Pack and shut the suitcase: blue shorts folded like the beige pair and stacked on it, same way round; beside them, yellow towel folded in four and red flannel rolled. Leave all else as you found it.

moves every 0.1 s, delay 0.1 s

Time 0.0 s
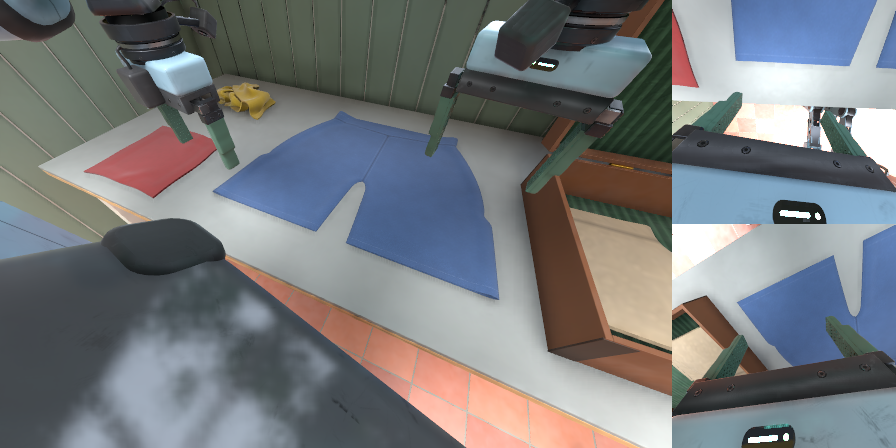C553 R544550305500600499418501557110e585508241 L448558325500600500582500442110e376514298 E535552

hold
E491499
E470497
E438493
E405489
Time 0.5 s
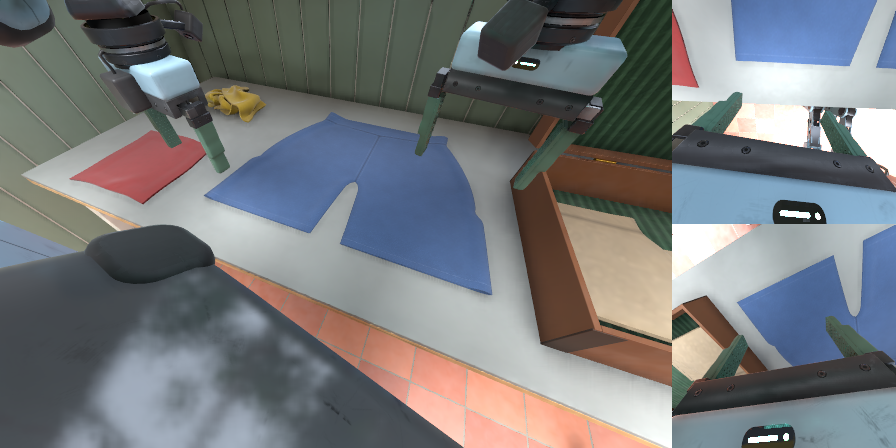C552 R539550307500600499414501552110e584509247 L442559321500600500585500448110e372515290 E531552

E377486
E359485
E353484
E360485
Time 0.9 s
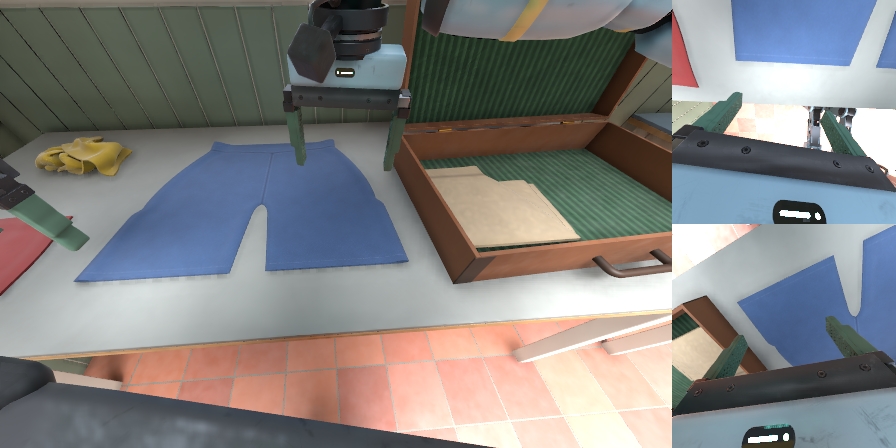C549 R495551316501600499400501503110e564510286 L404560280500600500600500497110e358516219 E502549

E381487
E411490
E447494
hold
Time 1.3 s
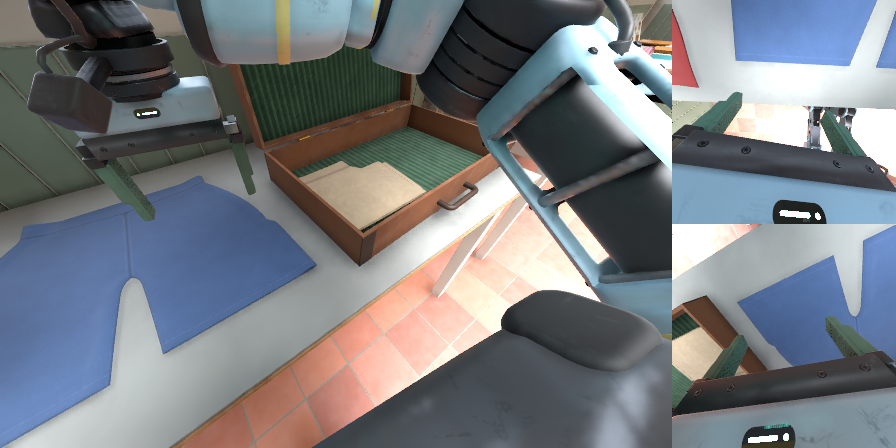C546 R454552303501600500411501455110e529511309 L390561228500600500589500545110e380517152 E473545

hold
hold
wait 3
E501500
E513499
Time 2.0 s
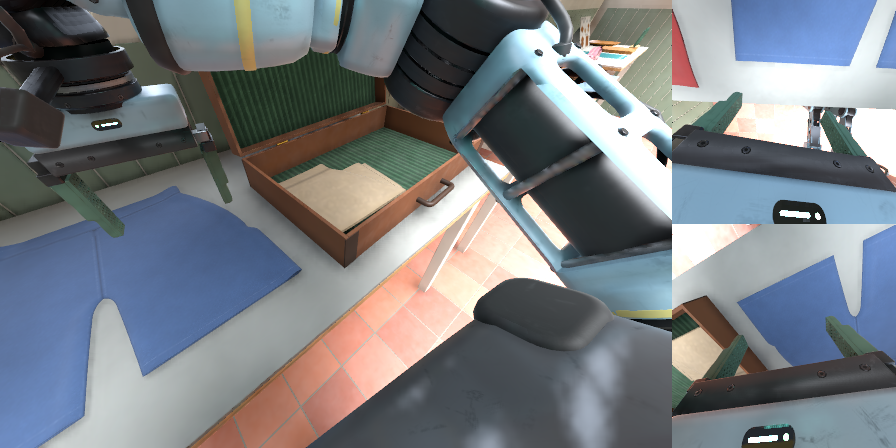C545 R450552300501600500413501450110e525511311 L391561222500600500587500550110e384517145 E470545

E537497
E568494
E600492
E627490
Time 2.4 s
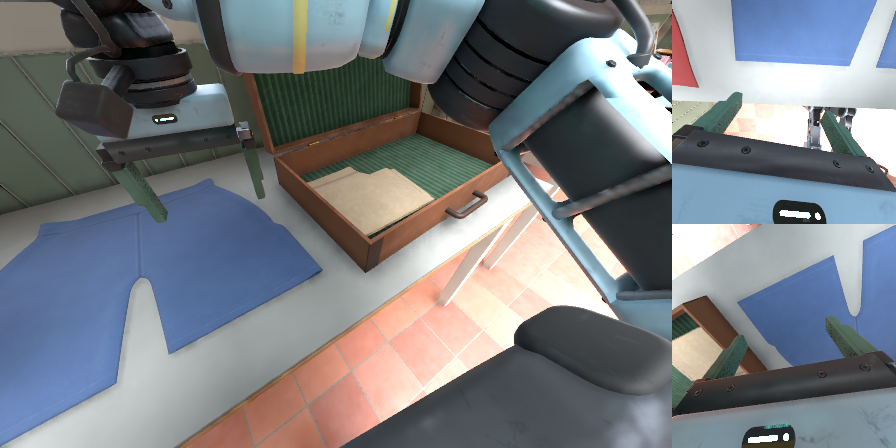C545 R463553308501600500406501466110e539511305 L391561241500600500594500534110e372517167 E480544

E647488
E658487
E661487
E656488
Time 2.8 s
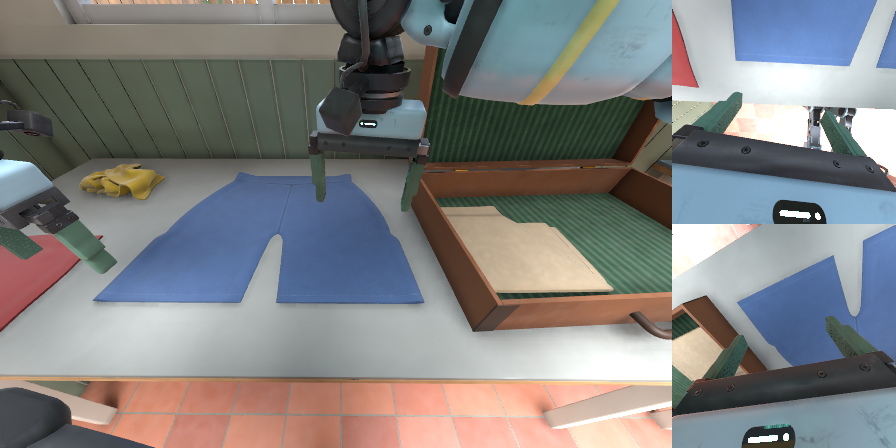C542 R517554314500600499404501527110e576513267 L419563301500600500596500473110e360519252 E516541

E642489
E619490
E589493
E555496
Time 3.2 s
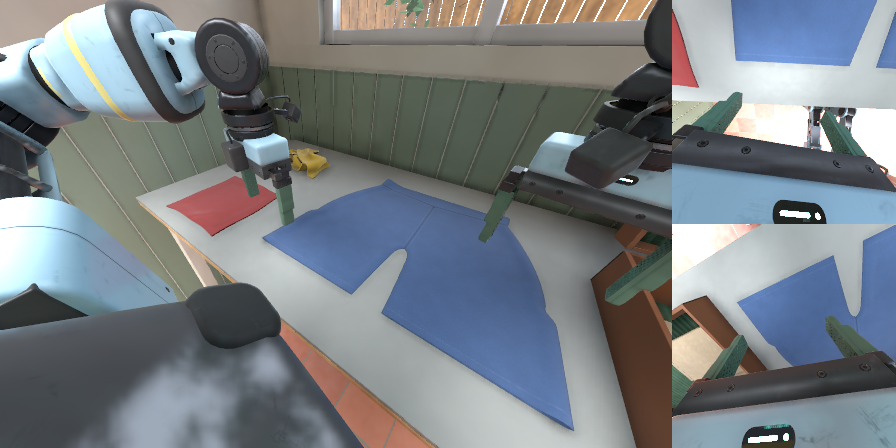C539 R563555289500600499436501577110e586514217 L475564333500600500564500423110e398520326 E550539

hold
hold
hold
hold
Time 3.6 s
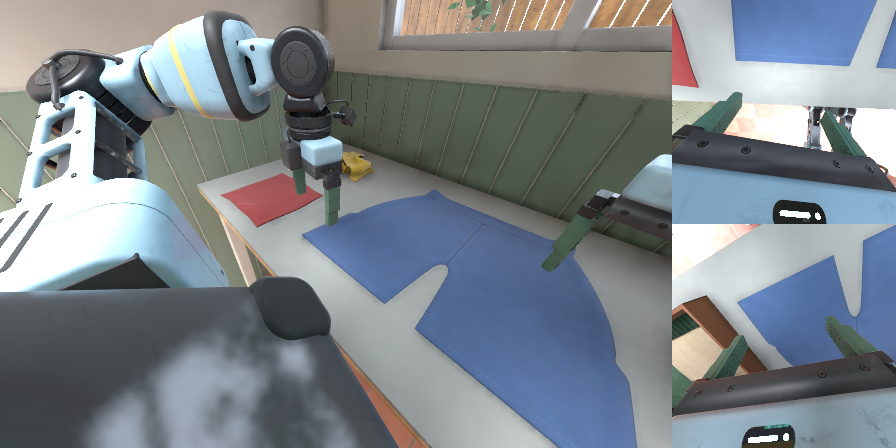C539 R570555279500600499447501585110e584514205 L490564336500600500553500415110e413520339 E558538

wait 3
R500496500e501502501 L500496500e499495499
R500489500e502502503 L500489500e498486497
R499481500e502498504 L500482500e498477495
R499475500500500499500e500493504 L500476499e498471494
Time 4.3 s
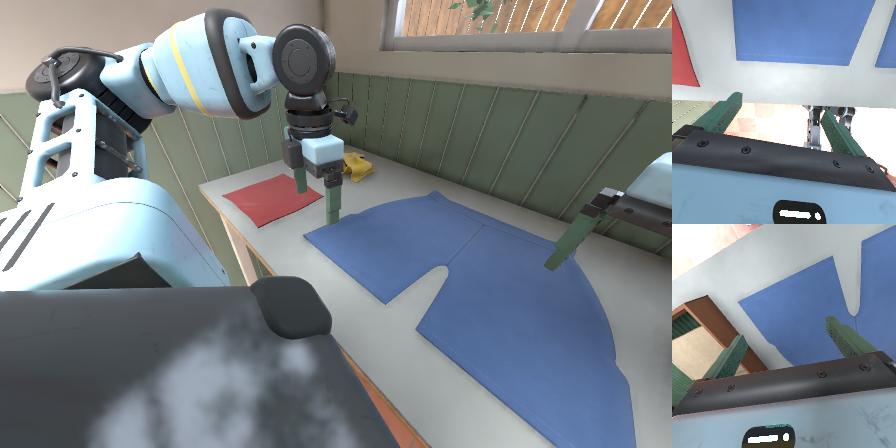C539 R571554280500600499447501585110e584516206 L490563336500600500553500415110e413519339 E558538

R500474500e498489503 L500474500500500499500e498471494
R500477500e498487502 L500477500e498474496
R500477500e498485501 L500478500500500500500e499474496
R500479500500500500500e498485501 L500479500e500474496
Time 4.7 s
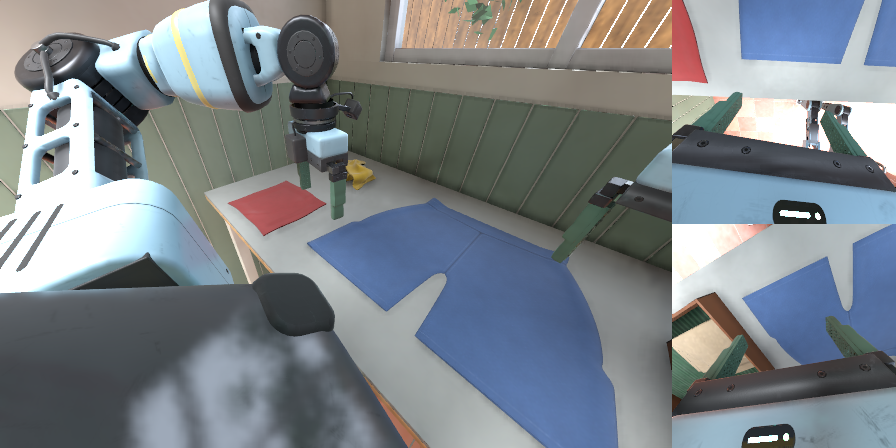C539 R573553281501600499447501585110e586520209 L492562337501600500553500415110e415516338 E558538

R501481500e498486500 L500480500e499476497
R500481500e498485501 L500481500e499476497
R500482500e498486501 L500482501e500475497
R501487501e499488501 L500486501e500477499
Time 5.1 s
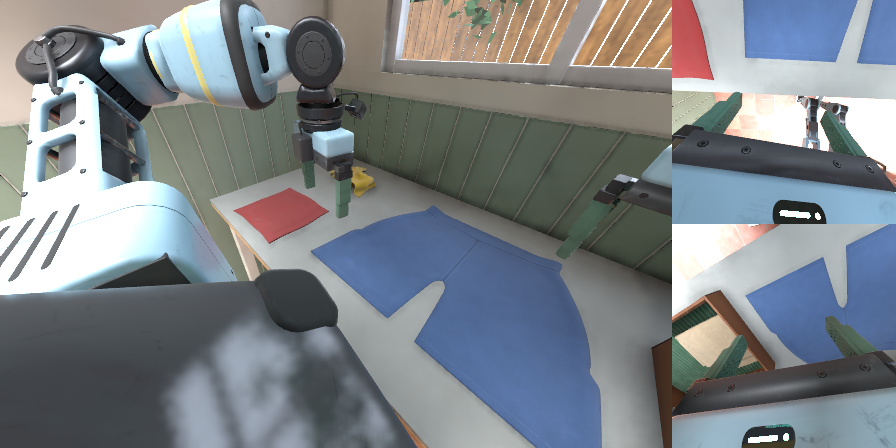C539 R575553282501600499447501585110e586523210 L494562338501600500553500415110e417514338 E558538

R501495501500500501500e500496501 Le501486500
L500500500500500501500
R500502500
hold
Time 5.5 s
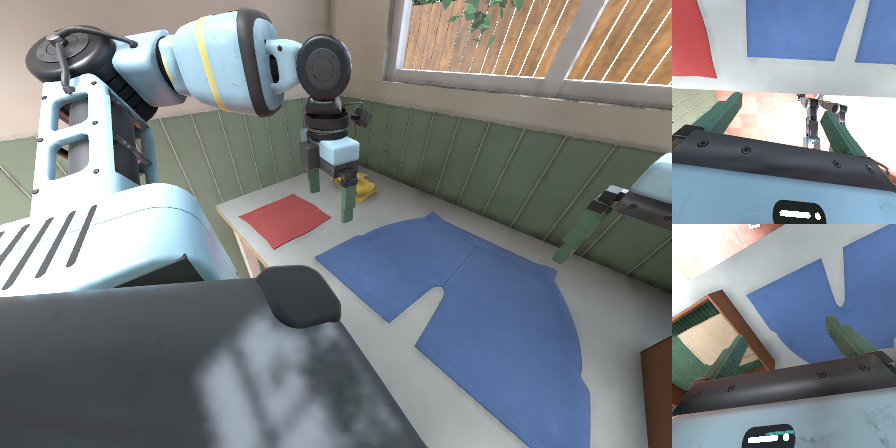C539 R577556283500600499447501585110e588527212 L496565340500600500553500415110e419514338 E558538

hold
hold
B503501505
B508503515
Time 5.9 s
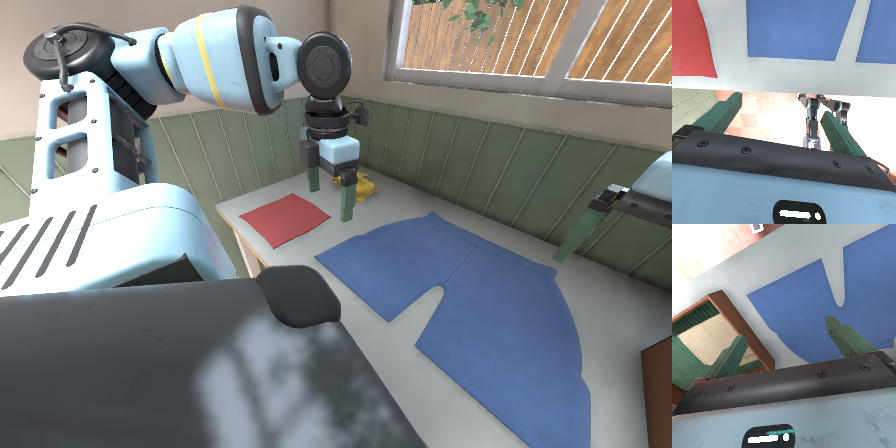C539 R577556283500600499447501585110e588527212 L496565340500600500553500415110e419513338 E558538

L501500501 B515505528
B523508540
B529511550
B534513560
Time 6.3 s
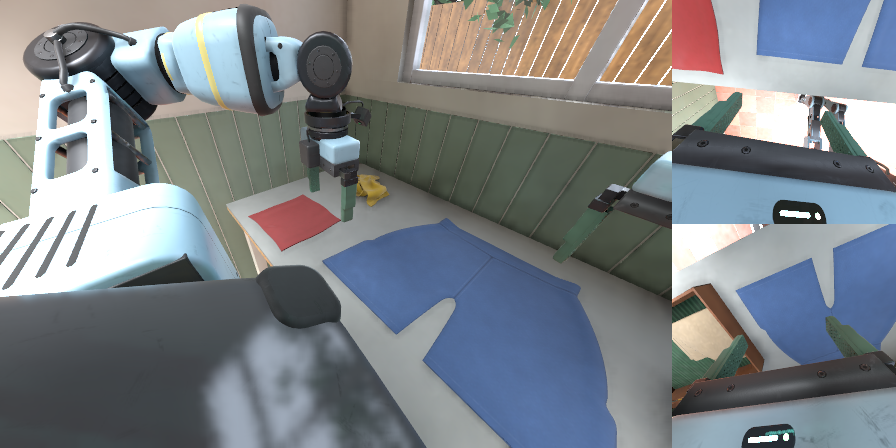C538 R577556283500600499447500585110e588527212 L496565340500600501553500415110e419513339 E558538

B537514568
B540516574
B542517576
B544517578
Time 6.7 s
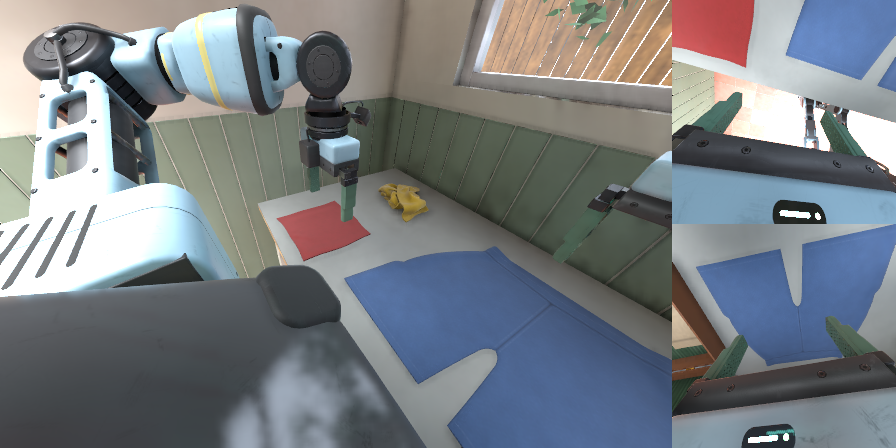C539 R577556283500600499447501585110e588527212 L496565340500600500553500415110e418513338 E558538

B543517577
B541516574
B538515569
B533513561
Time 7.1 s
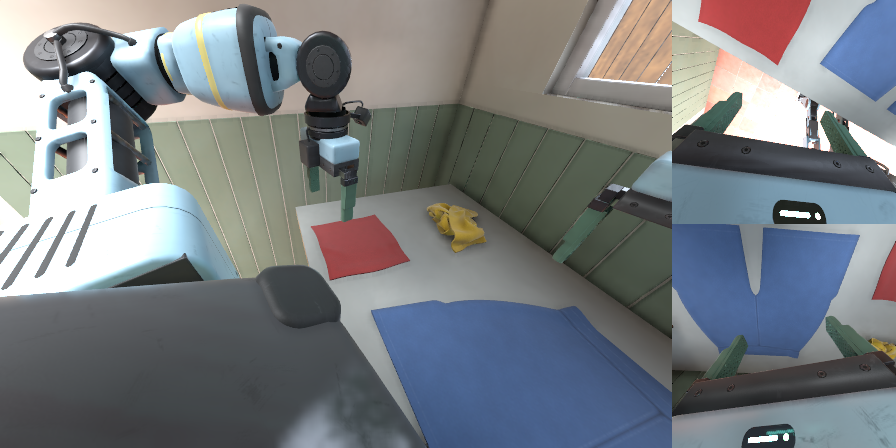C539 R577556283500600499447501585110e588527212 L496565339500600500553500415110e418513338 E558538

B529512553
B523509542
B517506531
B510503519
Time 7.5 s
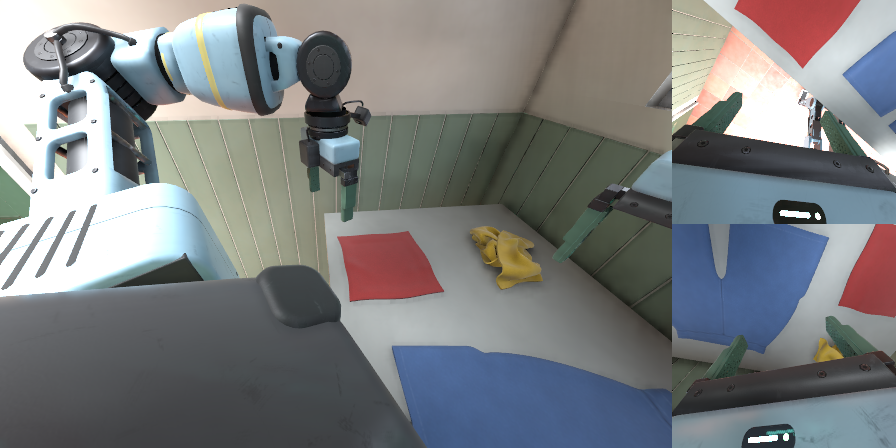C539 R577556283500600499447501585110e588527212 L496565339500600500553500415110e418513338 E558538

hold
hold
B500500500
E489502
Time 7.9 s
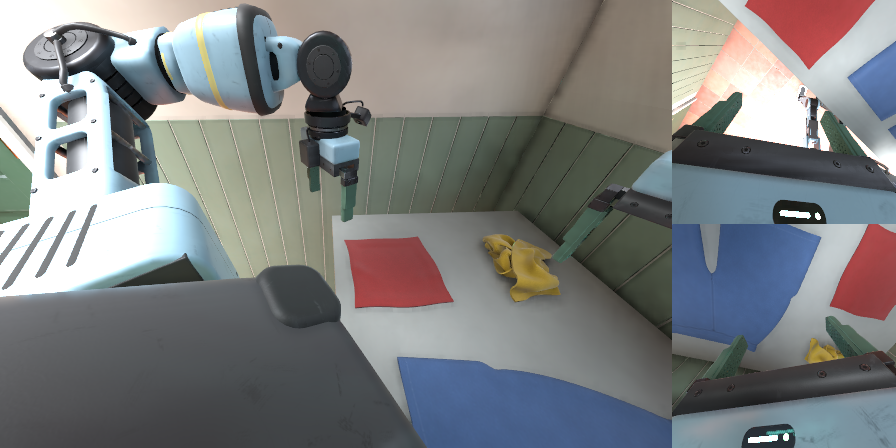C539 R577556283500600499447501585110e588527212 L496565340500600500553500415110e419513338 E558538

E466509
E433519
E400528
E374535
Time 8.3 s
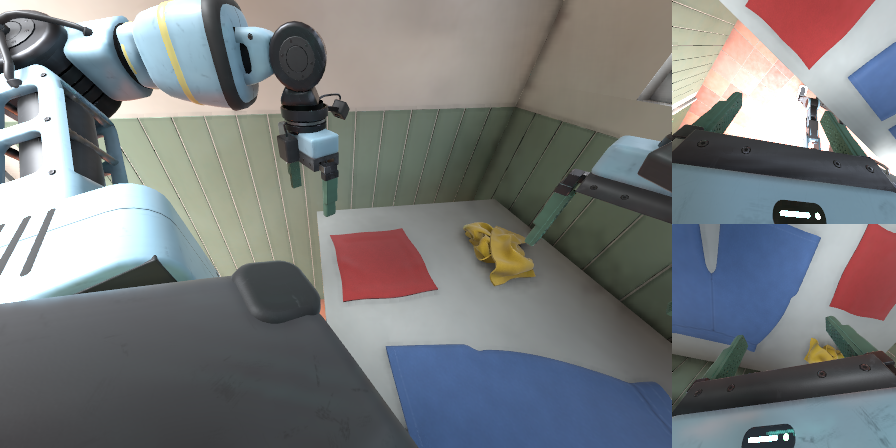C540 R570555292500600499438501578110e589526222 L483564338500600500562500422110e406512328 E551540

E359539
E357540
E370536
E396529
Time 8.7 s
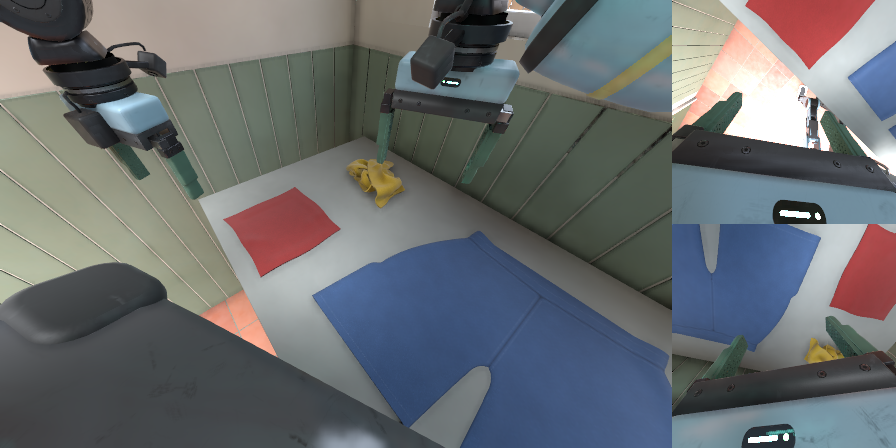C549 R524552320500600499405501533110e578522272 L426560313500600500594500467110e367509264 E519549

E431519
hold
hold
hold
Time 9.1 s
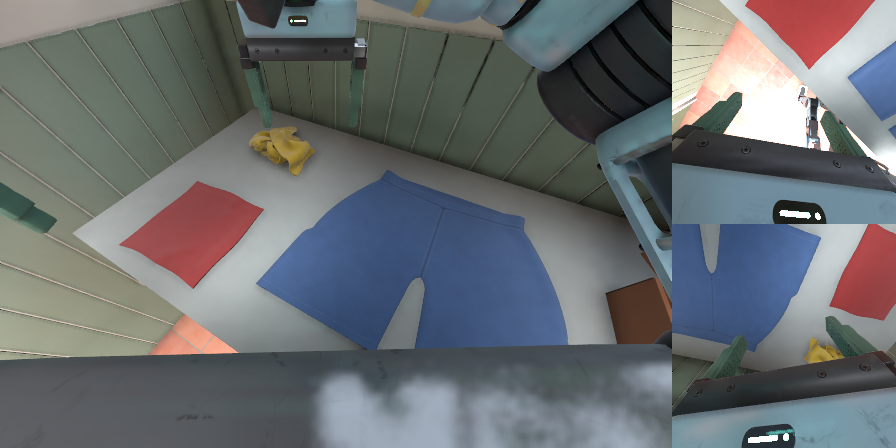C555 R489549324501600499400501497110e557520298 L400558282500600500600500503110e363507215 E498555

hold
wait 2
R501501501500500500460
R507505507501502500460e507497500
R515511515501504500460e515493499
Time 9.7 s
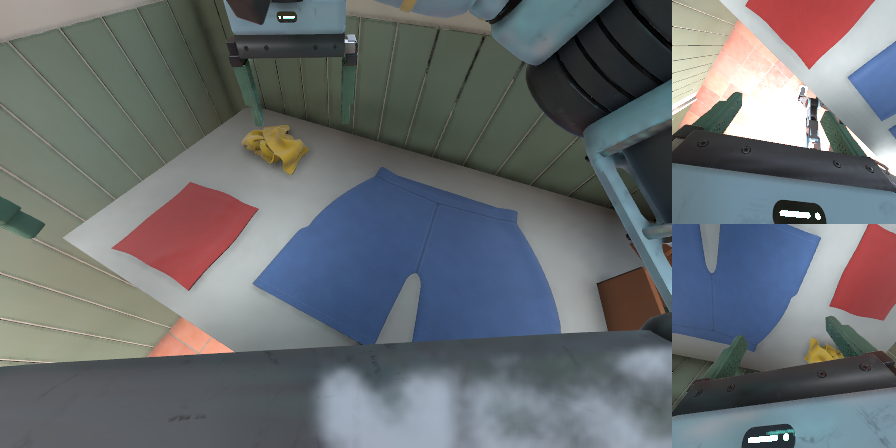C555 R488549324501600499400501495106e556520299 L399558281500600500600500505110e363507213 E497555

R523516522502506500465e521493499
R527519526503507500500e524500500
R528522527503507500500e522507502
R527524527503507500500
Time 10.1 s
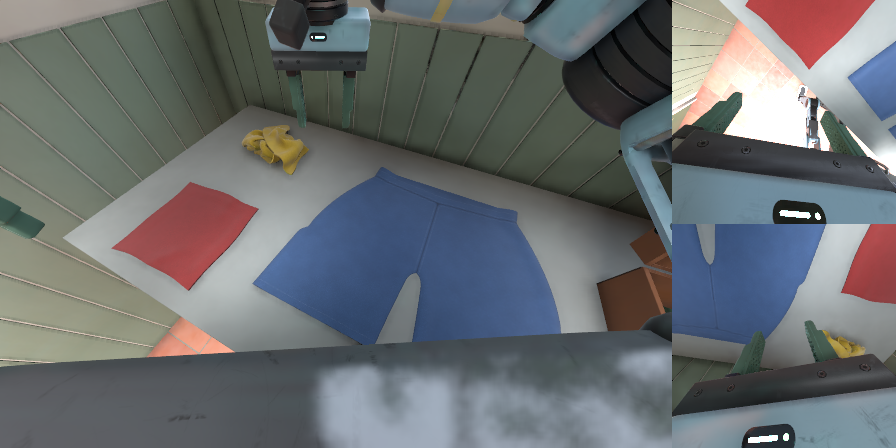C555 R497556332501600503400501503056e564519299 L399558281500600500600500505110e363507213 E497555

R526525527503508499500
R525525526504508499500
R524527526504508500500
R523527525503507500500
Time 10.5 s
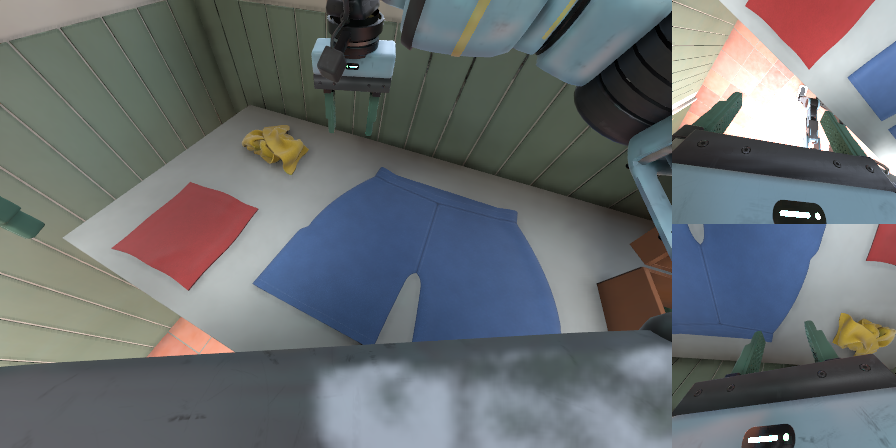C555 R508566344502600507401501514056e571524300 L399558281500600500600500505110e363507213 E497555

R522528524503507500500
R521528523504507500500
R521530523504507499500
R520529523504507499500
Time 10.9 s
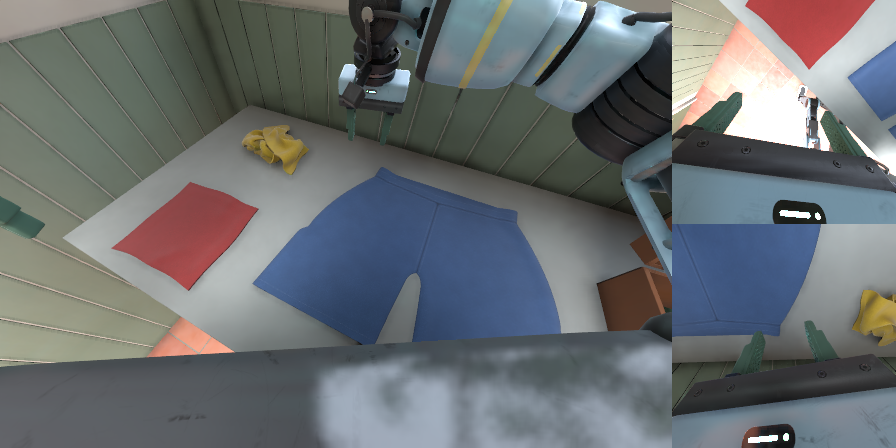C555 R518579354503599511403500525056e576530301 L399558281500600500600500505110e363507213 E497555

R519531522504507499500
R518533521504506499500
R517534520504506499500
R516535520504506499500
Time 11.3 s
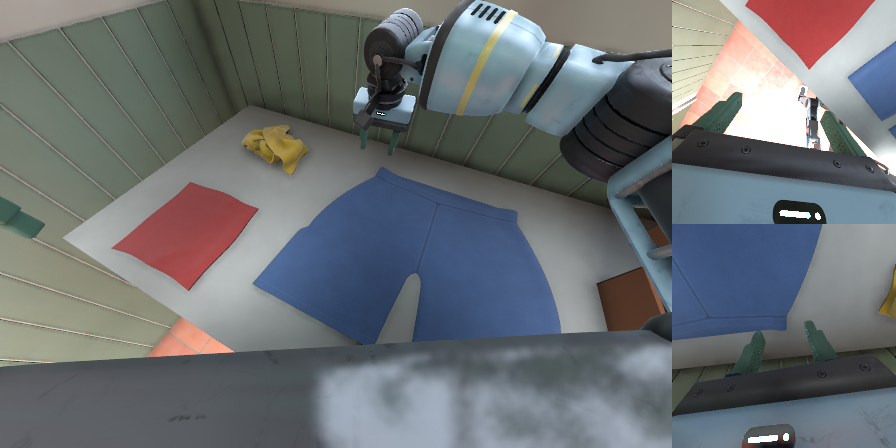C555 R526592364506598516406500535056e578537301 L399558281500600500600500505110e363507213 E497555

R515536519504506498500
R515537518504506498500
R511529514503505499500
R507519509502503499500
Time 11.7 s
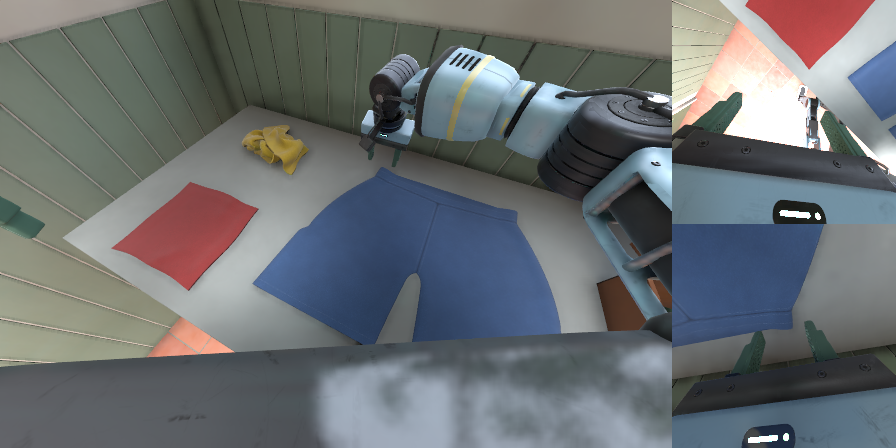C555 R533608372511597521410501543056e577545302 L399558281500600500600500505110e363507213 E497555

R503509504502501500500
hold
hold
hold
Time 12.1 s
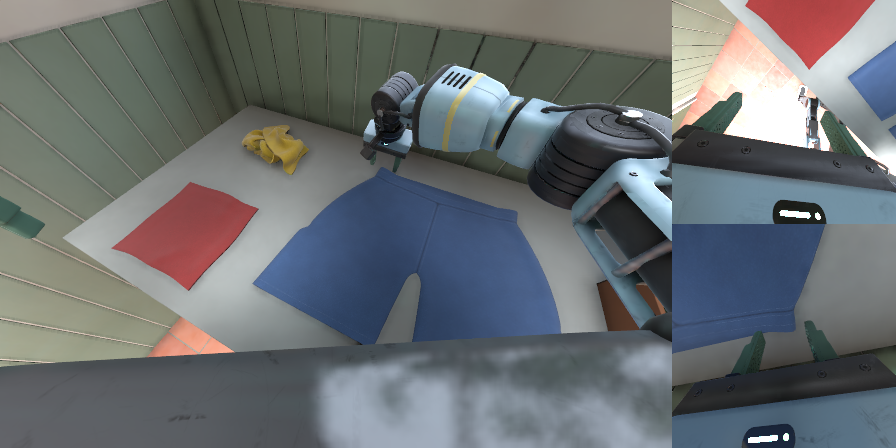C555 R535613374511597523411500545056e576548302 L399558281500600500600500505110e363507213 E497555

hold
L499501500
L498503500500499499500
L496505499501498498500
L494508499501497497500
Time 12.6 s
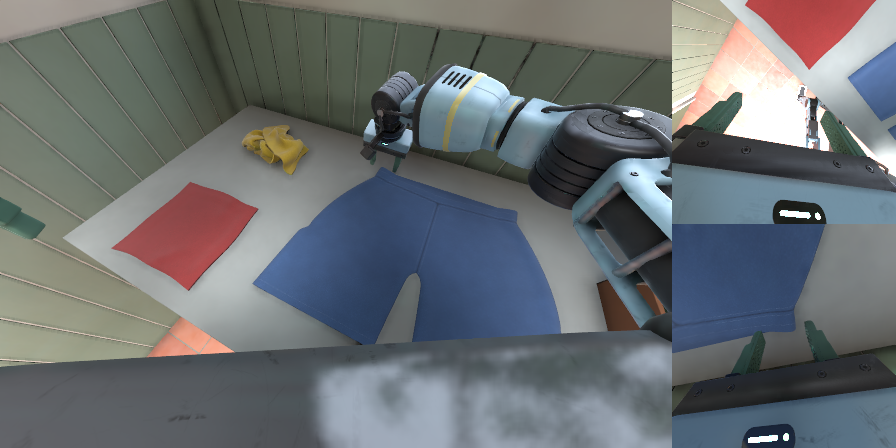C555 R535613374511597523411500545056e576548302 L399559281501600500600499506110e362507213 E497555

L493511499500496496500e494514495
L494513500500496495500e494515495
L495515500501496495500
L496518500501495494500
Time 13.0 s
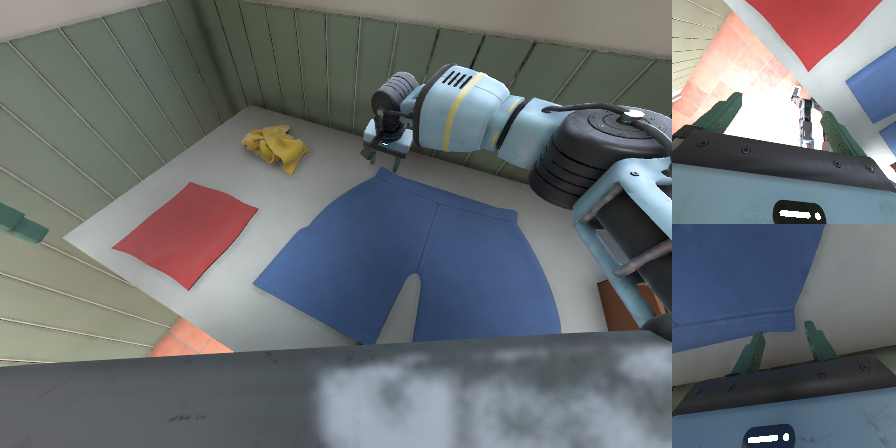C555 R535613374511597523411500545056e576548302 L396564280507600501599493511110e360514210 E497555

L498521501500496493500
L501524503500497493500e492530501
L505526504499497493500e492535504
L510527506499498493500e493538508
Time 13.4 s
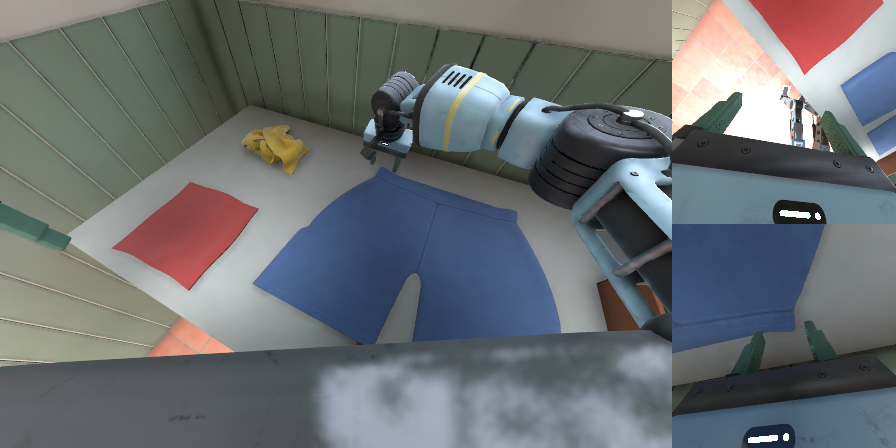C555 R535613374511597523411500545056e576548302 L396573281517598503597482517110e356526209 E497555

L514528508499500493500e495537512
L520528509499502493500
L526528511499503493500e499536521
L531527512499504494500e502533524
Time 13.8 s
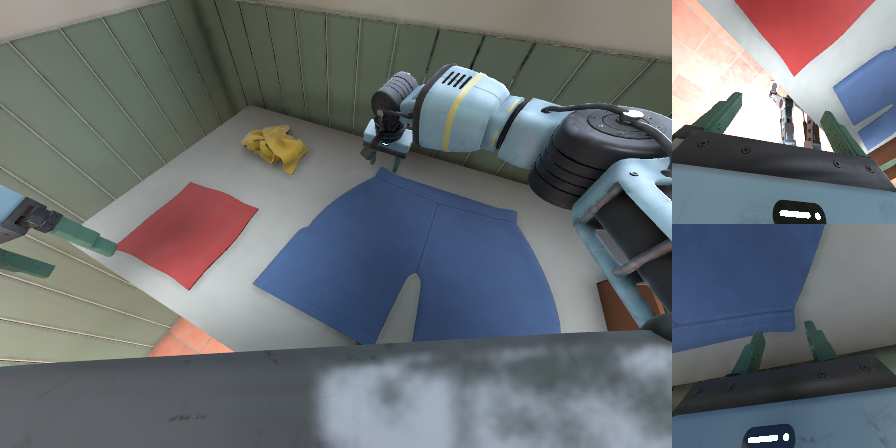C555 R535613374511597523411500545056e576548302 L403585285528596501595472517110e354542215 E497555

L535524514499506495500e505531530
L539523513499508496500e508528534
L542520512500509497500e510523535
L544517511500510499500e513518539
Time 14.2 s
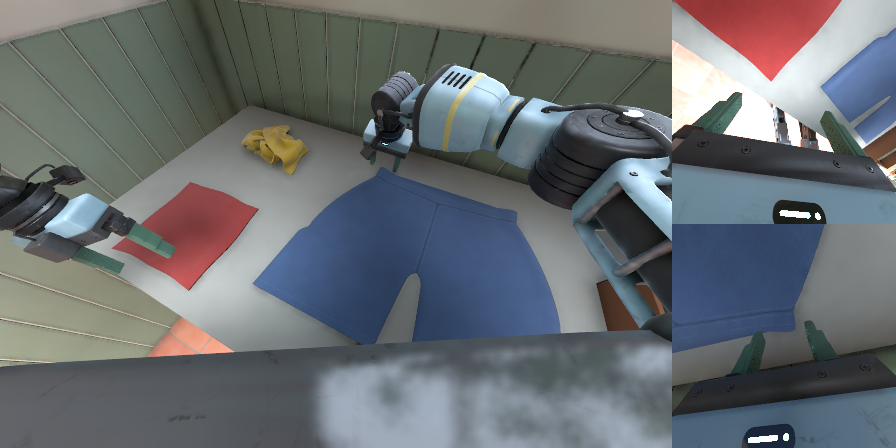C555 R535613374511597523411500545056e576548302 L419595290535594496594466508110e356556228 E497555

L543514510501510501500e516513541
L543512509501511502500e517508541
L541510506502512504500e519504540
L538509505503512505500e520499539
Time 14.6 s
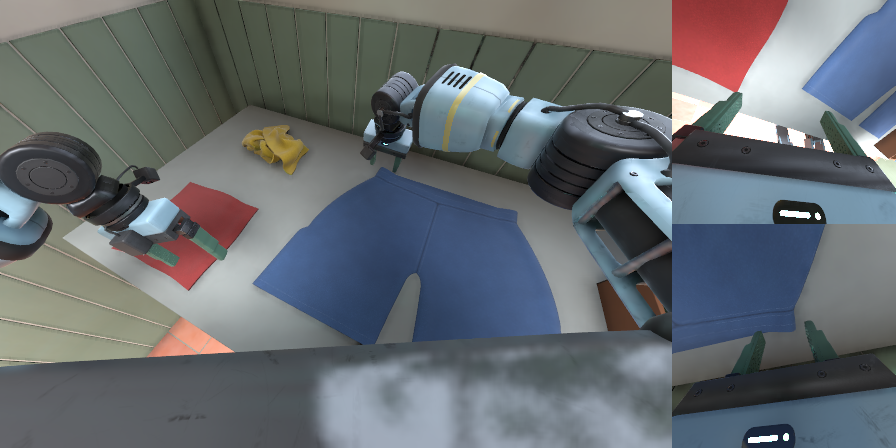C555 R535613374511597523411500545056e576548302 L437601294532594492594467493110e363562245 E497555

L535508503503512506500e521495537
L531507502503511507500e522492535
L527505502504510507500e521490531
L523506501504510507500e520487528
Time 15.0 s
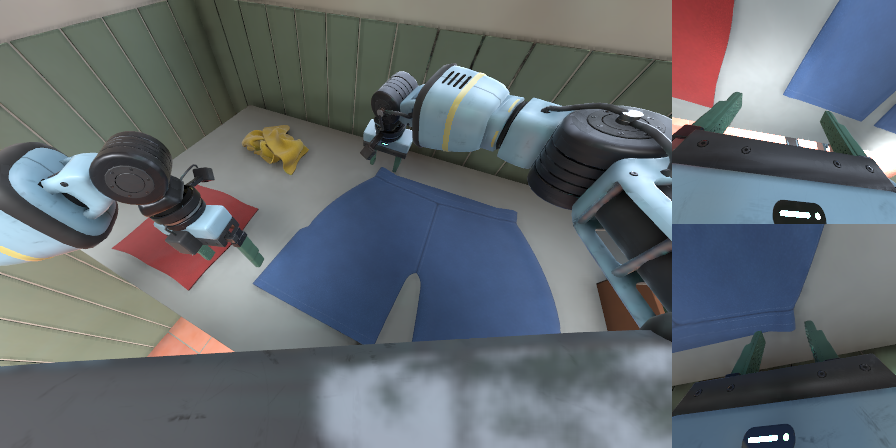C555 R535613374511597523411500545056e576548302 L451605295521597491594477475110e372561261 E497555

L519505501504509508500e519486525
L515504501504508508500e519486522
L511503501504507507500e517486518
L509503501504506506500e514487514
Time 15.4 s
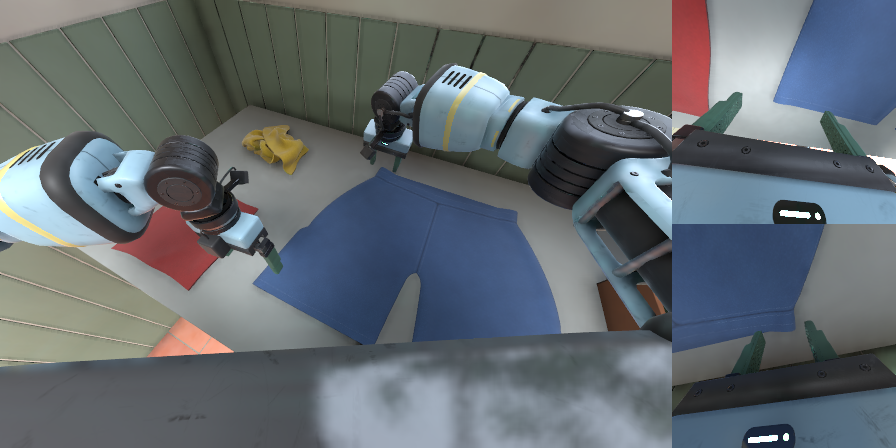C555 R535613374511597523411500545056e576548302 L459607296509599495592490462110e380555273 E497555

L506502502503505505500e512489511
L504502501503504504500e509491508
L503502501502502503500e507495506
L502500501501501502500
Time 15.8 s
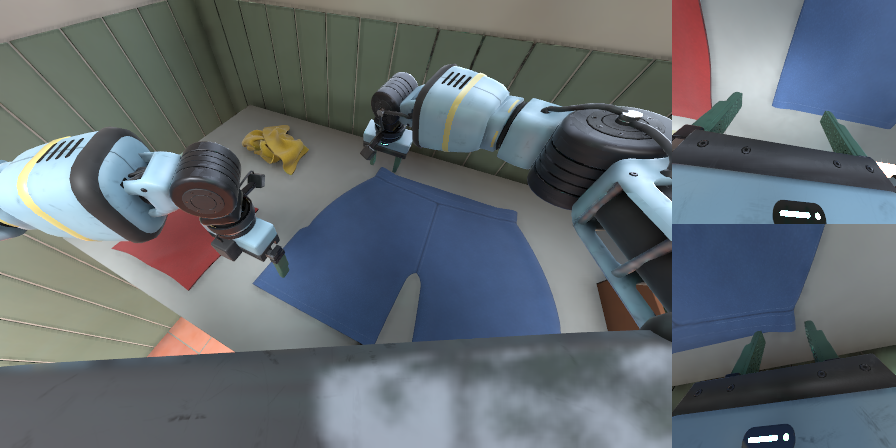C555 R535613374511597523411500545056e576548302 L461608296502600500589498455110e386550278 E497555

hold
hold
R500503501 L500505500500500500460
R500506501 L500510500500500500460
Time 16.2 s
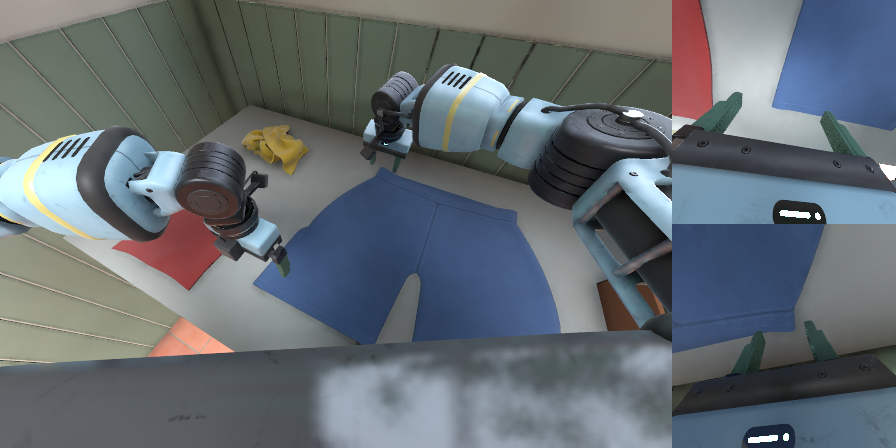C555 R535613374511597523411500545056e576548302 L462608296500600500589500455110e387549279 E497555

R500509501 L500514499500500500460
R500510502 L500516500500500500463
R500511502 L501517500
R500511502 L501518500
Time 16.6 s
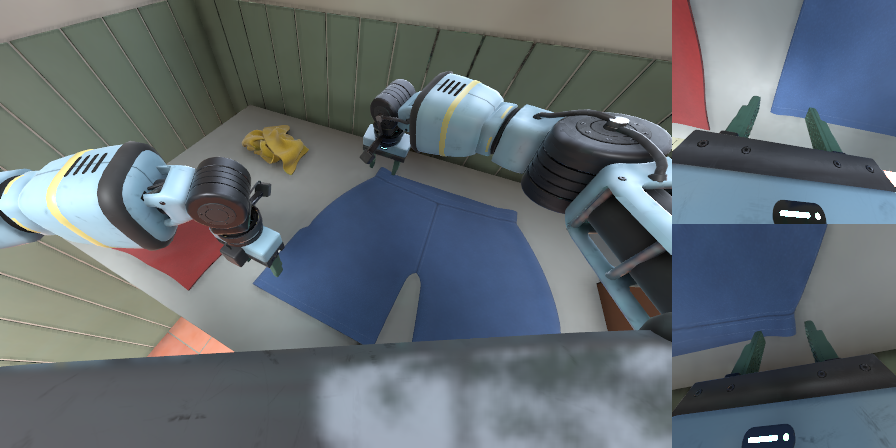C555 R535617375511597523411500545056e575550302 L462614296500600500589500455057e387552279 E497555

R500511502 L500518499e503504501
R500511501 L500517499e501505500
R500508501 L500512500501500500500
R500505501 L500509500
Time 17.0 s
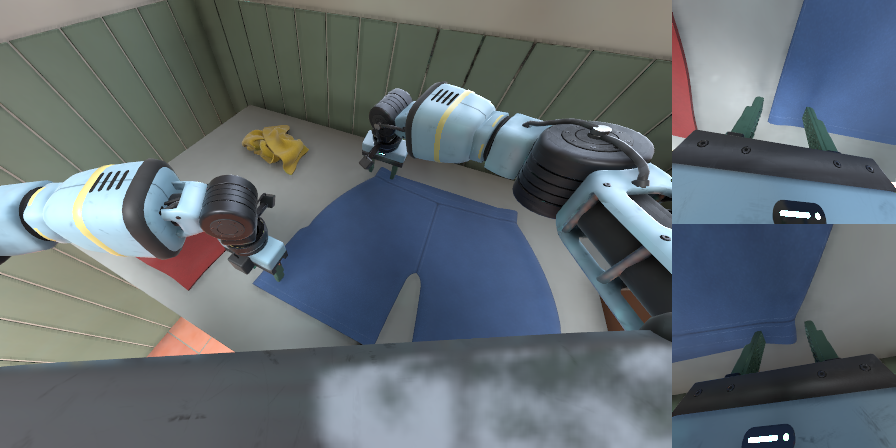C555 R535621375511597523411500545056e574553302 L462622296500600500589500455056e388555279 E497555

R500503501
hold
hold
hold
R500504500 L500505500
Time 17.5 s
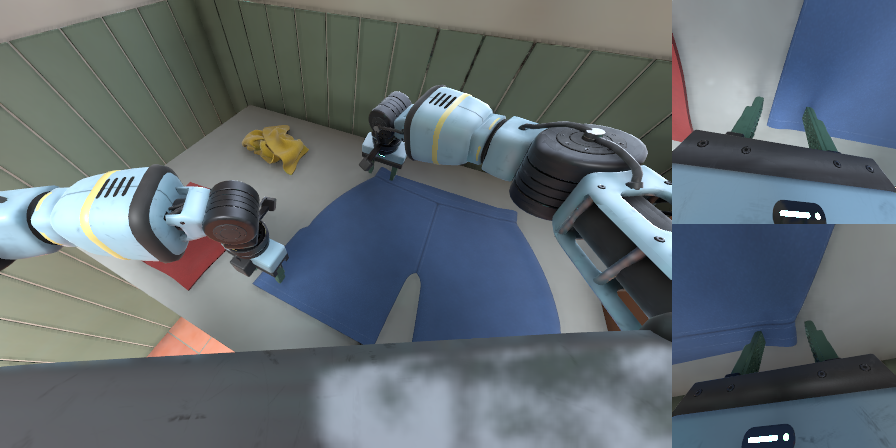C555 R535622376511597523411500545056e573553302 L462623296500600500589500455056e388557279 E497555

R500507500 L500509500
R500507500
hold
hold
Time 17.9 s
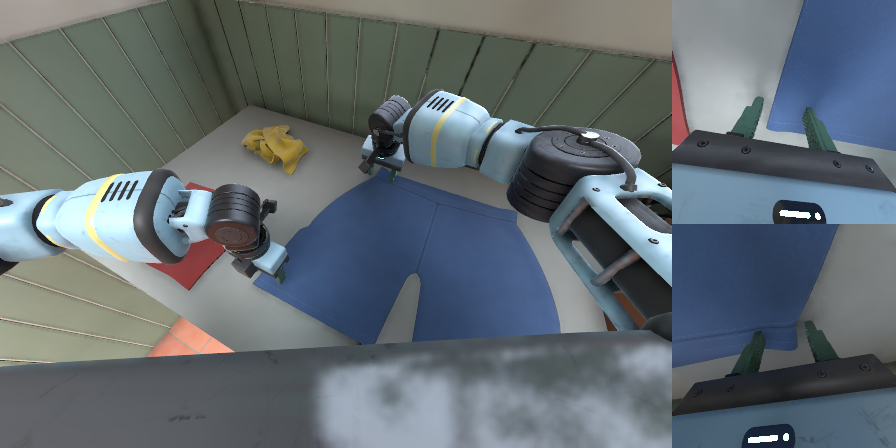C555 R535625376511597523411500545057e572555302 L462625296500600500589500455056e388558279 E497555

hold
R500502500
R500503500
R500503500
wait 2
R500503500500500500497 L500502500500500501497
hold
R500503500500500500497 L500502500500500501497
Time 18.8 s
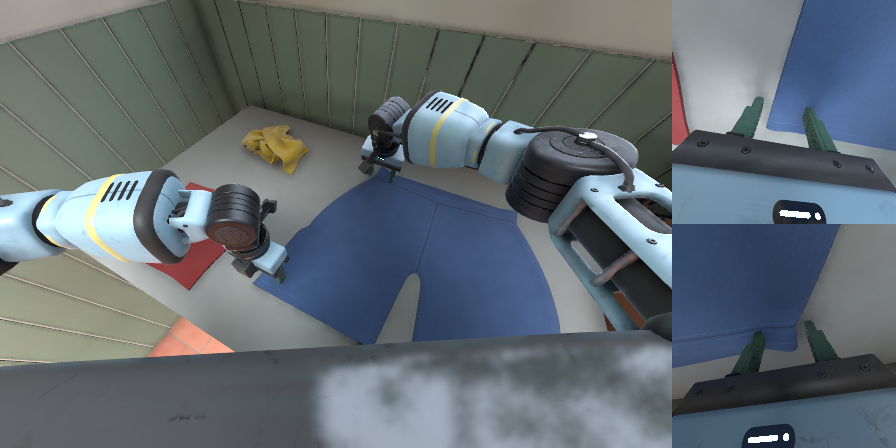C555 R535625376512597523411500545054e572555302 L462625296500600500589500455054e388558279 E497555

hold
R499502500500500501497 L499502500500500500497
hold
R499503501500500501497 L499502501500500501497
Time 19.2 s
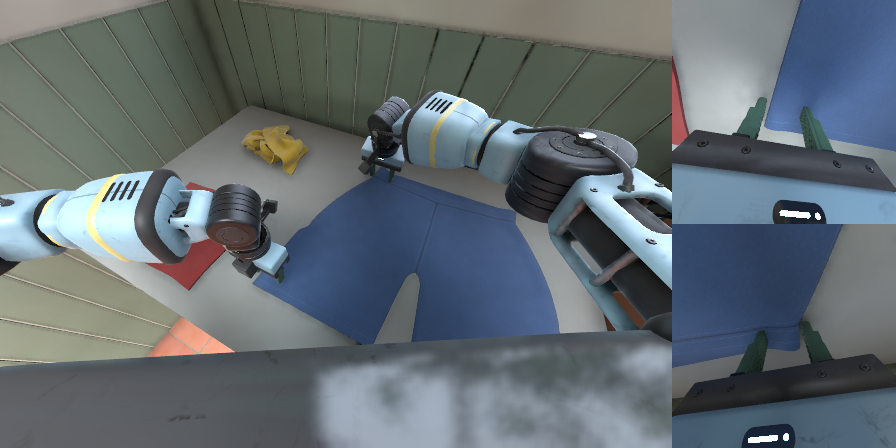C555 R535625376512597523411501545048e572555302 L462625296500600500589500455048e388558279 E497555

hold
R499502500500500500497 L499502501500500501497
hold
R499503501500500501497 L499502500500500501497
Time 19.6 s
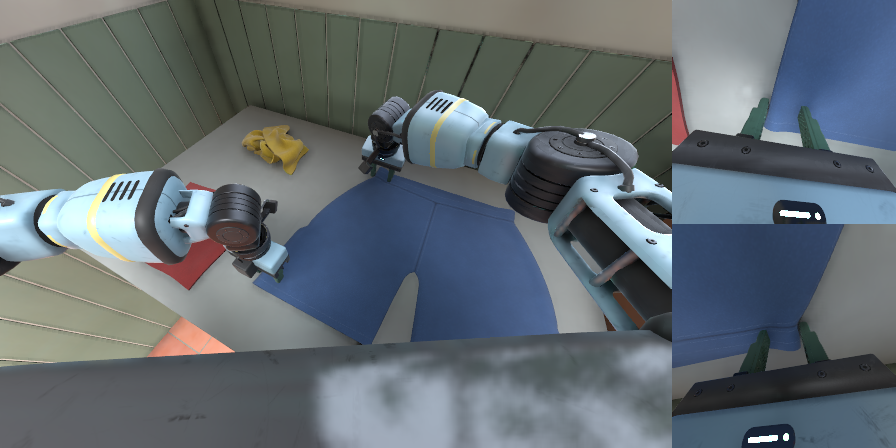C555 R535625376512597523411501545042e572555302 L462625296500600500589500455042e388558279 E497555

hold
R499502500500500501497 L499502500500500500497
hold
R499503501500500500497 L498502501500500501497
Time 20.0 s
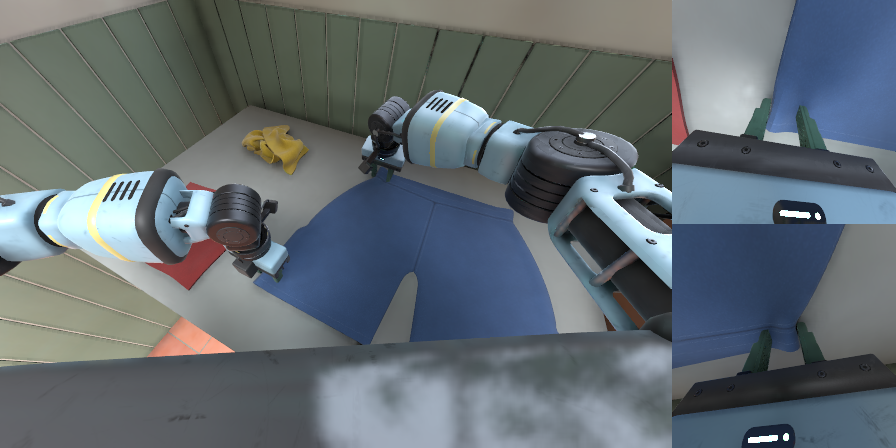C555 R535625376512597523411500546037e572555302 L462625296500600500589500455037e388558279 E497555

hold
R499502500500500500497 L499502500500500501497
hold
R500503501500500501497 L499503500500500501497
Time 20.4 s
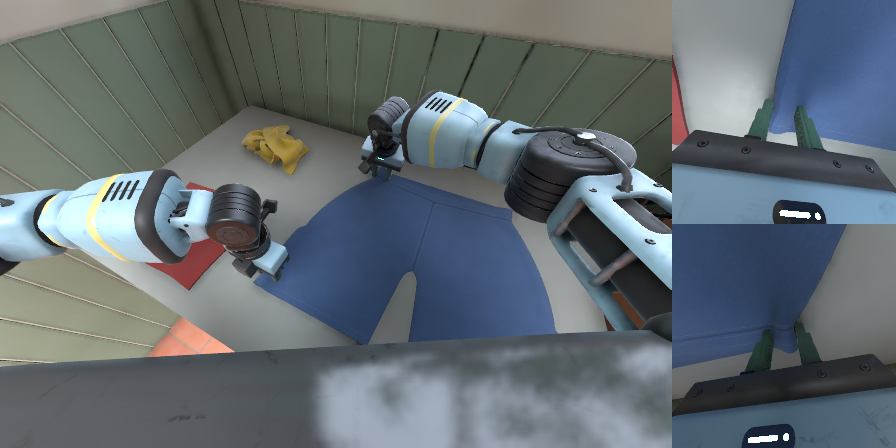C555 R535625376512597523411501546032e572555302 L462625296500600500589500455031e388558279 E497555

hold
R500502501500500500497 L499503500500500500497
hold
R499502501501500500497 L498503501500500501497
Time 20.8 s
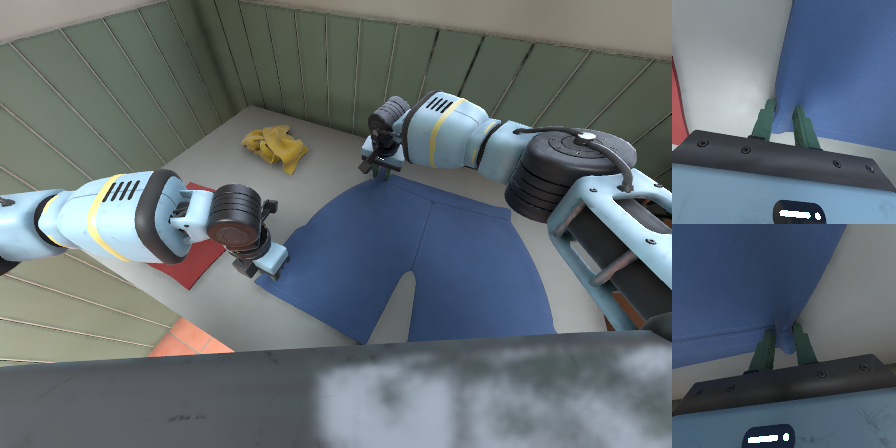C555 R535625376512597522411500546026e572555302 L462625296501600500589500455026e388558279 E497555

hold
R500502500500500501497 L499503500500500501497
hold
R500503501500500500497 L499502500500500501497
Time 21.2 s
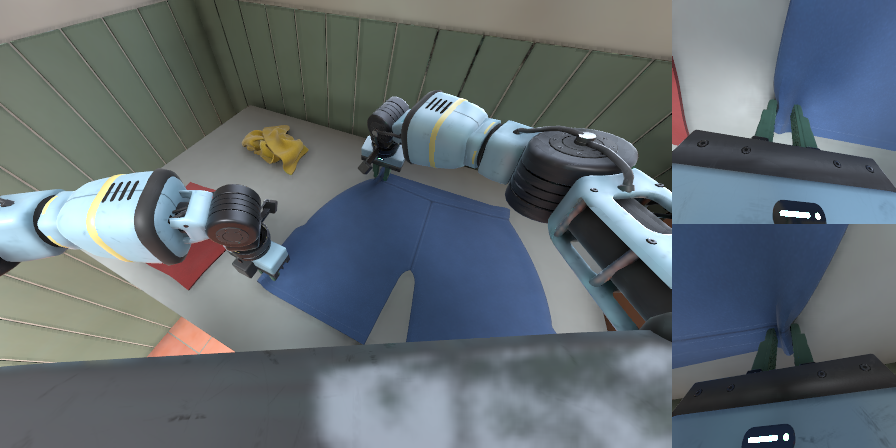C555 R535625376512597523411500546021e572555302 L462625296500600500589500455021e388558279 E497555

hold
R500502500500500500497 L498503501500500500497
hold
R499503501500500500497 L498502500499500501497
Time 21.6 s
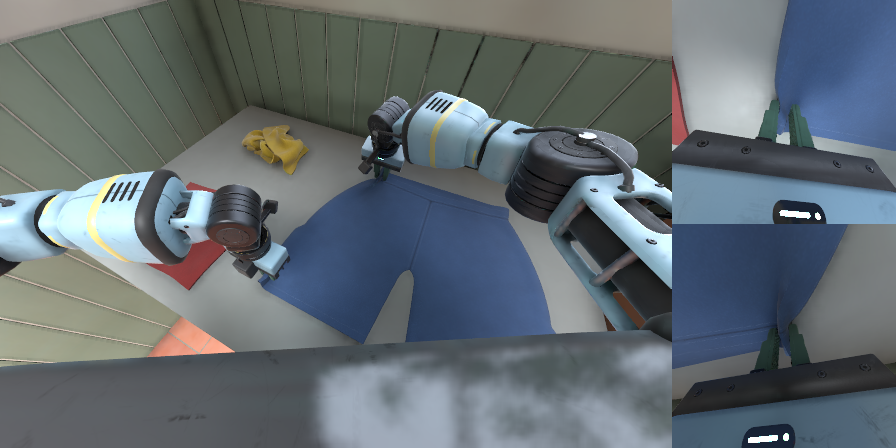C555 R535625376512597523411500546015e572555302 L462625296500600501589500455016e388558279 E497555

L499502500
R500502501500500500497 L499503500500500501497
hold
R500503500500500500497
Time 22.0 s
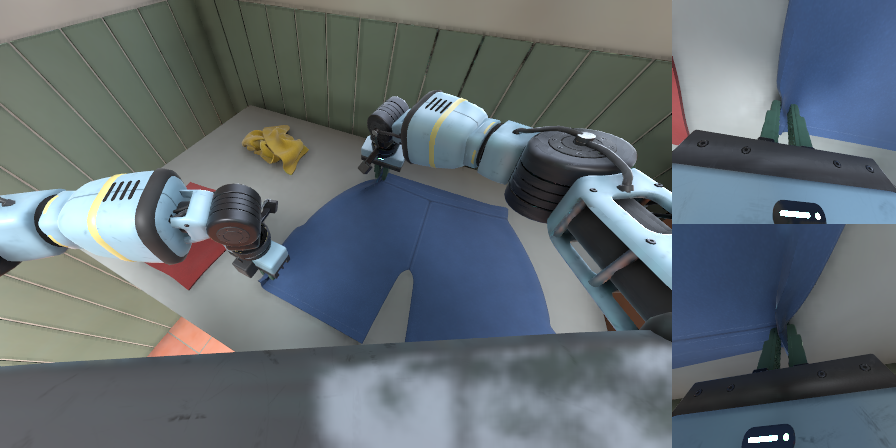C555 R535625376512597523411500546011e572555302 L462625296500600500589500455012e388558279 E497555

hold
hold
hold
R501497500500500500497 L500495500500500500496
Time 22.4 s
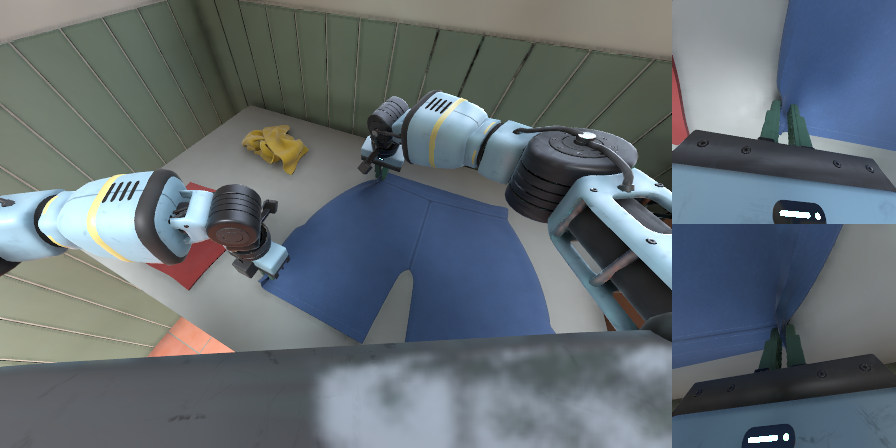C555 R535625376512597523411500546008e572555302 L462625296500600500589500455012e388558279 E497555

R501492499 L502486499
R503487499501500500500 L506477497500500500497
R505484497503500499500 L510473495
R508483496504500498497 L514471493499500500497e511484509
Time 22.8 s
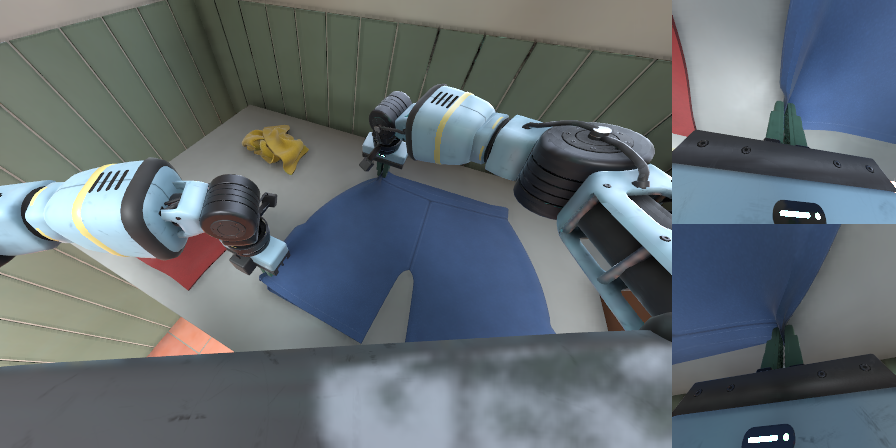C555 R536621375512596524411500546005e574553302 L464618295500600501589500455004e389556279 E497555

R509484495504500498500 L516472492e512483510
R510485495504500498500 L518473492
R511486494504500498504 L518474491500500500504
R511486494504500498500 L519475490
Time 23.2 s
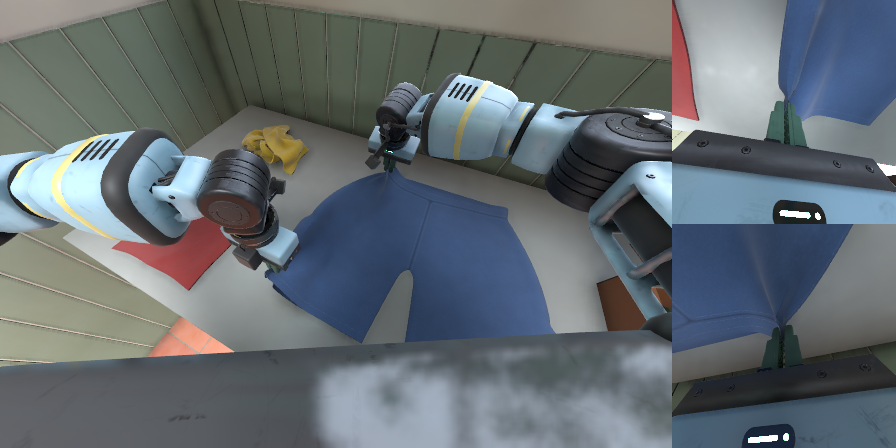C555 R539614373515594530411500545004e582548301 L471606292500600500589500455003e394549283 E497555

R511486494504500498500 L520476490
R510488494504500497500 L520477490
R511488495504500497500 L521478490
R512488494504500498500 L522479490
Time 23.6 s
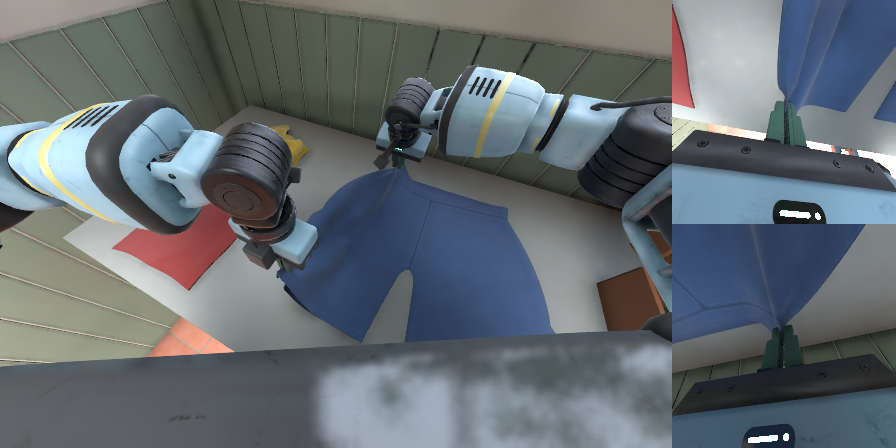C555 R544608370518591536411500545005e589544299 L479596288500600500589500455004e401544288 E497555

R513487493505500498500 L522478490
R513488493505500498500 L522479489
R512488493504500497500 L522479488
R513488493504500497500 L522480488
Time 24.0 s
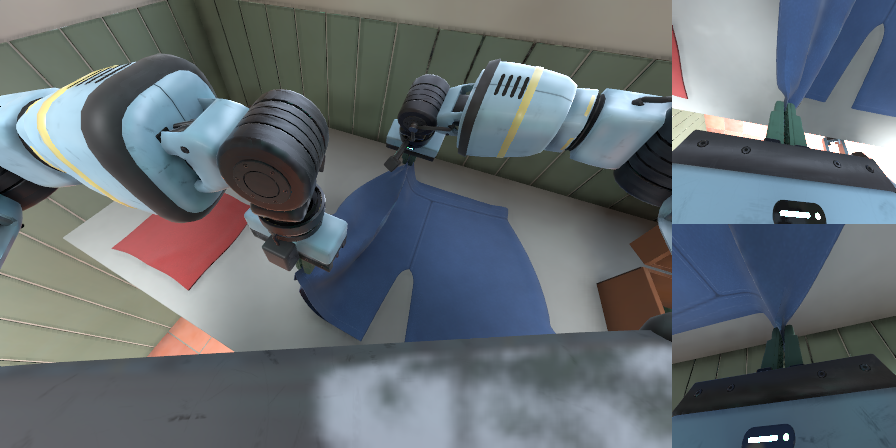C555 R549603368521588542411500545005e596541296 L489587283500600500589500455004e411539292 E497555

R514488493505500497500 L523480488e527482504
R514489492505500497500 L524481488
R514488492505500498500 L523482488
R511491494504500498500 L518486491
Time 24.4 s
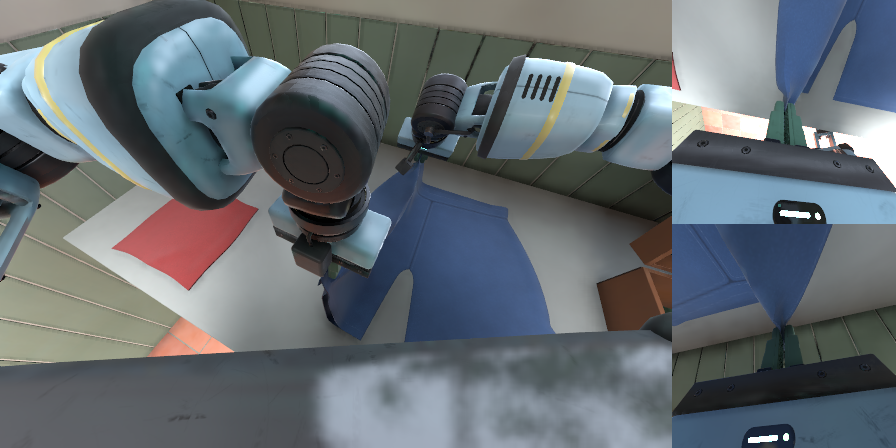C555 R555598364525584548411500545005e602538293 L499578278500600500589500455004e422532294 E497555

R507495497 L512492494
R503497499501500499500 L505496497
hold
L500500500
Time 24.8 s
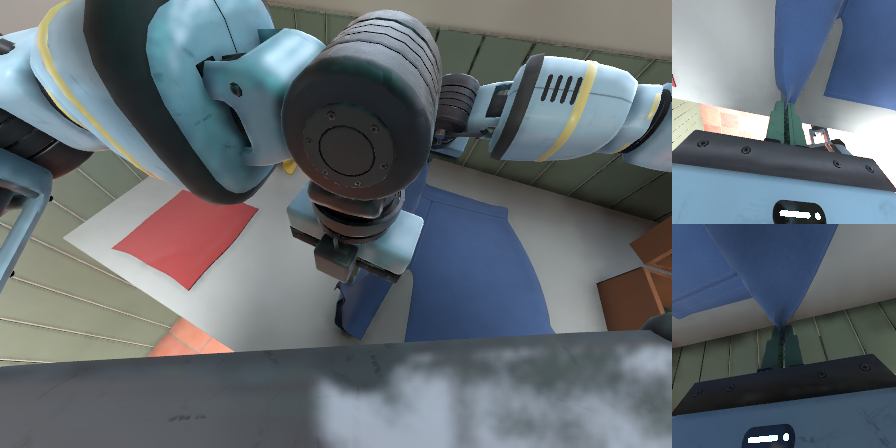C555 R558595363526582551411500545005e606537291 L503575276500600500589500455004e429529294 E497555

hold
hold
hold
hold
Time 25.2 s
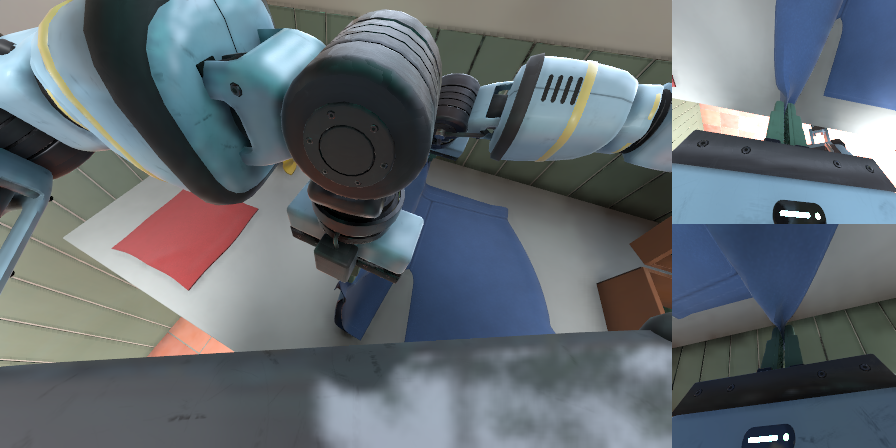C555 R558595363526582551411500545005e606537291 L503575276500600500589500455004e429529294 E497555

hold
B500499500
B497495500
B493488500
R502500499 B488480500
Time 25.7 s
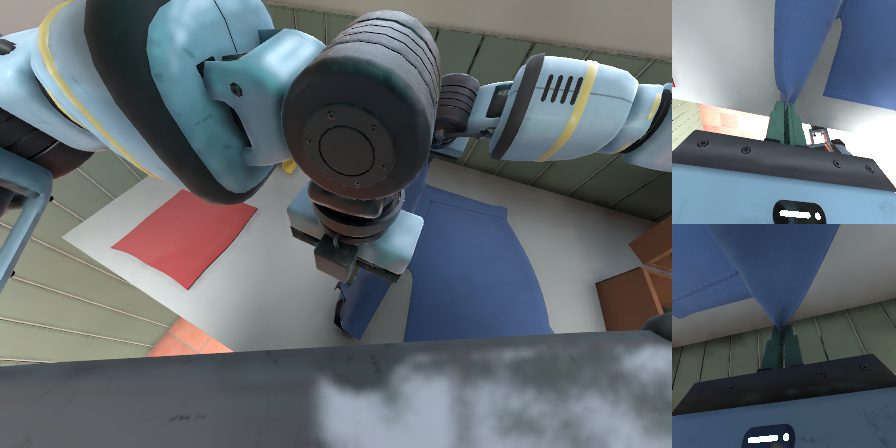C556 R558596363526582551411500545005e606537291 L503575276500600500589500455004e429529294 E497555

B484473500
B482469500
B482469500
B483471500
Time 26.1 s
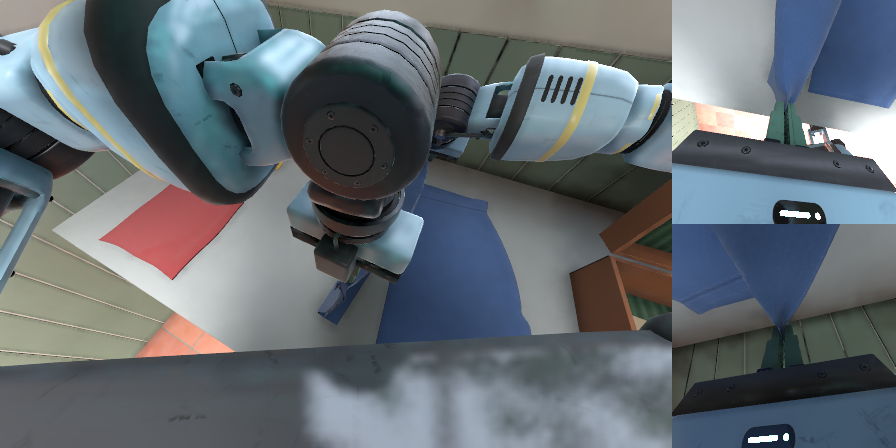C555 R558596363526582551411500545005e604537292 L503575276500600500589500455004e427529295 E497555

B486476500
B490482500
B494490500
hold
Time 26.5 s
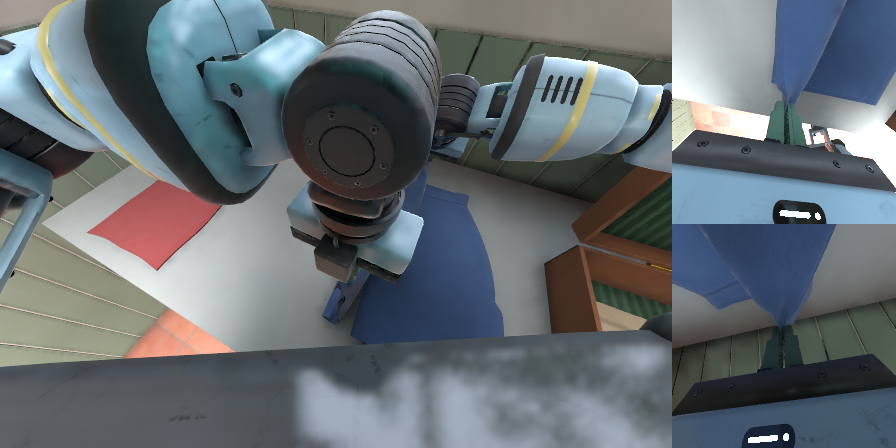C555 R558596363525582551411500545005e605537292 L503575276500600500589500455004e428529295 E497555

hold
hold
hold
hold
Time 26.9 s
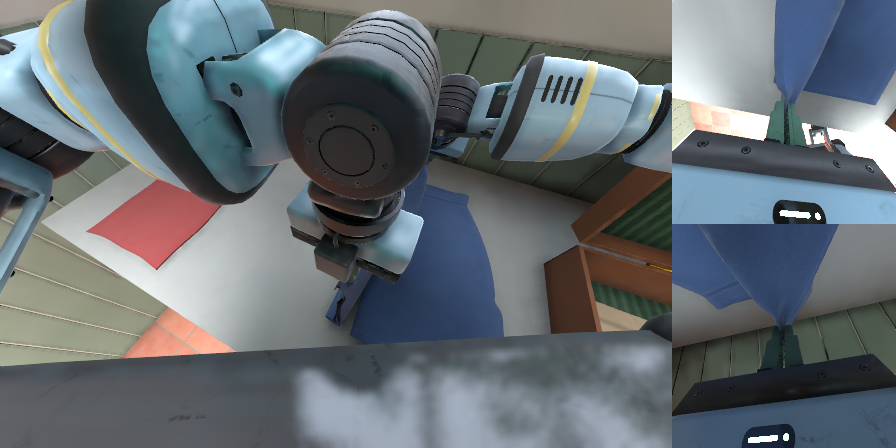C555 R558596363526582551411500545005e606537291 L503575276500600500589500455004e429529294 E497555

hold
hold
hold
hold
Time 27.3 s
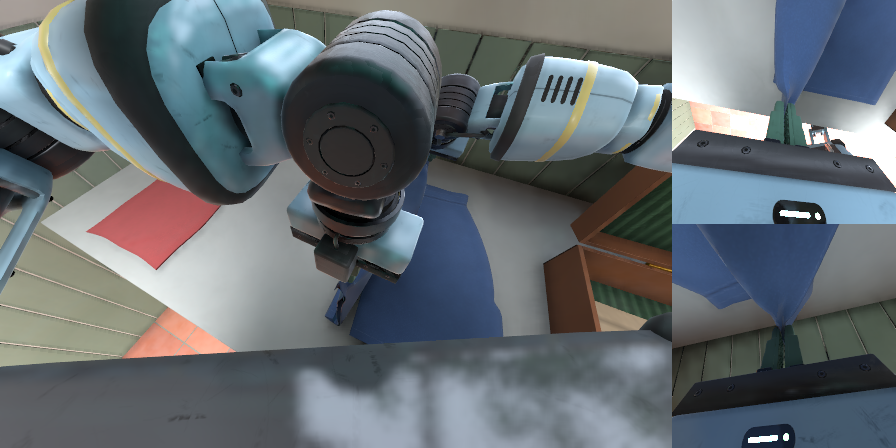C555 R558596363526582551411500545005e606537291 L503575276500600500589500455004e429529294 E497555

hold
R498500501 L499500501 B499499499
R496500502 L497500502 B499498499
R494500503 L495500502 B498497498
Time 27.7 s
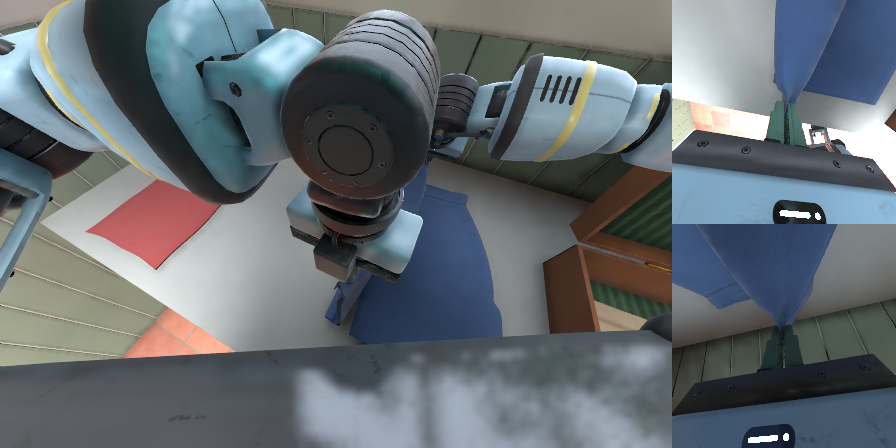C555 R557596363526582551411500545005e605537291 L503575276500600500589500455004e429529294 E497555

R493500504500499500500 L494500503500499500500 B497496498
R490500505 L492500504 B496494497
R489499506 L491499504 B495493496
R487500507500499500500 L490499505500499500500 B494492495
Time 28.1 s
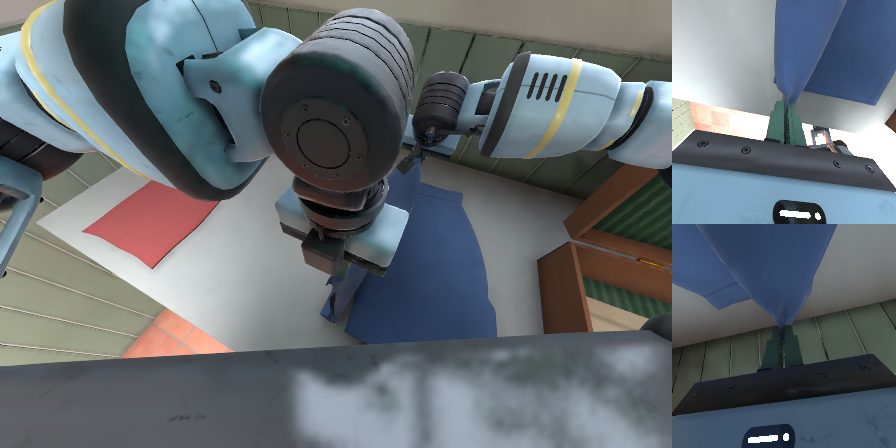C555 R554596365525582551410500544005e602537293 L500575278500600500590500456004e425529294 E497555

R485500508 L488500505 B493491495
R483500509501499500500 L486500506500499500500 B492490494
R482500509501499500500 L485500507500499500500 B492490494
R481500510500498500500 L484500507500498500500 B492489493
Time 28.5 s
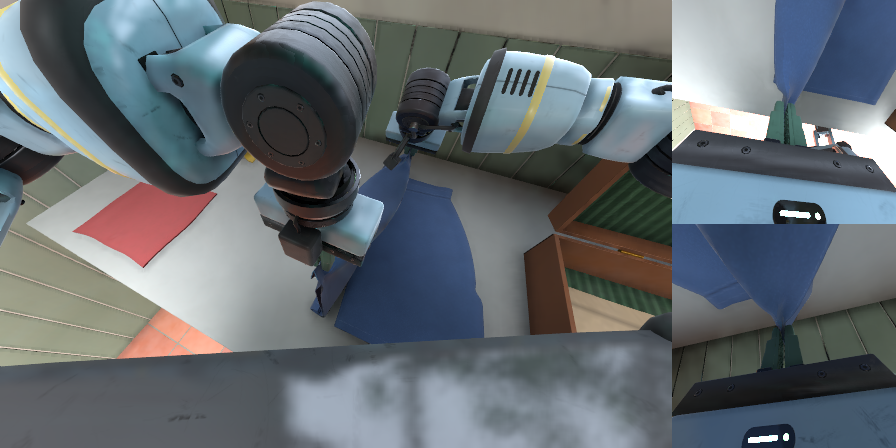C555 R547596369525582552410500543005e596538296 L494575280500600500590500457004e419530293 E497555

R479500510 L484500508 B491488493
R479500511500498500500 L483500508500499501500 B491487493
R478499511 L483500508500499501500 B490487493
R477499511501499500500 L482500508500498500500 B490487492
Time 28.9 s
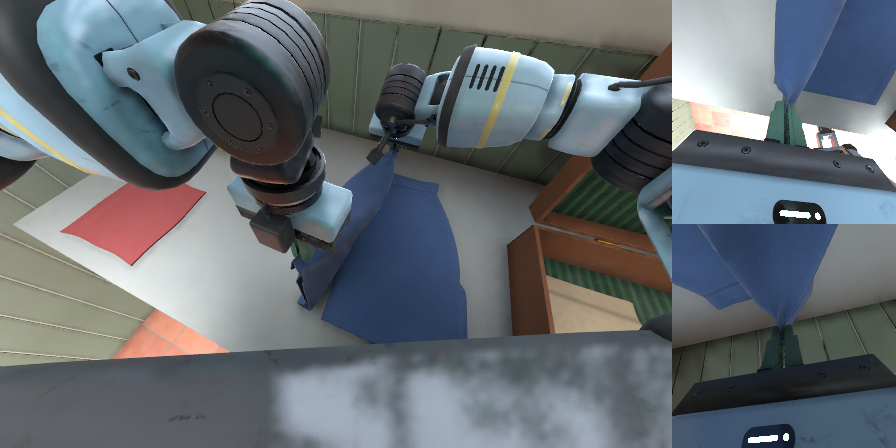C555 R538596373523582552409500541005e587538300 L487575283500600500591500459004e412531291 E497555

R476500511501498500500 L481500508 B490487492
R476500511 L480499508500498500500 B490487492
R477500511500498500500 L481499508 B490487492
R477500510 L481500508500498500500 B490486492
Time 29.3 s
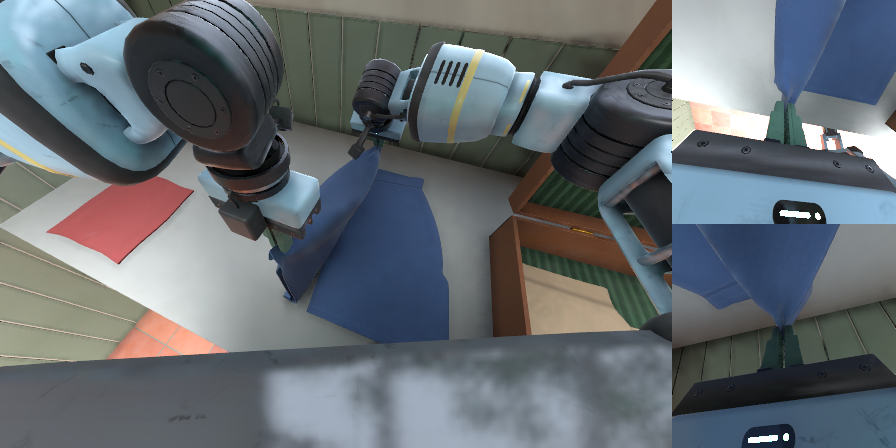C555 R528596378522582553408500539005e576540302 L479575287500600500592500461004e403533288 E497555

R478499510 L482500507 B490487492
R477500510501498500500 L483500507500499500500 B490487493
R478499510 L483500507499499500500 B491488493
R479500509 L483500507499498500500 B491488493
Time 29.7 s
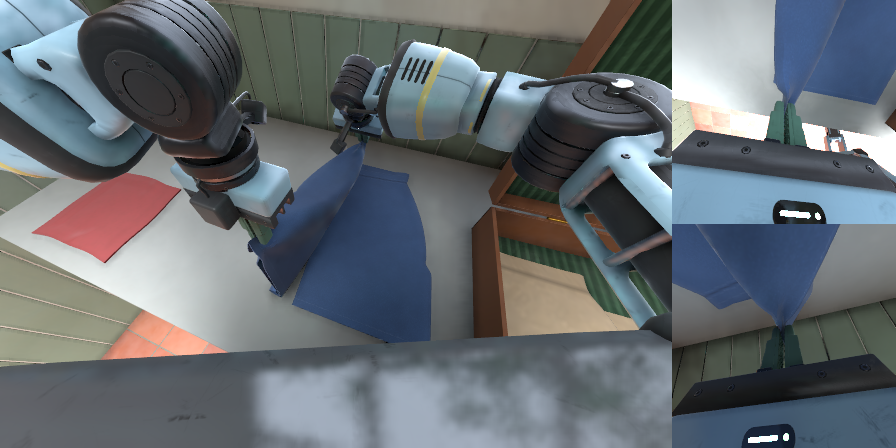C555 R518596382521582553407500536005e565541304 L472575290500600500593500463004e396534285 E497555

R481500508500499500500 L484500506 B492489493
R482500507500498500500 L486500505500499500500 B493490494
R483499507 L487499505500499500500e488498492 B493491495
R485500507 L488500505 B493492495
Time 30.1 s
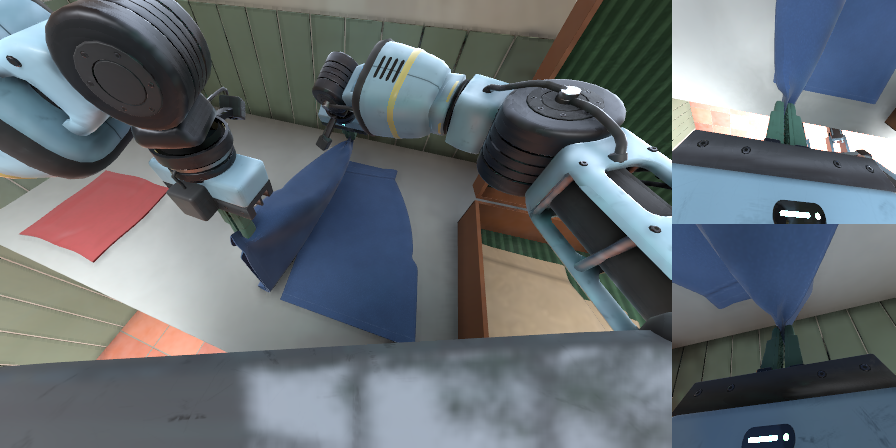C555 R510596385519582553406500535005e555542303 L465575293500600500594500465004e390536282 E497555

R487499505501499499500 L490500503500499500500 B495493496
R489500504 L491500503 B496494496
R491501505 L493499503 B496495497
R494501504 L494500502 B497496498
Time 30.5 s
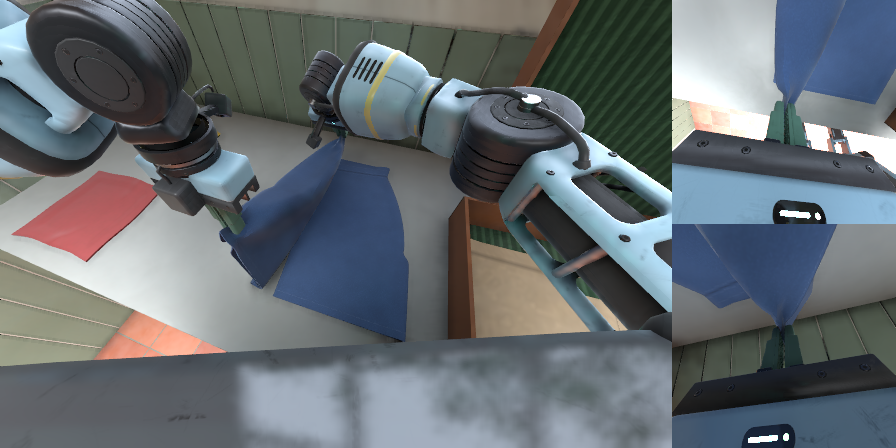C555 R505596387520582554406500534005e546544302 L461575294500600500594500466004e387535279 E497555

R495499501 L496500501500499500500 B498497499
R497499501 L498500501
hold
hold
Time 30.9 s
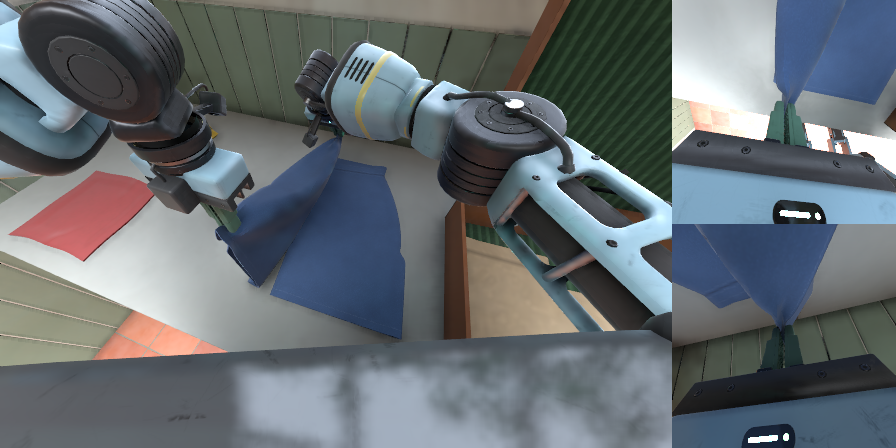C555 R503596388519582554406500534005e543544301 L459575295500600500594500467004e386536278 E497555

hold
R501500500
hold
hold
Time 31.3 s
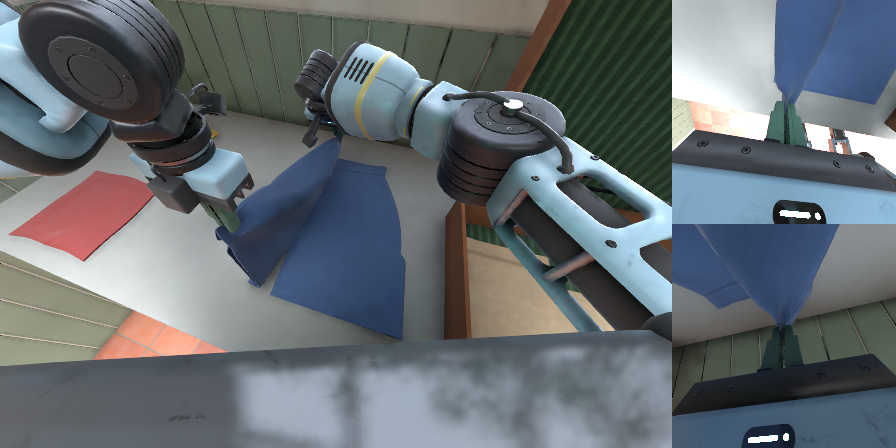C555 R503596388520582554406500534005e543544301 L459575295500600500594500467004e386536278 E497555

hold
hold
hold
hold
hold
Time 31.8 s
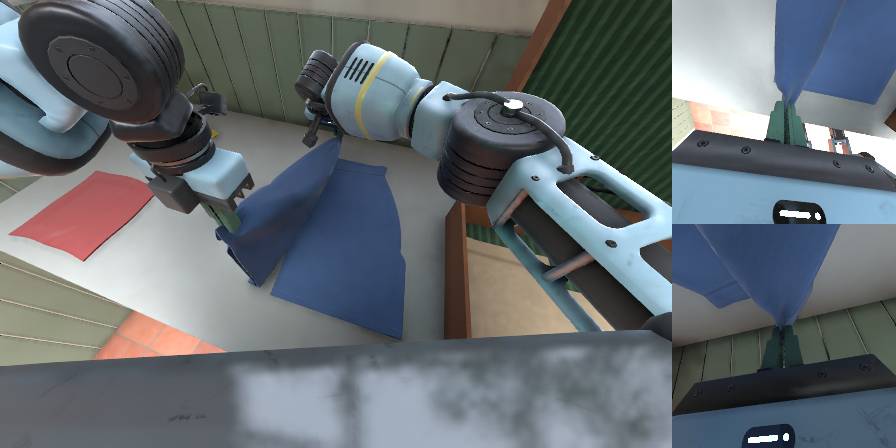C555 R503596388520582554406500534005e543544300 L459575295500600500594500467004e386536278 E497555

hold
L501500500
R503502499 L508500497
R507504498 L516501495500500501500
R510506498 L525502492
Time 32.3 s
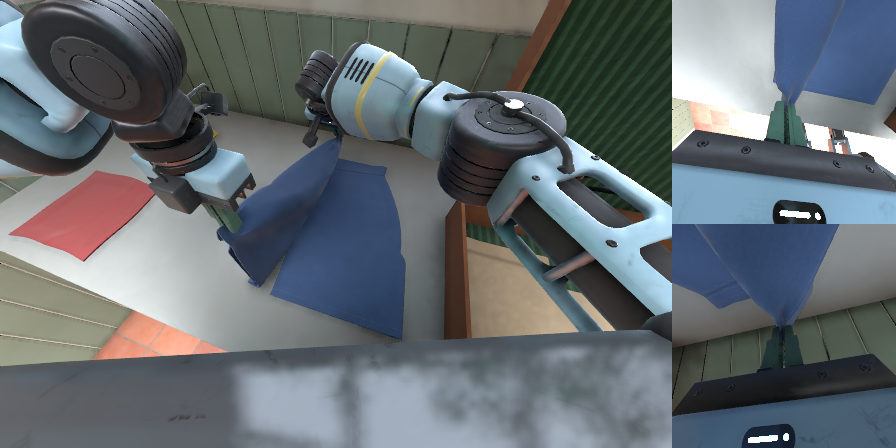C555 R503596388520582554406500534005e544544301 L461575295500600500594500467004e387536279 E497555

R512507498 L530503491501500501500
R511508497 L530505490501500502500
R511508497 L529507491
R511508497 L528508491501500501500
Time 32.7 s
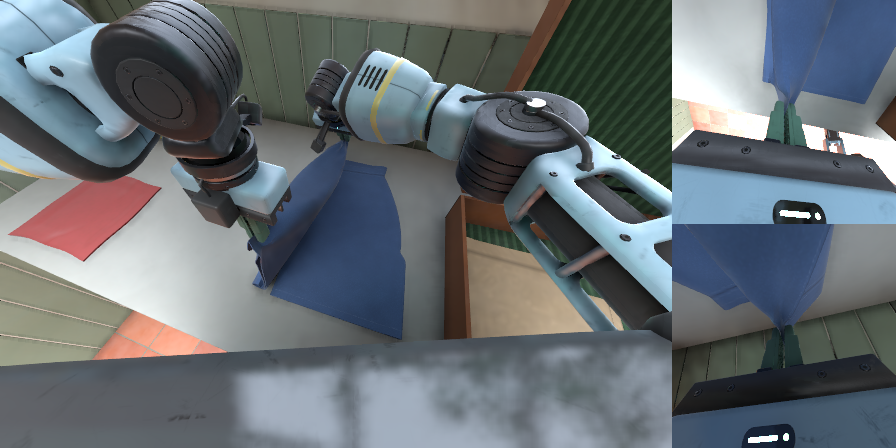C555 R508599387520582554406500534005e550545302 L472577291498600501594503467004e398534285 E497555

R510508498 L527510491501500501500
R510508498 L526514491501501502500
R509508498 L526518492
R509508498 L525520492501500502500e529504509
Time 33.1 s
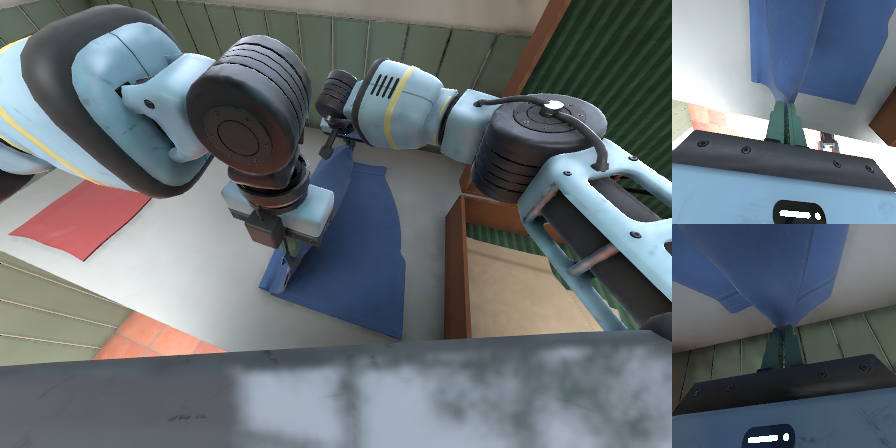C555 R512603386520582554406500534005e556546303 L484581287495600502594505466004e410535291 E497555

R508509497 L524522492
R509509497 L523522492501500502500
R509509498 L523521492
R509509498 L523521492501500502500
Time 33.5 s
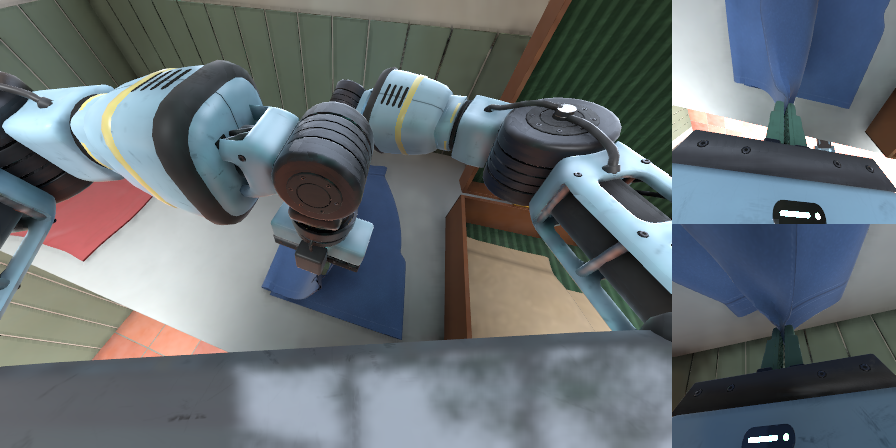C555 R516606385520582554406500534005e560547303 L494590284492600503594508466004e423538294 E497555

R510510497 L523522493501500502500
R509510497 L522522493501500502500
R510511498 L522522493
R509511498 L522522493501500501500
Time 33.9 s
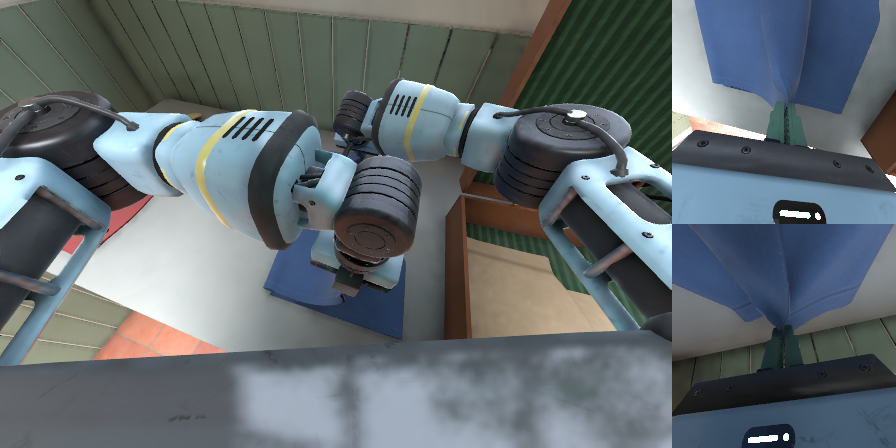C555 R520610384520582554406500534005e565549303 L504600281489599504594512467004e435543296 E497555

R510511498 L521523493501500502500
R510511498 L521523493501500503500
R510511497 L521523493
R511511497 L520524493501500502500e527510495
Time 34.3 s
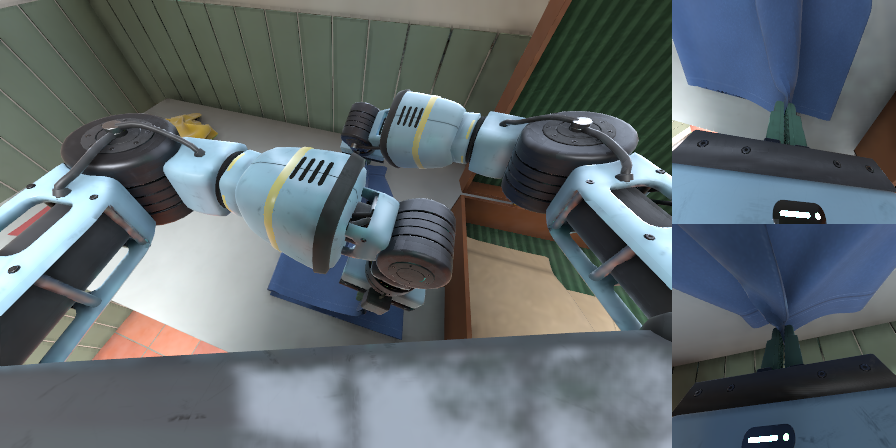C555 R524615383520582554406500534005e568551303 L513610278486599505593515467004e447548295 E497555

R510511498 L519523493
R509510499 L515518494
R506507499 L509512496
R503504499 L504506499
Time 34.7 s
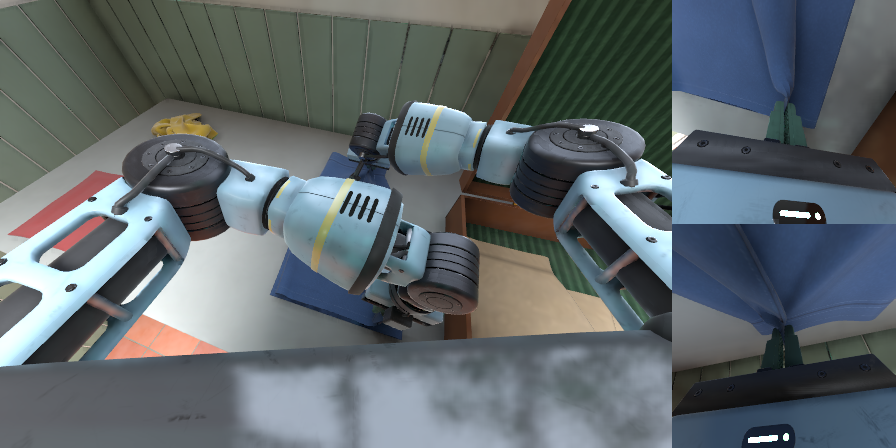C555 R528620382520582554406500534005e572553302 L521619275484598506593517467004e457553293 E497555

hold
hold
hold
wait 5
R502500500500500500540 L502500499499500499540
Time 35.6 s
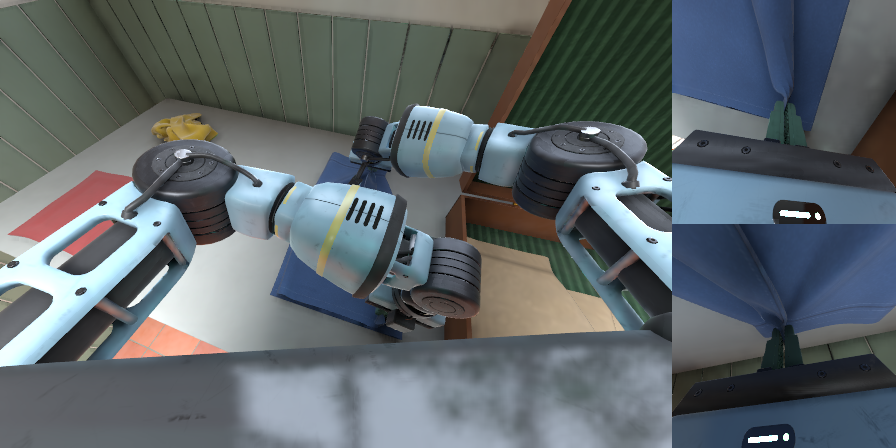C555 R529621381520582554406500534005e573553302 L522621275484599506593517467004e458554293 E497555

R504500499500500500540 L504500498499500497540
R506500498500500500540 L506501498498500496540
R507500498500500500527 L506500498498500495500
R507500497 L506500498498500494500
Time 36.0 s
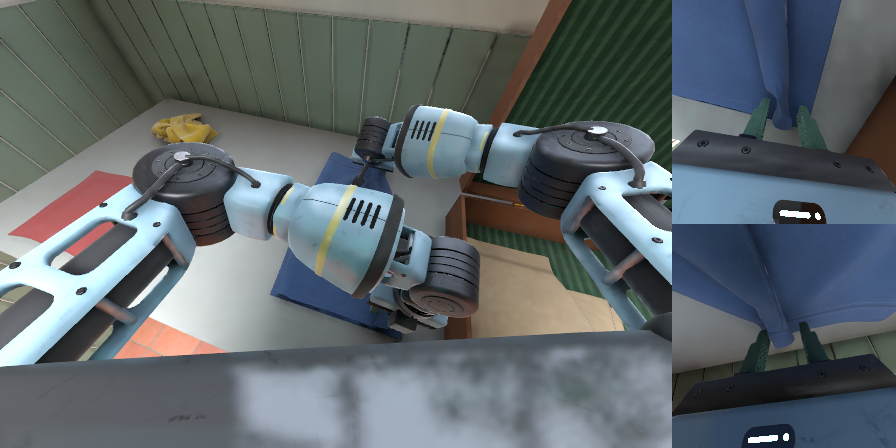C555 R531621381520582554406500534050e574553302 L524621274488599504593512467046e457555293 E497555

R507500497 L506500498498500494500
R505500498 L504500499499500496500
R503500499 L503500499499500497500
R502500500
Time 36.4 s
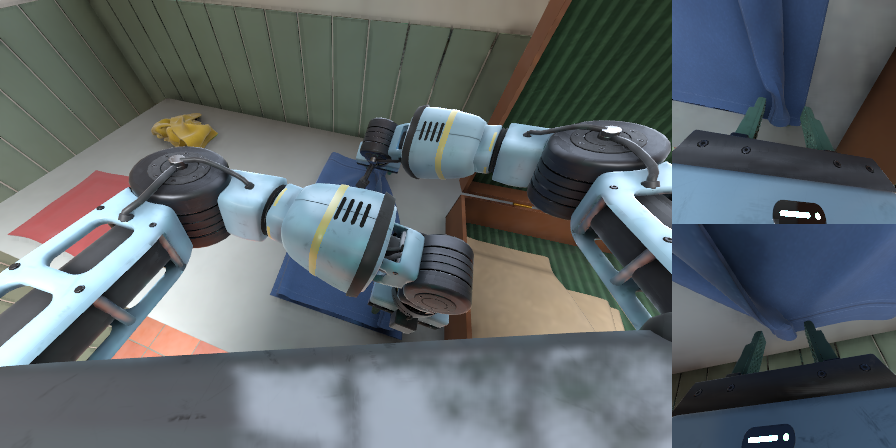C555 R533621380520582554406500534055e578552301 L526620273496600502594505466050e455556293 E497555

R501500500
hold
hold
hold
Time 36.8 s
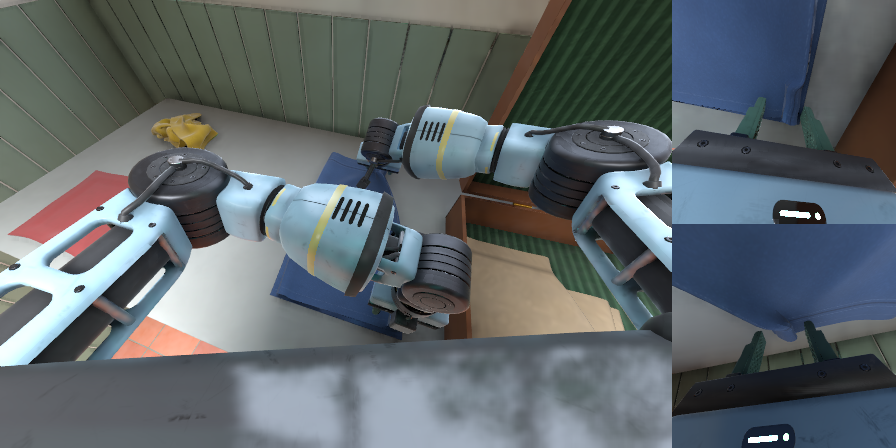C555 R534621380520582554406500534055e578552301 L526621273497600501594504466050e455556293 E497555

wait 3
R509501498 L500495500499500498500
R519502495 L500487500499500497500
R527500492 L499477501
R526496489499500501500 L497468503500500499500
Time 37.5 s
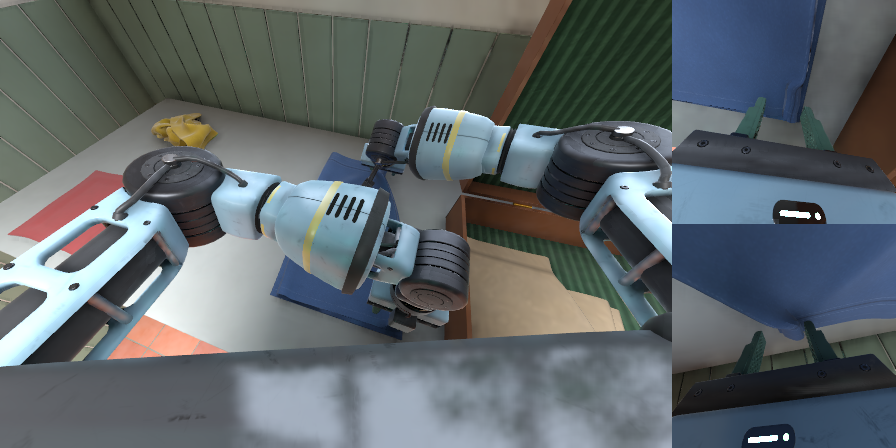C555 R538621379520582554406500534055e582552300 L526618273499600500594501466050e453556294 E497555

R517484485498500501500 L490466506e486479504
R505472481496500501500 L482469509499501500500e480480504
R498468477494503502500 L477475513499506500500
R496472474492506503500 L475481516499511500500
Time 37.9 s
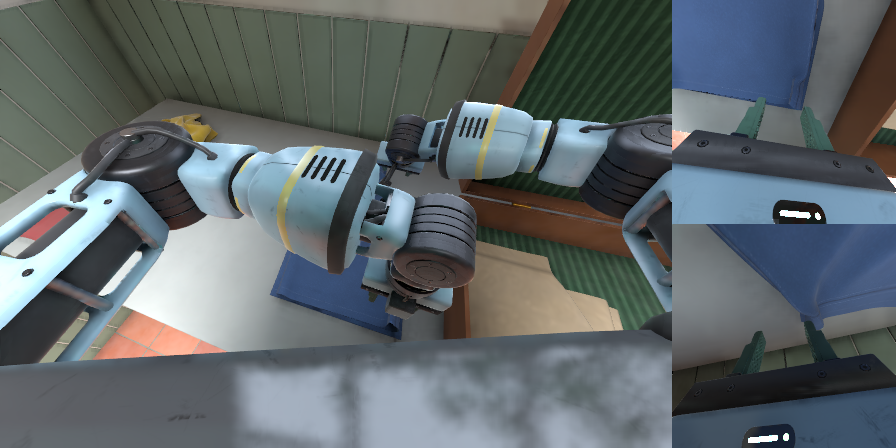C555 R544615373518583552406500534055e592547298 L522605276500600500594500466050e447548295 E497555

R494474472491507504500 L472484519500514500500
R494475470491507504500 L470486521500514501500
R493477469491507503500 L469489523500514501500
R493480469491508503500 L468491523500514500500
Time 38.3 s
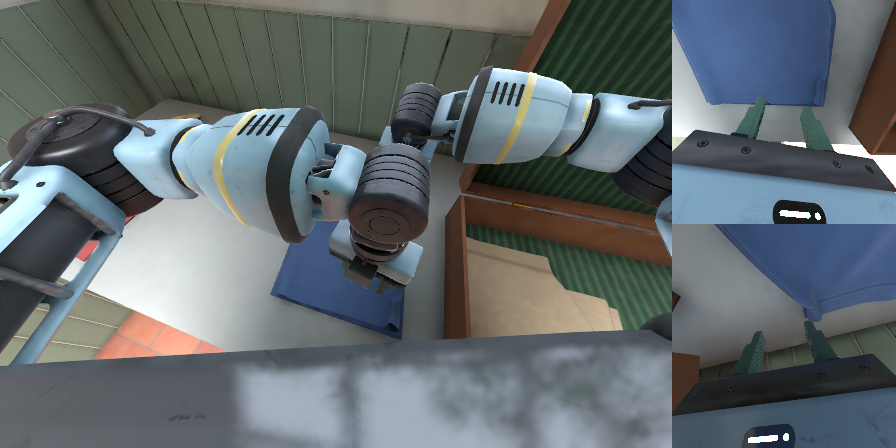C555 R543603361518590540409499542055e596541296 L510598284500600500586500449050e434545296 E497555

R494485471492509504500 L469493523500514500500
R494489472493511505500 L470494523499514500500
R495491474493513505500 L471495524499514501500
R496491475494514505500 L472495523500513501500
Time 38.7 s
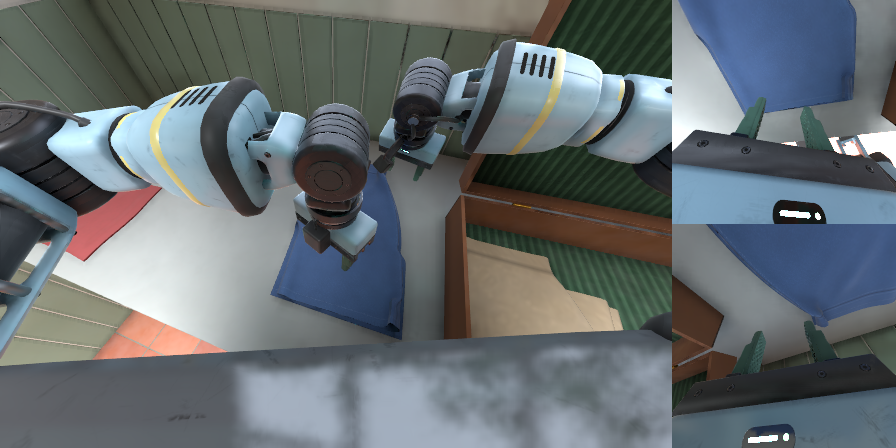C555 R540596348517594528416499554055e598538295 L497594293501600500573500432050e420544294 E497555

R496492476494513505500 L472495523500513500500e476495493
R496493476494513505500 L472495524500514500500
R496495477495514505500 L472496525500514500500
R497495477495514505500 L473497525500514500500
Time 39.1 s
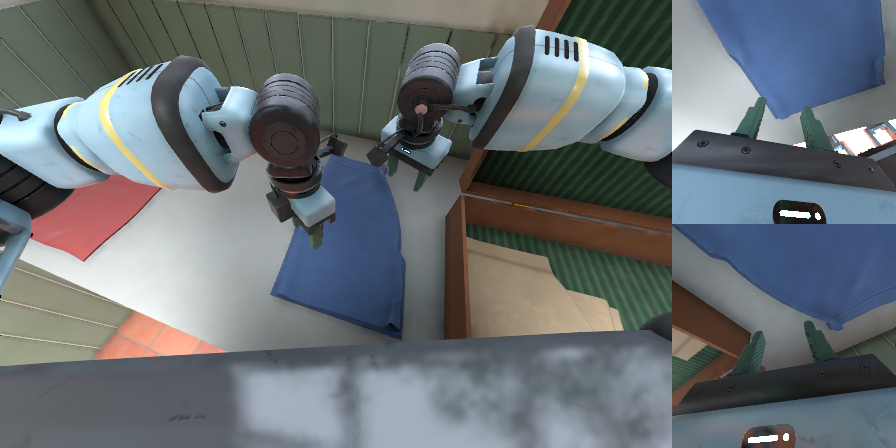C555 R538593338514598517428498570055e600537294 L485592304500600500558500419050e409542291 E497555

R498497478494514505500e505497497 L473498525500513500500
R498498479494513505500 L474498525500513501500
R498499485496510503500 L480499519500510501500
R499500490497507502500 L487500513500507500500
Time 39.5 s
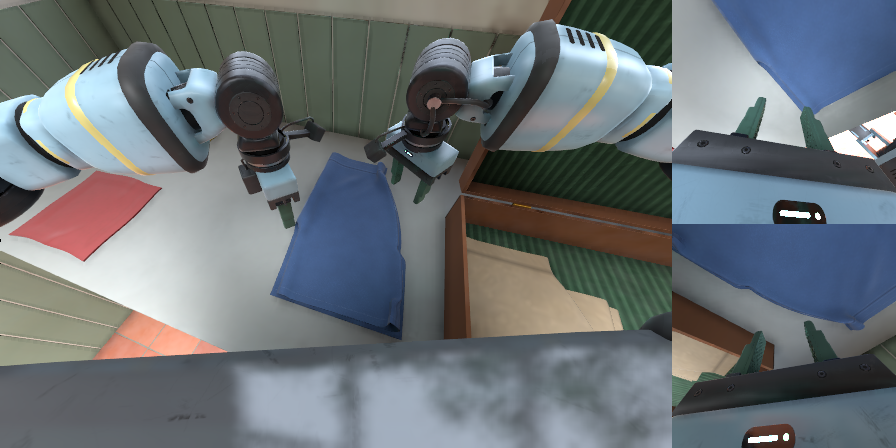C555 R537591329509599507444499583055e602536293 L473591314500600500541500409050e402543288 E497555

R500500495 L493500507
R500500498
hold
hold
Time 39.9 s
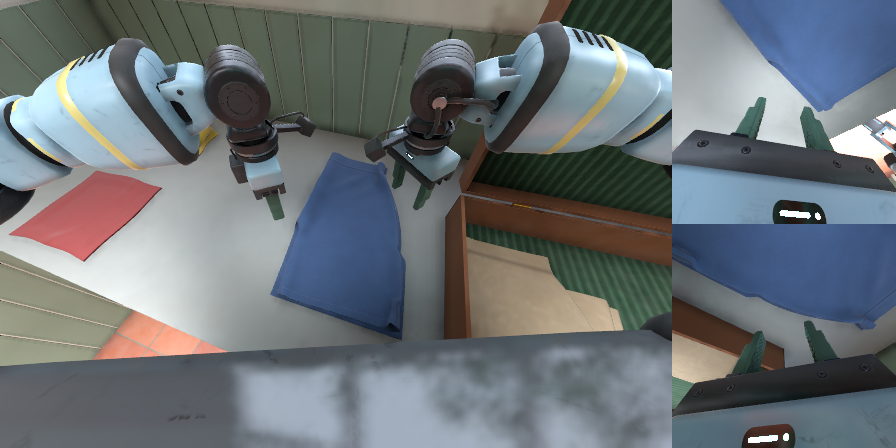C555 R537591326508600504450500586055e603537293 L470591318500600500535500406050e400543287 E497555

B500501496
B499503485
B497507468
B496511453
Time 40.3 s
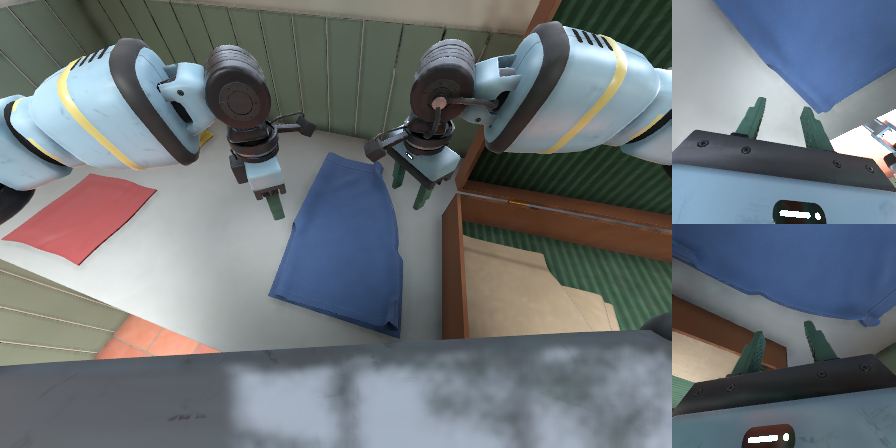C555 R537591326508600504449501586055e602537294 L470591318500600500535500406050e399543286 E497555

L500500499 B495513441
B495515433
B495516430
B495515433
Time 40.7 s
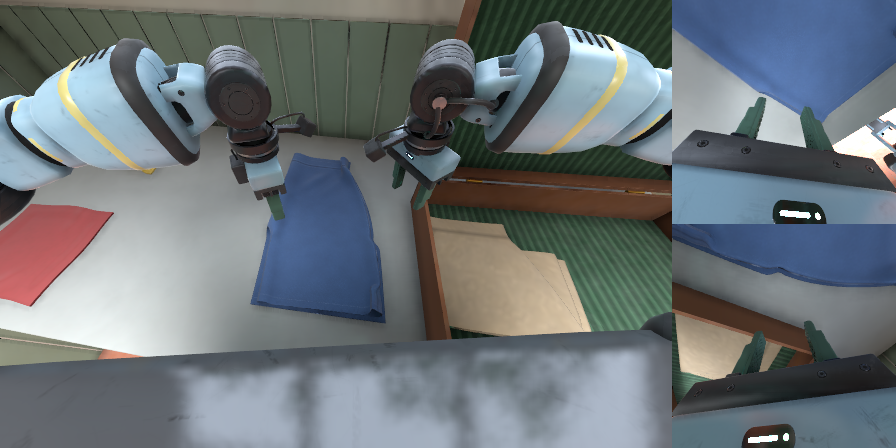C555 R537591326508600504449500586055e601537296 L470591318500600500535500406050e398543285 E497555

B495513440
B496511451
B497508464
B498504482
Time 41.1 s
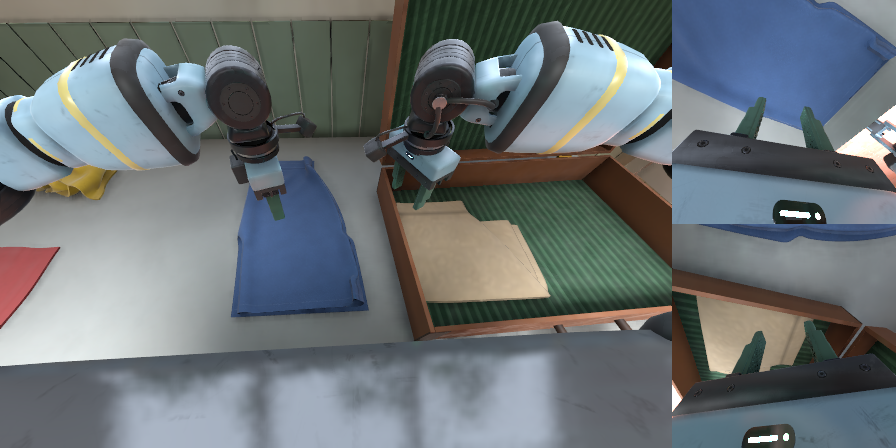C555 R537591326508600504449500586055e602537294 L470591318500600500535500406050e399543286 E497555

hold
hold
hold
hold
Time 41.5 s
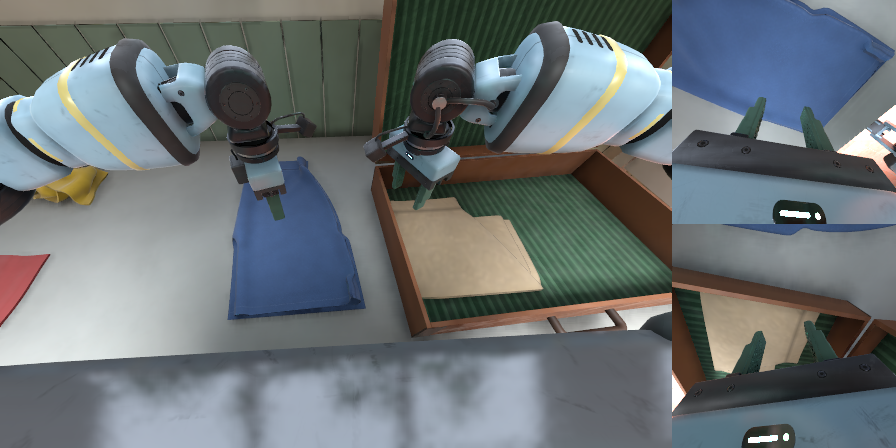C555 R537591326508600504449500586055e603537293 L470591318500600500535500406050e400543287 E497555

hold
E501499
E507493
E513487
E513487
hold
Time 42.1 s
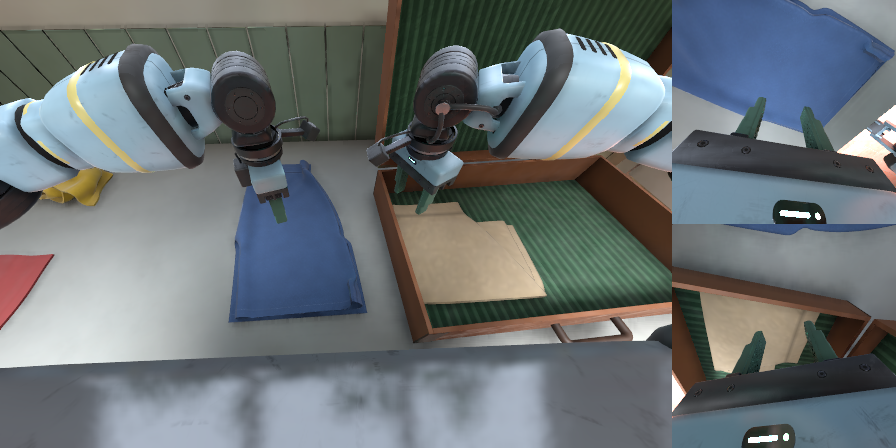C554 R539591325508600504451500587055e604537290 L472591318500600500533500406050e401543289 E498554

hold
hold
hold
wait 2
R488500501500503501523 L493502504500502500528
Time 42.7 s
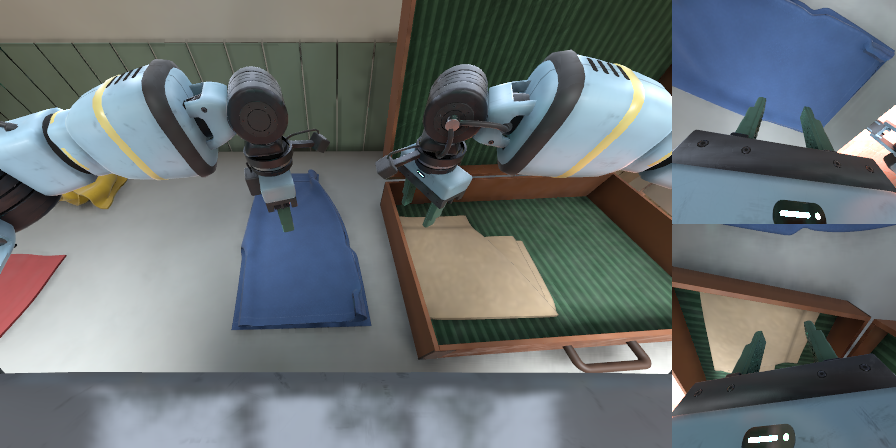C552 R541592323508600504454500589055e606538287 L474592319500600500530500405050e403544292 E500552

R475501503499506502500 L484504507500504500500
R463502505499509502500 L477507510500506500500
R458503505499510503500 L474510512500508500500
R458504505499511504500 L474513512500508500500
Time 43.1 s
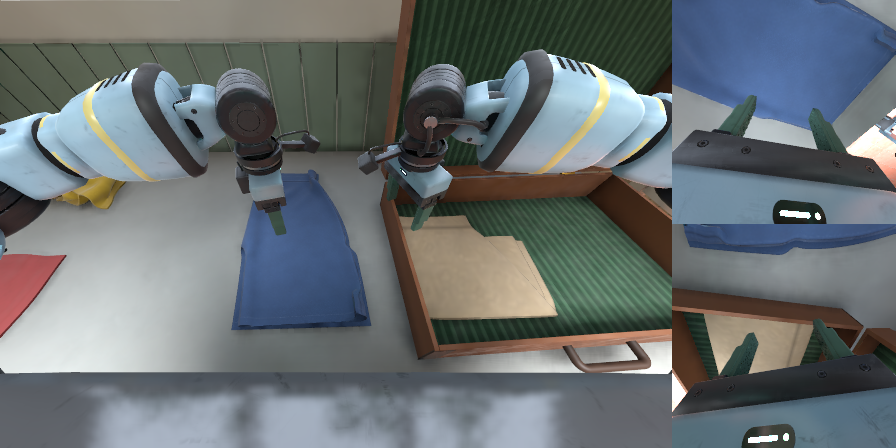C552 R532593324507600502461500592078e599538291 L469594321500600500525500403078e399545290 E500552

R461505506499511504500 L476515511500508500500
R464506505499512504500 L478516509500508500500
R467508505500511503500 L480517508500508500500
R469515505500510502500 L482519507500507500500
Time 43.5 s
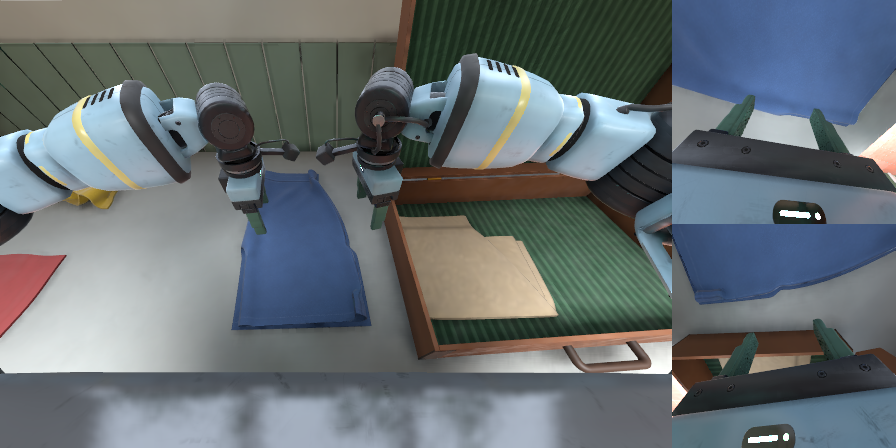C552 R515595326502600500477500597078e585540296 L458600326500600500513500401078e393548286 E500552

R471522506500509501500 L482522506500505500500
R474530506500509500500e474512505 L484526505500504500500e492508494
R477536505500509500500 L486528505500504500500e494508495
R484540503500507500500 L491528503500504500500
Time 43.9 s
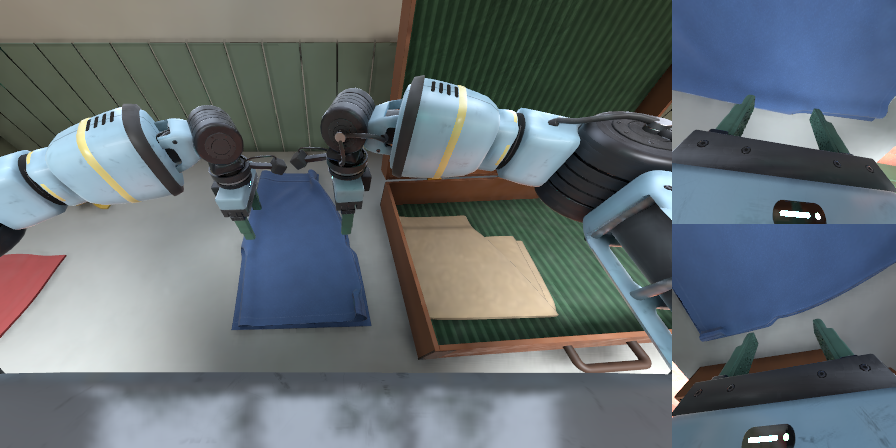C552 R503603329500600500491500600078e574545299 L451609329500600500504500400078e389552283 E500552

R492538502501505501500 L496526502500503500500
R498530501501503501500 L499521501
R500519500 L500513500
R500509500500500500500
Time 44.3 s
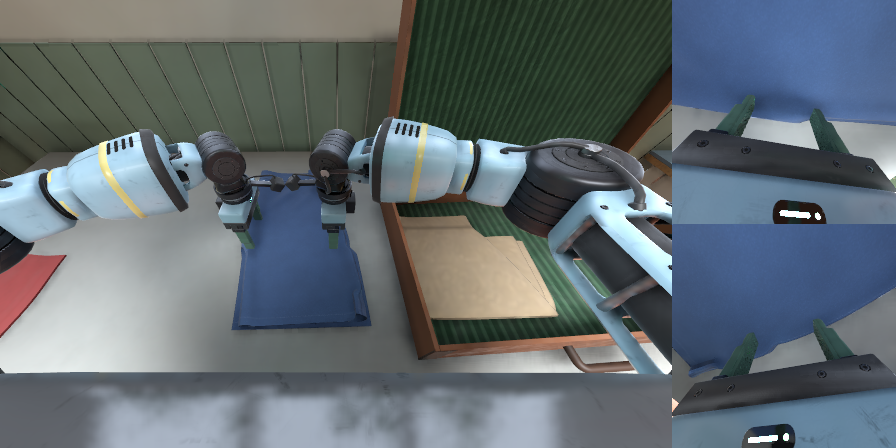C552 R499619330500600500500500600078e568553299 L449620330500600499500499400078e388557282 E500552

R500503500 L500502500
R500500500 L500500500
hold
R500501500 L500500500
R500504500 L500504500
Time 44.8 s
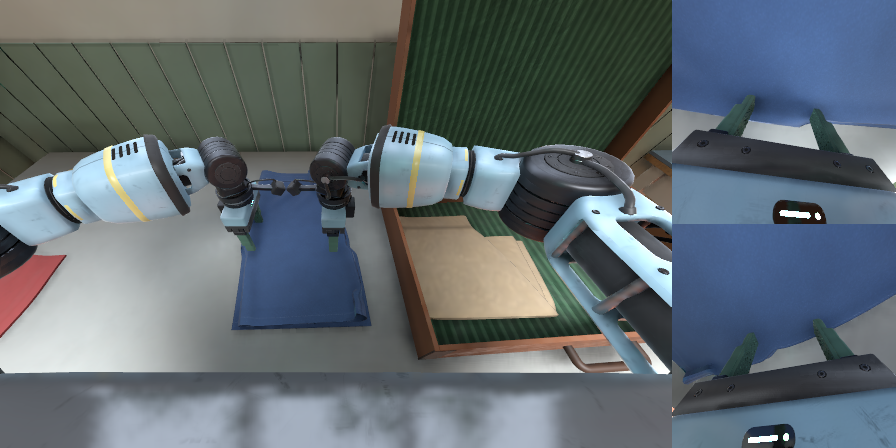C552 R498622330500600500500500600078e568554299 L448622330500600500500500400078e388558282 E500552

R500508500 L500508500
R500510500 L500510500
R500510500 L500510500
R500506500 L500507500
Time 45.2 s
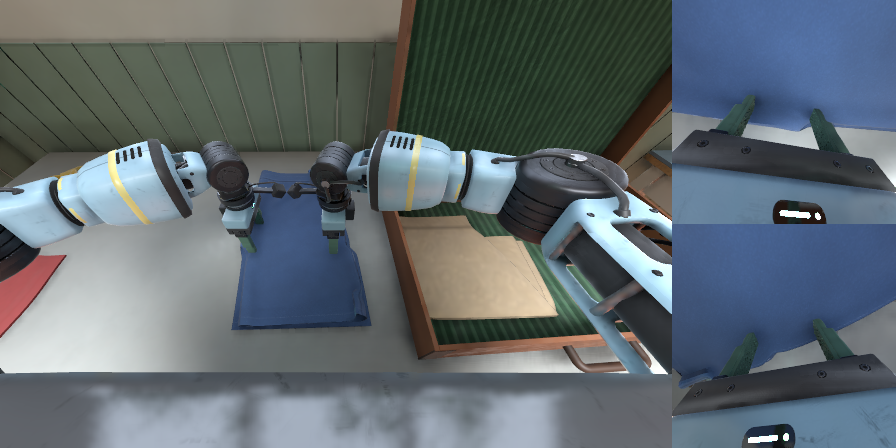C552 R499624330500600500500500600078e568556299 L448624330500600500500500400078e389559282 E500552

hold
hold
R500502500
R500503500
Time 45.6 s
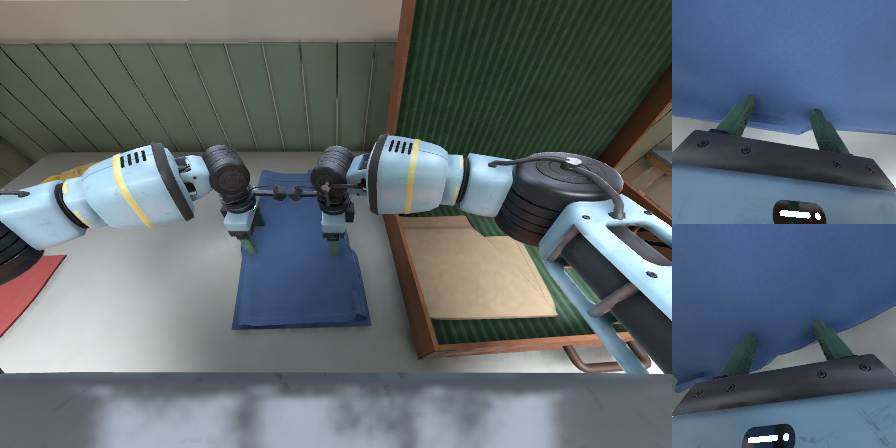C552 R498626330500600500500500600078e568557298 L448626330500600500500500400078e389560282 E500552

hold
hold
R500501500500500500497 L500501500500500500497
L500501500500500500496
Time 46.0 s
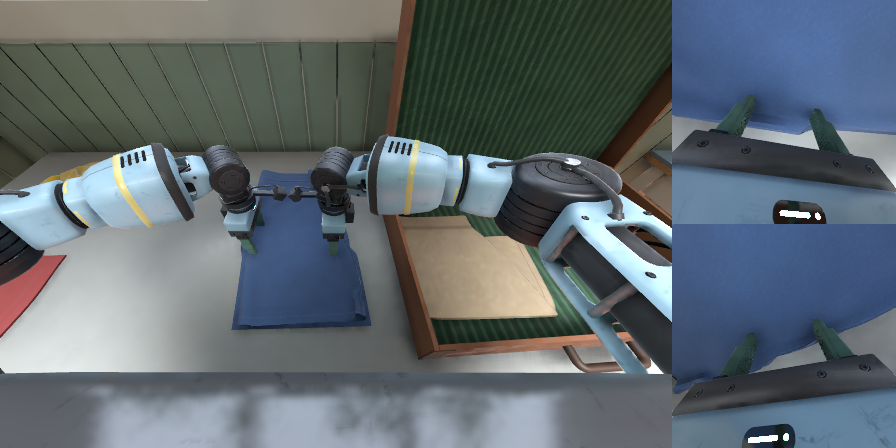C552 R498626330500600500500500600078e568557298 L448626330500600500500500400077e389560282 E500552

R500501500500500500497
L500501500500500500497
R500501500500500500497
L500501500500500500497
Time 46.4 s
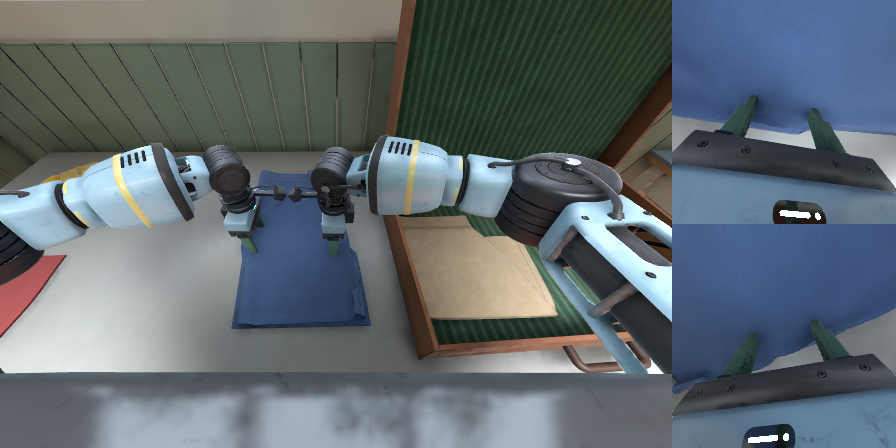C552 R498626330500600500500500600070e568557298 L448626330500600500500500400071e389560282 E500552

R500501500500500500497
L500501500500500500497
R500501501500500500497
L500501500500500500497
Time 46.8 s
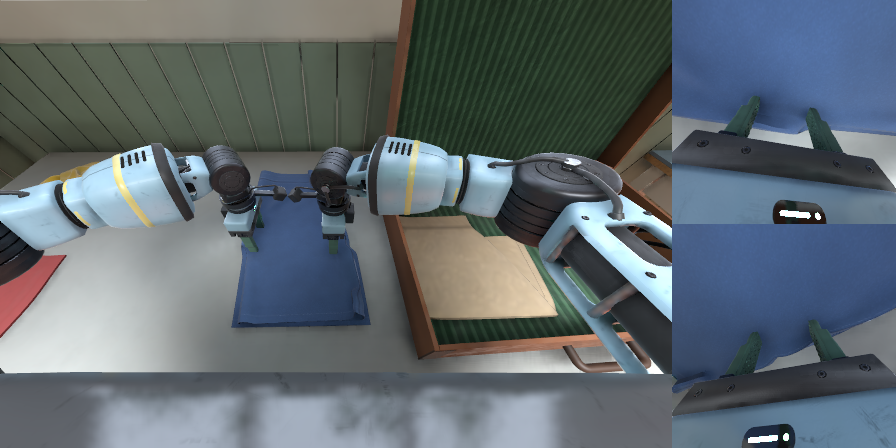C552 R498626330500600500499500600064e568557298 L448626330500600500500500400066e389560282 E500552

R500501500500500500497
L500501500500500500497
R500501500500500500497
L500501500500500500497
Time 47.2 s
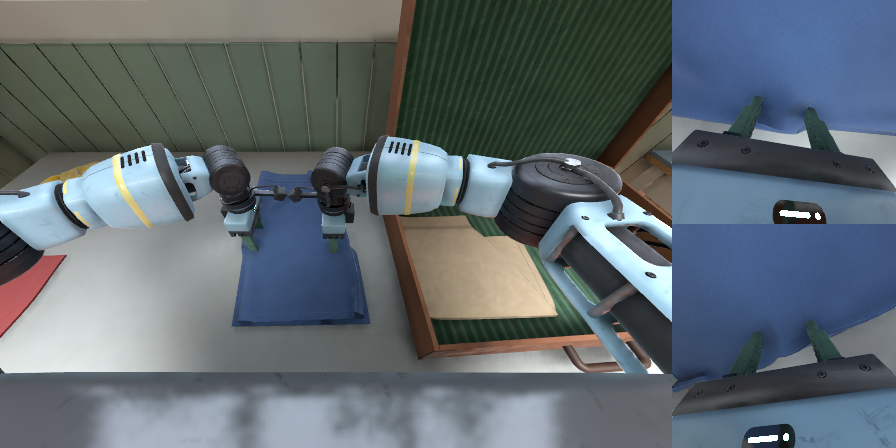C552 R498626330500600500499500600059e568557298 L448626330500600500500500400060e389560282 E500552

R500501500500500500497
L500501500500500500497
R500501501500500500497
L500501500500500500497
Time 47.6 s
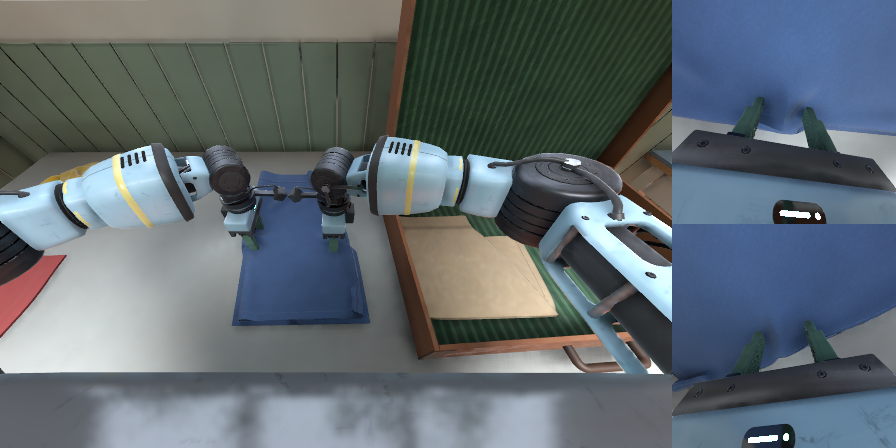C552 R498626330500600500499500600053e568557298 L449626330500600500500500400055e389560282 E500552

R500501500500500500497
R500501500 L500501500500500500497
R500501500500500500497
L499501500500500500497
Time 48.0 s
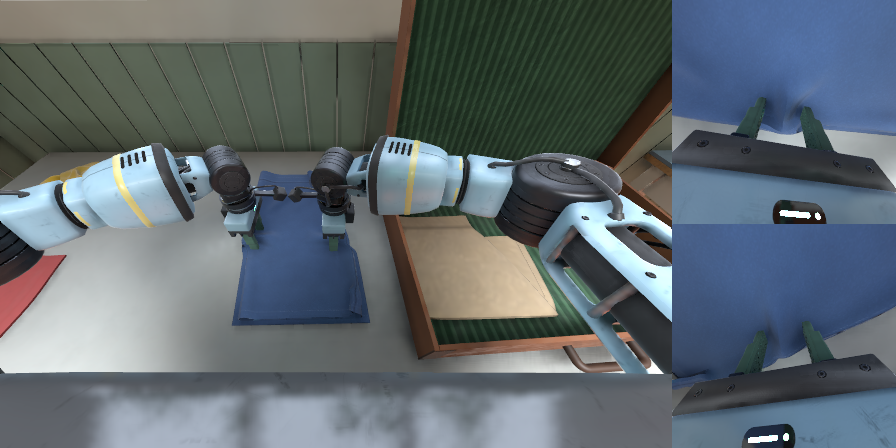C552 R498626330500600500499500600048e568557298 L449626330500600500500500400049e389560282 E500552

R500501501500500500497
L500501500499500500497
R500501500500500500497
L500501500500500500497
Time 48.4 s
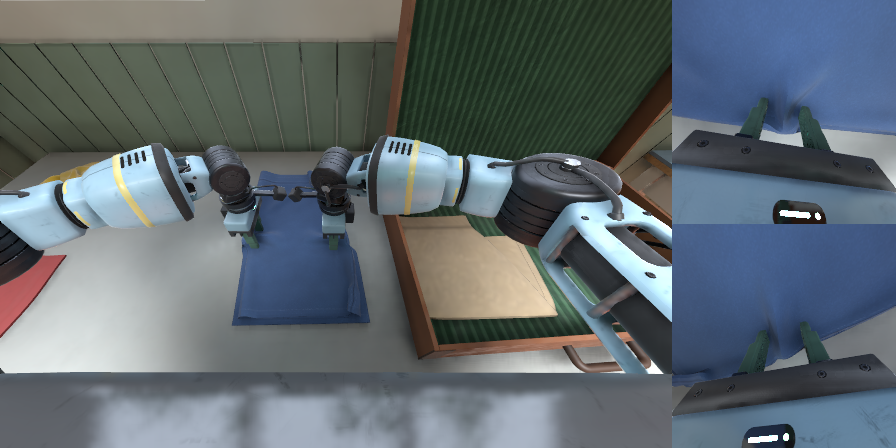C552 R498626330500600500499500600042e568557298 L448626330500600500500500400044e389560282 E500552

R500501500500500500497
L500501500500500500497
R500501501500500500497
L500501500500500500497
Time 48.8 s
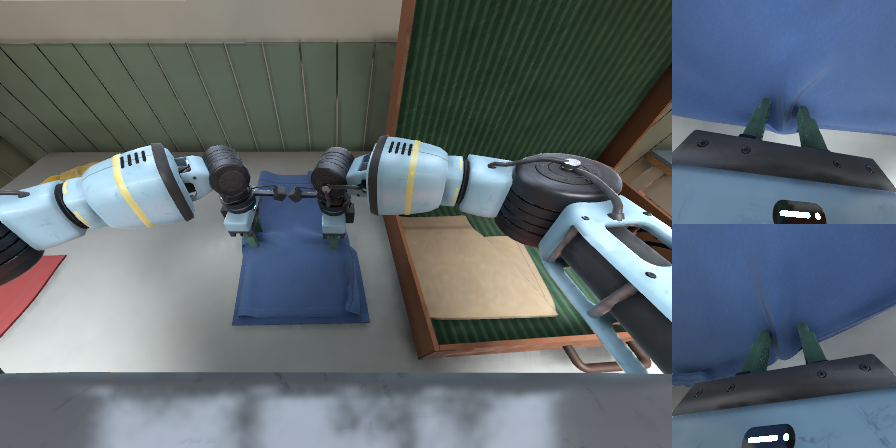C552 R498626330500600500499500600036e568557298 L448626330500600500500500400038e389560282 E500552

R500501500500500500497
L500501500500500500497
R500501500500500500497
L500501500500500500497
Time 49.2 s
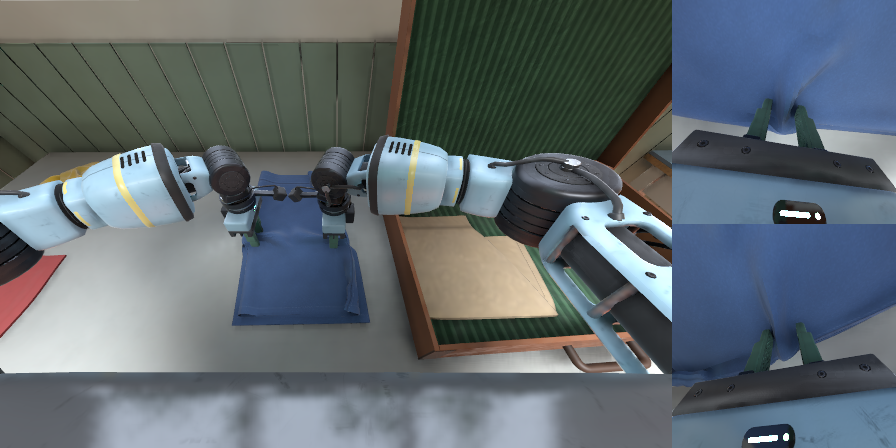C552 R499626330500600500499500600031e568557298 L448626330500600500500500400033e389560282 E500552

R500501500500500500497
L500501500500500500497
R500501500500500500497
L500501500500500500497
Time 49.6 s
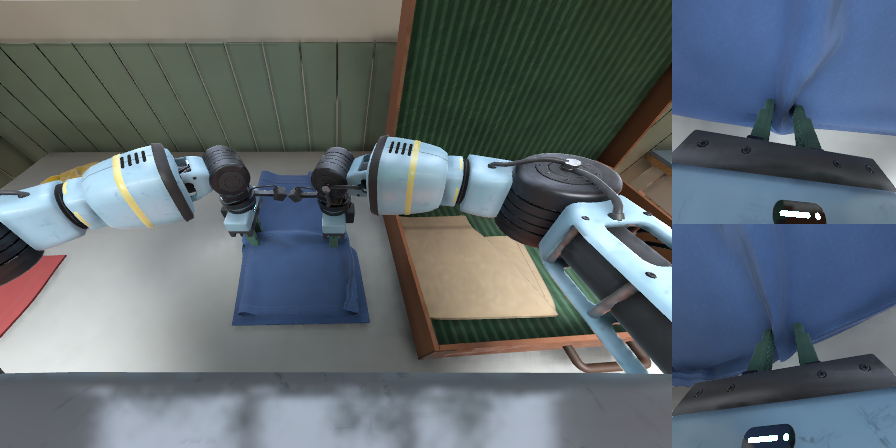C552 R498626330500600500499500600026e568557298 L448626330500600500500500400027e389560282 E500552

R500501500500500500497
L500501500500500500497
R500501500500500500497
L500501500500500500497
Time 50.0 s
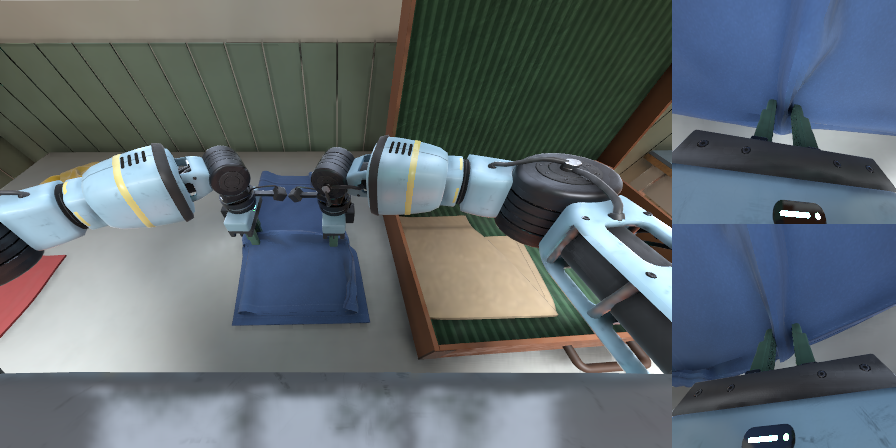C552 R498626330500600500499500600020e568557298 L449626330500600500500500400022e389560282 E500552

R500501500500500500497
L500501500500500500497
R500501500500500500497
L500501500500500500497
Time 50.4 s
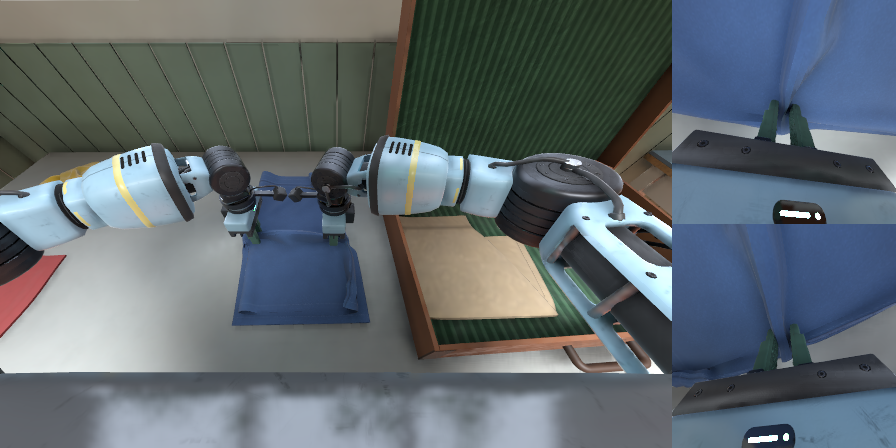C552 R498626330500600500499500600016e568557298 L449626330500600500500500400017e389560282 E500552

R500501500500500500497
L499501500499500500497
hold
L500501500500500500497
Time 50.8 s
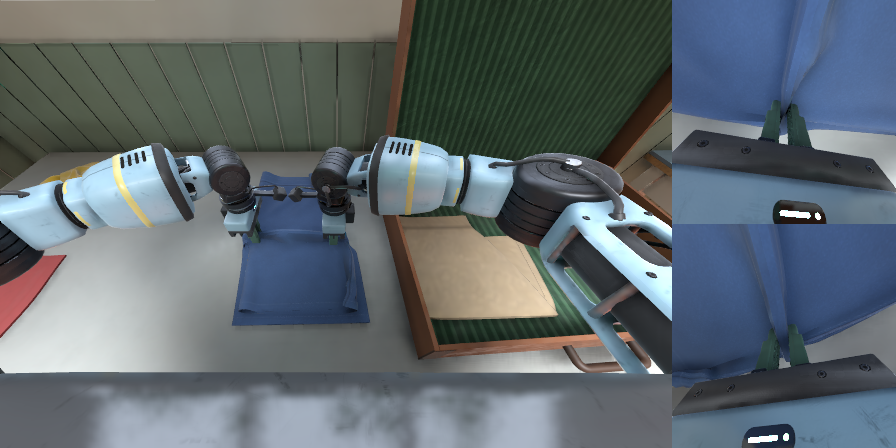C552 R498626330500600501500499600014e568557298 L448626330500600500500500400011e389560282 E500552

hold
L500501500500500500497
hold
hold
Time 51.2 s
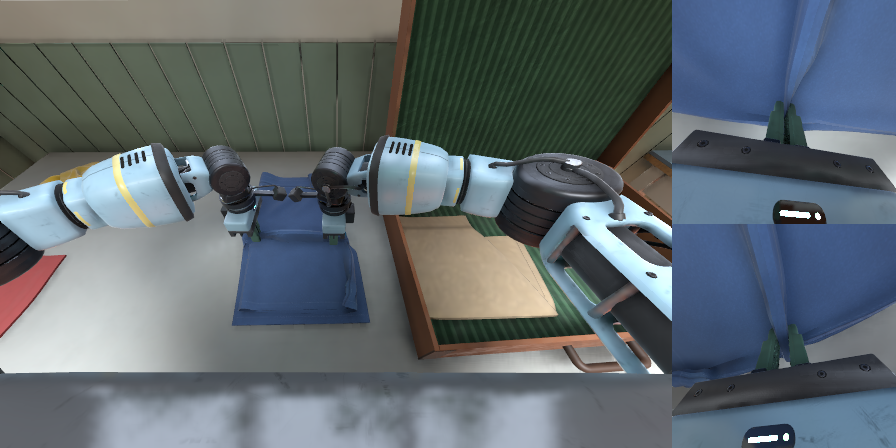C552 R498626330500600501500499600014e568557298 L448626330500600500500500400004e389560282 E500552

hold
R500501500499500500540 L500501500500500500540
R500501500499500500540 L500501500500500500540
R499501500500500500540 L500501500500500500540
R499501500500500500540 L500501499500500500540
R500501500500500500534 L500501500500500500540
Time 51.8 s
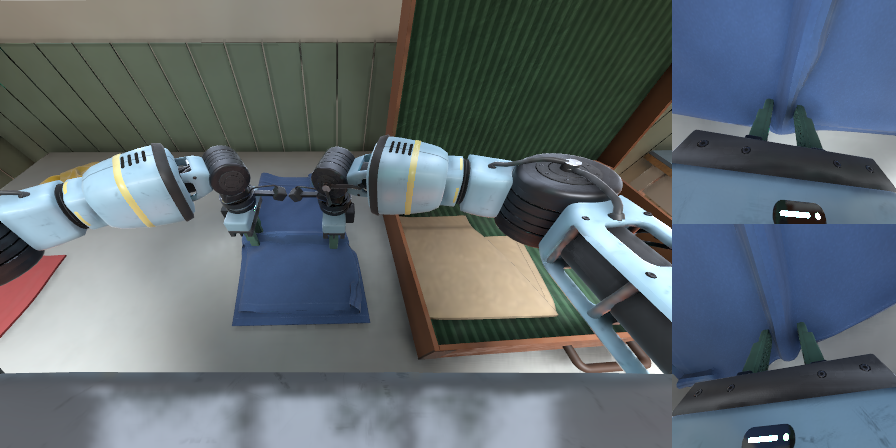C552 R498626330500600500500500600044e568557298 L449626330500600500500500400037e389560282 E500552

L499501500500500500527
hold
L500501500
hold
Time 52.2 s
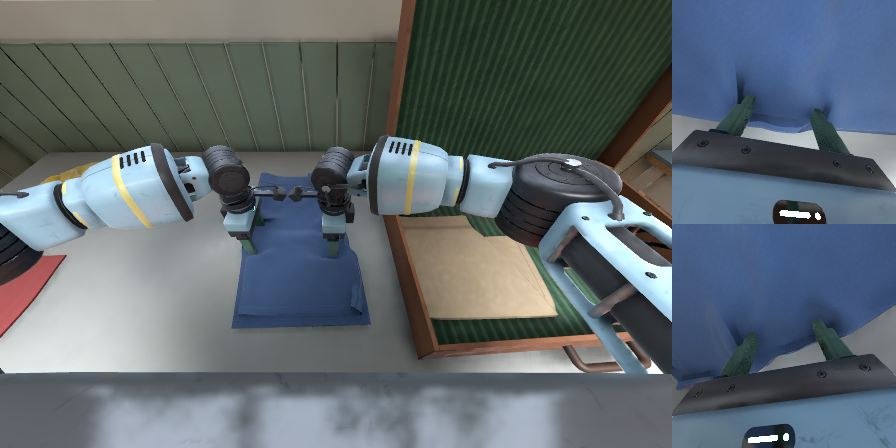C552 R498626330499600500500500600077e568557298 L448626330500600500500500400078e389560282 E500552

hold
R500503500 L500503500
R500506500 L500505500
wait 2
R500505500500500499497 L500504500499500500497
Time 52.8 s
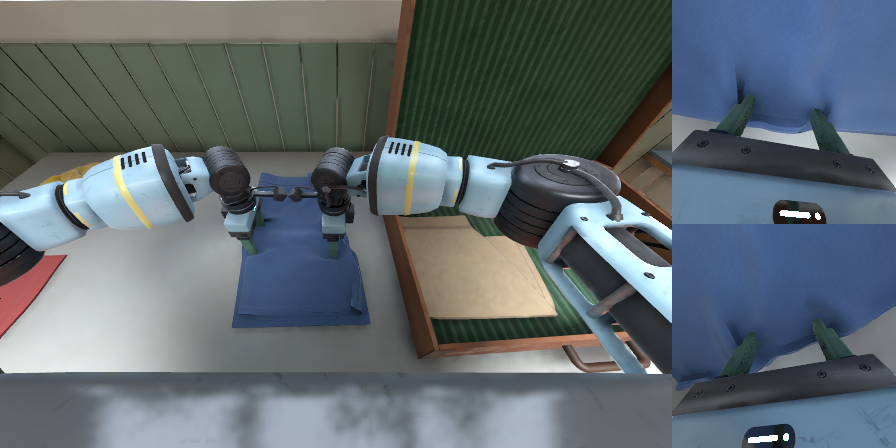C552 R498627330499600500500500600077e568557299 L448626330500600501500501400078e389560283 E500552

hold
R500505501500500500497 L500504500500500500497
hold
R501505501500501500497 L499504500499500500497
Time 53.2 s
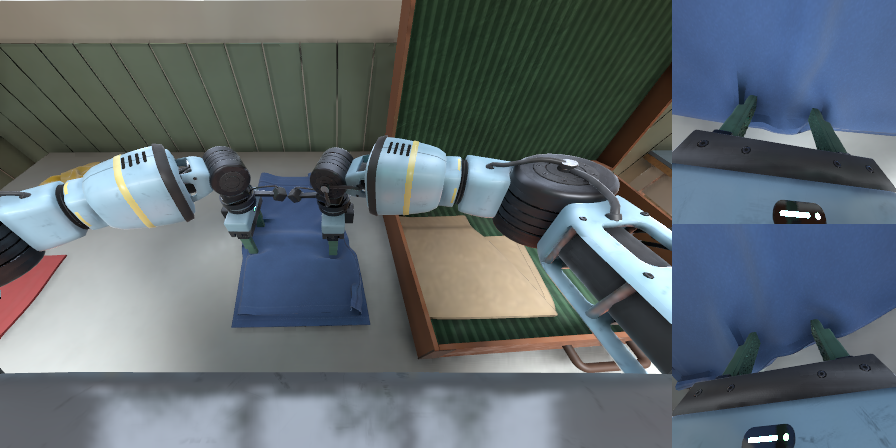C552 R498627330500600500499500600072e567557299 L449626330500600500500500400073e389560282 E500552

hold
R501505500500500500497 L500504500500500500497
hold
R500505501500500500497 L499504500500500500497
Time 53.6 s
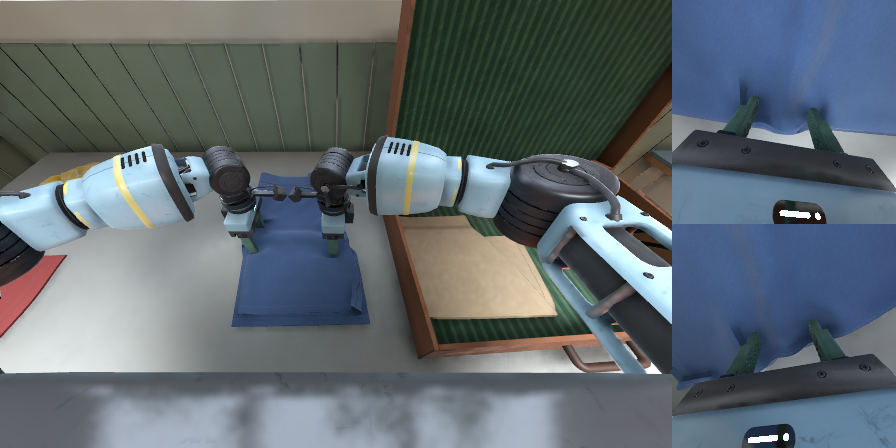C552 R498627330500600500500500600067e567557299 L449626330501600500500500400068e389560282 E500552

hold
R501505501500500500497 L499504500499500501497
hold
R501505500500500499497 L500504501500500500497
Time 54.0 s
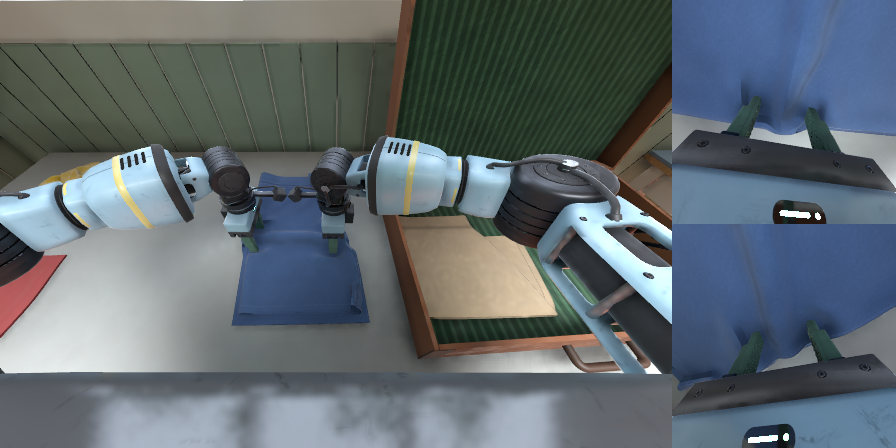C552 R498627330500600500500500600062e567557299 L448626330500600500500500400062e389560282 E500552

hold
R500505501500500500497 L499504500499500500497
hold
R501505501500500500497 L500504500500500500497
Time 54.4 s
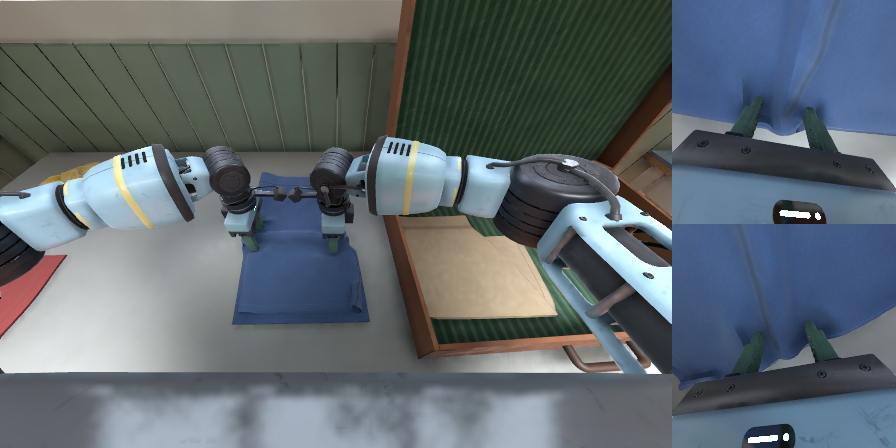C552 R498627330500600500500500600057e567557299 L448626330500600500500500400057e389560283 E500552

hold
R501505500500500500497 L500504500500500500497
hold
R501505501500500500497 L500504500499500500497
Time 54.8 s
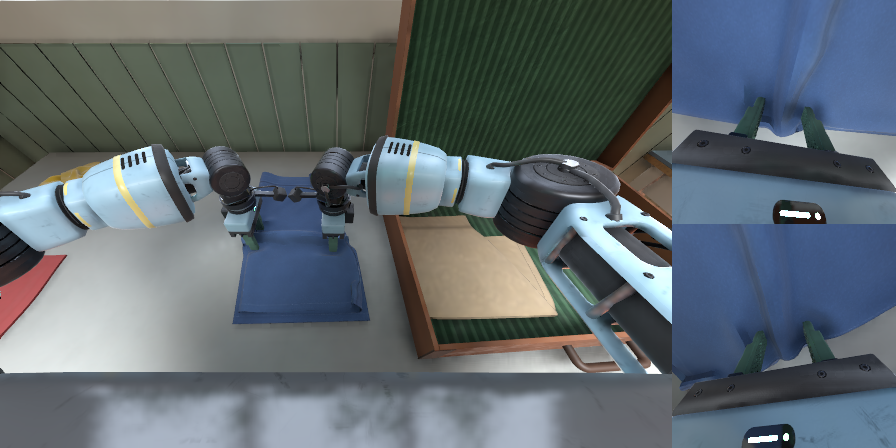C552 R498627330500600500500500600052e567557299 L449626330500600501500501400052e389560282 E500552

hold
R501505500500500499497 L499504500500500500497
hold
R500505500500500500497 L499504500499500500497
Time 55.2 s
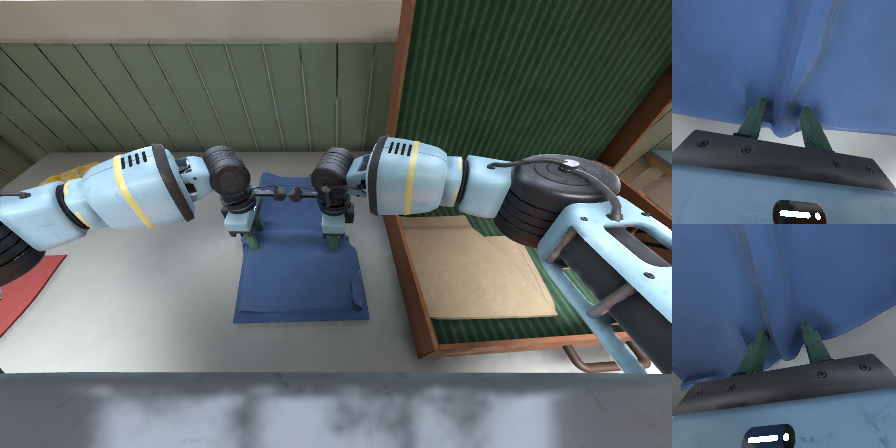C552 R498627330500600500499500600047e567557299 L449626330500600501500501400047e389560282 E500552

hold
R501505501500500500497 L500504500500500501497
hold
R501505501500500500497 L500504500499500500497
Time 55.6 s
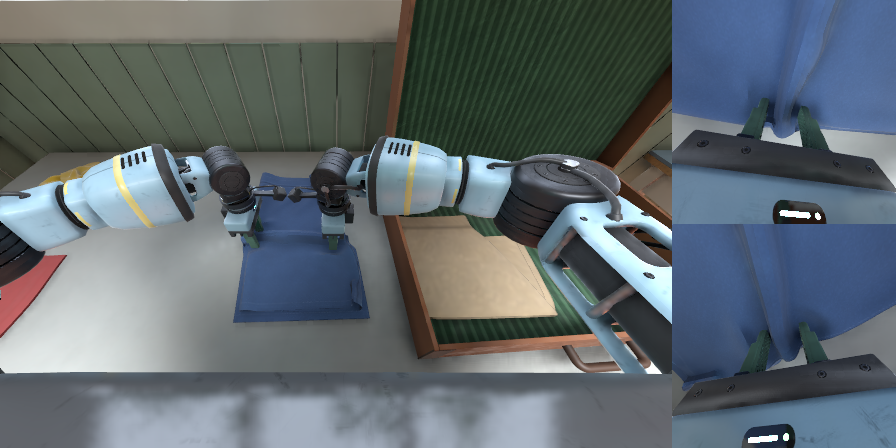C552 R498627330500600500499500600042e567557299 L448626330500600500500500400042e389560282 E500552

hold
R501505500500501499497 L499504500500500500497
hold
R500505500500500500497 L499504499500500500497
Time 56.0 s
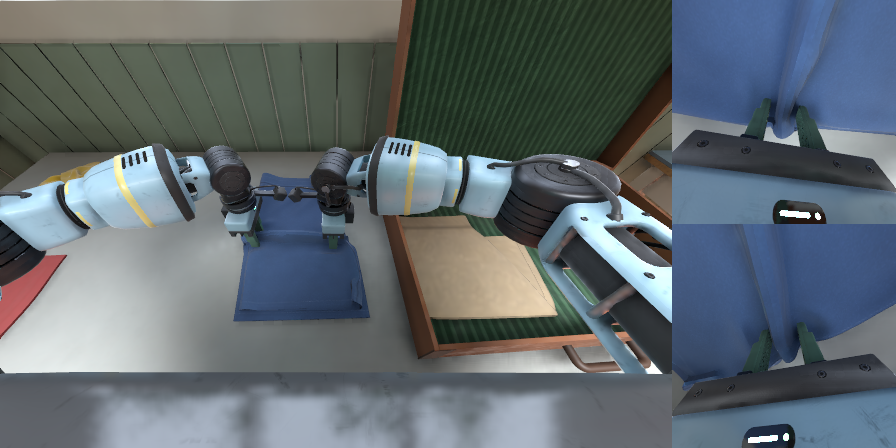C552 R498627330500600500500500600037e567557299 L448626330500600500500500400036e389560282 E500552

hold
R501505501499500500497 L500504500499500500497
hold
R501505500500500500497 L500504500500500500497
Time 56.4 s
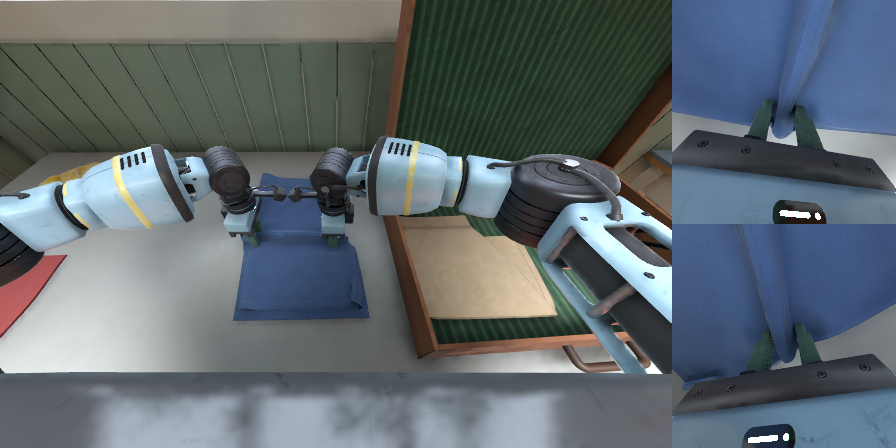C552 R498627330500600500500500600032e567557299 L448626330500600500500500400031e389560282 E500552

hold
R500505500500500500497 L499504500499500500497
hold
R501505500499500499497 L500505500500500500497
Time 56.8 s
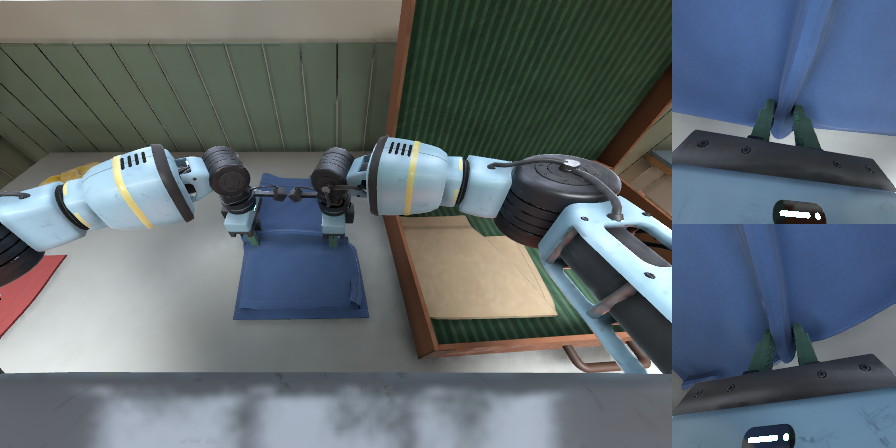C552 R498627330499600500500500600027e568557299 L448626330500600500500500400027e389560282 E500552

hold
R500505500500500500497 L499505500500500501497
hold
R501505500500500500497 L499505500499500500497
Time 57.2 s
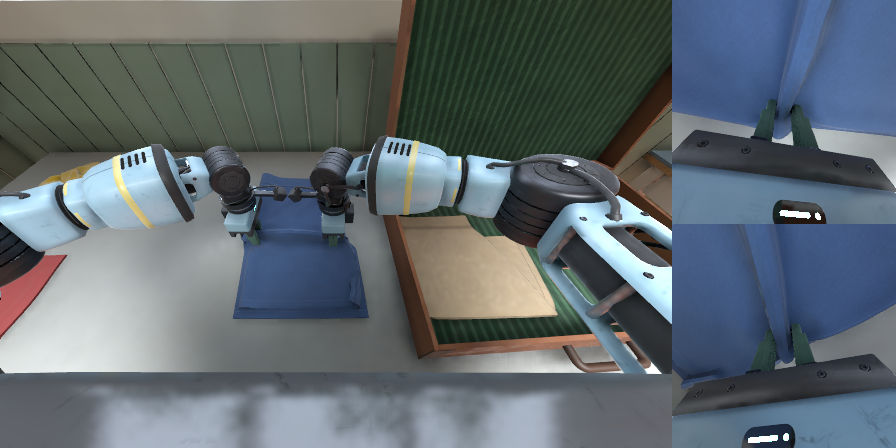C552 R498627330500600500500500600022e567557299 L449626330500600501500501400023e389560282 E500552

hold
R501505500499500500497 L499505500499500500497
hold
R500505500499500499497 L500505500500500500497
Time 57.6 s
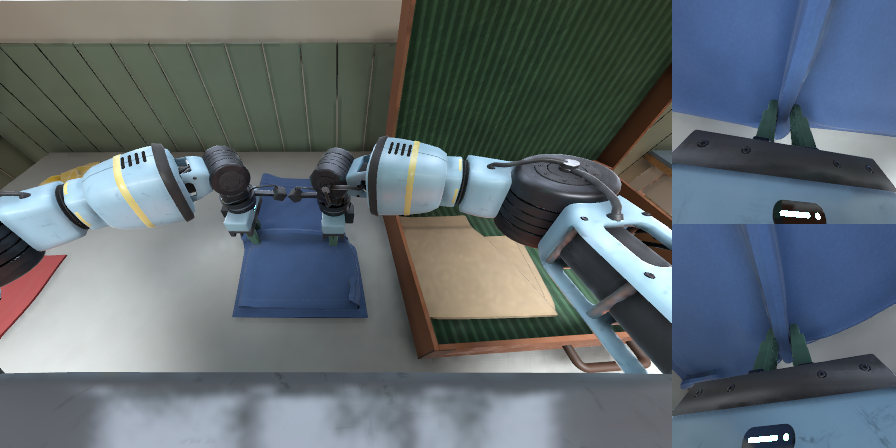C552 R498627330500600500500500600018e568557299 L449626330500600500500500400019e389560283 E500552

hold
R500505500500500500497 L499505499499500500497
hold
R501505500499500500497 L499505499499500500497
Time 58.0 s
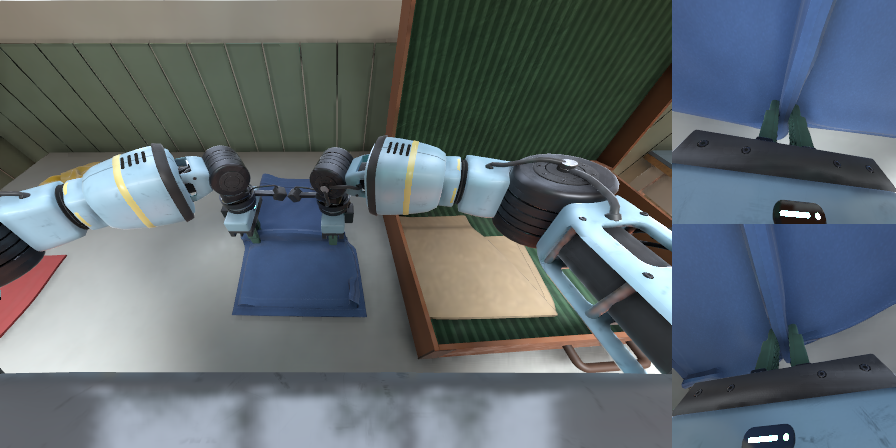C552 R498627330500600500500500600014e567557299 L449626330500600501500501400015e389560282 E500552

hold
hold
R501505499500500500494 L499505500500500501493
R501505499500500500494 L499505500500500501493
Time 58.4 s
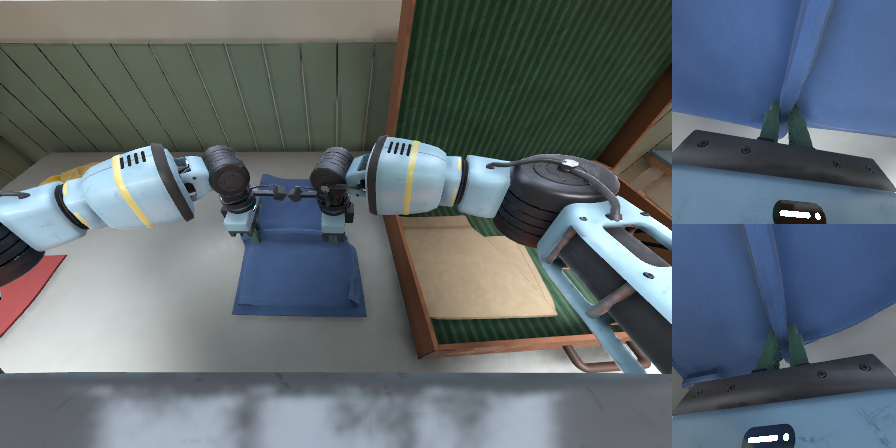C552 R498627330500600500500500600013e567557299 L449626330501600500500500400013e389560282 E500552

R501505500500500500495
R500505500499500499495 L499505499499500500500
R500505499499500499495
hold
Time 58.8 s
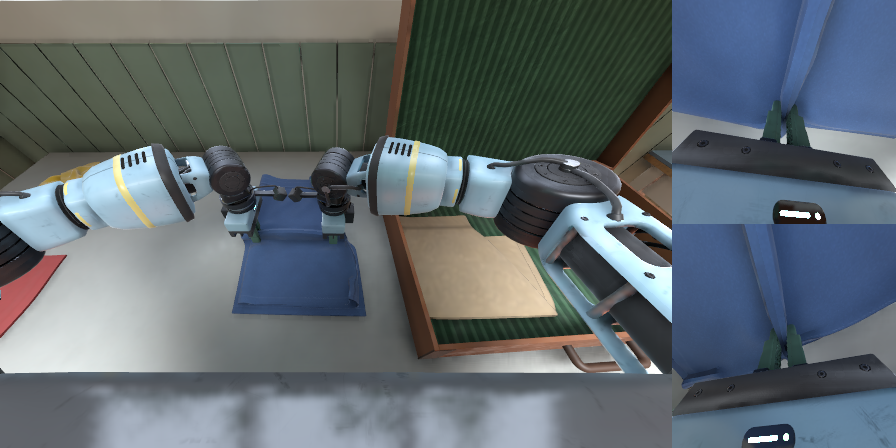C552 R498627330500600501500499600010e567557299 L449626330500600501500501400009e389560282 E500552

hold
hold
R501501500 L499500500e500496501
R501495499500500500500 L499495500
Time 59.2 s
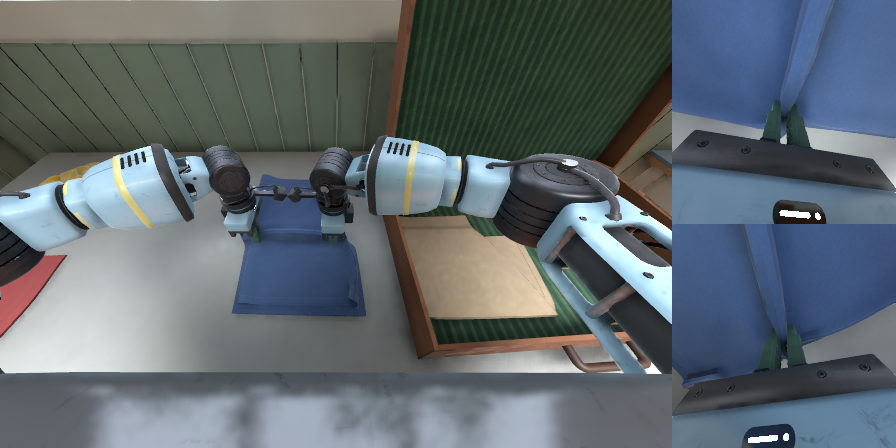C552 R498627330500600501500499600009e567557299 L448626330500600501500501400009e389560282 E500552

R501488500 L500489500501500500500
R500483500501500500500 L500483500
R500481500 L500480500
R500481500501500500500 L500481500
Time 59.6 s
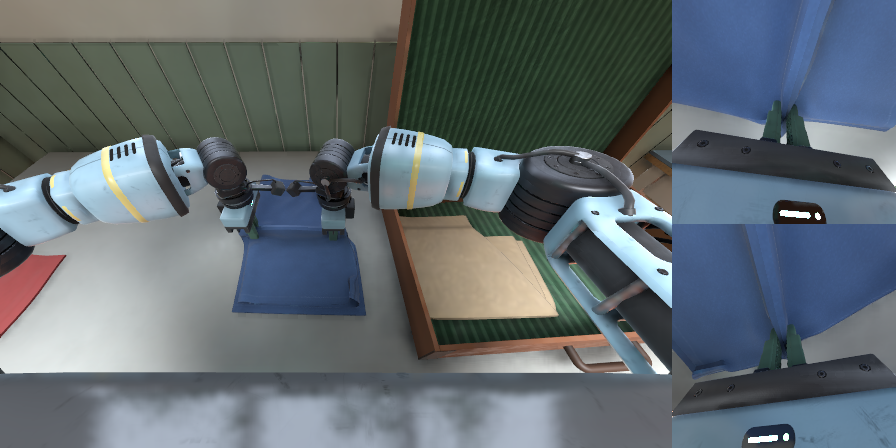C552 R498621330500600501500499600009e568555299 L448620330500600501500501400009e388557282 E500552

R500481500 L500482500501500500500
R500482500 L499482500
R501481500501500500500 L500481500
R501481500 L500482499500500500500
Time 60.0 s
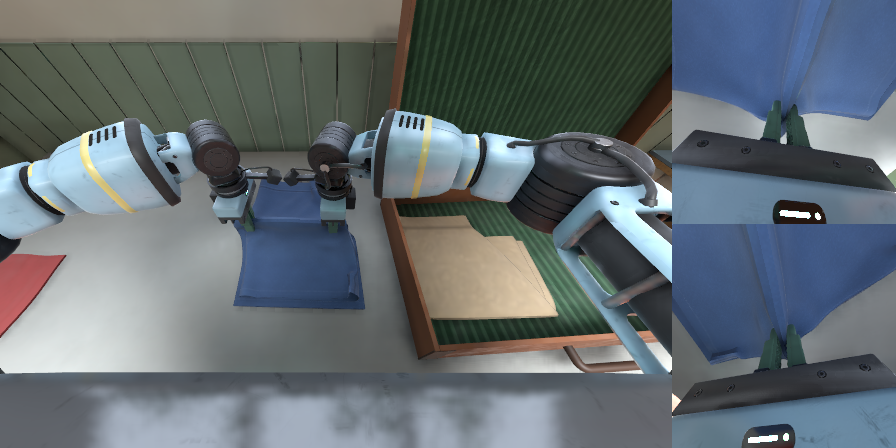C552 R498613330500600502500498600009e569550299 L448612330500600503500503400009e387554282 E500552

R500486500 L501486500
R500491500 L500491500501500500500
R500496500 L500496500
hold
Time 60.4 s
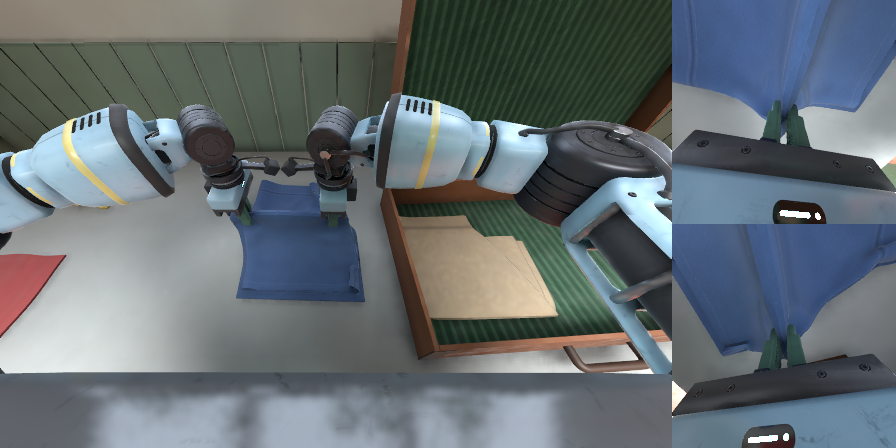C552 R498607330500600503500497600009e570547299 L448607329500600504500504400009e387552282 E500552

hold
hold
R500492500502500500500 L500492500501500500500
R500482499504500500500 L500482500503500500500e498489499
R500473499505500500500 L500473499504500500500e495484497
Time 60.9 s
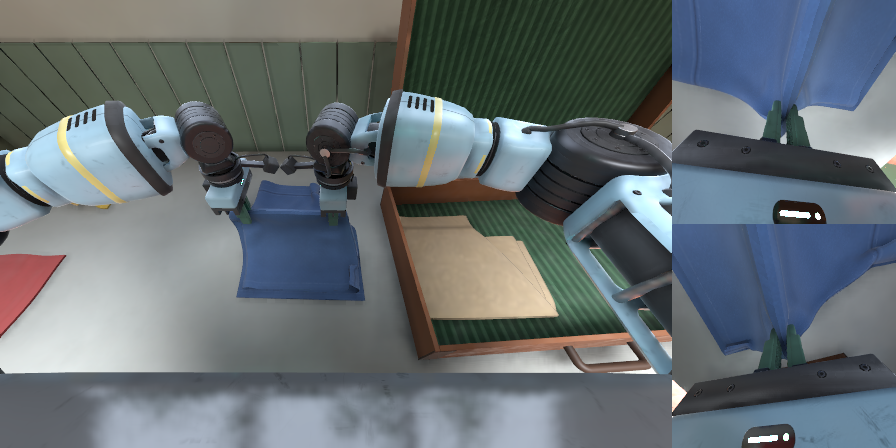C552 R498605330500600505500495600009e570546299 L449605330500600505500505400009e386551282 E500552

R500469499505500500500 L500469498505500500500
R501467499505500499500 L499468499505500500500
R501466500505500499500 L499467500505500500500
R500466500505500500500 L500466500505500500500
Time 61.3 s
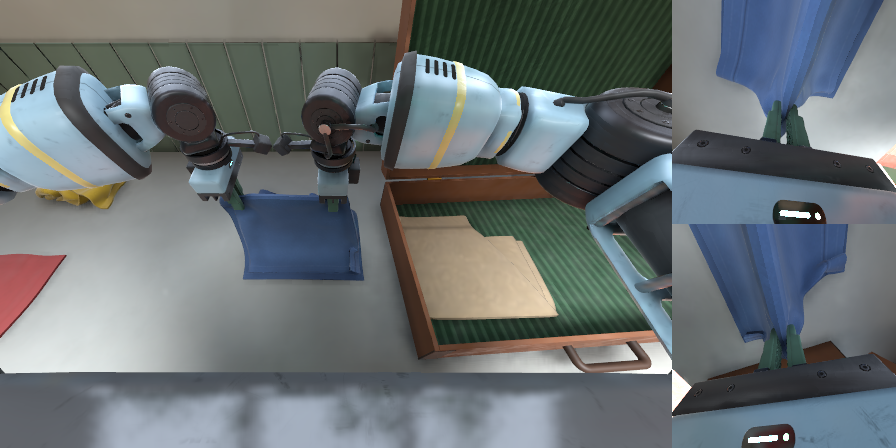C552 R498592329500599513500487599009e572539298 L448592329500599512500512401009e385545280 E500552

R500466500505500500500 L500466501506500500500
R501467500506500500500 L501467501506500500500
R501465501506500500500e502477495 L501466501506500500500e500483498
R502465502506500500500 L502465501506500500500e502481499
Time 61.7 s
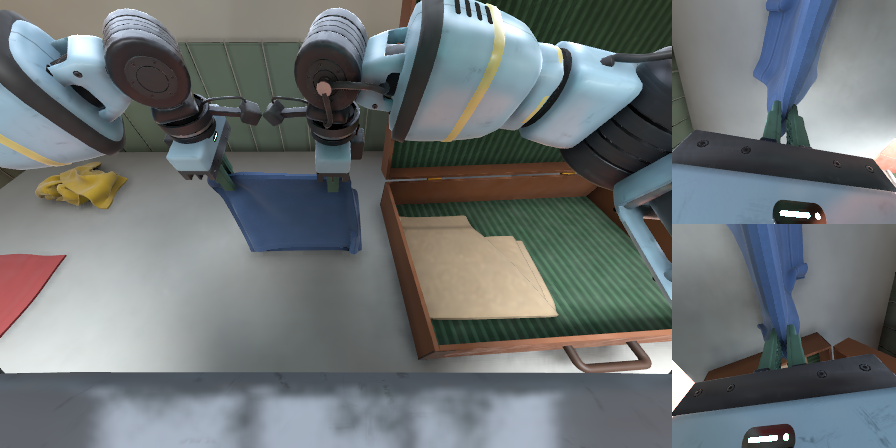C552 R499577330500598521500479598009e573531297 L449577330500598521500521402009e384539279 E500552

R504465502507500500500 L503465501506500500500
R506467501507500500500 L506466501507500500500
R508466501507500500500 L508465502507500500500
R509467502507500499500 L509467502507500501500
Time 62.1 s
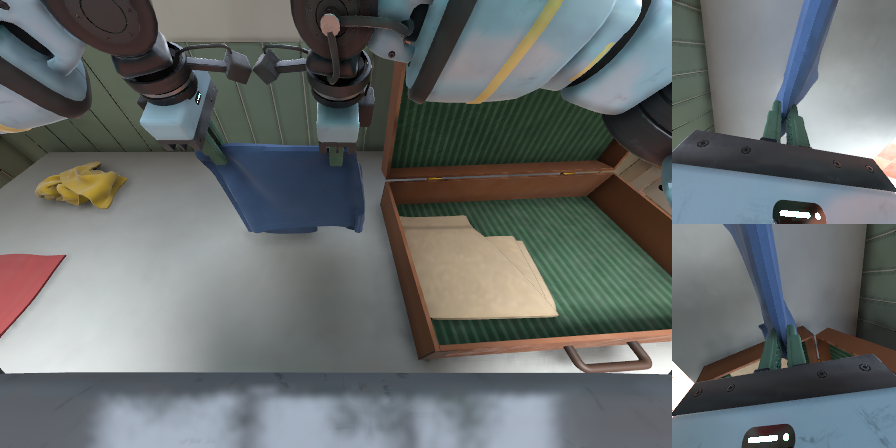C552 R500562330499595530500470595009e574522295 L450562330500595530500530405009e385532279 E500552

R510467502507500499500 L510468502507500500500
R512470501506500500500 L512470502506500500500
R516472502505501500500 L515471502505500500500e513482504
R521474503505501500500 L521473502505500500500e516481505
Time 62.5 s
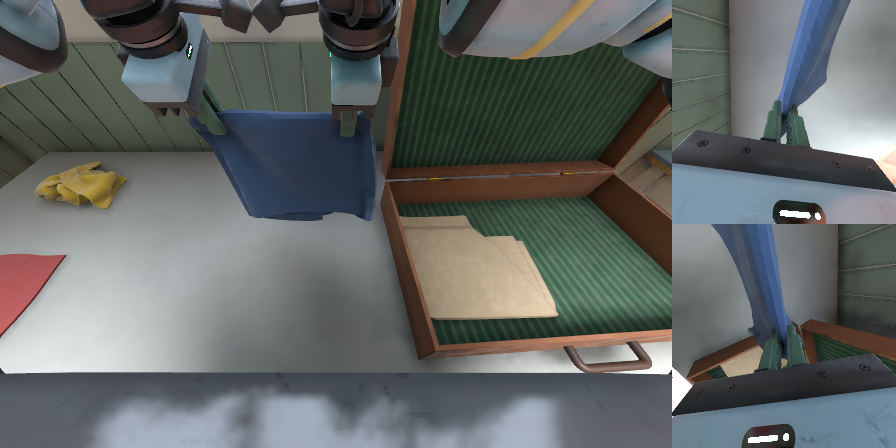C552 R505549331500592539500461592009e578515292 L455549331500592539500539408009e389526280 E500552

R523475502505500500500 L523476502505500500500
R520481502504500500500 L520481502504500500500
R514488501503500500500 L514487501503500500500
R506495501 L506495501
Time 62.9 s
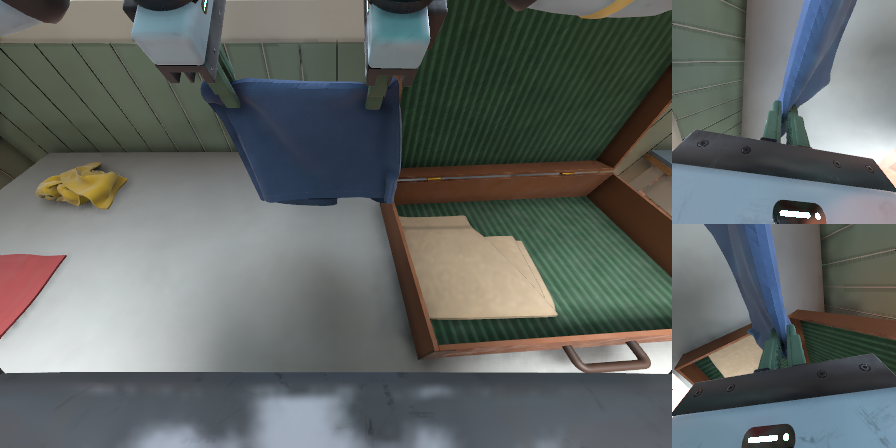C552 R514540332500589545500455589009e585511289 L464540332500590545500545410009e395519283 E500552

R501498500 L501498500
hold
hold
hold
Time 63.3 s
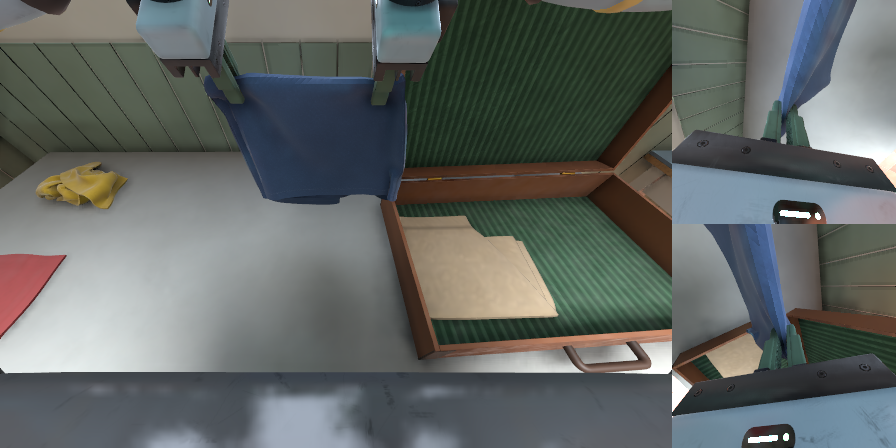C552 R515539332500589546500454589009e587511288 L465539332500589545500545411009e397518284 E500552

L500500500
R500500500
hold
hold
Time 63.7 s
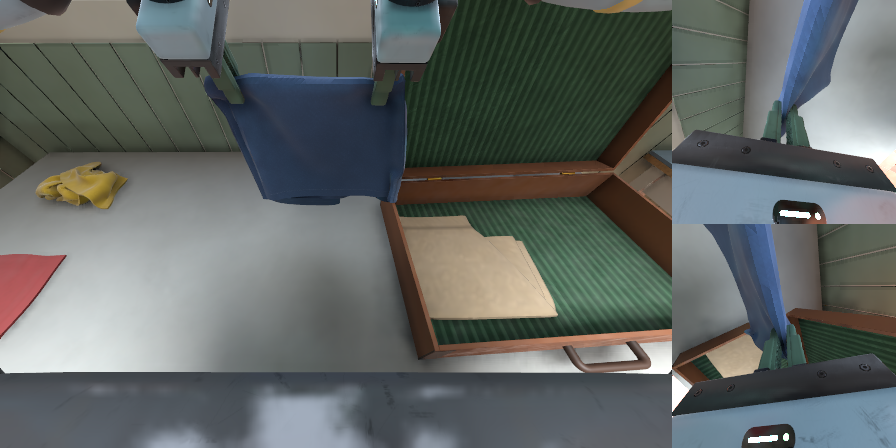C552 R515539332500589546500454589009e587511288 L465539332500589545500545411009e397518284 E500552

hold
hold
hold
B500499500
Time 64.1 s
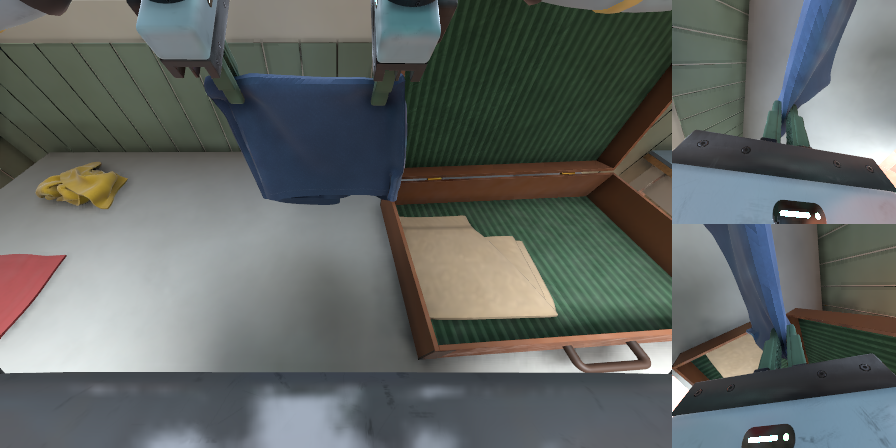C552 R515539332500589545500455589009e587511288 L465539332500589545500545411009e397518284 E500552

B500497501
B500493501
B499489501
B499486501
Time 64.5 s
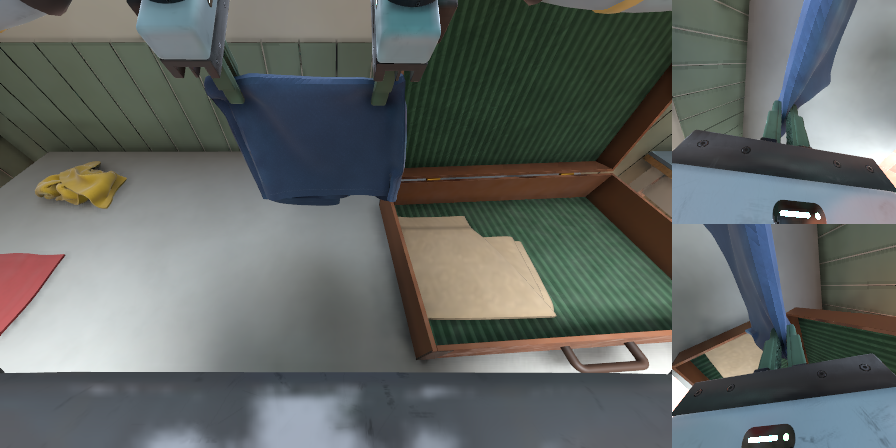C552 R515539332500589545500455589009e586511288 L465539332500589545500545411009e397518284 E500552

B499482502
B499479502
B498476502
B498473502
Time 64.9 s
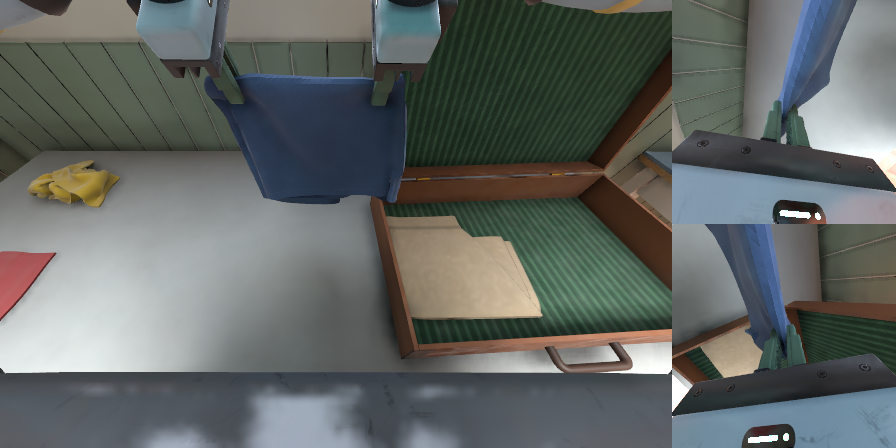C552 R515539332500589545500455589009e585511288 L465539332500589545500545411009e396518284 E500552

B498471503
B498468503
B498466503
B498464503
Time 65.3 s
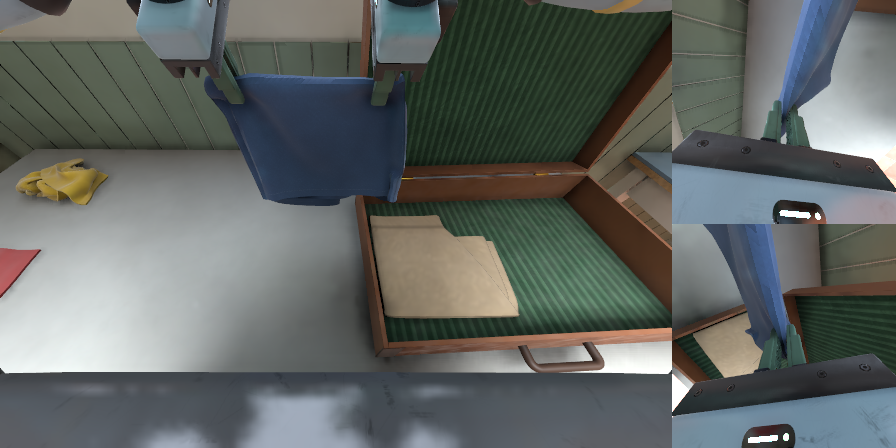C552 R515539332500589545500455589009e585511288 L465539332500589545500545411009e396518284 E500552

B498463504
B498462504
B498462504
B498461504
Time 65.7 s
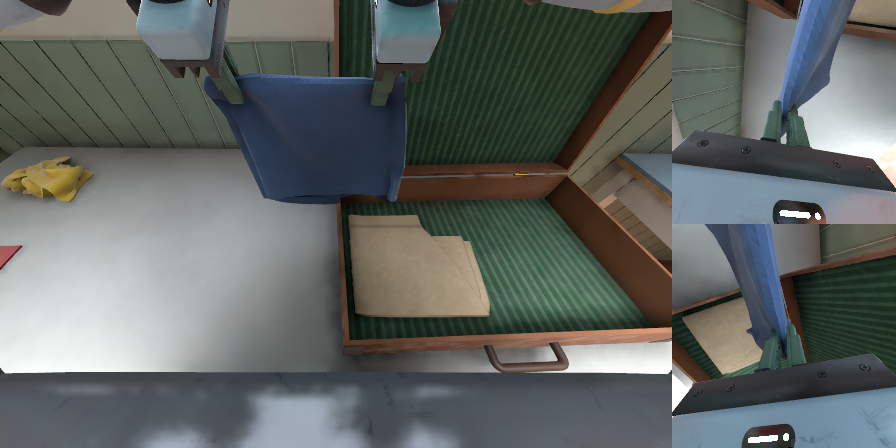C552 R515539332500589545500455589009e585511288 L465539332500589545500545411009e395518284 E500552

B498460504
B497461503
B497461503
B498463503
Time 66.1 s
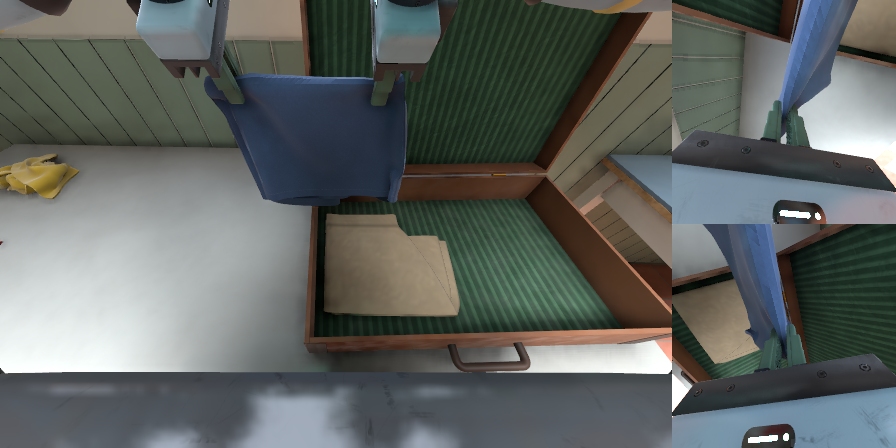C552 R515539332500589545500455589009e584511288 L465539332500589545500545411009e395518284 E500552

B498464504
B498465504
B498466503
B498469503
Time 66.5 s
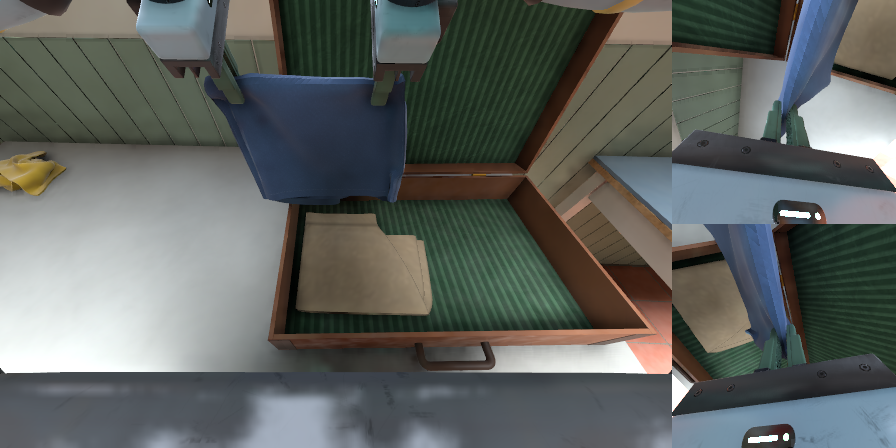C552 R515539332500589545500455589009e585511288 L465539332500589545500545411009e395518284 E500552

B498472503
B499474502
B499477502
B499480502
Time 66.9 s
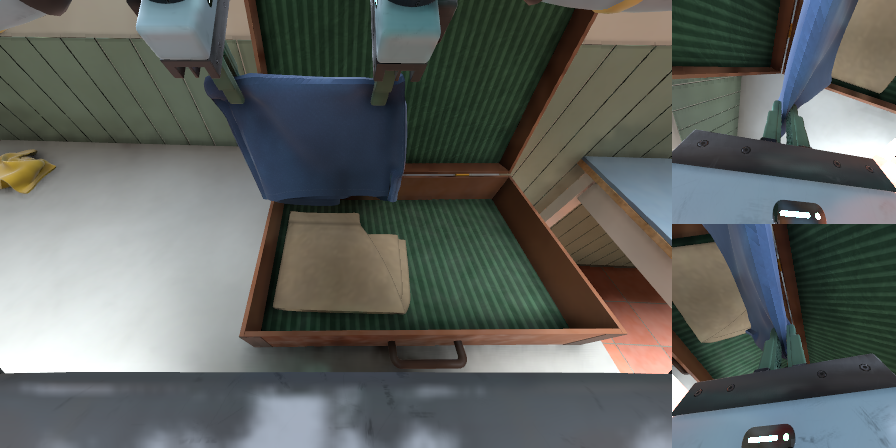C552 R515539332500589546500454589009e585511288 L465539332500589545500545411009e396518284 E500552

B499484502
B499487501
B499491501
B500494500
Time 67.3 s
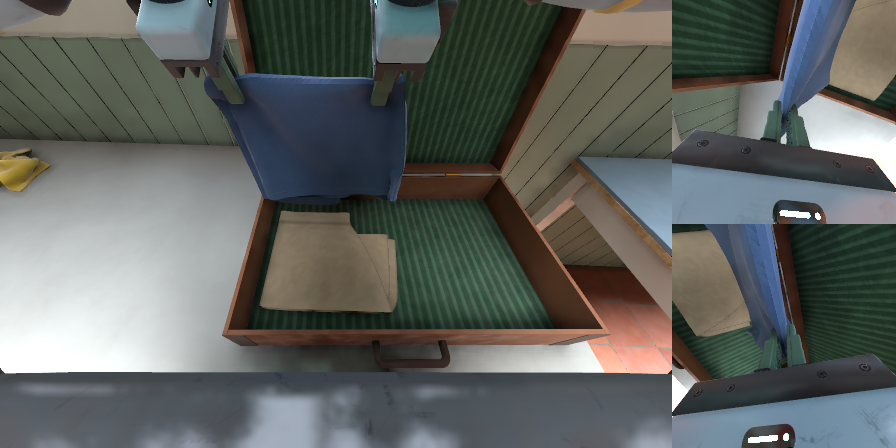C552 R515539332500589545500455589009e586511288 L465539332500589545500545411009e397518284 E500552

hold
hold
hold
hold
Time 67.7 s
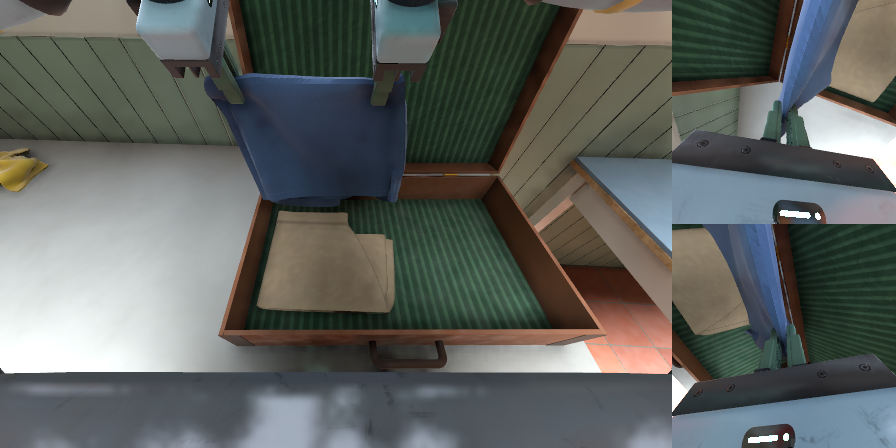C552 R515539332500589545500455589009e587511288 L465539332500589545500545411009e397518283 E500552

hold
hold
hold
hold
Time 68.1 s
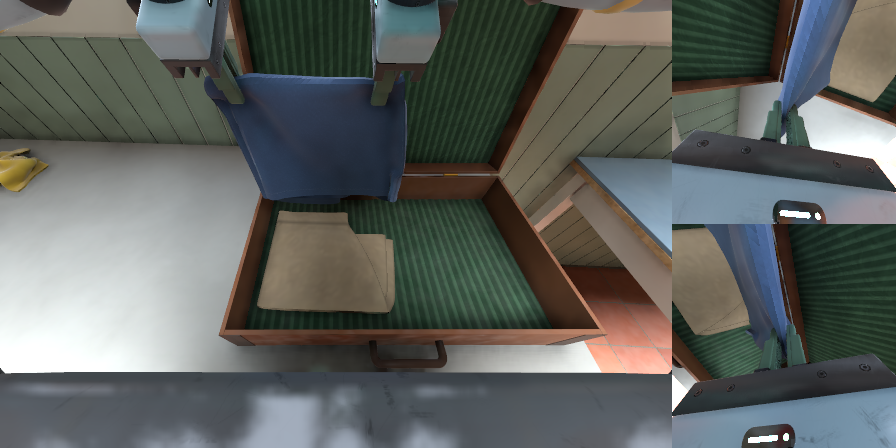C552 R515539332500589545500455589009e586511288 L465539332500589545500545411009e397518284 E500552

hold
hold
hold
R501500501 L501500501
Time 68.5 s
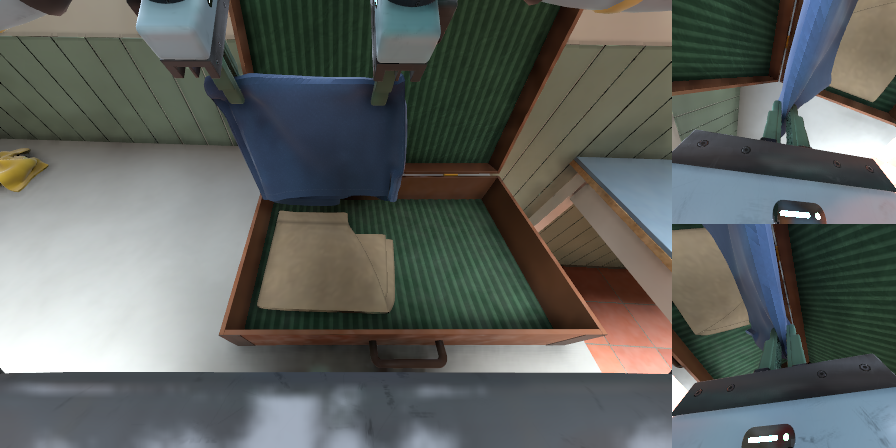C552 R515539332500589545500455589009e586511288 L465539332500589545500545411009e397518284 E500552

R504502504 L504502505
R509504508500501500500 L509504510500501500500
R513507513 L512507515
R514510516500501500500 L513510518501501500500
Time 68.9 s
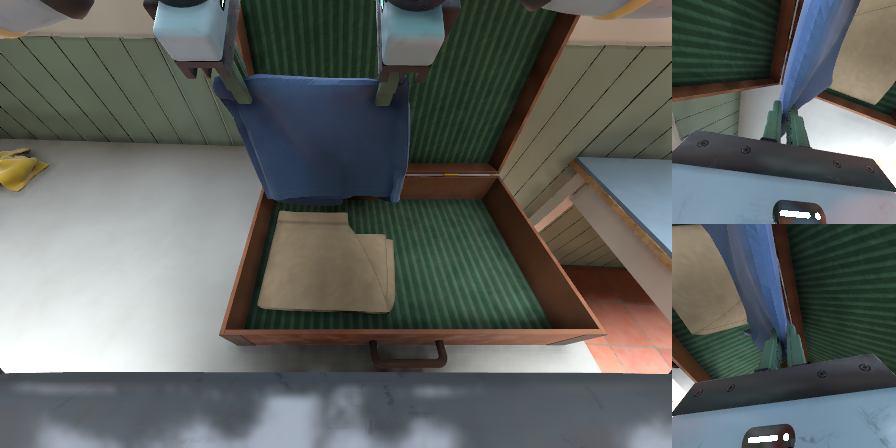C552 R517540335500589545501455589009e588512288 L467540335500589545499545411009e399519285 E500552

R510512517500501500500 L510513518
R506513516 L505513518500501500500
R502515517500501500500 L502515518
R501517518 L501518518
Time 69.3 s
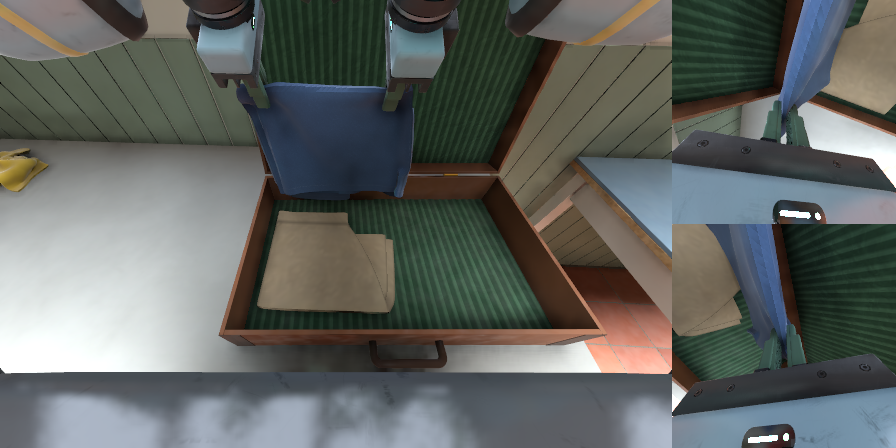C552 R521546342501589545502455589009e590516289 L471546343501589545498545411009e404521288 E500552

R500520517 L501520517
R500522515 L500522515
R500522510 L500522510
R500521505 L500522505e499509502
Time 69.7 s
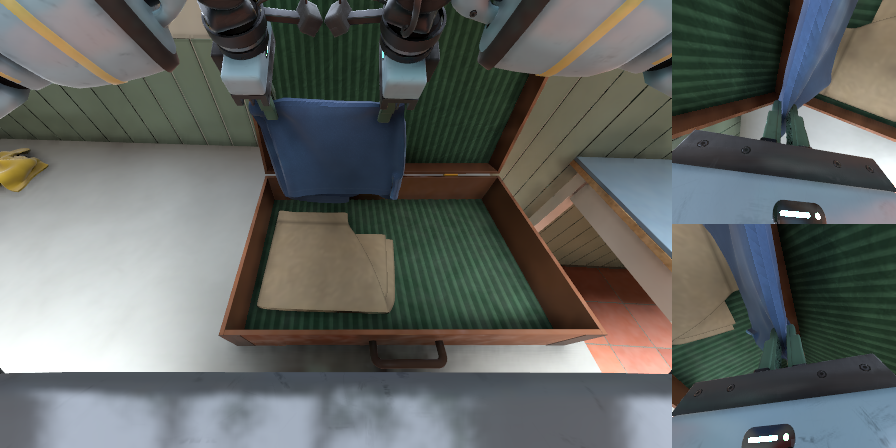C552 R521555349501589545502455589009e589521291 L471555350501589545498545411009e405526290 E500552

R500522498499500500500 L500522498500500500500e495508500
R499523492 L499522492499500500500e494508500
R499523488498500500500 L499522488498500500500
R499521485498500500500 L498522486498500500500
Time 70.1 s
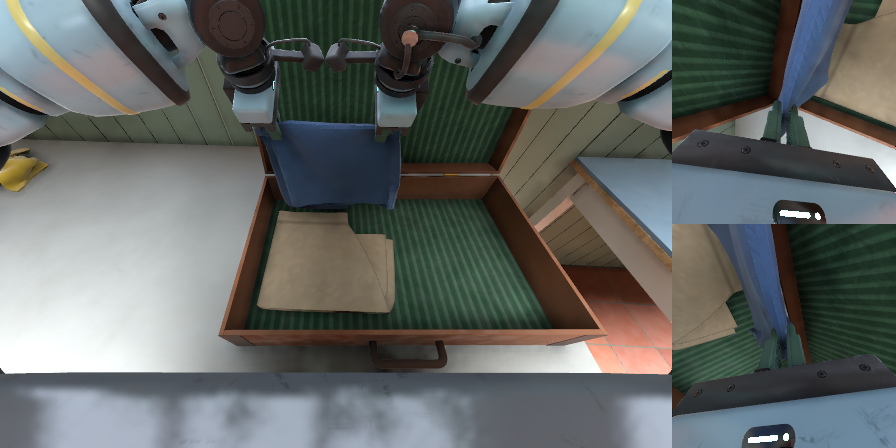C552 R521565347501590544502456590009e590525292 L471564348501590544498544410009e404530290 E500552

R500520484498500500500 L499520485498500500500
R500520484498500500500 L499520484
R500519484498500500500e505504499 L499519484498500500500
R499519483498500500500 L499519483
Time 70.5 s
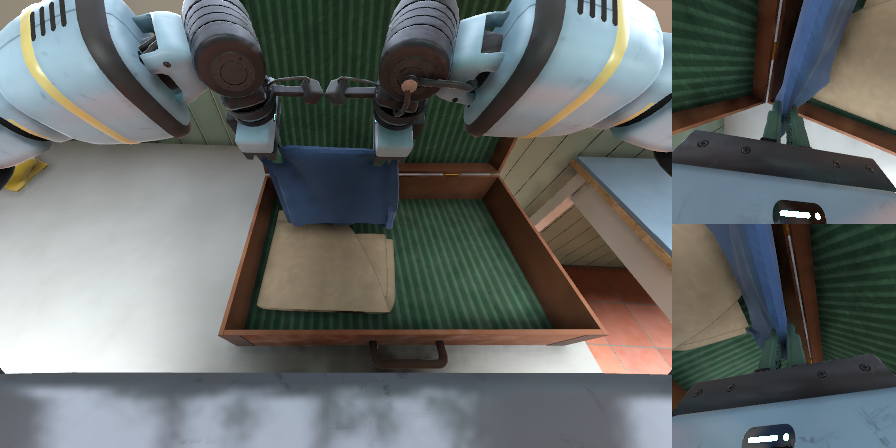C552 R521573341501591542502458591009e592529292 L471574342501591541498542409009e400535290 E500552

R499517482498500500500 L499518482498500500500
R499518481498500500500 L499518481
R499516480498500500500 L499515481498500500500
R500515479498500500500 L499515480
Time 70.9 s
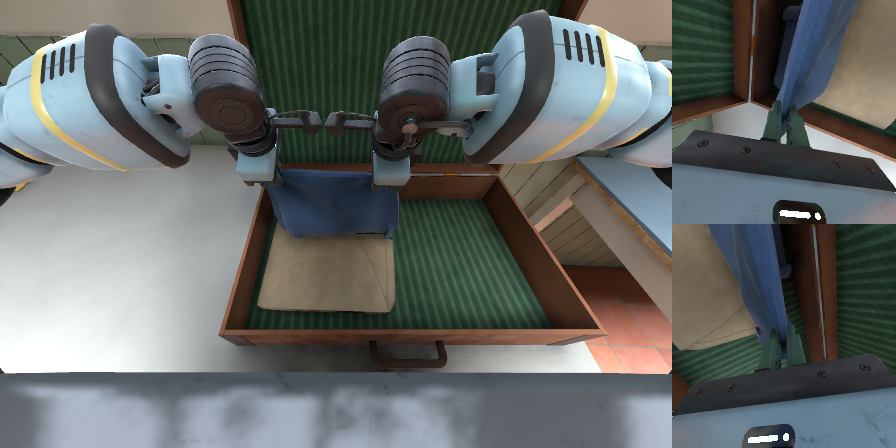C552 R520581333501592539502461592009e594532292 L470581334501592539498539408009e397539289 E500552

R500511484 L499511484
R500507489499500500500 L500507489499500501500
R500503494 L500503494
L500501498
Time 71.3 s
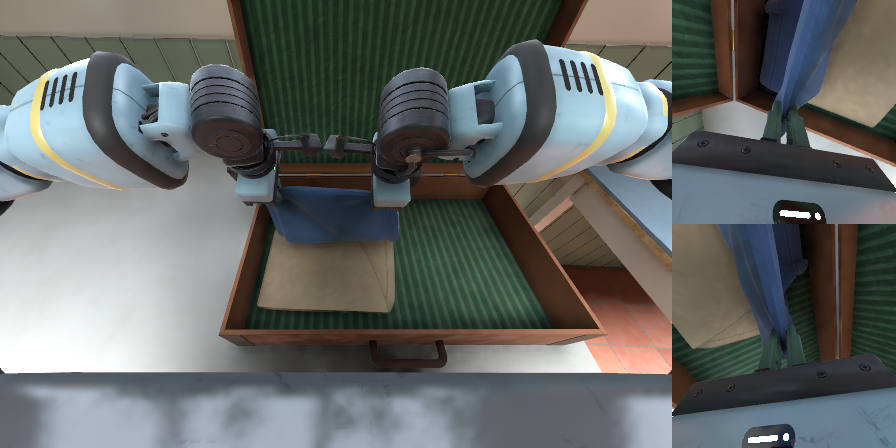C552 R520586327501593538502462593009e595534292 L470586328501593538498538407009e395541288 E500552

hold
R500500500
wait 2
L500500500
R500501499 L500501499
R500504496 L500504496
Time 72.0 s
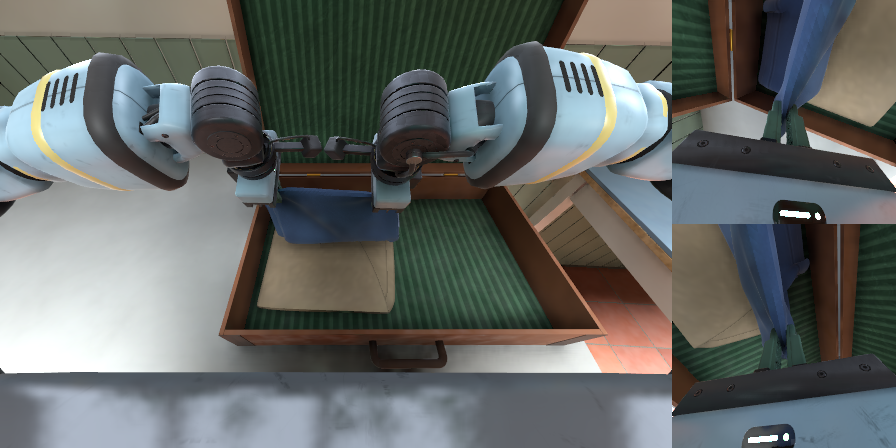C552 R520586327501593538502462593009e596534292 L470586328501593538498538407009e396541288 E500552

R499509491499500500500 L499509492499500500500
R499513487 L499513487
R499516484498500500500 L499516484499500500500e494504497
R500517483 L499517482498500500500
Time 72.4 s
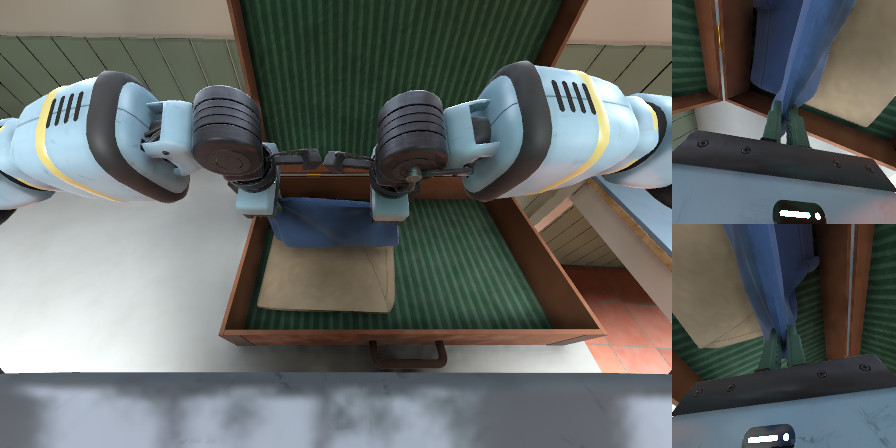C552 R520590322501593537502463593009e596536292 L470590323501593537498537407009e395543287 E500552

R499517482498500500500 L499517482
R499518481498500500500 L499518482498500500500
R499517482 L499517482
R499517481498500500500 L499517482499500500500
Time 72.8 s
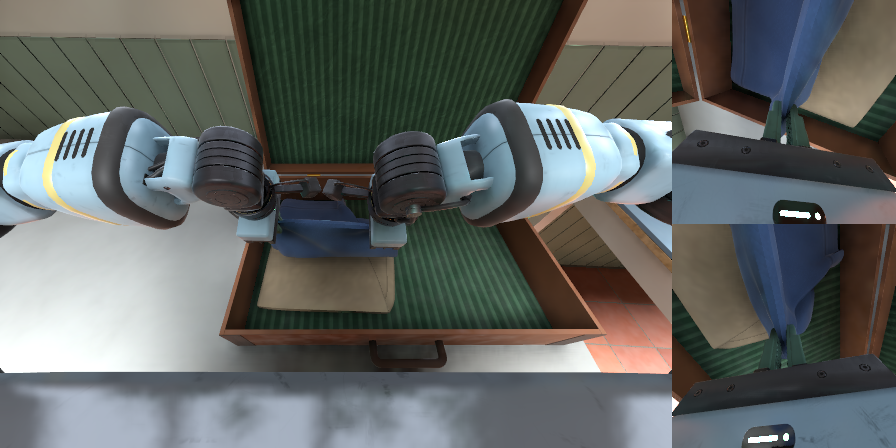C552 R519598315501594534502466594009e596540292 L469598316501594534498534406009e393546286 E500552

R499516482 L499516482499500500500
R500517481498500500500 L499517482498500500500
R500517481498500500500 L499517481497500500500
R499516481497500500500e498508501 L499517481
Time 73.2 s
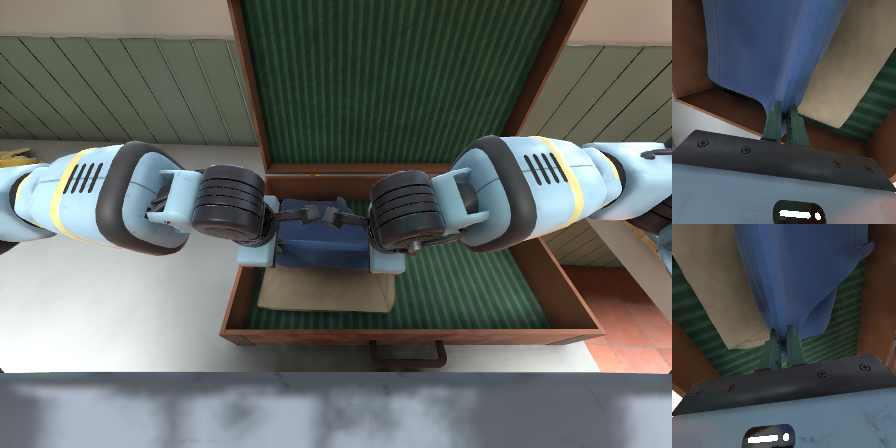C552 R519605307501595532502468595009e595544293 L469605308501595532498532405009e392551286 E500552

R499516481497500500500e497507501 L499516482498500500500
R500516481498500500500e498508501 L499516481497500500500
R500515481498500500500 L500515481497500500500
R500514479497500500500 L500515479497500501500
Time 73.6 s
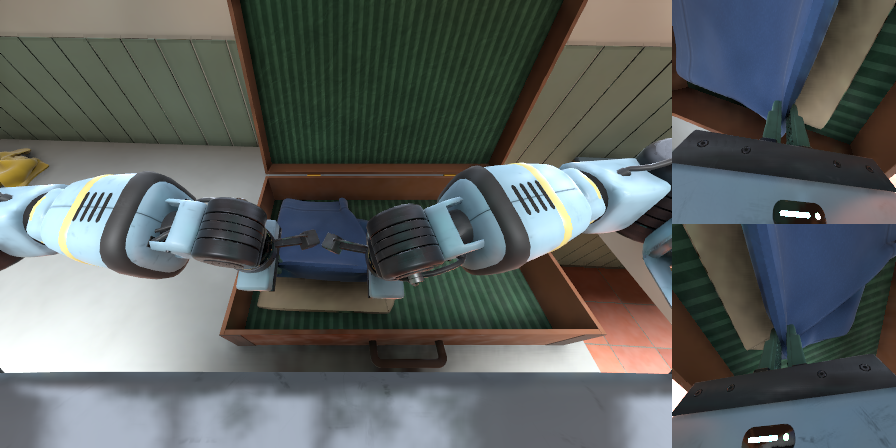C552 R519612299501596529502471596009e594548293 L469612300501596529498529404009e391555285 E500552

R500512479496500500500 L500513479497500501500
R500509482496500500500 L499509483497500500500e500505499
R500505488 L499505488497500500500e499501500
Le500499500
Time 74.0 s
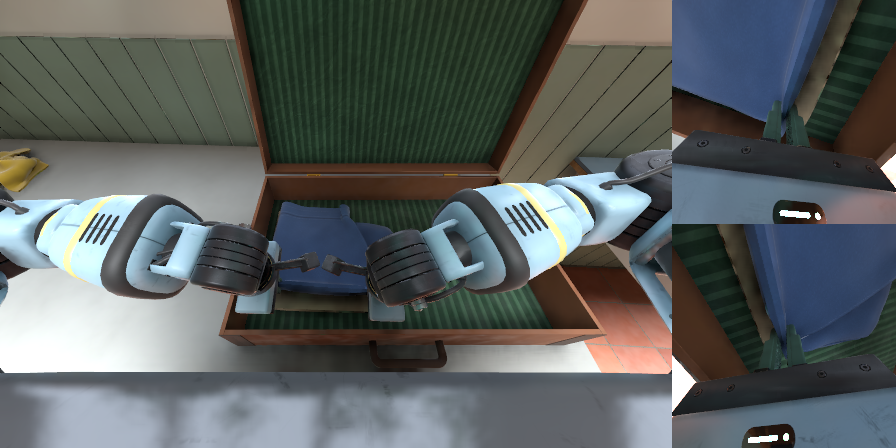C552 R519616291501597525502475597009e593552293 L469616292501597525497525403009e392558285 E500552

R500501498499500500500 L500501498
hold
hold
R500499496497500500540 L500499496497500500540
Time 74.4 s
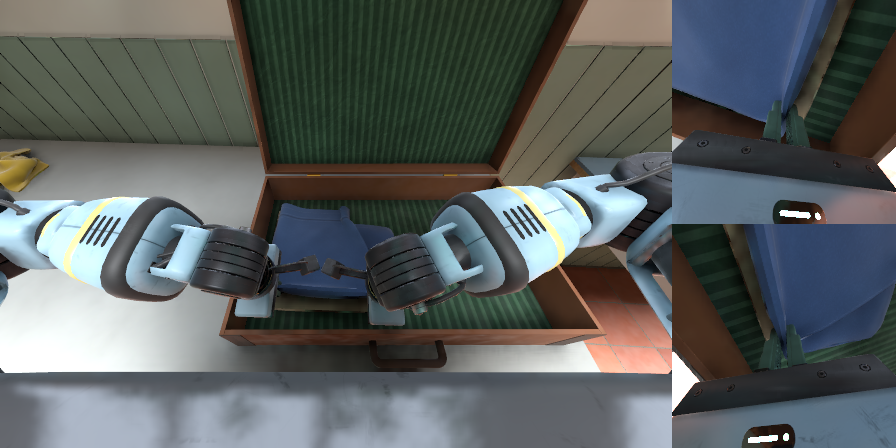C552 R519617290501597524502476597009e593553293 L469617291500597524497524403009e392558285 E500552

R499498493494500500540 L499498493494500500540
R499497492492500500540 L499497492492499500532
R499496493492500501527 L500497493492499500500
R500498495495500501500 L500498495494500500500
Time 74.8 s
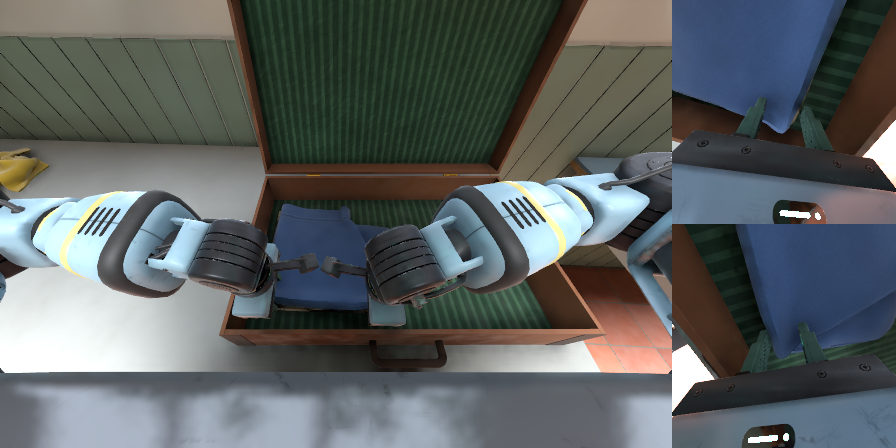C552 R518616287500599515502485599047e593553293 L468616288500599515498515401052e392558284 E500552

R500499498498500500500 L500499498
hold
hold
hold
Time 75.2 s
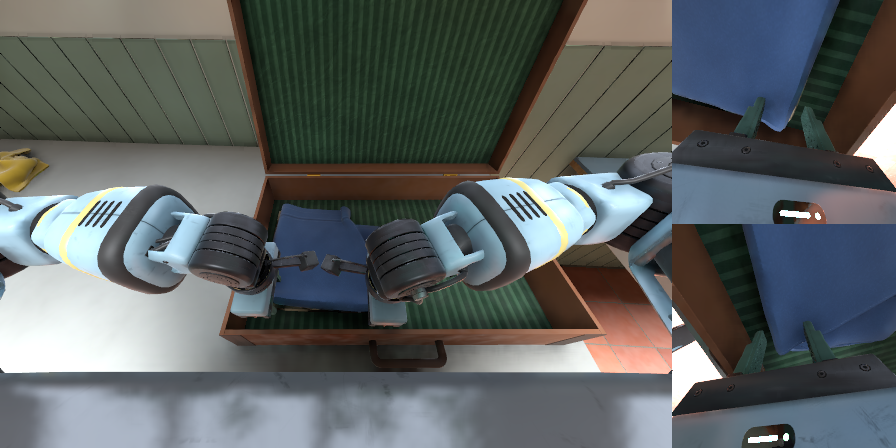C552 R518616286500599512502488599052e594553293 L468616288500599512498512401052e391558284 E500552

hold
R500488501 L500487501
R500475503 L500474502
R501466504500499500500 L500465504500499500500
R502465505500496499500e503475499 L499464505500497500500
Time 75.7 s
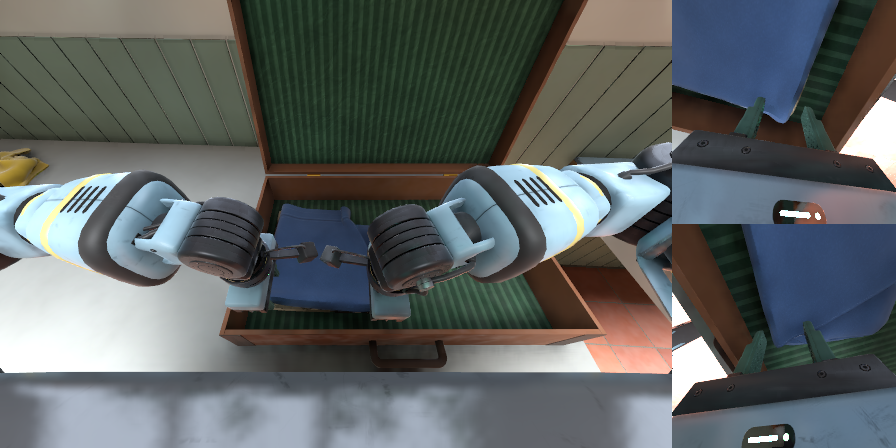C552 R518609287500599512502488599052e594550293 L468609288500599512498512401052e391555285 E500552

R506467508499491499500 L497467508499492500500
R510472510498487500500 L493473509498487500500
R516477511498485500500 L489477511498484499500
R520479511498484499500 L487478512498484499500
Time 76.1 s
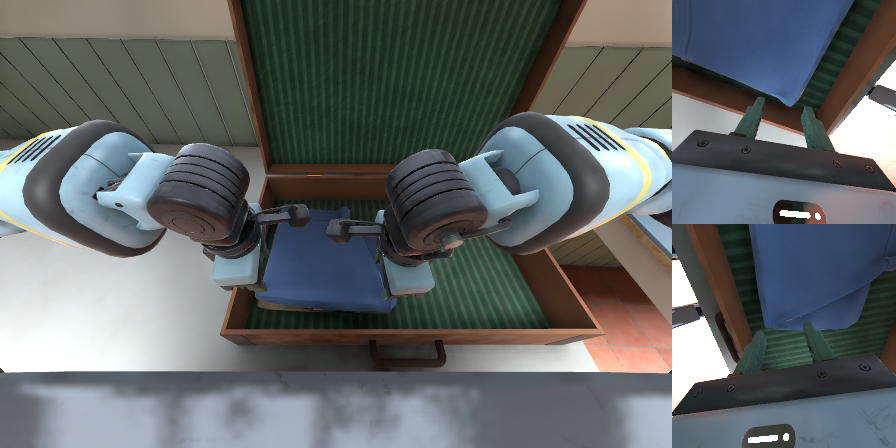C552 R522596291499599510488490599052e598541291 L466596292499599510512510401052e391548285 E500552

R522482511498484499500 L485482512498484500500
R523484511499485499500 L484484511498485500500e491489493
R522488509499485499500 L486487510499486499500e489491492
R521489507500484498500 L487488509500486498500e488494491
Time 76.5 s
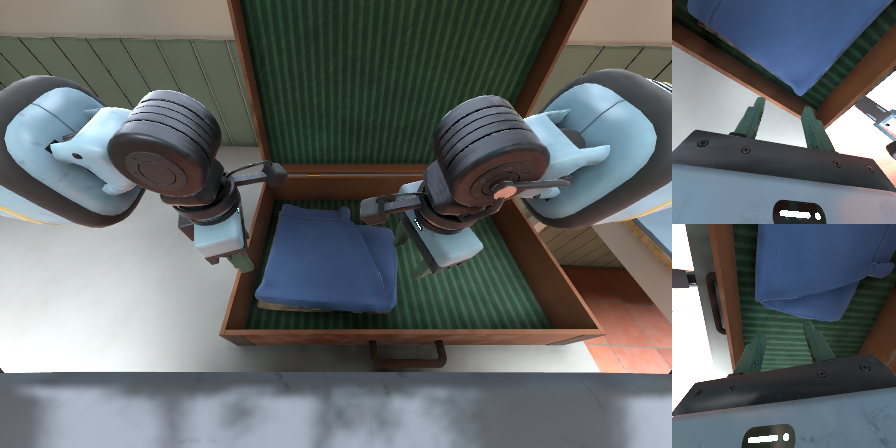C552 R531588295498600507465492593052e608538285 L460588297498600507535507406052e386543282 E500552

R520488507501484497500 L487488508501487497500
R520489506502485497500 L488490508501487497500
R521490506502485497500 L488490508501487497500
R521491506502485496500e513494488 L488490508501487498500
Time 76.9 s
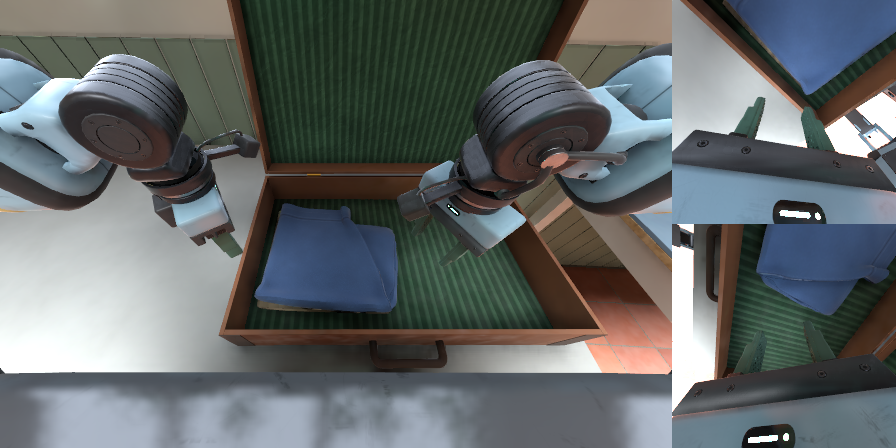C552 R540583298499600508444493583052e615537280 L455583300501600508553506415052e381540277 E500552

R521491506502485496500 L488491508501488498500
R521491506502484497500 L488491508501488497500
R521492506501484497500 L488492507501487497500
R521493505501485497500 L487492506502487497500
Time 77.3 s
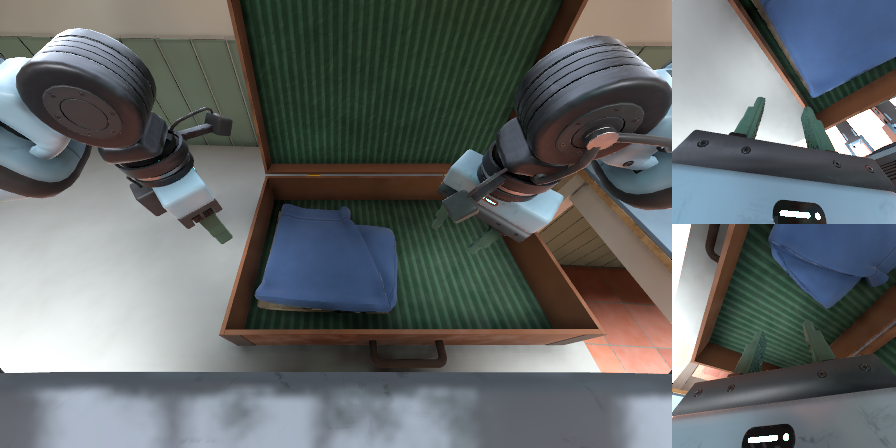C552 R549579301501599511426494567052e621536275 L449579304503599510568505427052e377540274 E500552

R521493504502485497500 L487493506502488497500
R522494504502485497500 L487494506501487497500
R522495504502485497500 L488495505501487497500
R523496503502485496500 L488496505501488498500
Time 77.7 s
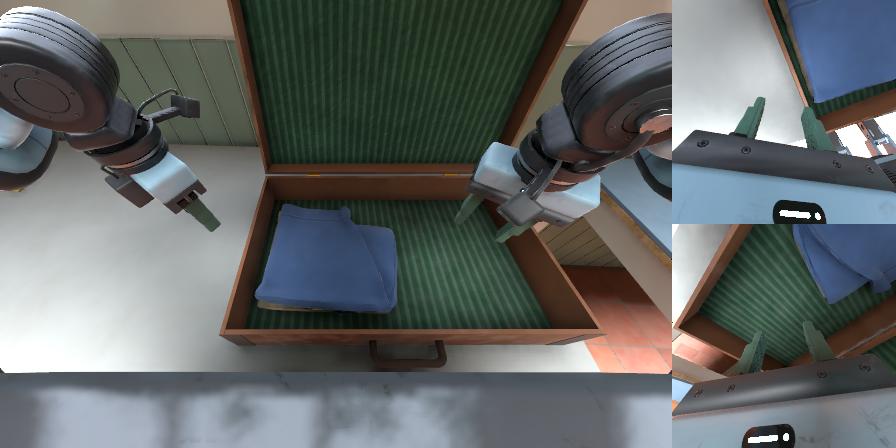C552 R558576302503599513413496549052e627536269 L444576306505599512581503441052e373539269 E500552

R523496502502484496500 L487497505501488498500
R521497501501485497500 L487498504501488497500
R517499501501489498500 L490499503501490497500
R511500501501492498500 L494499502501493499500
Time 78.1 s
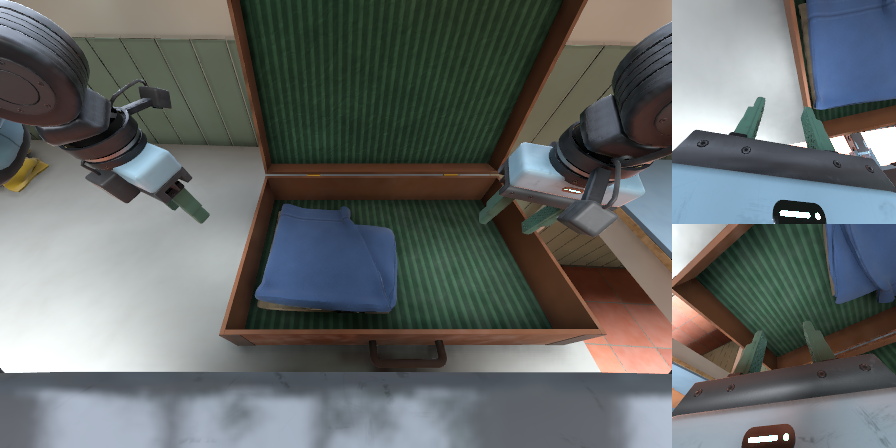C552 R568575303504599516404499528052e632537261 L438575308507599515590500457052e370540265 E500552

R505500500 L497500501
R502500500 L499500500
hold
hold
hold
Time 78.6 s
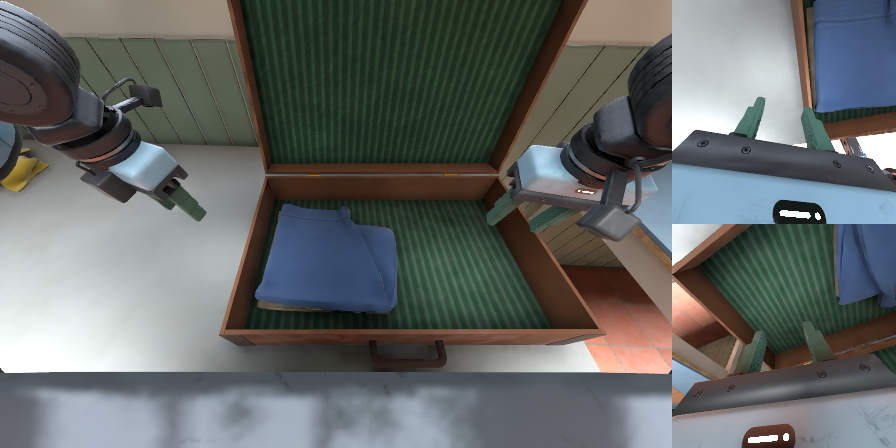C552 R570575303504598517403500523052e634538259 L437575308507599516592500461052e369540264 E500552

L500500500 B500502500
B501504500
B501506500
B501507500
B501509500
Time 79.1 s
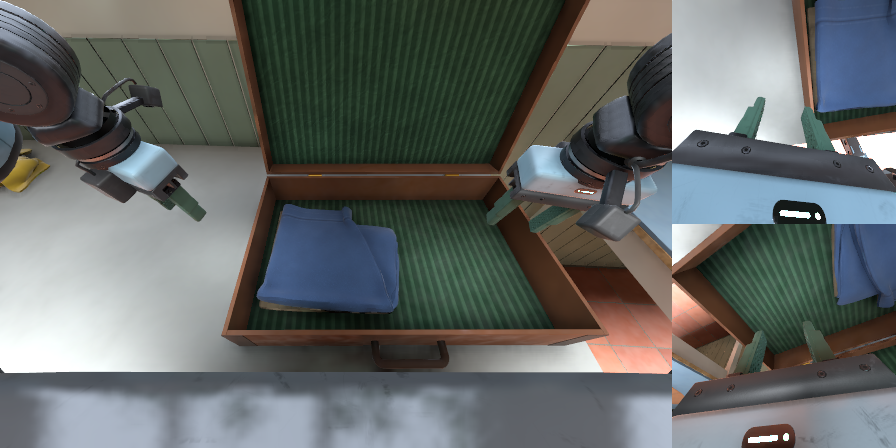C552 R570575303504598517403500523052e634538259 L437575308506599516592500460052e369540264 E500552

B502511500
B502513501
B503515501
B503517500
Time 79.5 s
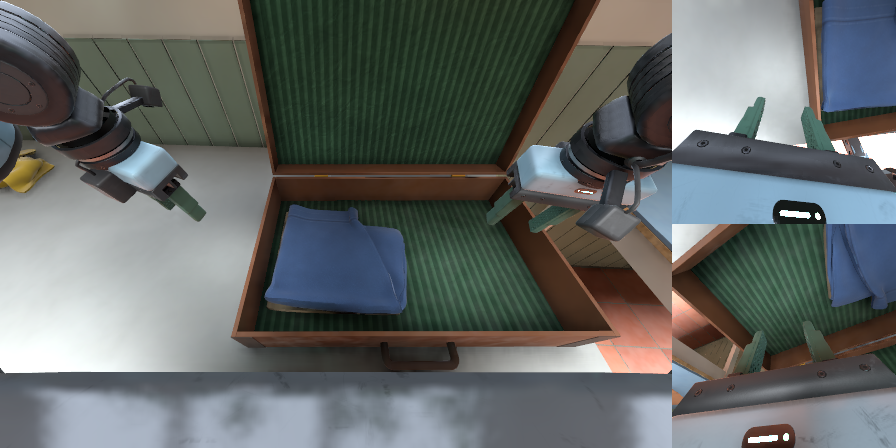C552 R570575303504598517403500523052e634538259 L437575308506599516592500460052e369540264 E500552

B503518500
B503520500
B503521501
B504523501
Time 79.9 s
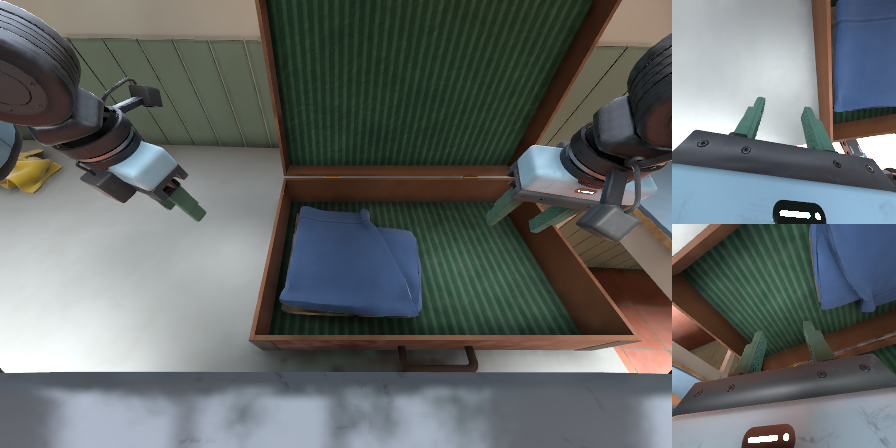C552 R570575303504598517403500523052e634538259 L437575308506599516592500460052e369540264 E500552

B504525501
B505527500
B505528500
B505529500
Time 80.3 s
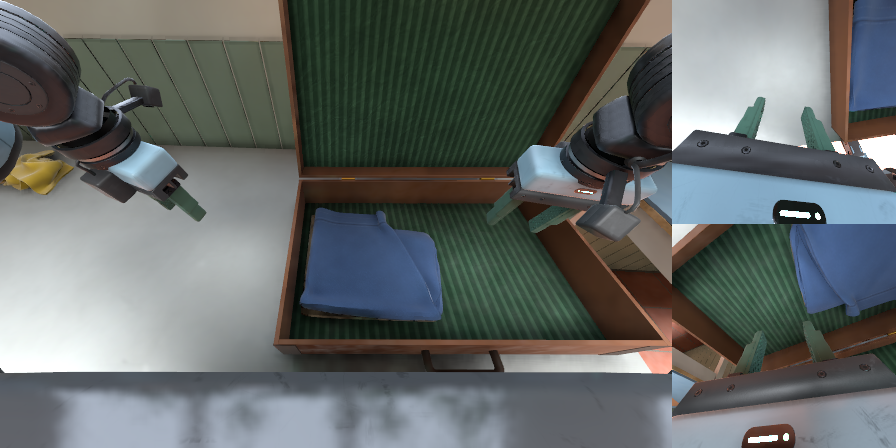C552 R570575303504598517403500523052e634538259 L437575308506599516592500460052e369540264 E500552

B505530501
B505531501
B505533501
B505534500
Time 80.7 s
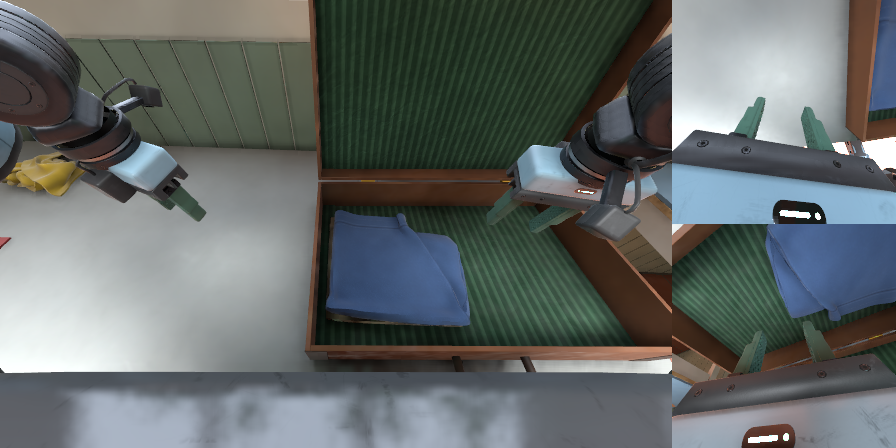C552 R570575303504598517403500523052e634538259 L437575308506599516592500460052e369540264 E500552

B506535501
B506536501
B506537501
B506538500
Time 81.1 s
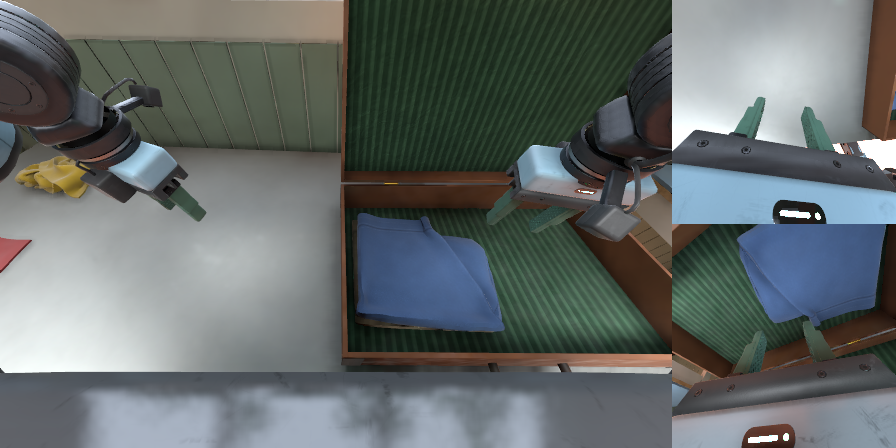C552 R570575303504598517403500523052e634538259 L437575308506599516592500460052e369540264 E500552

B506539501
B506539501
B507540501
B507540501
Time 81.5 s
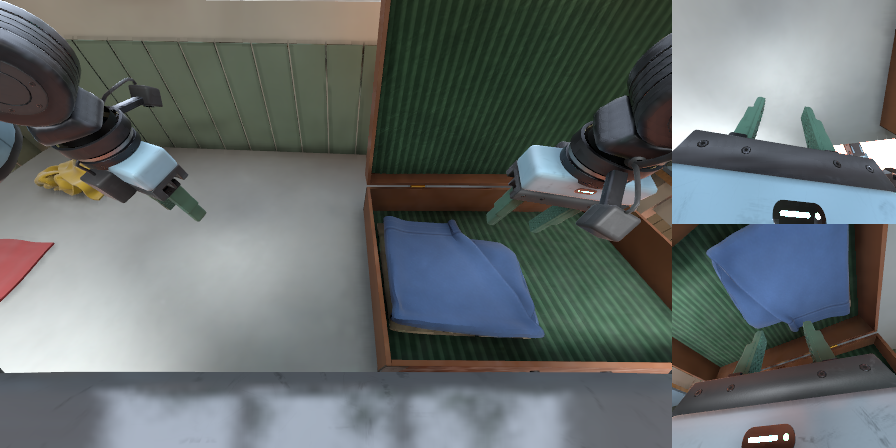C552 R570575303504598517403500523052e634538259 L437575308506599516592500460052e369540264 E500552

B507541501
B507541501
B507541501
B507541501
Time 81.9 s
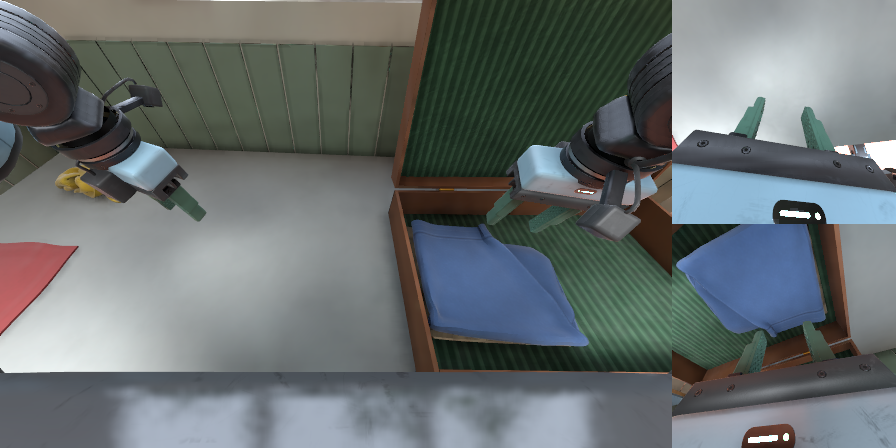C552 R570575303504598517403500523052e634538259 L437575308506599516592500460052e369540264 E500552

B507542500
B506542500
B506542501
B507542501
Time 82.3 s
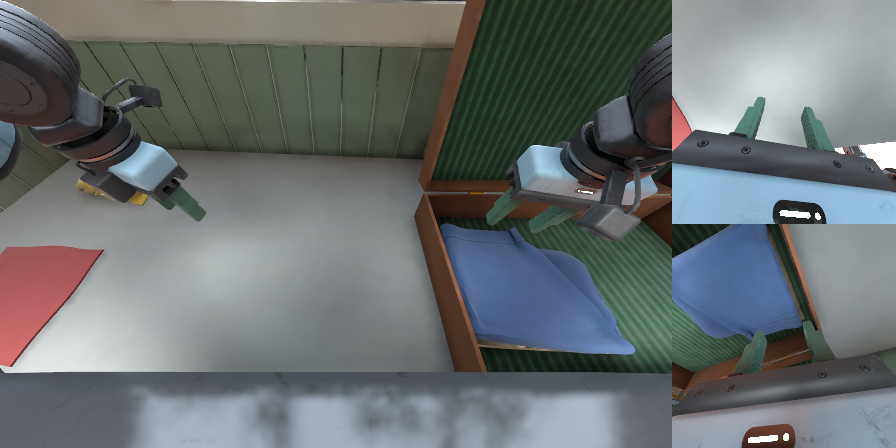C552 R570575303504598517403500523052e634538259 L437575308507599516592500460052e369540263 E500552

B507541501
B507540501
B507540501
B506540501
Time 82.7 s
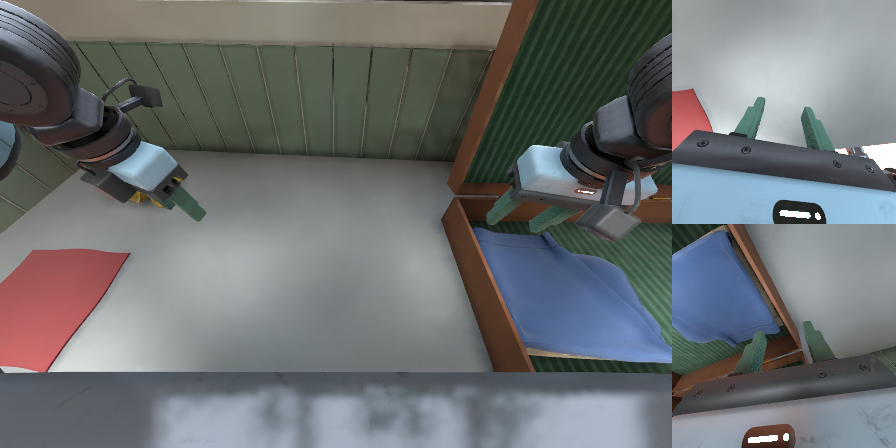C552 R570575303504598517403500523052e634538258 L437575308507599516592500460052e369540263 E500552

B506539501
B506538501
B506538501
B506537500
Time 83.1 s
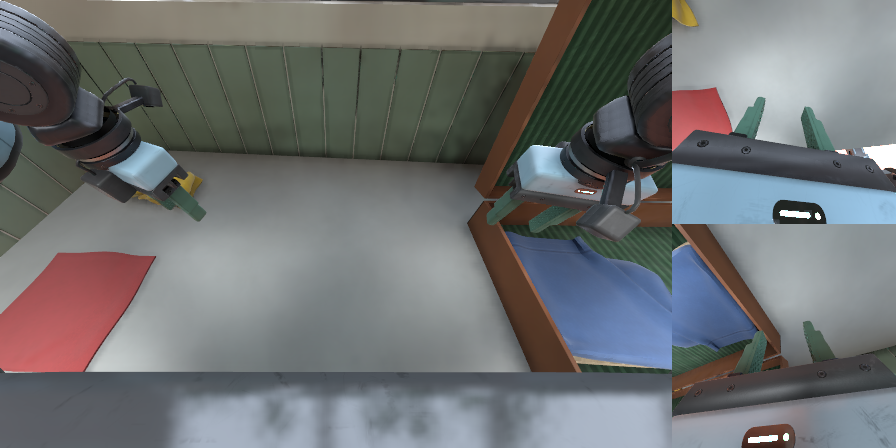C552 R570575303504598517403500523052e634538259 L437575308507599516592500460052e369540264 E500552

B506535500
B506534501
B506533501
B505532501
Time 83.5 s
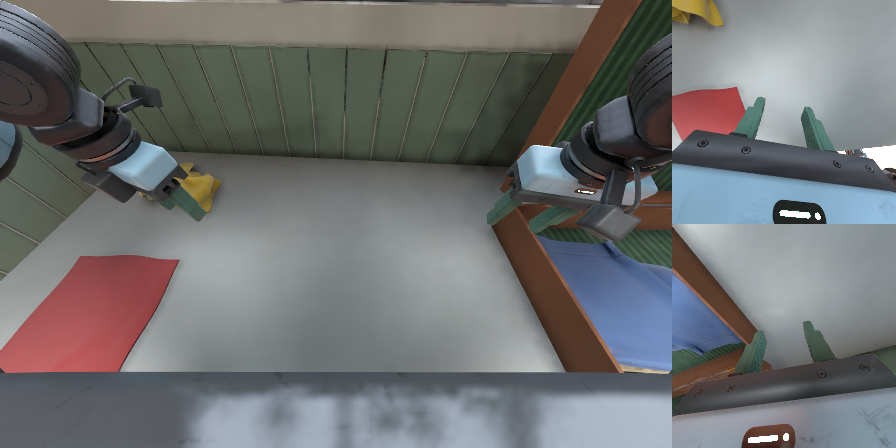C552 R570575303504598517403500523052e634538259 L437575308507599516592500460052e369540264 E500552

B505531501
B505530501
B505529500
B504527500
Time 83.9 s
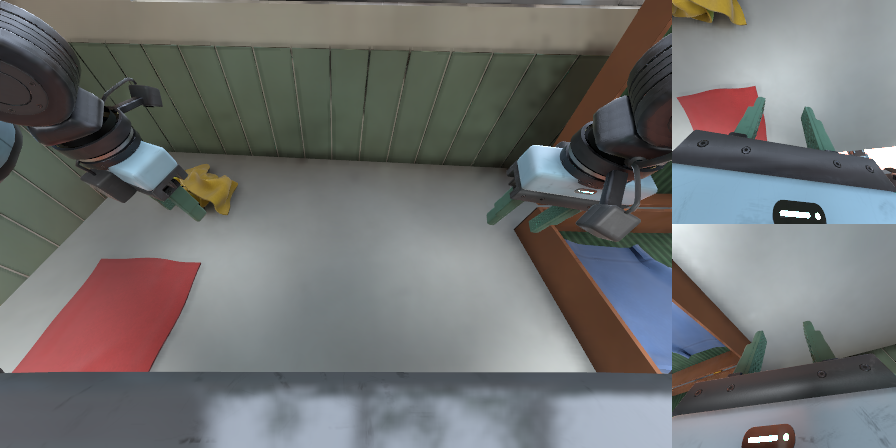C552 R570575303504598517403500523052e634538259 L437575309507599516592500460052e369540264 E500552

B504526500
B504524501
B504523501
B504521501
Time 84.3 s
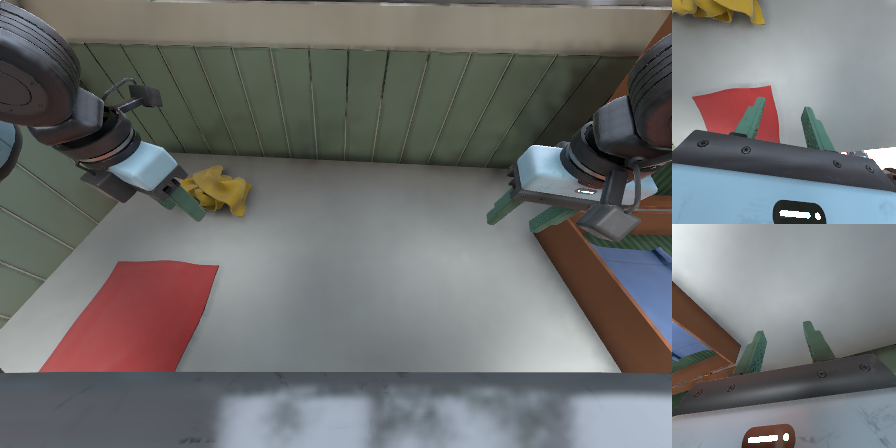C552 R570575303504598517403500523052e634538259 L437575308507599516592500460052e369540264 E500552

B503519500
B503518500
B502516500
B502514500
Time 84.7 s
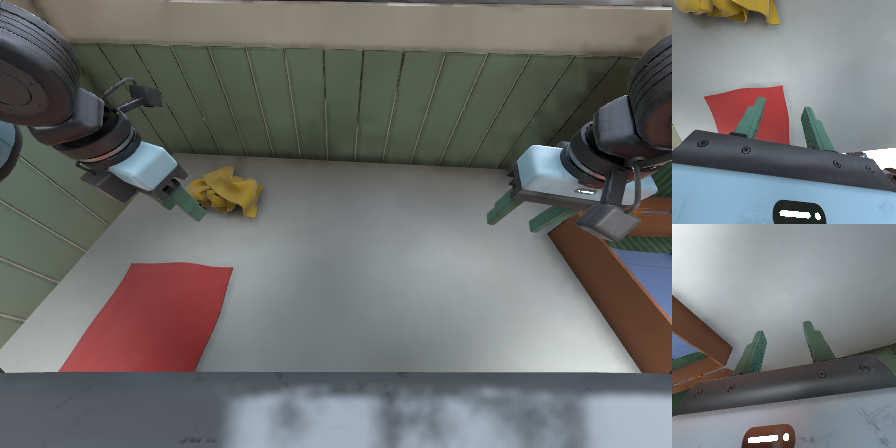C552 R570575303504598517403500523052e634538259 L437575308507599516592500460052e369540264 E500552

B502512500
B502510500
B502508501
B501507501
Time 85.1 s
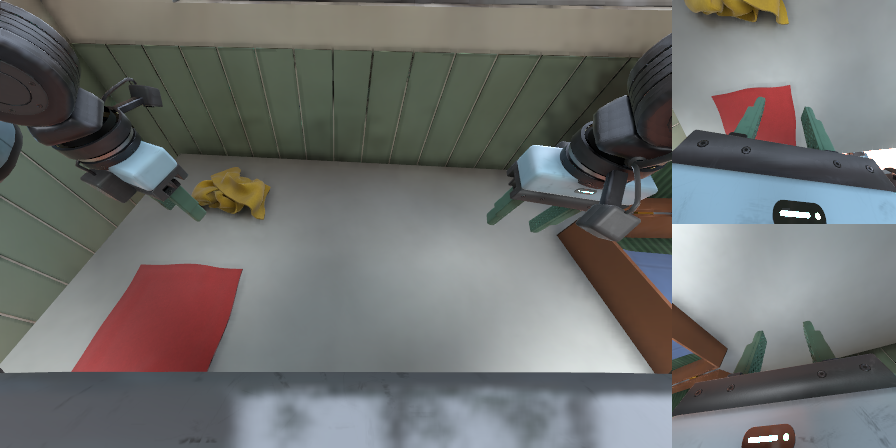C552 R570575303504598517403500523052e634538259 L437575308507599516592500460052e369540264 E500552

B501505500
hold
B500501500
hold
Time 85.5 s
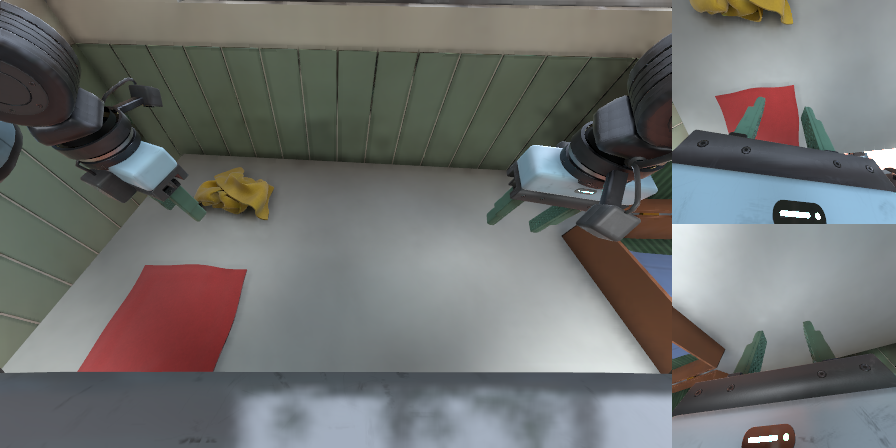C552 R570575303504598517403500523052e634538259 L438575308507599516592500460052e369540264 E500552

hold
hold
hold
hold
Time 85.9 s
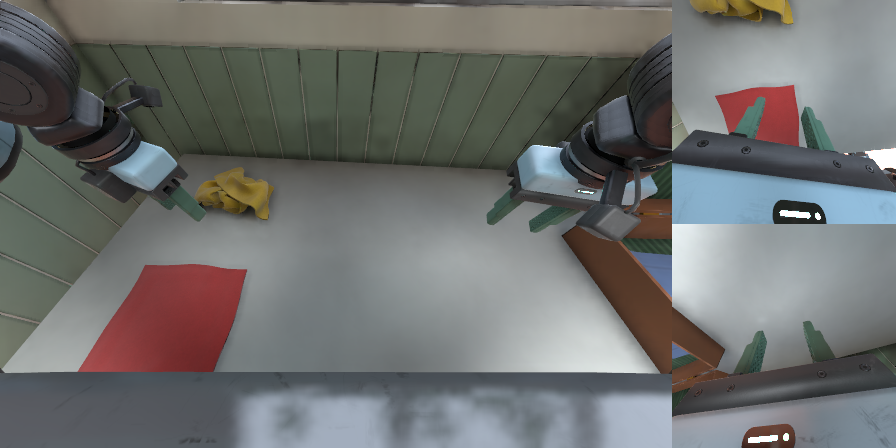C552 R570575303504598517403500523052e634538259 L437575308507599516592500460052e369540264 E500552

E508497
E528491
E546485
E549484
E534488
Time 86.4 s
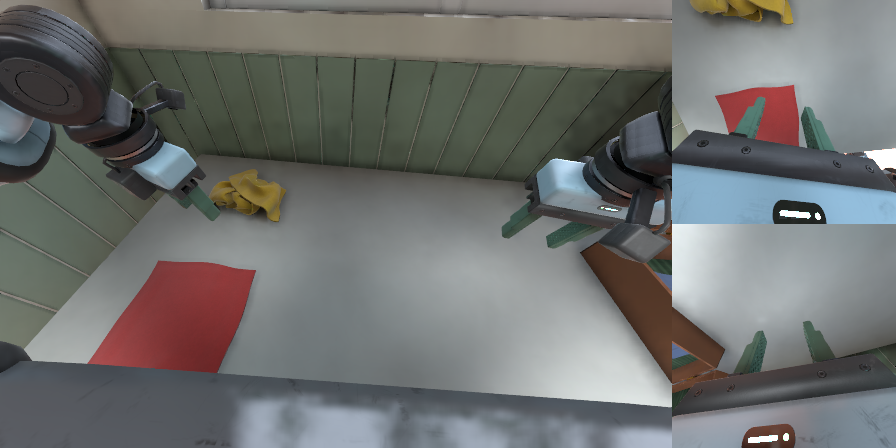C551 R576575296506598516405500532052e636539246 L445575313508599515588500452052e372540275 E505550

hold
hold
hold
hold
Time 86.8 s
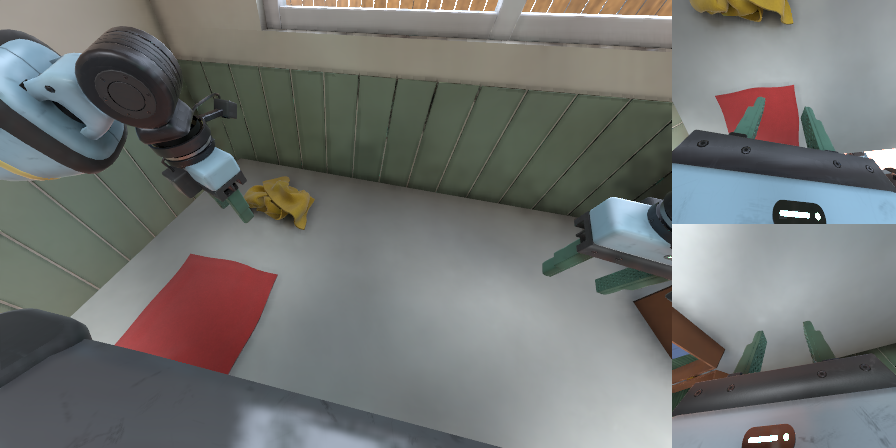C548 R584576287508598516410500543052e637539230 L455576319510599514582500442052e379541289 E512548

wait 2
R491500499500504500504 L505502507501499500518
R481500497499508501500 L511504515501498499500
R473501498498512502500 L516505523501498499500
R469502499498515502500 L519506527502498499500
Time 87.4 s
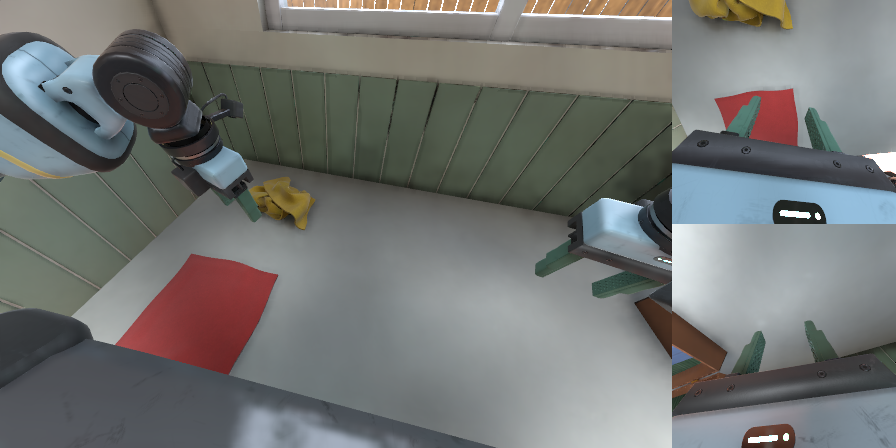C548 R580576286508599515412500548056e636539233 L457577322510598515583500444070e381542291 E512548

R467502500498516502500 L521507528502497499500
R468502501498516502500 L521507527502497498500
R470503502498515502500e483494527 L519506525503497498500
R471504503498516502500e481492526 L518506525503497499500
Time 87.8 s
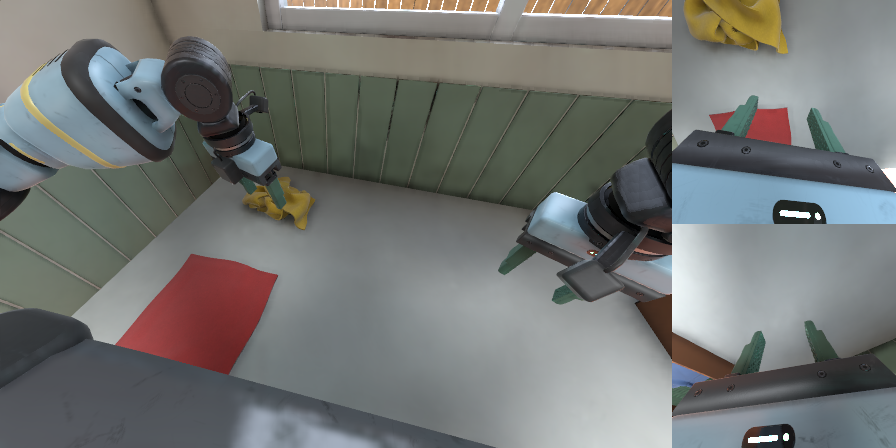C548 R566577286509599510425500566056e629537246 L466580333511598517585500447070e390543298 E512548

R473503505498516502500 L517507524503497499500
R475503506498516502500 L516507522502497499500e517501509
R476504506499515502500 L516506521502497498500e516500508
R478505507499515502500 L515506520502498498500e515501507
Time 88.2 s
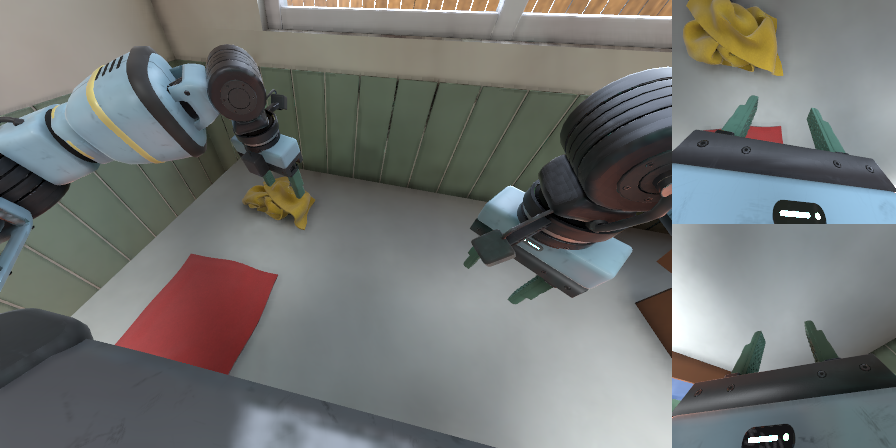C548 R554578288508600505443500582056e621534257 L473583344512597521587500451070e398544302 E512548

R479506509500516502500 L514507519502498499500
R480506512500516502500 L514506519
R482509515500516502500 L514508518502499500500
R483509518500516502500 L514507518502498499500
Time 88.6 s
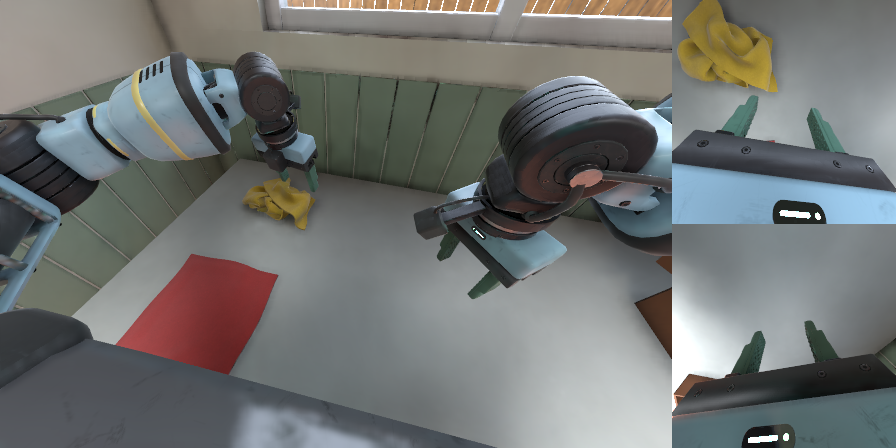C548 R545581292507600503464500593056e614535264 L479586352513596523588500453070e405545306 E512548

R484511519500515502500 L512506517502498499500
R485512521500515502500 L512507517502499499500
R487513524500516502500 L512507517502499499500
R488514527500516502500 L512507516501498499500
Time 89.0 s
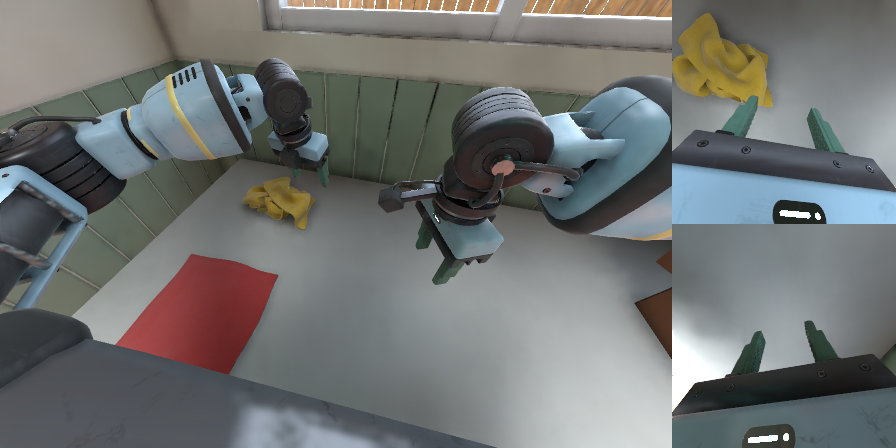C548 R538586300505600501487499599056e607537270 L485588360513596526589500455070e412547308 E512548

R489516529500516502500 L512506515501498499500
R491516530501515502500 L511507515502499500500
R492516531501515502500 L509507514502499500500
R493517533500516501500 L509507512502498499500
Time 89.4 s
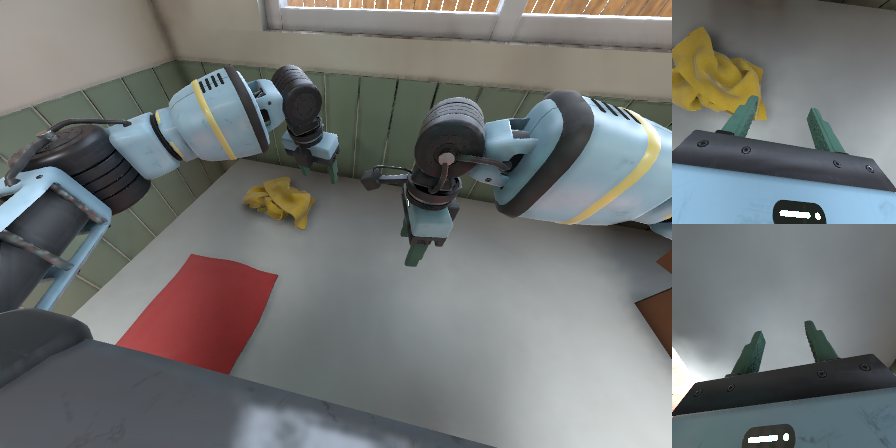C548 R534592312503600500511499599056e600541275 L490591367513595528590500457070e419548310 E512548

R495519535500516501500 L509506512
R496519535501515502500 L508507511501499499500e510499501
R498514528501512502500 L506505508501499499500e507498501
R500509519501508501500 L504502505501499500500e506499501
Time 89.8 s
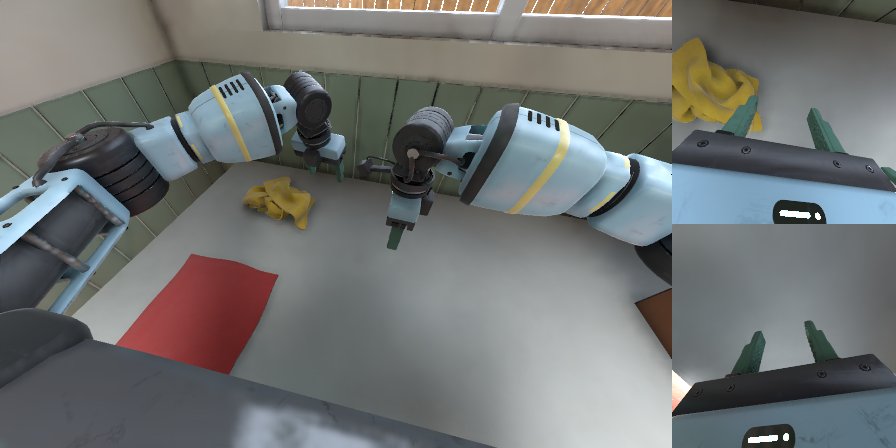C548 R531600326501600499534500594056e592546279 L494595372514594530591500459070e424549311 E512548

R500504510 L502501502501499500500e504502501
hold
hold
R500500499500500500500
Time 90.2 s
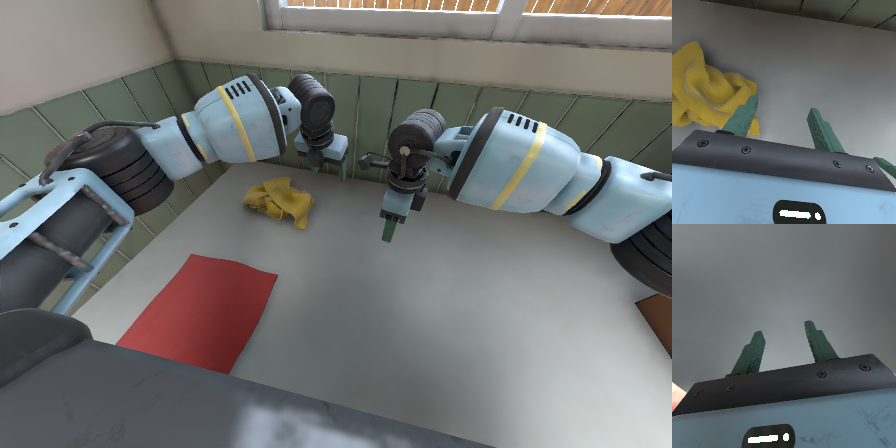C548 R531603332500600500540500592056e589547280 L495595373514594531592500460070e426549311 E512548

hold
R500500500 B501503501
B502509504
B503516507
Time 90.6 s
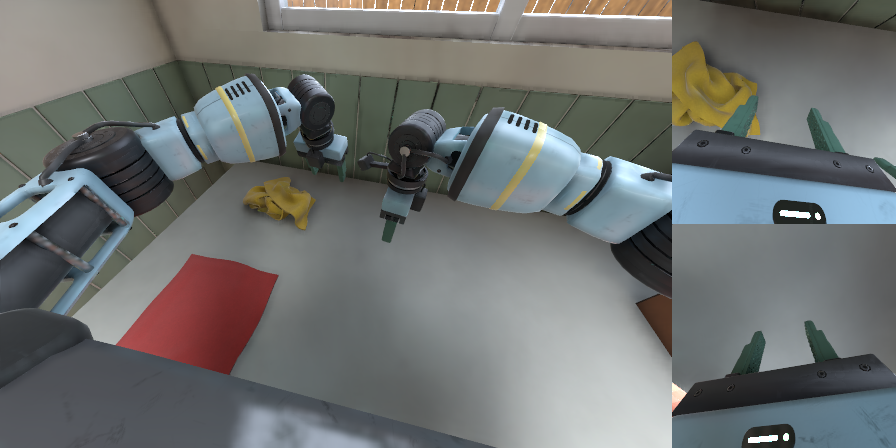C548 R531603332500600500540500592056e589547280 L495595373513594531592500460070e425549311 E512548

B504522510
B506527512
B507531514
B507534515
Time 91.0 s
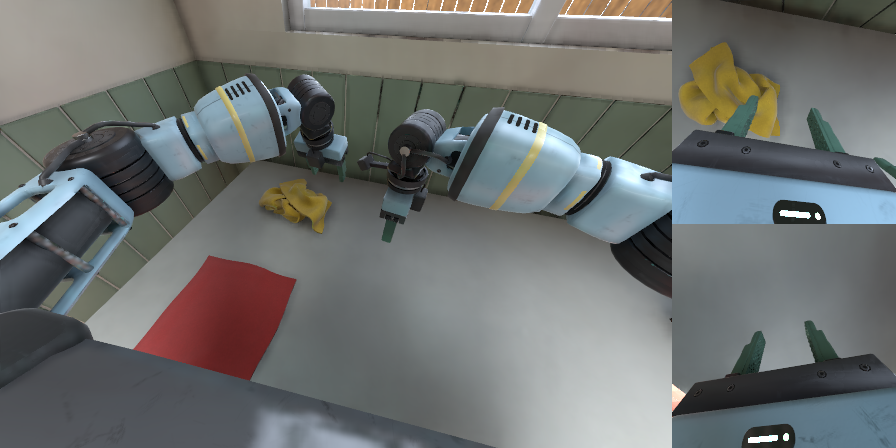C548 R531603332500600500540500592056e591547279 L495595373514594531592500460070e427549311 E512548

B507535515
L499500500 B507535515
B507533515
B507531514
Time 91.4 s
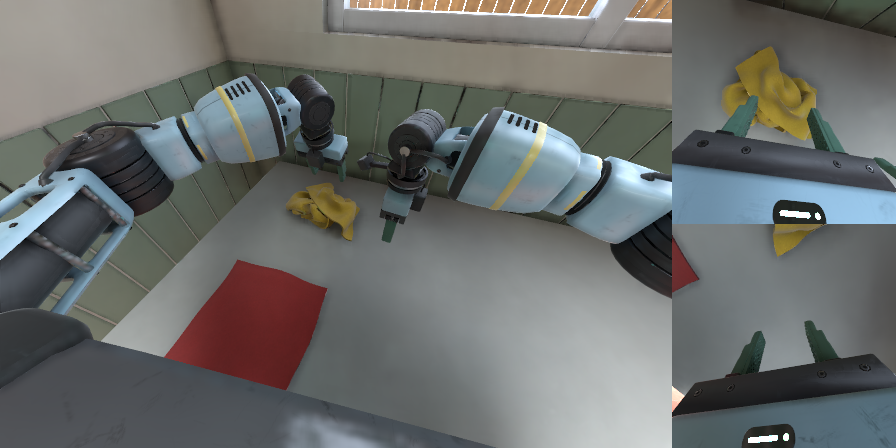C548 R531603332500600500540500592056e591547279 L495595373514594531592500460070e428549310 E512548

B506527512
B505522509
B503516507
B502510505
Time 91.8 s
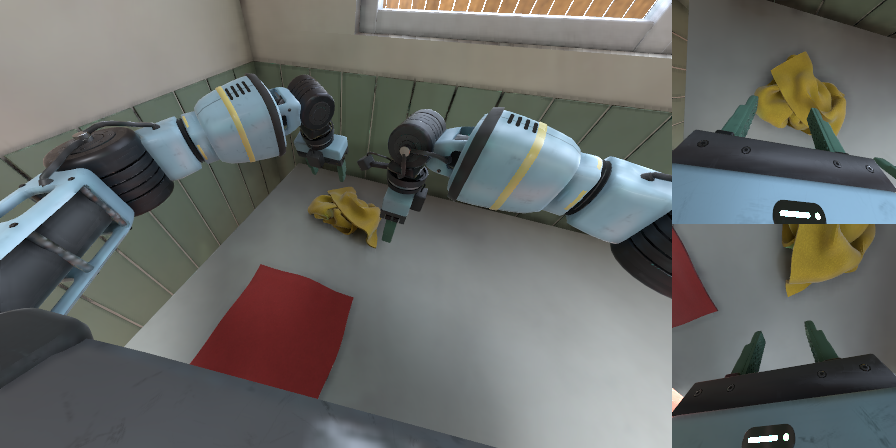C548 R531603332500600500540500592056e590547280 L495595373514594531592500460070e427549310 E512548

hold
hold
hold
hold
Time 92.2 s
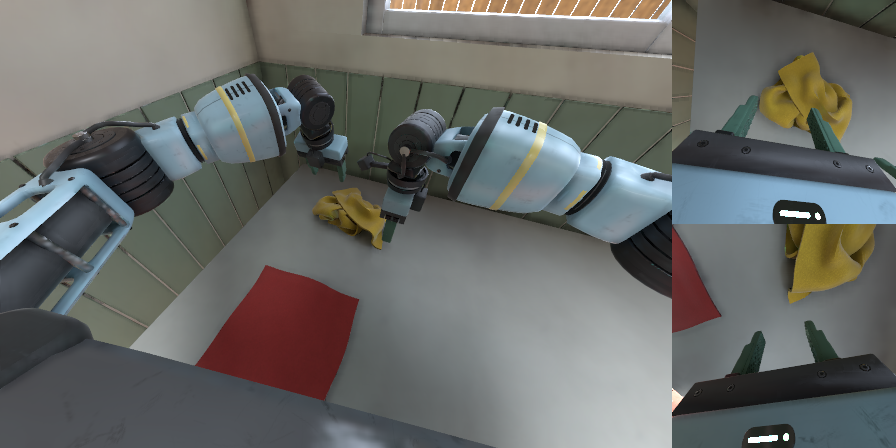C548 R531603332500600500540500592056e589547280 L495595373514594531592500460070e425549311 E512548

hold
hold
hold
R500500500500500500492 L500501501500500500482
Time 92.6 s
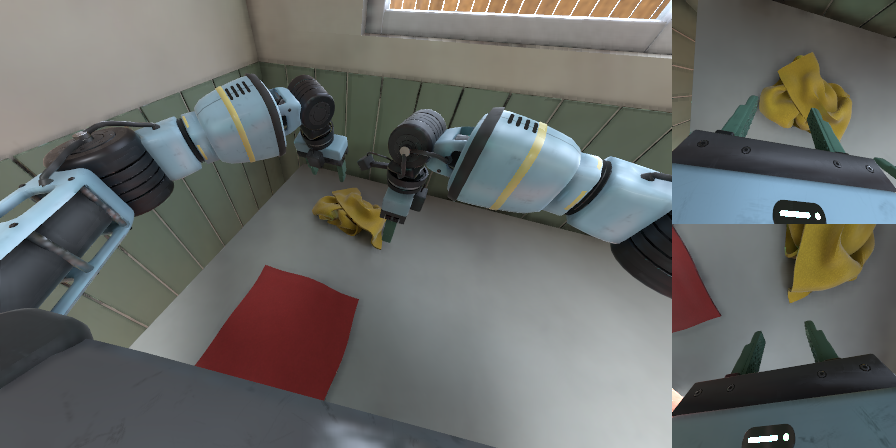C548 R531603332500600500540500592056e589547280 L495595373514594531592500460070e425549311 E512548

R500502502 L501504506
R500504505 L502508512
R500507508 L504513517501500500500
R500510509 L504517520502500499500
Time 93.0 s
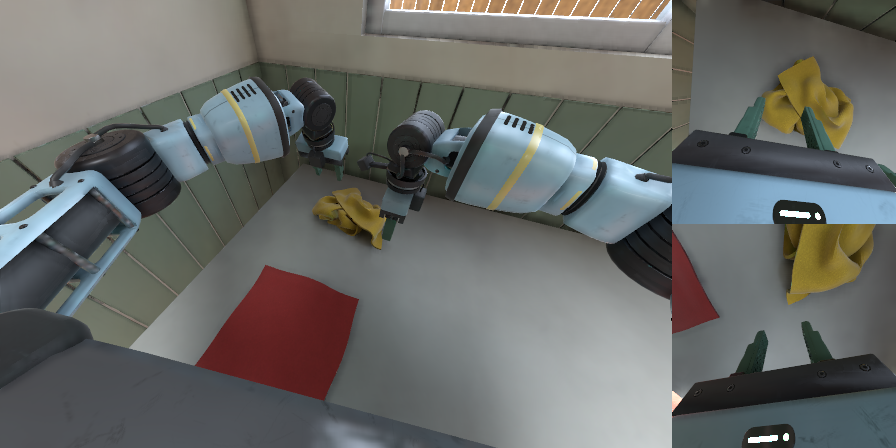C548 R531604333500600500540500592048e588547281 L495597377514594531592500460052e428550311 E512548

R499512508 L504519520
R499514508 L503520518
R498515507 L504521516502500500500
R498516506 L504522514
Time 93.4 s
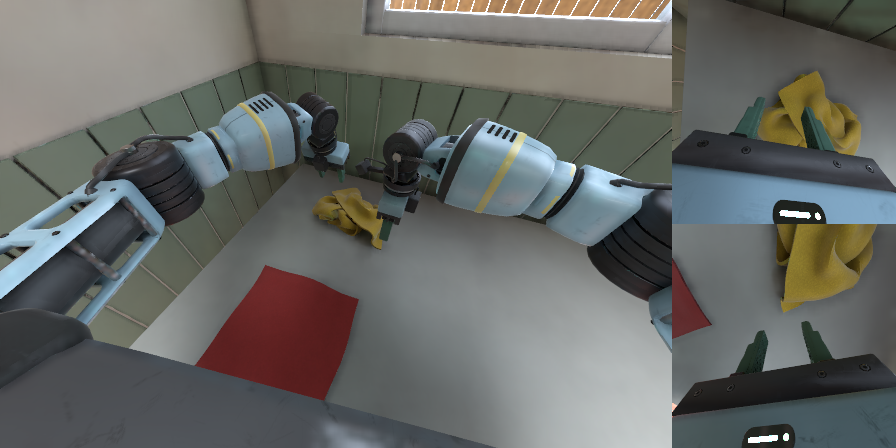C548 R531609336500600500540500592048e585550282 L497606385515593533592500460052e435554311 E512548

R497518505 L504524511
R497521505 L504525510
R497524504 L502526507
R497524503 L501525504
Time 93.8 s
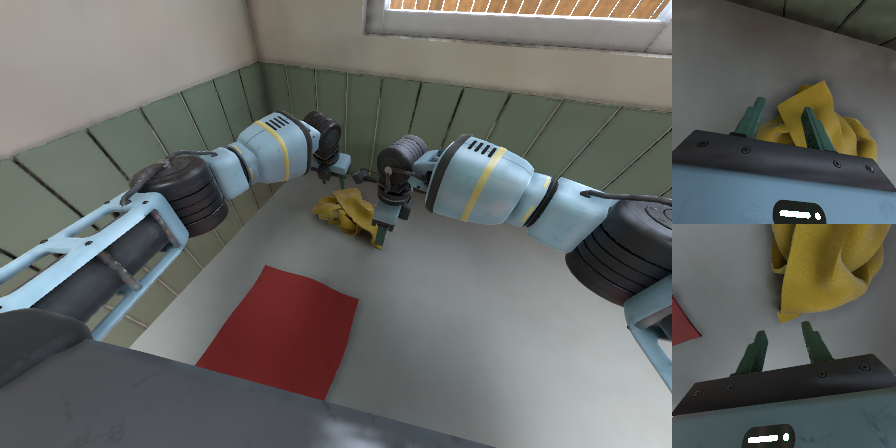C548 R529618339500600500540500592048e582554282 L499616390515593534592500460052e443559310 E512548

R498518501 L500520501
R498512500 L500513500
R500506500 L500506500
R500503500
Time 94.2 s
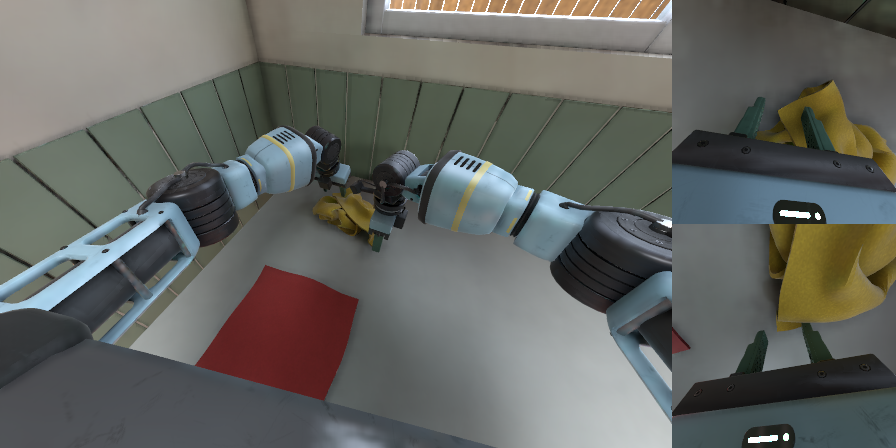C548 R529625339500600500540500592048e580558282 L499624390515593534592500460052e447563309 E512548

hold
L500500500
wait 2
R499503501 L500503500
R498507501 L500506500
R498509501 L500508500
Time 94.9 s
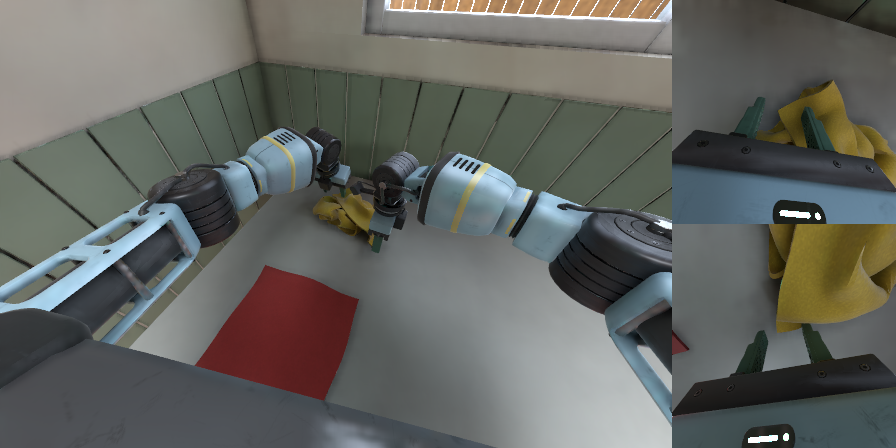C548 R529625339500600500540500592048e580559282 L499624391515593534592500460052e447564309 E512548

R499508501 L500508500
R499505500
L500504500
hold
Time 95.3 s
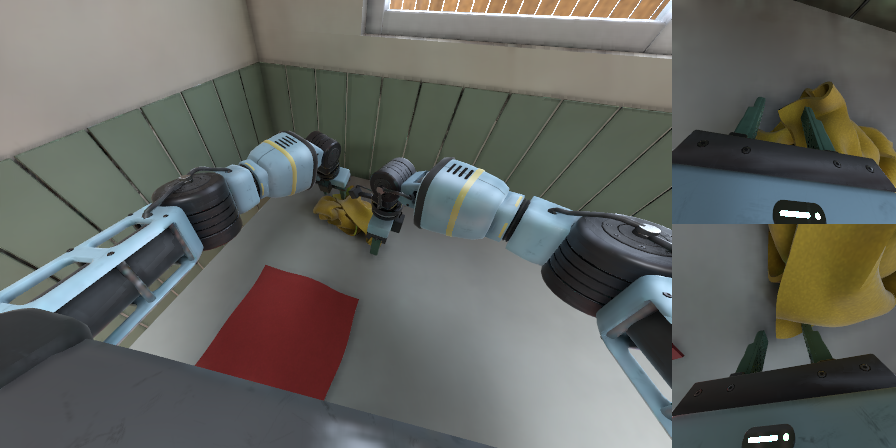C548 R528628340500600500540500592049e579561283 L499626391515593534592500460052e448565309 E512548

hold
R500502501 L500503500498503495500
L500503500496505491500
R500502500 L499503500497503493500
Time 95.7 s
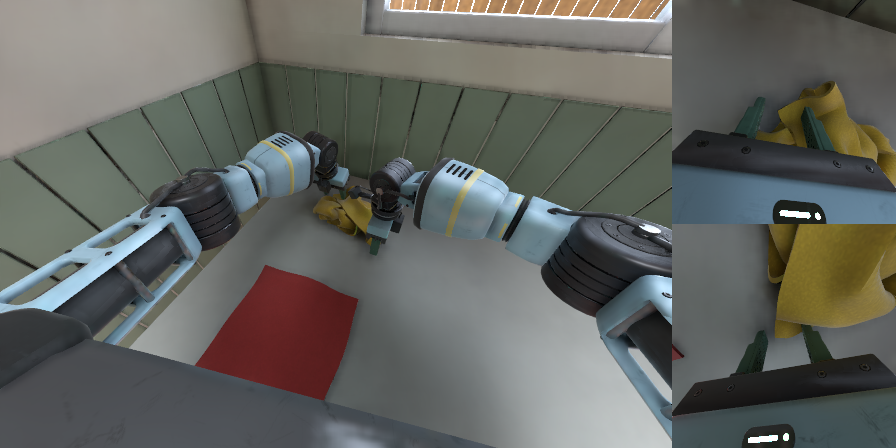C548 R528629340500600500540499592048e578561283 L499626391521592532590495458052e447565309 E512548

hold
hold
hold
R500502500499500500497 L500502500500500501497
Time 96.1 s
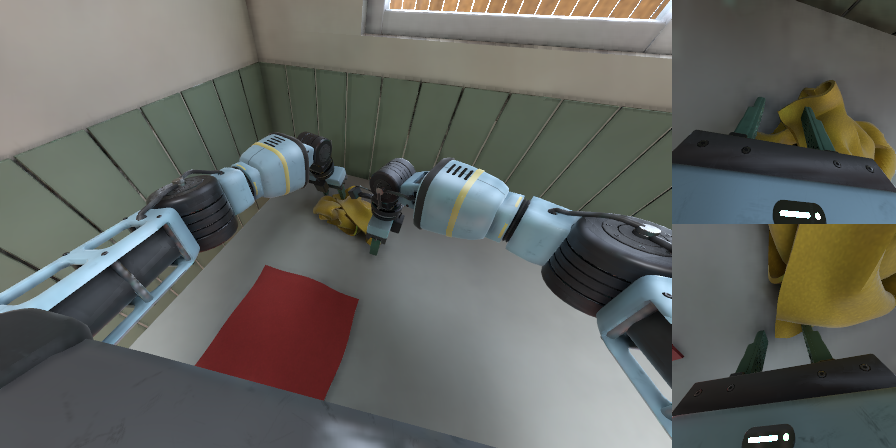C548 R528628340500600501540499592048e579561283 L499626391525592530589490457052e445566309 E512548

hold
R500502500499500500497 L500501501500500500497
hold
R500502499500500500497 L499502500500500501497
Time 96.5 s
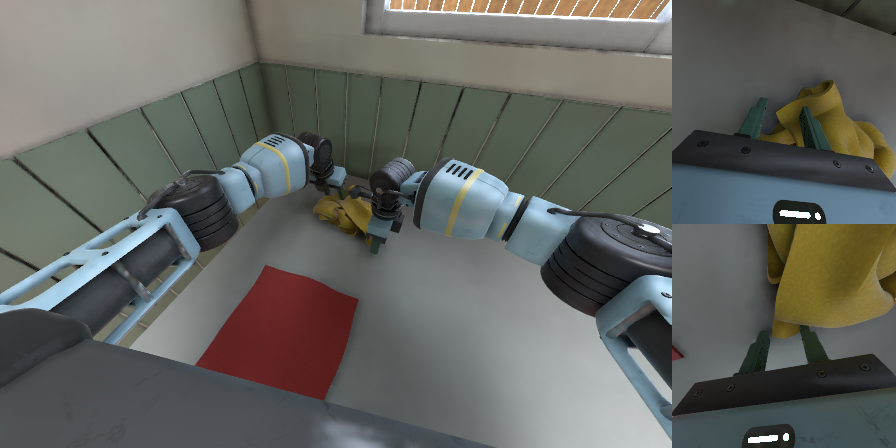C548 R528628340500600500540499592043e578561283 L499626391525592530590490457046e446566309 E512548

hold
R500502500499500501497 L499501501500500501497
R500502500
R500502499499500500497 L499502500500500500497
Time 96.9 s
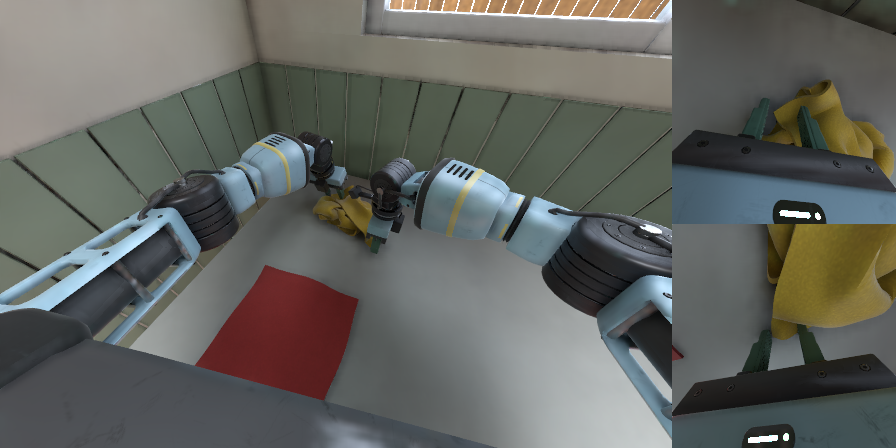C548 R528628340500600501540500591037e579561283 L499626391525592530590490457040e446566309 E512548

hold
R500502500499500500497 L499502501500500500497
hold
R500502499499500500497 L499502501500500501497
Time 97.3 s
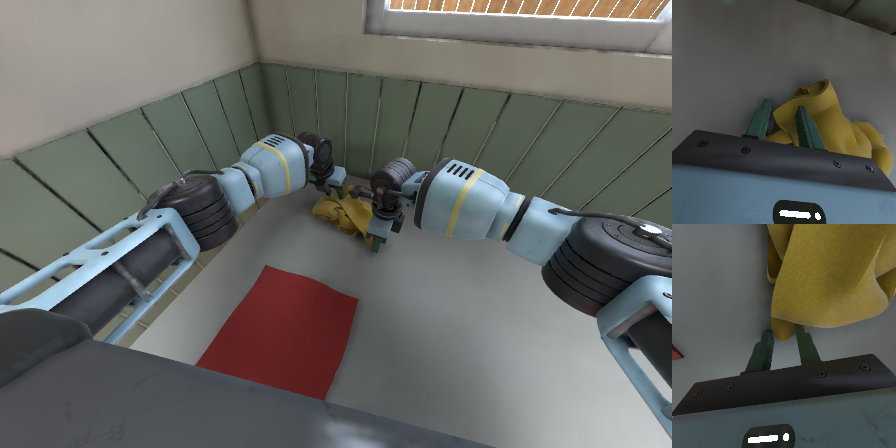C548 R528628340500600500540500591031e579561283 L499626391525592530589490456035e446566309 E512548

hold
R500502500500500500497 L499502500500500501497
hold
R500502500499500500497 L499502501500500500497
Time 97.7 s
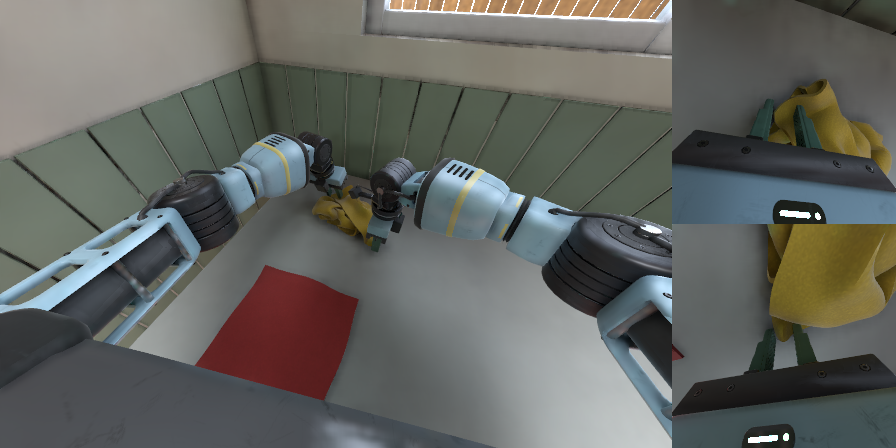C548 R528628340500600501540499591025e579561283 L499626391525592530589490456029e446566309 E512548

hold
R500502499499500500497 L499502500500500501497
hold
R500502499500499500497 L499502500500500501497
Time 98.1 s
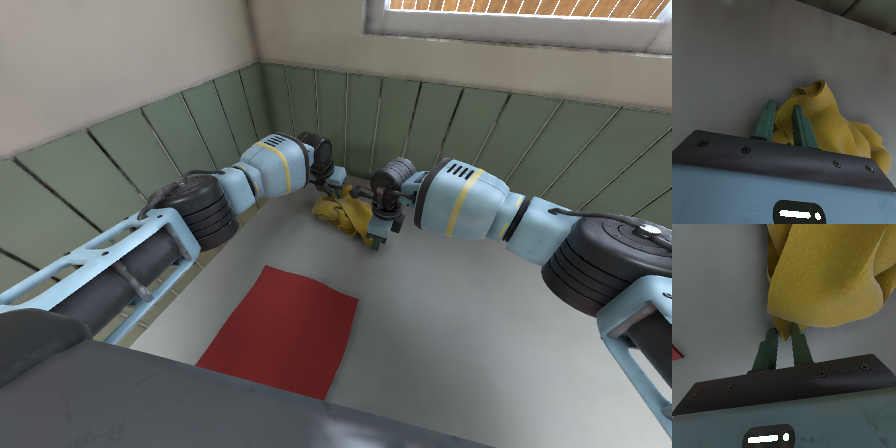C548 R528628340500600500540500591020e579561283 L499626391525592530589490456023e446566309 E512548

hold
R500502500499500500497 L499502501500500500497
hold
R500502500499500500497 L499502500500500500497
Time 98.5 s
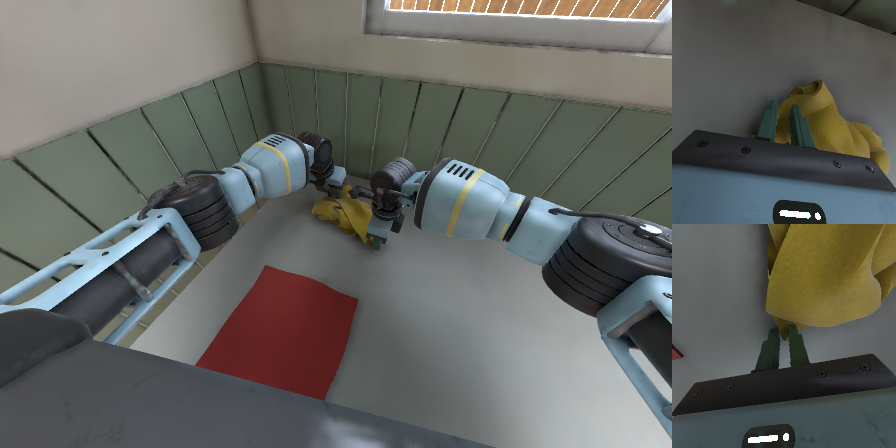C548 R528628340500600500540500592014e579561283 L499626391525592530589490456018e446566309 E512548

hold
R500502499500500500497 L499502501500500501497
hold
R500502500499500500497 L499502500500500501497
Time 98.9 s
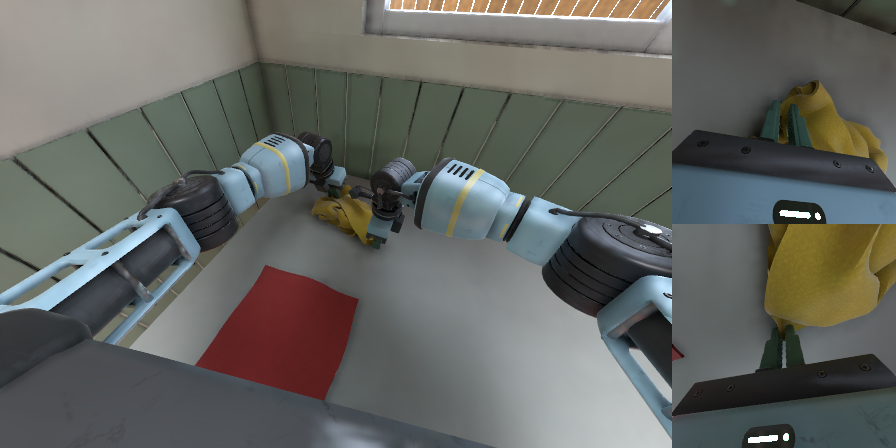C548 R528628340500600501540499592007e579561283 L499626391525592530589490456012e446566309 E512548

L499502500
L499502501500500500497
hold
hold
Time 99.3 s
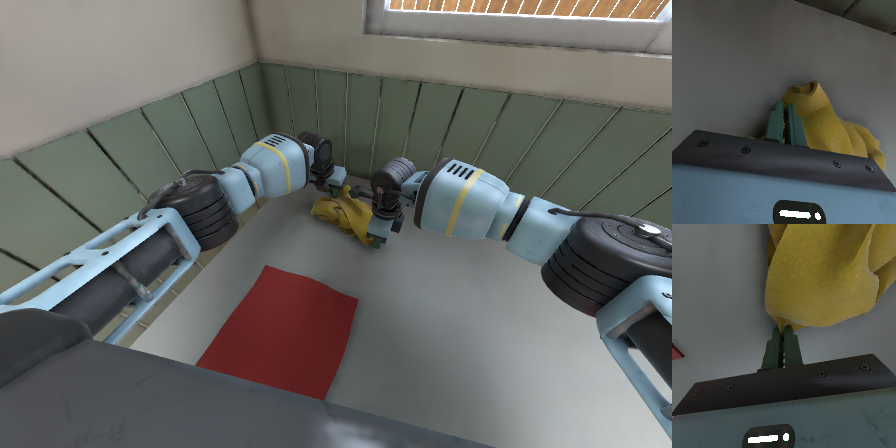C548 R528628340500600500540500592004e579561283 L499626391525592530589490456005e446566309 E512548

R500502500500500500508
hold
hold
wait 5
R501492499500500499492 L499493499500499502497e495493502
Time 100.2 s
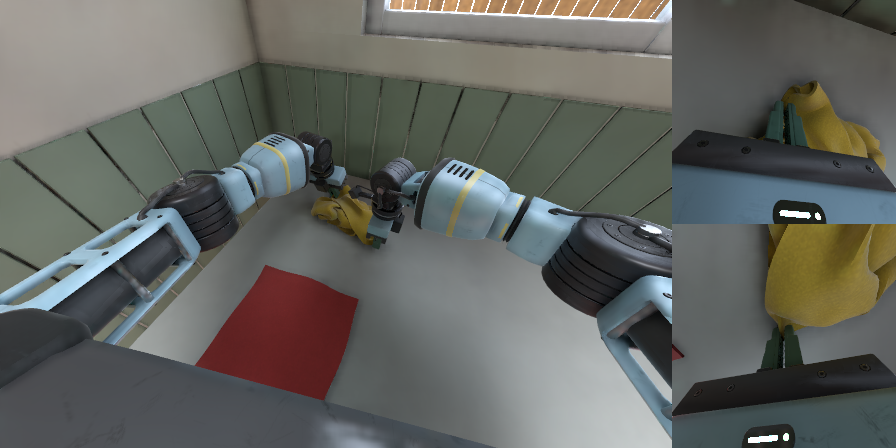C548 R528628340500600501540500592005e579561283 L499626391525592530589490456005e446566309 E512548

R501481498501500499500 L499482497501497503500e489487505
R502470498502500499500 L499471496501496504500
R504464496502500499500 L500465493501495504500
R506463495503500498500 L501464490501495503500
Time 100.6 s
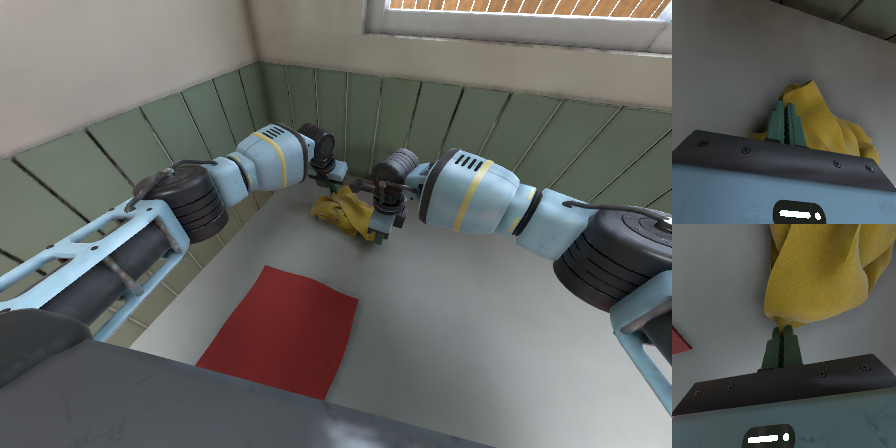C548 R528621339501600502540498592004e581557282 L499619389521592532591494459003e442561310 E512548

R507464494504500498500 L501465489502494502500
R509465492505500498500 L502466487501494500500
R512466491506500497500 L504468484500495498500
R515467489507500497500 L505468482500495498500
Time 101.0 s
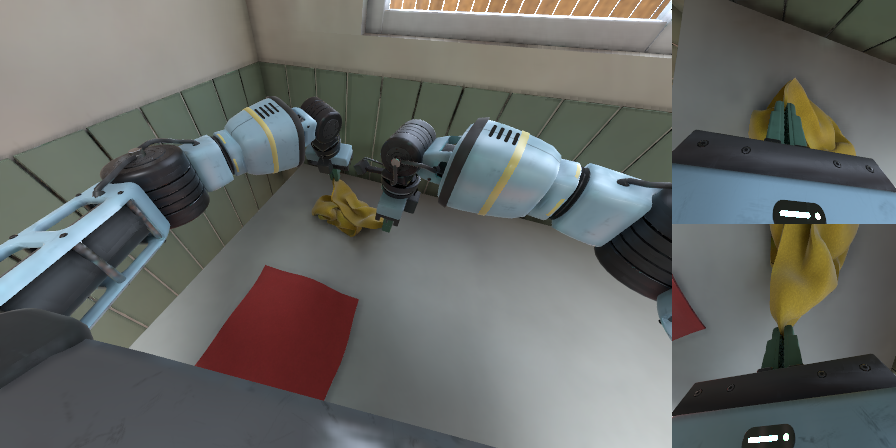C548 R531605336503600508540491591004e588548281 L499604384516592535594497467003e436554311 E512548

R517468488507500497500 L505469480500494497500e486485500
R520468486507500496500 L505469478500494497500e487483500
R521469486507500496500 L505470477500494497500
R520469486507500497500 L507471477500494497500
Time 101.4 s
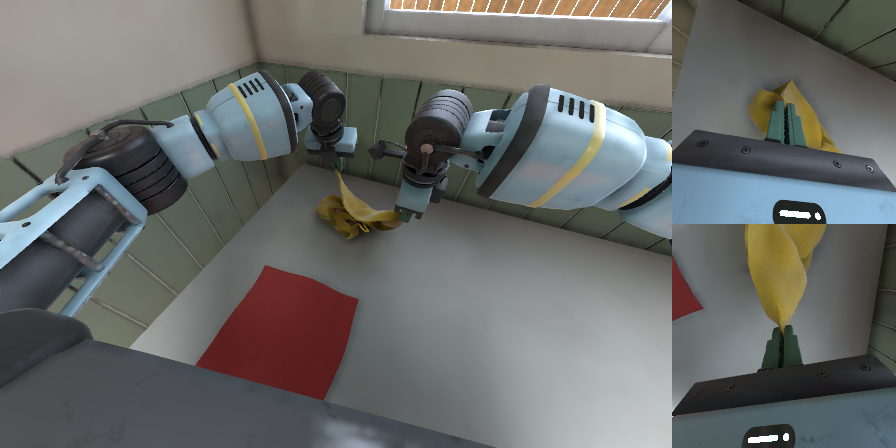C548 R539591331508598519539479590004e597540276 L501591376516591537597493475003e430548311 E512548

R520469487507500497500 L507470478500494497500
R520469487507500497500e519481484 L507470477501494497500
R519471487506500496500e516482484 L508470477502493496500
R519471488506500496500e517484483 L508471476502492495500
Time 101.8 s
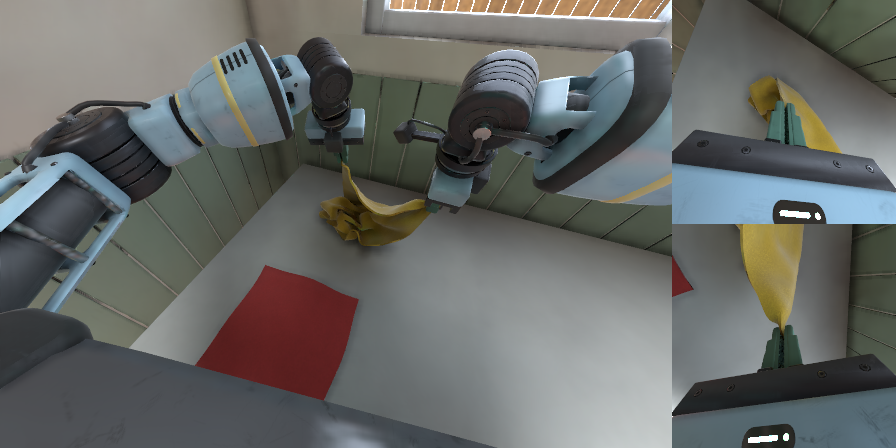C548 R547578326512595529538468587004e606532269 L504578366517590539598489483002e427543311 E512548

R520472488507501497500e517486482 L509472476502492494500
R519471488507501497500 L509472476502492494500
R519472488506500497500 L510472476501492494500
R518470489506500497500 L510470477502492494500
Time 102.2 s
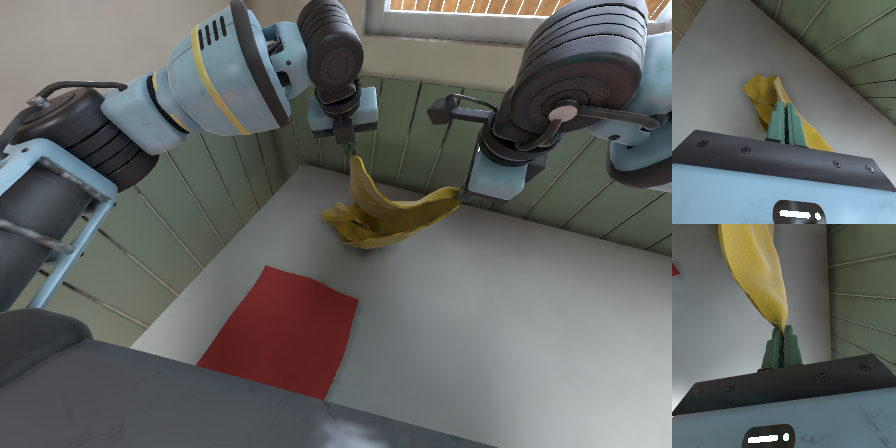C548 R556566320516591538537458583004e613526262 L508566356520587545598481494002e426538310 E512548

R517470490507500497500 L510469478502492495500e506482498
R517469491507500496500 L509469480502492494500e505483498
R516468492507500496500 L509468482503492492500e505484497
R515465494508500496500 L509465483504492491500
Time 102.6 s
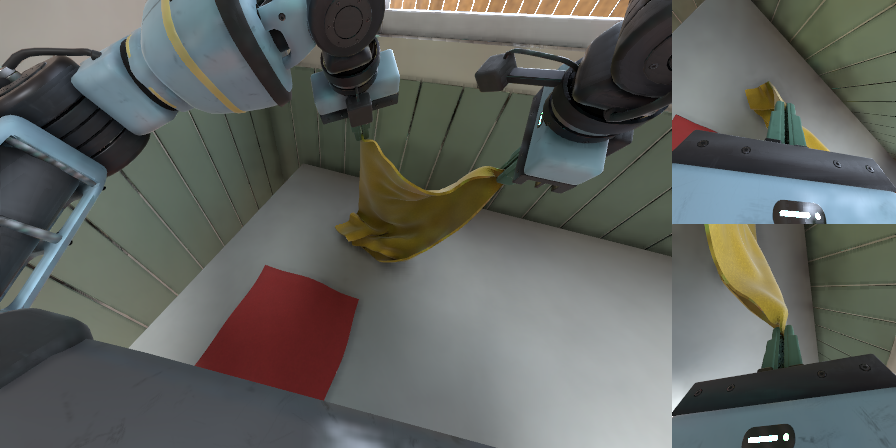C548 R563553316520586547534449579004e618521255 L512553346521584549596472505002e428531310 E512548

R514466494508500496500 L509466484504492491500
R514464494509500496500e505486484 L509464485504491491500
R513465495508500496500e505487485 L508465486504491492500
R509473496506501497500e503491490 L506473490503494494500
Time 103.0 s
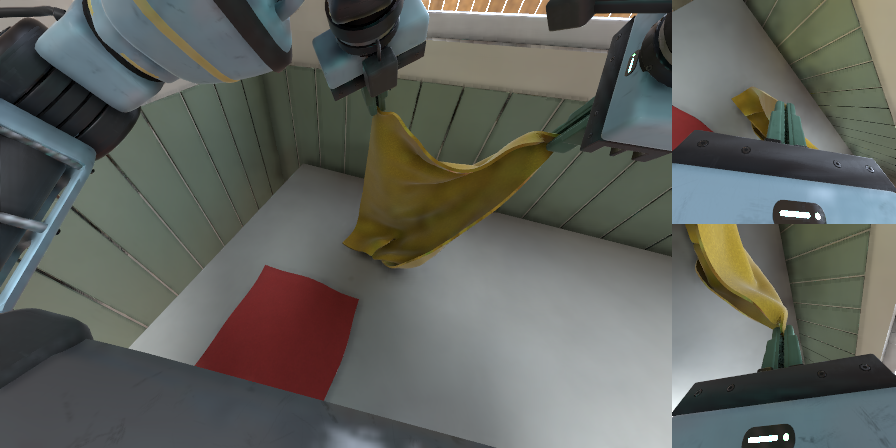C548 R569537313525579556531439572004e621516248 L516537339526578557590459515002e431524308 E512548

R506482498505501498500e502495493 L504482494502496496500
R503491500 L502492498
L501497499500499499500
hold
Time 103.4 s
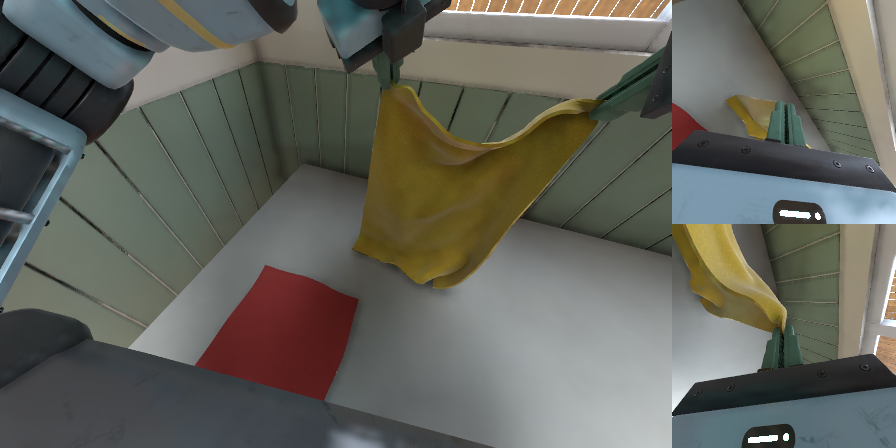C548 R572529312527574561530433568004e622513245 L518529336527574561586453519002e433519307 E512548

hold
hold
hold
hold
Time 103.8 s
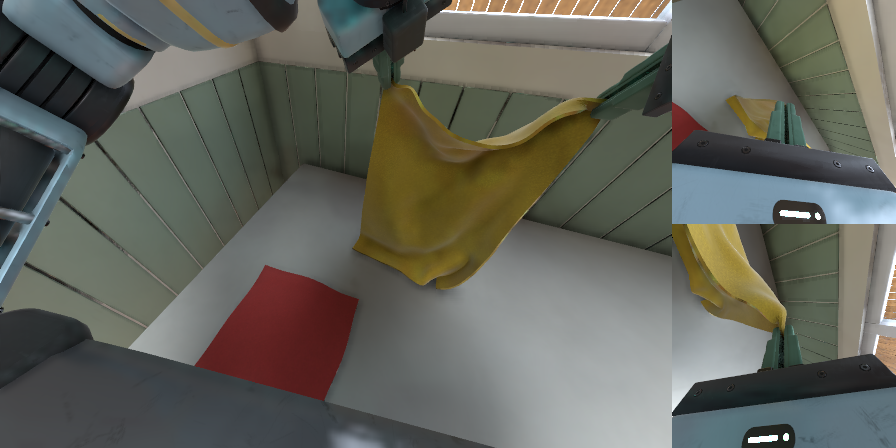C548 R572529312527574561530433568004e622513245 L518529336527575561586453520002e433519307 E512548

hold
hold
hold
hold
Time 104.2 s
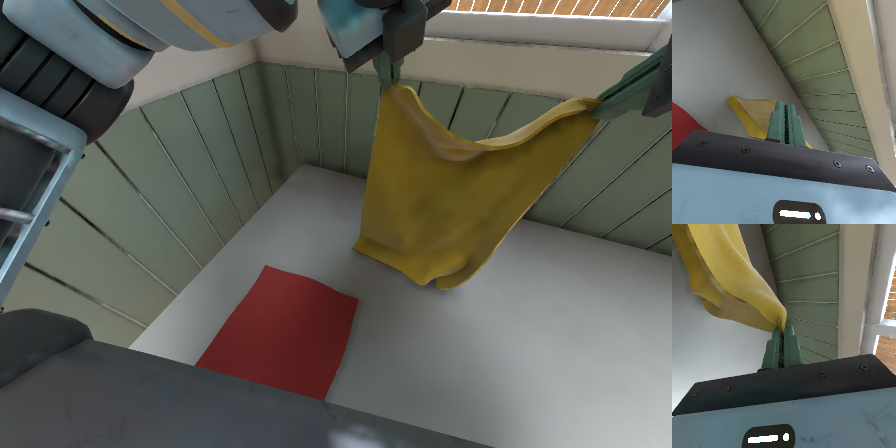C548 R572529312527574561530433568004e622513245 L518529336527575561586453520002e433519307 E512548

hold
hold
hold
hold
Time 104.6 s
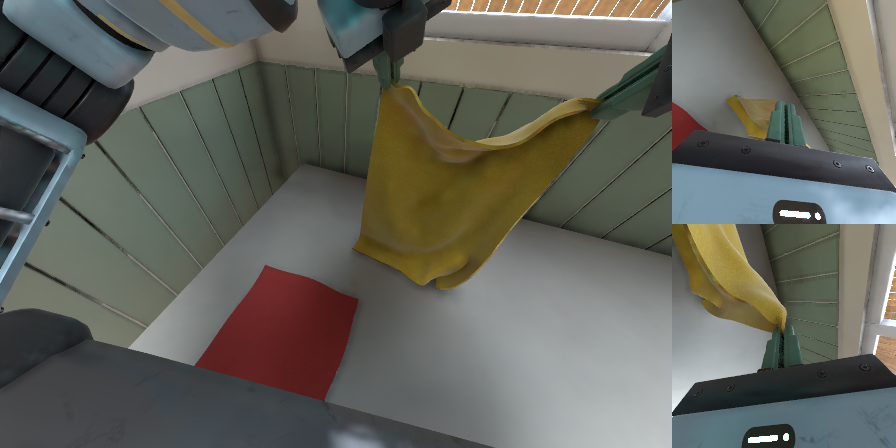C548 R572529312527574561530433568004e622513245 L518529336527575561586453520002e433519307 E512548

hold
hold
hold
hold
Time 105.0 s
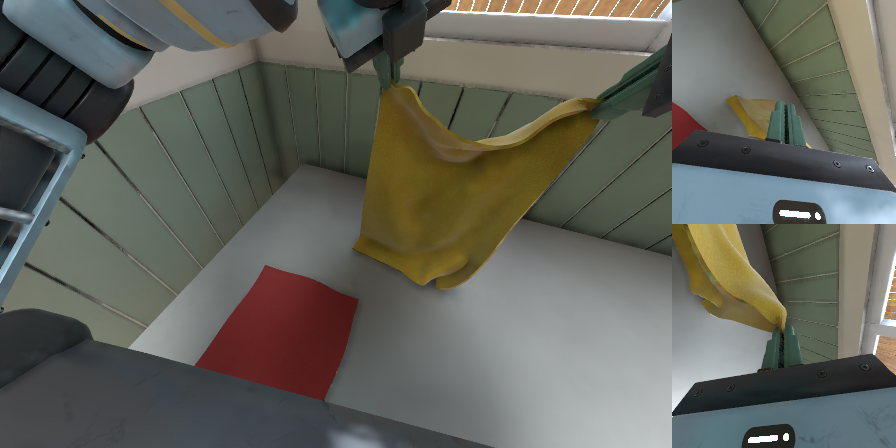C548 R572529312527574561530433568004e622513245 L518529336527575561586453520002e433519307 E512548

hold
hold
R502492502501499499500 L500492501501499498500
R504483505502498497500 L499483501502498497500
R506476506503496496500 L499475500502497496500
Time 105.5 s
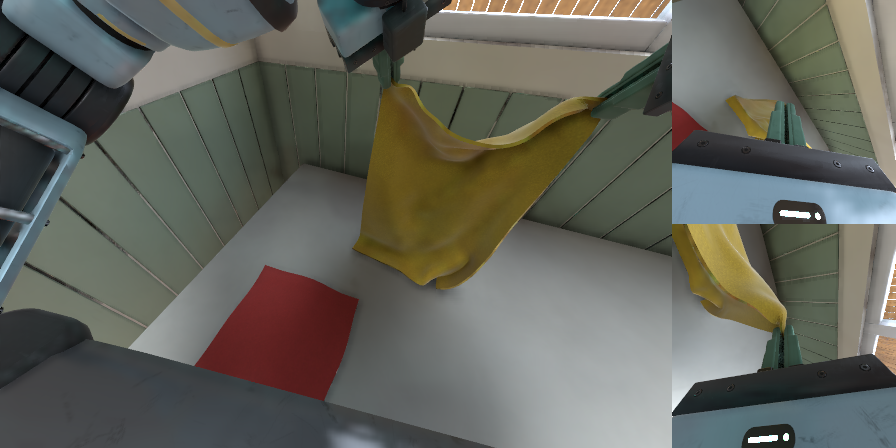C548 R573528312527574562529433568004e622513245 L518528336527574562586452520002e433519306 E512548

R508472507503496495500 L499472499502496495500
R509470508503496494500 L499470500502496494500e501485494
R509469509503496493500 L499469500503496494500e500484493
R509469510503496493500 L499470500503496494500e501485493
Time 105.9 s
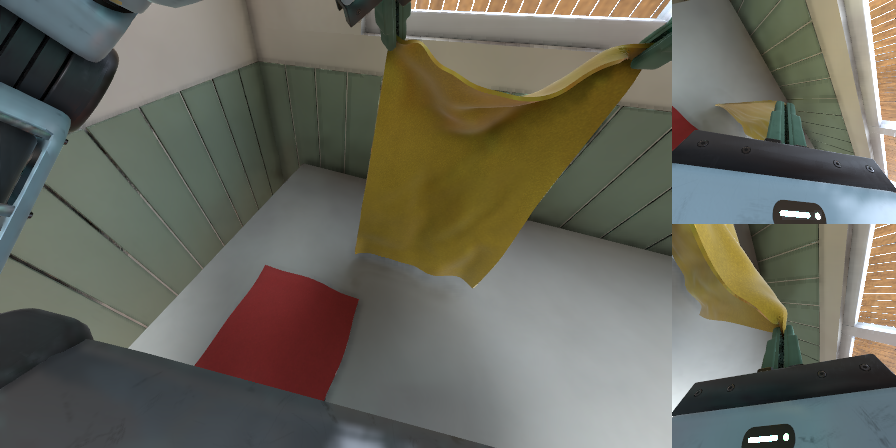C548 R576516315529570565521429567004e621510244 L517516336529570565581446523002e434514304 E512548

R509470509503496494500 L499471500503496494500
R507477507503497495500 L499477501502497495500
R505484504503498496500 L500485500501498496500
R502492502 L500493500501498498500
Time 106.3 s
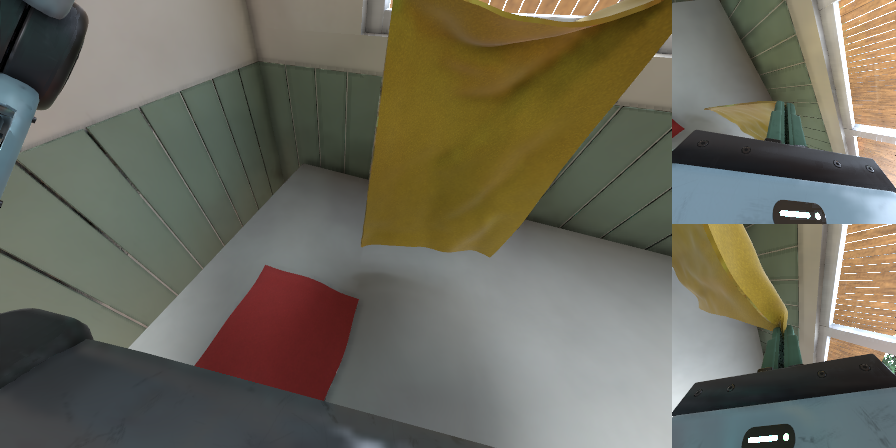C548 R579504319531565569511425565004e619506243 L517504336531565569575439525002e435509302 E512548

hold
L500500500
hold
hold
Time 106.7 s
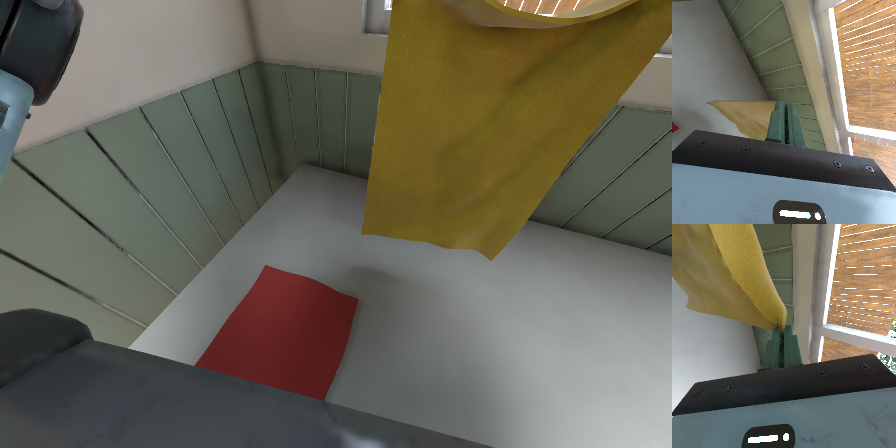C548 R580502319531564570509424564004e618505243 L517502336531564570574437525002e435508301 E512548

hold
hold
hold
hold
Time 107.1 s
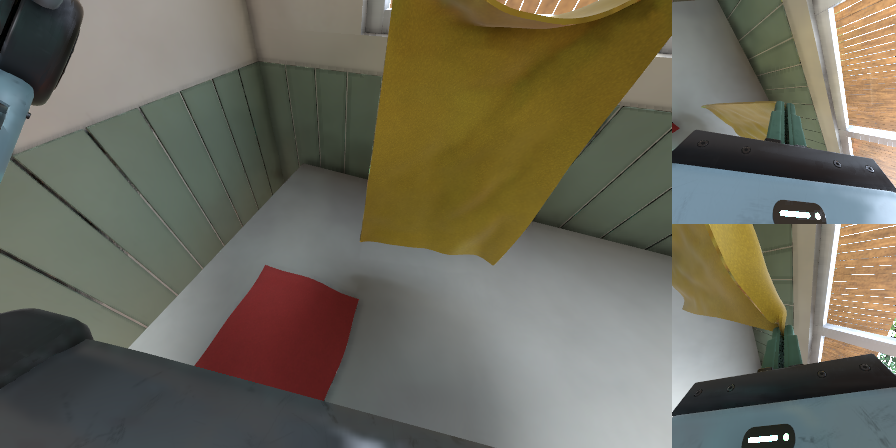C548 R580502319531564570509424564004e618505243 L517502336531564570574437525002e435508301 E512548

hold
hold
hold
hold
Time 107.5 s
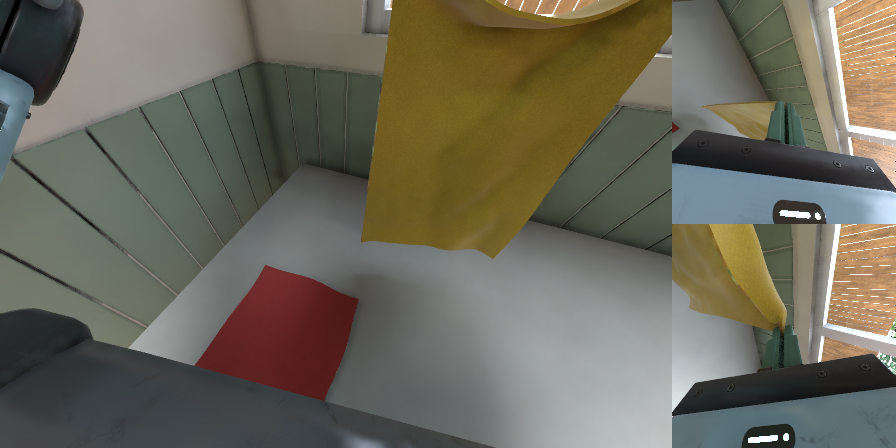C548 R580502319531564570509424565004e618505243 L517502336531564570574437525002e435508301 E512548

hold
hold
hold
hold
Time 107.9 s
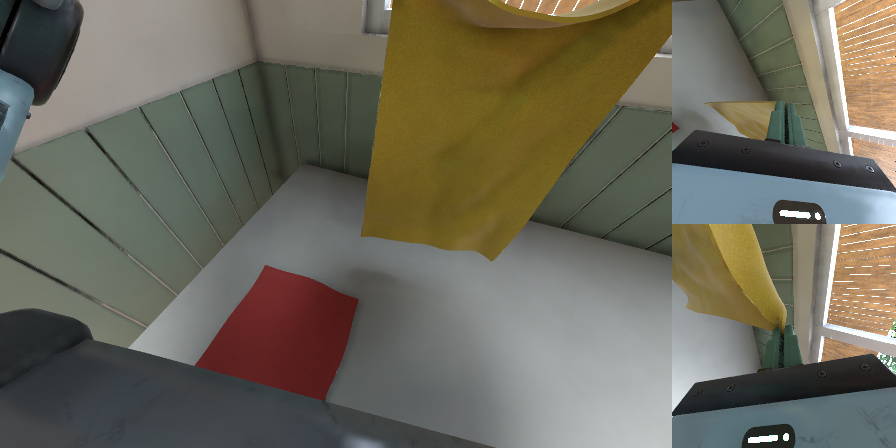C548 R580502319531564570509424565004e618505243 L517502336531564570574437525002e435508301 E512548

hold
hold
hold
hold
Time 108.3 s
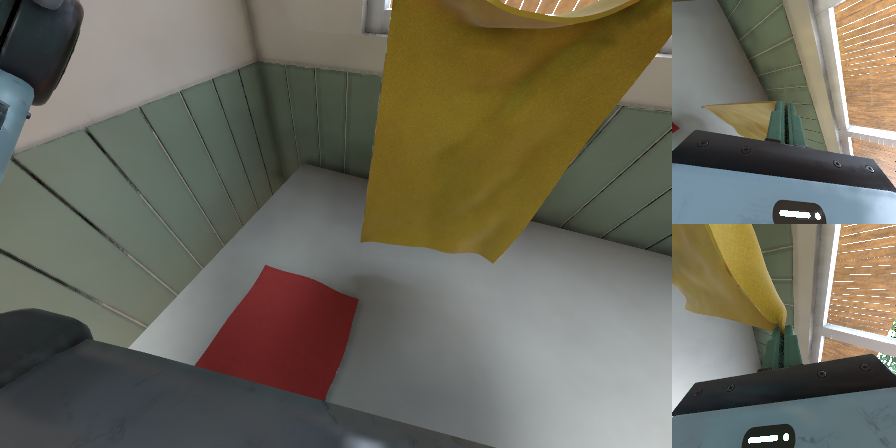C548 R580502319531564570509424565004e618505243 L517502336531564570574437525002e435508301 E512548

hold
hold
hold
hold
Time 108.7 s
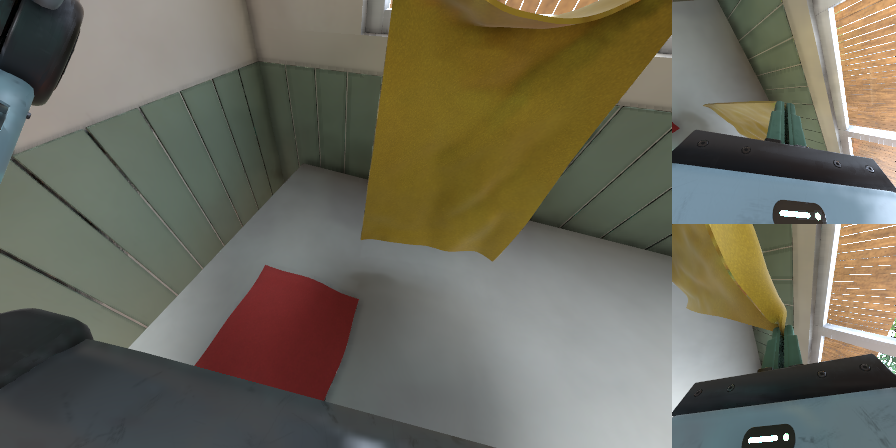C548 R580502319531564570509424565004e618505243 L517502336531564570574437525002e435508301 E512548

hold
hold
B500499500
B498497501
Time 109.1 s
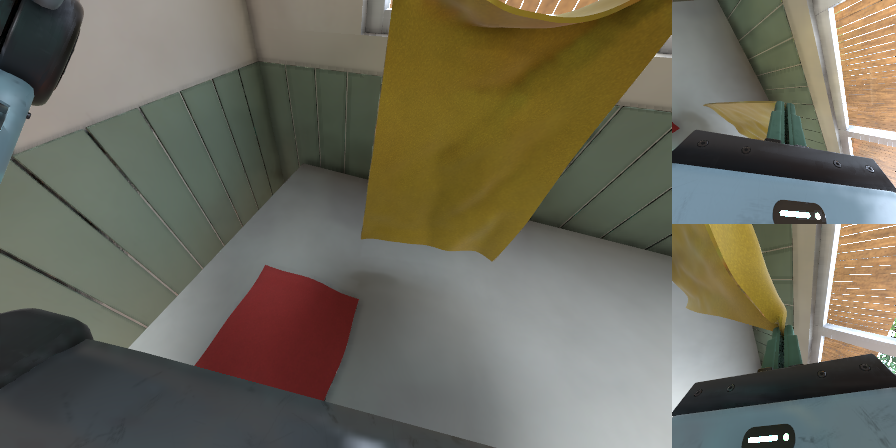C548 R580502319531564570509424565004e618505243 L517502336531564570574437525002e435508301 E512548

B496494502
R501500499 B495490502
R501500499500499500500 B493487503
B491484504
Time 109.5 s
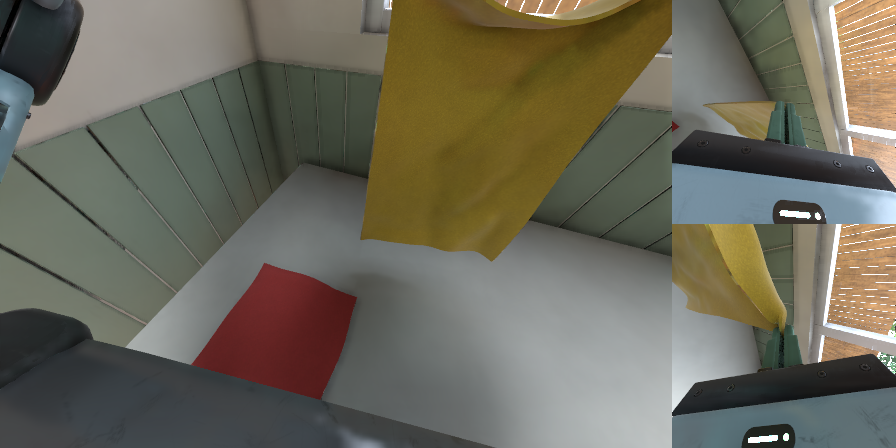C548 R580502319531564570509424565004e619505243 L517502336531564570574437525002e435508301 E512548

B489481505
B488478505
B486475506
B485473506
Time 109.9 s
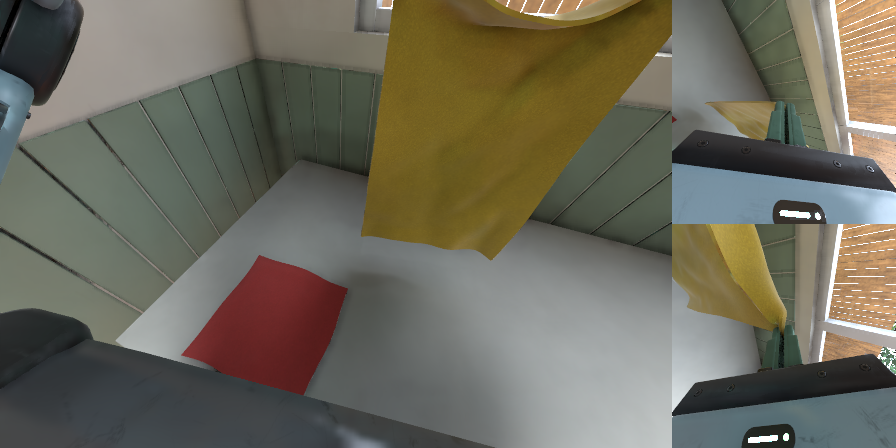C548 R580502319531564570509424565004e619506243 L517502336531564570574437525002e435508301 E512548

B483471507
B482469507
B481466508
B481464509
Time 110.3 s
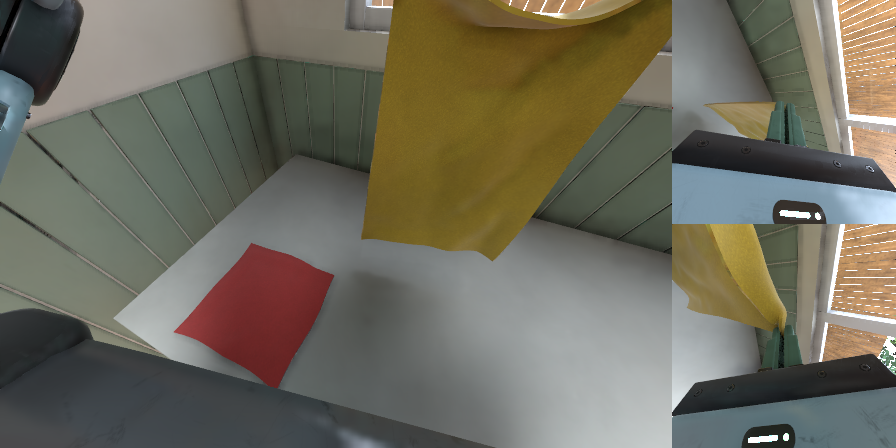C548 R580502319531564570509424565004e619506243 L517503336531564570574437525002e435508301 E512548

R501500500500500500500 B480463509
B479462509
B478461509
B478461510
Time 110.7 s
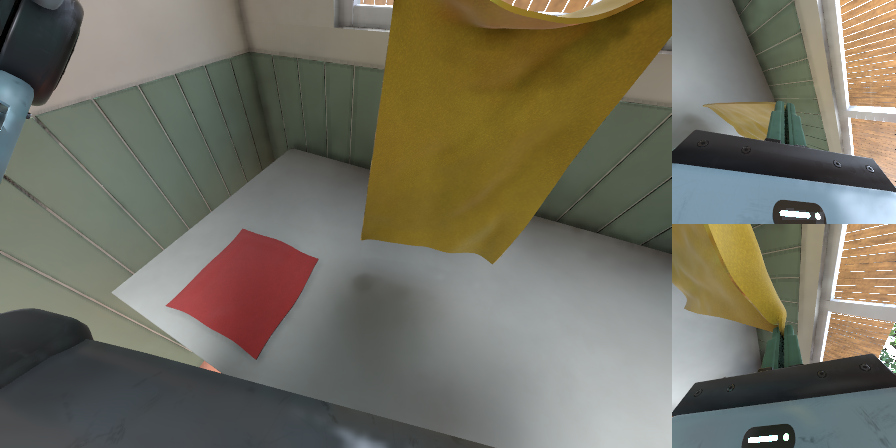C548 R580503320531564570509425565004e618505243 L517503336531564570574437525002e435508301 E512548

B478460510
B478460510
R501500500 B478461509
B478460509
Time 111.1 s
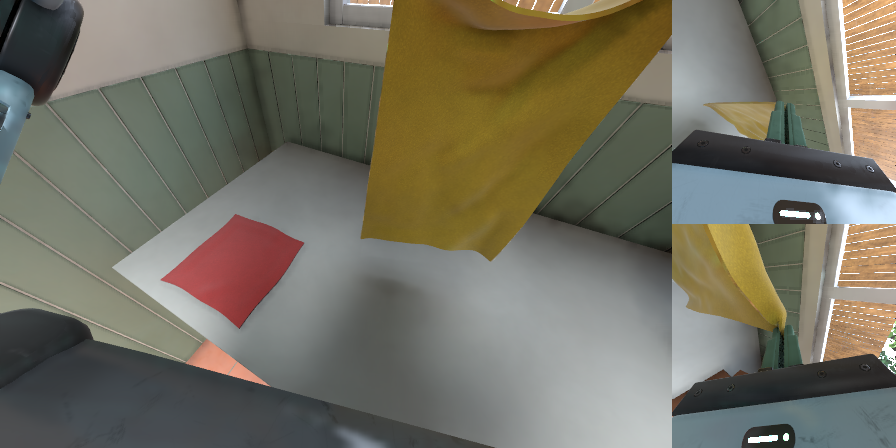C548 R580502320531564570509425565004e618505243 L517502336531564570574437525002e435508302 E512548

B479461509
B479463509
B480464509
B481465508
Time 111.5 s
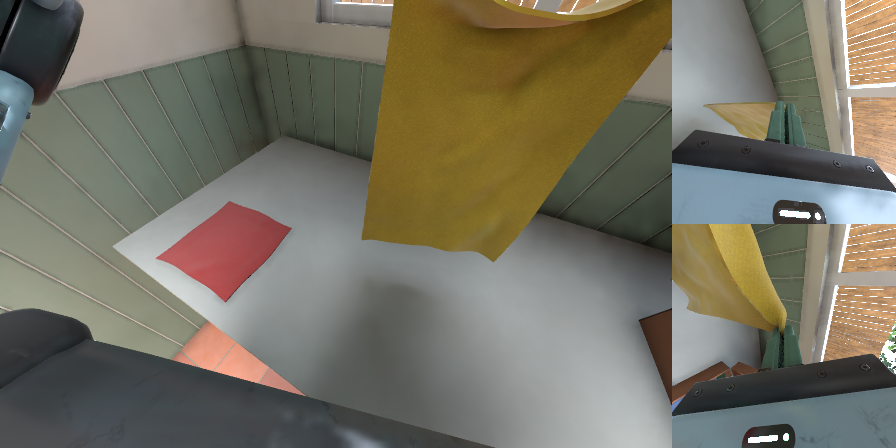C548 R580502320531564570509424565004e618505243 L517502336531564570574437525002e435508301 E512548

B482467508
B483469508
B484472507
B485474506
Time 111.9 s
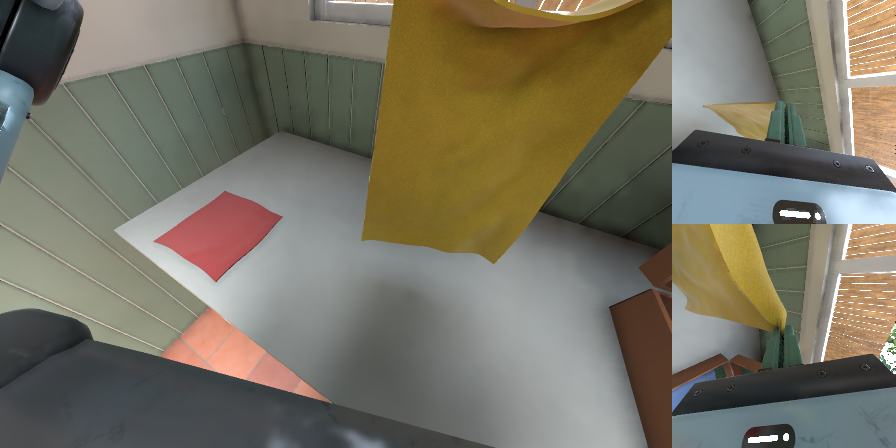C548 R580502320531564570509424565004e618506243 L517502336531564570574437525002e435508302 E512548

B487477505
B488479505
B490482505
B492485504
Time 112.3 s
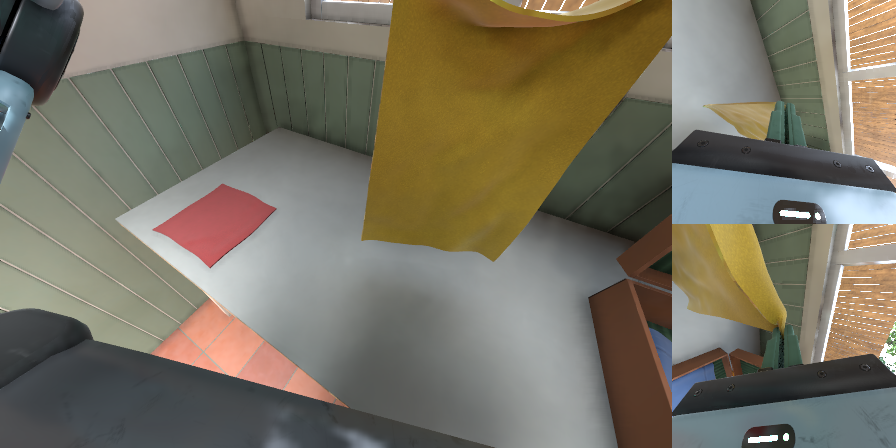C548 R580502320531564570509424565004e618506243 L517502336531564570574437525002e435508302 E512548

B493488503
B495491502
B497495501
hold
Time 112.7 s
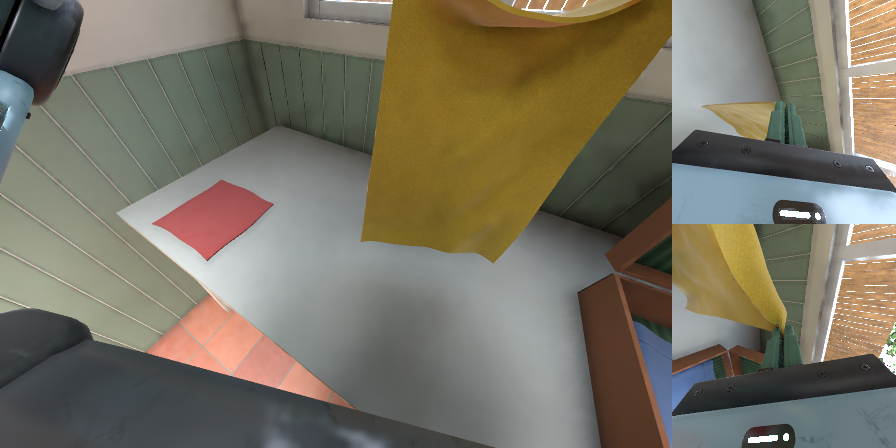C548 R580502320531564570509424565004e618506243 L517502336531564570574437525002e435508302 E512548

hold
hold
hold
hold
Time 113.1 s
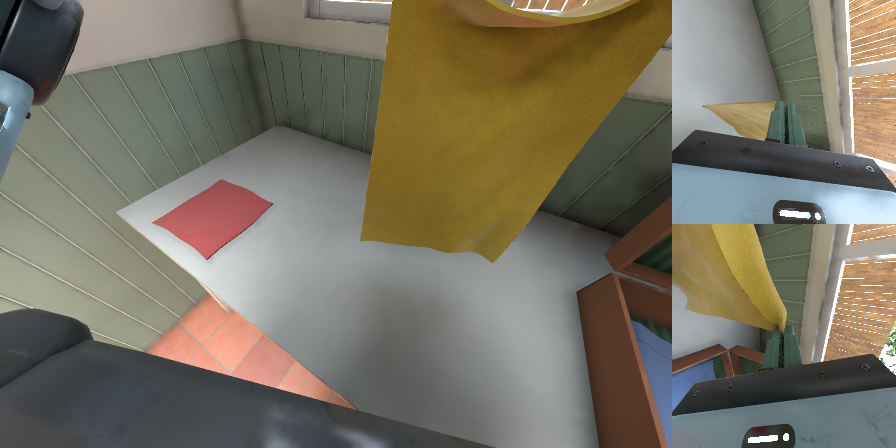C548 R580502320531564570509424565004e619505243 L517502336531564570574437525002e435508301 E512548

hold
hold
E488497
E468492
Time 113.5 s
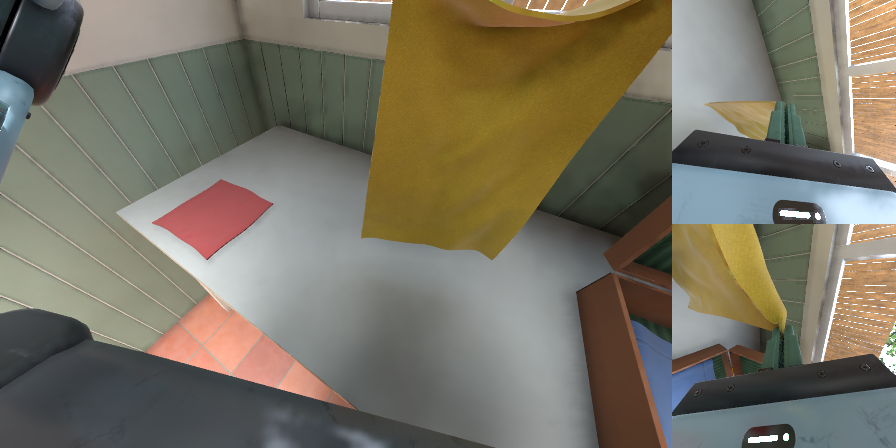C548 R580502320531564570509424565004e619506243 L517502336531564570574437525002e435508301 E512548

E451488
E453488
hold
hold
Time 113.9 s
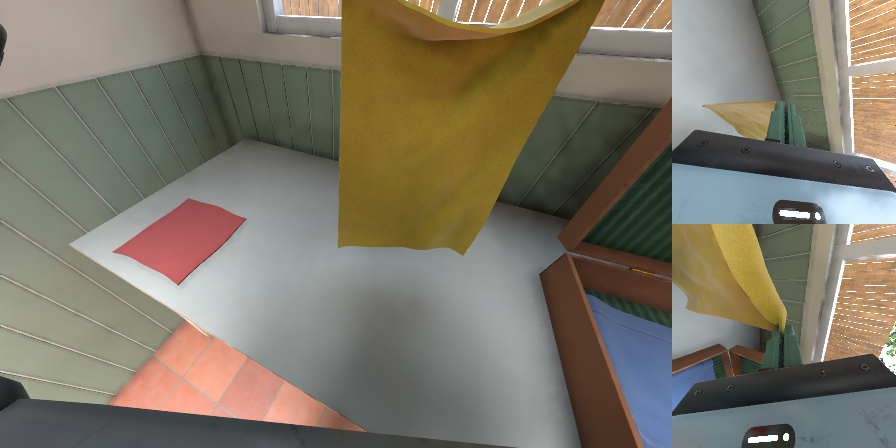C546 R565503331519564574499424566004e615506261 L500503337519564574569437536002e424509290 E503546

hold
hold
hold
hold
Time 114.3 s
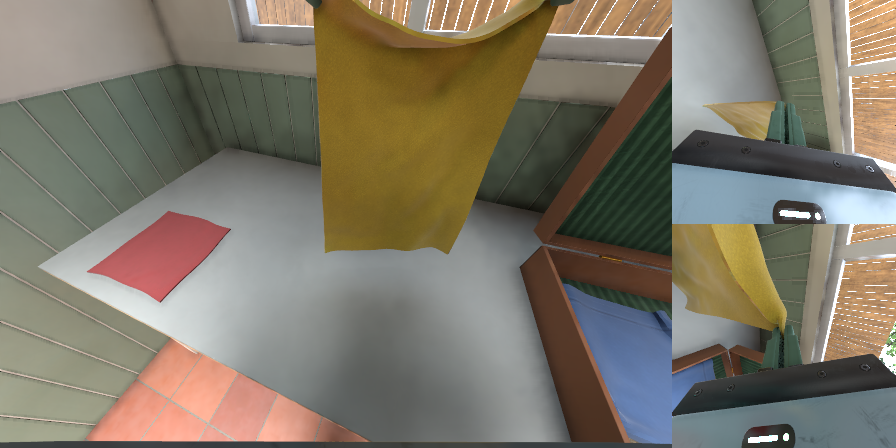C545 R559504334515564575496424565004e613507267 L494504337516564575567437540002e421509286 E500545

hold
hold
hold
R491503503499497501500 L490503493499497501500
R482507507497494502500 L480506486497494502500
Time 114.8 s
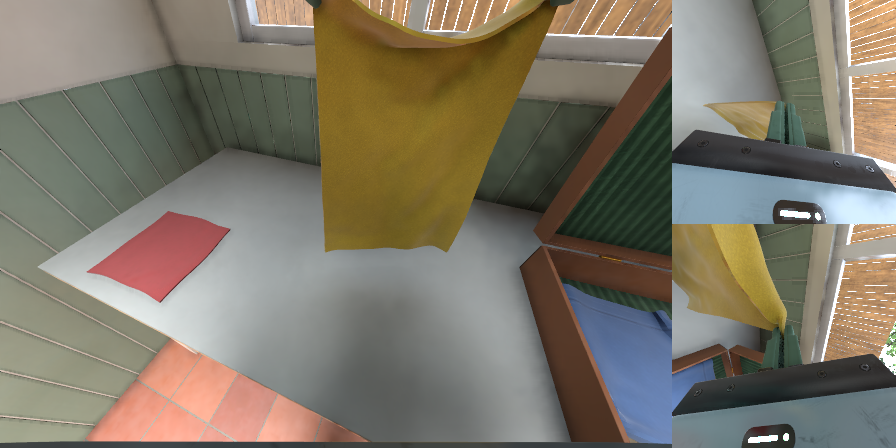C545 R559504334515564575496424565004e613507267 L494504337515564575567437540002e421509286 E500545

R474511510496491503500 L471510483496491504500e482494492
R470513511496489504500 L469514482495489505500e485498495
R472516511495488504500 L470517484494488505500e488500496
R475518512495487504500 L474519488494488505500e488495493
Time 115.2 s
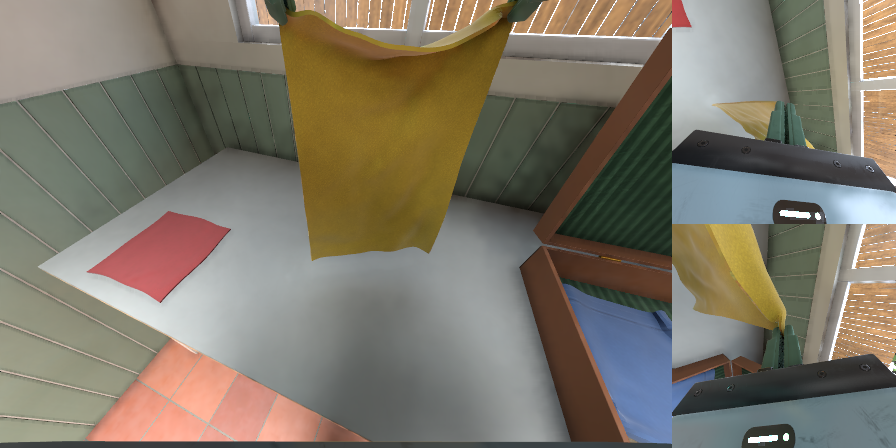C545 R550508338504568573492428569004e610508271 L484508330504568573565443550002e415508284 E500545

R479520511495488505500 L477519493494488505500e489490490
R482520509495489505500 L481519496495489504500e492490491
R487523510496493503500 L487523502496492502500e492495494
R492525512497497501500 L491525508497497501500e491500496
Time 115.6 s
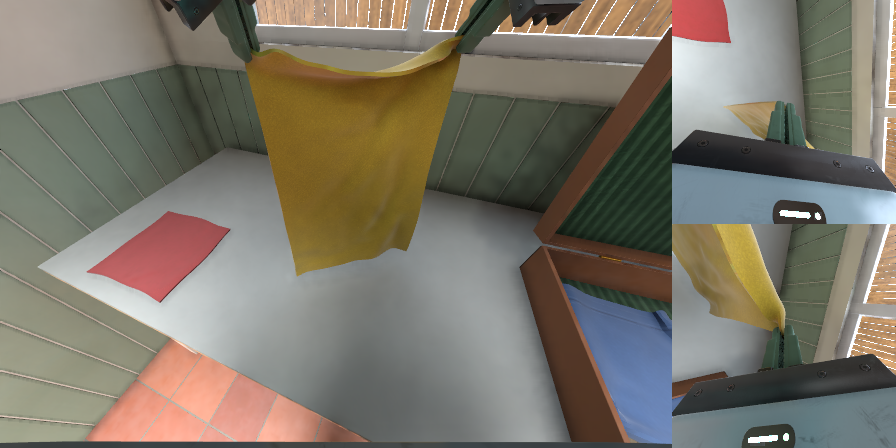C545 R540516342487574566484432572004e608513276 L474516327487573567558451565002e410505281 E500545

R495528514498499499500 L495528514497499500500e492507501
R497530516498499499500 L497529517
R497528517 L498528518
R498527518499500500500 L497528518499500500500
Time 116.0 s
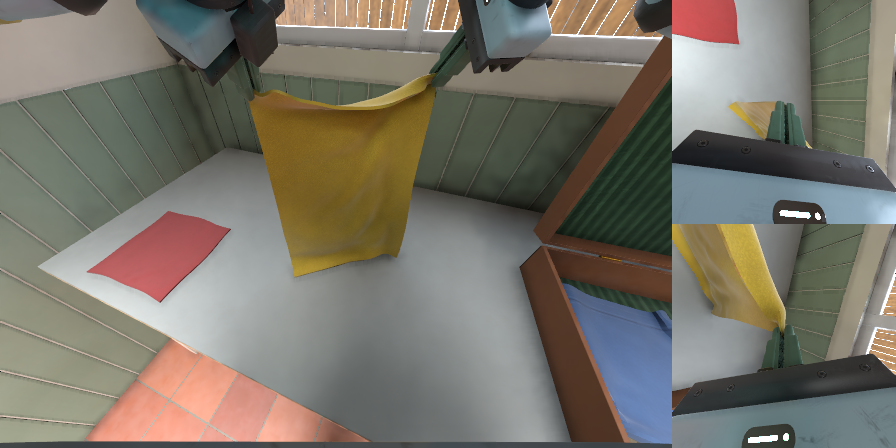C545 R537528348485576563482435574004e607519279 L471528332485576563556454569002e407508281 E500545

R496525519 L496525519
R495524520 L495524521
R495523521 L495523521
R495522522 L495523522
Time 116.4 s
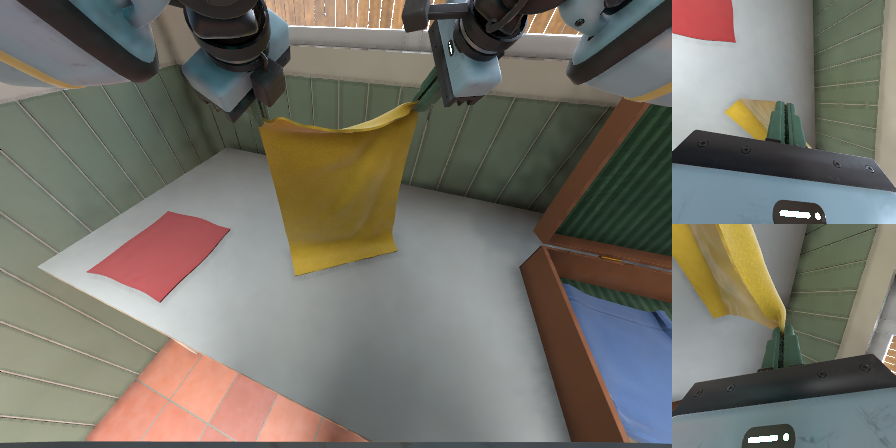C545 R536539356485576563482435574004e605524283 L469539340485577562556455569002e406515284 E500545

R495521522 L494522523e498511504
R495521523 L494522523e499511504
R495522523 L494521523e499512504
R494523523 L495523523
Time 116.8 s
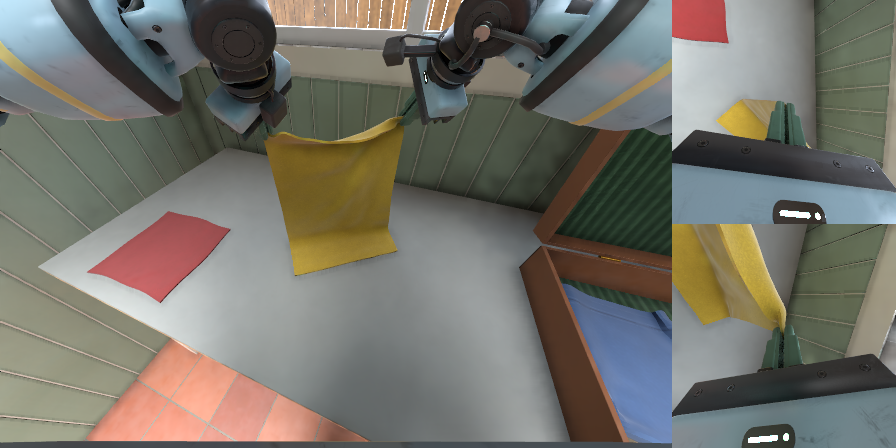C545 R534549366485576563482435574004e601529287 L467549350485576563556455569002e405520286 E500545

R494521523 L495521523
R495522523 L495523522
R495522523 L495522522
R495522522 L495522522
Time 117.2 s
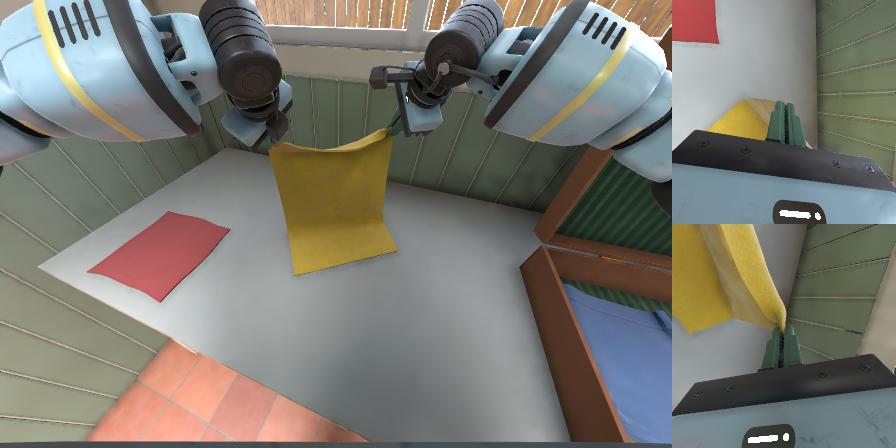C545 R531558376485576563482436574004e595534290 L465558360485577562556455569002e406526289 E500545

R495522522 L494522522
R495522522 L494523522
R494522523 L495522522
R494522523500500500500 L495522522
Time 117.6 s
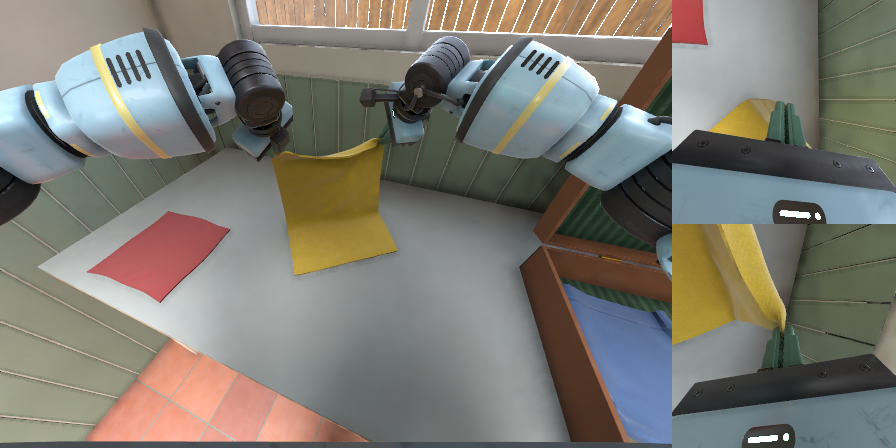C545 R529568385485577563482436574004e588539294 L462568369485577563556455569002e408533291 E500545

R495522523 L494522522
R495521521 L494522521
R496516516 L496517516
R498511511 L498510511
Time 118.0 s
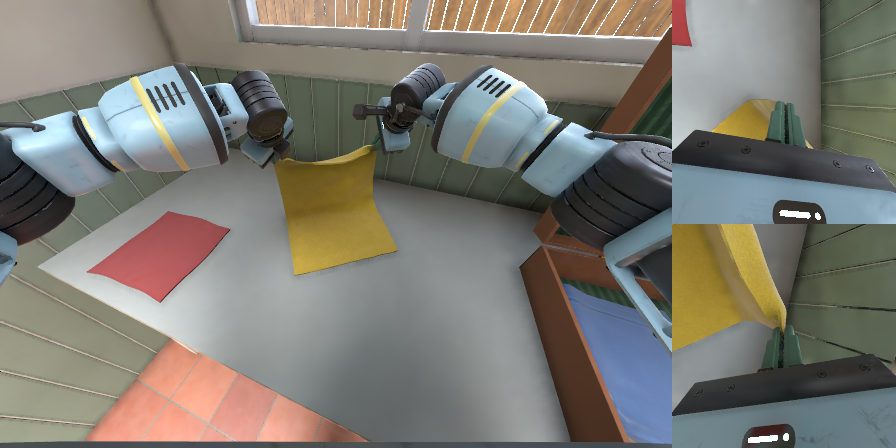C545 R527578395485577562482436574004e578543297 L460578379485577562556455569002e411539293 E500545

R499504505 L499504505
R499501501
L500500500
hold
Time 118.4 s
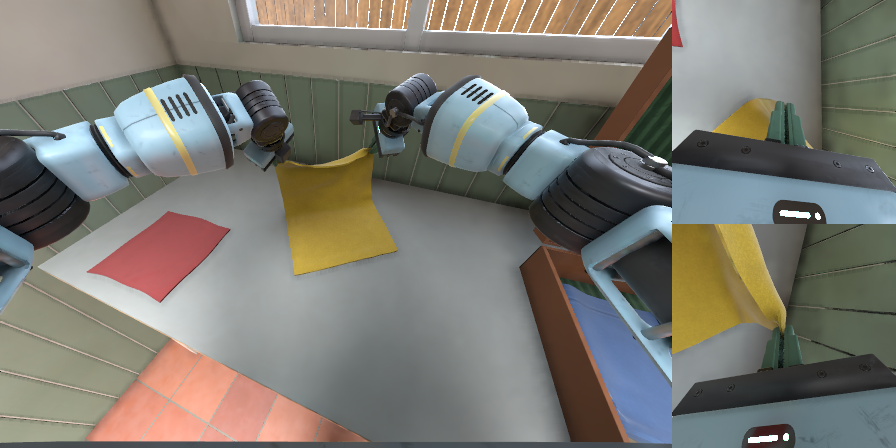C545 R526580398485576563482436574004e574545297 L459580382485576563556454569002e412540294 E500545

hold
hold
hold
hold
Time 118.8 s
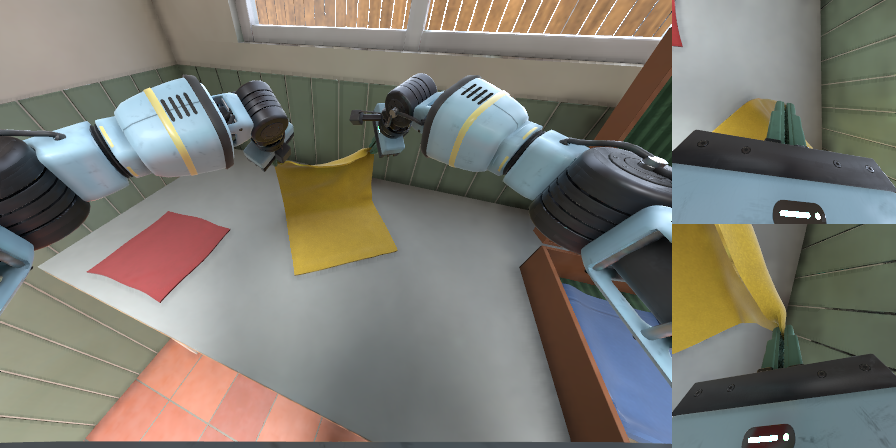C545 R526581398485576563482436574004e574545297 L459580382485576563556454569002e413540294 E500545

hold
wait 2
R502503496499499500500 L502503494499499500500
R503507491498499500500 L504507487
R504511487498498499500 L505511481498498500500
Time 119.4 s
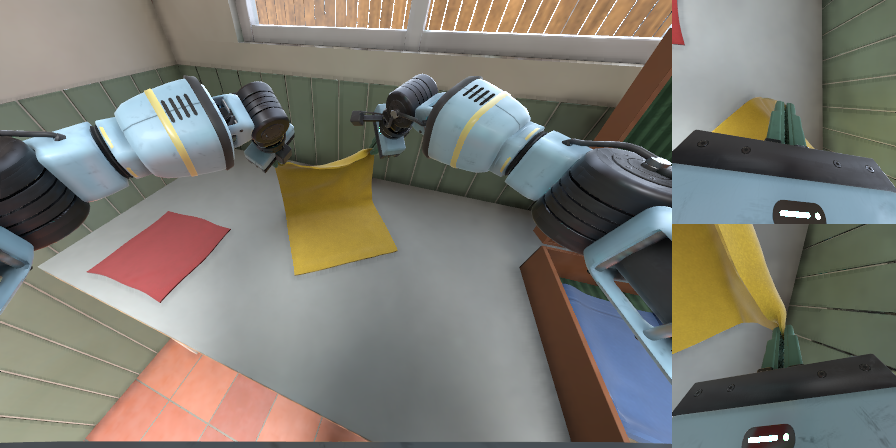C545 R527581397485577562482436575004e575545297 L460581380485577562556455570002e412541294 E500545

R504513483497497499500 L505513477497497499500e495501499
R506515481497497499500 L506515476497497499500
R506516480497498499500 L506515477
R506516479 L507517477498499500500
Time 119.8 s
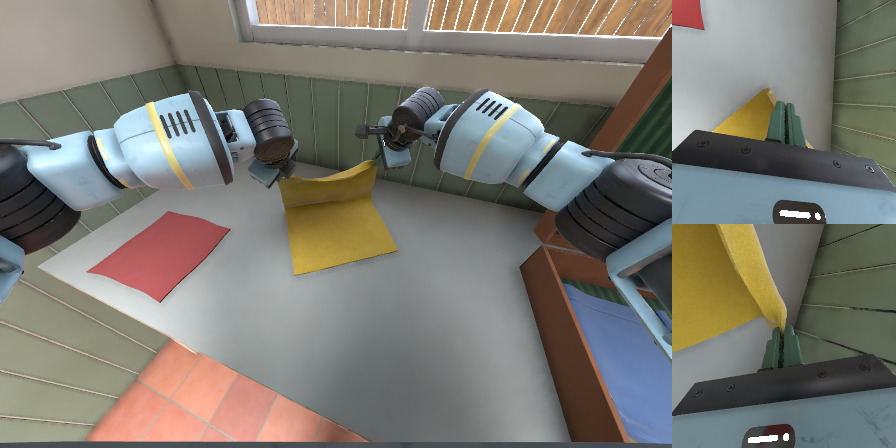C545 R529587389483579559478439576004e583547296 L463587371484579559553456572002e410542293 E500545

R506517478498500500500e521503493 L506517478497499500500
R506518477497500500500 L506518478497500499500
R506518477497500499500 L506518478497500499500
R506520477497500499500 L506520479
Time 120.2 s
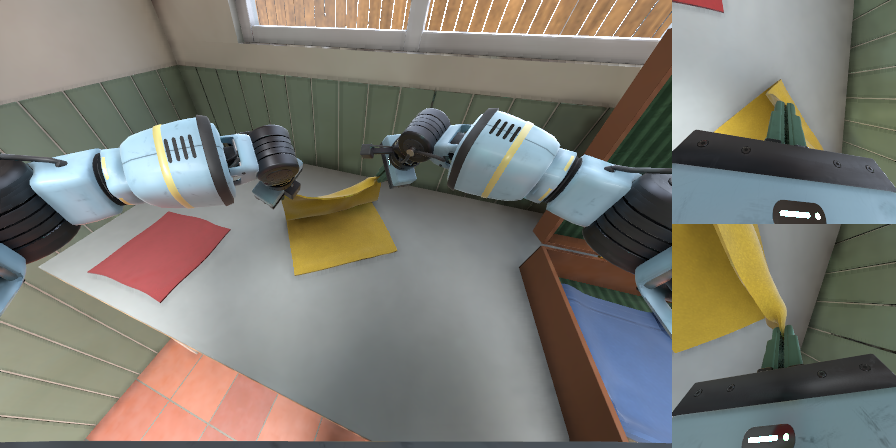C545 R531594380484581557478441578004e592550293 L465595361484581557553458574002e407545292 E500545

R506519478497499499500 L506519479498500500500e499506500
R507520479497499499500 L506520479498500500500e499506500
R506520479 L506519480498500499500e499507500
R505520479498500500500 L505520480497500499500
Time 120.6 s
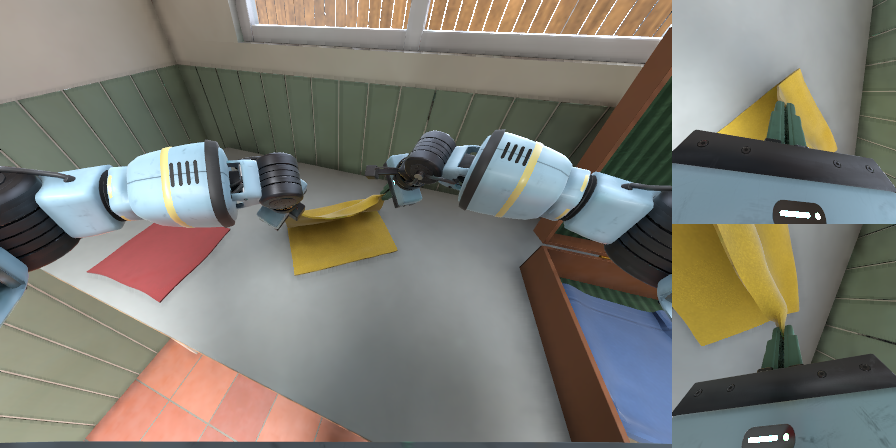C545 R534602371484583554477444579004e599553290 L468602352485582555553460575002e406548292 E500545

R505520480497500499500 L505520480
R506520481497500499500 L505520480498500500500
R506521480497500499500 L506521480497499500500
R506521480497500499500 L506521481497499499500
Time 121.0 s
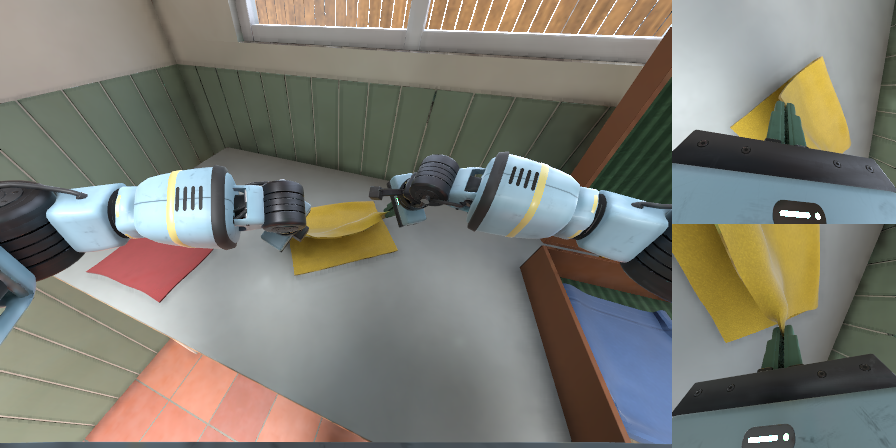C545 R536611362485584552477446581004e604556287 L470611343485584552552462576002e406552292 E500545

R505520481497500499500 L506521481497500499500
R505522481497500500500e508505493 L505521481e502510500
R504521483498500500500 L504520483498500500500e503508500
R504517487 L504517487e503508500
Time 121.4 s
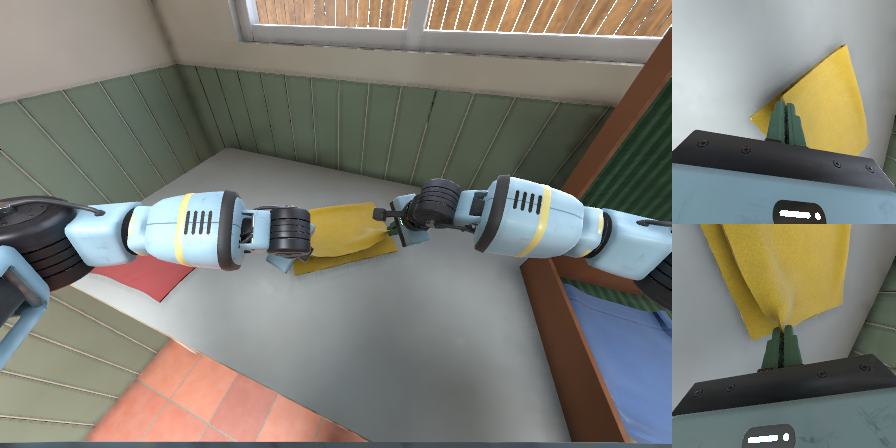C545 R538620354486586549476449583004e608560284 L473620335486586549552464578002e407557292 E500545

R502513492 L503513492e502507500
R501506497499500500500 L501506497
R500501499
hold
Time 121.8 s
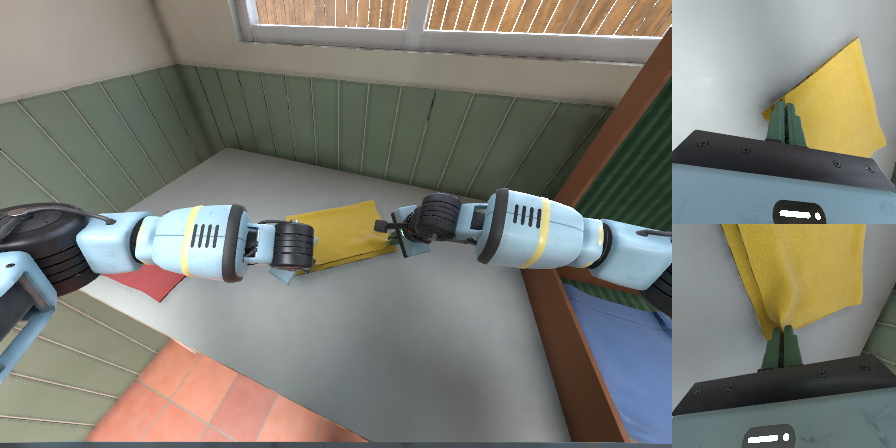C545 R539624351486587548477450583004e610562282 L473624332486587548552465578002e407560291 E500545

hold
R501500497499500499500 L501500497499500500500
R501501495498500499500 L502501493498500499500
R502501494497500499500 L503501491498500499500
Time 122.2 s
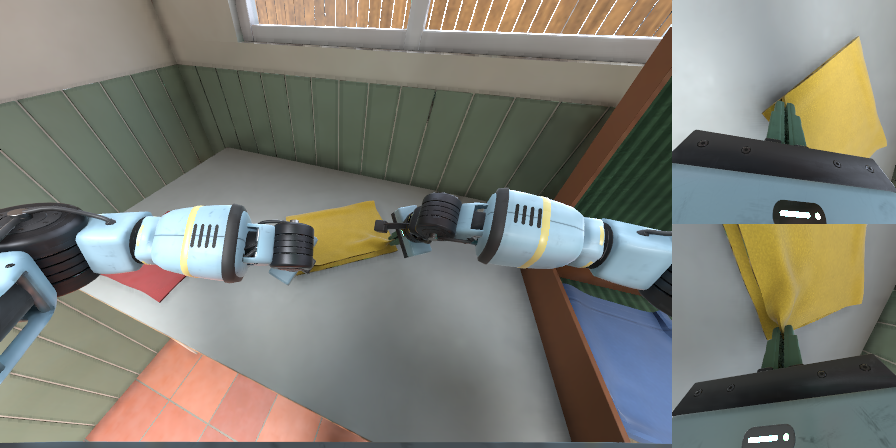C545 R540624350487587547476451584004e610561282 L474624331486587547552465578002e407560291 E500545

R502501494 L502500492498500499500
R501500496 L501500495
R500500498499500500500
R500500500 L500500500
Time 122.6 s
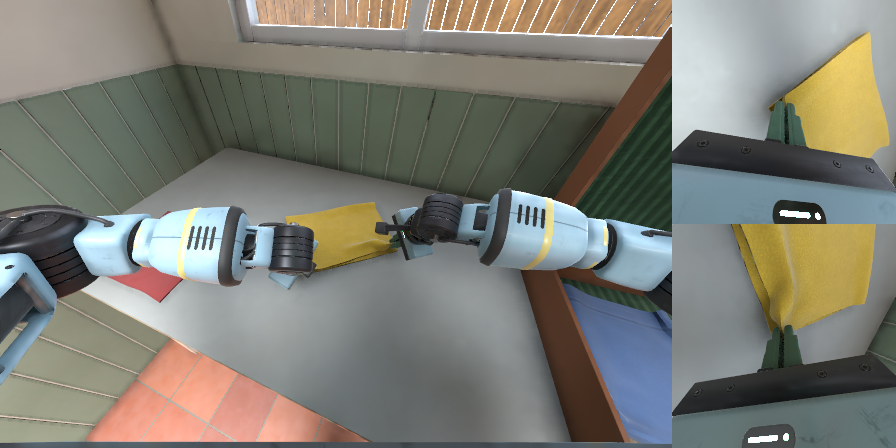C545 R540624348487588545476453585004e611561282 L474624329488588546551466579002e407561291 E500545

hold
hold
hold
R501500499499500500540 L500500499499500500540
R501499497499500499540 L500499499498500500540
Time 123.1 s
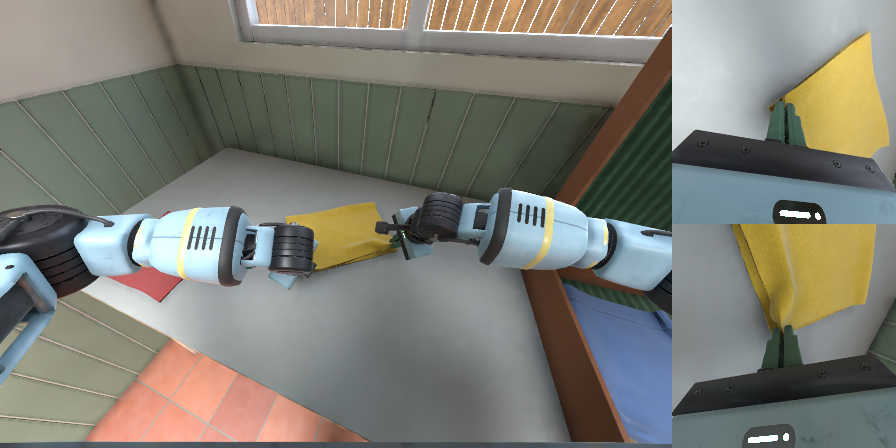C545 R540624348487588545476453585004e611561282 L474624329487588546551466579002e407561291 E500545

R502498496498500499538 L500498499497500500539
R502498496497500499500 L500498498497500499500
R502498497 L500498497
R502498496498500499500 L499498496498500500500
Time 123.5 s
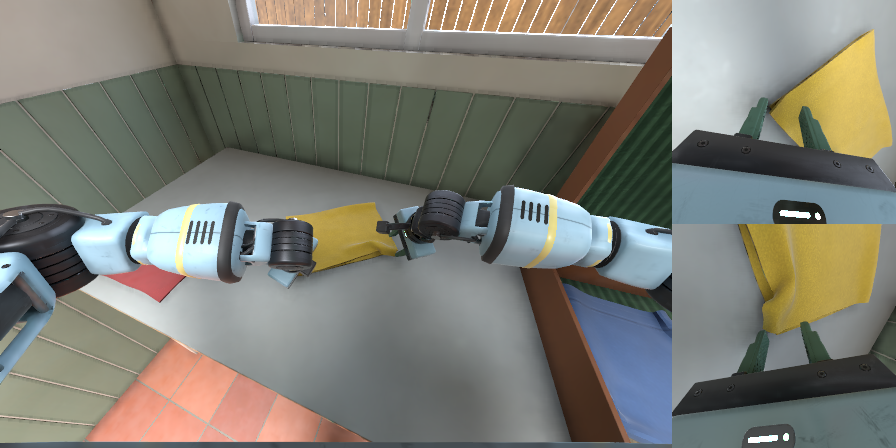C545 R541624347488590542475456586045e611560282 L474624328488590542551469580045e407560291 E500545

R503497496498500500500 L499497496498500500500
R503497497498500500500 L500497496498500499500
R502498498 L500498497
R501498498499500499500 L500498498499500500500
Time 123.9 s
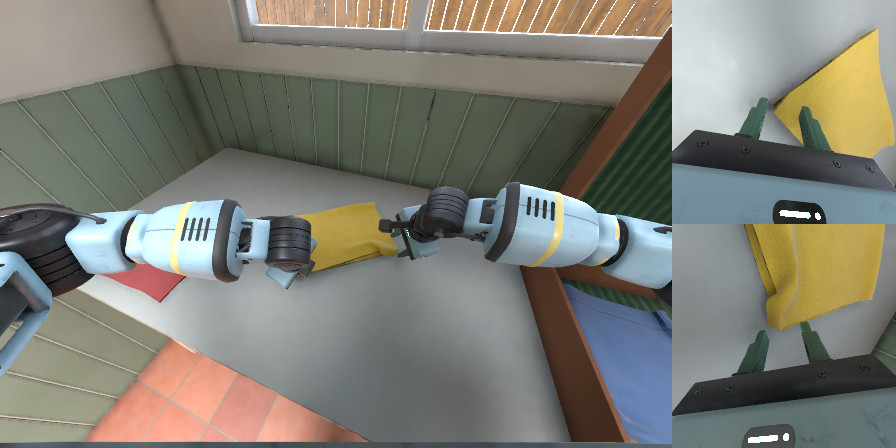C545 R542623345489591540475458588045e612559281 L474623326489591540551471581045e406560291 E500545

R500499499
hold
hold
hold
R503492496498500500500 L499492495498500499500
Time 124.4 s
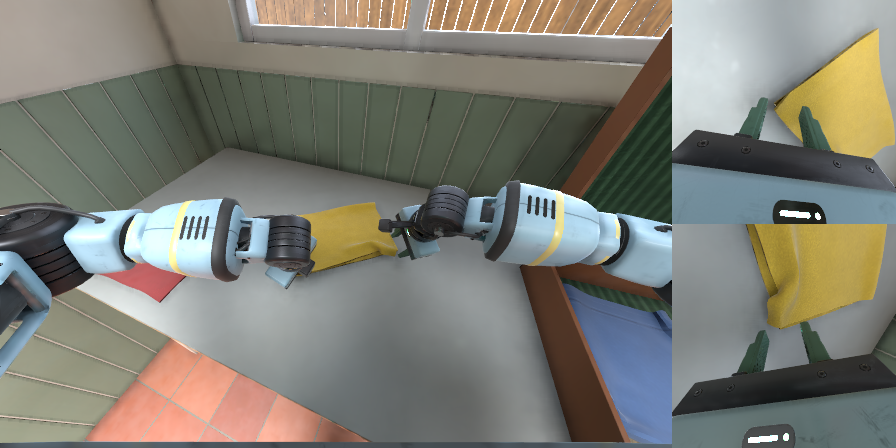C545 R542622345489591539475459588045e612559282 L474622326489591539551471581045e406560291 E500545

R507482493496500499500 L497483490496500499500e494488499
R510473492494500498500 L496474488493500498500e492483498
R512470494491500497500 L495469489491500497500e490483497
R514469500489500497500 L490468493489499497500e486484495
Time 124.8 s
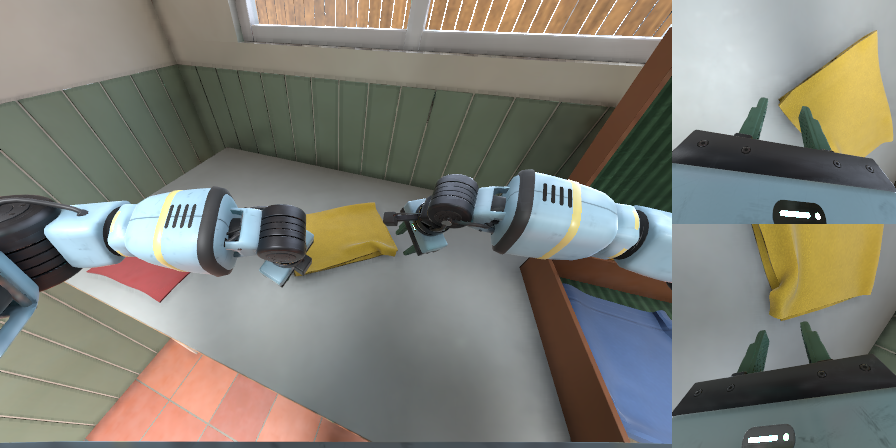C545 R545616343491593534475464590045e613555281 L473616322490594534551475583045e403556290 E500545

R514470506488500497500 L486469497488500497500e485485494
R511475508490500497500 L486475500490500497500
R507484506493500498500 L489485501493500498500
R504492504 L494492501
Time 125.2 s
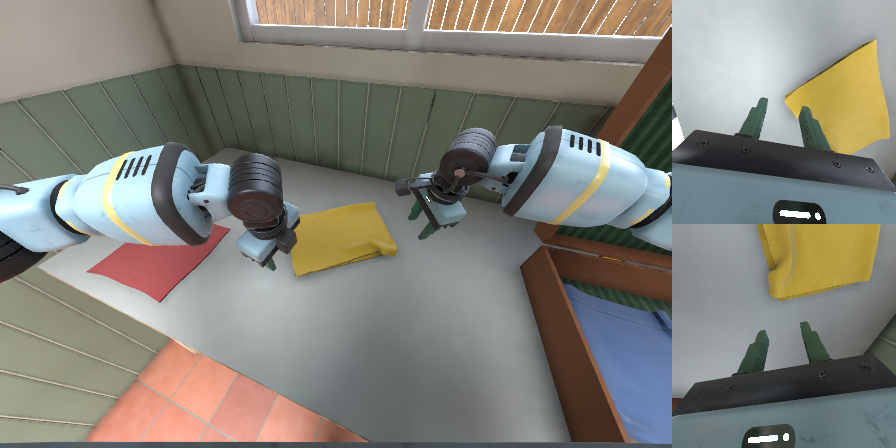C545 R550603344494598519473480594045e611548283 L468603321495598519549486586045e398549288 E500545

L498497501
hold
hold
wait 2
B502501496
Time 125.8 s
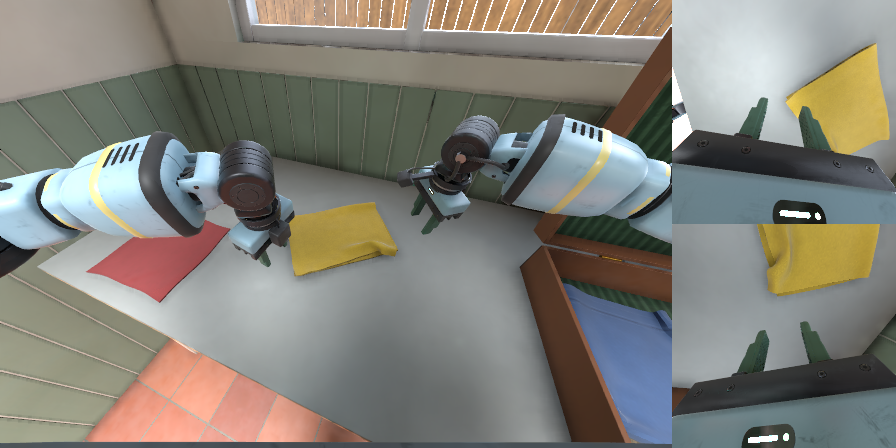C545 R551601345495598517473483595045e610547283 L467601321495598517549488586045e396548287 E500545

B506504484
B512507466
B517510450
B521512439
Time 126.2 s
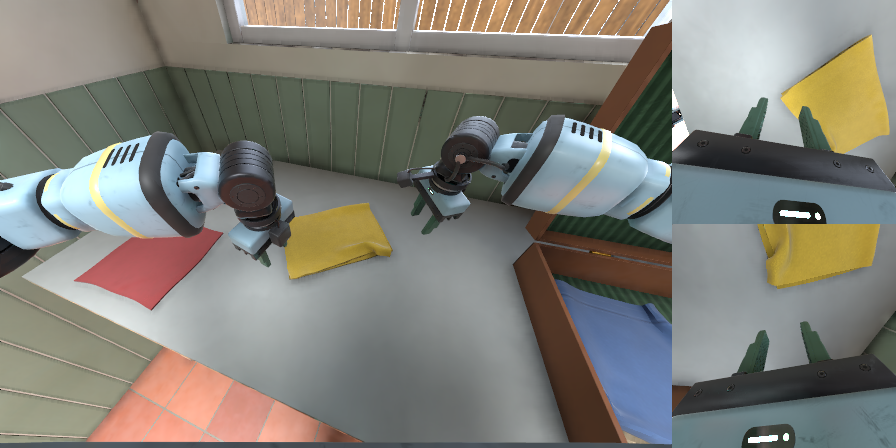C545 R551601345495598517473482595045e610547284 L467601321495598517549487586045e396549288 E500545

B524513434
B524513435
B522512440
B517510450
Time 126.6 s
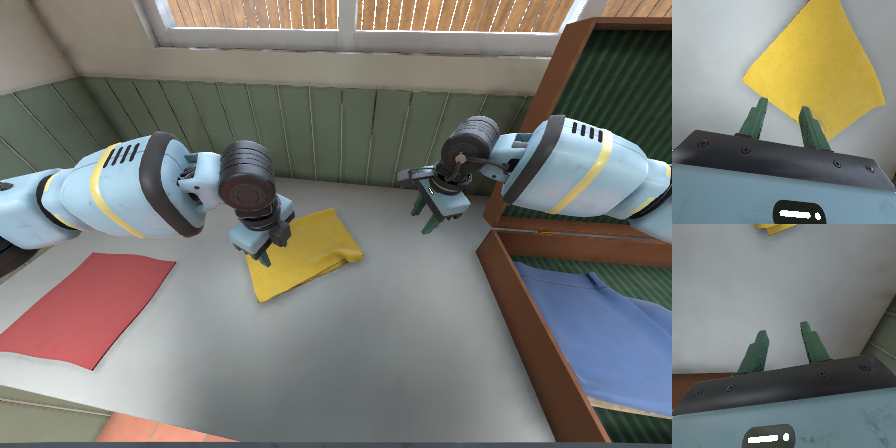C545 R551601345495598517473482595045e611547283 L467601321495598517549488586045e397549287 E500545

B512507464
B506503482
hold
hold
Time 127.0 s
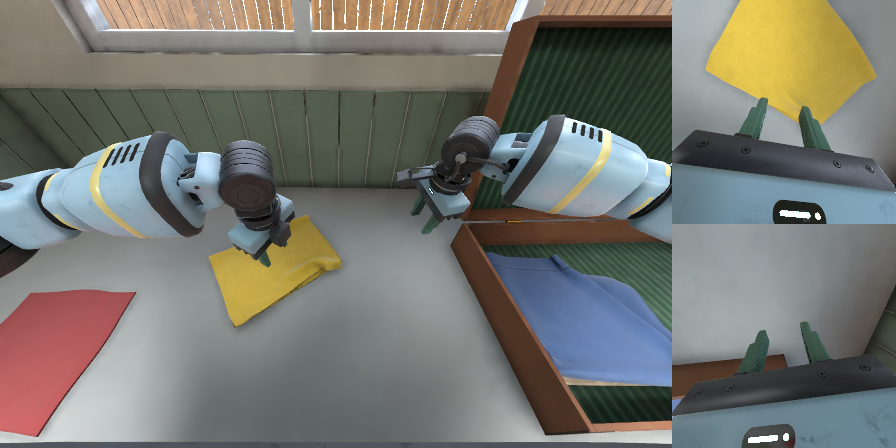C545 R551601345495598517473483595045e611547283 L467601321495598517549488586045e397548287 E500545

hold
hold
hold
hold
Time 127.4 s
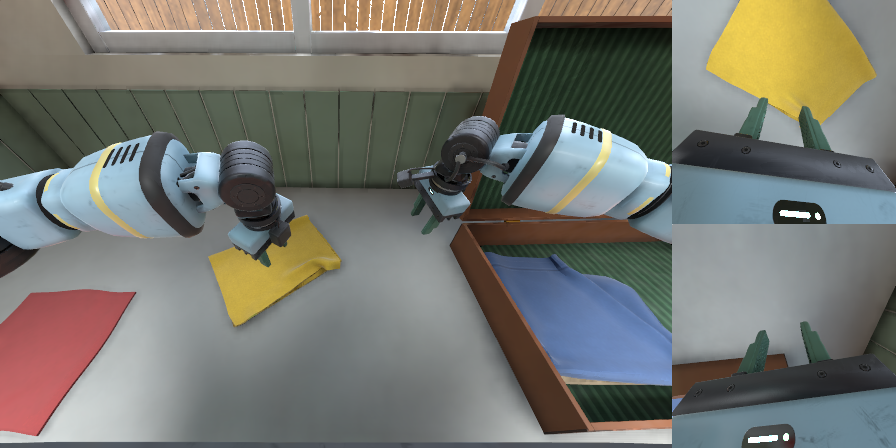C545 R551601345495598517473483595045e610547283 L467601321495598517549488586045e396549287 E500545

hold
R498500499500501500527 L498500502499505500527
R496500498500503501500 L496500504499510501500
R493500497499504502500 L494500506498514501500
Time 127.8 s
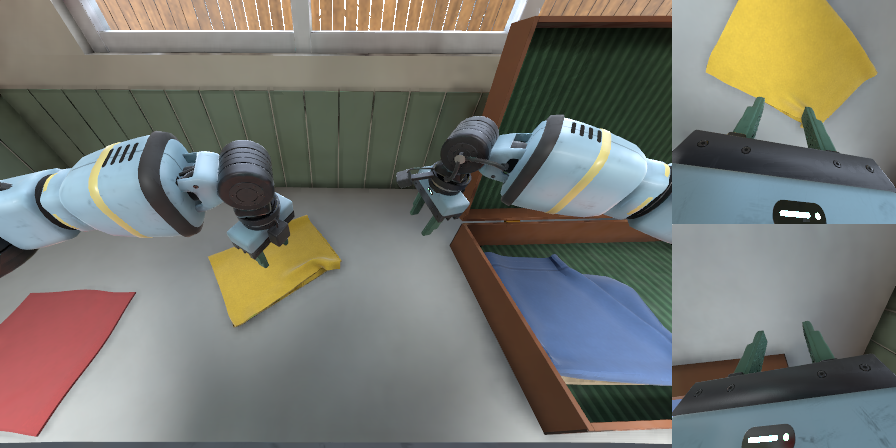C545 R550601345495598517474483595058e610547283 L466601322496599516554488584061e396549287 E500545

R492501497499505502500 L494500506497516502500
R491501497499506501500 L494500507497518502500
R491500496499506501500 L494501507497519501500
R491500496499506502500 L493501507497518501500
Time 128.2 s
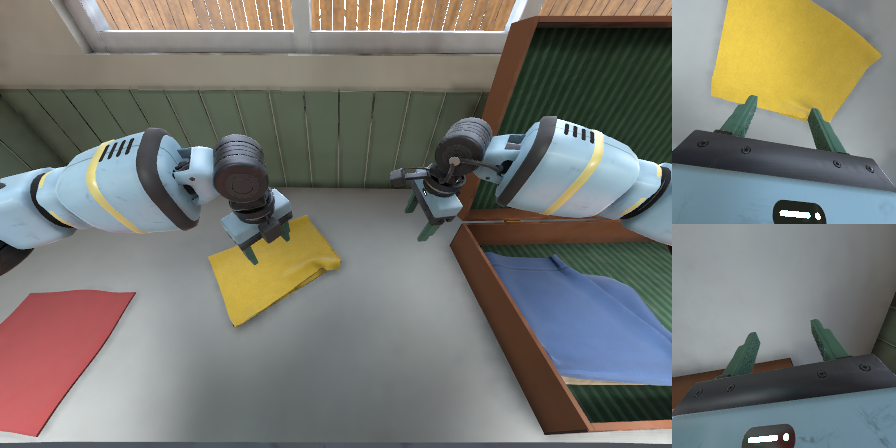C545 R547601343494599516483483597072e609547284 L464601324497599514573493568072e395549286 E500545

R491500497499505502500 L493500507497518502500
R491500497499505502500 L494500507498518502500
R491500497499506502500 L494500507498518501500e500496500
R491501496499506502500 L494500507497518501500
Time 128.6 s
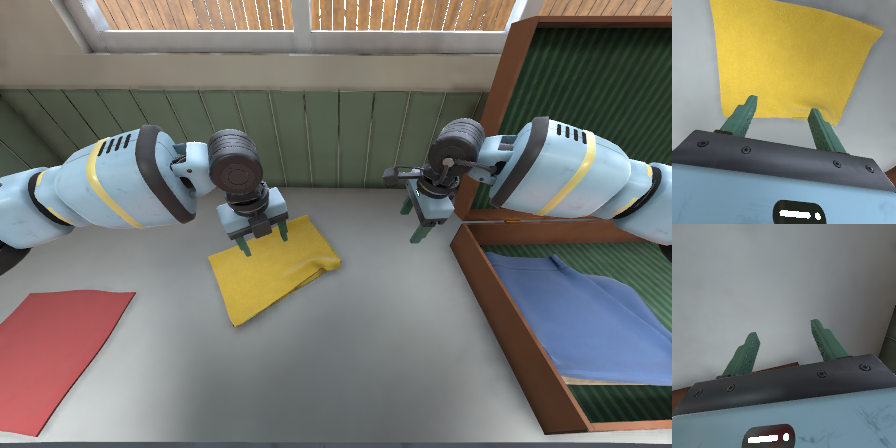C545 R543601342493599515491484598072e608548285 L461601327498599511589497546072e394549286 E500545

R491501496499505502500 L494500506497518502500
R490501496500505502500 L494501506497519502500
R490500496500505502500 L494501506497519502500
R490500497499506502500 L495501506497518502500
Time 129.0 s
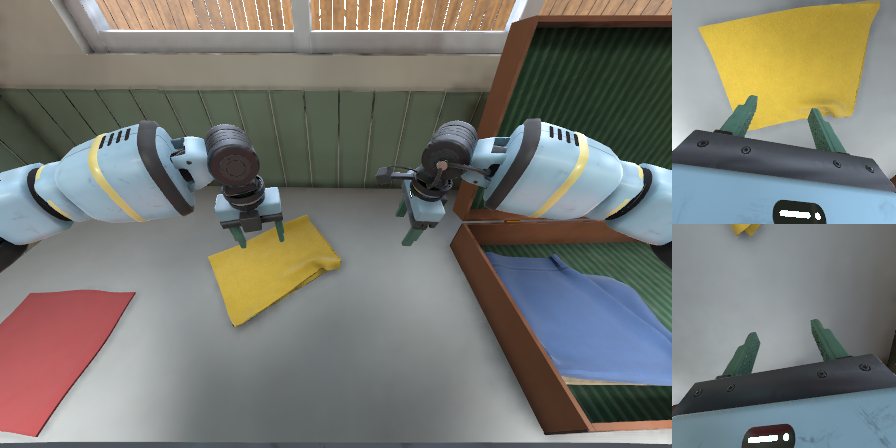C545 R539601340491598515500485599072e606548286 L458601330498600507598500520072e394548286 E500545

R490501497499506501500 L496501506498518501500
R491501496499505501500 L496501507498518501500
R490501496499505501500 L495501507498518500500
R490501497500505502500 L496501506498518500500e500497500
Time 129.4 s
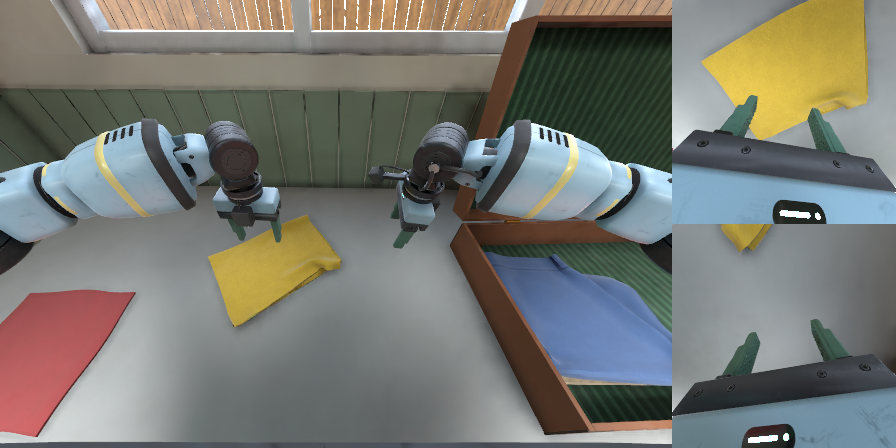C545 R535601339491598515508486599072e604548287 L456602333498600504600503493072e395548286 E500545

R490501497500505502500 L495501507499519499500
R490500496500505501500 L496501507499519499500
R490500496500505501500 L496501506499518499500
R490501496499505501500 L497502506499519499500
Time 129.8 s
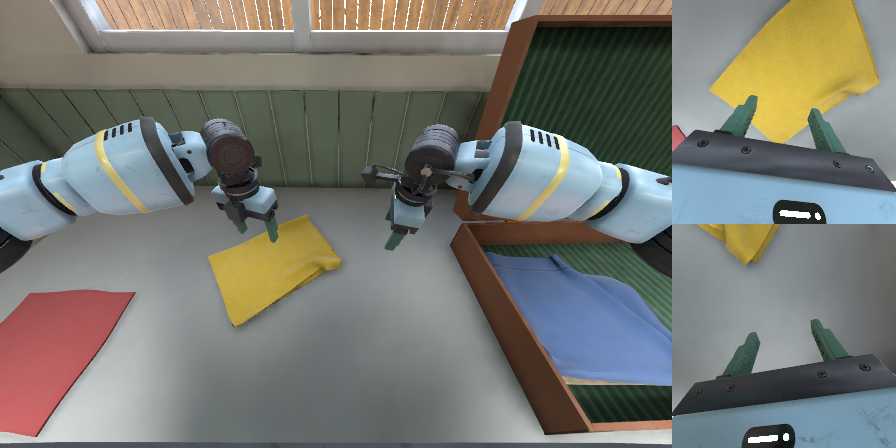C545 R530602337490598515516486598072e602549288 L454602336500600503594501466072e394548286 E500545

R490501497499505501500 L496502506499519499500
R489501497500505501500 L496502506499518499500
R489501497500505501500 L496502506499518499500
R489501496500505502500 L497503506499518500500
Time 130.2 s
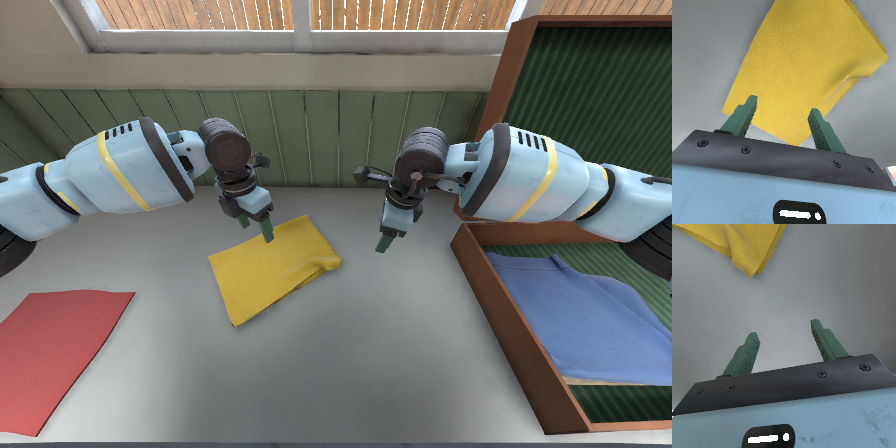C545 R526602336490598516524487596072e600549290 L453603338502600501581499442072e394549286 E500545

R489501496500506502500 L498503506499519500500
R488501496500505501500 L498502506498519499500e504498502
R488501497500505501500 L497502506498519499500
R488501497500505501500 L497503506499518499500
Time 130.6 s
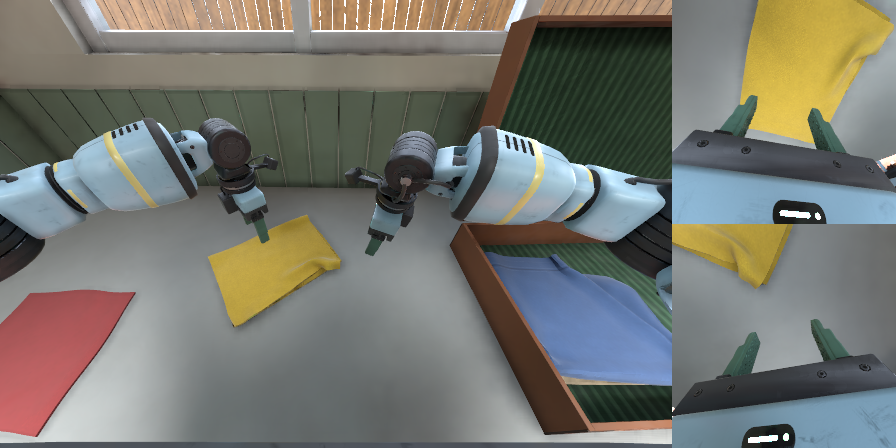C545 R521603334489598517531488594072e597550291 L452604341503600498562497421072e396550287 E500545

R487501496499505501500 L498504505499518499500
R486501495499505501500 L498503505499518499500
R486502495500505501500e490498504 L498503505499519499500
R485502495500506502500 L499503505499519499500
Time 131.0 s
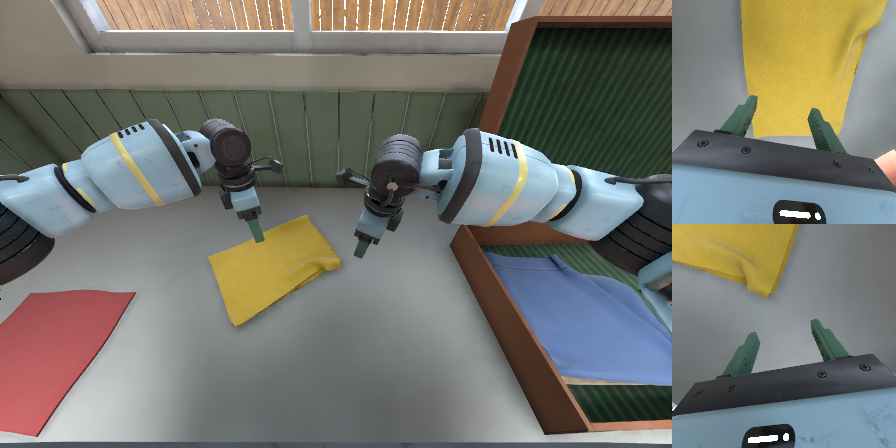C545 R515603332489598517539489591072e593550292 L451606343503600496538495408072e398551288 E500545

R485501495500507502500 L499503505500518498500
R484502495499508502500 L499504506500518498500
R482502494499508502500 L499504506500518498500
R481503494499508502500 L499503506500518498500
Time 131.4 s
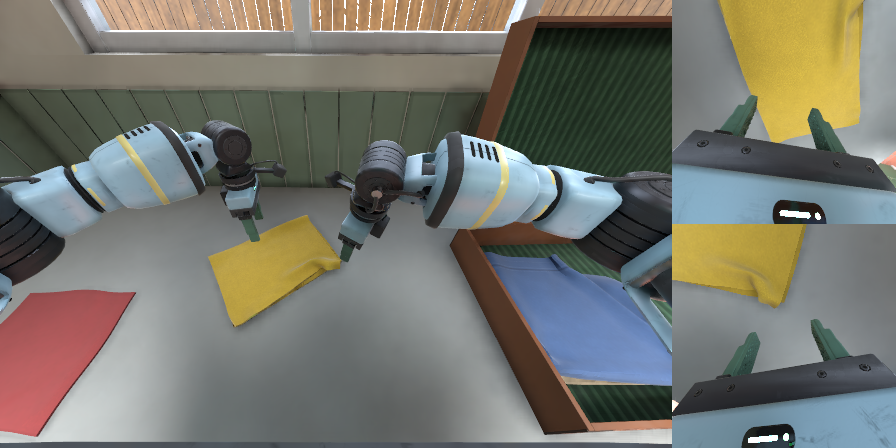C545 R509604330488598518549490587072e589550294 L450607346504600494511494401072e399552289 E500545

R480503494500508502500 L499503506500519497500e504499502
R479504493500508502500 L499504505500519497500
R479505493499507502500 L499504505500518498500
R478506493499507502500 L500506505500518498500
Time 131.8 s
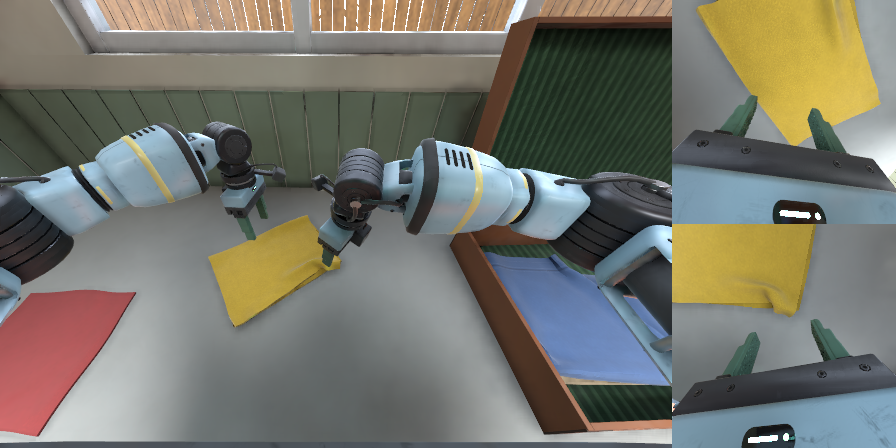C545 R500606327487597519559492580072e582552296 L450609348506600493483494402072e401552290 E500545

R477505494500508502500 L500506505500518498500
R477505493500508502500 L499506504500518498500
R477506494499508502500 L499506503500519497500
R477508494499508502500 L500507503499519497500
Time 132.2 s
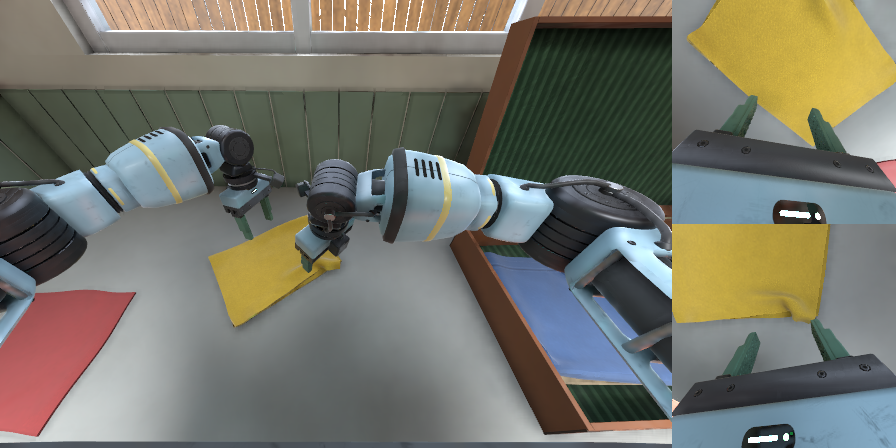C545 R490608325487597520568494573072e574554297 L450611350507599491457495410072e403554291 E500545

R477509494499507502500 L500508502499518498500
R477510495500507502500 L500510501500518498500
R476512496500508502500 L500512501501518498500
R475521496499508502500 L501517501501518498500e503505500
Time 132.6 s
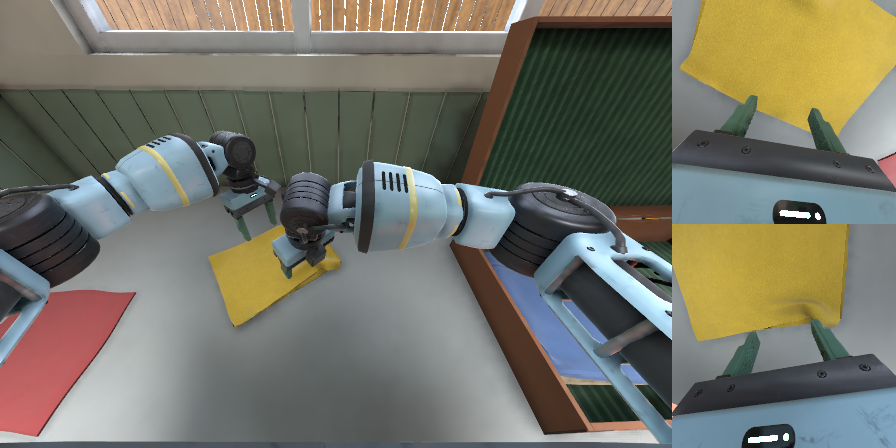C545 R480612322487597520576497565072e565557298 L449615351508599488434496425072e406556291 E500545

R476528497499508502500 L501520500501517498500
R481525498499506501500 L501518500501514498500
R487516498499504501500 L500513500501509499500
R494508499 L500506500501504499500
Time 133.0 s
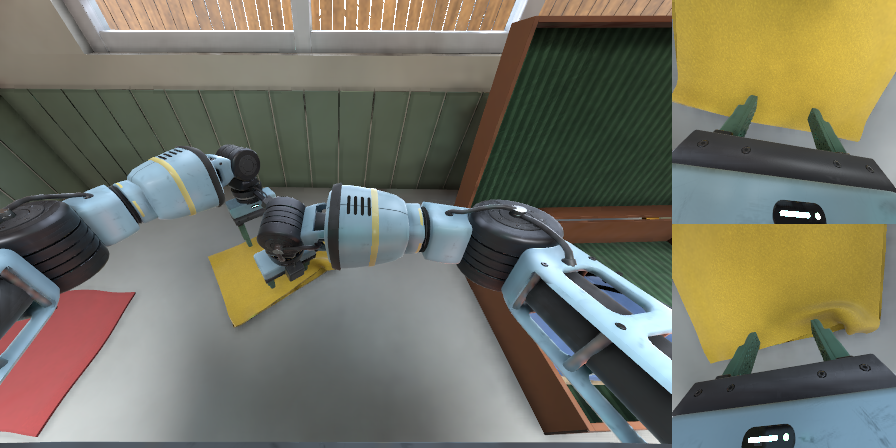C545 R471622321487597520583499556072e555562297 L450622351508599488418499442072e407559291 E500545

hold
L500500500500500500500
L500500500
R500501500 L500501500
R500505500 L500504500
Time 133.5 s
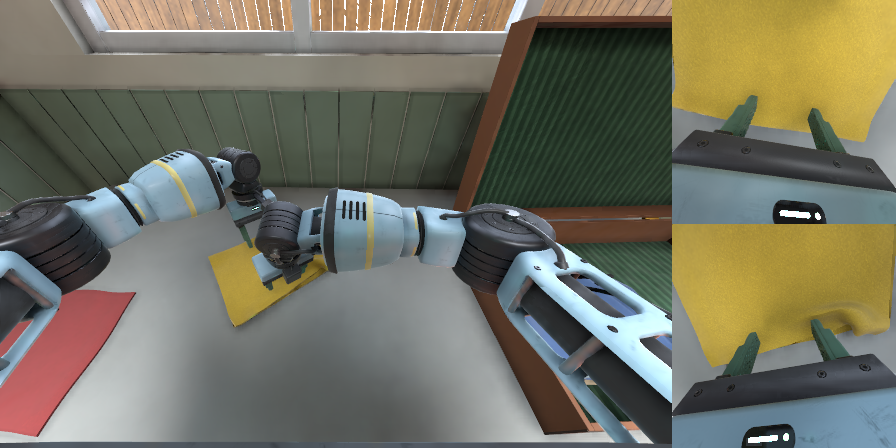C545 R470623321487597520583500556072e553564296 L450623351508599488417500444072e407560291 E500545

R500510500 L500509500
R500512500e499502500 L500511500
R500511500 L500511500
R500506500 L500506500
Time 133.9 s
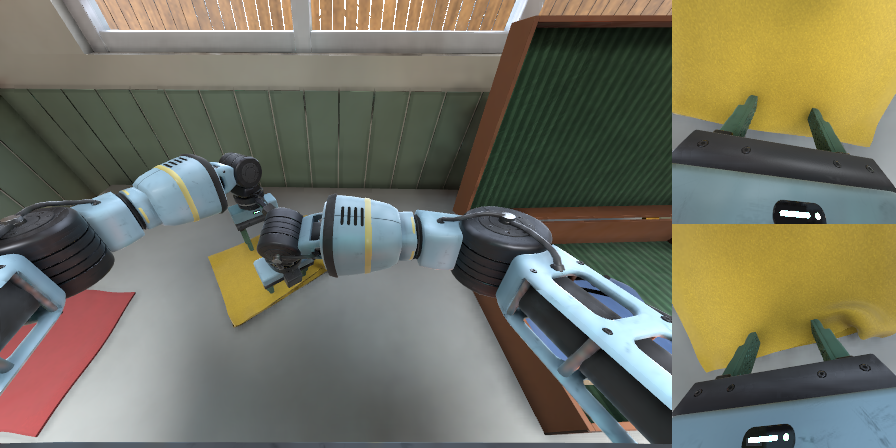C545 R470627321487597520583500556072e553565296 L450627351508599488417500444072e408562291 E500545

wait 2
L500502500
hold
R500503500 L500504500
R500505500 L500505500
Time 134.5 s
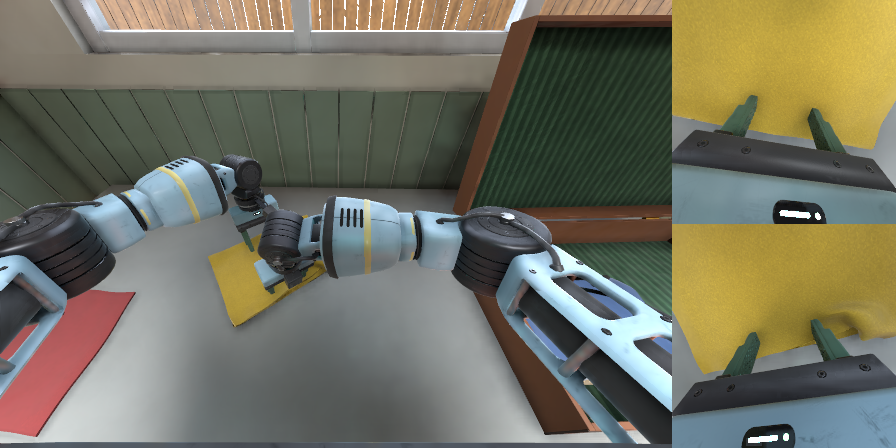C545 R470628321487597520583500556072e553565296 L450627351508599488417500444072e408562291 E500545

R500505500 L500505500
hold
hold
R500504500500500500497 L500505500500500500497
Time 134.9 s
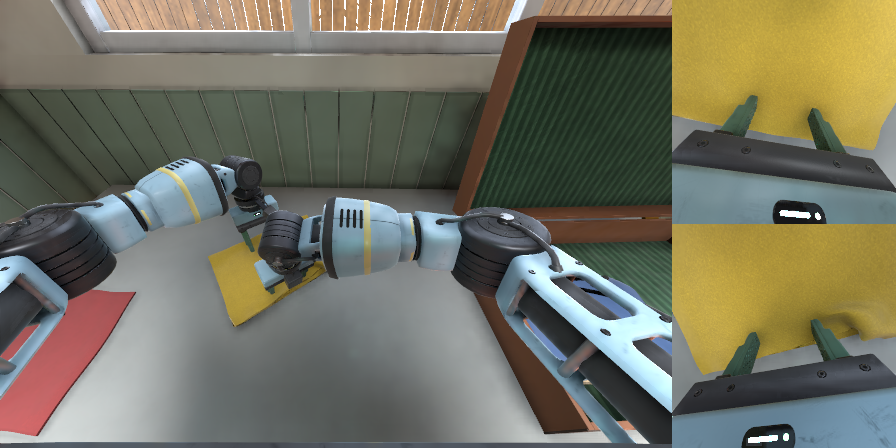C545 R470628321487597520583500556072e553565296 L450628351508599489417500444072e408563292 E500545

R500504500500500500496
L500505500499500501497
R500504500499500500497
L499505499499500500497
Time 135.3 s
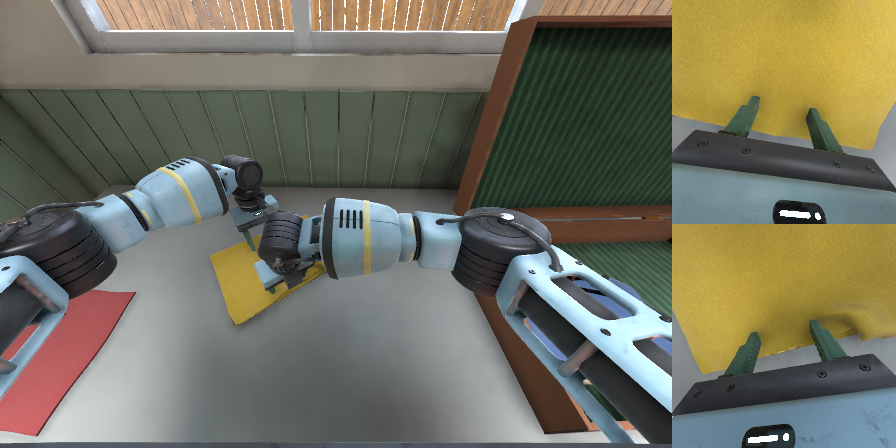C545 R470628321487597521583499556066e553565296 L450628351507599489417500444066e408563292 E500545

R500505500499500500497
L499505499499500500497
R500504500500500500497
L499505499500500500497
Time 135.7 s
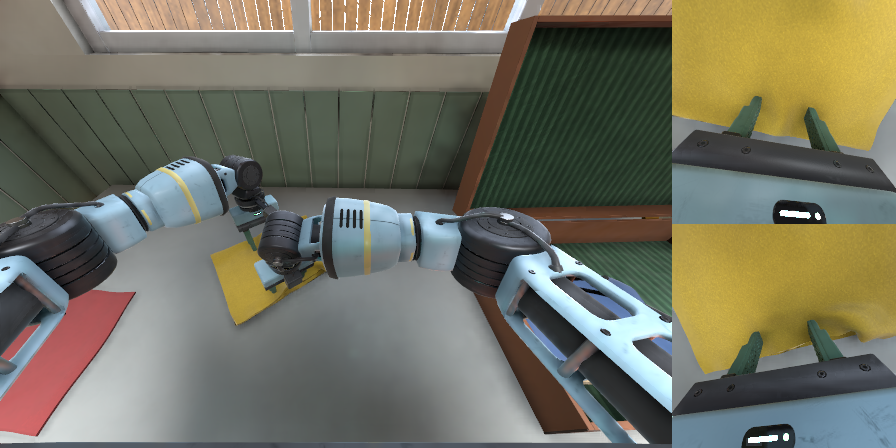C545 R470628321487597521583500556061e553565296 L450628351508599489417500444061e408563292 E500545

R500504500499500500497
L499505499499500501497
R500505500499500500497
L500505500499500500497
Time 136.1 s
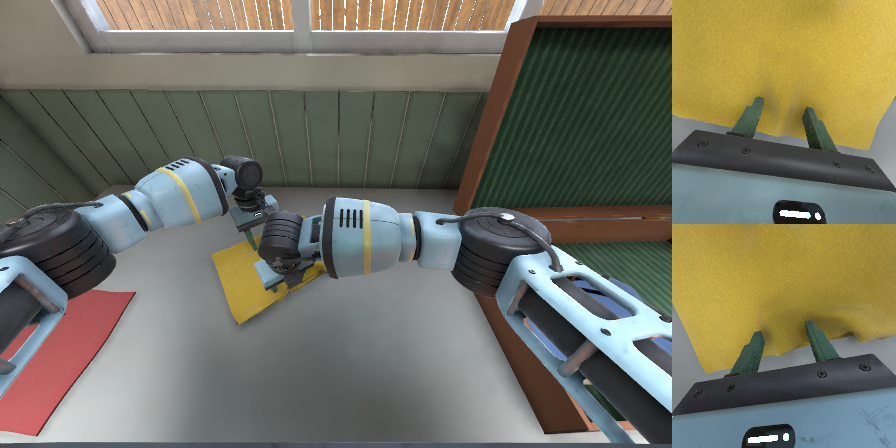C545 R470628321487597520583500556056e553565296 L450628351508599489417500444056e408563291 E500545

R500504500500500500497
L499505499499500500497
R500504500499500500497
L499505500500500500497
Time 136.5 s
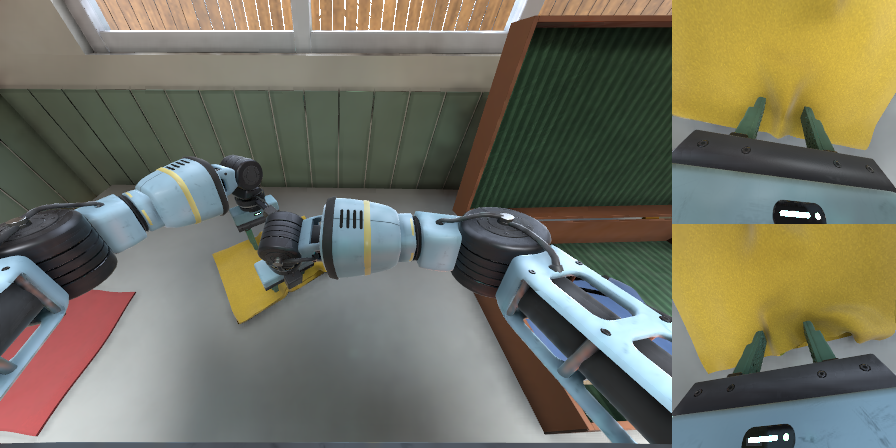C545 R470628321487597521583500556050e553565296 L450628351508599489417500444051e408563291 E500545

R500504500500500500497
L499505499499500501497
R500504500499500500497
L499505500499500500497
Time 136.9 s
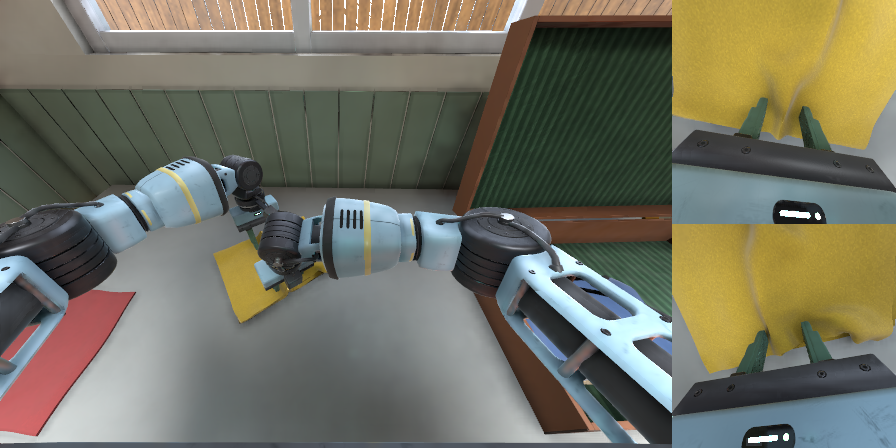C545 R470628321487597521583500555045e553565296 L450628351508599489417500444045e408563291 E500545

R500504500500500500497
L499505499500500500497
R500504500499500500497
L499505499499500500497
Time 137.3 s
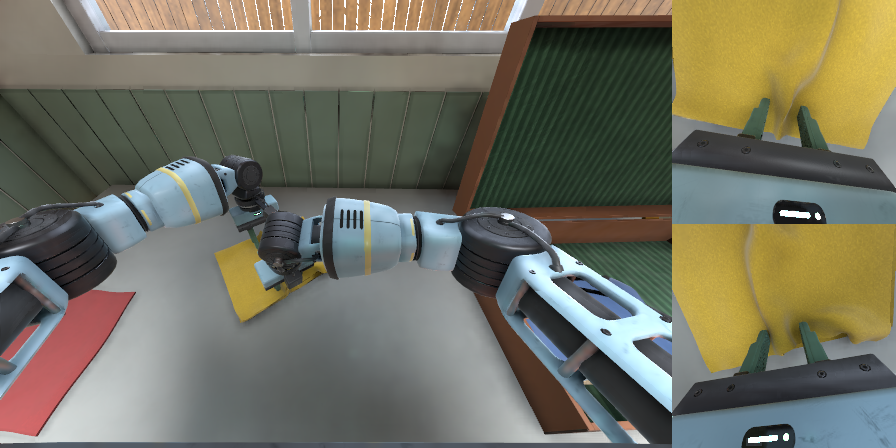C545 R470628321487597521583500555040e553565296 L450628351508599489417501445040e408563291 E500545

R500505500499500500497
L500505500499500501497
R500504500500500500497
L499505499500499500497
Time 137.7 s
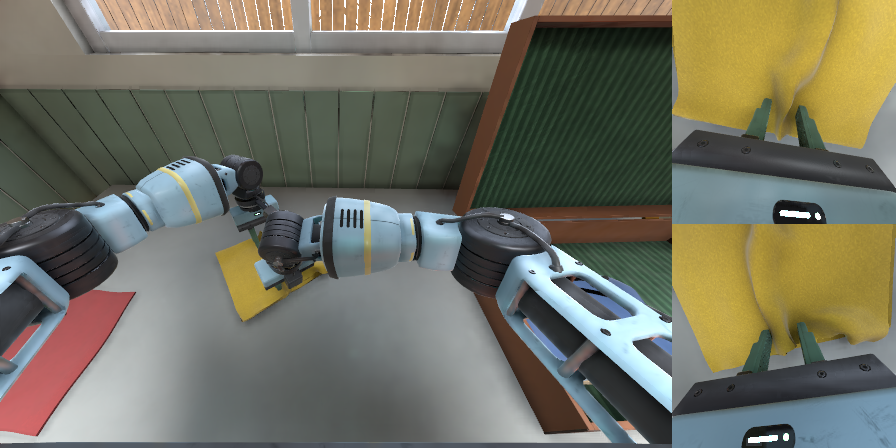C545 R470628321486597520583500555035e553565296 L450628351507599489417500445035e408563292 E500545

R500504500500500500497
L499505499499500500497
R500505500499500500497
L499505500499500500497
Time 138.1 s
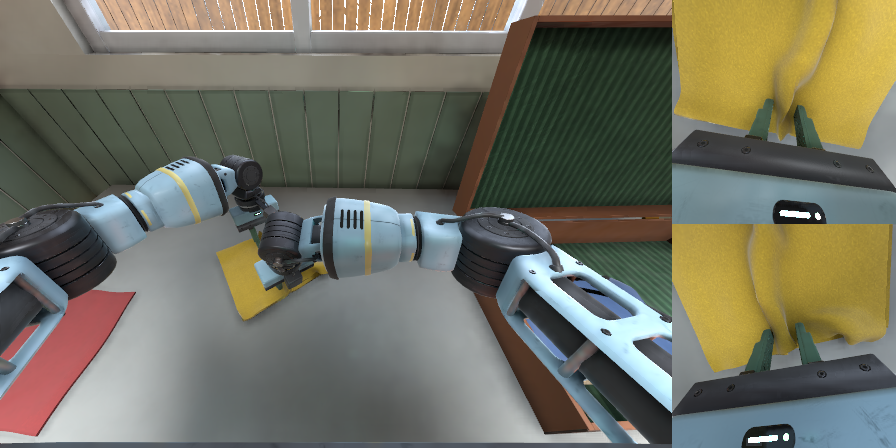C545 R470628321486597521583500555030e553565296 L450628351508599489417500444030e408563291 E500545

R500504500499499500497
L499505500499500500497
R500504500500500500497
L499505499500500500497
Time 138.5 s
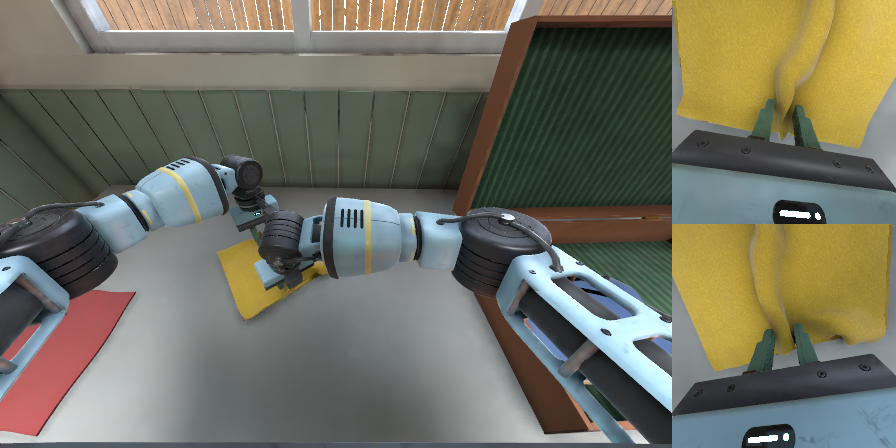C545 R470628321486597520583500556026e553565296 L450628351508599488417500444026e408563292 E500545

R500505501500500499497
L499505500500500501497
R501504501499500500497
L500505500499500500497
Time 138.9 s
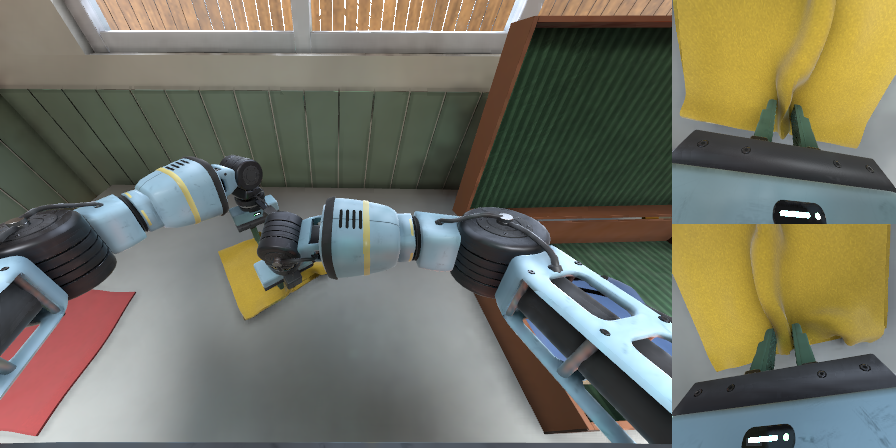C545 R470628321487597521583500556022e553565296 L450628351508599489417500445022e408563292 E500545

R501505501500500500497
L499505500499499500497
hold
hold
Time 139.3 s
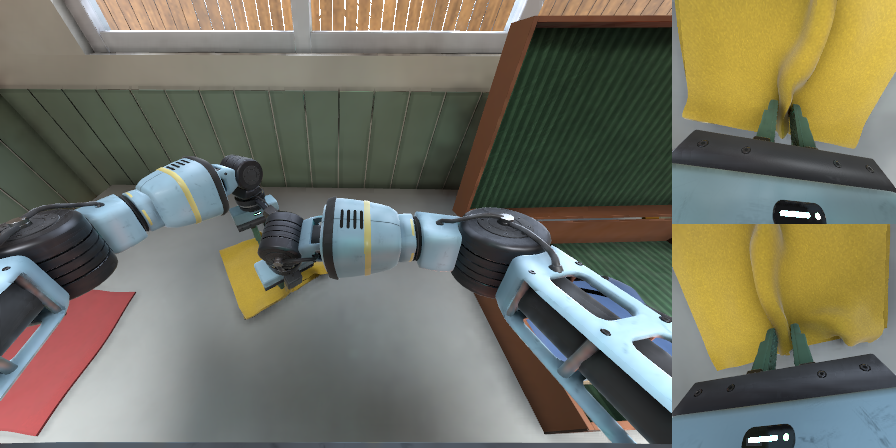C545 R470628321486597521583500556020e553565296 L450628351508599488417500444019e408563292 E500545

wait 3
R501504501499500499490 L499505500500500500491
R501504501499500499490 L499505500500500500491
R501505501500501500493 L499505500500500500494
R501505501500501500493 L499505500499500501494
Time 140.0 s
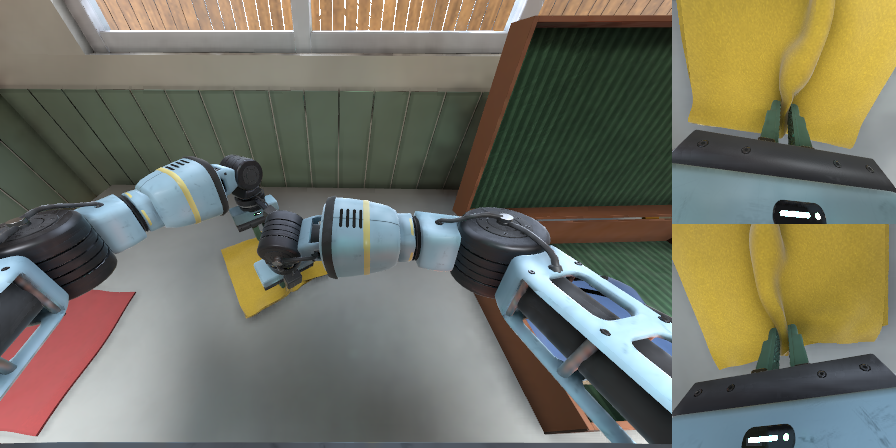C545 R470628321486597520583500556013e553565296 L450628351508599489417500444012e408563291 E500545

R502505500500500499495 L499505500499500501494
R502505500500500499495 L499505500500500500495
L499505500500500500495
L499505500500499500495
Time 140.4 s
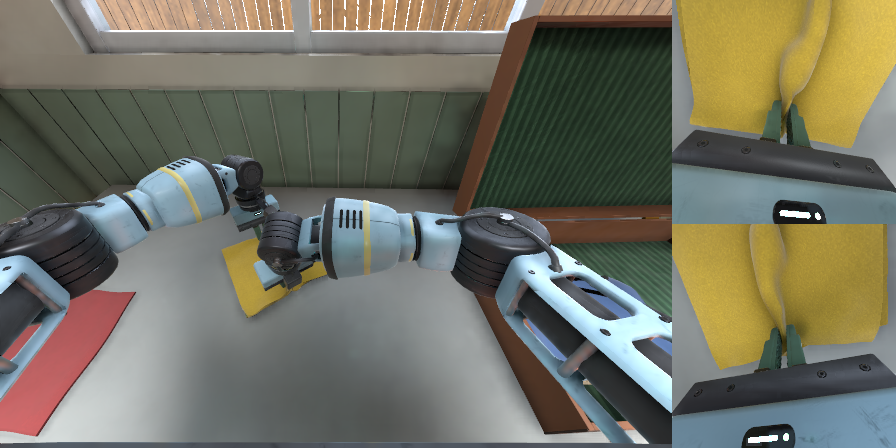C545 R470628321486597521583500556009e553565296 L450628351508599489417500445010e408563292 E500545

hold
hold
L499505500499500500500
hold
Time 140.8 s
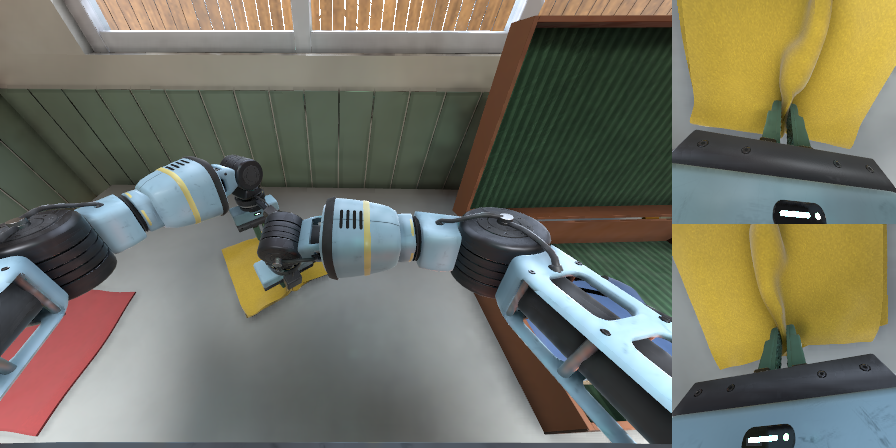C545 R470628321486597521583500556009e553565296 L450628351508599489417500444009e408563291 E500545

hold
R502499501 L499500500
R502490501 L499491500e497492500
R501479500499500500500 L499479500e496486500
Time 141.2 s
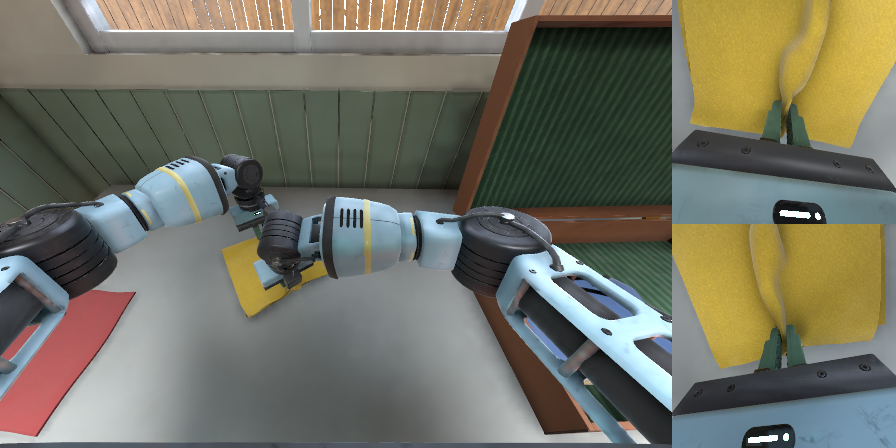C545 R470627321487597521583500556008e553565296 L450627351508599488417500444009e408563291 E500545

R500469499 L500468500e496482501
R501464499500499500500 L501464499
R502463499 L501463499500499500500
R503461500500498500500 L501461499500498500500
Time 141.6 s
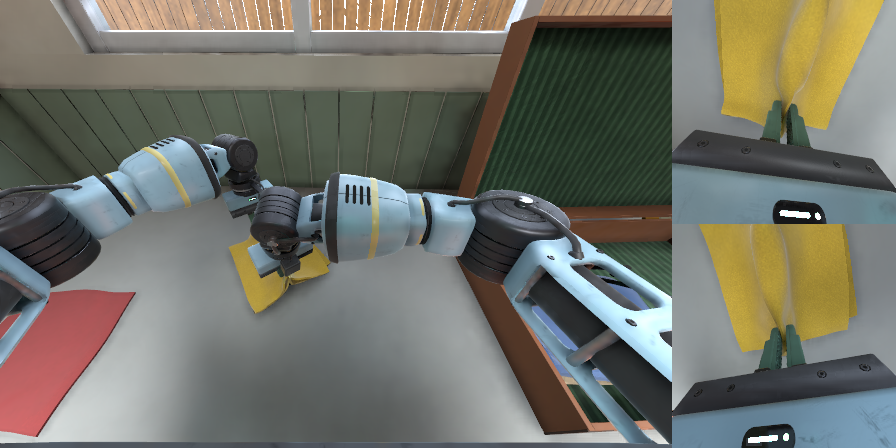C545 R470614321486597520583500557008e554559297 L450614351508599488417500444009e406556292 E500545

R504462498 L502461497500497500500
R506463498500498499500 L503463496500497500500
R507467498500497499500 L504467496500497500500
R510471499500495499500 L505471497500495499500
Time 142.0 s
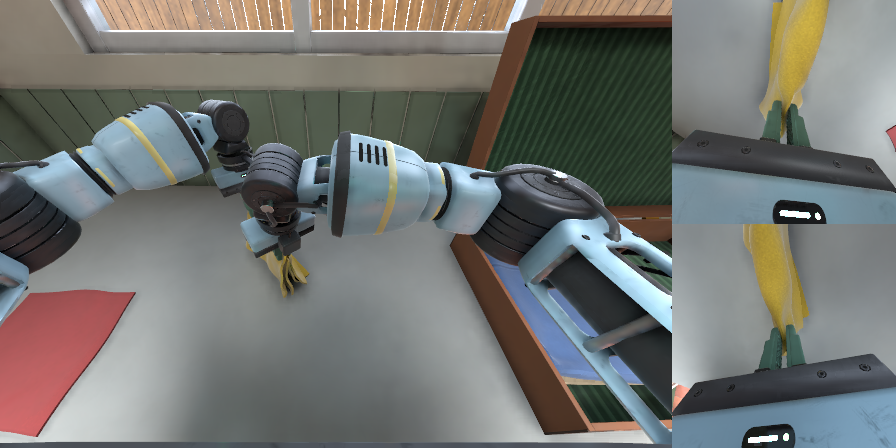C545 R472598320486597520581499559008e556550298 L451598349508599489419500441009e405549291 E500545

R513474501501492498500 L508474496501492498500e496485498
R519476502502489497500 L513476495502489497500
R525478502502488496500 L517478493503488497500
R531479503502488496500 L520479493503488496500
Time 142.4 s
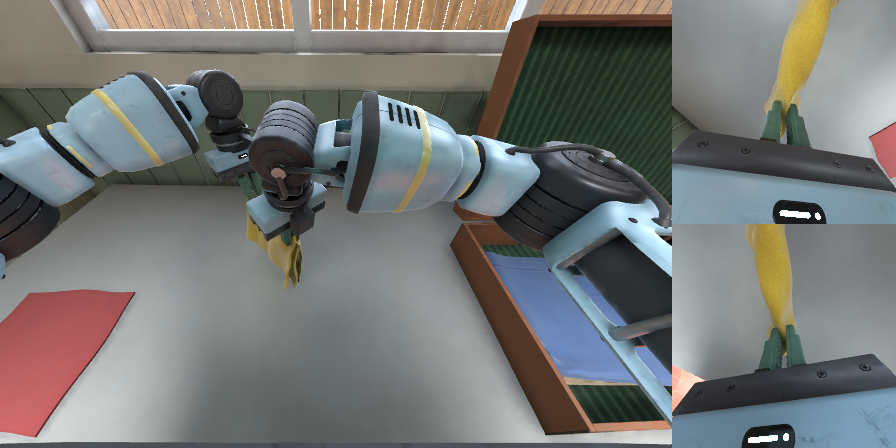C545 R479586320486597520573496568008e561544298 L455586347512599492427504432009e404543291 E500545

R535480504503488496500 L523480492502488496500
R538482504503488496500 L526482492502487496500
R538484504502488496500 L528484492502488496500
R538486505502487496500 L527486492503488497500
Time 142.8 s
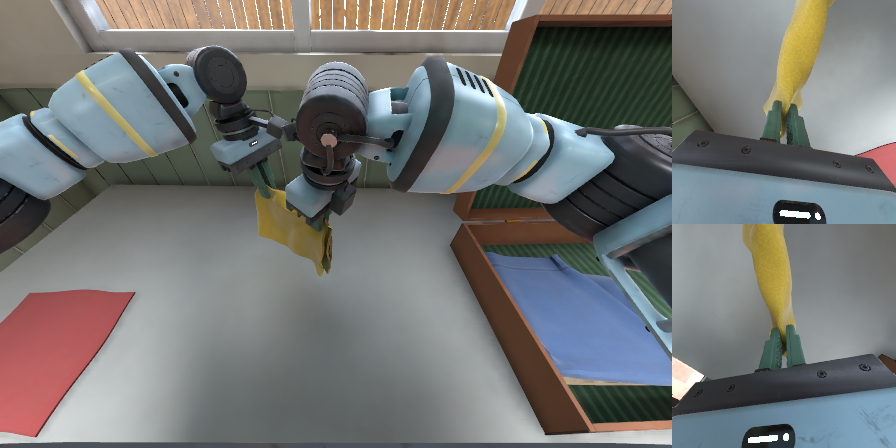C545 R494578322488597522560490580008e574539297 L466578344518598498441510420009e403540290 E500545

R536489506503487496500 L526488492503487497500
R534490506503488497500 L526489493503487497500
R533491506503488497500 L526491494503488497500e506492501
R533491506504488497500 L527492494504488498500
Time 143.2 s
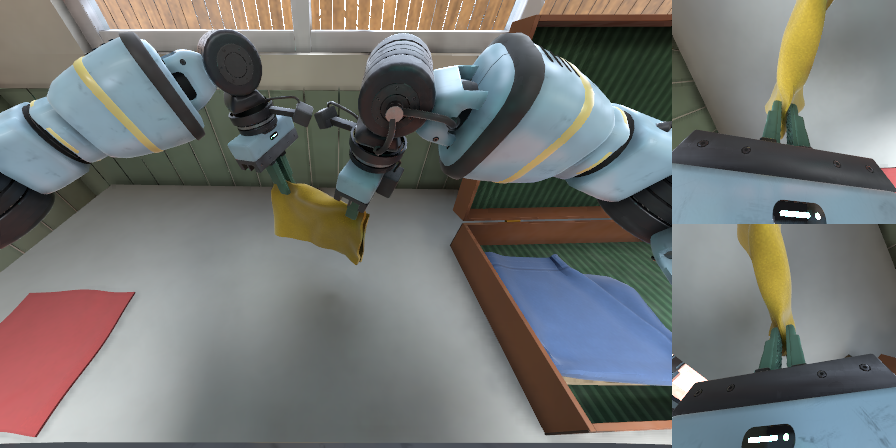C545 R509573325488597523544484588008e587538294 L477573340522597506456515412009e406538291 E500545

R534492507504487498500 L528492494504487498500
R534493507504487498500 L529493494504487498500
R535493509504488498500 L530493494505487498500
R534493509504488498500e528500484 L531493494505487498500
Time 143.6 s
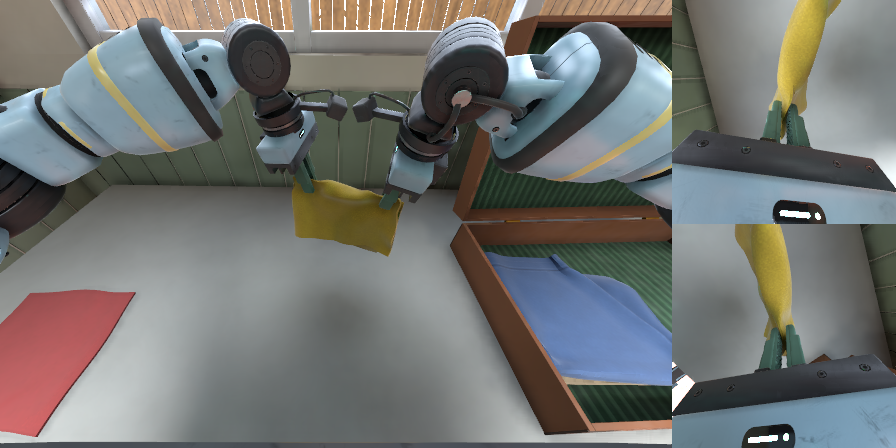C545 R524570328486595526527478594008e600538289 L489570338523596515473522406009e410535292 E500545

R535494509504487498500e527500483 L532494494504487498500
R536495510504487497500e527502482 L533495494504487498500
R536497510504488497500e524505483 L534497494504487498500
R530498509504490498500e520505485 L529497495504489498500
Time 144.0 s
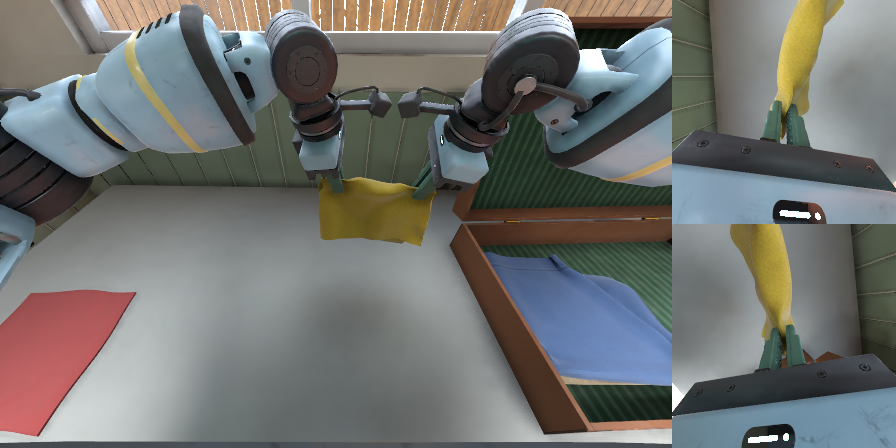C545 R539568332484594529509472596008e611539282 L503568335522594525491528404009e419532294 E500545

R522499506503492499500e513501489 L521498496503492498500
R511499504e507501494 L511499498502495499500
R504499502501498499500 L504500500
hold
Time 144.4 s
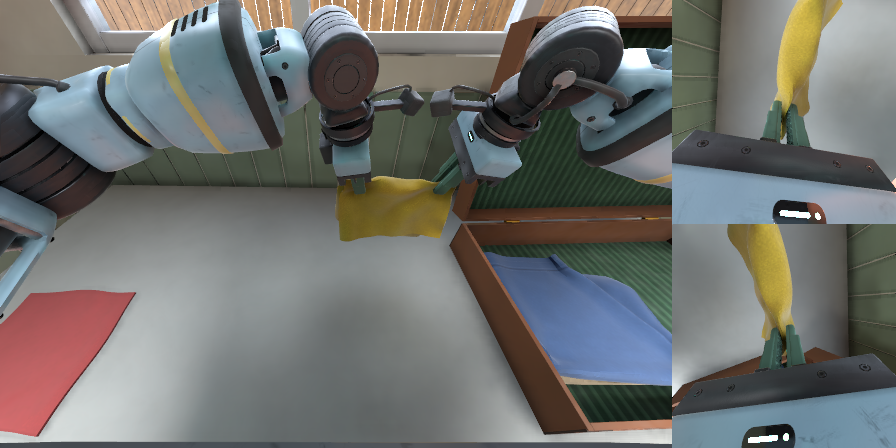C545 R547567334482594530500469595008e618540277 L511567334520593530500531405009e427530295 E500545

hold
hold
hold
hold
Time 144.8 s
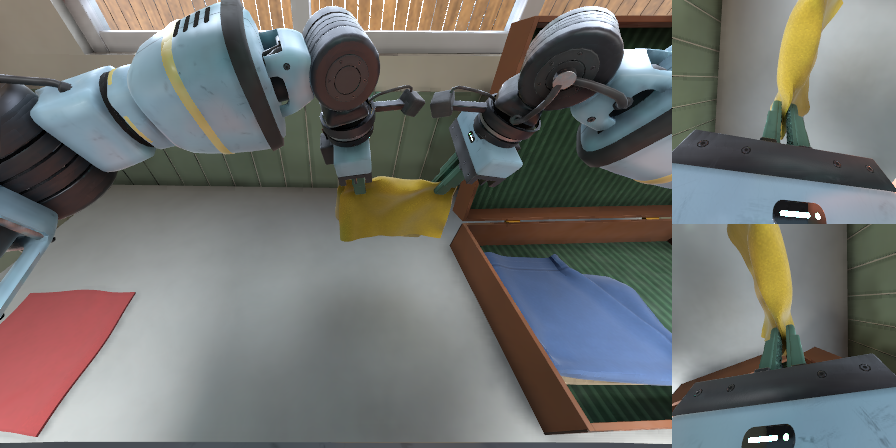C545 R547567334483594531500469595008e618540277 L511567334521593530500531405009e427530295 E500545

hold
hold
hold
hold
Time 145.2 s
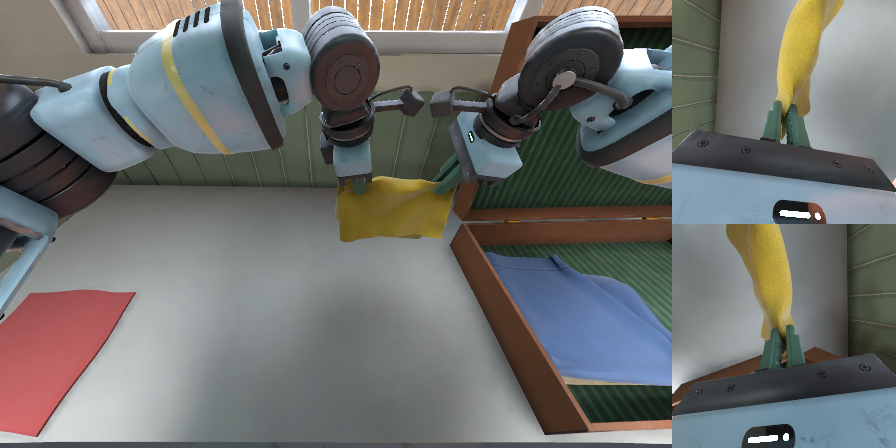C545 R547567334483594531500469595008e618540277 L511567334521593530500531405009e427530295 E500545

hold
hold
B500499500
B500497500
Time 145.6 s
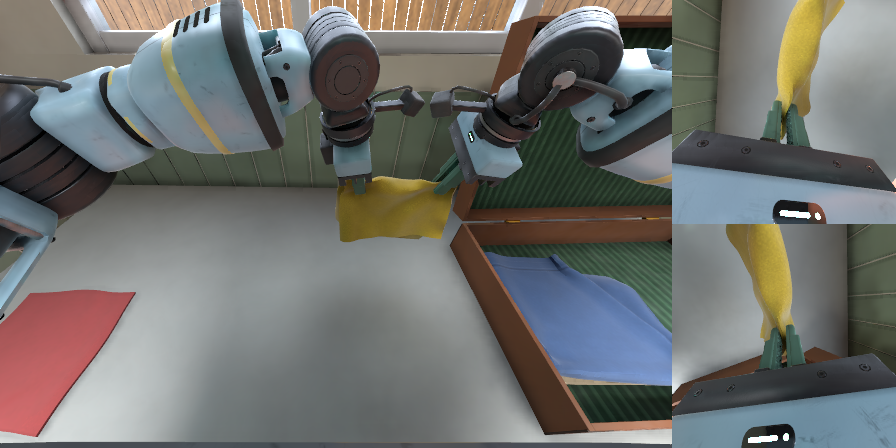C545 R547567334483594531500469595008e618540277 L511567334521593530500531405009e427530295 E500545

B499494500
B499492500
B499490501
B499488501
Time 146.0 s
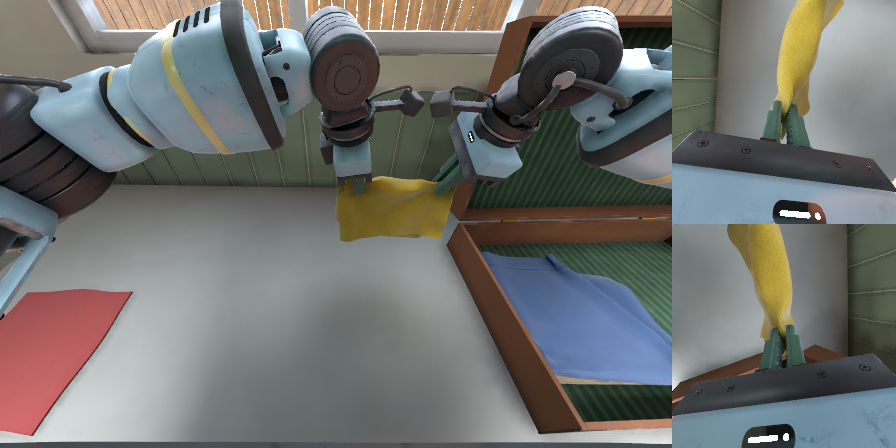C545 R547567334483594531500469595008e617540277 L511567334521593530500531405009e427530295 E500545

B499486500
B499484500
B498482500
B498480501
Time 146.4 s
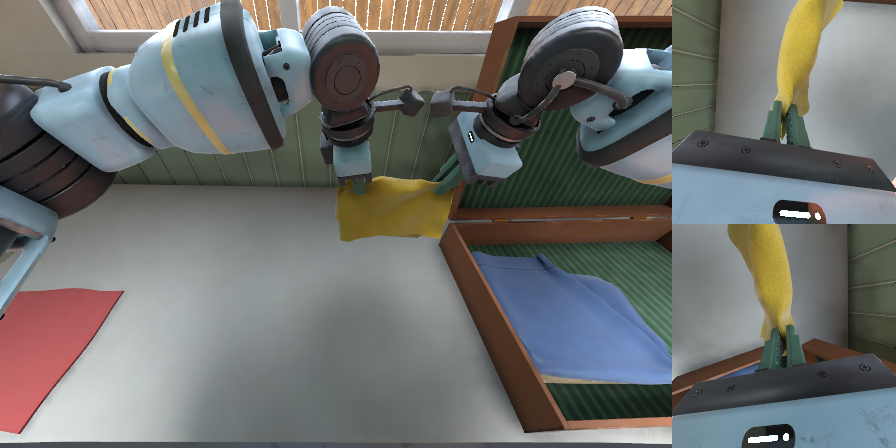C545 R547567334483594531500469595008e617540277 L511567334521593530500531405009e426530295 E500545

B498477501
B498476500
B498474500
B497472500
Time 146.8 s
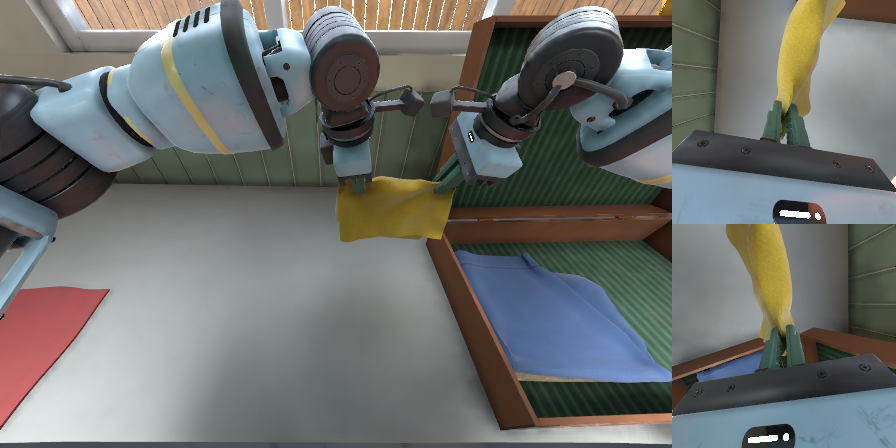C545 R547567334483594531500469595008e616540277 L511567334521593530500531405009e426530295 E500545

B497471501
B497470501
B497468501
B497466501
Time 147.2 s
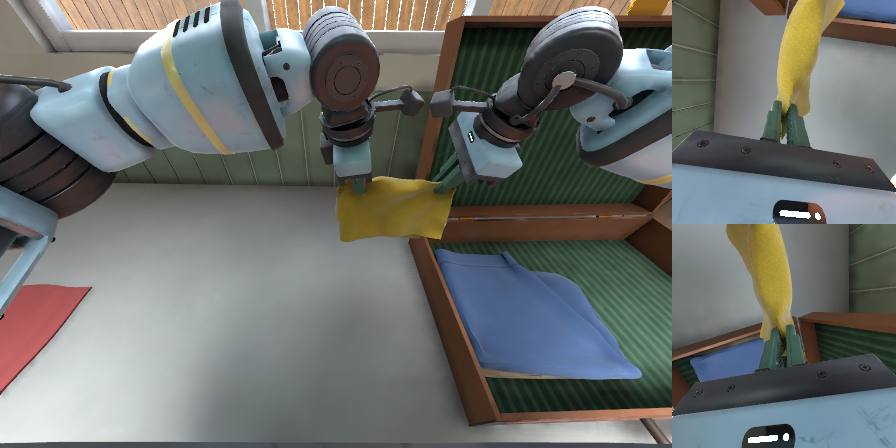C545 R547567334483594531500469595008e616540277 L511567334521593530500531405009e426530295 E500545

B497465501
B497464500
B497463500
B497462501
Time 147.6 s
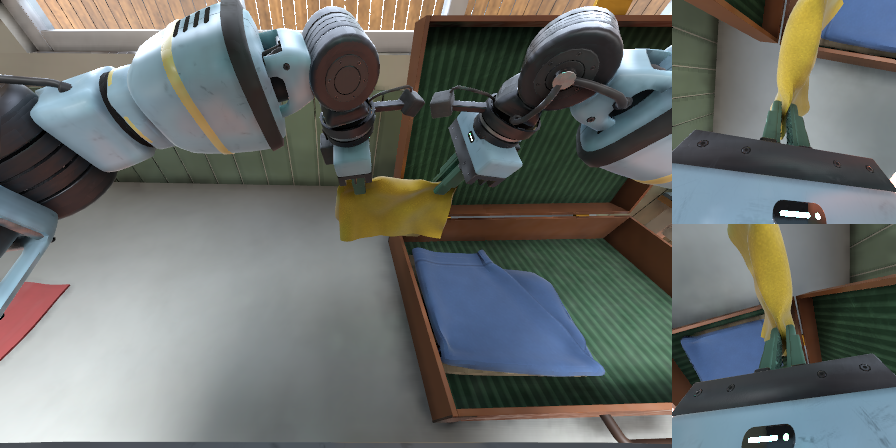C545 R547567334483594531500469595008e616540277 L511567334521593530500531405009e425530295 E500545

B497461501
B496461501
B496460501
B496460501
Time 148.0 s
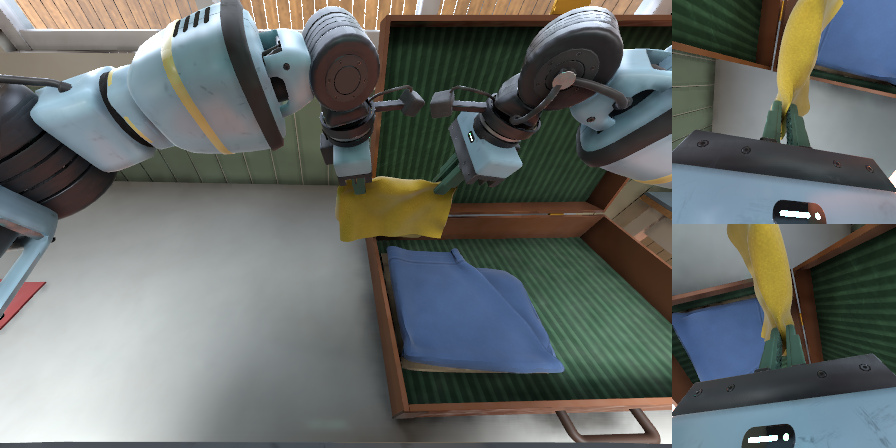C545 R547567334483594531500469595008e616540277 L511567334521593530500531405009e425530295 E500545

B497459501
B497459501
B497459501
B496459501
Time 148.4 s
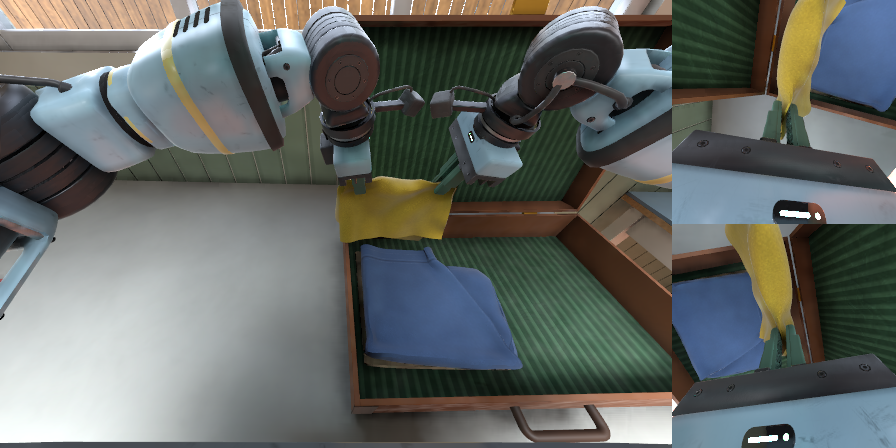C545 R547567334483594531500469595008e615540277 L511567334520593530500531405009e425530295 E500545

B496459501
B496460500
B496460500
B497460501
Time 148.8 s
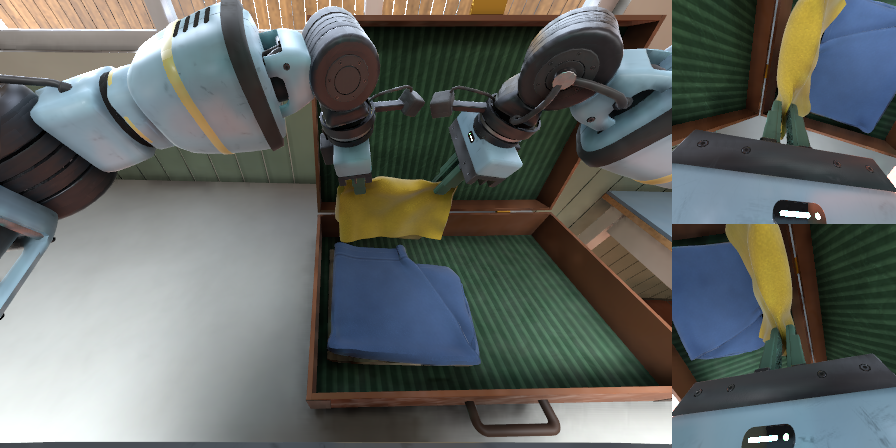C545 R547567334483594531500469595008e616540277 L511567334521593530500531405009e425530295 E500545

B497460501
B497461501
B496463501
B496464501
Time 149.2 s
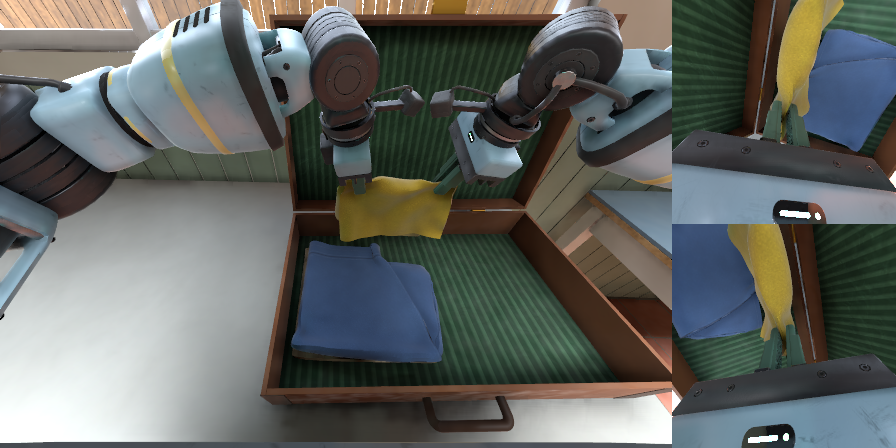C545 R547567334483594531500469595008e616540277 L511567334520593530500531405009e425530295 E500545

B497465501
B497465501
B497467500
B497469500
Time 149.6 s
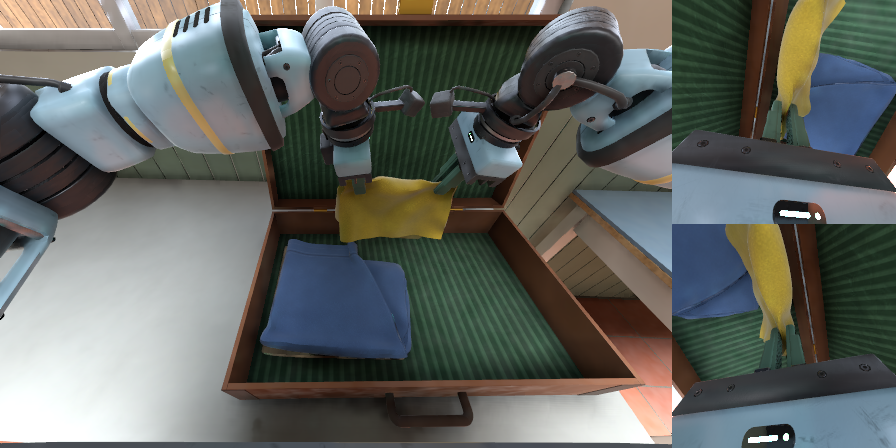C545 R547567334483594531500469595008e616540277 L511567334521593530500531405009e425530295 E500545

B498471501
B498472501
B498473501
B498475500
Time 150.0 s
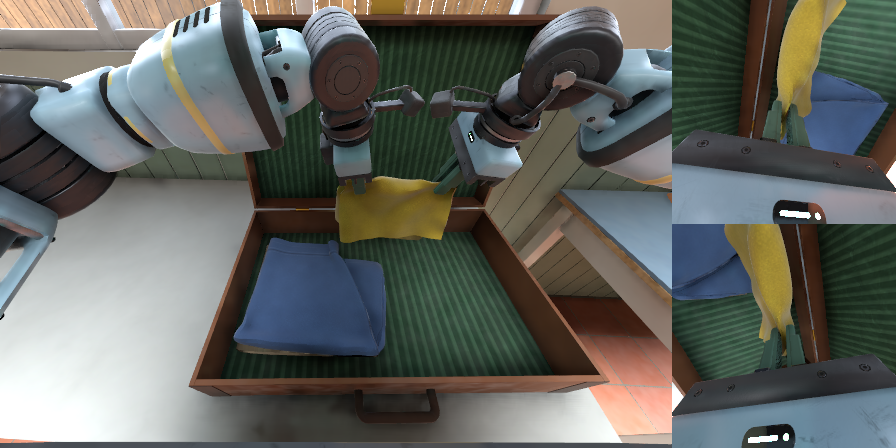C545 R547567334483594531500469595008e616540277 L511567334521593530500531405009e426530295 E500545

B498477500
B498479500
B498481501
B498483501
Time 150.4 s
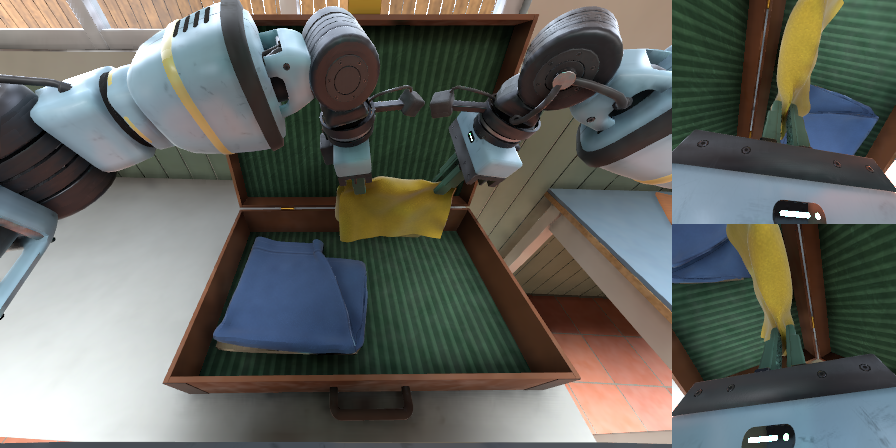C545 R547567334483594531500469595008e617540277 L511567334520593530500531405009e426530295 E500545

B498485500
B499487500
B499489500
B499492500
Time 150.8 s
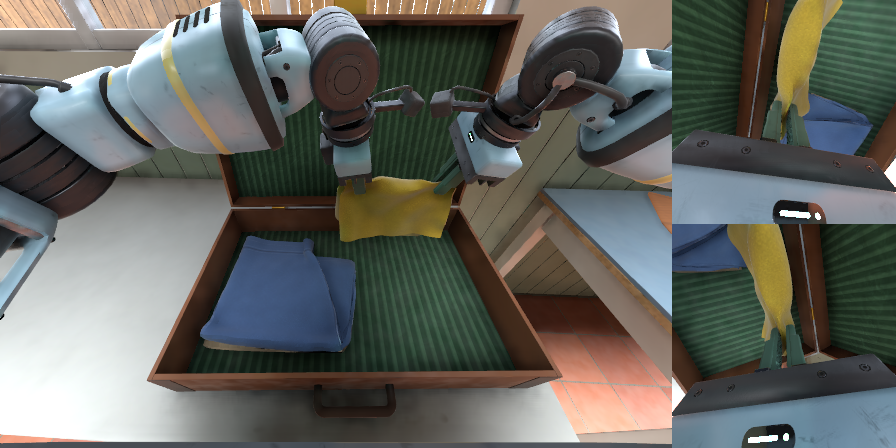C545 R547567334483594531500469595008e617540277 L511567334520593530500531405009e427530295 E500545

B500494500
B500496500
hold
hold
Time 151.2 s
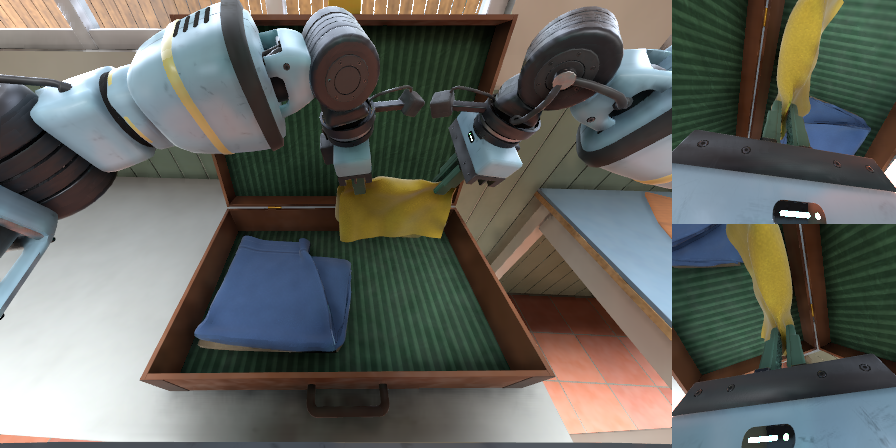C545 R547567334483594531500469595008e618540277 L511567334520593530500531405009e427530295 E500545

hold
hold
hold
hold
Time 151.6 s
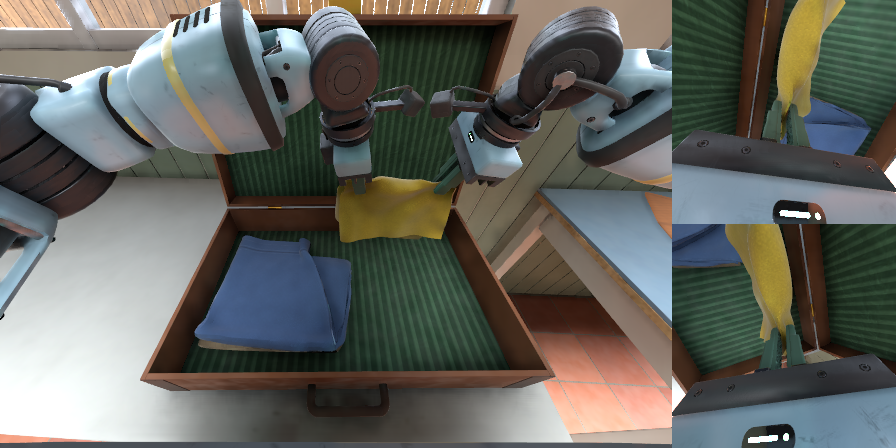C545 R547567334483594531500469595008e618540277 L511567334521593530500531405009e427530295 E500545

hold
hold
hold
hold
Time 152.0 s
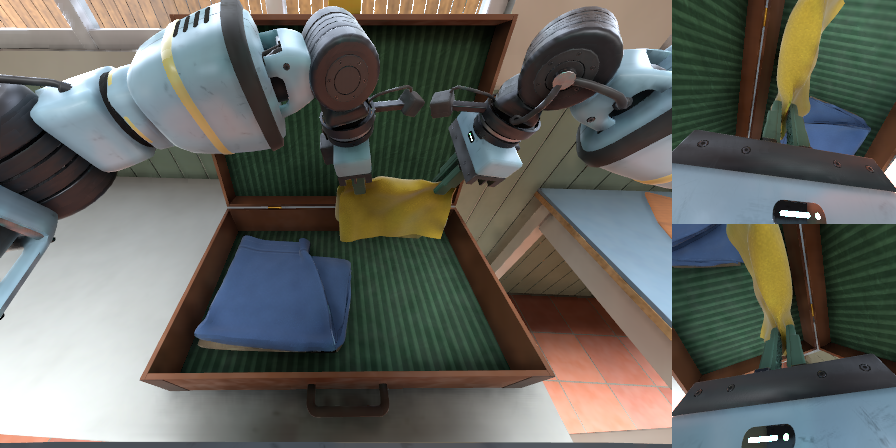C545 R547567334483594531500469595008e618540277 L511567334521593530500531405009e427530295 E500545

hold
R506503505 L506503505
R512507511 L513507511
R518511516501500499500 L518512515501499500500
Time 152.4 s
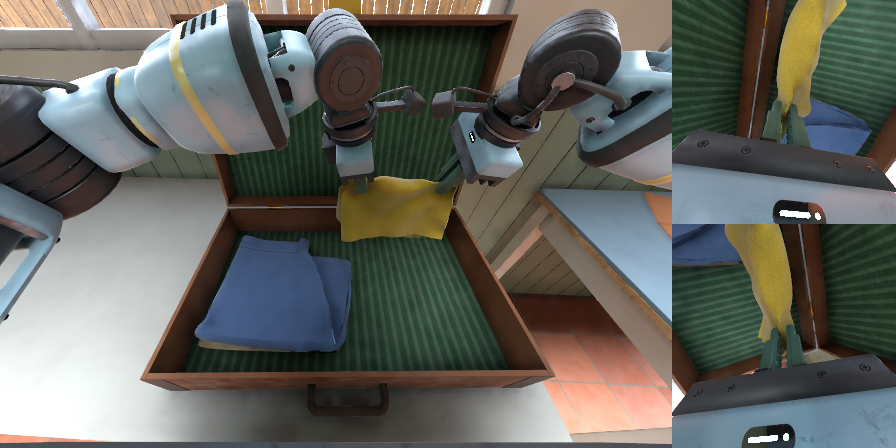C545 R549568336483594531500469595008e618540277 L513568335521593530500531405009e429530295 E500545

R520514518 L520514517502499500500
R519516518502500499500 L519516518
R517517516502500499500 L517517516502499499500
R513519514502500498500 L513519514
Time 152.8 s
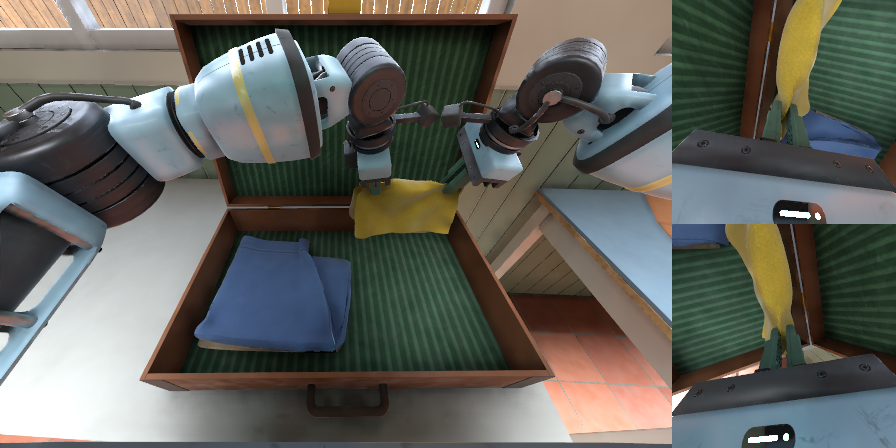C545 R557574343484593532500467595008e620543275 L520574343520593531500532405009e438533296 E500545

R510520513 L510520513502499499500
R506521511502499499500 L506521511502499500500
R504522510 L503522510502499500500
R502526508502500499500 L502526508503500500500e502511501
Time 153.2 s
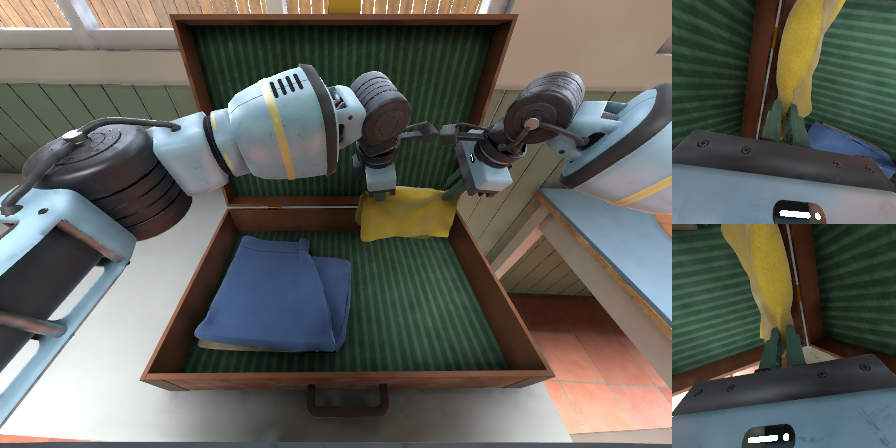C545 R560583348485593534499466594008e621547275 L524583348520592533501534406009e443539297 E500545

R500527507503500500500 L501528507503500500500e498511500
R499525503 L500525504503499500500
R500521498502500500500 L499520499
R500516489 L499516489
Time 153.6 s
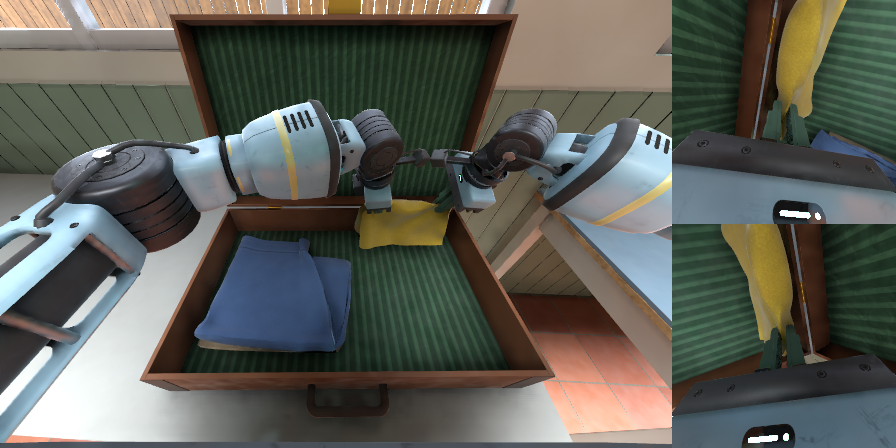C545 R561594350486592536499464593008e621552274 L525594350520591536501537407009e444544297 E500545

R500513479 L500513480501500499500
R500510472 L501510473
R500511469 L500511469
R500511470e512500485 L500511470
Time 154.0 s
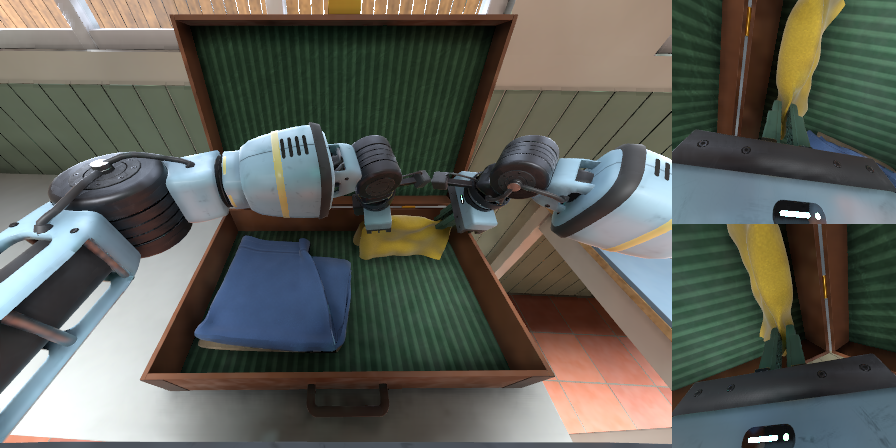C545 R561600341486592537500462593008e625555270 L525600341521591537501537407009e440547298 E500545

R500511472499499500500 L500511473
R500511473 L500511474499500501500e497501500
R500512474 L500512475e498501500
R500512474499500500500 L500511475499499500500e498503500
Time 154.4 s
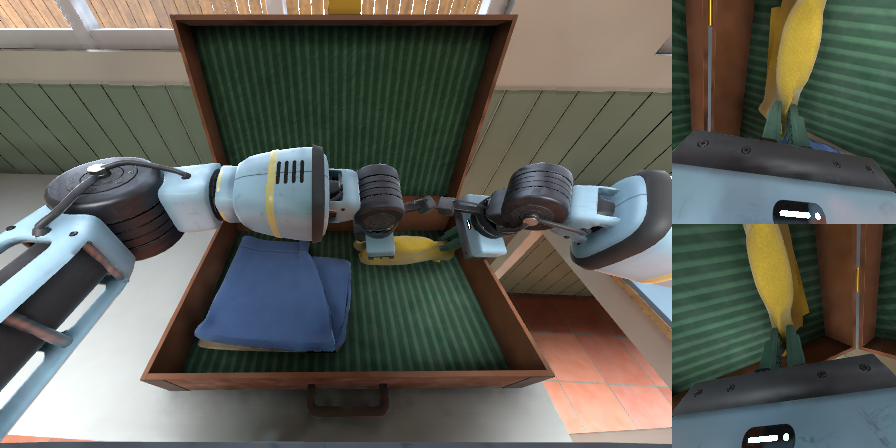C545 R561605329486592536499463593008e630556263 L525605329520591536501536407009e438548298 E500545

R500512474498500500500 L500511474e498505500
R500512474 L500511475499500500500e499505500
R501511476 L501511476499500500500e500505500
R500508481499499500500 L501509481
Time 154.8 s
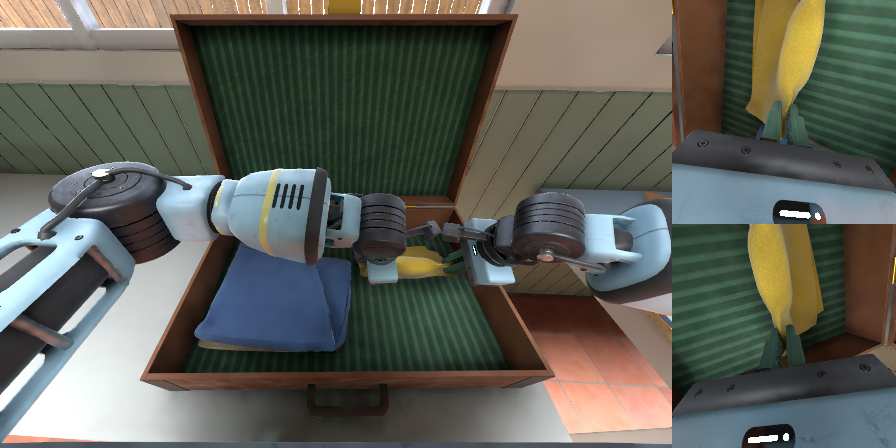C545 R561610318486593535499465594008e634557258 L525609318521592534501535406009e437550298 E500545

R500505487 L500506487
R499503494 L500503494
R500501498
L500500500
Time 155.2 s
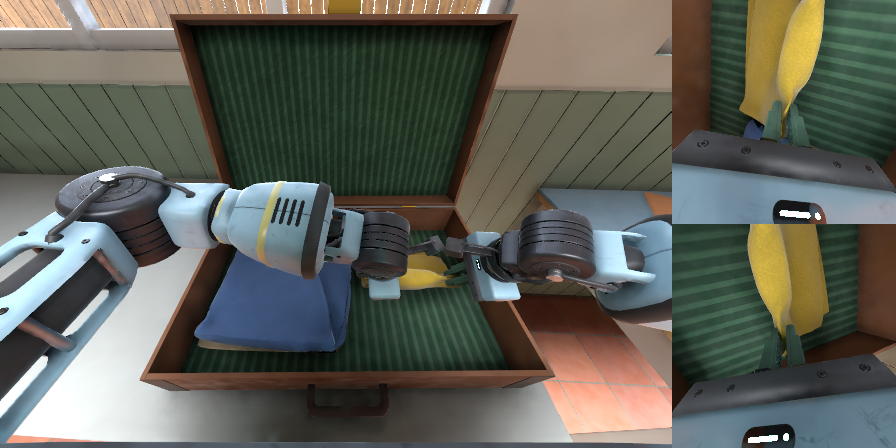C545 R561612313486593534499465594008e635558255 L525612313521592534501535406009e437551298 E500545

hold
hold
R500503495499500499500 L500503495499500500500
R500507488498500499500 L500507489498500500500
R500511482497500499500 L500510483497499500500
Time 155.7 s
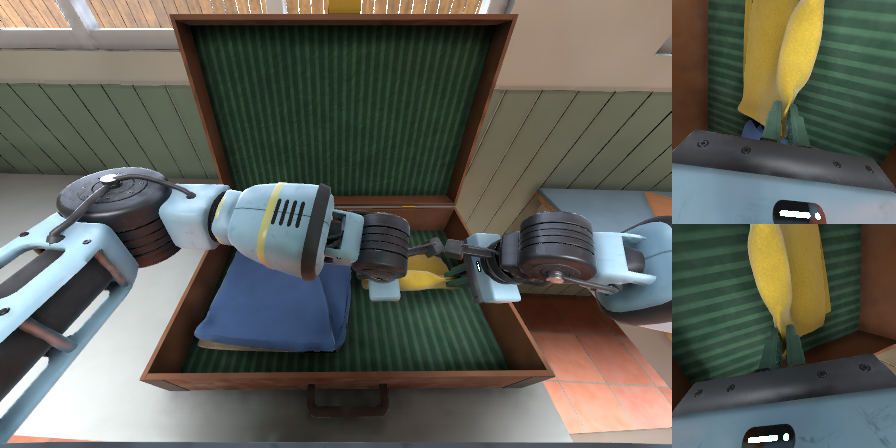C545 R561612312486593533499466594008e635558255 L525612311521592533500533406009e437552297 E500545

R500512479497500498500 L500511479497499500500
R500512477496500498500 L501512477497500500500
R500511476496500498500 L501512476496500500500
R500511476494500499500 L500511476494499500500
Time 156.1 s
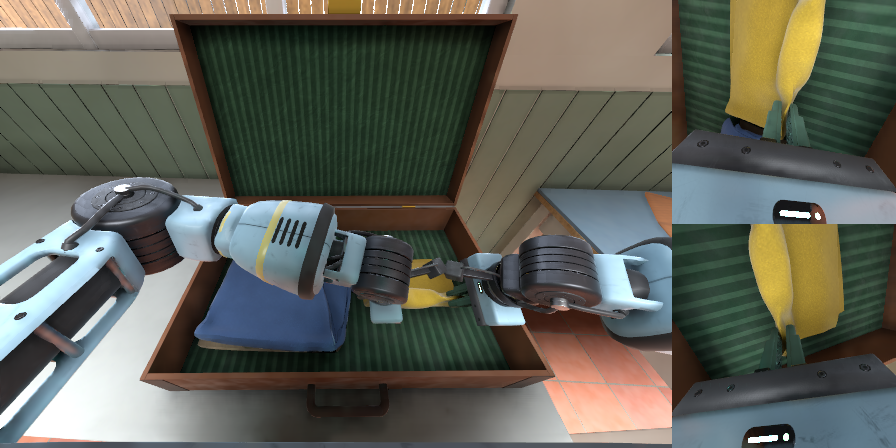C545 R561617303488595529499471596008e636559253 L525617303520593529500530404009e438555297 E500545

R500510477493500499500 L500510476493499500500e502507499
R500508481494500500500 L500507481494500499500e502504499
R500505487495500500500 L500505487495500500500
R500502493 L500503494497500500500
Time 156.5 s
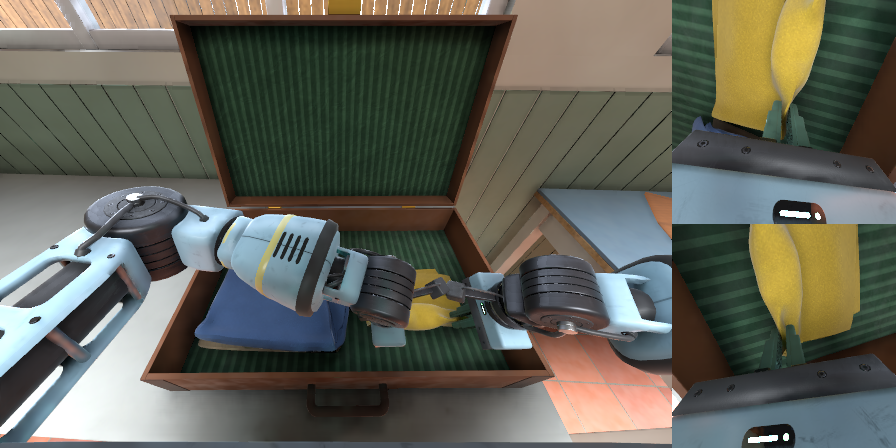C545 R561621294489597522499478598008e637560251 L525621294521595522501522402009e439558297 E500545

R500501498 L500501498
hold
hold
R500500497498500500540 L500500497498500500540
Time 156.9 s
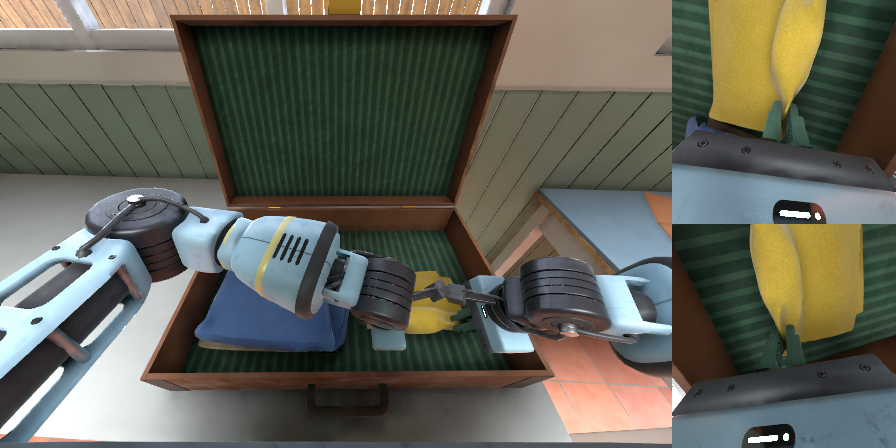C545 R561621293489597520499479598008e637560250 L525621293521596521501521402009e439559297 E500545

R500499494496500500540 L500500494495500500540
R500498494493500500533 L500499493493500500540
R500497494492500500500 L500497494492500500525
R500498496495500500500 L500498496494500500500
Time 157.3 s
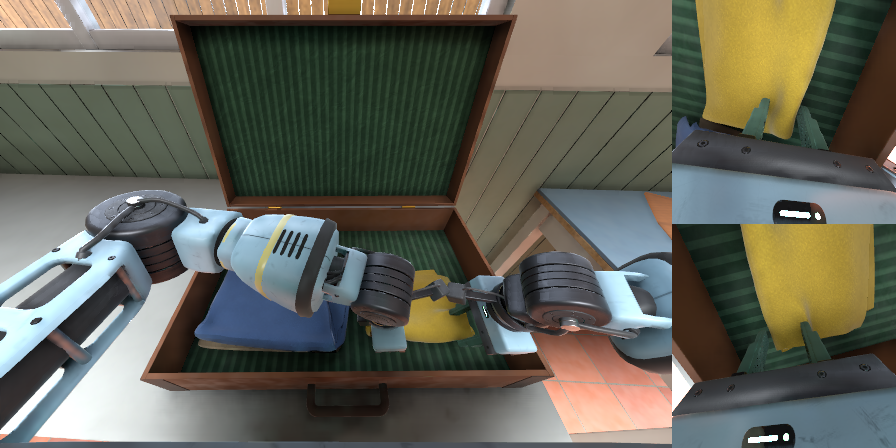C545 R561621291489599513499486599050e637560251 L525621290521597514501514401047e439559297 E500545

R500499498498500500500
hold
hold
hold
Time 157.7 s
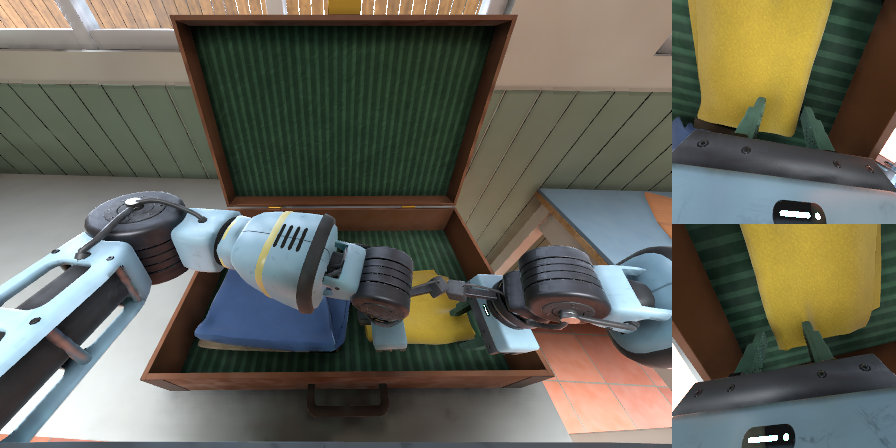C545 R561620290489599510499490599050e637560252 L525621290521597510501510401051e438560297 E500545

hold
hold
R500489499 L501488499
R500476497e501489500 L501475497
R501466497e501484500 L500465497
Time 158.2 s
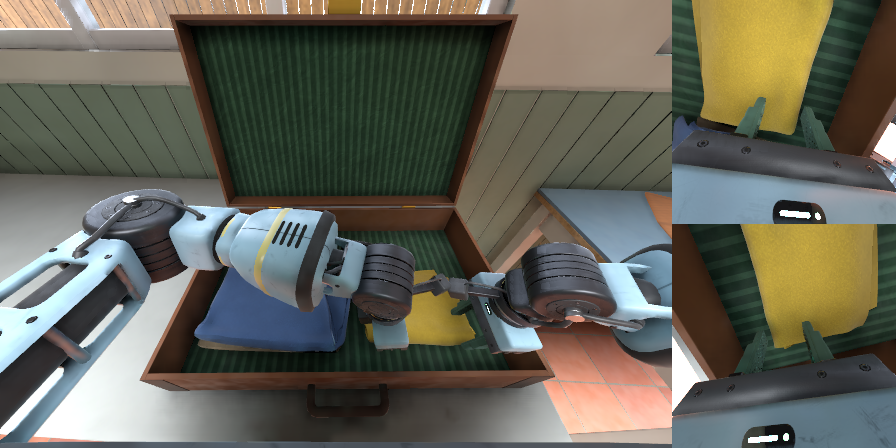C545 R561617290489599510499490599050e637559251 L525617289521597510501510401051e438559297 E500545

R501464499500500499500e501484502 L497463499500500501500
R502465503501500497500 L490464504501500503500
R503468507501500496500 L480468508501500504500
R505471512501500495500 L469471513501500505500
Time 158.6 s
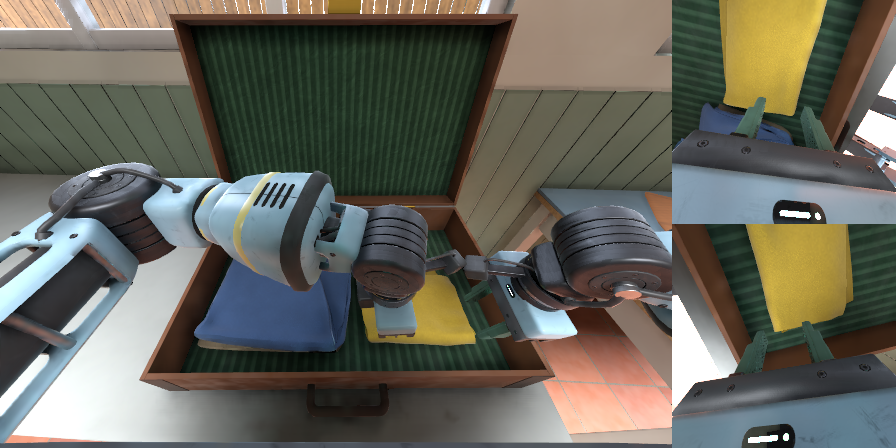C545 R562602290492599512499488599050e637553252 L522602290518598511500511401051e437550298 E500545

R506474515501500495500 L462473517501500505500e471477497
R506477516502501496500 L459476518501500506500
R506480515502501496500 L459480517501500505500
R507484514501500497500 L460484515501500504500
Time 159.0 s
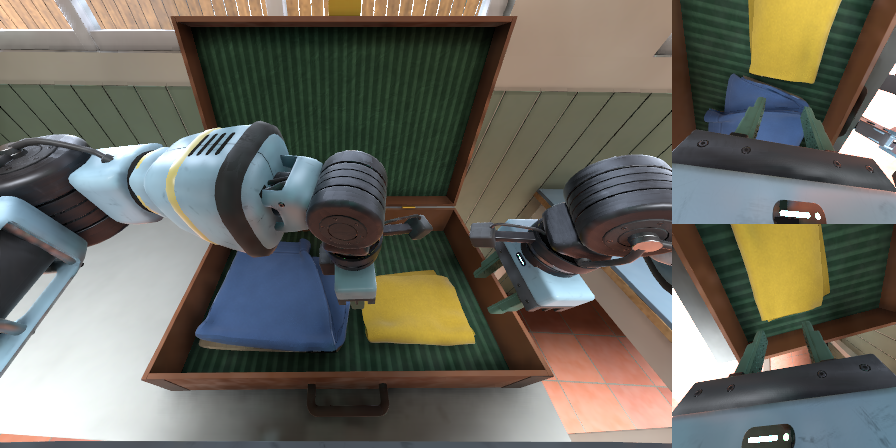C545 R564592296498599514499486599050e635549256 L506592297511599513499513401051e426542297 E500545

R506485513501500499500 L461484514501500503500
R506486513 L461485513501500503500
R505487513501500500500 L461487513501500503500
R505488513 L460488513501499503500
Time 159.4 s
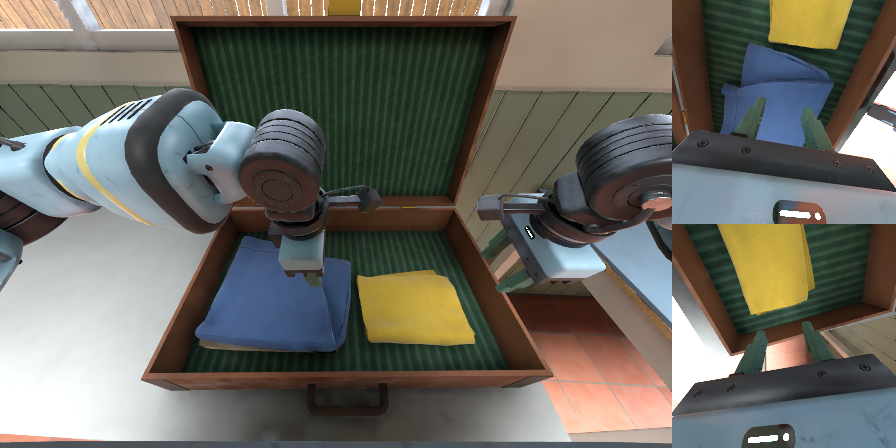C545 R567585302499599515499485599050e634547258 L489585303507599515499515401051e411538293 E500545

R506489513502500500500 L458489513501499503500e468493485
R506491513 L456491513501500503500e468494483
R507493512 L458494512501500503500
R505495510501500499500 L467496509501500502500
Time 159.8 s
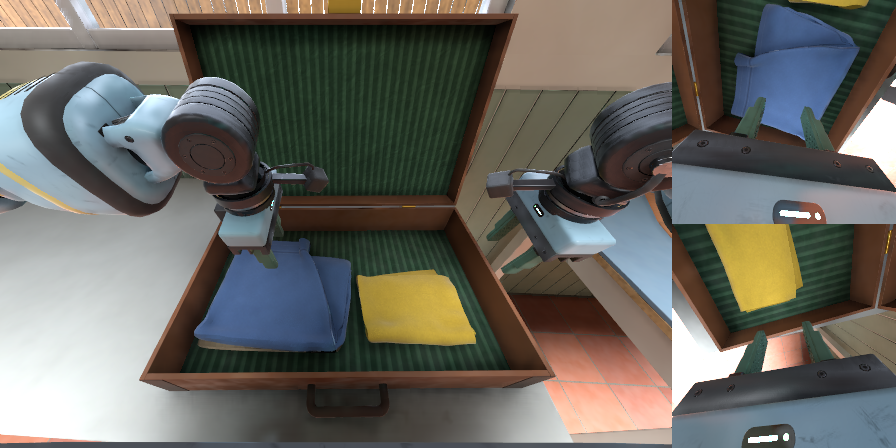C545 R569580307499599516499484599050e634545259 L471580308503599516499517401051e396536286 E500545

R503498507 L477498506500500502500
R502500503 L489499503
hold
hold
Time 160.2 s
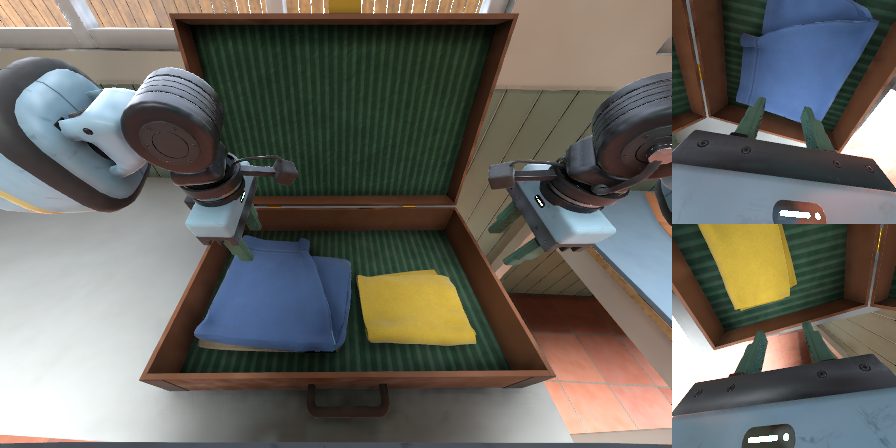C545 R571579309500599517498483599050e633545259 L463579310501599517498517401051e389536282 E500545

hold
hold
B500501500
B500502501
B500504501
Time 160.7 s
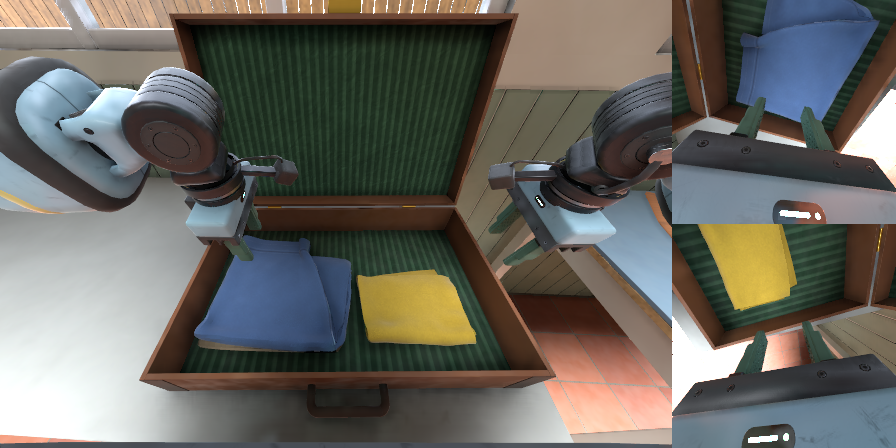C545 R571579309500599517498483598050e633545259 L463579310500599517498517401051e389536282 E500545

B501506501
B501507501
R499500501 B501508502
B501510503
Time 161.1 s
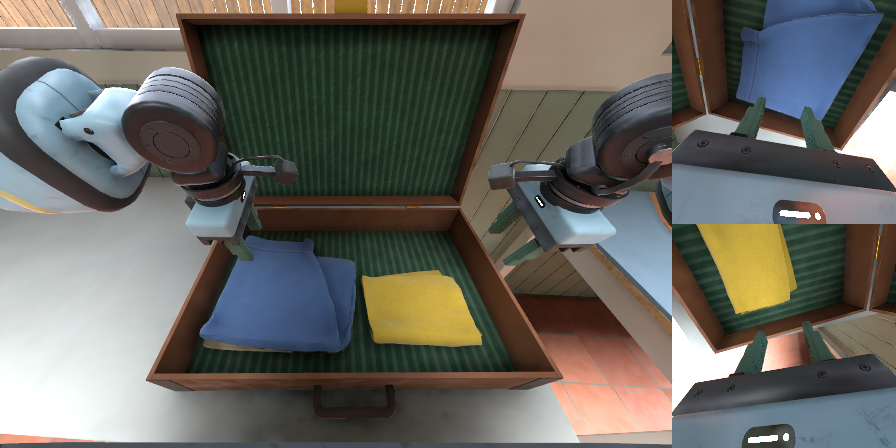C545 R571579309500599517498483598050e634545259 L463579310500599517498517401051e390536282 E500545

B501512503
B501514503
B501515503
B501516504
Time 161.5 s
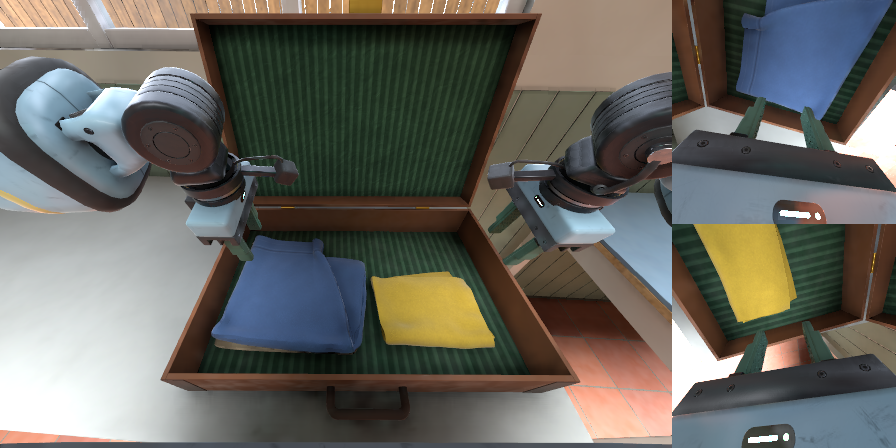C545 R571579310500599517498483598050e634545259 L463579310500599517498517401051e390536282 E500545

B501517504
B502519504
B502520505
B502522505
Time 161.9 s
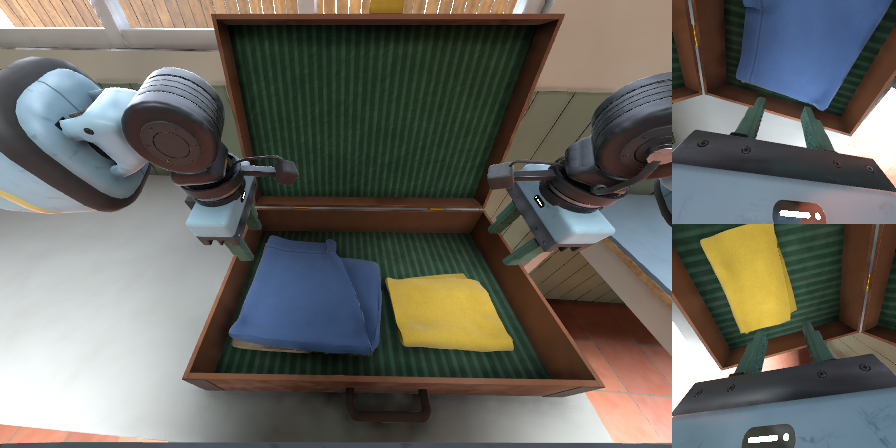C545 R570579310500599517498483598050e634545259 L463579310500599517498517401051e390536282 E500545

B502524505
B502525506
B502525506
B502527506
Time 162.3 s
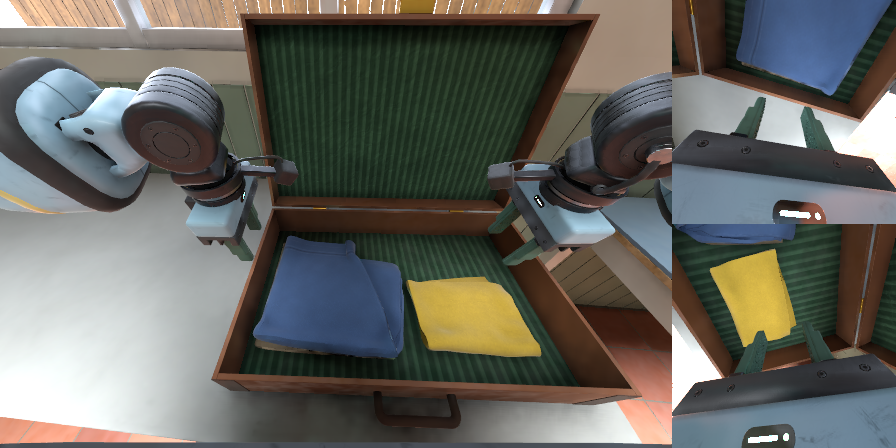C545 R571579310500599517498483598050e635545259 L463579310500599517498517401051e391536282 E500545

B503529507
B503529507
B503530507
B502531507
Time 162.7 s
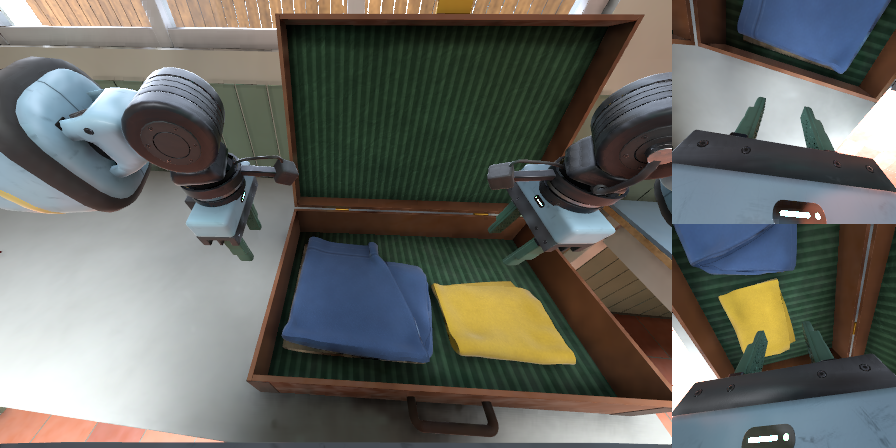C545 R571579310500599517498483599050e635545259 L463579310501599517498517401051e391536282 E500545

B502533508
B503534508
B503534508
B503535508
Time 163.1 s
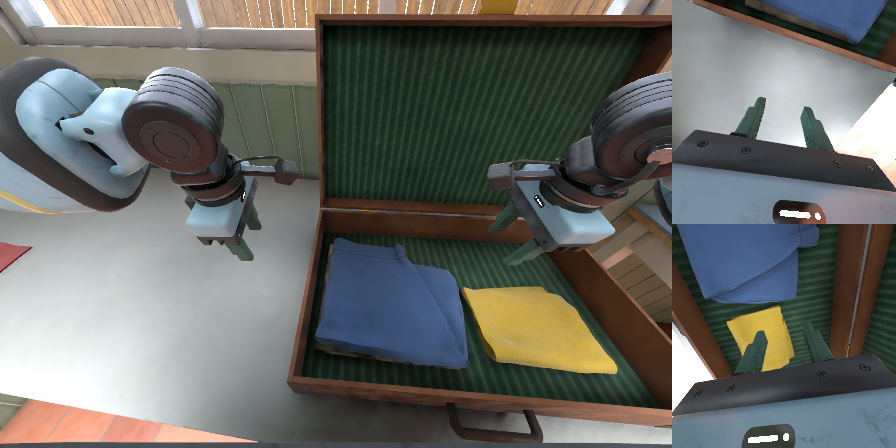C545 R571579310500599517498483598050e635545259 L463579310501599517498517401051e392536282 E500545

B503536508
B503537509
B503538509
B503539509
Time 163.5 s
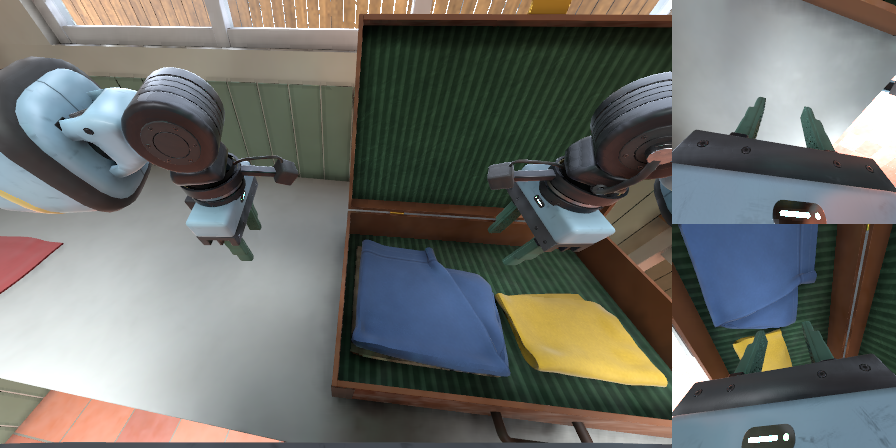C545 R571579310500599517498483598050e635545259 L463579310500599517498517401051e391536282 E500545

B503540509
B503540509
B503540509
B504540509
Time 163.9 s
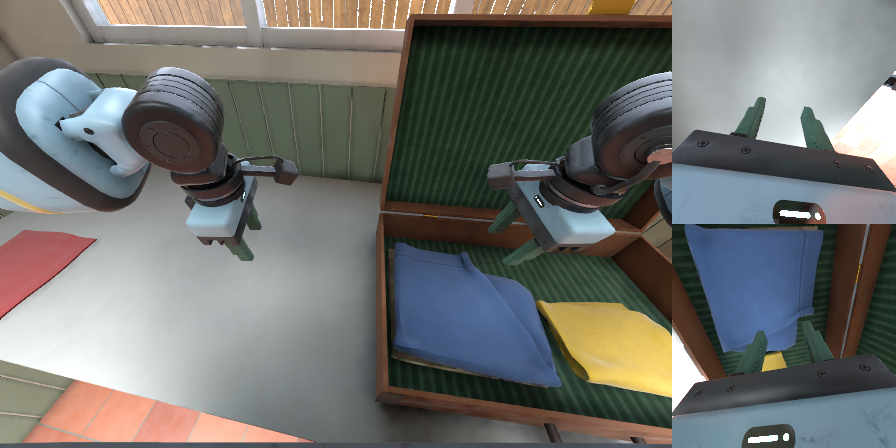C545 R571579310500599517498483598050e636545259 L463579310501599517498517401051e392536282 E500545

B504540510
B503541510
B503541510
B503542509
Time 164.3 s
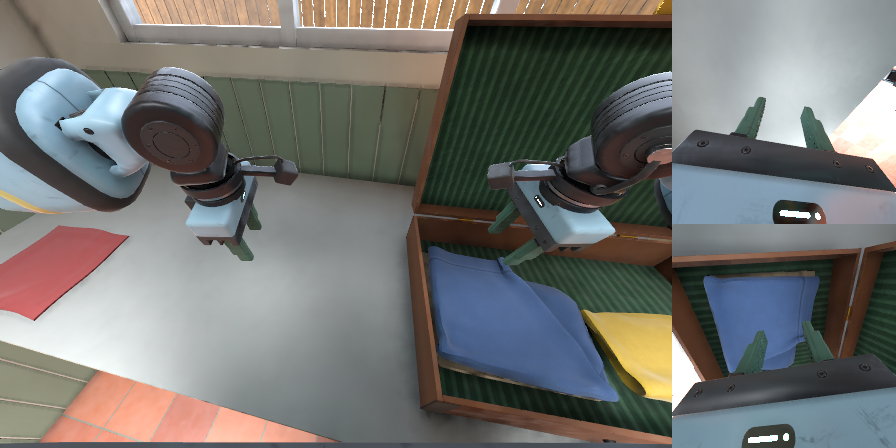C545 R571579310500599517498483599050e636545259 L463579310500599517498517401051e392536282 E500545

B504542510
B504542510
B504542510
B503542509
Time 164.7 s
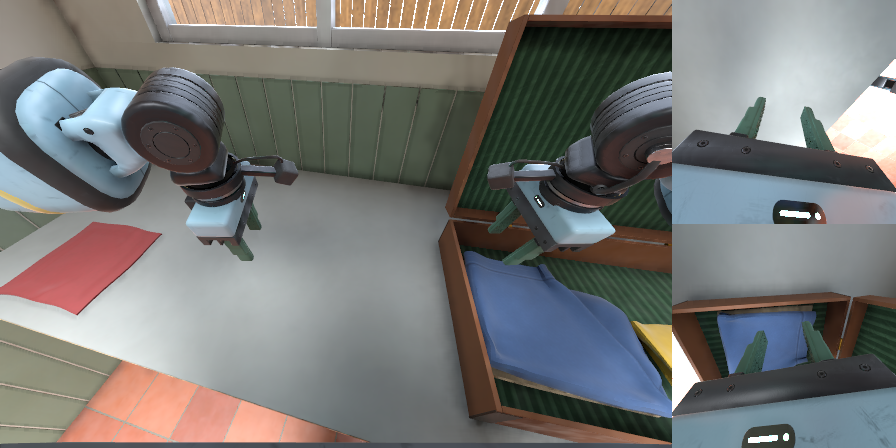C545 R571579310500599517498483599050e636545259 L463579310500599517498517401051e392536282 E500545

B503542509
B503541510
B503542510
B503542510
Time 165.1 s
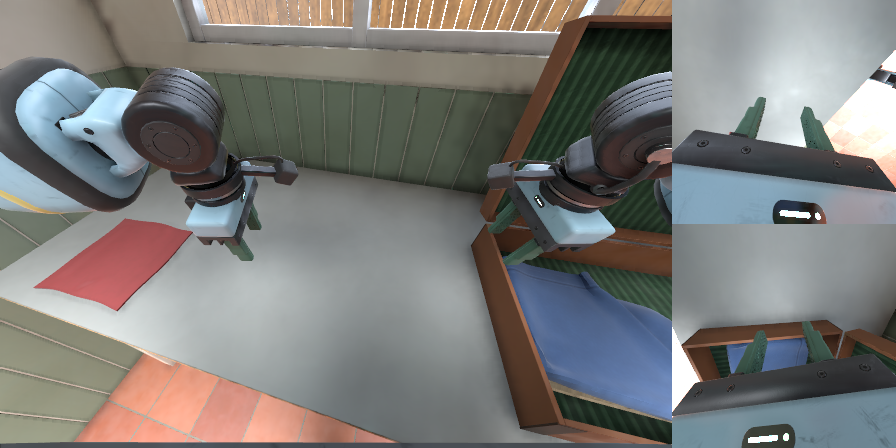C545 R571579310500599517498483598050e636545259 L463579310500599517498517401051e392536282 E500545

B504541509
B504540509
B503540509
B503539509
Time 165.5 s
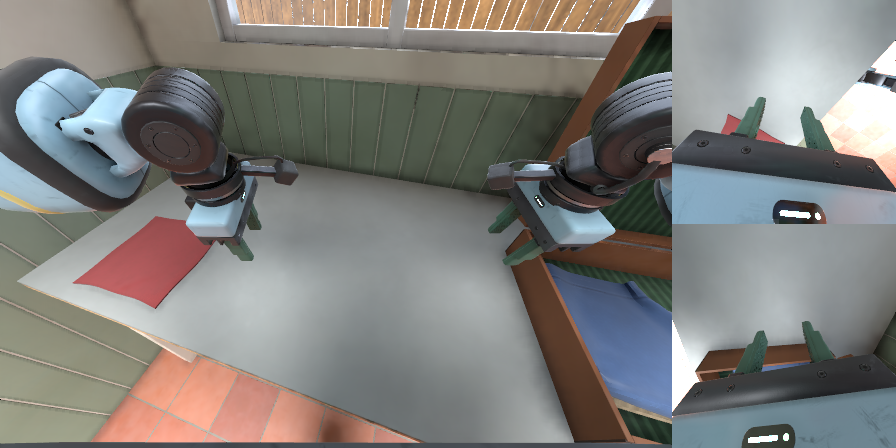C545 R571579310500599517498483599050e635545259 L463579310501599517498517401051e392536282 E500545

B503539509
B503538509
B503537509
B503536509
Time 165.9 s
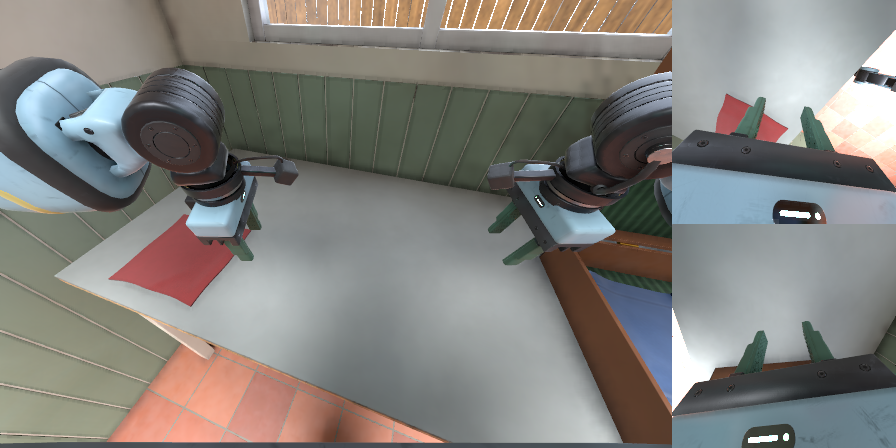C545 R571579310500599517498483599050e635545259 L463579310501599517498517401051e392536282 E500545

B503535508
B503535508
B503534508
B503533508
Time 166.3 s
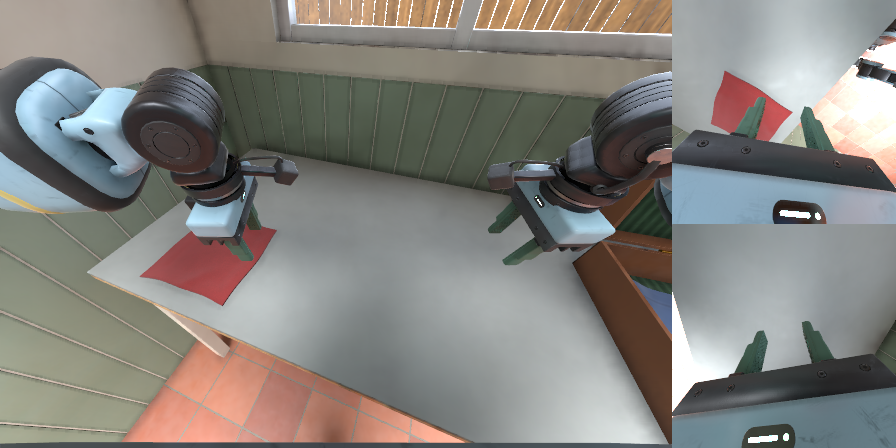C545 R571579310500599517498483598050e635545259 L463579310500599517498517401051e391536282 E500545

B503532507
B502531507
B502530507
B502529507
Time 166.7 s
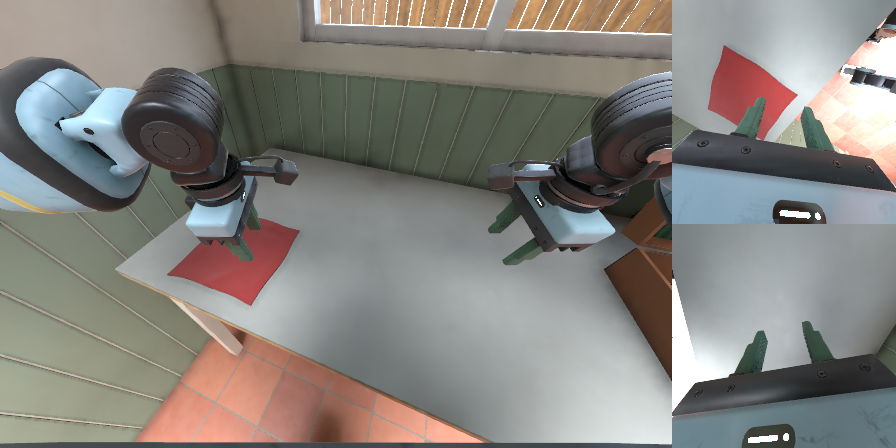C545 R571579310500599517498483599050e635545259 L463579310501599517498517401051e391536282 E500545

B503528507
B503526506
B502525506
B502524505
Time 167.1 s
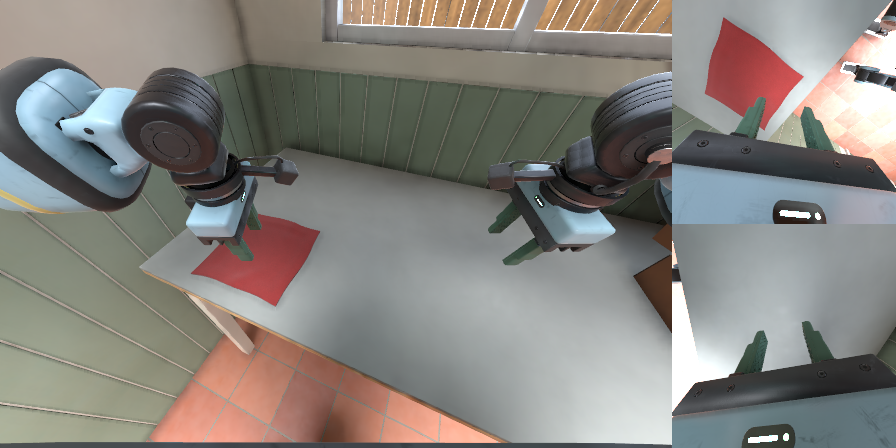C545 R571579310500599517498483599050e635545259 L463579310501599517498517401051e391536282 E500545

B502523505
B502521505
B501520505
B501518504
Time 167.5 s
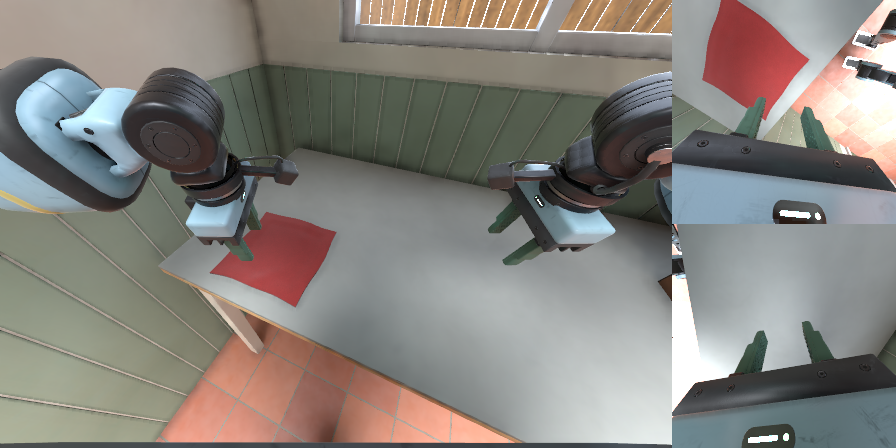C545 R571579310500599517498483599050e634545259 L463579310501599517498517401051e391536282 E500545

B502517504
B502515504
B501514503
B501512503
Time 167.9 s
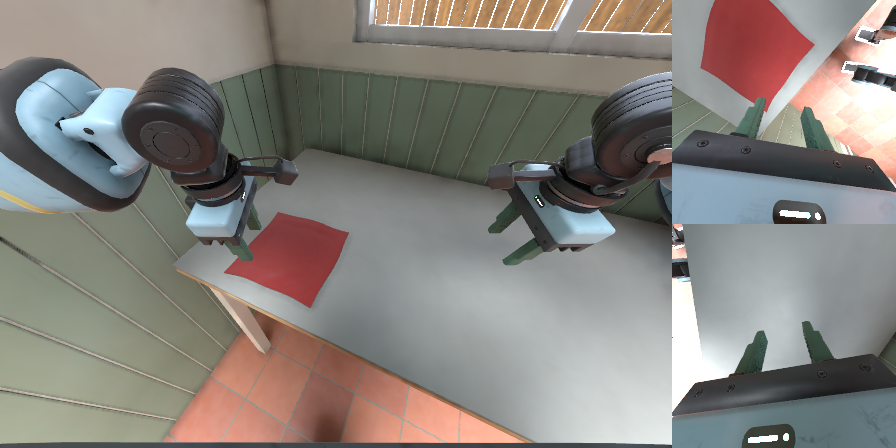C545 R571579310500599517498483599050e634545259 L463579310501599517498517401051e390536282 E500545

B501511502
B501509502
B500508502
B500506502
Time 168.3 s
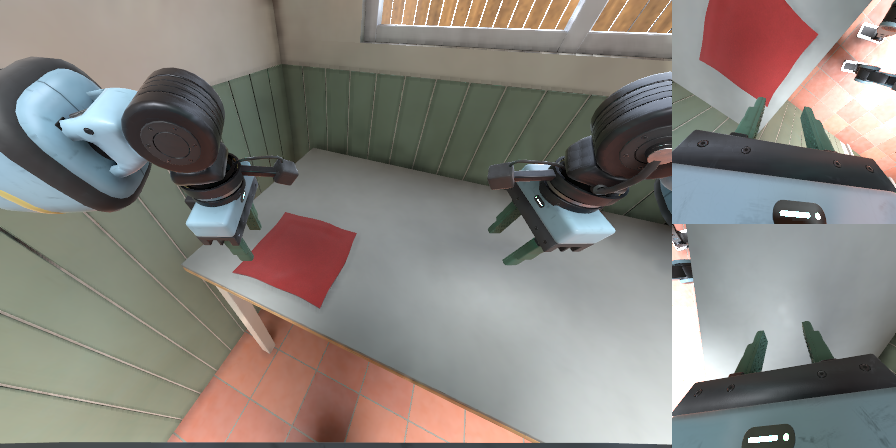C545 R571579310500599517498483598050e634545259 L463579310501599517498517401051e390536282 E500545

B501504501
B501503500
hold
hold
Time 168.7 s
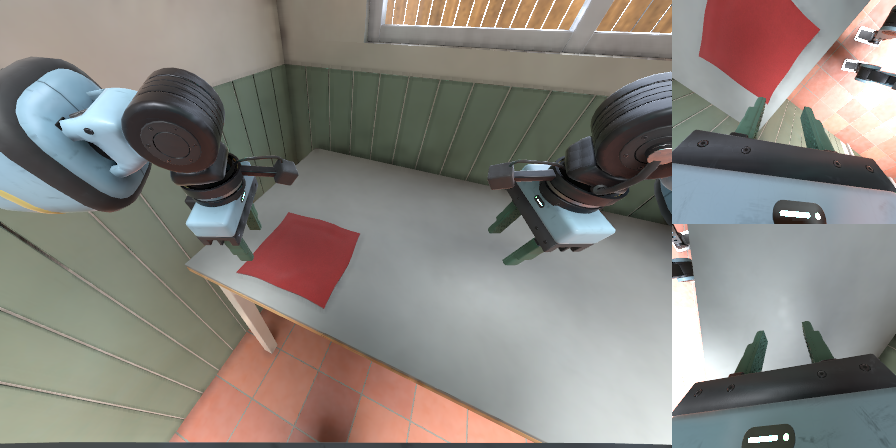C545 R571579310500599517498483599050e633545259 L463579310500599517498517401051e389536282 E500545

hold
hold
hold
R489501502499502501496 L497504505499502500496
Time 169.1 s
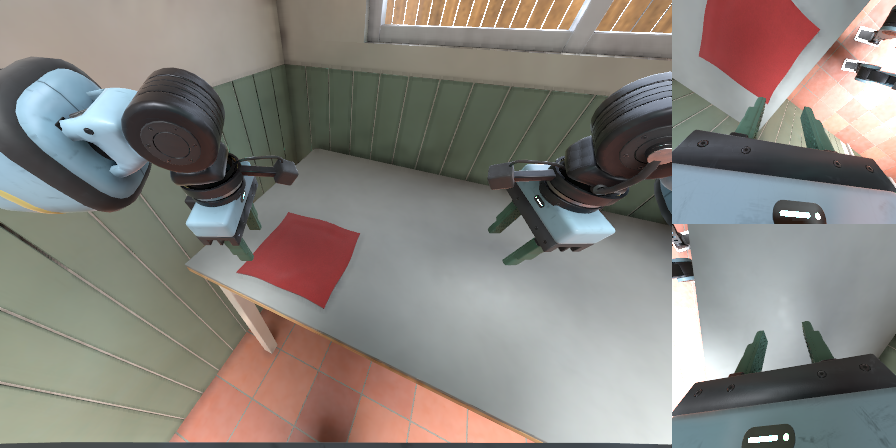C545 R571579310500599517498483598050e633545259 L463579310500599517498517401051e389536282 E500545

R477503504499503501500 L494508509498503499500
R465506506498504502500 L490512513498504498500
R459508507498506503500 L489514515498506498500
R456509507498506503500 L489515516497506498500
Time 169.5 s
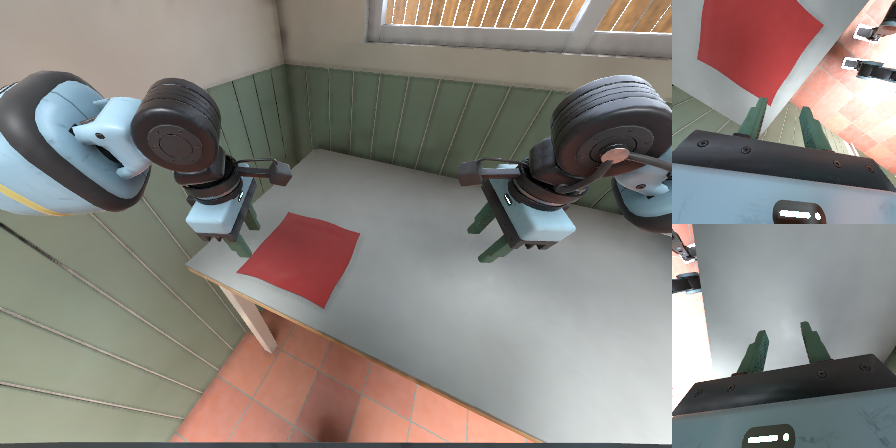C545 R560581311499599515504485599046e628545266 L460583314503599514493515401047e388539281 E500545

R457510507498506503500 L491515516497506498500
R457511507497506503500e471502527 L492515515497506498500
R458511506497506503500e469501525 L493516514497506499500
R458512506498506503500 L494516513498506499500
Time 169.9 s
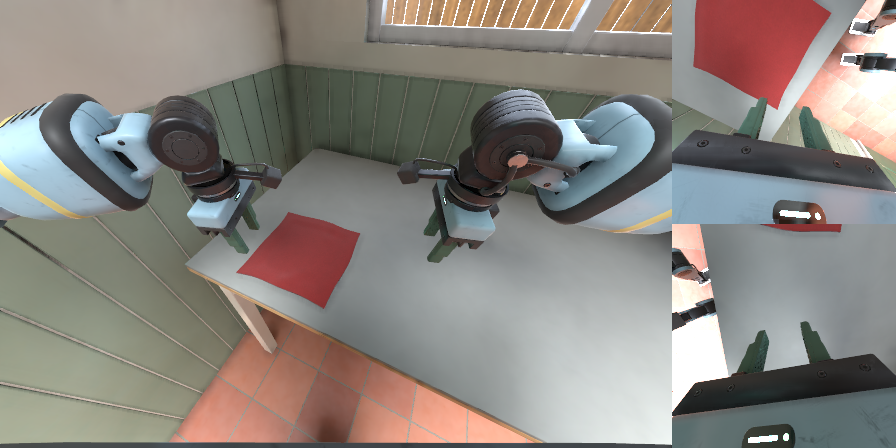C545 R541586314496599512514489598046e615546279 L456589321507599509485510402047e386543280 E500545

R459513506498506503500 L496516511498506498500
R459514505498506503500 L497516510498506498500
R459515505498506503500 L498517510497506498500
R457516505499505503500 L499516510497506499500
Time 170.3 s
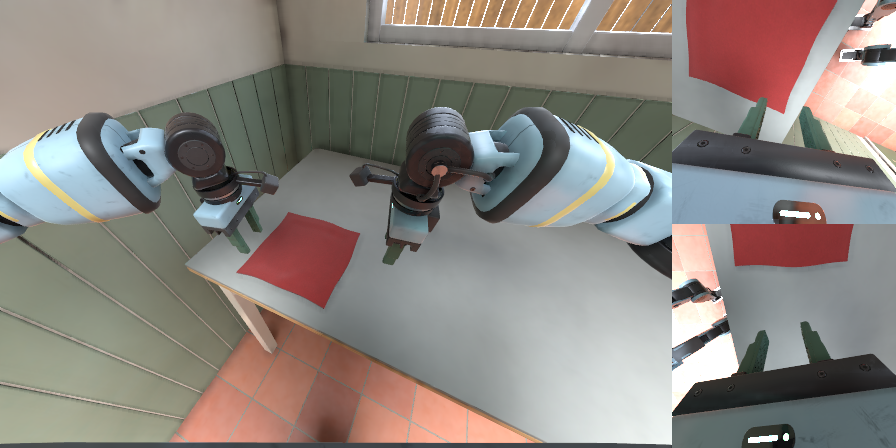C545 R523591317493599509523493597046e601549289 L455596326510599505476507403047e386547280 E500545

R455517505499505503500 L500516509498505499500
R453518504499505504500 L501516509498505499500
R453519504499505504500 L500516509498504499500e506504504
R455521504499505504500 L500517508498504499500
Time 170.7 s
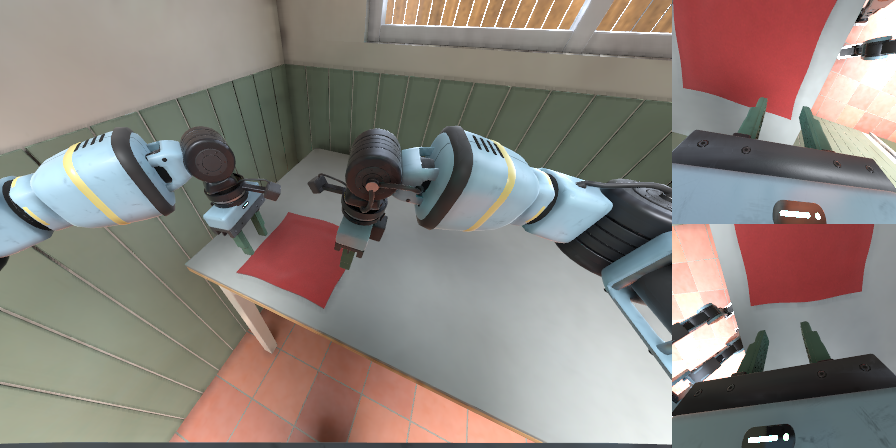C545 R504599319490599507531496595046e586553295 L455603330511599500468504405047e388551282 E500545

R459523504499505504500 L501517507498505499500
R467526504499505503500 L502520506497505499500
R476528504499505503500 L501522505498504500500
R485533504500503503500 L501528503499503500500
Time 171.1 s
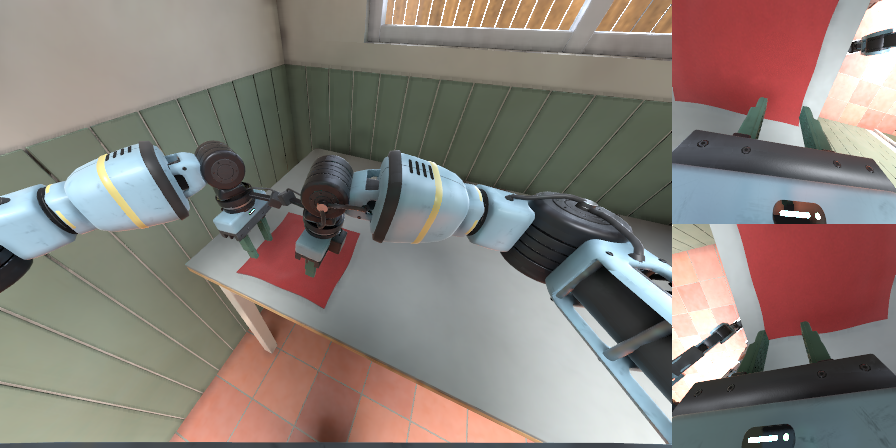C545 R488609320486599506538499593046e571560297 L455611333513599495462501407047e391554284 E500545

R491536503 L501532502
R496530502500501501500 L501528501
R499522500 L500520500500500500500
R500511500 L500510500
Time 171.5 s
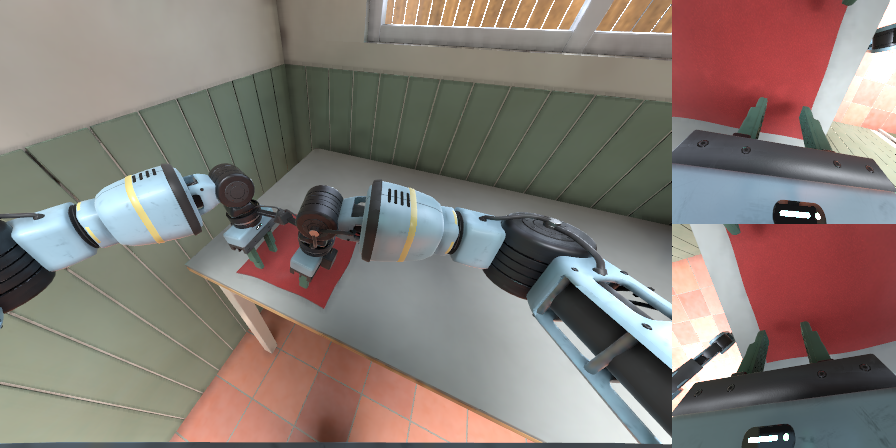C545 R484623321484599506540501591046e567567296 L456623334513599495460500408047e393560284 E500545

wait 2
R500500500 L500500500
R500501500 L500501500
R500505500 L500504500
R500509500 L500508500
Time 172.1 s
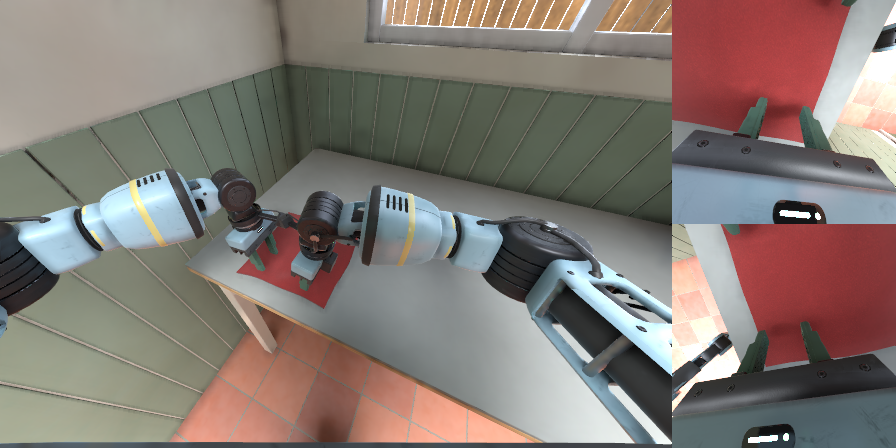C545 R484625321484598507540500592046e567569295 L455625334513599495460500408047e393562284 E500545

R500510500 L500510500
R500510500 L500510500e501501501
R500506500e500500500
hold
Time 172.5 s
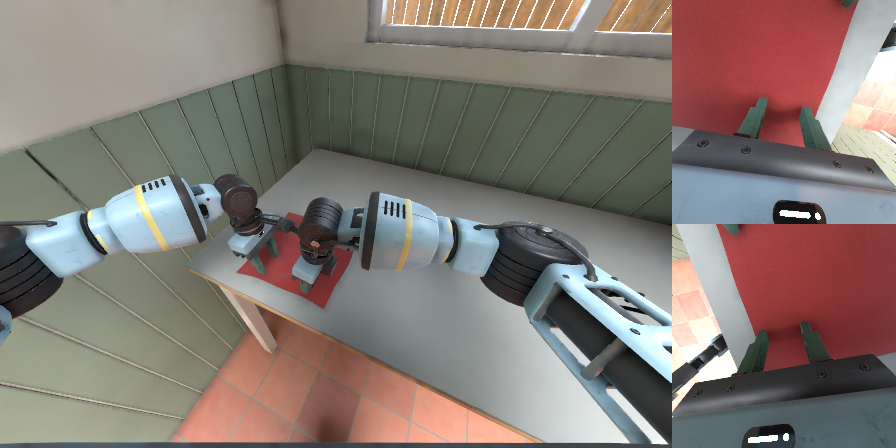C545 R484629321484598507540500592046e567571295 L456628334513599495460500408046e394563284 E500545

L500504500
hold
R500502500500500500497 L500504500500500500497
hold
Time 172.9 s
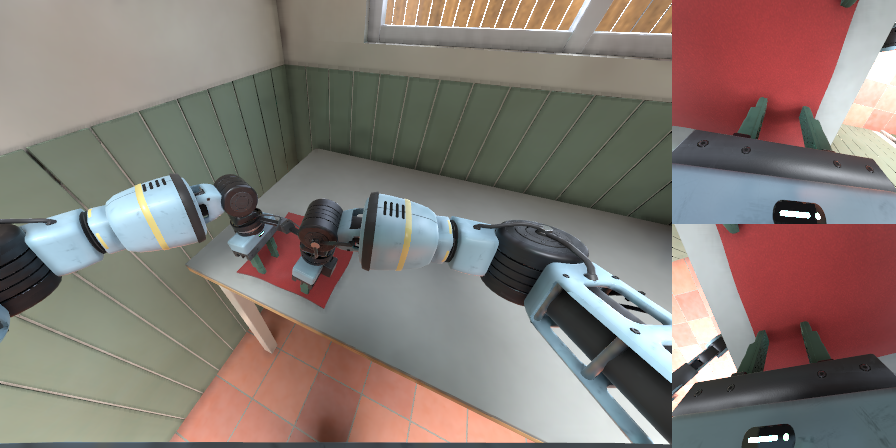C545 R484629321484598507540500591046e567570295 L455628334513599495460500408046e394562285 E500545

R500502500500500500497 L500504500499500500497
hold
R500502501500500500497 L500504499500500500497
hold
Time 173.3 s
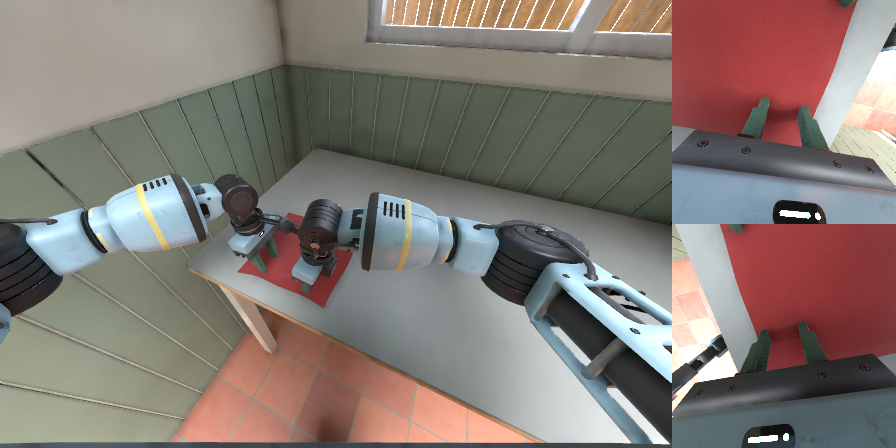C545 R484629321484598507540500592040e567570295 L456628334512599495460500408041e394562285 E500545

R500502500500500500497 L499504499499500500497
hold
R501502500500500500497 L500504500499500500497
hold
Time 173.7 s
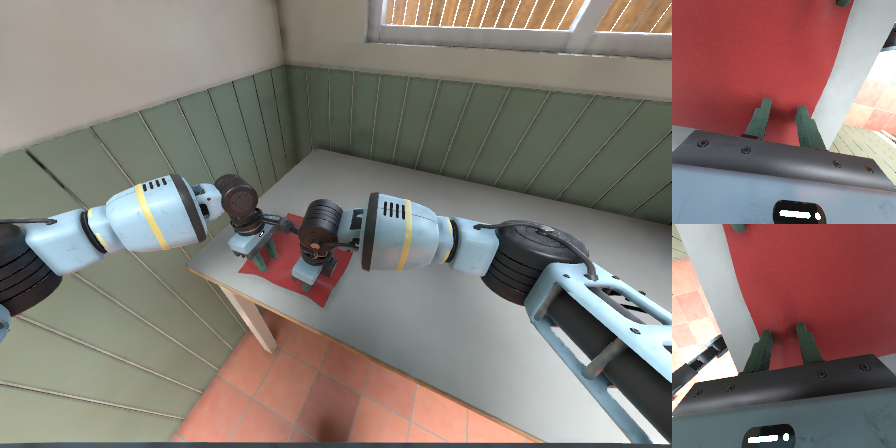C545 R484629321484598507540500592035e567570295 L456628334513599495460500408036e394562285 E500545

R500502501500500499497 L499504499500500500497
hold
R500502500500500500497 L499504499499500500497
hold
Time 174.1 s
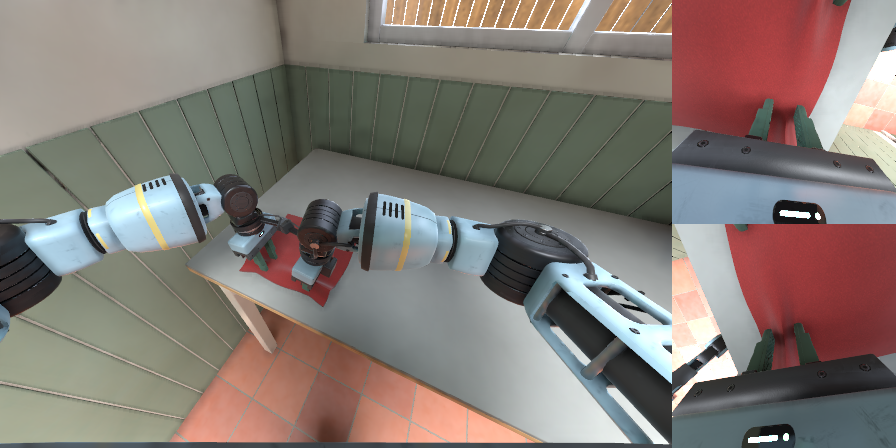C545 R484629321484598507540500592029e566570295 L456628334513599495460501408030e394562284 E500545

R501502501499500500497 L499504500500500500497
hold
R500502500500500500497 L499504499499500500497
hold
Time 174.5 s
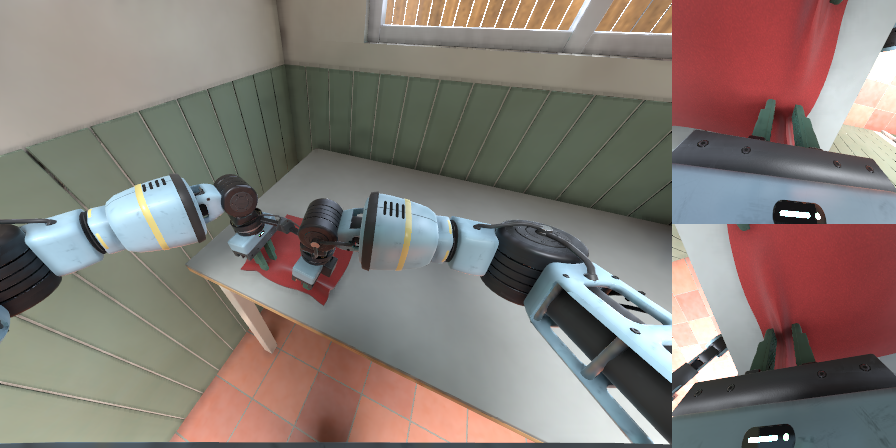C545 R484629321484598507540500592023e567570295 L456628334513599495460501408025e394562285 E500545

R501502500500500500497 L499504500500500500497
hold
R500502500500500499497 L499504499500499501497
hold
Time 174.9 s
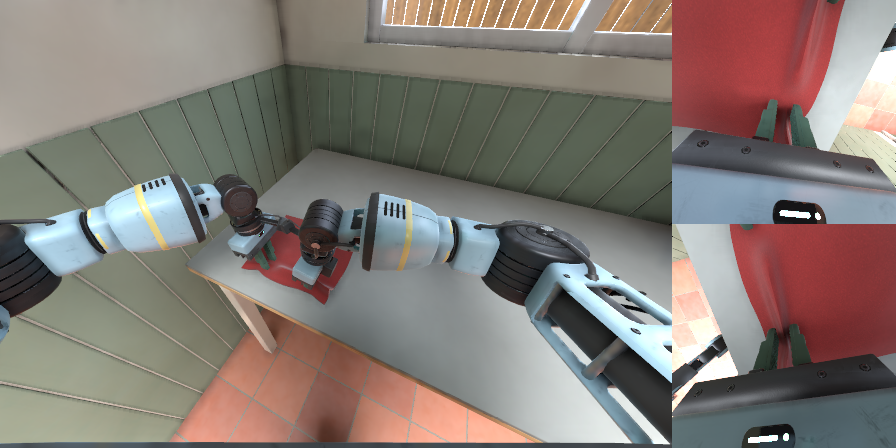C545 R484629321483598507540500592018e567570295 L456628334513599495460501408020e394563284 E500545

R501502501500500500497 L499504499499500500497
hold
R501502500500500500497 L499504500499500500497
hold
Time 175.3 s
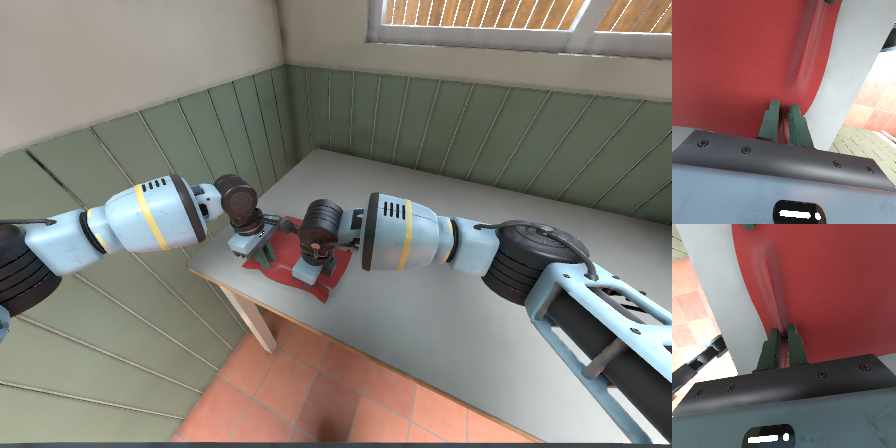C545 R484629321484598507540500592012e567570295 L456628334513599495460500408015e394563284 E500545

R501502500499500499497 L499504500500500500497
hold
L499504500500500500497
R501502500500500500500
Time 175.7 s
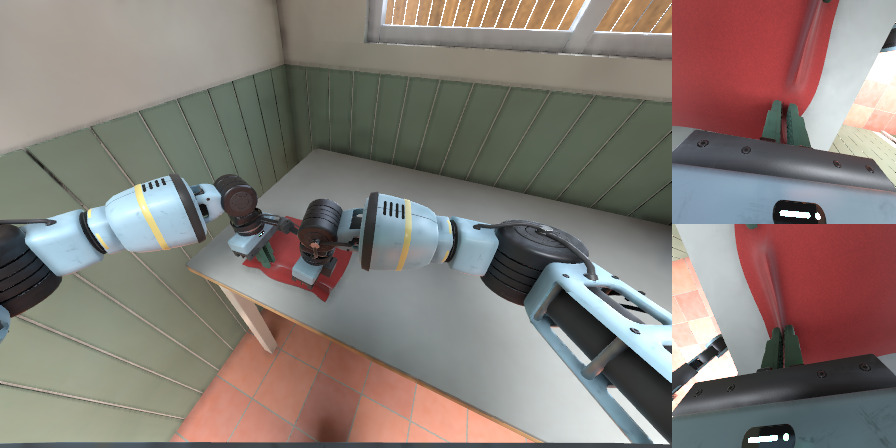C545 R484629321484598507540500592005e567570295 L456628334513599495460500408010e394563284 E500545

hold
R501502500500500500508
hold
hold
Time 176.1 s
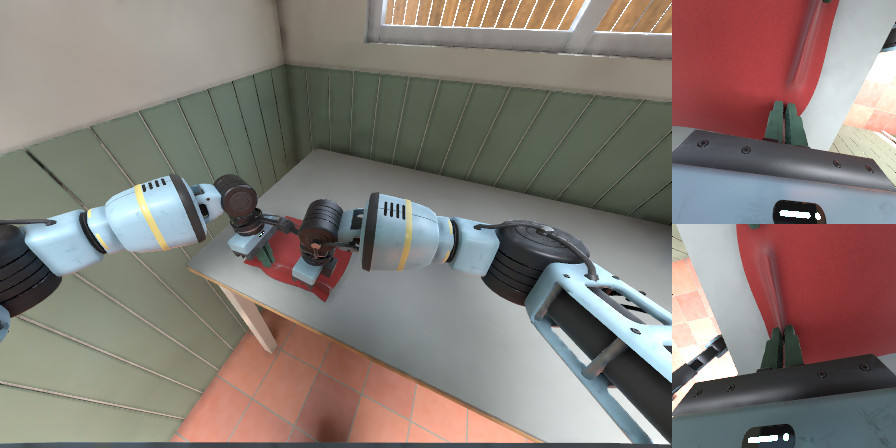C545 R484629321483598508540500592005e567570295 L456628334513599495460501408006e394563284 E500545

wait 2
R501494501499500499505 L500495501500500501497
R502484503 L500486502
R503474504 L501475504
R503468504 L502469505
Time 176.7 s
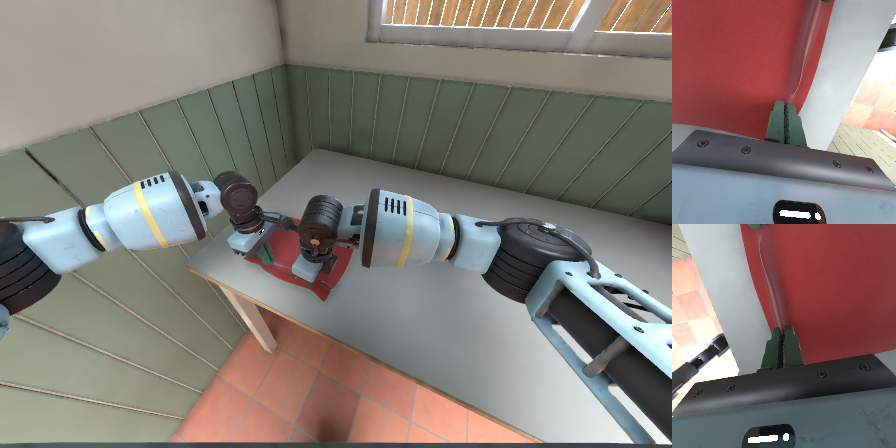C545 R484626322484598507540500592005e567568295 L456626334513599495460500408004e394561284 E500545

R503465506501500500500 L503465506500499500500
R504466507502499499500 L503466506501499499500
R505466508502498498500 L503466507502498499505e502482503
R506465509502498498500 L504465508503498499500
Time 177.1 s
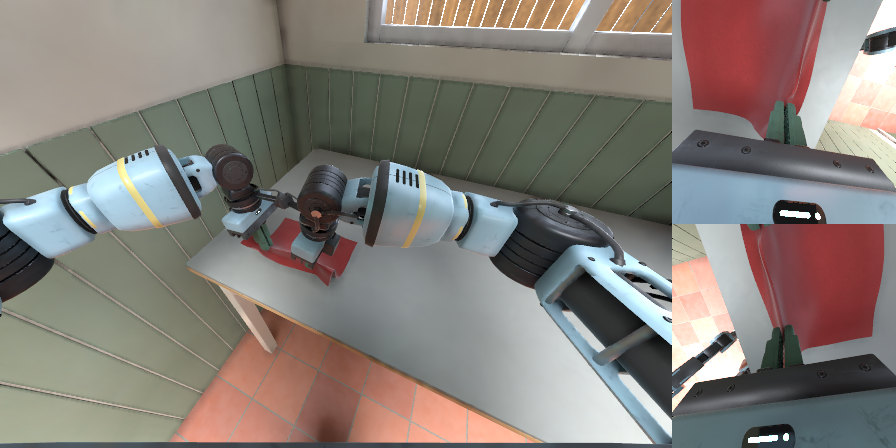C545 R486612324484598508540499592005e568561297 L457612337513599496461501408004e394556286 E500545

R507465509503498499500 L505465507503498499500
R508467508503498499500 L506467506503498499500
R507467506503498498500 L506467505503498499500
R507469503504497498500 L506469502504497499500
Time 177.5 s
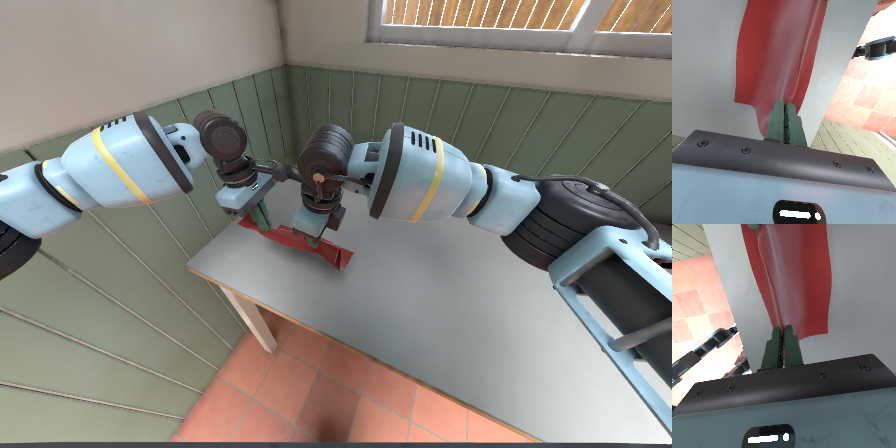C545 R488597328485598512537494593005e569553298 L459597340515599500463506407004e395549287 E500545

R509470499505495498500 L507470496505495499500
R512471494505494498500 L509471490505494499500e496484497
R515472489505493498500 L513472484505493498500e495483496
R519475487505493498500 L516474480506492498500
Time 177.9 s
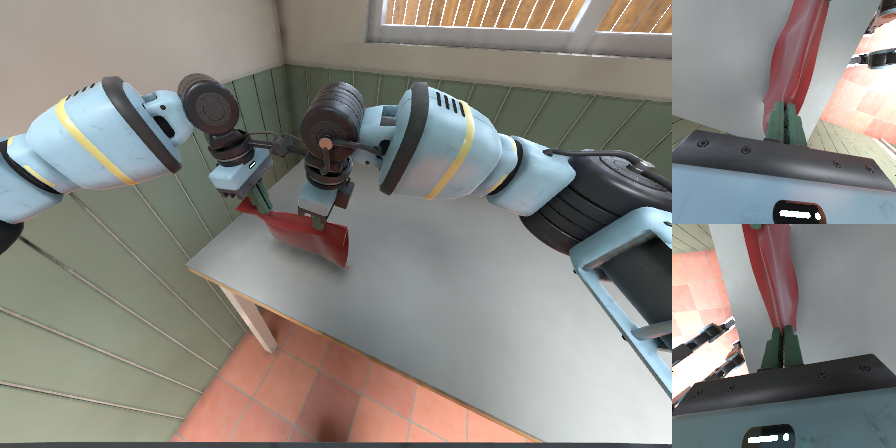C545 R492584328487598517531487594005e572545298 L463584338517598507469512406004e395543286 E500545

R521479487505492498500 L518478478506492499500
R522484488505492498500 L518483478505492499500
R523488489504491499500 L520489478504491499500
R523491489503490499500 L521491477503490500500
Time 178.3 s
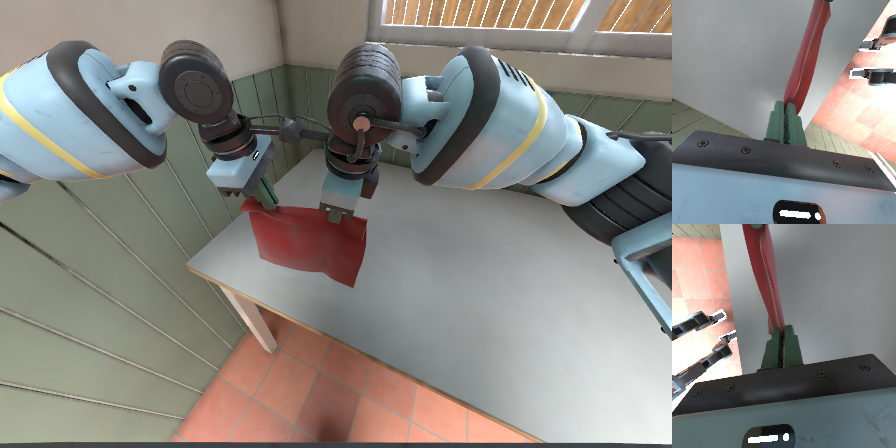C545 R500574323487596523520479596005e581540296 L470574329518597517481521404004e394538285 E500545

R525493488502489499500 L523493477502489500500
R524494488502490499500 L523495477502489500500
R520497490502492500500 L519497481502492500500
R513499493501494500500 L513498487502495500500
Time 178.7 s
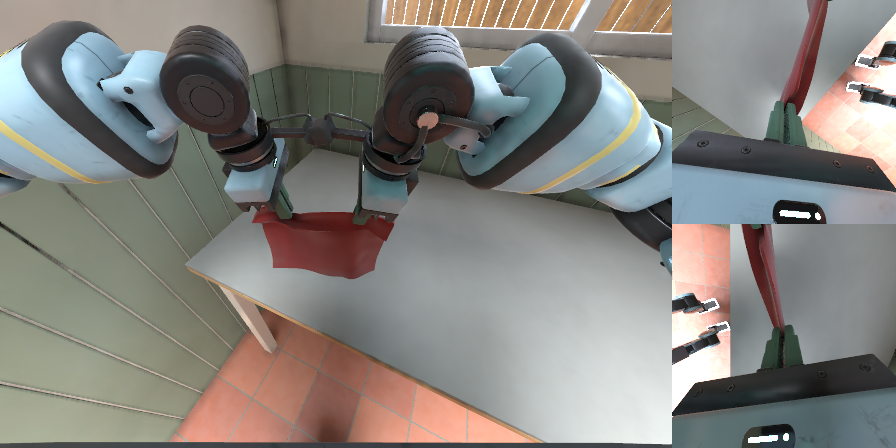C545 R511571318484595525505475597005e593540292 L479571319515596524496525403004e398534287 E500545

R506500497 L506500494500497500500
hold
hold
L500500500
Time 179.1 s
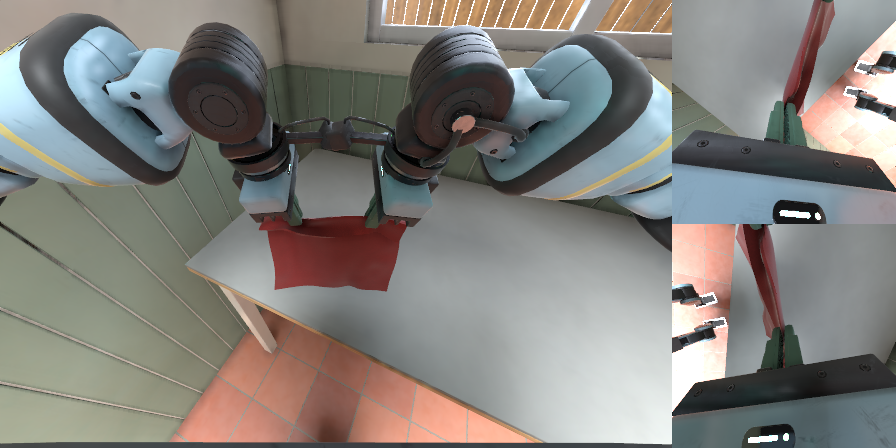C545 R514571316482595525500475597005e597541290 L483571316514596525500525403004e401533288 E500545

hold
hold
hold
hold
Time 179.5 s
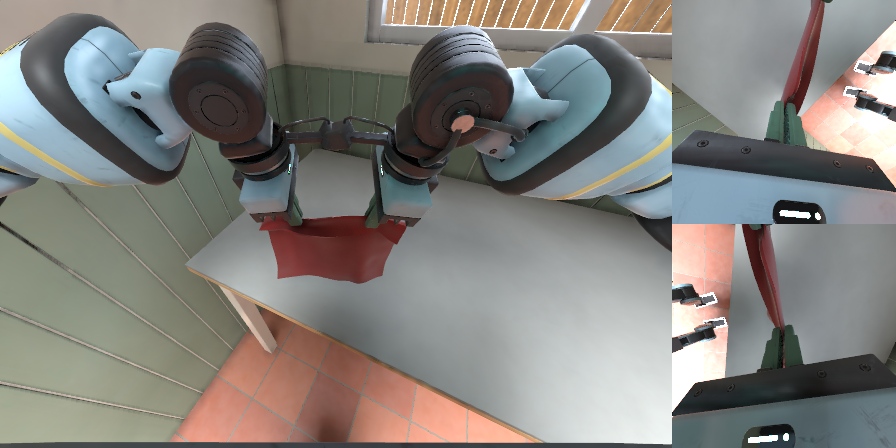C545 R514571316482595525500475597005e597541291 L483571316514596525500525403004e401533288 E500545

hold
hold
hold
hold
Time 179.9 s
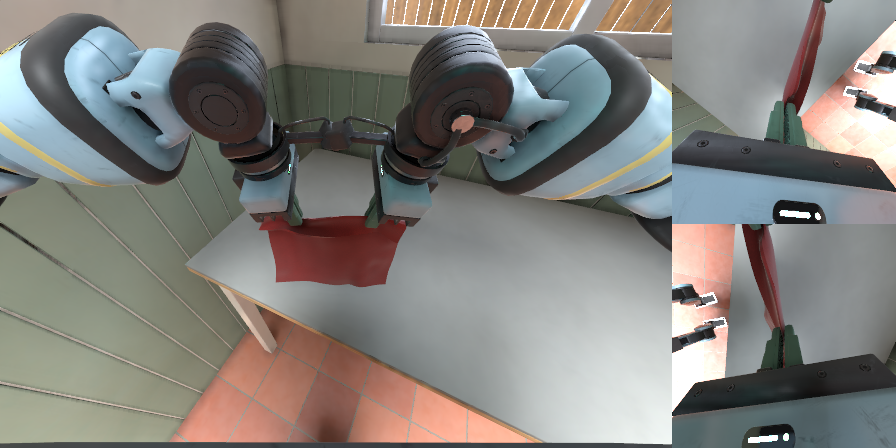C545 R514571316482595525500475597005e597541291 L483571316514596525500525403004e401533288 E500545

hold
hold
hold
hold
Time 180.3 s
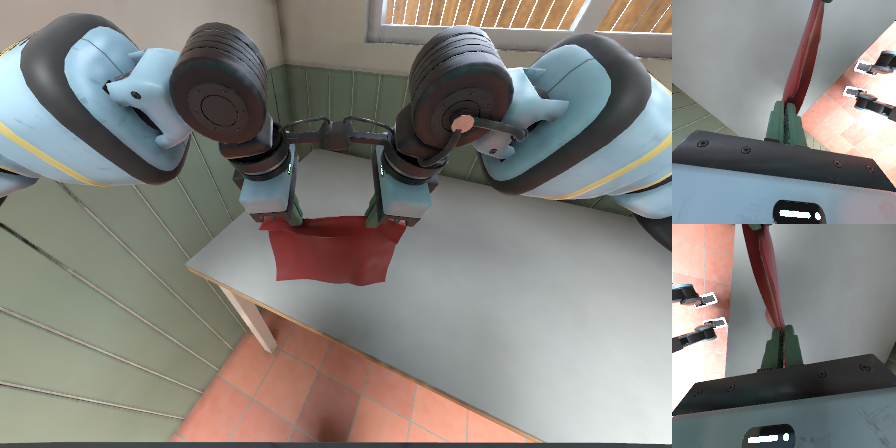C545 R514571316482595525500475597005e597541291 L483571316514596525500525403004e401533288 E500545

B500499499
B501496496
B501491492
B502486487
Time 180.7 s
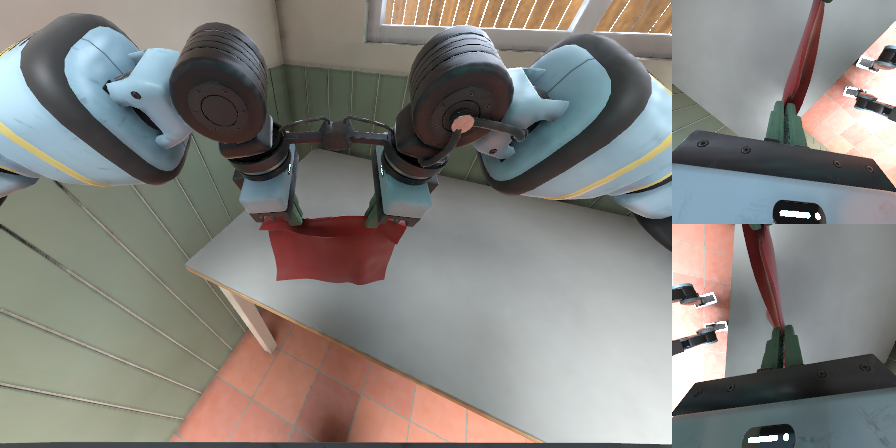C545 R514571316482595525500475597005e597541291 L483571316514596525500525403004e402533288 E500545

B503482483
R502500500 B503478479
B504474476
B504471472
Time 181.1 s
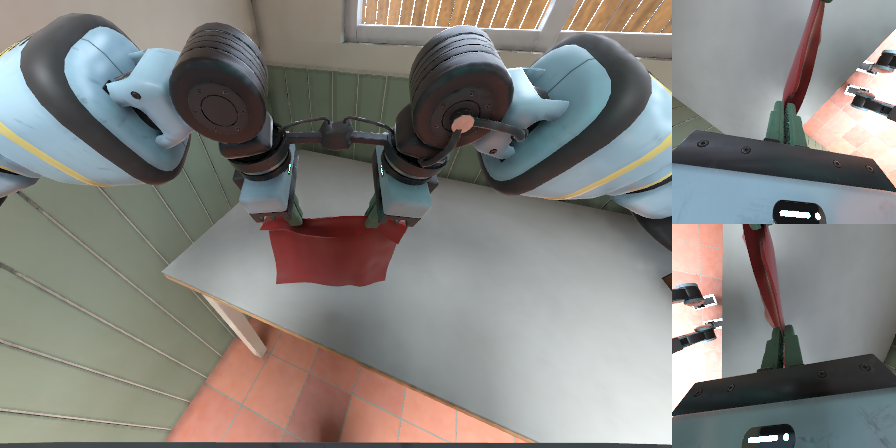C545 R514571316482595525500475597005e597541290 L483571316514596525500525403004e401533288 E500545

B505468469
B505466467
B505463466
L500500500501500500500 B505462465
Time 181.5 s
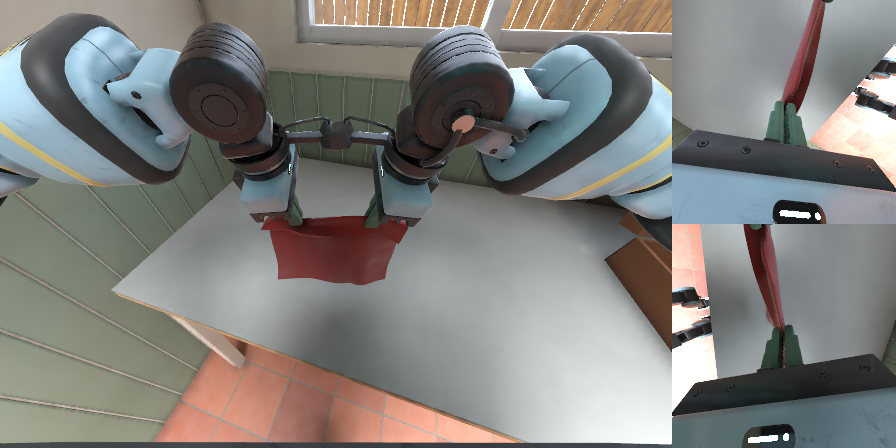C545 R514571316482595525500475597005e597541290 L483571316514596525500525403004e401533288 E500545

B505462464
B505462464
B505463464
B504464465
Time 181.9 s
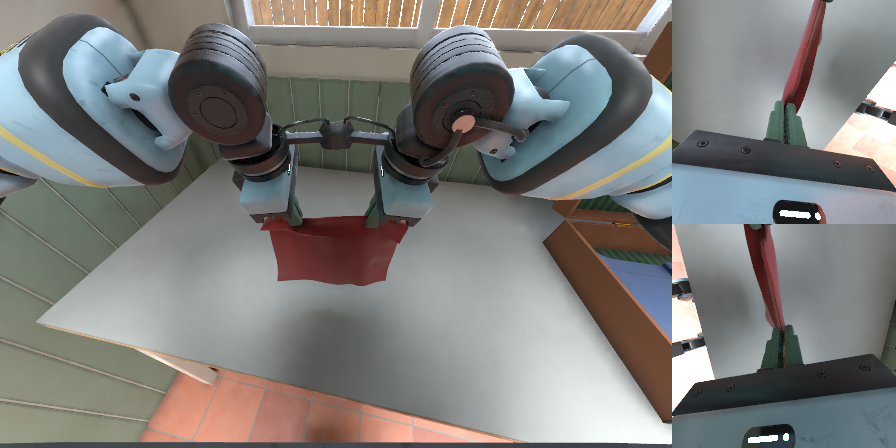C545 R514571316482595525500475597005e597541290 L483571316514596526501526403004e401533288 E500545

B504465467
B505467469
B505470471
B504473474
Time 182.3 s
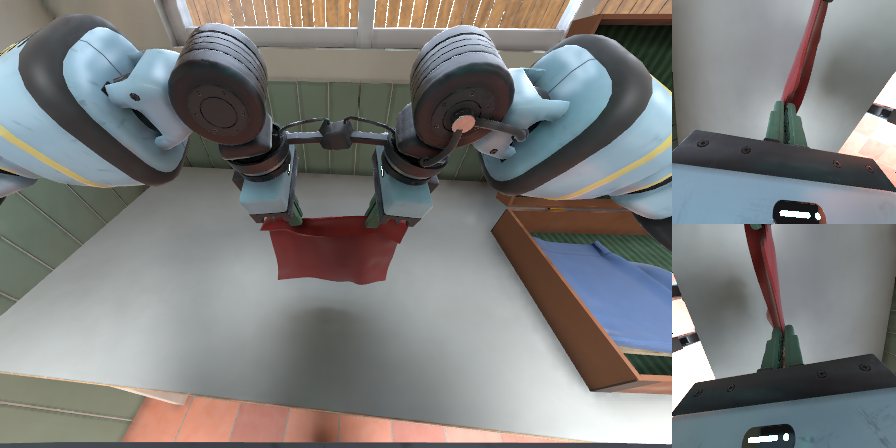C545 R514571316482595525500475597005e597541291 L483571316514596526501526403004e401533288 E500545

B503477478
B502481482
B502485486
B502490490
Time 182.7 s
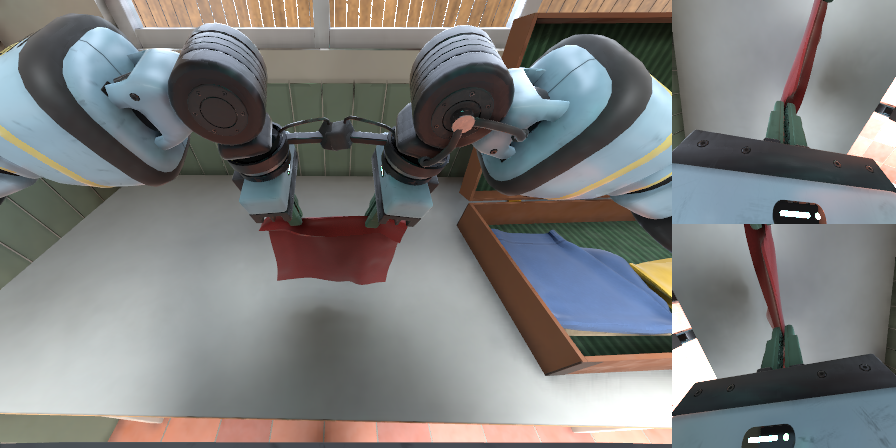C545 R514571316482595525500475597005e597541290 L483571316514596526501526403004e401533288 E500545

B501494495
hold
hold
hold
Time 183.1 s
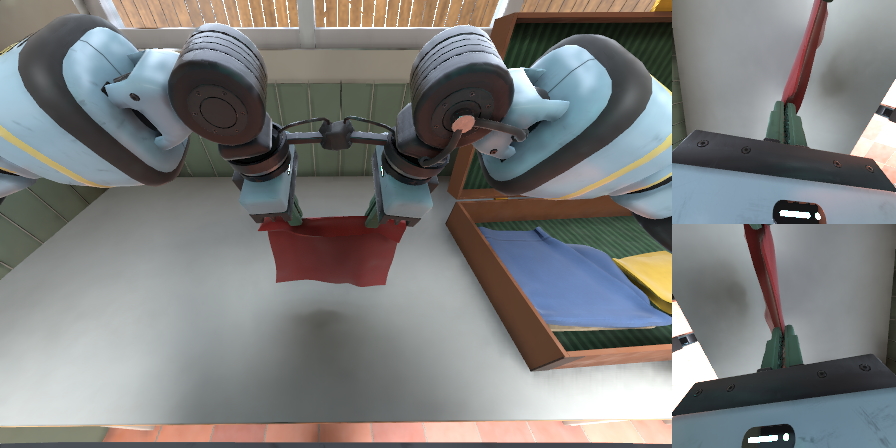C545 R514571316482595525500475597005e597541290 L483571316514596526501526403004e401533288 E500545

hold
hold
hold
hold
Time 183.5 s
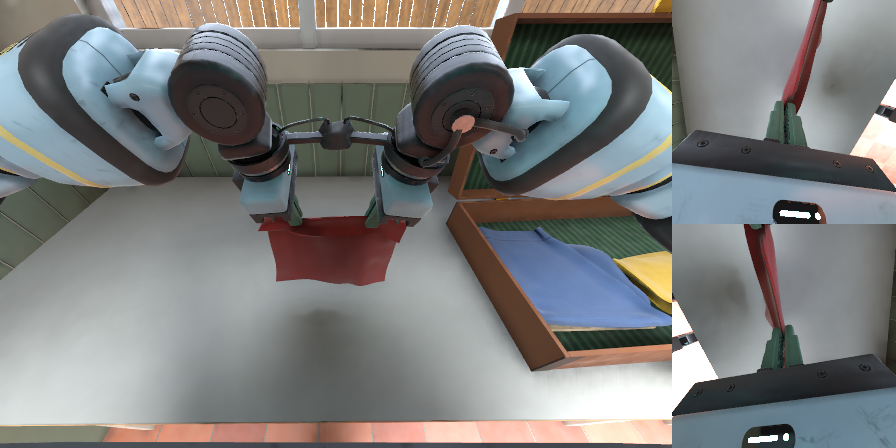C545 R514571316482595525500475597005e597541290 L483571316514596526501526403004e401533288 E500545

hold
hold
hold
hold
R500503489 L500503489
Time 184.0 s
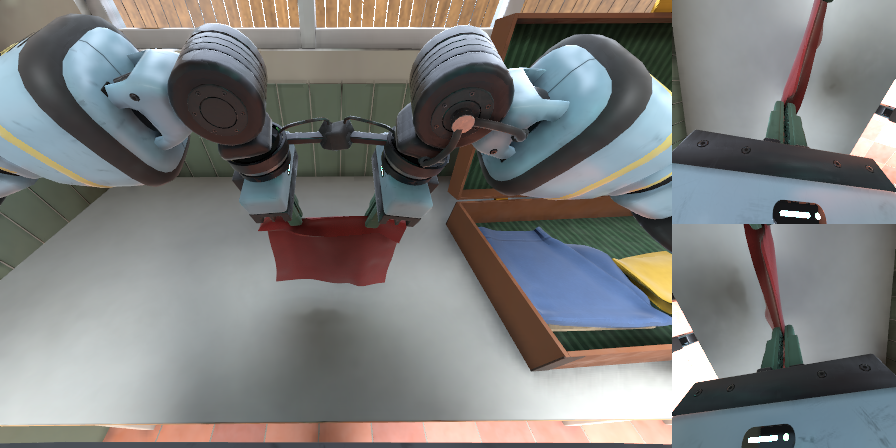C545 R514571316482595525500475597005e597541290 L483571316514596526501526403004e401533288 E500545

R501507478 L500507478
R501512473 L500512474
R501516476 L501516476
R500521485 L501521486
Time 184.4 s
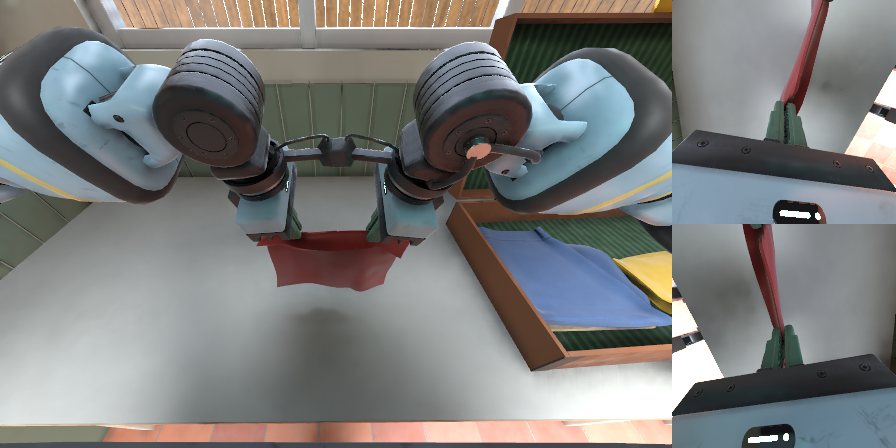C545 R514573309482595526500474597005e598542290 L483573309514595526501526404004e400534288 E500545

R500523497 L500524497
R500526508 L500527507
R500529514 L500529514500501500500
R500528517 L499528518e500514501
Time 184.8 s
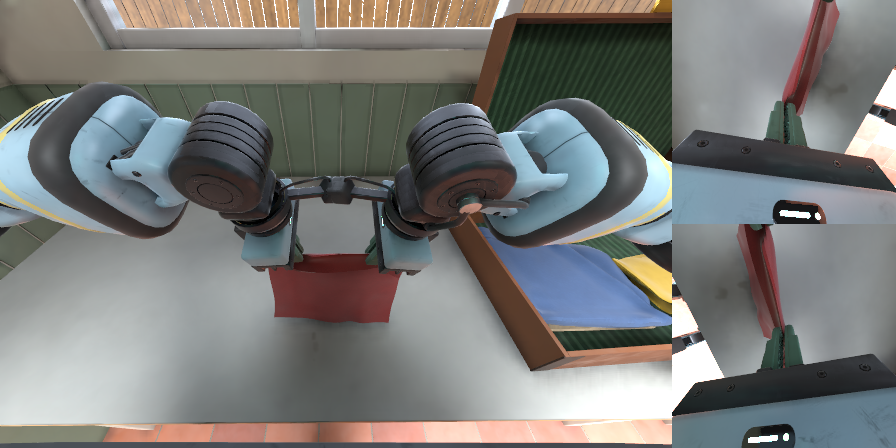C545 R514583306482595525500474597005e599548290 L483583306514596526501526403004e399539288 E500545

R500525519 L499526519e501512501
R500522521 L500523520e500512501
R500522523 L500523522e504513502
R500521525 L500521524e504511502
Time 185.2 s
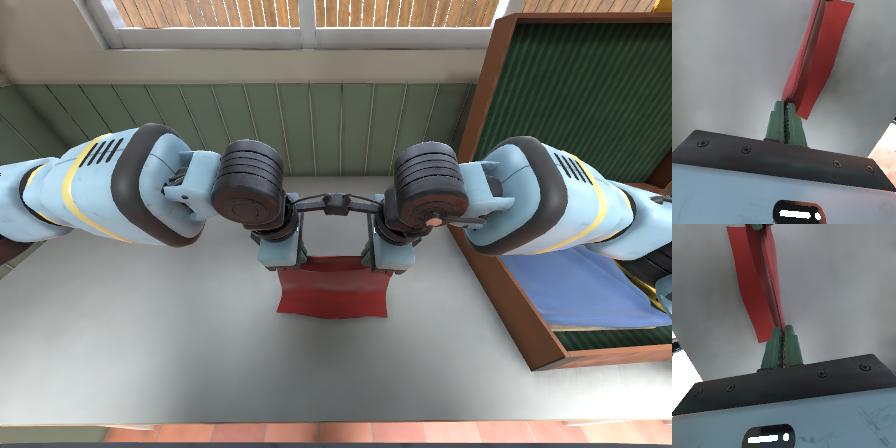C545 R514595314483595525500475597005e599554289 L483595314514596525500526403004e399545289 E500545

R500522525 L500522525
R500521525501501500500 L500521525
R500520524502501500500 L500521524501500500500
R500520524502500501500 L499521524502500500500
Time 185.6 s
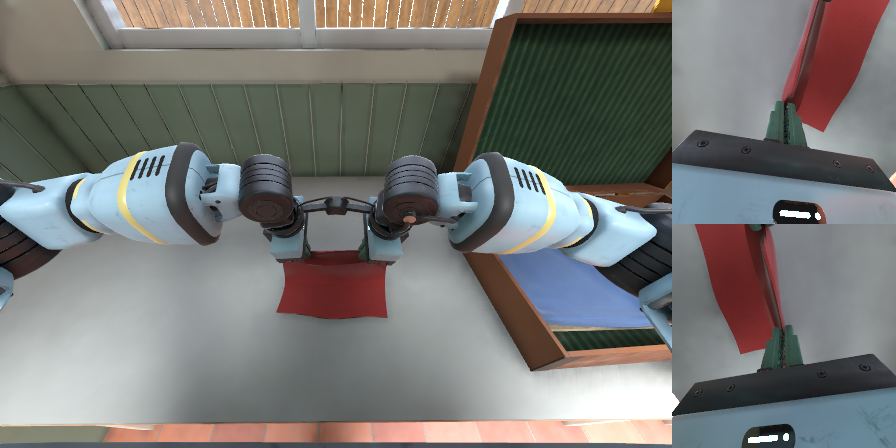C545 R515604325483595525500475597005e598559290 L483604325514596525500526403004e401550290 E500545

R500520524503500501500 L499521524503500500500
R500521525503500500500 L500521525503500500500
R500520524503500500500 L500520523503500500500
R500515519 L500515518
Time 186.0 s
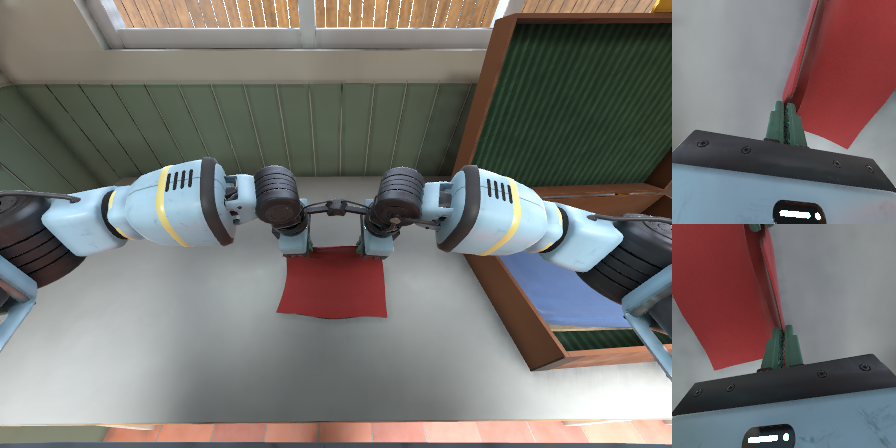C545 R515613335483594528500471596005e595563290 L483613335514595528500529404004e404556291 E500545

R500509512502501500500 L500509512
R500504506 L500504506
L499502501501500500500
hold
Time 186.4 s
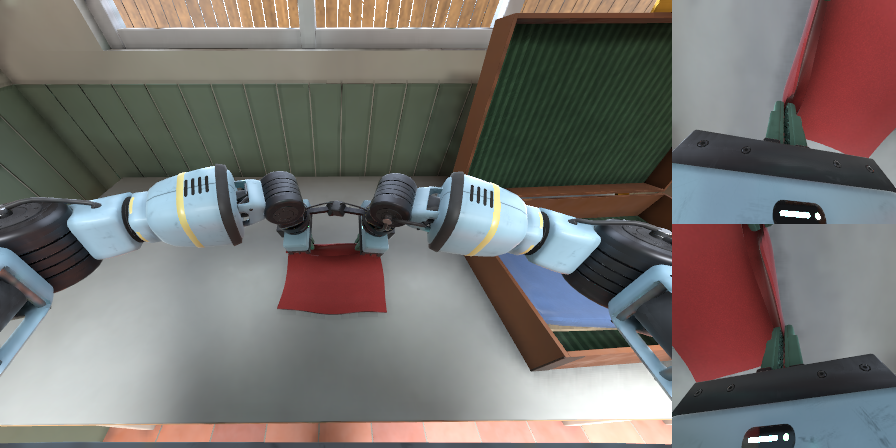C545 R515618341483594530500469595005e593565290 L483618341514594530500530405004e406558291 E500545

hold
hold
R500500499504500500500e504498499 L500500500504500500500
R500501499509500500500e506499498 L500501500509500501500e496498499
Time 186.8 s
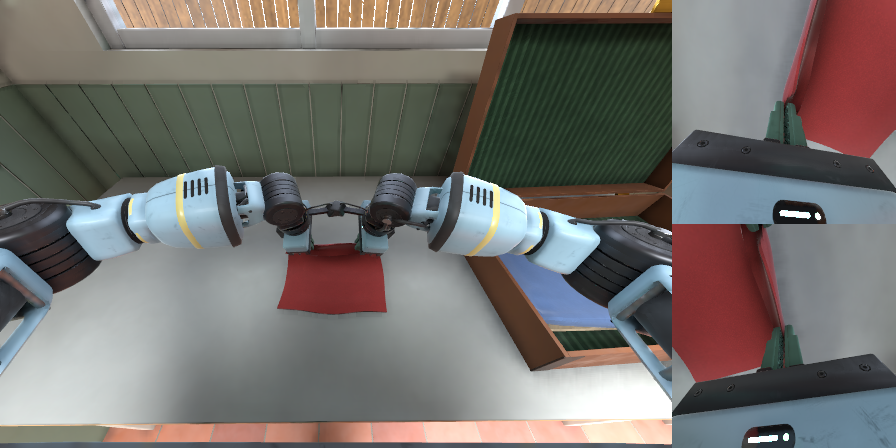C545 R515618341483594530500469595005e593566290 L483618341514594531500531405004e406559291 E500545

R500503498513500500500 L500503499513500501500
R500503498514500500500 L500503498515500500500
R500504496513500500500 L500504497513500500500
R500504495511500501500 L500504496511500500500
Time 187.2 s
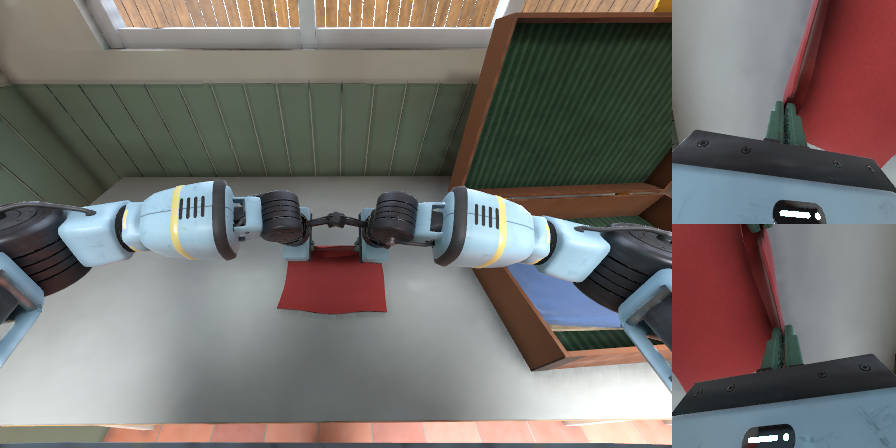C545 R514619340483587545500454589005e596566289 L483619340514588546500546411004e403559290 E500545

R501506493509500500500 L500505494509500500500
R500506493508500500500 L500506493509500500500
R500504494507500500500 L500505494507500500500
R500503496505500500500 L500503496504500500500
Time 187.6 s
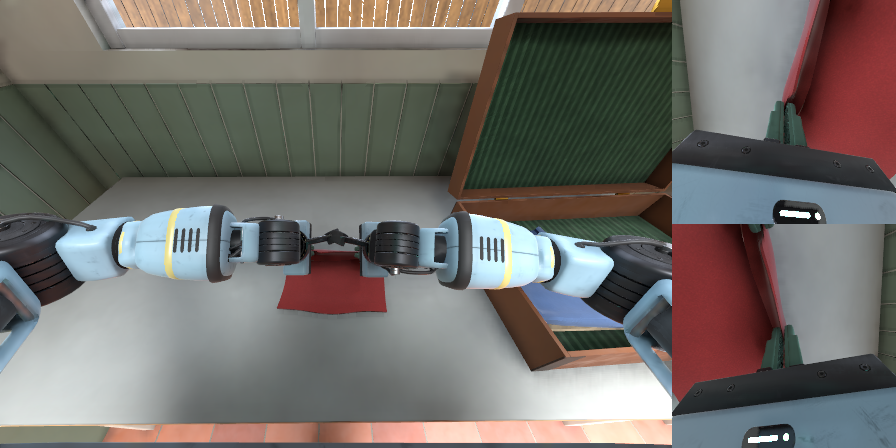C545 R514621338482580557500442581005e598570287 L483621338514580558500558419004e402562289 E500545

R500501498
hold
R500500500
L500500500501500500500
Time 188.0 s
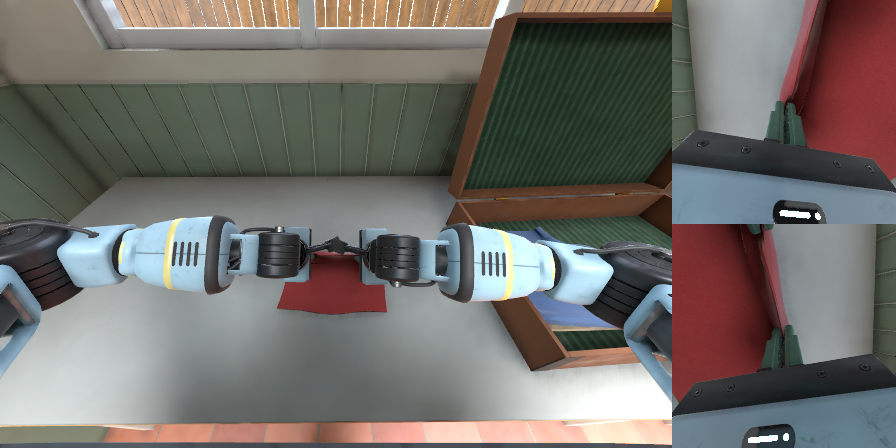C545 R514622337482578561500438579005e599571286 L483622337514578561500561421004e401564288 E500545

hold
hold
R500501499502500500500 L499501498502500500500
R500501497504500500500 L499502497504500500500
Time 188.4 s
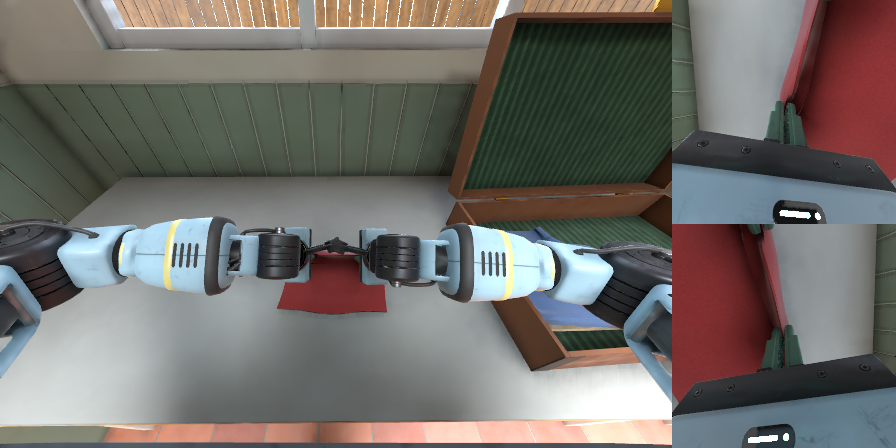C545 R514622337482577561500438579005e599571286 L483621337514578561500562422004e401564288 E500545

R500502495506500500500 L500503496506500501500
R501503495507501500500 L500503495507500501500
R501504495506501500500 L500503495506500500500
R500504495506500500500 L500504495506500500500
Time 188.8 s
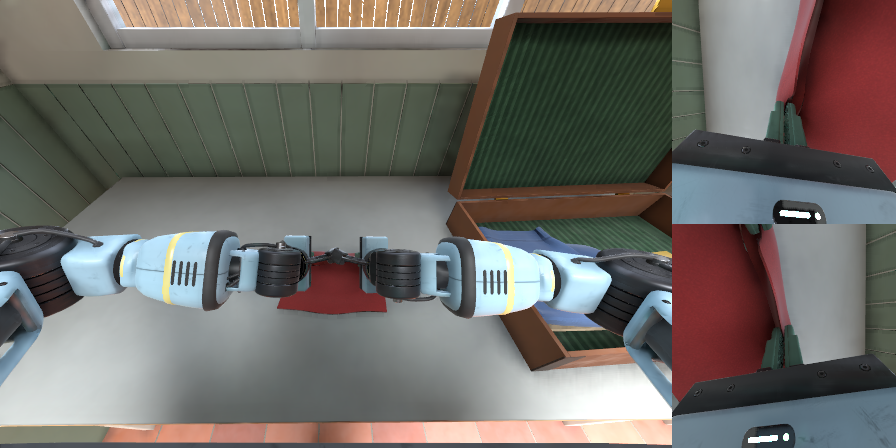C545 R514623335483572567500432573005e600574285 L483623335514572568500568427004e401566287 E500545

R500504495506500500500 L500504495506500500500
R500504495505500500500e501503498 L500504495505500500500
R500504496503500500500e500499500 L499503496503500500500
R500503498502500500500e500498501 L499503498502500500500
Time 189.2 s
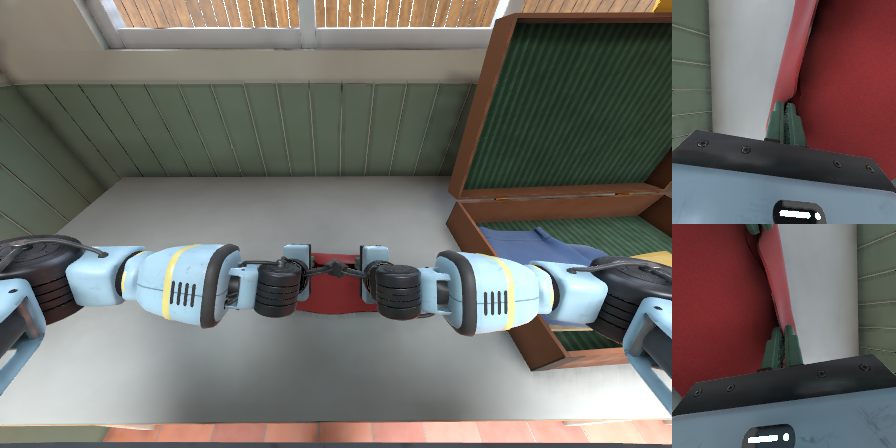C545 R514624333482567572500426568005e600576284 L483624333514567573500574432004e401569287 E500545

Re500499501
L500501499
hold
L500501500
R501500500500500500535 L500501500500500500536
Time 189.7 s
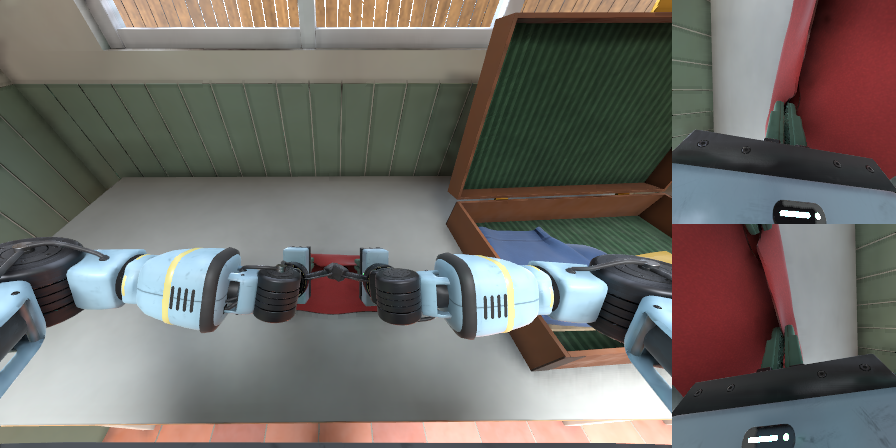C545 R514625332482566573500426567005e600576284 L483625332514566574500574433004e401570286 E500545

R501499500499500500500 L500499500498500500500
R500497500497500500500 L500498500497500500500
R499496500495500500500 L500500499495500500500
R499498500494500500500 L500502498493500500500
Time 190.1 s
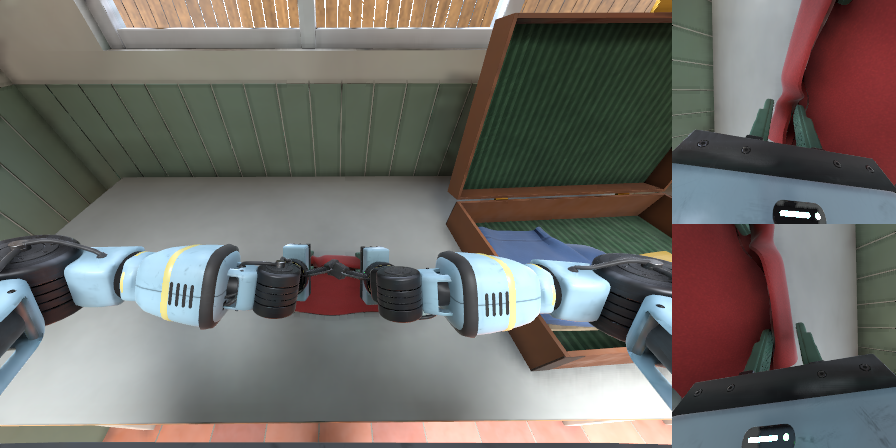C545 R515624333482567572500427568039e600575285 L483623333514567573500574433036e400569287 E500545

R499496502495500500500 L500500499493500500500e501491503
R500494502496500500500 L500498500495500500500
R500495501 L500498501497500500500
R500496501499500500500 L500497501498500500500
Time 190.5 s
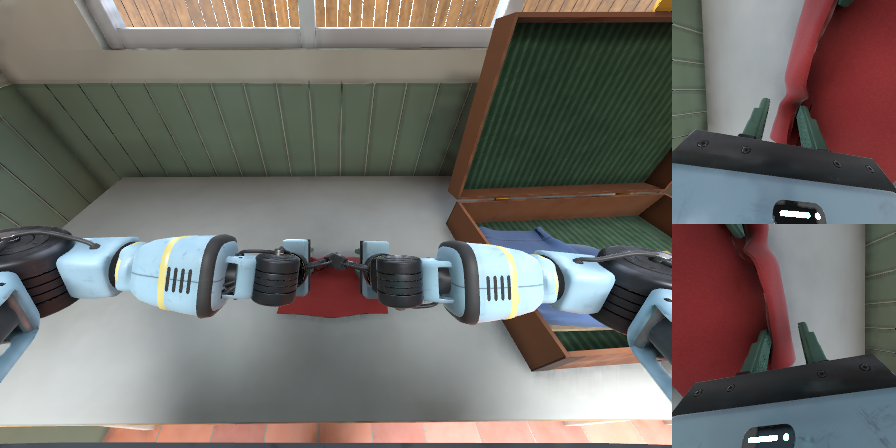C545 R514622333482572567500432573040e600572285 L483622332514572568500568427040e400566287 E500545

hold
hold
hold
hold
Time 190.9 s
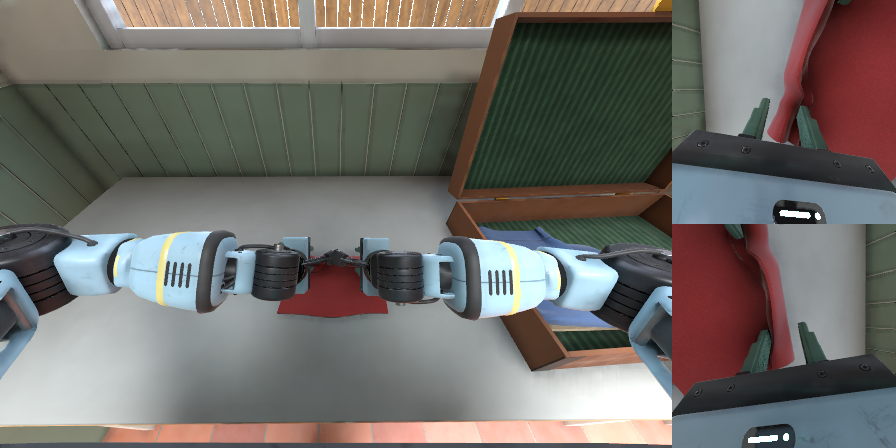C545 R514621333482573566500433574040e600572286 L483621333514573566500567426040e400565287 E500545

hold
hold
hold
hold
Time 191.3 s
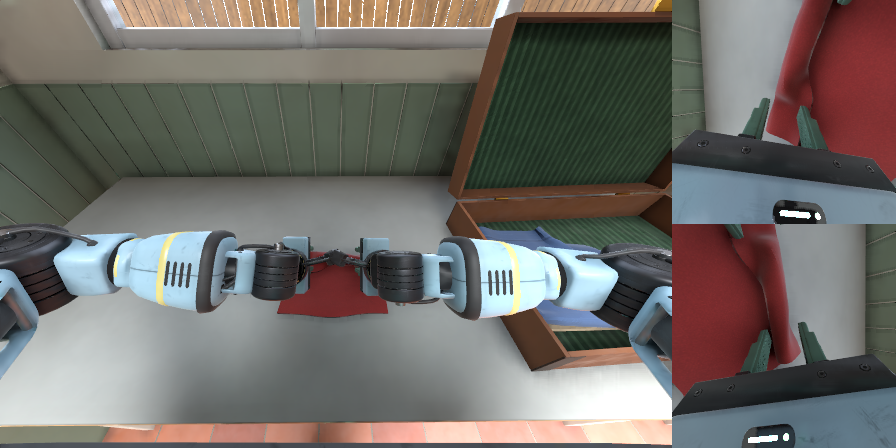C545 R514621333482573566500433574040e600572286 L483621333514573566500567426040e400565287 E500545

hold
R500495494498500500500 L500495495498500500500
R500490489495500500500 L500490489495500500500
R500486488493500500500 L500486488493500500500
R500486490491500500500 L500486490491500500500
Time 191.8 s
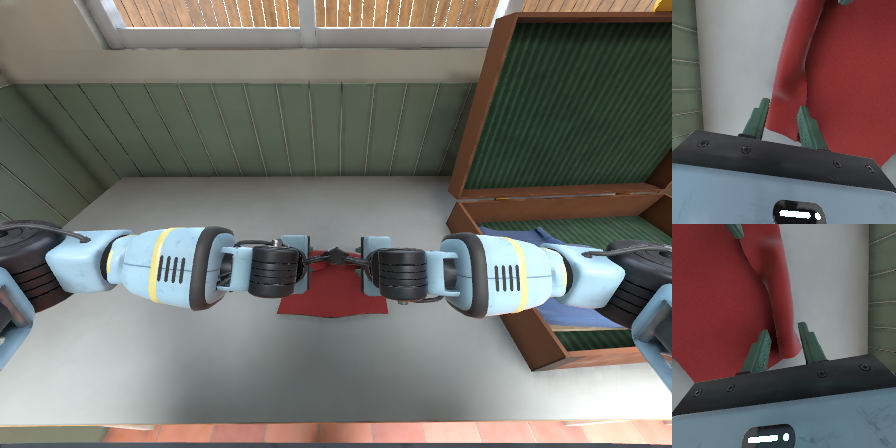C545 R514618330482576563500436577040e600570286 L483619330514576563500564423040e400564287 E500545

R501487495488500499500 L500487495488500500500
R501489498486500499500 L500488497486500500500
R500489499486500500500 L500489499485500500500
R499490500486500500500 L500490499485500500500
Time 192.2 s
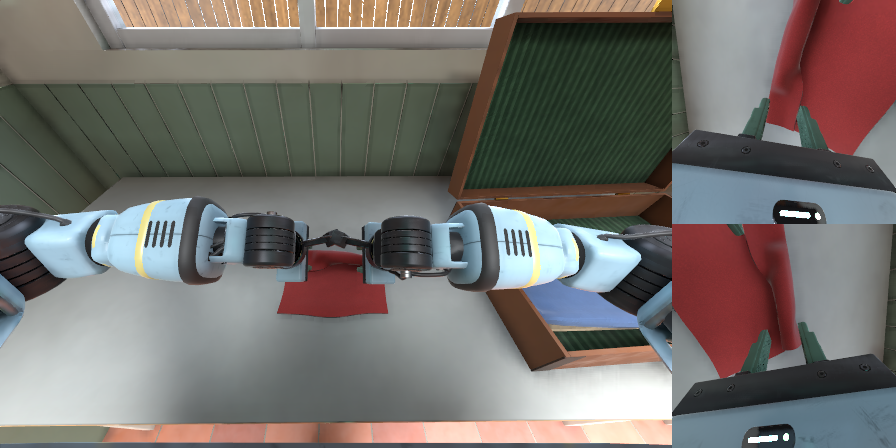C545 R515613328483586548500451587040e600565287 L483613328514586548500549413040e400558288 E500545

R500491502486500500500 L501491501486500500500
R500493503486500500500 L501493503487500500500e507490504
R500495504489500500500 L500495504489500500500
R500497503493499500500 L500497503493500500500
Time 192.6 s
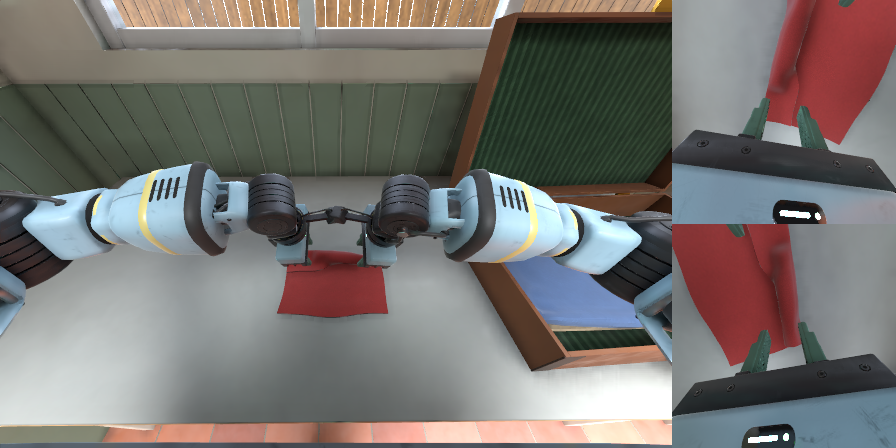C545 R514609328483594530500470595040e598561289 L483609329514594530500531405040e401554290 E500545

L500500501496500500500
R500500501
hold
hold
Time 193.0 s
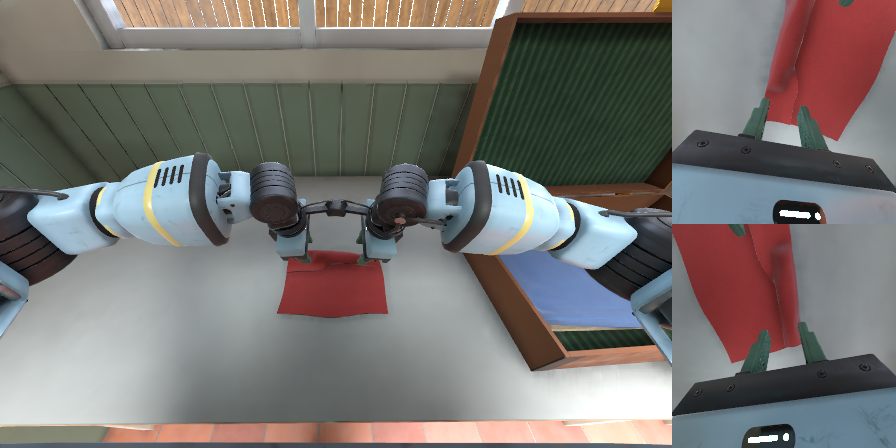C545 R514609329482595526500474597040e597560290 L483609329514596525500525403040e403553290 E500545

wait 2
R500497500 L500497500
R500490501e499494498 L500490500501500500500e500505497
R500481501501501500500e498489496 L500481501e501504494
R500473501e498483494 L500474501501500500500e503497493
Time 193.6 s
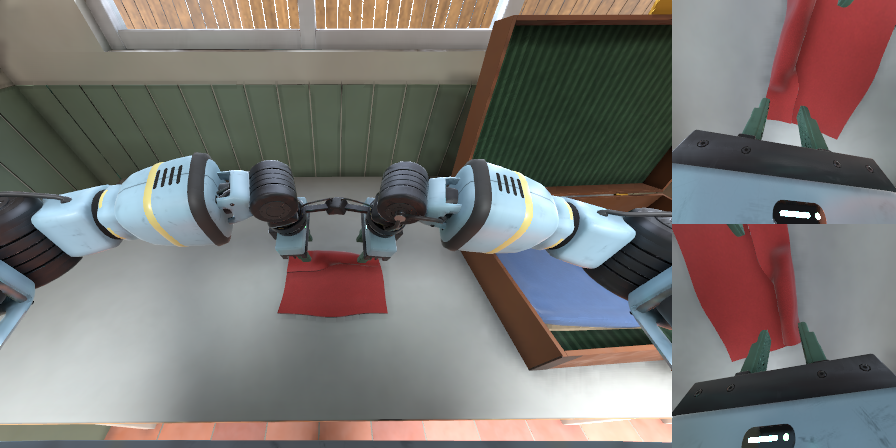C545 R514608330482595526500474596040e597562290 L483608330514595526500526404040e403557291 E500545

R500470500501500500500e497480494 L500470500e504491493
R500471500e497478494 L500472500e504487493
R500475500e497478493 L499475500e504486492
R500478500e497477492 L499478500501500500500e504485491
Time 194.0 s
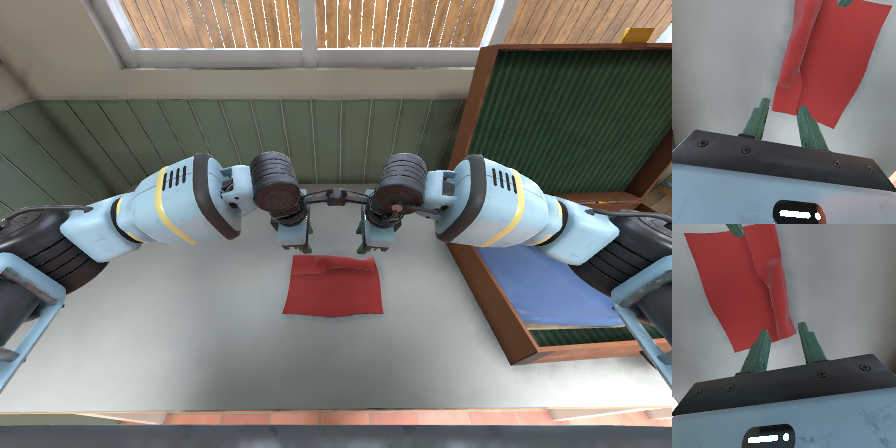C545 R514607335482595527500472596040e596565293 L483607336514595527500527404040e404564293 E500545

R500478500e497476491 L500478500e505484490
R500480500e496478490 L501481499500500500500e506486489
R500485500e495480489 L501485499499500500500e508489488
R500493499499500500500e495484488 L499494499498500500500e508492486
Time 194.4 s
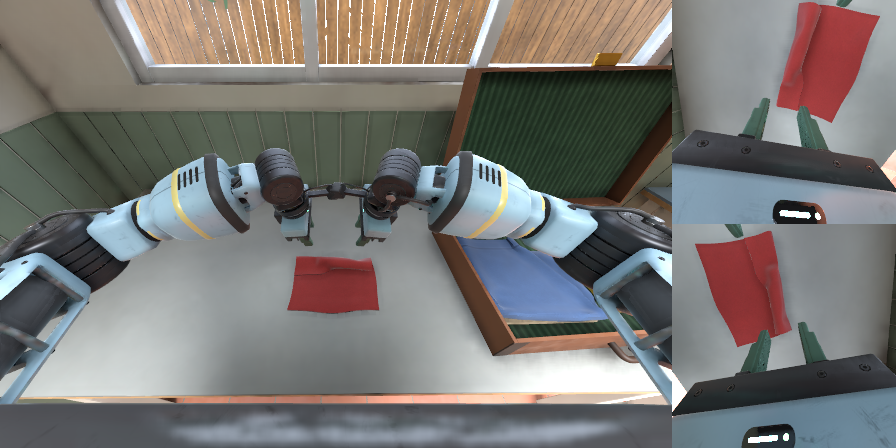C545 R514609343482595527500472596040e594566297 L483609343514595528500528404040e406570296 E500545

R500503499498500500500e496495492 L499503498498500500500e506503490
R500506499 L500506499
hold
hold
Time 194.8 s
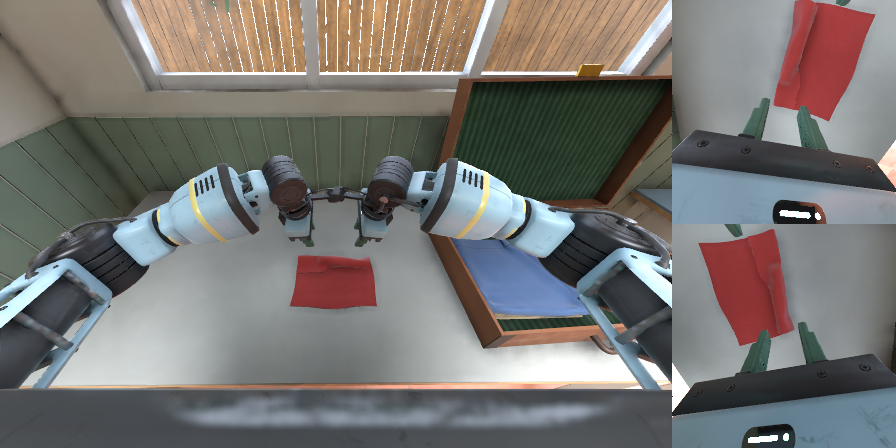C545 R514616347483595524500475597040e592568298 L483616347514596525500525403040e409575297 E500545

hold
hold
L500500499499499500500
L500502498498497499500
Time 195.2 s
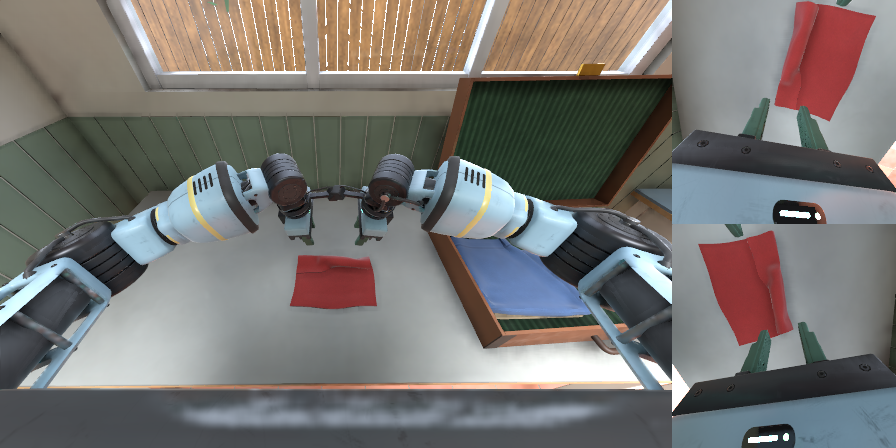C545 R514615347482595525500474597040e593568299 L483615348514596526500526403040e409574297 E500545

L501504497497495497500e497501499
L501507495496492495500e495500498
L501509493494489493500e494501497
L502511491491486491500e493502496
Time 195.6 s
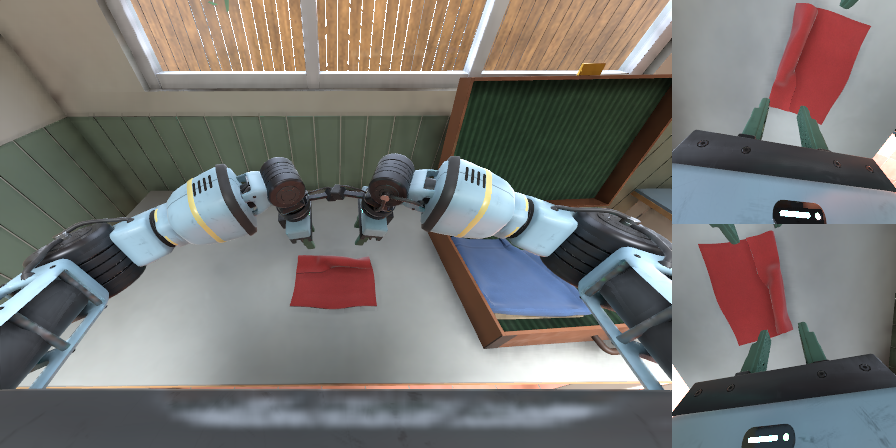C545 R514614347482595525500474597040e593568299 L483617346517596522510520403040e408575297 E500545

L502515488489483491500e493503496
L502516487487480490500e492503496
L503515486486478489500e490503495
L503516485484475489500e489504494
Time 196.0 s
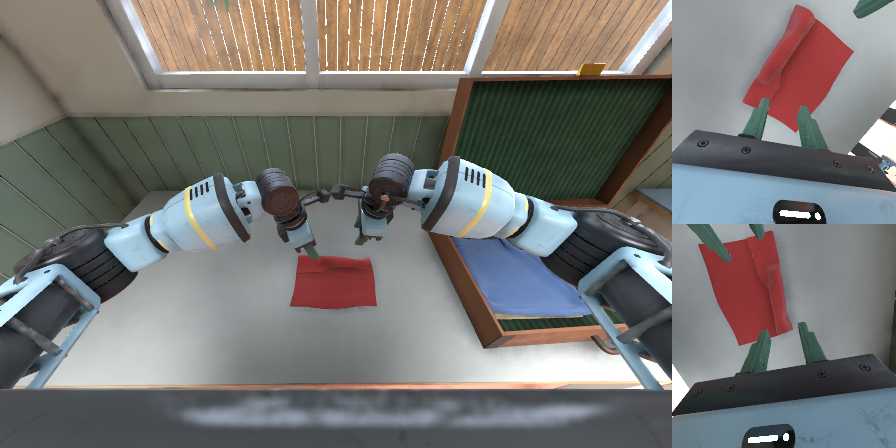C545 R514615347482595525500474597040e593568299 L484623341527596511538500408040e405576295 E500545

L502516483482473489500e489504493
L502515483479470489500e488504492
L502514484477468489500e488503492
L501514485476467490500e488504492
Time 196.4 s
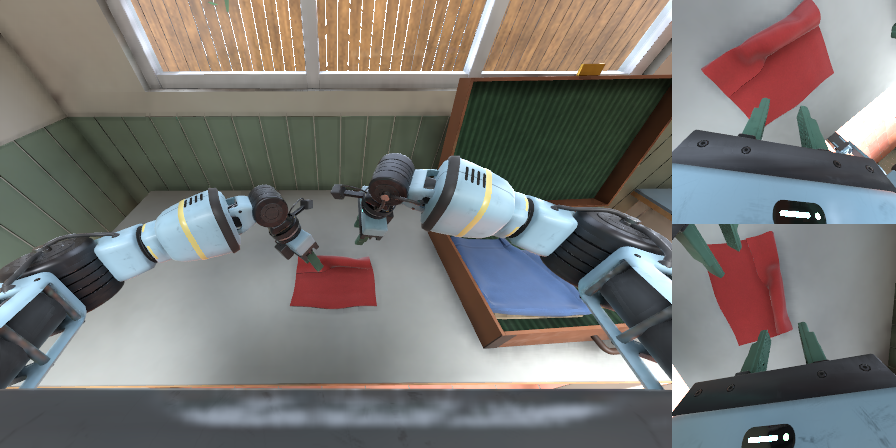C545 R515614348482595525500474597040e593568299 L485630334541591498569468436040e400577292 E500545

L500513486474465491500e487504491
L500511487473464492500e487503491
L499510489472464492500e487503491
L499510491472465493500e487503491
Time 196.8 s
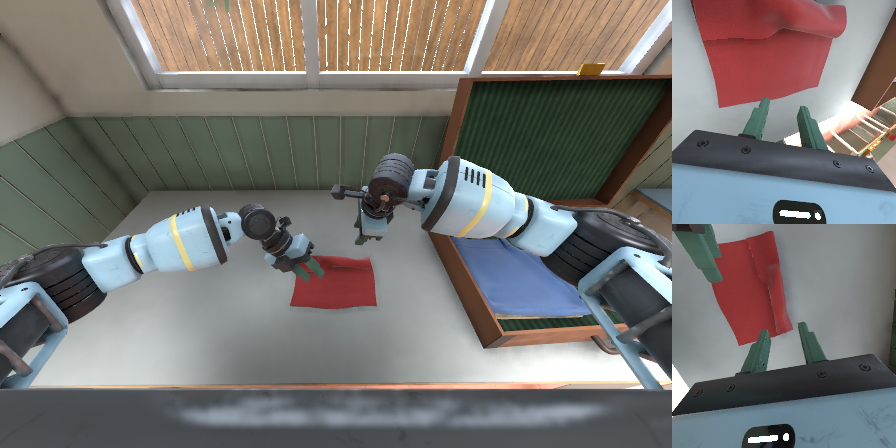C545 R514615348482595525500474597040e593568299 L486635328556582489582443494040e395579289 E500545

L497509493471465494500e488503490
L496507495471466494500e488502490
L495507498472467495500e489502490
L494509499473469496500e490503491
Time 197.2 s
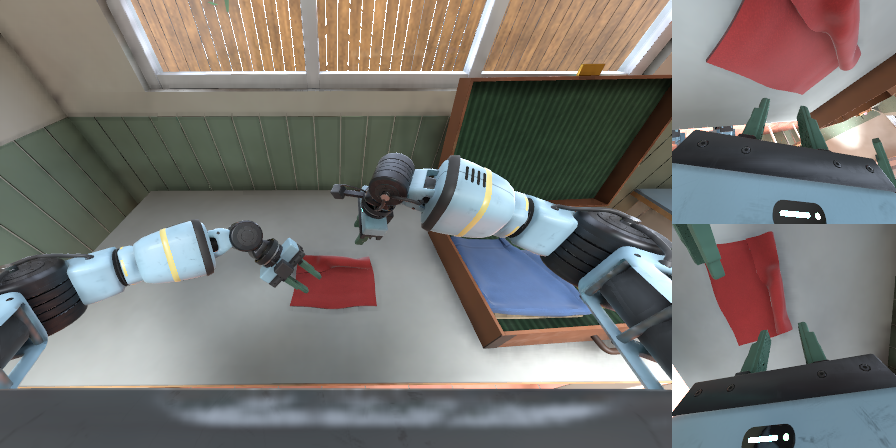C545 R515614348482595526500474597040e593568299 L484639325570571488563448558040e390580285 E500545

L493507500474471496500e490502492
L492507502476474496500e491501492
L493507502479477497500e493501493
L493505503482480497500e494500494
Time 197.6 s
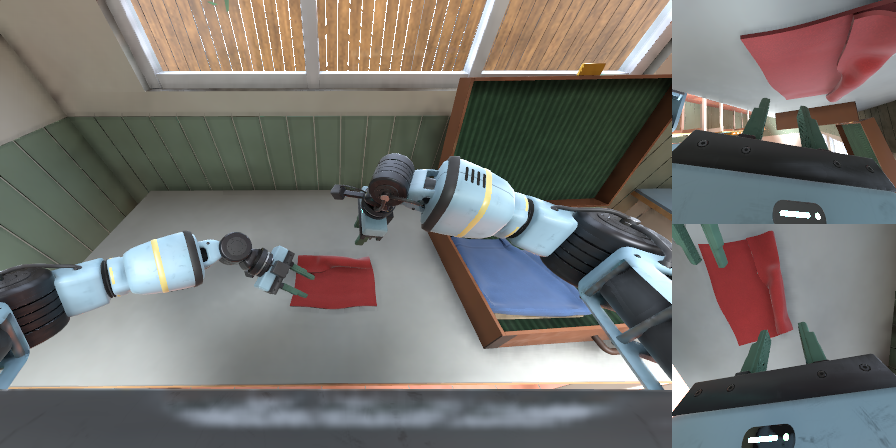C545 R514614347482595525500474597040e593568299 L481642325578563493529475592040e386581281 E500545

L493506502484482498500
L494505502487486498500
L496503502491490499500
L497502501494493499500
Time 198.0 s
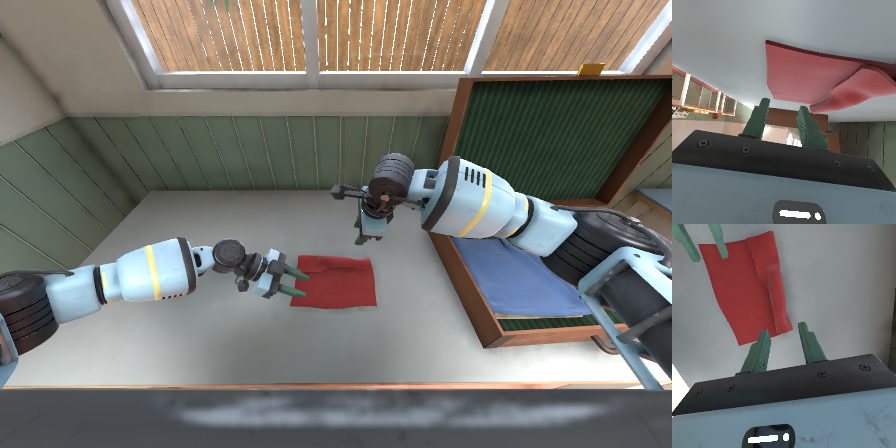C545 R515615348482595525500474597040e593568299 L478645326581559498505496600040e383581279 E500545

hold
L500500500499499500500
hold
hold
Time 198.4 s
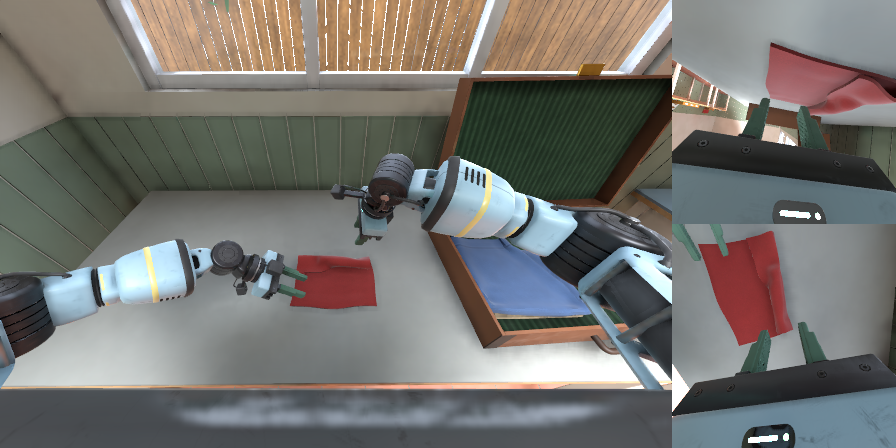C545 R514615348482595525500474597040e593568299 L478645327581559500500500600040e383581278 E500545

L500500500
hold
R499500499
R498501498498501502500
R496502496497502503500
R495502494496502504500
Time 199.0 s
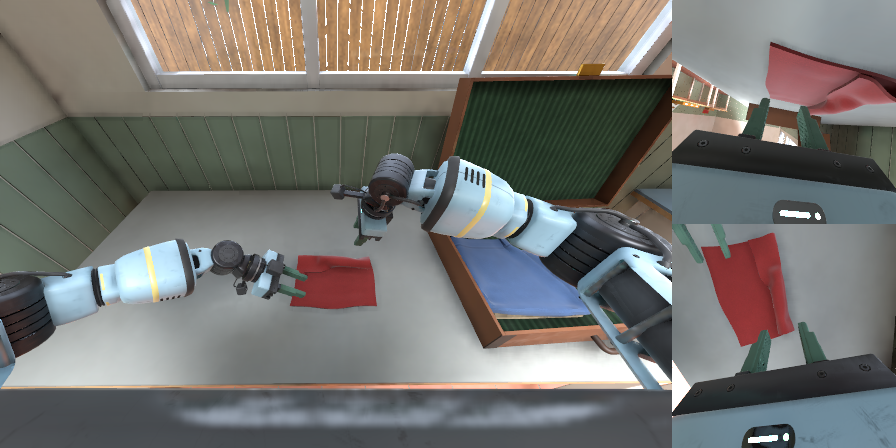C545 R514615347481595524501476597040e593568299 L478645327581559500500500600040e383581278 E500545

R493502491495502505500e502499500
R492503489493503506500e503498500
R491503488491504507500e502500499
R489502486490505509500e502502498
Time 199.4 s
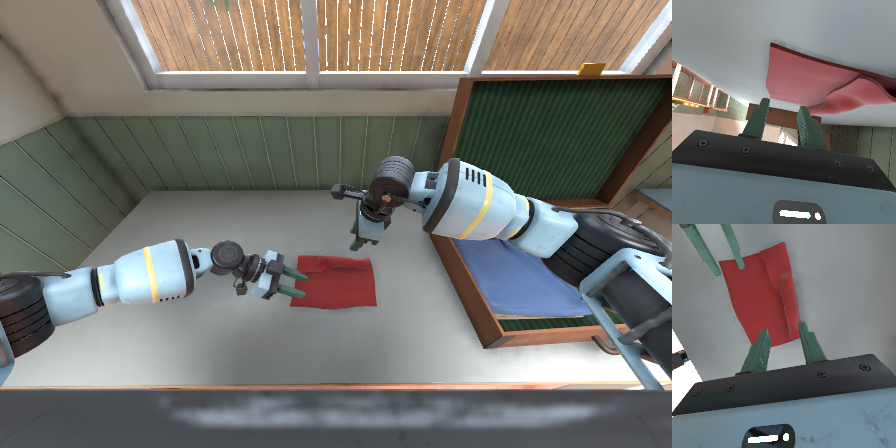C545 R511616343475595517507484599040e593568298 L478645326581559500500500600040e383581278 E500545

R488501484489506510500e503502498
R486502482487506510500e503503498
R485500482486507511500e502503498
R484497481484509512500e503503498
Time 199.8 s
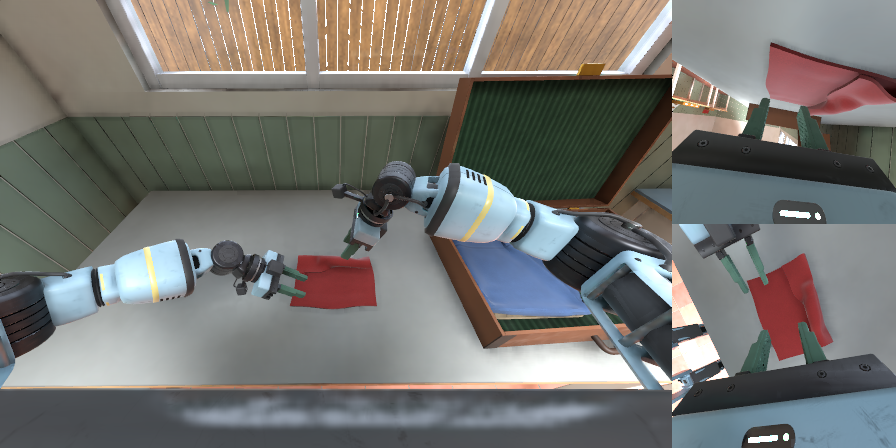C545 R505617336462592503517503599040e594569298 L478645327581559500500500600040e383581278 E500545

R484495481483510513500e504503498
R483493481481511513500e504503498
R482489481479512513500e503503497
R482487482478512513500e503503497
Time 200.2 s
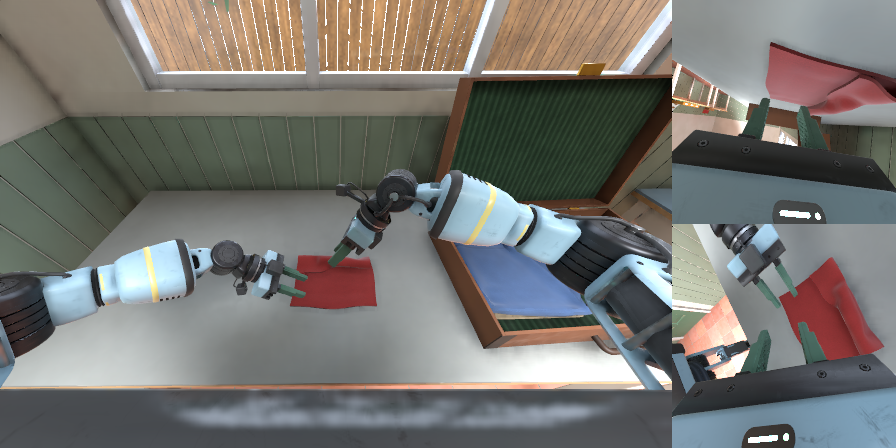C545 R498614328445582488529533590040e595570297 L478645327581559500500500600040e383581278 E500545

R483485484476513514500e504504497
R483483486474515514500e505505497
R484479490473516513500e505504497
R485476493471516513500e504504497
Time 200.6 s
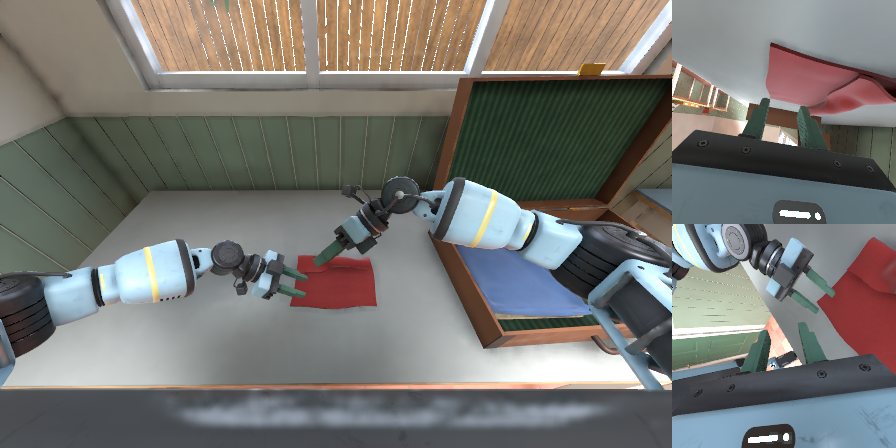C545 R490607321426563475536568565040e597572296 L478645326581559500500500600040e383581278 E500545

R487475497469517513500e505504496
R488475502467518512500e505505496
R491475507466518512500e504505496
R493476512465518512500e505505496
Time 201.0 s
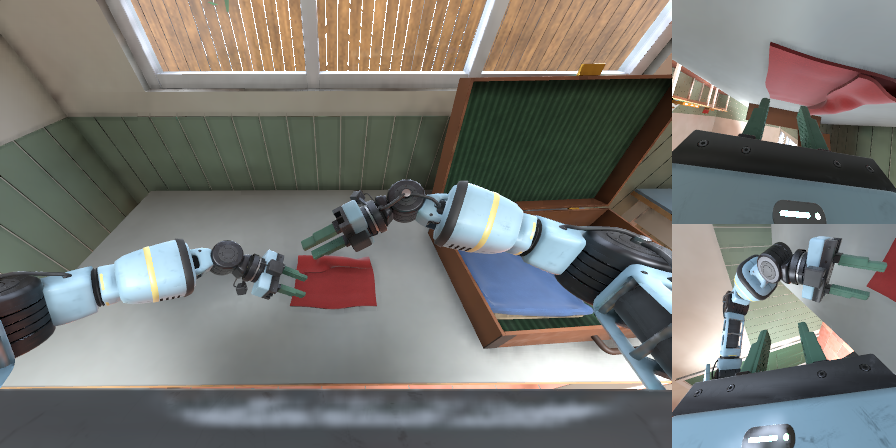C545 R484596321410535474532593516040e599573294 L478645327581559500500500600040e383581278 E500545

R496477517464518511500e505504496
R499480522462518511500e505505496
R502482526460518511500e505505495
R505488529460518510500e505505495
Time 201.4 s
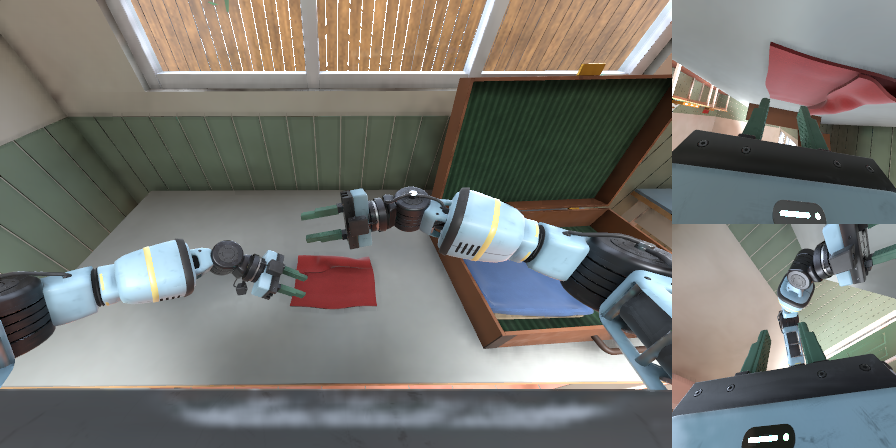C545 R483587329401509488513590458040e601575293 L478645327581559500500500600040e383581278 E500545

R509493532459518510500e505505495
R512499534458517510500e505505495
R514504535457517510500e505505495
R516510534457517509500e505505495
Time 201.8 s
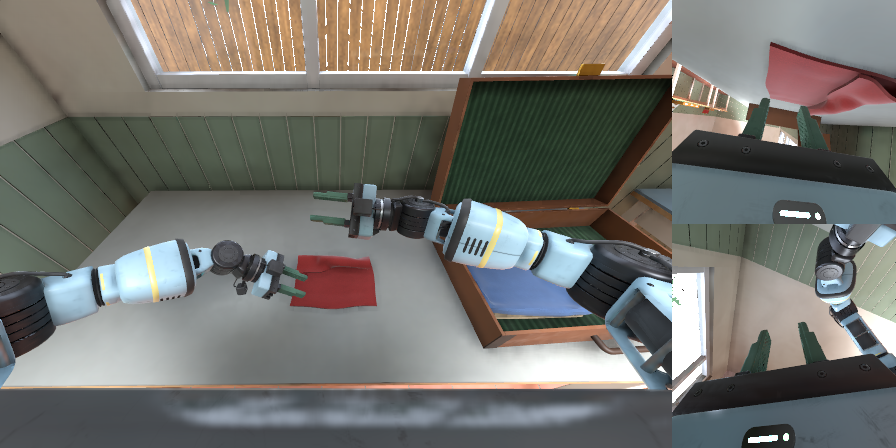C545 R487585343401495514485548414040e603577291 L478645327581559500500500600040e383581278 E500545

R518517532457516509500e505505495
R519522529457516509500e505504495
R520527526457516509500e505504495
R520532521457515510500e505504495
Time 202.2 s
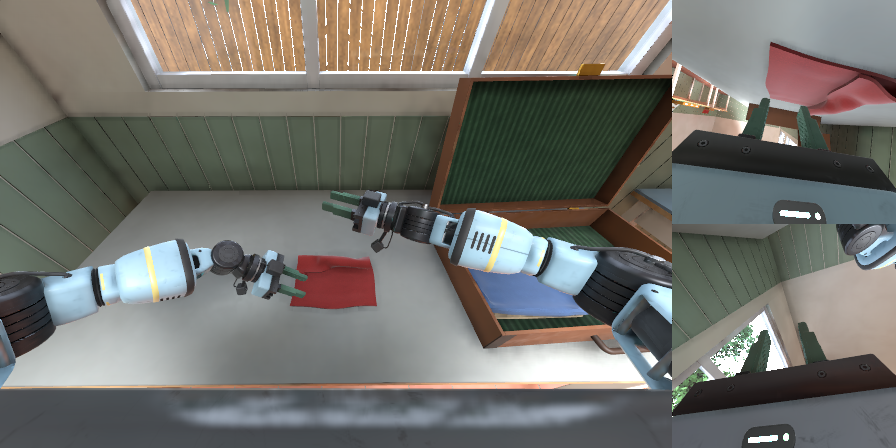C545 R495592356408500540460484409040e606578289 L478645327581559500500500600040e383581278 E500545

R521535517457515510500
R520536512458514509500
R520538506459514509500
R519539501460513509500
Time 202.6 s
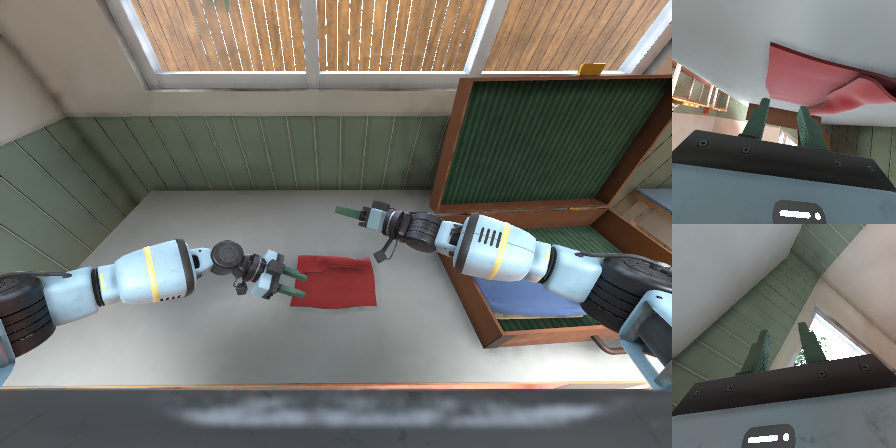C545 R504607363418518554451430448040e608580287 L478645327581559500500500600040e383581278 E500545

R517539495461513508500e504503495
R515536492462512508500e504504495
R513535487463511508500e504504495
R512534484463511507500e504503496
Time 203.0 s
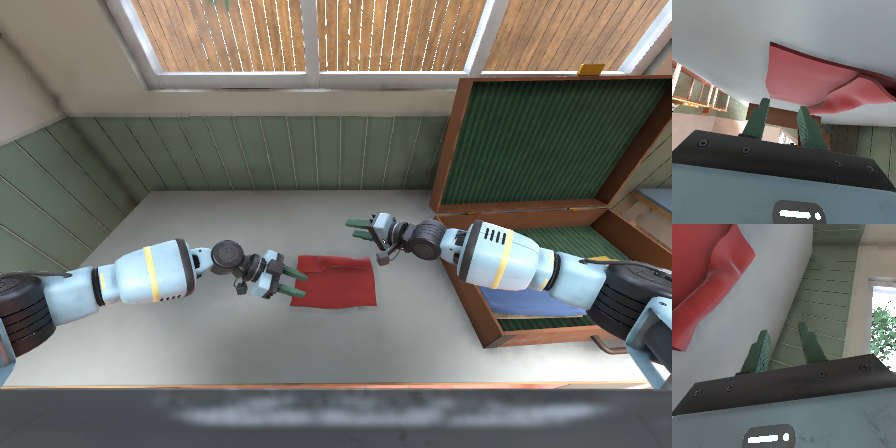C545 R511624361424539552457410505040e609581285 L478645327581559500500500600040e383581278 E500545

R510529481465511507500e504502496
R509527478466510507500e504502496
R507523477468509507500e504501496
R505519477470508506500e503501497
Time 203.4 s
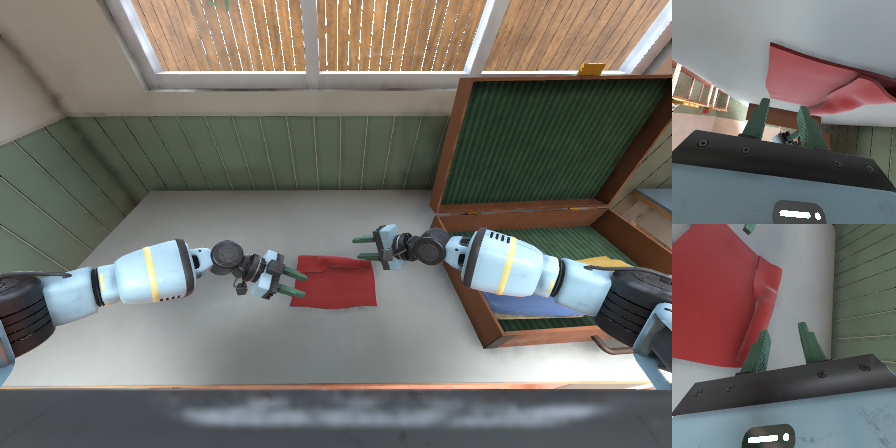C545 R515636352426555539471422555040e611582283 L478645327581559500500500600040e383581278 E500545

R504516477472508506500e503501497
R503513477473507505500e503501497
R502510478475506505500e502502497
R502507479477505505500e502502497
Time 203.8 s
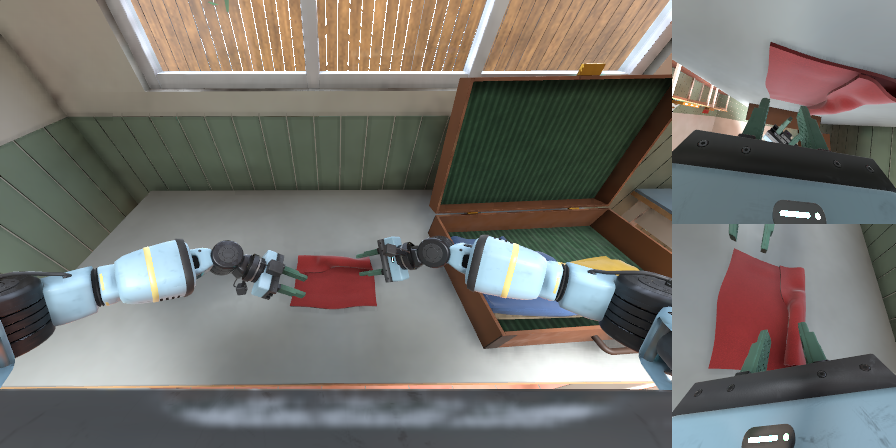C545 R517643342425562523485450585040e613583281 L478645327581559500500500600040e383581278 E500545

R501506480479505504500e502501497
R500504482481505504500e502501498
R500502484483504504500e502501498
R500501486485503503500
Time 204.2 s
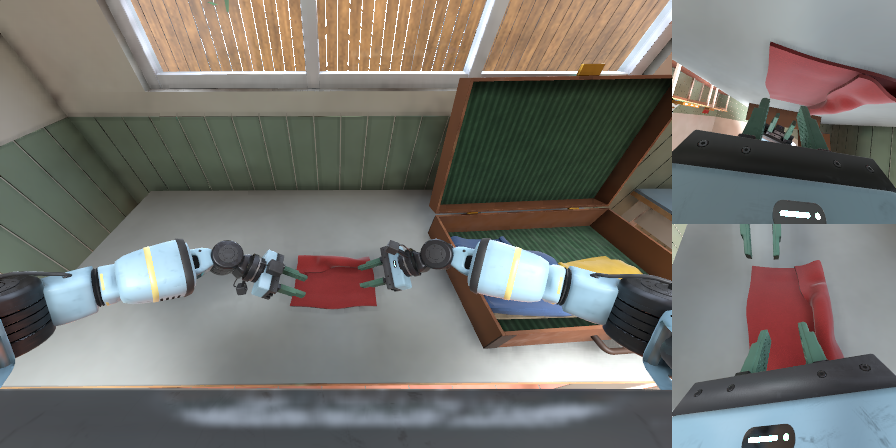C545 R517645334422562510495477597040e614583280 L478645327581559500500500600040e383581278 E500545

R500500489488502503500
R500500490490502502500
R500500492491502502500
R499499494493501501500
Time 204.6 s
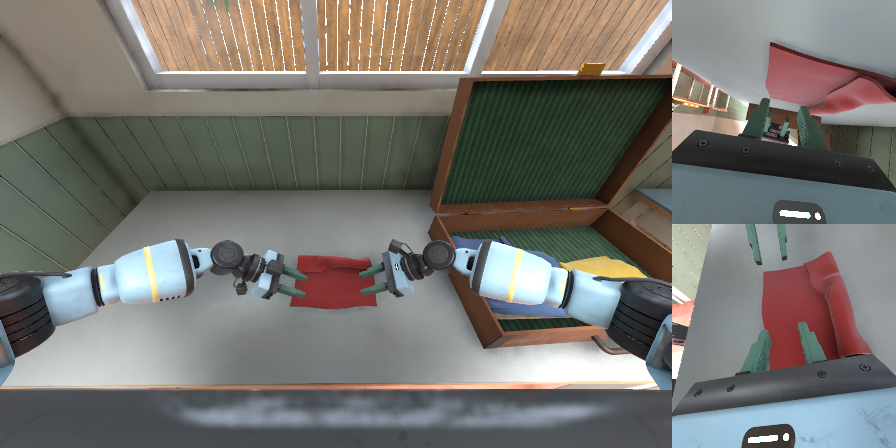C545 R517645329420560502499495600040e614584279 L478645327581559500500500600040e383581278 E500545

R500500496496500501500
hold
hold
hold
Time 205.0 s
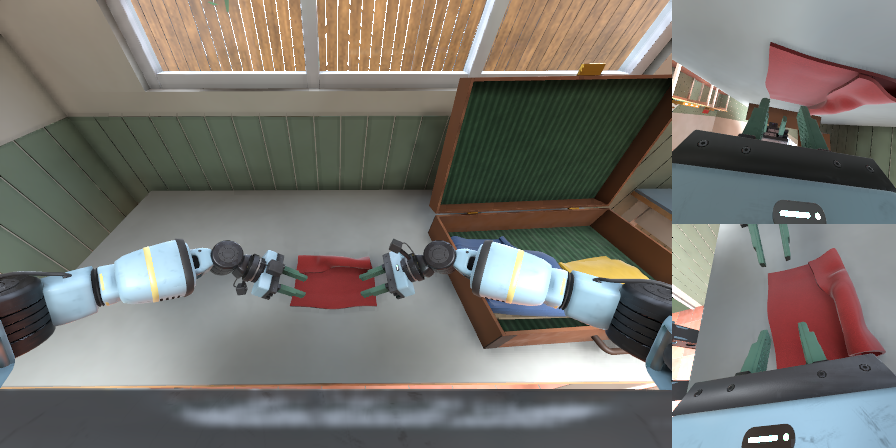C545 R517645328419559500500500600040e614585279 L478645327581559500500500600040e383581278 E500545

R502510500 L499510500
R503520500 L497520500
R504525500 L497525499
R504522501500501500500e495509498 L497521500
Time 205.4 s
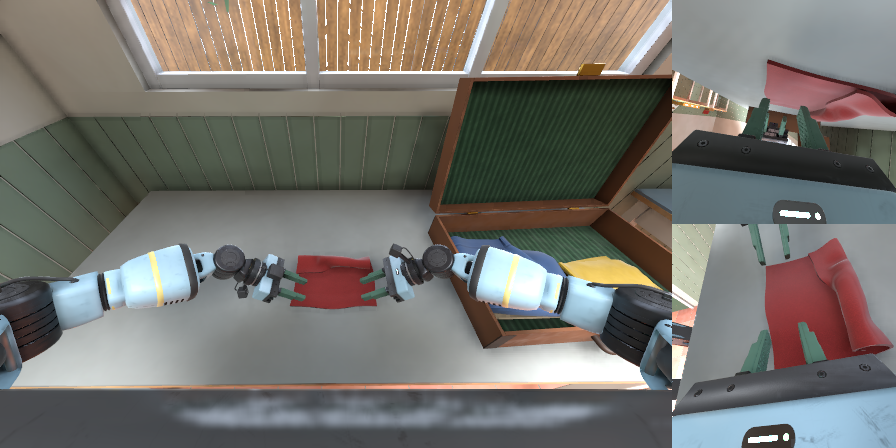C545 R518650328419559500499500600040e613587278 L477650326581559500500500600040e384584277 E500545

R503515500 L498514500
R501505500
hold
hold
R500502500 L500502500
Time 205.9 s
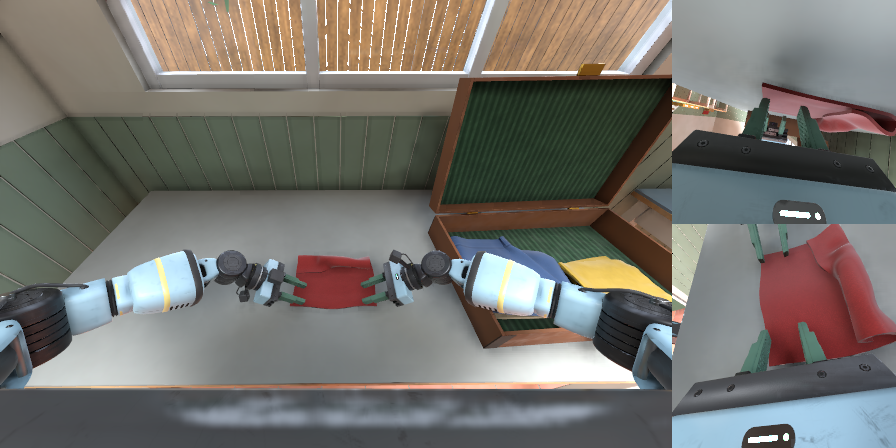C545 R519655328419559500500500600040e612590278 L477655327581559500500500600040e385588277 E500545

R500504501 L500504500
R500505500 L500505500
R500505500 L500505500
hold
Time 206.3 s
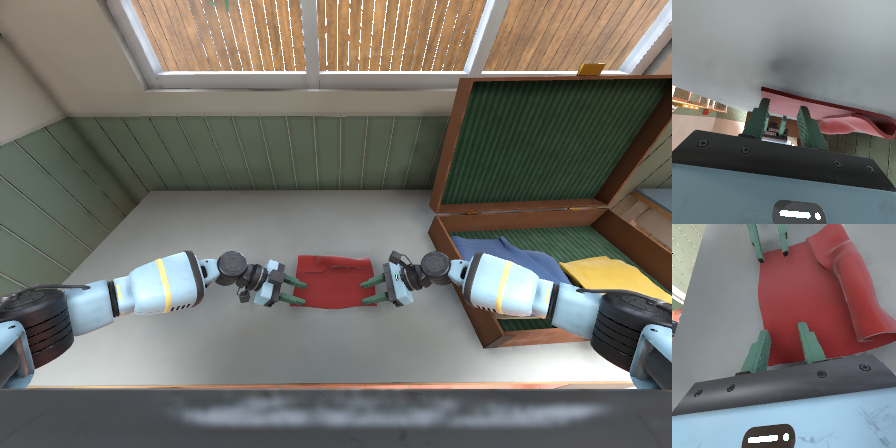C545 R519657328419559500500500600040e611591277 L477656327581559500500500600040e386588277 E500545

hold
hold
R500502500 L500504499
R500503500
R500503501
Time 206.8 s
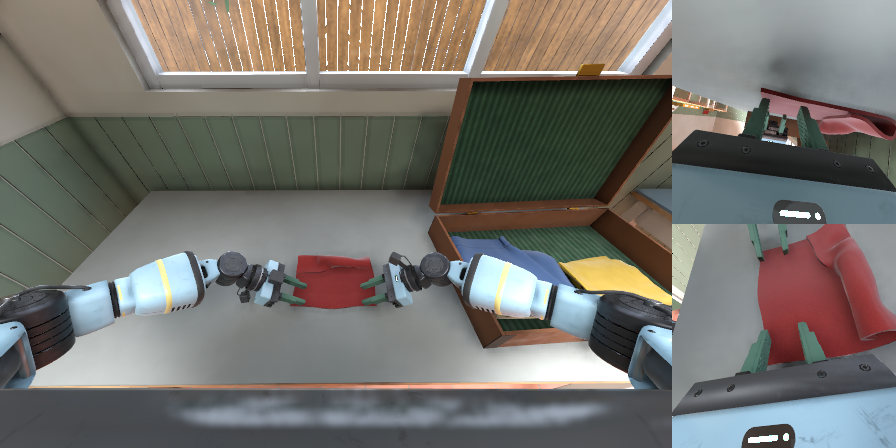C545 R519658328419559500500500600040e611591277 L477656327581559500500500600040e386589277 E500545

hold
hold
R500502500500500500497 L500504499500500500497
L500504499500500500496
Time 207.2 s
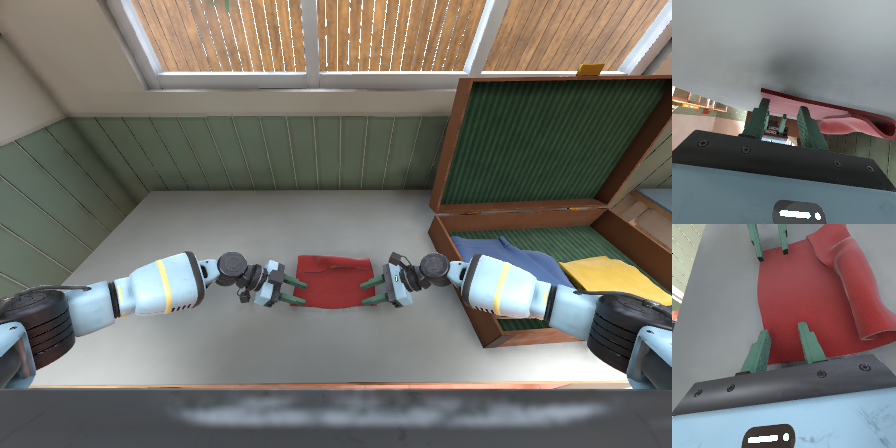C545 R519658328419558500500500600040e611591278 L477656327581558500500499600040e386589277 E500545

R500503500500500499497
L500504500499500501497
R500502500500500499497
L499504500500500501497
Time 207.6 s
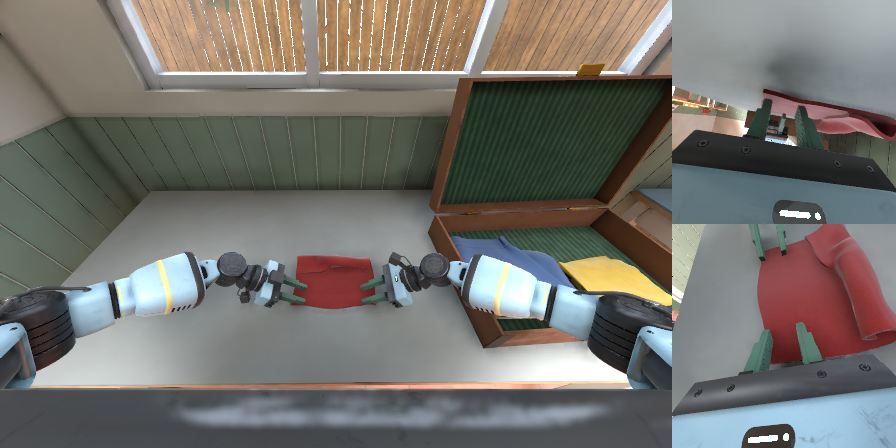C545 R519658328419559501500500600031e611592277 L477656327581558500500500600033e386589277 E500545

R501503500499500500497
L499504499500500501497
R501502500500500499497
L499504500499500501497
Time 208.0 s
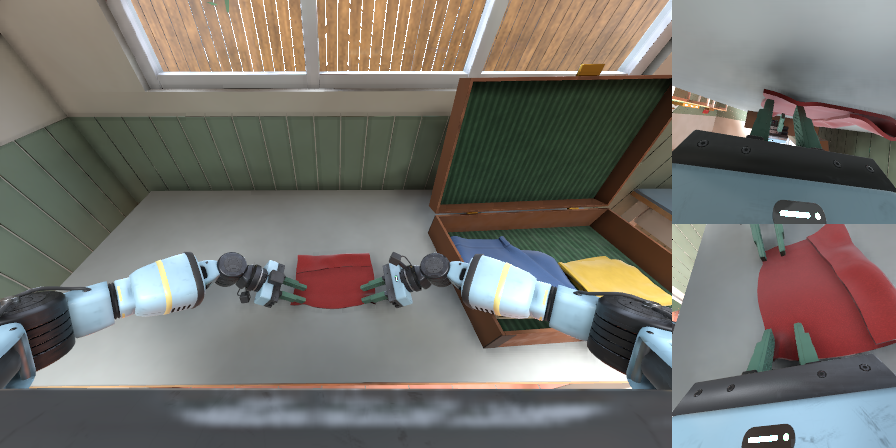C545 R519658328419558500500500600026e611592277 L477656327581558500500499600029e386589276 E500545

R500503500500500499497
L499504499500500501497
R501502500500500500497
L500504499500500501497
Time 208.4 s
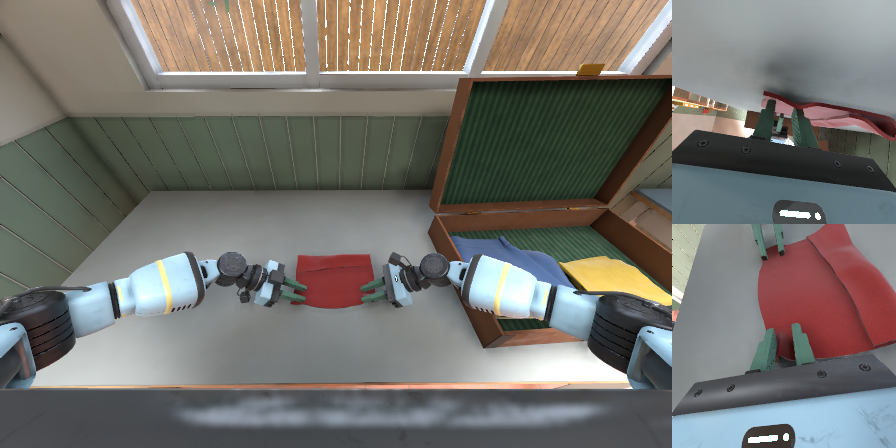C545 R519658328419558501500500600021e611591277 L477656327581558501500499600024e386589276 E500545

R501503500500500499497
L499504499499500501497
R501503500499500499497
L499504500500500501497
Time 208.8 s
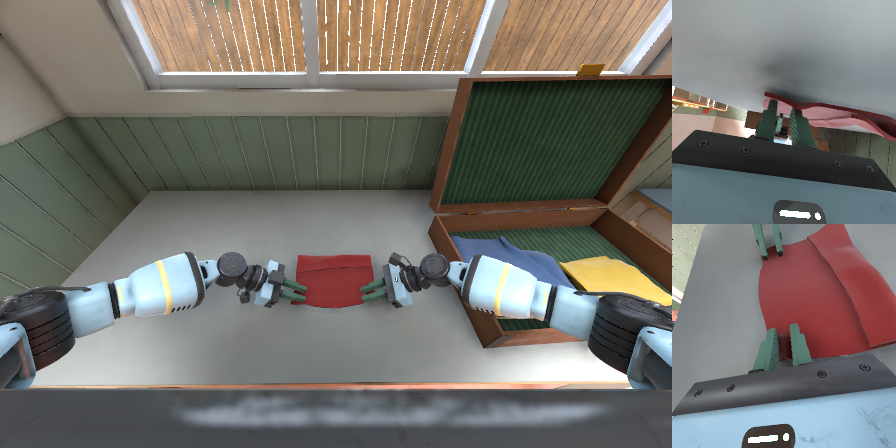C545 R519658328419558501501500600016e611592277 L477656327581558500500500600020e386589277 E500545

R501502500500500499497 L499504500500500501500
hold
R501503501
R501503501500500500497
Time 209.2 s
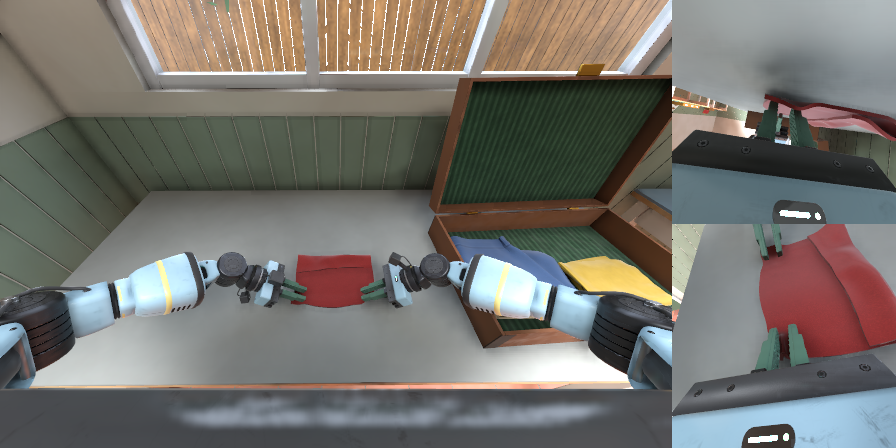C545 R519658328419559501501500600014e611591277 L477656327581558500500500600018e386589277 E500545

hold
hold
R501503500499500499496 L499504500500500501494
hold
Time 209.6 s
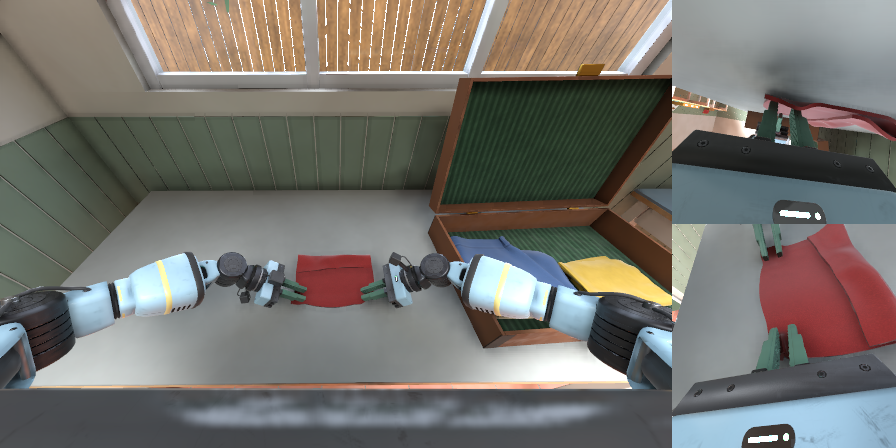C545 R519658328419558501501500600011e611592277 L477656327581558500500500600017e386589277 E500545

R501503500500500499497 L499504500500500501496
hold
R501503500500500499497 L499504500499500501497
hold
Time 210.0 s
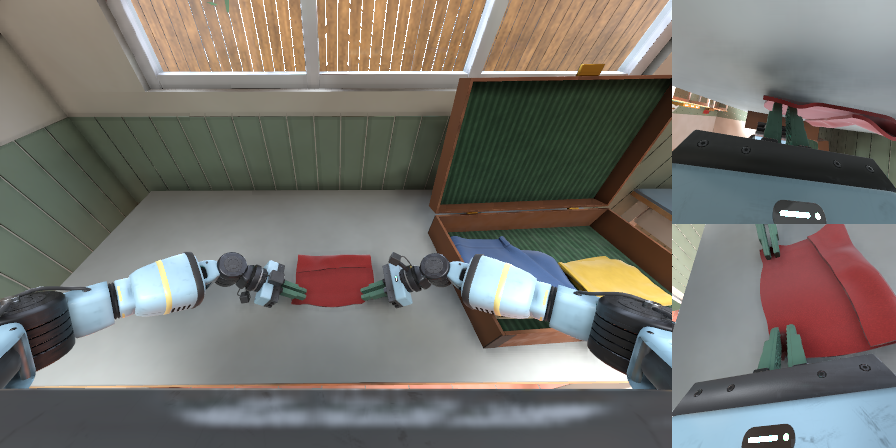C545 R519658328419558501501500600009e611592277 L477656327581558500500499600001e386589277 E500545

hold
hold
R501503501500500499497 L500502500500500501540
L500500501500500501540
L501498501500500501540
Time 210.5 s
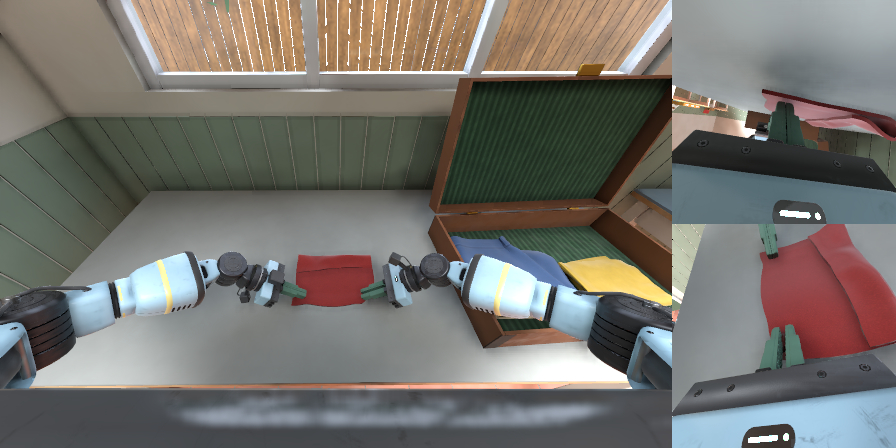C545 R519658328419558501501500600007e611592277 L477656327581558500500500600000e386589277 E500545

R501502500 L502496502500500500540
R501502500500500500497 L502494502500500500528
R501503500500500500504 L502493502
R501503500500500499504 L502493501
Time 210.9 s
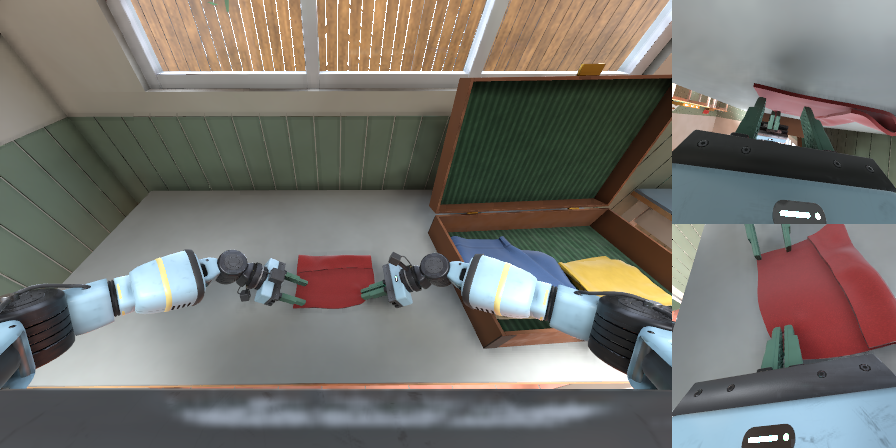C545 R519658328419558500500500600004e611592277 L477654327581558500500500600056e386588277 E500545

L501494501e499493503
L501496501
L501497501
hold
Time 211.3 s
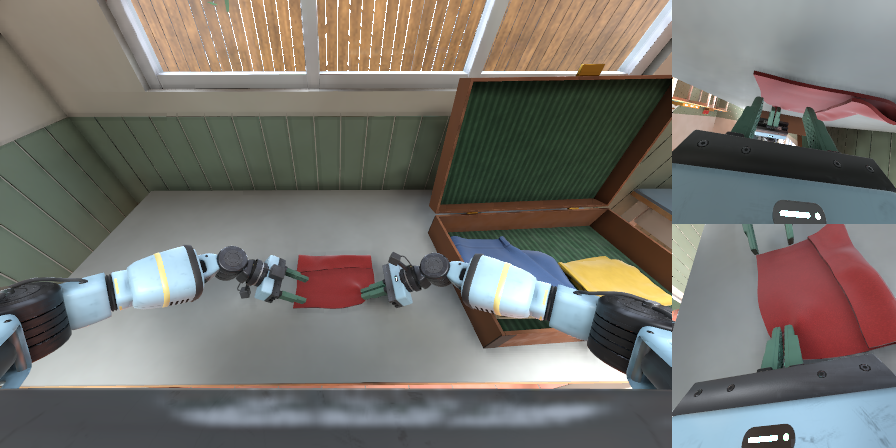C545 R519658328419559500500500600005e611592277 L478652328581559500500500600056e386586278 E500545

hold
hold
L503502500
L506504499
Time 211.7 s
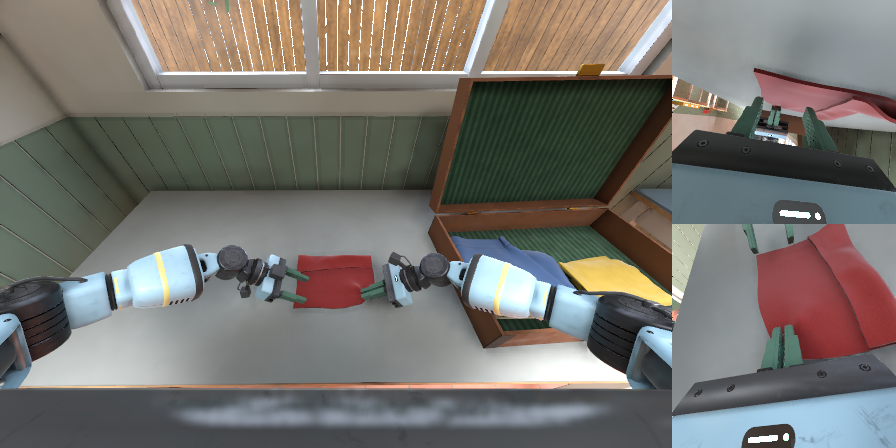C545 R519658328419559500500500600005e611592277 L478652328581559500500500600056e386585278 E500545

L507506498
L506508498
L504509498
L502510499
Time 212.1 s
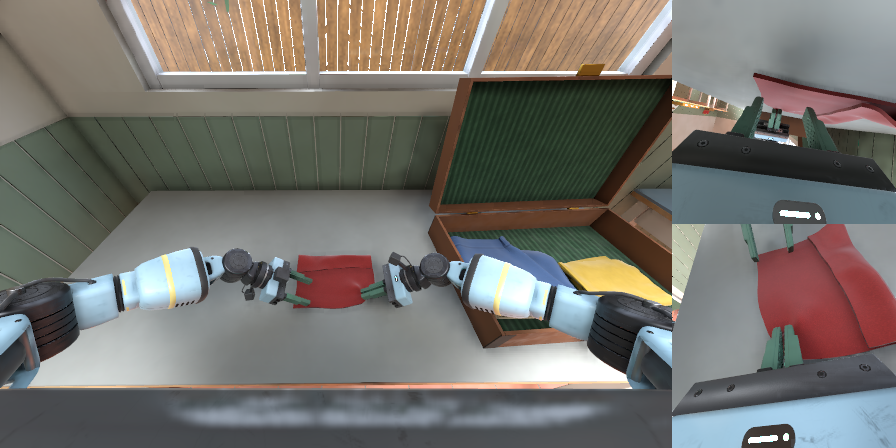C545 R519658328419559500500500600005e611592277 L481654327581559500500500600056e387587279 E500545

L501508500
L500506500
hold
hold
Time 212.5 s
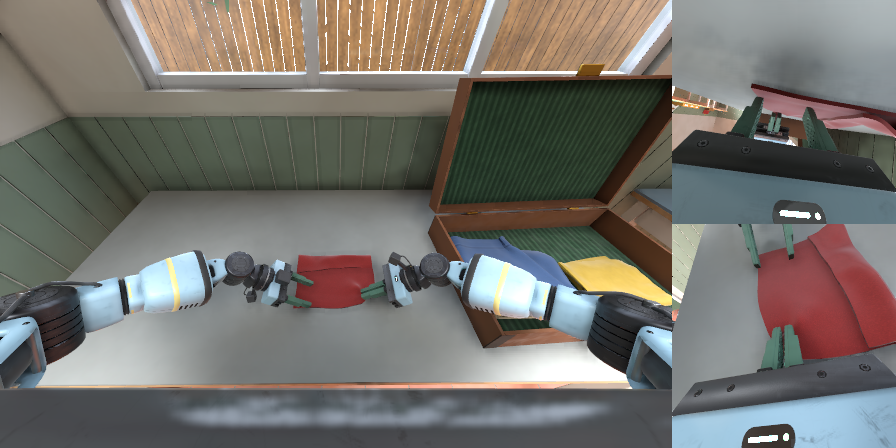C545 R519658328419559500500500600005e611592277 L481656327581558500500500600056e389589279 E500545

L500504500500500501497
L500503500500500501496
hold
L500503500500500500497
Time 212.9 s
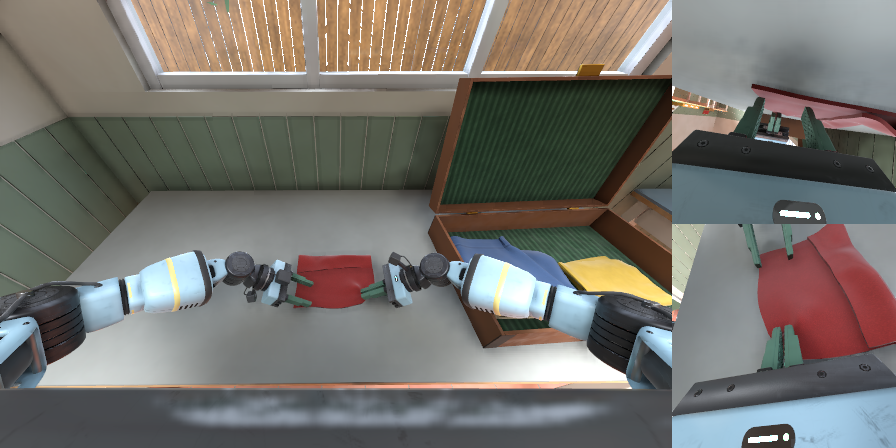C545 R519658328419559500500500600005e611592277 L481656327581558500500500600052e389589279 E500545

hold
L499503500499500501497
hold
L500504500500500501497
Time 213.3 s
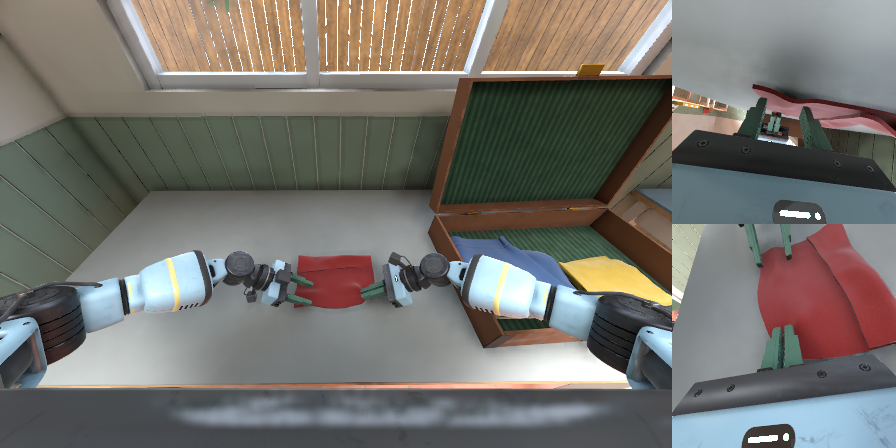C545 R519658328419559501500500600005e611592277 L481656327581558500500500600047e389589279 E500545

hold
L500503499500500501497
hold
L499503499500500500497
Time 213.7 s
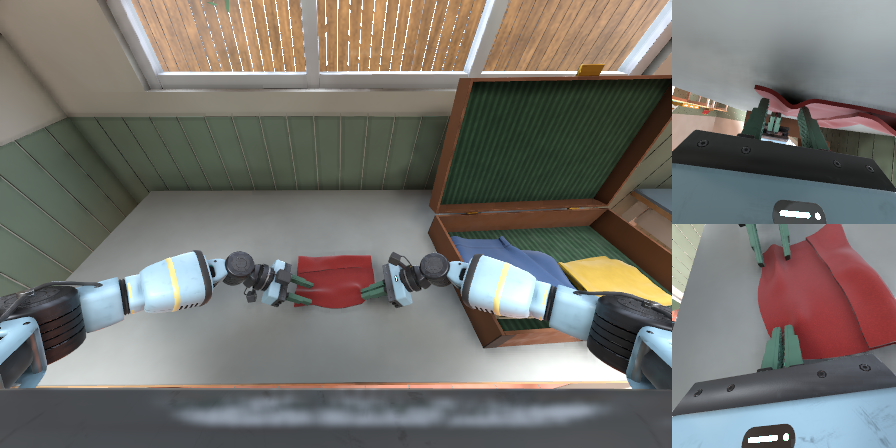C545 R519658328419559501500500600005e611592277 L481656327581558500500500600041e389589279 E500545

hold
L499504500499500501497
hold
L500503500500500501497
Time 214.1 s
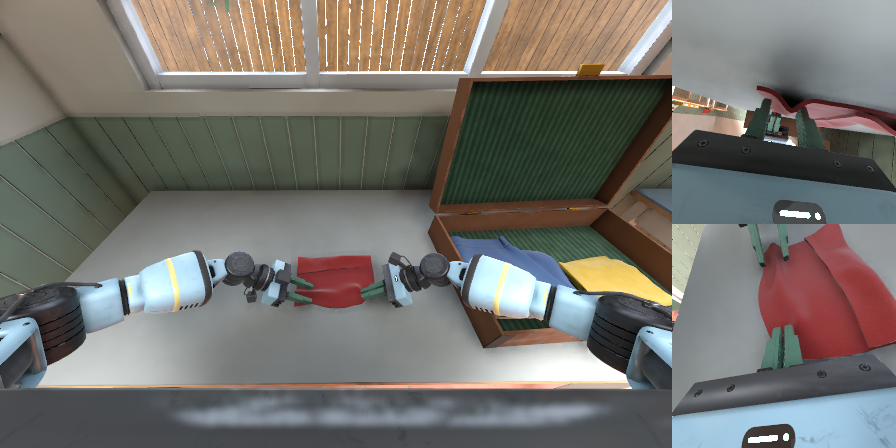C545 R519658328419559501500500600005e611592277 L481656327581558500500500600036e389589279 E500545

hold
L500504499500500501497
hold
L499503499500500501497
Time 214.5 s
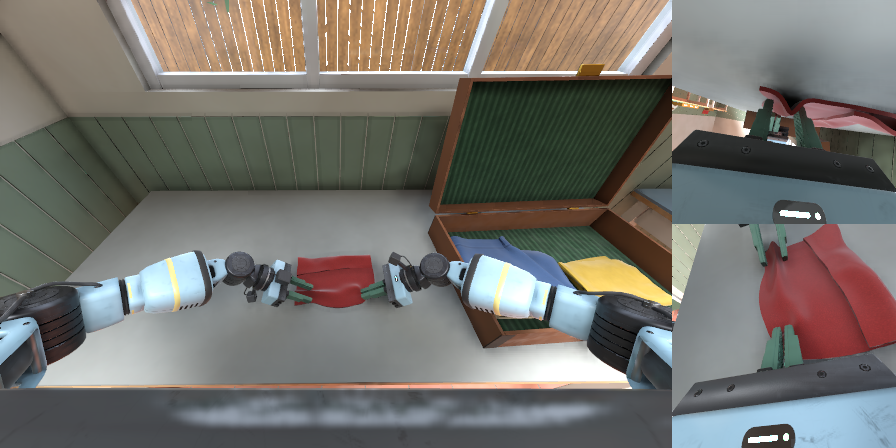C545 R519658328419559500500500600005e611592277 L481656327581558500500499600030e389589279 E500545

hold
L500504500499500500497
hold
L499503499500500501497
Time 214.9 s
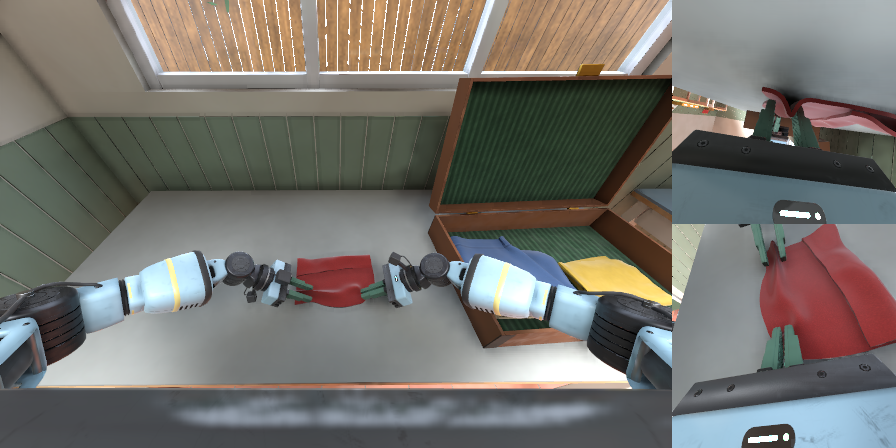C545 R519658328419559501500500600005e611592277 L481656327582558500500500600024e389589279 E500545

hold
L500504499500500501497
hold
L499503500499500501497
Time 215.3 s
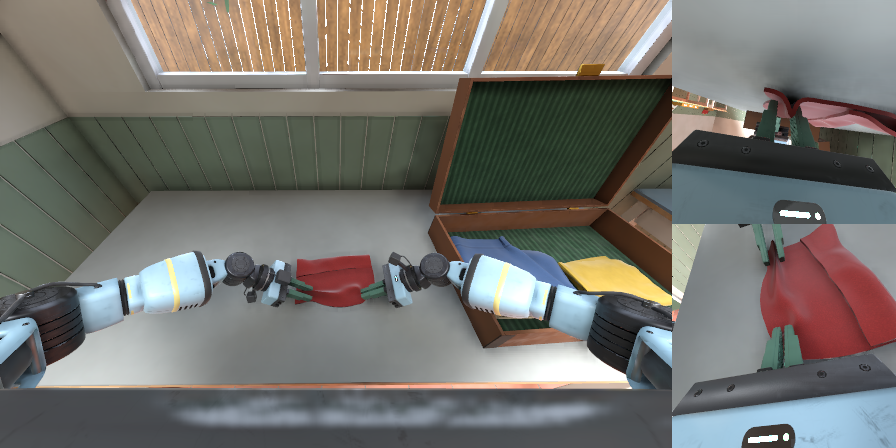C545 R519658328419559500500500600005e611592277 L481656327581558501500499600019e388589279 E500545

hold
L500504499500500501497
hold
L499503499500500500497
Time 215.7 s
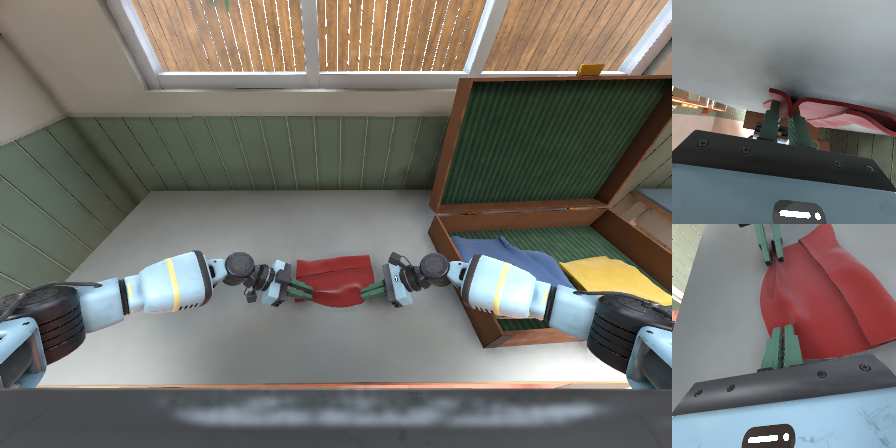C545 R519658328419559500500500600005e611592277 L481656327581558501500499600014e389589279 E500545

hold
L500504499499500501497
hold
L499503499500501501497
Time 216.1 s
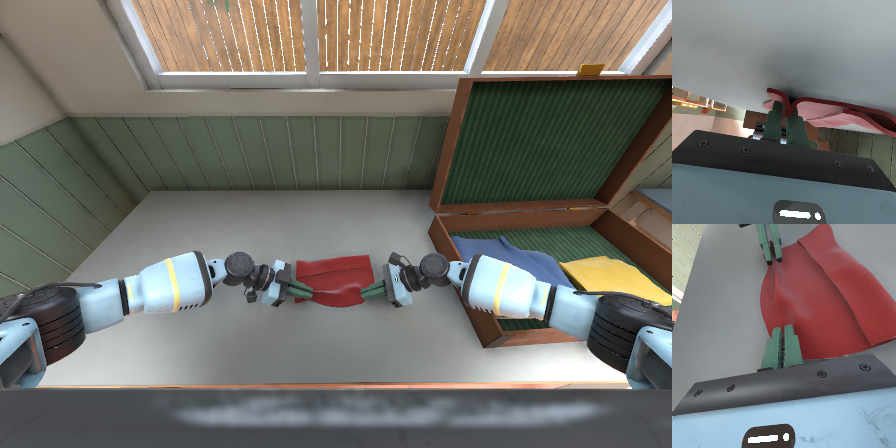C545 R519658328419559500500500600005e611592277 L481656328581558501499500600009e388589279 E500545

hold
hold
L500504499499500501497
hold
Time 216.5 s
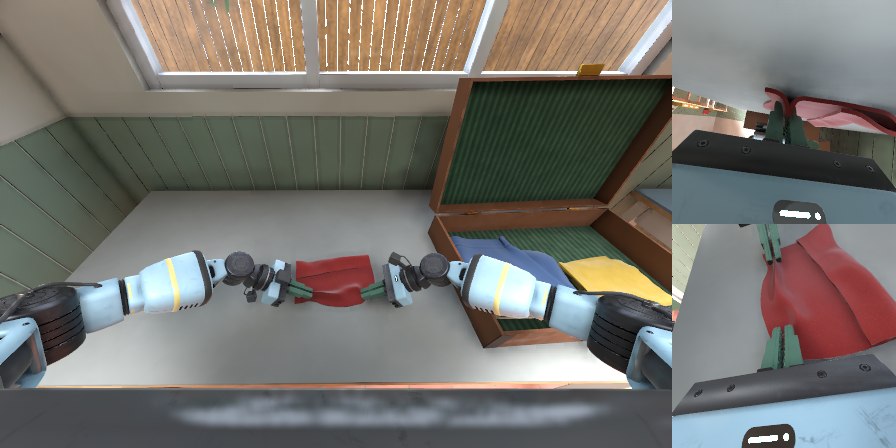C545 R519658328419559500500500600005e611592277 L481656327581558500500499600004e389589279 E500545

hold
R501494501500500500500 L499496499500500500504
R501485501500500501500 L499487500500500499500
R501475501500500503500 L500476502500500498500
R501469500500501504500 L500469501500499496500
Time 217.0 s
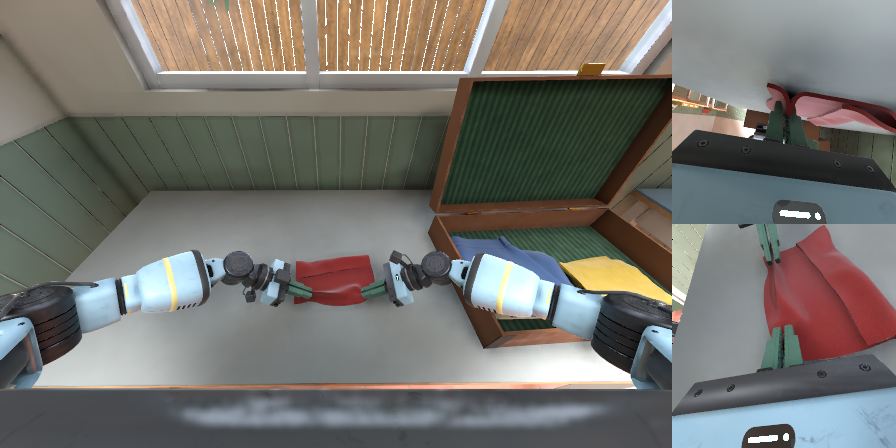C545 R519655328419558501500500600004e612590277 L481654327582558500500500600005e387588278 E500545

R501467500500501506500 L500467500500499493500e488490495
R500466500500502509500 L499467500501498491500
R500466500501502510500e512495491 L500466500501498490500
R500466499501502510500 L500466499501498490500
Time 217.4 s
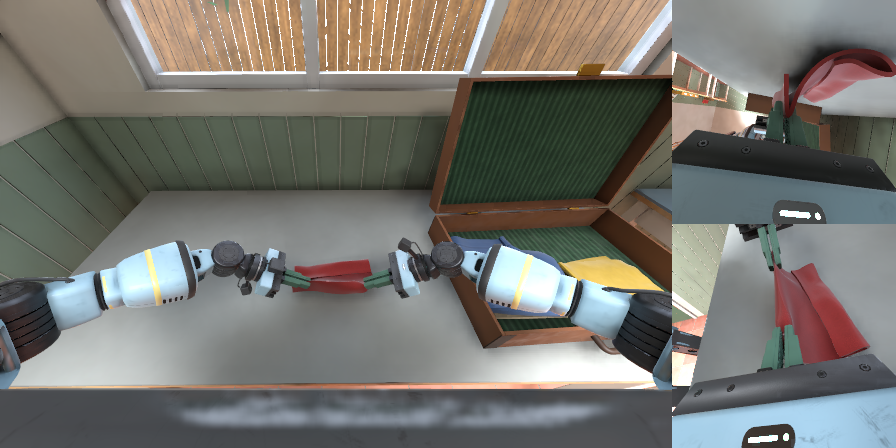C545 R520641328414551502503500600005e617587275 L481640328586550502498499600005e382584276 E500545

R500466498501503510500 L500466498501497490500
R501467496501504510500 L500467497500496489500
R501467494501504511500 L500467494501496489500
R500467492501504511500 L499467492501496489500
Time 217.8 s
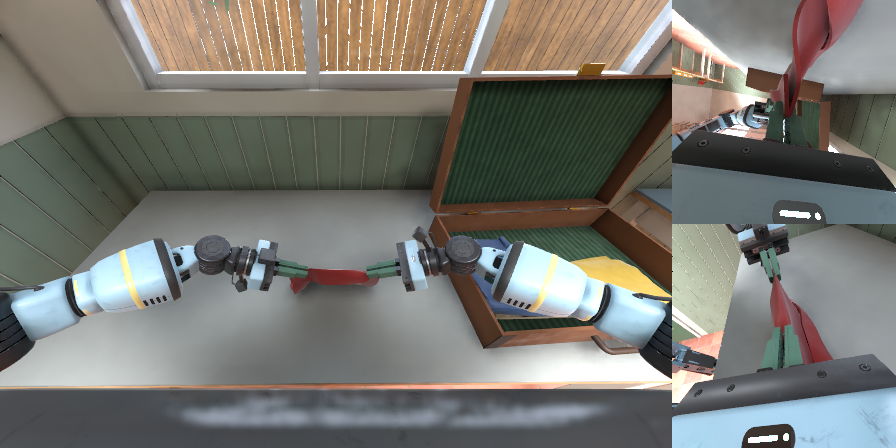C545 R520626328408538507507499600004e622585270 L481625327593537507493499600005e377583271 E500545

R500468489501504511500 L499467490501496489500
R500468488501504511500 L500467489501495489500
R501468488501505510500 L500468488501495490500e490506479
R501469487501505509500 L499469487501495490500e492510478
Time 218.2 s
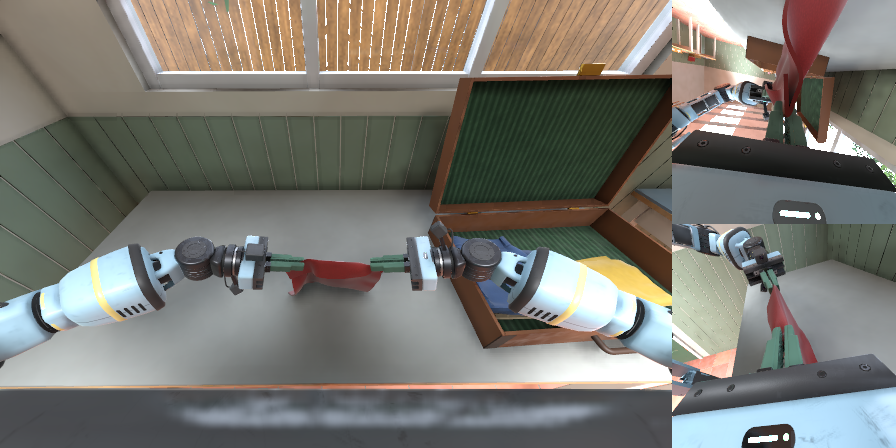C545 R520612324403522513513499599004e627585263 L481611323597522513487498599005e372583264 E500545

R501469486501505509500e509505479 L499470486502494490500e492509478
R501472486501506509500e506510478 L499472486501494491500e493508479
R501478488501505507500e504508482 L499478489501496494500e495506484
R501486492501503504500e503505488 L499486492501497496500e497503489
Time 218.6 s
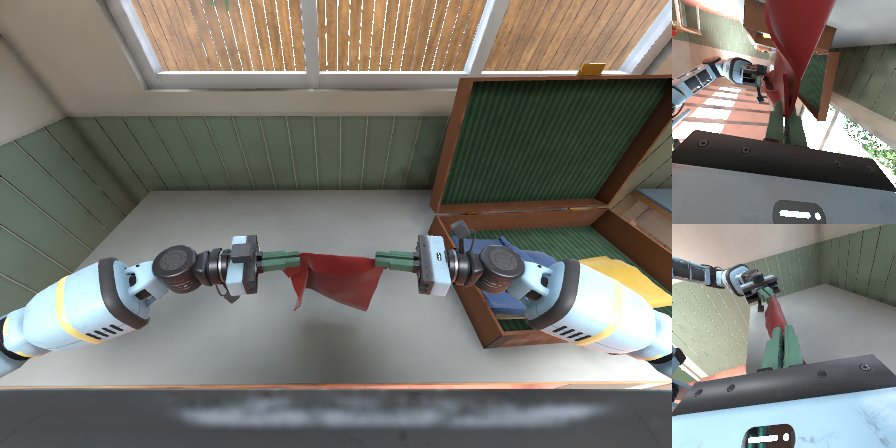C545 R520599318403510521521500598004e631586255 L480598317597509521479499598005e369586255 E500545

R500494497 L500493497500498497500
R500498499500501501500
hold
hold
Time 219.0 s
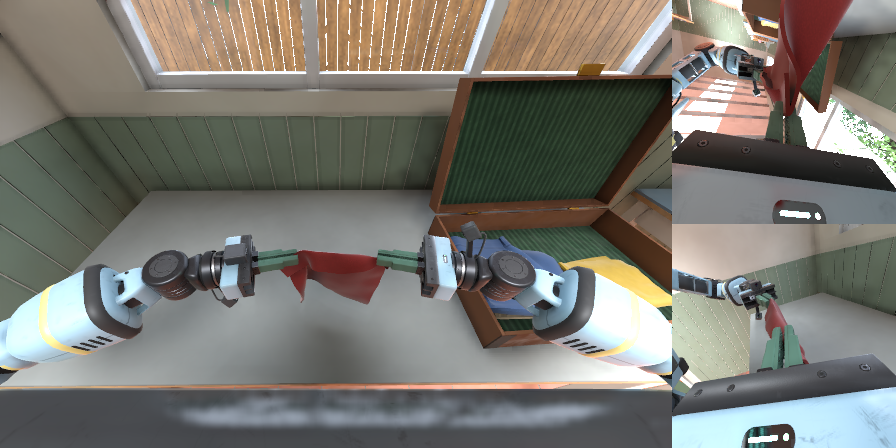C545 R520595316403506524524500597004e631588252 L480594315597505524476499597005e368587252 E500545

hold
hold
hold
L499500500
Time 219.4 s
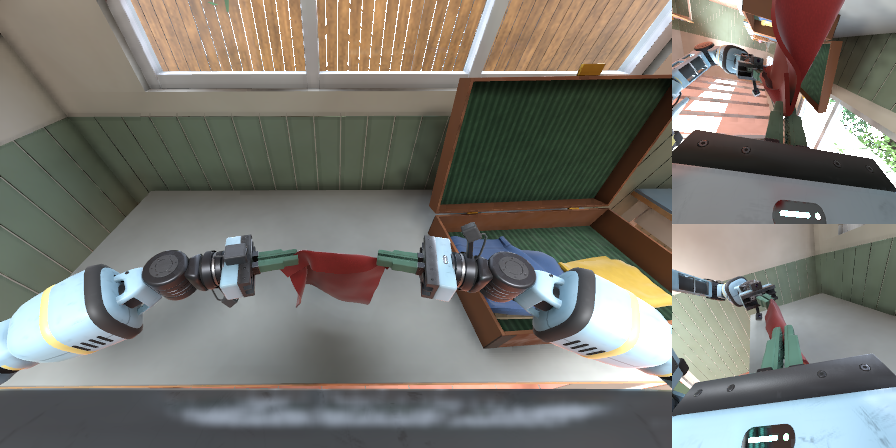C545 R520595316403505524524500597004e631588252 L480594315597505524476499597005e368587252 E500545

hold
hold
hold
hold
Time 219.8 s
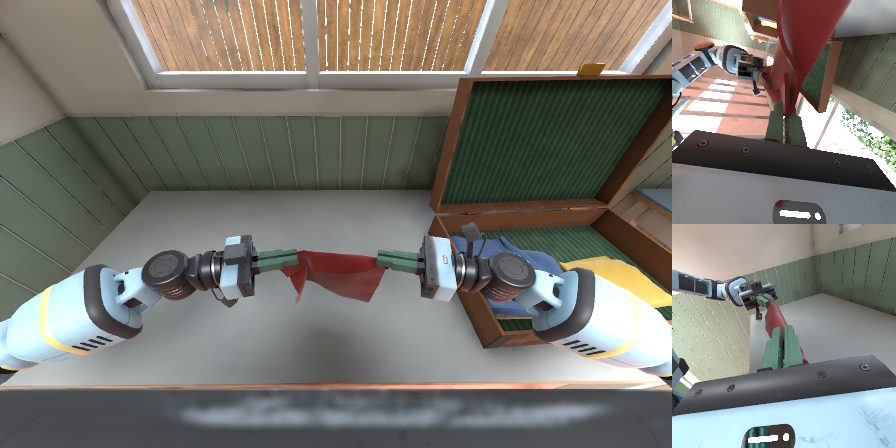C545 R520595316403505524524500597004e631588252 L480594315597505524476499597005e368587252 E500545

hold
hold
hold
hold
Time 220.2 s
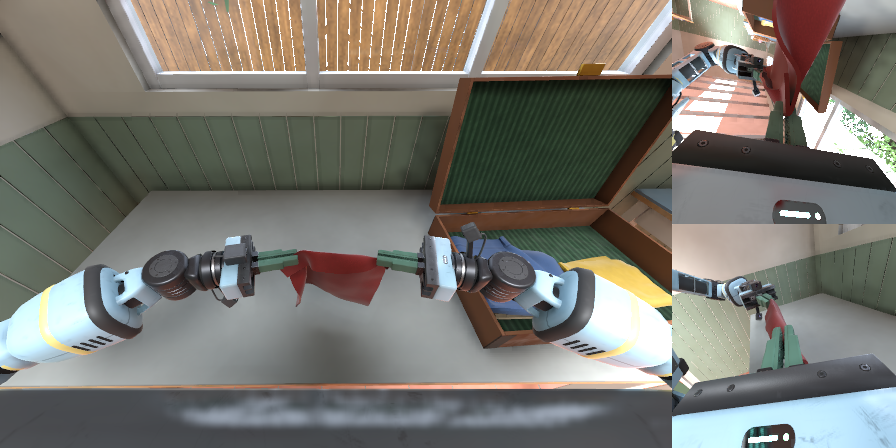C545 R520595316403505524524500597004e631588252 L480594315597505524476499597005e368587252 E500545

hold
hold
hold
hold
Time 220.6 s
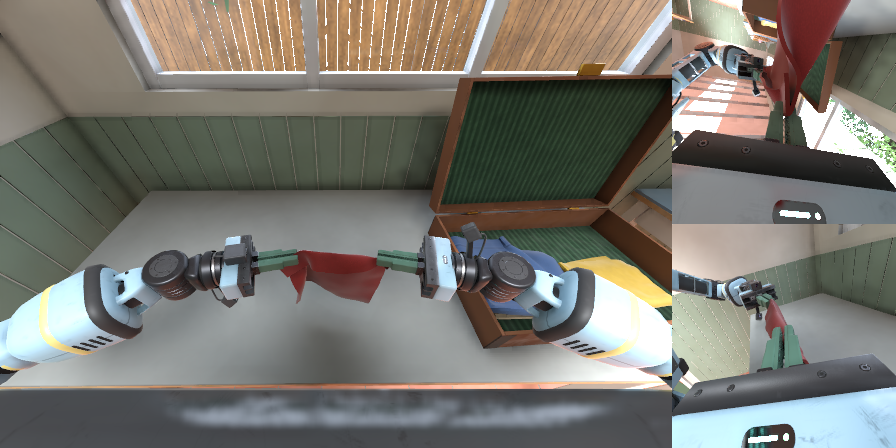C545 R520595316403505524524500597004e631588252 L480594315597505524476499597005e368587252 E500545

hold
hold
hold
hold
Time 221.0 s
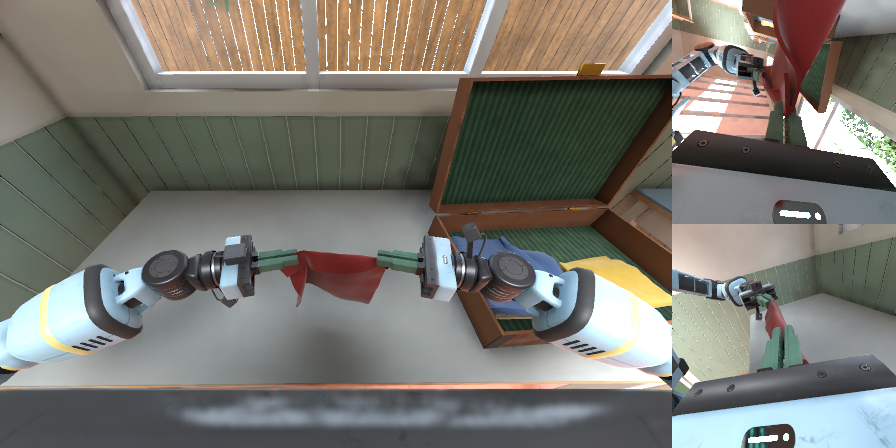C545 R520595316403505524524500597004e631588252 L480594315597505524476499597005e368587252 E500545

hold
hold
hold
hold
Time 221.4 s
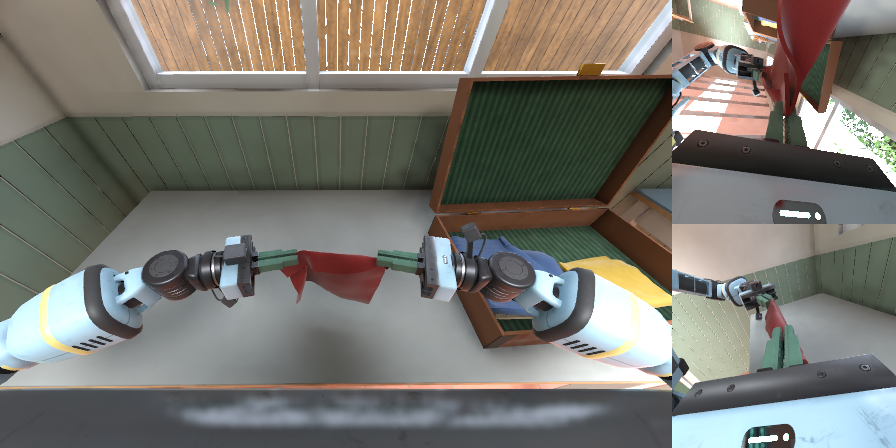C545 R520595316403505524524500597004e631588252 L480594315597505524476499597005e368587252 E500545

hold
hold
hold
hold
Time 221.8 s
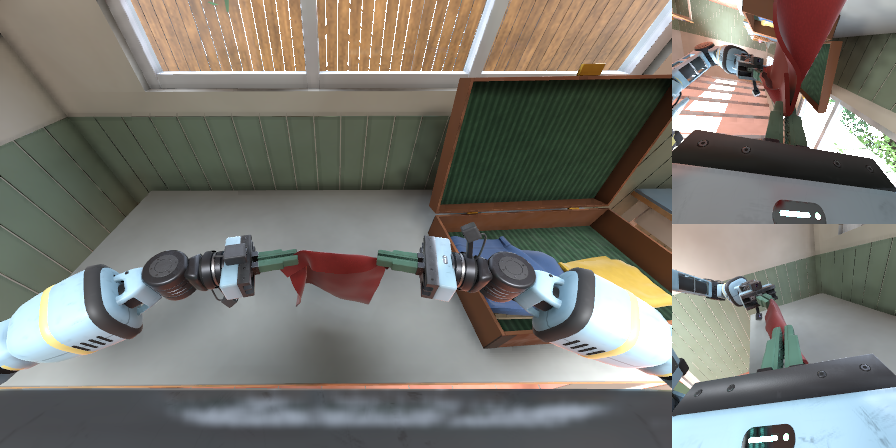C545 R520595316403505524524500597004e631588252 L480594315597505524476499597005e368587252 E500545

hold
hold
hold
hold
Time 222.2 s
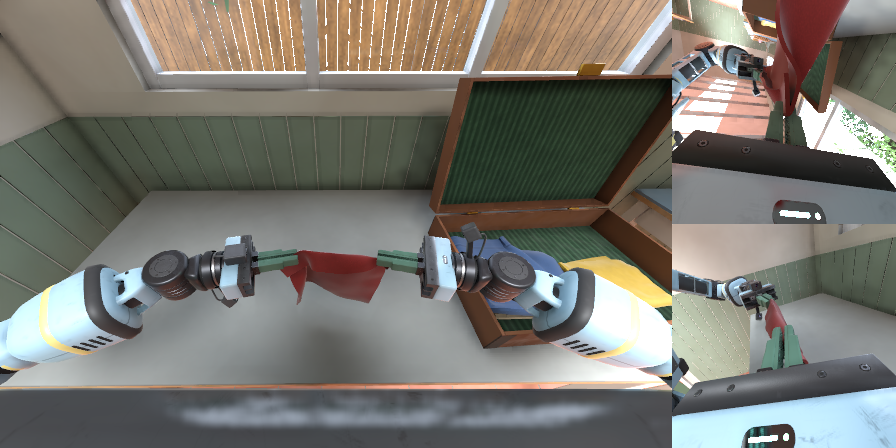C545 R520595316403505524524500597004e631588252 L480594315597505524476499597005e368587252 E500545

hold
hold
hold
hold
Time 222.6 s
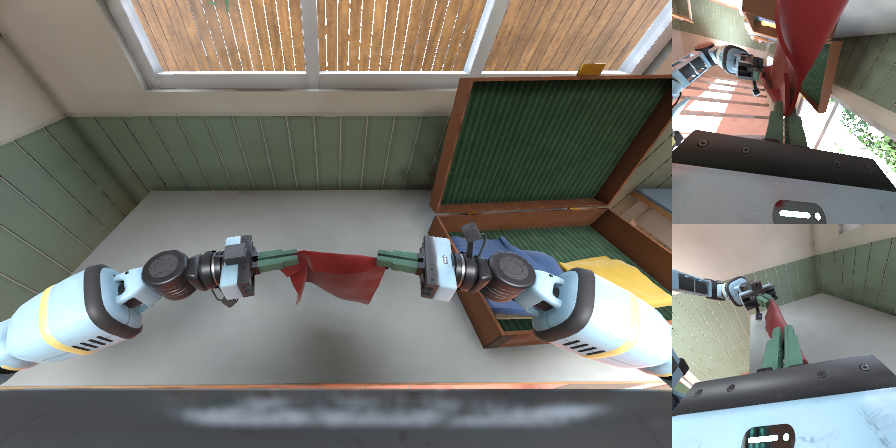C545 R520595316403505524524500597004e631588252 L480594315597505524476499597005e368587252 E500545

hold
hold
hold
hold
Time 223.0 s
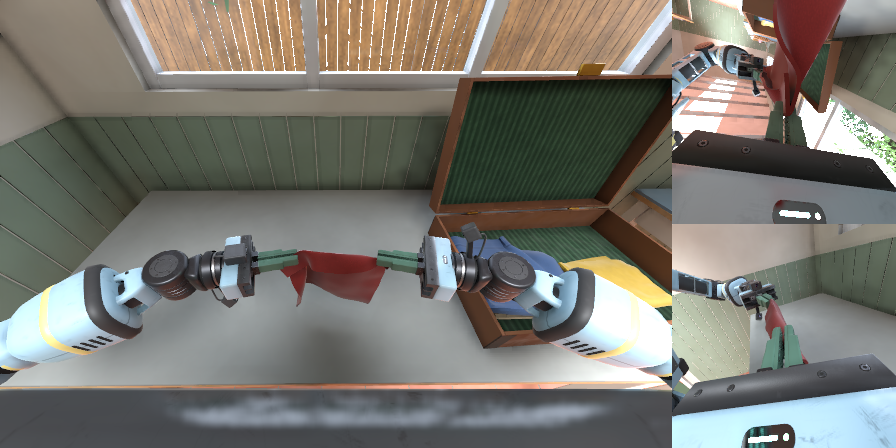C545 R520595316403505524524500597004e631588252 L480594315597505524476499597005e368587252 E500545

hold
hold
hold
hold
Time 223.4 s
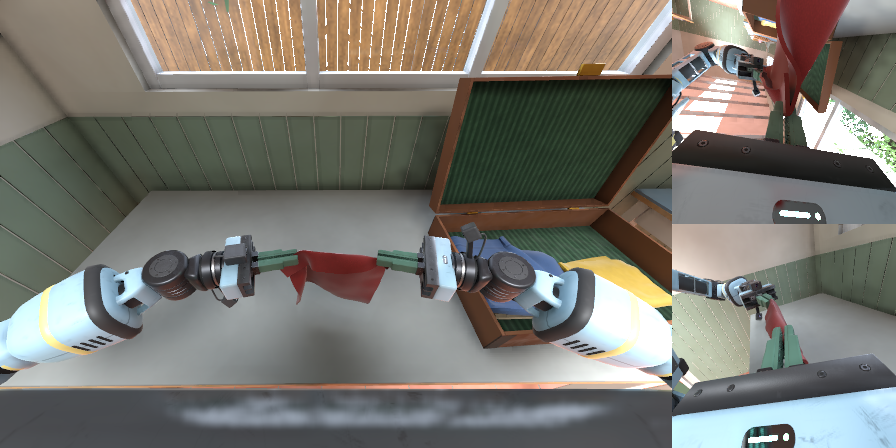C545 R520595316403505524524500597004e631588252 L480594315597505524476499597005e368587252 E500545

hold
R500499501500499496500 L500498501500501503500
R499497502499497492500 L500496502499503507500
R499495503498496489500 L499495503498504511500
R499495504498495487500 L499495504498504514500
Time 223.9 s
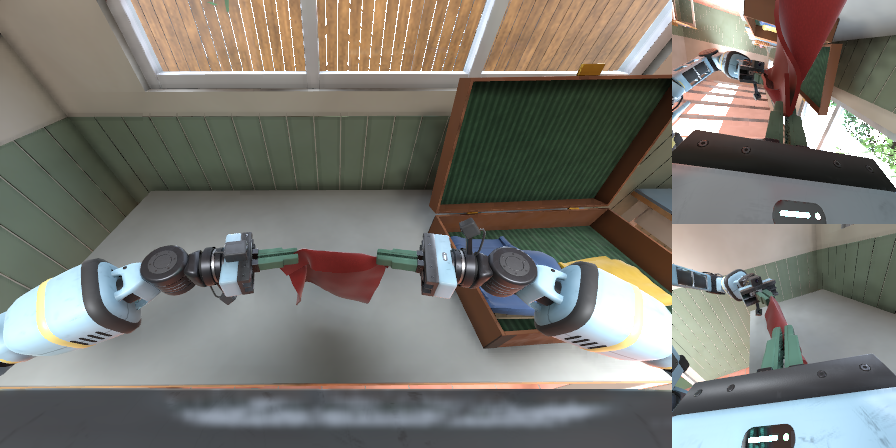C545 R520594316403511522522499598004e632584255 L481593315597510522478499598005e367583255 E500545

R499494504498495485500 L499493504499505515500
R499495504498495484500 L499493504498505515500
R499495504498495485500 L498494504498505515500
R499494504498495485500 L498493504498505515500
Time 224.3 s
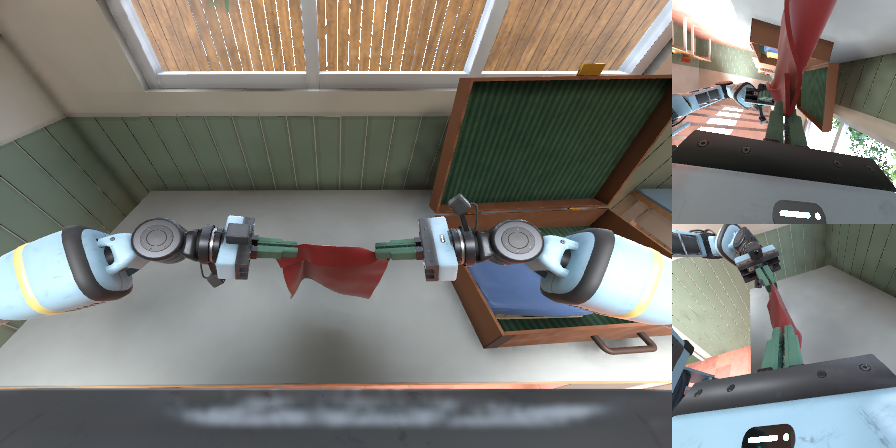C545 R519592318406530515515498599004e632572263 L480591317594530515486498599004e367570263 E500545

R499494504499495485500 L498493504498505515500
R500494504499495485500e491479519 L498493504498505515500e508478518
R500493504498495485500e490479520 L498492504498505515500e510478518
R501493504498495486500e488481519 L498492504499505514500e511481517
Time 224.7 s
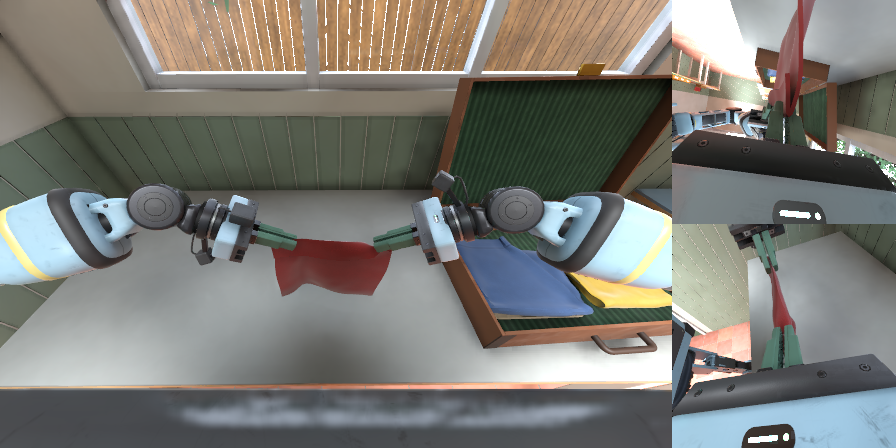C545 R518589319414550507507498600004e629563272 L480588318586550507493498600004e369561270 E500545

R500494503499496489500 L498494503499504511500
R500496502499497493500 L499496502499503507500
R501498500499498496500
hold
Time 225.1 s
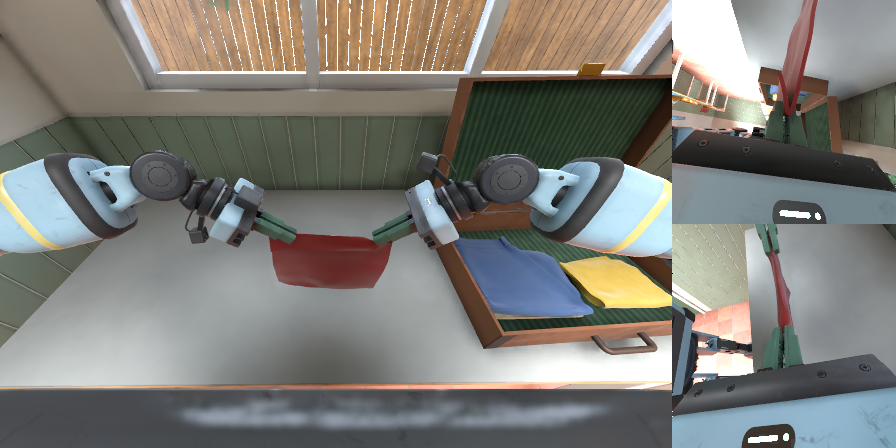C545 R518586321423563501501500600004e625557278 L479585320577563501499500600004e373555276 E500545

hold
hold
hold
hold
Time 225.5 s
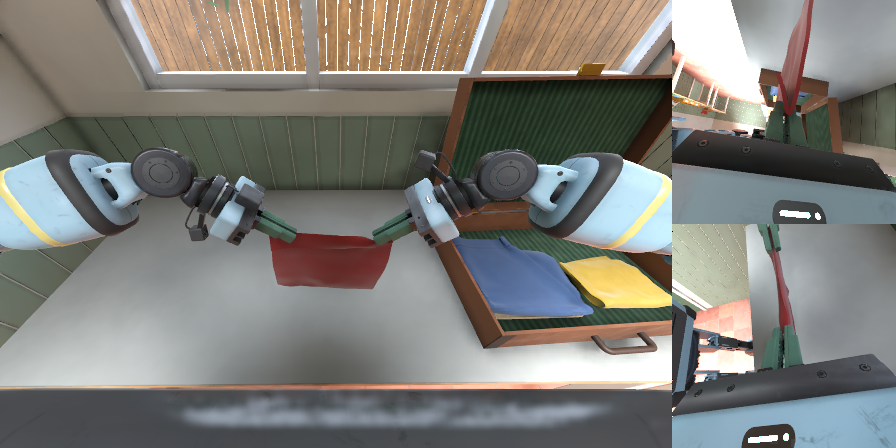C545 R518586321423564500500501600004e625557278 L479585320577564501499500600004e373555276 E500545

hold
hold
hold
hold
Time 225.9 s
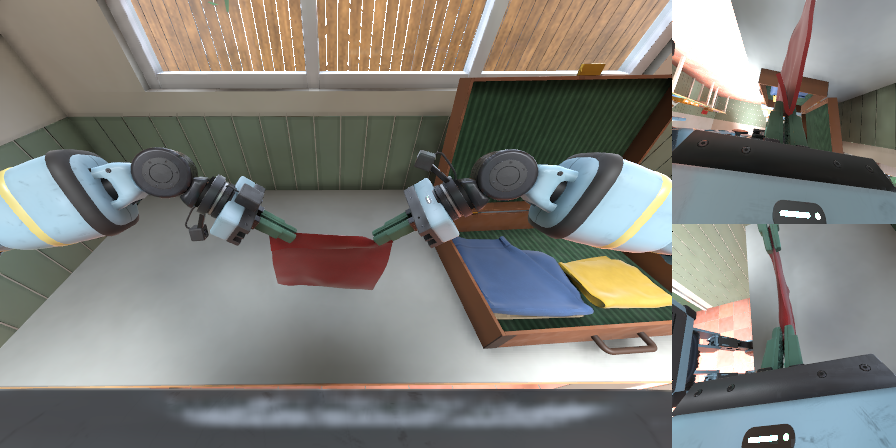C545 R518586321423564500500501600004e625557278 L479585320577564501499500600004e373555276 E500545

hold
hold
hold
hold
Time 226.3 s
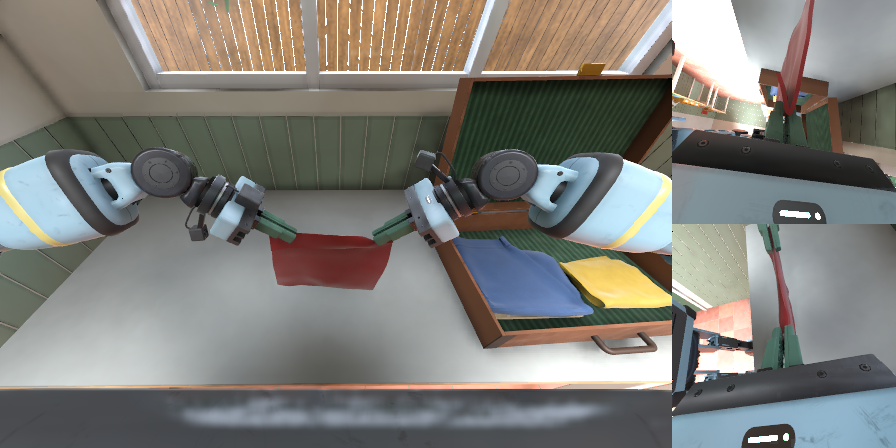C545 R518586321423564500500501600004e625557278 L479585320577564501499500600004e373555276 E500545

hold
hold
hold
hold
hold
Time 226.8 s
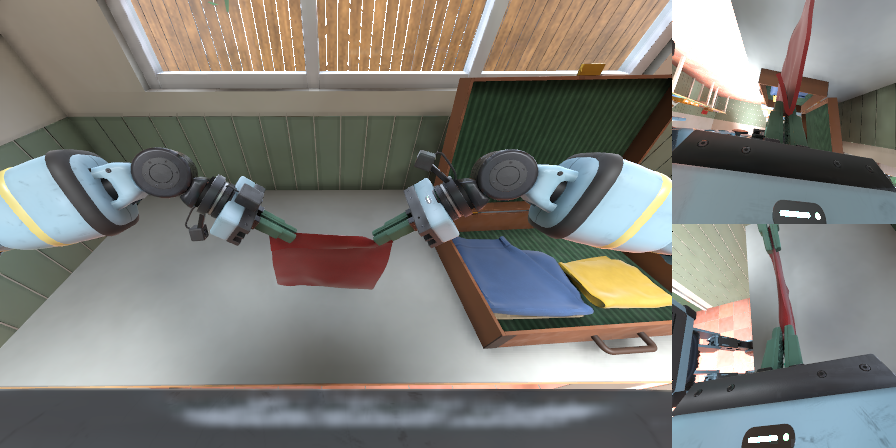C545 R518586321423564500500501600004e625557278 L479585320577564501499500600004e373555276 E500545

R500501501505500500500 L499500500504501500500
R500501501510500500500 L499500501509501500500
R501500501514500501500 L499500501514500500500
R501500501517500501500 L499501501518500500500
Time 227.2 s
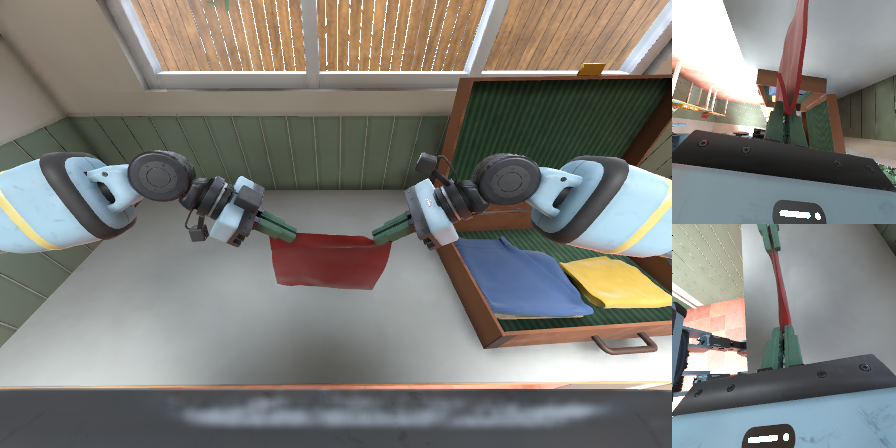C545 R518586321423564506500491600004e625557277 L479585320577564506500491600004e373555275 E500545

R501500501519500501500 L499500501519500499500
R501500501519500500500 L499500502519500499500
R501500502519500500500 L499500502519500499500
R500500502519500501500 L499500502519500500500
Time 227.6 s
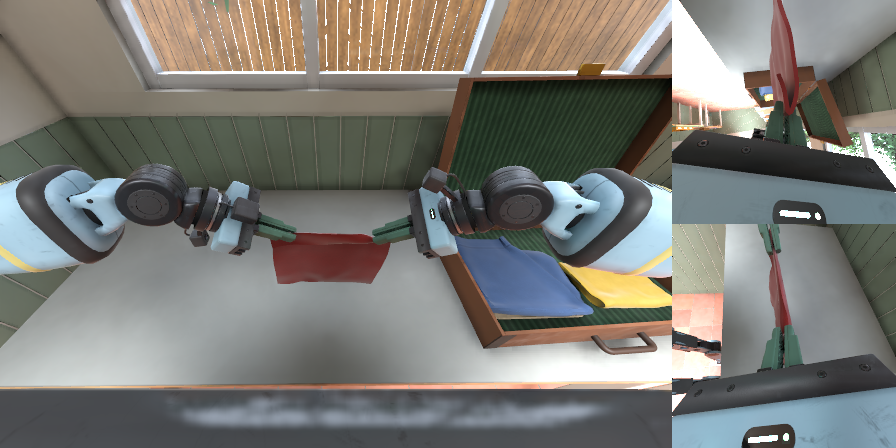C545 R518586322423560522500465594004e628557274 L479585321577559522500465594004e370555272 E500545

R500500501519500501500 L499500502519500500500
R501500501519500501500 L499500501519500499500
R501499501519499501500 L499500501519501499500e495504491
R501499502519499501500 L499500501519501500500
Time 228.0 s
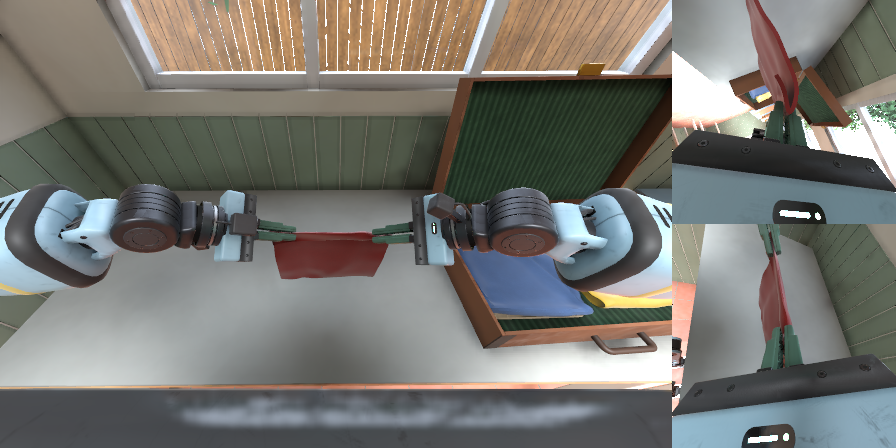C545 R518586322422550537500441581004e631559270 L479585321578550537500441581004e367557268 E500545

R501499502519500501500 L499500502519500500500
R500499501518500501500e503511492 L499500502519500499500
R500499501518500500500 L500499501519501499500
R500499501519500500500 L500499501519501499500
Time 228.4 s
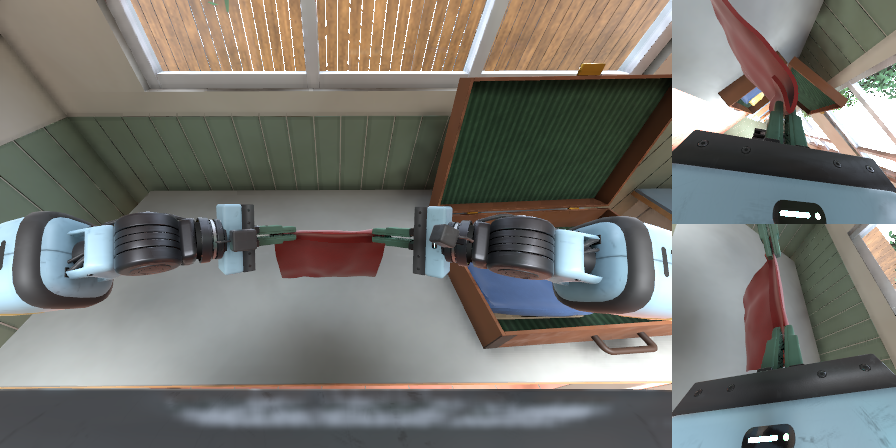C545 R518586323421538549500421562004e632564267 L479585322579538548500422562004e365561265 E500545

R501499501519500501500e500528487 L499500501519500500500e499527488
R501499501519499501500 L499500501519500500500
R501500502519499501500e497531485 L500501501519500500500e502532486
R500499503518500501500 L500500502519501499500
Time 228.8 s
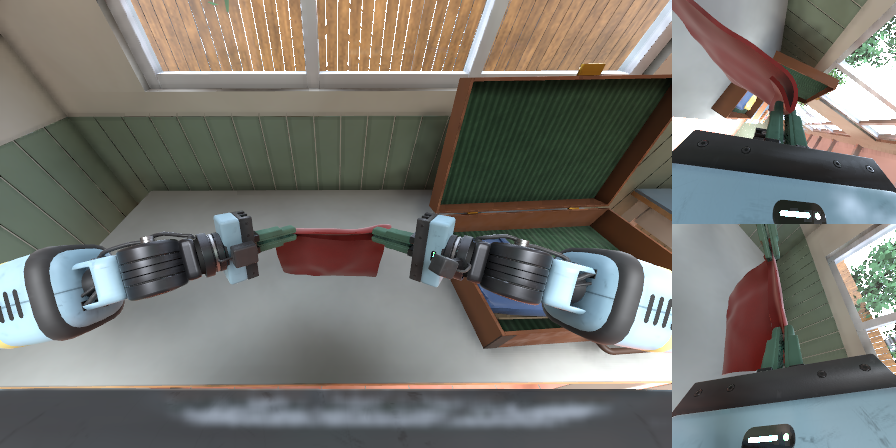C545 R518586323421523556500407538004e633574262 L479585322579524556500408538004e365571260 E500545

R500499502518500501500e494531485 L499500502518501499500e505532484
R500499502519500500500 L499500502519501500500
R501500502519500500500 L500501502519500500500
R501499502518500501500 L500500501519500500500
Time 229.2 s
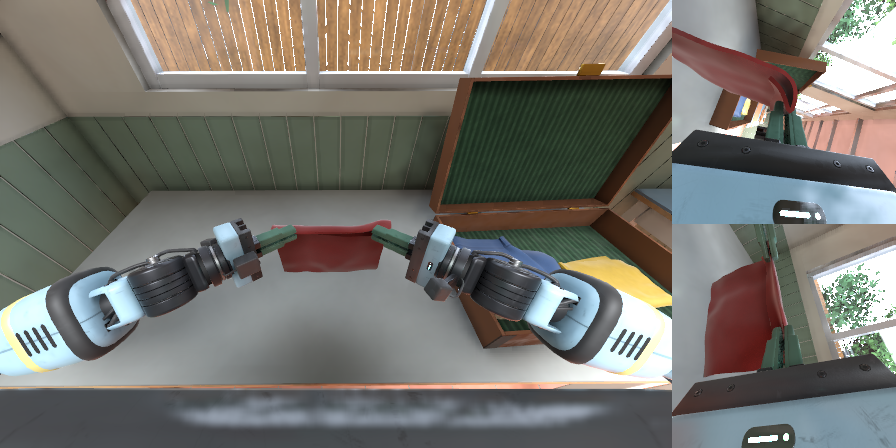C545 R518586324420507560500401511004e630586256 L479585323580507559500401511004e367584254 E500545

R501500501518499500500 L500500501518500500500
R501500500518499500500 L500500500518501500500
R500499500518499500500 L500500500518501500500
R500500500518499500500 L500500500518501500500
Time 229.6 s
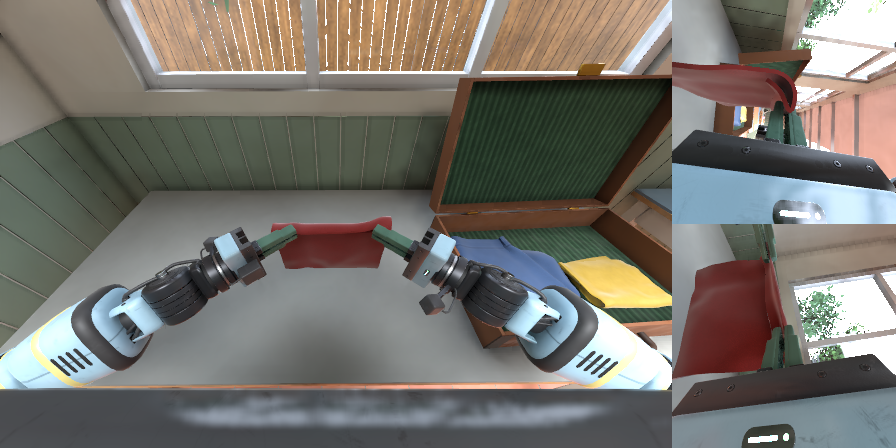C545 R518586324419491558500401485004e627597250 L479585323581491558500401485004e371595248 E500545

R501500501519499500500 L500500500519502500500
R501500501519499500500 L500500500519502500500
R500500500518499500500 L500500500518501500500
R500499500518499500500 L499500500518501500500
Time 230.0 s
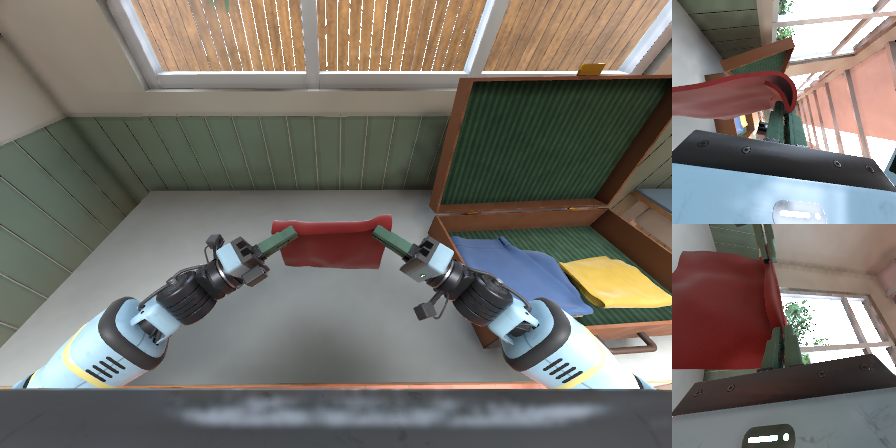C545 R518586324418476552500409458004e620607244 L479585323582476552500409458004e378606243 E500545

R501499500518499499500 L500500500518501501500
R501500500518499499500 L500501500518501501500e520519494
R501501500518500499500 L500500500518501501500
R500500500519500499500 L500500500518501501500
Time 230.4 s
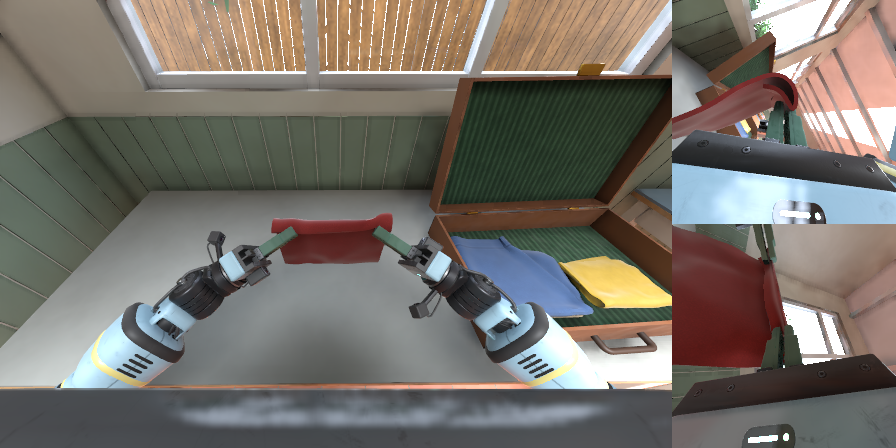C545 R518586324417464542500423436004e613614242 L479585323583464543500424435004e385614240 E500545

R500499500519499499500e480513502 L500499500519501501500
R500500501518499499500 L500500500519501501500
R500501501518499499500 L500500500518501501500
R500499500518499499500 L500499500518501501500
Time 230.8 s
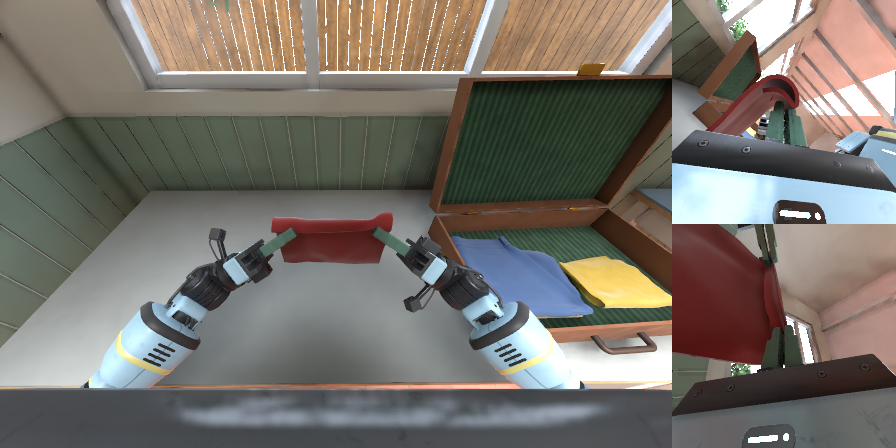C545 R518586324416455530500444417004e605620242 L479585323584455530500444417004e393619241 E500545

R500499500518499499500 L500499500518501501500
R501499500519500499500 L500499500519501501500
R500500500518500498500 L500500500518501502500
R500500500518500498500 L500500500518500502500
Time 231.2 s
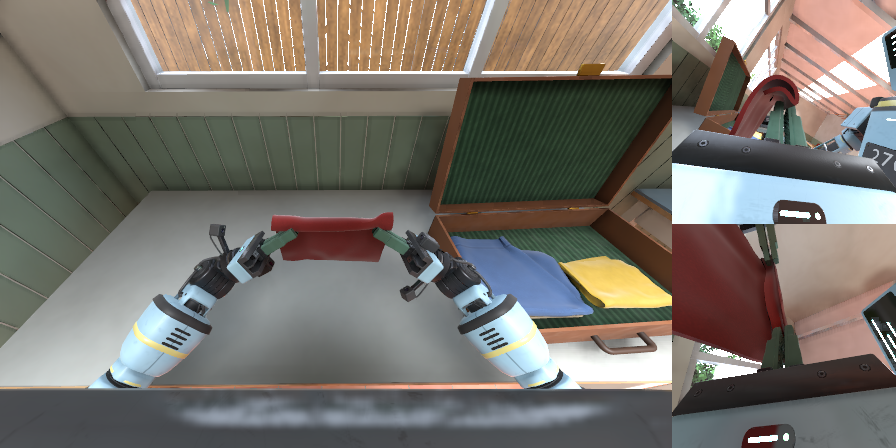C545 R518586324415450517500468405004e600622246 L479585323585450516500469405004e398621245 E500545

R500500500519499498500 L500499500518500501500
R500500500518499499500 L501500500518500501500e512501512
R500500500514500499500 L501500500514500501500
R500500500509500499500 L500500500509500501500
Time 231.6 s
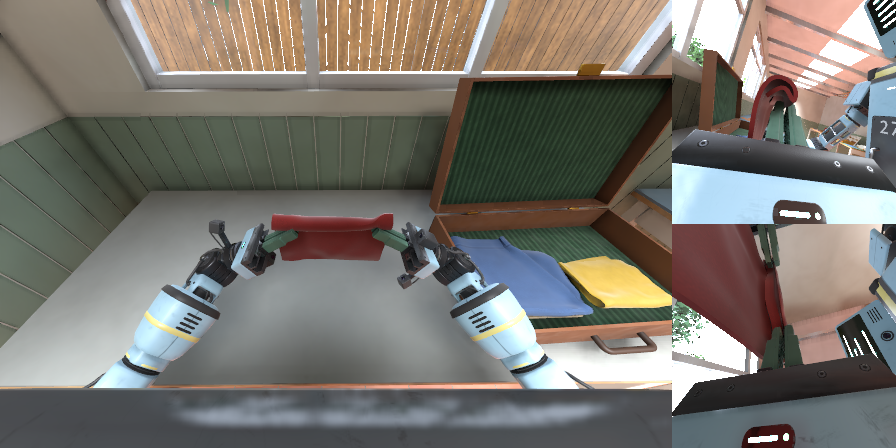C545 R518586324414449503501494400004e596622252 L479585323586449503500494400004e403622250 E500545

L500499499505501501500
R500500500502500500500
hold
hold
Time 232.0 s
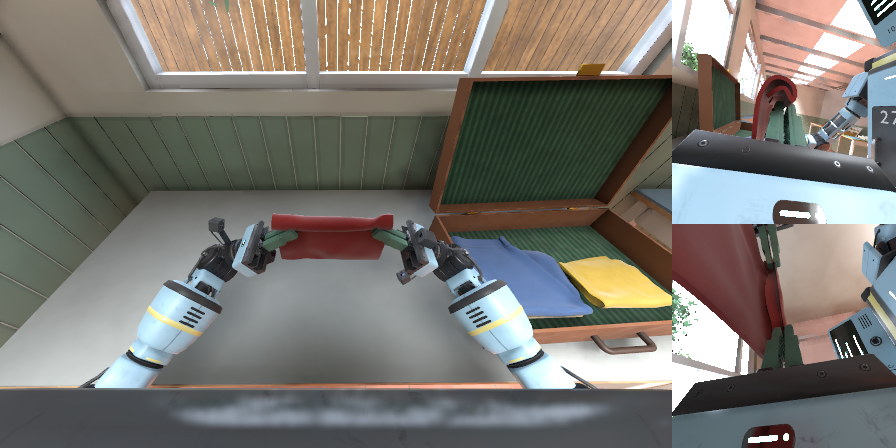C545 R518586325413450500500500400004e595621254 L479585323587450500500500400004e404621252 E500545

hold
hold
hold
hold
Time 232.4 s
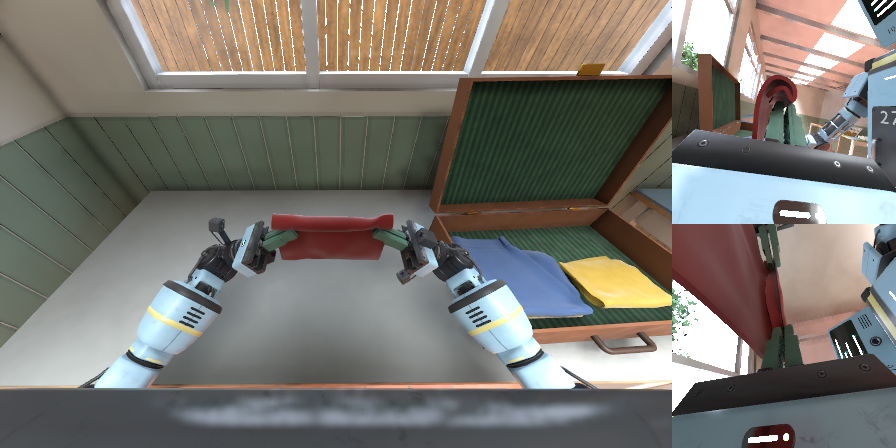C545 R518586325413450500500500400004e595621254 L479585323587450500500500400004e404621252 E500545

hold
hold
hold
hold
hold
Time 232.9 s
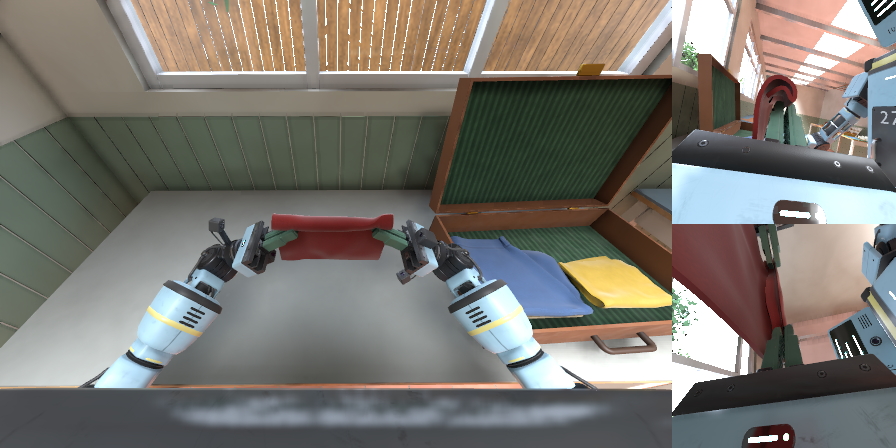C545 R518586325413450500500500400004e595621254 L479585323587450500500500400004e404621252 E500545

R500500499505500500500 L499500500505500500500
R499499499510500499500 L499500500510499501500
R498499499514500498500 L499500499514499501500
R498500499517500498500 L498500499517500502500
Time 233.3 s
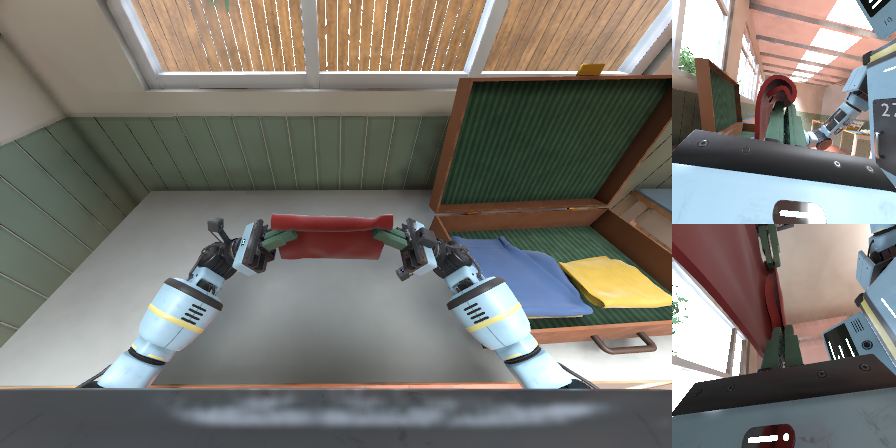C545 R518586324413451495500510400004e594621255 L479585323587451496500509400004e404621253 E500545

R498501499518501498500 L498500498518500502500
R498500499518501498500 L498499499519500502500
R498499498518501498500e493498511 L498499498519500502500
R499500498518501498500 L498499498519499502500
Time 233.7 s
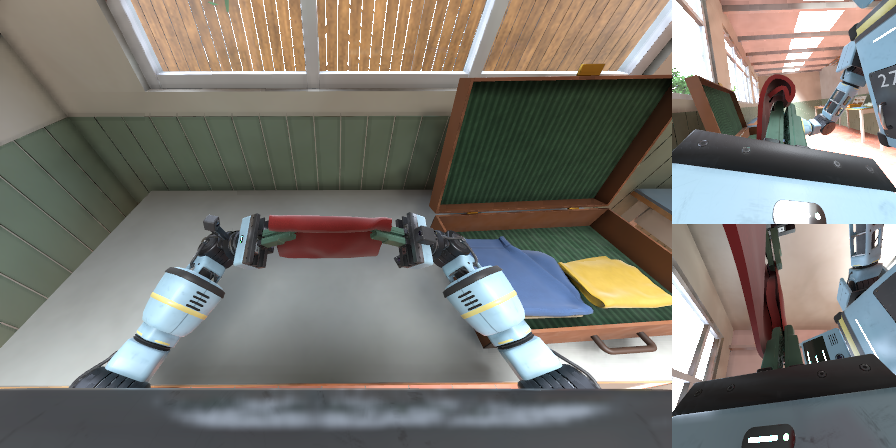C545 R517586324412456483500535406004e592619260 L478585323588456483500536407004e406619258 E500545

R498501498518501498500 L499500498518499502500
R498499498519501498500 L499499499518499502500e505496509
R498500499519501498500 L498500499518499501500
R498500499518501498500 L498500498518499501500
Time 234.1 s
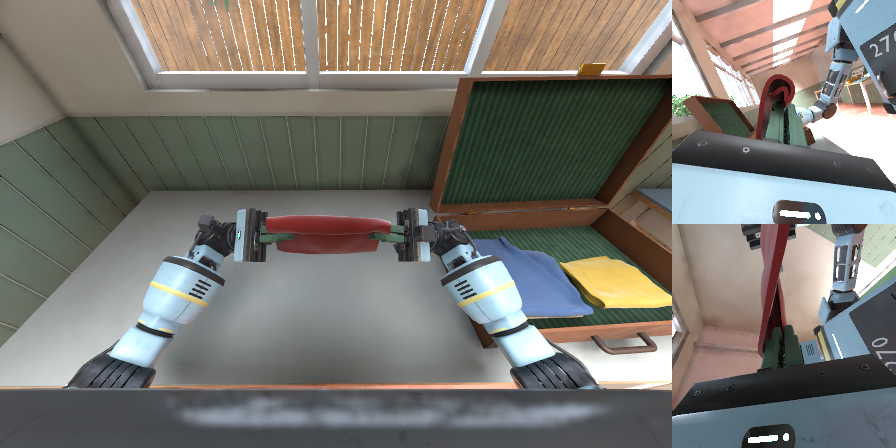C545 R516586323410464474500559419004e590618264 L477585322590464474500559419004e407617263 E500545

R498500498518501499500 L498500498518499502500
R498500498518501499500 L498499498519499502500
R498500499519501499500 L498500498519499501500
R499500499519501498500 L498500499518498501500
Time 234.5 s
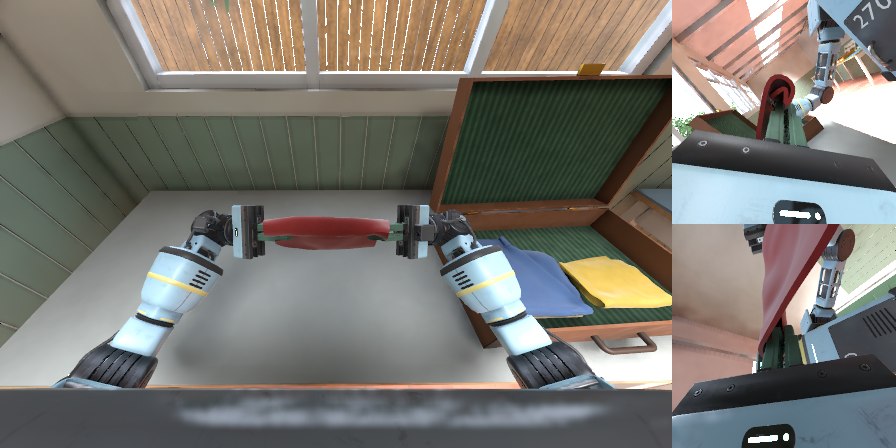C545 R516586322409474467500578438004e589615268 L476585321591474467500579439004e407615266 E500545

R498500499518502498500 L498499499518498501500
R498500498518502499500 L498500498519498501500
R498500498519502500500 L498500498519498501500
R499500498519502499500 L498500498518499501500
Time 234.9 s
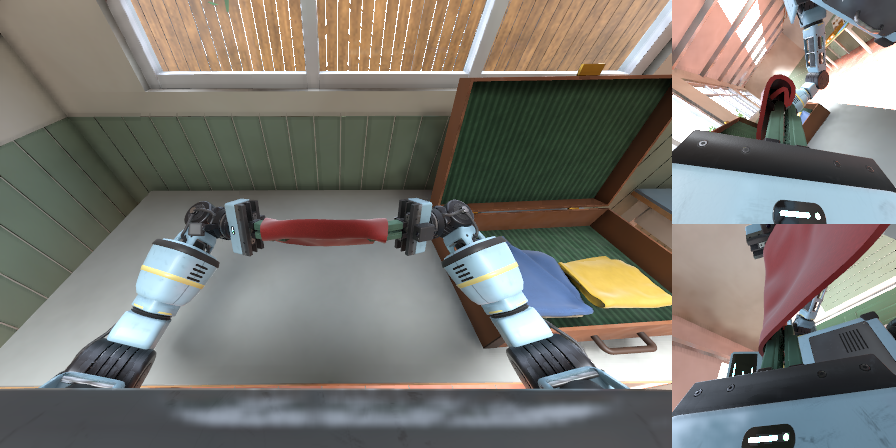C545 R515586322408485463500592462004e589613271 L475585321592485464500593462004e406613268 E500545

R498500498518502499500 L498500498518498501500
R498500499518502499500 L499500499518498500500
R498499498518502500500e498500501 L498500499518498500500e501500501
R499500499519502500500 L498500498519499500500
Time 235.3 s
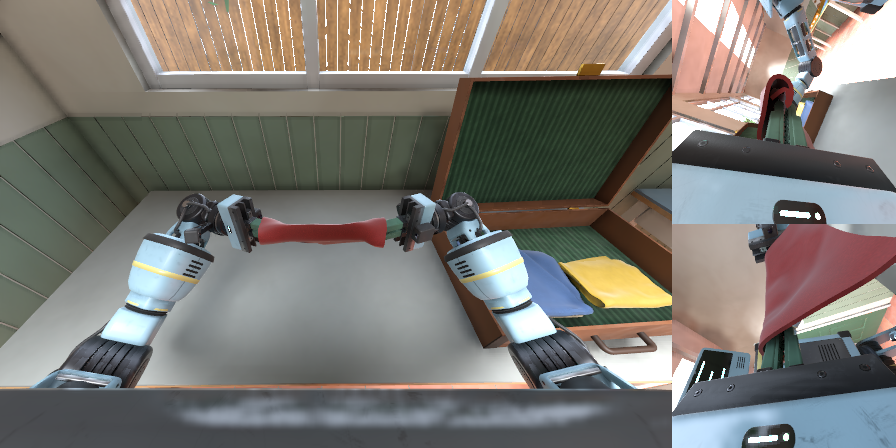C545 R514586321407496463501599488004e590612272 L475585320593495464500599488004e405612269 E500545

R498502498519501500500 L498501498519499500500
R498503499518501500500 L498502499518499500500
R498505499518501500500 L498504499518499500500
R498505499519501500500 L498506499518499500500
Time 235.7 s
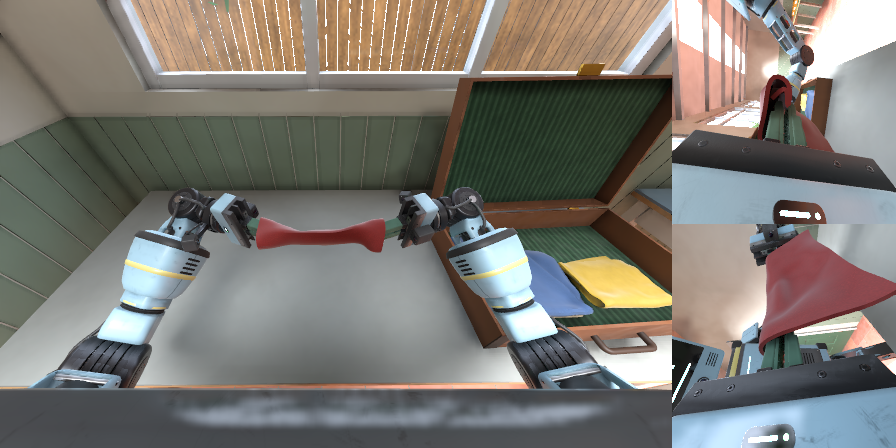C545 R513587320406505465500599515004e589612272 L474586319594505465500599515004e405612269 E500545

R499505499519501500500 L498505499519499500500
R499505499518500500500 L498504499519499500500
R498505499518500500500 L498505499518499500500
R497504499519501500500 L498505499518500500500
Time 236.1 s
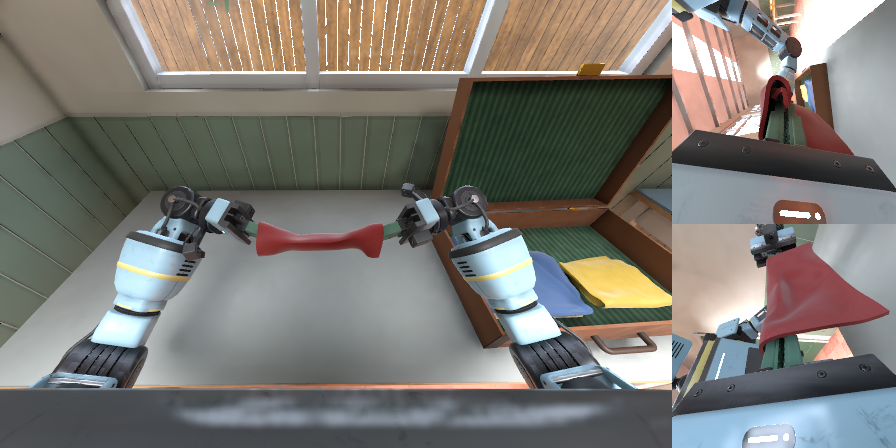C545 R513589320406514468500591541004e590612272 L473588319594514469500591542004e404612268 E500545

R498504499518501500500 L498504499518500500500
R499504499518501500500 L498504499519499500500e500504495
R498505499519501500500 L498505499519499500500
R498505499519500500500e498505495 L498505498518500500500
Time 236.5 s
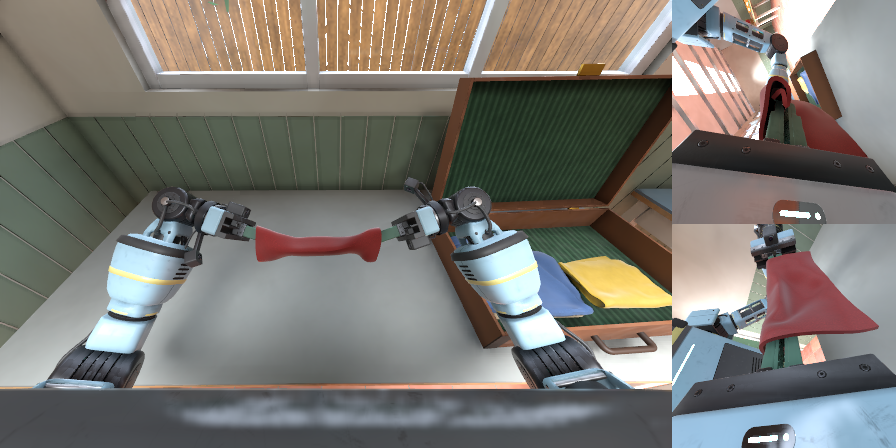C545 R512591320406522475500577564004e591613270 L472590319594522475500576565004e403613266 E500545

R498504499518500500500 L498504499518500500500
R498504499518500501500 L498504499519499499500
R498504499519501501500 L498504499519499499500
R498505499519501500500 L498505499518500500500
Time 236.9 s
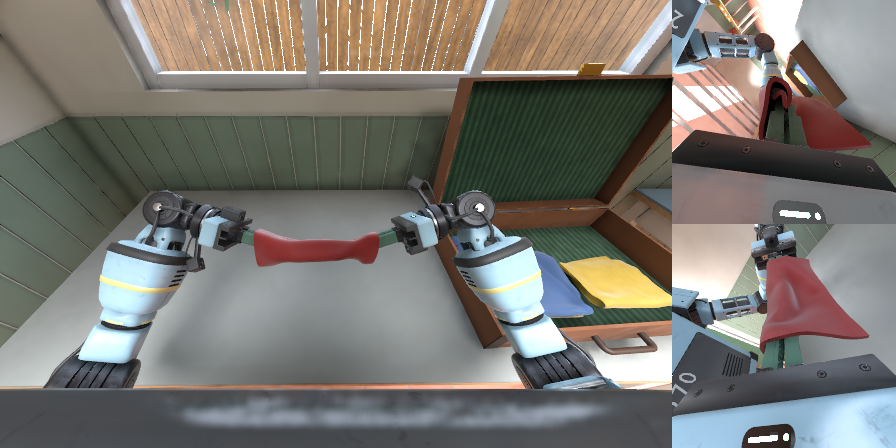C545 R511593319406527481500556583004e591615268 L471592318595527482500556583004e402614263 E500545

R499504499518500500500 L498505499518500500500
R499504499518500501500 L498505499518500499500
R498505499519501501500 L498504499519499499500
R498504499519501501500 L498504499519500499500e503507489
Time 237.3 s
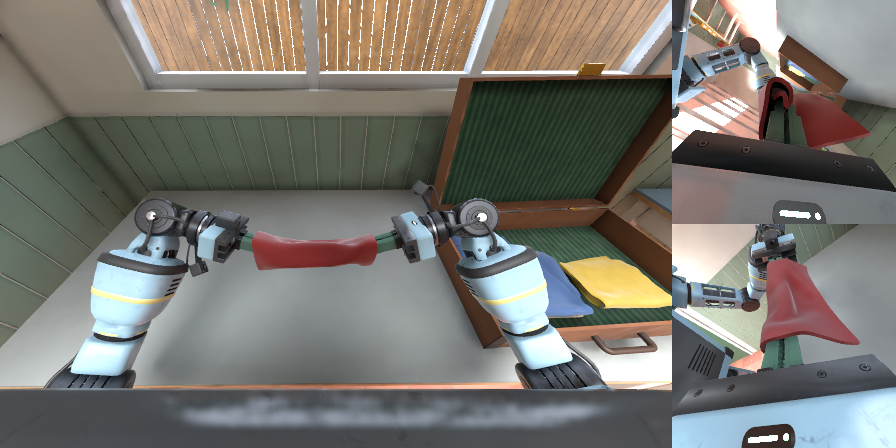C545 R510595319405530490500532595004e591617265 L471594318595530490500532595004e401616260 E500545

R498504499518500500500 L498504499519500499500
R499505499518500500500 L499505499517500500500
R499504499514500500500 L498504499513499500500
R499502499509500500500 L498502499509500500500
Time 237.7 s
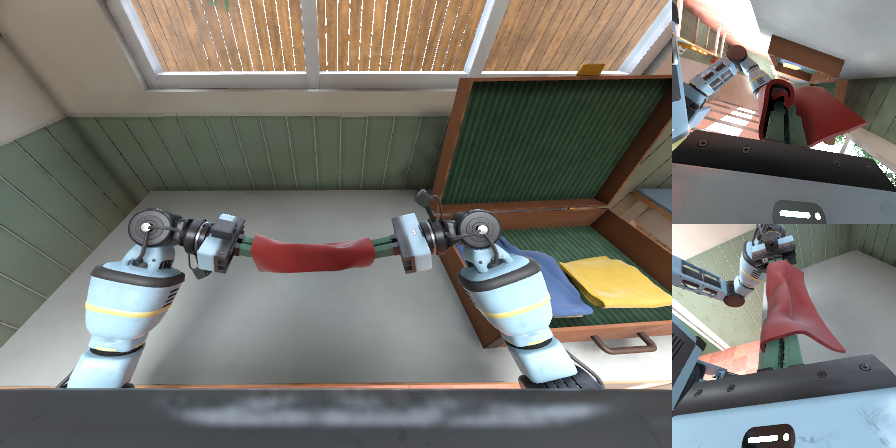C545 R509597318405531498500506600004e592619261 L470596317595531498500506600004e402619255 E500545

R499500500505500500500 L499501500505500500500
R500501500
hold
hold
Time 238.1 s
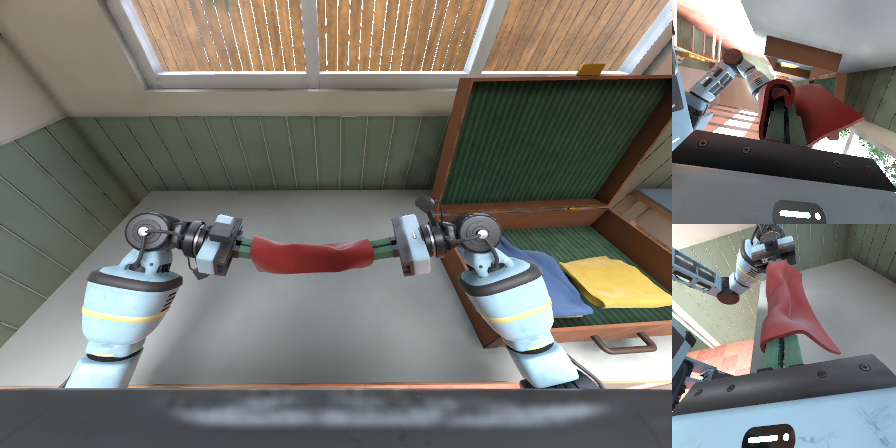C545 R509598318405531500500500600004e592619259 L469597317595531500500500600004e402620253 E500545

hold
hold
R500499500495500501500 L500500500496500499500
R500499500491500502500e495502501 L500499500491500498500
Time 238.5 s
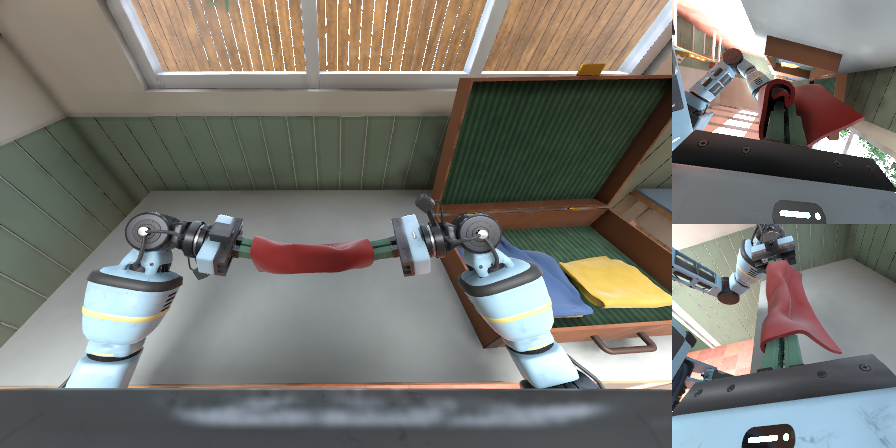C545 R509598318405531500500501600004e592620259 L470597317595531500500501600004e402620253 E500545

R500499501487500503500 L500498500486500497500
R500498500483500504500 L500498500483500496500
R500497500482500504500 L500498500482500496500
R500498500482500503500 L500499500482500497500
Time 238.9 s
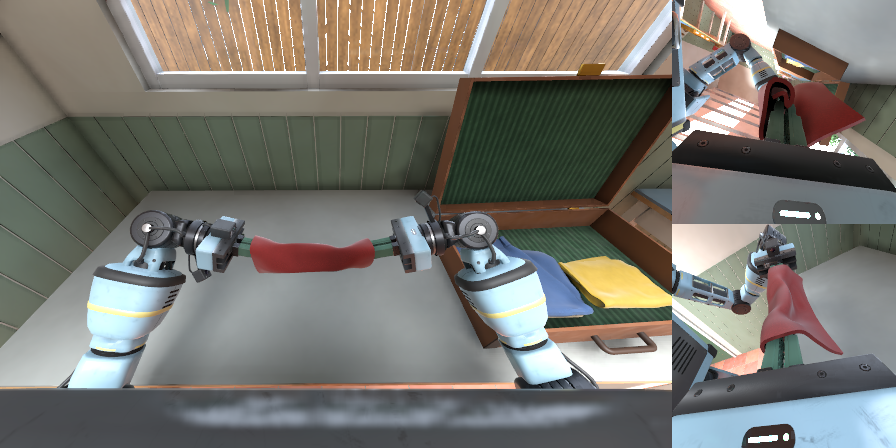C545 R509597318404526494500522597004e590620260 L470596317597525494500522598004e402619255 E500545

R501498500481500502500 L500498500481499498500
R501498500481501502500 L500498500481499498500e503500503
R500498500481501502500 L500498500481499498500
R500498500481501502500 L500498500481499498500
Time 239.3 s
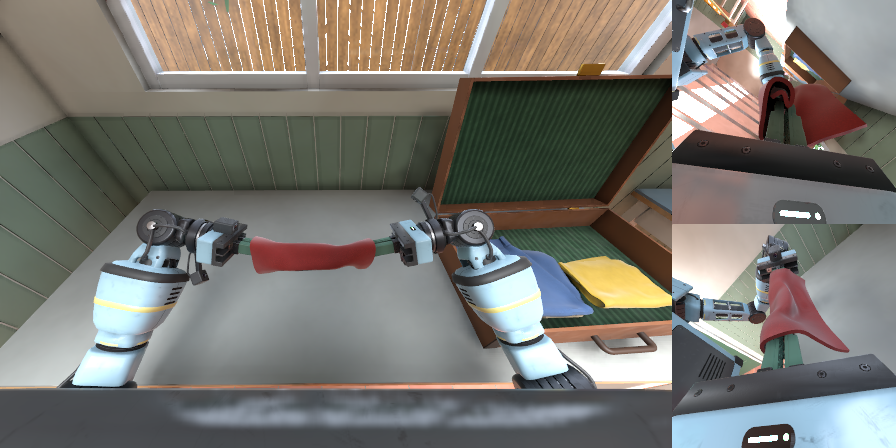C545 R509596318403520489500548588004e590619261 L470595317597520489501548588004e403619256 E500545

R500498501481502502500 L499497500482499498500
R500498500481502502500 L499498500482498498500
R500498500481502502500e497503498 L500499500481498499500
R501498500482502502500 L500498500481498499500
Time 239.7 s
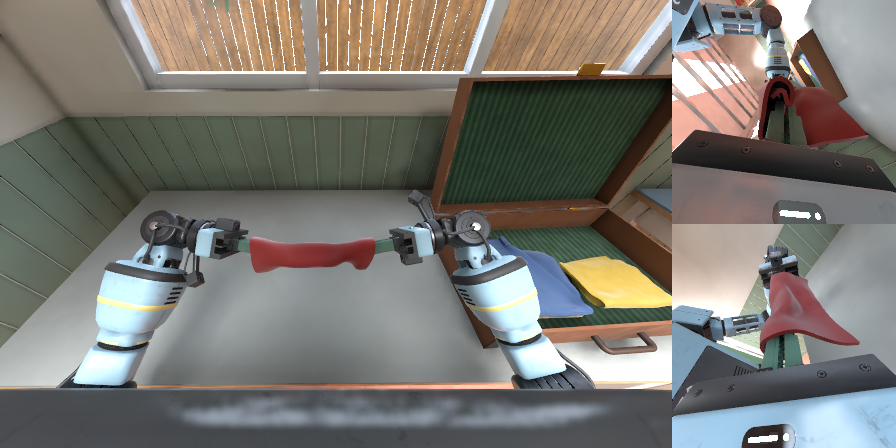C545 R509595318402514486500570571004e589620261 L470594317598514487500570572004e403619256 E500545

R501498500482502502500 L500498501482497498500
R500497500482503502500 L499498500482497498500
R500498500481503502500 L499498500481498498500
R500498499481502502500 L500497500481498498500
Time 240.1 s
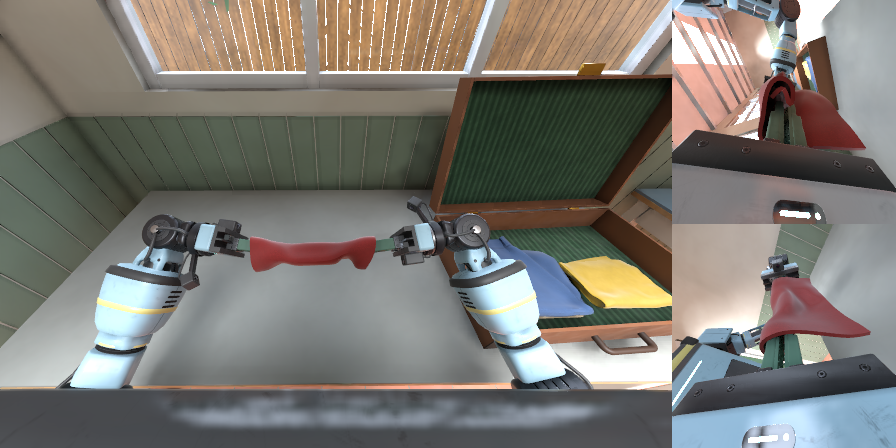C545 R509594318401508487500587550004e589621260 L469593317599508487499587550004e402619255 E500545

R500498500481502502500 L500498500482498498500e501502495
R501498500482502501500 L499498500482498499500
R501498500482502501500 L499498500481498499500
R500498500481502501500e500502496 L500498500481498499500
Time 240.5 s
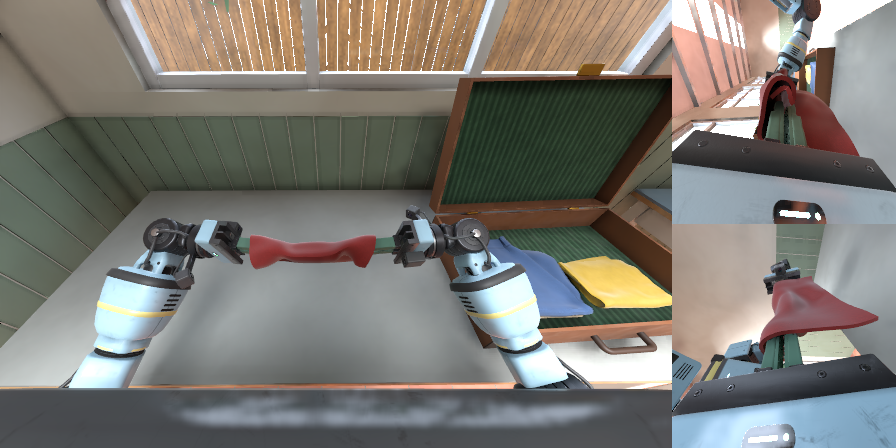C545 R509593318401503489500597524004e590621258 L469592317599502489500597524004e401620253 E500545

R500498500481502500500 L500498500482498500500
R500498500481502500500 L499498500482498501500
R501499500482502499500 L499499500482498501500
R501499500482502499500 L500499500481498501500
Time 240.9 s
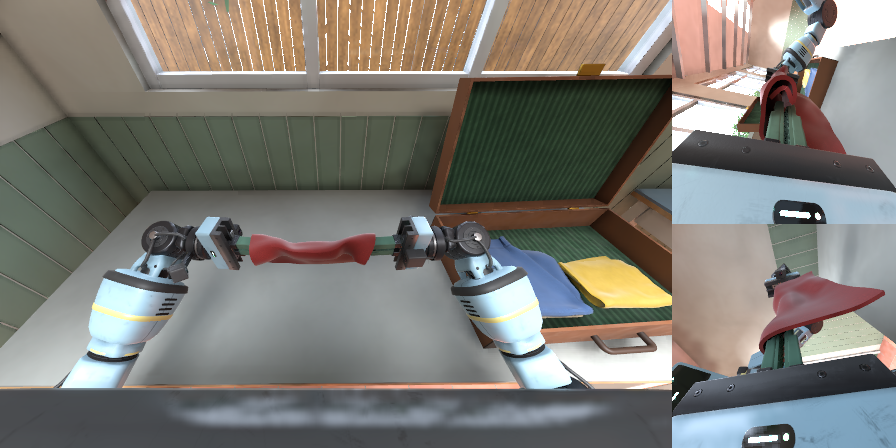C545 R509593318400500492500600496004e591621257 L469591317600500492500600497004e399619252 E500545

R500498500482502499500 L500499500481498501500
R500498500481502499500 L499499500482497501500e495499496
R500498500481502499500 L499499500482497501500
R501499499482502500500 L499499500482498501500
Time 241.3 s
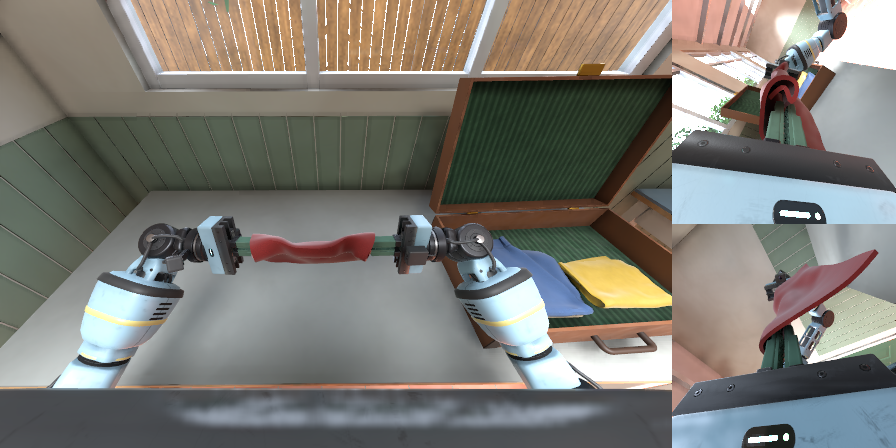C545 R509592318400500495502595469004e593621256 L470591317600500496499595470004e396618250 E500545

R501499500482502500500e503501496 L499498501481498500500
R501499500481502500500 L500499500481498500500
R500499500481502500500 L500499500482498500500
R500499500482502500500 L499499500482498500500
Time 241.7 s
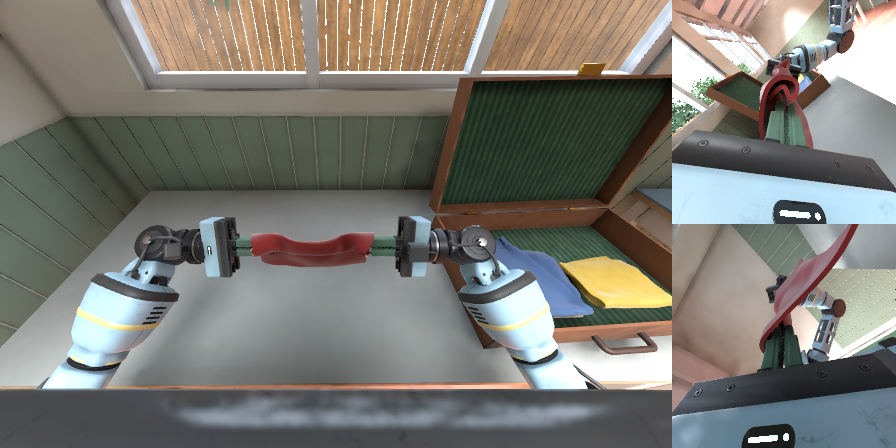C545 R509591318400500499501583444004e595620255 L470590317600500499499583445004e393617249 E500545

R500500500481501500500 L499500500481499500500
R501500500481500500500 L499500500481500500500
R501500500481500500500 L500500500482500500500
R500500500482500500500 L500500501482500500500e497497500
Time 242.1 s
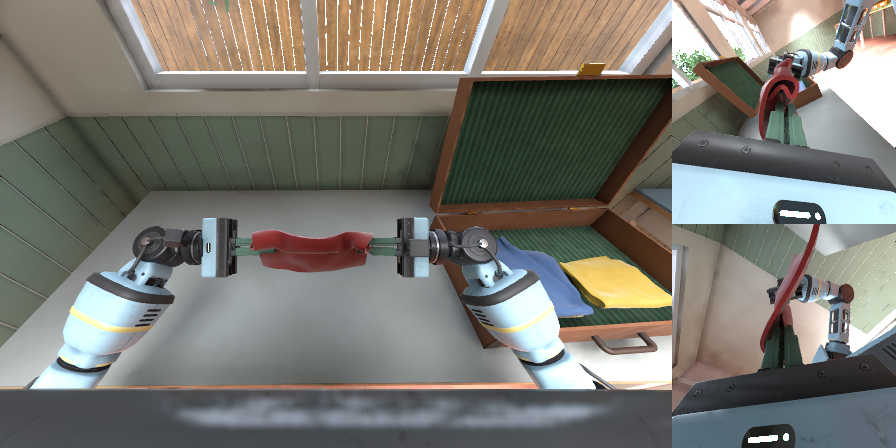C545 R509591318400500500500565424004e598619255 L469590317600500500500565424004e390615248 E500545

R500500500482500500500 L500500500481500500500
R501500500481500500500 L499500500481500500500
R501500500481500501500e502499501 L499500500482500500500
R500500500481499501500 L499500500482500500500
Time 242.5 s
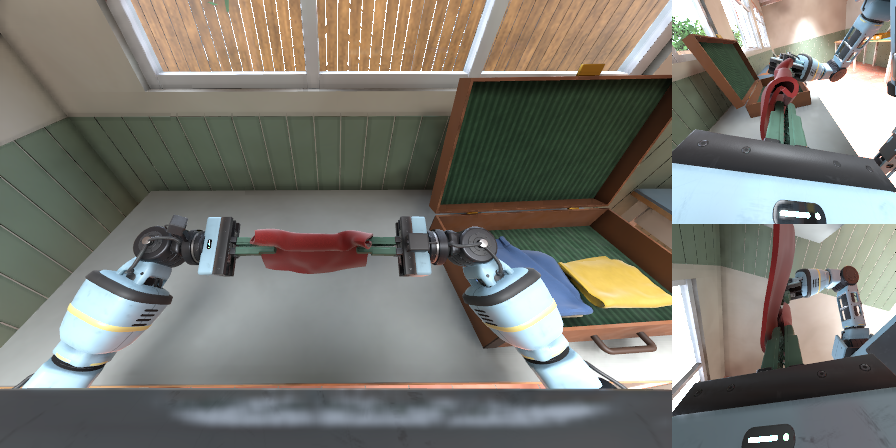C545 R509591318400500500500541409004e600618255 L469590317600500500500542409004e388613248 E500545

R500500500481499500500 L500500500481500500500
R500500500482500500500 L500500500481500500500
R500500500482500500500 L500500500482500500500
R501500500481500500500 L499500500482500499500
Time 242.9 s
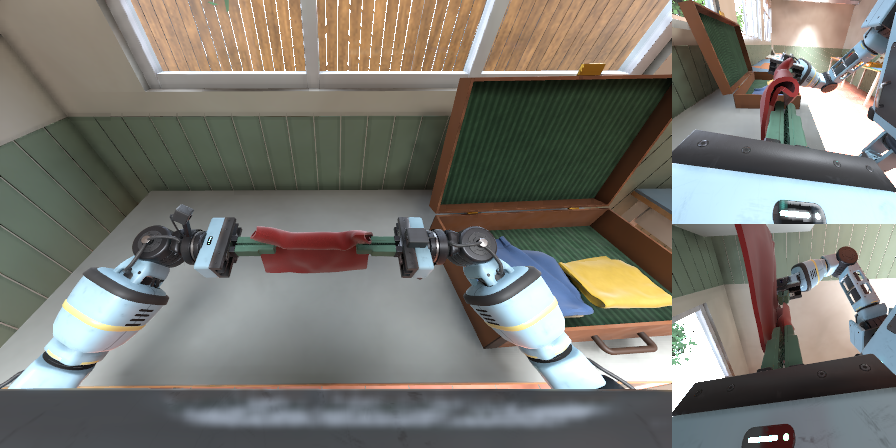C545 R509591318400500500500515401004e601617256 L470590317600501500500515401003e385611249 E500545

R501500500481500500500 L499500500481500499500
R500500500482500500500e502499500 L500501501482500500500
R500500500486500501500 L500500501486500500500
R500500500491500501500 L499500500491500500504
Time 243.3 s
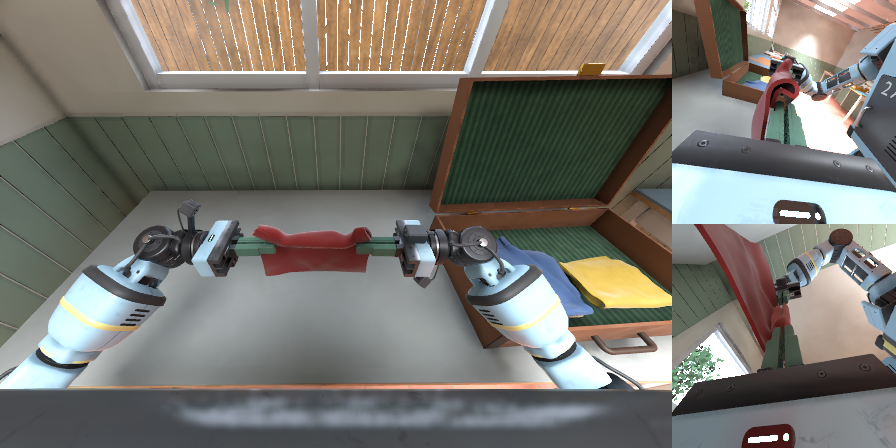C545 R509591318400500500500489401004e603615256 L470590317600500500500489401003e383608249 E500545

R501500500495500500500 L499500499495500500500
hold
hold
hold
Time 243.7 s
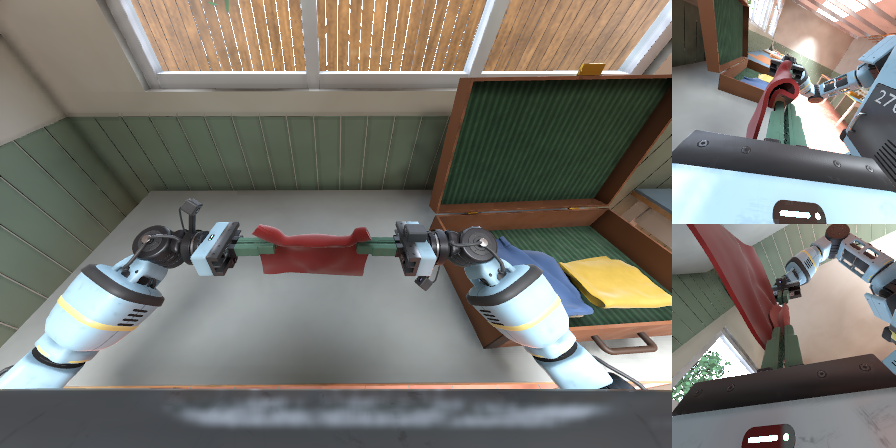C545 R509591318400500500500482402004e604615256 L469590317600500500500482402003e382607249 E500545

hold
R500500500
hold
hold
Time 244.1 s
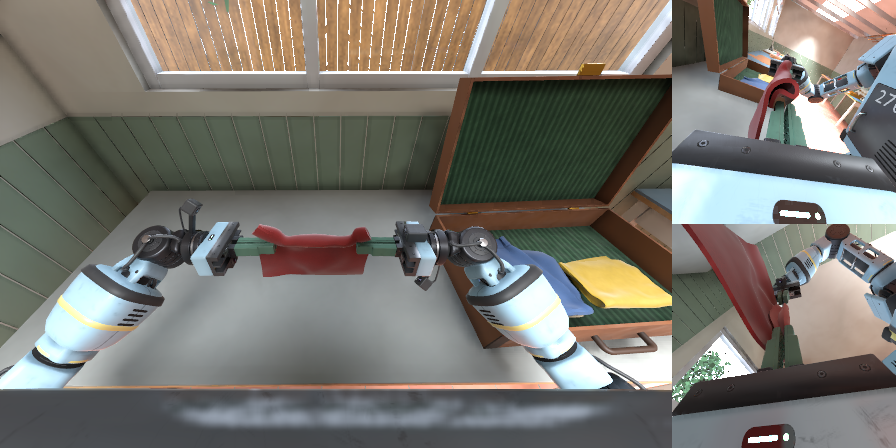C545 R509591318400500500500483402004e604615256 L469590317600500500500483402003e382607249 E500545

hold
hold
hold
hold
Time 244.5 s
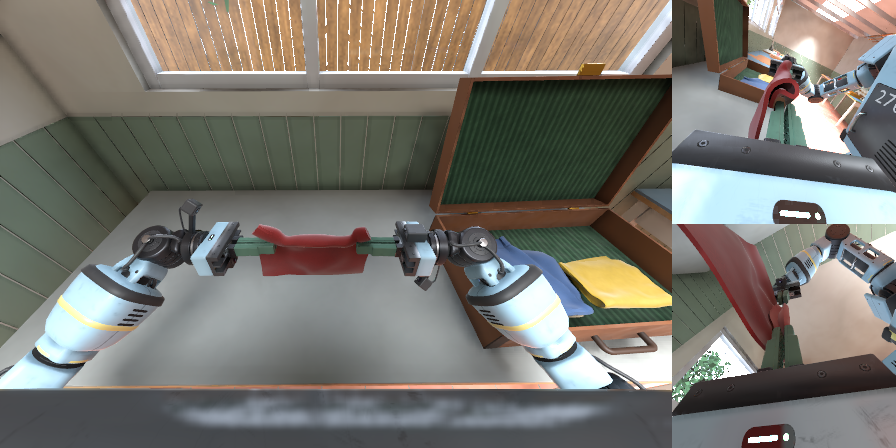C545 R509591318400500500500483402004e604615256 L469590317600500500500483402003e382607249 E500545

hold
hold
hold
hold
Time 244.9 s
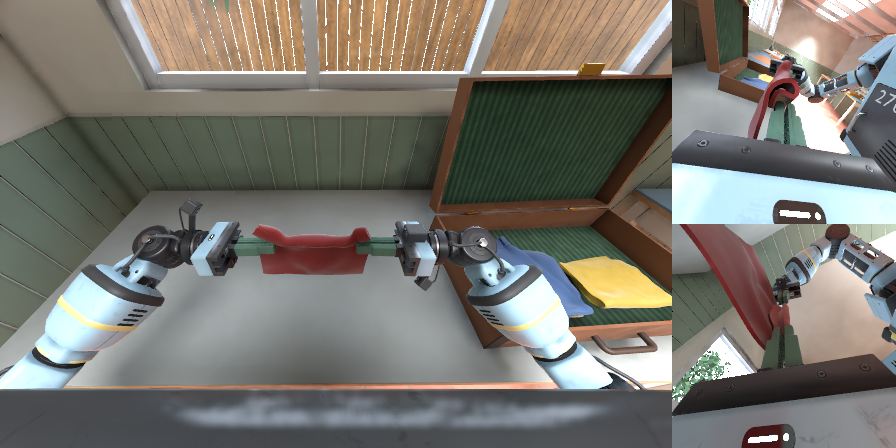C545 R509591318400500500500483402004e604615256 L469590317600500500500483402003e382607249 E500545

hold
hold
hold
hold
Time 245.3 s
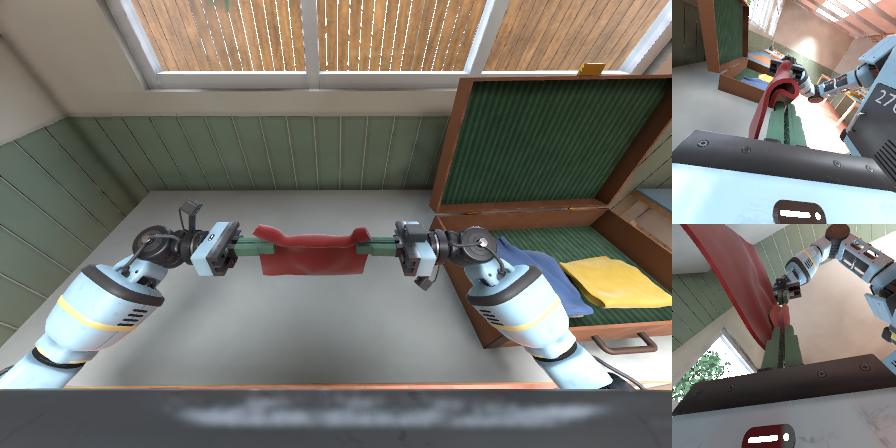C545 R509591318400500500500483402004e604615256 L469590317600500500500483402003e382607249 E500545

hold
hold
hold
hold
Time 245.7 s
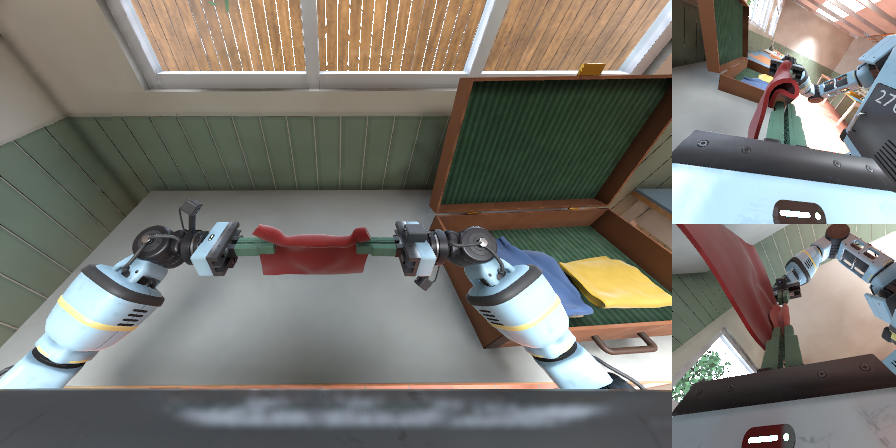C545 R509591318400500500500483402004e604615256 L469590317600500500500483402003e382607249 E500545

hold
hold
hold
L500500500501500500500
R500500500503500500500 L500500500504500500500e504504500
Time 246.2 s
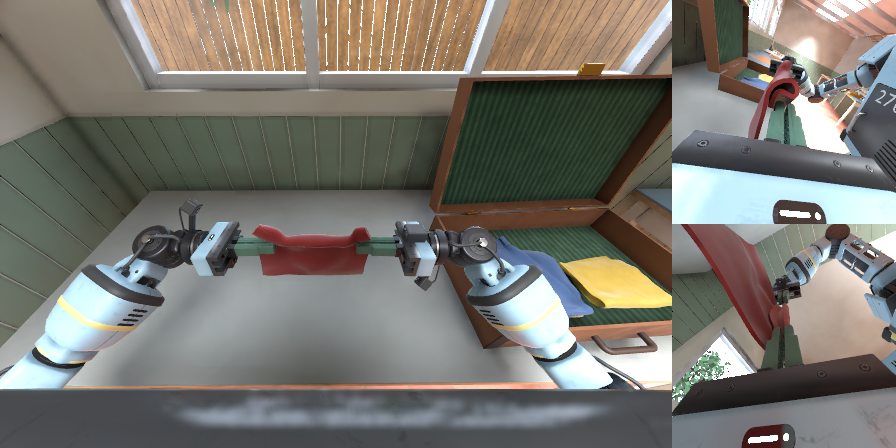C545 R509591318400500500500483402004e604615256 L469590317600500500500483401003e382607249 E500545

R500500500507500500500 L500500500507500500500
R501500500511500500500 L500500500510500500500
R501500500513500500500 L500500500513500500500
R500500500514500500500 L500500500514500500500
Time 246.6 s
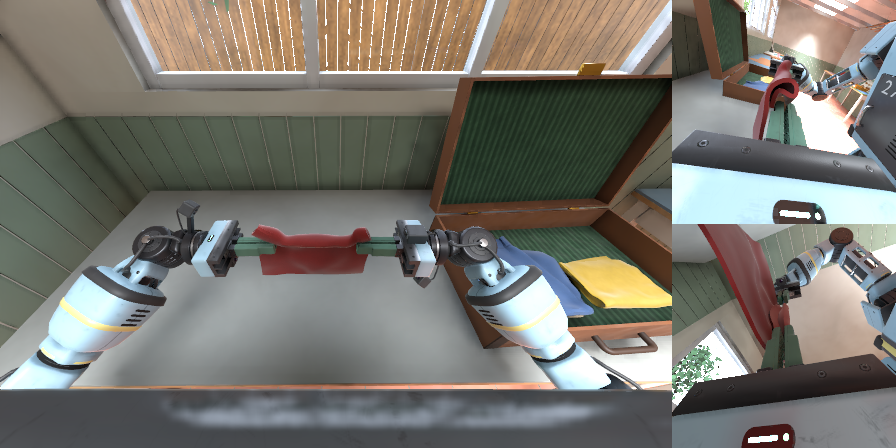C545 R509591318400500500500495400004e603616256 L470590317600500500500495400003e383609249 E500545

R500500500515500500500 L499500500515500500500
R500500500516500500500 L499500500515500501500
R500500500514500500500 L500500500514500501500
R501500500511500500500 L500499500511500500500
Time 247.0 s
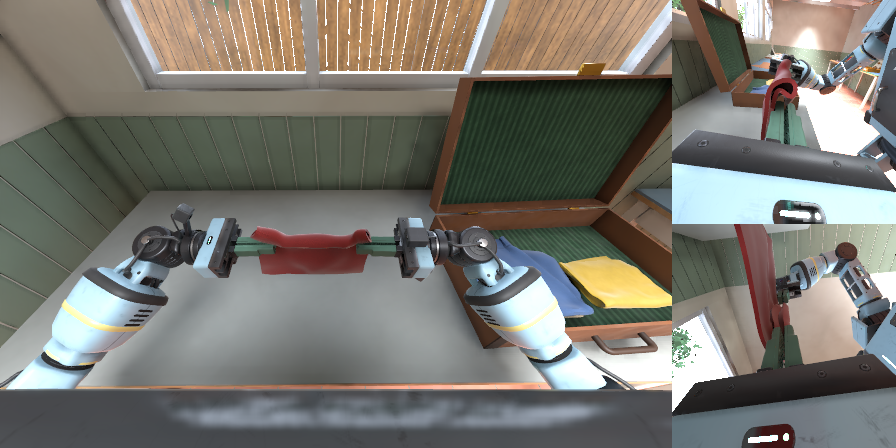C545 R509591318400500500500517401004e601617256 L469590317600500500500516401003e385610249 E500545

R501500500508500500500 L500500500508500500500
L500500500504500500500
hold
hold
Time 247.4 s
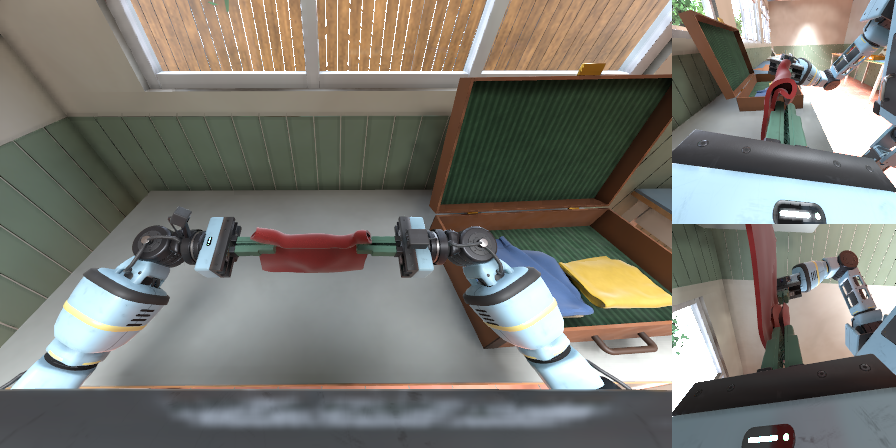C545 R509591318400500499500525403004e601617256 L470590317600500500500526403003e386611249 E500545

hold
L500501500500500500510
L500501500500500500509
hold
hold
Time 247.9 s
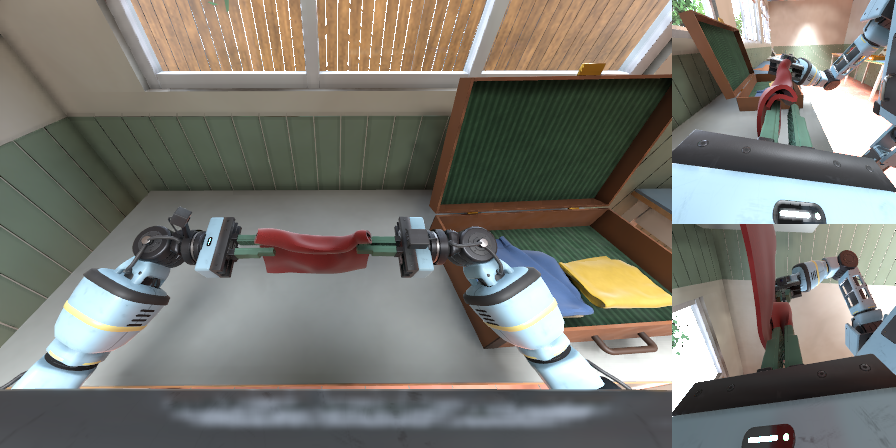C545 R509591318400500499500525403004e601617256 L469590317600500500500526403012e386611249 E500545

hold
hold
hold
hold
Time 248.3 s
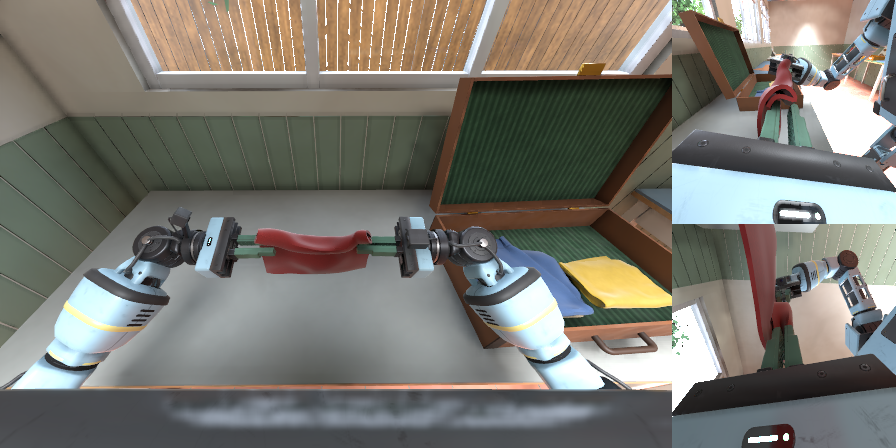C545 R509591318400500499500525403004e601617256 L470590317600500500500526403012e386611249 E500545

hold
hold
hold
hold
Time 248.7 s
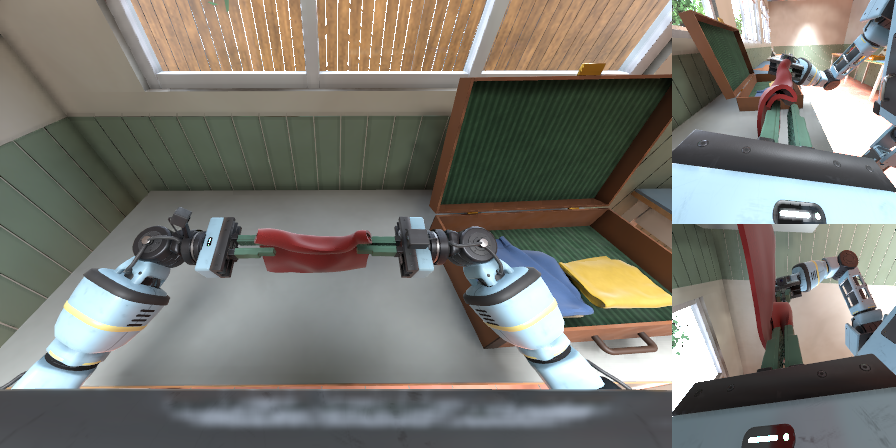C545 R509591318400500499500525403004e601617256 L470590317600500500500526403012e386611249 E500545

hold
hold
hold
hold
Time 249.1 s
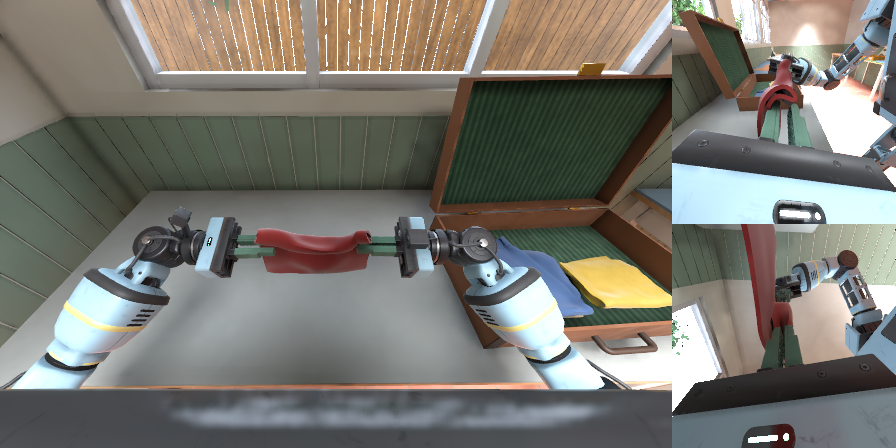C545 R509591318400500499500525403004e601617256 L470590317600500500500526403012e386611249 E500545

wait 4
R500500501 L500500501 B499500500
R501500503 L500500503 B498501500
R501500504 L501499504 B496501500
R501500505 L501499505 B494502500
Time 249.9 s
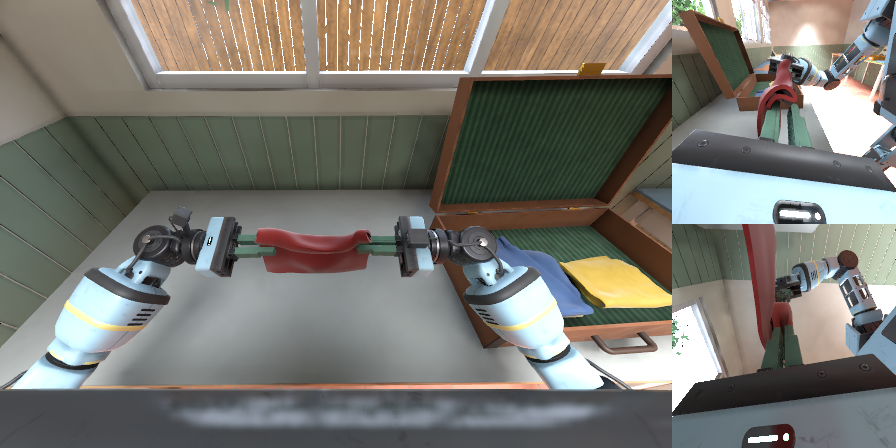C545 R509591318400500499500525403004e600617256 L469590317600500500500526403012e386611249 E500545

R501500506 L502500506 B493502500
R502499508 L502500507 B492502500
R503499510 L502500509 B491502500
R503500511 L503500511 B489503500
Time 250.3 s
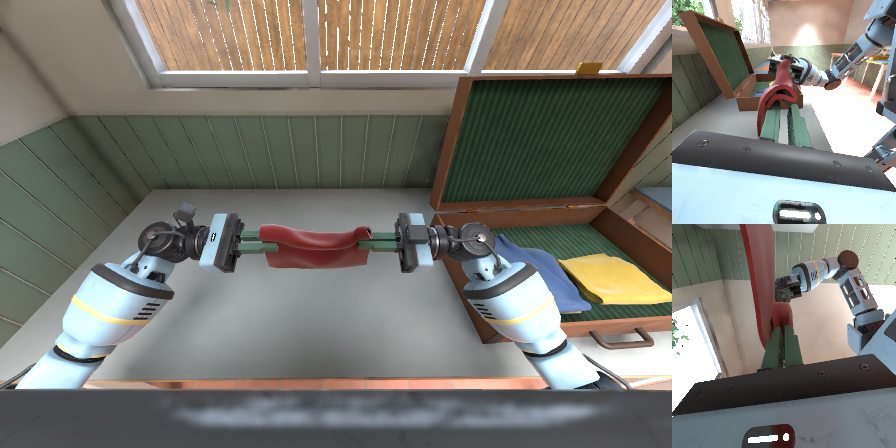C545 R510591321400500499500525403004e600616258 L470590320600500500500526403012e387611252 E500545

R503500511 L504500511 B488503500
R503500512501501499500 L503500512 B487503500
R504500513 L503499514 B487504500
R504500514 L504500514e511500512 B486504500
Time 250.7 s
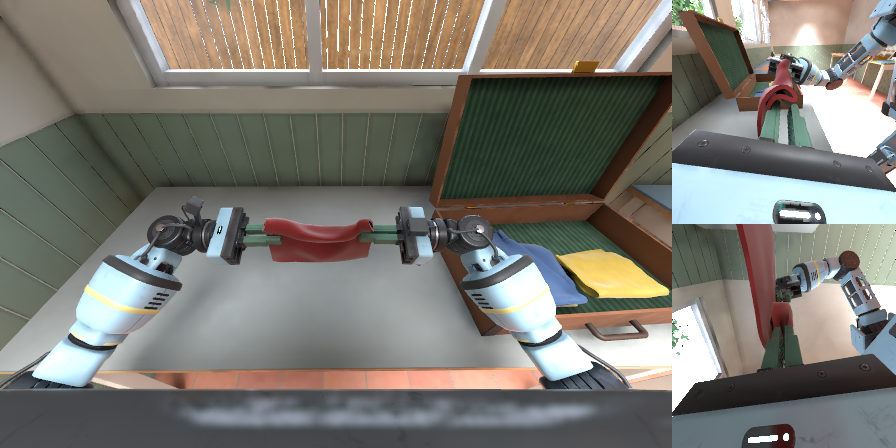C545 R512591326400500500500526403004e599615261 L472590325600500500500526403012e390611256 E500545

R503500516 L504500515 B485504500
R504500515 L504500515 B484504500
R505500515500500500500 L504500515 B484504500
R504500516 L505500516 B484504500
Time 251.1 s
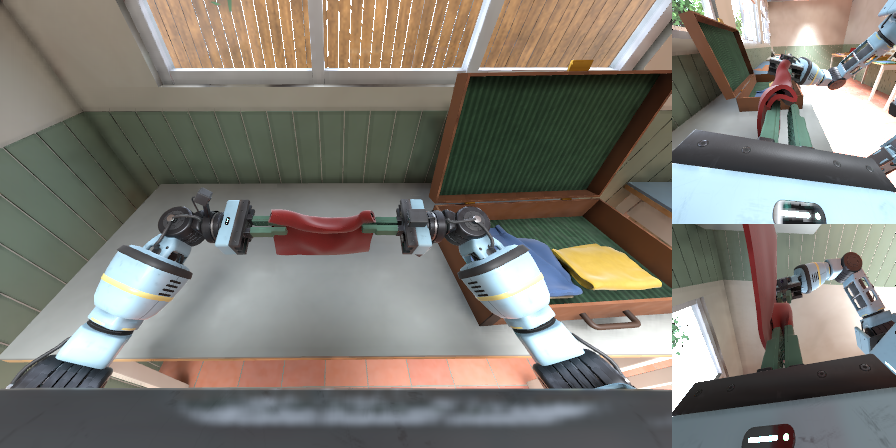C545 R513591333400500500500526403004e597613265 L473590332600500500500526403012e394610262 E500545

R504499517e492497511 L505500516 B484504500
R504500516 L504500516 B484505500
R504500516 L504500516 B484505500
R504500515 L504500515 B484504500
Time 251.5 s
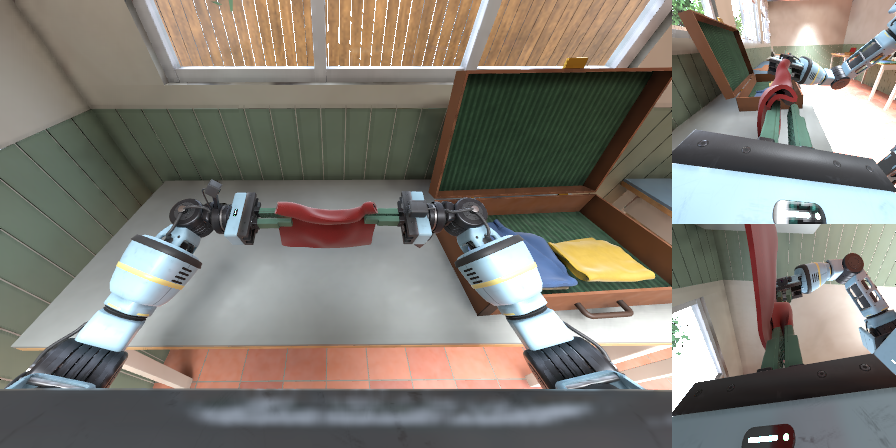C545 R515591340400500500500526403004e595612270 L475590339600500500500526403012e398609267 E500545

R504500515 L504500515 B484504500
R505500515 L505500515 B485504500
R504500514 L504500514 B486504500
R503500514 L503500513 B487503500
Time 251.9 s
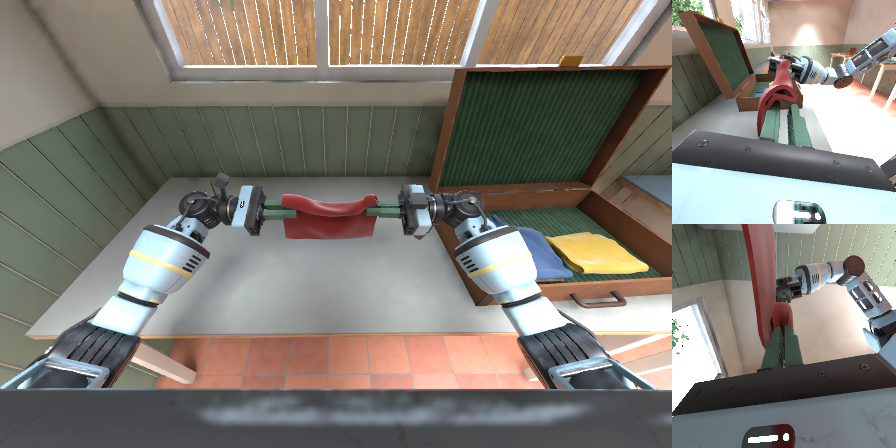C545 R517591346400500500500526403004e593609275 L477590345600500500500526403012e401607273 E500545

R502500512 L503500512 B488503500
R503500511 L503500511 B489503500
R503501510 L503500510 B490503500
R502500509 L502500509 B491502500
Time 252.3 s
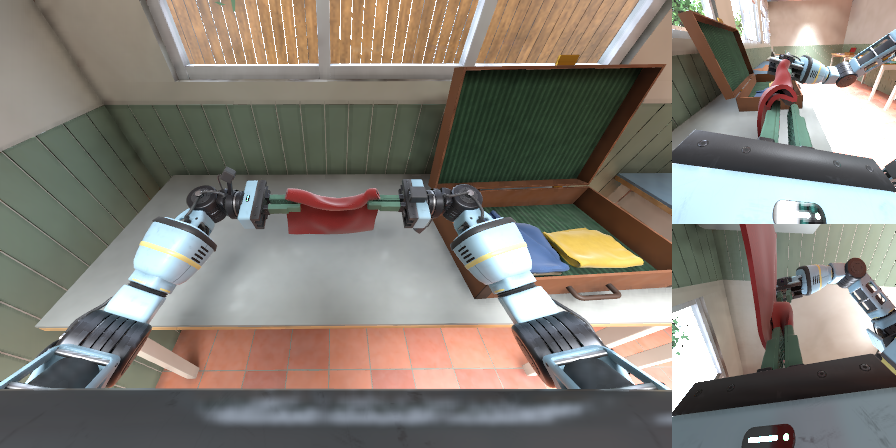C545 R518591351400500500500526403004e591606278 L478590350600500500500526403012e405605277 E500545

R502499508 L502501508 B492502500
R502500506 L502500506 B493502500
R501500505 L501500504 B495501500
R500500503 L500501503 B497501500
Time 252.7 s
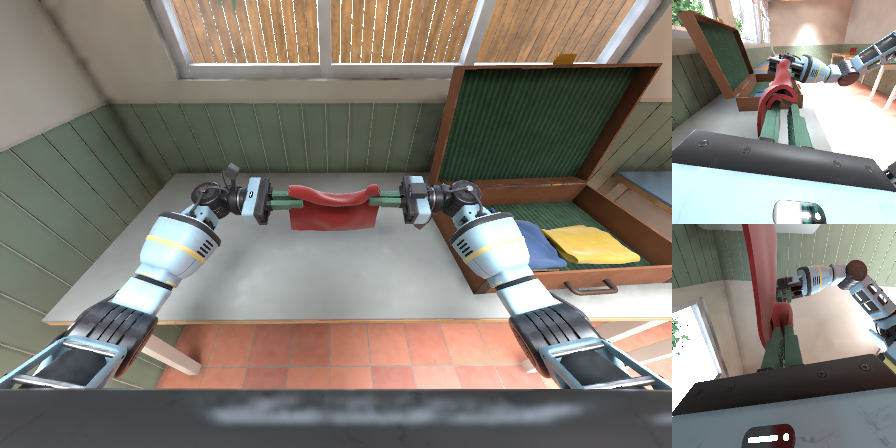C545 R519591355400500500500526403004e590604281 L479590354600500500500526403012e407603280 E500545

R501500502 L501501503
hold
hold
hold
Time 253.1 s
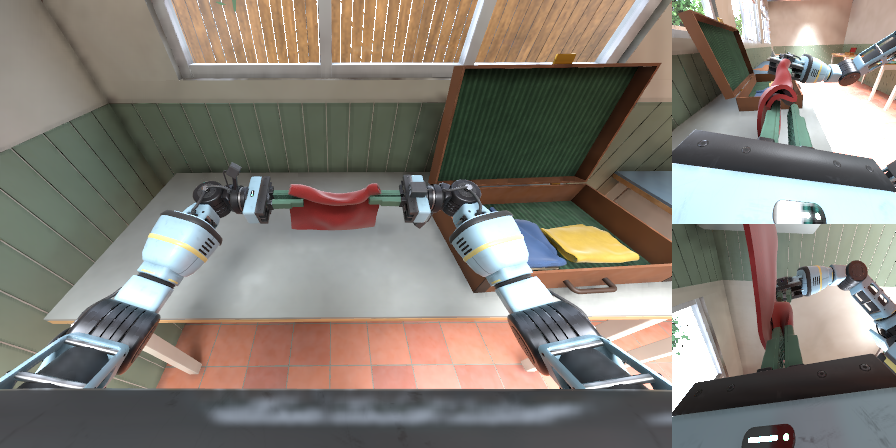C545 R519591355400500500500526403004e590604281 L479590355600500500500526403012e407603280 E500545

R500500500
hold
hold
hold
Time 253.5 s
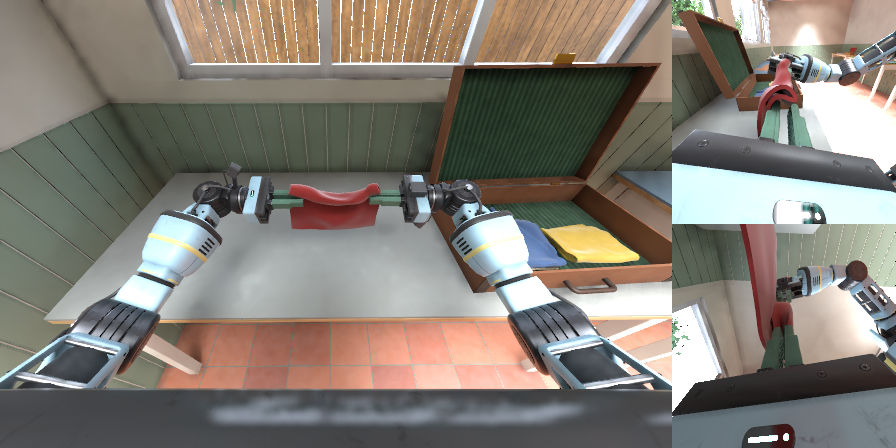C545 R519591356400500500500526403004e590604281 L479590355600500500500526403012e407603280 E500545

hold
hold
hold
hold
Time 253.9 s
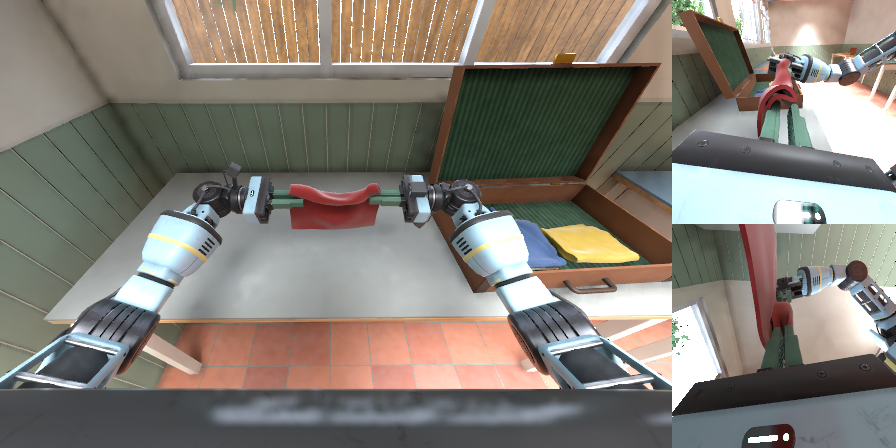C545 R519591356400500500500526403004e589604281 L479590355600500500500526403012e407603280 E500545

hold
hold
hold
hold
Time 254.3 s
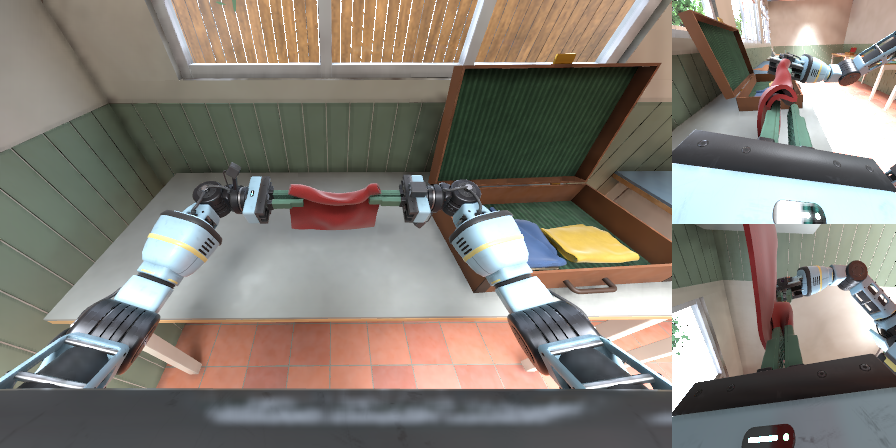C545 R519591356400500500500526403004e589604281 L479590355600500500500526403012e407603280 E500545

hold
hold
R500506501 L500506500
R500513502501500500500 L500513501501500500500
R500520502 L500520502
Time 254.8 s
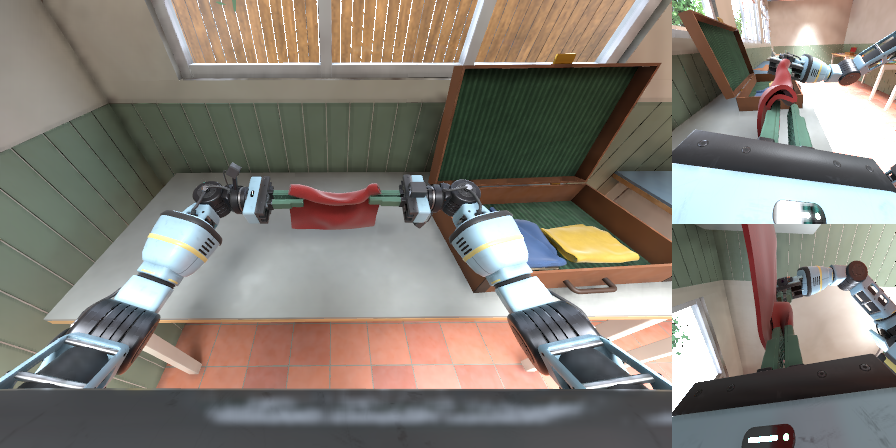C545 R519592356400500500500526403004e589604281 L479591355600500500500526403012e407603280 E500545

R500523503502500500500 L500522502501500500500
R500525502 L501524501501500500500
R499525501 L501525501501500500500
R499525501501501499500 L500526500
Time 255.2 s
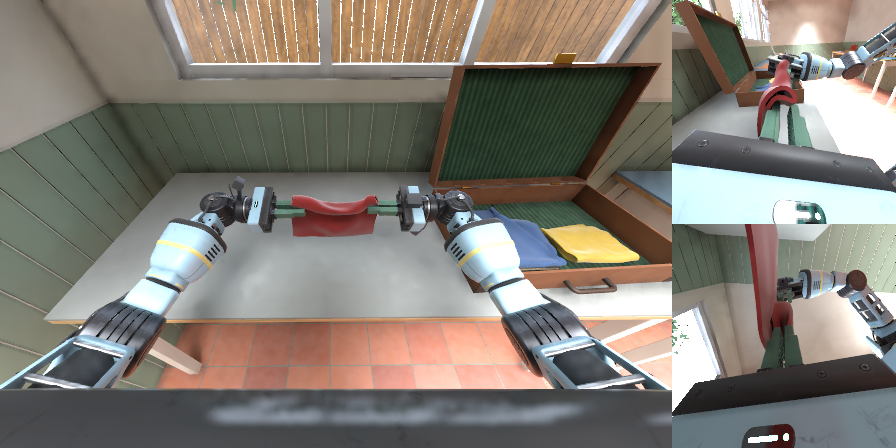C545 R519601357400500500500528404004e587605281 L479600355600500500500528404012e410605280 E500545

R500525501 L500525500501500500500
R500524500501500500500 L501524499
R500524498 L501523497501500501500
R499522492501500500500 L500522491
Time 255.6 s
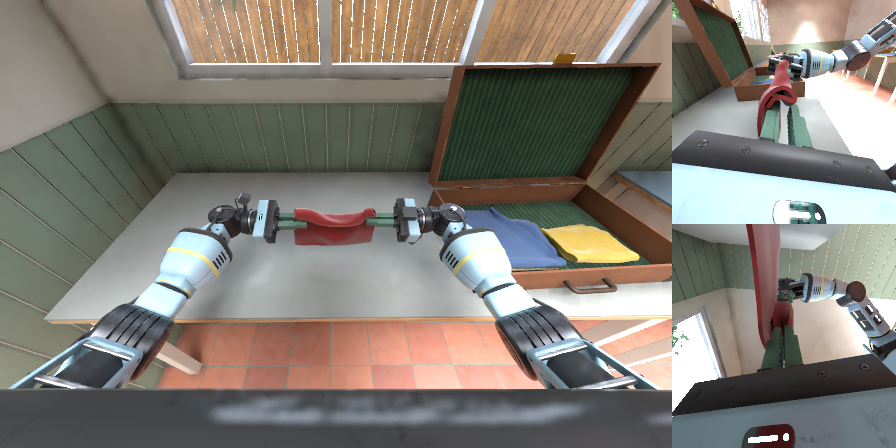C545 R519612357400500500500529404004e585607280 L479611356600499500500529404012e413606280 E500545

R499520485 L500520485
R500518481 L500518481
R500516480 L500516480
R500514480 L500515480
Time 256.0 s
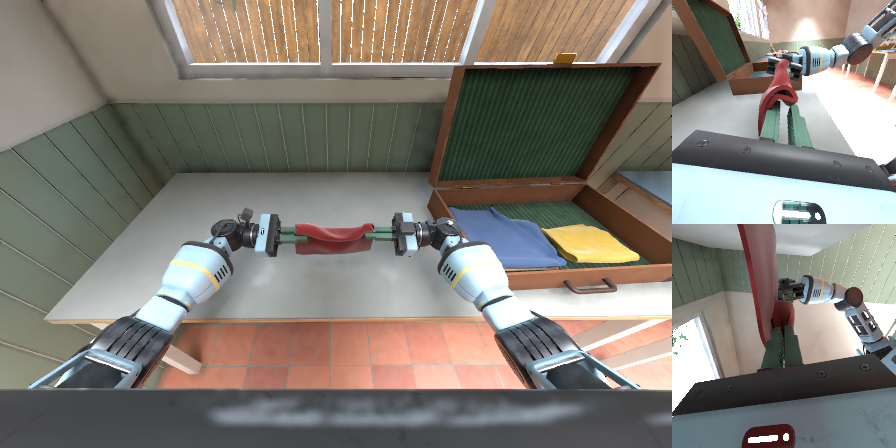C545 R519621351400500500500529404004e585611276 L480620350600500500500529404012e412611275 E500545

R500513479 L500514479
R500513479500500499500 L500513479500500501500
R500514479500500497500e505511480 L500514479500500502500
R500516479500499495500 L500516479500501505500e493509482
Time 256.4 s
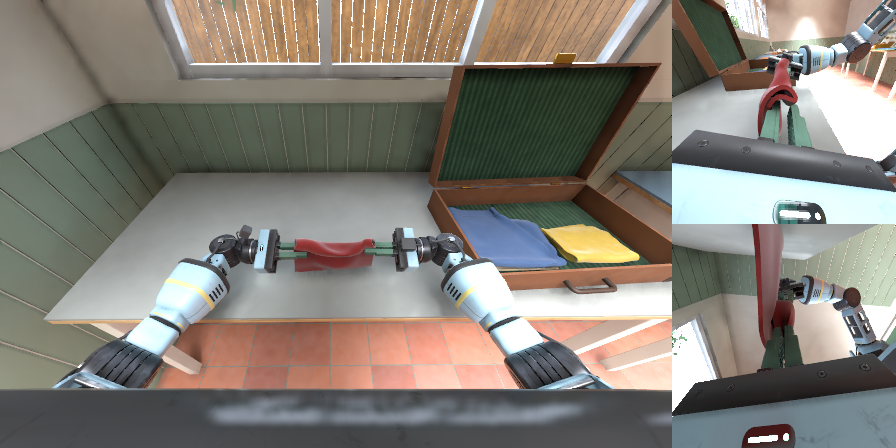C545 R519627342400501500500529404004e588616267 L480626341600501501500529404012e408615266 E500545

R499516480500499494500 L500517480500500507500e491507483
R499515482500500492500 L500515482500500509500
R499514483501500489500 L500513483500500510500
R500514483500500488500 L500513483499500511500
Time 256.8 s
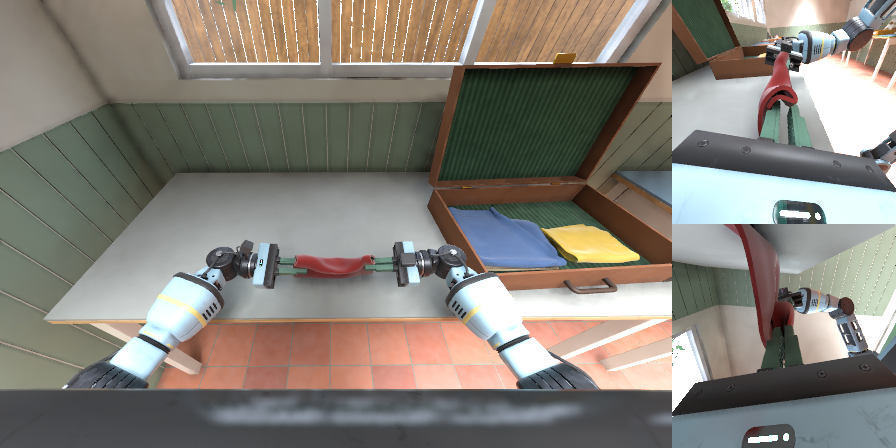C545 R518633334400510500503529404004e592619260 L480632333599511500497529404012e404618259 E500545

R500514483499501489500 L500514483499500511500
R499514482499501489500 L500514483499499511500
R499515481498501489500 L500515482498498511500
R500514482497502490500 L500514482497498510500
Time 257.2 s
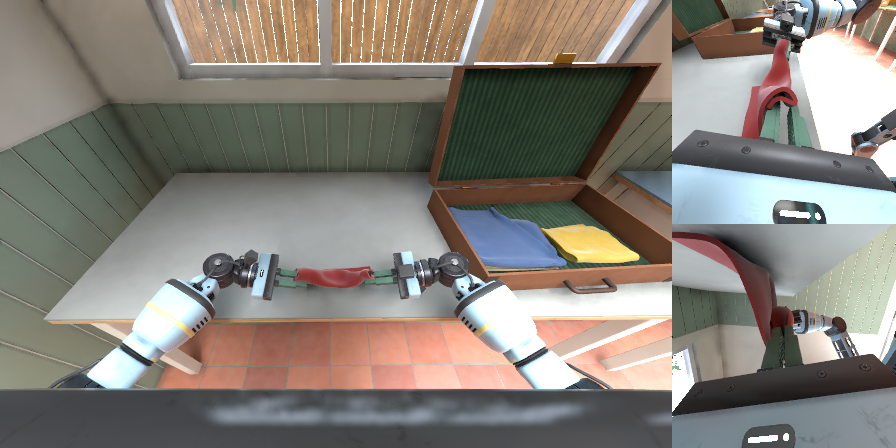C545 R518639326404527501507527404004e599619254 L480638325596527501493527404012e398617254 E500545

R500513484497503490500 L500512484497497510500
R499509489497503492500 L500509489497497508500
R500506493498502495500 L500506493498498505500
R500503496 L500503497
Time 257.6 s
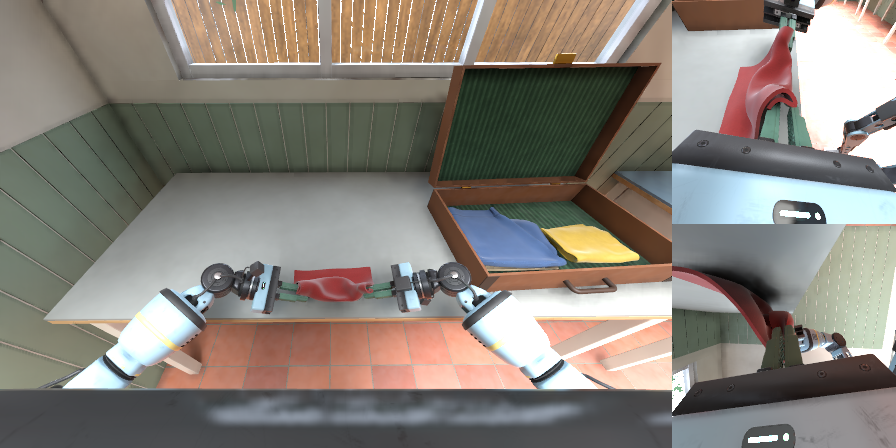C545 R518645320409540503506522403004e604618250 L480644319591540503494522403012e392616250 E500545

hold
hold
R500501500499500499500 L499501497500500501520
R500502499498501499500 L499503493499499501500
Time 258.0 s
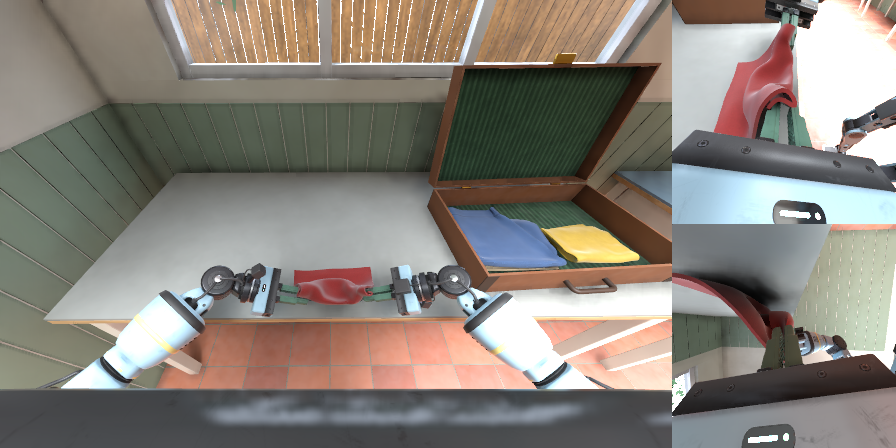C545 R518645319409542503506521403004e604618249 L480644318591542504494521402012e392615250 E500545

R500503497498503499500 L499505491499498501500
R500503496497504498500 L499505490498498501500
R500503495495505498500 L499505492497496502500
R500504496494506499500 L499505494496495502500
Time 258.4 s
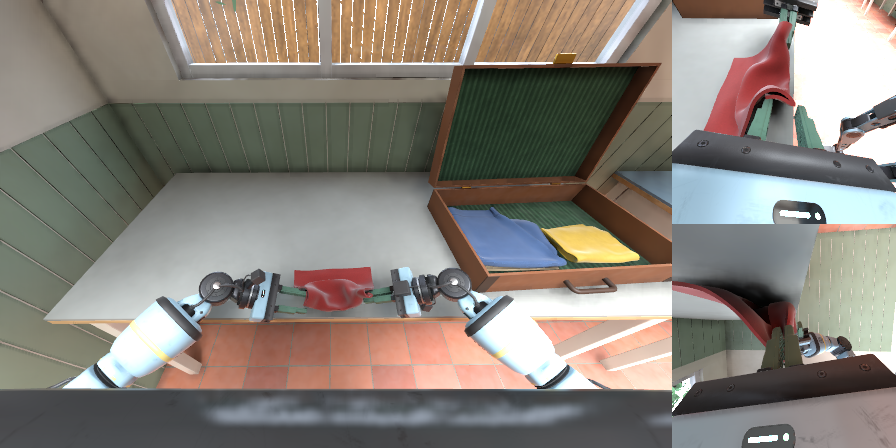C545 R518646318410544505503518402004e605618248 L480646314590543505496519402032e390615247 E500545

R500505495493506499500 L499505494495495502500
R500505495493506499500 L499505495494495502500
R500505494493507499500 L499505495494495502500
R500505494493507499500 L499505495495495501500
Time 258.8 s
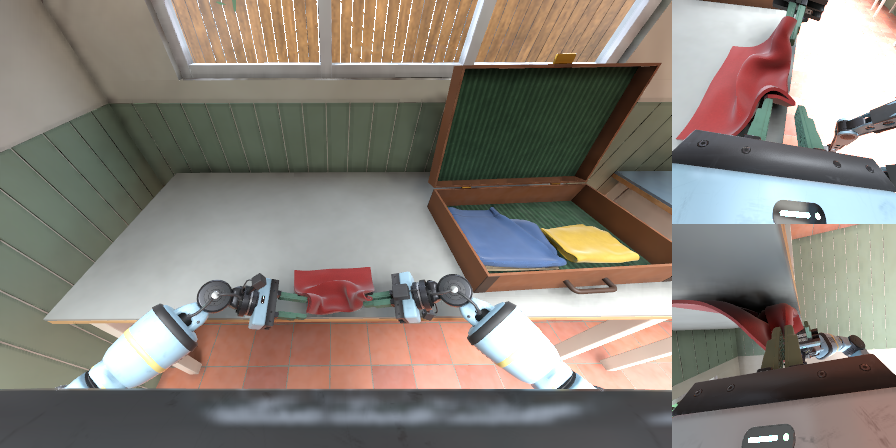C545 R518648316412547509494509401004e607618245 L479648312588547508503512401032e388615244 E500545

R500504495493507499500 L500504495495495501500
R499504495493507499500 L500504496495494501500
R499504496493507500500 L500504496495494501500
R500504496493507501500 L500504495494494500500
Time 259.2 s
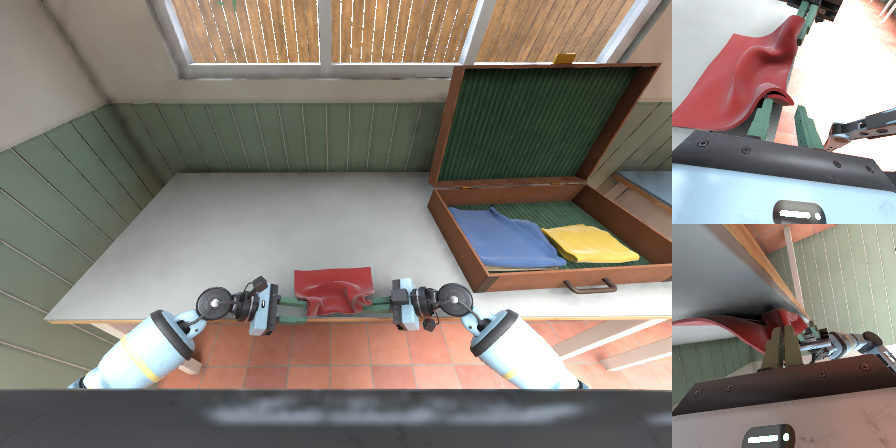C545 R518650313414549513484499401004e608618242 L479650310586549512511504401032e387614242 E500545

R500504496493507501500 L500504496494494499500e501503492
R500505496493507501500 L499504496494495499500
R500504497493507501500 L500503496494495499500
R500504496493507502500 L500503497494494499500
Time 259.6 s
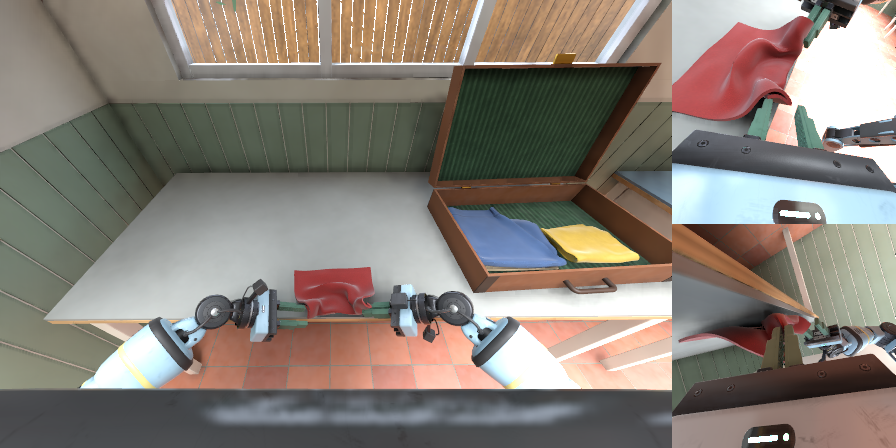C545 R518652312415550517474489404004e608618239 L479652308585550515519496402032e386615239 E500545

R500504496493506502500 L500503497494494499500
R500504496493506501500 L499504496494494500500
R500504497493507501500 L500504496494494500500
R500505497493507501500 L500503497495495499500
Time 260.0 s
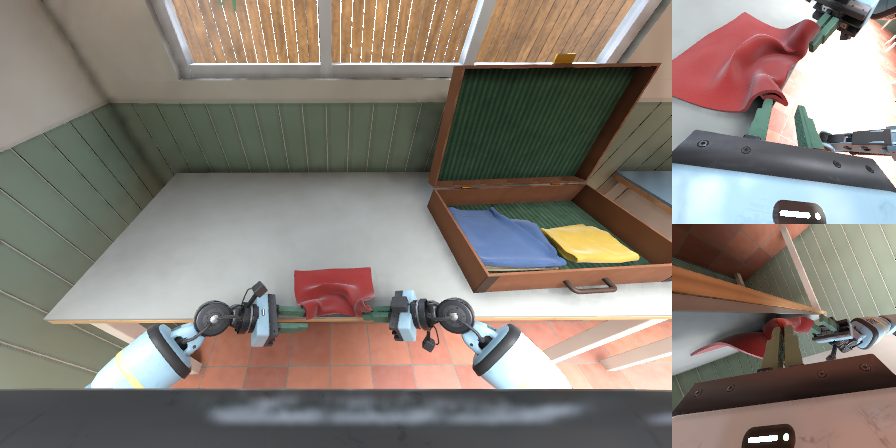C545 R518654310416550520465479409004e608619236 L479653307584551518528487405032e386615237 E500545

R500503498495505501500 L500502498496496499500
R500502498497503501500 L500502499497497500500
R500501499498502501500
hold
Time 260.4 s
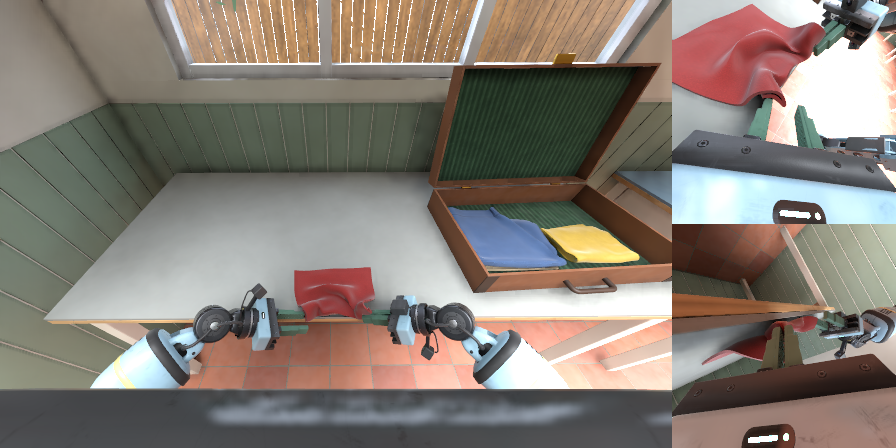C545 R518655309417551523459472413004e608620234 L479654306584551520534480408032e386616235 E500545

hold
hold
L501500500
L503500500
L504500500
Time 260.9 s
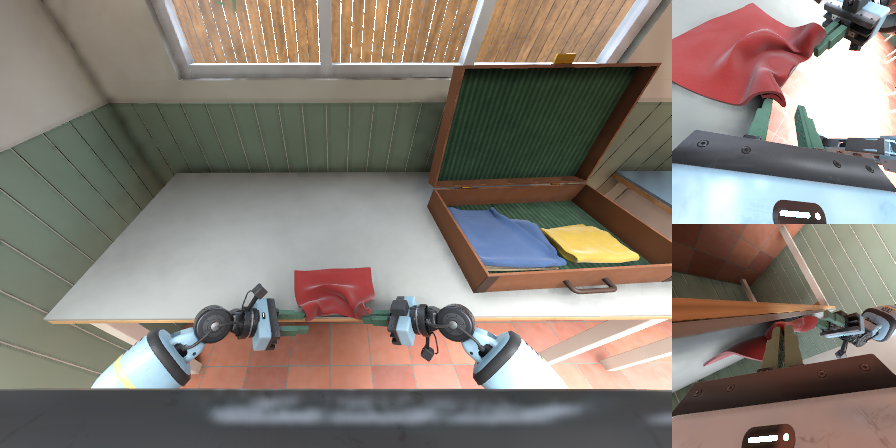C545 R518656309417551523458471414004e608620234 L479654306583551520534480408032e386616235 E500545

L505500500
L505500500
L506500499
L506501499
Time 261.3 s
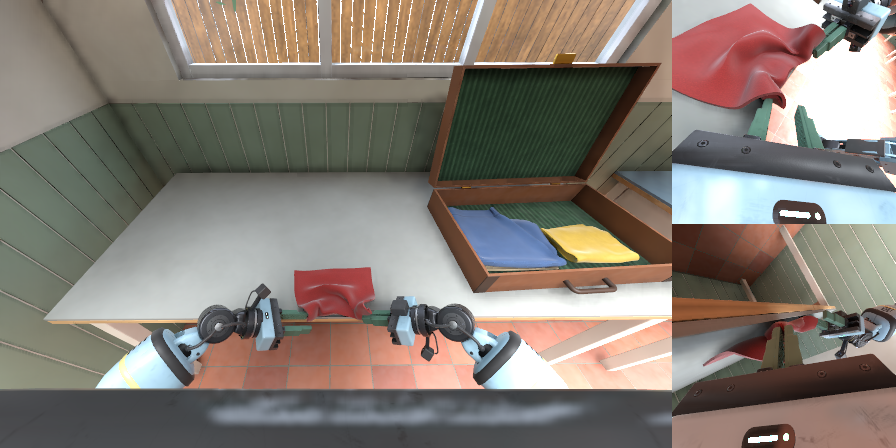C545 R518655309417551523458471414004e608620234 L481655306583551520534480408032e387617236 E500545

L505501500
L503500501
L502500500
hold
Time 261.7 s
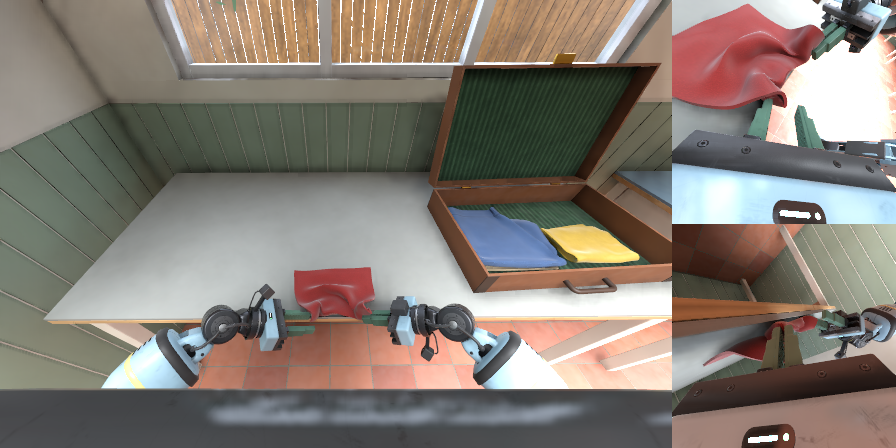C545 R518655309417551523458471414004e608620234 L483655306583551520534480408032e388617236 E500545

L501500500
hold
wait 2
L500500500500497500500
L500500500501495500500
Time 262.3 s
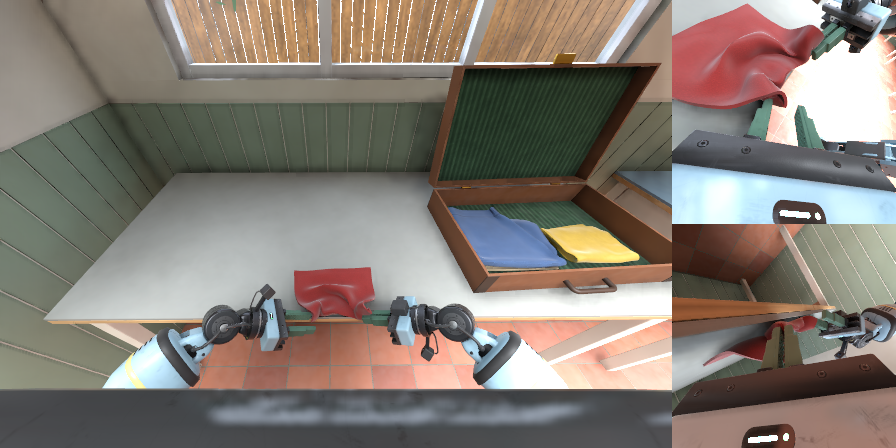C545 R518655309417551523458471414004e608620234 L484655306583551520534480408032e389618236 E500545

L500500499502492500500
L501500500502490500500
L502501499502490501500
L501501500502490501500
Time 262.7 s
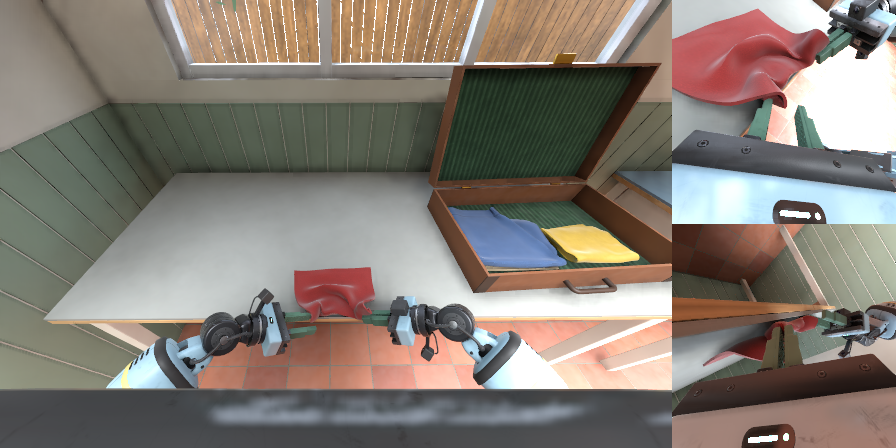C545 R518655309417551523458471414004e608620234 L484655306581551530544482412032e389619231 E500545

L501500501502489501500e516512476
L502500500502489501500e525515470
L502501500502490501500e531516468
L502500501502490501500e535515468
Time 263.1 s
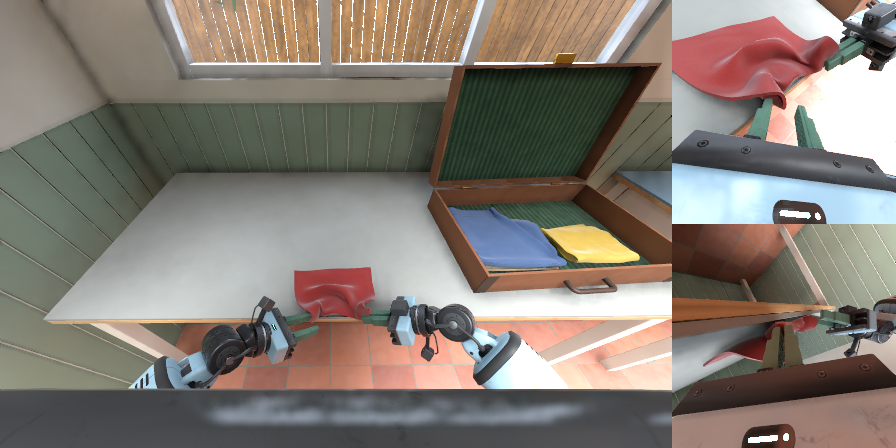C545 R518656309417551523458471414004e608620234 L484655306574551544558485420032e396624221 E500545

L501501501502489502500e538513469
L501500501502489502500e541511469
L502500501502489502500e544508471
R500500500 L503501502502490502500e545505474
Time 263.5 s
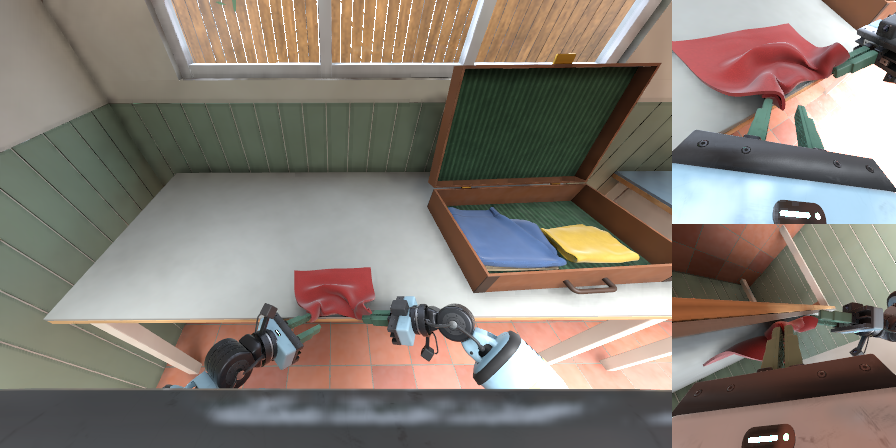C545 R518655309417551523458471414004e608620234 L485655306565551556570489429032e412629208 E500545

L504499504501491501500
L505500504500493501500e533502488
L505500505e527501494
L504501504500498500500e520501497
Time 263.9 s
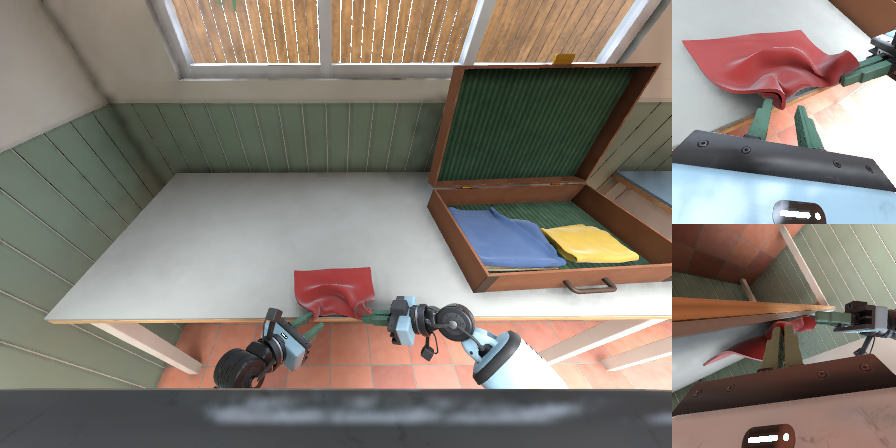C545 R518656309417551523458471414004e608620234 L486655308556551565578492439032e428631200 E500545

L502500503
hold
hold
hold
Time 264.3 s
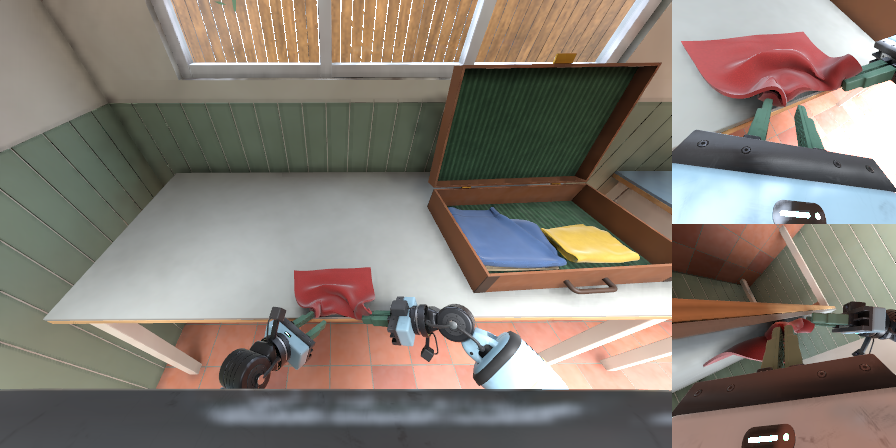C545 R518655309417551523458471414004e608620234 L487655309555551566580492440032e433631200 E500545

L501499500499498498500e508499497
L501498500497497496500e514499495
L501498500495496494500
L500497500494494493500
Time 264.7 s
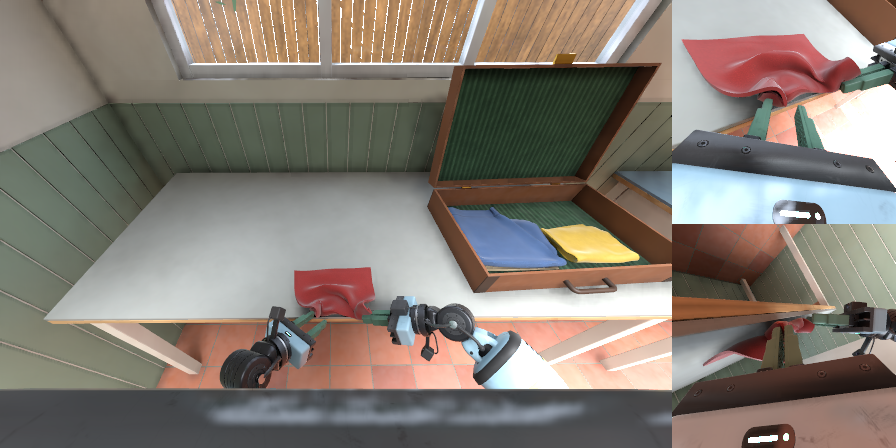C545 R518655309417551523458471414004e608620234 L487655309555551566581488442032e436631199 E500545

L500496501494494493500e506499499
L501497500494494493500e498500502
L500498500495496494500
L500499500496497496500
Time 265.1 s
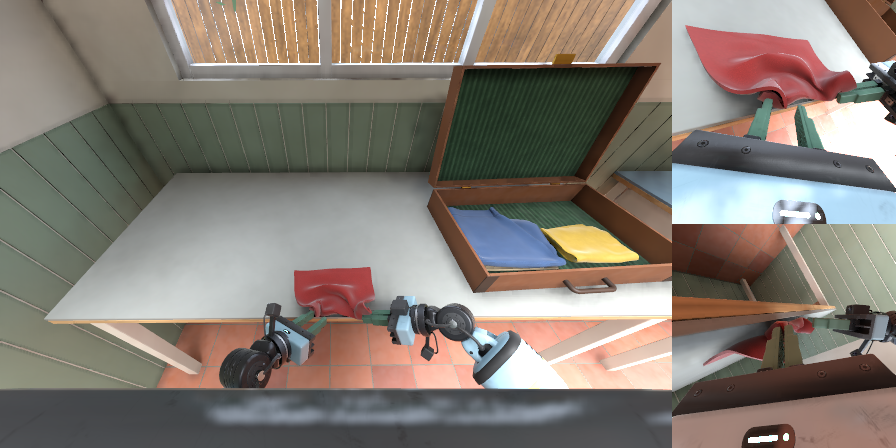C545 R518655309417551523458471414004e608620234 L488653309555551566583475451032e439631198 E500545

hold
hold
L500500500
hold
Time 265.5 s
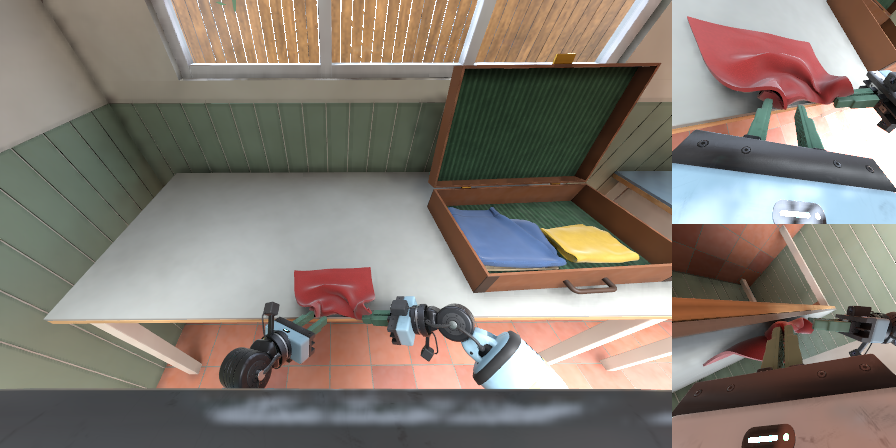C545 R518655309417551523458471414004e608620234 L488653309555551566584470454032e440631198 E500545

L500500500500500499497
hold
L499501501500500500497
hold
L499500501500500500497
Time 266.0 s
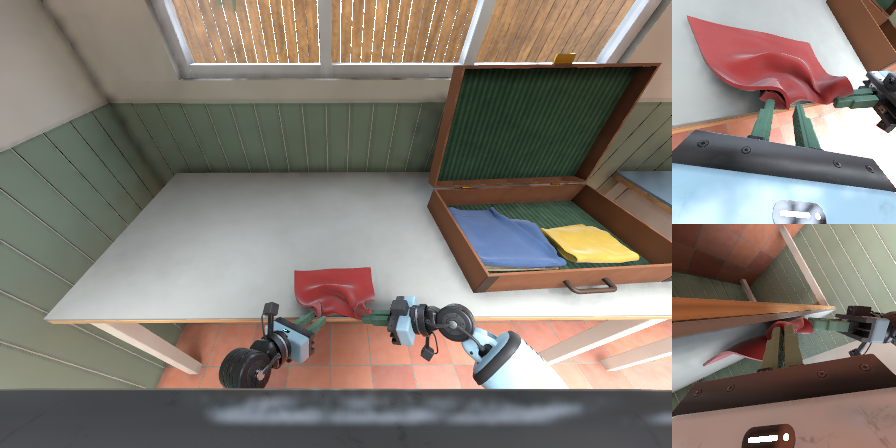C545 R518655309417551523458471414004e608620234 L488653309555551566583470454027e440631198 E500545

L499500501
L499501501500500500497
L499501501
L499501501500500500497
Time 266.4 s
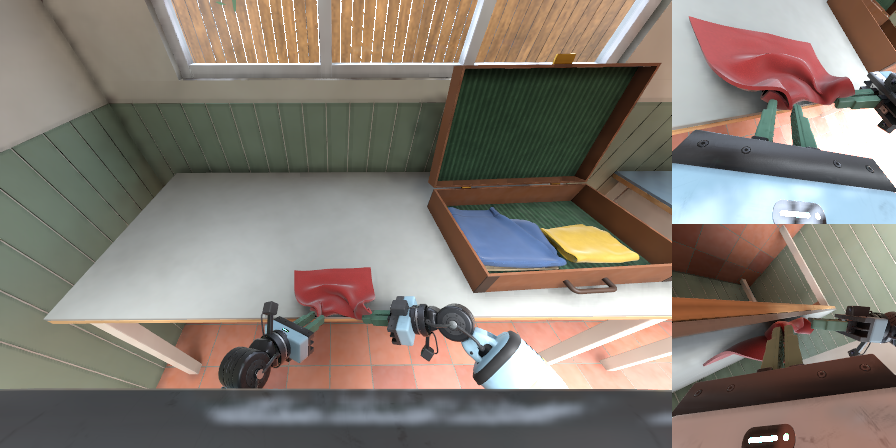C545 R518655309417551523458471414004e608620234 L487653310555551566583470454021e440631199 E500545

hold
L500500501500500500497
L499500502
L499501502500500500497
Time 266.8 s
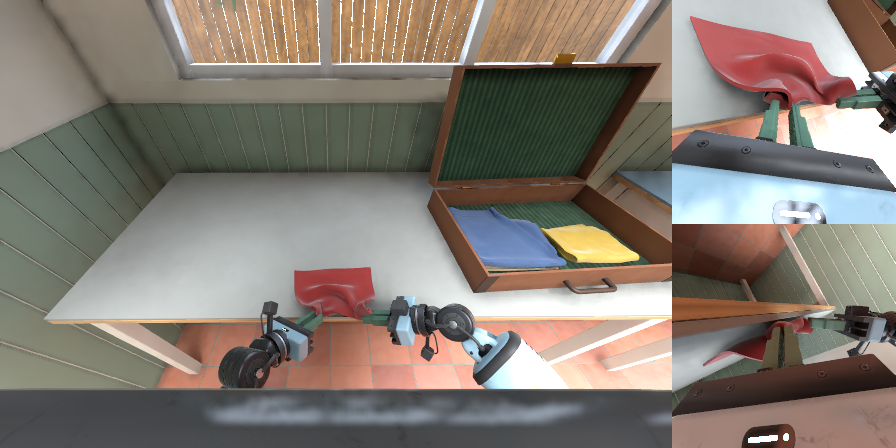C545 R518655309417551523458471414004e608620234 L487653310555551566583470454015e440631199 E500545

hold
L500501501500500500497
L499501501
L499500501500500500497e505500499
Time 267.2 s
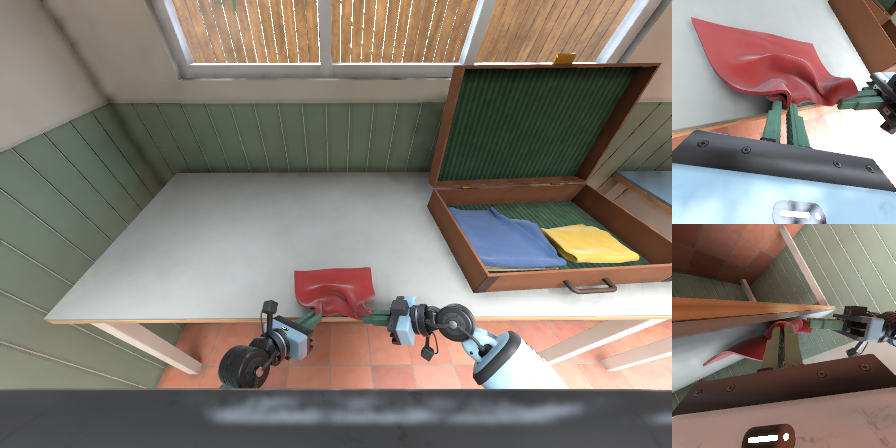C545 R518655309417551523458471414004e608620234 L487654311555551566583470454009e439631200 E500545

hold
hold
L500500500
hold
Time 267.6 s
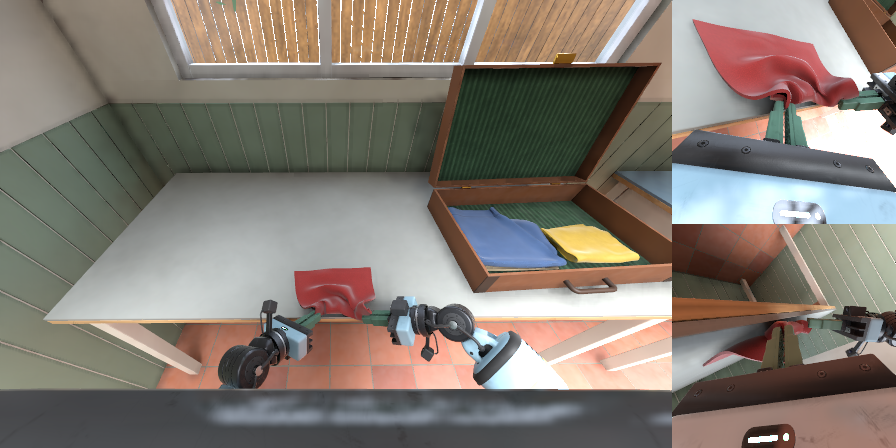C545 R518655309417551523458471414004e608620234 L486654311555551566583470454005e441631199 E500545

L500501500500500500497
hold
L500500500
L500500500500500500504
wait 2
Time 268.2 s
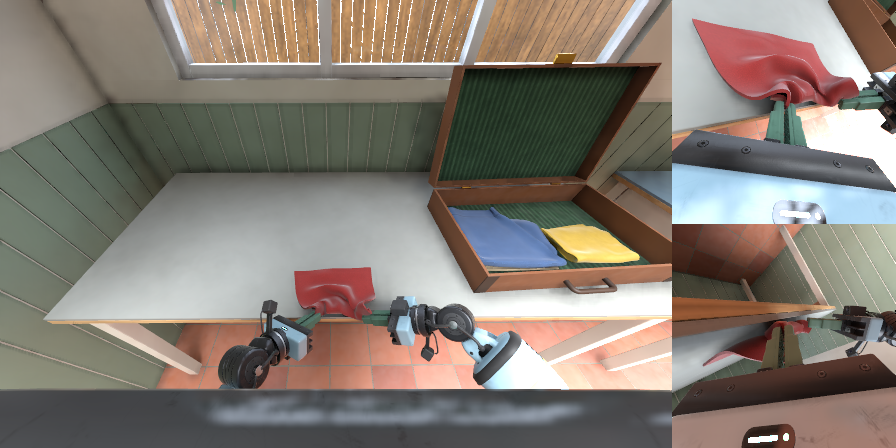C545 R518655309417551523458471414004e608620234 L486654311555551566583470454004e440631199 E500545

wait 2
R500500498500502501500 L497500499501501499500e497499498
R500500497499504502500 L494499497502503498500e491499498
R500499495499505503500 L491500495502505496500e483500498
R500499494500506504500 L489500494502506495500e478500499
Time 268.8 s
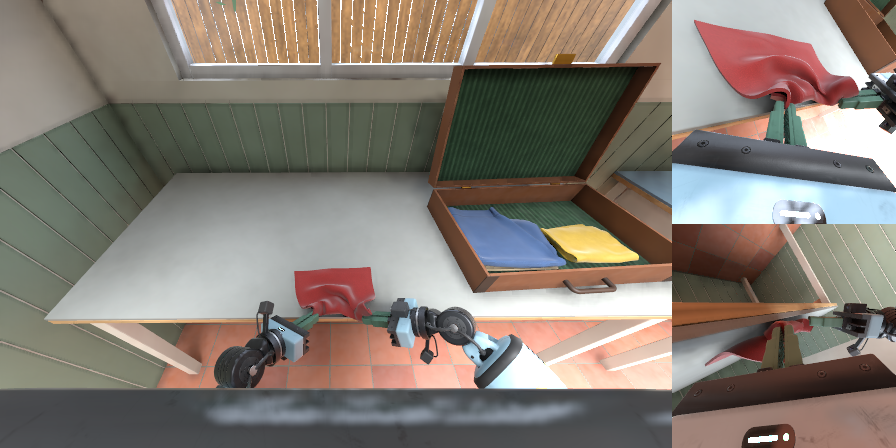C545 R518656308417549526456470416004e608620232 L485654310558549565581469451004e439631199 E500545

R501500494500507505500 L489500493503507495500e473499499
R501500493499507505500 L489500493503507495500e470498500
R500501493498507506500 L490502492501505494500e471497500
R500501494498507508500 L490502493499504492500e475496500
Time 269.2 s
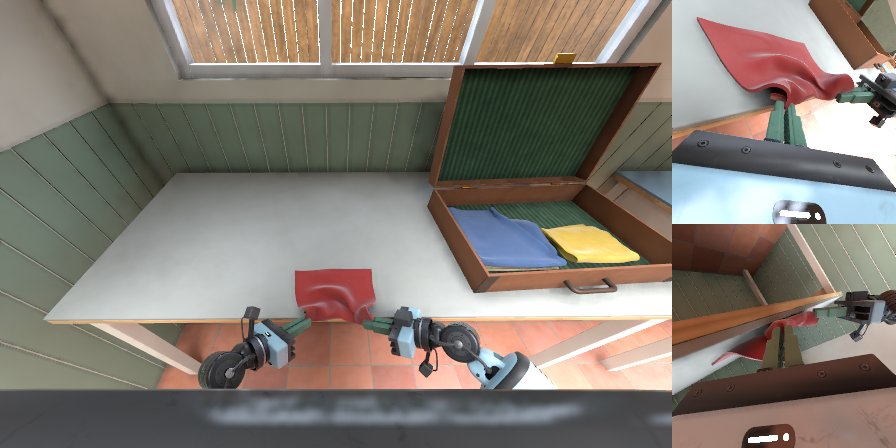C545 R518655305417544533450466420004e608620225 L480654307568542561573465442004e428630198 E500545

R500503494498507509500 L490504492498503491500e479495499
R501505494498507509500 L491506492498503492500
R502506494497507509500 L492508491499503492500
R501506494497507509500 L493507492499503491500
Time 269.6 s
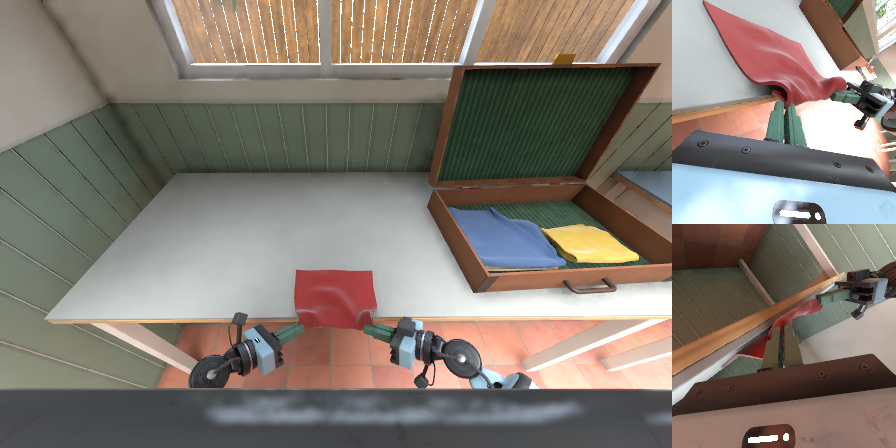C545 R518657303415534541447457427004e606622218 L477656304575534556566455440004e419629198 E500545

R500506494498505510500 L493507492499503491500e485497502
R501507495498504511500 L495507493498503491500e488498503
R501507495498504511500 L495507494498503490500
R500507495498504511500 L496506494499502489500
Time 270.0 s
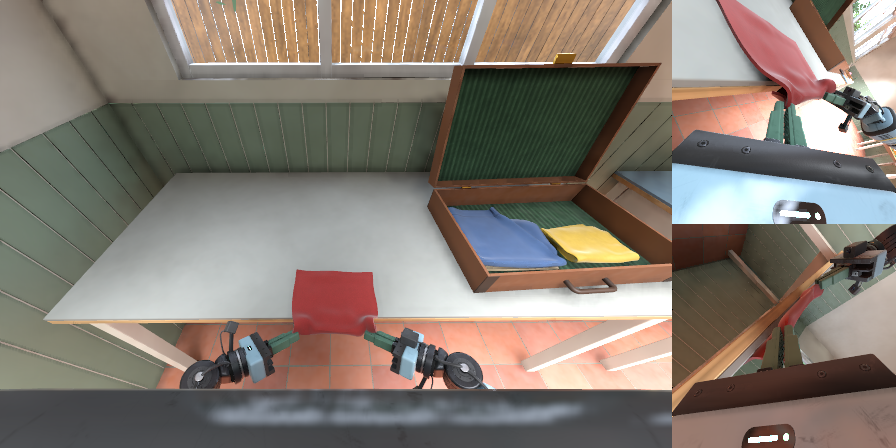C545 R519659300414523546450446432004e601624210 L474659300582525552556446438004e414627198 E500545

R500508494497503511500 L497508493499502489500
R501508495498503510500 L498508494499502490500
R501507497498502508500 L499506496499502492500
R500505498499501505500 L499504497499501495500
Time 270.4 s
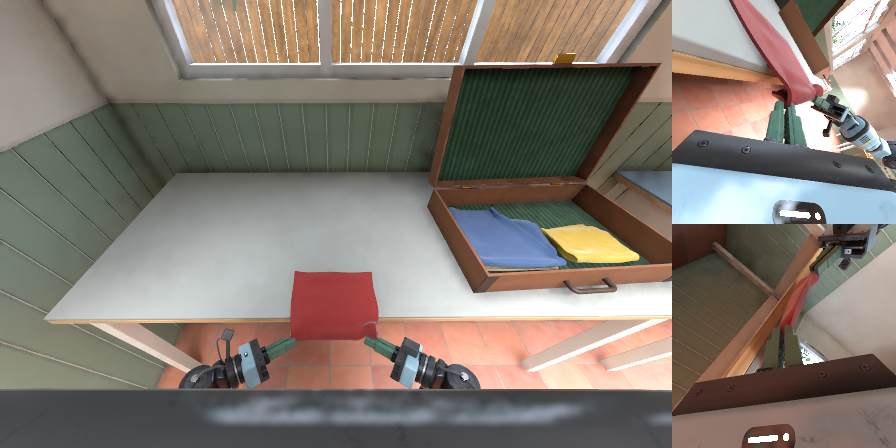C545 R519662298414511550455437436004e592627204 L473662298586513550546437437004e416628199 E500545

R500502499499501503500 L499502499500501497500
hold
L500500500
hold
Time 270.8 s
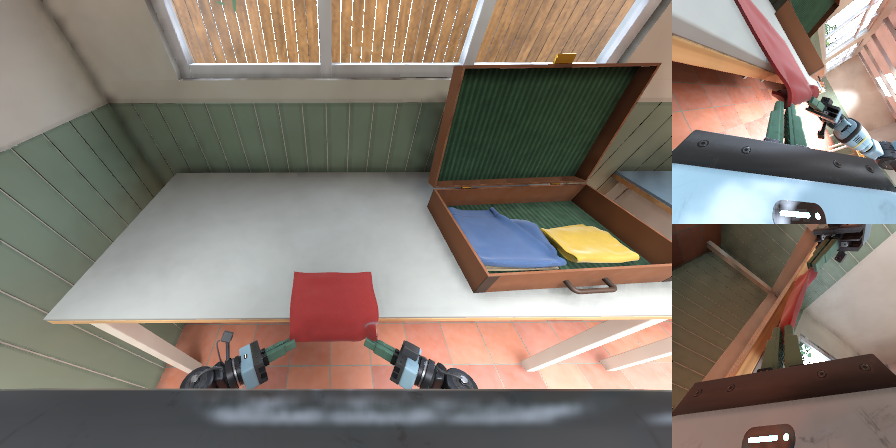C545 R519663297414508550457435438004e589627203 L472663297587509548542435437004e417629200 E500545

R500500501500499500526
hold
R501500500500500500500
hold
hold
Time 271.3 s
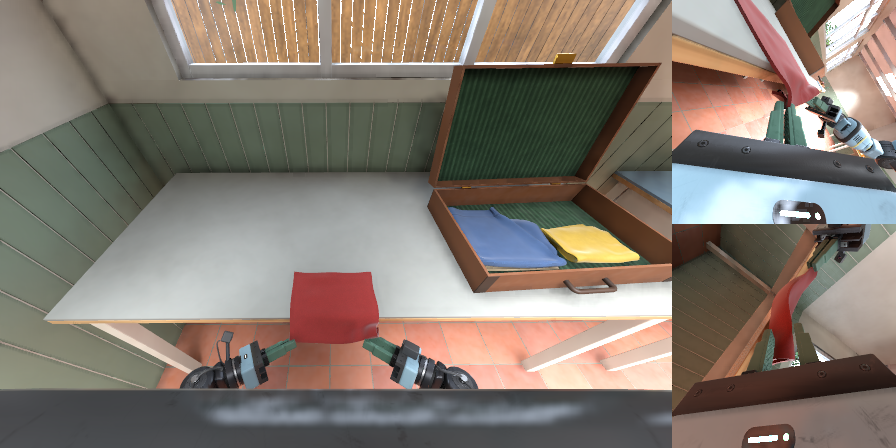C545 R519663297414508550458435437030e589627204 L472663297587510549543435437004e417629199 E500545

hold
hold
hold
hold
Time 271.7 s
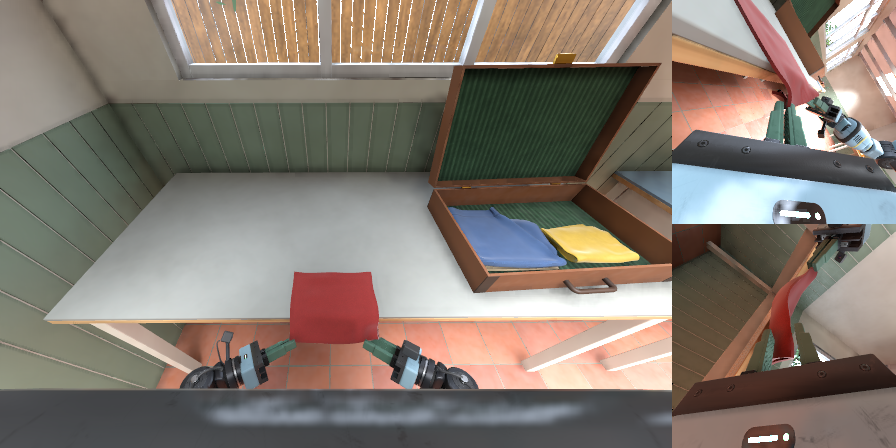C545 R519663297414508550457435437030e589627203 L472663297587510549543435437004e417629199 E500545

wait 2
R499499500497499501508
R500498499493498502500
R500497499490497502500
R501496498488496502500
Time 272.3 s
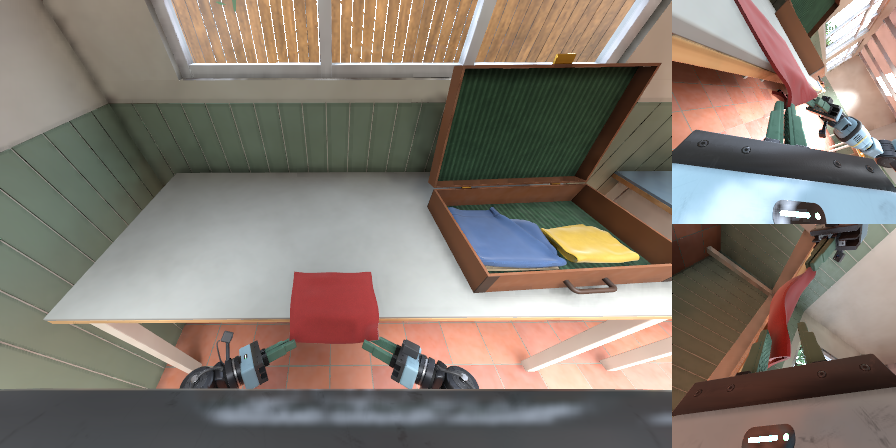C545 R519663297413509548459431440038e591627205 L472663297587510549543435437004e417629199 E500545

R501497499488496501500e518494511
R502498500487496500500
R502498499487495500500
R503498499487495500500
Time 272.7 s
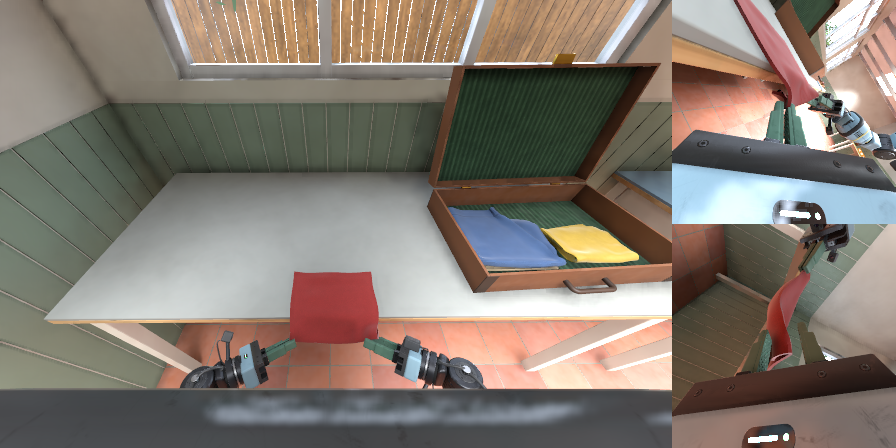C545 R519662297410516541463421451038e599624210 L472663297587510549543435437004e417629200 E500545

R503498500487496499500
R502498500487496498500
R502498500488495497500
R502498500488495497500e513492518
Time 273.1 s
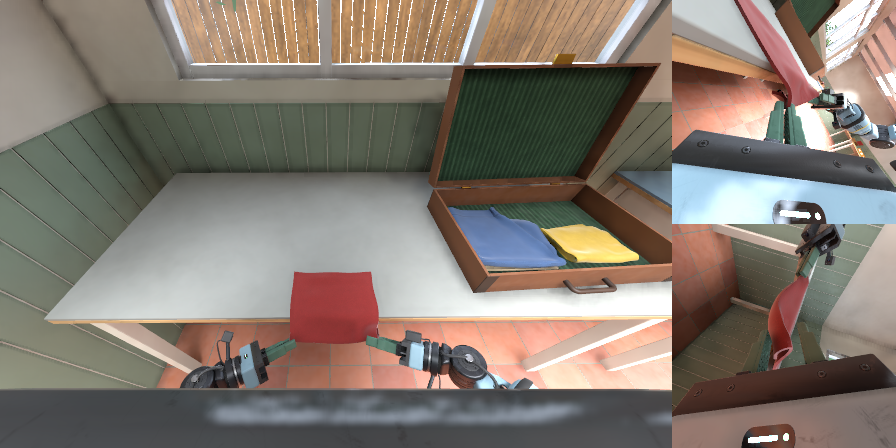C545 R520661297408525531464413465038e608620218 L472663297587510549543435437004e417629200 E500545

R502498500490497498500
R501499500494498499500
hold
R500500500499500500500
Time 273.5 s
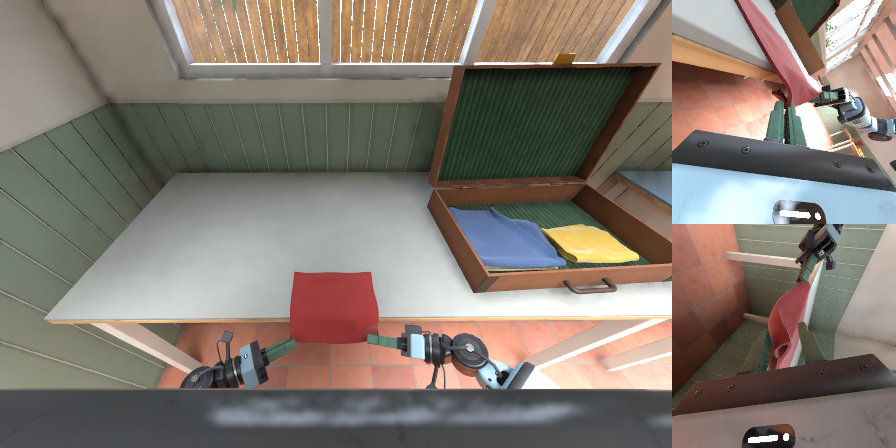C545 R521660297408532523463410476038e612618224 L472663297587510549543435437004e417629200 E500545

hold
hold
hold
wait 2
R500500500500499500497
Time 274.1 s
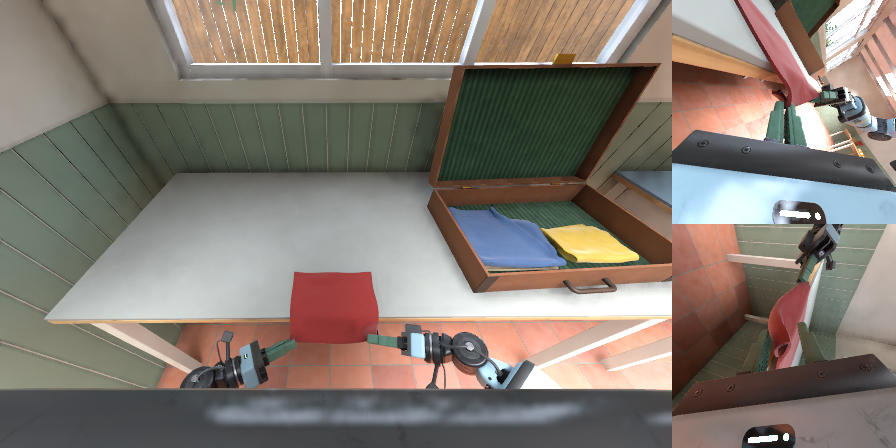C545 R521660297408532522463410477038e612618224 L472663297587510549543435437004e417629200 E500545

R500501500
R500501500500500500497
R500501500
R501501501500500500497
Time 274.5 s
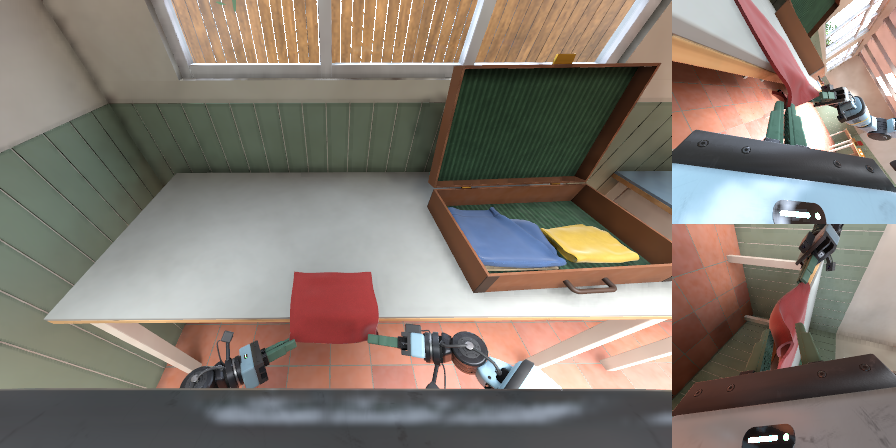C545 R521660297408532522463410477032e612618224 L472663297587510549543435437004e417629200 E500545

R501502501
R501502501500500500497
hold
R500501500500500500497
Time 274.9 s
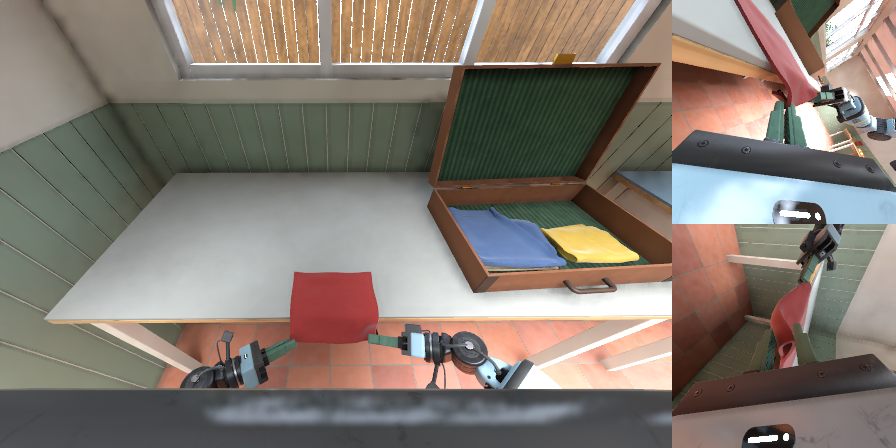C545 R522661297408532522463410477026e612618224 L472663297587510549543435437004e417629200 E500545

R500501500
R501502500500500500497
hold
R500501500500500500497
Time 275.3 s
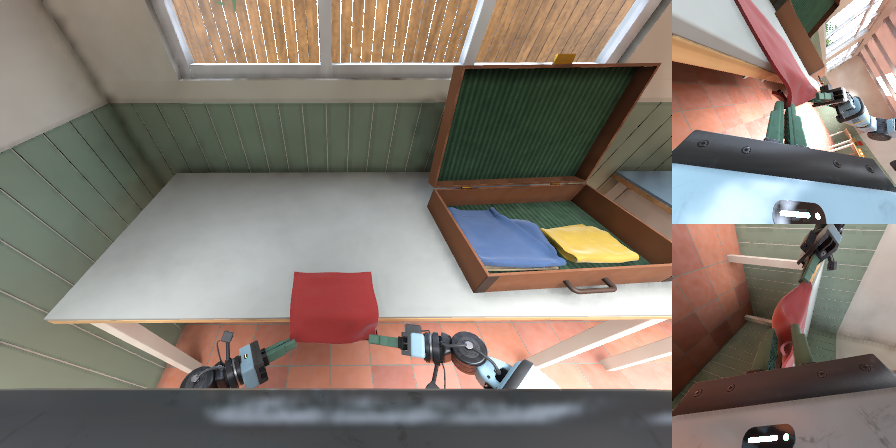C545 R522662297408532522463410477021e612618224 L472663297587510549543435437004e417629200 E500545

hold
hold
hold
hold
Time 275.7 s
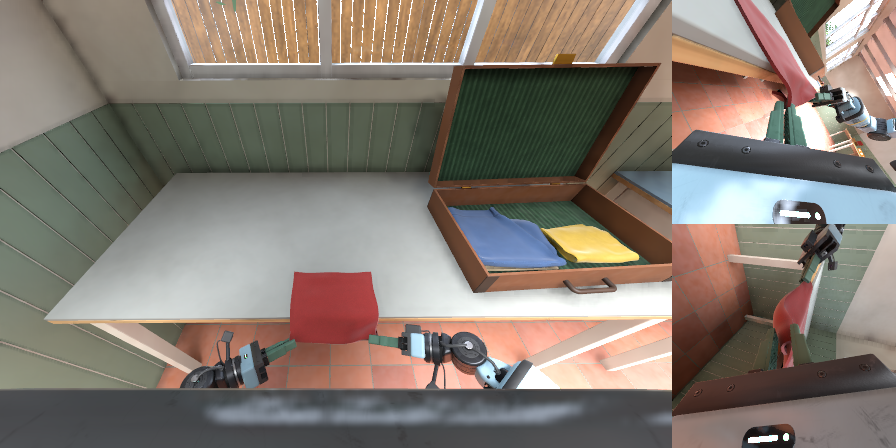C545 R522662297408532522463410477019e612618224 L472663297587510549543435437004e417629200 E500545

hold
hold
R500500500500500500494
hold
R500500500500500500494
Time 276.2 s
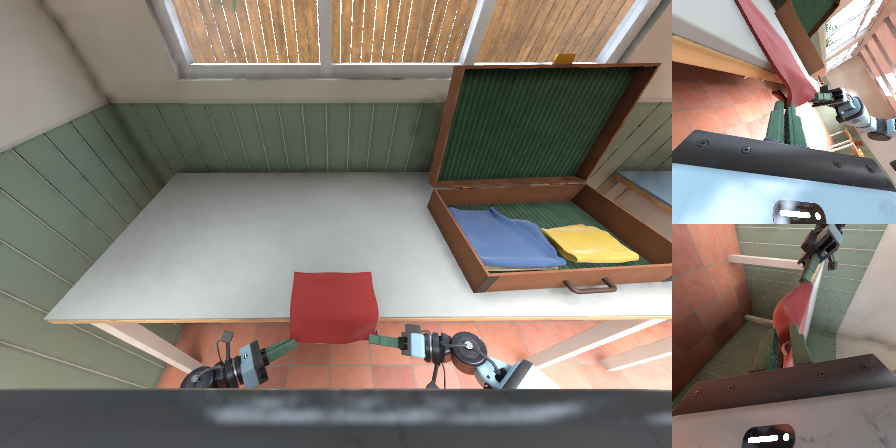C545 R522662297408532522463410477016e612618224 L472663297587510549543435437004e417629200 E500545

hold
R500500500500500500494
hold
hold
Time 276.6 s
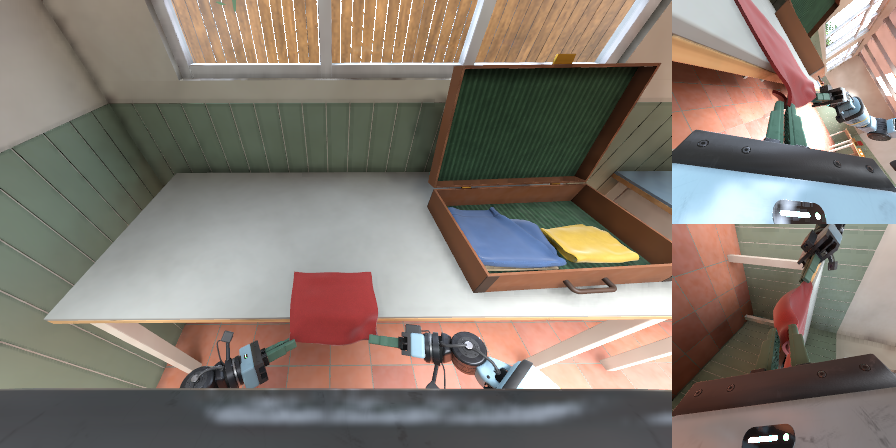C545 R522662297408532522463410477015e612618224 L472663297587510549543435437004e417629200 E500545

hold
R500500500500500500495
hold
R501500500501500500490
R502500500502500501500
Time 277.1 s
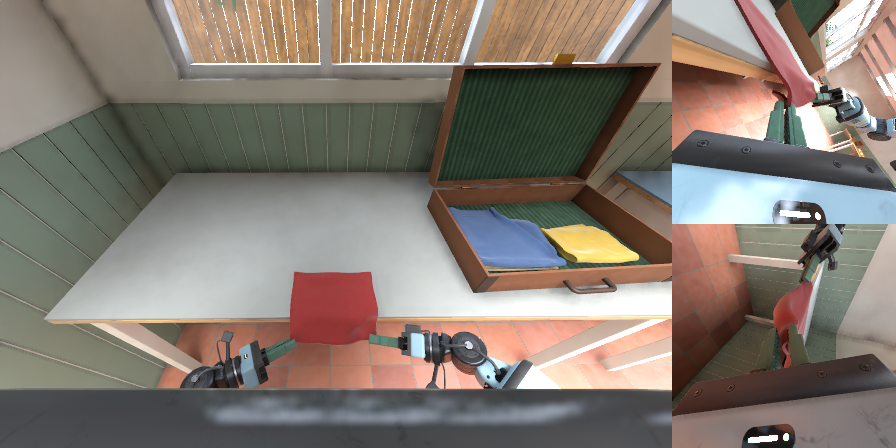C545 R522662297408532522463410476010e612618224 L472663297587510549543435437004e417629200 E500545

R502500500503501501500
R503500500504501501500
R504500500505501502500
R504501500505501502490
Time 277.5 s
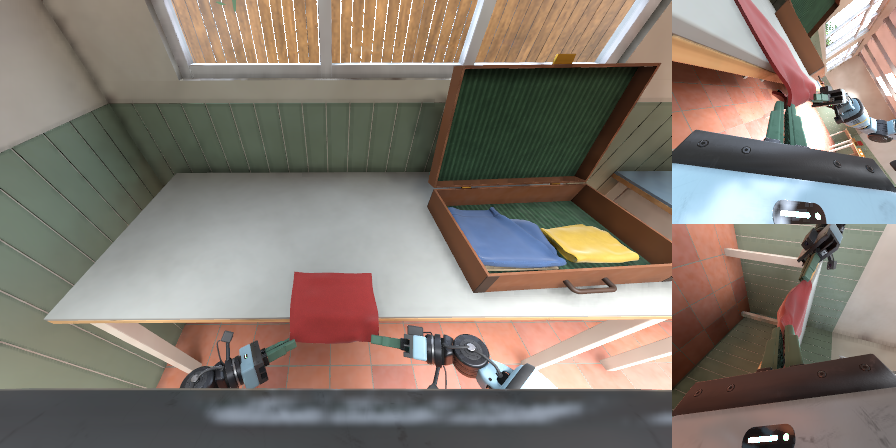C545 R523662297408530524464411472005e611619222 L472663297587510548542435437004e417629200 E500545

R503501500504501502500
R502500501503501501500
R502500501502501501500
hold
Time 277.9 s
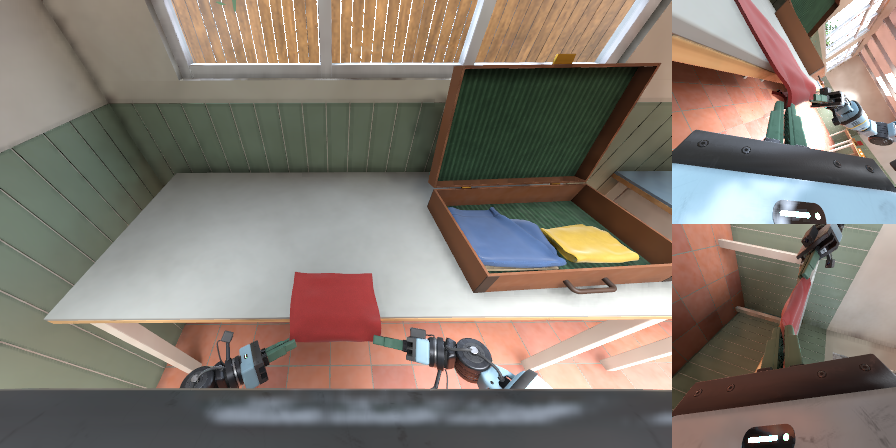C545 R524662298407526527466412468005e609620220 L472663297587510548542435437004e417629200 E500545

hold
hold
R500493499503499500500 L500493500500501500492
R500485499506499501500 L500485500500501499500
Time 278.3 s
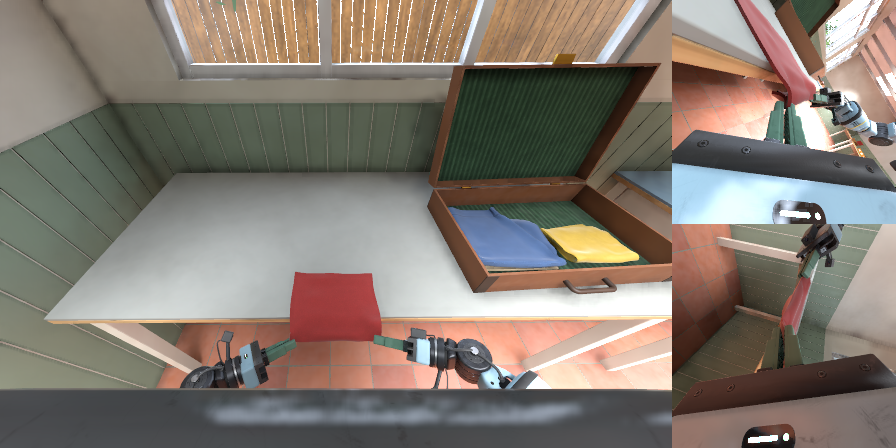C545 R524662297407526527466412467005e609620219 L472662297587510548542435437004e417629200 E500545

R500479499509499502500 L500478500500502498500
R500476499510499502500 L500474500501503497500
R500473500512497503500 L500471501502504496500
R501472503513496504500 L500471503503505496500
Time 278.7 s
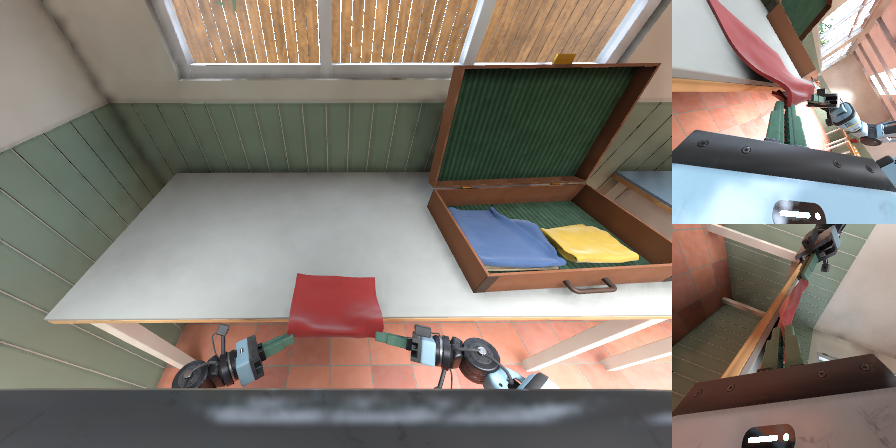C545 R524653297406520529469416456005e611619217 L473653297589507546539435435004e414628199 E500545

R500472506513495504500 L500471506503506496500e493501512
R500473508513494504500 L500471509504507496500e494502516
R500473510513494504500 L500472510504507496500e494503519
R500474512513495504500 L500473511504507496500e494503521
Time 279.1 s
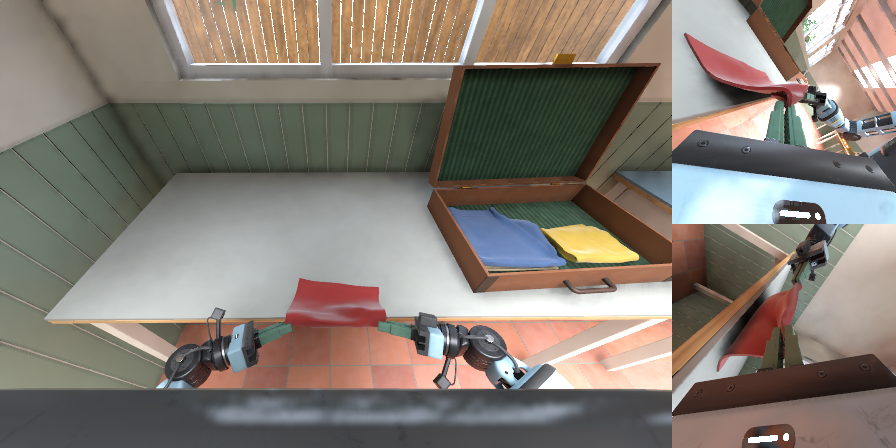C545 R524641300403509524478425438005e610619218 L473640300593500538529437428004e410628203 E500545

R500475512514495504500 L500474513507507496500e498503523
R500475514515495504500 L500474515510507495500
R500476516515495504500 L500476516511507495500
R500477517514496504500 L501477518511506495500
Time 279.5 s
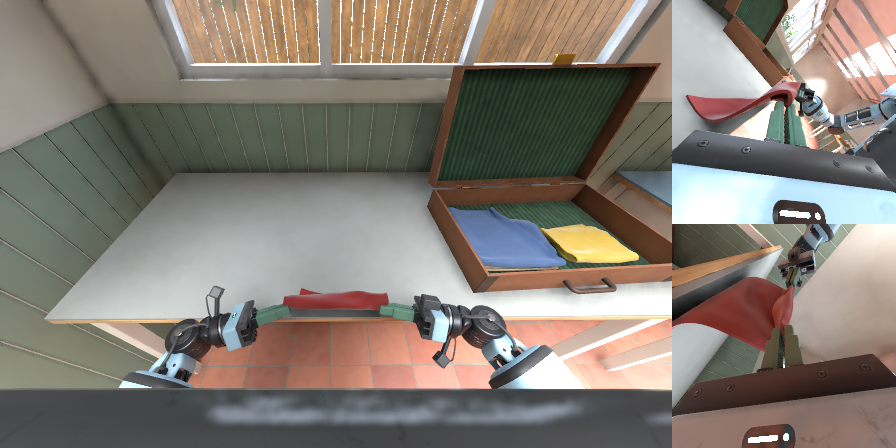C545 R524630306402499518487438423005e608621224 L472630306596491528518443420004e409629213 E500545

R500477519515496505500 L501477519512506495500
R500478519515495504500e486506524 L500478519512507495500
R500479518515495504500 L500479519512507495500
R500480518515496504500 L500479518512506495500
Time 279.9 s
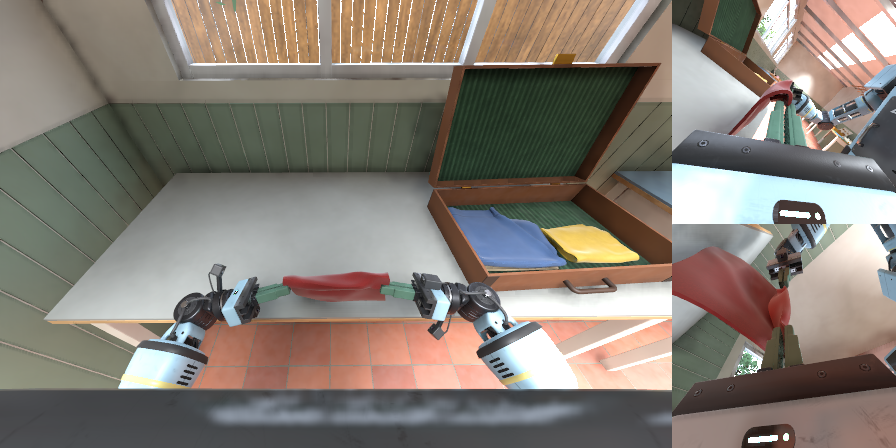C545 R524620314401490510496455411005e603623234 L472620313597480516506457410004e410630226 E500545

R501481517515498503500 L500480517513504497500
R500482516515499501500 L501482517515502499500
R500482516516500500500 L501483517516501500500
R500482517516500500500 L500483517516500500500
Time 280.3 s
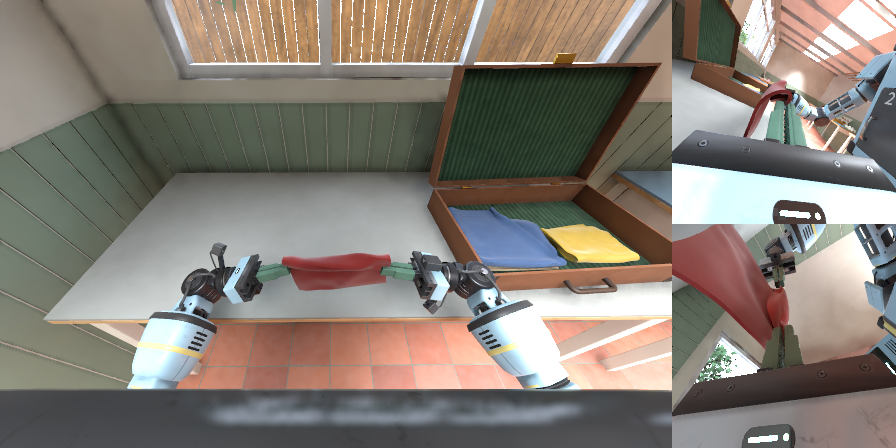C545 R524612321401485504500476403005e599623243 L473612321597475506500476403004e413629240 E500545

R500484516516500500500 L500484516516500500500e508495522
R500486514516500499500 L500486514516500500500
R500490511516500499500 L500489511516499500500
R500493508516500500500 L500492508516499501500
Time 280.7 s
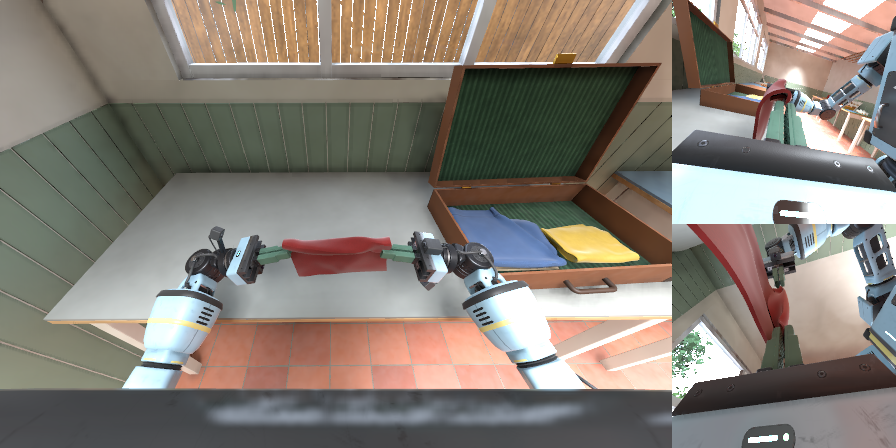C545 R524606327401485500500500400005e596621252 L472605327596474500500500400004e415626250 E500545

R500496505516500500500 L500496505516500501500
R501497504516501500500 L500497504516500500500
R501498503516501500500 L500498503516499500500
R500498503516501500500 L500498503516499501500
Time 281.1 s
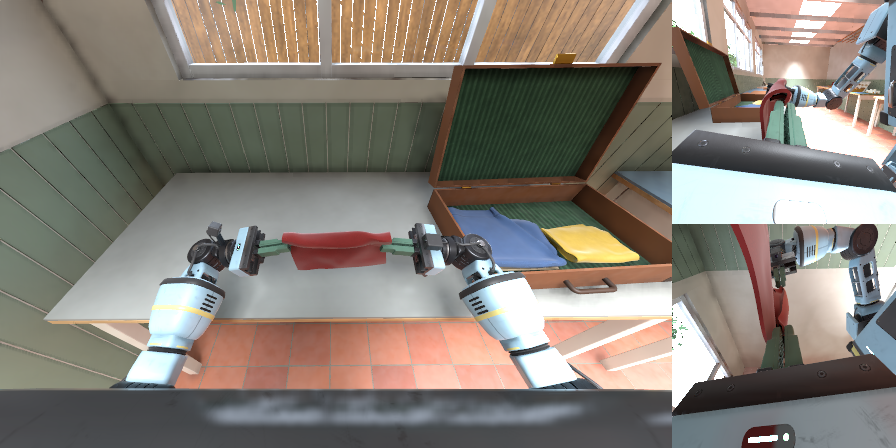C545 R525604330401485497500523403004e594620256 L472604330597475494500523403004e417624256 E500545

R500499503516500500500e492500506 L500499502516500501500
R500499502516500500500 L500499502516500500500
R500499502516500500500 L500499502516499500500
R500499502516501500500 L500499502516499501500e505498507
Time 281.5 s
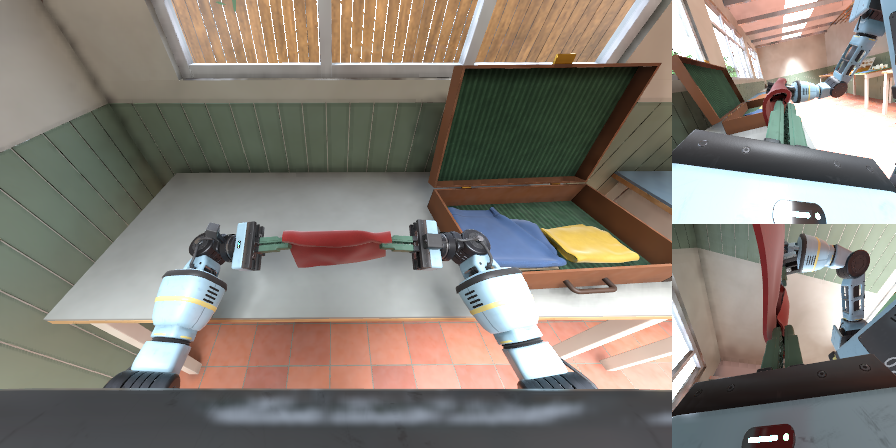C545 R524604331401486493499546411004e591620259 L472603331597477489501545411004e418623259 E500545

R500500501516501499500 L500500501516500501500
R500500501516500499500 L501500500516500501500
R500499500516500500500 L500499500516499500500
R500500500516501500500 L500500500516499500500
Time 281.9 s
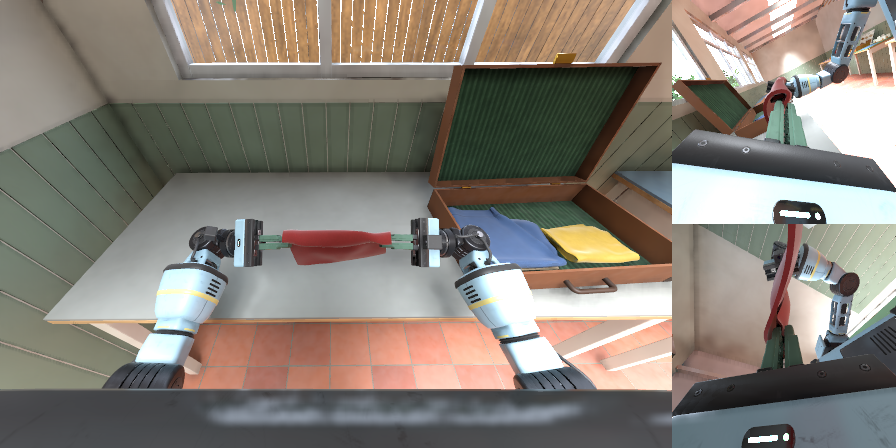C545 R524603331401488491499565424004e590620261 L472603331597481485501565424004e419621262 E500545

R500500500516501500500 L500500500516499500500
R500499500516501500500 L500499500515498500500
R500500500516502501500 L500500500516498500500
R500500500516502501500 L500500500516498500500
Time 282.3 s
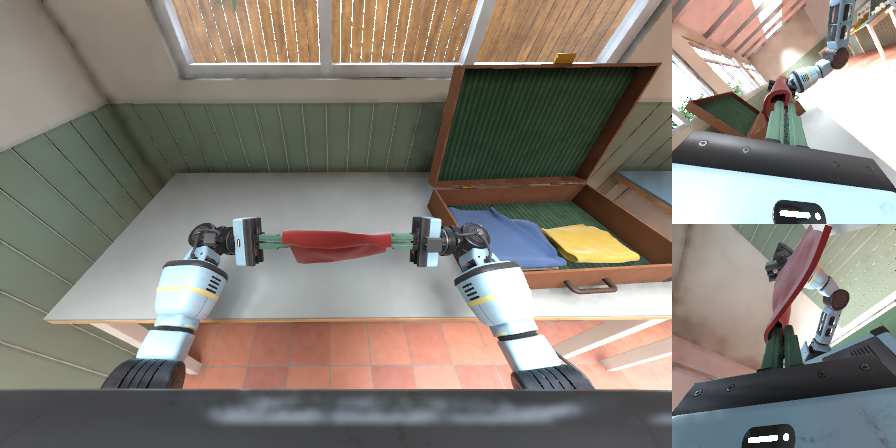C545 R524603331401490490498581442005e589620261 L472603331597485484503581441004e419621264 E500545

R500500500515502500500 L500500500516497500500
R500500500515502500500e495502500 L500500500515497500500
R500500500512501501500 L500500500512498500500
R500500500508501501500 L500500500508499500500
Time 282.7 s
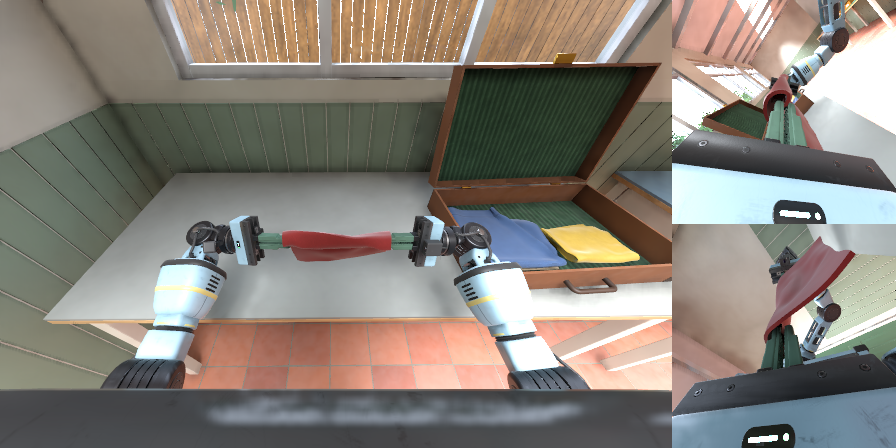C545 R524603331401491490496592461005e588620261 L472603331598488484504592461004e419621264 E500545

R500500500504500500500 L500500500504500500500
hold
R500500500501500500500
hold
hold
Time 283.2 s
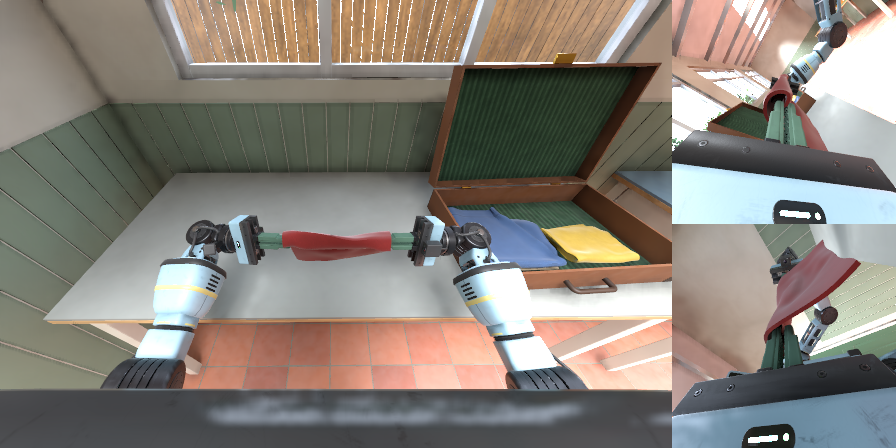C545 R524603331401491490495594466005e587620261 L472603331598489483505594465004e419620264 E500545

R500500500504501500500 L500500500504499500500
R500500500509502501500 L500500500509498499500e504501498
R500500500513502501500 L500500500513497499500
R500500500516502501500 L500500500516497499500
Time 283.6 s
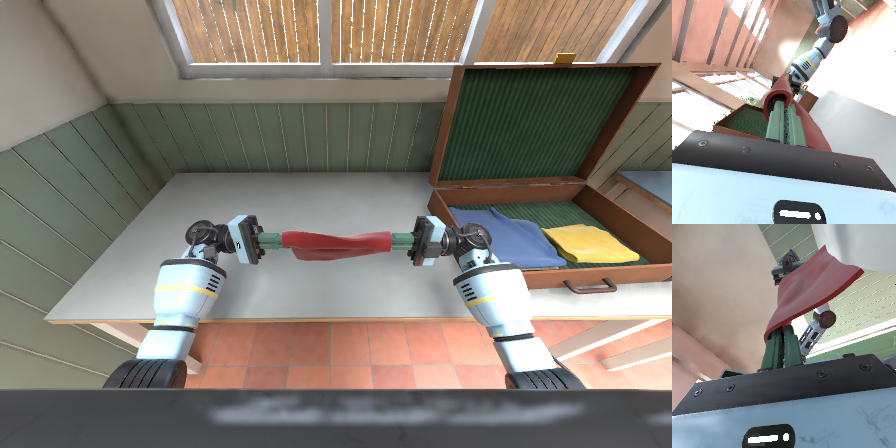C545 R524604332401491491494596474005e587621261 L473603331598489484506596473004e420621264 E500545

R500501500517503501500 L499501500517497499500
R500501500517503501500 L500501500517497499500
R501501501517503501500 L500501501517496499500
R501501501517503501500 L500501501517496498500
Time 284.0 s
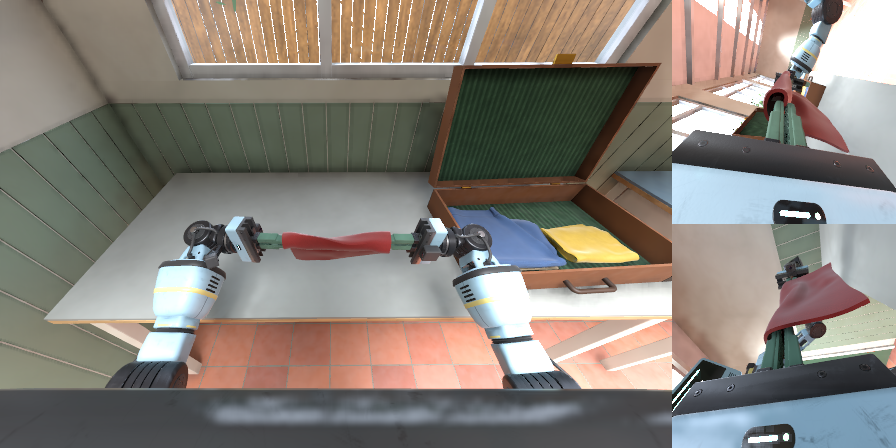C545 R524604332401492493492600498004e585622260 L472603332599492487508600498004e420621263 E500545

R500501501517503501500 L500501500516497498500
R500500500516503501500 L500501500516497499500e506503498
R500500500516503501500 L500500501517497499500
R500501500517503501500 L500501500517497499500
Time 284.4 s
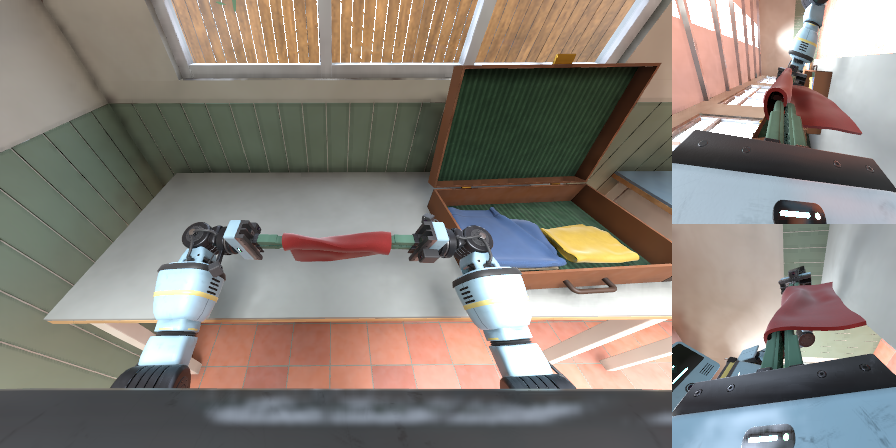C545 R525604332400491495491597523004e584622259 L472604332599492490510597522004e422622262 E500545

R500501501517502501500e492503499 L500501501517497499500
R500502501517502501500 L500502501517496499500
R500501501517503501500 L500501501517497499500
R500501500517503501500 L500501500517497499500
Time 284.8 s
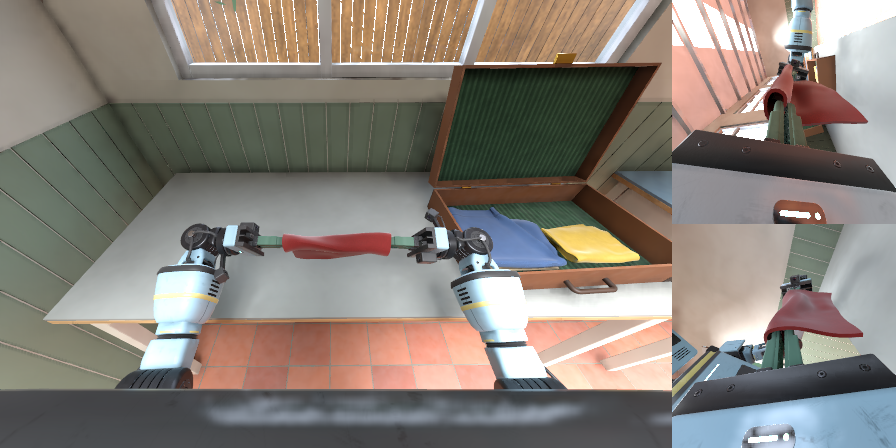C545 R524605332401491496490588546004e582623258 L472604332599493492510588546004e423623261 E500545

R500502500517503501500 L500501500516497499500
R500502501516503501500 L500502500516497499500
R500501501517503500500 L500502501517497499500
R500501501517502500500 L500502501517497499500
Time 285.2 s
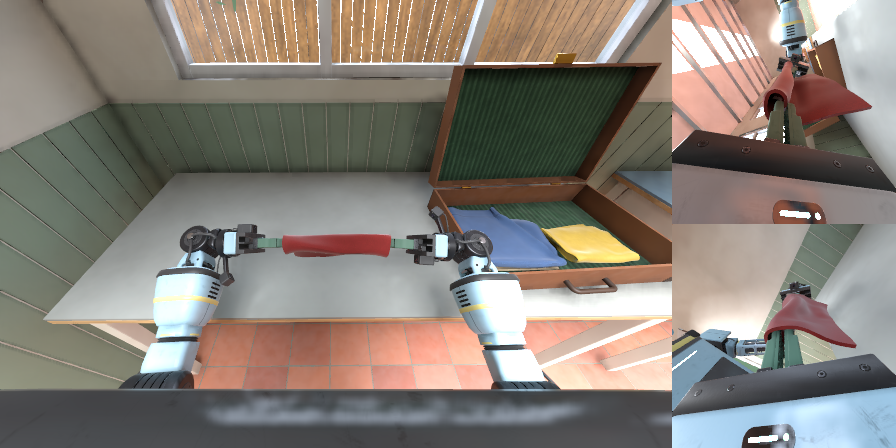C545 R524605332401490498491574567004e580624258 L472605332600493495509574567004e423624260 E500545

R500501501517502501500 L500501501517497499500e506502498
R500502501517502501500 L500501501517497499500
R500502501517503500500 L500502501517497499500
R501502501516503500500 L500502500517497499500
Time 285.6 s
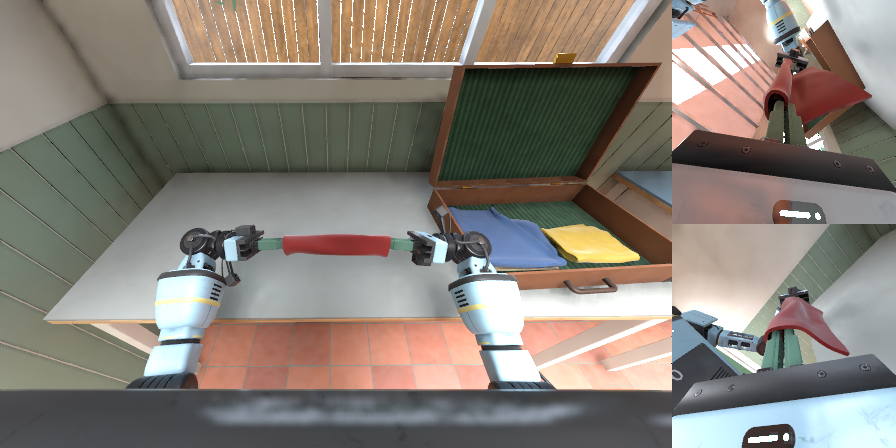C545 R524606332401489499493555583004e579625257 L472605332600493497507555583004e425625259 E500545

R500502500517502500500 L500502500517498499500
R500502500517502500500 L500502501517498499500
R500502501517502499500e494500501 L500502502516498499500
R500502501517502499500 L500502501517497499500
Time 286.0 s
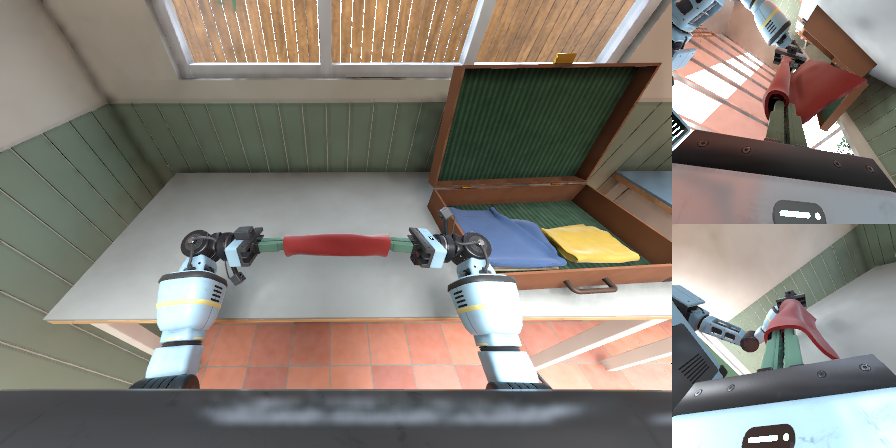C545 R524607333401489500496533594004e578625257 L473606333600491498504533594004e426625258 E500545

R500502502517502500500 L500502501517497499500
R500503502517502500500 L500503501517498499500
R500502501517502500500 L500502501517498499500e505500501
R500501501516502500500 L500501501516498500500
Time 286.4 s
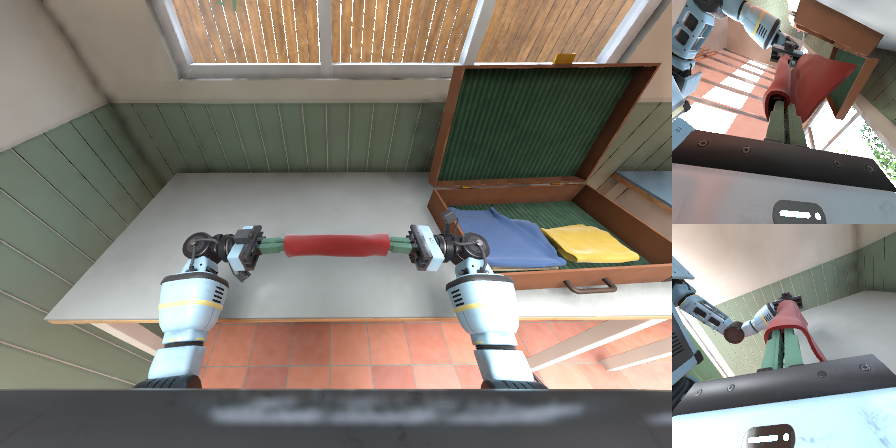C545 R524608334401489500499508600004e576625258 L472607333600490499501508600004e427625258 E500545

R500502501513502500500 L500502501512498500500
R500501501509501500500 L500502501508499500500
L500501500505499500500
hold
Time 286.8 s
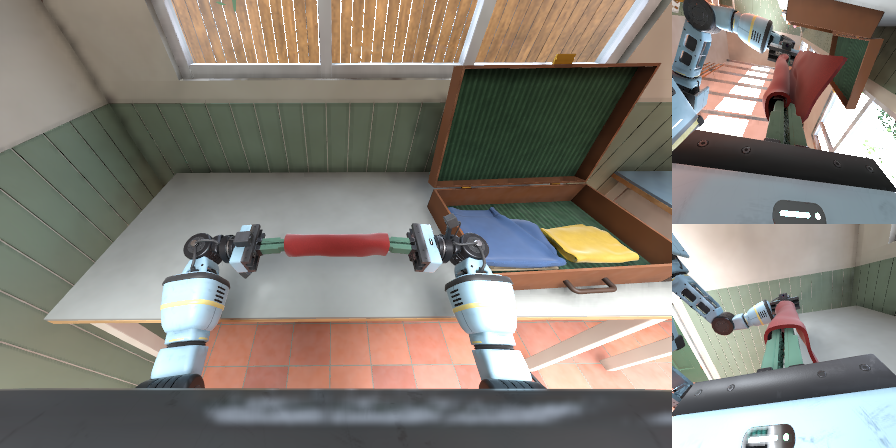C545 R524609334401489500501492600004e575625258 L472608334599490500499492600004e428625258 E500545

hold
hold
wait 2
R500503498497500498500 L499503499496500501500
R499507496493500496500 L498506497492500503500
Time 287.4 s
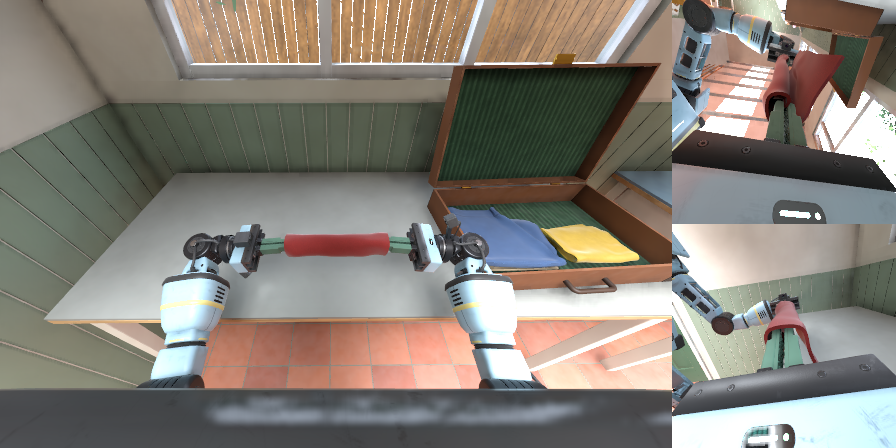C545 R524609334401490500501492600004e575625258 L472608334600490500499492600004e428625258 E500545

R498510494489500495500 L498509494489500505500
R498512494487500494500 L498511493487500506500
R498513494485500494500 L497514493485500506500
R498513493485500494500 L497514494485500506500e496503493
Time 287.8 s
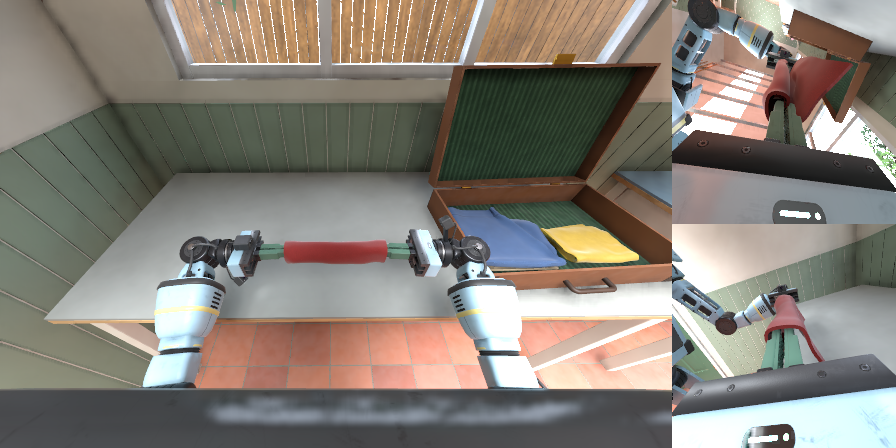C545 R524613332400498501501509600004e577626256 L472612331600498501499509600004e426626256 E500545

R498515493484500494500 L498514493485500506500
R498515493484500493500e503502493 L498515493485500507500
R497515493485501493500 L498515493485500507500
R497515493485501493500 L498516493485499508500
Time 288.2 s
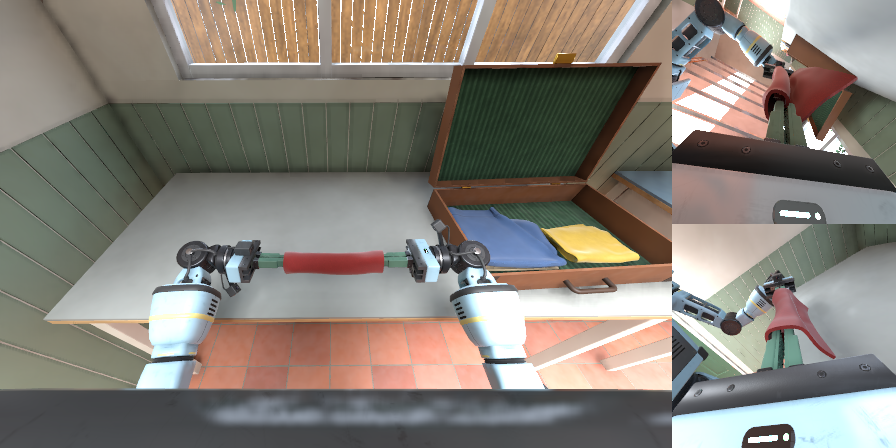C545 R523619329400508501503531595004e580627253 L471619328600508501497531595004e423627253 E500545

R498517492486502492500 L498517492486498508500
R498517492487503491500 L498517492486497509500
R497518492487504490500 L498518491487497510500
R497518492487503490500 L498519491487497510500
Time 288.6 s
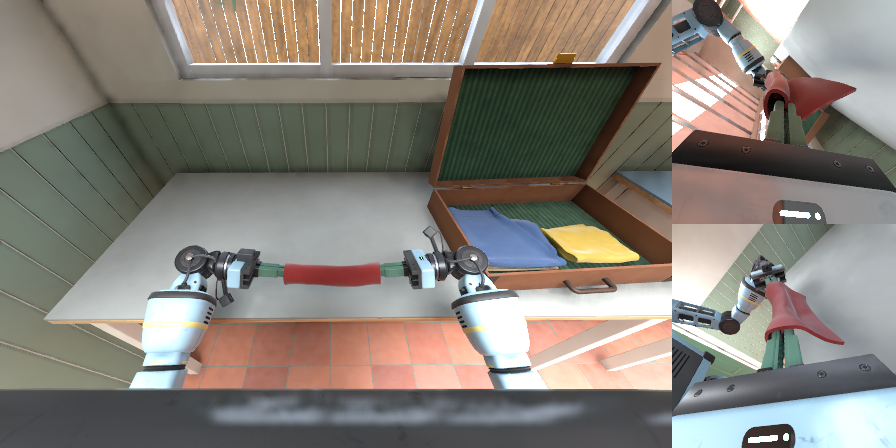C545 R522626325402520501511548587004e582627249 L470626325598521502488549586004e420628249 E500545

R497519493486503491500 L497519493487497509500
R498519495487504491500 L498519495487497509500e498501496
R498520497489503491500 L499520497489497510500
R499520501490503490500 L499520501491497510500
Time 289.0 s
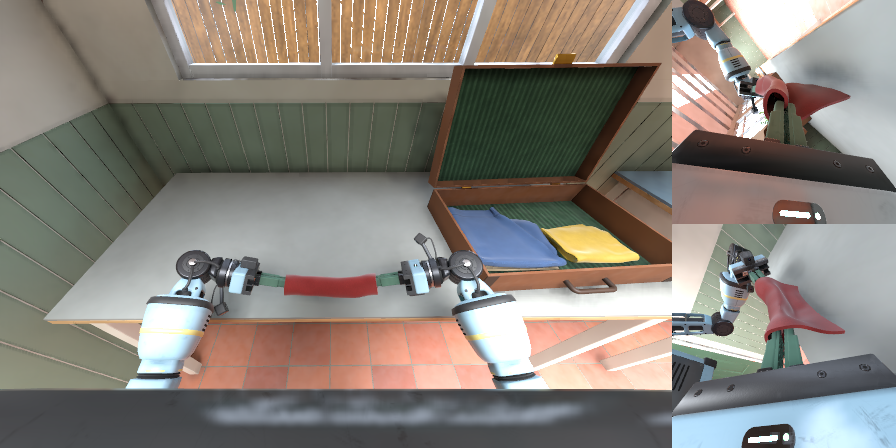C545 R521634322406534501523561575004e584627247 L469634322594534501477562575004e418628246 E500545

R499520508492503490500e497498509 L498520508493497510500
R499520515495503490500 L498521514494498510500
R498520518497502491500 L499520517496498509500
R499517518498501492500 L500517518498498508500
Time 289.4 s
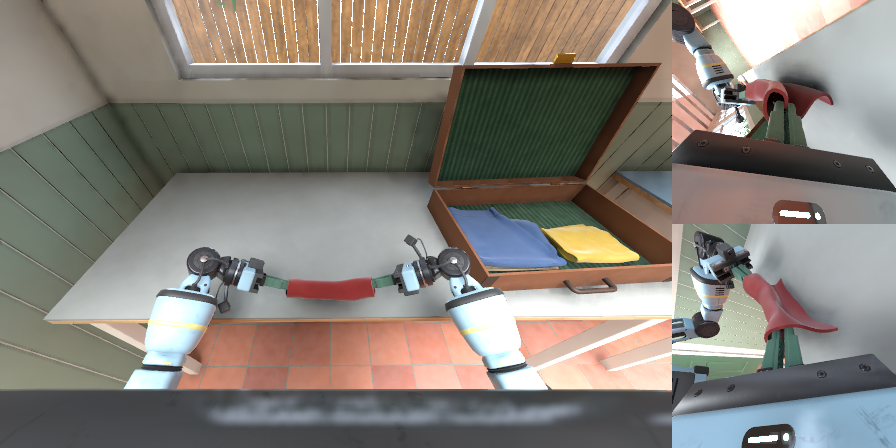C545 R520643326412547500534564568004e584626250 L469643326588547500466565568004e417627249 E500545

R500516518498501494500 L500515518499499507500
R500513519499501495500 L500513518500500506500
R500510515500501496500 L500510515500500504500
R500506511 L500507510500499503500
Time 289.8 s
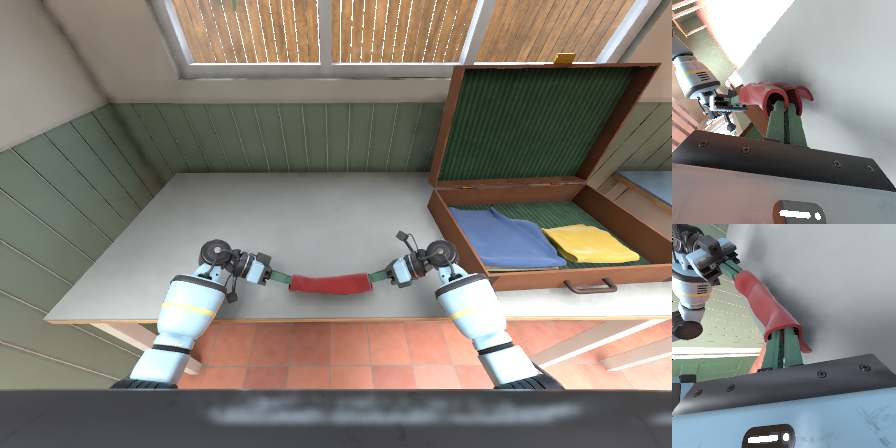C545 R520649334416554499540563567004e582624258 L469649334584555499460562567004e417624256 E500545

R500503505500500498500 L500503505
hold
hold
R500500500500501500500
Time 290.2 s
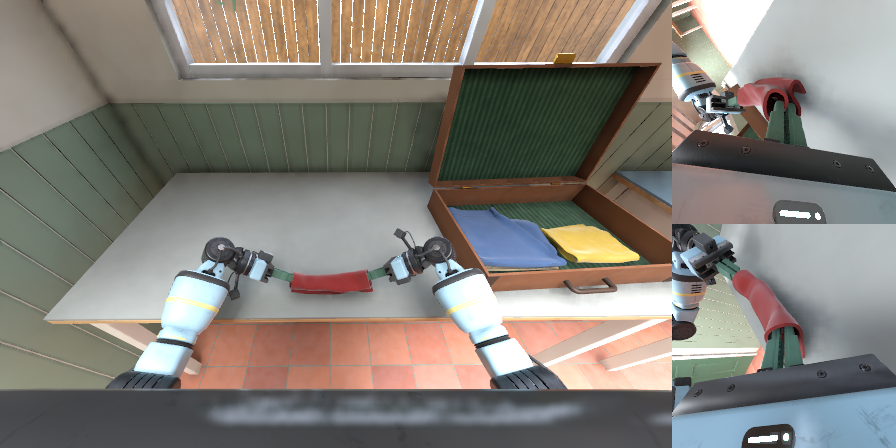C545 R520650336417556499541562567004e581622261 L469650336583556500458562567004e418623259 E500545

hold
R500501500501500500500 L500500500501500500500
R500501500503498500500 L500501500503502500500
R500502500505497500500 L500502501505503500500
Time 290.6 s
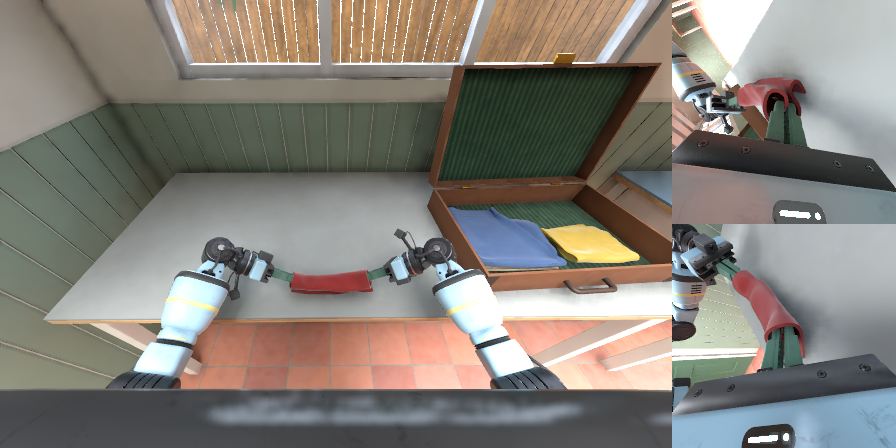C545 R520651336417556500541561568004e581623261 L469650336583556500459561568004e418623259 E500545

R500503501508495500500 L500503501508505499500
R500504501510494500500 L500503501510506499500e503500500
R501502502511493500500 L500503501511507499500
R501502501512493501500 L500502501512507500500
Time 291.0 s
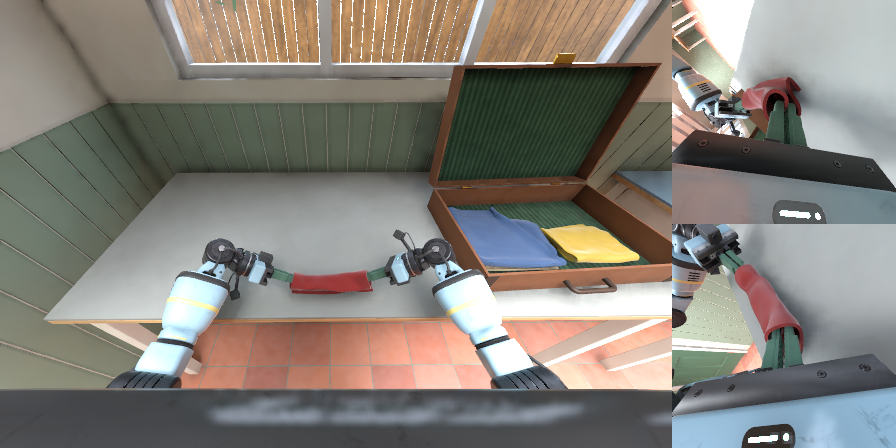C545 R520652336417555500535553578004e581623261 L469651336584555500465553577004e418623259 E500545

R500502501512493501500 L500502501512507500500
R500502501512493501500 L500502500511507499500
R500501501512493500500 L500502501511507499500
R500502500511493501500e498501500 L500501501512507499500
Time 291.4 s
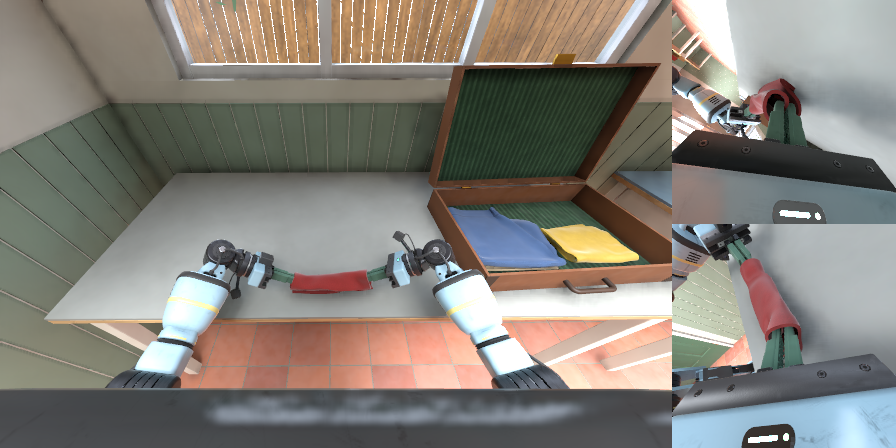C545 R520653337415553501525539589004e582622261 L469652336584554500475539588004e418623259 E500545

R500501500511493501500 L500500501512507499500
R500501500511493501500 L500501500511507499500
R500500501512493501500 L500501501511507499500
R501501501512493501500 L500501501512507499500
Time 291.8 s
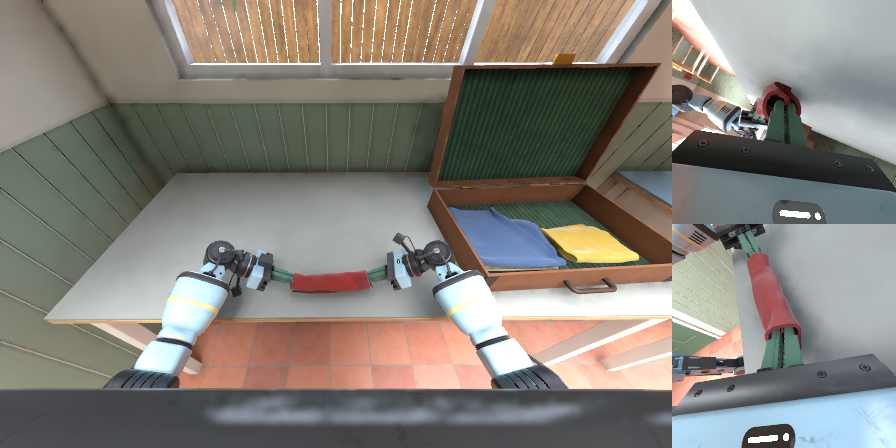C545 R520653337414552500515524596004e582622261 L469653337585552500485524596004e417623260 E500545

R501501501512493500500 L499501500512507499500
R500501500511493500500 L499501500511507499500
R500500500508495500500 L500501500508505499500
R500500500506497500500 L500500500506503500500
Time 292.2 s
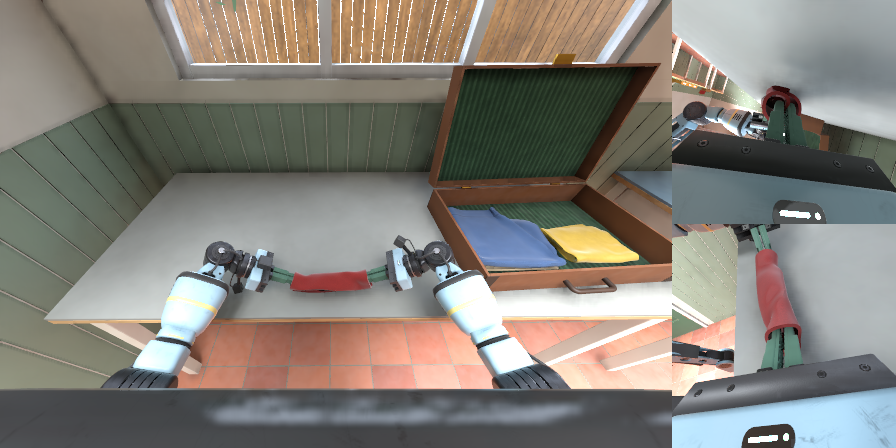C545 R520653337414550500505508600004e582622262 L469653337586550500495508600004e416622260 E500545

R500500501504498500500 L500500500503502500500
R500501500
hold
L500501500
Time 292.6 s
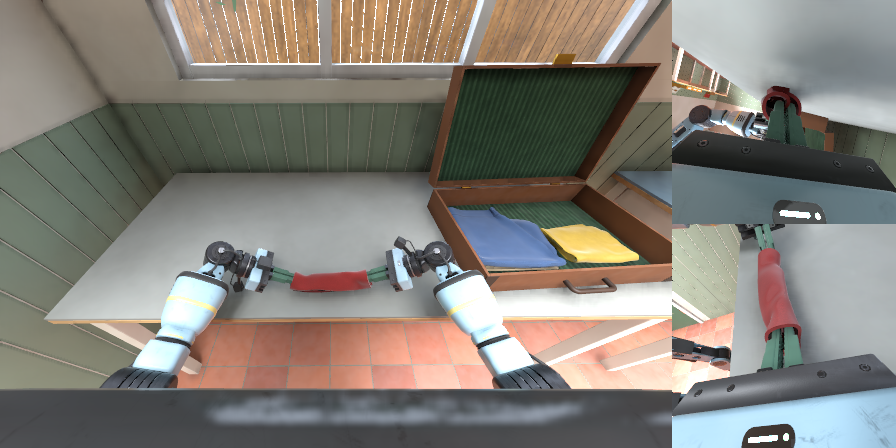C545 R520653337413550500503504600004e582622261 L469653337587550500497505600004e416622260 E500545

L500501500501500500500
R500500500503498500500 L500501500503502501500
R500500500506496499500 L500500500506504501500
R501501501509494499500 L500500500509505501500
R501501501511494498500 L499501500511506501500e502501500
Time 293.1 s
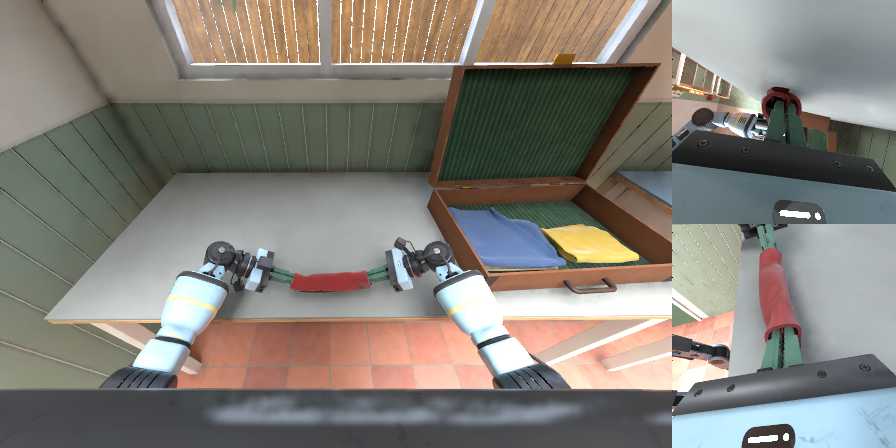C545 R520653337414550500500500600004e582622262 L469653337586551500500501600004e416622260 E500545

R500501500512493498500 L499501501512507501500
R500500500512493498500 L500501501512507502500
R500500501512493499500 L500501500512507502500
R500501501512493499500e498501500 L500501500512507502500
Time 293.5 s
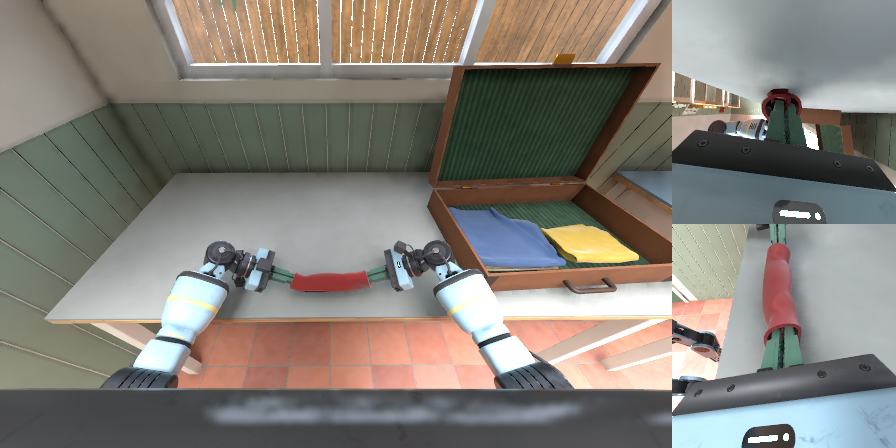C545 R520653337415552500490484598004e583621262 L469653337586552500509484598004e416622260 E500545

R500501500512493498500 L499501500512507502500
R500500500512493498500 L499501501512508502500
R500500500512493498500 L500501501512508502500
R500501500511492498500 L500501500511507502500
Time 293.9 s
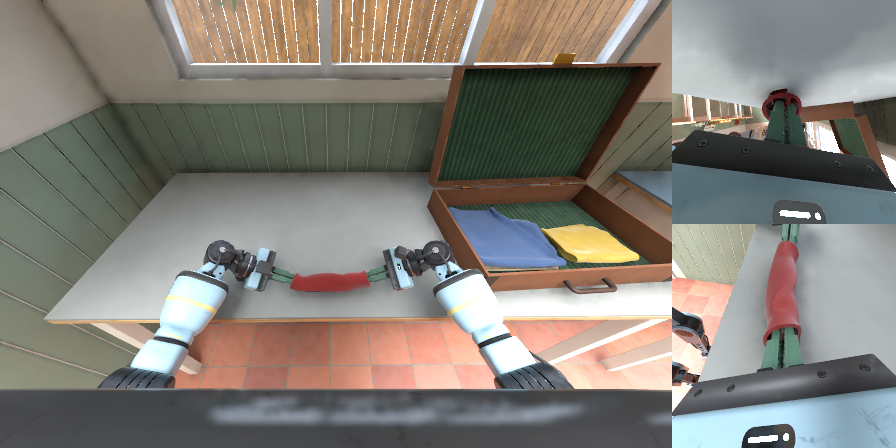C545 R520653337415553500480468592004e583621262 L469653337584554500520468593004e415622260 E500545

R500501500511492497500 L499501500511507502500
R500501500511493498500 L499501500512508502500
R500501500512493498500 L500501500512508502500
R501501500511493498500 L500501500511507502500
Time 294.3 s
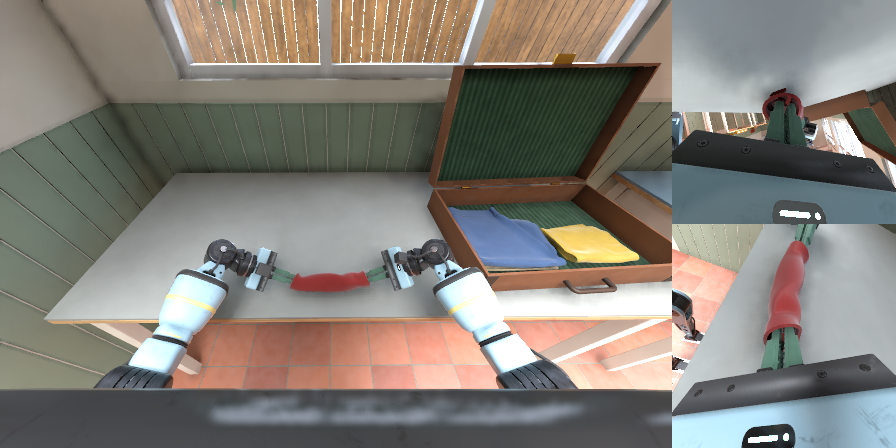C545 R519653337417555500469454583004e584621262 L469653337583555500531454583004e414621260 E500545

R501500500509494498500 L499500500508505502500
R500500500506496499500 L499501500506504502500
R500500501503498499500
hold
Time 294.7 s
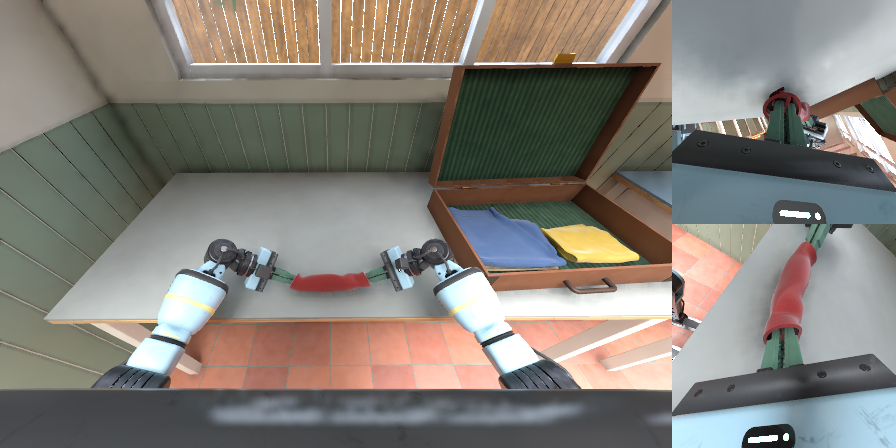C545 R520654337418557500461445574004e585621262 L469653336582557500538445574004e413621260 E500545

hold
R500501500
hold
R500500500503498500500 L499500500503502500500
R500500500506496500500 L499501500506504500500
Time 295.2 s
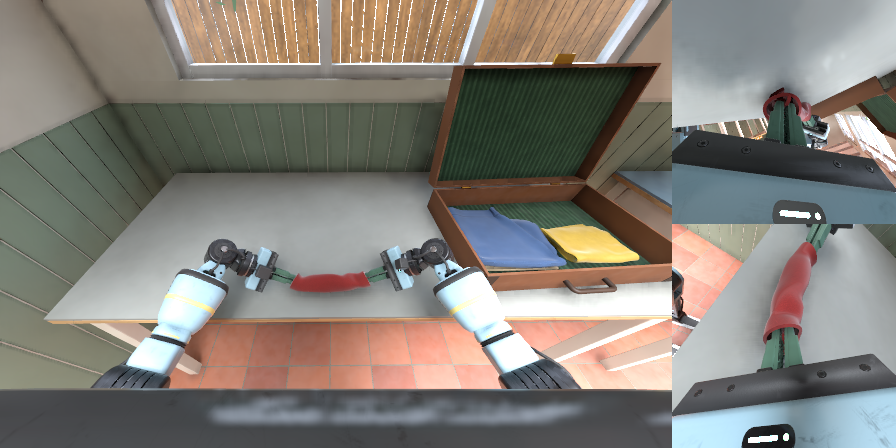C545 R520654337418557500461444573004e585620263 L469653337582557500539444573004e413621260 E500545

R500501500508495499500 L500501500508505500500
R500501500510494499500 L500501500509506501500e502501500
R501501500510493499500 L500501500510507501500
R501501500510492500500 L500501500510508501500
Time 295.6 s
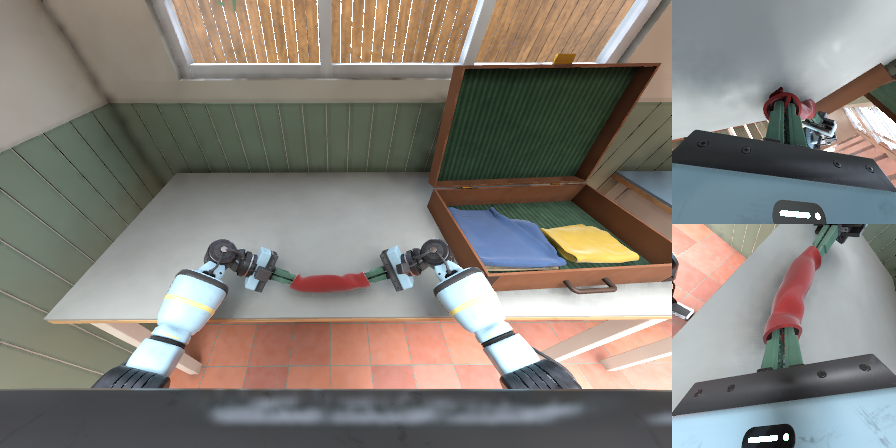C545 R520654337418557500455436562004e586620262 L469653336582557501544436563004e413621260 E500545

R500501500511492500500 L499501500511508501500
R500501500511493499500 L499501500511507500500
R500500500510493499500 L499502500510507500500
R501500500510493500500e498501499 L499502500510507500500
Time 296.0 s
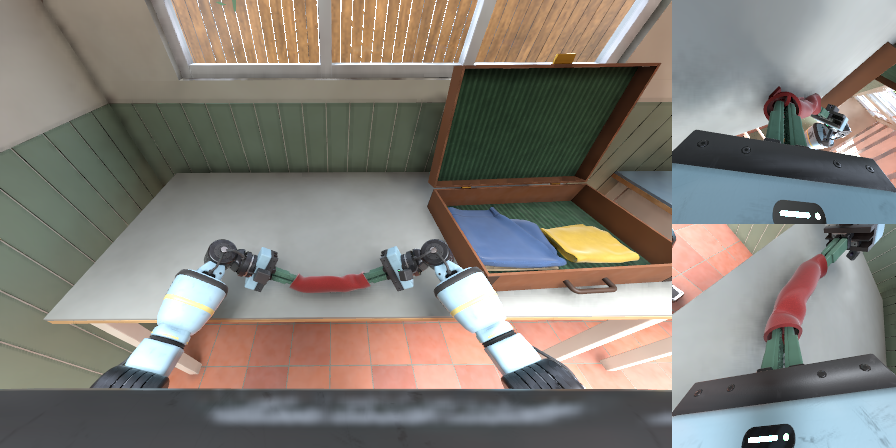C545 R520654336418557500449428547004e586620263 L469653336582557501550427547004e413621260 E500545

R501501500511493500500 L499501500511507500500
R500501500511493501500 L499502500511507500500
R500500500511493501500 L499502500510507500500
R500501500510493501500 L499502500510507500500
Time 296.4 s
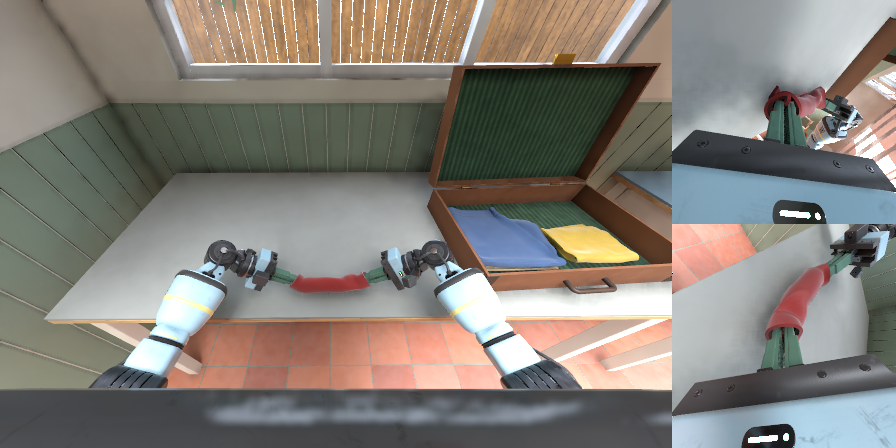C545 R520654336417556500447421530004e586621262 L469653336583556501553421530004e412621260 E500545

R500501500510493500500 L499502500511507500500
R501501501510493500500 L499502500510507499500
R501500501508495500500 L499502500508506499500
R501501500506497501500 L499502500506504500500
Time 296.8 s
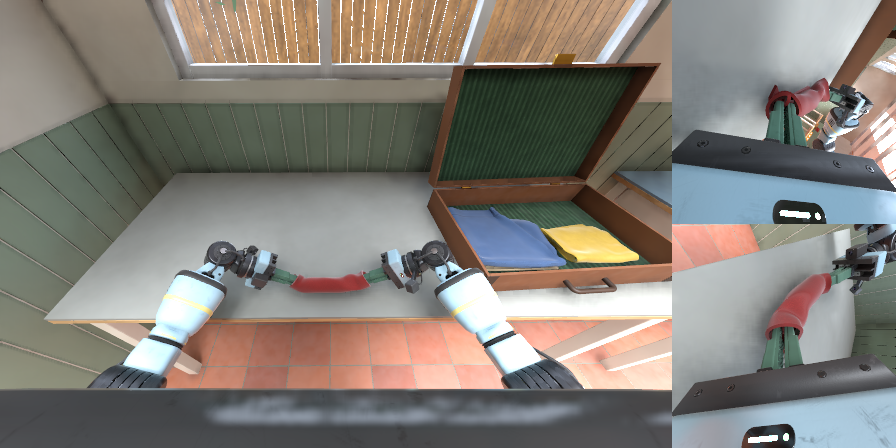C545 R520654336416555500445417513004e586620262 L469653336584554500553417513004e412621260 E500545

R500500500503498500500
hold
hold
hold
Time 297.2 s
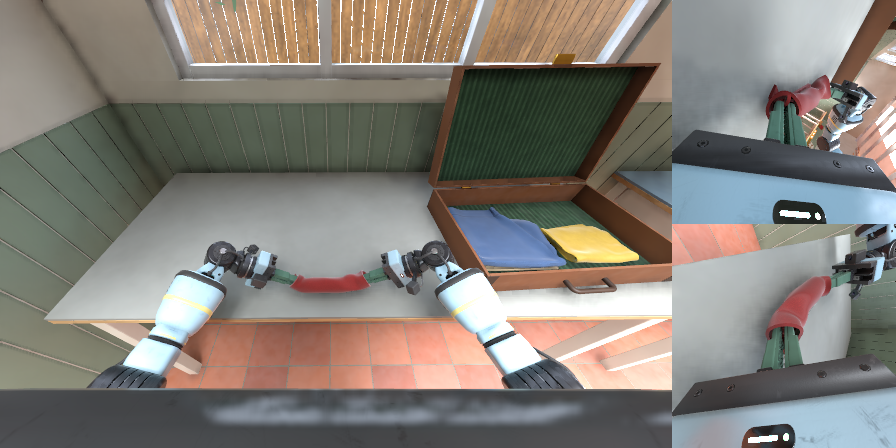C545 R519654336416555500445417509004e586620262 L469653336584554500554416509004e412621260 E500545

R501501501498502500500 L499502501498498501500
R501500502495503500500 L499502502495497501500
R500500503493504500500 L499501503493495501500
R500500504492506500500 L499501504491494501500
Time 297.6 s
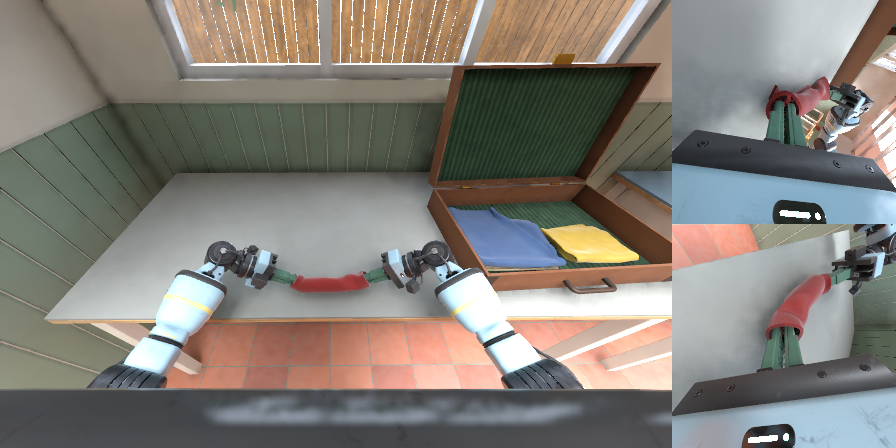C545 R520654337416555500446417515004e586620263 L469653336584554500553417515004e412621260 E500545

R500500504491507500500 L499501504490494501500e505500503
R500499504490506500500 L499501504490493501500
R500500504490506500500 L500501504490493500500
R500500504490507500500 L500501504490493500500
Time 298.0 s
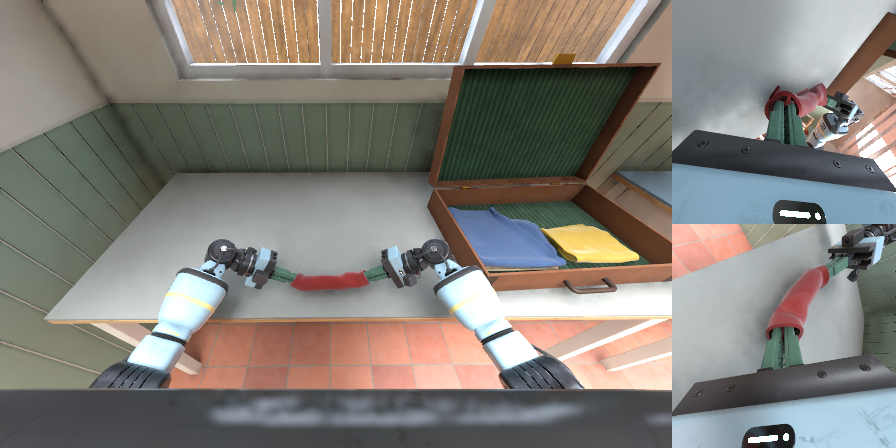C545 R520654338416555500448420531004e585620264 L469653338584554500552420531004e413621261 E500545

R500500503490507500500 L500501504490493500500
R500500503490506500500 L500501504489493501500
R500500504490506500500 L500500504489493501500
R501500504490506500500 L500500504490493500500
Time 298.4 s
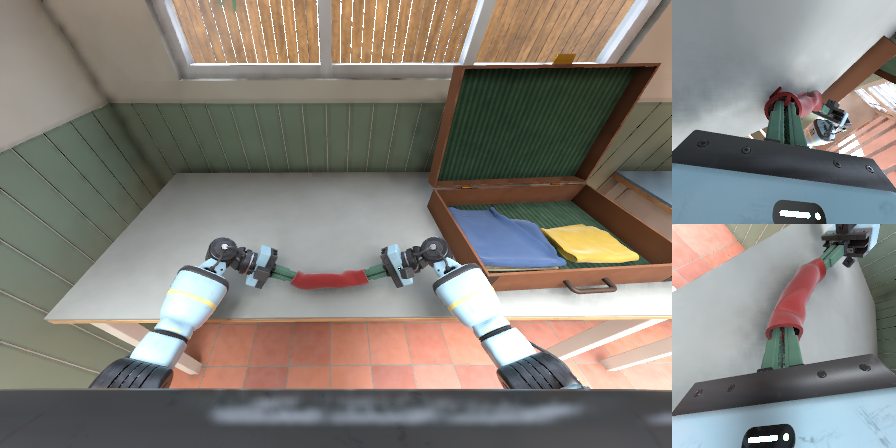C545 R519654339416555500452426547004e585619265 L469653339584554500548426547004e414620263 E500545

R501500503492505500500 L500501503492495500500
R500500502495504500500 L500501502494496500500
R500500501
hold
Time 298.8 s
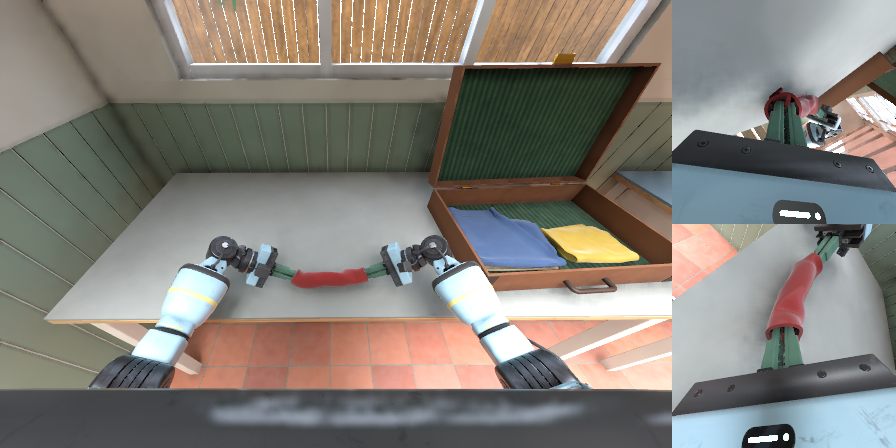C545 R520654340416555500455431557004e584619266 L469653340584554500545431557004e414620264 E500545

hold
R500500500499500500510 L500500501499500500510
R500500500499500500509 L500500501499500500509
hold
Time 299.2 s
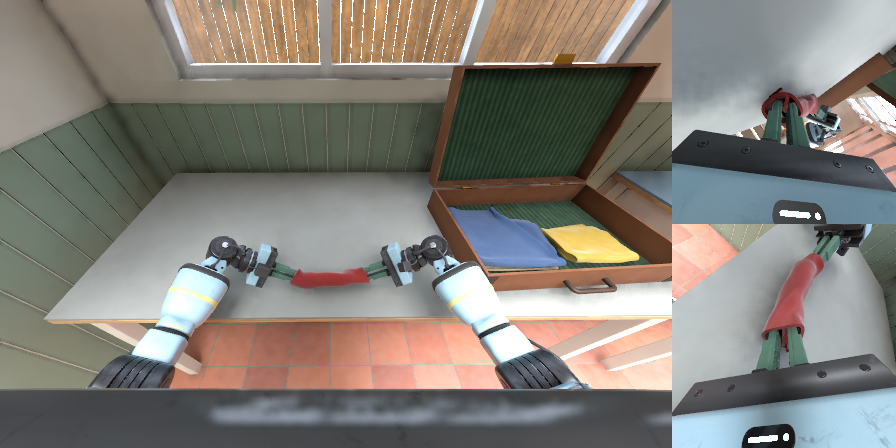C545 R520654340416554500455431557014e584619266 L469653340584554500544431557012e414619264 E500545

hold
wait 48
R500499500 L500500500
Re497502499
hold
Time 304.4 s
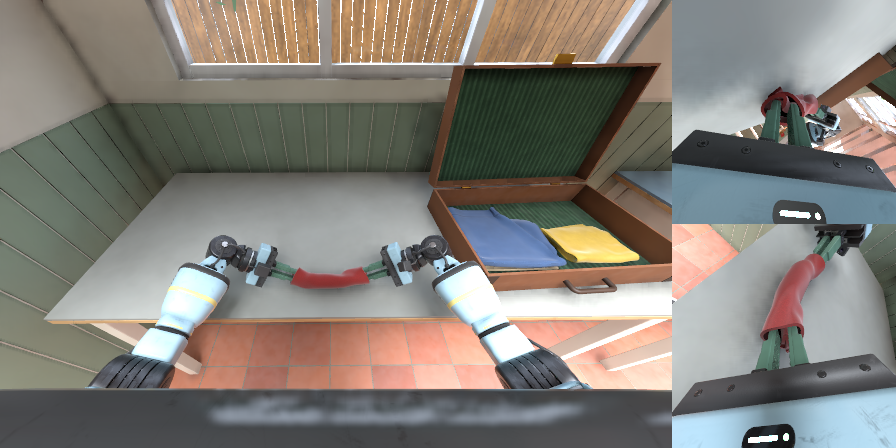C545 R520653340416555500455431557013e584619266 L468653340584554500544431557012e414619264 E500545

hold
R500499501 L501500500
hold
hold
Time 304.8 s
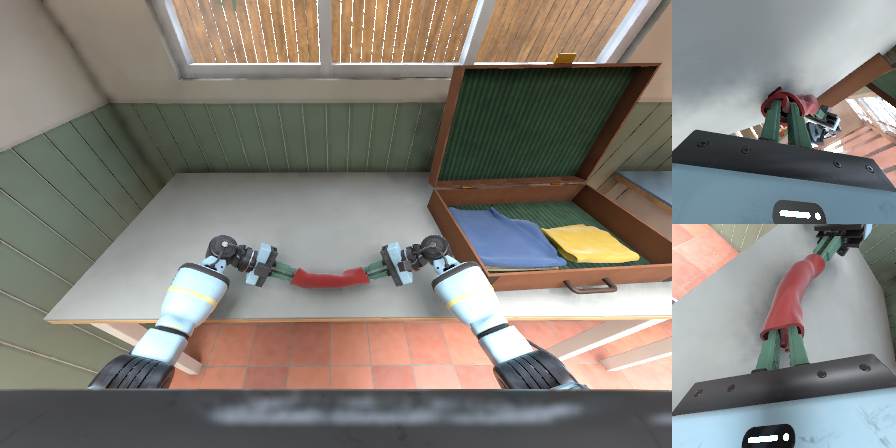C545 R520653340416554500455431557013e583619266 L469653340584554500544431557012e414619264 E500545

hold
R502500500 L499500500
R504500500 L497500500
R505500500 L495500500
R506500500 L493500500
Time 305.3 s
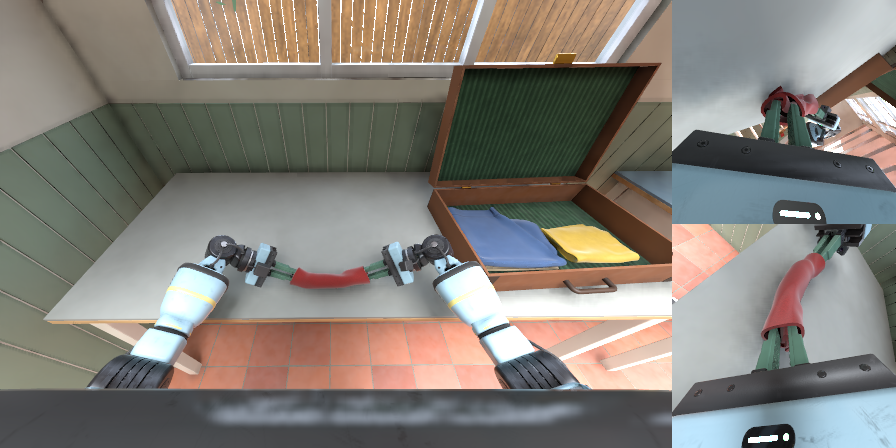C545 R521653340416554500455431557013e584619266 L468653340584554500544431557013e414619264 E500545

R507499500 L493499500
R507499500 L493498500
R506498500 L494498500
R506498500 L494498500
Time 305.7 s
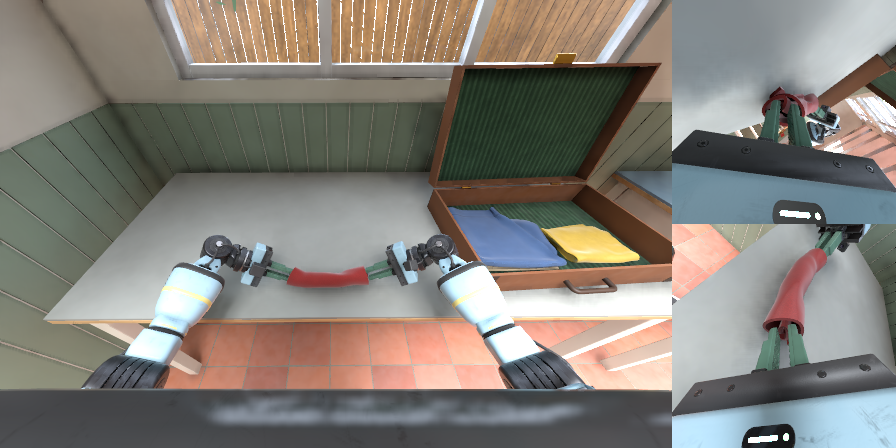C545 R523653340416555500455431557013e585619265 L465652340584554500544431557013e412619264 E500545

R506498500 L494498500
R506498500 L493498500
R506498500 L493498501
R506499500 L494498501
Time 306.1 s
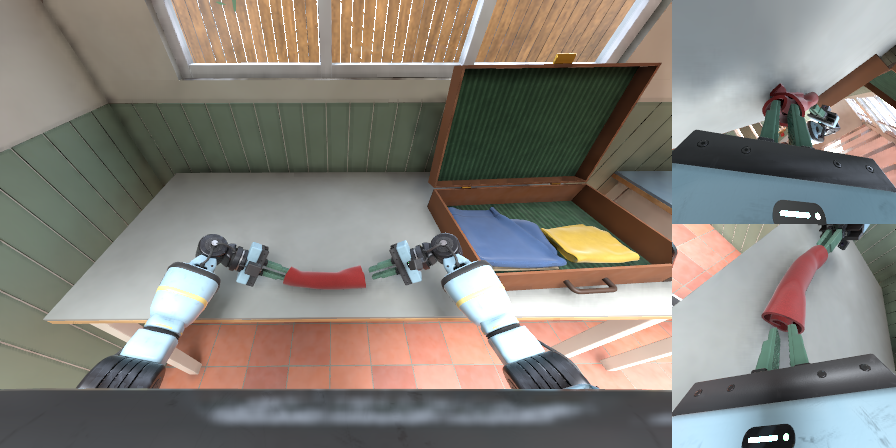C545 R526652340416554500455431557013e587618265 L462651340584554500544431557013e411618263 E500545

R506499500 L494498500
R506498500 L494498499
R505498500 L496499499
R503499500 L498500500
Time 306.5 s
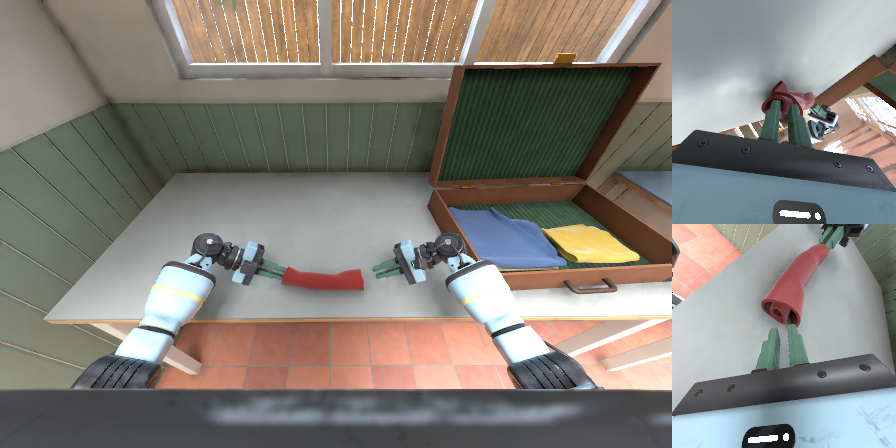C545 R529651340416554500455431557013e589618265 L460650340584554500544431557013e409618263 E500545

L499500500
hold
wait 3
R502498499499501499500 L496501500
R503495499498502498500 L493501500
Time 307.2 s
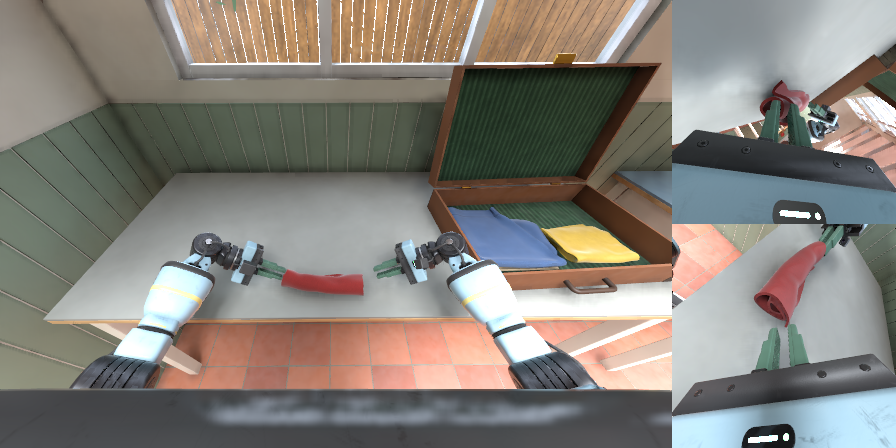C545 R529651340416554500455431557013e589618265 L459650340584554500544431557013e409618263 E500545

R503493499497502497500 L490501500e499500498
R502492499496503497500 L488501499499499501500
R502491499495504496500 L487500499
R502492498495504495500 L487498499498499501500
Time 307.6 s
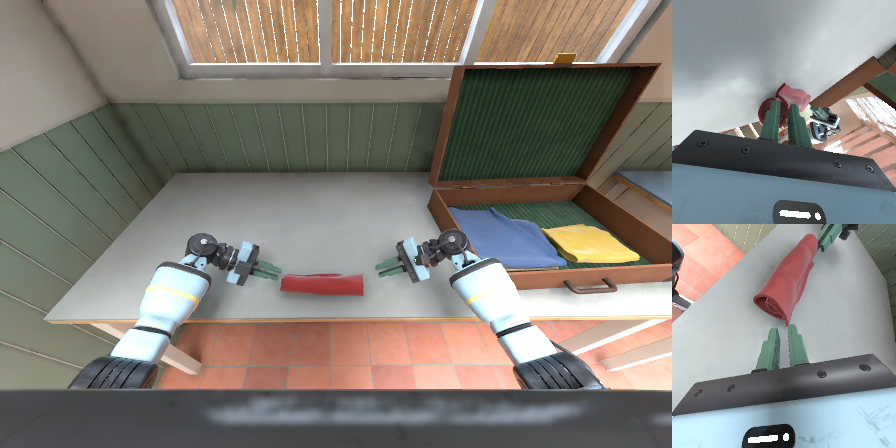C545 R530648340418558500455436562013e591617265 L455651340584555500544432558013e408618263 E500545

R501493499496503496500 L491498500498499501500
R501496499497502497500 L494499500
R500498500
L499500500
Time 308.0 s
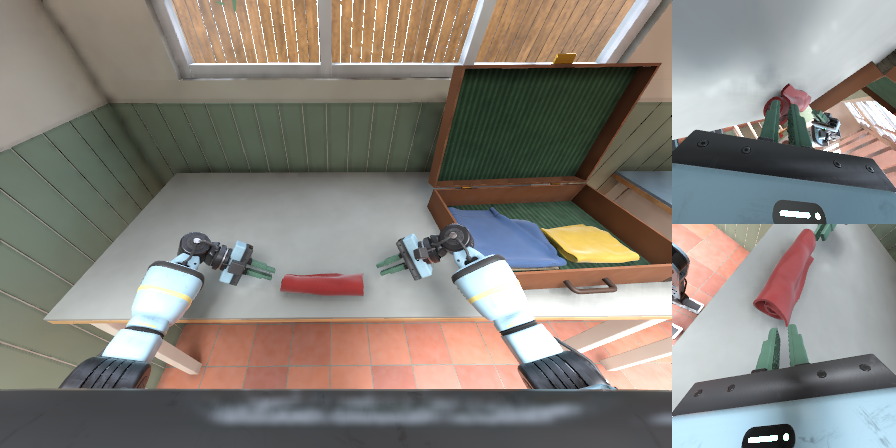C545 R531645340422563500454442568013e593616265 L451650340583556500545434560013e406617263 E500545

hold
hold
R499496499498503498540 L500496500498498502540
R498493499496505495540 L500491500496495504540
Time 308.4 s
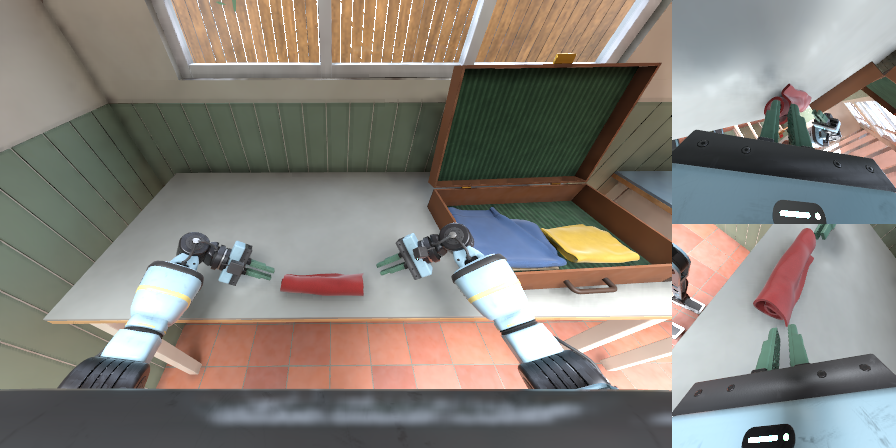C545 R531645340422563500454443568013e593616265 L451650340583556500545434560013e405617263 E500545

R498491499495507492540 L499487499495494505540
R496490498495509491540 L500486498494493506540
R495491497494509491539 L501486498494492507534
R494492497494509490500e495499505 L502488498494492507500
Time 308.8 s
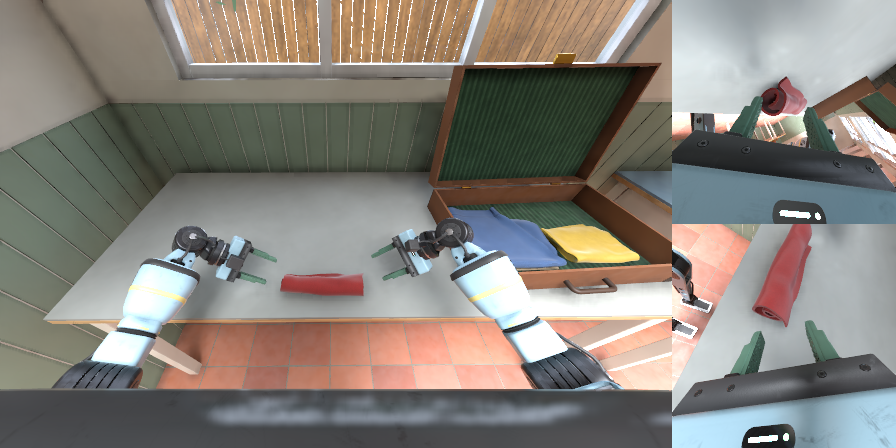C545 R529641339431572504456454577065e594615266 L451644339578563503544443570066e403616261 E500545

R493495498494510490500 L502493498493493506500
R491497497494510491500 L502496497493492506500
R490500497495511491500 L505498497494490506500
R488501496497511491500 L509500497494489506500e506506495
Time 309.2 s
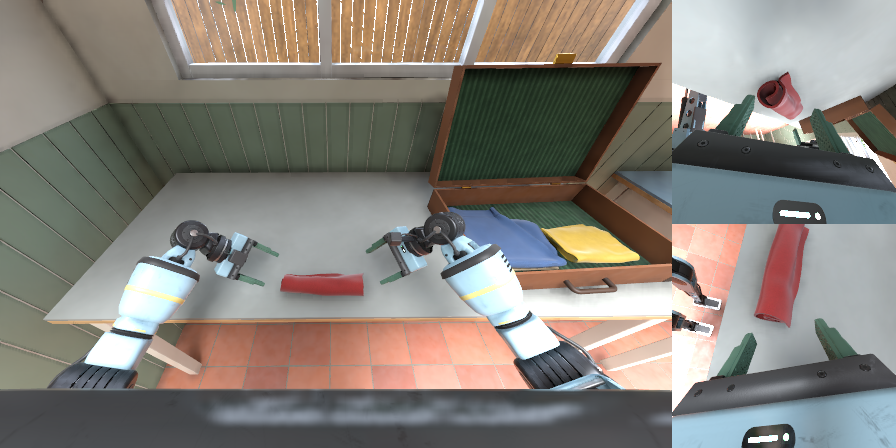C545 R526639338443582506463467587082e592615268 L452641338570571506539454580078e402616260 E500545

R487501496498512492500 L514501496494488505500
R485502496498512492500 L517501496494488505500
R483503495498512492500 L519501495494488506500
R482503494498512492500 L521501494494487506500
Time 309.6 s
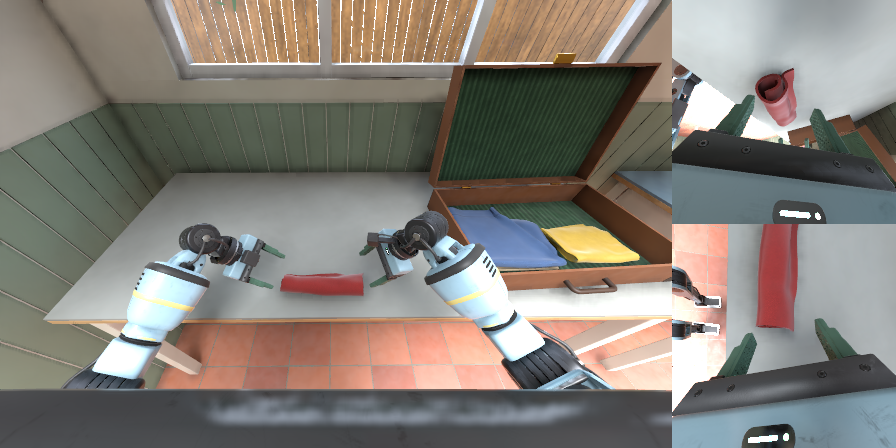C545 R520640336456589513475474593082e587615269 L458642337563577511527465590078e404619258 E500545

R483503494498512492500 L521501493494487505500
R483504494498512492500 L519502493494488505500
R484509493499512492500e485501503 L516506494494488505500
R485514492499512493500e490499503 L513510494495487505500
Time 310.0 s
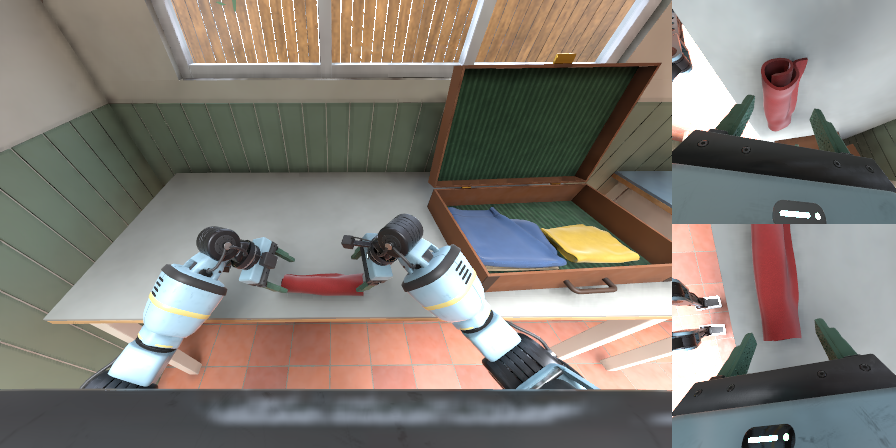C545 R513641333470594517489479597082e580616271 L466643334554583515512475596078e409621258 E500545

R489514493500509495500e495499503 L509511494497489504500
R493511496500506497500e498499502 L506509495499493502500
R496506498e499499502 L503505498499497501500
L501501500
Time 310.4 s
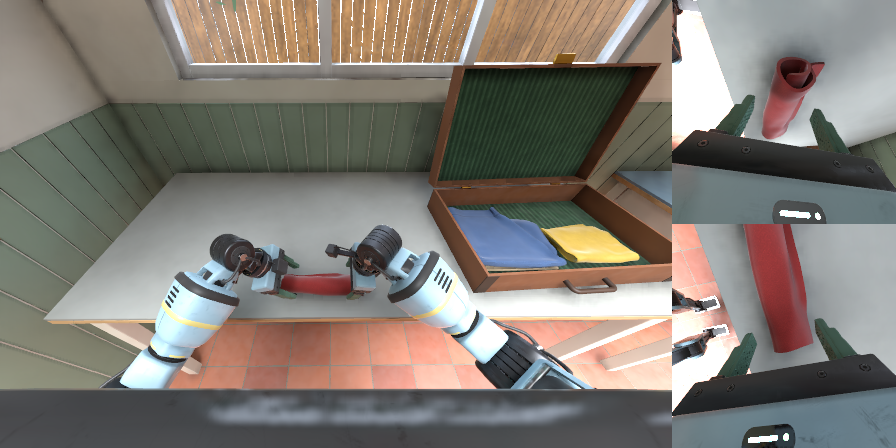C545 R509647331479596520500479598082e577616272 L470647332547586519500479598078e413623255 E500545

R500501500500500500500
hold
L500501500
R499504500 L501504501
R499508502 L502507502
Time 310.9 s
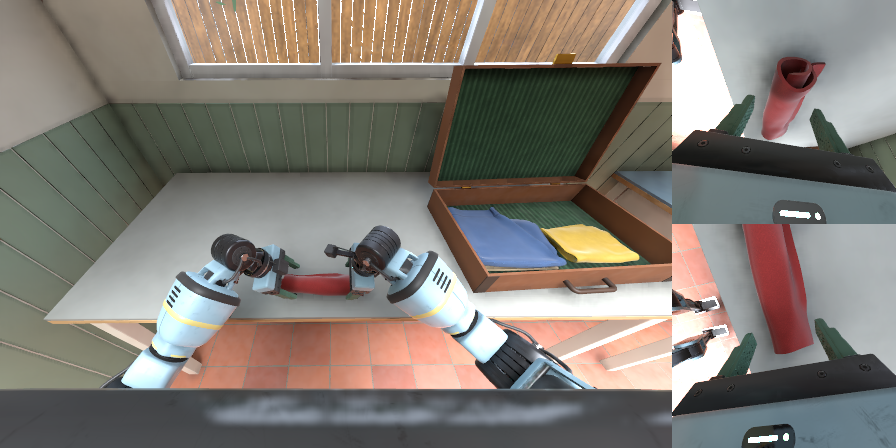C545 R509647331479596520500479598082e577616272 L470647332547586518500479598078e413623256 E500545

R498512503 L504510503
R497513503 L505512503
R497515503 L505513504e508503499
R497514504 L505513503
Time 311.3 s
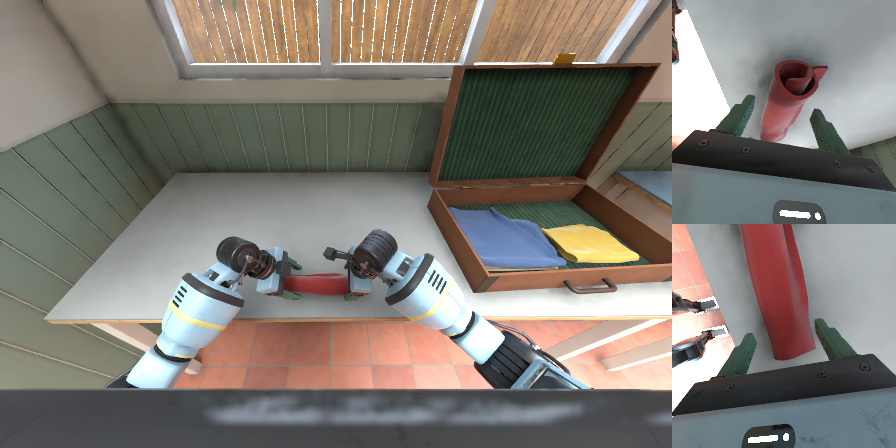C545 R508652332479596520500479598082e576617272 L471651333547586518500480598078e414624256 E500545

R498511503 L504510503
R498507502 L503506502
L501503501
L500501500
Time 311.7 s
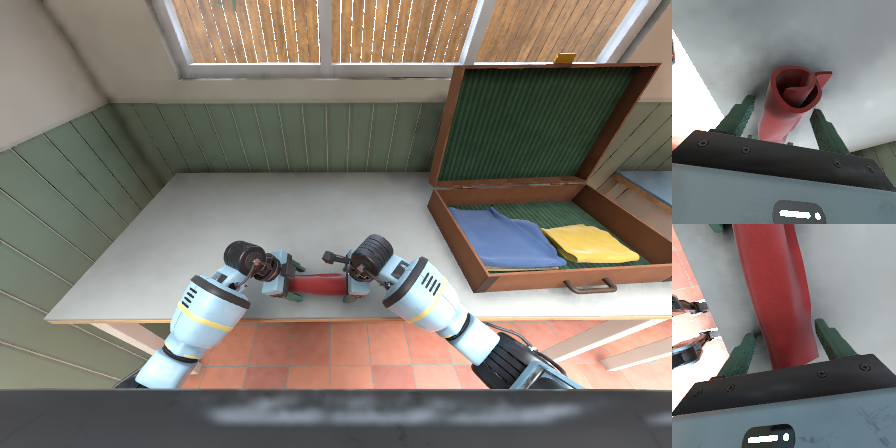C545 R507656333479596520500479598082e575617271 L473655334547586518500480598078e417624256 E500545

hold
hold
R500500500500500500497 L500501500500500500497
R500500500500500500496
hold
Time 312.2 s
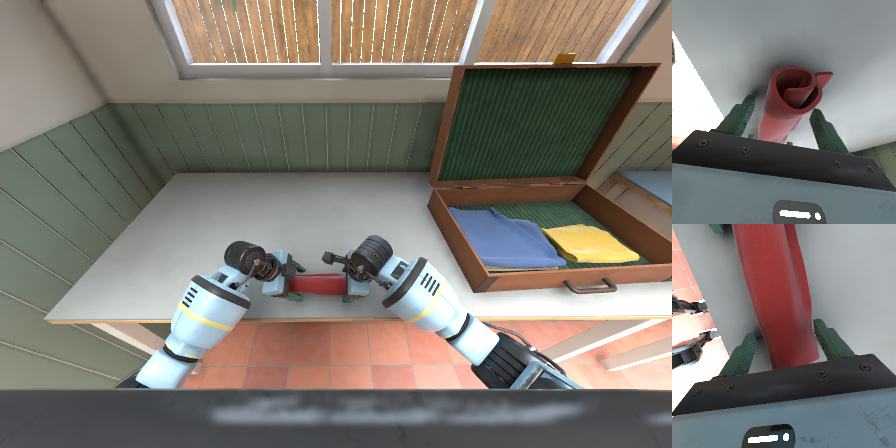C545 R507657333479596520500479598078e575617271 L473656334547586518500480598075e417624256 E500545

R500500501500500500497 L500501500501500500497
hold
R500500500500500500497 L500501500500500500497
hold
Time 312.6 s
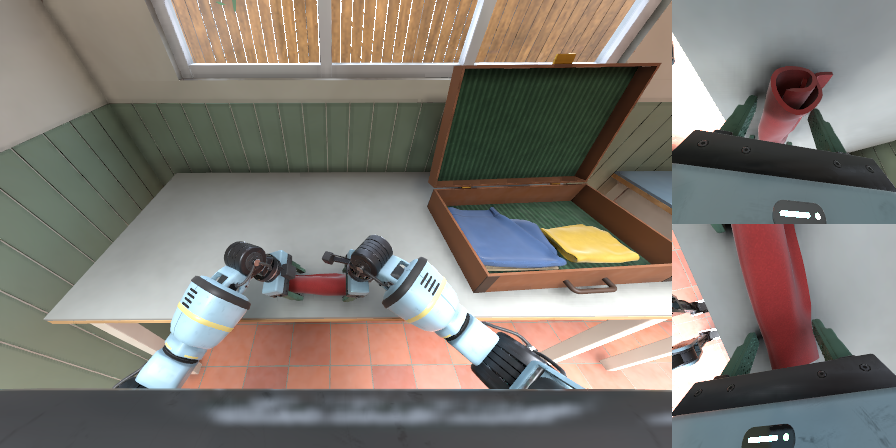C545 R507657333479596520500479598072e575617272 L473656334547586518500479598069e417625255 E500545

R500500500500500500497 L500500501500500500497
hold
R500500500500500500497 L500500500501500500497
hold
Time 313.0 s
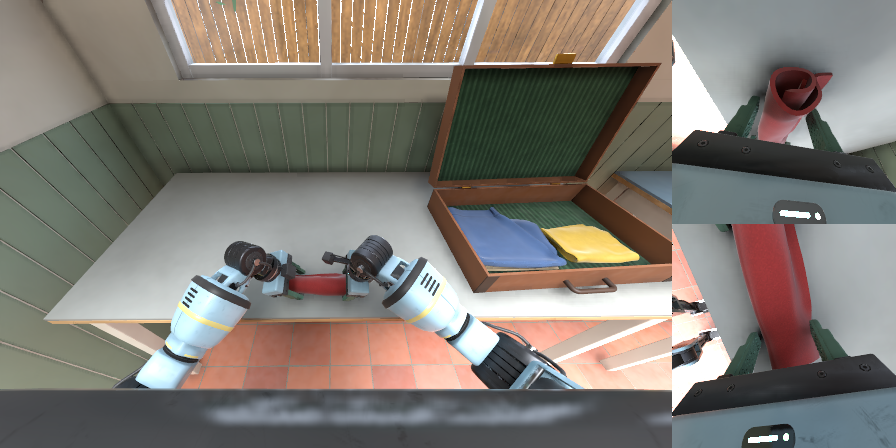C545 R507657333479596520500479598066e575617271 L473656334547586518500480598063e417624256 E500545

R500500500500500500497 L500500500500500500497
hold
R500500500500500500497 L500500500500500500497
L500500500
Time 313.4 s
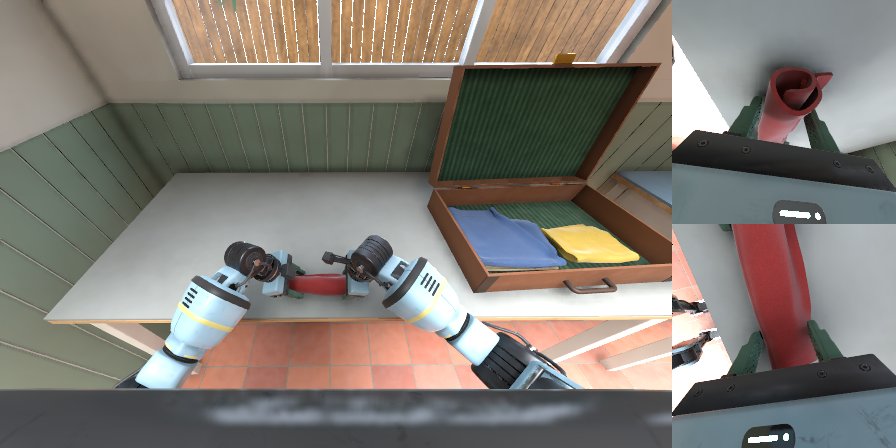C545 R507657333479596520500479598060e575617271 L473656334547586518500479598057e417625255 E500545

R500500500500500500497 L500500500500500500497
hold
R500500500500500500497 L500500500500500500497
hold
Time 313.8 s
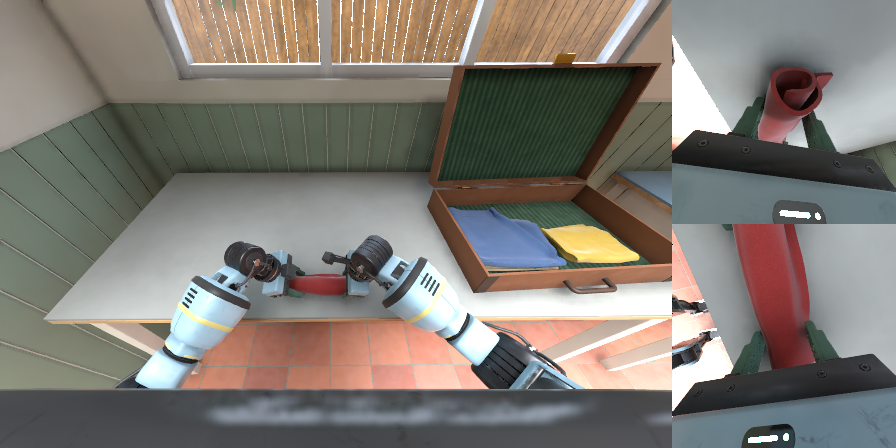C545 R507657333479596520500479598054e575617271 L473656334547586518500479598051e417625255 E500545

R500500500500500500497 L500500500500500500497
hold
R500500500500500500497 L500500500500500500497
hold
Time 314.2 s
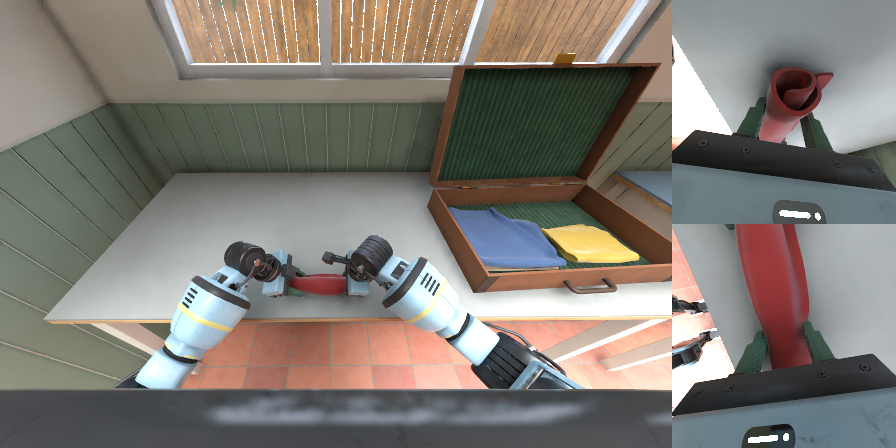C545 R507657333479596520500479598049e575617271 L473656334547586518500479598045e417625255 E500545

R500500500500500500497 L500500500500500500497
hold
R500500500500500500497 L500500500500500500497
hold
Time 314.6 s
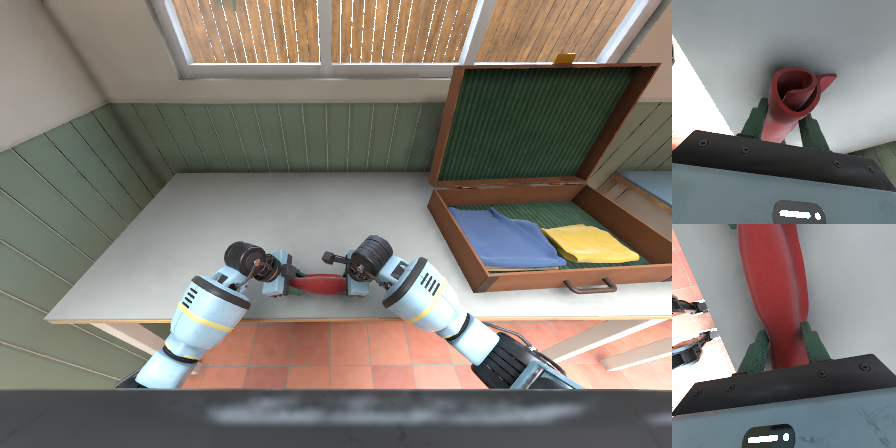C545 R507657333479596520500479598043e575617271 L473656334547586518500479598039e417625255 E500545

R500500500500500500497 L500500500500500500497
hold
R500500500500500500497 L500500500500500500497
hold
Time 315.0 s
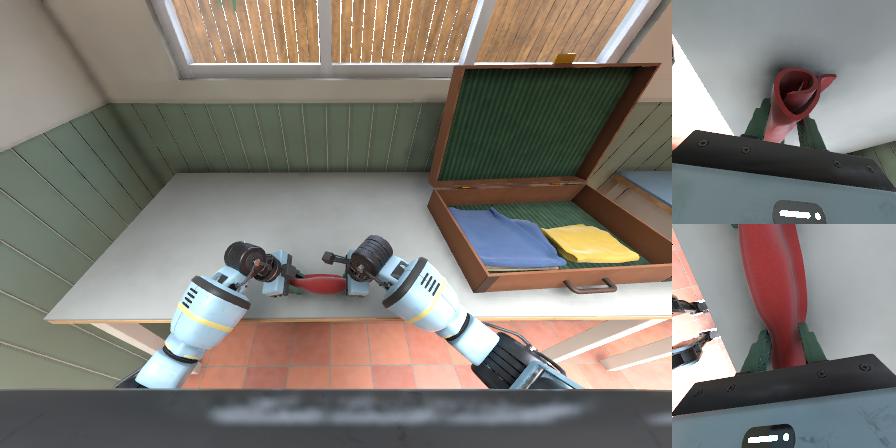C545 R507657333479596520500479598037e575617271 L473656334547586518500479598034e417625255 E500545

R500500500500500500497 L500501500500500500497
hold
R500501500500500500497 L500501500500500500497
hold
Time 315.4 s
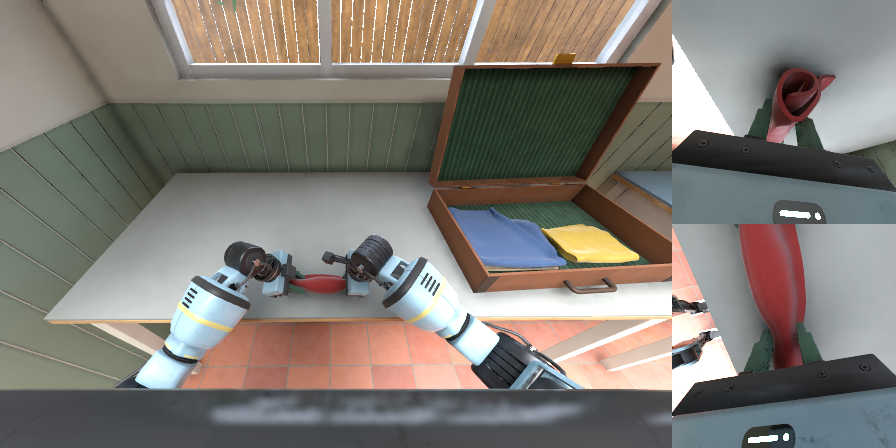C545 R507657333479596520500479598031e575617272 L473656334547586518500479598029e417625255 E500545

R500500500500500500497 L499501500500500501497
hold
R500500501500500500497
hold
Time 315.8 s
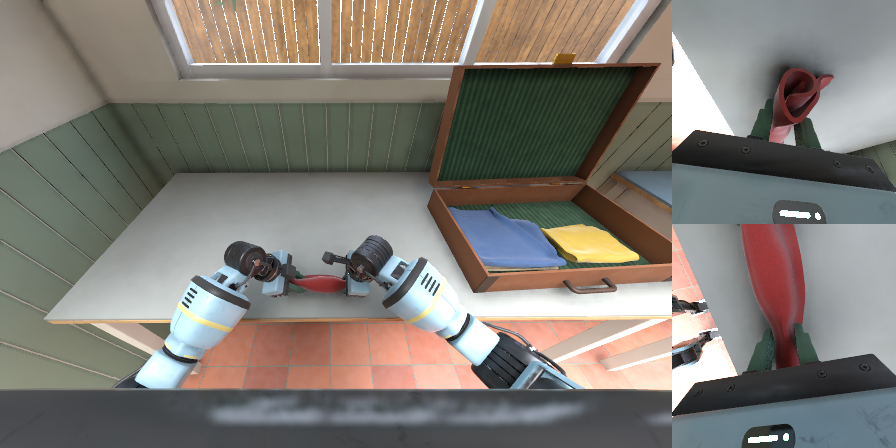C545 R507657333479596520500479598026e575617271 L473655334547586519500479598028e417624256 E500545

R500500501500500500497
hold
R500501500500500500497
hold
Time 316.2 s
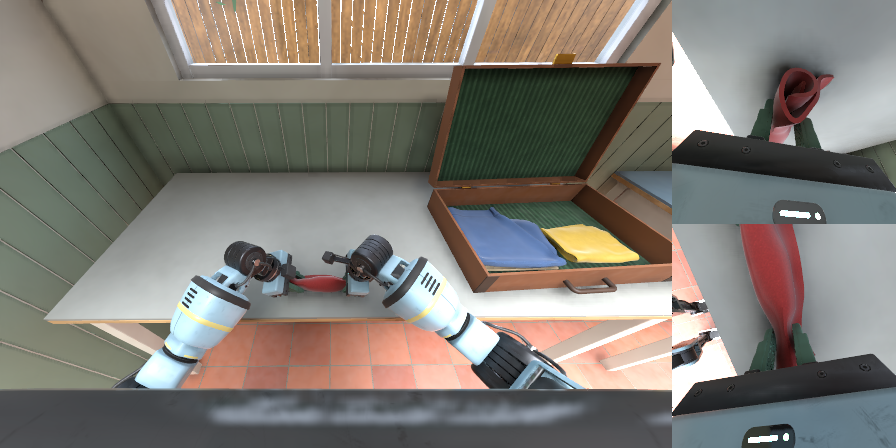C545 R507656333479596520500479598023e575617272 L473655334547586519500479598028e417624256 E500545

hold
hold
L500502500
hold
hold
L499503500
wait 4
L499503500
hold
hold
L500503500
R499502501
L499503500
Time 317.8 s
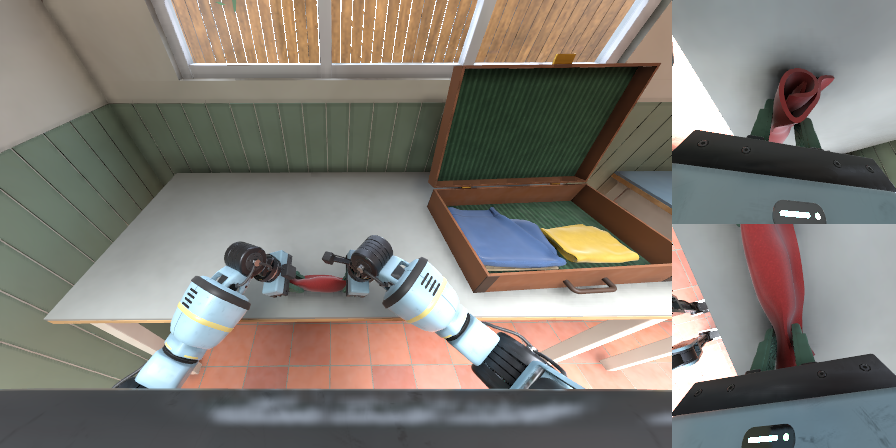C545 R507657333479596520500479598023e575617272 L473656334547586519500479598028e417625256 E500545

L499503500
R500500500
hold
hold
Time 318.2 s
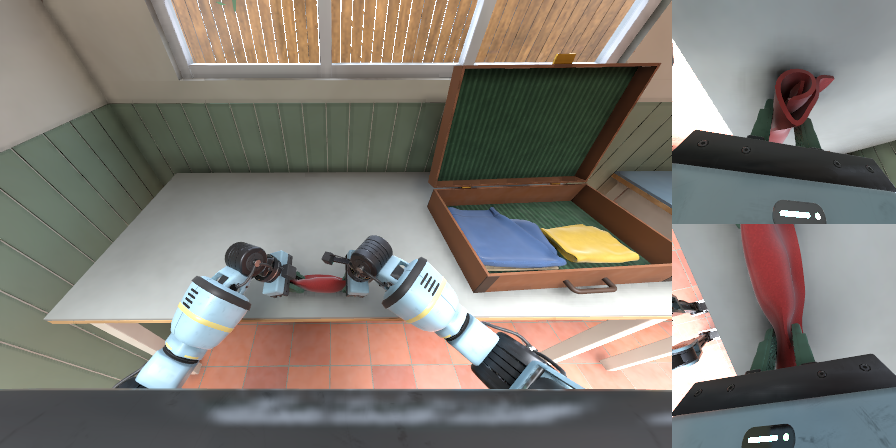C545 R507657333479596520500479598023e575617272 L473656334547586519500479598027e417625255 E500545

hold
R500497500 L499498500
R500492500 L499493500
R500487501 L499487500500499500497
R500484501500500500497 L500483501500500500496
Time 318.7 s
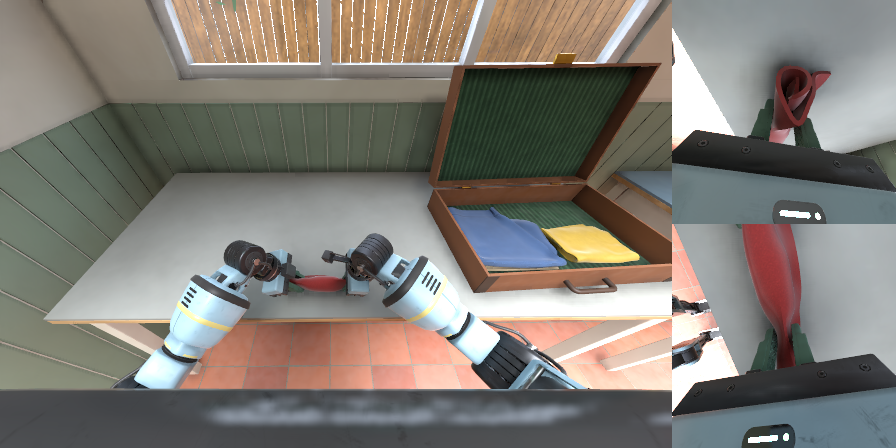C545 R507654333479596520500479598022e575617272 L473654334547586519500479598027e416624256 E500545

R500483502500500500496 L500482501
R500483502 L501483501500500500497e502498505
R500483502500500500497e504489511 L501484501e503498505
R500484502e505489512 L501484501499500500497e502497506
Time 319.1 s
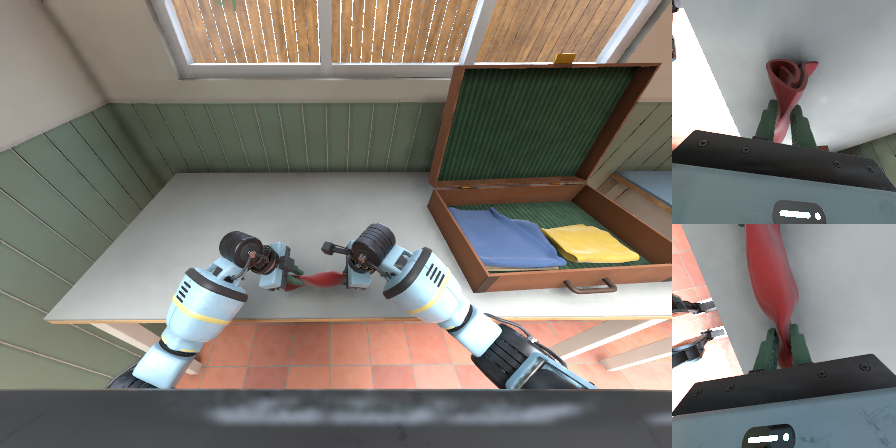C545 R507647334479596521500479598016e575615274 L473647334547586519500479598020e416623258 E500545

R501483503500500500497 L501483502
R501485503 L501484503500500500497
R502484504 L501484504
R501491503 L501491502500500500497
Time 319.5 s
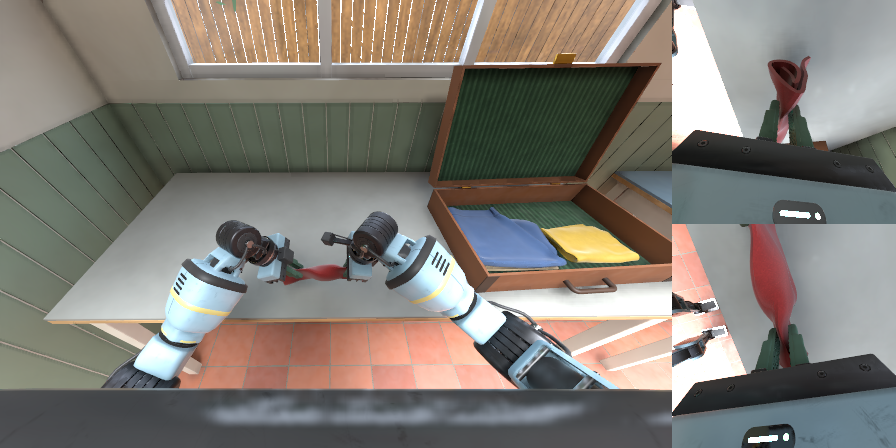C545 R507640336479596521500479598014e577611279 L474639336547586519500479598015e417622261 E500545

R500497501
R500500500 L500500500
hold
hold
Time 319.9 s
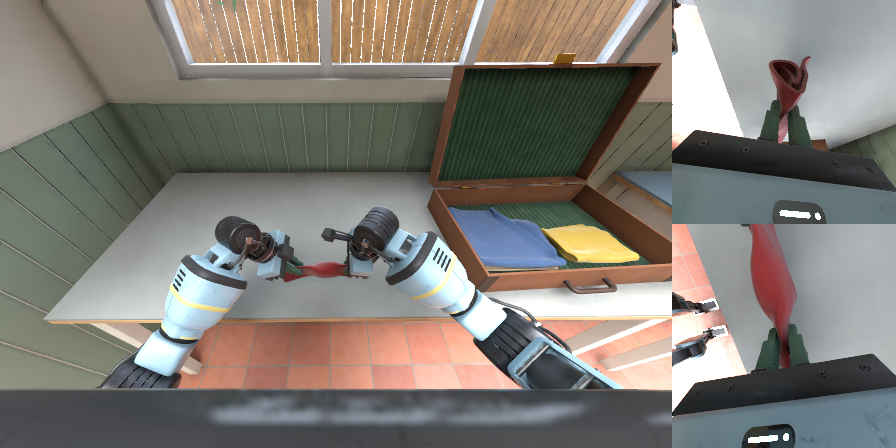C545 R507638336479596521500479598014e577610280 L474638336547586519500479598013e417621263 E500545

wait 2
R501496501 L501496501500500500497
R502492502e505492506 L501492502500500500508
R502488503e508487510 L502488504
R502487504e506488510 L503486506
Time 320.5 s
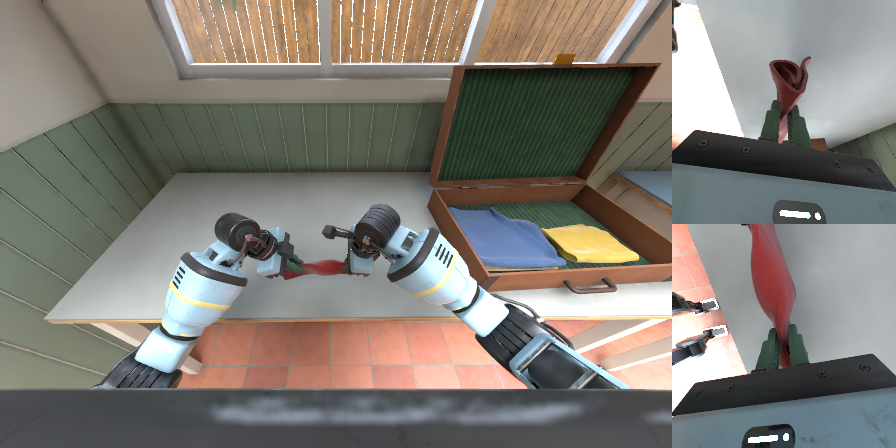C545 R508636337479596521500479598014e577609281 L474636337547587519500479598012e417620264 E500545

R503486505 L503486507
R503485506 L503486507
R502486507 L503486507
R502487507 L503486507
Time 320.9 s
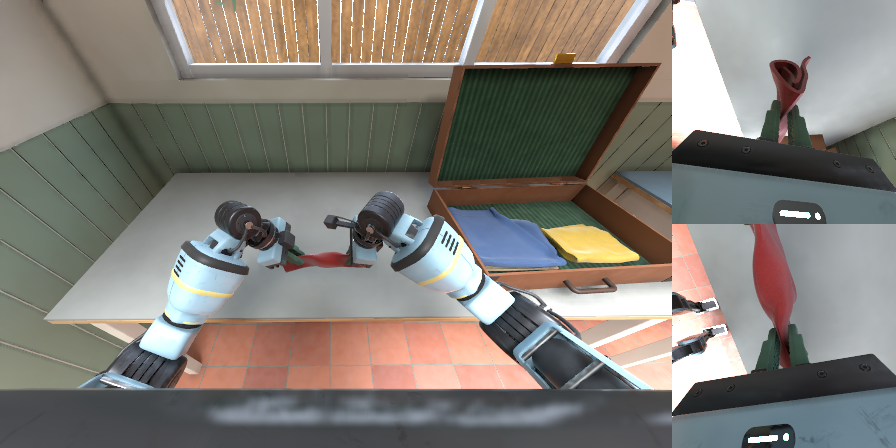C545 R509630339479596521500479598014e579604285 L475629340547587519500479598012e418618268 E500545

R503487507 L502487508
R502487509 L502487509
R502487510 L502487509
R502488510 L502488510
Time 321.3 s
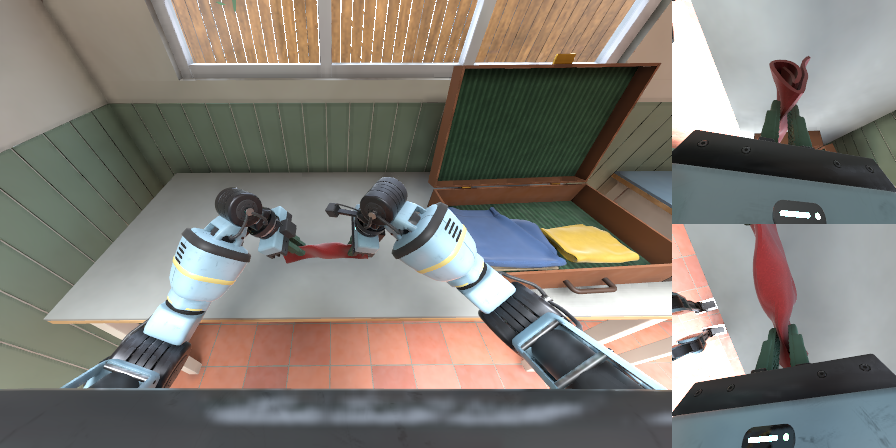C545 R510624343479596520500479598014e578601287 L476624343547587519500479598012e419615273 E500545

R502488510 L502488511e495487513
R502489511 L502489511
R502488512 L501488512
R501490512 L502490512500501499500
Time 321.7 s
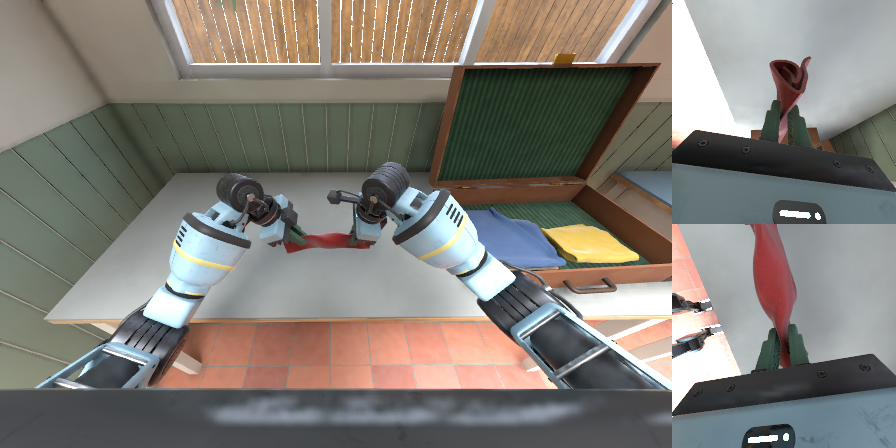C545 R511619347479596520500479598014e577597290 L477619348546587518500479598012e419610278 E500545

R501492511 L501492510
R501495507 L500495506
L500497503
hold
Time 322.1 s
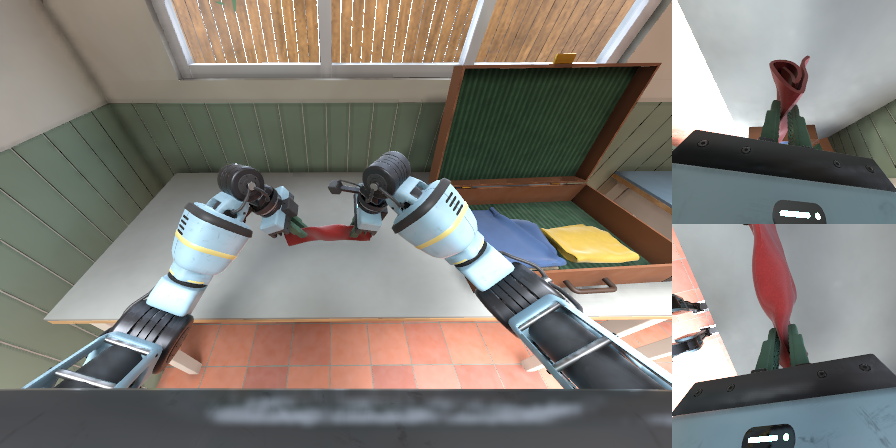C545 R511616351479596520500479598014e576594293 L477616351547586518500479598012e420606282 E500545

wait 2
E498500
E483497
E455492
E420486
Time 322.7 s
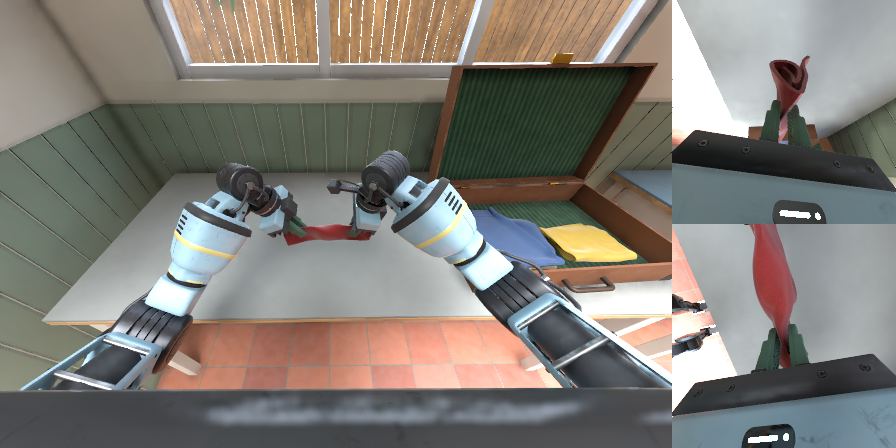C545 R509616351478596520499479598014e575594294 L476616351547586519499479598012e419606281 E499545

E389480
E369476
E362475
E372477
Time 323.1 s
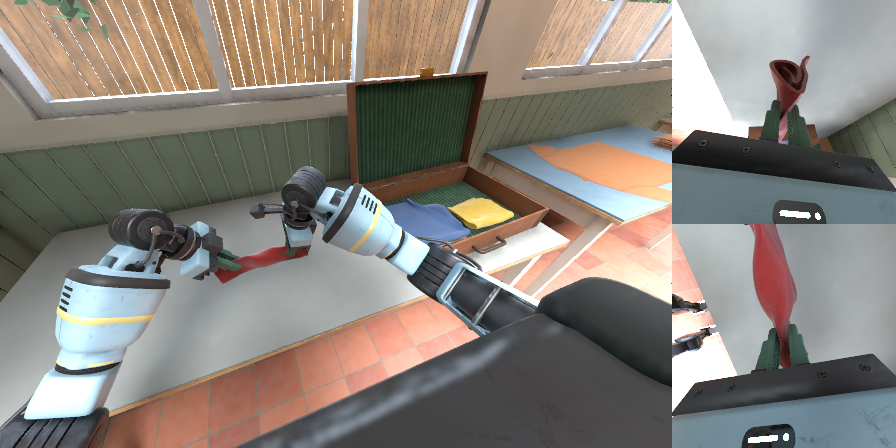C541 R460618345472596510460479589014e543595318 L429617331536586536460479589012e405608245 E476541

E394481
E429487
hold
hold
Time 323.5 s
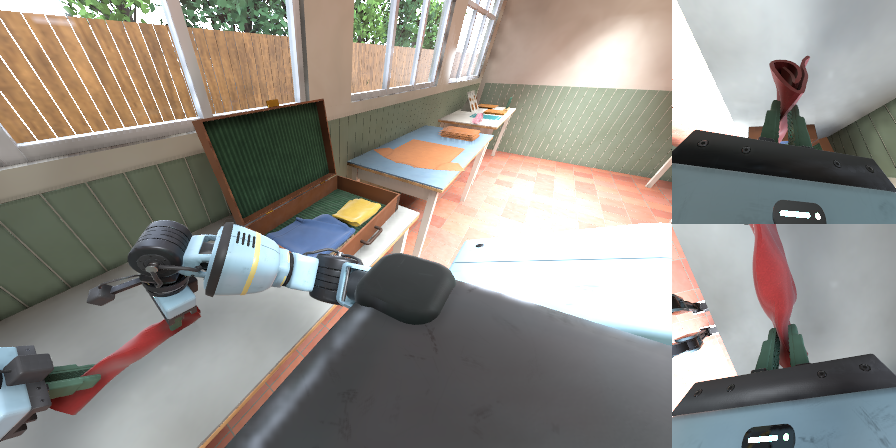C536 R409620312471596496423479560014e495597327 L388619285515586548423479560012e408610198 E448536

hold
hold
hold
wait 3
B500498500
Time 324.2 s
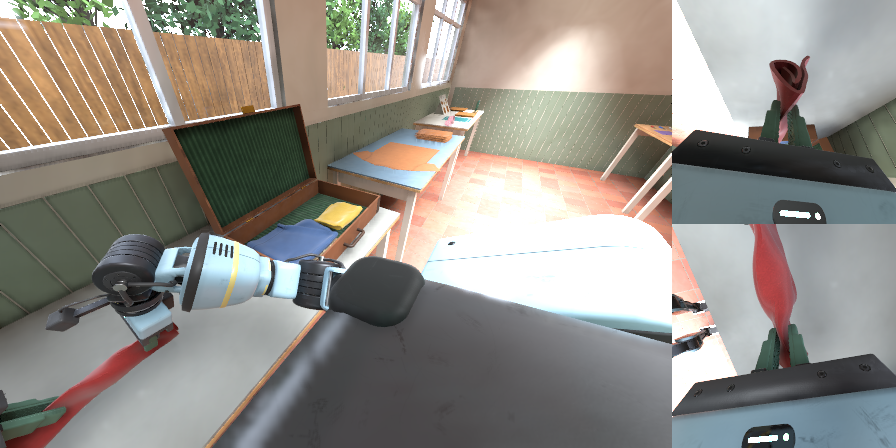C535 R405620307471596494420479556014e490598327 L385620279512586549420479556012e409610193 E445535

B501496500
R500500501 B501494500
B502492500
B502490501
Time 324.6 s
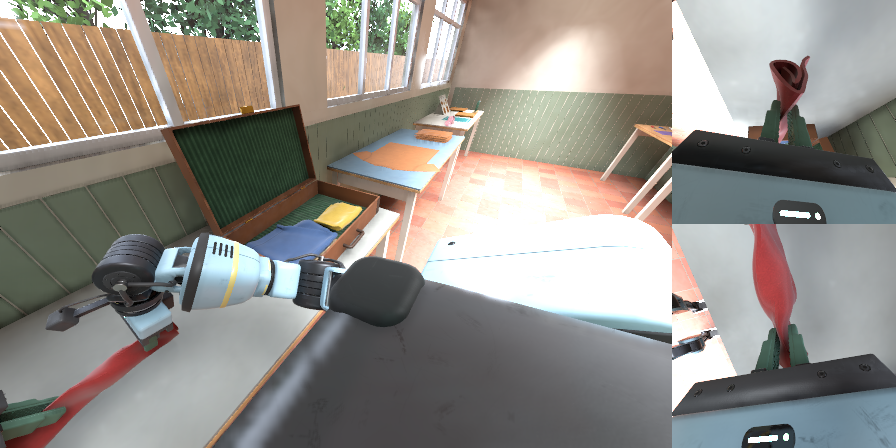C535 R405620307471596494420479556014e490598327 L385620279512586549420479556012e409610192 E445535

B502488501
B502487500
B503485500
B504483501
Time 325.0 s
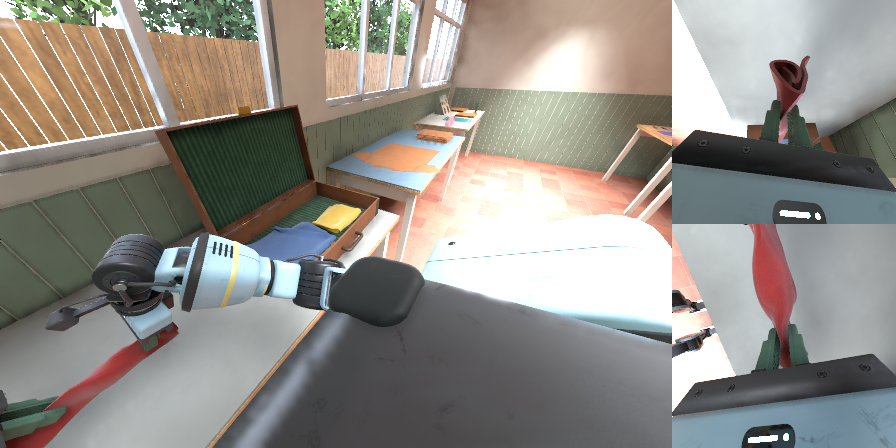C535 R405620307471596494420479556014e489598326 L385620279512586549420479556012e409610192 E445535

B504481501
B504479501
B504478501
B504476501
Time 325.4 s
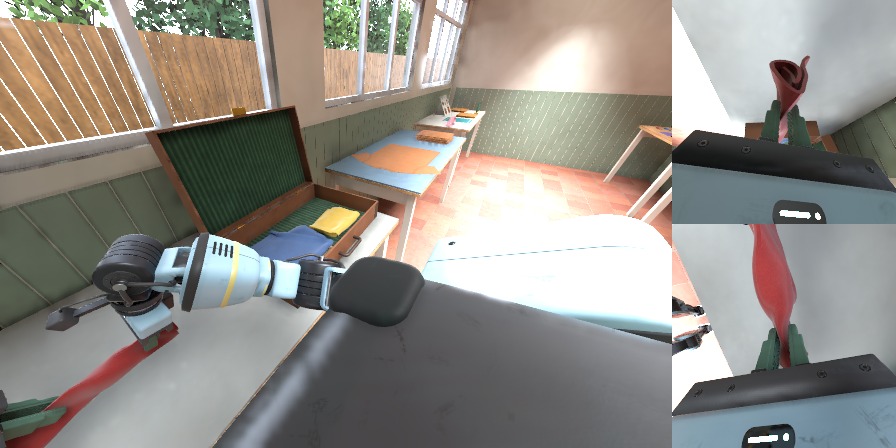C535 R405620307471596494420479556014e489598326 L385620279512586549420479556012e409610192 E445535

B505475500
B505473501
B506472501
B506470501
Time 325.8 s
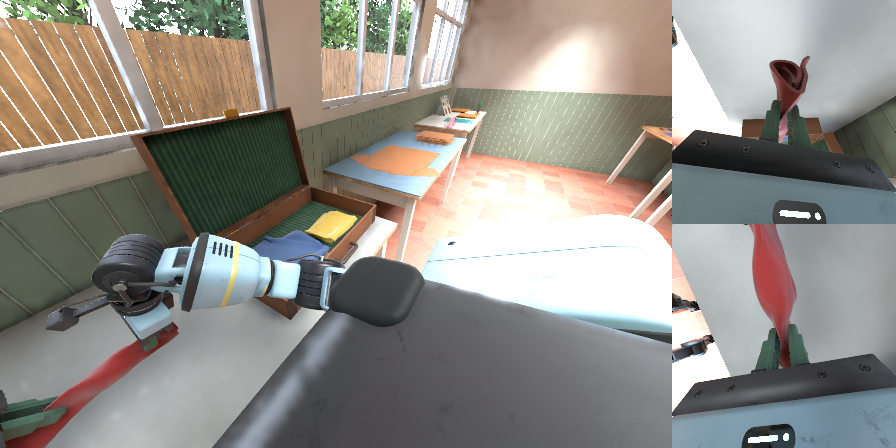C535 R405620307471596494420479556014e489598326 L385620279512586549420479556012e409610192 E445535

B506469501
B506468501
B506466501
B507465501
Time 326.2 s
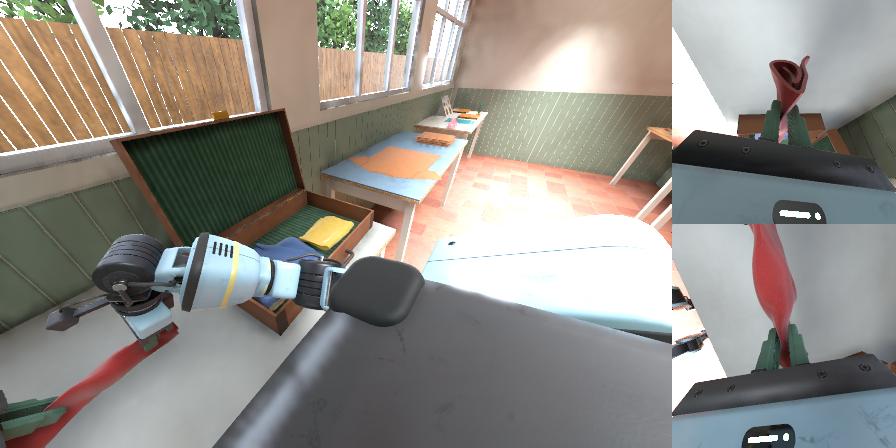C535 R405620307471596494420479556014e489598325 L385620279512586549420479556012e409610191 E445535

B507464501
B507464501
B507463502
B507462502
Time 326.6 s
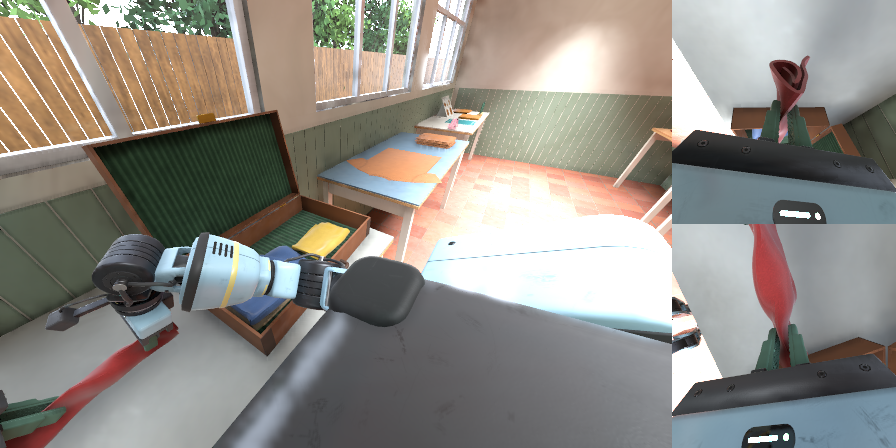C535 R405620307471596494420479556014e489598325 L385620279512586549420479556012e409610191 E445535

B507461501
B508460501
B508460501
B508459502
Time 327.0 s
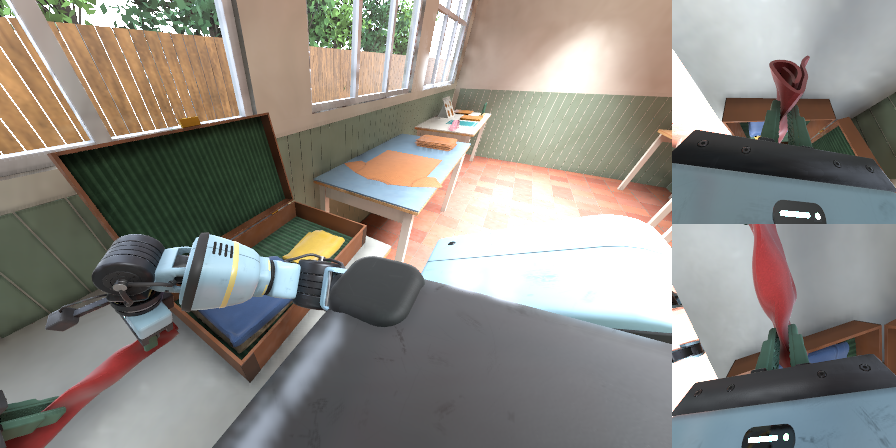C535 R405620307471596494420479556014e489598325 L385620279512586549420479556012e408610191 E445535

B508459502
B508459502
B508459501
B508458501
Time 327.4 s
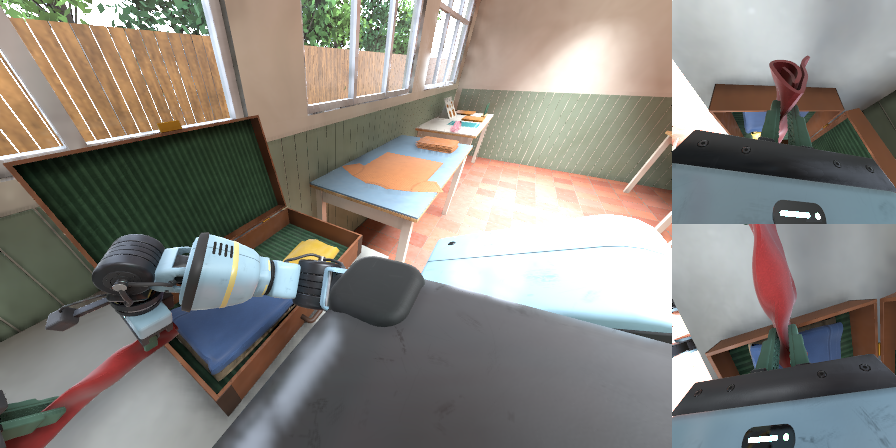C535 R405620307471596494420479556014e489598325 L385620279512586549420479556012e408610191 E445535

B508459501
B508459501
B508459502
B508460502
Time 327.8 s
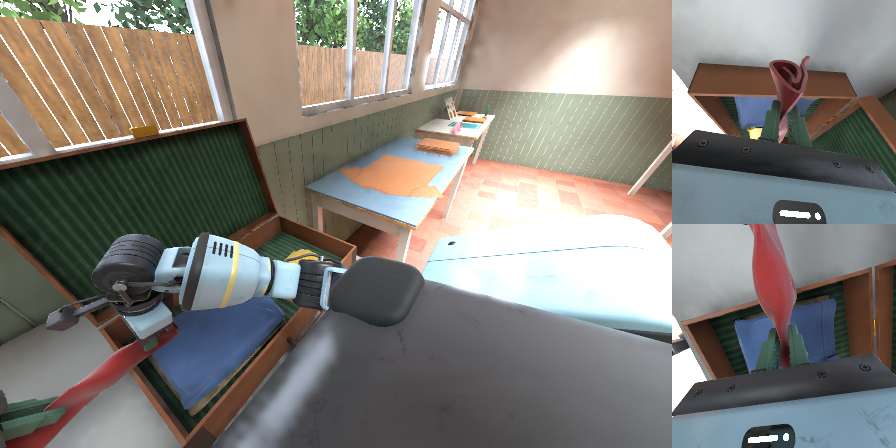C535 R405620307471596494420479556014e489598325 L385620279512586549420479556012e408610191 E445535

B508459501
B507460501
B507460501
B508461502
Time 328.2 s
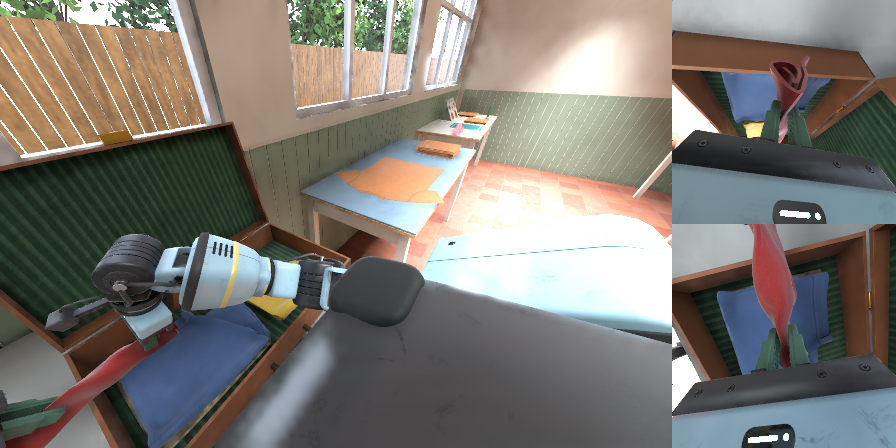C536 R405620307471596494420479556014e489598325 L385620279512586549420479556012e408610191 E445535

B508462502
B507463501
B507464501
B507465501
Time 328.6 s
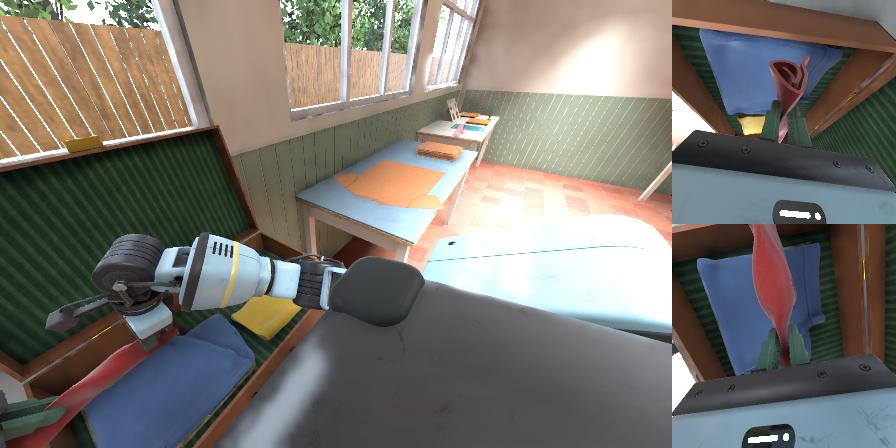C535 R405620307471596494420479556014e489598325 L385620279512586549420479556012e409610191 E445535

B507466501
B506467501
B506468501
B506469501
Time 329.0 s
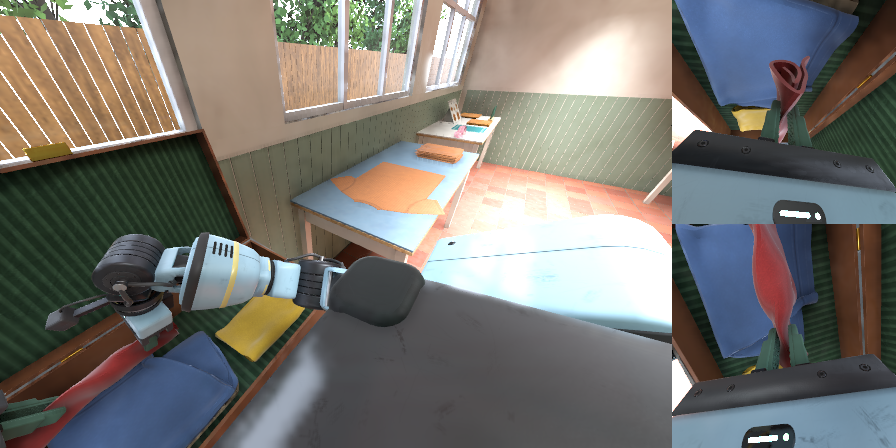C535 R405620307471596494420479556014e489598325 L385620279512586549420479556012e409610191 E445535

B506471501
B505472501
B505473501
B505475501
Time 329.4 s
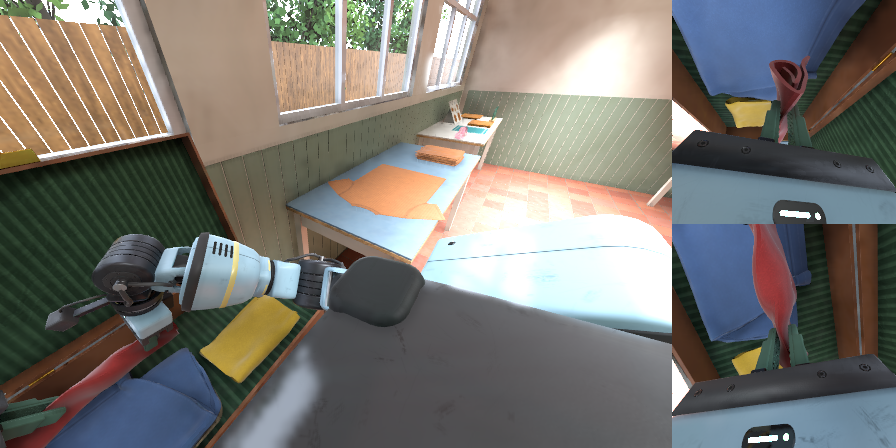C535 R405620307471596494420479556014e489598325 L385620279512586549420479556012e409610191 E445535

B505476501
B504478501
B504480501
B503482501
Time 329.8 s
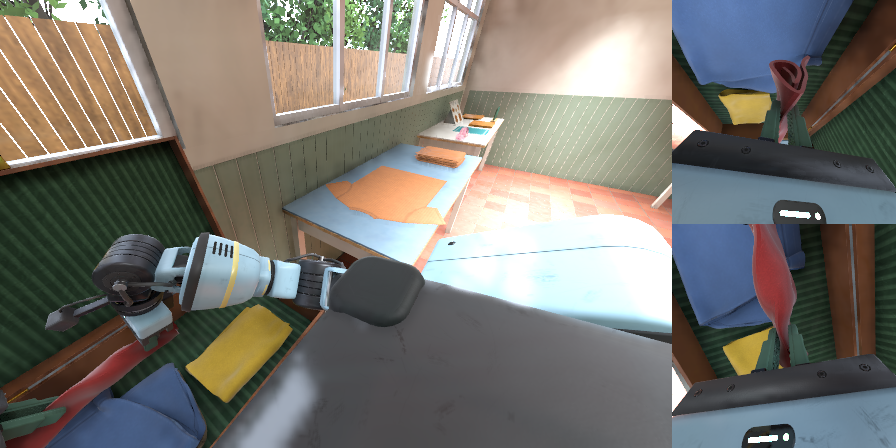C535 R405620307471596494420479556014e489598326 L385620279512586549420479556012e409610192 E445535

B503484500
B503485500
B503487500
B502489501
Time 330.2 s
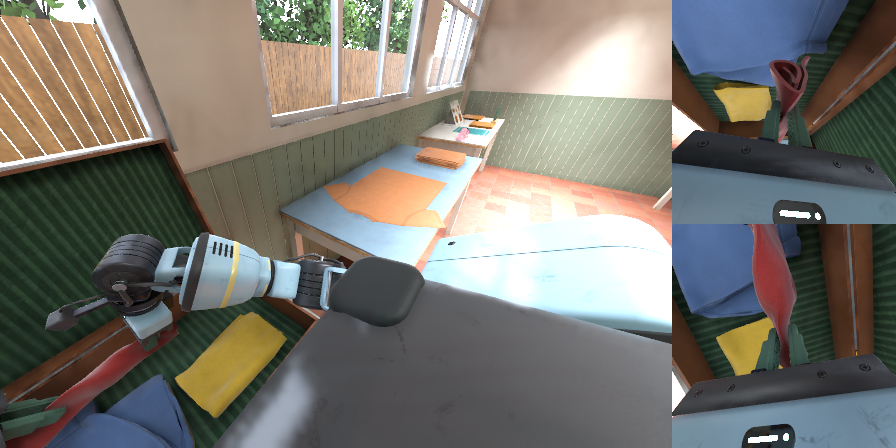C535 R405620307471596494420479556014e489598326 L385620279512586549420479556012e409610192 E445535

B501491501
B501493500
B501495500
B501496500
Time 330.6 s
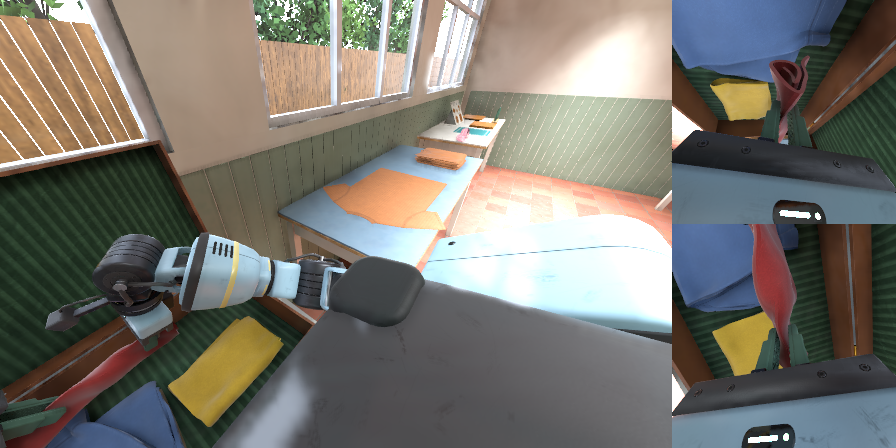C535 R405620307471596494420479556014e489598327 L385620279512586549420479556012e409610193 E445535

hold
hold
B500499500
B500498500
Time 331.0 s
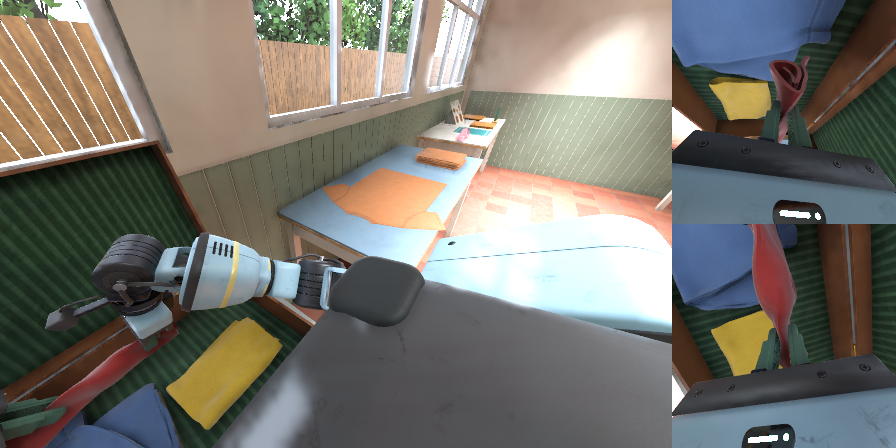C535 R405620307471596494420479556014e490598327 L385620279512586549420479556012e409610193 E445535

B501497500
B501496500
B501495500
B501494500
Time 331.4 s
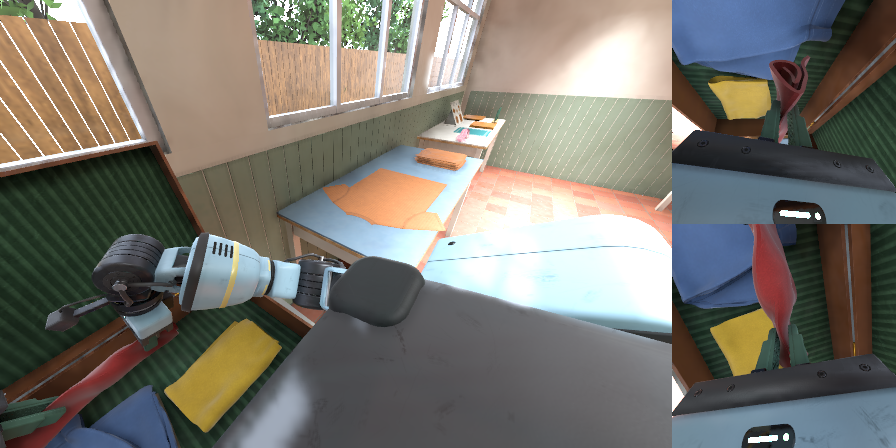C535 R405620307471596494420479556014e490598327 L385620279512586549420479556012e409610192 E445535

B501493501
B501493501
B502492500
B502492500
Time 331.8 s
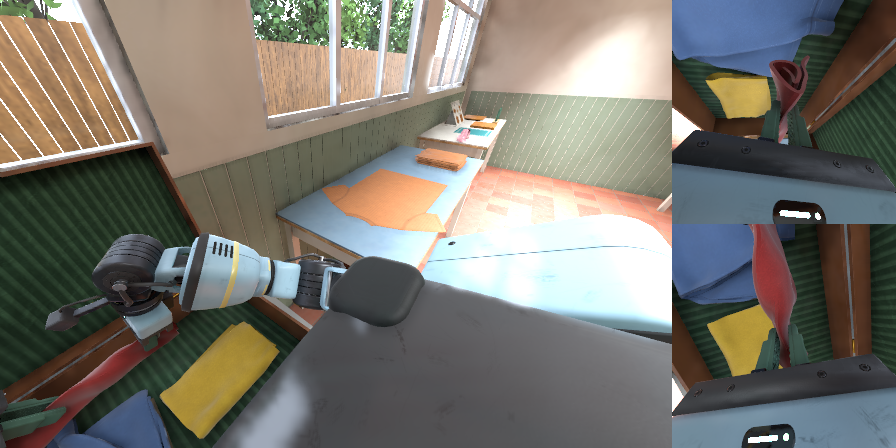C535 R405620307471596494420479556014e489598326 L385620279512586549420479556012e409610192 E445535

B502491500
B502490500
B502490500
B502490501
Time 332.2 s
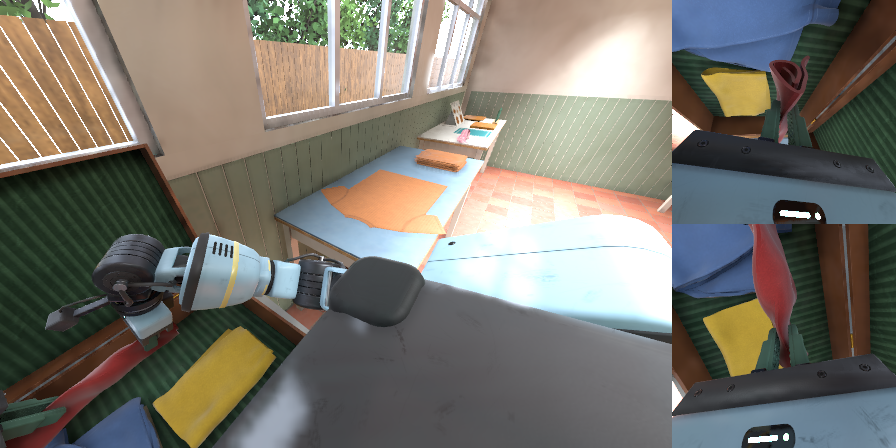C535 R405620307471596494420479556014e489598326 L385620279512586549420479556012e409610192 E445535

B502490501
B502489500
B502489500
B502489500
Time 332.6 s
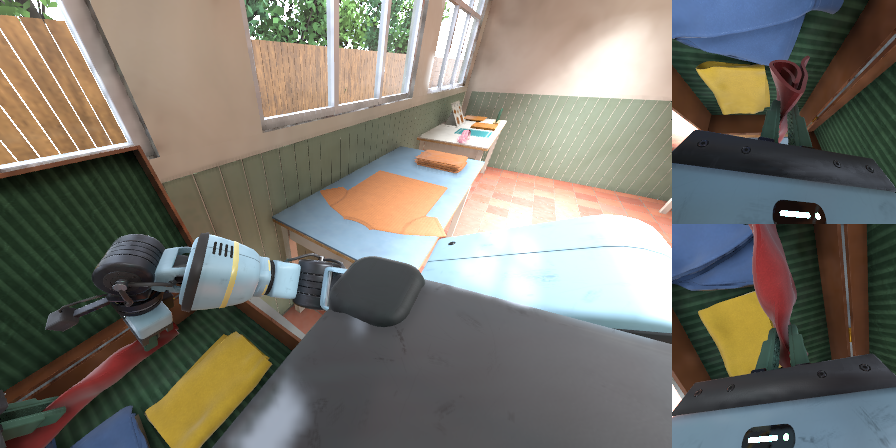C535 R405620307471596494420479556014e490598326 L385620279512586549420479556012e409610192 E445535

B502490501
B502490501
B502490500
B502490500
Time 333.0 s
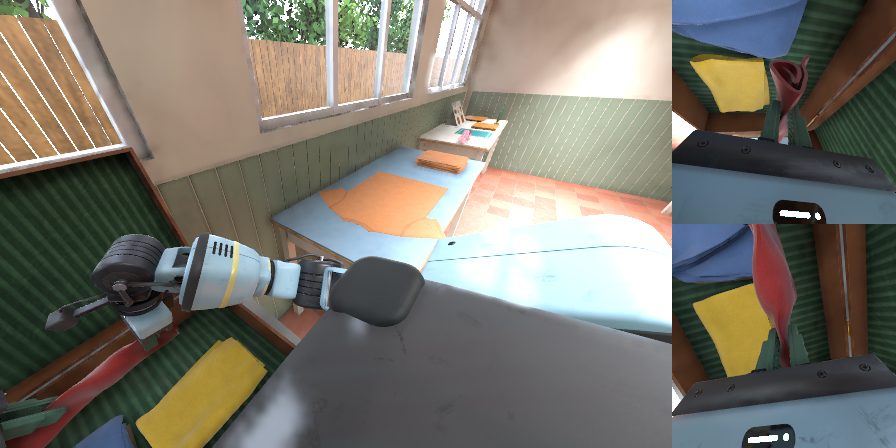C535 R405620307471596494420479556014e490598327 L385620279512586549420479556012e409610192 E445535

B501490500
B501491501
B502492500
B502492500
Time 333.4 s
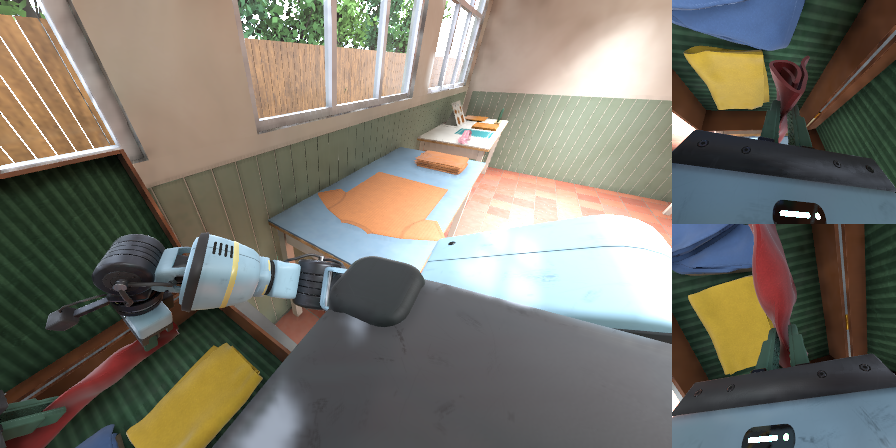C535 R405620307471596494420479556014e489598326 L385620279512586549420479556012e409610192 E445535

B502493500
B501493501
B501494500
B501495500
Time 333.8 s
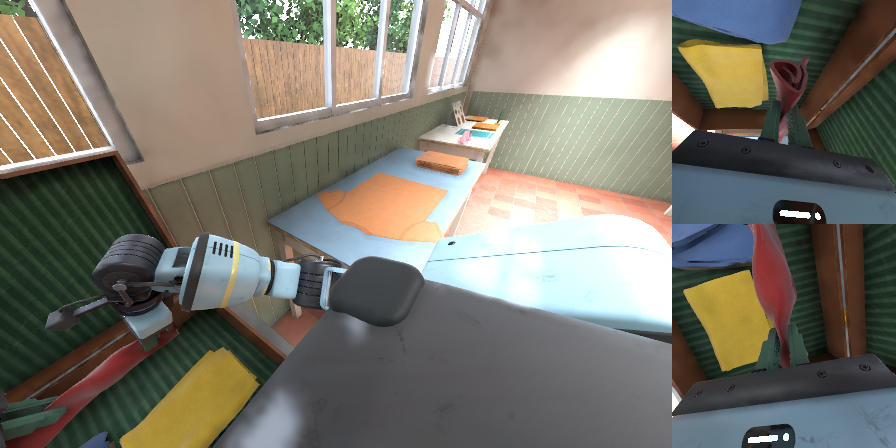C535 R405620307471596494420479556014e490598326 L385620279512586549420479556012e409610192 E445535

B501496500
hold
B500498500
hold
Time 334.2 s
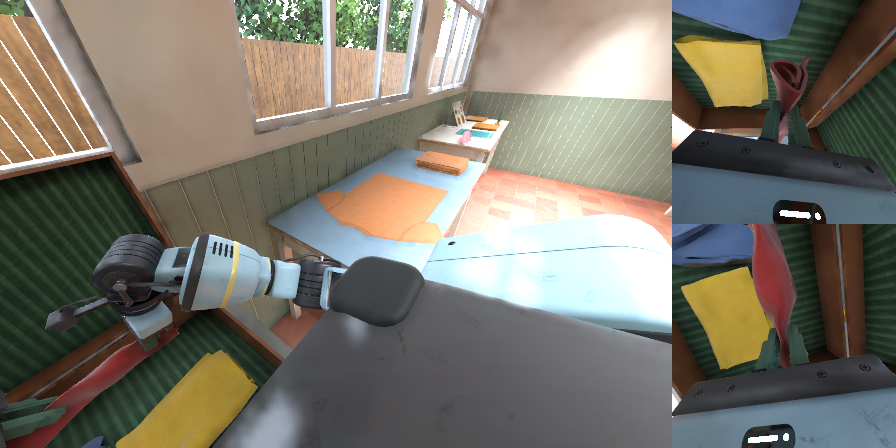C536 R405620307471596494420479556014e490598327 L385620279512586549420479556012e409610193 E445535

hold
hold
hold
hold
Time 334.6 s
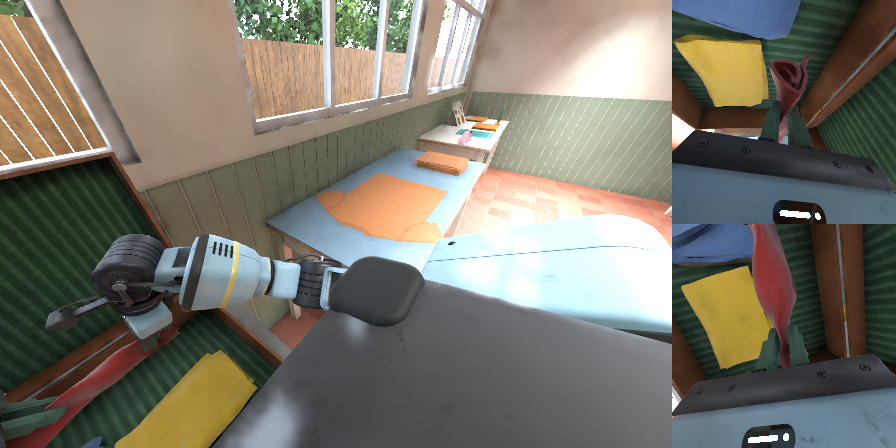C535 R405620307471596494420479556014e490598327 L385620279512586549420479556012e409610193 E445535

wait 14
E505501
E524503
E555507
E590511
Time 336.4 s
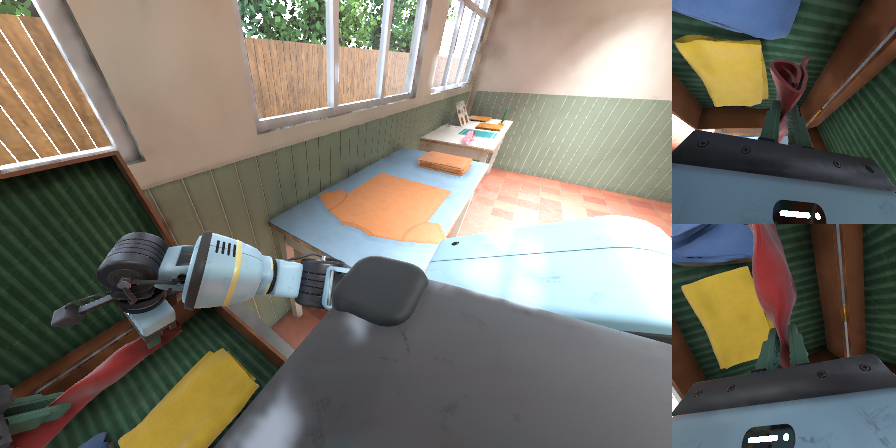C536 R407620309471596495421479558014e492597327 L387620282513586549421479558012e409610195 E446535

E618515
E635517
E637517
E623516
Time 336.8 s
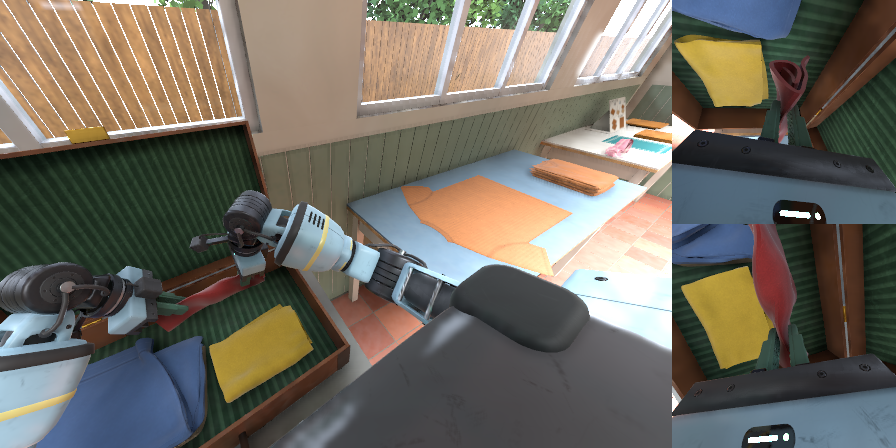C539 R451619341471596508453479586014e536596321 L421618325533586538454479586012e404609237 E472538

E596512
E560508
hold
hold
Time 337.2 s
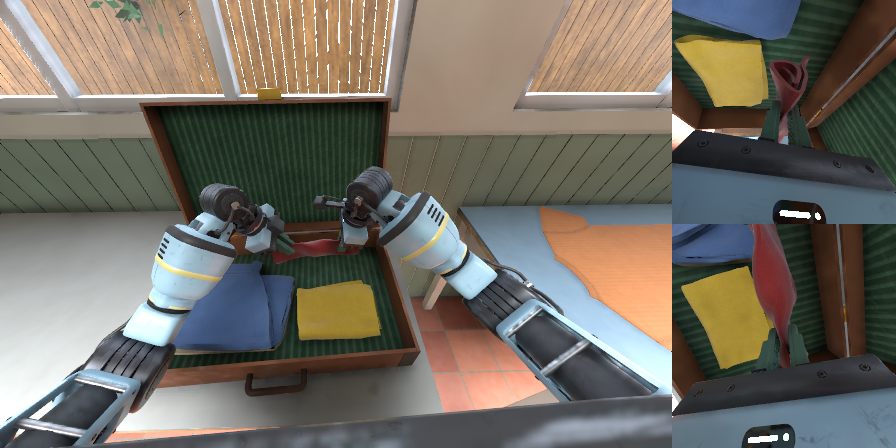C542 R506618351478596520496479598014e573595296 L472617350546586520496479598012e418607278 E498542

hold
hold
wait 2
R504502501 L504502500
R508504501 L508504501
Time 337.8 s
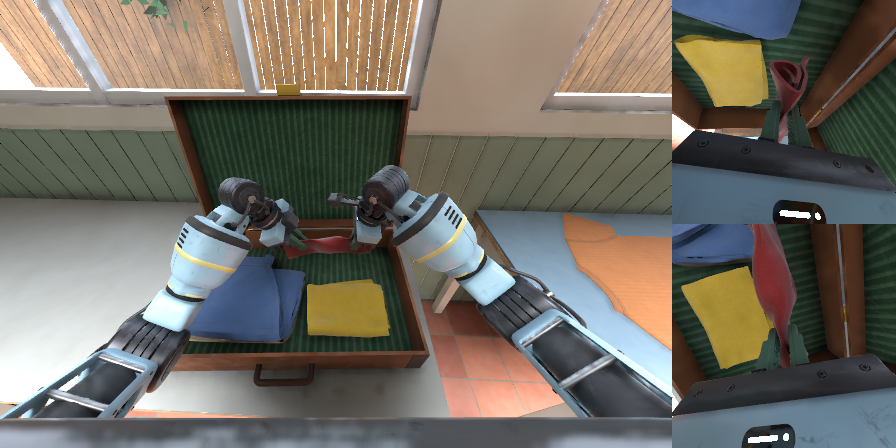C542 R511617351479596520500479598014e576595293 L477617351547586518500479598012e420607282 E500542

R511507502499500500500 L512506501
R512508502 L513507502499499500500
R513509503 L513508502
R512510503499499500500 L512509502
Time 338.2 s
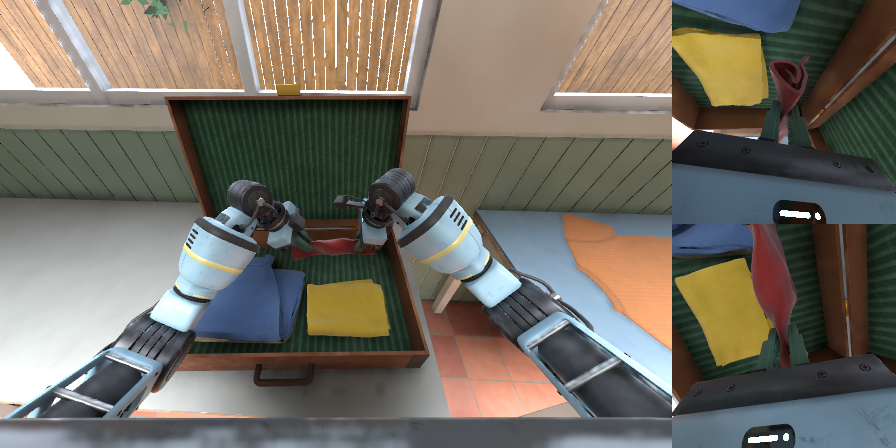C542 R515620352479596520500480598014e579596292 L481619352547586518500480598012e423608282 E500542

R511511502 L511510501
R510511502 L510510501499500500500
R509512502499500499500 L509511501
R508513502 L508511502499500500500
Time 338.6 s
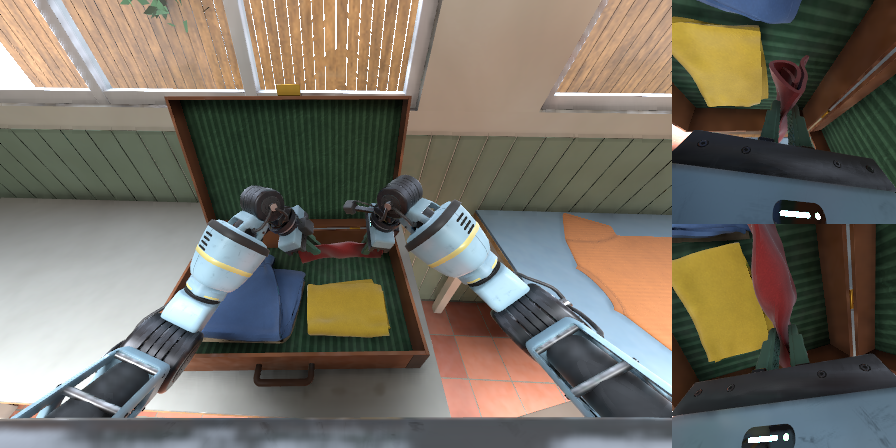C542 R520625353479596518499481598014e582597290 L486623352547587517499481598012e426608282 E500542

R508515501498500500500 L508513501498500500500
R508515501 L508513501
R508515501498500500500 L507514501499499500500
R506515501 L506514501498499500500e508503498
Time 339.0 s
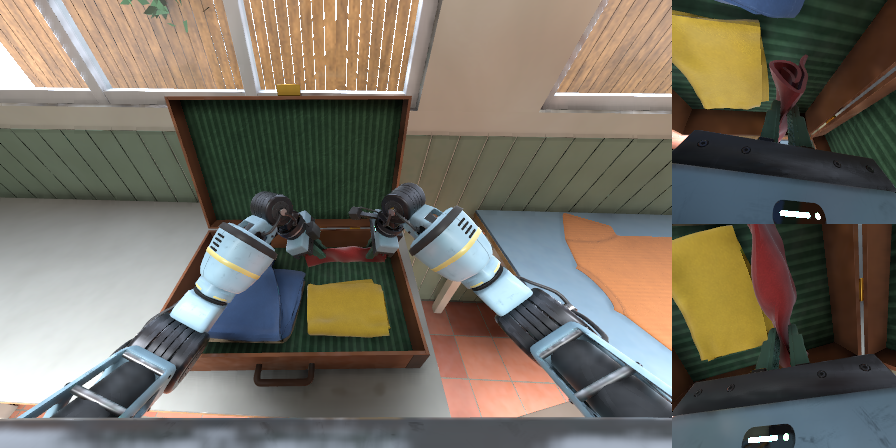C542 R523631353479596516499483599014e584598288 L490629353547587515500483599012e428608282 E500542

R505515502499500500500 L505514502498500500500e509502499
R503515503499500500500 L504513502
R502514505498500500500 L501513504499500500500
R500513506 L500513506
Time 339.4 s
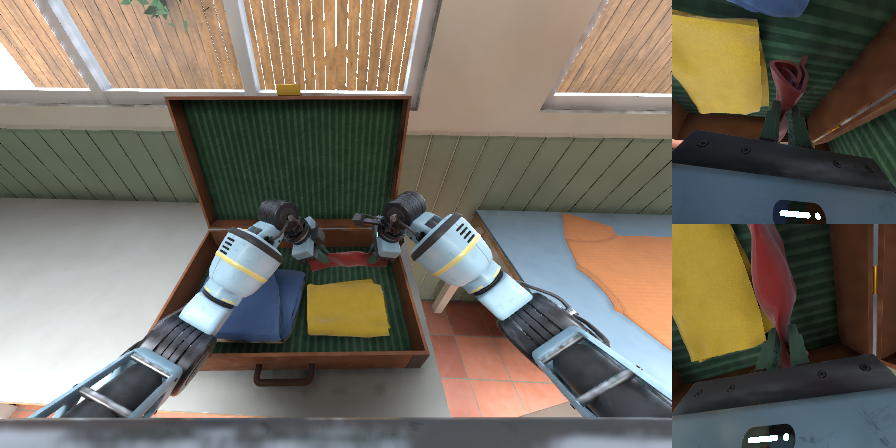C542 R526637354479597514499485599014e584600287 L492635354547587513499485599012e431609282 E500542

R500512509499500500500 L500512509499500500500
R500511511 L500511511
R500510513 L500510512
R500509513 L499510512
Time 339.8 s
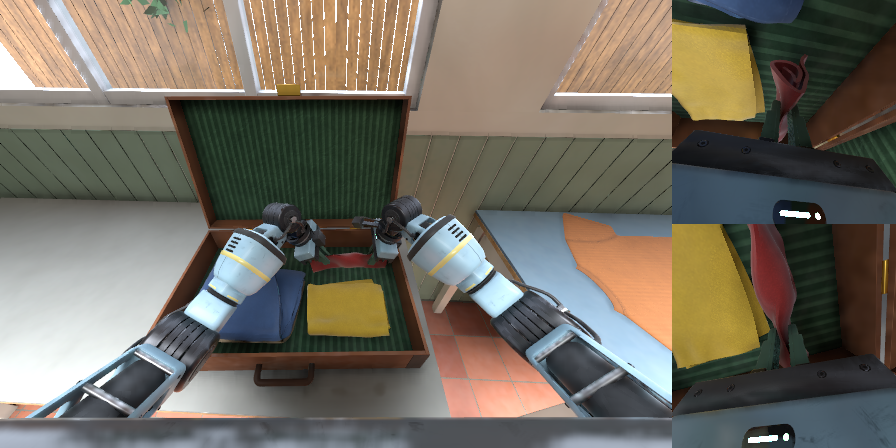C542 R526643358479597512499487599014e582599288 L492640357547587512499487599012e433608283 E500542

R500508513 L499508513
R500507513501500500500 L500507514
R500505511 L500506511
R500503508 L500503507501500500500
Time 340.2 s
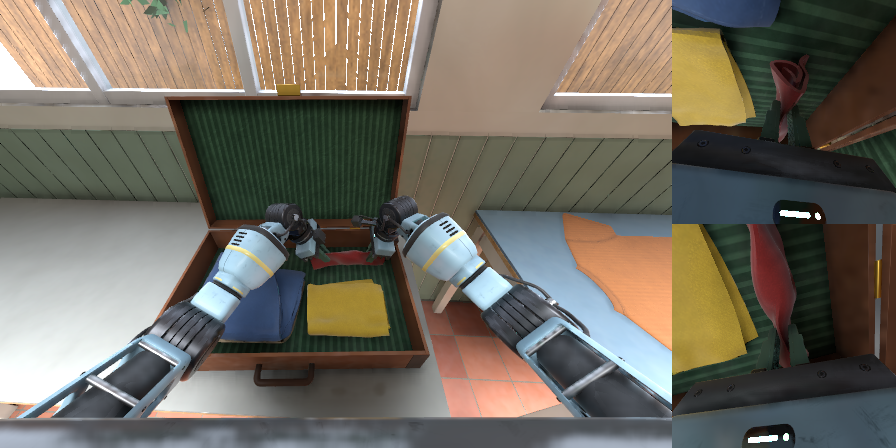C542 R526646363479597513499487599014e578598291 L492644363547587512499487599012e435604286 E500542

L500501503
hold
hold
hold
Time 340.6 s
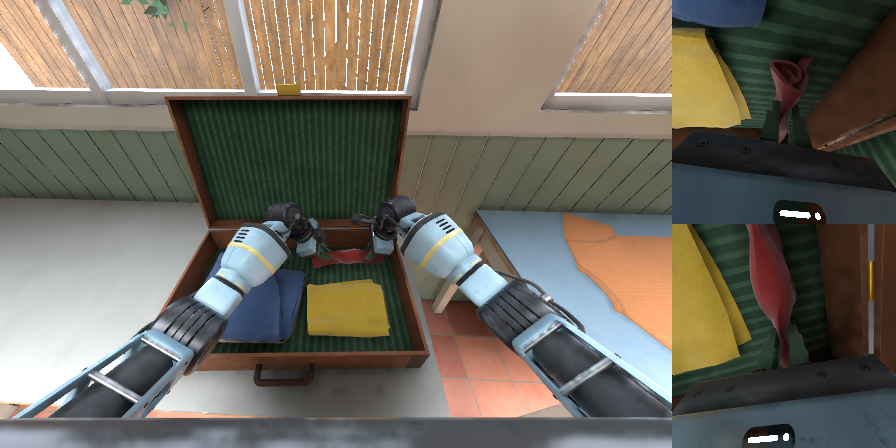C542 R526647365479597513499486599014e576597292 L492645365547587513499486599012e436603287 E500542

R500502497 L500502497
R500503493e501507495 L499504493499500500500
R500504491499500500500 L499506491
R500503492498500500500 L500506491498500500500
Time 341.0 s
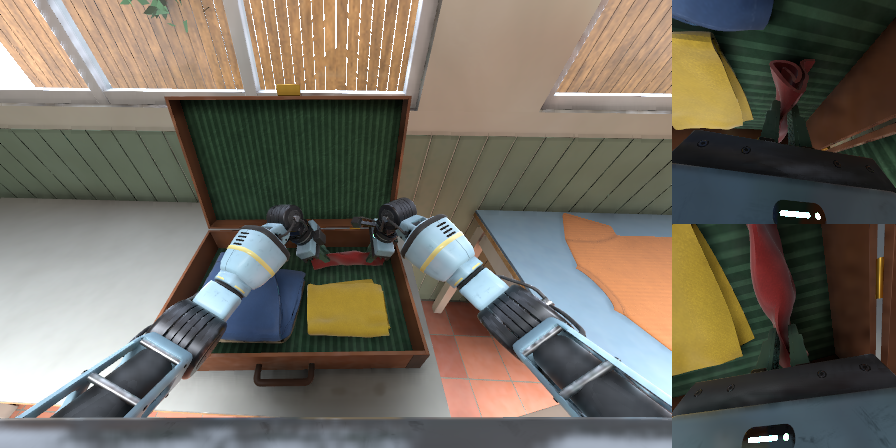C542 R526648363479597513499487599014e577598290 L492646363547587512499486599012e436604286 E500542

R500504494 L500507493
R500505496498500500500 L501506496498500500500
R500505499 L501506499498500500500
R500505502499500500500 L500505502
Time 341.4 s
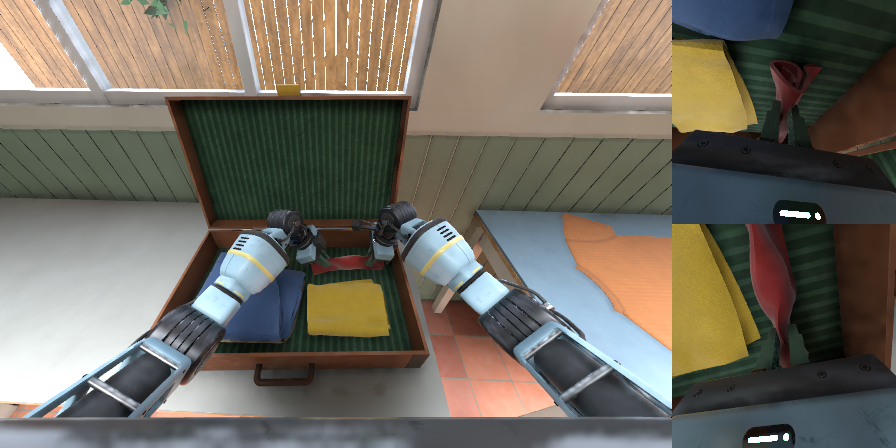C542 R526650361479597510499489599014e577600289 L492649361547588510499489599012e435606285 E500542

R500504506499500500500 L499505506499500500500
R500505509 L500505509
R500505510 L500505510
R500505509 L500505509
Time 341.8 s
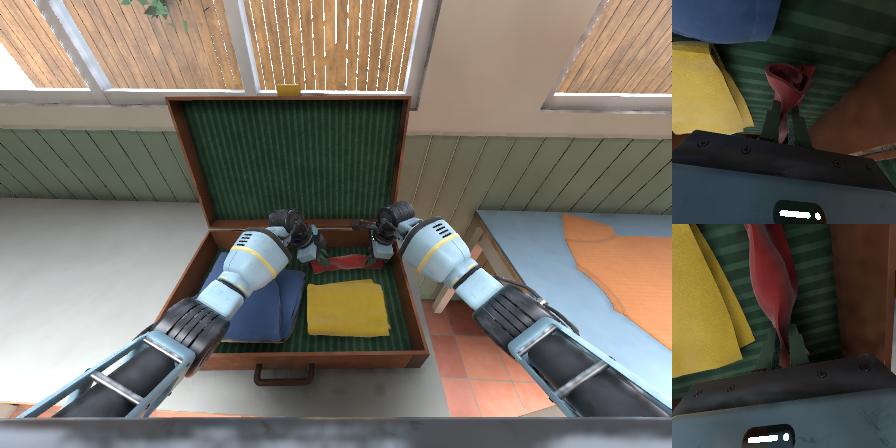C542 R526652364479597509499490600014e575598291 L492651363547588509499490600012e437604287 E500542

R500503510502500500500 L500504510502499501500
R500503511504500500500 L500505510504499501500
R500505510504500500500 L499505510505500500500
R500504509505500500500 L499505509505500500500
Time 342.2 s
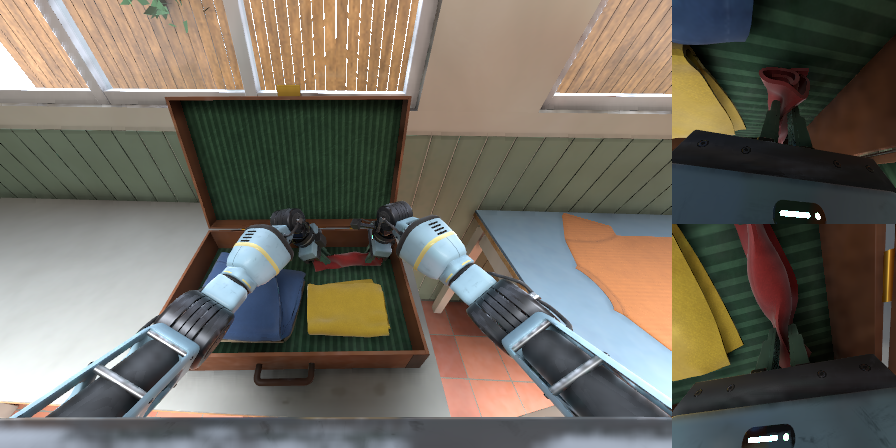C542 R526654368479597513499487599014e572597292 L492652368547588512499487599013e439601289 E500542

R500503508506500500500 L500505509506500500500
R500503507506500500500 L500505508507500501500
R500503507506500500500 L499505507507500501500
R500502507506500500500 L499505507507500500500
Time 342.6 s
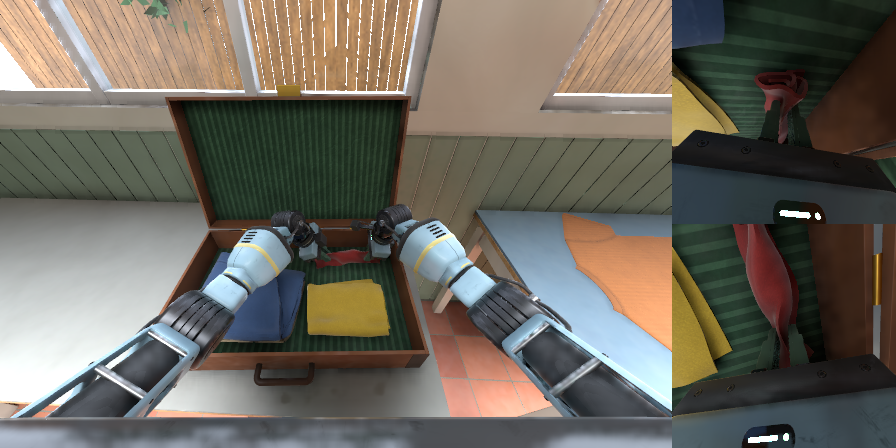C542 R526655371479596520499479598014e572598292 L492653371547586519499479598013e439601289 E500542

R500502506505500500500 L499506505505500500500e501508495
R500502504504500500500 L499506503503500501500
L499505502502499501500
hold
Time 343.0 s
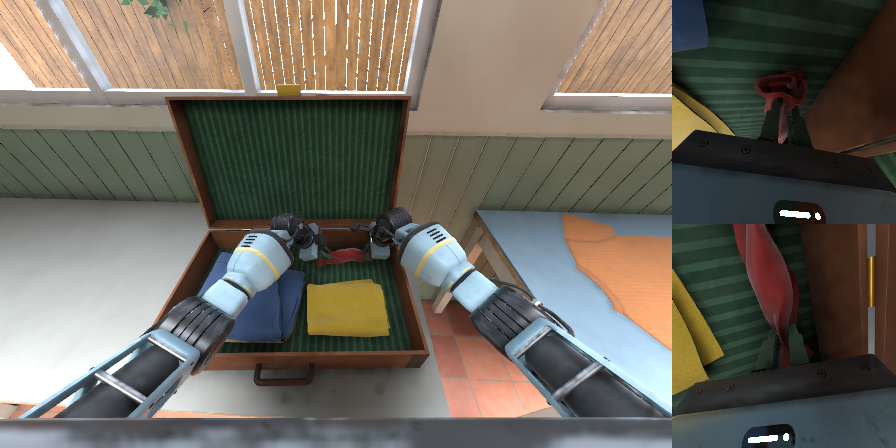C542 R526655373479594527499472596014e573599291 L492653373547585524500473596013e439603288 E500542

hold
hold
R500500500 L499504499
R500499498 L499502498
R500499497501500500500 L499501496501500500500
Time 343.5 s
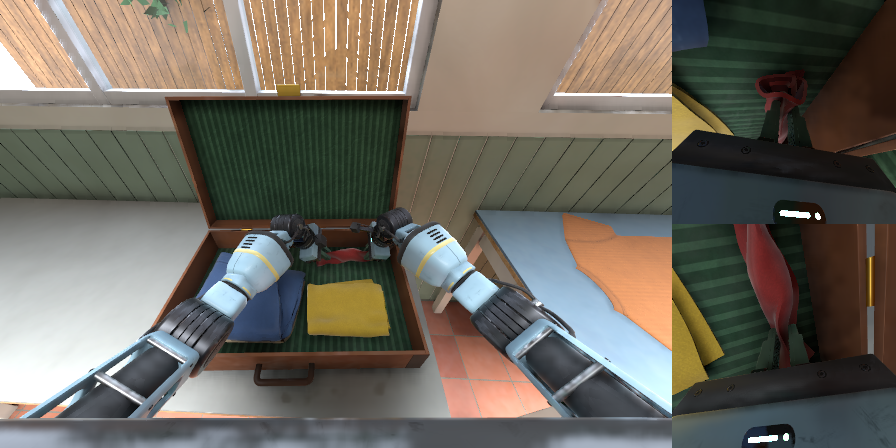C542 R526655373479594527499472596014e574599290 L492653372547585525499472596013e439604287 E500542

R500499495 L499500494
R500499494501500500500 L499500493
R500499494502500500500 L500500493501500501500
R500500494 L501501493
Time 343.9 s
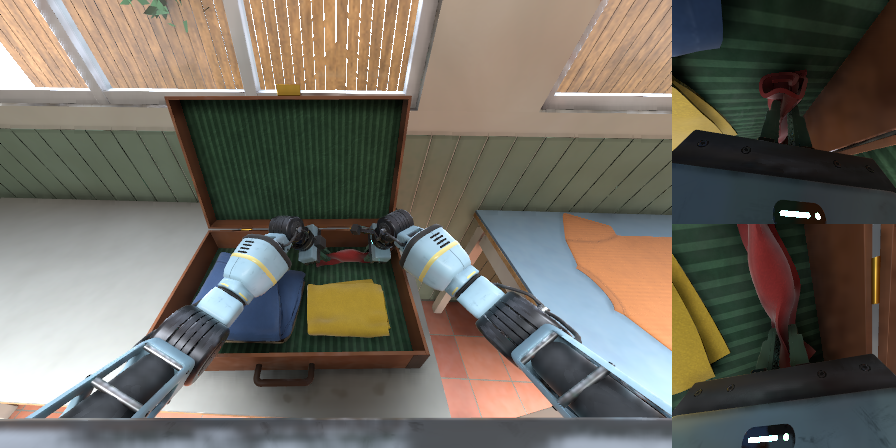C542 R526655370479594528499471596014e576601289 L492652370547584527499471596012e437606285 E500542

R500500494501500500497 L500501493501500500500
R500500494502500500496 L500500494
R500500494 L500501493502501500500
R500501495501500500500 L500500495
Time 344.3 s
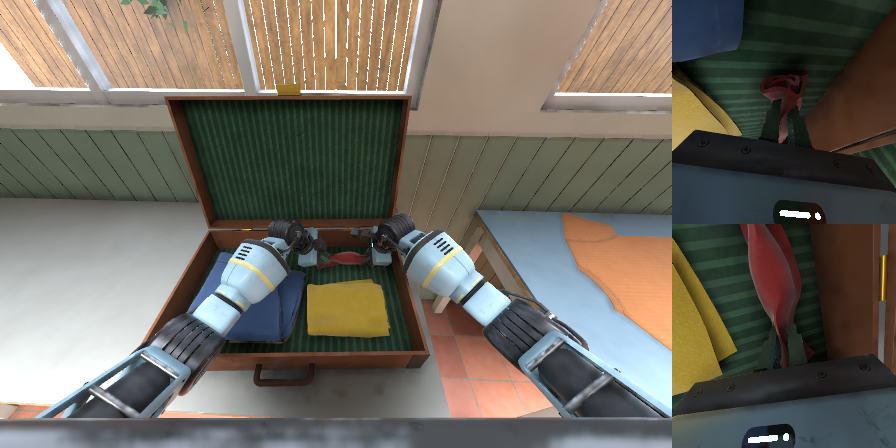C542 R526655368479593531499468595012e579603286 L492652367546584528499469595012e435609282 E500542

R500501497 L500500497
R500501498 L500501498
L500501499
hold
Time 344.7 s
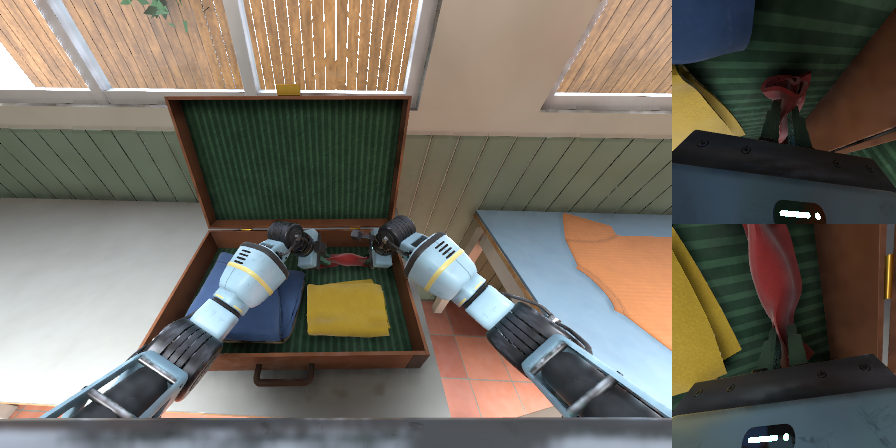C542 R526655366479593531499468595012e580604285 L492652366546584529500467595012e434611281 E500542

hold
R500496499498500500500 L500497498497500500500
R500492497495500500500 L500494497495500500500
R500490495493500500500 L500491495492500500500
R500492494491500500500 L500492494490500500500
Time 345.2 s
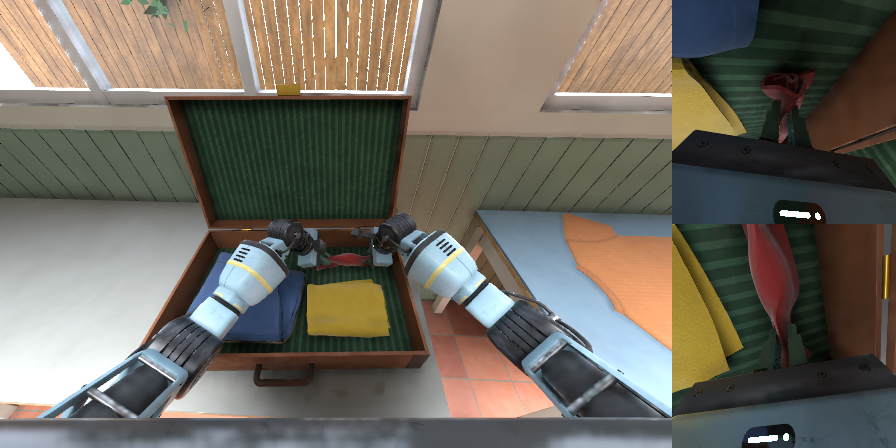C542 R526653366479594528499471596012e580603286 L492651365547585526499471596012e434610282 E500542

R500493494489500500500 L500493494489500500500
R500495493488500500500 L500496493489500500500
R500497493488500500500 L501497493489500500508
R500498493489500500500 L501498492488500500500
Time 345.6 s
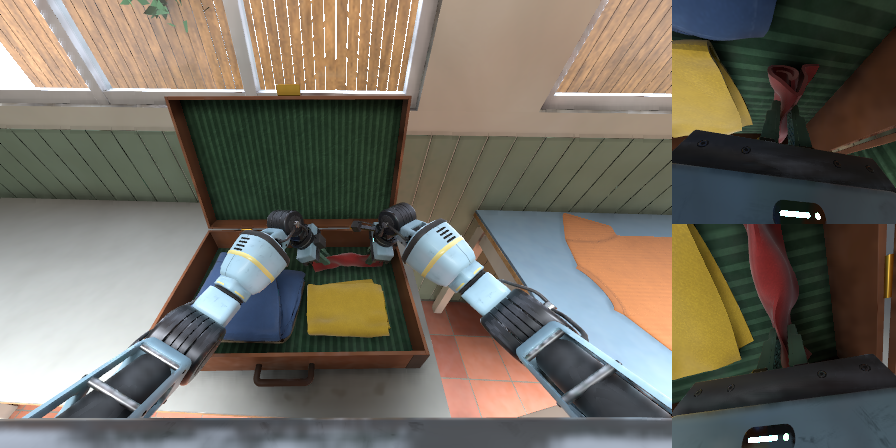C542 R526650363479597514499486599012e578599290 L492648363547587513499485599012e435606285 E500542

R500499493489500500500 L500498493488500500500
R500499494488500499500 L500500493489500500500
R500500494488500499500 L500500494489500500500
R500501494488500500500 L500501494488500500500
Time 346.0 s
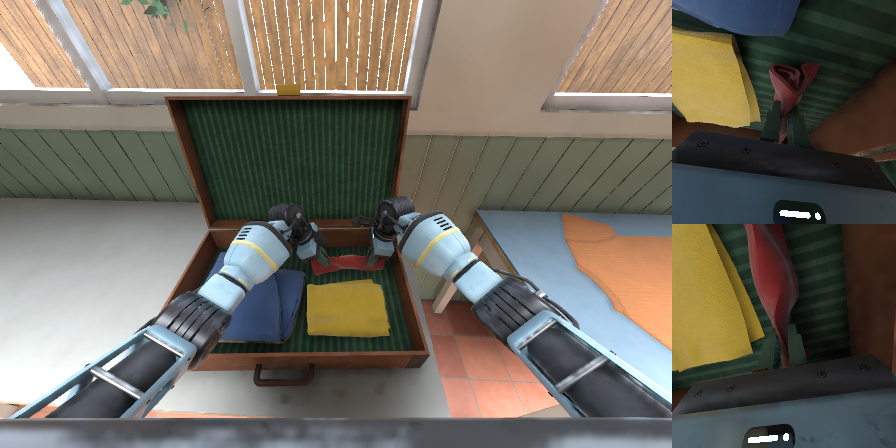C542 R526649360479598498499502600012e573595293 L492647360547588498499502600011e438601289 E500542

R500503494488500500500 L500502494488500500500
R500503495489500500500 L500503494489500500500
R500503496492499500500 L499502496492500500500
R500502497495499500500 L500501497495500500500
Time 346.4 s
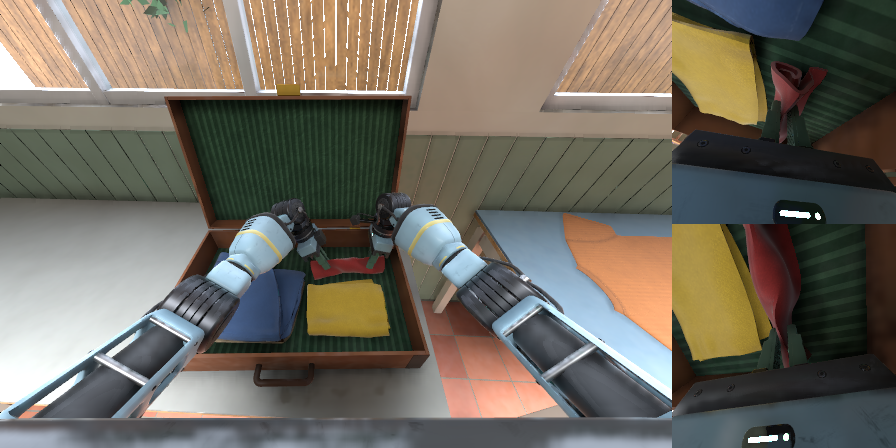C542 R526650358479596481500519598012e566590297 L492648357547587483499519598011e443594293 E500542

R501501498497500499500 L500501498
L500501499499500500500
R500500500
hold
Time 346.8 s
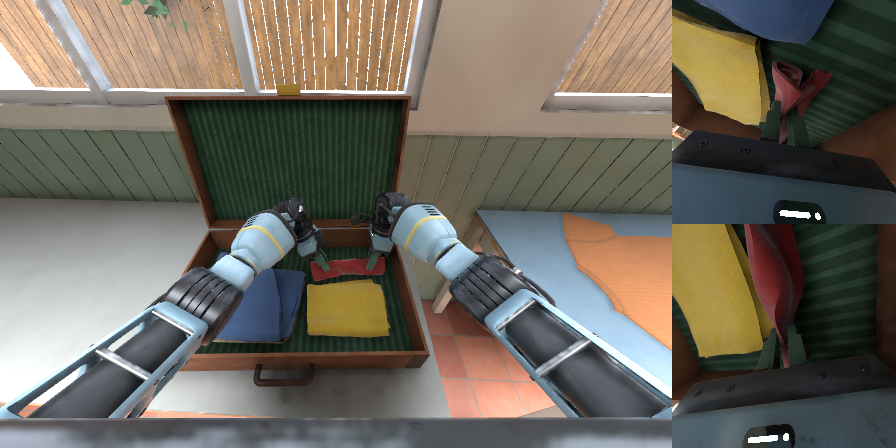C542 R526650357480595476499524597012e563587298 L492649356547586479499524597011e444592295 E500542

L500499500
R500499500 L500498500
R500498500 L500496500
R501496499499500500500 L500494499499500500500
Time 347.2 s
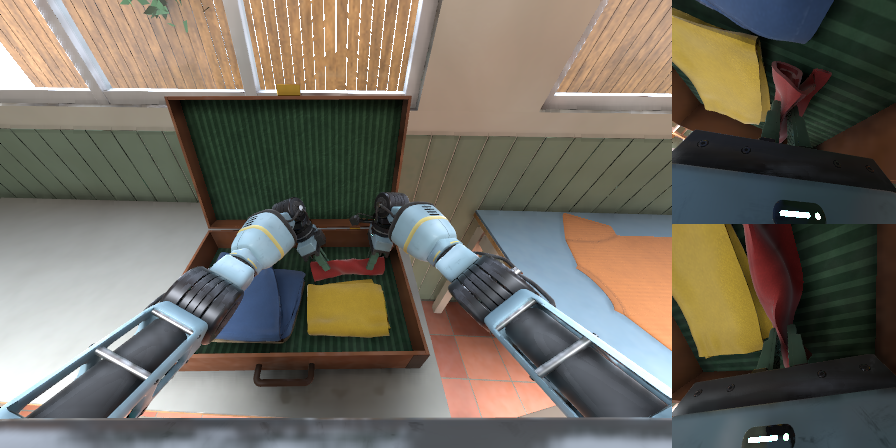C542 R526650357480595476499524597012e563587298 L492648356547586479499524597011e444591295 E500542

R501496499 L500492499
R500496499499500501500 L500491500499500500500
R500496499 L499492499
R500496499499500500500 L500494499499500500500
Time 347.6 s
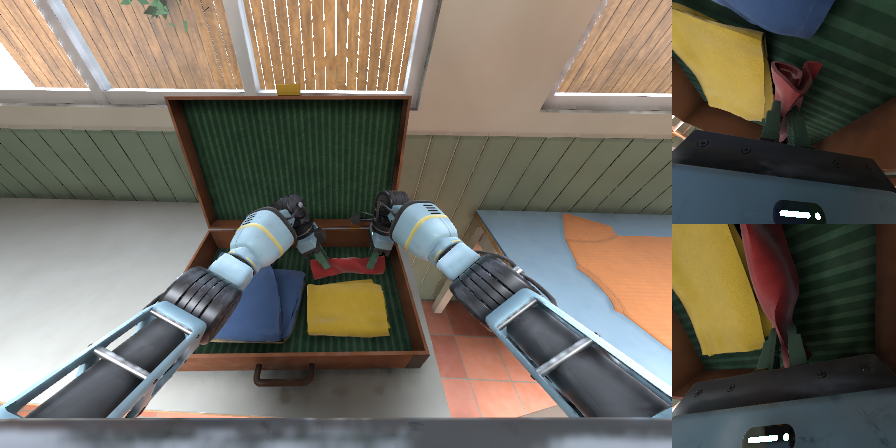C542 R526649357479595475499525597012e563587298 L492645356547586478499525597011e444591295 E500542

L500496499
hold
R500500500
hold
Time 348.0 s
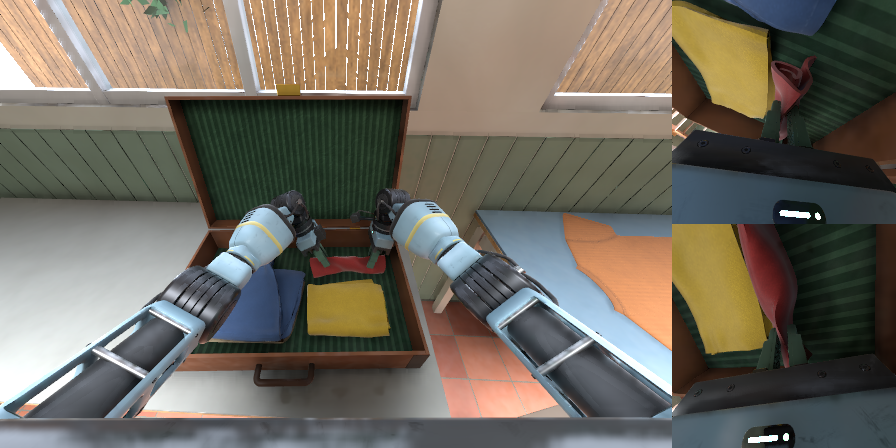C542 R526648356479595475499526597012e563587298 L492643356547585478499526597011e443591295 E500542

hold
hold
R500502500 L500502500
R500504500 L500503500
R500506500 L500504501
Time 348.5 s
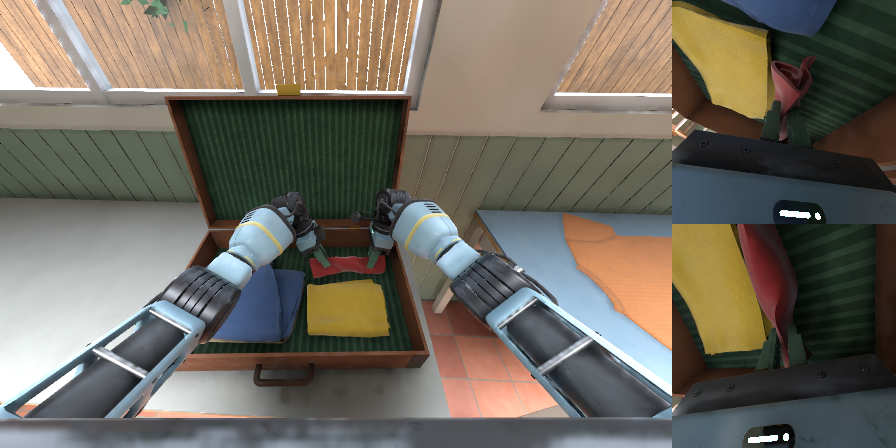C542 R526648356479595475499526597012e563587298 L492644356547585478499526597011e443591295 E500542

R500506500 L500505501
R500506501 L500505501
R500505502501500500500 L500505502501500500500
R500504504502500500500 L500504504503500500500
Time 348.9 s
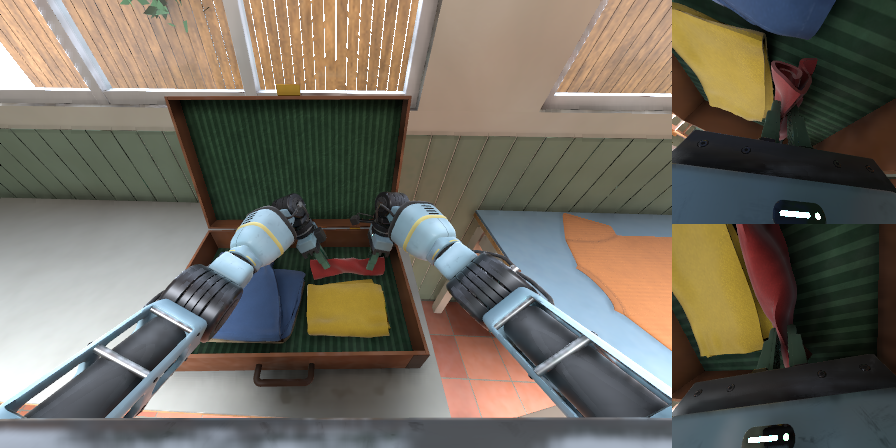C542 R526651357479595475499526597012e562587298 L492646356547585478499526597011e444590295 E500542

R500503505503500500500 L500505505503500500500
R500502506503500500500 L499505506503500500500
R501503506503500500500 L500504507503500500500
R500503506503500500500 L500504507504500500500
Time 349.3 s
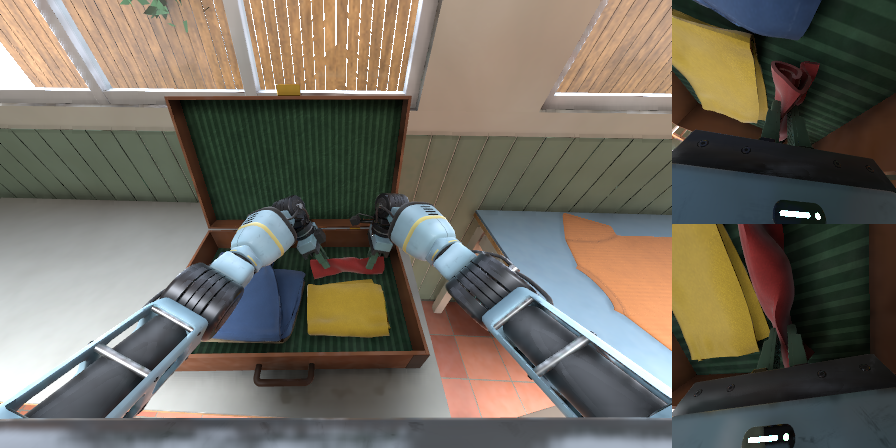C542 R526652359479595479499521598012e561586298 L492648359547586481500521598011e445590295 E500542

R500502506504500500500 L500504506504500500500
R500502506504500500500 L499505506504500500500
R500502506504500500500 L500504506504500500500
R499502507505500500500 L500504507505500501500
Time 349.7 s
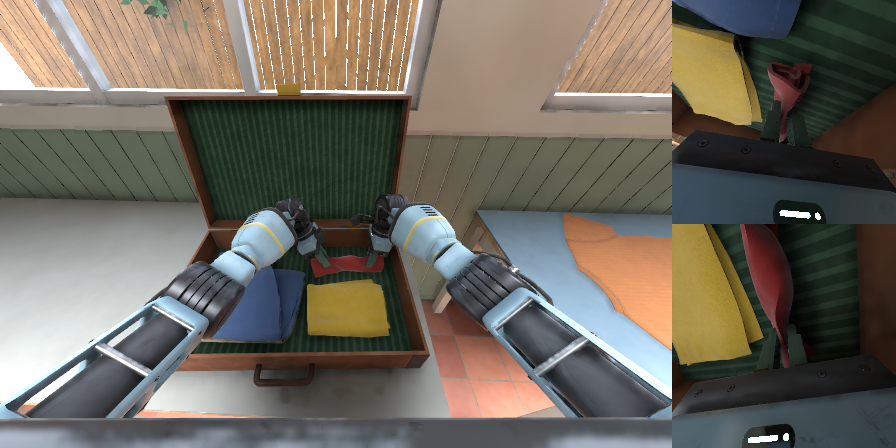C542 R526653362479596484499516599012e562587298 L492649361547587486500516599011e445589296 E500542

R500502507506500500500 L500505506506500501500
R500502506506500500500 L500505507506499500500
R501502506506500500500 L500504506506500500500
R500503505505500500500e503508496 L500503505505500500500
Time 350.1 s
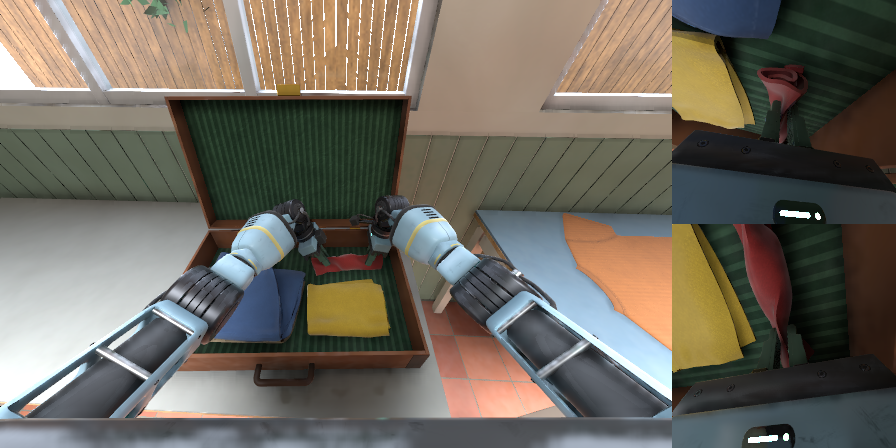C542 R526654364479597492499508600012e564588298 L492651364547588493499508600011e444591295 E500542

R500502504504500500500 L500504504504500500500
hold
hold
L499501501
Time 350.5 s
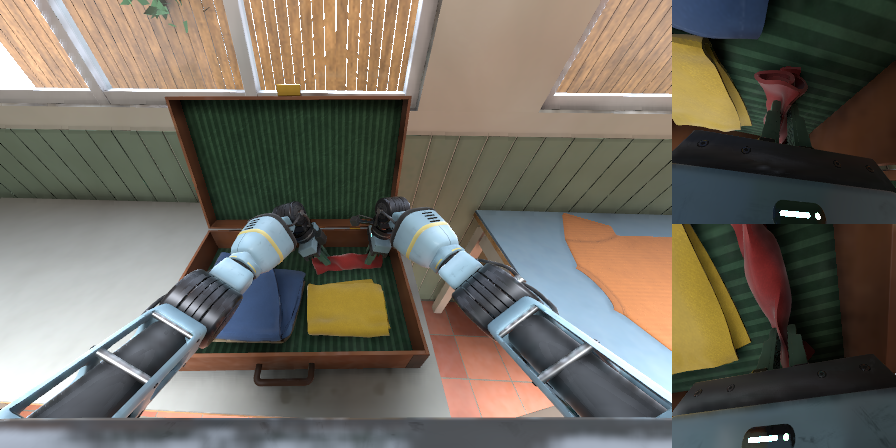C542 R526654366479598496499504600012e565591296 L492652365547588497499504600011e444593294 E500542

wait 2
R500501502502500500500 L500501502502500500500
R500501504504500500500 L500501504505500500500e499508495
R501501506507500500500 L499502506507500500500e498511494
R501500507508500499500 L500502507508499500500
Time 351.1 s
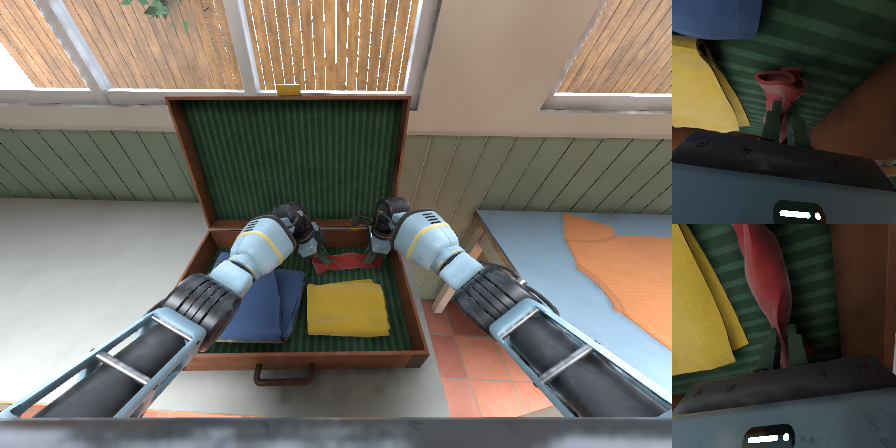C542 R526654367479598500499500600012e566592296 L492652366547588501500499600011e443594293 E500542

R501501507508500499500 L499503507508499501500
R500501507508500500500 L499502507508500501500
R500501507508501501500 L500502508508500500500
R500500507508501500500 L500502507508500500500
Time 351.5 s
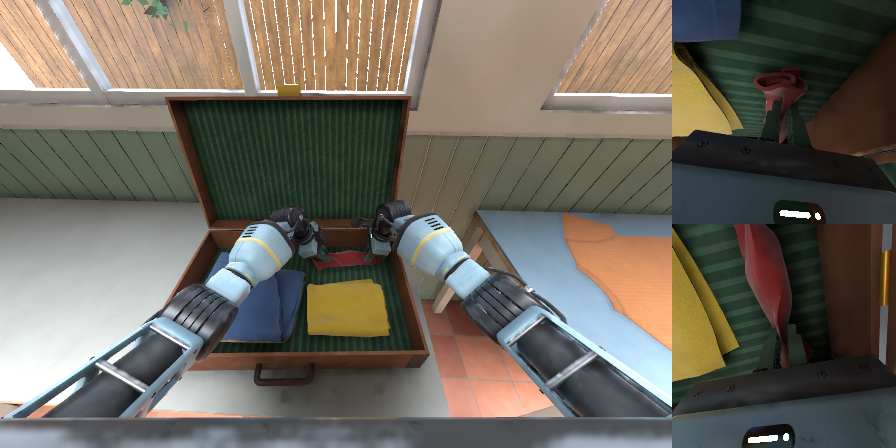C542 R526654369479597511499488599012e569595294 L492652369547588511499488599011e441598291 E500542

R500500508509500500500 L499501508509500500500
R500500508509500500500 L499501507508500500500
R500500506506500500500 L500502506506500501500
R500500504504500500500 L500502504505500501500
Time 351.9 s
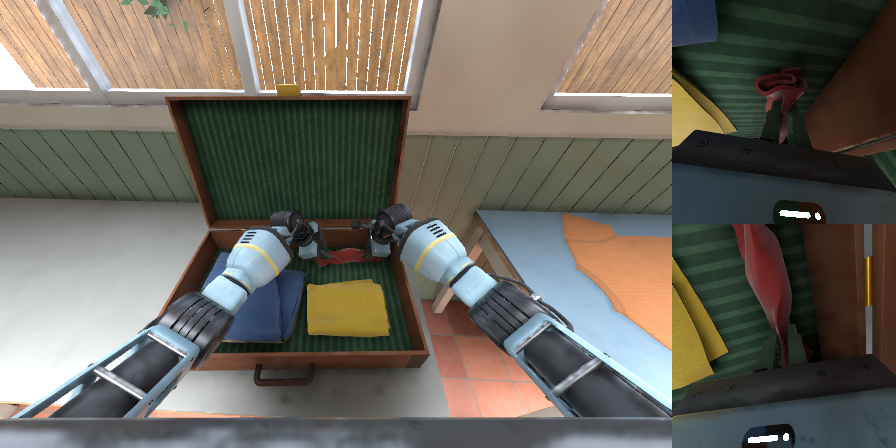C542 R526654372479595523499477597012e573597292 L492652372547586521499477597011e439602289 E500542

L500502502
L499502501
hold
hold
R500500501501500500540 L499501501500500500540
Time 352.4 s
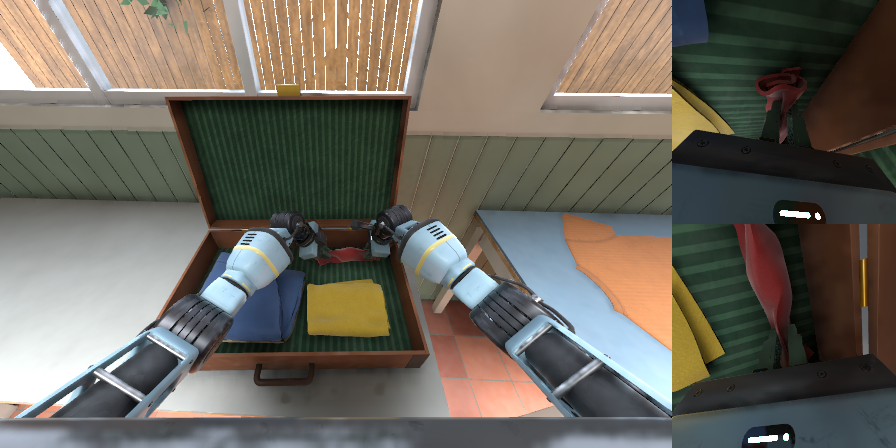C542 R526654373479595525499474597012e573598291 L492652373547585524499474596011e439602288 E500542

R500499501501500500540 L499501501500500500540
R500498500501500500540 L500499501501500500540
R500496500501500500528 L501497500501500500528
R500496500501500500500 L500498499
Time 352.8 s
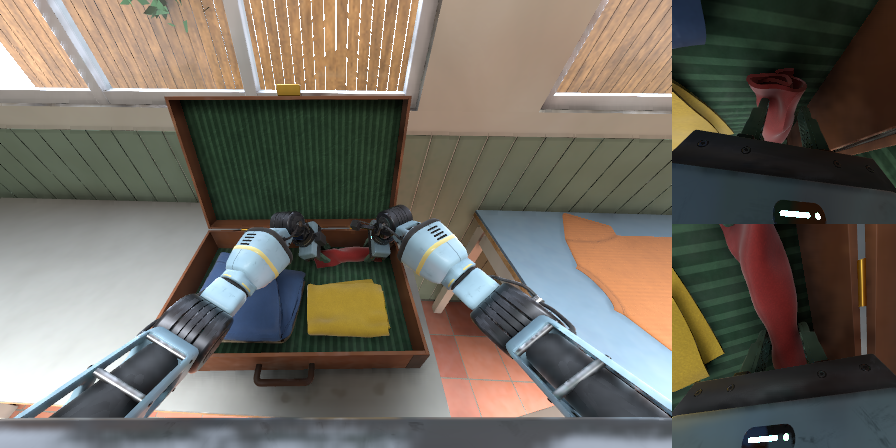C543 R526654373479594526499473596048e574598291 L492652373547585524499473596049e439602288 E500542

R500497500 L500498500
R500497500 L500497500
R500496500 L500497500
R499496500 L500497500
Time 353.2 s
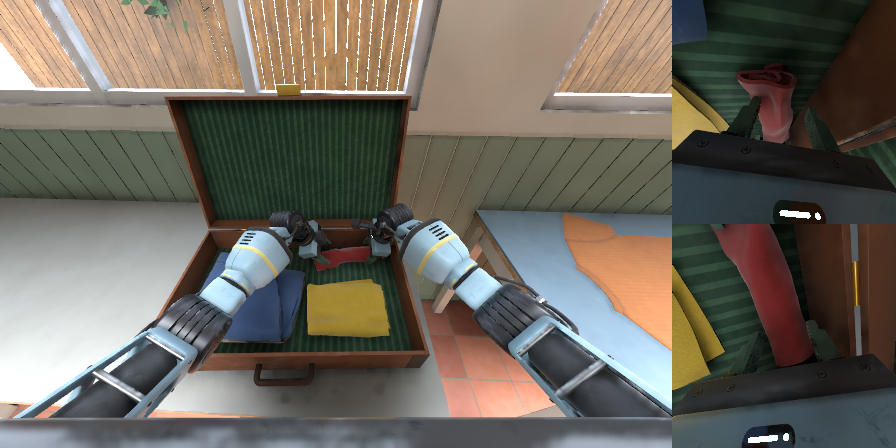C542 R526652373479594527499472596062e575598291 L492651373547585524499473596062e438603288 E500542

R499497500 L500497500
R500498500 L500497500
R500499500
hold
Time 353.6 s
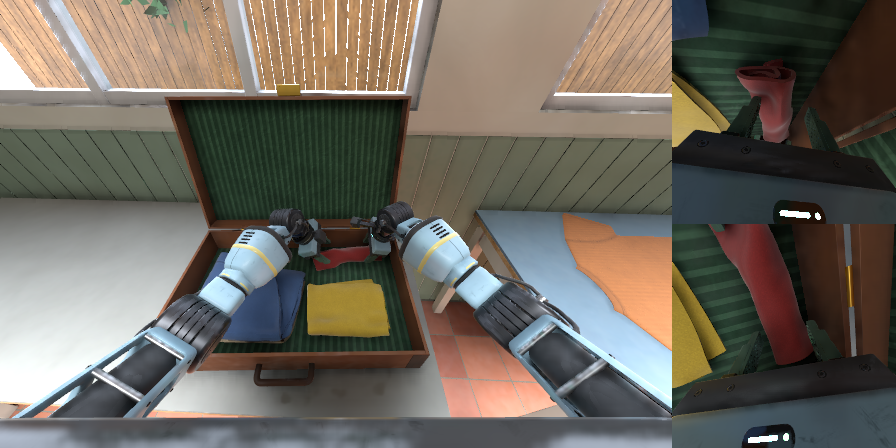C542 R526651373479594527499472596062e575597291 L492649373547585524499473596062e438602288 E500542

R500500500
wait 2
R500499500 L500499501501500500492
R500498500 L500499502
R500496499 L500500503501500500500
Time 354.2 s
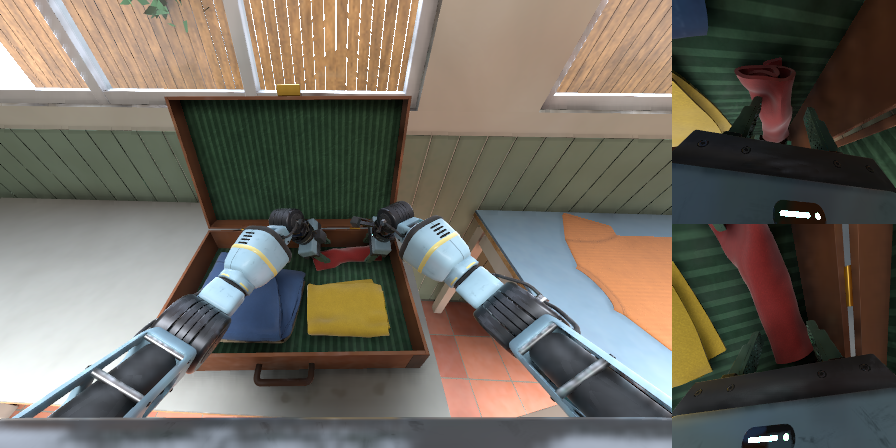C542 R526650373479594527499472596062e575597291 L492649373547585525499472596054e438603288 E500542

R500496499 L501499503502500500492
R500496499 L501499503
R500495499 L500499502
R500495499 L500499502501500500500
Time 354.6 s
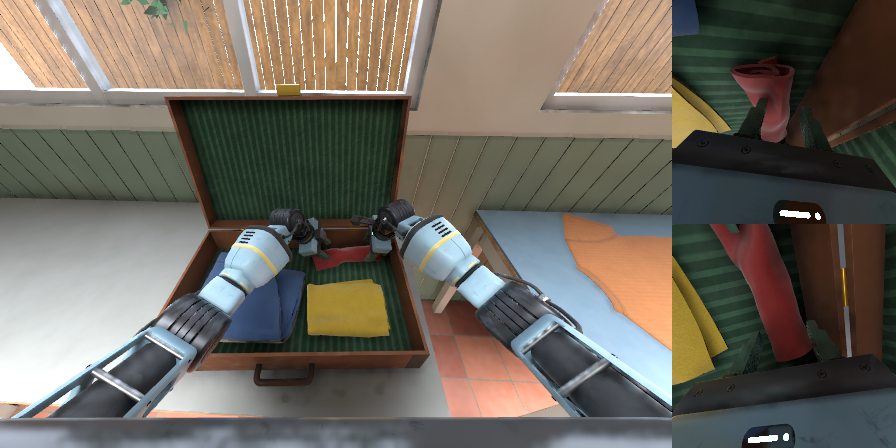C542 R526649373479594527499472596062e576597291 L492649374547584526499470595046e438602288 E500542

R500496499 L499499502
R500497499 L499499502
hold
R500499500
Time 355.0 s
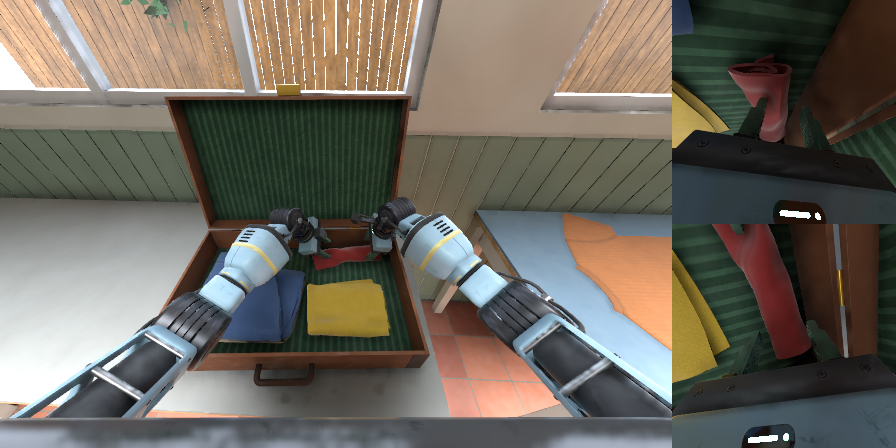C542 R526647373479594527500472596062e577597291 L492648375547584527499470595046e438602289 E500542

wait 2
R500496499 L500497500
R500491498 L500493500
R500487497 L500489500
R500485496 L500488499
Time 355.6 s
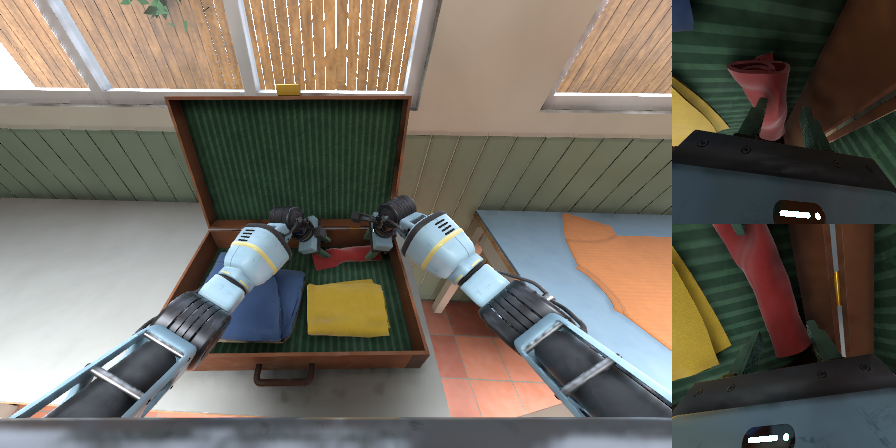C542 R526645372479594527499472596062e577596292 L492647375547584527499469595046e438601289 E500542

R501484496 L499486498
R501484496 L497485497
R500485496 L494485496
R499486496e502500500 L493486495e493505496
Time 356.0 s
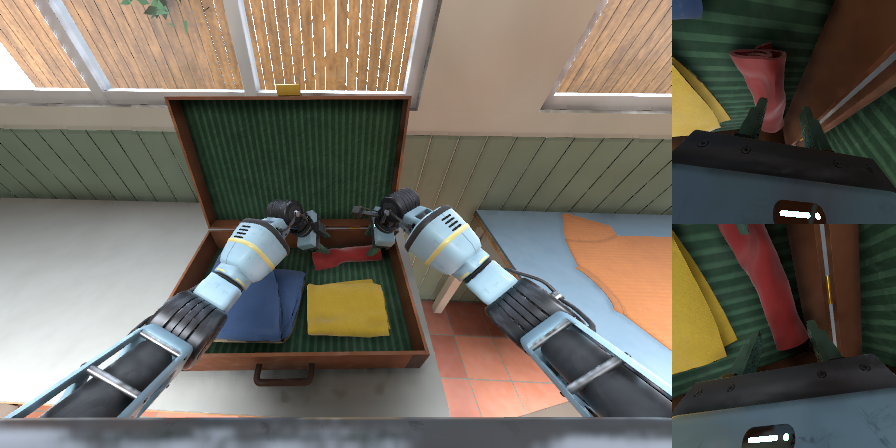C542 R526638370479594527500472596062e580595292 L491641374547584527499469595046e435601289 E500542

R500490496 L494489496
R500494497 L495493497
L497496499
hold
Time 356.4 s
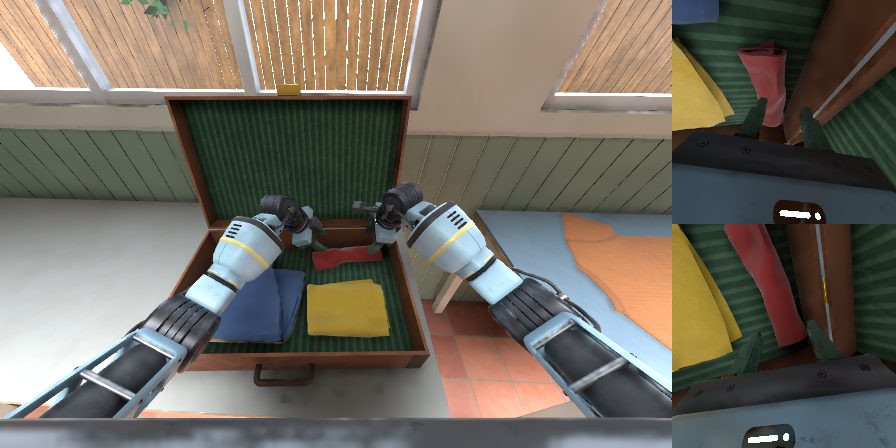C542 R526634369479594527500472596062e581595292 L489636372546584527499469595046e433603288 E500542

hold
hold
R506493499500499502518 L493496498500501497534
R513485498500498504500 L485491497500501494500
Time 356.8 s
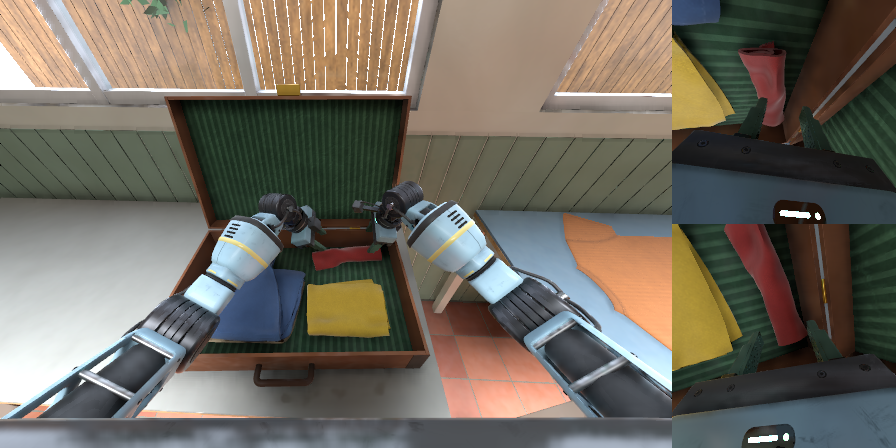C542 R526633369479594527499472596062e581595292 L489635372547584527500469595046e433602288 E500542

R521478498499498506500 L477488496499502492500
R524477497499498507500 L474487495498503490500
R528478497499498507500 L471487494498503489500
R529481497499498508500 L471488493498504489500
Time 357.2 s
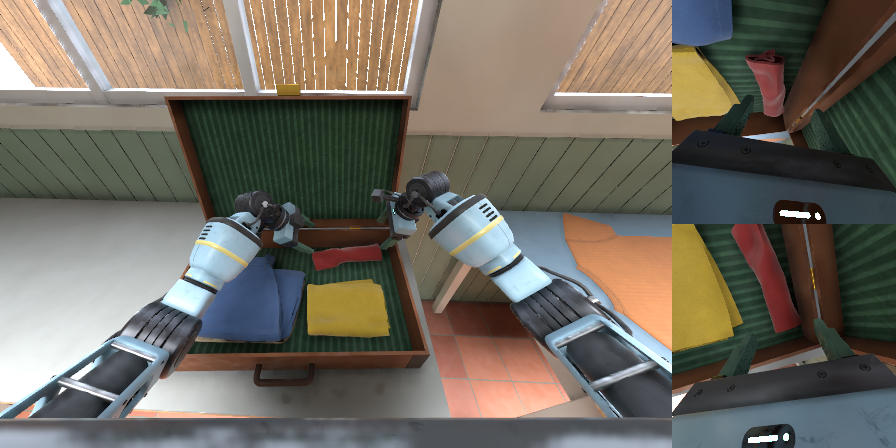C542 R535624368469592525499473596080e589593290 L478630370558578524499471596080e425604286 E500542

R530484498499498508500 L471487494499504488500e483503493
R531488498499497509500 L470488494499503488500e485503493
R531491499499497509500 L469491493498503487500
R533491499499498509500e515500491 L468490493498504487500
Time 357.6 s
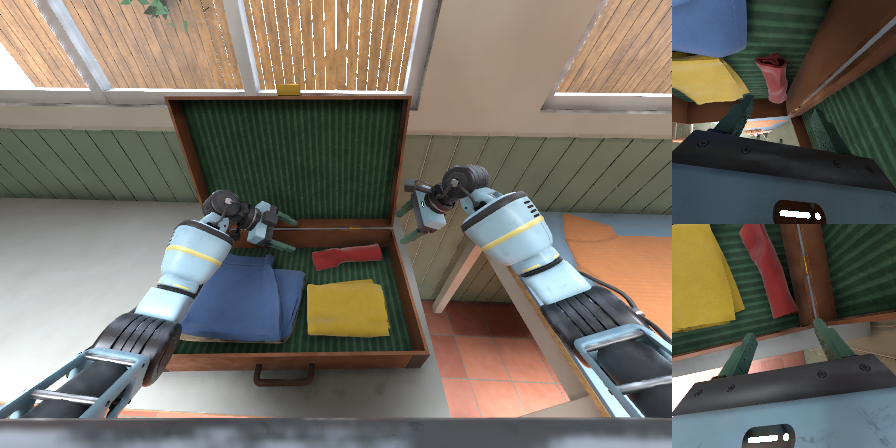C542 R548618367457587523499474597080e598592287 L466625367572567520499473596080e417606282 E500542

R534493499499498509500 L468491492499504487500
R534494499499497509500 L469492492499503487500
R527496500499498507500 L475495494498502490500
R518498501500499505500 L484496497499502494500
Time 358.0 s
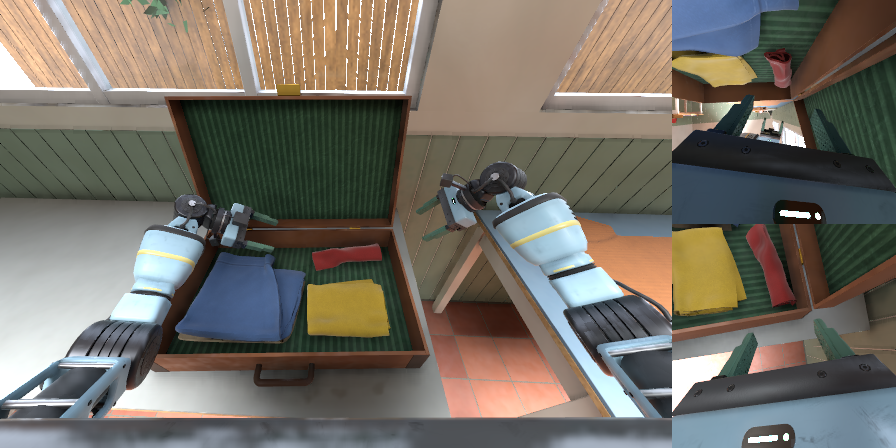C542 R562615367445581520499476597080e605591283 L452621364584552514499475597080e410605280 E500542

R509500501 L493498499500501497500
R503501500 L498500499
hold
hold
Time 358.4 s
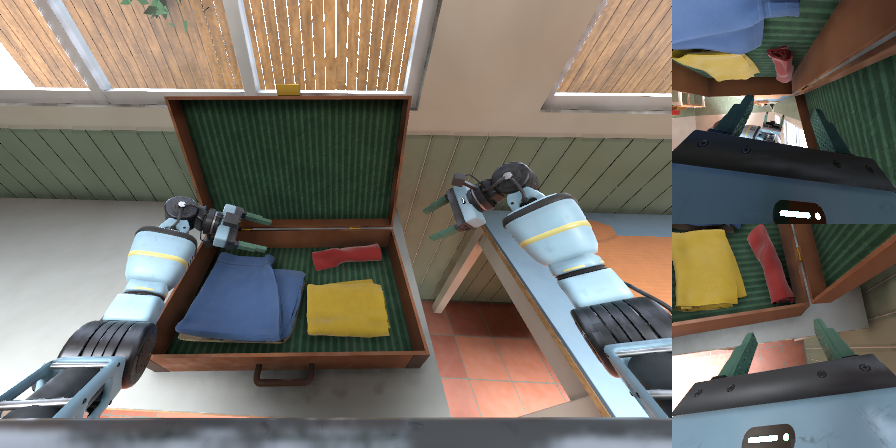C542 R565614367442579520499475597080e607590282 L449621363586549513499475597080e408604280 E500542

R492501499500501497492 L508501500499500503492
R483501499501501495500 L518502501499499506500
R475502498502502493500 L527503501499498509500
R472504498502503491492 L531506501499497511496e514505501
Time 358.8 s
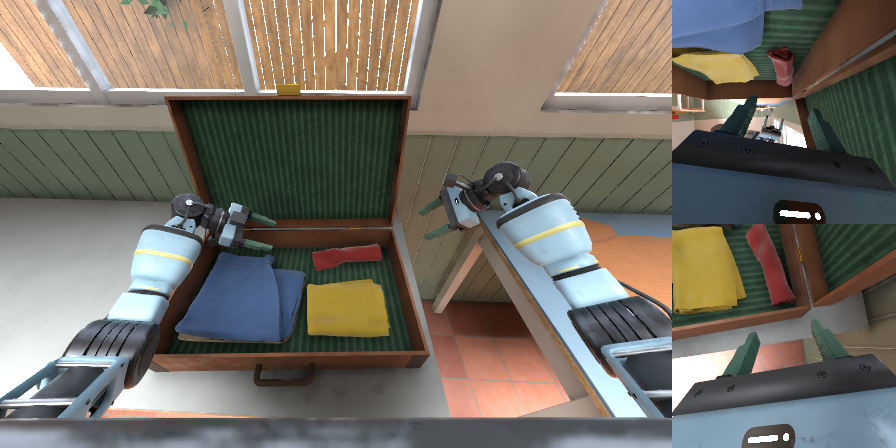C542 R561615366447582521499475597072e606591282 L454621363583554514499476597072e409605280 E500542

R471506499502503490500 L532507501499497512500e516504503
R472506501503503490500 L533508502499497512500e516501505
R474507501503503490500 L531509502499497512500e516499506
R475508501503503490500 L531509502499498512500e517497508
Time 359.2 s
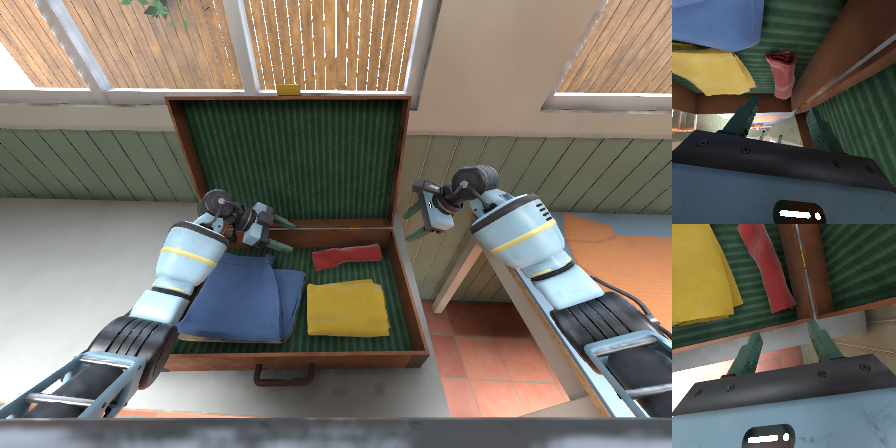C542 R549617366460588526500471596064e602592284 L468625364572568516499478598068e415606281 E500542

R477511502502503491500 L529510502499498512500e518496509
R479514503501503491500 L529512503498498512500
R480518504501503491500 L528514503498498511500
R480525505502503491500 L528517503499498511500
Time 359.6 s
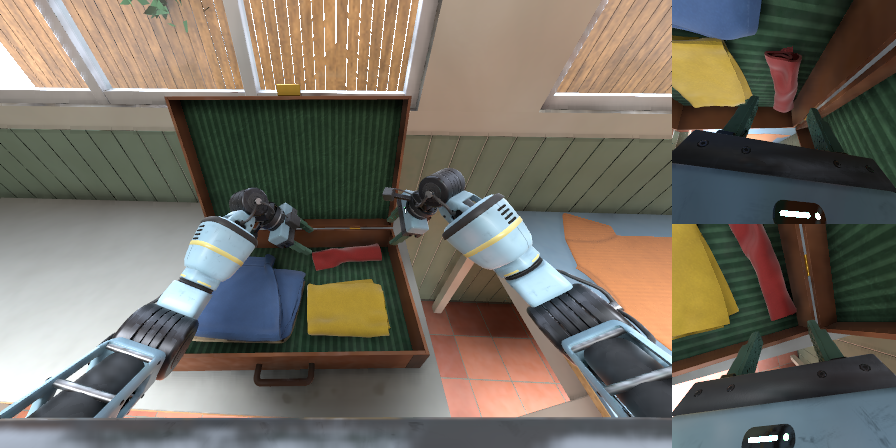C542 R539622367475592530499468595064e595593288 L481629365558580516500480598068e423604285 E500542

R481530506502503491500 L527520503499497512500
R483531506502503492500 L526519504499497512500
R488525505501502494500 L519515503499498509500
R493518503501502495500 L513510502500499506500
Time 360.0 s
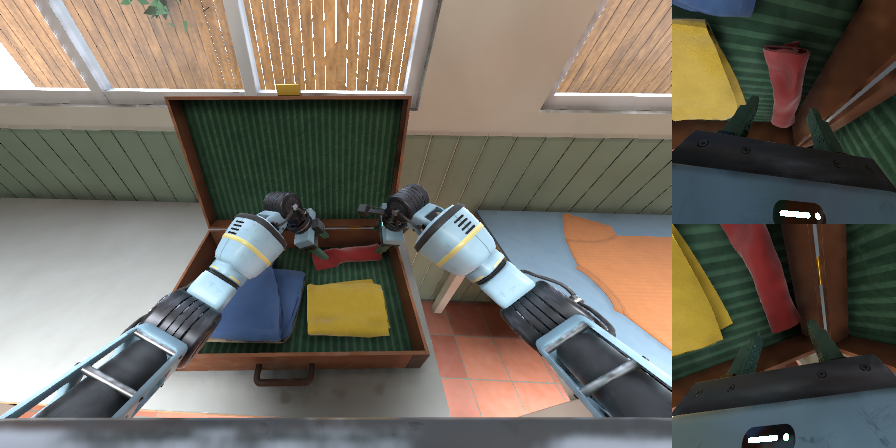C542 R532635370488593534499466594064e585595290 L492637367544588516499482598068e434601289 E500542

R497508502 L505505501
L501502500
hold
hold
R499503501499500500504 L501503501500500499504
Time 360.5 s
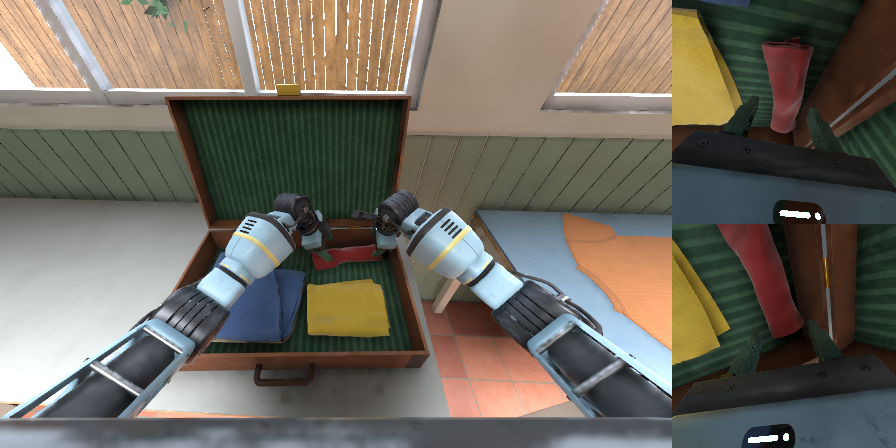C542 R530638370491593534499465594064e582596291 L494639367540590517499482598068e437599290 E500542

R497507503498500501500 L501505502
R496510504497500501500 L502508503499500498500
R497511504496500500500 L502509504500501498500
R496512504496499500500 L502511503500501498500
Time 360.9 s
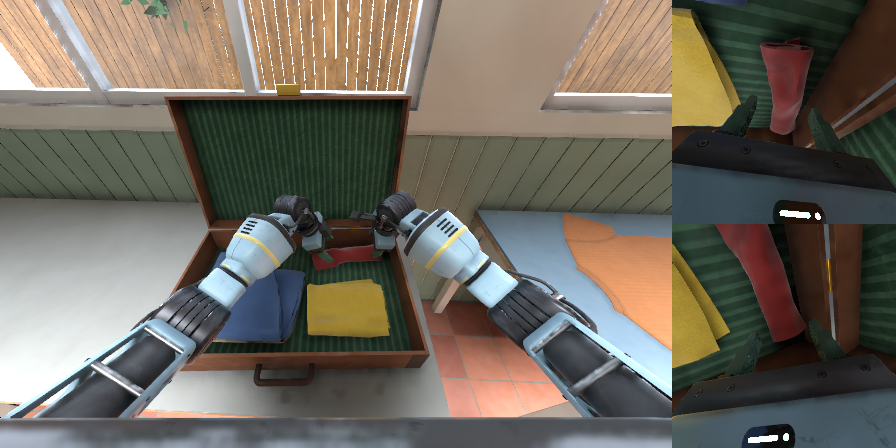C542 R530641371490594532500468595068e580595292 L495641368542589516499483598072e438599290 E500542

R496513503497499501500 L502512503500500498500
R498513503497500501500 L502511502500500498500
R499513503e489503501 L503511502
R499512503499500500500 L502512502
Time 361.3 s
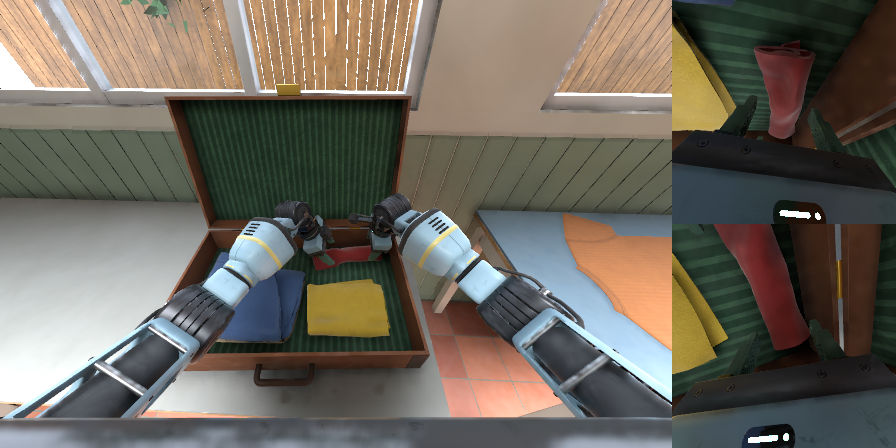C542 R528646372489596526499473596068e575595293 L496646369545588516499483599072e440599290 E500542

R498514502499500500500 L502512503
R499513502499500500500 L502511502
R500513502 L503511502
R500511501 L502510501
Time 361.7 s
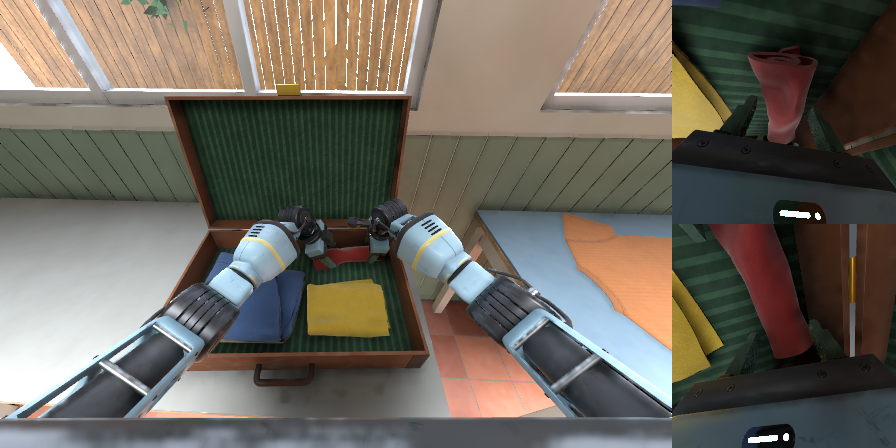C542 R528652374489596525499475597068e572595293 L497651370545588516499483598072e442598291 E500542

R500507501499500500500 L502506501
L501503500
hold
hold
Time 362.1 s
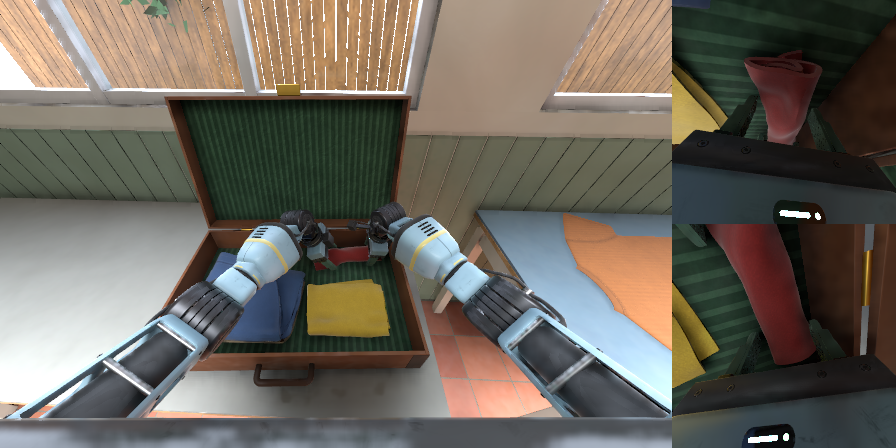C542 R528655374489597524499476597068e570595293 L497654371545588516499483598072e444597291 E500542

R500501499 L499500500
R500501500500500500497 L499500500500500500497
L500500500500500500496
R500500500500500500497 L500500500500500500497
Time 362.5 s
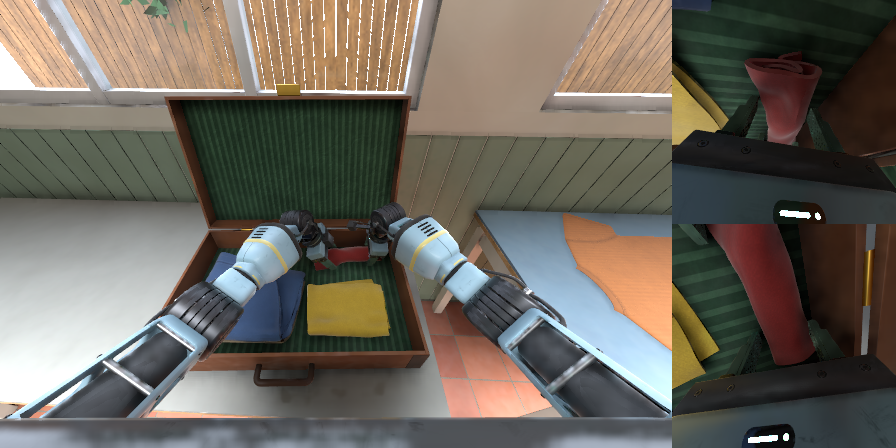C542 R528655374489597524499476597065e570596293 L497654371545588516499483598068e444598291 E500542

hold
R500500500500500500497 L500500500500500500497
hold
R500500500500500500497 L500500500500500500497
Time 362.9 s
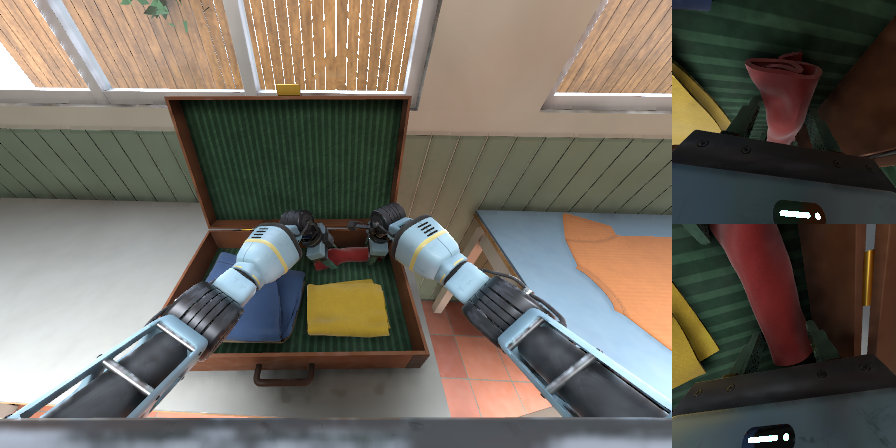C542 R528655374489597524499476597060e570596293 L497654371545588516499483598063e444598291 E500542

hold
R500500500500500500497 L500500500500500500497
hold
R500500500500500500497 L500500500500500500497
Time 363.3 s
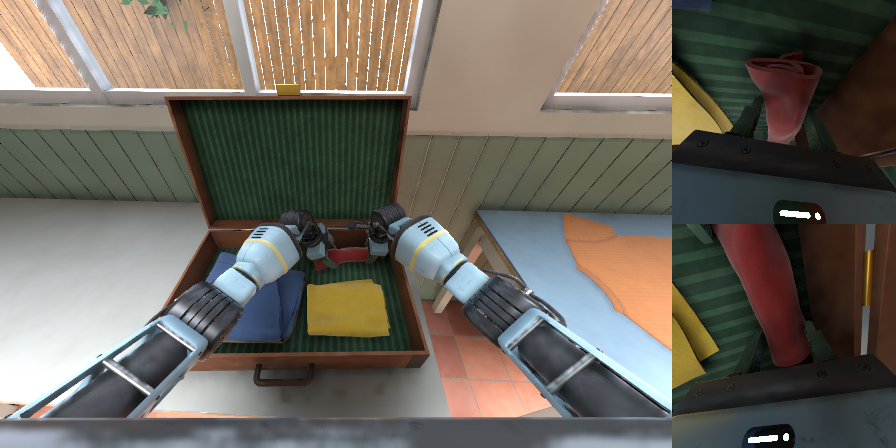C542 R528655374489597524499476597054e570596293 L497654371545588516499483598057e444598291 E500542

hold
R500500500500500500497 L500500500500500500497
hold
R500500500500500500497 L500500500500500500497
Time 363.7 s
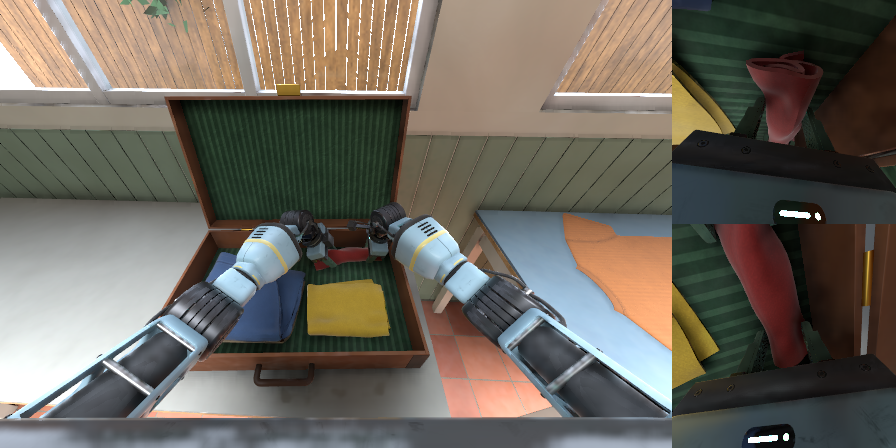C542 R528655374489597524499476597048e570596293 L497654371545588516499483598051e444598291 E500542

hold
R500500500500500500497 L500500500500500500497
hold
R500500500500500500497 L500500500500500500497
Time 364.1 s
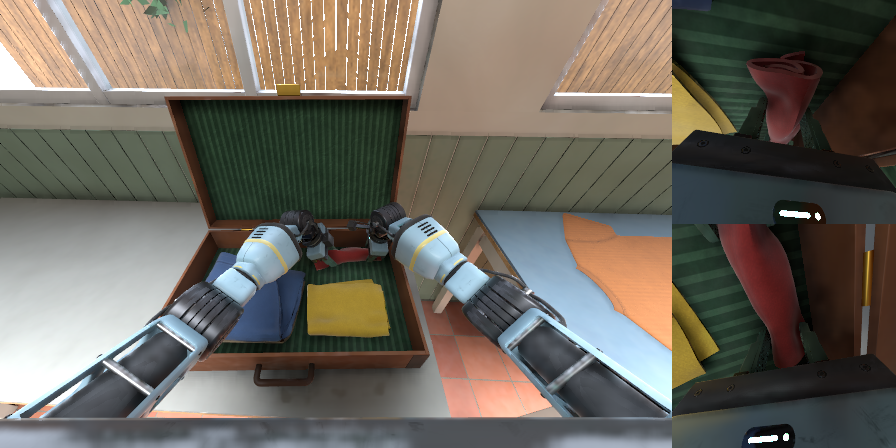C542 R528655374489597524499476597042e570596293 L497654371545588516499483598045e444598291 E500542

hold
R500500500500500500497 L500500500500500500497
hold
R500500500500500500497 L500500501500500500497
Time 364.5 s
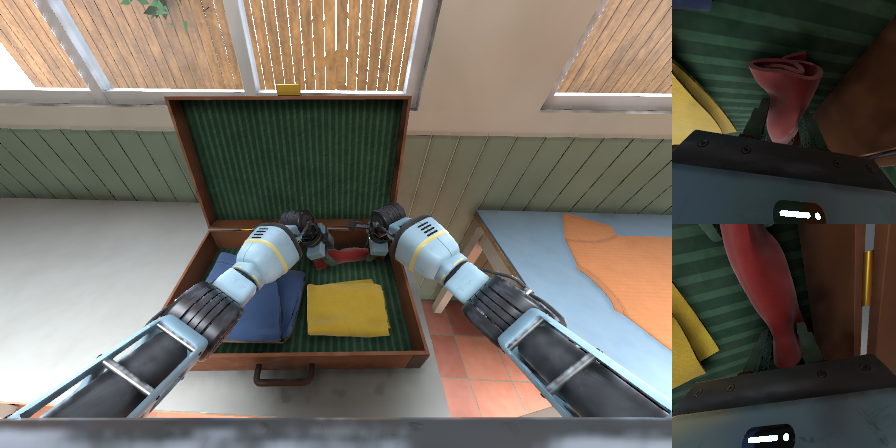C542 R528655374489597524499476597036e570596293 L497654371545588516499483598039e444598291 E500542

hold
R500500500500500500497 L500500500500500500497
hold
R500500500500500500497 L500500500500500500497
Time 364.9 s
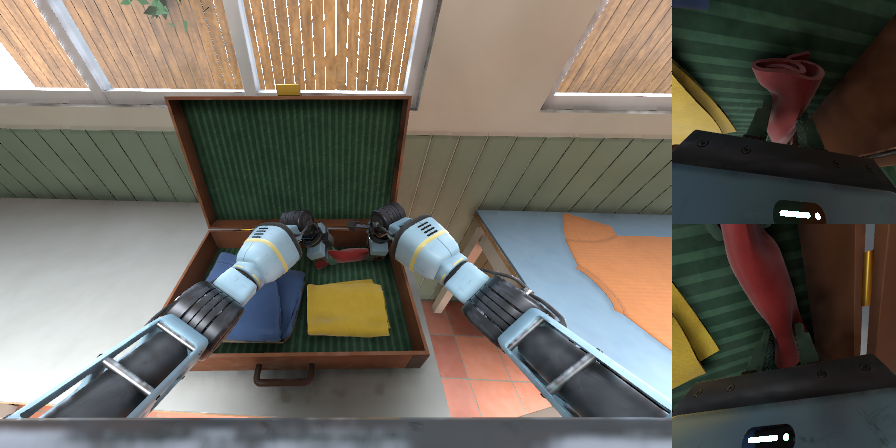C542 R528655374489597524499476597030e570596293 L497654371545588516499483598034e444597291 E500542

hold
R500500500500500500497 L500500500500500500497
hold
R500500500500500500497 L500500500500500500497
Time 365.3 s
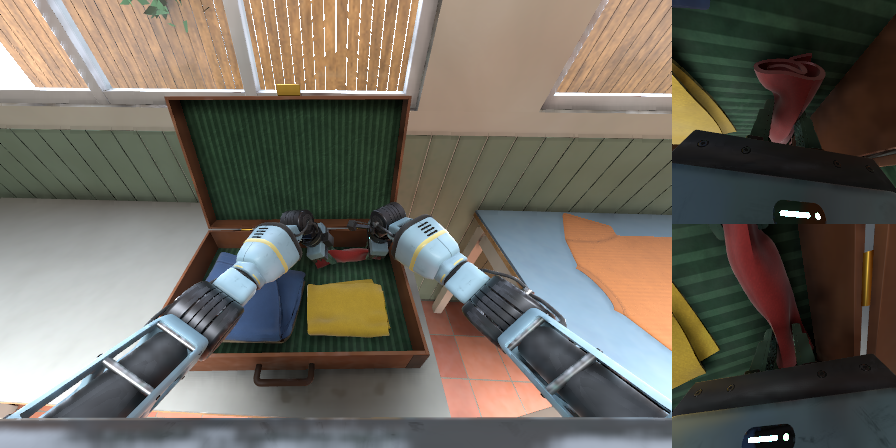C542 R528655374489597524499476597024e570596293 L497654371545588516499483598028e444597291 E500542

L500500500
R500500500500500500497 L500500500500500500497
hold
R500501500500500500497 L500500500500500500497
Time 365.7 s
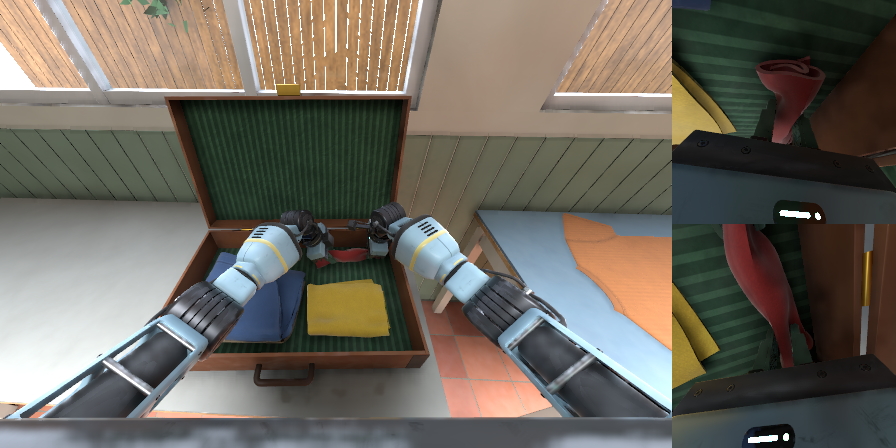C542 R528655374489597524499476597019e570596293 L497654371545588516499483598023e444598291 E500542

hold
L500500500500500500497
R500500500
L500501500500500500497
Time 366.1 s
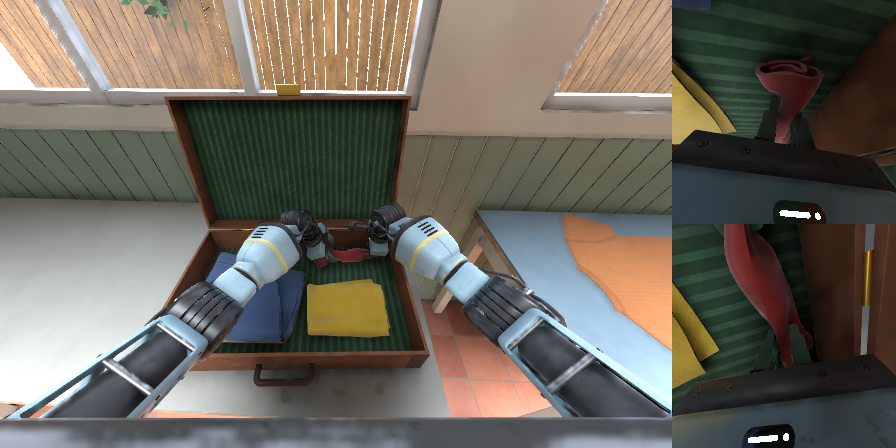C542 R528655374489597524499476597017e570596293 L497654371545588516499483598018e444598291 E500542

hold
hold
hold
hold
hold
hold
hold
hold
hold
R500501500
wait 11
R500501500
hold
hold
hold
hold
hold
hold
hold
hold
hold
R500501500
hold
hold
L500501500
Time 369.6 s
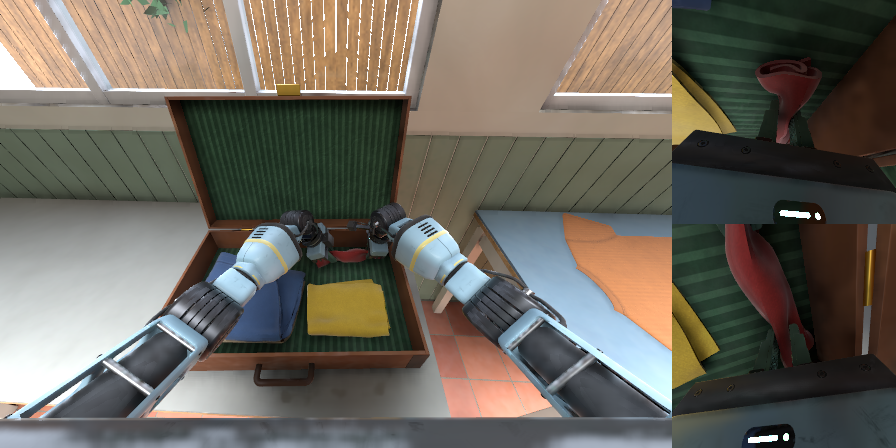C542 R528655374489597524499476597017e570596293 L497654371545588516499483598016e444598291 E500542

hold
hold
hold
hold
hold
R500501500
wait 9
R500501500
hold
hold
hold
hold
hold
hold
hold
hold
R500497499 L500497500
R500493498 L500493499
R500489497 L500489498500500500497e498504498
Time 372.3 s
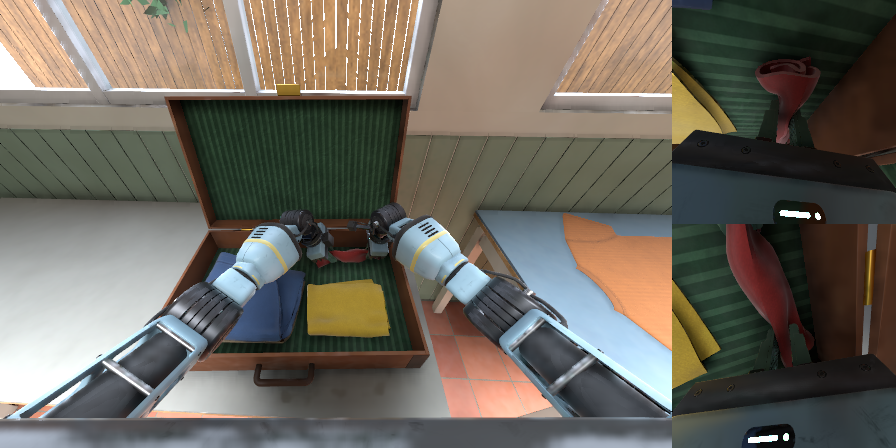C542 R528655373489597524499476597017e570596293 L497653371545588516499483598016e443598291 E500542

R500487497 L500487497500500500496
R499486495497500500497 L501485495498500500500
R499486493495500500496 L500485494495500500500
R500486491493500500500 L500485493494500500500
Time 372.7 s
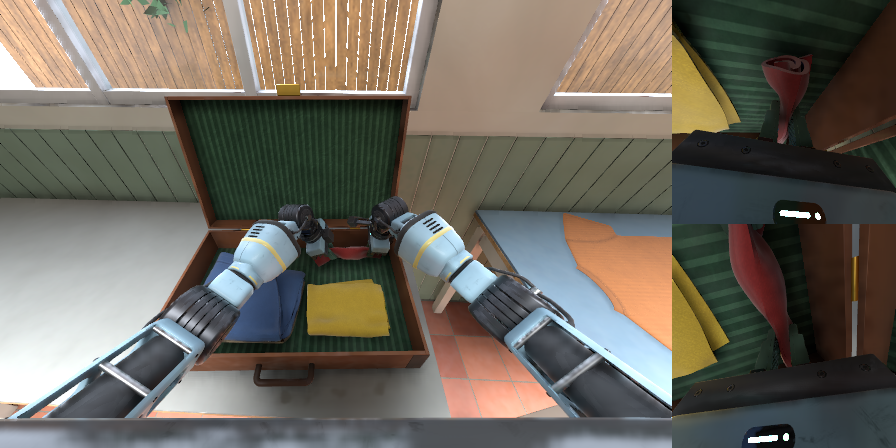C542 R527649372489597521499478598015e573595293 L497648369545588514499484599014e442599290 E500542

R501487490493500500500 L500485492494500499500
R500487490493500500500 L500485491494501499500
R500489488493500500500 L500487490493501500500
R500490489493500500500 L500489490493500500500
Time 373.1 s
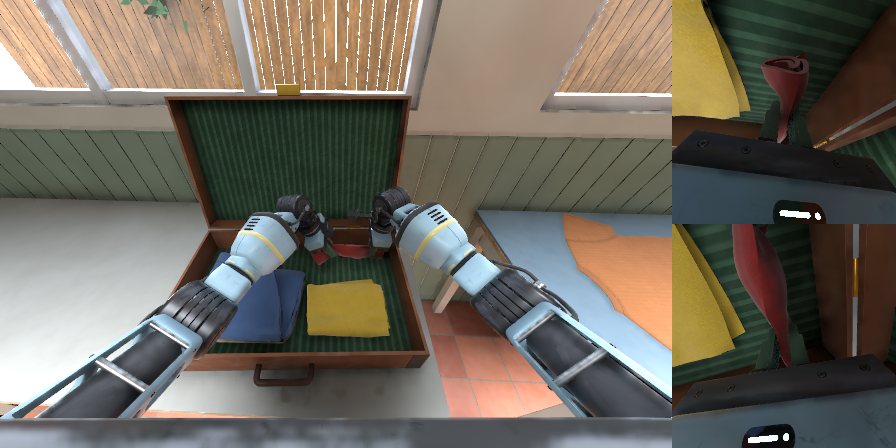C542 R528643367489599511499488599015e573592295 L497641365546589506499493600014e441597291 E500542

R501492489492500500500 L500491490494500500500
R500494489492500500500 L500493490493500500500
R499496489491500500500 L501494490492500500500
R500498489491500500500 L501495491492500500500
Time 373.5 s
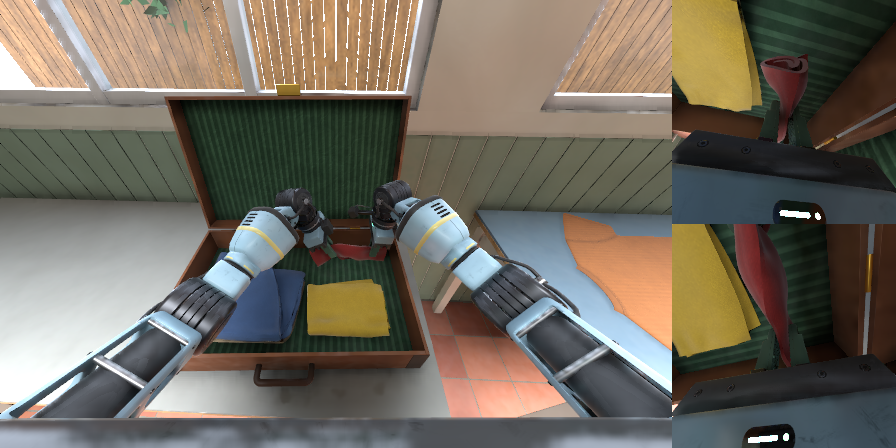C542 R528640362489599500499500600015e573590296 L497637361545589498499503600014e441596292 E500542

R500497490491499500500 L500496491492500500500
R500497490491499500500 L500496490492500500500
R500497490491500500500 L500496490492500500500
R500499489491500499500 L500497490492500500500
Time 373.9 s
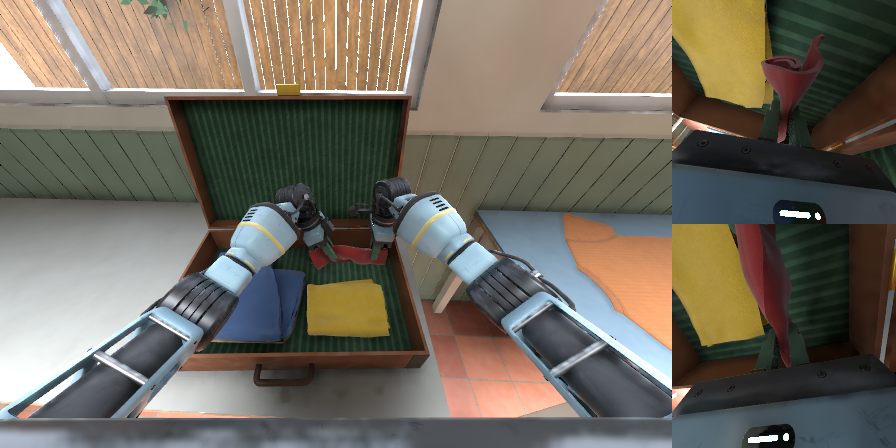C542 R528638358489599487499513599014e570588297 L497636357545588488499514599014e442594293 E500542

R500498489491500499500 L500498490491500500500
R500498489491500500500 L500498490492501500500
R500499490492500500500 L501498490492501500500
R500500492494500500500 L500499492494500500500
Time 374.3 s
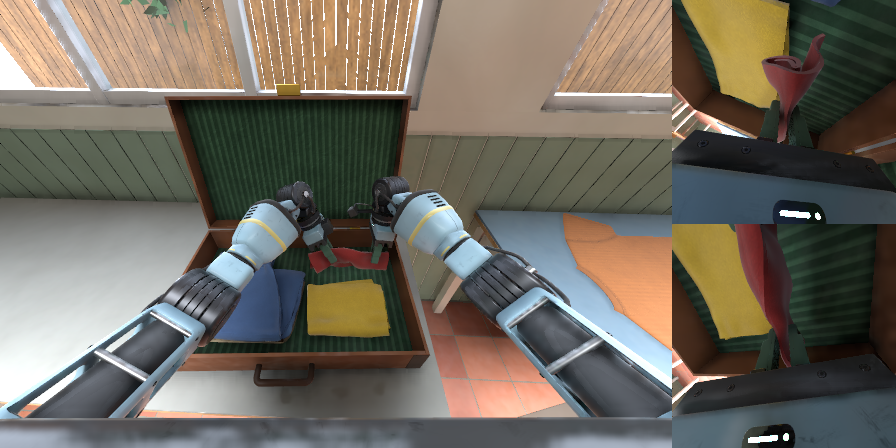C542 R528638353490596474499526597014e568586298 L497635353545586477500526597014e443592294 E500542

R500500495496500500500 L500499495496499500500
R500500497497500500500
hold
hold
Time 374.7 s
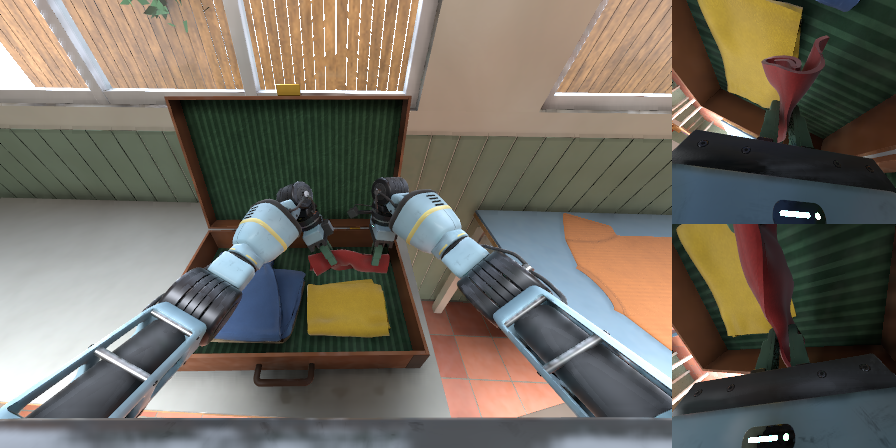C542 R528638351490594469499531595014e566586299 L497634351546585473499531595014e444592294 E500542

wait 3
R500503500 L500503500499500500500
R500506500 L500506500
R500510500499500500500 L500508499499500500500
R500511500498500500500 L500509499498500500500
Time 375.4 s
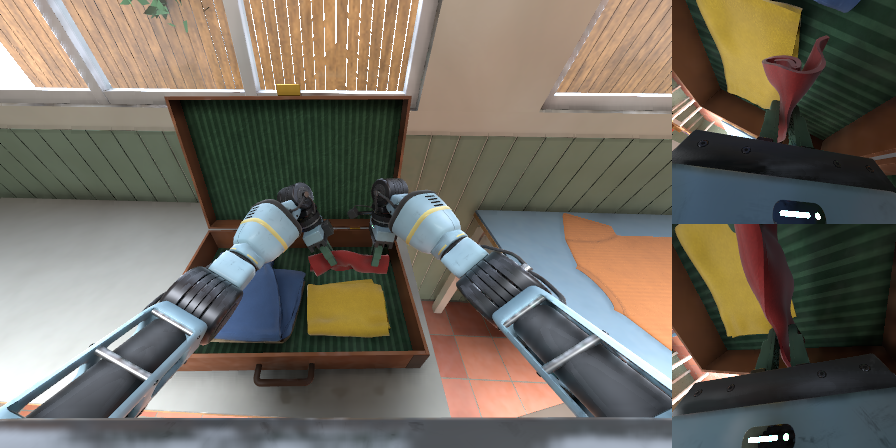C542 R528639351490594469499531595014e566586299 L497635351546585473499531595014e444592295 E500542

R500512500 L500510499
R500511500499500500500 L500509500499500500500
R501509499 L500508499499500500500
R500505500499500500500 L500505500499500500500
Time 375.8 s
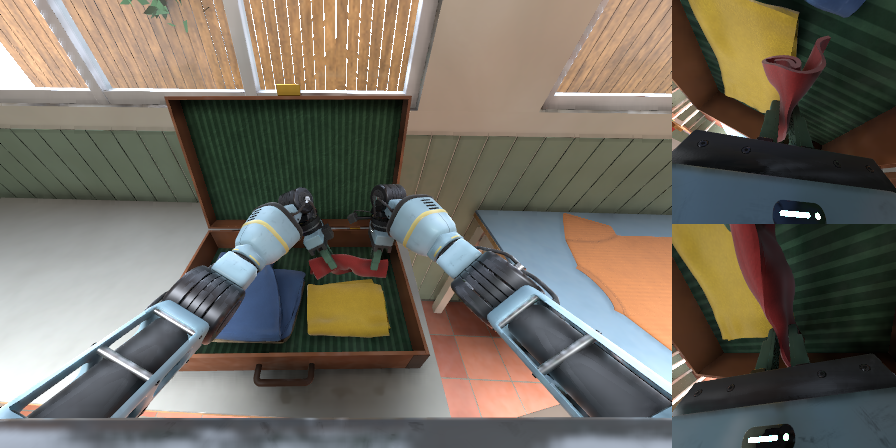C542 R528644351490594467499533594014e563586299 L497639351546584471499533594014e445591295 E500542

hold
L500501500
hold
hold
R500501500
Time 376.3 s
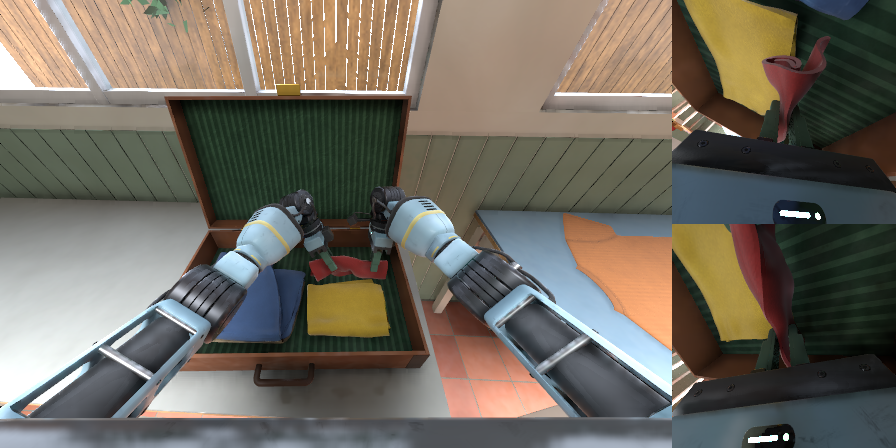C542 R528645351490593466499534594014e562586299 L497641351546584470499534594014e446591295 E500542

hold
hold
R500500501 L500500501
R500501502501500500500 L500500502501500500500
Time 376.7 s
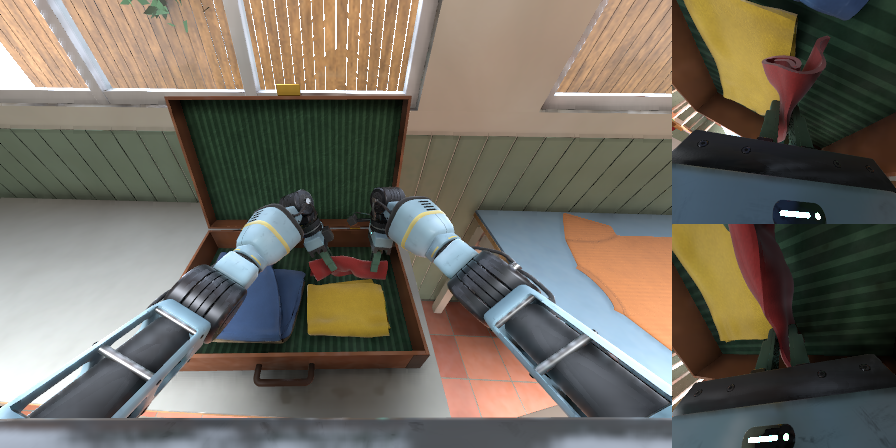C542 R528645351490593466499534594014e562586299 L497641351546584470499534594014e446591295 E500542

R500502504502500500500 L500501504
R500504505502500500500 L499502505502500500500
R500504506503500500500 L500502506503500500500
R500503506503500500500 L499502506503500500500
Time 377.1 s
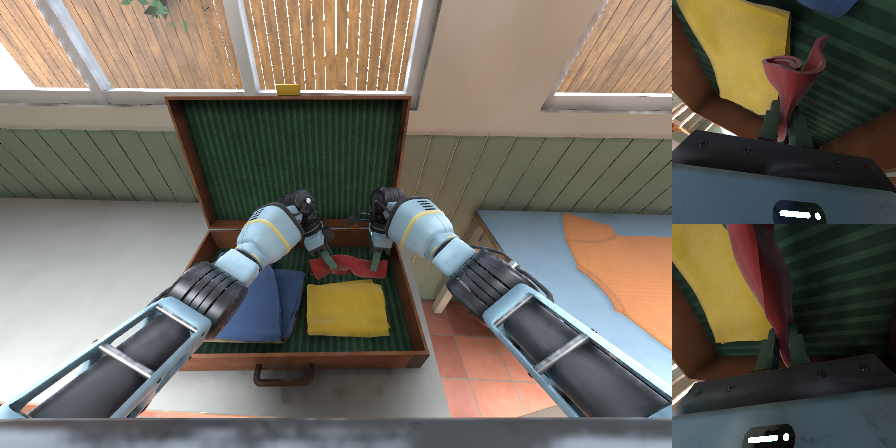C542 R528646353489594468499532595014e561585299 L497641353546585472499531595014e446589295 E500542

R500503506503500500500 L500502506502500500500
R500503507503500500500 L500502506503500500500
R500504506503500500500 L500502506503500500500
R500503506503500500500 L500502506503500500500
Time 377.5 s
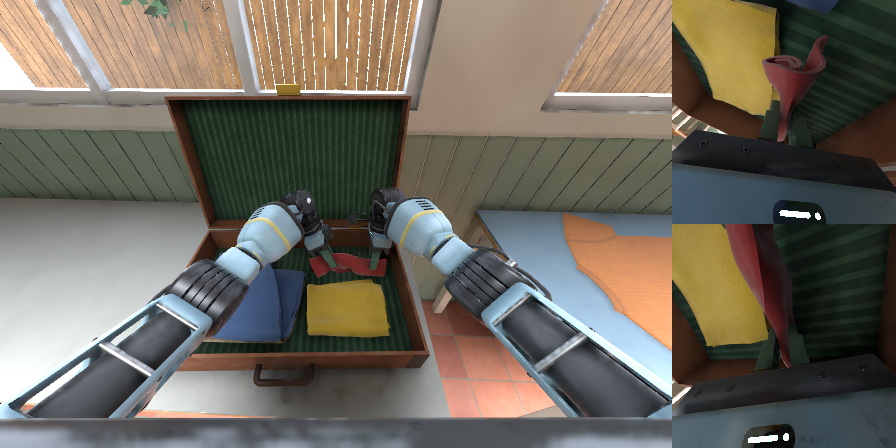C542 R528648356489596473499528596014e560585299 L497642355546586476499527596014e447588296 E500542

R500503506503500500500 L500502507503500500500
R500503507504500500500 L500502507504500500500
R500503506 L500501506503500500500
R501503504502500500500 L500501503502500500500
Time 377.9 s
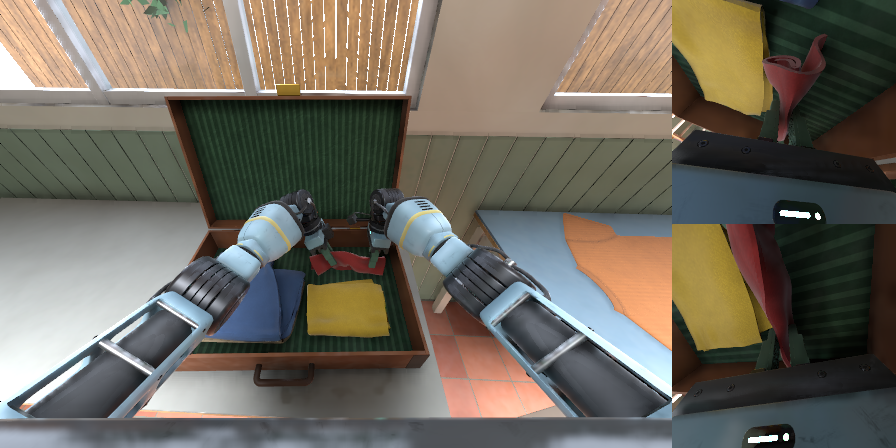C542 R528649358489597477499523597014e560584299 L497643358546587480499523597014e448587296 E500542

L500500502
hold
R500500500 L500500501
hold
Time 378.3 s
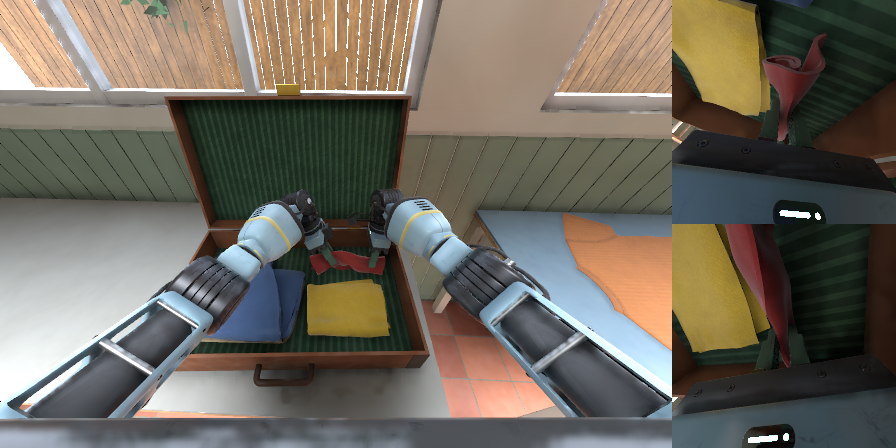C542 R528650359489597478499522598014e560584299 L497644359546587481499522598014e448587297 E500542

hold
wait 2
R500500501501500499500 L500501501501500500500
R500501503502500499500 L500501502
R500502504502500500500 L499502503502500500500
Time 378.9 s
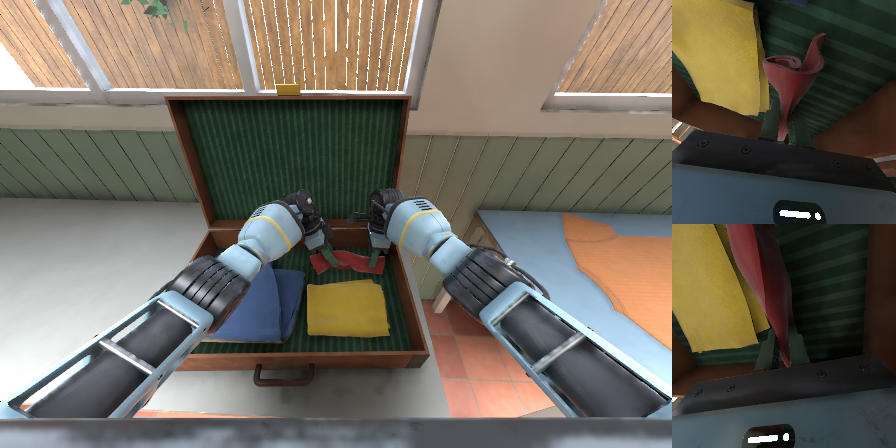C542 R528650359490597479499521598014e559584299 L497644359546587482499521598014e448587297 E500542

R500502504502500500500 L500502505503500500500
R500502505503500500500 L500503505503500500500
R500502505503500500500 L500501505503500500500
R500501503502500500500 L500501503
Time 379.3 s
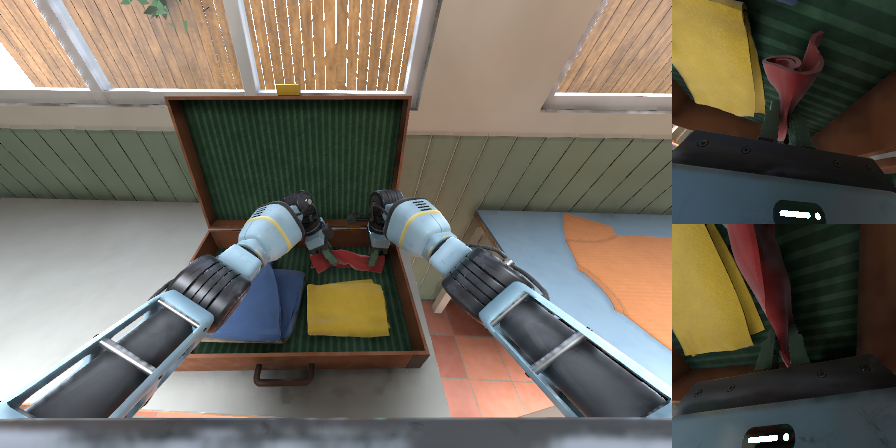C542 R528650361490598483499517598014e559584299 L497645361545588485499517598014e448586297 E500542

R500501502502500500500 L500501502501500500500
L500500502501500500500
L500500501
hold
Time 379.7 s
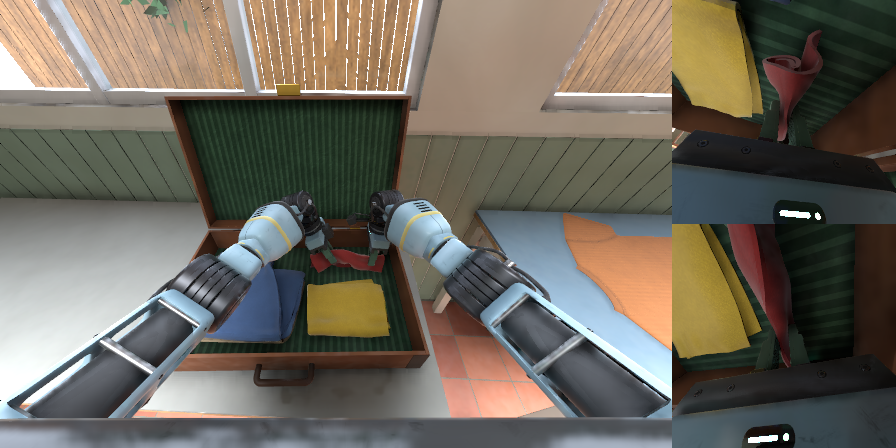C542 R528651362490598485499515599014e560585299 L497645362545588486499516599014e448586297 E500542

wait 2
R500500502501500500500 L500501501501500500500
R500501503502500500500 L500502503
R500501504503500500500 L500503504502500500500
R500502505504500500500 L500502505503500500500
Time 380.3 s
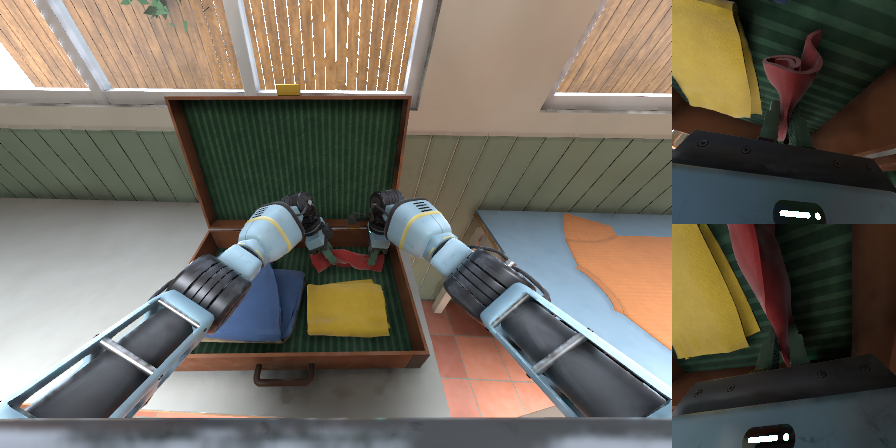C542 R528651363490598486499514599014e560585299 L497646362545588487499515599014e449586297 E500542

R500502506504500500500 L499503506504500500500
R499502505504500500500 L500503506504500500500
R499502506505500500500e502506497 L500503506505500500500
R500502506505500500500e503508496 L500503506505500500500
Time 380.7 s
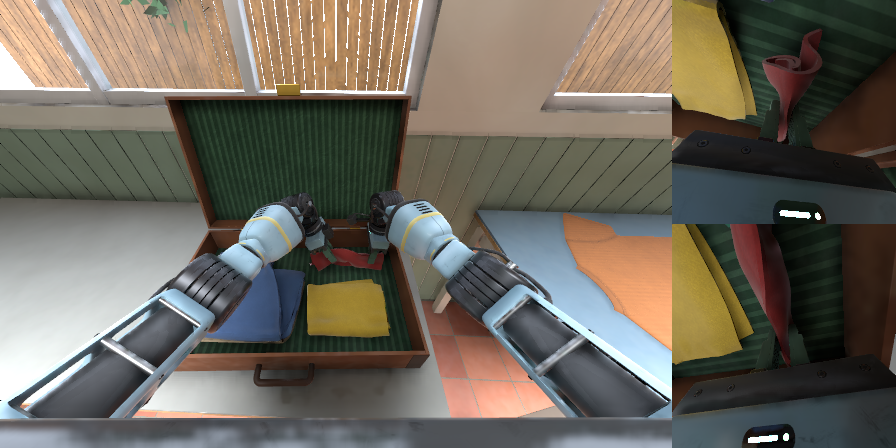C542 R528652365490599491499509600014e561586299 L497647365545589491499510600014e449586297 E500542

R500502506505500500500e505506497 L500503506506500500500
R500501506506500500500e506505498 L500503506506500500500
R500501505505500500500e504504498 L500501505505500500500
R500501503 L500501504
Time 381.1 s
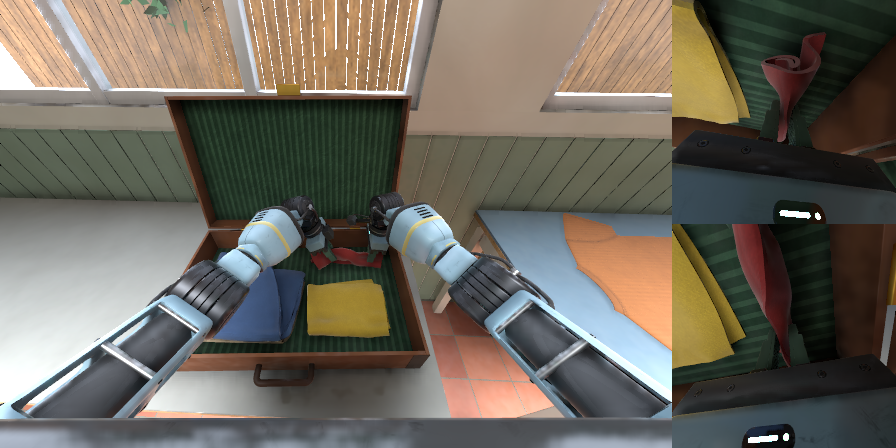C543 R528653367490599499499501600014e563588297 L497648367545589499499502600014e447589296 E500542

R500502501501500501500 L500502501501500500500
hold
hold
hold
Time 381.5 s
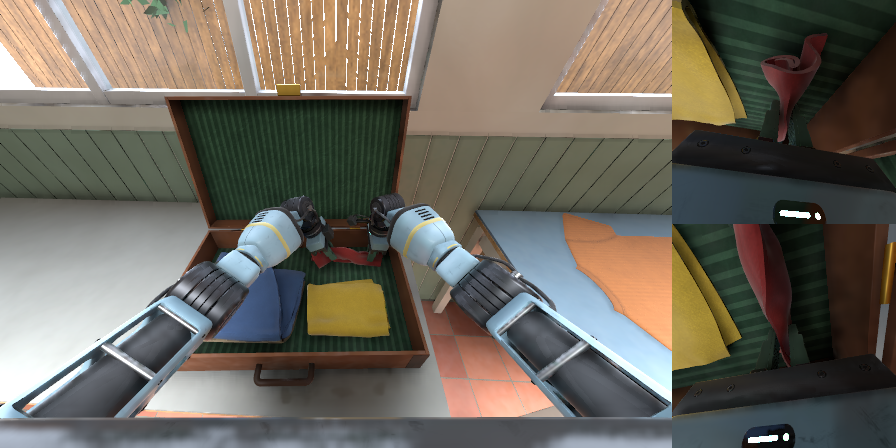C542 R528653368489599502499498600014e564589297 L497648368545589501500499600014e447589295 E500542

R499498500499500500500 L500496500499500500500
R500495499498500500500 L500491499498500500500
R500493498497500500500 L500487498496500500500e502497502
R501494496496500499500 L500487496495500500500e503496502
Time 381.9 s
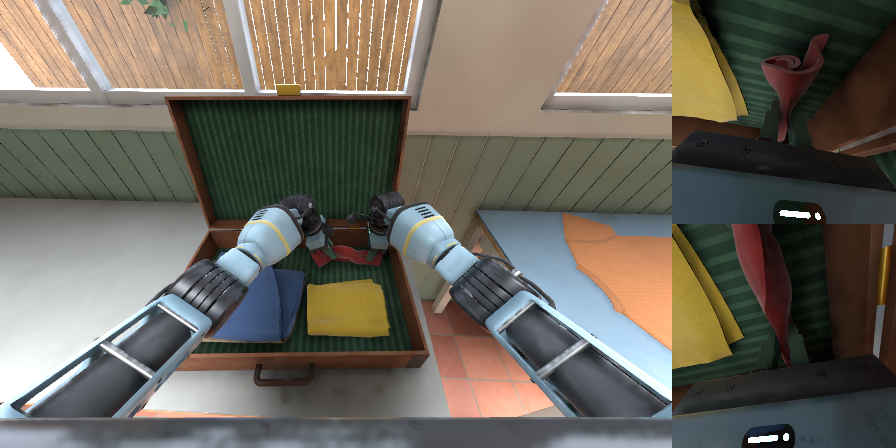C542 R528651368489599500499500600014e563588297 L497646368545589499499501600014e447589296 E500542

R500494494495500499500 L500490494495500500500e502496501
R500493493494500500500 L500491494496500500500
R501495489493500500500 L500497490495500500500
R501497486493499500500 L500499487494500499500
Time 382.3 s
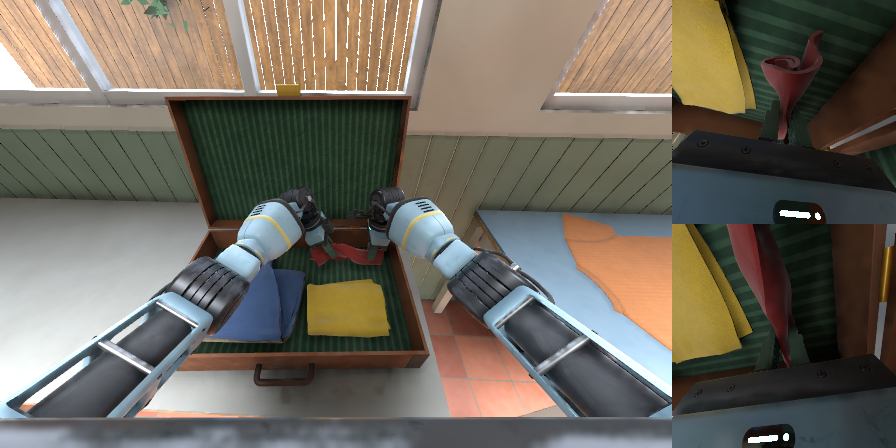C542 R527649365489599492500508600014e562586299 L497642365545589493499508600014e448587297 E500542

R501497485493499500500 L500498484495500499500
R500497483492500500500 L500498483495500500500
R500498483492500500500 L500500484495500500500
R500499485493500500500 L500501485
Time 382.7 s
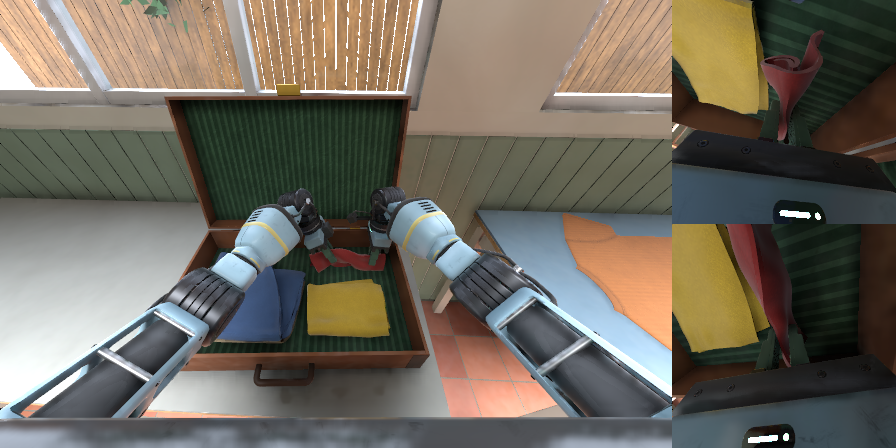C542 R528647359489598481499519598014e563587298 L497641359545588486499516599014e445592294 E500542

R500500486494500500500 L500502486498500500500
R500500487494500499500 L500503486498500500500
R500501490495500499500 L501502490
R500501493497500500500 L500502493499500500500
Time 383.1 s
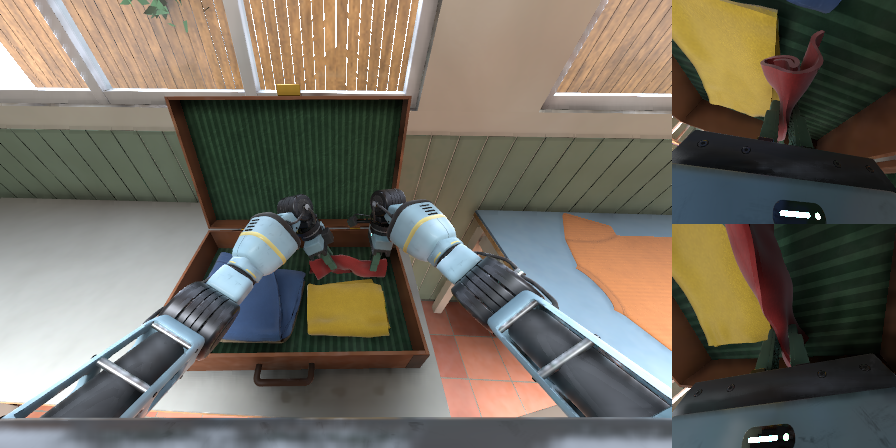C542 R528647353490596473499527596014e564588298 L497642353546588484499518598014e442598291 E500542

R500501496
R500500499499500500500
L500500500
hold
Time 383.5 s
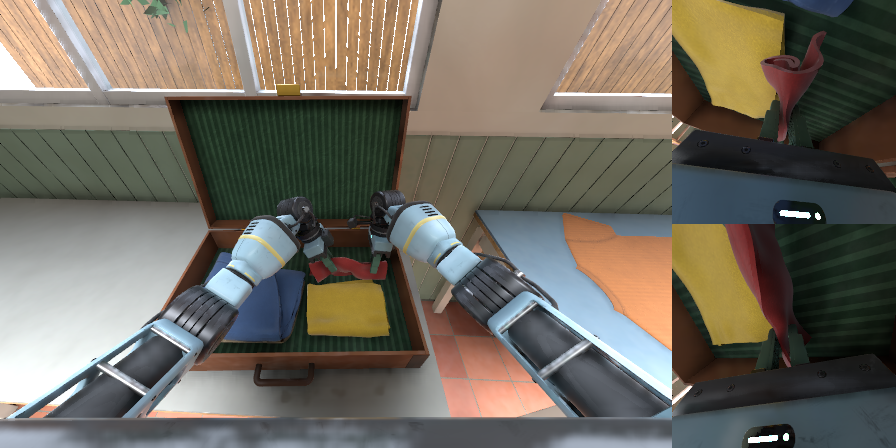C542 R528647352490595471499529596014e564589297 L497643351545588484499519598014e441599290 E500542

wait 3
R500501500 L500501500
L500502500
R500501500 L500503501
R500501501 L500503501
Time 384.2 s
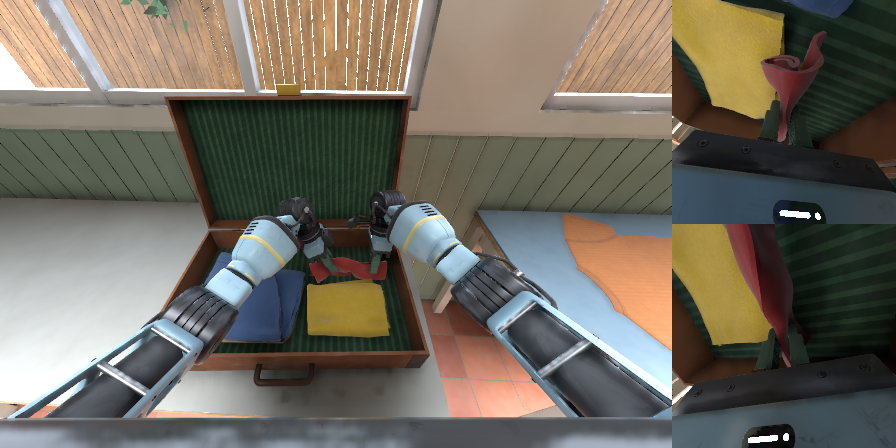C542 R528648352490595471499529596014e564588297 L497643351545588484499519598014e441599290 E500542

R500502502501500500500 L500502501
R500502502 L500502502
R500501502501500500500 L500501502
R500501503502500500500 L500500503
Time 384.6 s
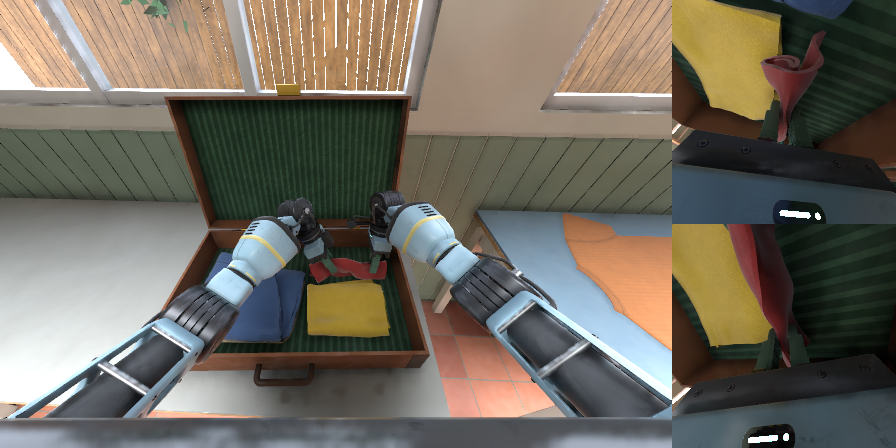C542 R528648352490595472499528596014e564588298 L497644352545588484499519598014e442599290 E500542

R500501503 L500501503
R500502503501500500500 L500501503
R500501504501500500500 L500501503
R500501505502500500500 L500500504
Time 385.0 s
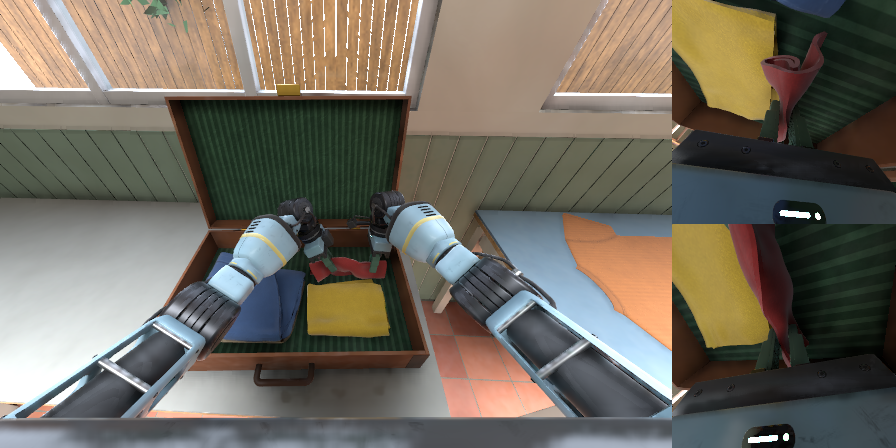C542 R528649354490596474499526596014e563588298 L497645353545588484499519598014e442597291 E500542

R500501505 L500500505
R500501505502500500500 L500500505
R500501506 L500500505501500500500
R501501506501500500500 L500500506
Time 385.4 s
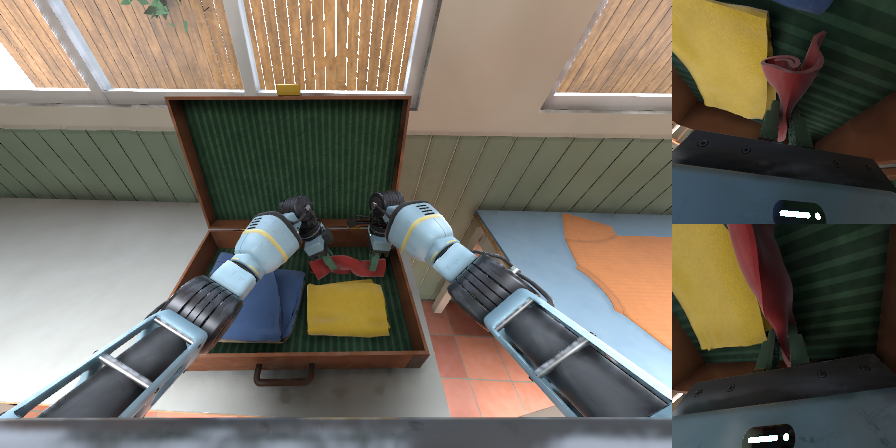C542 R528649356490597476499524597014e562587298 L497645355546587484499519598014e444595293 E500542

R500500505501500500500 L500500505
R500500503501500500500 L500500503
hold
L500500501
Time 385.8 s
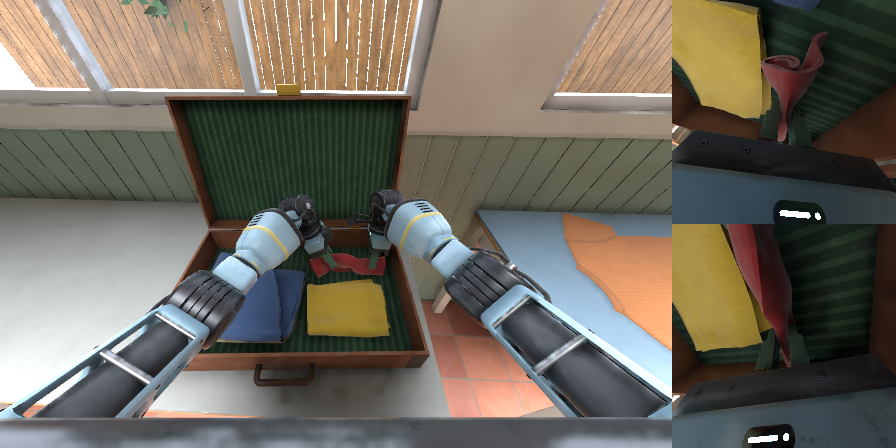C542 R528650358490597477499523597014e561586299 L497645357546588484499518598014e445593294 E500542

R500500500
hold
R500499500 L500498499
R501491497501500500500 L502492497
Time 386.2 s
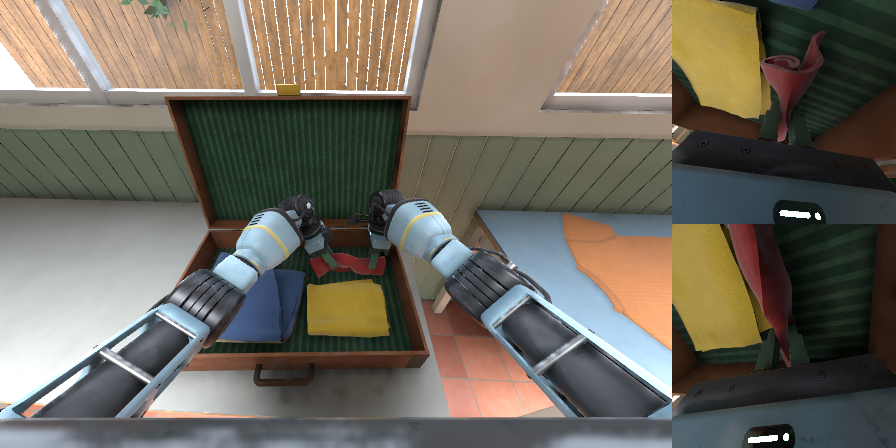C542 R528650358490597477499523597014e561586299 L497645357546588484499518598014e445593294 E500542

R503481494503500500500 L503486494
R505474489504500501500 L504481490501500500500
R505472485504500501500e529513491 L504479486502500500500
R504478481503500500500 L504482482e492517489
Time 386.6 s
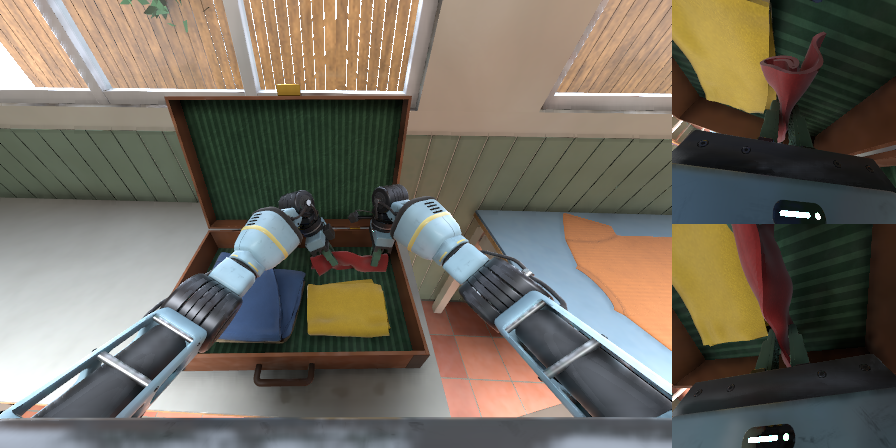C543 R529643355490598481499519598014e569589297 L498640355545588485499517599014e443595293 E500542

R502484478503500500500e524510490 L502487479501500500500e493519488
R501489474502500500500e529504491 L501491475501500500500
R500492469501500500500e531499492 L501492471501501500500
R500493466501500500500e532496492 L501493466501501500500
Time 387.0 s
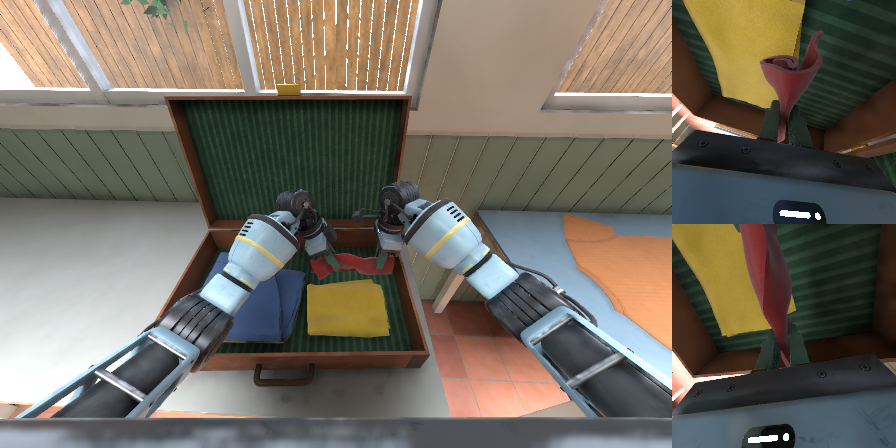C543 R530635346490599486499514599014e581593293 L499633346545588488499514599014e439603287 E500542

R500494463e531494492 L500494464501500499500e478517485
R499495462501500501500e528495491 L500495464501500499500e470510489
R499497463e523500489 L499497464501500500500e474509488
R499500463 L500499463501500500500
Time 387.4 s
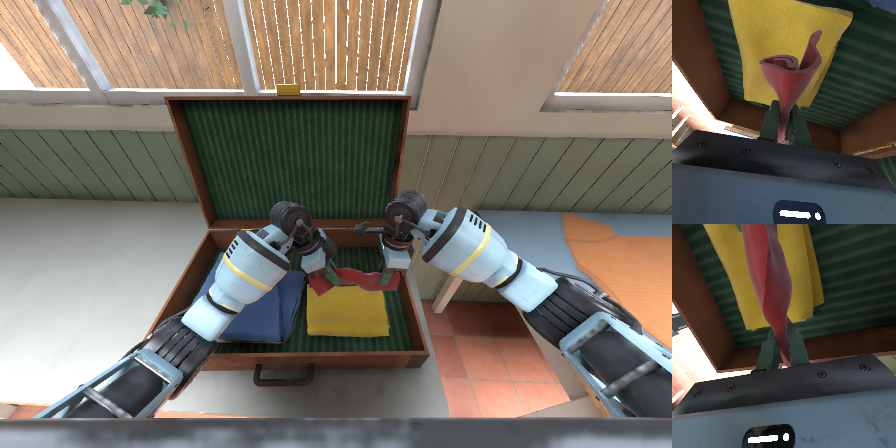C542 R530632331490599489499511599014e594591289 L500630331546589490499511599014e430610281 E500542

R500500463500500500500 L501500463e483510485
R500501462501500500500 L500501462e480507487
R500502461e518498490 L500503462500500500500
R500504464e516496492 L500505465
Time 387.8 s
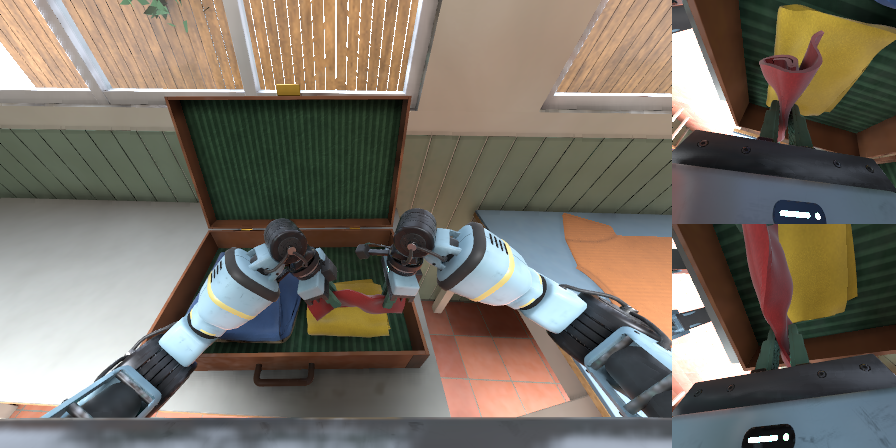C542 R530632315490599491499509600014e601594283 L500630315545589492499510600014e422615274 E500542

R500504470500500500500 L501507470501501500500
R500508478 L500514479
R500511487 L499521487
R500510494 L500521494
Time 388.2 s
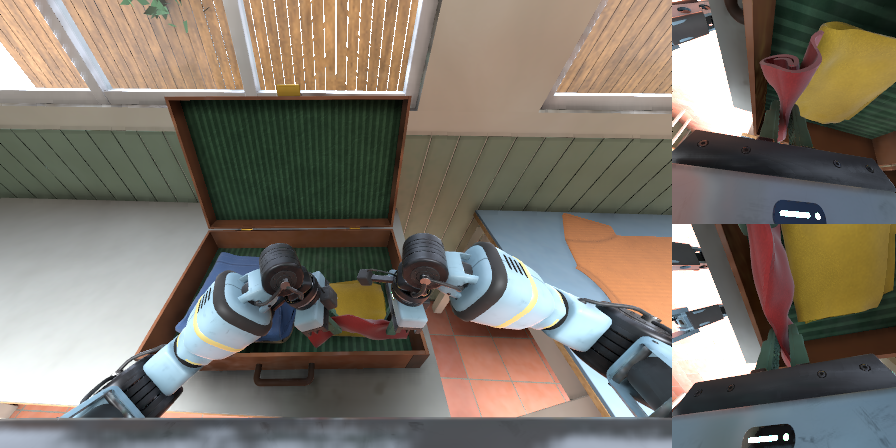C542 R530634302490599491499509600014e606594280 L500634302545589493499508600014e418619267 E500542

R500507498 L500517498
R500504499 L500510499
R500502500
hold
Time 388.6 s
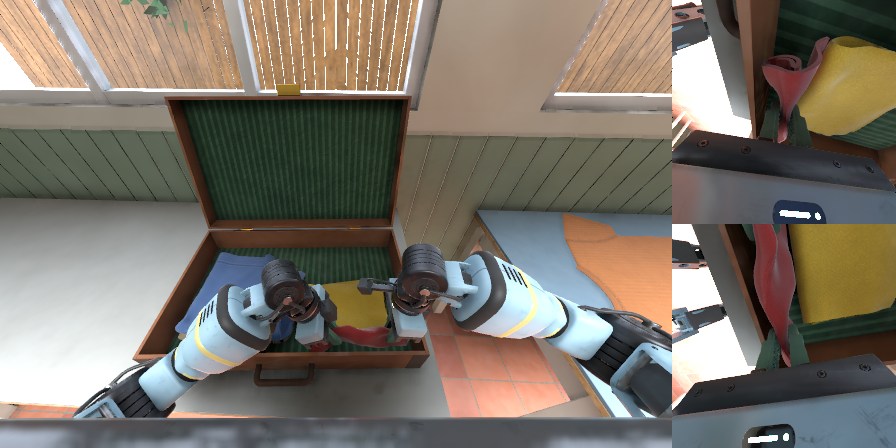C542 R530637300490599491499509600014e607595278 L500641300545589492499509600014e416621263 E500542

L500500500
hold
hold
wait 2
R500502501 L500502502
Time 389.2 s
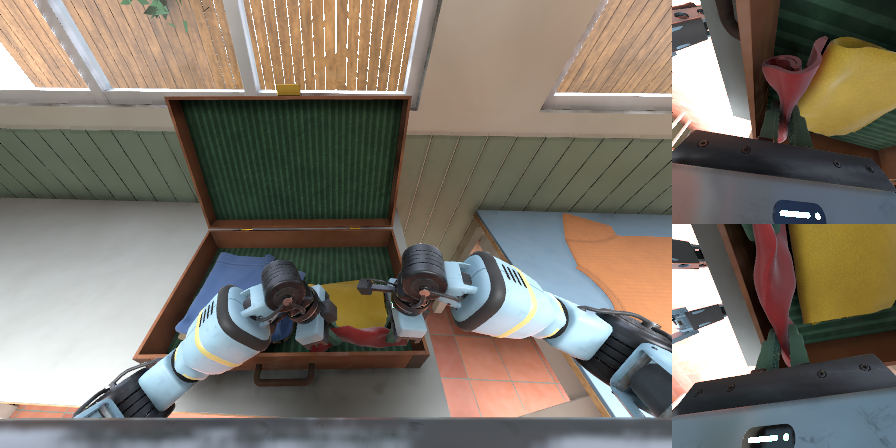C542 R530638300490599491499509600014e607595278 L500641300545589492499509600014e416621263 E500542

R500505503 L500503503
R500506505 L500503505
R500505506 L500502506
R500504508 L500501507
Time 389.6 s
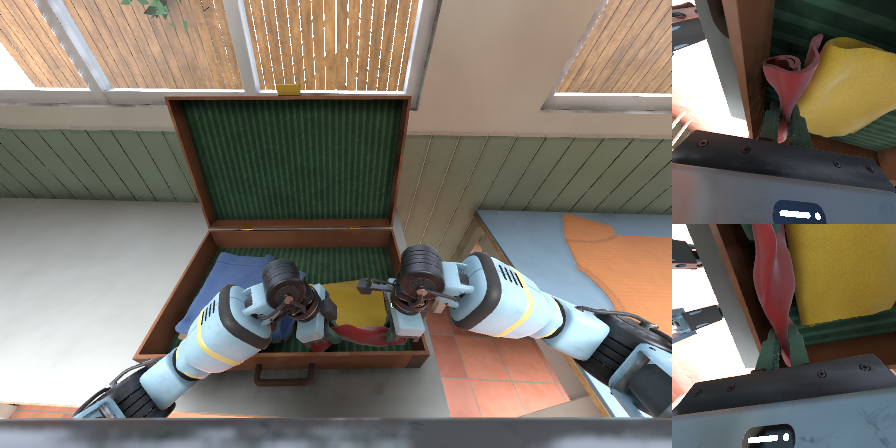C542 R530640302490599491499509600014e607596278 L500642302545589492499509600014e416621264 E500542

R500502509 L500501509
R500501510 L500501510499500500500
R499501510 L500500510
R500502511499500500500 L500500511
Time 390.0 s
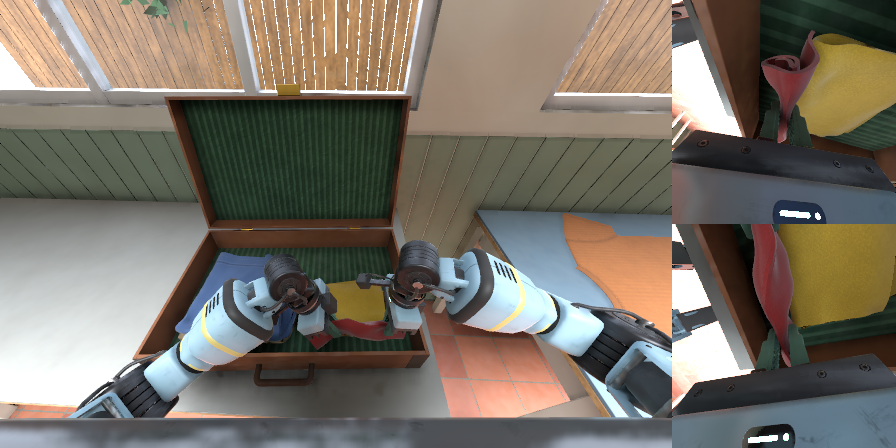C542 R530641306490599491499509600014e606596279 L500643305545589492499510600014e417620266 E500542

R500501511 L500500511
R500501511 L500500510
R500501510 L500500510499499500500
R500500510500500500500 L500500510
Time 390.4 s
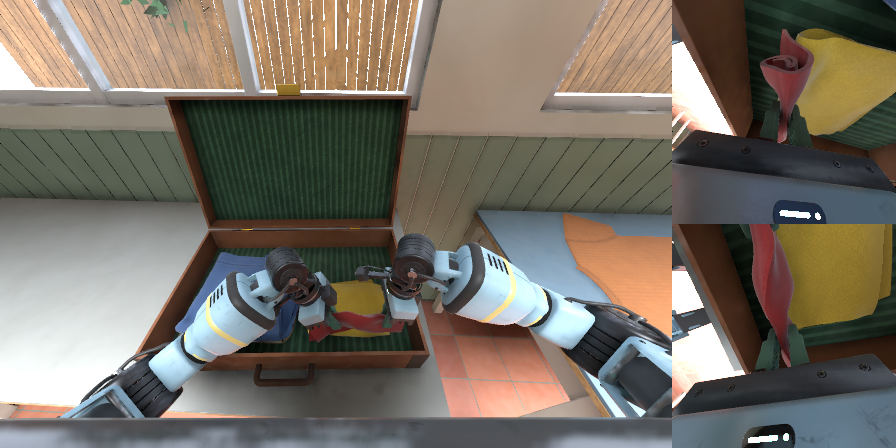C542 R530641310490599490499510599014e604595281 L500643310545589491499510599014e418619268 E500542

R500500510499500500500 L500500510499500500500
R500501510 L500500510
R500501510 L499500510
R500500510499500500500 L500499510499500500500
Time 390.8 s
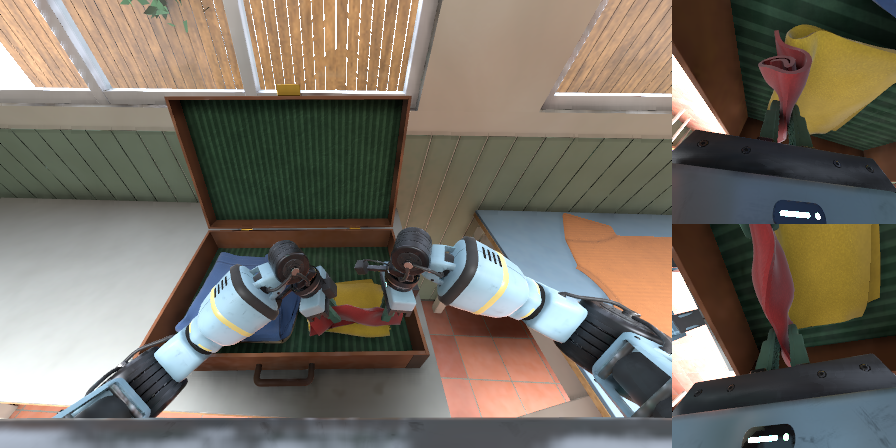C542 R530642314490599489499511599014e602594282 L500643314545589490499511599014e420617271 E500542

R500500510 L500500510
R500500510 L500500510
R500500510 L500500510e506499503
R500500510499500500500 L500500510499500500500
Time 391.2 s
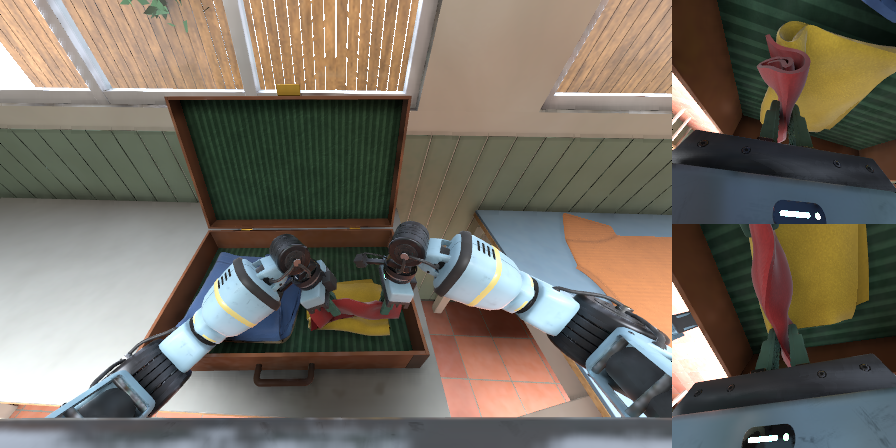C542 R530642319490599487499513599014e601594284 L500643318545588489499513599014e421616273 E500542

R500500510 L500500509
R500500508 L500500508
R500500505 L500500505
R499500502 L500500502
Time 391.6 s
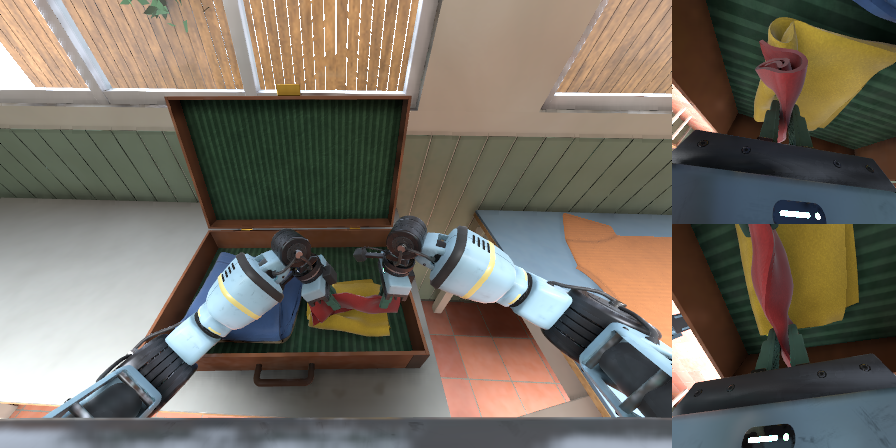C543 R530642322490599486499514599014e599593285 L500643322545588488499514599014e423615275 E500542

hold
R500500500
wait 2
R500499501499500500500 L500497501499500500500
R500497502 L500494502
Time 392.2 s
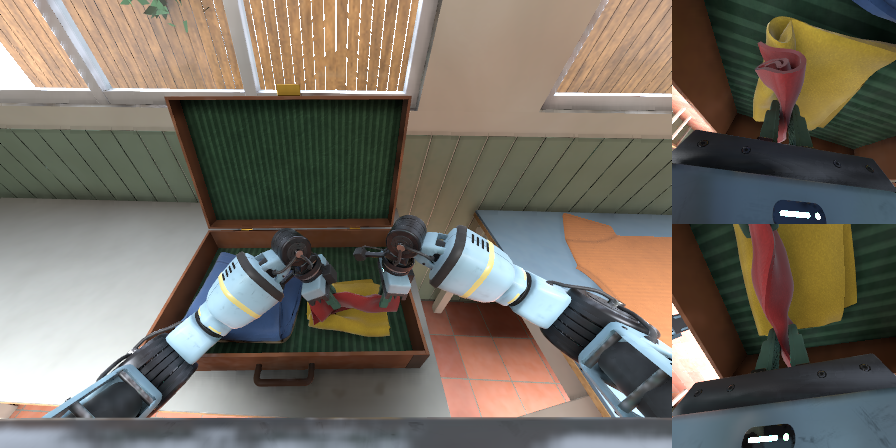C542 R530642323490599487499513599014e598593286 L500643322545588488499513599014e423614275 E500542

R500496503499500500500 L500492503499500500500
R500497504499500500500 L500493504498500500500
R500498506498500500500 L500495506
R500499508 L500498508499500500500
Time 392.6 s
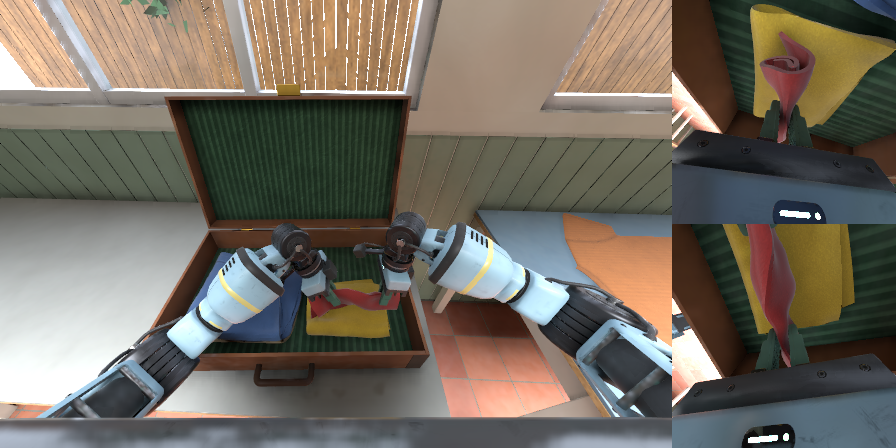C542 R530640324490598485499515599014e598592287 L500640324545588487499515599014e424613277 E500542

R500500510499500500500 L499500509499500500500
R500500510499500500500 L499500510498500500500
R500500511499500500500 L500500511
R500500511498500500500 L501500511499500500500
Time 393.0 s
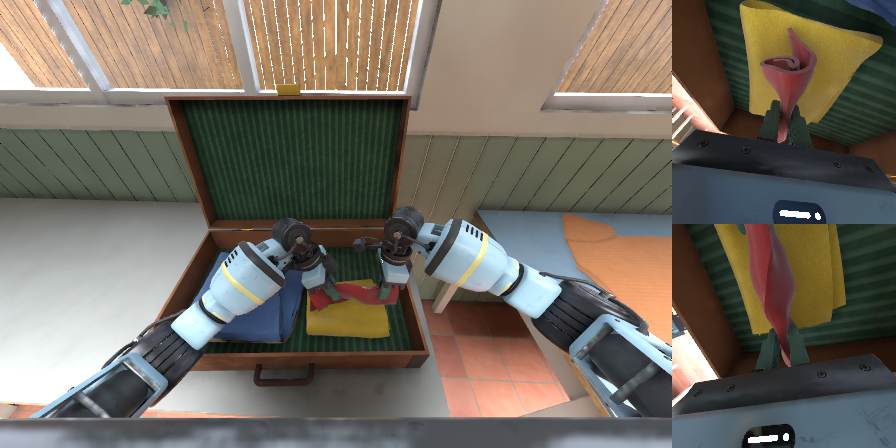C542 R530640328490598483499517598014e595591289 L499639327545588485499518598014e426611280 E500542

R500500511 L500500511499500500500
R500500510499500500500 L500500511498500500500
R500501510499500500500 L500501510
R500502510498500500500 L500502509499500500500
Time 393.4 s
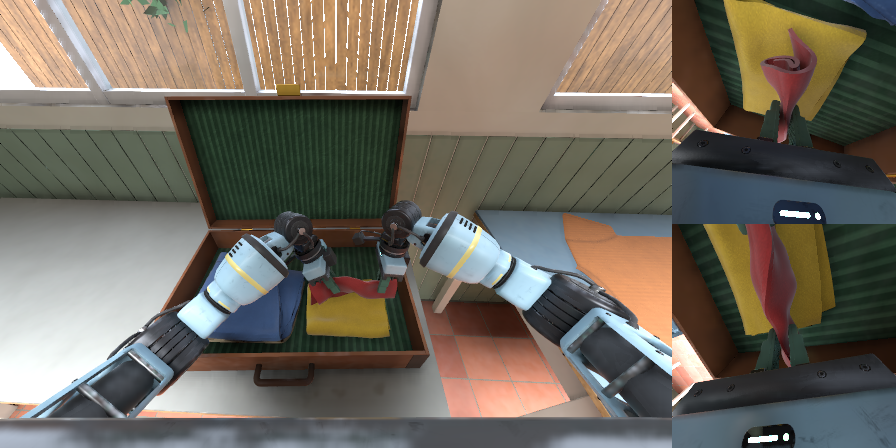C542 R530640332490598481499519598014e592590291 L499639332545587483499520598014e428608283 E500542

R500502510 L500502510499500500500
R500502510499500500500 L500502510498500500500
R500502510499500500500 L500501510
R499502510498500500500 L500501509499500500500
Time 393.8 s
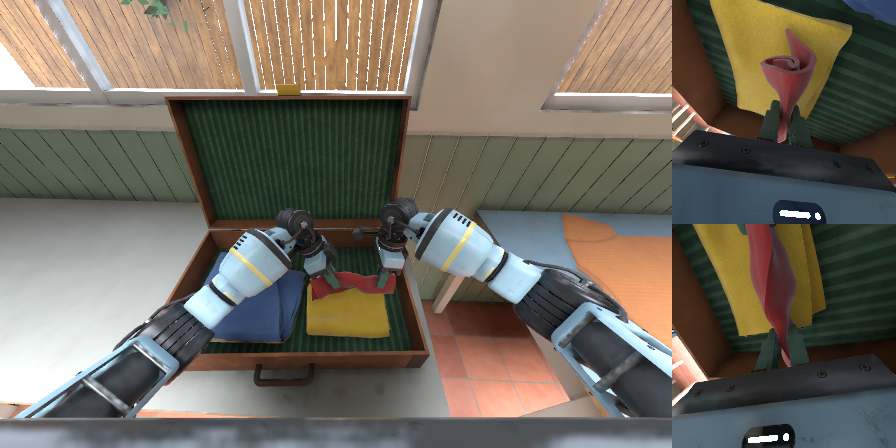C542 R530641337490597478499522598014e589589293 L500640336545587481499522598014e430605285 E500542

R500502510498500500500 L500502509
R500503509498500500500 L499501510499500500500
R500503509498500500500 L499501509
R500503509498500500500 L500501508
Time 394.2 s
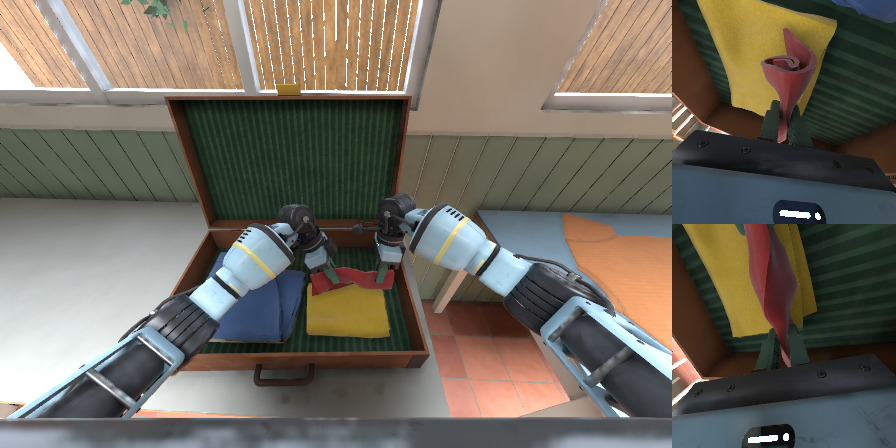C542 R530642341489596475499525597014e585588295 L499641341545587480500523597014e433602288 E500542

R500502507 L500501507
R500502505499500500500 L500500505499499500500
hold
L500500501500500500500
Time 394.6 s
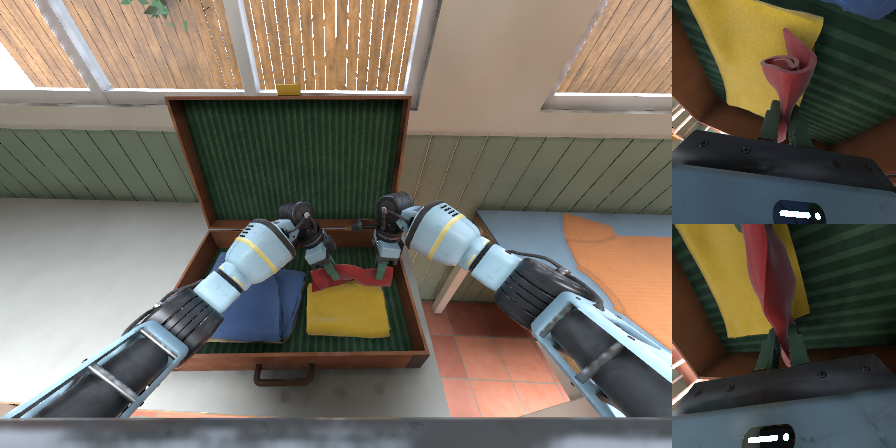C542 R530643344489596473499527596014e581587296 L499641343545587479499524597014e434600290 E500542

L500500500
hold
hold
R500501502 L499501502
R500501504499500500500 L499502504
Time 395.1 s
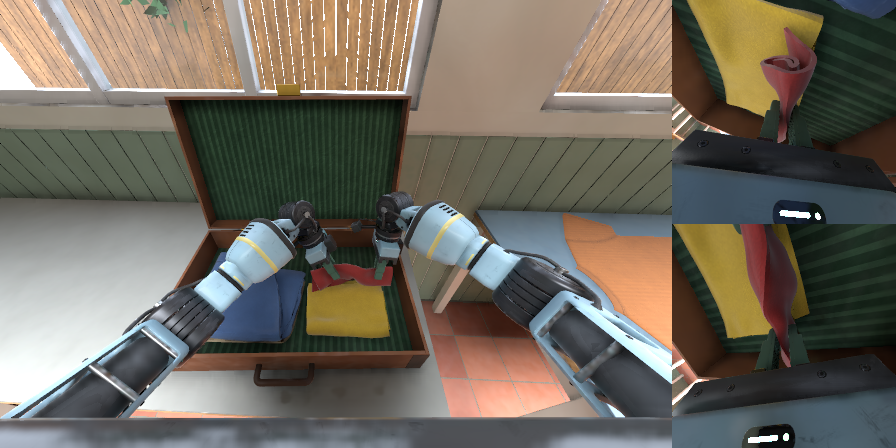C542 R530643344489596473499527596014e581586296 L499641344545587479499524597014e435600290 E500542

R500501505 L500503505
R500502506 L500504506
R499503507499500500500 L500505506
R499503507 L500504506
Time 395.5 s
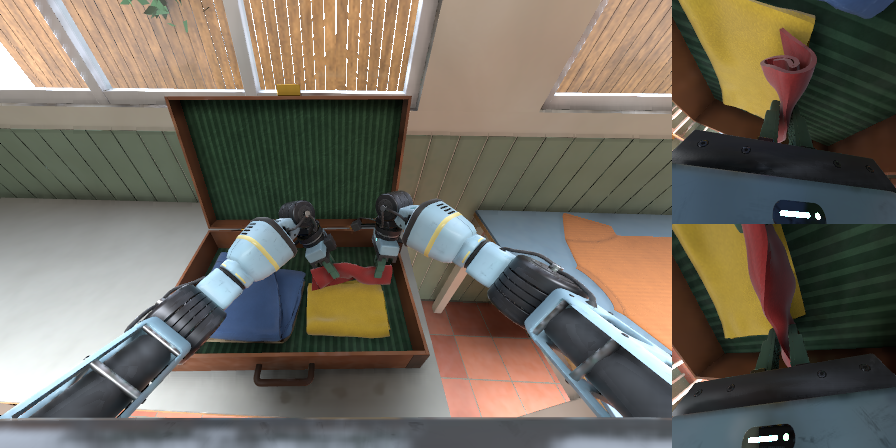C542 R530644346489595472499528596014e578586297 L499642346546587479499524597014e436599291 E500542

R500503507 L499504506
R499504507 L499504507
R499504506 L500504507
R500505506501500499500 L500503506501500500500
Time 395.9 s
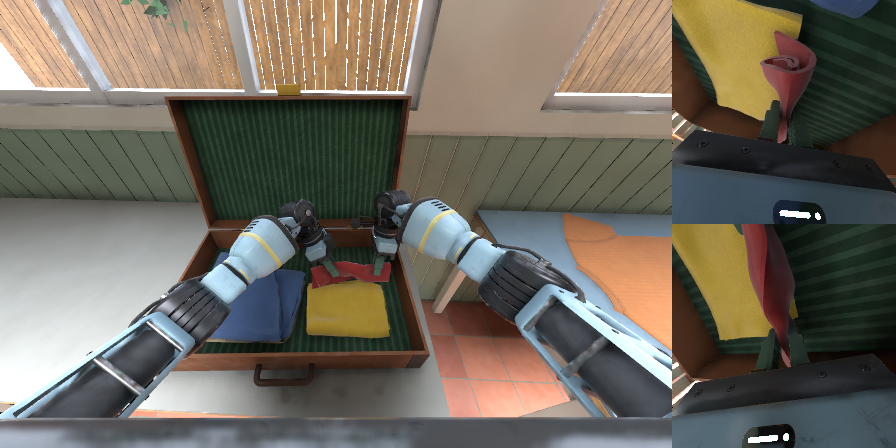C542 R529645349489595471499529596014e574585298 L499644348546586479499524597014e438597292 E500542

R500505507 L500503506
R500504507501500500500 L499503507501500500500
R499503508502500500500 L499503507501500500500
R499504508502500500500 L499503507502500500500
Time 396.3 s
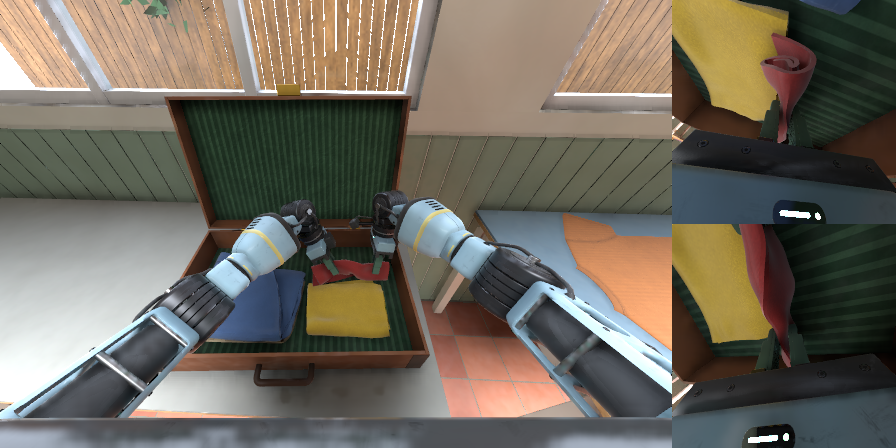C542 R529647352490595472499528596014e570584299 L499646351546587480499523597014e440595293 E500542

R499504508502500500500 L500502508502500500500
R500503507502500500500 L500501508502500500500
R500503508503500500500 L500501508503500500500
R500503508503500500500 L499502508503500501500
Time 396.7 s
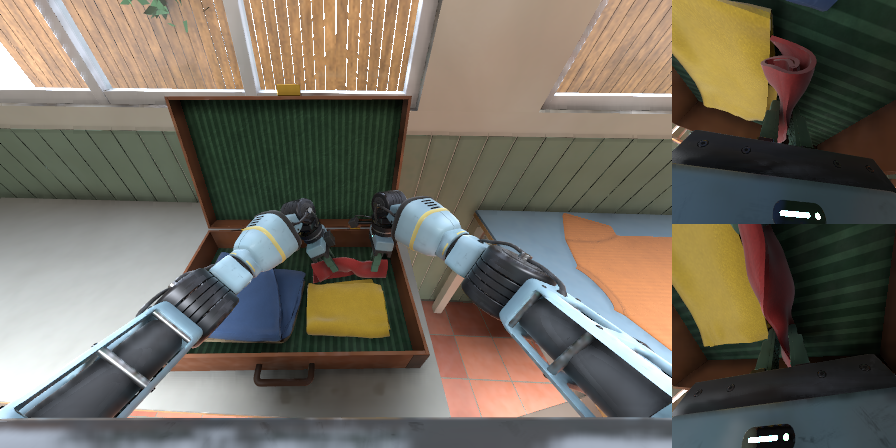C542 R529649355490596475499525597014e567583300 L499647355546587482499520598014e442592294 E500542

R500503508503500500500 L499502508503500501500
R499502509503500500500 L500501508503500500500
R499502509503500500500 L499501508503500500500
R499502509504500500500 L500501509504500500500
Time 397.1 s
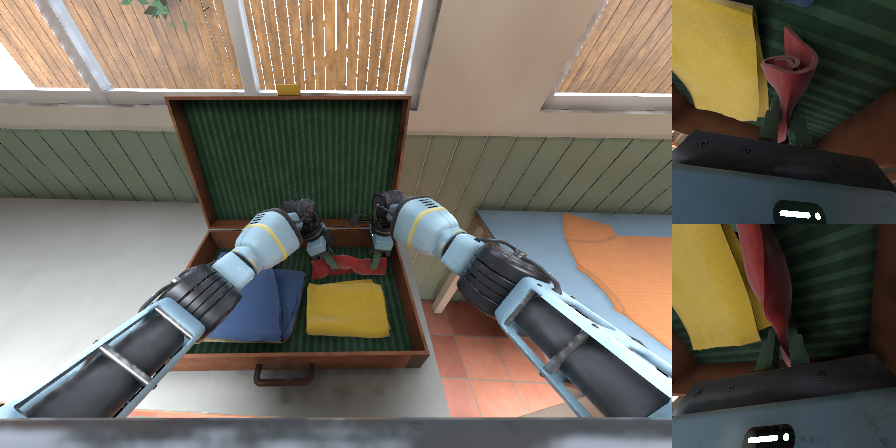C542 R529650358490597479499521598014e564582300 L498648358545588486499516599014e443591295 E500542

R500503509505500500500 L500502509505500500500
R500503509505500500500 L500502509505500500500
R500502509506500500500 L499501509505500500500
R499502508505500500500 L499501509505500500500
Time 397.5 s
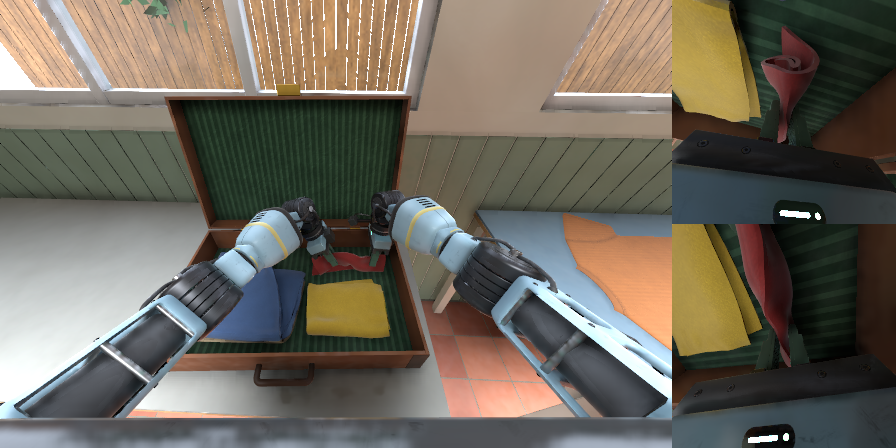C542 R529651362490598485499515599014e563582301 L498648362545589492499510600014e444589296 E500542

R500502506504500500500 L499501507504500500500
R500501505503500500500 L500500504503499500500
L500500502
hold
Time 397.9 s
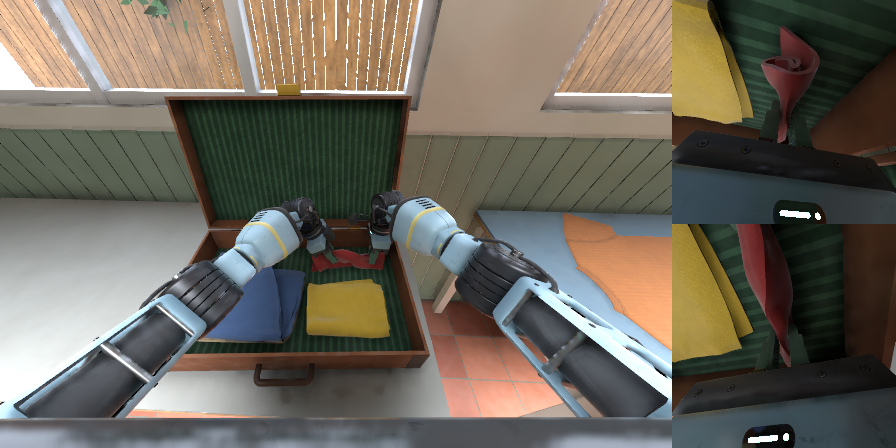C542 R529652365490599491499509600014e564582300 L498648365545589497499504600014e444590296 E500542

hold
hold
R500500502502500500500 L501500502502500500500
R499501503504500500500 L501501503505500500500
R500502505505500500500 L500503505507500500500
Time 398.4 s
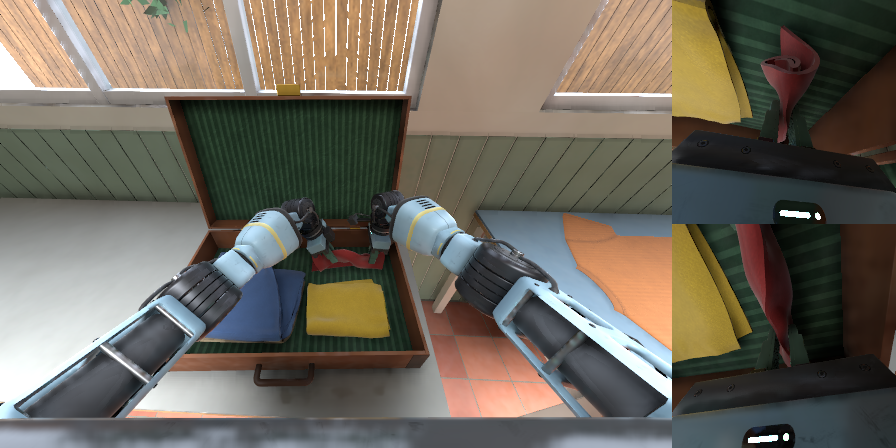C542 R529652365490599492499508600014e564582300 L498648365545589498499503600014e444590296 E500542

R500502506506500500500 L499504506508500500500
R500501506507500500500 L499503507509500500500e495511494
R500502506507500500500 L500504506509500500500e495512493
R500501506507500501500 L501503506509500500500e494510495
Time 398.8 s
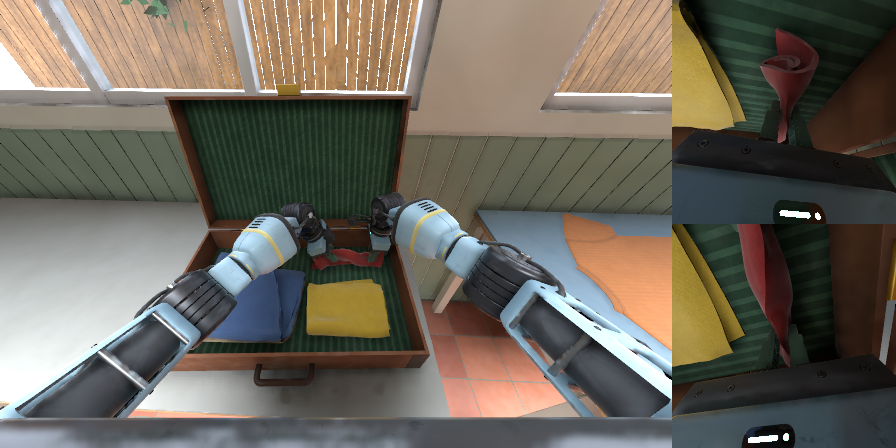C543 R529653368490599501499499600014e568584299 L498650367545589508499491600013e441594293 E500542

R500502506507500501500 L500504506508500500500e493509495
R500501507508500500500 L499504507508500500500
R499501506507500500500 L500504506509500500500
R500501506507500500500 L500504506509500500500
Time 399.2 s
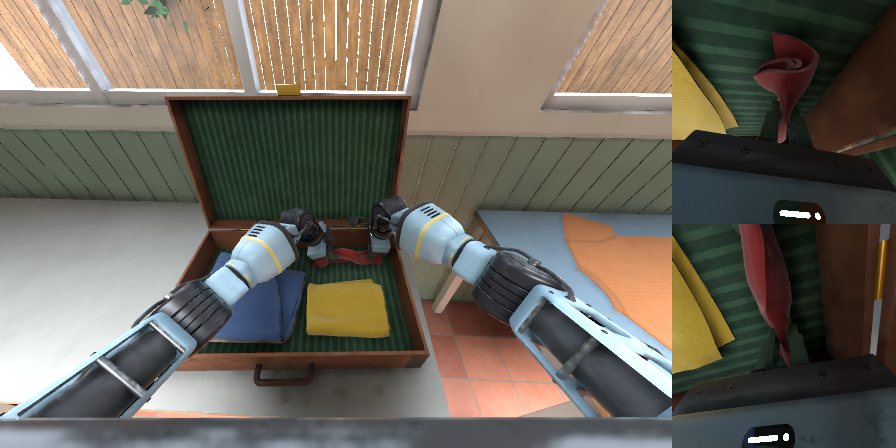C542 R529653371489599512499488599014e572585298 L498651370545587519499479598013e438598291 E500542

R500502506507500500500 L500504506509500500500
R500501504506500500500 L500503505507500500500
R500501503 L500502504505500500500
R500501502502500500500
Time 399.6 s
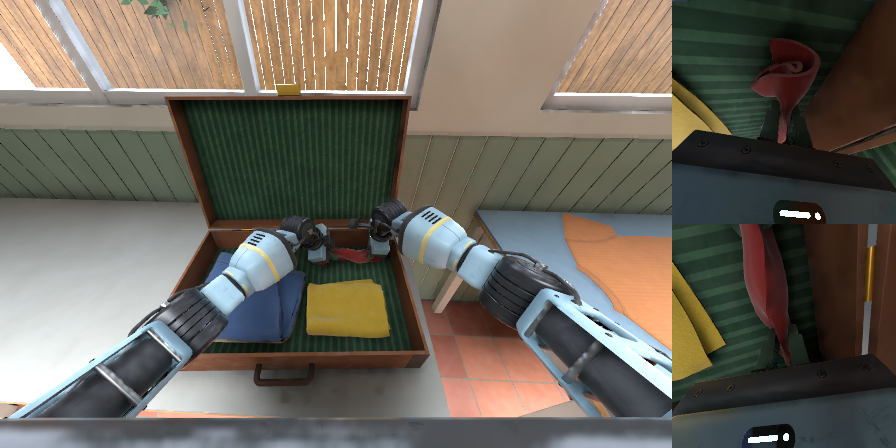C542 R529653373490597521499479598014e575587297 L498653372545584530499467594013e436601289 E500542

hold
hold
R500499500500500500540 L500500500500500500540
R500499501500500500540 L500499500500500500540
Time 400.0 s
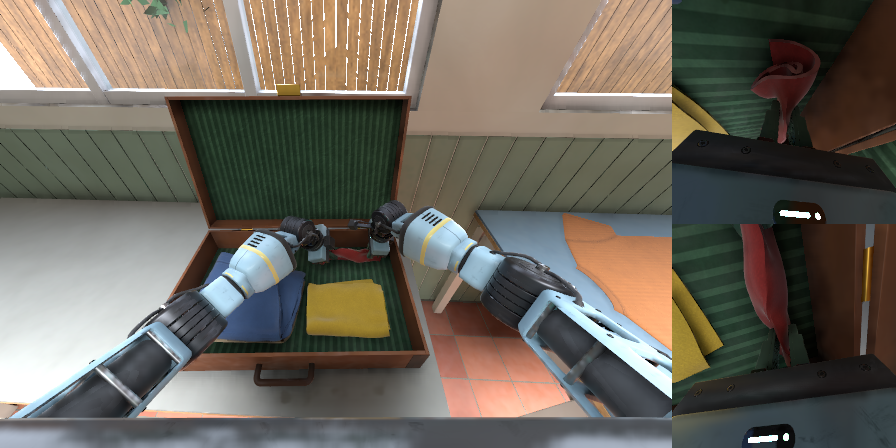C542 R529654373490597523499477597014e576587297 L498653373545584531499465594013e436601289 E500542

R500498501500500500540 L500498500500500500539
R500498500501500500530
R500497500 L500498501
R500498500
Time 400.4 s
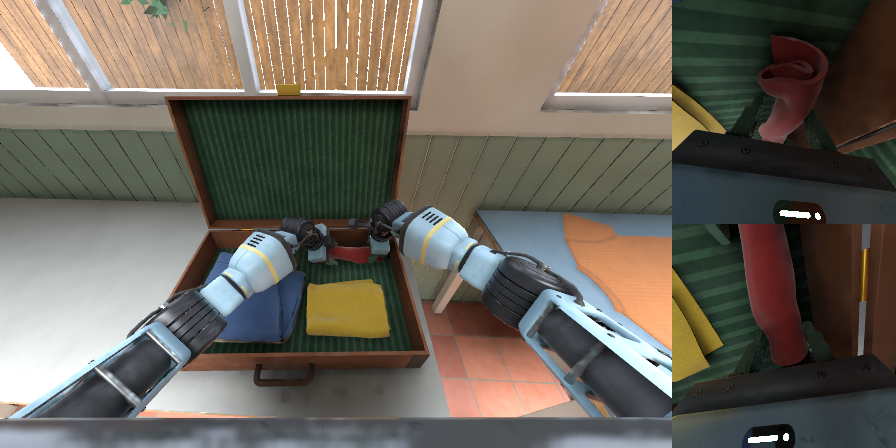C542 R529653373490597523499477597059e576587297 L498653373545584531499465594060e436601289 E500542

R500498501
R500498501 L500499500
hold
R500499500501500501500
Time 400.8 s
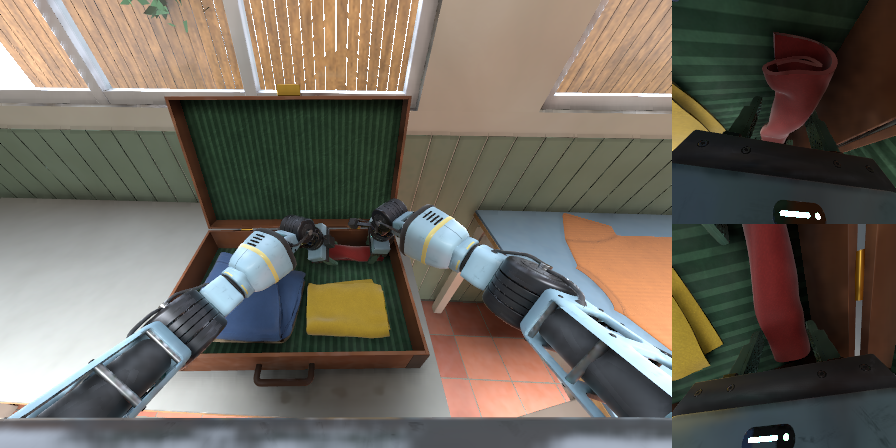C542 R529652374490597523499476597060e576586297 L498652373545584531499465594060e436601289 E500542

hold
R500500500500500500500
R500500500
L500499500
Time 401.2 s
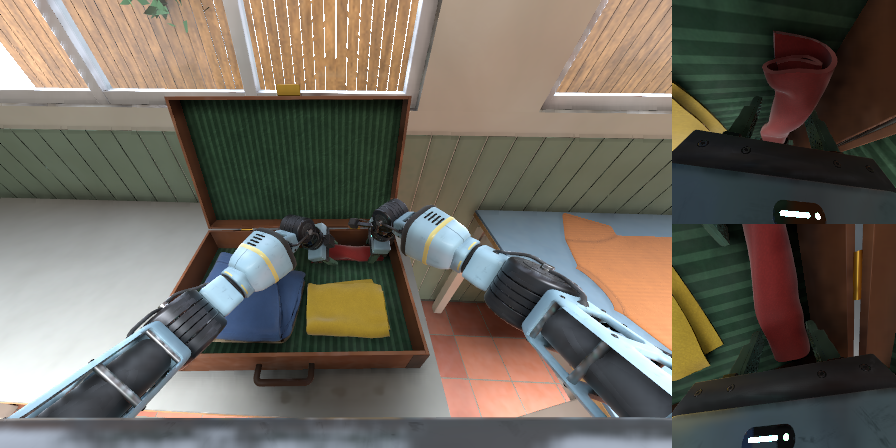C542 R529652374489596524499476597060e577587297 L498652373545584531499465594060e436601289 E500542

R500498500 L500497501
R500495500501500500500 L500495501
R500492500 L500492502501500500500
R501491499501500500500 L500491502
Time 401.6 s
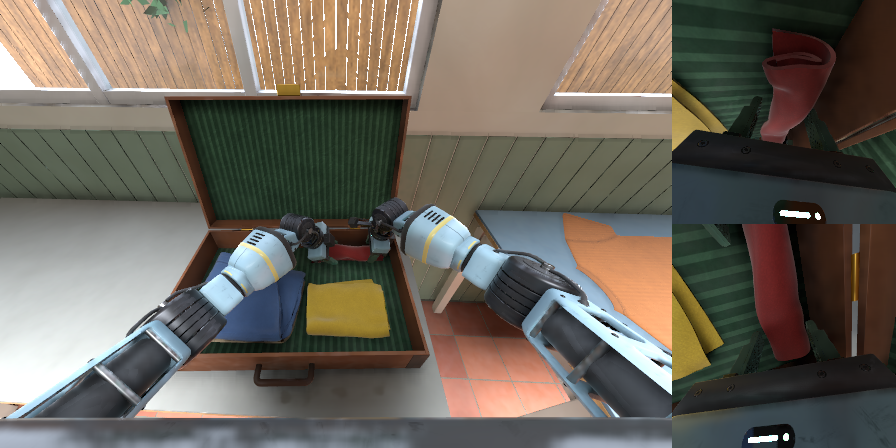C542 R528651374489596525499475597060e577586297 L498651373545584531499465594060e435601289 E500542

R500490500501500500500 L500490501
R500490500 L500490500
R500490499 L499490500
R501490499 L499490501
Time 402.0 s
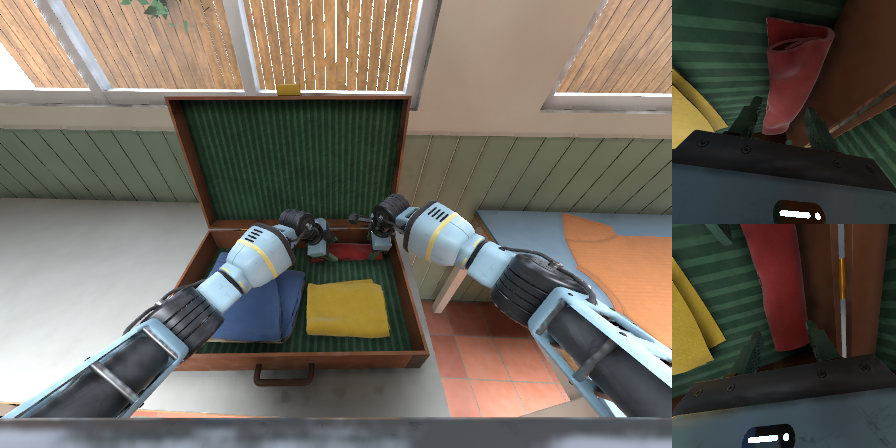C542 R528647373489596526499474597060e579585297 L498647374545584532499465594060e434600290 E500542

R500490499 L500490500499500500500
R500491500 L500491500
R500493499 L500493500
R500495499 L500495500
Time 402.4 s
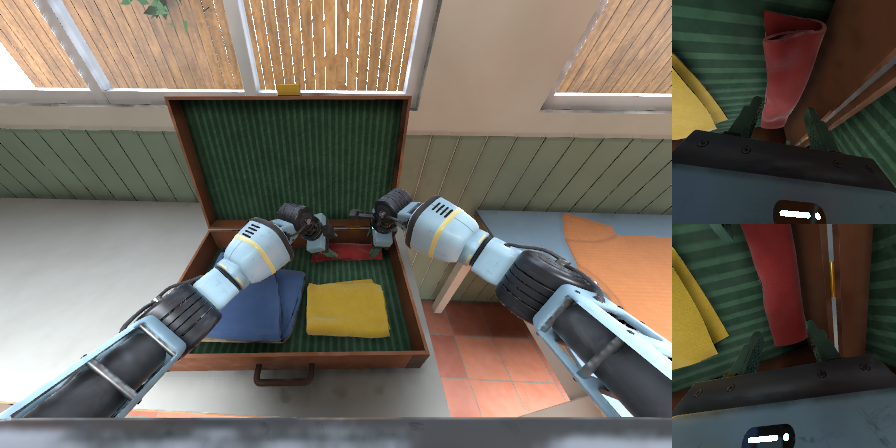C542 R529643373489596526499474597060e581583298 L498643374545584531499465594060e433598291 E500542

R500497500 L500497500
hold
hold
hold
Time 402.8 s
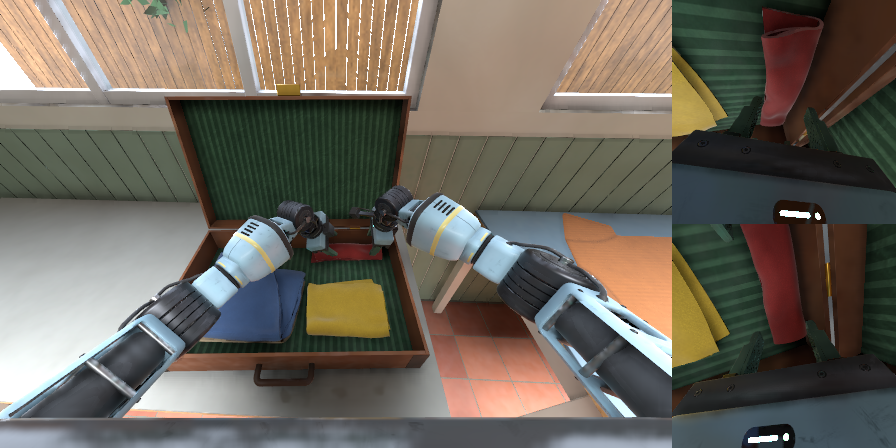C542 R529641373489596526499474597060e581583298 L498641374545584531499465594060e433598291 E500542

R502491498500500501520 L496493498499501498520
R504481495500499502500 L490486495498501496500
R507473494500499504500 L484481493498501495500
R509472493500499505500e519496495 L481481492498502495500e480504495
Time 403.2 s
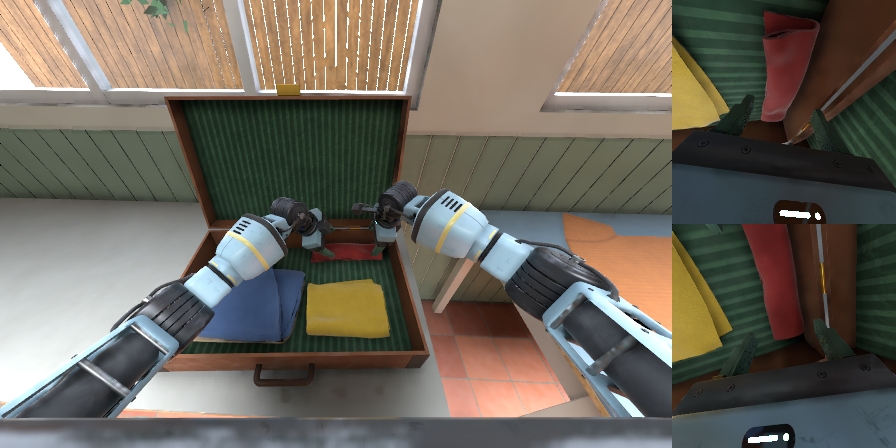C543 R530636372487596526499474597080e584582297 L495637372548583530499467594080e430598291 E500542

R513473495500498506500 L477482493498503493500e479505494
R516478495500498507500 L475485494498503492500
R519482496500498509500 L472488495498502491500
R521483496500497510500 L471489496498503491500
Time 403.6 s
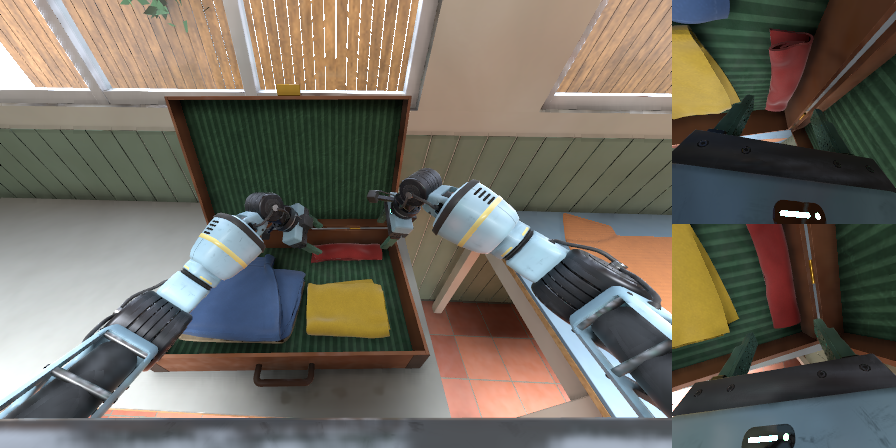C542 R536625369477594526499474596080e593580295 L485630369557578526499469595080e421600288 E500542

R524485496499497510500 L469491496498503491500
R525487497499497510500 L469490496499503490500
R526489498500497510500 L468492495498503490500
R526491498500498509500 L468493495498503490500
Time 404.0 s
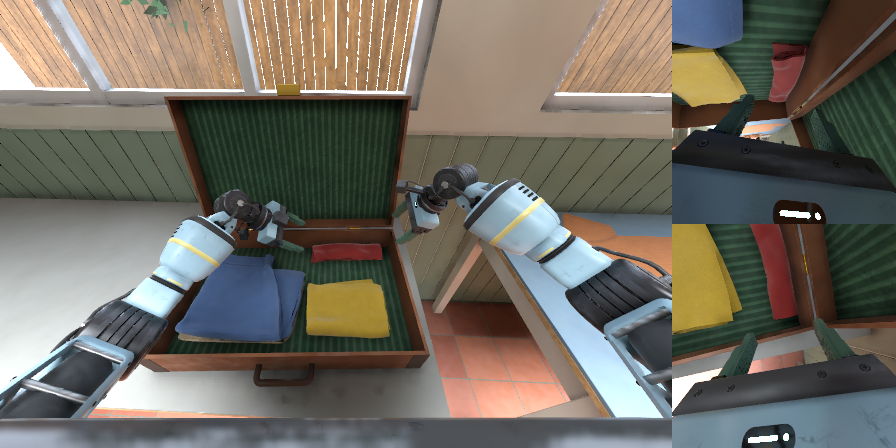C542 R546619368462589524499474597080e604579290 L472626367569569521499472596080e411601284 E500542

R525492498499498508500 L469492495499503489500
R525493498499498508500 L469493495498503488500
R525494498499498507500 L469493494498503488500
R525496498499498507500 L470494494498503489500e492500495
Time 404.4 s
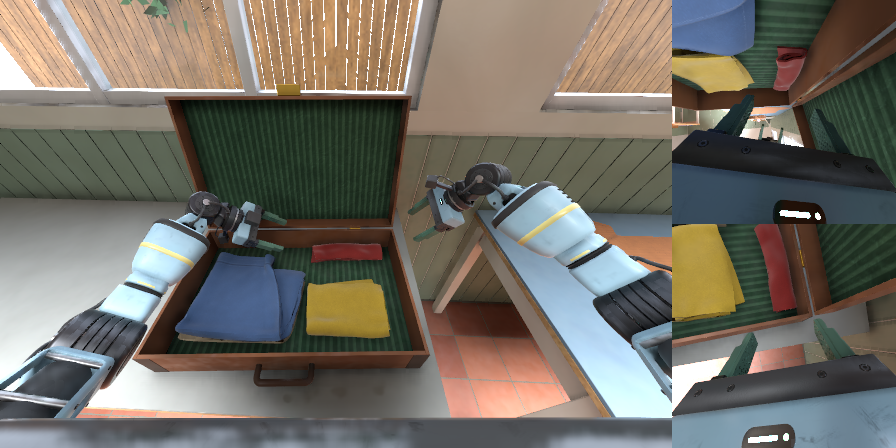C542 R557615367450584522499475597080e611579285 L458622365580558516499474597080e404601281 E500542

R520497499499498506500 L477496495499502492500e496500497
R513499499499499504500 L485498497499502494500
R506499500 L492499499
R502501500
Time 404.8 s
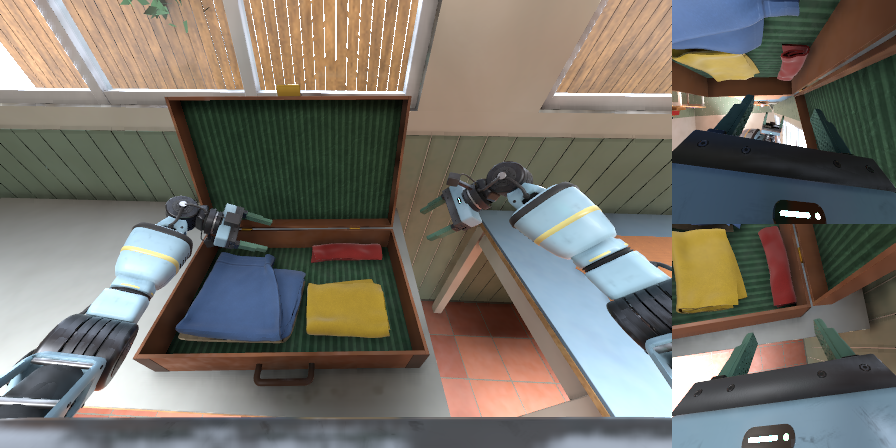C542 R564614367444580520499476597080e614579282 L449621363587548513499476597080e402601280 E500542

hold
hold
R501499498501500500500 L503497500503501504505
R503498497 L505494500506502507500
R505498495 L506490500508502510500
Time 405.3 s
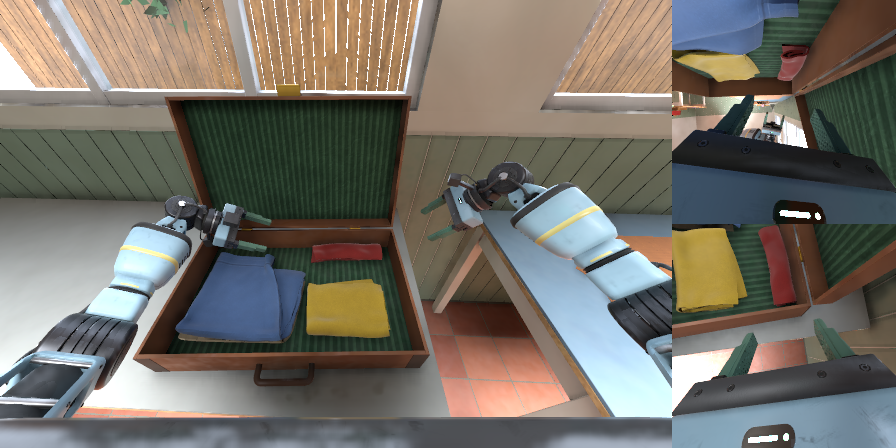C543 R564614367444580520499476597080e615579282 L450620363586550513500474597084e402600280 E500542

R505498494501500499500 L507488501509503513500
R506497494 L508486502510504514500
R506497494 L508486502510504513500
R505497493501500500500 L507486502510503513500
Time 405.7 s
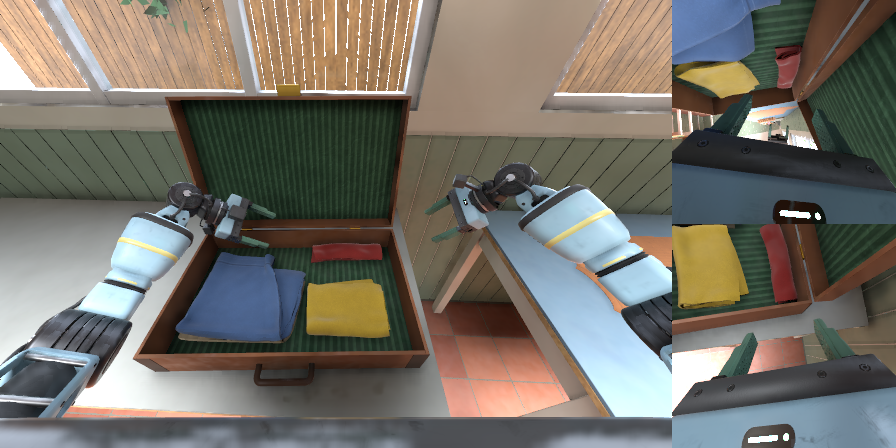C542 R567613364445581521499474597080e617579279 L453615364576562517510463592085e400598280 E500542

R505497493 L506484503510503514500
R506497493501500499500 L505483503510504514500
R506498493 L504484503511504513500
R505498493501500500500 L504483504511503513500
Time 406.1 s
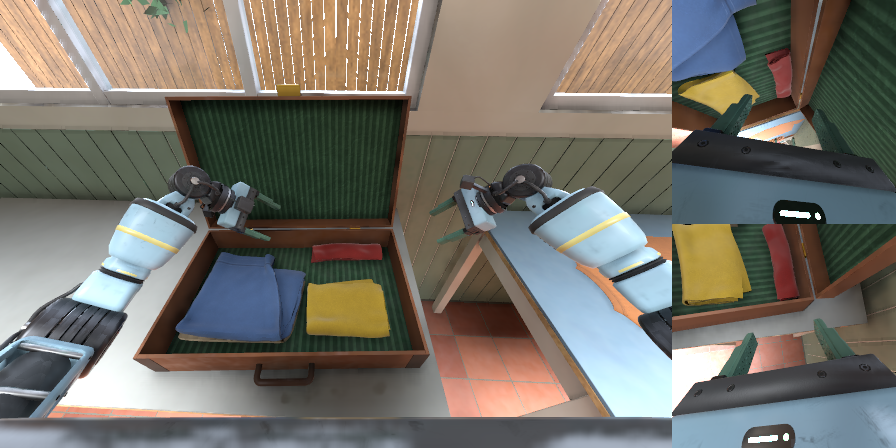C542 R569612362445581522499473596080e621579276 L455609365563574523523453585085e398594283 E500542

R505498493501500500500 L504481506511503513500
R506498493 L503481507511504513500
R505498493501500499500 L503481508511504512500
R505498493 L502479509512503512500
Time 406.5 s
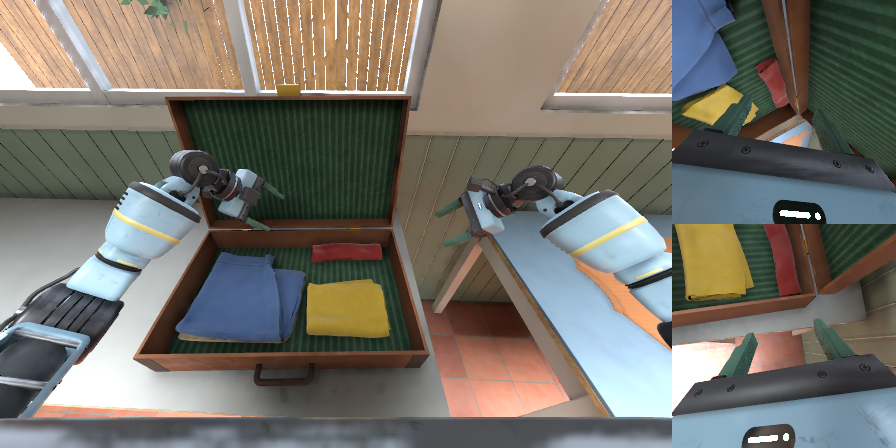C542 R571611359446581523499472596080e624578273 L457602367550580533537446575085e398589286 E500542

R505498493501500500500 L502478509512503513500e505489509
R505498492501500500500 L502479510511503513500
R505498492 L503478511511503513500
R505498493501500500500 L503477511512503512500
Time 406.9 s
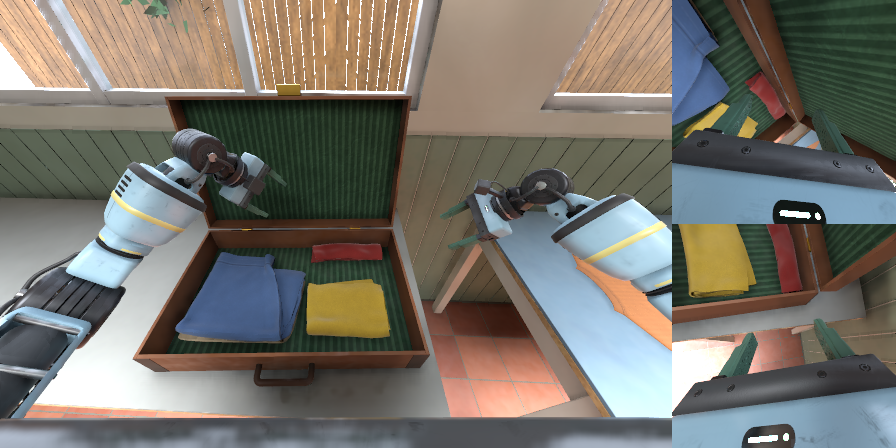C542 R574610355446581525499470595080e627578269 L457593371537581545551442563085e400583290 E500542

R505499493 L503478511512503512500
R504499493501500499500 L503478511512503512500
R504499493 L503477511512504513500
R503499493 L503476511512504513500
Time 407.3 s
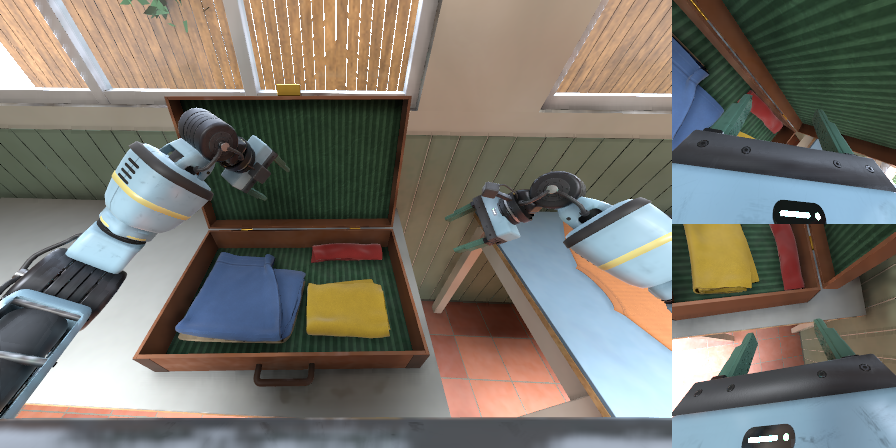C542 R576609352447581526499469595080e629577266 L459583376524578558565443550085e402577293 E500542

R503499493 L503476511512503512500
R504499493 L504476511512503512500
R504499494501501499500 L504475512512503512500
R503499494 L504474512512503512500
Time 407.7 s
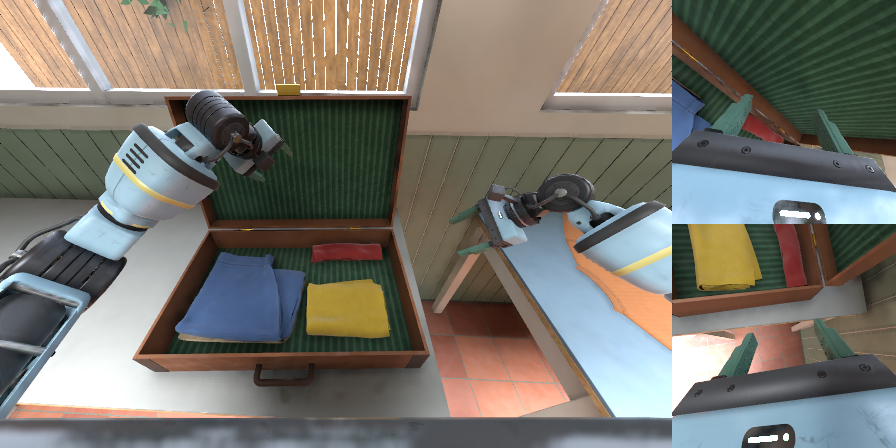C542 R577609349447581526499469595080e632576263 L460573381514570570577448537085e403571296 E500542

R503500493 L504476512512503512500
R502500493 L505476512512504512500
R502499494 L505476513512504512500e508491505
R503499495501500499500 L506475513511504512500
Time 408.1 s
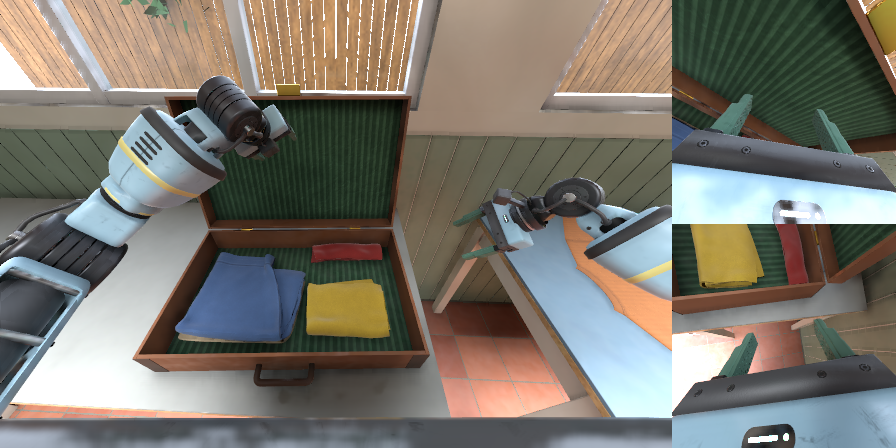C542 R578609346448581527499468595080e634575260 L462562386506559581588458524085e406565298 E500542

R502500494 L507476512511504513500
R502499494 L506475512512503513500
R502500494 L507476512512503513500
R502500495 L508476513511504513500
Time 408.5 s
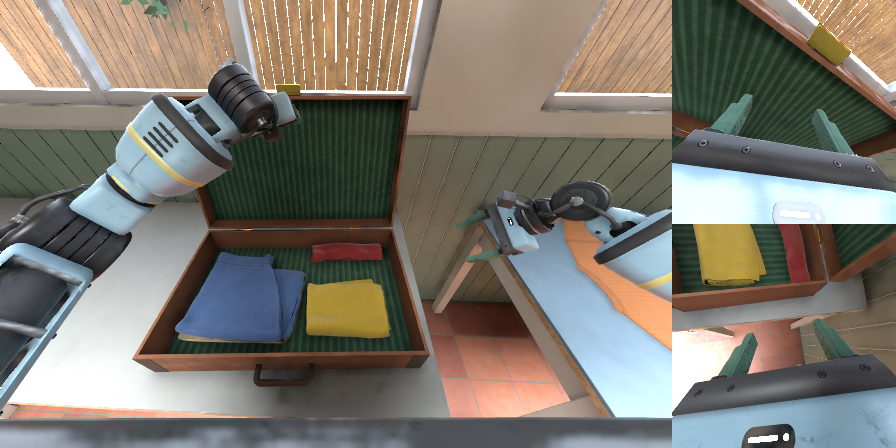C542 R579608344449581528499467594080e635574257 L464551392501545589595472513085e409560300 E500542

R502500495 L509476513511504513500
R502499495501500499500 L509475513511504513500
R502499495 L509476512511504512500e505481502
R501499496 L507481509509503509500e502483501
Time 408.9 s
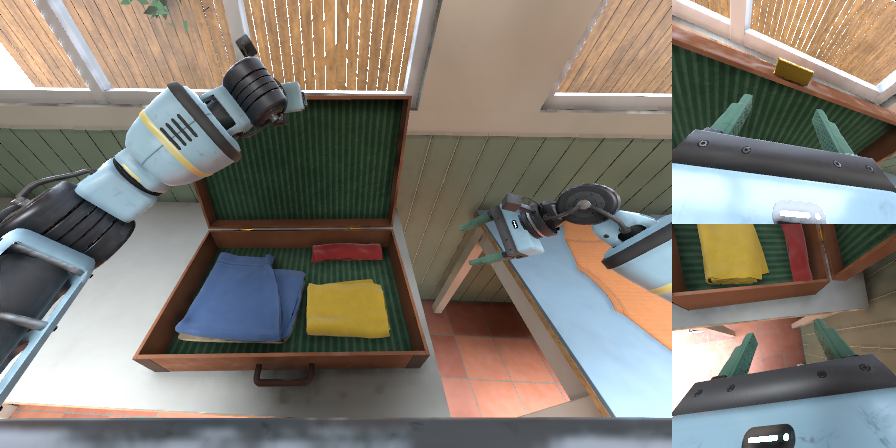C542 R580608342449581529499466594080e637573255 L468541397499530595599490504085e413555302 E500542

L504488506506502506500
R500501499 L502496503502501503500
hold
hold
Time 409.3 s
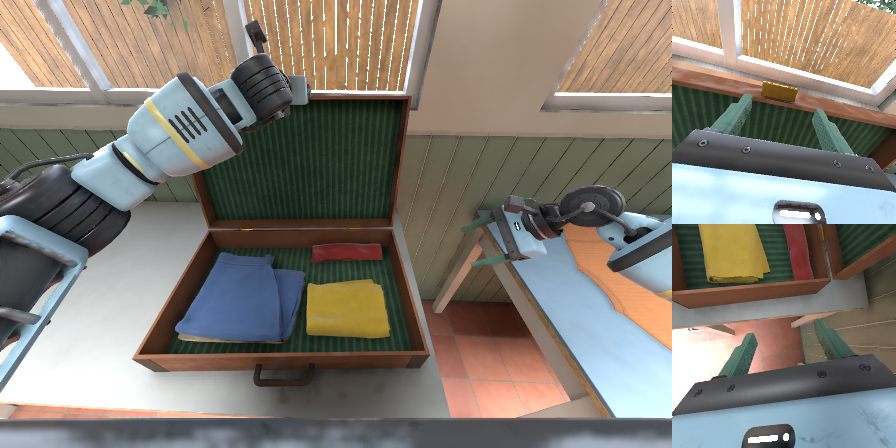C542 R580608341450581529499466594080e637572254 L470535400499521598600500501085e414550302 E500542

hold
hold
L498500505500500500495
L496500510
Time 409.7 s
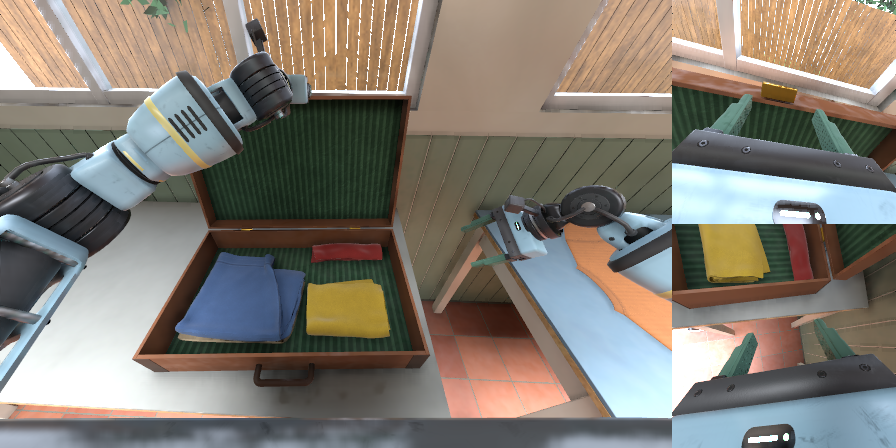C542 R581608341450581529499466594080e637572254 L470535400499521598600500501085e414550302 E500542

L495500514
L496501515
L497501516500499500500e508494502
L498501517e509490501
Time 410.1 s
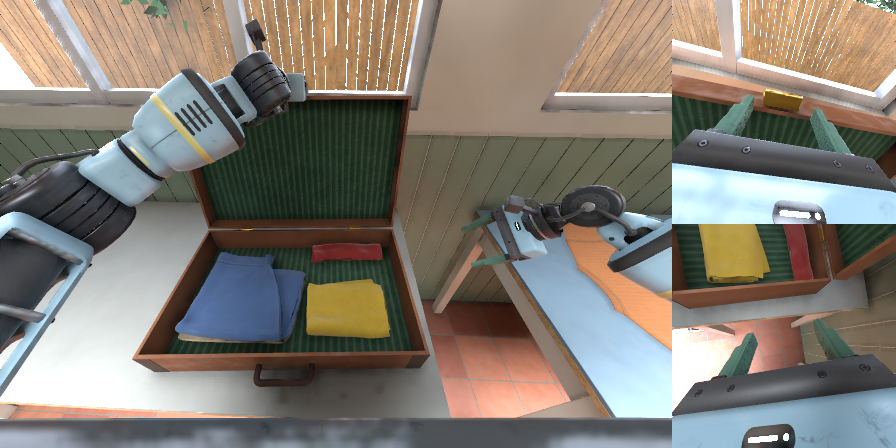C542 R581608341450581529499466594080e637572254 L469536406499521598600500501080e416549302 E500542

L499502517e511492501
L500504516e511497501
L500505513
L500504509
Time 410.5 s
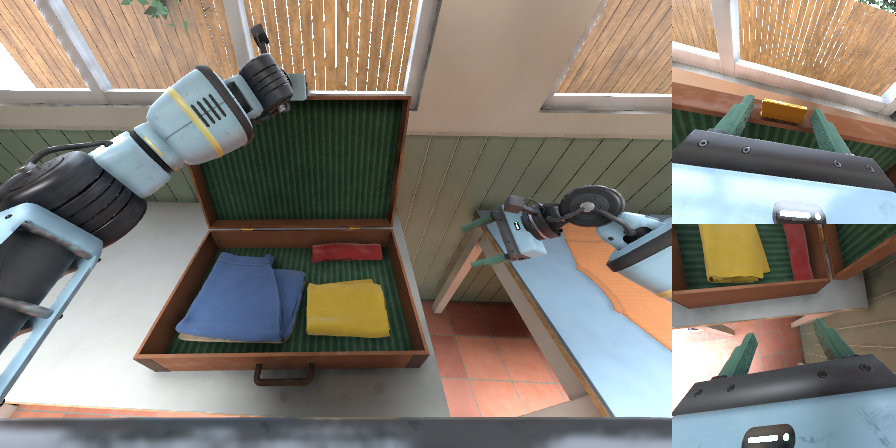C542 R581608341450581529499466594080e637572254 L468537414498521598600500502080e420546303 E500542

hold
hold
L501500500
hold
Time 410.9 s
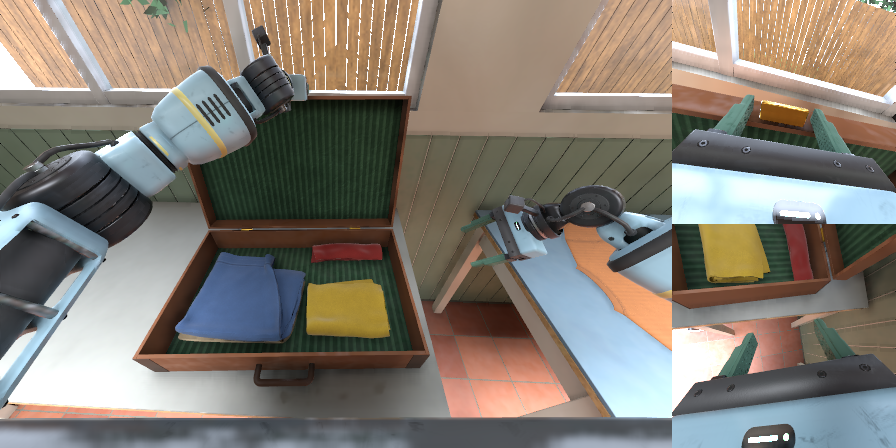C542 R581608341450581529499466594080e637572254 L468537415498521598600500502080e422546304 E500542

hold
L500500500500500500493
hold
L500500500500500500493
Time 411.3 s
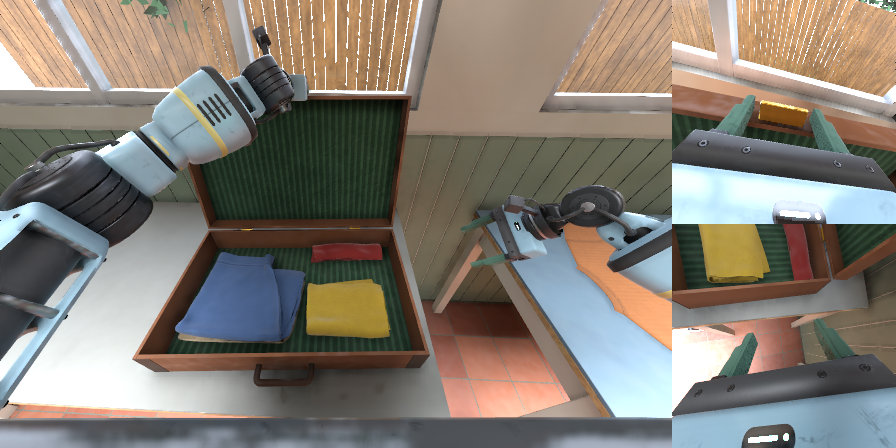C542 R581608341450581529499466594080e637572254 L468538415498521598600500502073e422546304 E500542

L500500500500500500493
L500500500500500500493
L500500500500500500493
L500500500500500500493
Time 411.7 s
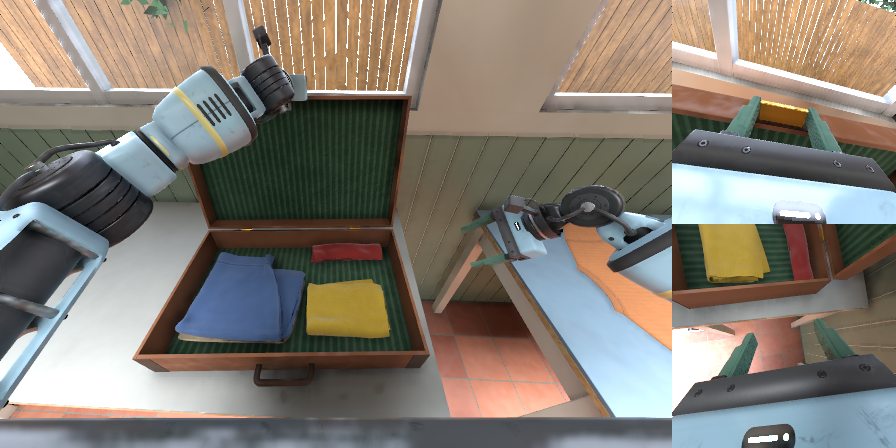C542 R581608341450581529499466594080e637572254 L468538415498521598600500502060e422546304 E500542

L500500500500500500493
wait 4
L500498492499500500500
L500497483497500500500
L501495473495500500500
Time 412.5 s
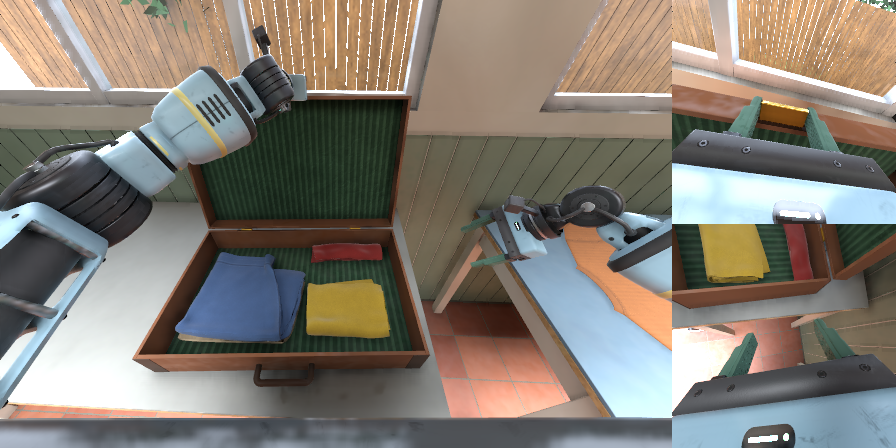C543 R581608341450581529499466594080e637572254 L468537414498521598600500502060e421546303 E500542

L501495467493501500500
L501496465493501500500
L501497466492501500500
L501498466491501500500
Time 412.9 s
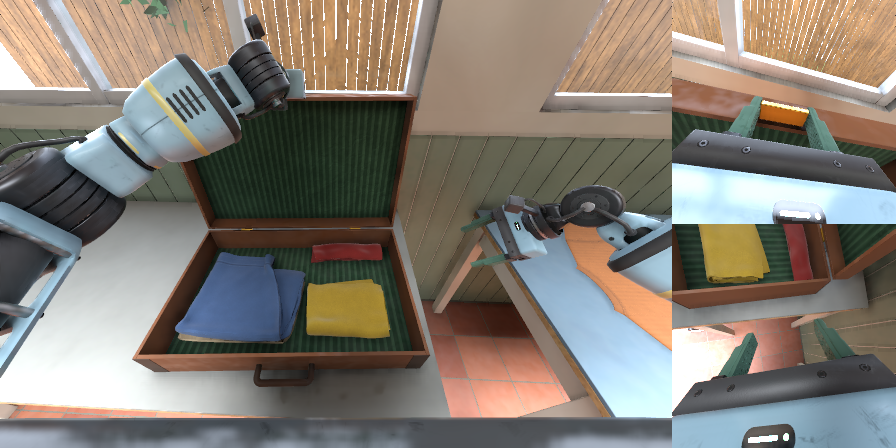C543 R581608341450581529499466594080e637572254 L468536402498528596600500502060e414544302 E500542

L501499465491500500500
L501500464490501499500
L501501464489501499500
L501503465488501499500
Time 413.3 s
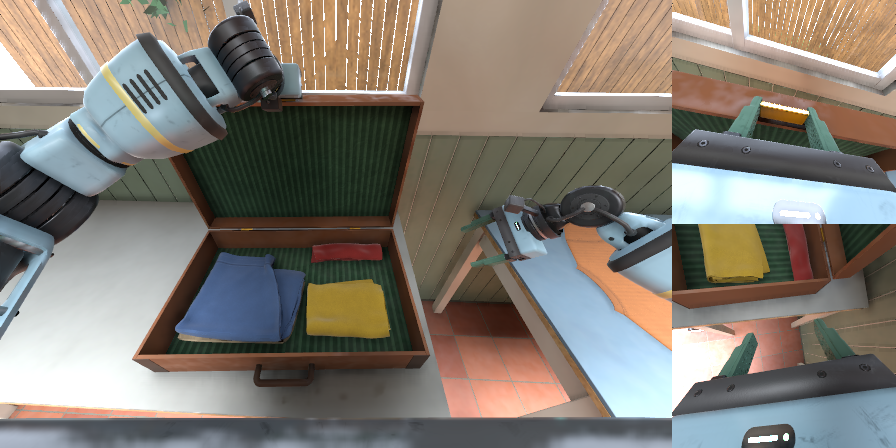C543 R581608341450581529499466594080e637572254 L468535388498539592600500502060e408542299 E500542

L501504465488500499500
L501505465488500499500
L501506465488500499500e497498498
L501508464487500499500e498499499
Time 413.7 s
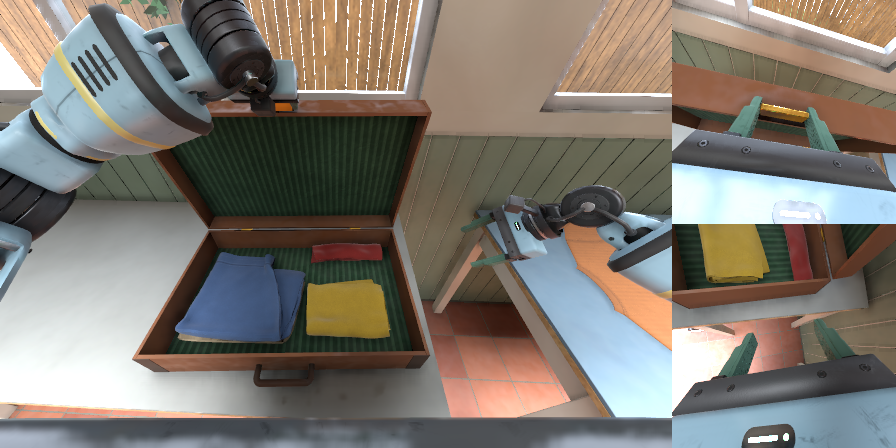C543 R581608341450581529499466594080e637572254 L469537373498551586600501502060e405539298 E500542

L501509465488501499500
L502510465487500499500
L502512465486499499500
L502512466487499498500e494492496
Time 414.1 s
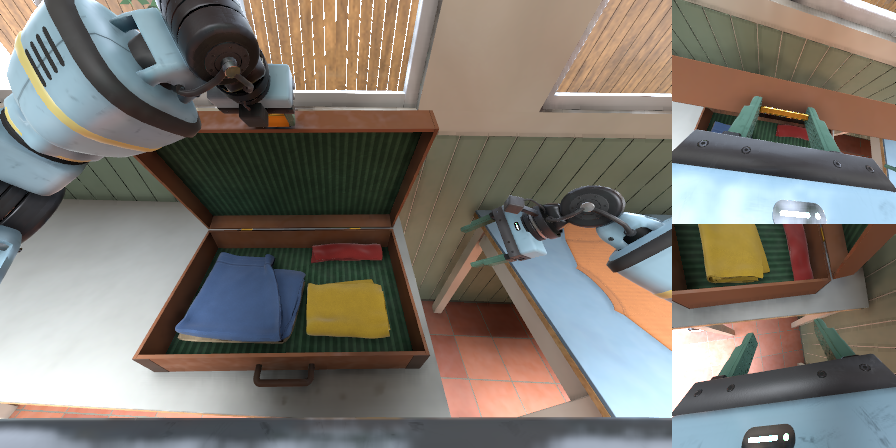C543 R581608341450581529499466594080e637573254 L469541359498565576600501501060e403539297 E500542

L502512468488500499500e492487494
L502510475490500499500e493487494
L502507482493501499500e496491496
L501503490e498495498
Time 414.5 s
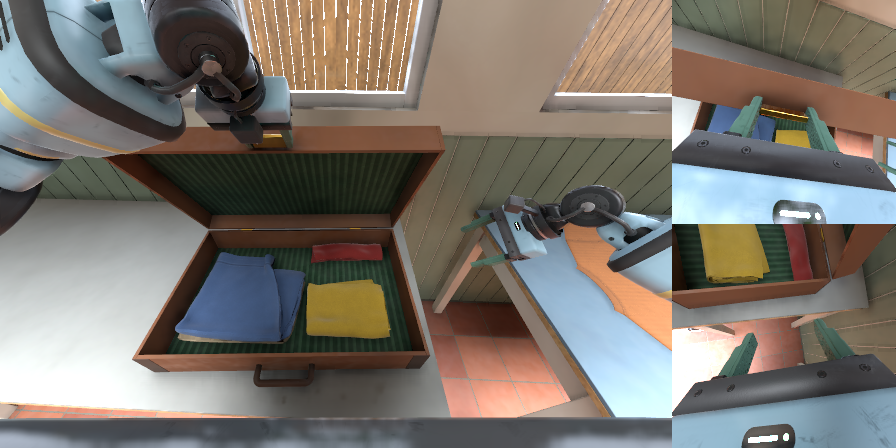C543 R581608341450581529499466594080e637572254 L469546346498575566600501502060e401535295 E500542

hold
hold
hold
L502503491496500499500e497495497
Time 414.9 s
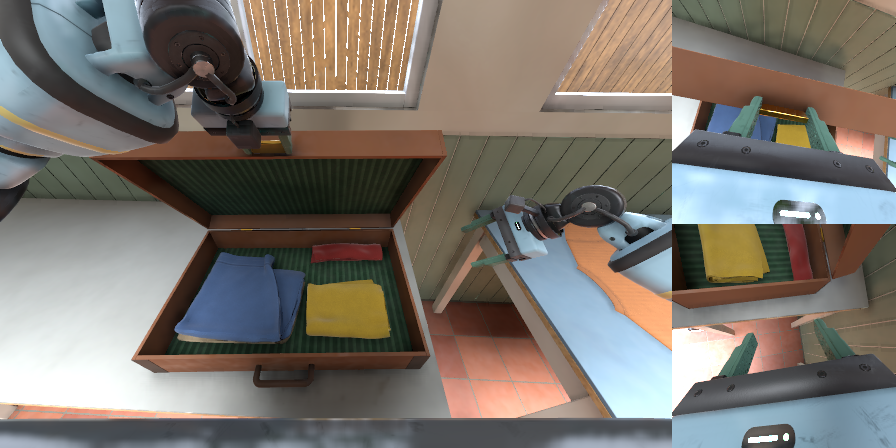C543 R581608340450581529499466594080e637572253 L469547344498577564600501502060e400533294 E500542

L502508482493500499500e495489494
L502513475490500498500e493486492
L502516470488500499500e494490494
L502519469487500498500
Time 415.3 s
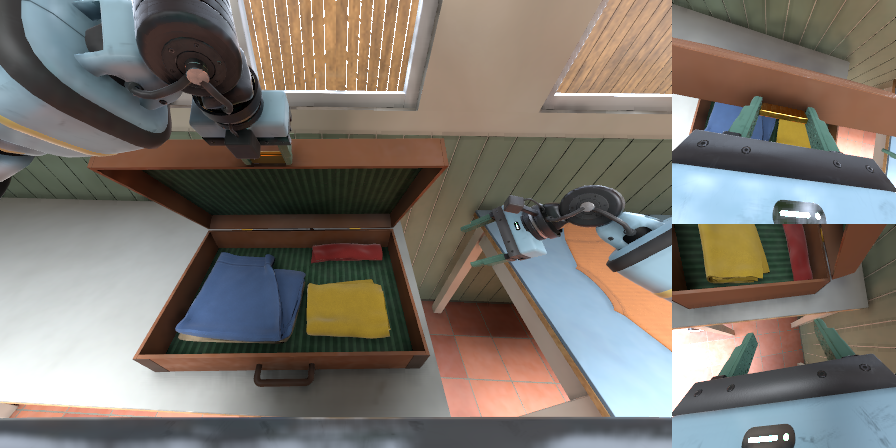C543 R581608341450581529499466594080e637573254 L469551338498581558600501502060e398530292 E500542

L502520469487500498500e496499497
L503522470487500498500e495496496
L503524469488500498500
L502525470488500498500
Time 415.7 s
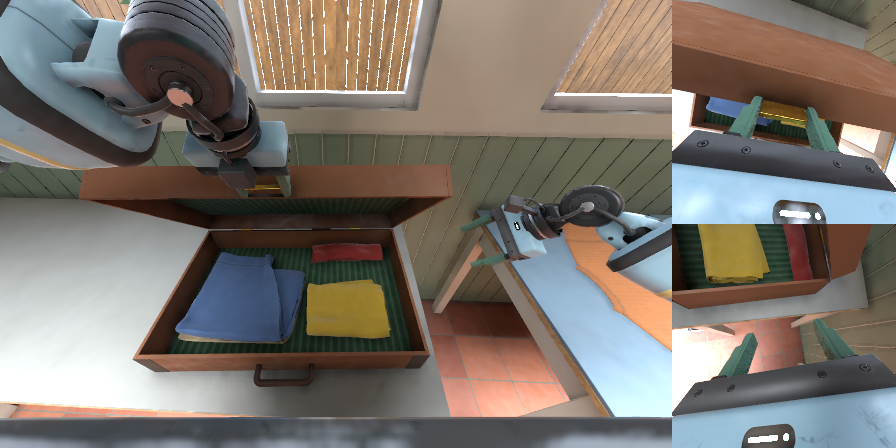C542 R581608341450581529499466594080e637573254 L469560325498590544600501502060e396528291 E500542

L503527471488500498500
L503528472490500498500
L503531472490500499500
L503532474490500499500
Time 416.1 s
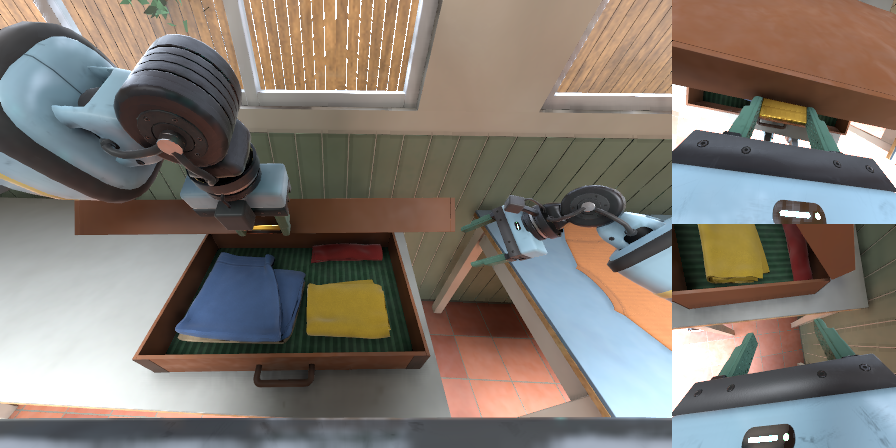C542 R581608341450581529499466594080e637572254 L469571313499595532600501502060e395532291 E500542

L502532476491500499500
L502533478492500499500e497517502
L502533480492500499500e498516501
L502534482492500499500e498518502
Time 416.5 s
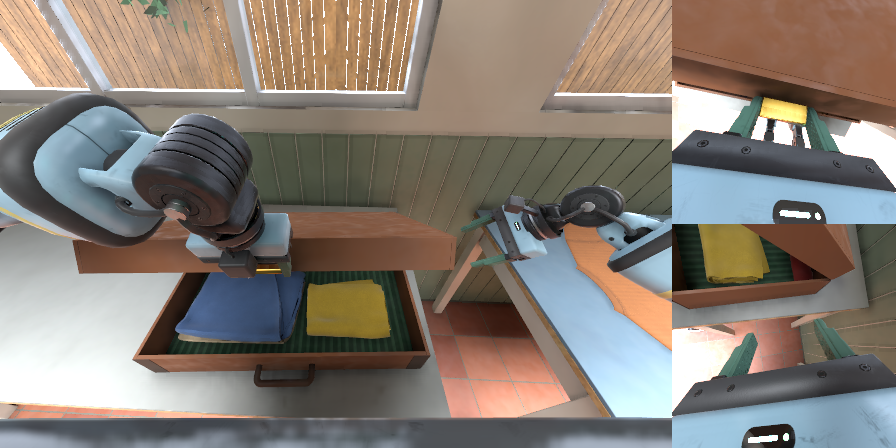C542 R581608341450581529499466594080e637572254 L470584302499597522600501502060e394539292 E500542

L502535483492500499500
L502536485493500499500
L502535486494500499500
L502536488494500499500
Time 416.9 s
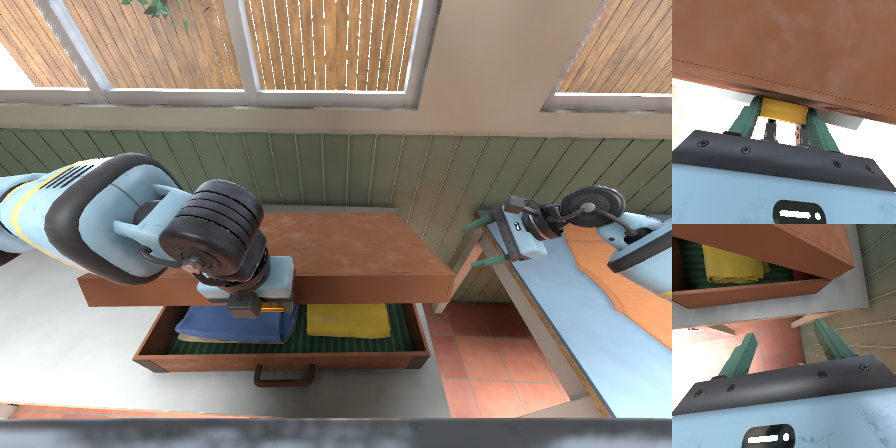C542 R581608341450581529499466594080e637572254 L470598294499599513600501501060e394547293 E500542

L502536490495500499500
L502537491
L502537493498500499500
L501537494497500499500
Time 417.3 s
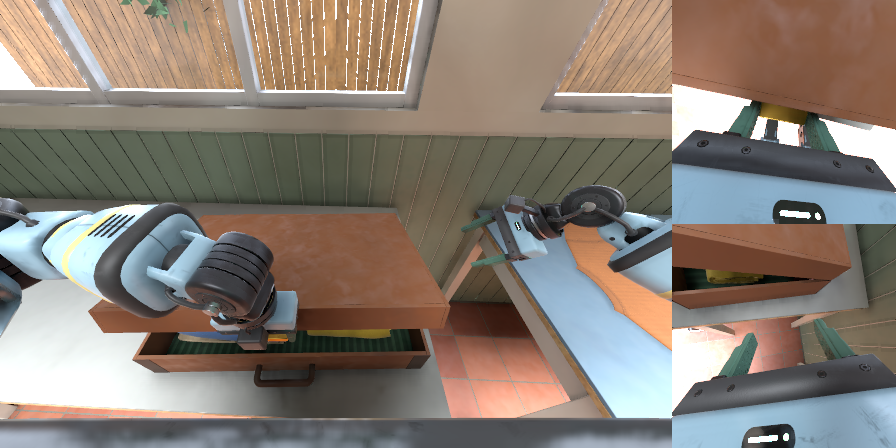C542 R581608341450581529499466594080e637572254 L470614288499600508600501501060e394557293 E500542

L501535496497500499500
L501529498
L501519500
L501509501
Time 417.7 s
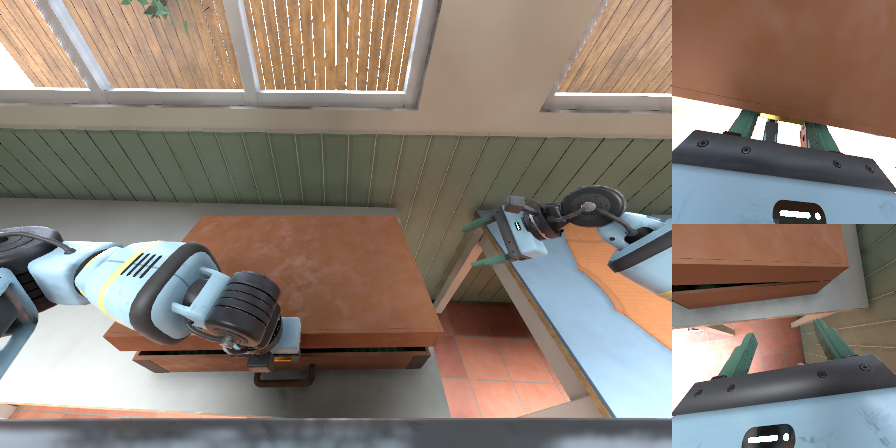C542 R581608340450581529499466594080e637572254 L470628285500600506600500501060e394567292 E500542

L501502502499500499500
hold
hold
L501501502
L501504502
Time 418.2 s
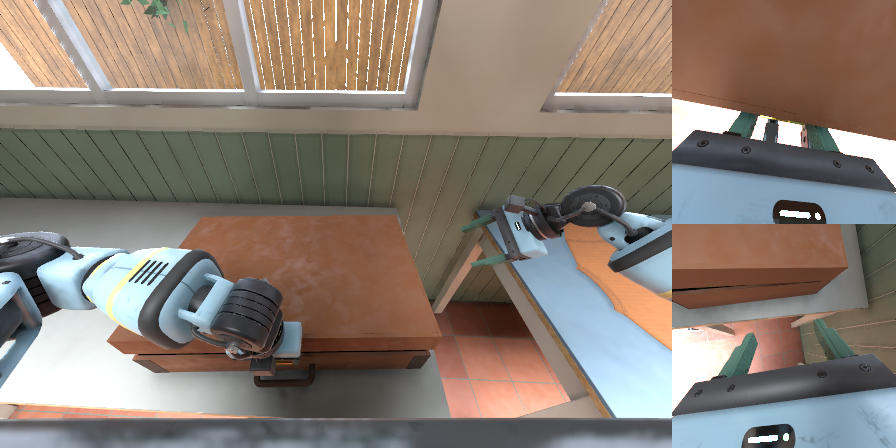C542 R581608341450581529499466594080e637572254 L470630285499600506600501501060e395568292 E500542

L501506502
L501507502498500499500
L501507502
L501507502
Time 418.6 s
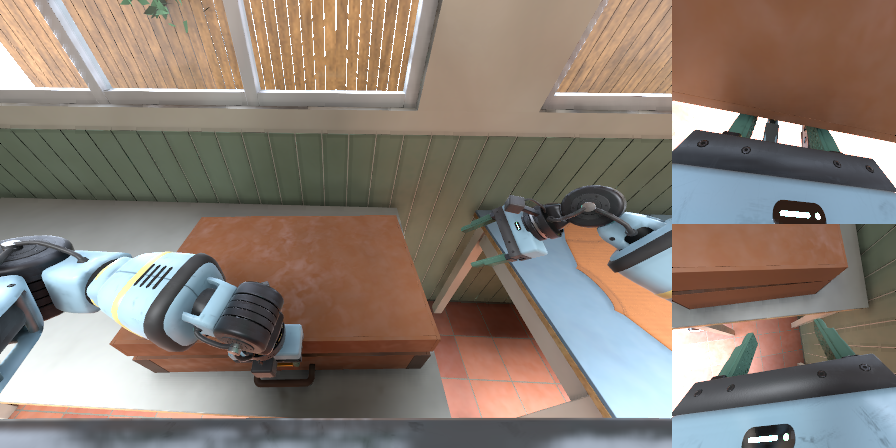C542 R581608341450581529499466594080e637572254 L470633285499600504600501501060e395569292 E500542

L501508502
L501508502
L501505502
L501503502
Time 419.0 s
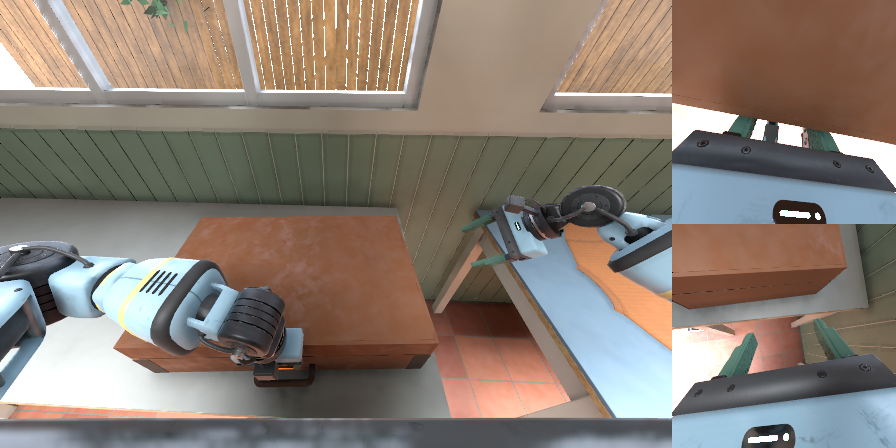C542 R581608341450581529499466594080e637572254 L470637285499600504600501501060e395572291 E500542

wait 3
L501501501
hold
L501502500
L501503500
hold
hold
L501503499499500499524
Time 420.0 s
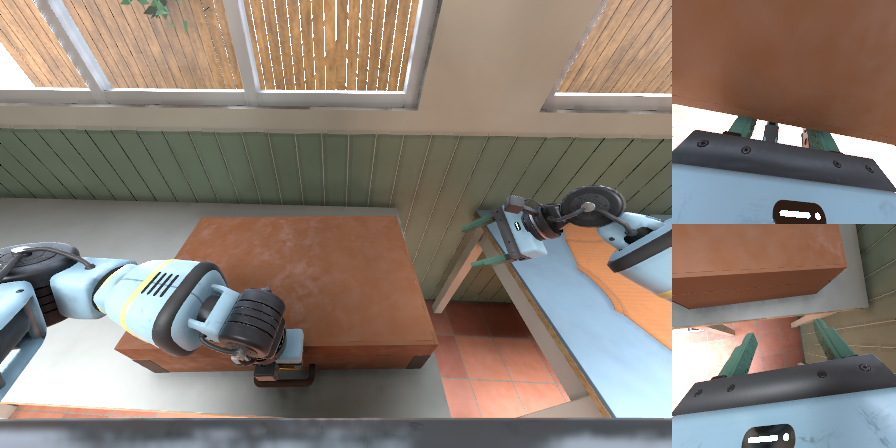C542 R581608341450581529499466594080e637572254 L470637285499600504600501501060e395572291 E500542

hold
hold
hold
L500500501
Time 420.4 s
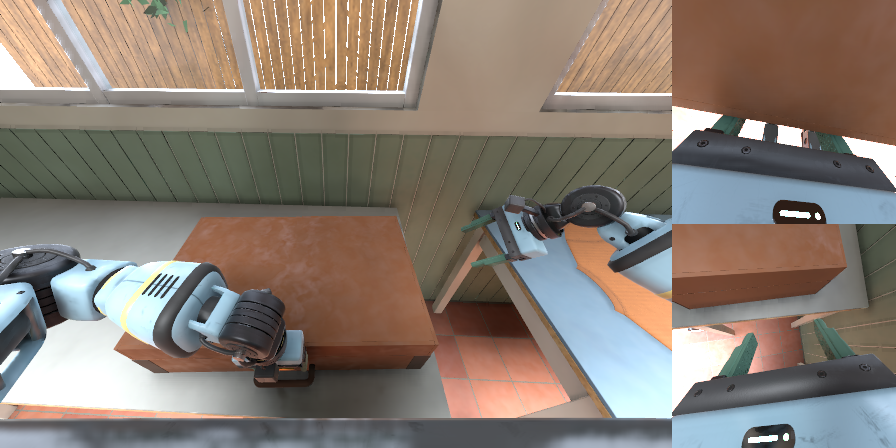C542 R581608340450581529499466594080e637572254 L470638284500600503600500501084e395573291 E500542

hold
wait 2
L500488499
L500476499
L500466499
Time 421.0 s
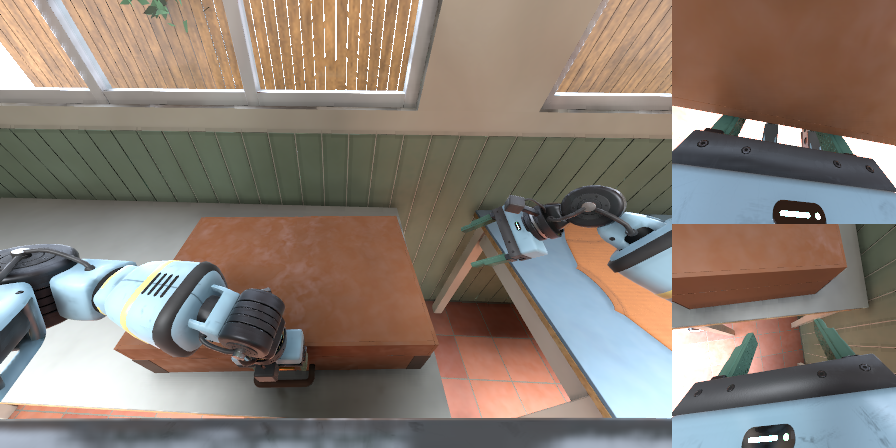C542 R581608340450581529499466594080e637572254 L470636284500600504600500502084e394572291 E500542

L500461499
L498460503
L496462509499500500500
L491464518
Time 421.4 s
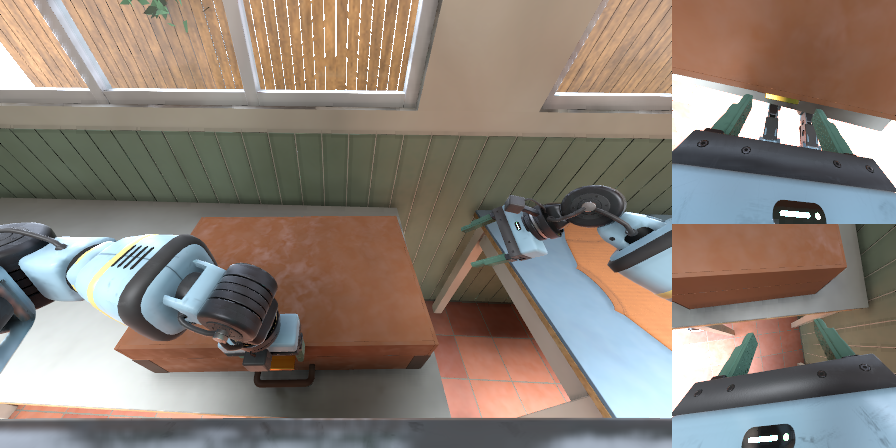C542 R581608340450581529499466594080e637572254 L470621285500600504600500501084e393563292 E500542

L486467526499500500500
L482473528499501500500
L478478526
L473482522
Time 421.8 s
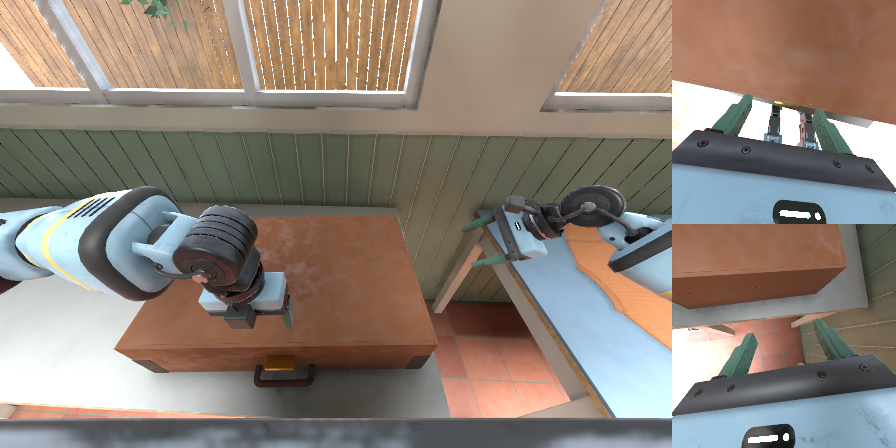C542 R581608340450581529499466594080e637572254 L464607294500600502600500501084e387554289 E500542

L468484520
L464487519
L461490517
L467494513
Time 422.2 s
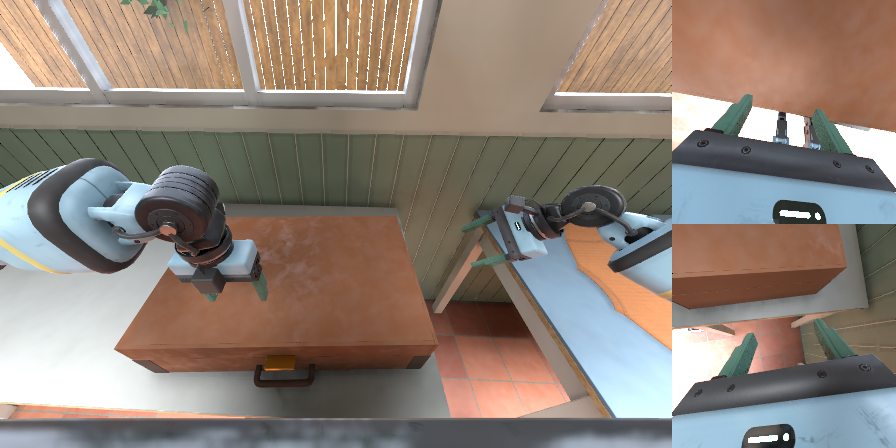C542 R581608340450581529499466594080e637572254 L451600303500600502600500500084e378551281 E500542

L477497508
L489500504
hold
L500500500
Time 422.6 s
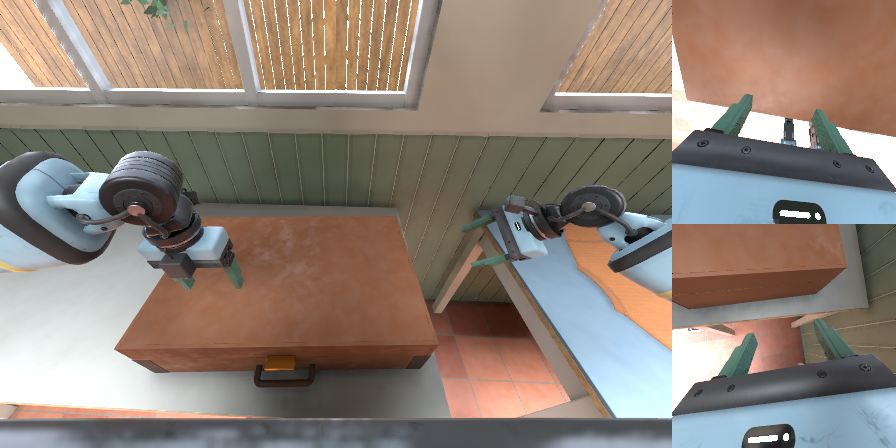C542 R581608340450581529499466594080e637572254 L441598307500600502600500501084e371551274 E500542

hold
hold
hold
hold
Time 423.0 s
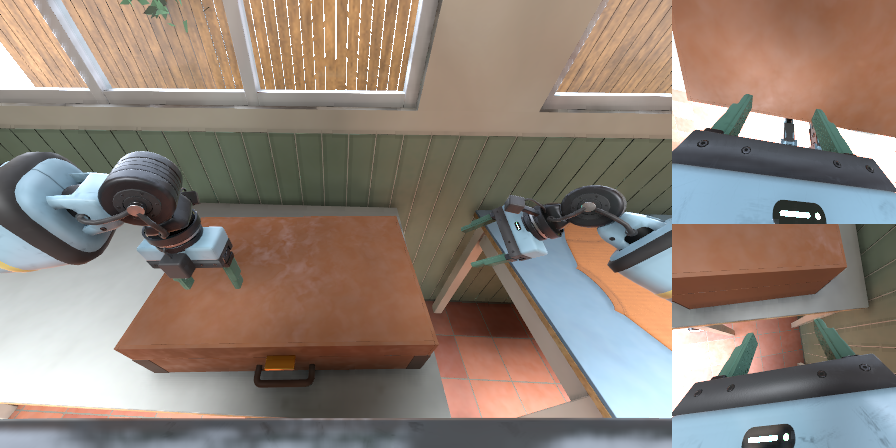C542 R581608340450581529499466594080e637572254 L441598307500600502600500501084e371551274 E500542

hold
hold
hold
hold
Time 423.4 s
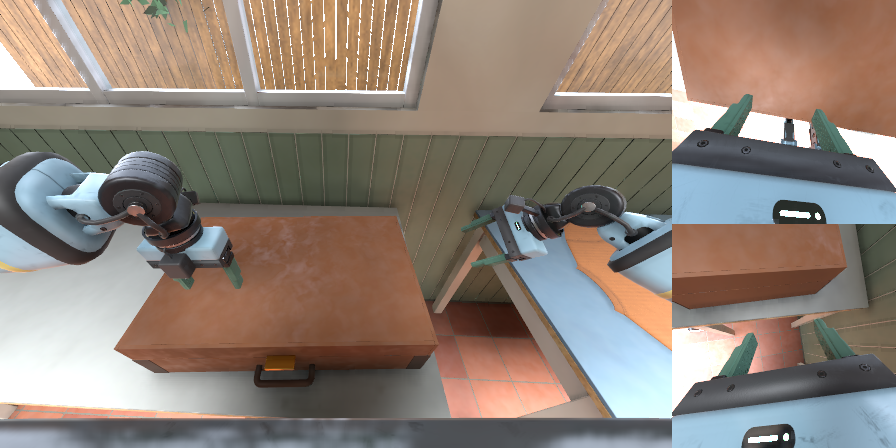C542 R581608340450581529499466594080e637572254 L441598307500600502600500501084e371551274 E500542

done
